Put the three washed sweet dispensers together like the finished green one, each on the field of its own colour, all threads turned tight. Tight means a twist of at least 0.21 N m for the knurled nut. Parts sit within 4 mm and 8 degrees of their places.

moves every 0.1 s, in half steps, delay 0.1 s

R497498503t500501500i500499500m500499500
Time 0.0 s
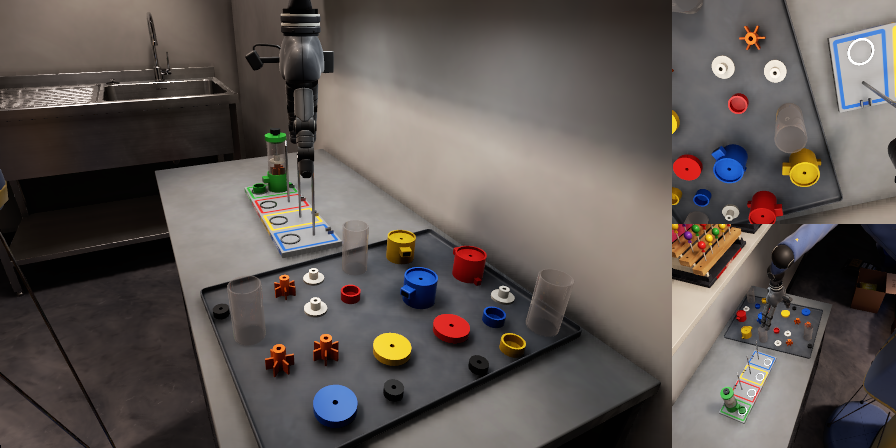C526 R489550431499600500491499600152t500408677i515590678m485590678e472433327

Rt500509500i500491500m500491500
Rt500512500i500488500m500488500e495488506
Rt500511499i500489499m500489499
Rt500508499i500490499m500490499
Rt500507500i500489500m500489500
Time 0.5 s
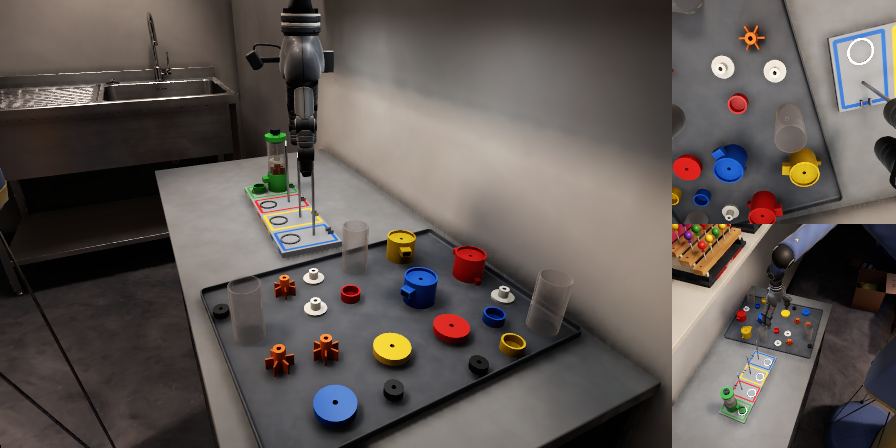C526 R489550431499600500491500600133t500421677i515577678m485577678e471431328

Rt500506500i500488500m500488500
Rt500506500i500488500m500488500
Rt500507500i500488500m500488500
Rt500508500i500488500m500488500
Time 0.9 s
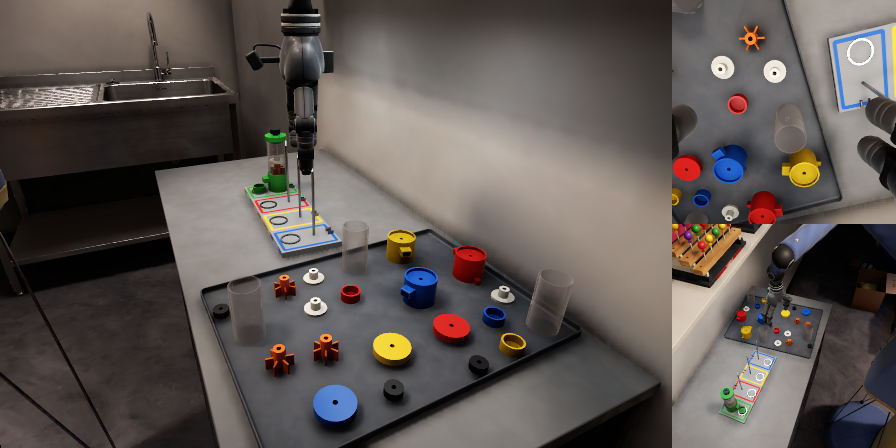C526 R489550431499600501491499600111t500429677i515563678m485563678e471431328

R494496503t500508500i500488500m500488500
Rt500509500i500488500m500488500
Rt500509500i500488500m500488500
Rt500510500i500488500m500488500
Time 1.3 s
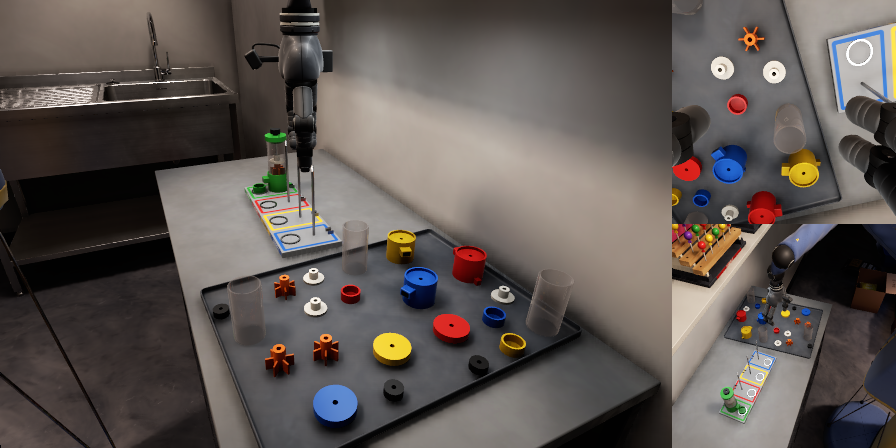C526 R489550431499600501491499600091t500437677i515550678m485550678e471431328

Rt500510500i500488500m500488500
Rt500510500i500490500m500490500
R497498500t500511500i500495500m500495500
R497496494t500512500i500497500m500497500 B501502501
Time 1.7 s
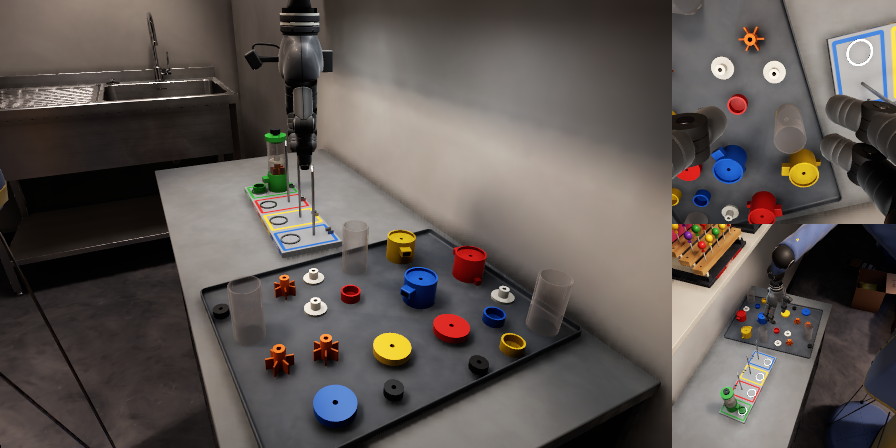C526 R489550431499600501491499600062t500451677i515536678m485536678e471431328

R497496486t500512500 B502504503
R497498480t500502500i500496500m500496500 B502506504
R496500475500502500500t500507498i500492498m500492498 B503508505
R493498469500504500500t500503500i500499500m500499500e496498469 B504509506
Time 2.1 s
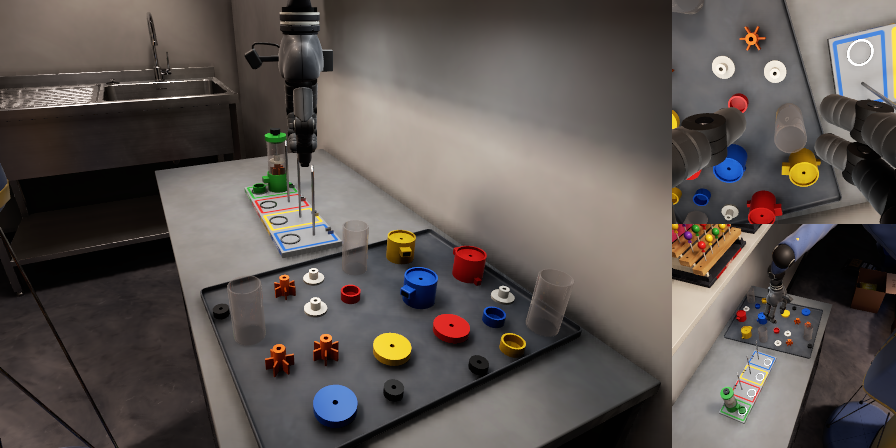C526 R489549431499600501491499600049t500462677i515534678m485534678e472431327

R495498462t500509498i500496499m500496499 B504511507
R495498456499504499500t500501501i500504501m500504501 B504513508
R494496453 B505514509
R494498453499504501500 B506514509
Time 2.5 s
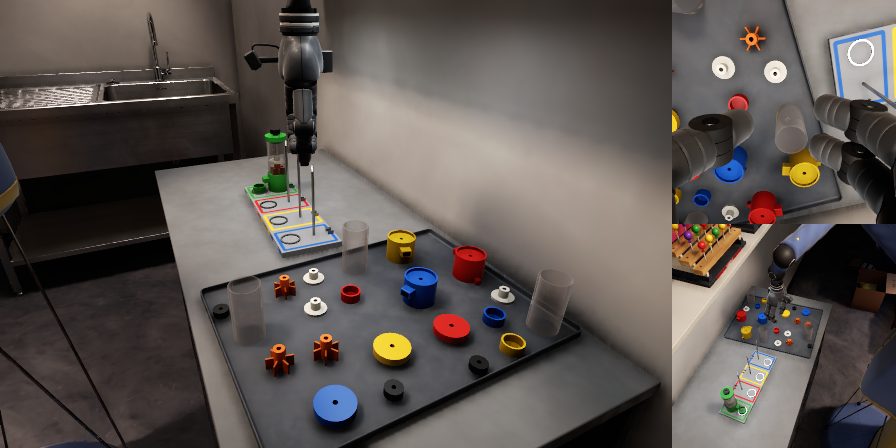C526 R488550431500600501491499600041t500467676i515531678m485531678e474430327

R494498451 B506514509
R493498449500504500500e494500448 B506514509
R493496449e493498449 B506515509
R493498452500504500500e493502452 B505514509
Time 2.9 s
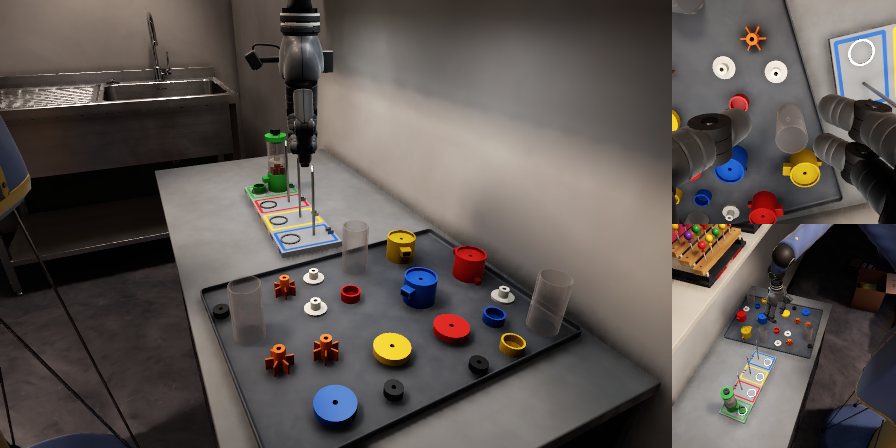C526 R489549430499600501491499600045t500465677i515533678m485533678e477430326

R493500455499504501500 B505513509
R495498456 B505513509
R496498460500502500500 B504512507
R496498469500504500500 B504510506
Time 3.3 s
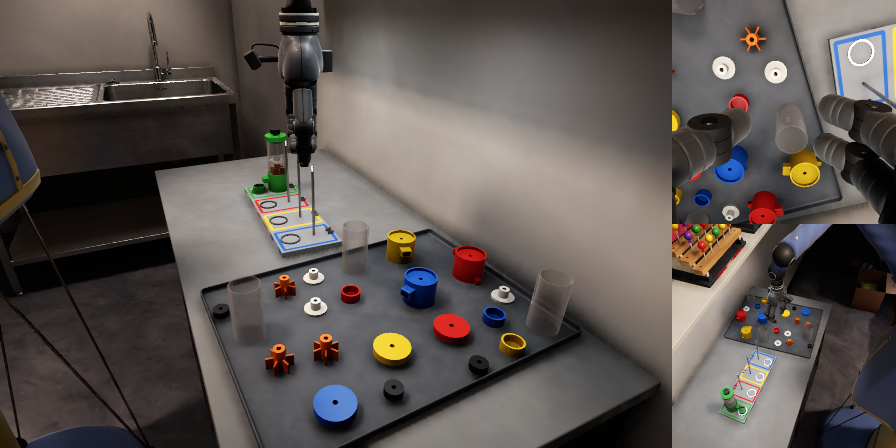C526 R489550431499600501491499600045t500465677i515533678m485533678e479431326

R494496472 B503508506
R495496479 B502506504
R497498486 B502504503
hold
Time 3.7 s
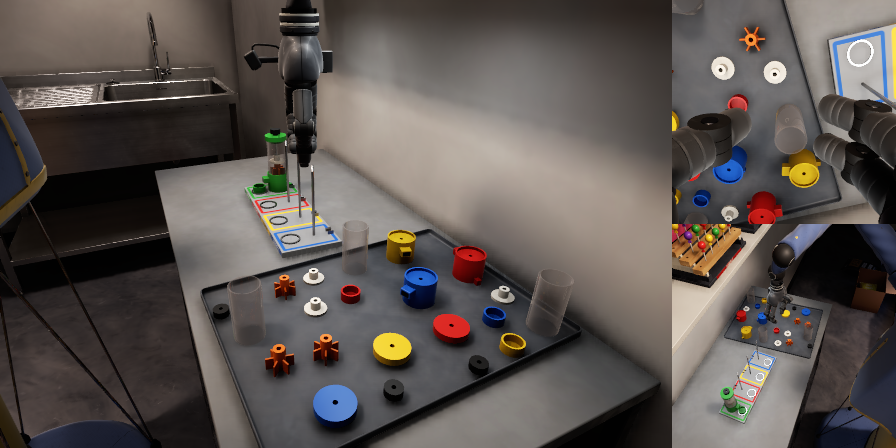C526 R489550431499600501491499600045t500465677i515533678m485533678e479431326

R499498499
hold
hold
hold
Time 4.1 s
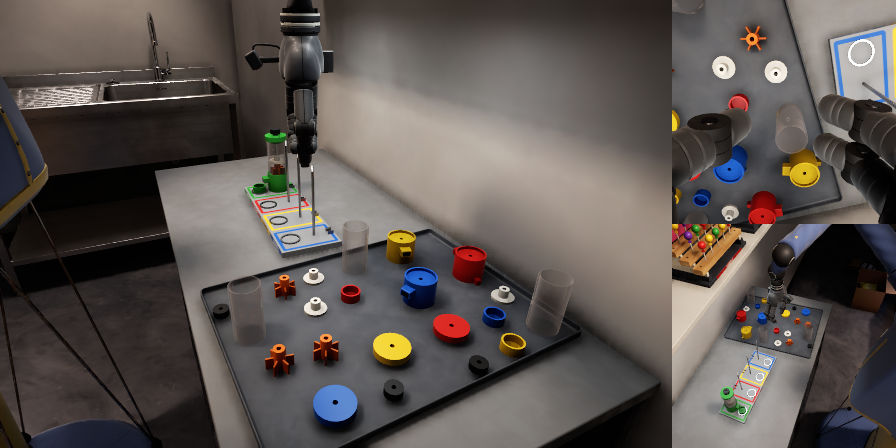C526 R489550430499600501491499600045t500465677i515533678m485533678e480431326

hold
hold
hold
Re498506496
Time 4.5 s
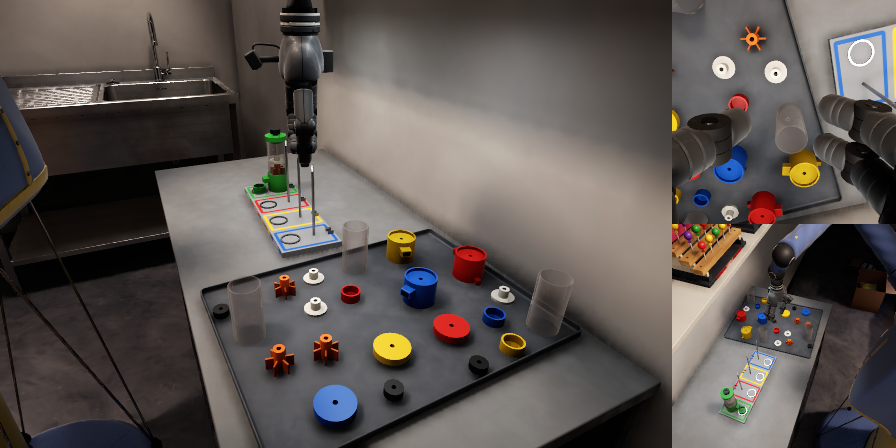C526 R489550430499600501491499600045t500465677i515533678m485533678e480431326

hold
Re497510494
Re497512494
R497496500e496514496
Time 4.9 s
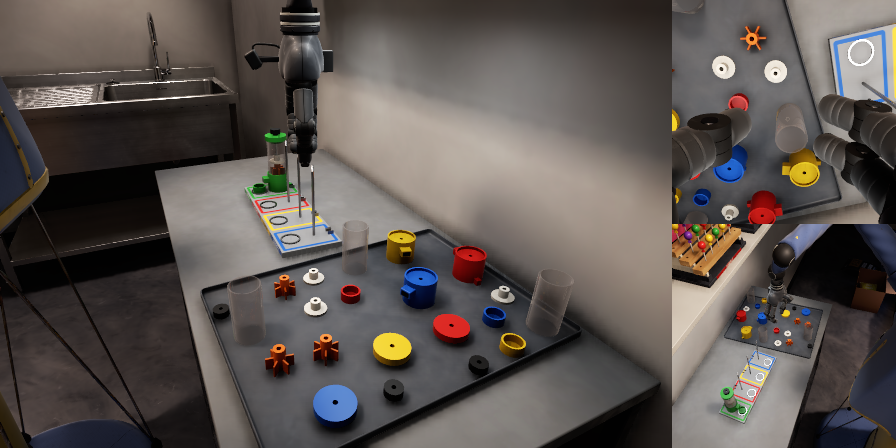C526 R489550430499600501491499600045t500465677i515533678m485533678e479432326

Re494512495
Re493514496
R497498503e493516496
Re493516496
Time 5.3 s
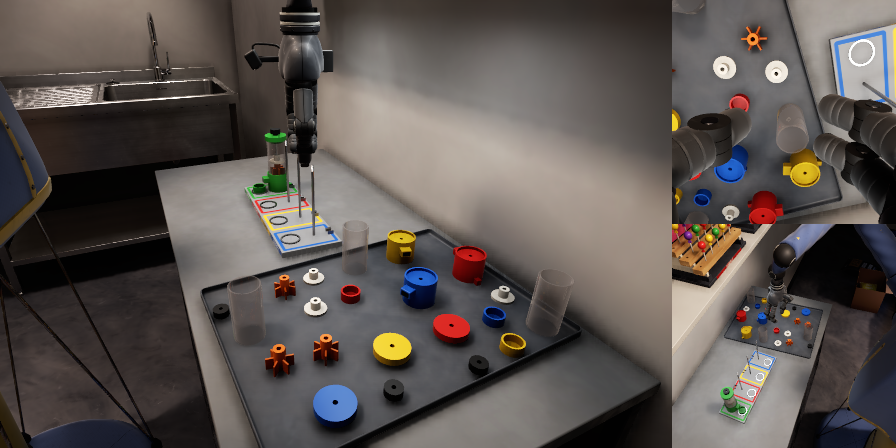C526 R489549430499600501491499600045t500465677i515533678m485533678e477435325

Re493518496
Re490518496
Re490520496
Re489520495
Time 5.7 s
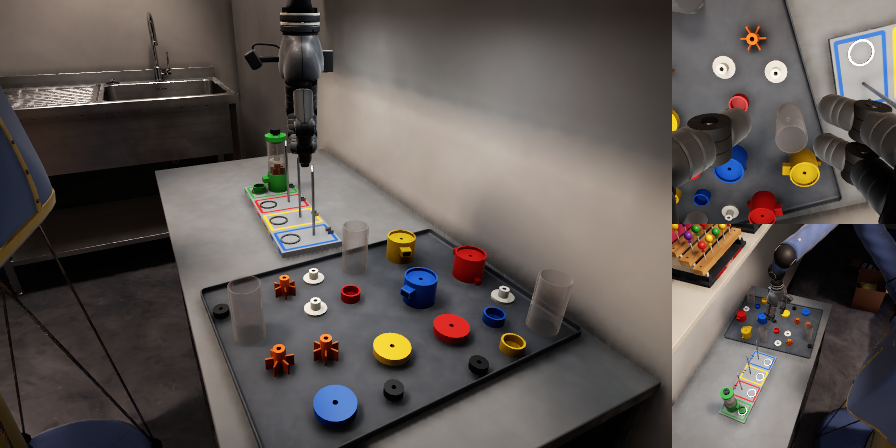C526 R489549430499600501490499600045t500465677i515533678m485533678e475438324

Re487522496
R496498502e487524496
Re487522496
Re489522497
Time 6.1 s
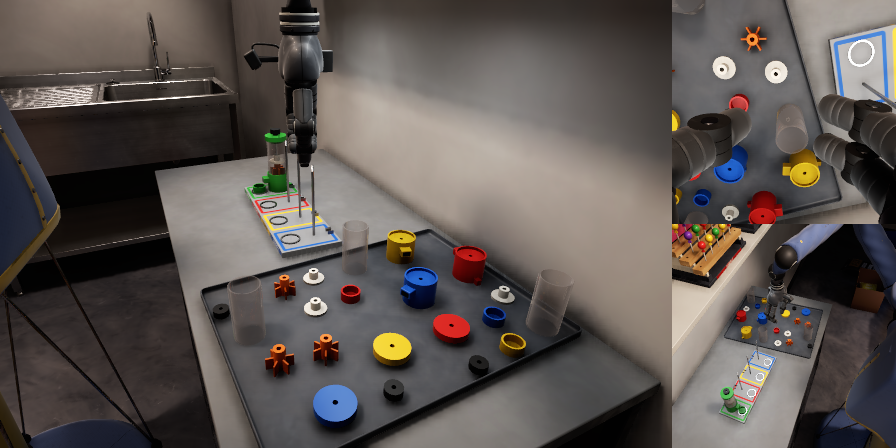C526 R489549430499600501491499600045t500465677i515533678m485533678e472441324

Re489524497
Re487524499
Re487524499
Re487524499
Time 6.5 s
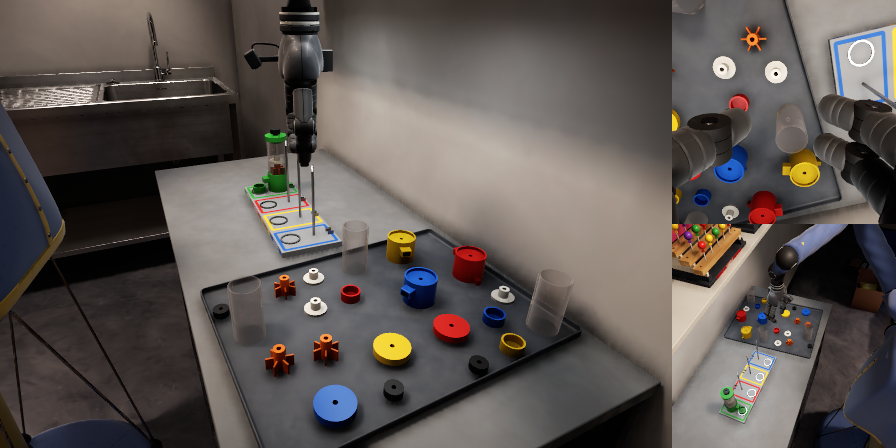C526 R489549430499600501490499600045t500465677i515533678m485533678e468447323

Re487524499
Re487524499
Re489524500
Re487522502
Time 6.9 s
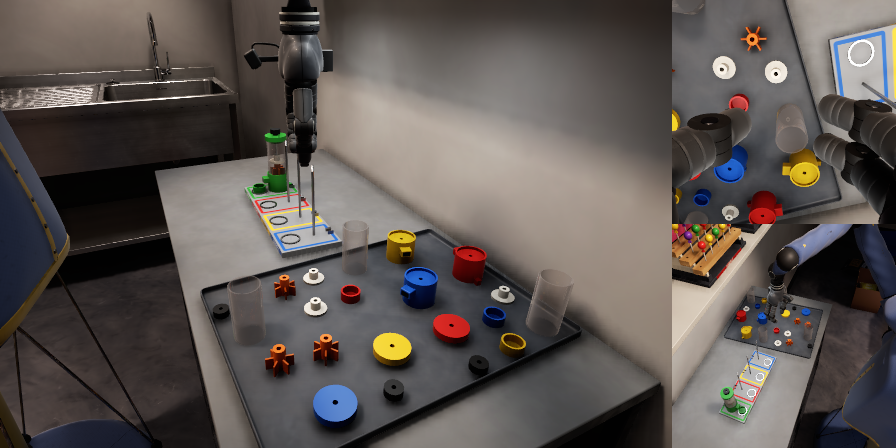C526 R489549430499600501490499600045t500465677i515533678m485533678e465451323

Re486522500
Re486524500
Re487526502
Re486524503
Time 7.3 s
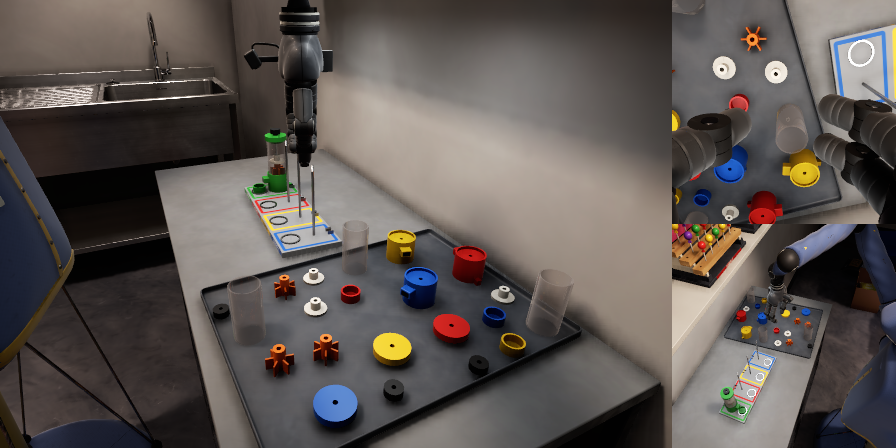C526 R489549430499600501490499600045t500465677i515533678m485533678e461455323

R496498502e486524503
Re486524503
Re486524503
Re486524506
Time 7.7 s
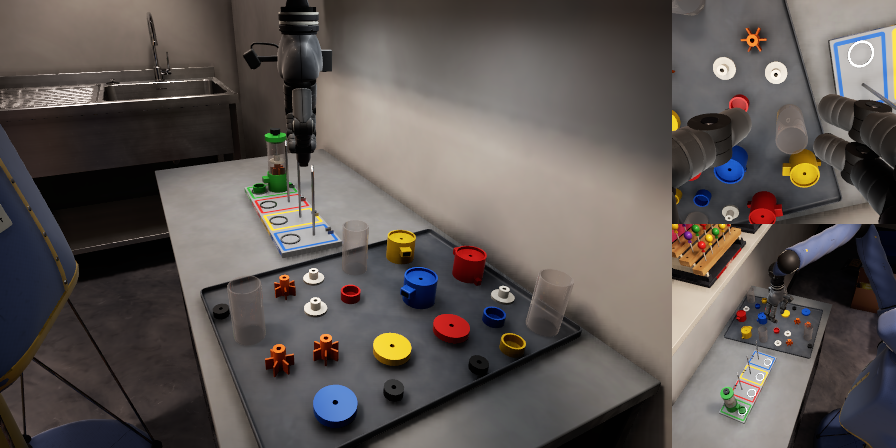C526 R489549430499600501490499600045t500465677i515533678m485533678e458460324

Re486524506
Re485522508
Re482520508
Re482514508
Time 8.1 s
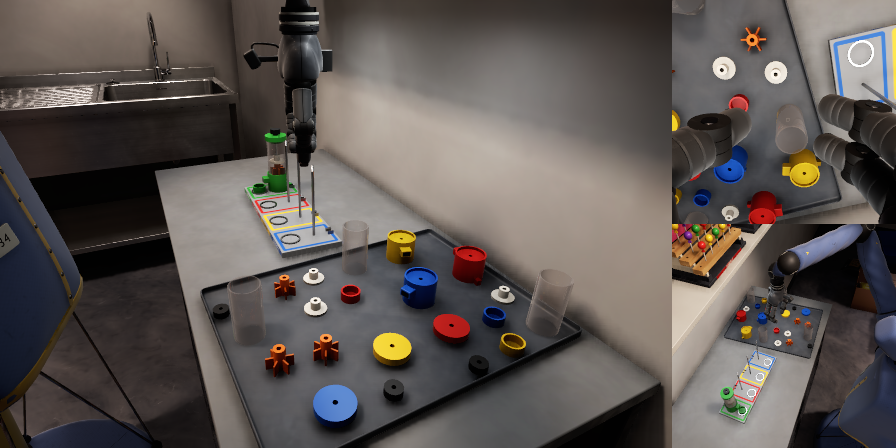C526 R489549430499600501490499600045t500465677i515533678m485533678e454464325

Re483510506
Re485510505
Re487510505
R497500503e490508505
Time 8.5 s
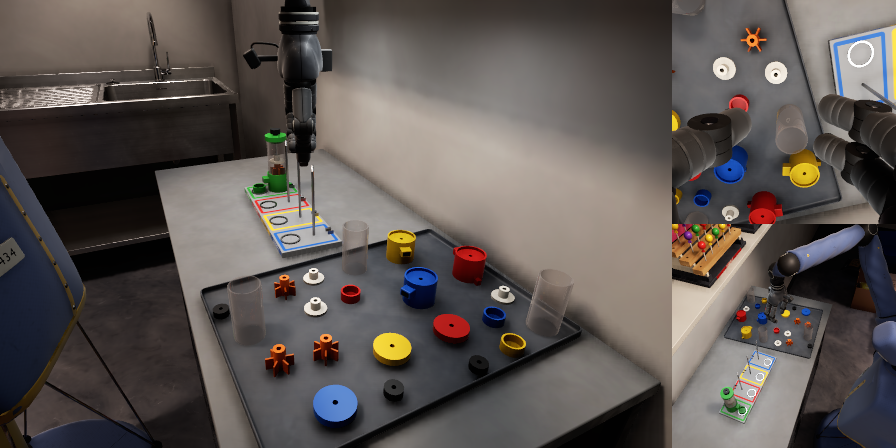C526 R489549430499600501490499600045t500465677i515533678m485533678e450466327

R497500503e492506503
Re492506503
hold
hold
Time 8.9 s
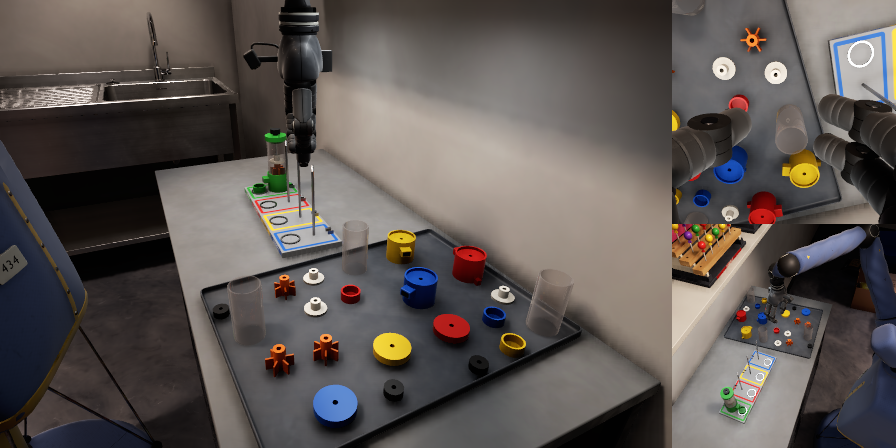C526 R489549430499600501490499600045t500465677i515533678m485533678e447466328

Re500506500
hold
hold
hold
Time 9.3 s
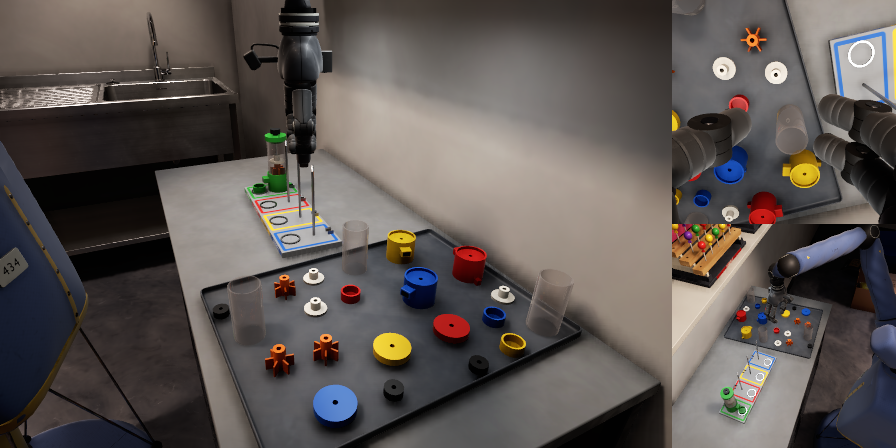C526 R489549430499600501490499600045t500465677i515533678m485533678e447467328

hold
R503518497501498499500e497500492
R510538493501494496500e488494483
R518558484501484493500e480488481
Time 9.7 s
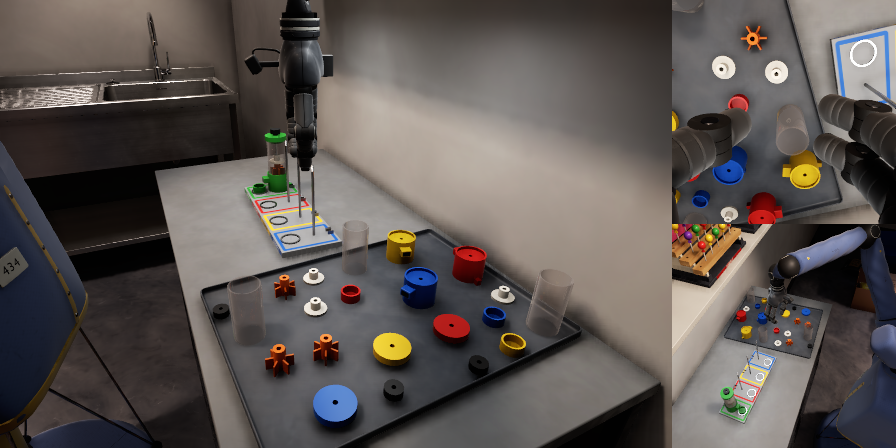C526 R490554429500600501488499599045t500465677i515533678m485533678e445466326

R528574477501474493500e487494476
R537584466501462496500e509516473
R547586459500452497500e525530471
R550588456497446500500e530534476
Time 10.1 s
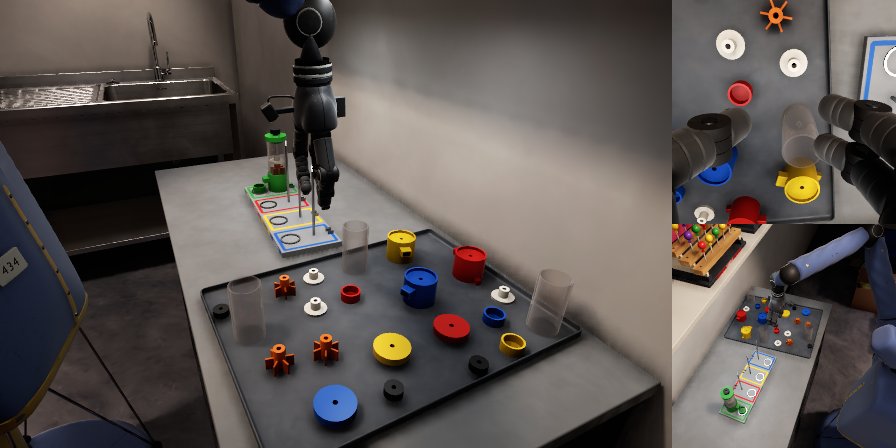C526 R498572422503600502462499592045t500465677i515533678m485533678e446467322

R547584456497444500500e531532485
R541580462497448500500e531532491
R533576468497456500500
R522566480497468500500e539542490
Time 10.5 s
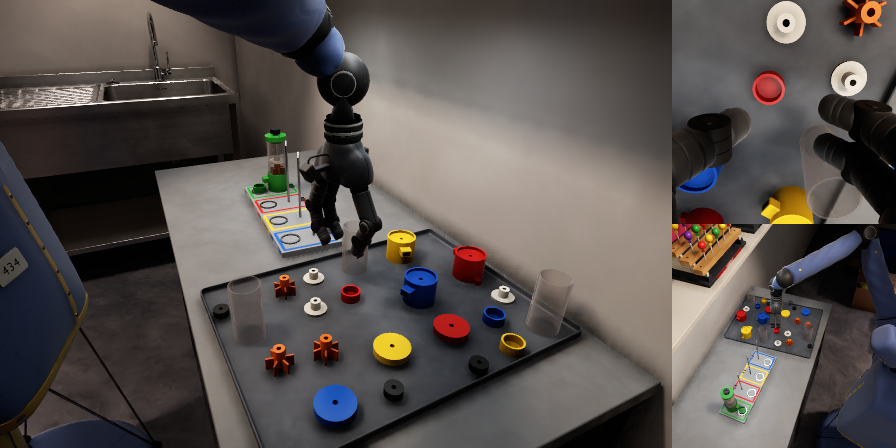C526 R508590414501600501430500571045t500465677i515533678m485533678e452474320

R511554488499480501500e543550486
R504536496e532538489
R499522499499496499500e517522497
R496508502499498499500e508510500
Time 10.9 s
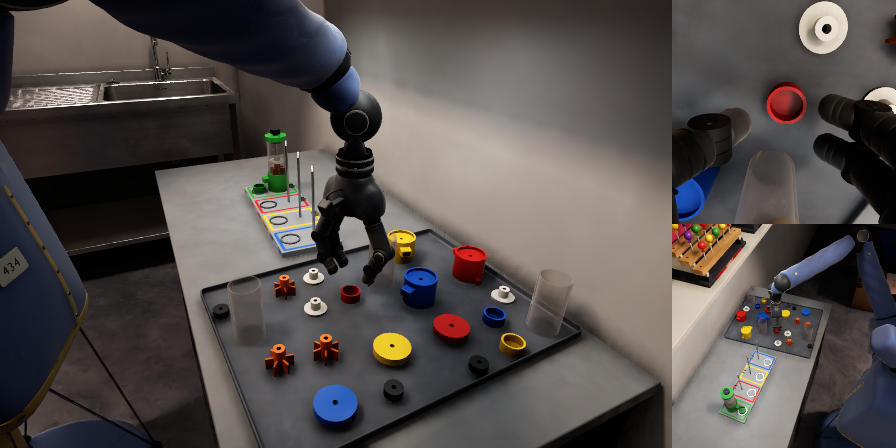C526 R510599412500600500423500564045t500465677i515533678m485533678e458481318

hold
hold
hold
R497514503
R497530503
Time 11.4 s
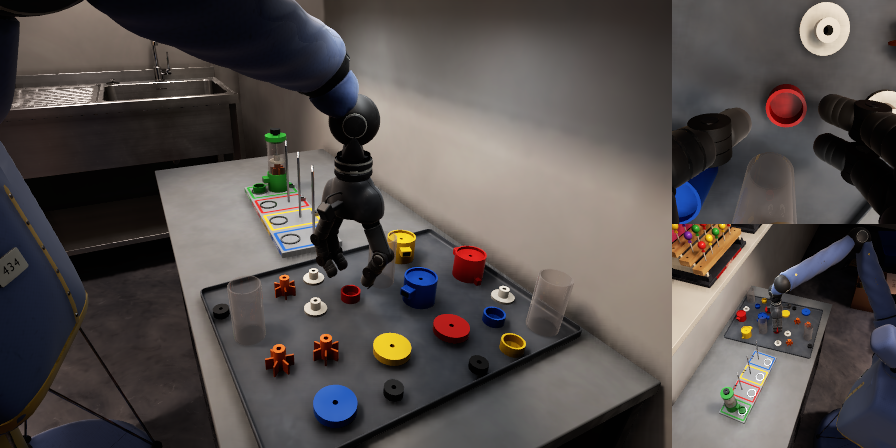C526 R510600412500600500423500564045t500465677i515533678m485533678e459482318

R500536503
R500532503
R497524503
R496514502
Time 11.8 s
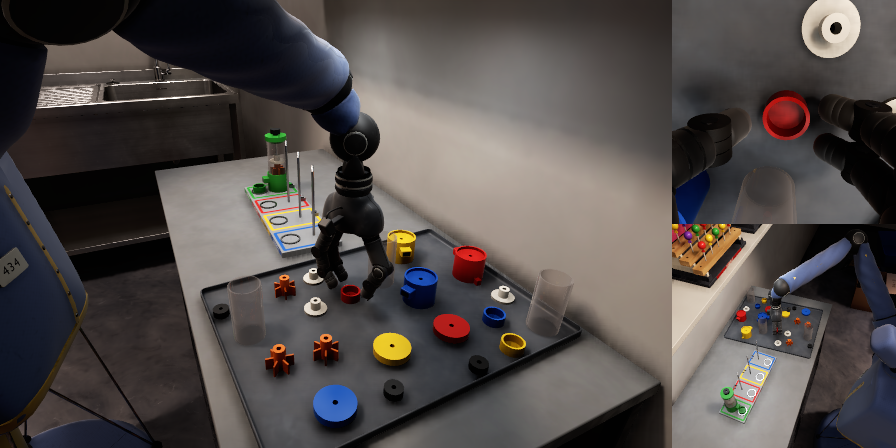C526 R510608412500600500423500564045t500465677i515533678m485533678e463486319

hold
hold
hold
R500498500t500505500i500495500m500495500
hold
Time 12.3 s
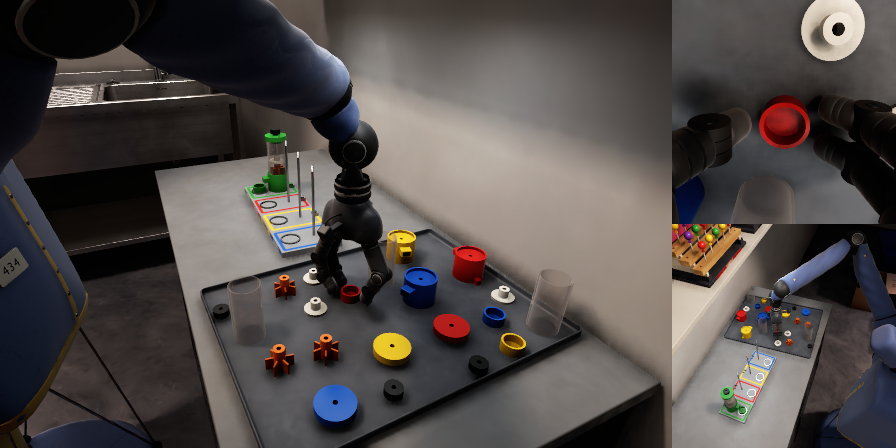C526 R510609412500600500423500564045t500465677i515533678m485533678e463486318

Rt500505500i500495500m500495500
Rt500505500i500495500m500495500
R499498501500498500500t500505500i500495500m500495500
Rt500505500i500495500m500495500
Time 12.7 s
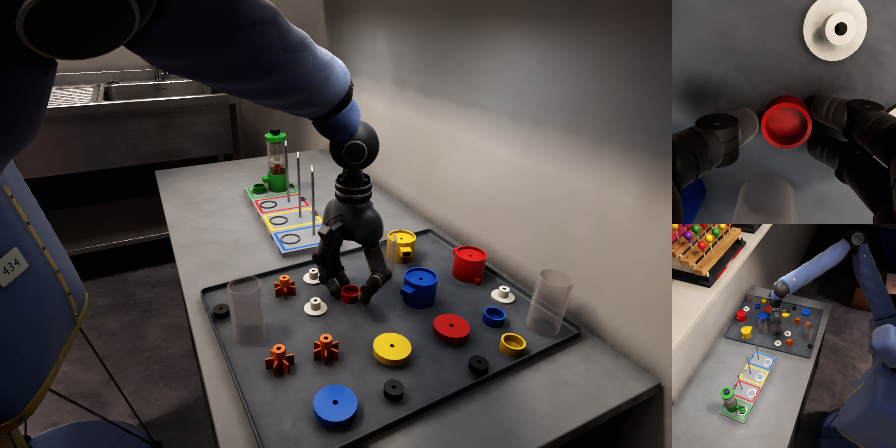C526 R510609412500600500423500564032t500472677i515527678m485527678e463487318

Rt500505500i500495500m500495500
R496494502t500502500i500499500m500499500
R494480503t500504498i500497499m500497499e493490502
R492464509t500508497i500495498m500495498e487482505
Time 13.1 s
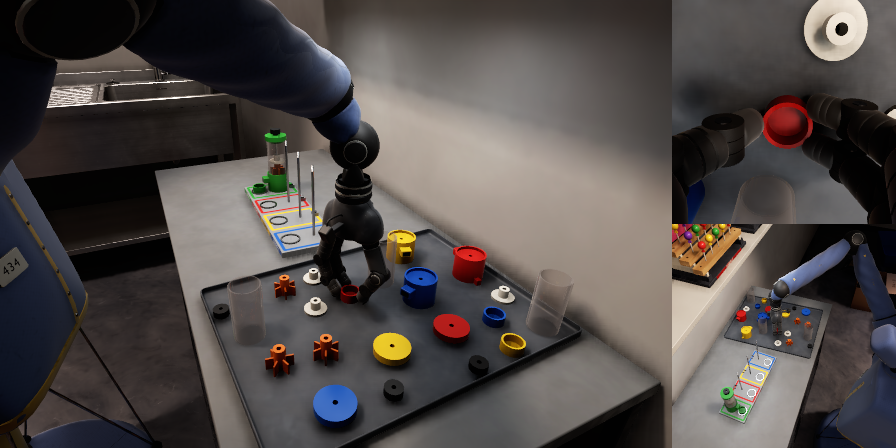C526 R510609412500600500423500563028t500474677i515525679m485525679e462485319

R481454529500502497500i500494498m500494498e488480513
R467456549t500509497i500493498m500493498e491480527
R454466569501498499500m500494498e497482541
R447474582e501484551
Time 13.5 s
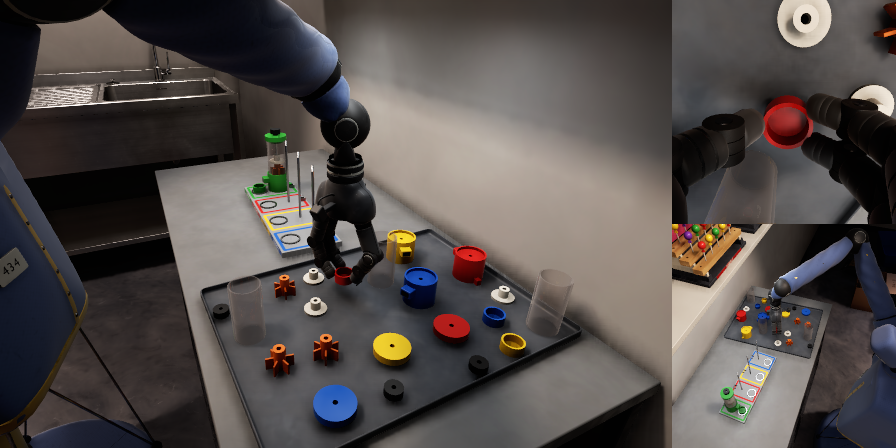C526 R505600420501600500423501564026t500475676i515524678m485524678e460480324

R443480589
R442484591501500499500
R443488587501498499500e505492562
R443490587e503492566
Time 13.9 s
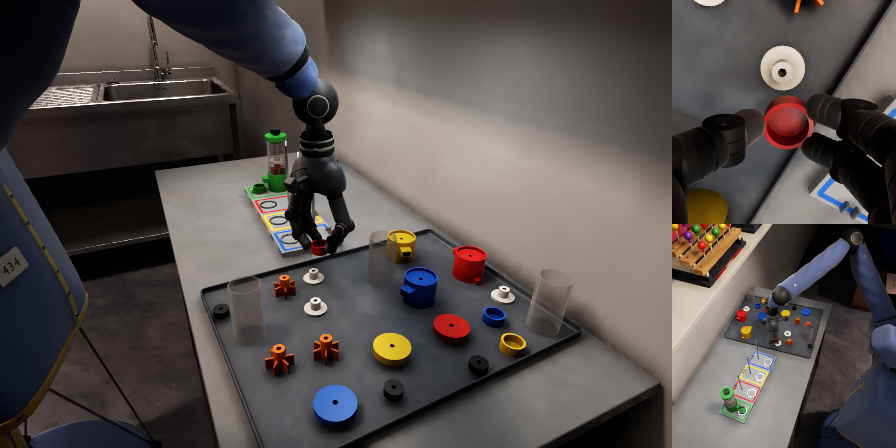C526 R493597438502600501422501563026t500475676i515524678m485524678e460477338

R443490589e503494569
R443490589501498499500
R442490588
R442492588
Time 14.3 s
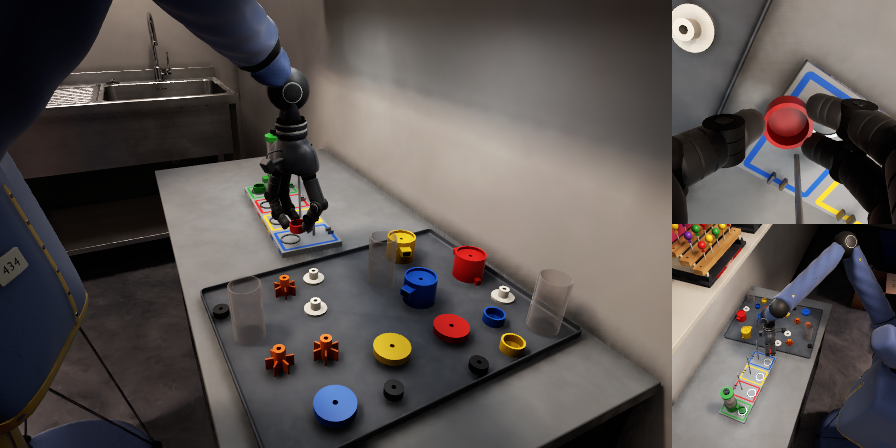C526 R480595457503600501421502562026t500475676i515524678m485524678e459475354

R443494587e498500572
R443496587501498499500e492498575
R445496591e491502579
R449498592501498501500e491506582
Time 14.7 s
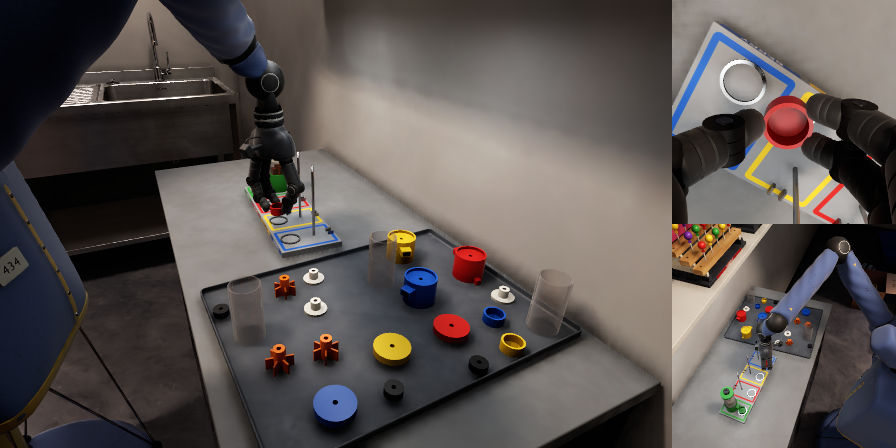C526 R468594476504600501421503561026t500475676i515524678m485524678e457474372

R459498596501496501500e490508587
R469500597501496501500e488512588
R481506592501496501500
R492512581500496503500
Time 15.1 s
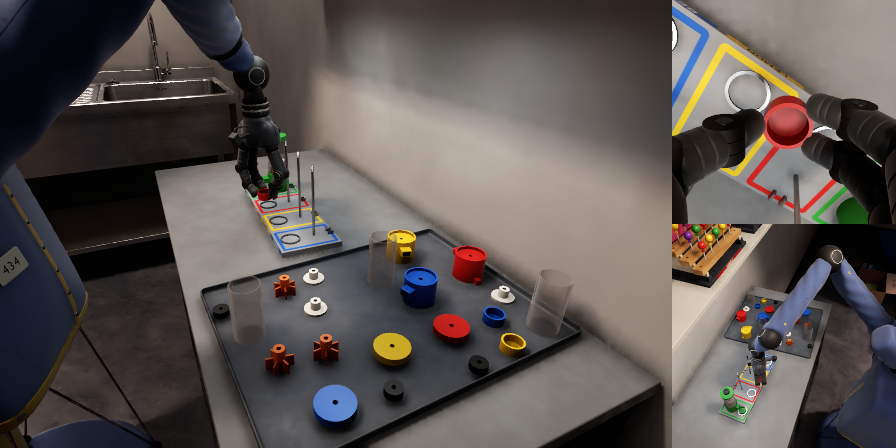C526 R460594497503600501420502559026t500475676i515524678m485524678e453476391

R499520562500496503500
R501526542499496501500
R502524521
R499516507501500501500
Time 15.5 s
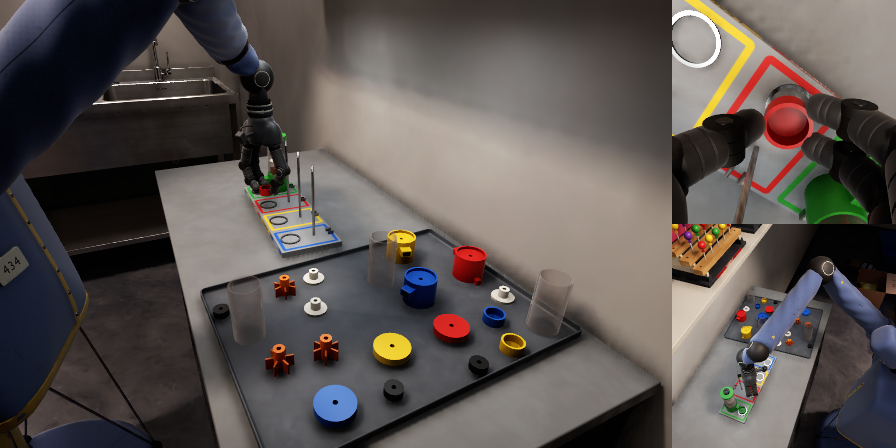C526 R459599509500600499418501557026t500475676i515524678m485524678e453481402

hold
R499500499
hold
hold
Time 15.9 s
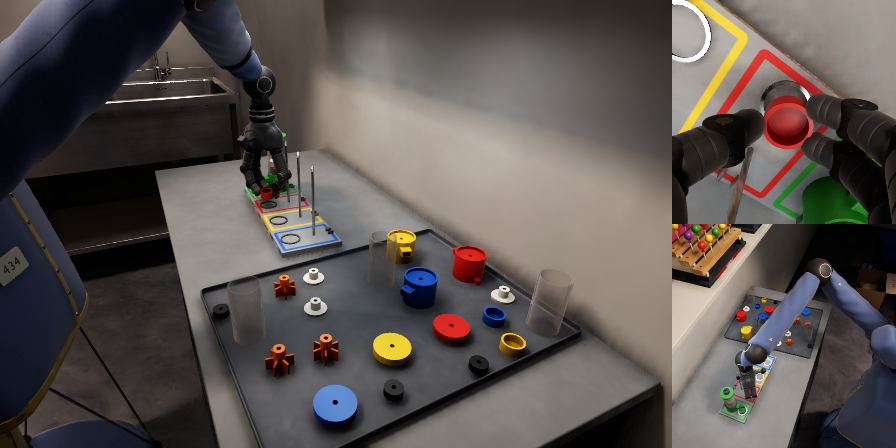C526 R459601509500600500418500557026t500475676i515524678m485524678e454482402

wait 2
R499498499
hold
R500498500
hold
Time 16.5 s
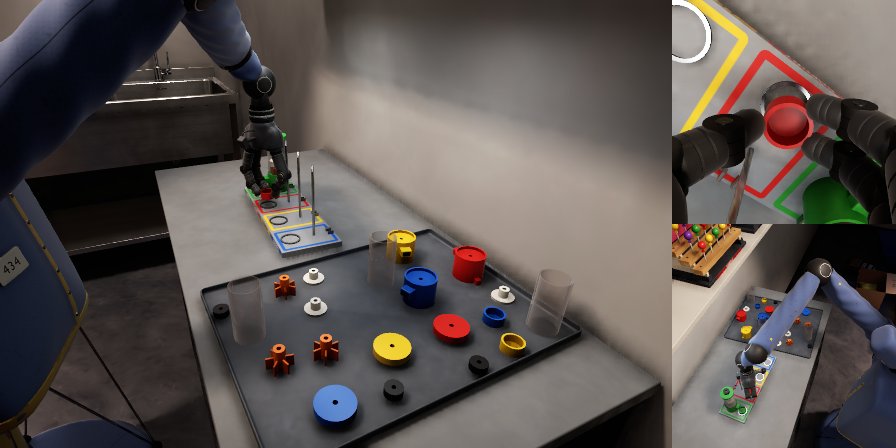C526 R460601509500600500418500557026t500475676i515524678m485524678e454482401

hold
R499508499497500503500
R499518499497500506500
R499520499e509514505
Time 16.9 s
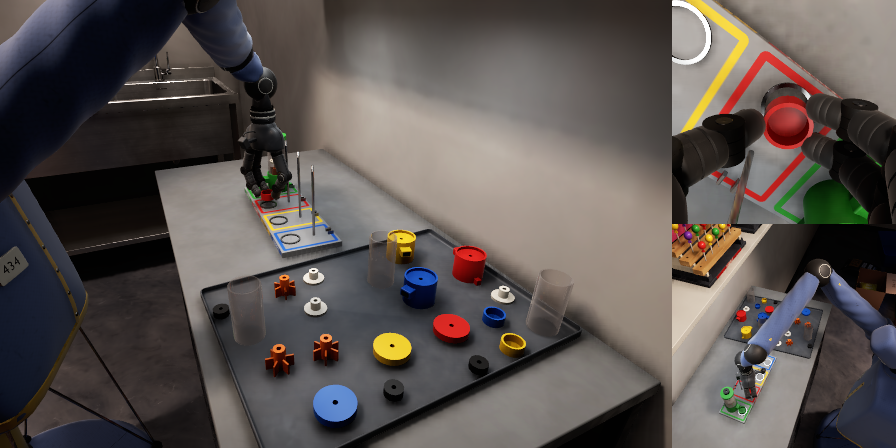C526 R460603509498600499418499557026t500475676i515524678m485524678e455484402

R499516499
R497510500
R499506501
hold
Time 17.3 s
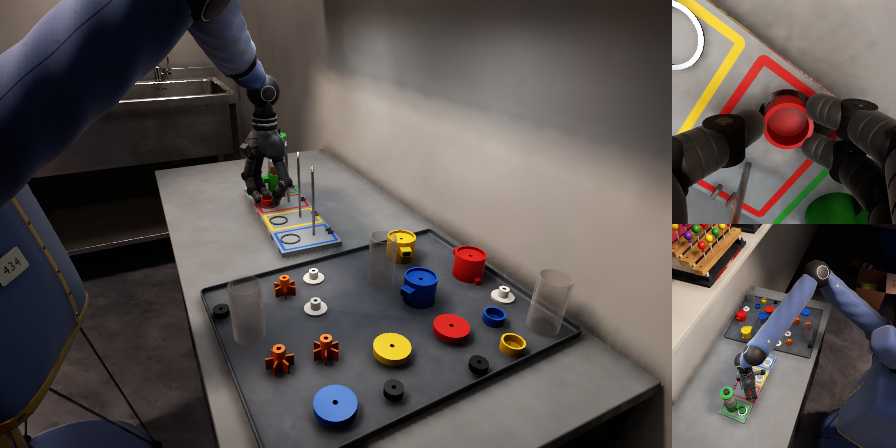C526 R460606509497600499418498557026t500475676i515524678m485524678e456485403

hold
R497498500
hold
Rt500506499i500495499m500495499
Rt500502500i500498500m500498500
Rt500499500i500501500m500501500
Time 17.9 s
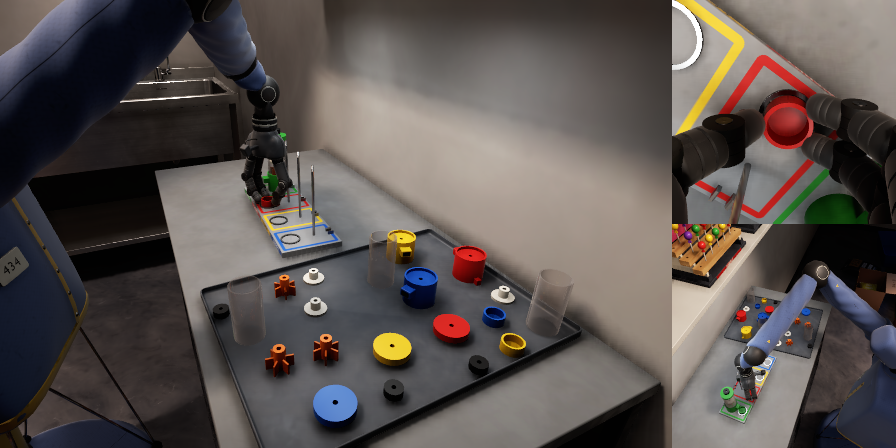C526 R460606509497600499418498557027t500475677i515525678m485524678e456485403

Rt500498500i500502500m500502500
R499498499500498500500t500497500i500504500m500503500
Rt500496500i500504500m500504500
R497494500t500493500i500507500m500507500
R497480500
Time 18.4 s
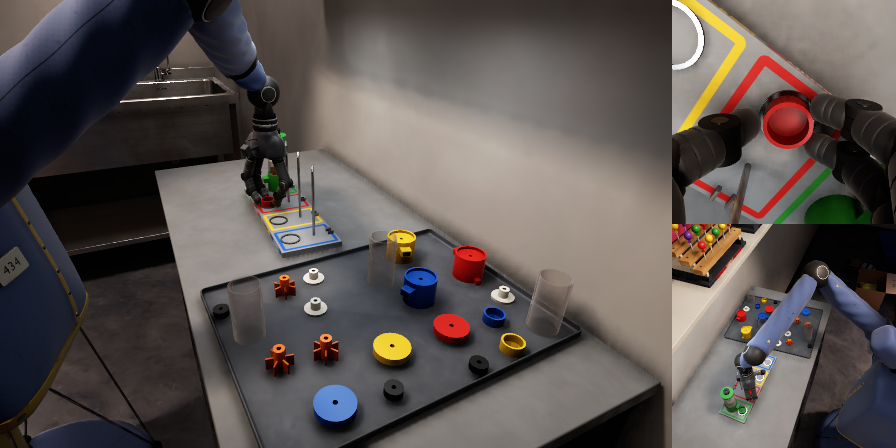C526 R460606509497600499418498557035t500471677i515529679m485528678e456485402

R497462494500502497500
R492448473503506494500
R489442448504508490500
R494448422503508491500e495460415
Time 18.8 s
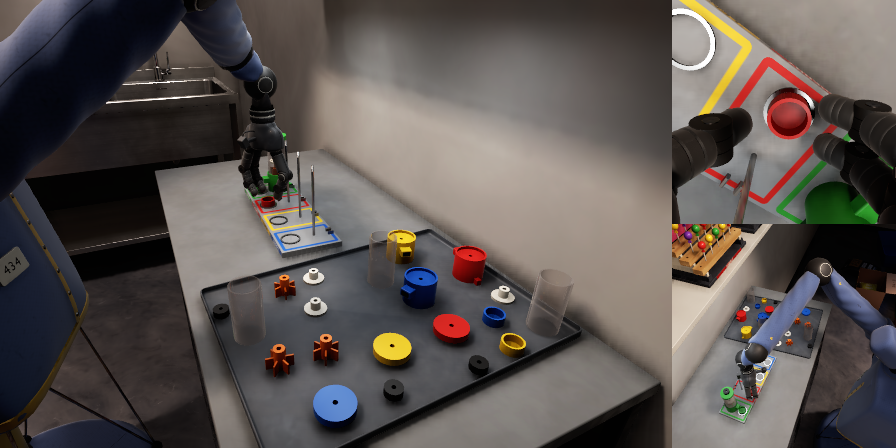C526 R459598505500600500419500559045t500466677i515533679m485533678e454479394

R503458407503508494500e500464404
R516466402503506497500e506476401
R528470403500506500500e506484404
R540474408499506501500e506492412
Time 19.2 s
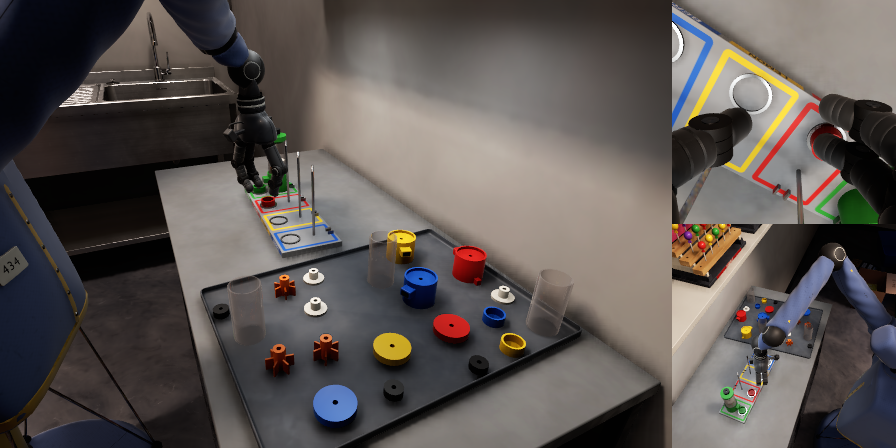C526 R461590487505600503422502563045t500466677i515534679m485533678e454473377

R551476414497504500500e503494418
R560478416497504500500e502496425
R563480422497504500500e499498431
R569482424497504500500e500500439
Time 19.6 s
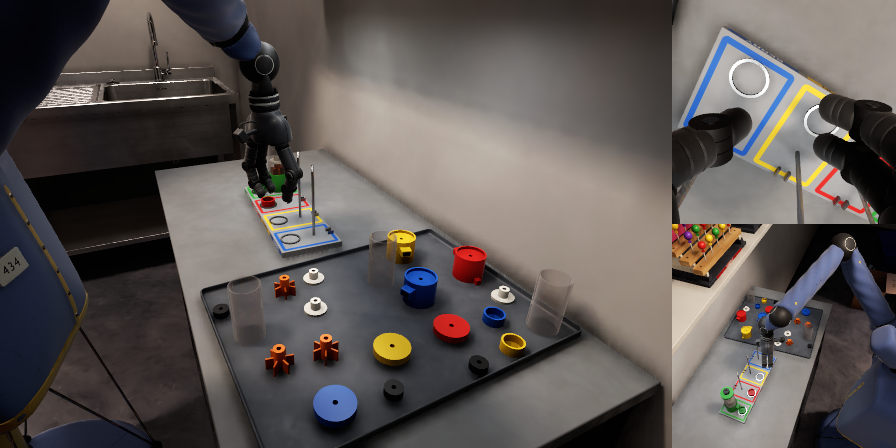C526 R474585466504600503425502566045t500466677i515534679m485533678e455471354

R571484427e498502443
R572484430499504501500e499502449
R574486430e499504455
R577486433497504500500e500504462
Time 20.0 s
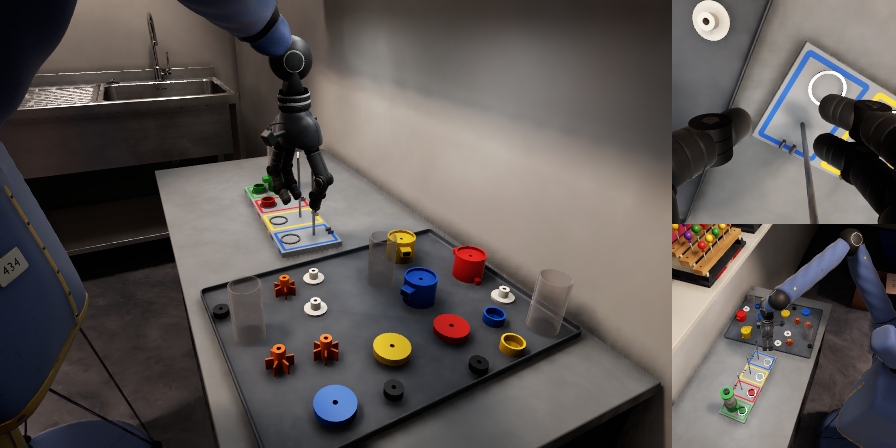C526 R490582450503600502426501568045t500466677i515534679m485533678e455472342

R579488434497504500500e502506469
R579490437497504500500e504506476
R582492437499504499500e505508480
R583494438499504499500e507510484
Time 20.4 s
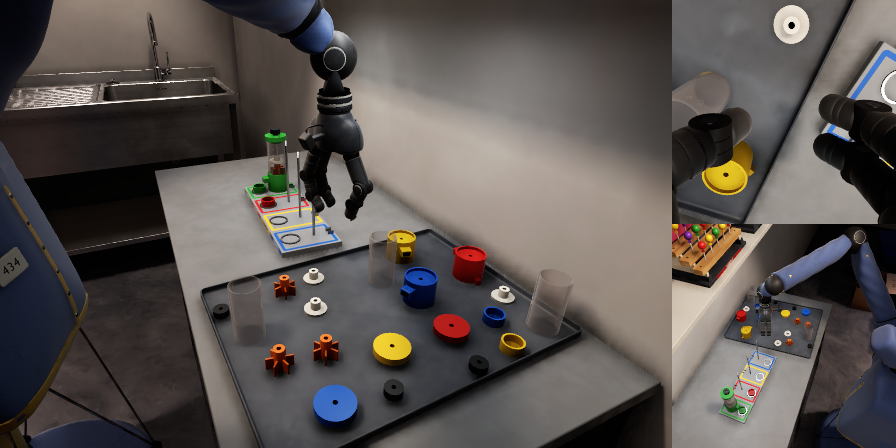C526 R508580435502600502428500570045t500466677i515534679m485533678e455473335

R582496440497506500500e511514491
R583500441497506500500e514516497
R585502442499506499500e516516501
R585506442499506499500e520518505
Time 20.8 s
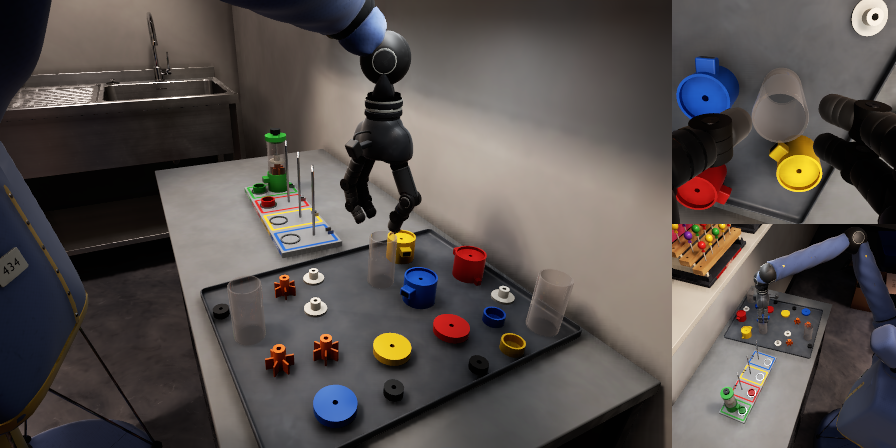C526 R527580422501600501431500572045t500466677i515534679m485533678e458476334

R585510445499506499500e523522511
R586518447499506499500e527528515
R585522448499506499500e530532518
R583526447499506499500e534536519
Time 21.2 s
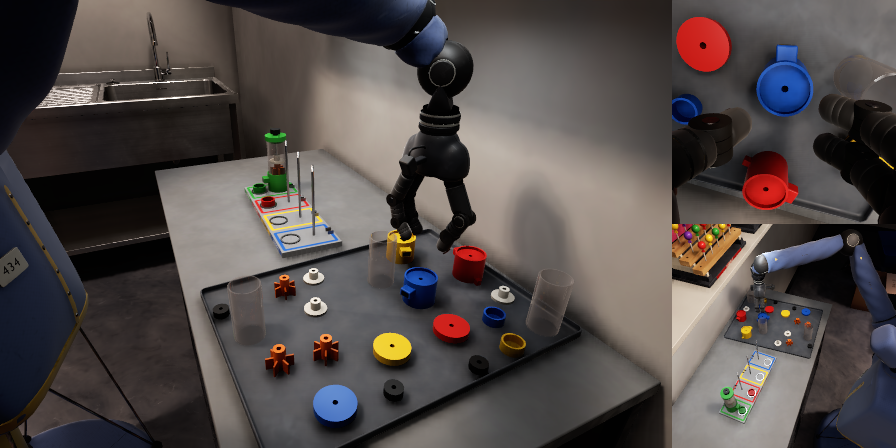C526 R547583409500600501434500575045t500466677i515534679m485533678e462480336

R581532450499506499500e537540522
R572538458499504499500
R560542466499504499500
R545542473499504499500
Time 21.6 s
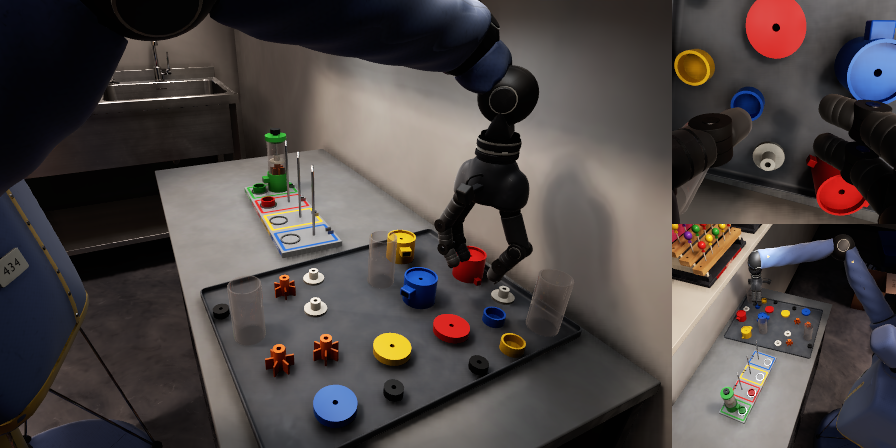C526 R564591399499600500437499578045t500466677i515534679m485533678e469489340

R529536484e530542501
R514528494499502499500e525538494
R504518498e520530494
R499508501e511520497
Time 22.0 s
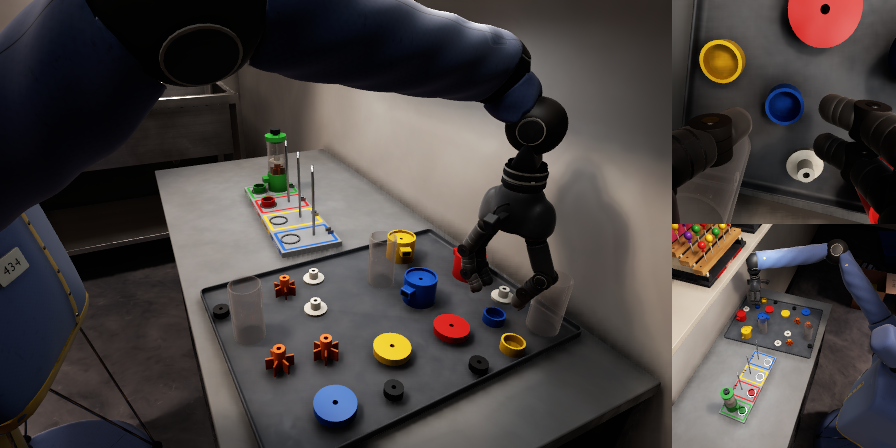C526 R570599396499600500439500579045t500466677i515534679m485533678e474495339

hold
hold
hold
hold
hold
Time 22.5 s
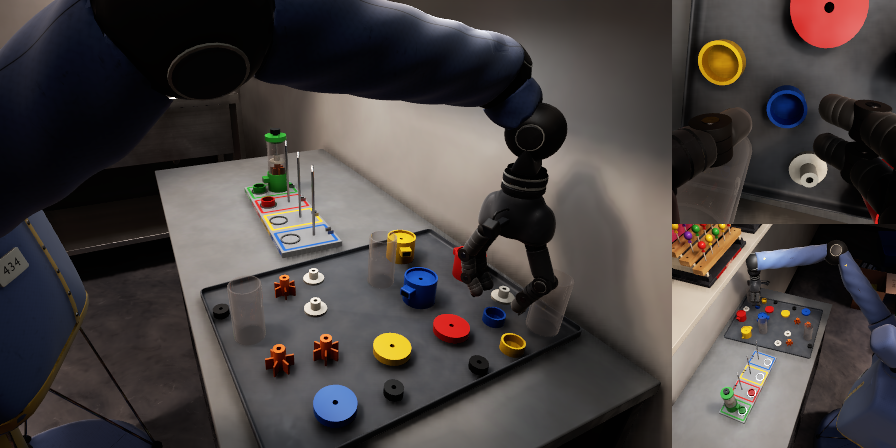C526 R570600396500600500439500579045t500466677i515534679m485533678e474496339

R497496503
hold
R497496503
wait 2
R499514501
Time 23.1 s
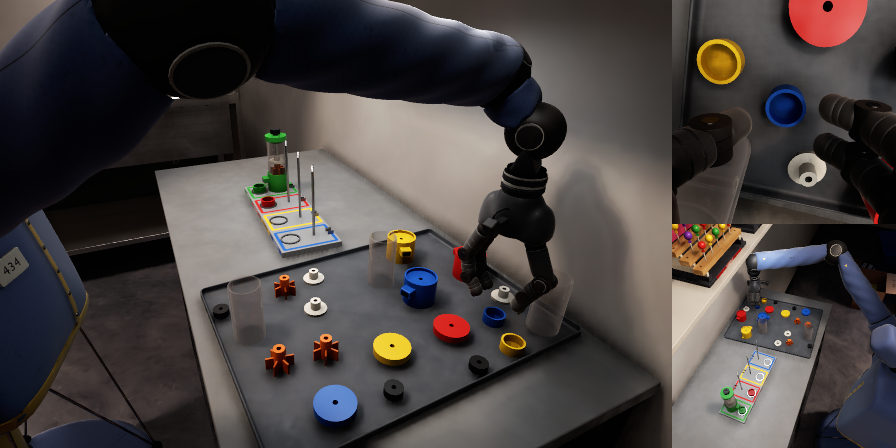C526 R570600396500600500439500579045t500466677i515534679m485533678e474496339

R500530503
R500538503
R499534501
R499522501
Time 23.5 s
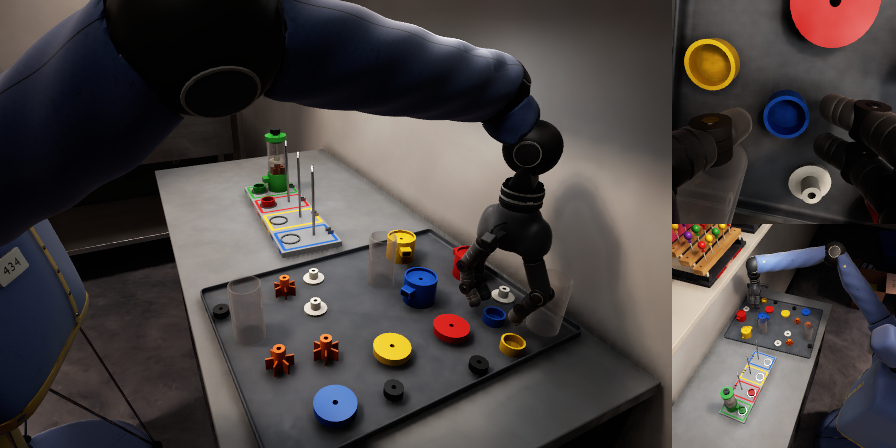C526 R571608396499600500439500579045t500466677i515534679m485533678e477500338

R499512501
R497504500
hold
hold
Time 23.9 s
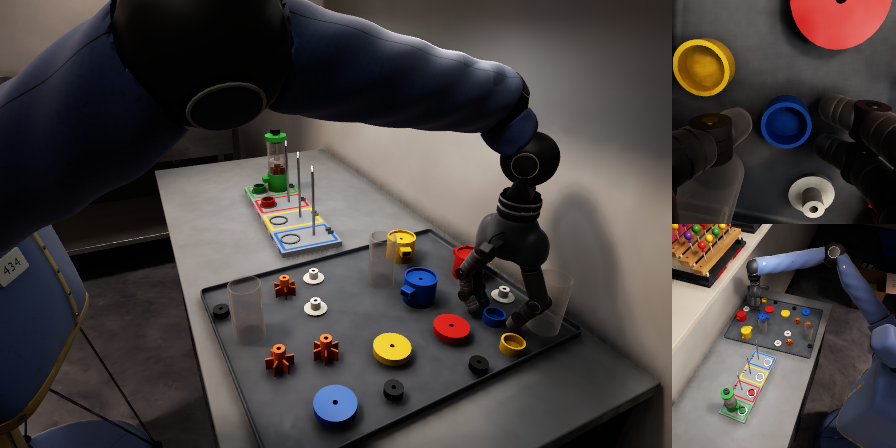C526 R571610396500600500439500579045t500466677i515534679m485533678e477501337

hold
Rt500506500i500494500m500494500
hold
Rt500506500i500494500m500494500
Rt500506500i500494500m500494500
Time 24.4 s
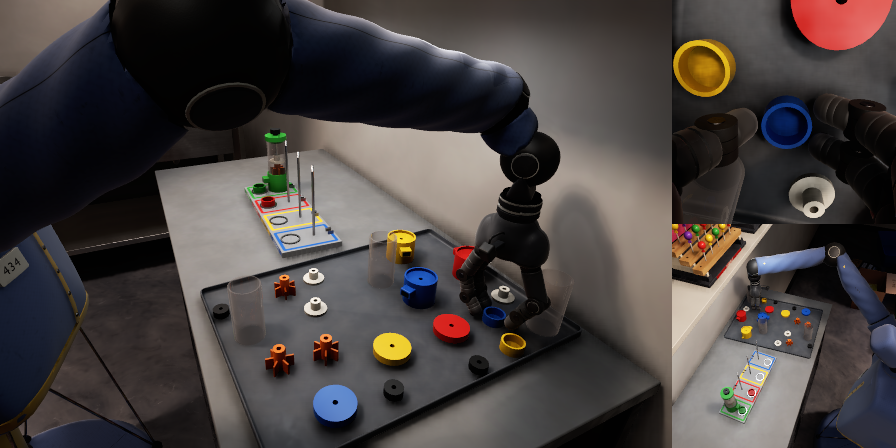C526 R571610396500600500439500579034t500471677i515528679m485528678e477501337

R499496501500498500500t500506500i500494500m500494500
Rt500506500i500494500m500494500
Rt500502499i500498499m500498499
R496494502t500505498i500496498m500496498
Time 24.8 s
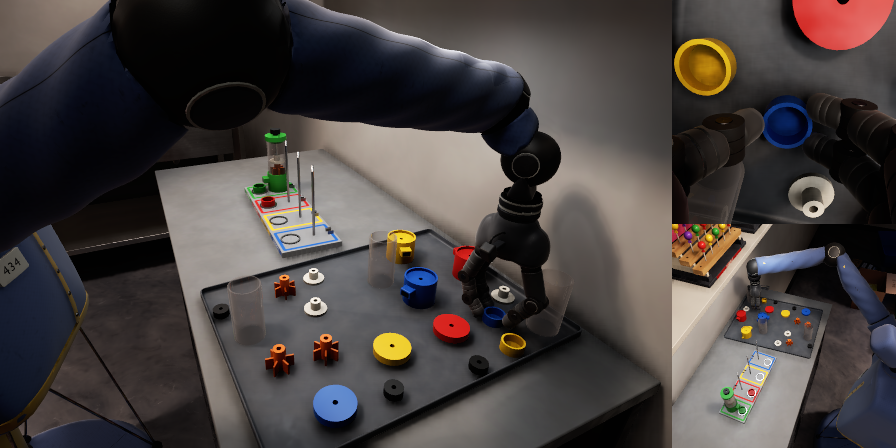C526 R571609396500600500438500578028t500474678i515525679m485525679e477501337

R494480503t500508497i500494498m500494498
R492460506t500510497i500494498m500493498
R479440513t500509497i500494498
R461428524501498499500i500493498e476462502
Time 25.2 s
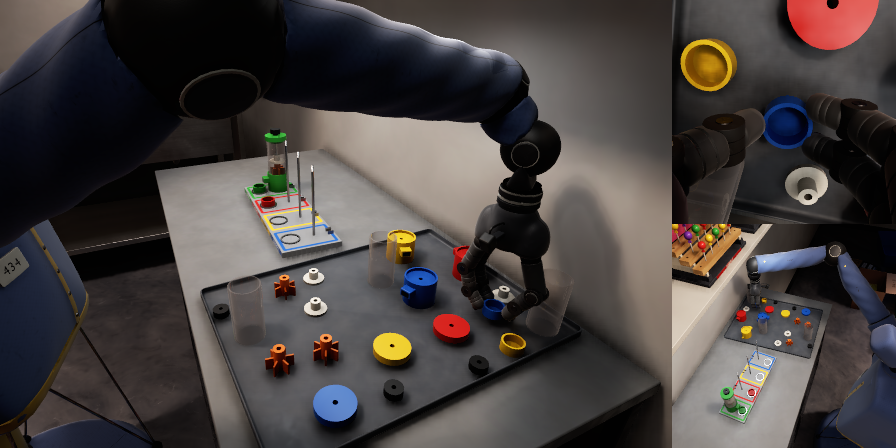C526 R569602397500600500438500578026t500475677i515524678m485524678e475497337

R443428534501496499500e469454498
R430432542500494500500e470458499
R425440547499494501500
R421448549499494501500
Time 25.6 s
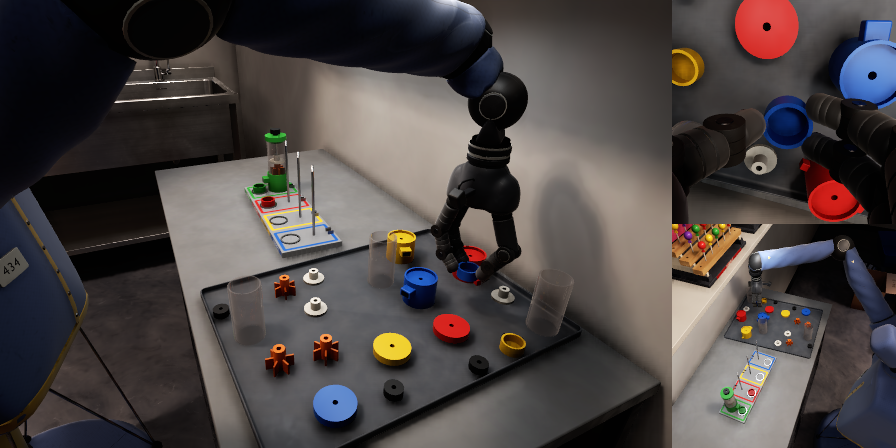C526 R555588405501600500435500576026t500475677i515524678m485524678e467486336

R419456553500494500500
R415460555500492500500
R413470558500492503500e480476506
R411476562500494503500e483478509
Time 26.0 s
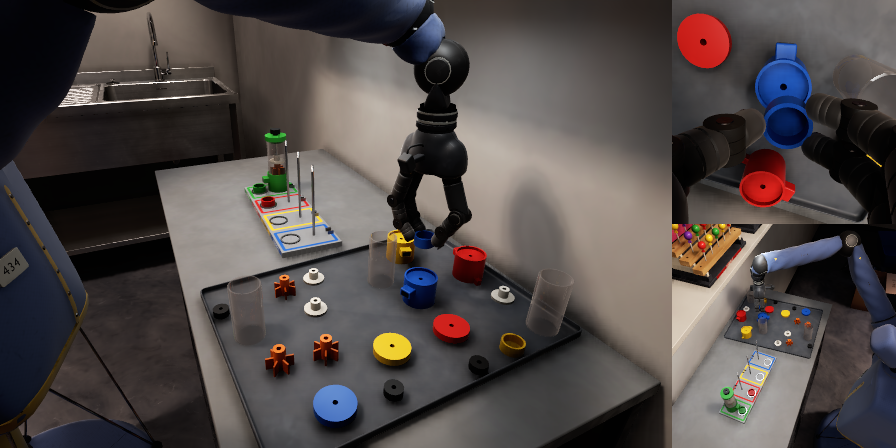C526 R537580416501600500431501572026t500475677i515524678m485524678e461479334

R411486562500494503500e490486507
R413494561500492503500e495492506
R414504562501492501500e497498509
R413510563501494501500
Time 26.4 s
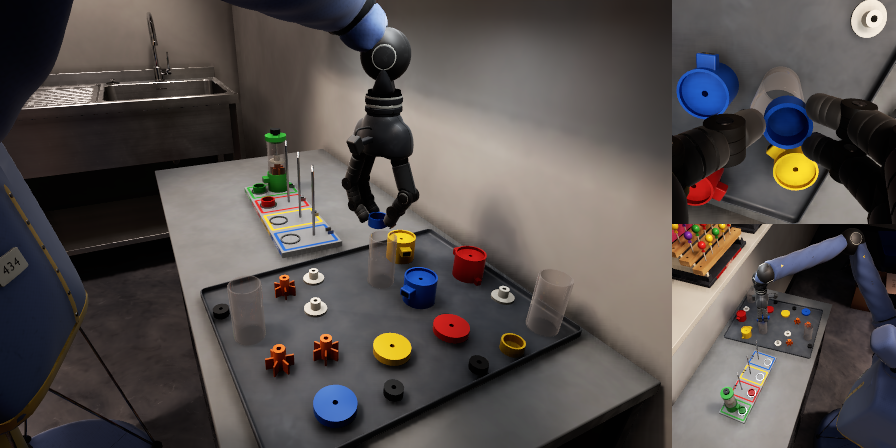C526 R518579429501600500427501569026t500475677i515524678m485524678e458476336

R413516563501494501500
R416520563501494501500
R420526565500494503500
R421528566500494503500e512508536
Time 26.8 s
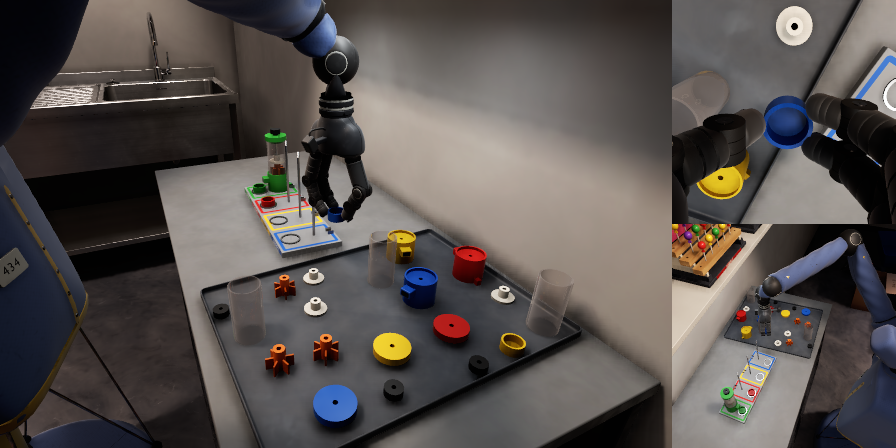C526 R500583442501600500424501565026t500475677i515524678m485524678e460477340

R423532567501494501500e514508541
R424534569501494501500e517512543
R435538563501496501500
R446540554501496501500
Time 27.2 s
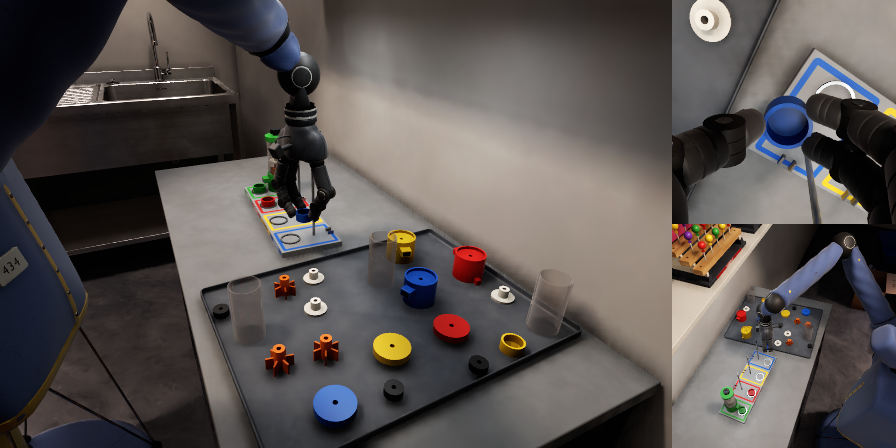C526 R484591456500600500422501562026t500475677i515524678m485524678e462478351

R462540541501496501500
R475538526
R488528513500498500500
R492518506
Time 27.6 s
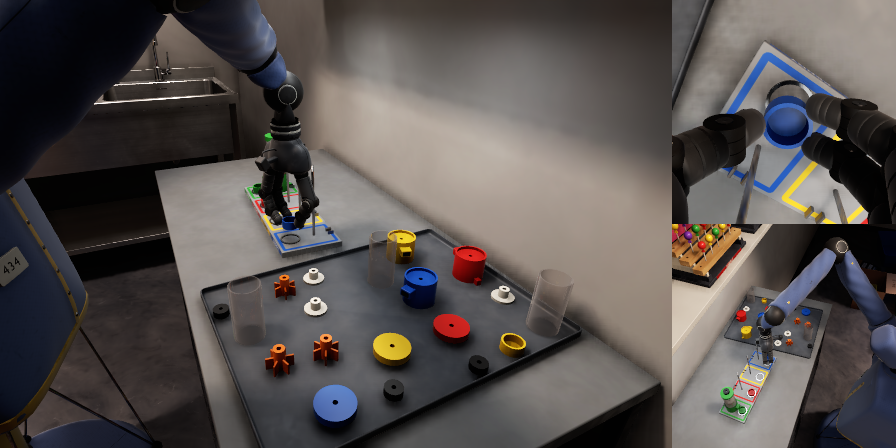C526 R478600462500600499421500561026t500475677i515524678m485524678e465482357

R494508503
hold
hold
hold
R501508501501500501500
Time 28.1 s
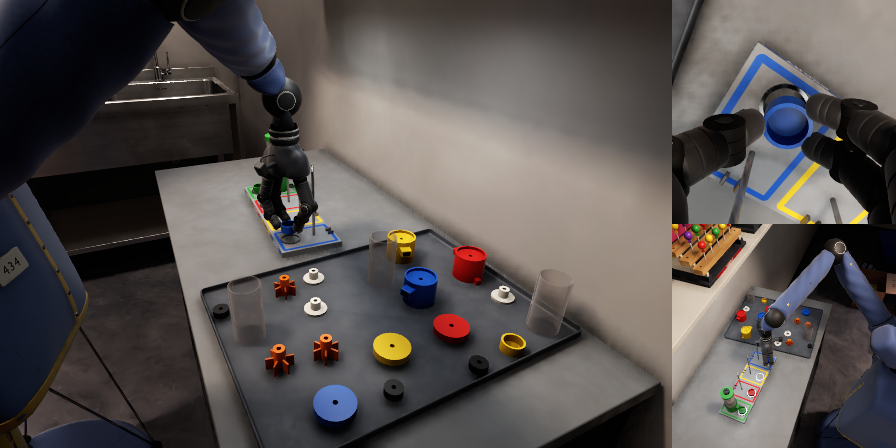C526 R478601462500600500420500560026t500475677i515524678m485524678e466483357

R504520501500500503500
R503522500e509512505
R499516501
R496510502
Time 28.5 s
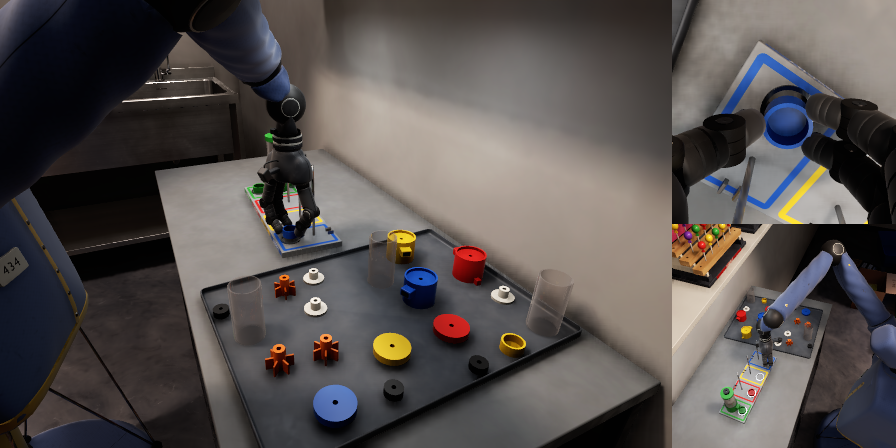C526 R479605462498600500420499561026t500475677i515524678m485524678e468485357

R497506503
R499502501
hold
hold
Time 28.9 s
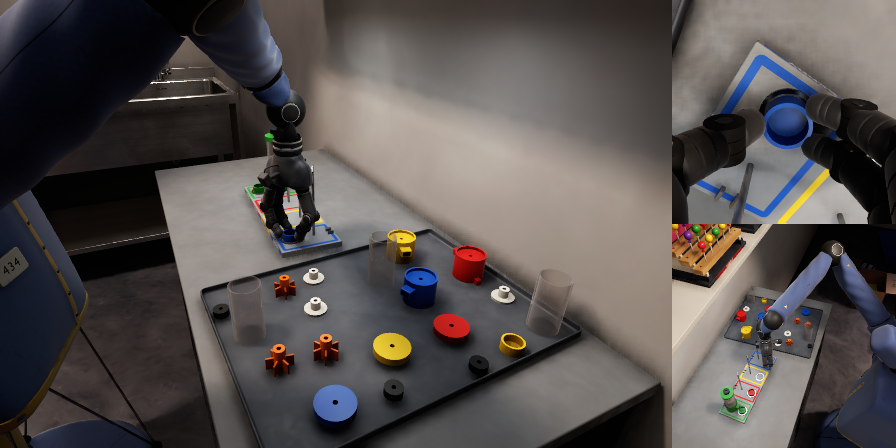C526 R478606462499600500420499561026t500475677i515524678m485524678e468486357

hold
Rt500504499i500497499m500496499
Rt500501500i500499500m500499500
Rt500498500i500502500m500502500
Rt500497500i500503500m500503500
R499498501500498500500t500496500i500504500m500504500
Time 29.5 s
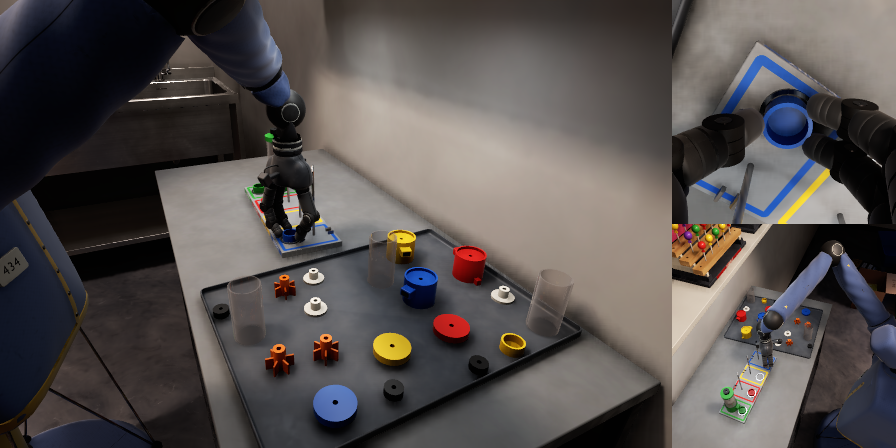C526 R478606462499600500420499560028t500474677i515525678m485525679e468486357

R499494501t500492500i500507500m500508500
R497478500
R501458496500500497500
R516440483503494494500
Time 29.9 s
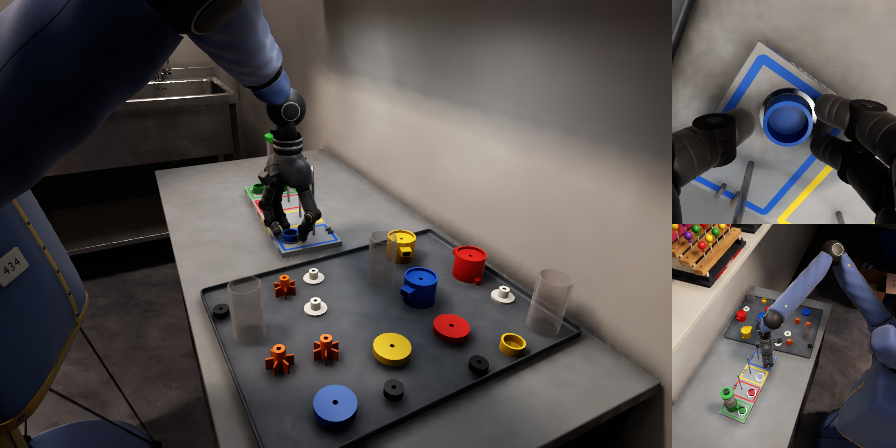C526 R478605462498600500420499560042t500467677i515531678m485532678e468485357

R533432465503488494500e470466456
R551436446501486493500e469466446
R562446437500484494500e474476443
R570456432500484494500e480484443
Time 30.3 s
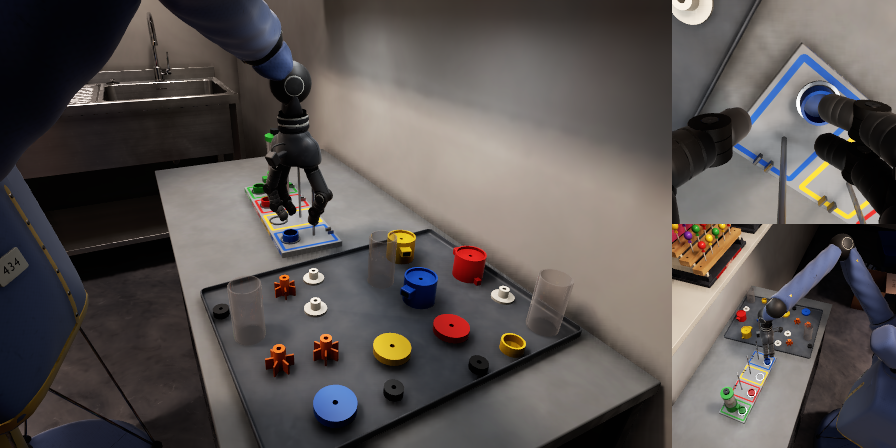C526 R488590453503600502415502553046t500465677i515533678m485534678e460477344

R573462429498484496500e482488447
R573468429499484499500e486492454
R576474429499484499500
R577480427498484496500
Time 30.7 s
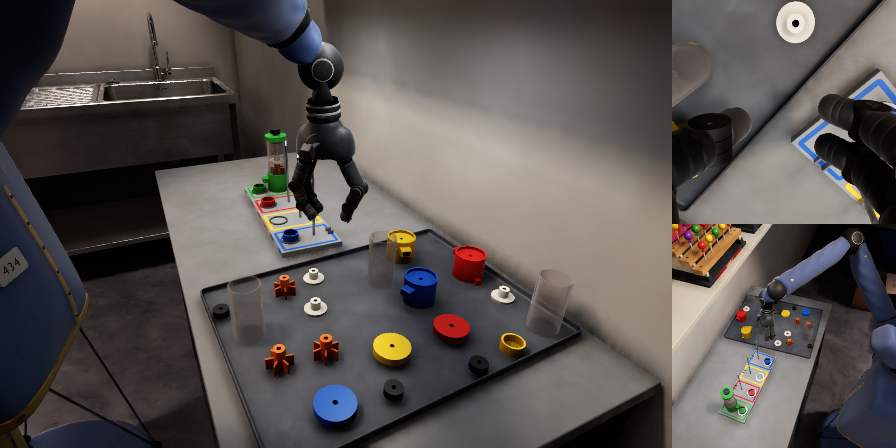C526 R504583438504600503409503541046t500465677i515533678m485534678e457475333

R576484426497484497500
R576488426497484497500e494502475
R576494426497484497500e495502479
R574498424497484497500e501506482
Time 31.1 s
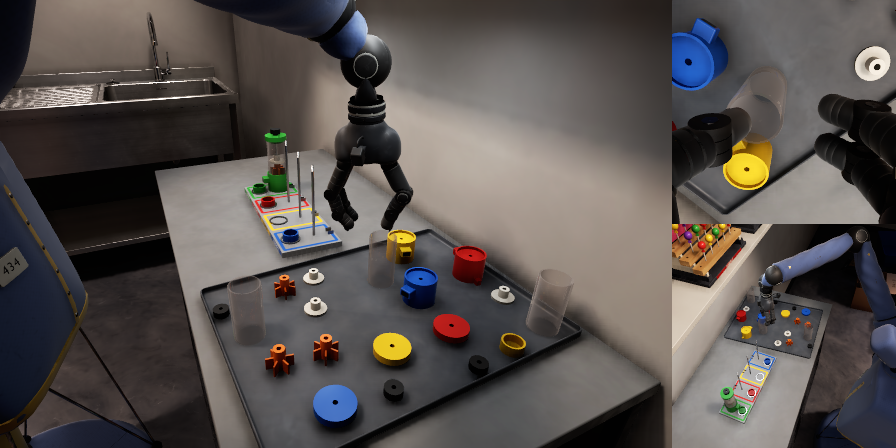C526 R520580423505600503405504531046t500465677i515533678m485534678e456475328

R576502423499484499500e507510484
R577506424499484499500
R576510426496484499500
R576514429496484499500e532538489
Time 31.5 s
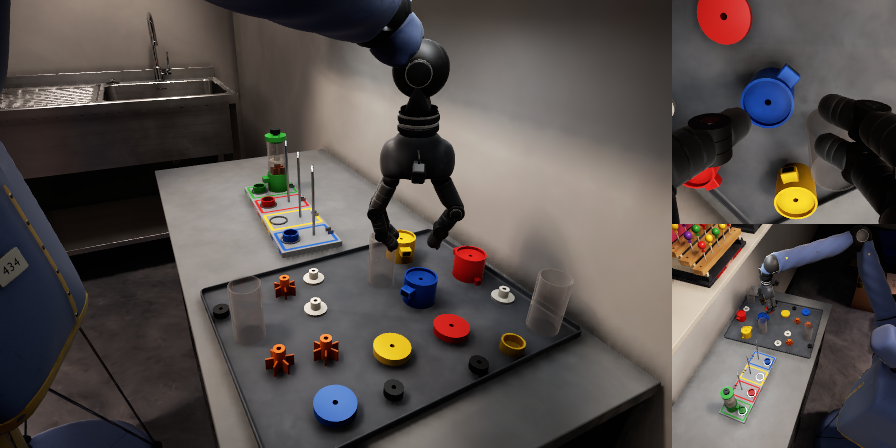C526 R540582405505600503402504517046t500465677i515533678m485534678e457477323

R579518431497484500500e537544490
R580526433497484500500
R577528438497484500500
R572532447497484500500
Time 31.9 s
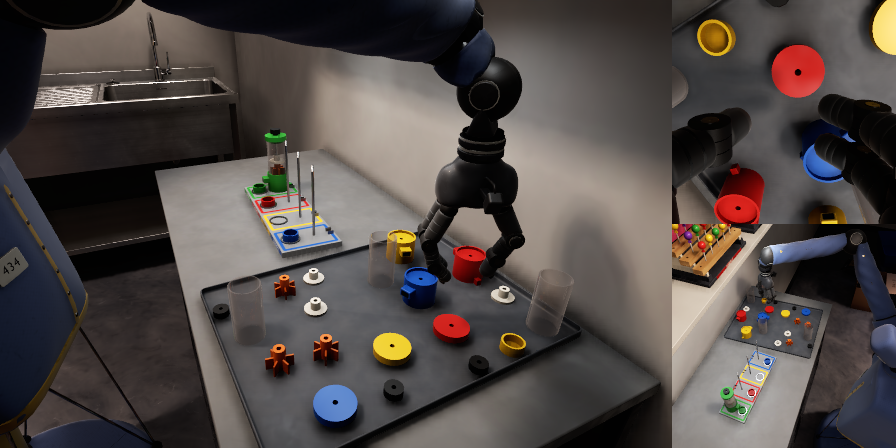C526 R557587389503600503400503505046t500465677i515533678m485534678e464485324

R567538456496484502500e545552523
R549542469496488502500e543554521
R532542481496492502500e533542520
R515528492497494500500
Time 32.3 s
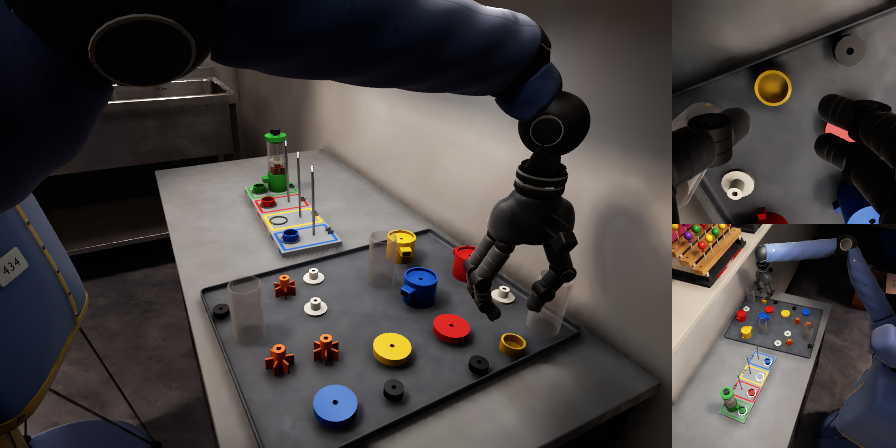C526 R570595381501600501400501495046t500465677i515533678m485534678e470492327

R504516498
R499506501
R499502501500500500500
R497498503
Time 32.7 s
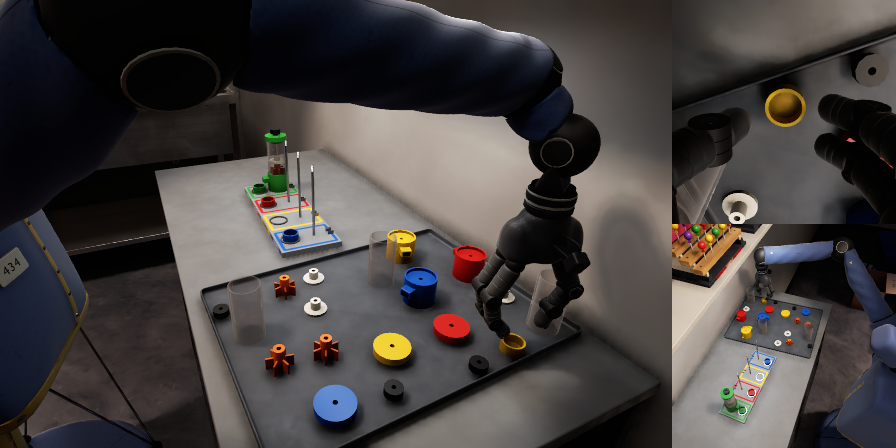C526 R572600379500600500400500492046t500465677i515533678m485534678e472495328

hold
hold
hold
R499514501500492500500
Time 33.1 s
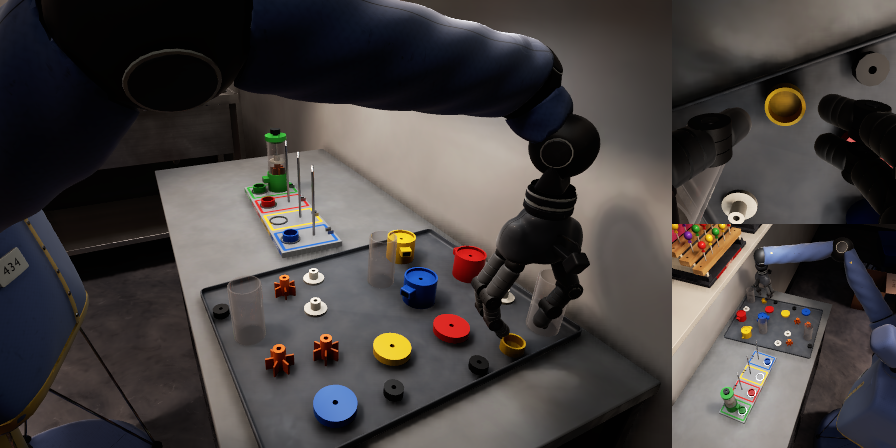C526 R572600380500600500400500492046t500465677i515533678m485534678e472495328

R500530500500484500500
R500536500500488500500e517530494
R497530500499494499500e521538487
R496522502
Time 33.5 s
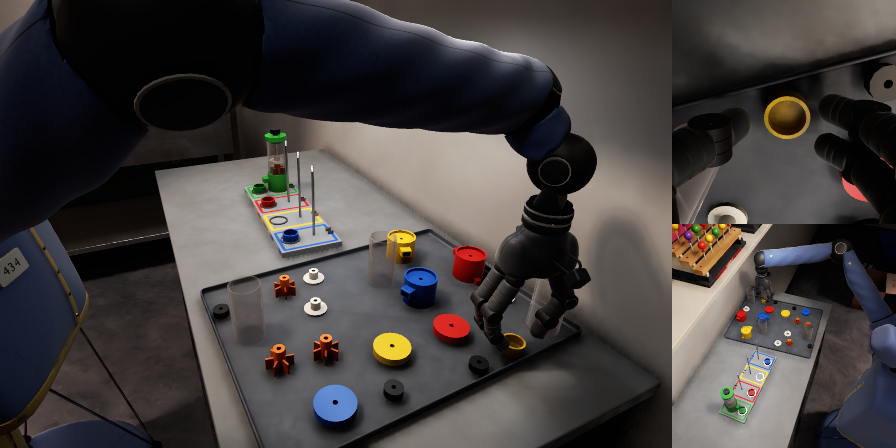C526 R572607379500600500401500484046t500465677i515533678m485534678e475500326

R497514503500500500500
R497502503
hold
hold
hold
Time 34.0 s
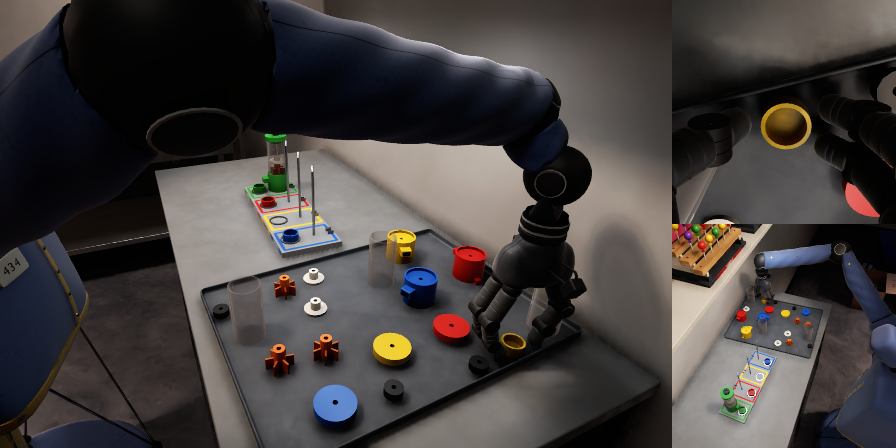C526 R572609379500600500401500484046t500465677i515533678m485534678e476502326

Rt500505500i500495500m500495500
Rt500506500i500494500m500494500
Rt500506500m500494500
Rt500506500i500494500m500494500
R499498501500498500500t500506500i500494500m500494500
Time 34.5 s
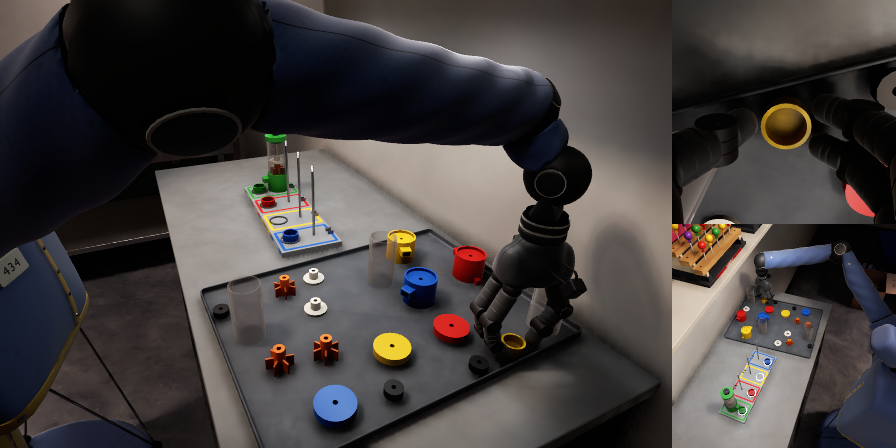C526 R572609379500600500401500484035t500471677i515528678m485529678e476502326

Rt500506500i500494500m500494500
Rt500502499i500499499m500499499
R497494503t500504498i500497498m500497498
R494478503500502497500t500507497i500495498m500495498
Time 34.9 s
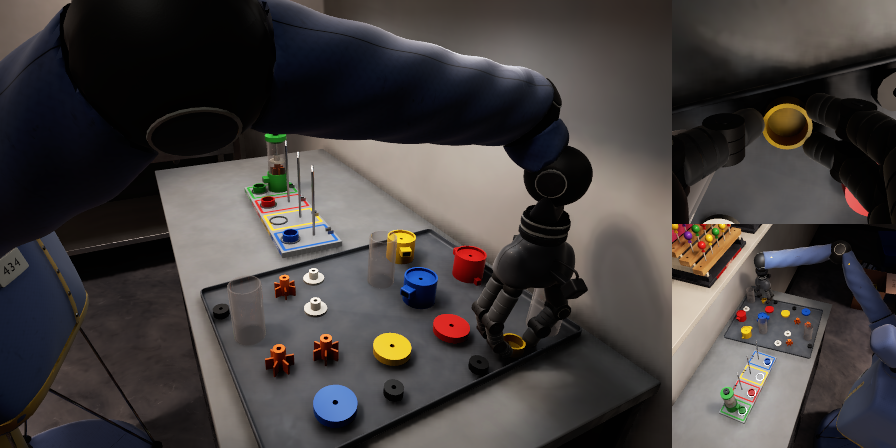C526 R572609379500600500401500483028t500474677i515525679m485526679e476502326

R489460506500506497500t500509497i500493498m500493498
R468444514501508499500
R448440526503512497500
R429442535501514496500
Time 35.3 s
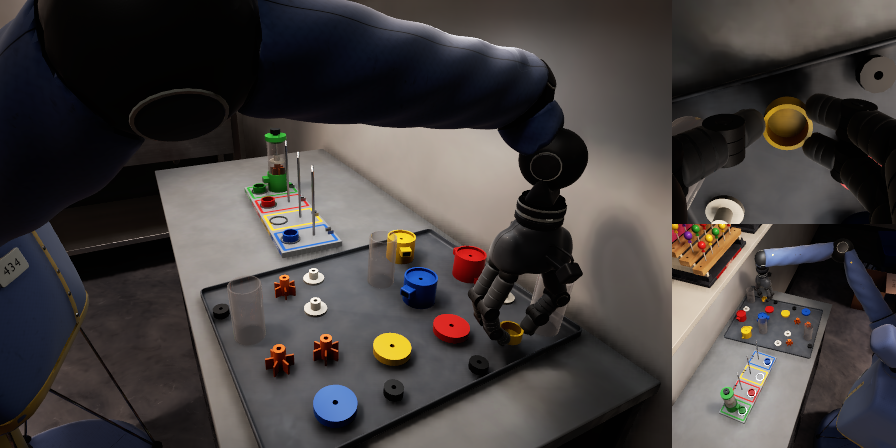C526 R568601382501600501401502488027t500475676i515524678m485525678e471496321

R416448542501514499500
R414454551501514499500
R414460553501516499500e477478484
R412464555503516500500e480478489
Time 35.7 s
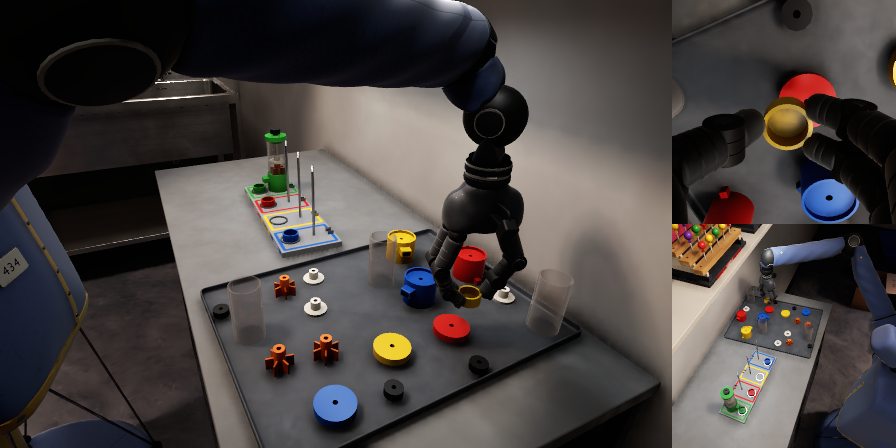C526 R551591391505600501400505499026t500475676i515524678m485525678e464490315

R413468558501514501500e483478495
R414472562501514501500e475464509
R414474565501514501500e475464515
R416478566503514500500e483478512
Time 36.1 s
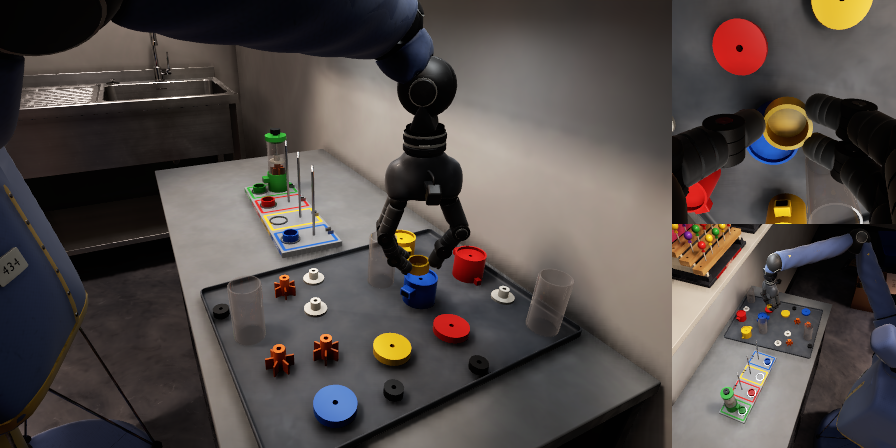C526 R532584403506600502401506510026t500475676i515524678m485525678e458482315

R417482567503514500500
R416488569503514503500
R417490570503514503500
R419494572503514500500e505494527
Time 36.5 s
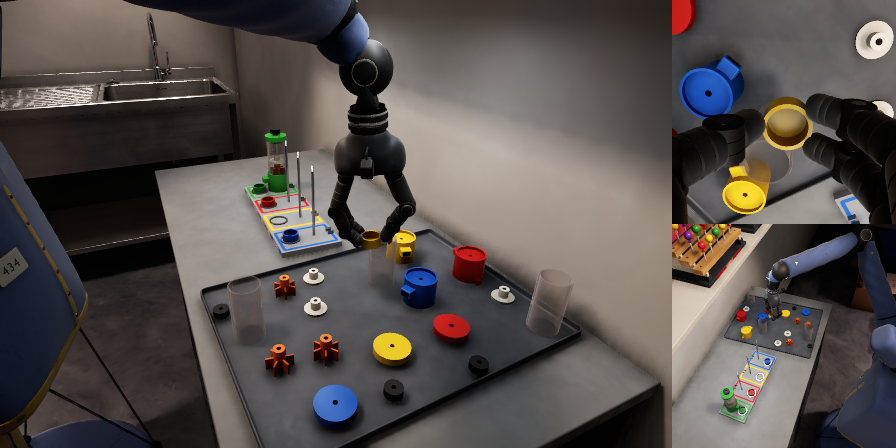C526 R514581417507600502402506521026t500475676i515524678m485525678e457479319

R419498574503514500500e505492532
R419502574501514501500e510496537
R420506573501514501500e512500539
R423510576503512500500e513502545
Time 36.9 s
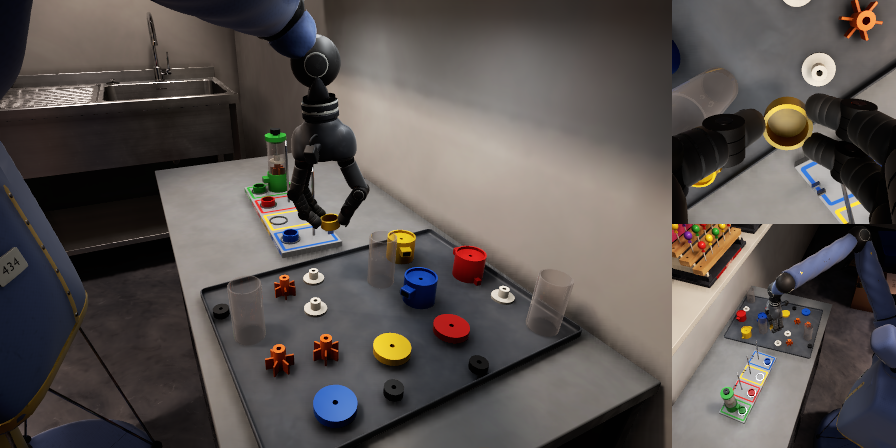C526 R496581432508600502405507532026t500475676i515524678m485525678e457477327

R423512579504512501500e513502551
R427512580503514503500
R433516583501514501500
R440520587501514501500
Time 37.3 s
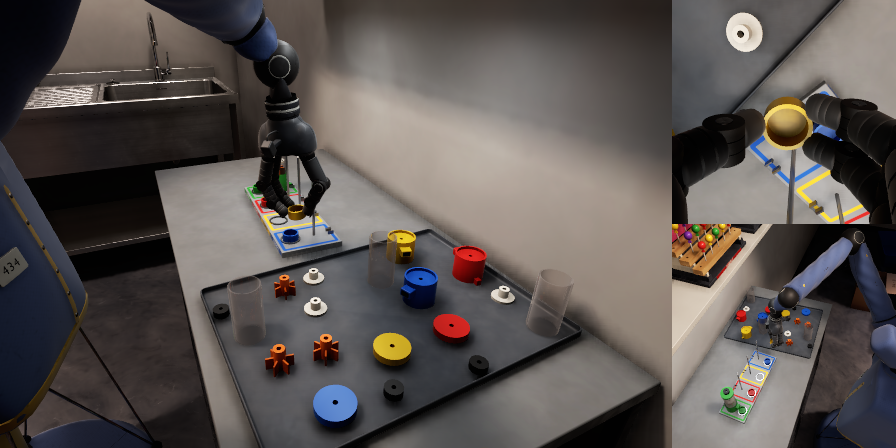C526 R480584449508600503409506541026t500475676i515524678m485525678e460476342

R447522591503512503500e516512582
R460522595502512504500e515514589
R470526596502512504500e515520594
R483532591500512506500
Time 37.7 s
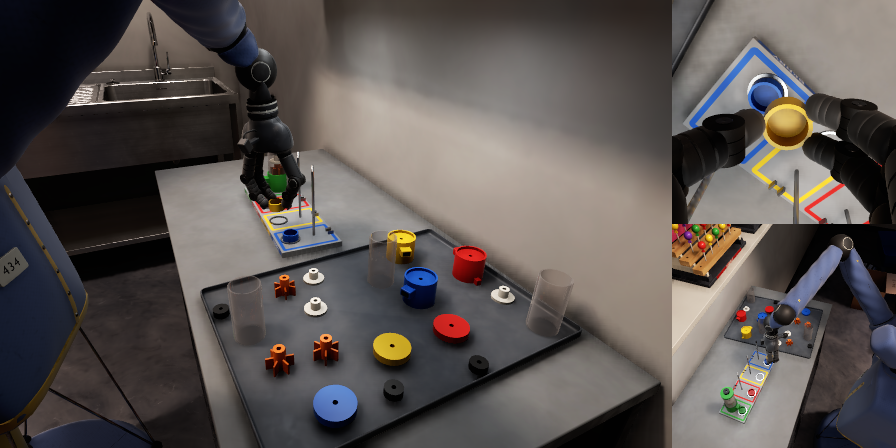C526 R470589466507600502413505549026t500475676i515524678m485525678e461478356

R494534579500510506500
R500536561500508506500
R504534540499506504500
R502528521499504504500
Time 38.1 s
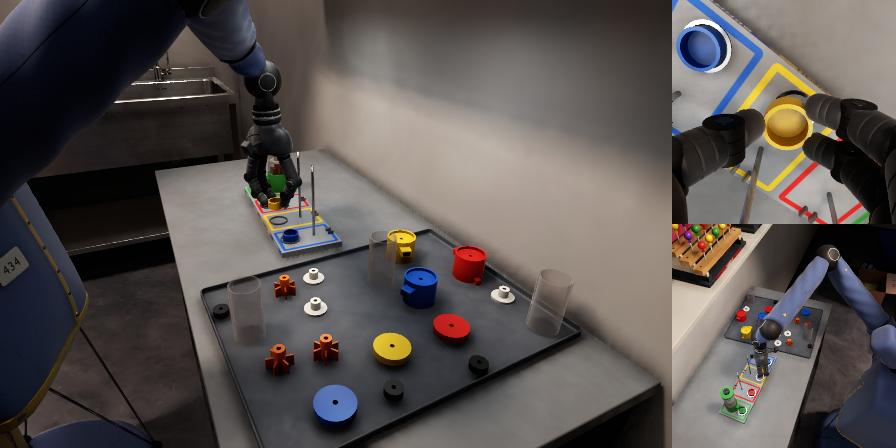C526 R468597484502600501417501556026t500475676i515524678m485525678e465485377

R500518508500504503500
R499508501
R497500500500500500500
hold
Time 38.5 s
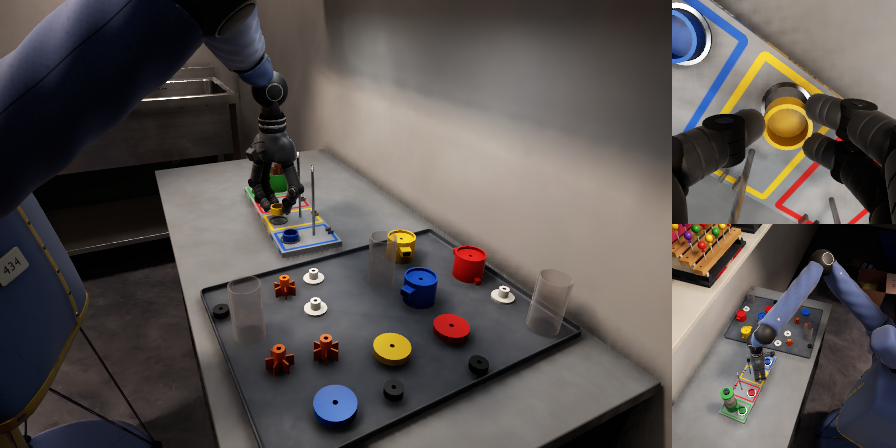C526 R469601486500600500419500558026t500475676i515524678m485525678e467487378

hold
R499510501499500501500
R500520500
R500522500499500501500e509512505
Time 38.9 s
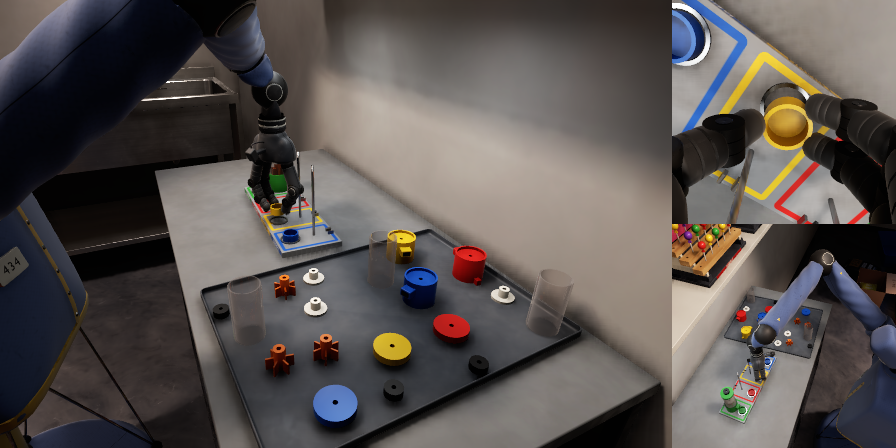C526 R469603486499600499419500558026t500475676i515524678m485525678e468489379

R499516501e506508503
R496510502
R496506502
hold
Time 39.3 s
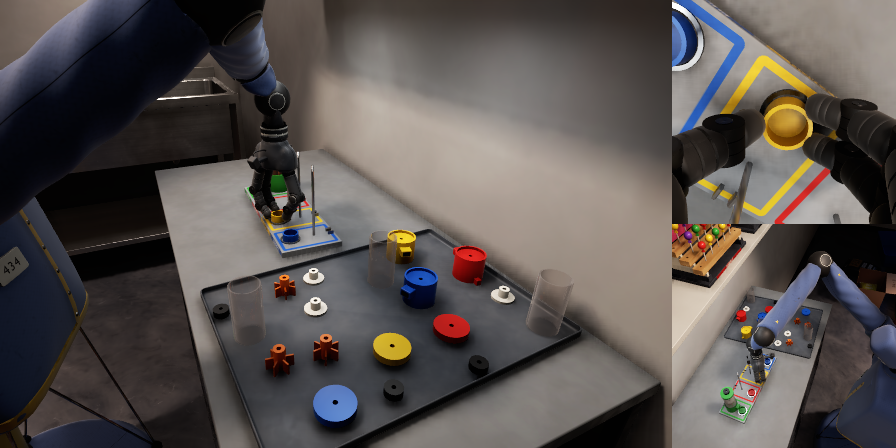C526 R469606485499600499419499558026t500475676i515524678m485525678e468490379

hold
R499498501
hold
Rt500506498i500496499m500495499
Rt500502500i500498500m500498500
Rt500499500i500501500m500501500
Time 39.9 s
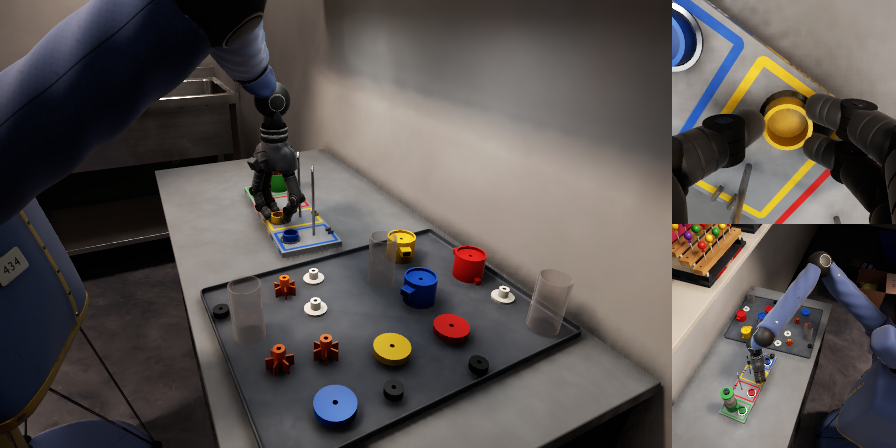C526 R469606485499600499419499558027t500475677i515524678m485525678e468490379

R499498501500498500500t500498500i500502500m500502500
Rt500497500i500503500m500504500
Rt500496500i500504500m500504500
R496496502t500488500i500512500m500512500
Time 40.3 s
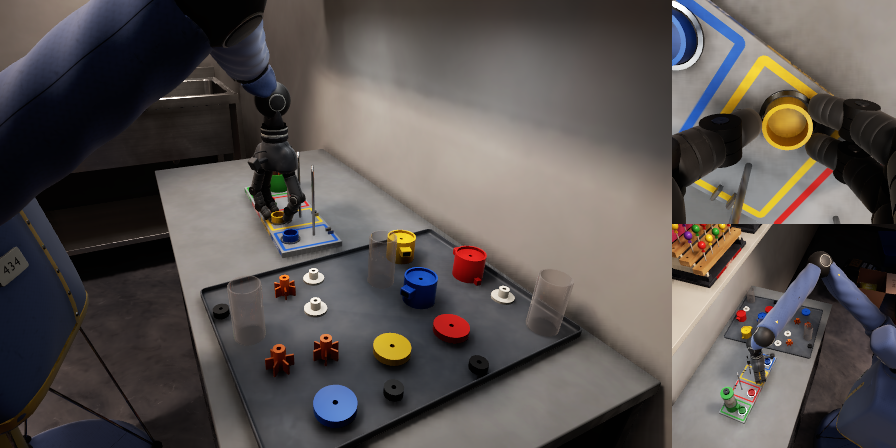C526 R469606485499600499418499557032t500472677i515526678m485528678e468490379

R496480502t500481500i500519500m500518500
R499458501501500499500m500515500
R500434503506496497500
R501416501508492494500e474458470
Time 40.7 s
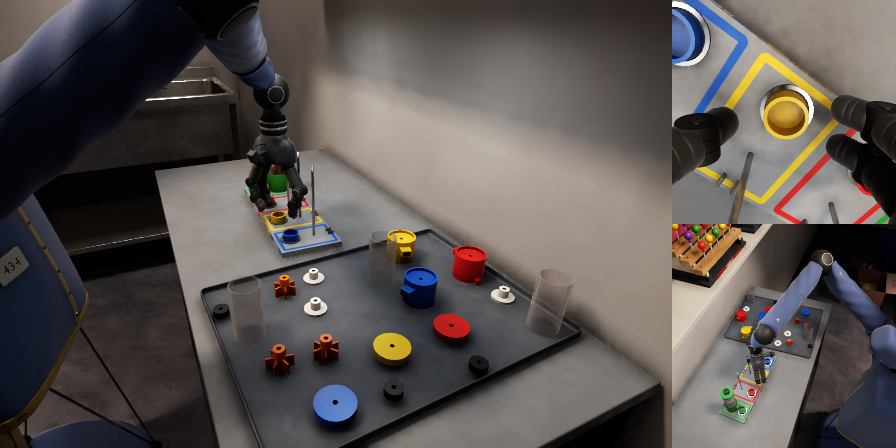C526 R469601486499600500418499557067t500455677i515544678m485544678e467488378

R507404498510486493500e466452463
R516398498510482493500e466454457
R531400491511480494500e472462448
R543408480511478494500e479468441
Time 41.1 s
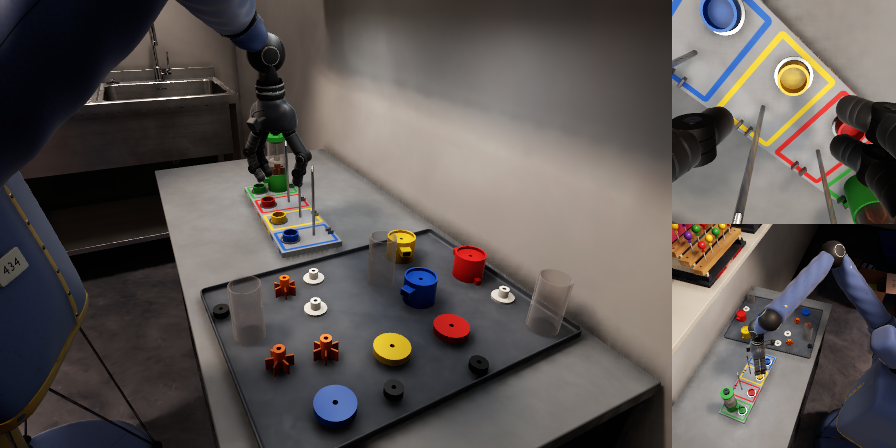C526 R473577485504599509411499545070t500453677i515546678m485546678e459476367

R557420469511480494500e484478435
R567432458510482493500
R575446453510486493500
R579460451508488494500
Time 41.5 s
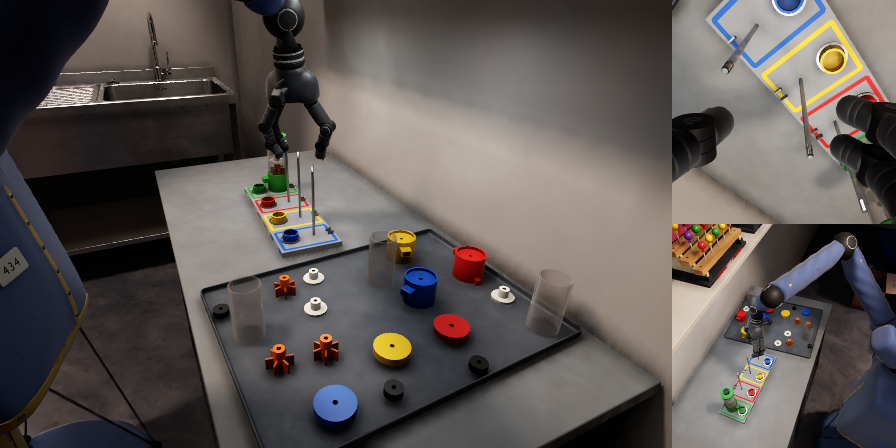C526 R488562477507598518405500533070t500453677i515546678m485546678e456472352

R585476448508488494500
R585490448510488495500e512518440
R588506448510490495500
R586520449510492495500
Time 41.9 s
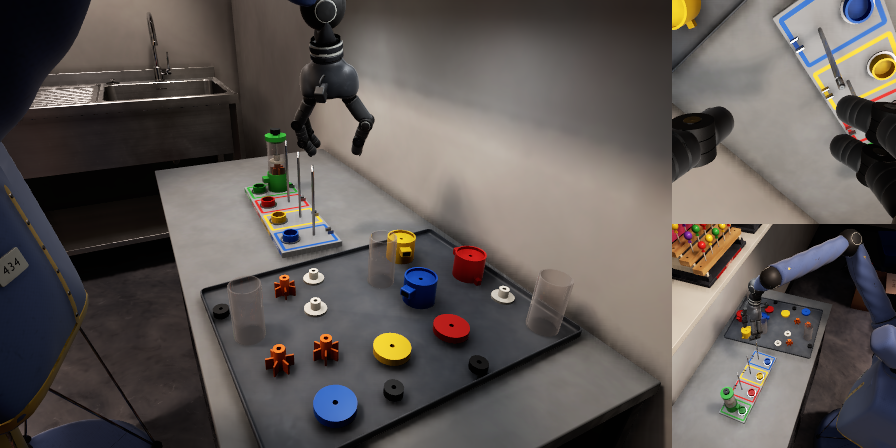C526 R505560467507597525403500525070t500453677i515546678m485546678e458474342

R582536454508492497500
R579548457508492497500
R575556458508492497500e531550455
R570560458510492498500e530550457
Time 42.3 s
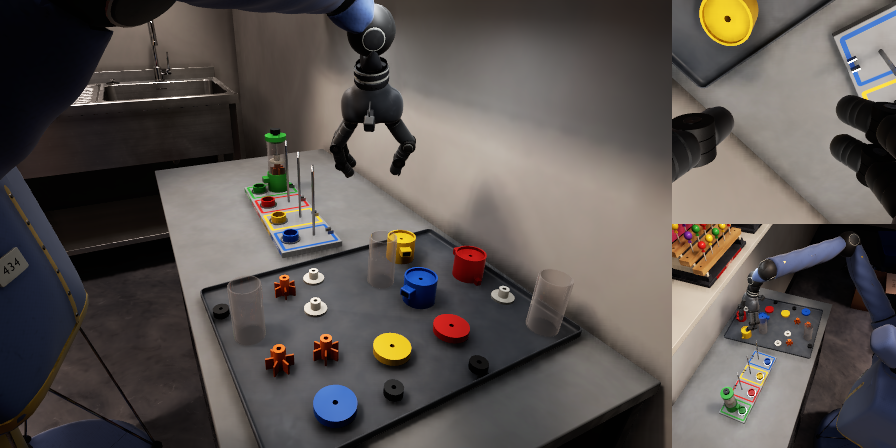C526 R524569457507594532402501519070t500453677i515546678m485546678e464483331

R560562463510492498500
R549562469508494497500
R532556481507496498500
R518544490504496498500
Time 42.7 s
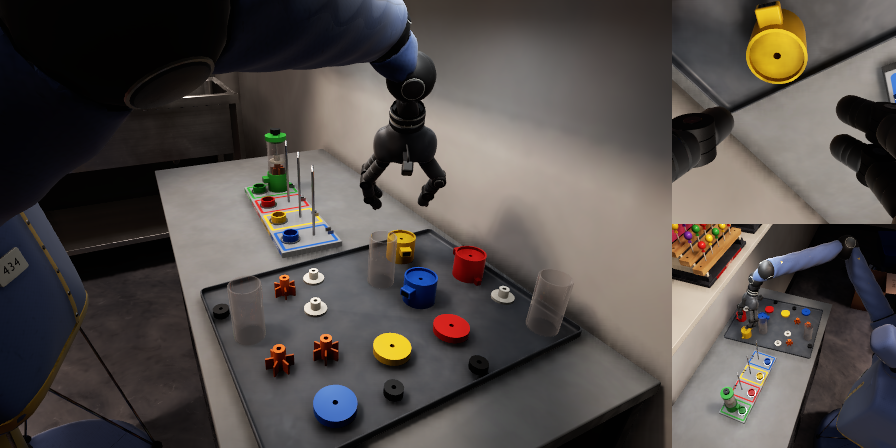C526 R537584449505592539401500513070t500453677i515546678m485546678e471496322

R507532496
R501518499501500499500
R497508500
hold
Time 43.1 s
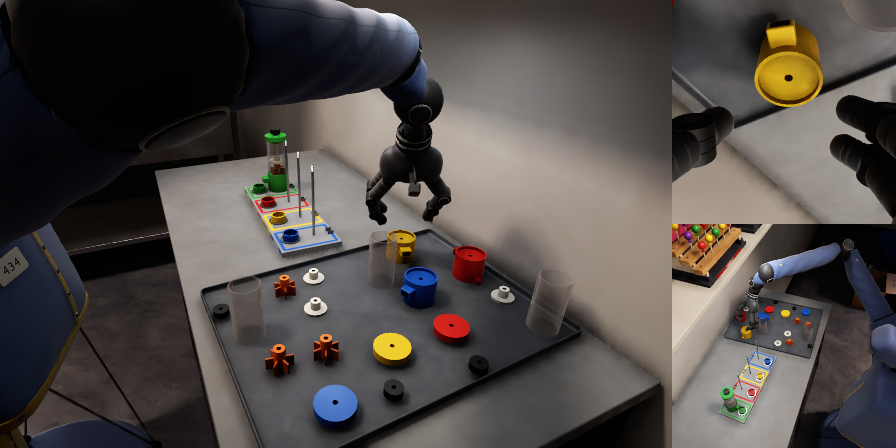C526 R538589448505591540401500512070t500453677i515546678m485546678e473500320

R499496501500500500500
hold
R499500501
R496512502
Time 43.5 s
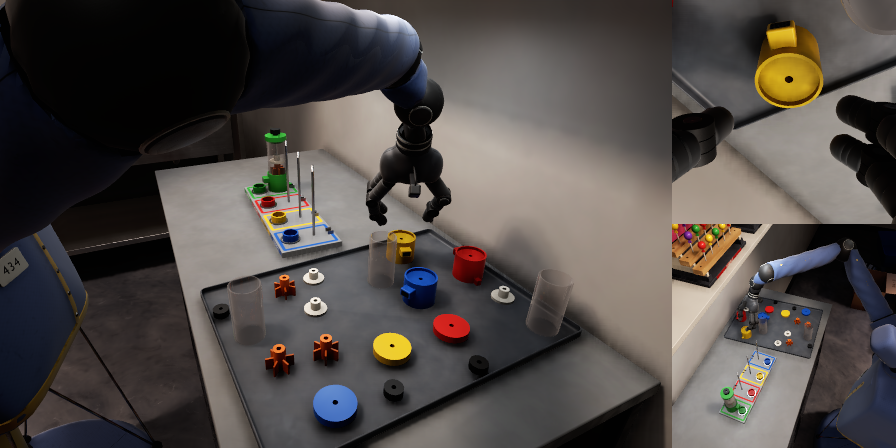C526 R538590448505591540401500512070t500453677i515546678m485546678e473500320

R496526502
R496538502e511520500
R496544502e511522500
R496540502
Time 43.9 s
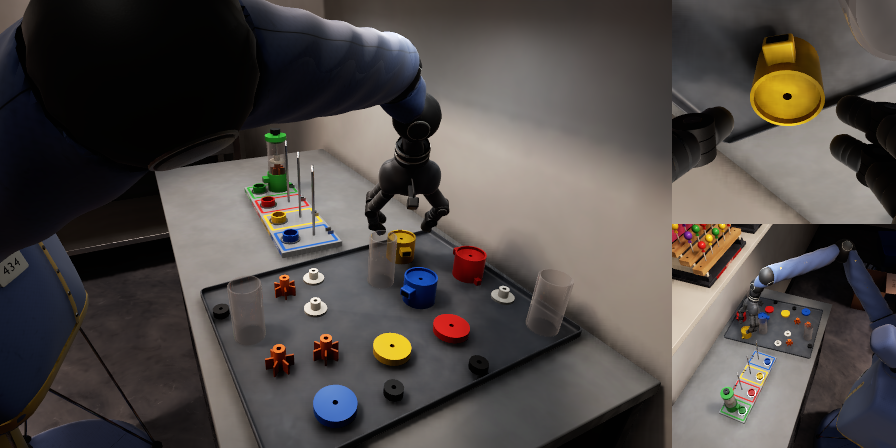C526 R538598448505591540401500512070t500453677i515546678m485546678e475503319

R499530501
R499518501
R499510501
R499504501
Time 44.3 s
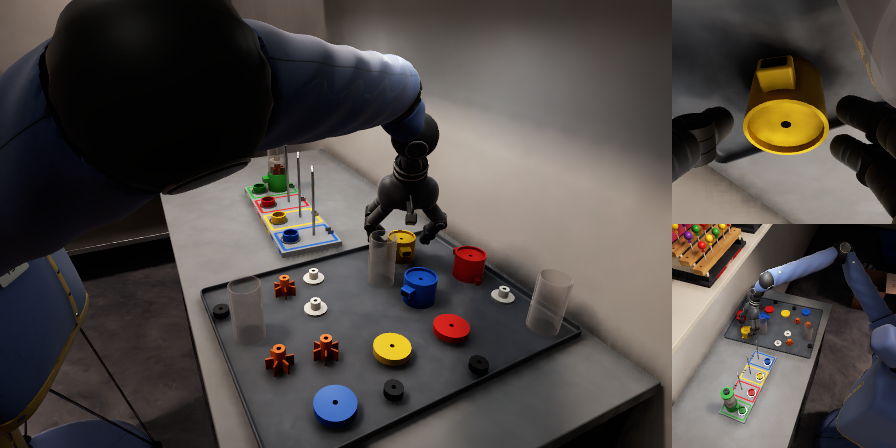C526 R538603448505591540401500512070t500453677i515546678m485546678e476506319

hold
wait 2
R496496502t500505500i500495500m500495500
hold
R497496500500498500500t500505500i500495500m500495500
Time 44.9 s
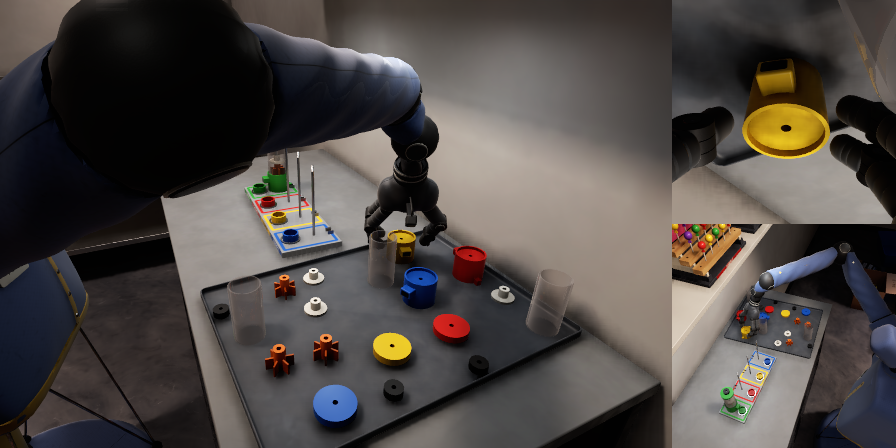C526 R538603448505591540401500512066t500455677i515544678m485544678e476506319

Rt500505500i500495500m500495500
R499498501t500505500i500495500m500495500
Rt500505500i500495500m500495500
Rt500506500i500495500m500495500
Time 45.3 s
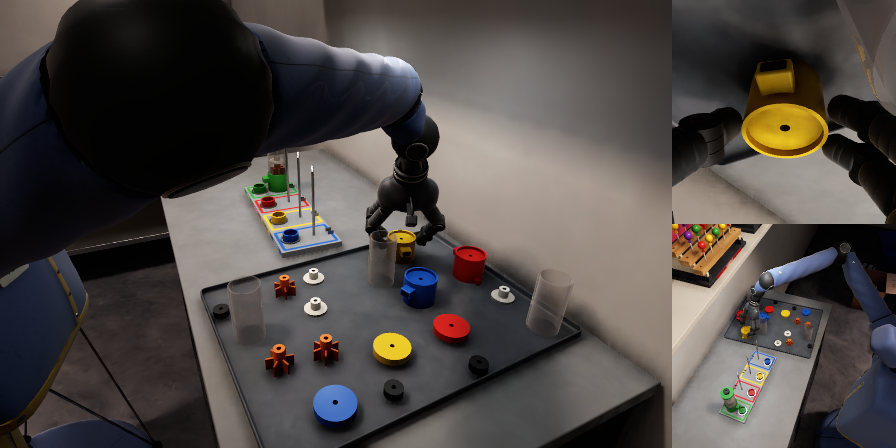C526 R538603448504591541401500511055t500461677i515538678m485538678e476506319

R497494503t500501500i500499500m500494500
R494478503499502499500t500504499i500498499m500498499
R492456506499508499500t500508498i500494499m500495499
R479434519496520499500t500513497i500491498m500492498e485464516
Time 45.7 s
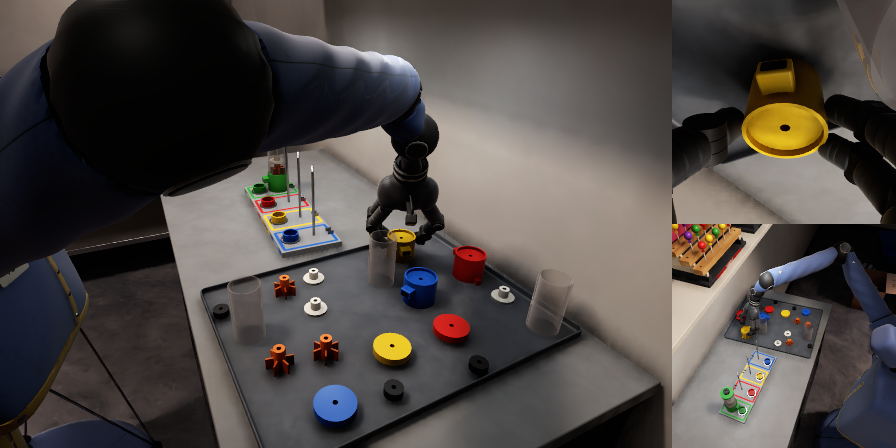C526 R538600448505591540401500512052t500462677i515537678m485536678e475504319

R463422534494530500500t500513497i500491498m500491498e481450534
R445420550493536502500t500513497i500490498m500490498e479446549
R437424558493542502500m500489498e480448559
R432428563493544502500e479450566
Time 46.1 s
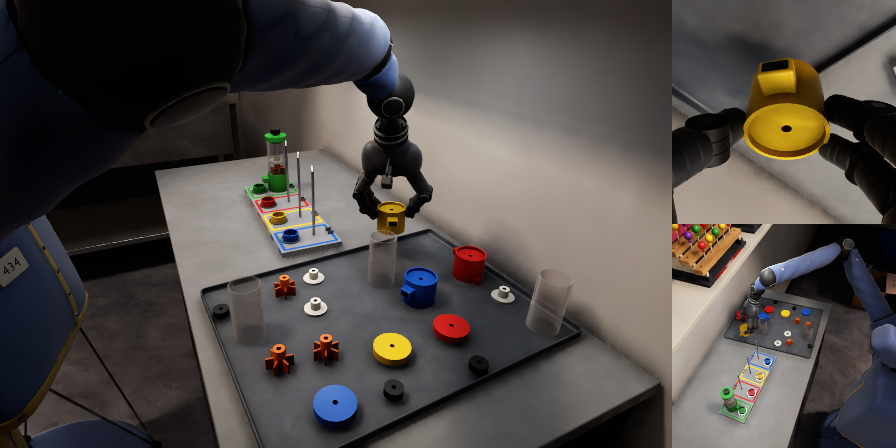C526 R529585456513593534406501535050t500464677i515536678m485536678e470492328

R430432563496544502500e478450570
R428434561499544501500e475452570
R427434563499546501500e472454573
R424436560500546500500e470456576
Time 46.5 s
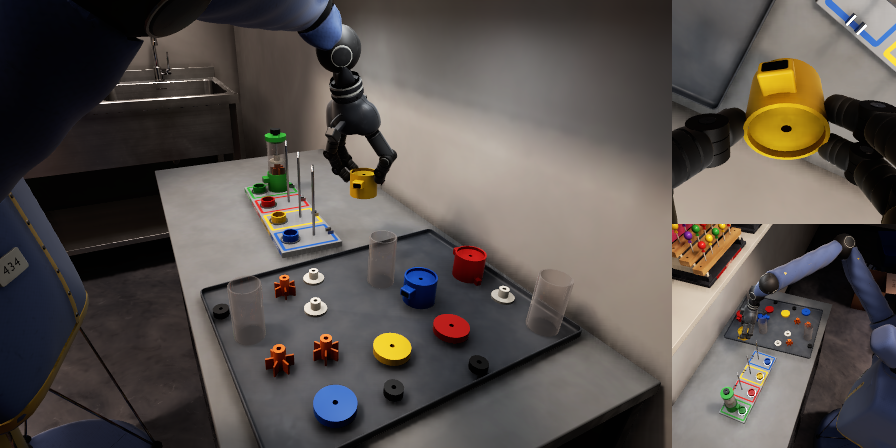C526 R514570469523594526424501565050t500464677i515536678m485536678e464481343

R421440560501546499500e465456575
R417440559503546500500e444440579
R415444558501546499500e423426584
R417450553501544496500e408422586
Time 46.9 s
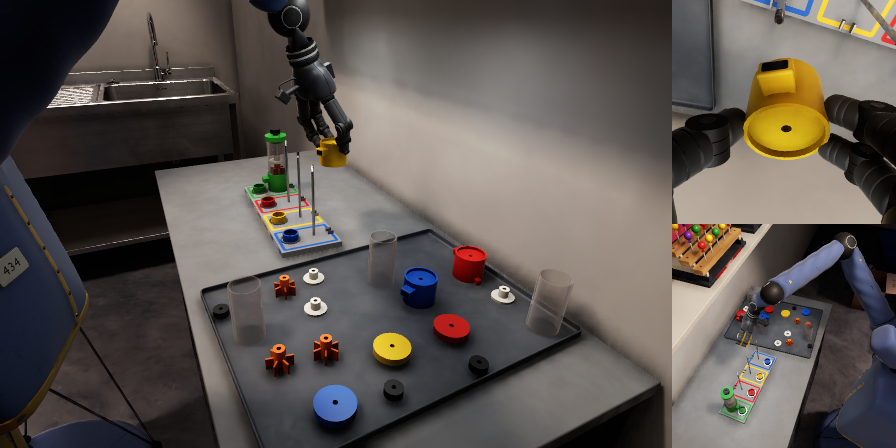C526 R497558481531594517451500587050t500464677i515536678m485536678e451467361

R422464547503542494500e417440579
R437484537503536494500e434458567
R457504528501528496500e448470555
R478514515501518499500e473486535
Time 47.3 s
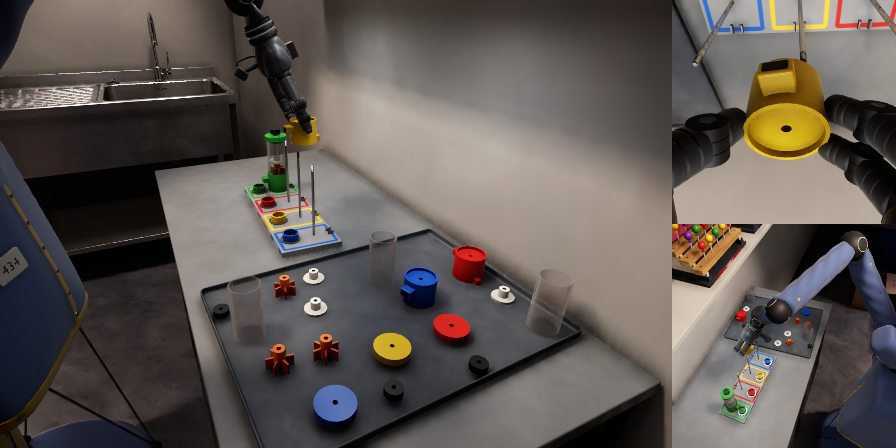C526 R482552489538592508478500598050t500464677i515536678m485536678e434456375

R489514506501508499500
R496508502
hold
R496498502500500500500
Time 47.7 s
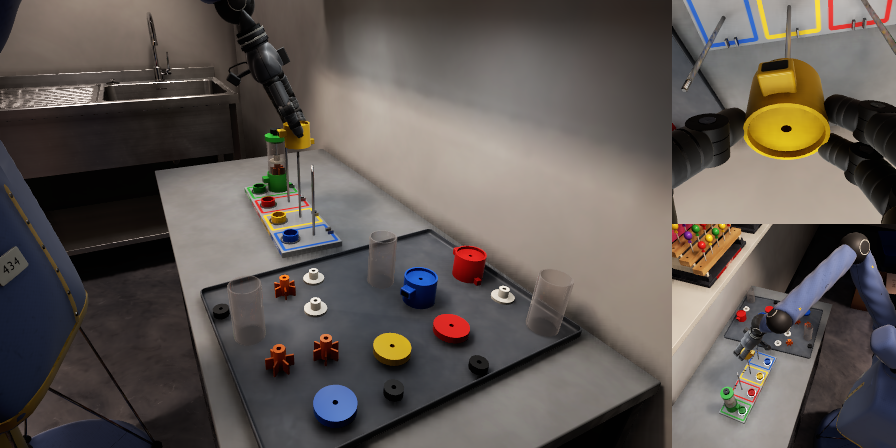C526 R481555491540592507484500599050t500464677i515536678m485536678e433456377

hold
hold
R500502500500500503500
R503506500502498507500
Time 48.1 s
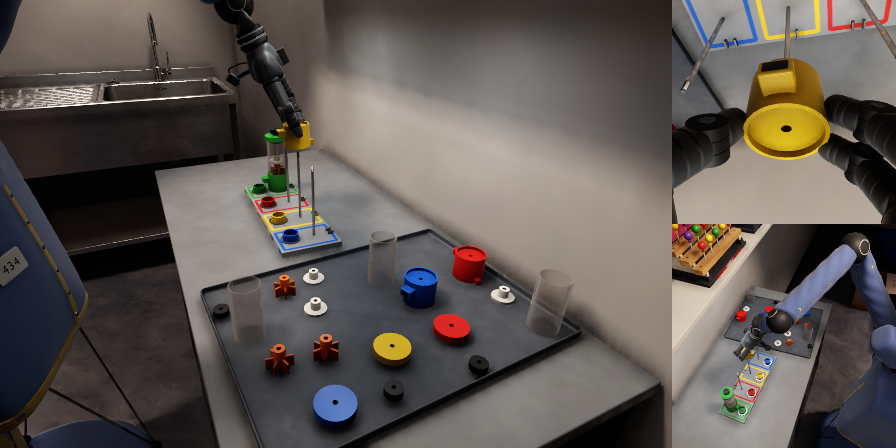C526 R480555491539592507484500599050t500464677i515536678m485536678e434456377

R503508500
R500510500
R496508502
R496508502
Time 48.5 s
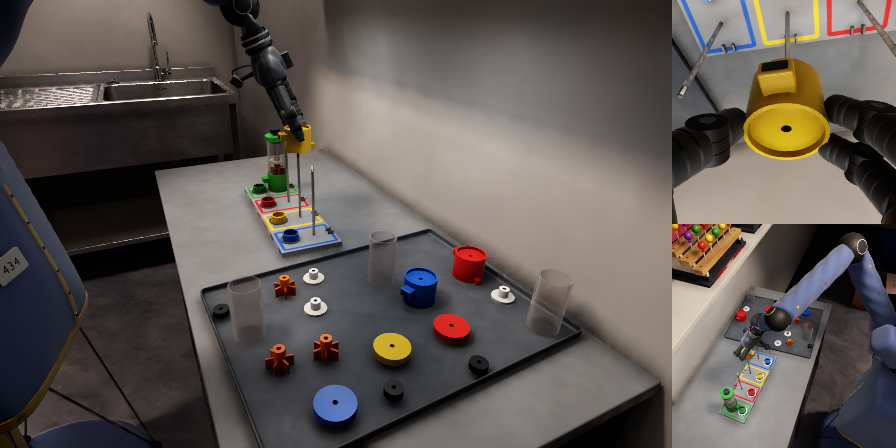C526 R481557490537593508483498599050t500464677i515536678m485536678e436458376

R497508503
R499508501
R499508501
R496508502
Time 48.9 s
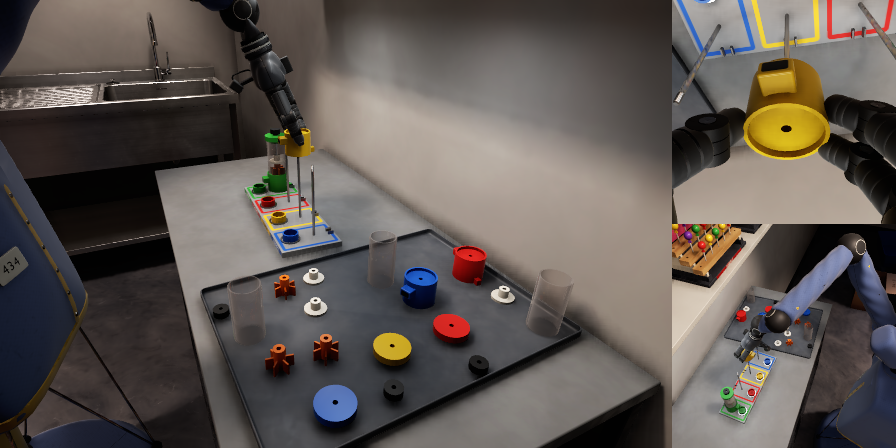C526 R481560490537593508483499599050t500464677i515536678m485536678e438459376

R496508502
R499508501
R499510501
R499510501
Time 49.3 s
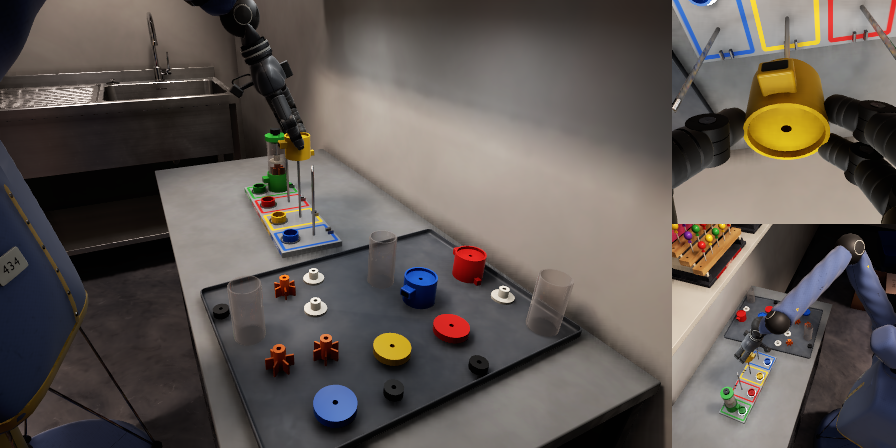C526 R481562490537593508483498599050t500464677i515536678m485536678e439460376

hold
hold
hold
R496514502
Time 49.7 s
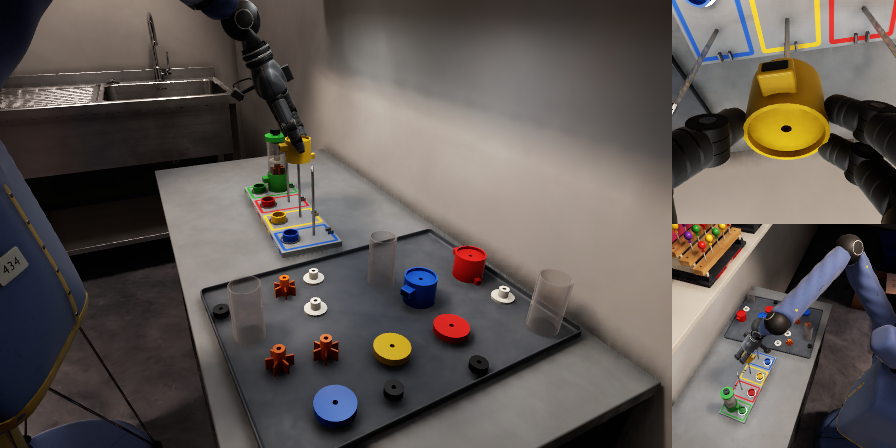C526 R481563491537593508483498599050t500464677i515536678m485536678e439460377

R497532503e513514507
R499552501e521520509
R499560501e529524511
R497566503e533528512
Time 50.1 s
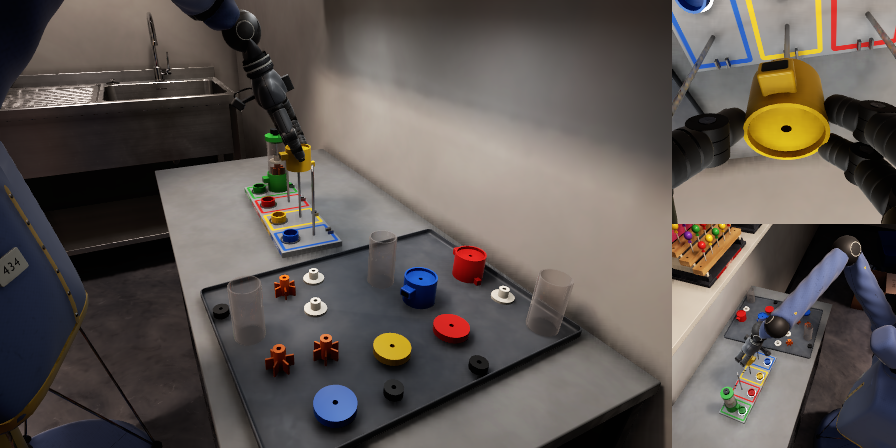C526 R481572490537593508483499599050t500464677i515536678m485536678e443463378

R497568503e533530515
R497570500e533532515
R497566500e530532515
R499558501e527530515
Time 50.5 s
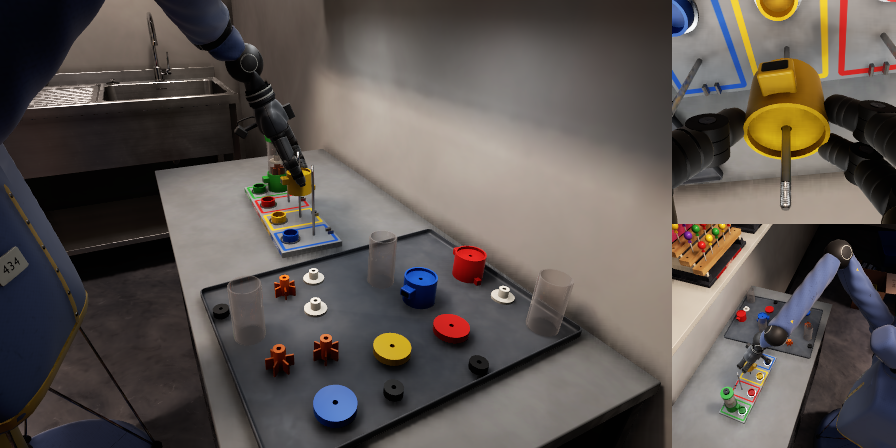C526 R481587490537593507483499599050t500464677i515536678m485536678e450470382

R497550503e523524513
R499540501e520522511
R499530501e516518507
R497520500e511514505
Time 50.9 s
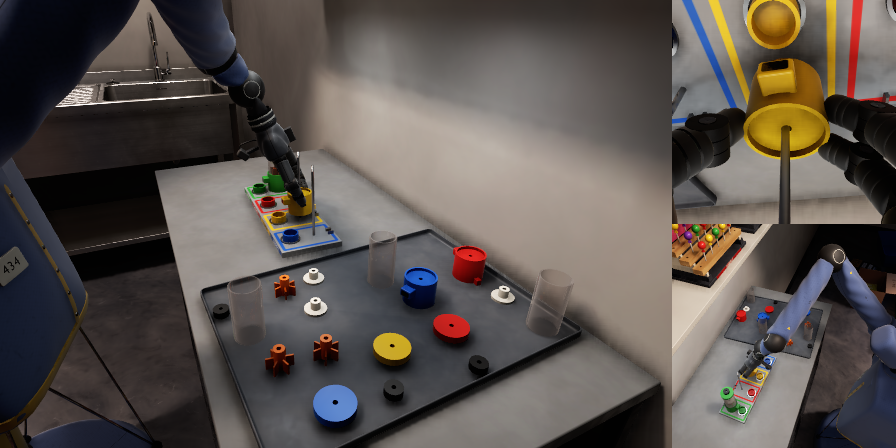C526 R481598491537593508483499599050t500464677i515536678m485536678e453474384

R499512501e509510503
R499504501e506506503
Re504504501
hold
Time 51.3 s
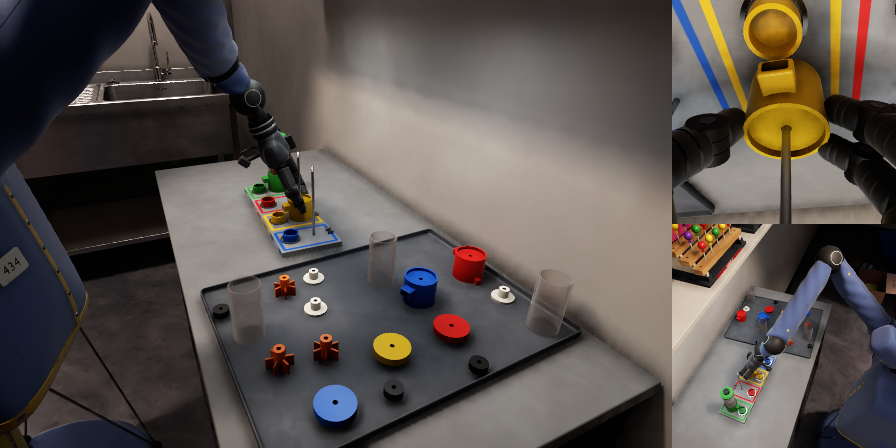C526 R481600491537593508483498599050t500464677i515536678m485536678e454475385

hold
Rt500509498i500492498m500492498
Rt500503500i500497500m500497500
Rt500499500i500501500m500501500
Rt500498500i500502500m500502500
Rt500497500i500504500m500503500
R499496501500498500500t500496500i500504500m500504500
R497480500499496499500t500491500i500509500m500508500
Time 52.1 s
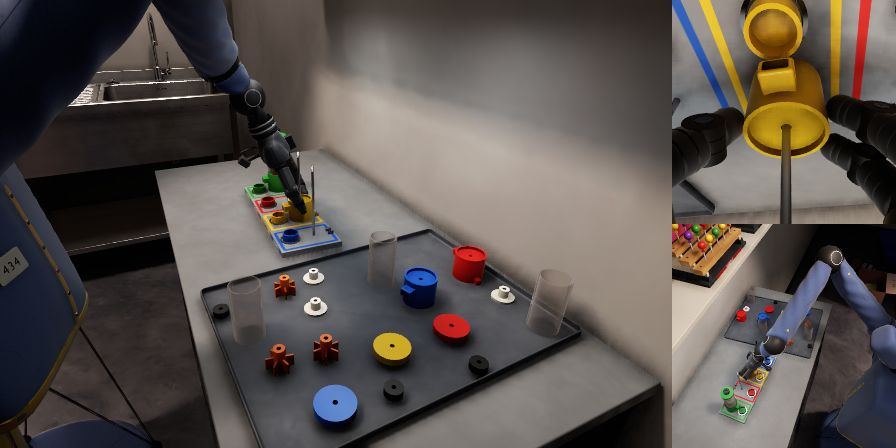C526 R481600491536593508483498598057t500460677i515540678m485539678e454475385

R493460499498492496500i500507500
R486440492497476492500e472464468
R478430482493458487500e462454450
R474424475488448486500e460452440
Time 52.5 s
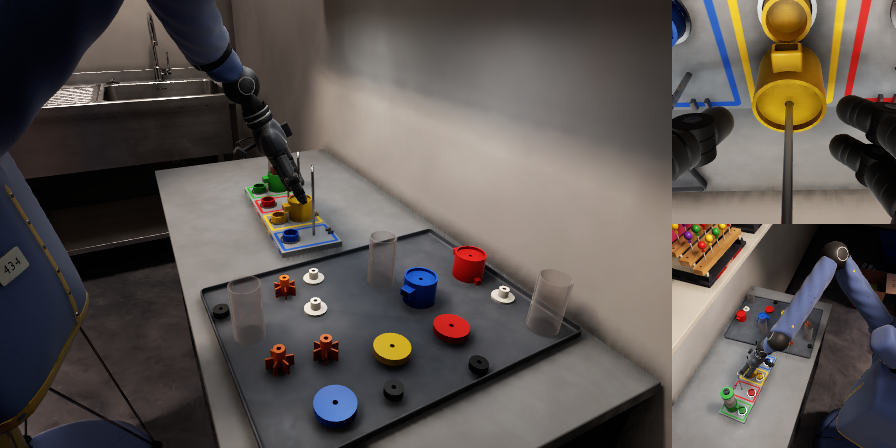C526 R479591489539591511470501595070t500453677i515546678m485545678e450470381

R472428471484444488500e461456436
R475434468481442488500e461460433
R479440467480442486500e464466433
R485448466480442486500e468472434
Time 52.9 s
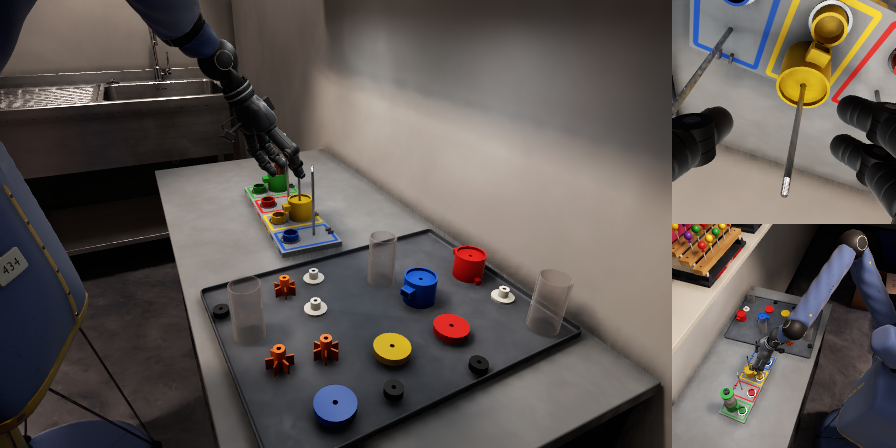C526 R474574482543588519430518569071t500452677i515546678m485546678e439458363

R492454465480444486500e474478434
R503464465480444486500e481486435
R512470464478442485500
R520478464477442484500
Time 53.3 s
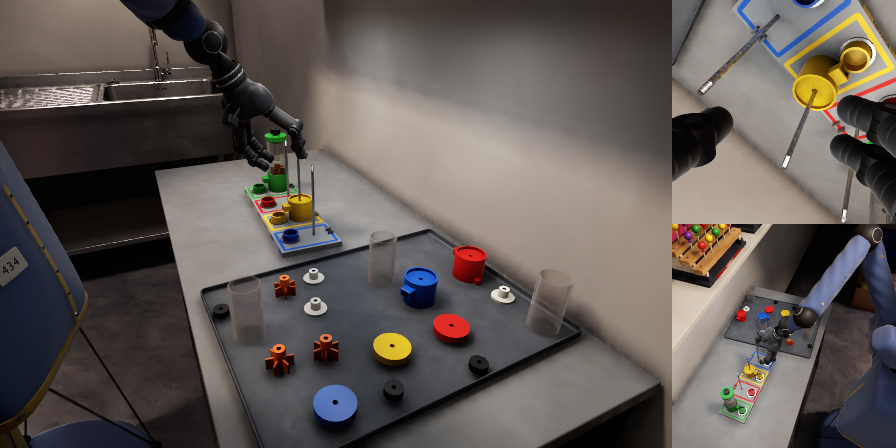C526 R475566474543587525411535530071t500452677i515546678m485546678e434454349

R527484462477444484500e495502441
R533490462478442485500e498506441
R538496459477444484500
R543500458478444482500
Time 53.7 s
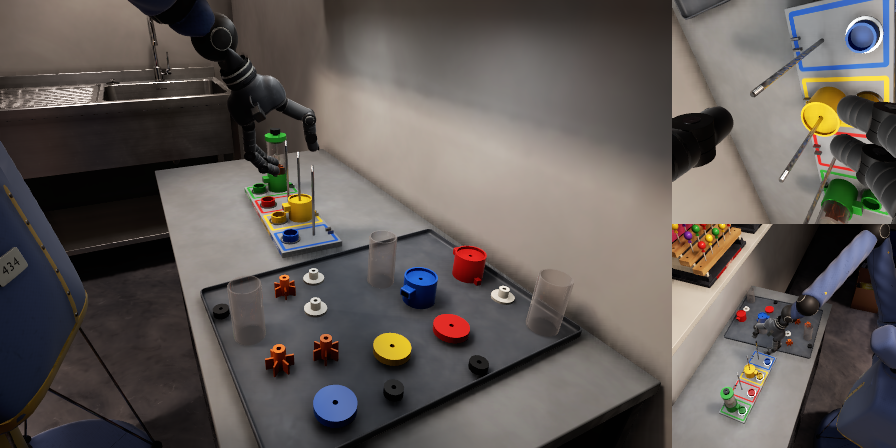C526 R482564465541586529413547484071t500452677i515546678m485546678e433455337

R547504456478442482500
R551506455478444482500e508518442
R552508453480444481500e505518445
R552510450478444479500e514526439
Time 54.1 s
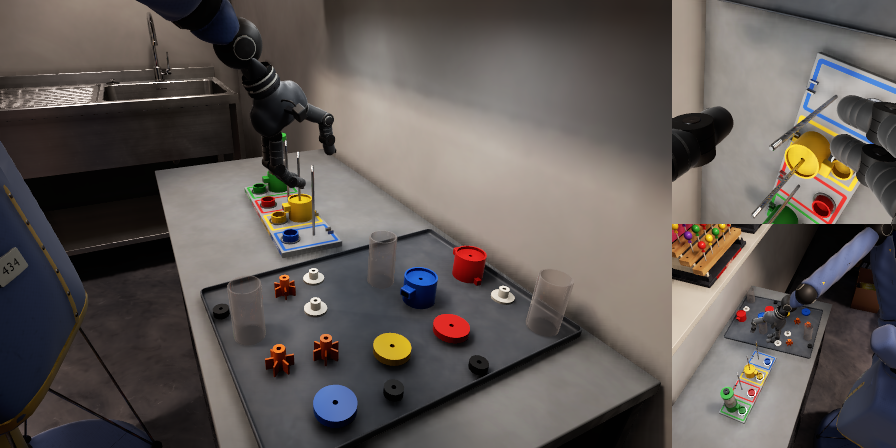C526 R494566455539585534436552443071t500452677i515546678m485546678e435458324

R554512446478444479500e538550428
R555514445478444479500e537554425
R558516442481444479500e519542433
R555516442480444478500e522548430
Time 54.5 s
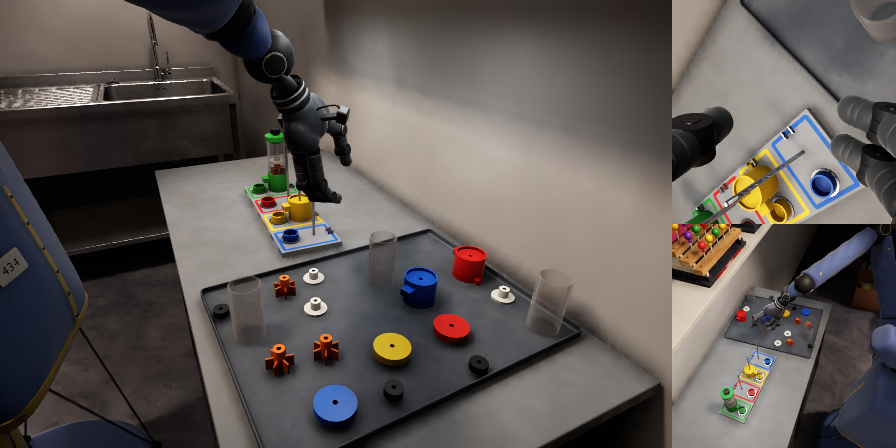C526 R507570443537585538475549416071t500452677i515546678m485546678e441467310

R554514443481442476500e530560427
R558518442481444476500
R558520442482444475500e518556437
R555520445482444475500e522566436
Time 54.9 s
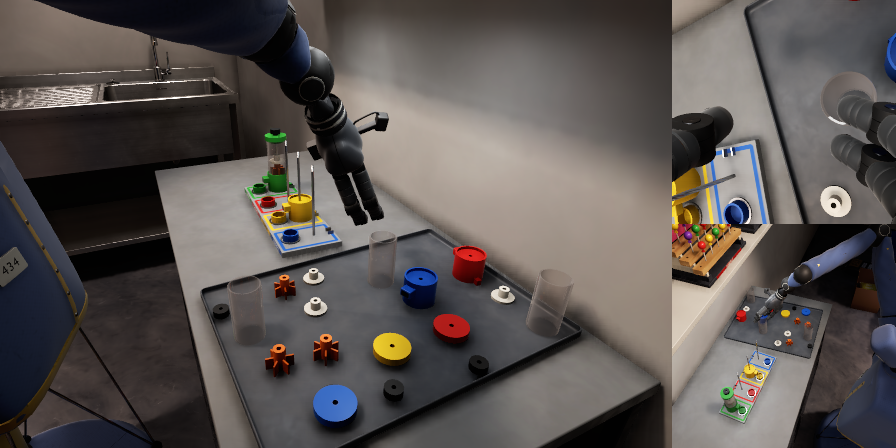C526 R519574430535584542521537410071t500452677i515546678m485546678e445479296

R556520443482446475500e520560441
R556522443482444475500e521566443
R555524447484446474500e517562450
R548528452485450475500e509544462
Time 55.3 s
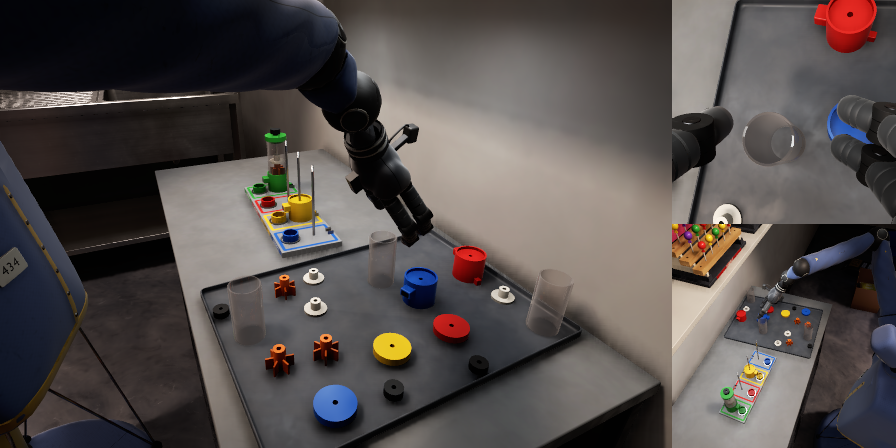C526 R532580418532582547562519424071t500452677i515546678m485546678e449492284

R540528461488454478500e503530470
R529528472491460480500e504526479
R521530481494470483500e507524484
R510524490495480487500
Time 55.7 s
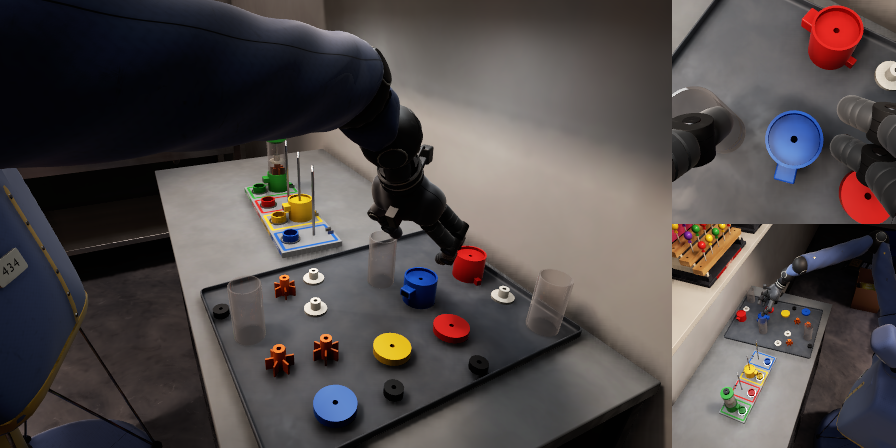C526 R540586411529581551584503446071t500452677i515546678m485546678e450497279

R503516497497488494500
R499506501
hold
hold
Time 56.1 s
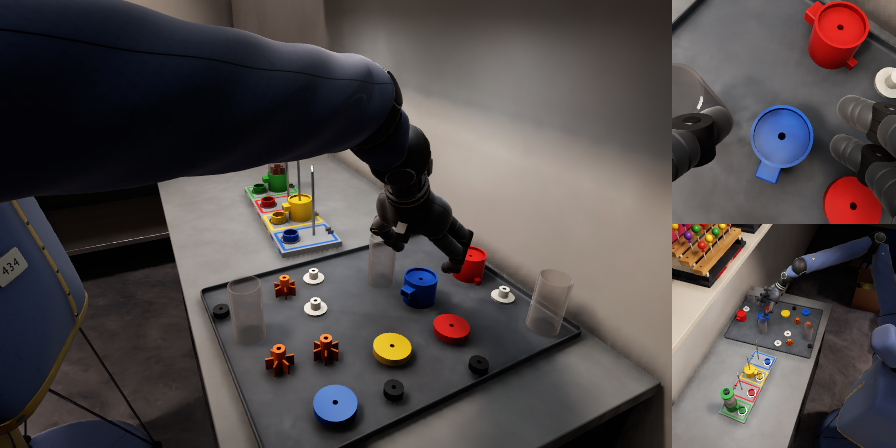C526 R540589411529581551587501450071t500452677i515546678m485546678e451498279

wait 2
R499514501500494497500
R499532501498488496500
R500546500499488499500
R500550500500490500500
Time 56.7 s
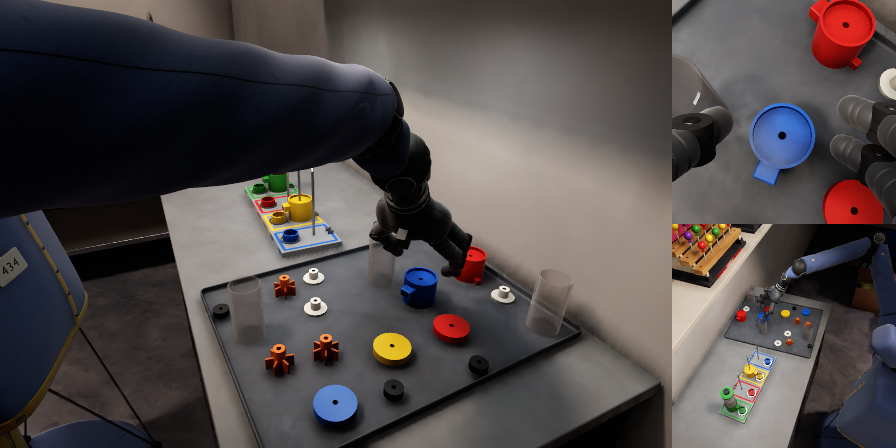C526 R540594411527581552589499455071t500452677i515546678m485546678e453501279

R499544501501494501500
R497534500
R497522500
R499512501e504506501
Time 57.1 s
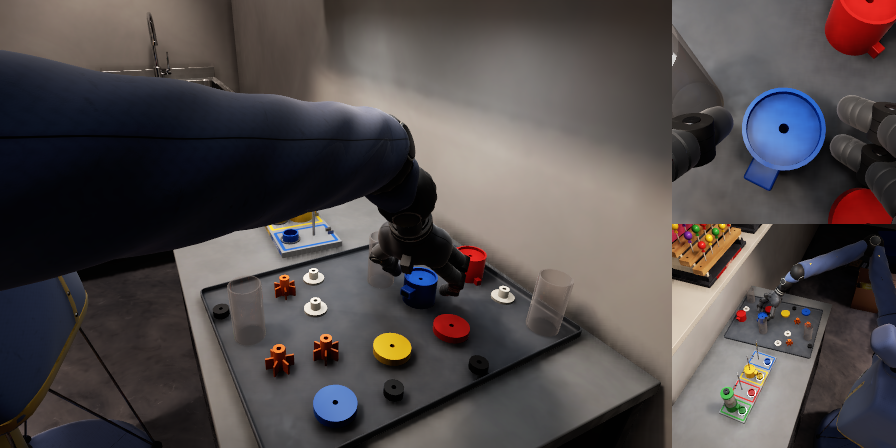C526 R541603411524581554591500458071t500452677i515546678m485546678e456506278

R497504503
hold
hold
hold
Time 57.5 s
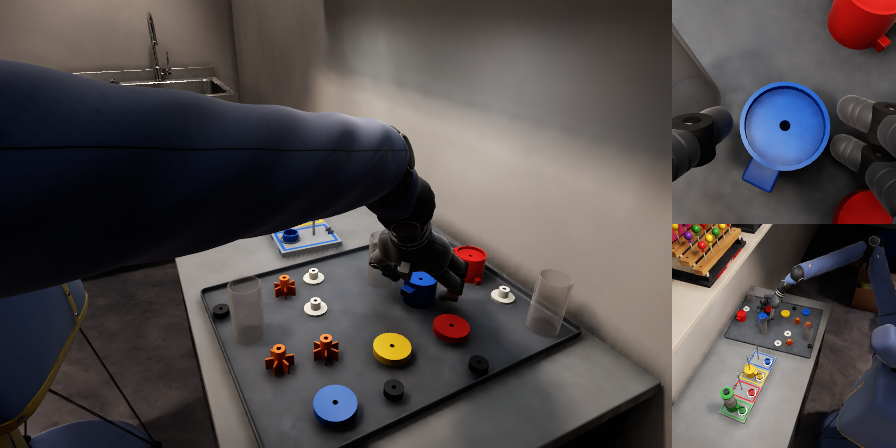C526 R540604411525581554591500458071t500452677i515546678m485546678e456505279

R497498500500498500500t500505500i500495500m500495500
hold
Rt500505500i500495500m500495500
R499496501t500505500i500495500m500494500
Rt500505500i500495500m500494500
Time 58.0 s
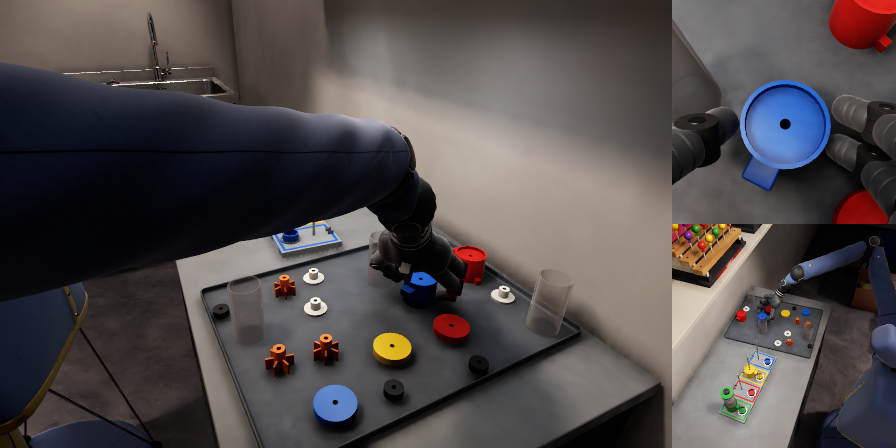C526 R540605411524581554591500459062t500457677i515542678m485541678e456505278

R499496501499500499500t500505500i500495500m500494500
Rt500506500i500495500m500494500
R497494503t500501500i500495500m500499500
R497480500t500503499i500498499m500497499
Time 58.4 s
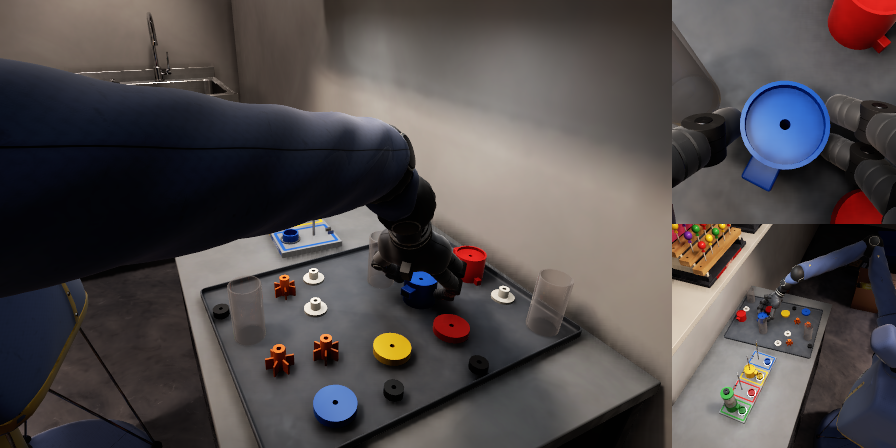C526 R540604411524581554591500459053t500461677i515537678m485537679e456505279

R496460499500502500500t500508498i500495499m500494498
R496434493500504500500t500513497i500492498m500490498
R493418487499506501500t500513497i500491498m500490498
R484408491497508500500t500513497m500489498e467460497
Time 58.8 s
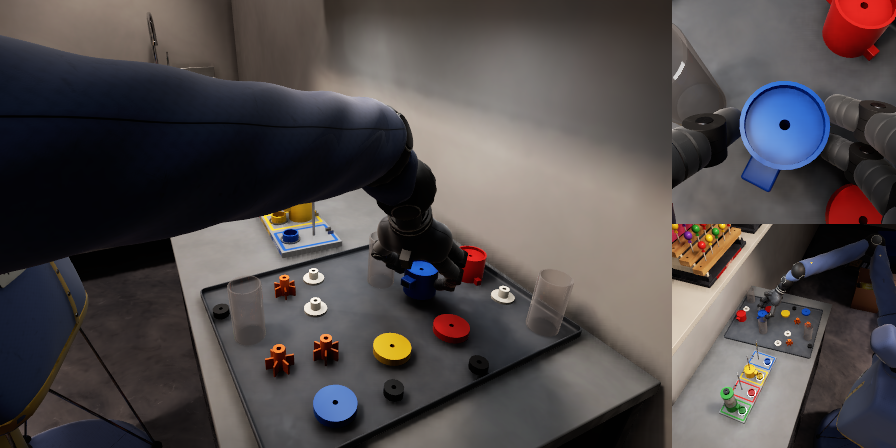C526 R540597410525581553591500458052t500462677i515536678m485536678e453503277

R473406502497508500500i500491498e465454502
R461412527497508500500e472456512
R452424548499510501500e484458523
R445436564499510501500e491458533
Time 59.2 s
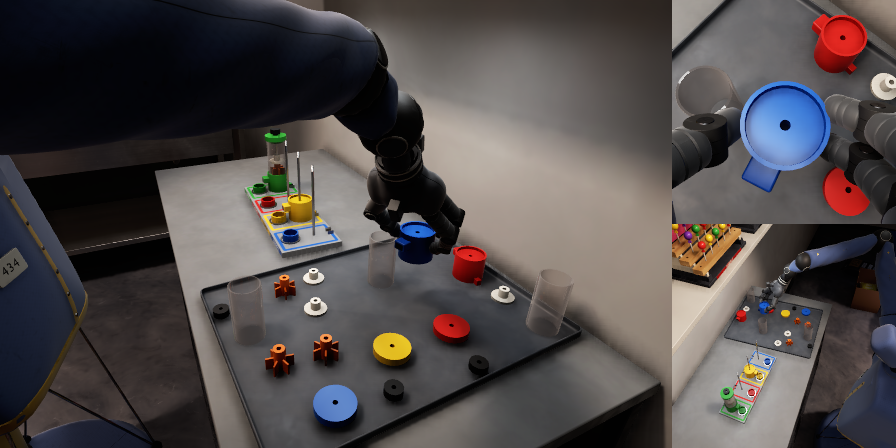C526 R534576412528582551587500452051t500462677i515536678m485536678e445490280

R443446572500510500500e494460538
R441454577500508500500e496462543
R440458578501508501500e497462547
R437460581501508501500
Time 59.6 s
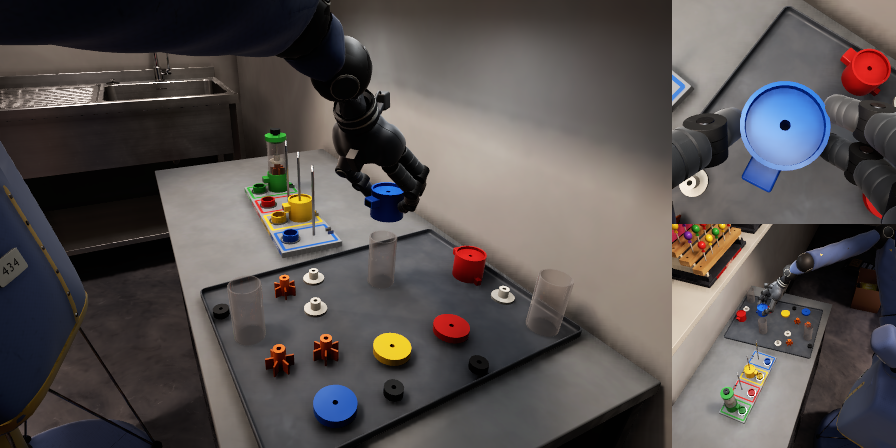C526 R522565427531582548584500445051t500462677i515536678m485536678e443481290

R437462581500508500500
R439464580500508500500
R436468580503510500500e493460560
R434470581503510500500e489458564
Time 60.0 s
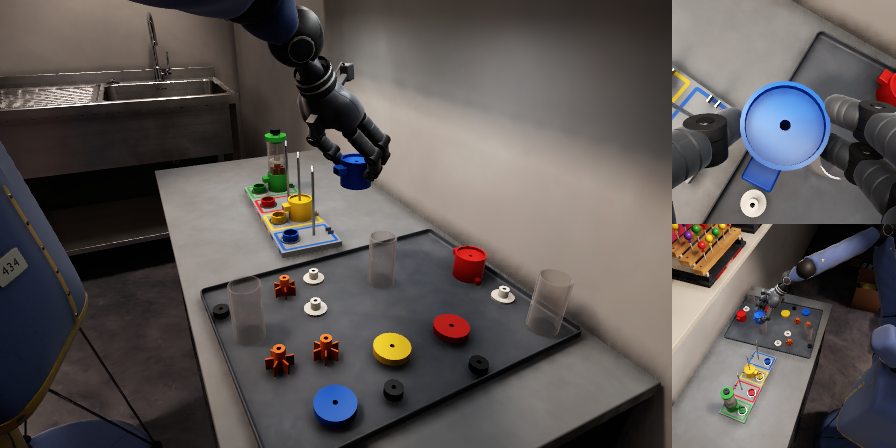C526 R508558444534582546580501440051t500462677i515536678m485536678e441471303

R436470580501508499500
R443478575500508500500
R448486567500508500500
R458500554501506499500
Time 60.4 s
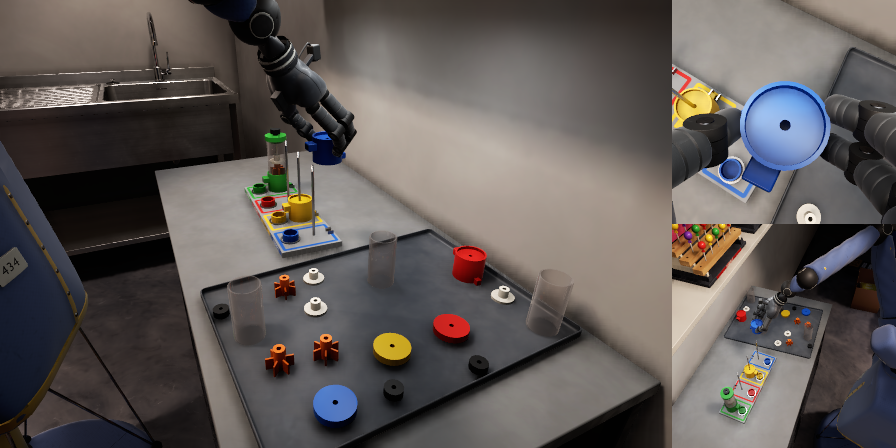C526 R495553460538581544575501434051t500462677i515536678m485536678e439463318

R469512539501506499500e500488538
R482516522
R490514510
R497508503501500499500
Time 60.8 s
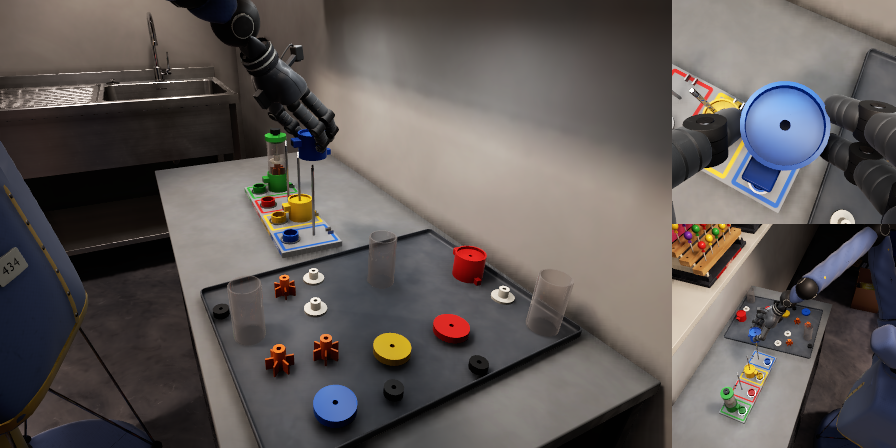C526 R490555467540581543573500431051t500462677i515536678m485536678e439461324

hold
hold
hold
R496498502497500500500
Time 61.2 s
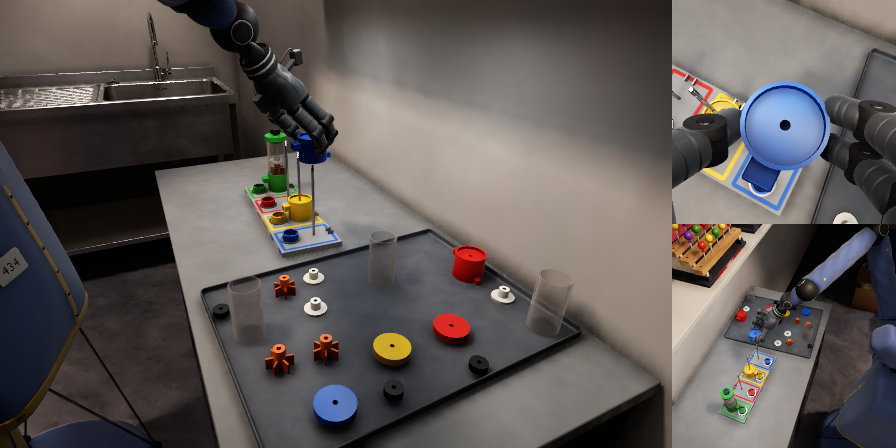C526 R490556467540581543573500431051t500462677i515536678m485536678e439461324

R493502502
R492506503496502499500
R494508503
R496508504
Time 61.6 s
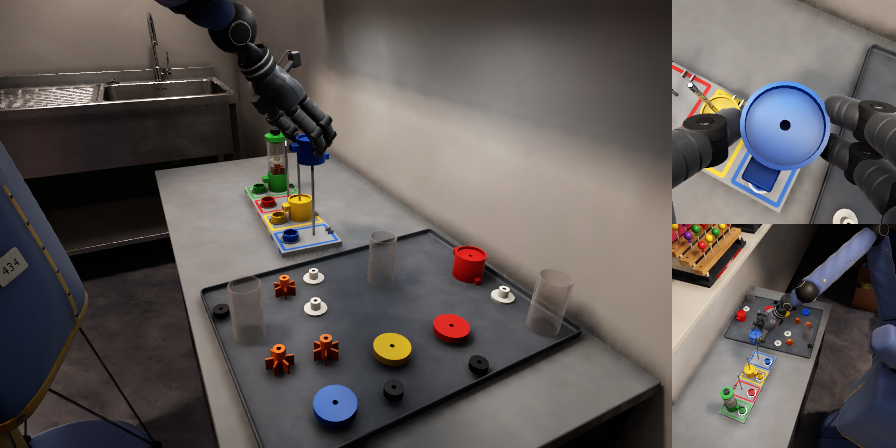C526 R489558467541581541572498431051t500462677i515536678m485536678e439460327

R497508500499500501500
R497508500
R497508503
R497498503
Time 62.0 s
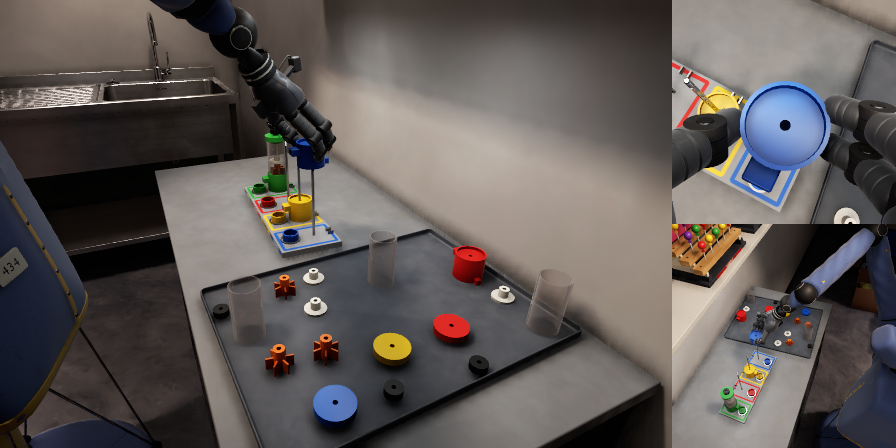C526 R489560467541582541572499431051t500463676i515536678m485536678e440461327

hold
hold
hold
hold
hold
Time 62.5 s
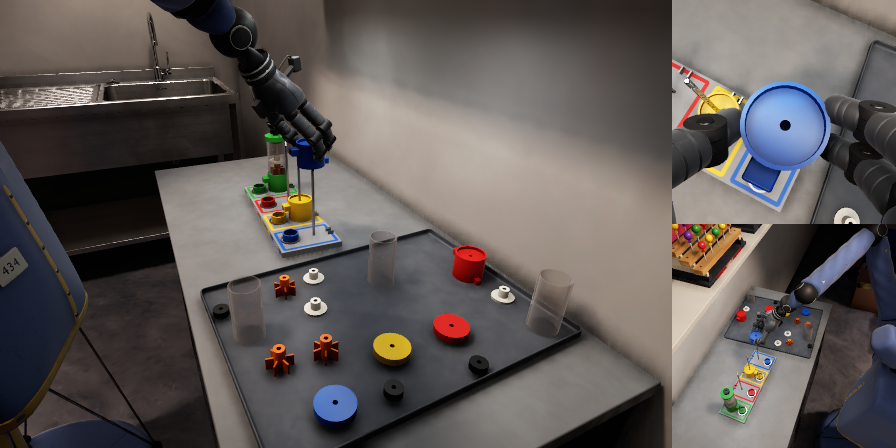C526 R489559467541582540572499431051t500462676i515536678m485536678e440461327

hold
R497492503
R497488503
R497488503
R497490500
hold
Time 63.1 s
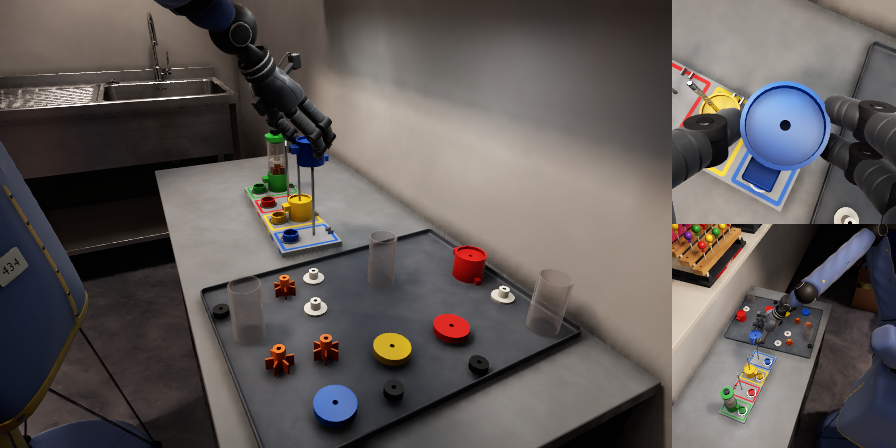C526 R489558467541582540572499431051t500462676i515536678m485536678e439461327

R499496501
hold
hold
hold
R500500503500502500500
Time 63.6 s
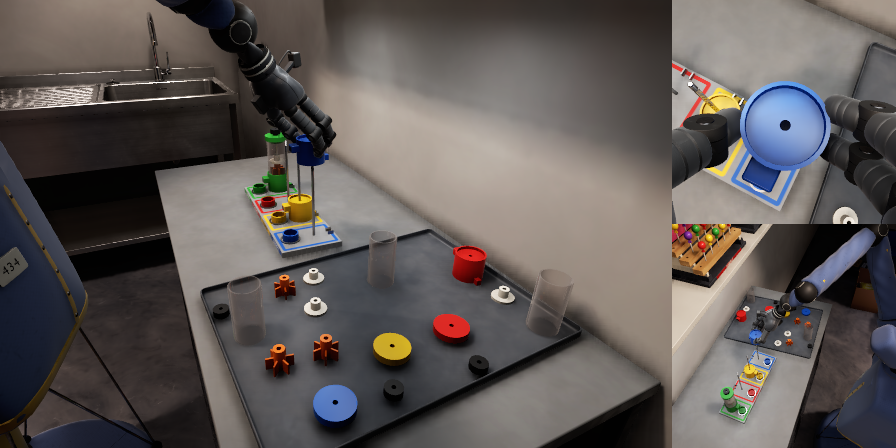C526 R489558467541582540572499431051t500462676i515536678m485536678e439461327

R503504503501504501500
R503508503501504501500
R501508501
R497508500
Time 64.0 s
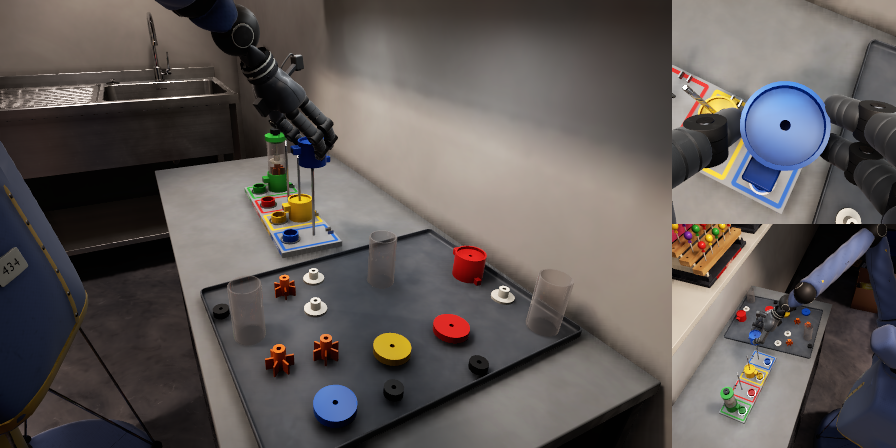C526 R490559467541582540570500429051t500462676i515536678m485536678e440461328

R496508502
R497508503
R499510501
R497510500
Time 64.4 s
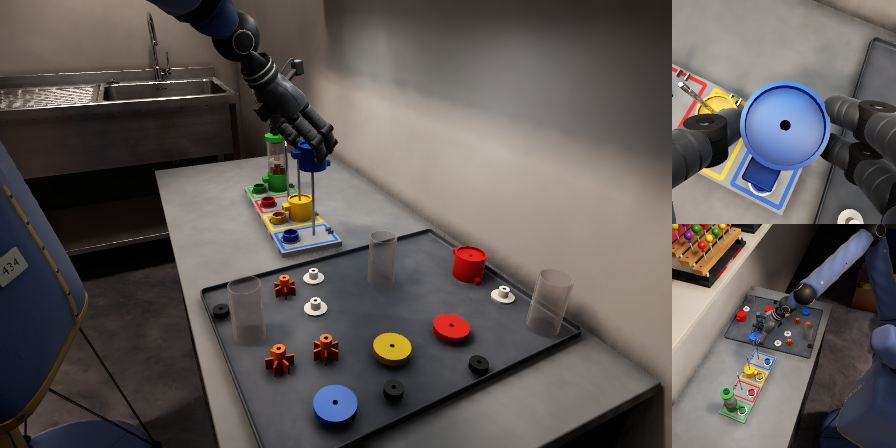C526 R490562467541582540570500429051t500462676i515536678m485536678e441462328

R497508500
R497508503
R497508503
R496506502
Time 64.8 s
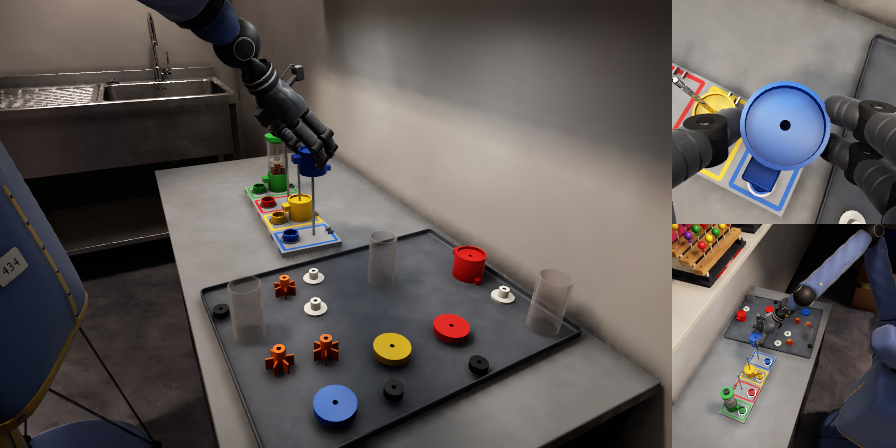C526 R490564467541582540570500429051t500462676i515536678m485536678e443463329

hold
hold
R499498501
R499512501
R499532501e513508510
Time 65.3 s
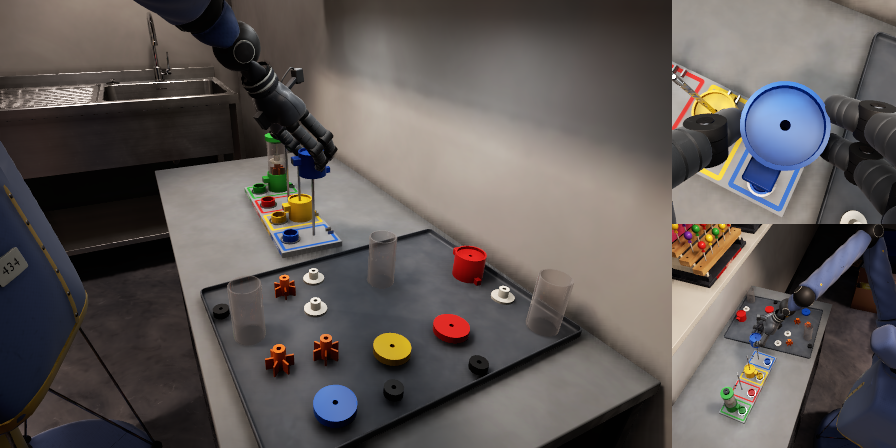C526 R490565467541582540570500429051t500462676i515536678m485536678e443464329

R499550501
R497560503
R499568501
R499568501
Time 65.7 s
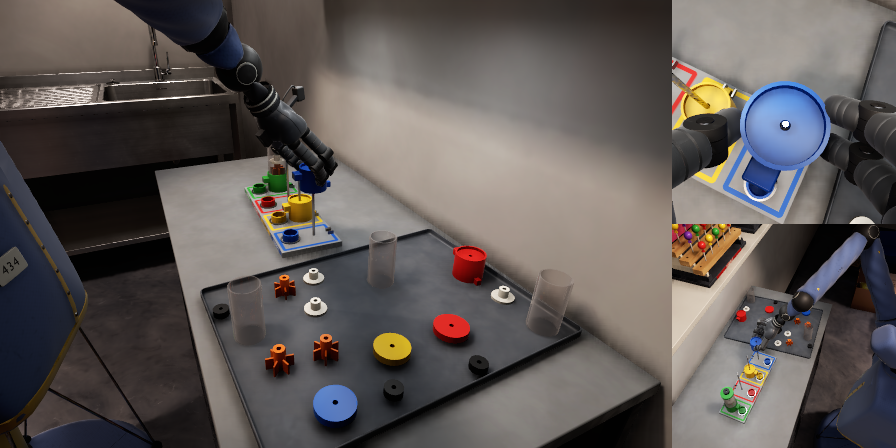C526 R490577467541582540570500429051t500462676i515536678m485536678e449467332

R499568501e532526519
R499568501
R499558501
R499550501
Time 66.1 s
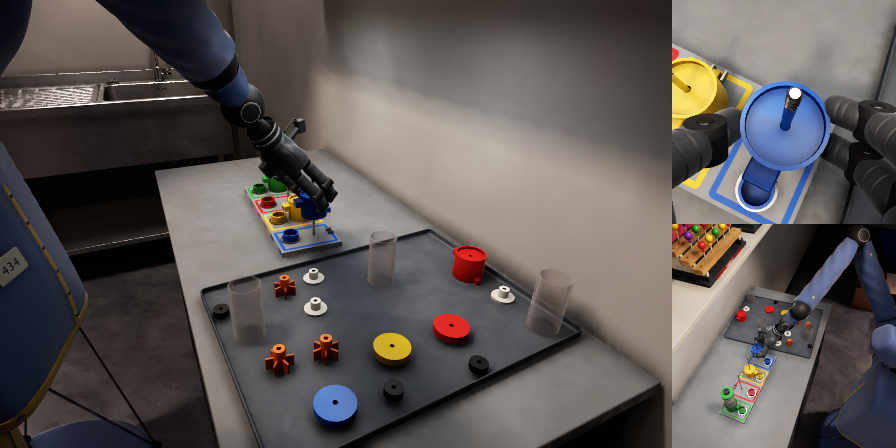C526 R490592467541582540570500429051t500462676i515536678m485536678e455473336

R499542501
R499532501
R499520501
R499510501e503504506
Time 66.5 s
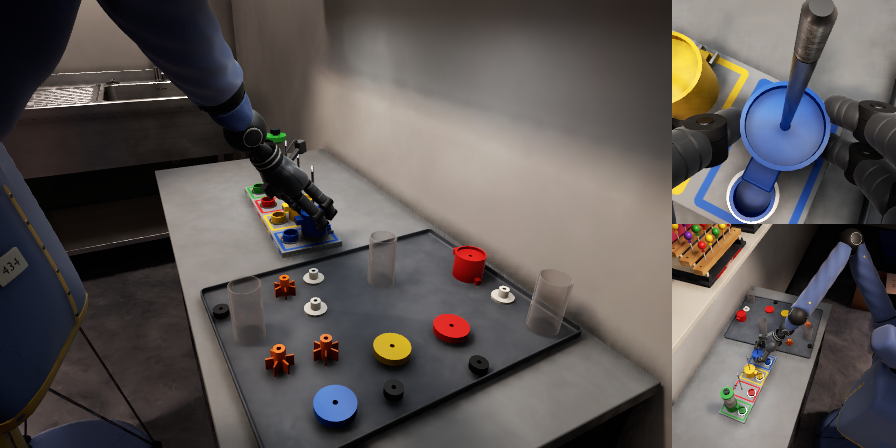C526 R490600467541582540570500429051t500462676i515536678m485536678e459476338

Re499500504
R497498503
hold
hold
Rt500509498i500493499m500492498
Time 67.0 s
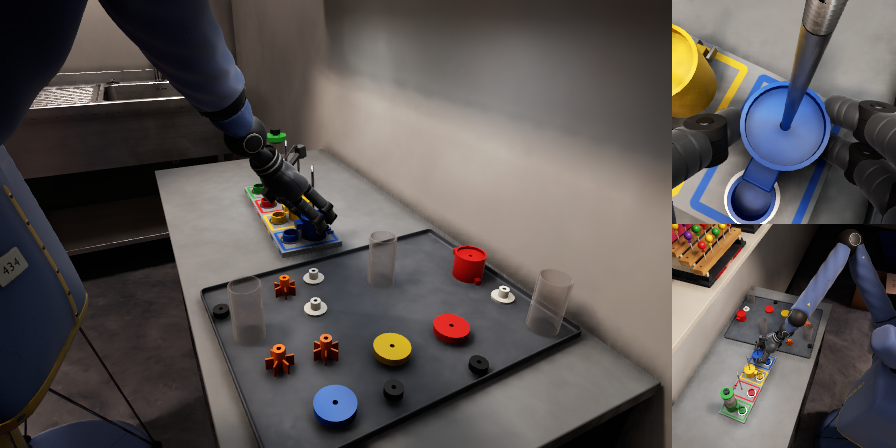C526 R490602467541582540570500429051t500462676i515536678m485536678e459476339

R499498501499500499500t500503500i500498500m500497500
Rt500499500i500501500m500501500
Rt500498500i500502500m500502500
R499498501t500497500i500503500m500503500
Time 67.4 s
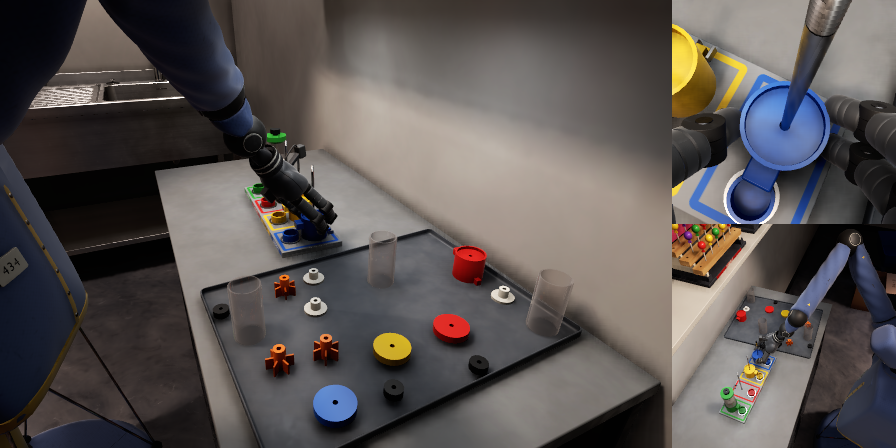C526 R490602467541582540570499429055t500460677i515538678m485538678e459476339

R499494501t500496500i500504500m500504500
R499478501499500501500t500492500i500508500m500509500
R500458503497506503500t500494500m500507500
R517440505497516506500
R538430509495528509500
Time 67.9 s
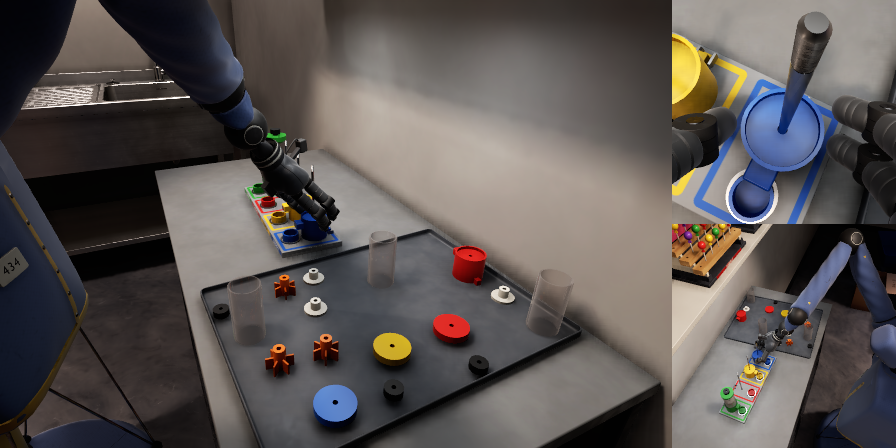C526 R491596467541583537568500427069t500453677i515545678m485545678e455472339

R561432505493538510500e474470545
R576444498493542510500e482478554
R590458483493544507500e494490547
R594472468496544504500e504502540
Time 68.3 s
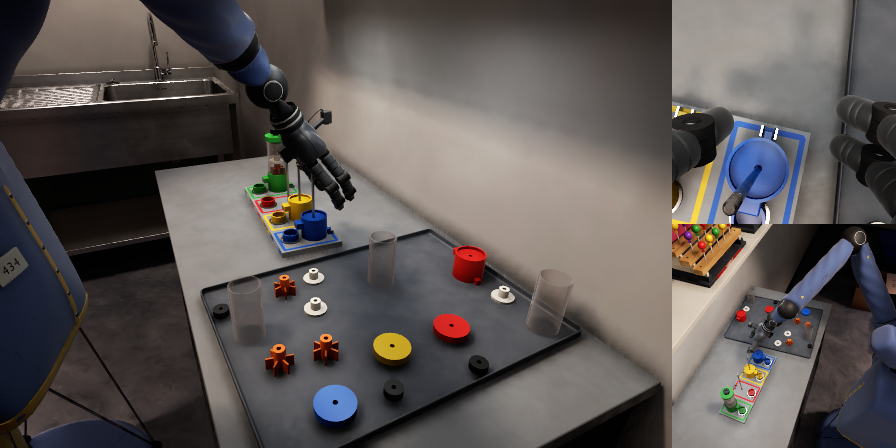C526 R505583467543588522545500411070t500453677i515546678m485546678e451467349

R595482458497544500500e509508531
R592488452499542499500e512510528
R590494448498540496500
R589496447498540496500
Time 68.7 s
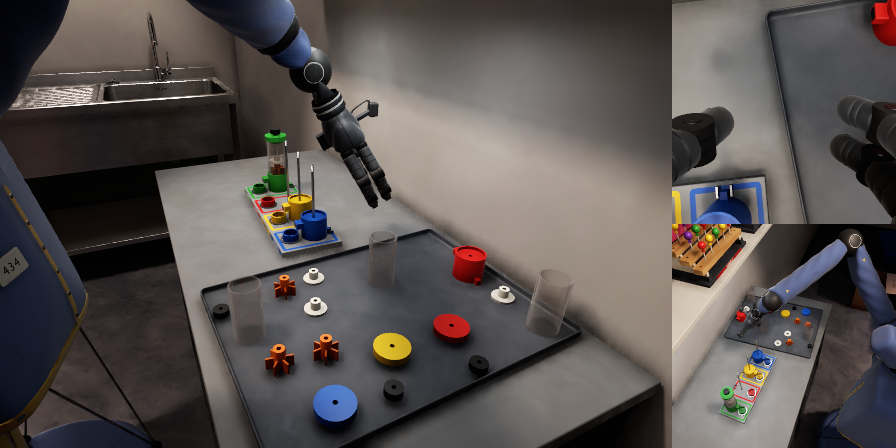C526 R527580457545589507515500401070t500453677i515546678m485546678e453469354

R589500447498540493500
R589502447497538492500
R589504447498538490500
R588506448498538487500e524528542
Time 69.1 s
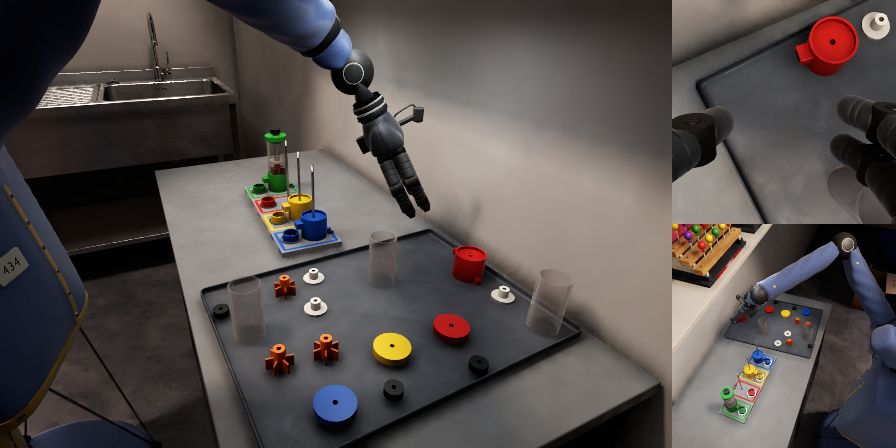C526 R547580445548587492485499401070t500453677i515546678m485546678e458474359

R582514451497536486500e524530547
R571518457495534487500
R553526467495528487500
R535530478494520489500
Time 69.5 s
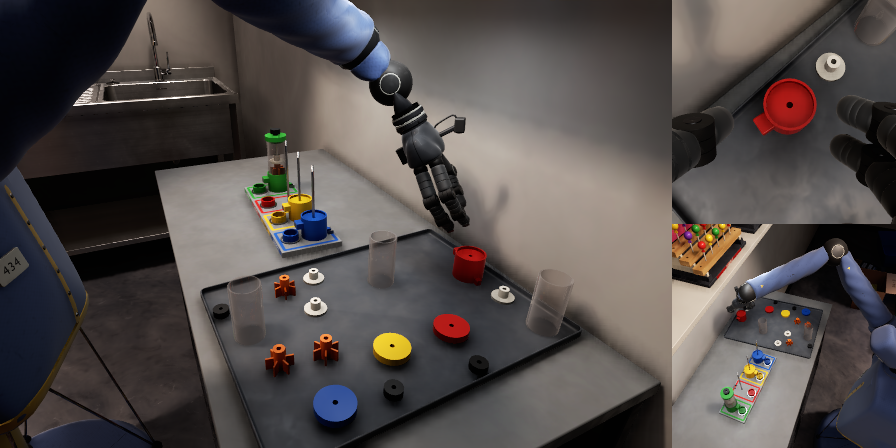C526 R563583436550584480462500407070t500453677i515546678m485546678e461478366

R515528490496512493500
R506518497497506494500
R500508500
hold
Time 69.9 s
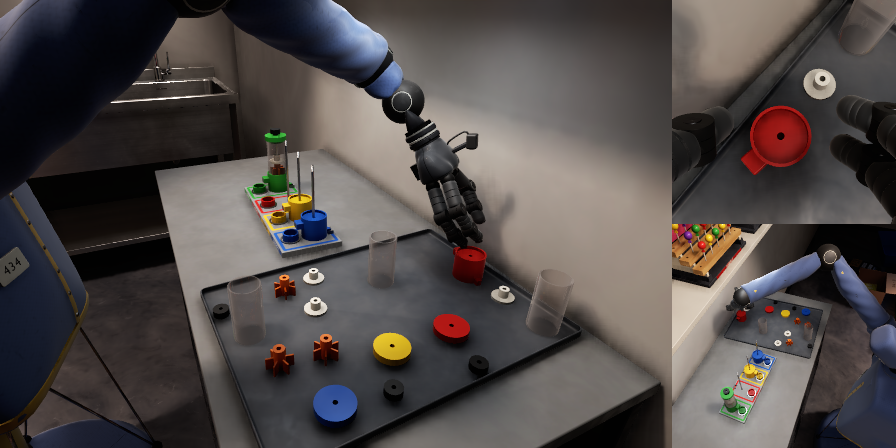C526 R568589432552581472452500412070t500453677i515546678m485546678e464483372

R497500503500500500500
hold
R497500503
R499512501
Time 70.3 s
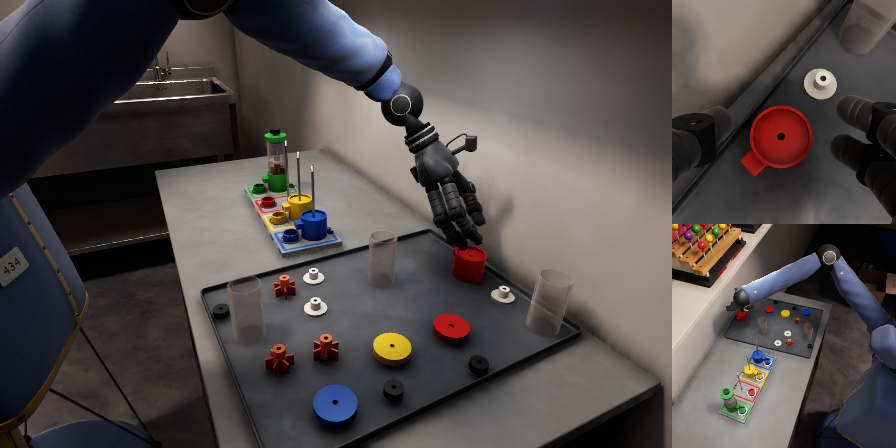C526 R568589433552581472452500412070t500453677i515546678m485546678e465483372

R499528501
R500544503
R500548503
R499544501
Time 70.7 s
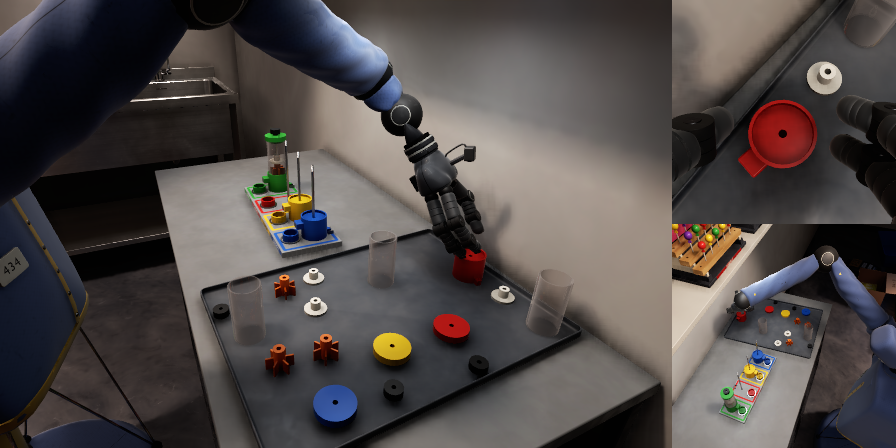C526 R568597433552581472452500412070t500453677i515546678m485546678e468488373

R497534500
R497520500
R496512502
R497504503
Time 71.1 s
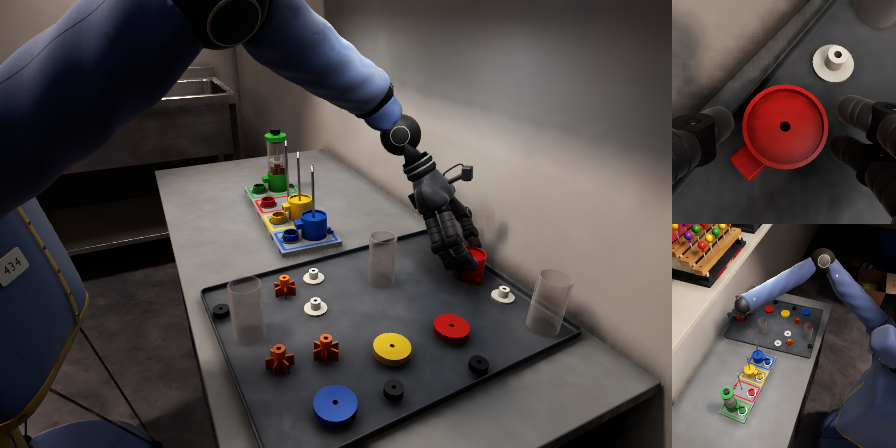C526 R568604433552581472452500412070t500453677i515546678m485546678e470490373

R499500501e502504510
hold
hold
Rt500504500i500496500m500496500
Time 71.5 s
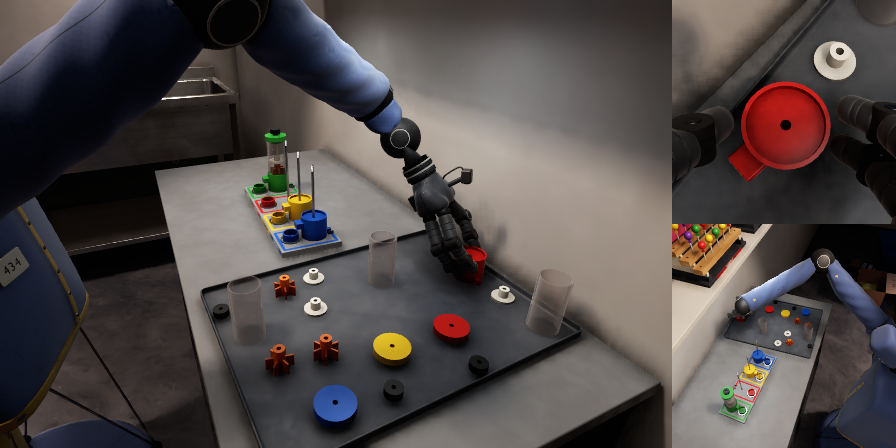C526 R568605433552581472452500412070t500453677i515546678m485546678e469490373

Rt500505500i500495500m500495500
Rt500505500i500495500m500495500
Rt500505500i500495500m500495500
Rt500505500i500495500m500494500
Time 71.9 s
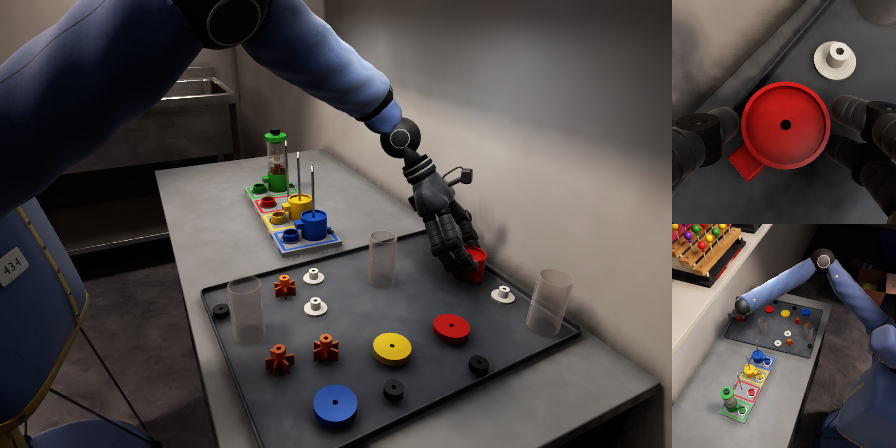C526 R568605433552581472452500412060t500458677i515541678m485541679e469490373

Rt500505500i500495500m500494500
R497496500499498501500t500505500i500495500m500494500
R496494502t500501500i500495500m500499500
R497478503500498500500t500503499i500498499m500497499
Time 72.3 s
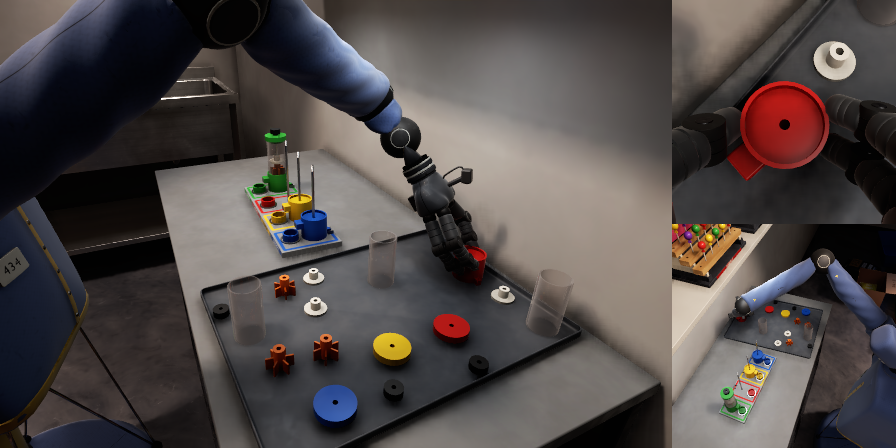C526 R568604433552581472453499412053t500461677i515537678m485537679e469490373

R492460506501496501500t500508498i500496499m500494498
R478444518504488507500t500513497i500493498m500491498
R460434531503478511500t500513497i500491498m500490498
R445434544503470511500
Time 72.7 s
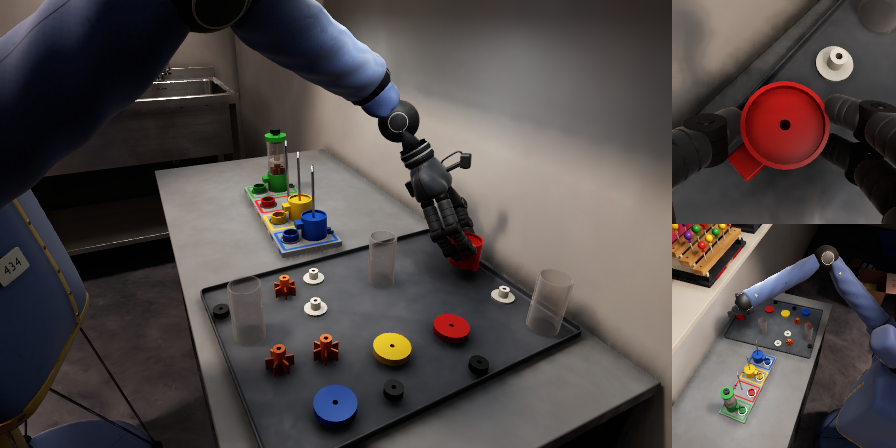C526 R564594436550584478462499408051t500463676i515536678m485536678e465484369

R435438554503468514500i500490498m500489498
R432446560502468513500
R431450561502466510500e473468485
R428452561502466510500e473470485
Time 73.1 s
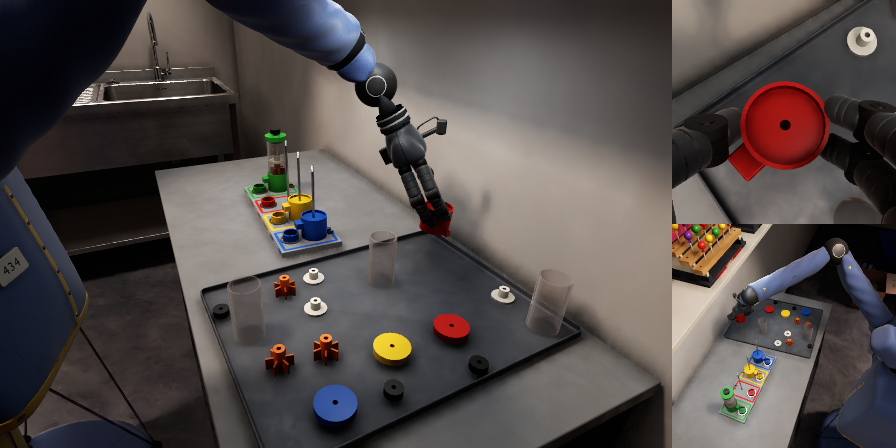C526 R549583449547588491486498401051t500463676i515536678m485536678e458475364

R425450562502466510500e474474487
R427452563502466507500e477476489
R425456564502466507500e479478491
R425456564502466507500
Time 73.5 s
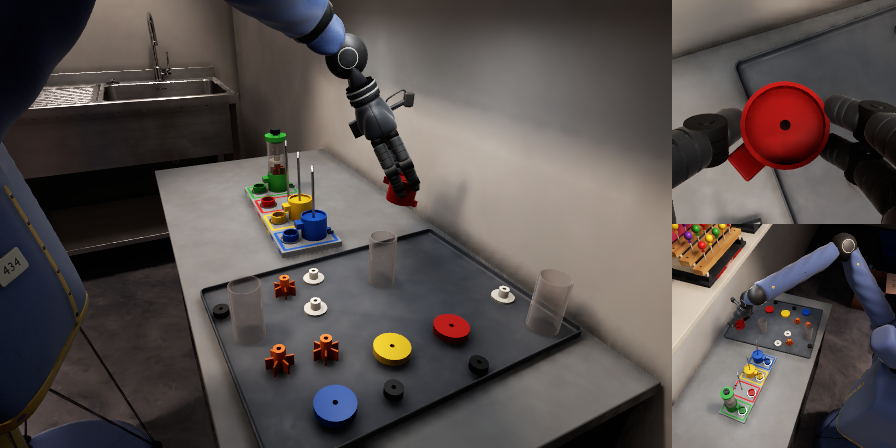C526 R533573462543590503511498401051t500463676i515536678m485536678e452468361

R425458564502466504500
R425460564503464503500
R423464564503464503500
R423464564501464501500
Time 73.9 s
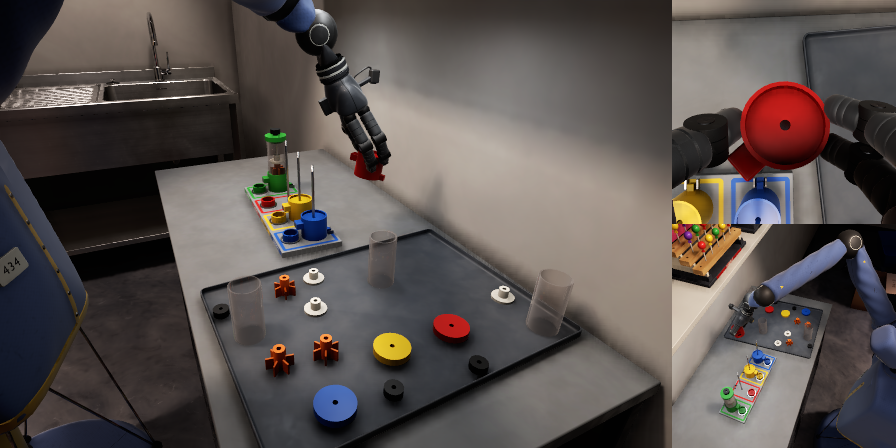C526 R517565475539591515537500407051t500463676i515536678m485536678e447464360

R423466567503464500500
R424470566504464498500e487488499
R423472564504464498500e487490499
R421472566506464497500e493494499
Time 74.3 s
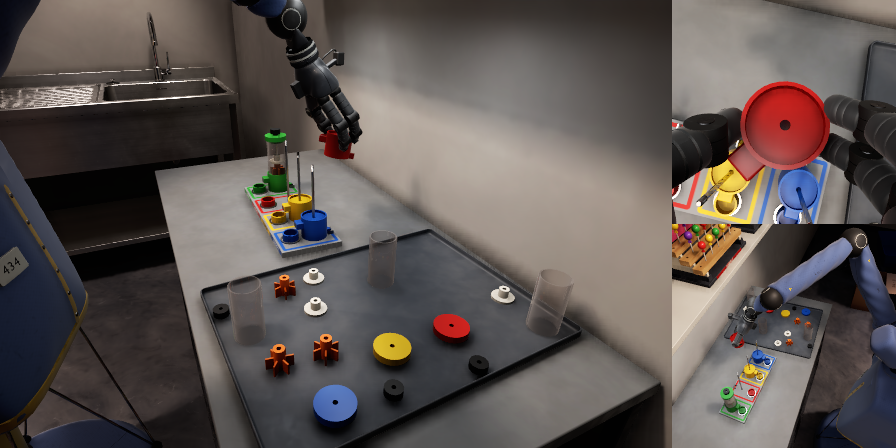C526 R500558489535590527560501420051t500463676i515536678m485536678e443461360

R423474567507464496500e496498499
R423476564508464494500
R423480564510464493500
R430484560510464493500
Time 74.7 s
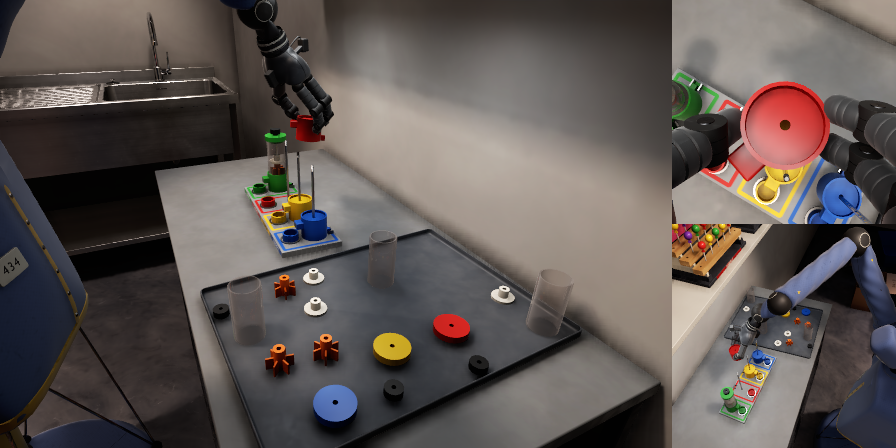C526 R485554502530587539577501437051t500463676i515536678m485536678e441459360

R436494553510466493500
R453506541510474493500
R468514528508480494500
R483516515507486496500
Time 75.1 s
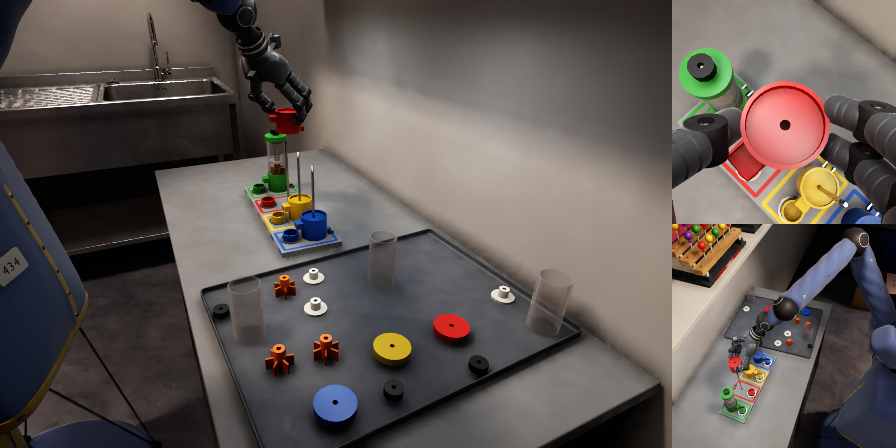C526 R472554512525582551590500457050t500463676i515536678m485536678e444461360

R492512506506492497500
R494508503
hold
hold
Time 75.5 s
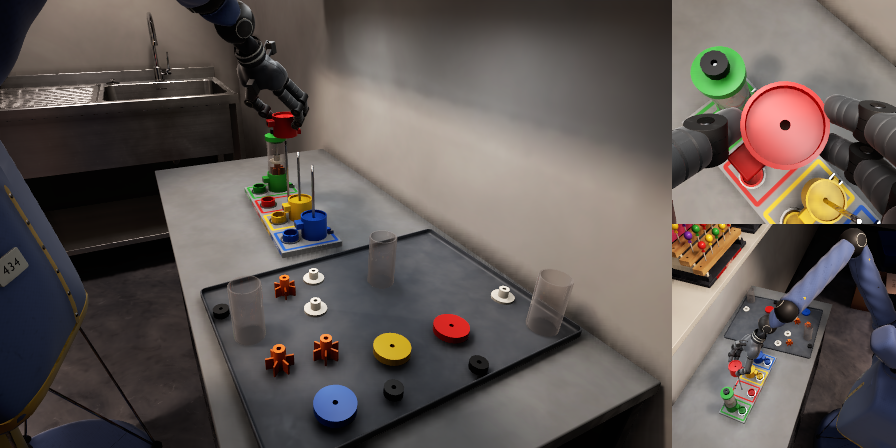C526 R471556513524580554592499460050t500463676i515536678m485536678e446463359

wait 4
R500498500
hold
hold
R496500502
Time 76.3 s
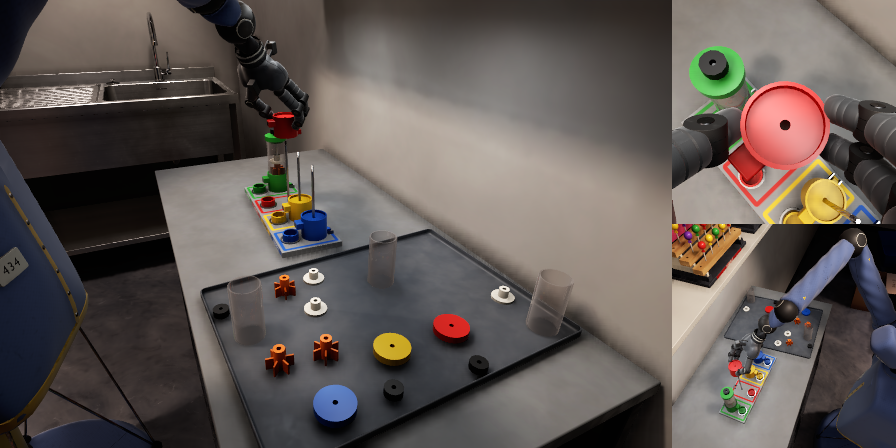C526 R472556513524580554592500460050t500463676i515536678m485536678e446463359

hold
R496500502
R496504502499498499500
R493506502
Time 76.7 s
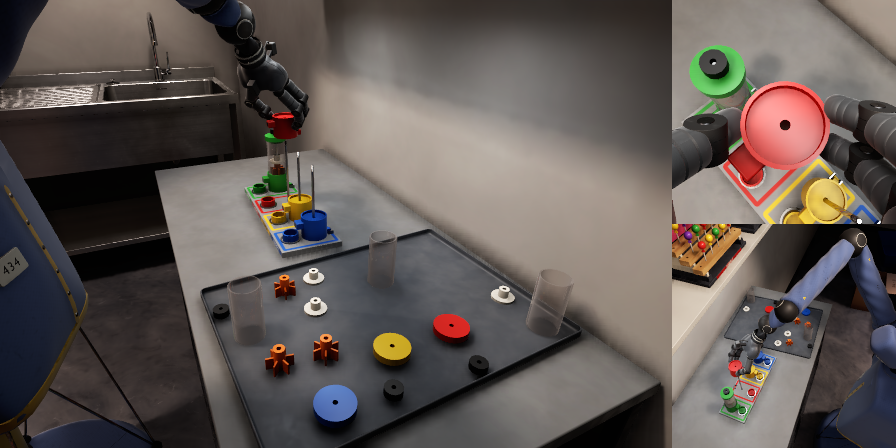C526 R471556513524580554592499460050t500463676i515536678m485536678e446463359

R496508502499498499500
R497508500
R497510500
R497508503e500500506
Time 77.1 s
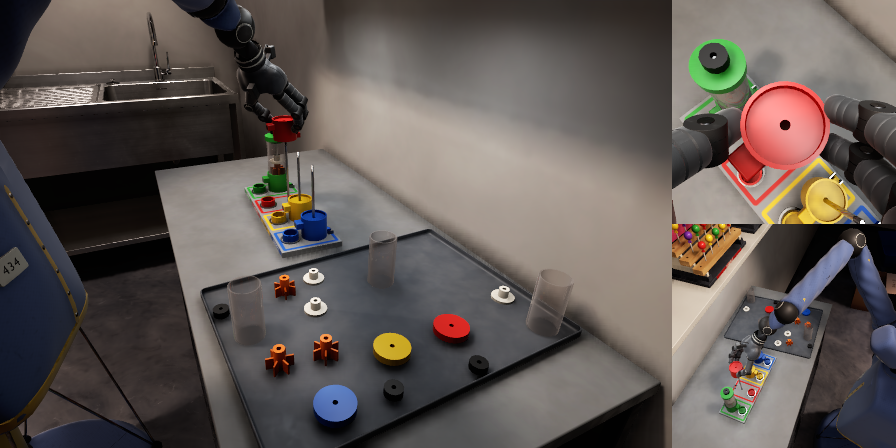C526 R471559513524581554592498461050t500463676i515536678m485536678e447463359

R497508503e500500506
R496508502
R497510500
R499508501
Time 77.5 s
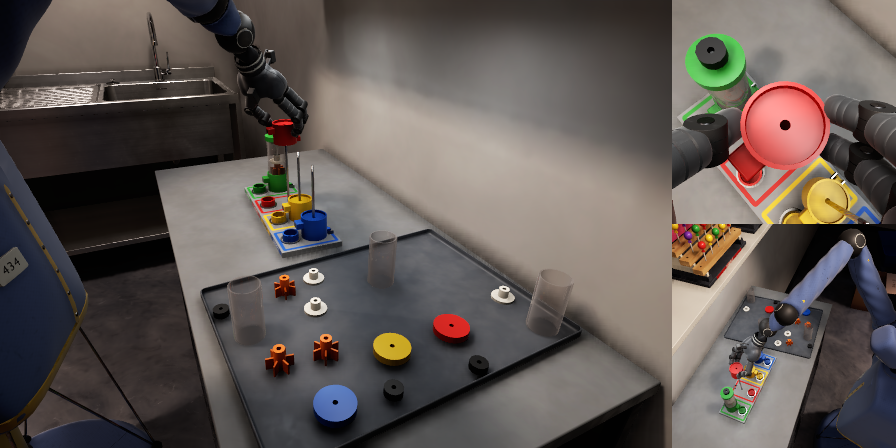C526 R471561513524581554592498461050t500463676i515536678m485536678e447463360

R497508503
R497508503
R497508503
R499498501
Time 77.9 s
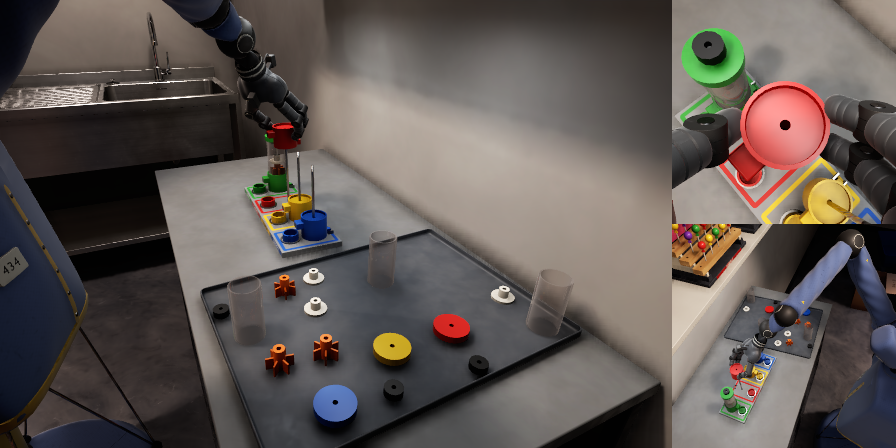C526 R471563513524581554592498461050t500463676i515536678m485536678e447464361

hold
hold
hold
hold
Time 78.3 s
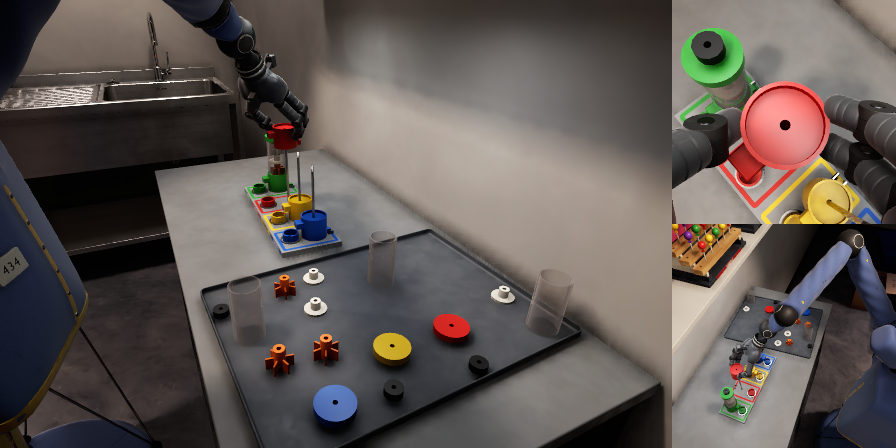C526 R471563513524581554592499461050t500463676i515536678m485536678e447464360

hold
R497494500499502499500
R499492501
hold
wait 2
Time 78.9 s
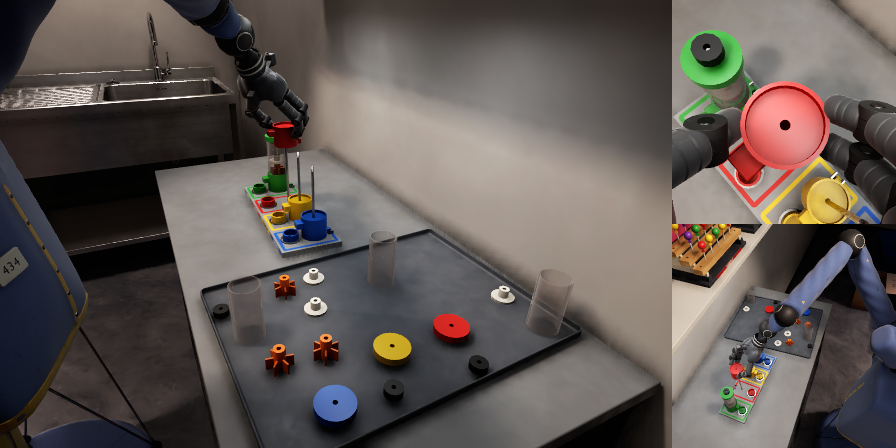C526 R471562513525581553592498460050t500463676i515536678m485536678e446463361

R497500500
R497504500
R499506501
R497508503
R497498503
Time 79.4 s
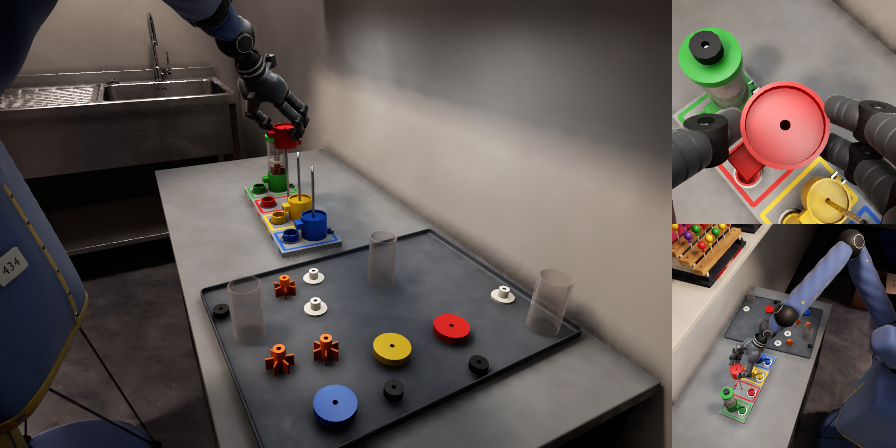C526 R471563513525581553592498460050t500463676i515536678m485536678e447464361

hold
hold
hold
hold
hold
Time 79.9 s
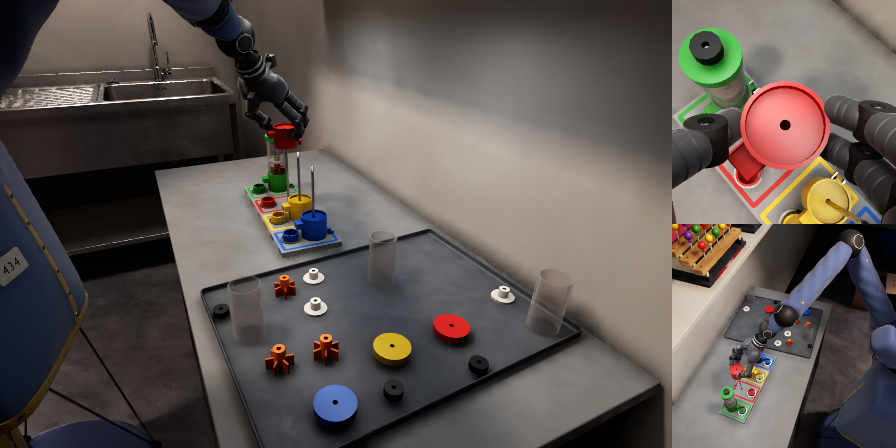C526 R471563513525581553592498460050t500463676i515536678m485536678e447464361

R496496502
R496492502
hold
hold
hold
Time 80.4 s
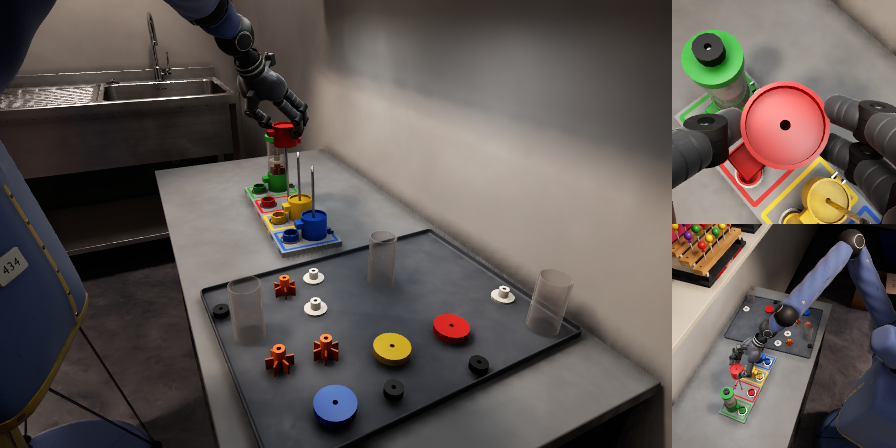C526 R471562513525581553592498460050t500463676i515536678m485536678e447463361

R499500501
R497504503
R497508503
R499508501
R499506501
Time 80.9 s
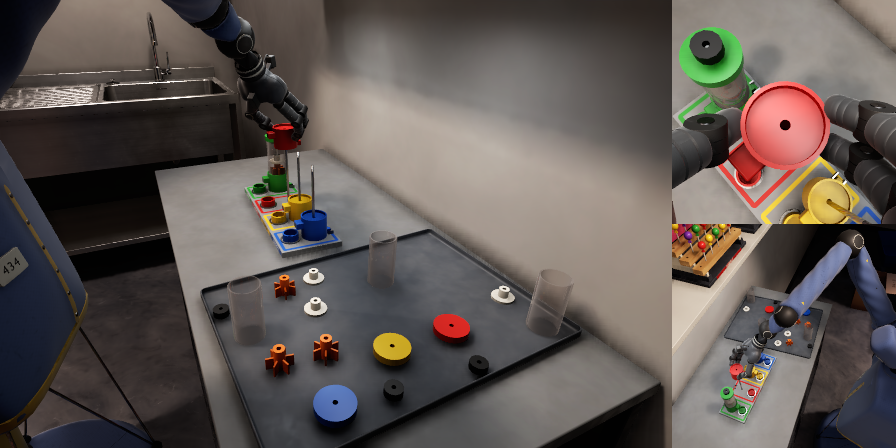C526 R471564513525581553592498460050t500463676i515536678m485536678e447464361

hold
hold
R496498502
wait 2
R499514501
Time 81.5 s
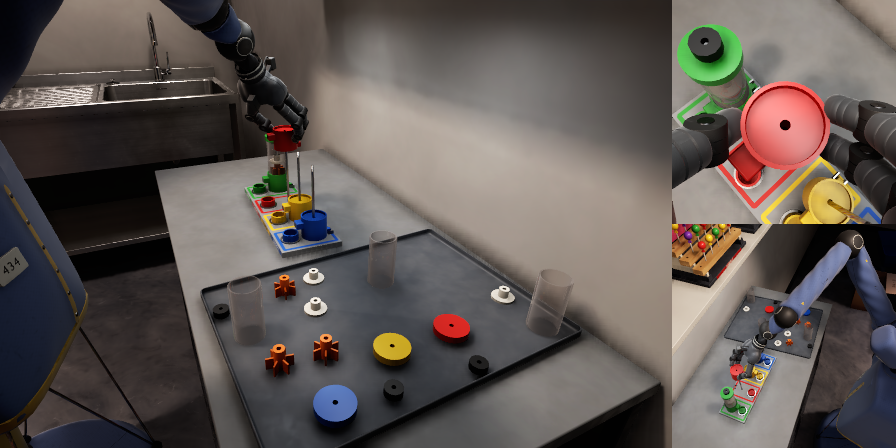C526 R471564513525581553592498460050t500463676i515536678m485536678e447464361

R499532501
R499552501
R499562501
R497568500e525524518
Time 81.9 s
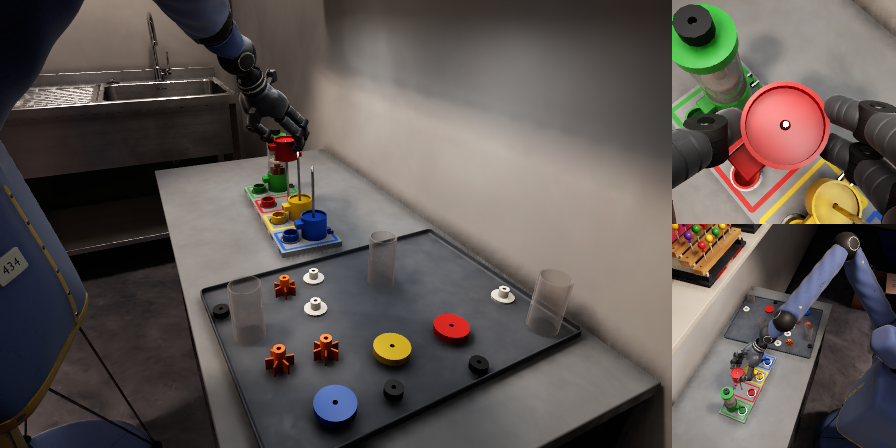C526 R471574513525581553592498460050t500463676i515536678m485536678e452468364

R497568500
R497566500
R499566501
R499560501
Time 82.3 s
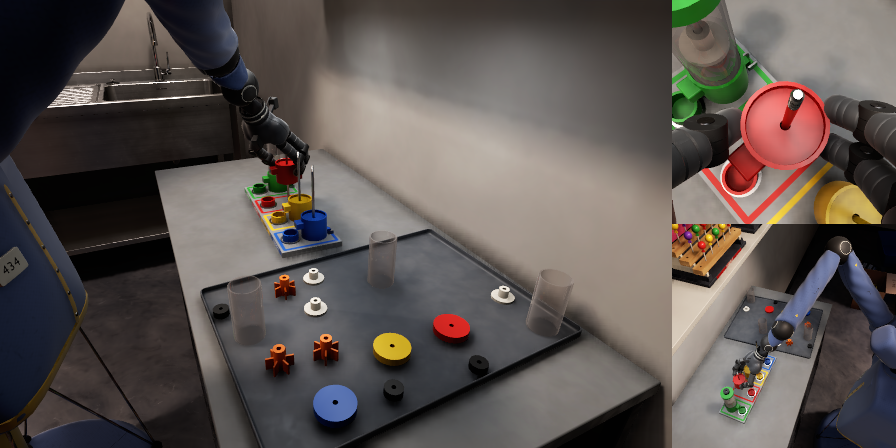C526 R471590513525581553592498460050t500463676i515536678m485536678e457474368

R497552500
R497540500e515518514
R499530501
R499520501
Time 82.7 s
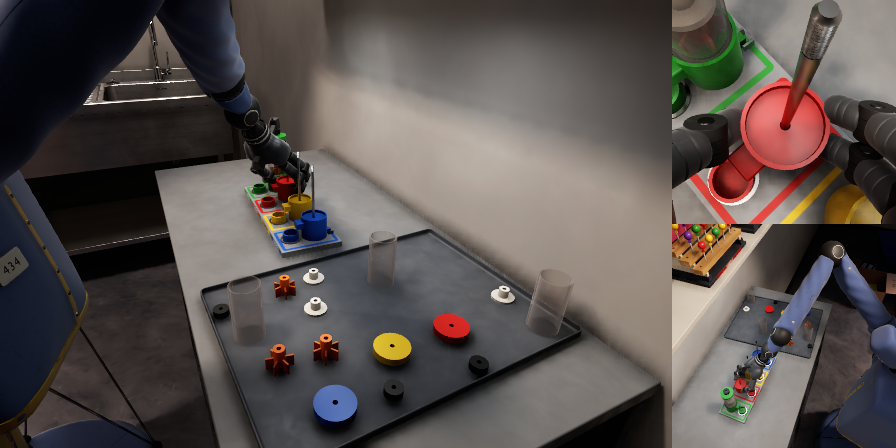C526 R471599513525581553592498460050t500463676i515536678m485536678e460478371

R499512501
hold
hold
hold
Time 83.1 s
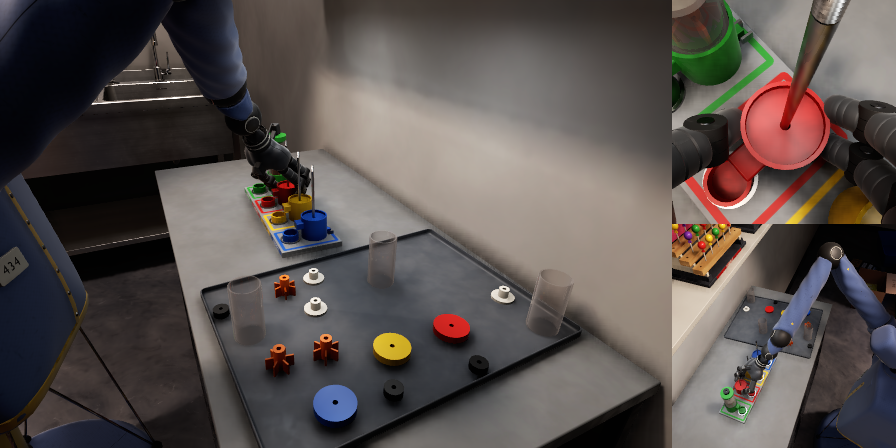C526 R471601513525581553592498460050t500463676i515536678m485536678e461479372

Rt500509498i500493498m500492498
Rt500503500i500498500m500497500
Rt500499500i500501500m500501500
R499498501499498499500t500498500i500502500m500502500
Rt500497500i500503500m500503500
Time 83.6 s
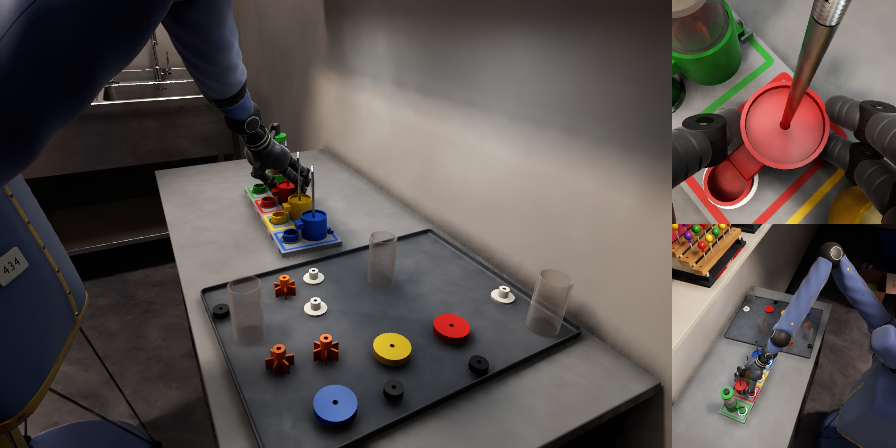C526 R471601513525581553592498460053t500461677i515537678m485537679e461479372

R499496501t500496500i500504500m500504500
R496478502m500504500
R494462500499502499500
R484464496493502493500
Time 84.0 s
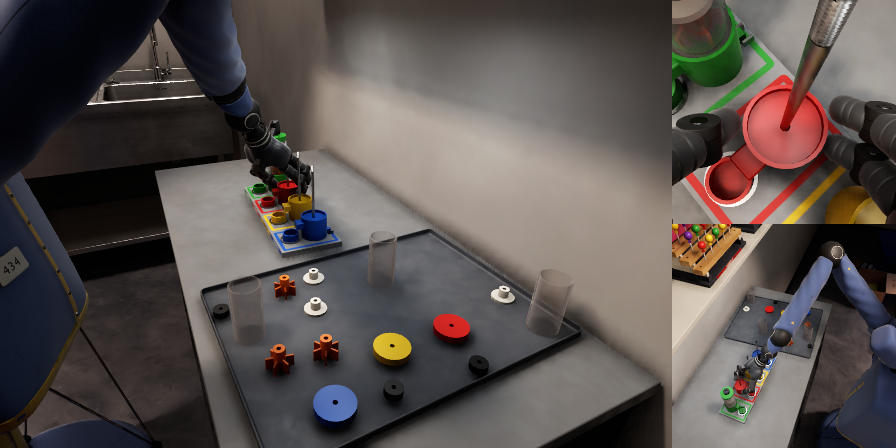C526 R471597513525581553592497460061t500457677i515541678m485541678e459477371

R471476492486500489500
R451484476480502492500
R435490455476506499500e443452523
R442488445475510509500e454460508
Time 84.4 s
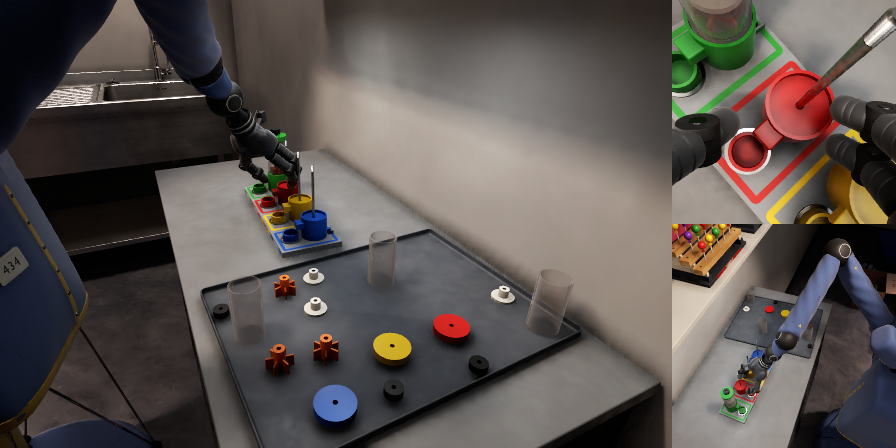C526 R464594508530585543591488460062t500457677i515541678m485542678e451470375

R457486446474514519500e473476499
R476488453474514525500e490492499
R490492461474514528500e500502506
R499494463471512528500
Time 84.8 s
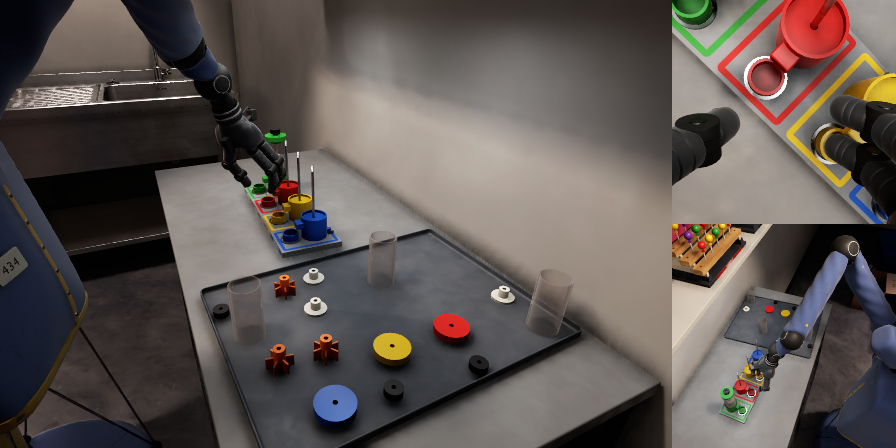C526 R456592496521595525588492454062t500457677i515541678m485542678e444463375

R502496463472512526500
R502496466477510522500
R502498469479506519500
R501498476485504513500
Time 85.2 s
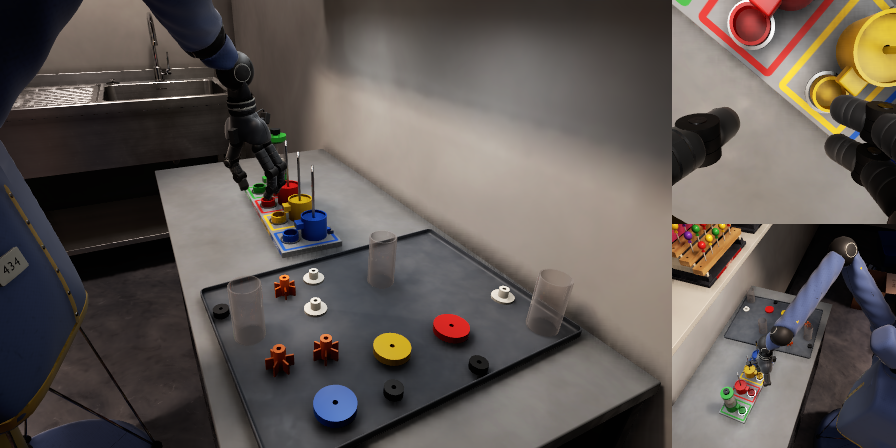C526 R457591487504600504585499448062t500457677i515541678m485542678e445465378

R501498487492502509500
hold
hold
hold
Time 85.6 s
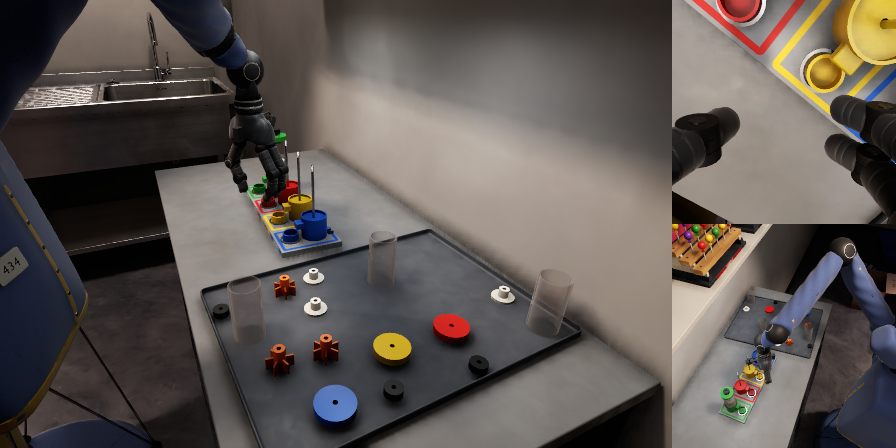C526 R457591485500600500585500447062t500457677i515541678m485542678e445465378

Rt500497501i500503501m500503500
Rt500485504i500515503m500514503
Rt500471504i500526503m500532503
Rt500459500i500540500m500536501
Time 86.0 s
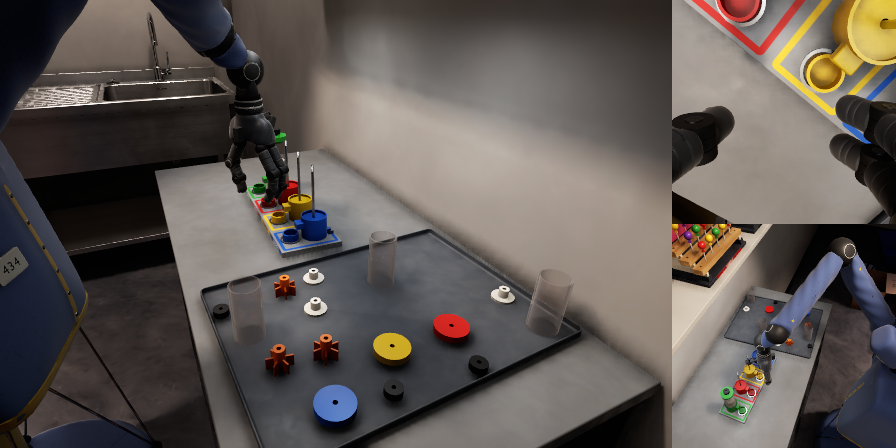C526 R457591485500600500585500447090t500443680i515555681m485556682e445465378

Rt500466497i500536497m500534497
Rt500480496m500521496
Rt500492497
Rt500496498
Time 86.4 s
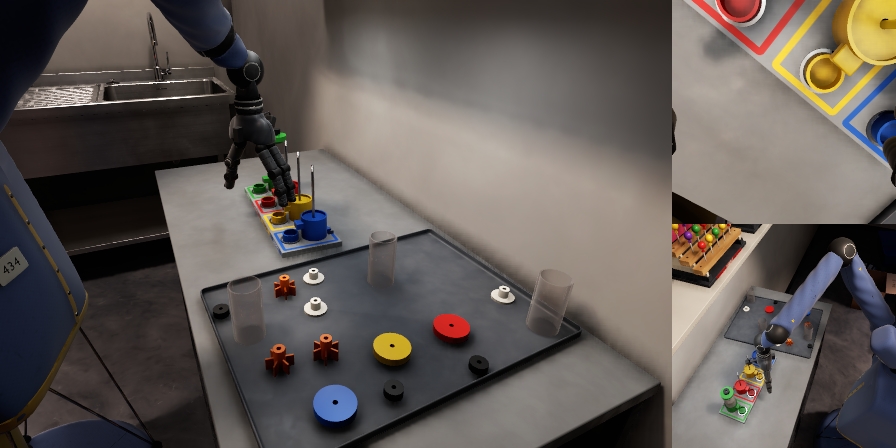C526 R457591485500600500585500447152t500410677i515590678m485589679e445465378

Rt500498499
R500498492t500508500i500492500m500492500
R505498477499502499500t500513500i500488500m500488500
R509496464t500512500i500489500m500489500
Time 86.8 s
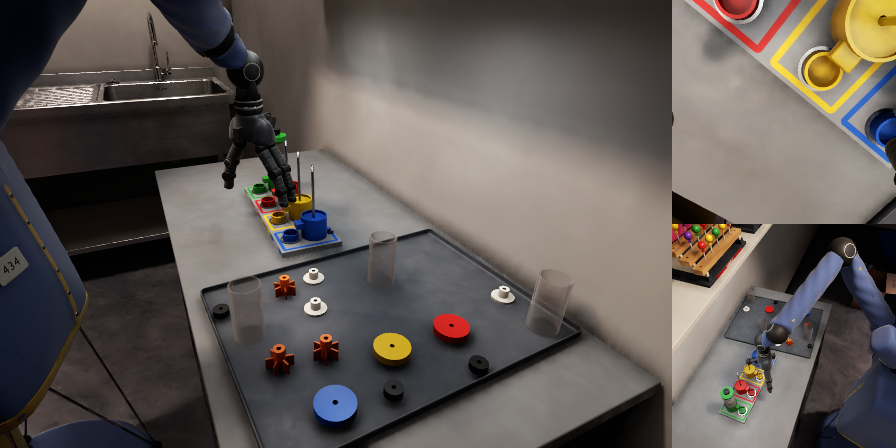C526 R458591483500600500585500447144t500416677i515583679m485582679e445465376

R512496459500504500500t500509499i500490499m500490499
R512496459500504500500t500506500i500490500m500490500
R512496459499506499500t500506500i500489500m500489500
R509496459497506500500t500506500i500489500m500489500
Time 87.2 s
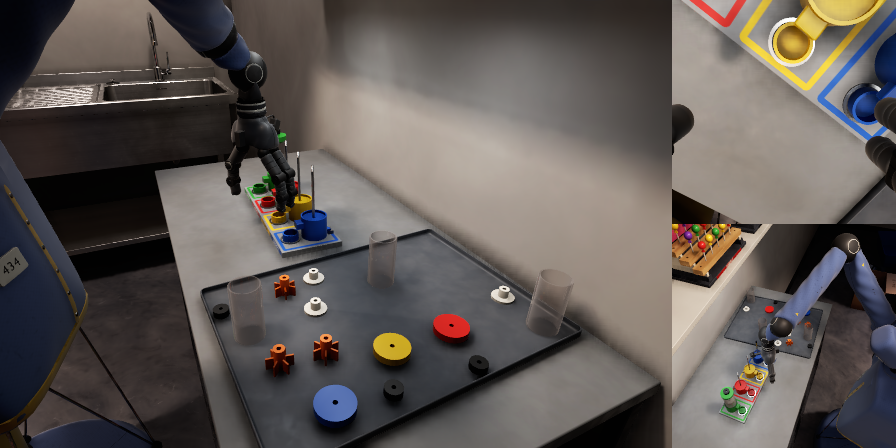C526 R461591473501600500583499444121t500426677i515570678m485570678e446464368

R512496459500506500500t500507500i500489500m500489500e500496465
R512498459500506500500t500507500i500489500m500489500e499496463
R511496456499506499500t500508500i500489500m500489500e500500465
R512496459499506499500t500508500i500489500m500489500e502502466
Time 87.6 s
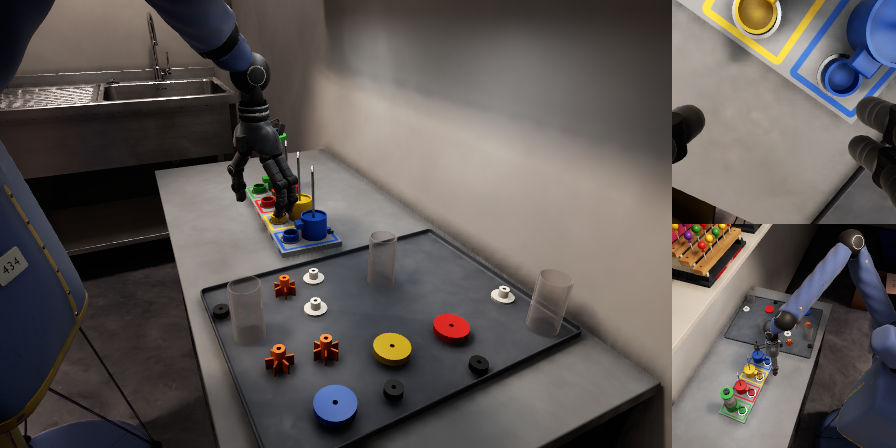C526 R464590464501600500580499440099t500435677i515557678m485556678e446463359

R512496459499506499500t500509500i500489498m500488498
R512498459497508500500t500509500i500488492m500488492
R512498459497508500500t500509500i500488487m500488487
R510498457500506500500t500509499i500488484m500488484
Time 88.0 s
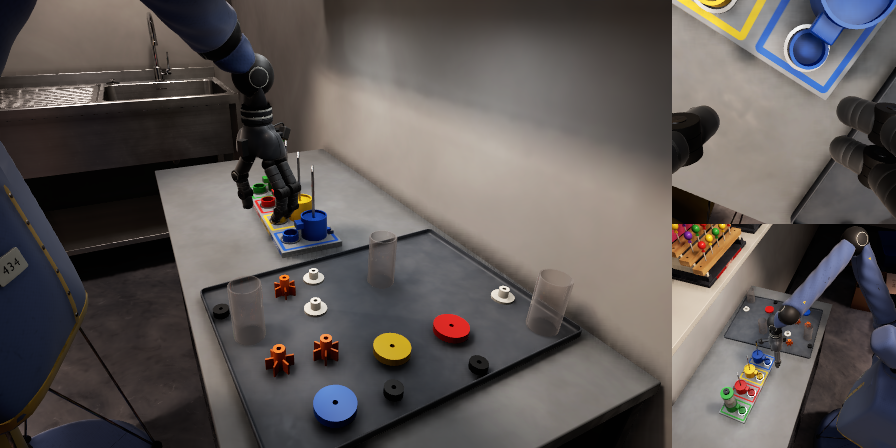C526 R467590454501600499577499436073t500445677i515541671m485540671e446463351

R510498457500506500500t500511493i500489489m500490489
R513498457499508499500t500512488i500489494m500490494
R512498459499506499500t500512485i500490499m500491499e495498470
R512500459499506499500t500512488i500495500m500495500
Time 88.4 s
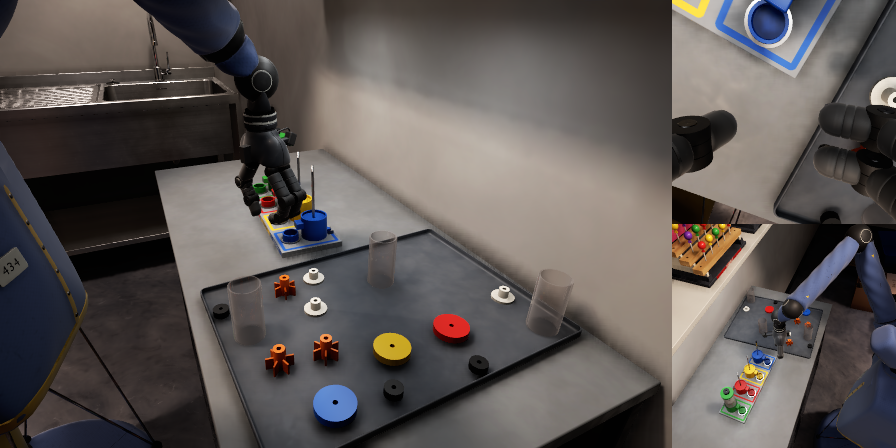C526 R470590445501600499574498432045t500460666i515527660m485528660e446463342

R512500459499508499500t500509493i500496500m500496500
R512500459499508499500t500507497
R512500459499506499500t500505500
R510502457499506499500t500505500
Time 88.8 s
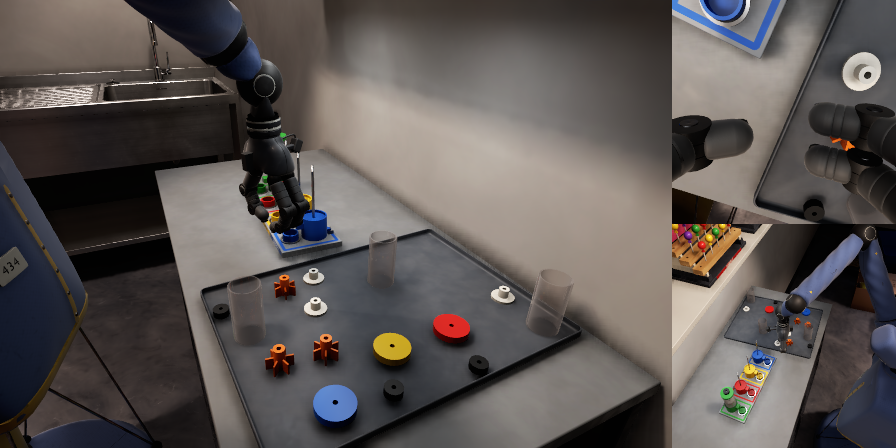C526 R473591435502600498570498429031t500470658i515524660m485524660e446464334

R510502457499508501500t500504500
R510502460499508501500t500503500e496506469
R512504459499508499500e495504470
R510508460499506499500e498506470
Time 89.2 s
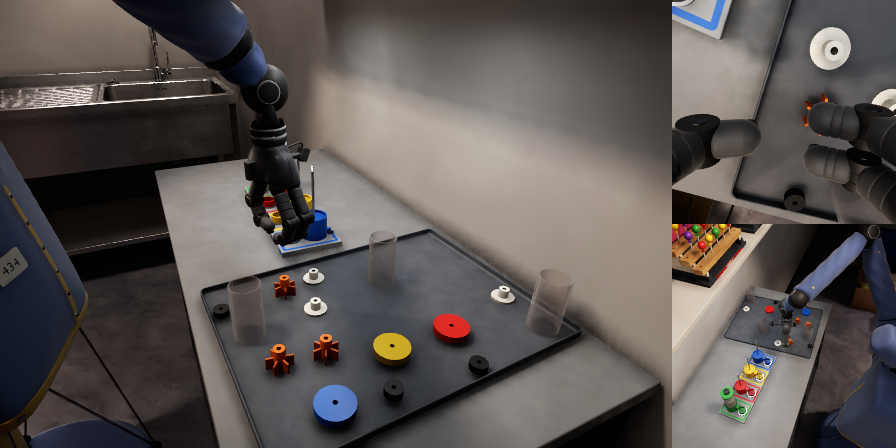C526 R476592426501600498566497425027t500474659i515524660m485524660e445465327

R510512460499506499500
R510520466499506499500
R508526474499506499500
R504528484499506499500
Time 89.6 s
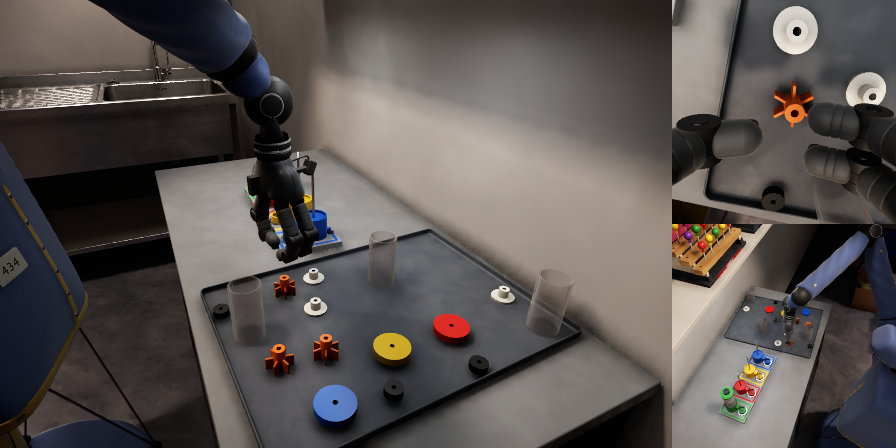C526 R479596418502600498562497422027t500475659i515524660m485524660e446468321

R500522494
R499512499
hold
hold
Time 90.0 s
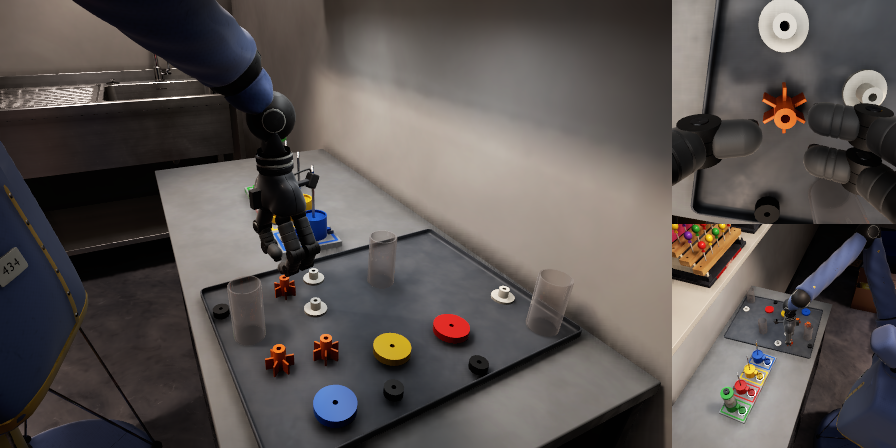C526 R479600417502600497561496421027t500475659i515524660m485524660e448469321

hold
R496514499
R494530497
R496538499
R497536500e520516505
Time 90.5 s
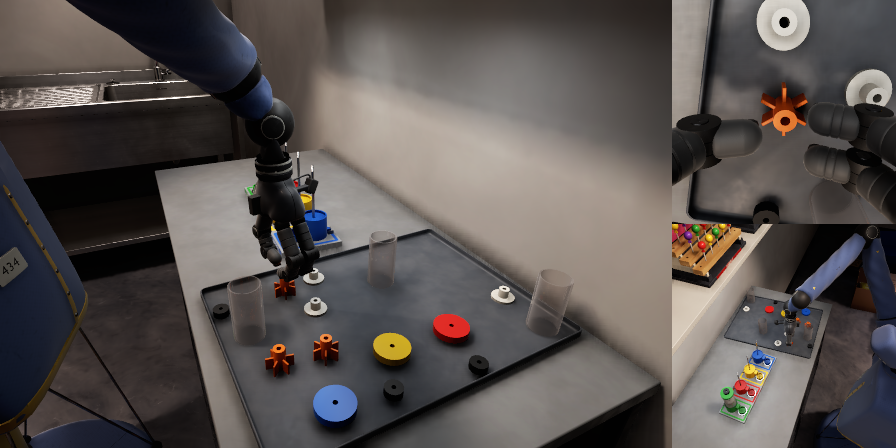C526 R479603417502600497561496421027t500475659i515524660m485524660e450471321

R499526501
R496514502
hold
hold
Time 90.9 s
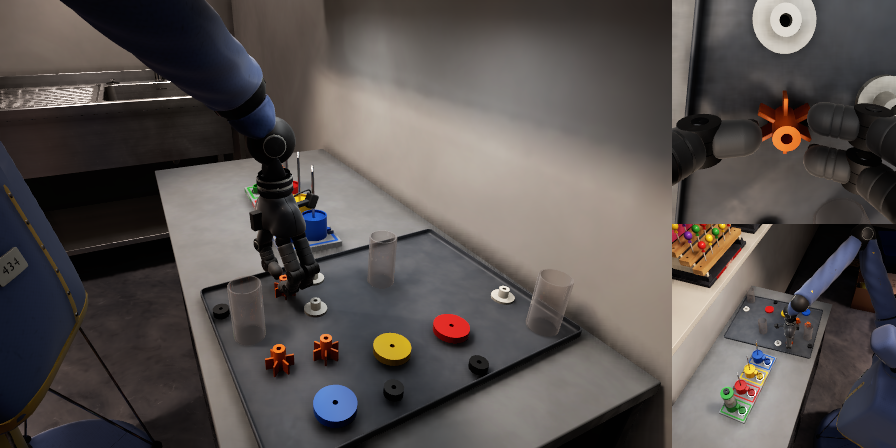C526 R479610416502600497561496421027t500475659i515524660m485524660e453473322

R499498501
hold
Rt500504500i500496500m500496500
R500496503i500495500m500495500
Rt500504500i500495500m500495500
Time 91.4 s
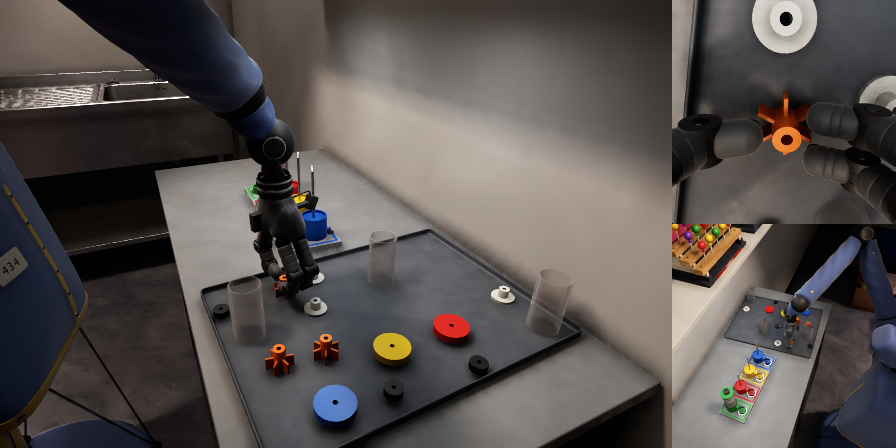C526 R479610416502600497561496421021t500477659i515521660m485521660e453473323

Rt500503500i500495500m500495500
R497498503500498500500t500503500i500495500m500495500
Rt500503500i500495500m500495500
Rt500504500i500495500m500495500
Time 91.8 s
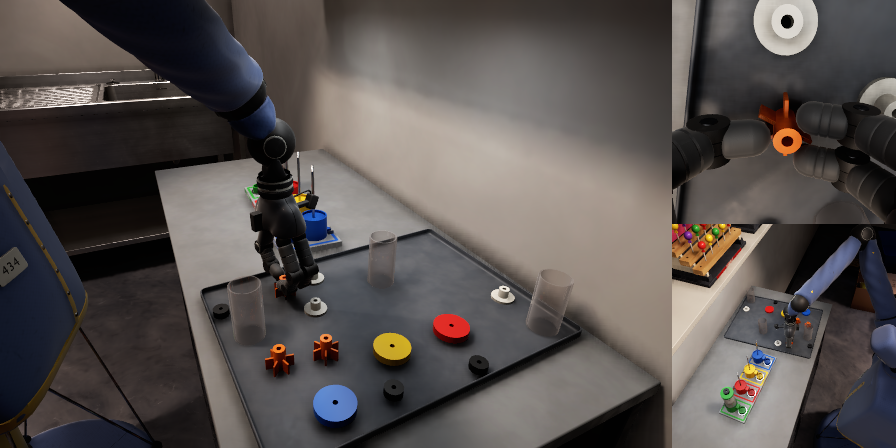C526 R479610417502600497562497421012t500481659i515515660m485516660e453473323

Rt500504500i500495500m500495500
Rt500504500i500495500m500495500
Rt500499500i500495500m500495500
R497498500500498500500t500499499i500495499m500494499
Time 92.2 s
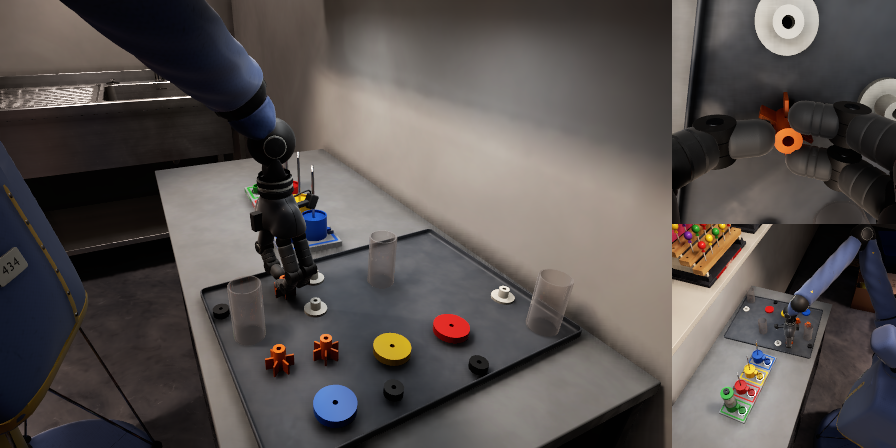C526 R479610417502600497562497421006t500483660i515511661m485512661e453473323

Rt500502498i500499499m500498499
Rt500506497i500498498m500498498
R499498501
R499494501t500506498i500497498m500497498
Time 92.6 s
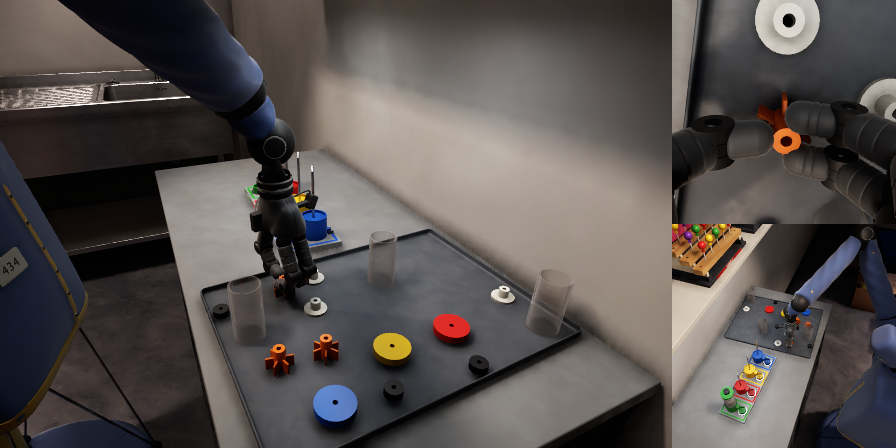C526 R479610417502600497562497422004t500483659i515510660m485511660e453473322

R499478504500504500500
R496460510500508500500
R494442530500512500500
R490432554500516500500e480472536
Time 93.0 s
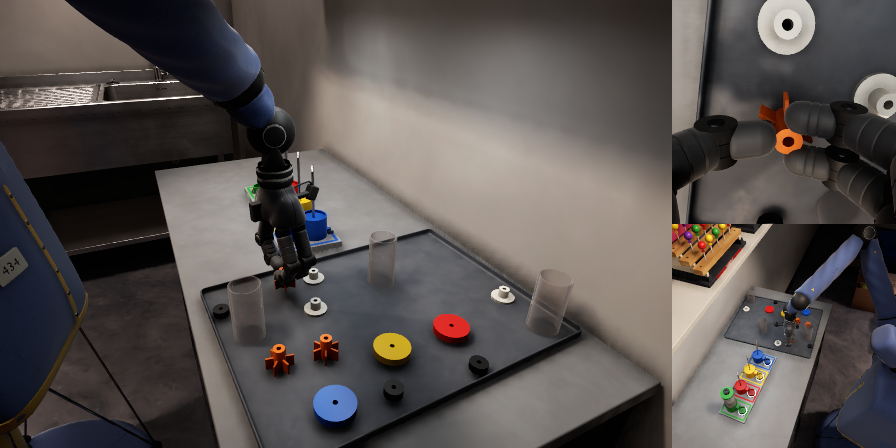C526 R478602419502600497558497419004t500484659i515510660m485511660e450471323

R488432577500520500500e483470558
R484440590500522500500
R484444595500522500500
R486446597500522500500
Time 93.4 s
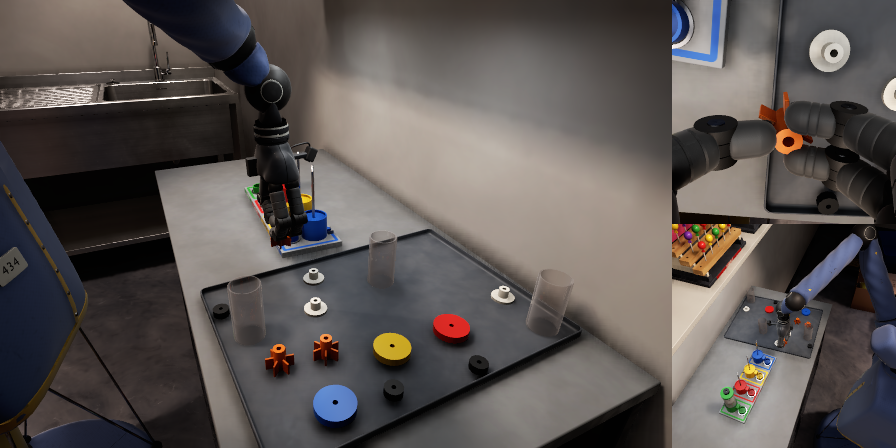C526 R476589437501600497544497410004t500484659i515510660m485511660e447465337

R484448598500522500500e492486578
R484450598501522499500e491488579
R484450598501522499500e492490578
R486452599501522499500e492494581
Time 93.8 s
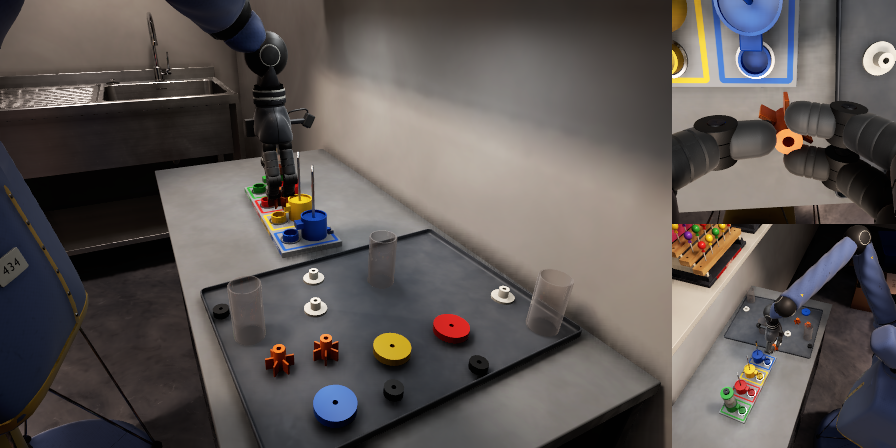C526 R473578458501600496528496404004t500484659i515510660m485511660e444462355

R487454601501522501500e490496584
R489454599500522500500e487500587
R490454601501522499500e484502590
R492458602501524499500e481504592
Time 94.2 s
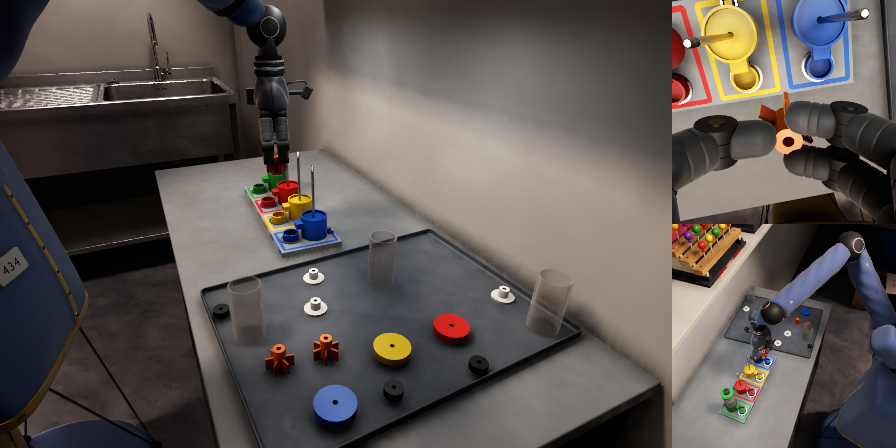C526 R470569478500600496514496401004t500484659i515510660m485511660e442461370

R496458603501524499500
R500460602501524499500
R504466598500522500500
R508474587500520500500
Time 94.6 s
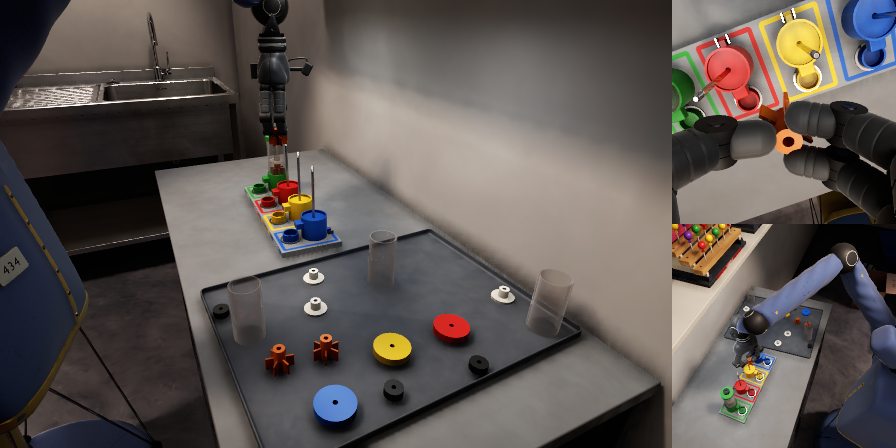C526 R470560502500600496494496400004t500484659i515510660m485511660e434462397

R508488573501518499500
R507502554501516499500
R505512530500510500500
R502514513500506500500
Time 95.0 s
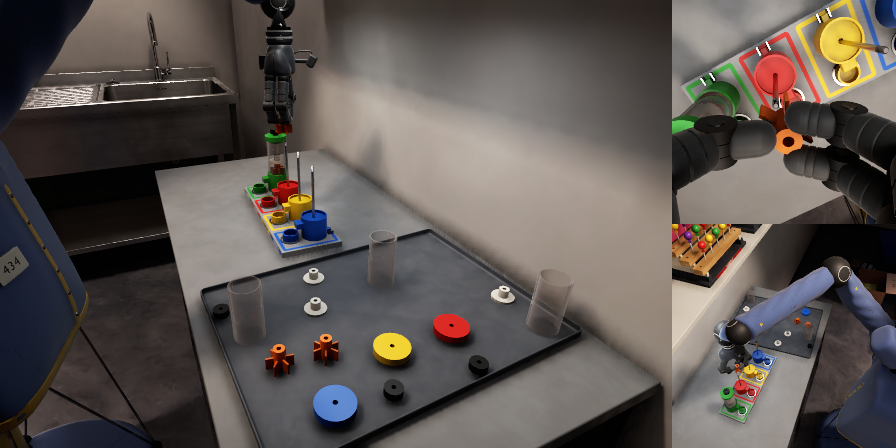C526 R472560514499600496483496402004t500484659i515510660m485511660e431467411

hold
R499500499
hold
hold
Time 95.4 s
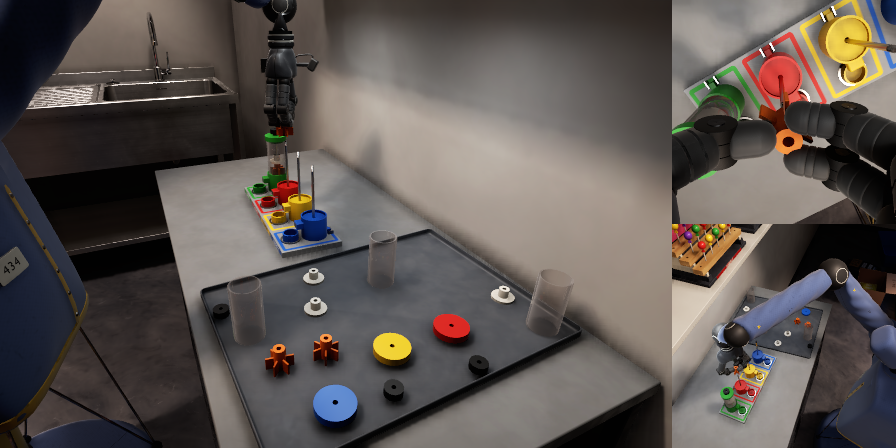C526 R472561515499600496482496402004t500484659i515510660m485511660e432467411

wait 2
R497498497
hold
R499498499
hold
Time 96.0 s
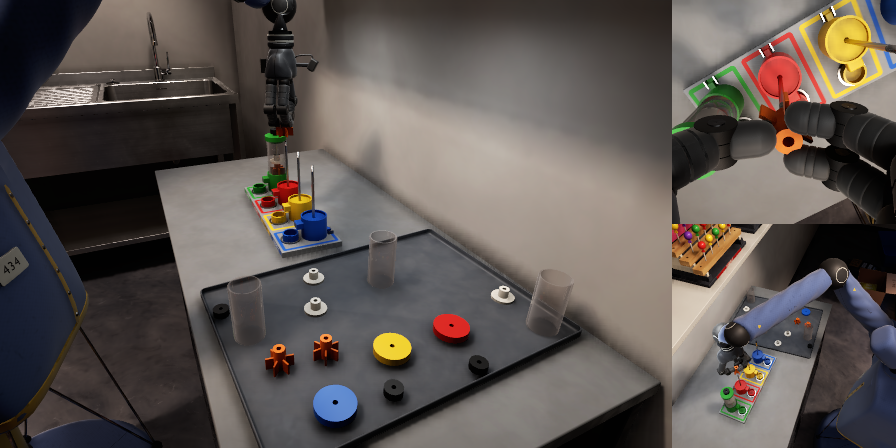C526 R472561515499600496482496402004t500484659i515510660m485511660e432467410

hold
R497498500500502500500
R499502501503516503500e514508497
R500506503504528507500e517508491
R500508500503522506500
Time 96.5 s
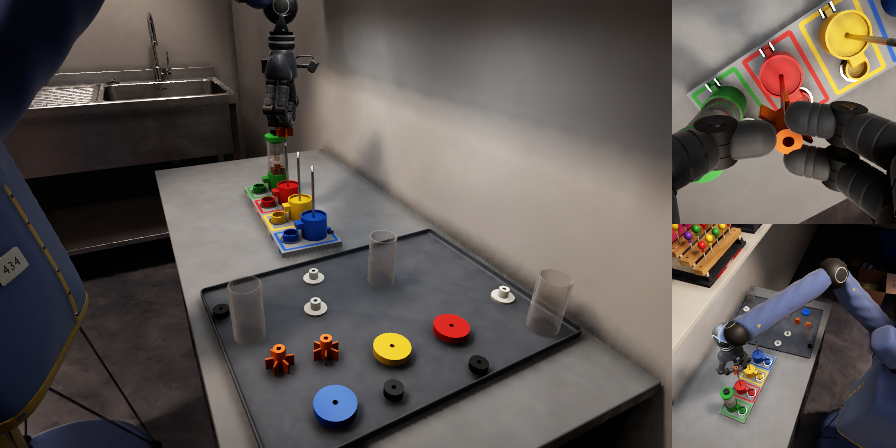C526 R472562515496600498471497404004t500484659i515510660m485511660e434468409

R499508499
R497508500
R497508500
R497510500
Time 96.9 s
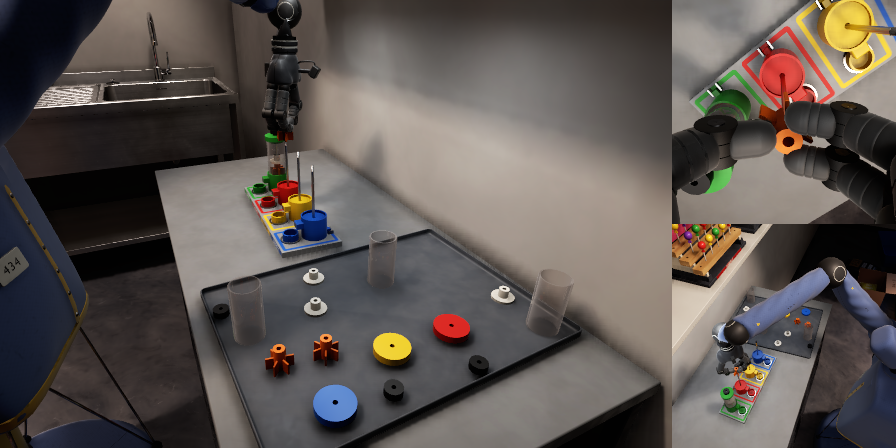C526 R472565515495600498467497405004t500484659i515510660m485511660e436469409

R497510500
R497510500
R497508500
R497508500
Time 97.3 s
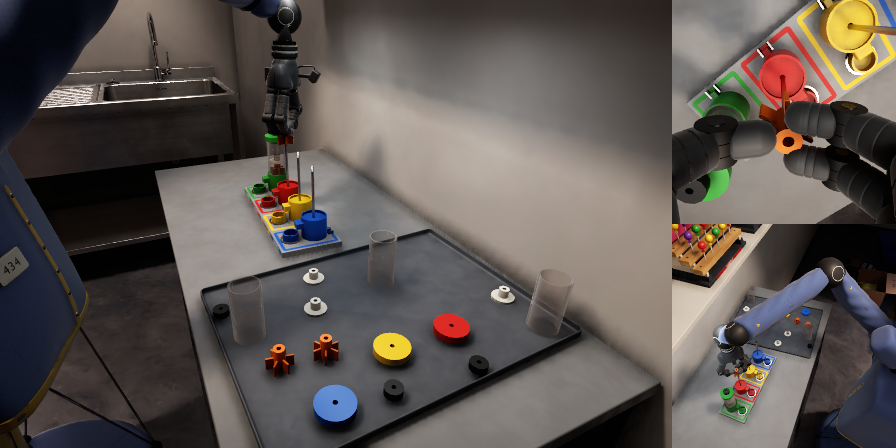C526 R472567515495600498468497405004t500484659i515510660m485511660e437470408

R499508499
R499508499
R497508500
R497496500
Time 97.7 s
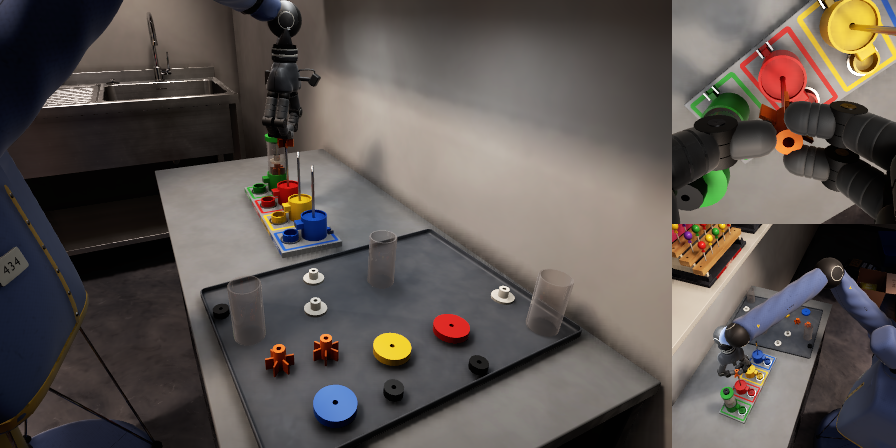C526 R472569515495600498468497405003t500484659i515509660m485511660e438471408

hold
hold
hold
R500498500
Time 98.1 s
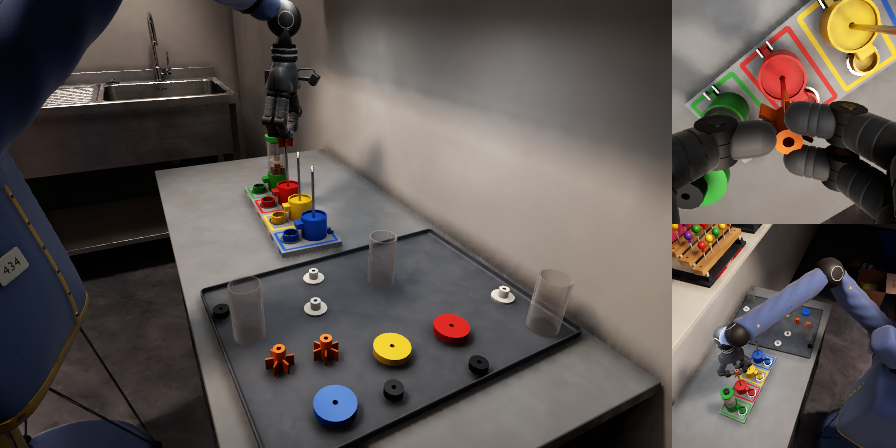C526 R472568515495600498468497405003t500484659i515509660m485511660e438471408

hold
R499496501500494500500
R497494503499482501500
R496492502499480501500
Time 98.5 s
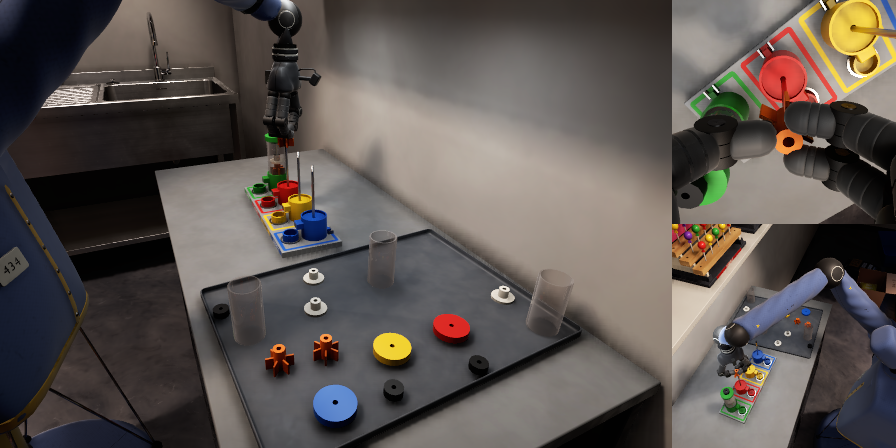C526 R472568515495600498473496404003t500484659i515509660m485511660e436470409

hold
hold
Rt500503498i500498499m500498498
R499498501
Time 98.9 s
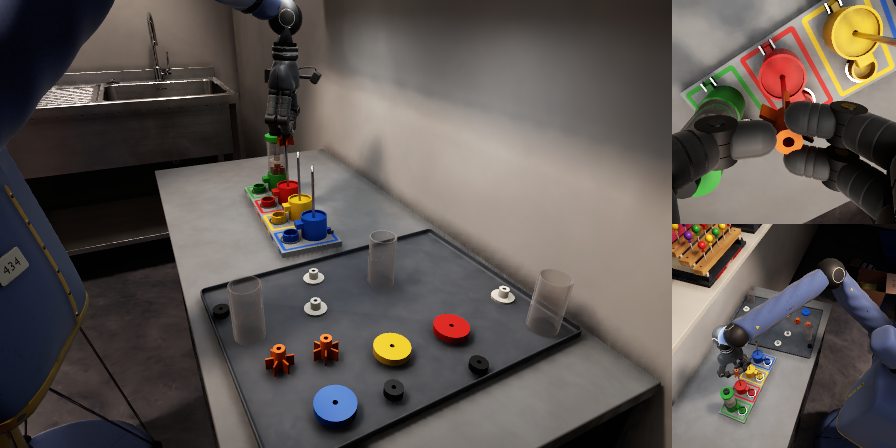C526 R472567515495600497478496403004t500484659i515509660m485511660e435469410

R499500501
R497504500m500497499
R497506500
R497506500
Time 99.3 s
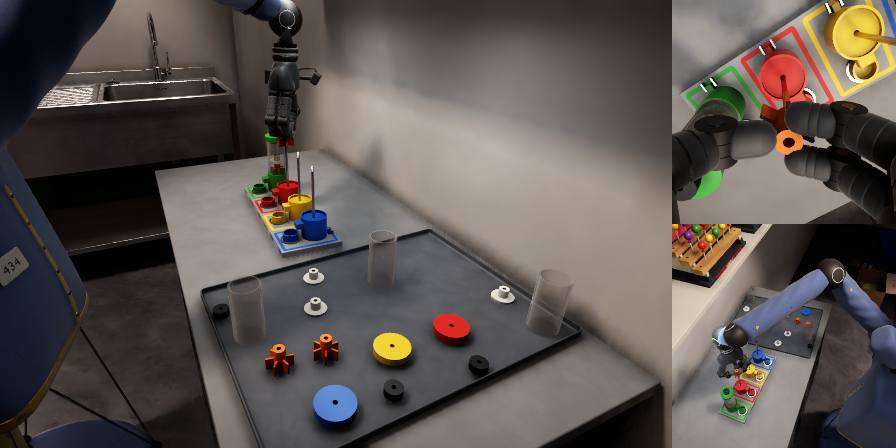C526 R472568515495600497478496403004t500484659i515510660m485512660e436470410

R497504500
R497504500
R497504500
hold
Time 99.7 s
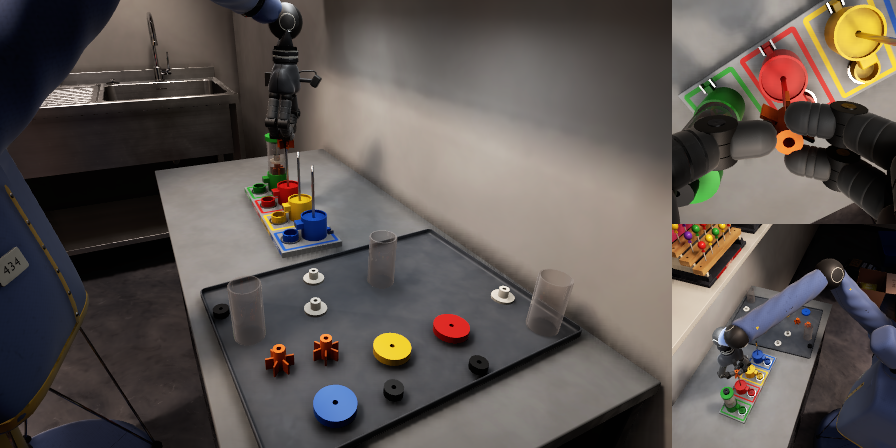C526 R472570515495600497478496403004t500484659i515510660m485512660e437471410

hold
hold
R497518500
R497538500
R499560501
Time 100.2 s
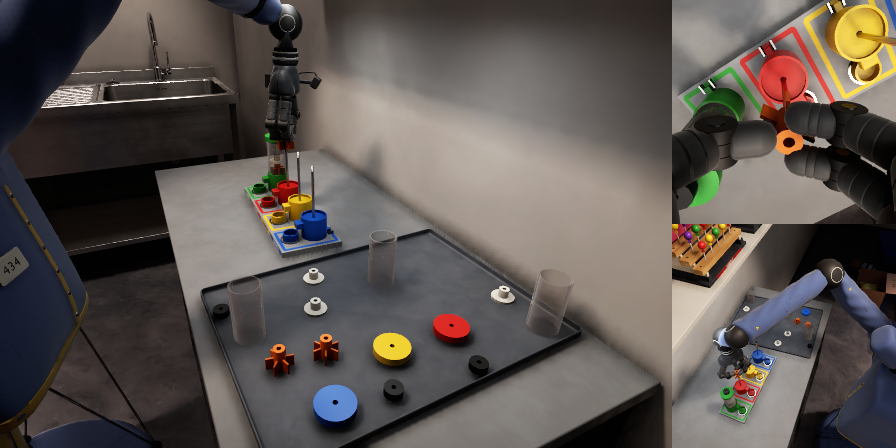C526 R472571515495600497478496403004t500484659i515510660m485512660e438471409

R499570501t500504498
R497570500t500503499
R497560500
R497550500
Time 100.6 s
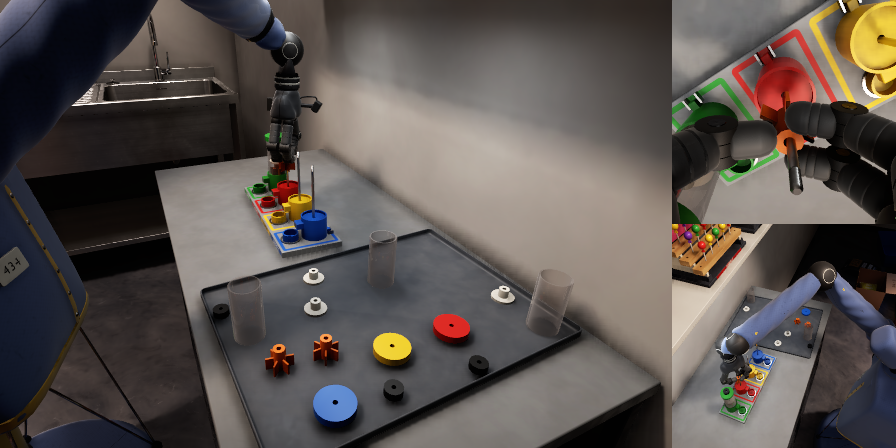C526 R472586515495600497478496403004t500485658i515510660m485512660e445478409

R497538500
R497524500
R500514500
hold
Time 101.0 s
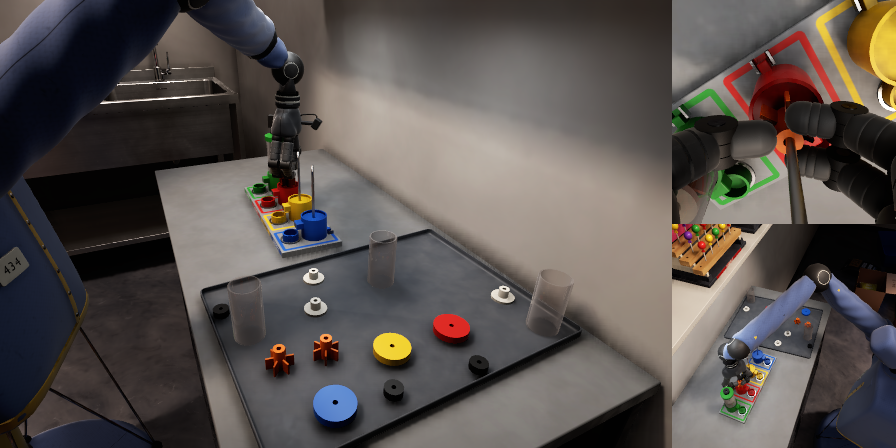C526 R472595515495600497478496403004t500484659i515510660m485512660e450483410

R497500500
R497498500
hold
Ri500498499
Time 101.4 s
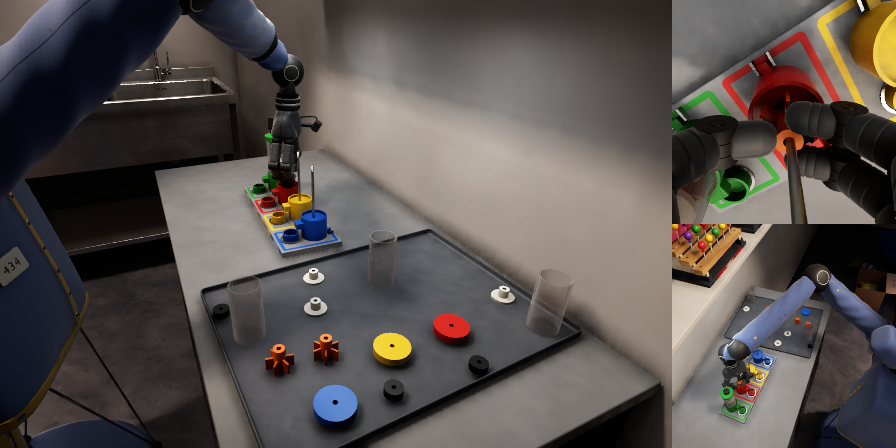C526 R472596515495600497478496403004t500484659i515510660m485512660e450483409

Rt500500499i500502500m500501499
R497498500499498499500t500495499i500509500m500507499
Rt500491501i500511500m500510500
Rt500491500i500512500m500511500
R500498500t500495500i500509500m500508500
Ri500504501m500504500
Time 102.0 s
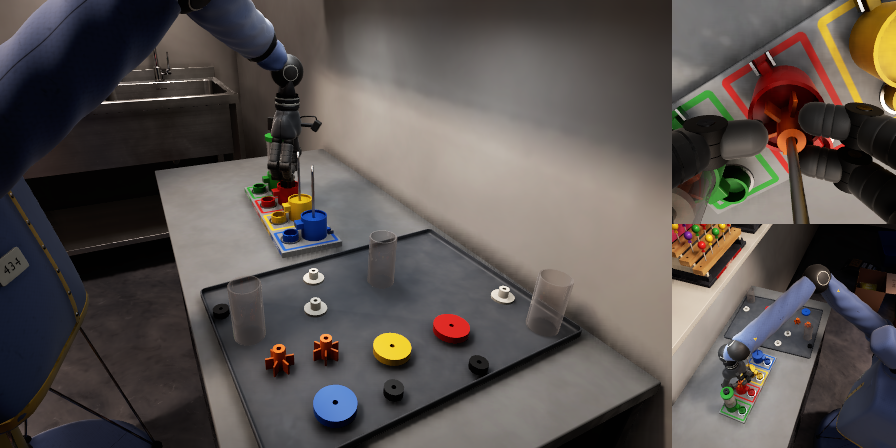C526 R472596515495600497479496402023t500476659i515521660m485522660e450483410

Ri500501500m500501500
R497494500
R497478500
R499458499
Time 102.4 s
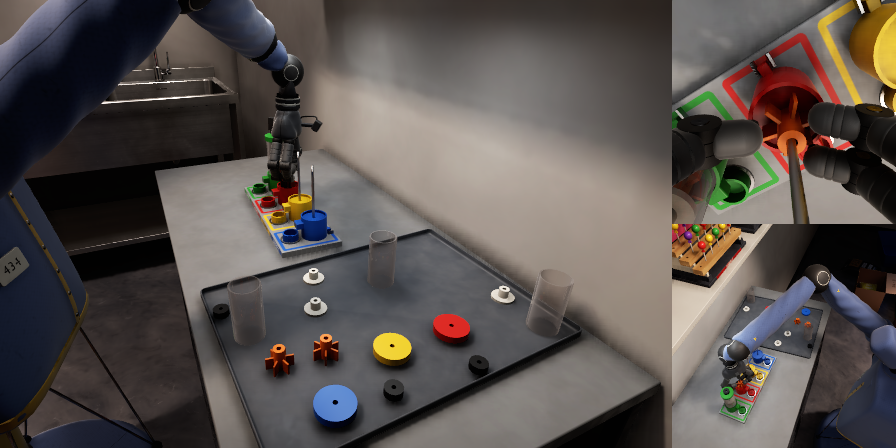C526 R472595515495600497479496402026t500475658i515524660m485524660e449482410

R503434494500502500500
R507416490500504503500
R516406477499504501500
R524406463499506501500
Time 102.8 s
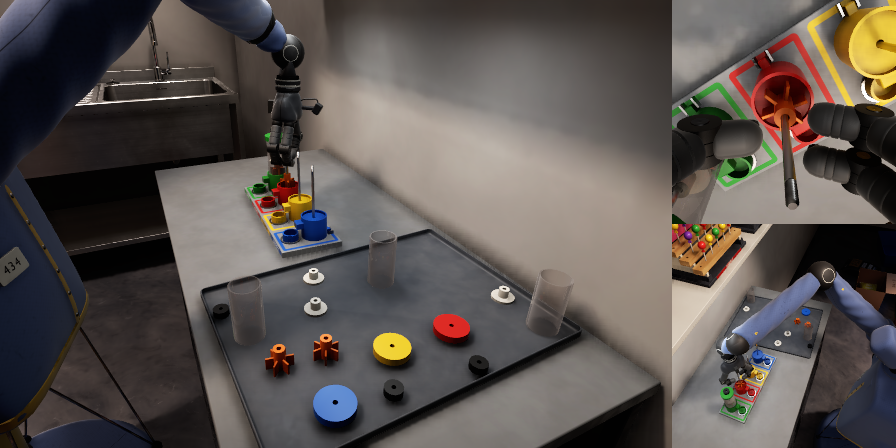C526 R473583514495600497477496403026t500475658i515524660m485524660e445477409

R527420443499506501500
R526436423497504500500
R521458407499502499500
R516474399
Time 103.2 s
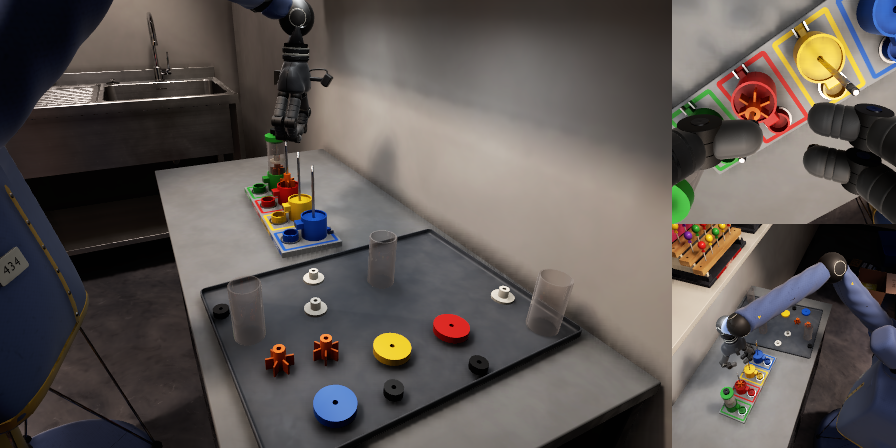C526 R480564500494600496474495404026t500475658i515524660m485524660e439466395

R511488392499500499500e507476405
R507498394499498499500e507480405
R507506394499498499500e510488402
R507510397499498499500
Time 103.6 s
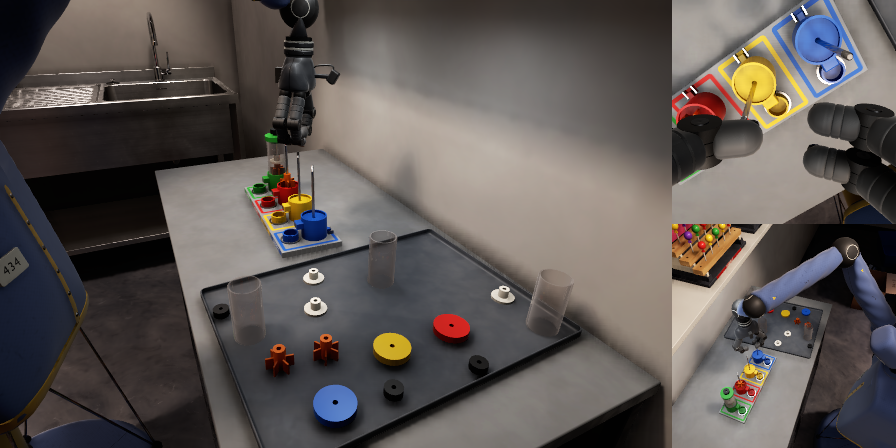C526 R483563476496600497474496403026t500475658i515524660m485524660e442461372

R507514397499498499500
R507516397499498499500
R508518398499498499500
R508520398499496499500e500504412
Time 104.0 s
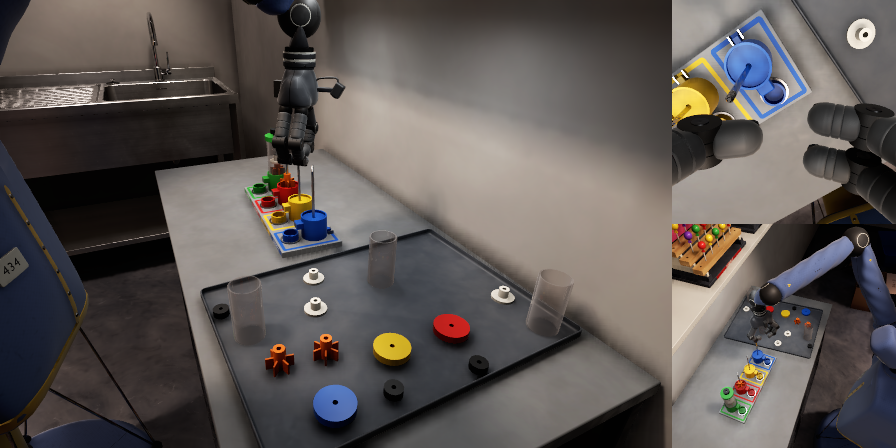C526 R486567453497600497476496403026t500475658i515524660m485524660e444461350

R510522399e498506415
R513524399499498499500e496510417
R514526398e498512418
R513528399499498499500e496514419
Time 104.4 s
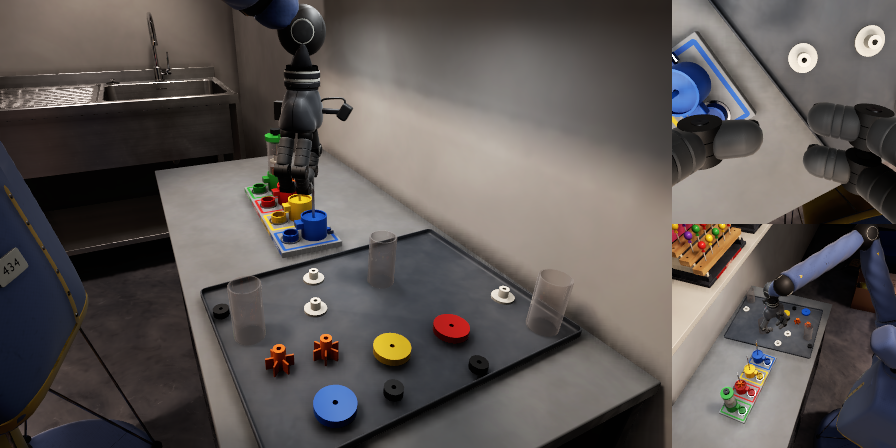C526 R489572431498600497477497403026t500475658i515524660m485524660e443463330

R513530402e496518422
R516532402e495520424
R514532403499498499500e495522427
R514534403e494524428
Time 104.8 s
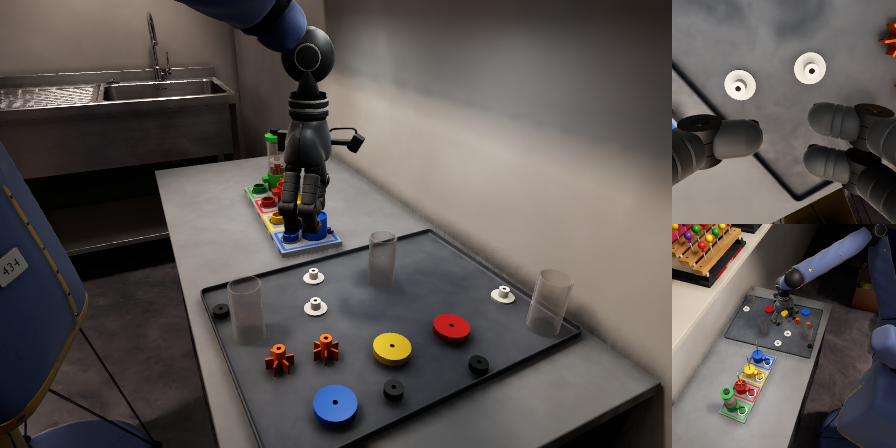C526 R493579409498600497478497402026t500475658i515524660m485524660e442467312

R514536403499498499500e492526429
R514538406e505544422
R512542415499498499500e518560423
R511546425e514554436
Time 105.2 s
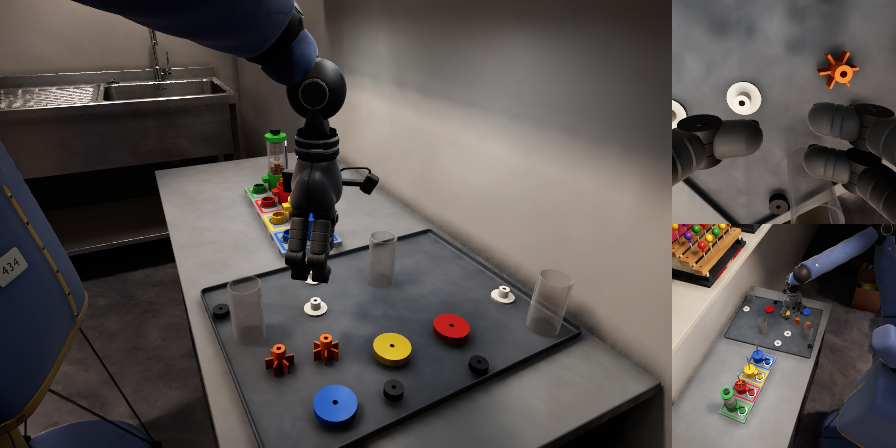C526 R497588388499600498480497402026t500475658i515524660m485524660e442476295

R507544446497498500500
R502536466
R501528484
R500518494499500499500
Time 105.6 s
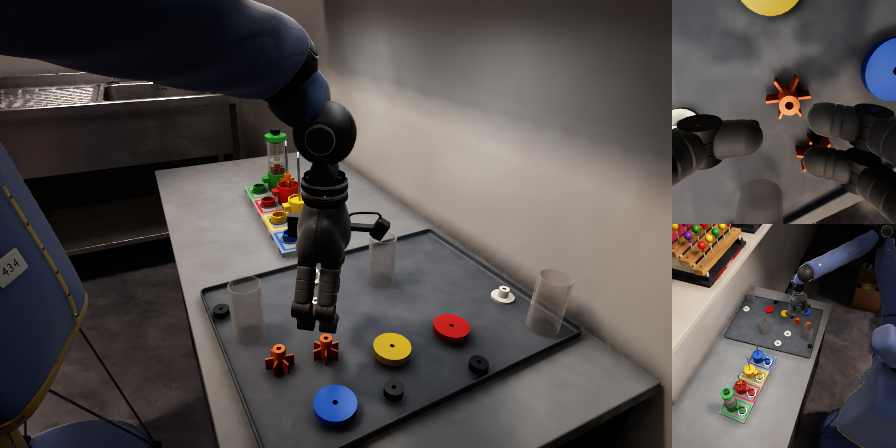C526 R499598377499600497481497402026t500475658i515524660m485524660e444482289

R499508499
hold
hold
hold
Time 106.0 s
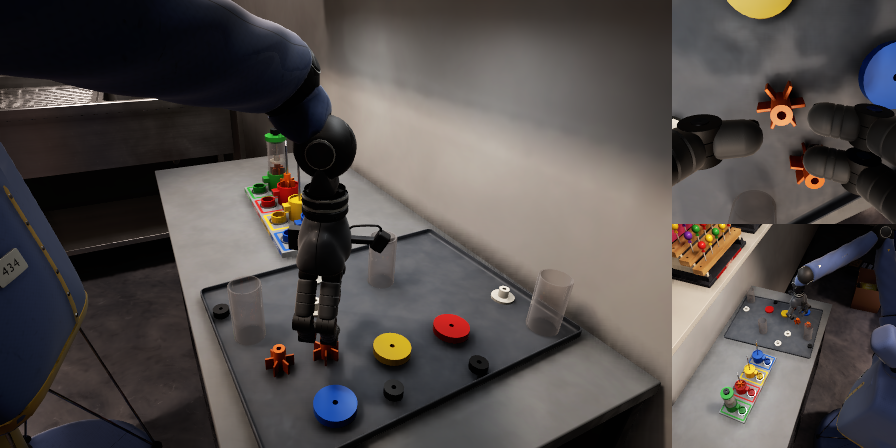C526 R499600376499600497481496402026t500475658i515524660m485524660e444483288

hold
hold
R497496503
hold
R497496503
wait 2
R500514503
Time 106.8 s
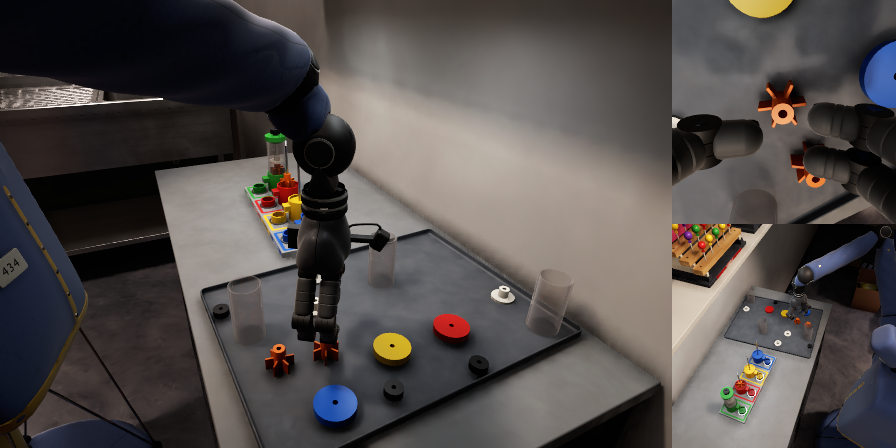C526 R499599377499600496481496402026t500475658i515524660m485524660e444482289

R502530504
R500538503
R499536501
R499524501
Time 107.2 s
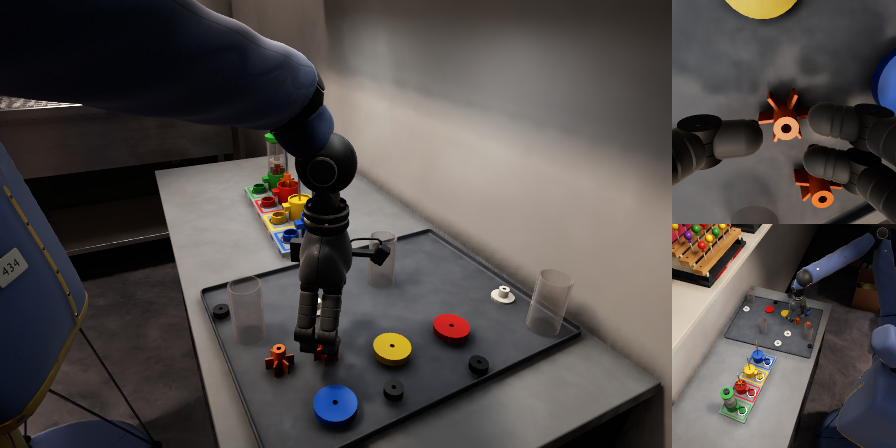C526 R499606377499600496481496402026t500475658i515524660m485524660e447485289

R499512501
hold
R499500501e499500499
hold
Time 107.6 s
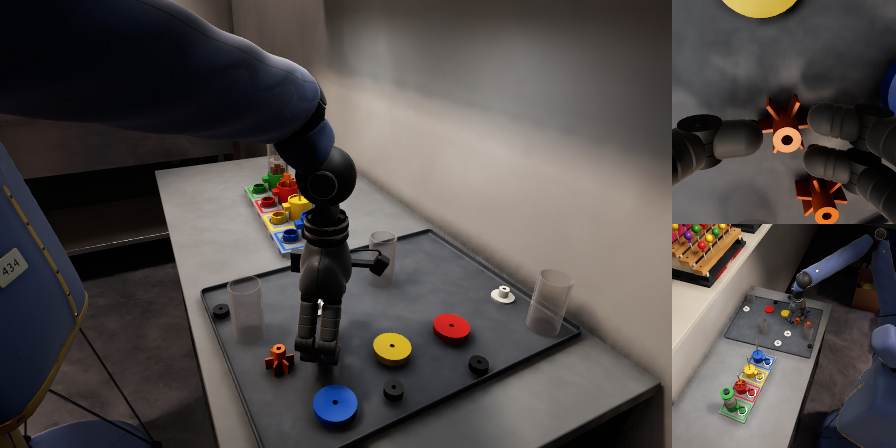C526 R499609377499600497481496402026t500475658i515524660m485524660e448487289

hold
R496496502t500504500i500496500m500496500
Rt500505500i500495500m500495500
hold
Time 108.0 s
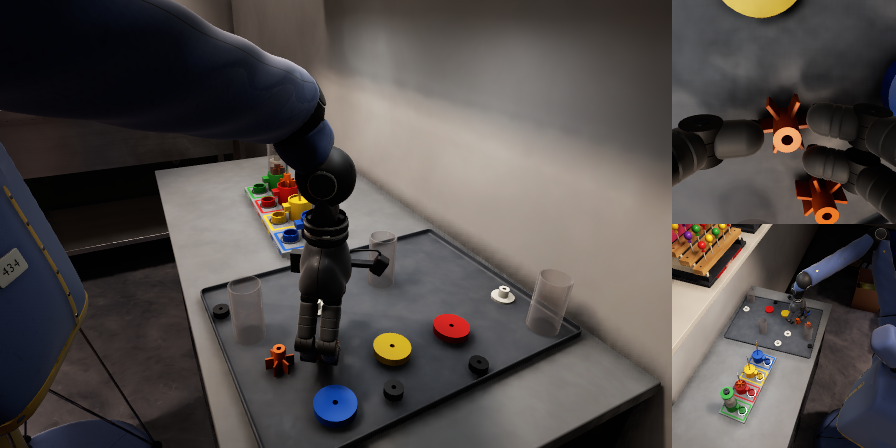C526 R499609377499600497481496402021t500478658i515521660m485521660e448487289

R497498503500498500500t500503500i500495500m500495500
Rt500502500i500495500m500495500
Rt500503500m500495500
Rt500503500i500495500m500495500
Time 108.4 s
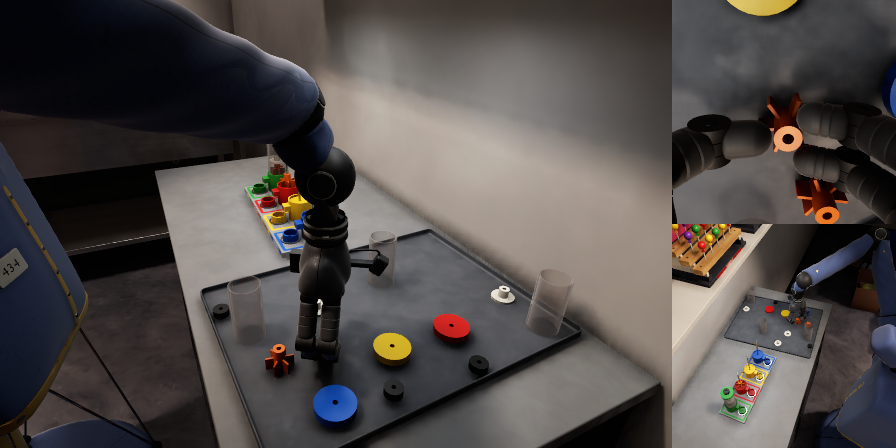C526 R499609377499600497482496402012t500481658i515516660m485516660e448487289

Rt500504500i500495500m500495500
Rt500504500i500495500m500495500
R497496500500498500500t500499500i500501500m500495500
Rt500500499i500499499m500500499
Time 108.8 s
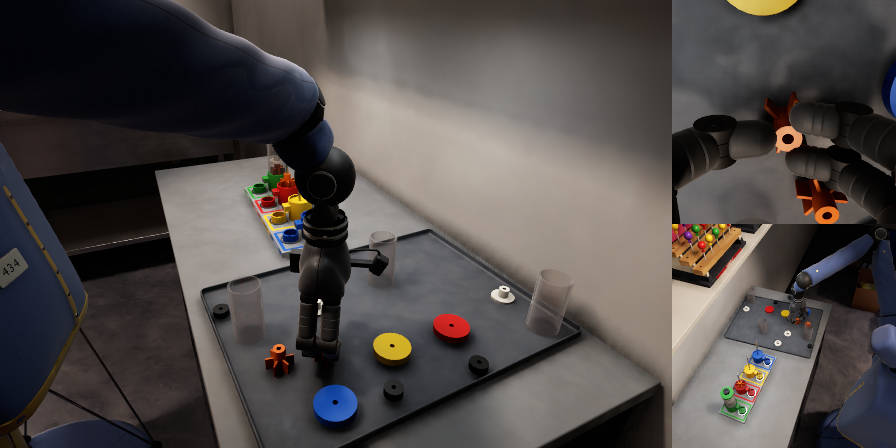C526 R499609377499600497482497402006t500483659i515513660m485511661e448487289

R499498501t500502498i500498499m500499499
Rm500500499
R497494503t500503499m500499499
R496478504i500498499
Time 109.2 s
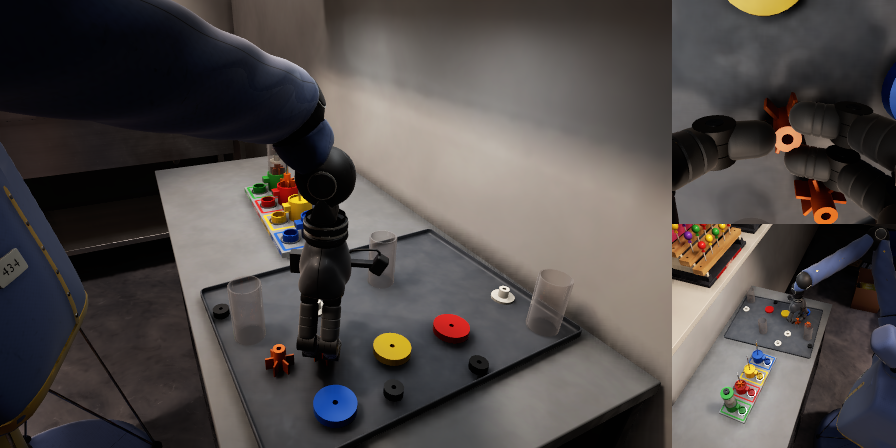C526 R499609377499600497483497402006t500484658i515512660m485511660e448487289

R497460509500502497500m500498499
R494444527500500497500
R490434548500496500500e490464534
R486432570500492500500
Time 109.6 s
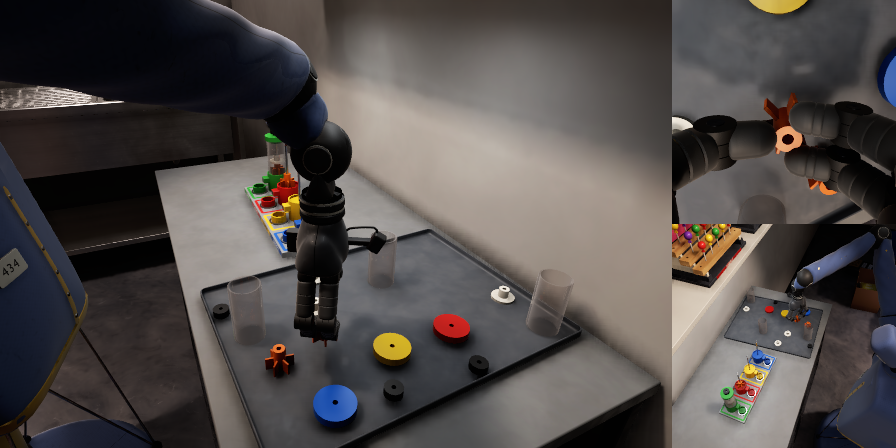C526 R498599382500600497483497401005t500484658i515512660m485511660e445481293

R485436582500490500500
R483440588500492500500
R483444591500492500500i500497499e503466569
R481448592500490500500e501466572
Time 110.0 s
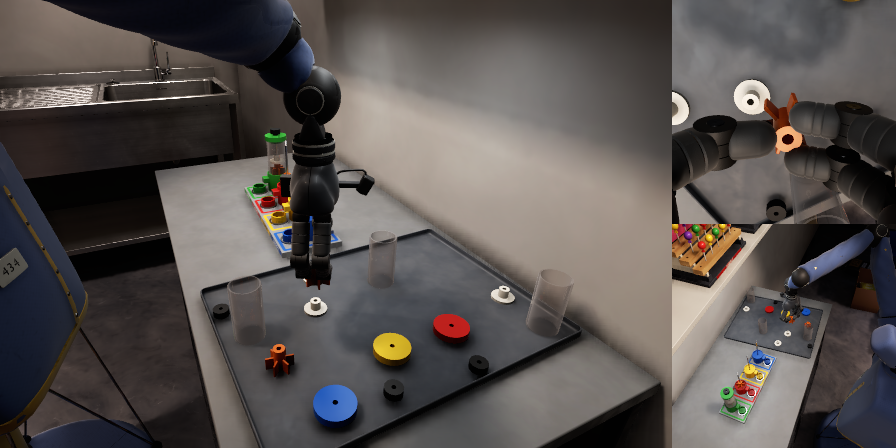C526 R495586401501600496490497401005t500484658i515512660m485511660e445472307

R483448594500490500500e502472571
R483450594501492501500e503476569
R483452594501492501500t500503499e501476572
R483454597501492499500
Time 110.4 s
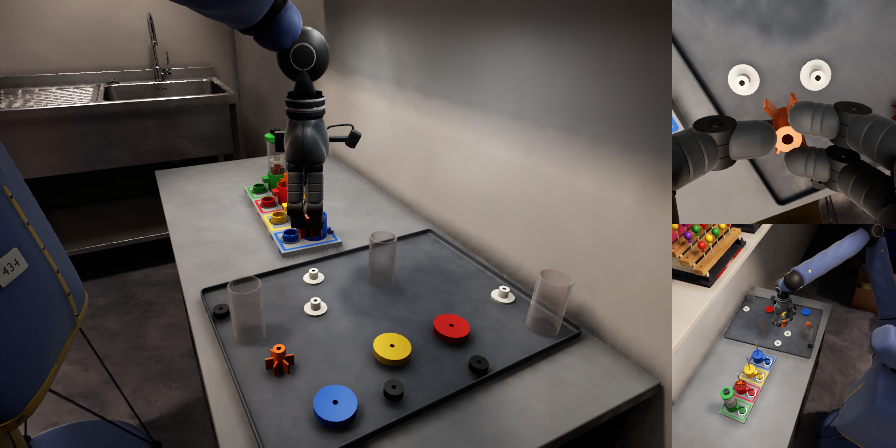C526 R491575421500600496497496400005t500484658i515512660m485511660e444465324

R482456598501490499500
R483458597500490500500
R483458597500492500500i500497498m500497499
R483462600503492500500t500504498i500496498e491484582
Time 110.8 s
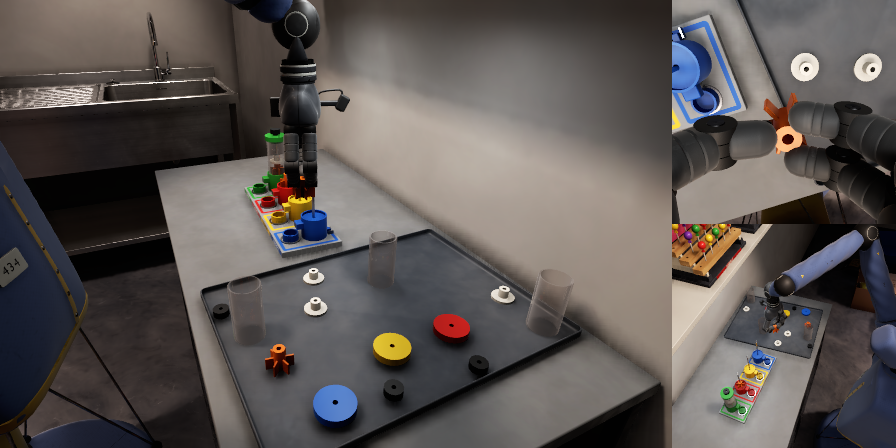C526 R487566442501600496504496400005t500484658i515512660m485511660e443461343

R483464600503490500500e488486585
R484466601500490500500
R485470604500490500500t500503499i500497499m500498499
R486476605501490499500
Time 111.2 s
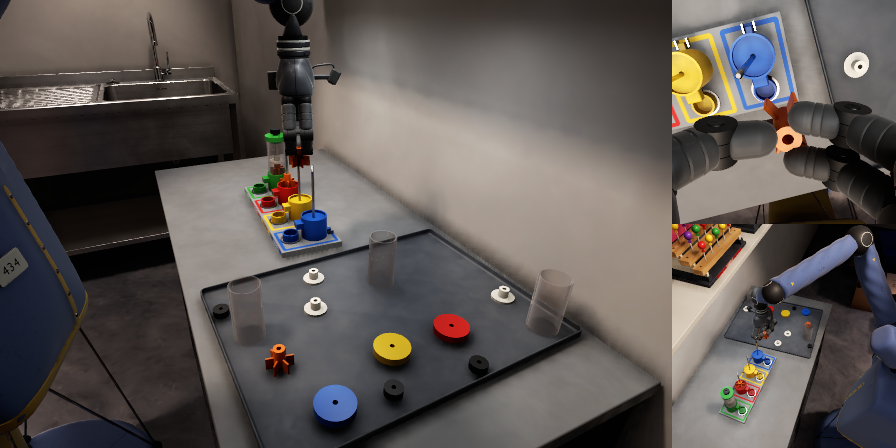C526 R484559464501600496511496401005t500484658i515512660m485511660e439458363

R489480602501490499500
R491486596500492500500
R493496587500492500500
R493510568500492500500
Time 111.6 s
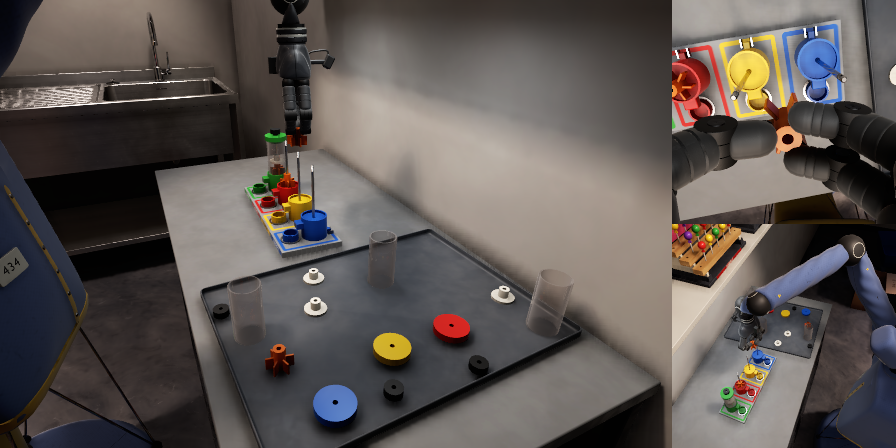C526 R482557485501600496518496402005t500484659i515512660m485511660e436459383

R496518548501494501500m500497499
R497518527m500498499
R499514510501498499500t500502499
R499508501
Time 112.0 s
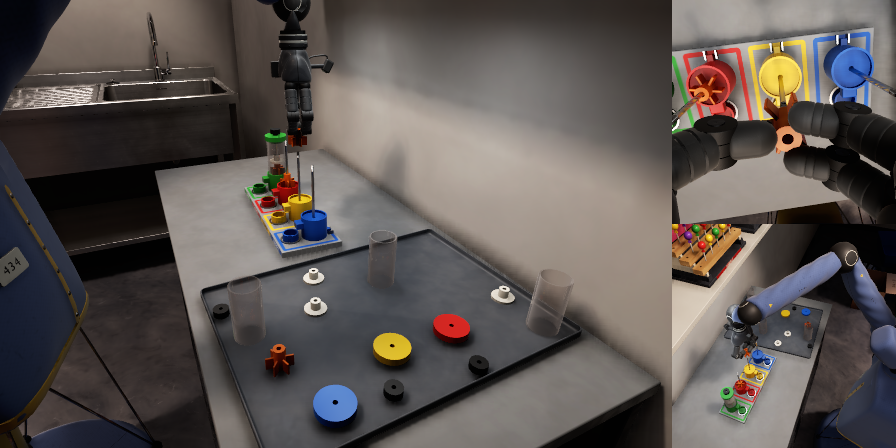C526 R482561492501600496521496402005t500484659i515512660m485511660e437462389

hold
hold
hold
R497500500501508499500
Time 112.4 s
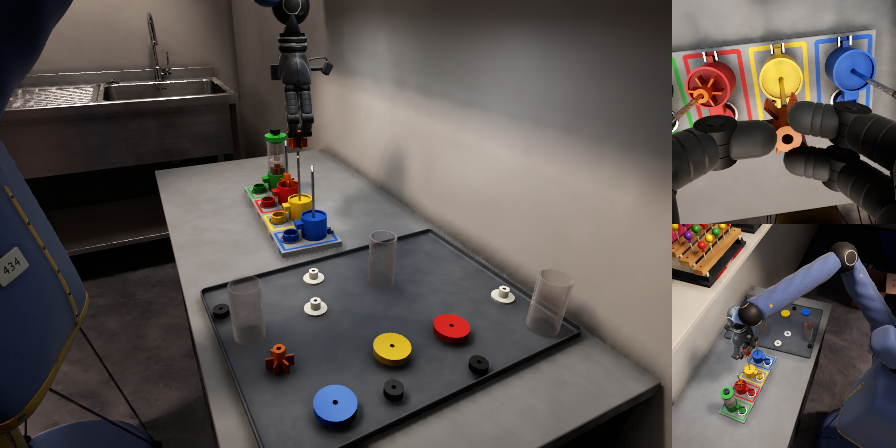C526 R482561492501600497521496402005t500484659i515512660m485511660e437462389

R497504500500520497500
R497506500500520497500
R496508502
R497508500500502500500
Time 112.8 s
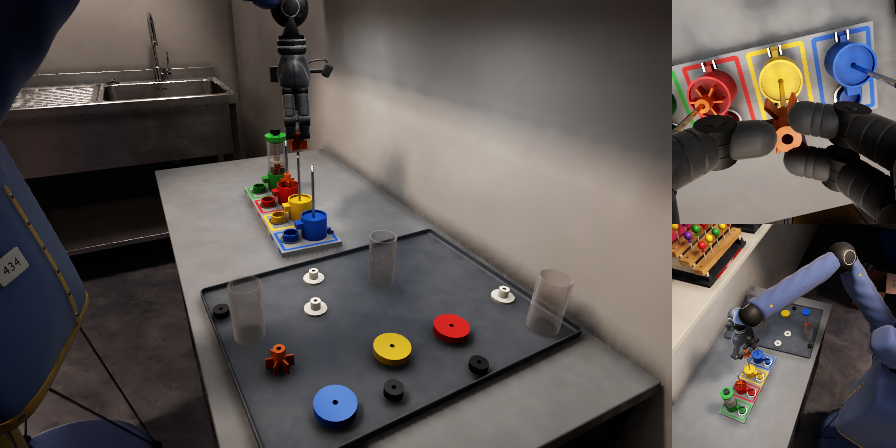C526 R482563492502600497510497401005t500484659i515512660m485511660e439463388

R499508501
R499508501
R496510502
R496508502
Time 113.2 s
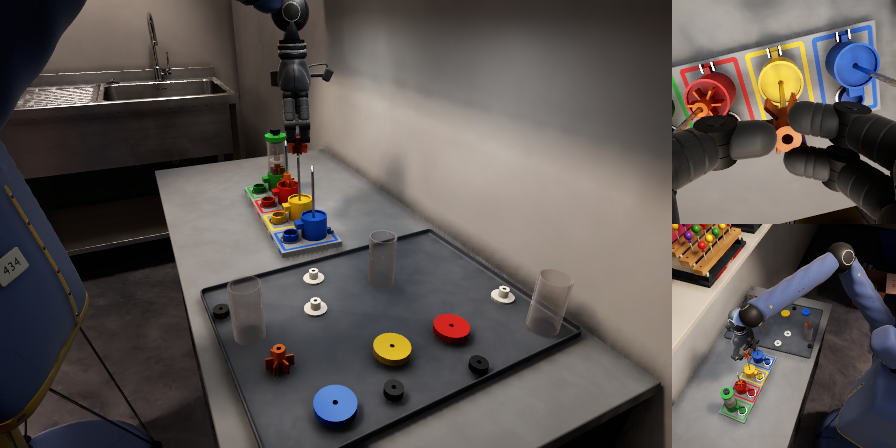C526 R482565492502600497510496401005t500484659i515512660m485511660e441464388

R499508501
R499508501
R497508500
R497506500
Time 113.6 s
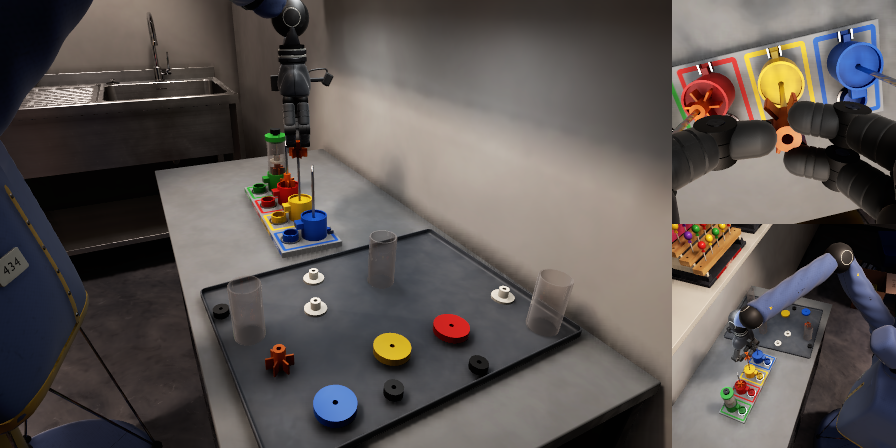C526 R482567492502600497510496401005t500484659i515512660m485511660e442465388

R499508501
R499506501
hold
hold
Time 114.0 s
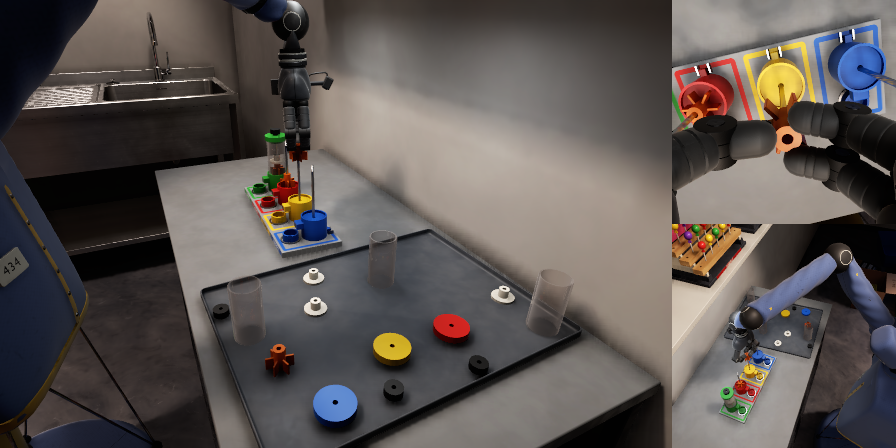C526 R482569492502600497510496401005t500484659i515512660m485511660e443466388

hold
hold
R497518503
R497540503
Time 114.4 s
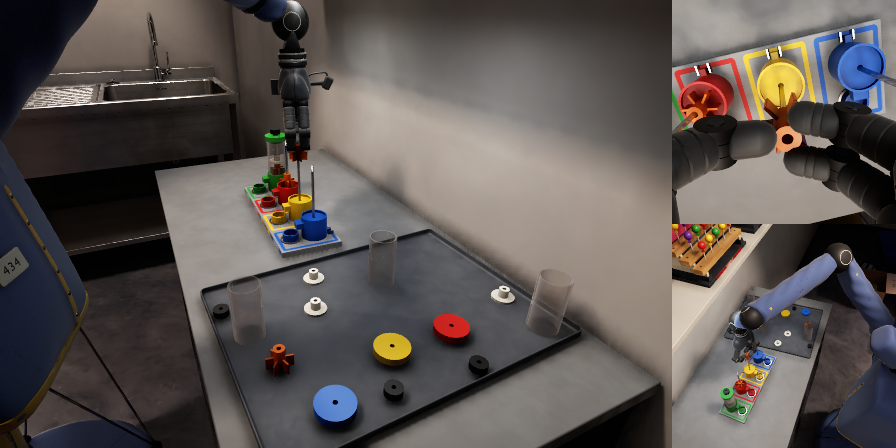C526 R482569492502600497510497401005t500484659i515512660m485511660e443466388

R499560501
R499568499
R497568500e531530505
R499560501
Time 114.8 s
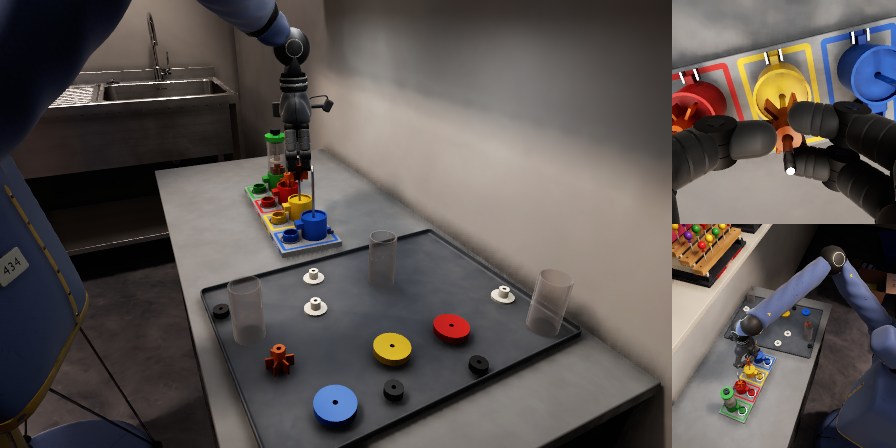C526 R482583491502600496510496401005t500484659i515512660m485511660e449471388

R499548501
R497538500
R497526500
R499514501
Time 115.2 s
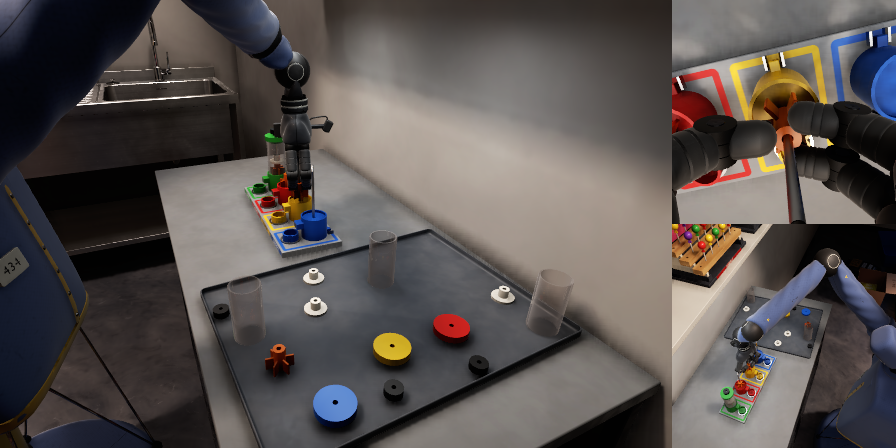C526 R482594492502600497510496401005t500484659i515512660m485511660e454477389

R499504501
hold
hold
Ri500498499m500499500
R497500500t500501500i500499500
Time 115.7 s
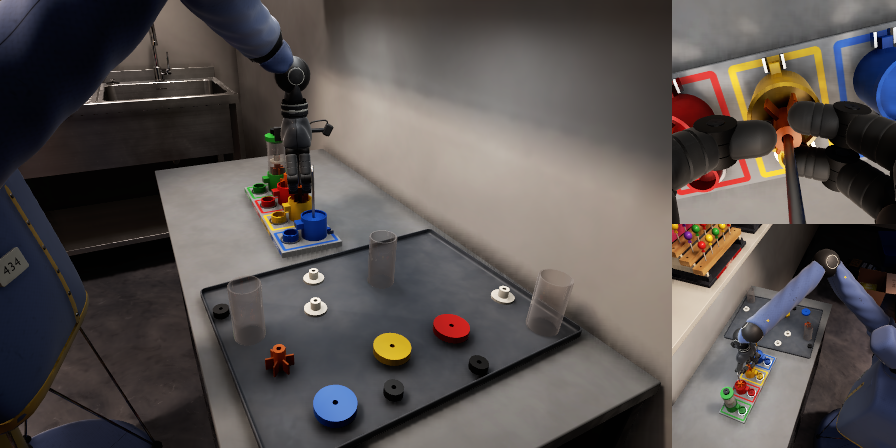C526 R482595492502600497510496401005t500484659i515512660m485511660e455477389

Rt500499500i500501500m500501500
Rt500498500i500502500m500502500
Rt500496500i500504500m500504500
Rt500495500i500505500m500505500
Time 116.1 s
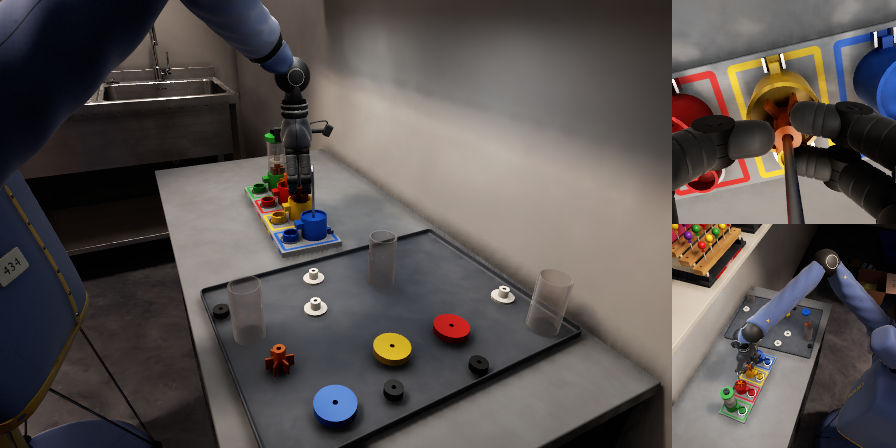C526 R482595492502600497510496401009t500482659i515514660m485513660e455477389

R499498501500498500500t500492500i500511500m500511500
R499494501t500495500i500508500
R496480499500502497500
R490466493501504496500
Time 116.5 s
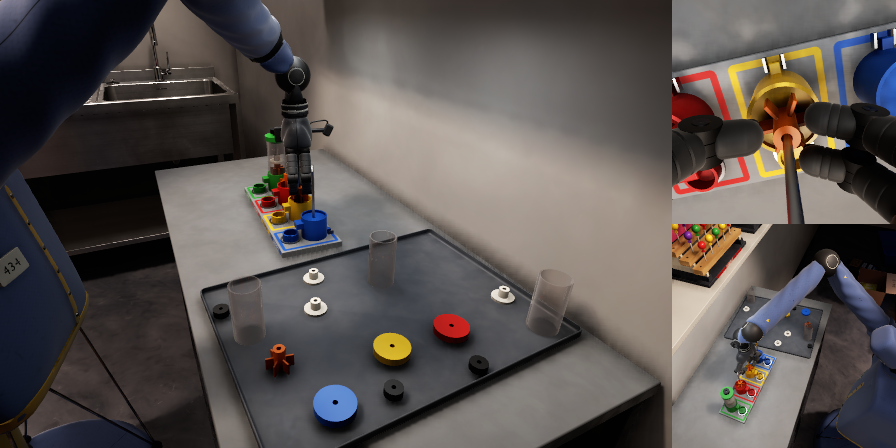C526 R482593491502600497510497401025t500475659i515523661m485523660e454476388

R472466477503506494500
R458478457503508494500
R447490434503510494500
R445496418503512497500
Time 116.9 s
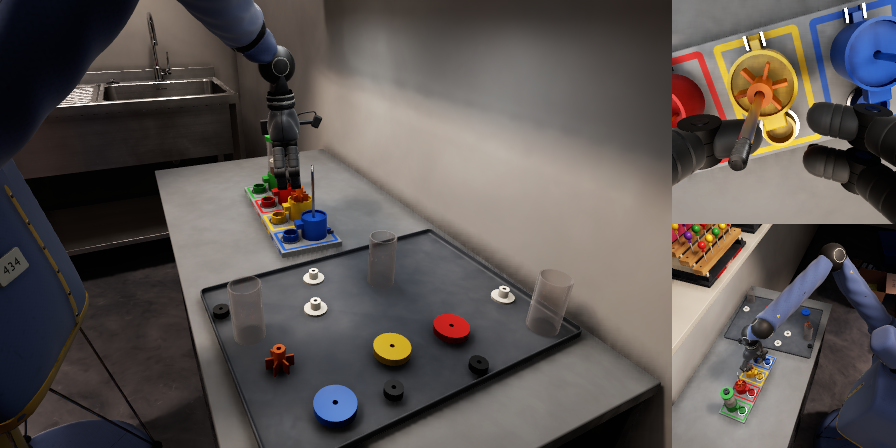C526 R474589482507600499504498400026t500475659i515523661m485524660e453472376

R453498407501512499500e504490405
R466496399500510500500e501490402
R484492397499508501500e501496400
R501488394499506504500e498500397
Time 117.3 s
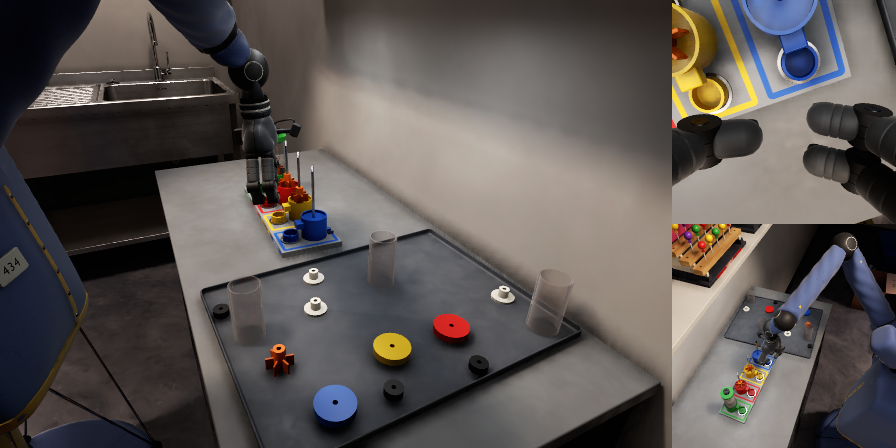C526 R467588461508600500496500400026t500475659i515523661m485524660e454470354

R513486394499506504500e493500397
R518484396497506503500e490502403
R521484399497504503500e486504407
R525484397497504503500e483506407
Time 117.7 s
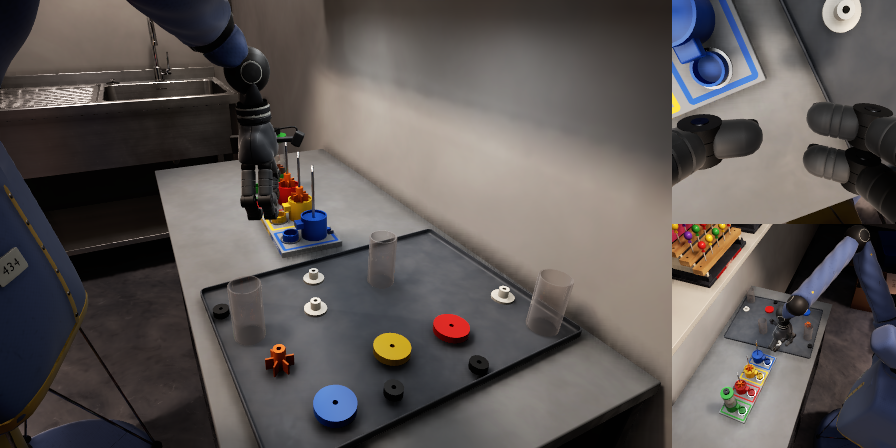C526 R472585437506600500493500400026t500475659i515523661m485524660e452470331

R523484397497506503500e480508410
R520488398497506503500e478510413
R520490395497506503500e475514413
R517494395497506503500e475516413
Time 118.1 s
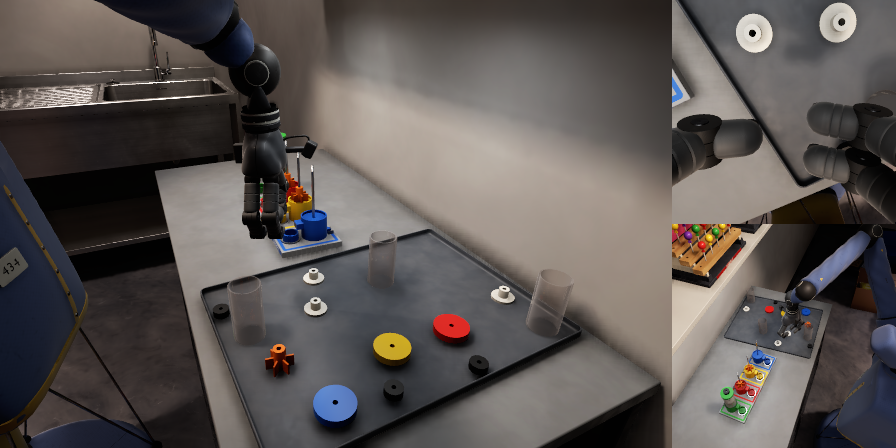C526 R477583414504600499488499401026t500475659i515523661m485524660e446472310

R515500396497506503500e475520416
R513506396497506503500e475524419
R510516396497506503500e476530420
R508524401496506502500
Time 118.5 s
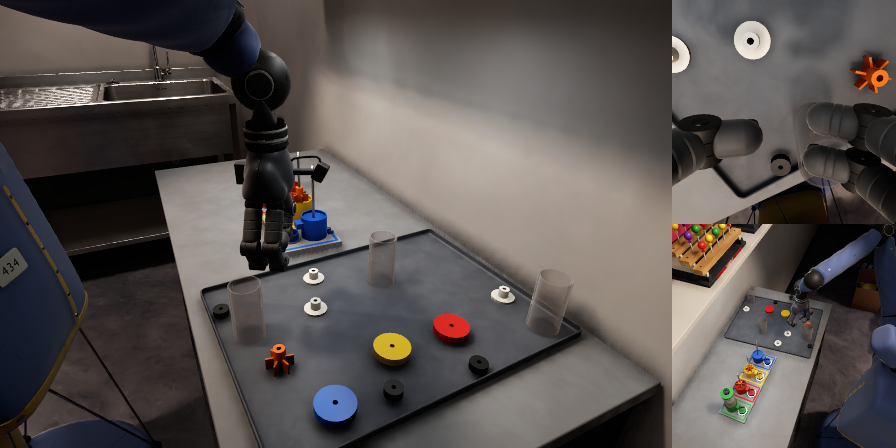C526 R480585391501600498484499401026t500475659i515523661m485524660e441478291

R506534412496506502500
R503542424497506500500
R501544446497506500500e497534456
R499540466497504500500e504524476
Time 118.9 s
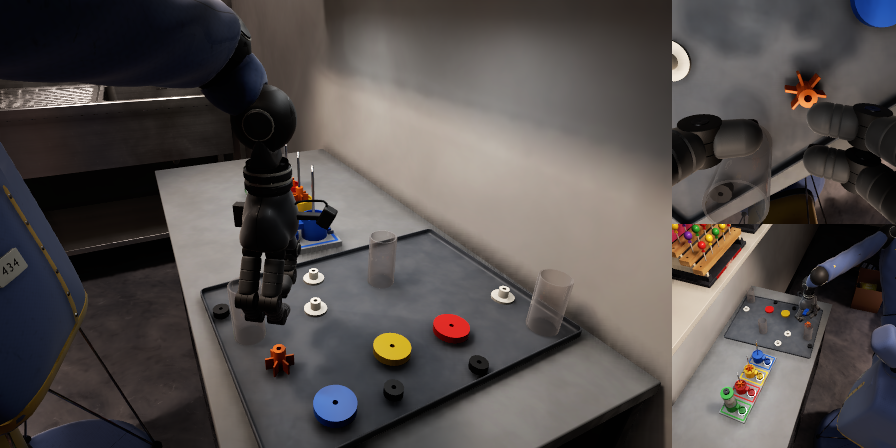C526 R482594374500600498479498402026t500475659i515523661m485524660e439486278

R500528486e507518487
R500518494e507514493
R497508500e506508497
Re503504497
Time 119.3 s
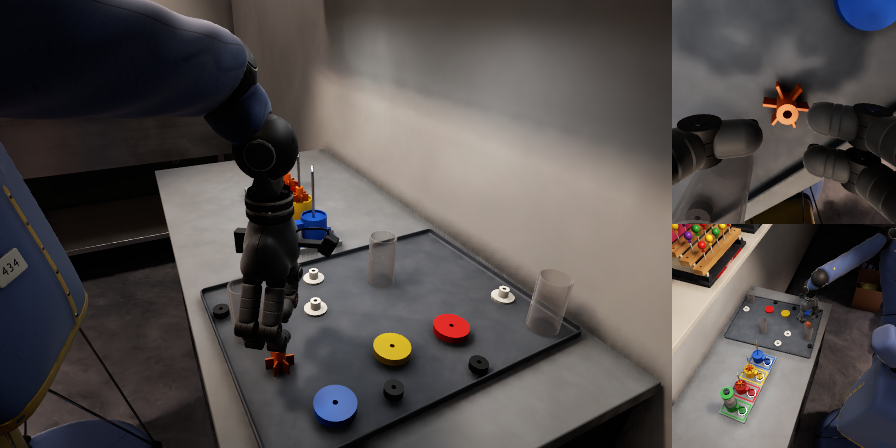C526 R482599372500600497479497402026t500475659i515523661m485524660e440488277

R497498503
R499498501
R499500501
R499514499
R497532497
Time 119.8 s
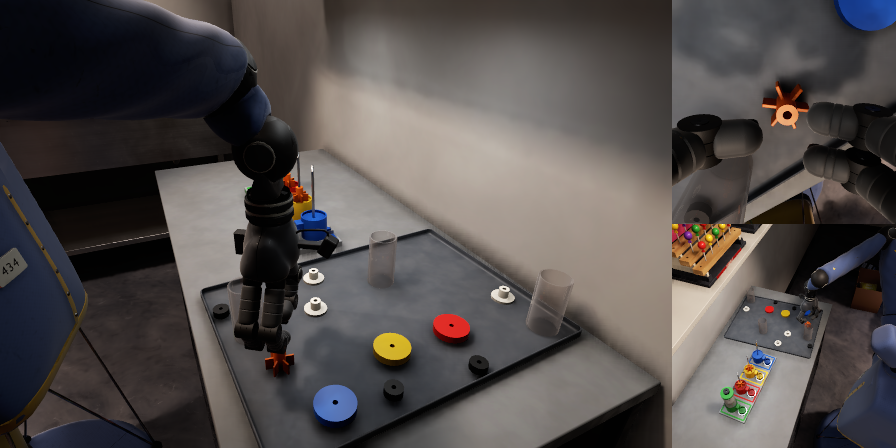C526 R482600372500600497479497402026t500475659i515523661m485524660e441489276

R499538499
R500536500
R499526501e508514497
R497514500
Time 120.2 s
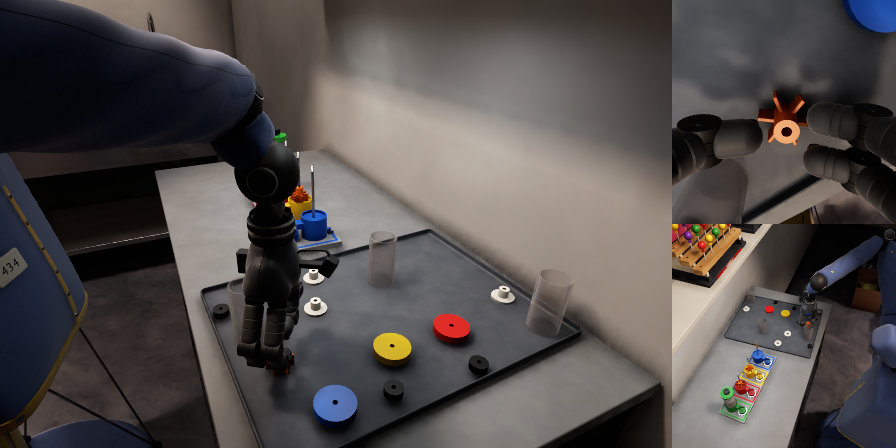C526 R482608371500600497479496402026t500475659i515523661m485524660e444492276

R497504500
hold
hold
hold
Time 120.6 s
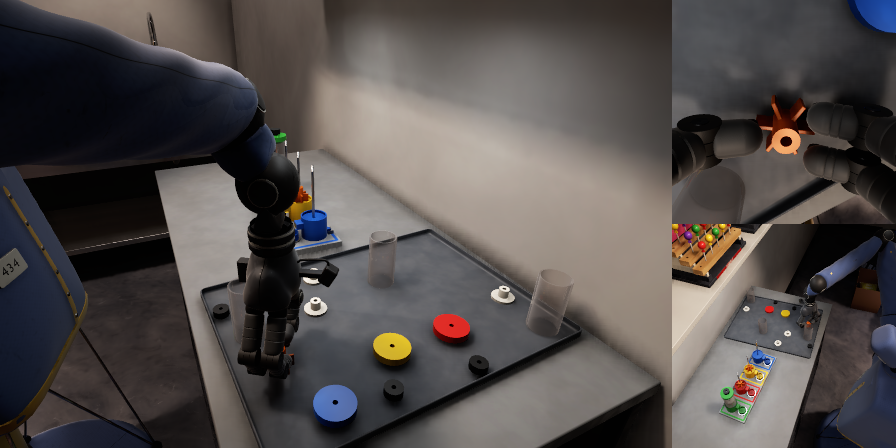C526 R482610371500600497479497402026t500475659i515523661m485524660e444493276

R497498503t500506500i500494500m500495500
R496498504
Rm500495500
Rt500503500i500494500m500495500
Rt500503500i500494500m500495500
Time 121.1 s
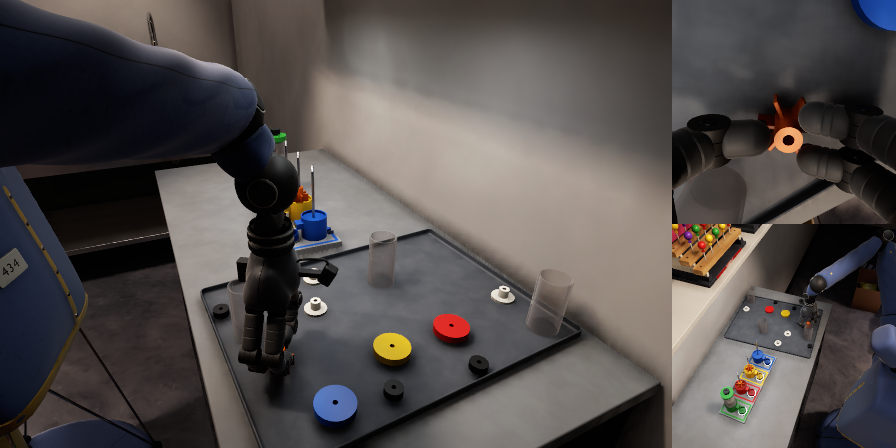C526 R482610372500600497479497402014t500481659i515517661m485518660e444493276

Ri500494500m500495500
R497496500500498500500t500504499i500494499m500494499
Rt500504499i500494499m500495499
Rt500499500i500499500m500495500
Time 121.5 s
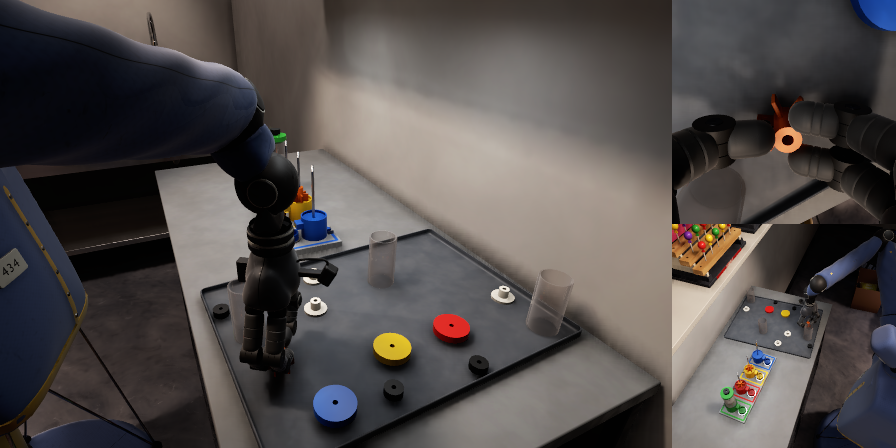C526 R482609371500600497480497402006t500483659i515512661m485513660e444493276

Rt500501499i500499499m500500499
Rt500503498i500497498m500499499
hold
R499498501500498500500
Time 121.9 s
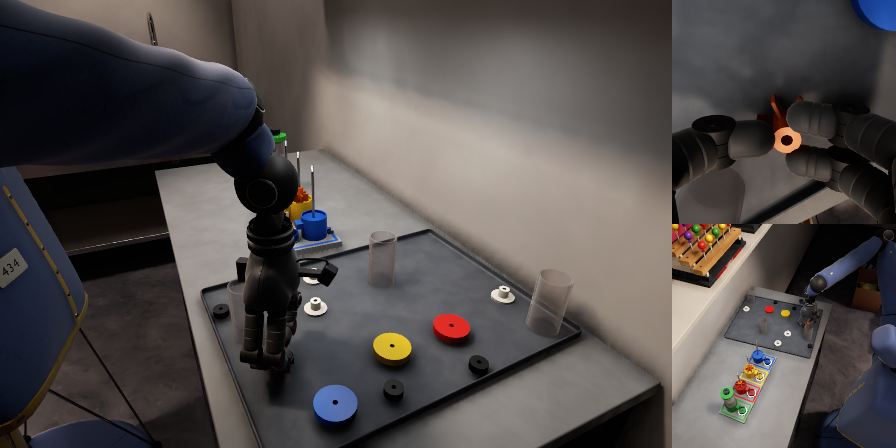C526 R482609371500600497480497402005t500483659i515511660m485512660e444493276

R497494503
R499478504500502500500m500498499
R500458508500506500500
R506438525500508500500
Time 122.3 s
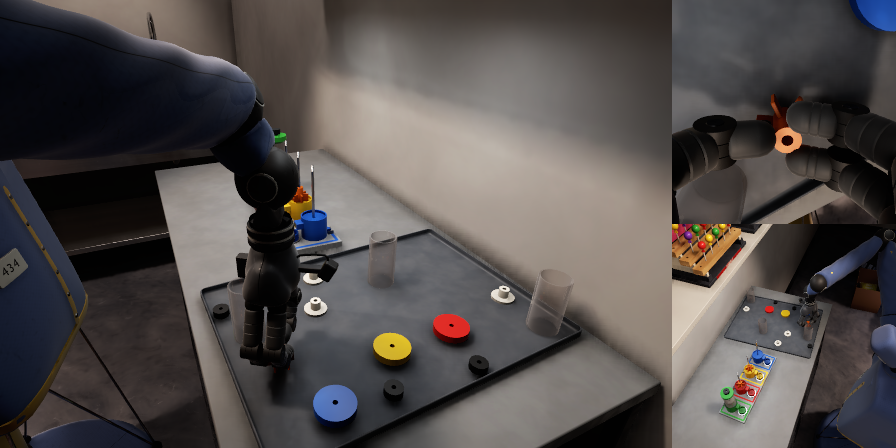C526 R482605372500600497479497402005t500484659i515511660m485512660e443491277

R511428546499508501500e498458542
R516428567499508501500t500503498e508452565
R519430584500510500500e513456573
R517436590500510500500t500504498e518462577
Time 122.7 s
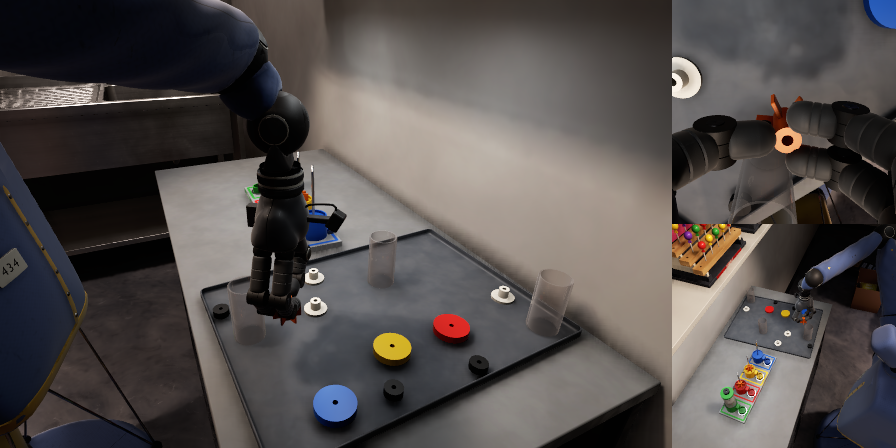C526 R485592383499600496473496404005t500484658i515511660m485512660e443484285

R514442593500510500500i500496498m500497499e519466579
R511446596500510500500e505454588
R508448599501510499500e491444594
R507450600501510499500e495456589
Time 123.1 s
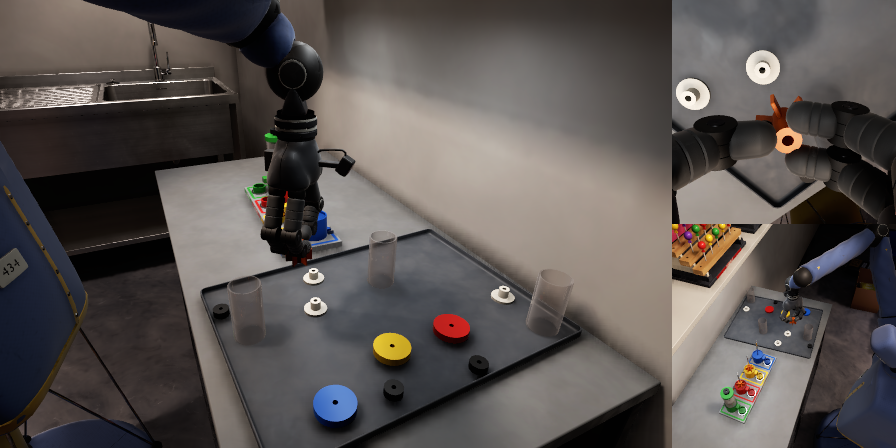C526 R488579406498600496465496406004t500484658i515511660m485512660e444470310

R504452600501510499500
R506456602501510499500
R506458602501510499500
R504458600500510500500e507486589
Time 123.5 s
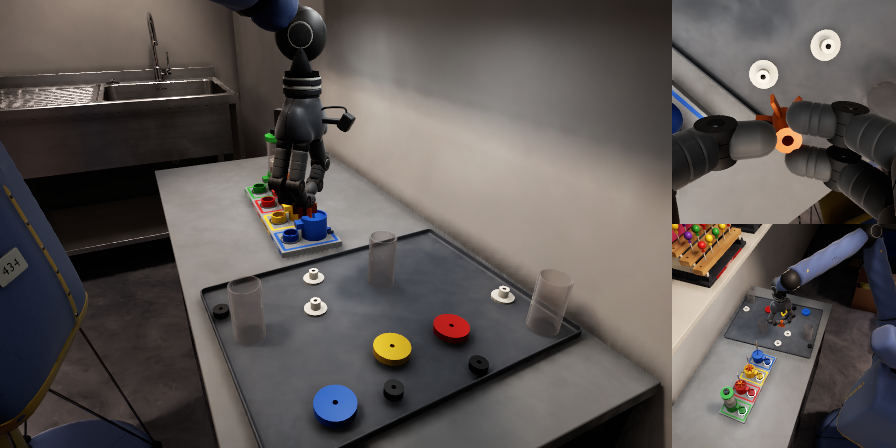C526 R490569428499600496458496409004t500484658i515511660m485512660e445465330

R503458602500512500500e503486593
R503460605501512499500e487478598
R503464605501510499500e476474601
R503466599501510499500e481486595
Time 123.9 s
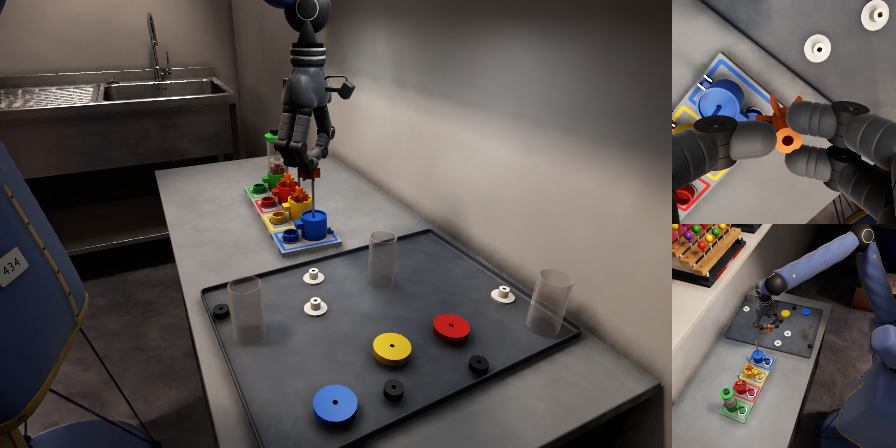C526 R491562448498600496451496413004t500484658i515511660m485512660e444461347

R503474590501510499500e495500584
R503492572501508499500e509510563
R502506554501508499500e515514545
R498514531e516516524
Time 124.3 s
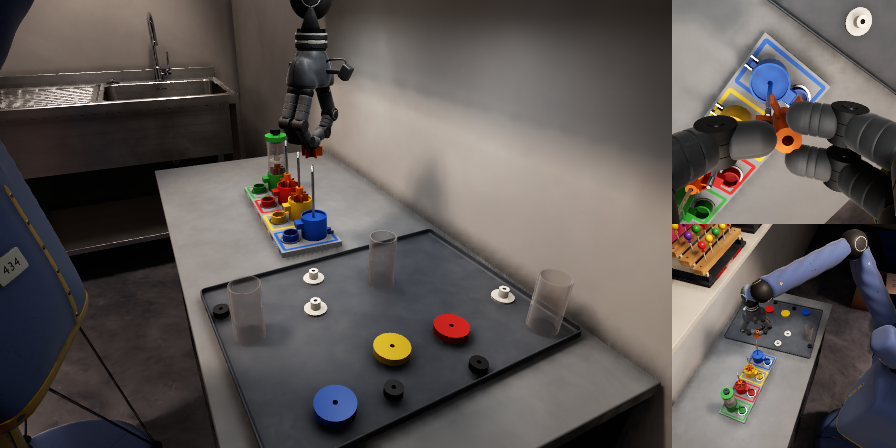C526 R491559467498600496444496417004t500484658i515511660m485512660e441460368

R498514514e514514505
Re511508500
R499500501
hold
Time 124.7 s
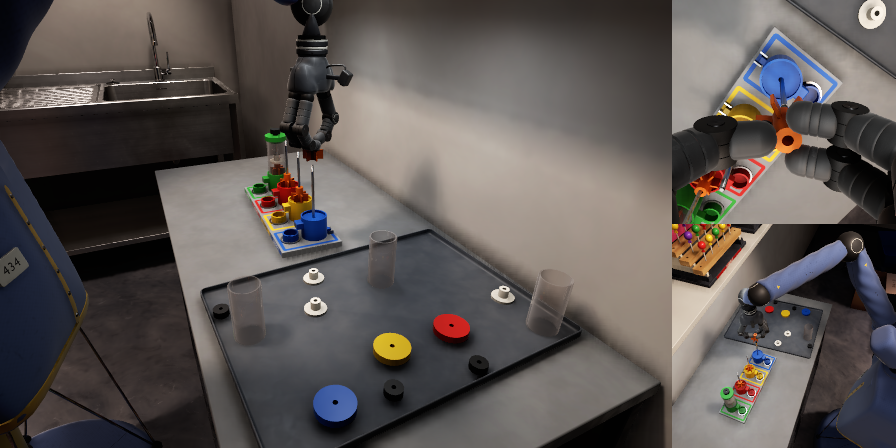C526 R491561468498600497444496417004t500484658i515511660m485512660e443461369

hold
R496498502500502500500
R496502502497504503500
R496506502493506504500
R496508504
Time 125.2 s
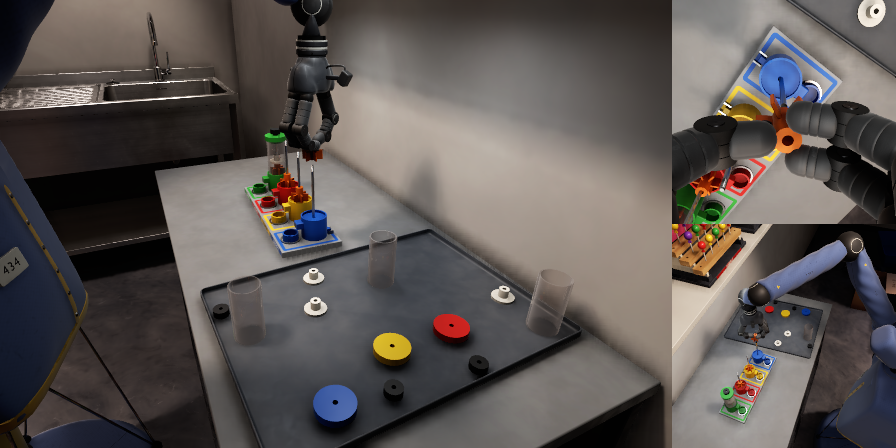C526 R491562468497600496442495419004t500484658i515511660m485512660e443462372

R496508504497502500500
R497508500
R497508500
R499508501
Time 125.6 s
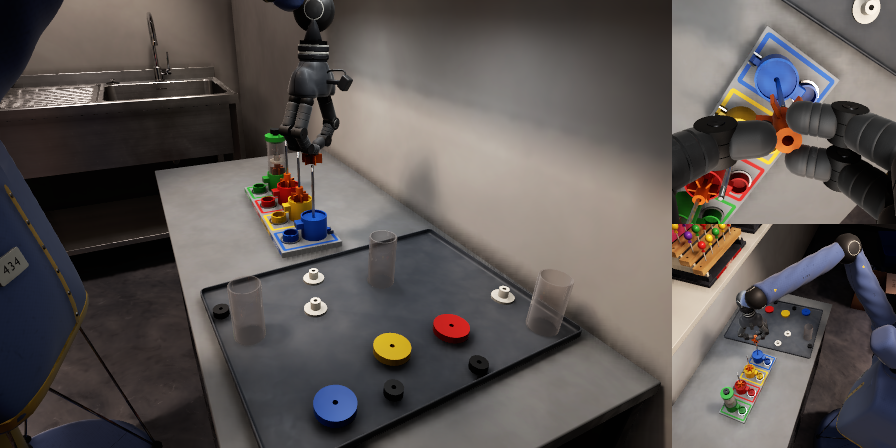C526 R491564468496600494441493420004t500484658i515511660m485512660e444463372

R499508501
R496508502
R496506502
R499506501
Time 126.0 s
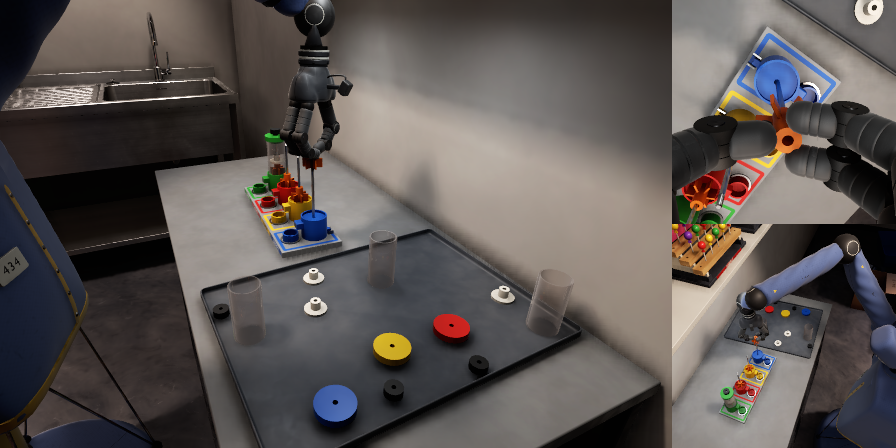C526 R491566468496600494441493420004t500484658i515511660m485512660e445464372

R499508501
R499508501
R499506501t500503499m500497498
R497506503
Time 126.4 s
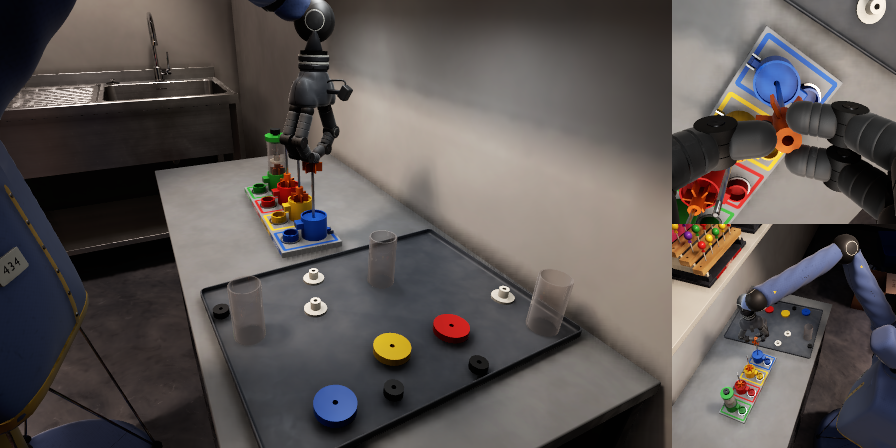C526 R491568468496600494441493420004t500484658i515511660m485512660e446465372

R496508502
hold
hold
hold
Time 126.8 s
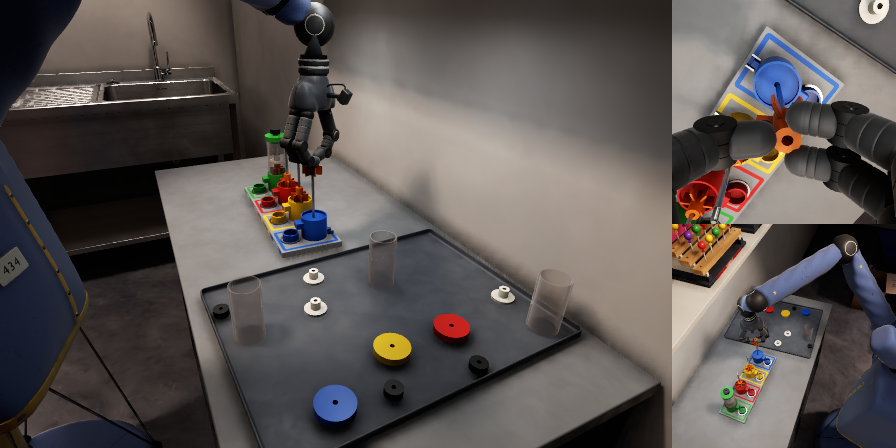C526 R491570468496600494441493420004t500484659i515510660m485511659e447465371

R497518503
R499538501
R500558500
R499568501e534532499
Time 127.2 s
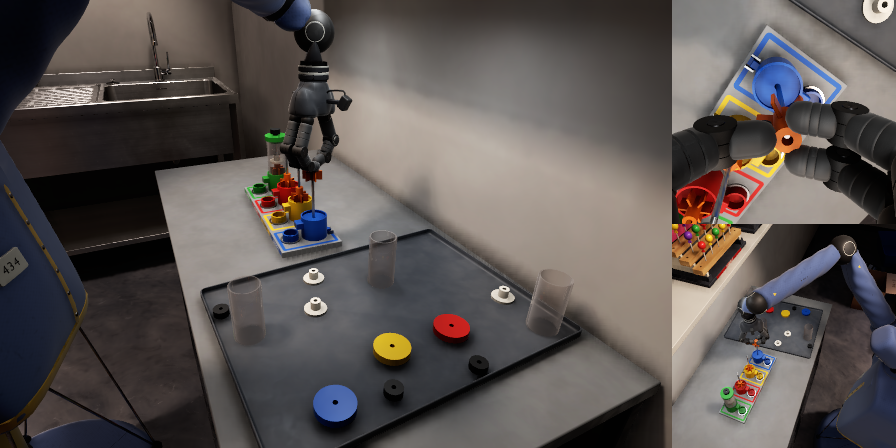C526 R491574468496600494441493420004t500484659i515510660m485511659e449467371

R497570503
R497562503
R497550500
R497538500
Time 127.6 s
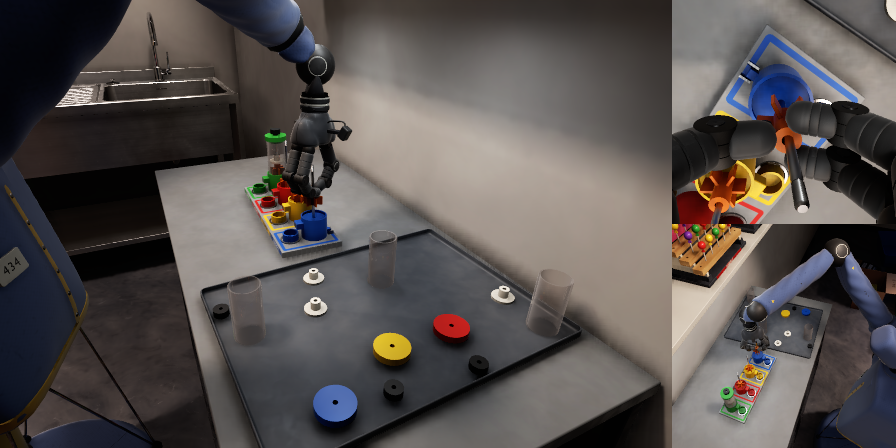C526 R491590468496600493441492420004t500484659i515510660m485511659e458475371

R499524501
R499512501
R497504500
hold
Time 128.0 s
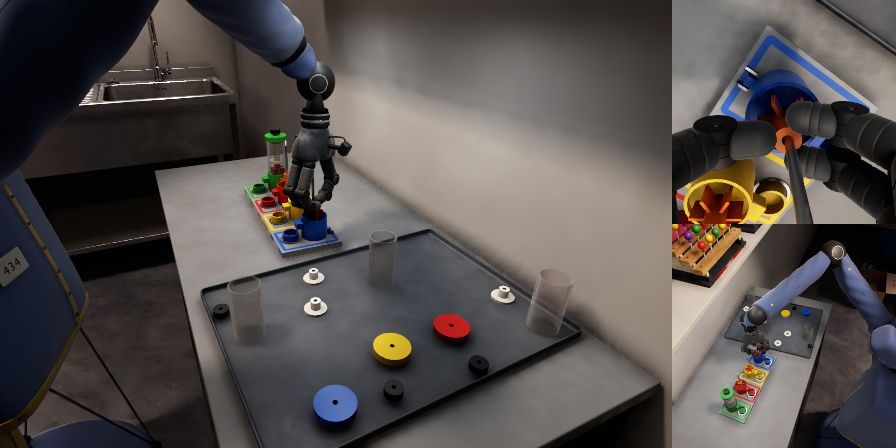C526 R491595468496600494441493420004t500484659i515510660m485511659e460477371

hold
Rt500502499i500497498m500498499
Rt500501500i500499500m500499500
R499498501500498500500t500499500i500501500m500501500
Rt500498500i500502500m500502500
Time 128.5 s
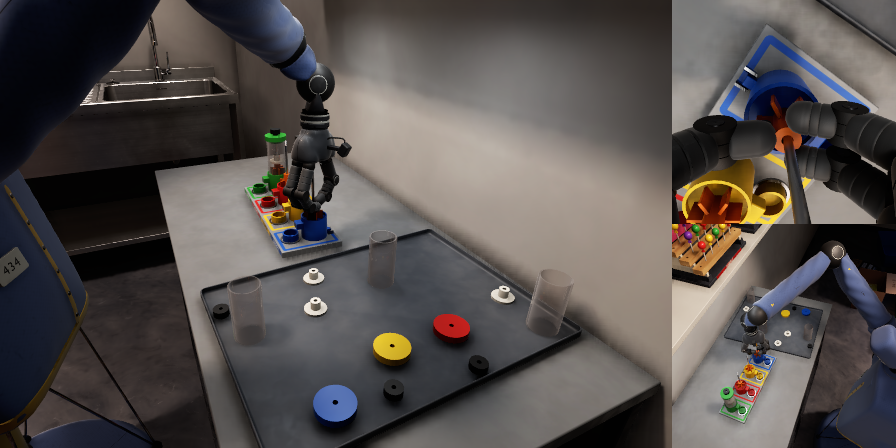C526 R491596468496600494441493419005t500484659i515511660m485512660e460477371

Rt500496500i500503500m500504500
Rt500495500i500504500m500505500
Rt500491500i500513499m500511500
R497494503t500495499i500511499m500509500
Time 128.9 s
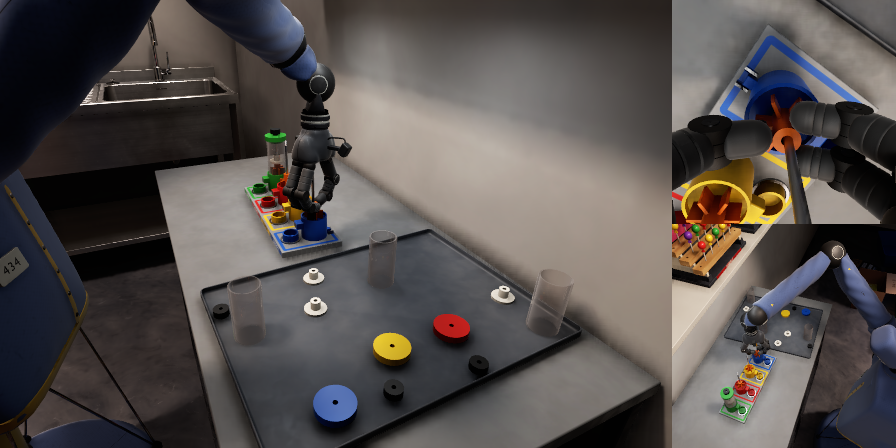C526 R491596468496600494442493419012t500480659i515514661m485515660e460477371

R497478500t500497500i500508500
R498460496i500502500
R504454482
R507460463501496499500
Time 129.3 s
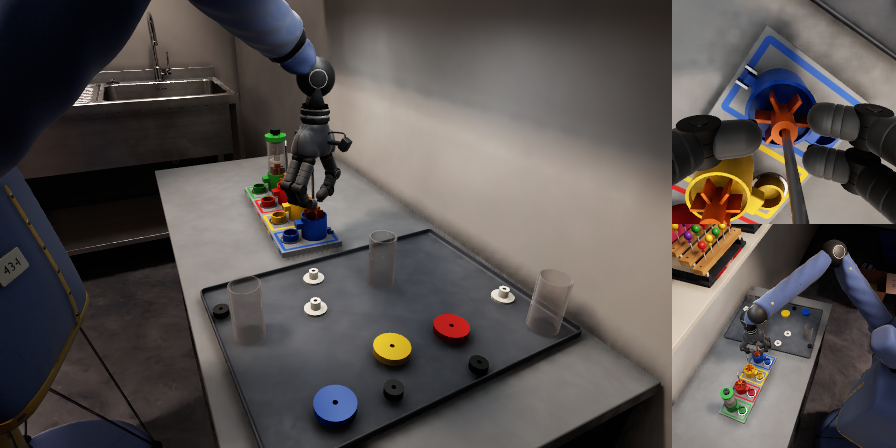C526 R491590467496600494442493419027t500474659i515524660m485524660e457474369

R509482435501492499500e491486439
R507502411501492499500e496492419
R501516400503492500500e502500405
R497524398503492500500
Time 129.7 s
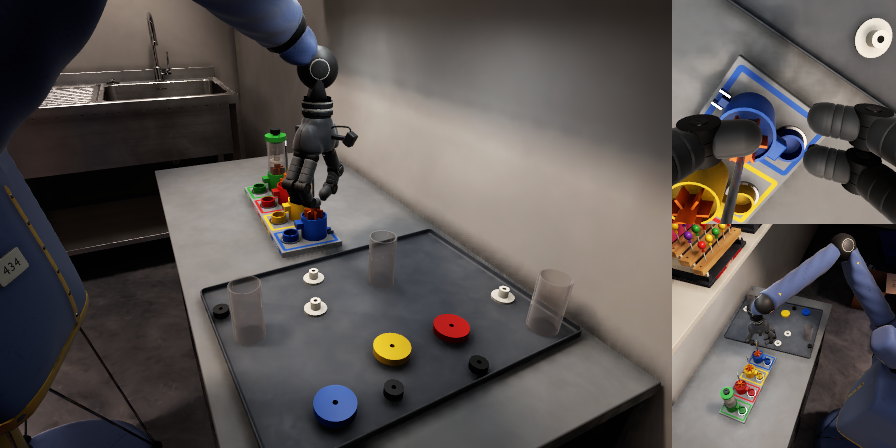C526 R494587454498600495445494417027t500474659i515524660m485524660e456472357

R493532403501492499500
R492536415500492500500
R494542442500494500500
R495544468
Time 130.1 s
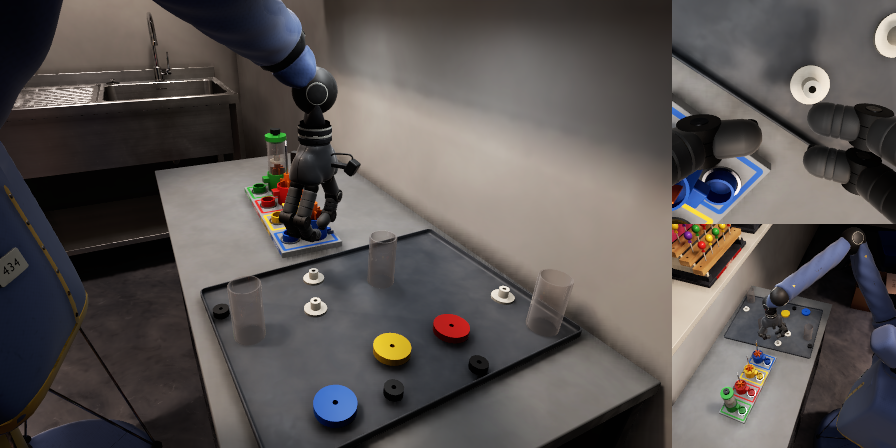C526 R493596432498600497451497413027t500474659i515524660m485524660e457475333

R497534486
R497522497e509508503
Re503502506
hold
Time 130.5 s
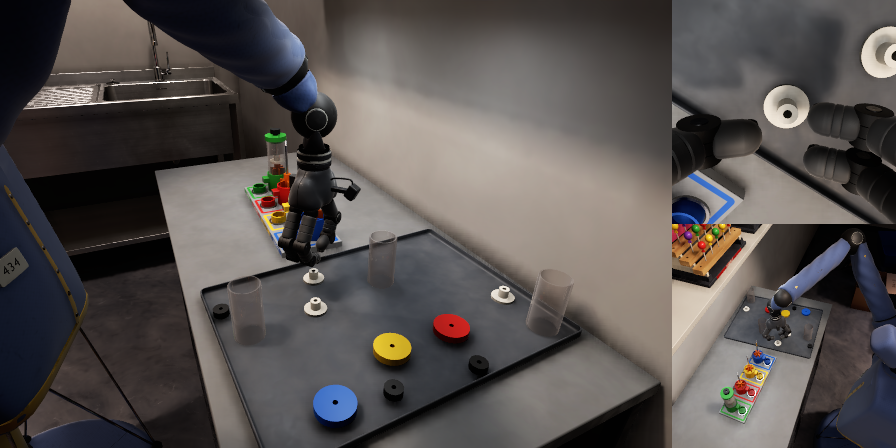C526 R493603428498600497451496413027t500474659i515524660m485524660e459477332

R499498501
hold
hold
hold
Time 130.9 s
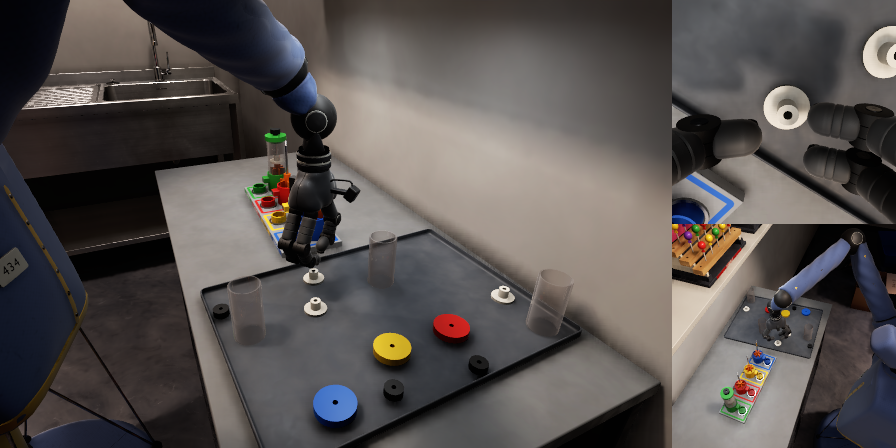C526 R493603428498600497451496413027t500474659i515524660m485524660e459477332

R496514499
R496532496
R497540497
R497536500
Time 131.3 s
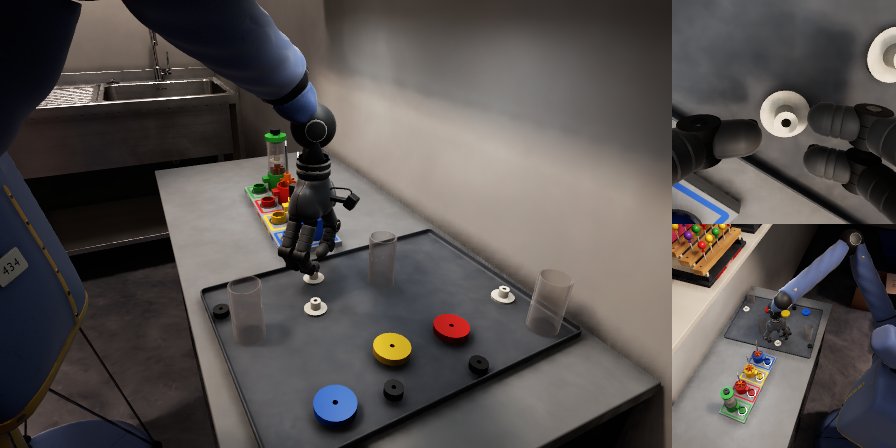C526 R493608428498600497451496413027t500474659i515524660m485524660e461479332

R496526502
R496516502
R499506501
hold
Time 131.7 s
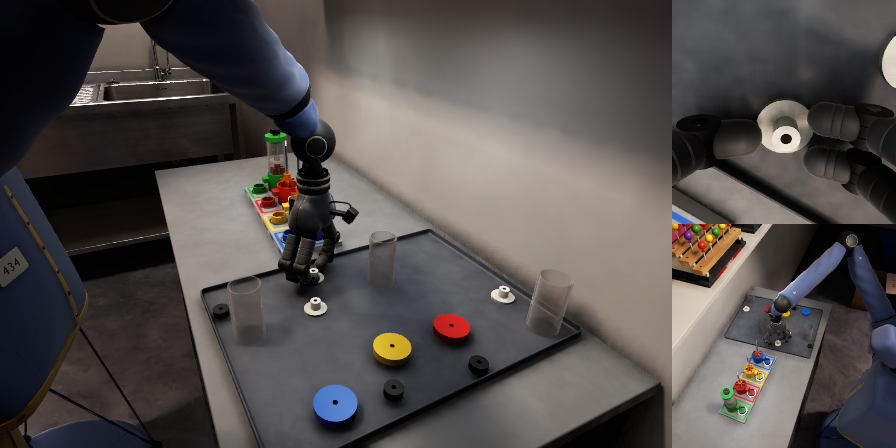C526 R492613428498600497451496413027t500474659i515524660m485524660e464483333

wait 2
Rt500506499i500495500m500495500
R497498503500498500500
Rt500505500i500495500
Rt500503500i500495500m500495500
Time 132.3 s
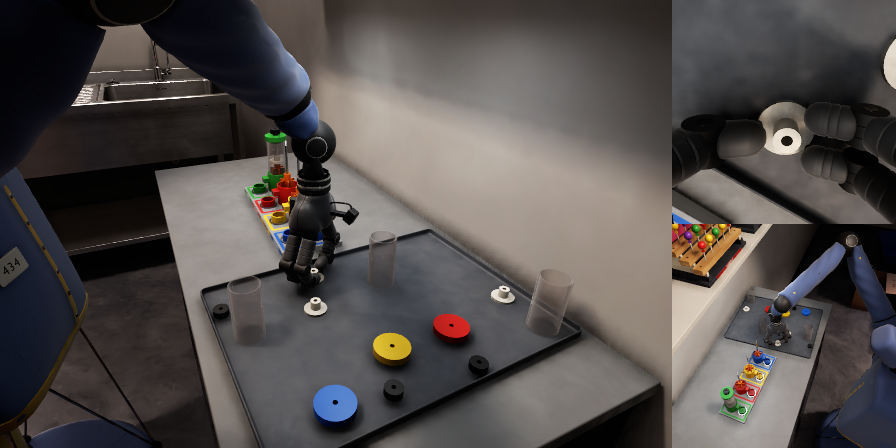C526 R492613428498600497452496412018t500479658i515520660m485520660e464483333

Ri500495500m500495500
Rt500503500i500495500
R497496500499498499500t500503500i500495500m500495500
Rt500504500i500495500m500495500
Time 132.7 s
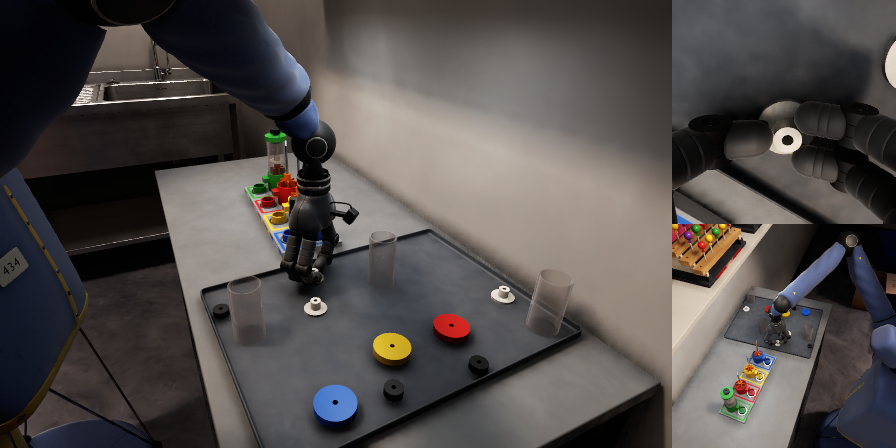C526 R492613428498600497452496412010t500482658i515514660m485515660e464483333

R497498503t500501500i500495500m500495500
Rt500499500i500495500m500501500
Rt500501499i500500499m500499499
Rt500504498i500500499m500498499
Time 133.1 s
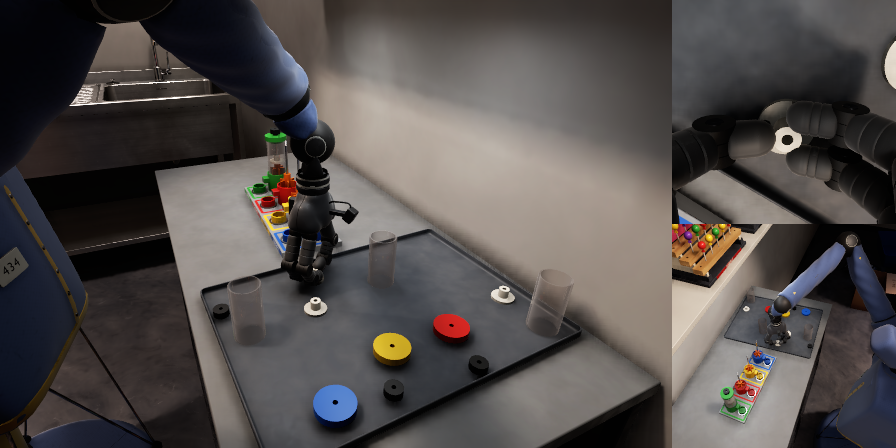C526 R492613428498600496453496412006t500483659i515510660m485513660e464483333

R499498501500498500500t500504498i500501499m500498499
R499494501i500499499m500497499
R496478502501502499500i500498499
R494456503t500502499e480480492
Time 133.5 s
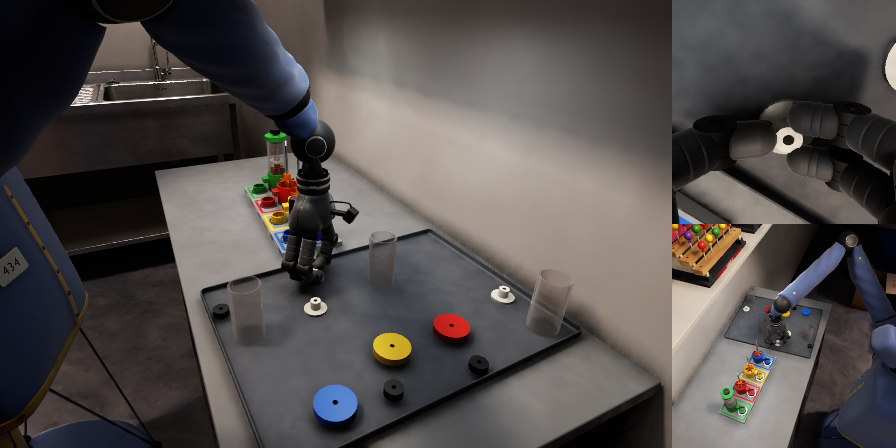C526 R492613428498600497453496412006t500484658i515511660m485513660e463482332

R488432510500500497500e470466497
R481414520501498496500e463460501
R473406535501496496500e459456508
R465406546501494496500e460456522
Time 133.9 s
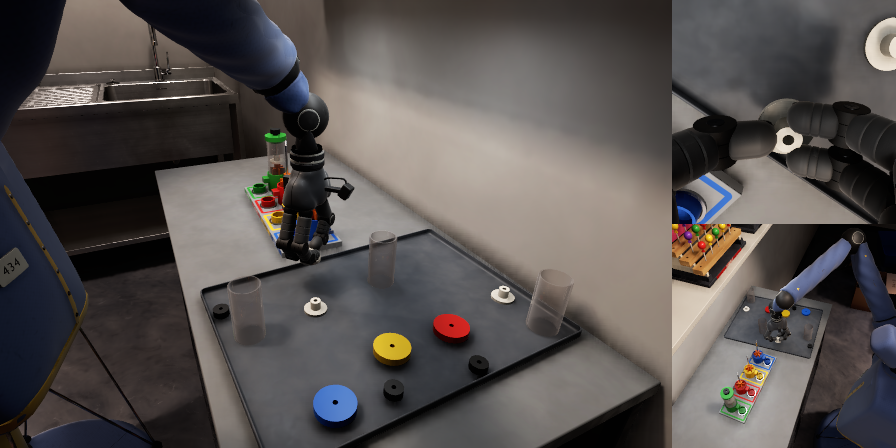C526 R490597431501600498454499411005t500484658i515511660m485513660e455473333

R463412559500492497500t500503499e464458535
R465420569501492499500e469462548
R468428583500492500500i500497499
R471438589500492500500m500496498
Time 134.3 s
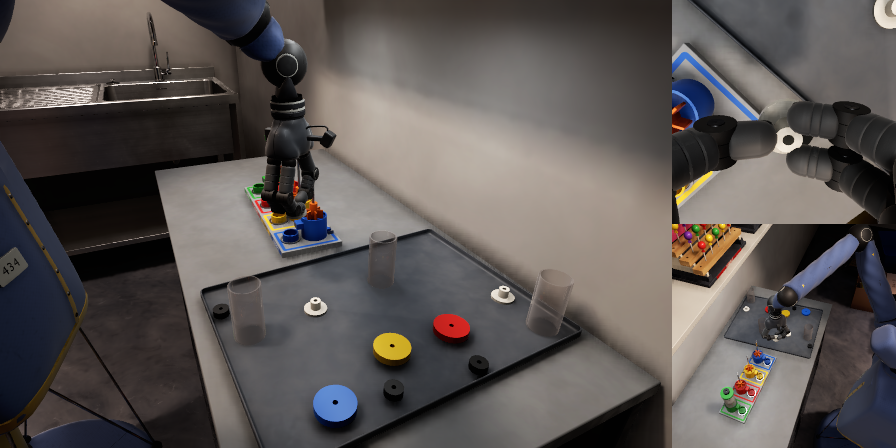C526 R482579444503600499459500409005t500484658i515511660m485513660e447464343

R476446595500492500500t500503499
R480454597500492500500
R483460602500492500500t500502499i500498499m500498499e480488594
R485468607500492500500t500503499e479492601
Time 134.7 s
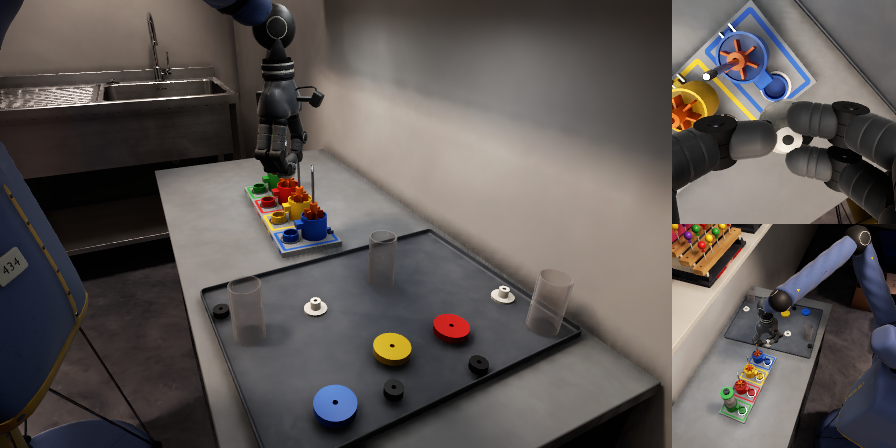C526 R477568465503600499464500407005t500484659i515511660m485512660e442460362

R486472608499494501500m500497499e482500604
R489476608500494503500e482506604
R492480611500492503500
R492482608500492500500t500504498
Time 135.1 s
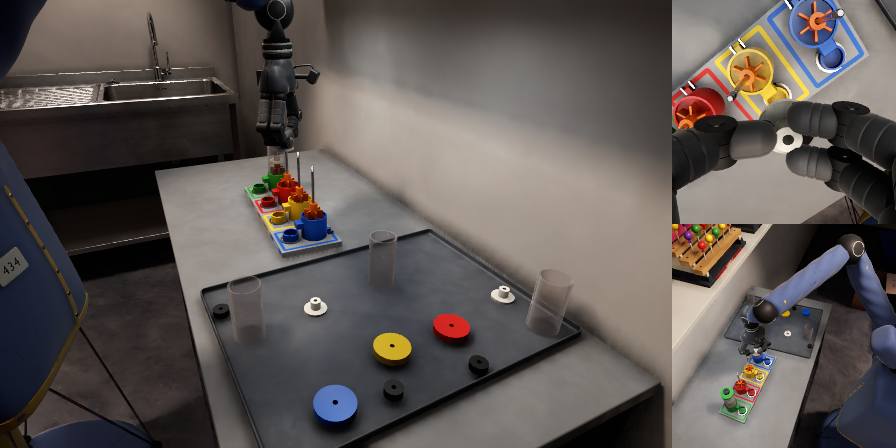C526 R475563485502600498468498405005t500484659i515511660m485512660e437459380

R493488603500494500500
R494494594500494503500
R495506575500494503500
R496518551500496500500e506528552
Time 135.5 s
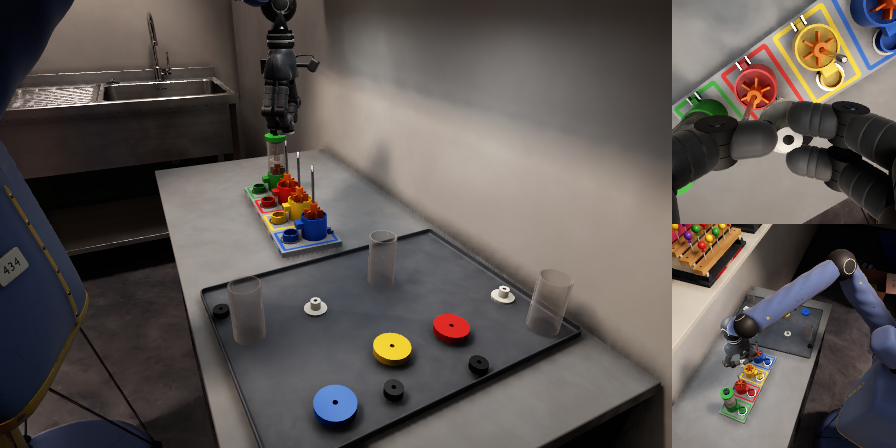C526 R474561508500600497474497404005t500484659i515511660m485512660e431463403

R497520527e518526525
R499516510501498501500t500502499
R499506501
R497500500501500499500
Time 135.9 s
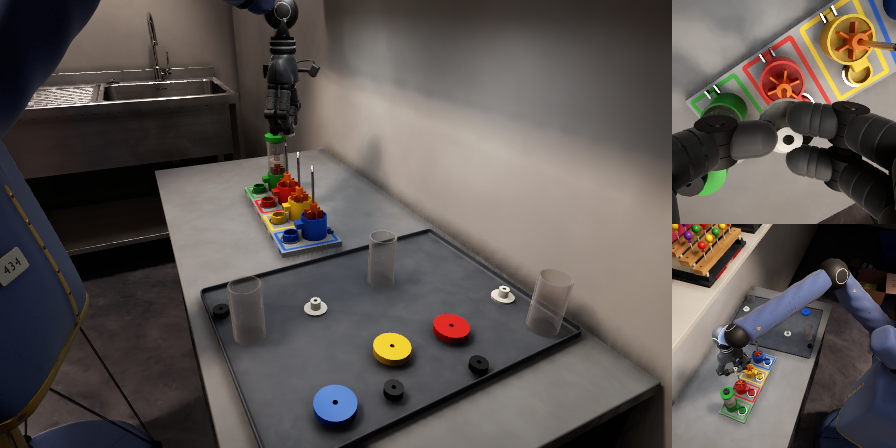C526 R473565515499600496476496403005t500484659i515511660m485512660e432467411

hold
hold
hold
hold
R497498497
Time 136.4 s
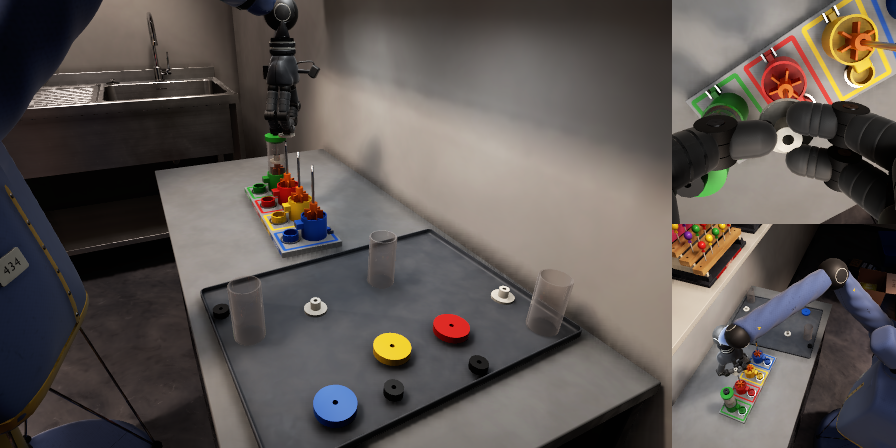C526 R473565515500600497476497403005t500484659i515511660m485512660e432468410

R498498496
hold
hold
hold
R494500500499500501500
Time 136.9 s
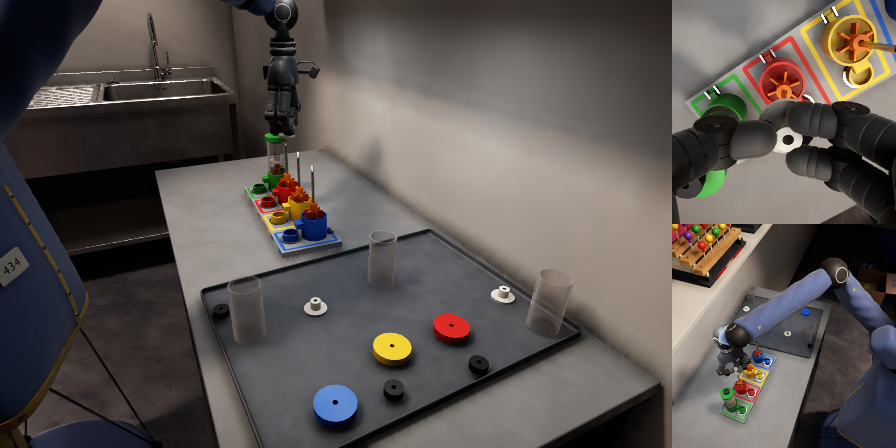C526 R473565515500600497476497403005t500484659i515511660m485512660e432467410

R494504500499500504500
R494508500
R497508500
R497508500
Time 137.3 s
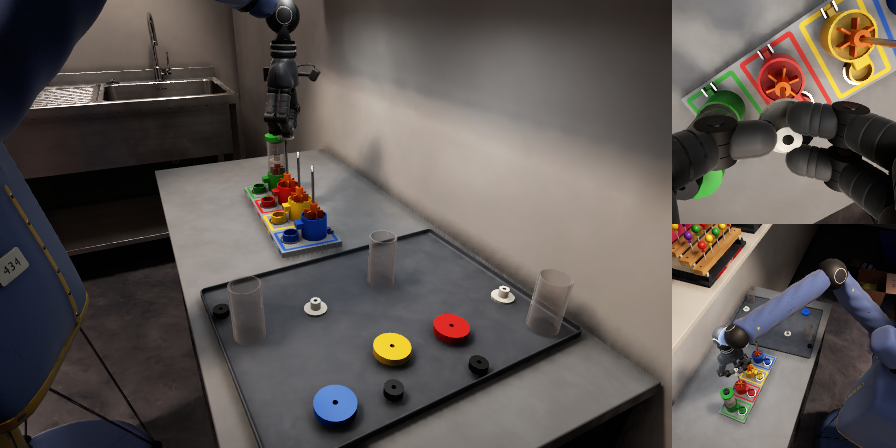C526 R473567515498600496476496403005t500484659i515511660m485512660e433468410

R497508500
R497508500
R497508500
R499508499
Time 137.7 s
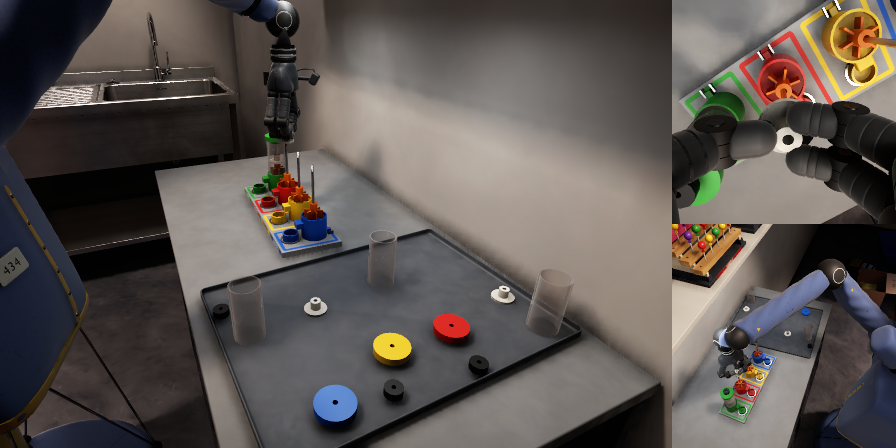C526 R472569515498600496476496403005t500484659i515511660m485512660e435469410

R499508499
R499508499
R497508500
R497508500
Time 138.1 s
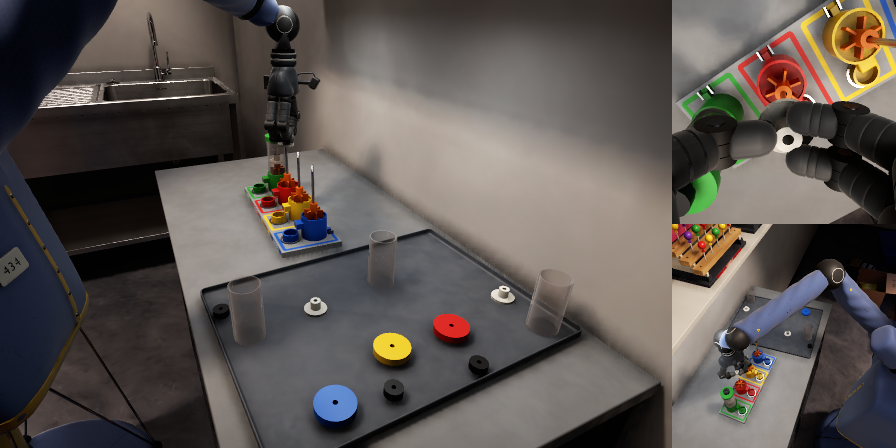C526 R472571515498600496476496403005t500484659i515511660m485512660e436470410

R499508499
R499506499
hold
hold
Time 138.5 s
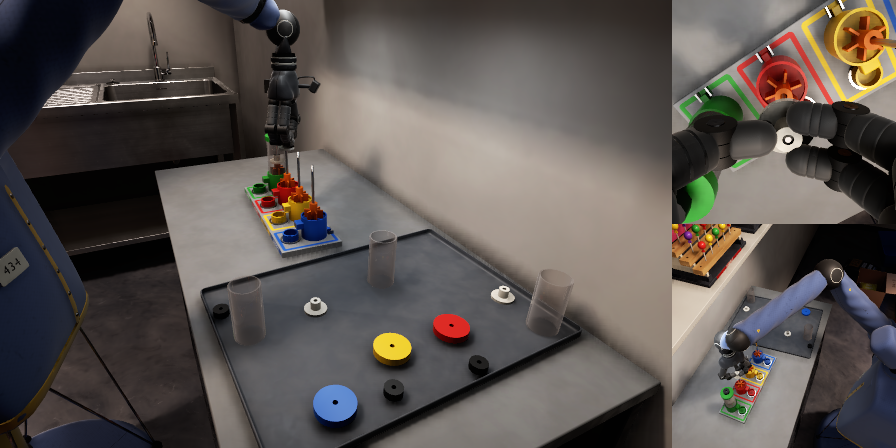C526 R472573515498600496476496403005t500484659i515511660m485512660e437471410

hold
R497516500
R497536500
R500550500
R500554500
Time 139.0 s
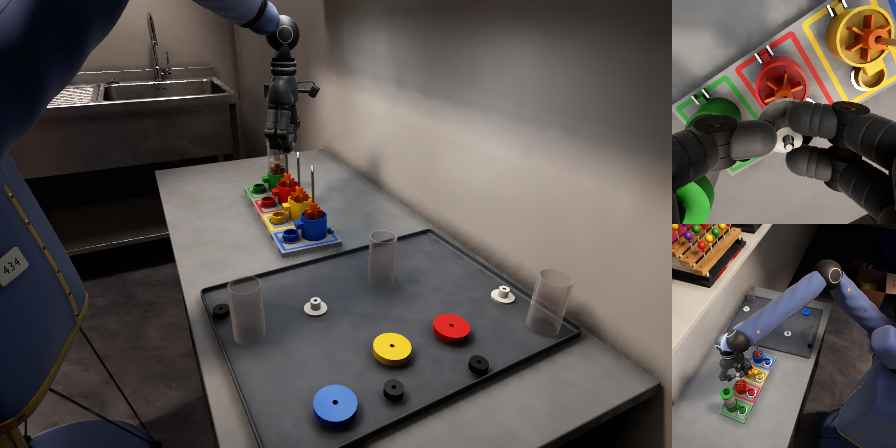C526 R472578515498600496476496403005t500484659i515511660m485512660e441474410

R497548500
R497538500
R497524500
R497512500
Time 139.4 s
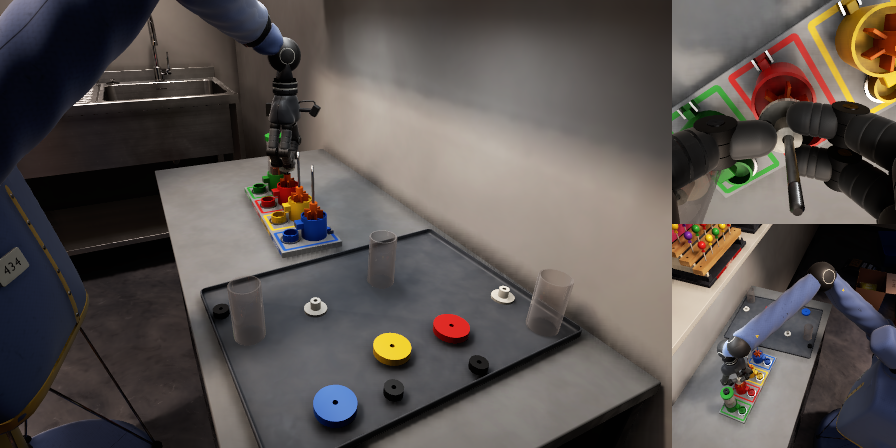C526 R472589515498600496476496403005t500484659i515511660m485512660e445478410

R497504500
hold
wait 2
Rt500501499i500499500m500498499
Rt500499500i500499500m500499500
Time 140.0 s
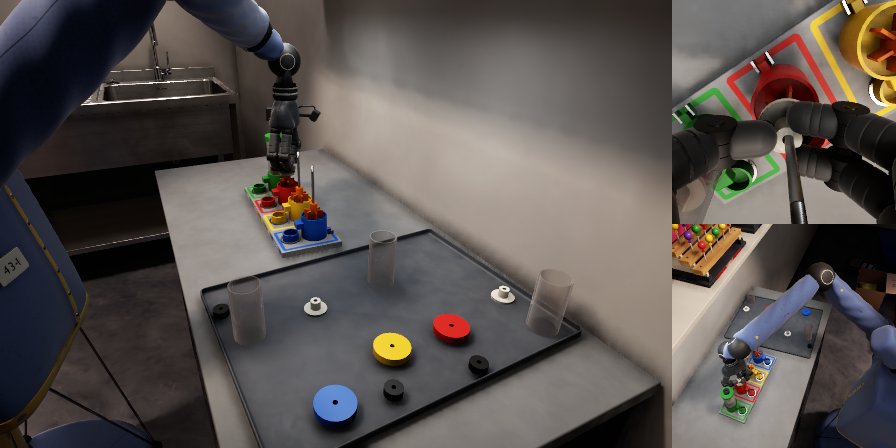C526 R472590515498600496476496403005t500484659i515511660m485512660e446479410

R499498499500498500500t500499500i500502500m500502500
Rt500497500i500503500m500503500
Rt500496500i500505500m500505500
R497494500t500492500i500511500m500509500
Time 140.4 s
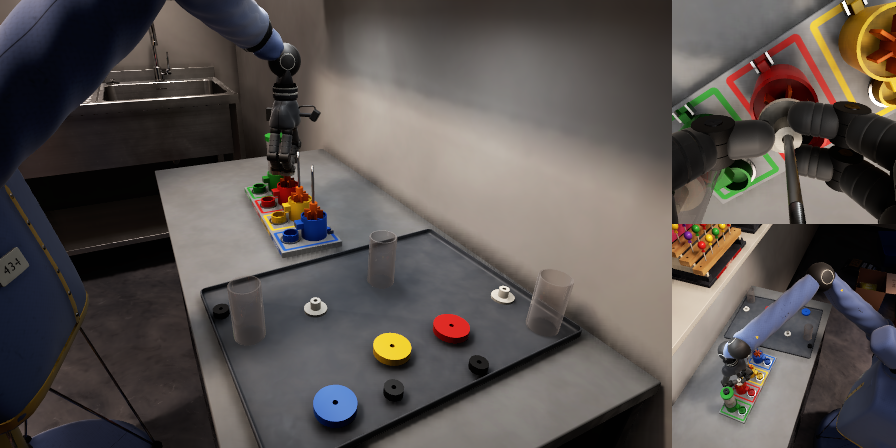C526 R472590515498600496477496403009t500482659i515513660m485514660e446479410

R497478500t500494500i500511500m500509500
R501456499500502500500i500508500
R508434491
R516418480i500501500
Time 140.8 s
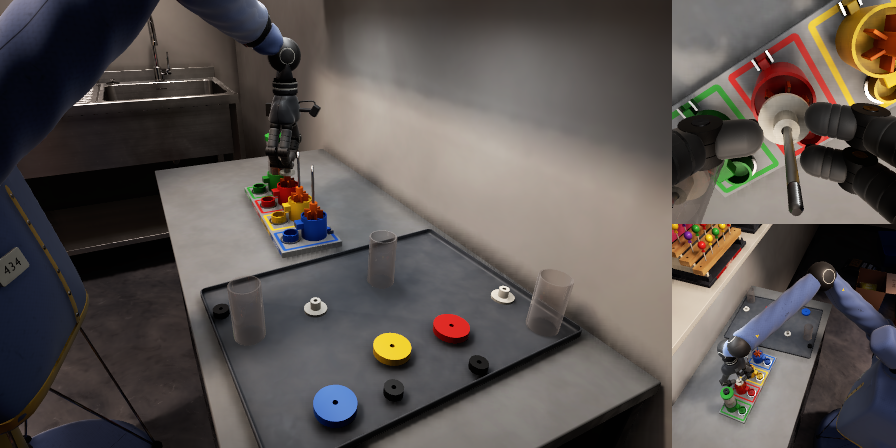C526 R473584514497600496476496403026t500475659i515523660m485523660e442475409

R524416457
R531422435
R524444413
R511466401
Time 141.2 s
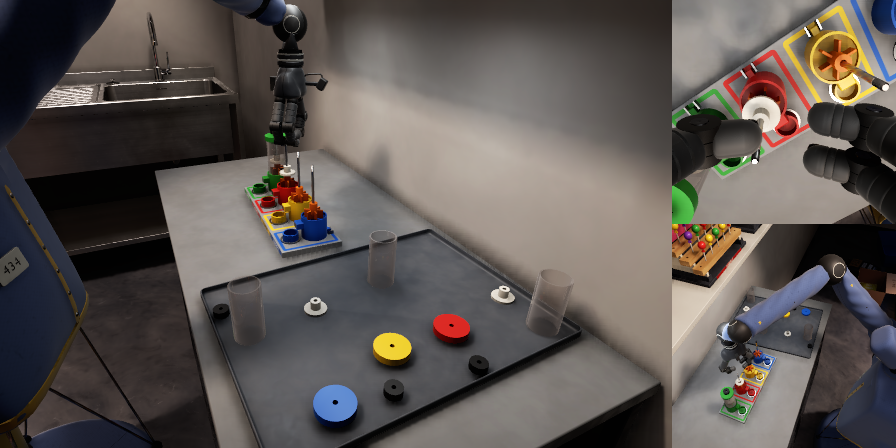C526 R478569506498600497476496403027t500475659i515524660m485524660e438468402

R501484391499498499500
R494496390e508476395
R490508391499498499500e511484395
R491514393500496500500e514492395
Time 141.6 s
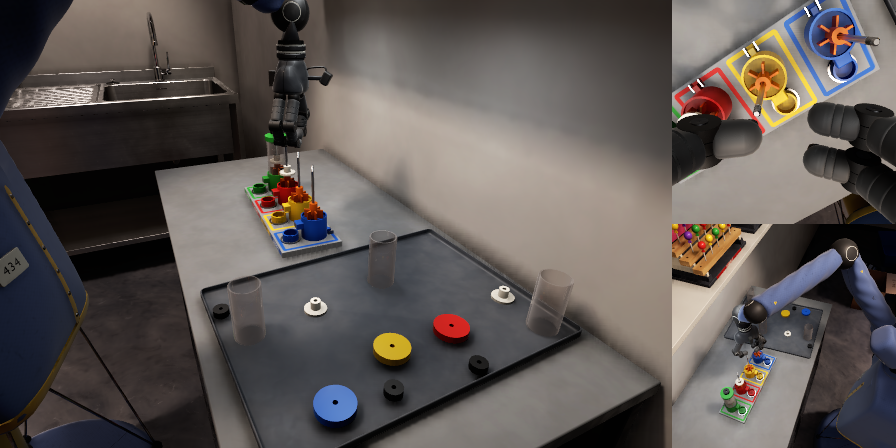C526 R480565483498600497477497403027t500475659i515524660m485524660e440462380

R496520394e513500399
R500524395499498499500
R504528397
R510532399
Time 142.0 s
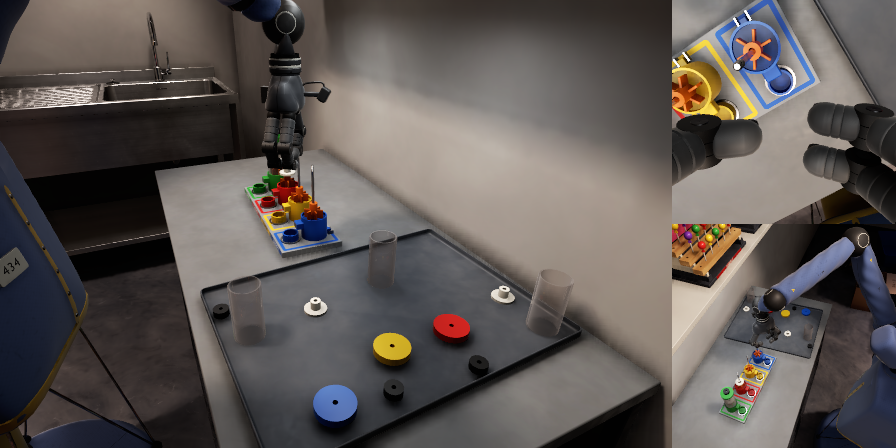C526 R479569459499600498479498402027t500475659i515524660m485524660e443461356

R516536402
R518540402e509516421
R523542403499498499500e506518423
R523544406e508522428
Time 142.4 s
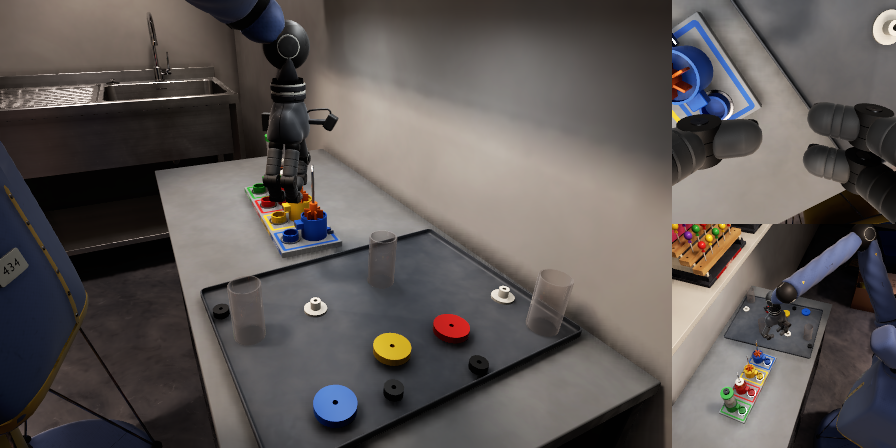C526 R484579434499600497479497402027t500475659i515524660m485524660e446465332

R524548407e511528430
R526550412e511530436
R525554421e514532444
R522554433497500500500e516532454
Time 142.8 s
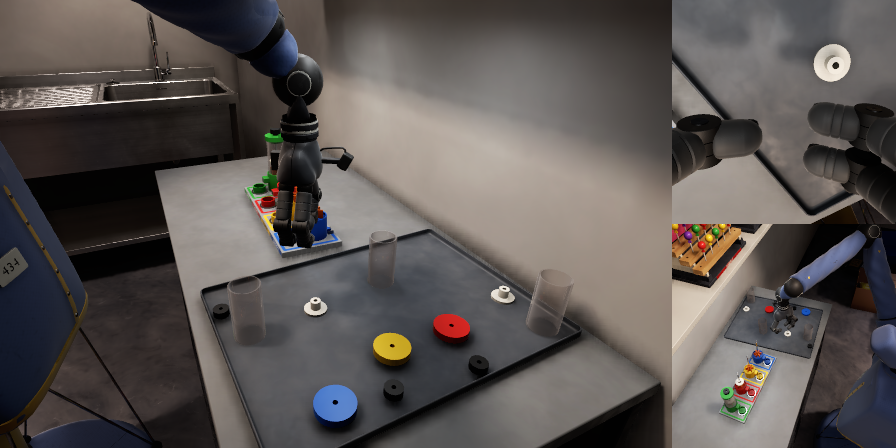C526 R490590414500600498480498402027t500475659i515524660m485524660e448471317

R516550451e518528470
R509546470
R502532486
R500518494e521528487
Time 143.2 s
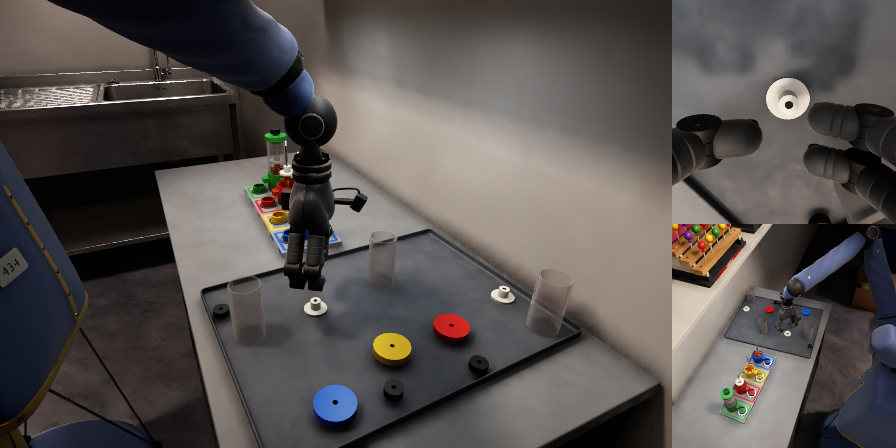C526 R494601405499600497480497402027t500475659i515524660m485524660e452476312

R499508499
hold
R497496503500500500500
hold
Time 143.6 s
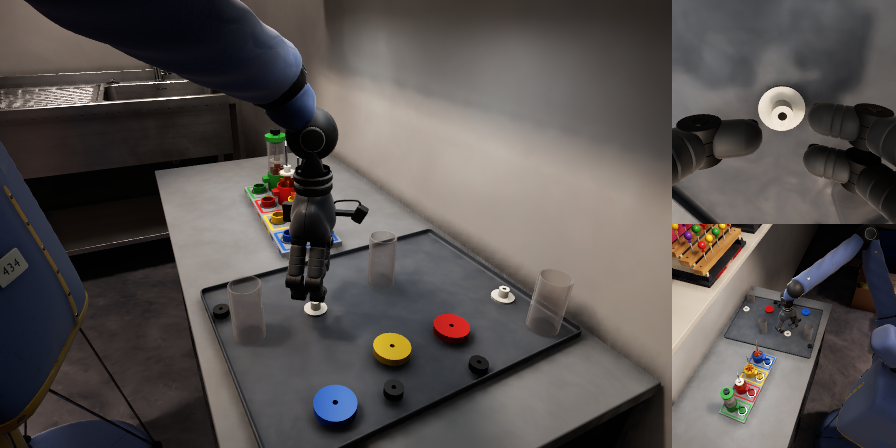C526 R494603404500600497480497402027t500475659i515524660m485524660e453479311

R499500501
R499514501
R500530503
R499536501
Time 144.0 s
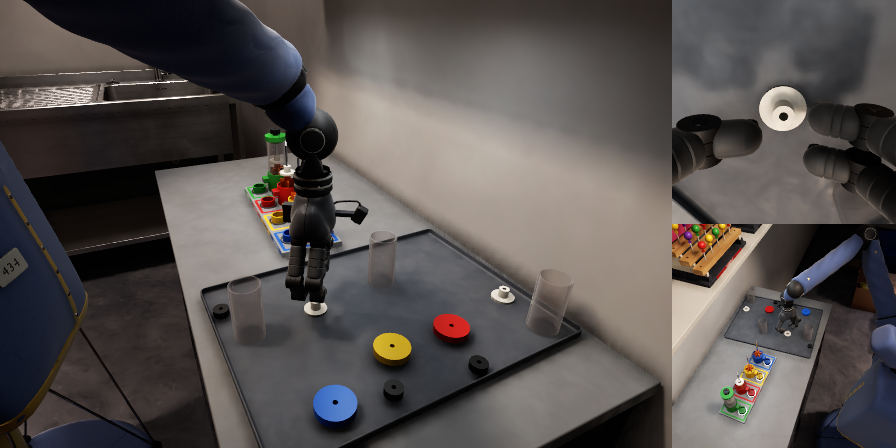C526 R494605404499600497480497402027t500475659i515524660m485524660e455481311

R499534501
R499524501
R496516502
hold
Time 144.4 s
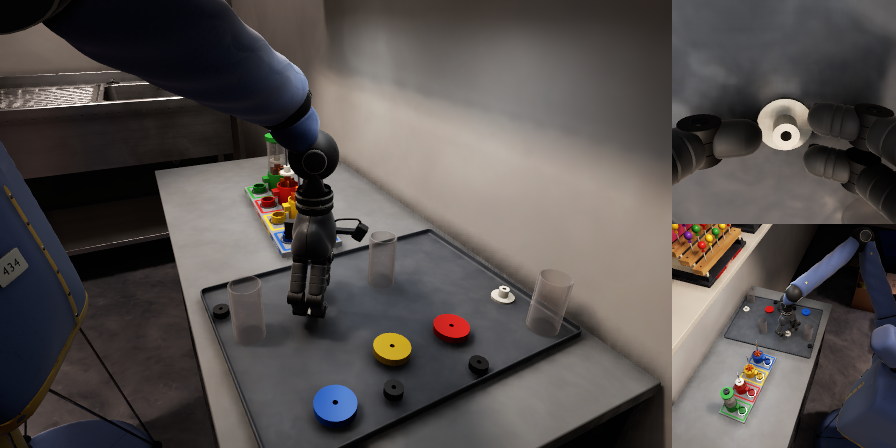C526 R494613404499600497480496402027t500475659i515524660m485524660e458484312

hold
R499496501
hold
R499498501
hold
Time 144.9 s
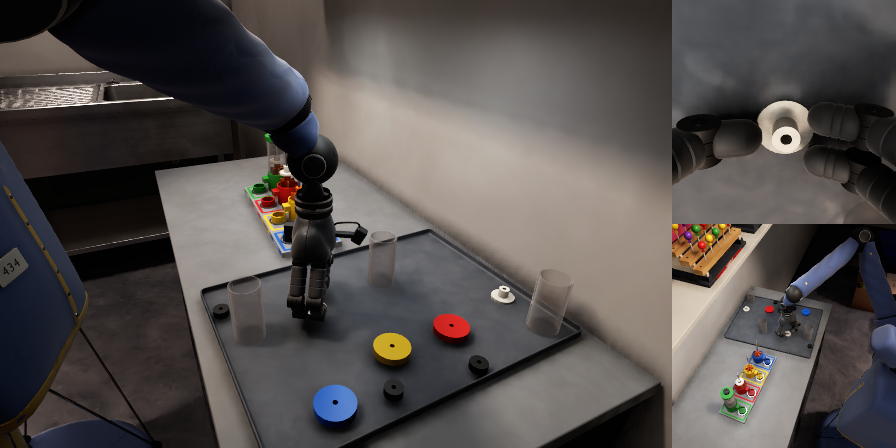C526 R494613404499600497480497402027t500475659i515524660m485524660e458484311

R497498503
hold
R499496504
hold
hold
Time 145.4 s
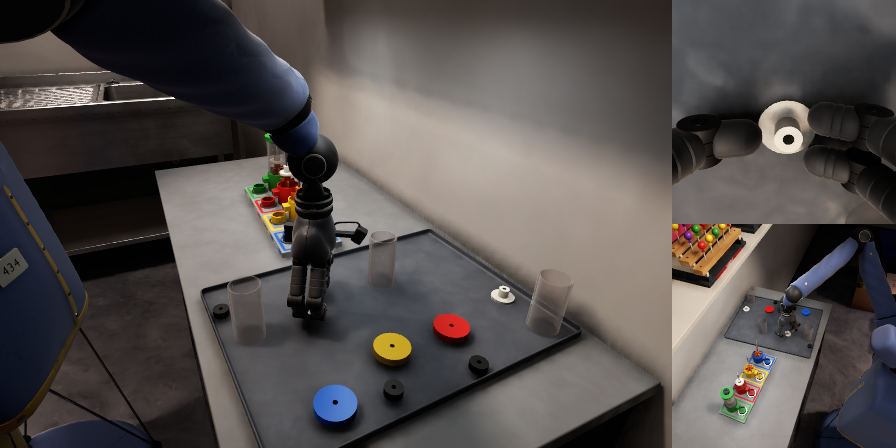C526 R494613405499600497480497402027t500475659i515524660m485524660e458484312

R497498500
Rt500506500i500495500m500495500
R497498500
Ri500495500m500495500
Rt500503500i500495500m500494500
Rt500502500i500495500m500495500
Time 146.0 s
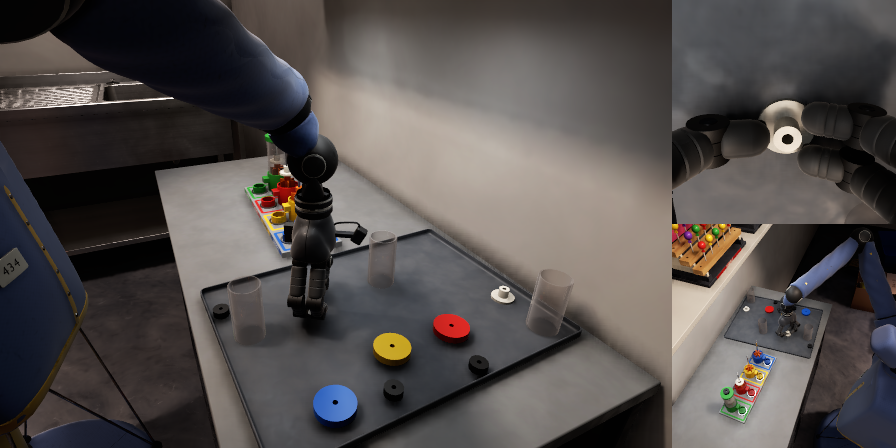C526 R494613405499600497480497402016t500480659i515519660m485519660e458484312

R497498500500498500500t500503500i500495500m500494500
Rt500503500i500495500m500494500
R499496501t500504500i500495500m500494500
Rt500501500i500495500m500498500
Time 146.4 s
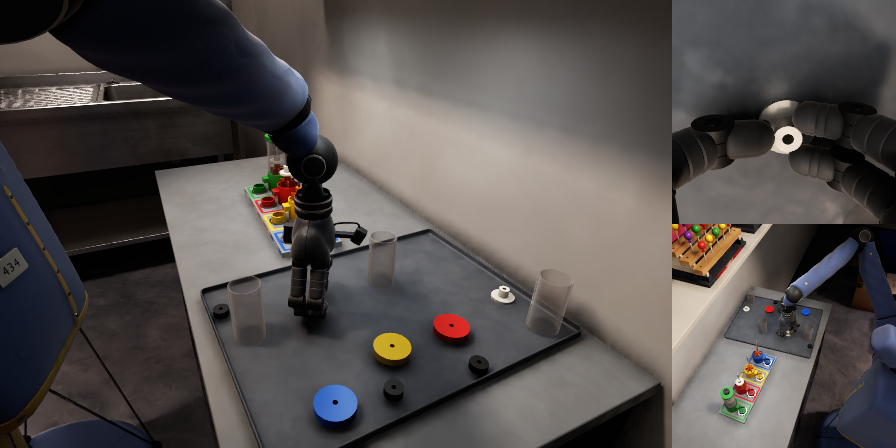C526 R494613404499600497481497402007t500483659i515513660m485513661e458484311

Rt500500499i500499500m500499499
Rt500502498i500499499m500497498
R497498500500498500500t500504497i500499498
Rt500503498
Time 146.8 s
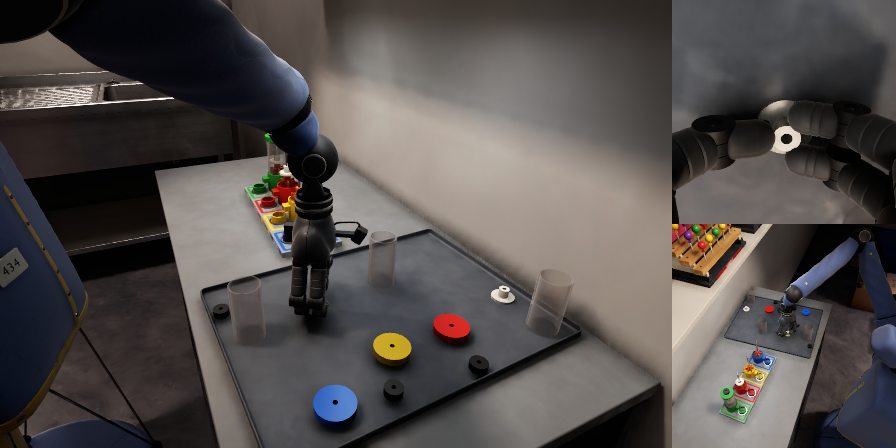C526 R494613405499600497481497402006t500483659i515512660m485511661e458484311

Rt500503499i500498499
R499488504e496492504
R497470506500502500500
R493452516
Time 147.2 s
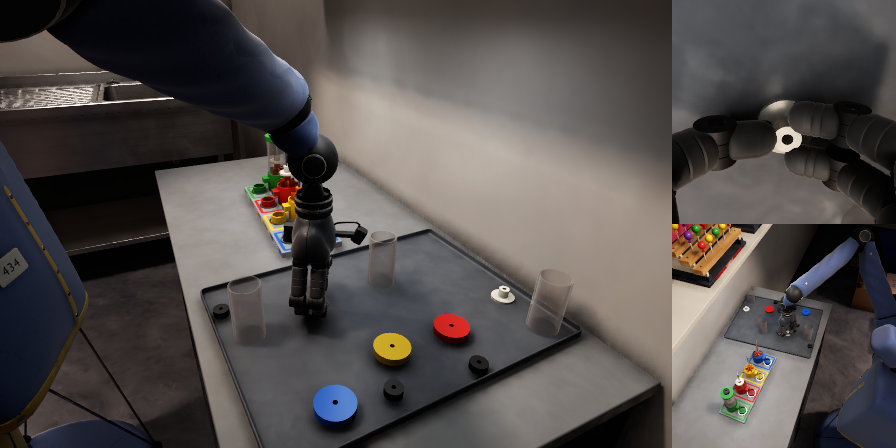C526 R494612405499600497481497402005t500484659i515512660m485511660e457482312

R490440531499496499500
R485434554499492499500
R481434573500490500500e486466553
R477440583500488500500e488466563
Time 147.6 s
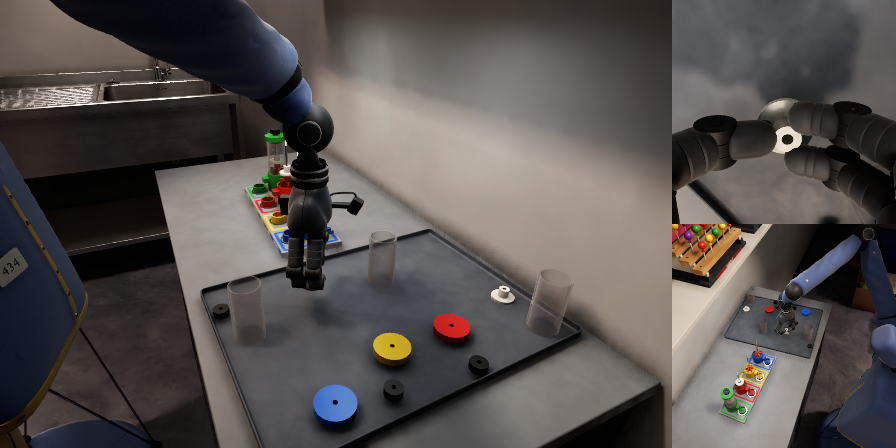C526 R492599413500600497485497401005t500484659i515512660m485511660e453475319

R476444587500488500500m500497499e492470567
R476448587500488500500e493476568
R476450590500488500500e491478568
R476450590501488499500i500497499m500497498e489478570
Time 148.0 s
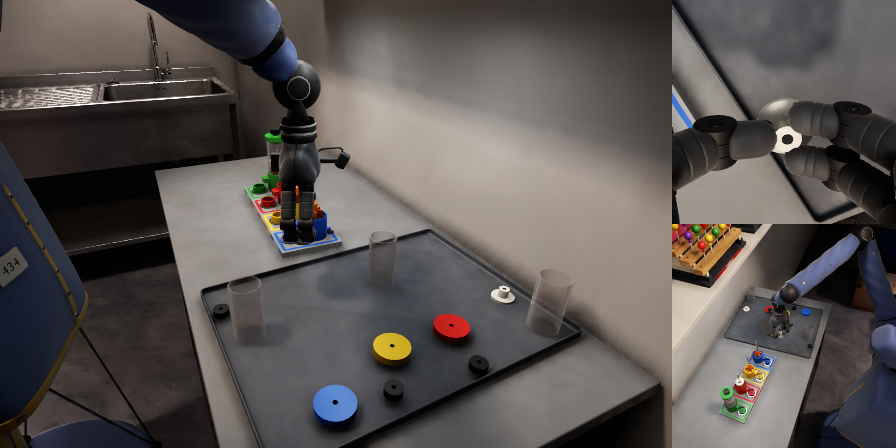C526 R487587432501600496494496400005t500484659i515512660m485511661e450468335

R477450591501488499500e489478570
R479450590501488501500m500496498e488480571
R480454591501488501500
R481454592500488500500t500504498
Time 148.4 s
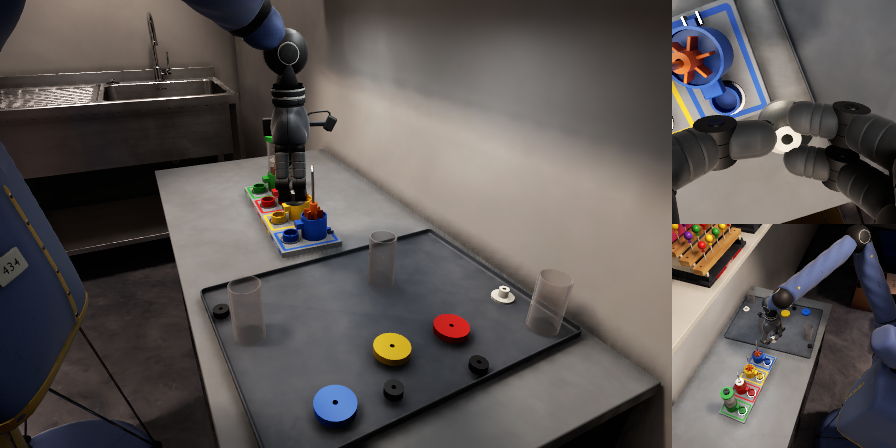C526 R482578449501600497502497400005t500484659i515511660m485511660e447464347

R484454592500488500500
R489454594500488500500
R496456595500488500500
R501462592500488500500e474494588
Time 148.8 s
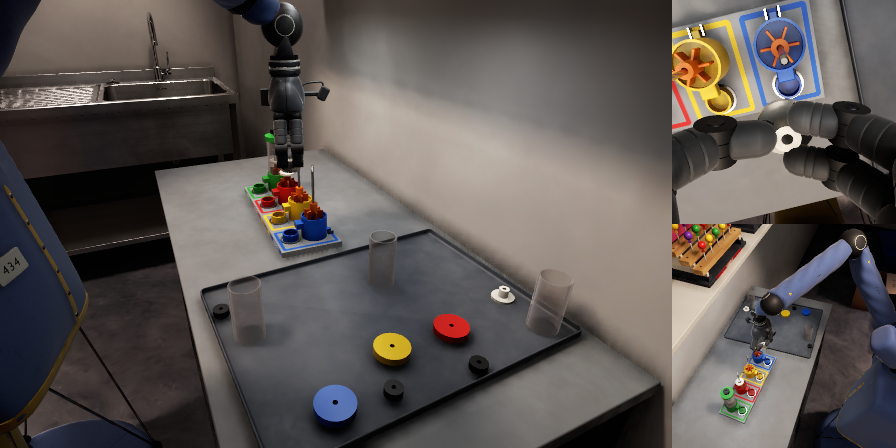C526 R479567471501600496512496401004t500484659i515511660m485511660e441460371

R507470583501488499500e475498581
R509482569501490499500e485506568
R510498553500492500500e496512554
R508510535500494500500e505514535
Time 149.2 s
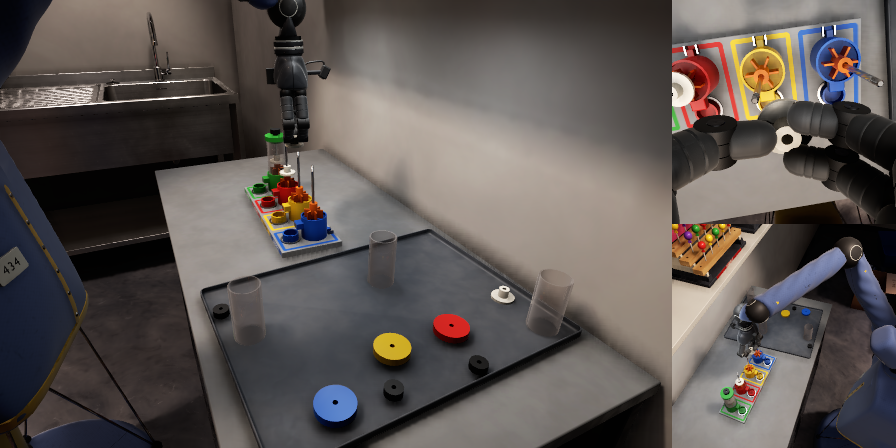C526 R481562488501600496520496402004t500484659i515511660m485511660e436460387

R503514517501496499500e512512514
R499510504e510510501
R497504500e507506498
hold
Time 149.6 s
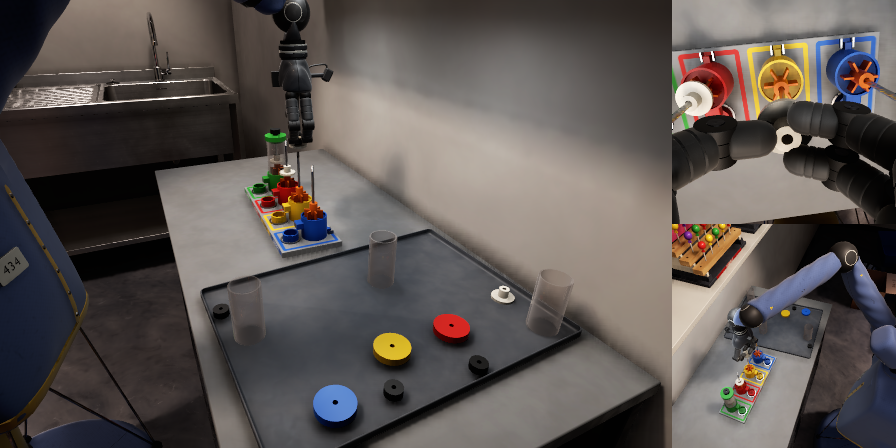C526 R482565492501600497523496403004t500484659i515511660m485511660e437462389

hold
R497500500
R497504500499500499500
R497508500
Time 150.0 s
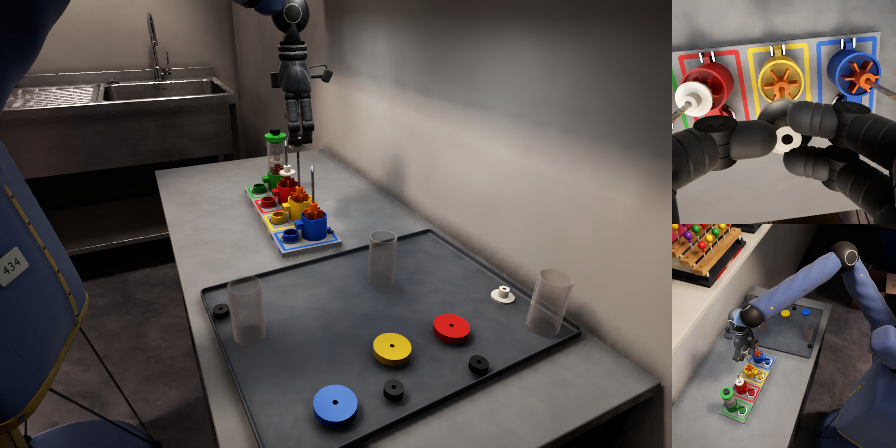C526 R482565492501600497523497403004t500484659i515511660m485511660e437462389

R496508502
R497508500
R499508501
R499508501
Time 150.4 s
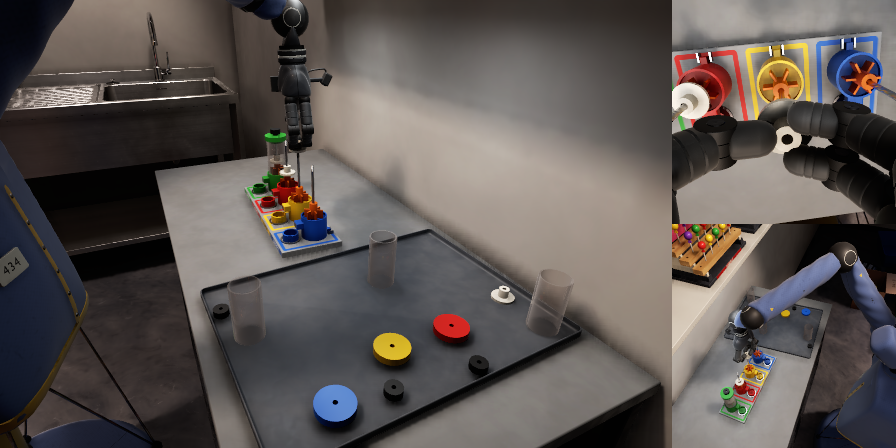C526 R482568491502600496523496403004t500484659i515511660m485511660e438463389

R496508502
R496508502
R499508501
R499508501
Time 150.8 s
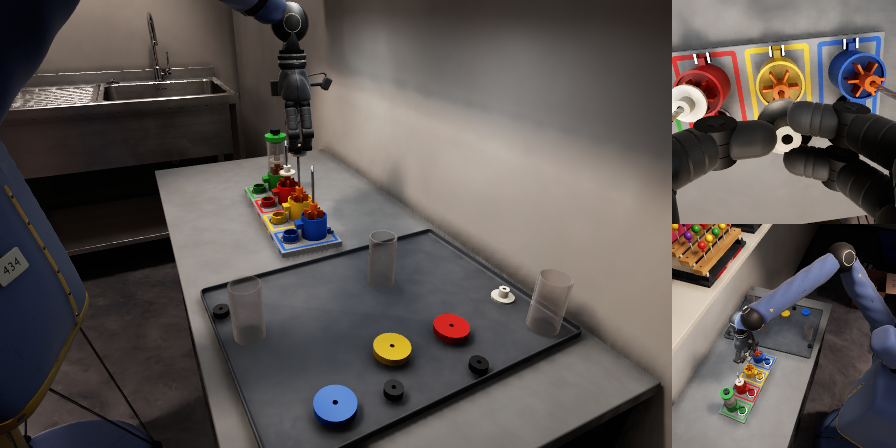C526 R481570491502600496523496403004t500484659i515511660m485511660e439463389

R497508500
R497508500
R499508501i500497498m500497499
hold
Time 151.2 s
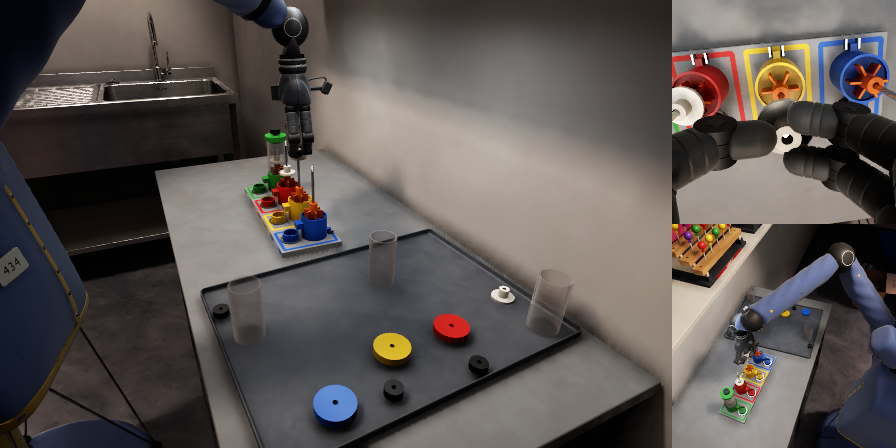C526 R481572491502600496523496403004t500484659i515511660m485511660e440464389

R497500503
hold
R497498500
Rt500502500i500498499m500497499
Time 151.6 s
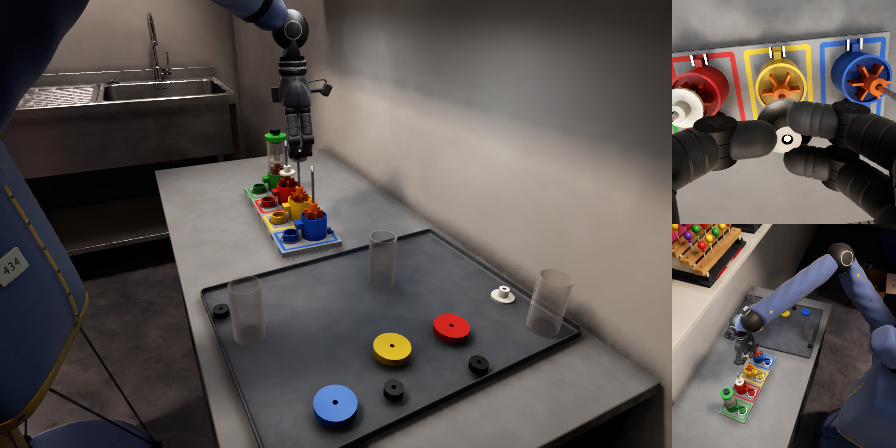C526 R481573492502600496523496403004t500484659i515511660m485511661e441465389

hold
R499502501t500502499
R499518501
R499536501
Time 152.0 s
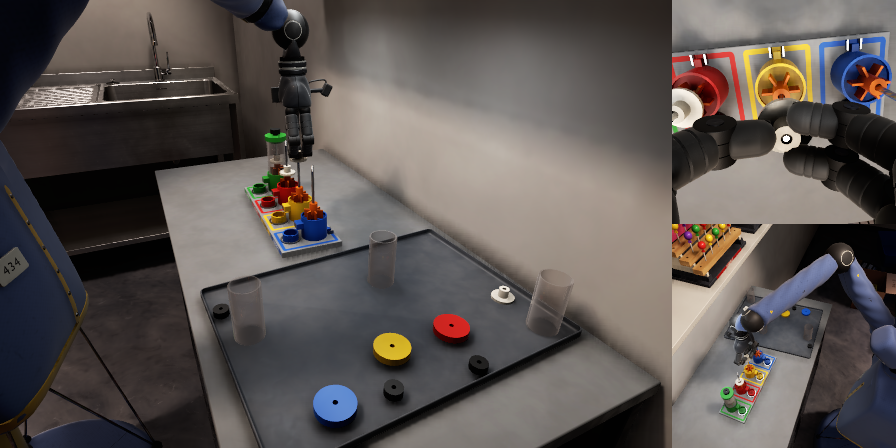C526 R482573491502600496523496403005t500483659i515511660m485511661e442465389

R499548501
R497554500
R497548500
R497538500
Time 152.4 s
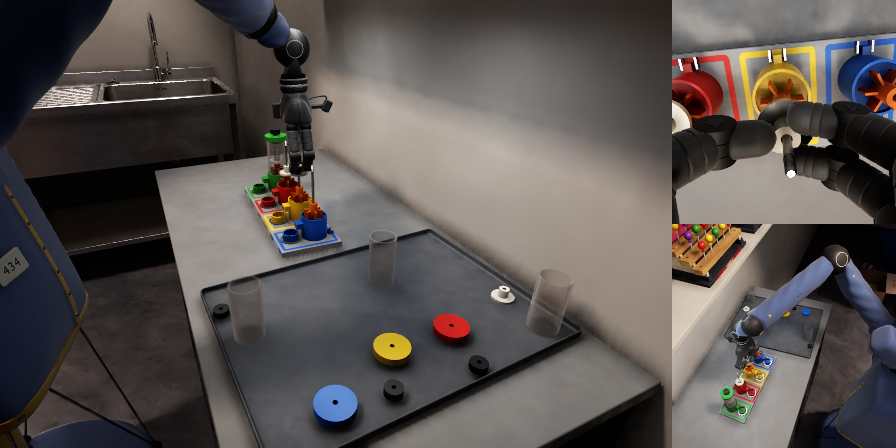C526 R482584491502600496523496403005t500483659i515511660m485511661e447470389

R499524501
R499514501
hold
Rt500503499
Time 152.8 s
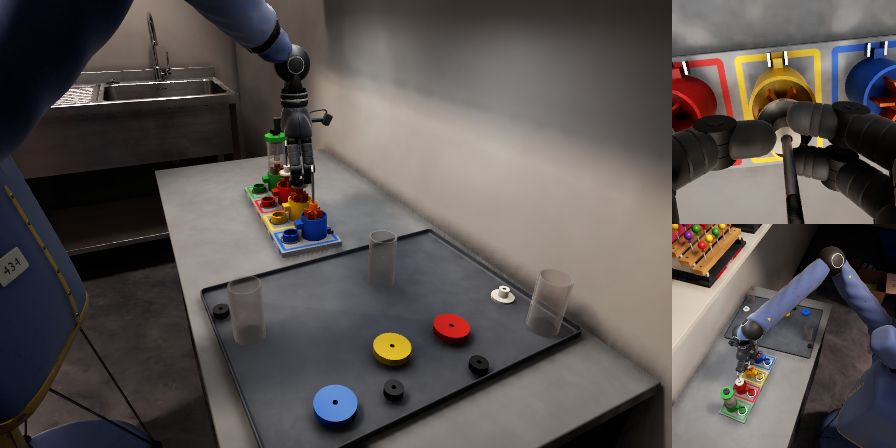C526 R482590491502600496523496403005t500483659i515511660m485511661e449472389

hold
hold
Rt500502499i500499499m500499499
Rt500500499i500499500m500499500
R499498501499498499500t500498500i500502500m500502500
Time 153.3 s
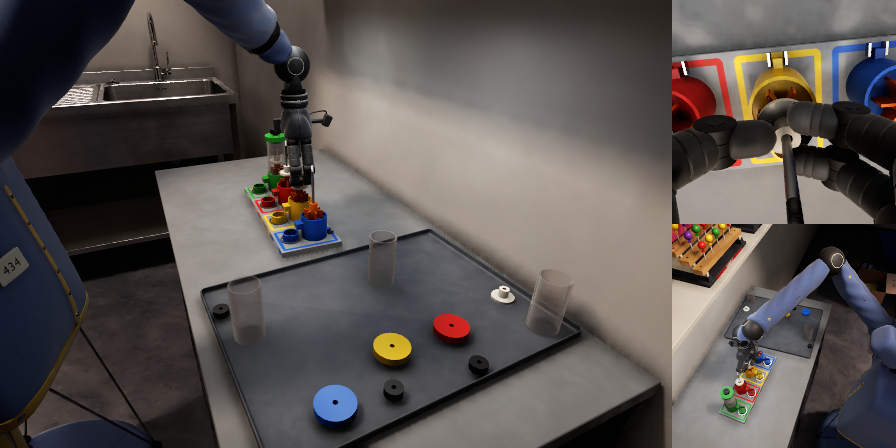C526 R482590491502600496523496403005t500483659i515511660m485511661e449472389

Rt500497500i500503500m500503500
Rt500496500i500504500m500504500
R497496500t500493500i500509500m500511500
R497480500500502500500t500493500i500510500m500511499
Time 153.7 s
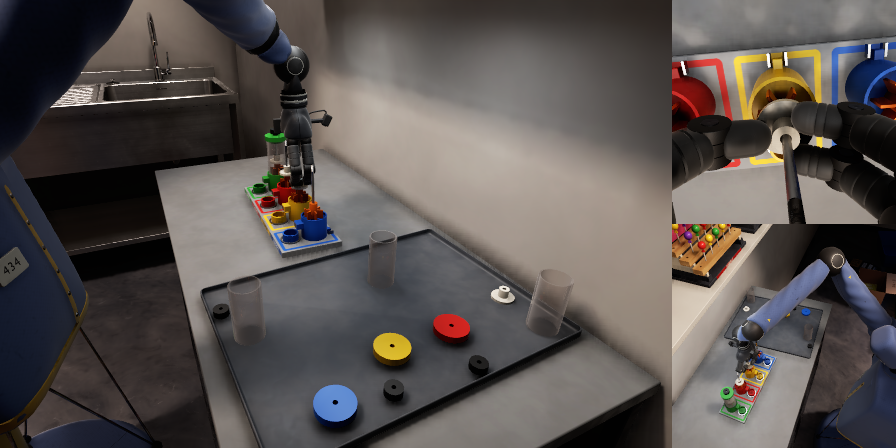C526 R482590491502600496523495403015t500479659i515516660m485516661e449472390

R499458501501508499500t500496500
R508436500504522493500
R523426497507536490500m500501500
R537434493507548490500
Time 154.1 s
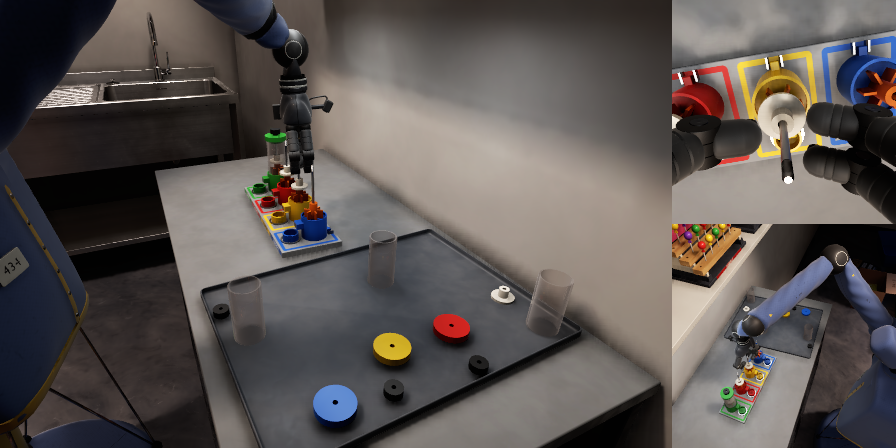C526 R484578491506600498508498400027t500474659i515523660m485524660e446468386

R551448490510556490500
R558462486510560490500e511504480
R560474477511560491500e516508480
R559486470511560491500
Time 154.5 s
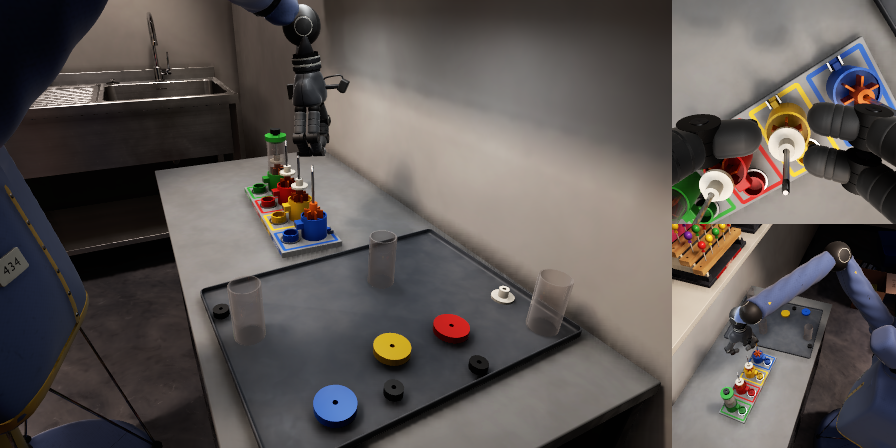C526 R497569488512599501465506407027t500474659i515524660m485524660e448468382

R560494463511560491500
R560504454513560493500
R559508449514560494500
R559514443514560497500e535526448
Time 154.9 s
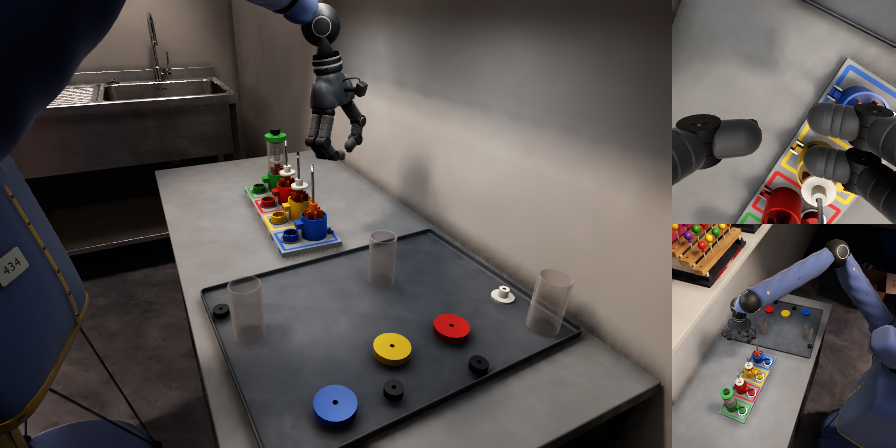C526 R511570478518598504427516433027t500474659i515524660m485524660e455473372

R559518440514560497500e517510453
R560522436514560497500e518514451
R559522435513560498500e530528445
R563524430514560500500e538538445
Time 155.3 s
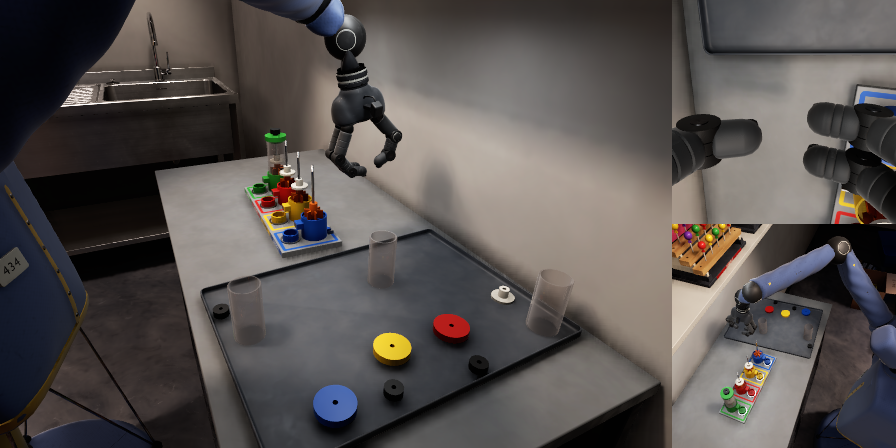C526 R525575465521598505406522474027t500474659i515524660m485524660e460477360

R565524432516560501500e537540447
R565524434514562502500
R565522434513562504500
R566522436513560504500
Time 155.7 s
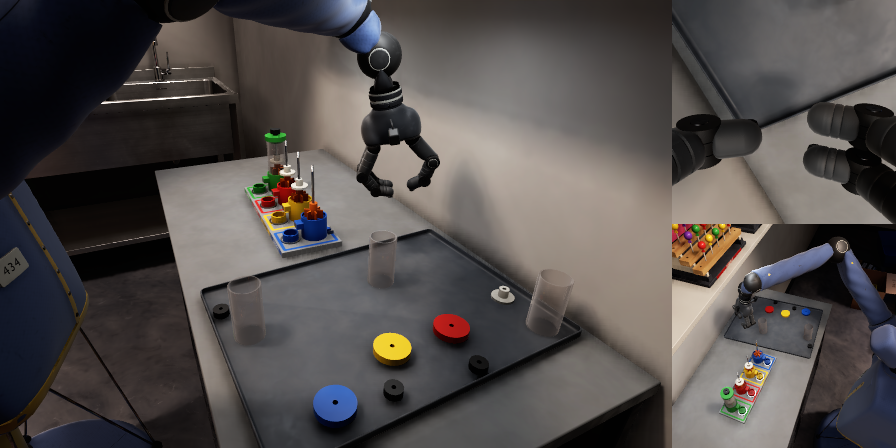C526 R540581450521598506404519522027t500474659i515524660m485524660e468485349

R567522434511560503500e518528473
R567522434510560504500e509516484
R568518437511560505500e518526484
R569520436511562505500e526540481
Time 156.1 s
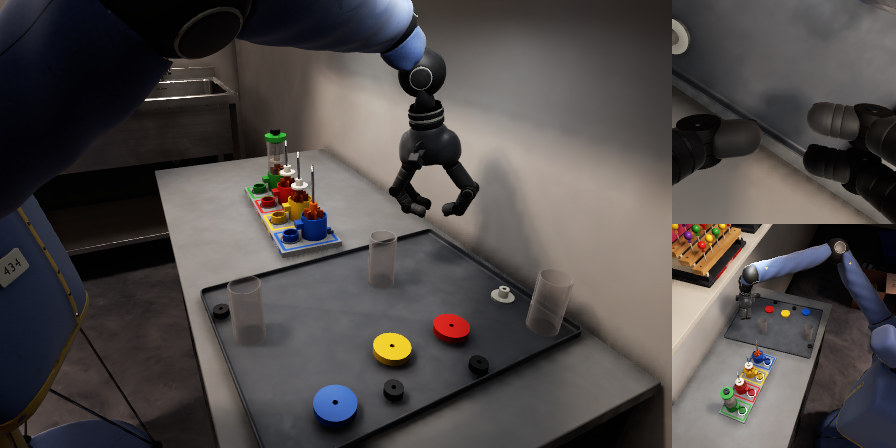C526 R555586436519598506424511563027t500474659i515524660m485524660e471491344

R567524434510562504500
R566526436510560504500
R565528437510560504500
R561530445507556504500
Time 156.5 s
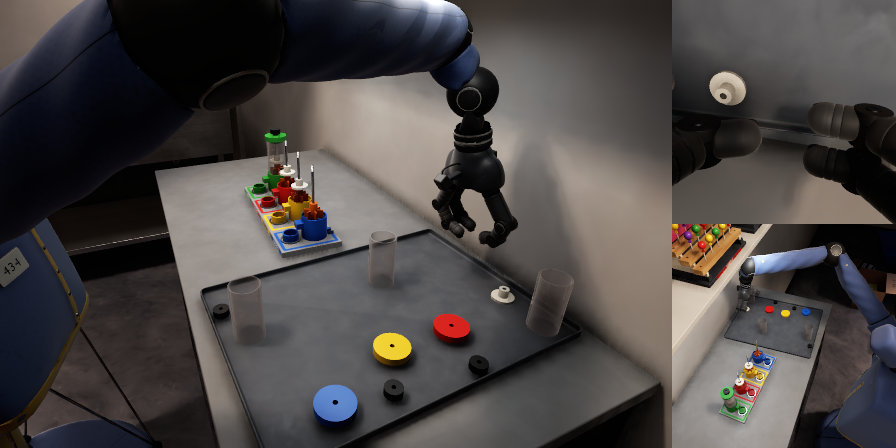C526 R571592421517598505460502592027t500474659i515524660m485524660e477501340

R550532456507550504500e519532509
R536532468506542503500e510518512
R522528477504532501500e512520508
R511522488501520501500
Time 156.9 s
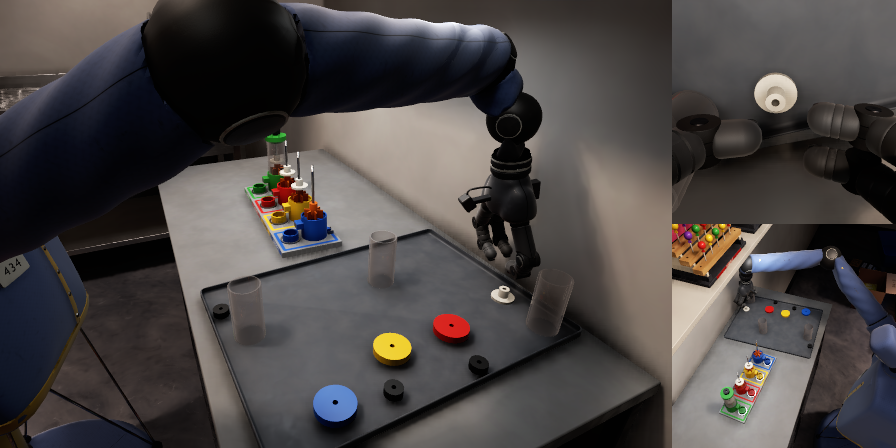C526 R580600413515599505492497600027t500474659i515524660m485524660e480505341

R504516496500512500500
R499508501
hold
hold
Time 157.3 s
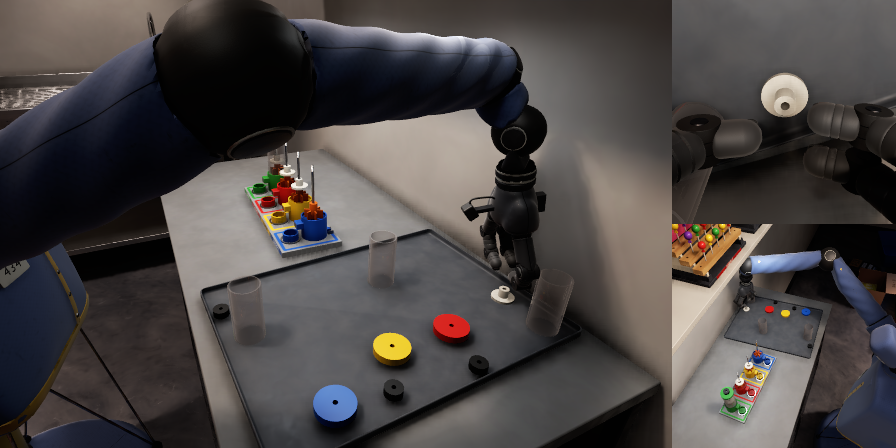C526 R581602412515599504497497600027t500474659i515524660m485524660e481507341

hold
hold
R497516503
R497534503
R499542501
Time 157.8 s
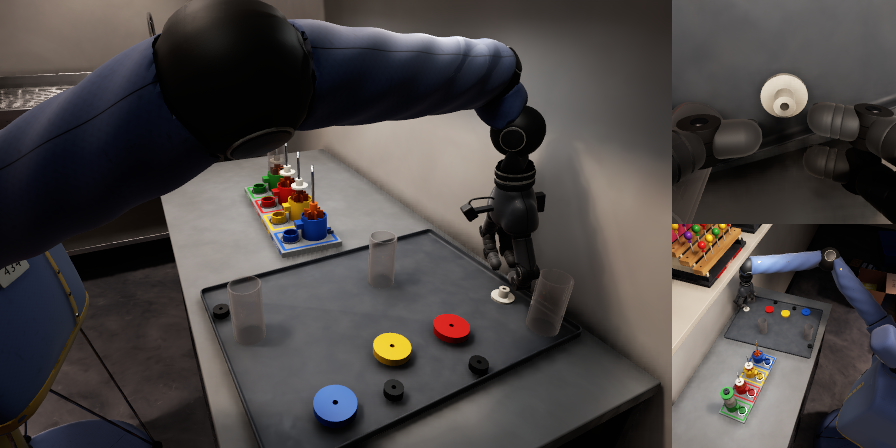C526 R580605413515599504497497600027t500474659i515524660m485524660e482509340

R499536501
R497526500
R497516500
hold
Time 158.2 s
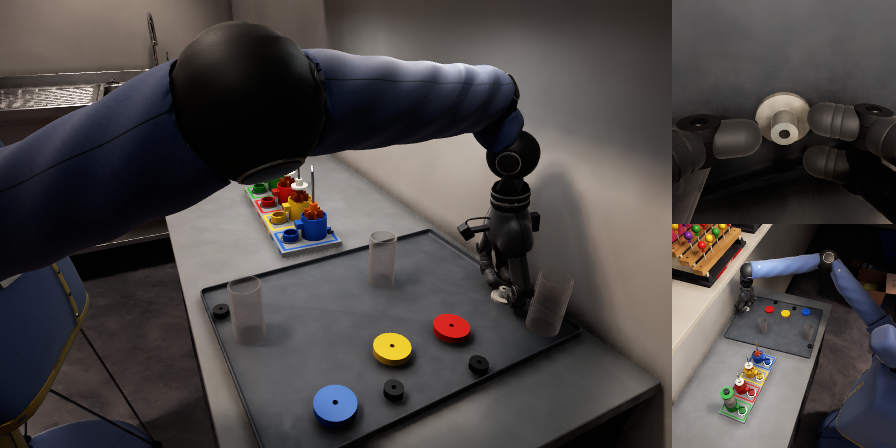C526 R581613413515599504497497600027t500474659i515524660m485524660e484513339

hold
hold
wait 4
R497496500t500506500i500495500m500495500
R499496499
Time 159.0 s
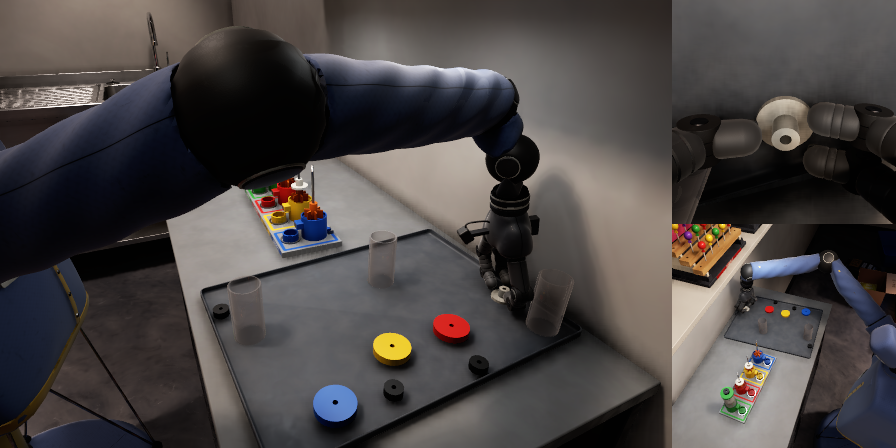C526 R581613413515599504497497600025t500475659i515523660m485523660e484513339

Ri500495500m500495500
Rt500503500i500495500m500495500
R497496503500498500500t500503500i500495500m500495500
Ri500495500m500495500
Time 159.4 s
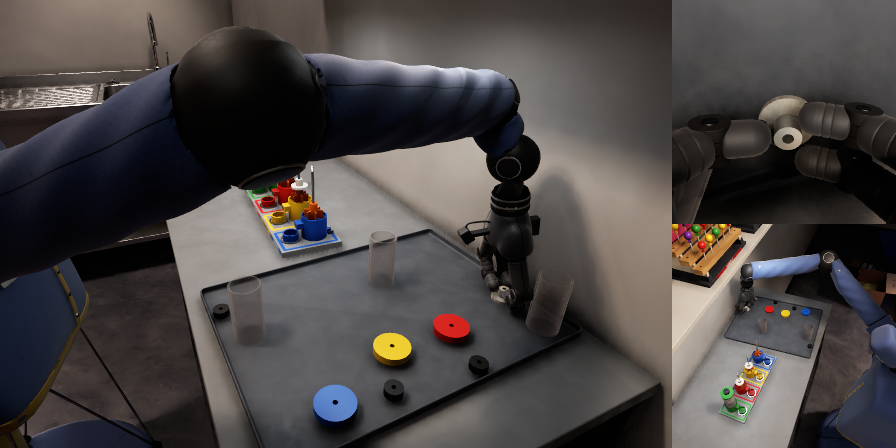C526 R581613412515599504496497600013t500481659i515516660m485517660e484513339

Rt500504499i500495500m500495500
Rt500504499i500495500m500495500
Rt500504500i500495500m500495500
Rt500500499i500499499m500499499
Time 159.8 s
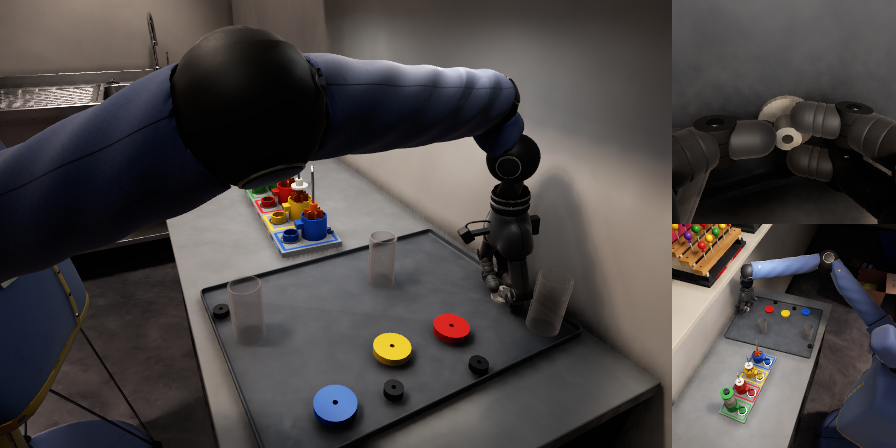C526 R581613413515599504496496600006t500484659i515512661m485512661e484513339

Rt500502498i500498498m500499498
R497498500500498500500t500503497m500499498
R497498500t500504498i500497498m500497499
R499494501
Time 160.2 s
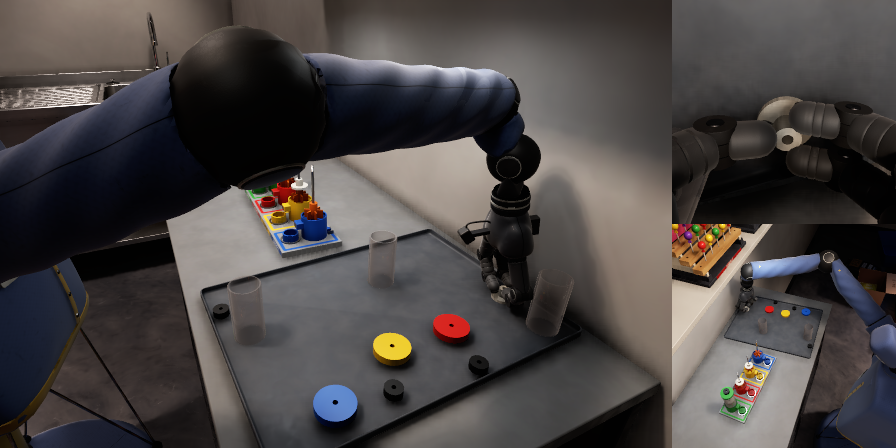C526 R581613412514599504495496600006t500484658i515512660m485512660e483513339

R497480503
R492460506500496500500
R472444515499484501500e485466508
R453438527497470500500
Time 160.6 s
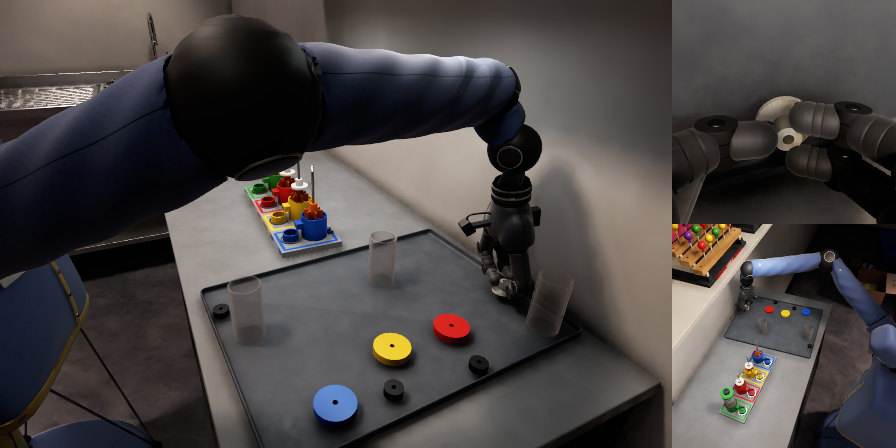C526 R578606414514599505490496599005t500485658i515512660m485512660e481508339

R435438540497462500500
R422446545499458501500
R419450548497456503500
R418452549496456502500
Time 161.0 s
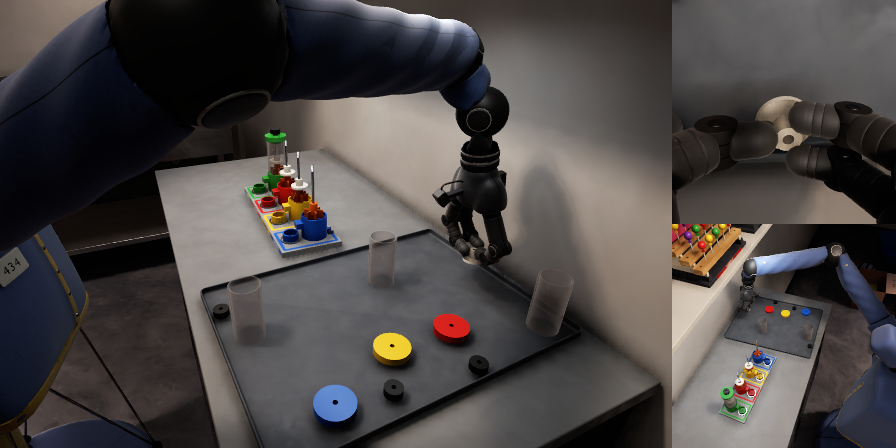C526 R563594422512599507460498592005t500485658i515512660m485512660e475498337

R414454553497454500500e473458505
R414456553499454501500e473460505
R415456552499456501500e476464508
R417456553499454501500e476466511
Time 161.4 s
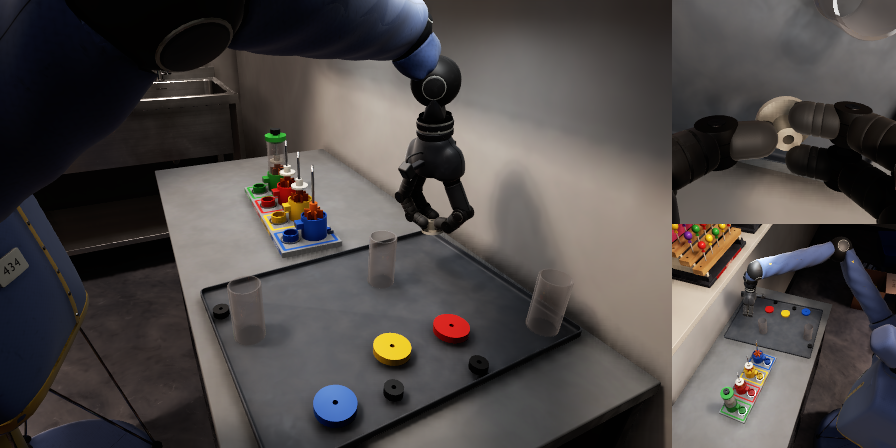C526 R544585433510599509432500573005t500485658i515512660m485512660e469488337

R415456555499454501500
R415458555499454501500
R418458555499454501500
R418456555499454501500
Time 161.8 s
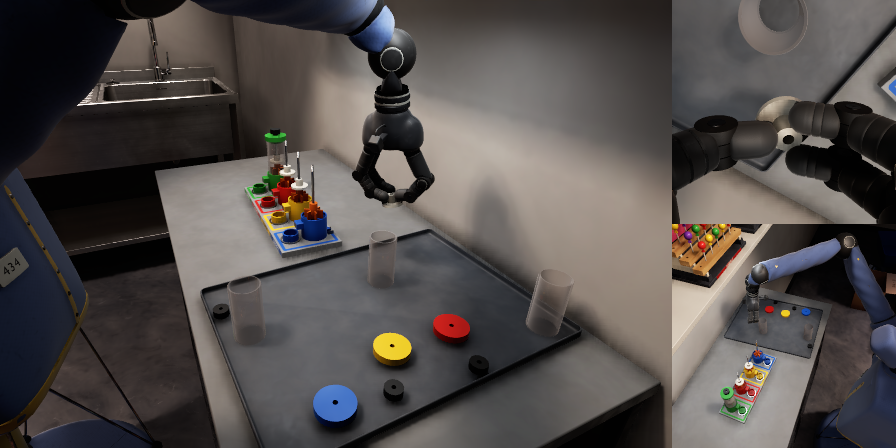C526 R526576444507599511411501545005t500485658i515512660m485512660e463480340

R417458556499452504500e473466529
R418456558500452503500
R420458559500452503500
R421460557500452503500t500502500i500496498m500496498
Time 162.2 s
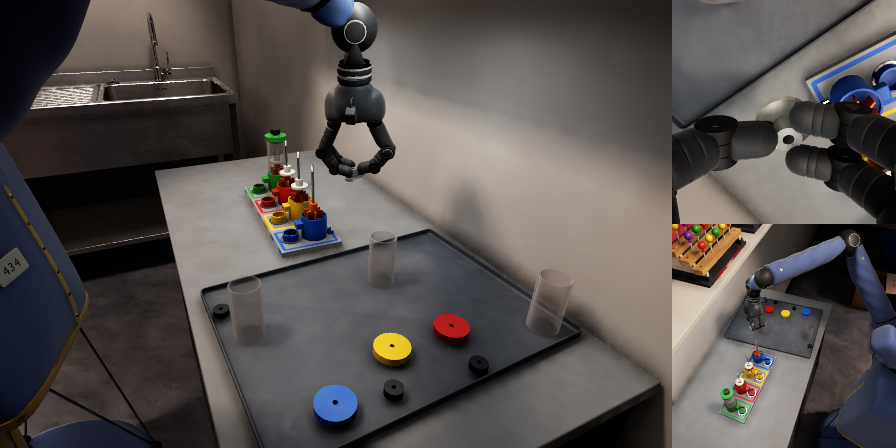C526 R509567456502599512401500511005t500485658i515512660m485512660e456472346

R424466555502452504500
R432474549504456504500
R447490538504464504500
R463504528502472504500e499498518
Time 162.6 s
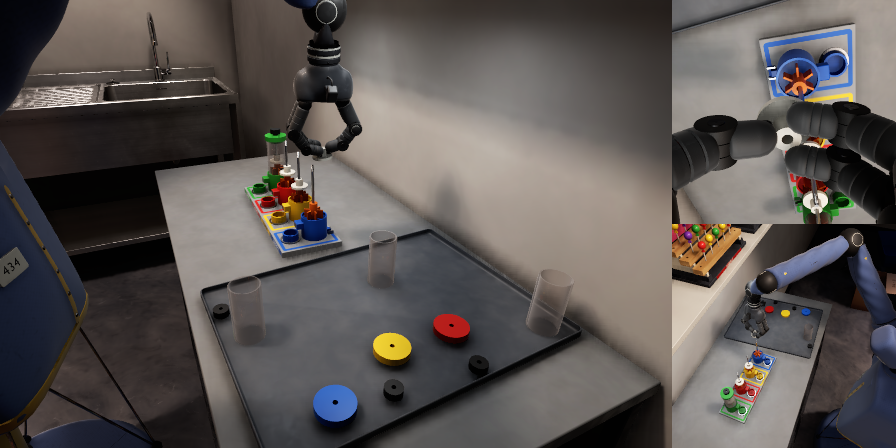C526 R494562466496599513402499478005t500484659i515511659m485512660e452469351

R478510518502480504500e503502514
R490512507500490503500
R497508503501496501500
hold
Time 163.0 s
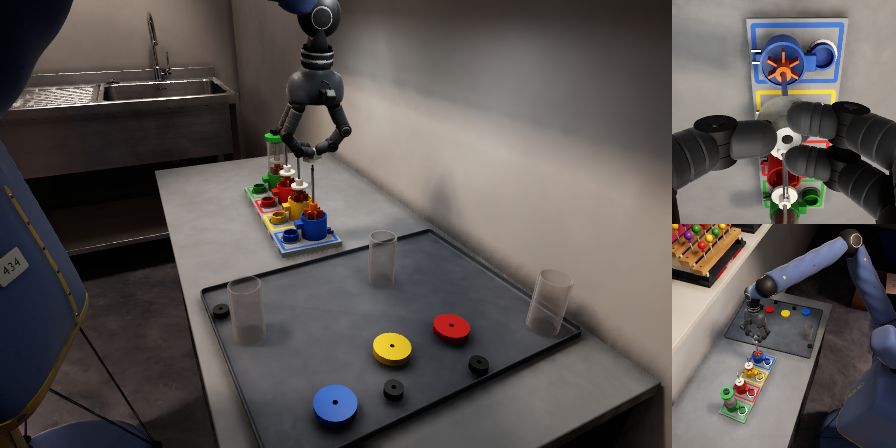C526 R491565468492599513405497469005t500484659i515511659m485512660e453469352

hold
Ri500498499
R497502503497500500500
R497506503496500502500
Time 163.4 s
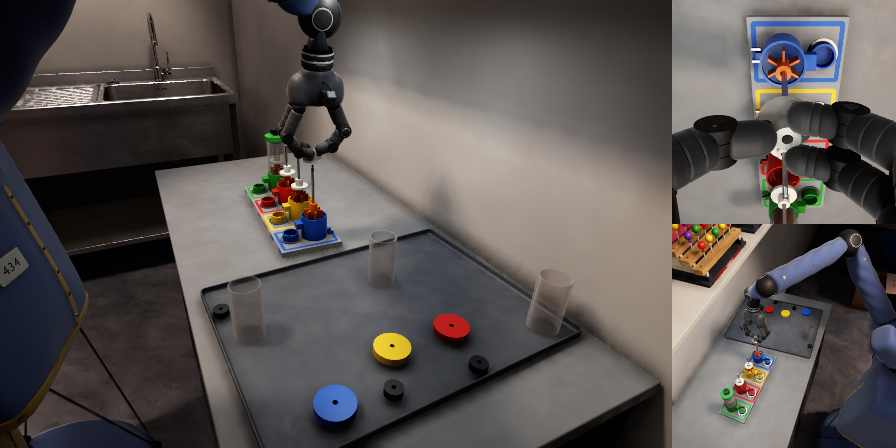C526 R491565468492599512405496468005t500484659i515511659m485512660e453469353

R497508503496500502500
R497510503
R497508503
R499508501
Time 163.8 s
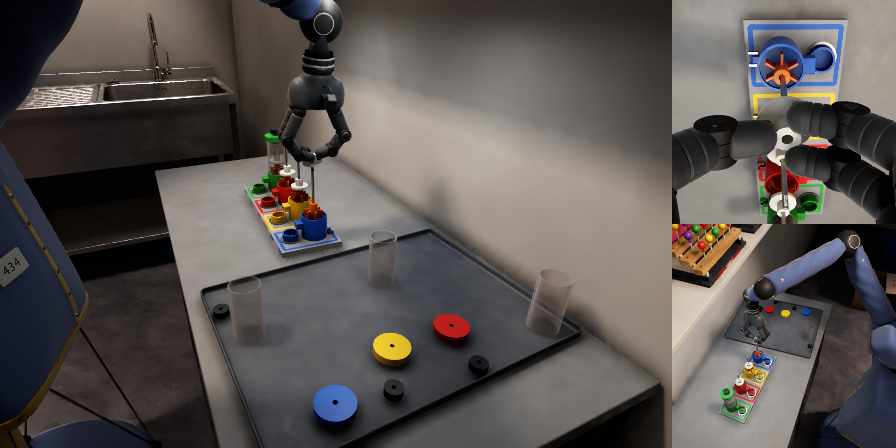C526 R491568469491599511405495469005t500484659i515511659m485512660e453469355

R499508501
R497508503
R496508502
R496508502
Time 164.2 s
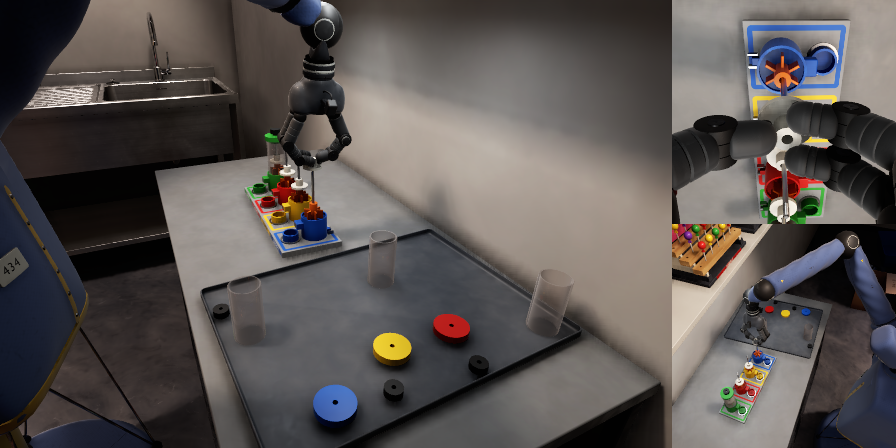C526 R491570468491599511405495469005t500484659i515511659m485512660e454471354

R497508503i500499500m500497498
R499508501
R497508503t500503498
R499498501
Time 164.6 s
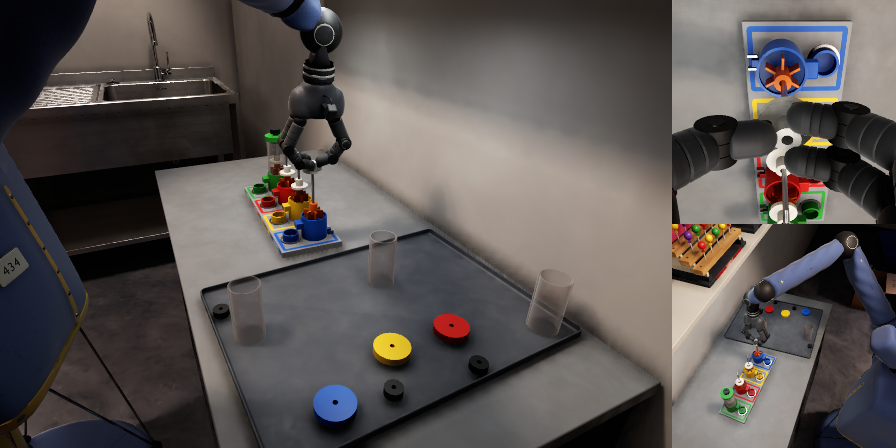C526 R491572468491599511405495469004t500484659i515511660m485511660e455472354

hold
R496494502
hold
hold
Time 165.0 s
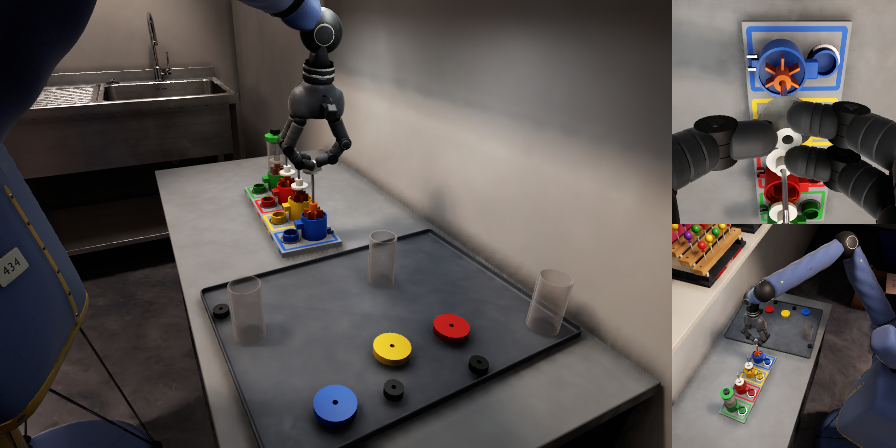C526 R491571468491599511405495469004t500484658i515511660m485511660e455471354

hold
R497496503501500501500
R497492503500500503500
hold
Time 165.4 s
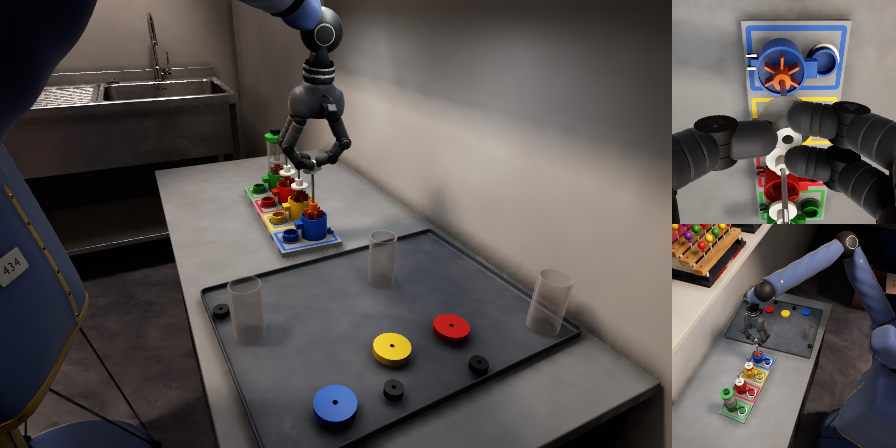C526 R491571468490599511405494469004t500484658i515511660m485511660e455471354

hold
hold
R497500503
R497504503
R497508503
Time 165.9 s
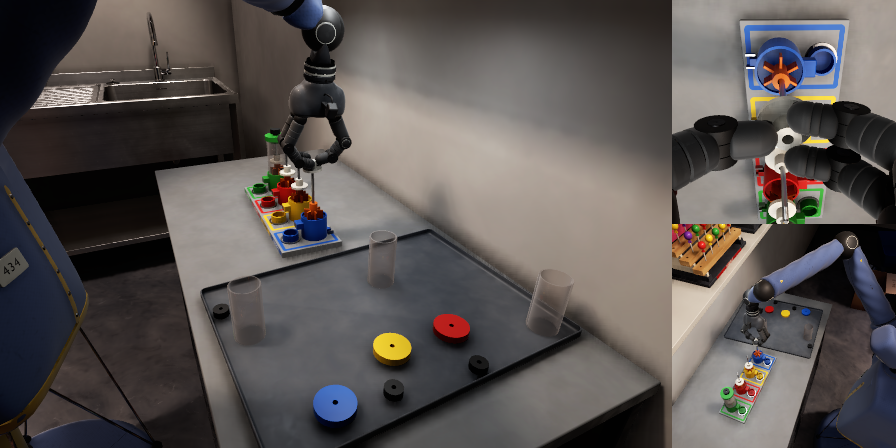C526 R491571468490599511405494469004t500484658i515511660m485511660e455471354

R497510503
R499498501
R497496503
hold
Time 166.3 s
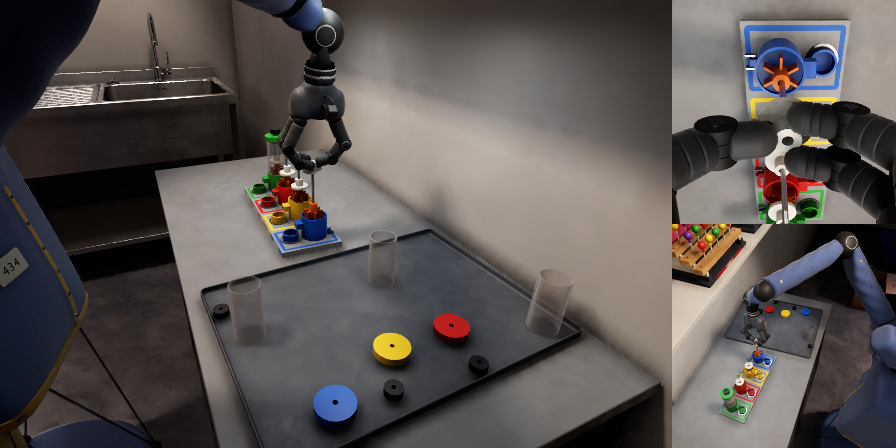C526 R491571468490599511405494469004t500484658i515511660m485511659e456472354

hold
hold
hold
R499496501500500503500
R497492500502500507500
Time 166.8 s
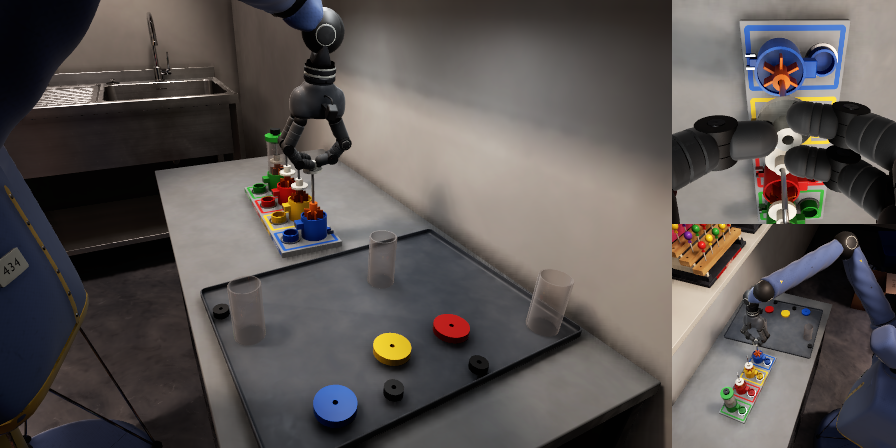C526 R491571468489599511405493469004t500484658i515511660m485511659e456472354

hold
hold
hold
R499500501
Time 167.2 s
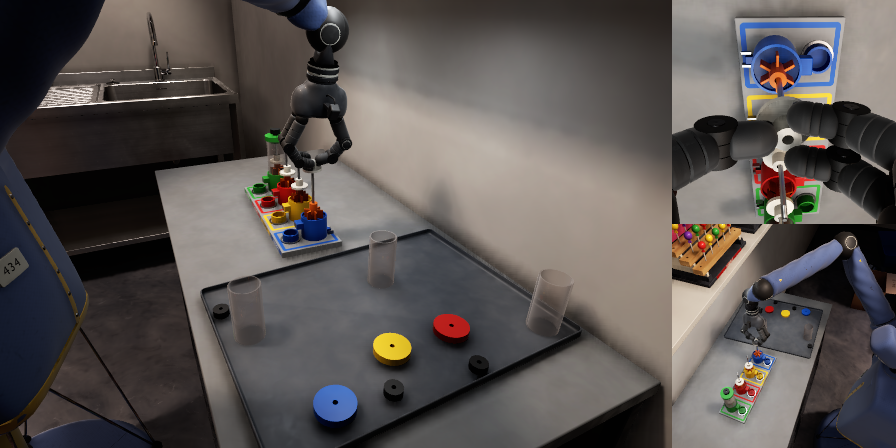C526 R491570468487598512406491468004t500484658i515511660m485511659e456473354

R499504501
R499508501
R499510501
hold
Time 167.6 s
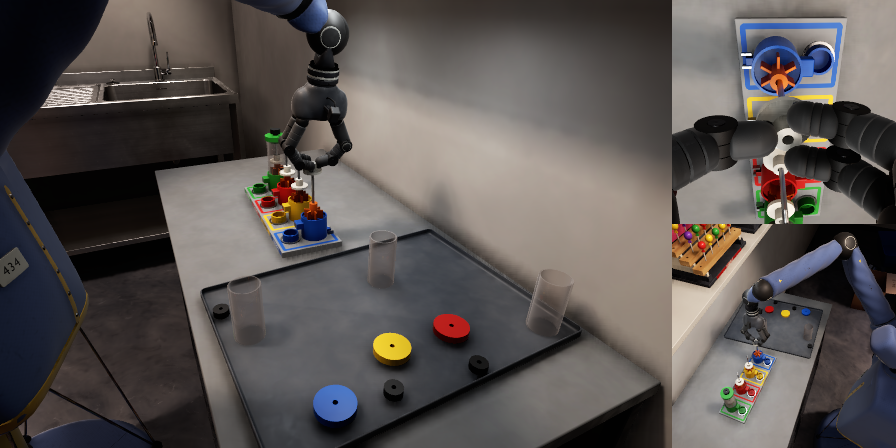C526 R491572468487598511406491468004t500484658i515511660m485511659e457474354

R496500502
R496498502
Ri500498499
hold
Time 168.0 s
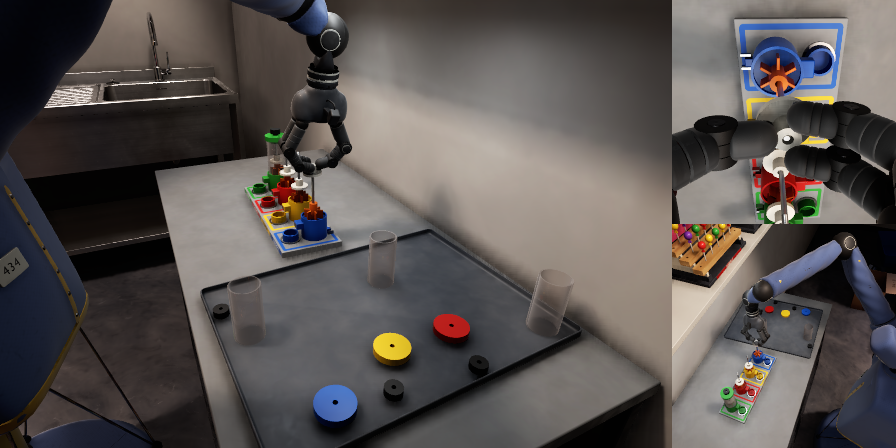C526 R491573468487598512406491468004t500484658i515511660m485511659e458474354

hold
R499516501
R499536501
R499552501
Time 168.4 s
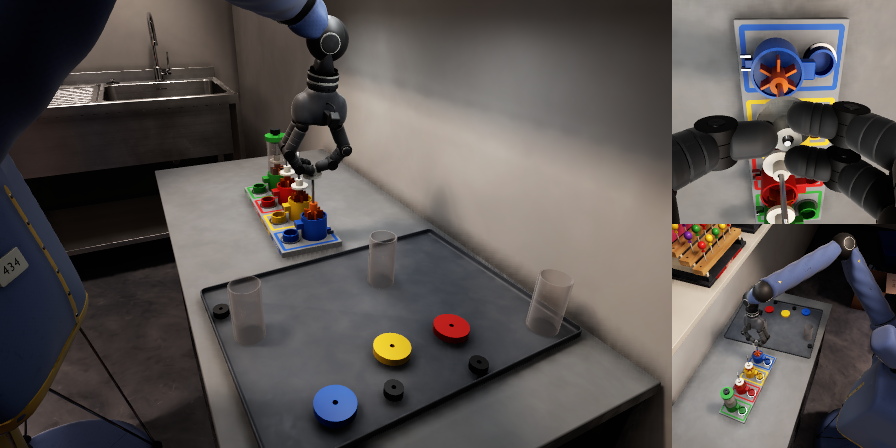C526 R491577468487598511406491468004t500484658i515511660m485511659e460476354

R497554503
R497546503
R497538503
R497526503
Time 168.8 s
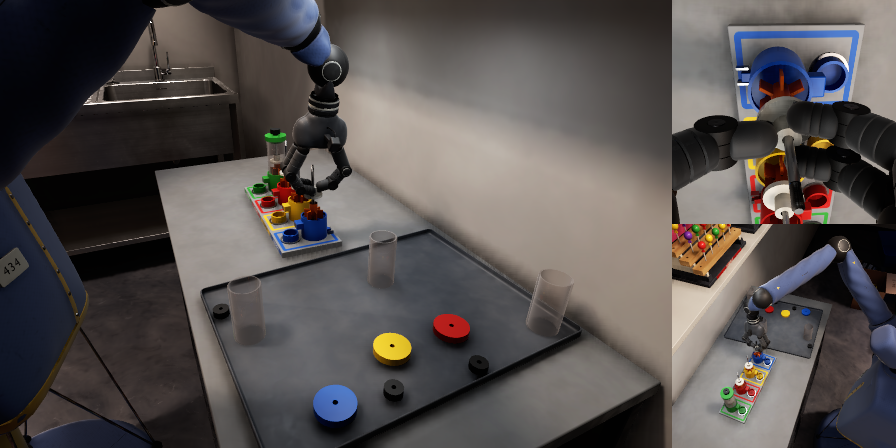C526 R491587468487598511406491469004t500484658i515511660m485511659e464480353

R497514503e504506504
hold
hold
hold
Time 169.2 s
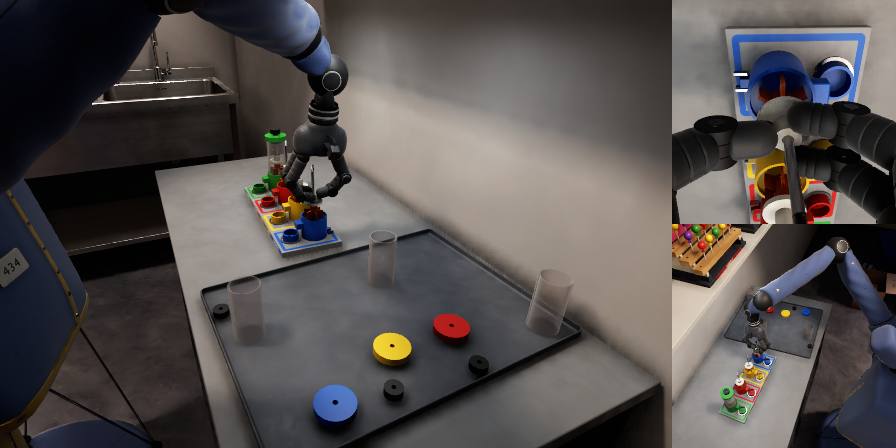C526 R491590468487598511405491469004t500484658i515511660m485511659e465482354

R499500501t500501500i500499499m500499500
Rt500499500i500499500m500499500
R499498501500498500500t500498500i500502500m500501500
Rt500497500i500503500m500503500
Rt500496500i500505500m500505500
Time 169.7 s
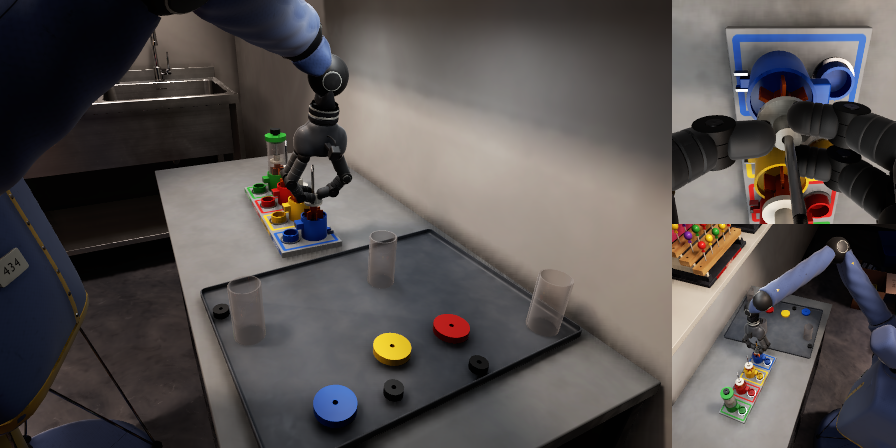C526 R491590468487598511406491468007t500483658i515512660m485512660e465482353

R497496500i500505500m500505500
R496480502
R496462502499502499500i500504500m500503500
R494458492497502494500
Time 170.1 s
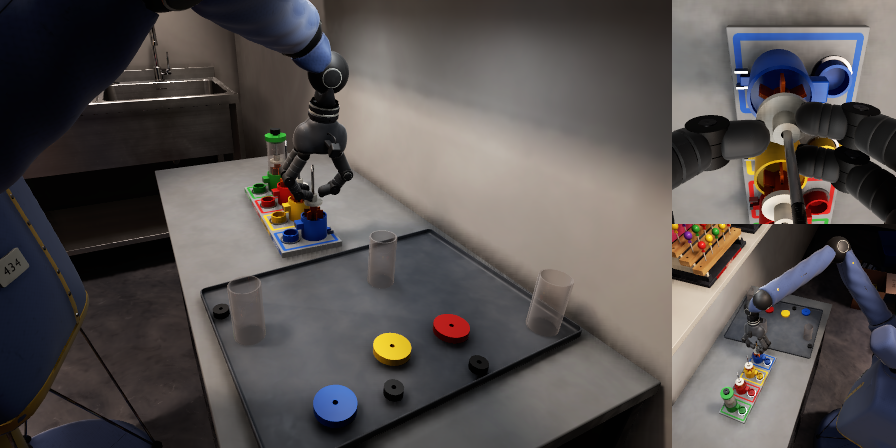C526 R491587468487598512406491468015t500479658i515517660m485517660e464481353

R495462476495500490500
R507474457491498489500
R522484444490496488500
R529492443488498489500
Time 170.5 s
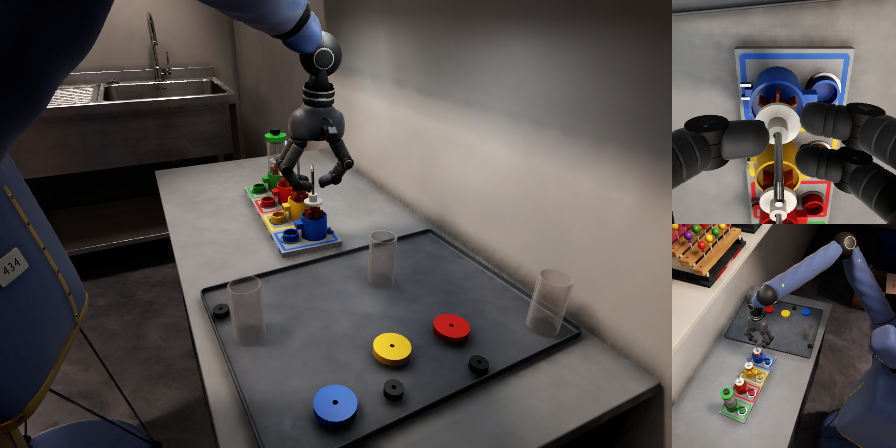C526 R493581460495600507406497467017t500479658i515519660m485519660e457474350

R530492448488498492500e476476499
R520494464490498493500
R512494478
hold
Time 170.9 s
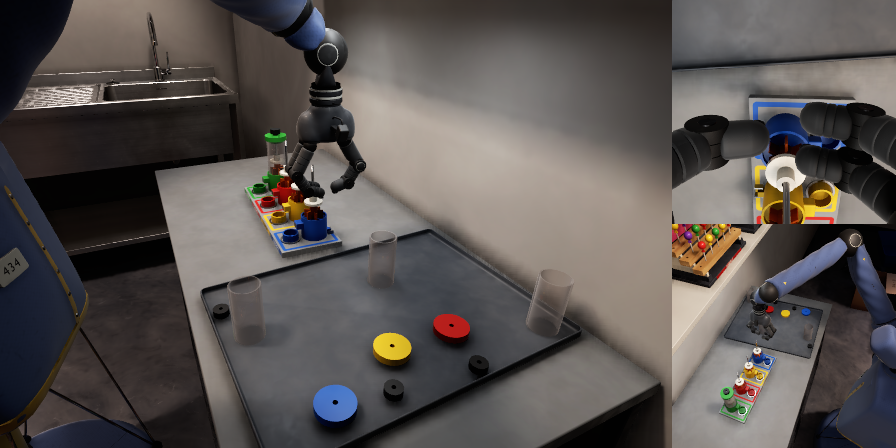C526 R499580451499600501406500466017t500479658i515519660m485519660e453470349

R500498497
R499498501499500499500
hold
Rt500500501i500500501m500501501
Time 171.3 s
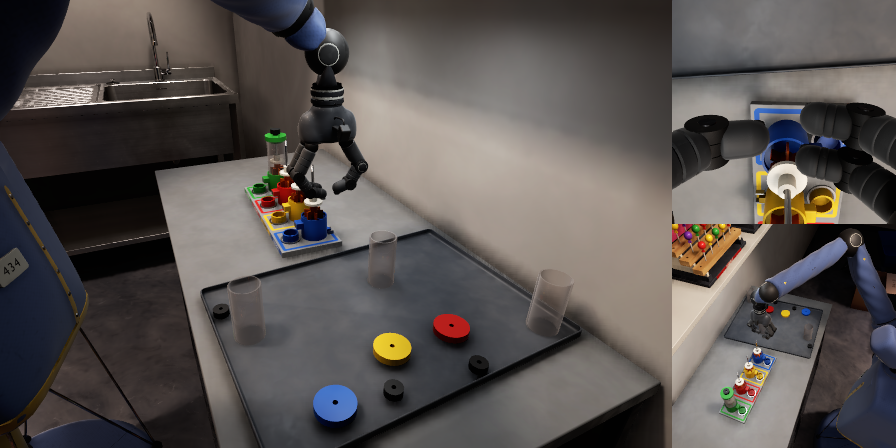C526 R499580450500600500406500466017t500479658i515519660m485519660e453469350

Rt500492508i500508507m500508507
Rt500473518i500530518m500530518
Rt500446519i500549519m500549519
Rt500444511i500556511m500556511
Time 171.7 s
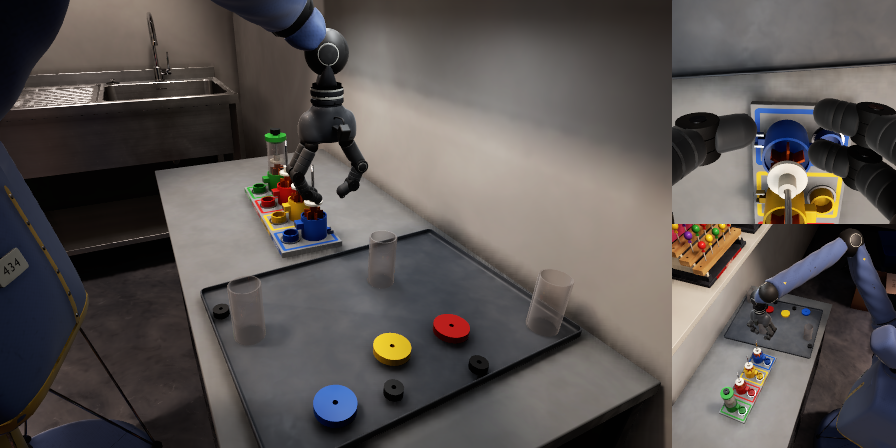C526 R499580450500600500406500467070t500453676i515546677m485546677e453469350

Rt500457501i500539502m500539502
Rt500478496
Rt500490498i500512498m500512498
hold
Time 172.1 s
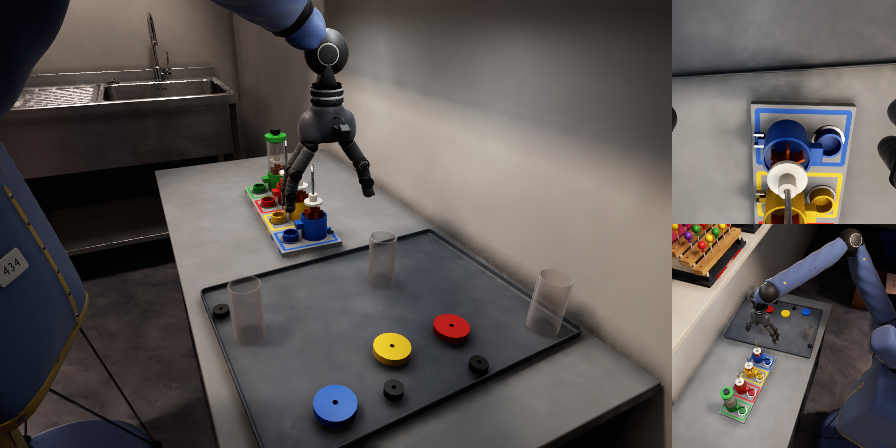C526 R499580450500600500406500466152t500409677i515586679m485585679e453469350

R499498499t500505500i500498499m500498499
R508494491t500512500i500489500m500489500
R519488480
R525486474501498499500t500510499i500490499m500490499
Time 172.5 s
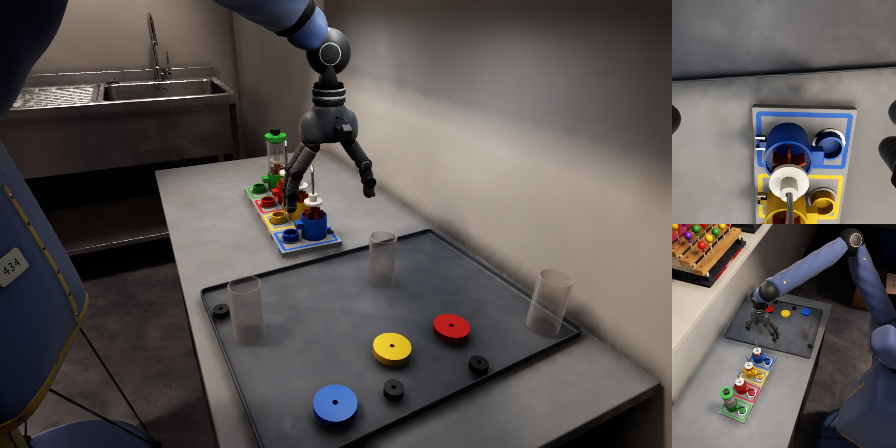C526 R502579448500600500406500466138t500419677i515580679m485579679e453469348

R527486471t500507499i500490499m500490499
R529486469500498497500t500506499i500490499m500490499
R529486472t500506500i500489500m500489500
R529486472499498499500t500507500i500488500m500488500
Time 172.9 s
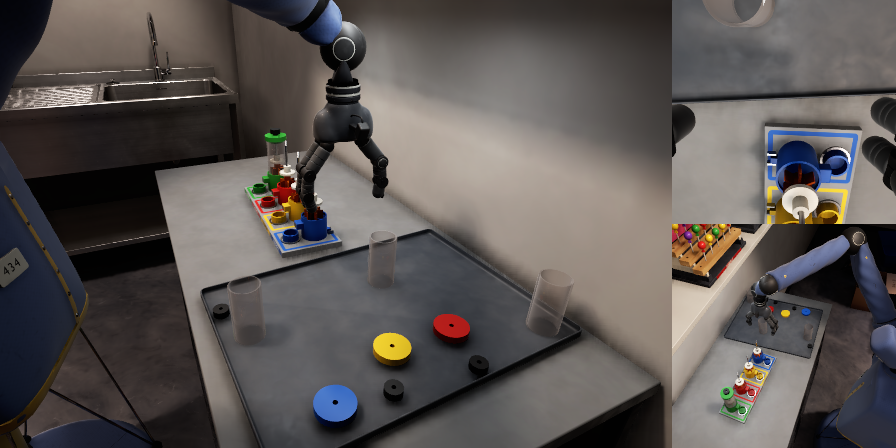C526 R508577442501600501406501465120t500426677i515569678m485569678e452469345

R530488471t500507500i500488500m500487500
R529488469499498499500t500508500i500488500m500488500e497498492
R527488471t500508500i500488500m500488500e495496490
R527490471500498500500t500509500i500488500m500488500e498500490
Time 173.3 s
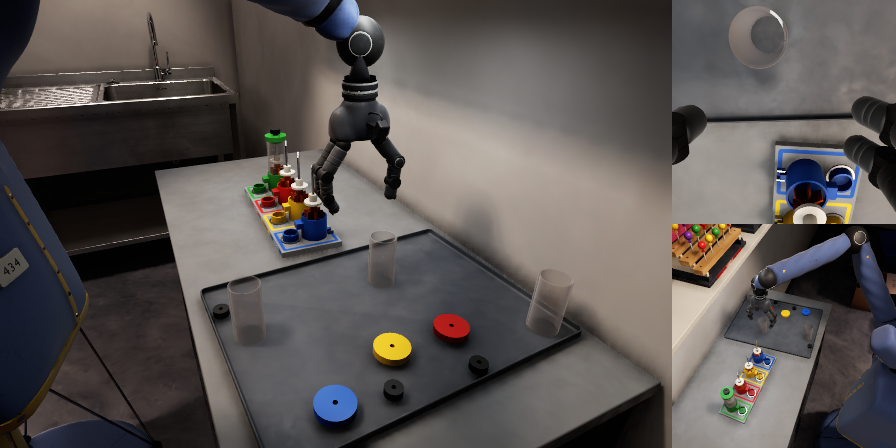C526 R516574435502600501407502464094t500436677i515553678m485553678e451468342

R529492472t500509500i500488500m500489500
R532494472499498499500t500510500i500495500m500495500
R530498474499498499500t500509500i500496500m500496500
R523512478499498501500t500511500i500498500
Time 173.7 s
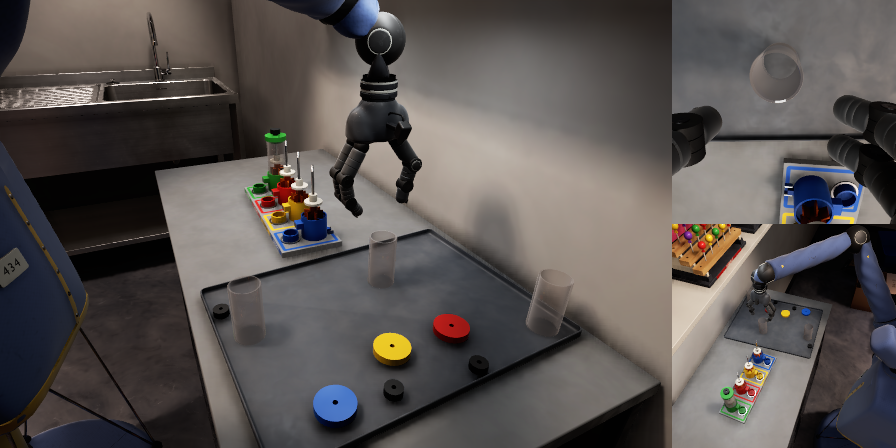C526 R523573429501600501407501462073t500447677i515544678m485543678e451468340

R517524485t500501500
R508526494t500503500i500495500m500495500
R501518499t500505500i500499500m500499500
R497506503t500504500i500498500m500499500
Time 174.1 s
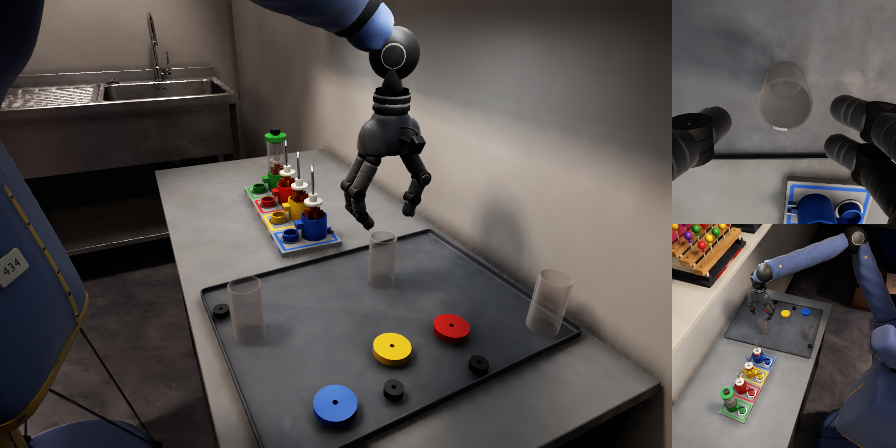C526 R525579426500600500408500462065t500453677i515540678m485540678e454471340

Ri500501500m500502500
R497496503499498501500t500502500m500501500
hold
R499498501500500500500i500501500
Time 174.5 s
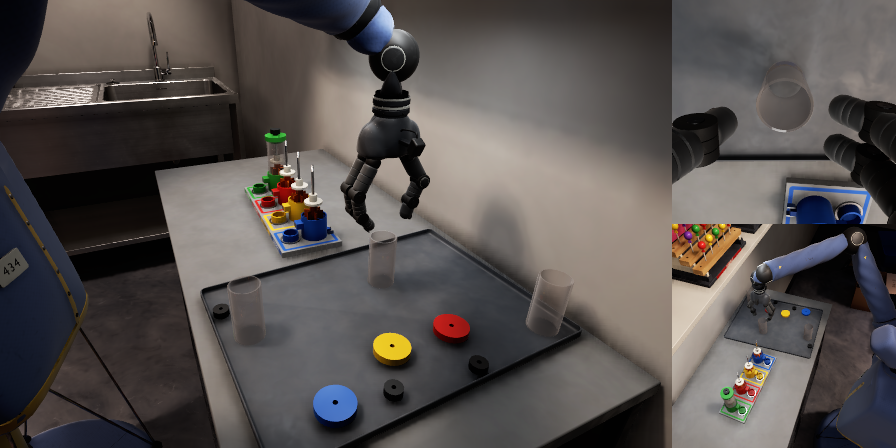C526 R525579427500600500408500461062t500456677i515541678m485541678e454471341

hold
R497500500
R497516500
R499536501
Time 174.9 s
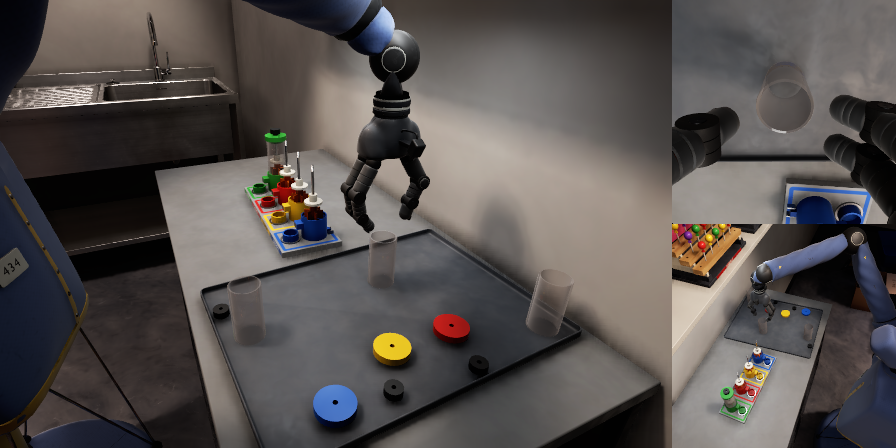C526 R525581426500600500408500461062t500457677i515541678m485541678e455472340

R499560501
R499576501e549556480
R497576500e550560479
R499570499
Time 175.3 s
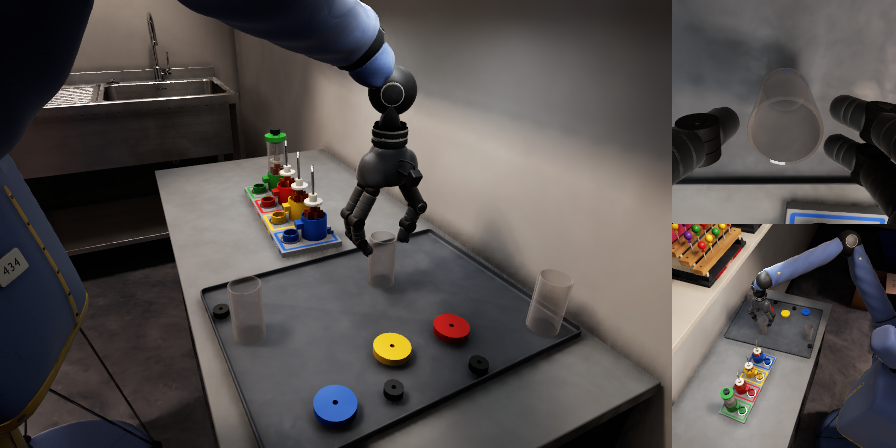C526 R525594426500600500408500461062t500457677i515541678m485541678e461479338

R496554502
R497542503
R499528501
R497518500
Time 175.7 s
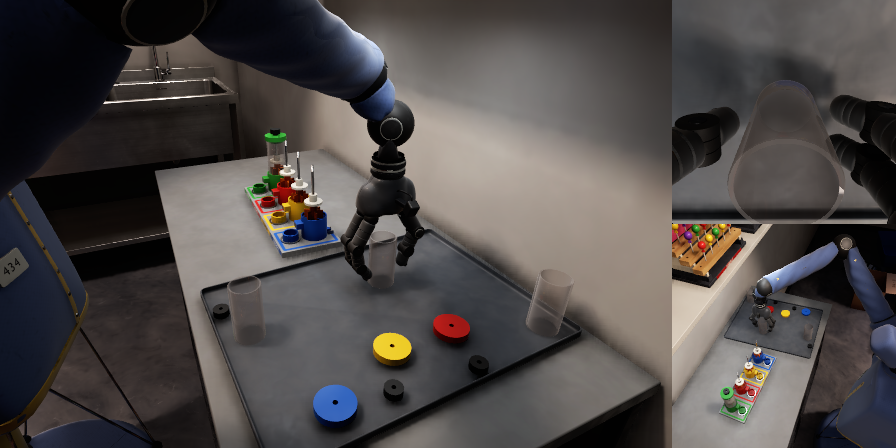C526 R525606426500600500408500461062t500457677i515541678m485541678e468487336

hold
R499498501
hold
hold
Rt500504500i500496500m500496500
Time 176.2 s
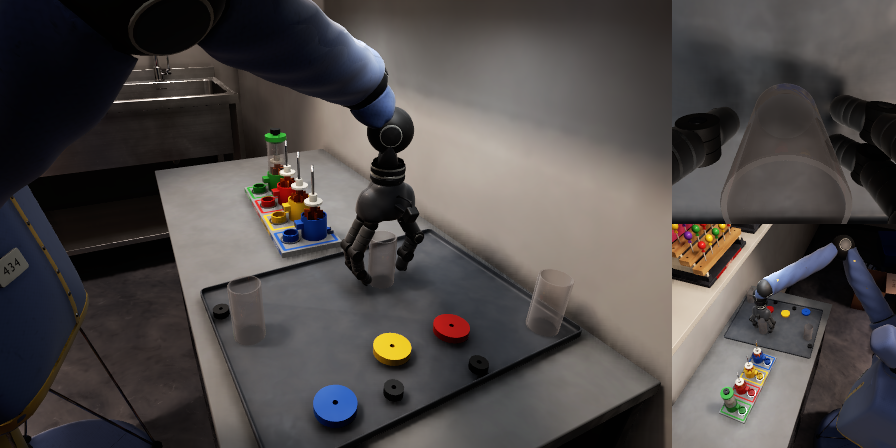C526 R525607426500600500408500461062t500457677i515541678m485541678e468488336

Rt500505500i500495500m500495500
Rt500505500i500495500m500495500
Rt500505500i500495500m500495500
R497498503500498500500t500505500i500495500m500495500
Rt500506500i500495500m500495500
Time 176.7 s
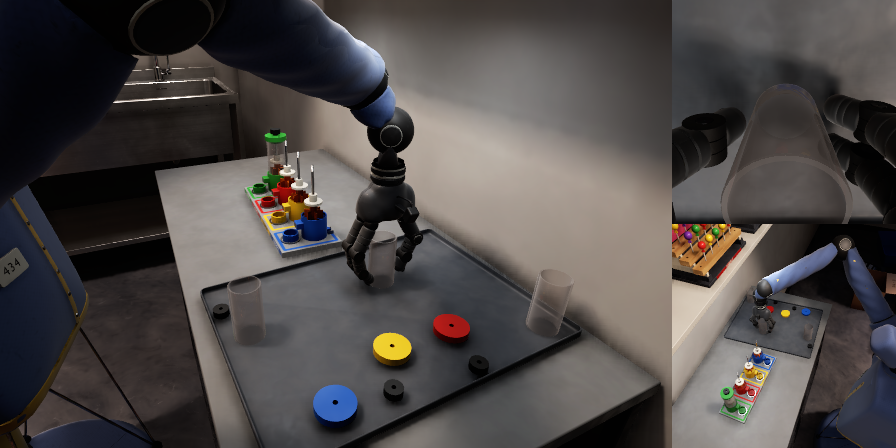C526 R525607426500600500408500461050t500463677i515535678m485535678e468488336

Rt500506500i500495500m500495500
R497494500t500500499i500499500m500500499
R497478500t500504499i500497499m500497499
R496460504500498497500t500508497i500494498m500494498
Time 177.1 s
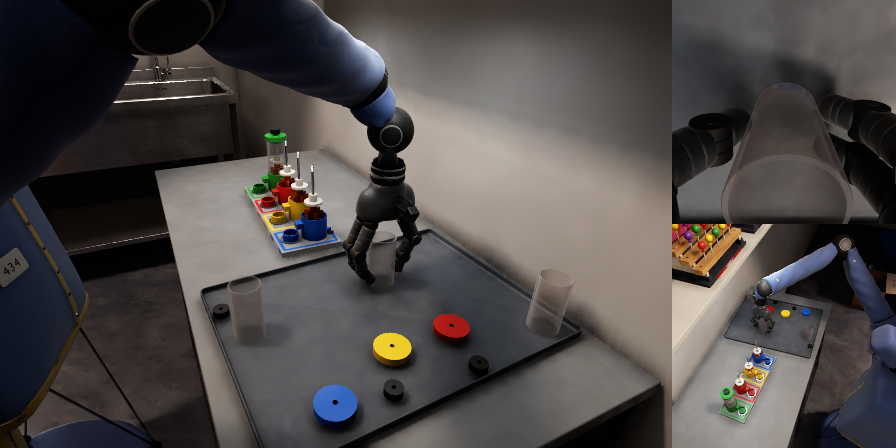C526 R525607426500600500408500460045t500465677i515533679m485533678e468488336

R492438517501494496500t500512497i500492498m500492498
R484424532501488496500e472462518
R477416547500484494500t500510498e467456532
R472416562500480494500m500492499e469458539
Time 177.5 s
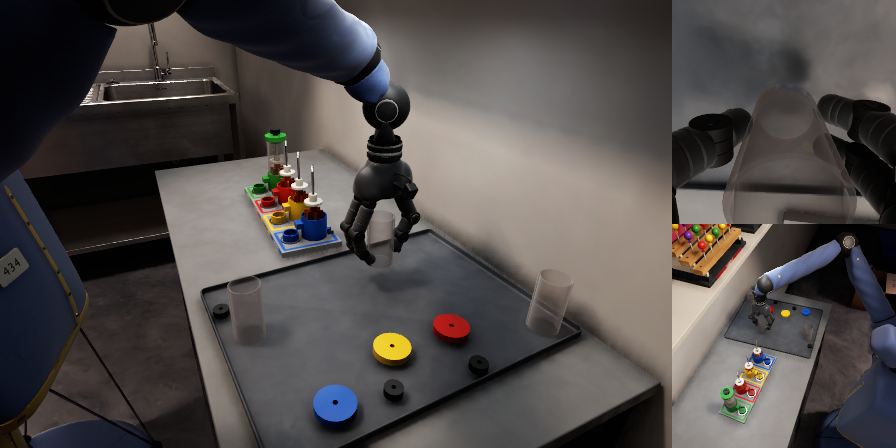C526 R523593431502600501411503455043t500467676i515532678m485533678e461479339

R469422570501478496500e470462543
R468426572501478496500
R464430573500478494500
R460432575500478494500
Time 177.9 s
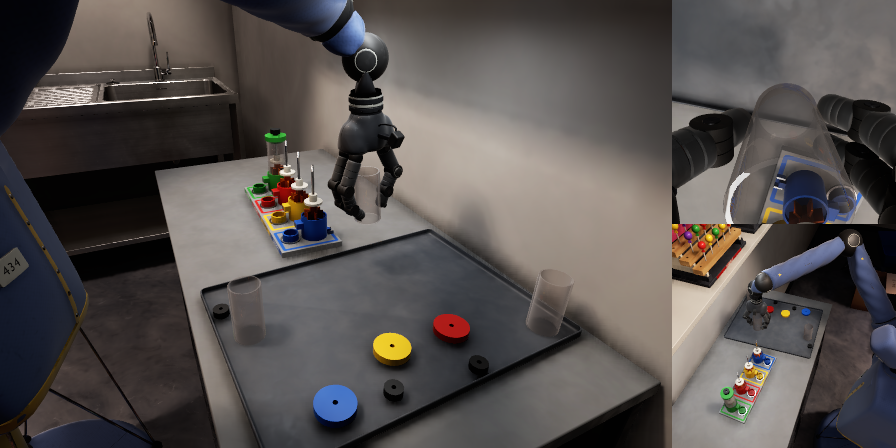C526 R517577445506600503420507441043t500467676i515532678m485533678e454470349

R457438578500476494500
R456442579500476494500e468472552
R451450581500476494500e468474555
R449454584501476496500e469478553
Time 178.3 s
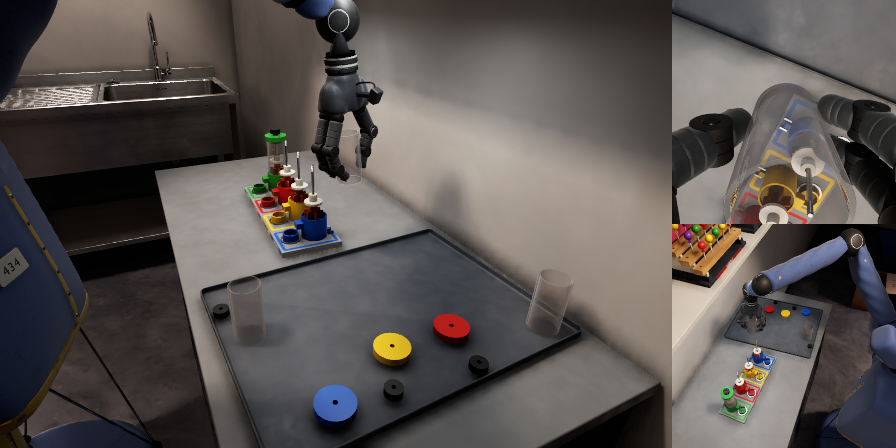C526 R509565460509599504430509429043t500467676i515532678m485533678e448465358

R444464585500476497500
R440472584498476496500
R437480587498476496500
R437484587500478497500
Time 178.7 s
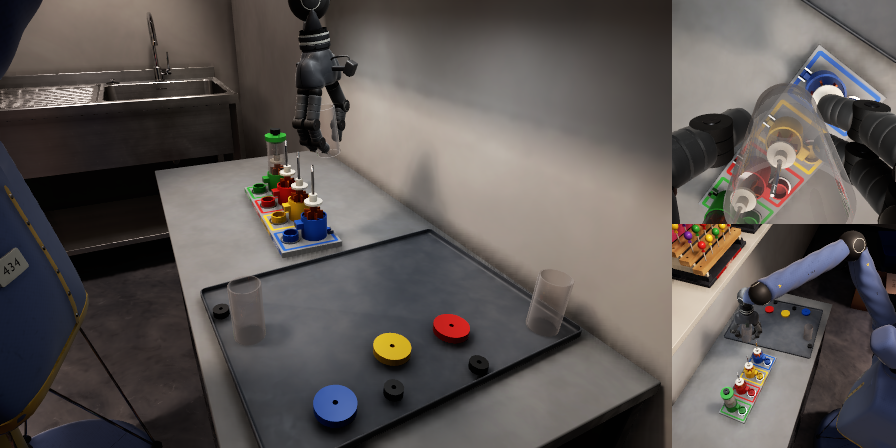C526 R495557480512599505447511416043t500467676i515532678m485533678e438459374

R439488588499476499500
R440492587497476500500
R442494591496476502500e471500580
R445498588496476504500e470506584
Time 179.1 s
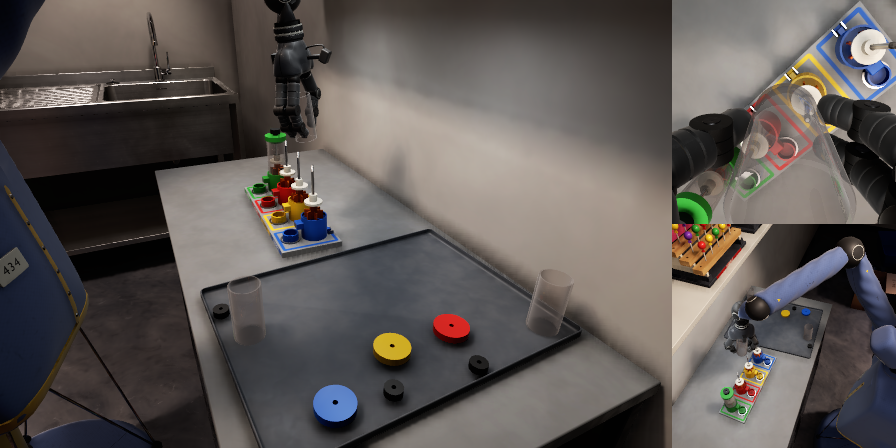C526 R482555499512599505463509408043t500467676i515532678m485533678e432458390

R454506578493478510500e478516581
R466518562493480513500e489524575
R481536540495486514500e510528553
R491554516496494513500e528532529
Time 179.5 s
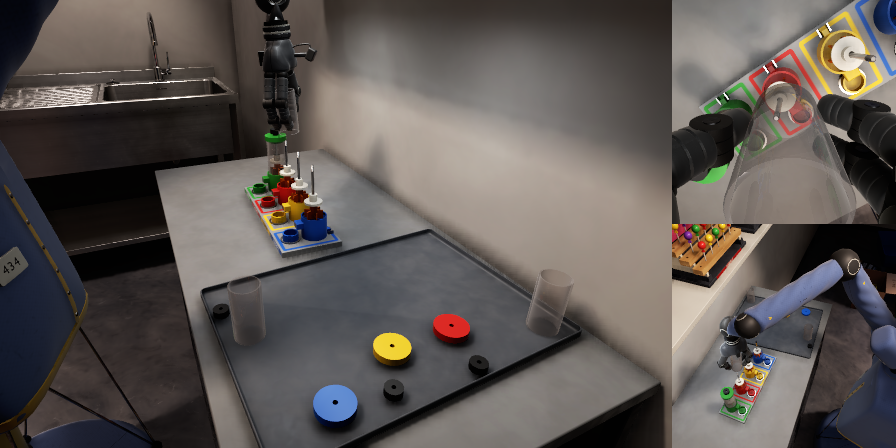C526 R473558514504600501477502403043t500467676i515532678m485533678e428462406

R499568501499498507500e543534507
R499574499
R497566500
R497552500
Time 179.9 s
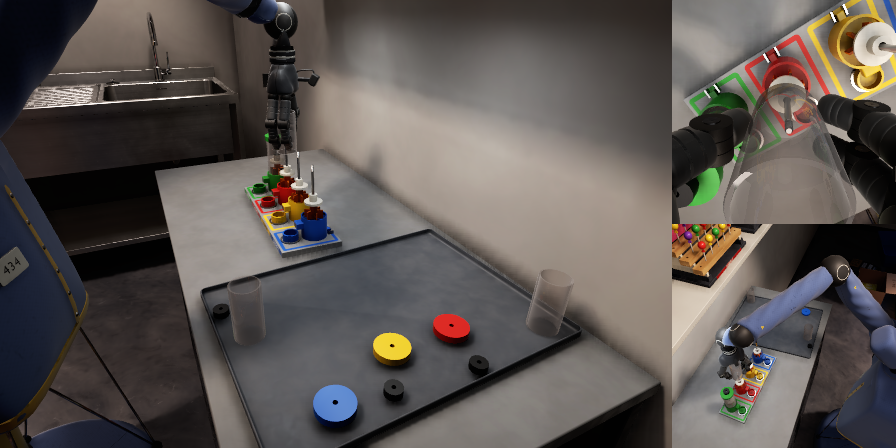C526 R473573515499600500479500402043t500467676i515532678m485533678e436469407

R499534499
R499520499
R497506500
hold
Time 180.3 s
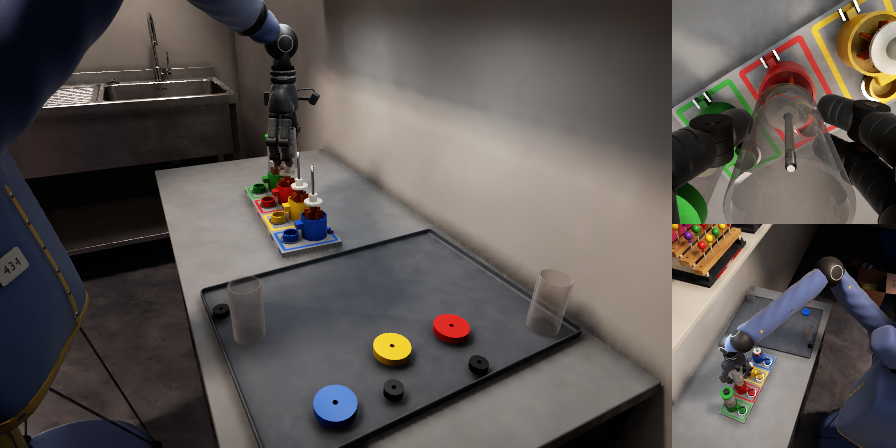C526 R473581515500600500479500402043t500467676i515532678m485533678e439471407

hold
R499504499499500501500
R497510497
R499518499499500504500
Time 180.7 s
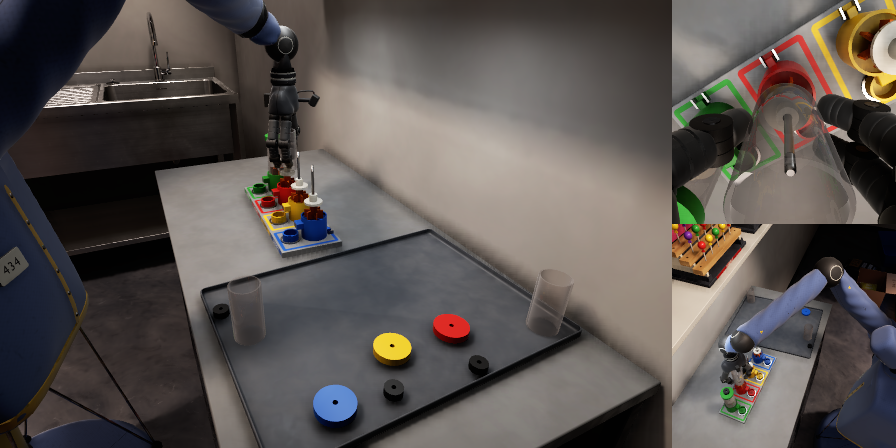C526 R472582515499600499479499402043t500467676i515532678m485533678e440472407

R500522497500500506500
R501526499500500506500
R501524499502500504500
R500522500503500506500
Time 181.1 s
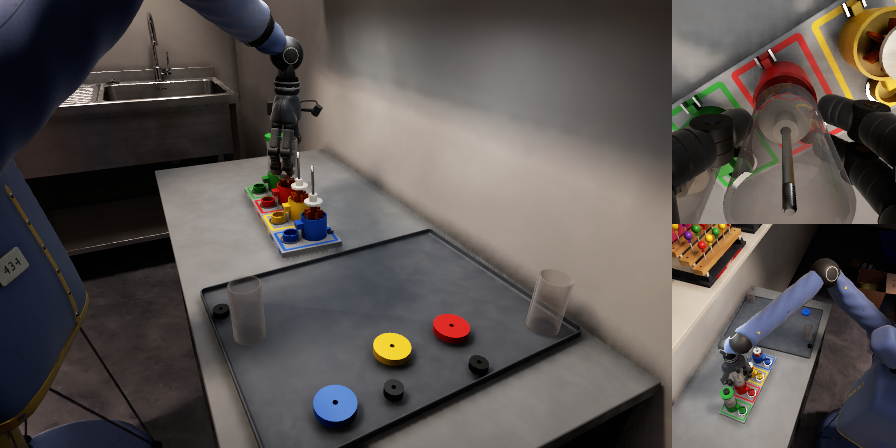C526 R473588515495600500479498402043t500467676i515532678m485533678e444475407

R500518500502500507500
R499514501502500507500
R497510500
R499506499
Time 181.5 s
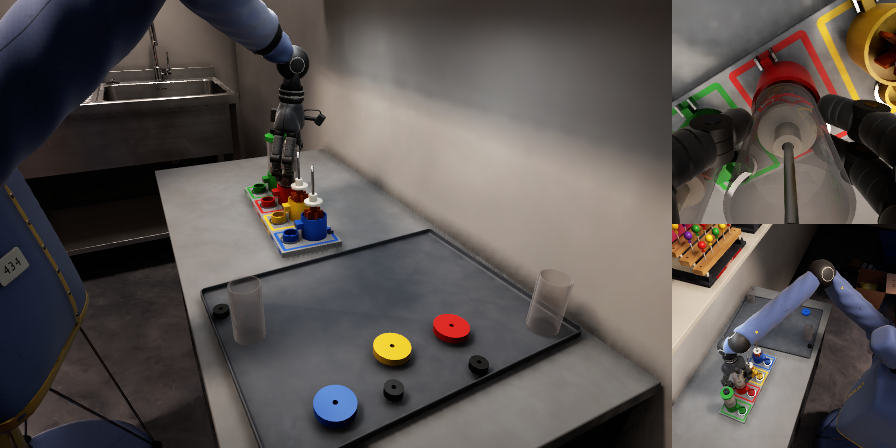C526 R473591515490600501479499402043t500467676i515532678m485533678e448479406

hold
R500500500
R500500500500500497500
R500498500498500496500
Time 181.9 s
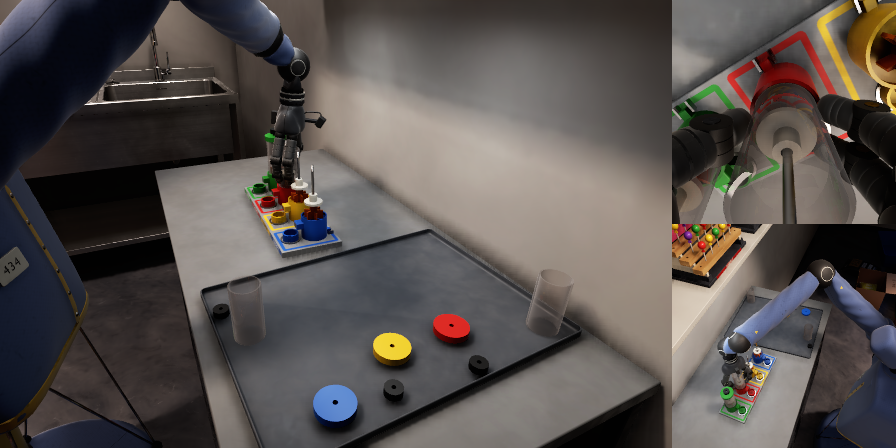C526 R473592515491600501479499402043t500467676i515532678m485533678e448479406

R500498500498500496500
R499500499498500493500
R497502500498500493500
R493502502498500493500
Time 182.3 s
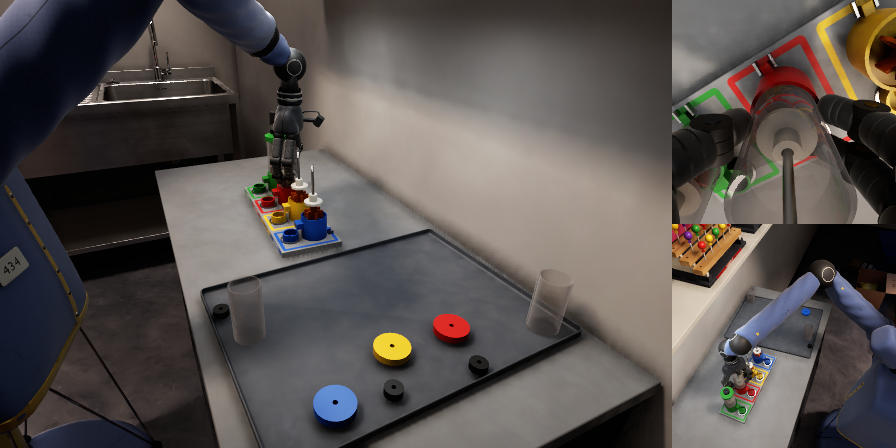C526 R473592515495600500479499402043t500467676i515532678m485533678e446478407

R492504500498500493500
hold
R497498500500500497500
hold
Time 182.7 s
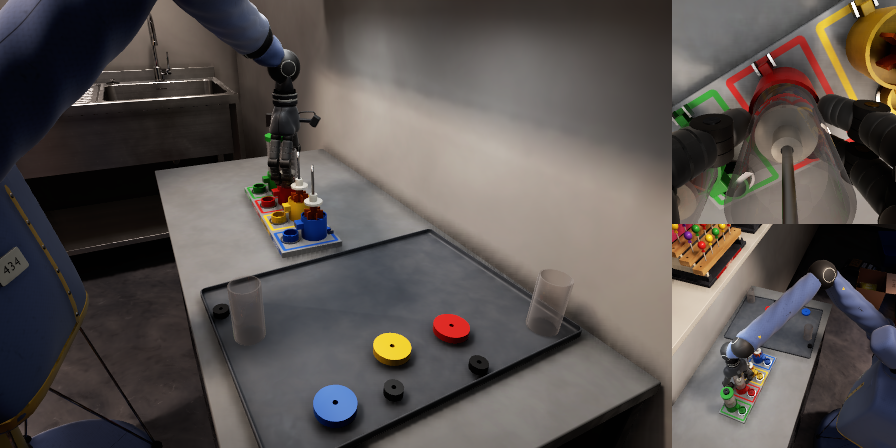C526 R473593515499600499479499402043t500467676i515532678m485533678e445477408

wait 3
R497498500
hold
hold
Rt500507498i500494498m500493498
Rt500502500i500498500m500498500
Rt500499500i500501500m500501500
R497500500500498500500t500498500i500502500m500502500
Rt500497500i500504500m500504500
R499496499t500496500i500505500m500504500
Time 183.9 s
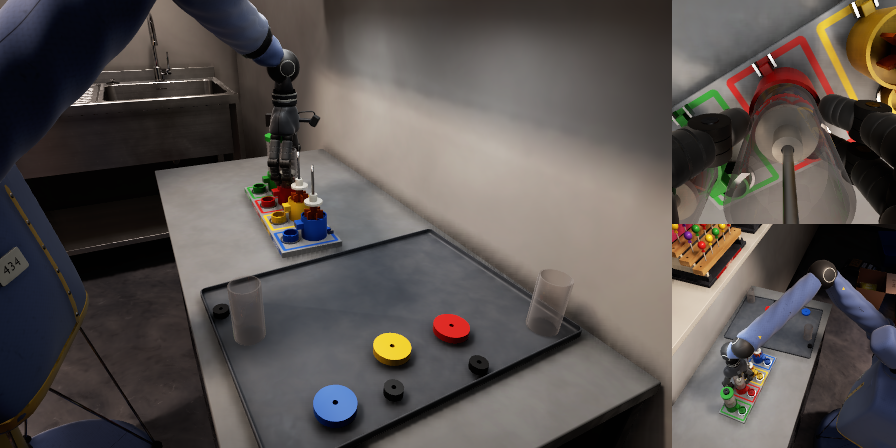C526 R472593515499600499480499402047t500465677i515534678m485534678e445477408

R499478499t500493500i500507500m500507500
R497454500500502500500
R497428500
R499412499
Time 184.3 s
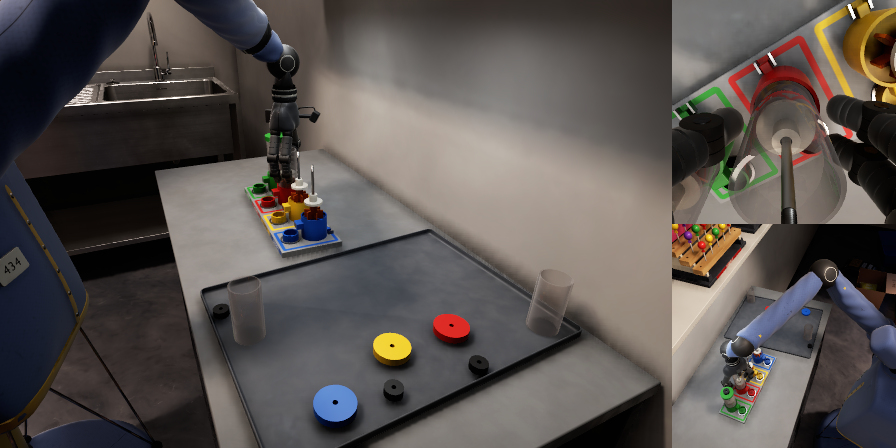C526 R472587515499600499479499402060t500458677i515540678m485541678e441473407

R498410487
R501418470500498497500
R507432440500496497500
R507446413500494500500
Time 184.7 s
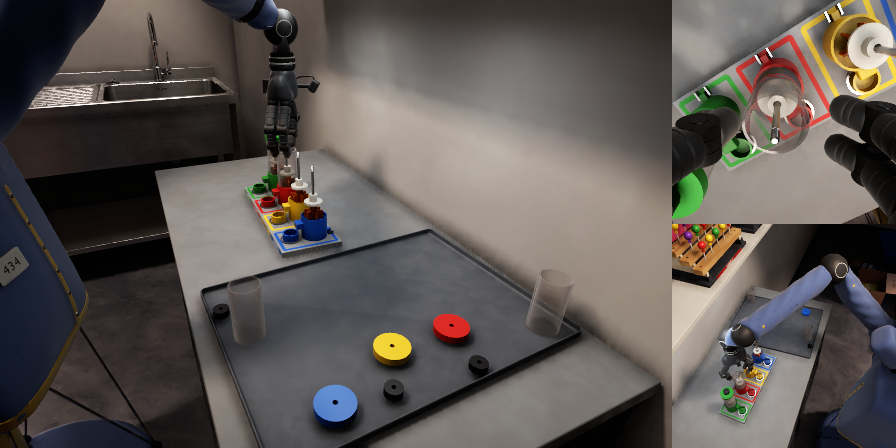C526 R473569510500600500480500402061t500457677i515541678m485541678e434464400

R507462397500494500500
R504476391500496500500e499468400
R498486388499494499500e497474398
R494494390499494499500e500482398
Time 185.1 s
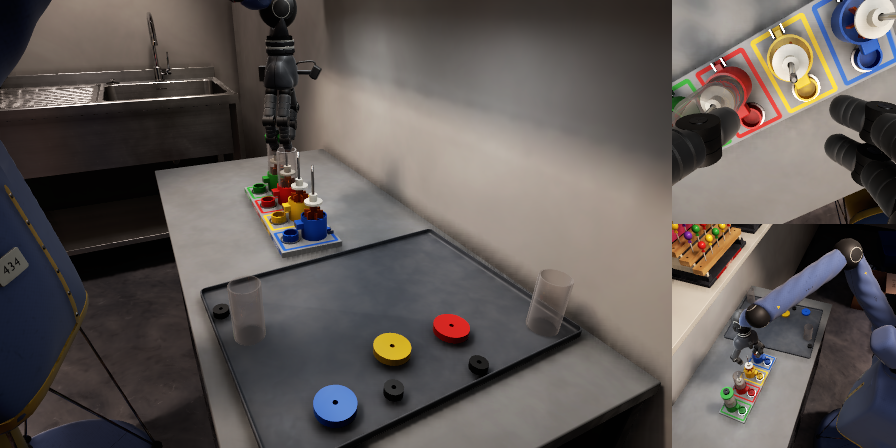C526 R475562491500600500483501401061t500457677i515541678m485542678e434458383

R493502388499494501500e500488398
R491504390499494501500
R488506390499494501500
R487508391497494500500
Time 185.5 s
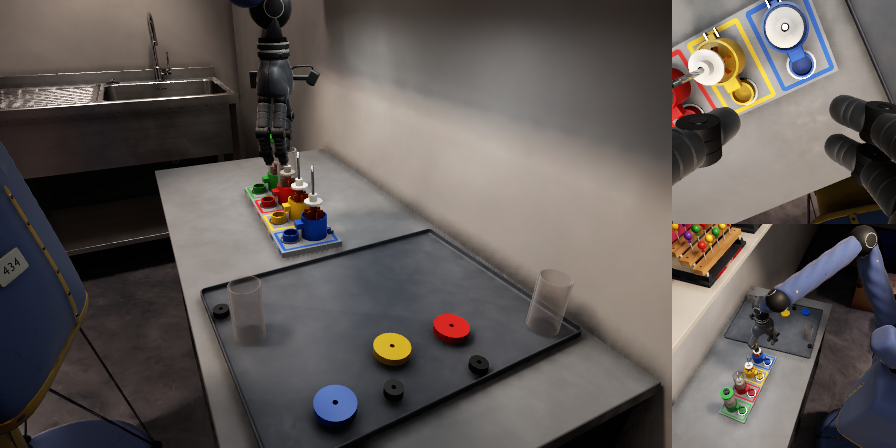C526 R474563463501600501489501401061t500457677i515541678m485542678e434454352

R487510391497492500500
R486510393497492500500e483500404
R487510391499494501500e479502406
R487510394499494501500e496518400
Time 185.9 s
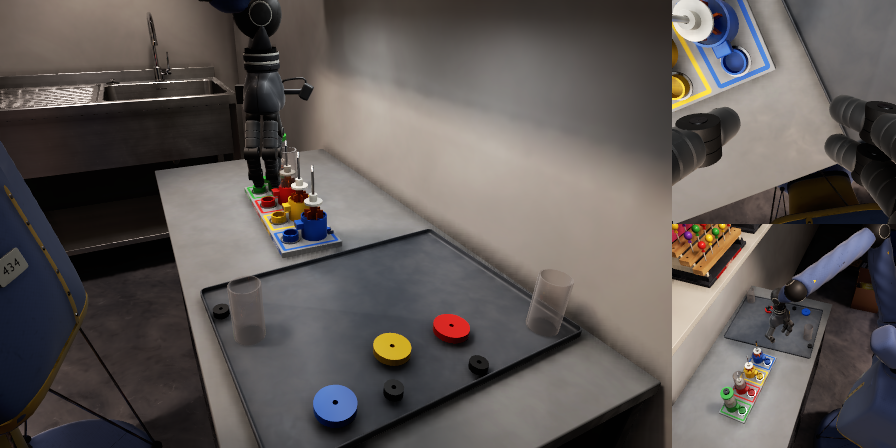C526 R472565439501600501494501400061t500457677i515541678m485542678e431454330

R488512393497494500500e508532395
R490514391497494500500e501534397
R487514391499494501500e507546394
R486514396499494501500e501548397
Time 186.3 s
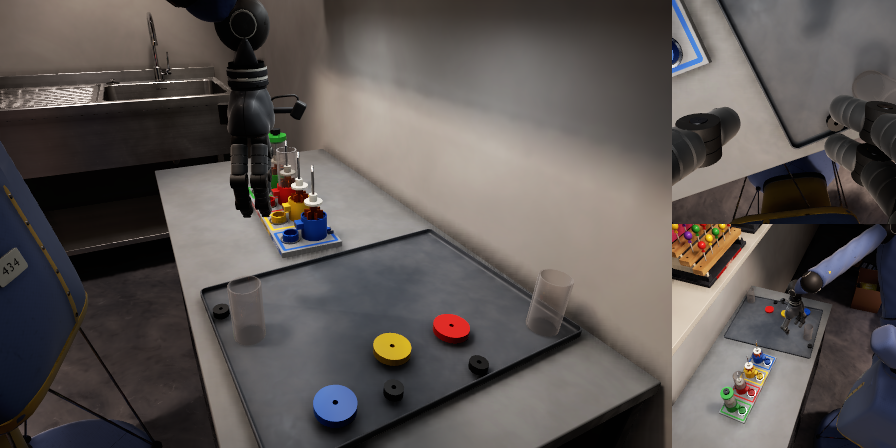C526 R470568414501600501499501400061t500457677i515541678m485542678e432463306

R489520401497494500500
R489524413497494500500
R491530434496496502500
R493534455497496500500
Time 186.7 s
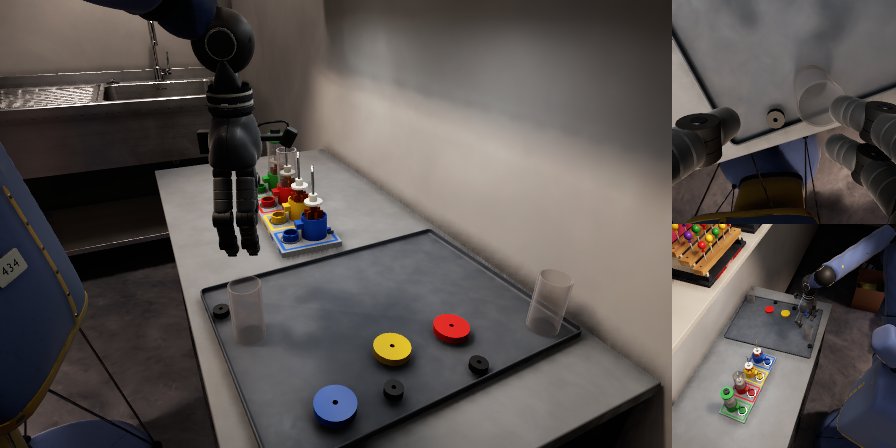C526 R468573396500600501503501400061t500457677i515541678m485542678e429469291

R497526477e501514479
R495518490e501506493
hold
R499502501
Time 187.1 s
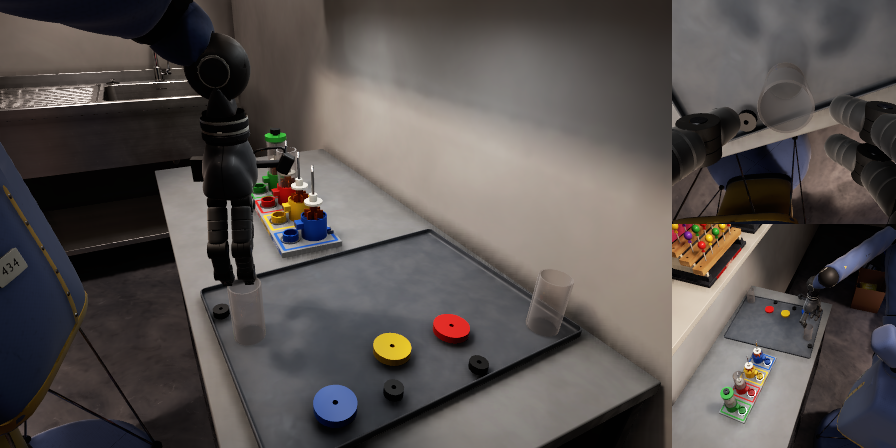C526 R468579388500600500505500400061t500457677i515541678m485542678e429472285

R499498501
hold
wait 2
R497496503
R499496504
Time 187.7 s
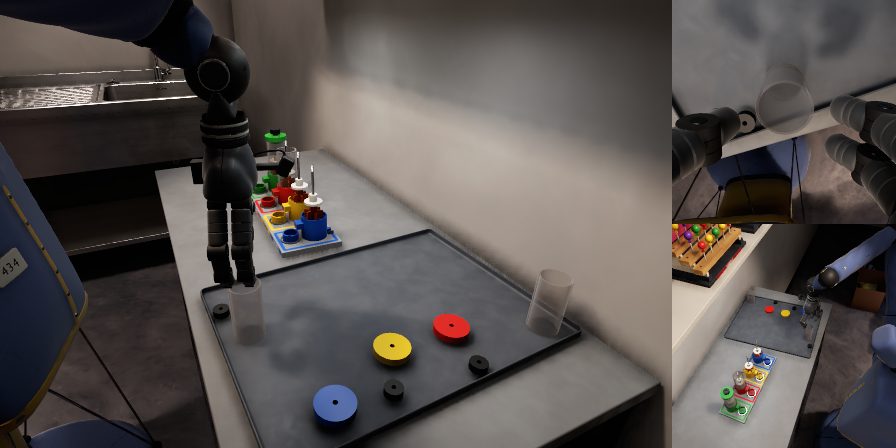C526 R468579389500600500505500400061t500457677i515541678m485542678e429472285

hold
R497498503
hold
hold
R497516500
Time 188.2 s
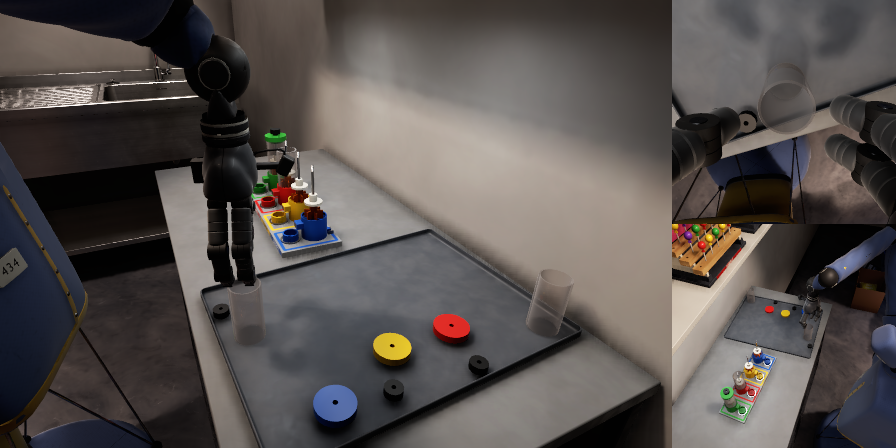C526 R468579389500600500505500400061t500457677i515541678m485542678e430472286

R496538499
R497560500
R499574501e537530499
R497576500e537530502
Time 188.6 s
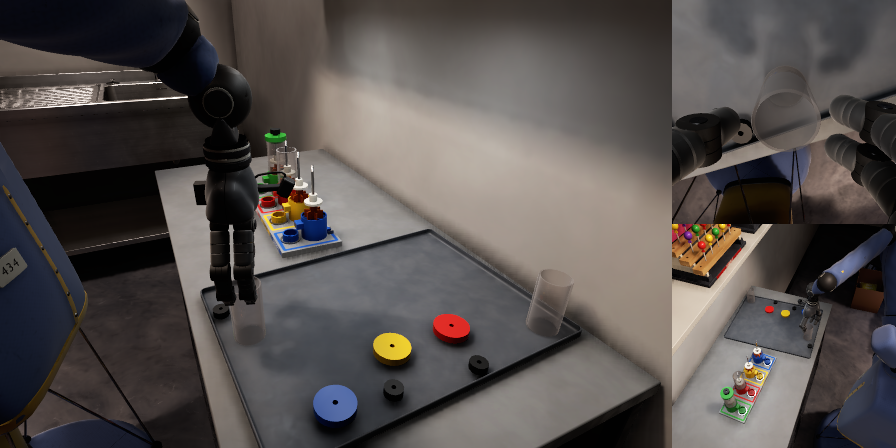C526 R467592389500600500505500400061t500457677i515541678m485542678e436477286

R496570502500500500500e535532500
R497558500e531530499
R499544501
R497526503
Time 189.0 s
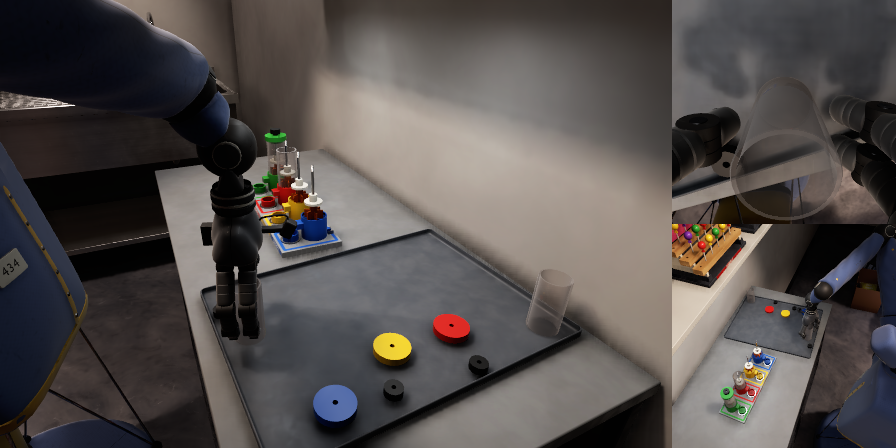C526 R467605388500600500505500400061t500457677i515541678m485542678e443482287

R496516502
hold
R499500501
hold
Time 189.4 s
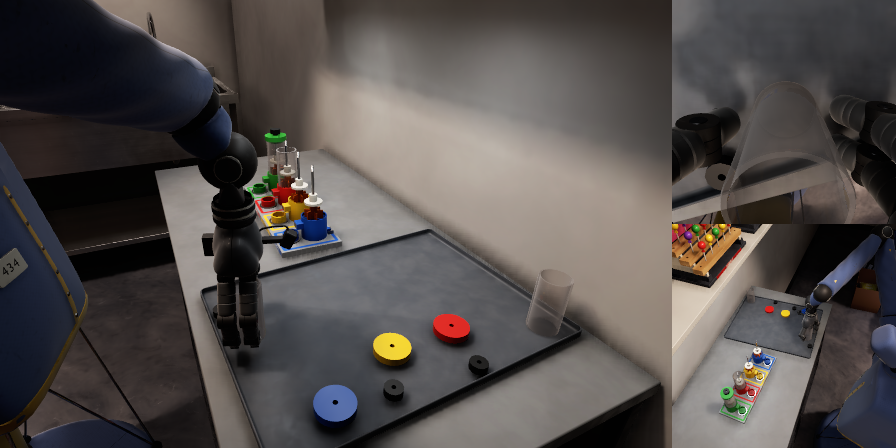C526 R467608389500600500505500400061t500457677i515541678m485542678e444483288

hold
R499496501500498500500t500504500i500496500m500496500
Rt500505500i500495500m500495500
Rt500505500i500495500m500495500
Rt500505500i500495500m500495500
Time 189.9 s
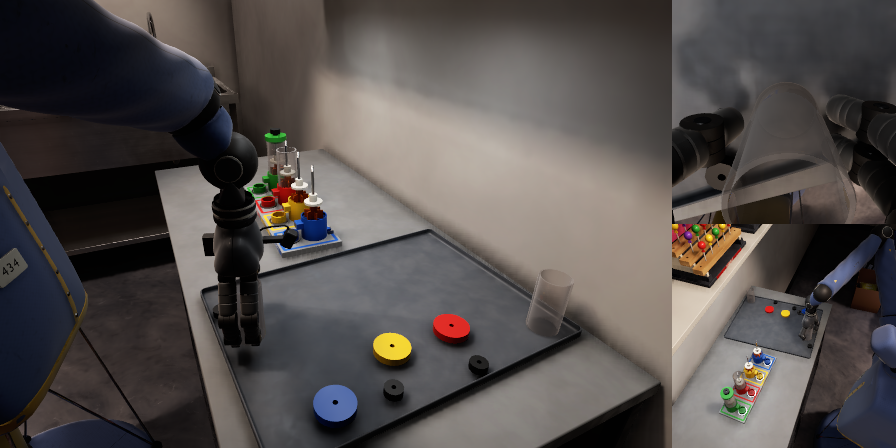C526 R467607389500600500506500400053t500462677i515537678m485538678e444483287

Rt500505500i500495500m500495500
Rt500505500i500495500m500495500
Rt500505500i500495500m500494500
R499494501t500500499i500500499m500495500
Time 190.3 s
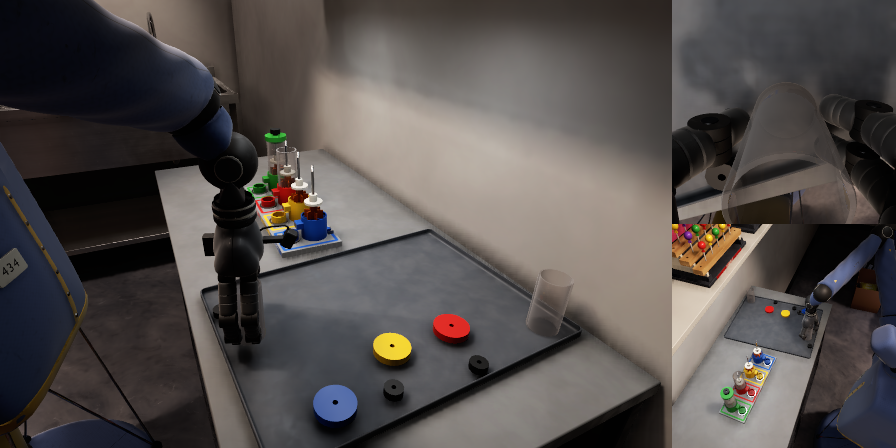C526 R467607389500600500505500400045t500466677i515533678m485533678e444483287

R497478503t500503499i500498499m500498499
R499460510500502500500t500507498i500495499m500496499
R501442531500504497500t500512498i500492499m500494498e484472517
R504434556500506497500t500511497m500493498e488460541
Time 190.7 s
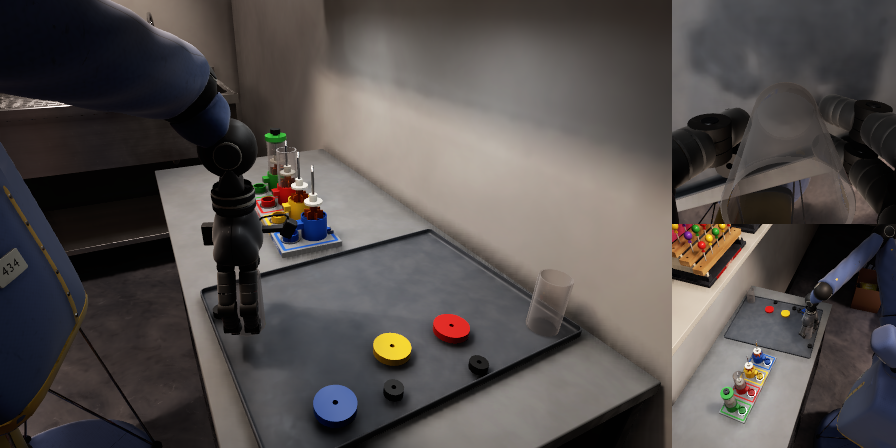C526 R468600391501600500504500400043t500466676i515533678m485532678e441480289

R508436579501506499500i500492498m500492498e502460562
R511442593501506499500i500491498e511466573
R511448596501506499500e514470579
R510450597501506499500t500510498e512474580
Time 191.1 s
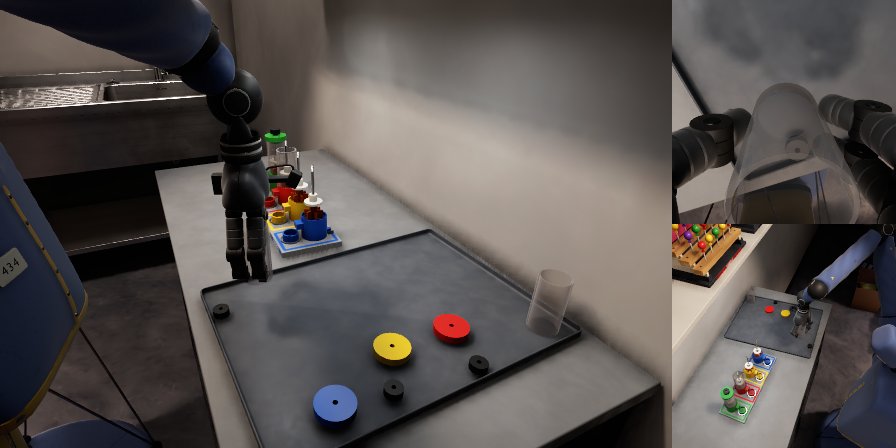C526 R470588410502600500499500400043t500467676i515533678m485532678e442471305

R510450600501506499500e512474583
R510452600501506499500e512478583
R511452602501508499500e509480583
R513456600501508499500e507482583
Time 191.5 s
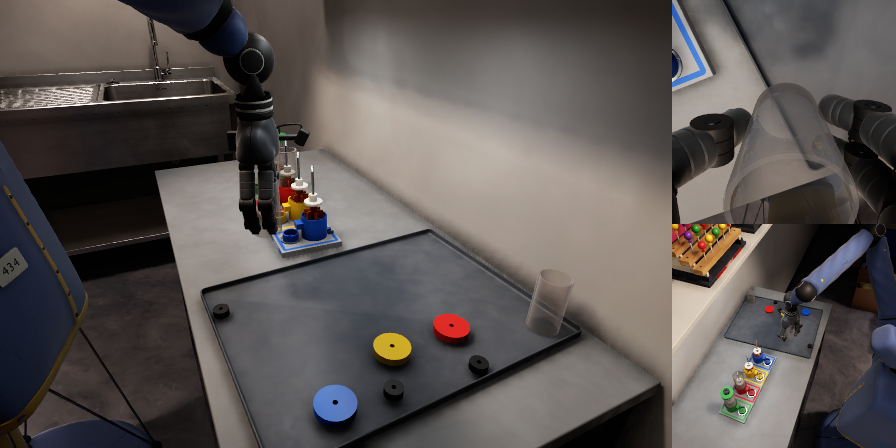C526 R472577432502600500494501400043t500467677i515533678m485532678e444465325

R510456600503506497500e504484583
R511456602503506497500e502486585
R511458602501506499500e501490589
R513458603501506499500e498492592
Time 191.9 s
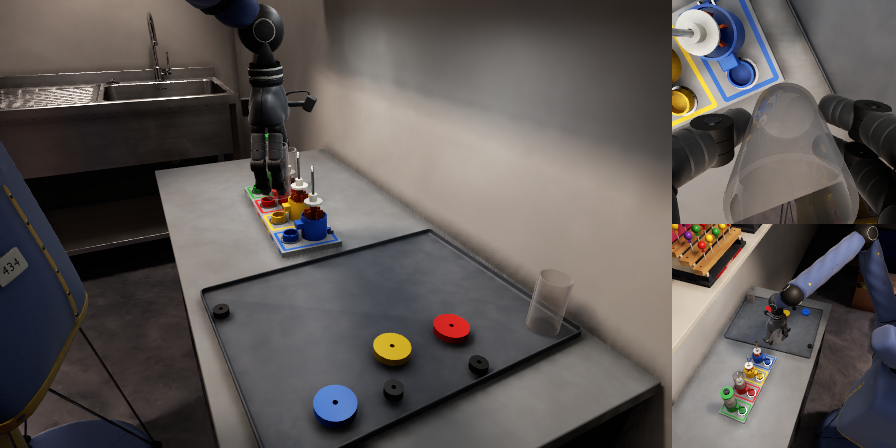C526 R475568453503600501489501401043t500467677i515533678m485532678e443461346

R513460603501508499500e496494592
R514460601501508499500e493496595
R514462599501506499500e490498595
R515466594501506501500e487502595
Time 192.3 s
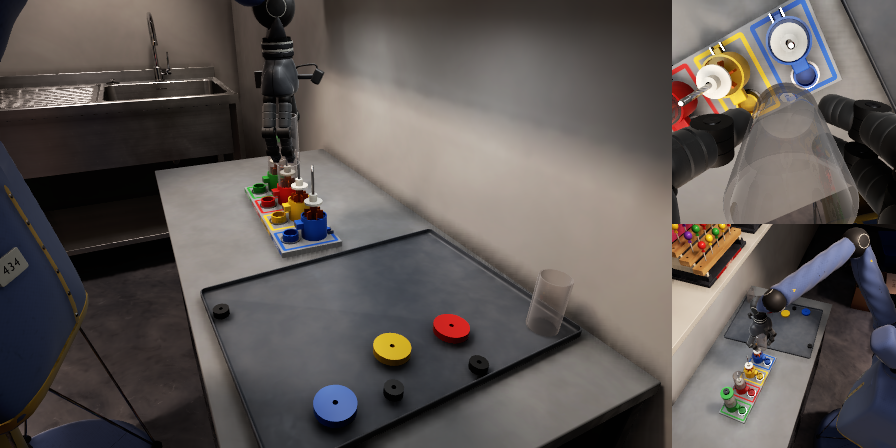C526 R478560476503600501484502401043t500467677i515533678m485532678e440459367

R514476584501506501500e490508589
R512490569500506503500
R508518546500504503500
R505546524499504501500
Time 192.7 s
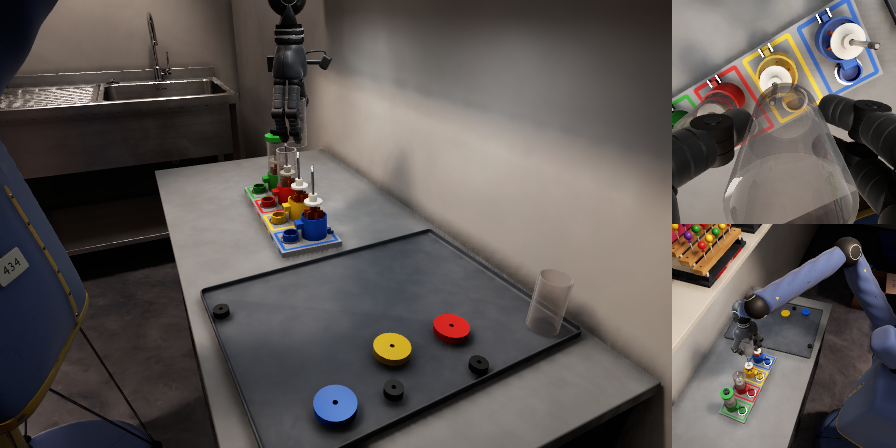C526 R481558490501600501480501402043t500467677i515533678m485532678e438460381

R500568508499502501500
R499576501
R497570500
R497558500
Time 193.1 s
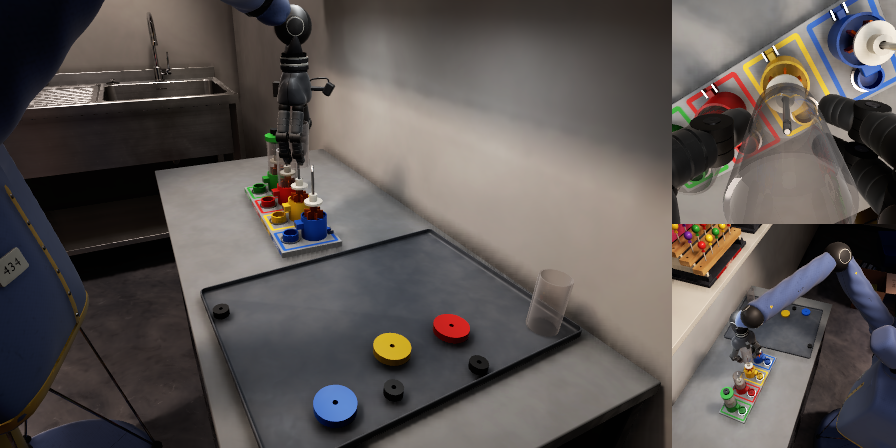C526 R482575492500600500479499402043t500467677i515533678m485532678e447469385

R496536502
R496520502
R499506501
R499502501
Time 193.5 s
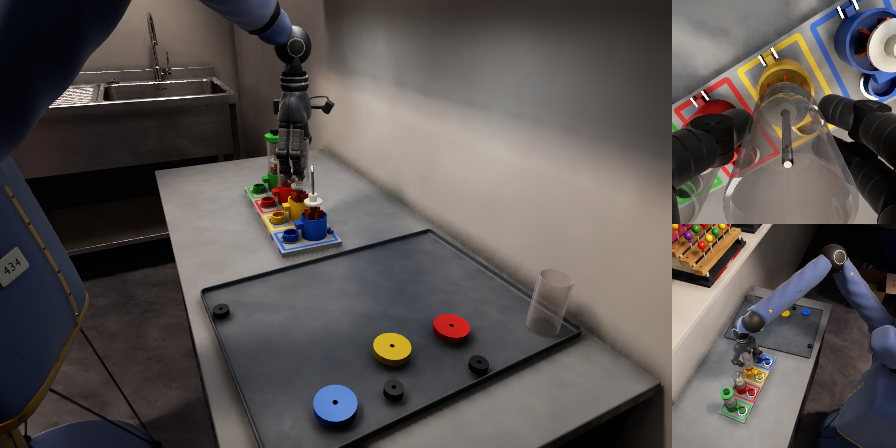C526 R481581492500600500479500402043t500467677i515533678m485532678e450472385

hold
hold
R496504502500500497500
R494512500498500496500
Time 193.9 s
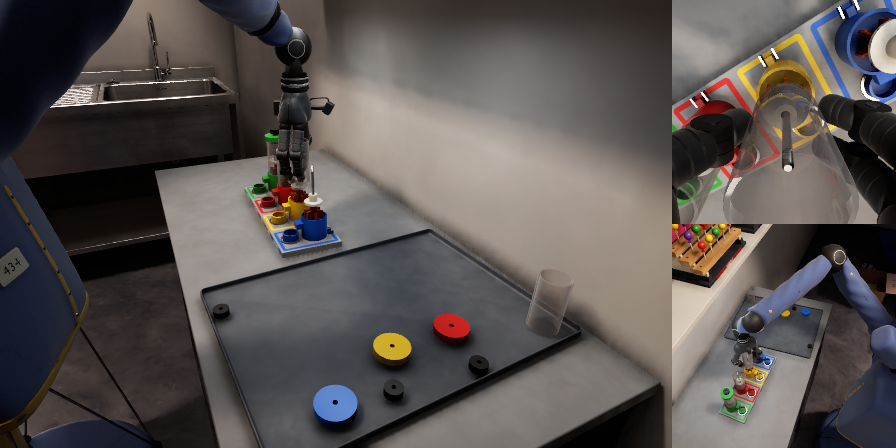C526 R481581492500600500479500402043t500467677i515533678m485532678e451472385

R496520502499500499500
R499524501500500503500
R501526501502500504500
R503524500500500506500
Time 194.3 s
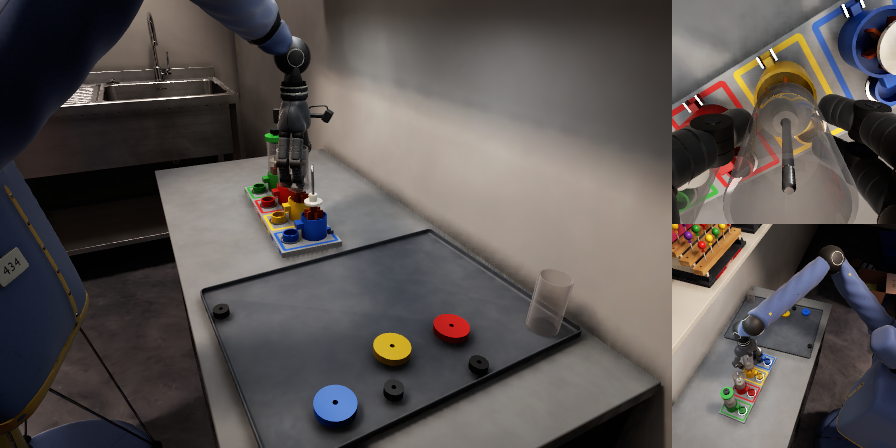C526 R481587492499600500479500402043t500467677i515533678m485532678e453475385

R500520500502500507500
R499516501502500507500
R499512501502500504500
R499510501502500504500
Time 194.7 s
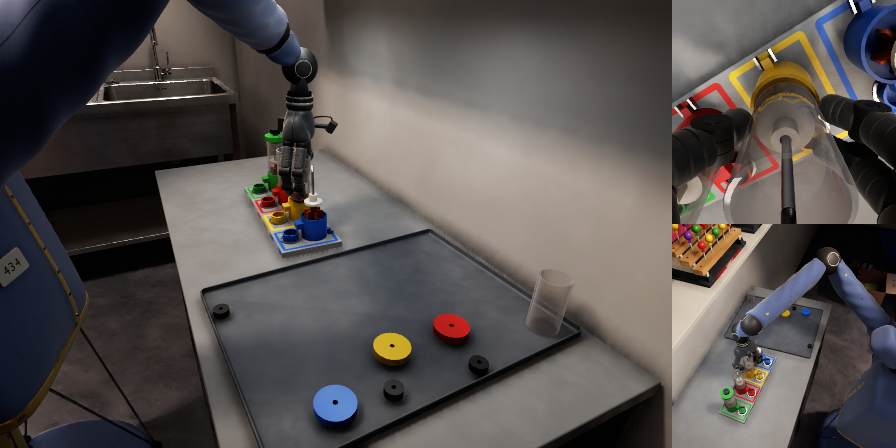C526 R482591492495600500479499402043t500467677i515533678m485532678e457478384

R497506500
R499502501
hold
R500500500500500497500
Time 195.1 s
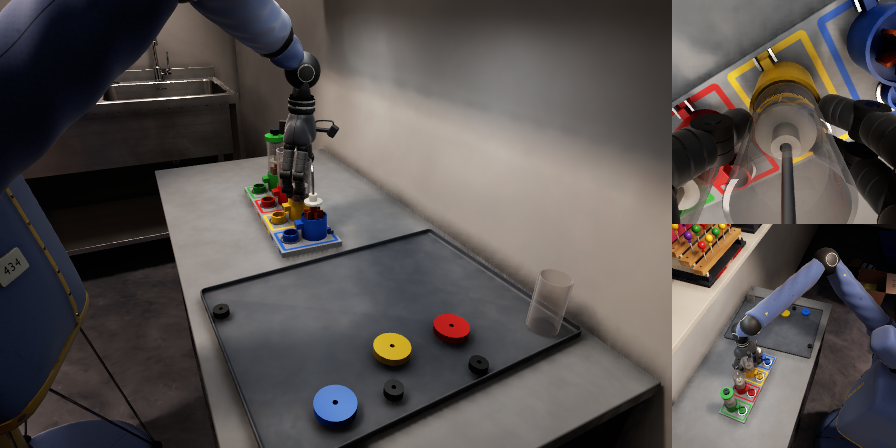C526 R482592492493600501479500402043t500467677i515533678m485532678e458479384

R500500500498500496500
R500500500498500493500
R497502503498500493500
R494502503498500493500
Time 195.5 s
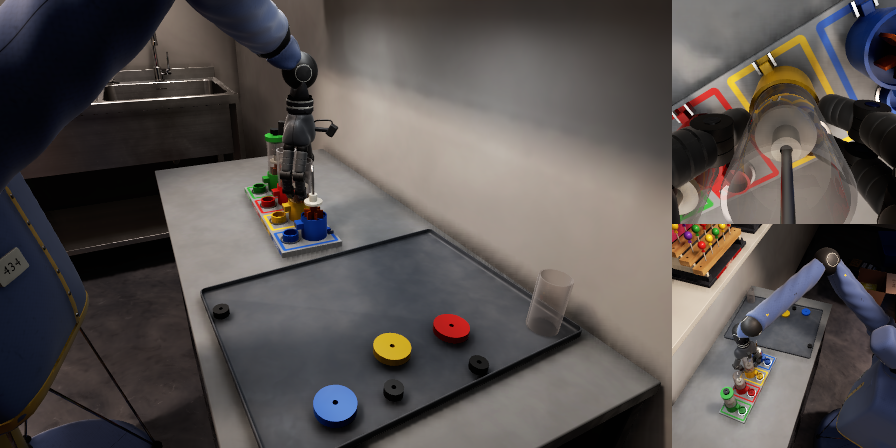C526 R482592491497600500479500402043t500467677i515533678m485532678e457479385

R493502502498500493500
R490502502498500493500
hold
R496498502500500497500
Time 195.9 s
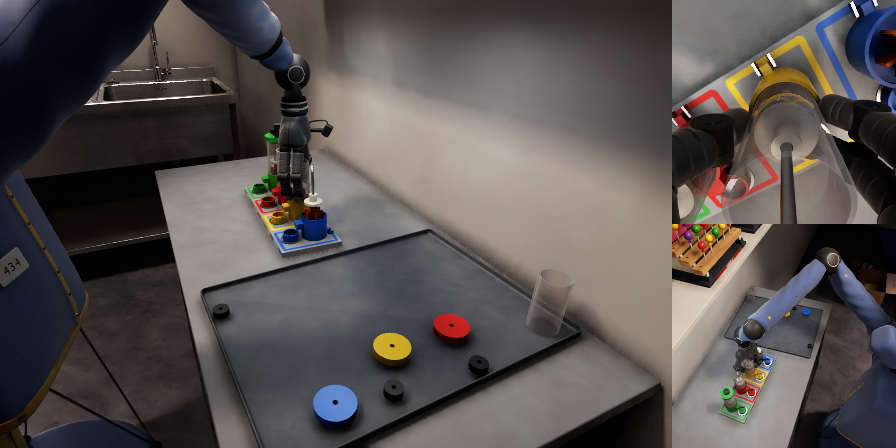C526 R481593491501600499479499402043t500467677i515533678m485532678e456477386

hold
hold
Rt500508498i500494499m500494499
Rt500503500i500498500m500498500
Rt500499500i500501500m500501500
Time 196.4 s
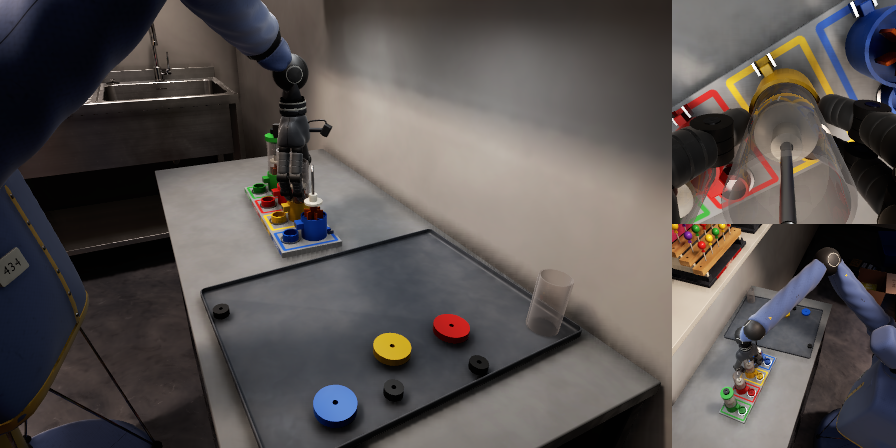C526 R481593491502600499479500402043t500467677i515533678m485532678e456477386

R497498503500498500500t500498500i500502500m500502500
Rt500497500i500503500m500503500
R497496500t500496500i500504500m500504500
R497478500t500492500i500507500m500508500
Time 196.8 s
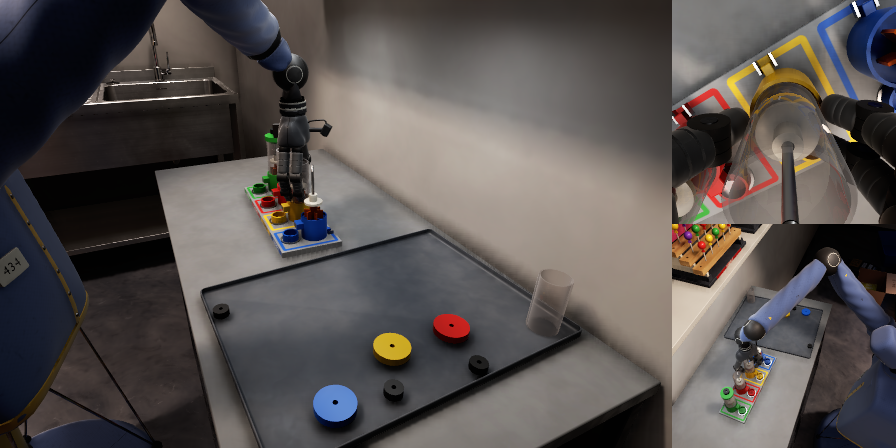C526 R481593492502600499480500402048t500464677i515535678m485534678e456477386

R499456501500502500500e480480503
R499432501
R497414500
R504406493500498497500
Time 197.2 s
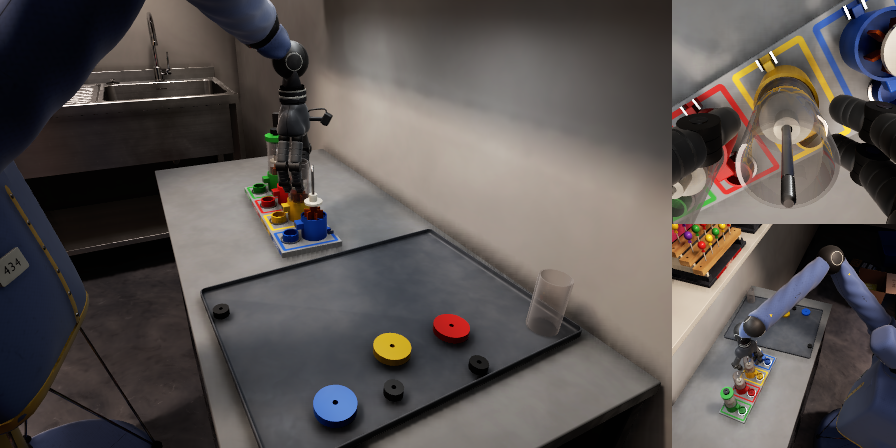C526 R481583492502600500479500402062t500457677i515541678m485541678e449471385

R514410483501494493500
R532426464504490490500
R551440443504488490500
R564458429503488489500
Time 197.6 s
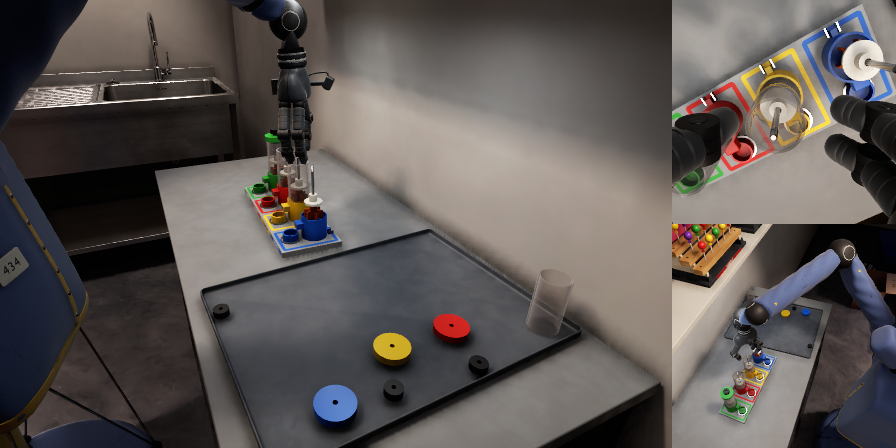C526 R485566488507600502483503401062t500457677i515542678m485542678e443464379

R571474424501486490500e493484438
R573490426501486490500
R574498424501488490500
R573506426501488490500
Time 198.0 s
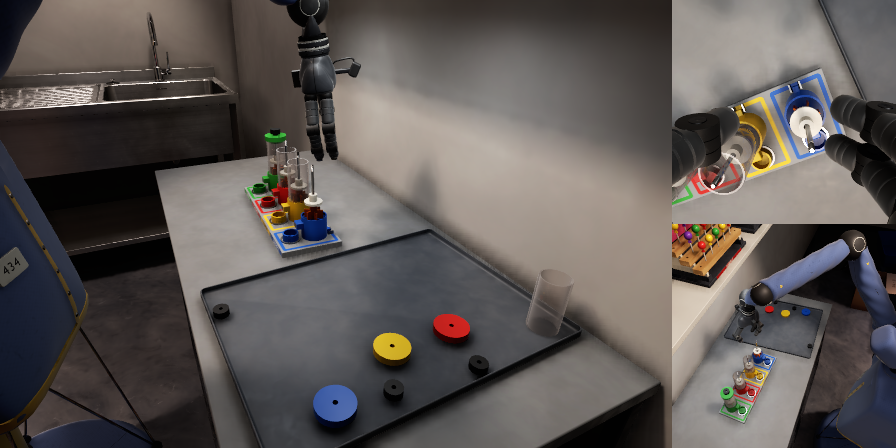C526 R501561472513599505494506400062t500457677i515542678m485542678e442460365

R574510424501488490500
R573514426501488490500
R571516427501488490500e513512449
R573518426500488489500
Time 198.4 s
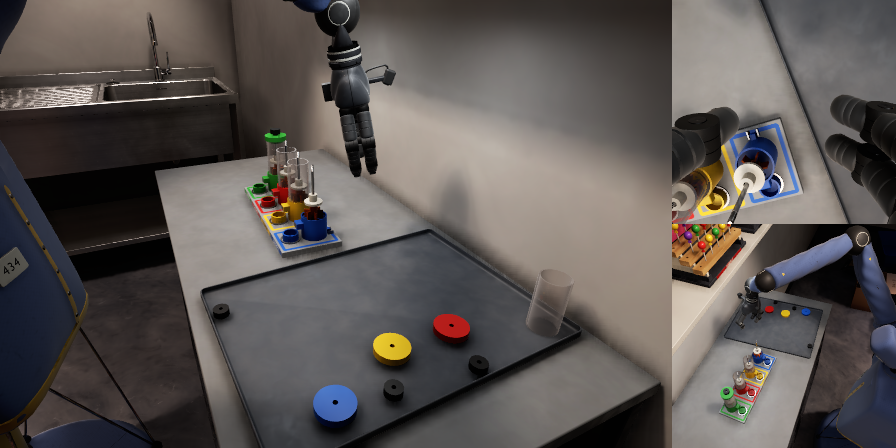C526 R520564453520598508505508400062t500457677i515542678m485542678e446463349

R574516427500488489500
R574518427500490492500e538540439
R574518427500490492500e543548437
R576518426500488492500e545554435
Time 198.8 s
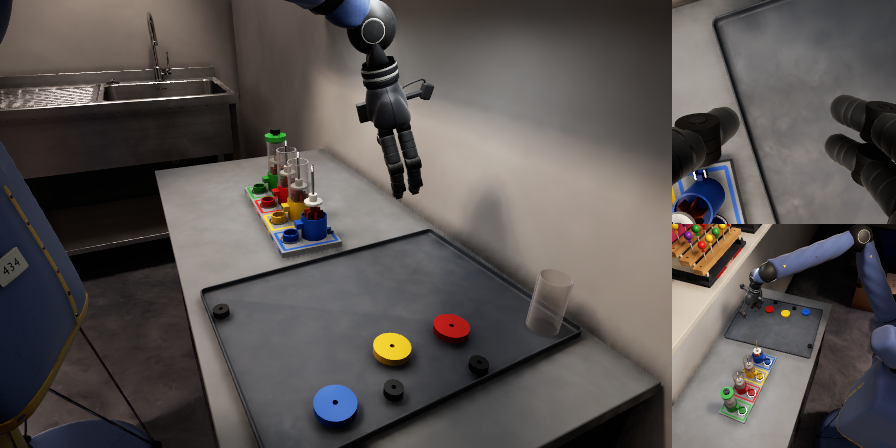C526 R537568437525596511514508401062t500457677i515542678m485542678e452469336

R574512427498488490500e535548442
R574512430498490490500e534548450
R574510430497490492500e534550452
R577508430498488493500e529546461
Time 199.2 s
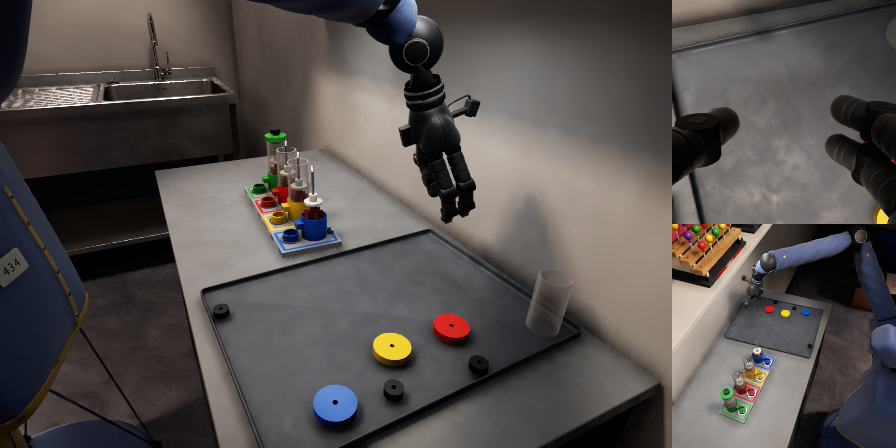C526 R555572421530595513523506403062t500457677i515542678m485542678e459480324

R579506428497488494500e532550464
R579502428497490494500e529546475
R579502431497490494500
R575502438496490496500e527536495
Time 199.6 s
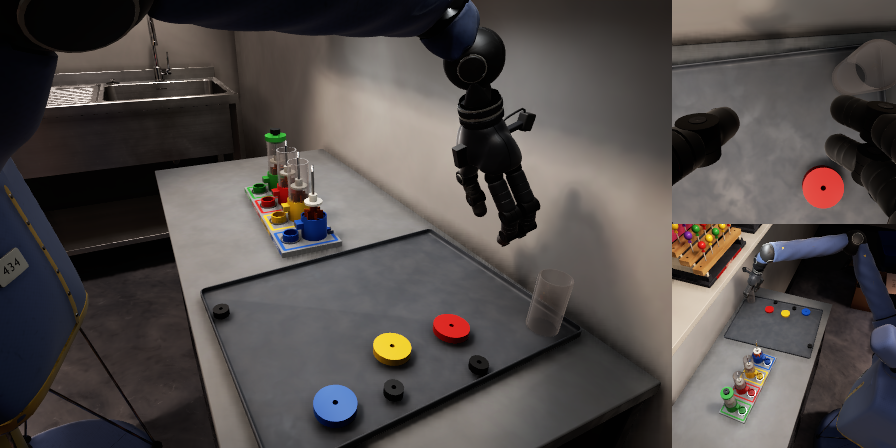C526 R573574406532594514532504405062t500457677i515542678m485542678e464488318

R566504447496490496500e532542498
R554512457497492497500e527536501
R539518468497494497500e521528504
R521516484497496497500
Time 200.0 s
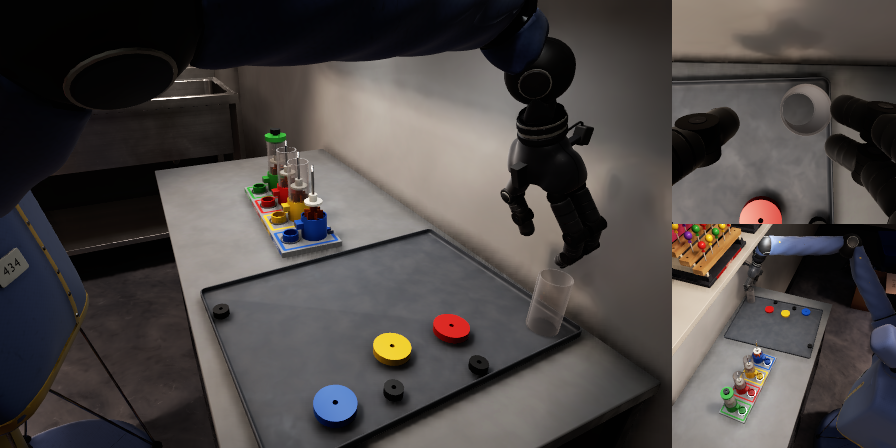C526 R587576395532594515539501408062t500457677i515542678m485542678e469494318

R507514496499498499500
R500504500
hold
hold
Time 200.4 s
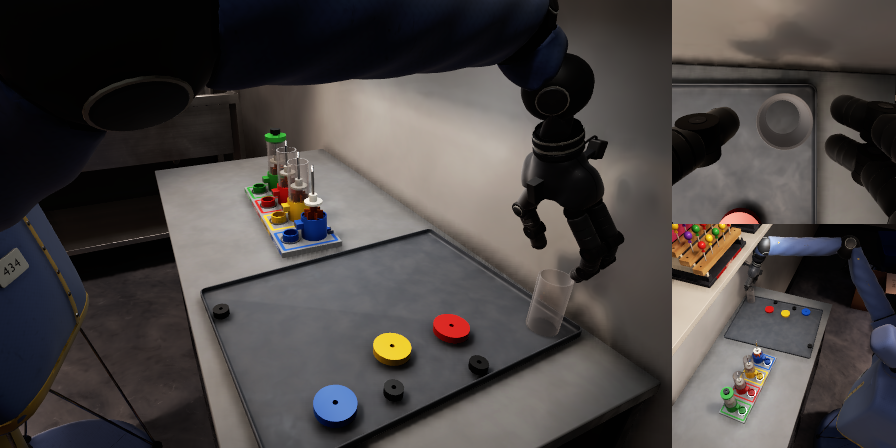C526 R589579393532594514540500408062t500457677i515542678m485542678e469495318

hold
R499512501
R500528503
R500542503
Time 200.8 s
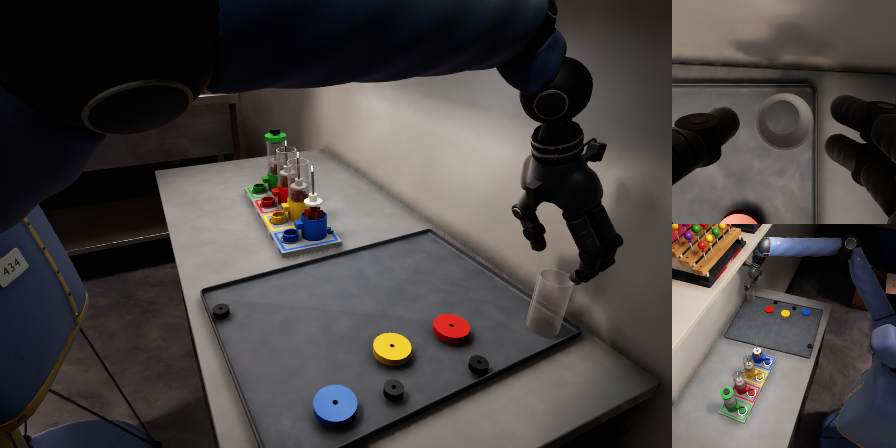C526 R589582393532594514540500408062t500457677i515542678m485542678e470497317

R499544501
R496540502
R499530501
R499520501
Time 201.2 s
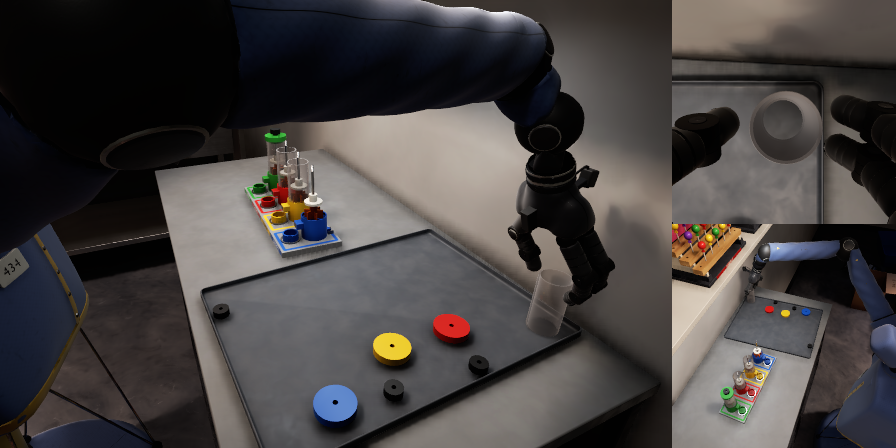C526 R590591393532594514540500408062t500457677i515542678m485542678e472501316

R499512501
hold
hold
R496496502
hold
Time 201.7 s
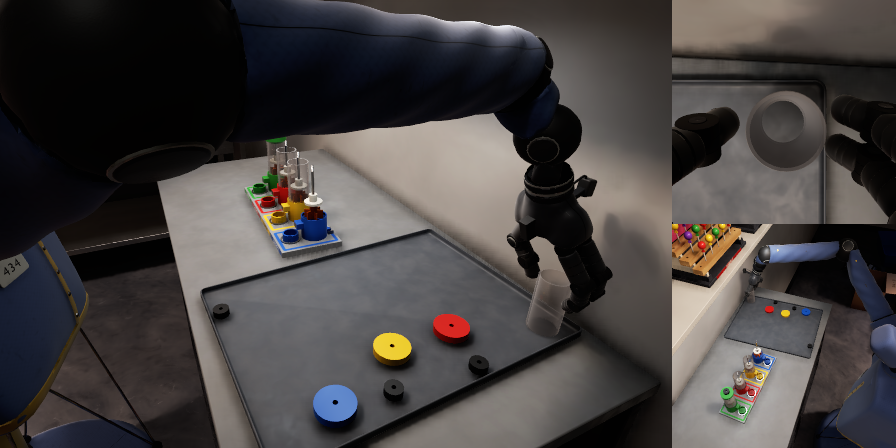C526 R590593393532594514540500408062t500457677i515542678m485542678e473502315

Rt500505500i500495500m500496500
Rm500495500
R497496500499498499500t500505500i500495500m500495500
Rt500506500i500494500m500495500
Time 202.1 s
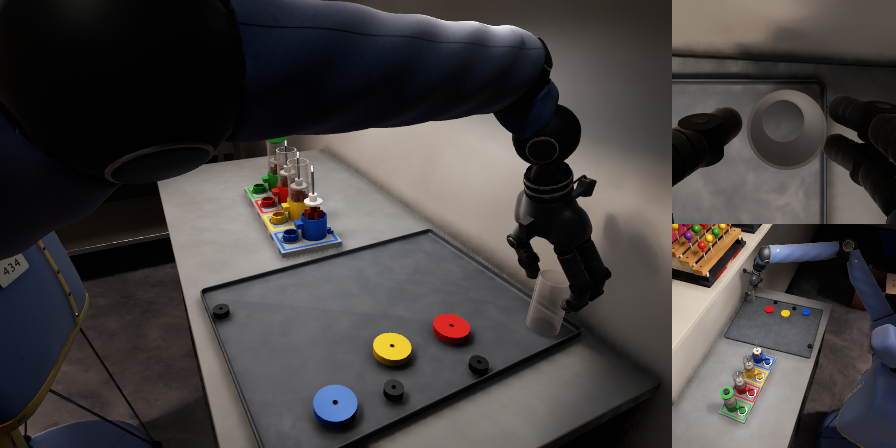C526 R589593393532594514540500408055t500461677i515538678m485538678e473502315

Rt500506500i500494500m500495500
Rt500506500i500494500m500494500
Rt500506500i500494500m500494500
Rt500502499i500498499m500499499
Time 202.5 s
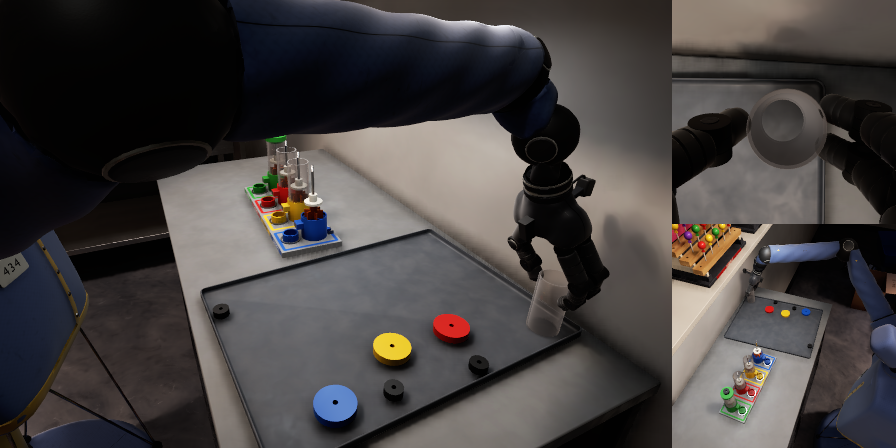C526 R589593393532593514541500409044t500466677i515533679m485533679e473502315

R496494502t500505498i500496499m500497499
R494478503t500509497i500493498m500494498
R490460507t500512497i500492498m500492498
R471446522501500499500t500511497i500491498
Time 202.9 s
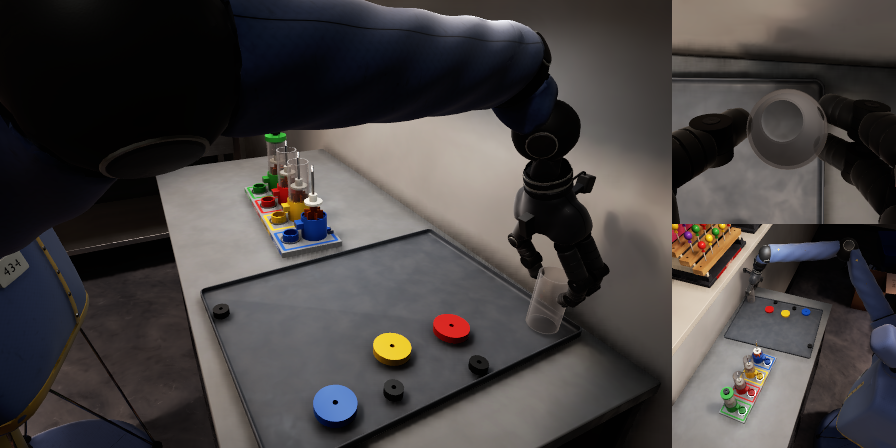C526 R589589394533593514541500409043t500467676i515532678m485533678e471500315

R450442535503502497500
R432444546501502496500
R421454555500500497500
R418460560e479470502
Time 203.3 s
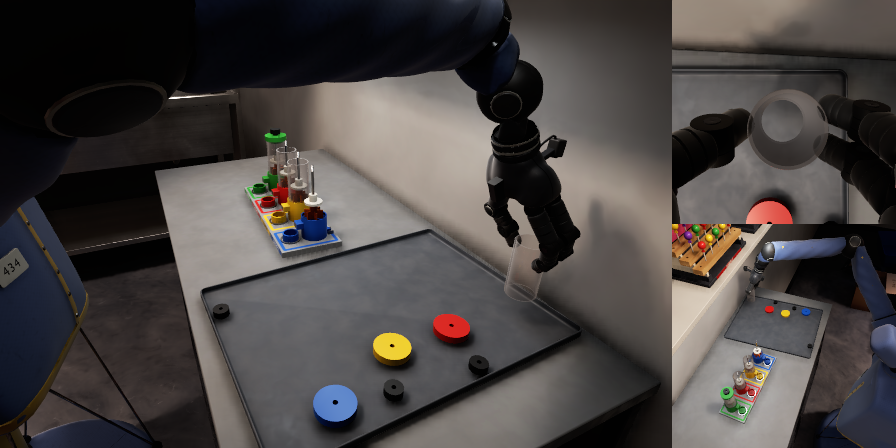C526 R575579403535592515540500408043t500467676i515532678m485533678e466493312

R418460563500498500500e480470506
R418460560e482472508
R418460560500500500500e483474512
R418460563e485474516
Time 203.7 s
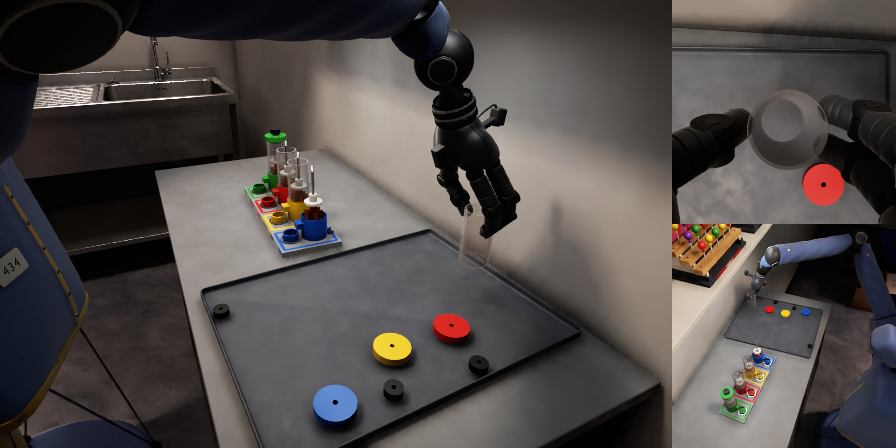C526 R560571414536592515540499409043t500467676i515532678m485533678e462487313

R418462563e485474519
R420462562e484474523
R420460565e485474527
R420460565e485472530
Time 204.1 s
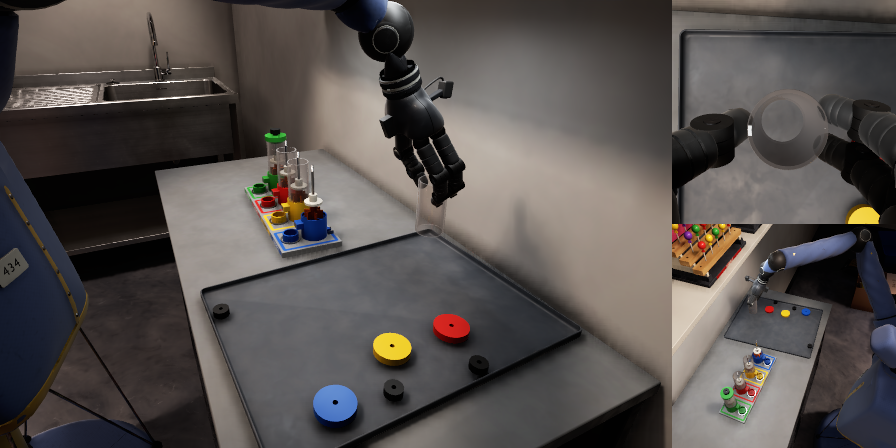C526 R540563428536592515540499408043t500467676i515532678m485533678e456479319

R420460565e484472532
R420462565e484472534
R418462563500500503500e484472537
R420464565e484472540
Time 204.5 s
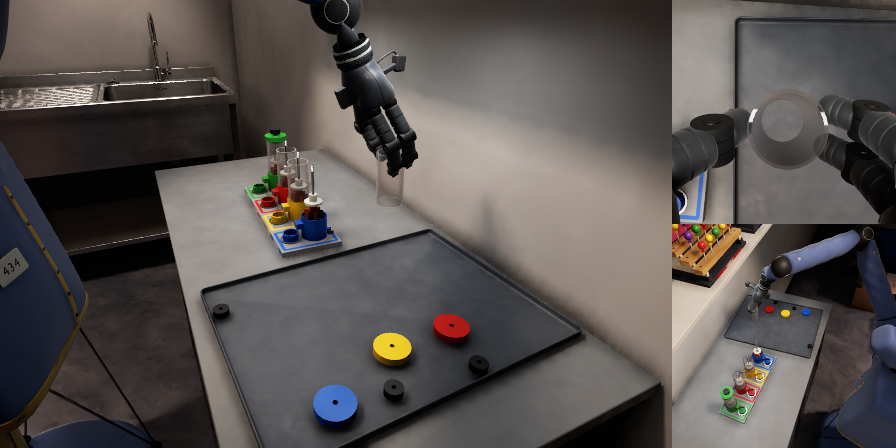C526 R522555442536592515540500408043t500467676i515532678m485533678e452472327

R420462565e483474542
R418462566500498503500e466460548
R421462563e451450552
R421462563500500503500e458458551
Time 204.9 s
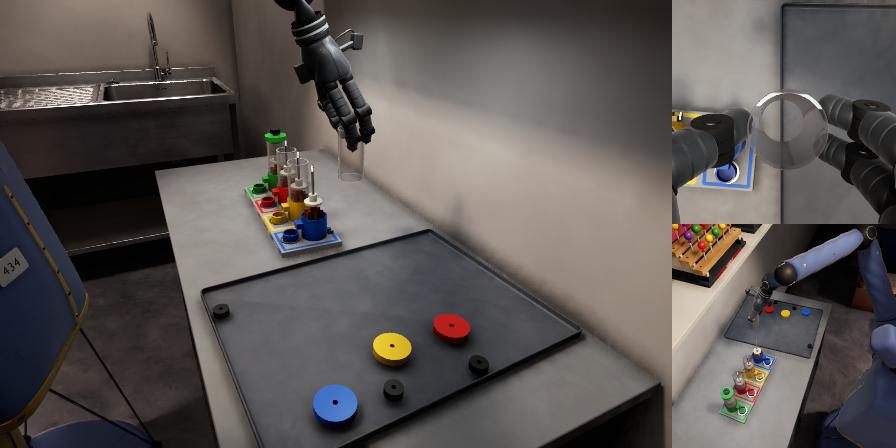C526 R505547455534593515540500409043t500467676i515532678m485533678e443462337

R427470560
R438484551500500503500
R450498541499500504500
R467524526
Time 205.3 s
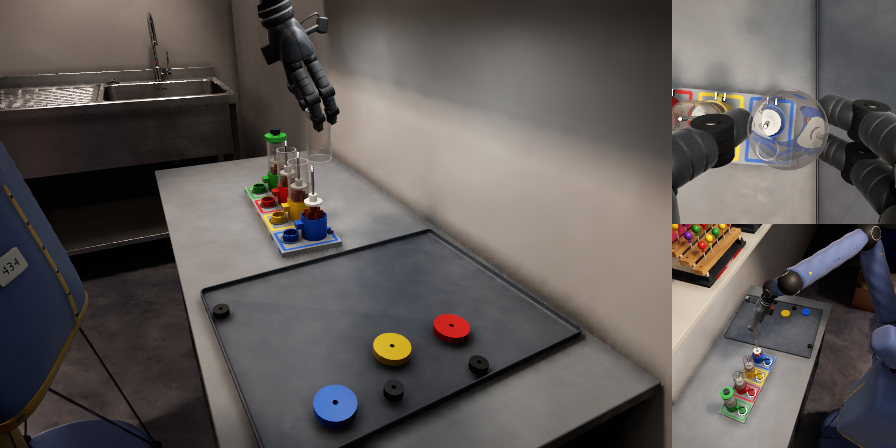C526 R491543466533593514540500408043t500467676i515532678m485533678e439458346

R483548515
R495568506
R497574503e534528502
R496570502e530526501
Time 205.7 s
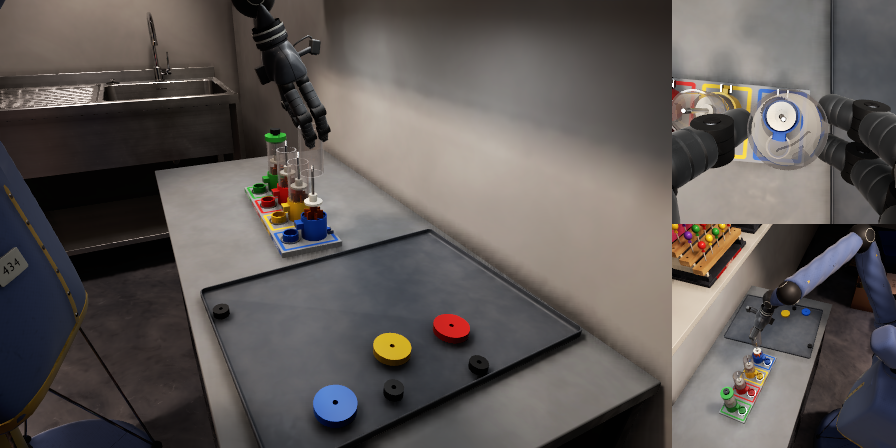C526 R489557468532594514540500408043t500467676i515532678m485533678e445462348

R496552502e527522501
R497534500e521516501
R499520501
R497508503
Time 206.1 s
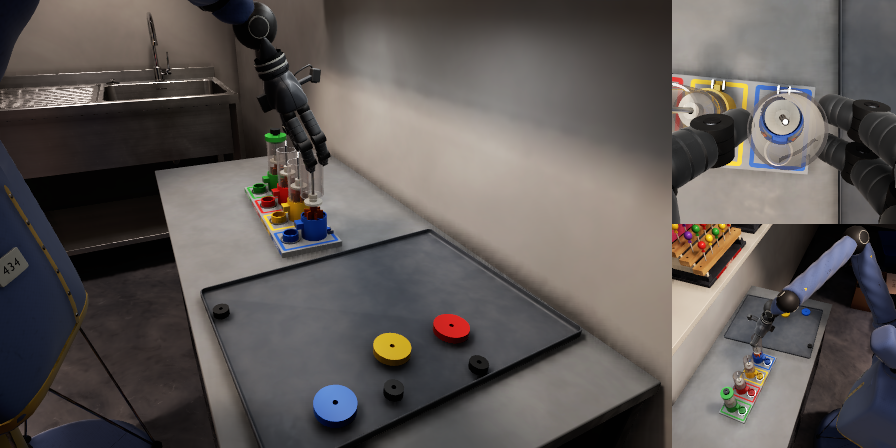C526 R489566468532594514540500408043t500467676i515532678m485533678e448465349

hold
hold
hold
R499504501
R499510504501500501500
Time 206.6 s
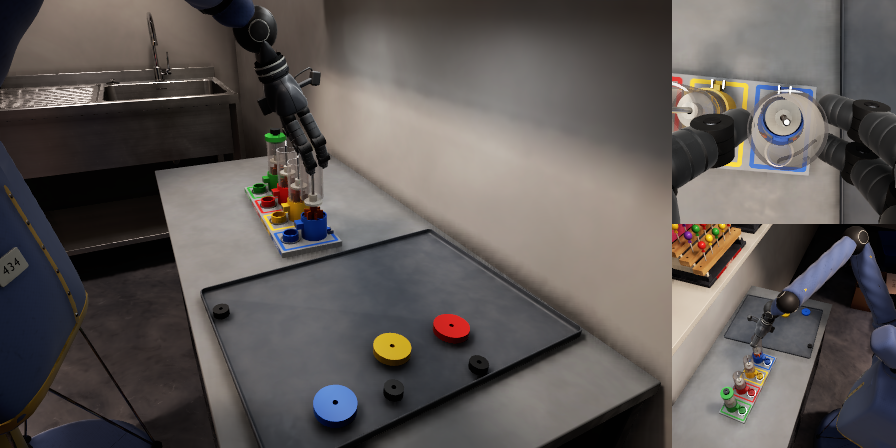C526 R489567468532594514540500408043t500467676i515532678m485533678e449465349

R500518506500500503500
R502522504499500504500
R502524504497500506500
R503524503497500506500
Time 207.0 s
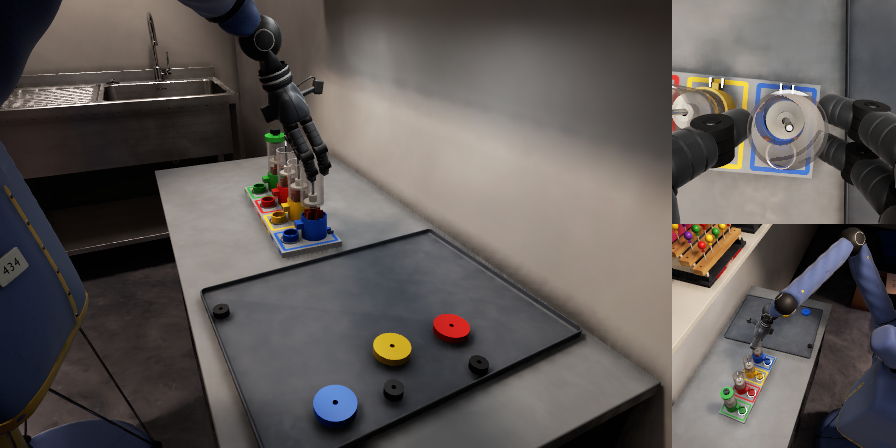C526 R490572469529595514540501408043t500467676i515532678m485533678e452468350

R503522503497500506500
R500520503497500506500
R500516503497500506500
R501508501
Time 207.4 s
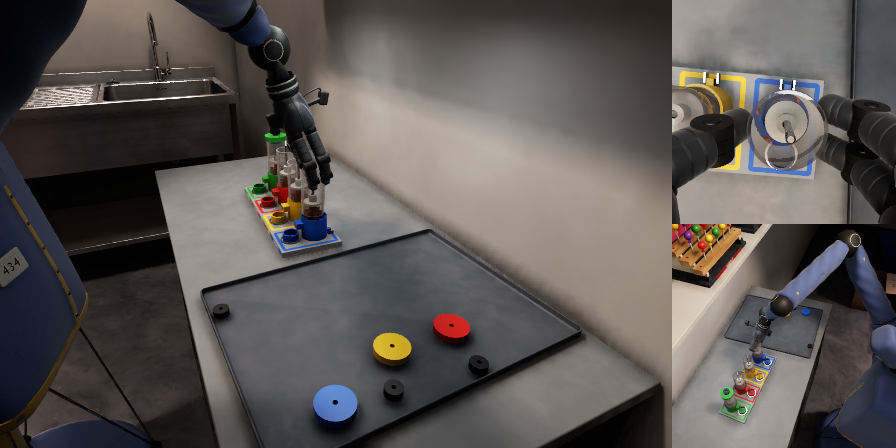C526 R491577469525596512540501408042t500467676i515532678m485533678e455471352

R499504501
hold
R499500501
hold
R500500503501500496500
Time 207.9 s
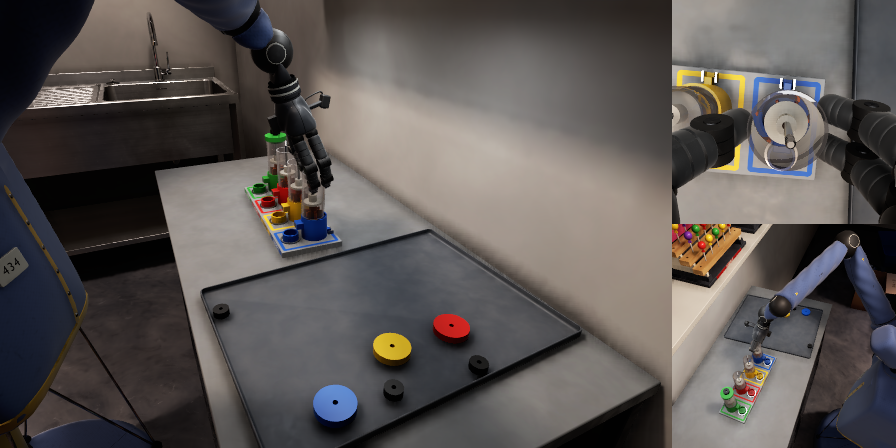C526 R491578469525596512540501408042t500467676i515532678m485533678e455471352

R497502503503500494500
R494502500503500494500
R490504499501500493500t500509498
R490506499503500491500
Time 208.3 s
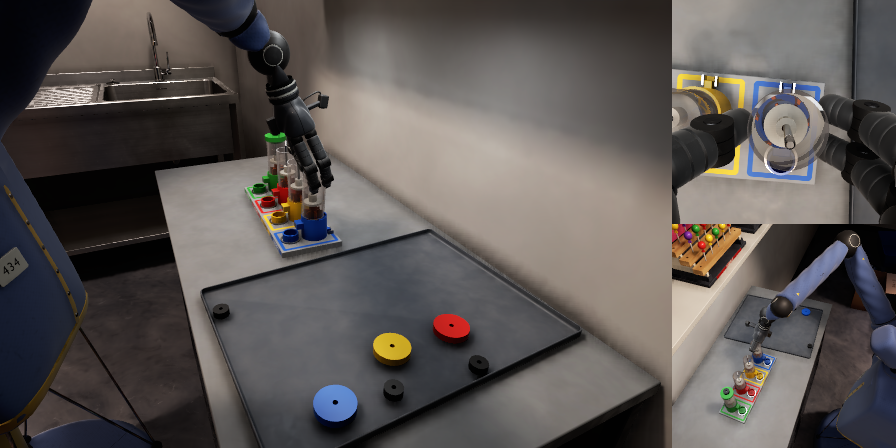C526 R491578469528595513540501408042t500468676i515532678m485533678e455471351

R490506499
R492506500503500497500
hold
hold
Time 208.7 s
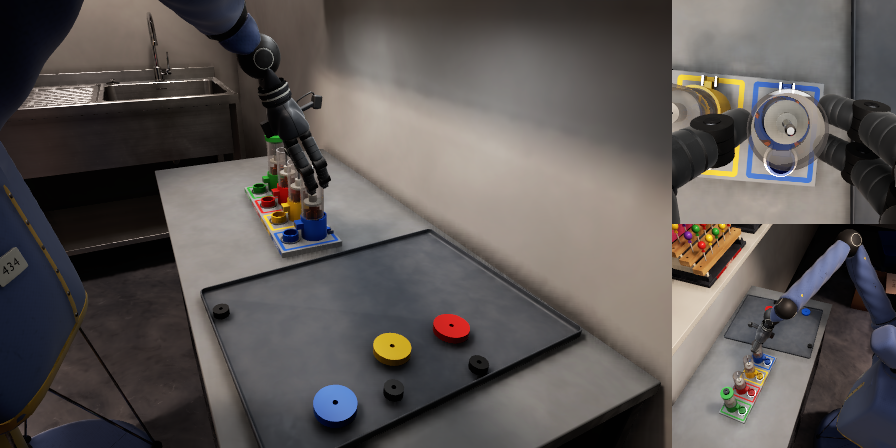C526 R489578468532594515540501408042t500467676i515532678m485533678e455471349

R495502506494498497500
R492498509490500496500e483484539
R492498512489500497500
R493498510491500497500
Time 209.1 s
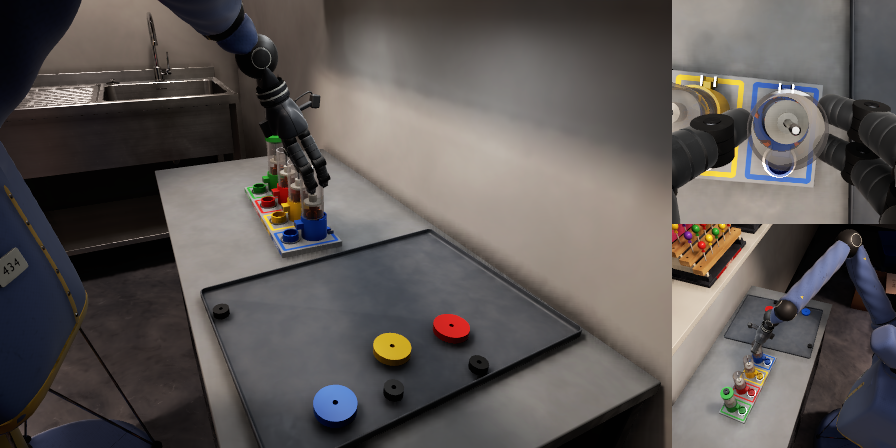C526 R489578469533594512540498408042t500467676i515532678m485533678e453469353

R495500509494500497500
R495502509
R495502506501500501500
R496502502504500501500
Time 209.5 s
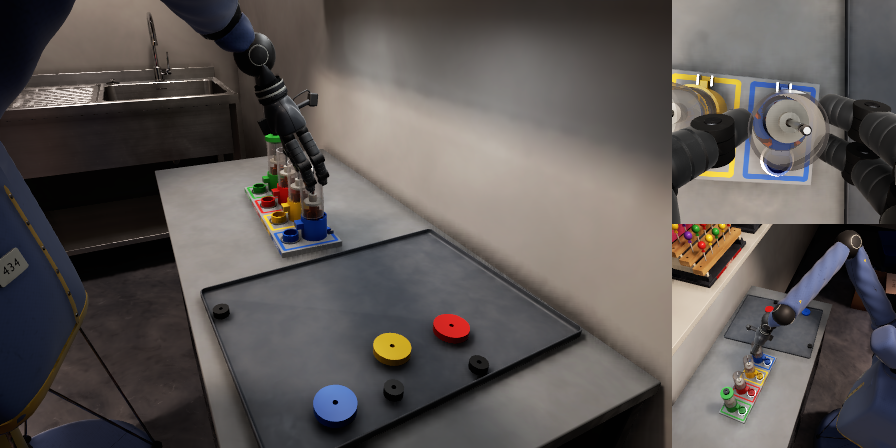C526 R489578470535593508540493409043t500468676i515533678m485534678e451467358

R499504499507500501500
R499506499509498503500
R500508494507498504500
R500508494507500504500t500508498i500490497m500491498
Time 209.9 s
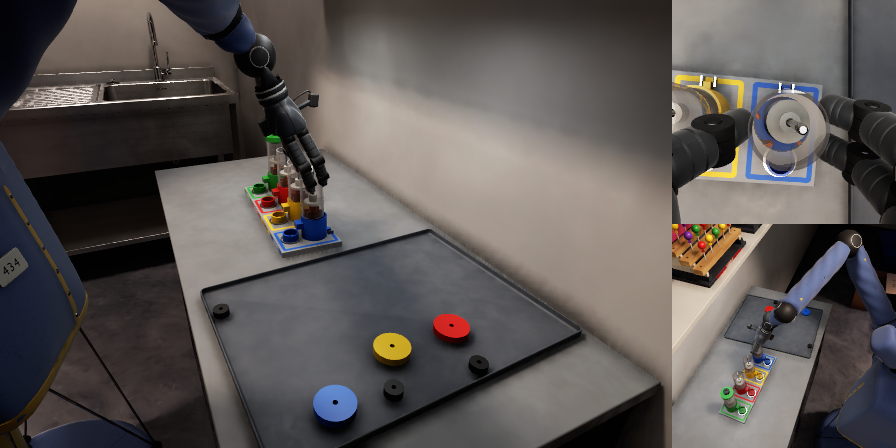C526 R489578469533593513540498409042t500468676i515533678m485534678e453469352

hold
hold
R497506503
hold
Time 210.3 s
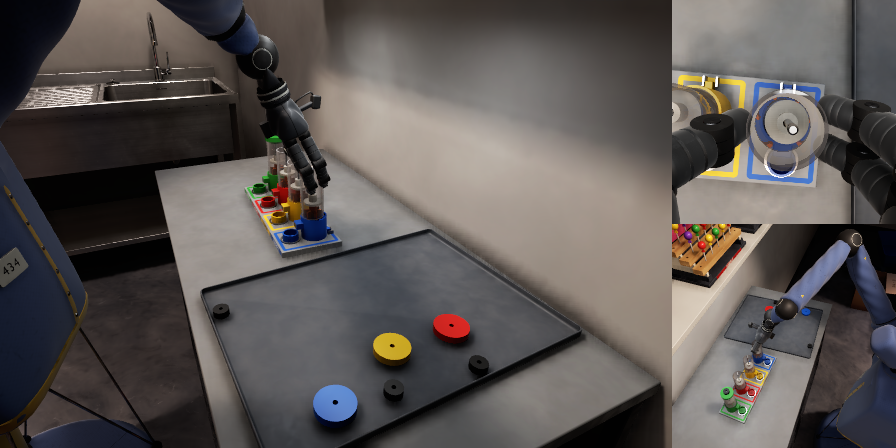C526 R489578468532594515540501408042t500467676i515532677m485533677e454470350

R497506500
R497502497504500501500
R498498493509500503500
R498498490511500503500
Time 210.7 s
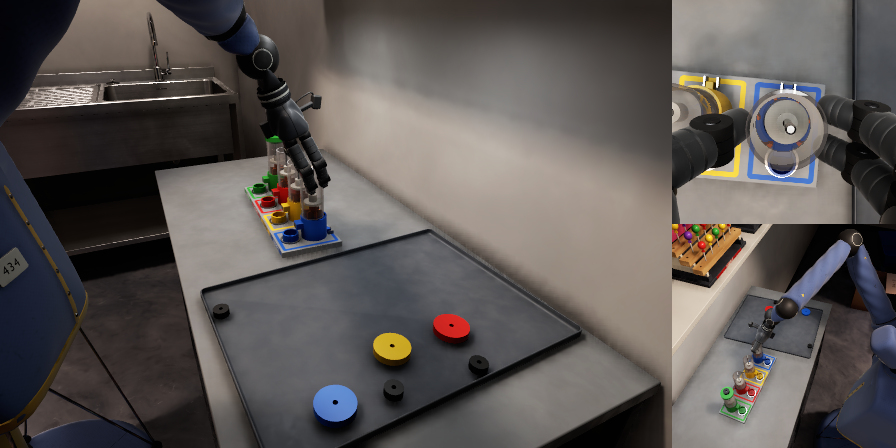C526 R489578468531593517540504408043t500467676i515532677m485532677e455471346

R498498493510500501500
R498500496
hold
R497500500497500500500t500510498m500493500
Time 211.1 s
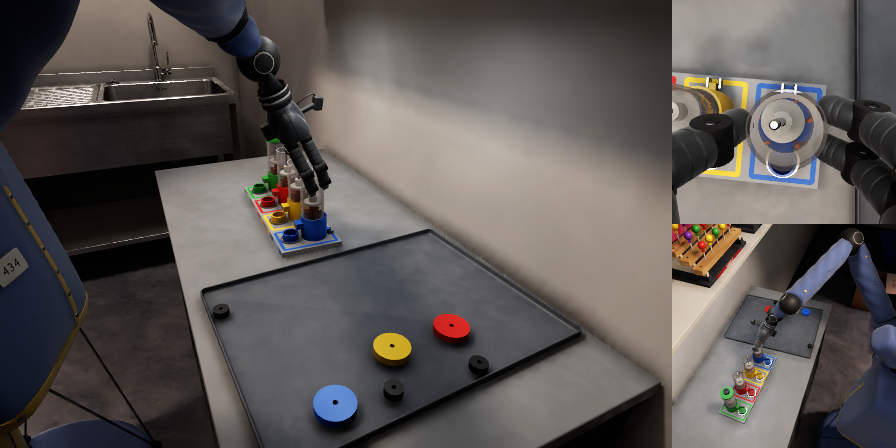C526 R490578466531593522540508409043t500467676i515532677m485532677e456473342

R497502503496500499500
R496504507493500499500
R495504509493500499500
R496506510491500497500
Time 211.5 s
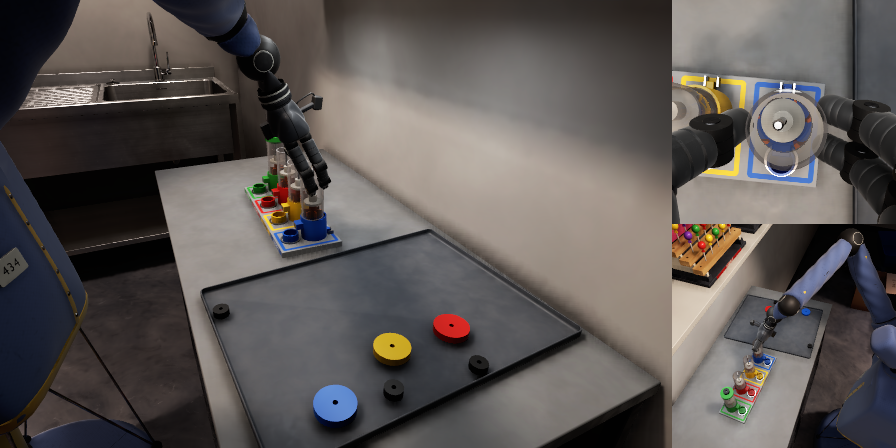C526 R489578467531593518540504408043t500467677i515532677m485532678e455472346

R497508509491500497500
R496506507
R497506503
hold
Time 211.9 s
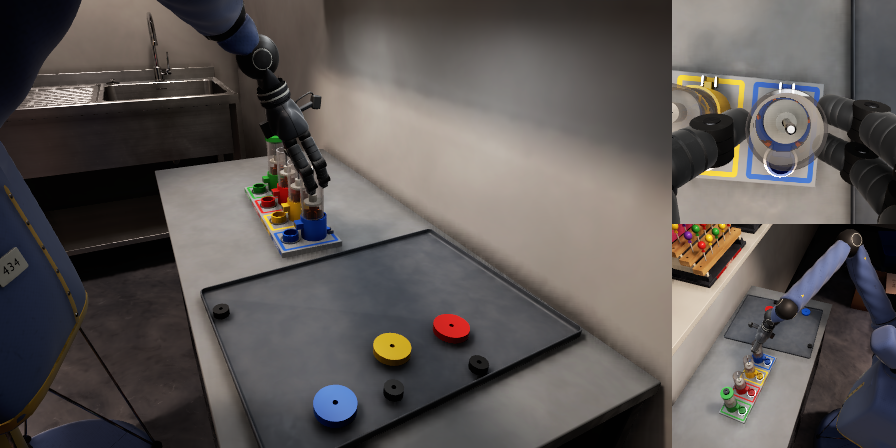C526 R489578468532594515540501408042t500467676i515532677m485532678e454471350

hold
R493502502500500494500
R487498502500500492500
R484498502501498490500
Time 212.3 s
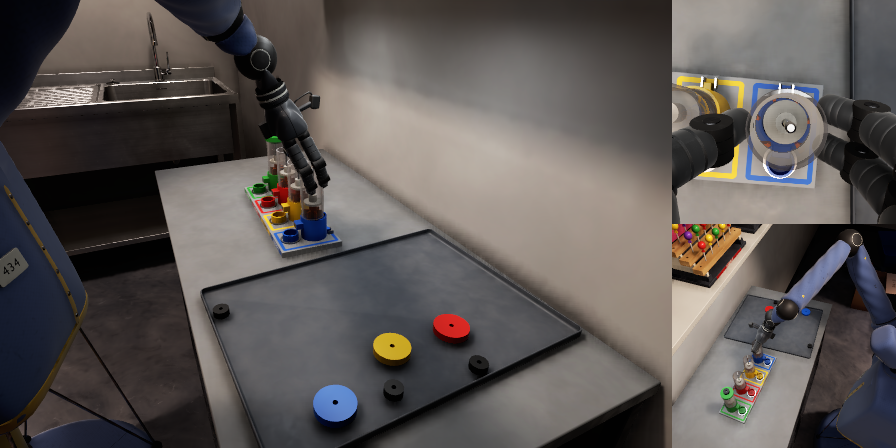C526 R489578468535593515540500408043t500467677i515532677m485532678e453470350

R487500502501498490500
R490502502
R492502503
R494502503499500501500
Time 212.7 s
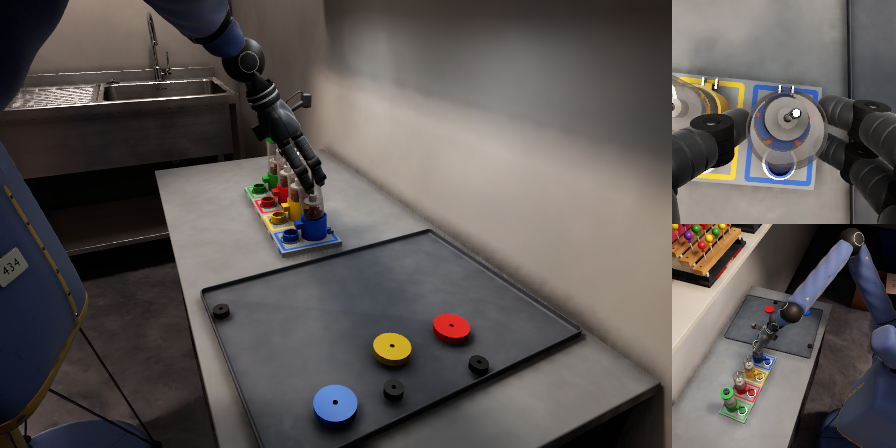C526 R487578468539591516540499409043t500467677i515532677m485533678e452468350

R497504503499500504500
R500504503499500507500
R503506503500500508500e508508500
R506508503499500507500
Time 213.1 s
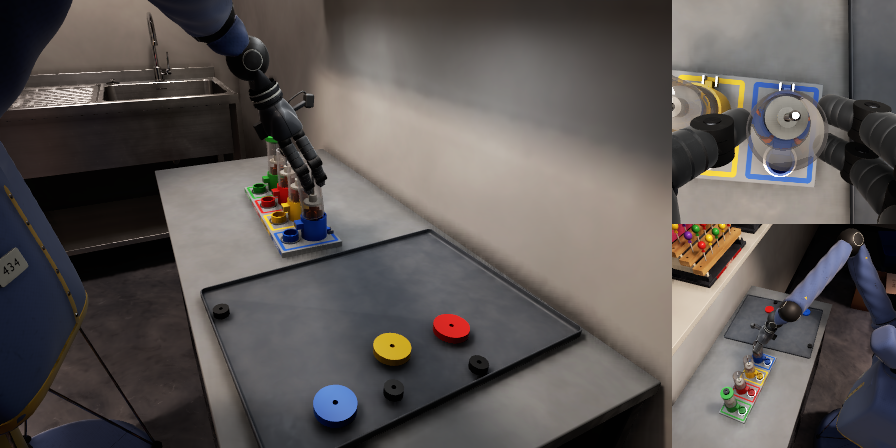C526 R488578468535592515540500408042t500467677i515532677m485533678e453469350

R506508503499500507500
hold
hold
hold
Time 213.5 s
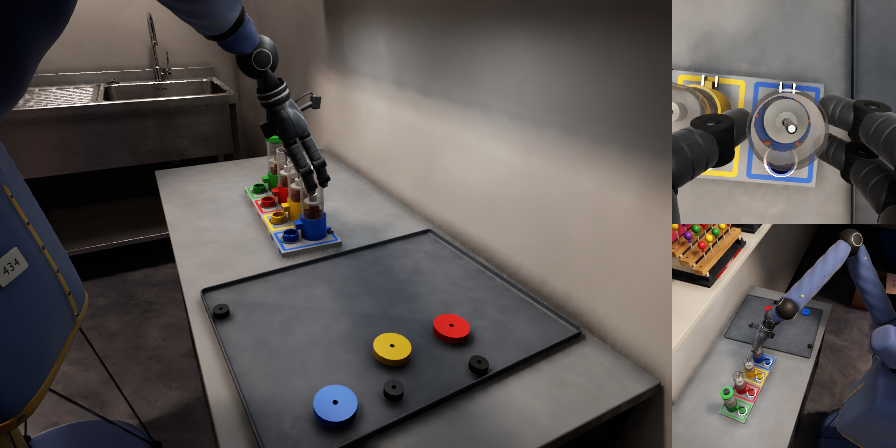C526 R489578468532594515540501408042t500467676i515532677m485533678e454470350

hold
R497508503
R499506501
Ri500492499m500492498
R500504500
hold
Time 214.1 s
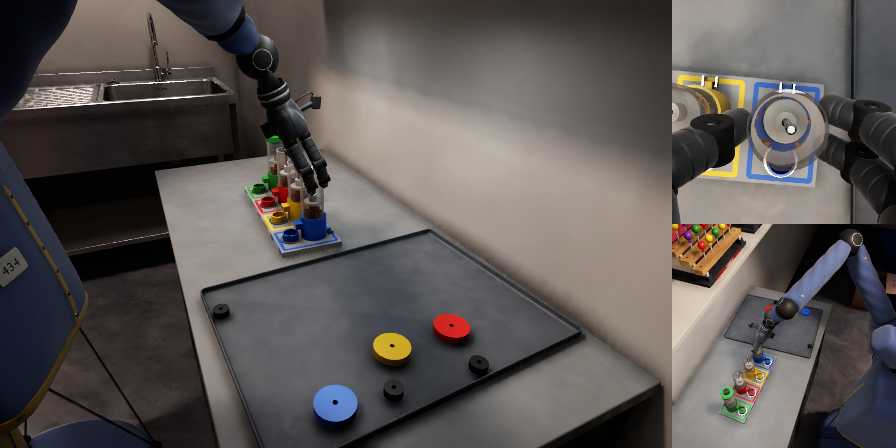C526 R490578468532594515540501408043t500467676i515532678m485533678e454470350

hold
hold
R499504501
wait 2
R496502502
R493502502
R496502502
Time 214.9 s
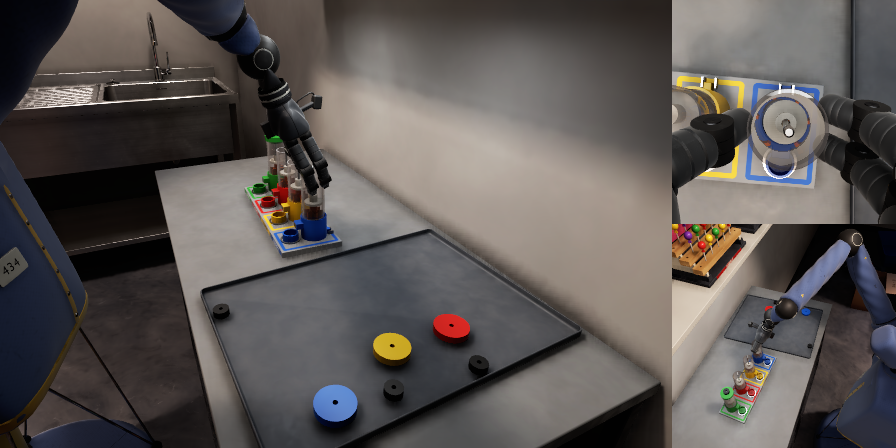C526 R490578468532594515540501408043t500467676i515532678m485533678e454470350

R499502501
R501504501
hold
R499504501
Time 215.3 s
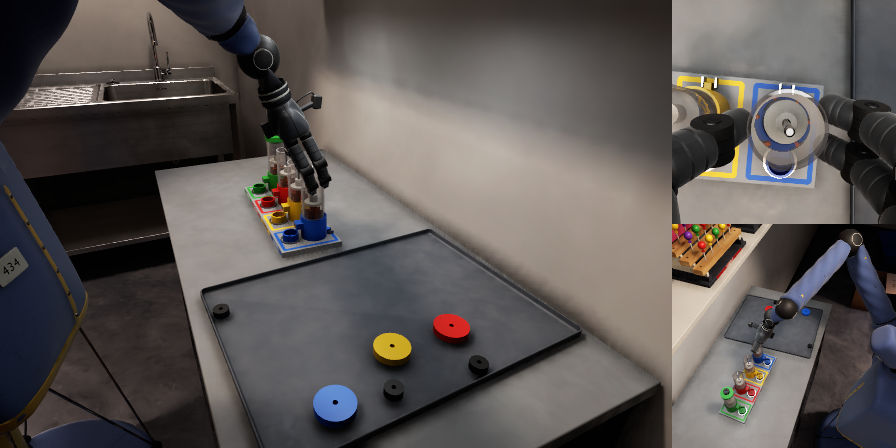C526 R490578468532594515540501408042t500467676i515532678m485533678e454470350

R494504503
R494502503
R499502501
hold
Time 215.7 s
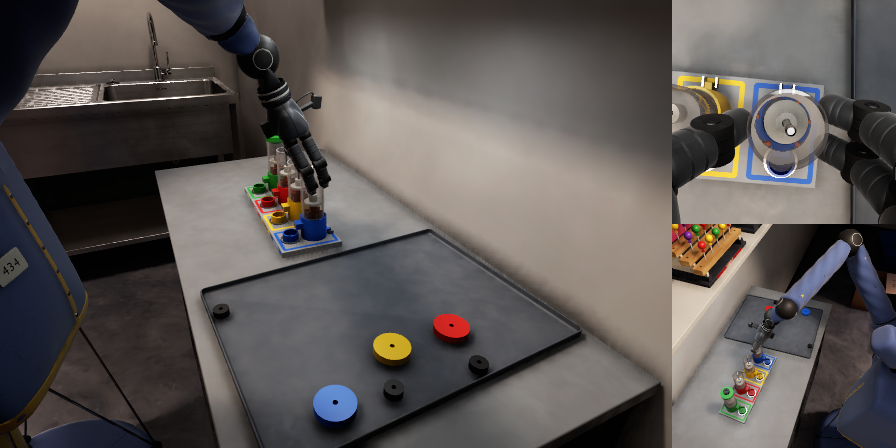C526 R490578468532594515540501408043t500467676i515532678m485533678e454470350

R499504501
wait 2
R497502503
hold
R499502501
hold
R500504503
hold
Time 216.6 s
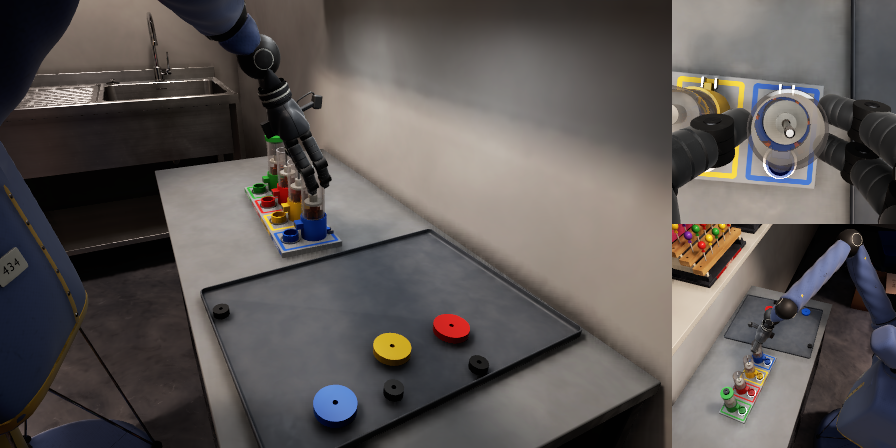C526 R490578468532594515540501408043t500467676i515532678m485533678e454470350

R497504503
R496502499
R499502499
hold
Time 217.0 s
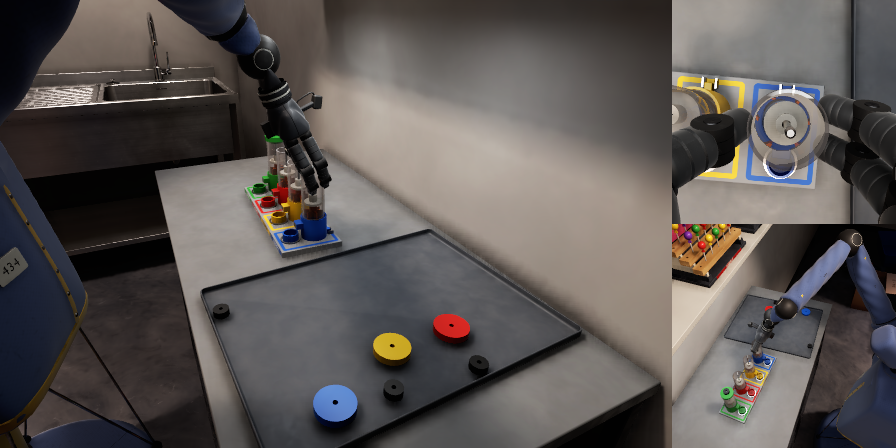C526 R490578468532594515540501408043t500467676i515532678m485533678e454470349

hold
R499504501
R500506503
R497504500
R494502500
hold
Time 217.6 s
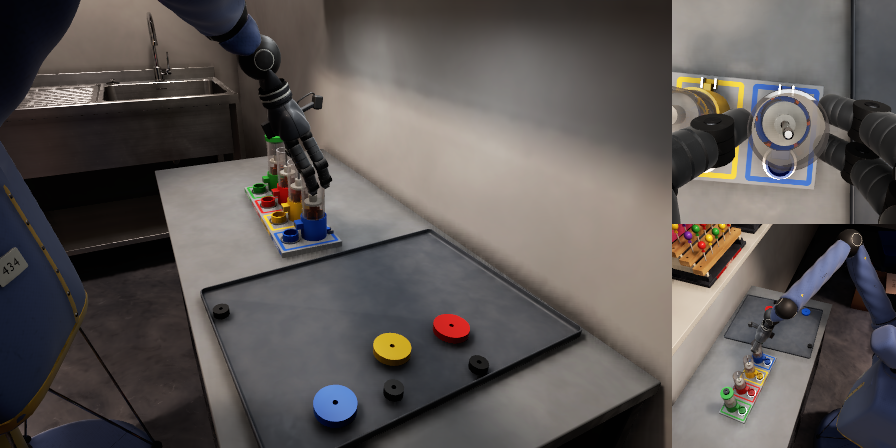C526 R490578468532594515540501408042t500468676i515532678m485533678e454470349

R499504501
hold
R499504501
hold
R494504500
R496502502
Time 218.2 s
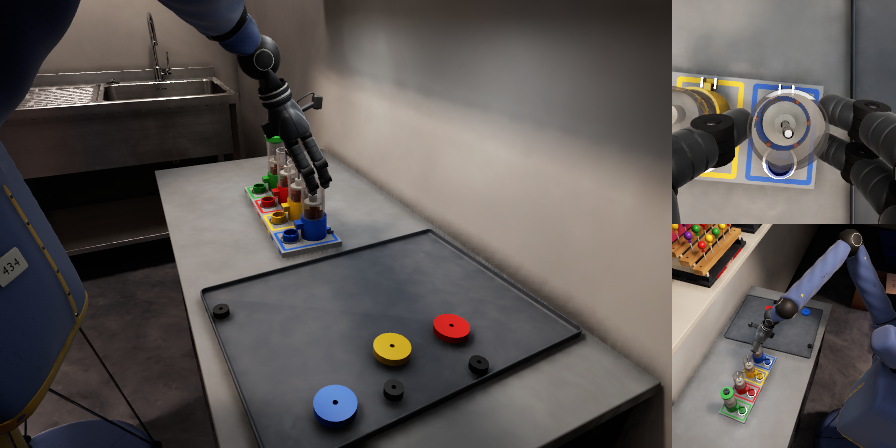C526 R490578468532594515540501408042t500468676i515532678m485533678e454470349

R499502501
hold
R499504501
hold
hold
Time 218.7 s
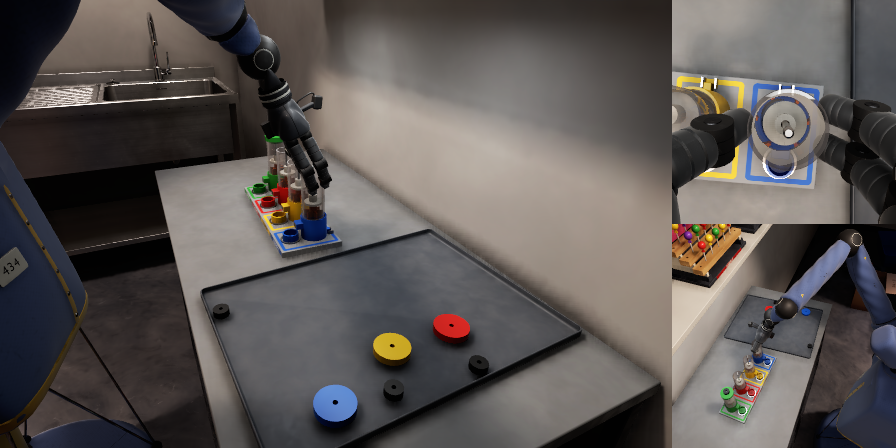C526 R490578468532594515540501408042t500468676i515532678m485533678e454470349

R494502503
hold
R499504501
hold
R499504501
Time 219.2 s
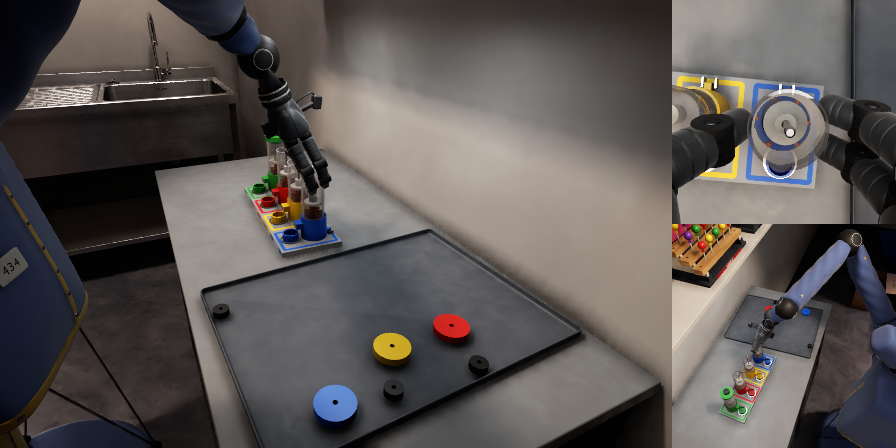C526 R490578468532594515540501408042t500468676i515532678m485533678e454470350

hold
R497502503
R493502504
hold
R492502503
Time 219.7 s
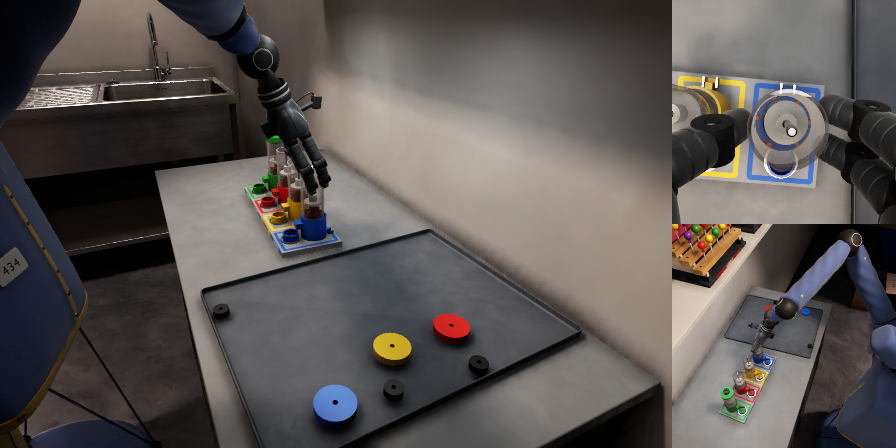C526 R489578468532594515540501408043t500468676i515532678m485533678e454470350

R494500503
R500500503
hold
R500502503
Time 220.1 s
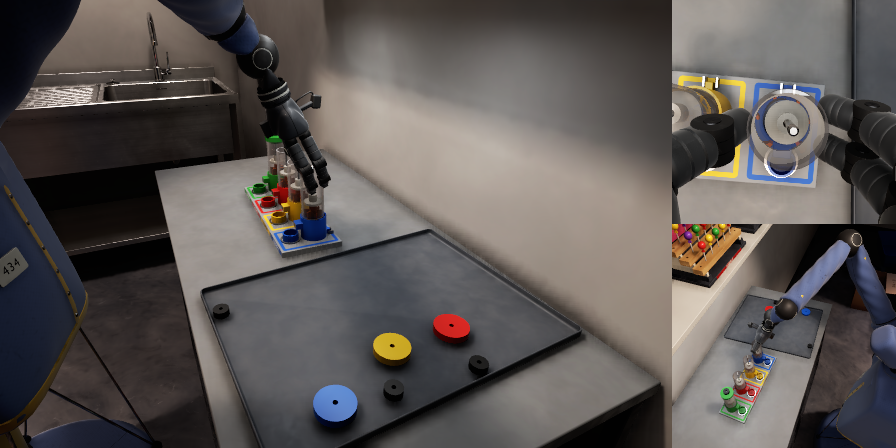C526 R490578469532594515540501408043t500467676i515532678m485533678e454470350

hold
R497504503
R496502504
R496500504
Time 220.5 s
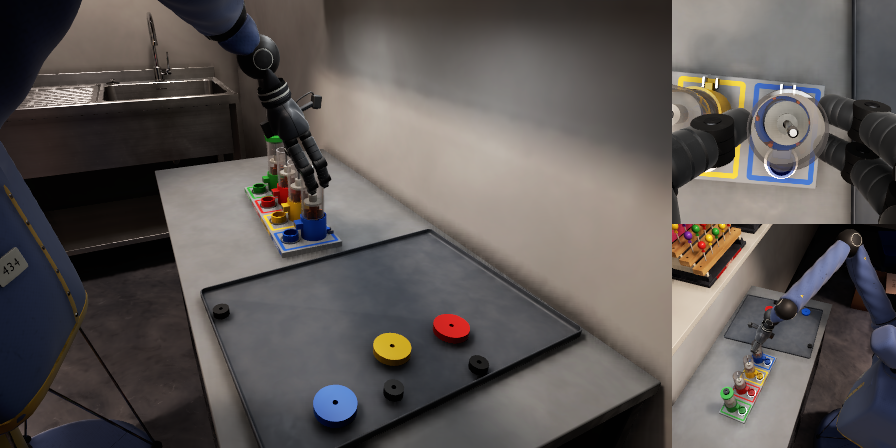C526 R490578469532594515540501408043t500467676i515532678m485533678e454470350

R496500502
R496498502
R499498501
R499498501
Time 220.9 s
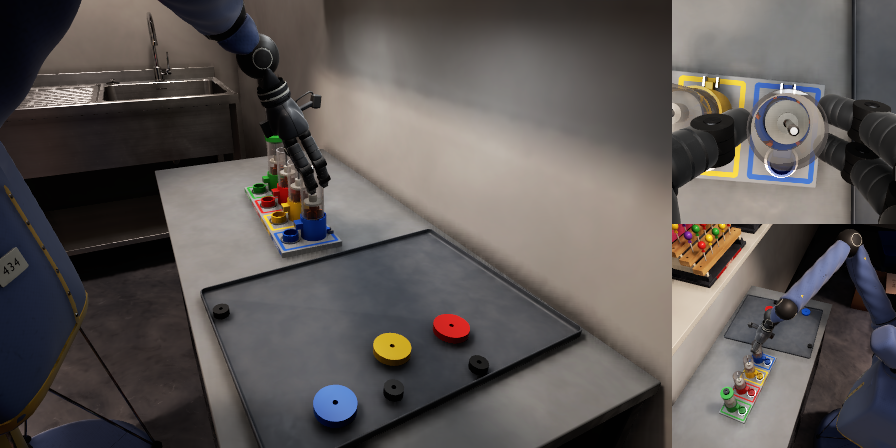C526 R489578469532594515540501408043t500467677i515532678m485533678e454470350

R499496499
R499498499
hold
R499502501
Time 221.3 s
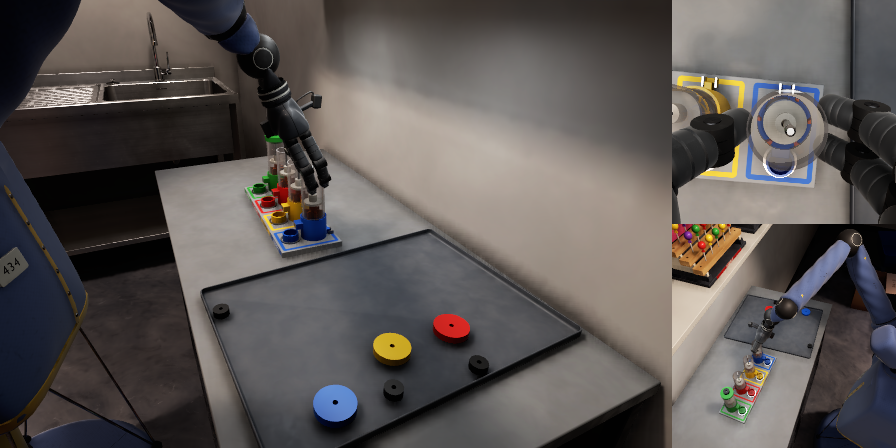C526 R490578468532594515540501408043t500467677i515532678m485533678e454470350

R500504503
R500504503
R499504501
R499504501
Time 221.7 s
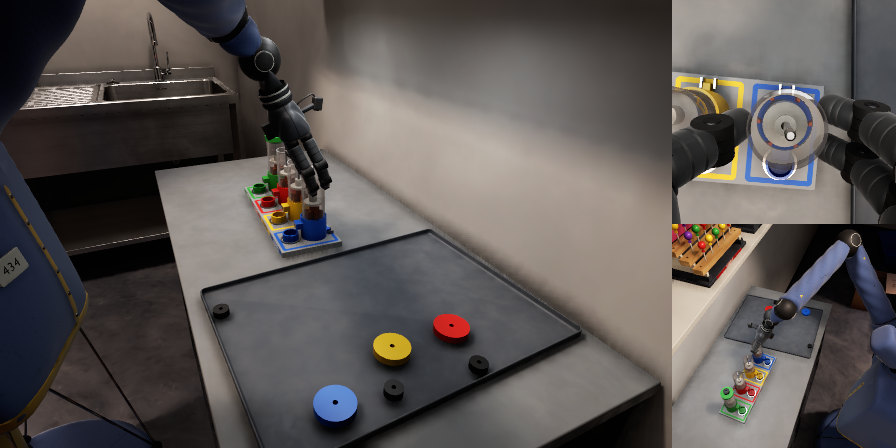C526 R490579468532594515540501408043t500467677i515532678m485533678e455471350

R500504503
R500504503499500499500
R500506503
R500506503497500500500
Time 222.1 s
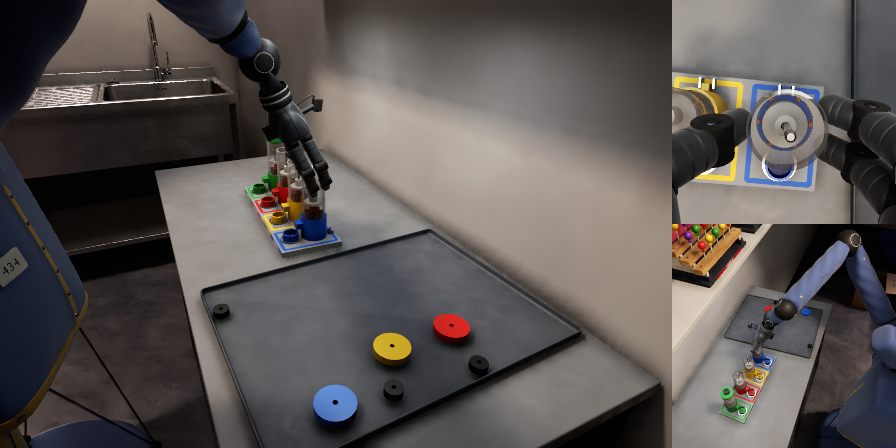C526 R490580468533593514540500408042t500467677i515532678m485533678e455471351

R500506503
R500506503499500499500
hold
R499504501
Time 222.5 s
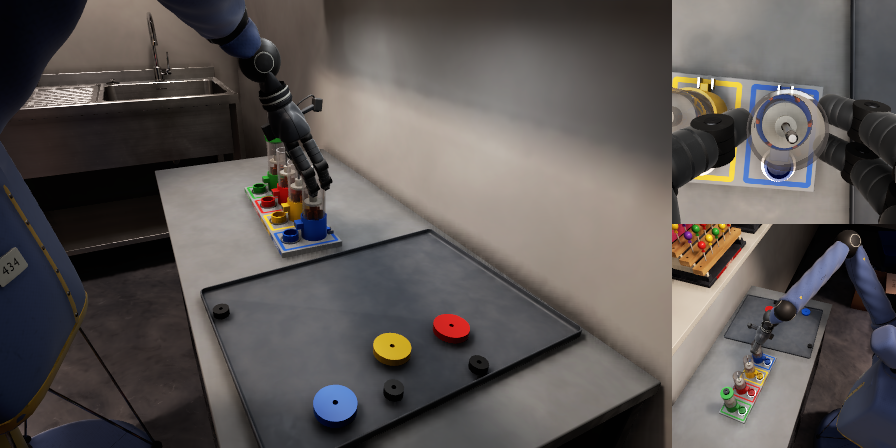C526 R490580469533593514540499408042t500467676i515532678m485533678e455471352

R499498501
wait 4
R499498501
R499496501
hold
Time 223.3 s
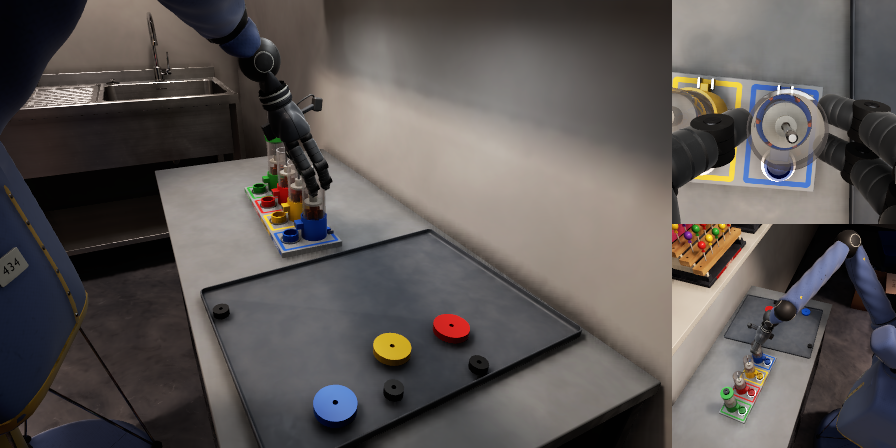C526 R490579469533594513540499408043t500467677i515532678m485533678e454471352

hold
R494496500t500507498i500494498m500494498
R492496500t500502500i500498500m500498500
Rt500499500i500501500m500501500
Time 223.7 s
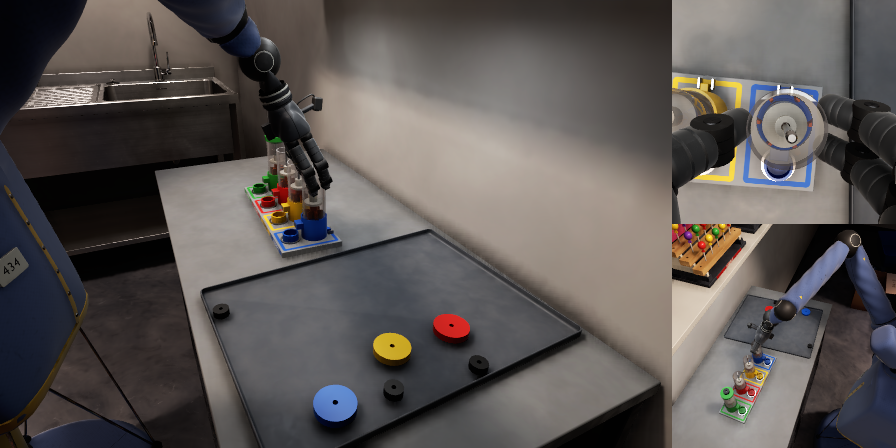C526 R490579468533594513540499408043t500467677i515532678m485533678e454470351

Rt500498500i500502500m500502500
R499498501500498500500t500497500i500504500m500503500
R499494501t500496500i500504500m500504500
R500478500t500489500i500511500m500511500
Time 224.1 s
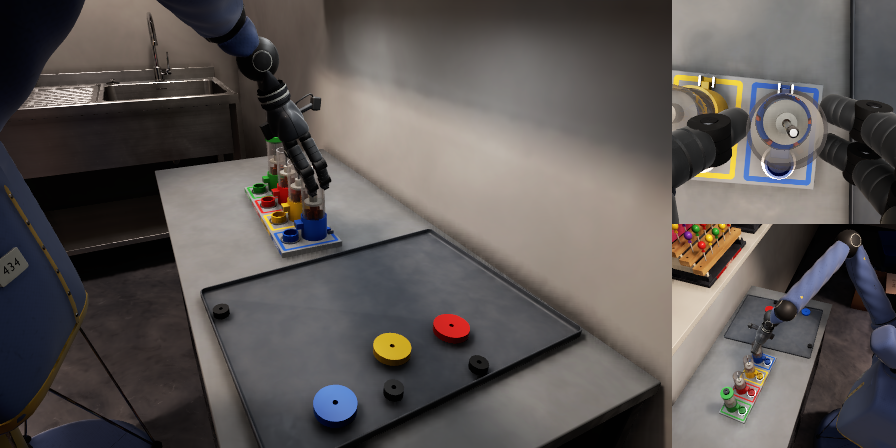C526 R490579468533593514541499409048t500464677i515534678m485535678e454470351

R500462497499500501500m500509500
R495454476497500506500
R490458452495496509500
R492474424493494510500e485494434
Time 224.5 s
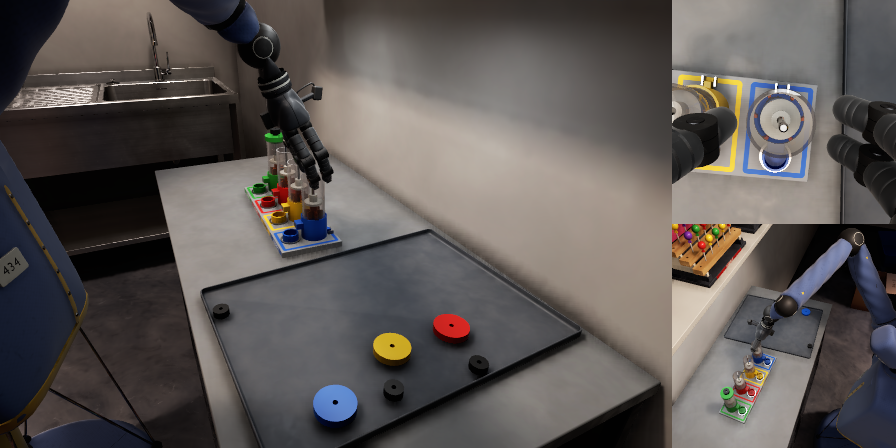C526 R490571465530595513541499409068t500454677i515544678m485544678e451468345

R500490404493494510500e489502418
R513506396493494510500e499514414
R525516397493494510500e503522418
R537520403495496509500e504526426
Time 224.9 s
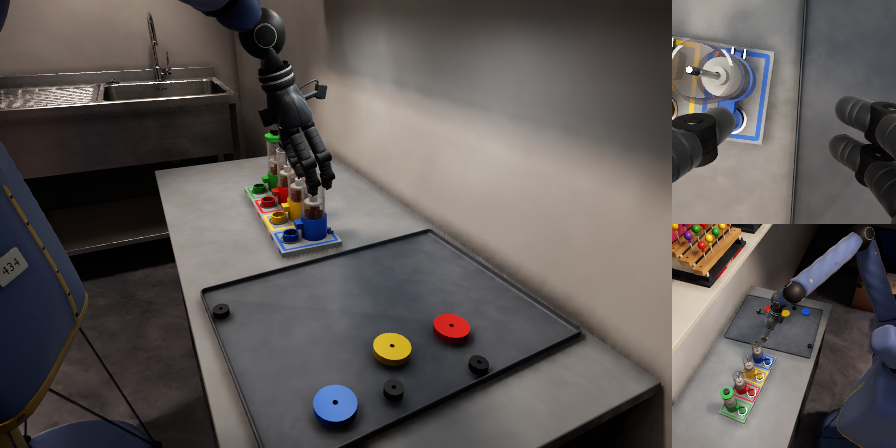C526 R491571444523597510546498411068t500454677i515545678m485544678e450470326

R541522407495498509500e505528433
R543524408493498507500e507528438
R545526408495498506500e504528440
R545528408496498507500e503528442
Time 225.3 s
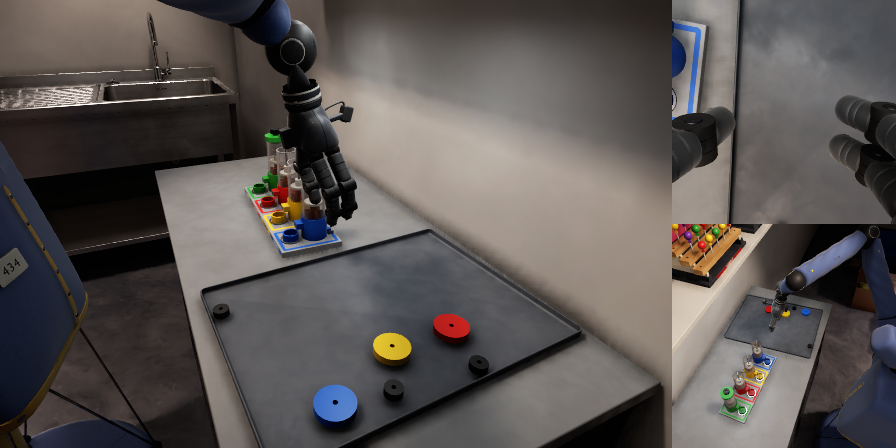C526 R501576423516598507549498413068t500454677i515545678m485544678e450476312

R544528407496498507500
R543528408495498506500
R544530410493498507500
R546530411495498509500e502526463
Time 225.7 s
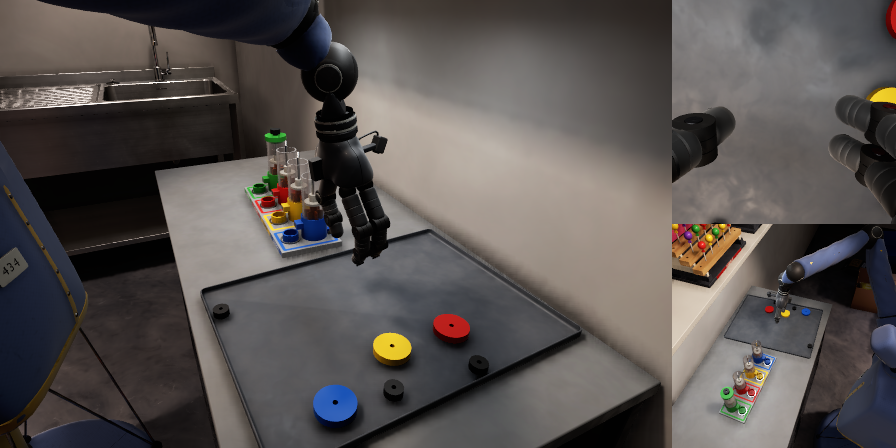C526 R510582405511599506550499413068t500454677i515545678m485544678e451480302

R544532410496498507500e502524466
R540534417495498506500
R533538430495498506500
R527542451496498507500
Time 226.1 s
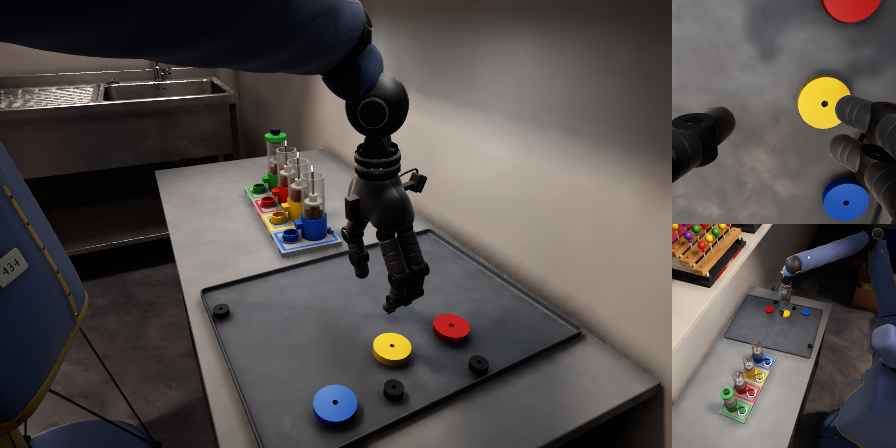C526 R521591383504600503552500414068t500454677i515545678m485545678e452487294

R516540468495500506500
R507528484496500504500
R501518496
hold
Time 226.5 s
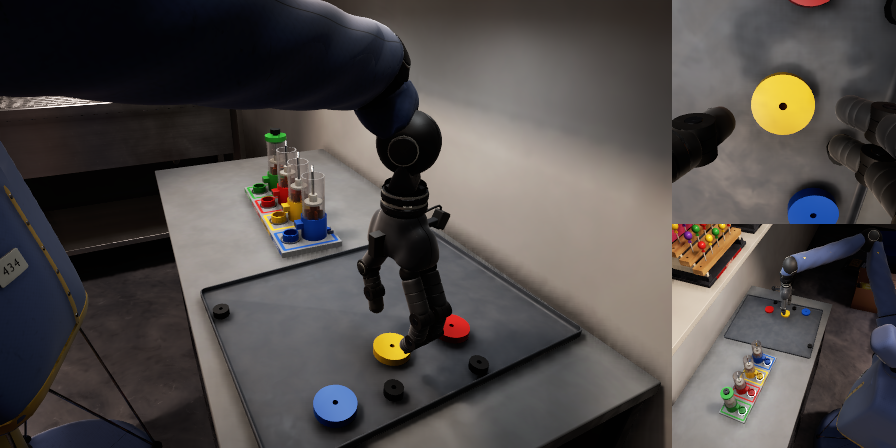C526 R525599377500600500553501415068t500454677i515545678m485545678e455491294

hold
hold
hold
R496514504
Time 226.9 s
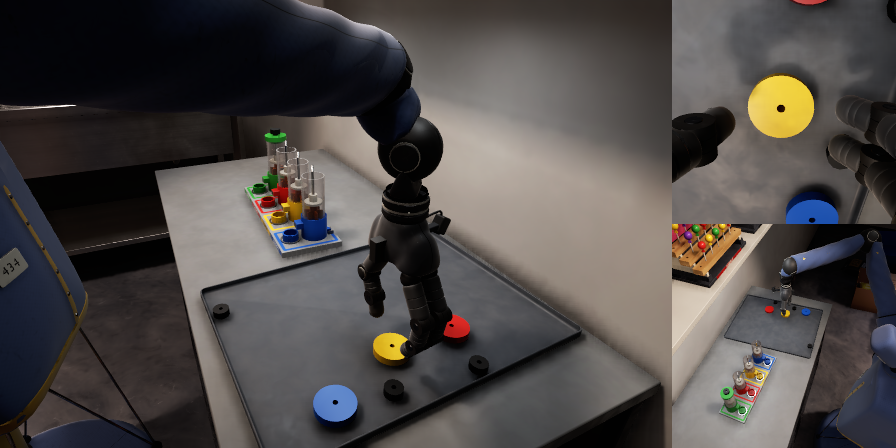C526 R525600377500600500552500415068t500454677i515545678m485545678e455491294

R496530504
R497538503e514518500
R497534503
R496524502
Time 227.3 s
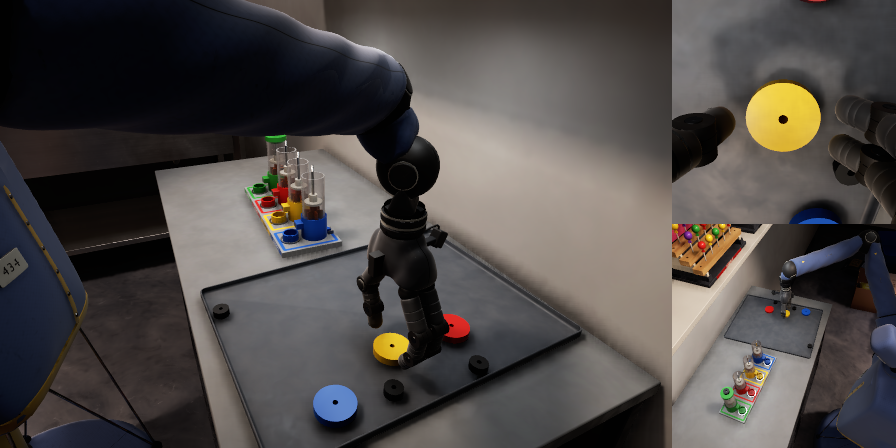C526 R524608377500600500553500415068t500454677i515545678m485545678e457494294

R497514500
hold
hold
hold
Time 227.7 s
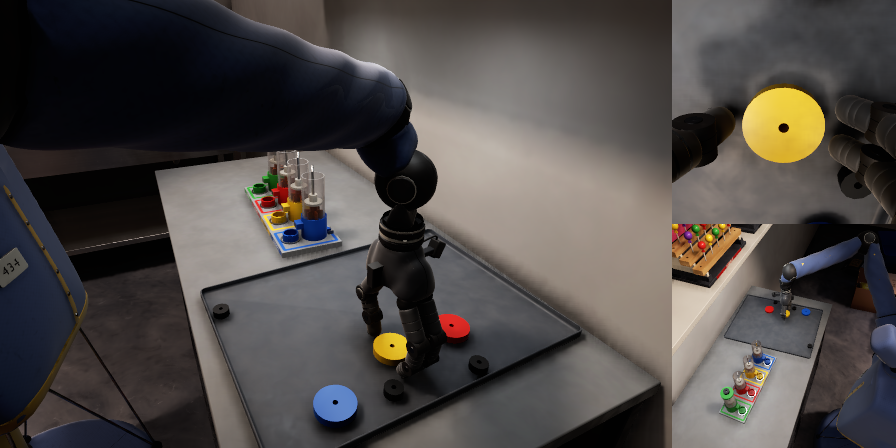C526 R524610377500600500552500415068t500454677i515545678m485545678e458495293

R497498503t500505500i500495500m500495500
R497498503
Rt500505500i500495500m500495500
R497496503500498500500t500505500i500495500m500495500
Rt500506500i500495500m500495500
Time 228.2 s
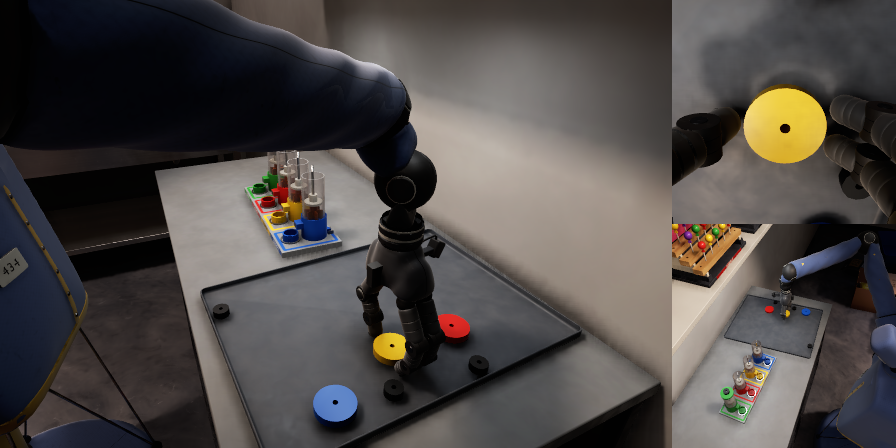C526 R524610377500600500553500415059t500459677i515540678m485540678e458495293

Rt500506500i500495500m500495500
Rt500506500i500495500m500495500
R499494501t500500499i500495500m500499500
R497478503t500503499i500498499m500498499
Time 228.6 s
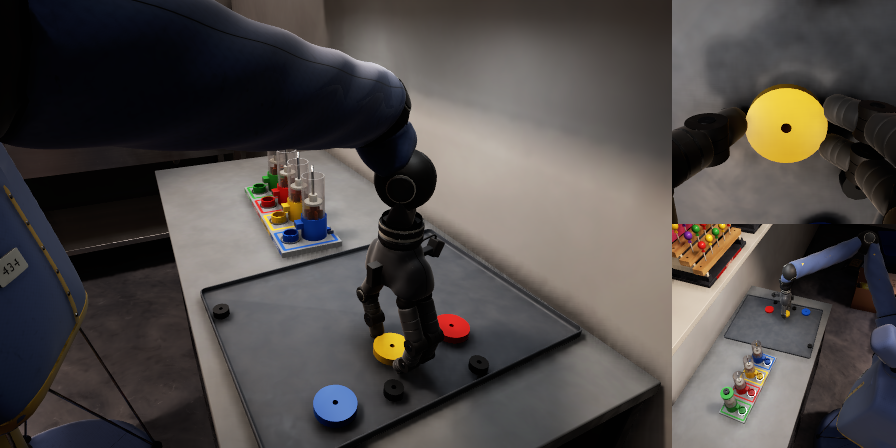C526 R524610378500600500553500415050t500463677i515536678m485537678e458495293

R493458510499504499500t500508498i500496499m500495499
R487440529499506499500t500513497i500493498m500492498
R480432550500506500500t500514497i500491498m500490498
R472432570500506500500e496466543
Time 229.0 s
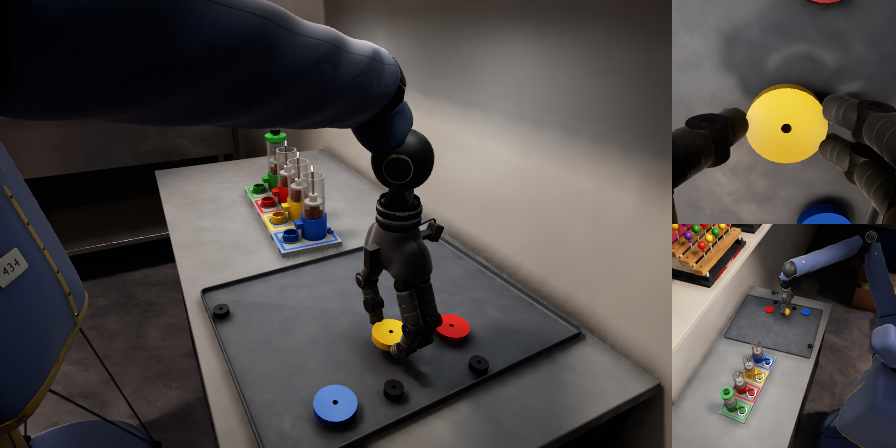C526 R523602380500600500551500414049t500464677i515535678m485536678e456491295

R468436583501508499500e496464551
R464440590501508499500
R464444590500508500500
R464444590500506500500e500468561
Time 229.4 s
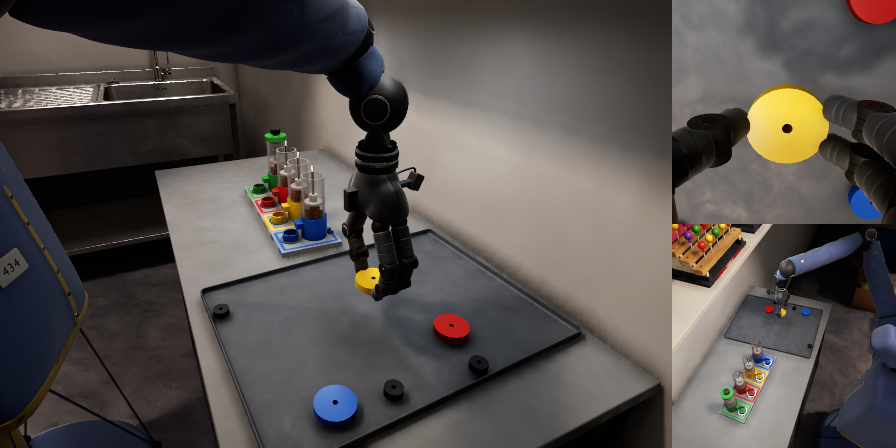C526 R516587399501600500546500411048t500465676i515535678m485536678e455482309

R464446593500506500500e482448571
R463448592501508499500e479450571
R462448593501508499500e489466567
R463452592503508500500e498480564
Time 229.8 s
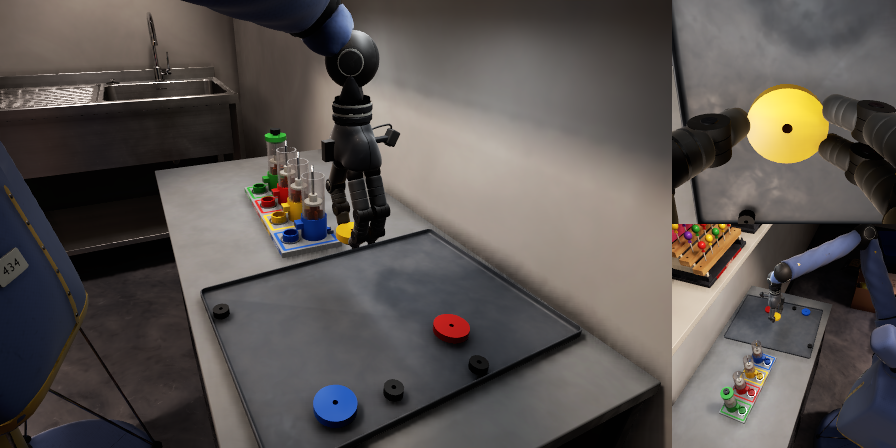C526 R508576419502600500541499409048t500465676i515535678m485536678e451471325

R464454593501508501500
R462456596501506499500e494480571
R460458597501506499500e474464577
R459460599503508500500e474466580
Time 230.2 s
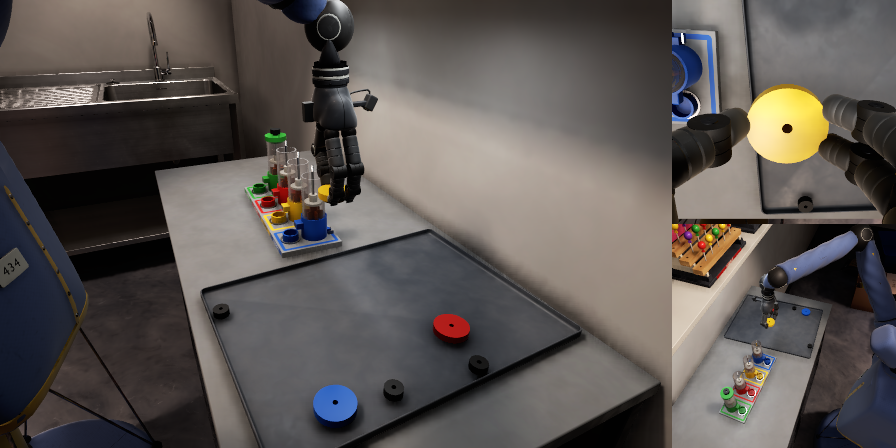C526 R500567439502600501536500407048t500465676i515535678m485536678e447465341

R460464597503508500500e487482575
R462470599501508499500
R465476601501508499500
R462478604501508501500
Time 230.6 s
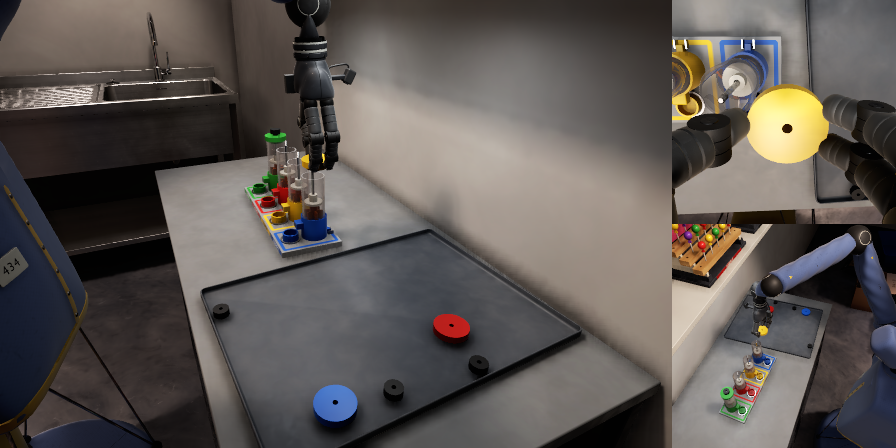C526 R491560461503600501530500405048t500465676i515535678m485536678e444461359

R463484603501508501500
R467490596500508500500
R471498589500508503500
R477510571500506503500
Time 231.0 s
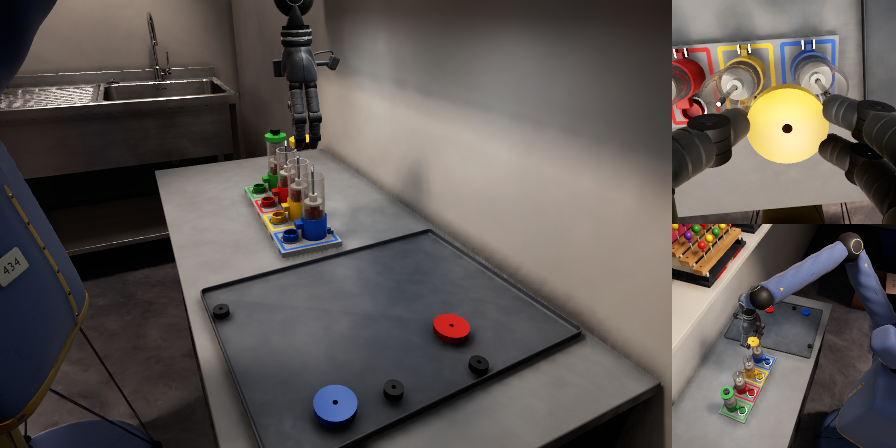C526 R484557482502600500524500403048t500465676i515535678m485536678e442462378

R486522550500504503500
R491520527501504501500
R495516511
R496508504500500500500
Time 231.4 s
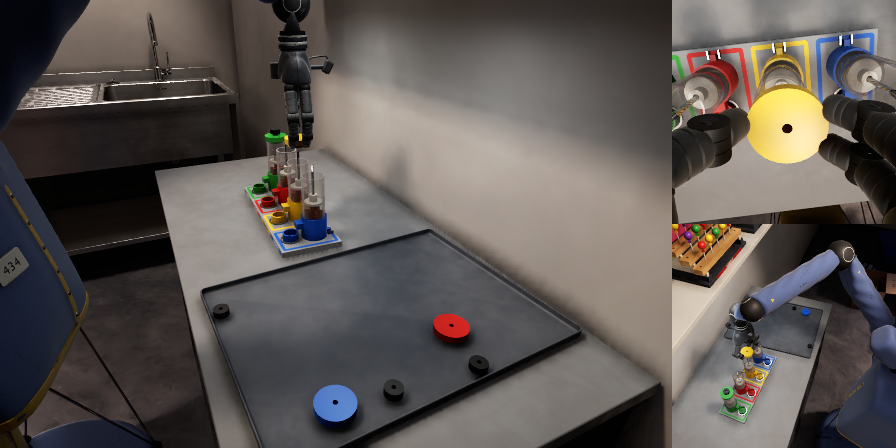C526 R481561491500600500520500402048t500465676i515535678m485536678e444465384

hold
hold
hold
hold
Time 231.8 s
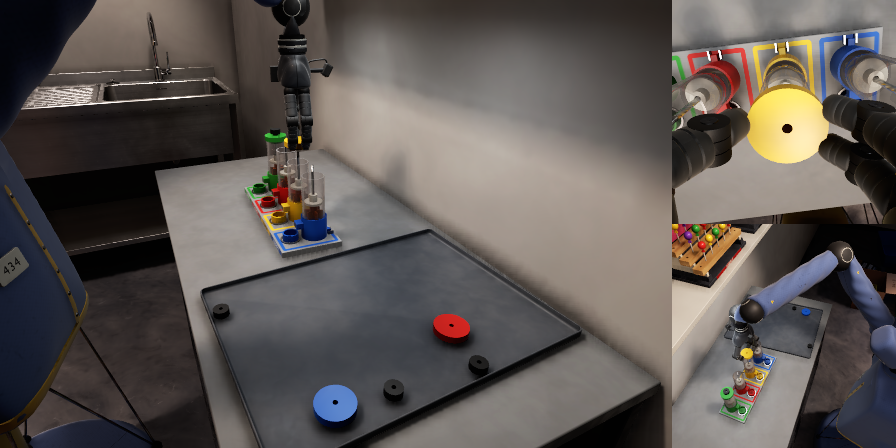C526 R481562492500600500520500402048t500465676i515535678m485536678e444466385

R497498500
R499498499
R499498499
hold
hold
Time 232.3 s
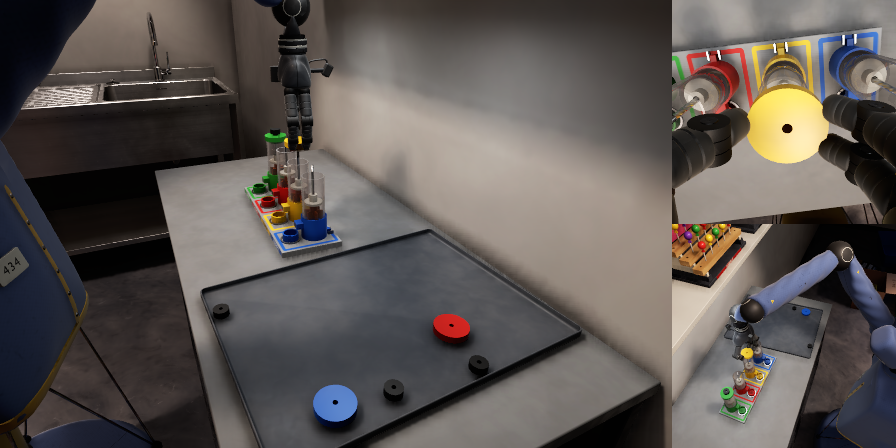C526 R481562491500600500520500402048t500465676i515535678m485536678e444466384

hold
R497502503
R496508504499500499500
R497510503
R497508503
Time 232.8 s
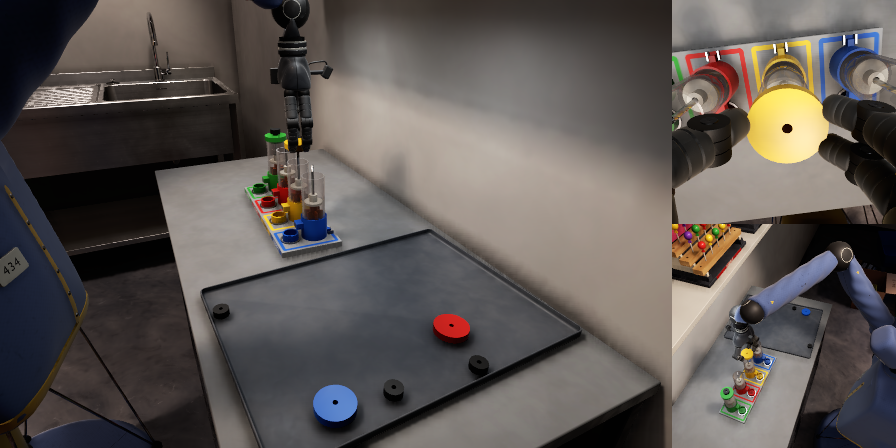C526 R481564491501600499520499402048t500465676i515535678m485536678e444466385

R499506501
R497506500
R497508500
R496508502
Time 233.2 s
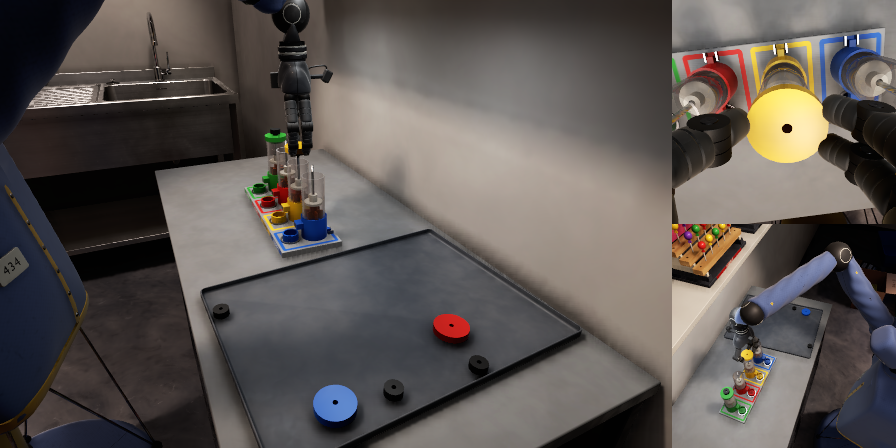C526 R481566491501600499520499402048t500465676i515535678m485536678e446467385

R496508502
R497508500
R497508500
R497508500
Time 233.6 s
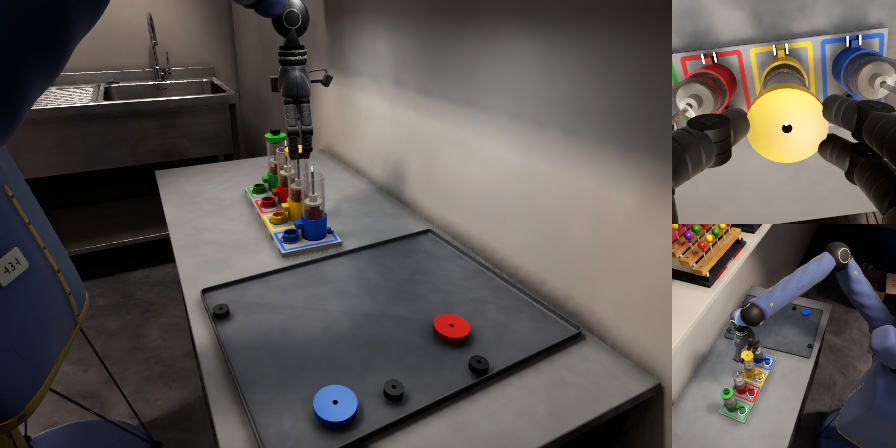C526 R481568491501600499520499402048t500465676i515535678m485536678e447468384

R497510500
R497510500
R496510502
R496508502
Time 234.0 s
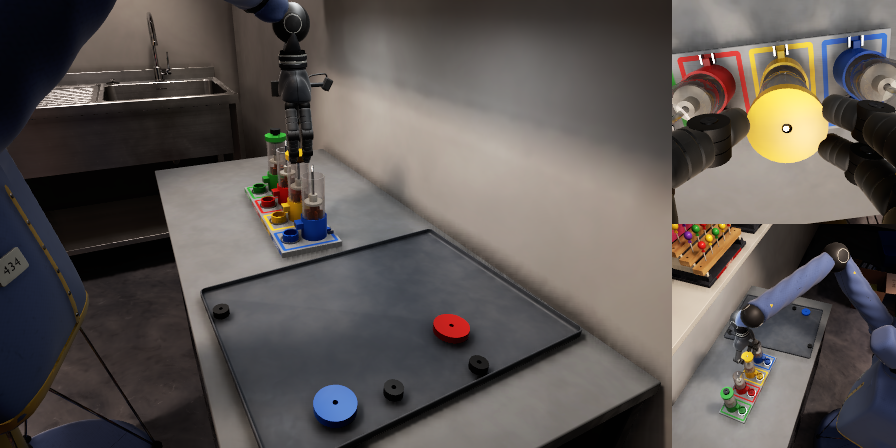C526 R481570492501600500520499402048t500465676i515535678m485536678e448469384

R497508500
R497508500
hold
hold
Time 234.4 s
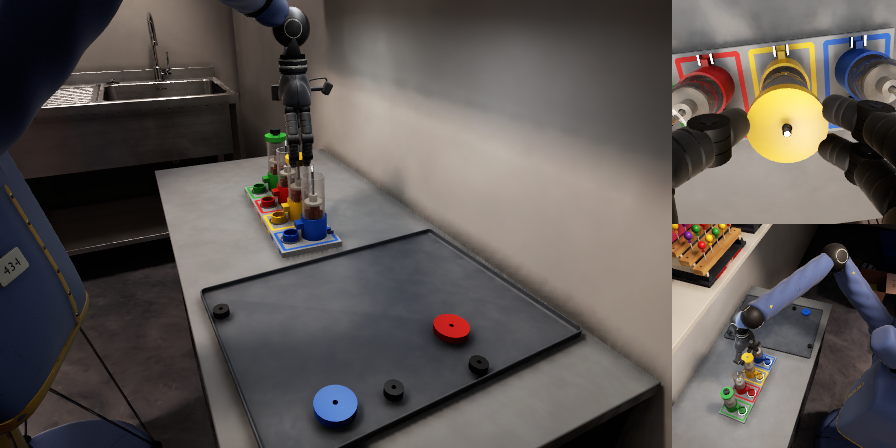C526 R481572492501600499520499402048t500465677i515535678m485536678e449470384

hold
Rt500506499i500495499m500495499
R499498501t500501500i500499500m500499500
Rt500499500i500502500m500502500
Rt500497500i500503500m500503500
R497498500500498500500t500496500i500504500m500504500
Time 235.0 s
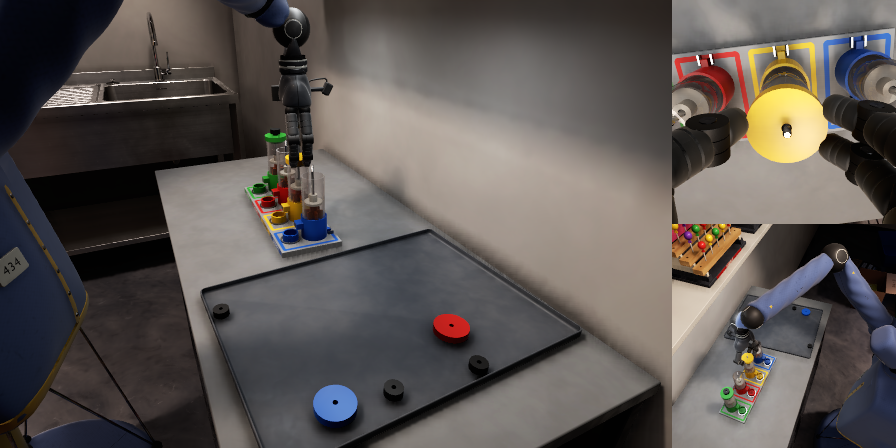C526 R481572492500600499520499402051t500463677i515536678m485537678e449470385

R497496500t500491500i500508500m500508500
R497480500500502500500m500506500
R497464494500506500500
R495456473500510500500e484478476
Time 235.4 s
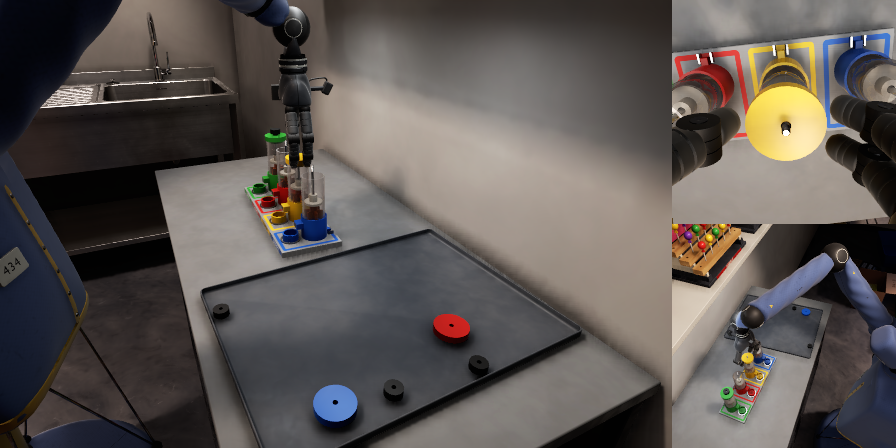C526 R481569491500600500520500402066t500455677i515543678m485544678e447468384

R494460448500514500500e475466454
R495472421501518499500e477466429
R497484404500520500500e492480410
R500496395500522500500e507494402
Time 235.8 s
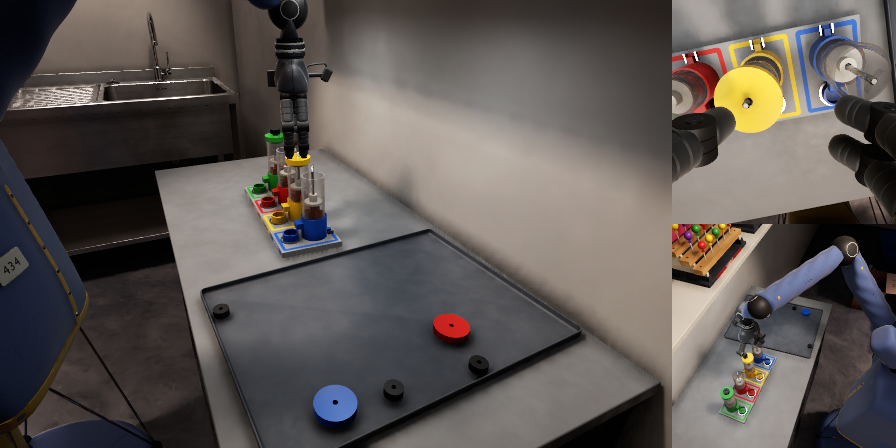C526 R481563478501600500509500400068t500454677i515545678m485544678e443462368

R503504395500522500500e513502402
R506508398500520500500
R506508398499520501500
R508512398499520501500
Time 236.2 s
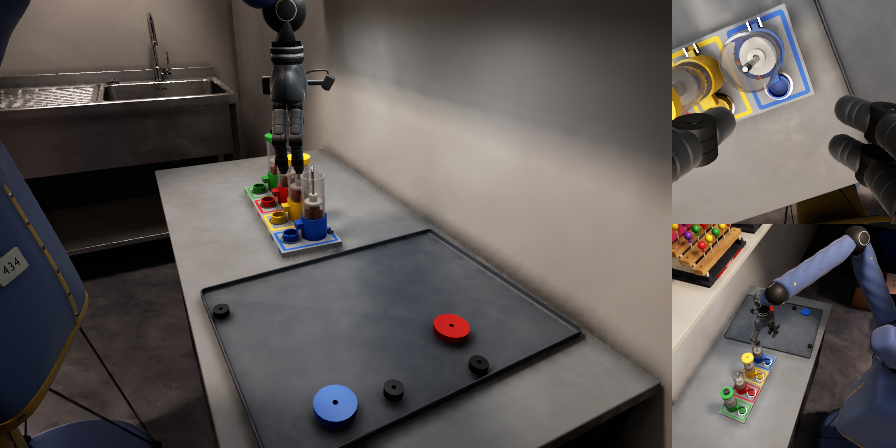C526 R482564455501600501493501400068t500454677i515545678m485545678e446463345

R510516399497520500500
R513518399497520500500e498516415
R513520402500520500500e495516415
R514522401500520500500
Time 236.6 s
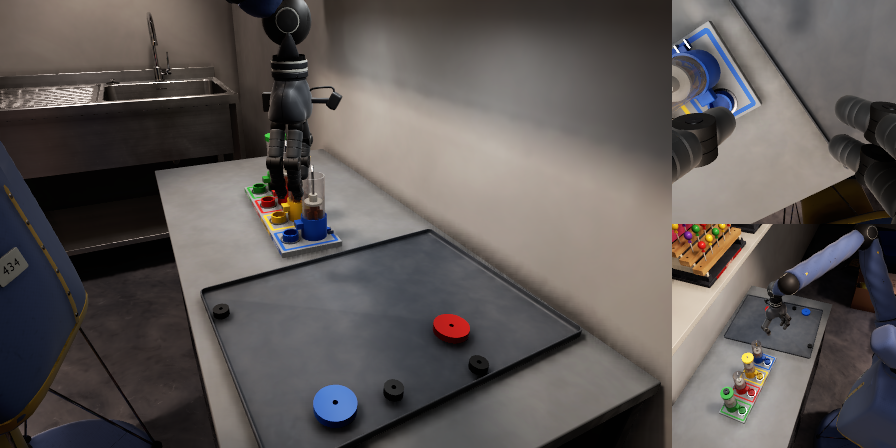C526 R486568432501600500477501403068t500454677i515545678m485545678e446467325

R517522400497520500500
R517524400497520500500
R516524405499520501500e491528420
R516526402500520500500e488528423
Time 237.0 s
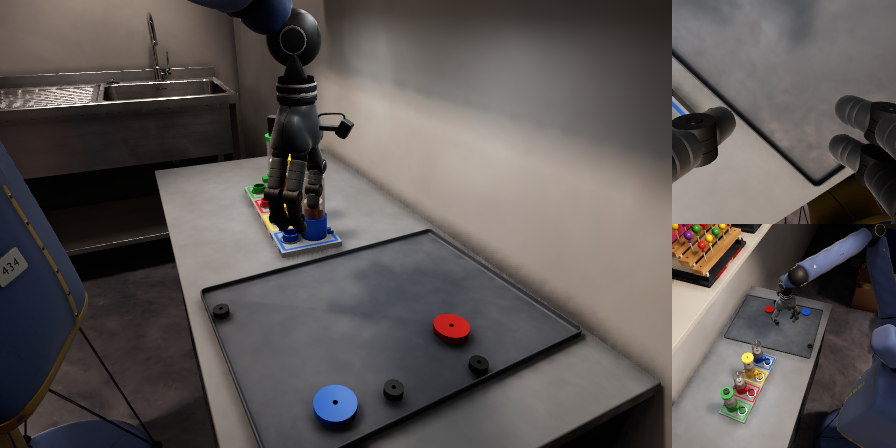C526 R490573410501600501463501407068t500454677i515545678m485545678e445472306

R516526402499520499500e487530424
R517528403497520500500e489534427
R517528403497520500500e488536428
R517528403499520499500e484536430
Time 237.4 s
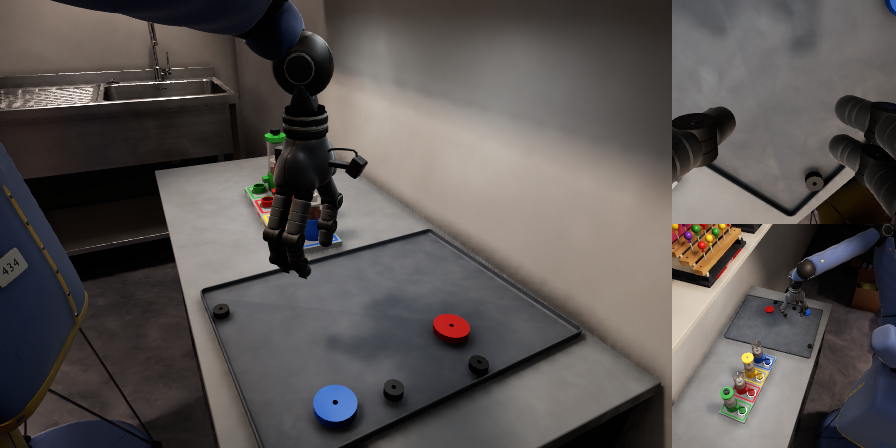C526 R494579391500600501451501413068t500454677i515545678m485545678e442478294

R517530403499520499500e482538431
R516532405499520501500e483540434
R516532408499520501500e484542438
R516534416499520499500e486542442
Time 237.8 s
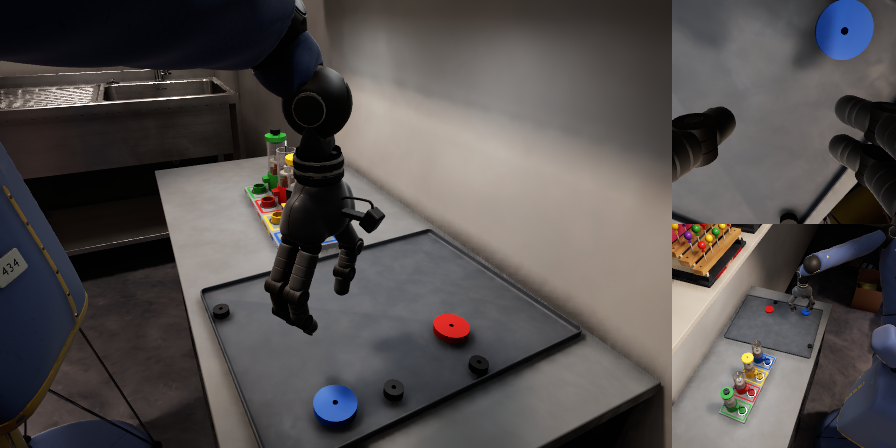C526 R499587367499600501436500423068t500454677i515545678m485545678e437488274

R513538427499518499500e490540449
R508538447497514500500
R505536466497510500500
R501526484499508499500
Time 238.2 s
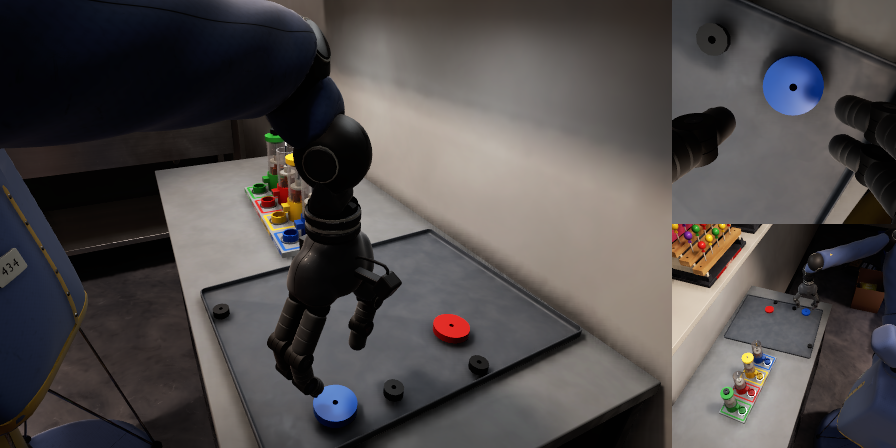C526 R502596353499600501427500431068t500454677i515545678m485545678e436495266

R498516496
R499506499
hold
hold
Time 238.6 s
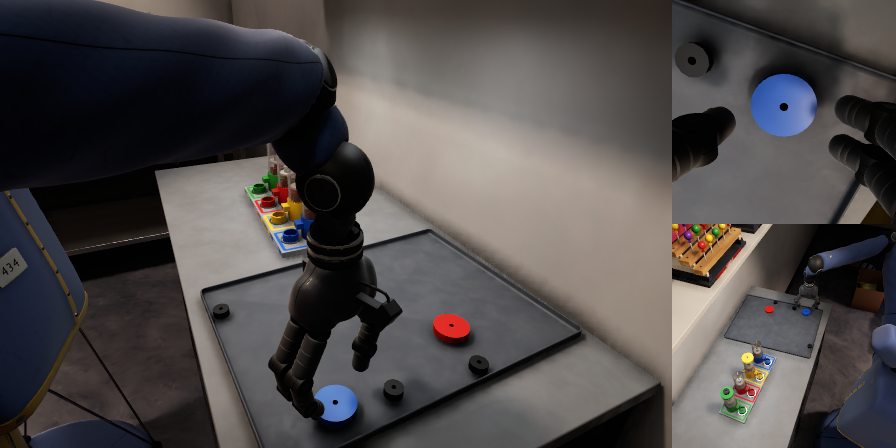C526 R502600351500600500426500433068t500454677i515545678m485545678e437497265

hold
hold
hold
R499496504
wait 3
R497514500
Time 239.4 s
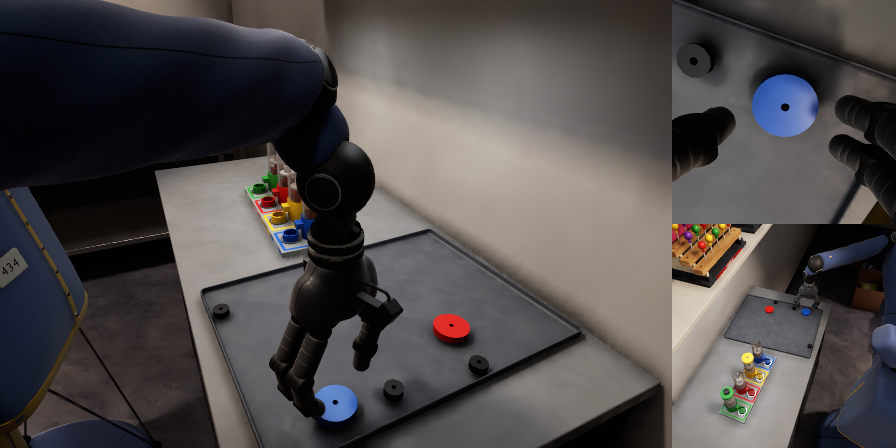C526 R502600351500600500426500433068t500454677i515545678m485545678e437497265

R499532501
R499538501e511518497
R499534501
R497524500
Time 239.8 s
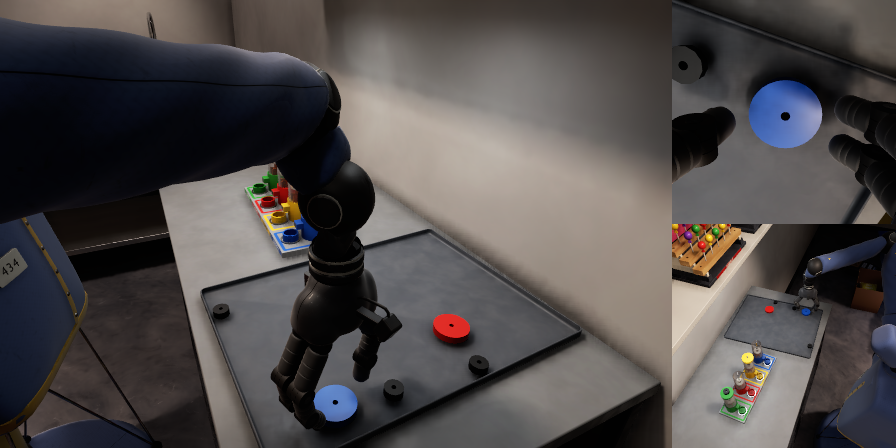C526 R503607351500600500426500433068t500454677i515545678m485545678e439500265

R496514502
R497504503
hold
R499496501
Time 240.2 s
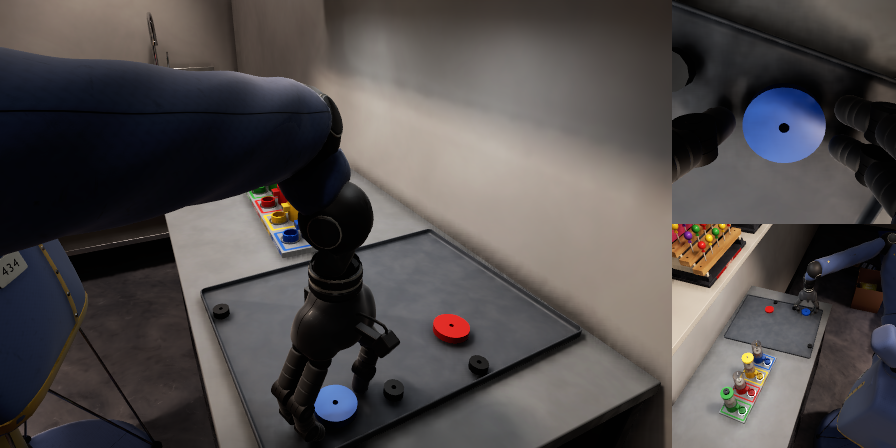C526 R502610351500600500426500433068t500454677i515545678m485545678e440501265

hold
Rt500504500i500496500m500496500
Rt500505500i500495500m500495500
Rt500505500i500495500m500495500
Rt500505500i500495500m500495500
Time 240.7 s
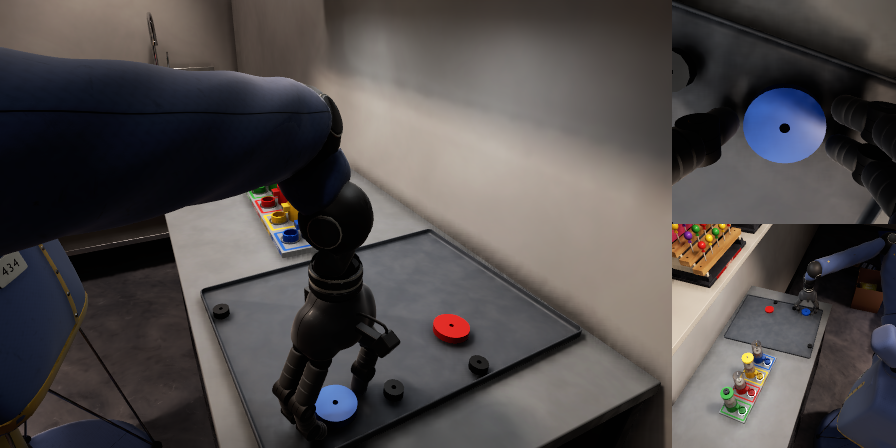C526 R502610351500600500426500433060t500458677i515541678m485541678e440501264

Rt500505500i500495500m500495500
Rt500506500i500495500m500495500
R499496501500498500500t500506500i500495500m500495500
Rt500501500i500495500m500495500
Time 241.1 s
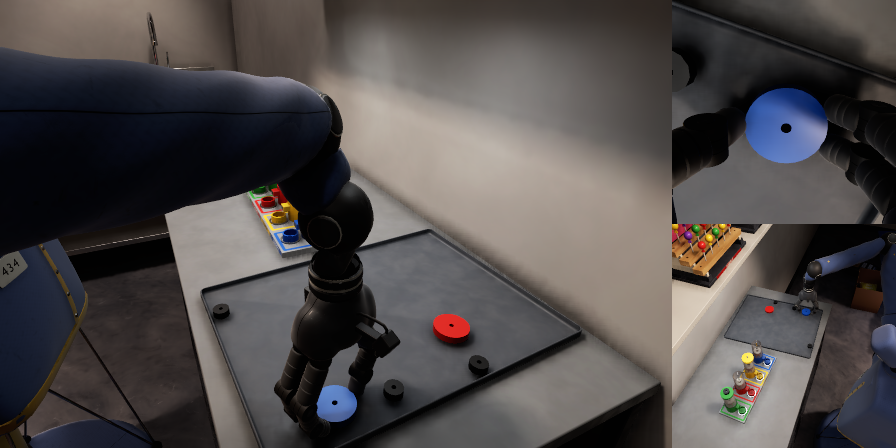C526 R502610351500600500426500433051t500463677i515536678m485536678e440501264

R499494501t500503499i500497499m500498499
R499480504t500508498i500495499m500495499
R496462510499502499500t500514496i500492498m500492498
R494446530500500497500
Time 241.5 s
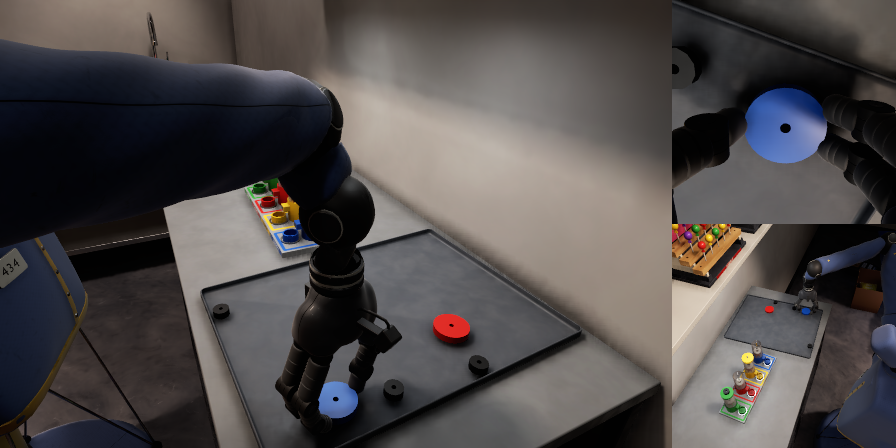C526 R503606352500600500426500433049t500464677i515535678m485535678e439499265

R492438553t500513497i500490498m500490498e501462534
R494440574500496500500e511456552
R491446588500496500500e520458560
R490452595500496500500e524464562
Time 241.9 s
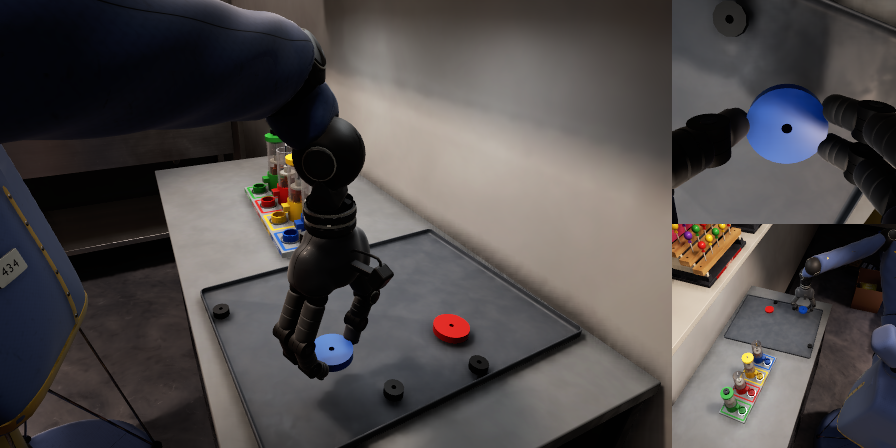C526 R501594367501600500427501431048t500465676i515535678m485535678e441490276

R491454596500496500500e526466566
R490456598500496500500e523468566
R490456598501496501500e520468569
R489456597501496501500e518470569
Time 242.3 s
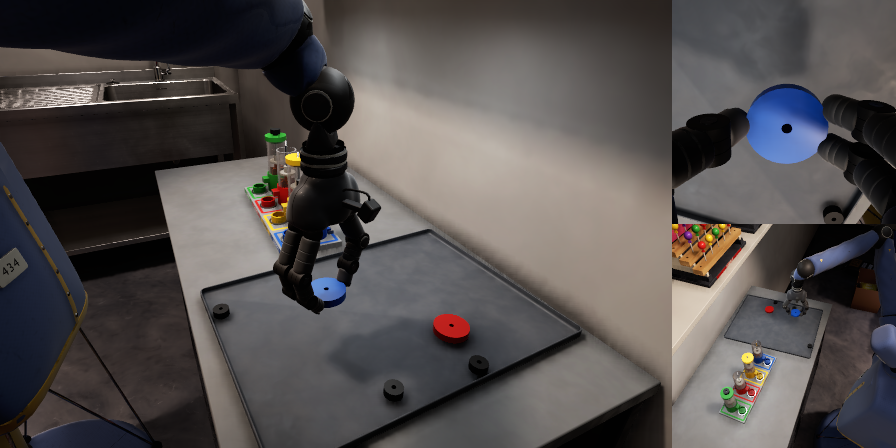C526 R499585388501600500429500429048t500465676i515535678m485535678e445481292

R489458597501496499500e512468572
R490458598501496499500e497450582
R490458598501496501500e494450585
R490458598501496501500e502466582
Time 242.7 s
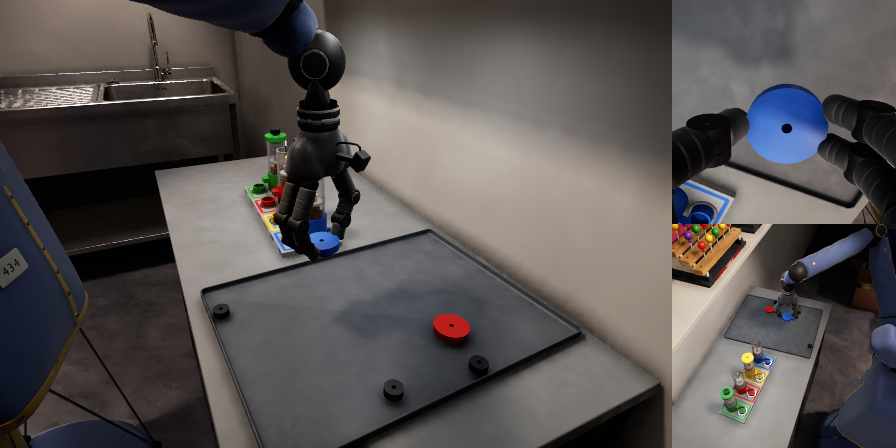C526 R497576409501600500432500427048t500465676i515535678m485535678e445470311

R490462598e509480578
R490462598501496499500e509482578
R489462599501496499500e507484580
R489462599500496500500e505486582
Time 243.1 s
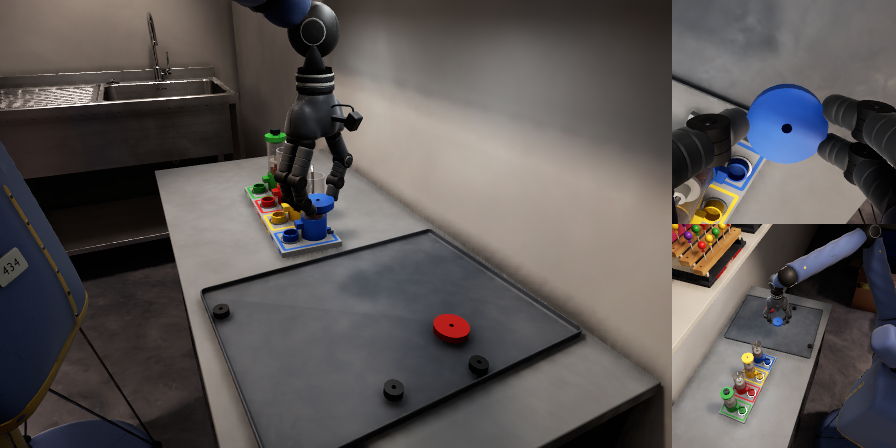C526 R495568430501600500434500425048t500465676i515535678m485535678e446465330

R489464599501496501500e504488583
R490464601501496501500
R490466598500496500500
R490472592501496499500
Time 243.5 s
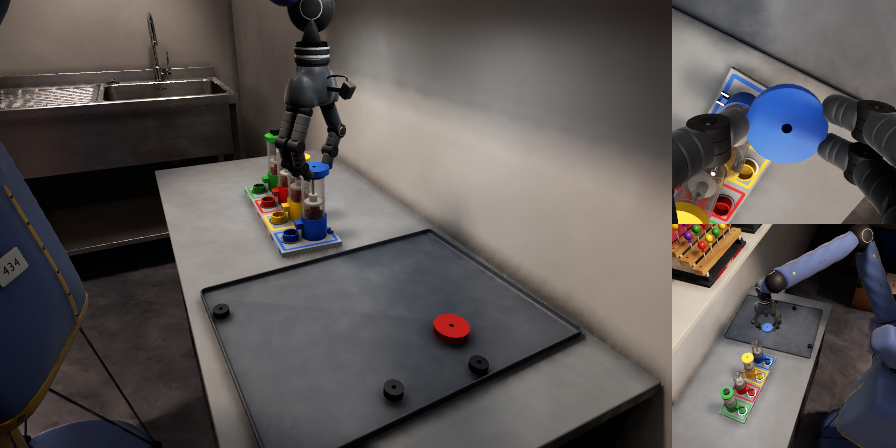C526 R493561449500600500436499424048t500465676i515535678m485535678e445463345

R490480584501496499500
R491494565
R493508551500498500500
R497514530
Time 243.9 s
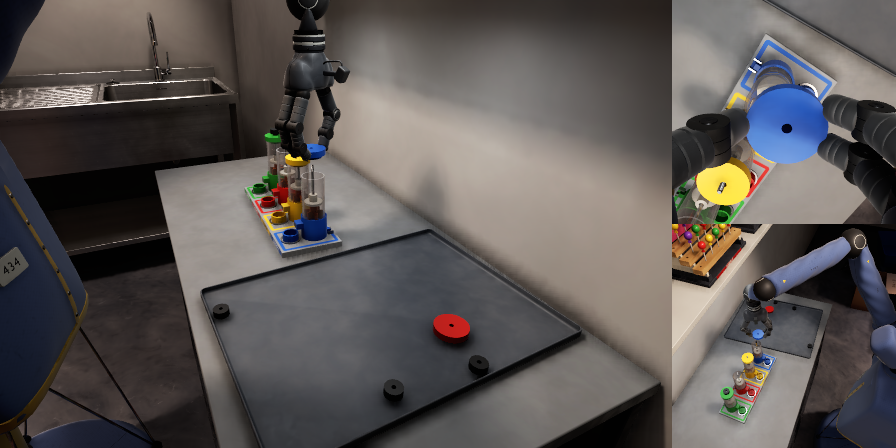C526 R491559466500600499438499422048t500465676i515535678m485535678e445462363

R497514511
R497506503
R496500502501498499500
hold
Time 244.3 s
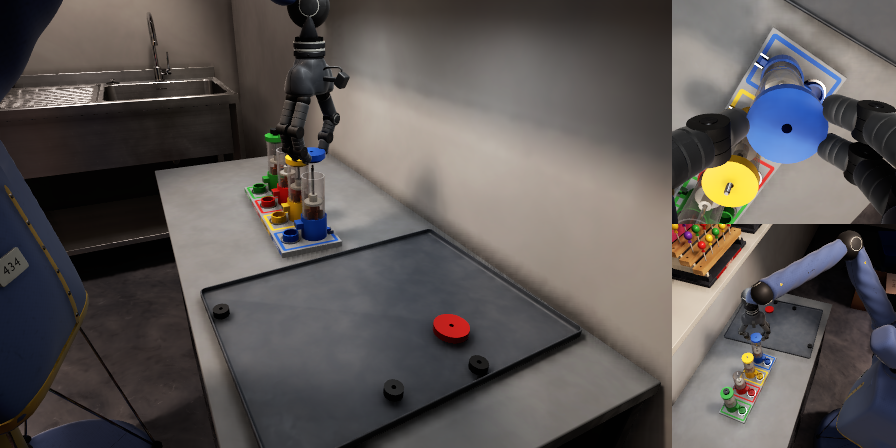C526 R491562468500600500438500421048t500465676i515535678m485535678e446464364

hold
hold
R500502503499500501500
R502506504
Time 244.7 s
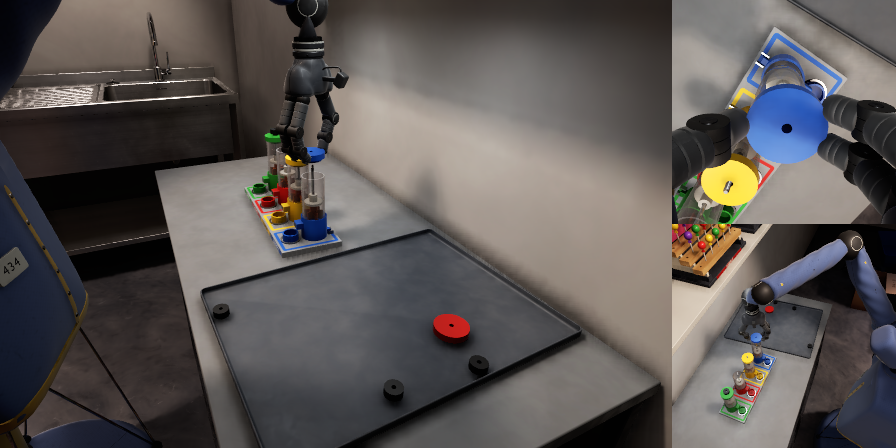C526 R491562468500600500438500421048t500465676i515535678m485535678e446464364

R500508506
R497508503
R496508502e502502504
R499508501
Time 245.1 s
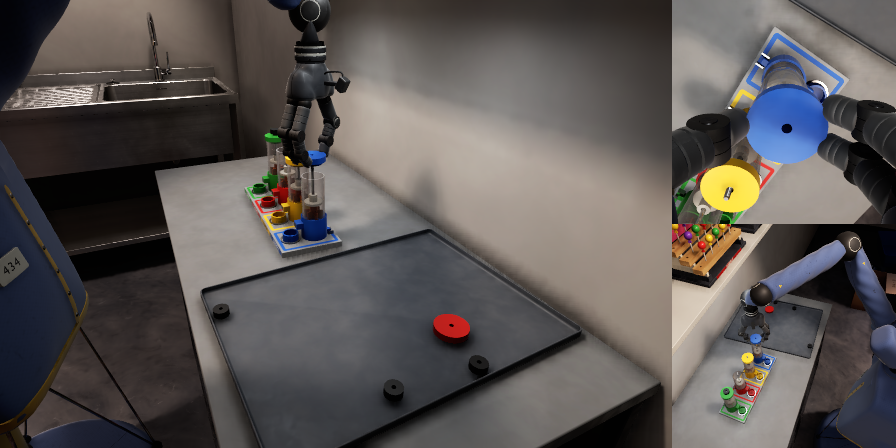C526 R491564468499600499438499421048t500465676i515535678m485535678e447464365

R497508503
R499508501
R499508501
R497508500
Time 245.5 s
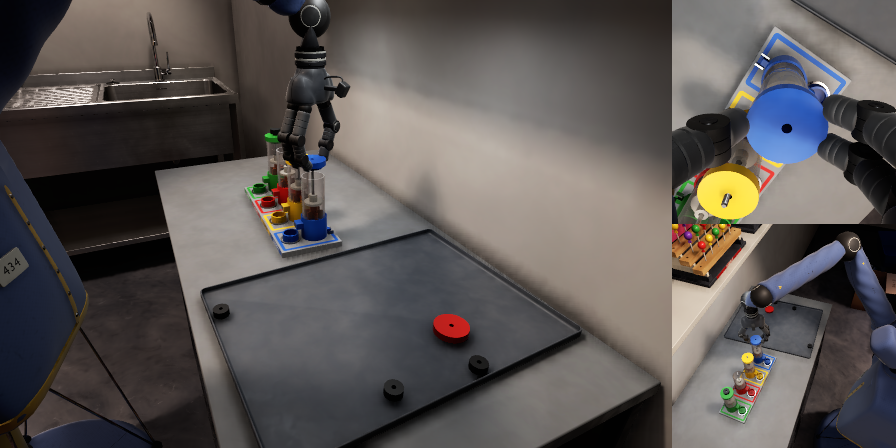C526 R491566468500600499438499421048t500465676i515535678m485535678e448465365

R497510500
R499510501
R497508503
R496508502
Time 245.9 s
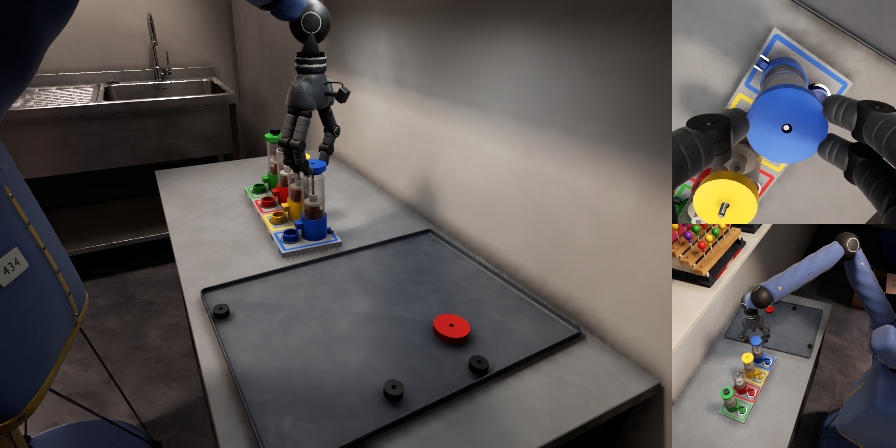C526 R491569468499600499438499421048t500465676i515535678m485535678e449466365

R496508502
R499508501
R499508501
R499506501
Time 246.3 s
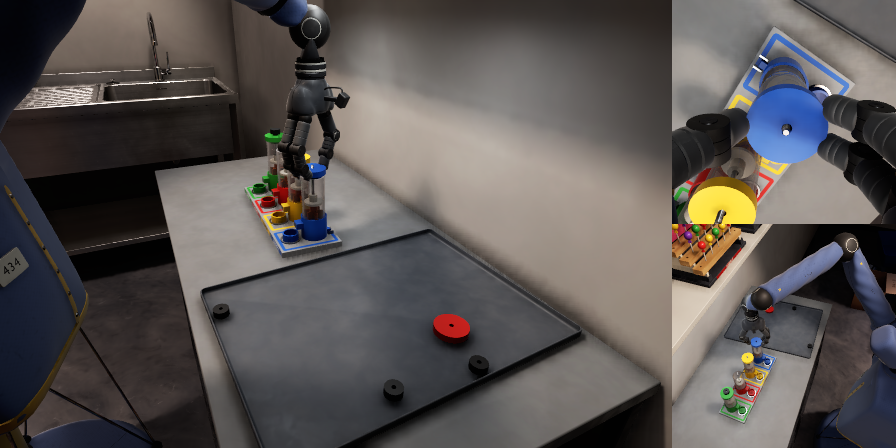C526 R491571468499600499438499421048t500465676i515535678m485535678e450467365

R499498501
hold
hold
hold
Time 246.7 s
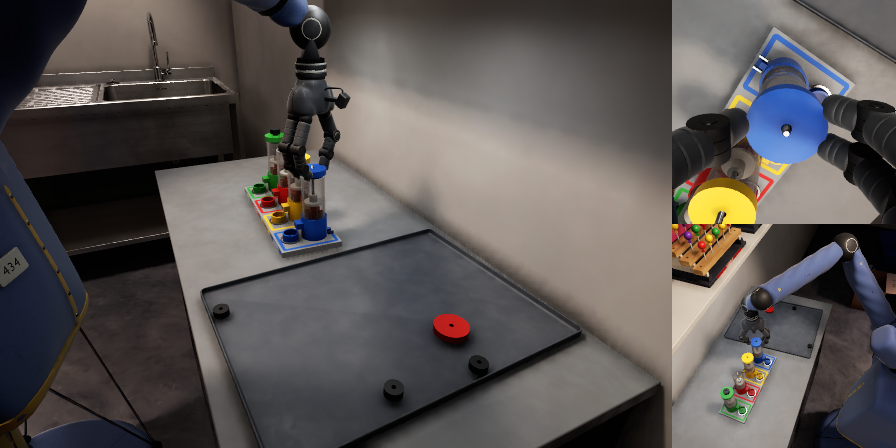C526 R491571468499600499438499421048t500465676i515535678m485535678e450467365

hold
hold
R497500503
R494500503
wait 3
R497496503
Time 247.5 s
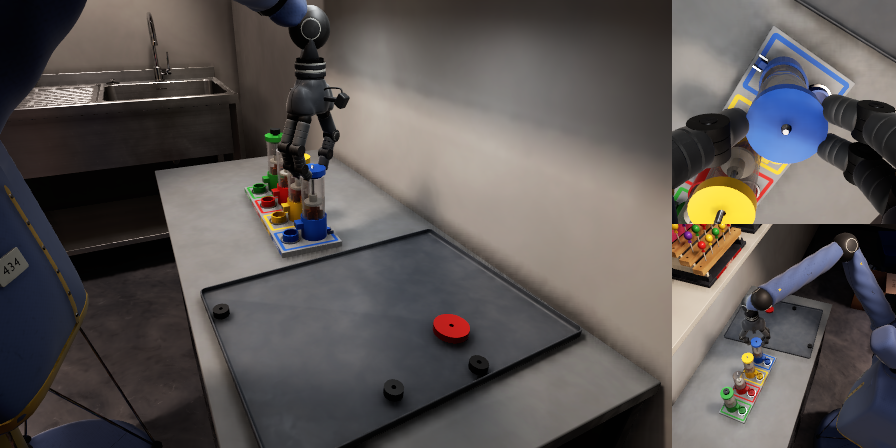C526 R491571468499600499438499421048t500465676i515535678m485535678e450467365

R499494504
hold
hold
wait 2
R497502503
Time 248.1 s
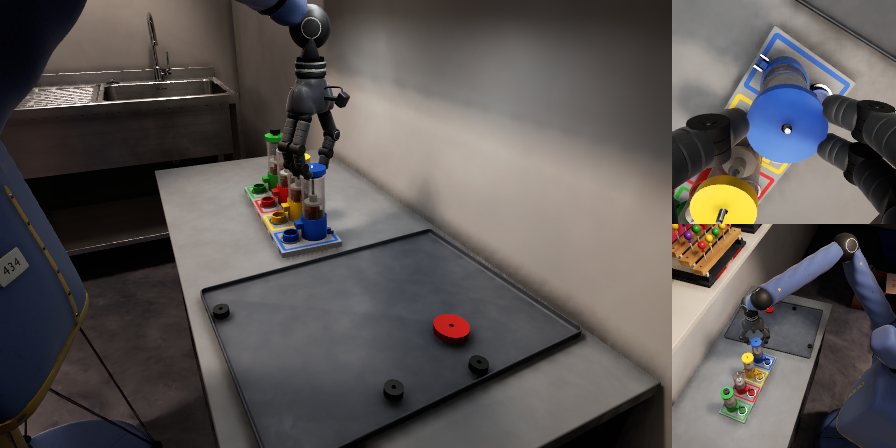C526 R491570469500600499438499421048t500465676i515535678m485535678e450467365

R497504503
R497506503
R497504503
hold
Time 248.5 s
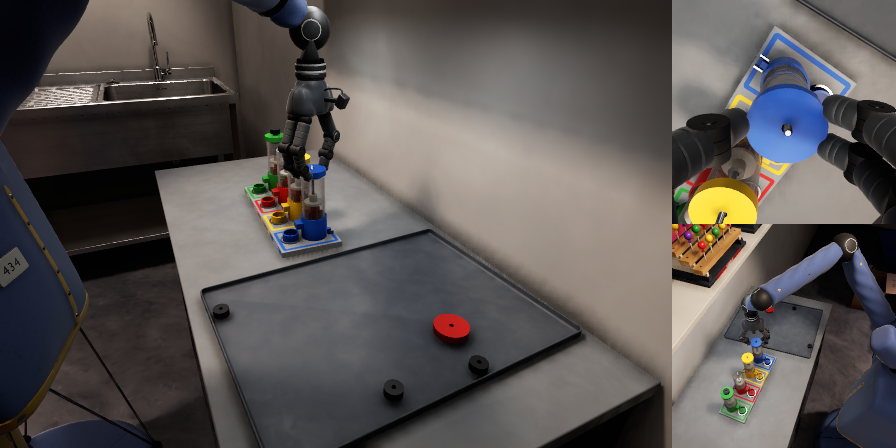C526 R491572469500600499438499421048t500465676i515535678m485535678e451468365

hold
R497500500t500509498i500492498m500492498
Rt500503500i500497500m500497500
Rt500499500i500501500m500501500
Rt500498500i500502500m500502500
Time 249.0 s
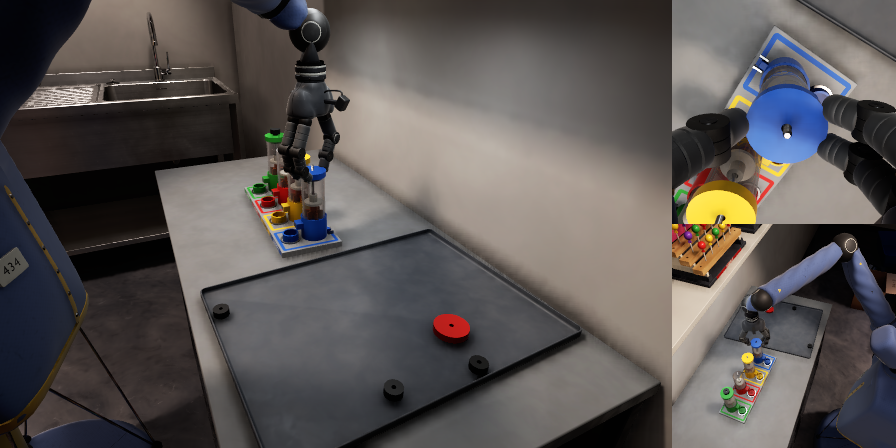C526 R491572468500600499438499421049t500464677i515535678m485535678e451468365

Rt500497500i500504500m500504500
R499496501t500496500i500504500m500504500
R499478501t500491500i500509500m500508500
R500462497i500507500
R512462481t500495500
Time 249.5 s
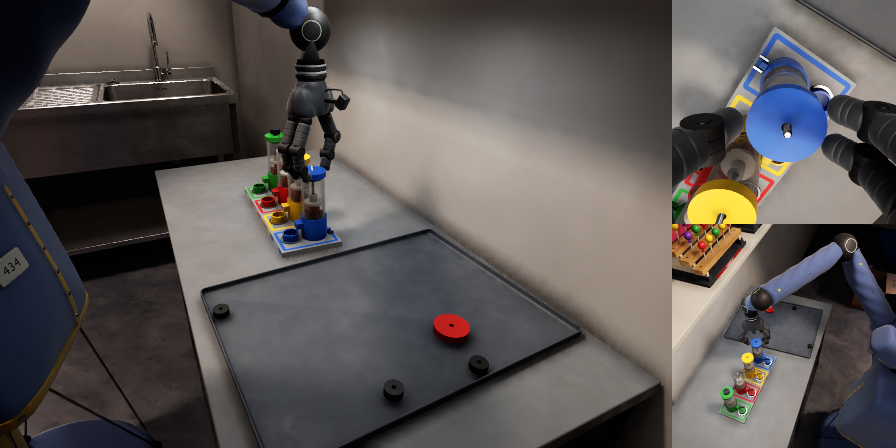C526 R491571468499600499438499421059t500459677i515541678m485540678e450467365

R527474460i500501500
R543492437500498500500
R554508422500496500500
R558518418e510508452
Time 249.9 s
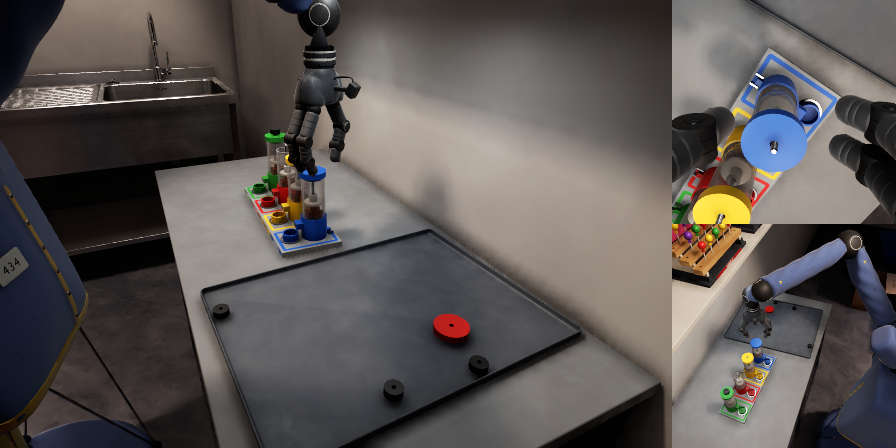C526 R499566458500600500439500421069t500454677i515545678m485545678e449466355

R560524416499498499500
R557524416499496499500
R557524416
R560526416499498499500
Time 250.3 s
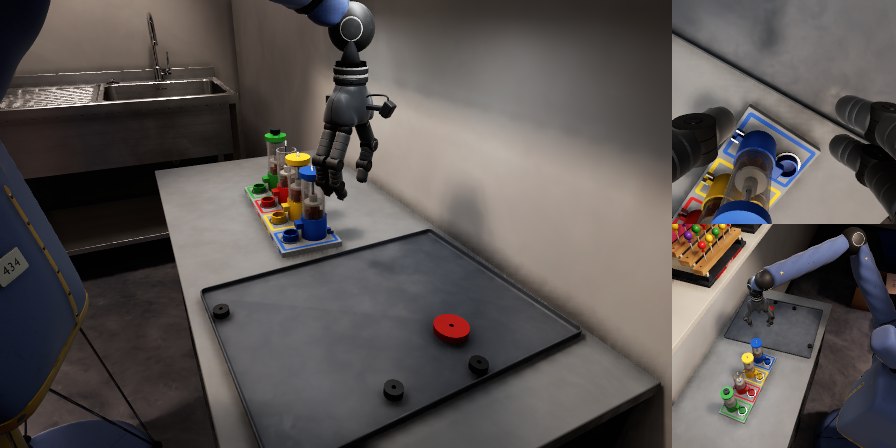C526 R511570442499600500441500419069t500454677i515545678m485545678e451468347

R560528416499496499500
R558530418e512518461
R557530416499498499500
R556530418499498499500
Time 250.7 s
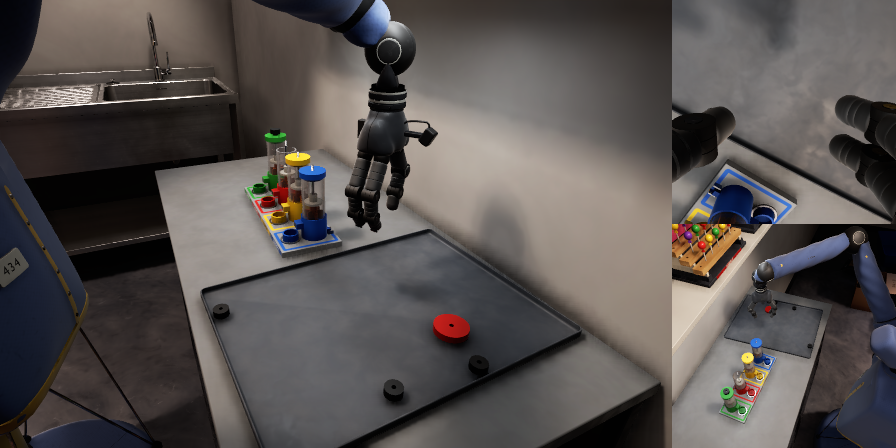C526 R526578421499600500443500418069t500454677i515545678m485545678e455472335

R557532419499498499500
R557534419499496499500e531544455
R556536421e534550455
R552540425499498499500e526540464
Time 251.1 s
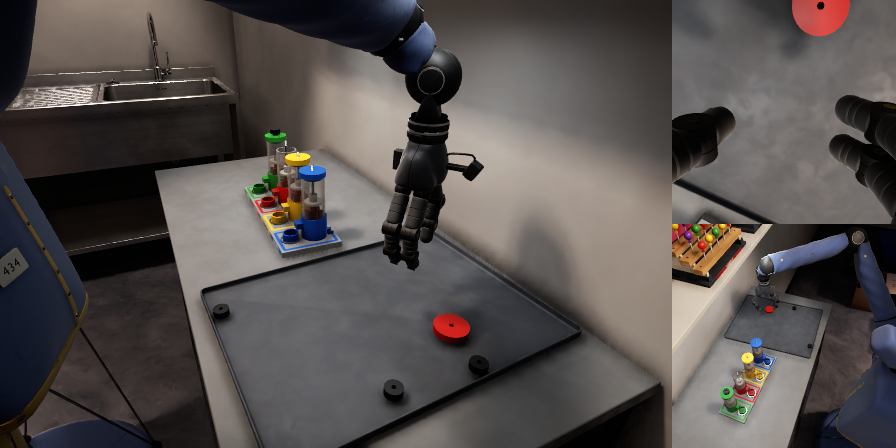C526 R540586403499600500445500416069t500454677i515545678m485545678e460480326

R544540439499498499500e519532477
R530540457
R519540471499498499500e523538478
R511530486e523538478
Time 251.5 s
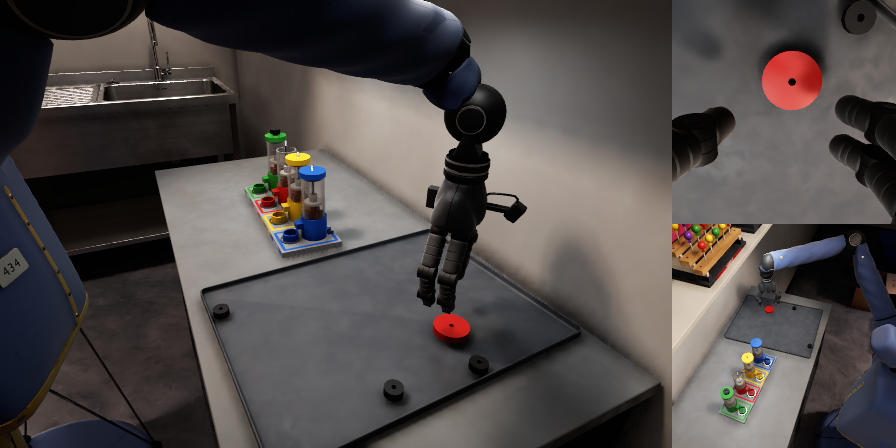C526 R549596391499600500446499416069t500454677i515545678m485545678e464487321

R503520494e519532482
hold
hold
R497496503
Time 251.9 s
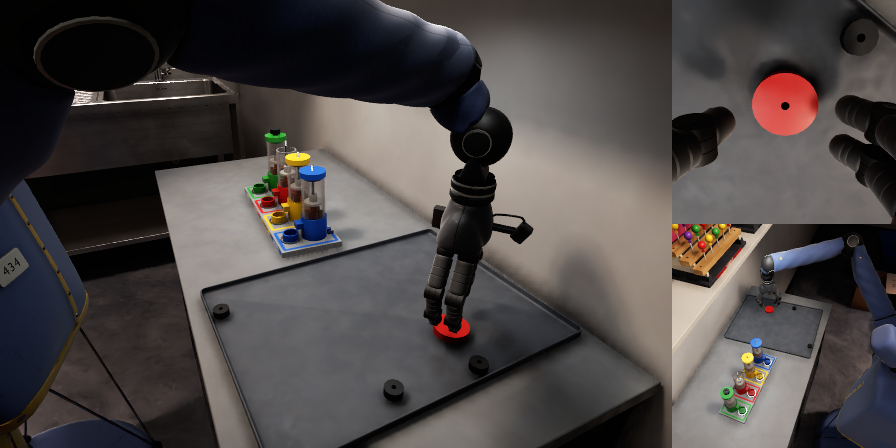C526 R550600389500600500446500416069t500454677i515545678m485545678e466490318

hold
R499500501
R500514500
R500530497
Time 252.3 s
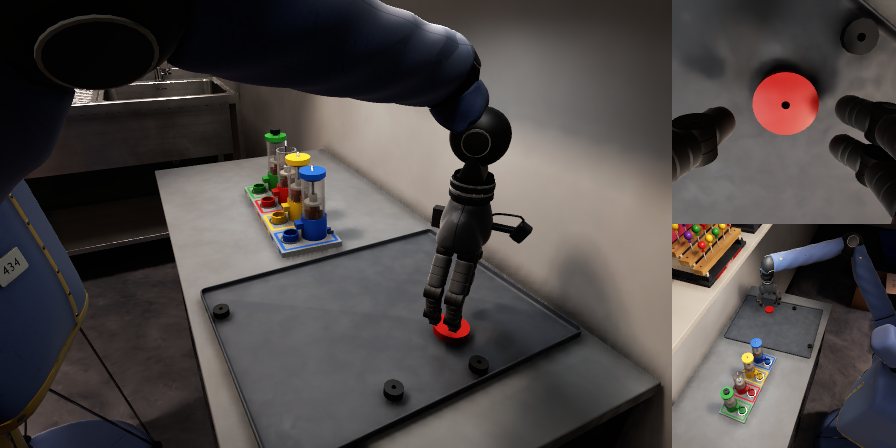C526 R550600389500600500446500416069t500454677i515545678m485545678e467491319

R500538497
R500534500
R499524501
R496514502
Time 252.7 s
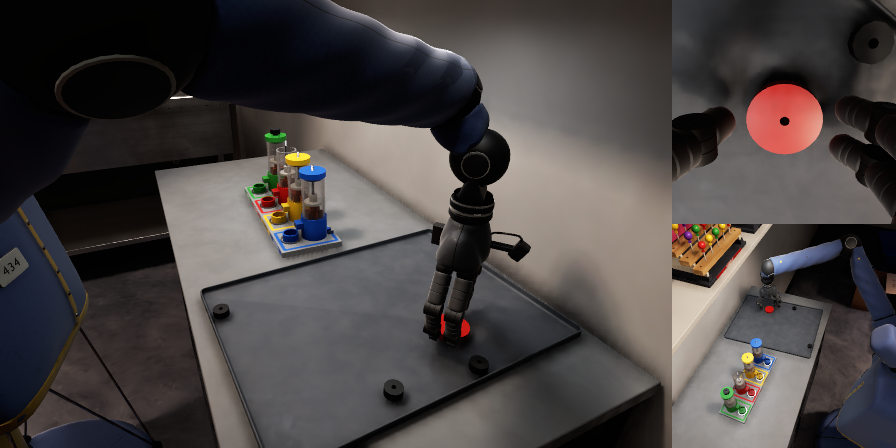C526 R550608389500600500446499416069t500454677i515545678m485545678e469495317

R496504502
hold
hold
Rt500504500i500496500m500496500
R499496504t500505500i500495500m500495500
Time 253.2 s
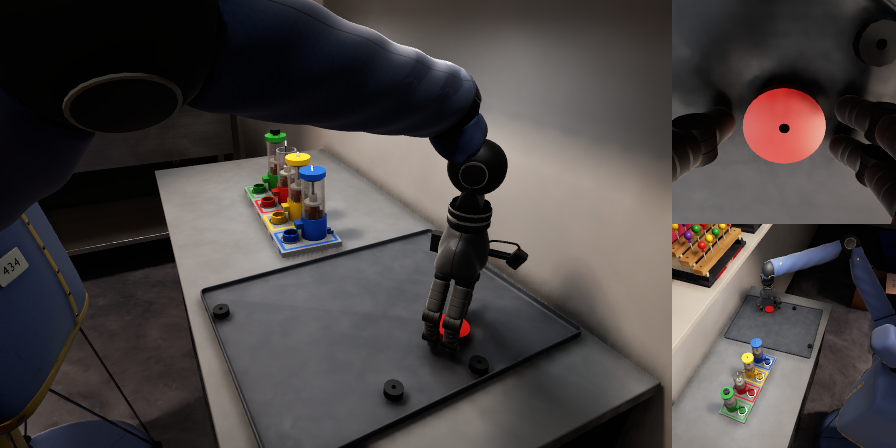C526 R550610389500600500446500416068t500454677i515544678m485545678e469496317

Rt500505500i500495500m500495500
Rt500505500i500495500m500495500
R497498500500498500500t500506500i500495500m500495500
Rt500506500i500495500m500495500
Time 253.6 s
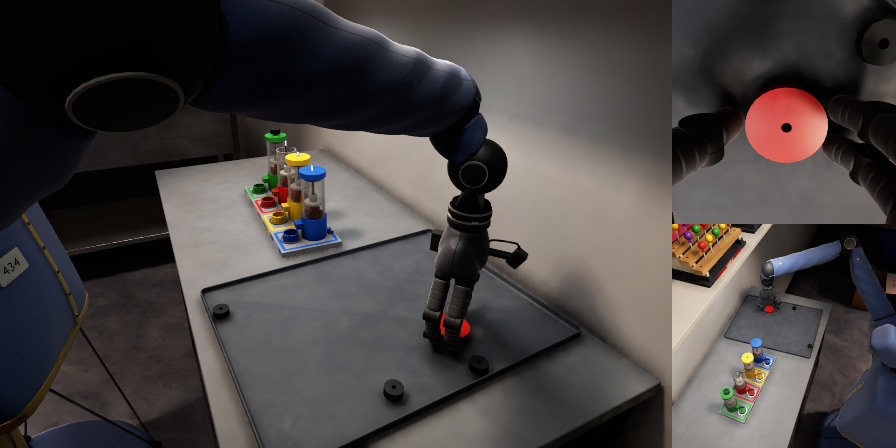C526 R550610389500600500447500415057t500460677i515539678m485539678e469496317

Rt500506500i500494500m500495500
R497492503t500501500i500494500m500499500
R496476504501500499500t500503499i500498499m500498499
R493458510t500508498i500495499m500494499
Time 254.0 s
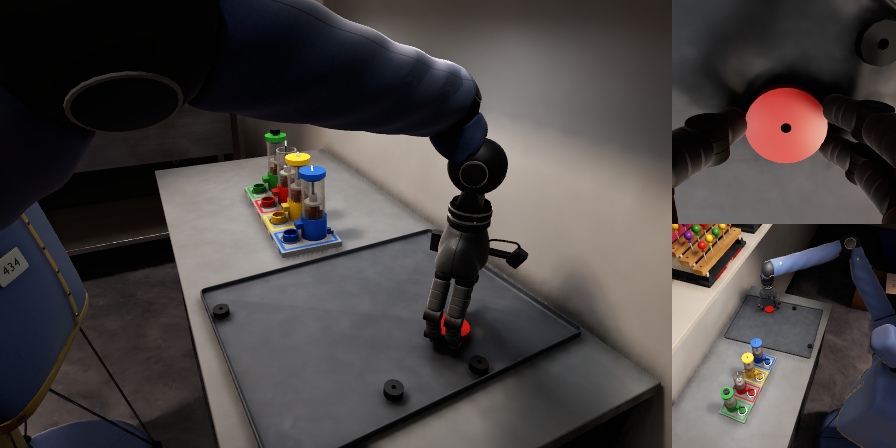C526 R550609389500600500447500415051t500462677i515535679m485537679e469495317

R481440526500498497500t500513497i500493498m500491498
R466432545500496497500t500514497i500491498m500490498
R455430562500496497500i500490498m500490498e478464523
R450434574500494497500m500489498e480464530
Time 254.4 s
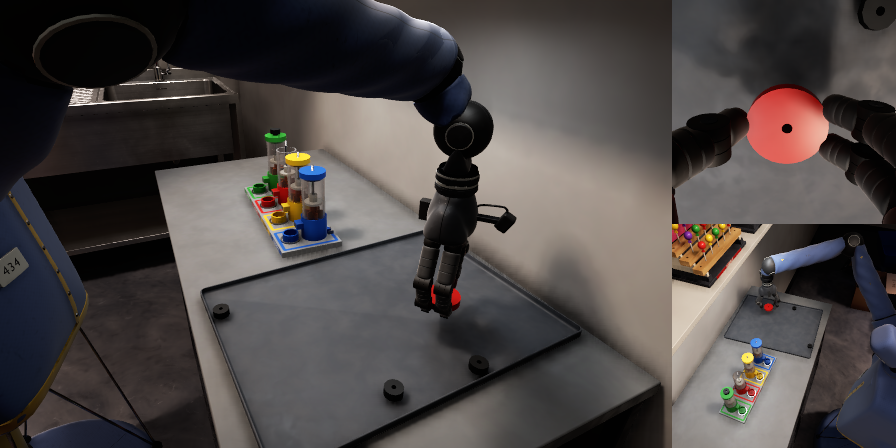C526 R544595398502600501449502414048t500465677i515535678m485536678e464487319

R446440581501494499500e484468532
R446444581501494499500
R446444581501494499500
R444444582501494499500
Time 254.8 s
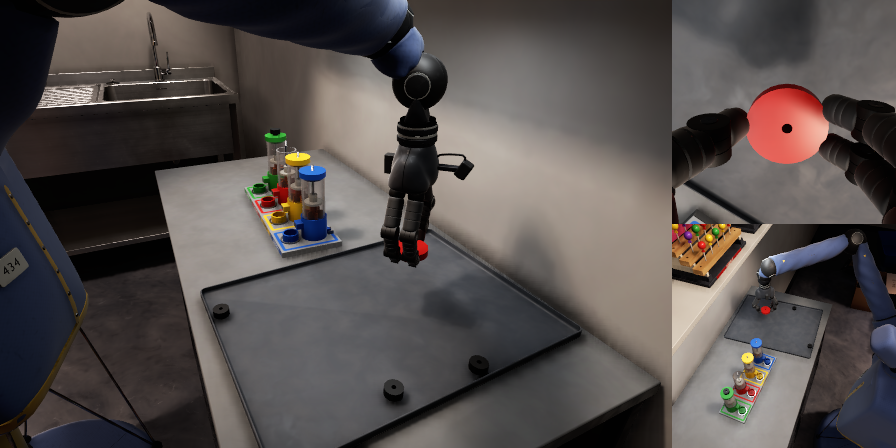C526 R534584413504600501453503412048t500465677i515535678m485536678e461481325

R446444584501494499500
R446446584501492499500e484472551
R444448585500494500500e482472554
R445450588500494500500e485476554
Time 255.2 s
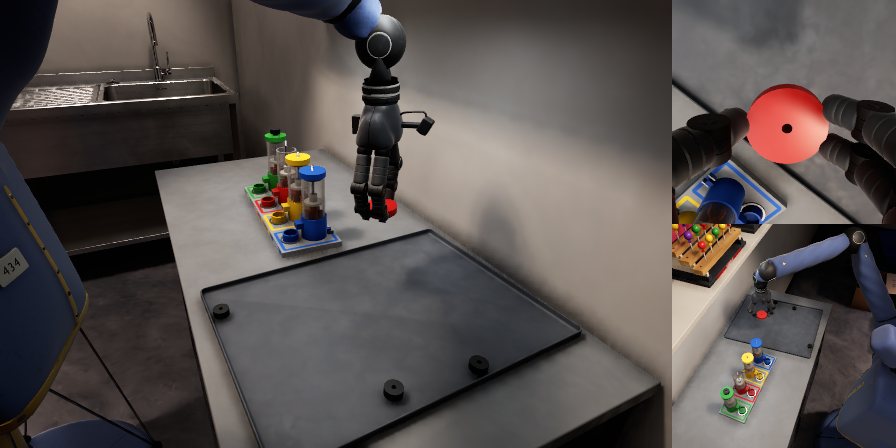C526 R520571433505600502458504410048t500465677i515535678m485536678e455473337

R445454588501494499500e482474557
R443458589501492499500e466460565
R443462589501492499500e465464566
R442466591501494499500e476478563
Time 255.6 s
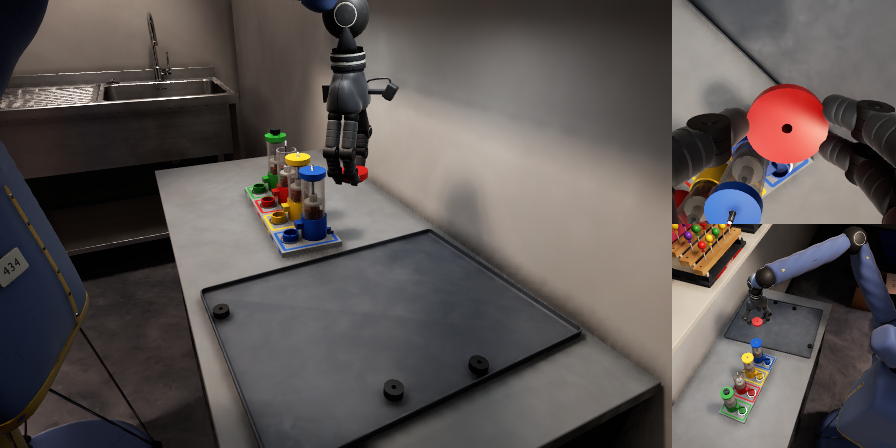C526 R508562452507600502463505407048t500465677i515535678m485536678e448465351

R440474592501494499500
R442480594501492499500
R440486595500492500500
R440490595500494500500
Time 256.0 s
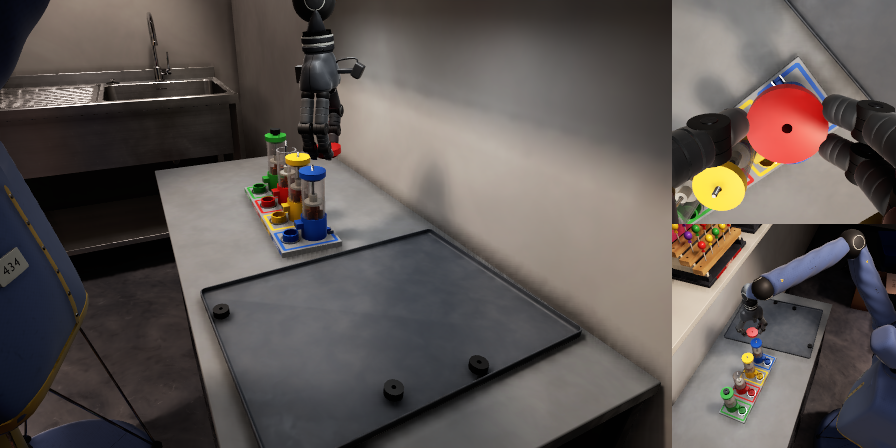C526 R496558472507600503468505406048t500465677i515535678m485536678e444462366

R442492596500494500500
R445492596500492500500
R446494598501492501500e480502583
R449496598500494503500e478506587
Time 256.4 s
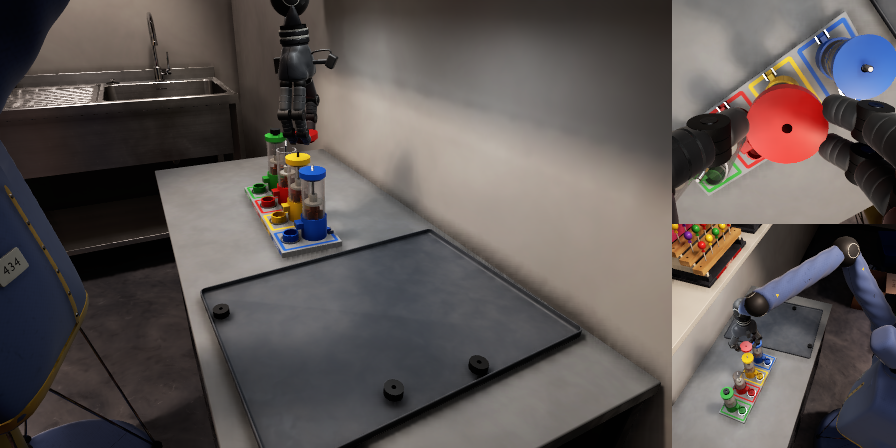C526 R483557493507600503472504404048t500465677i515535678m485536678e439462383

R453498593499494504500
R460502586499494504500
R468510569499494504500
R475516550499494507500
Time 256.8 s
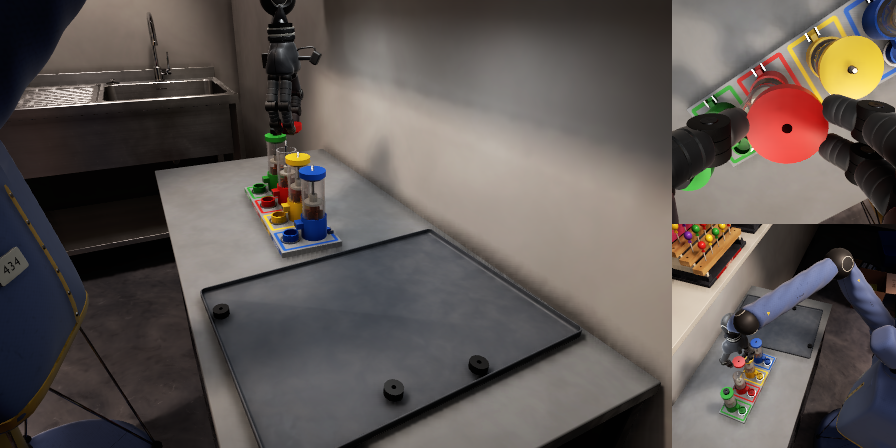C526 R474558511504600501477502403048t500465677i515535678m485536678e434465402

R487518529499496507500
R493516513
hold
hold
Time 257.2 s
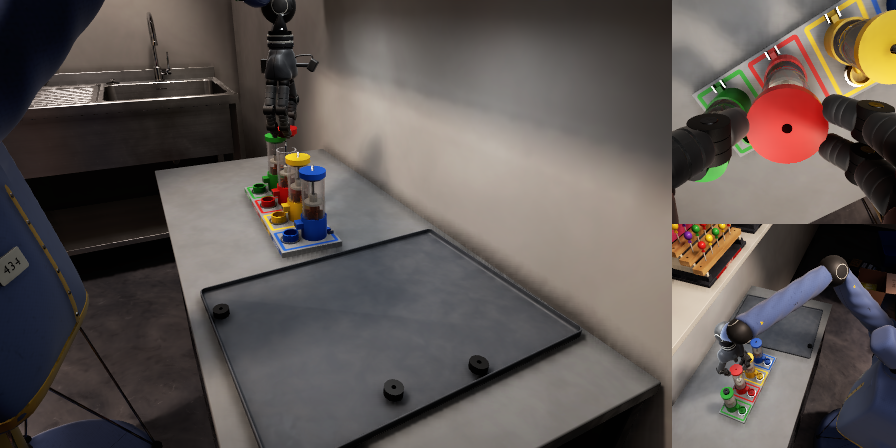C526 R473562515500600500478500402048t500465677i515535678m485536678e435467406

R499496499
hold
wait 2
R499498499
hold
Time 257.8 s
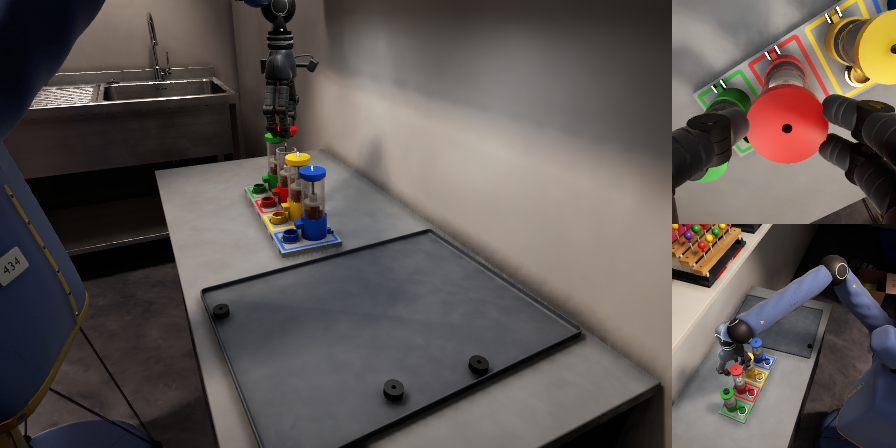C526 R473562515500600500478500402048t500465677i515535678m485536678e435467406

hold
hold
R497500500499500501500
R496506502
R496508502499500501500
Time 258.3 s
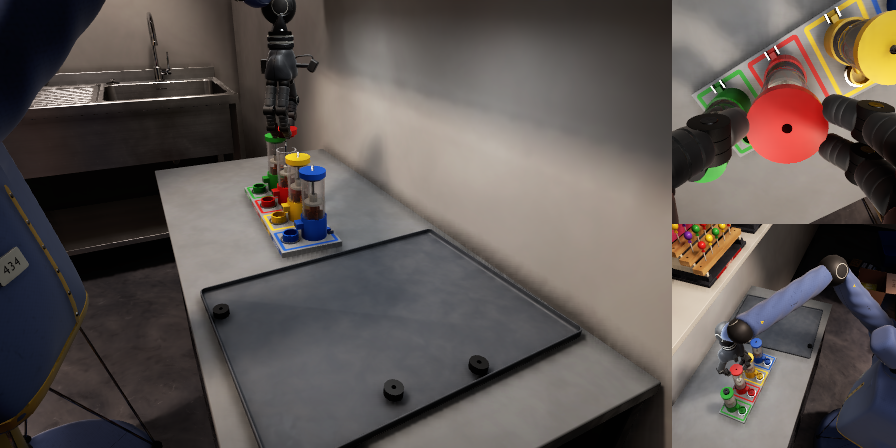C526 R473562515500600500478500402048t500465677i515535678m485536678e435468407

R497508500
R497508500
R497510500
R499508499
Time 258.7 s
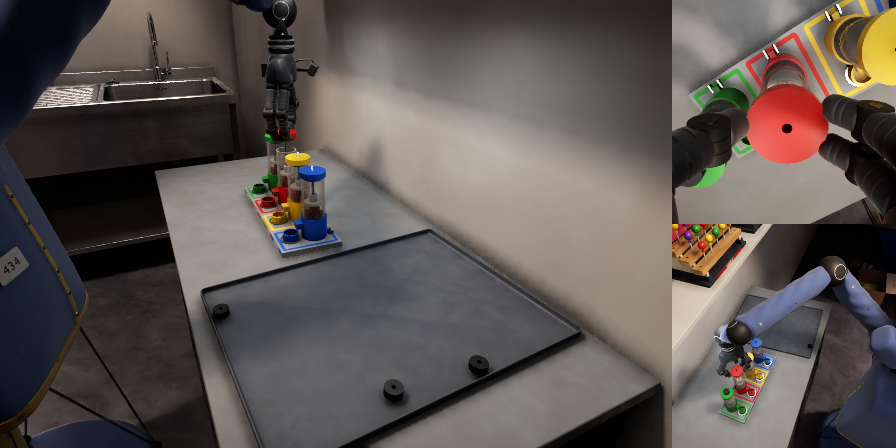C526 R472564515499600499478499402048t500465677i515535678m485536678e436468407

R499508499
R497508500
R499508501
R499508501
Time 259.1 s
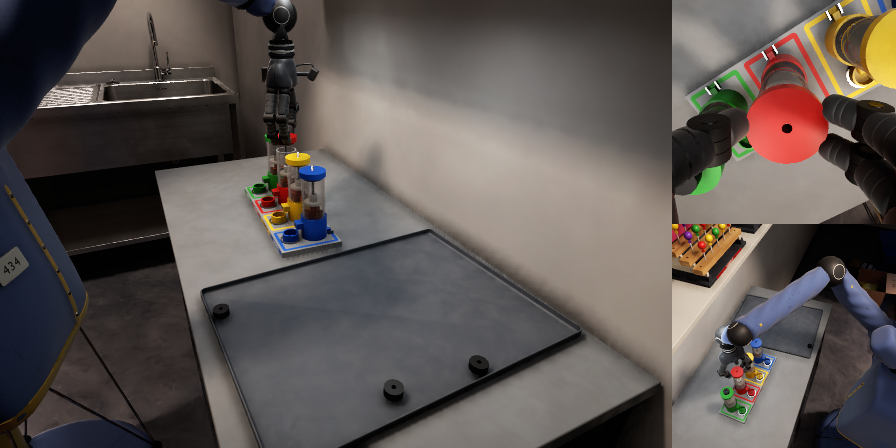C526 R472567515499600499478499402048t500465677i515535678m485536678e438470407

R497508500
R497508500
R499508499
R499508499
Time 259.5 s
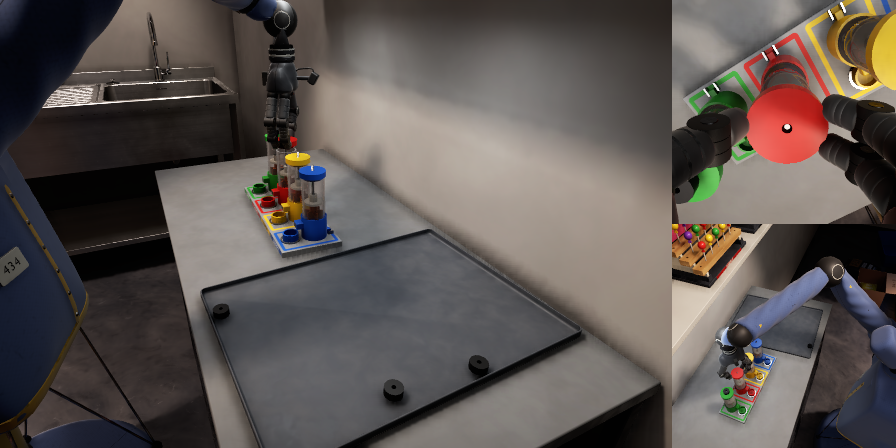C526 R472569515499600499478499402048t500465677i515535678m485536678e439471407

R500508500
R499508501
R497508500
R497506500
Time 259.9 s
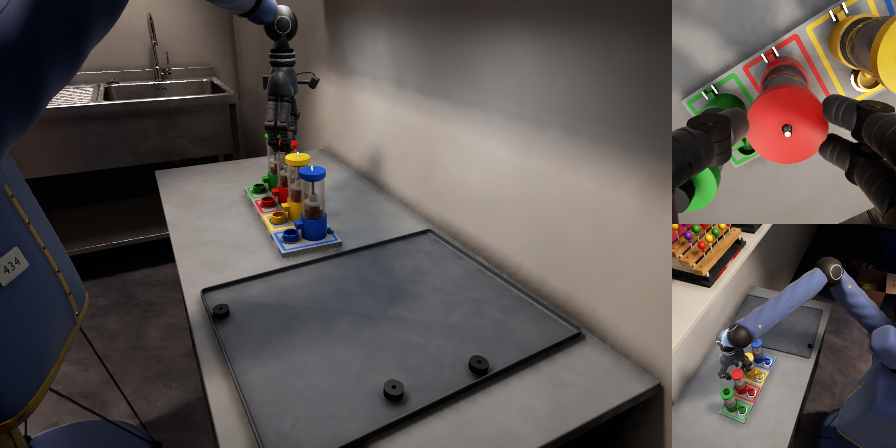C526 R473571515499600499478499402048t500465677i515535678m485536678e440472407

hold
hold
hold
R499498499t500506499i500495499m500495499
Rt500501500i500499500m500499500
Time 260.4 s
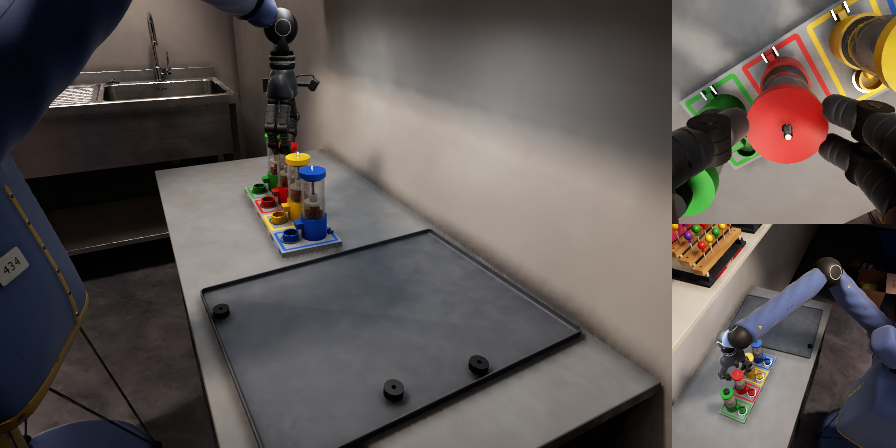C526 R473572515499600499478499402049t500464677i515535678m485536678e441472406

Rt500499500i500502500m500502500
R497498500499498499500t500497500i500503500m500503500
Rt500496500i500504500m500504500
R497496500
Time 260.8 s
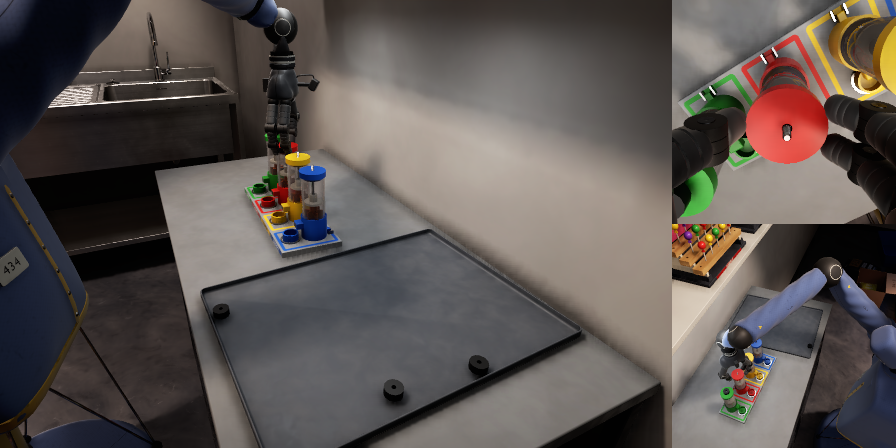C526 R472572515500600499479499402055t500461677i515538678m485539678e440472407

R500478497500502500500t500497500m500501500
R501460490500504500500
R506454467500510500500m500499500
R517460442501514499500
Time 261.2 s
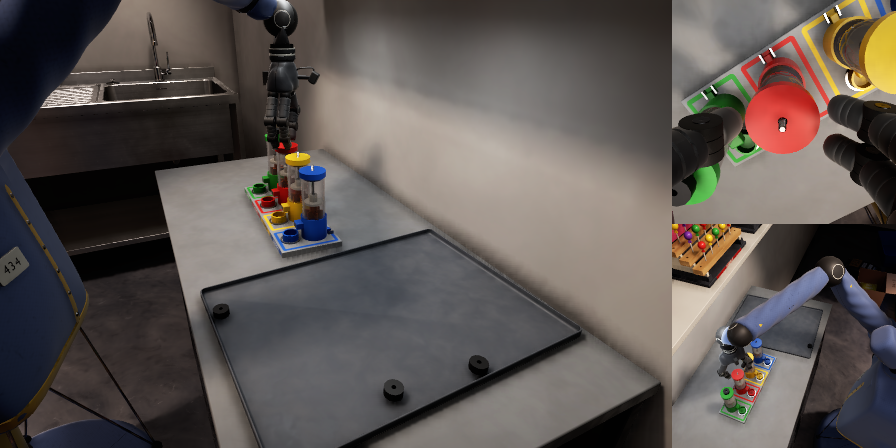C526 R473567513500600499477499403059t500459677i515540678m485541678e438470406

R527470416501516499500
R532480399500518500500
R535490393500518500500e510478408
R534496394500516500500e496474411
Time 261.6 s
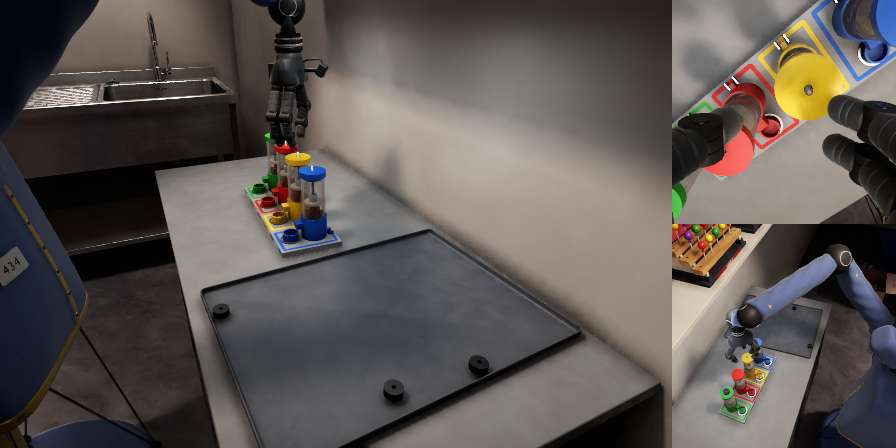C526 R481562491500600500463500407059t500459677i515540678m485540678e442464385

R531498394499516499500e503484412
R534502394499516499500e516496413
R537506394500516500500e519502413
R534508397500516500500
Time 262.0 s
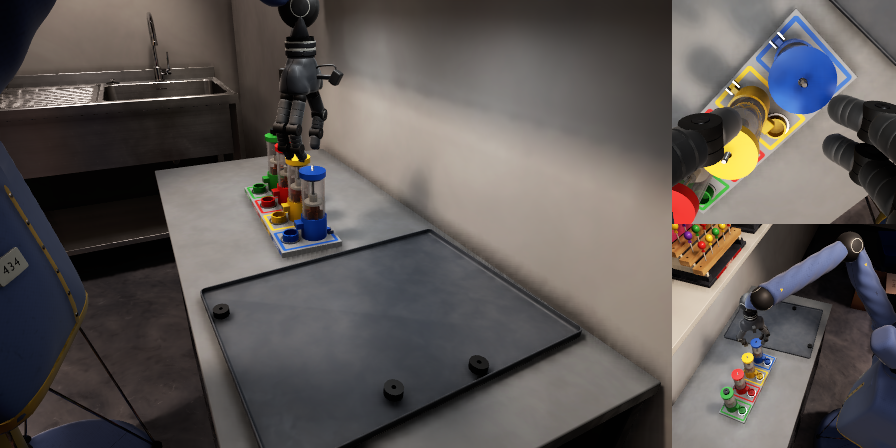C526 R489562468501600500452501412059t500459677i515540678m485540678e444462364

R531510397499516499500
R531514397497516500500
R531516397499514501500
R532518399500514500500e503512421
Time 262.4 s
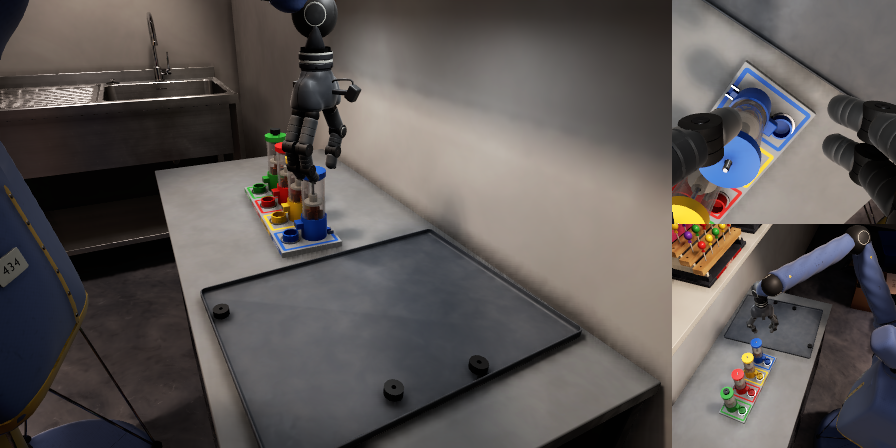C526 R497566445501600501442501418059t500459677i515540678m485540678e447465344

R530520396499514499500
R528520397499514499500
R527522399497514500500
R527526399497514500500
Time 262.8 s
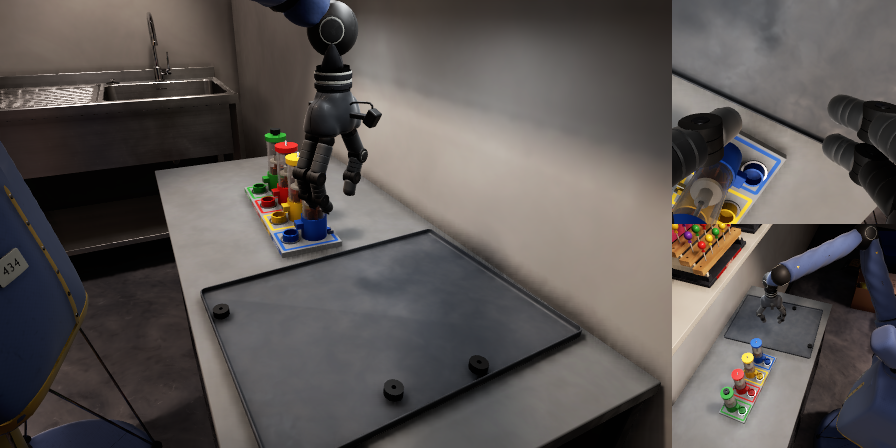C526 R504571422501600500434501425059t500459677i515540678m485540678e448468326

R525528400499514499500e498522426
R525530397500514500500e495522427
R525528397500514500500
R527530399497514500500
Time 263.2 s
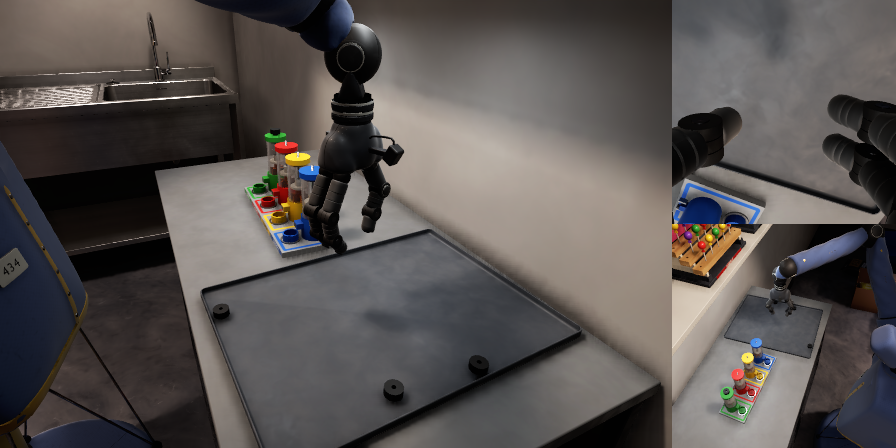C526 R510577403500600501427501432059t500459677i515540678m485540678e447472313

R525532400497514500500
R525532400499514499500e492528435
R523532400499514499500e490528438
R524534402499514499500e495536438
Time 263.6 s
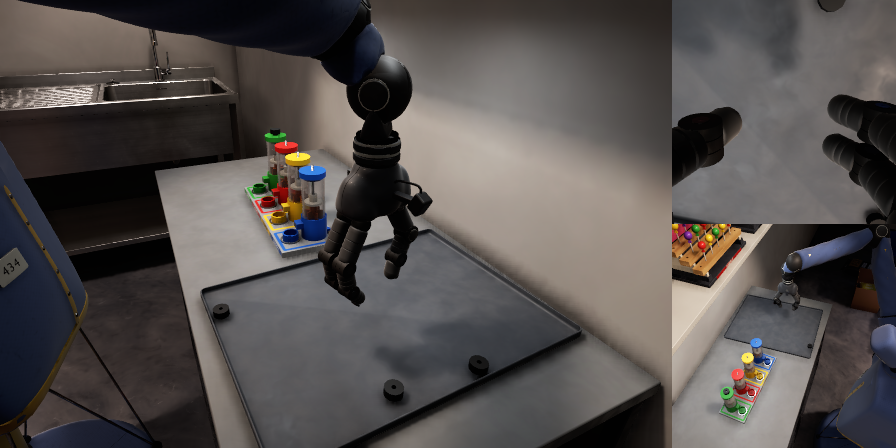C526 R517585380500600501420501440059t500459677i515540678m485540678e446478298

R523538409499514501500e505550439
R522540419499512501500e506548447
R514542439497510500500e505536463
R507538460499508499500e505528474
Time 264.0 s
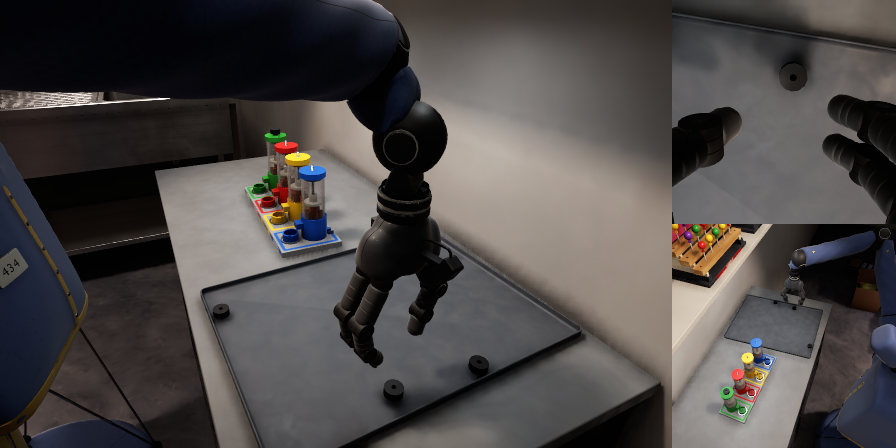C526 R522595360499600500414500449059t500459677i515540678m485540678e445488283

R504528482499506499500
R501518493
R499506499
hold
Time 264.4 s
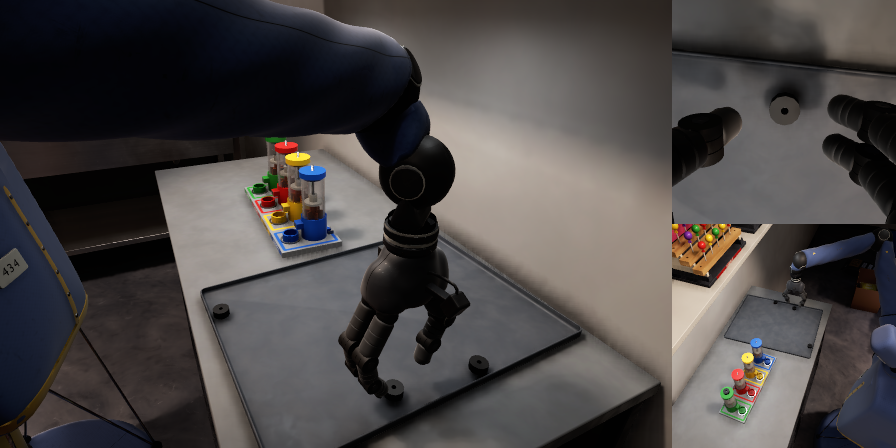C526 R523600357500600500413500451059t500459677i515540678m485540678e446491281

hold
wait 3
R499498504
hold
R497496503
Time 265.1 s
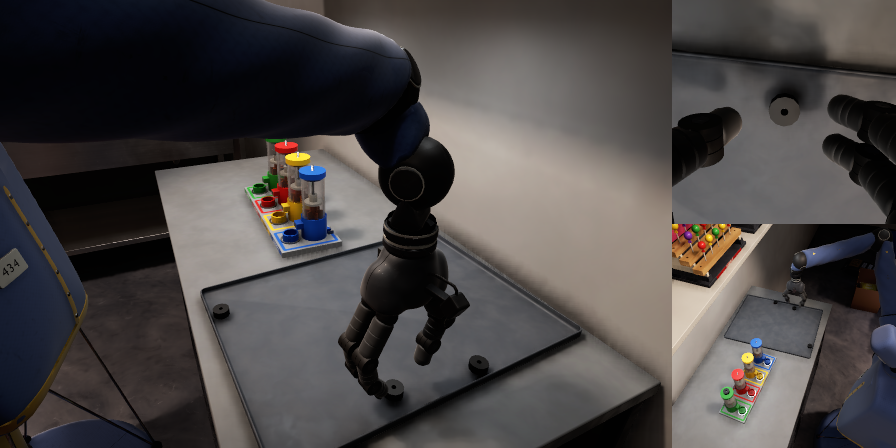C526 R523600357500600500413500451059t500459677i515540678m485540678e446491281

hold
hold
hold
R499514504t500506500i500494500m500491500
R496532507m500489500
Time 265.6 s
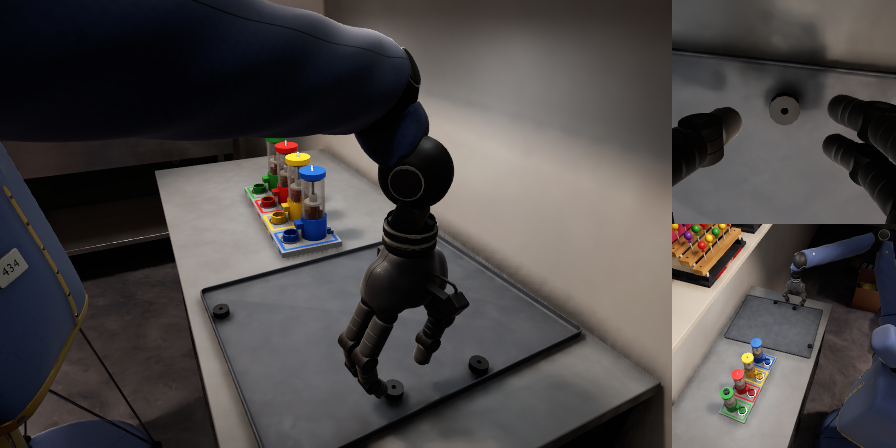C526 R523601357500600500413500451057t500459677i515539678m485538678e447492281

R497538506t500506500m500495500
R497534503t500506500i500494500m500496500
R499524501t500503499i500498499
R499514501t500506498i500495499m500494499
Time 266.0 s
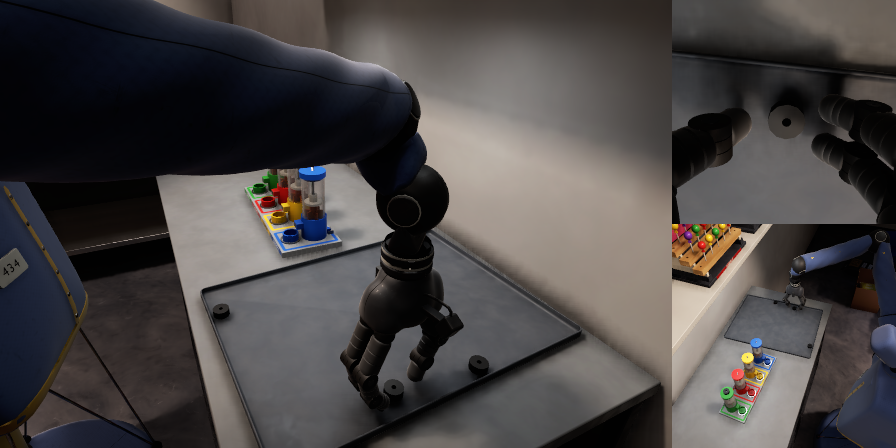C526 R523609358500600500413500451042t500467677i515532678m485531678e449495280

Rt500503499i500498499m500499499
Rt500505499i500496499m500497499
Rt500500501i500500501m500500501
R497498500t500502500i500498500m500497500
Rt500498501i500500501m500502501
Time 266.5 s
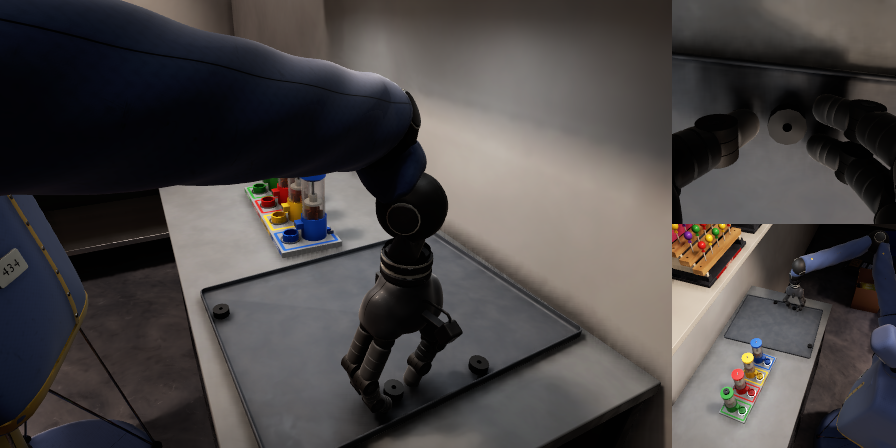C526 R523610358500600500413500451035t500471676i515529678m485528678e450496280

Rm500502500
R497496503t500504500i500496500m500495500
Ri500495500m500495500
Rt500505500i500495500m500495500
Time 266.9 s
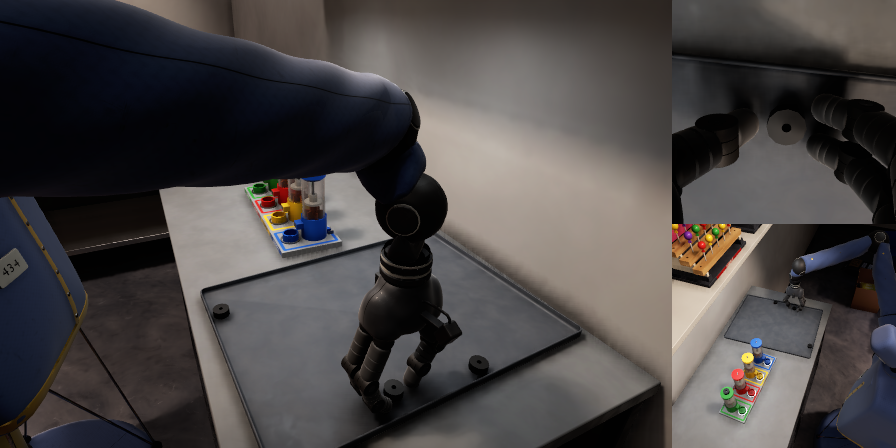C526 R523610358500600500413500451030t500473676i515526678m485525678e450496280

Rt500504500i500495500m500495500
Rt500504500i500495500m500495500
Rt500504500i500495500m500495500
R499498501500498500500t500504500i500495500m500495500
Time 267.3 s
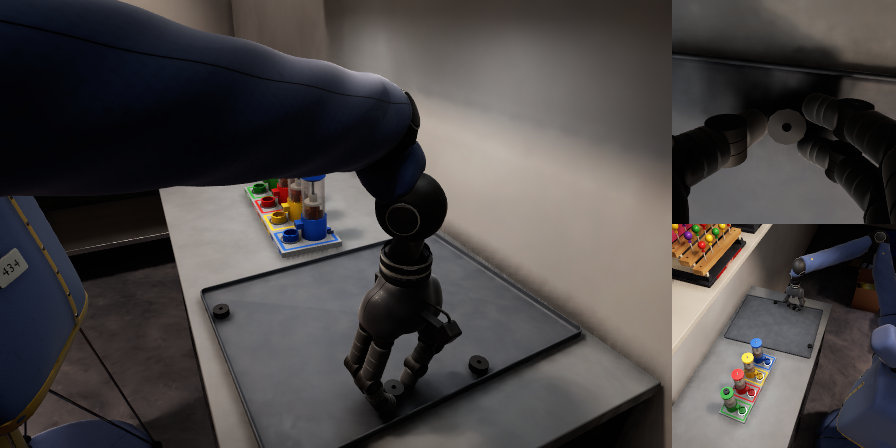C526 R523610358500600500413500451020t500478676i515521678m485520678e450496280

Rt500501500i500495500m500495500
R497486503500498500500i500499500m500499500
R496468507500496500500t500504499i500498499m500498499e492484506
R489450523499486499500t500508497i500496498m500496498e489470517
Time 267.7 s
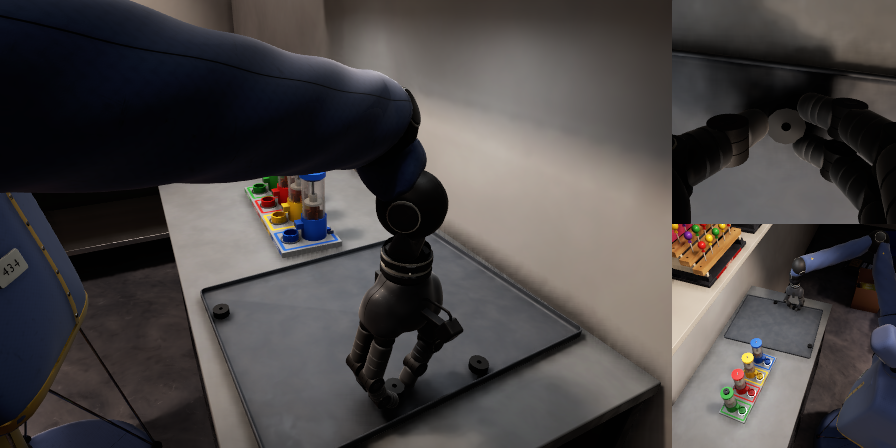C526 R523607358500600500414500449018t500478677i515519678m485518679e449494281

R480438547499472499500t500509497i500495498m500495498e492464529
R474436571500460500500i500494498m500494498e495460540
R468442586500456500500e500460550
R465446596500456500500e503460555
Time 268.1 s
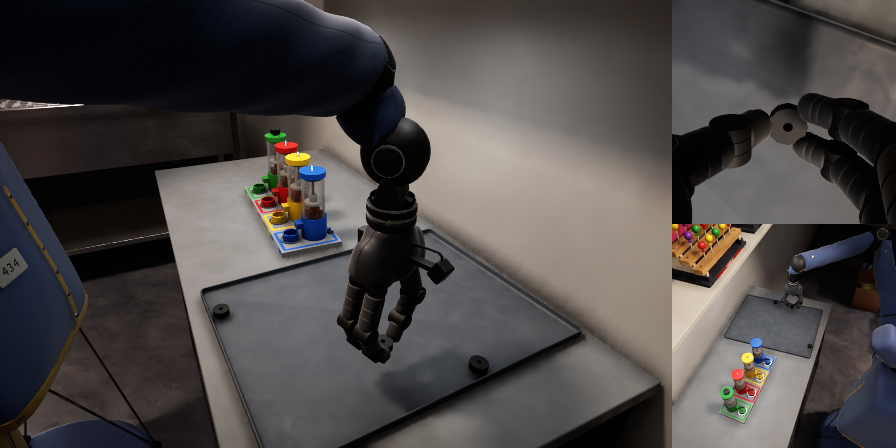C526 R517595372501600500431500428016t500480676i515519678m485518678e447485289

R463450597500456500500e502462557
R463454597500456500500e503466558
R463456597500456500500e502468559
R463456600500456500500e500468561
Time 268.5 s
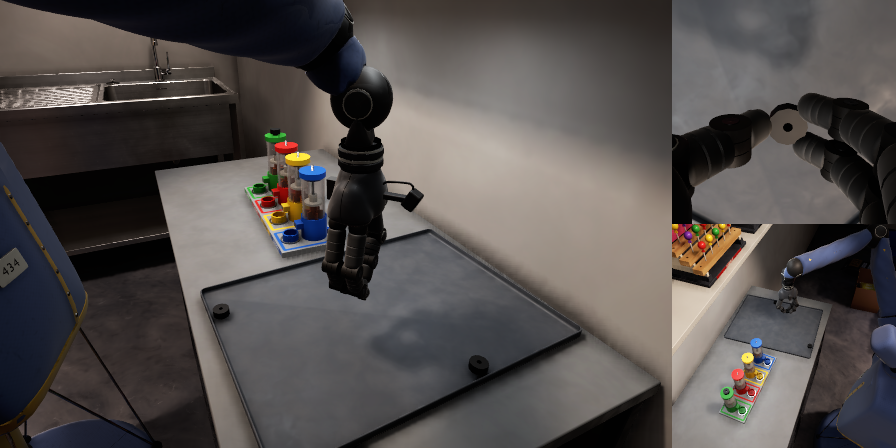C526 R510585393501600500458500409016t500480676i515519678m485518678e446476303

R463456600500456500500e499468562
R465456599500458500500e498470564
R463458600501458501500e496472565
R463460600501456501500e496472568
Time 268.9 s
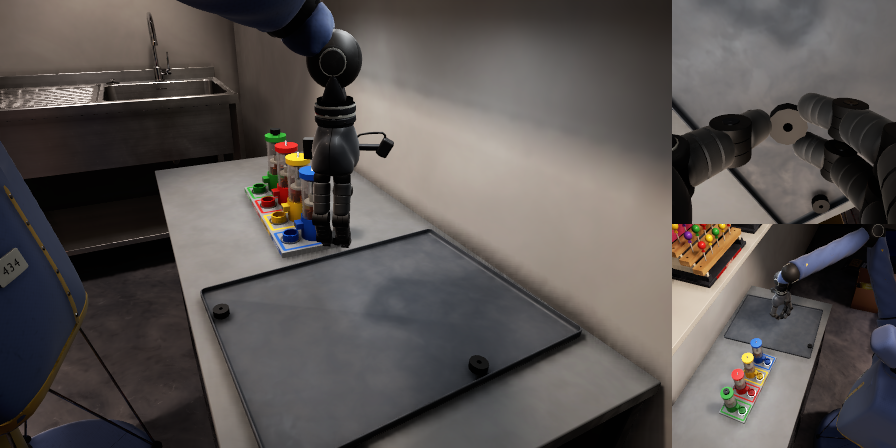C526 R502576414501600500490500401016t500480676i515519678m485518678e445468319

R462462599500458500500e495472569
R462462602501458499500e492476572
R465464601501456499500e491478574
R465466601500456500500e489478578
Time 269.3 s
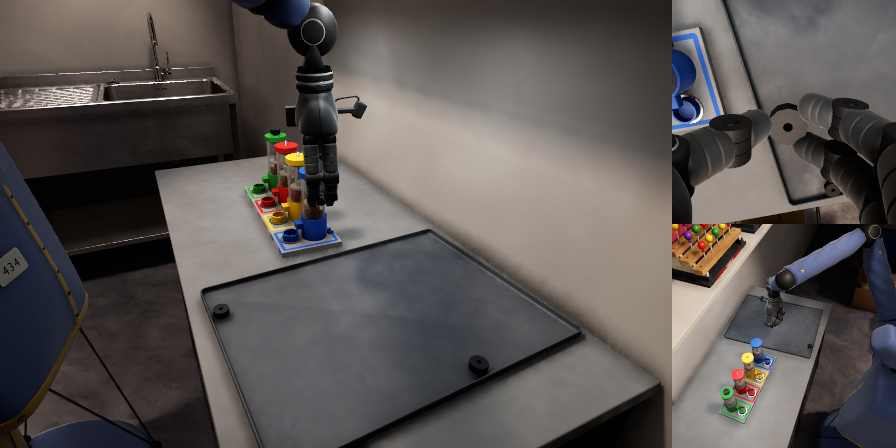C526 R494568436502600500523500403016t500480676i515519678m485518678e442461336

R465468604500456500500e488480580
R463472603500456500500e487484581
R465472604500456500500e483486583
R466474606500456500500e480488585
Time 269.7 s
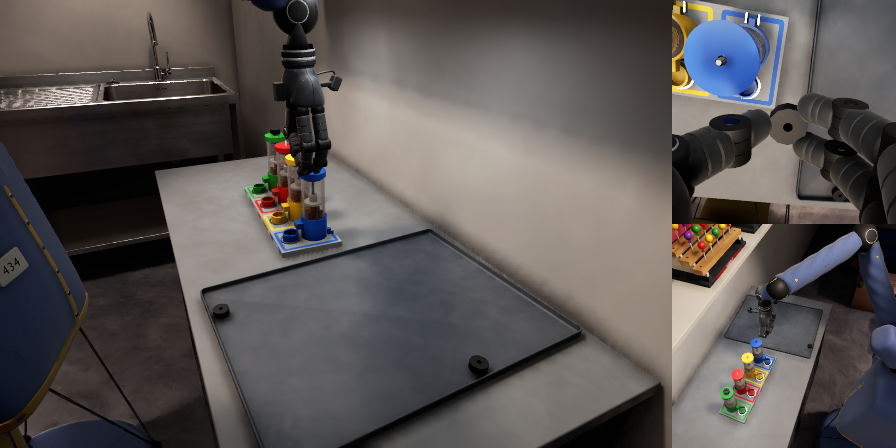C526 R486562458502600500554499416016t500480676i515519678m485518678e437456355

R466476606500456500500
R468480607500454500500
R469482608500454500500
R471486610500454500500
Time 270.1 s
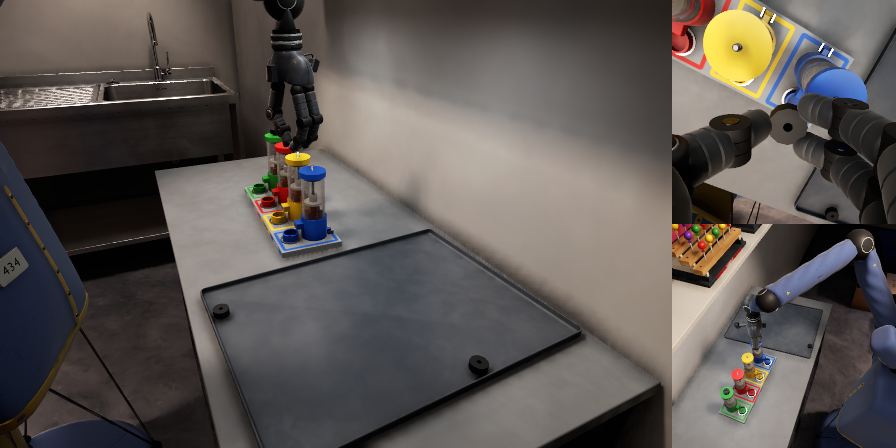C526 R480559478502600500576499436016t500480676i515519678m485518678e433455370

R473488610500456500500
R478494605500456500500
R479500598501456501500
R483508585501460501500
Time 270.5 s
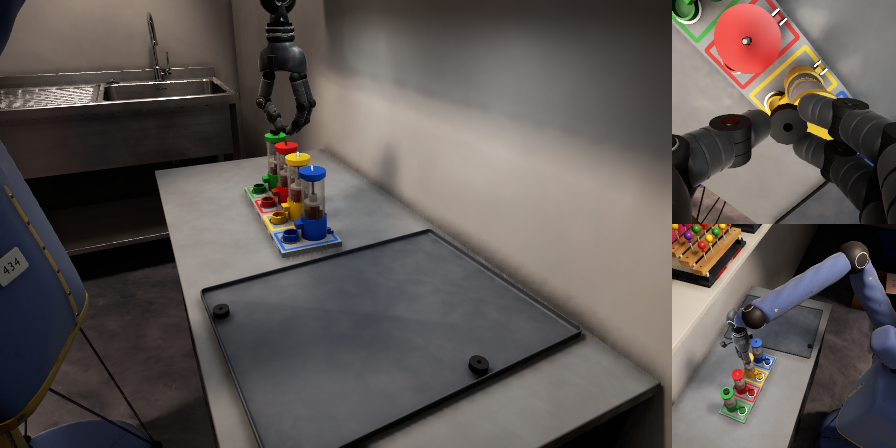C526 R474557504501600500595499469016t500480676i515519678m485518678e423456397

R488516565501466501500
R491520541501474501500
R495518520503484500500
R497512506501492499500e517512502
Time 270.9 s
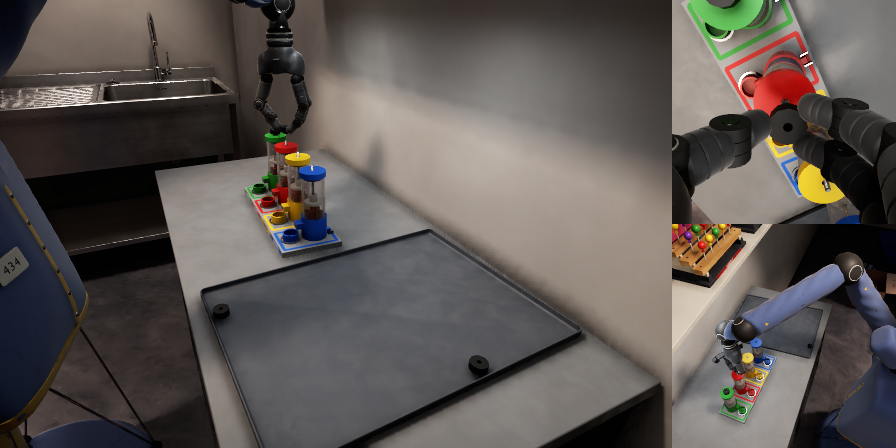C526 R472561514500600500599500488016t500480676i515519678m485518678e421458406

hold
hold
hold
hold
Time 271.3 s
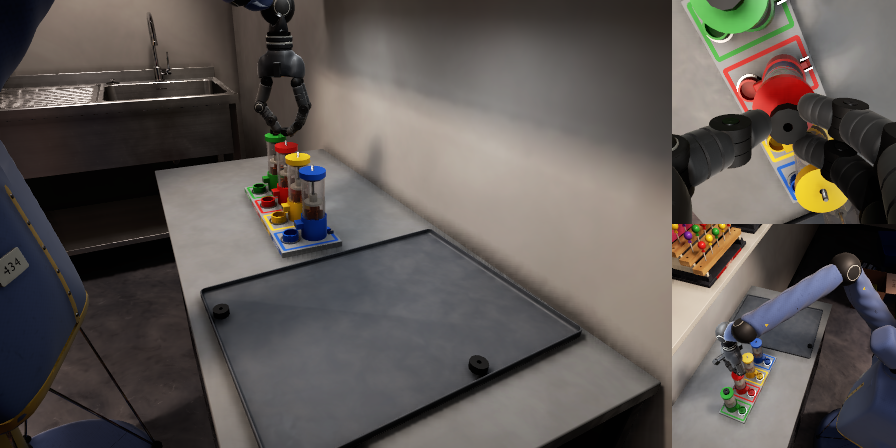C526 R472562515500600500599500490016t500480676i515519678m485518678e423460406

hold
hold
R497498497
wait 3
R497500500
R493504499501500499500
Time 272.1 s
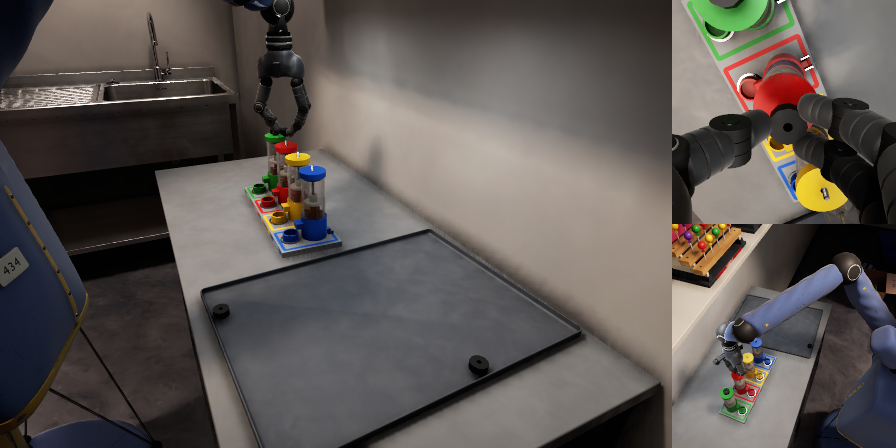C526 R472562514500600500599500490016t500480676i515519678m485518678e423459406

R490506499501500496500
R493506499
R496508499
R500510500
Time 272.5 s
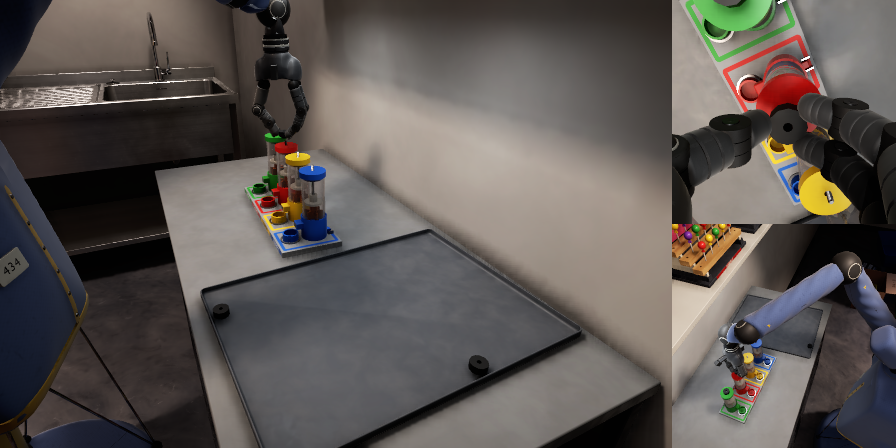C526 R471564514502600501599498490016t500480676i515519678m485518678e424459405

R500508500
R497508500
R497498500
hold
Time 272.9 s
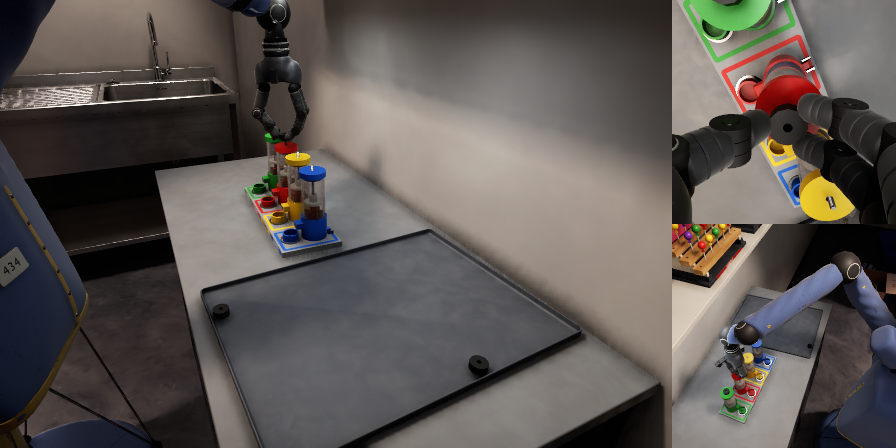C526 R471565514502600501599498490015t500480676i515518678m485517678e424460405

hold
hold
hold
hold
R499492499
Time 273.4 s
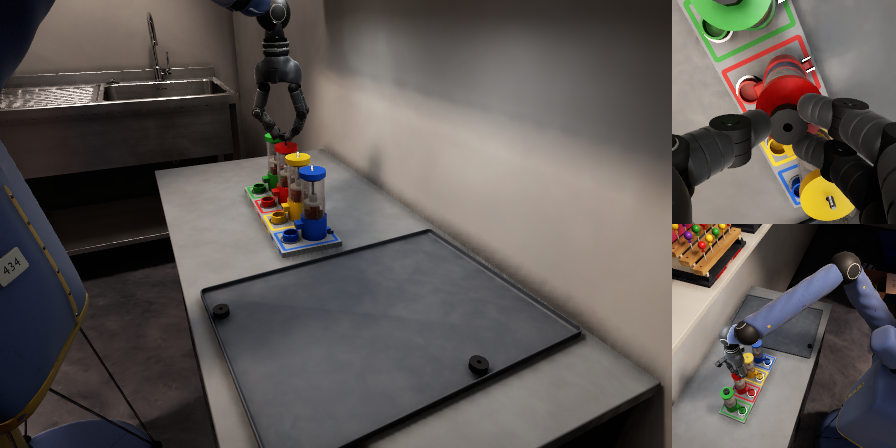C526 R471565514502600501599498490015t500480676i515518678m485517678e424460405

R499488499
R497488500
R497490500
hold
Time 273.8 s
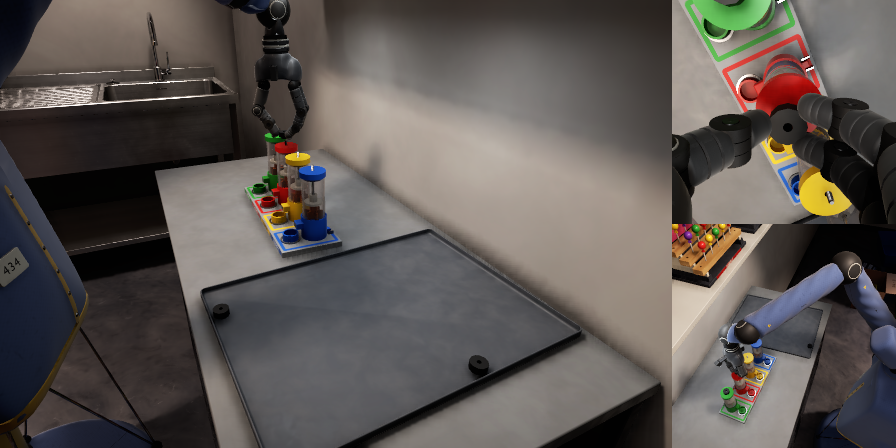C526 R471563514502600501599498490015t500480676i515518678m485517678e423459405

hold
hold
R497500500501500501500
R497504500504500501500
R500508500504500501500
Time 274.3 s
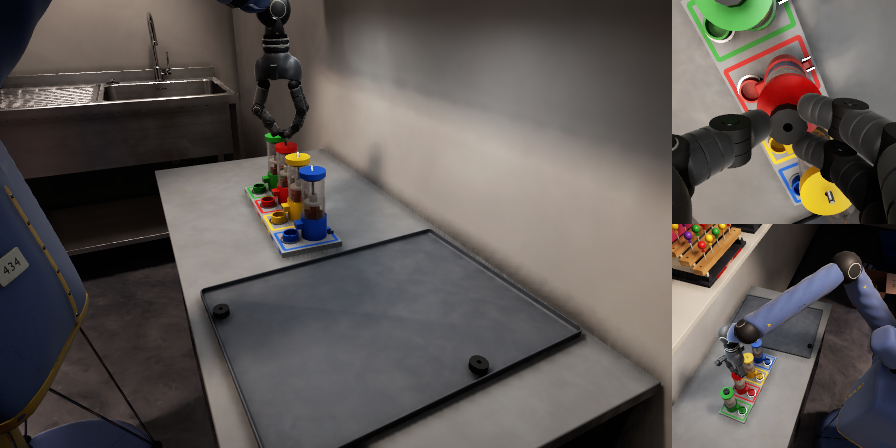C526 R471564514501600502599499490015t500480676i515518678m485517678e425459404

R501508499
R497508500
R496508502
R497498500
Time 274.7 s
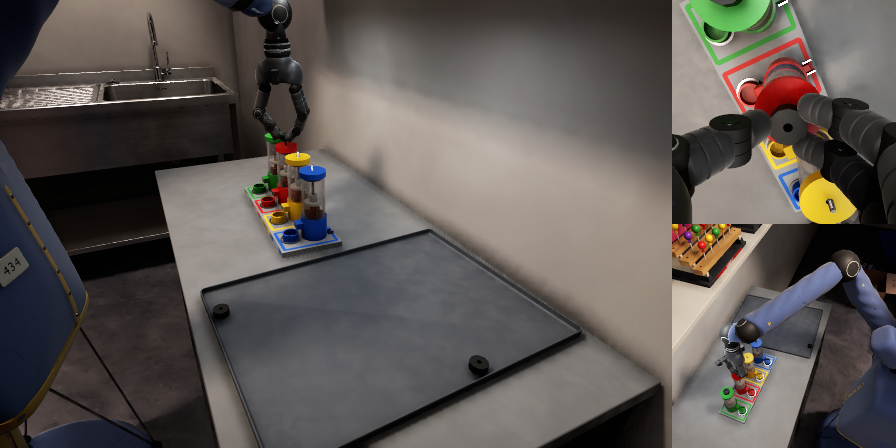C526 R471565514501600503599499490015t500480676i515518678m485517678e427460403

hold
hold
hold
hold
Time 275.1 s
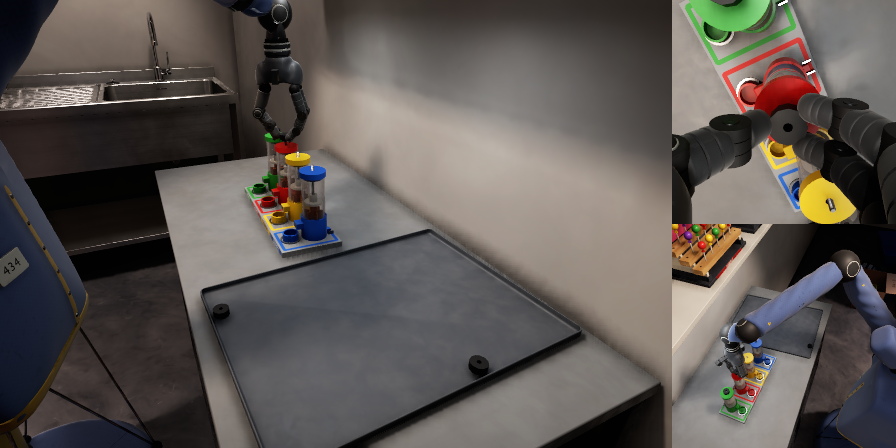C526 R471565514501600503599499490015t500480676i515518678m485517678e426460403

hold
R496494502
R496488502
R497488500
R499490499
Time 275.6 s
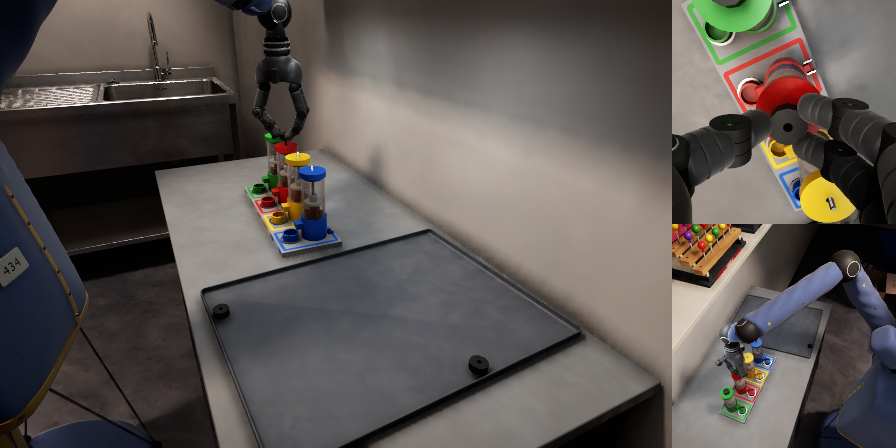C526 R471564514501600503599499490015t500480676i515518678m485517678e426460403

hold
hold
hold
R499500501
R499504501
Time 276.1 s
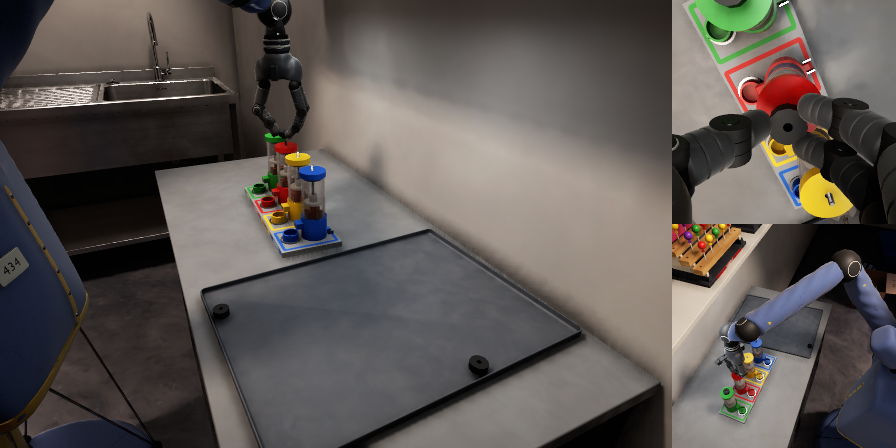C526 R471563514501600503599499490015t500480676i515518678m485517678e425459403

R499508501499500501500
R497508500
R497506500
R499506499
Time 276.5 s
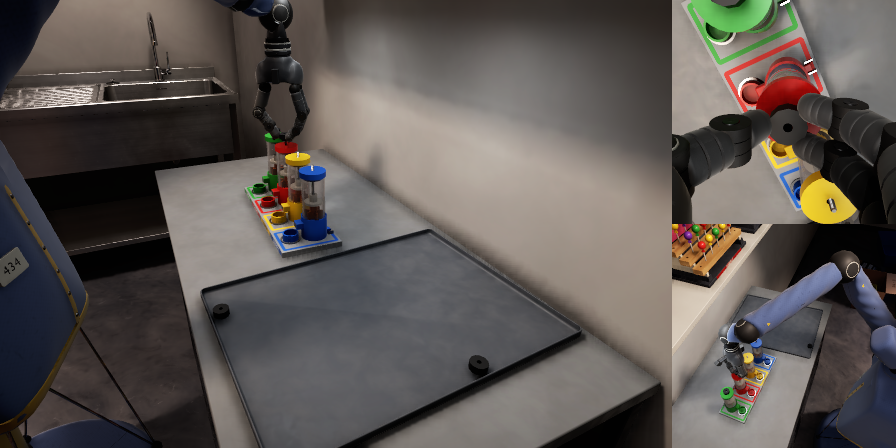C526 R471565514500600502599500490015t500480676i515518678m485517678e426460403

R497498500
hold
hold
hold
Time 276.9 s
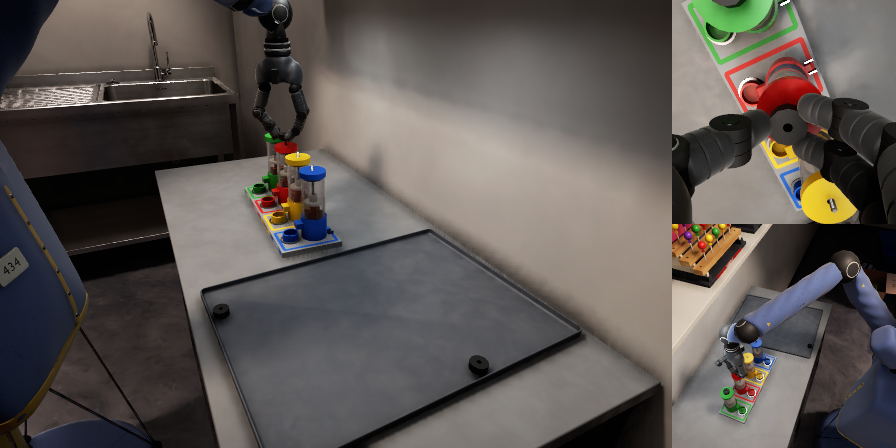C526 R471565514500600502599500490015t500480676i515518678m485517678e426460403

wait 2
R499494499
R499488499
R500486500
R499490501
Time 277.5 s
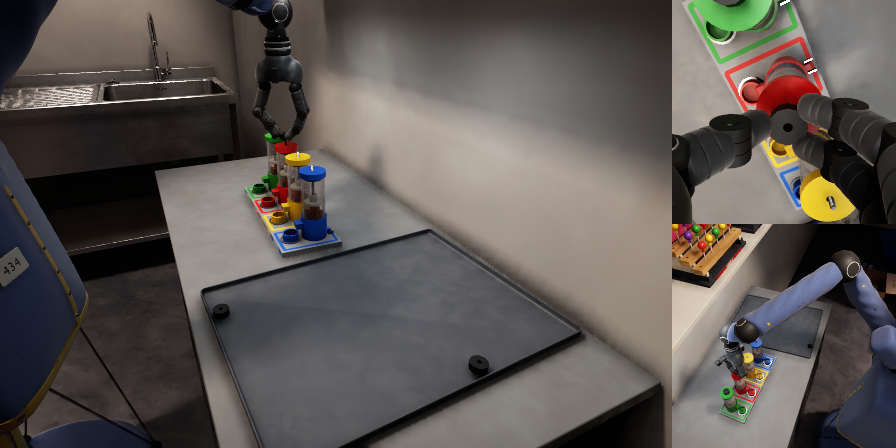C526 R471564514500600502599500490015t500480676i515518678m485517678e425460403

hold
hold
hold
R497500497
R497504497503500500500
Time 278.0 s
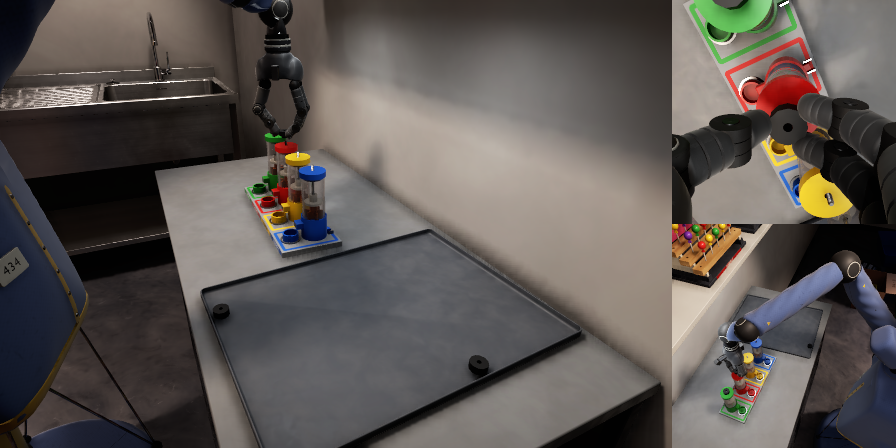C526 R471563514500600502599500490015t500480676i515518678m485517678e425459403

R499506499
R499508499
R496508502
R496508502
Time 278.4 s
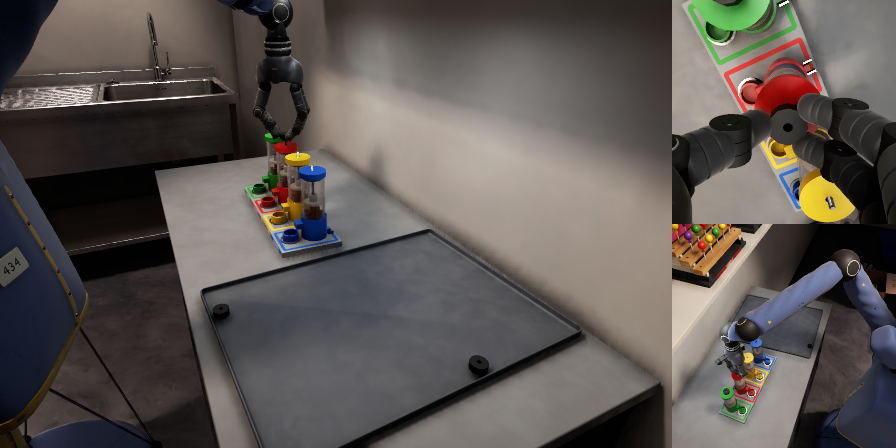C526 R471565514500600504599500490015t500480676i515518678m485517678e427460402

R497498500
hold
hold
hold
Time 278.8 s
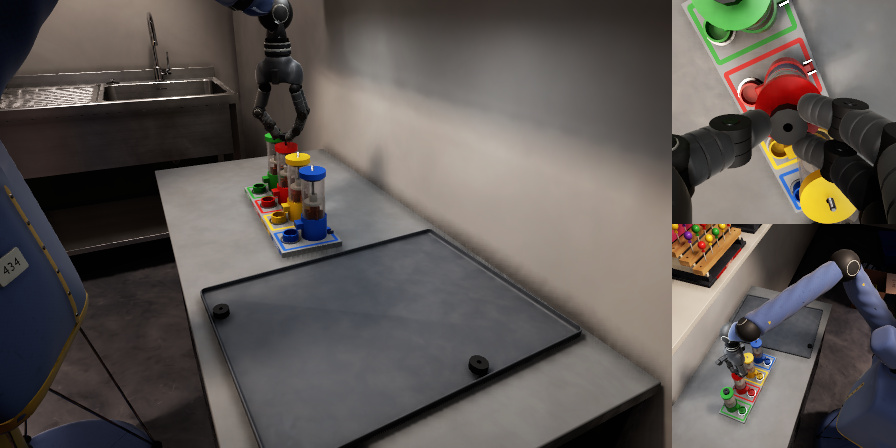C526 R471565514500600504599500490015t500480676i515518678m485517678e427460402

hold
hold
R497494500
R497488500
R499488501
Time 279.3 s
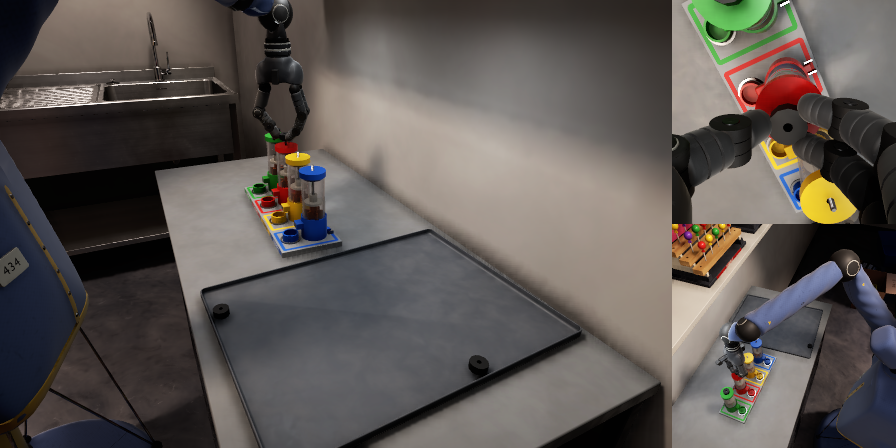C526 R471565514500600504599500490015t500480676i515518678m485517678e427460402

R499490501
hold
R497496500
hold
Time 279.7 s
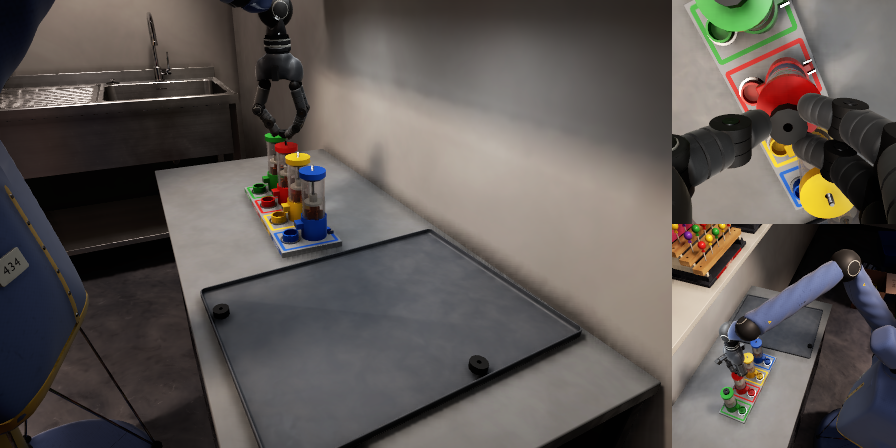C526 R471563514500600504599500490015t500480676i515518678m485517678e426459402

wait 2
R499502501
R499508501499500501500
R499510501
R499508501
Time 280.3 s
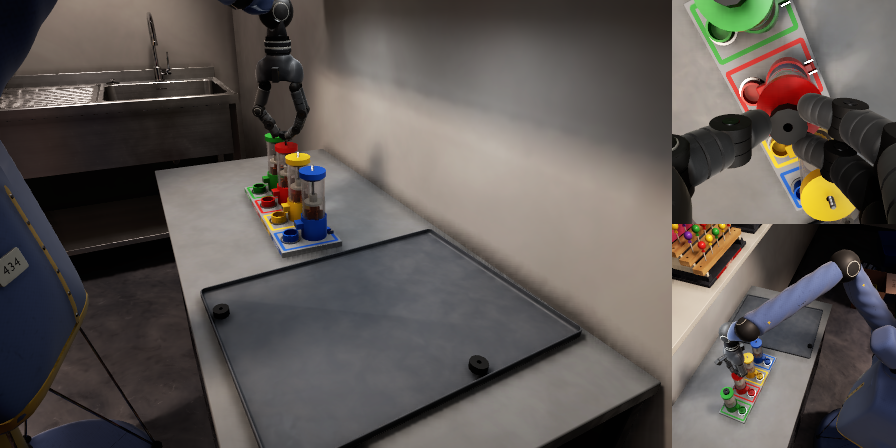C526 R471565514499600503599501490015t500480676i515518678m485517678e427460403

R497506500
R497498500
hold
hold
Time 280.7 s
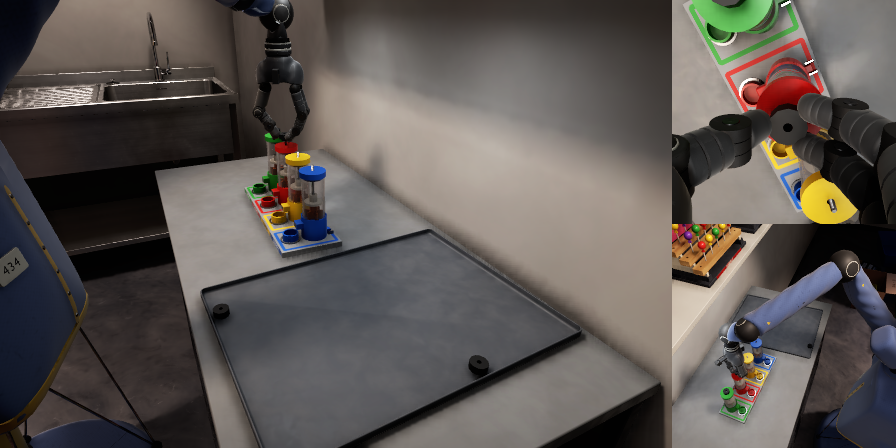C526 R471565514499600503599501490015t500480676i515518678m485517678e427460403

hold
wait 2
R499494499
R499488499
R497488500
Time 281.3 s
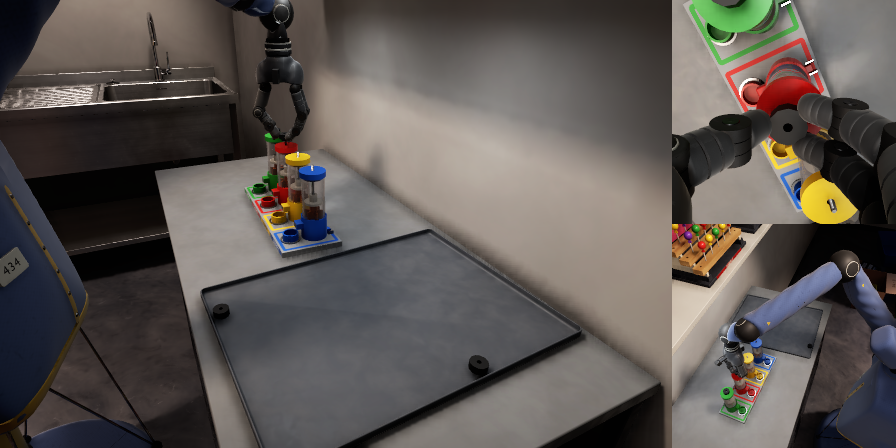C526 R471564514499600503599501490015t500480676i515518678m485517678e426460403

R497490500
hold
hold
R497498500
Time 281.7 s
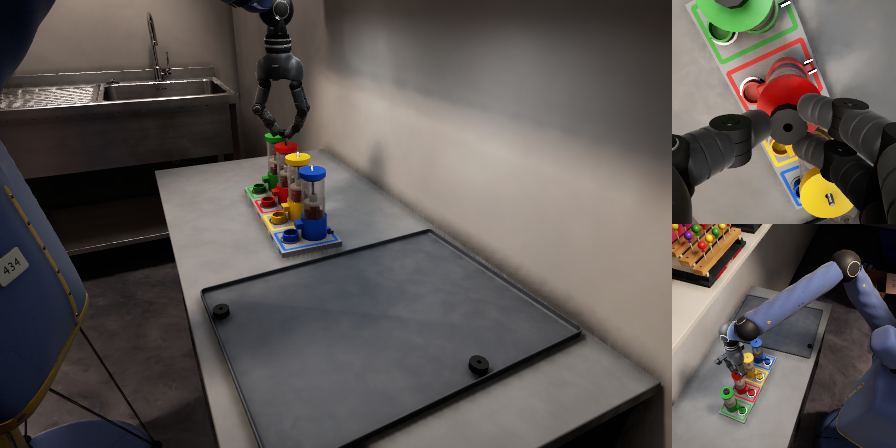C526 R471563514499600503599501490015t500480676i515518678m485517678e426460403

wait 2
R497502500
R497506500
R497508500i500493498m500494498
R499508499
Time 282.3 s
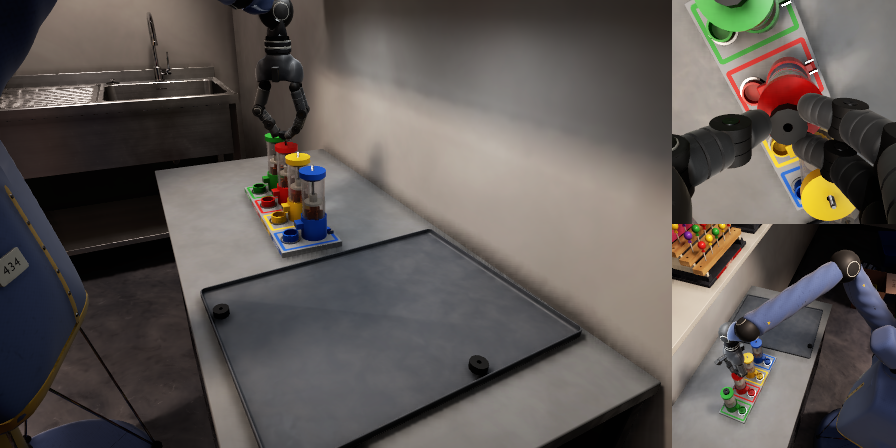C526 R471565514499600503599501490015t500480676i515518678m485517678e426460403

R499508499
R499508501
R499498501
hold
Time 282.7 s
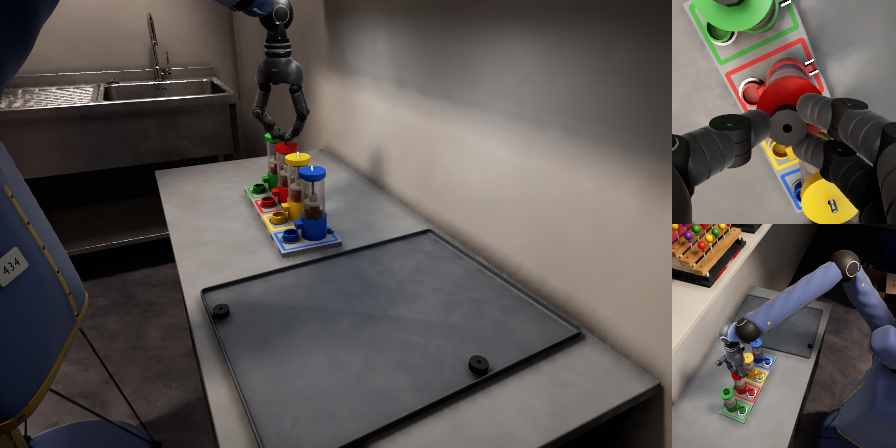C526 R471565514499600503599501490015t500480676i515518678m485517678e427460402

R497498500
hold
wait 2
R499494501
R499488501
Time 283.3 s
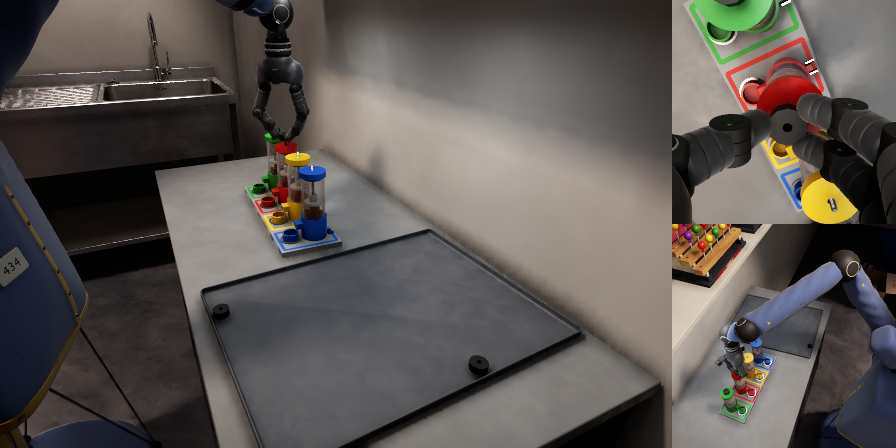C526 R471565514499600503599501490015t500480676i515518678m485517678e427460403

R497488500
R497490500
hold
hold
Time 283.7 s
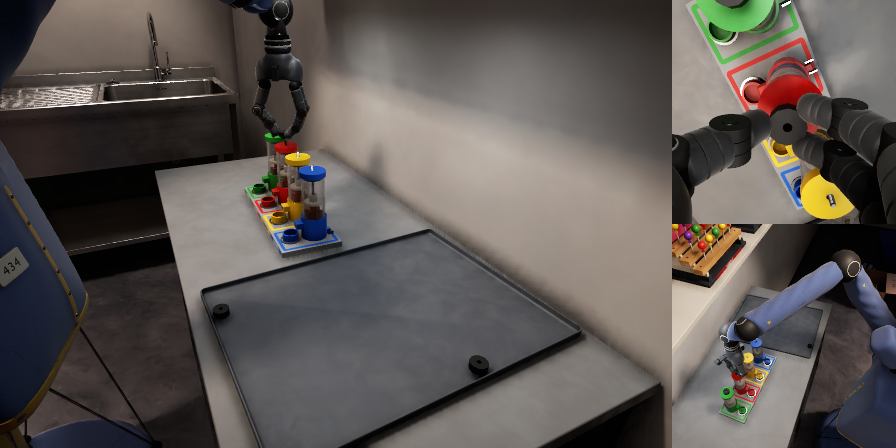C526 R471563514499600503599501490015t500480676i515518678m485517678e426459403

hold
R497500497501500499500
R497504497
R497506497501500499500
R497508500
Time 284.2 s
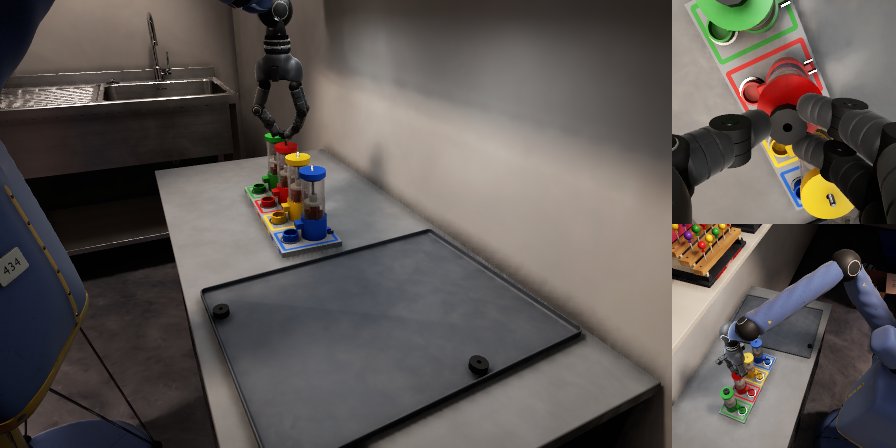C526 R471564514500600504599500490015t500480676i515518678m485517678e427460401

R497508500
R497510500
R497498500
hold
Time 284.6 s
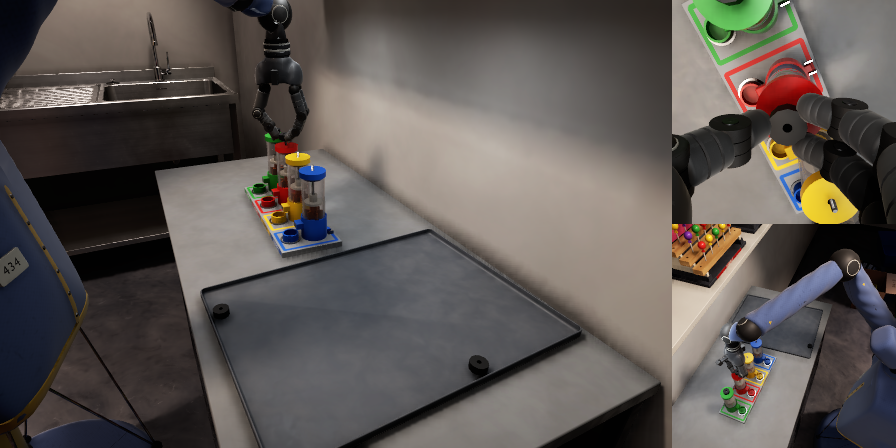C526 R471565514500600504599500490015t500480676i515518678m485517678e427460401

hold
hold
hold
hold
R497494500
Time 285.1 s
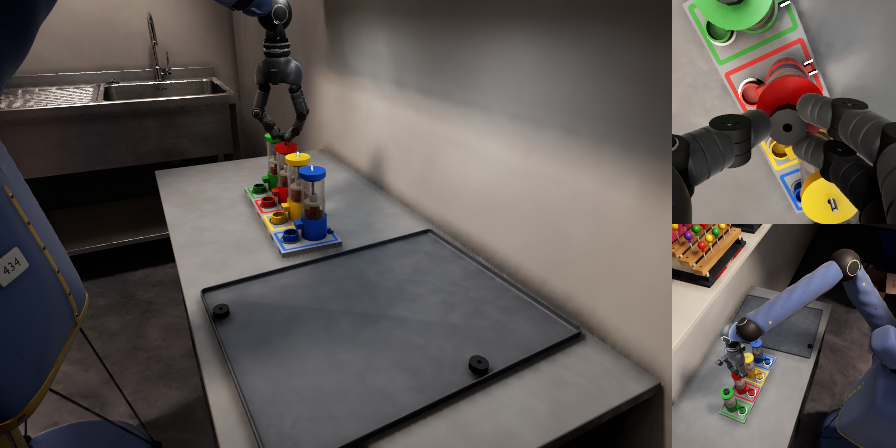C526 R471565514500600504599500490015t500480676i515518678m485517678e427460401

R497488500
R497488500
R497490500
hold
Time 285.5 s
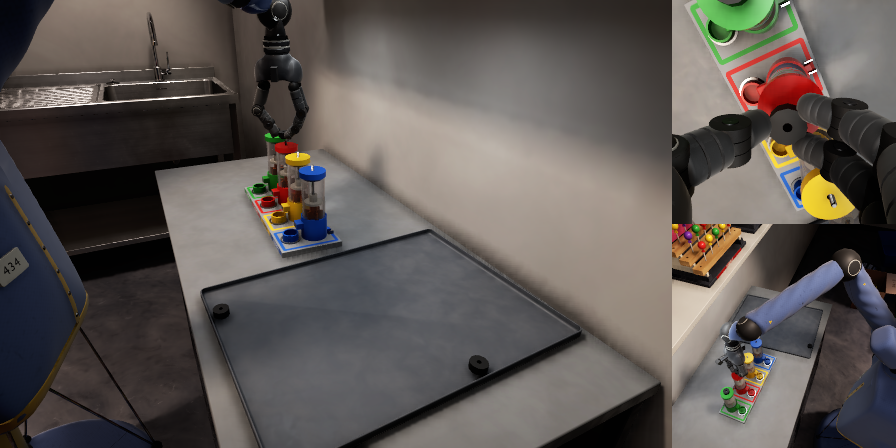C526 R471563514500600504599500490015t500480676i515518678m485517678e426459401

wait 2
R499500501
R499504501
R499508501
R497508500
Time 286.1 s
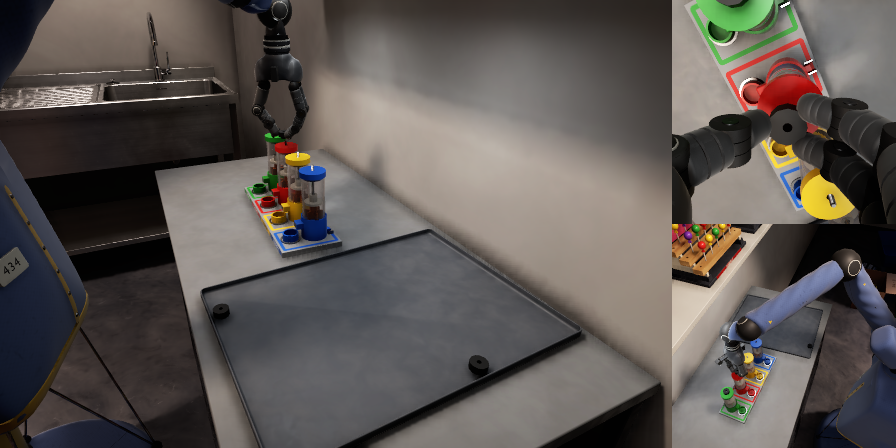C526 R471564514500600504599500490015t500480676i515518678m485517678e426459401

R497508500
R497508500
R497498500
hold
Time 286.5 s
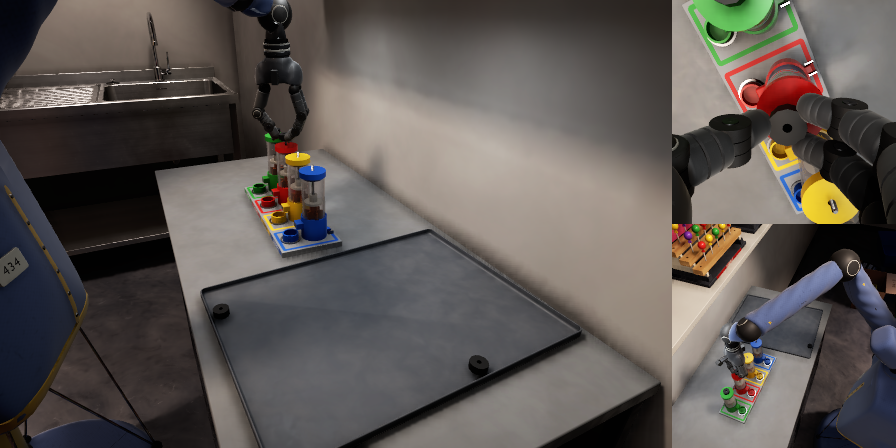C526 R471565514500600504599500490015t500480676i515518678m485517678e427460402

hold
hold
hold
hold
R497494500
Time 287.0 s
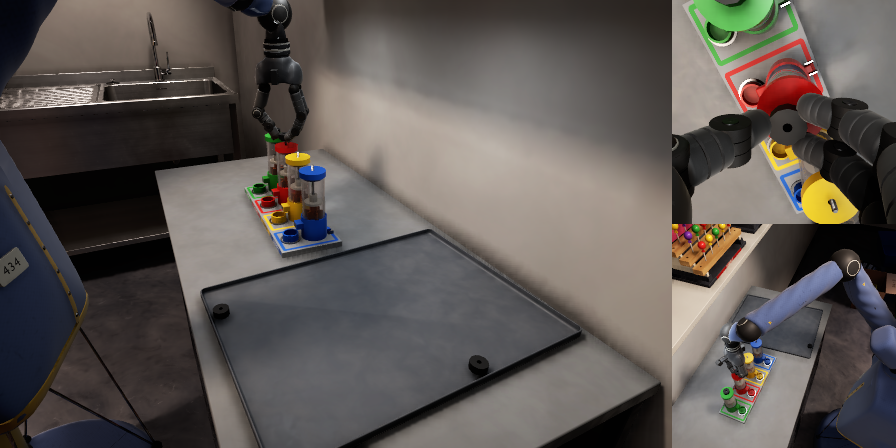C526 R471565514500600504599500490015t500480676i515518678m485517678e427460402

R497488500
R497488500
R497490500
hold
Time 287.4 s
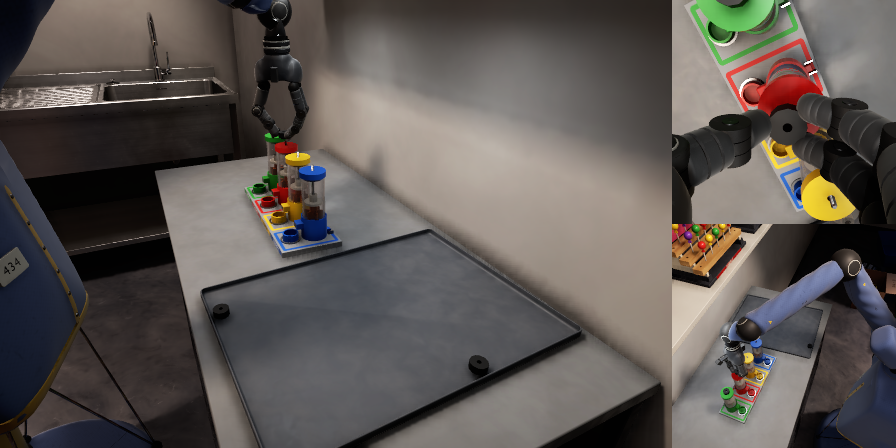C526 R470563514500600504599500490015t500480676i515518678m485517678e426459401

R500496500
hold
hold
hold
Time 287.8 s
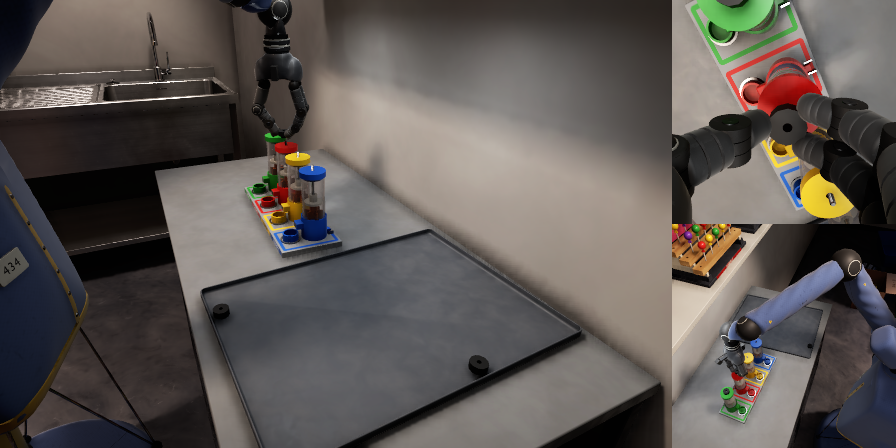C526 R471563514500600504599500490015t500480676i515518678m485517678e426459401

R497502500
R497506500
R497508500
R497508500
R497508500
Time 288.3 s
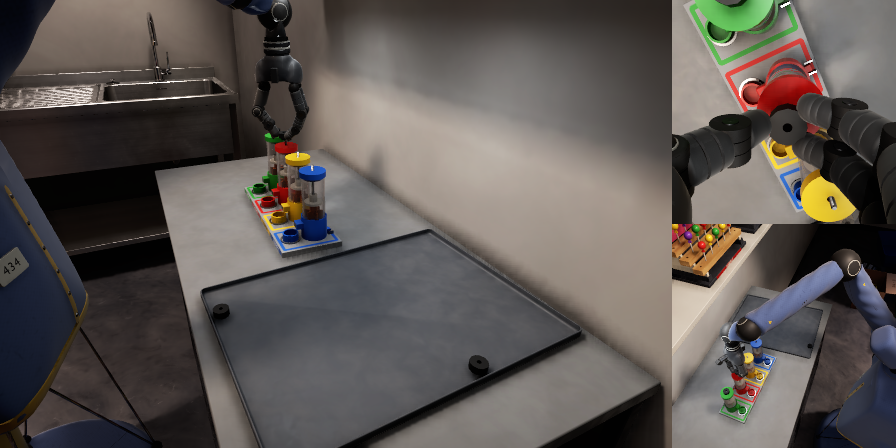C526 R471564514500600504599500490015t500480676i515518678m485517678e426460401

R497508500
R497498500
hold
hold
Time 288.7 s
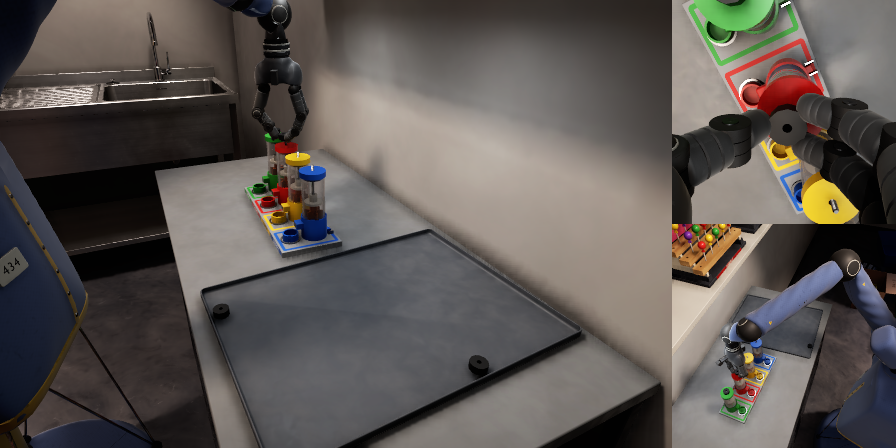C526 R471565514500600504599500490015t500480676i515518678m485517678e427460401

hold
hold
hold
R497494500
R497488500
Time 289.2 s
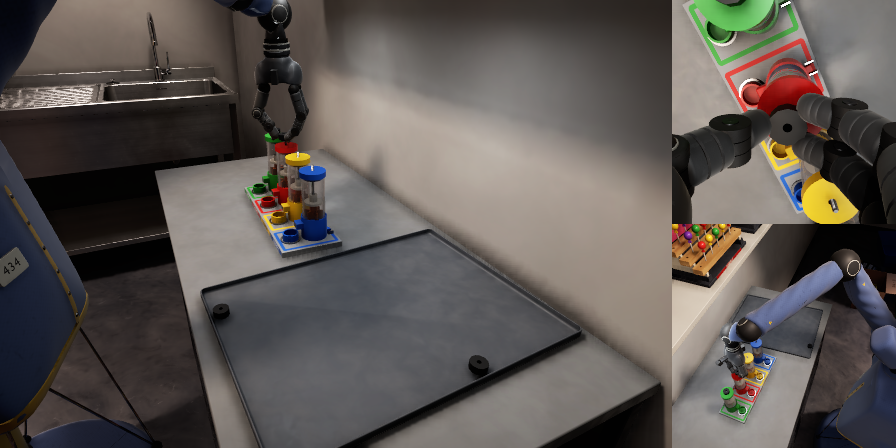C526 R471565514500600504599500490015t500480676i515518678m485517678e427460401

R497488500
R499490499
R500494500
hold
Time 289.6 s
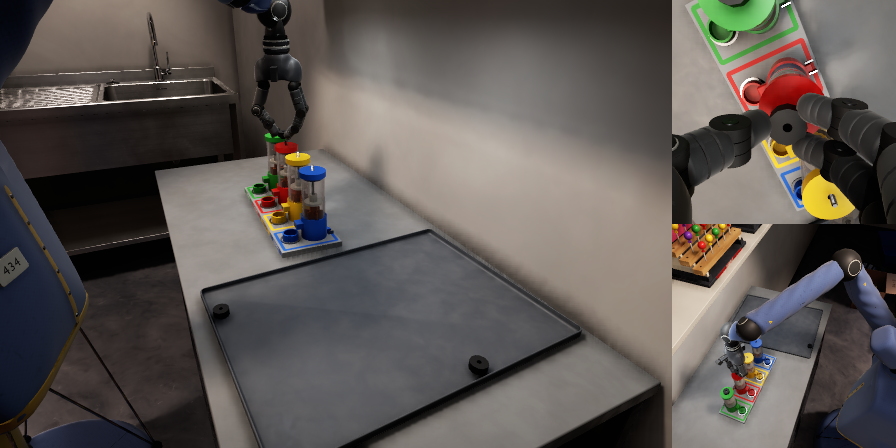C526 R471563514500600504599500490015t500480676i515518678m485517678e426459401

hold
hold
R499500501
R503504503499500501500
R504506504499500504500
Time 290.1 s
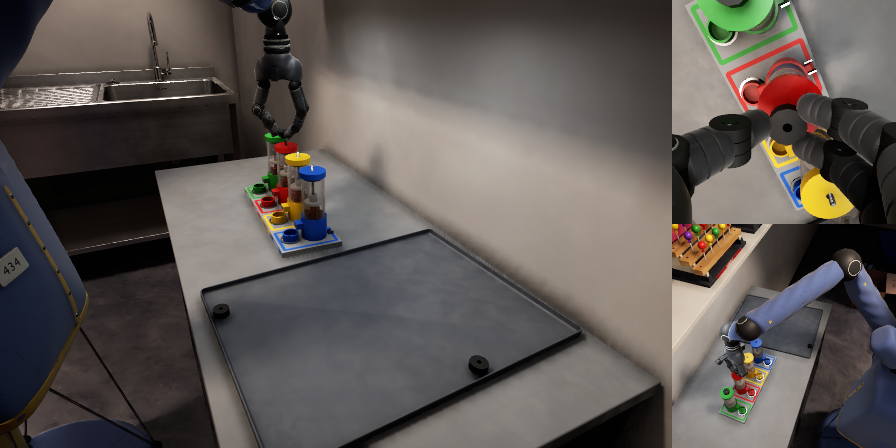C526 R471563514500600504599500490015t500480676i515518678m485517678e426460402

R503508503
R500508500
R496508499
R497498500
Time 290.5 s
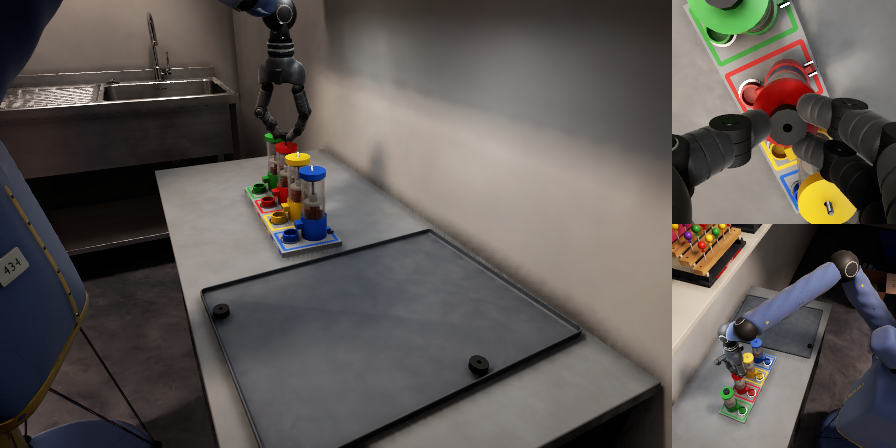C526 R472565514498600503599502490015t500480676i515518678m485517678e427461403

hold
hold
R497496500
hold
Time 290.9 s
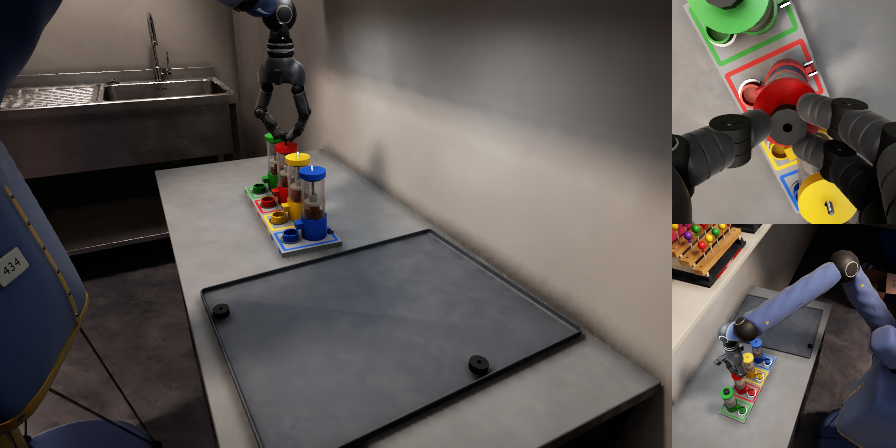C526 R472565514498600503599502490015t500480676i515518678m485517678e427461403

hold
R497494500
R497488500
R497488500
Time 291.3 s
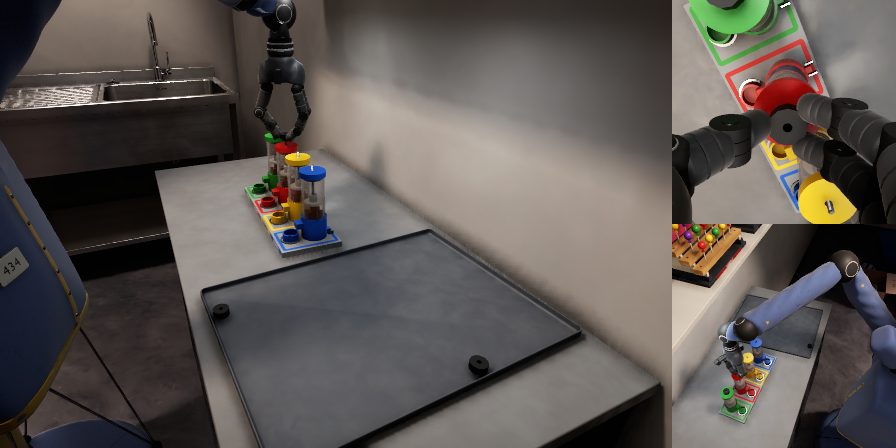C526 R472565514498600503599502490015t500480676i515518678m485517678e427460403

R497490500
hold
hold
hold
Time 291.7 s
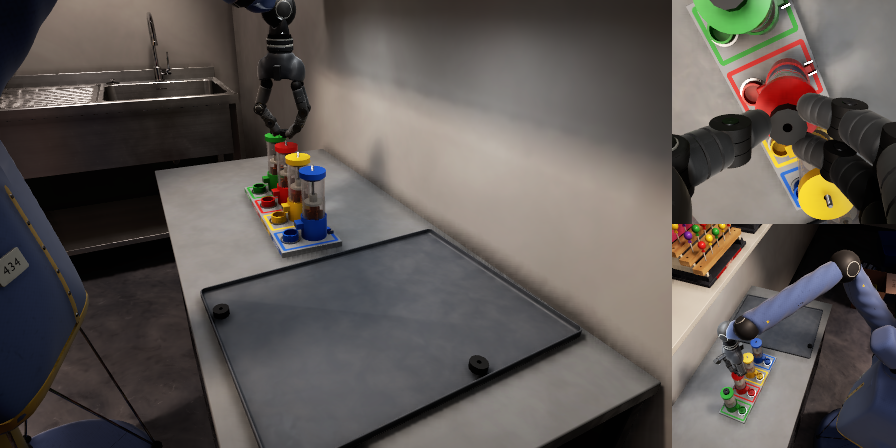C526 R472563514498600503599502490015t500480676i515518678m485517678e426460403

R497500500
R499504499497500500500
R499506499
R499506501
R497506500
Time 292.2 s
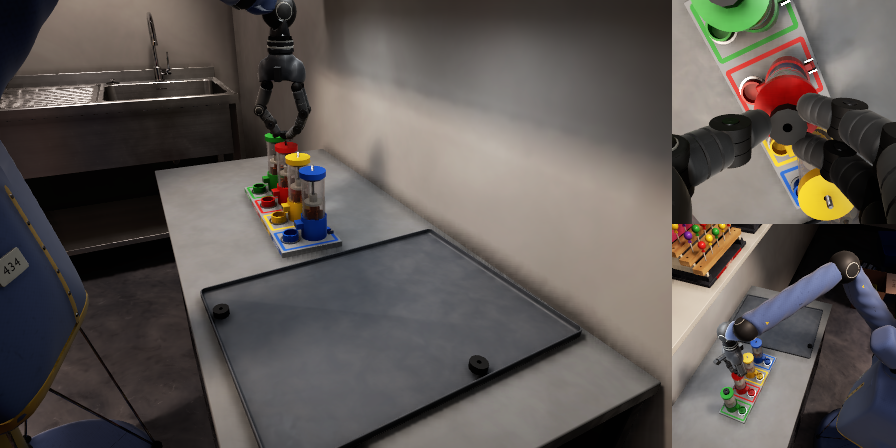C526 R472564514498600502599502490015t500480676i515518678m485517678e426460404

R497506500
R497506500
R499508499
R499508499
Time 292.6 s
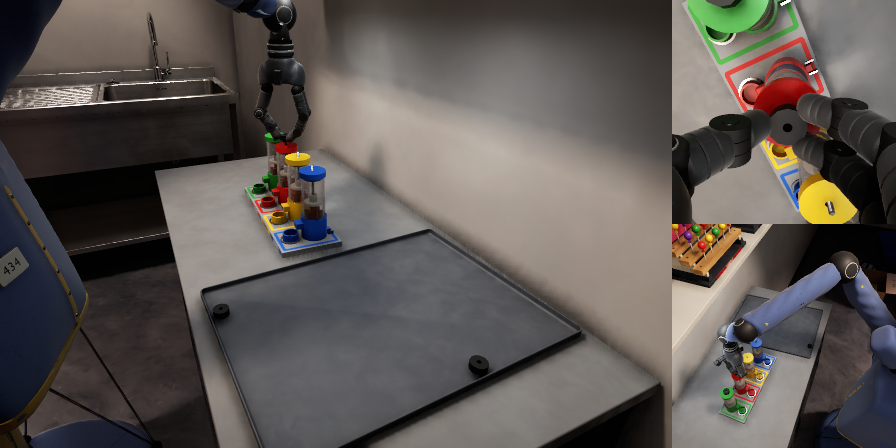C526 R472566514498600502599502490015t500480676i515518678m485517678e427461404

R499506501
R499504501
R497498500
hold
hold
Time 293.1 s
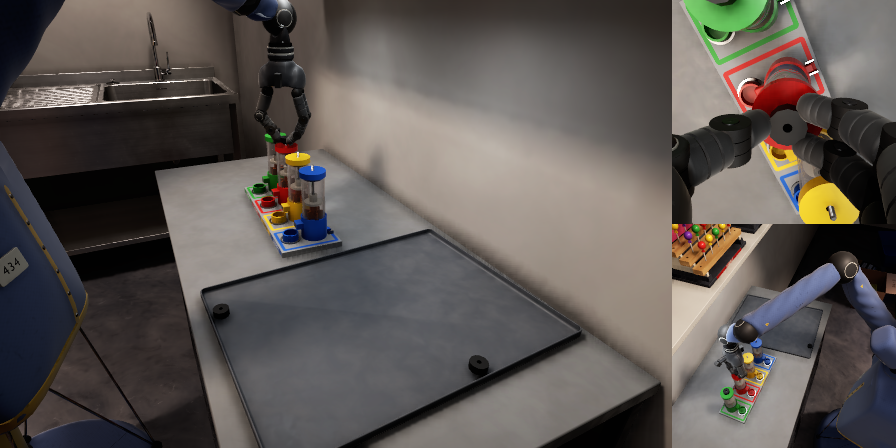C526 R472567514498600502599502490015t500480676i515518678m485517678e427461404

Rt500506498i500493497m500495498
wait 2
R499498501500546500500
R499498501500590503500
R501498501500606503500
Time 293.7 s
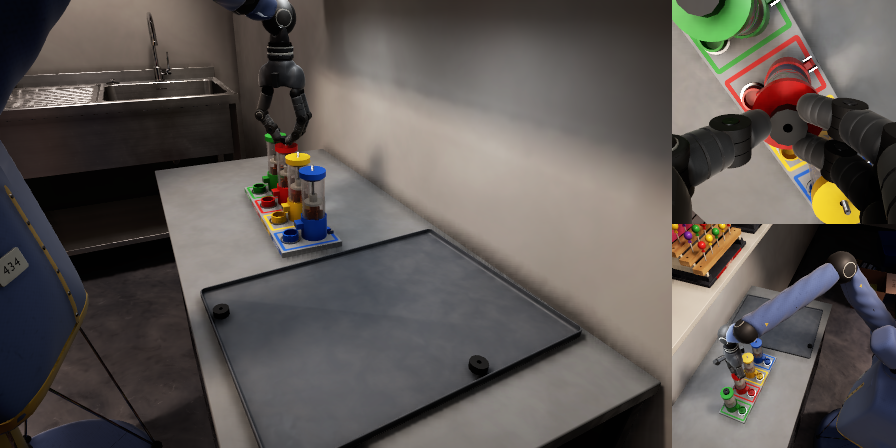C526 R472567514498600502594502467015t500480676i515518678m485517678e429462404

R501498501499608501500
R499498501499608501500
R500498500499608501500
R501498499497608503500
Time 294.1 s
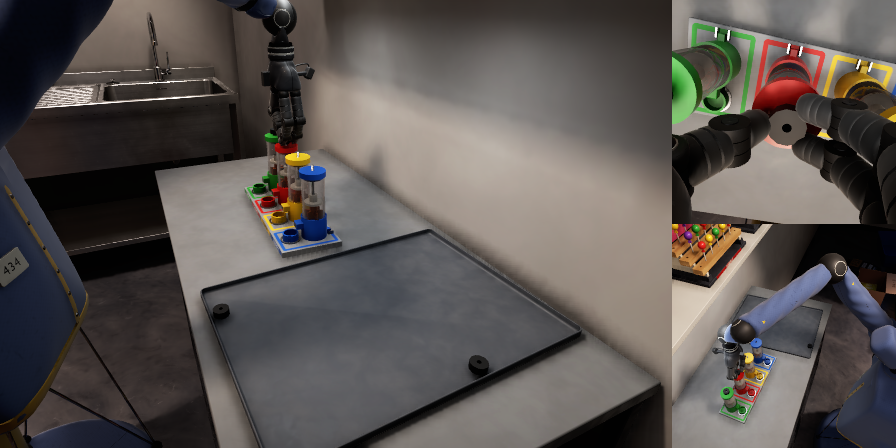C526 R472567515499600503532503405015t500479676i515517677m485517678e441470403

R500498500497608503500
R501498499499606501500
R500498497499604501500
R500498497497602503500
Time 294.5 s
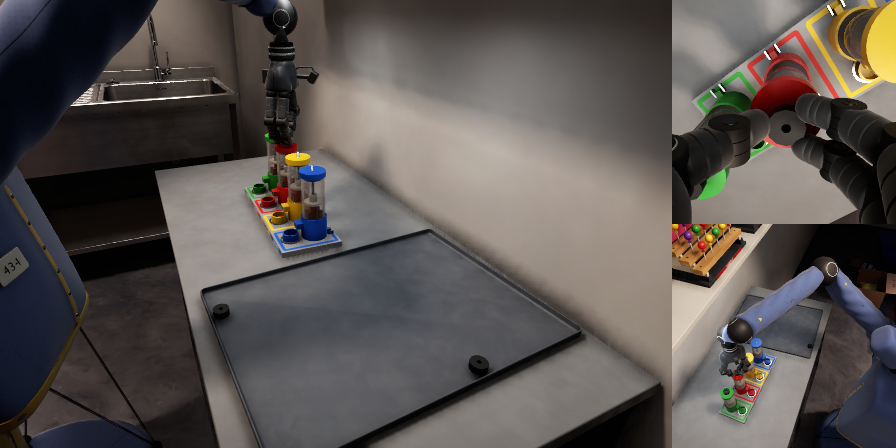C526 R472567515499600503454502411015t500479676i515517677m485517678e449478403

R500498497497602503500
R500498497499600501500
R498498496499596501500e511516505
R498498496497594503500
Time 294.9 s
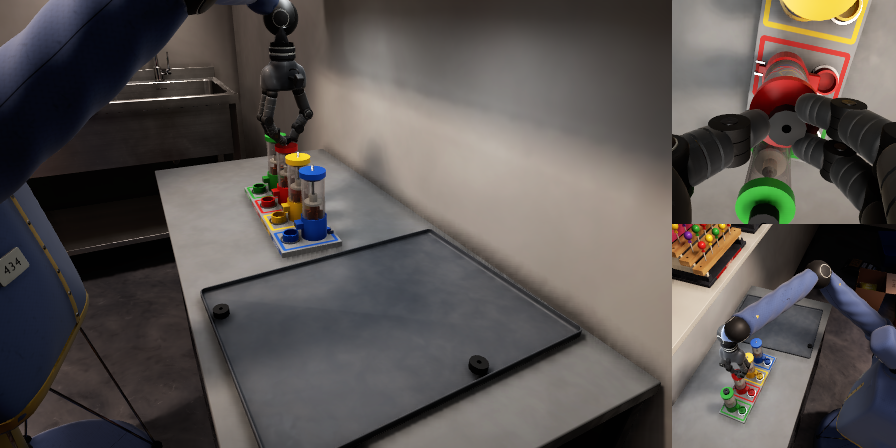C526 R473567514498600503406499467015t500479676i515517677m485517678e454483404

R498498496497594503500
R497498494499594501500
R497498494499592501500
R496498496499594501500
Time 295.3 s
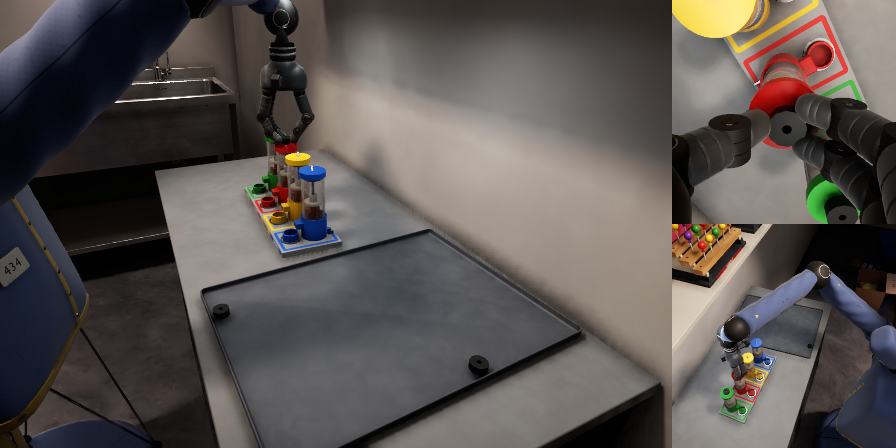C526 R473567514498600502407498536015t500480676i515517677m485518678e454484404

R496498496499594501500
R496498496499594501500
R496498496500594503500
R494498497500592503500
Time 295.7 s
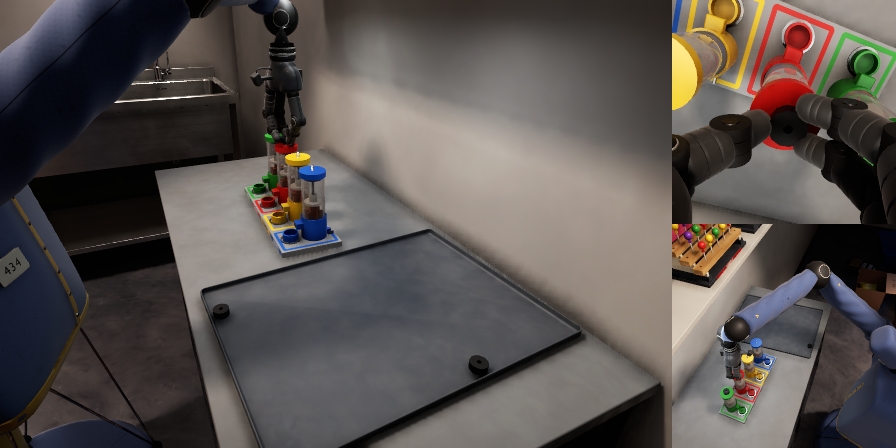C526 R473567514498600502445498584015t500480676i515517677m485518678e454484404

R494498497499592501500
R494498497499594501500
R494498500499594501500
R494498500500594503500
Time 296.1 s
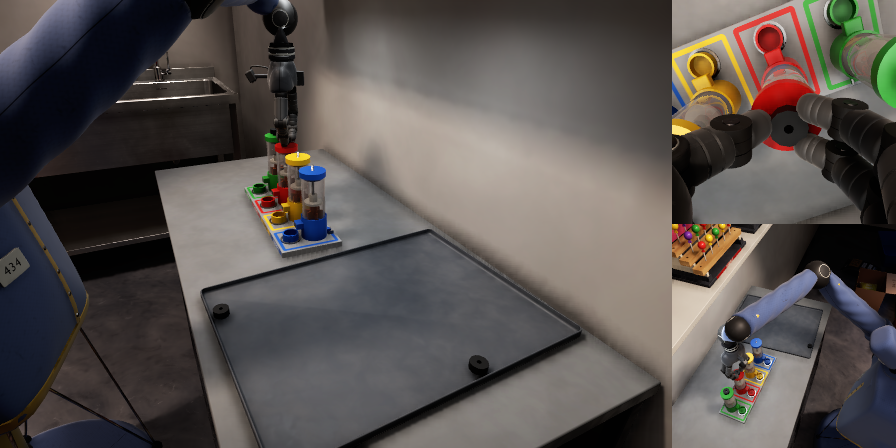C526 R472567514498600502521498598015t500480676i515518677m485518678e454484403

R494498500500592503500
R497498500499592501500
R496498502499594501500
R496498502499576501500
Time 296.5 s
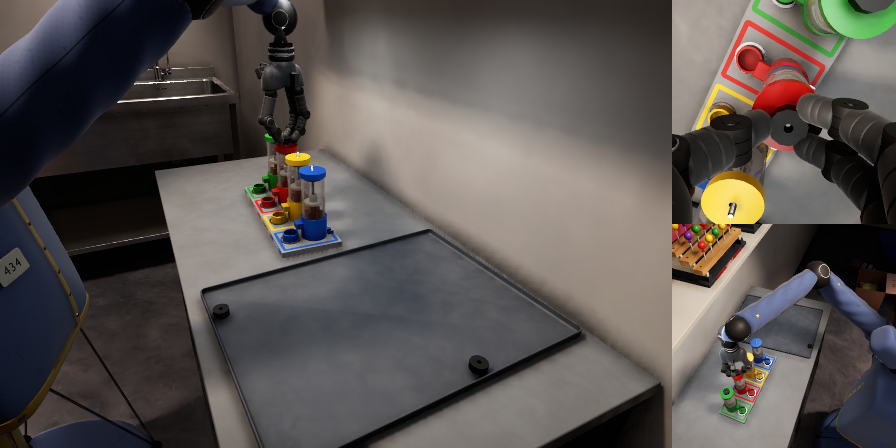C526 R472567514498600502579500561015t500480676i515518677m485518678e454484403

R497498500500538500500
hold
R499498499500502500500
hold
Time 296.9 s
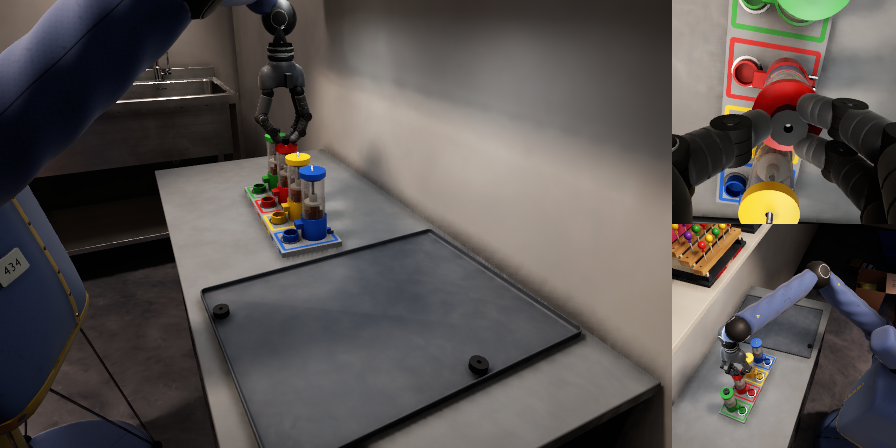C526 R472567514498600502589501546015t500480676i515518677m485518678e454484403

hold
R497498500500496500500t500503499i500496499m500496499e493490499
R497498500500488500500t500501500i500499500m500499500e483478498
R497498500501454499500t500499500i500502500m500502500e455450496
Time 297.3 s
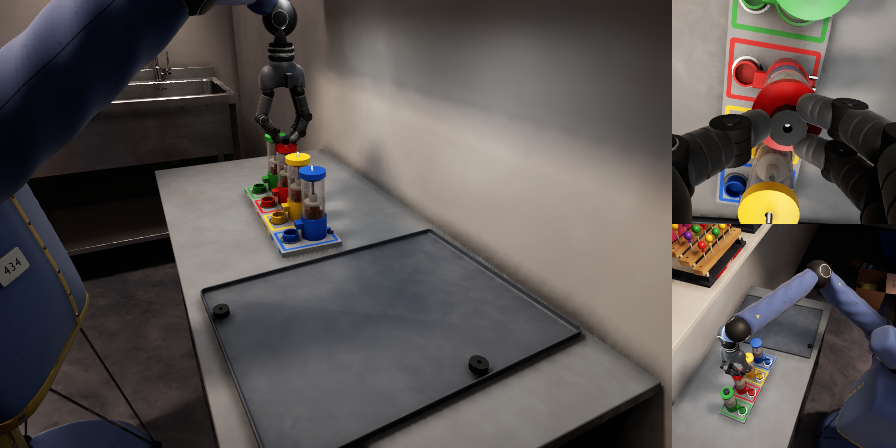C526 R472567514498600502587501548016t500480676i515518678m485518678e452481403

R499498499501418499500t500498500i500503500m500503500e443444496
R497496497501402499500t500497500i500504500m500505500
R499500499501396499500e465470500
R500500500503402497500
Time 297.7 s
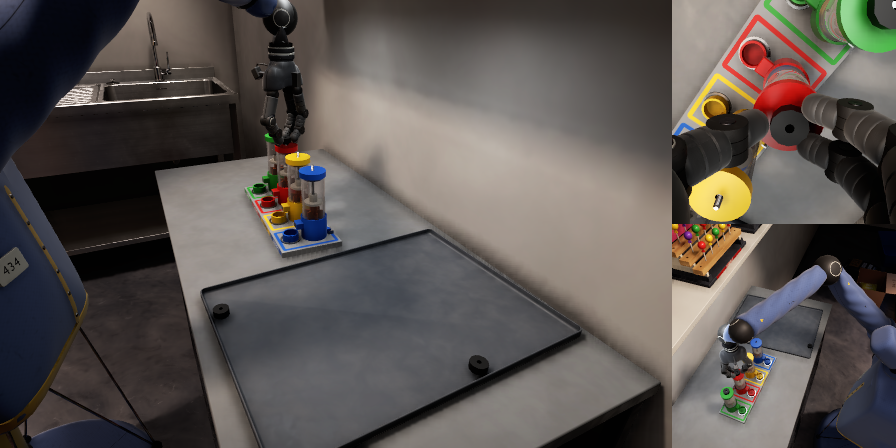C526 R472568513497600502537499593023t500477676i515522678m485522678e442471403

R499496499503410497500
R500496500501412499500t500499500i500501500m500501500
R500498500501404499500
R501498501503396497500t500499500i500501500
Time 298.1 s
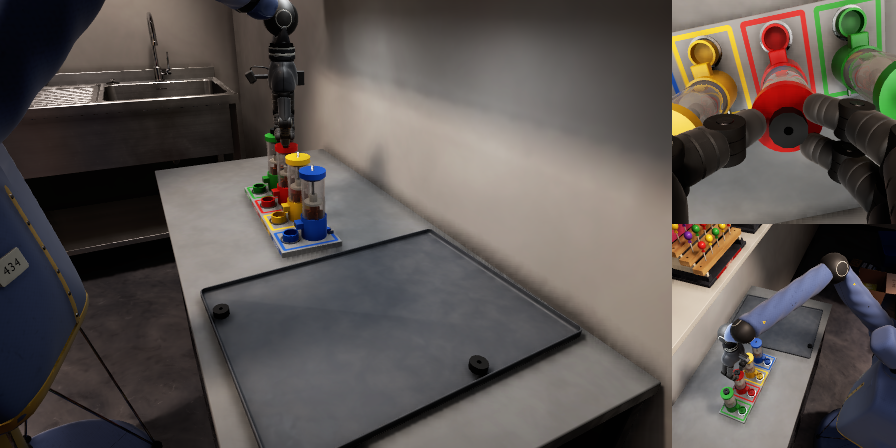C526 R472568513497600502469498595025t500476677i515523678m485523678e435466403

R500496500503392497500i500501500
R499496501501392496500e455474513
R499498501501392496500
R500498503501394499500
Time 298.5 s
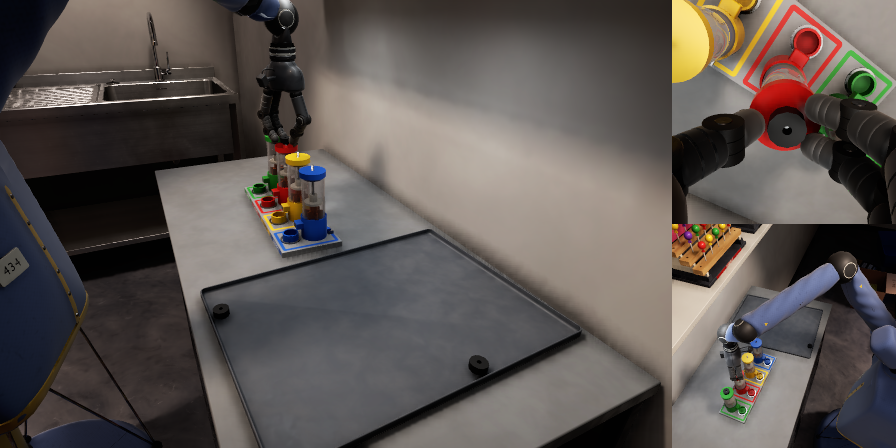C526 R472567514498600502414498551026t500475677i515524678m485524678e428462404

R501498501501404499500e462482511
R499498501503414497500e472488509
R496496502503416497500e492496503
R500498500501416499500e507504501
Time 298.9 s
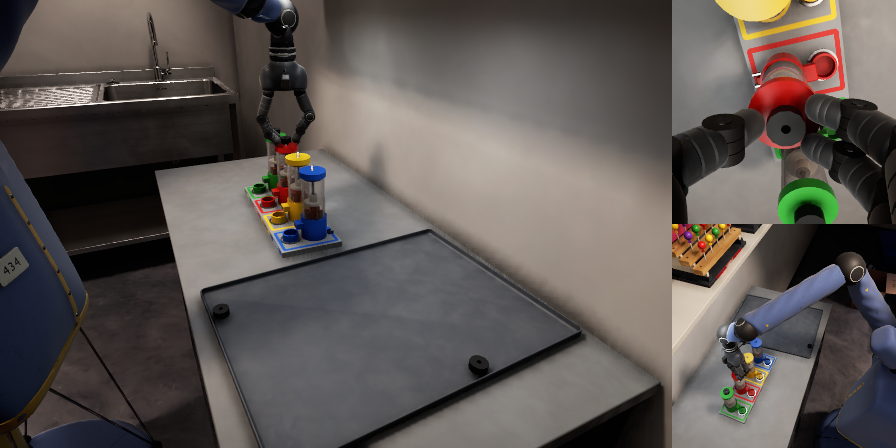C526 R472567514498600502403499474026t500475677i515524678m485524678e419457406

R500498500501418499500e510506501
R499498501501418499500e507504501
R496496502501416496500e504504501
R496498502501416496500e504504501
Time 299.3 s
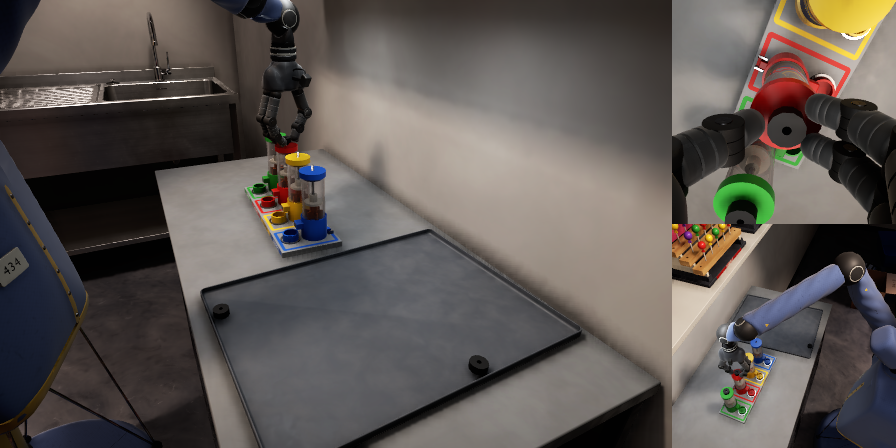C526 R473567514498600502431500428026t500475677i515524678m485524678e420458406

R496498502500416497500e506504503
R496498502501416499500
R496498502501418499500e500500503
R496498499500418497500e504504501
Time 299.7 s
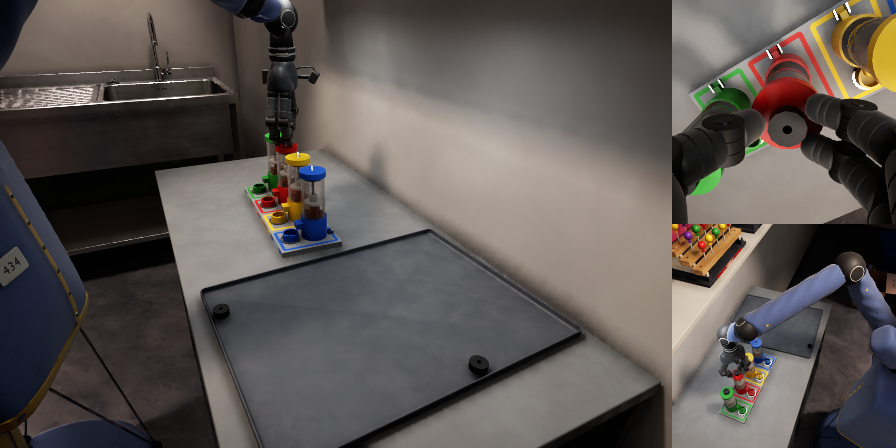C526 R472567515499600502495502400026t500475677i515524678m485524678e419457406

R497498500500416497500e506504500
R497498500501416499500e503502503
R497496500501416499500e500502503
R496496499501418499500e500502503
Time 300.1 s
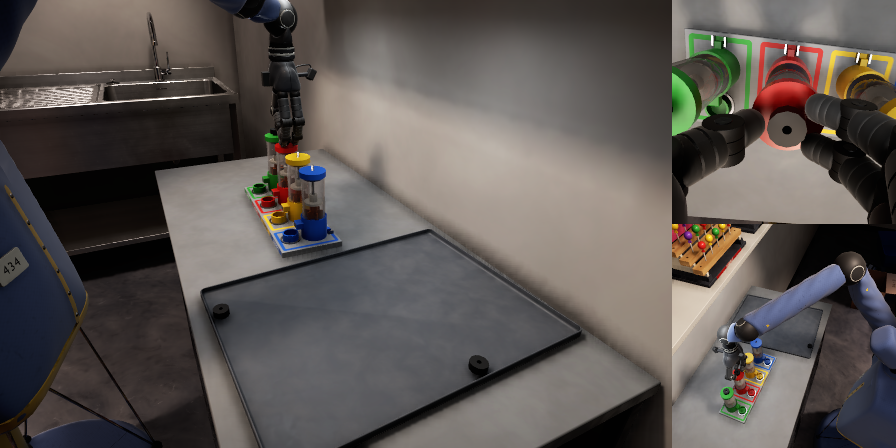C526 R472567515498600502556503417026t500475677i515524678m485524678e419457406

R496498499500418497500e501502501
R497498500500416497500e500500503
R497498500501416499500e500500503
R497498497501416499500e503502500
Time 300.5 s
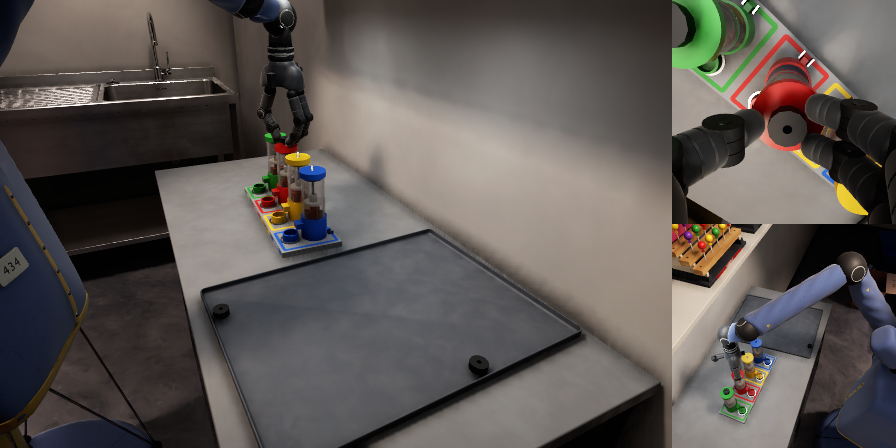C526 R472567515498600502594503466026t500475677i515524678m485524678e418456406

R497498497501418499500e501502501
R499498499501418499500e500502503
R497498500500416497500e499500504
R499498499500428497500
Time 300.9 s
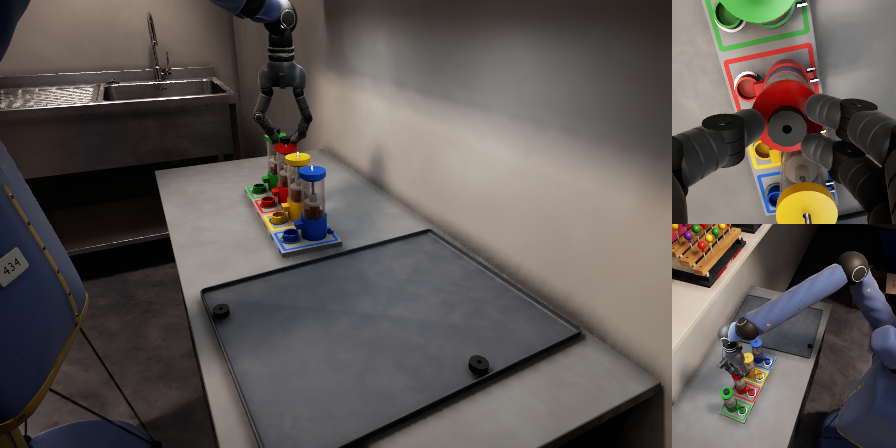C526 R472567514498600502596501528026t500475677i515524678m485524678e417456406

R499498499501460499500
hold
R497496500500500500500
hold
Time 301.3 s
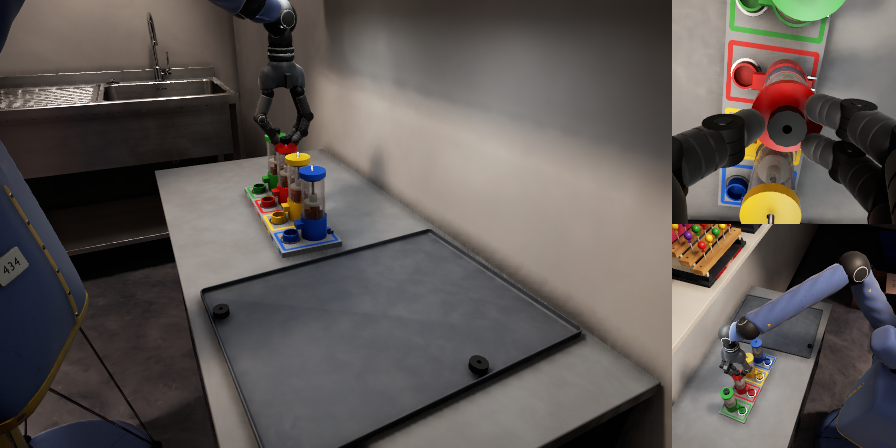C526 R472567514498600503590501544026t500475677i515524678m485524678e416455406

R497498500
Rt500502500i500499500m500499500
R499498499500502500500t500505500i500496500m500496500
R500496497500504500500
R500494497500506500500t500505500i500496500m500496500
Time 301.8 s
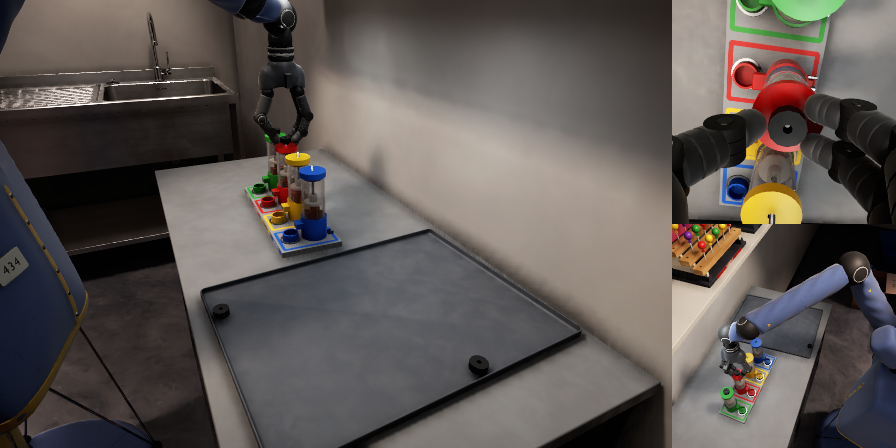C526 R472567514498600502590501543022t500478677i515522678m485522678e416455406

R499496499500508500500t500499500i500495500m500495500
R499498501500534500500i500501500m500499500
R499498501499574501500t500504498i500498499m500498499
R497498500497598503500t500509497i500497498m500497498e549526492
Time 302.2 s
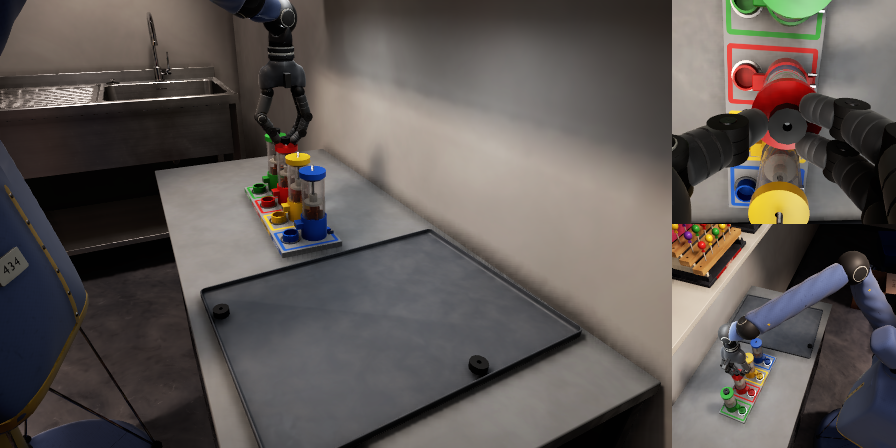C526 R472567514498600503597501524020t500477677i515520678m485519678e419457405

R497498500499602504500t500510497i500494498m500495498
R499498501499604501500
R500498500499604501500
R499498501497604503500i500496499m500498499
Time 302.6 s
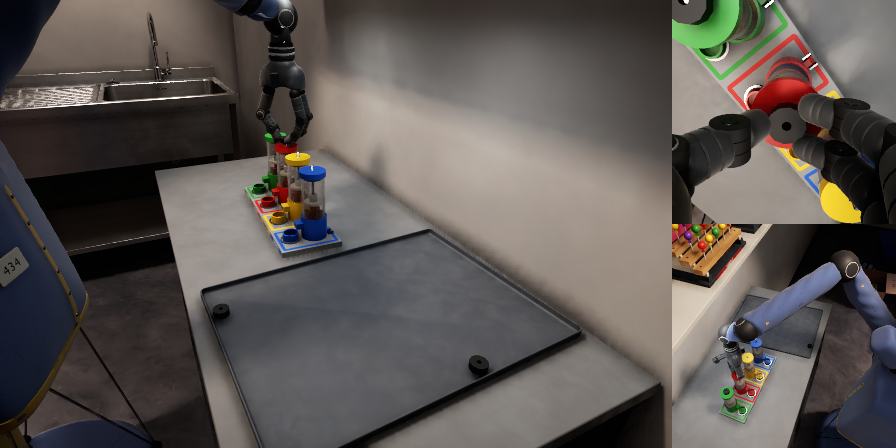C526 R472567514498600503586503449016t500479676i515519677m485517677e430462403

R500498500497602503500
R500498500497602503500
R500498500499604501500
R501498499499604501500
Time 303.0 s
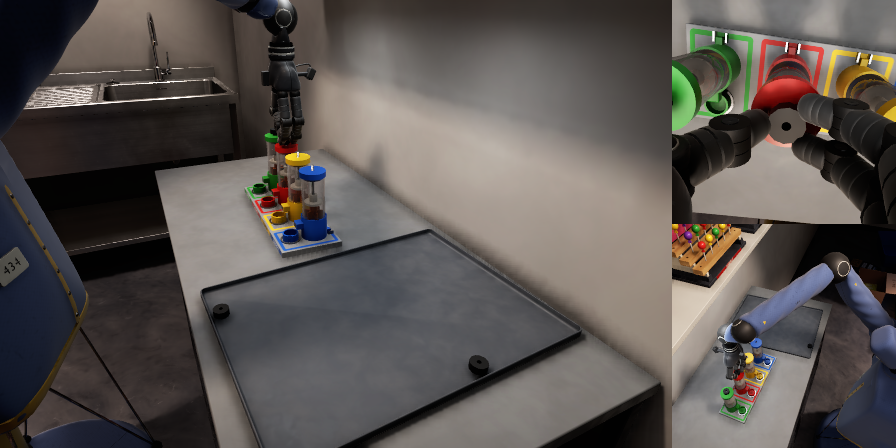C526 R472567515498600503526503403016t500479677i515519677m485517677e439469402

R500498497497604503500
R500498497497602503500
R500498497497604503500
R500498494497604503500
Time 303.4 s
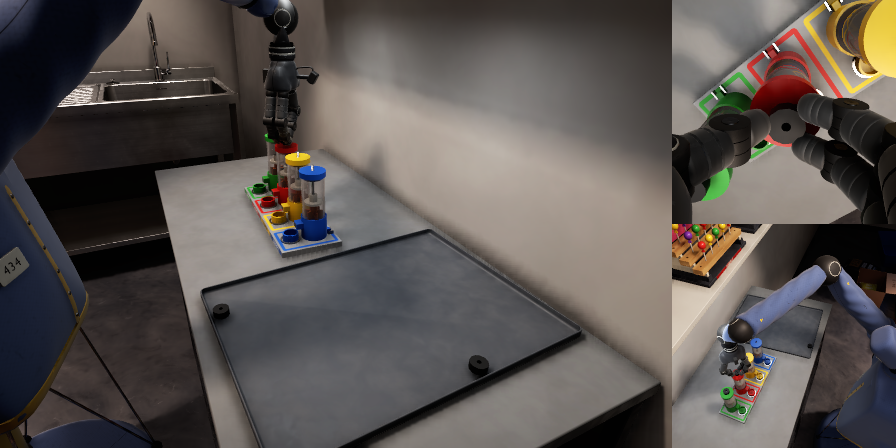C526 R472567515498600503450501413016t500479677i515518677m485517677e447476403

R500498494497604503500
R498498496499602501500m500498500
R498498496499598501500e521526504
R497498494497596503500e514518505
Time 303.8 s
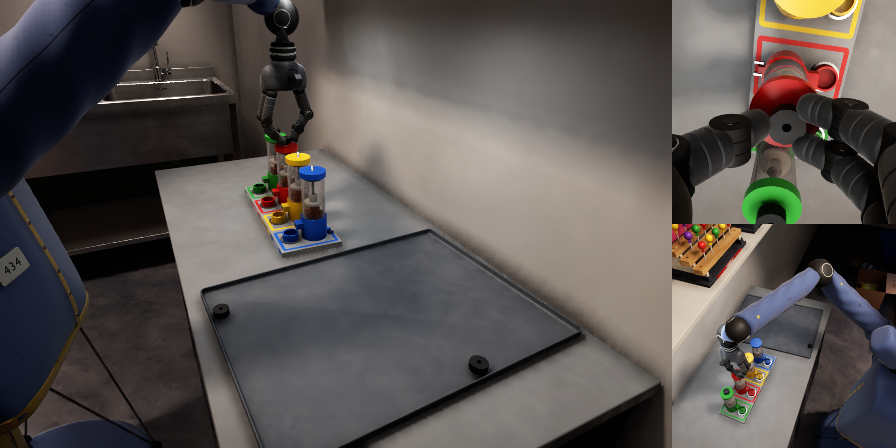C526 R473567515498600503404499473016t500480677i515518677m485517677e453483403

R497498494497596503500e507510504
R497498494499594501500e503504503
R496498496499594501500e501502501
R496498496499594501500e501502501
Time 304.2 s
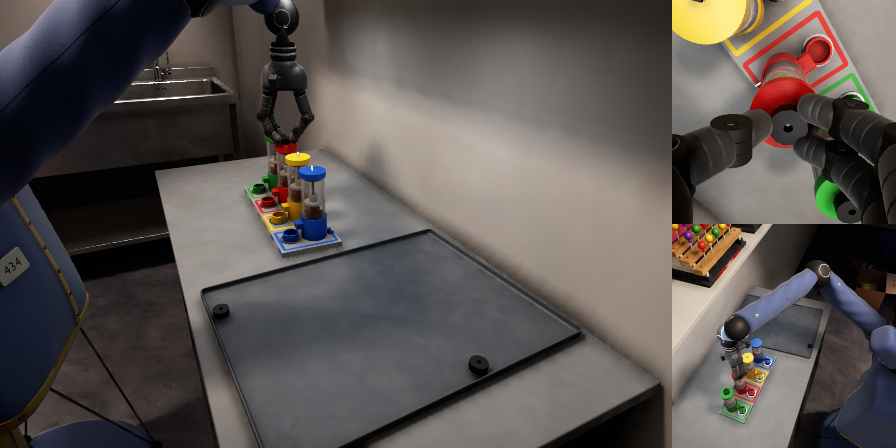C526 R473567514498600503410497544015t500480676i515519678m485518678e454484403

R496498496499592501500m500495498e500502503
R494498497500592503500e500500500
R494498497500594503500e500500503
R494498497499594501500e500502503
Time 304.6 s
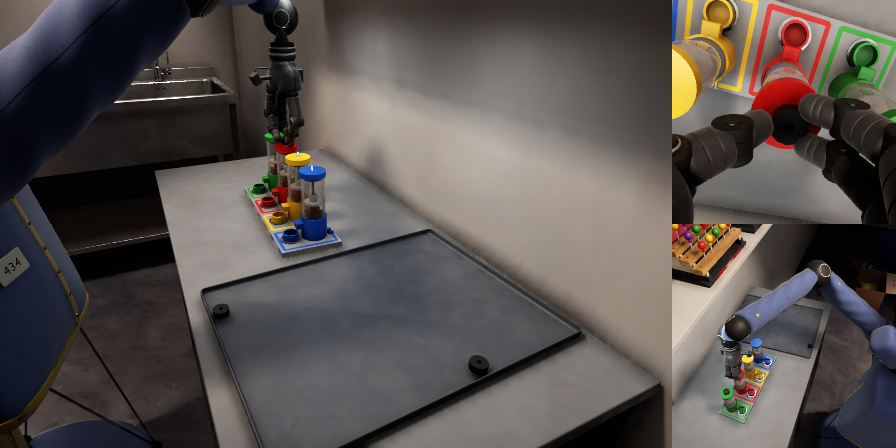C526 R473567514498600503460497592015t500481676i515519678m485519677e454483402

R496498499499594501500e502502504
R494498500500594503500e503502503
R497498500500594503500e500502503
R497498500499594501500
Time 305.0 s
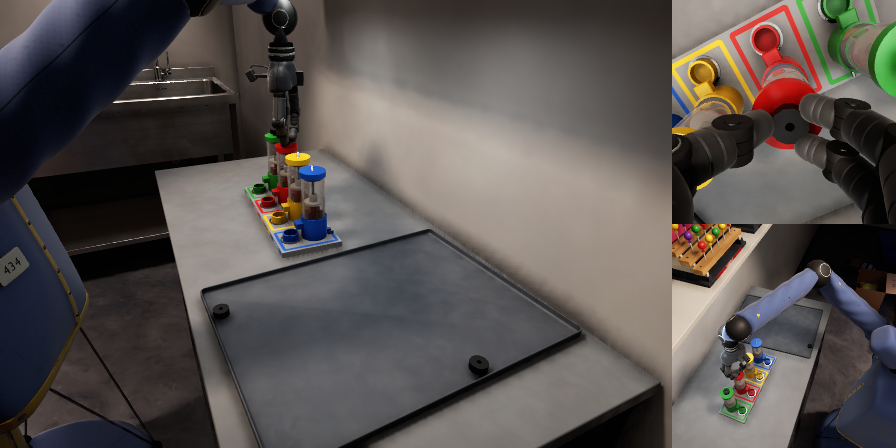C526 R472567513498600503530498595015t500481676i515520678m485519677e454483402

R497498500499594501500
R497498500500594503500i500494498
R497498500500582503500
R500498500499546501500
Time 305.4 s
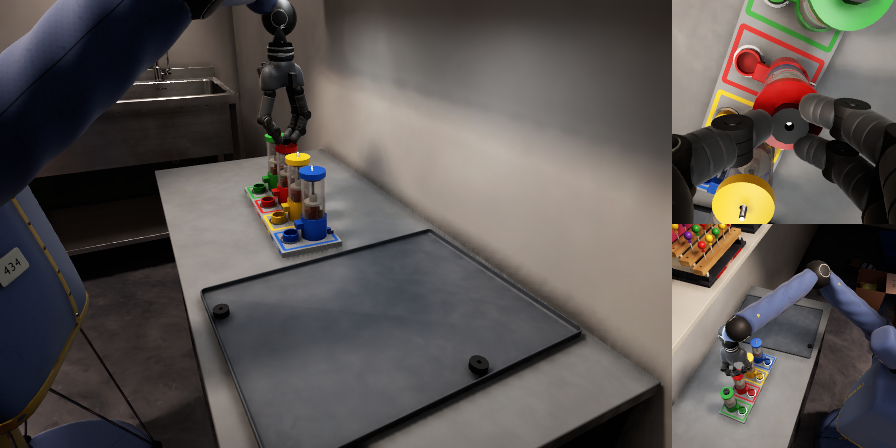C526 R472567514498600503584500554015t500481676i515520678m485518677e455484403

hold
R499498499500502500500
hold
hold
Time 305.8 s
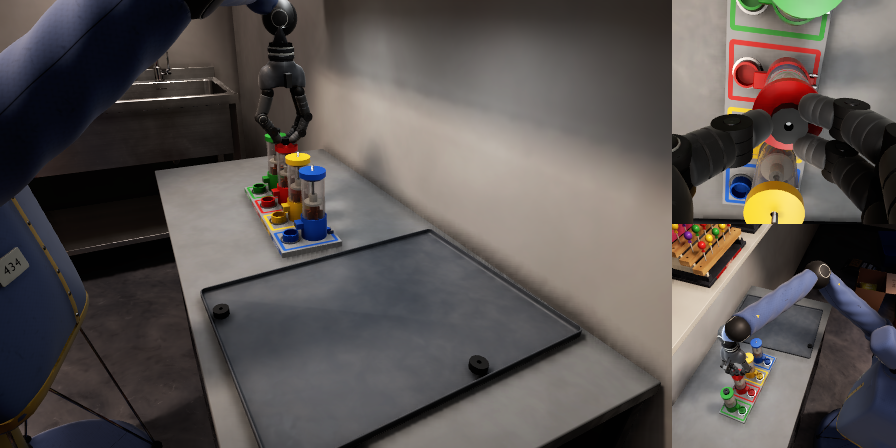C526 R472567514498600502591501542015t500481676i515519678m485518677e455484403

R499498499500500500500
hold
hold
hold
R499498499500496500500t500505498i500496498m500497499
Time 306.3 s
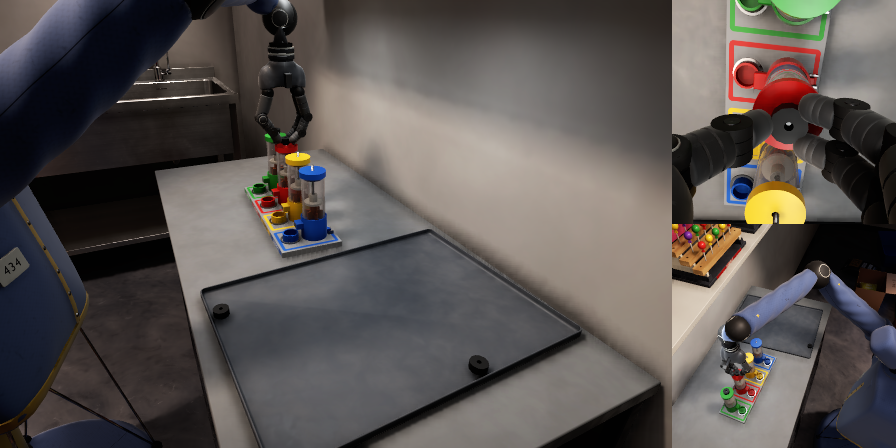C526 R472567514498600502591501541015t500481676i515519678m485518677e455484403

R499498499500486500500t500502500i500499500m500499500e484482499
R501498499501454499500t500499500i500501500m500501500e450446497
R500496497501418496500t500498500i500502500m500503500e442440497
R500498497501400496500t500497499i500504500m500504500
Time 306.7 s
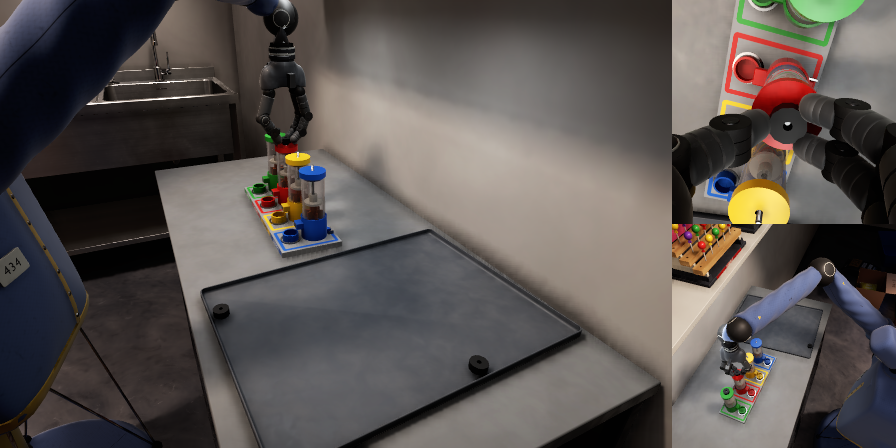C526 R472567513498600502573500568019t500479677i515521678m485519677e446475402

R500500500501396499500m500504500e466468498
R499498501501400499500t500498500
R497496500503410497500i500501500m500501500
R499498499503414497500t500499500i500499500
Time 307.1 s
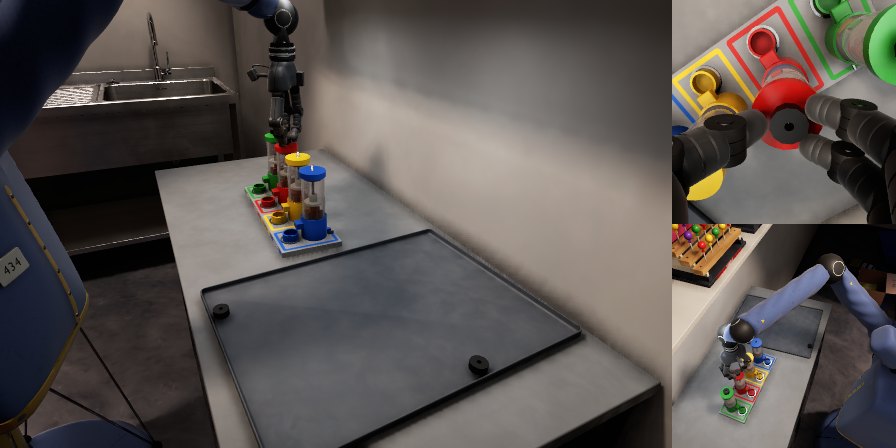C526 R472567513498600502508498600024t500476676i515524678m485522677e439469402

R500498500503406497500t500499500i500500501m500501500
R500498503500394497500t500499500i500499500m500501501
R500496503501390496500i500500499
R497496503503392497500i500500499e459476505
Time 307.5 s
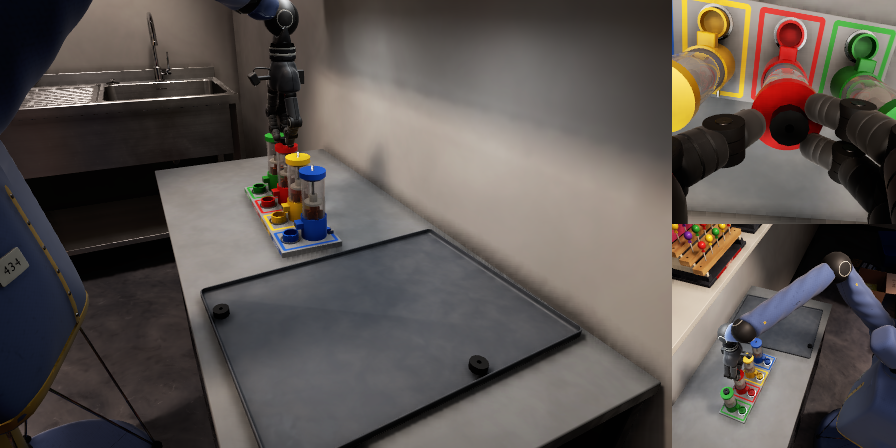C526 R473567514498600502437497577025t500475676i515523678m485523678e432464403

R499498501503392497500t500499500i500501500
R499498501503392497500
R499496501503392497500m500501500
R499496501501394496500e459480514
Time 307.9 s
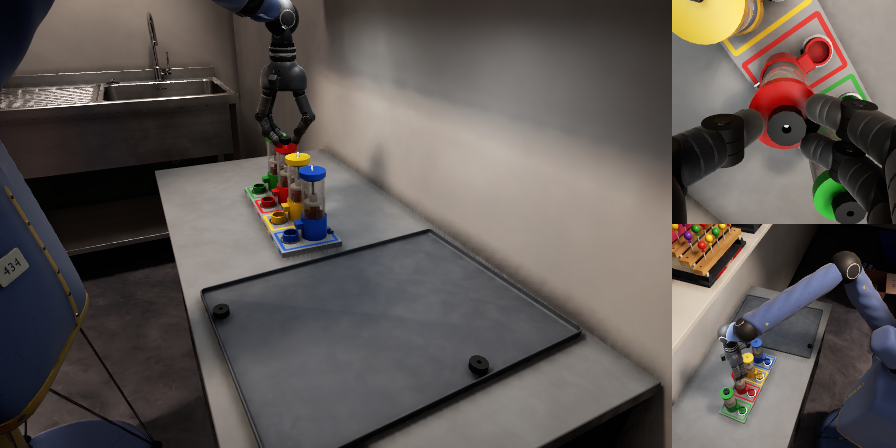C526 R473567514498600503401497516026t500475676i515524678m485523678e425460404

R496498502501404496500
R496498502501412499500e487496507
R499498501501416499500e508506500
R500498500501418499500e513506498
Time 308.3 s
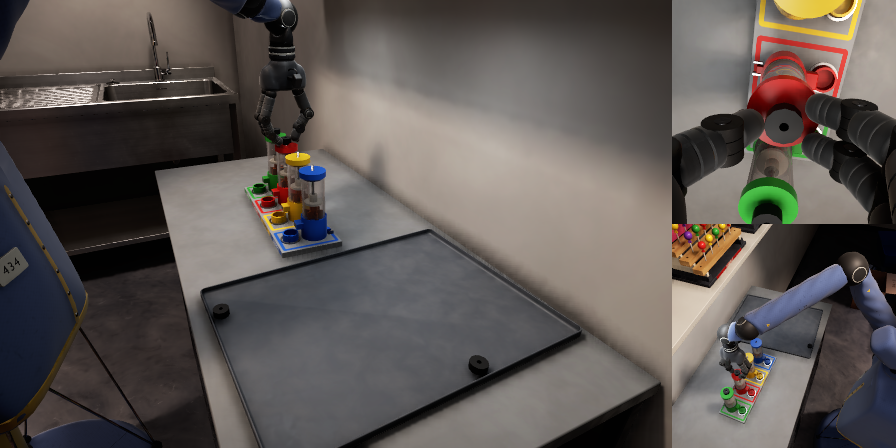C526 R472567514498600502415499448027t500475676i515524678m485524678e417456406

R497498500501418499500e506504500
R496496502503416497500e503502500
R496498502501416496500e506504500
R497498500500418497500e506504503
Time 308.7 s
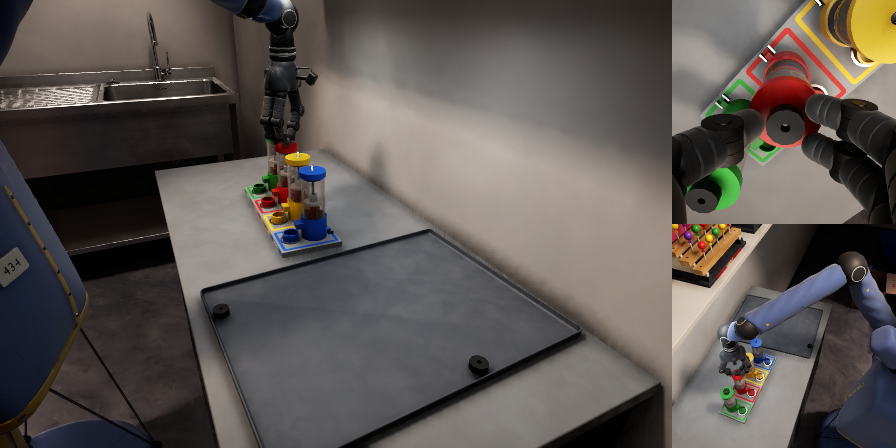C526 R472567514498600503469502405027t500475676i515524678m485524678e418457406

R497498500501416499500e503504503
R497498500501416499500e503502500
R496498499500416497500e506502500
R496498499500418497500
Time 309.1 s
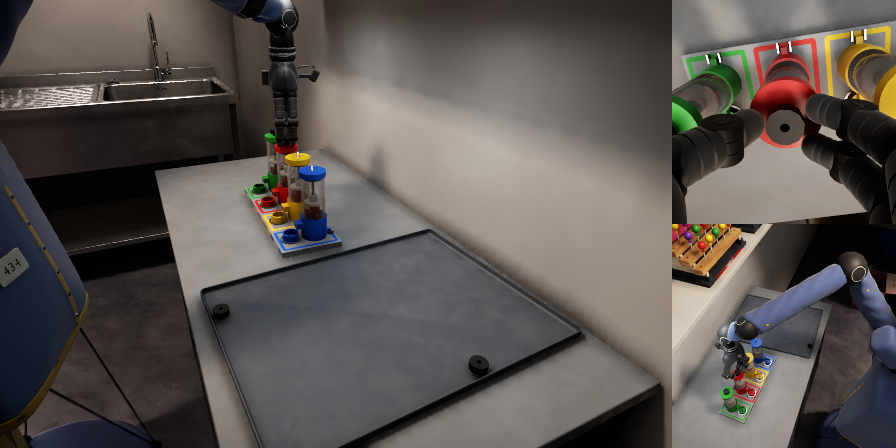C526 R472567514498600502532503405027t500475676i515524678m485524678e418457406

R497498500501418499500e497500503
R497496500503416497500e507504498
R499498499503416497500e508504497
R497498497500418497500e504504501
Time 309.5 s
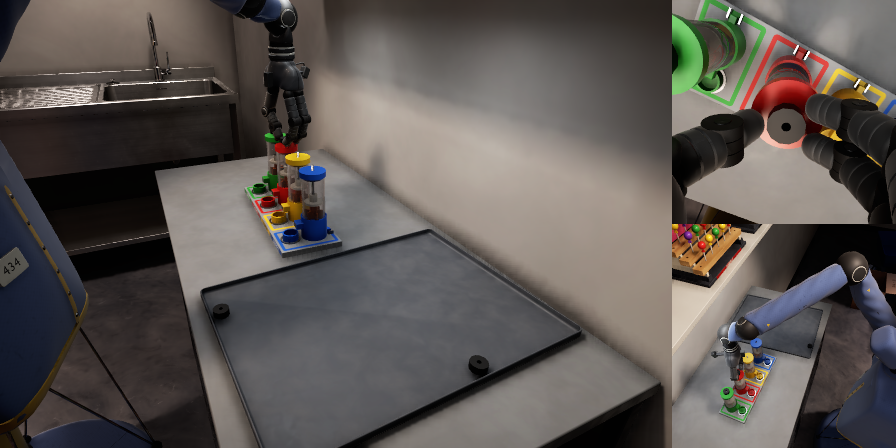C526 R472567514498600503582503443027t500475676i515524678m485524678e417456405

R497498497500418497500e502502504
R497498500501416499500e499500504
R497498500501416499500e499500504
R499498499500416497500e503504503
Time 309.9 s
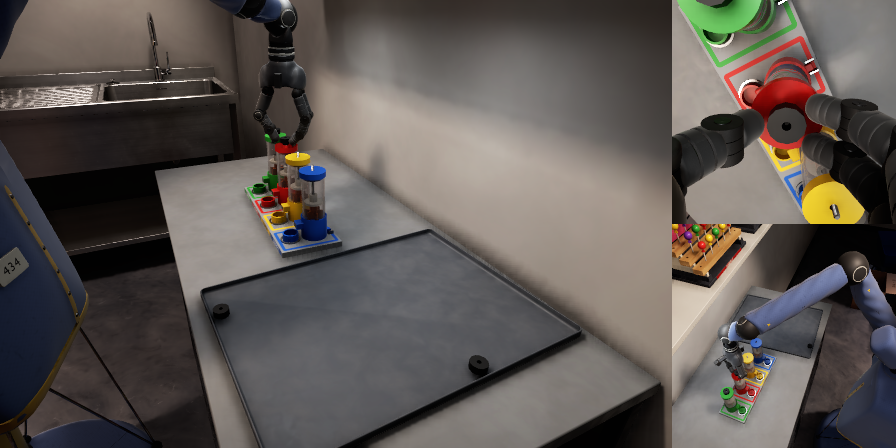C526 R472567514498600502600502502027t500475676i515524678m485524678e417456406

R499498499500416497500e501502501
R499498499501426499500e499500501
R499498499501458499500
hold
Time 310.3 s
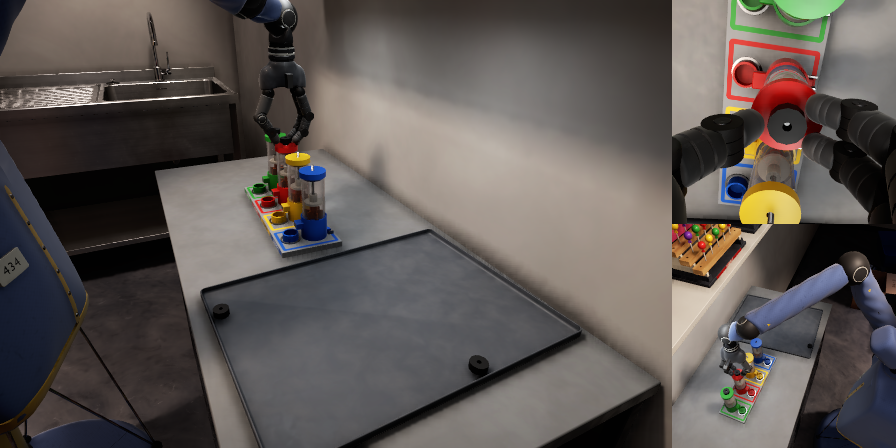C526 R472567513498600502588501548027t500475676i515524678m485524678e416456406

hold
R499496501500502500500t500501500i500499500m500498500
R499494501500504500500t500504500i500496500m500495500
R497496500500506500500
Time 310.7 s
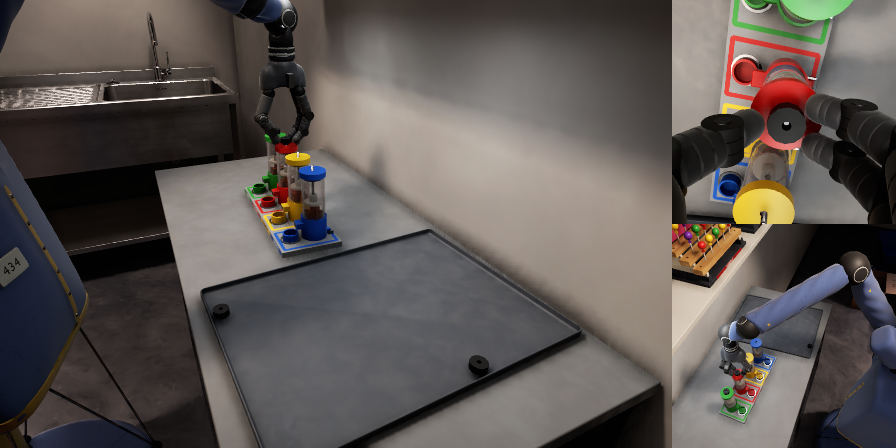C526 R472567514498600503587501549026t500475676i515524678m485524678e416455406

R497498500500514500500t500504500i500496500m500495500
R497498500499548501500t500504500i500496500m500495500
R499498501499586501500t500499500i500501500m500495500
R499498501499604501500t500501500i500499500m500499500
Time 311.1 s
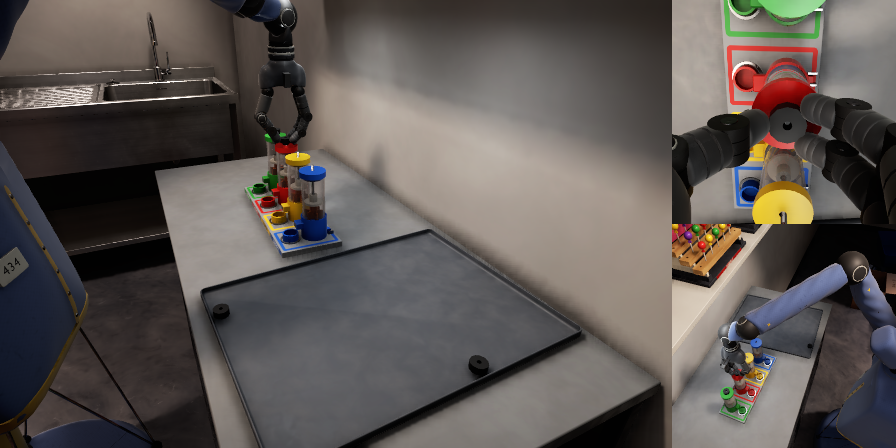C526 R472567514498600502597502525018t500478677i515520678m485518678e417456405

R497498500497606503500t500504499i500497499m500498499e552528494
R497500500499604504500t500509497i500495498m500497498
R499500501497604503500t500509497i500494498m500495498
R499498501497606503500
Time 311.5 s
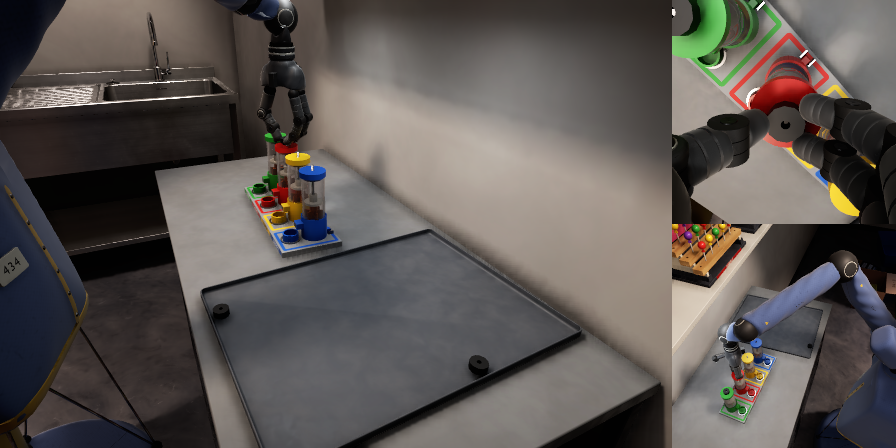C526 R472567514497600503580504440017t500478677i515519678m485517678e430463403

R500498503497608503500m500497499
R500498500497606503500
R500498500497606503500
R501498499499606501500
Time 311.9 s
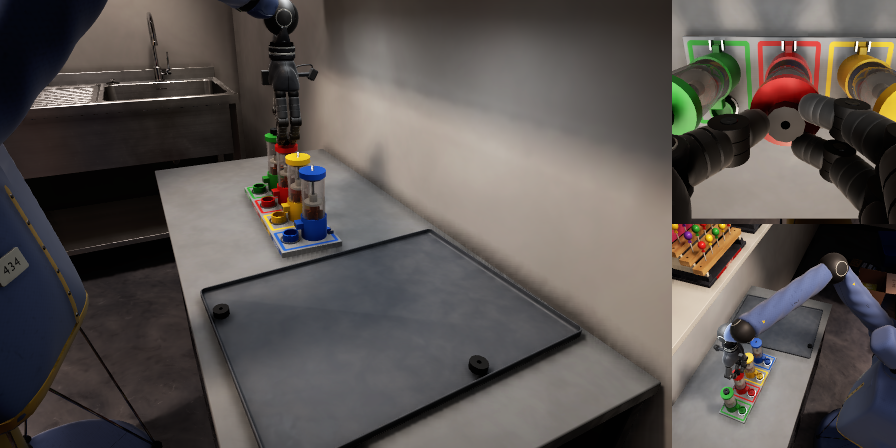C526 R472567514497600503522503403017t500478677i515519678m485517678e438468403

R501498499499606501500
R501498499497606503500
R500498497497606503500
R501498496497604503500
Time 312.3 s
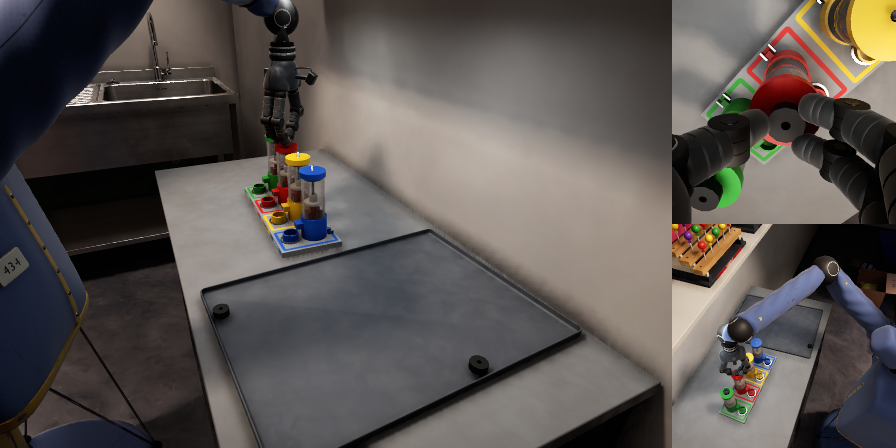C526 R472567515497600503446501416017t500478677i515519678m485517678e447475402

R501498496497602503500
R498498496497598503500
R498498496497596503500e517524505
R500498494497596503500e510514504
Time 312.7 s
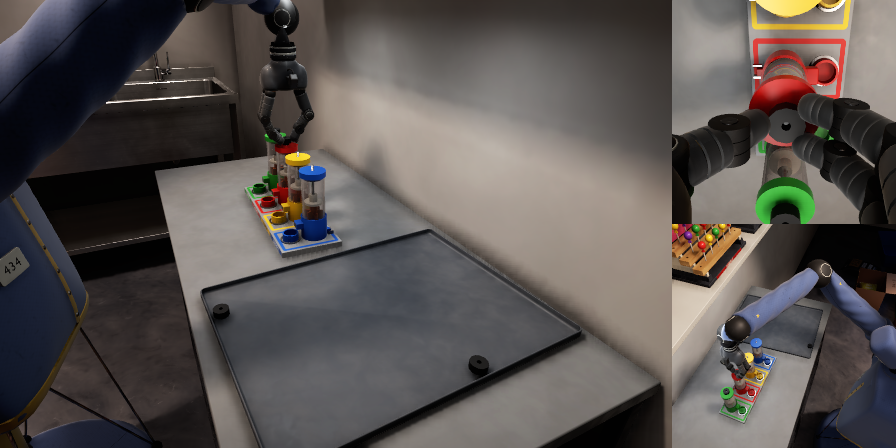C526 R473567514497600503401498486016t500479676i515519677m485517678e454483403

R497498494499596501500e504506501
R497498494499596501500
R497498494497596503500
R496498496497596503500i500496499m500495498
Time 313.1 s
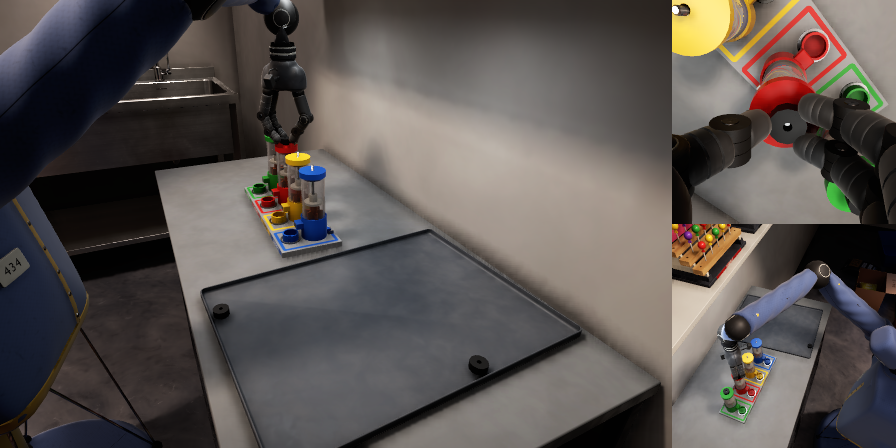C526 R473567514498600503417497555016t500480676i515519678m485518678e455485403

R496498496499596501500
R496498496499596501500
R494498497499596501500
R496498499499596501500
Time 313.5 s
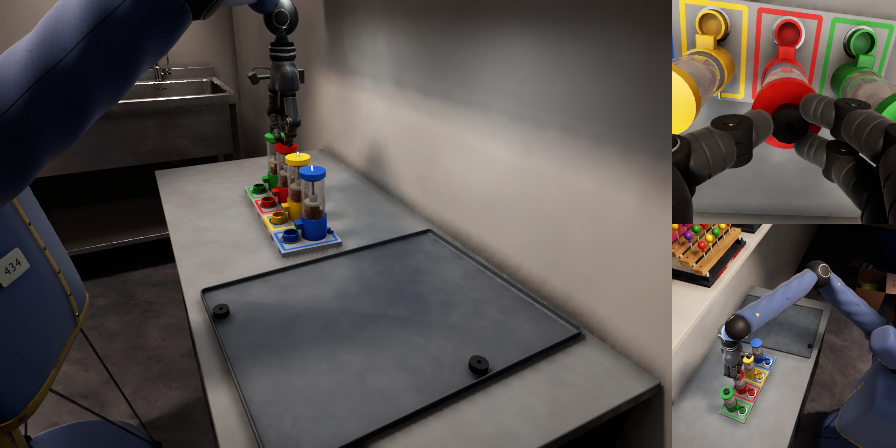C526 R473567513498600503466497594016t500481676i515520678m485519678e455484403

R496498499500596503500
R496498499500594503500
R497498500500596503500
R497498500497596503500
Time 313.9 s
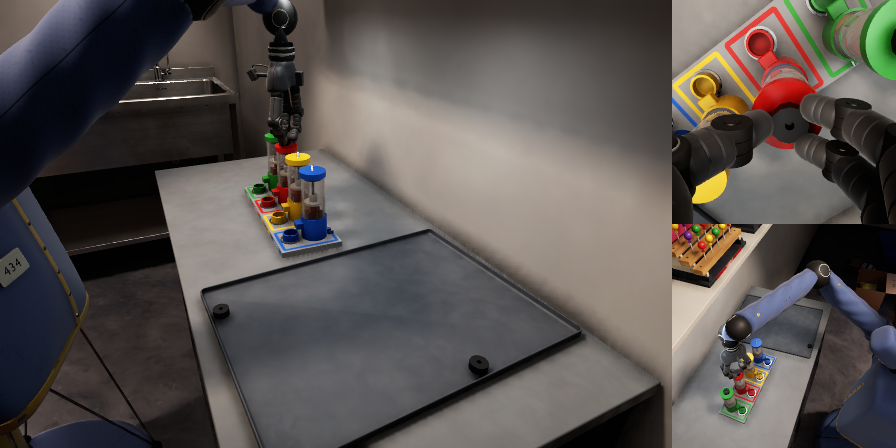C526 R472567513498600503545498589016t500481676i515520678m485518678e455485402

R497498500497598503500
R499498501499596501500
R497498500500580500500
R499498499500544500500
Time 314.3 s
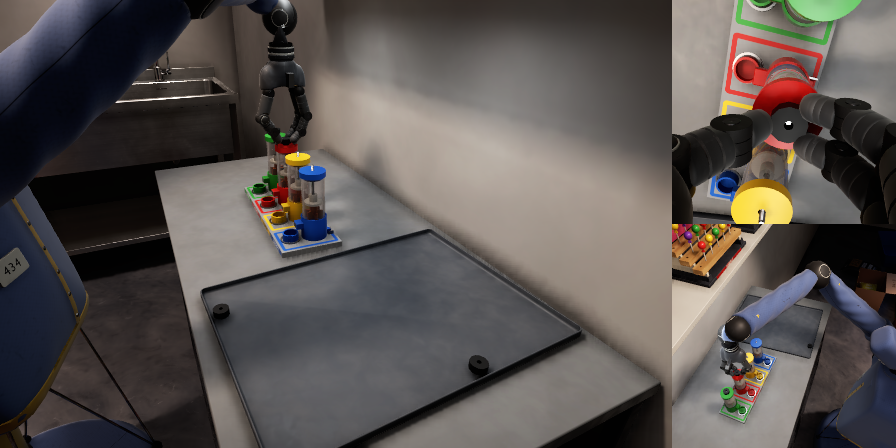C526 R472567514498600502592501540016t500480676i515520678m485518678e455484403

hold
hold
R499498499500500500500
hold
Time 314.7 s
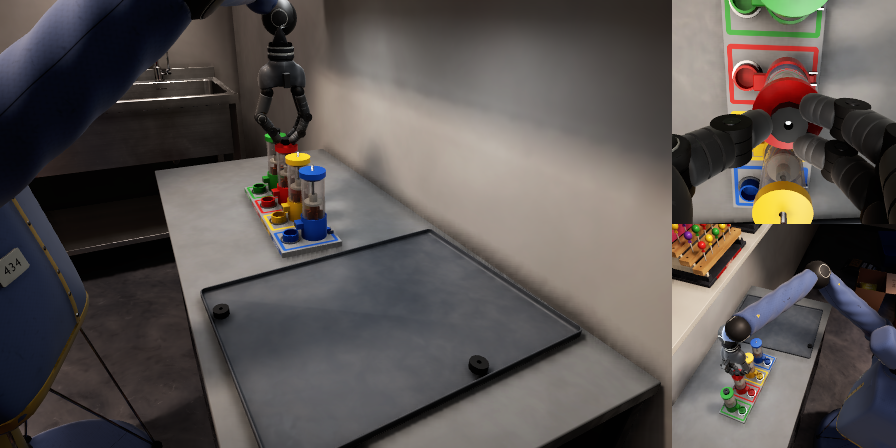C526 R472567514498600502594501534016t500480676i515520678m485518678e455484403

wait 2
Rt500505498i500494498
R499498499500496500500t500503499i500497499m500498499
R499498499500488500500t500499500i500501500m500501500e486484500
R500498500501456499500t500498500i500502500m500502500e453448497
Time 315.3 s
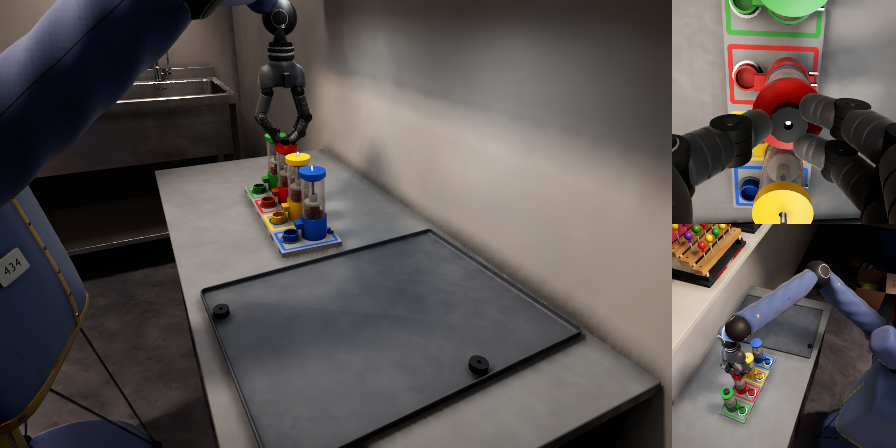C526 R472567514498600502593501536016t500480676i515520678m485518678e455484403

R500498497501422499500t500497500i500503500m500504500e443442496
R500496497501402496500t500497500i500504500m500504500
R500498500503394497500e466468498
R500498500501402499500m500502500
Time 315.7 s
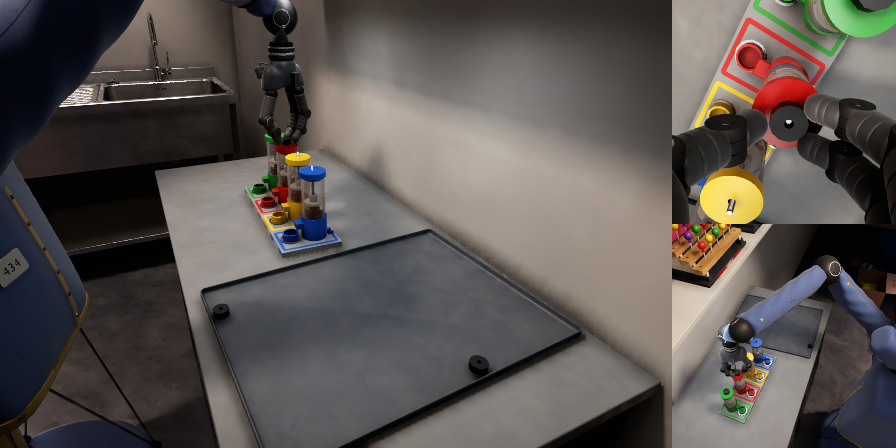C526 R472567513498600502550499587024t500476677i515524678m485522678e443472402

R500498500503410497500t500499500m500502500
R499498501503412497500
R500498500503406497500
R499498501501398496500i500499500
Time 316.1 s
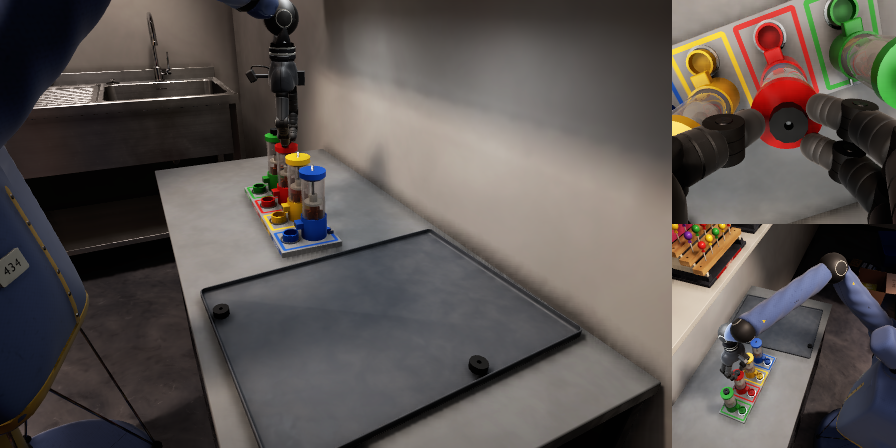C526 R473567513498600503482497598026t500475677i515525678m485523678e437467402

R499496501501396496500
R499496501501396499500e461476507
R499498501501396499500
R499498501503396497500
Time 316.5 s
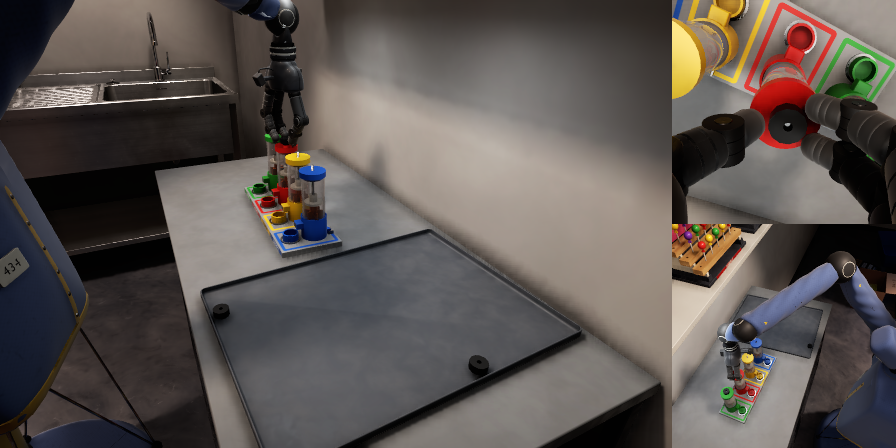C526 R473567514498600502418497557026t500475677i515524678m485524678e427461404

R499498501503396497500
R499496501503398497500e459482511
R497498503503408497500
R496498502503414497500e483492506
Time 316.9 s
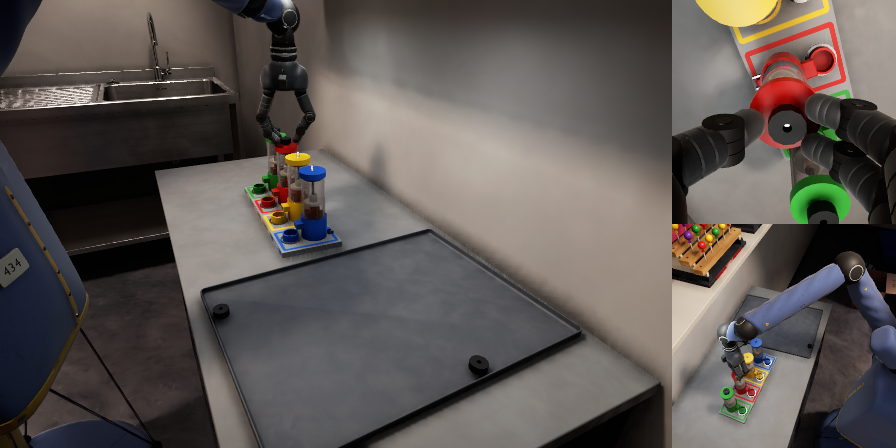C526 R473567514497600502401498485026t500475677i515524678m485524678e419457406

R497498500503416497500e497498503
R500498500503418497500e504502501
R499498501503416497500e506504503
R497496500500416497500e506504503
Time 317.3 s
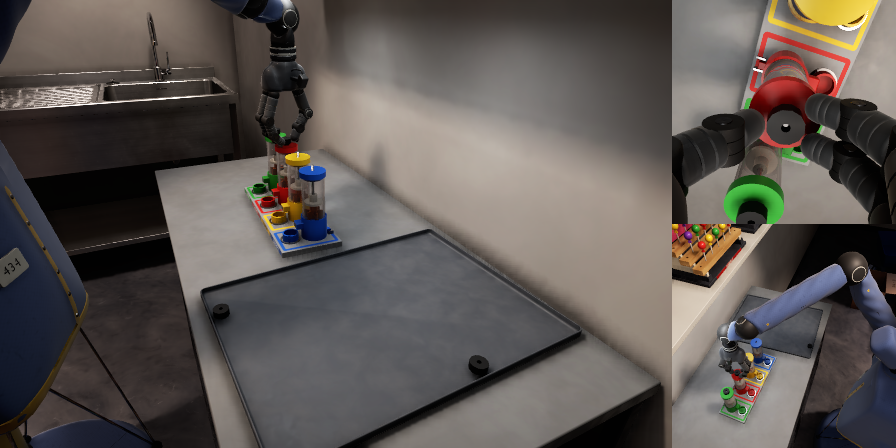C526 R473567514497600503429500429026t500475677i515524678m485524678e418457406

R497498500500416497500e504504504
R496498502501416499500e504504501
R496498502503418497500e506504500
R497498500501418496500e506504500
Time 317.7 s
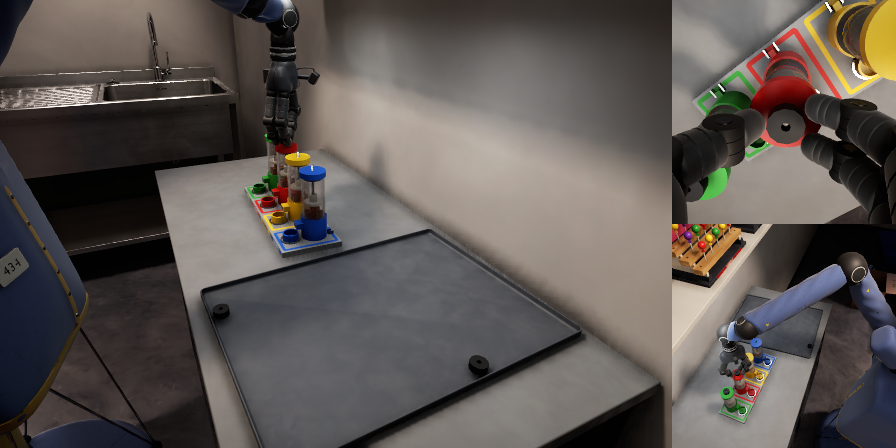C526 R472567514497600503477502403026t500475677i515524678m485524678e418457406

R496498499500416497500e506504503
R496498499501416499500e503502503
R497498500501416499500e504502501
R497496500501416496500e507504501
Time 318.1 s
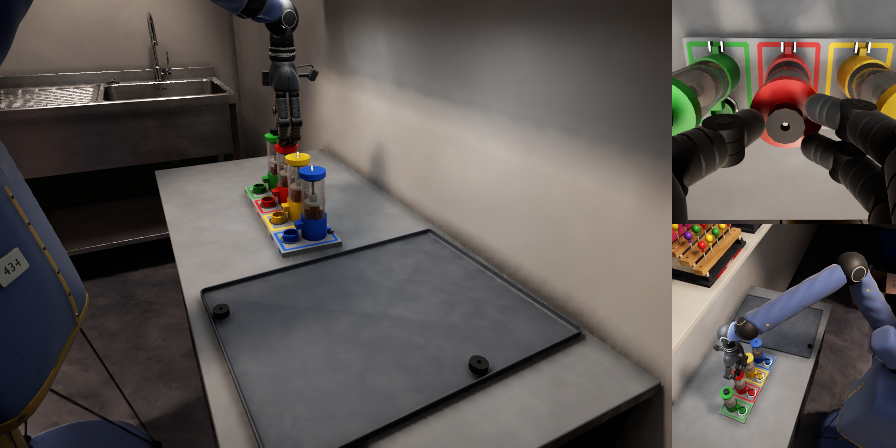C526 R472567514497600502539503408026t500475677i515524678m485524678e418457406

R497498500501418496500
R497498497501416499500e497500503
R496496499501416499500e507504501
R499498499501416499500e508506500
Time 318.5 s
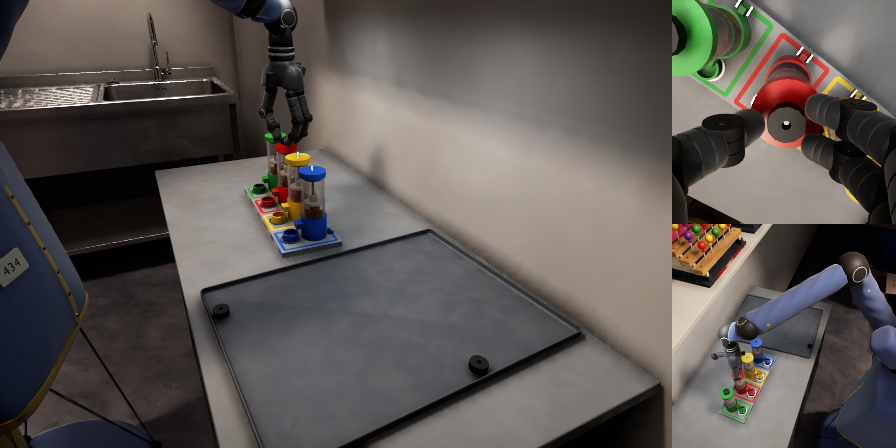C526 R472567514498600503590503456026t500475677i515524678m485524678e417456406

R499498499500416497500e500502503
R499498499501416496500e500500503
R499498499501418496500e504502501
R499498499501416499500e500502503
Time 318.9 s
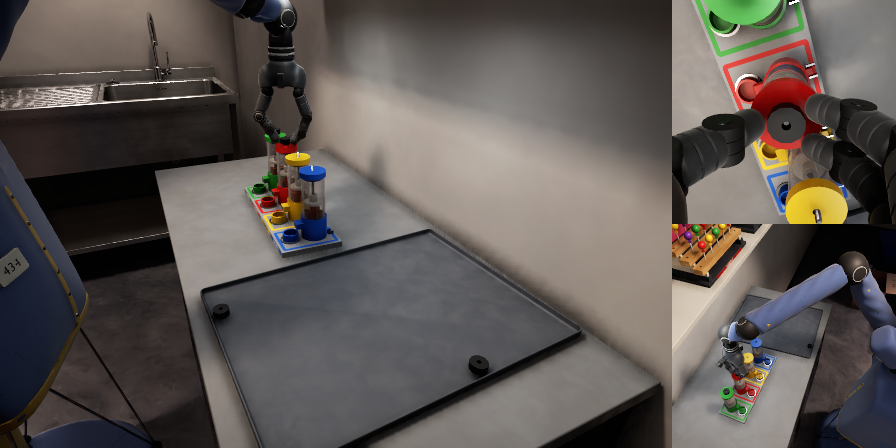C526 R472567514498600502598501518026t500475677i515524678m485524678e417456405

R499498499501428499500e496500504
R497498500501460499500
hold
hold
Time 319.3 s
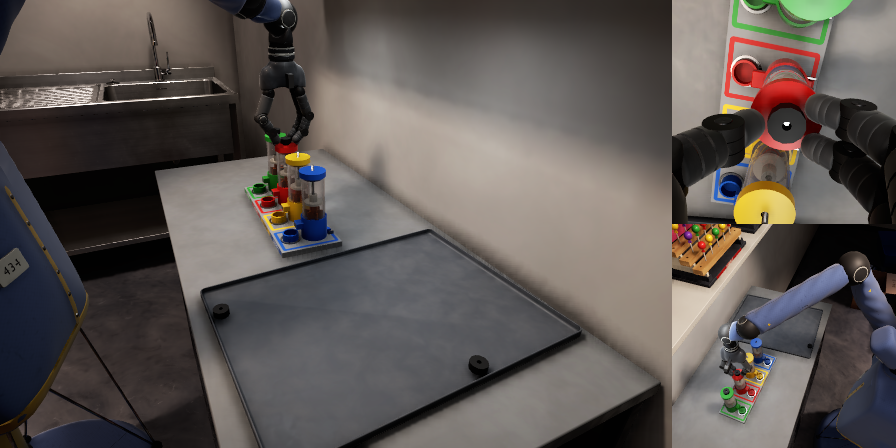C526 R472567514498600503587500550026t500475677i515524678m485524678e416456405

R499498499499502499500t500502500i500498500m500499500
R499496499499504499500t500505500i500495500m500496500
R497496500500506500500
R497498500500512500500t500505500i500495500m500496500
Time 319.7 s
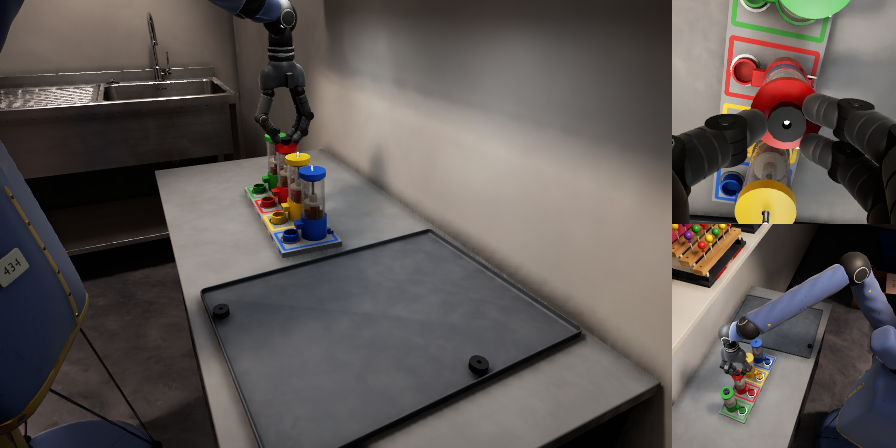C526 R472567513498600502588500547020t500478677i515521678m485521678e416456406

R500498500499548501500t500499500i500499500m500496501
R499498501499586504500t500499500m500496501
R499500501499602504500m500496500e555526489
R500500500499606501500t500501500i500499500m500499500
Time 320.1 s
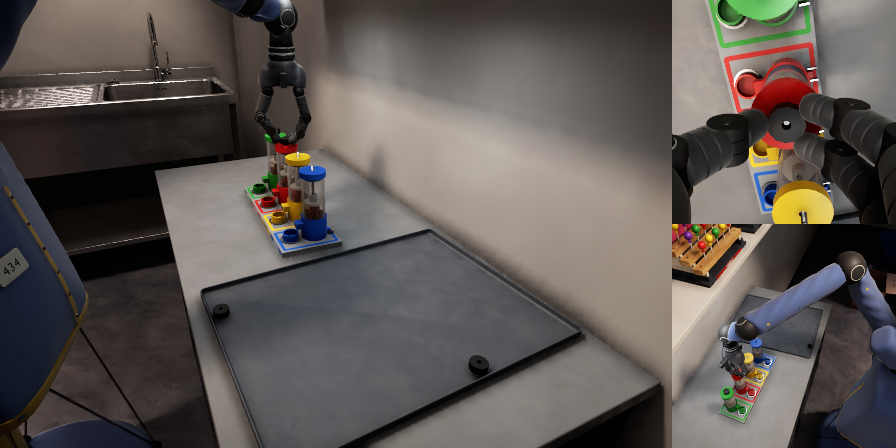C526 R472567514497600503600503496019t500477677i515520678m485517679e423459404

R497498500497608503500t500505498i500497499m500498499
R496498502497606503500t500508497i500495498m500496498
R499498501497606503500t500510497i500493498m500494498
R500498503497606503500m500495498
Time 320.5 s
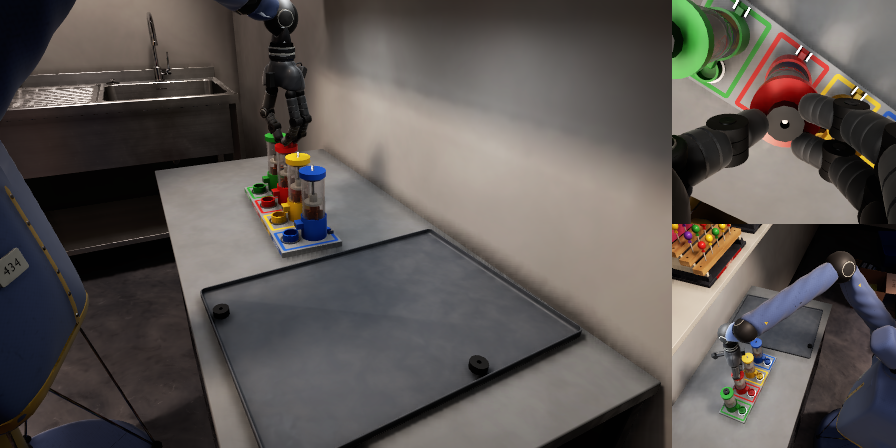C526 R472567514497600503566504425017t500478677i515519678m485516678e433464403

R501498501499606501500
R501498501499606501500t500509497
R501498499497606503500
R501498499499606504500
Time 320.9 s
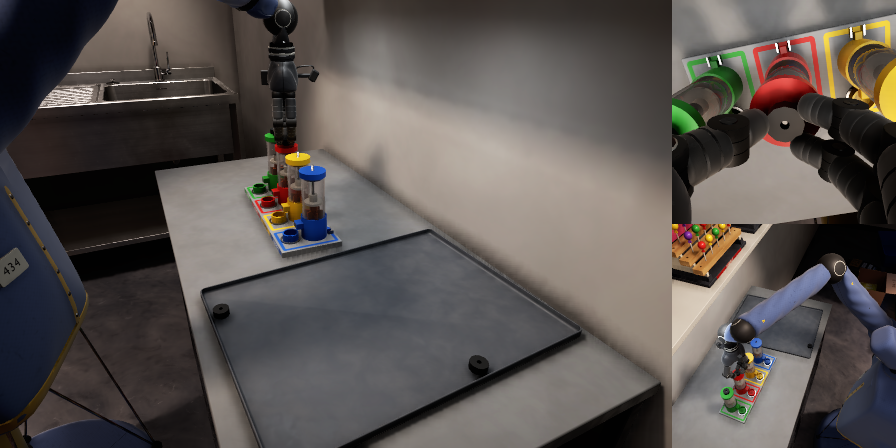C526 R472567514497600503492503400017t500478677i515518678m485516678e442471402

R501498499497606503500
R503498497497604503500
R501498496499604501500
R501498496499602501500
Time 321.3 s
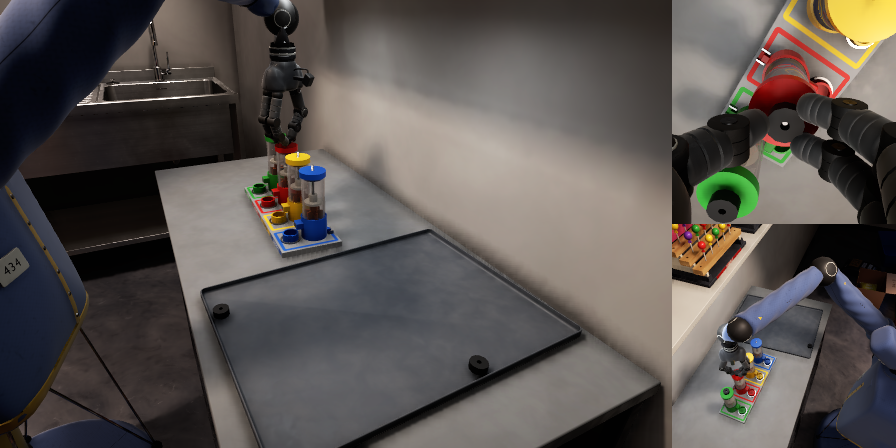C526 R472567515498600504423501436016t500478677i515518678m485516678e450479402

R501498496497598503500
R500498494497598503500
R500498494497598503500e511516503
R500498494499596501500e503504500
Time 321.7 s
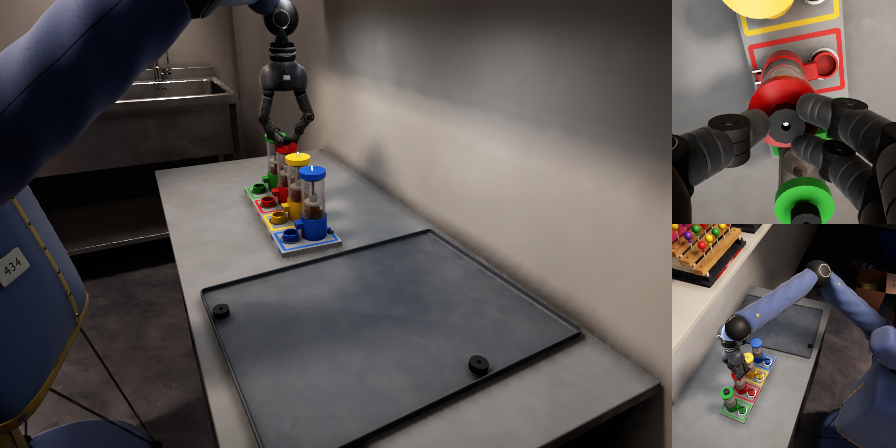C526 R473567514498600503400498505016t500479676i515518678m485517678e455484403

R498498493499596501500e500500500
R498498493499596504500e500500500
R497498494499596504500e501502501
R497498494499596501500e501502501
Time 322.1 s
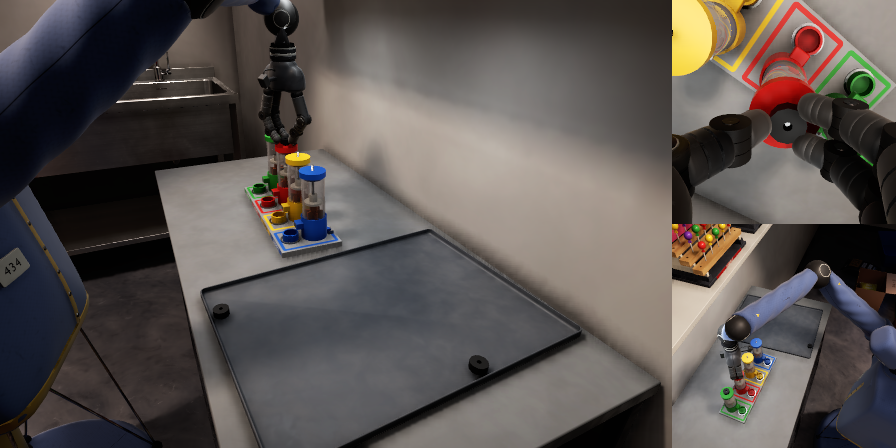C526 R473567514498600503429496570016t500480676i515519678m485518678e455484402

R496498496499594501500e500500503
R496498496499594501500t500505498i500492497m500493498e499500501
R496498496500596503500e500500503
R497498497499598504500e500502503
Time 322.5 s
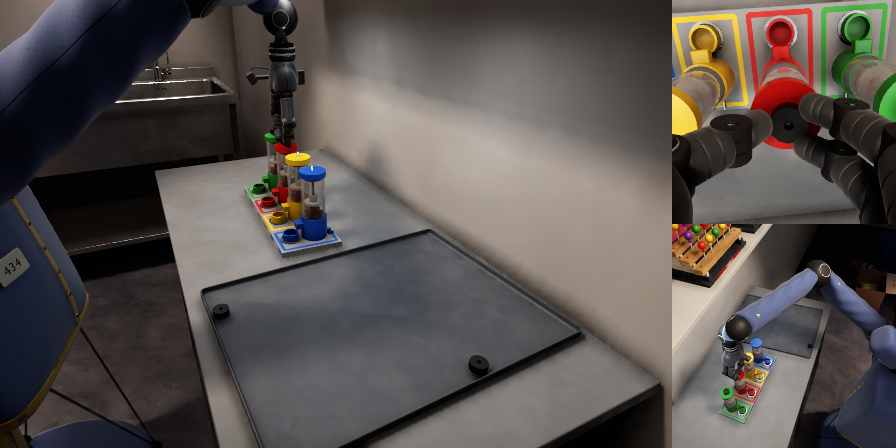C526 R473567514499600503493497600016t500480676i515520678m485518678e455484402

R497498497499596504500e499500504
R496498499499596501500e499500504
R496498499499596501500e500502503
R497498497499596501500e500502503
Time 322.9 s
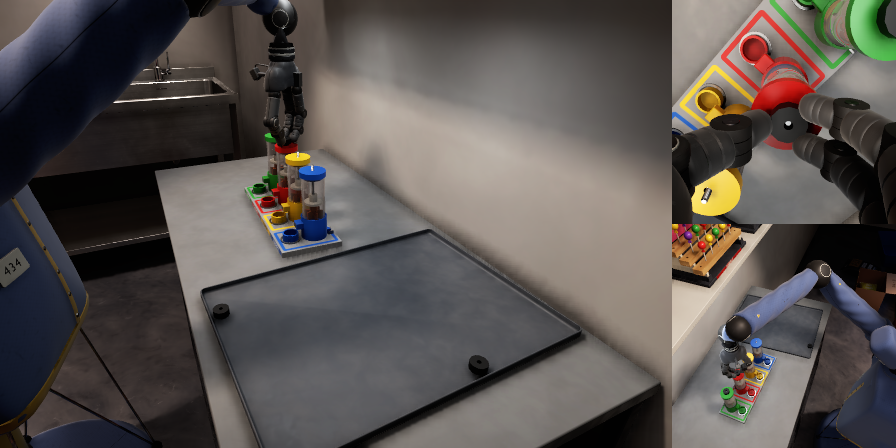C526 R472567514498600503561499579016t500480676i515520678m485517678e454484403

R499498499499596501500e500502503
R499498499500582503500e500500503
R499498499500544503500
hold
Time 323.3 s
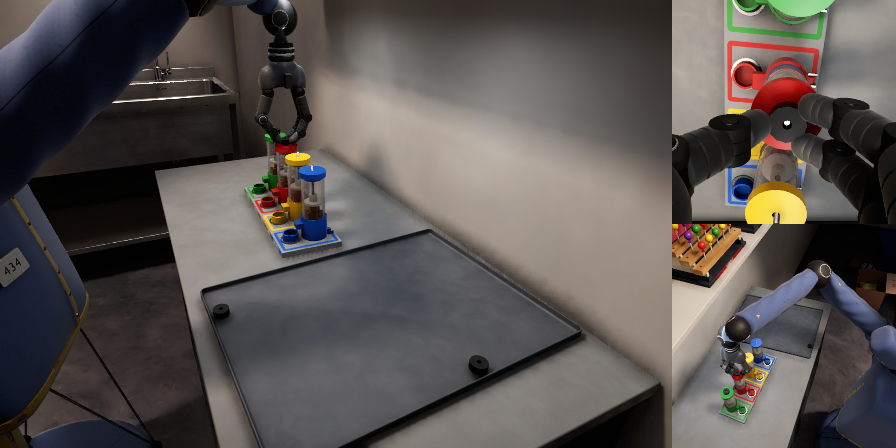C526 R472567514498600502594501535016t500479676i515519678m485516678e454484403

hold
R499498499500500500500
hold
hold
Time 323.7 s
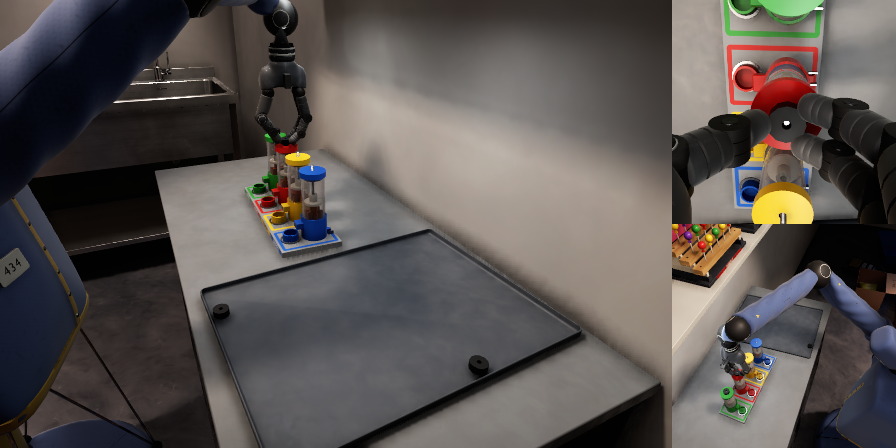C526 R472568514497600502594502534016t500479676i515519678m485516678e454484403

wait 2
R497498497500496500500t500503499i500497499m500498499
R497498497501488499500t500499500i500501500m500501500e487484499
R498498496500454497500t500498500i500502500m500502500
R498496496501416496500t500497500i500503500m500503500
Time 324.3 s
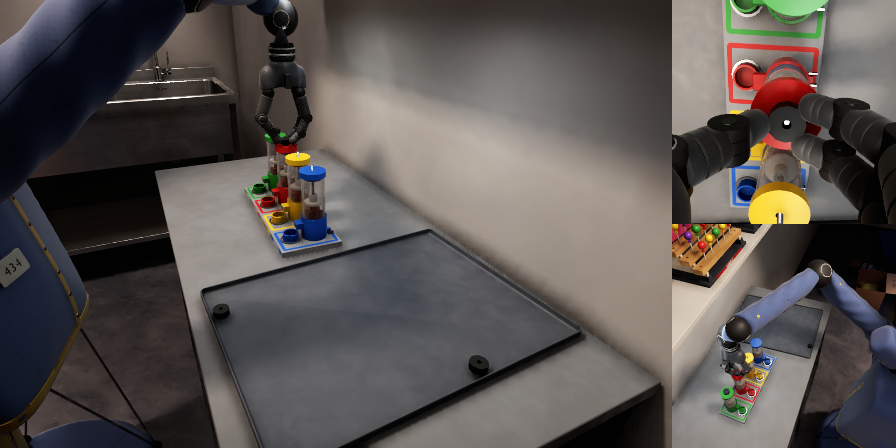C526 R472567513498600502588501547018t500478676i515521678m485517678e451481403

R499498499503398497500t500496500i500503500m500504500e476472496
R500498500501394499500t500498500
R499498501500396497500
R499498501501394496500e469472501
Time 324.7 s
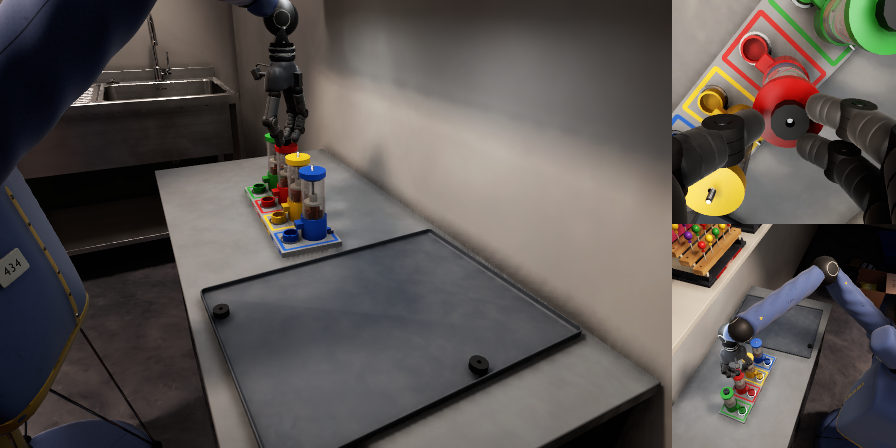C526 R472568513498600502530499595025t500475676i515524679m485520678e445475402

R499498501503396497500m500502500
R500498500503396497500m500503500e465470500
R499498501503394497500m500503500
R499496501501396496500
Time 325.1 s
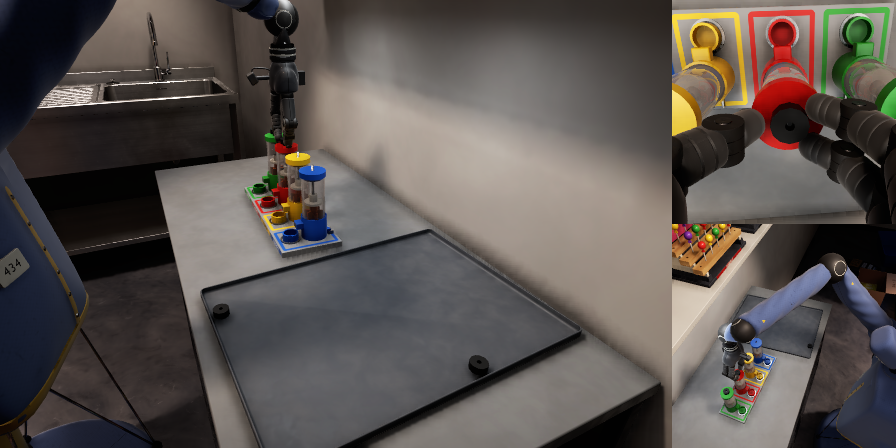C526 R473568513498600503462497592026t500475676i515524678m485523678e439469402

R499496501501398496500e463474504
R499498501503396497500
R499498501503396497500e462476505
R499498501503394497500
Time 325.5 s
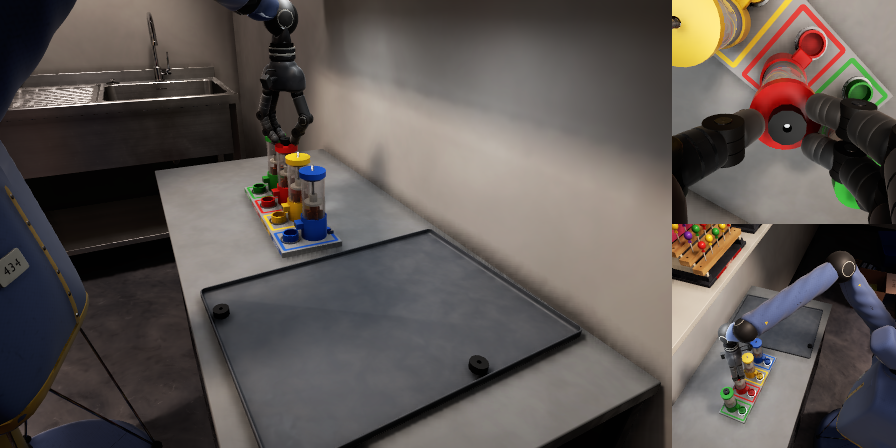C526 R473568514498600503404497529027t500475676i515524678m485524678e428461403

R497496503501396496500
R499498501501398496500t500499500
R499498501503404497500
R497498500501412499500
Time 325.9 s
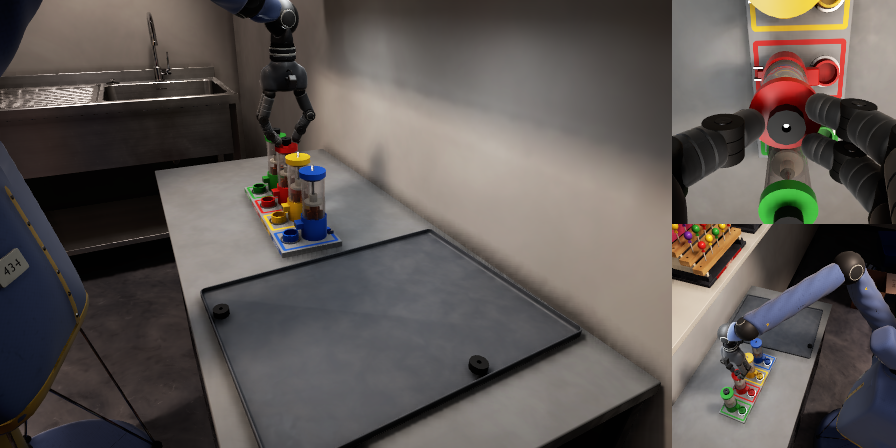C526 R473567514498600503411500454027t500474676i515524678m485524678e420457405

R497498500501416499500e485496508
R497496503503418497500e499500501
R499498501503418497500e507502498
R497498500503418497500e507504501
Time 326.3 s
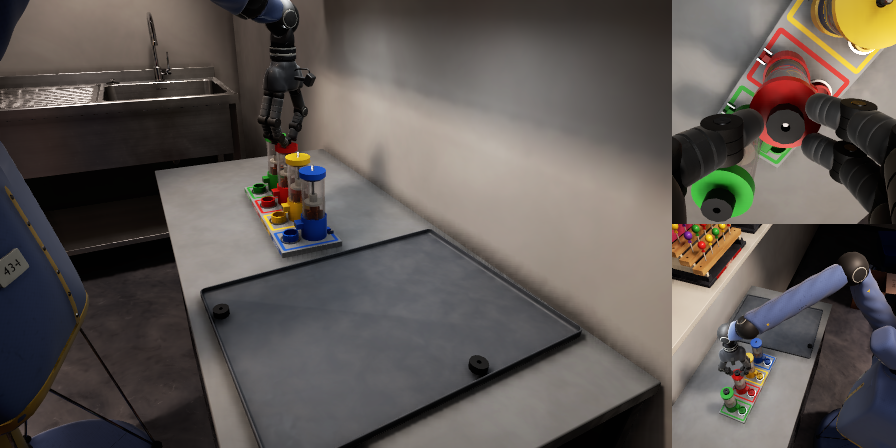C526 R473567514497600503455502410027t500474676i515524678m485524678e417456406

R497498500500418497500e507504501
R497496500500416497500e507504501
R497498500501416496500e504504501
R496498499503418497500e503504500
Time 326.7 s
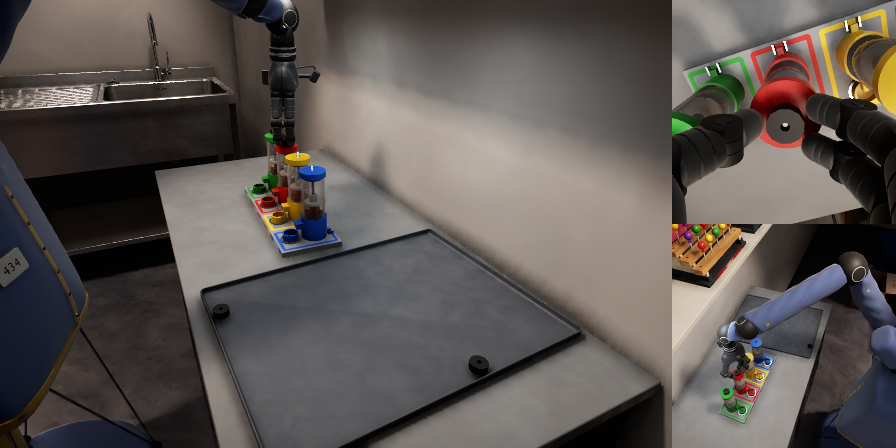C526 R472568514498600503517503401027t500474676i515524678m485524678e417457406

R496498499501418499500e504504501
R499498499500416497500e500502506
R497498500500416497500e500500506
R496498499500416497500e501502501
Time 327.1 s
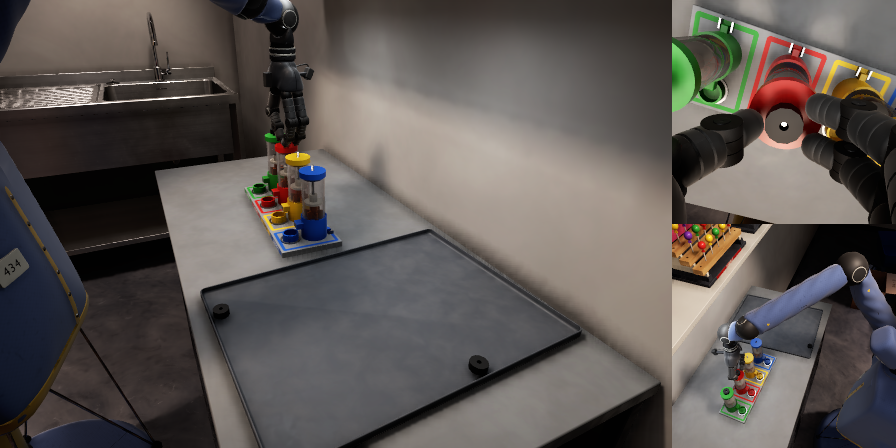C526 R472567514497600502572504430027t500474676i515524678m485524678e417456406

R497498497501422499500e506504500
R499498499501448499500e508504500
hold
hold
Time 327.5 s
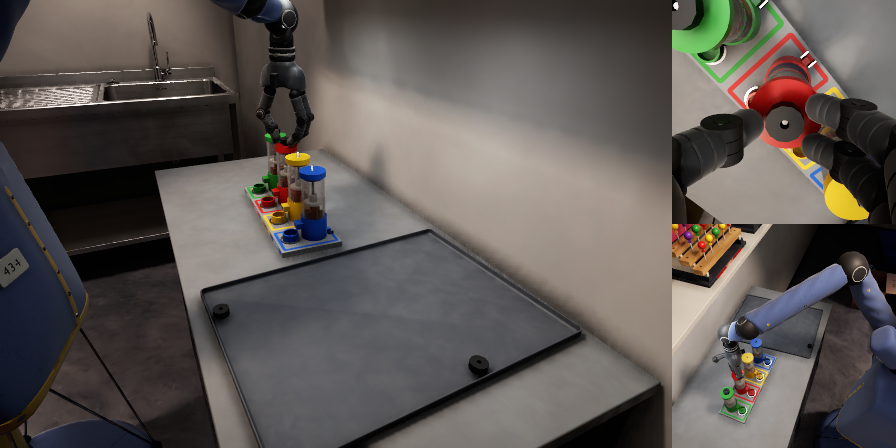C526 R472567514497600503593503463027t500474676i515524678m485524678e417456405

hold
R497498500500502500500t500505500i500494499m500496500
R496498502500504500500e514508500
R496498502500506500500i500494500m500496500e520512499
R499498501500512500500t500499500i500500501m500496500e521512498
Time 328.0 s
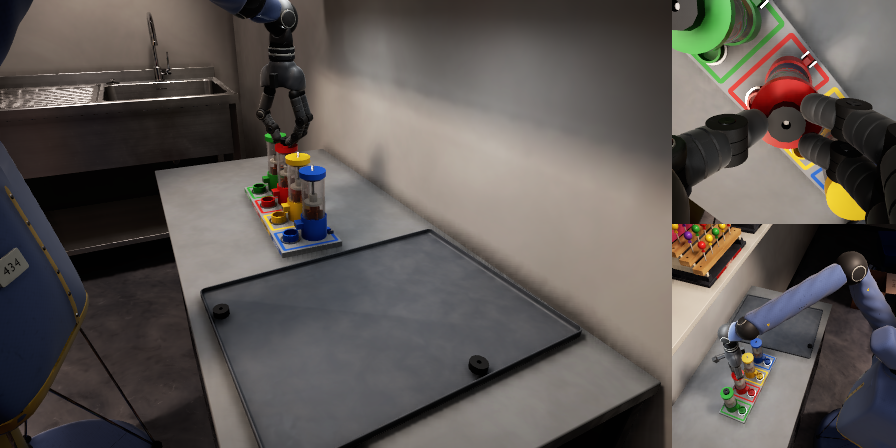C526 R472568514497600503592504460020t500478677i515520678m485521678e419457405

R499498501499548501500t500499500i500501500m500496500
R499498501499586501500m500496500
R500500500497602503500i500498499m500501500
R497498500497604503500t500508497i500492498m500495498
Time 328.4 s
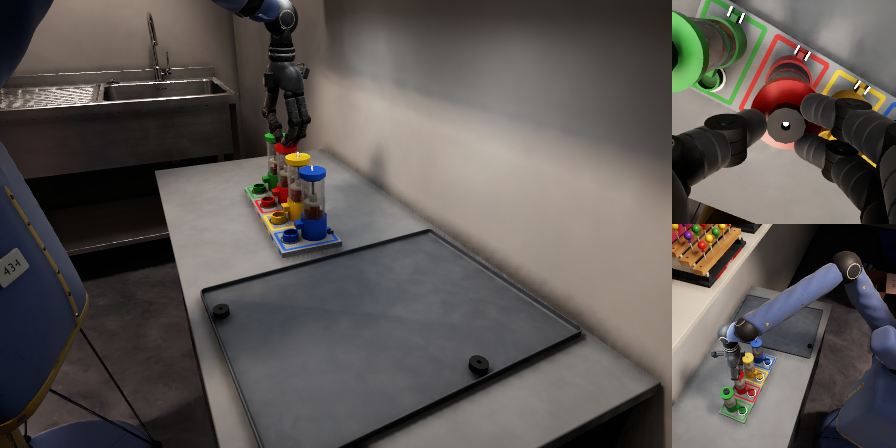C526 R472568514497600503559504419021t500476677i515521678m485518678e427461403

R499498501497604503500t500516494i500487496m500490496
R500498500499602501500t500521491i500484494m500485494
R499498499499598501500t500519492m500487495
R500498497499590501500t500519492
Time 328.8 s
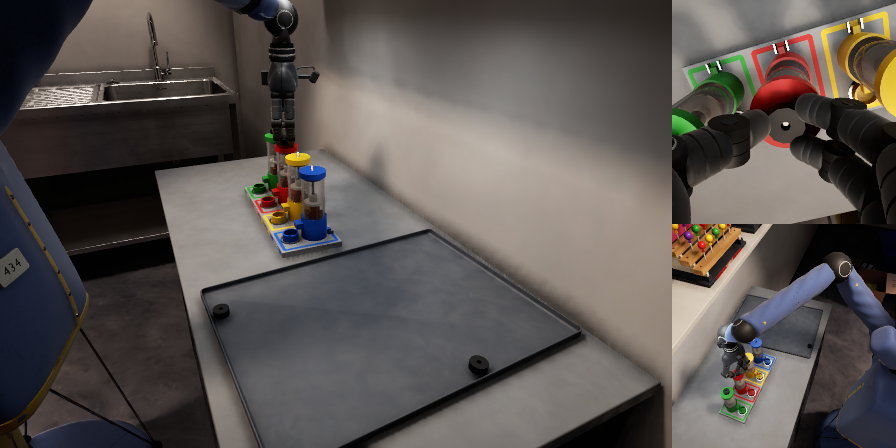C526 R472568514498600503486503401014t500479676i515517677m485515677e436467402

R500498497497582503500
R500498497497578503500e523520502
R500498497499574501500
R500496497499568501500
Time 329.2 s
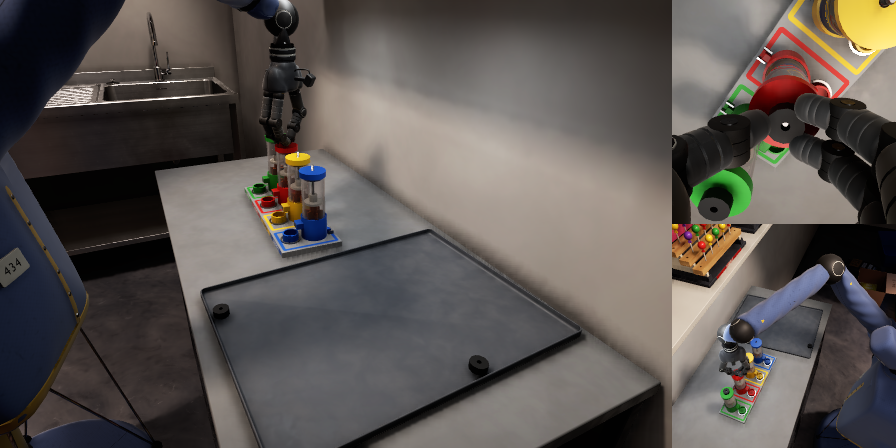C526 R472568515498600503433501426014t500479676i515516677m485515677e442471402

R500498497499562501500e517518502
R500498497499558501500e504506501
R498496496499556501500e494496500
R498498496499554501500e497498500
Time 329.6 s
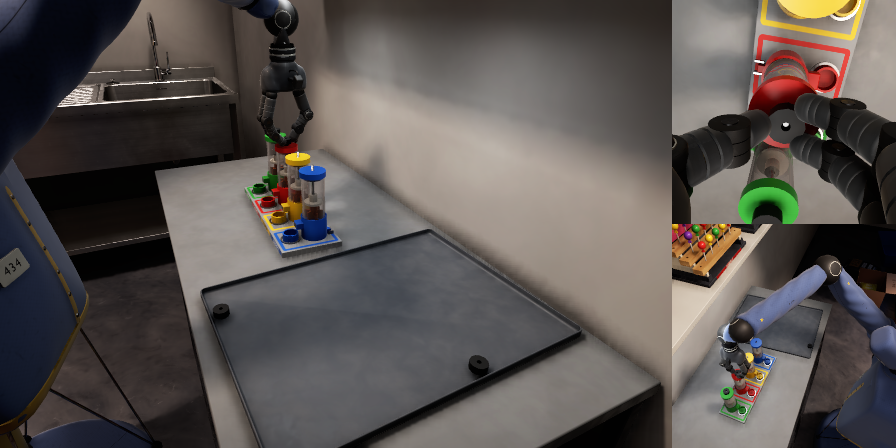C526 R472568514498600503407499463014t500479676i515516677m485515677e444473402

R498498496499552501500e501502501
R498496496499552501500e497498500
R498498496499552501500
R498498496499552501500e508508500
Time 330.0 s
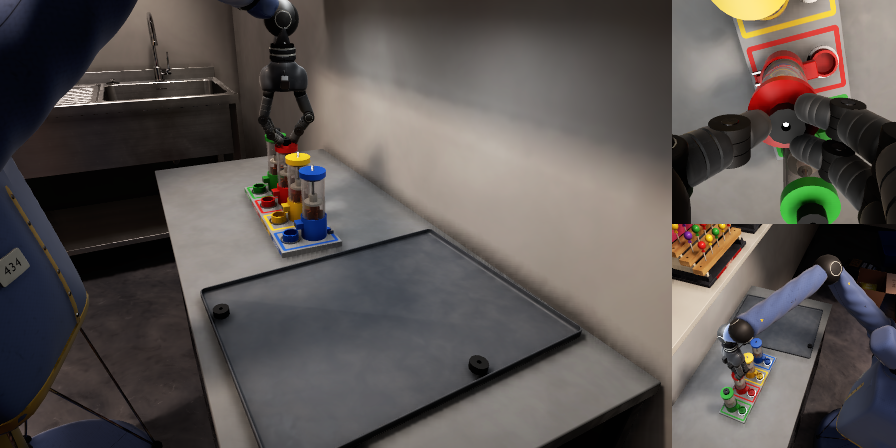C526 R473568514498600503400498502014t500480676i515516677m485515677e444473402

R498496496500554503500e500500497
R497498494500554500500
R497498494500552500500e501502501
R498496496499552501500e494496503
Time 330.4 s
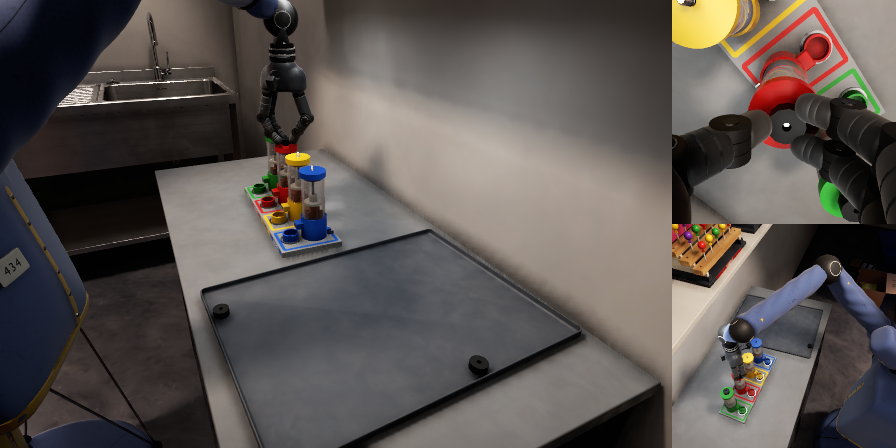C526 R473568514499600503409497542014t500480675i515517677m485516677e444473402

R496496496499552501500e500502503
R496498496500552503500e500500500
R496498496500554503500e497498500
R496496496499554501500t500516493i500484494m500485494
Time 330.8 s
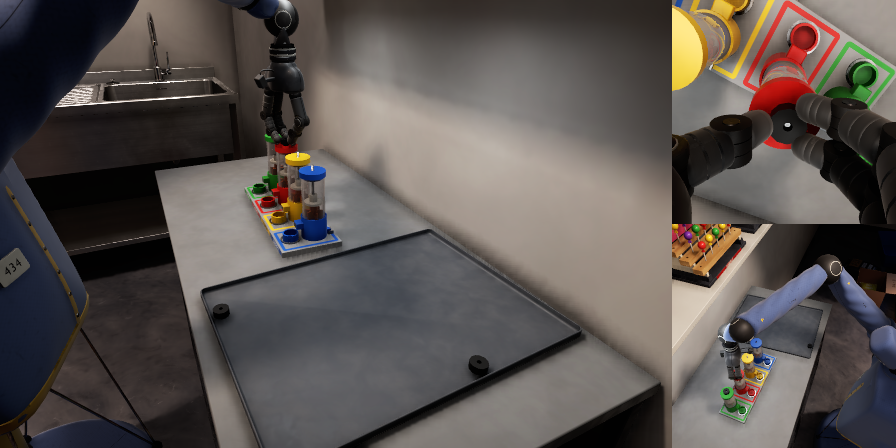C526 R473568514498600503433496574014t500481675i515517678m485517677e443472401

R496498496499552501500e497500503
R496498496499554501500e496498502
R494496497499554501500e500502503
R496498499499552501500e497498503
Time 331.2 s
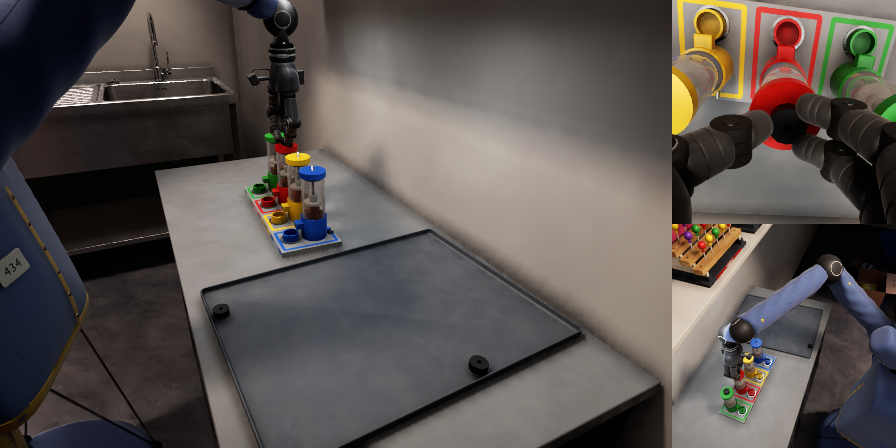C526 R473568514498600503462497593014t500481675i515517678m485517677e443472402

R497498497500540500500
R497496497500526500500
R497498497500518500500
R499498499500492500500
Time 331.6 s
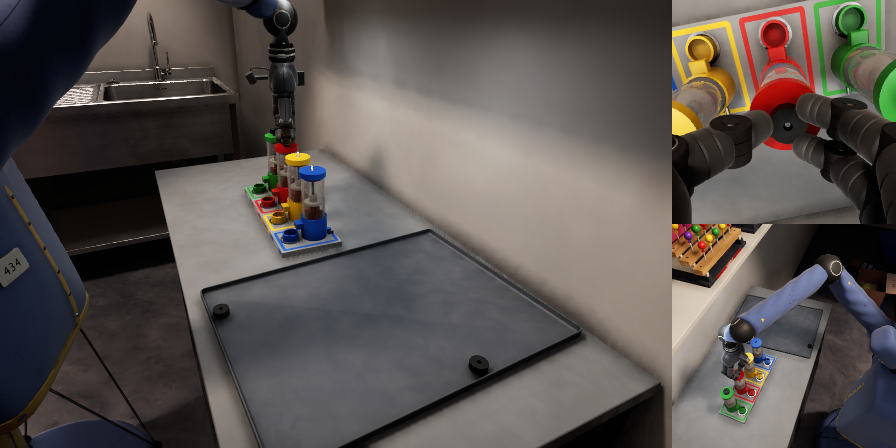C526 R472568514499600503489497599014t500481675i515517678m485517677e444473401

hold
hold
hold
hold
R497498500500526500500e504506504
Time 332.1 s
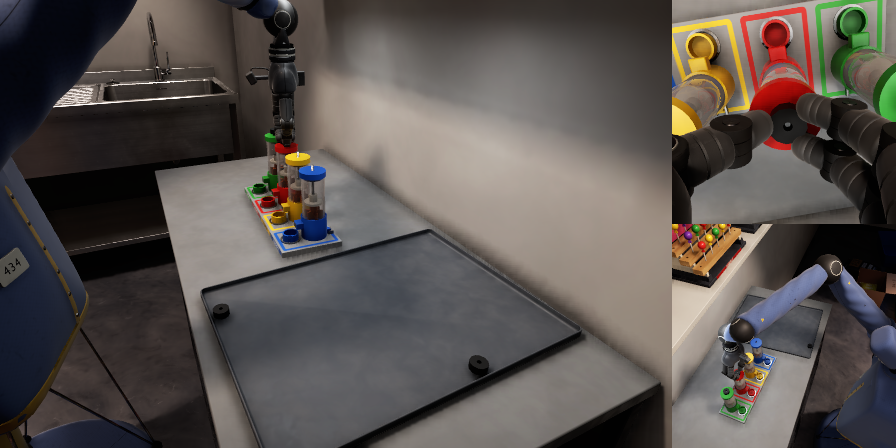C526 R473568514498600503483497598014t500481675i515518678m485517677e444473402

R497498500500548500500e496498504
R499498499500534500500
R499498499500514500500
hold
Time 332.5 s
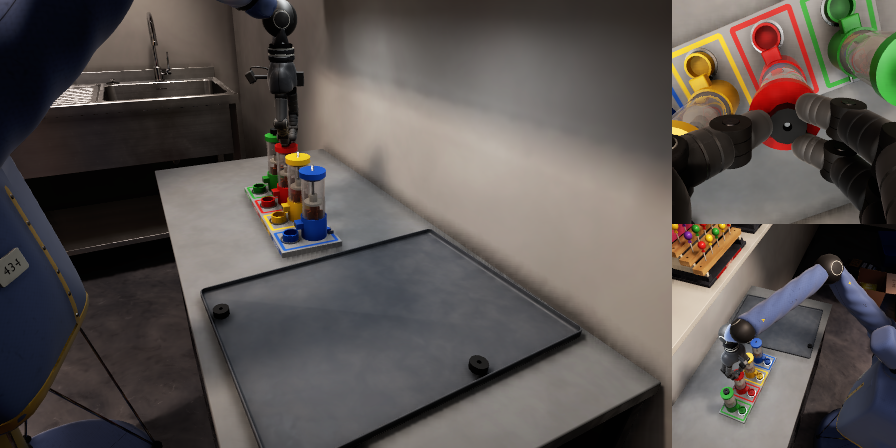C526 R472568514499600503506497600014t500480675i515517678m485517677e443472401

hold
Rt500512496i500488496m500488496
R499498499500500500500t500504499i500496499m500496499
Rt500499500i500501500m500501500
Rt500498500i500502500m500502500
R499498499499500499500t500497500i500503500m500503500
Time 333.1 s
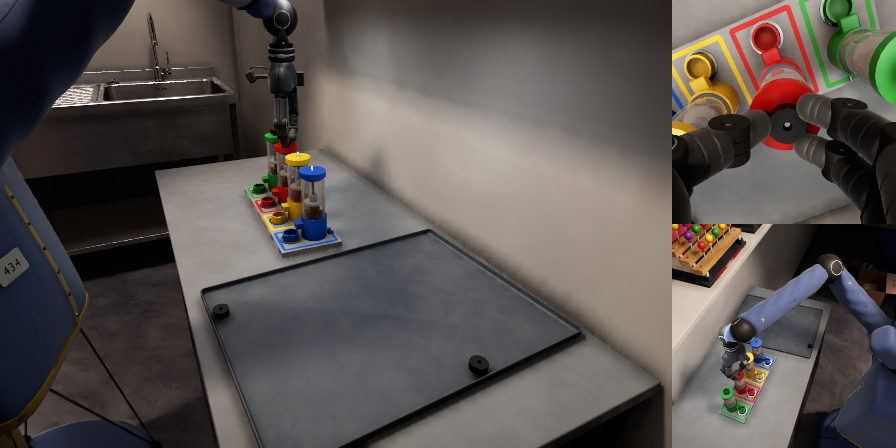C526 R472568514498600503506497600018t500478676i515519678m485519678e444472401

R500496500t500496500i500504500m500503500
R500480500500500500500t500495500i500508500m500506500
R503464494500502500500i500508500m500506500
R511460474500506500500m500504500e487480482
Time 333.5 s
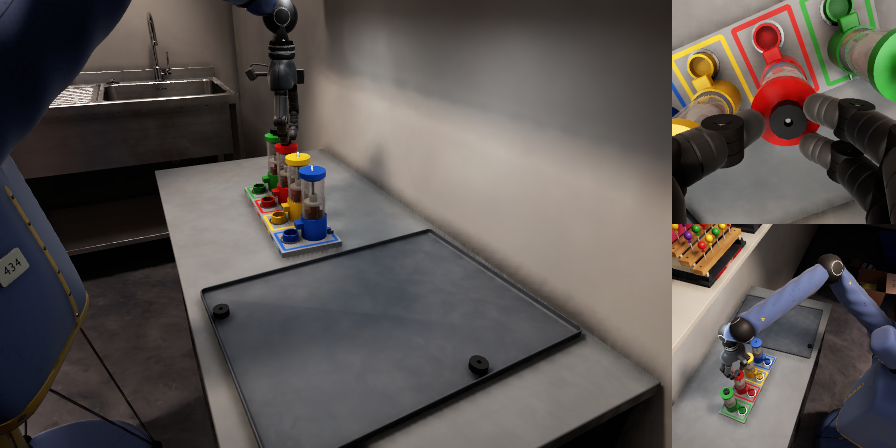C526 R473564513499600503507497600029t500474676i515525678m485525678e442471401

R521468451500510500500t500499501i500501500e493478463
R533478427499512499500e493472444
R541486413499514499500e501476432
R545494405500514500500i500499500e515488423
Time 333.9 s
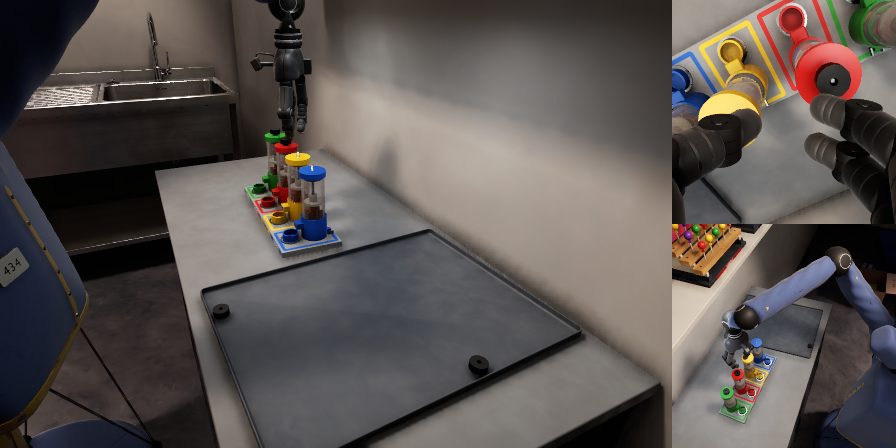C526 R480559499500600503516498599031t500473677i515527678m485526678e440465389

R545500405500514500500e523498423
R545502405499512499500e522500427
R547504407499512499500e519500430
R545504408499514499500e516502430
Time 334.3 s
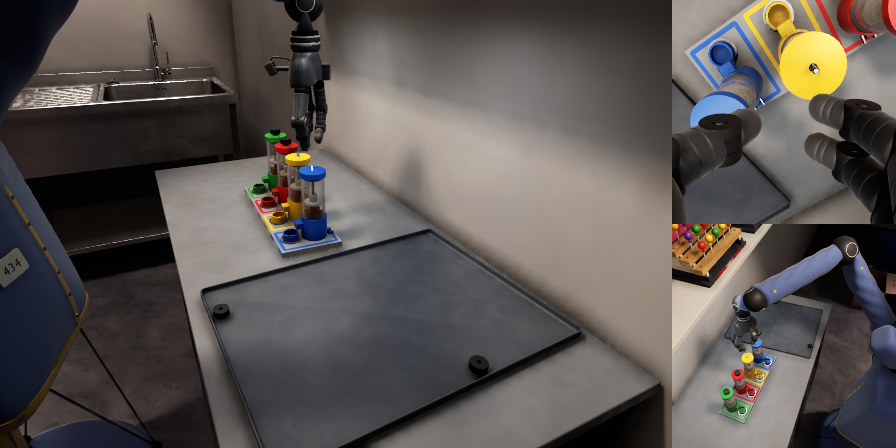C526 R491560478500600503526497597031t500473677i515526678m485526678e445464371

R544506410499514499500e515506434
R547508410499512499500e514508436
R547510410499512499500e512508437
R547510410499514499500e512510437
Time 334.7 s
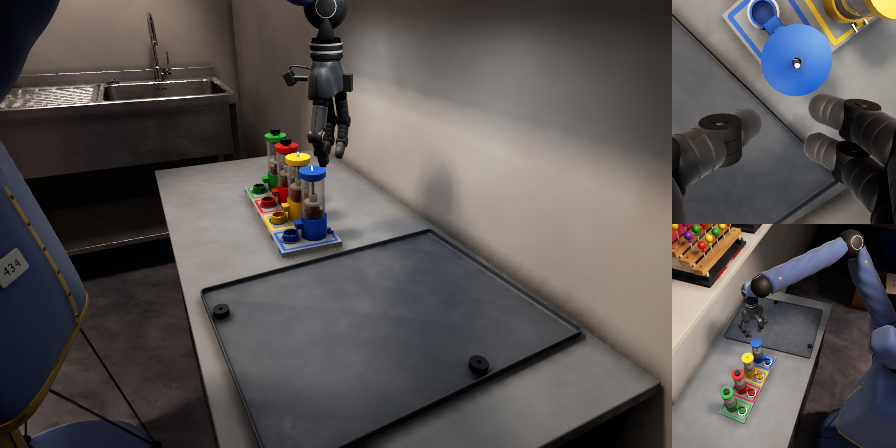C526 R502562458501600503535497594031t500473677i515526678m485526678e448465355

R547512410499514499500e511512439
R547514410499512499500e511514442
R548516411499512499500e511516442
R547520412499512499500e511518445
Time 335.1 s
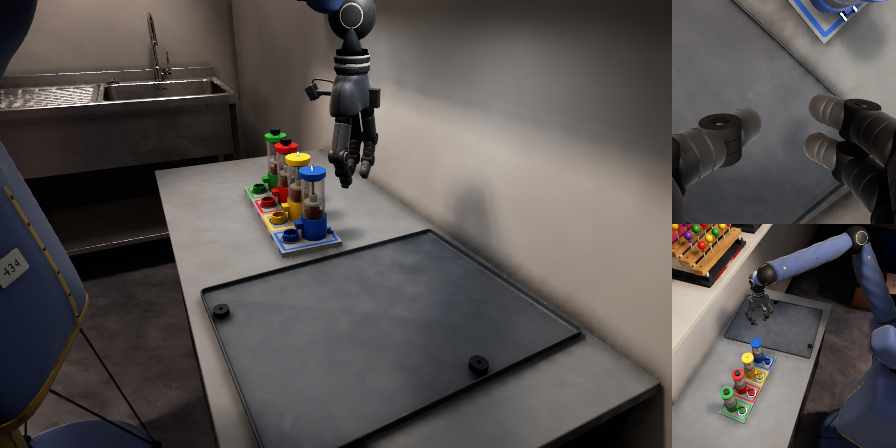C526 R512565440502600503543497590031t500473677i515526678m485526678e450467345

R547522412499512499500e513518446
R548524414499512499500e513520449
R548526414499512499500e513522452
R547528415499514499500e511526453
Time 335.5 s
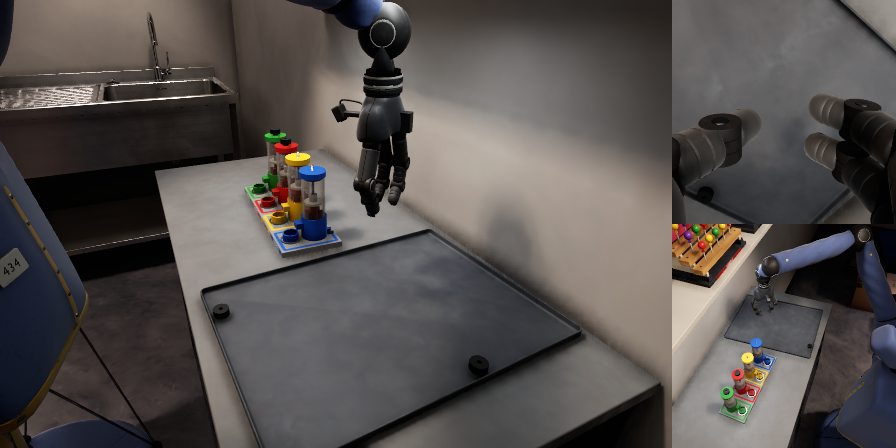C526 R523571421502600503551497586031t500473677i515526678m485526678e452471332

R547528415499514499500e513526454
R549530417499512499500e513526457
R549530417499512499500e520536453
R547532415499512499500e521542454
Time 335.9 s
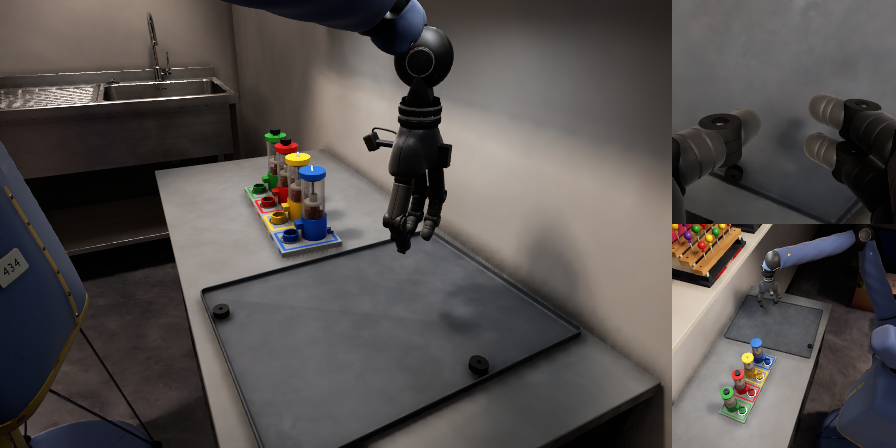C526 R536579400503600502560497580031t500473677i515526678m485526678e455478319

R547536415499512499500e519538460
R547536418499512499500e515532467
R544536421499514499500e516532471
R540540428499512499500e518534475
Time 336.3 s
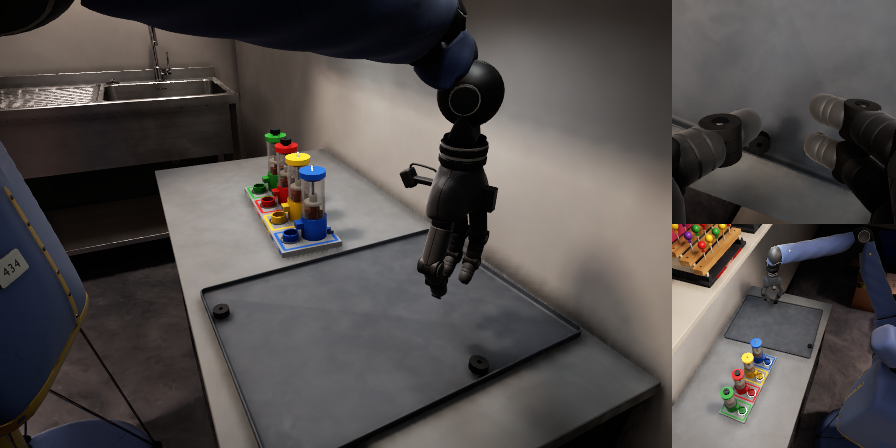C526 R546586384503600502567497575031t500473677i515526678m485526678e458483312

R535542437497510500500e519534480
R524540454499510501500e518530484
R515536470500508500500
R507526484499504499500
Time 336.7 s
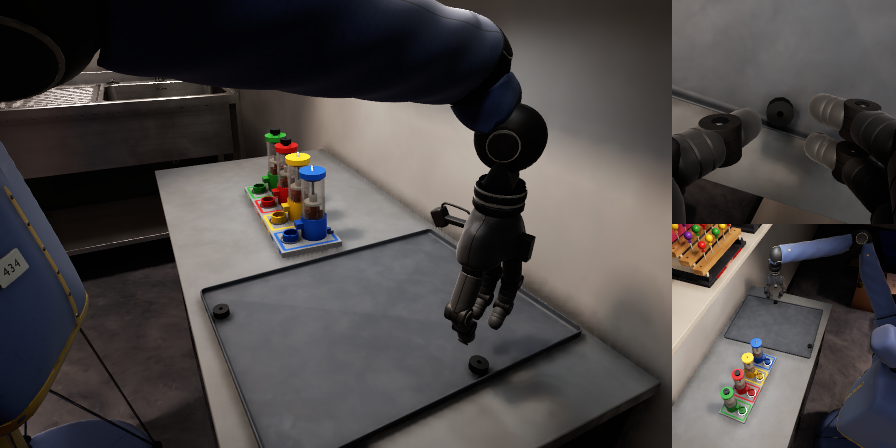C526 R554597370502600502573498569031t500473677i515526678m485526678e461491306

R501516496
R499506501
hold
hold
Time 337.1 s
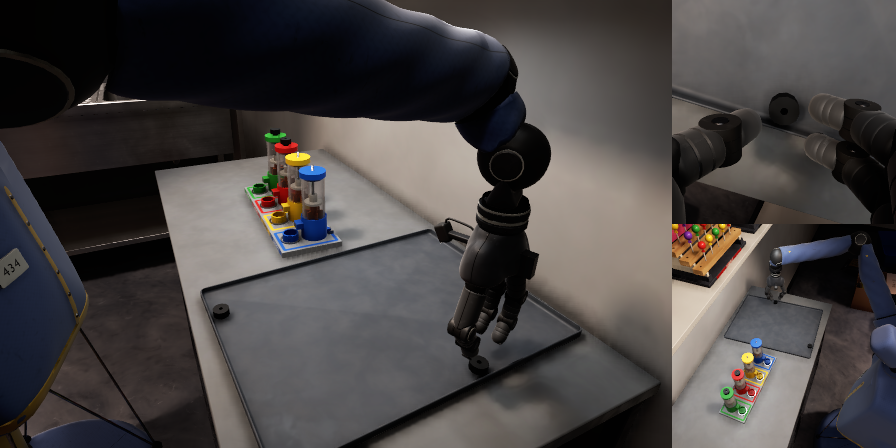C526 R554600370502600501573498568031t500473677i515526678m485526678e462492306

hold
hold
hold
R499496504
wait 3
R497510503
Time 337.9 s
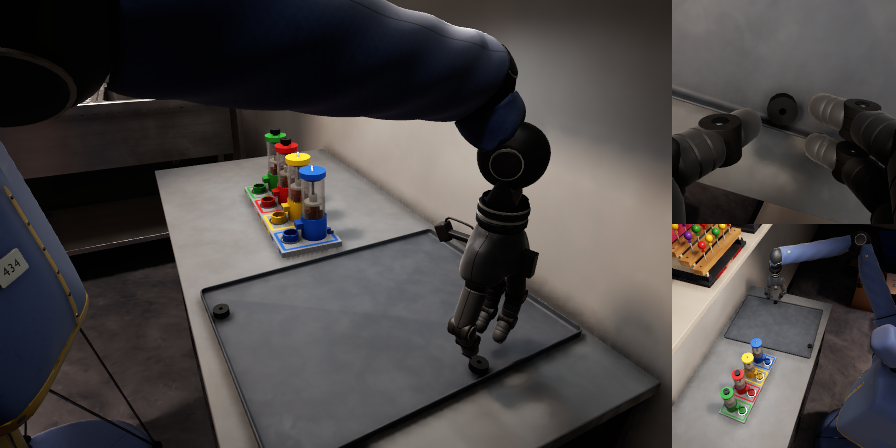C526 R554600370502600501573498568031t500473677i515526678m485526678e462492306

R496524504
R497532503
R499530501
R499526501
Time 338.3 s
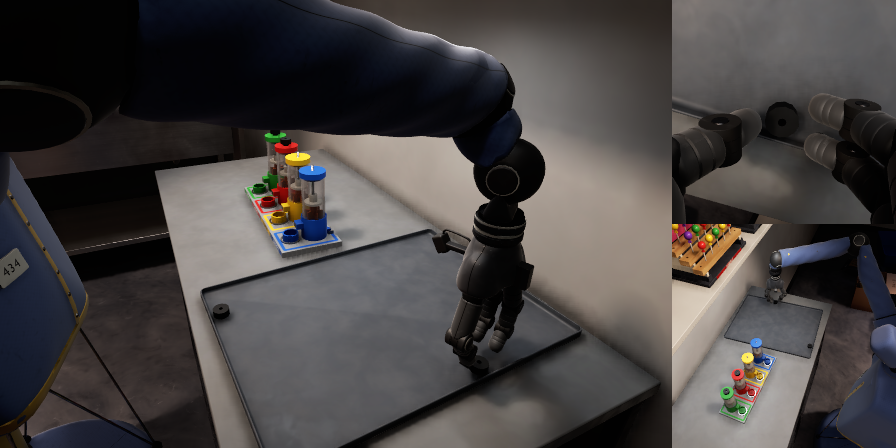C526 R554606370502600501573498568031t500473677i515526678m485526678e464495305

R497520500
R497512500
R497506503
R497500503
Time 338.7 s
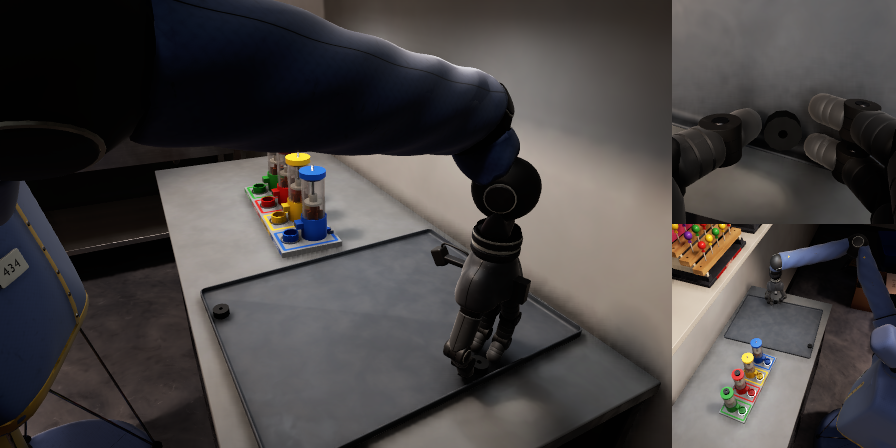C526 R554610370502600501573498568031t500473677i515526678m485526678e465498304

hold
hold
Rt500505500i500495500m500495500e507514498
hold
Ri500495500
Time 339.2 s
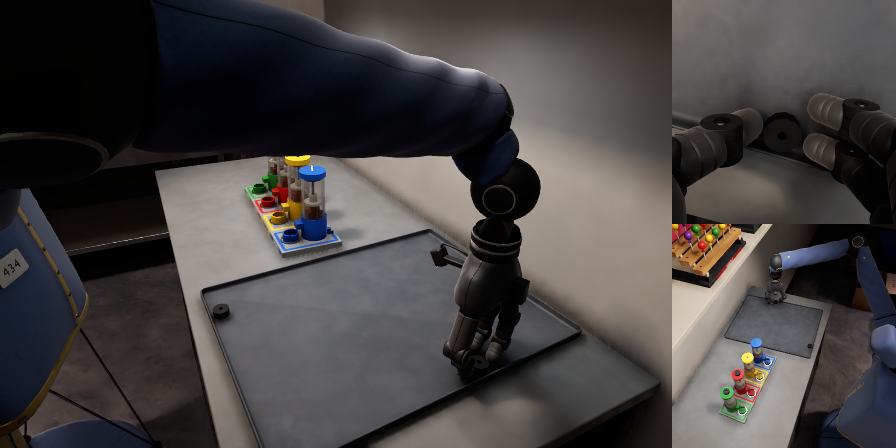C526 R554610370502600501573498568025t500476677i515523678m485523678e466499304

Rt500503499i500497499
Rt500506498i500496499m500496499
hold
R499498501500498500500
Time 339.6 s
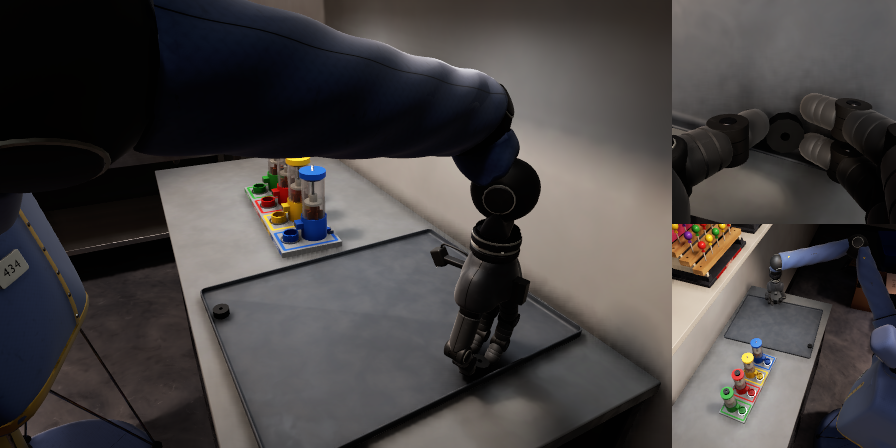C526 R554610370502600501573498568019t500479676i515519677m485522678e466499304

R497498503
R495494509500500500500t500502500m500497499
R492490514500502500500t500501500i500501500
R493494516m500498499
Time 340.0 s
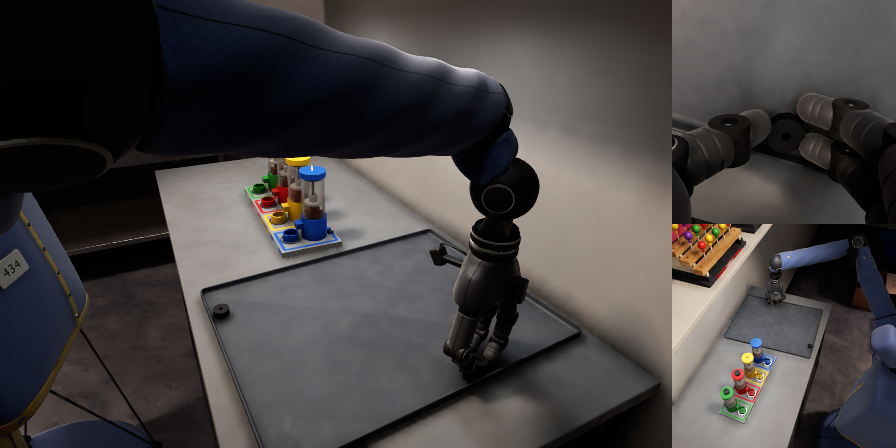C526 R554610371502600501573498569019t500479676i515518677m485522678e466499304

R495500511t500501500
Ri500501501
Rt500500499m500498500
hold
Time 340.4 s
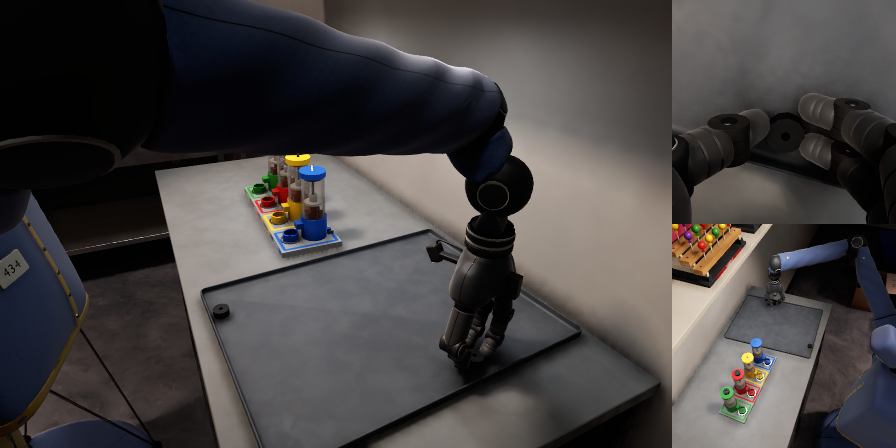C526 R553610373502600501573498568020t500478677i515520678m485523678e466499305

Rt500501500i500501500
Rt500500501m500499500
Rt500501500
Rt500499500m500501500
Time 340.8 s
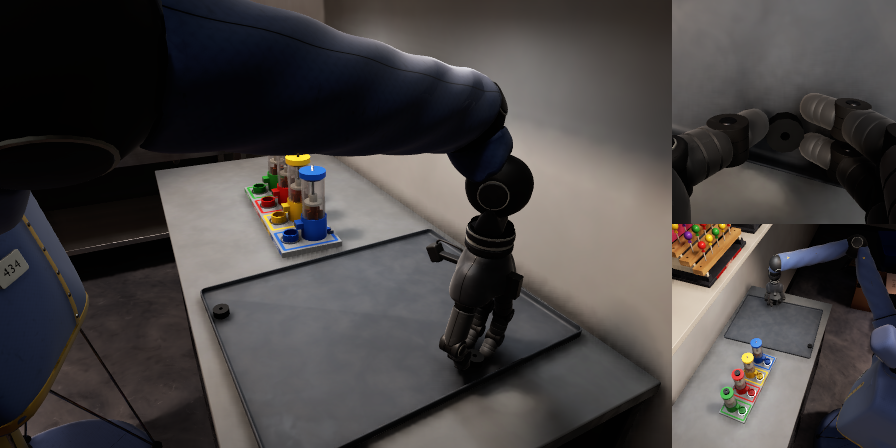C526 R553610373502600501573498568021t500478677i515521678m485523678e466499305

Rt500498499i500502500m500503500
Rt500496500i500503500m500504500
R500498497499500501500t500494500i500507500m500506500
R504498493m500503500
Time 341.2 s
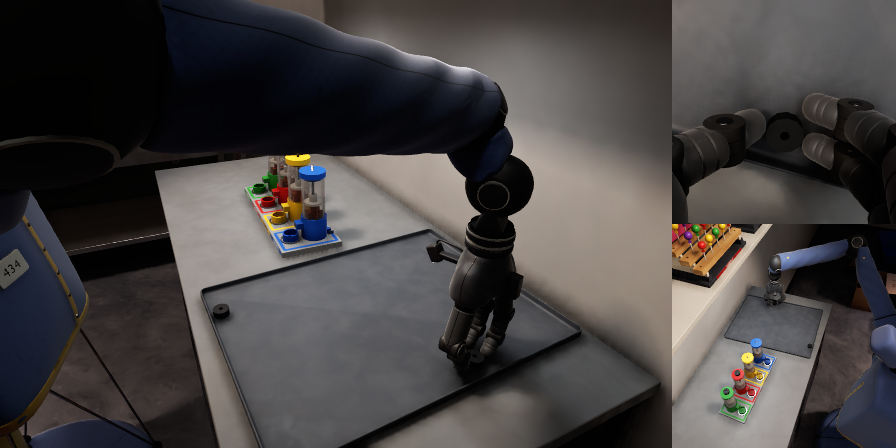C526 R553610373502600501573498568028t500474677i515524678m485526678e466499305

R504498493499500501500
R501498496499502501500
hold
R497496500499500501500
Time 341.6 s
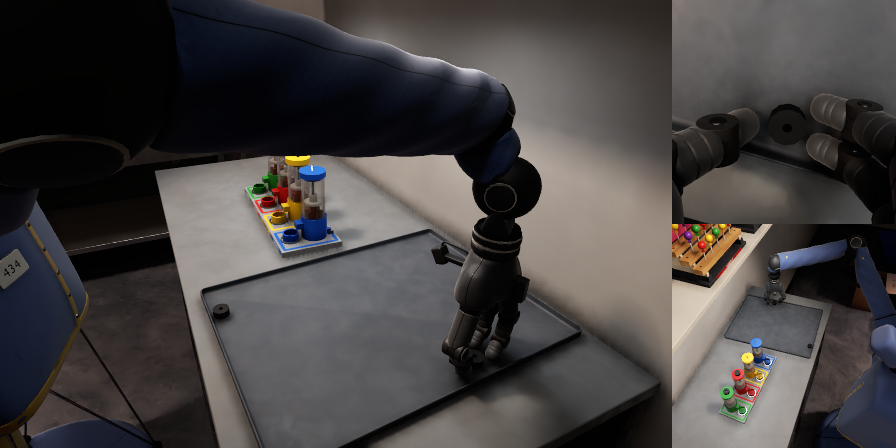C526 R554610372500600500574500568034t500471677i515528678m485528679e467499306

R497496500
hold
Rt500504500i500496500m500495500
R499496501t500505500i500495500m500494500
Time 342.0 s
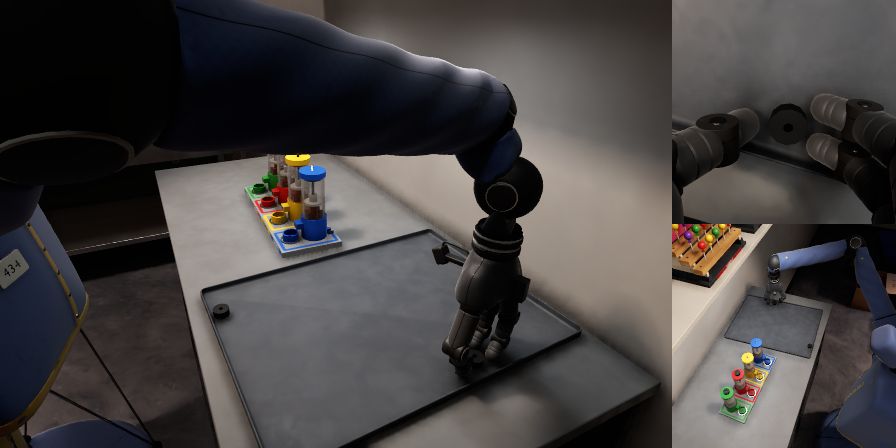C526 R554610371500600500573500568033t500472677i515527678m485527678e467499306

R500496503t500505500i500495500m500494500
Rt500505500i500495500m500494500
R499498501500498500500t500505500i500495500m500494500
Rt500505500i500495500m500494500
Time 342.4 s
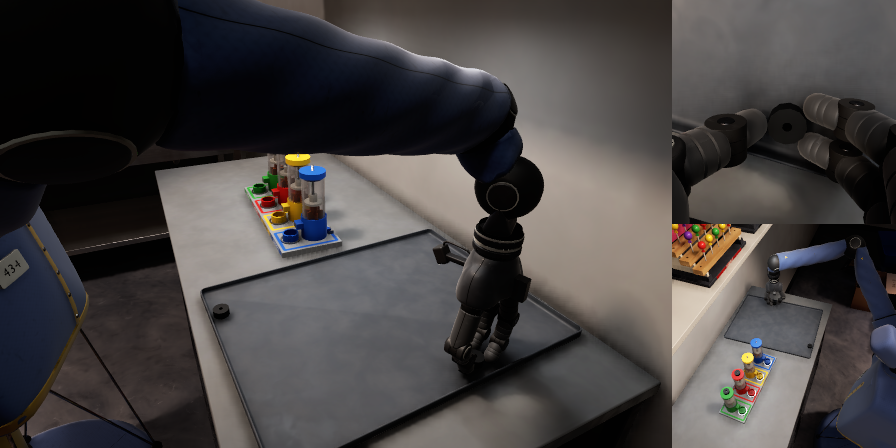C526 R554610372500600500573500568020t500478677i515521678m485520679e467499307

Rt500501500i500499500m500498500
Rt500503499i500498499m500497499
R499494501500498500500t500507497i500496498m500495497
R497482503501494499500t500509497i500494498m500494497
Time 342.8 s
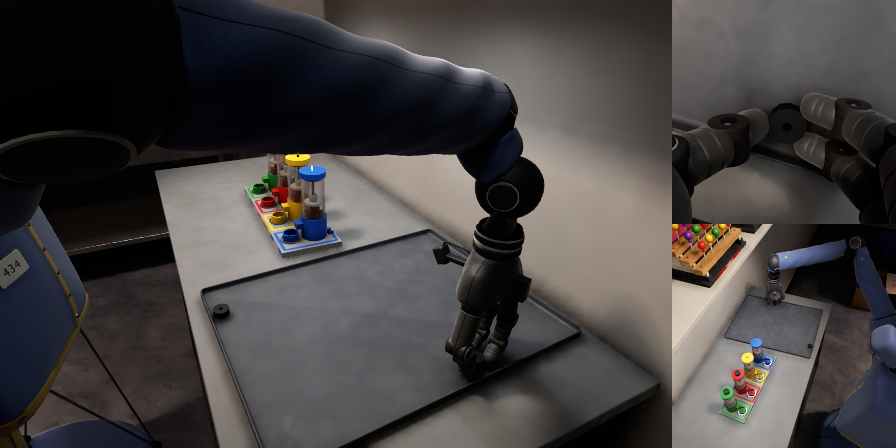C526 R554610371500600500572500569018t500478677i515520678m485519679e467499307

R495466506500486497500t500508497e492482509
R489454514499470499500t500508497i500494498m500493498e488470519
R484452529499454499500e487468523
R478456537500442500500e488468524
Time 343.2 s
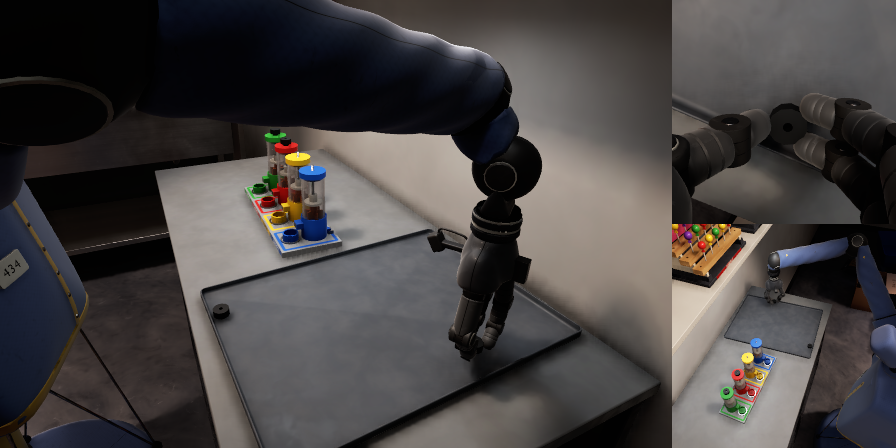C526 R553602375501600500556499583017t500480676i515520678m485518678e464492309

R476460543500438500500e487468526
R474464547499436499500e493482519
R472468550499436499500e500494514
R472468550500436500500
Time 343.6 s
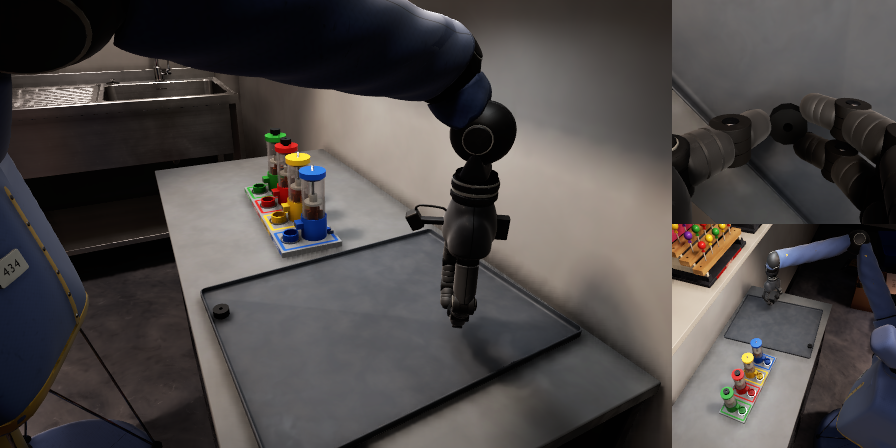C526 R548596383502600500517500599017t500480676i515520678m485518678e461487313

R472468553500436500500
R469470553499436499500
R469472553499436499500
R470472552500438500500e499490521
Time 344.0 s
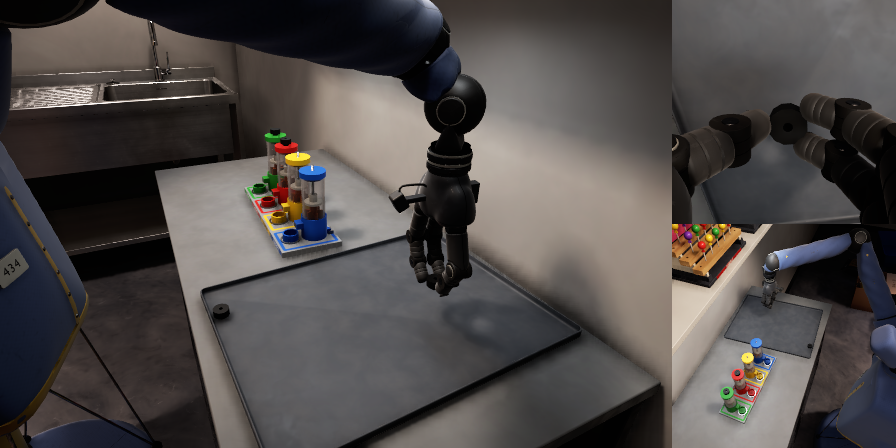C526 R541589395503600501463500593017t500480676i515520678m485518678e458481319

R472472553500438500500e501492523
R470472555499436499500e494484530
R468472555499436499500e488476536
R469472553499436499500e490478534
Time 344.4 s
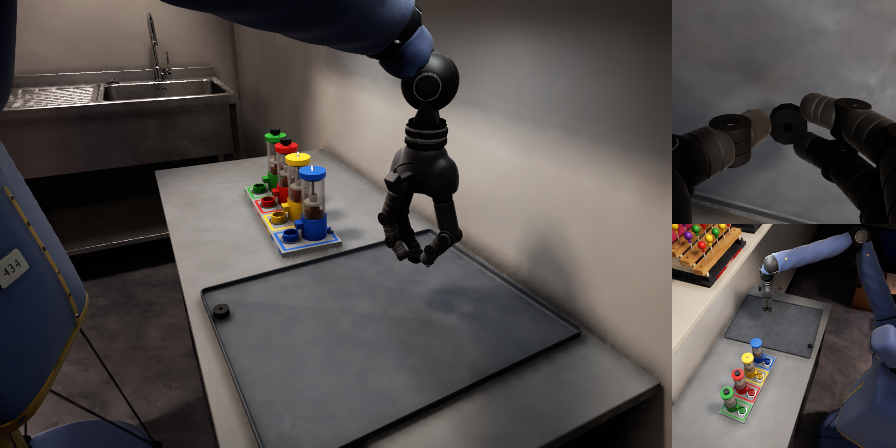C526 R536584405503600501428501570017t500480676i515520678m485518678e457478323

R470472552499436499500e502494524
R470474555499436499500e502496524
R469476553499438499500
R468474555499436499500
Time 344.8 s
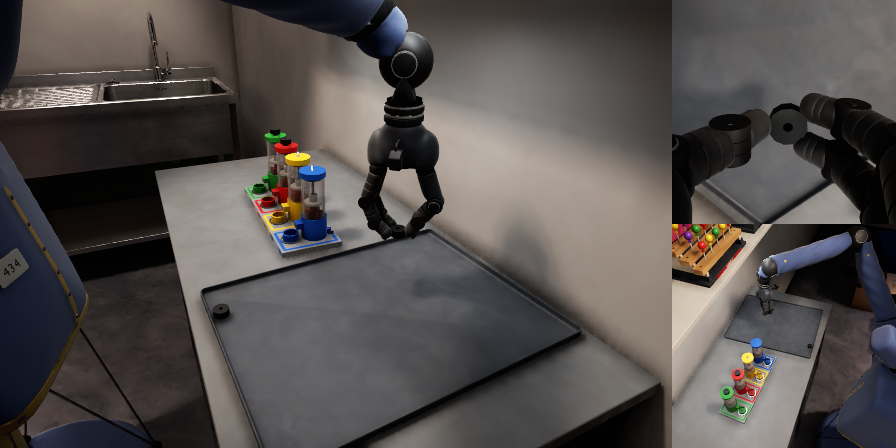C526 R529578418503600502403503523017t500480676i515520678m485518678e454473331

R468472555499436499500
R469474556497436500500e493486537
R469476553497436500500e501496531
R469478553499436499500
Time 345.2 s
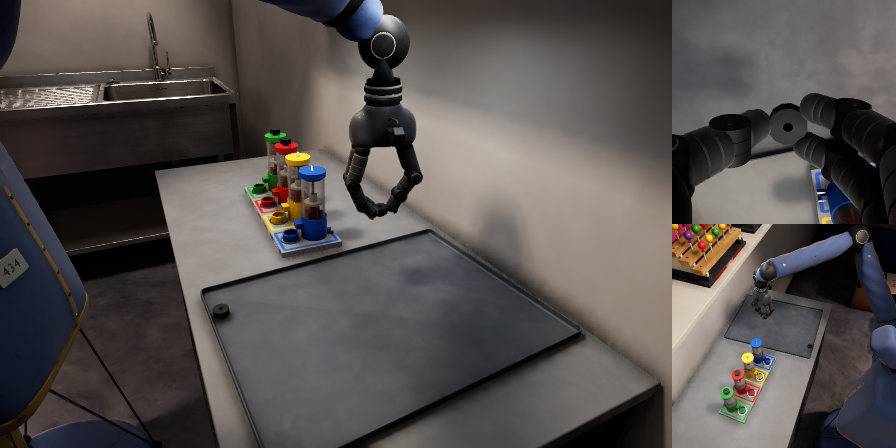C526 R522573430503600502404504474017t500480676i515520678m485518678e451469339

R469478553499436499500
R468476555499436499500
R468478555499436499500
R468480552499436499500
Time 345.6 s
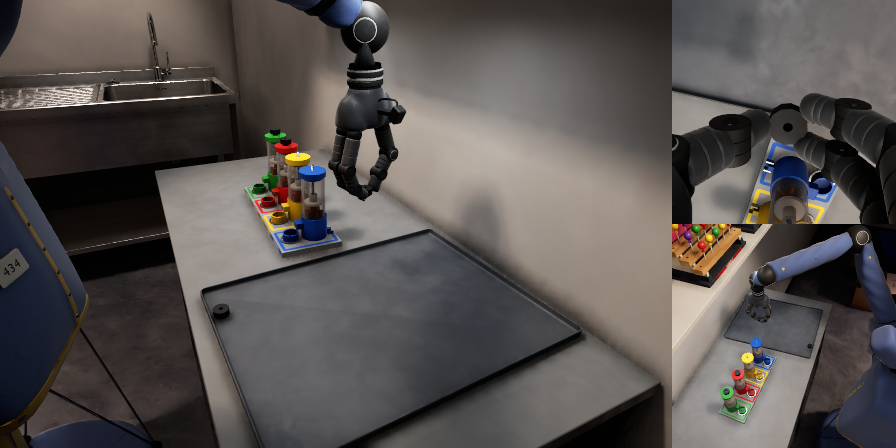C526 R515569441503600502427504432017t500480676i515520678m485518678e446464347

R469480553499438499500e472474547
R468480555499436499500e469474550
R466480553497436497500e473478546
R465482552499436499500e488492536
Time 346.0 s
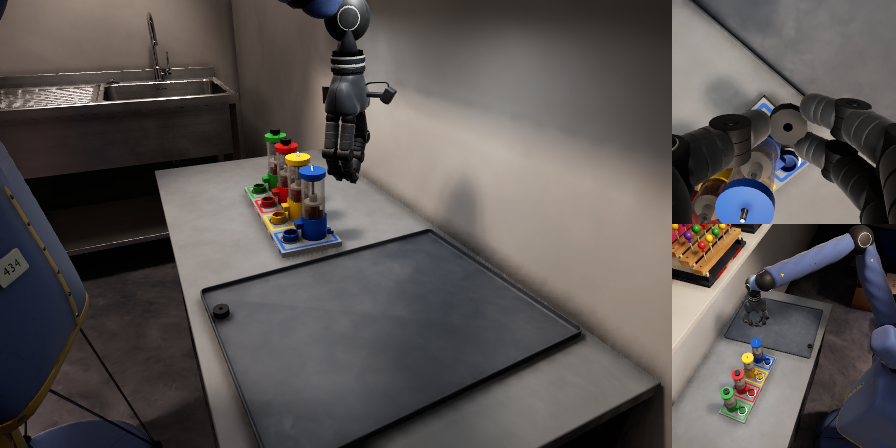C526 R508565452504600502467503405017t500480676i515520678m485518678e439458357

R468482552499438499500e498500531
R468484552497438500500e490496537
R463484553497436500500
R462484555499436499500
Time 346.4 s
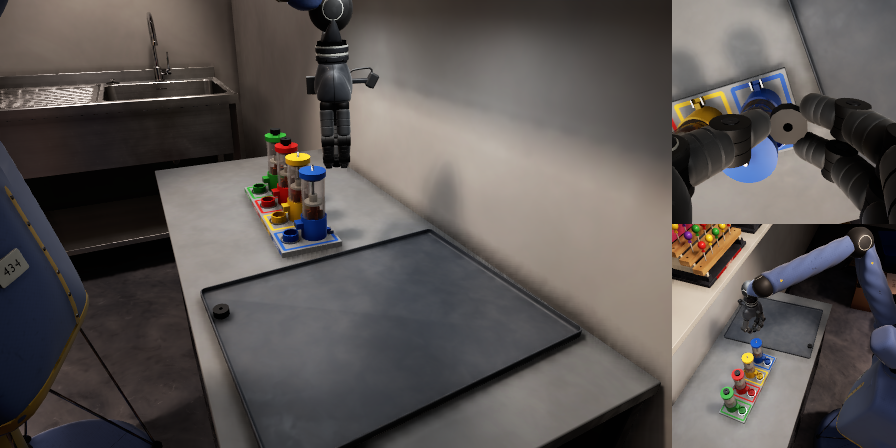C526 R502562462503600502509501400017t500480676i515520678m485518678e437457363

R463484553499436499500
R465486552497436500500e481492543
R465488552497436500500e490500540
R463490553497436500500e484498540
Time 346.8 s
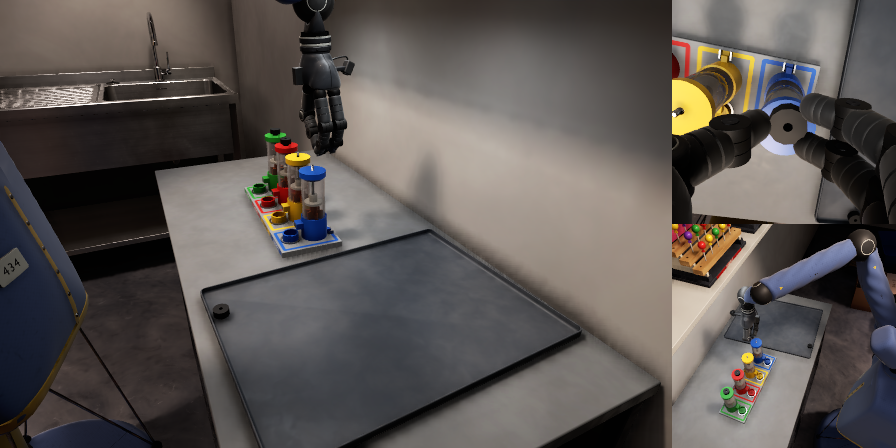C526 R493559474503600501560499420017t500480676i515520678m485518678e429453374

R463490551497436500500e474494542
R462492549497436500500
R463496548499438501500
R470500543499442501500
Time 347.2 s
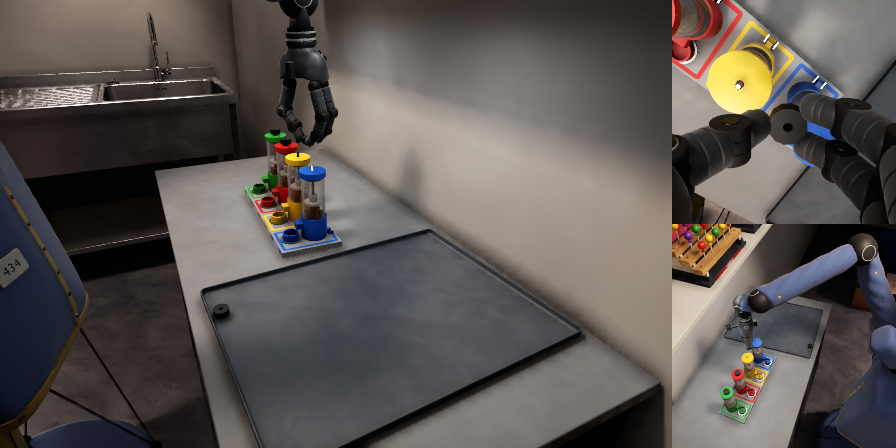C526 R487558484502600501587498452017t500480676i515520678m485518678e424452381

R474504536499446501500
R481510526500456503500
R486514517500466503500
R492512509500476503500
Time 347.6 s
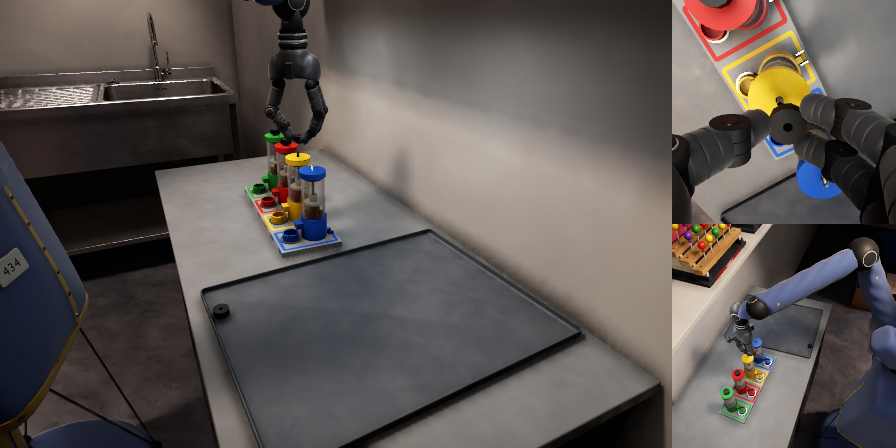C526 R482560490501600500599499487017t500480676i515520678m485518678e419451388

R493508504499486501500
R496504502
hold
hold
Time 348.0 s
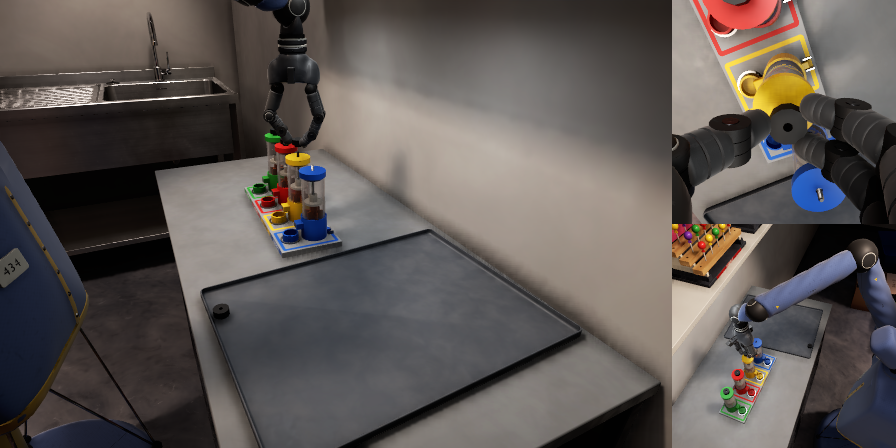C526 R481562491500600500600500496017t500480676i515520678m485518678e418451390

hold
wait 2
R497500500
hold
R499498501
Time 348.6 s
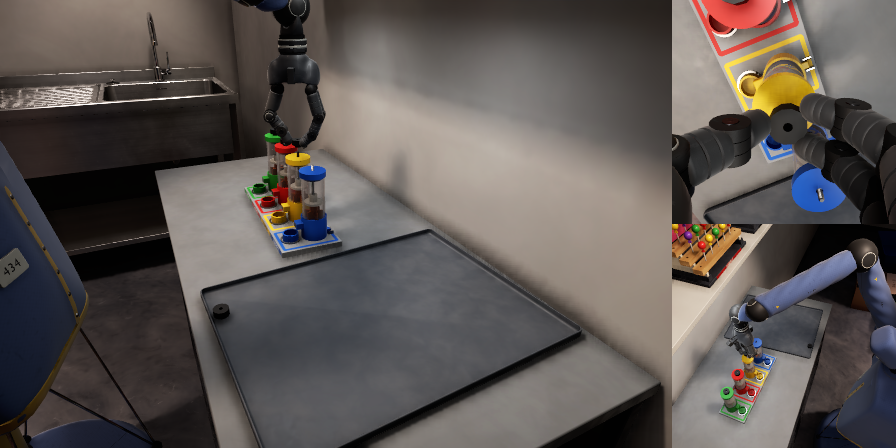C526 R481562491500600500600500496017t500480676i515520678m485518678e419451390

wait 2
R497500500
R496504499501500499500
R496508499
R497508500
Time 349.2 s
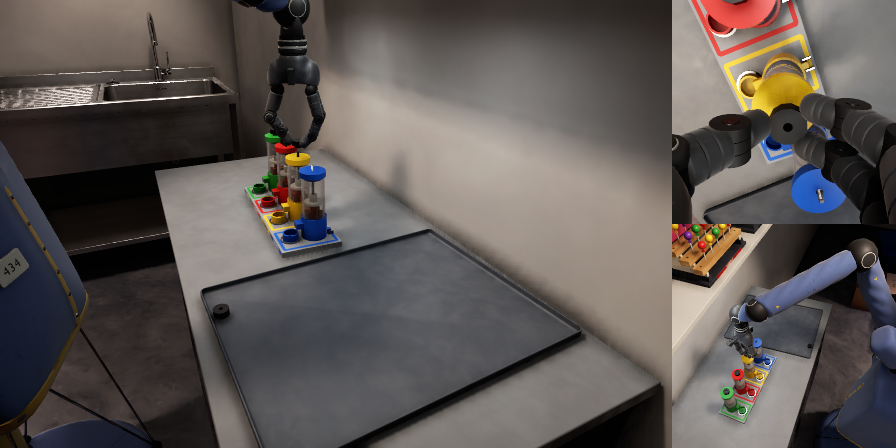C526 R481563491500600500600500496017t500480676i515520678m485518678e419451389

R499508501i500493498m500494498
R497508503
R496508502
R497508500
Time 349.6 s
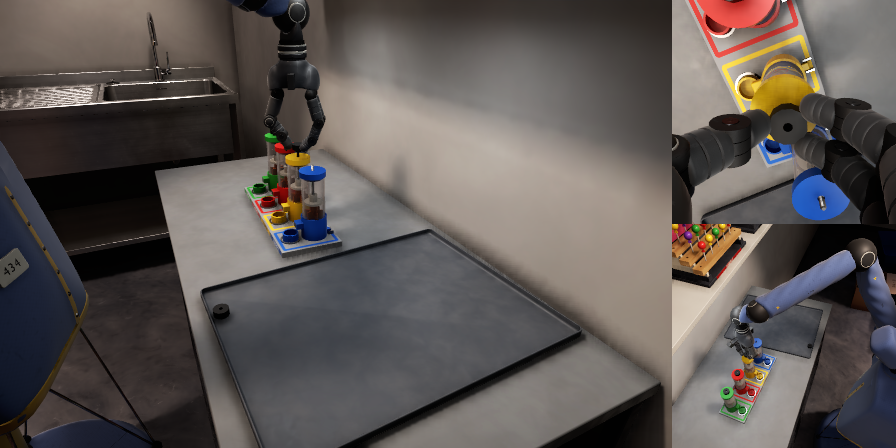C526 R481565491500600500600500496017t500480676i515520678m485518678e420452389

R497508500
R499508501
R499506501
R499498501
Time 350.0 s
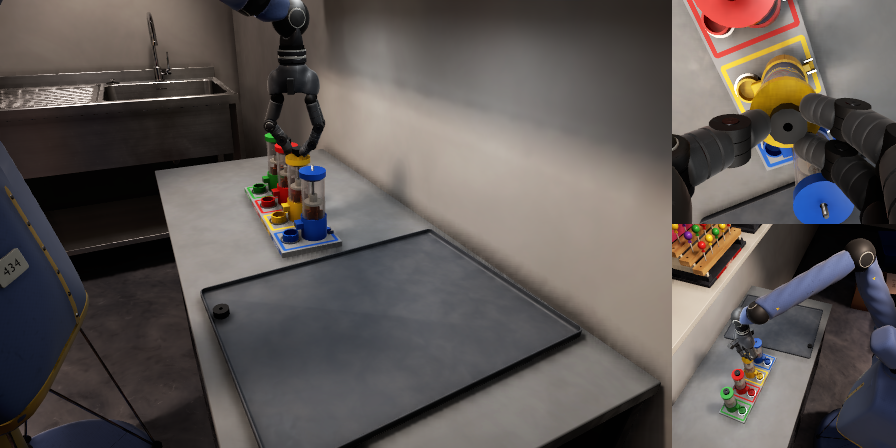C526 R481567491500600500600500496017t500480676i515520678m485518678e421452389

hold
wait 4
R497498500500506500500
R499498501500542500500
R497498503500582500500
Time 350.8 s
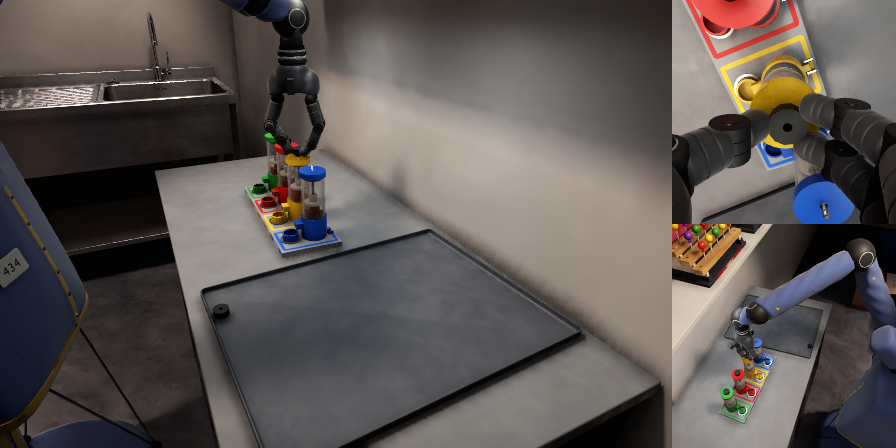C526 R481567491500600500600500494017t500479676i515520678m485518678e421452389

R497500503500600500500
R497500503500602500500
R497498503500604500500
R499498501500604500500
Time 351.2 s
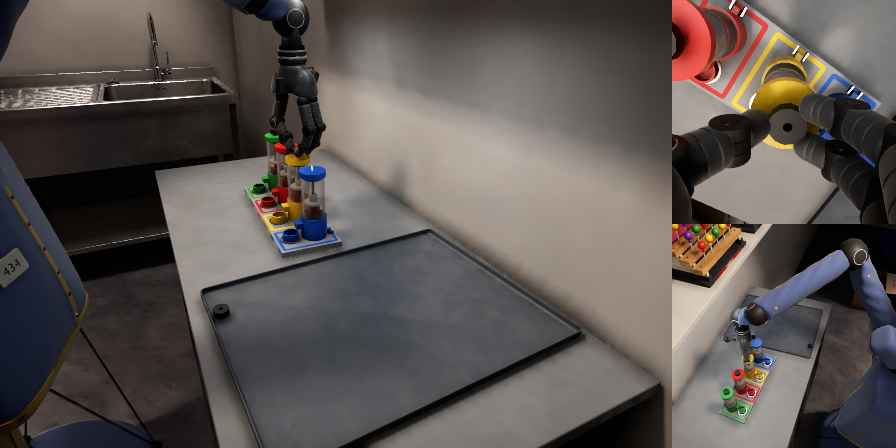C526 R481567491500600500567500425017t500479676i515520678m485518678e432458386

R499498501500604500500
R497500500500602500500
R497500500500604500500
R499498501500604500500
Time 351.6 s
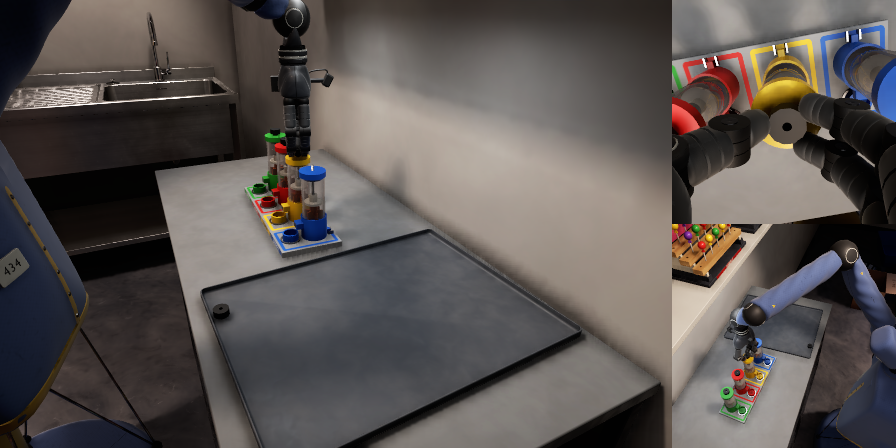C526 R481567492500600500495500400017t500479676i515519678m485517678e442465384

R499498501500602500500
R496500502499602501500
R497498500499604501500e531530505
R499498501500604500500
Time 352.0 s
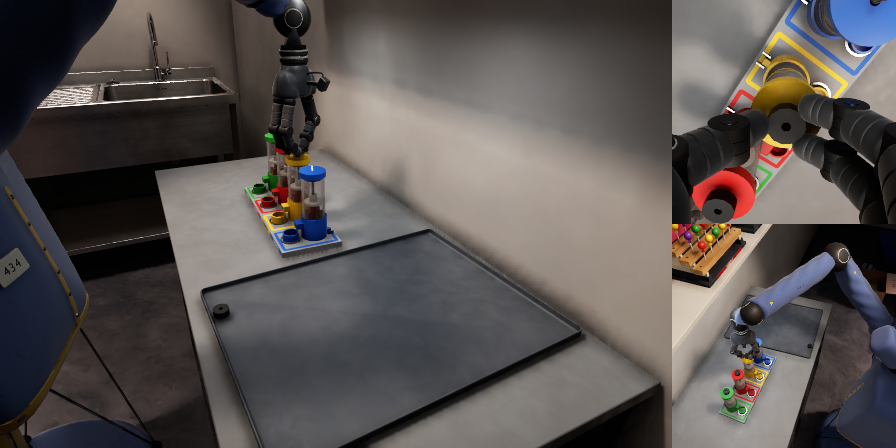C526 R482567492499600500426500433017t500478676i515519678m485517678e450471384

R497500500500600500500
R497498500500598500500
R497498500500598500500e526528502
R497498500500598500500
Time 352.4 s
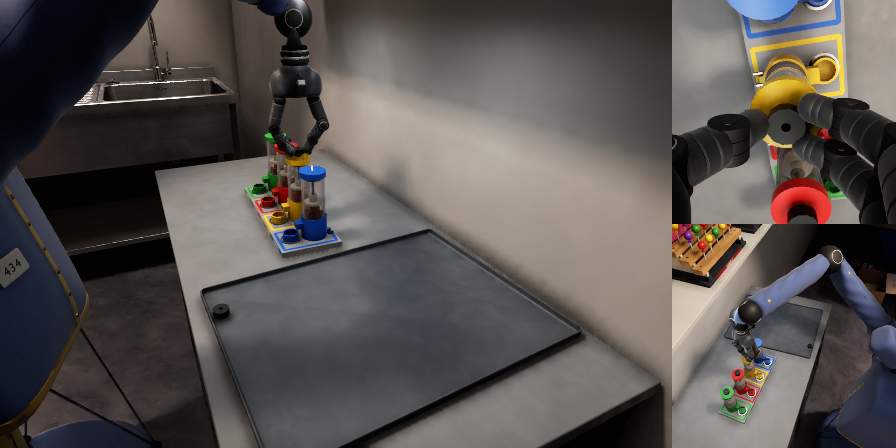C526 R482567491499600500400500493017t500478676i515519678m485517678e455476383

R497498500500594500500e504504501
R497498500500590500500e500498500
R497498500500586500500e506506500
R497500500501584501500e499500499
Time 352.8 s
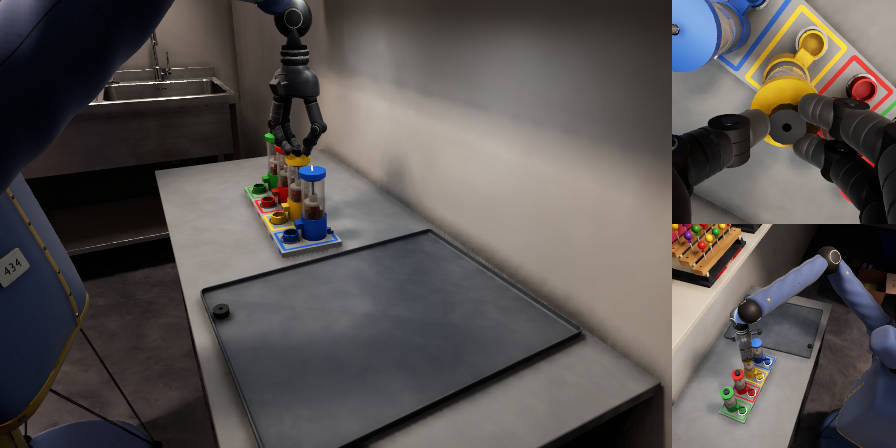C526 R482567491500600501425500566017t500479676i515519678m485518678e458479383

R497498500500582500500
R497498500500582500500e508508500
R497500500501582501500e499498499
R494498500500582500500
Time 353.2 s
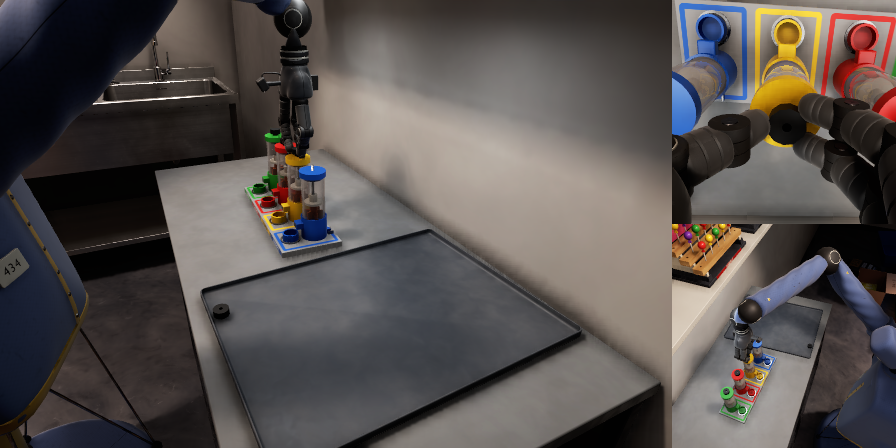C526 R482567491499600501478499598017t500479676i515519678m485518678e457478382

R496498502501584499500e504506501
R496500502501586499500e499496499
R494498500500586500500
R496498502500586500500e511512503
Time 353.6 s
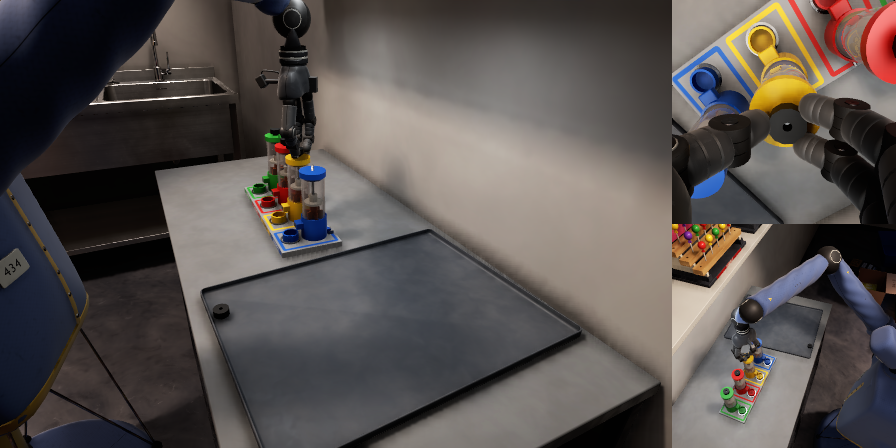C526 R481567491500600501540499591017t500479676i515520678m485518678e458478382

R499500501501586501500e497498503
R496498502500586500500
R496498502500576500500e510512504
R499500501500542500500
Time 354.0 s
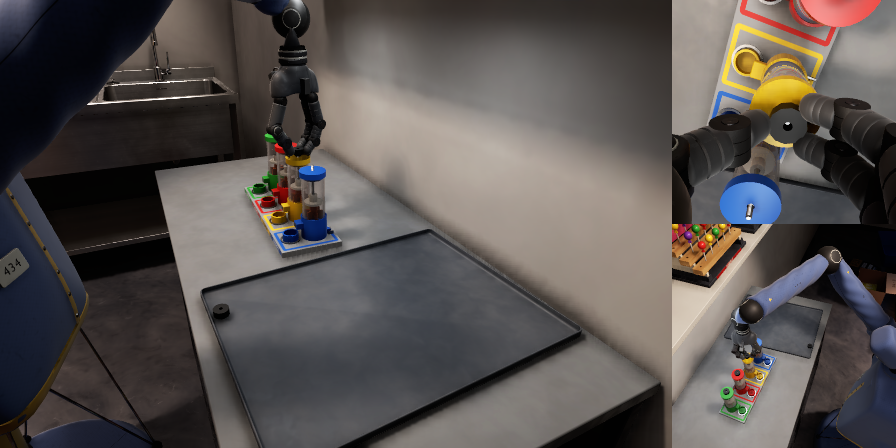C526 R481567491500600500587500549017t500480676i515520678m485518678e458479382

hold
R497498500500502500500
hold
hold
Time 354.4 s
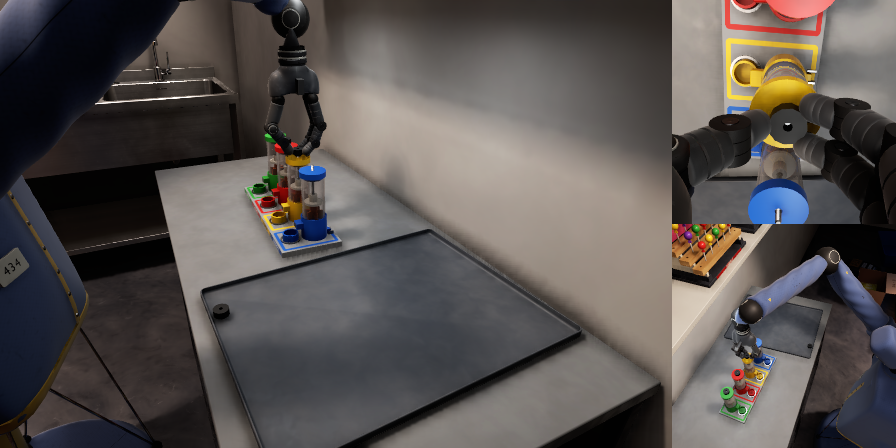C526 R481567491500600501592500538017t500480676i515520678m485518678e459479382

R497498500500498500500t500505498i500495498m500497499e496496502
R497498500500488500500t500501500i500499500m500499500e487488502
R500498500499454499500t500499500i500501500m500501500
R500498500499418499500t500498500i500502500m500503500e479480502
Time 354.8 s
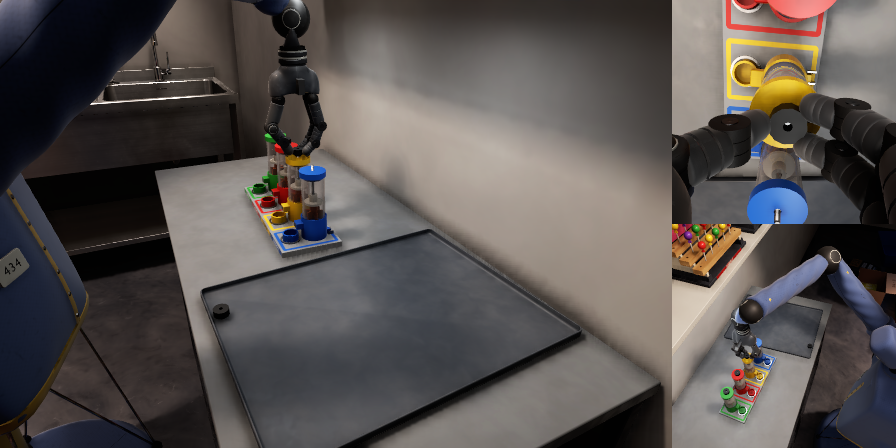C526 R481567491500600501589500545018t500479676i515521678m485518678e456477382

R499500501500402500500t500496500i500503500m500504500
R499498501500398500500i500503500m500504500e475476501
R500498503500398500500
R500496503500398500500m500503500e469472507
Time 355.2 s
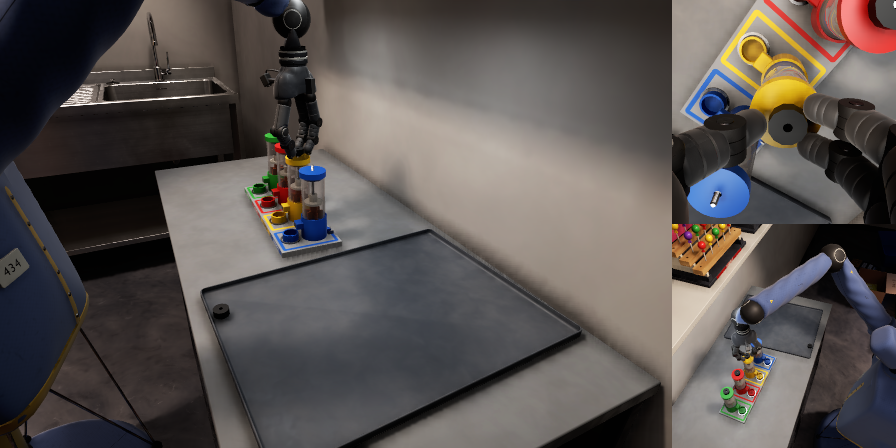C526 R481568490500600501545499589024t500476677i515523678m485521678e452473382

R500498503500398500500m500502500
R499496501499400499500
R497498503499398499500e463474510
R499498504500394500500
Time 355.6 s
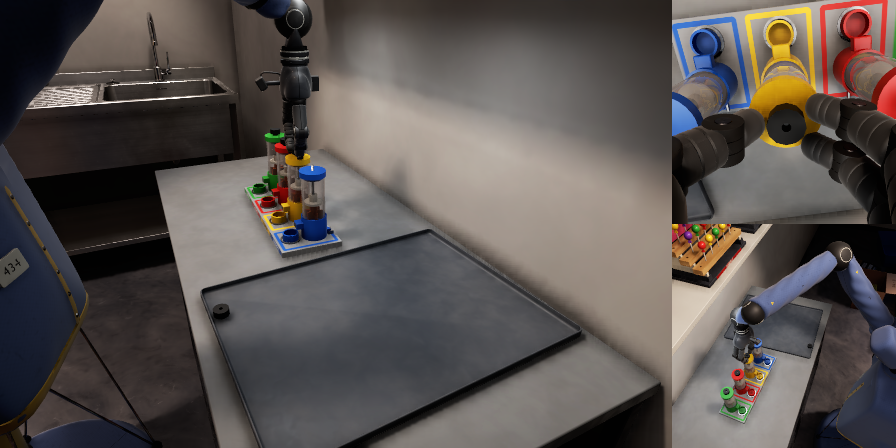C526 R482567491499600500471499596027t500475677i515524678m485524678e445466383

R499498504500394500500e459472511
R499498504500394500500
R497496503501394499500
R497498503501394499500e457476514
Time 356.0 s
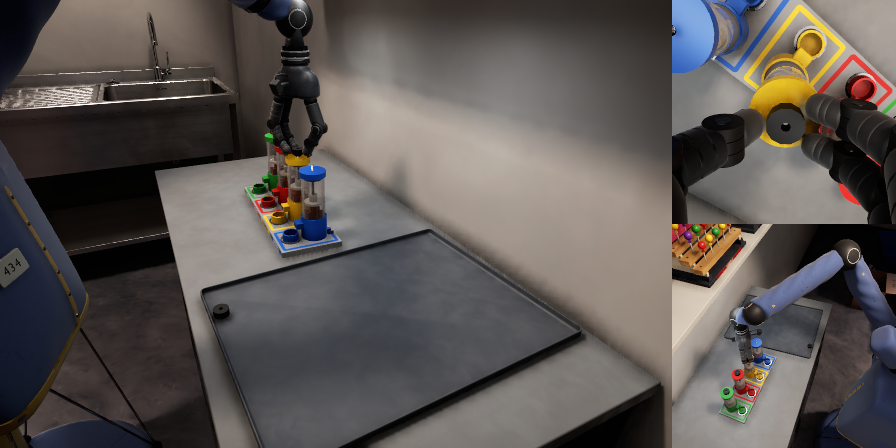C526 R482567491499600500407499536027t500475677i515524678m485524678e433459386

R496498502499396499500
R494498503499396499500
R496498504500394500500
R499498501500394500500
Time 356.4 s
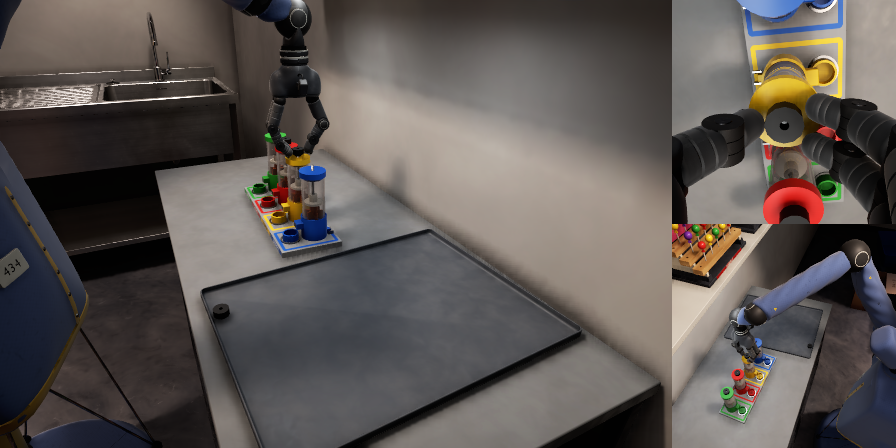C526 R481567492499600499405499468027t500475677i515524678m485524678e424454390

R497498500501394499500e455482521
R496498502501394499500
R494496500500394500500
R497498500500394500500
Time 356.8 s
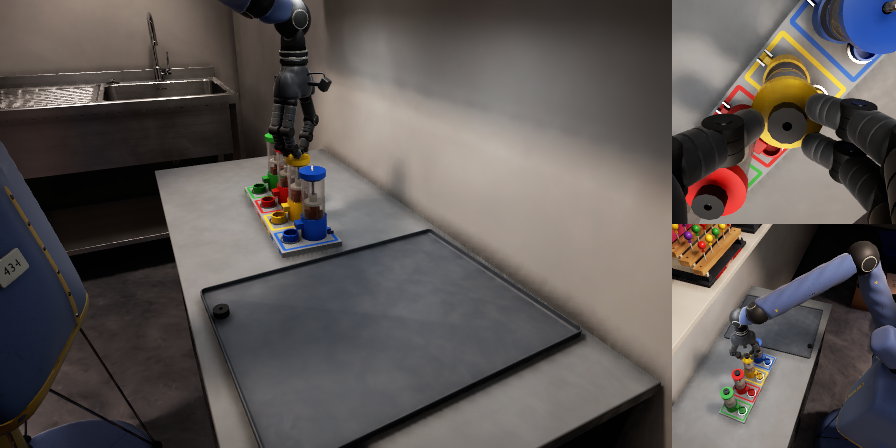C526 R481567492500600500467500405027t500475677i515524678m485524678e412450395

R497498500500394500500
R497498500500394500500
R496498499500400500500e461496529
R499498499501410499500
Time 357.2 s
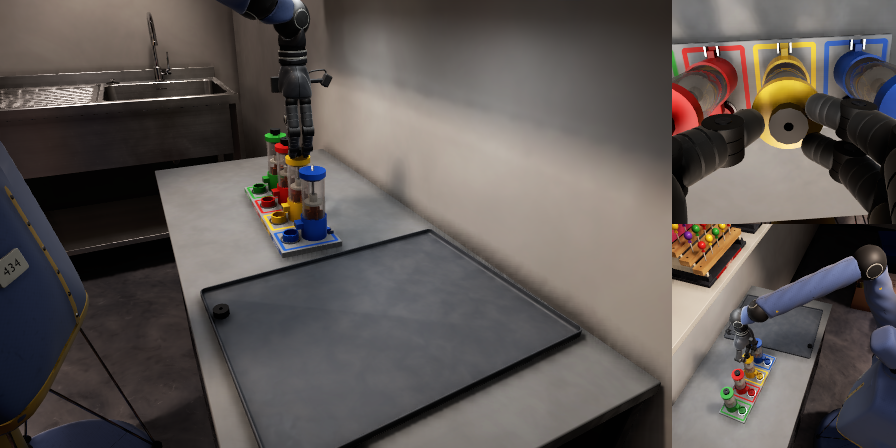C526 R481567491500600500545500411027t500475677i515524678m485524678e403448401

R499498499501414499500e479500519
R499498499500414500500e497500506
R499498499499416499500e507502498
R499498499499416499500e504502501
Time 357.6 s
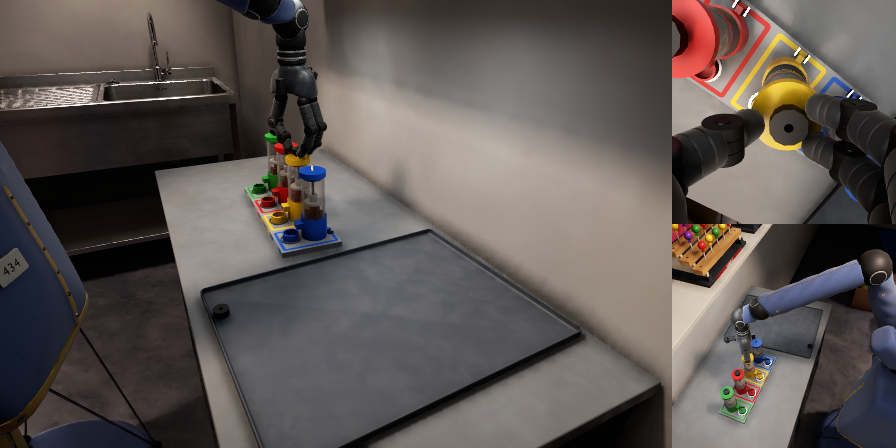C526 R481567491500600500590500457027t500475677i515524678m485524678e399448403

R496498499500416500500e504502501
R497498500500414500500e507502498
R501498499499416499500e504502504
R501498499499416499500e502502507
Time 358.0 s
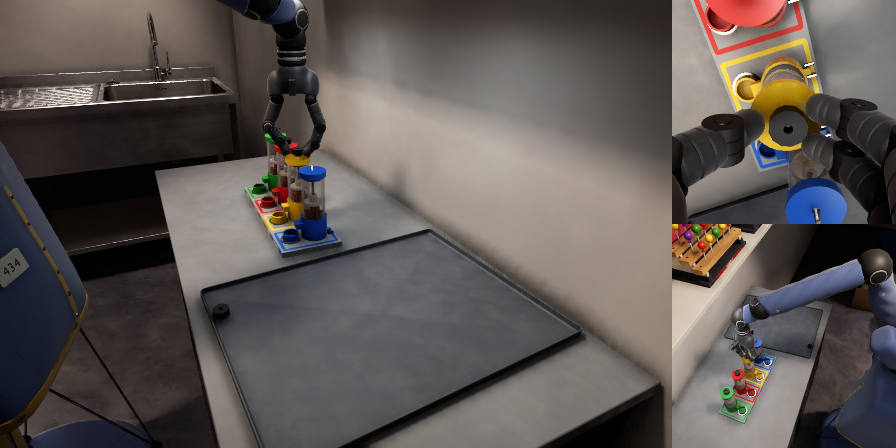C526 R481567491500600501598500520027t500475677i515524678m485524678e399447403

R497496500499438499500
R497498500500472500500
hold
R499498501
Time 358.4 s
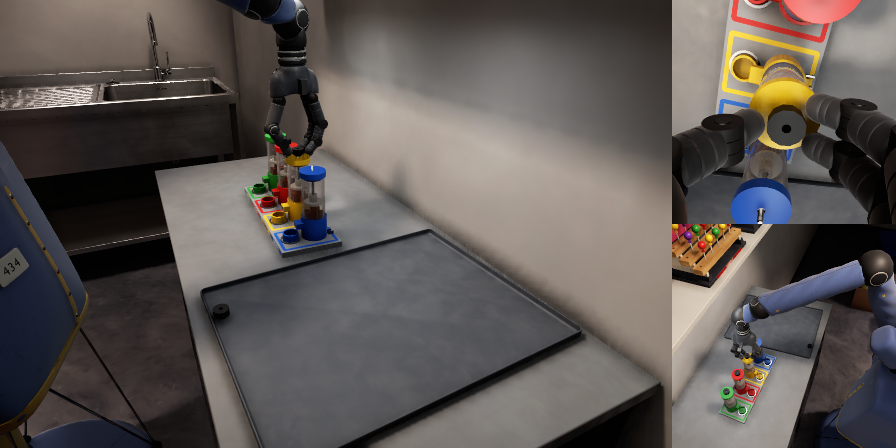C526 R481567491500600501585499553027t500475677i515524678m485524678e398447404

Rt500501500i500498500m500499500
R497496500t500505500i500494500m500495500e511502494
R499496499500504500500e517502488
R499496499500506500500t500505500i500494500m500495500e517502488
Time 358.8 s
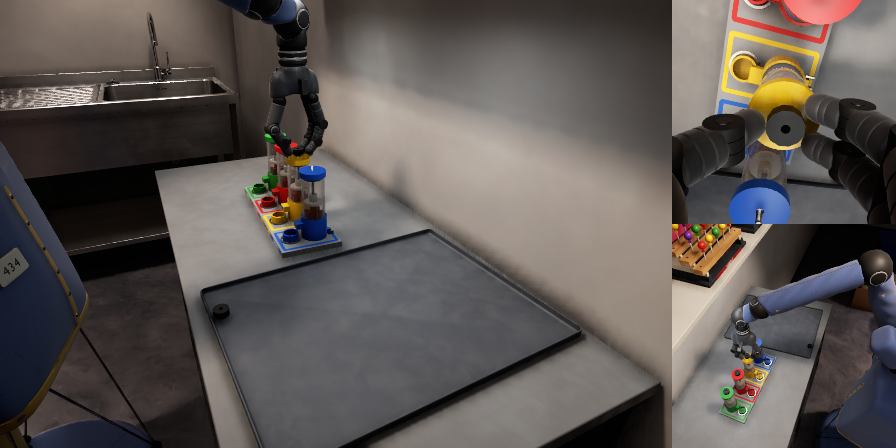C526 R481567491500600501585499553022t500477677i515521678m485522678e400447402

R499496499500506500500t500499500i500494500m500495500e517502491
R497498500500532500500t500499500i500499500m500495500e524504487
R497498500500572500500m500494500
R497498500500598500500t500504499i500496499m500498499
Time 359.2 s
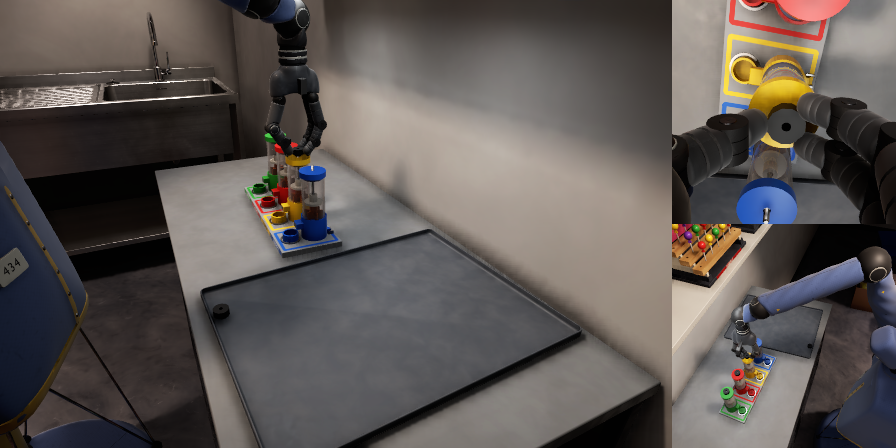C526 R481567491500600501593500536019t500477677i515518679m485518679e404448398

R497498500500606500500t500507498i500494498m500497498
R496498502500606500500t500510497i500491497m500495497
R497498503500606500500m500494498
R499498501500606500500m500494498
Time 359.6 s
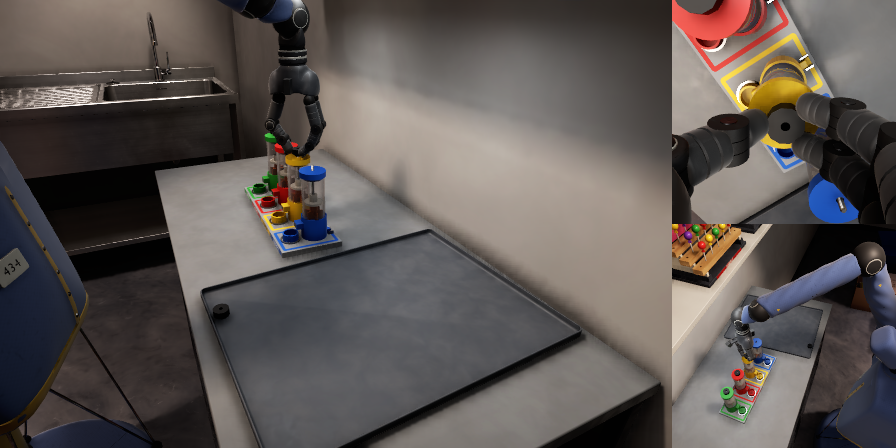C526 R481567491500600500591500458016t500479677i515517679m485517678e413450393

R499498501500604500500
R499498501500606500500
R500498500500606500500
R500498500500606500500
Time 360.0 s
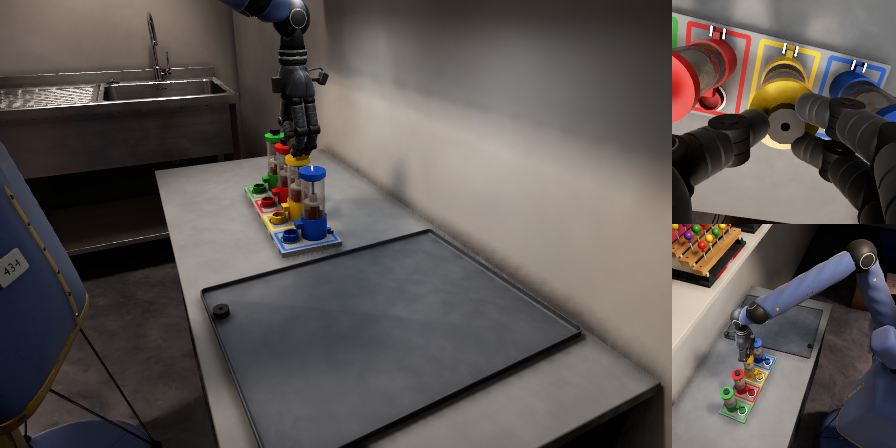C526 R481567491500600500534500406016t500478677i515517679m485516678e423453389

R500498500500606500500
R500498500500606500500
R500498500500606500500
R500498500500606500500
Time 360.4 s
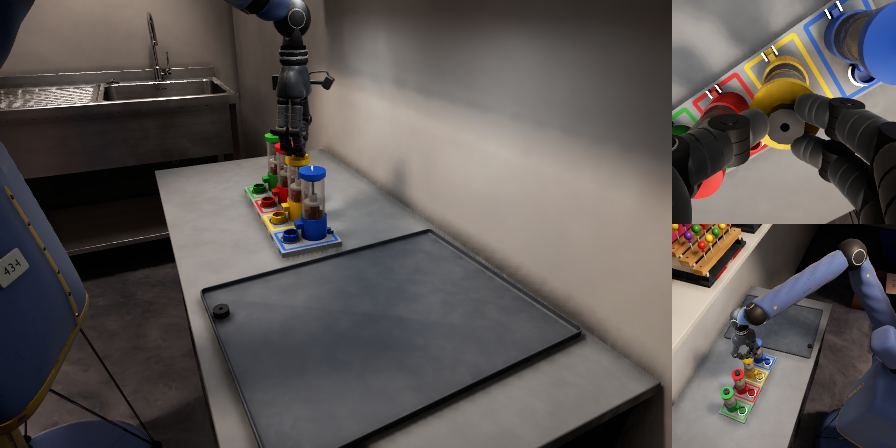C526 R482567491500600500456500410016t500478677i515517679m485516678e434459386

R500498497500606500500
R500498497500600500500e540528496
R500498497500592500500
R499498499500590500500e523518499
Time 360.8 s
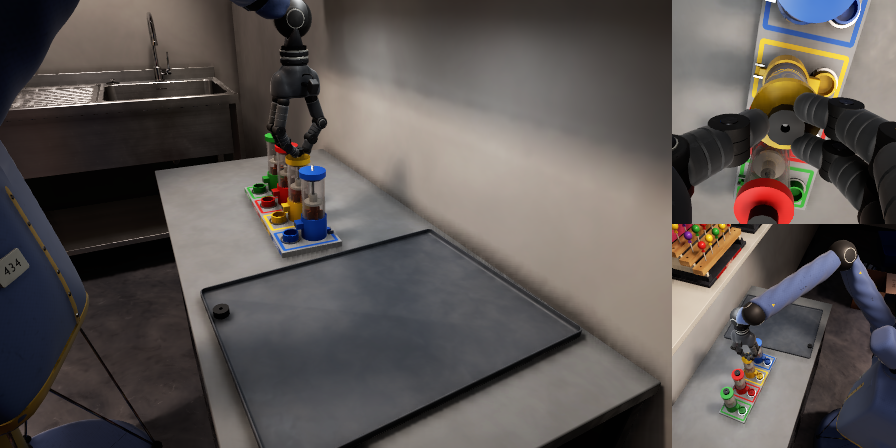C526 R482567491500600500406500466015t500478677i515516678m485516678e443465384

R500498497500594500500
R497498497500602500500
R498498496501602501500e537532496
R498498496501602501500
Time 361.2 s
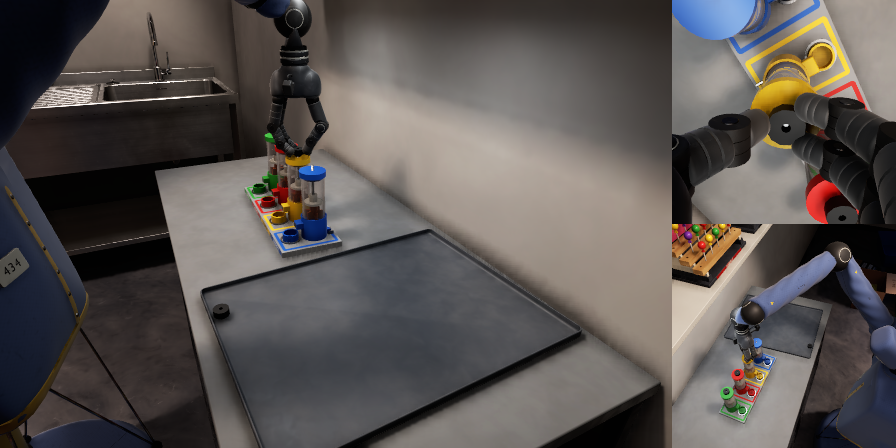C526 R482567491500600501407499538015t500479677i515516678m485517678e450471382

R497498497500600500500
R497498497499600501500e527526503
R496498499500600500500
R496498499500598500500
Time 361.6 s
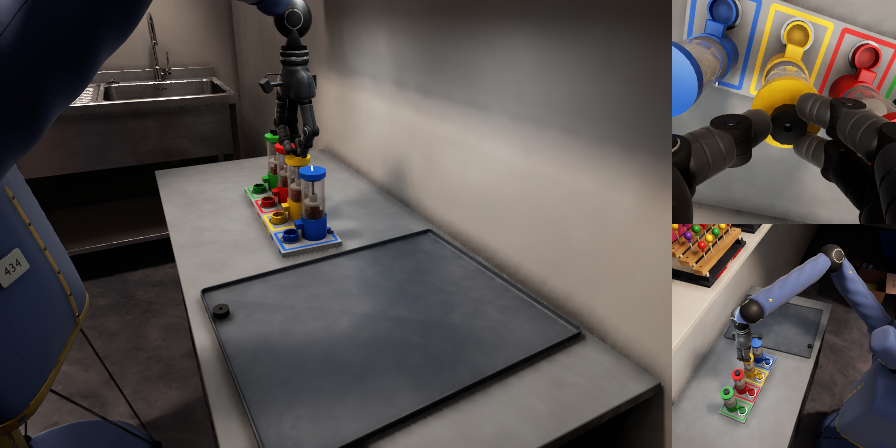C526 R482567490499600501459499591015t500480677i515518679m485518678e456477381

R496498499500592500500e518522504
R496498499500588500500e504508504
R497498500500584500500e490490505
R497498500500584500500e493492504
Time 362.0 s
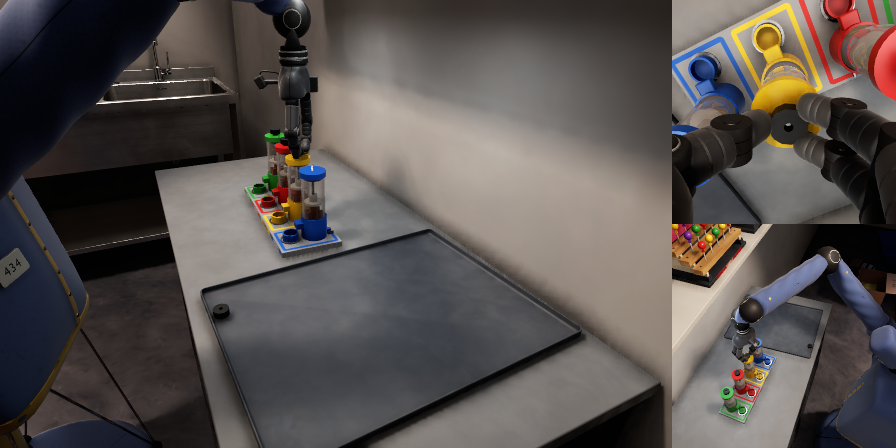C526 R481567490500600501527499596015t500480677i515518679m485518678e458478381

R497498500500584500500
R499498499500584500500e513516504
R499498499500586500500e496496504
R497498500500574500500e493492504
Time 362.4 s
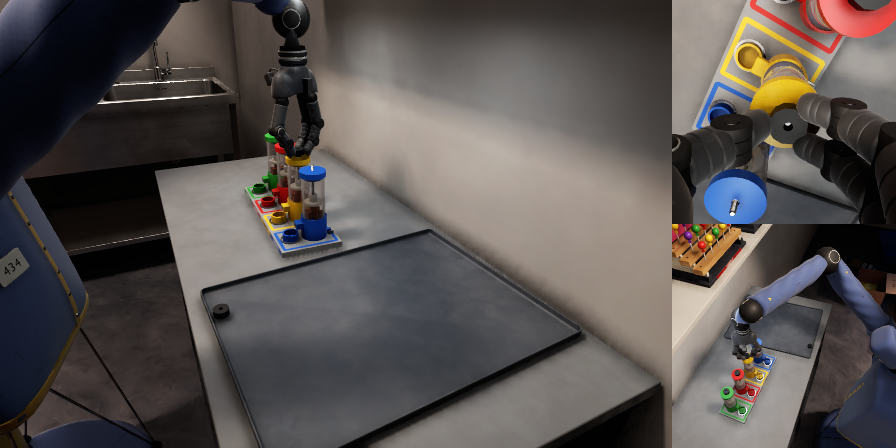C526 R481567491500600501579499562015t500480677i515518679m485517678e458479382

R499498499500542500500
hold
hold
R497498500500500500500
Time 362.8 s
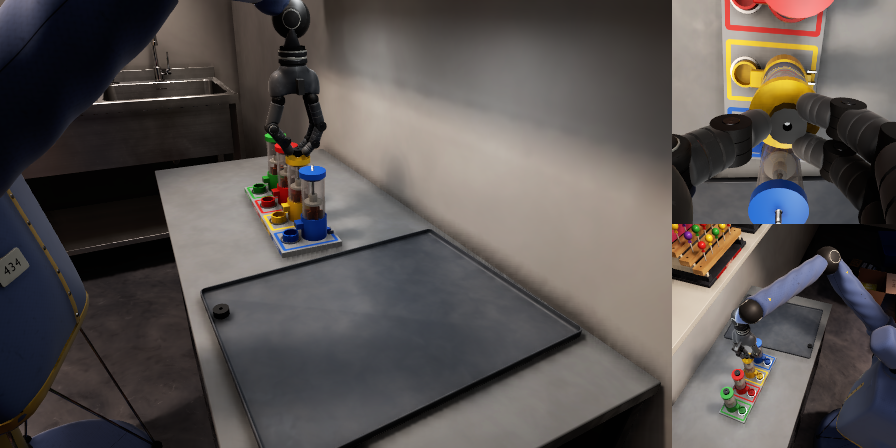C526 R481567491500600501592500538015t500480677i515518679m485517678e458479382

hold
hold
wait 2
R497498500500500500500
hold
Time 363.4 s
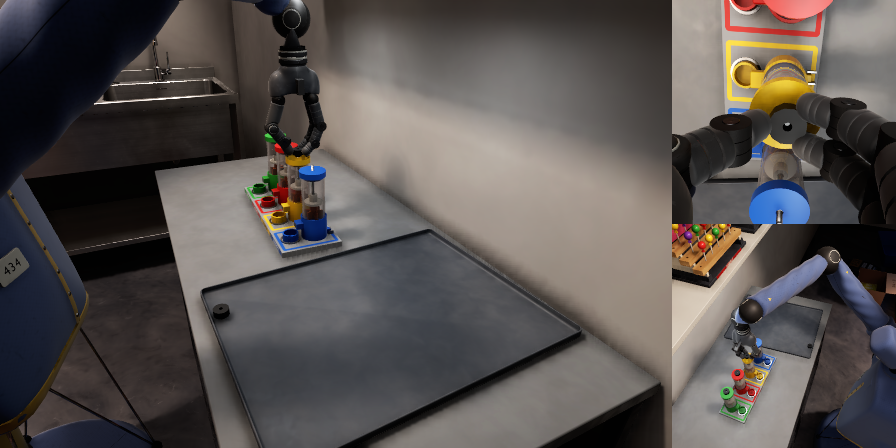C526 R481567491500600501593500537015t500480677i515518679m485517678e458479382

hold
hold
R499498499499496499500t500504498i500494498m500497499e493494504
R499498499499486499500t500501500i500499500m500499500e480480503
R499498499499454499500t500499500i500501500m500501500e468466502
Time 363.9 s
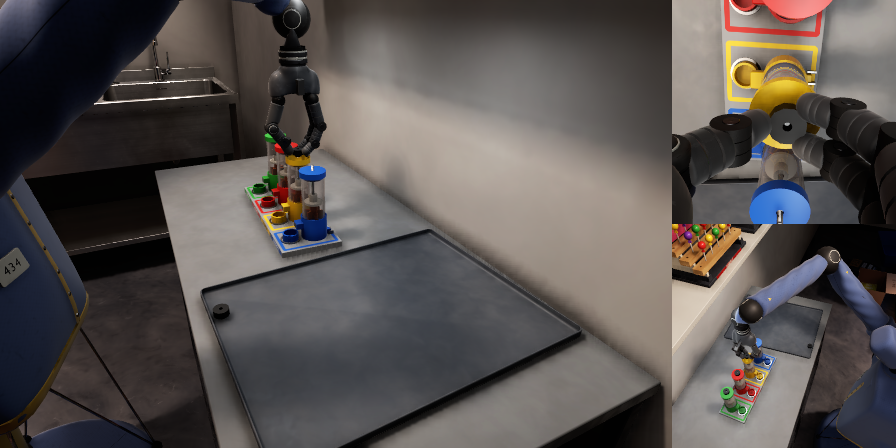C526 R481567491500600501592500539016t500479677i515518679m485517678e456477382

R497498497499422499500t500498500i500503500m500503500
R499498499499406499500t500496500i500503500m500505500e470472502
R499500501500400500500t500495500i500504499m500507500
R499498501500398500500t500497500m500506500e469474504
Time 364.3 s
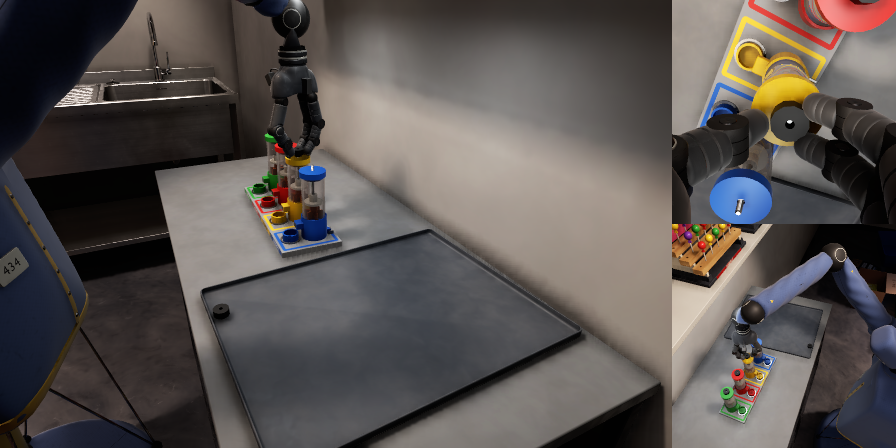C526 R481567490500600500564500577021t500477677i515523680m485519678e451472382

R499498501500398500500i500502499m500503500
R499496501500402500500i500500499
R500496503500410500500
R500498503500416500500
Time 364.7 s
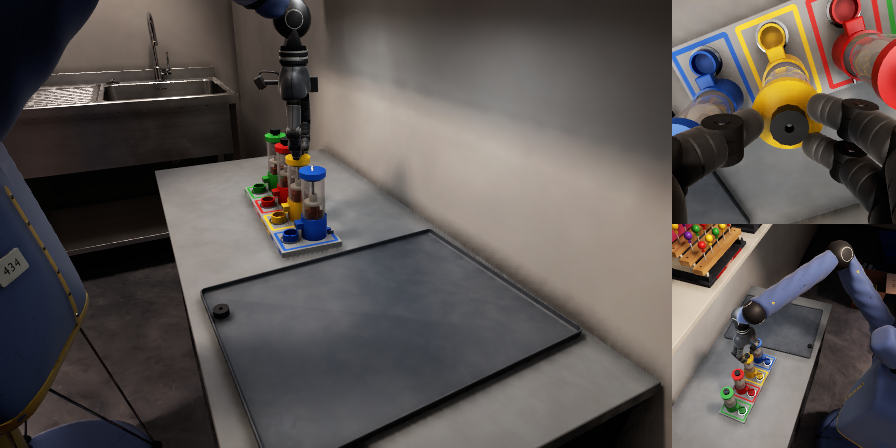C526 R482567490499600501485499599028t500474677i515525678m485525678e443465383

R500498503500410497500
R497498503500400497500
R497498503500394500500e459474517
R499498504500394500500
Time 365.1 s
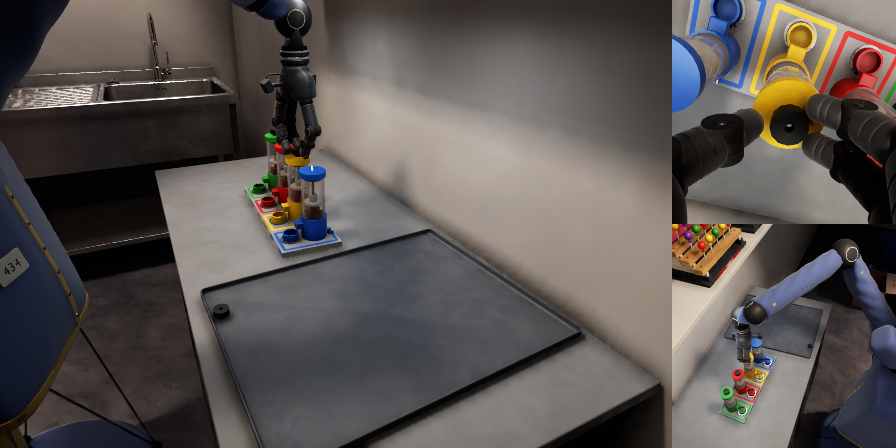C526 R482567490500600501431499572028t500474677i515524678m485525678e438461384

R499498504499394499500
R497498503499394499500e455478521
R497496503500394500500
R497496503500394500500
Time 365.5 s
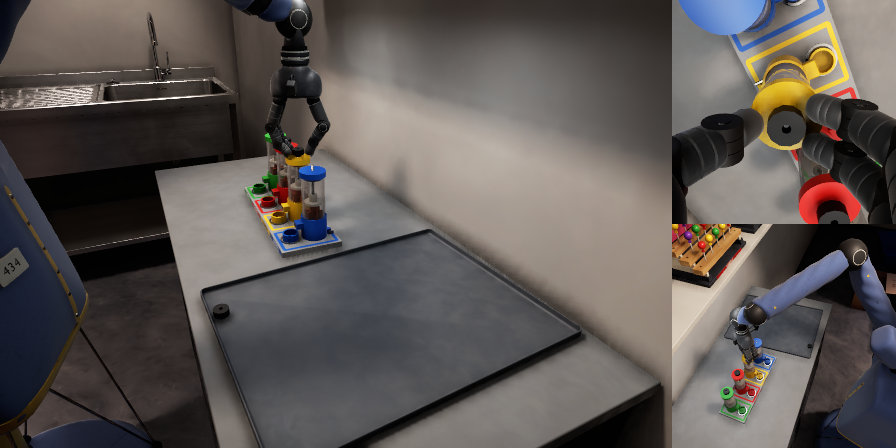C526 R482567491499600500400499501028t500474677i515524678m485525678e427455388

R499498501501394499500e457482522
R497498503501394499500
R496498502500394500500
R496498502500394500500
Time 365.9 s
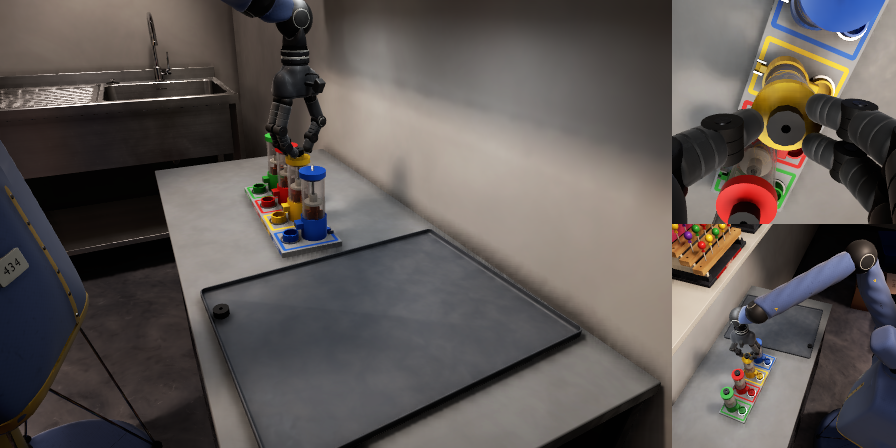C526 R482567491499600500437499422028t500474677i515524678m485525678e415450394

R496498502500394500500
R496498502500394497500e456492530
R497496500501394499500
R497498500500396500500
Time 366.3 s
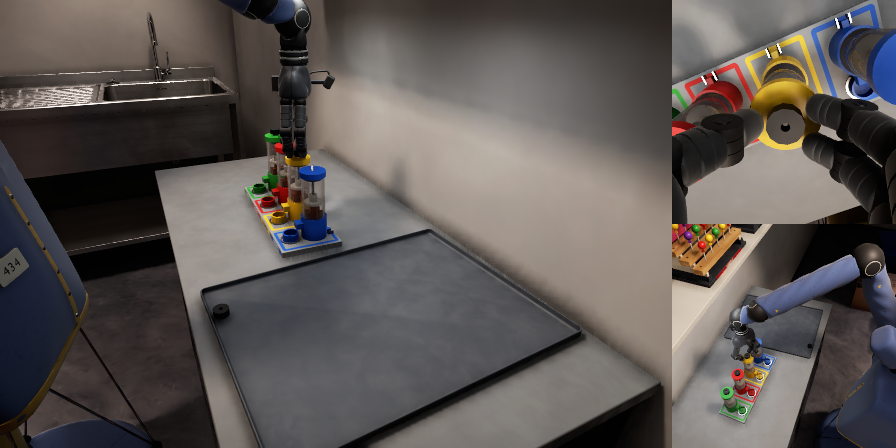C526 R481567491500600499513499401028t500474677i515524678m485525678e405448399

R499500499500404500500
R497500500500410500500e482500519
R496496499500414500500e495500509
R496498499499416499500e501500501
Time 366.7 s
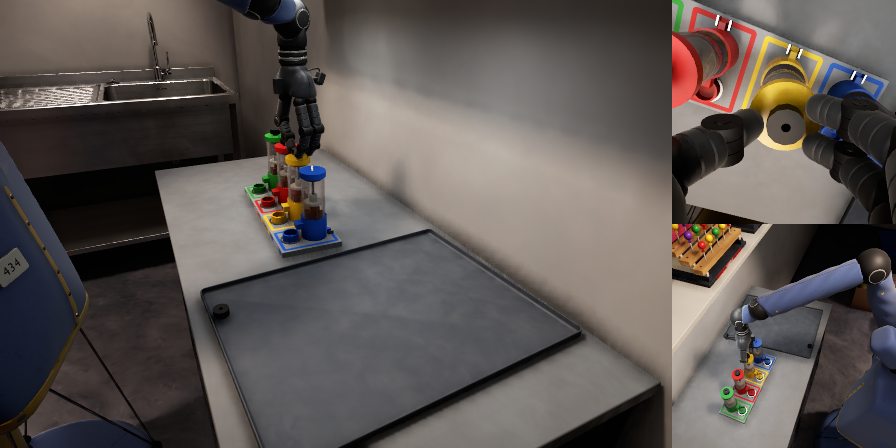C526 R481567491500600500570500428028t500474677i515524678m485525678e400448403

R499498499499416499500e507502498
R499498499500416500500e504502501
R497498500500414500500e497502509
R497498500499412499500e499502507
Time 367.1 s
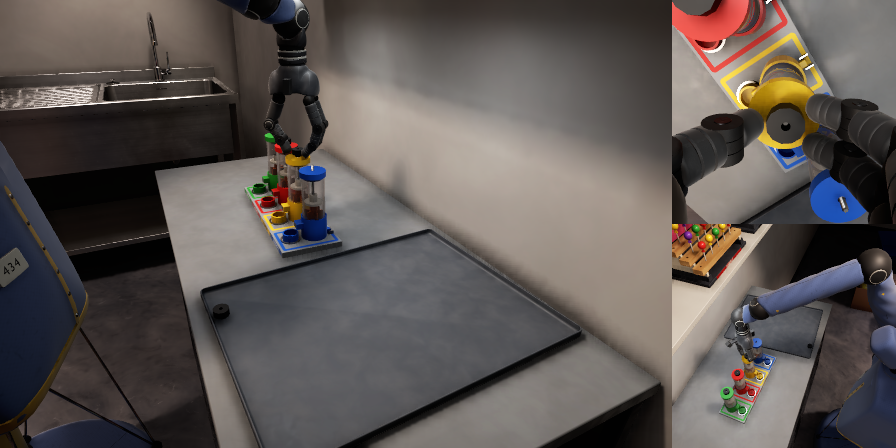C526 R481567491500600500600500492028t500474677i515524678m485525678e399447403

R499498499499408499500e504502501
R499496499500418500500e506502500
R500496500500452500500
R499498501
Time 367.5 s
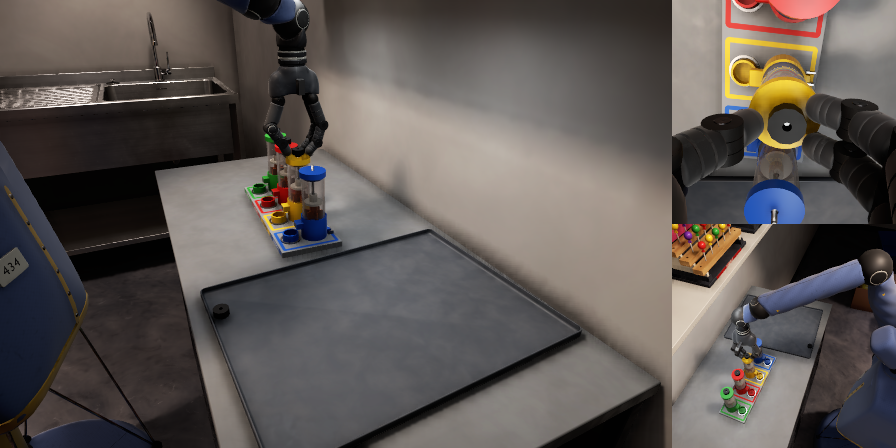C526 R481567490500600501586499551028t500474677i515524678m485525678e398447403

hold
hold
R497498500500502500500t500506500i500496500m500495500e513502493
R496498499500504500500e518502487
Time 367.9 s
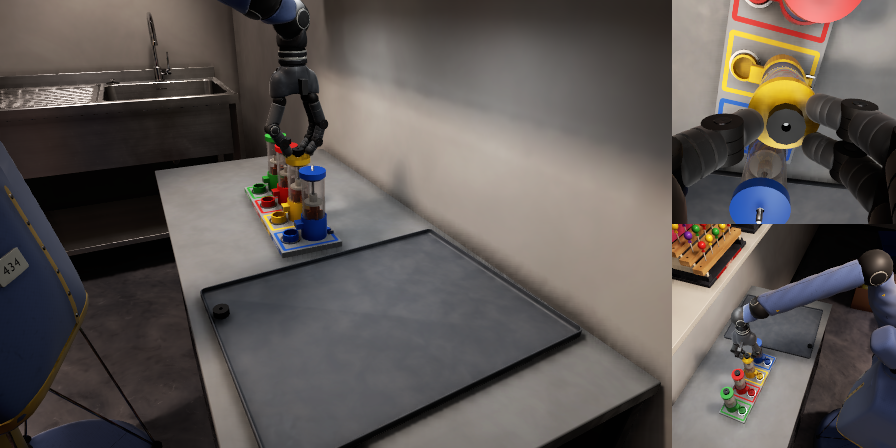C526 R481567490500600501585499553028t500474677i515524678m485524678e399447403

R499498499500506500500t500506500i500496500m500495500e518502487
R497498500500512500500i500496500m500494500e518502490
R497498503500548500500t500500499i500495500m500495500
R499498501500586500500t500502499i500499500m500499500
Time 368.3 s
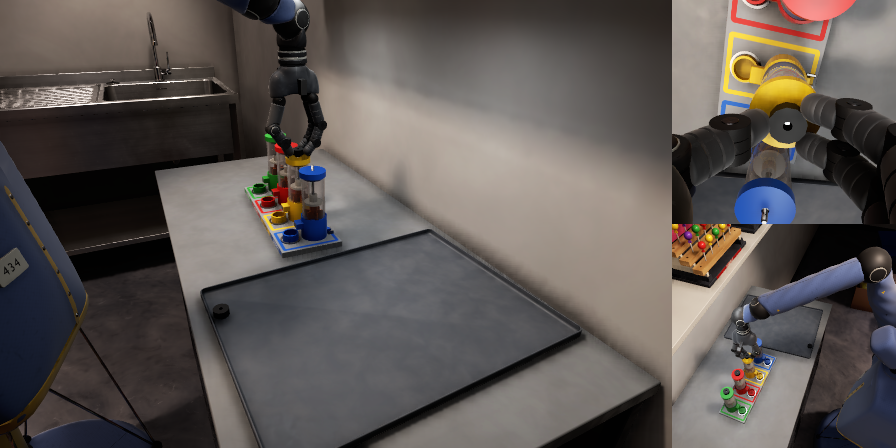C526 R481567490500600501590499544018t500479677i515520678m485519679e403447399

R497498503500602500500t500505498i500499499m500498498
R496498502500604500500t500509497i500498498m500497498
R499498501500606500500t500510497i500496498m500495498
R499496501500608500500i500495498
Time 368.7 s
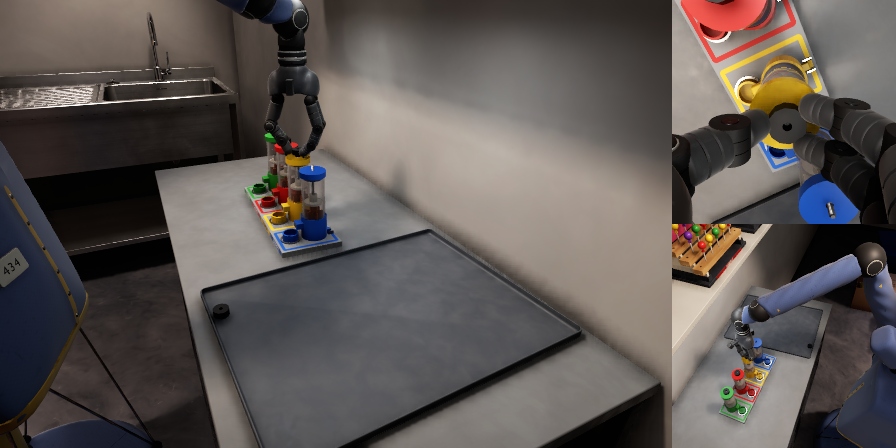C526 R481567491500600500595500470016t500480677i515520678m485518678e412449394

R500496500500606500500i500495499
R500498500500606500500
R500496500500606500500
R500496500500606500500
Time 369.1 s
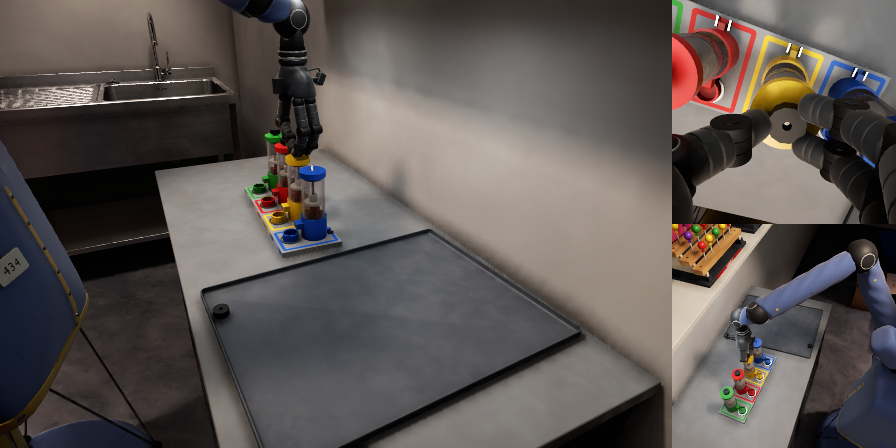C526 R481567491500600500553500415016t500480677i515519678m485517678e419452391

R500498497500606500500
R500498497500606500500
R500498497500604500500
R500498497500606500500
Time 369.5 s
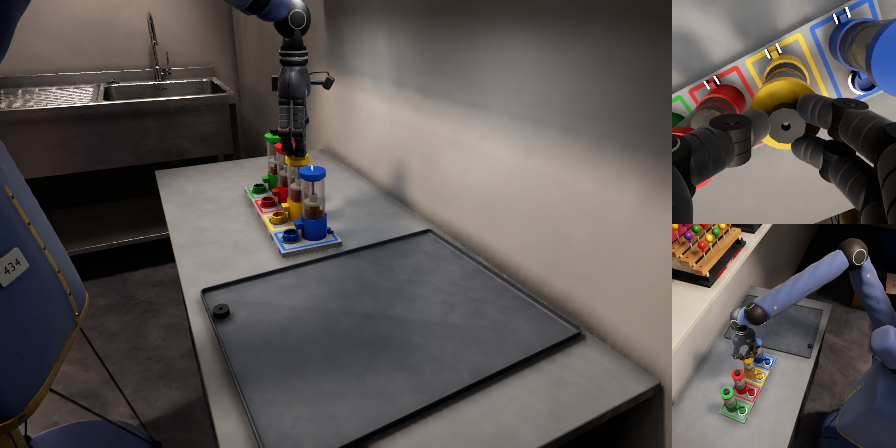C526 R481567491499600501467500406016t500479677i515518678m485516678e433458386

R500498497499606501500e541528497
R498498496499604501500
R498498496499598499500
R498498496500590500500e528522499
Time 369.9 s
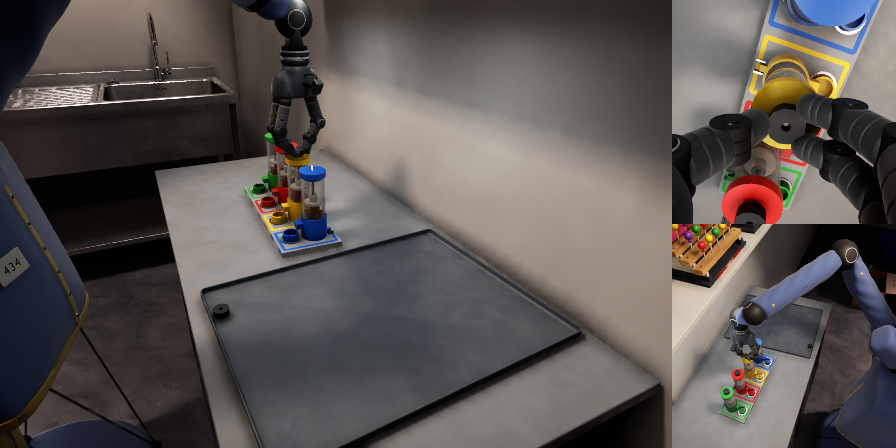C526 R482567491499600501410500457015t500479677i515518678m485516678e442464384

R498498496500590500500
R497498494500598500500e531526499
R496498496499602501500
R496498496500602500500
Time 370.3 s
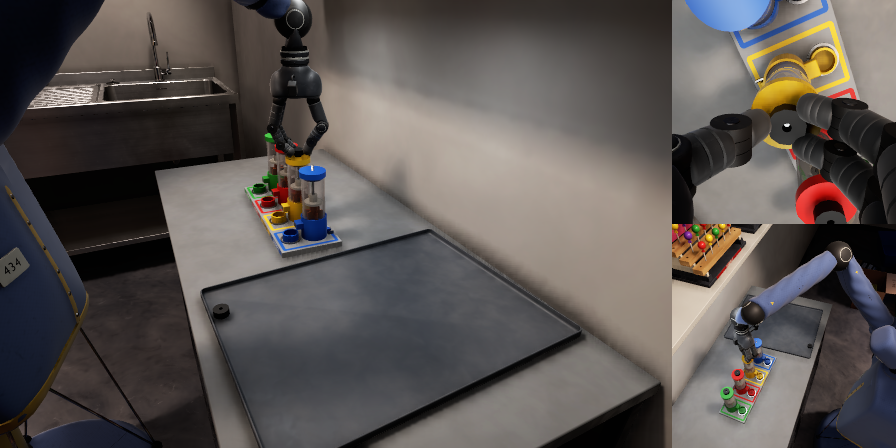C526 R482567491500600501404499527015t500480677i515518678m485517678e448469383

R496498496500600500500e534530496
R496498496500600500500
R494498497500600500500
R493498499501600501500e527528501
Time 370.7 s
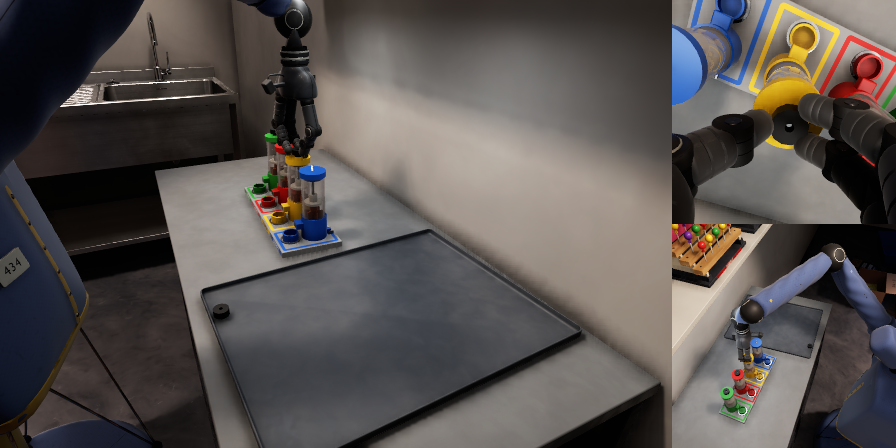C526 R482567490500600501449499586015t500481677i515519678m485519678e456476381

R494498500500596500500m500493497
R494498500500590500500e514516505
R496498502500586500500e504504504
R496498502500584500500e490490505
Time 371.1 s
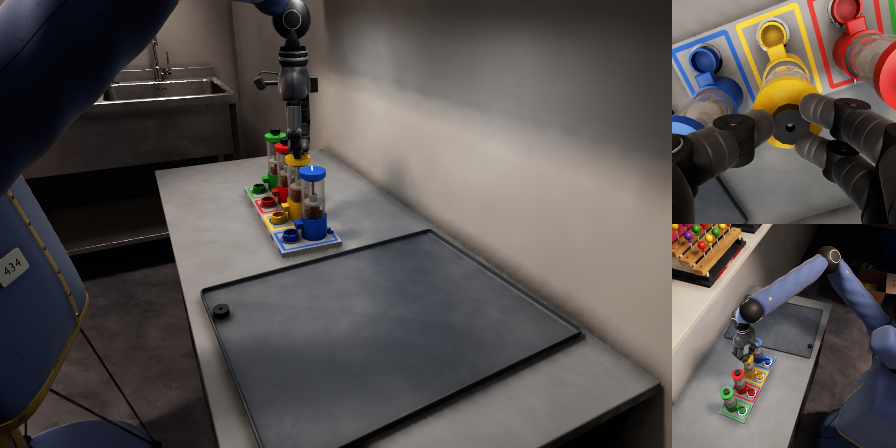C526 R481567490500600501517499599015t500482676i515520678m485519678e458479381

R496498502500586500500
R496496502500584500500e510514504
R499498501500584500500e504506504
R499498501500584500500e493494504
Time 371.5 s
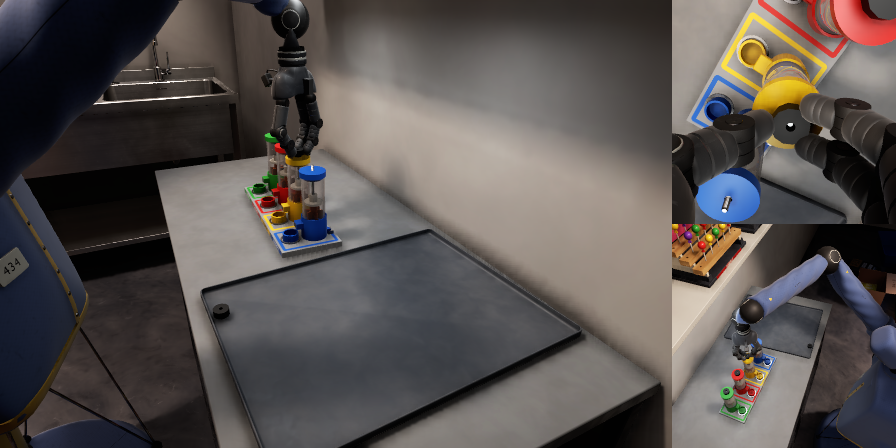C526 R481568490500600501573500569015t500482676i515520678m485519678e459479382

R499496501501562499500
R500496500501528499500
R501498499500506500500
hold
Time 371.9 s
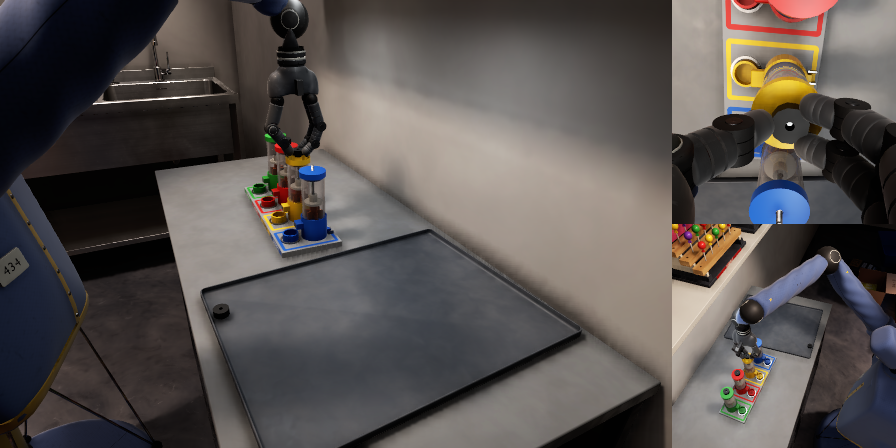C526 R481568491500600501592499538015t500481677i515520678m485518678e459479381

R497498500500500500500
hold
hold
hold
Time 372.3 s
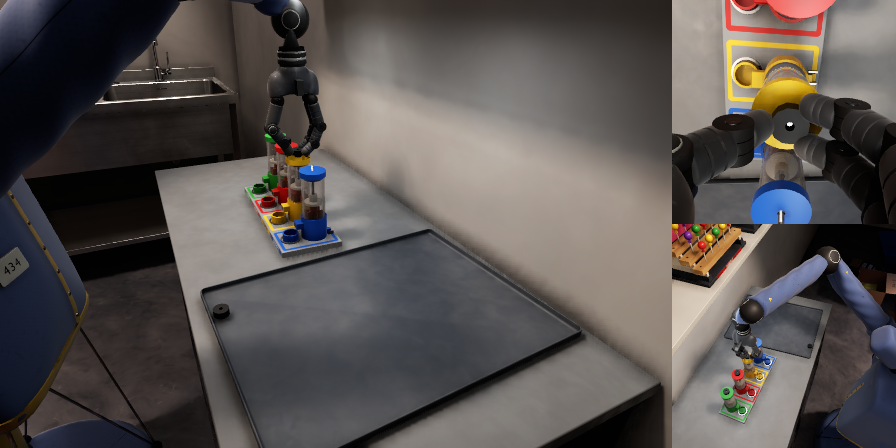C526 R481568491500600501593500538015t500481677i515520678m485518678e459479381

hold
R497498500500500500500i500494498m500494499
hold
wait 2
R499498499499496499500t500504498i500496498m500496498e493494504
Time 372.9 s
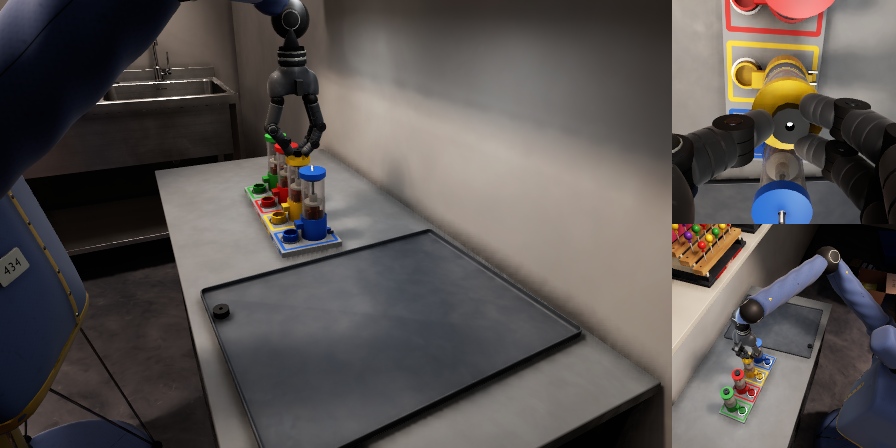C526 R481568491500600501593500537015t500482677i515520678m485519678e459479381

R501498499499486499500t500501500i500499500m500499500e479480505
R501498499499456499500t500499500i500501500m500501500e469468504
R500496497499424499500t500498500i500503500m500503500
R500498500500406500500t500497500i500503500m500505500e472472501
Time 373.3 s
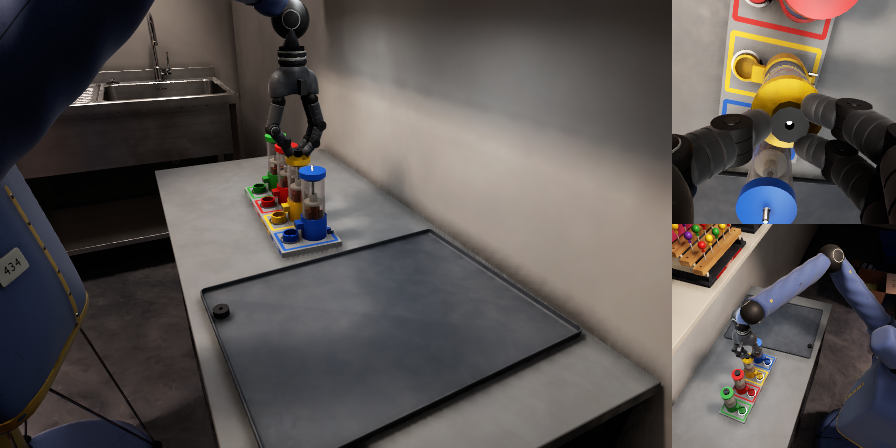C526 R481567490500600500577499563019t500479677i515523679m485519678e453473382

R499500501500398500500t500496500i500503500m500505500
R499498501500396500500m500504500e468472505
R499498501500398500500i500501499
R500496503500404500500t500498500i500499500
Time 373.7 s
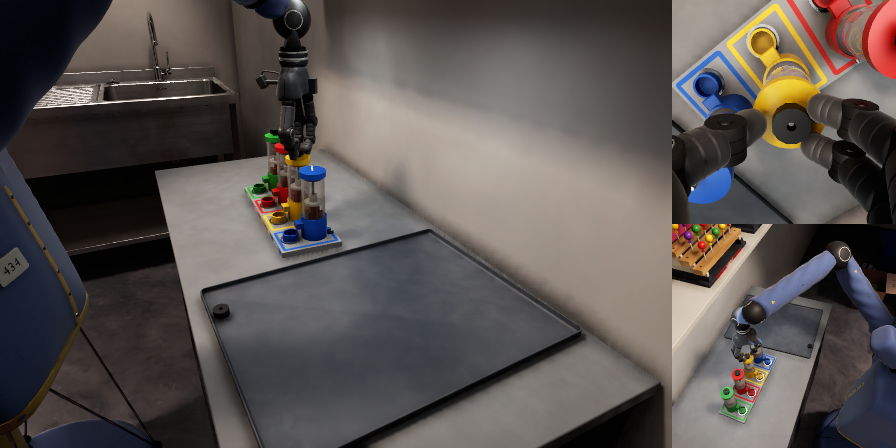C526 R481568490499600501512499599026t500476677i515525678m485524678e446467382

R500496503500412497500
R500498503501414499500i500499500
R499498501500410500500
R497498503499400499500
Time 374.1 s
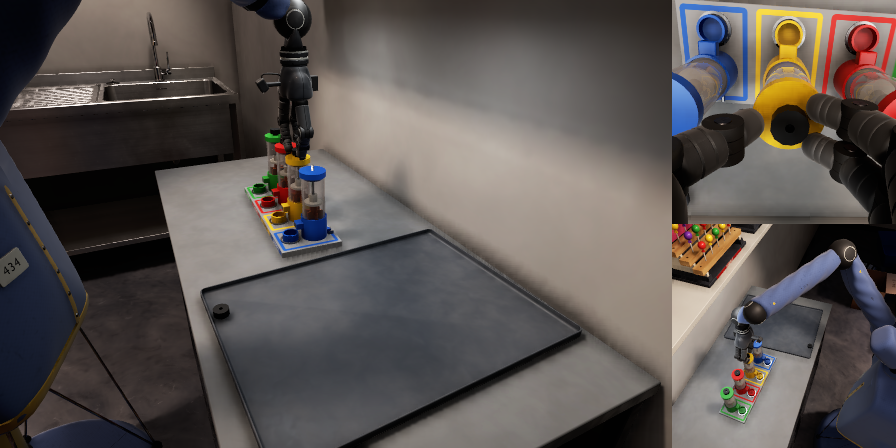C526 R482567490499600501447499585027t500474677i515524678m485524678e440463383

R497498503499394499500
R499498504499394499500e455474518
R499498504500394500500
R497498503500394500500
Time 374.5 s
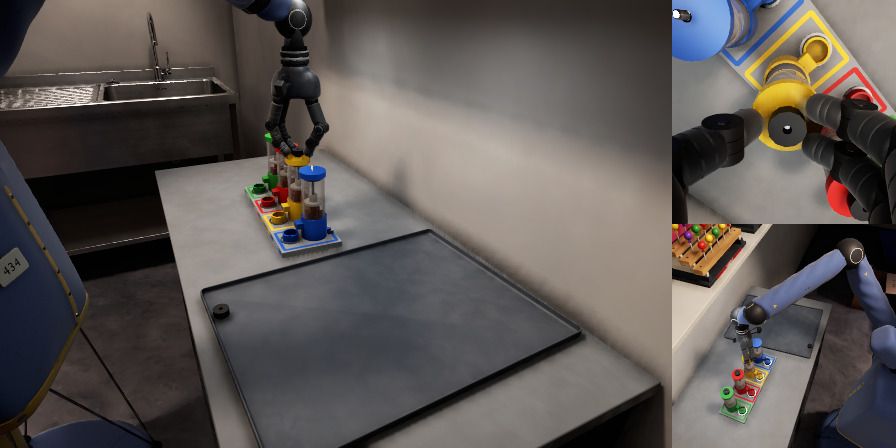C526 R482568491499600500402499521027t500474677i515524678m485524678e431457387

R499498501500394500500e457478520
R499498501500394500500
R497496503501394499500
R497498503501396499500
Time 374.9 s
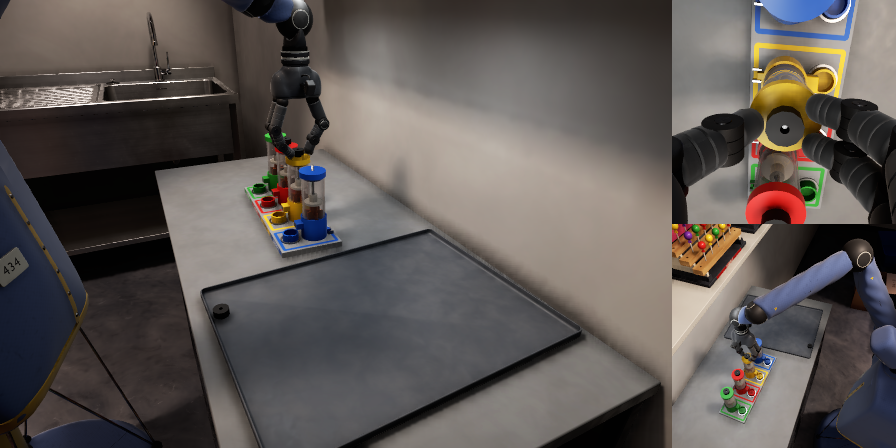C526 R482568491499600500412499452027t500474677i515524678m485524678e423453390

R496498502499396499500e454486528
R496498502499394499500
R496496502501394499500
R496498502500394500500e461492527
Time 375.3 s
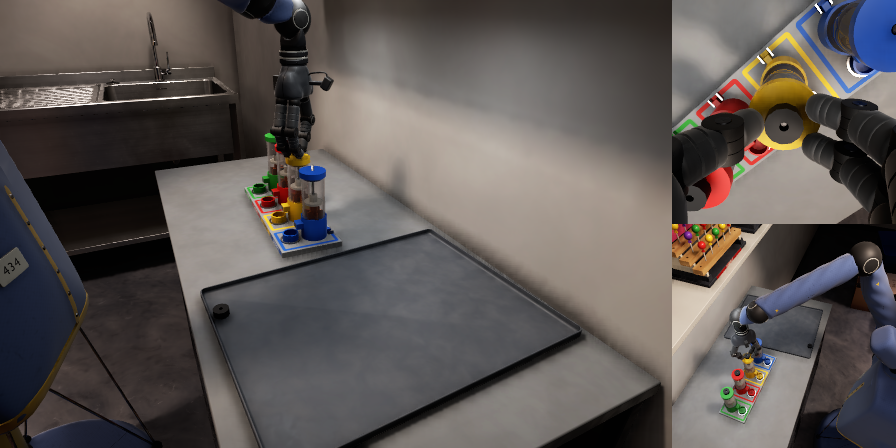C526 R481568491500600499483499401028t500474677i515524678m485524678e410449396

R497498500500394500500
R496498502500394500500
R497498500500404500500
R497498500500412500500
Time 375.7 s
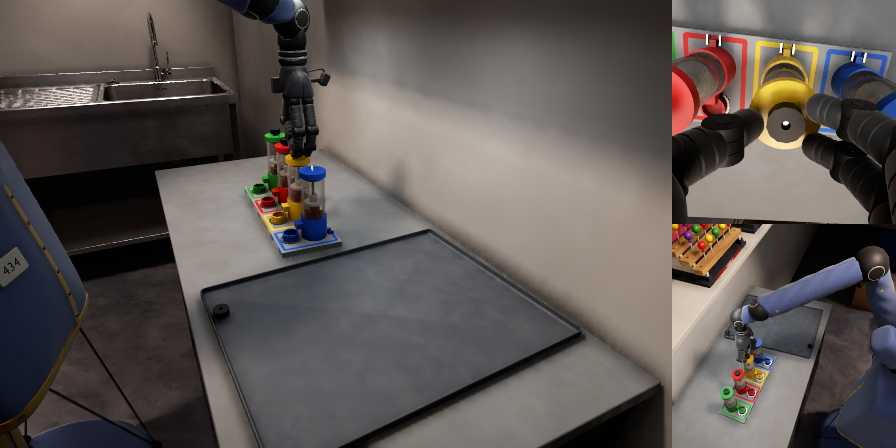C526 R481568491500600499557499418028t500474677i515524678m485524678e401448402

R499498499500414500500e492500509
R499498499500414500500e500502503
R499498499500416500500e504502498
R497498500499416499500e506500497
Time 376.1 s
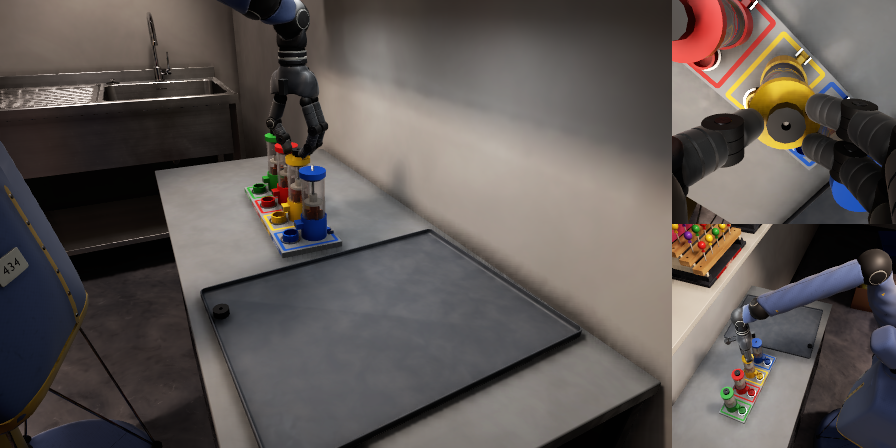C526 R481567491500600500595500469028t500474677i515524678m485524678e399447403

R497498500499416499500
R497498500500412500500e499502504
R499498499500408500500e506502497
R500496497500418500500e508502497
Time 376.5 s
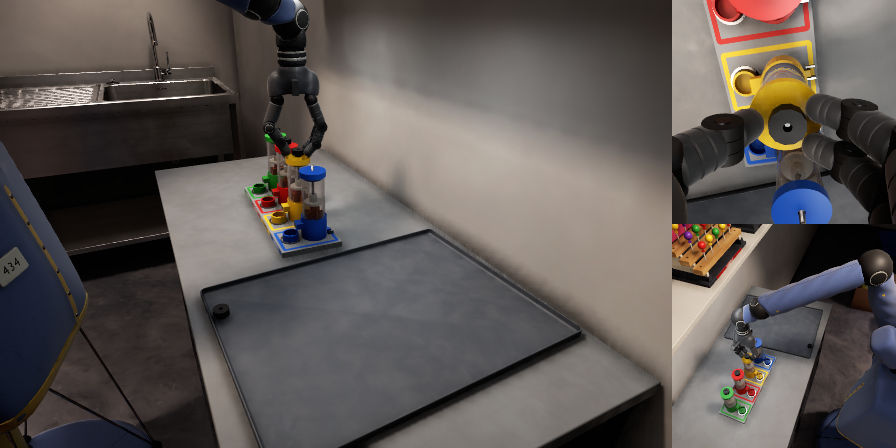C526 R481568490500600501594500534028t500474677i515524678m485524678e399447403

R499498499499452499500
hold
hold
hold
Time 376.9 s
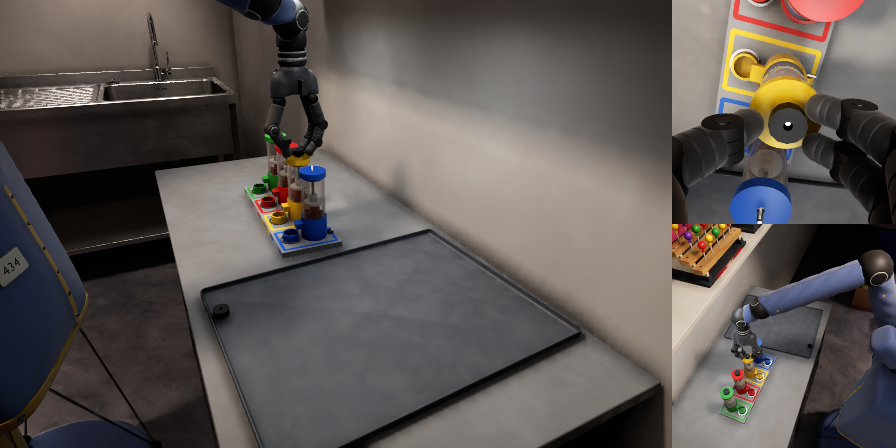C526 R481568490501600500585499553028t500474677i515524678m485524678e398447404

R499496501500504500500t500506500i500495500m500495500e518502490
Re522502485
R500498500500504500500t500506500i500495500m500495500
R497498500500512500500t500501499i500495500m500495500
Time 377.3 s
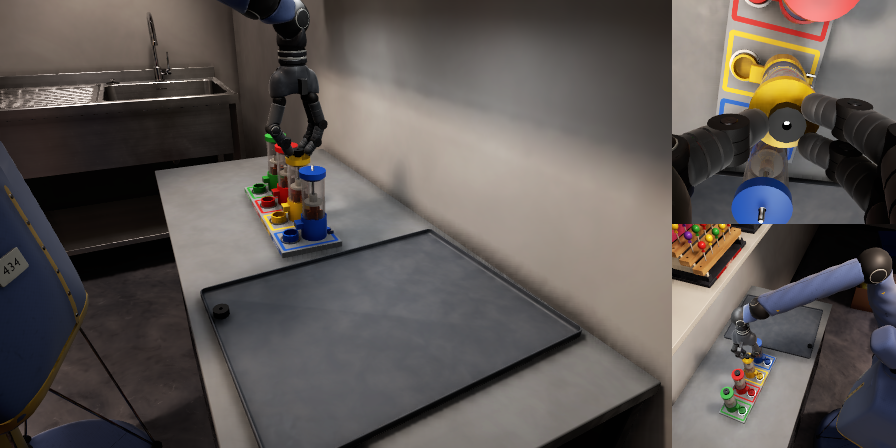C526 R481567490500600500586499551019t500478677i515520678m485520678e400447402

R497498503500548500500i500499500m500495500e529504481
R497500503501586501500m500495500
R499500501501604501500t500503499i500498499m500499499
R497498500500606500500t500507499i500496499m500498499
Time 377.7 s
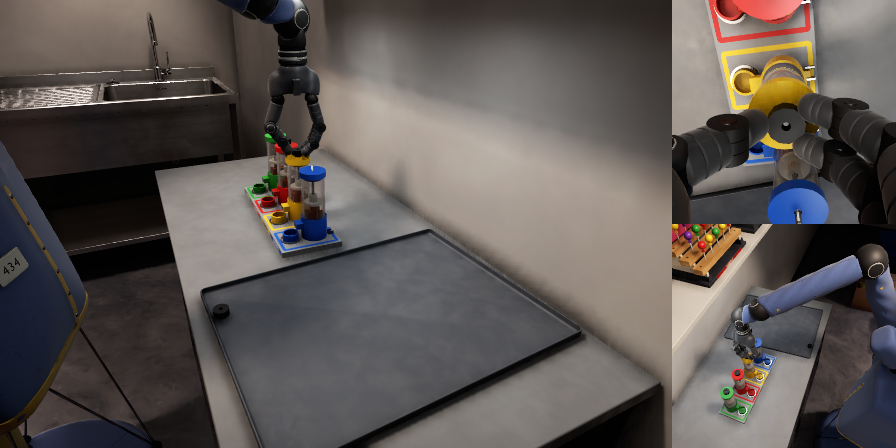C526 R481567491500600501600500499018t500478677i515519678m485517678e408448396

R496498502499606499500t500510497i500494498m500496498
R497498503500606500500m500495498
R499498501500606500500
R500498500500606500500
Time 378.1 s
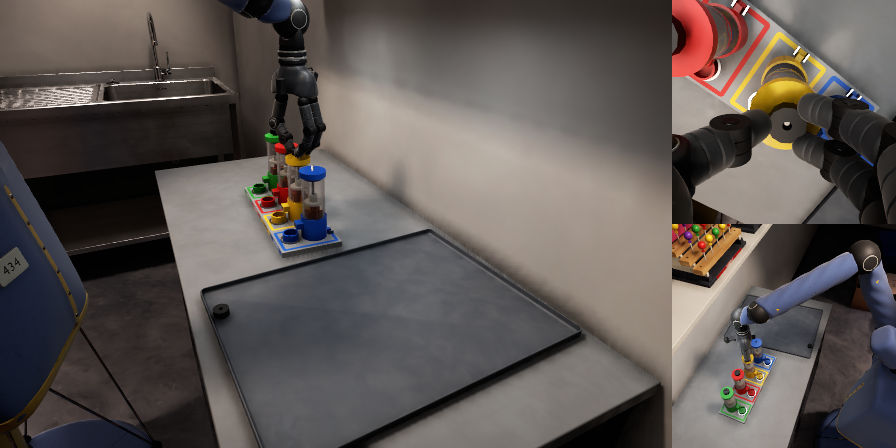C526 R481567491500600500569500428016t500479677i515518678m485517678e417451391

R500498500500606500500
R500498500500606500500
R500498500500606500500
R500498500500606500500e542524493
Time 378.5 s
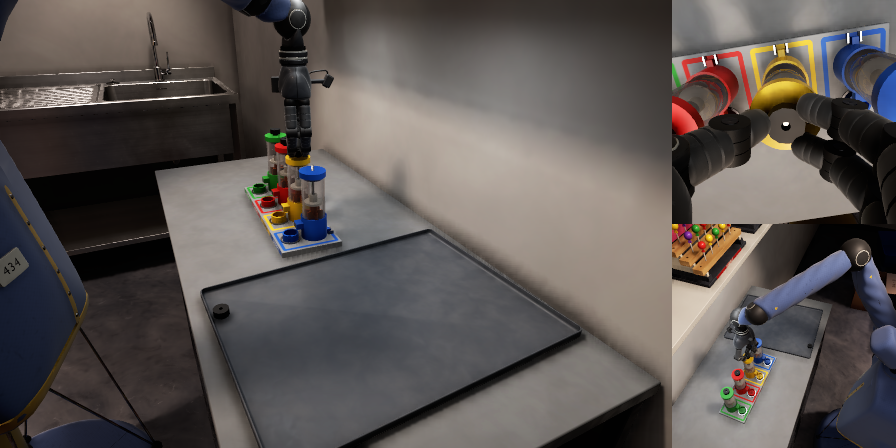C526 R481567491500600500497500400016t500479677i515518678m485517678e428456387

R501498499500606500500
R500498497500606500500
R500498497500608500500
R500498497499606501500
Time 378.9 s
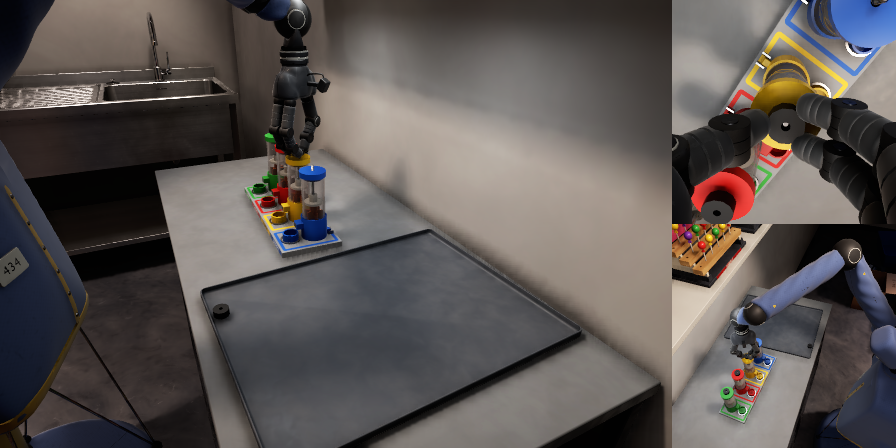C526 R482568491500600501433500426016t500479677i515518678m485517678e435460385

R498498496499596501500
R498498496500588500500e524518498
R498498496500590500500
R497498497500598500500e528524499
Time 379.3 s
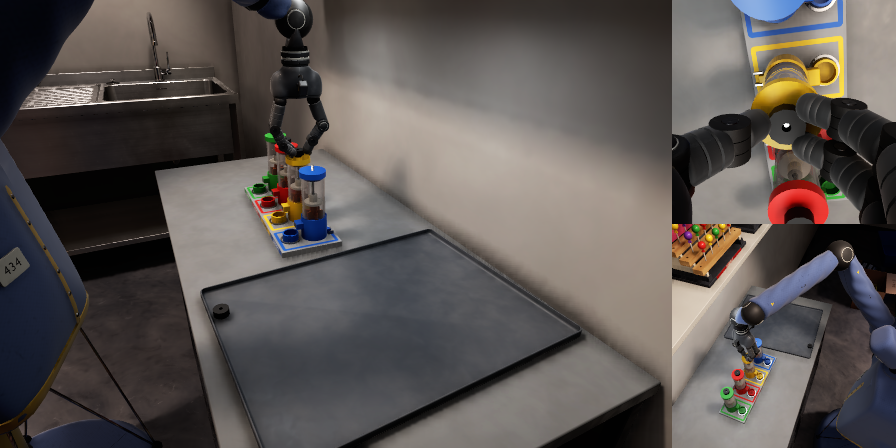C526 R482567491499600501400499498015t500479677i515517678m485517678e445466383

R498498496500604500500
R496498496500602500500
R496498496500602500500
R496498496500600500500e530528501
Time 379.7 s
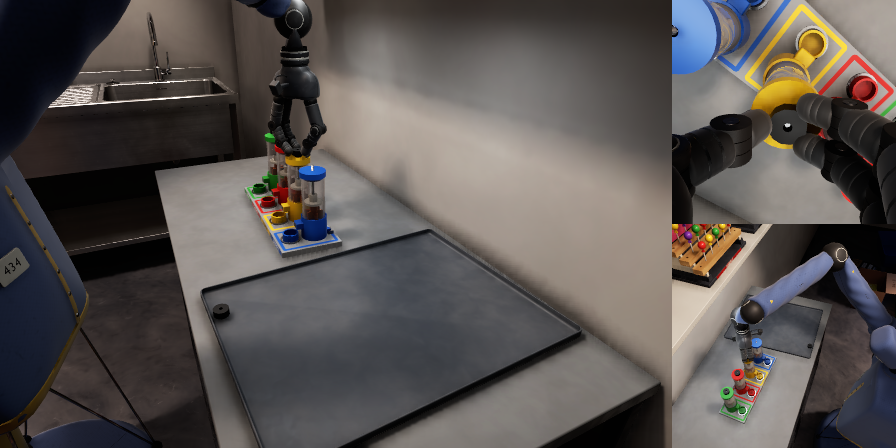C526 R482568491500600501427499569015t500480676i515518678m485518678e453473381

R496498499500598500500
R496498499500598500500i500493498m500493498
R496498499500596500500e523526502
R496498499501590501500e511512503
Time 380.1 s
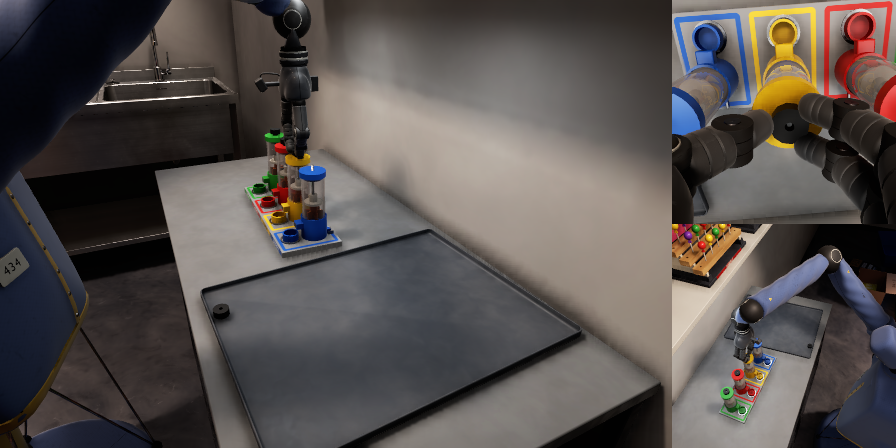C526 R482568490500600501492499600015t500481676i515519678m485519678e458479381

R496498502500586500500
R496498502500584500500e495496506
R497498500500586500500e490492505
R497498500500584500500
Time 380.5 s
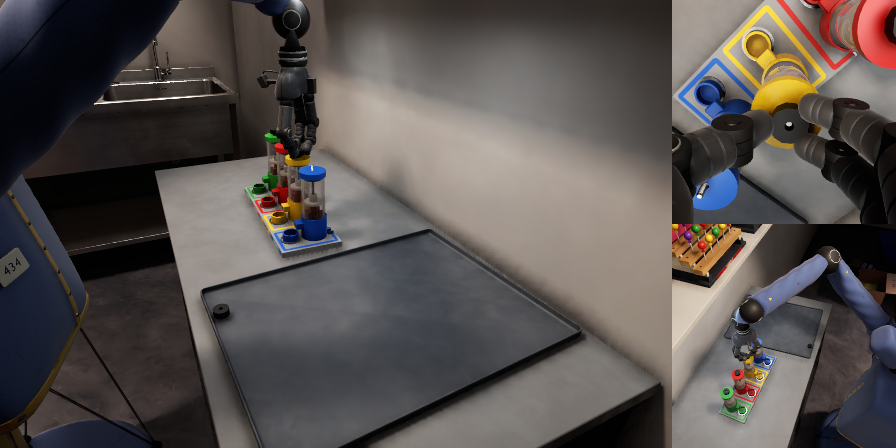C526 R481568490500600501547499588015t500481676i515519678m485518678e458479381

R499498501500584500500e513516504
R499498501500584500500e497496503
R497498500500562500500e492490503
R499498499500530500500
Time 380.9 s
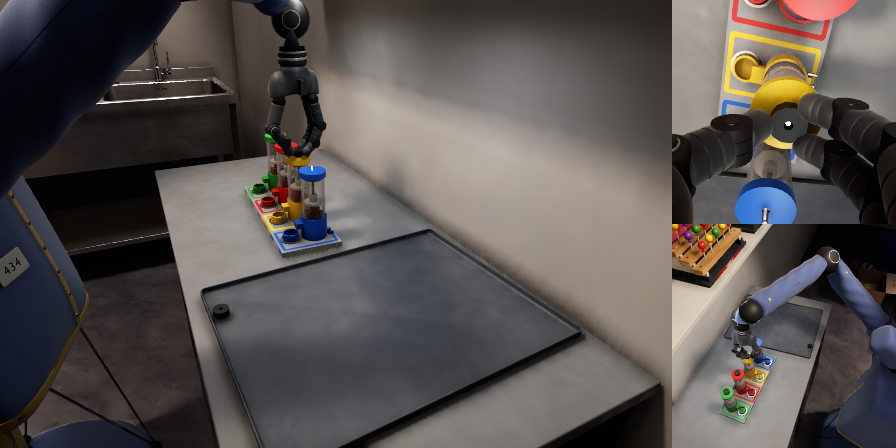C526 R481568491500600501591500541015t500481676i515519678m485518678e458479382

hold
hold
R497498500500500500500
hold
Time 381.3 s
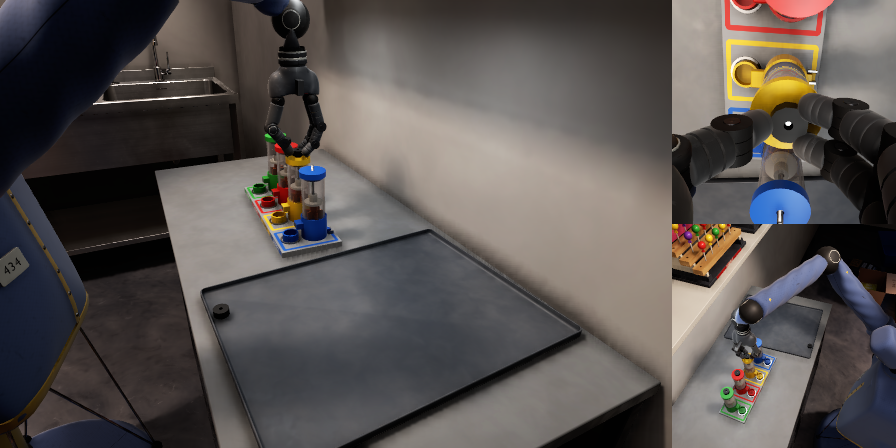C526 R481568491500600501593500537015t500481676i515519678m485518678e458479382

hold
hold
R499498499499496499500t500505498i500494498m500495498e494494503
R500498497500486497500t500502499i500498499m500498499e482480502
R500498497500454497500t500499500i500501500m500501500e469468501
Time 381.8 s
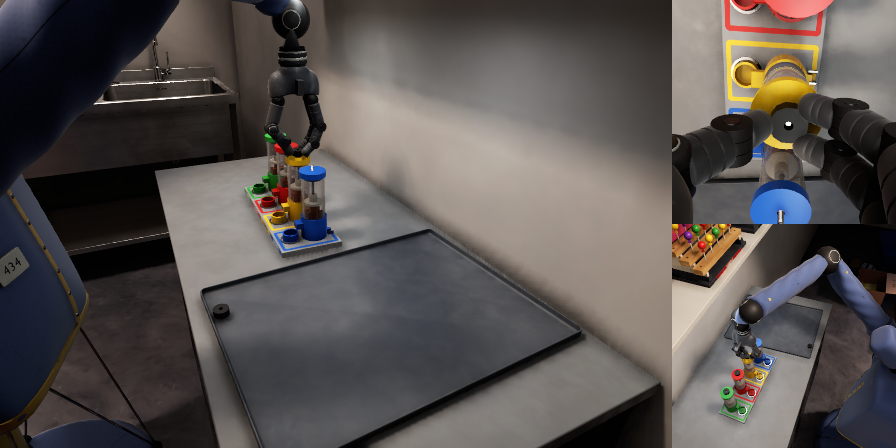C526 R481568491500600500592500539015t500480676i515519678m485517678e457477382

R500498497500424500500t500498500i500502500m500503500e468468502
R500498500500406500500t500497500i500502500m500504500
R499498501500398500500t500496500i500502500m500505500e470474505
R499498501499396499500t500497500i500502499m500504500
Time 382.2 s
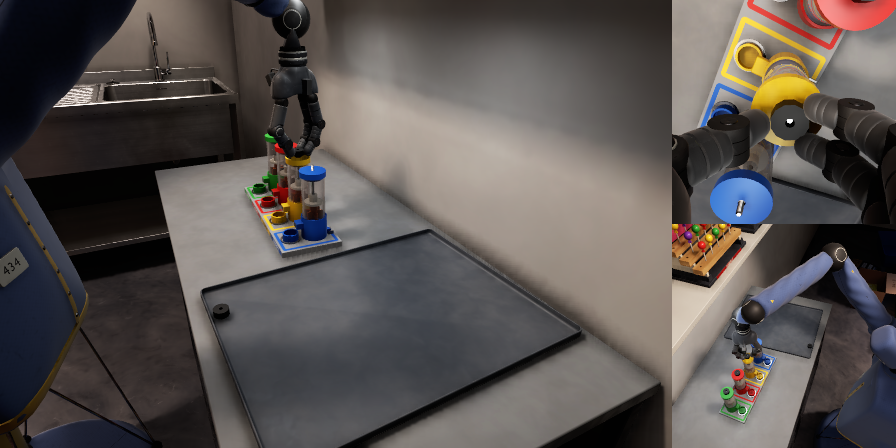C526 R482568490500600501557499582022t500478676i515524679m485520678e450470381

R497498503499398499500
R500498503500402500500m500502500
R500498503500412500500
R499498501500416500500
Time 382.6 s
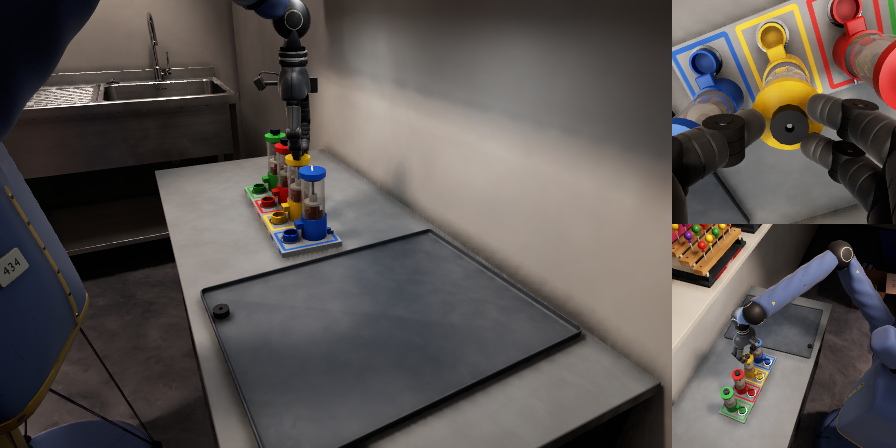C526 R482568490500600501486499599026t500475676i515525678m485524678e444465383

R499498501500408500500i500499500
R500496503500400500500e462474514
R499498504499396499500t500499500
R497496503500394497500
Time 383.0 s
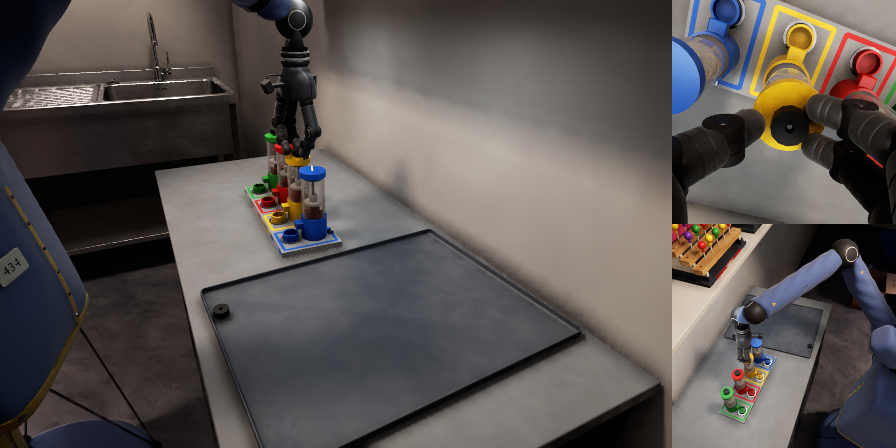C526 R482568490499600500425499566026t500475676i515524678m485524678e435460385

R497498503501392499500e458476515
R499498501500392500500
R499498504499394499500
R497498506500396500500
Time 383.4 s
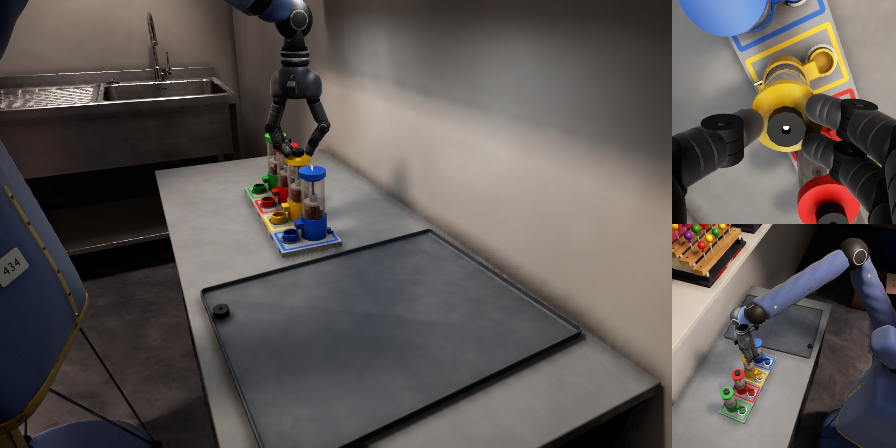C526 R482568490499600500400499490027t500474676i515524678m485524678e425454389

R496498504500394500500e457482522
R497496500501394499500
R496498502501394499500
R496498502500394500500
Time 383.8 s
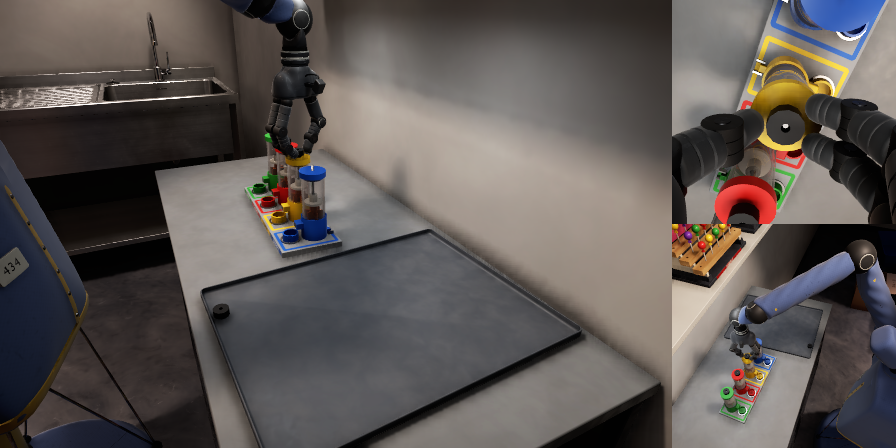C526 R482568491499600500438499422027t500474676i515524678m485524678e415450393

R499498501499394499500
R496498502499394499500e456492532
R496496502500394500500
R497498500500396500500
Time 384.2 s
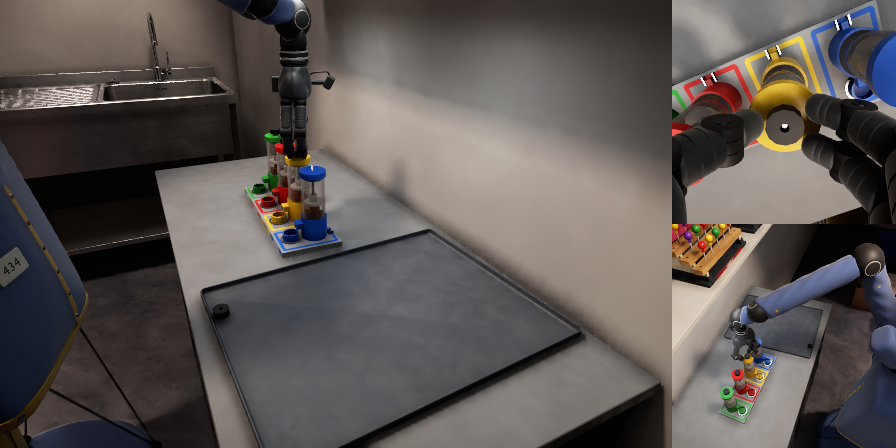C526 R481568491500600499513499401027t500474676i515524678m485524678e405448400

R499498499500402500500
R496498499500410500500e483500515
R496498499500432500500e501500501
R497500500500466500500
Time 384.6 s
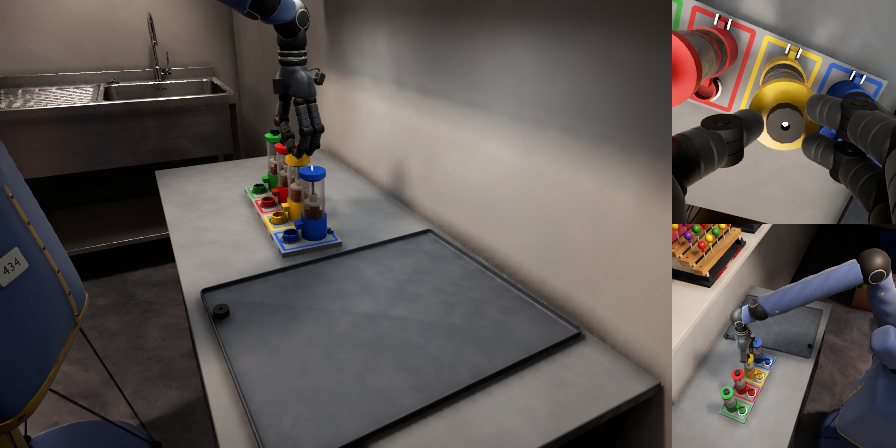C526 R481567491501600499570499429027t500474676i515524678m485524678e400447403

hold
hold
R497496500500500500500
hold
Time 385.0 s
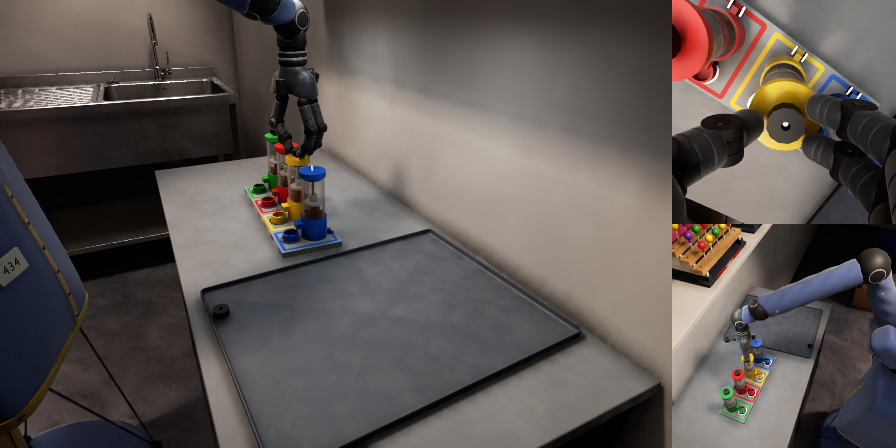C526 R481568491500600500580500440027t500474676i515524678m485524678e400447402

hold
R499500501500502500500t500505500i500496500m500495500
R497500503500504500500e518504490
R496498502500506500500i500496500e522504485
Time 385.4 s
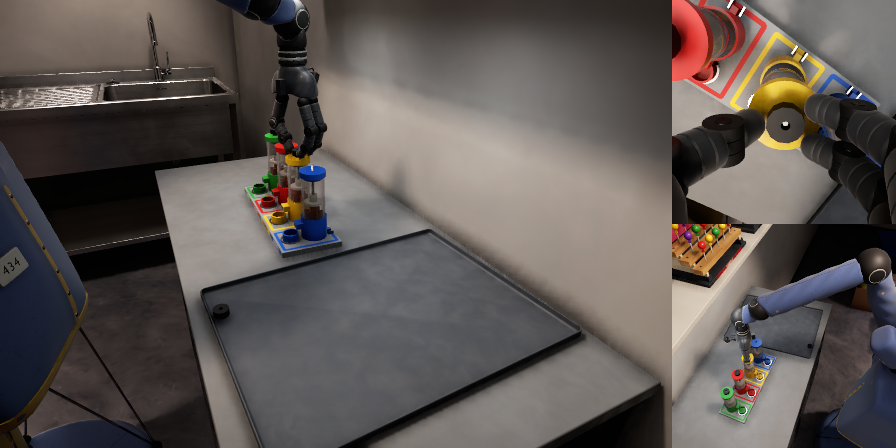C526 R481568491500600500580500439021t500477677i515522678m485521678e402448402

R499498499500514500500t500498500i500495500m500495500e521502487
R499498501500548500500t500498500i500501500m500495500
R499498501500586500500m500495500
R499498501500602500500t500506499i500497499m500497499
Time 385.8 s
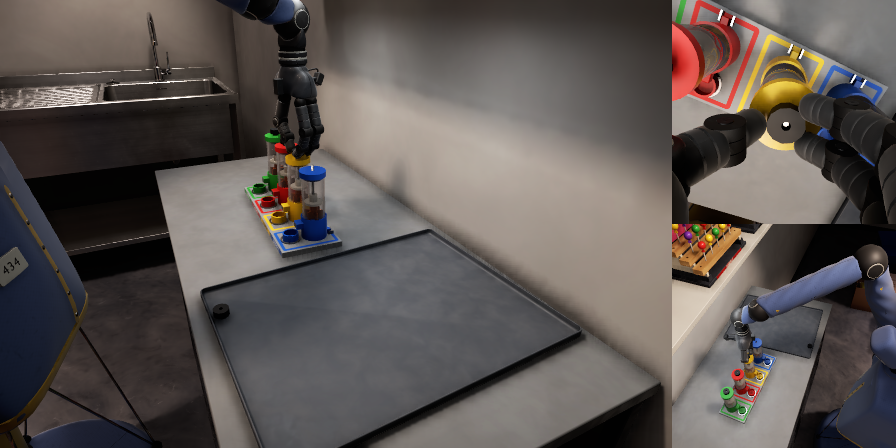C526 R481568491500600500553500415021t500476677i515521678m485518679e408448397

R499498501500604500500t500514495i500490497m500492496
R499498501500600500500t500520492i500484495m500487494e571524468
R500498500500594500500t500520492i500485495m500486494e582532465
R500496500500586500500
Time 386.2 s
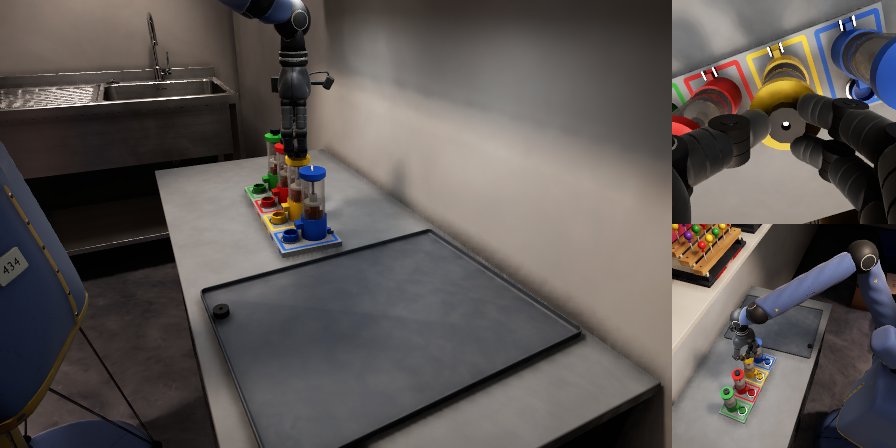C526 R481568491499600500481500402014t500479676i515517677m485516677e422453390

R499496499499582499500
R499496499499576499500
R499496499500570500500
R500496497500564500500
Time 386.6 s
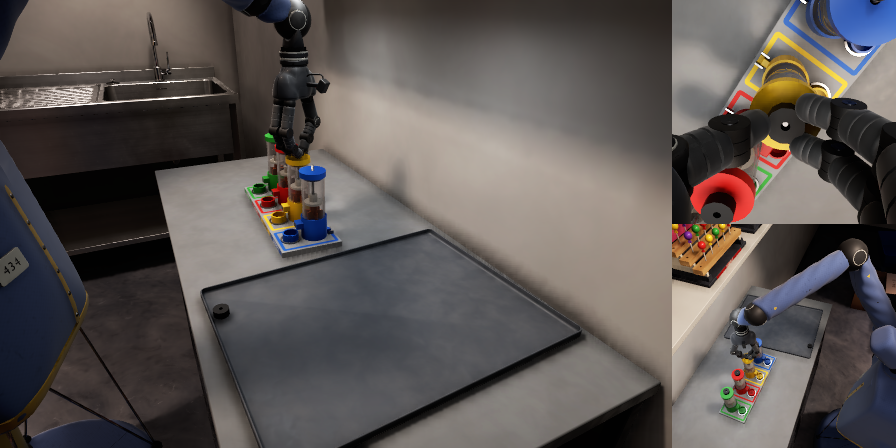C526 R482568491499600500431500428014t500479676i515517677m485515677e430457387

R500496497500562500500
R500496497500558500500
R500496497500554500500
R497496497500554500500
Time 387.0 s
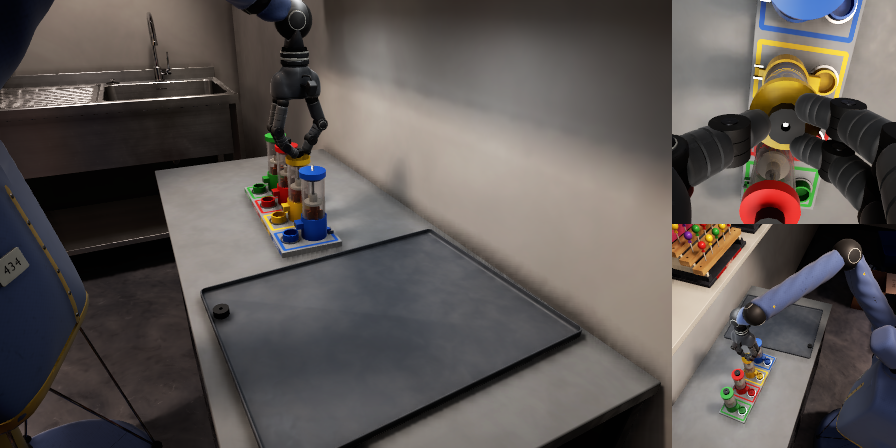C526 R482568491499600500406499465014t500479676i515517677m485516677e436460385

R498496496500554500500
R498496496500554500500
R498496496500554500500e518514501
R498496496500554500500
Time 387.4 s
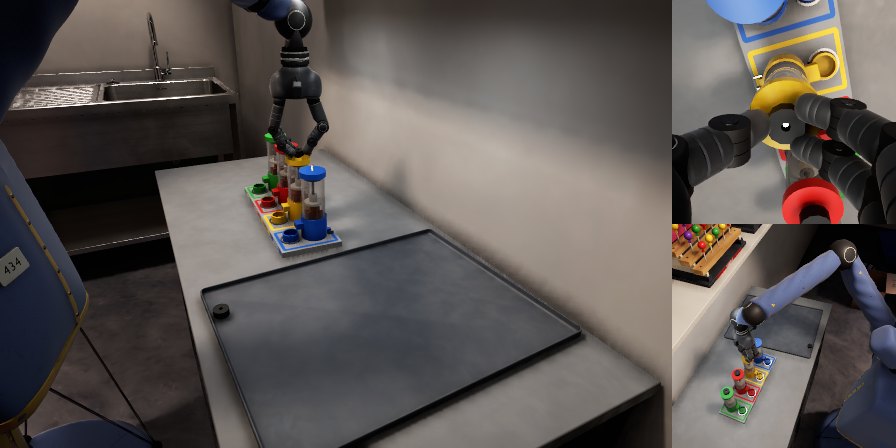C526 R482568491499600501400499500014t500479676i515517677m485516677e441463384

R497496497500552500500
R497496497500540500500
R497498497500526500500
R497496497500520500500e499500504
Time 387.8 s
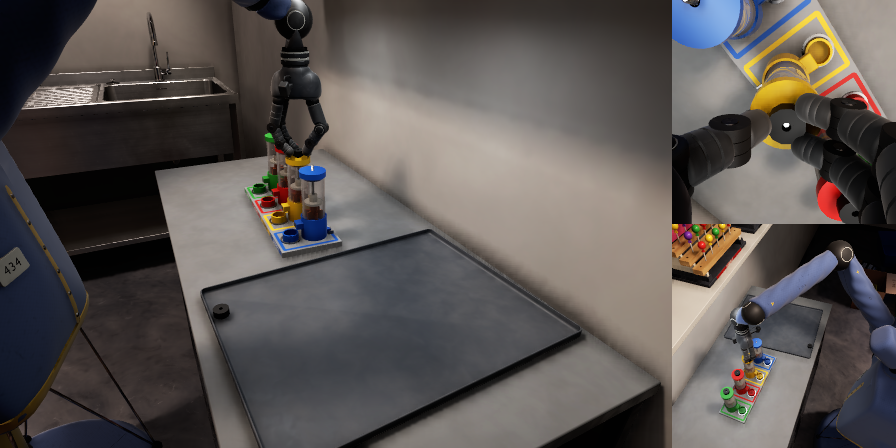C526 R482568491499600501406499534015t500480676i515517677m485517678e445466383

R497496500500494500500e500502506
hold
hold
hold
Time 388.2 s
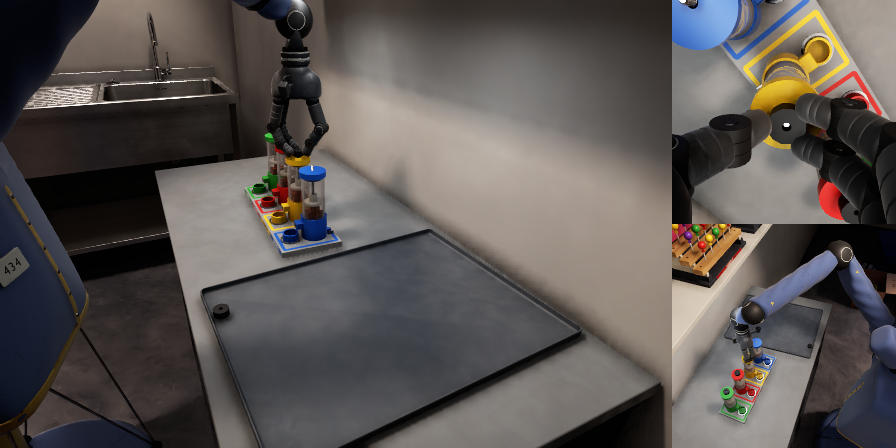C526 R482568491499600501405499532014t500480676i515517678m485516677e445466383

hold
R496498499500522500500
R496498499500542500500
R497498500500532500500
hold
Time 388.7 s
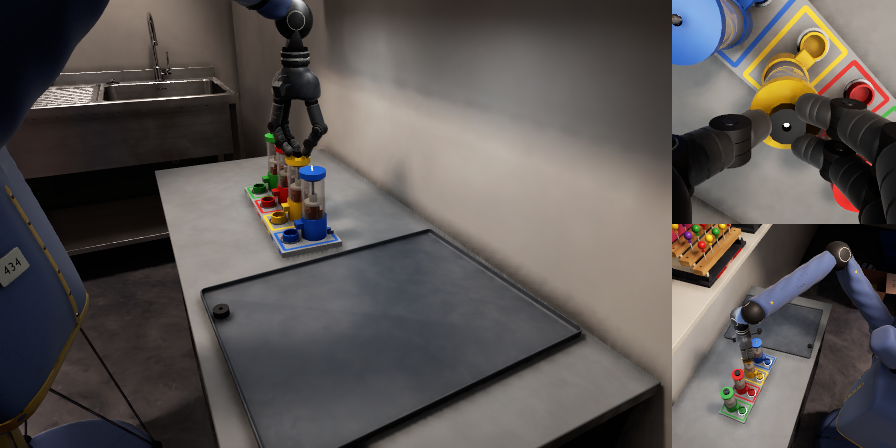C526 R482568491499600501413499549015t500480676i515517678m485517678e447468382

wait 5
Rt500516493i500488495m500488495
Rt500507497i500495498m500495498
Rt500499500i500501500m500501500
R497498500t500498500i500502500m500502500
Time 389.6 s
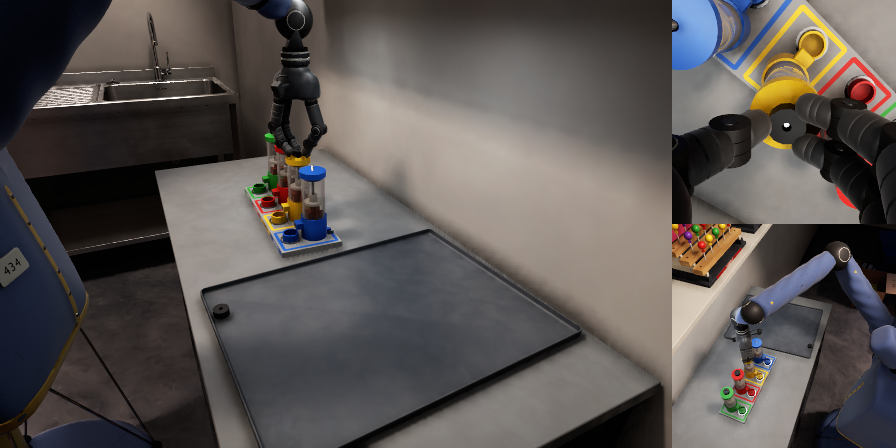C526 R482568491499600501414499550016t500479676i515518678m485518678e447468382

R497498500t500497500i500503500m500503500
R497494500t500497500i500504500m500503500
R497480500t500495500i500507500m500506500
R496466496500504500500t500497500i500506500m500506500
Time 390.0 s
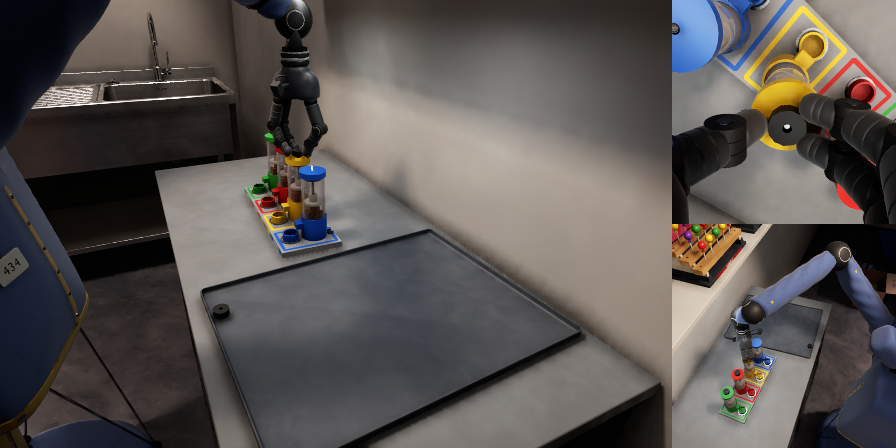C526 R482567490499600501414499551023t500475676i515521678m485522678e447468382

R489464479500510500500m500504500
R483474457500516500500e483478459
R477494431500520500500e487476432
R471512415500522500500e505490411
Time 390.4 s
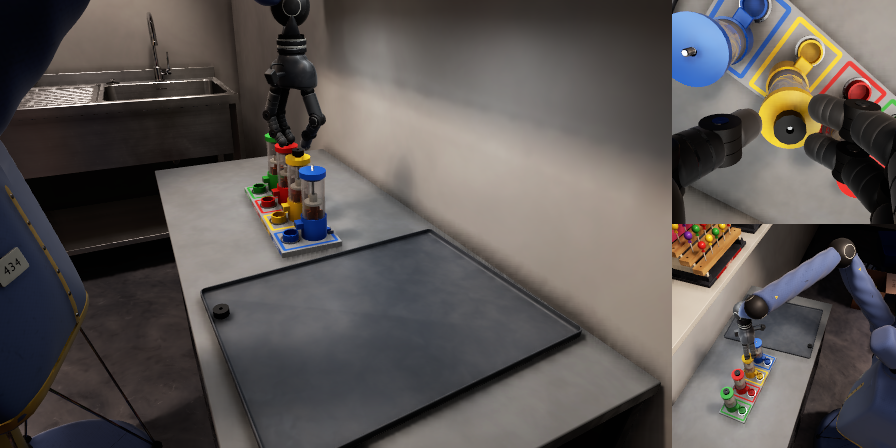C526 R480561484499600501419499558031t500473676i515526678m485526678e443463372

R468522406500522500500e521506402
R469528405499524501500e525514400
R469530405499524501500e521518402
R466532405499524501500e518520402
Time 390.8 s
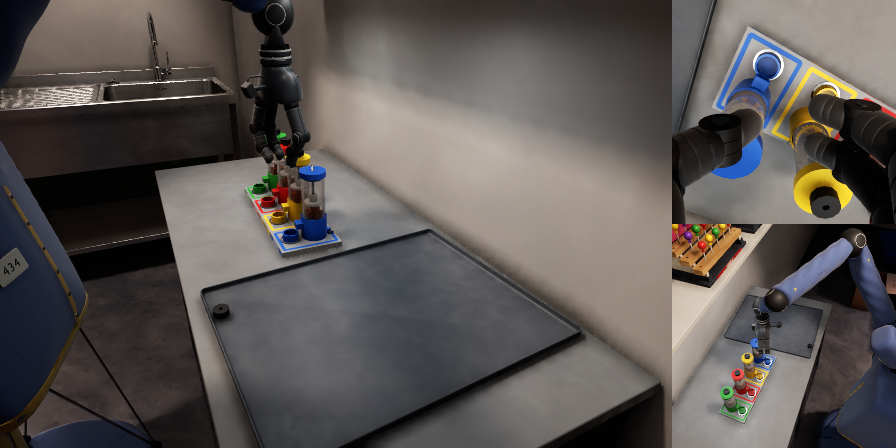C526 R474567463500600502430499572031t500473676i515526678m485526678e448465350

R466532405499524501500e514522403
R468532406499524501500e510524405
R468534409499522501500e507526408
R468536409500522503500e504528408
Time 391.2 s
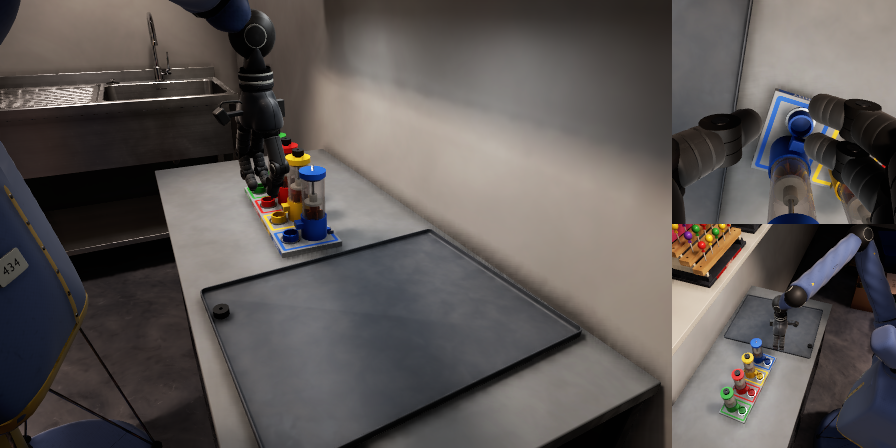C526 R467574442500600502444498583031t500473676i515526678m485526678e450470328

R469538408500522503500e502530408
R469540408499522501500e497534410
R469540408499522501500e495536412
R469540410499524501500e493536414
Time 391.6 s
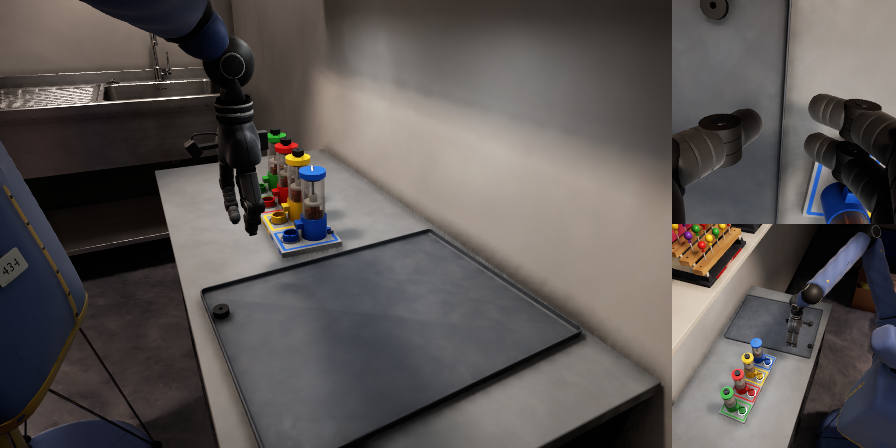C526 R461583421500600502459498591031t500473676i515526678m485526678e449476308

R472542422499522501500e494536422
R475546433499518501500e498538435
R482546452499514501500e504534455
R489540471499510501500e508528471
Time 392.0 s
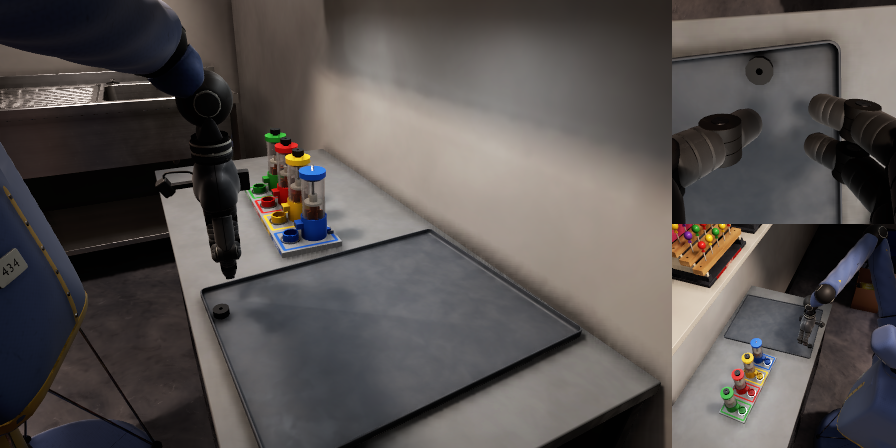C526 R456593404499600502473497596031t500473676i515526678m485526678e449484294

R494530486499506501500
R496518496
R497508500499502499500
hold
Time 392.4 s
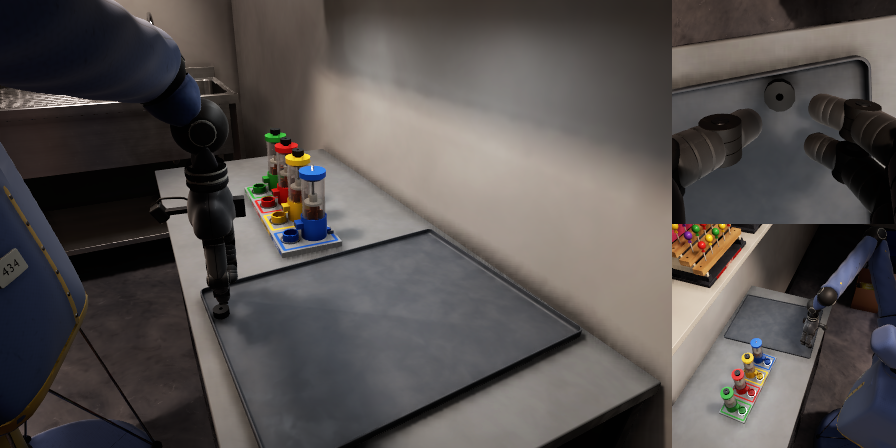C526 R455600401498600502478498597031t500473676i515526678m485526678e450486293

R499496501500500500500
hold
R497500500
R497512500
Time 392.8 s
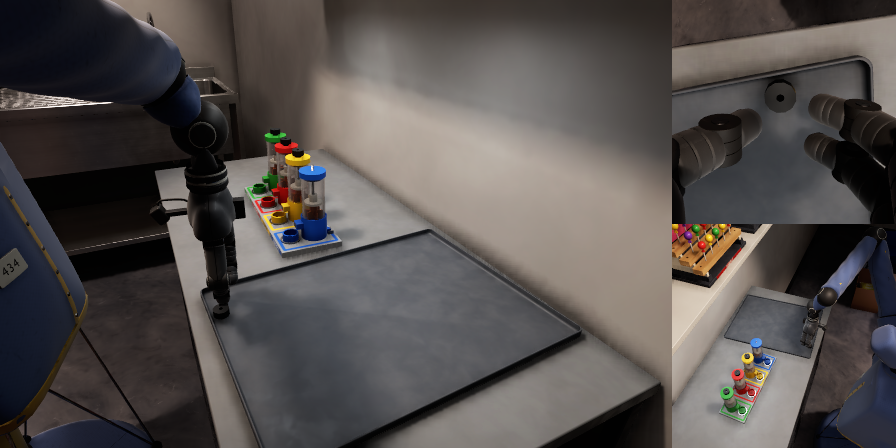C526 R455600401499600502478498598031t500473676i515526678m485526678e450487292

R499524499
R499532499
R499532499
R497526500e511512503
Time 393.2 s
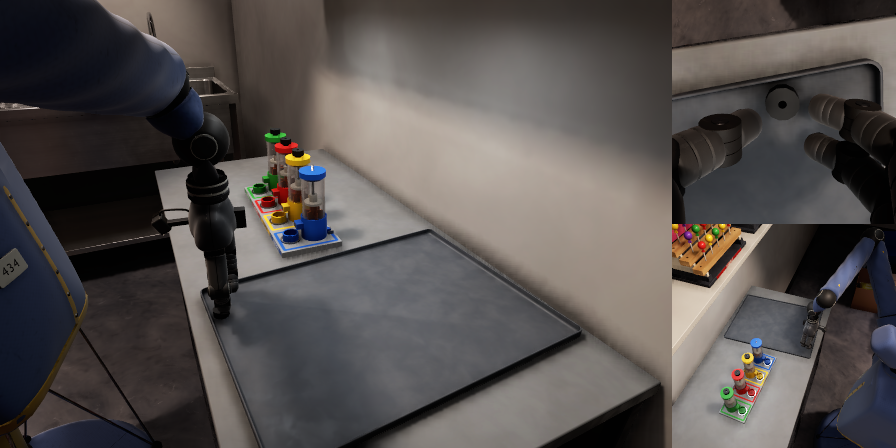C526 R455604400499600502478498597031t500473676i515526678m485526678e453489293

R497520500
R497512503
R499508501
hold
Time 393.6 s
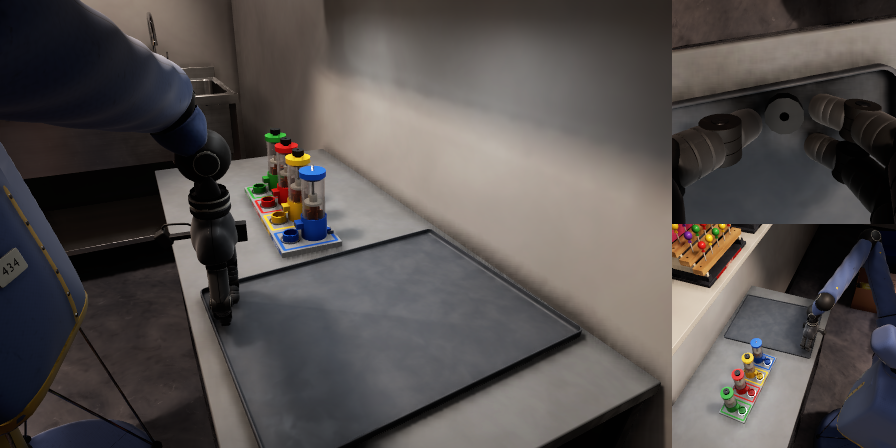C526 R455610400499600502478498598031t500473676i515526678m485526678e456491294

hold
Rt500499500
hold
Rt500504500i500497500m500496500
Ri500496500m500495500
Ri500496500
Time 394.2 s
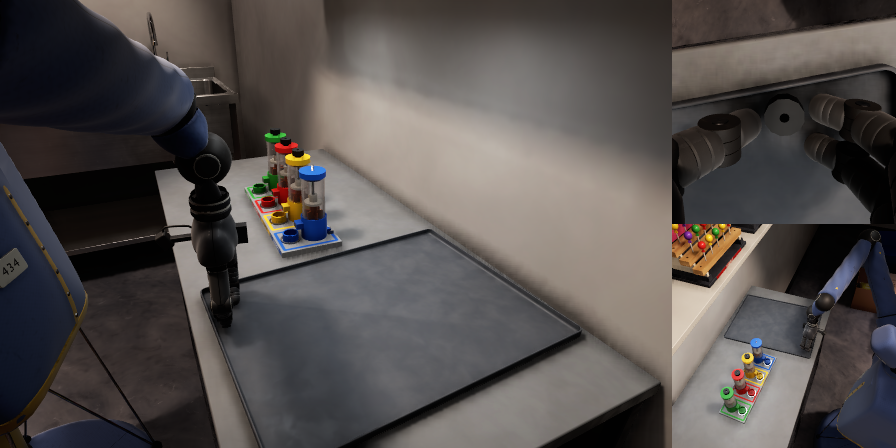C526 R455610400499600502478498598028t500474676i515525678m485525678e456491294

Rt500501500i500499500m500499500
R496498502500498500500t500504499i500497499m500497499
Rt500507498i500495499m500495499
R499498501m500495498
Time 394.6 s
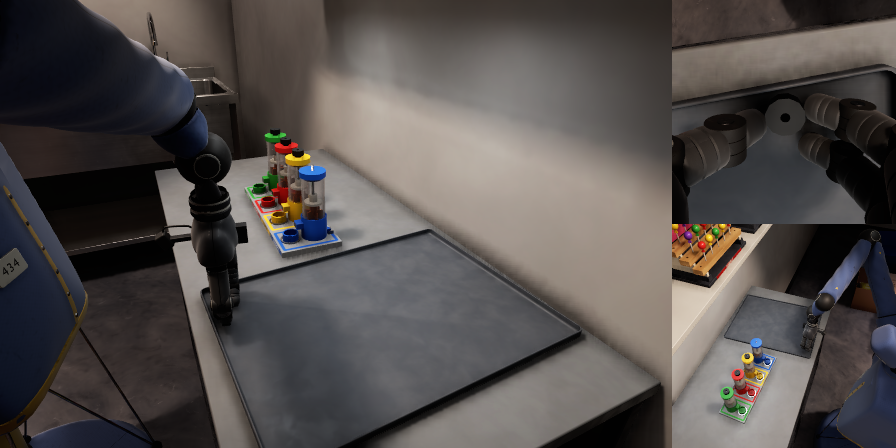C526 R455610400499600502477498597023t500477676i515523678m485522678e456491294

Rt500506498i500494498m500495498
Ri500493498m500497499
R504494504t500503499m500499500
R513490507499502499500i500494499m500501501
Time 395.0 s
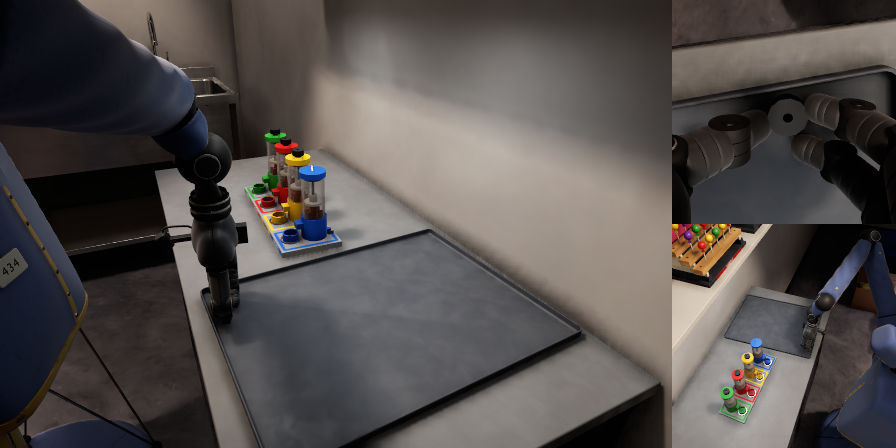C526 R455610400499600502477498597017t500480676i515523678m485516676e456491294

R513496507t500502500i500495499
R509502505i500496499
Rt500502500m500501501
Rt500501500i500497499m500502501
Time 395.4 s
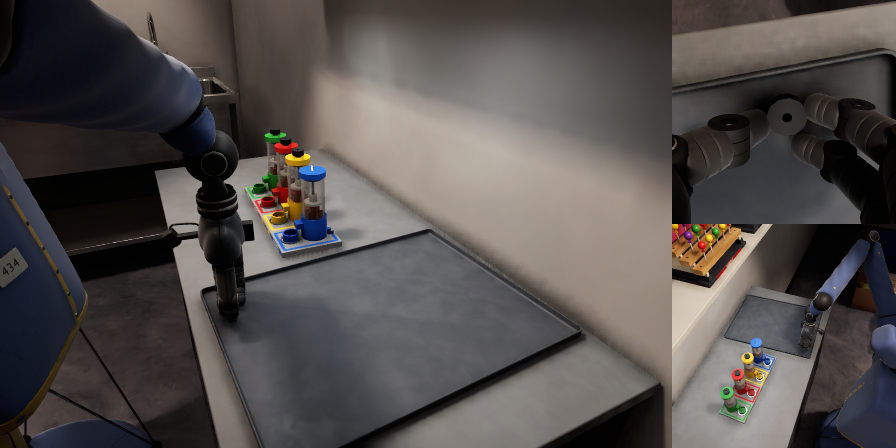C526 R458610401499600502478498598018t500479676i515523678m485517677e457491295

hold
Rt500500499i500498499m500502500
Rt500500499i500499500
Rt500501500m500499500
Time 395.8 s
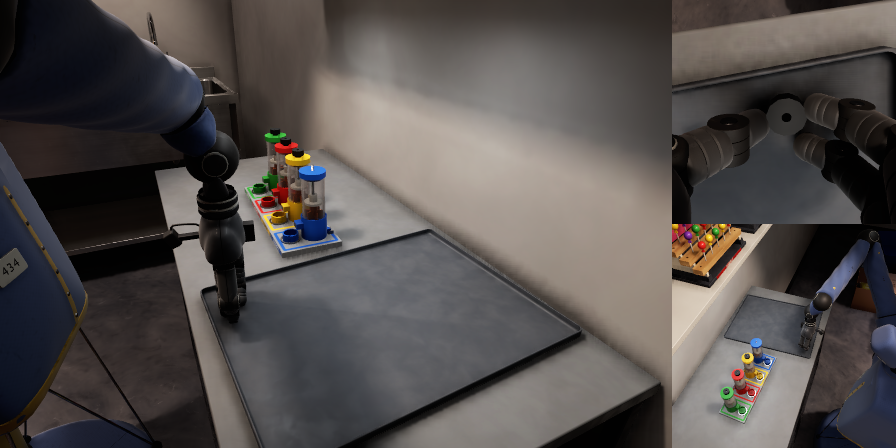C526 R458610401499600502478498598020t500478676i515523678m485519678e456491295

Rt500500501i500501500m500499500
Rt500498500i500502500m500501500
Rt500497500i500504500m500504500
R493498499t500496500i500505500m500505500
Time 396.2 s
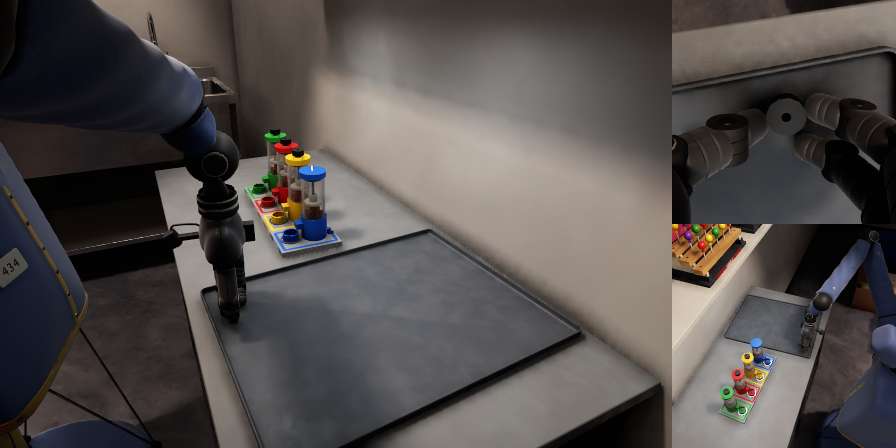C526 R458610401499600502478498598022t500477677i515524678m485519678e456491295

R487500496497500497500t500494500m500508500
R487498496i500502500
R493498499t500497500
hold
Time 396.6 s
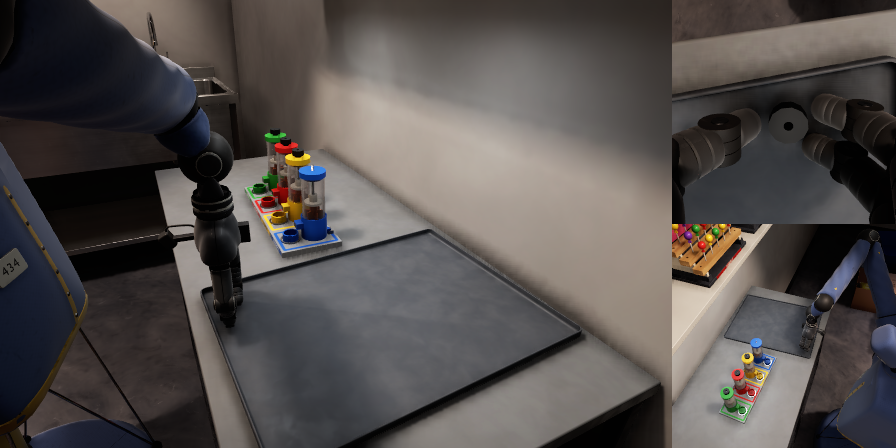C526 R456610400500600500478500598034t500471677i515528678m485526678e456491296

hold
hold
R497498503t500505500i500494500m500496501
R496498504
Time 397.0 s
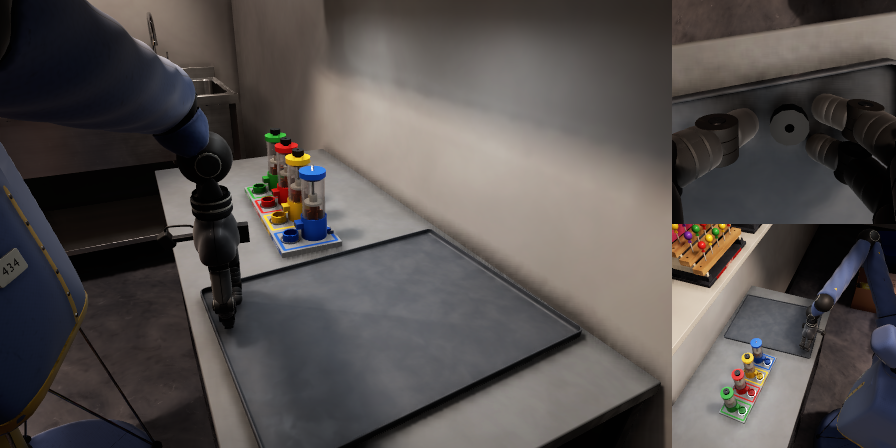C526 R456610400500600500478500598033t500471677i515528678m485527678e456491296

Rt500505500m500496500
R499498501497498500500t500505500i500494500m500494500
R499498501t500505500i500494500m500494500
Rt500505500i500494500m500495500
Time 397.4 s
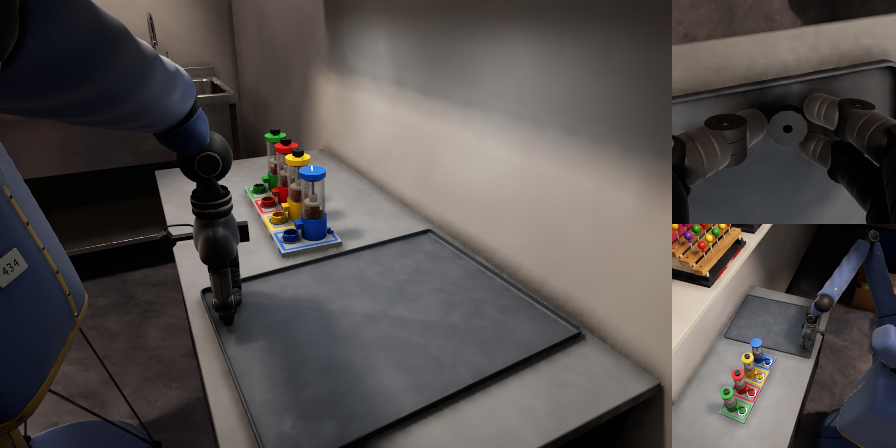C526 R456610401500600499477501597020t500478677i515521678m485521678e456490297

Rt500505500i500494500m500494500
R499496501501498499500t500500499i500497500m500499500
R499480501500494500500t500503499i500497499m500497499
R499464504500486500500t500507497i500495497m500495497e481484493
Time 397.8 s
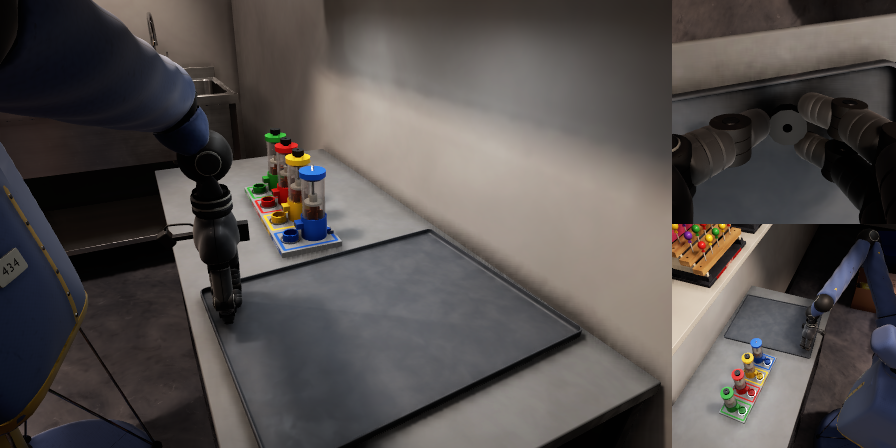C526 R456610401500600500476500597018t500479677i515519679m485519679e456490296

R503452514500470500500t500509497i500494497m500494497e477476501
R508450521500454500500e483476509
R512454528499442501500m500494498e489478517
R515458534500438500500t500508497e494480524
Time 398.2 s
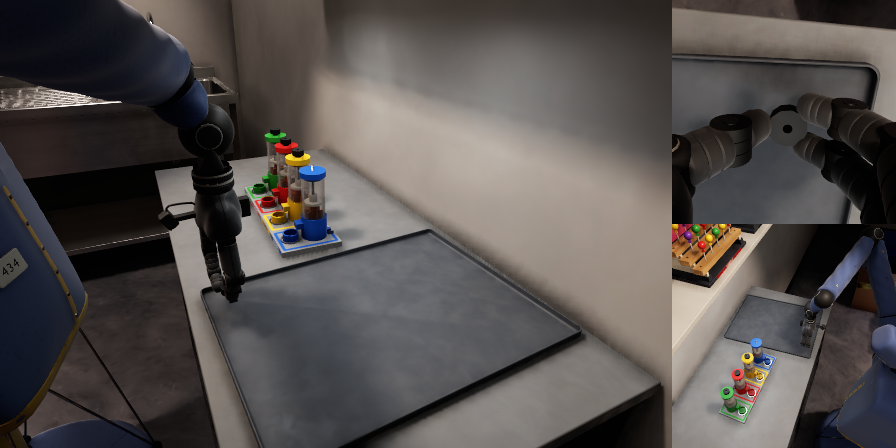C526 R458599404500600500446500584015t500480676i515518678m485518678e452484298

R517462535499436499500e497480527
R517464535499436499500e497478530
R517468538500436500500e497480530
R517470538500436500500e497482530
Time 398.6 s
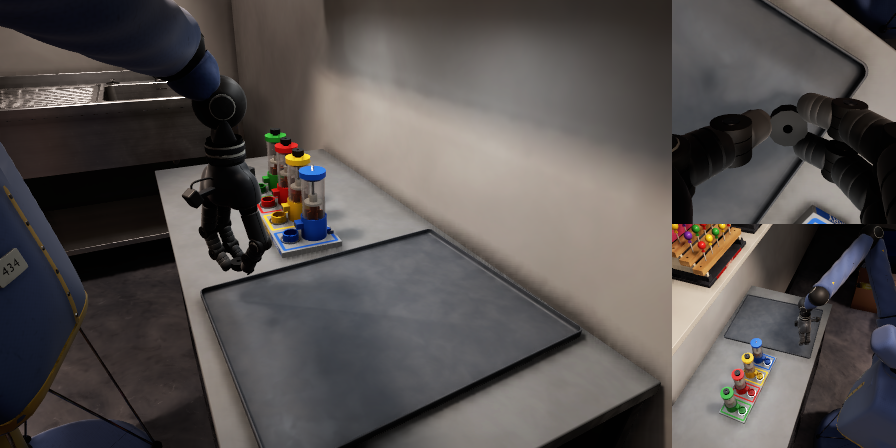C526 R462591412500600500413500550015t500480676i515518678m485518678e450478305

R517468538500436500500e495482531
R517468538500436500500e495480531
R517470538500436500500e497480533
R517470538499436499500e495482534
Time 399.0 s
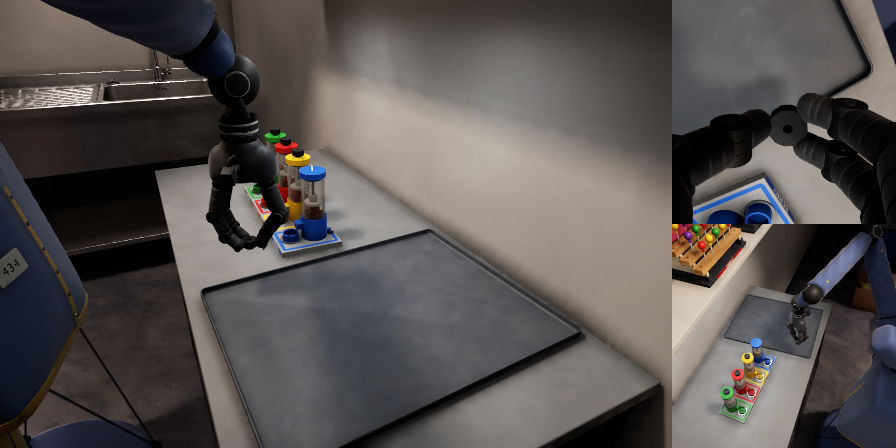C526 R466585420499600500400499503015t500480676i515518678m485518678e449473313

R518470539501436499500e492482534
R518470539500436500500e491480533
R517470538500436500500e491480536
R517474538500436500500e491480536
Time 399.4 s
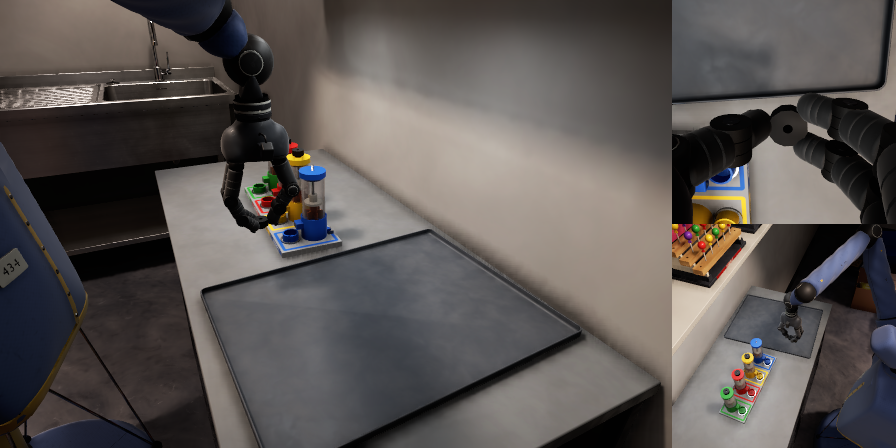C526 R470579428499600500410499456015t500480676i515518678m485518678e447469322

R518472539501436499500e490480534
R518472539501436499500e490480537
R517474538500438500500e488482539
R517474538500436500500e486480541
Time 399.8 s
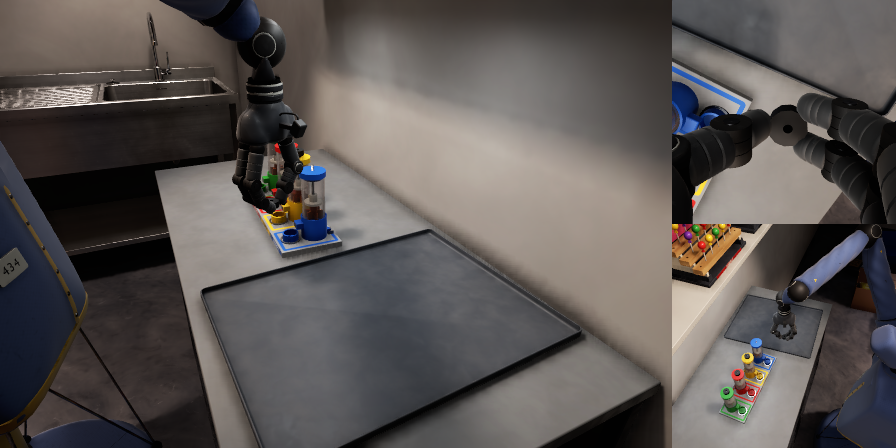C526 R475574437499600500441499419015t500480676i515518678m485518678e444464331

R515474539500436497500
R518472539500436497500
R517474538500436500500
R518476539500436500500
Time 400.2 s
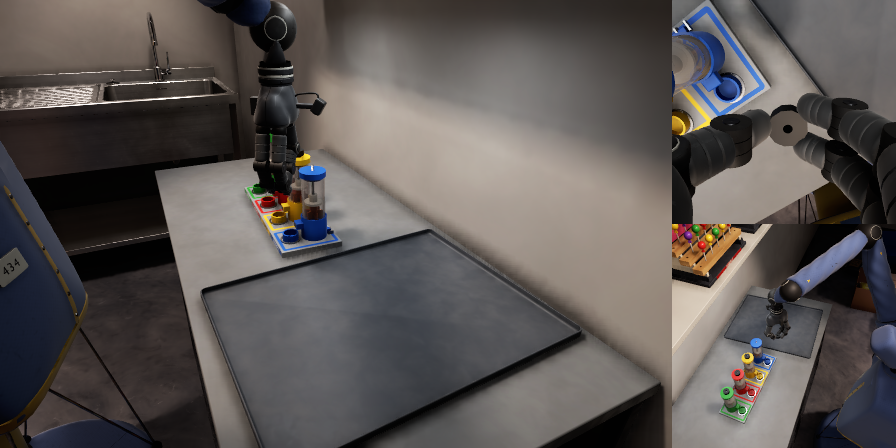C526 R479568445499600500486500401015t500480676i515518678m485518678e440459340

R518476539501436499500e479480543
R515476539501436499500e474480545
R515476536500436500500e476482546
R518476536500438500500
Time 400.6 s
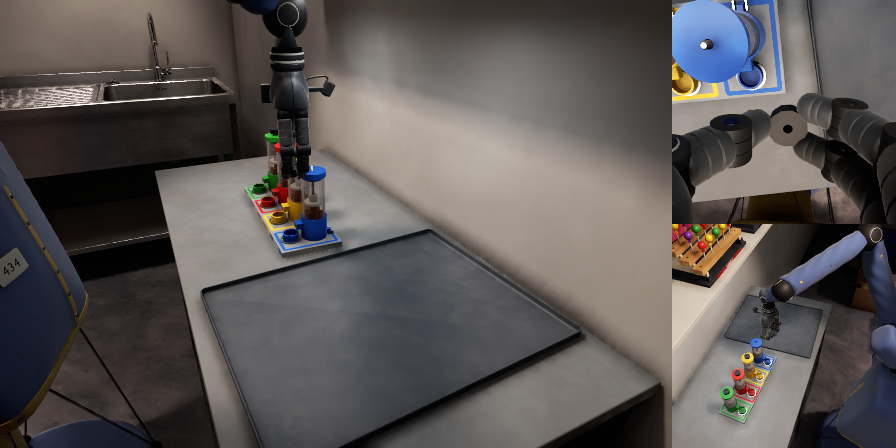C526 R483564453499600500534500406015t500480676i515518678m485518678e434454351

R518476539500436500500
R517480538501436499500
R515482536501436499500e500502535
R515484534501436499500e504504537
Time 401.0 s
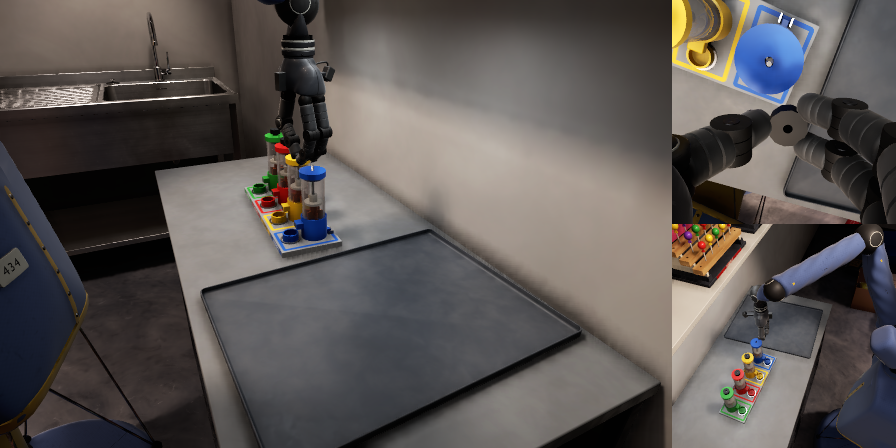C526 R487559461499600500574501432015t500480676i515518678m485518678e430452361

R515492531500442500500e494500538
R509498528499446499500e488496539
R505504521500456497500e494498527
R503510514501466499500
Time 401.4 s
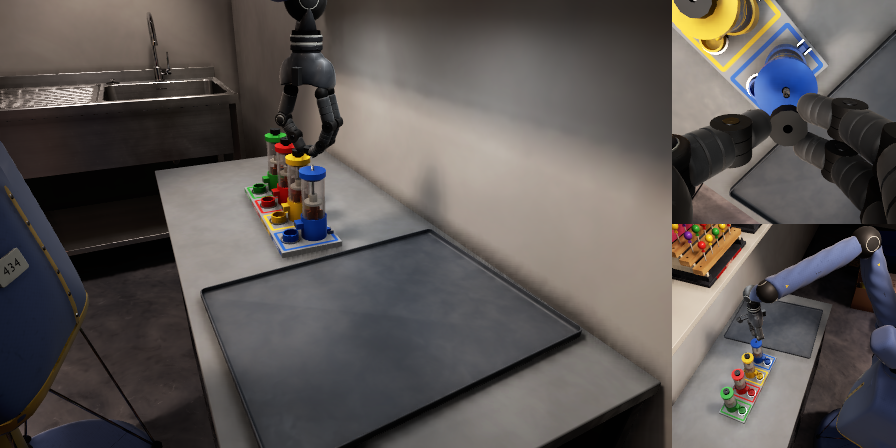C526 R490559467500600500594500467015t500480676i515518678m485518678e427451368

R503512506500476500500
R500512503500486500500
hold
R497500503
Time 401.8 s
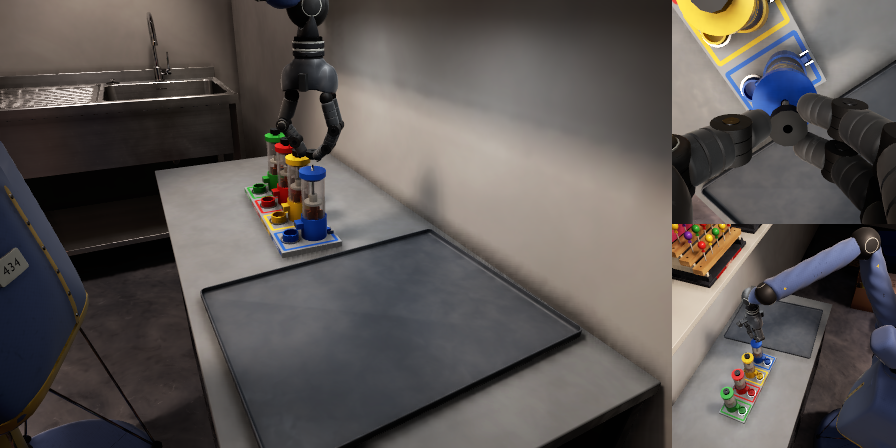C526 R490562467499600500598501479015t500480676i515518678m485518678e428451369

hold
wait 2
R494502503500500497500
R493506504501500496500
R494508503
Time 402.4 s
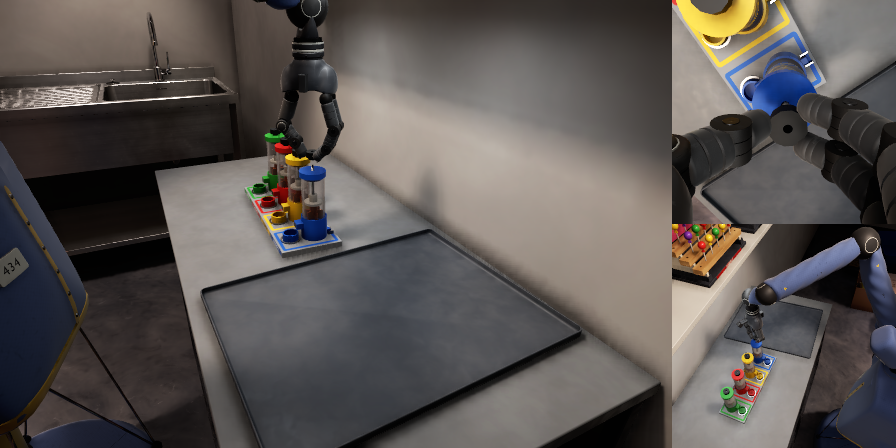C526 R490562468501600500598499479015t500480676i515518678m485518678e428451369

R497508500
R499510501
R497510503
R497508503
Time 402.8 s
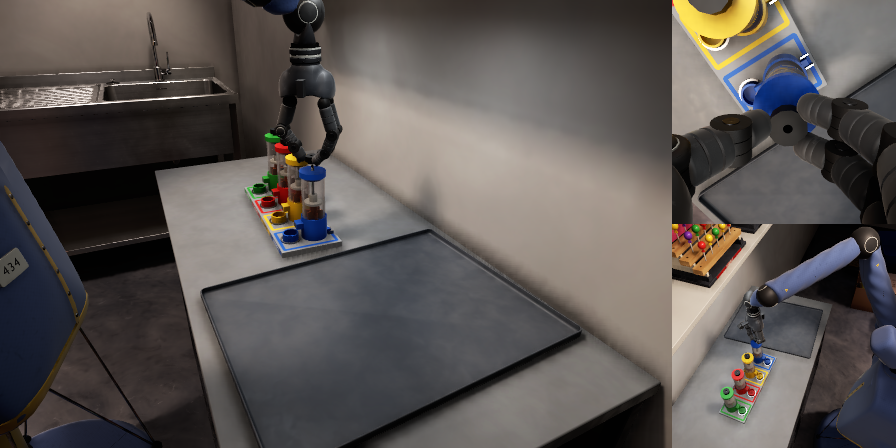C526 R490565468501600501598499478015t500480676i515518678m485518678e429452369

R497508500
R497498500
hold
hold
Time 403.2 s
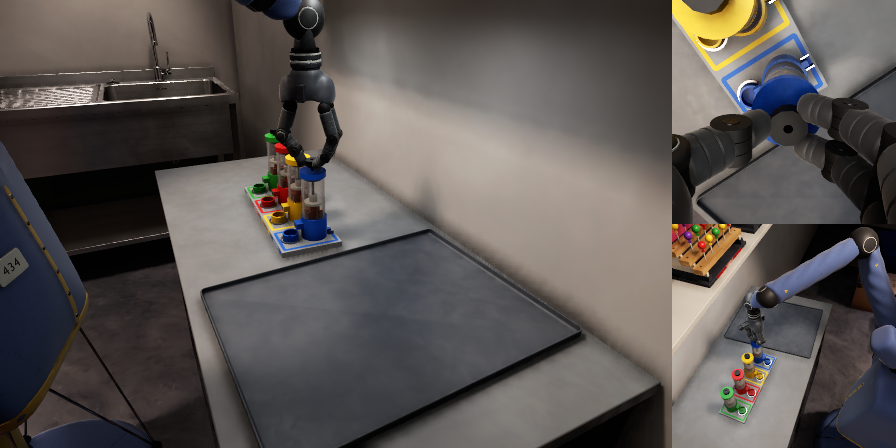C526 R490566468501600501598499478015t500480676i515518678m485518678e429452368

hold
hold
hold
R496492502
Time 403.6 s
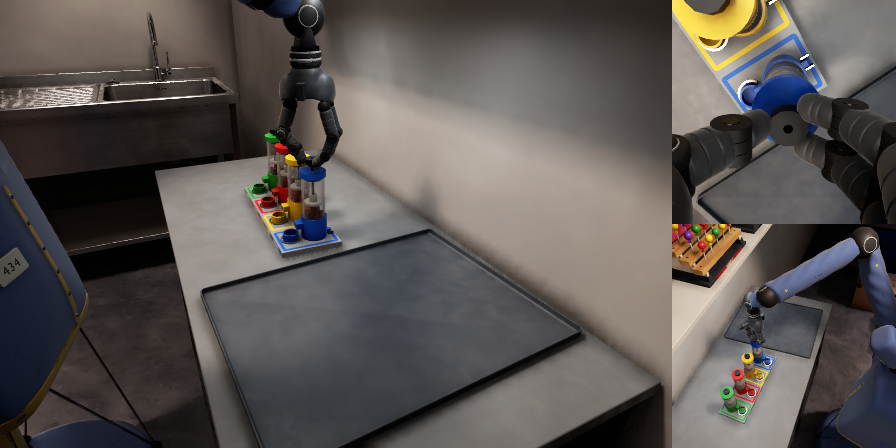C526 R490566468501600501598499478015t500480676i515518678m485518678e429452368

R496488502
R497486503
R499490501
hold
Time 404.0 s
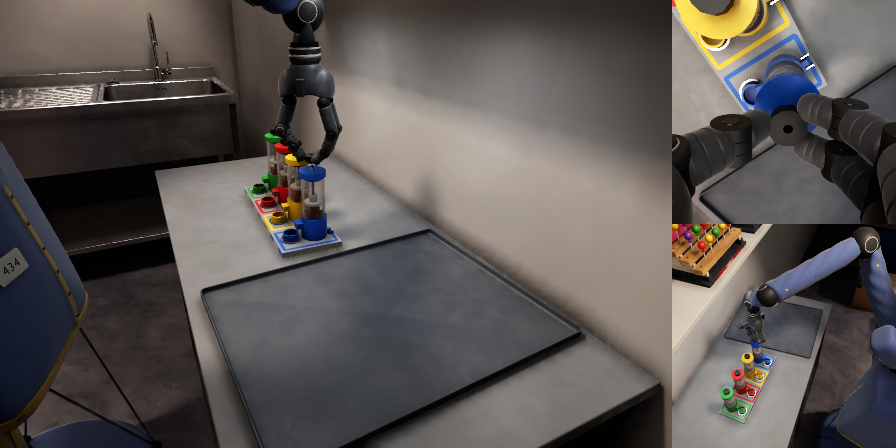C526 R490564468501600501598499478015t500480676i515518678m485518678e428452368

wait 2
R499500501
R499504501499500501500
R499506501
R497508503
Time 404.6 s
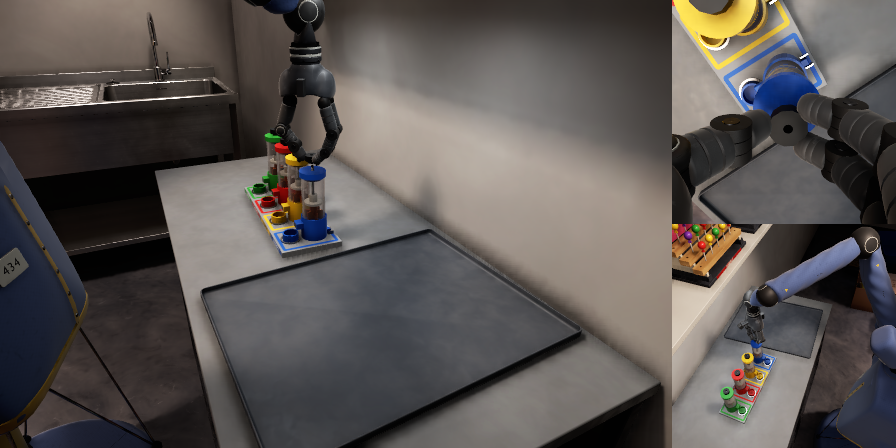C526 R490564468501600500598500478015t500480676i515518678m485518678e429452369

R497508503
R499508501
R496498502
R496492502
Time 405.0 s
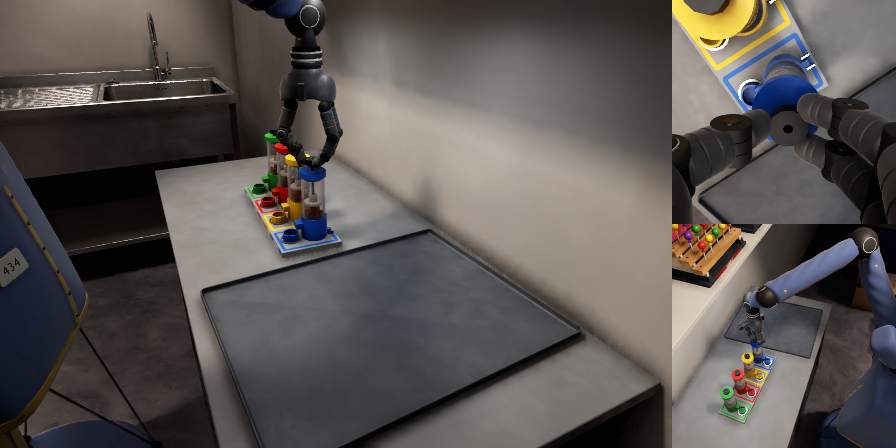C526 R490566468501600500598500478015t500480676i515518678m485518678e430453369

hold
hold
hold
hold
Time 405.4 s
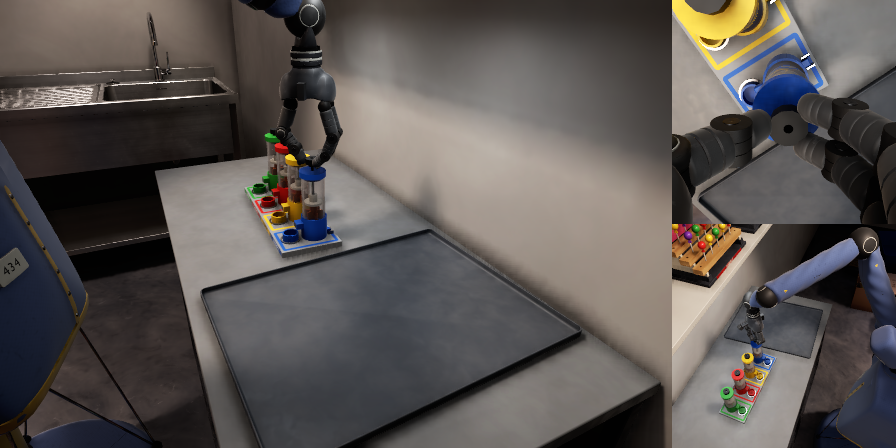C526 R490566468501600500598499478015t500480676i515518678m485518678e429452369

R499492501
R499488501
R496488502
R496490502
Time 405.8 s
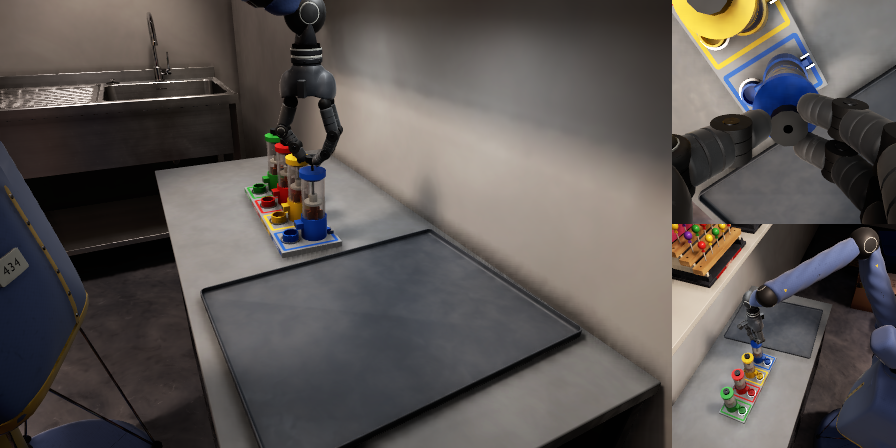C526 R490564468501600500598499479015t500480676i515518678m485518678e429452369

R499494501
hold
hold
hold
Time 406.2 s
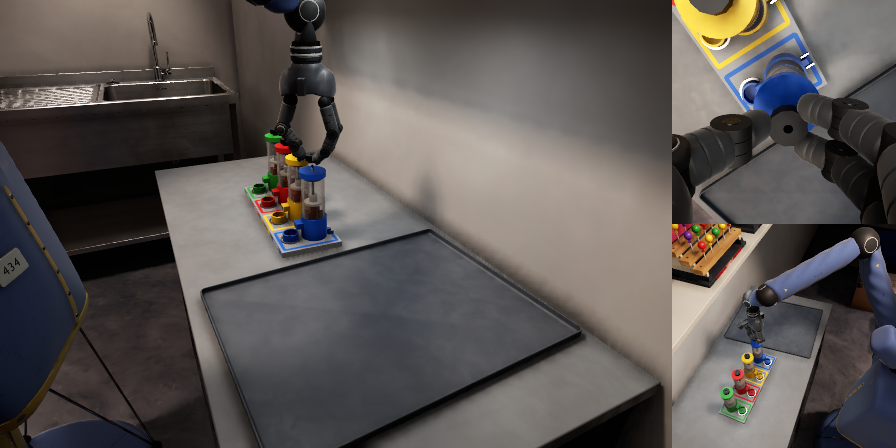C526 R490564468501600500598500478015t500480676i515518678m485518678e428452369

hold
R497502503499500501500
R497506503
R499508501
R497508500
R497508500
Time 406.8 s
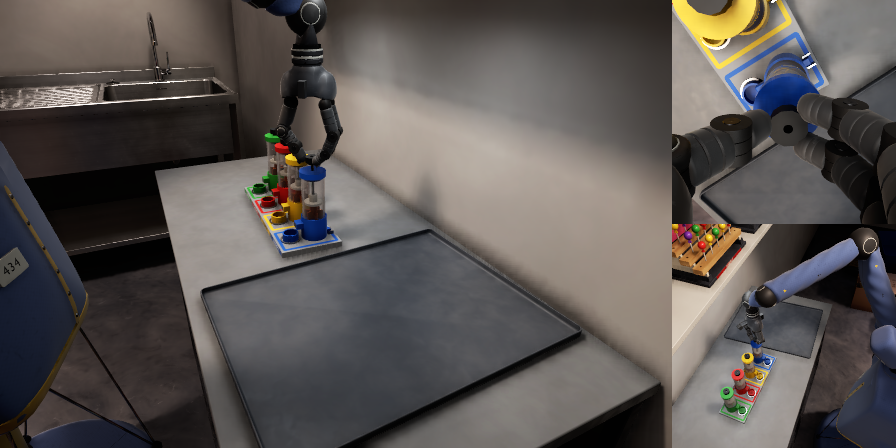C526 R490565468500600500598500478015t500480676i515518678m485518678e429453370

R497508503
R497510503
R496508502
hold
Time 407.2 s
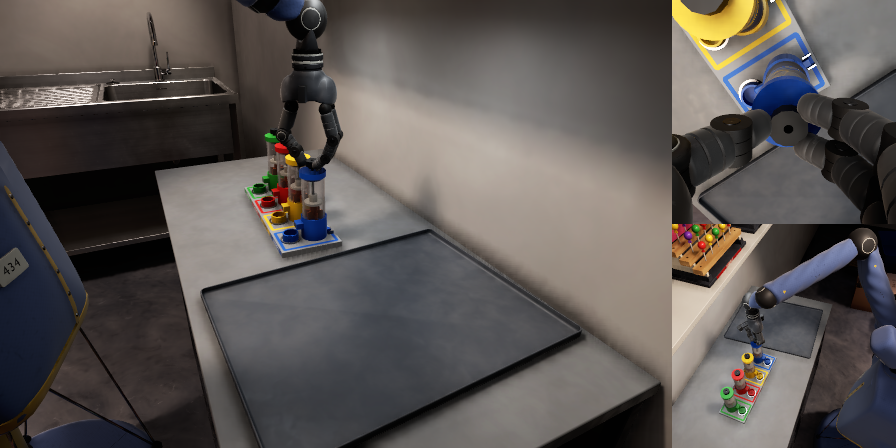C526 R490567468500600500598500478015t500481676i515519678m485518678e431453370

R497498500
hold
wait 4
R496498502500544500500
R497498503500590500500
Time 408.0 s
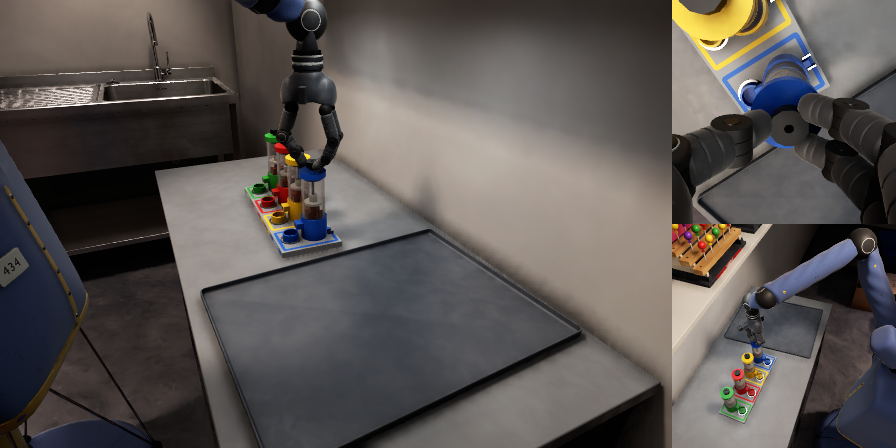C526 R490567468500600500597500475015t500481676i515519678m485518678e432454369

R497498503500606500500
R497498503500608500500
R499498501500608500500
R497498500500606500500
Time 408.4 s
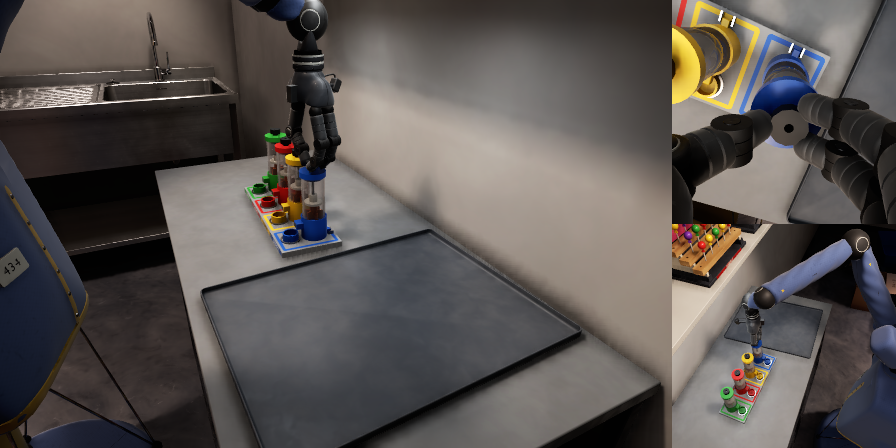C526 R490567469500600500550500414015t500481676i515519678m485518678e442460366

R497498500500604500500
R497498500500602500500
R497498500500604500500e537530493
R497498500500606500500
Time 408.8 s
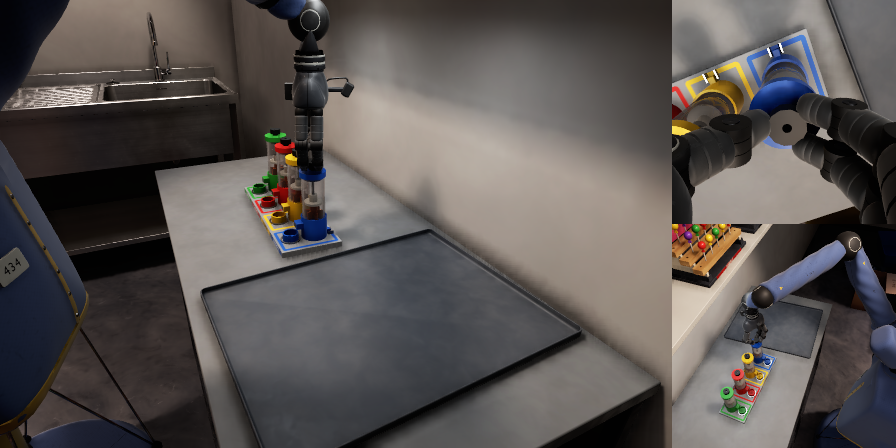C526 R491567468500600500476500403015t500480676i515518678m485517678e450467363

R497498500500604500500
R497498500500600500500e530530498
R497498500500600500500m500496499
R496498499500600500500
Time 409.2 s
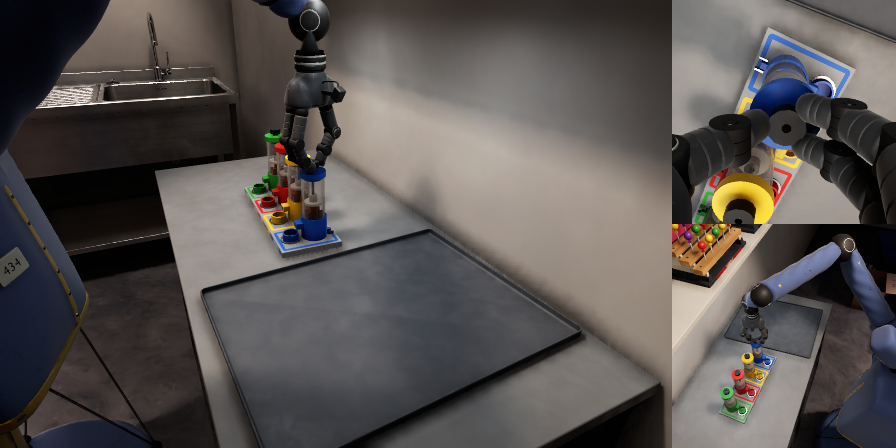C526 R491567468500600501421500439015t500480676i515517678m485517678e455471362

R496498499500598500500e524524498
R496498499500592500500
R496498499500588500500e511512503
R496498499500588500500e497498503
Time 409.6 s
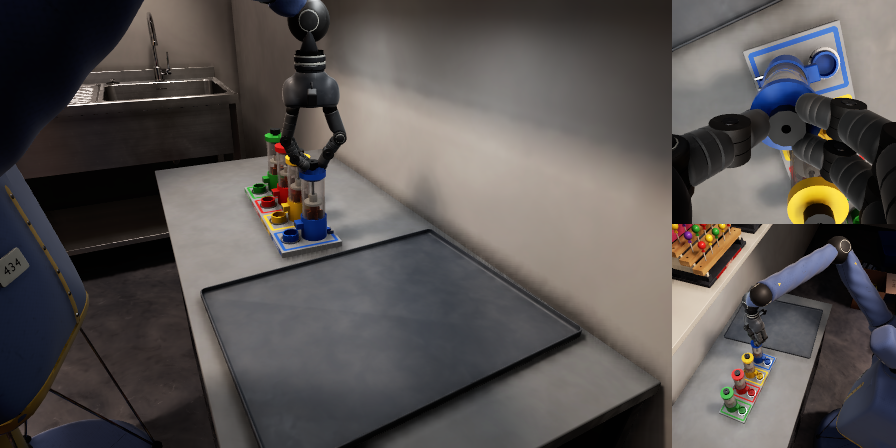C526 R491568468500600501401500515015t500479676i515517678m485517678e460477361

R496498499500588500500
R496498499500586500500e503502503
R496498499500586500500e494494503
R493498499500588500500e501502501
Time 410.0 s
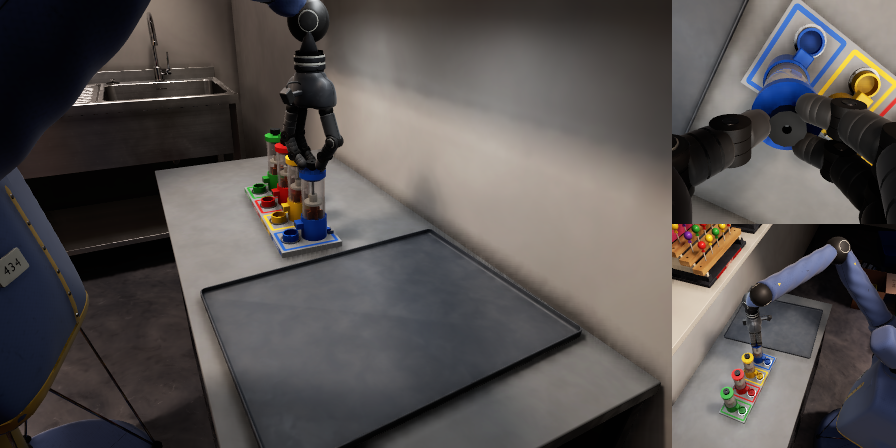C526 R491568468500600500430500571015t500480676i515518678m485518678e459475361

R493498499500588500500e510510501
R494498500500588500500e497498503
R493498502500588500500
R493498502501588499500e504506501
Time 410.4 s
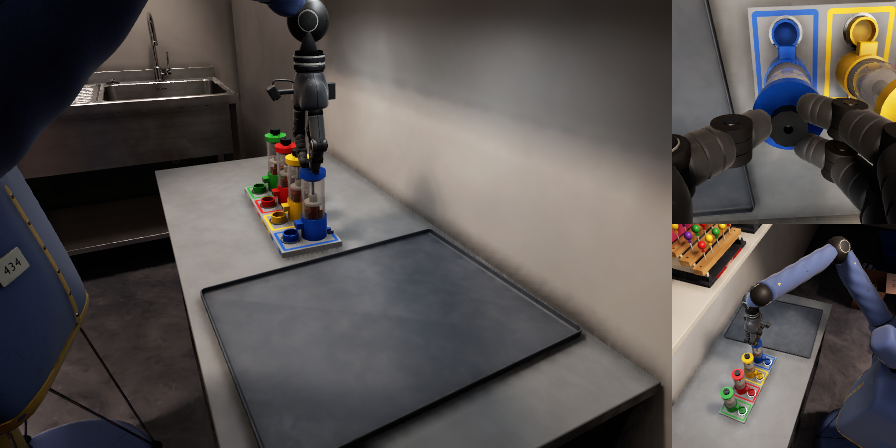C526 R491568467500600500488500599015t500481676i515518678m485518678e459476361

R494498500500586500500e494494503
R493498502500586500500e497498506
R494498503500588500500i500493498m500493498
R494498503500588500500e502502504
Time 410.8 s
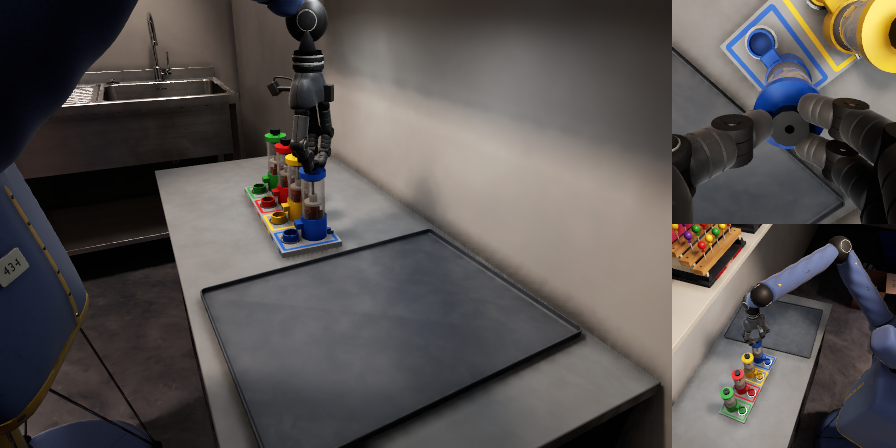C526 R490568467500600499551500586015t500481676i515519678m485519678e460476361

R494498503500588500500e496494504
R494498503501584499500
R496498502500556500500
R497498500500522500500
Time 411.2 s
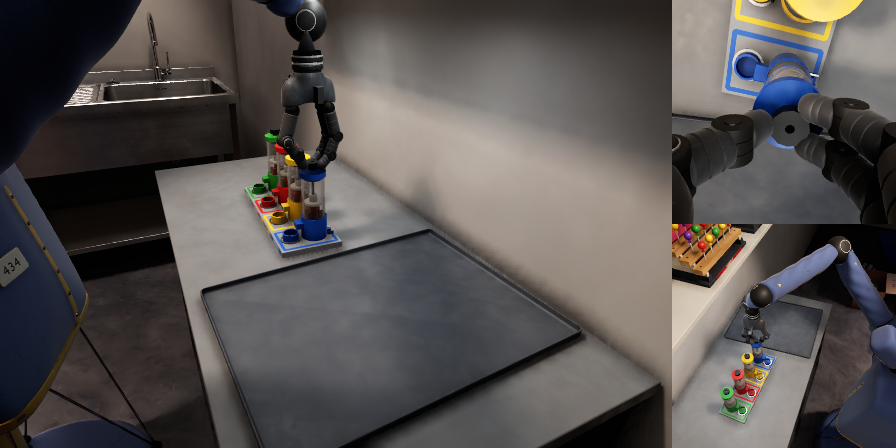C526 R490568468500600499589500545015t500481676i515519678m485519678e460476362

hold
hold
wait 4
Rt500506498
R497498500500498500500t500503499i500497499m500497499e496496504
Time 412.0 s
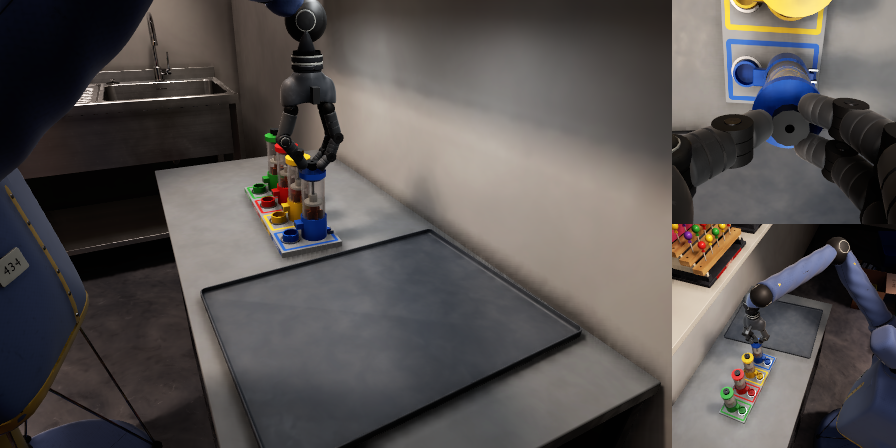C526 R490568468500600499593500536015t500481676i515519678m485519678e460477362

R497498500500490500500t500499500i500501500m500501500e489488503
R497498500500456500500t500498500i500502500m500502500e485484505
R497498500499420501500t500497500i500503500m500503500
R499498501499404501500t500496500i500503500m500504500e479478505
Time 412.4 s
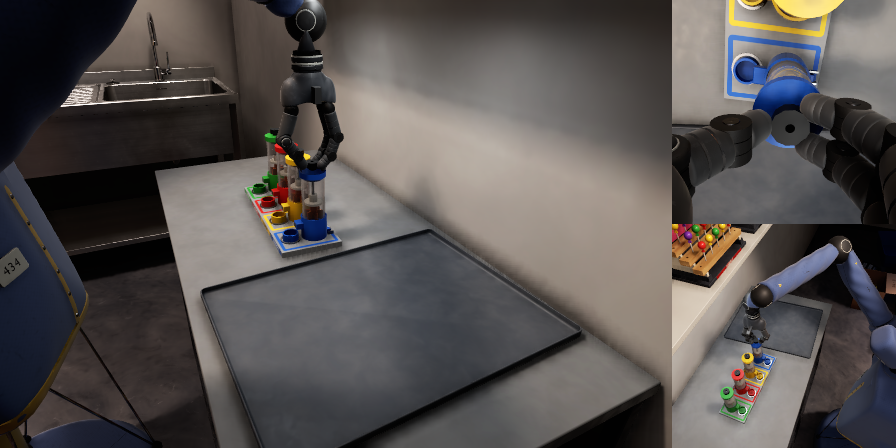C526 R490567467500600499587500549018t500480676i515521679m485520678e458474362

R500498503500400500500i500503500m500504500
R499498501500402500500m500503500e476478505
R500498500499402499500i500501500m500502500
R499496501499400499500t500499500m500501500e472476506
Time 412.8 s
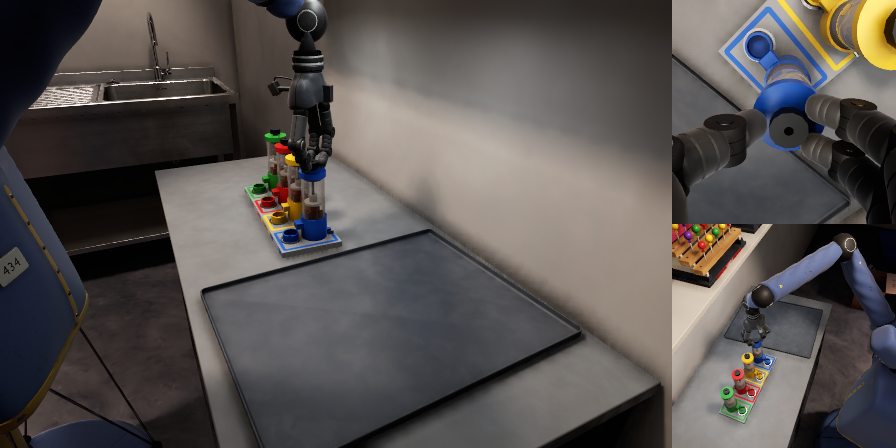C526 R490568467500600500523500597026t500476676i515525679m485524678e451468363

R500498503500398500500
R500498503500398500500t500499500e472476509
R500498503500398500500
R499496504500398500500e465474514
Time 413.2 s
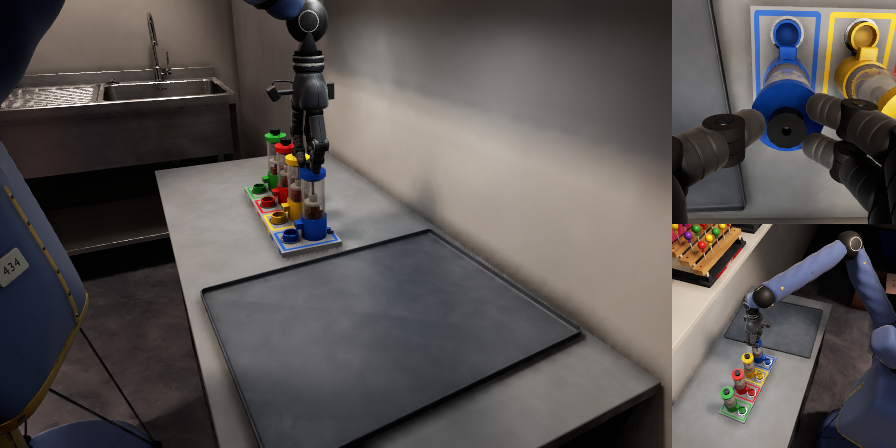C526 R491568467500600500457500590027t500475676i515525679m485525678e446463364

R500498503500396500500
R497498503499396499500
R497498503499396499500e464476518
R499498504500392500500
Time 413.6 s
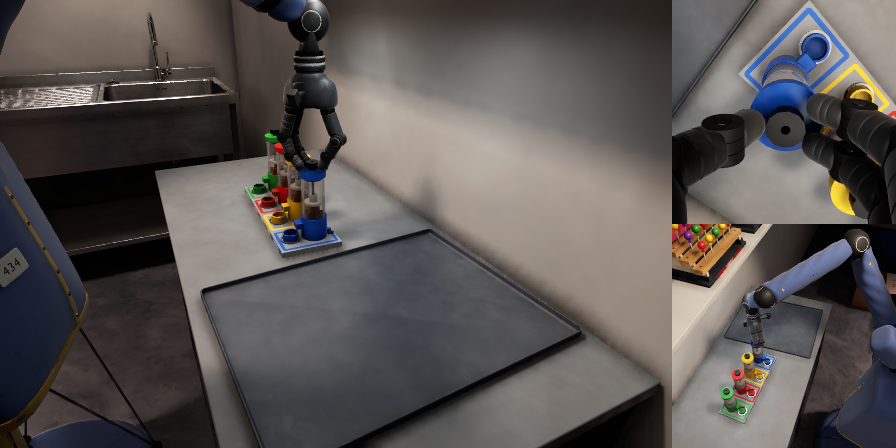C526 R491568468500600500403500525027t500475676i515525679m485525678e435456368

R499496504500392500500e460476522
R497498503500394500500
R496496504500392500500
R497498503500392500500
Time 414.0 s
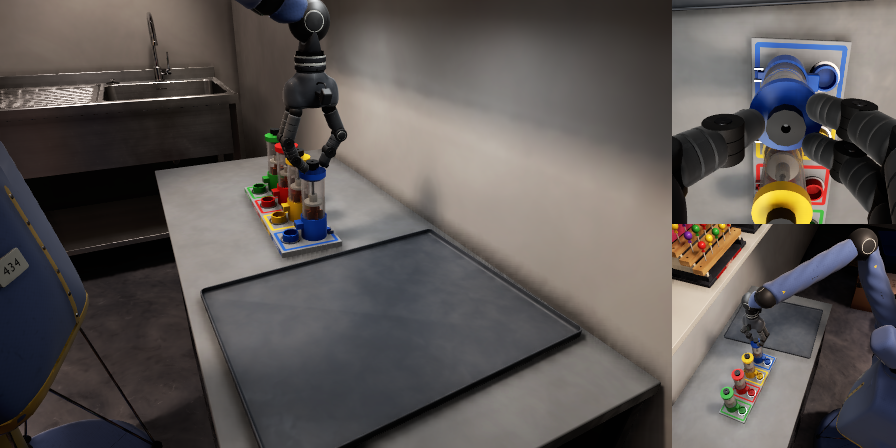C526 R491568468499600500415500447027t500475676i515525679m485525678e426451372

R496498502500392500500e457480528
R496498502500392500500
R494496503500392500500
R496498502500392500500
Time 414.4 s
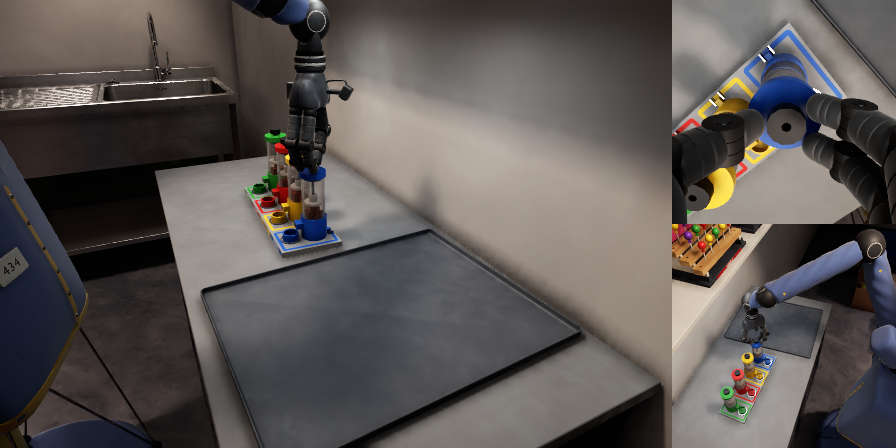C526 R490568468499600500481500402027t500475676i515525679m485525678e416447379

R497498500501392499500
R496498502500394500500
R494496500500400500500
R496498502500404500500e481498520
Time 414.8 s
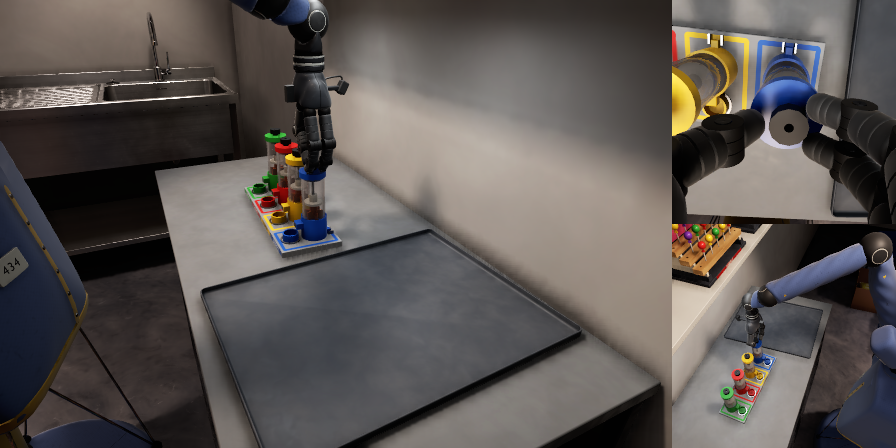C526 R490568468499600499558500419027t500475676i515525679m485525678e407444385

R499498499500406500500e496500507
R499498499499406499500e504502501
R497498500499408499500e506502500
R496498499500406500500e504502501
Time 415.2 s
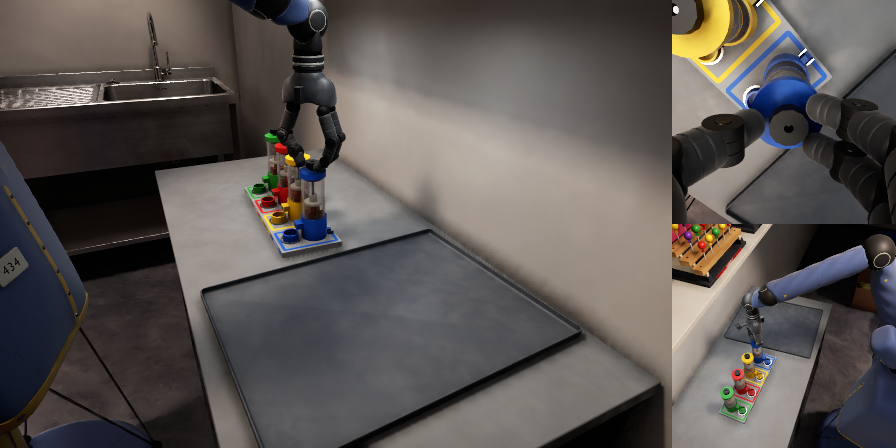C526 R490568468500600499595500468027t500475676i515525679m485525678e406444386

R497498500500418500500e504502501
R497498500500454500500
hold
hold
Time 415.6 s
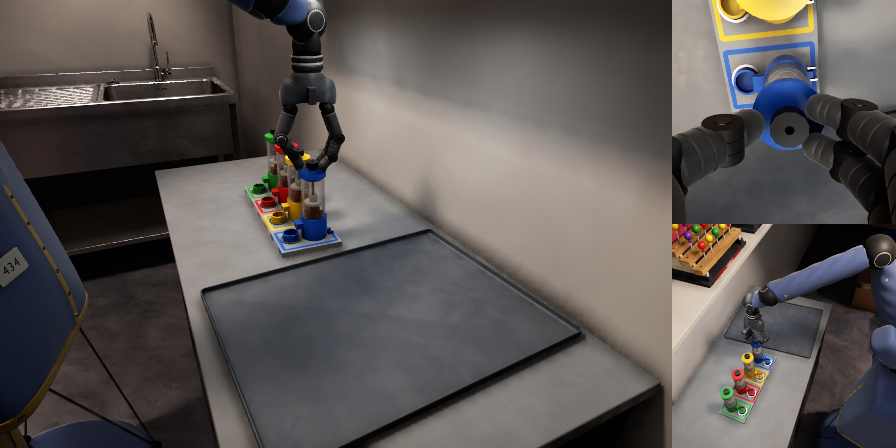C526 R490568468500600500597500523027t500475676i515525679m485525678e406444385

R499496501t500501500i500497499m500497499e513504498
R501494501499504499500t500504500i500494499m500494499e518506492
R503494500499506499500m500494500e521506489
R500496500500514500500t500504500i500495500e521506489
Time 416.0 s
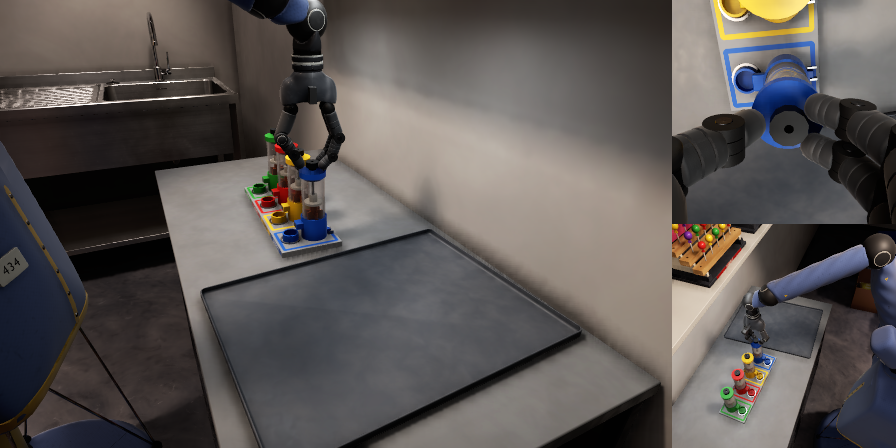C526 R490567467500600499598500522022t500477676i515521678m485521678e408444384

R497498503500548500500t500499500i500496500m500496500
R497498503500586500500i500501500m500498500
R497498503500604500500t500503499i500499499m500498499
R499498501500608500500t500507498i500497498m500496498
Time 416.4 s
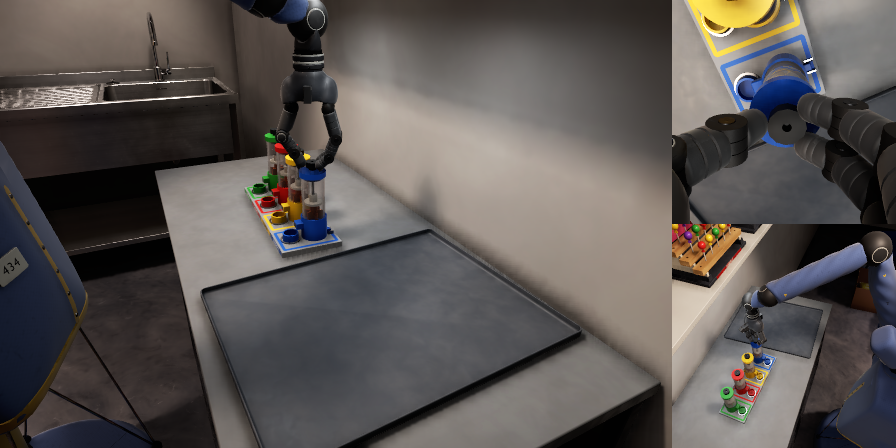C526 R490567468500600499597500477020t500477677i515519678m485518678e415446378

R497498503500608500500t500509497i500494498m500494498
R497498503501608499500
R499498501501608499500
R499498501500608500500t500507498
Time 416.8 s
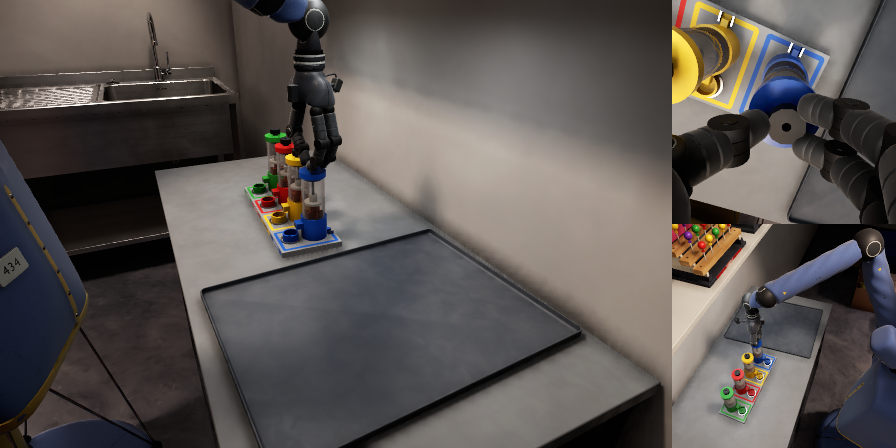C526 R490567468500600500550500413016t500479676i515518677m485517678e426451372

R499498501500606500500m500496499
R499498501500608500500
R499498501500608500500
R500498500500608500500e541528492
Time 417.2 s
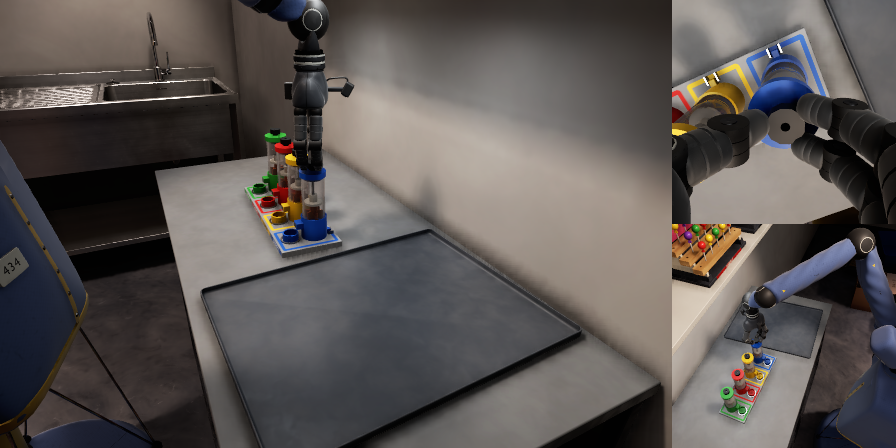C526 R491567468500600501481501402016t500478676i515518677m485516678e434455368

R500498500500606500500
R499498499500602500500
R499498499500594500500
R499498499500586500500e528522499
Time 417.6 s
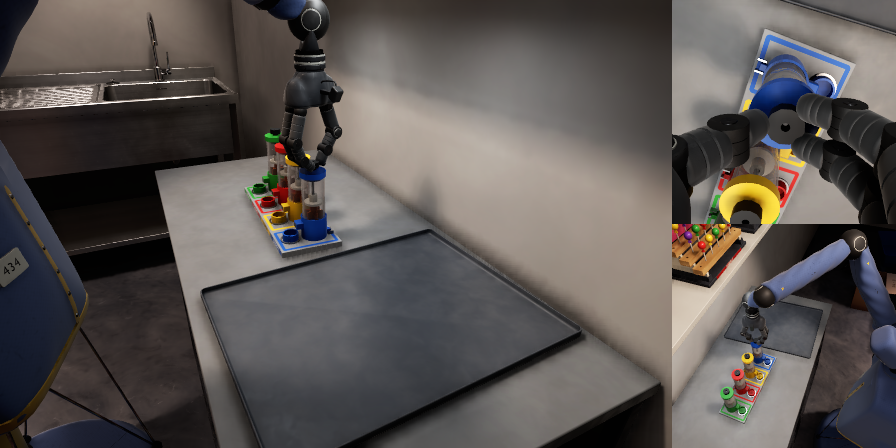C526 R491567468500600501412500453016t500478676i515518677m485517678e445463364

R499498499500586500500e516512501
R497498500500594500500
R497498497500600500500e530524498
R497498497500602500500
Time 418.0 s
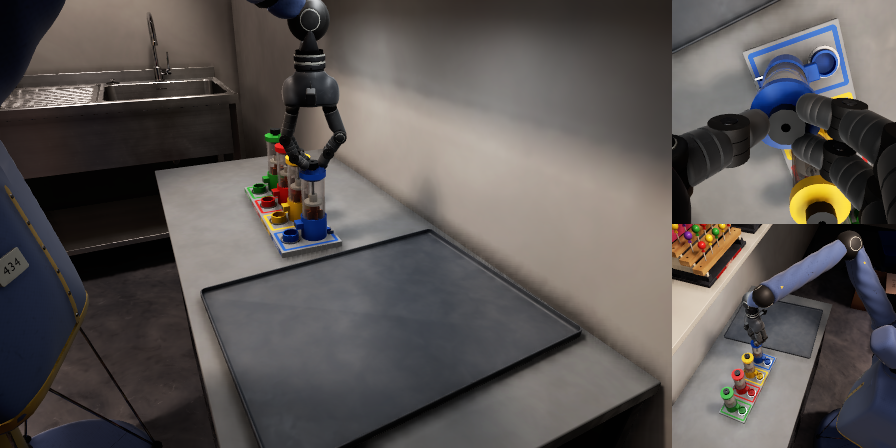C526 R491567468500600501402500520016t500479676i515518677m485517678e450467362

R496498499500602500500
R496498499500600500500e527526501
R496498499500600500500
R494498500500598500500
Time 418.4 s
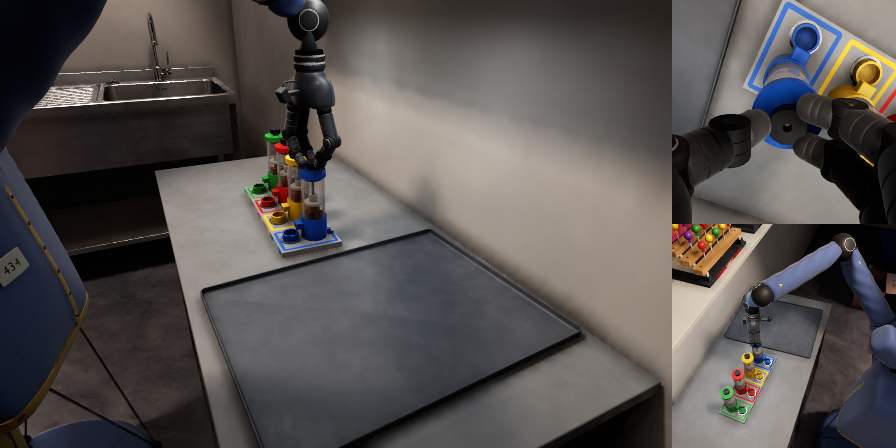C526 R491567467501600501443500582016t500480676i515518678m485518678e456472361

R496498499500598500500e523524505
R494498500500594500500
R496498502500588500500e510510507
R496498502500586500500m500493497e504504507
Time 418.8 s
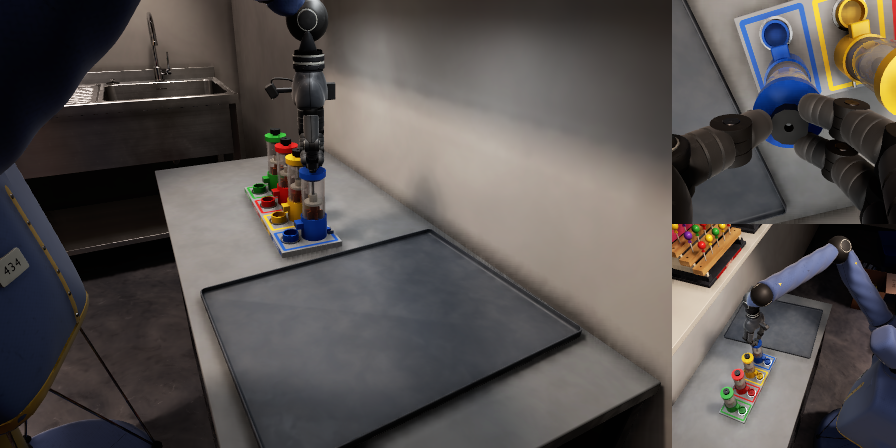C526 R491567467501600500511500599016t500480676i515519678m485518678e460476361

R496498502500586500500t500505498e492492509
R496498502500586500500e493494507
R496498502500586500500m500494498
R499498501500586500500e517520502
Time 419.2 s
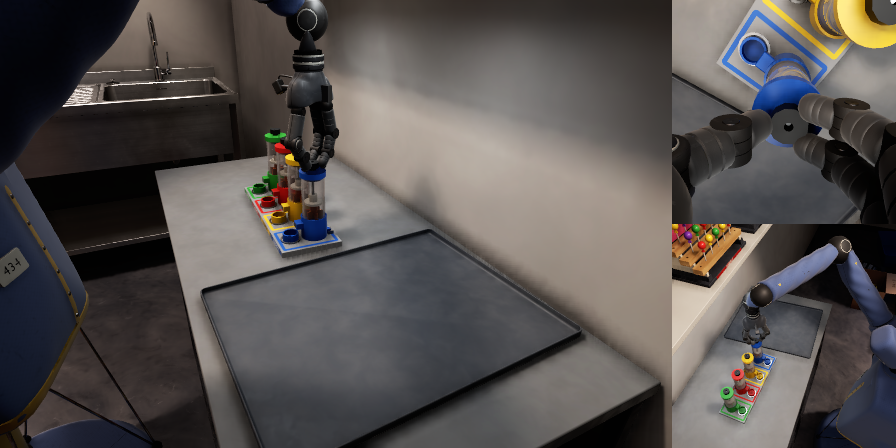C526 R490567467500600499569500572016t500480676i515519678m485518678e460476361

R499498501500576500500e504506504
R497498500499542499500
hold
R497498500500502500500
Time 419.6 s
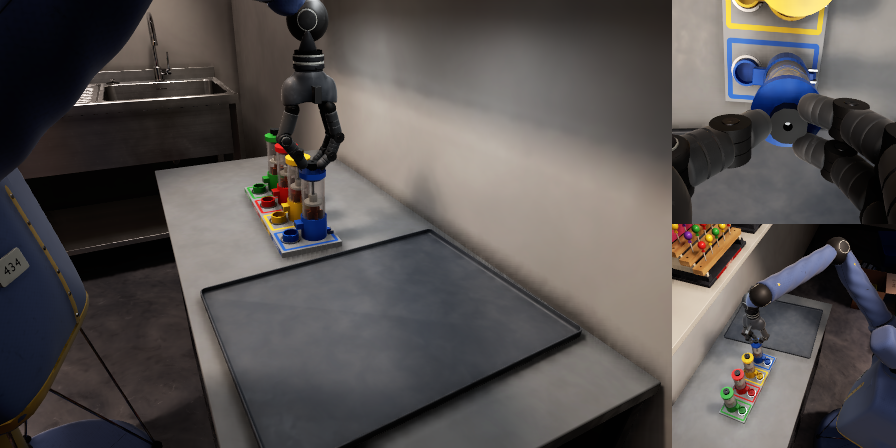C526 R490567468500600499593500536016t500480676i515519678m485518678e460477362

hold
hold
R499498501500500500500
hold
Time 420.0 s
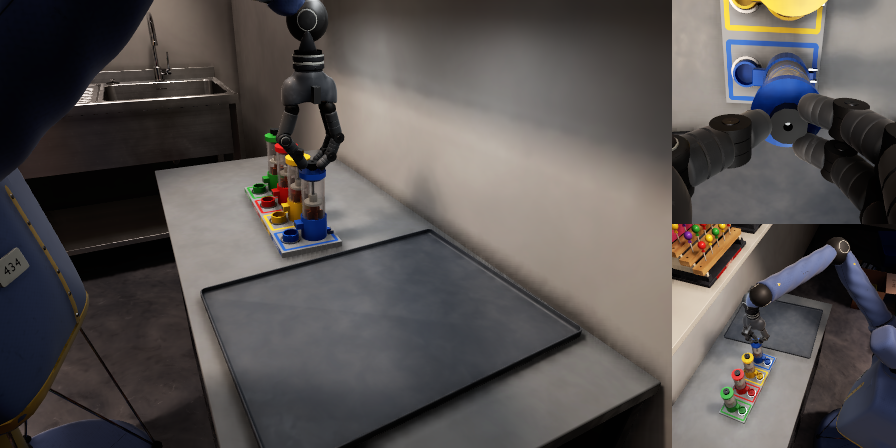C526 R490567468500600500594500535016t500480676i515519678m485518678e460477362

R497498500
hold
Rt500504499i500496499m500496499
R497498500499496499500t500501500i500499500m500499500e493494504
R497498500499486499500t500499500i500501500m500501500e486486506
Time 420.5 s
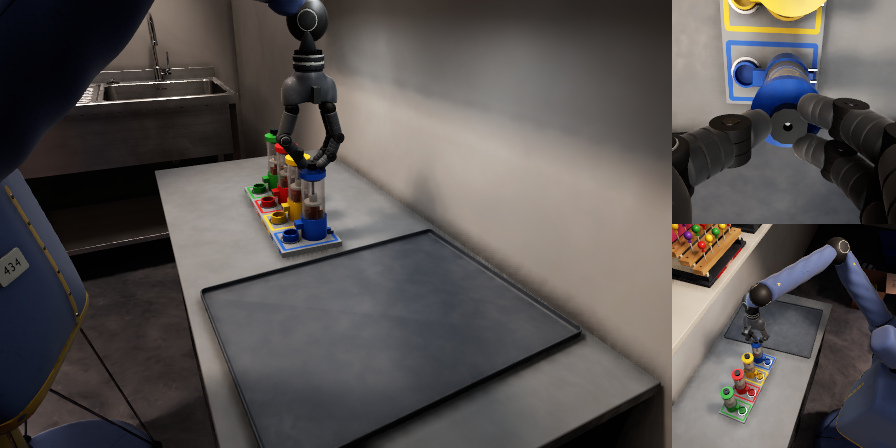C526 R490567468500600500594500535016t500480676i515519678m485518678e460477362

R499498499500452500500t500498500i500502500m500502500
R499498499500418500500t500496500i500503500m500503500e480478503
R500498500499404501500m500503500
R497498503499402499500t500498500e475476509
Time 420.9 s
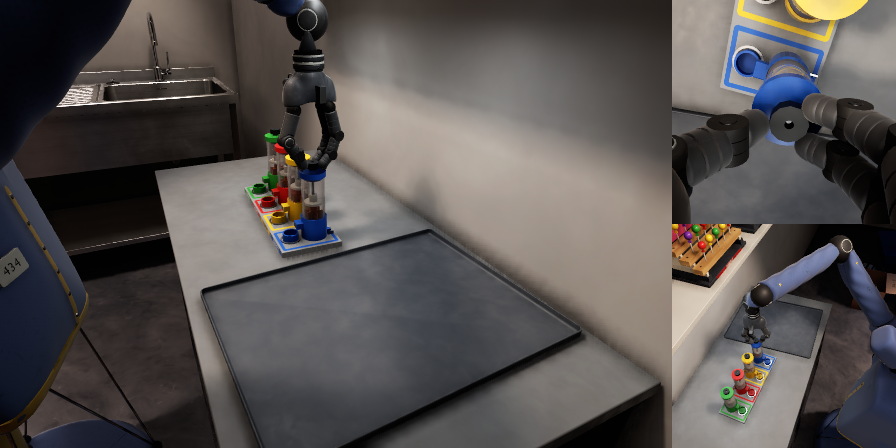C526 R491567467500600499571500570022t500477676i515523678m485520678e455472362

R497498503500400500500i500500499
R499498501500398500500e472474506
R500498503500396500500m500502500
R497498503499396499500
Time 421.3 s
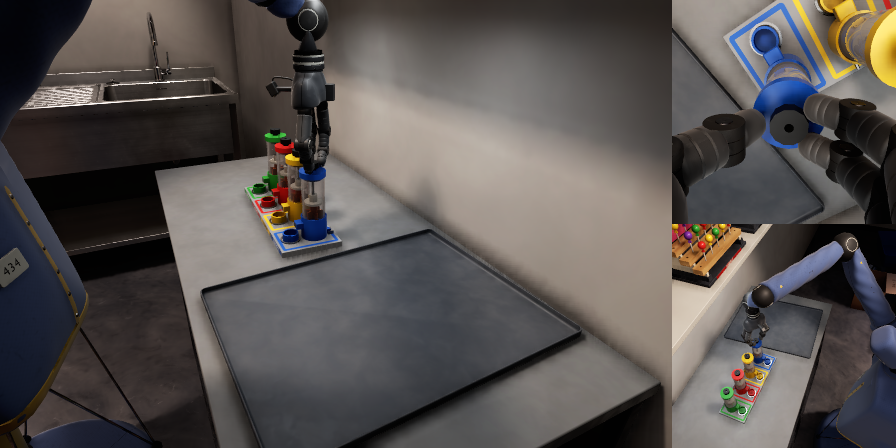C526 R491567467500600500503500600024t500476676i515523677m485522678e449466363

R499498501499396499500e468474511
R500496503500398500500m500501500
R500496503500398500500t500499500i500501501e466476512
R500498503500396500500
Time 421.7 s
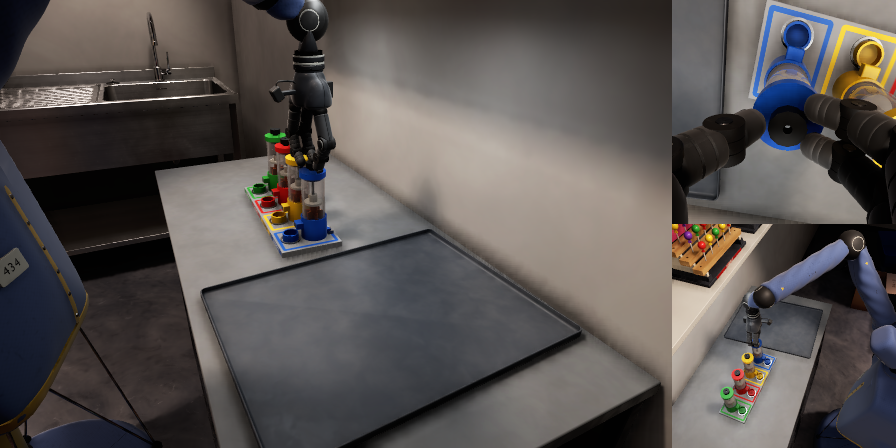C526 R491567467500600500432500573025t500476676i515523677m485523678e441460365

R497498503500396500500
R497496503500396500500e464474518
R497498503499394499500
R496496504499392499500
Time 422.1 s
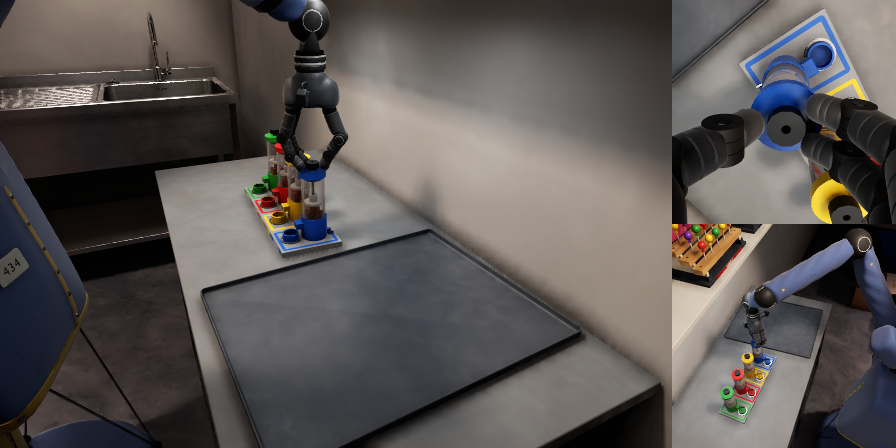C526 R491567468500600500400500503027t500475676i515524678m485524678e432454369

R497498503500392500500e461480524
R499498501500392500500
R496498502500392500500
R496498504500392500500
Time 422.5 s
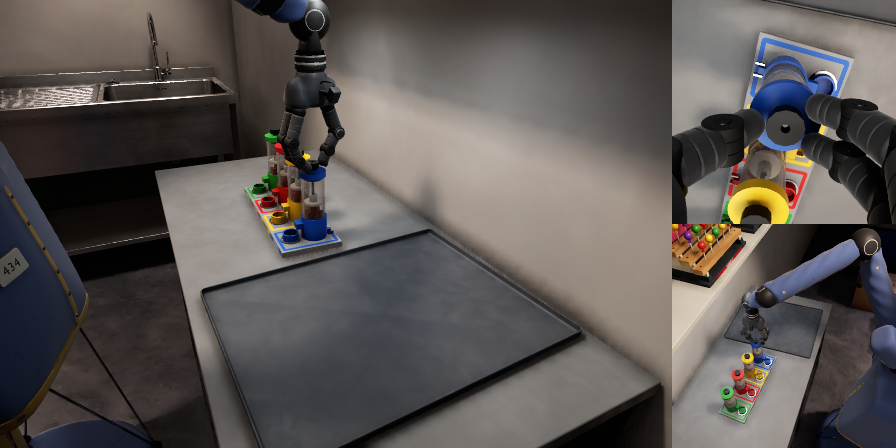C526 R491567468499600500430500429027t500475676i515524678m485524678e423449374

R497498503500394500500e460484531
R496496502500392500500
R496496502500392500500
R497498500500392500500
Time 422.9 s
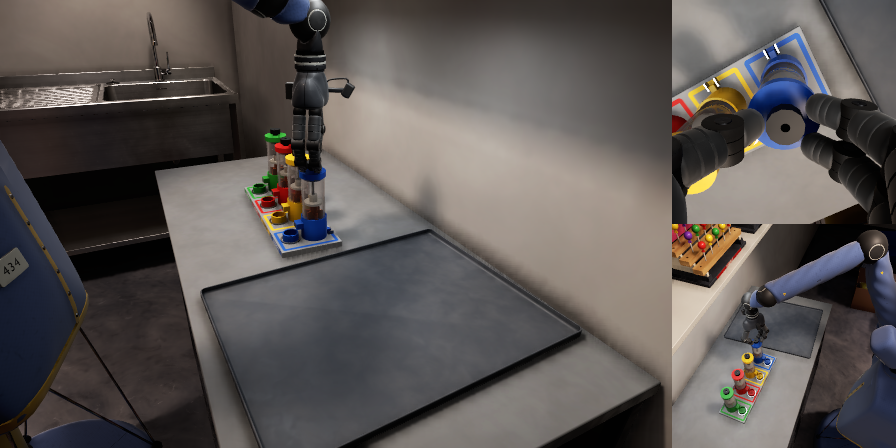C526 R490567468499600500503500400027t500475676i515524678m485524678e413446381

R497500500500394500500
R497496500500400500500
R496498502500404500500e489500514
R497498500500404500500e503502500
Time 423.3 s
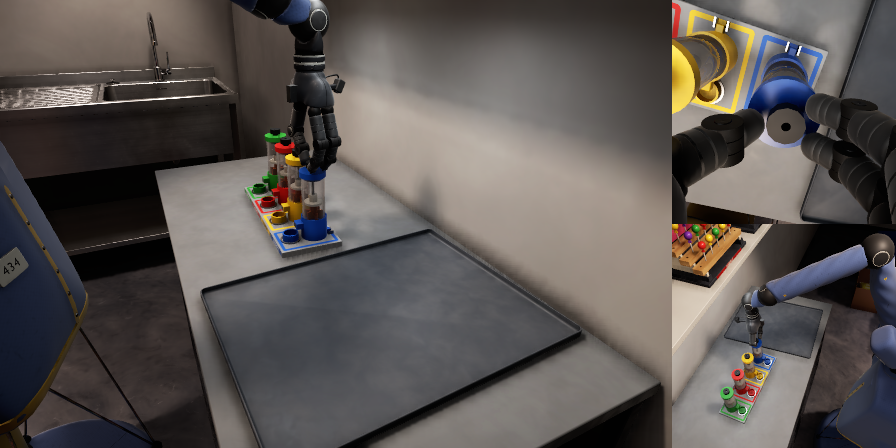C526 R490567468499600499566500425027t500475676i515524678m485524678e407444386

R499498499500408500500e507502498
R497498500499406499500e504502501
R496498502499406499500e504502501
R497498500500420500500e504502501
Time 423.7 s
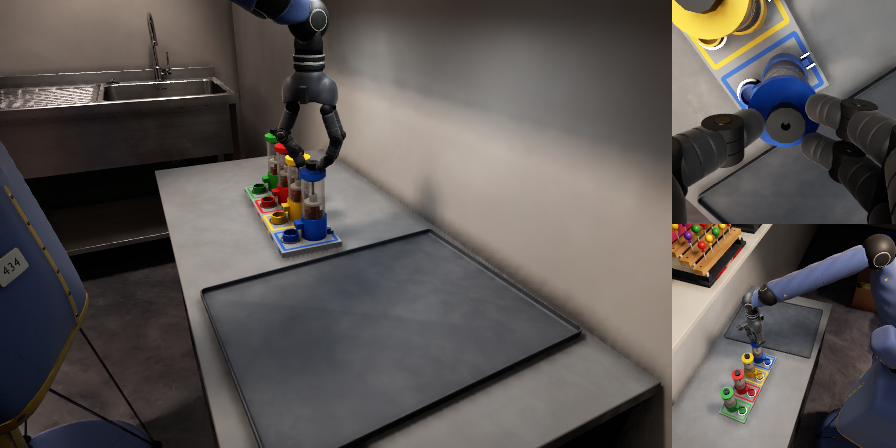C526 R490567468500600499600500496027t500475676i515524678m485524678e406444385

R500498500500456500500
R499498501
hold
hold
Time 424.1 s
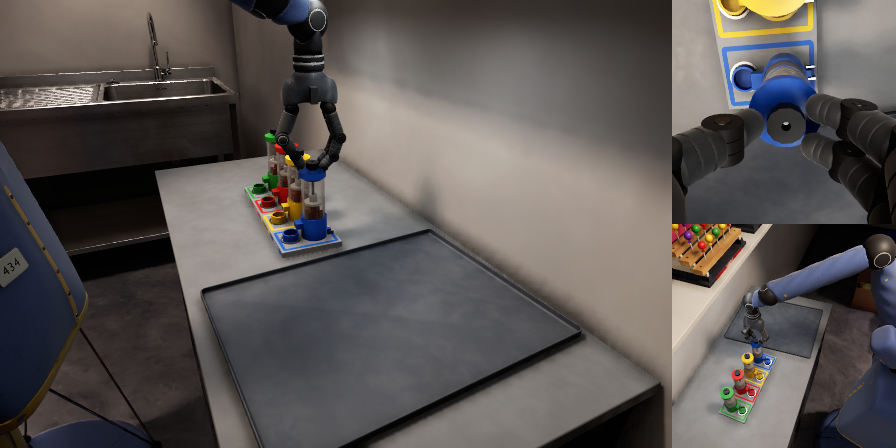C526 R490567467500600500597500524027t500475676i515524678m485524678e406444386

hold
R497498500500502500500t500502500i500497500m500497500e514504494
R497496500500504500500t500505500i500495500m500495500e519506488
R497496500500506500500i500495500m500495500e519506488
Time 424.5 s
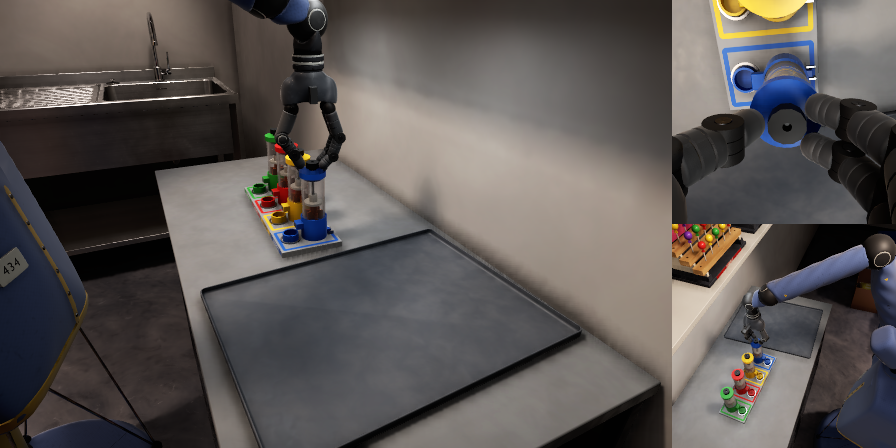C526 R490567467500600500597500522023t500476676i515522678m485522678e407444384

R496498502500514500500t500505500i500494500m500495500e521506489
R497498503500548500500t500499500i500499500m500495500
R497498503500586500500t500501499i500498499m500499499
R497500503500604500500t500505498i500496498m500497498
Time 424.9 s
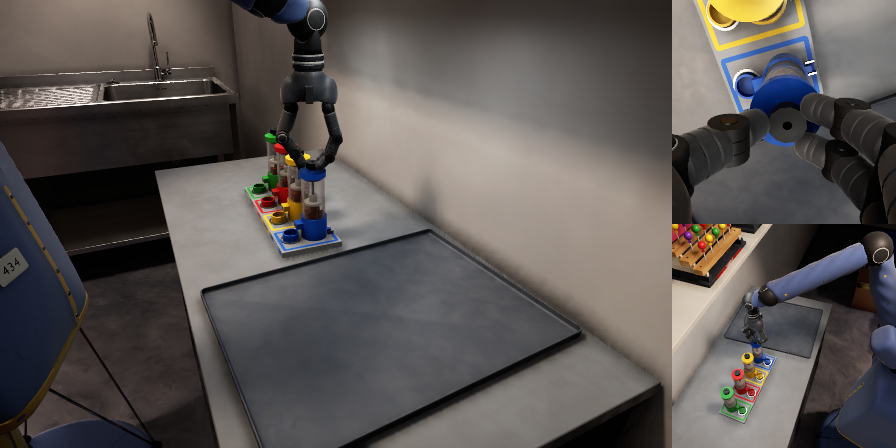C526 R490567467500600500599500486020t500477677i515521679m485518679e413446380

R497498503500608500500t500509498i500494498m500496498
R497498503500608500500t500509497i500493498m500494498
R500498503500606500500
R500498503500608500500m500495499
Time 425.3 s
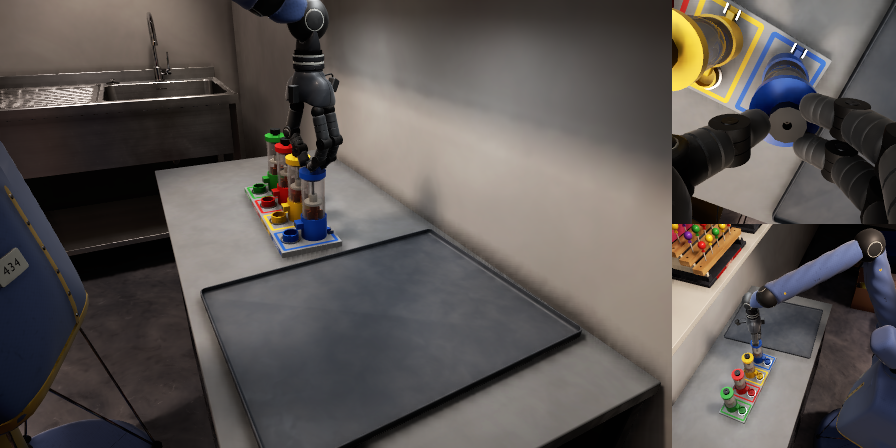C526 R490567468499600500559501419017t500479677i515520678m485517678e423450373

R499498501500608500500m500496499
R500498500500608500500
R500498500500608500500
R500498500499608499500
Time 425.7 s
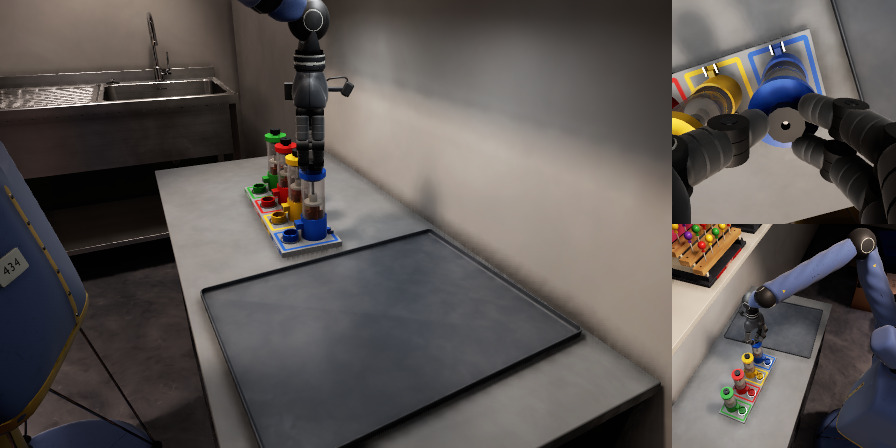C526 R491567468499600501481501402017t500478677i515519678m485517678e434455368

R500498500499608499500e539528490
R500498500500606500500
R500498497500604500500
R500498497500596500500
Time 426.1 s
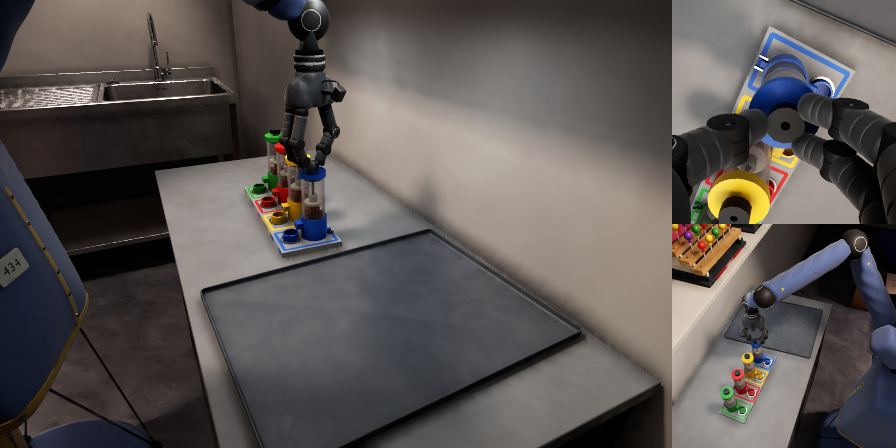C526 R491567468500600501416500445017t500478677i515519678m485517678e443462364

R497498497500586500500e528520496
R497498497500588500500e516510501
R497498497499594499500
R497498497500600500500
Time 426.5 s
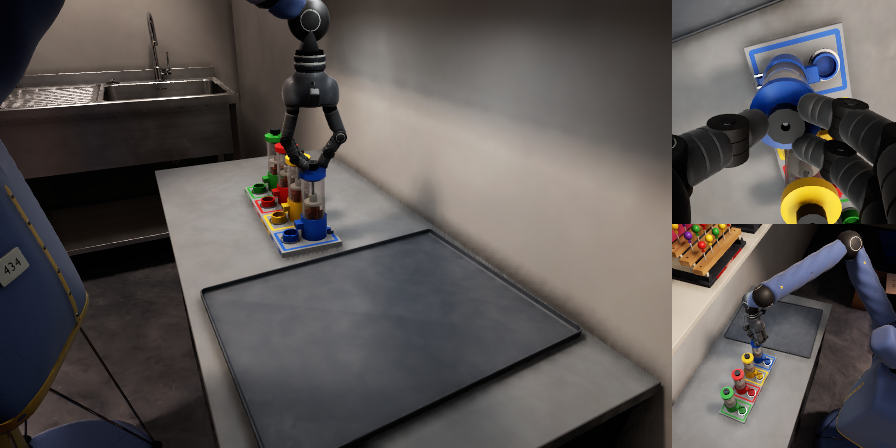C526 R491567468500600501401500510017t500478677i515519678m485517678e448465363

R497498497500602500500e531528496
R496498496500600500500
R494498497500600500500e525526499
R494498497500598500500
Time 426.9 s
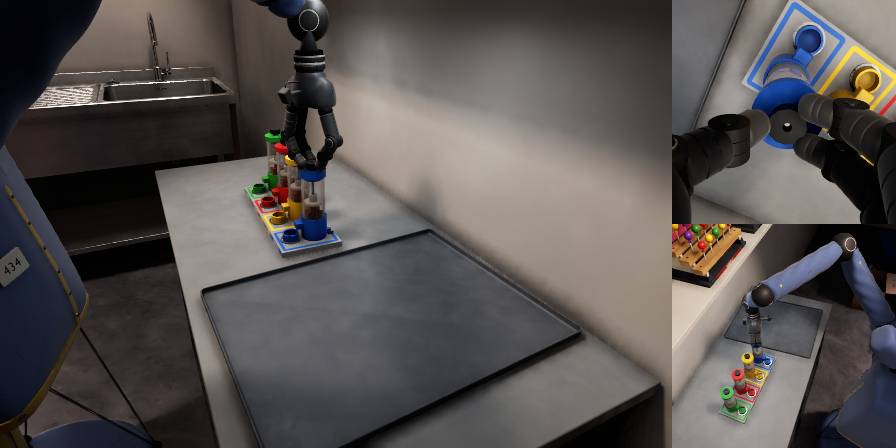C526 R491567468501600501429500570017t500479676i515519678m485518678e453470361

R494498497500598500500
R494498500500598500500e523524505
R494498500500594500500
R493498502500588500500m500493498e509508508
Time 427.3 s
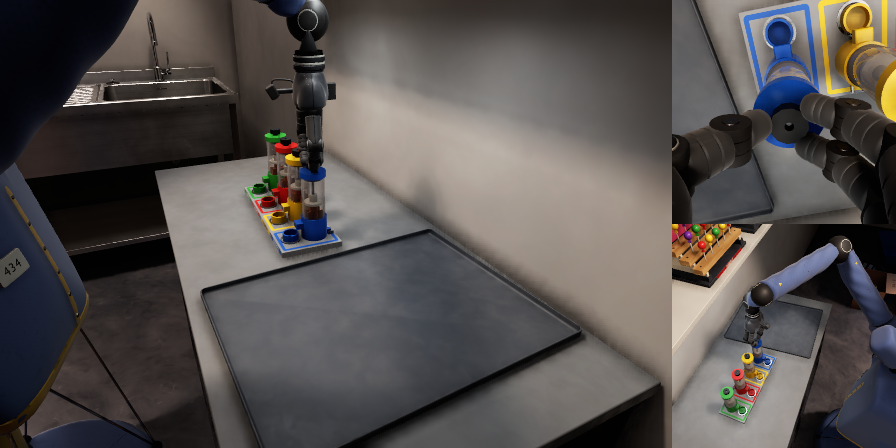C526 R491567467501600500503500600017t500480676i515520679m485519678e460476360

R494498500500586500500e497496509
R494498503500586500500e489488512
R496498502500586500500
R496498502500586500500e513514507
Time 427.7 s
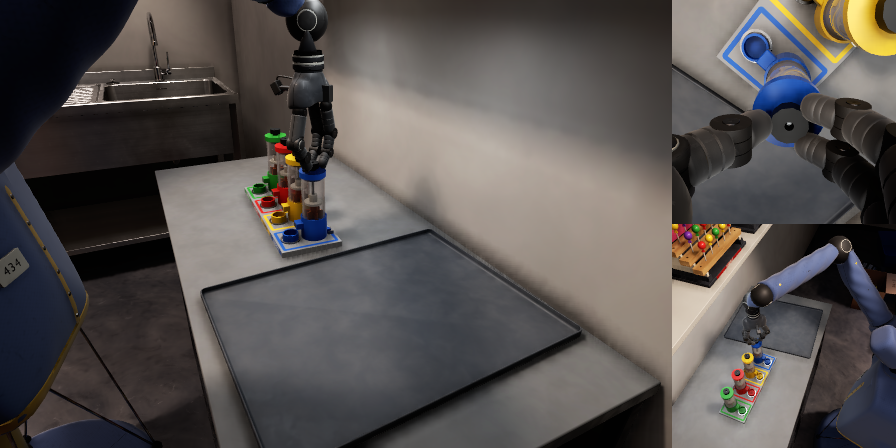C526 R490567467501600500563500577017t500480676i515521679m485519678e459476361

R496498502500586500500
R496498502500576500500e504506507
R497498503500542500500
hold
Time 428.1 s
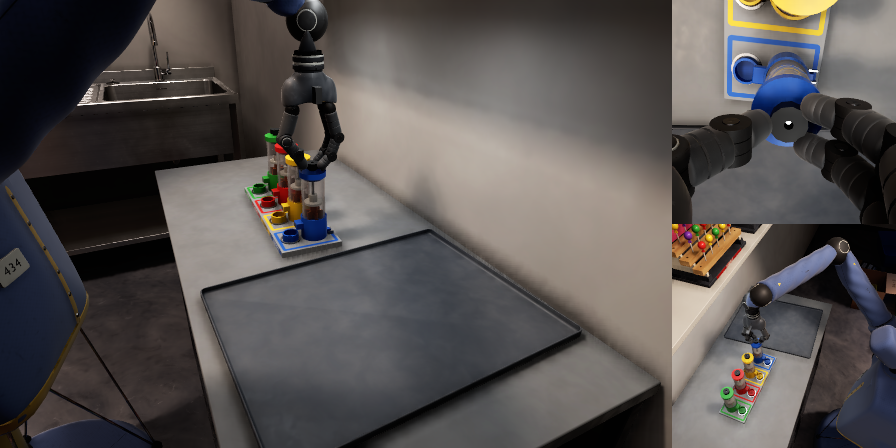C526 R490567467500600500593500537017t500480676i515521679m485518678e460477361

R497498500
hold
R499498501500500500500
hold
hold
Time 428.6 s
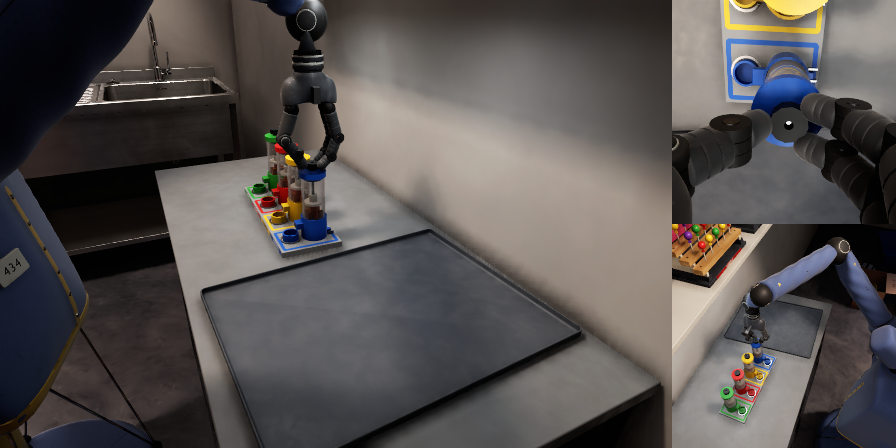C526 R490567467500600500593500535017t500480676i515521679m485518678e460477361

hold
R497498500500496500500t500505498i500494498m500496498e495494506
R497498500500488500500t500502499i500498499m500499499e487486507
R497498500499454499500t500499500i500501500m500501500
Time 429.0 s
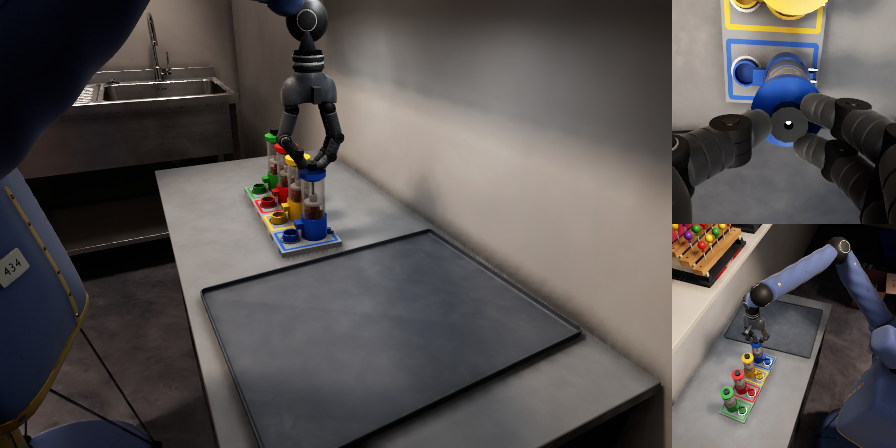C526 R490567467500600500592500539017t500480676i515521679m485518678e459476361

R497498500499418499500t500498500i500502500m500502500e479478508
R499498501499402501500t500496500i500502500m500504500
R499498501499400501500i500502500m500504500e476476508
R500498503500402500500
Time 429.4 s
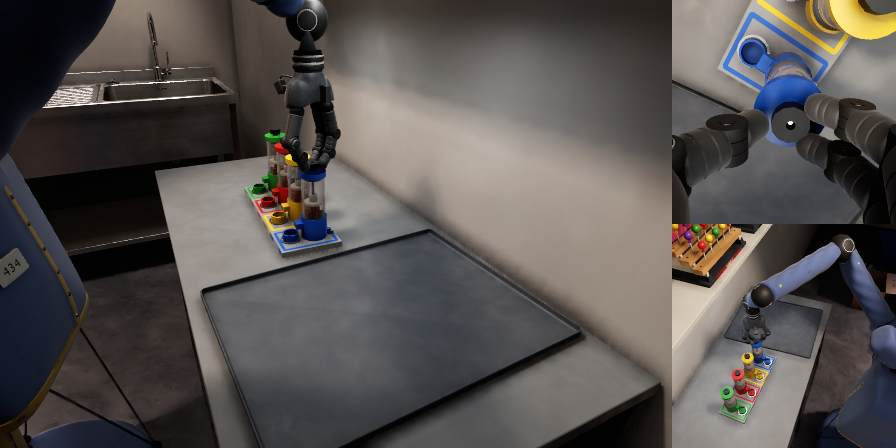C526 R491567467500600499549501587024t500476676i515524679m485521678e454471362

R497498503500398500500m500502500e472476506
R499498501500396500500m500502500
R500496503499398499500t500499500i500500499e469474509
R500496503499396499500
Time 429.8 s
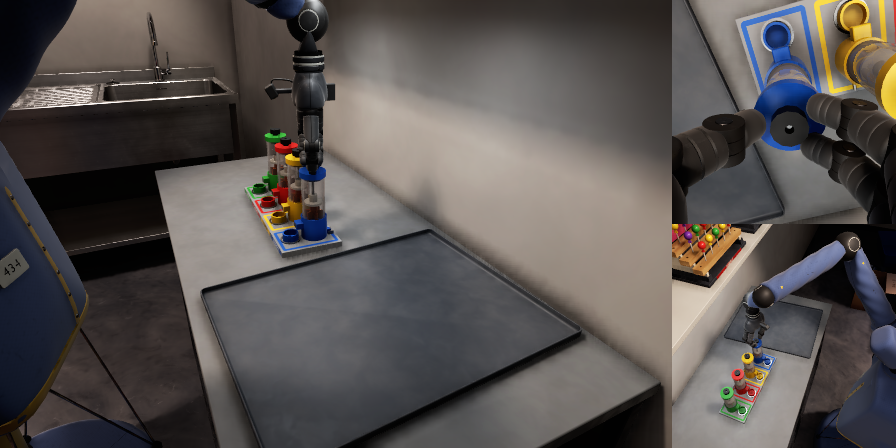C526 R491567467500600500474500597026t500476676i515525679m485524678e447465363

R497498503500396500500e469474512
R500498503500398500500
R499496501500398500500
R497498503500396500500i500499500e465476517
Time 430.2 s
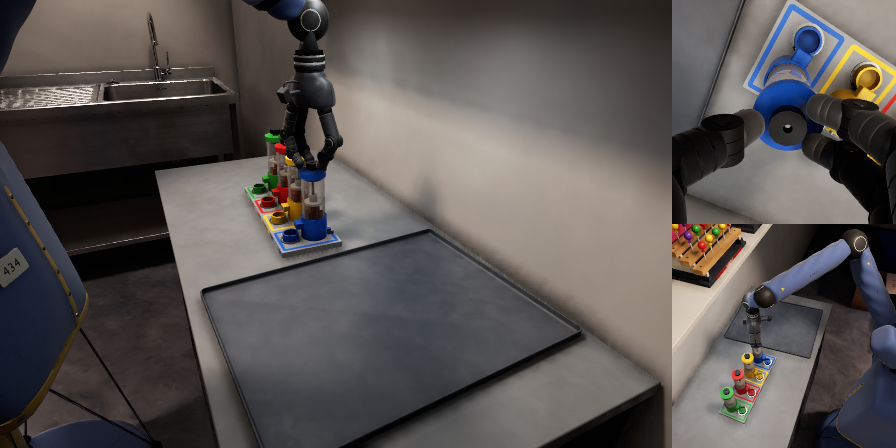C526 R491567467500600500414500550027t500475676i515525678m485524678e440459365

R499498504500394500500
R496496504499394499500
R497498503499392499500e460478522
R497498503500392500500
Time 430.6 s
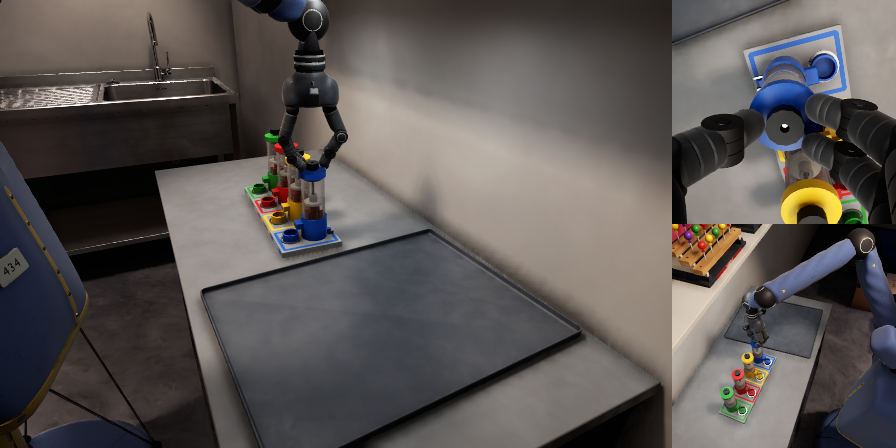C526 R491567468500600500404500472027t500475676i515524678m485524678e430453370

R497498503500392500500e460480522
R497498503500392500500
R497498503500392500500
R496498502500392500500e460484528
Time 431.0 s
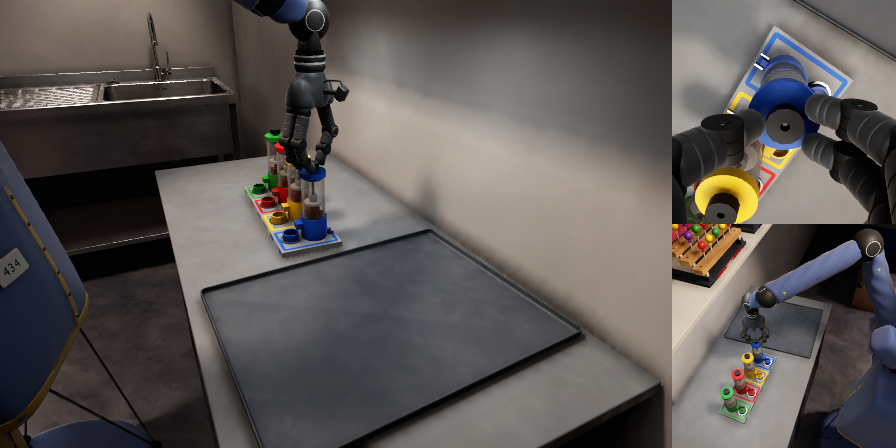C526 R491568468499600500455500411027t500475676i515524678m485524678e421449375

R496496502500392500500
R496496502500392500500
R497498500500394500500
R497500500500394500500
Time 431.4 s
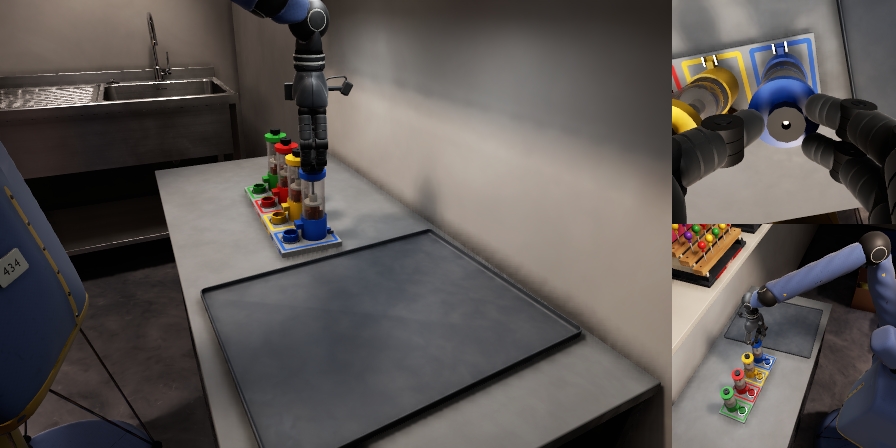C526 R490568468499600499534500406027t500475676i515524678m485524678e411446382

R497496500500400500500
R497498500500404500500e486498517
R497498500500406500500e502500504
R497498500500406500500e506502500
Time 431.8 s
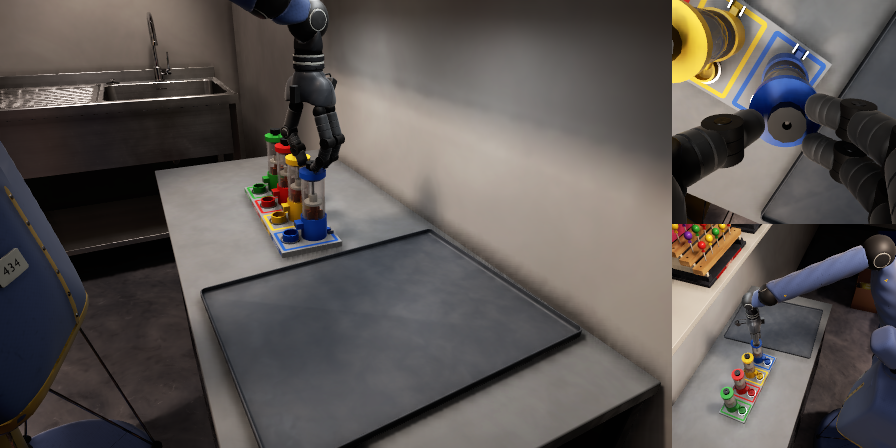C526 R490567468499600499584500446027t500475676i515524678m485524678e406444386

R497498500499406499500e504502501
R497498500499408499500e504502501
R497498500500422500500e504502501
R499498501500456500500
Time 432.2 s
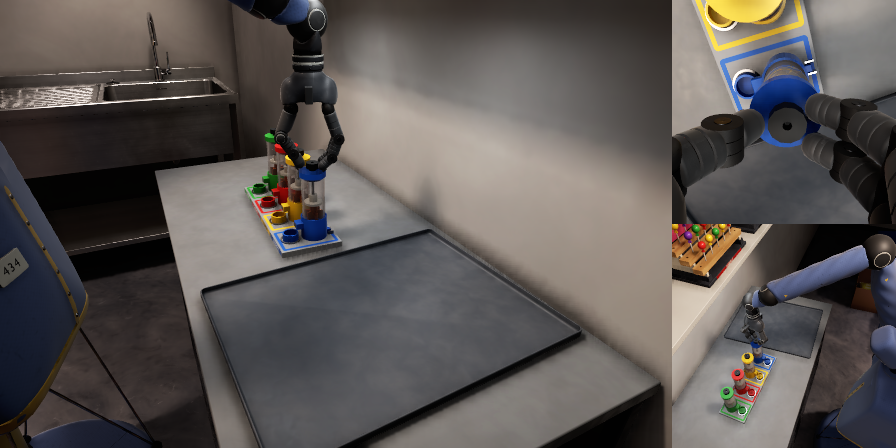C526 R490567467500600500598500518027t500475676i515524678m485524678e406444385

hold
hold
R496498502
hold
hold
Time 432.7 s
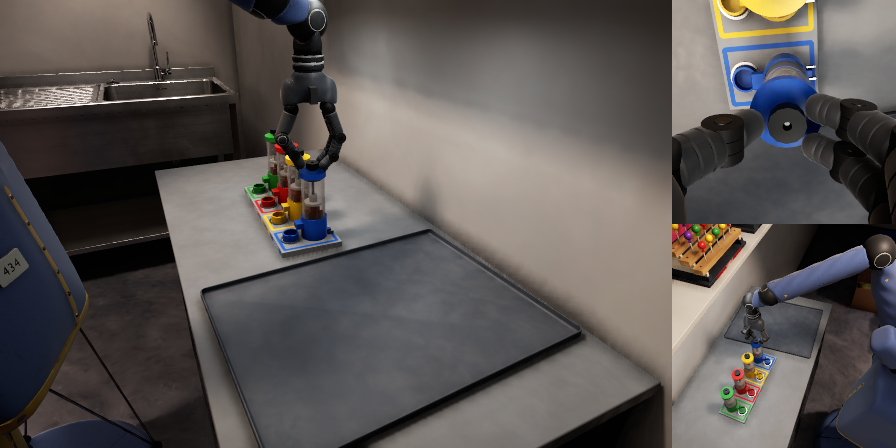C526 R490567467500600500597500523027t500475676i515524678m485524678e405444386

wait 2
R497498503500502500500t500504500i500495500m500495500e515506495
R497498503500504500500e521506489
R499498501500506500500i500495500m500495500e521506489
R499496501500512500500t500501501i500499500m500495500e522506488
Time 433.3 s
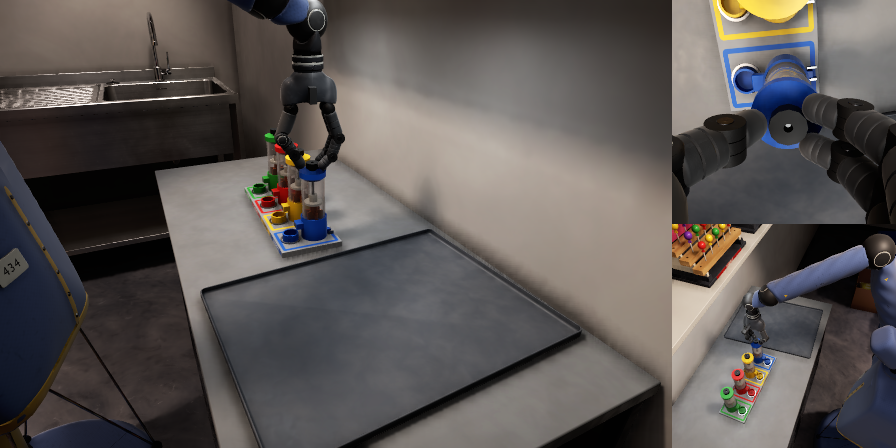C526 R490567468500600500598500521020t500478676i515520678m485521678e408445384

R496496502500548500500t500500501m500499500
R496498502500586500500t500503499i500497499m500498499
R497498503500604500500t500506497i500495498m500496498
R499498504500608500500t500507497i500494498m500494498
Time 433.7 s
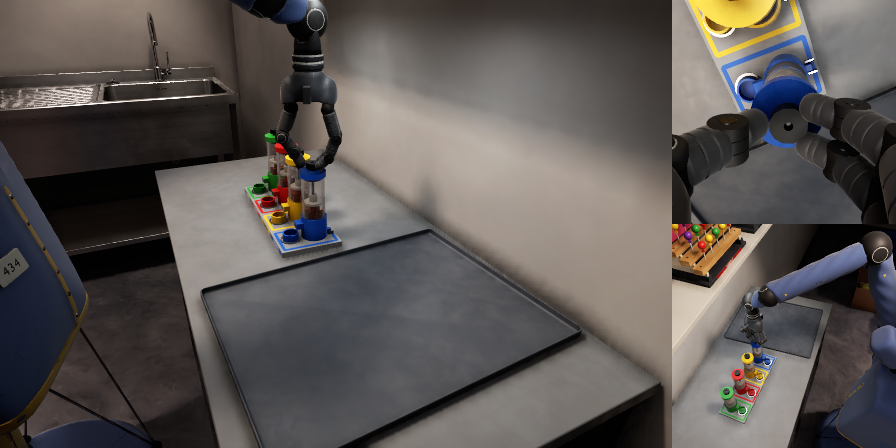C526 R490567468500600500597500477018t500479677i515519678m485519678e416447378

R499498501500610500500m500495498
R499498501500608500500t500506498i500494498
R499498501500608500500m500496499
R499498501500608500500
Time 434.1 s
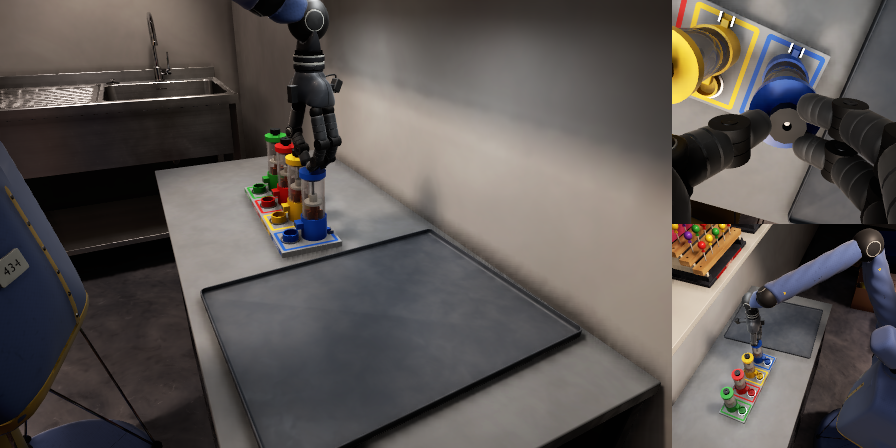C526 R490567468499600500550501413016t500479676i515518677m485517677e426451372

R499496501500608500500i500495499
R497498500500608500500
R497498500500608500500
R497498500500606500500e539526493
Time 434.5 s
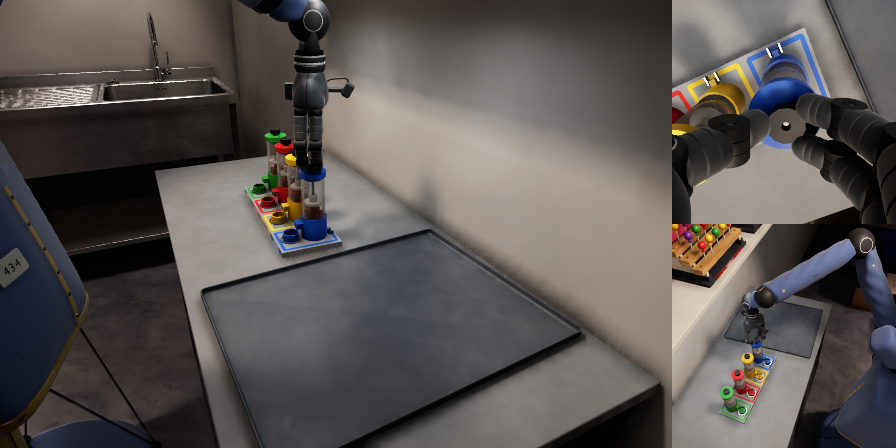C526 R491567468499600501481501402016t500479676i515517678m485517677e434456367

R499498501500606500500
R497498500500604500500
R499498499500596500500
R497498500499586501500e523518502
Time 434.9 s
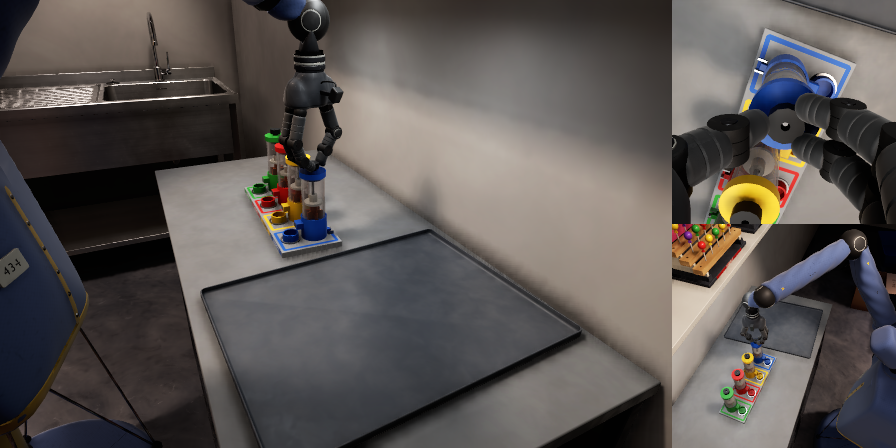C526 R491567468500600501412501453016t500478676i515517678m485517677e445463363

R497498500499586501500e513512504
R496498499499594499500
R497498497500600500500
R497498497500602500500e534528493
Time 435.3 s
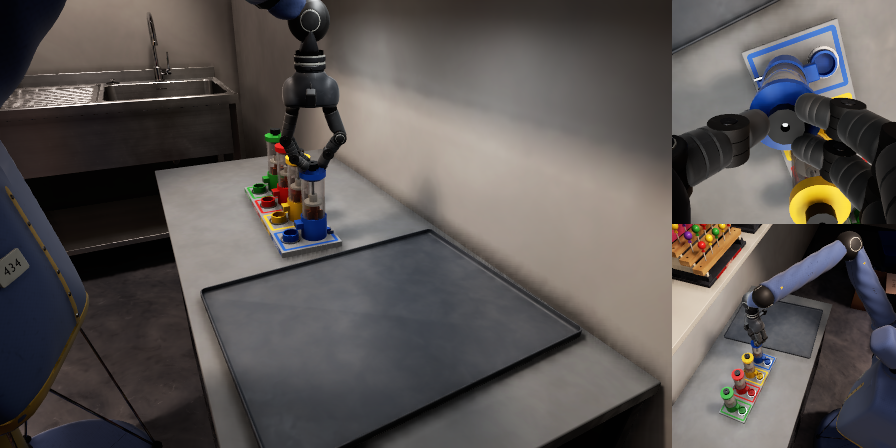C526 R491567468500600500402500520016t500478676i515517678m485517677e450467362

R496498499500602500500
R494498500500600500500
R494498500500598500500e524526501
R494498500500598500500
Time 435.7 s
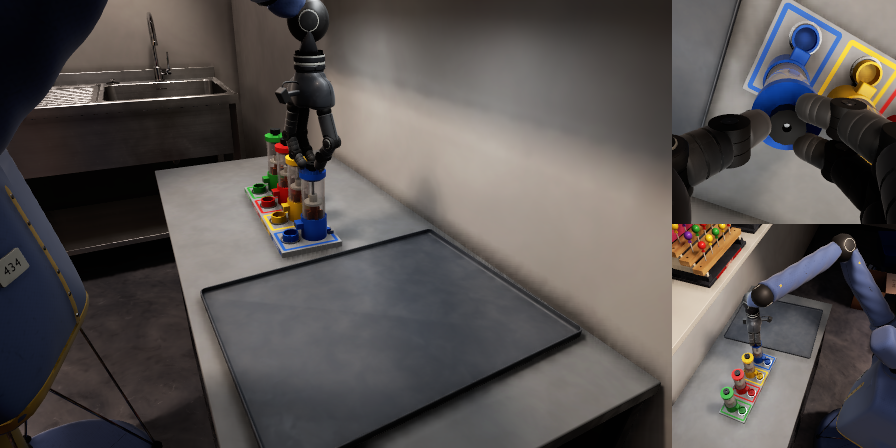C526 R491567467500600501443500582015t500480676i515517678m485518678e456473361

R494498500499598499500
R494498500500594500500e518520504
R496498502500590500500e507506504
R496498502500586500500e500498506
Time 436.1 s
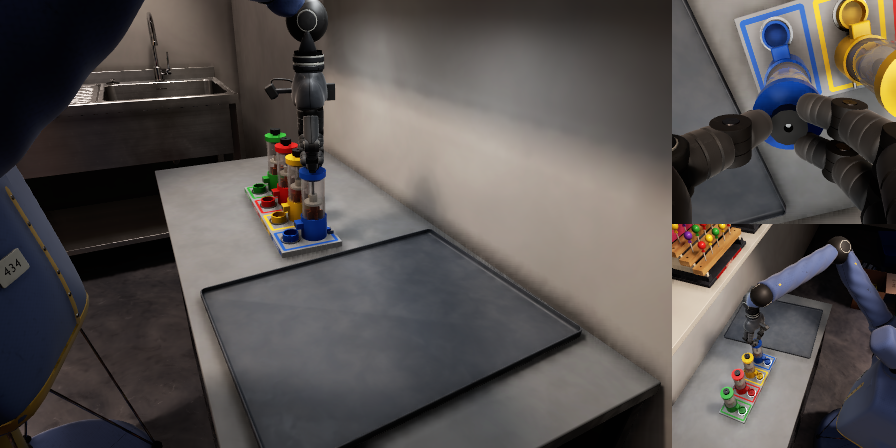C526 R491567467500600500511500599016t500480676i515518678m485519678e459476361

R496498502500586500500i500494498m500494498e493492507
R496498502500586500500
R496498502501586499500e513514504
R497498503501586499500e510512504
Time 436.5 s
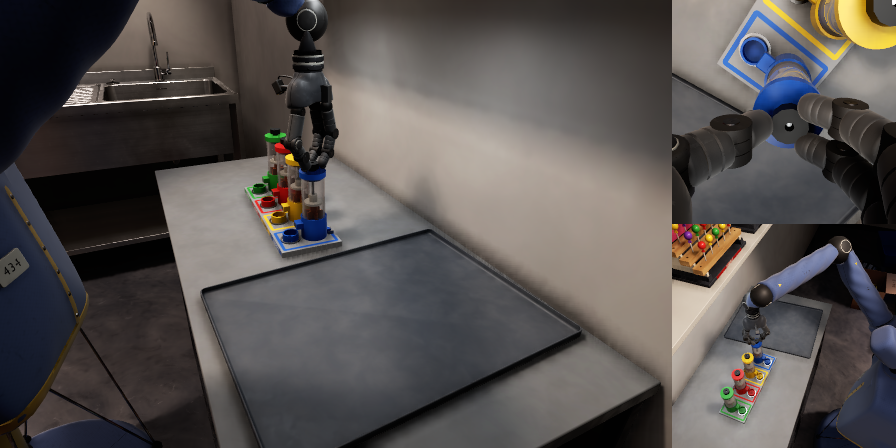C526 R490568467500600499569500572015t500481676i515519678m485519678e460477361

R497498503500576500500e493494507
R499498501500544500500
hold
hold
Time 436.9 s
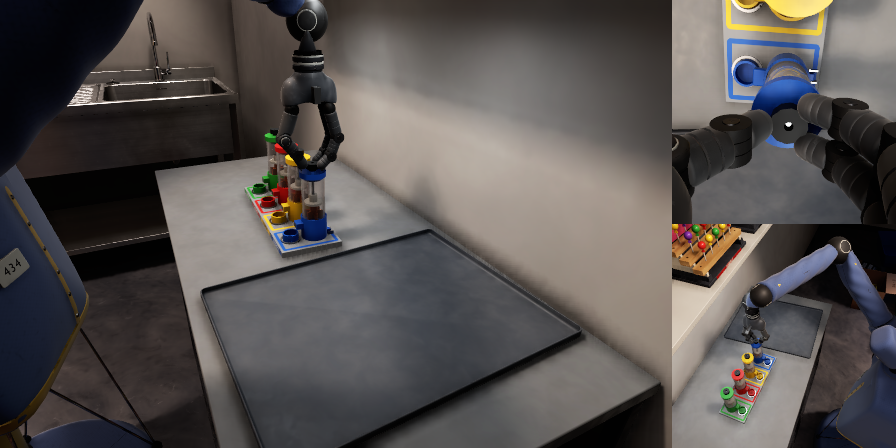C526 R490568468500600500593500536015t500481676i515519678m485519678e459476362

R499498501500500500500
hold
hold
hold
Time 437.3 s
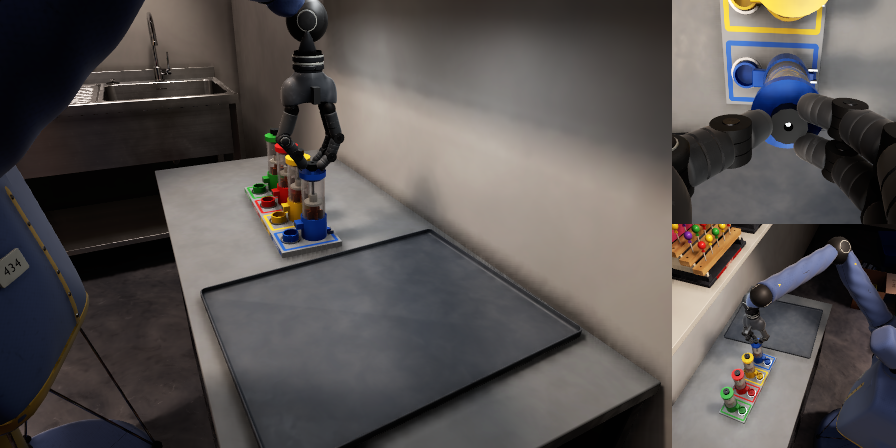C526 R490568468500600500594500535015t500480676i515518678m485518678e459476362

hold
R497498500499496499500t500502499i500497499m500497499e493494504
R497498500499486499500t500501500i500499500m500499500e480480506
R497498500500454500500t500499500i500502500m500502500e468468508
R499498499500422500500t500497500i500503500m500503500
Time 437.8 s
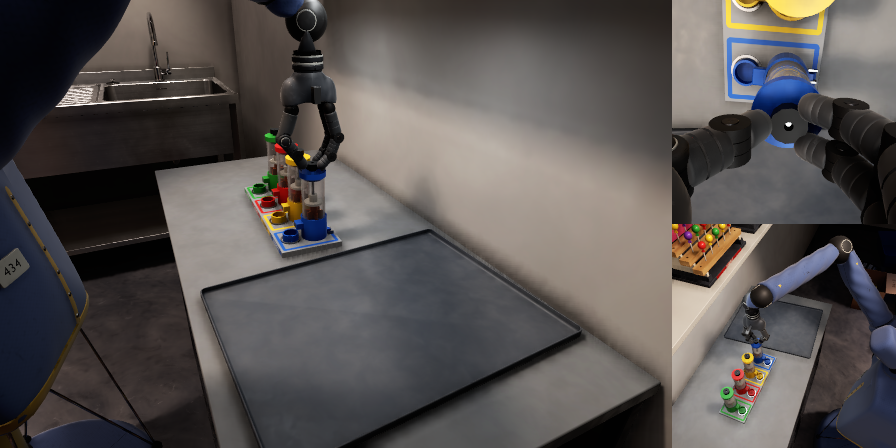C526 R490568467500600499587500548017t500480676i515520678m485519678e455472362

R499498499500404500500t500496500i500503500m500504500e472474506
R499498501497398500500t500497500
R499498504499402499500t500499500m500503500e471474511
R499498504500410500500i500499499m500501500
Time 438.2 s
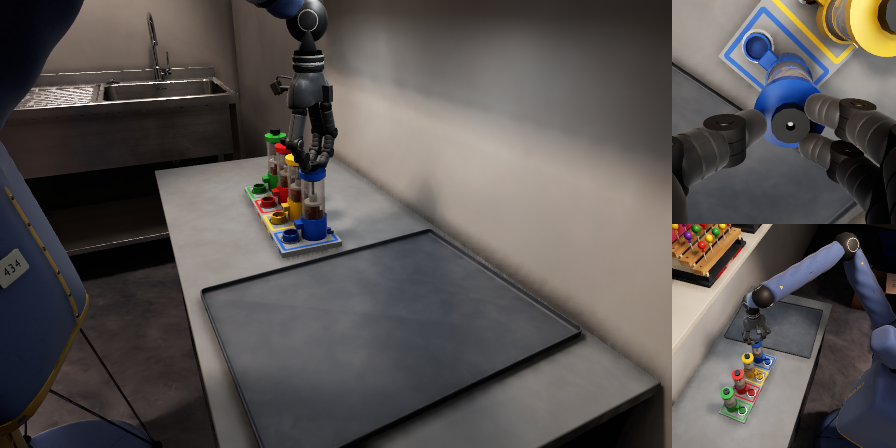C526 R490568467500600499541501591024t500476676i515523679m485522678e450467363

R500496500500414500500i500501499m500501500
R500498500500410500500t500499500i500501500
R500498503500402500500m500501500
R500498503500398500500
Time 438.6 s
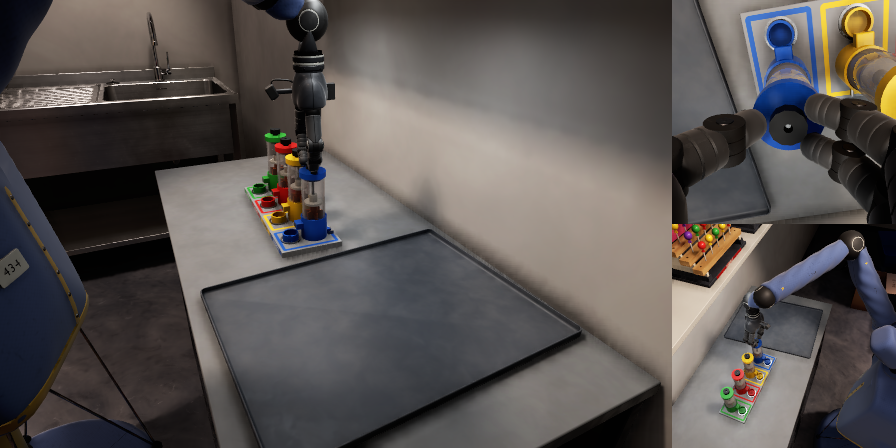C526 R491568467500600500465500594025t500476676i515524678m485523678e443462364

R497496503499396499500t500499501
R497498503499394499500e464474518
R499498504500394500500
R497498503499394501500e462476519
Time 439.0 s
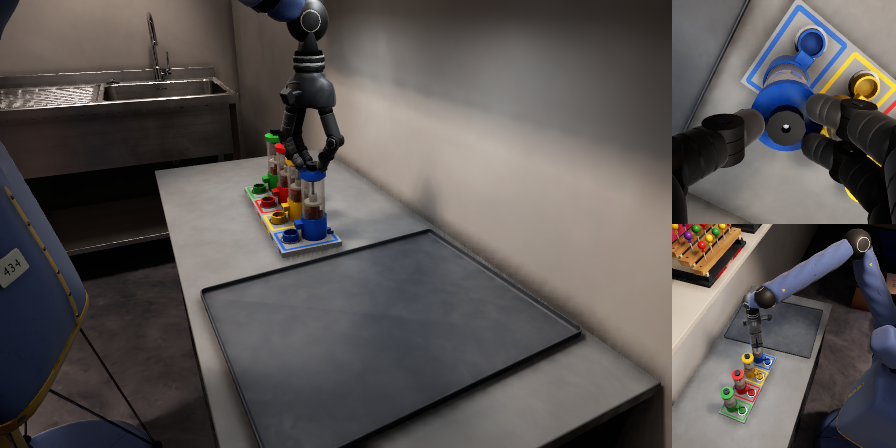C526 R491568468500600500408500540027t500475677i515524678m485524678e435456367

R499498501500392500500
R497496503500392500500
R497496503500394500500e458480527
R496498504499392499500
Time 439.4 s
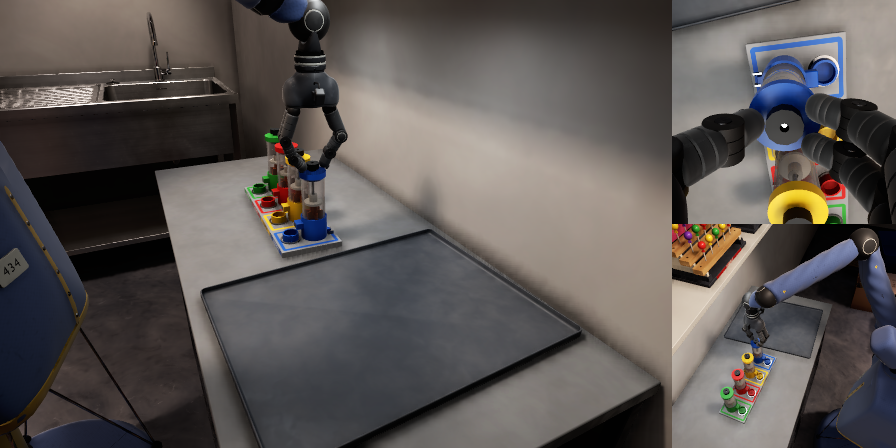C526 R491568468499600500408499461027t500475677i515524678m485524678e426451372

R496498504500392497500
R497498503500392500500
R497498500500392500500e461486529
R497498503500392500500
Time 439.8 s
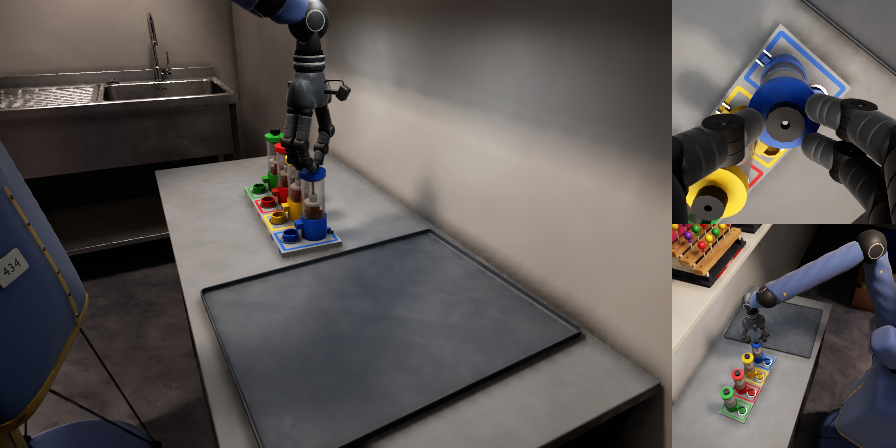C526 R491568468499600500465500406027t500475677i515524678m485524678e416447378

R496496502500392500500
R497498500500398500500
R497498500500402500500
R496498502500406500500e485498522
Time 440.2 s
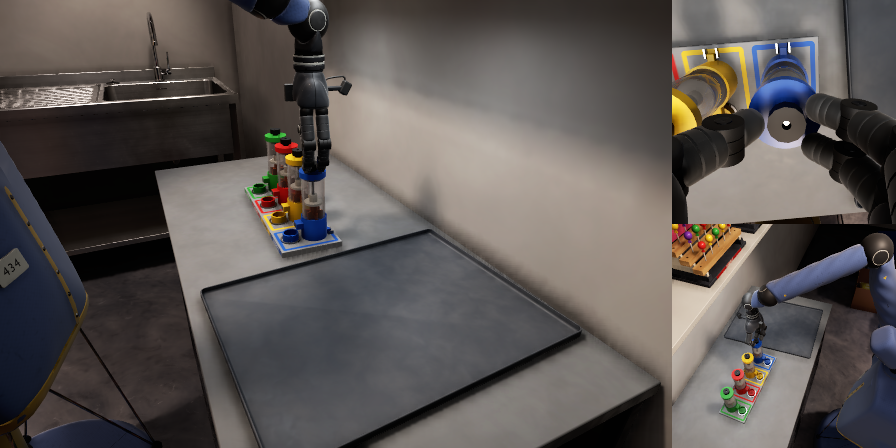C526 R490567468499600500533500406027t500475677i515524678m485524678e409445383

R496498502500406500500e497500509
R499498499500406500500e504502501
R497498500499406499500e506504500
R497498500499406499500e504502501
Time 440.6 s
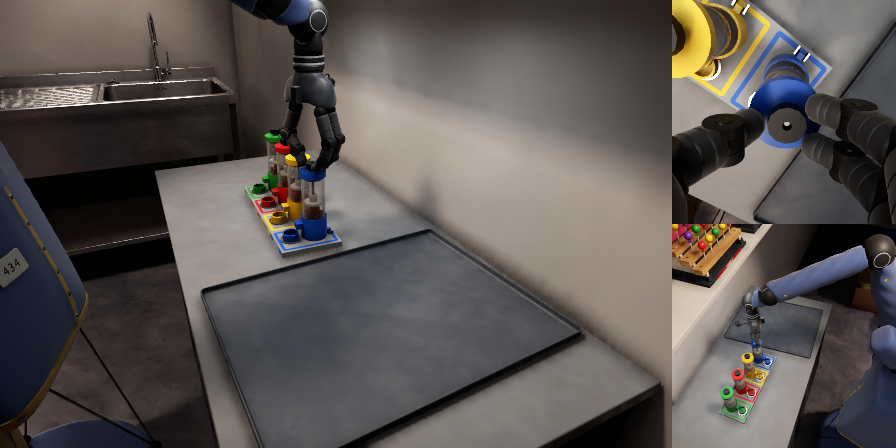C526 R490568468500600500591500458027t500475677i515524678m485524678e406444385

R497498500497406500500e504502504
R497498500499408501500e506502503
R497498500500432500500e504502501
R497498500500468500500
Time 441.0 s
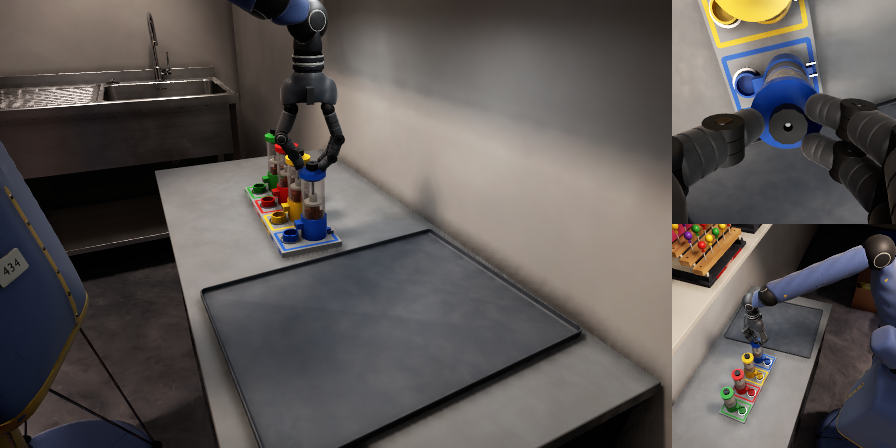C526 R490568467500600499598500520027t500475677i515524678m485524678e406444385

hold
hold
hold
hold
R499496501500502500500t500506500i500495500m500495500e513504495
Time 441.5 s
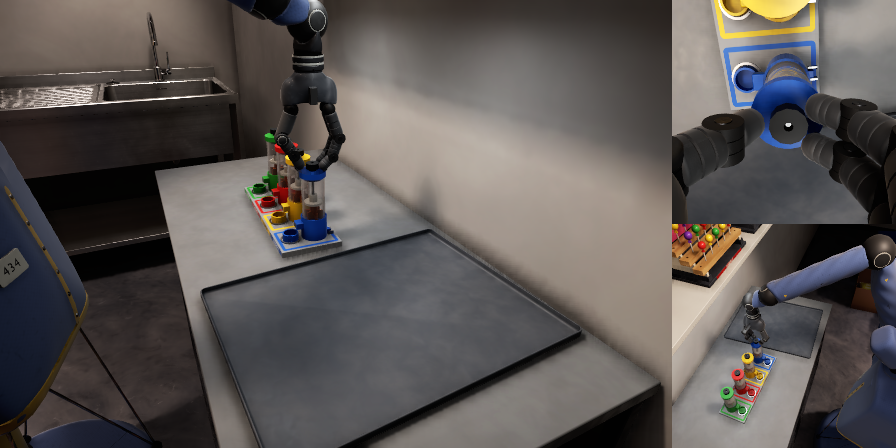C526 R490568467500600499597501524027t500475677i515524678m485524678e406444386

R500496503500504500500e520506491
R501498501500506500500t500506500i500494500m500495500e520506491
R499498501499514499500t500501500i500494500m500495500e519506488
R497498503499548499500t500501499i500500499m500495500
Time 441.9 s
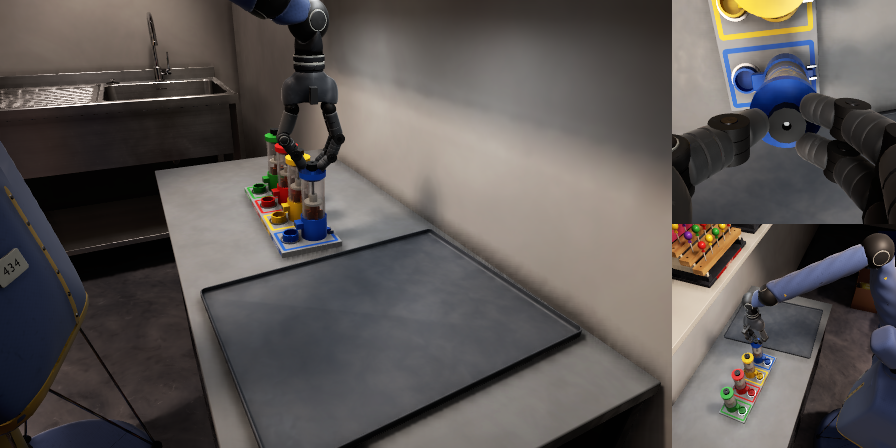C526 R490567468500600499598500518019t500478678i515520679m485520678e409445383

R497500503500586500500t500506498i500496498m500497499
R497500503501602499500t500514495i500491497m500492497
R499498501501606499500t500521492i500485495m500487495
R500498503500606500500t500523490i500483494m500485494
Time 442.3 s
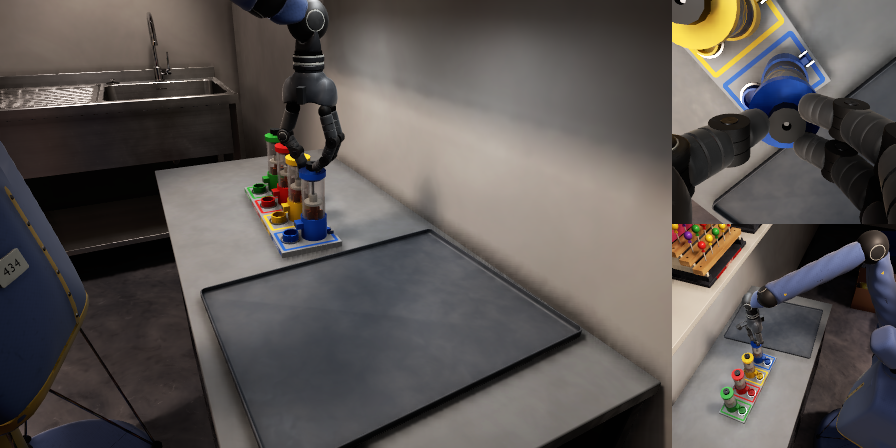C526 R490567468500600500586500450017t500479677i515519678m485518678e418448376

R500498503500608500500
R499498501500608500500
R499498501500606500500
R500498500500604500500
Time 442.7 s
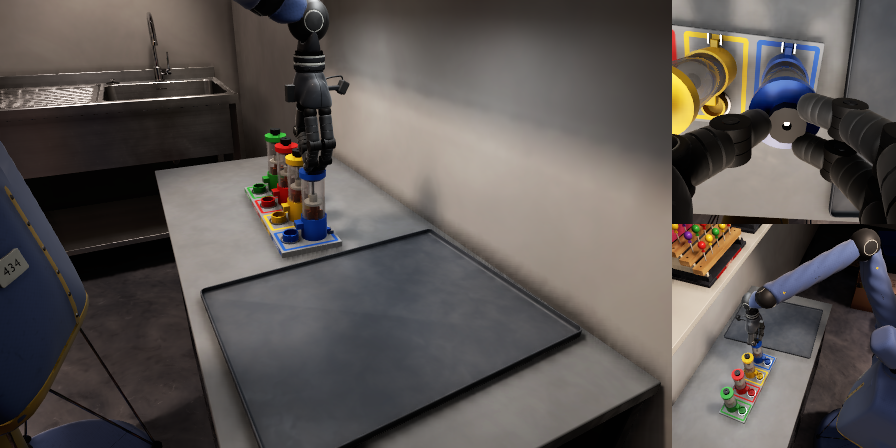C526 R491568468499600500523500403016t500479677i515518678m485517678e429453371

R500498500500600500500e541524486
R500498500500594500500
R500496500499588499500
R499498499500582500500
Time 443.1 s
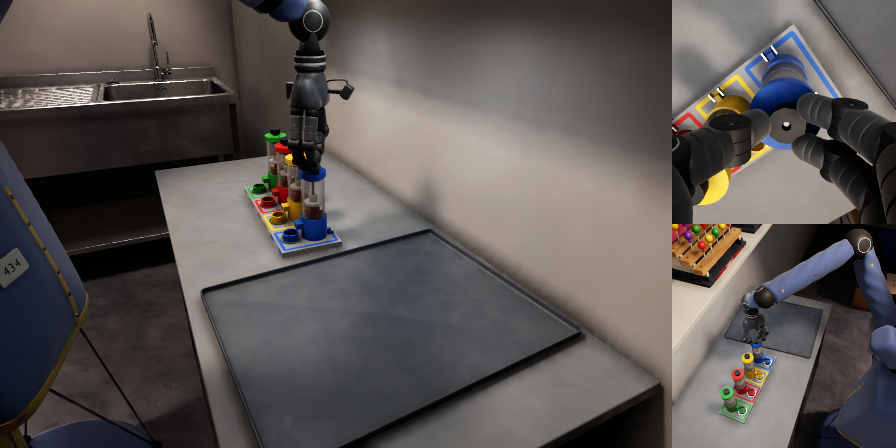C526 R491568468499600500454500411016t500479677i515518678m485517678e437458367

R499498499500578500500
R499496499500570500500
R499498499499566499500e521516498
R499498499499562499500
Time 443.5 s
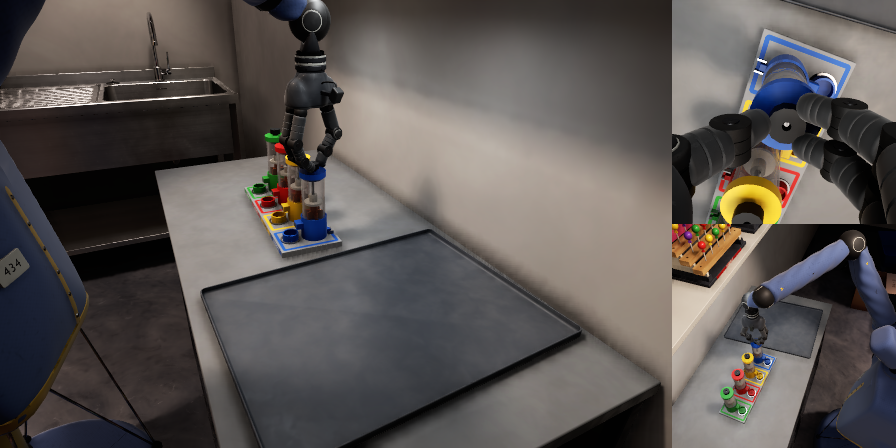C526 R491568468500600501414500449016t500479677i515518678m485517678e444462365

R499496499500558500500
R497498497500554500500
R497498497500554500500e507506501
R496496499500554500500
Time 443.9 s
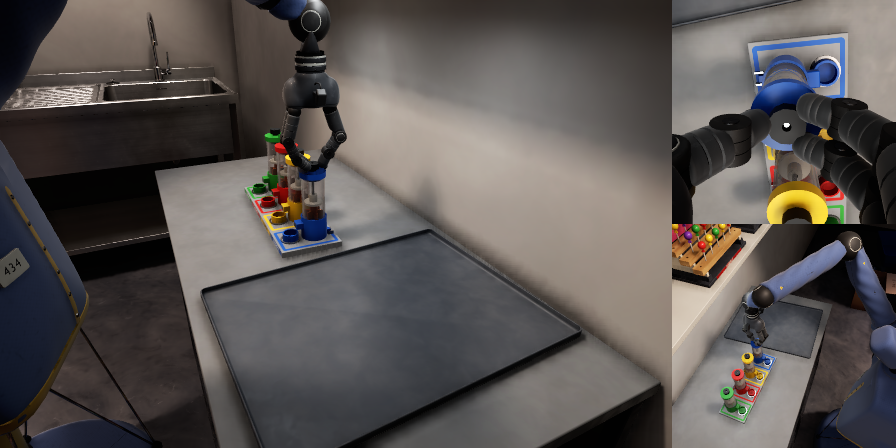C526 R491568468500600501401500483016t500479677i515518678m485517678e447465364

R496496499500554500500
R497498497500554500500e516514498
R496498499499554499500
R496496499499554499500e509508503
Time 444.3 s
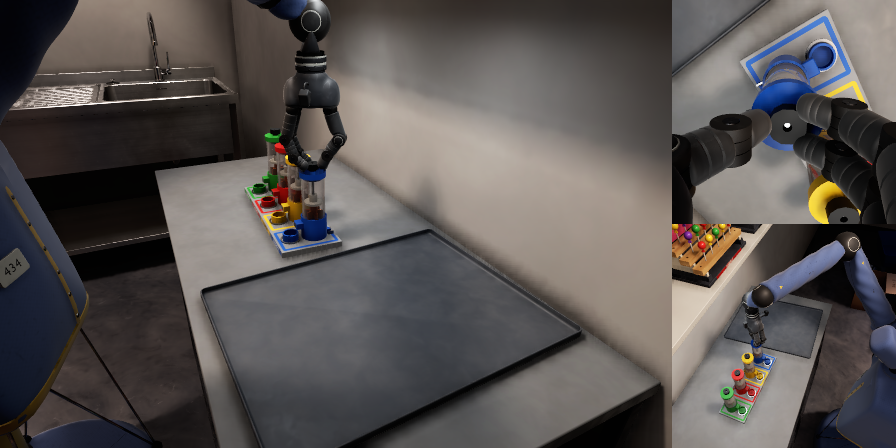C526 R491568468500600500404500529016t500479677i515518678m485518678e450467363

R496498499500552500500e507504501
R496498499500552500500e501500501
R497496500501554499500e492494506
R497498503499554499500t500520492i500487495m500483493
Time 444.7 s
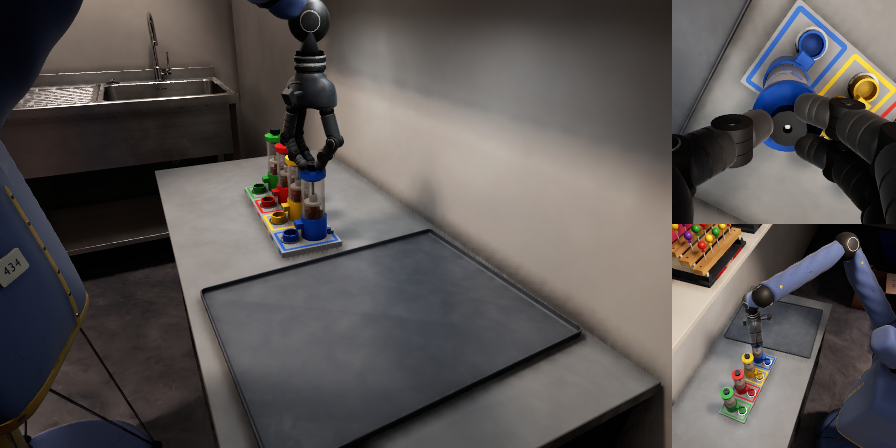C526 R491568467500600500423500564014t500481676i515516678m485519678e449467362

R496496502499554499500e507508504
R497498503500554500500e507506501
R499498501501552499500e494494503
R499496501500540500500
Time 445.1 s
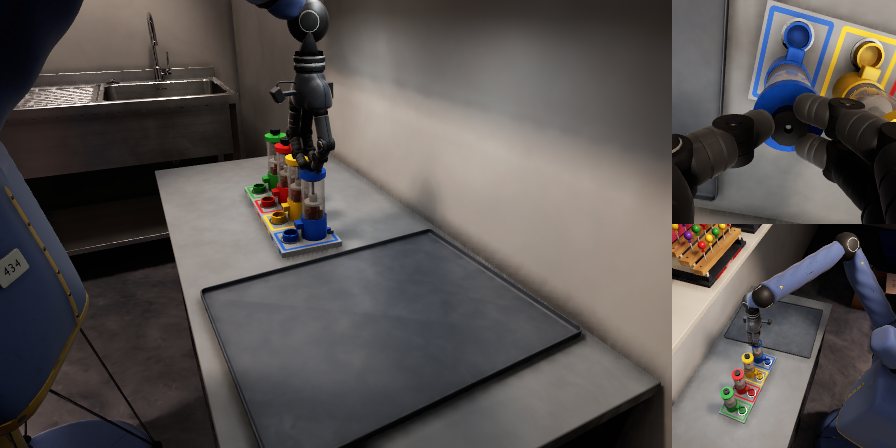C526 R491568467500600500450500587013t500482676i515516678m485519678e450467363

R499496501500526500500
R499498501500520500500e504504501
R499498501500494500500
hold
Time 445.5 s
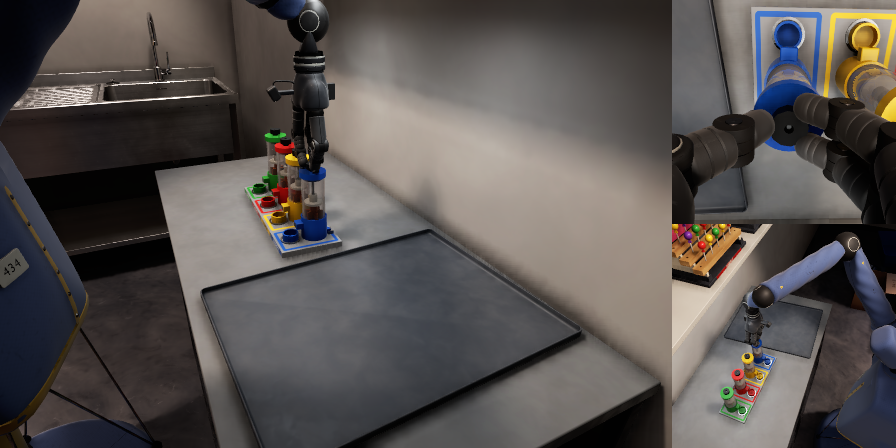C526 R491568467500600500463500593013t500482676i515516678m485519678e449466363

hold
hold
hold
R499498501500526500500
R499498501500548500500e499500504
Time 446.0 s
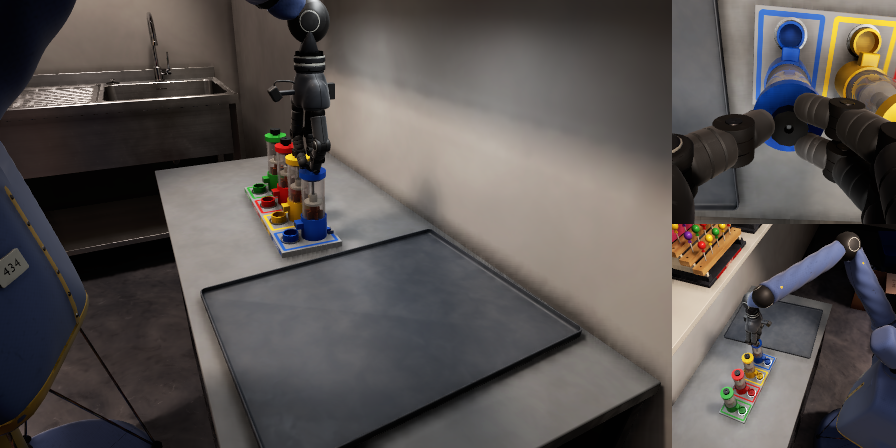C526 R491568467500600500463500593013t500482676i515516678m485519678e449466363

R499498501499536499500t500518492m500482493
hold
hold
Rt500514494i500491496m500486494
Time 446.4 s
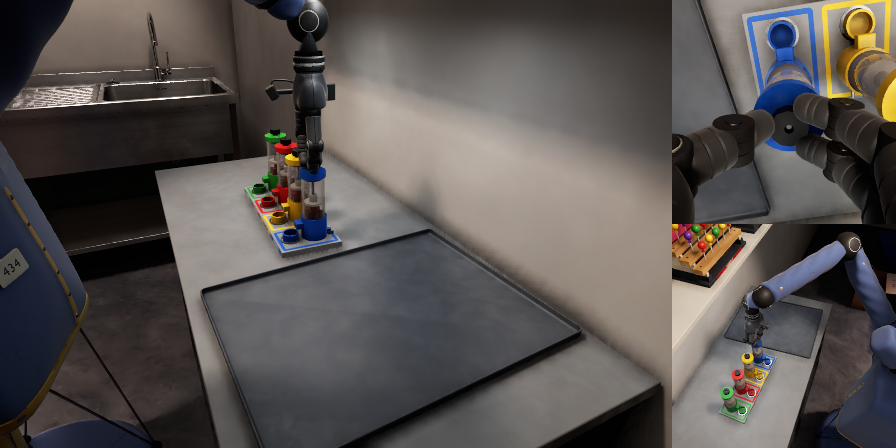C526 R491568467500600499482501598013t500482676i515516678m485519678e448466364

Rt500505499i500497499m500495499
Rt500499500i500501500m500501500
Rt500498500i500502500m500502500
R500498503500500500500t500497500i500503500m500503500
Rt500496500i500504500m500503500
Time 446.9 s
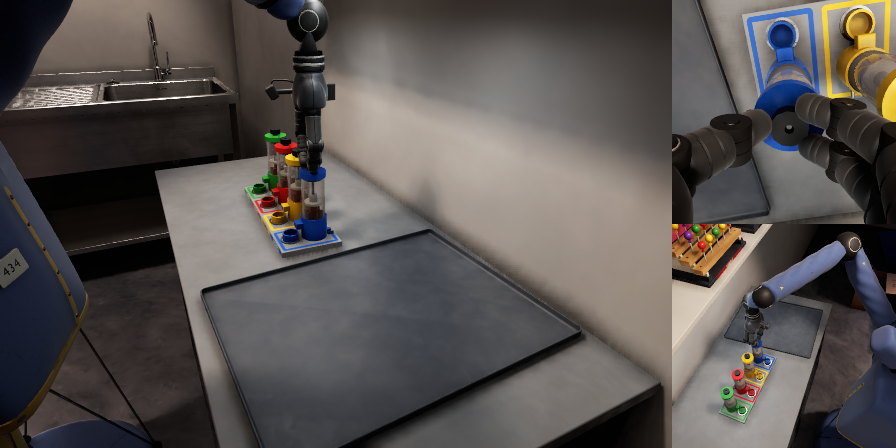C526 R491568467500600499483501598018t500480677i515518678m485522678e448466364

Rt500487500i500515500m500512500
R497496500t500485500i500520500m500513500
R497480500i500518500m500510500
R494460500500502500500i500507500e480482503
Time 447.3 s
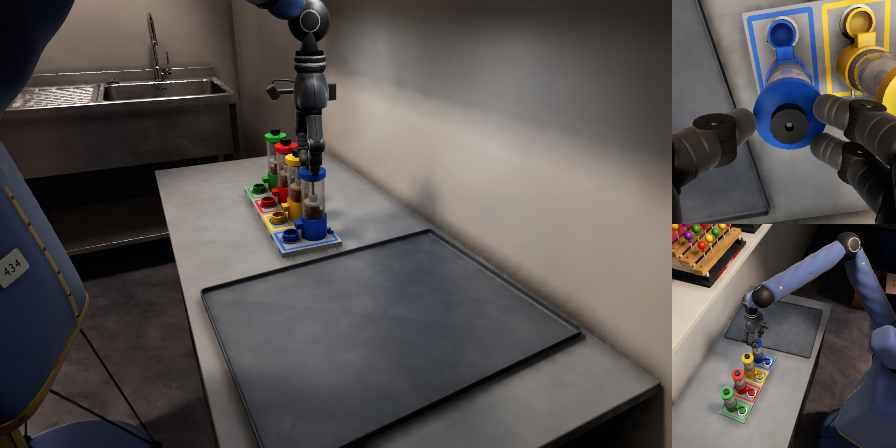C526 R491567467500600499482501598044t500466677i515533678m485533678e448466364

R484444496e470474499
R471440492i500498500e467474491
R450450480i500498500e469476471
R427462470e473478453
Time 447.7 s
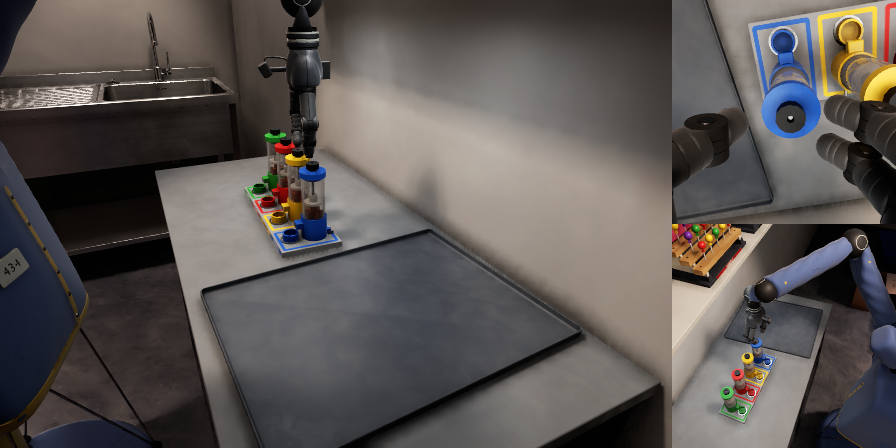C526 R485555464500600500483500599050t500463677i515536678m485535678e440459360

R417474466e480484445
R420484468e484490450
R431490474e487494458
R446492482e492496468
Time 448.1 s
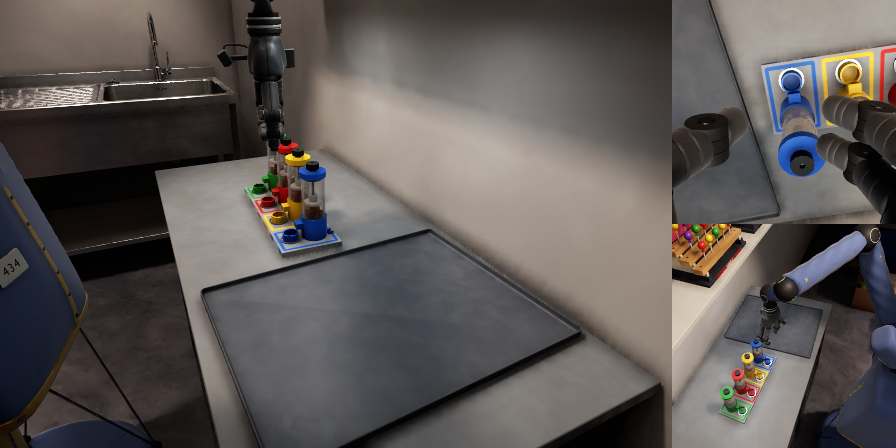C526 R469551457501600500483500599050t500463677i515536678m485535678e436456349

R461494488
R477496492
R489498497
R496498502500500500500
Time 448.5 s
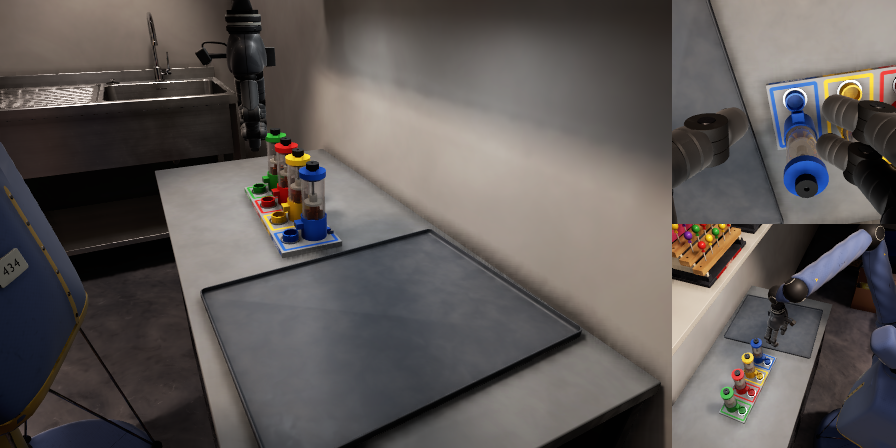C526 R464550454500600499483501599050t500463677i515536678m485535678e435455346

hold
hold
hold
hold
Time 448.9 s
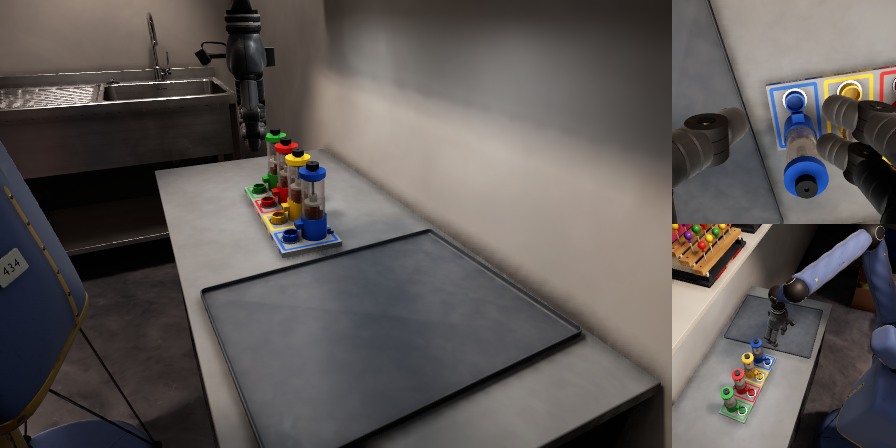C526 R464550455500600500483500599050t500463677i515536678m485535678e435456345

hold
hold
hold
hold
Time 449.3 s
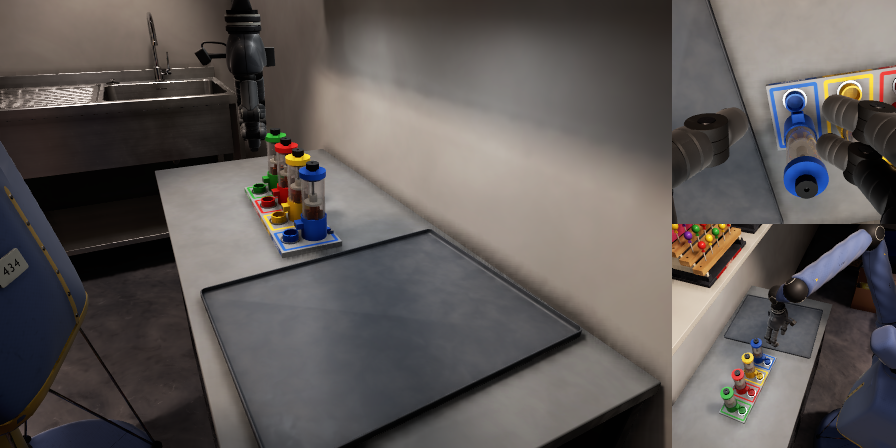C526 R464550455500600500483500599050t500463677i515536678m485535678e435456345

done
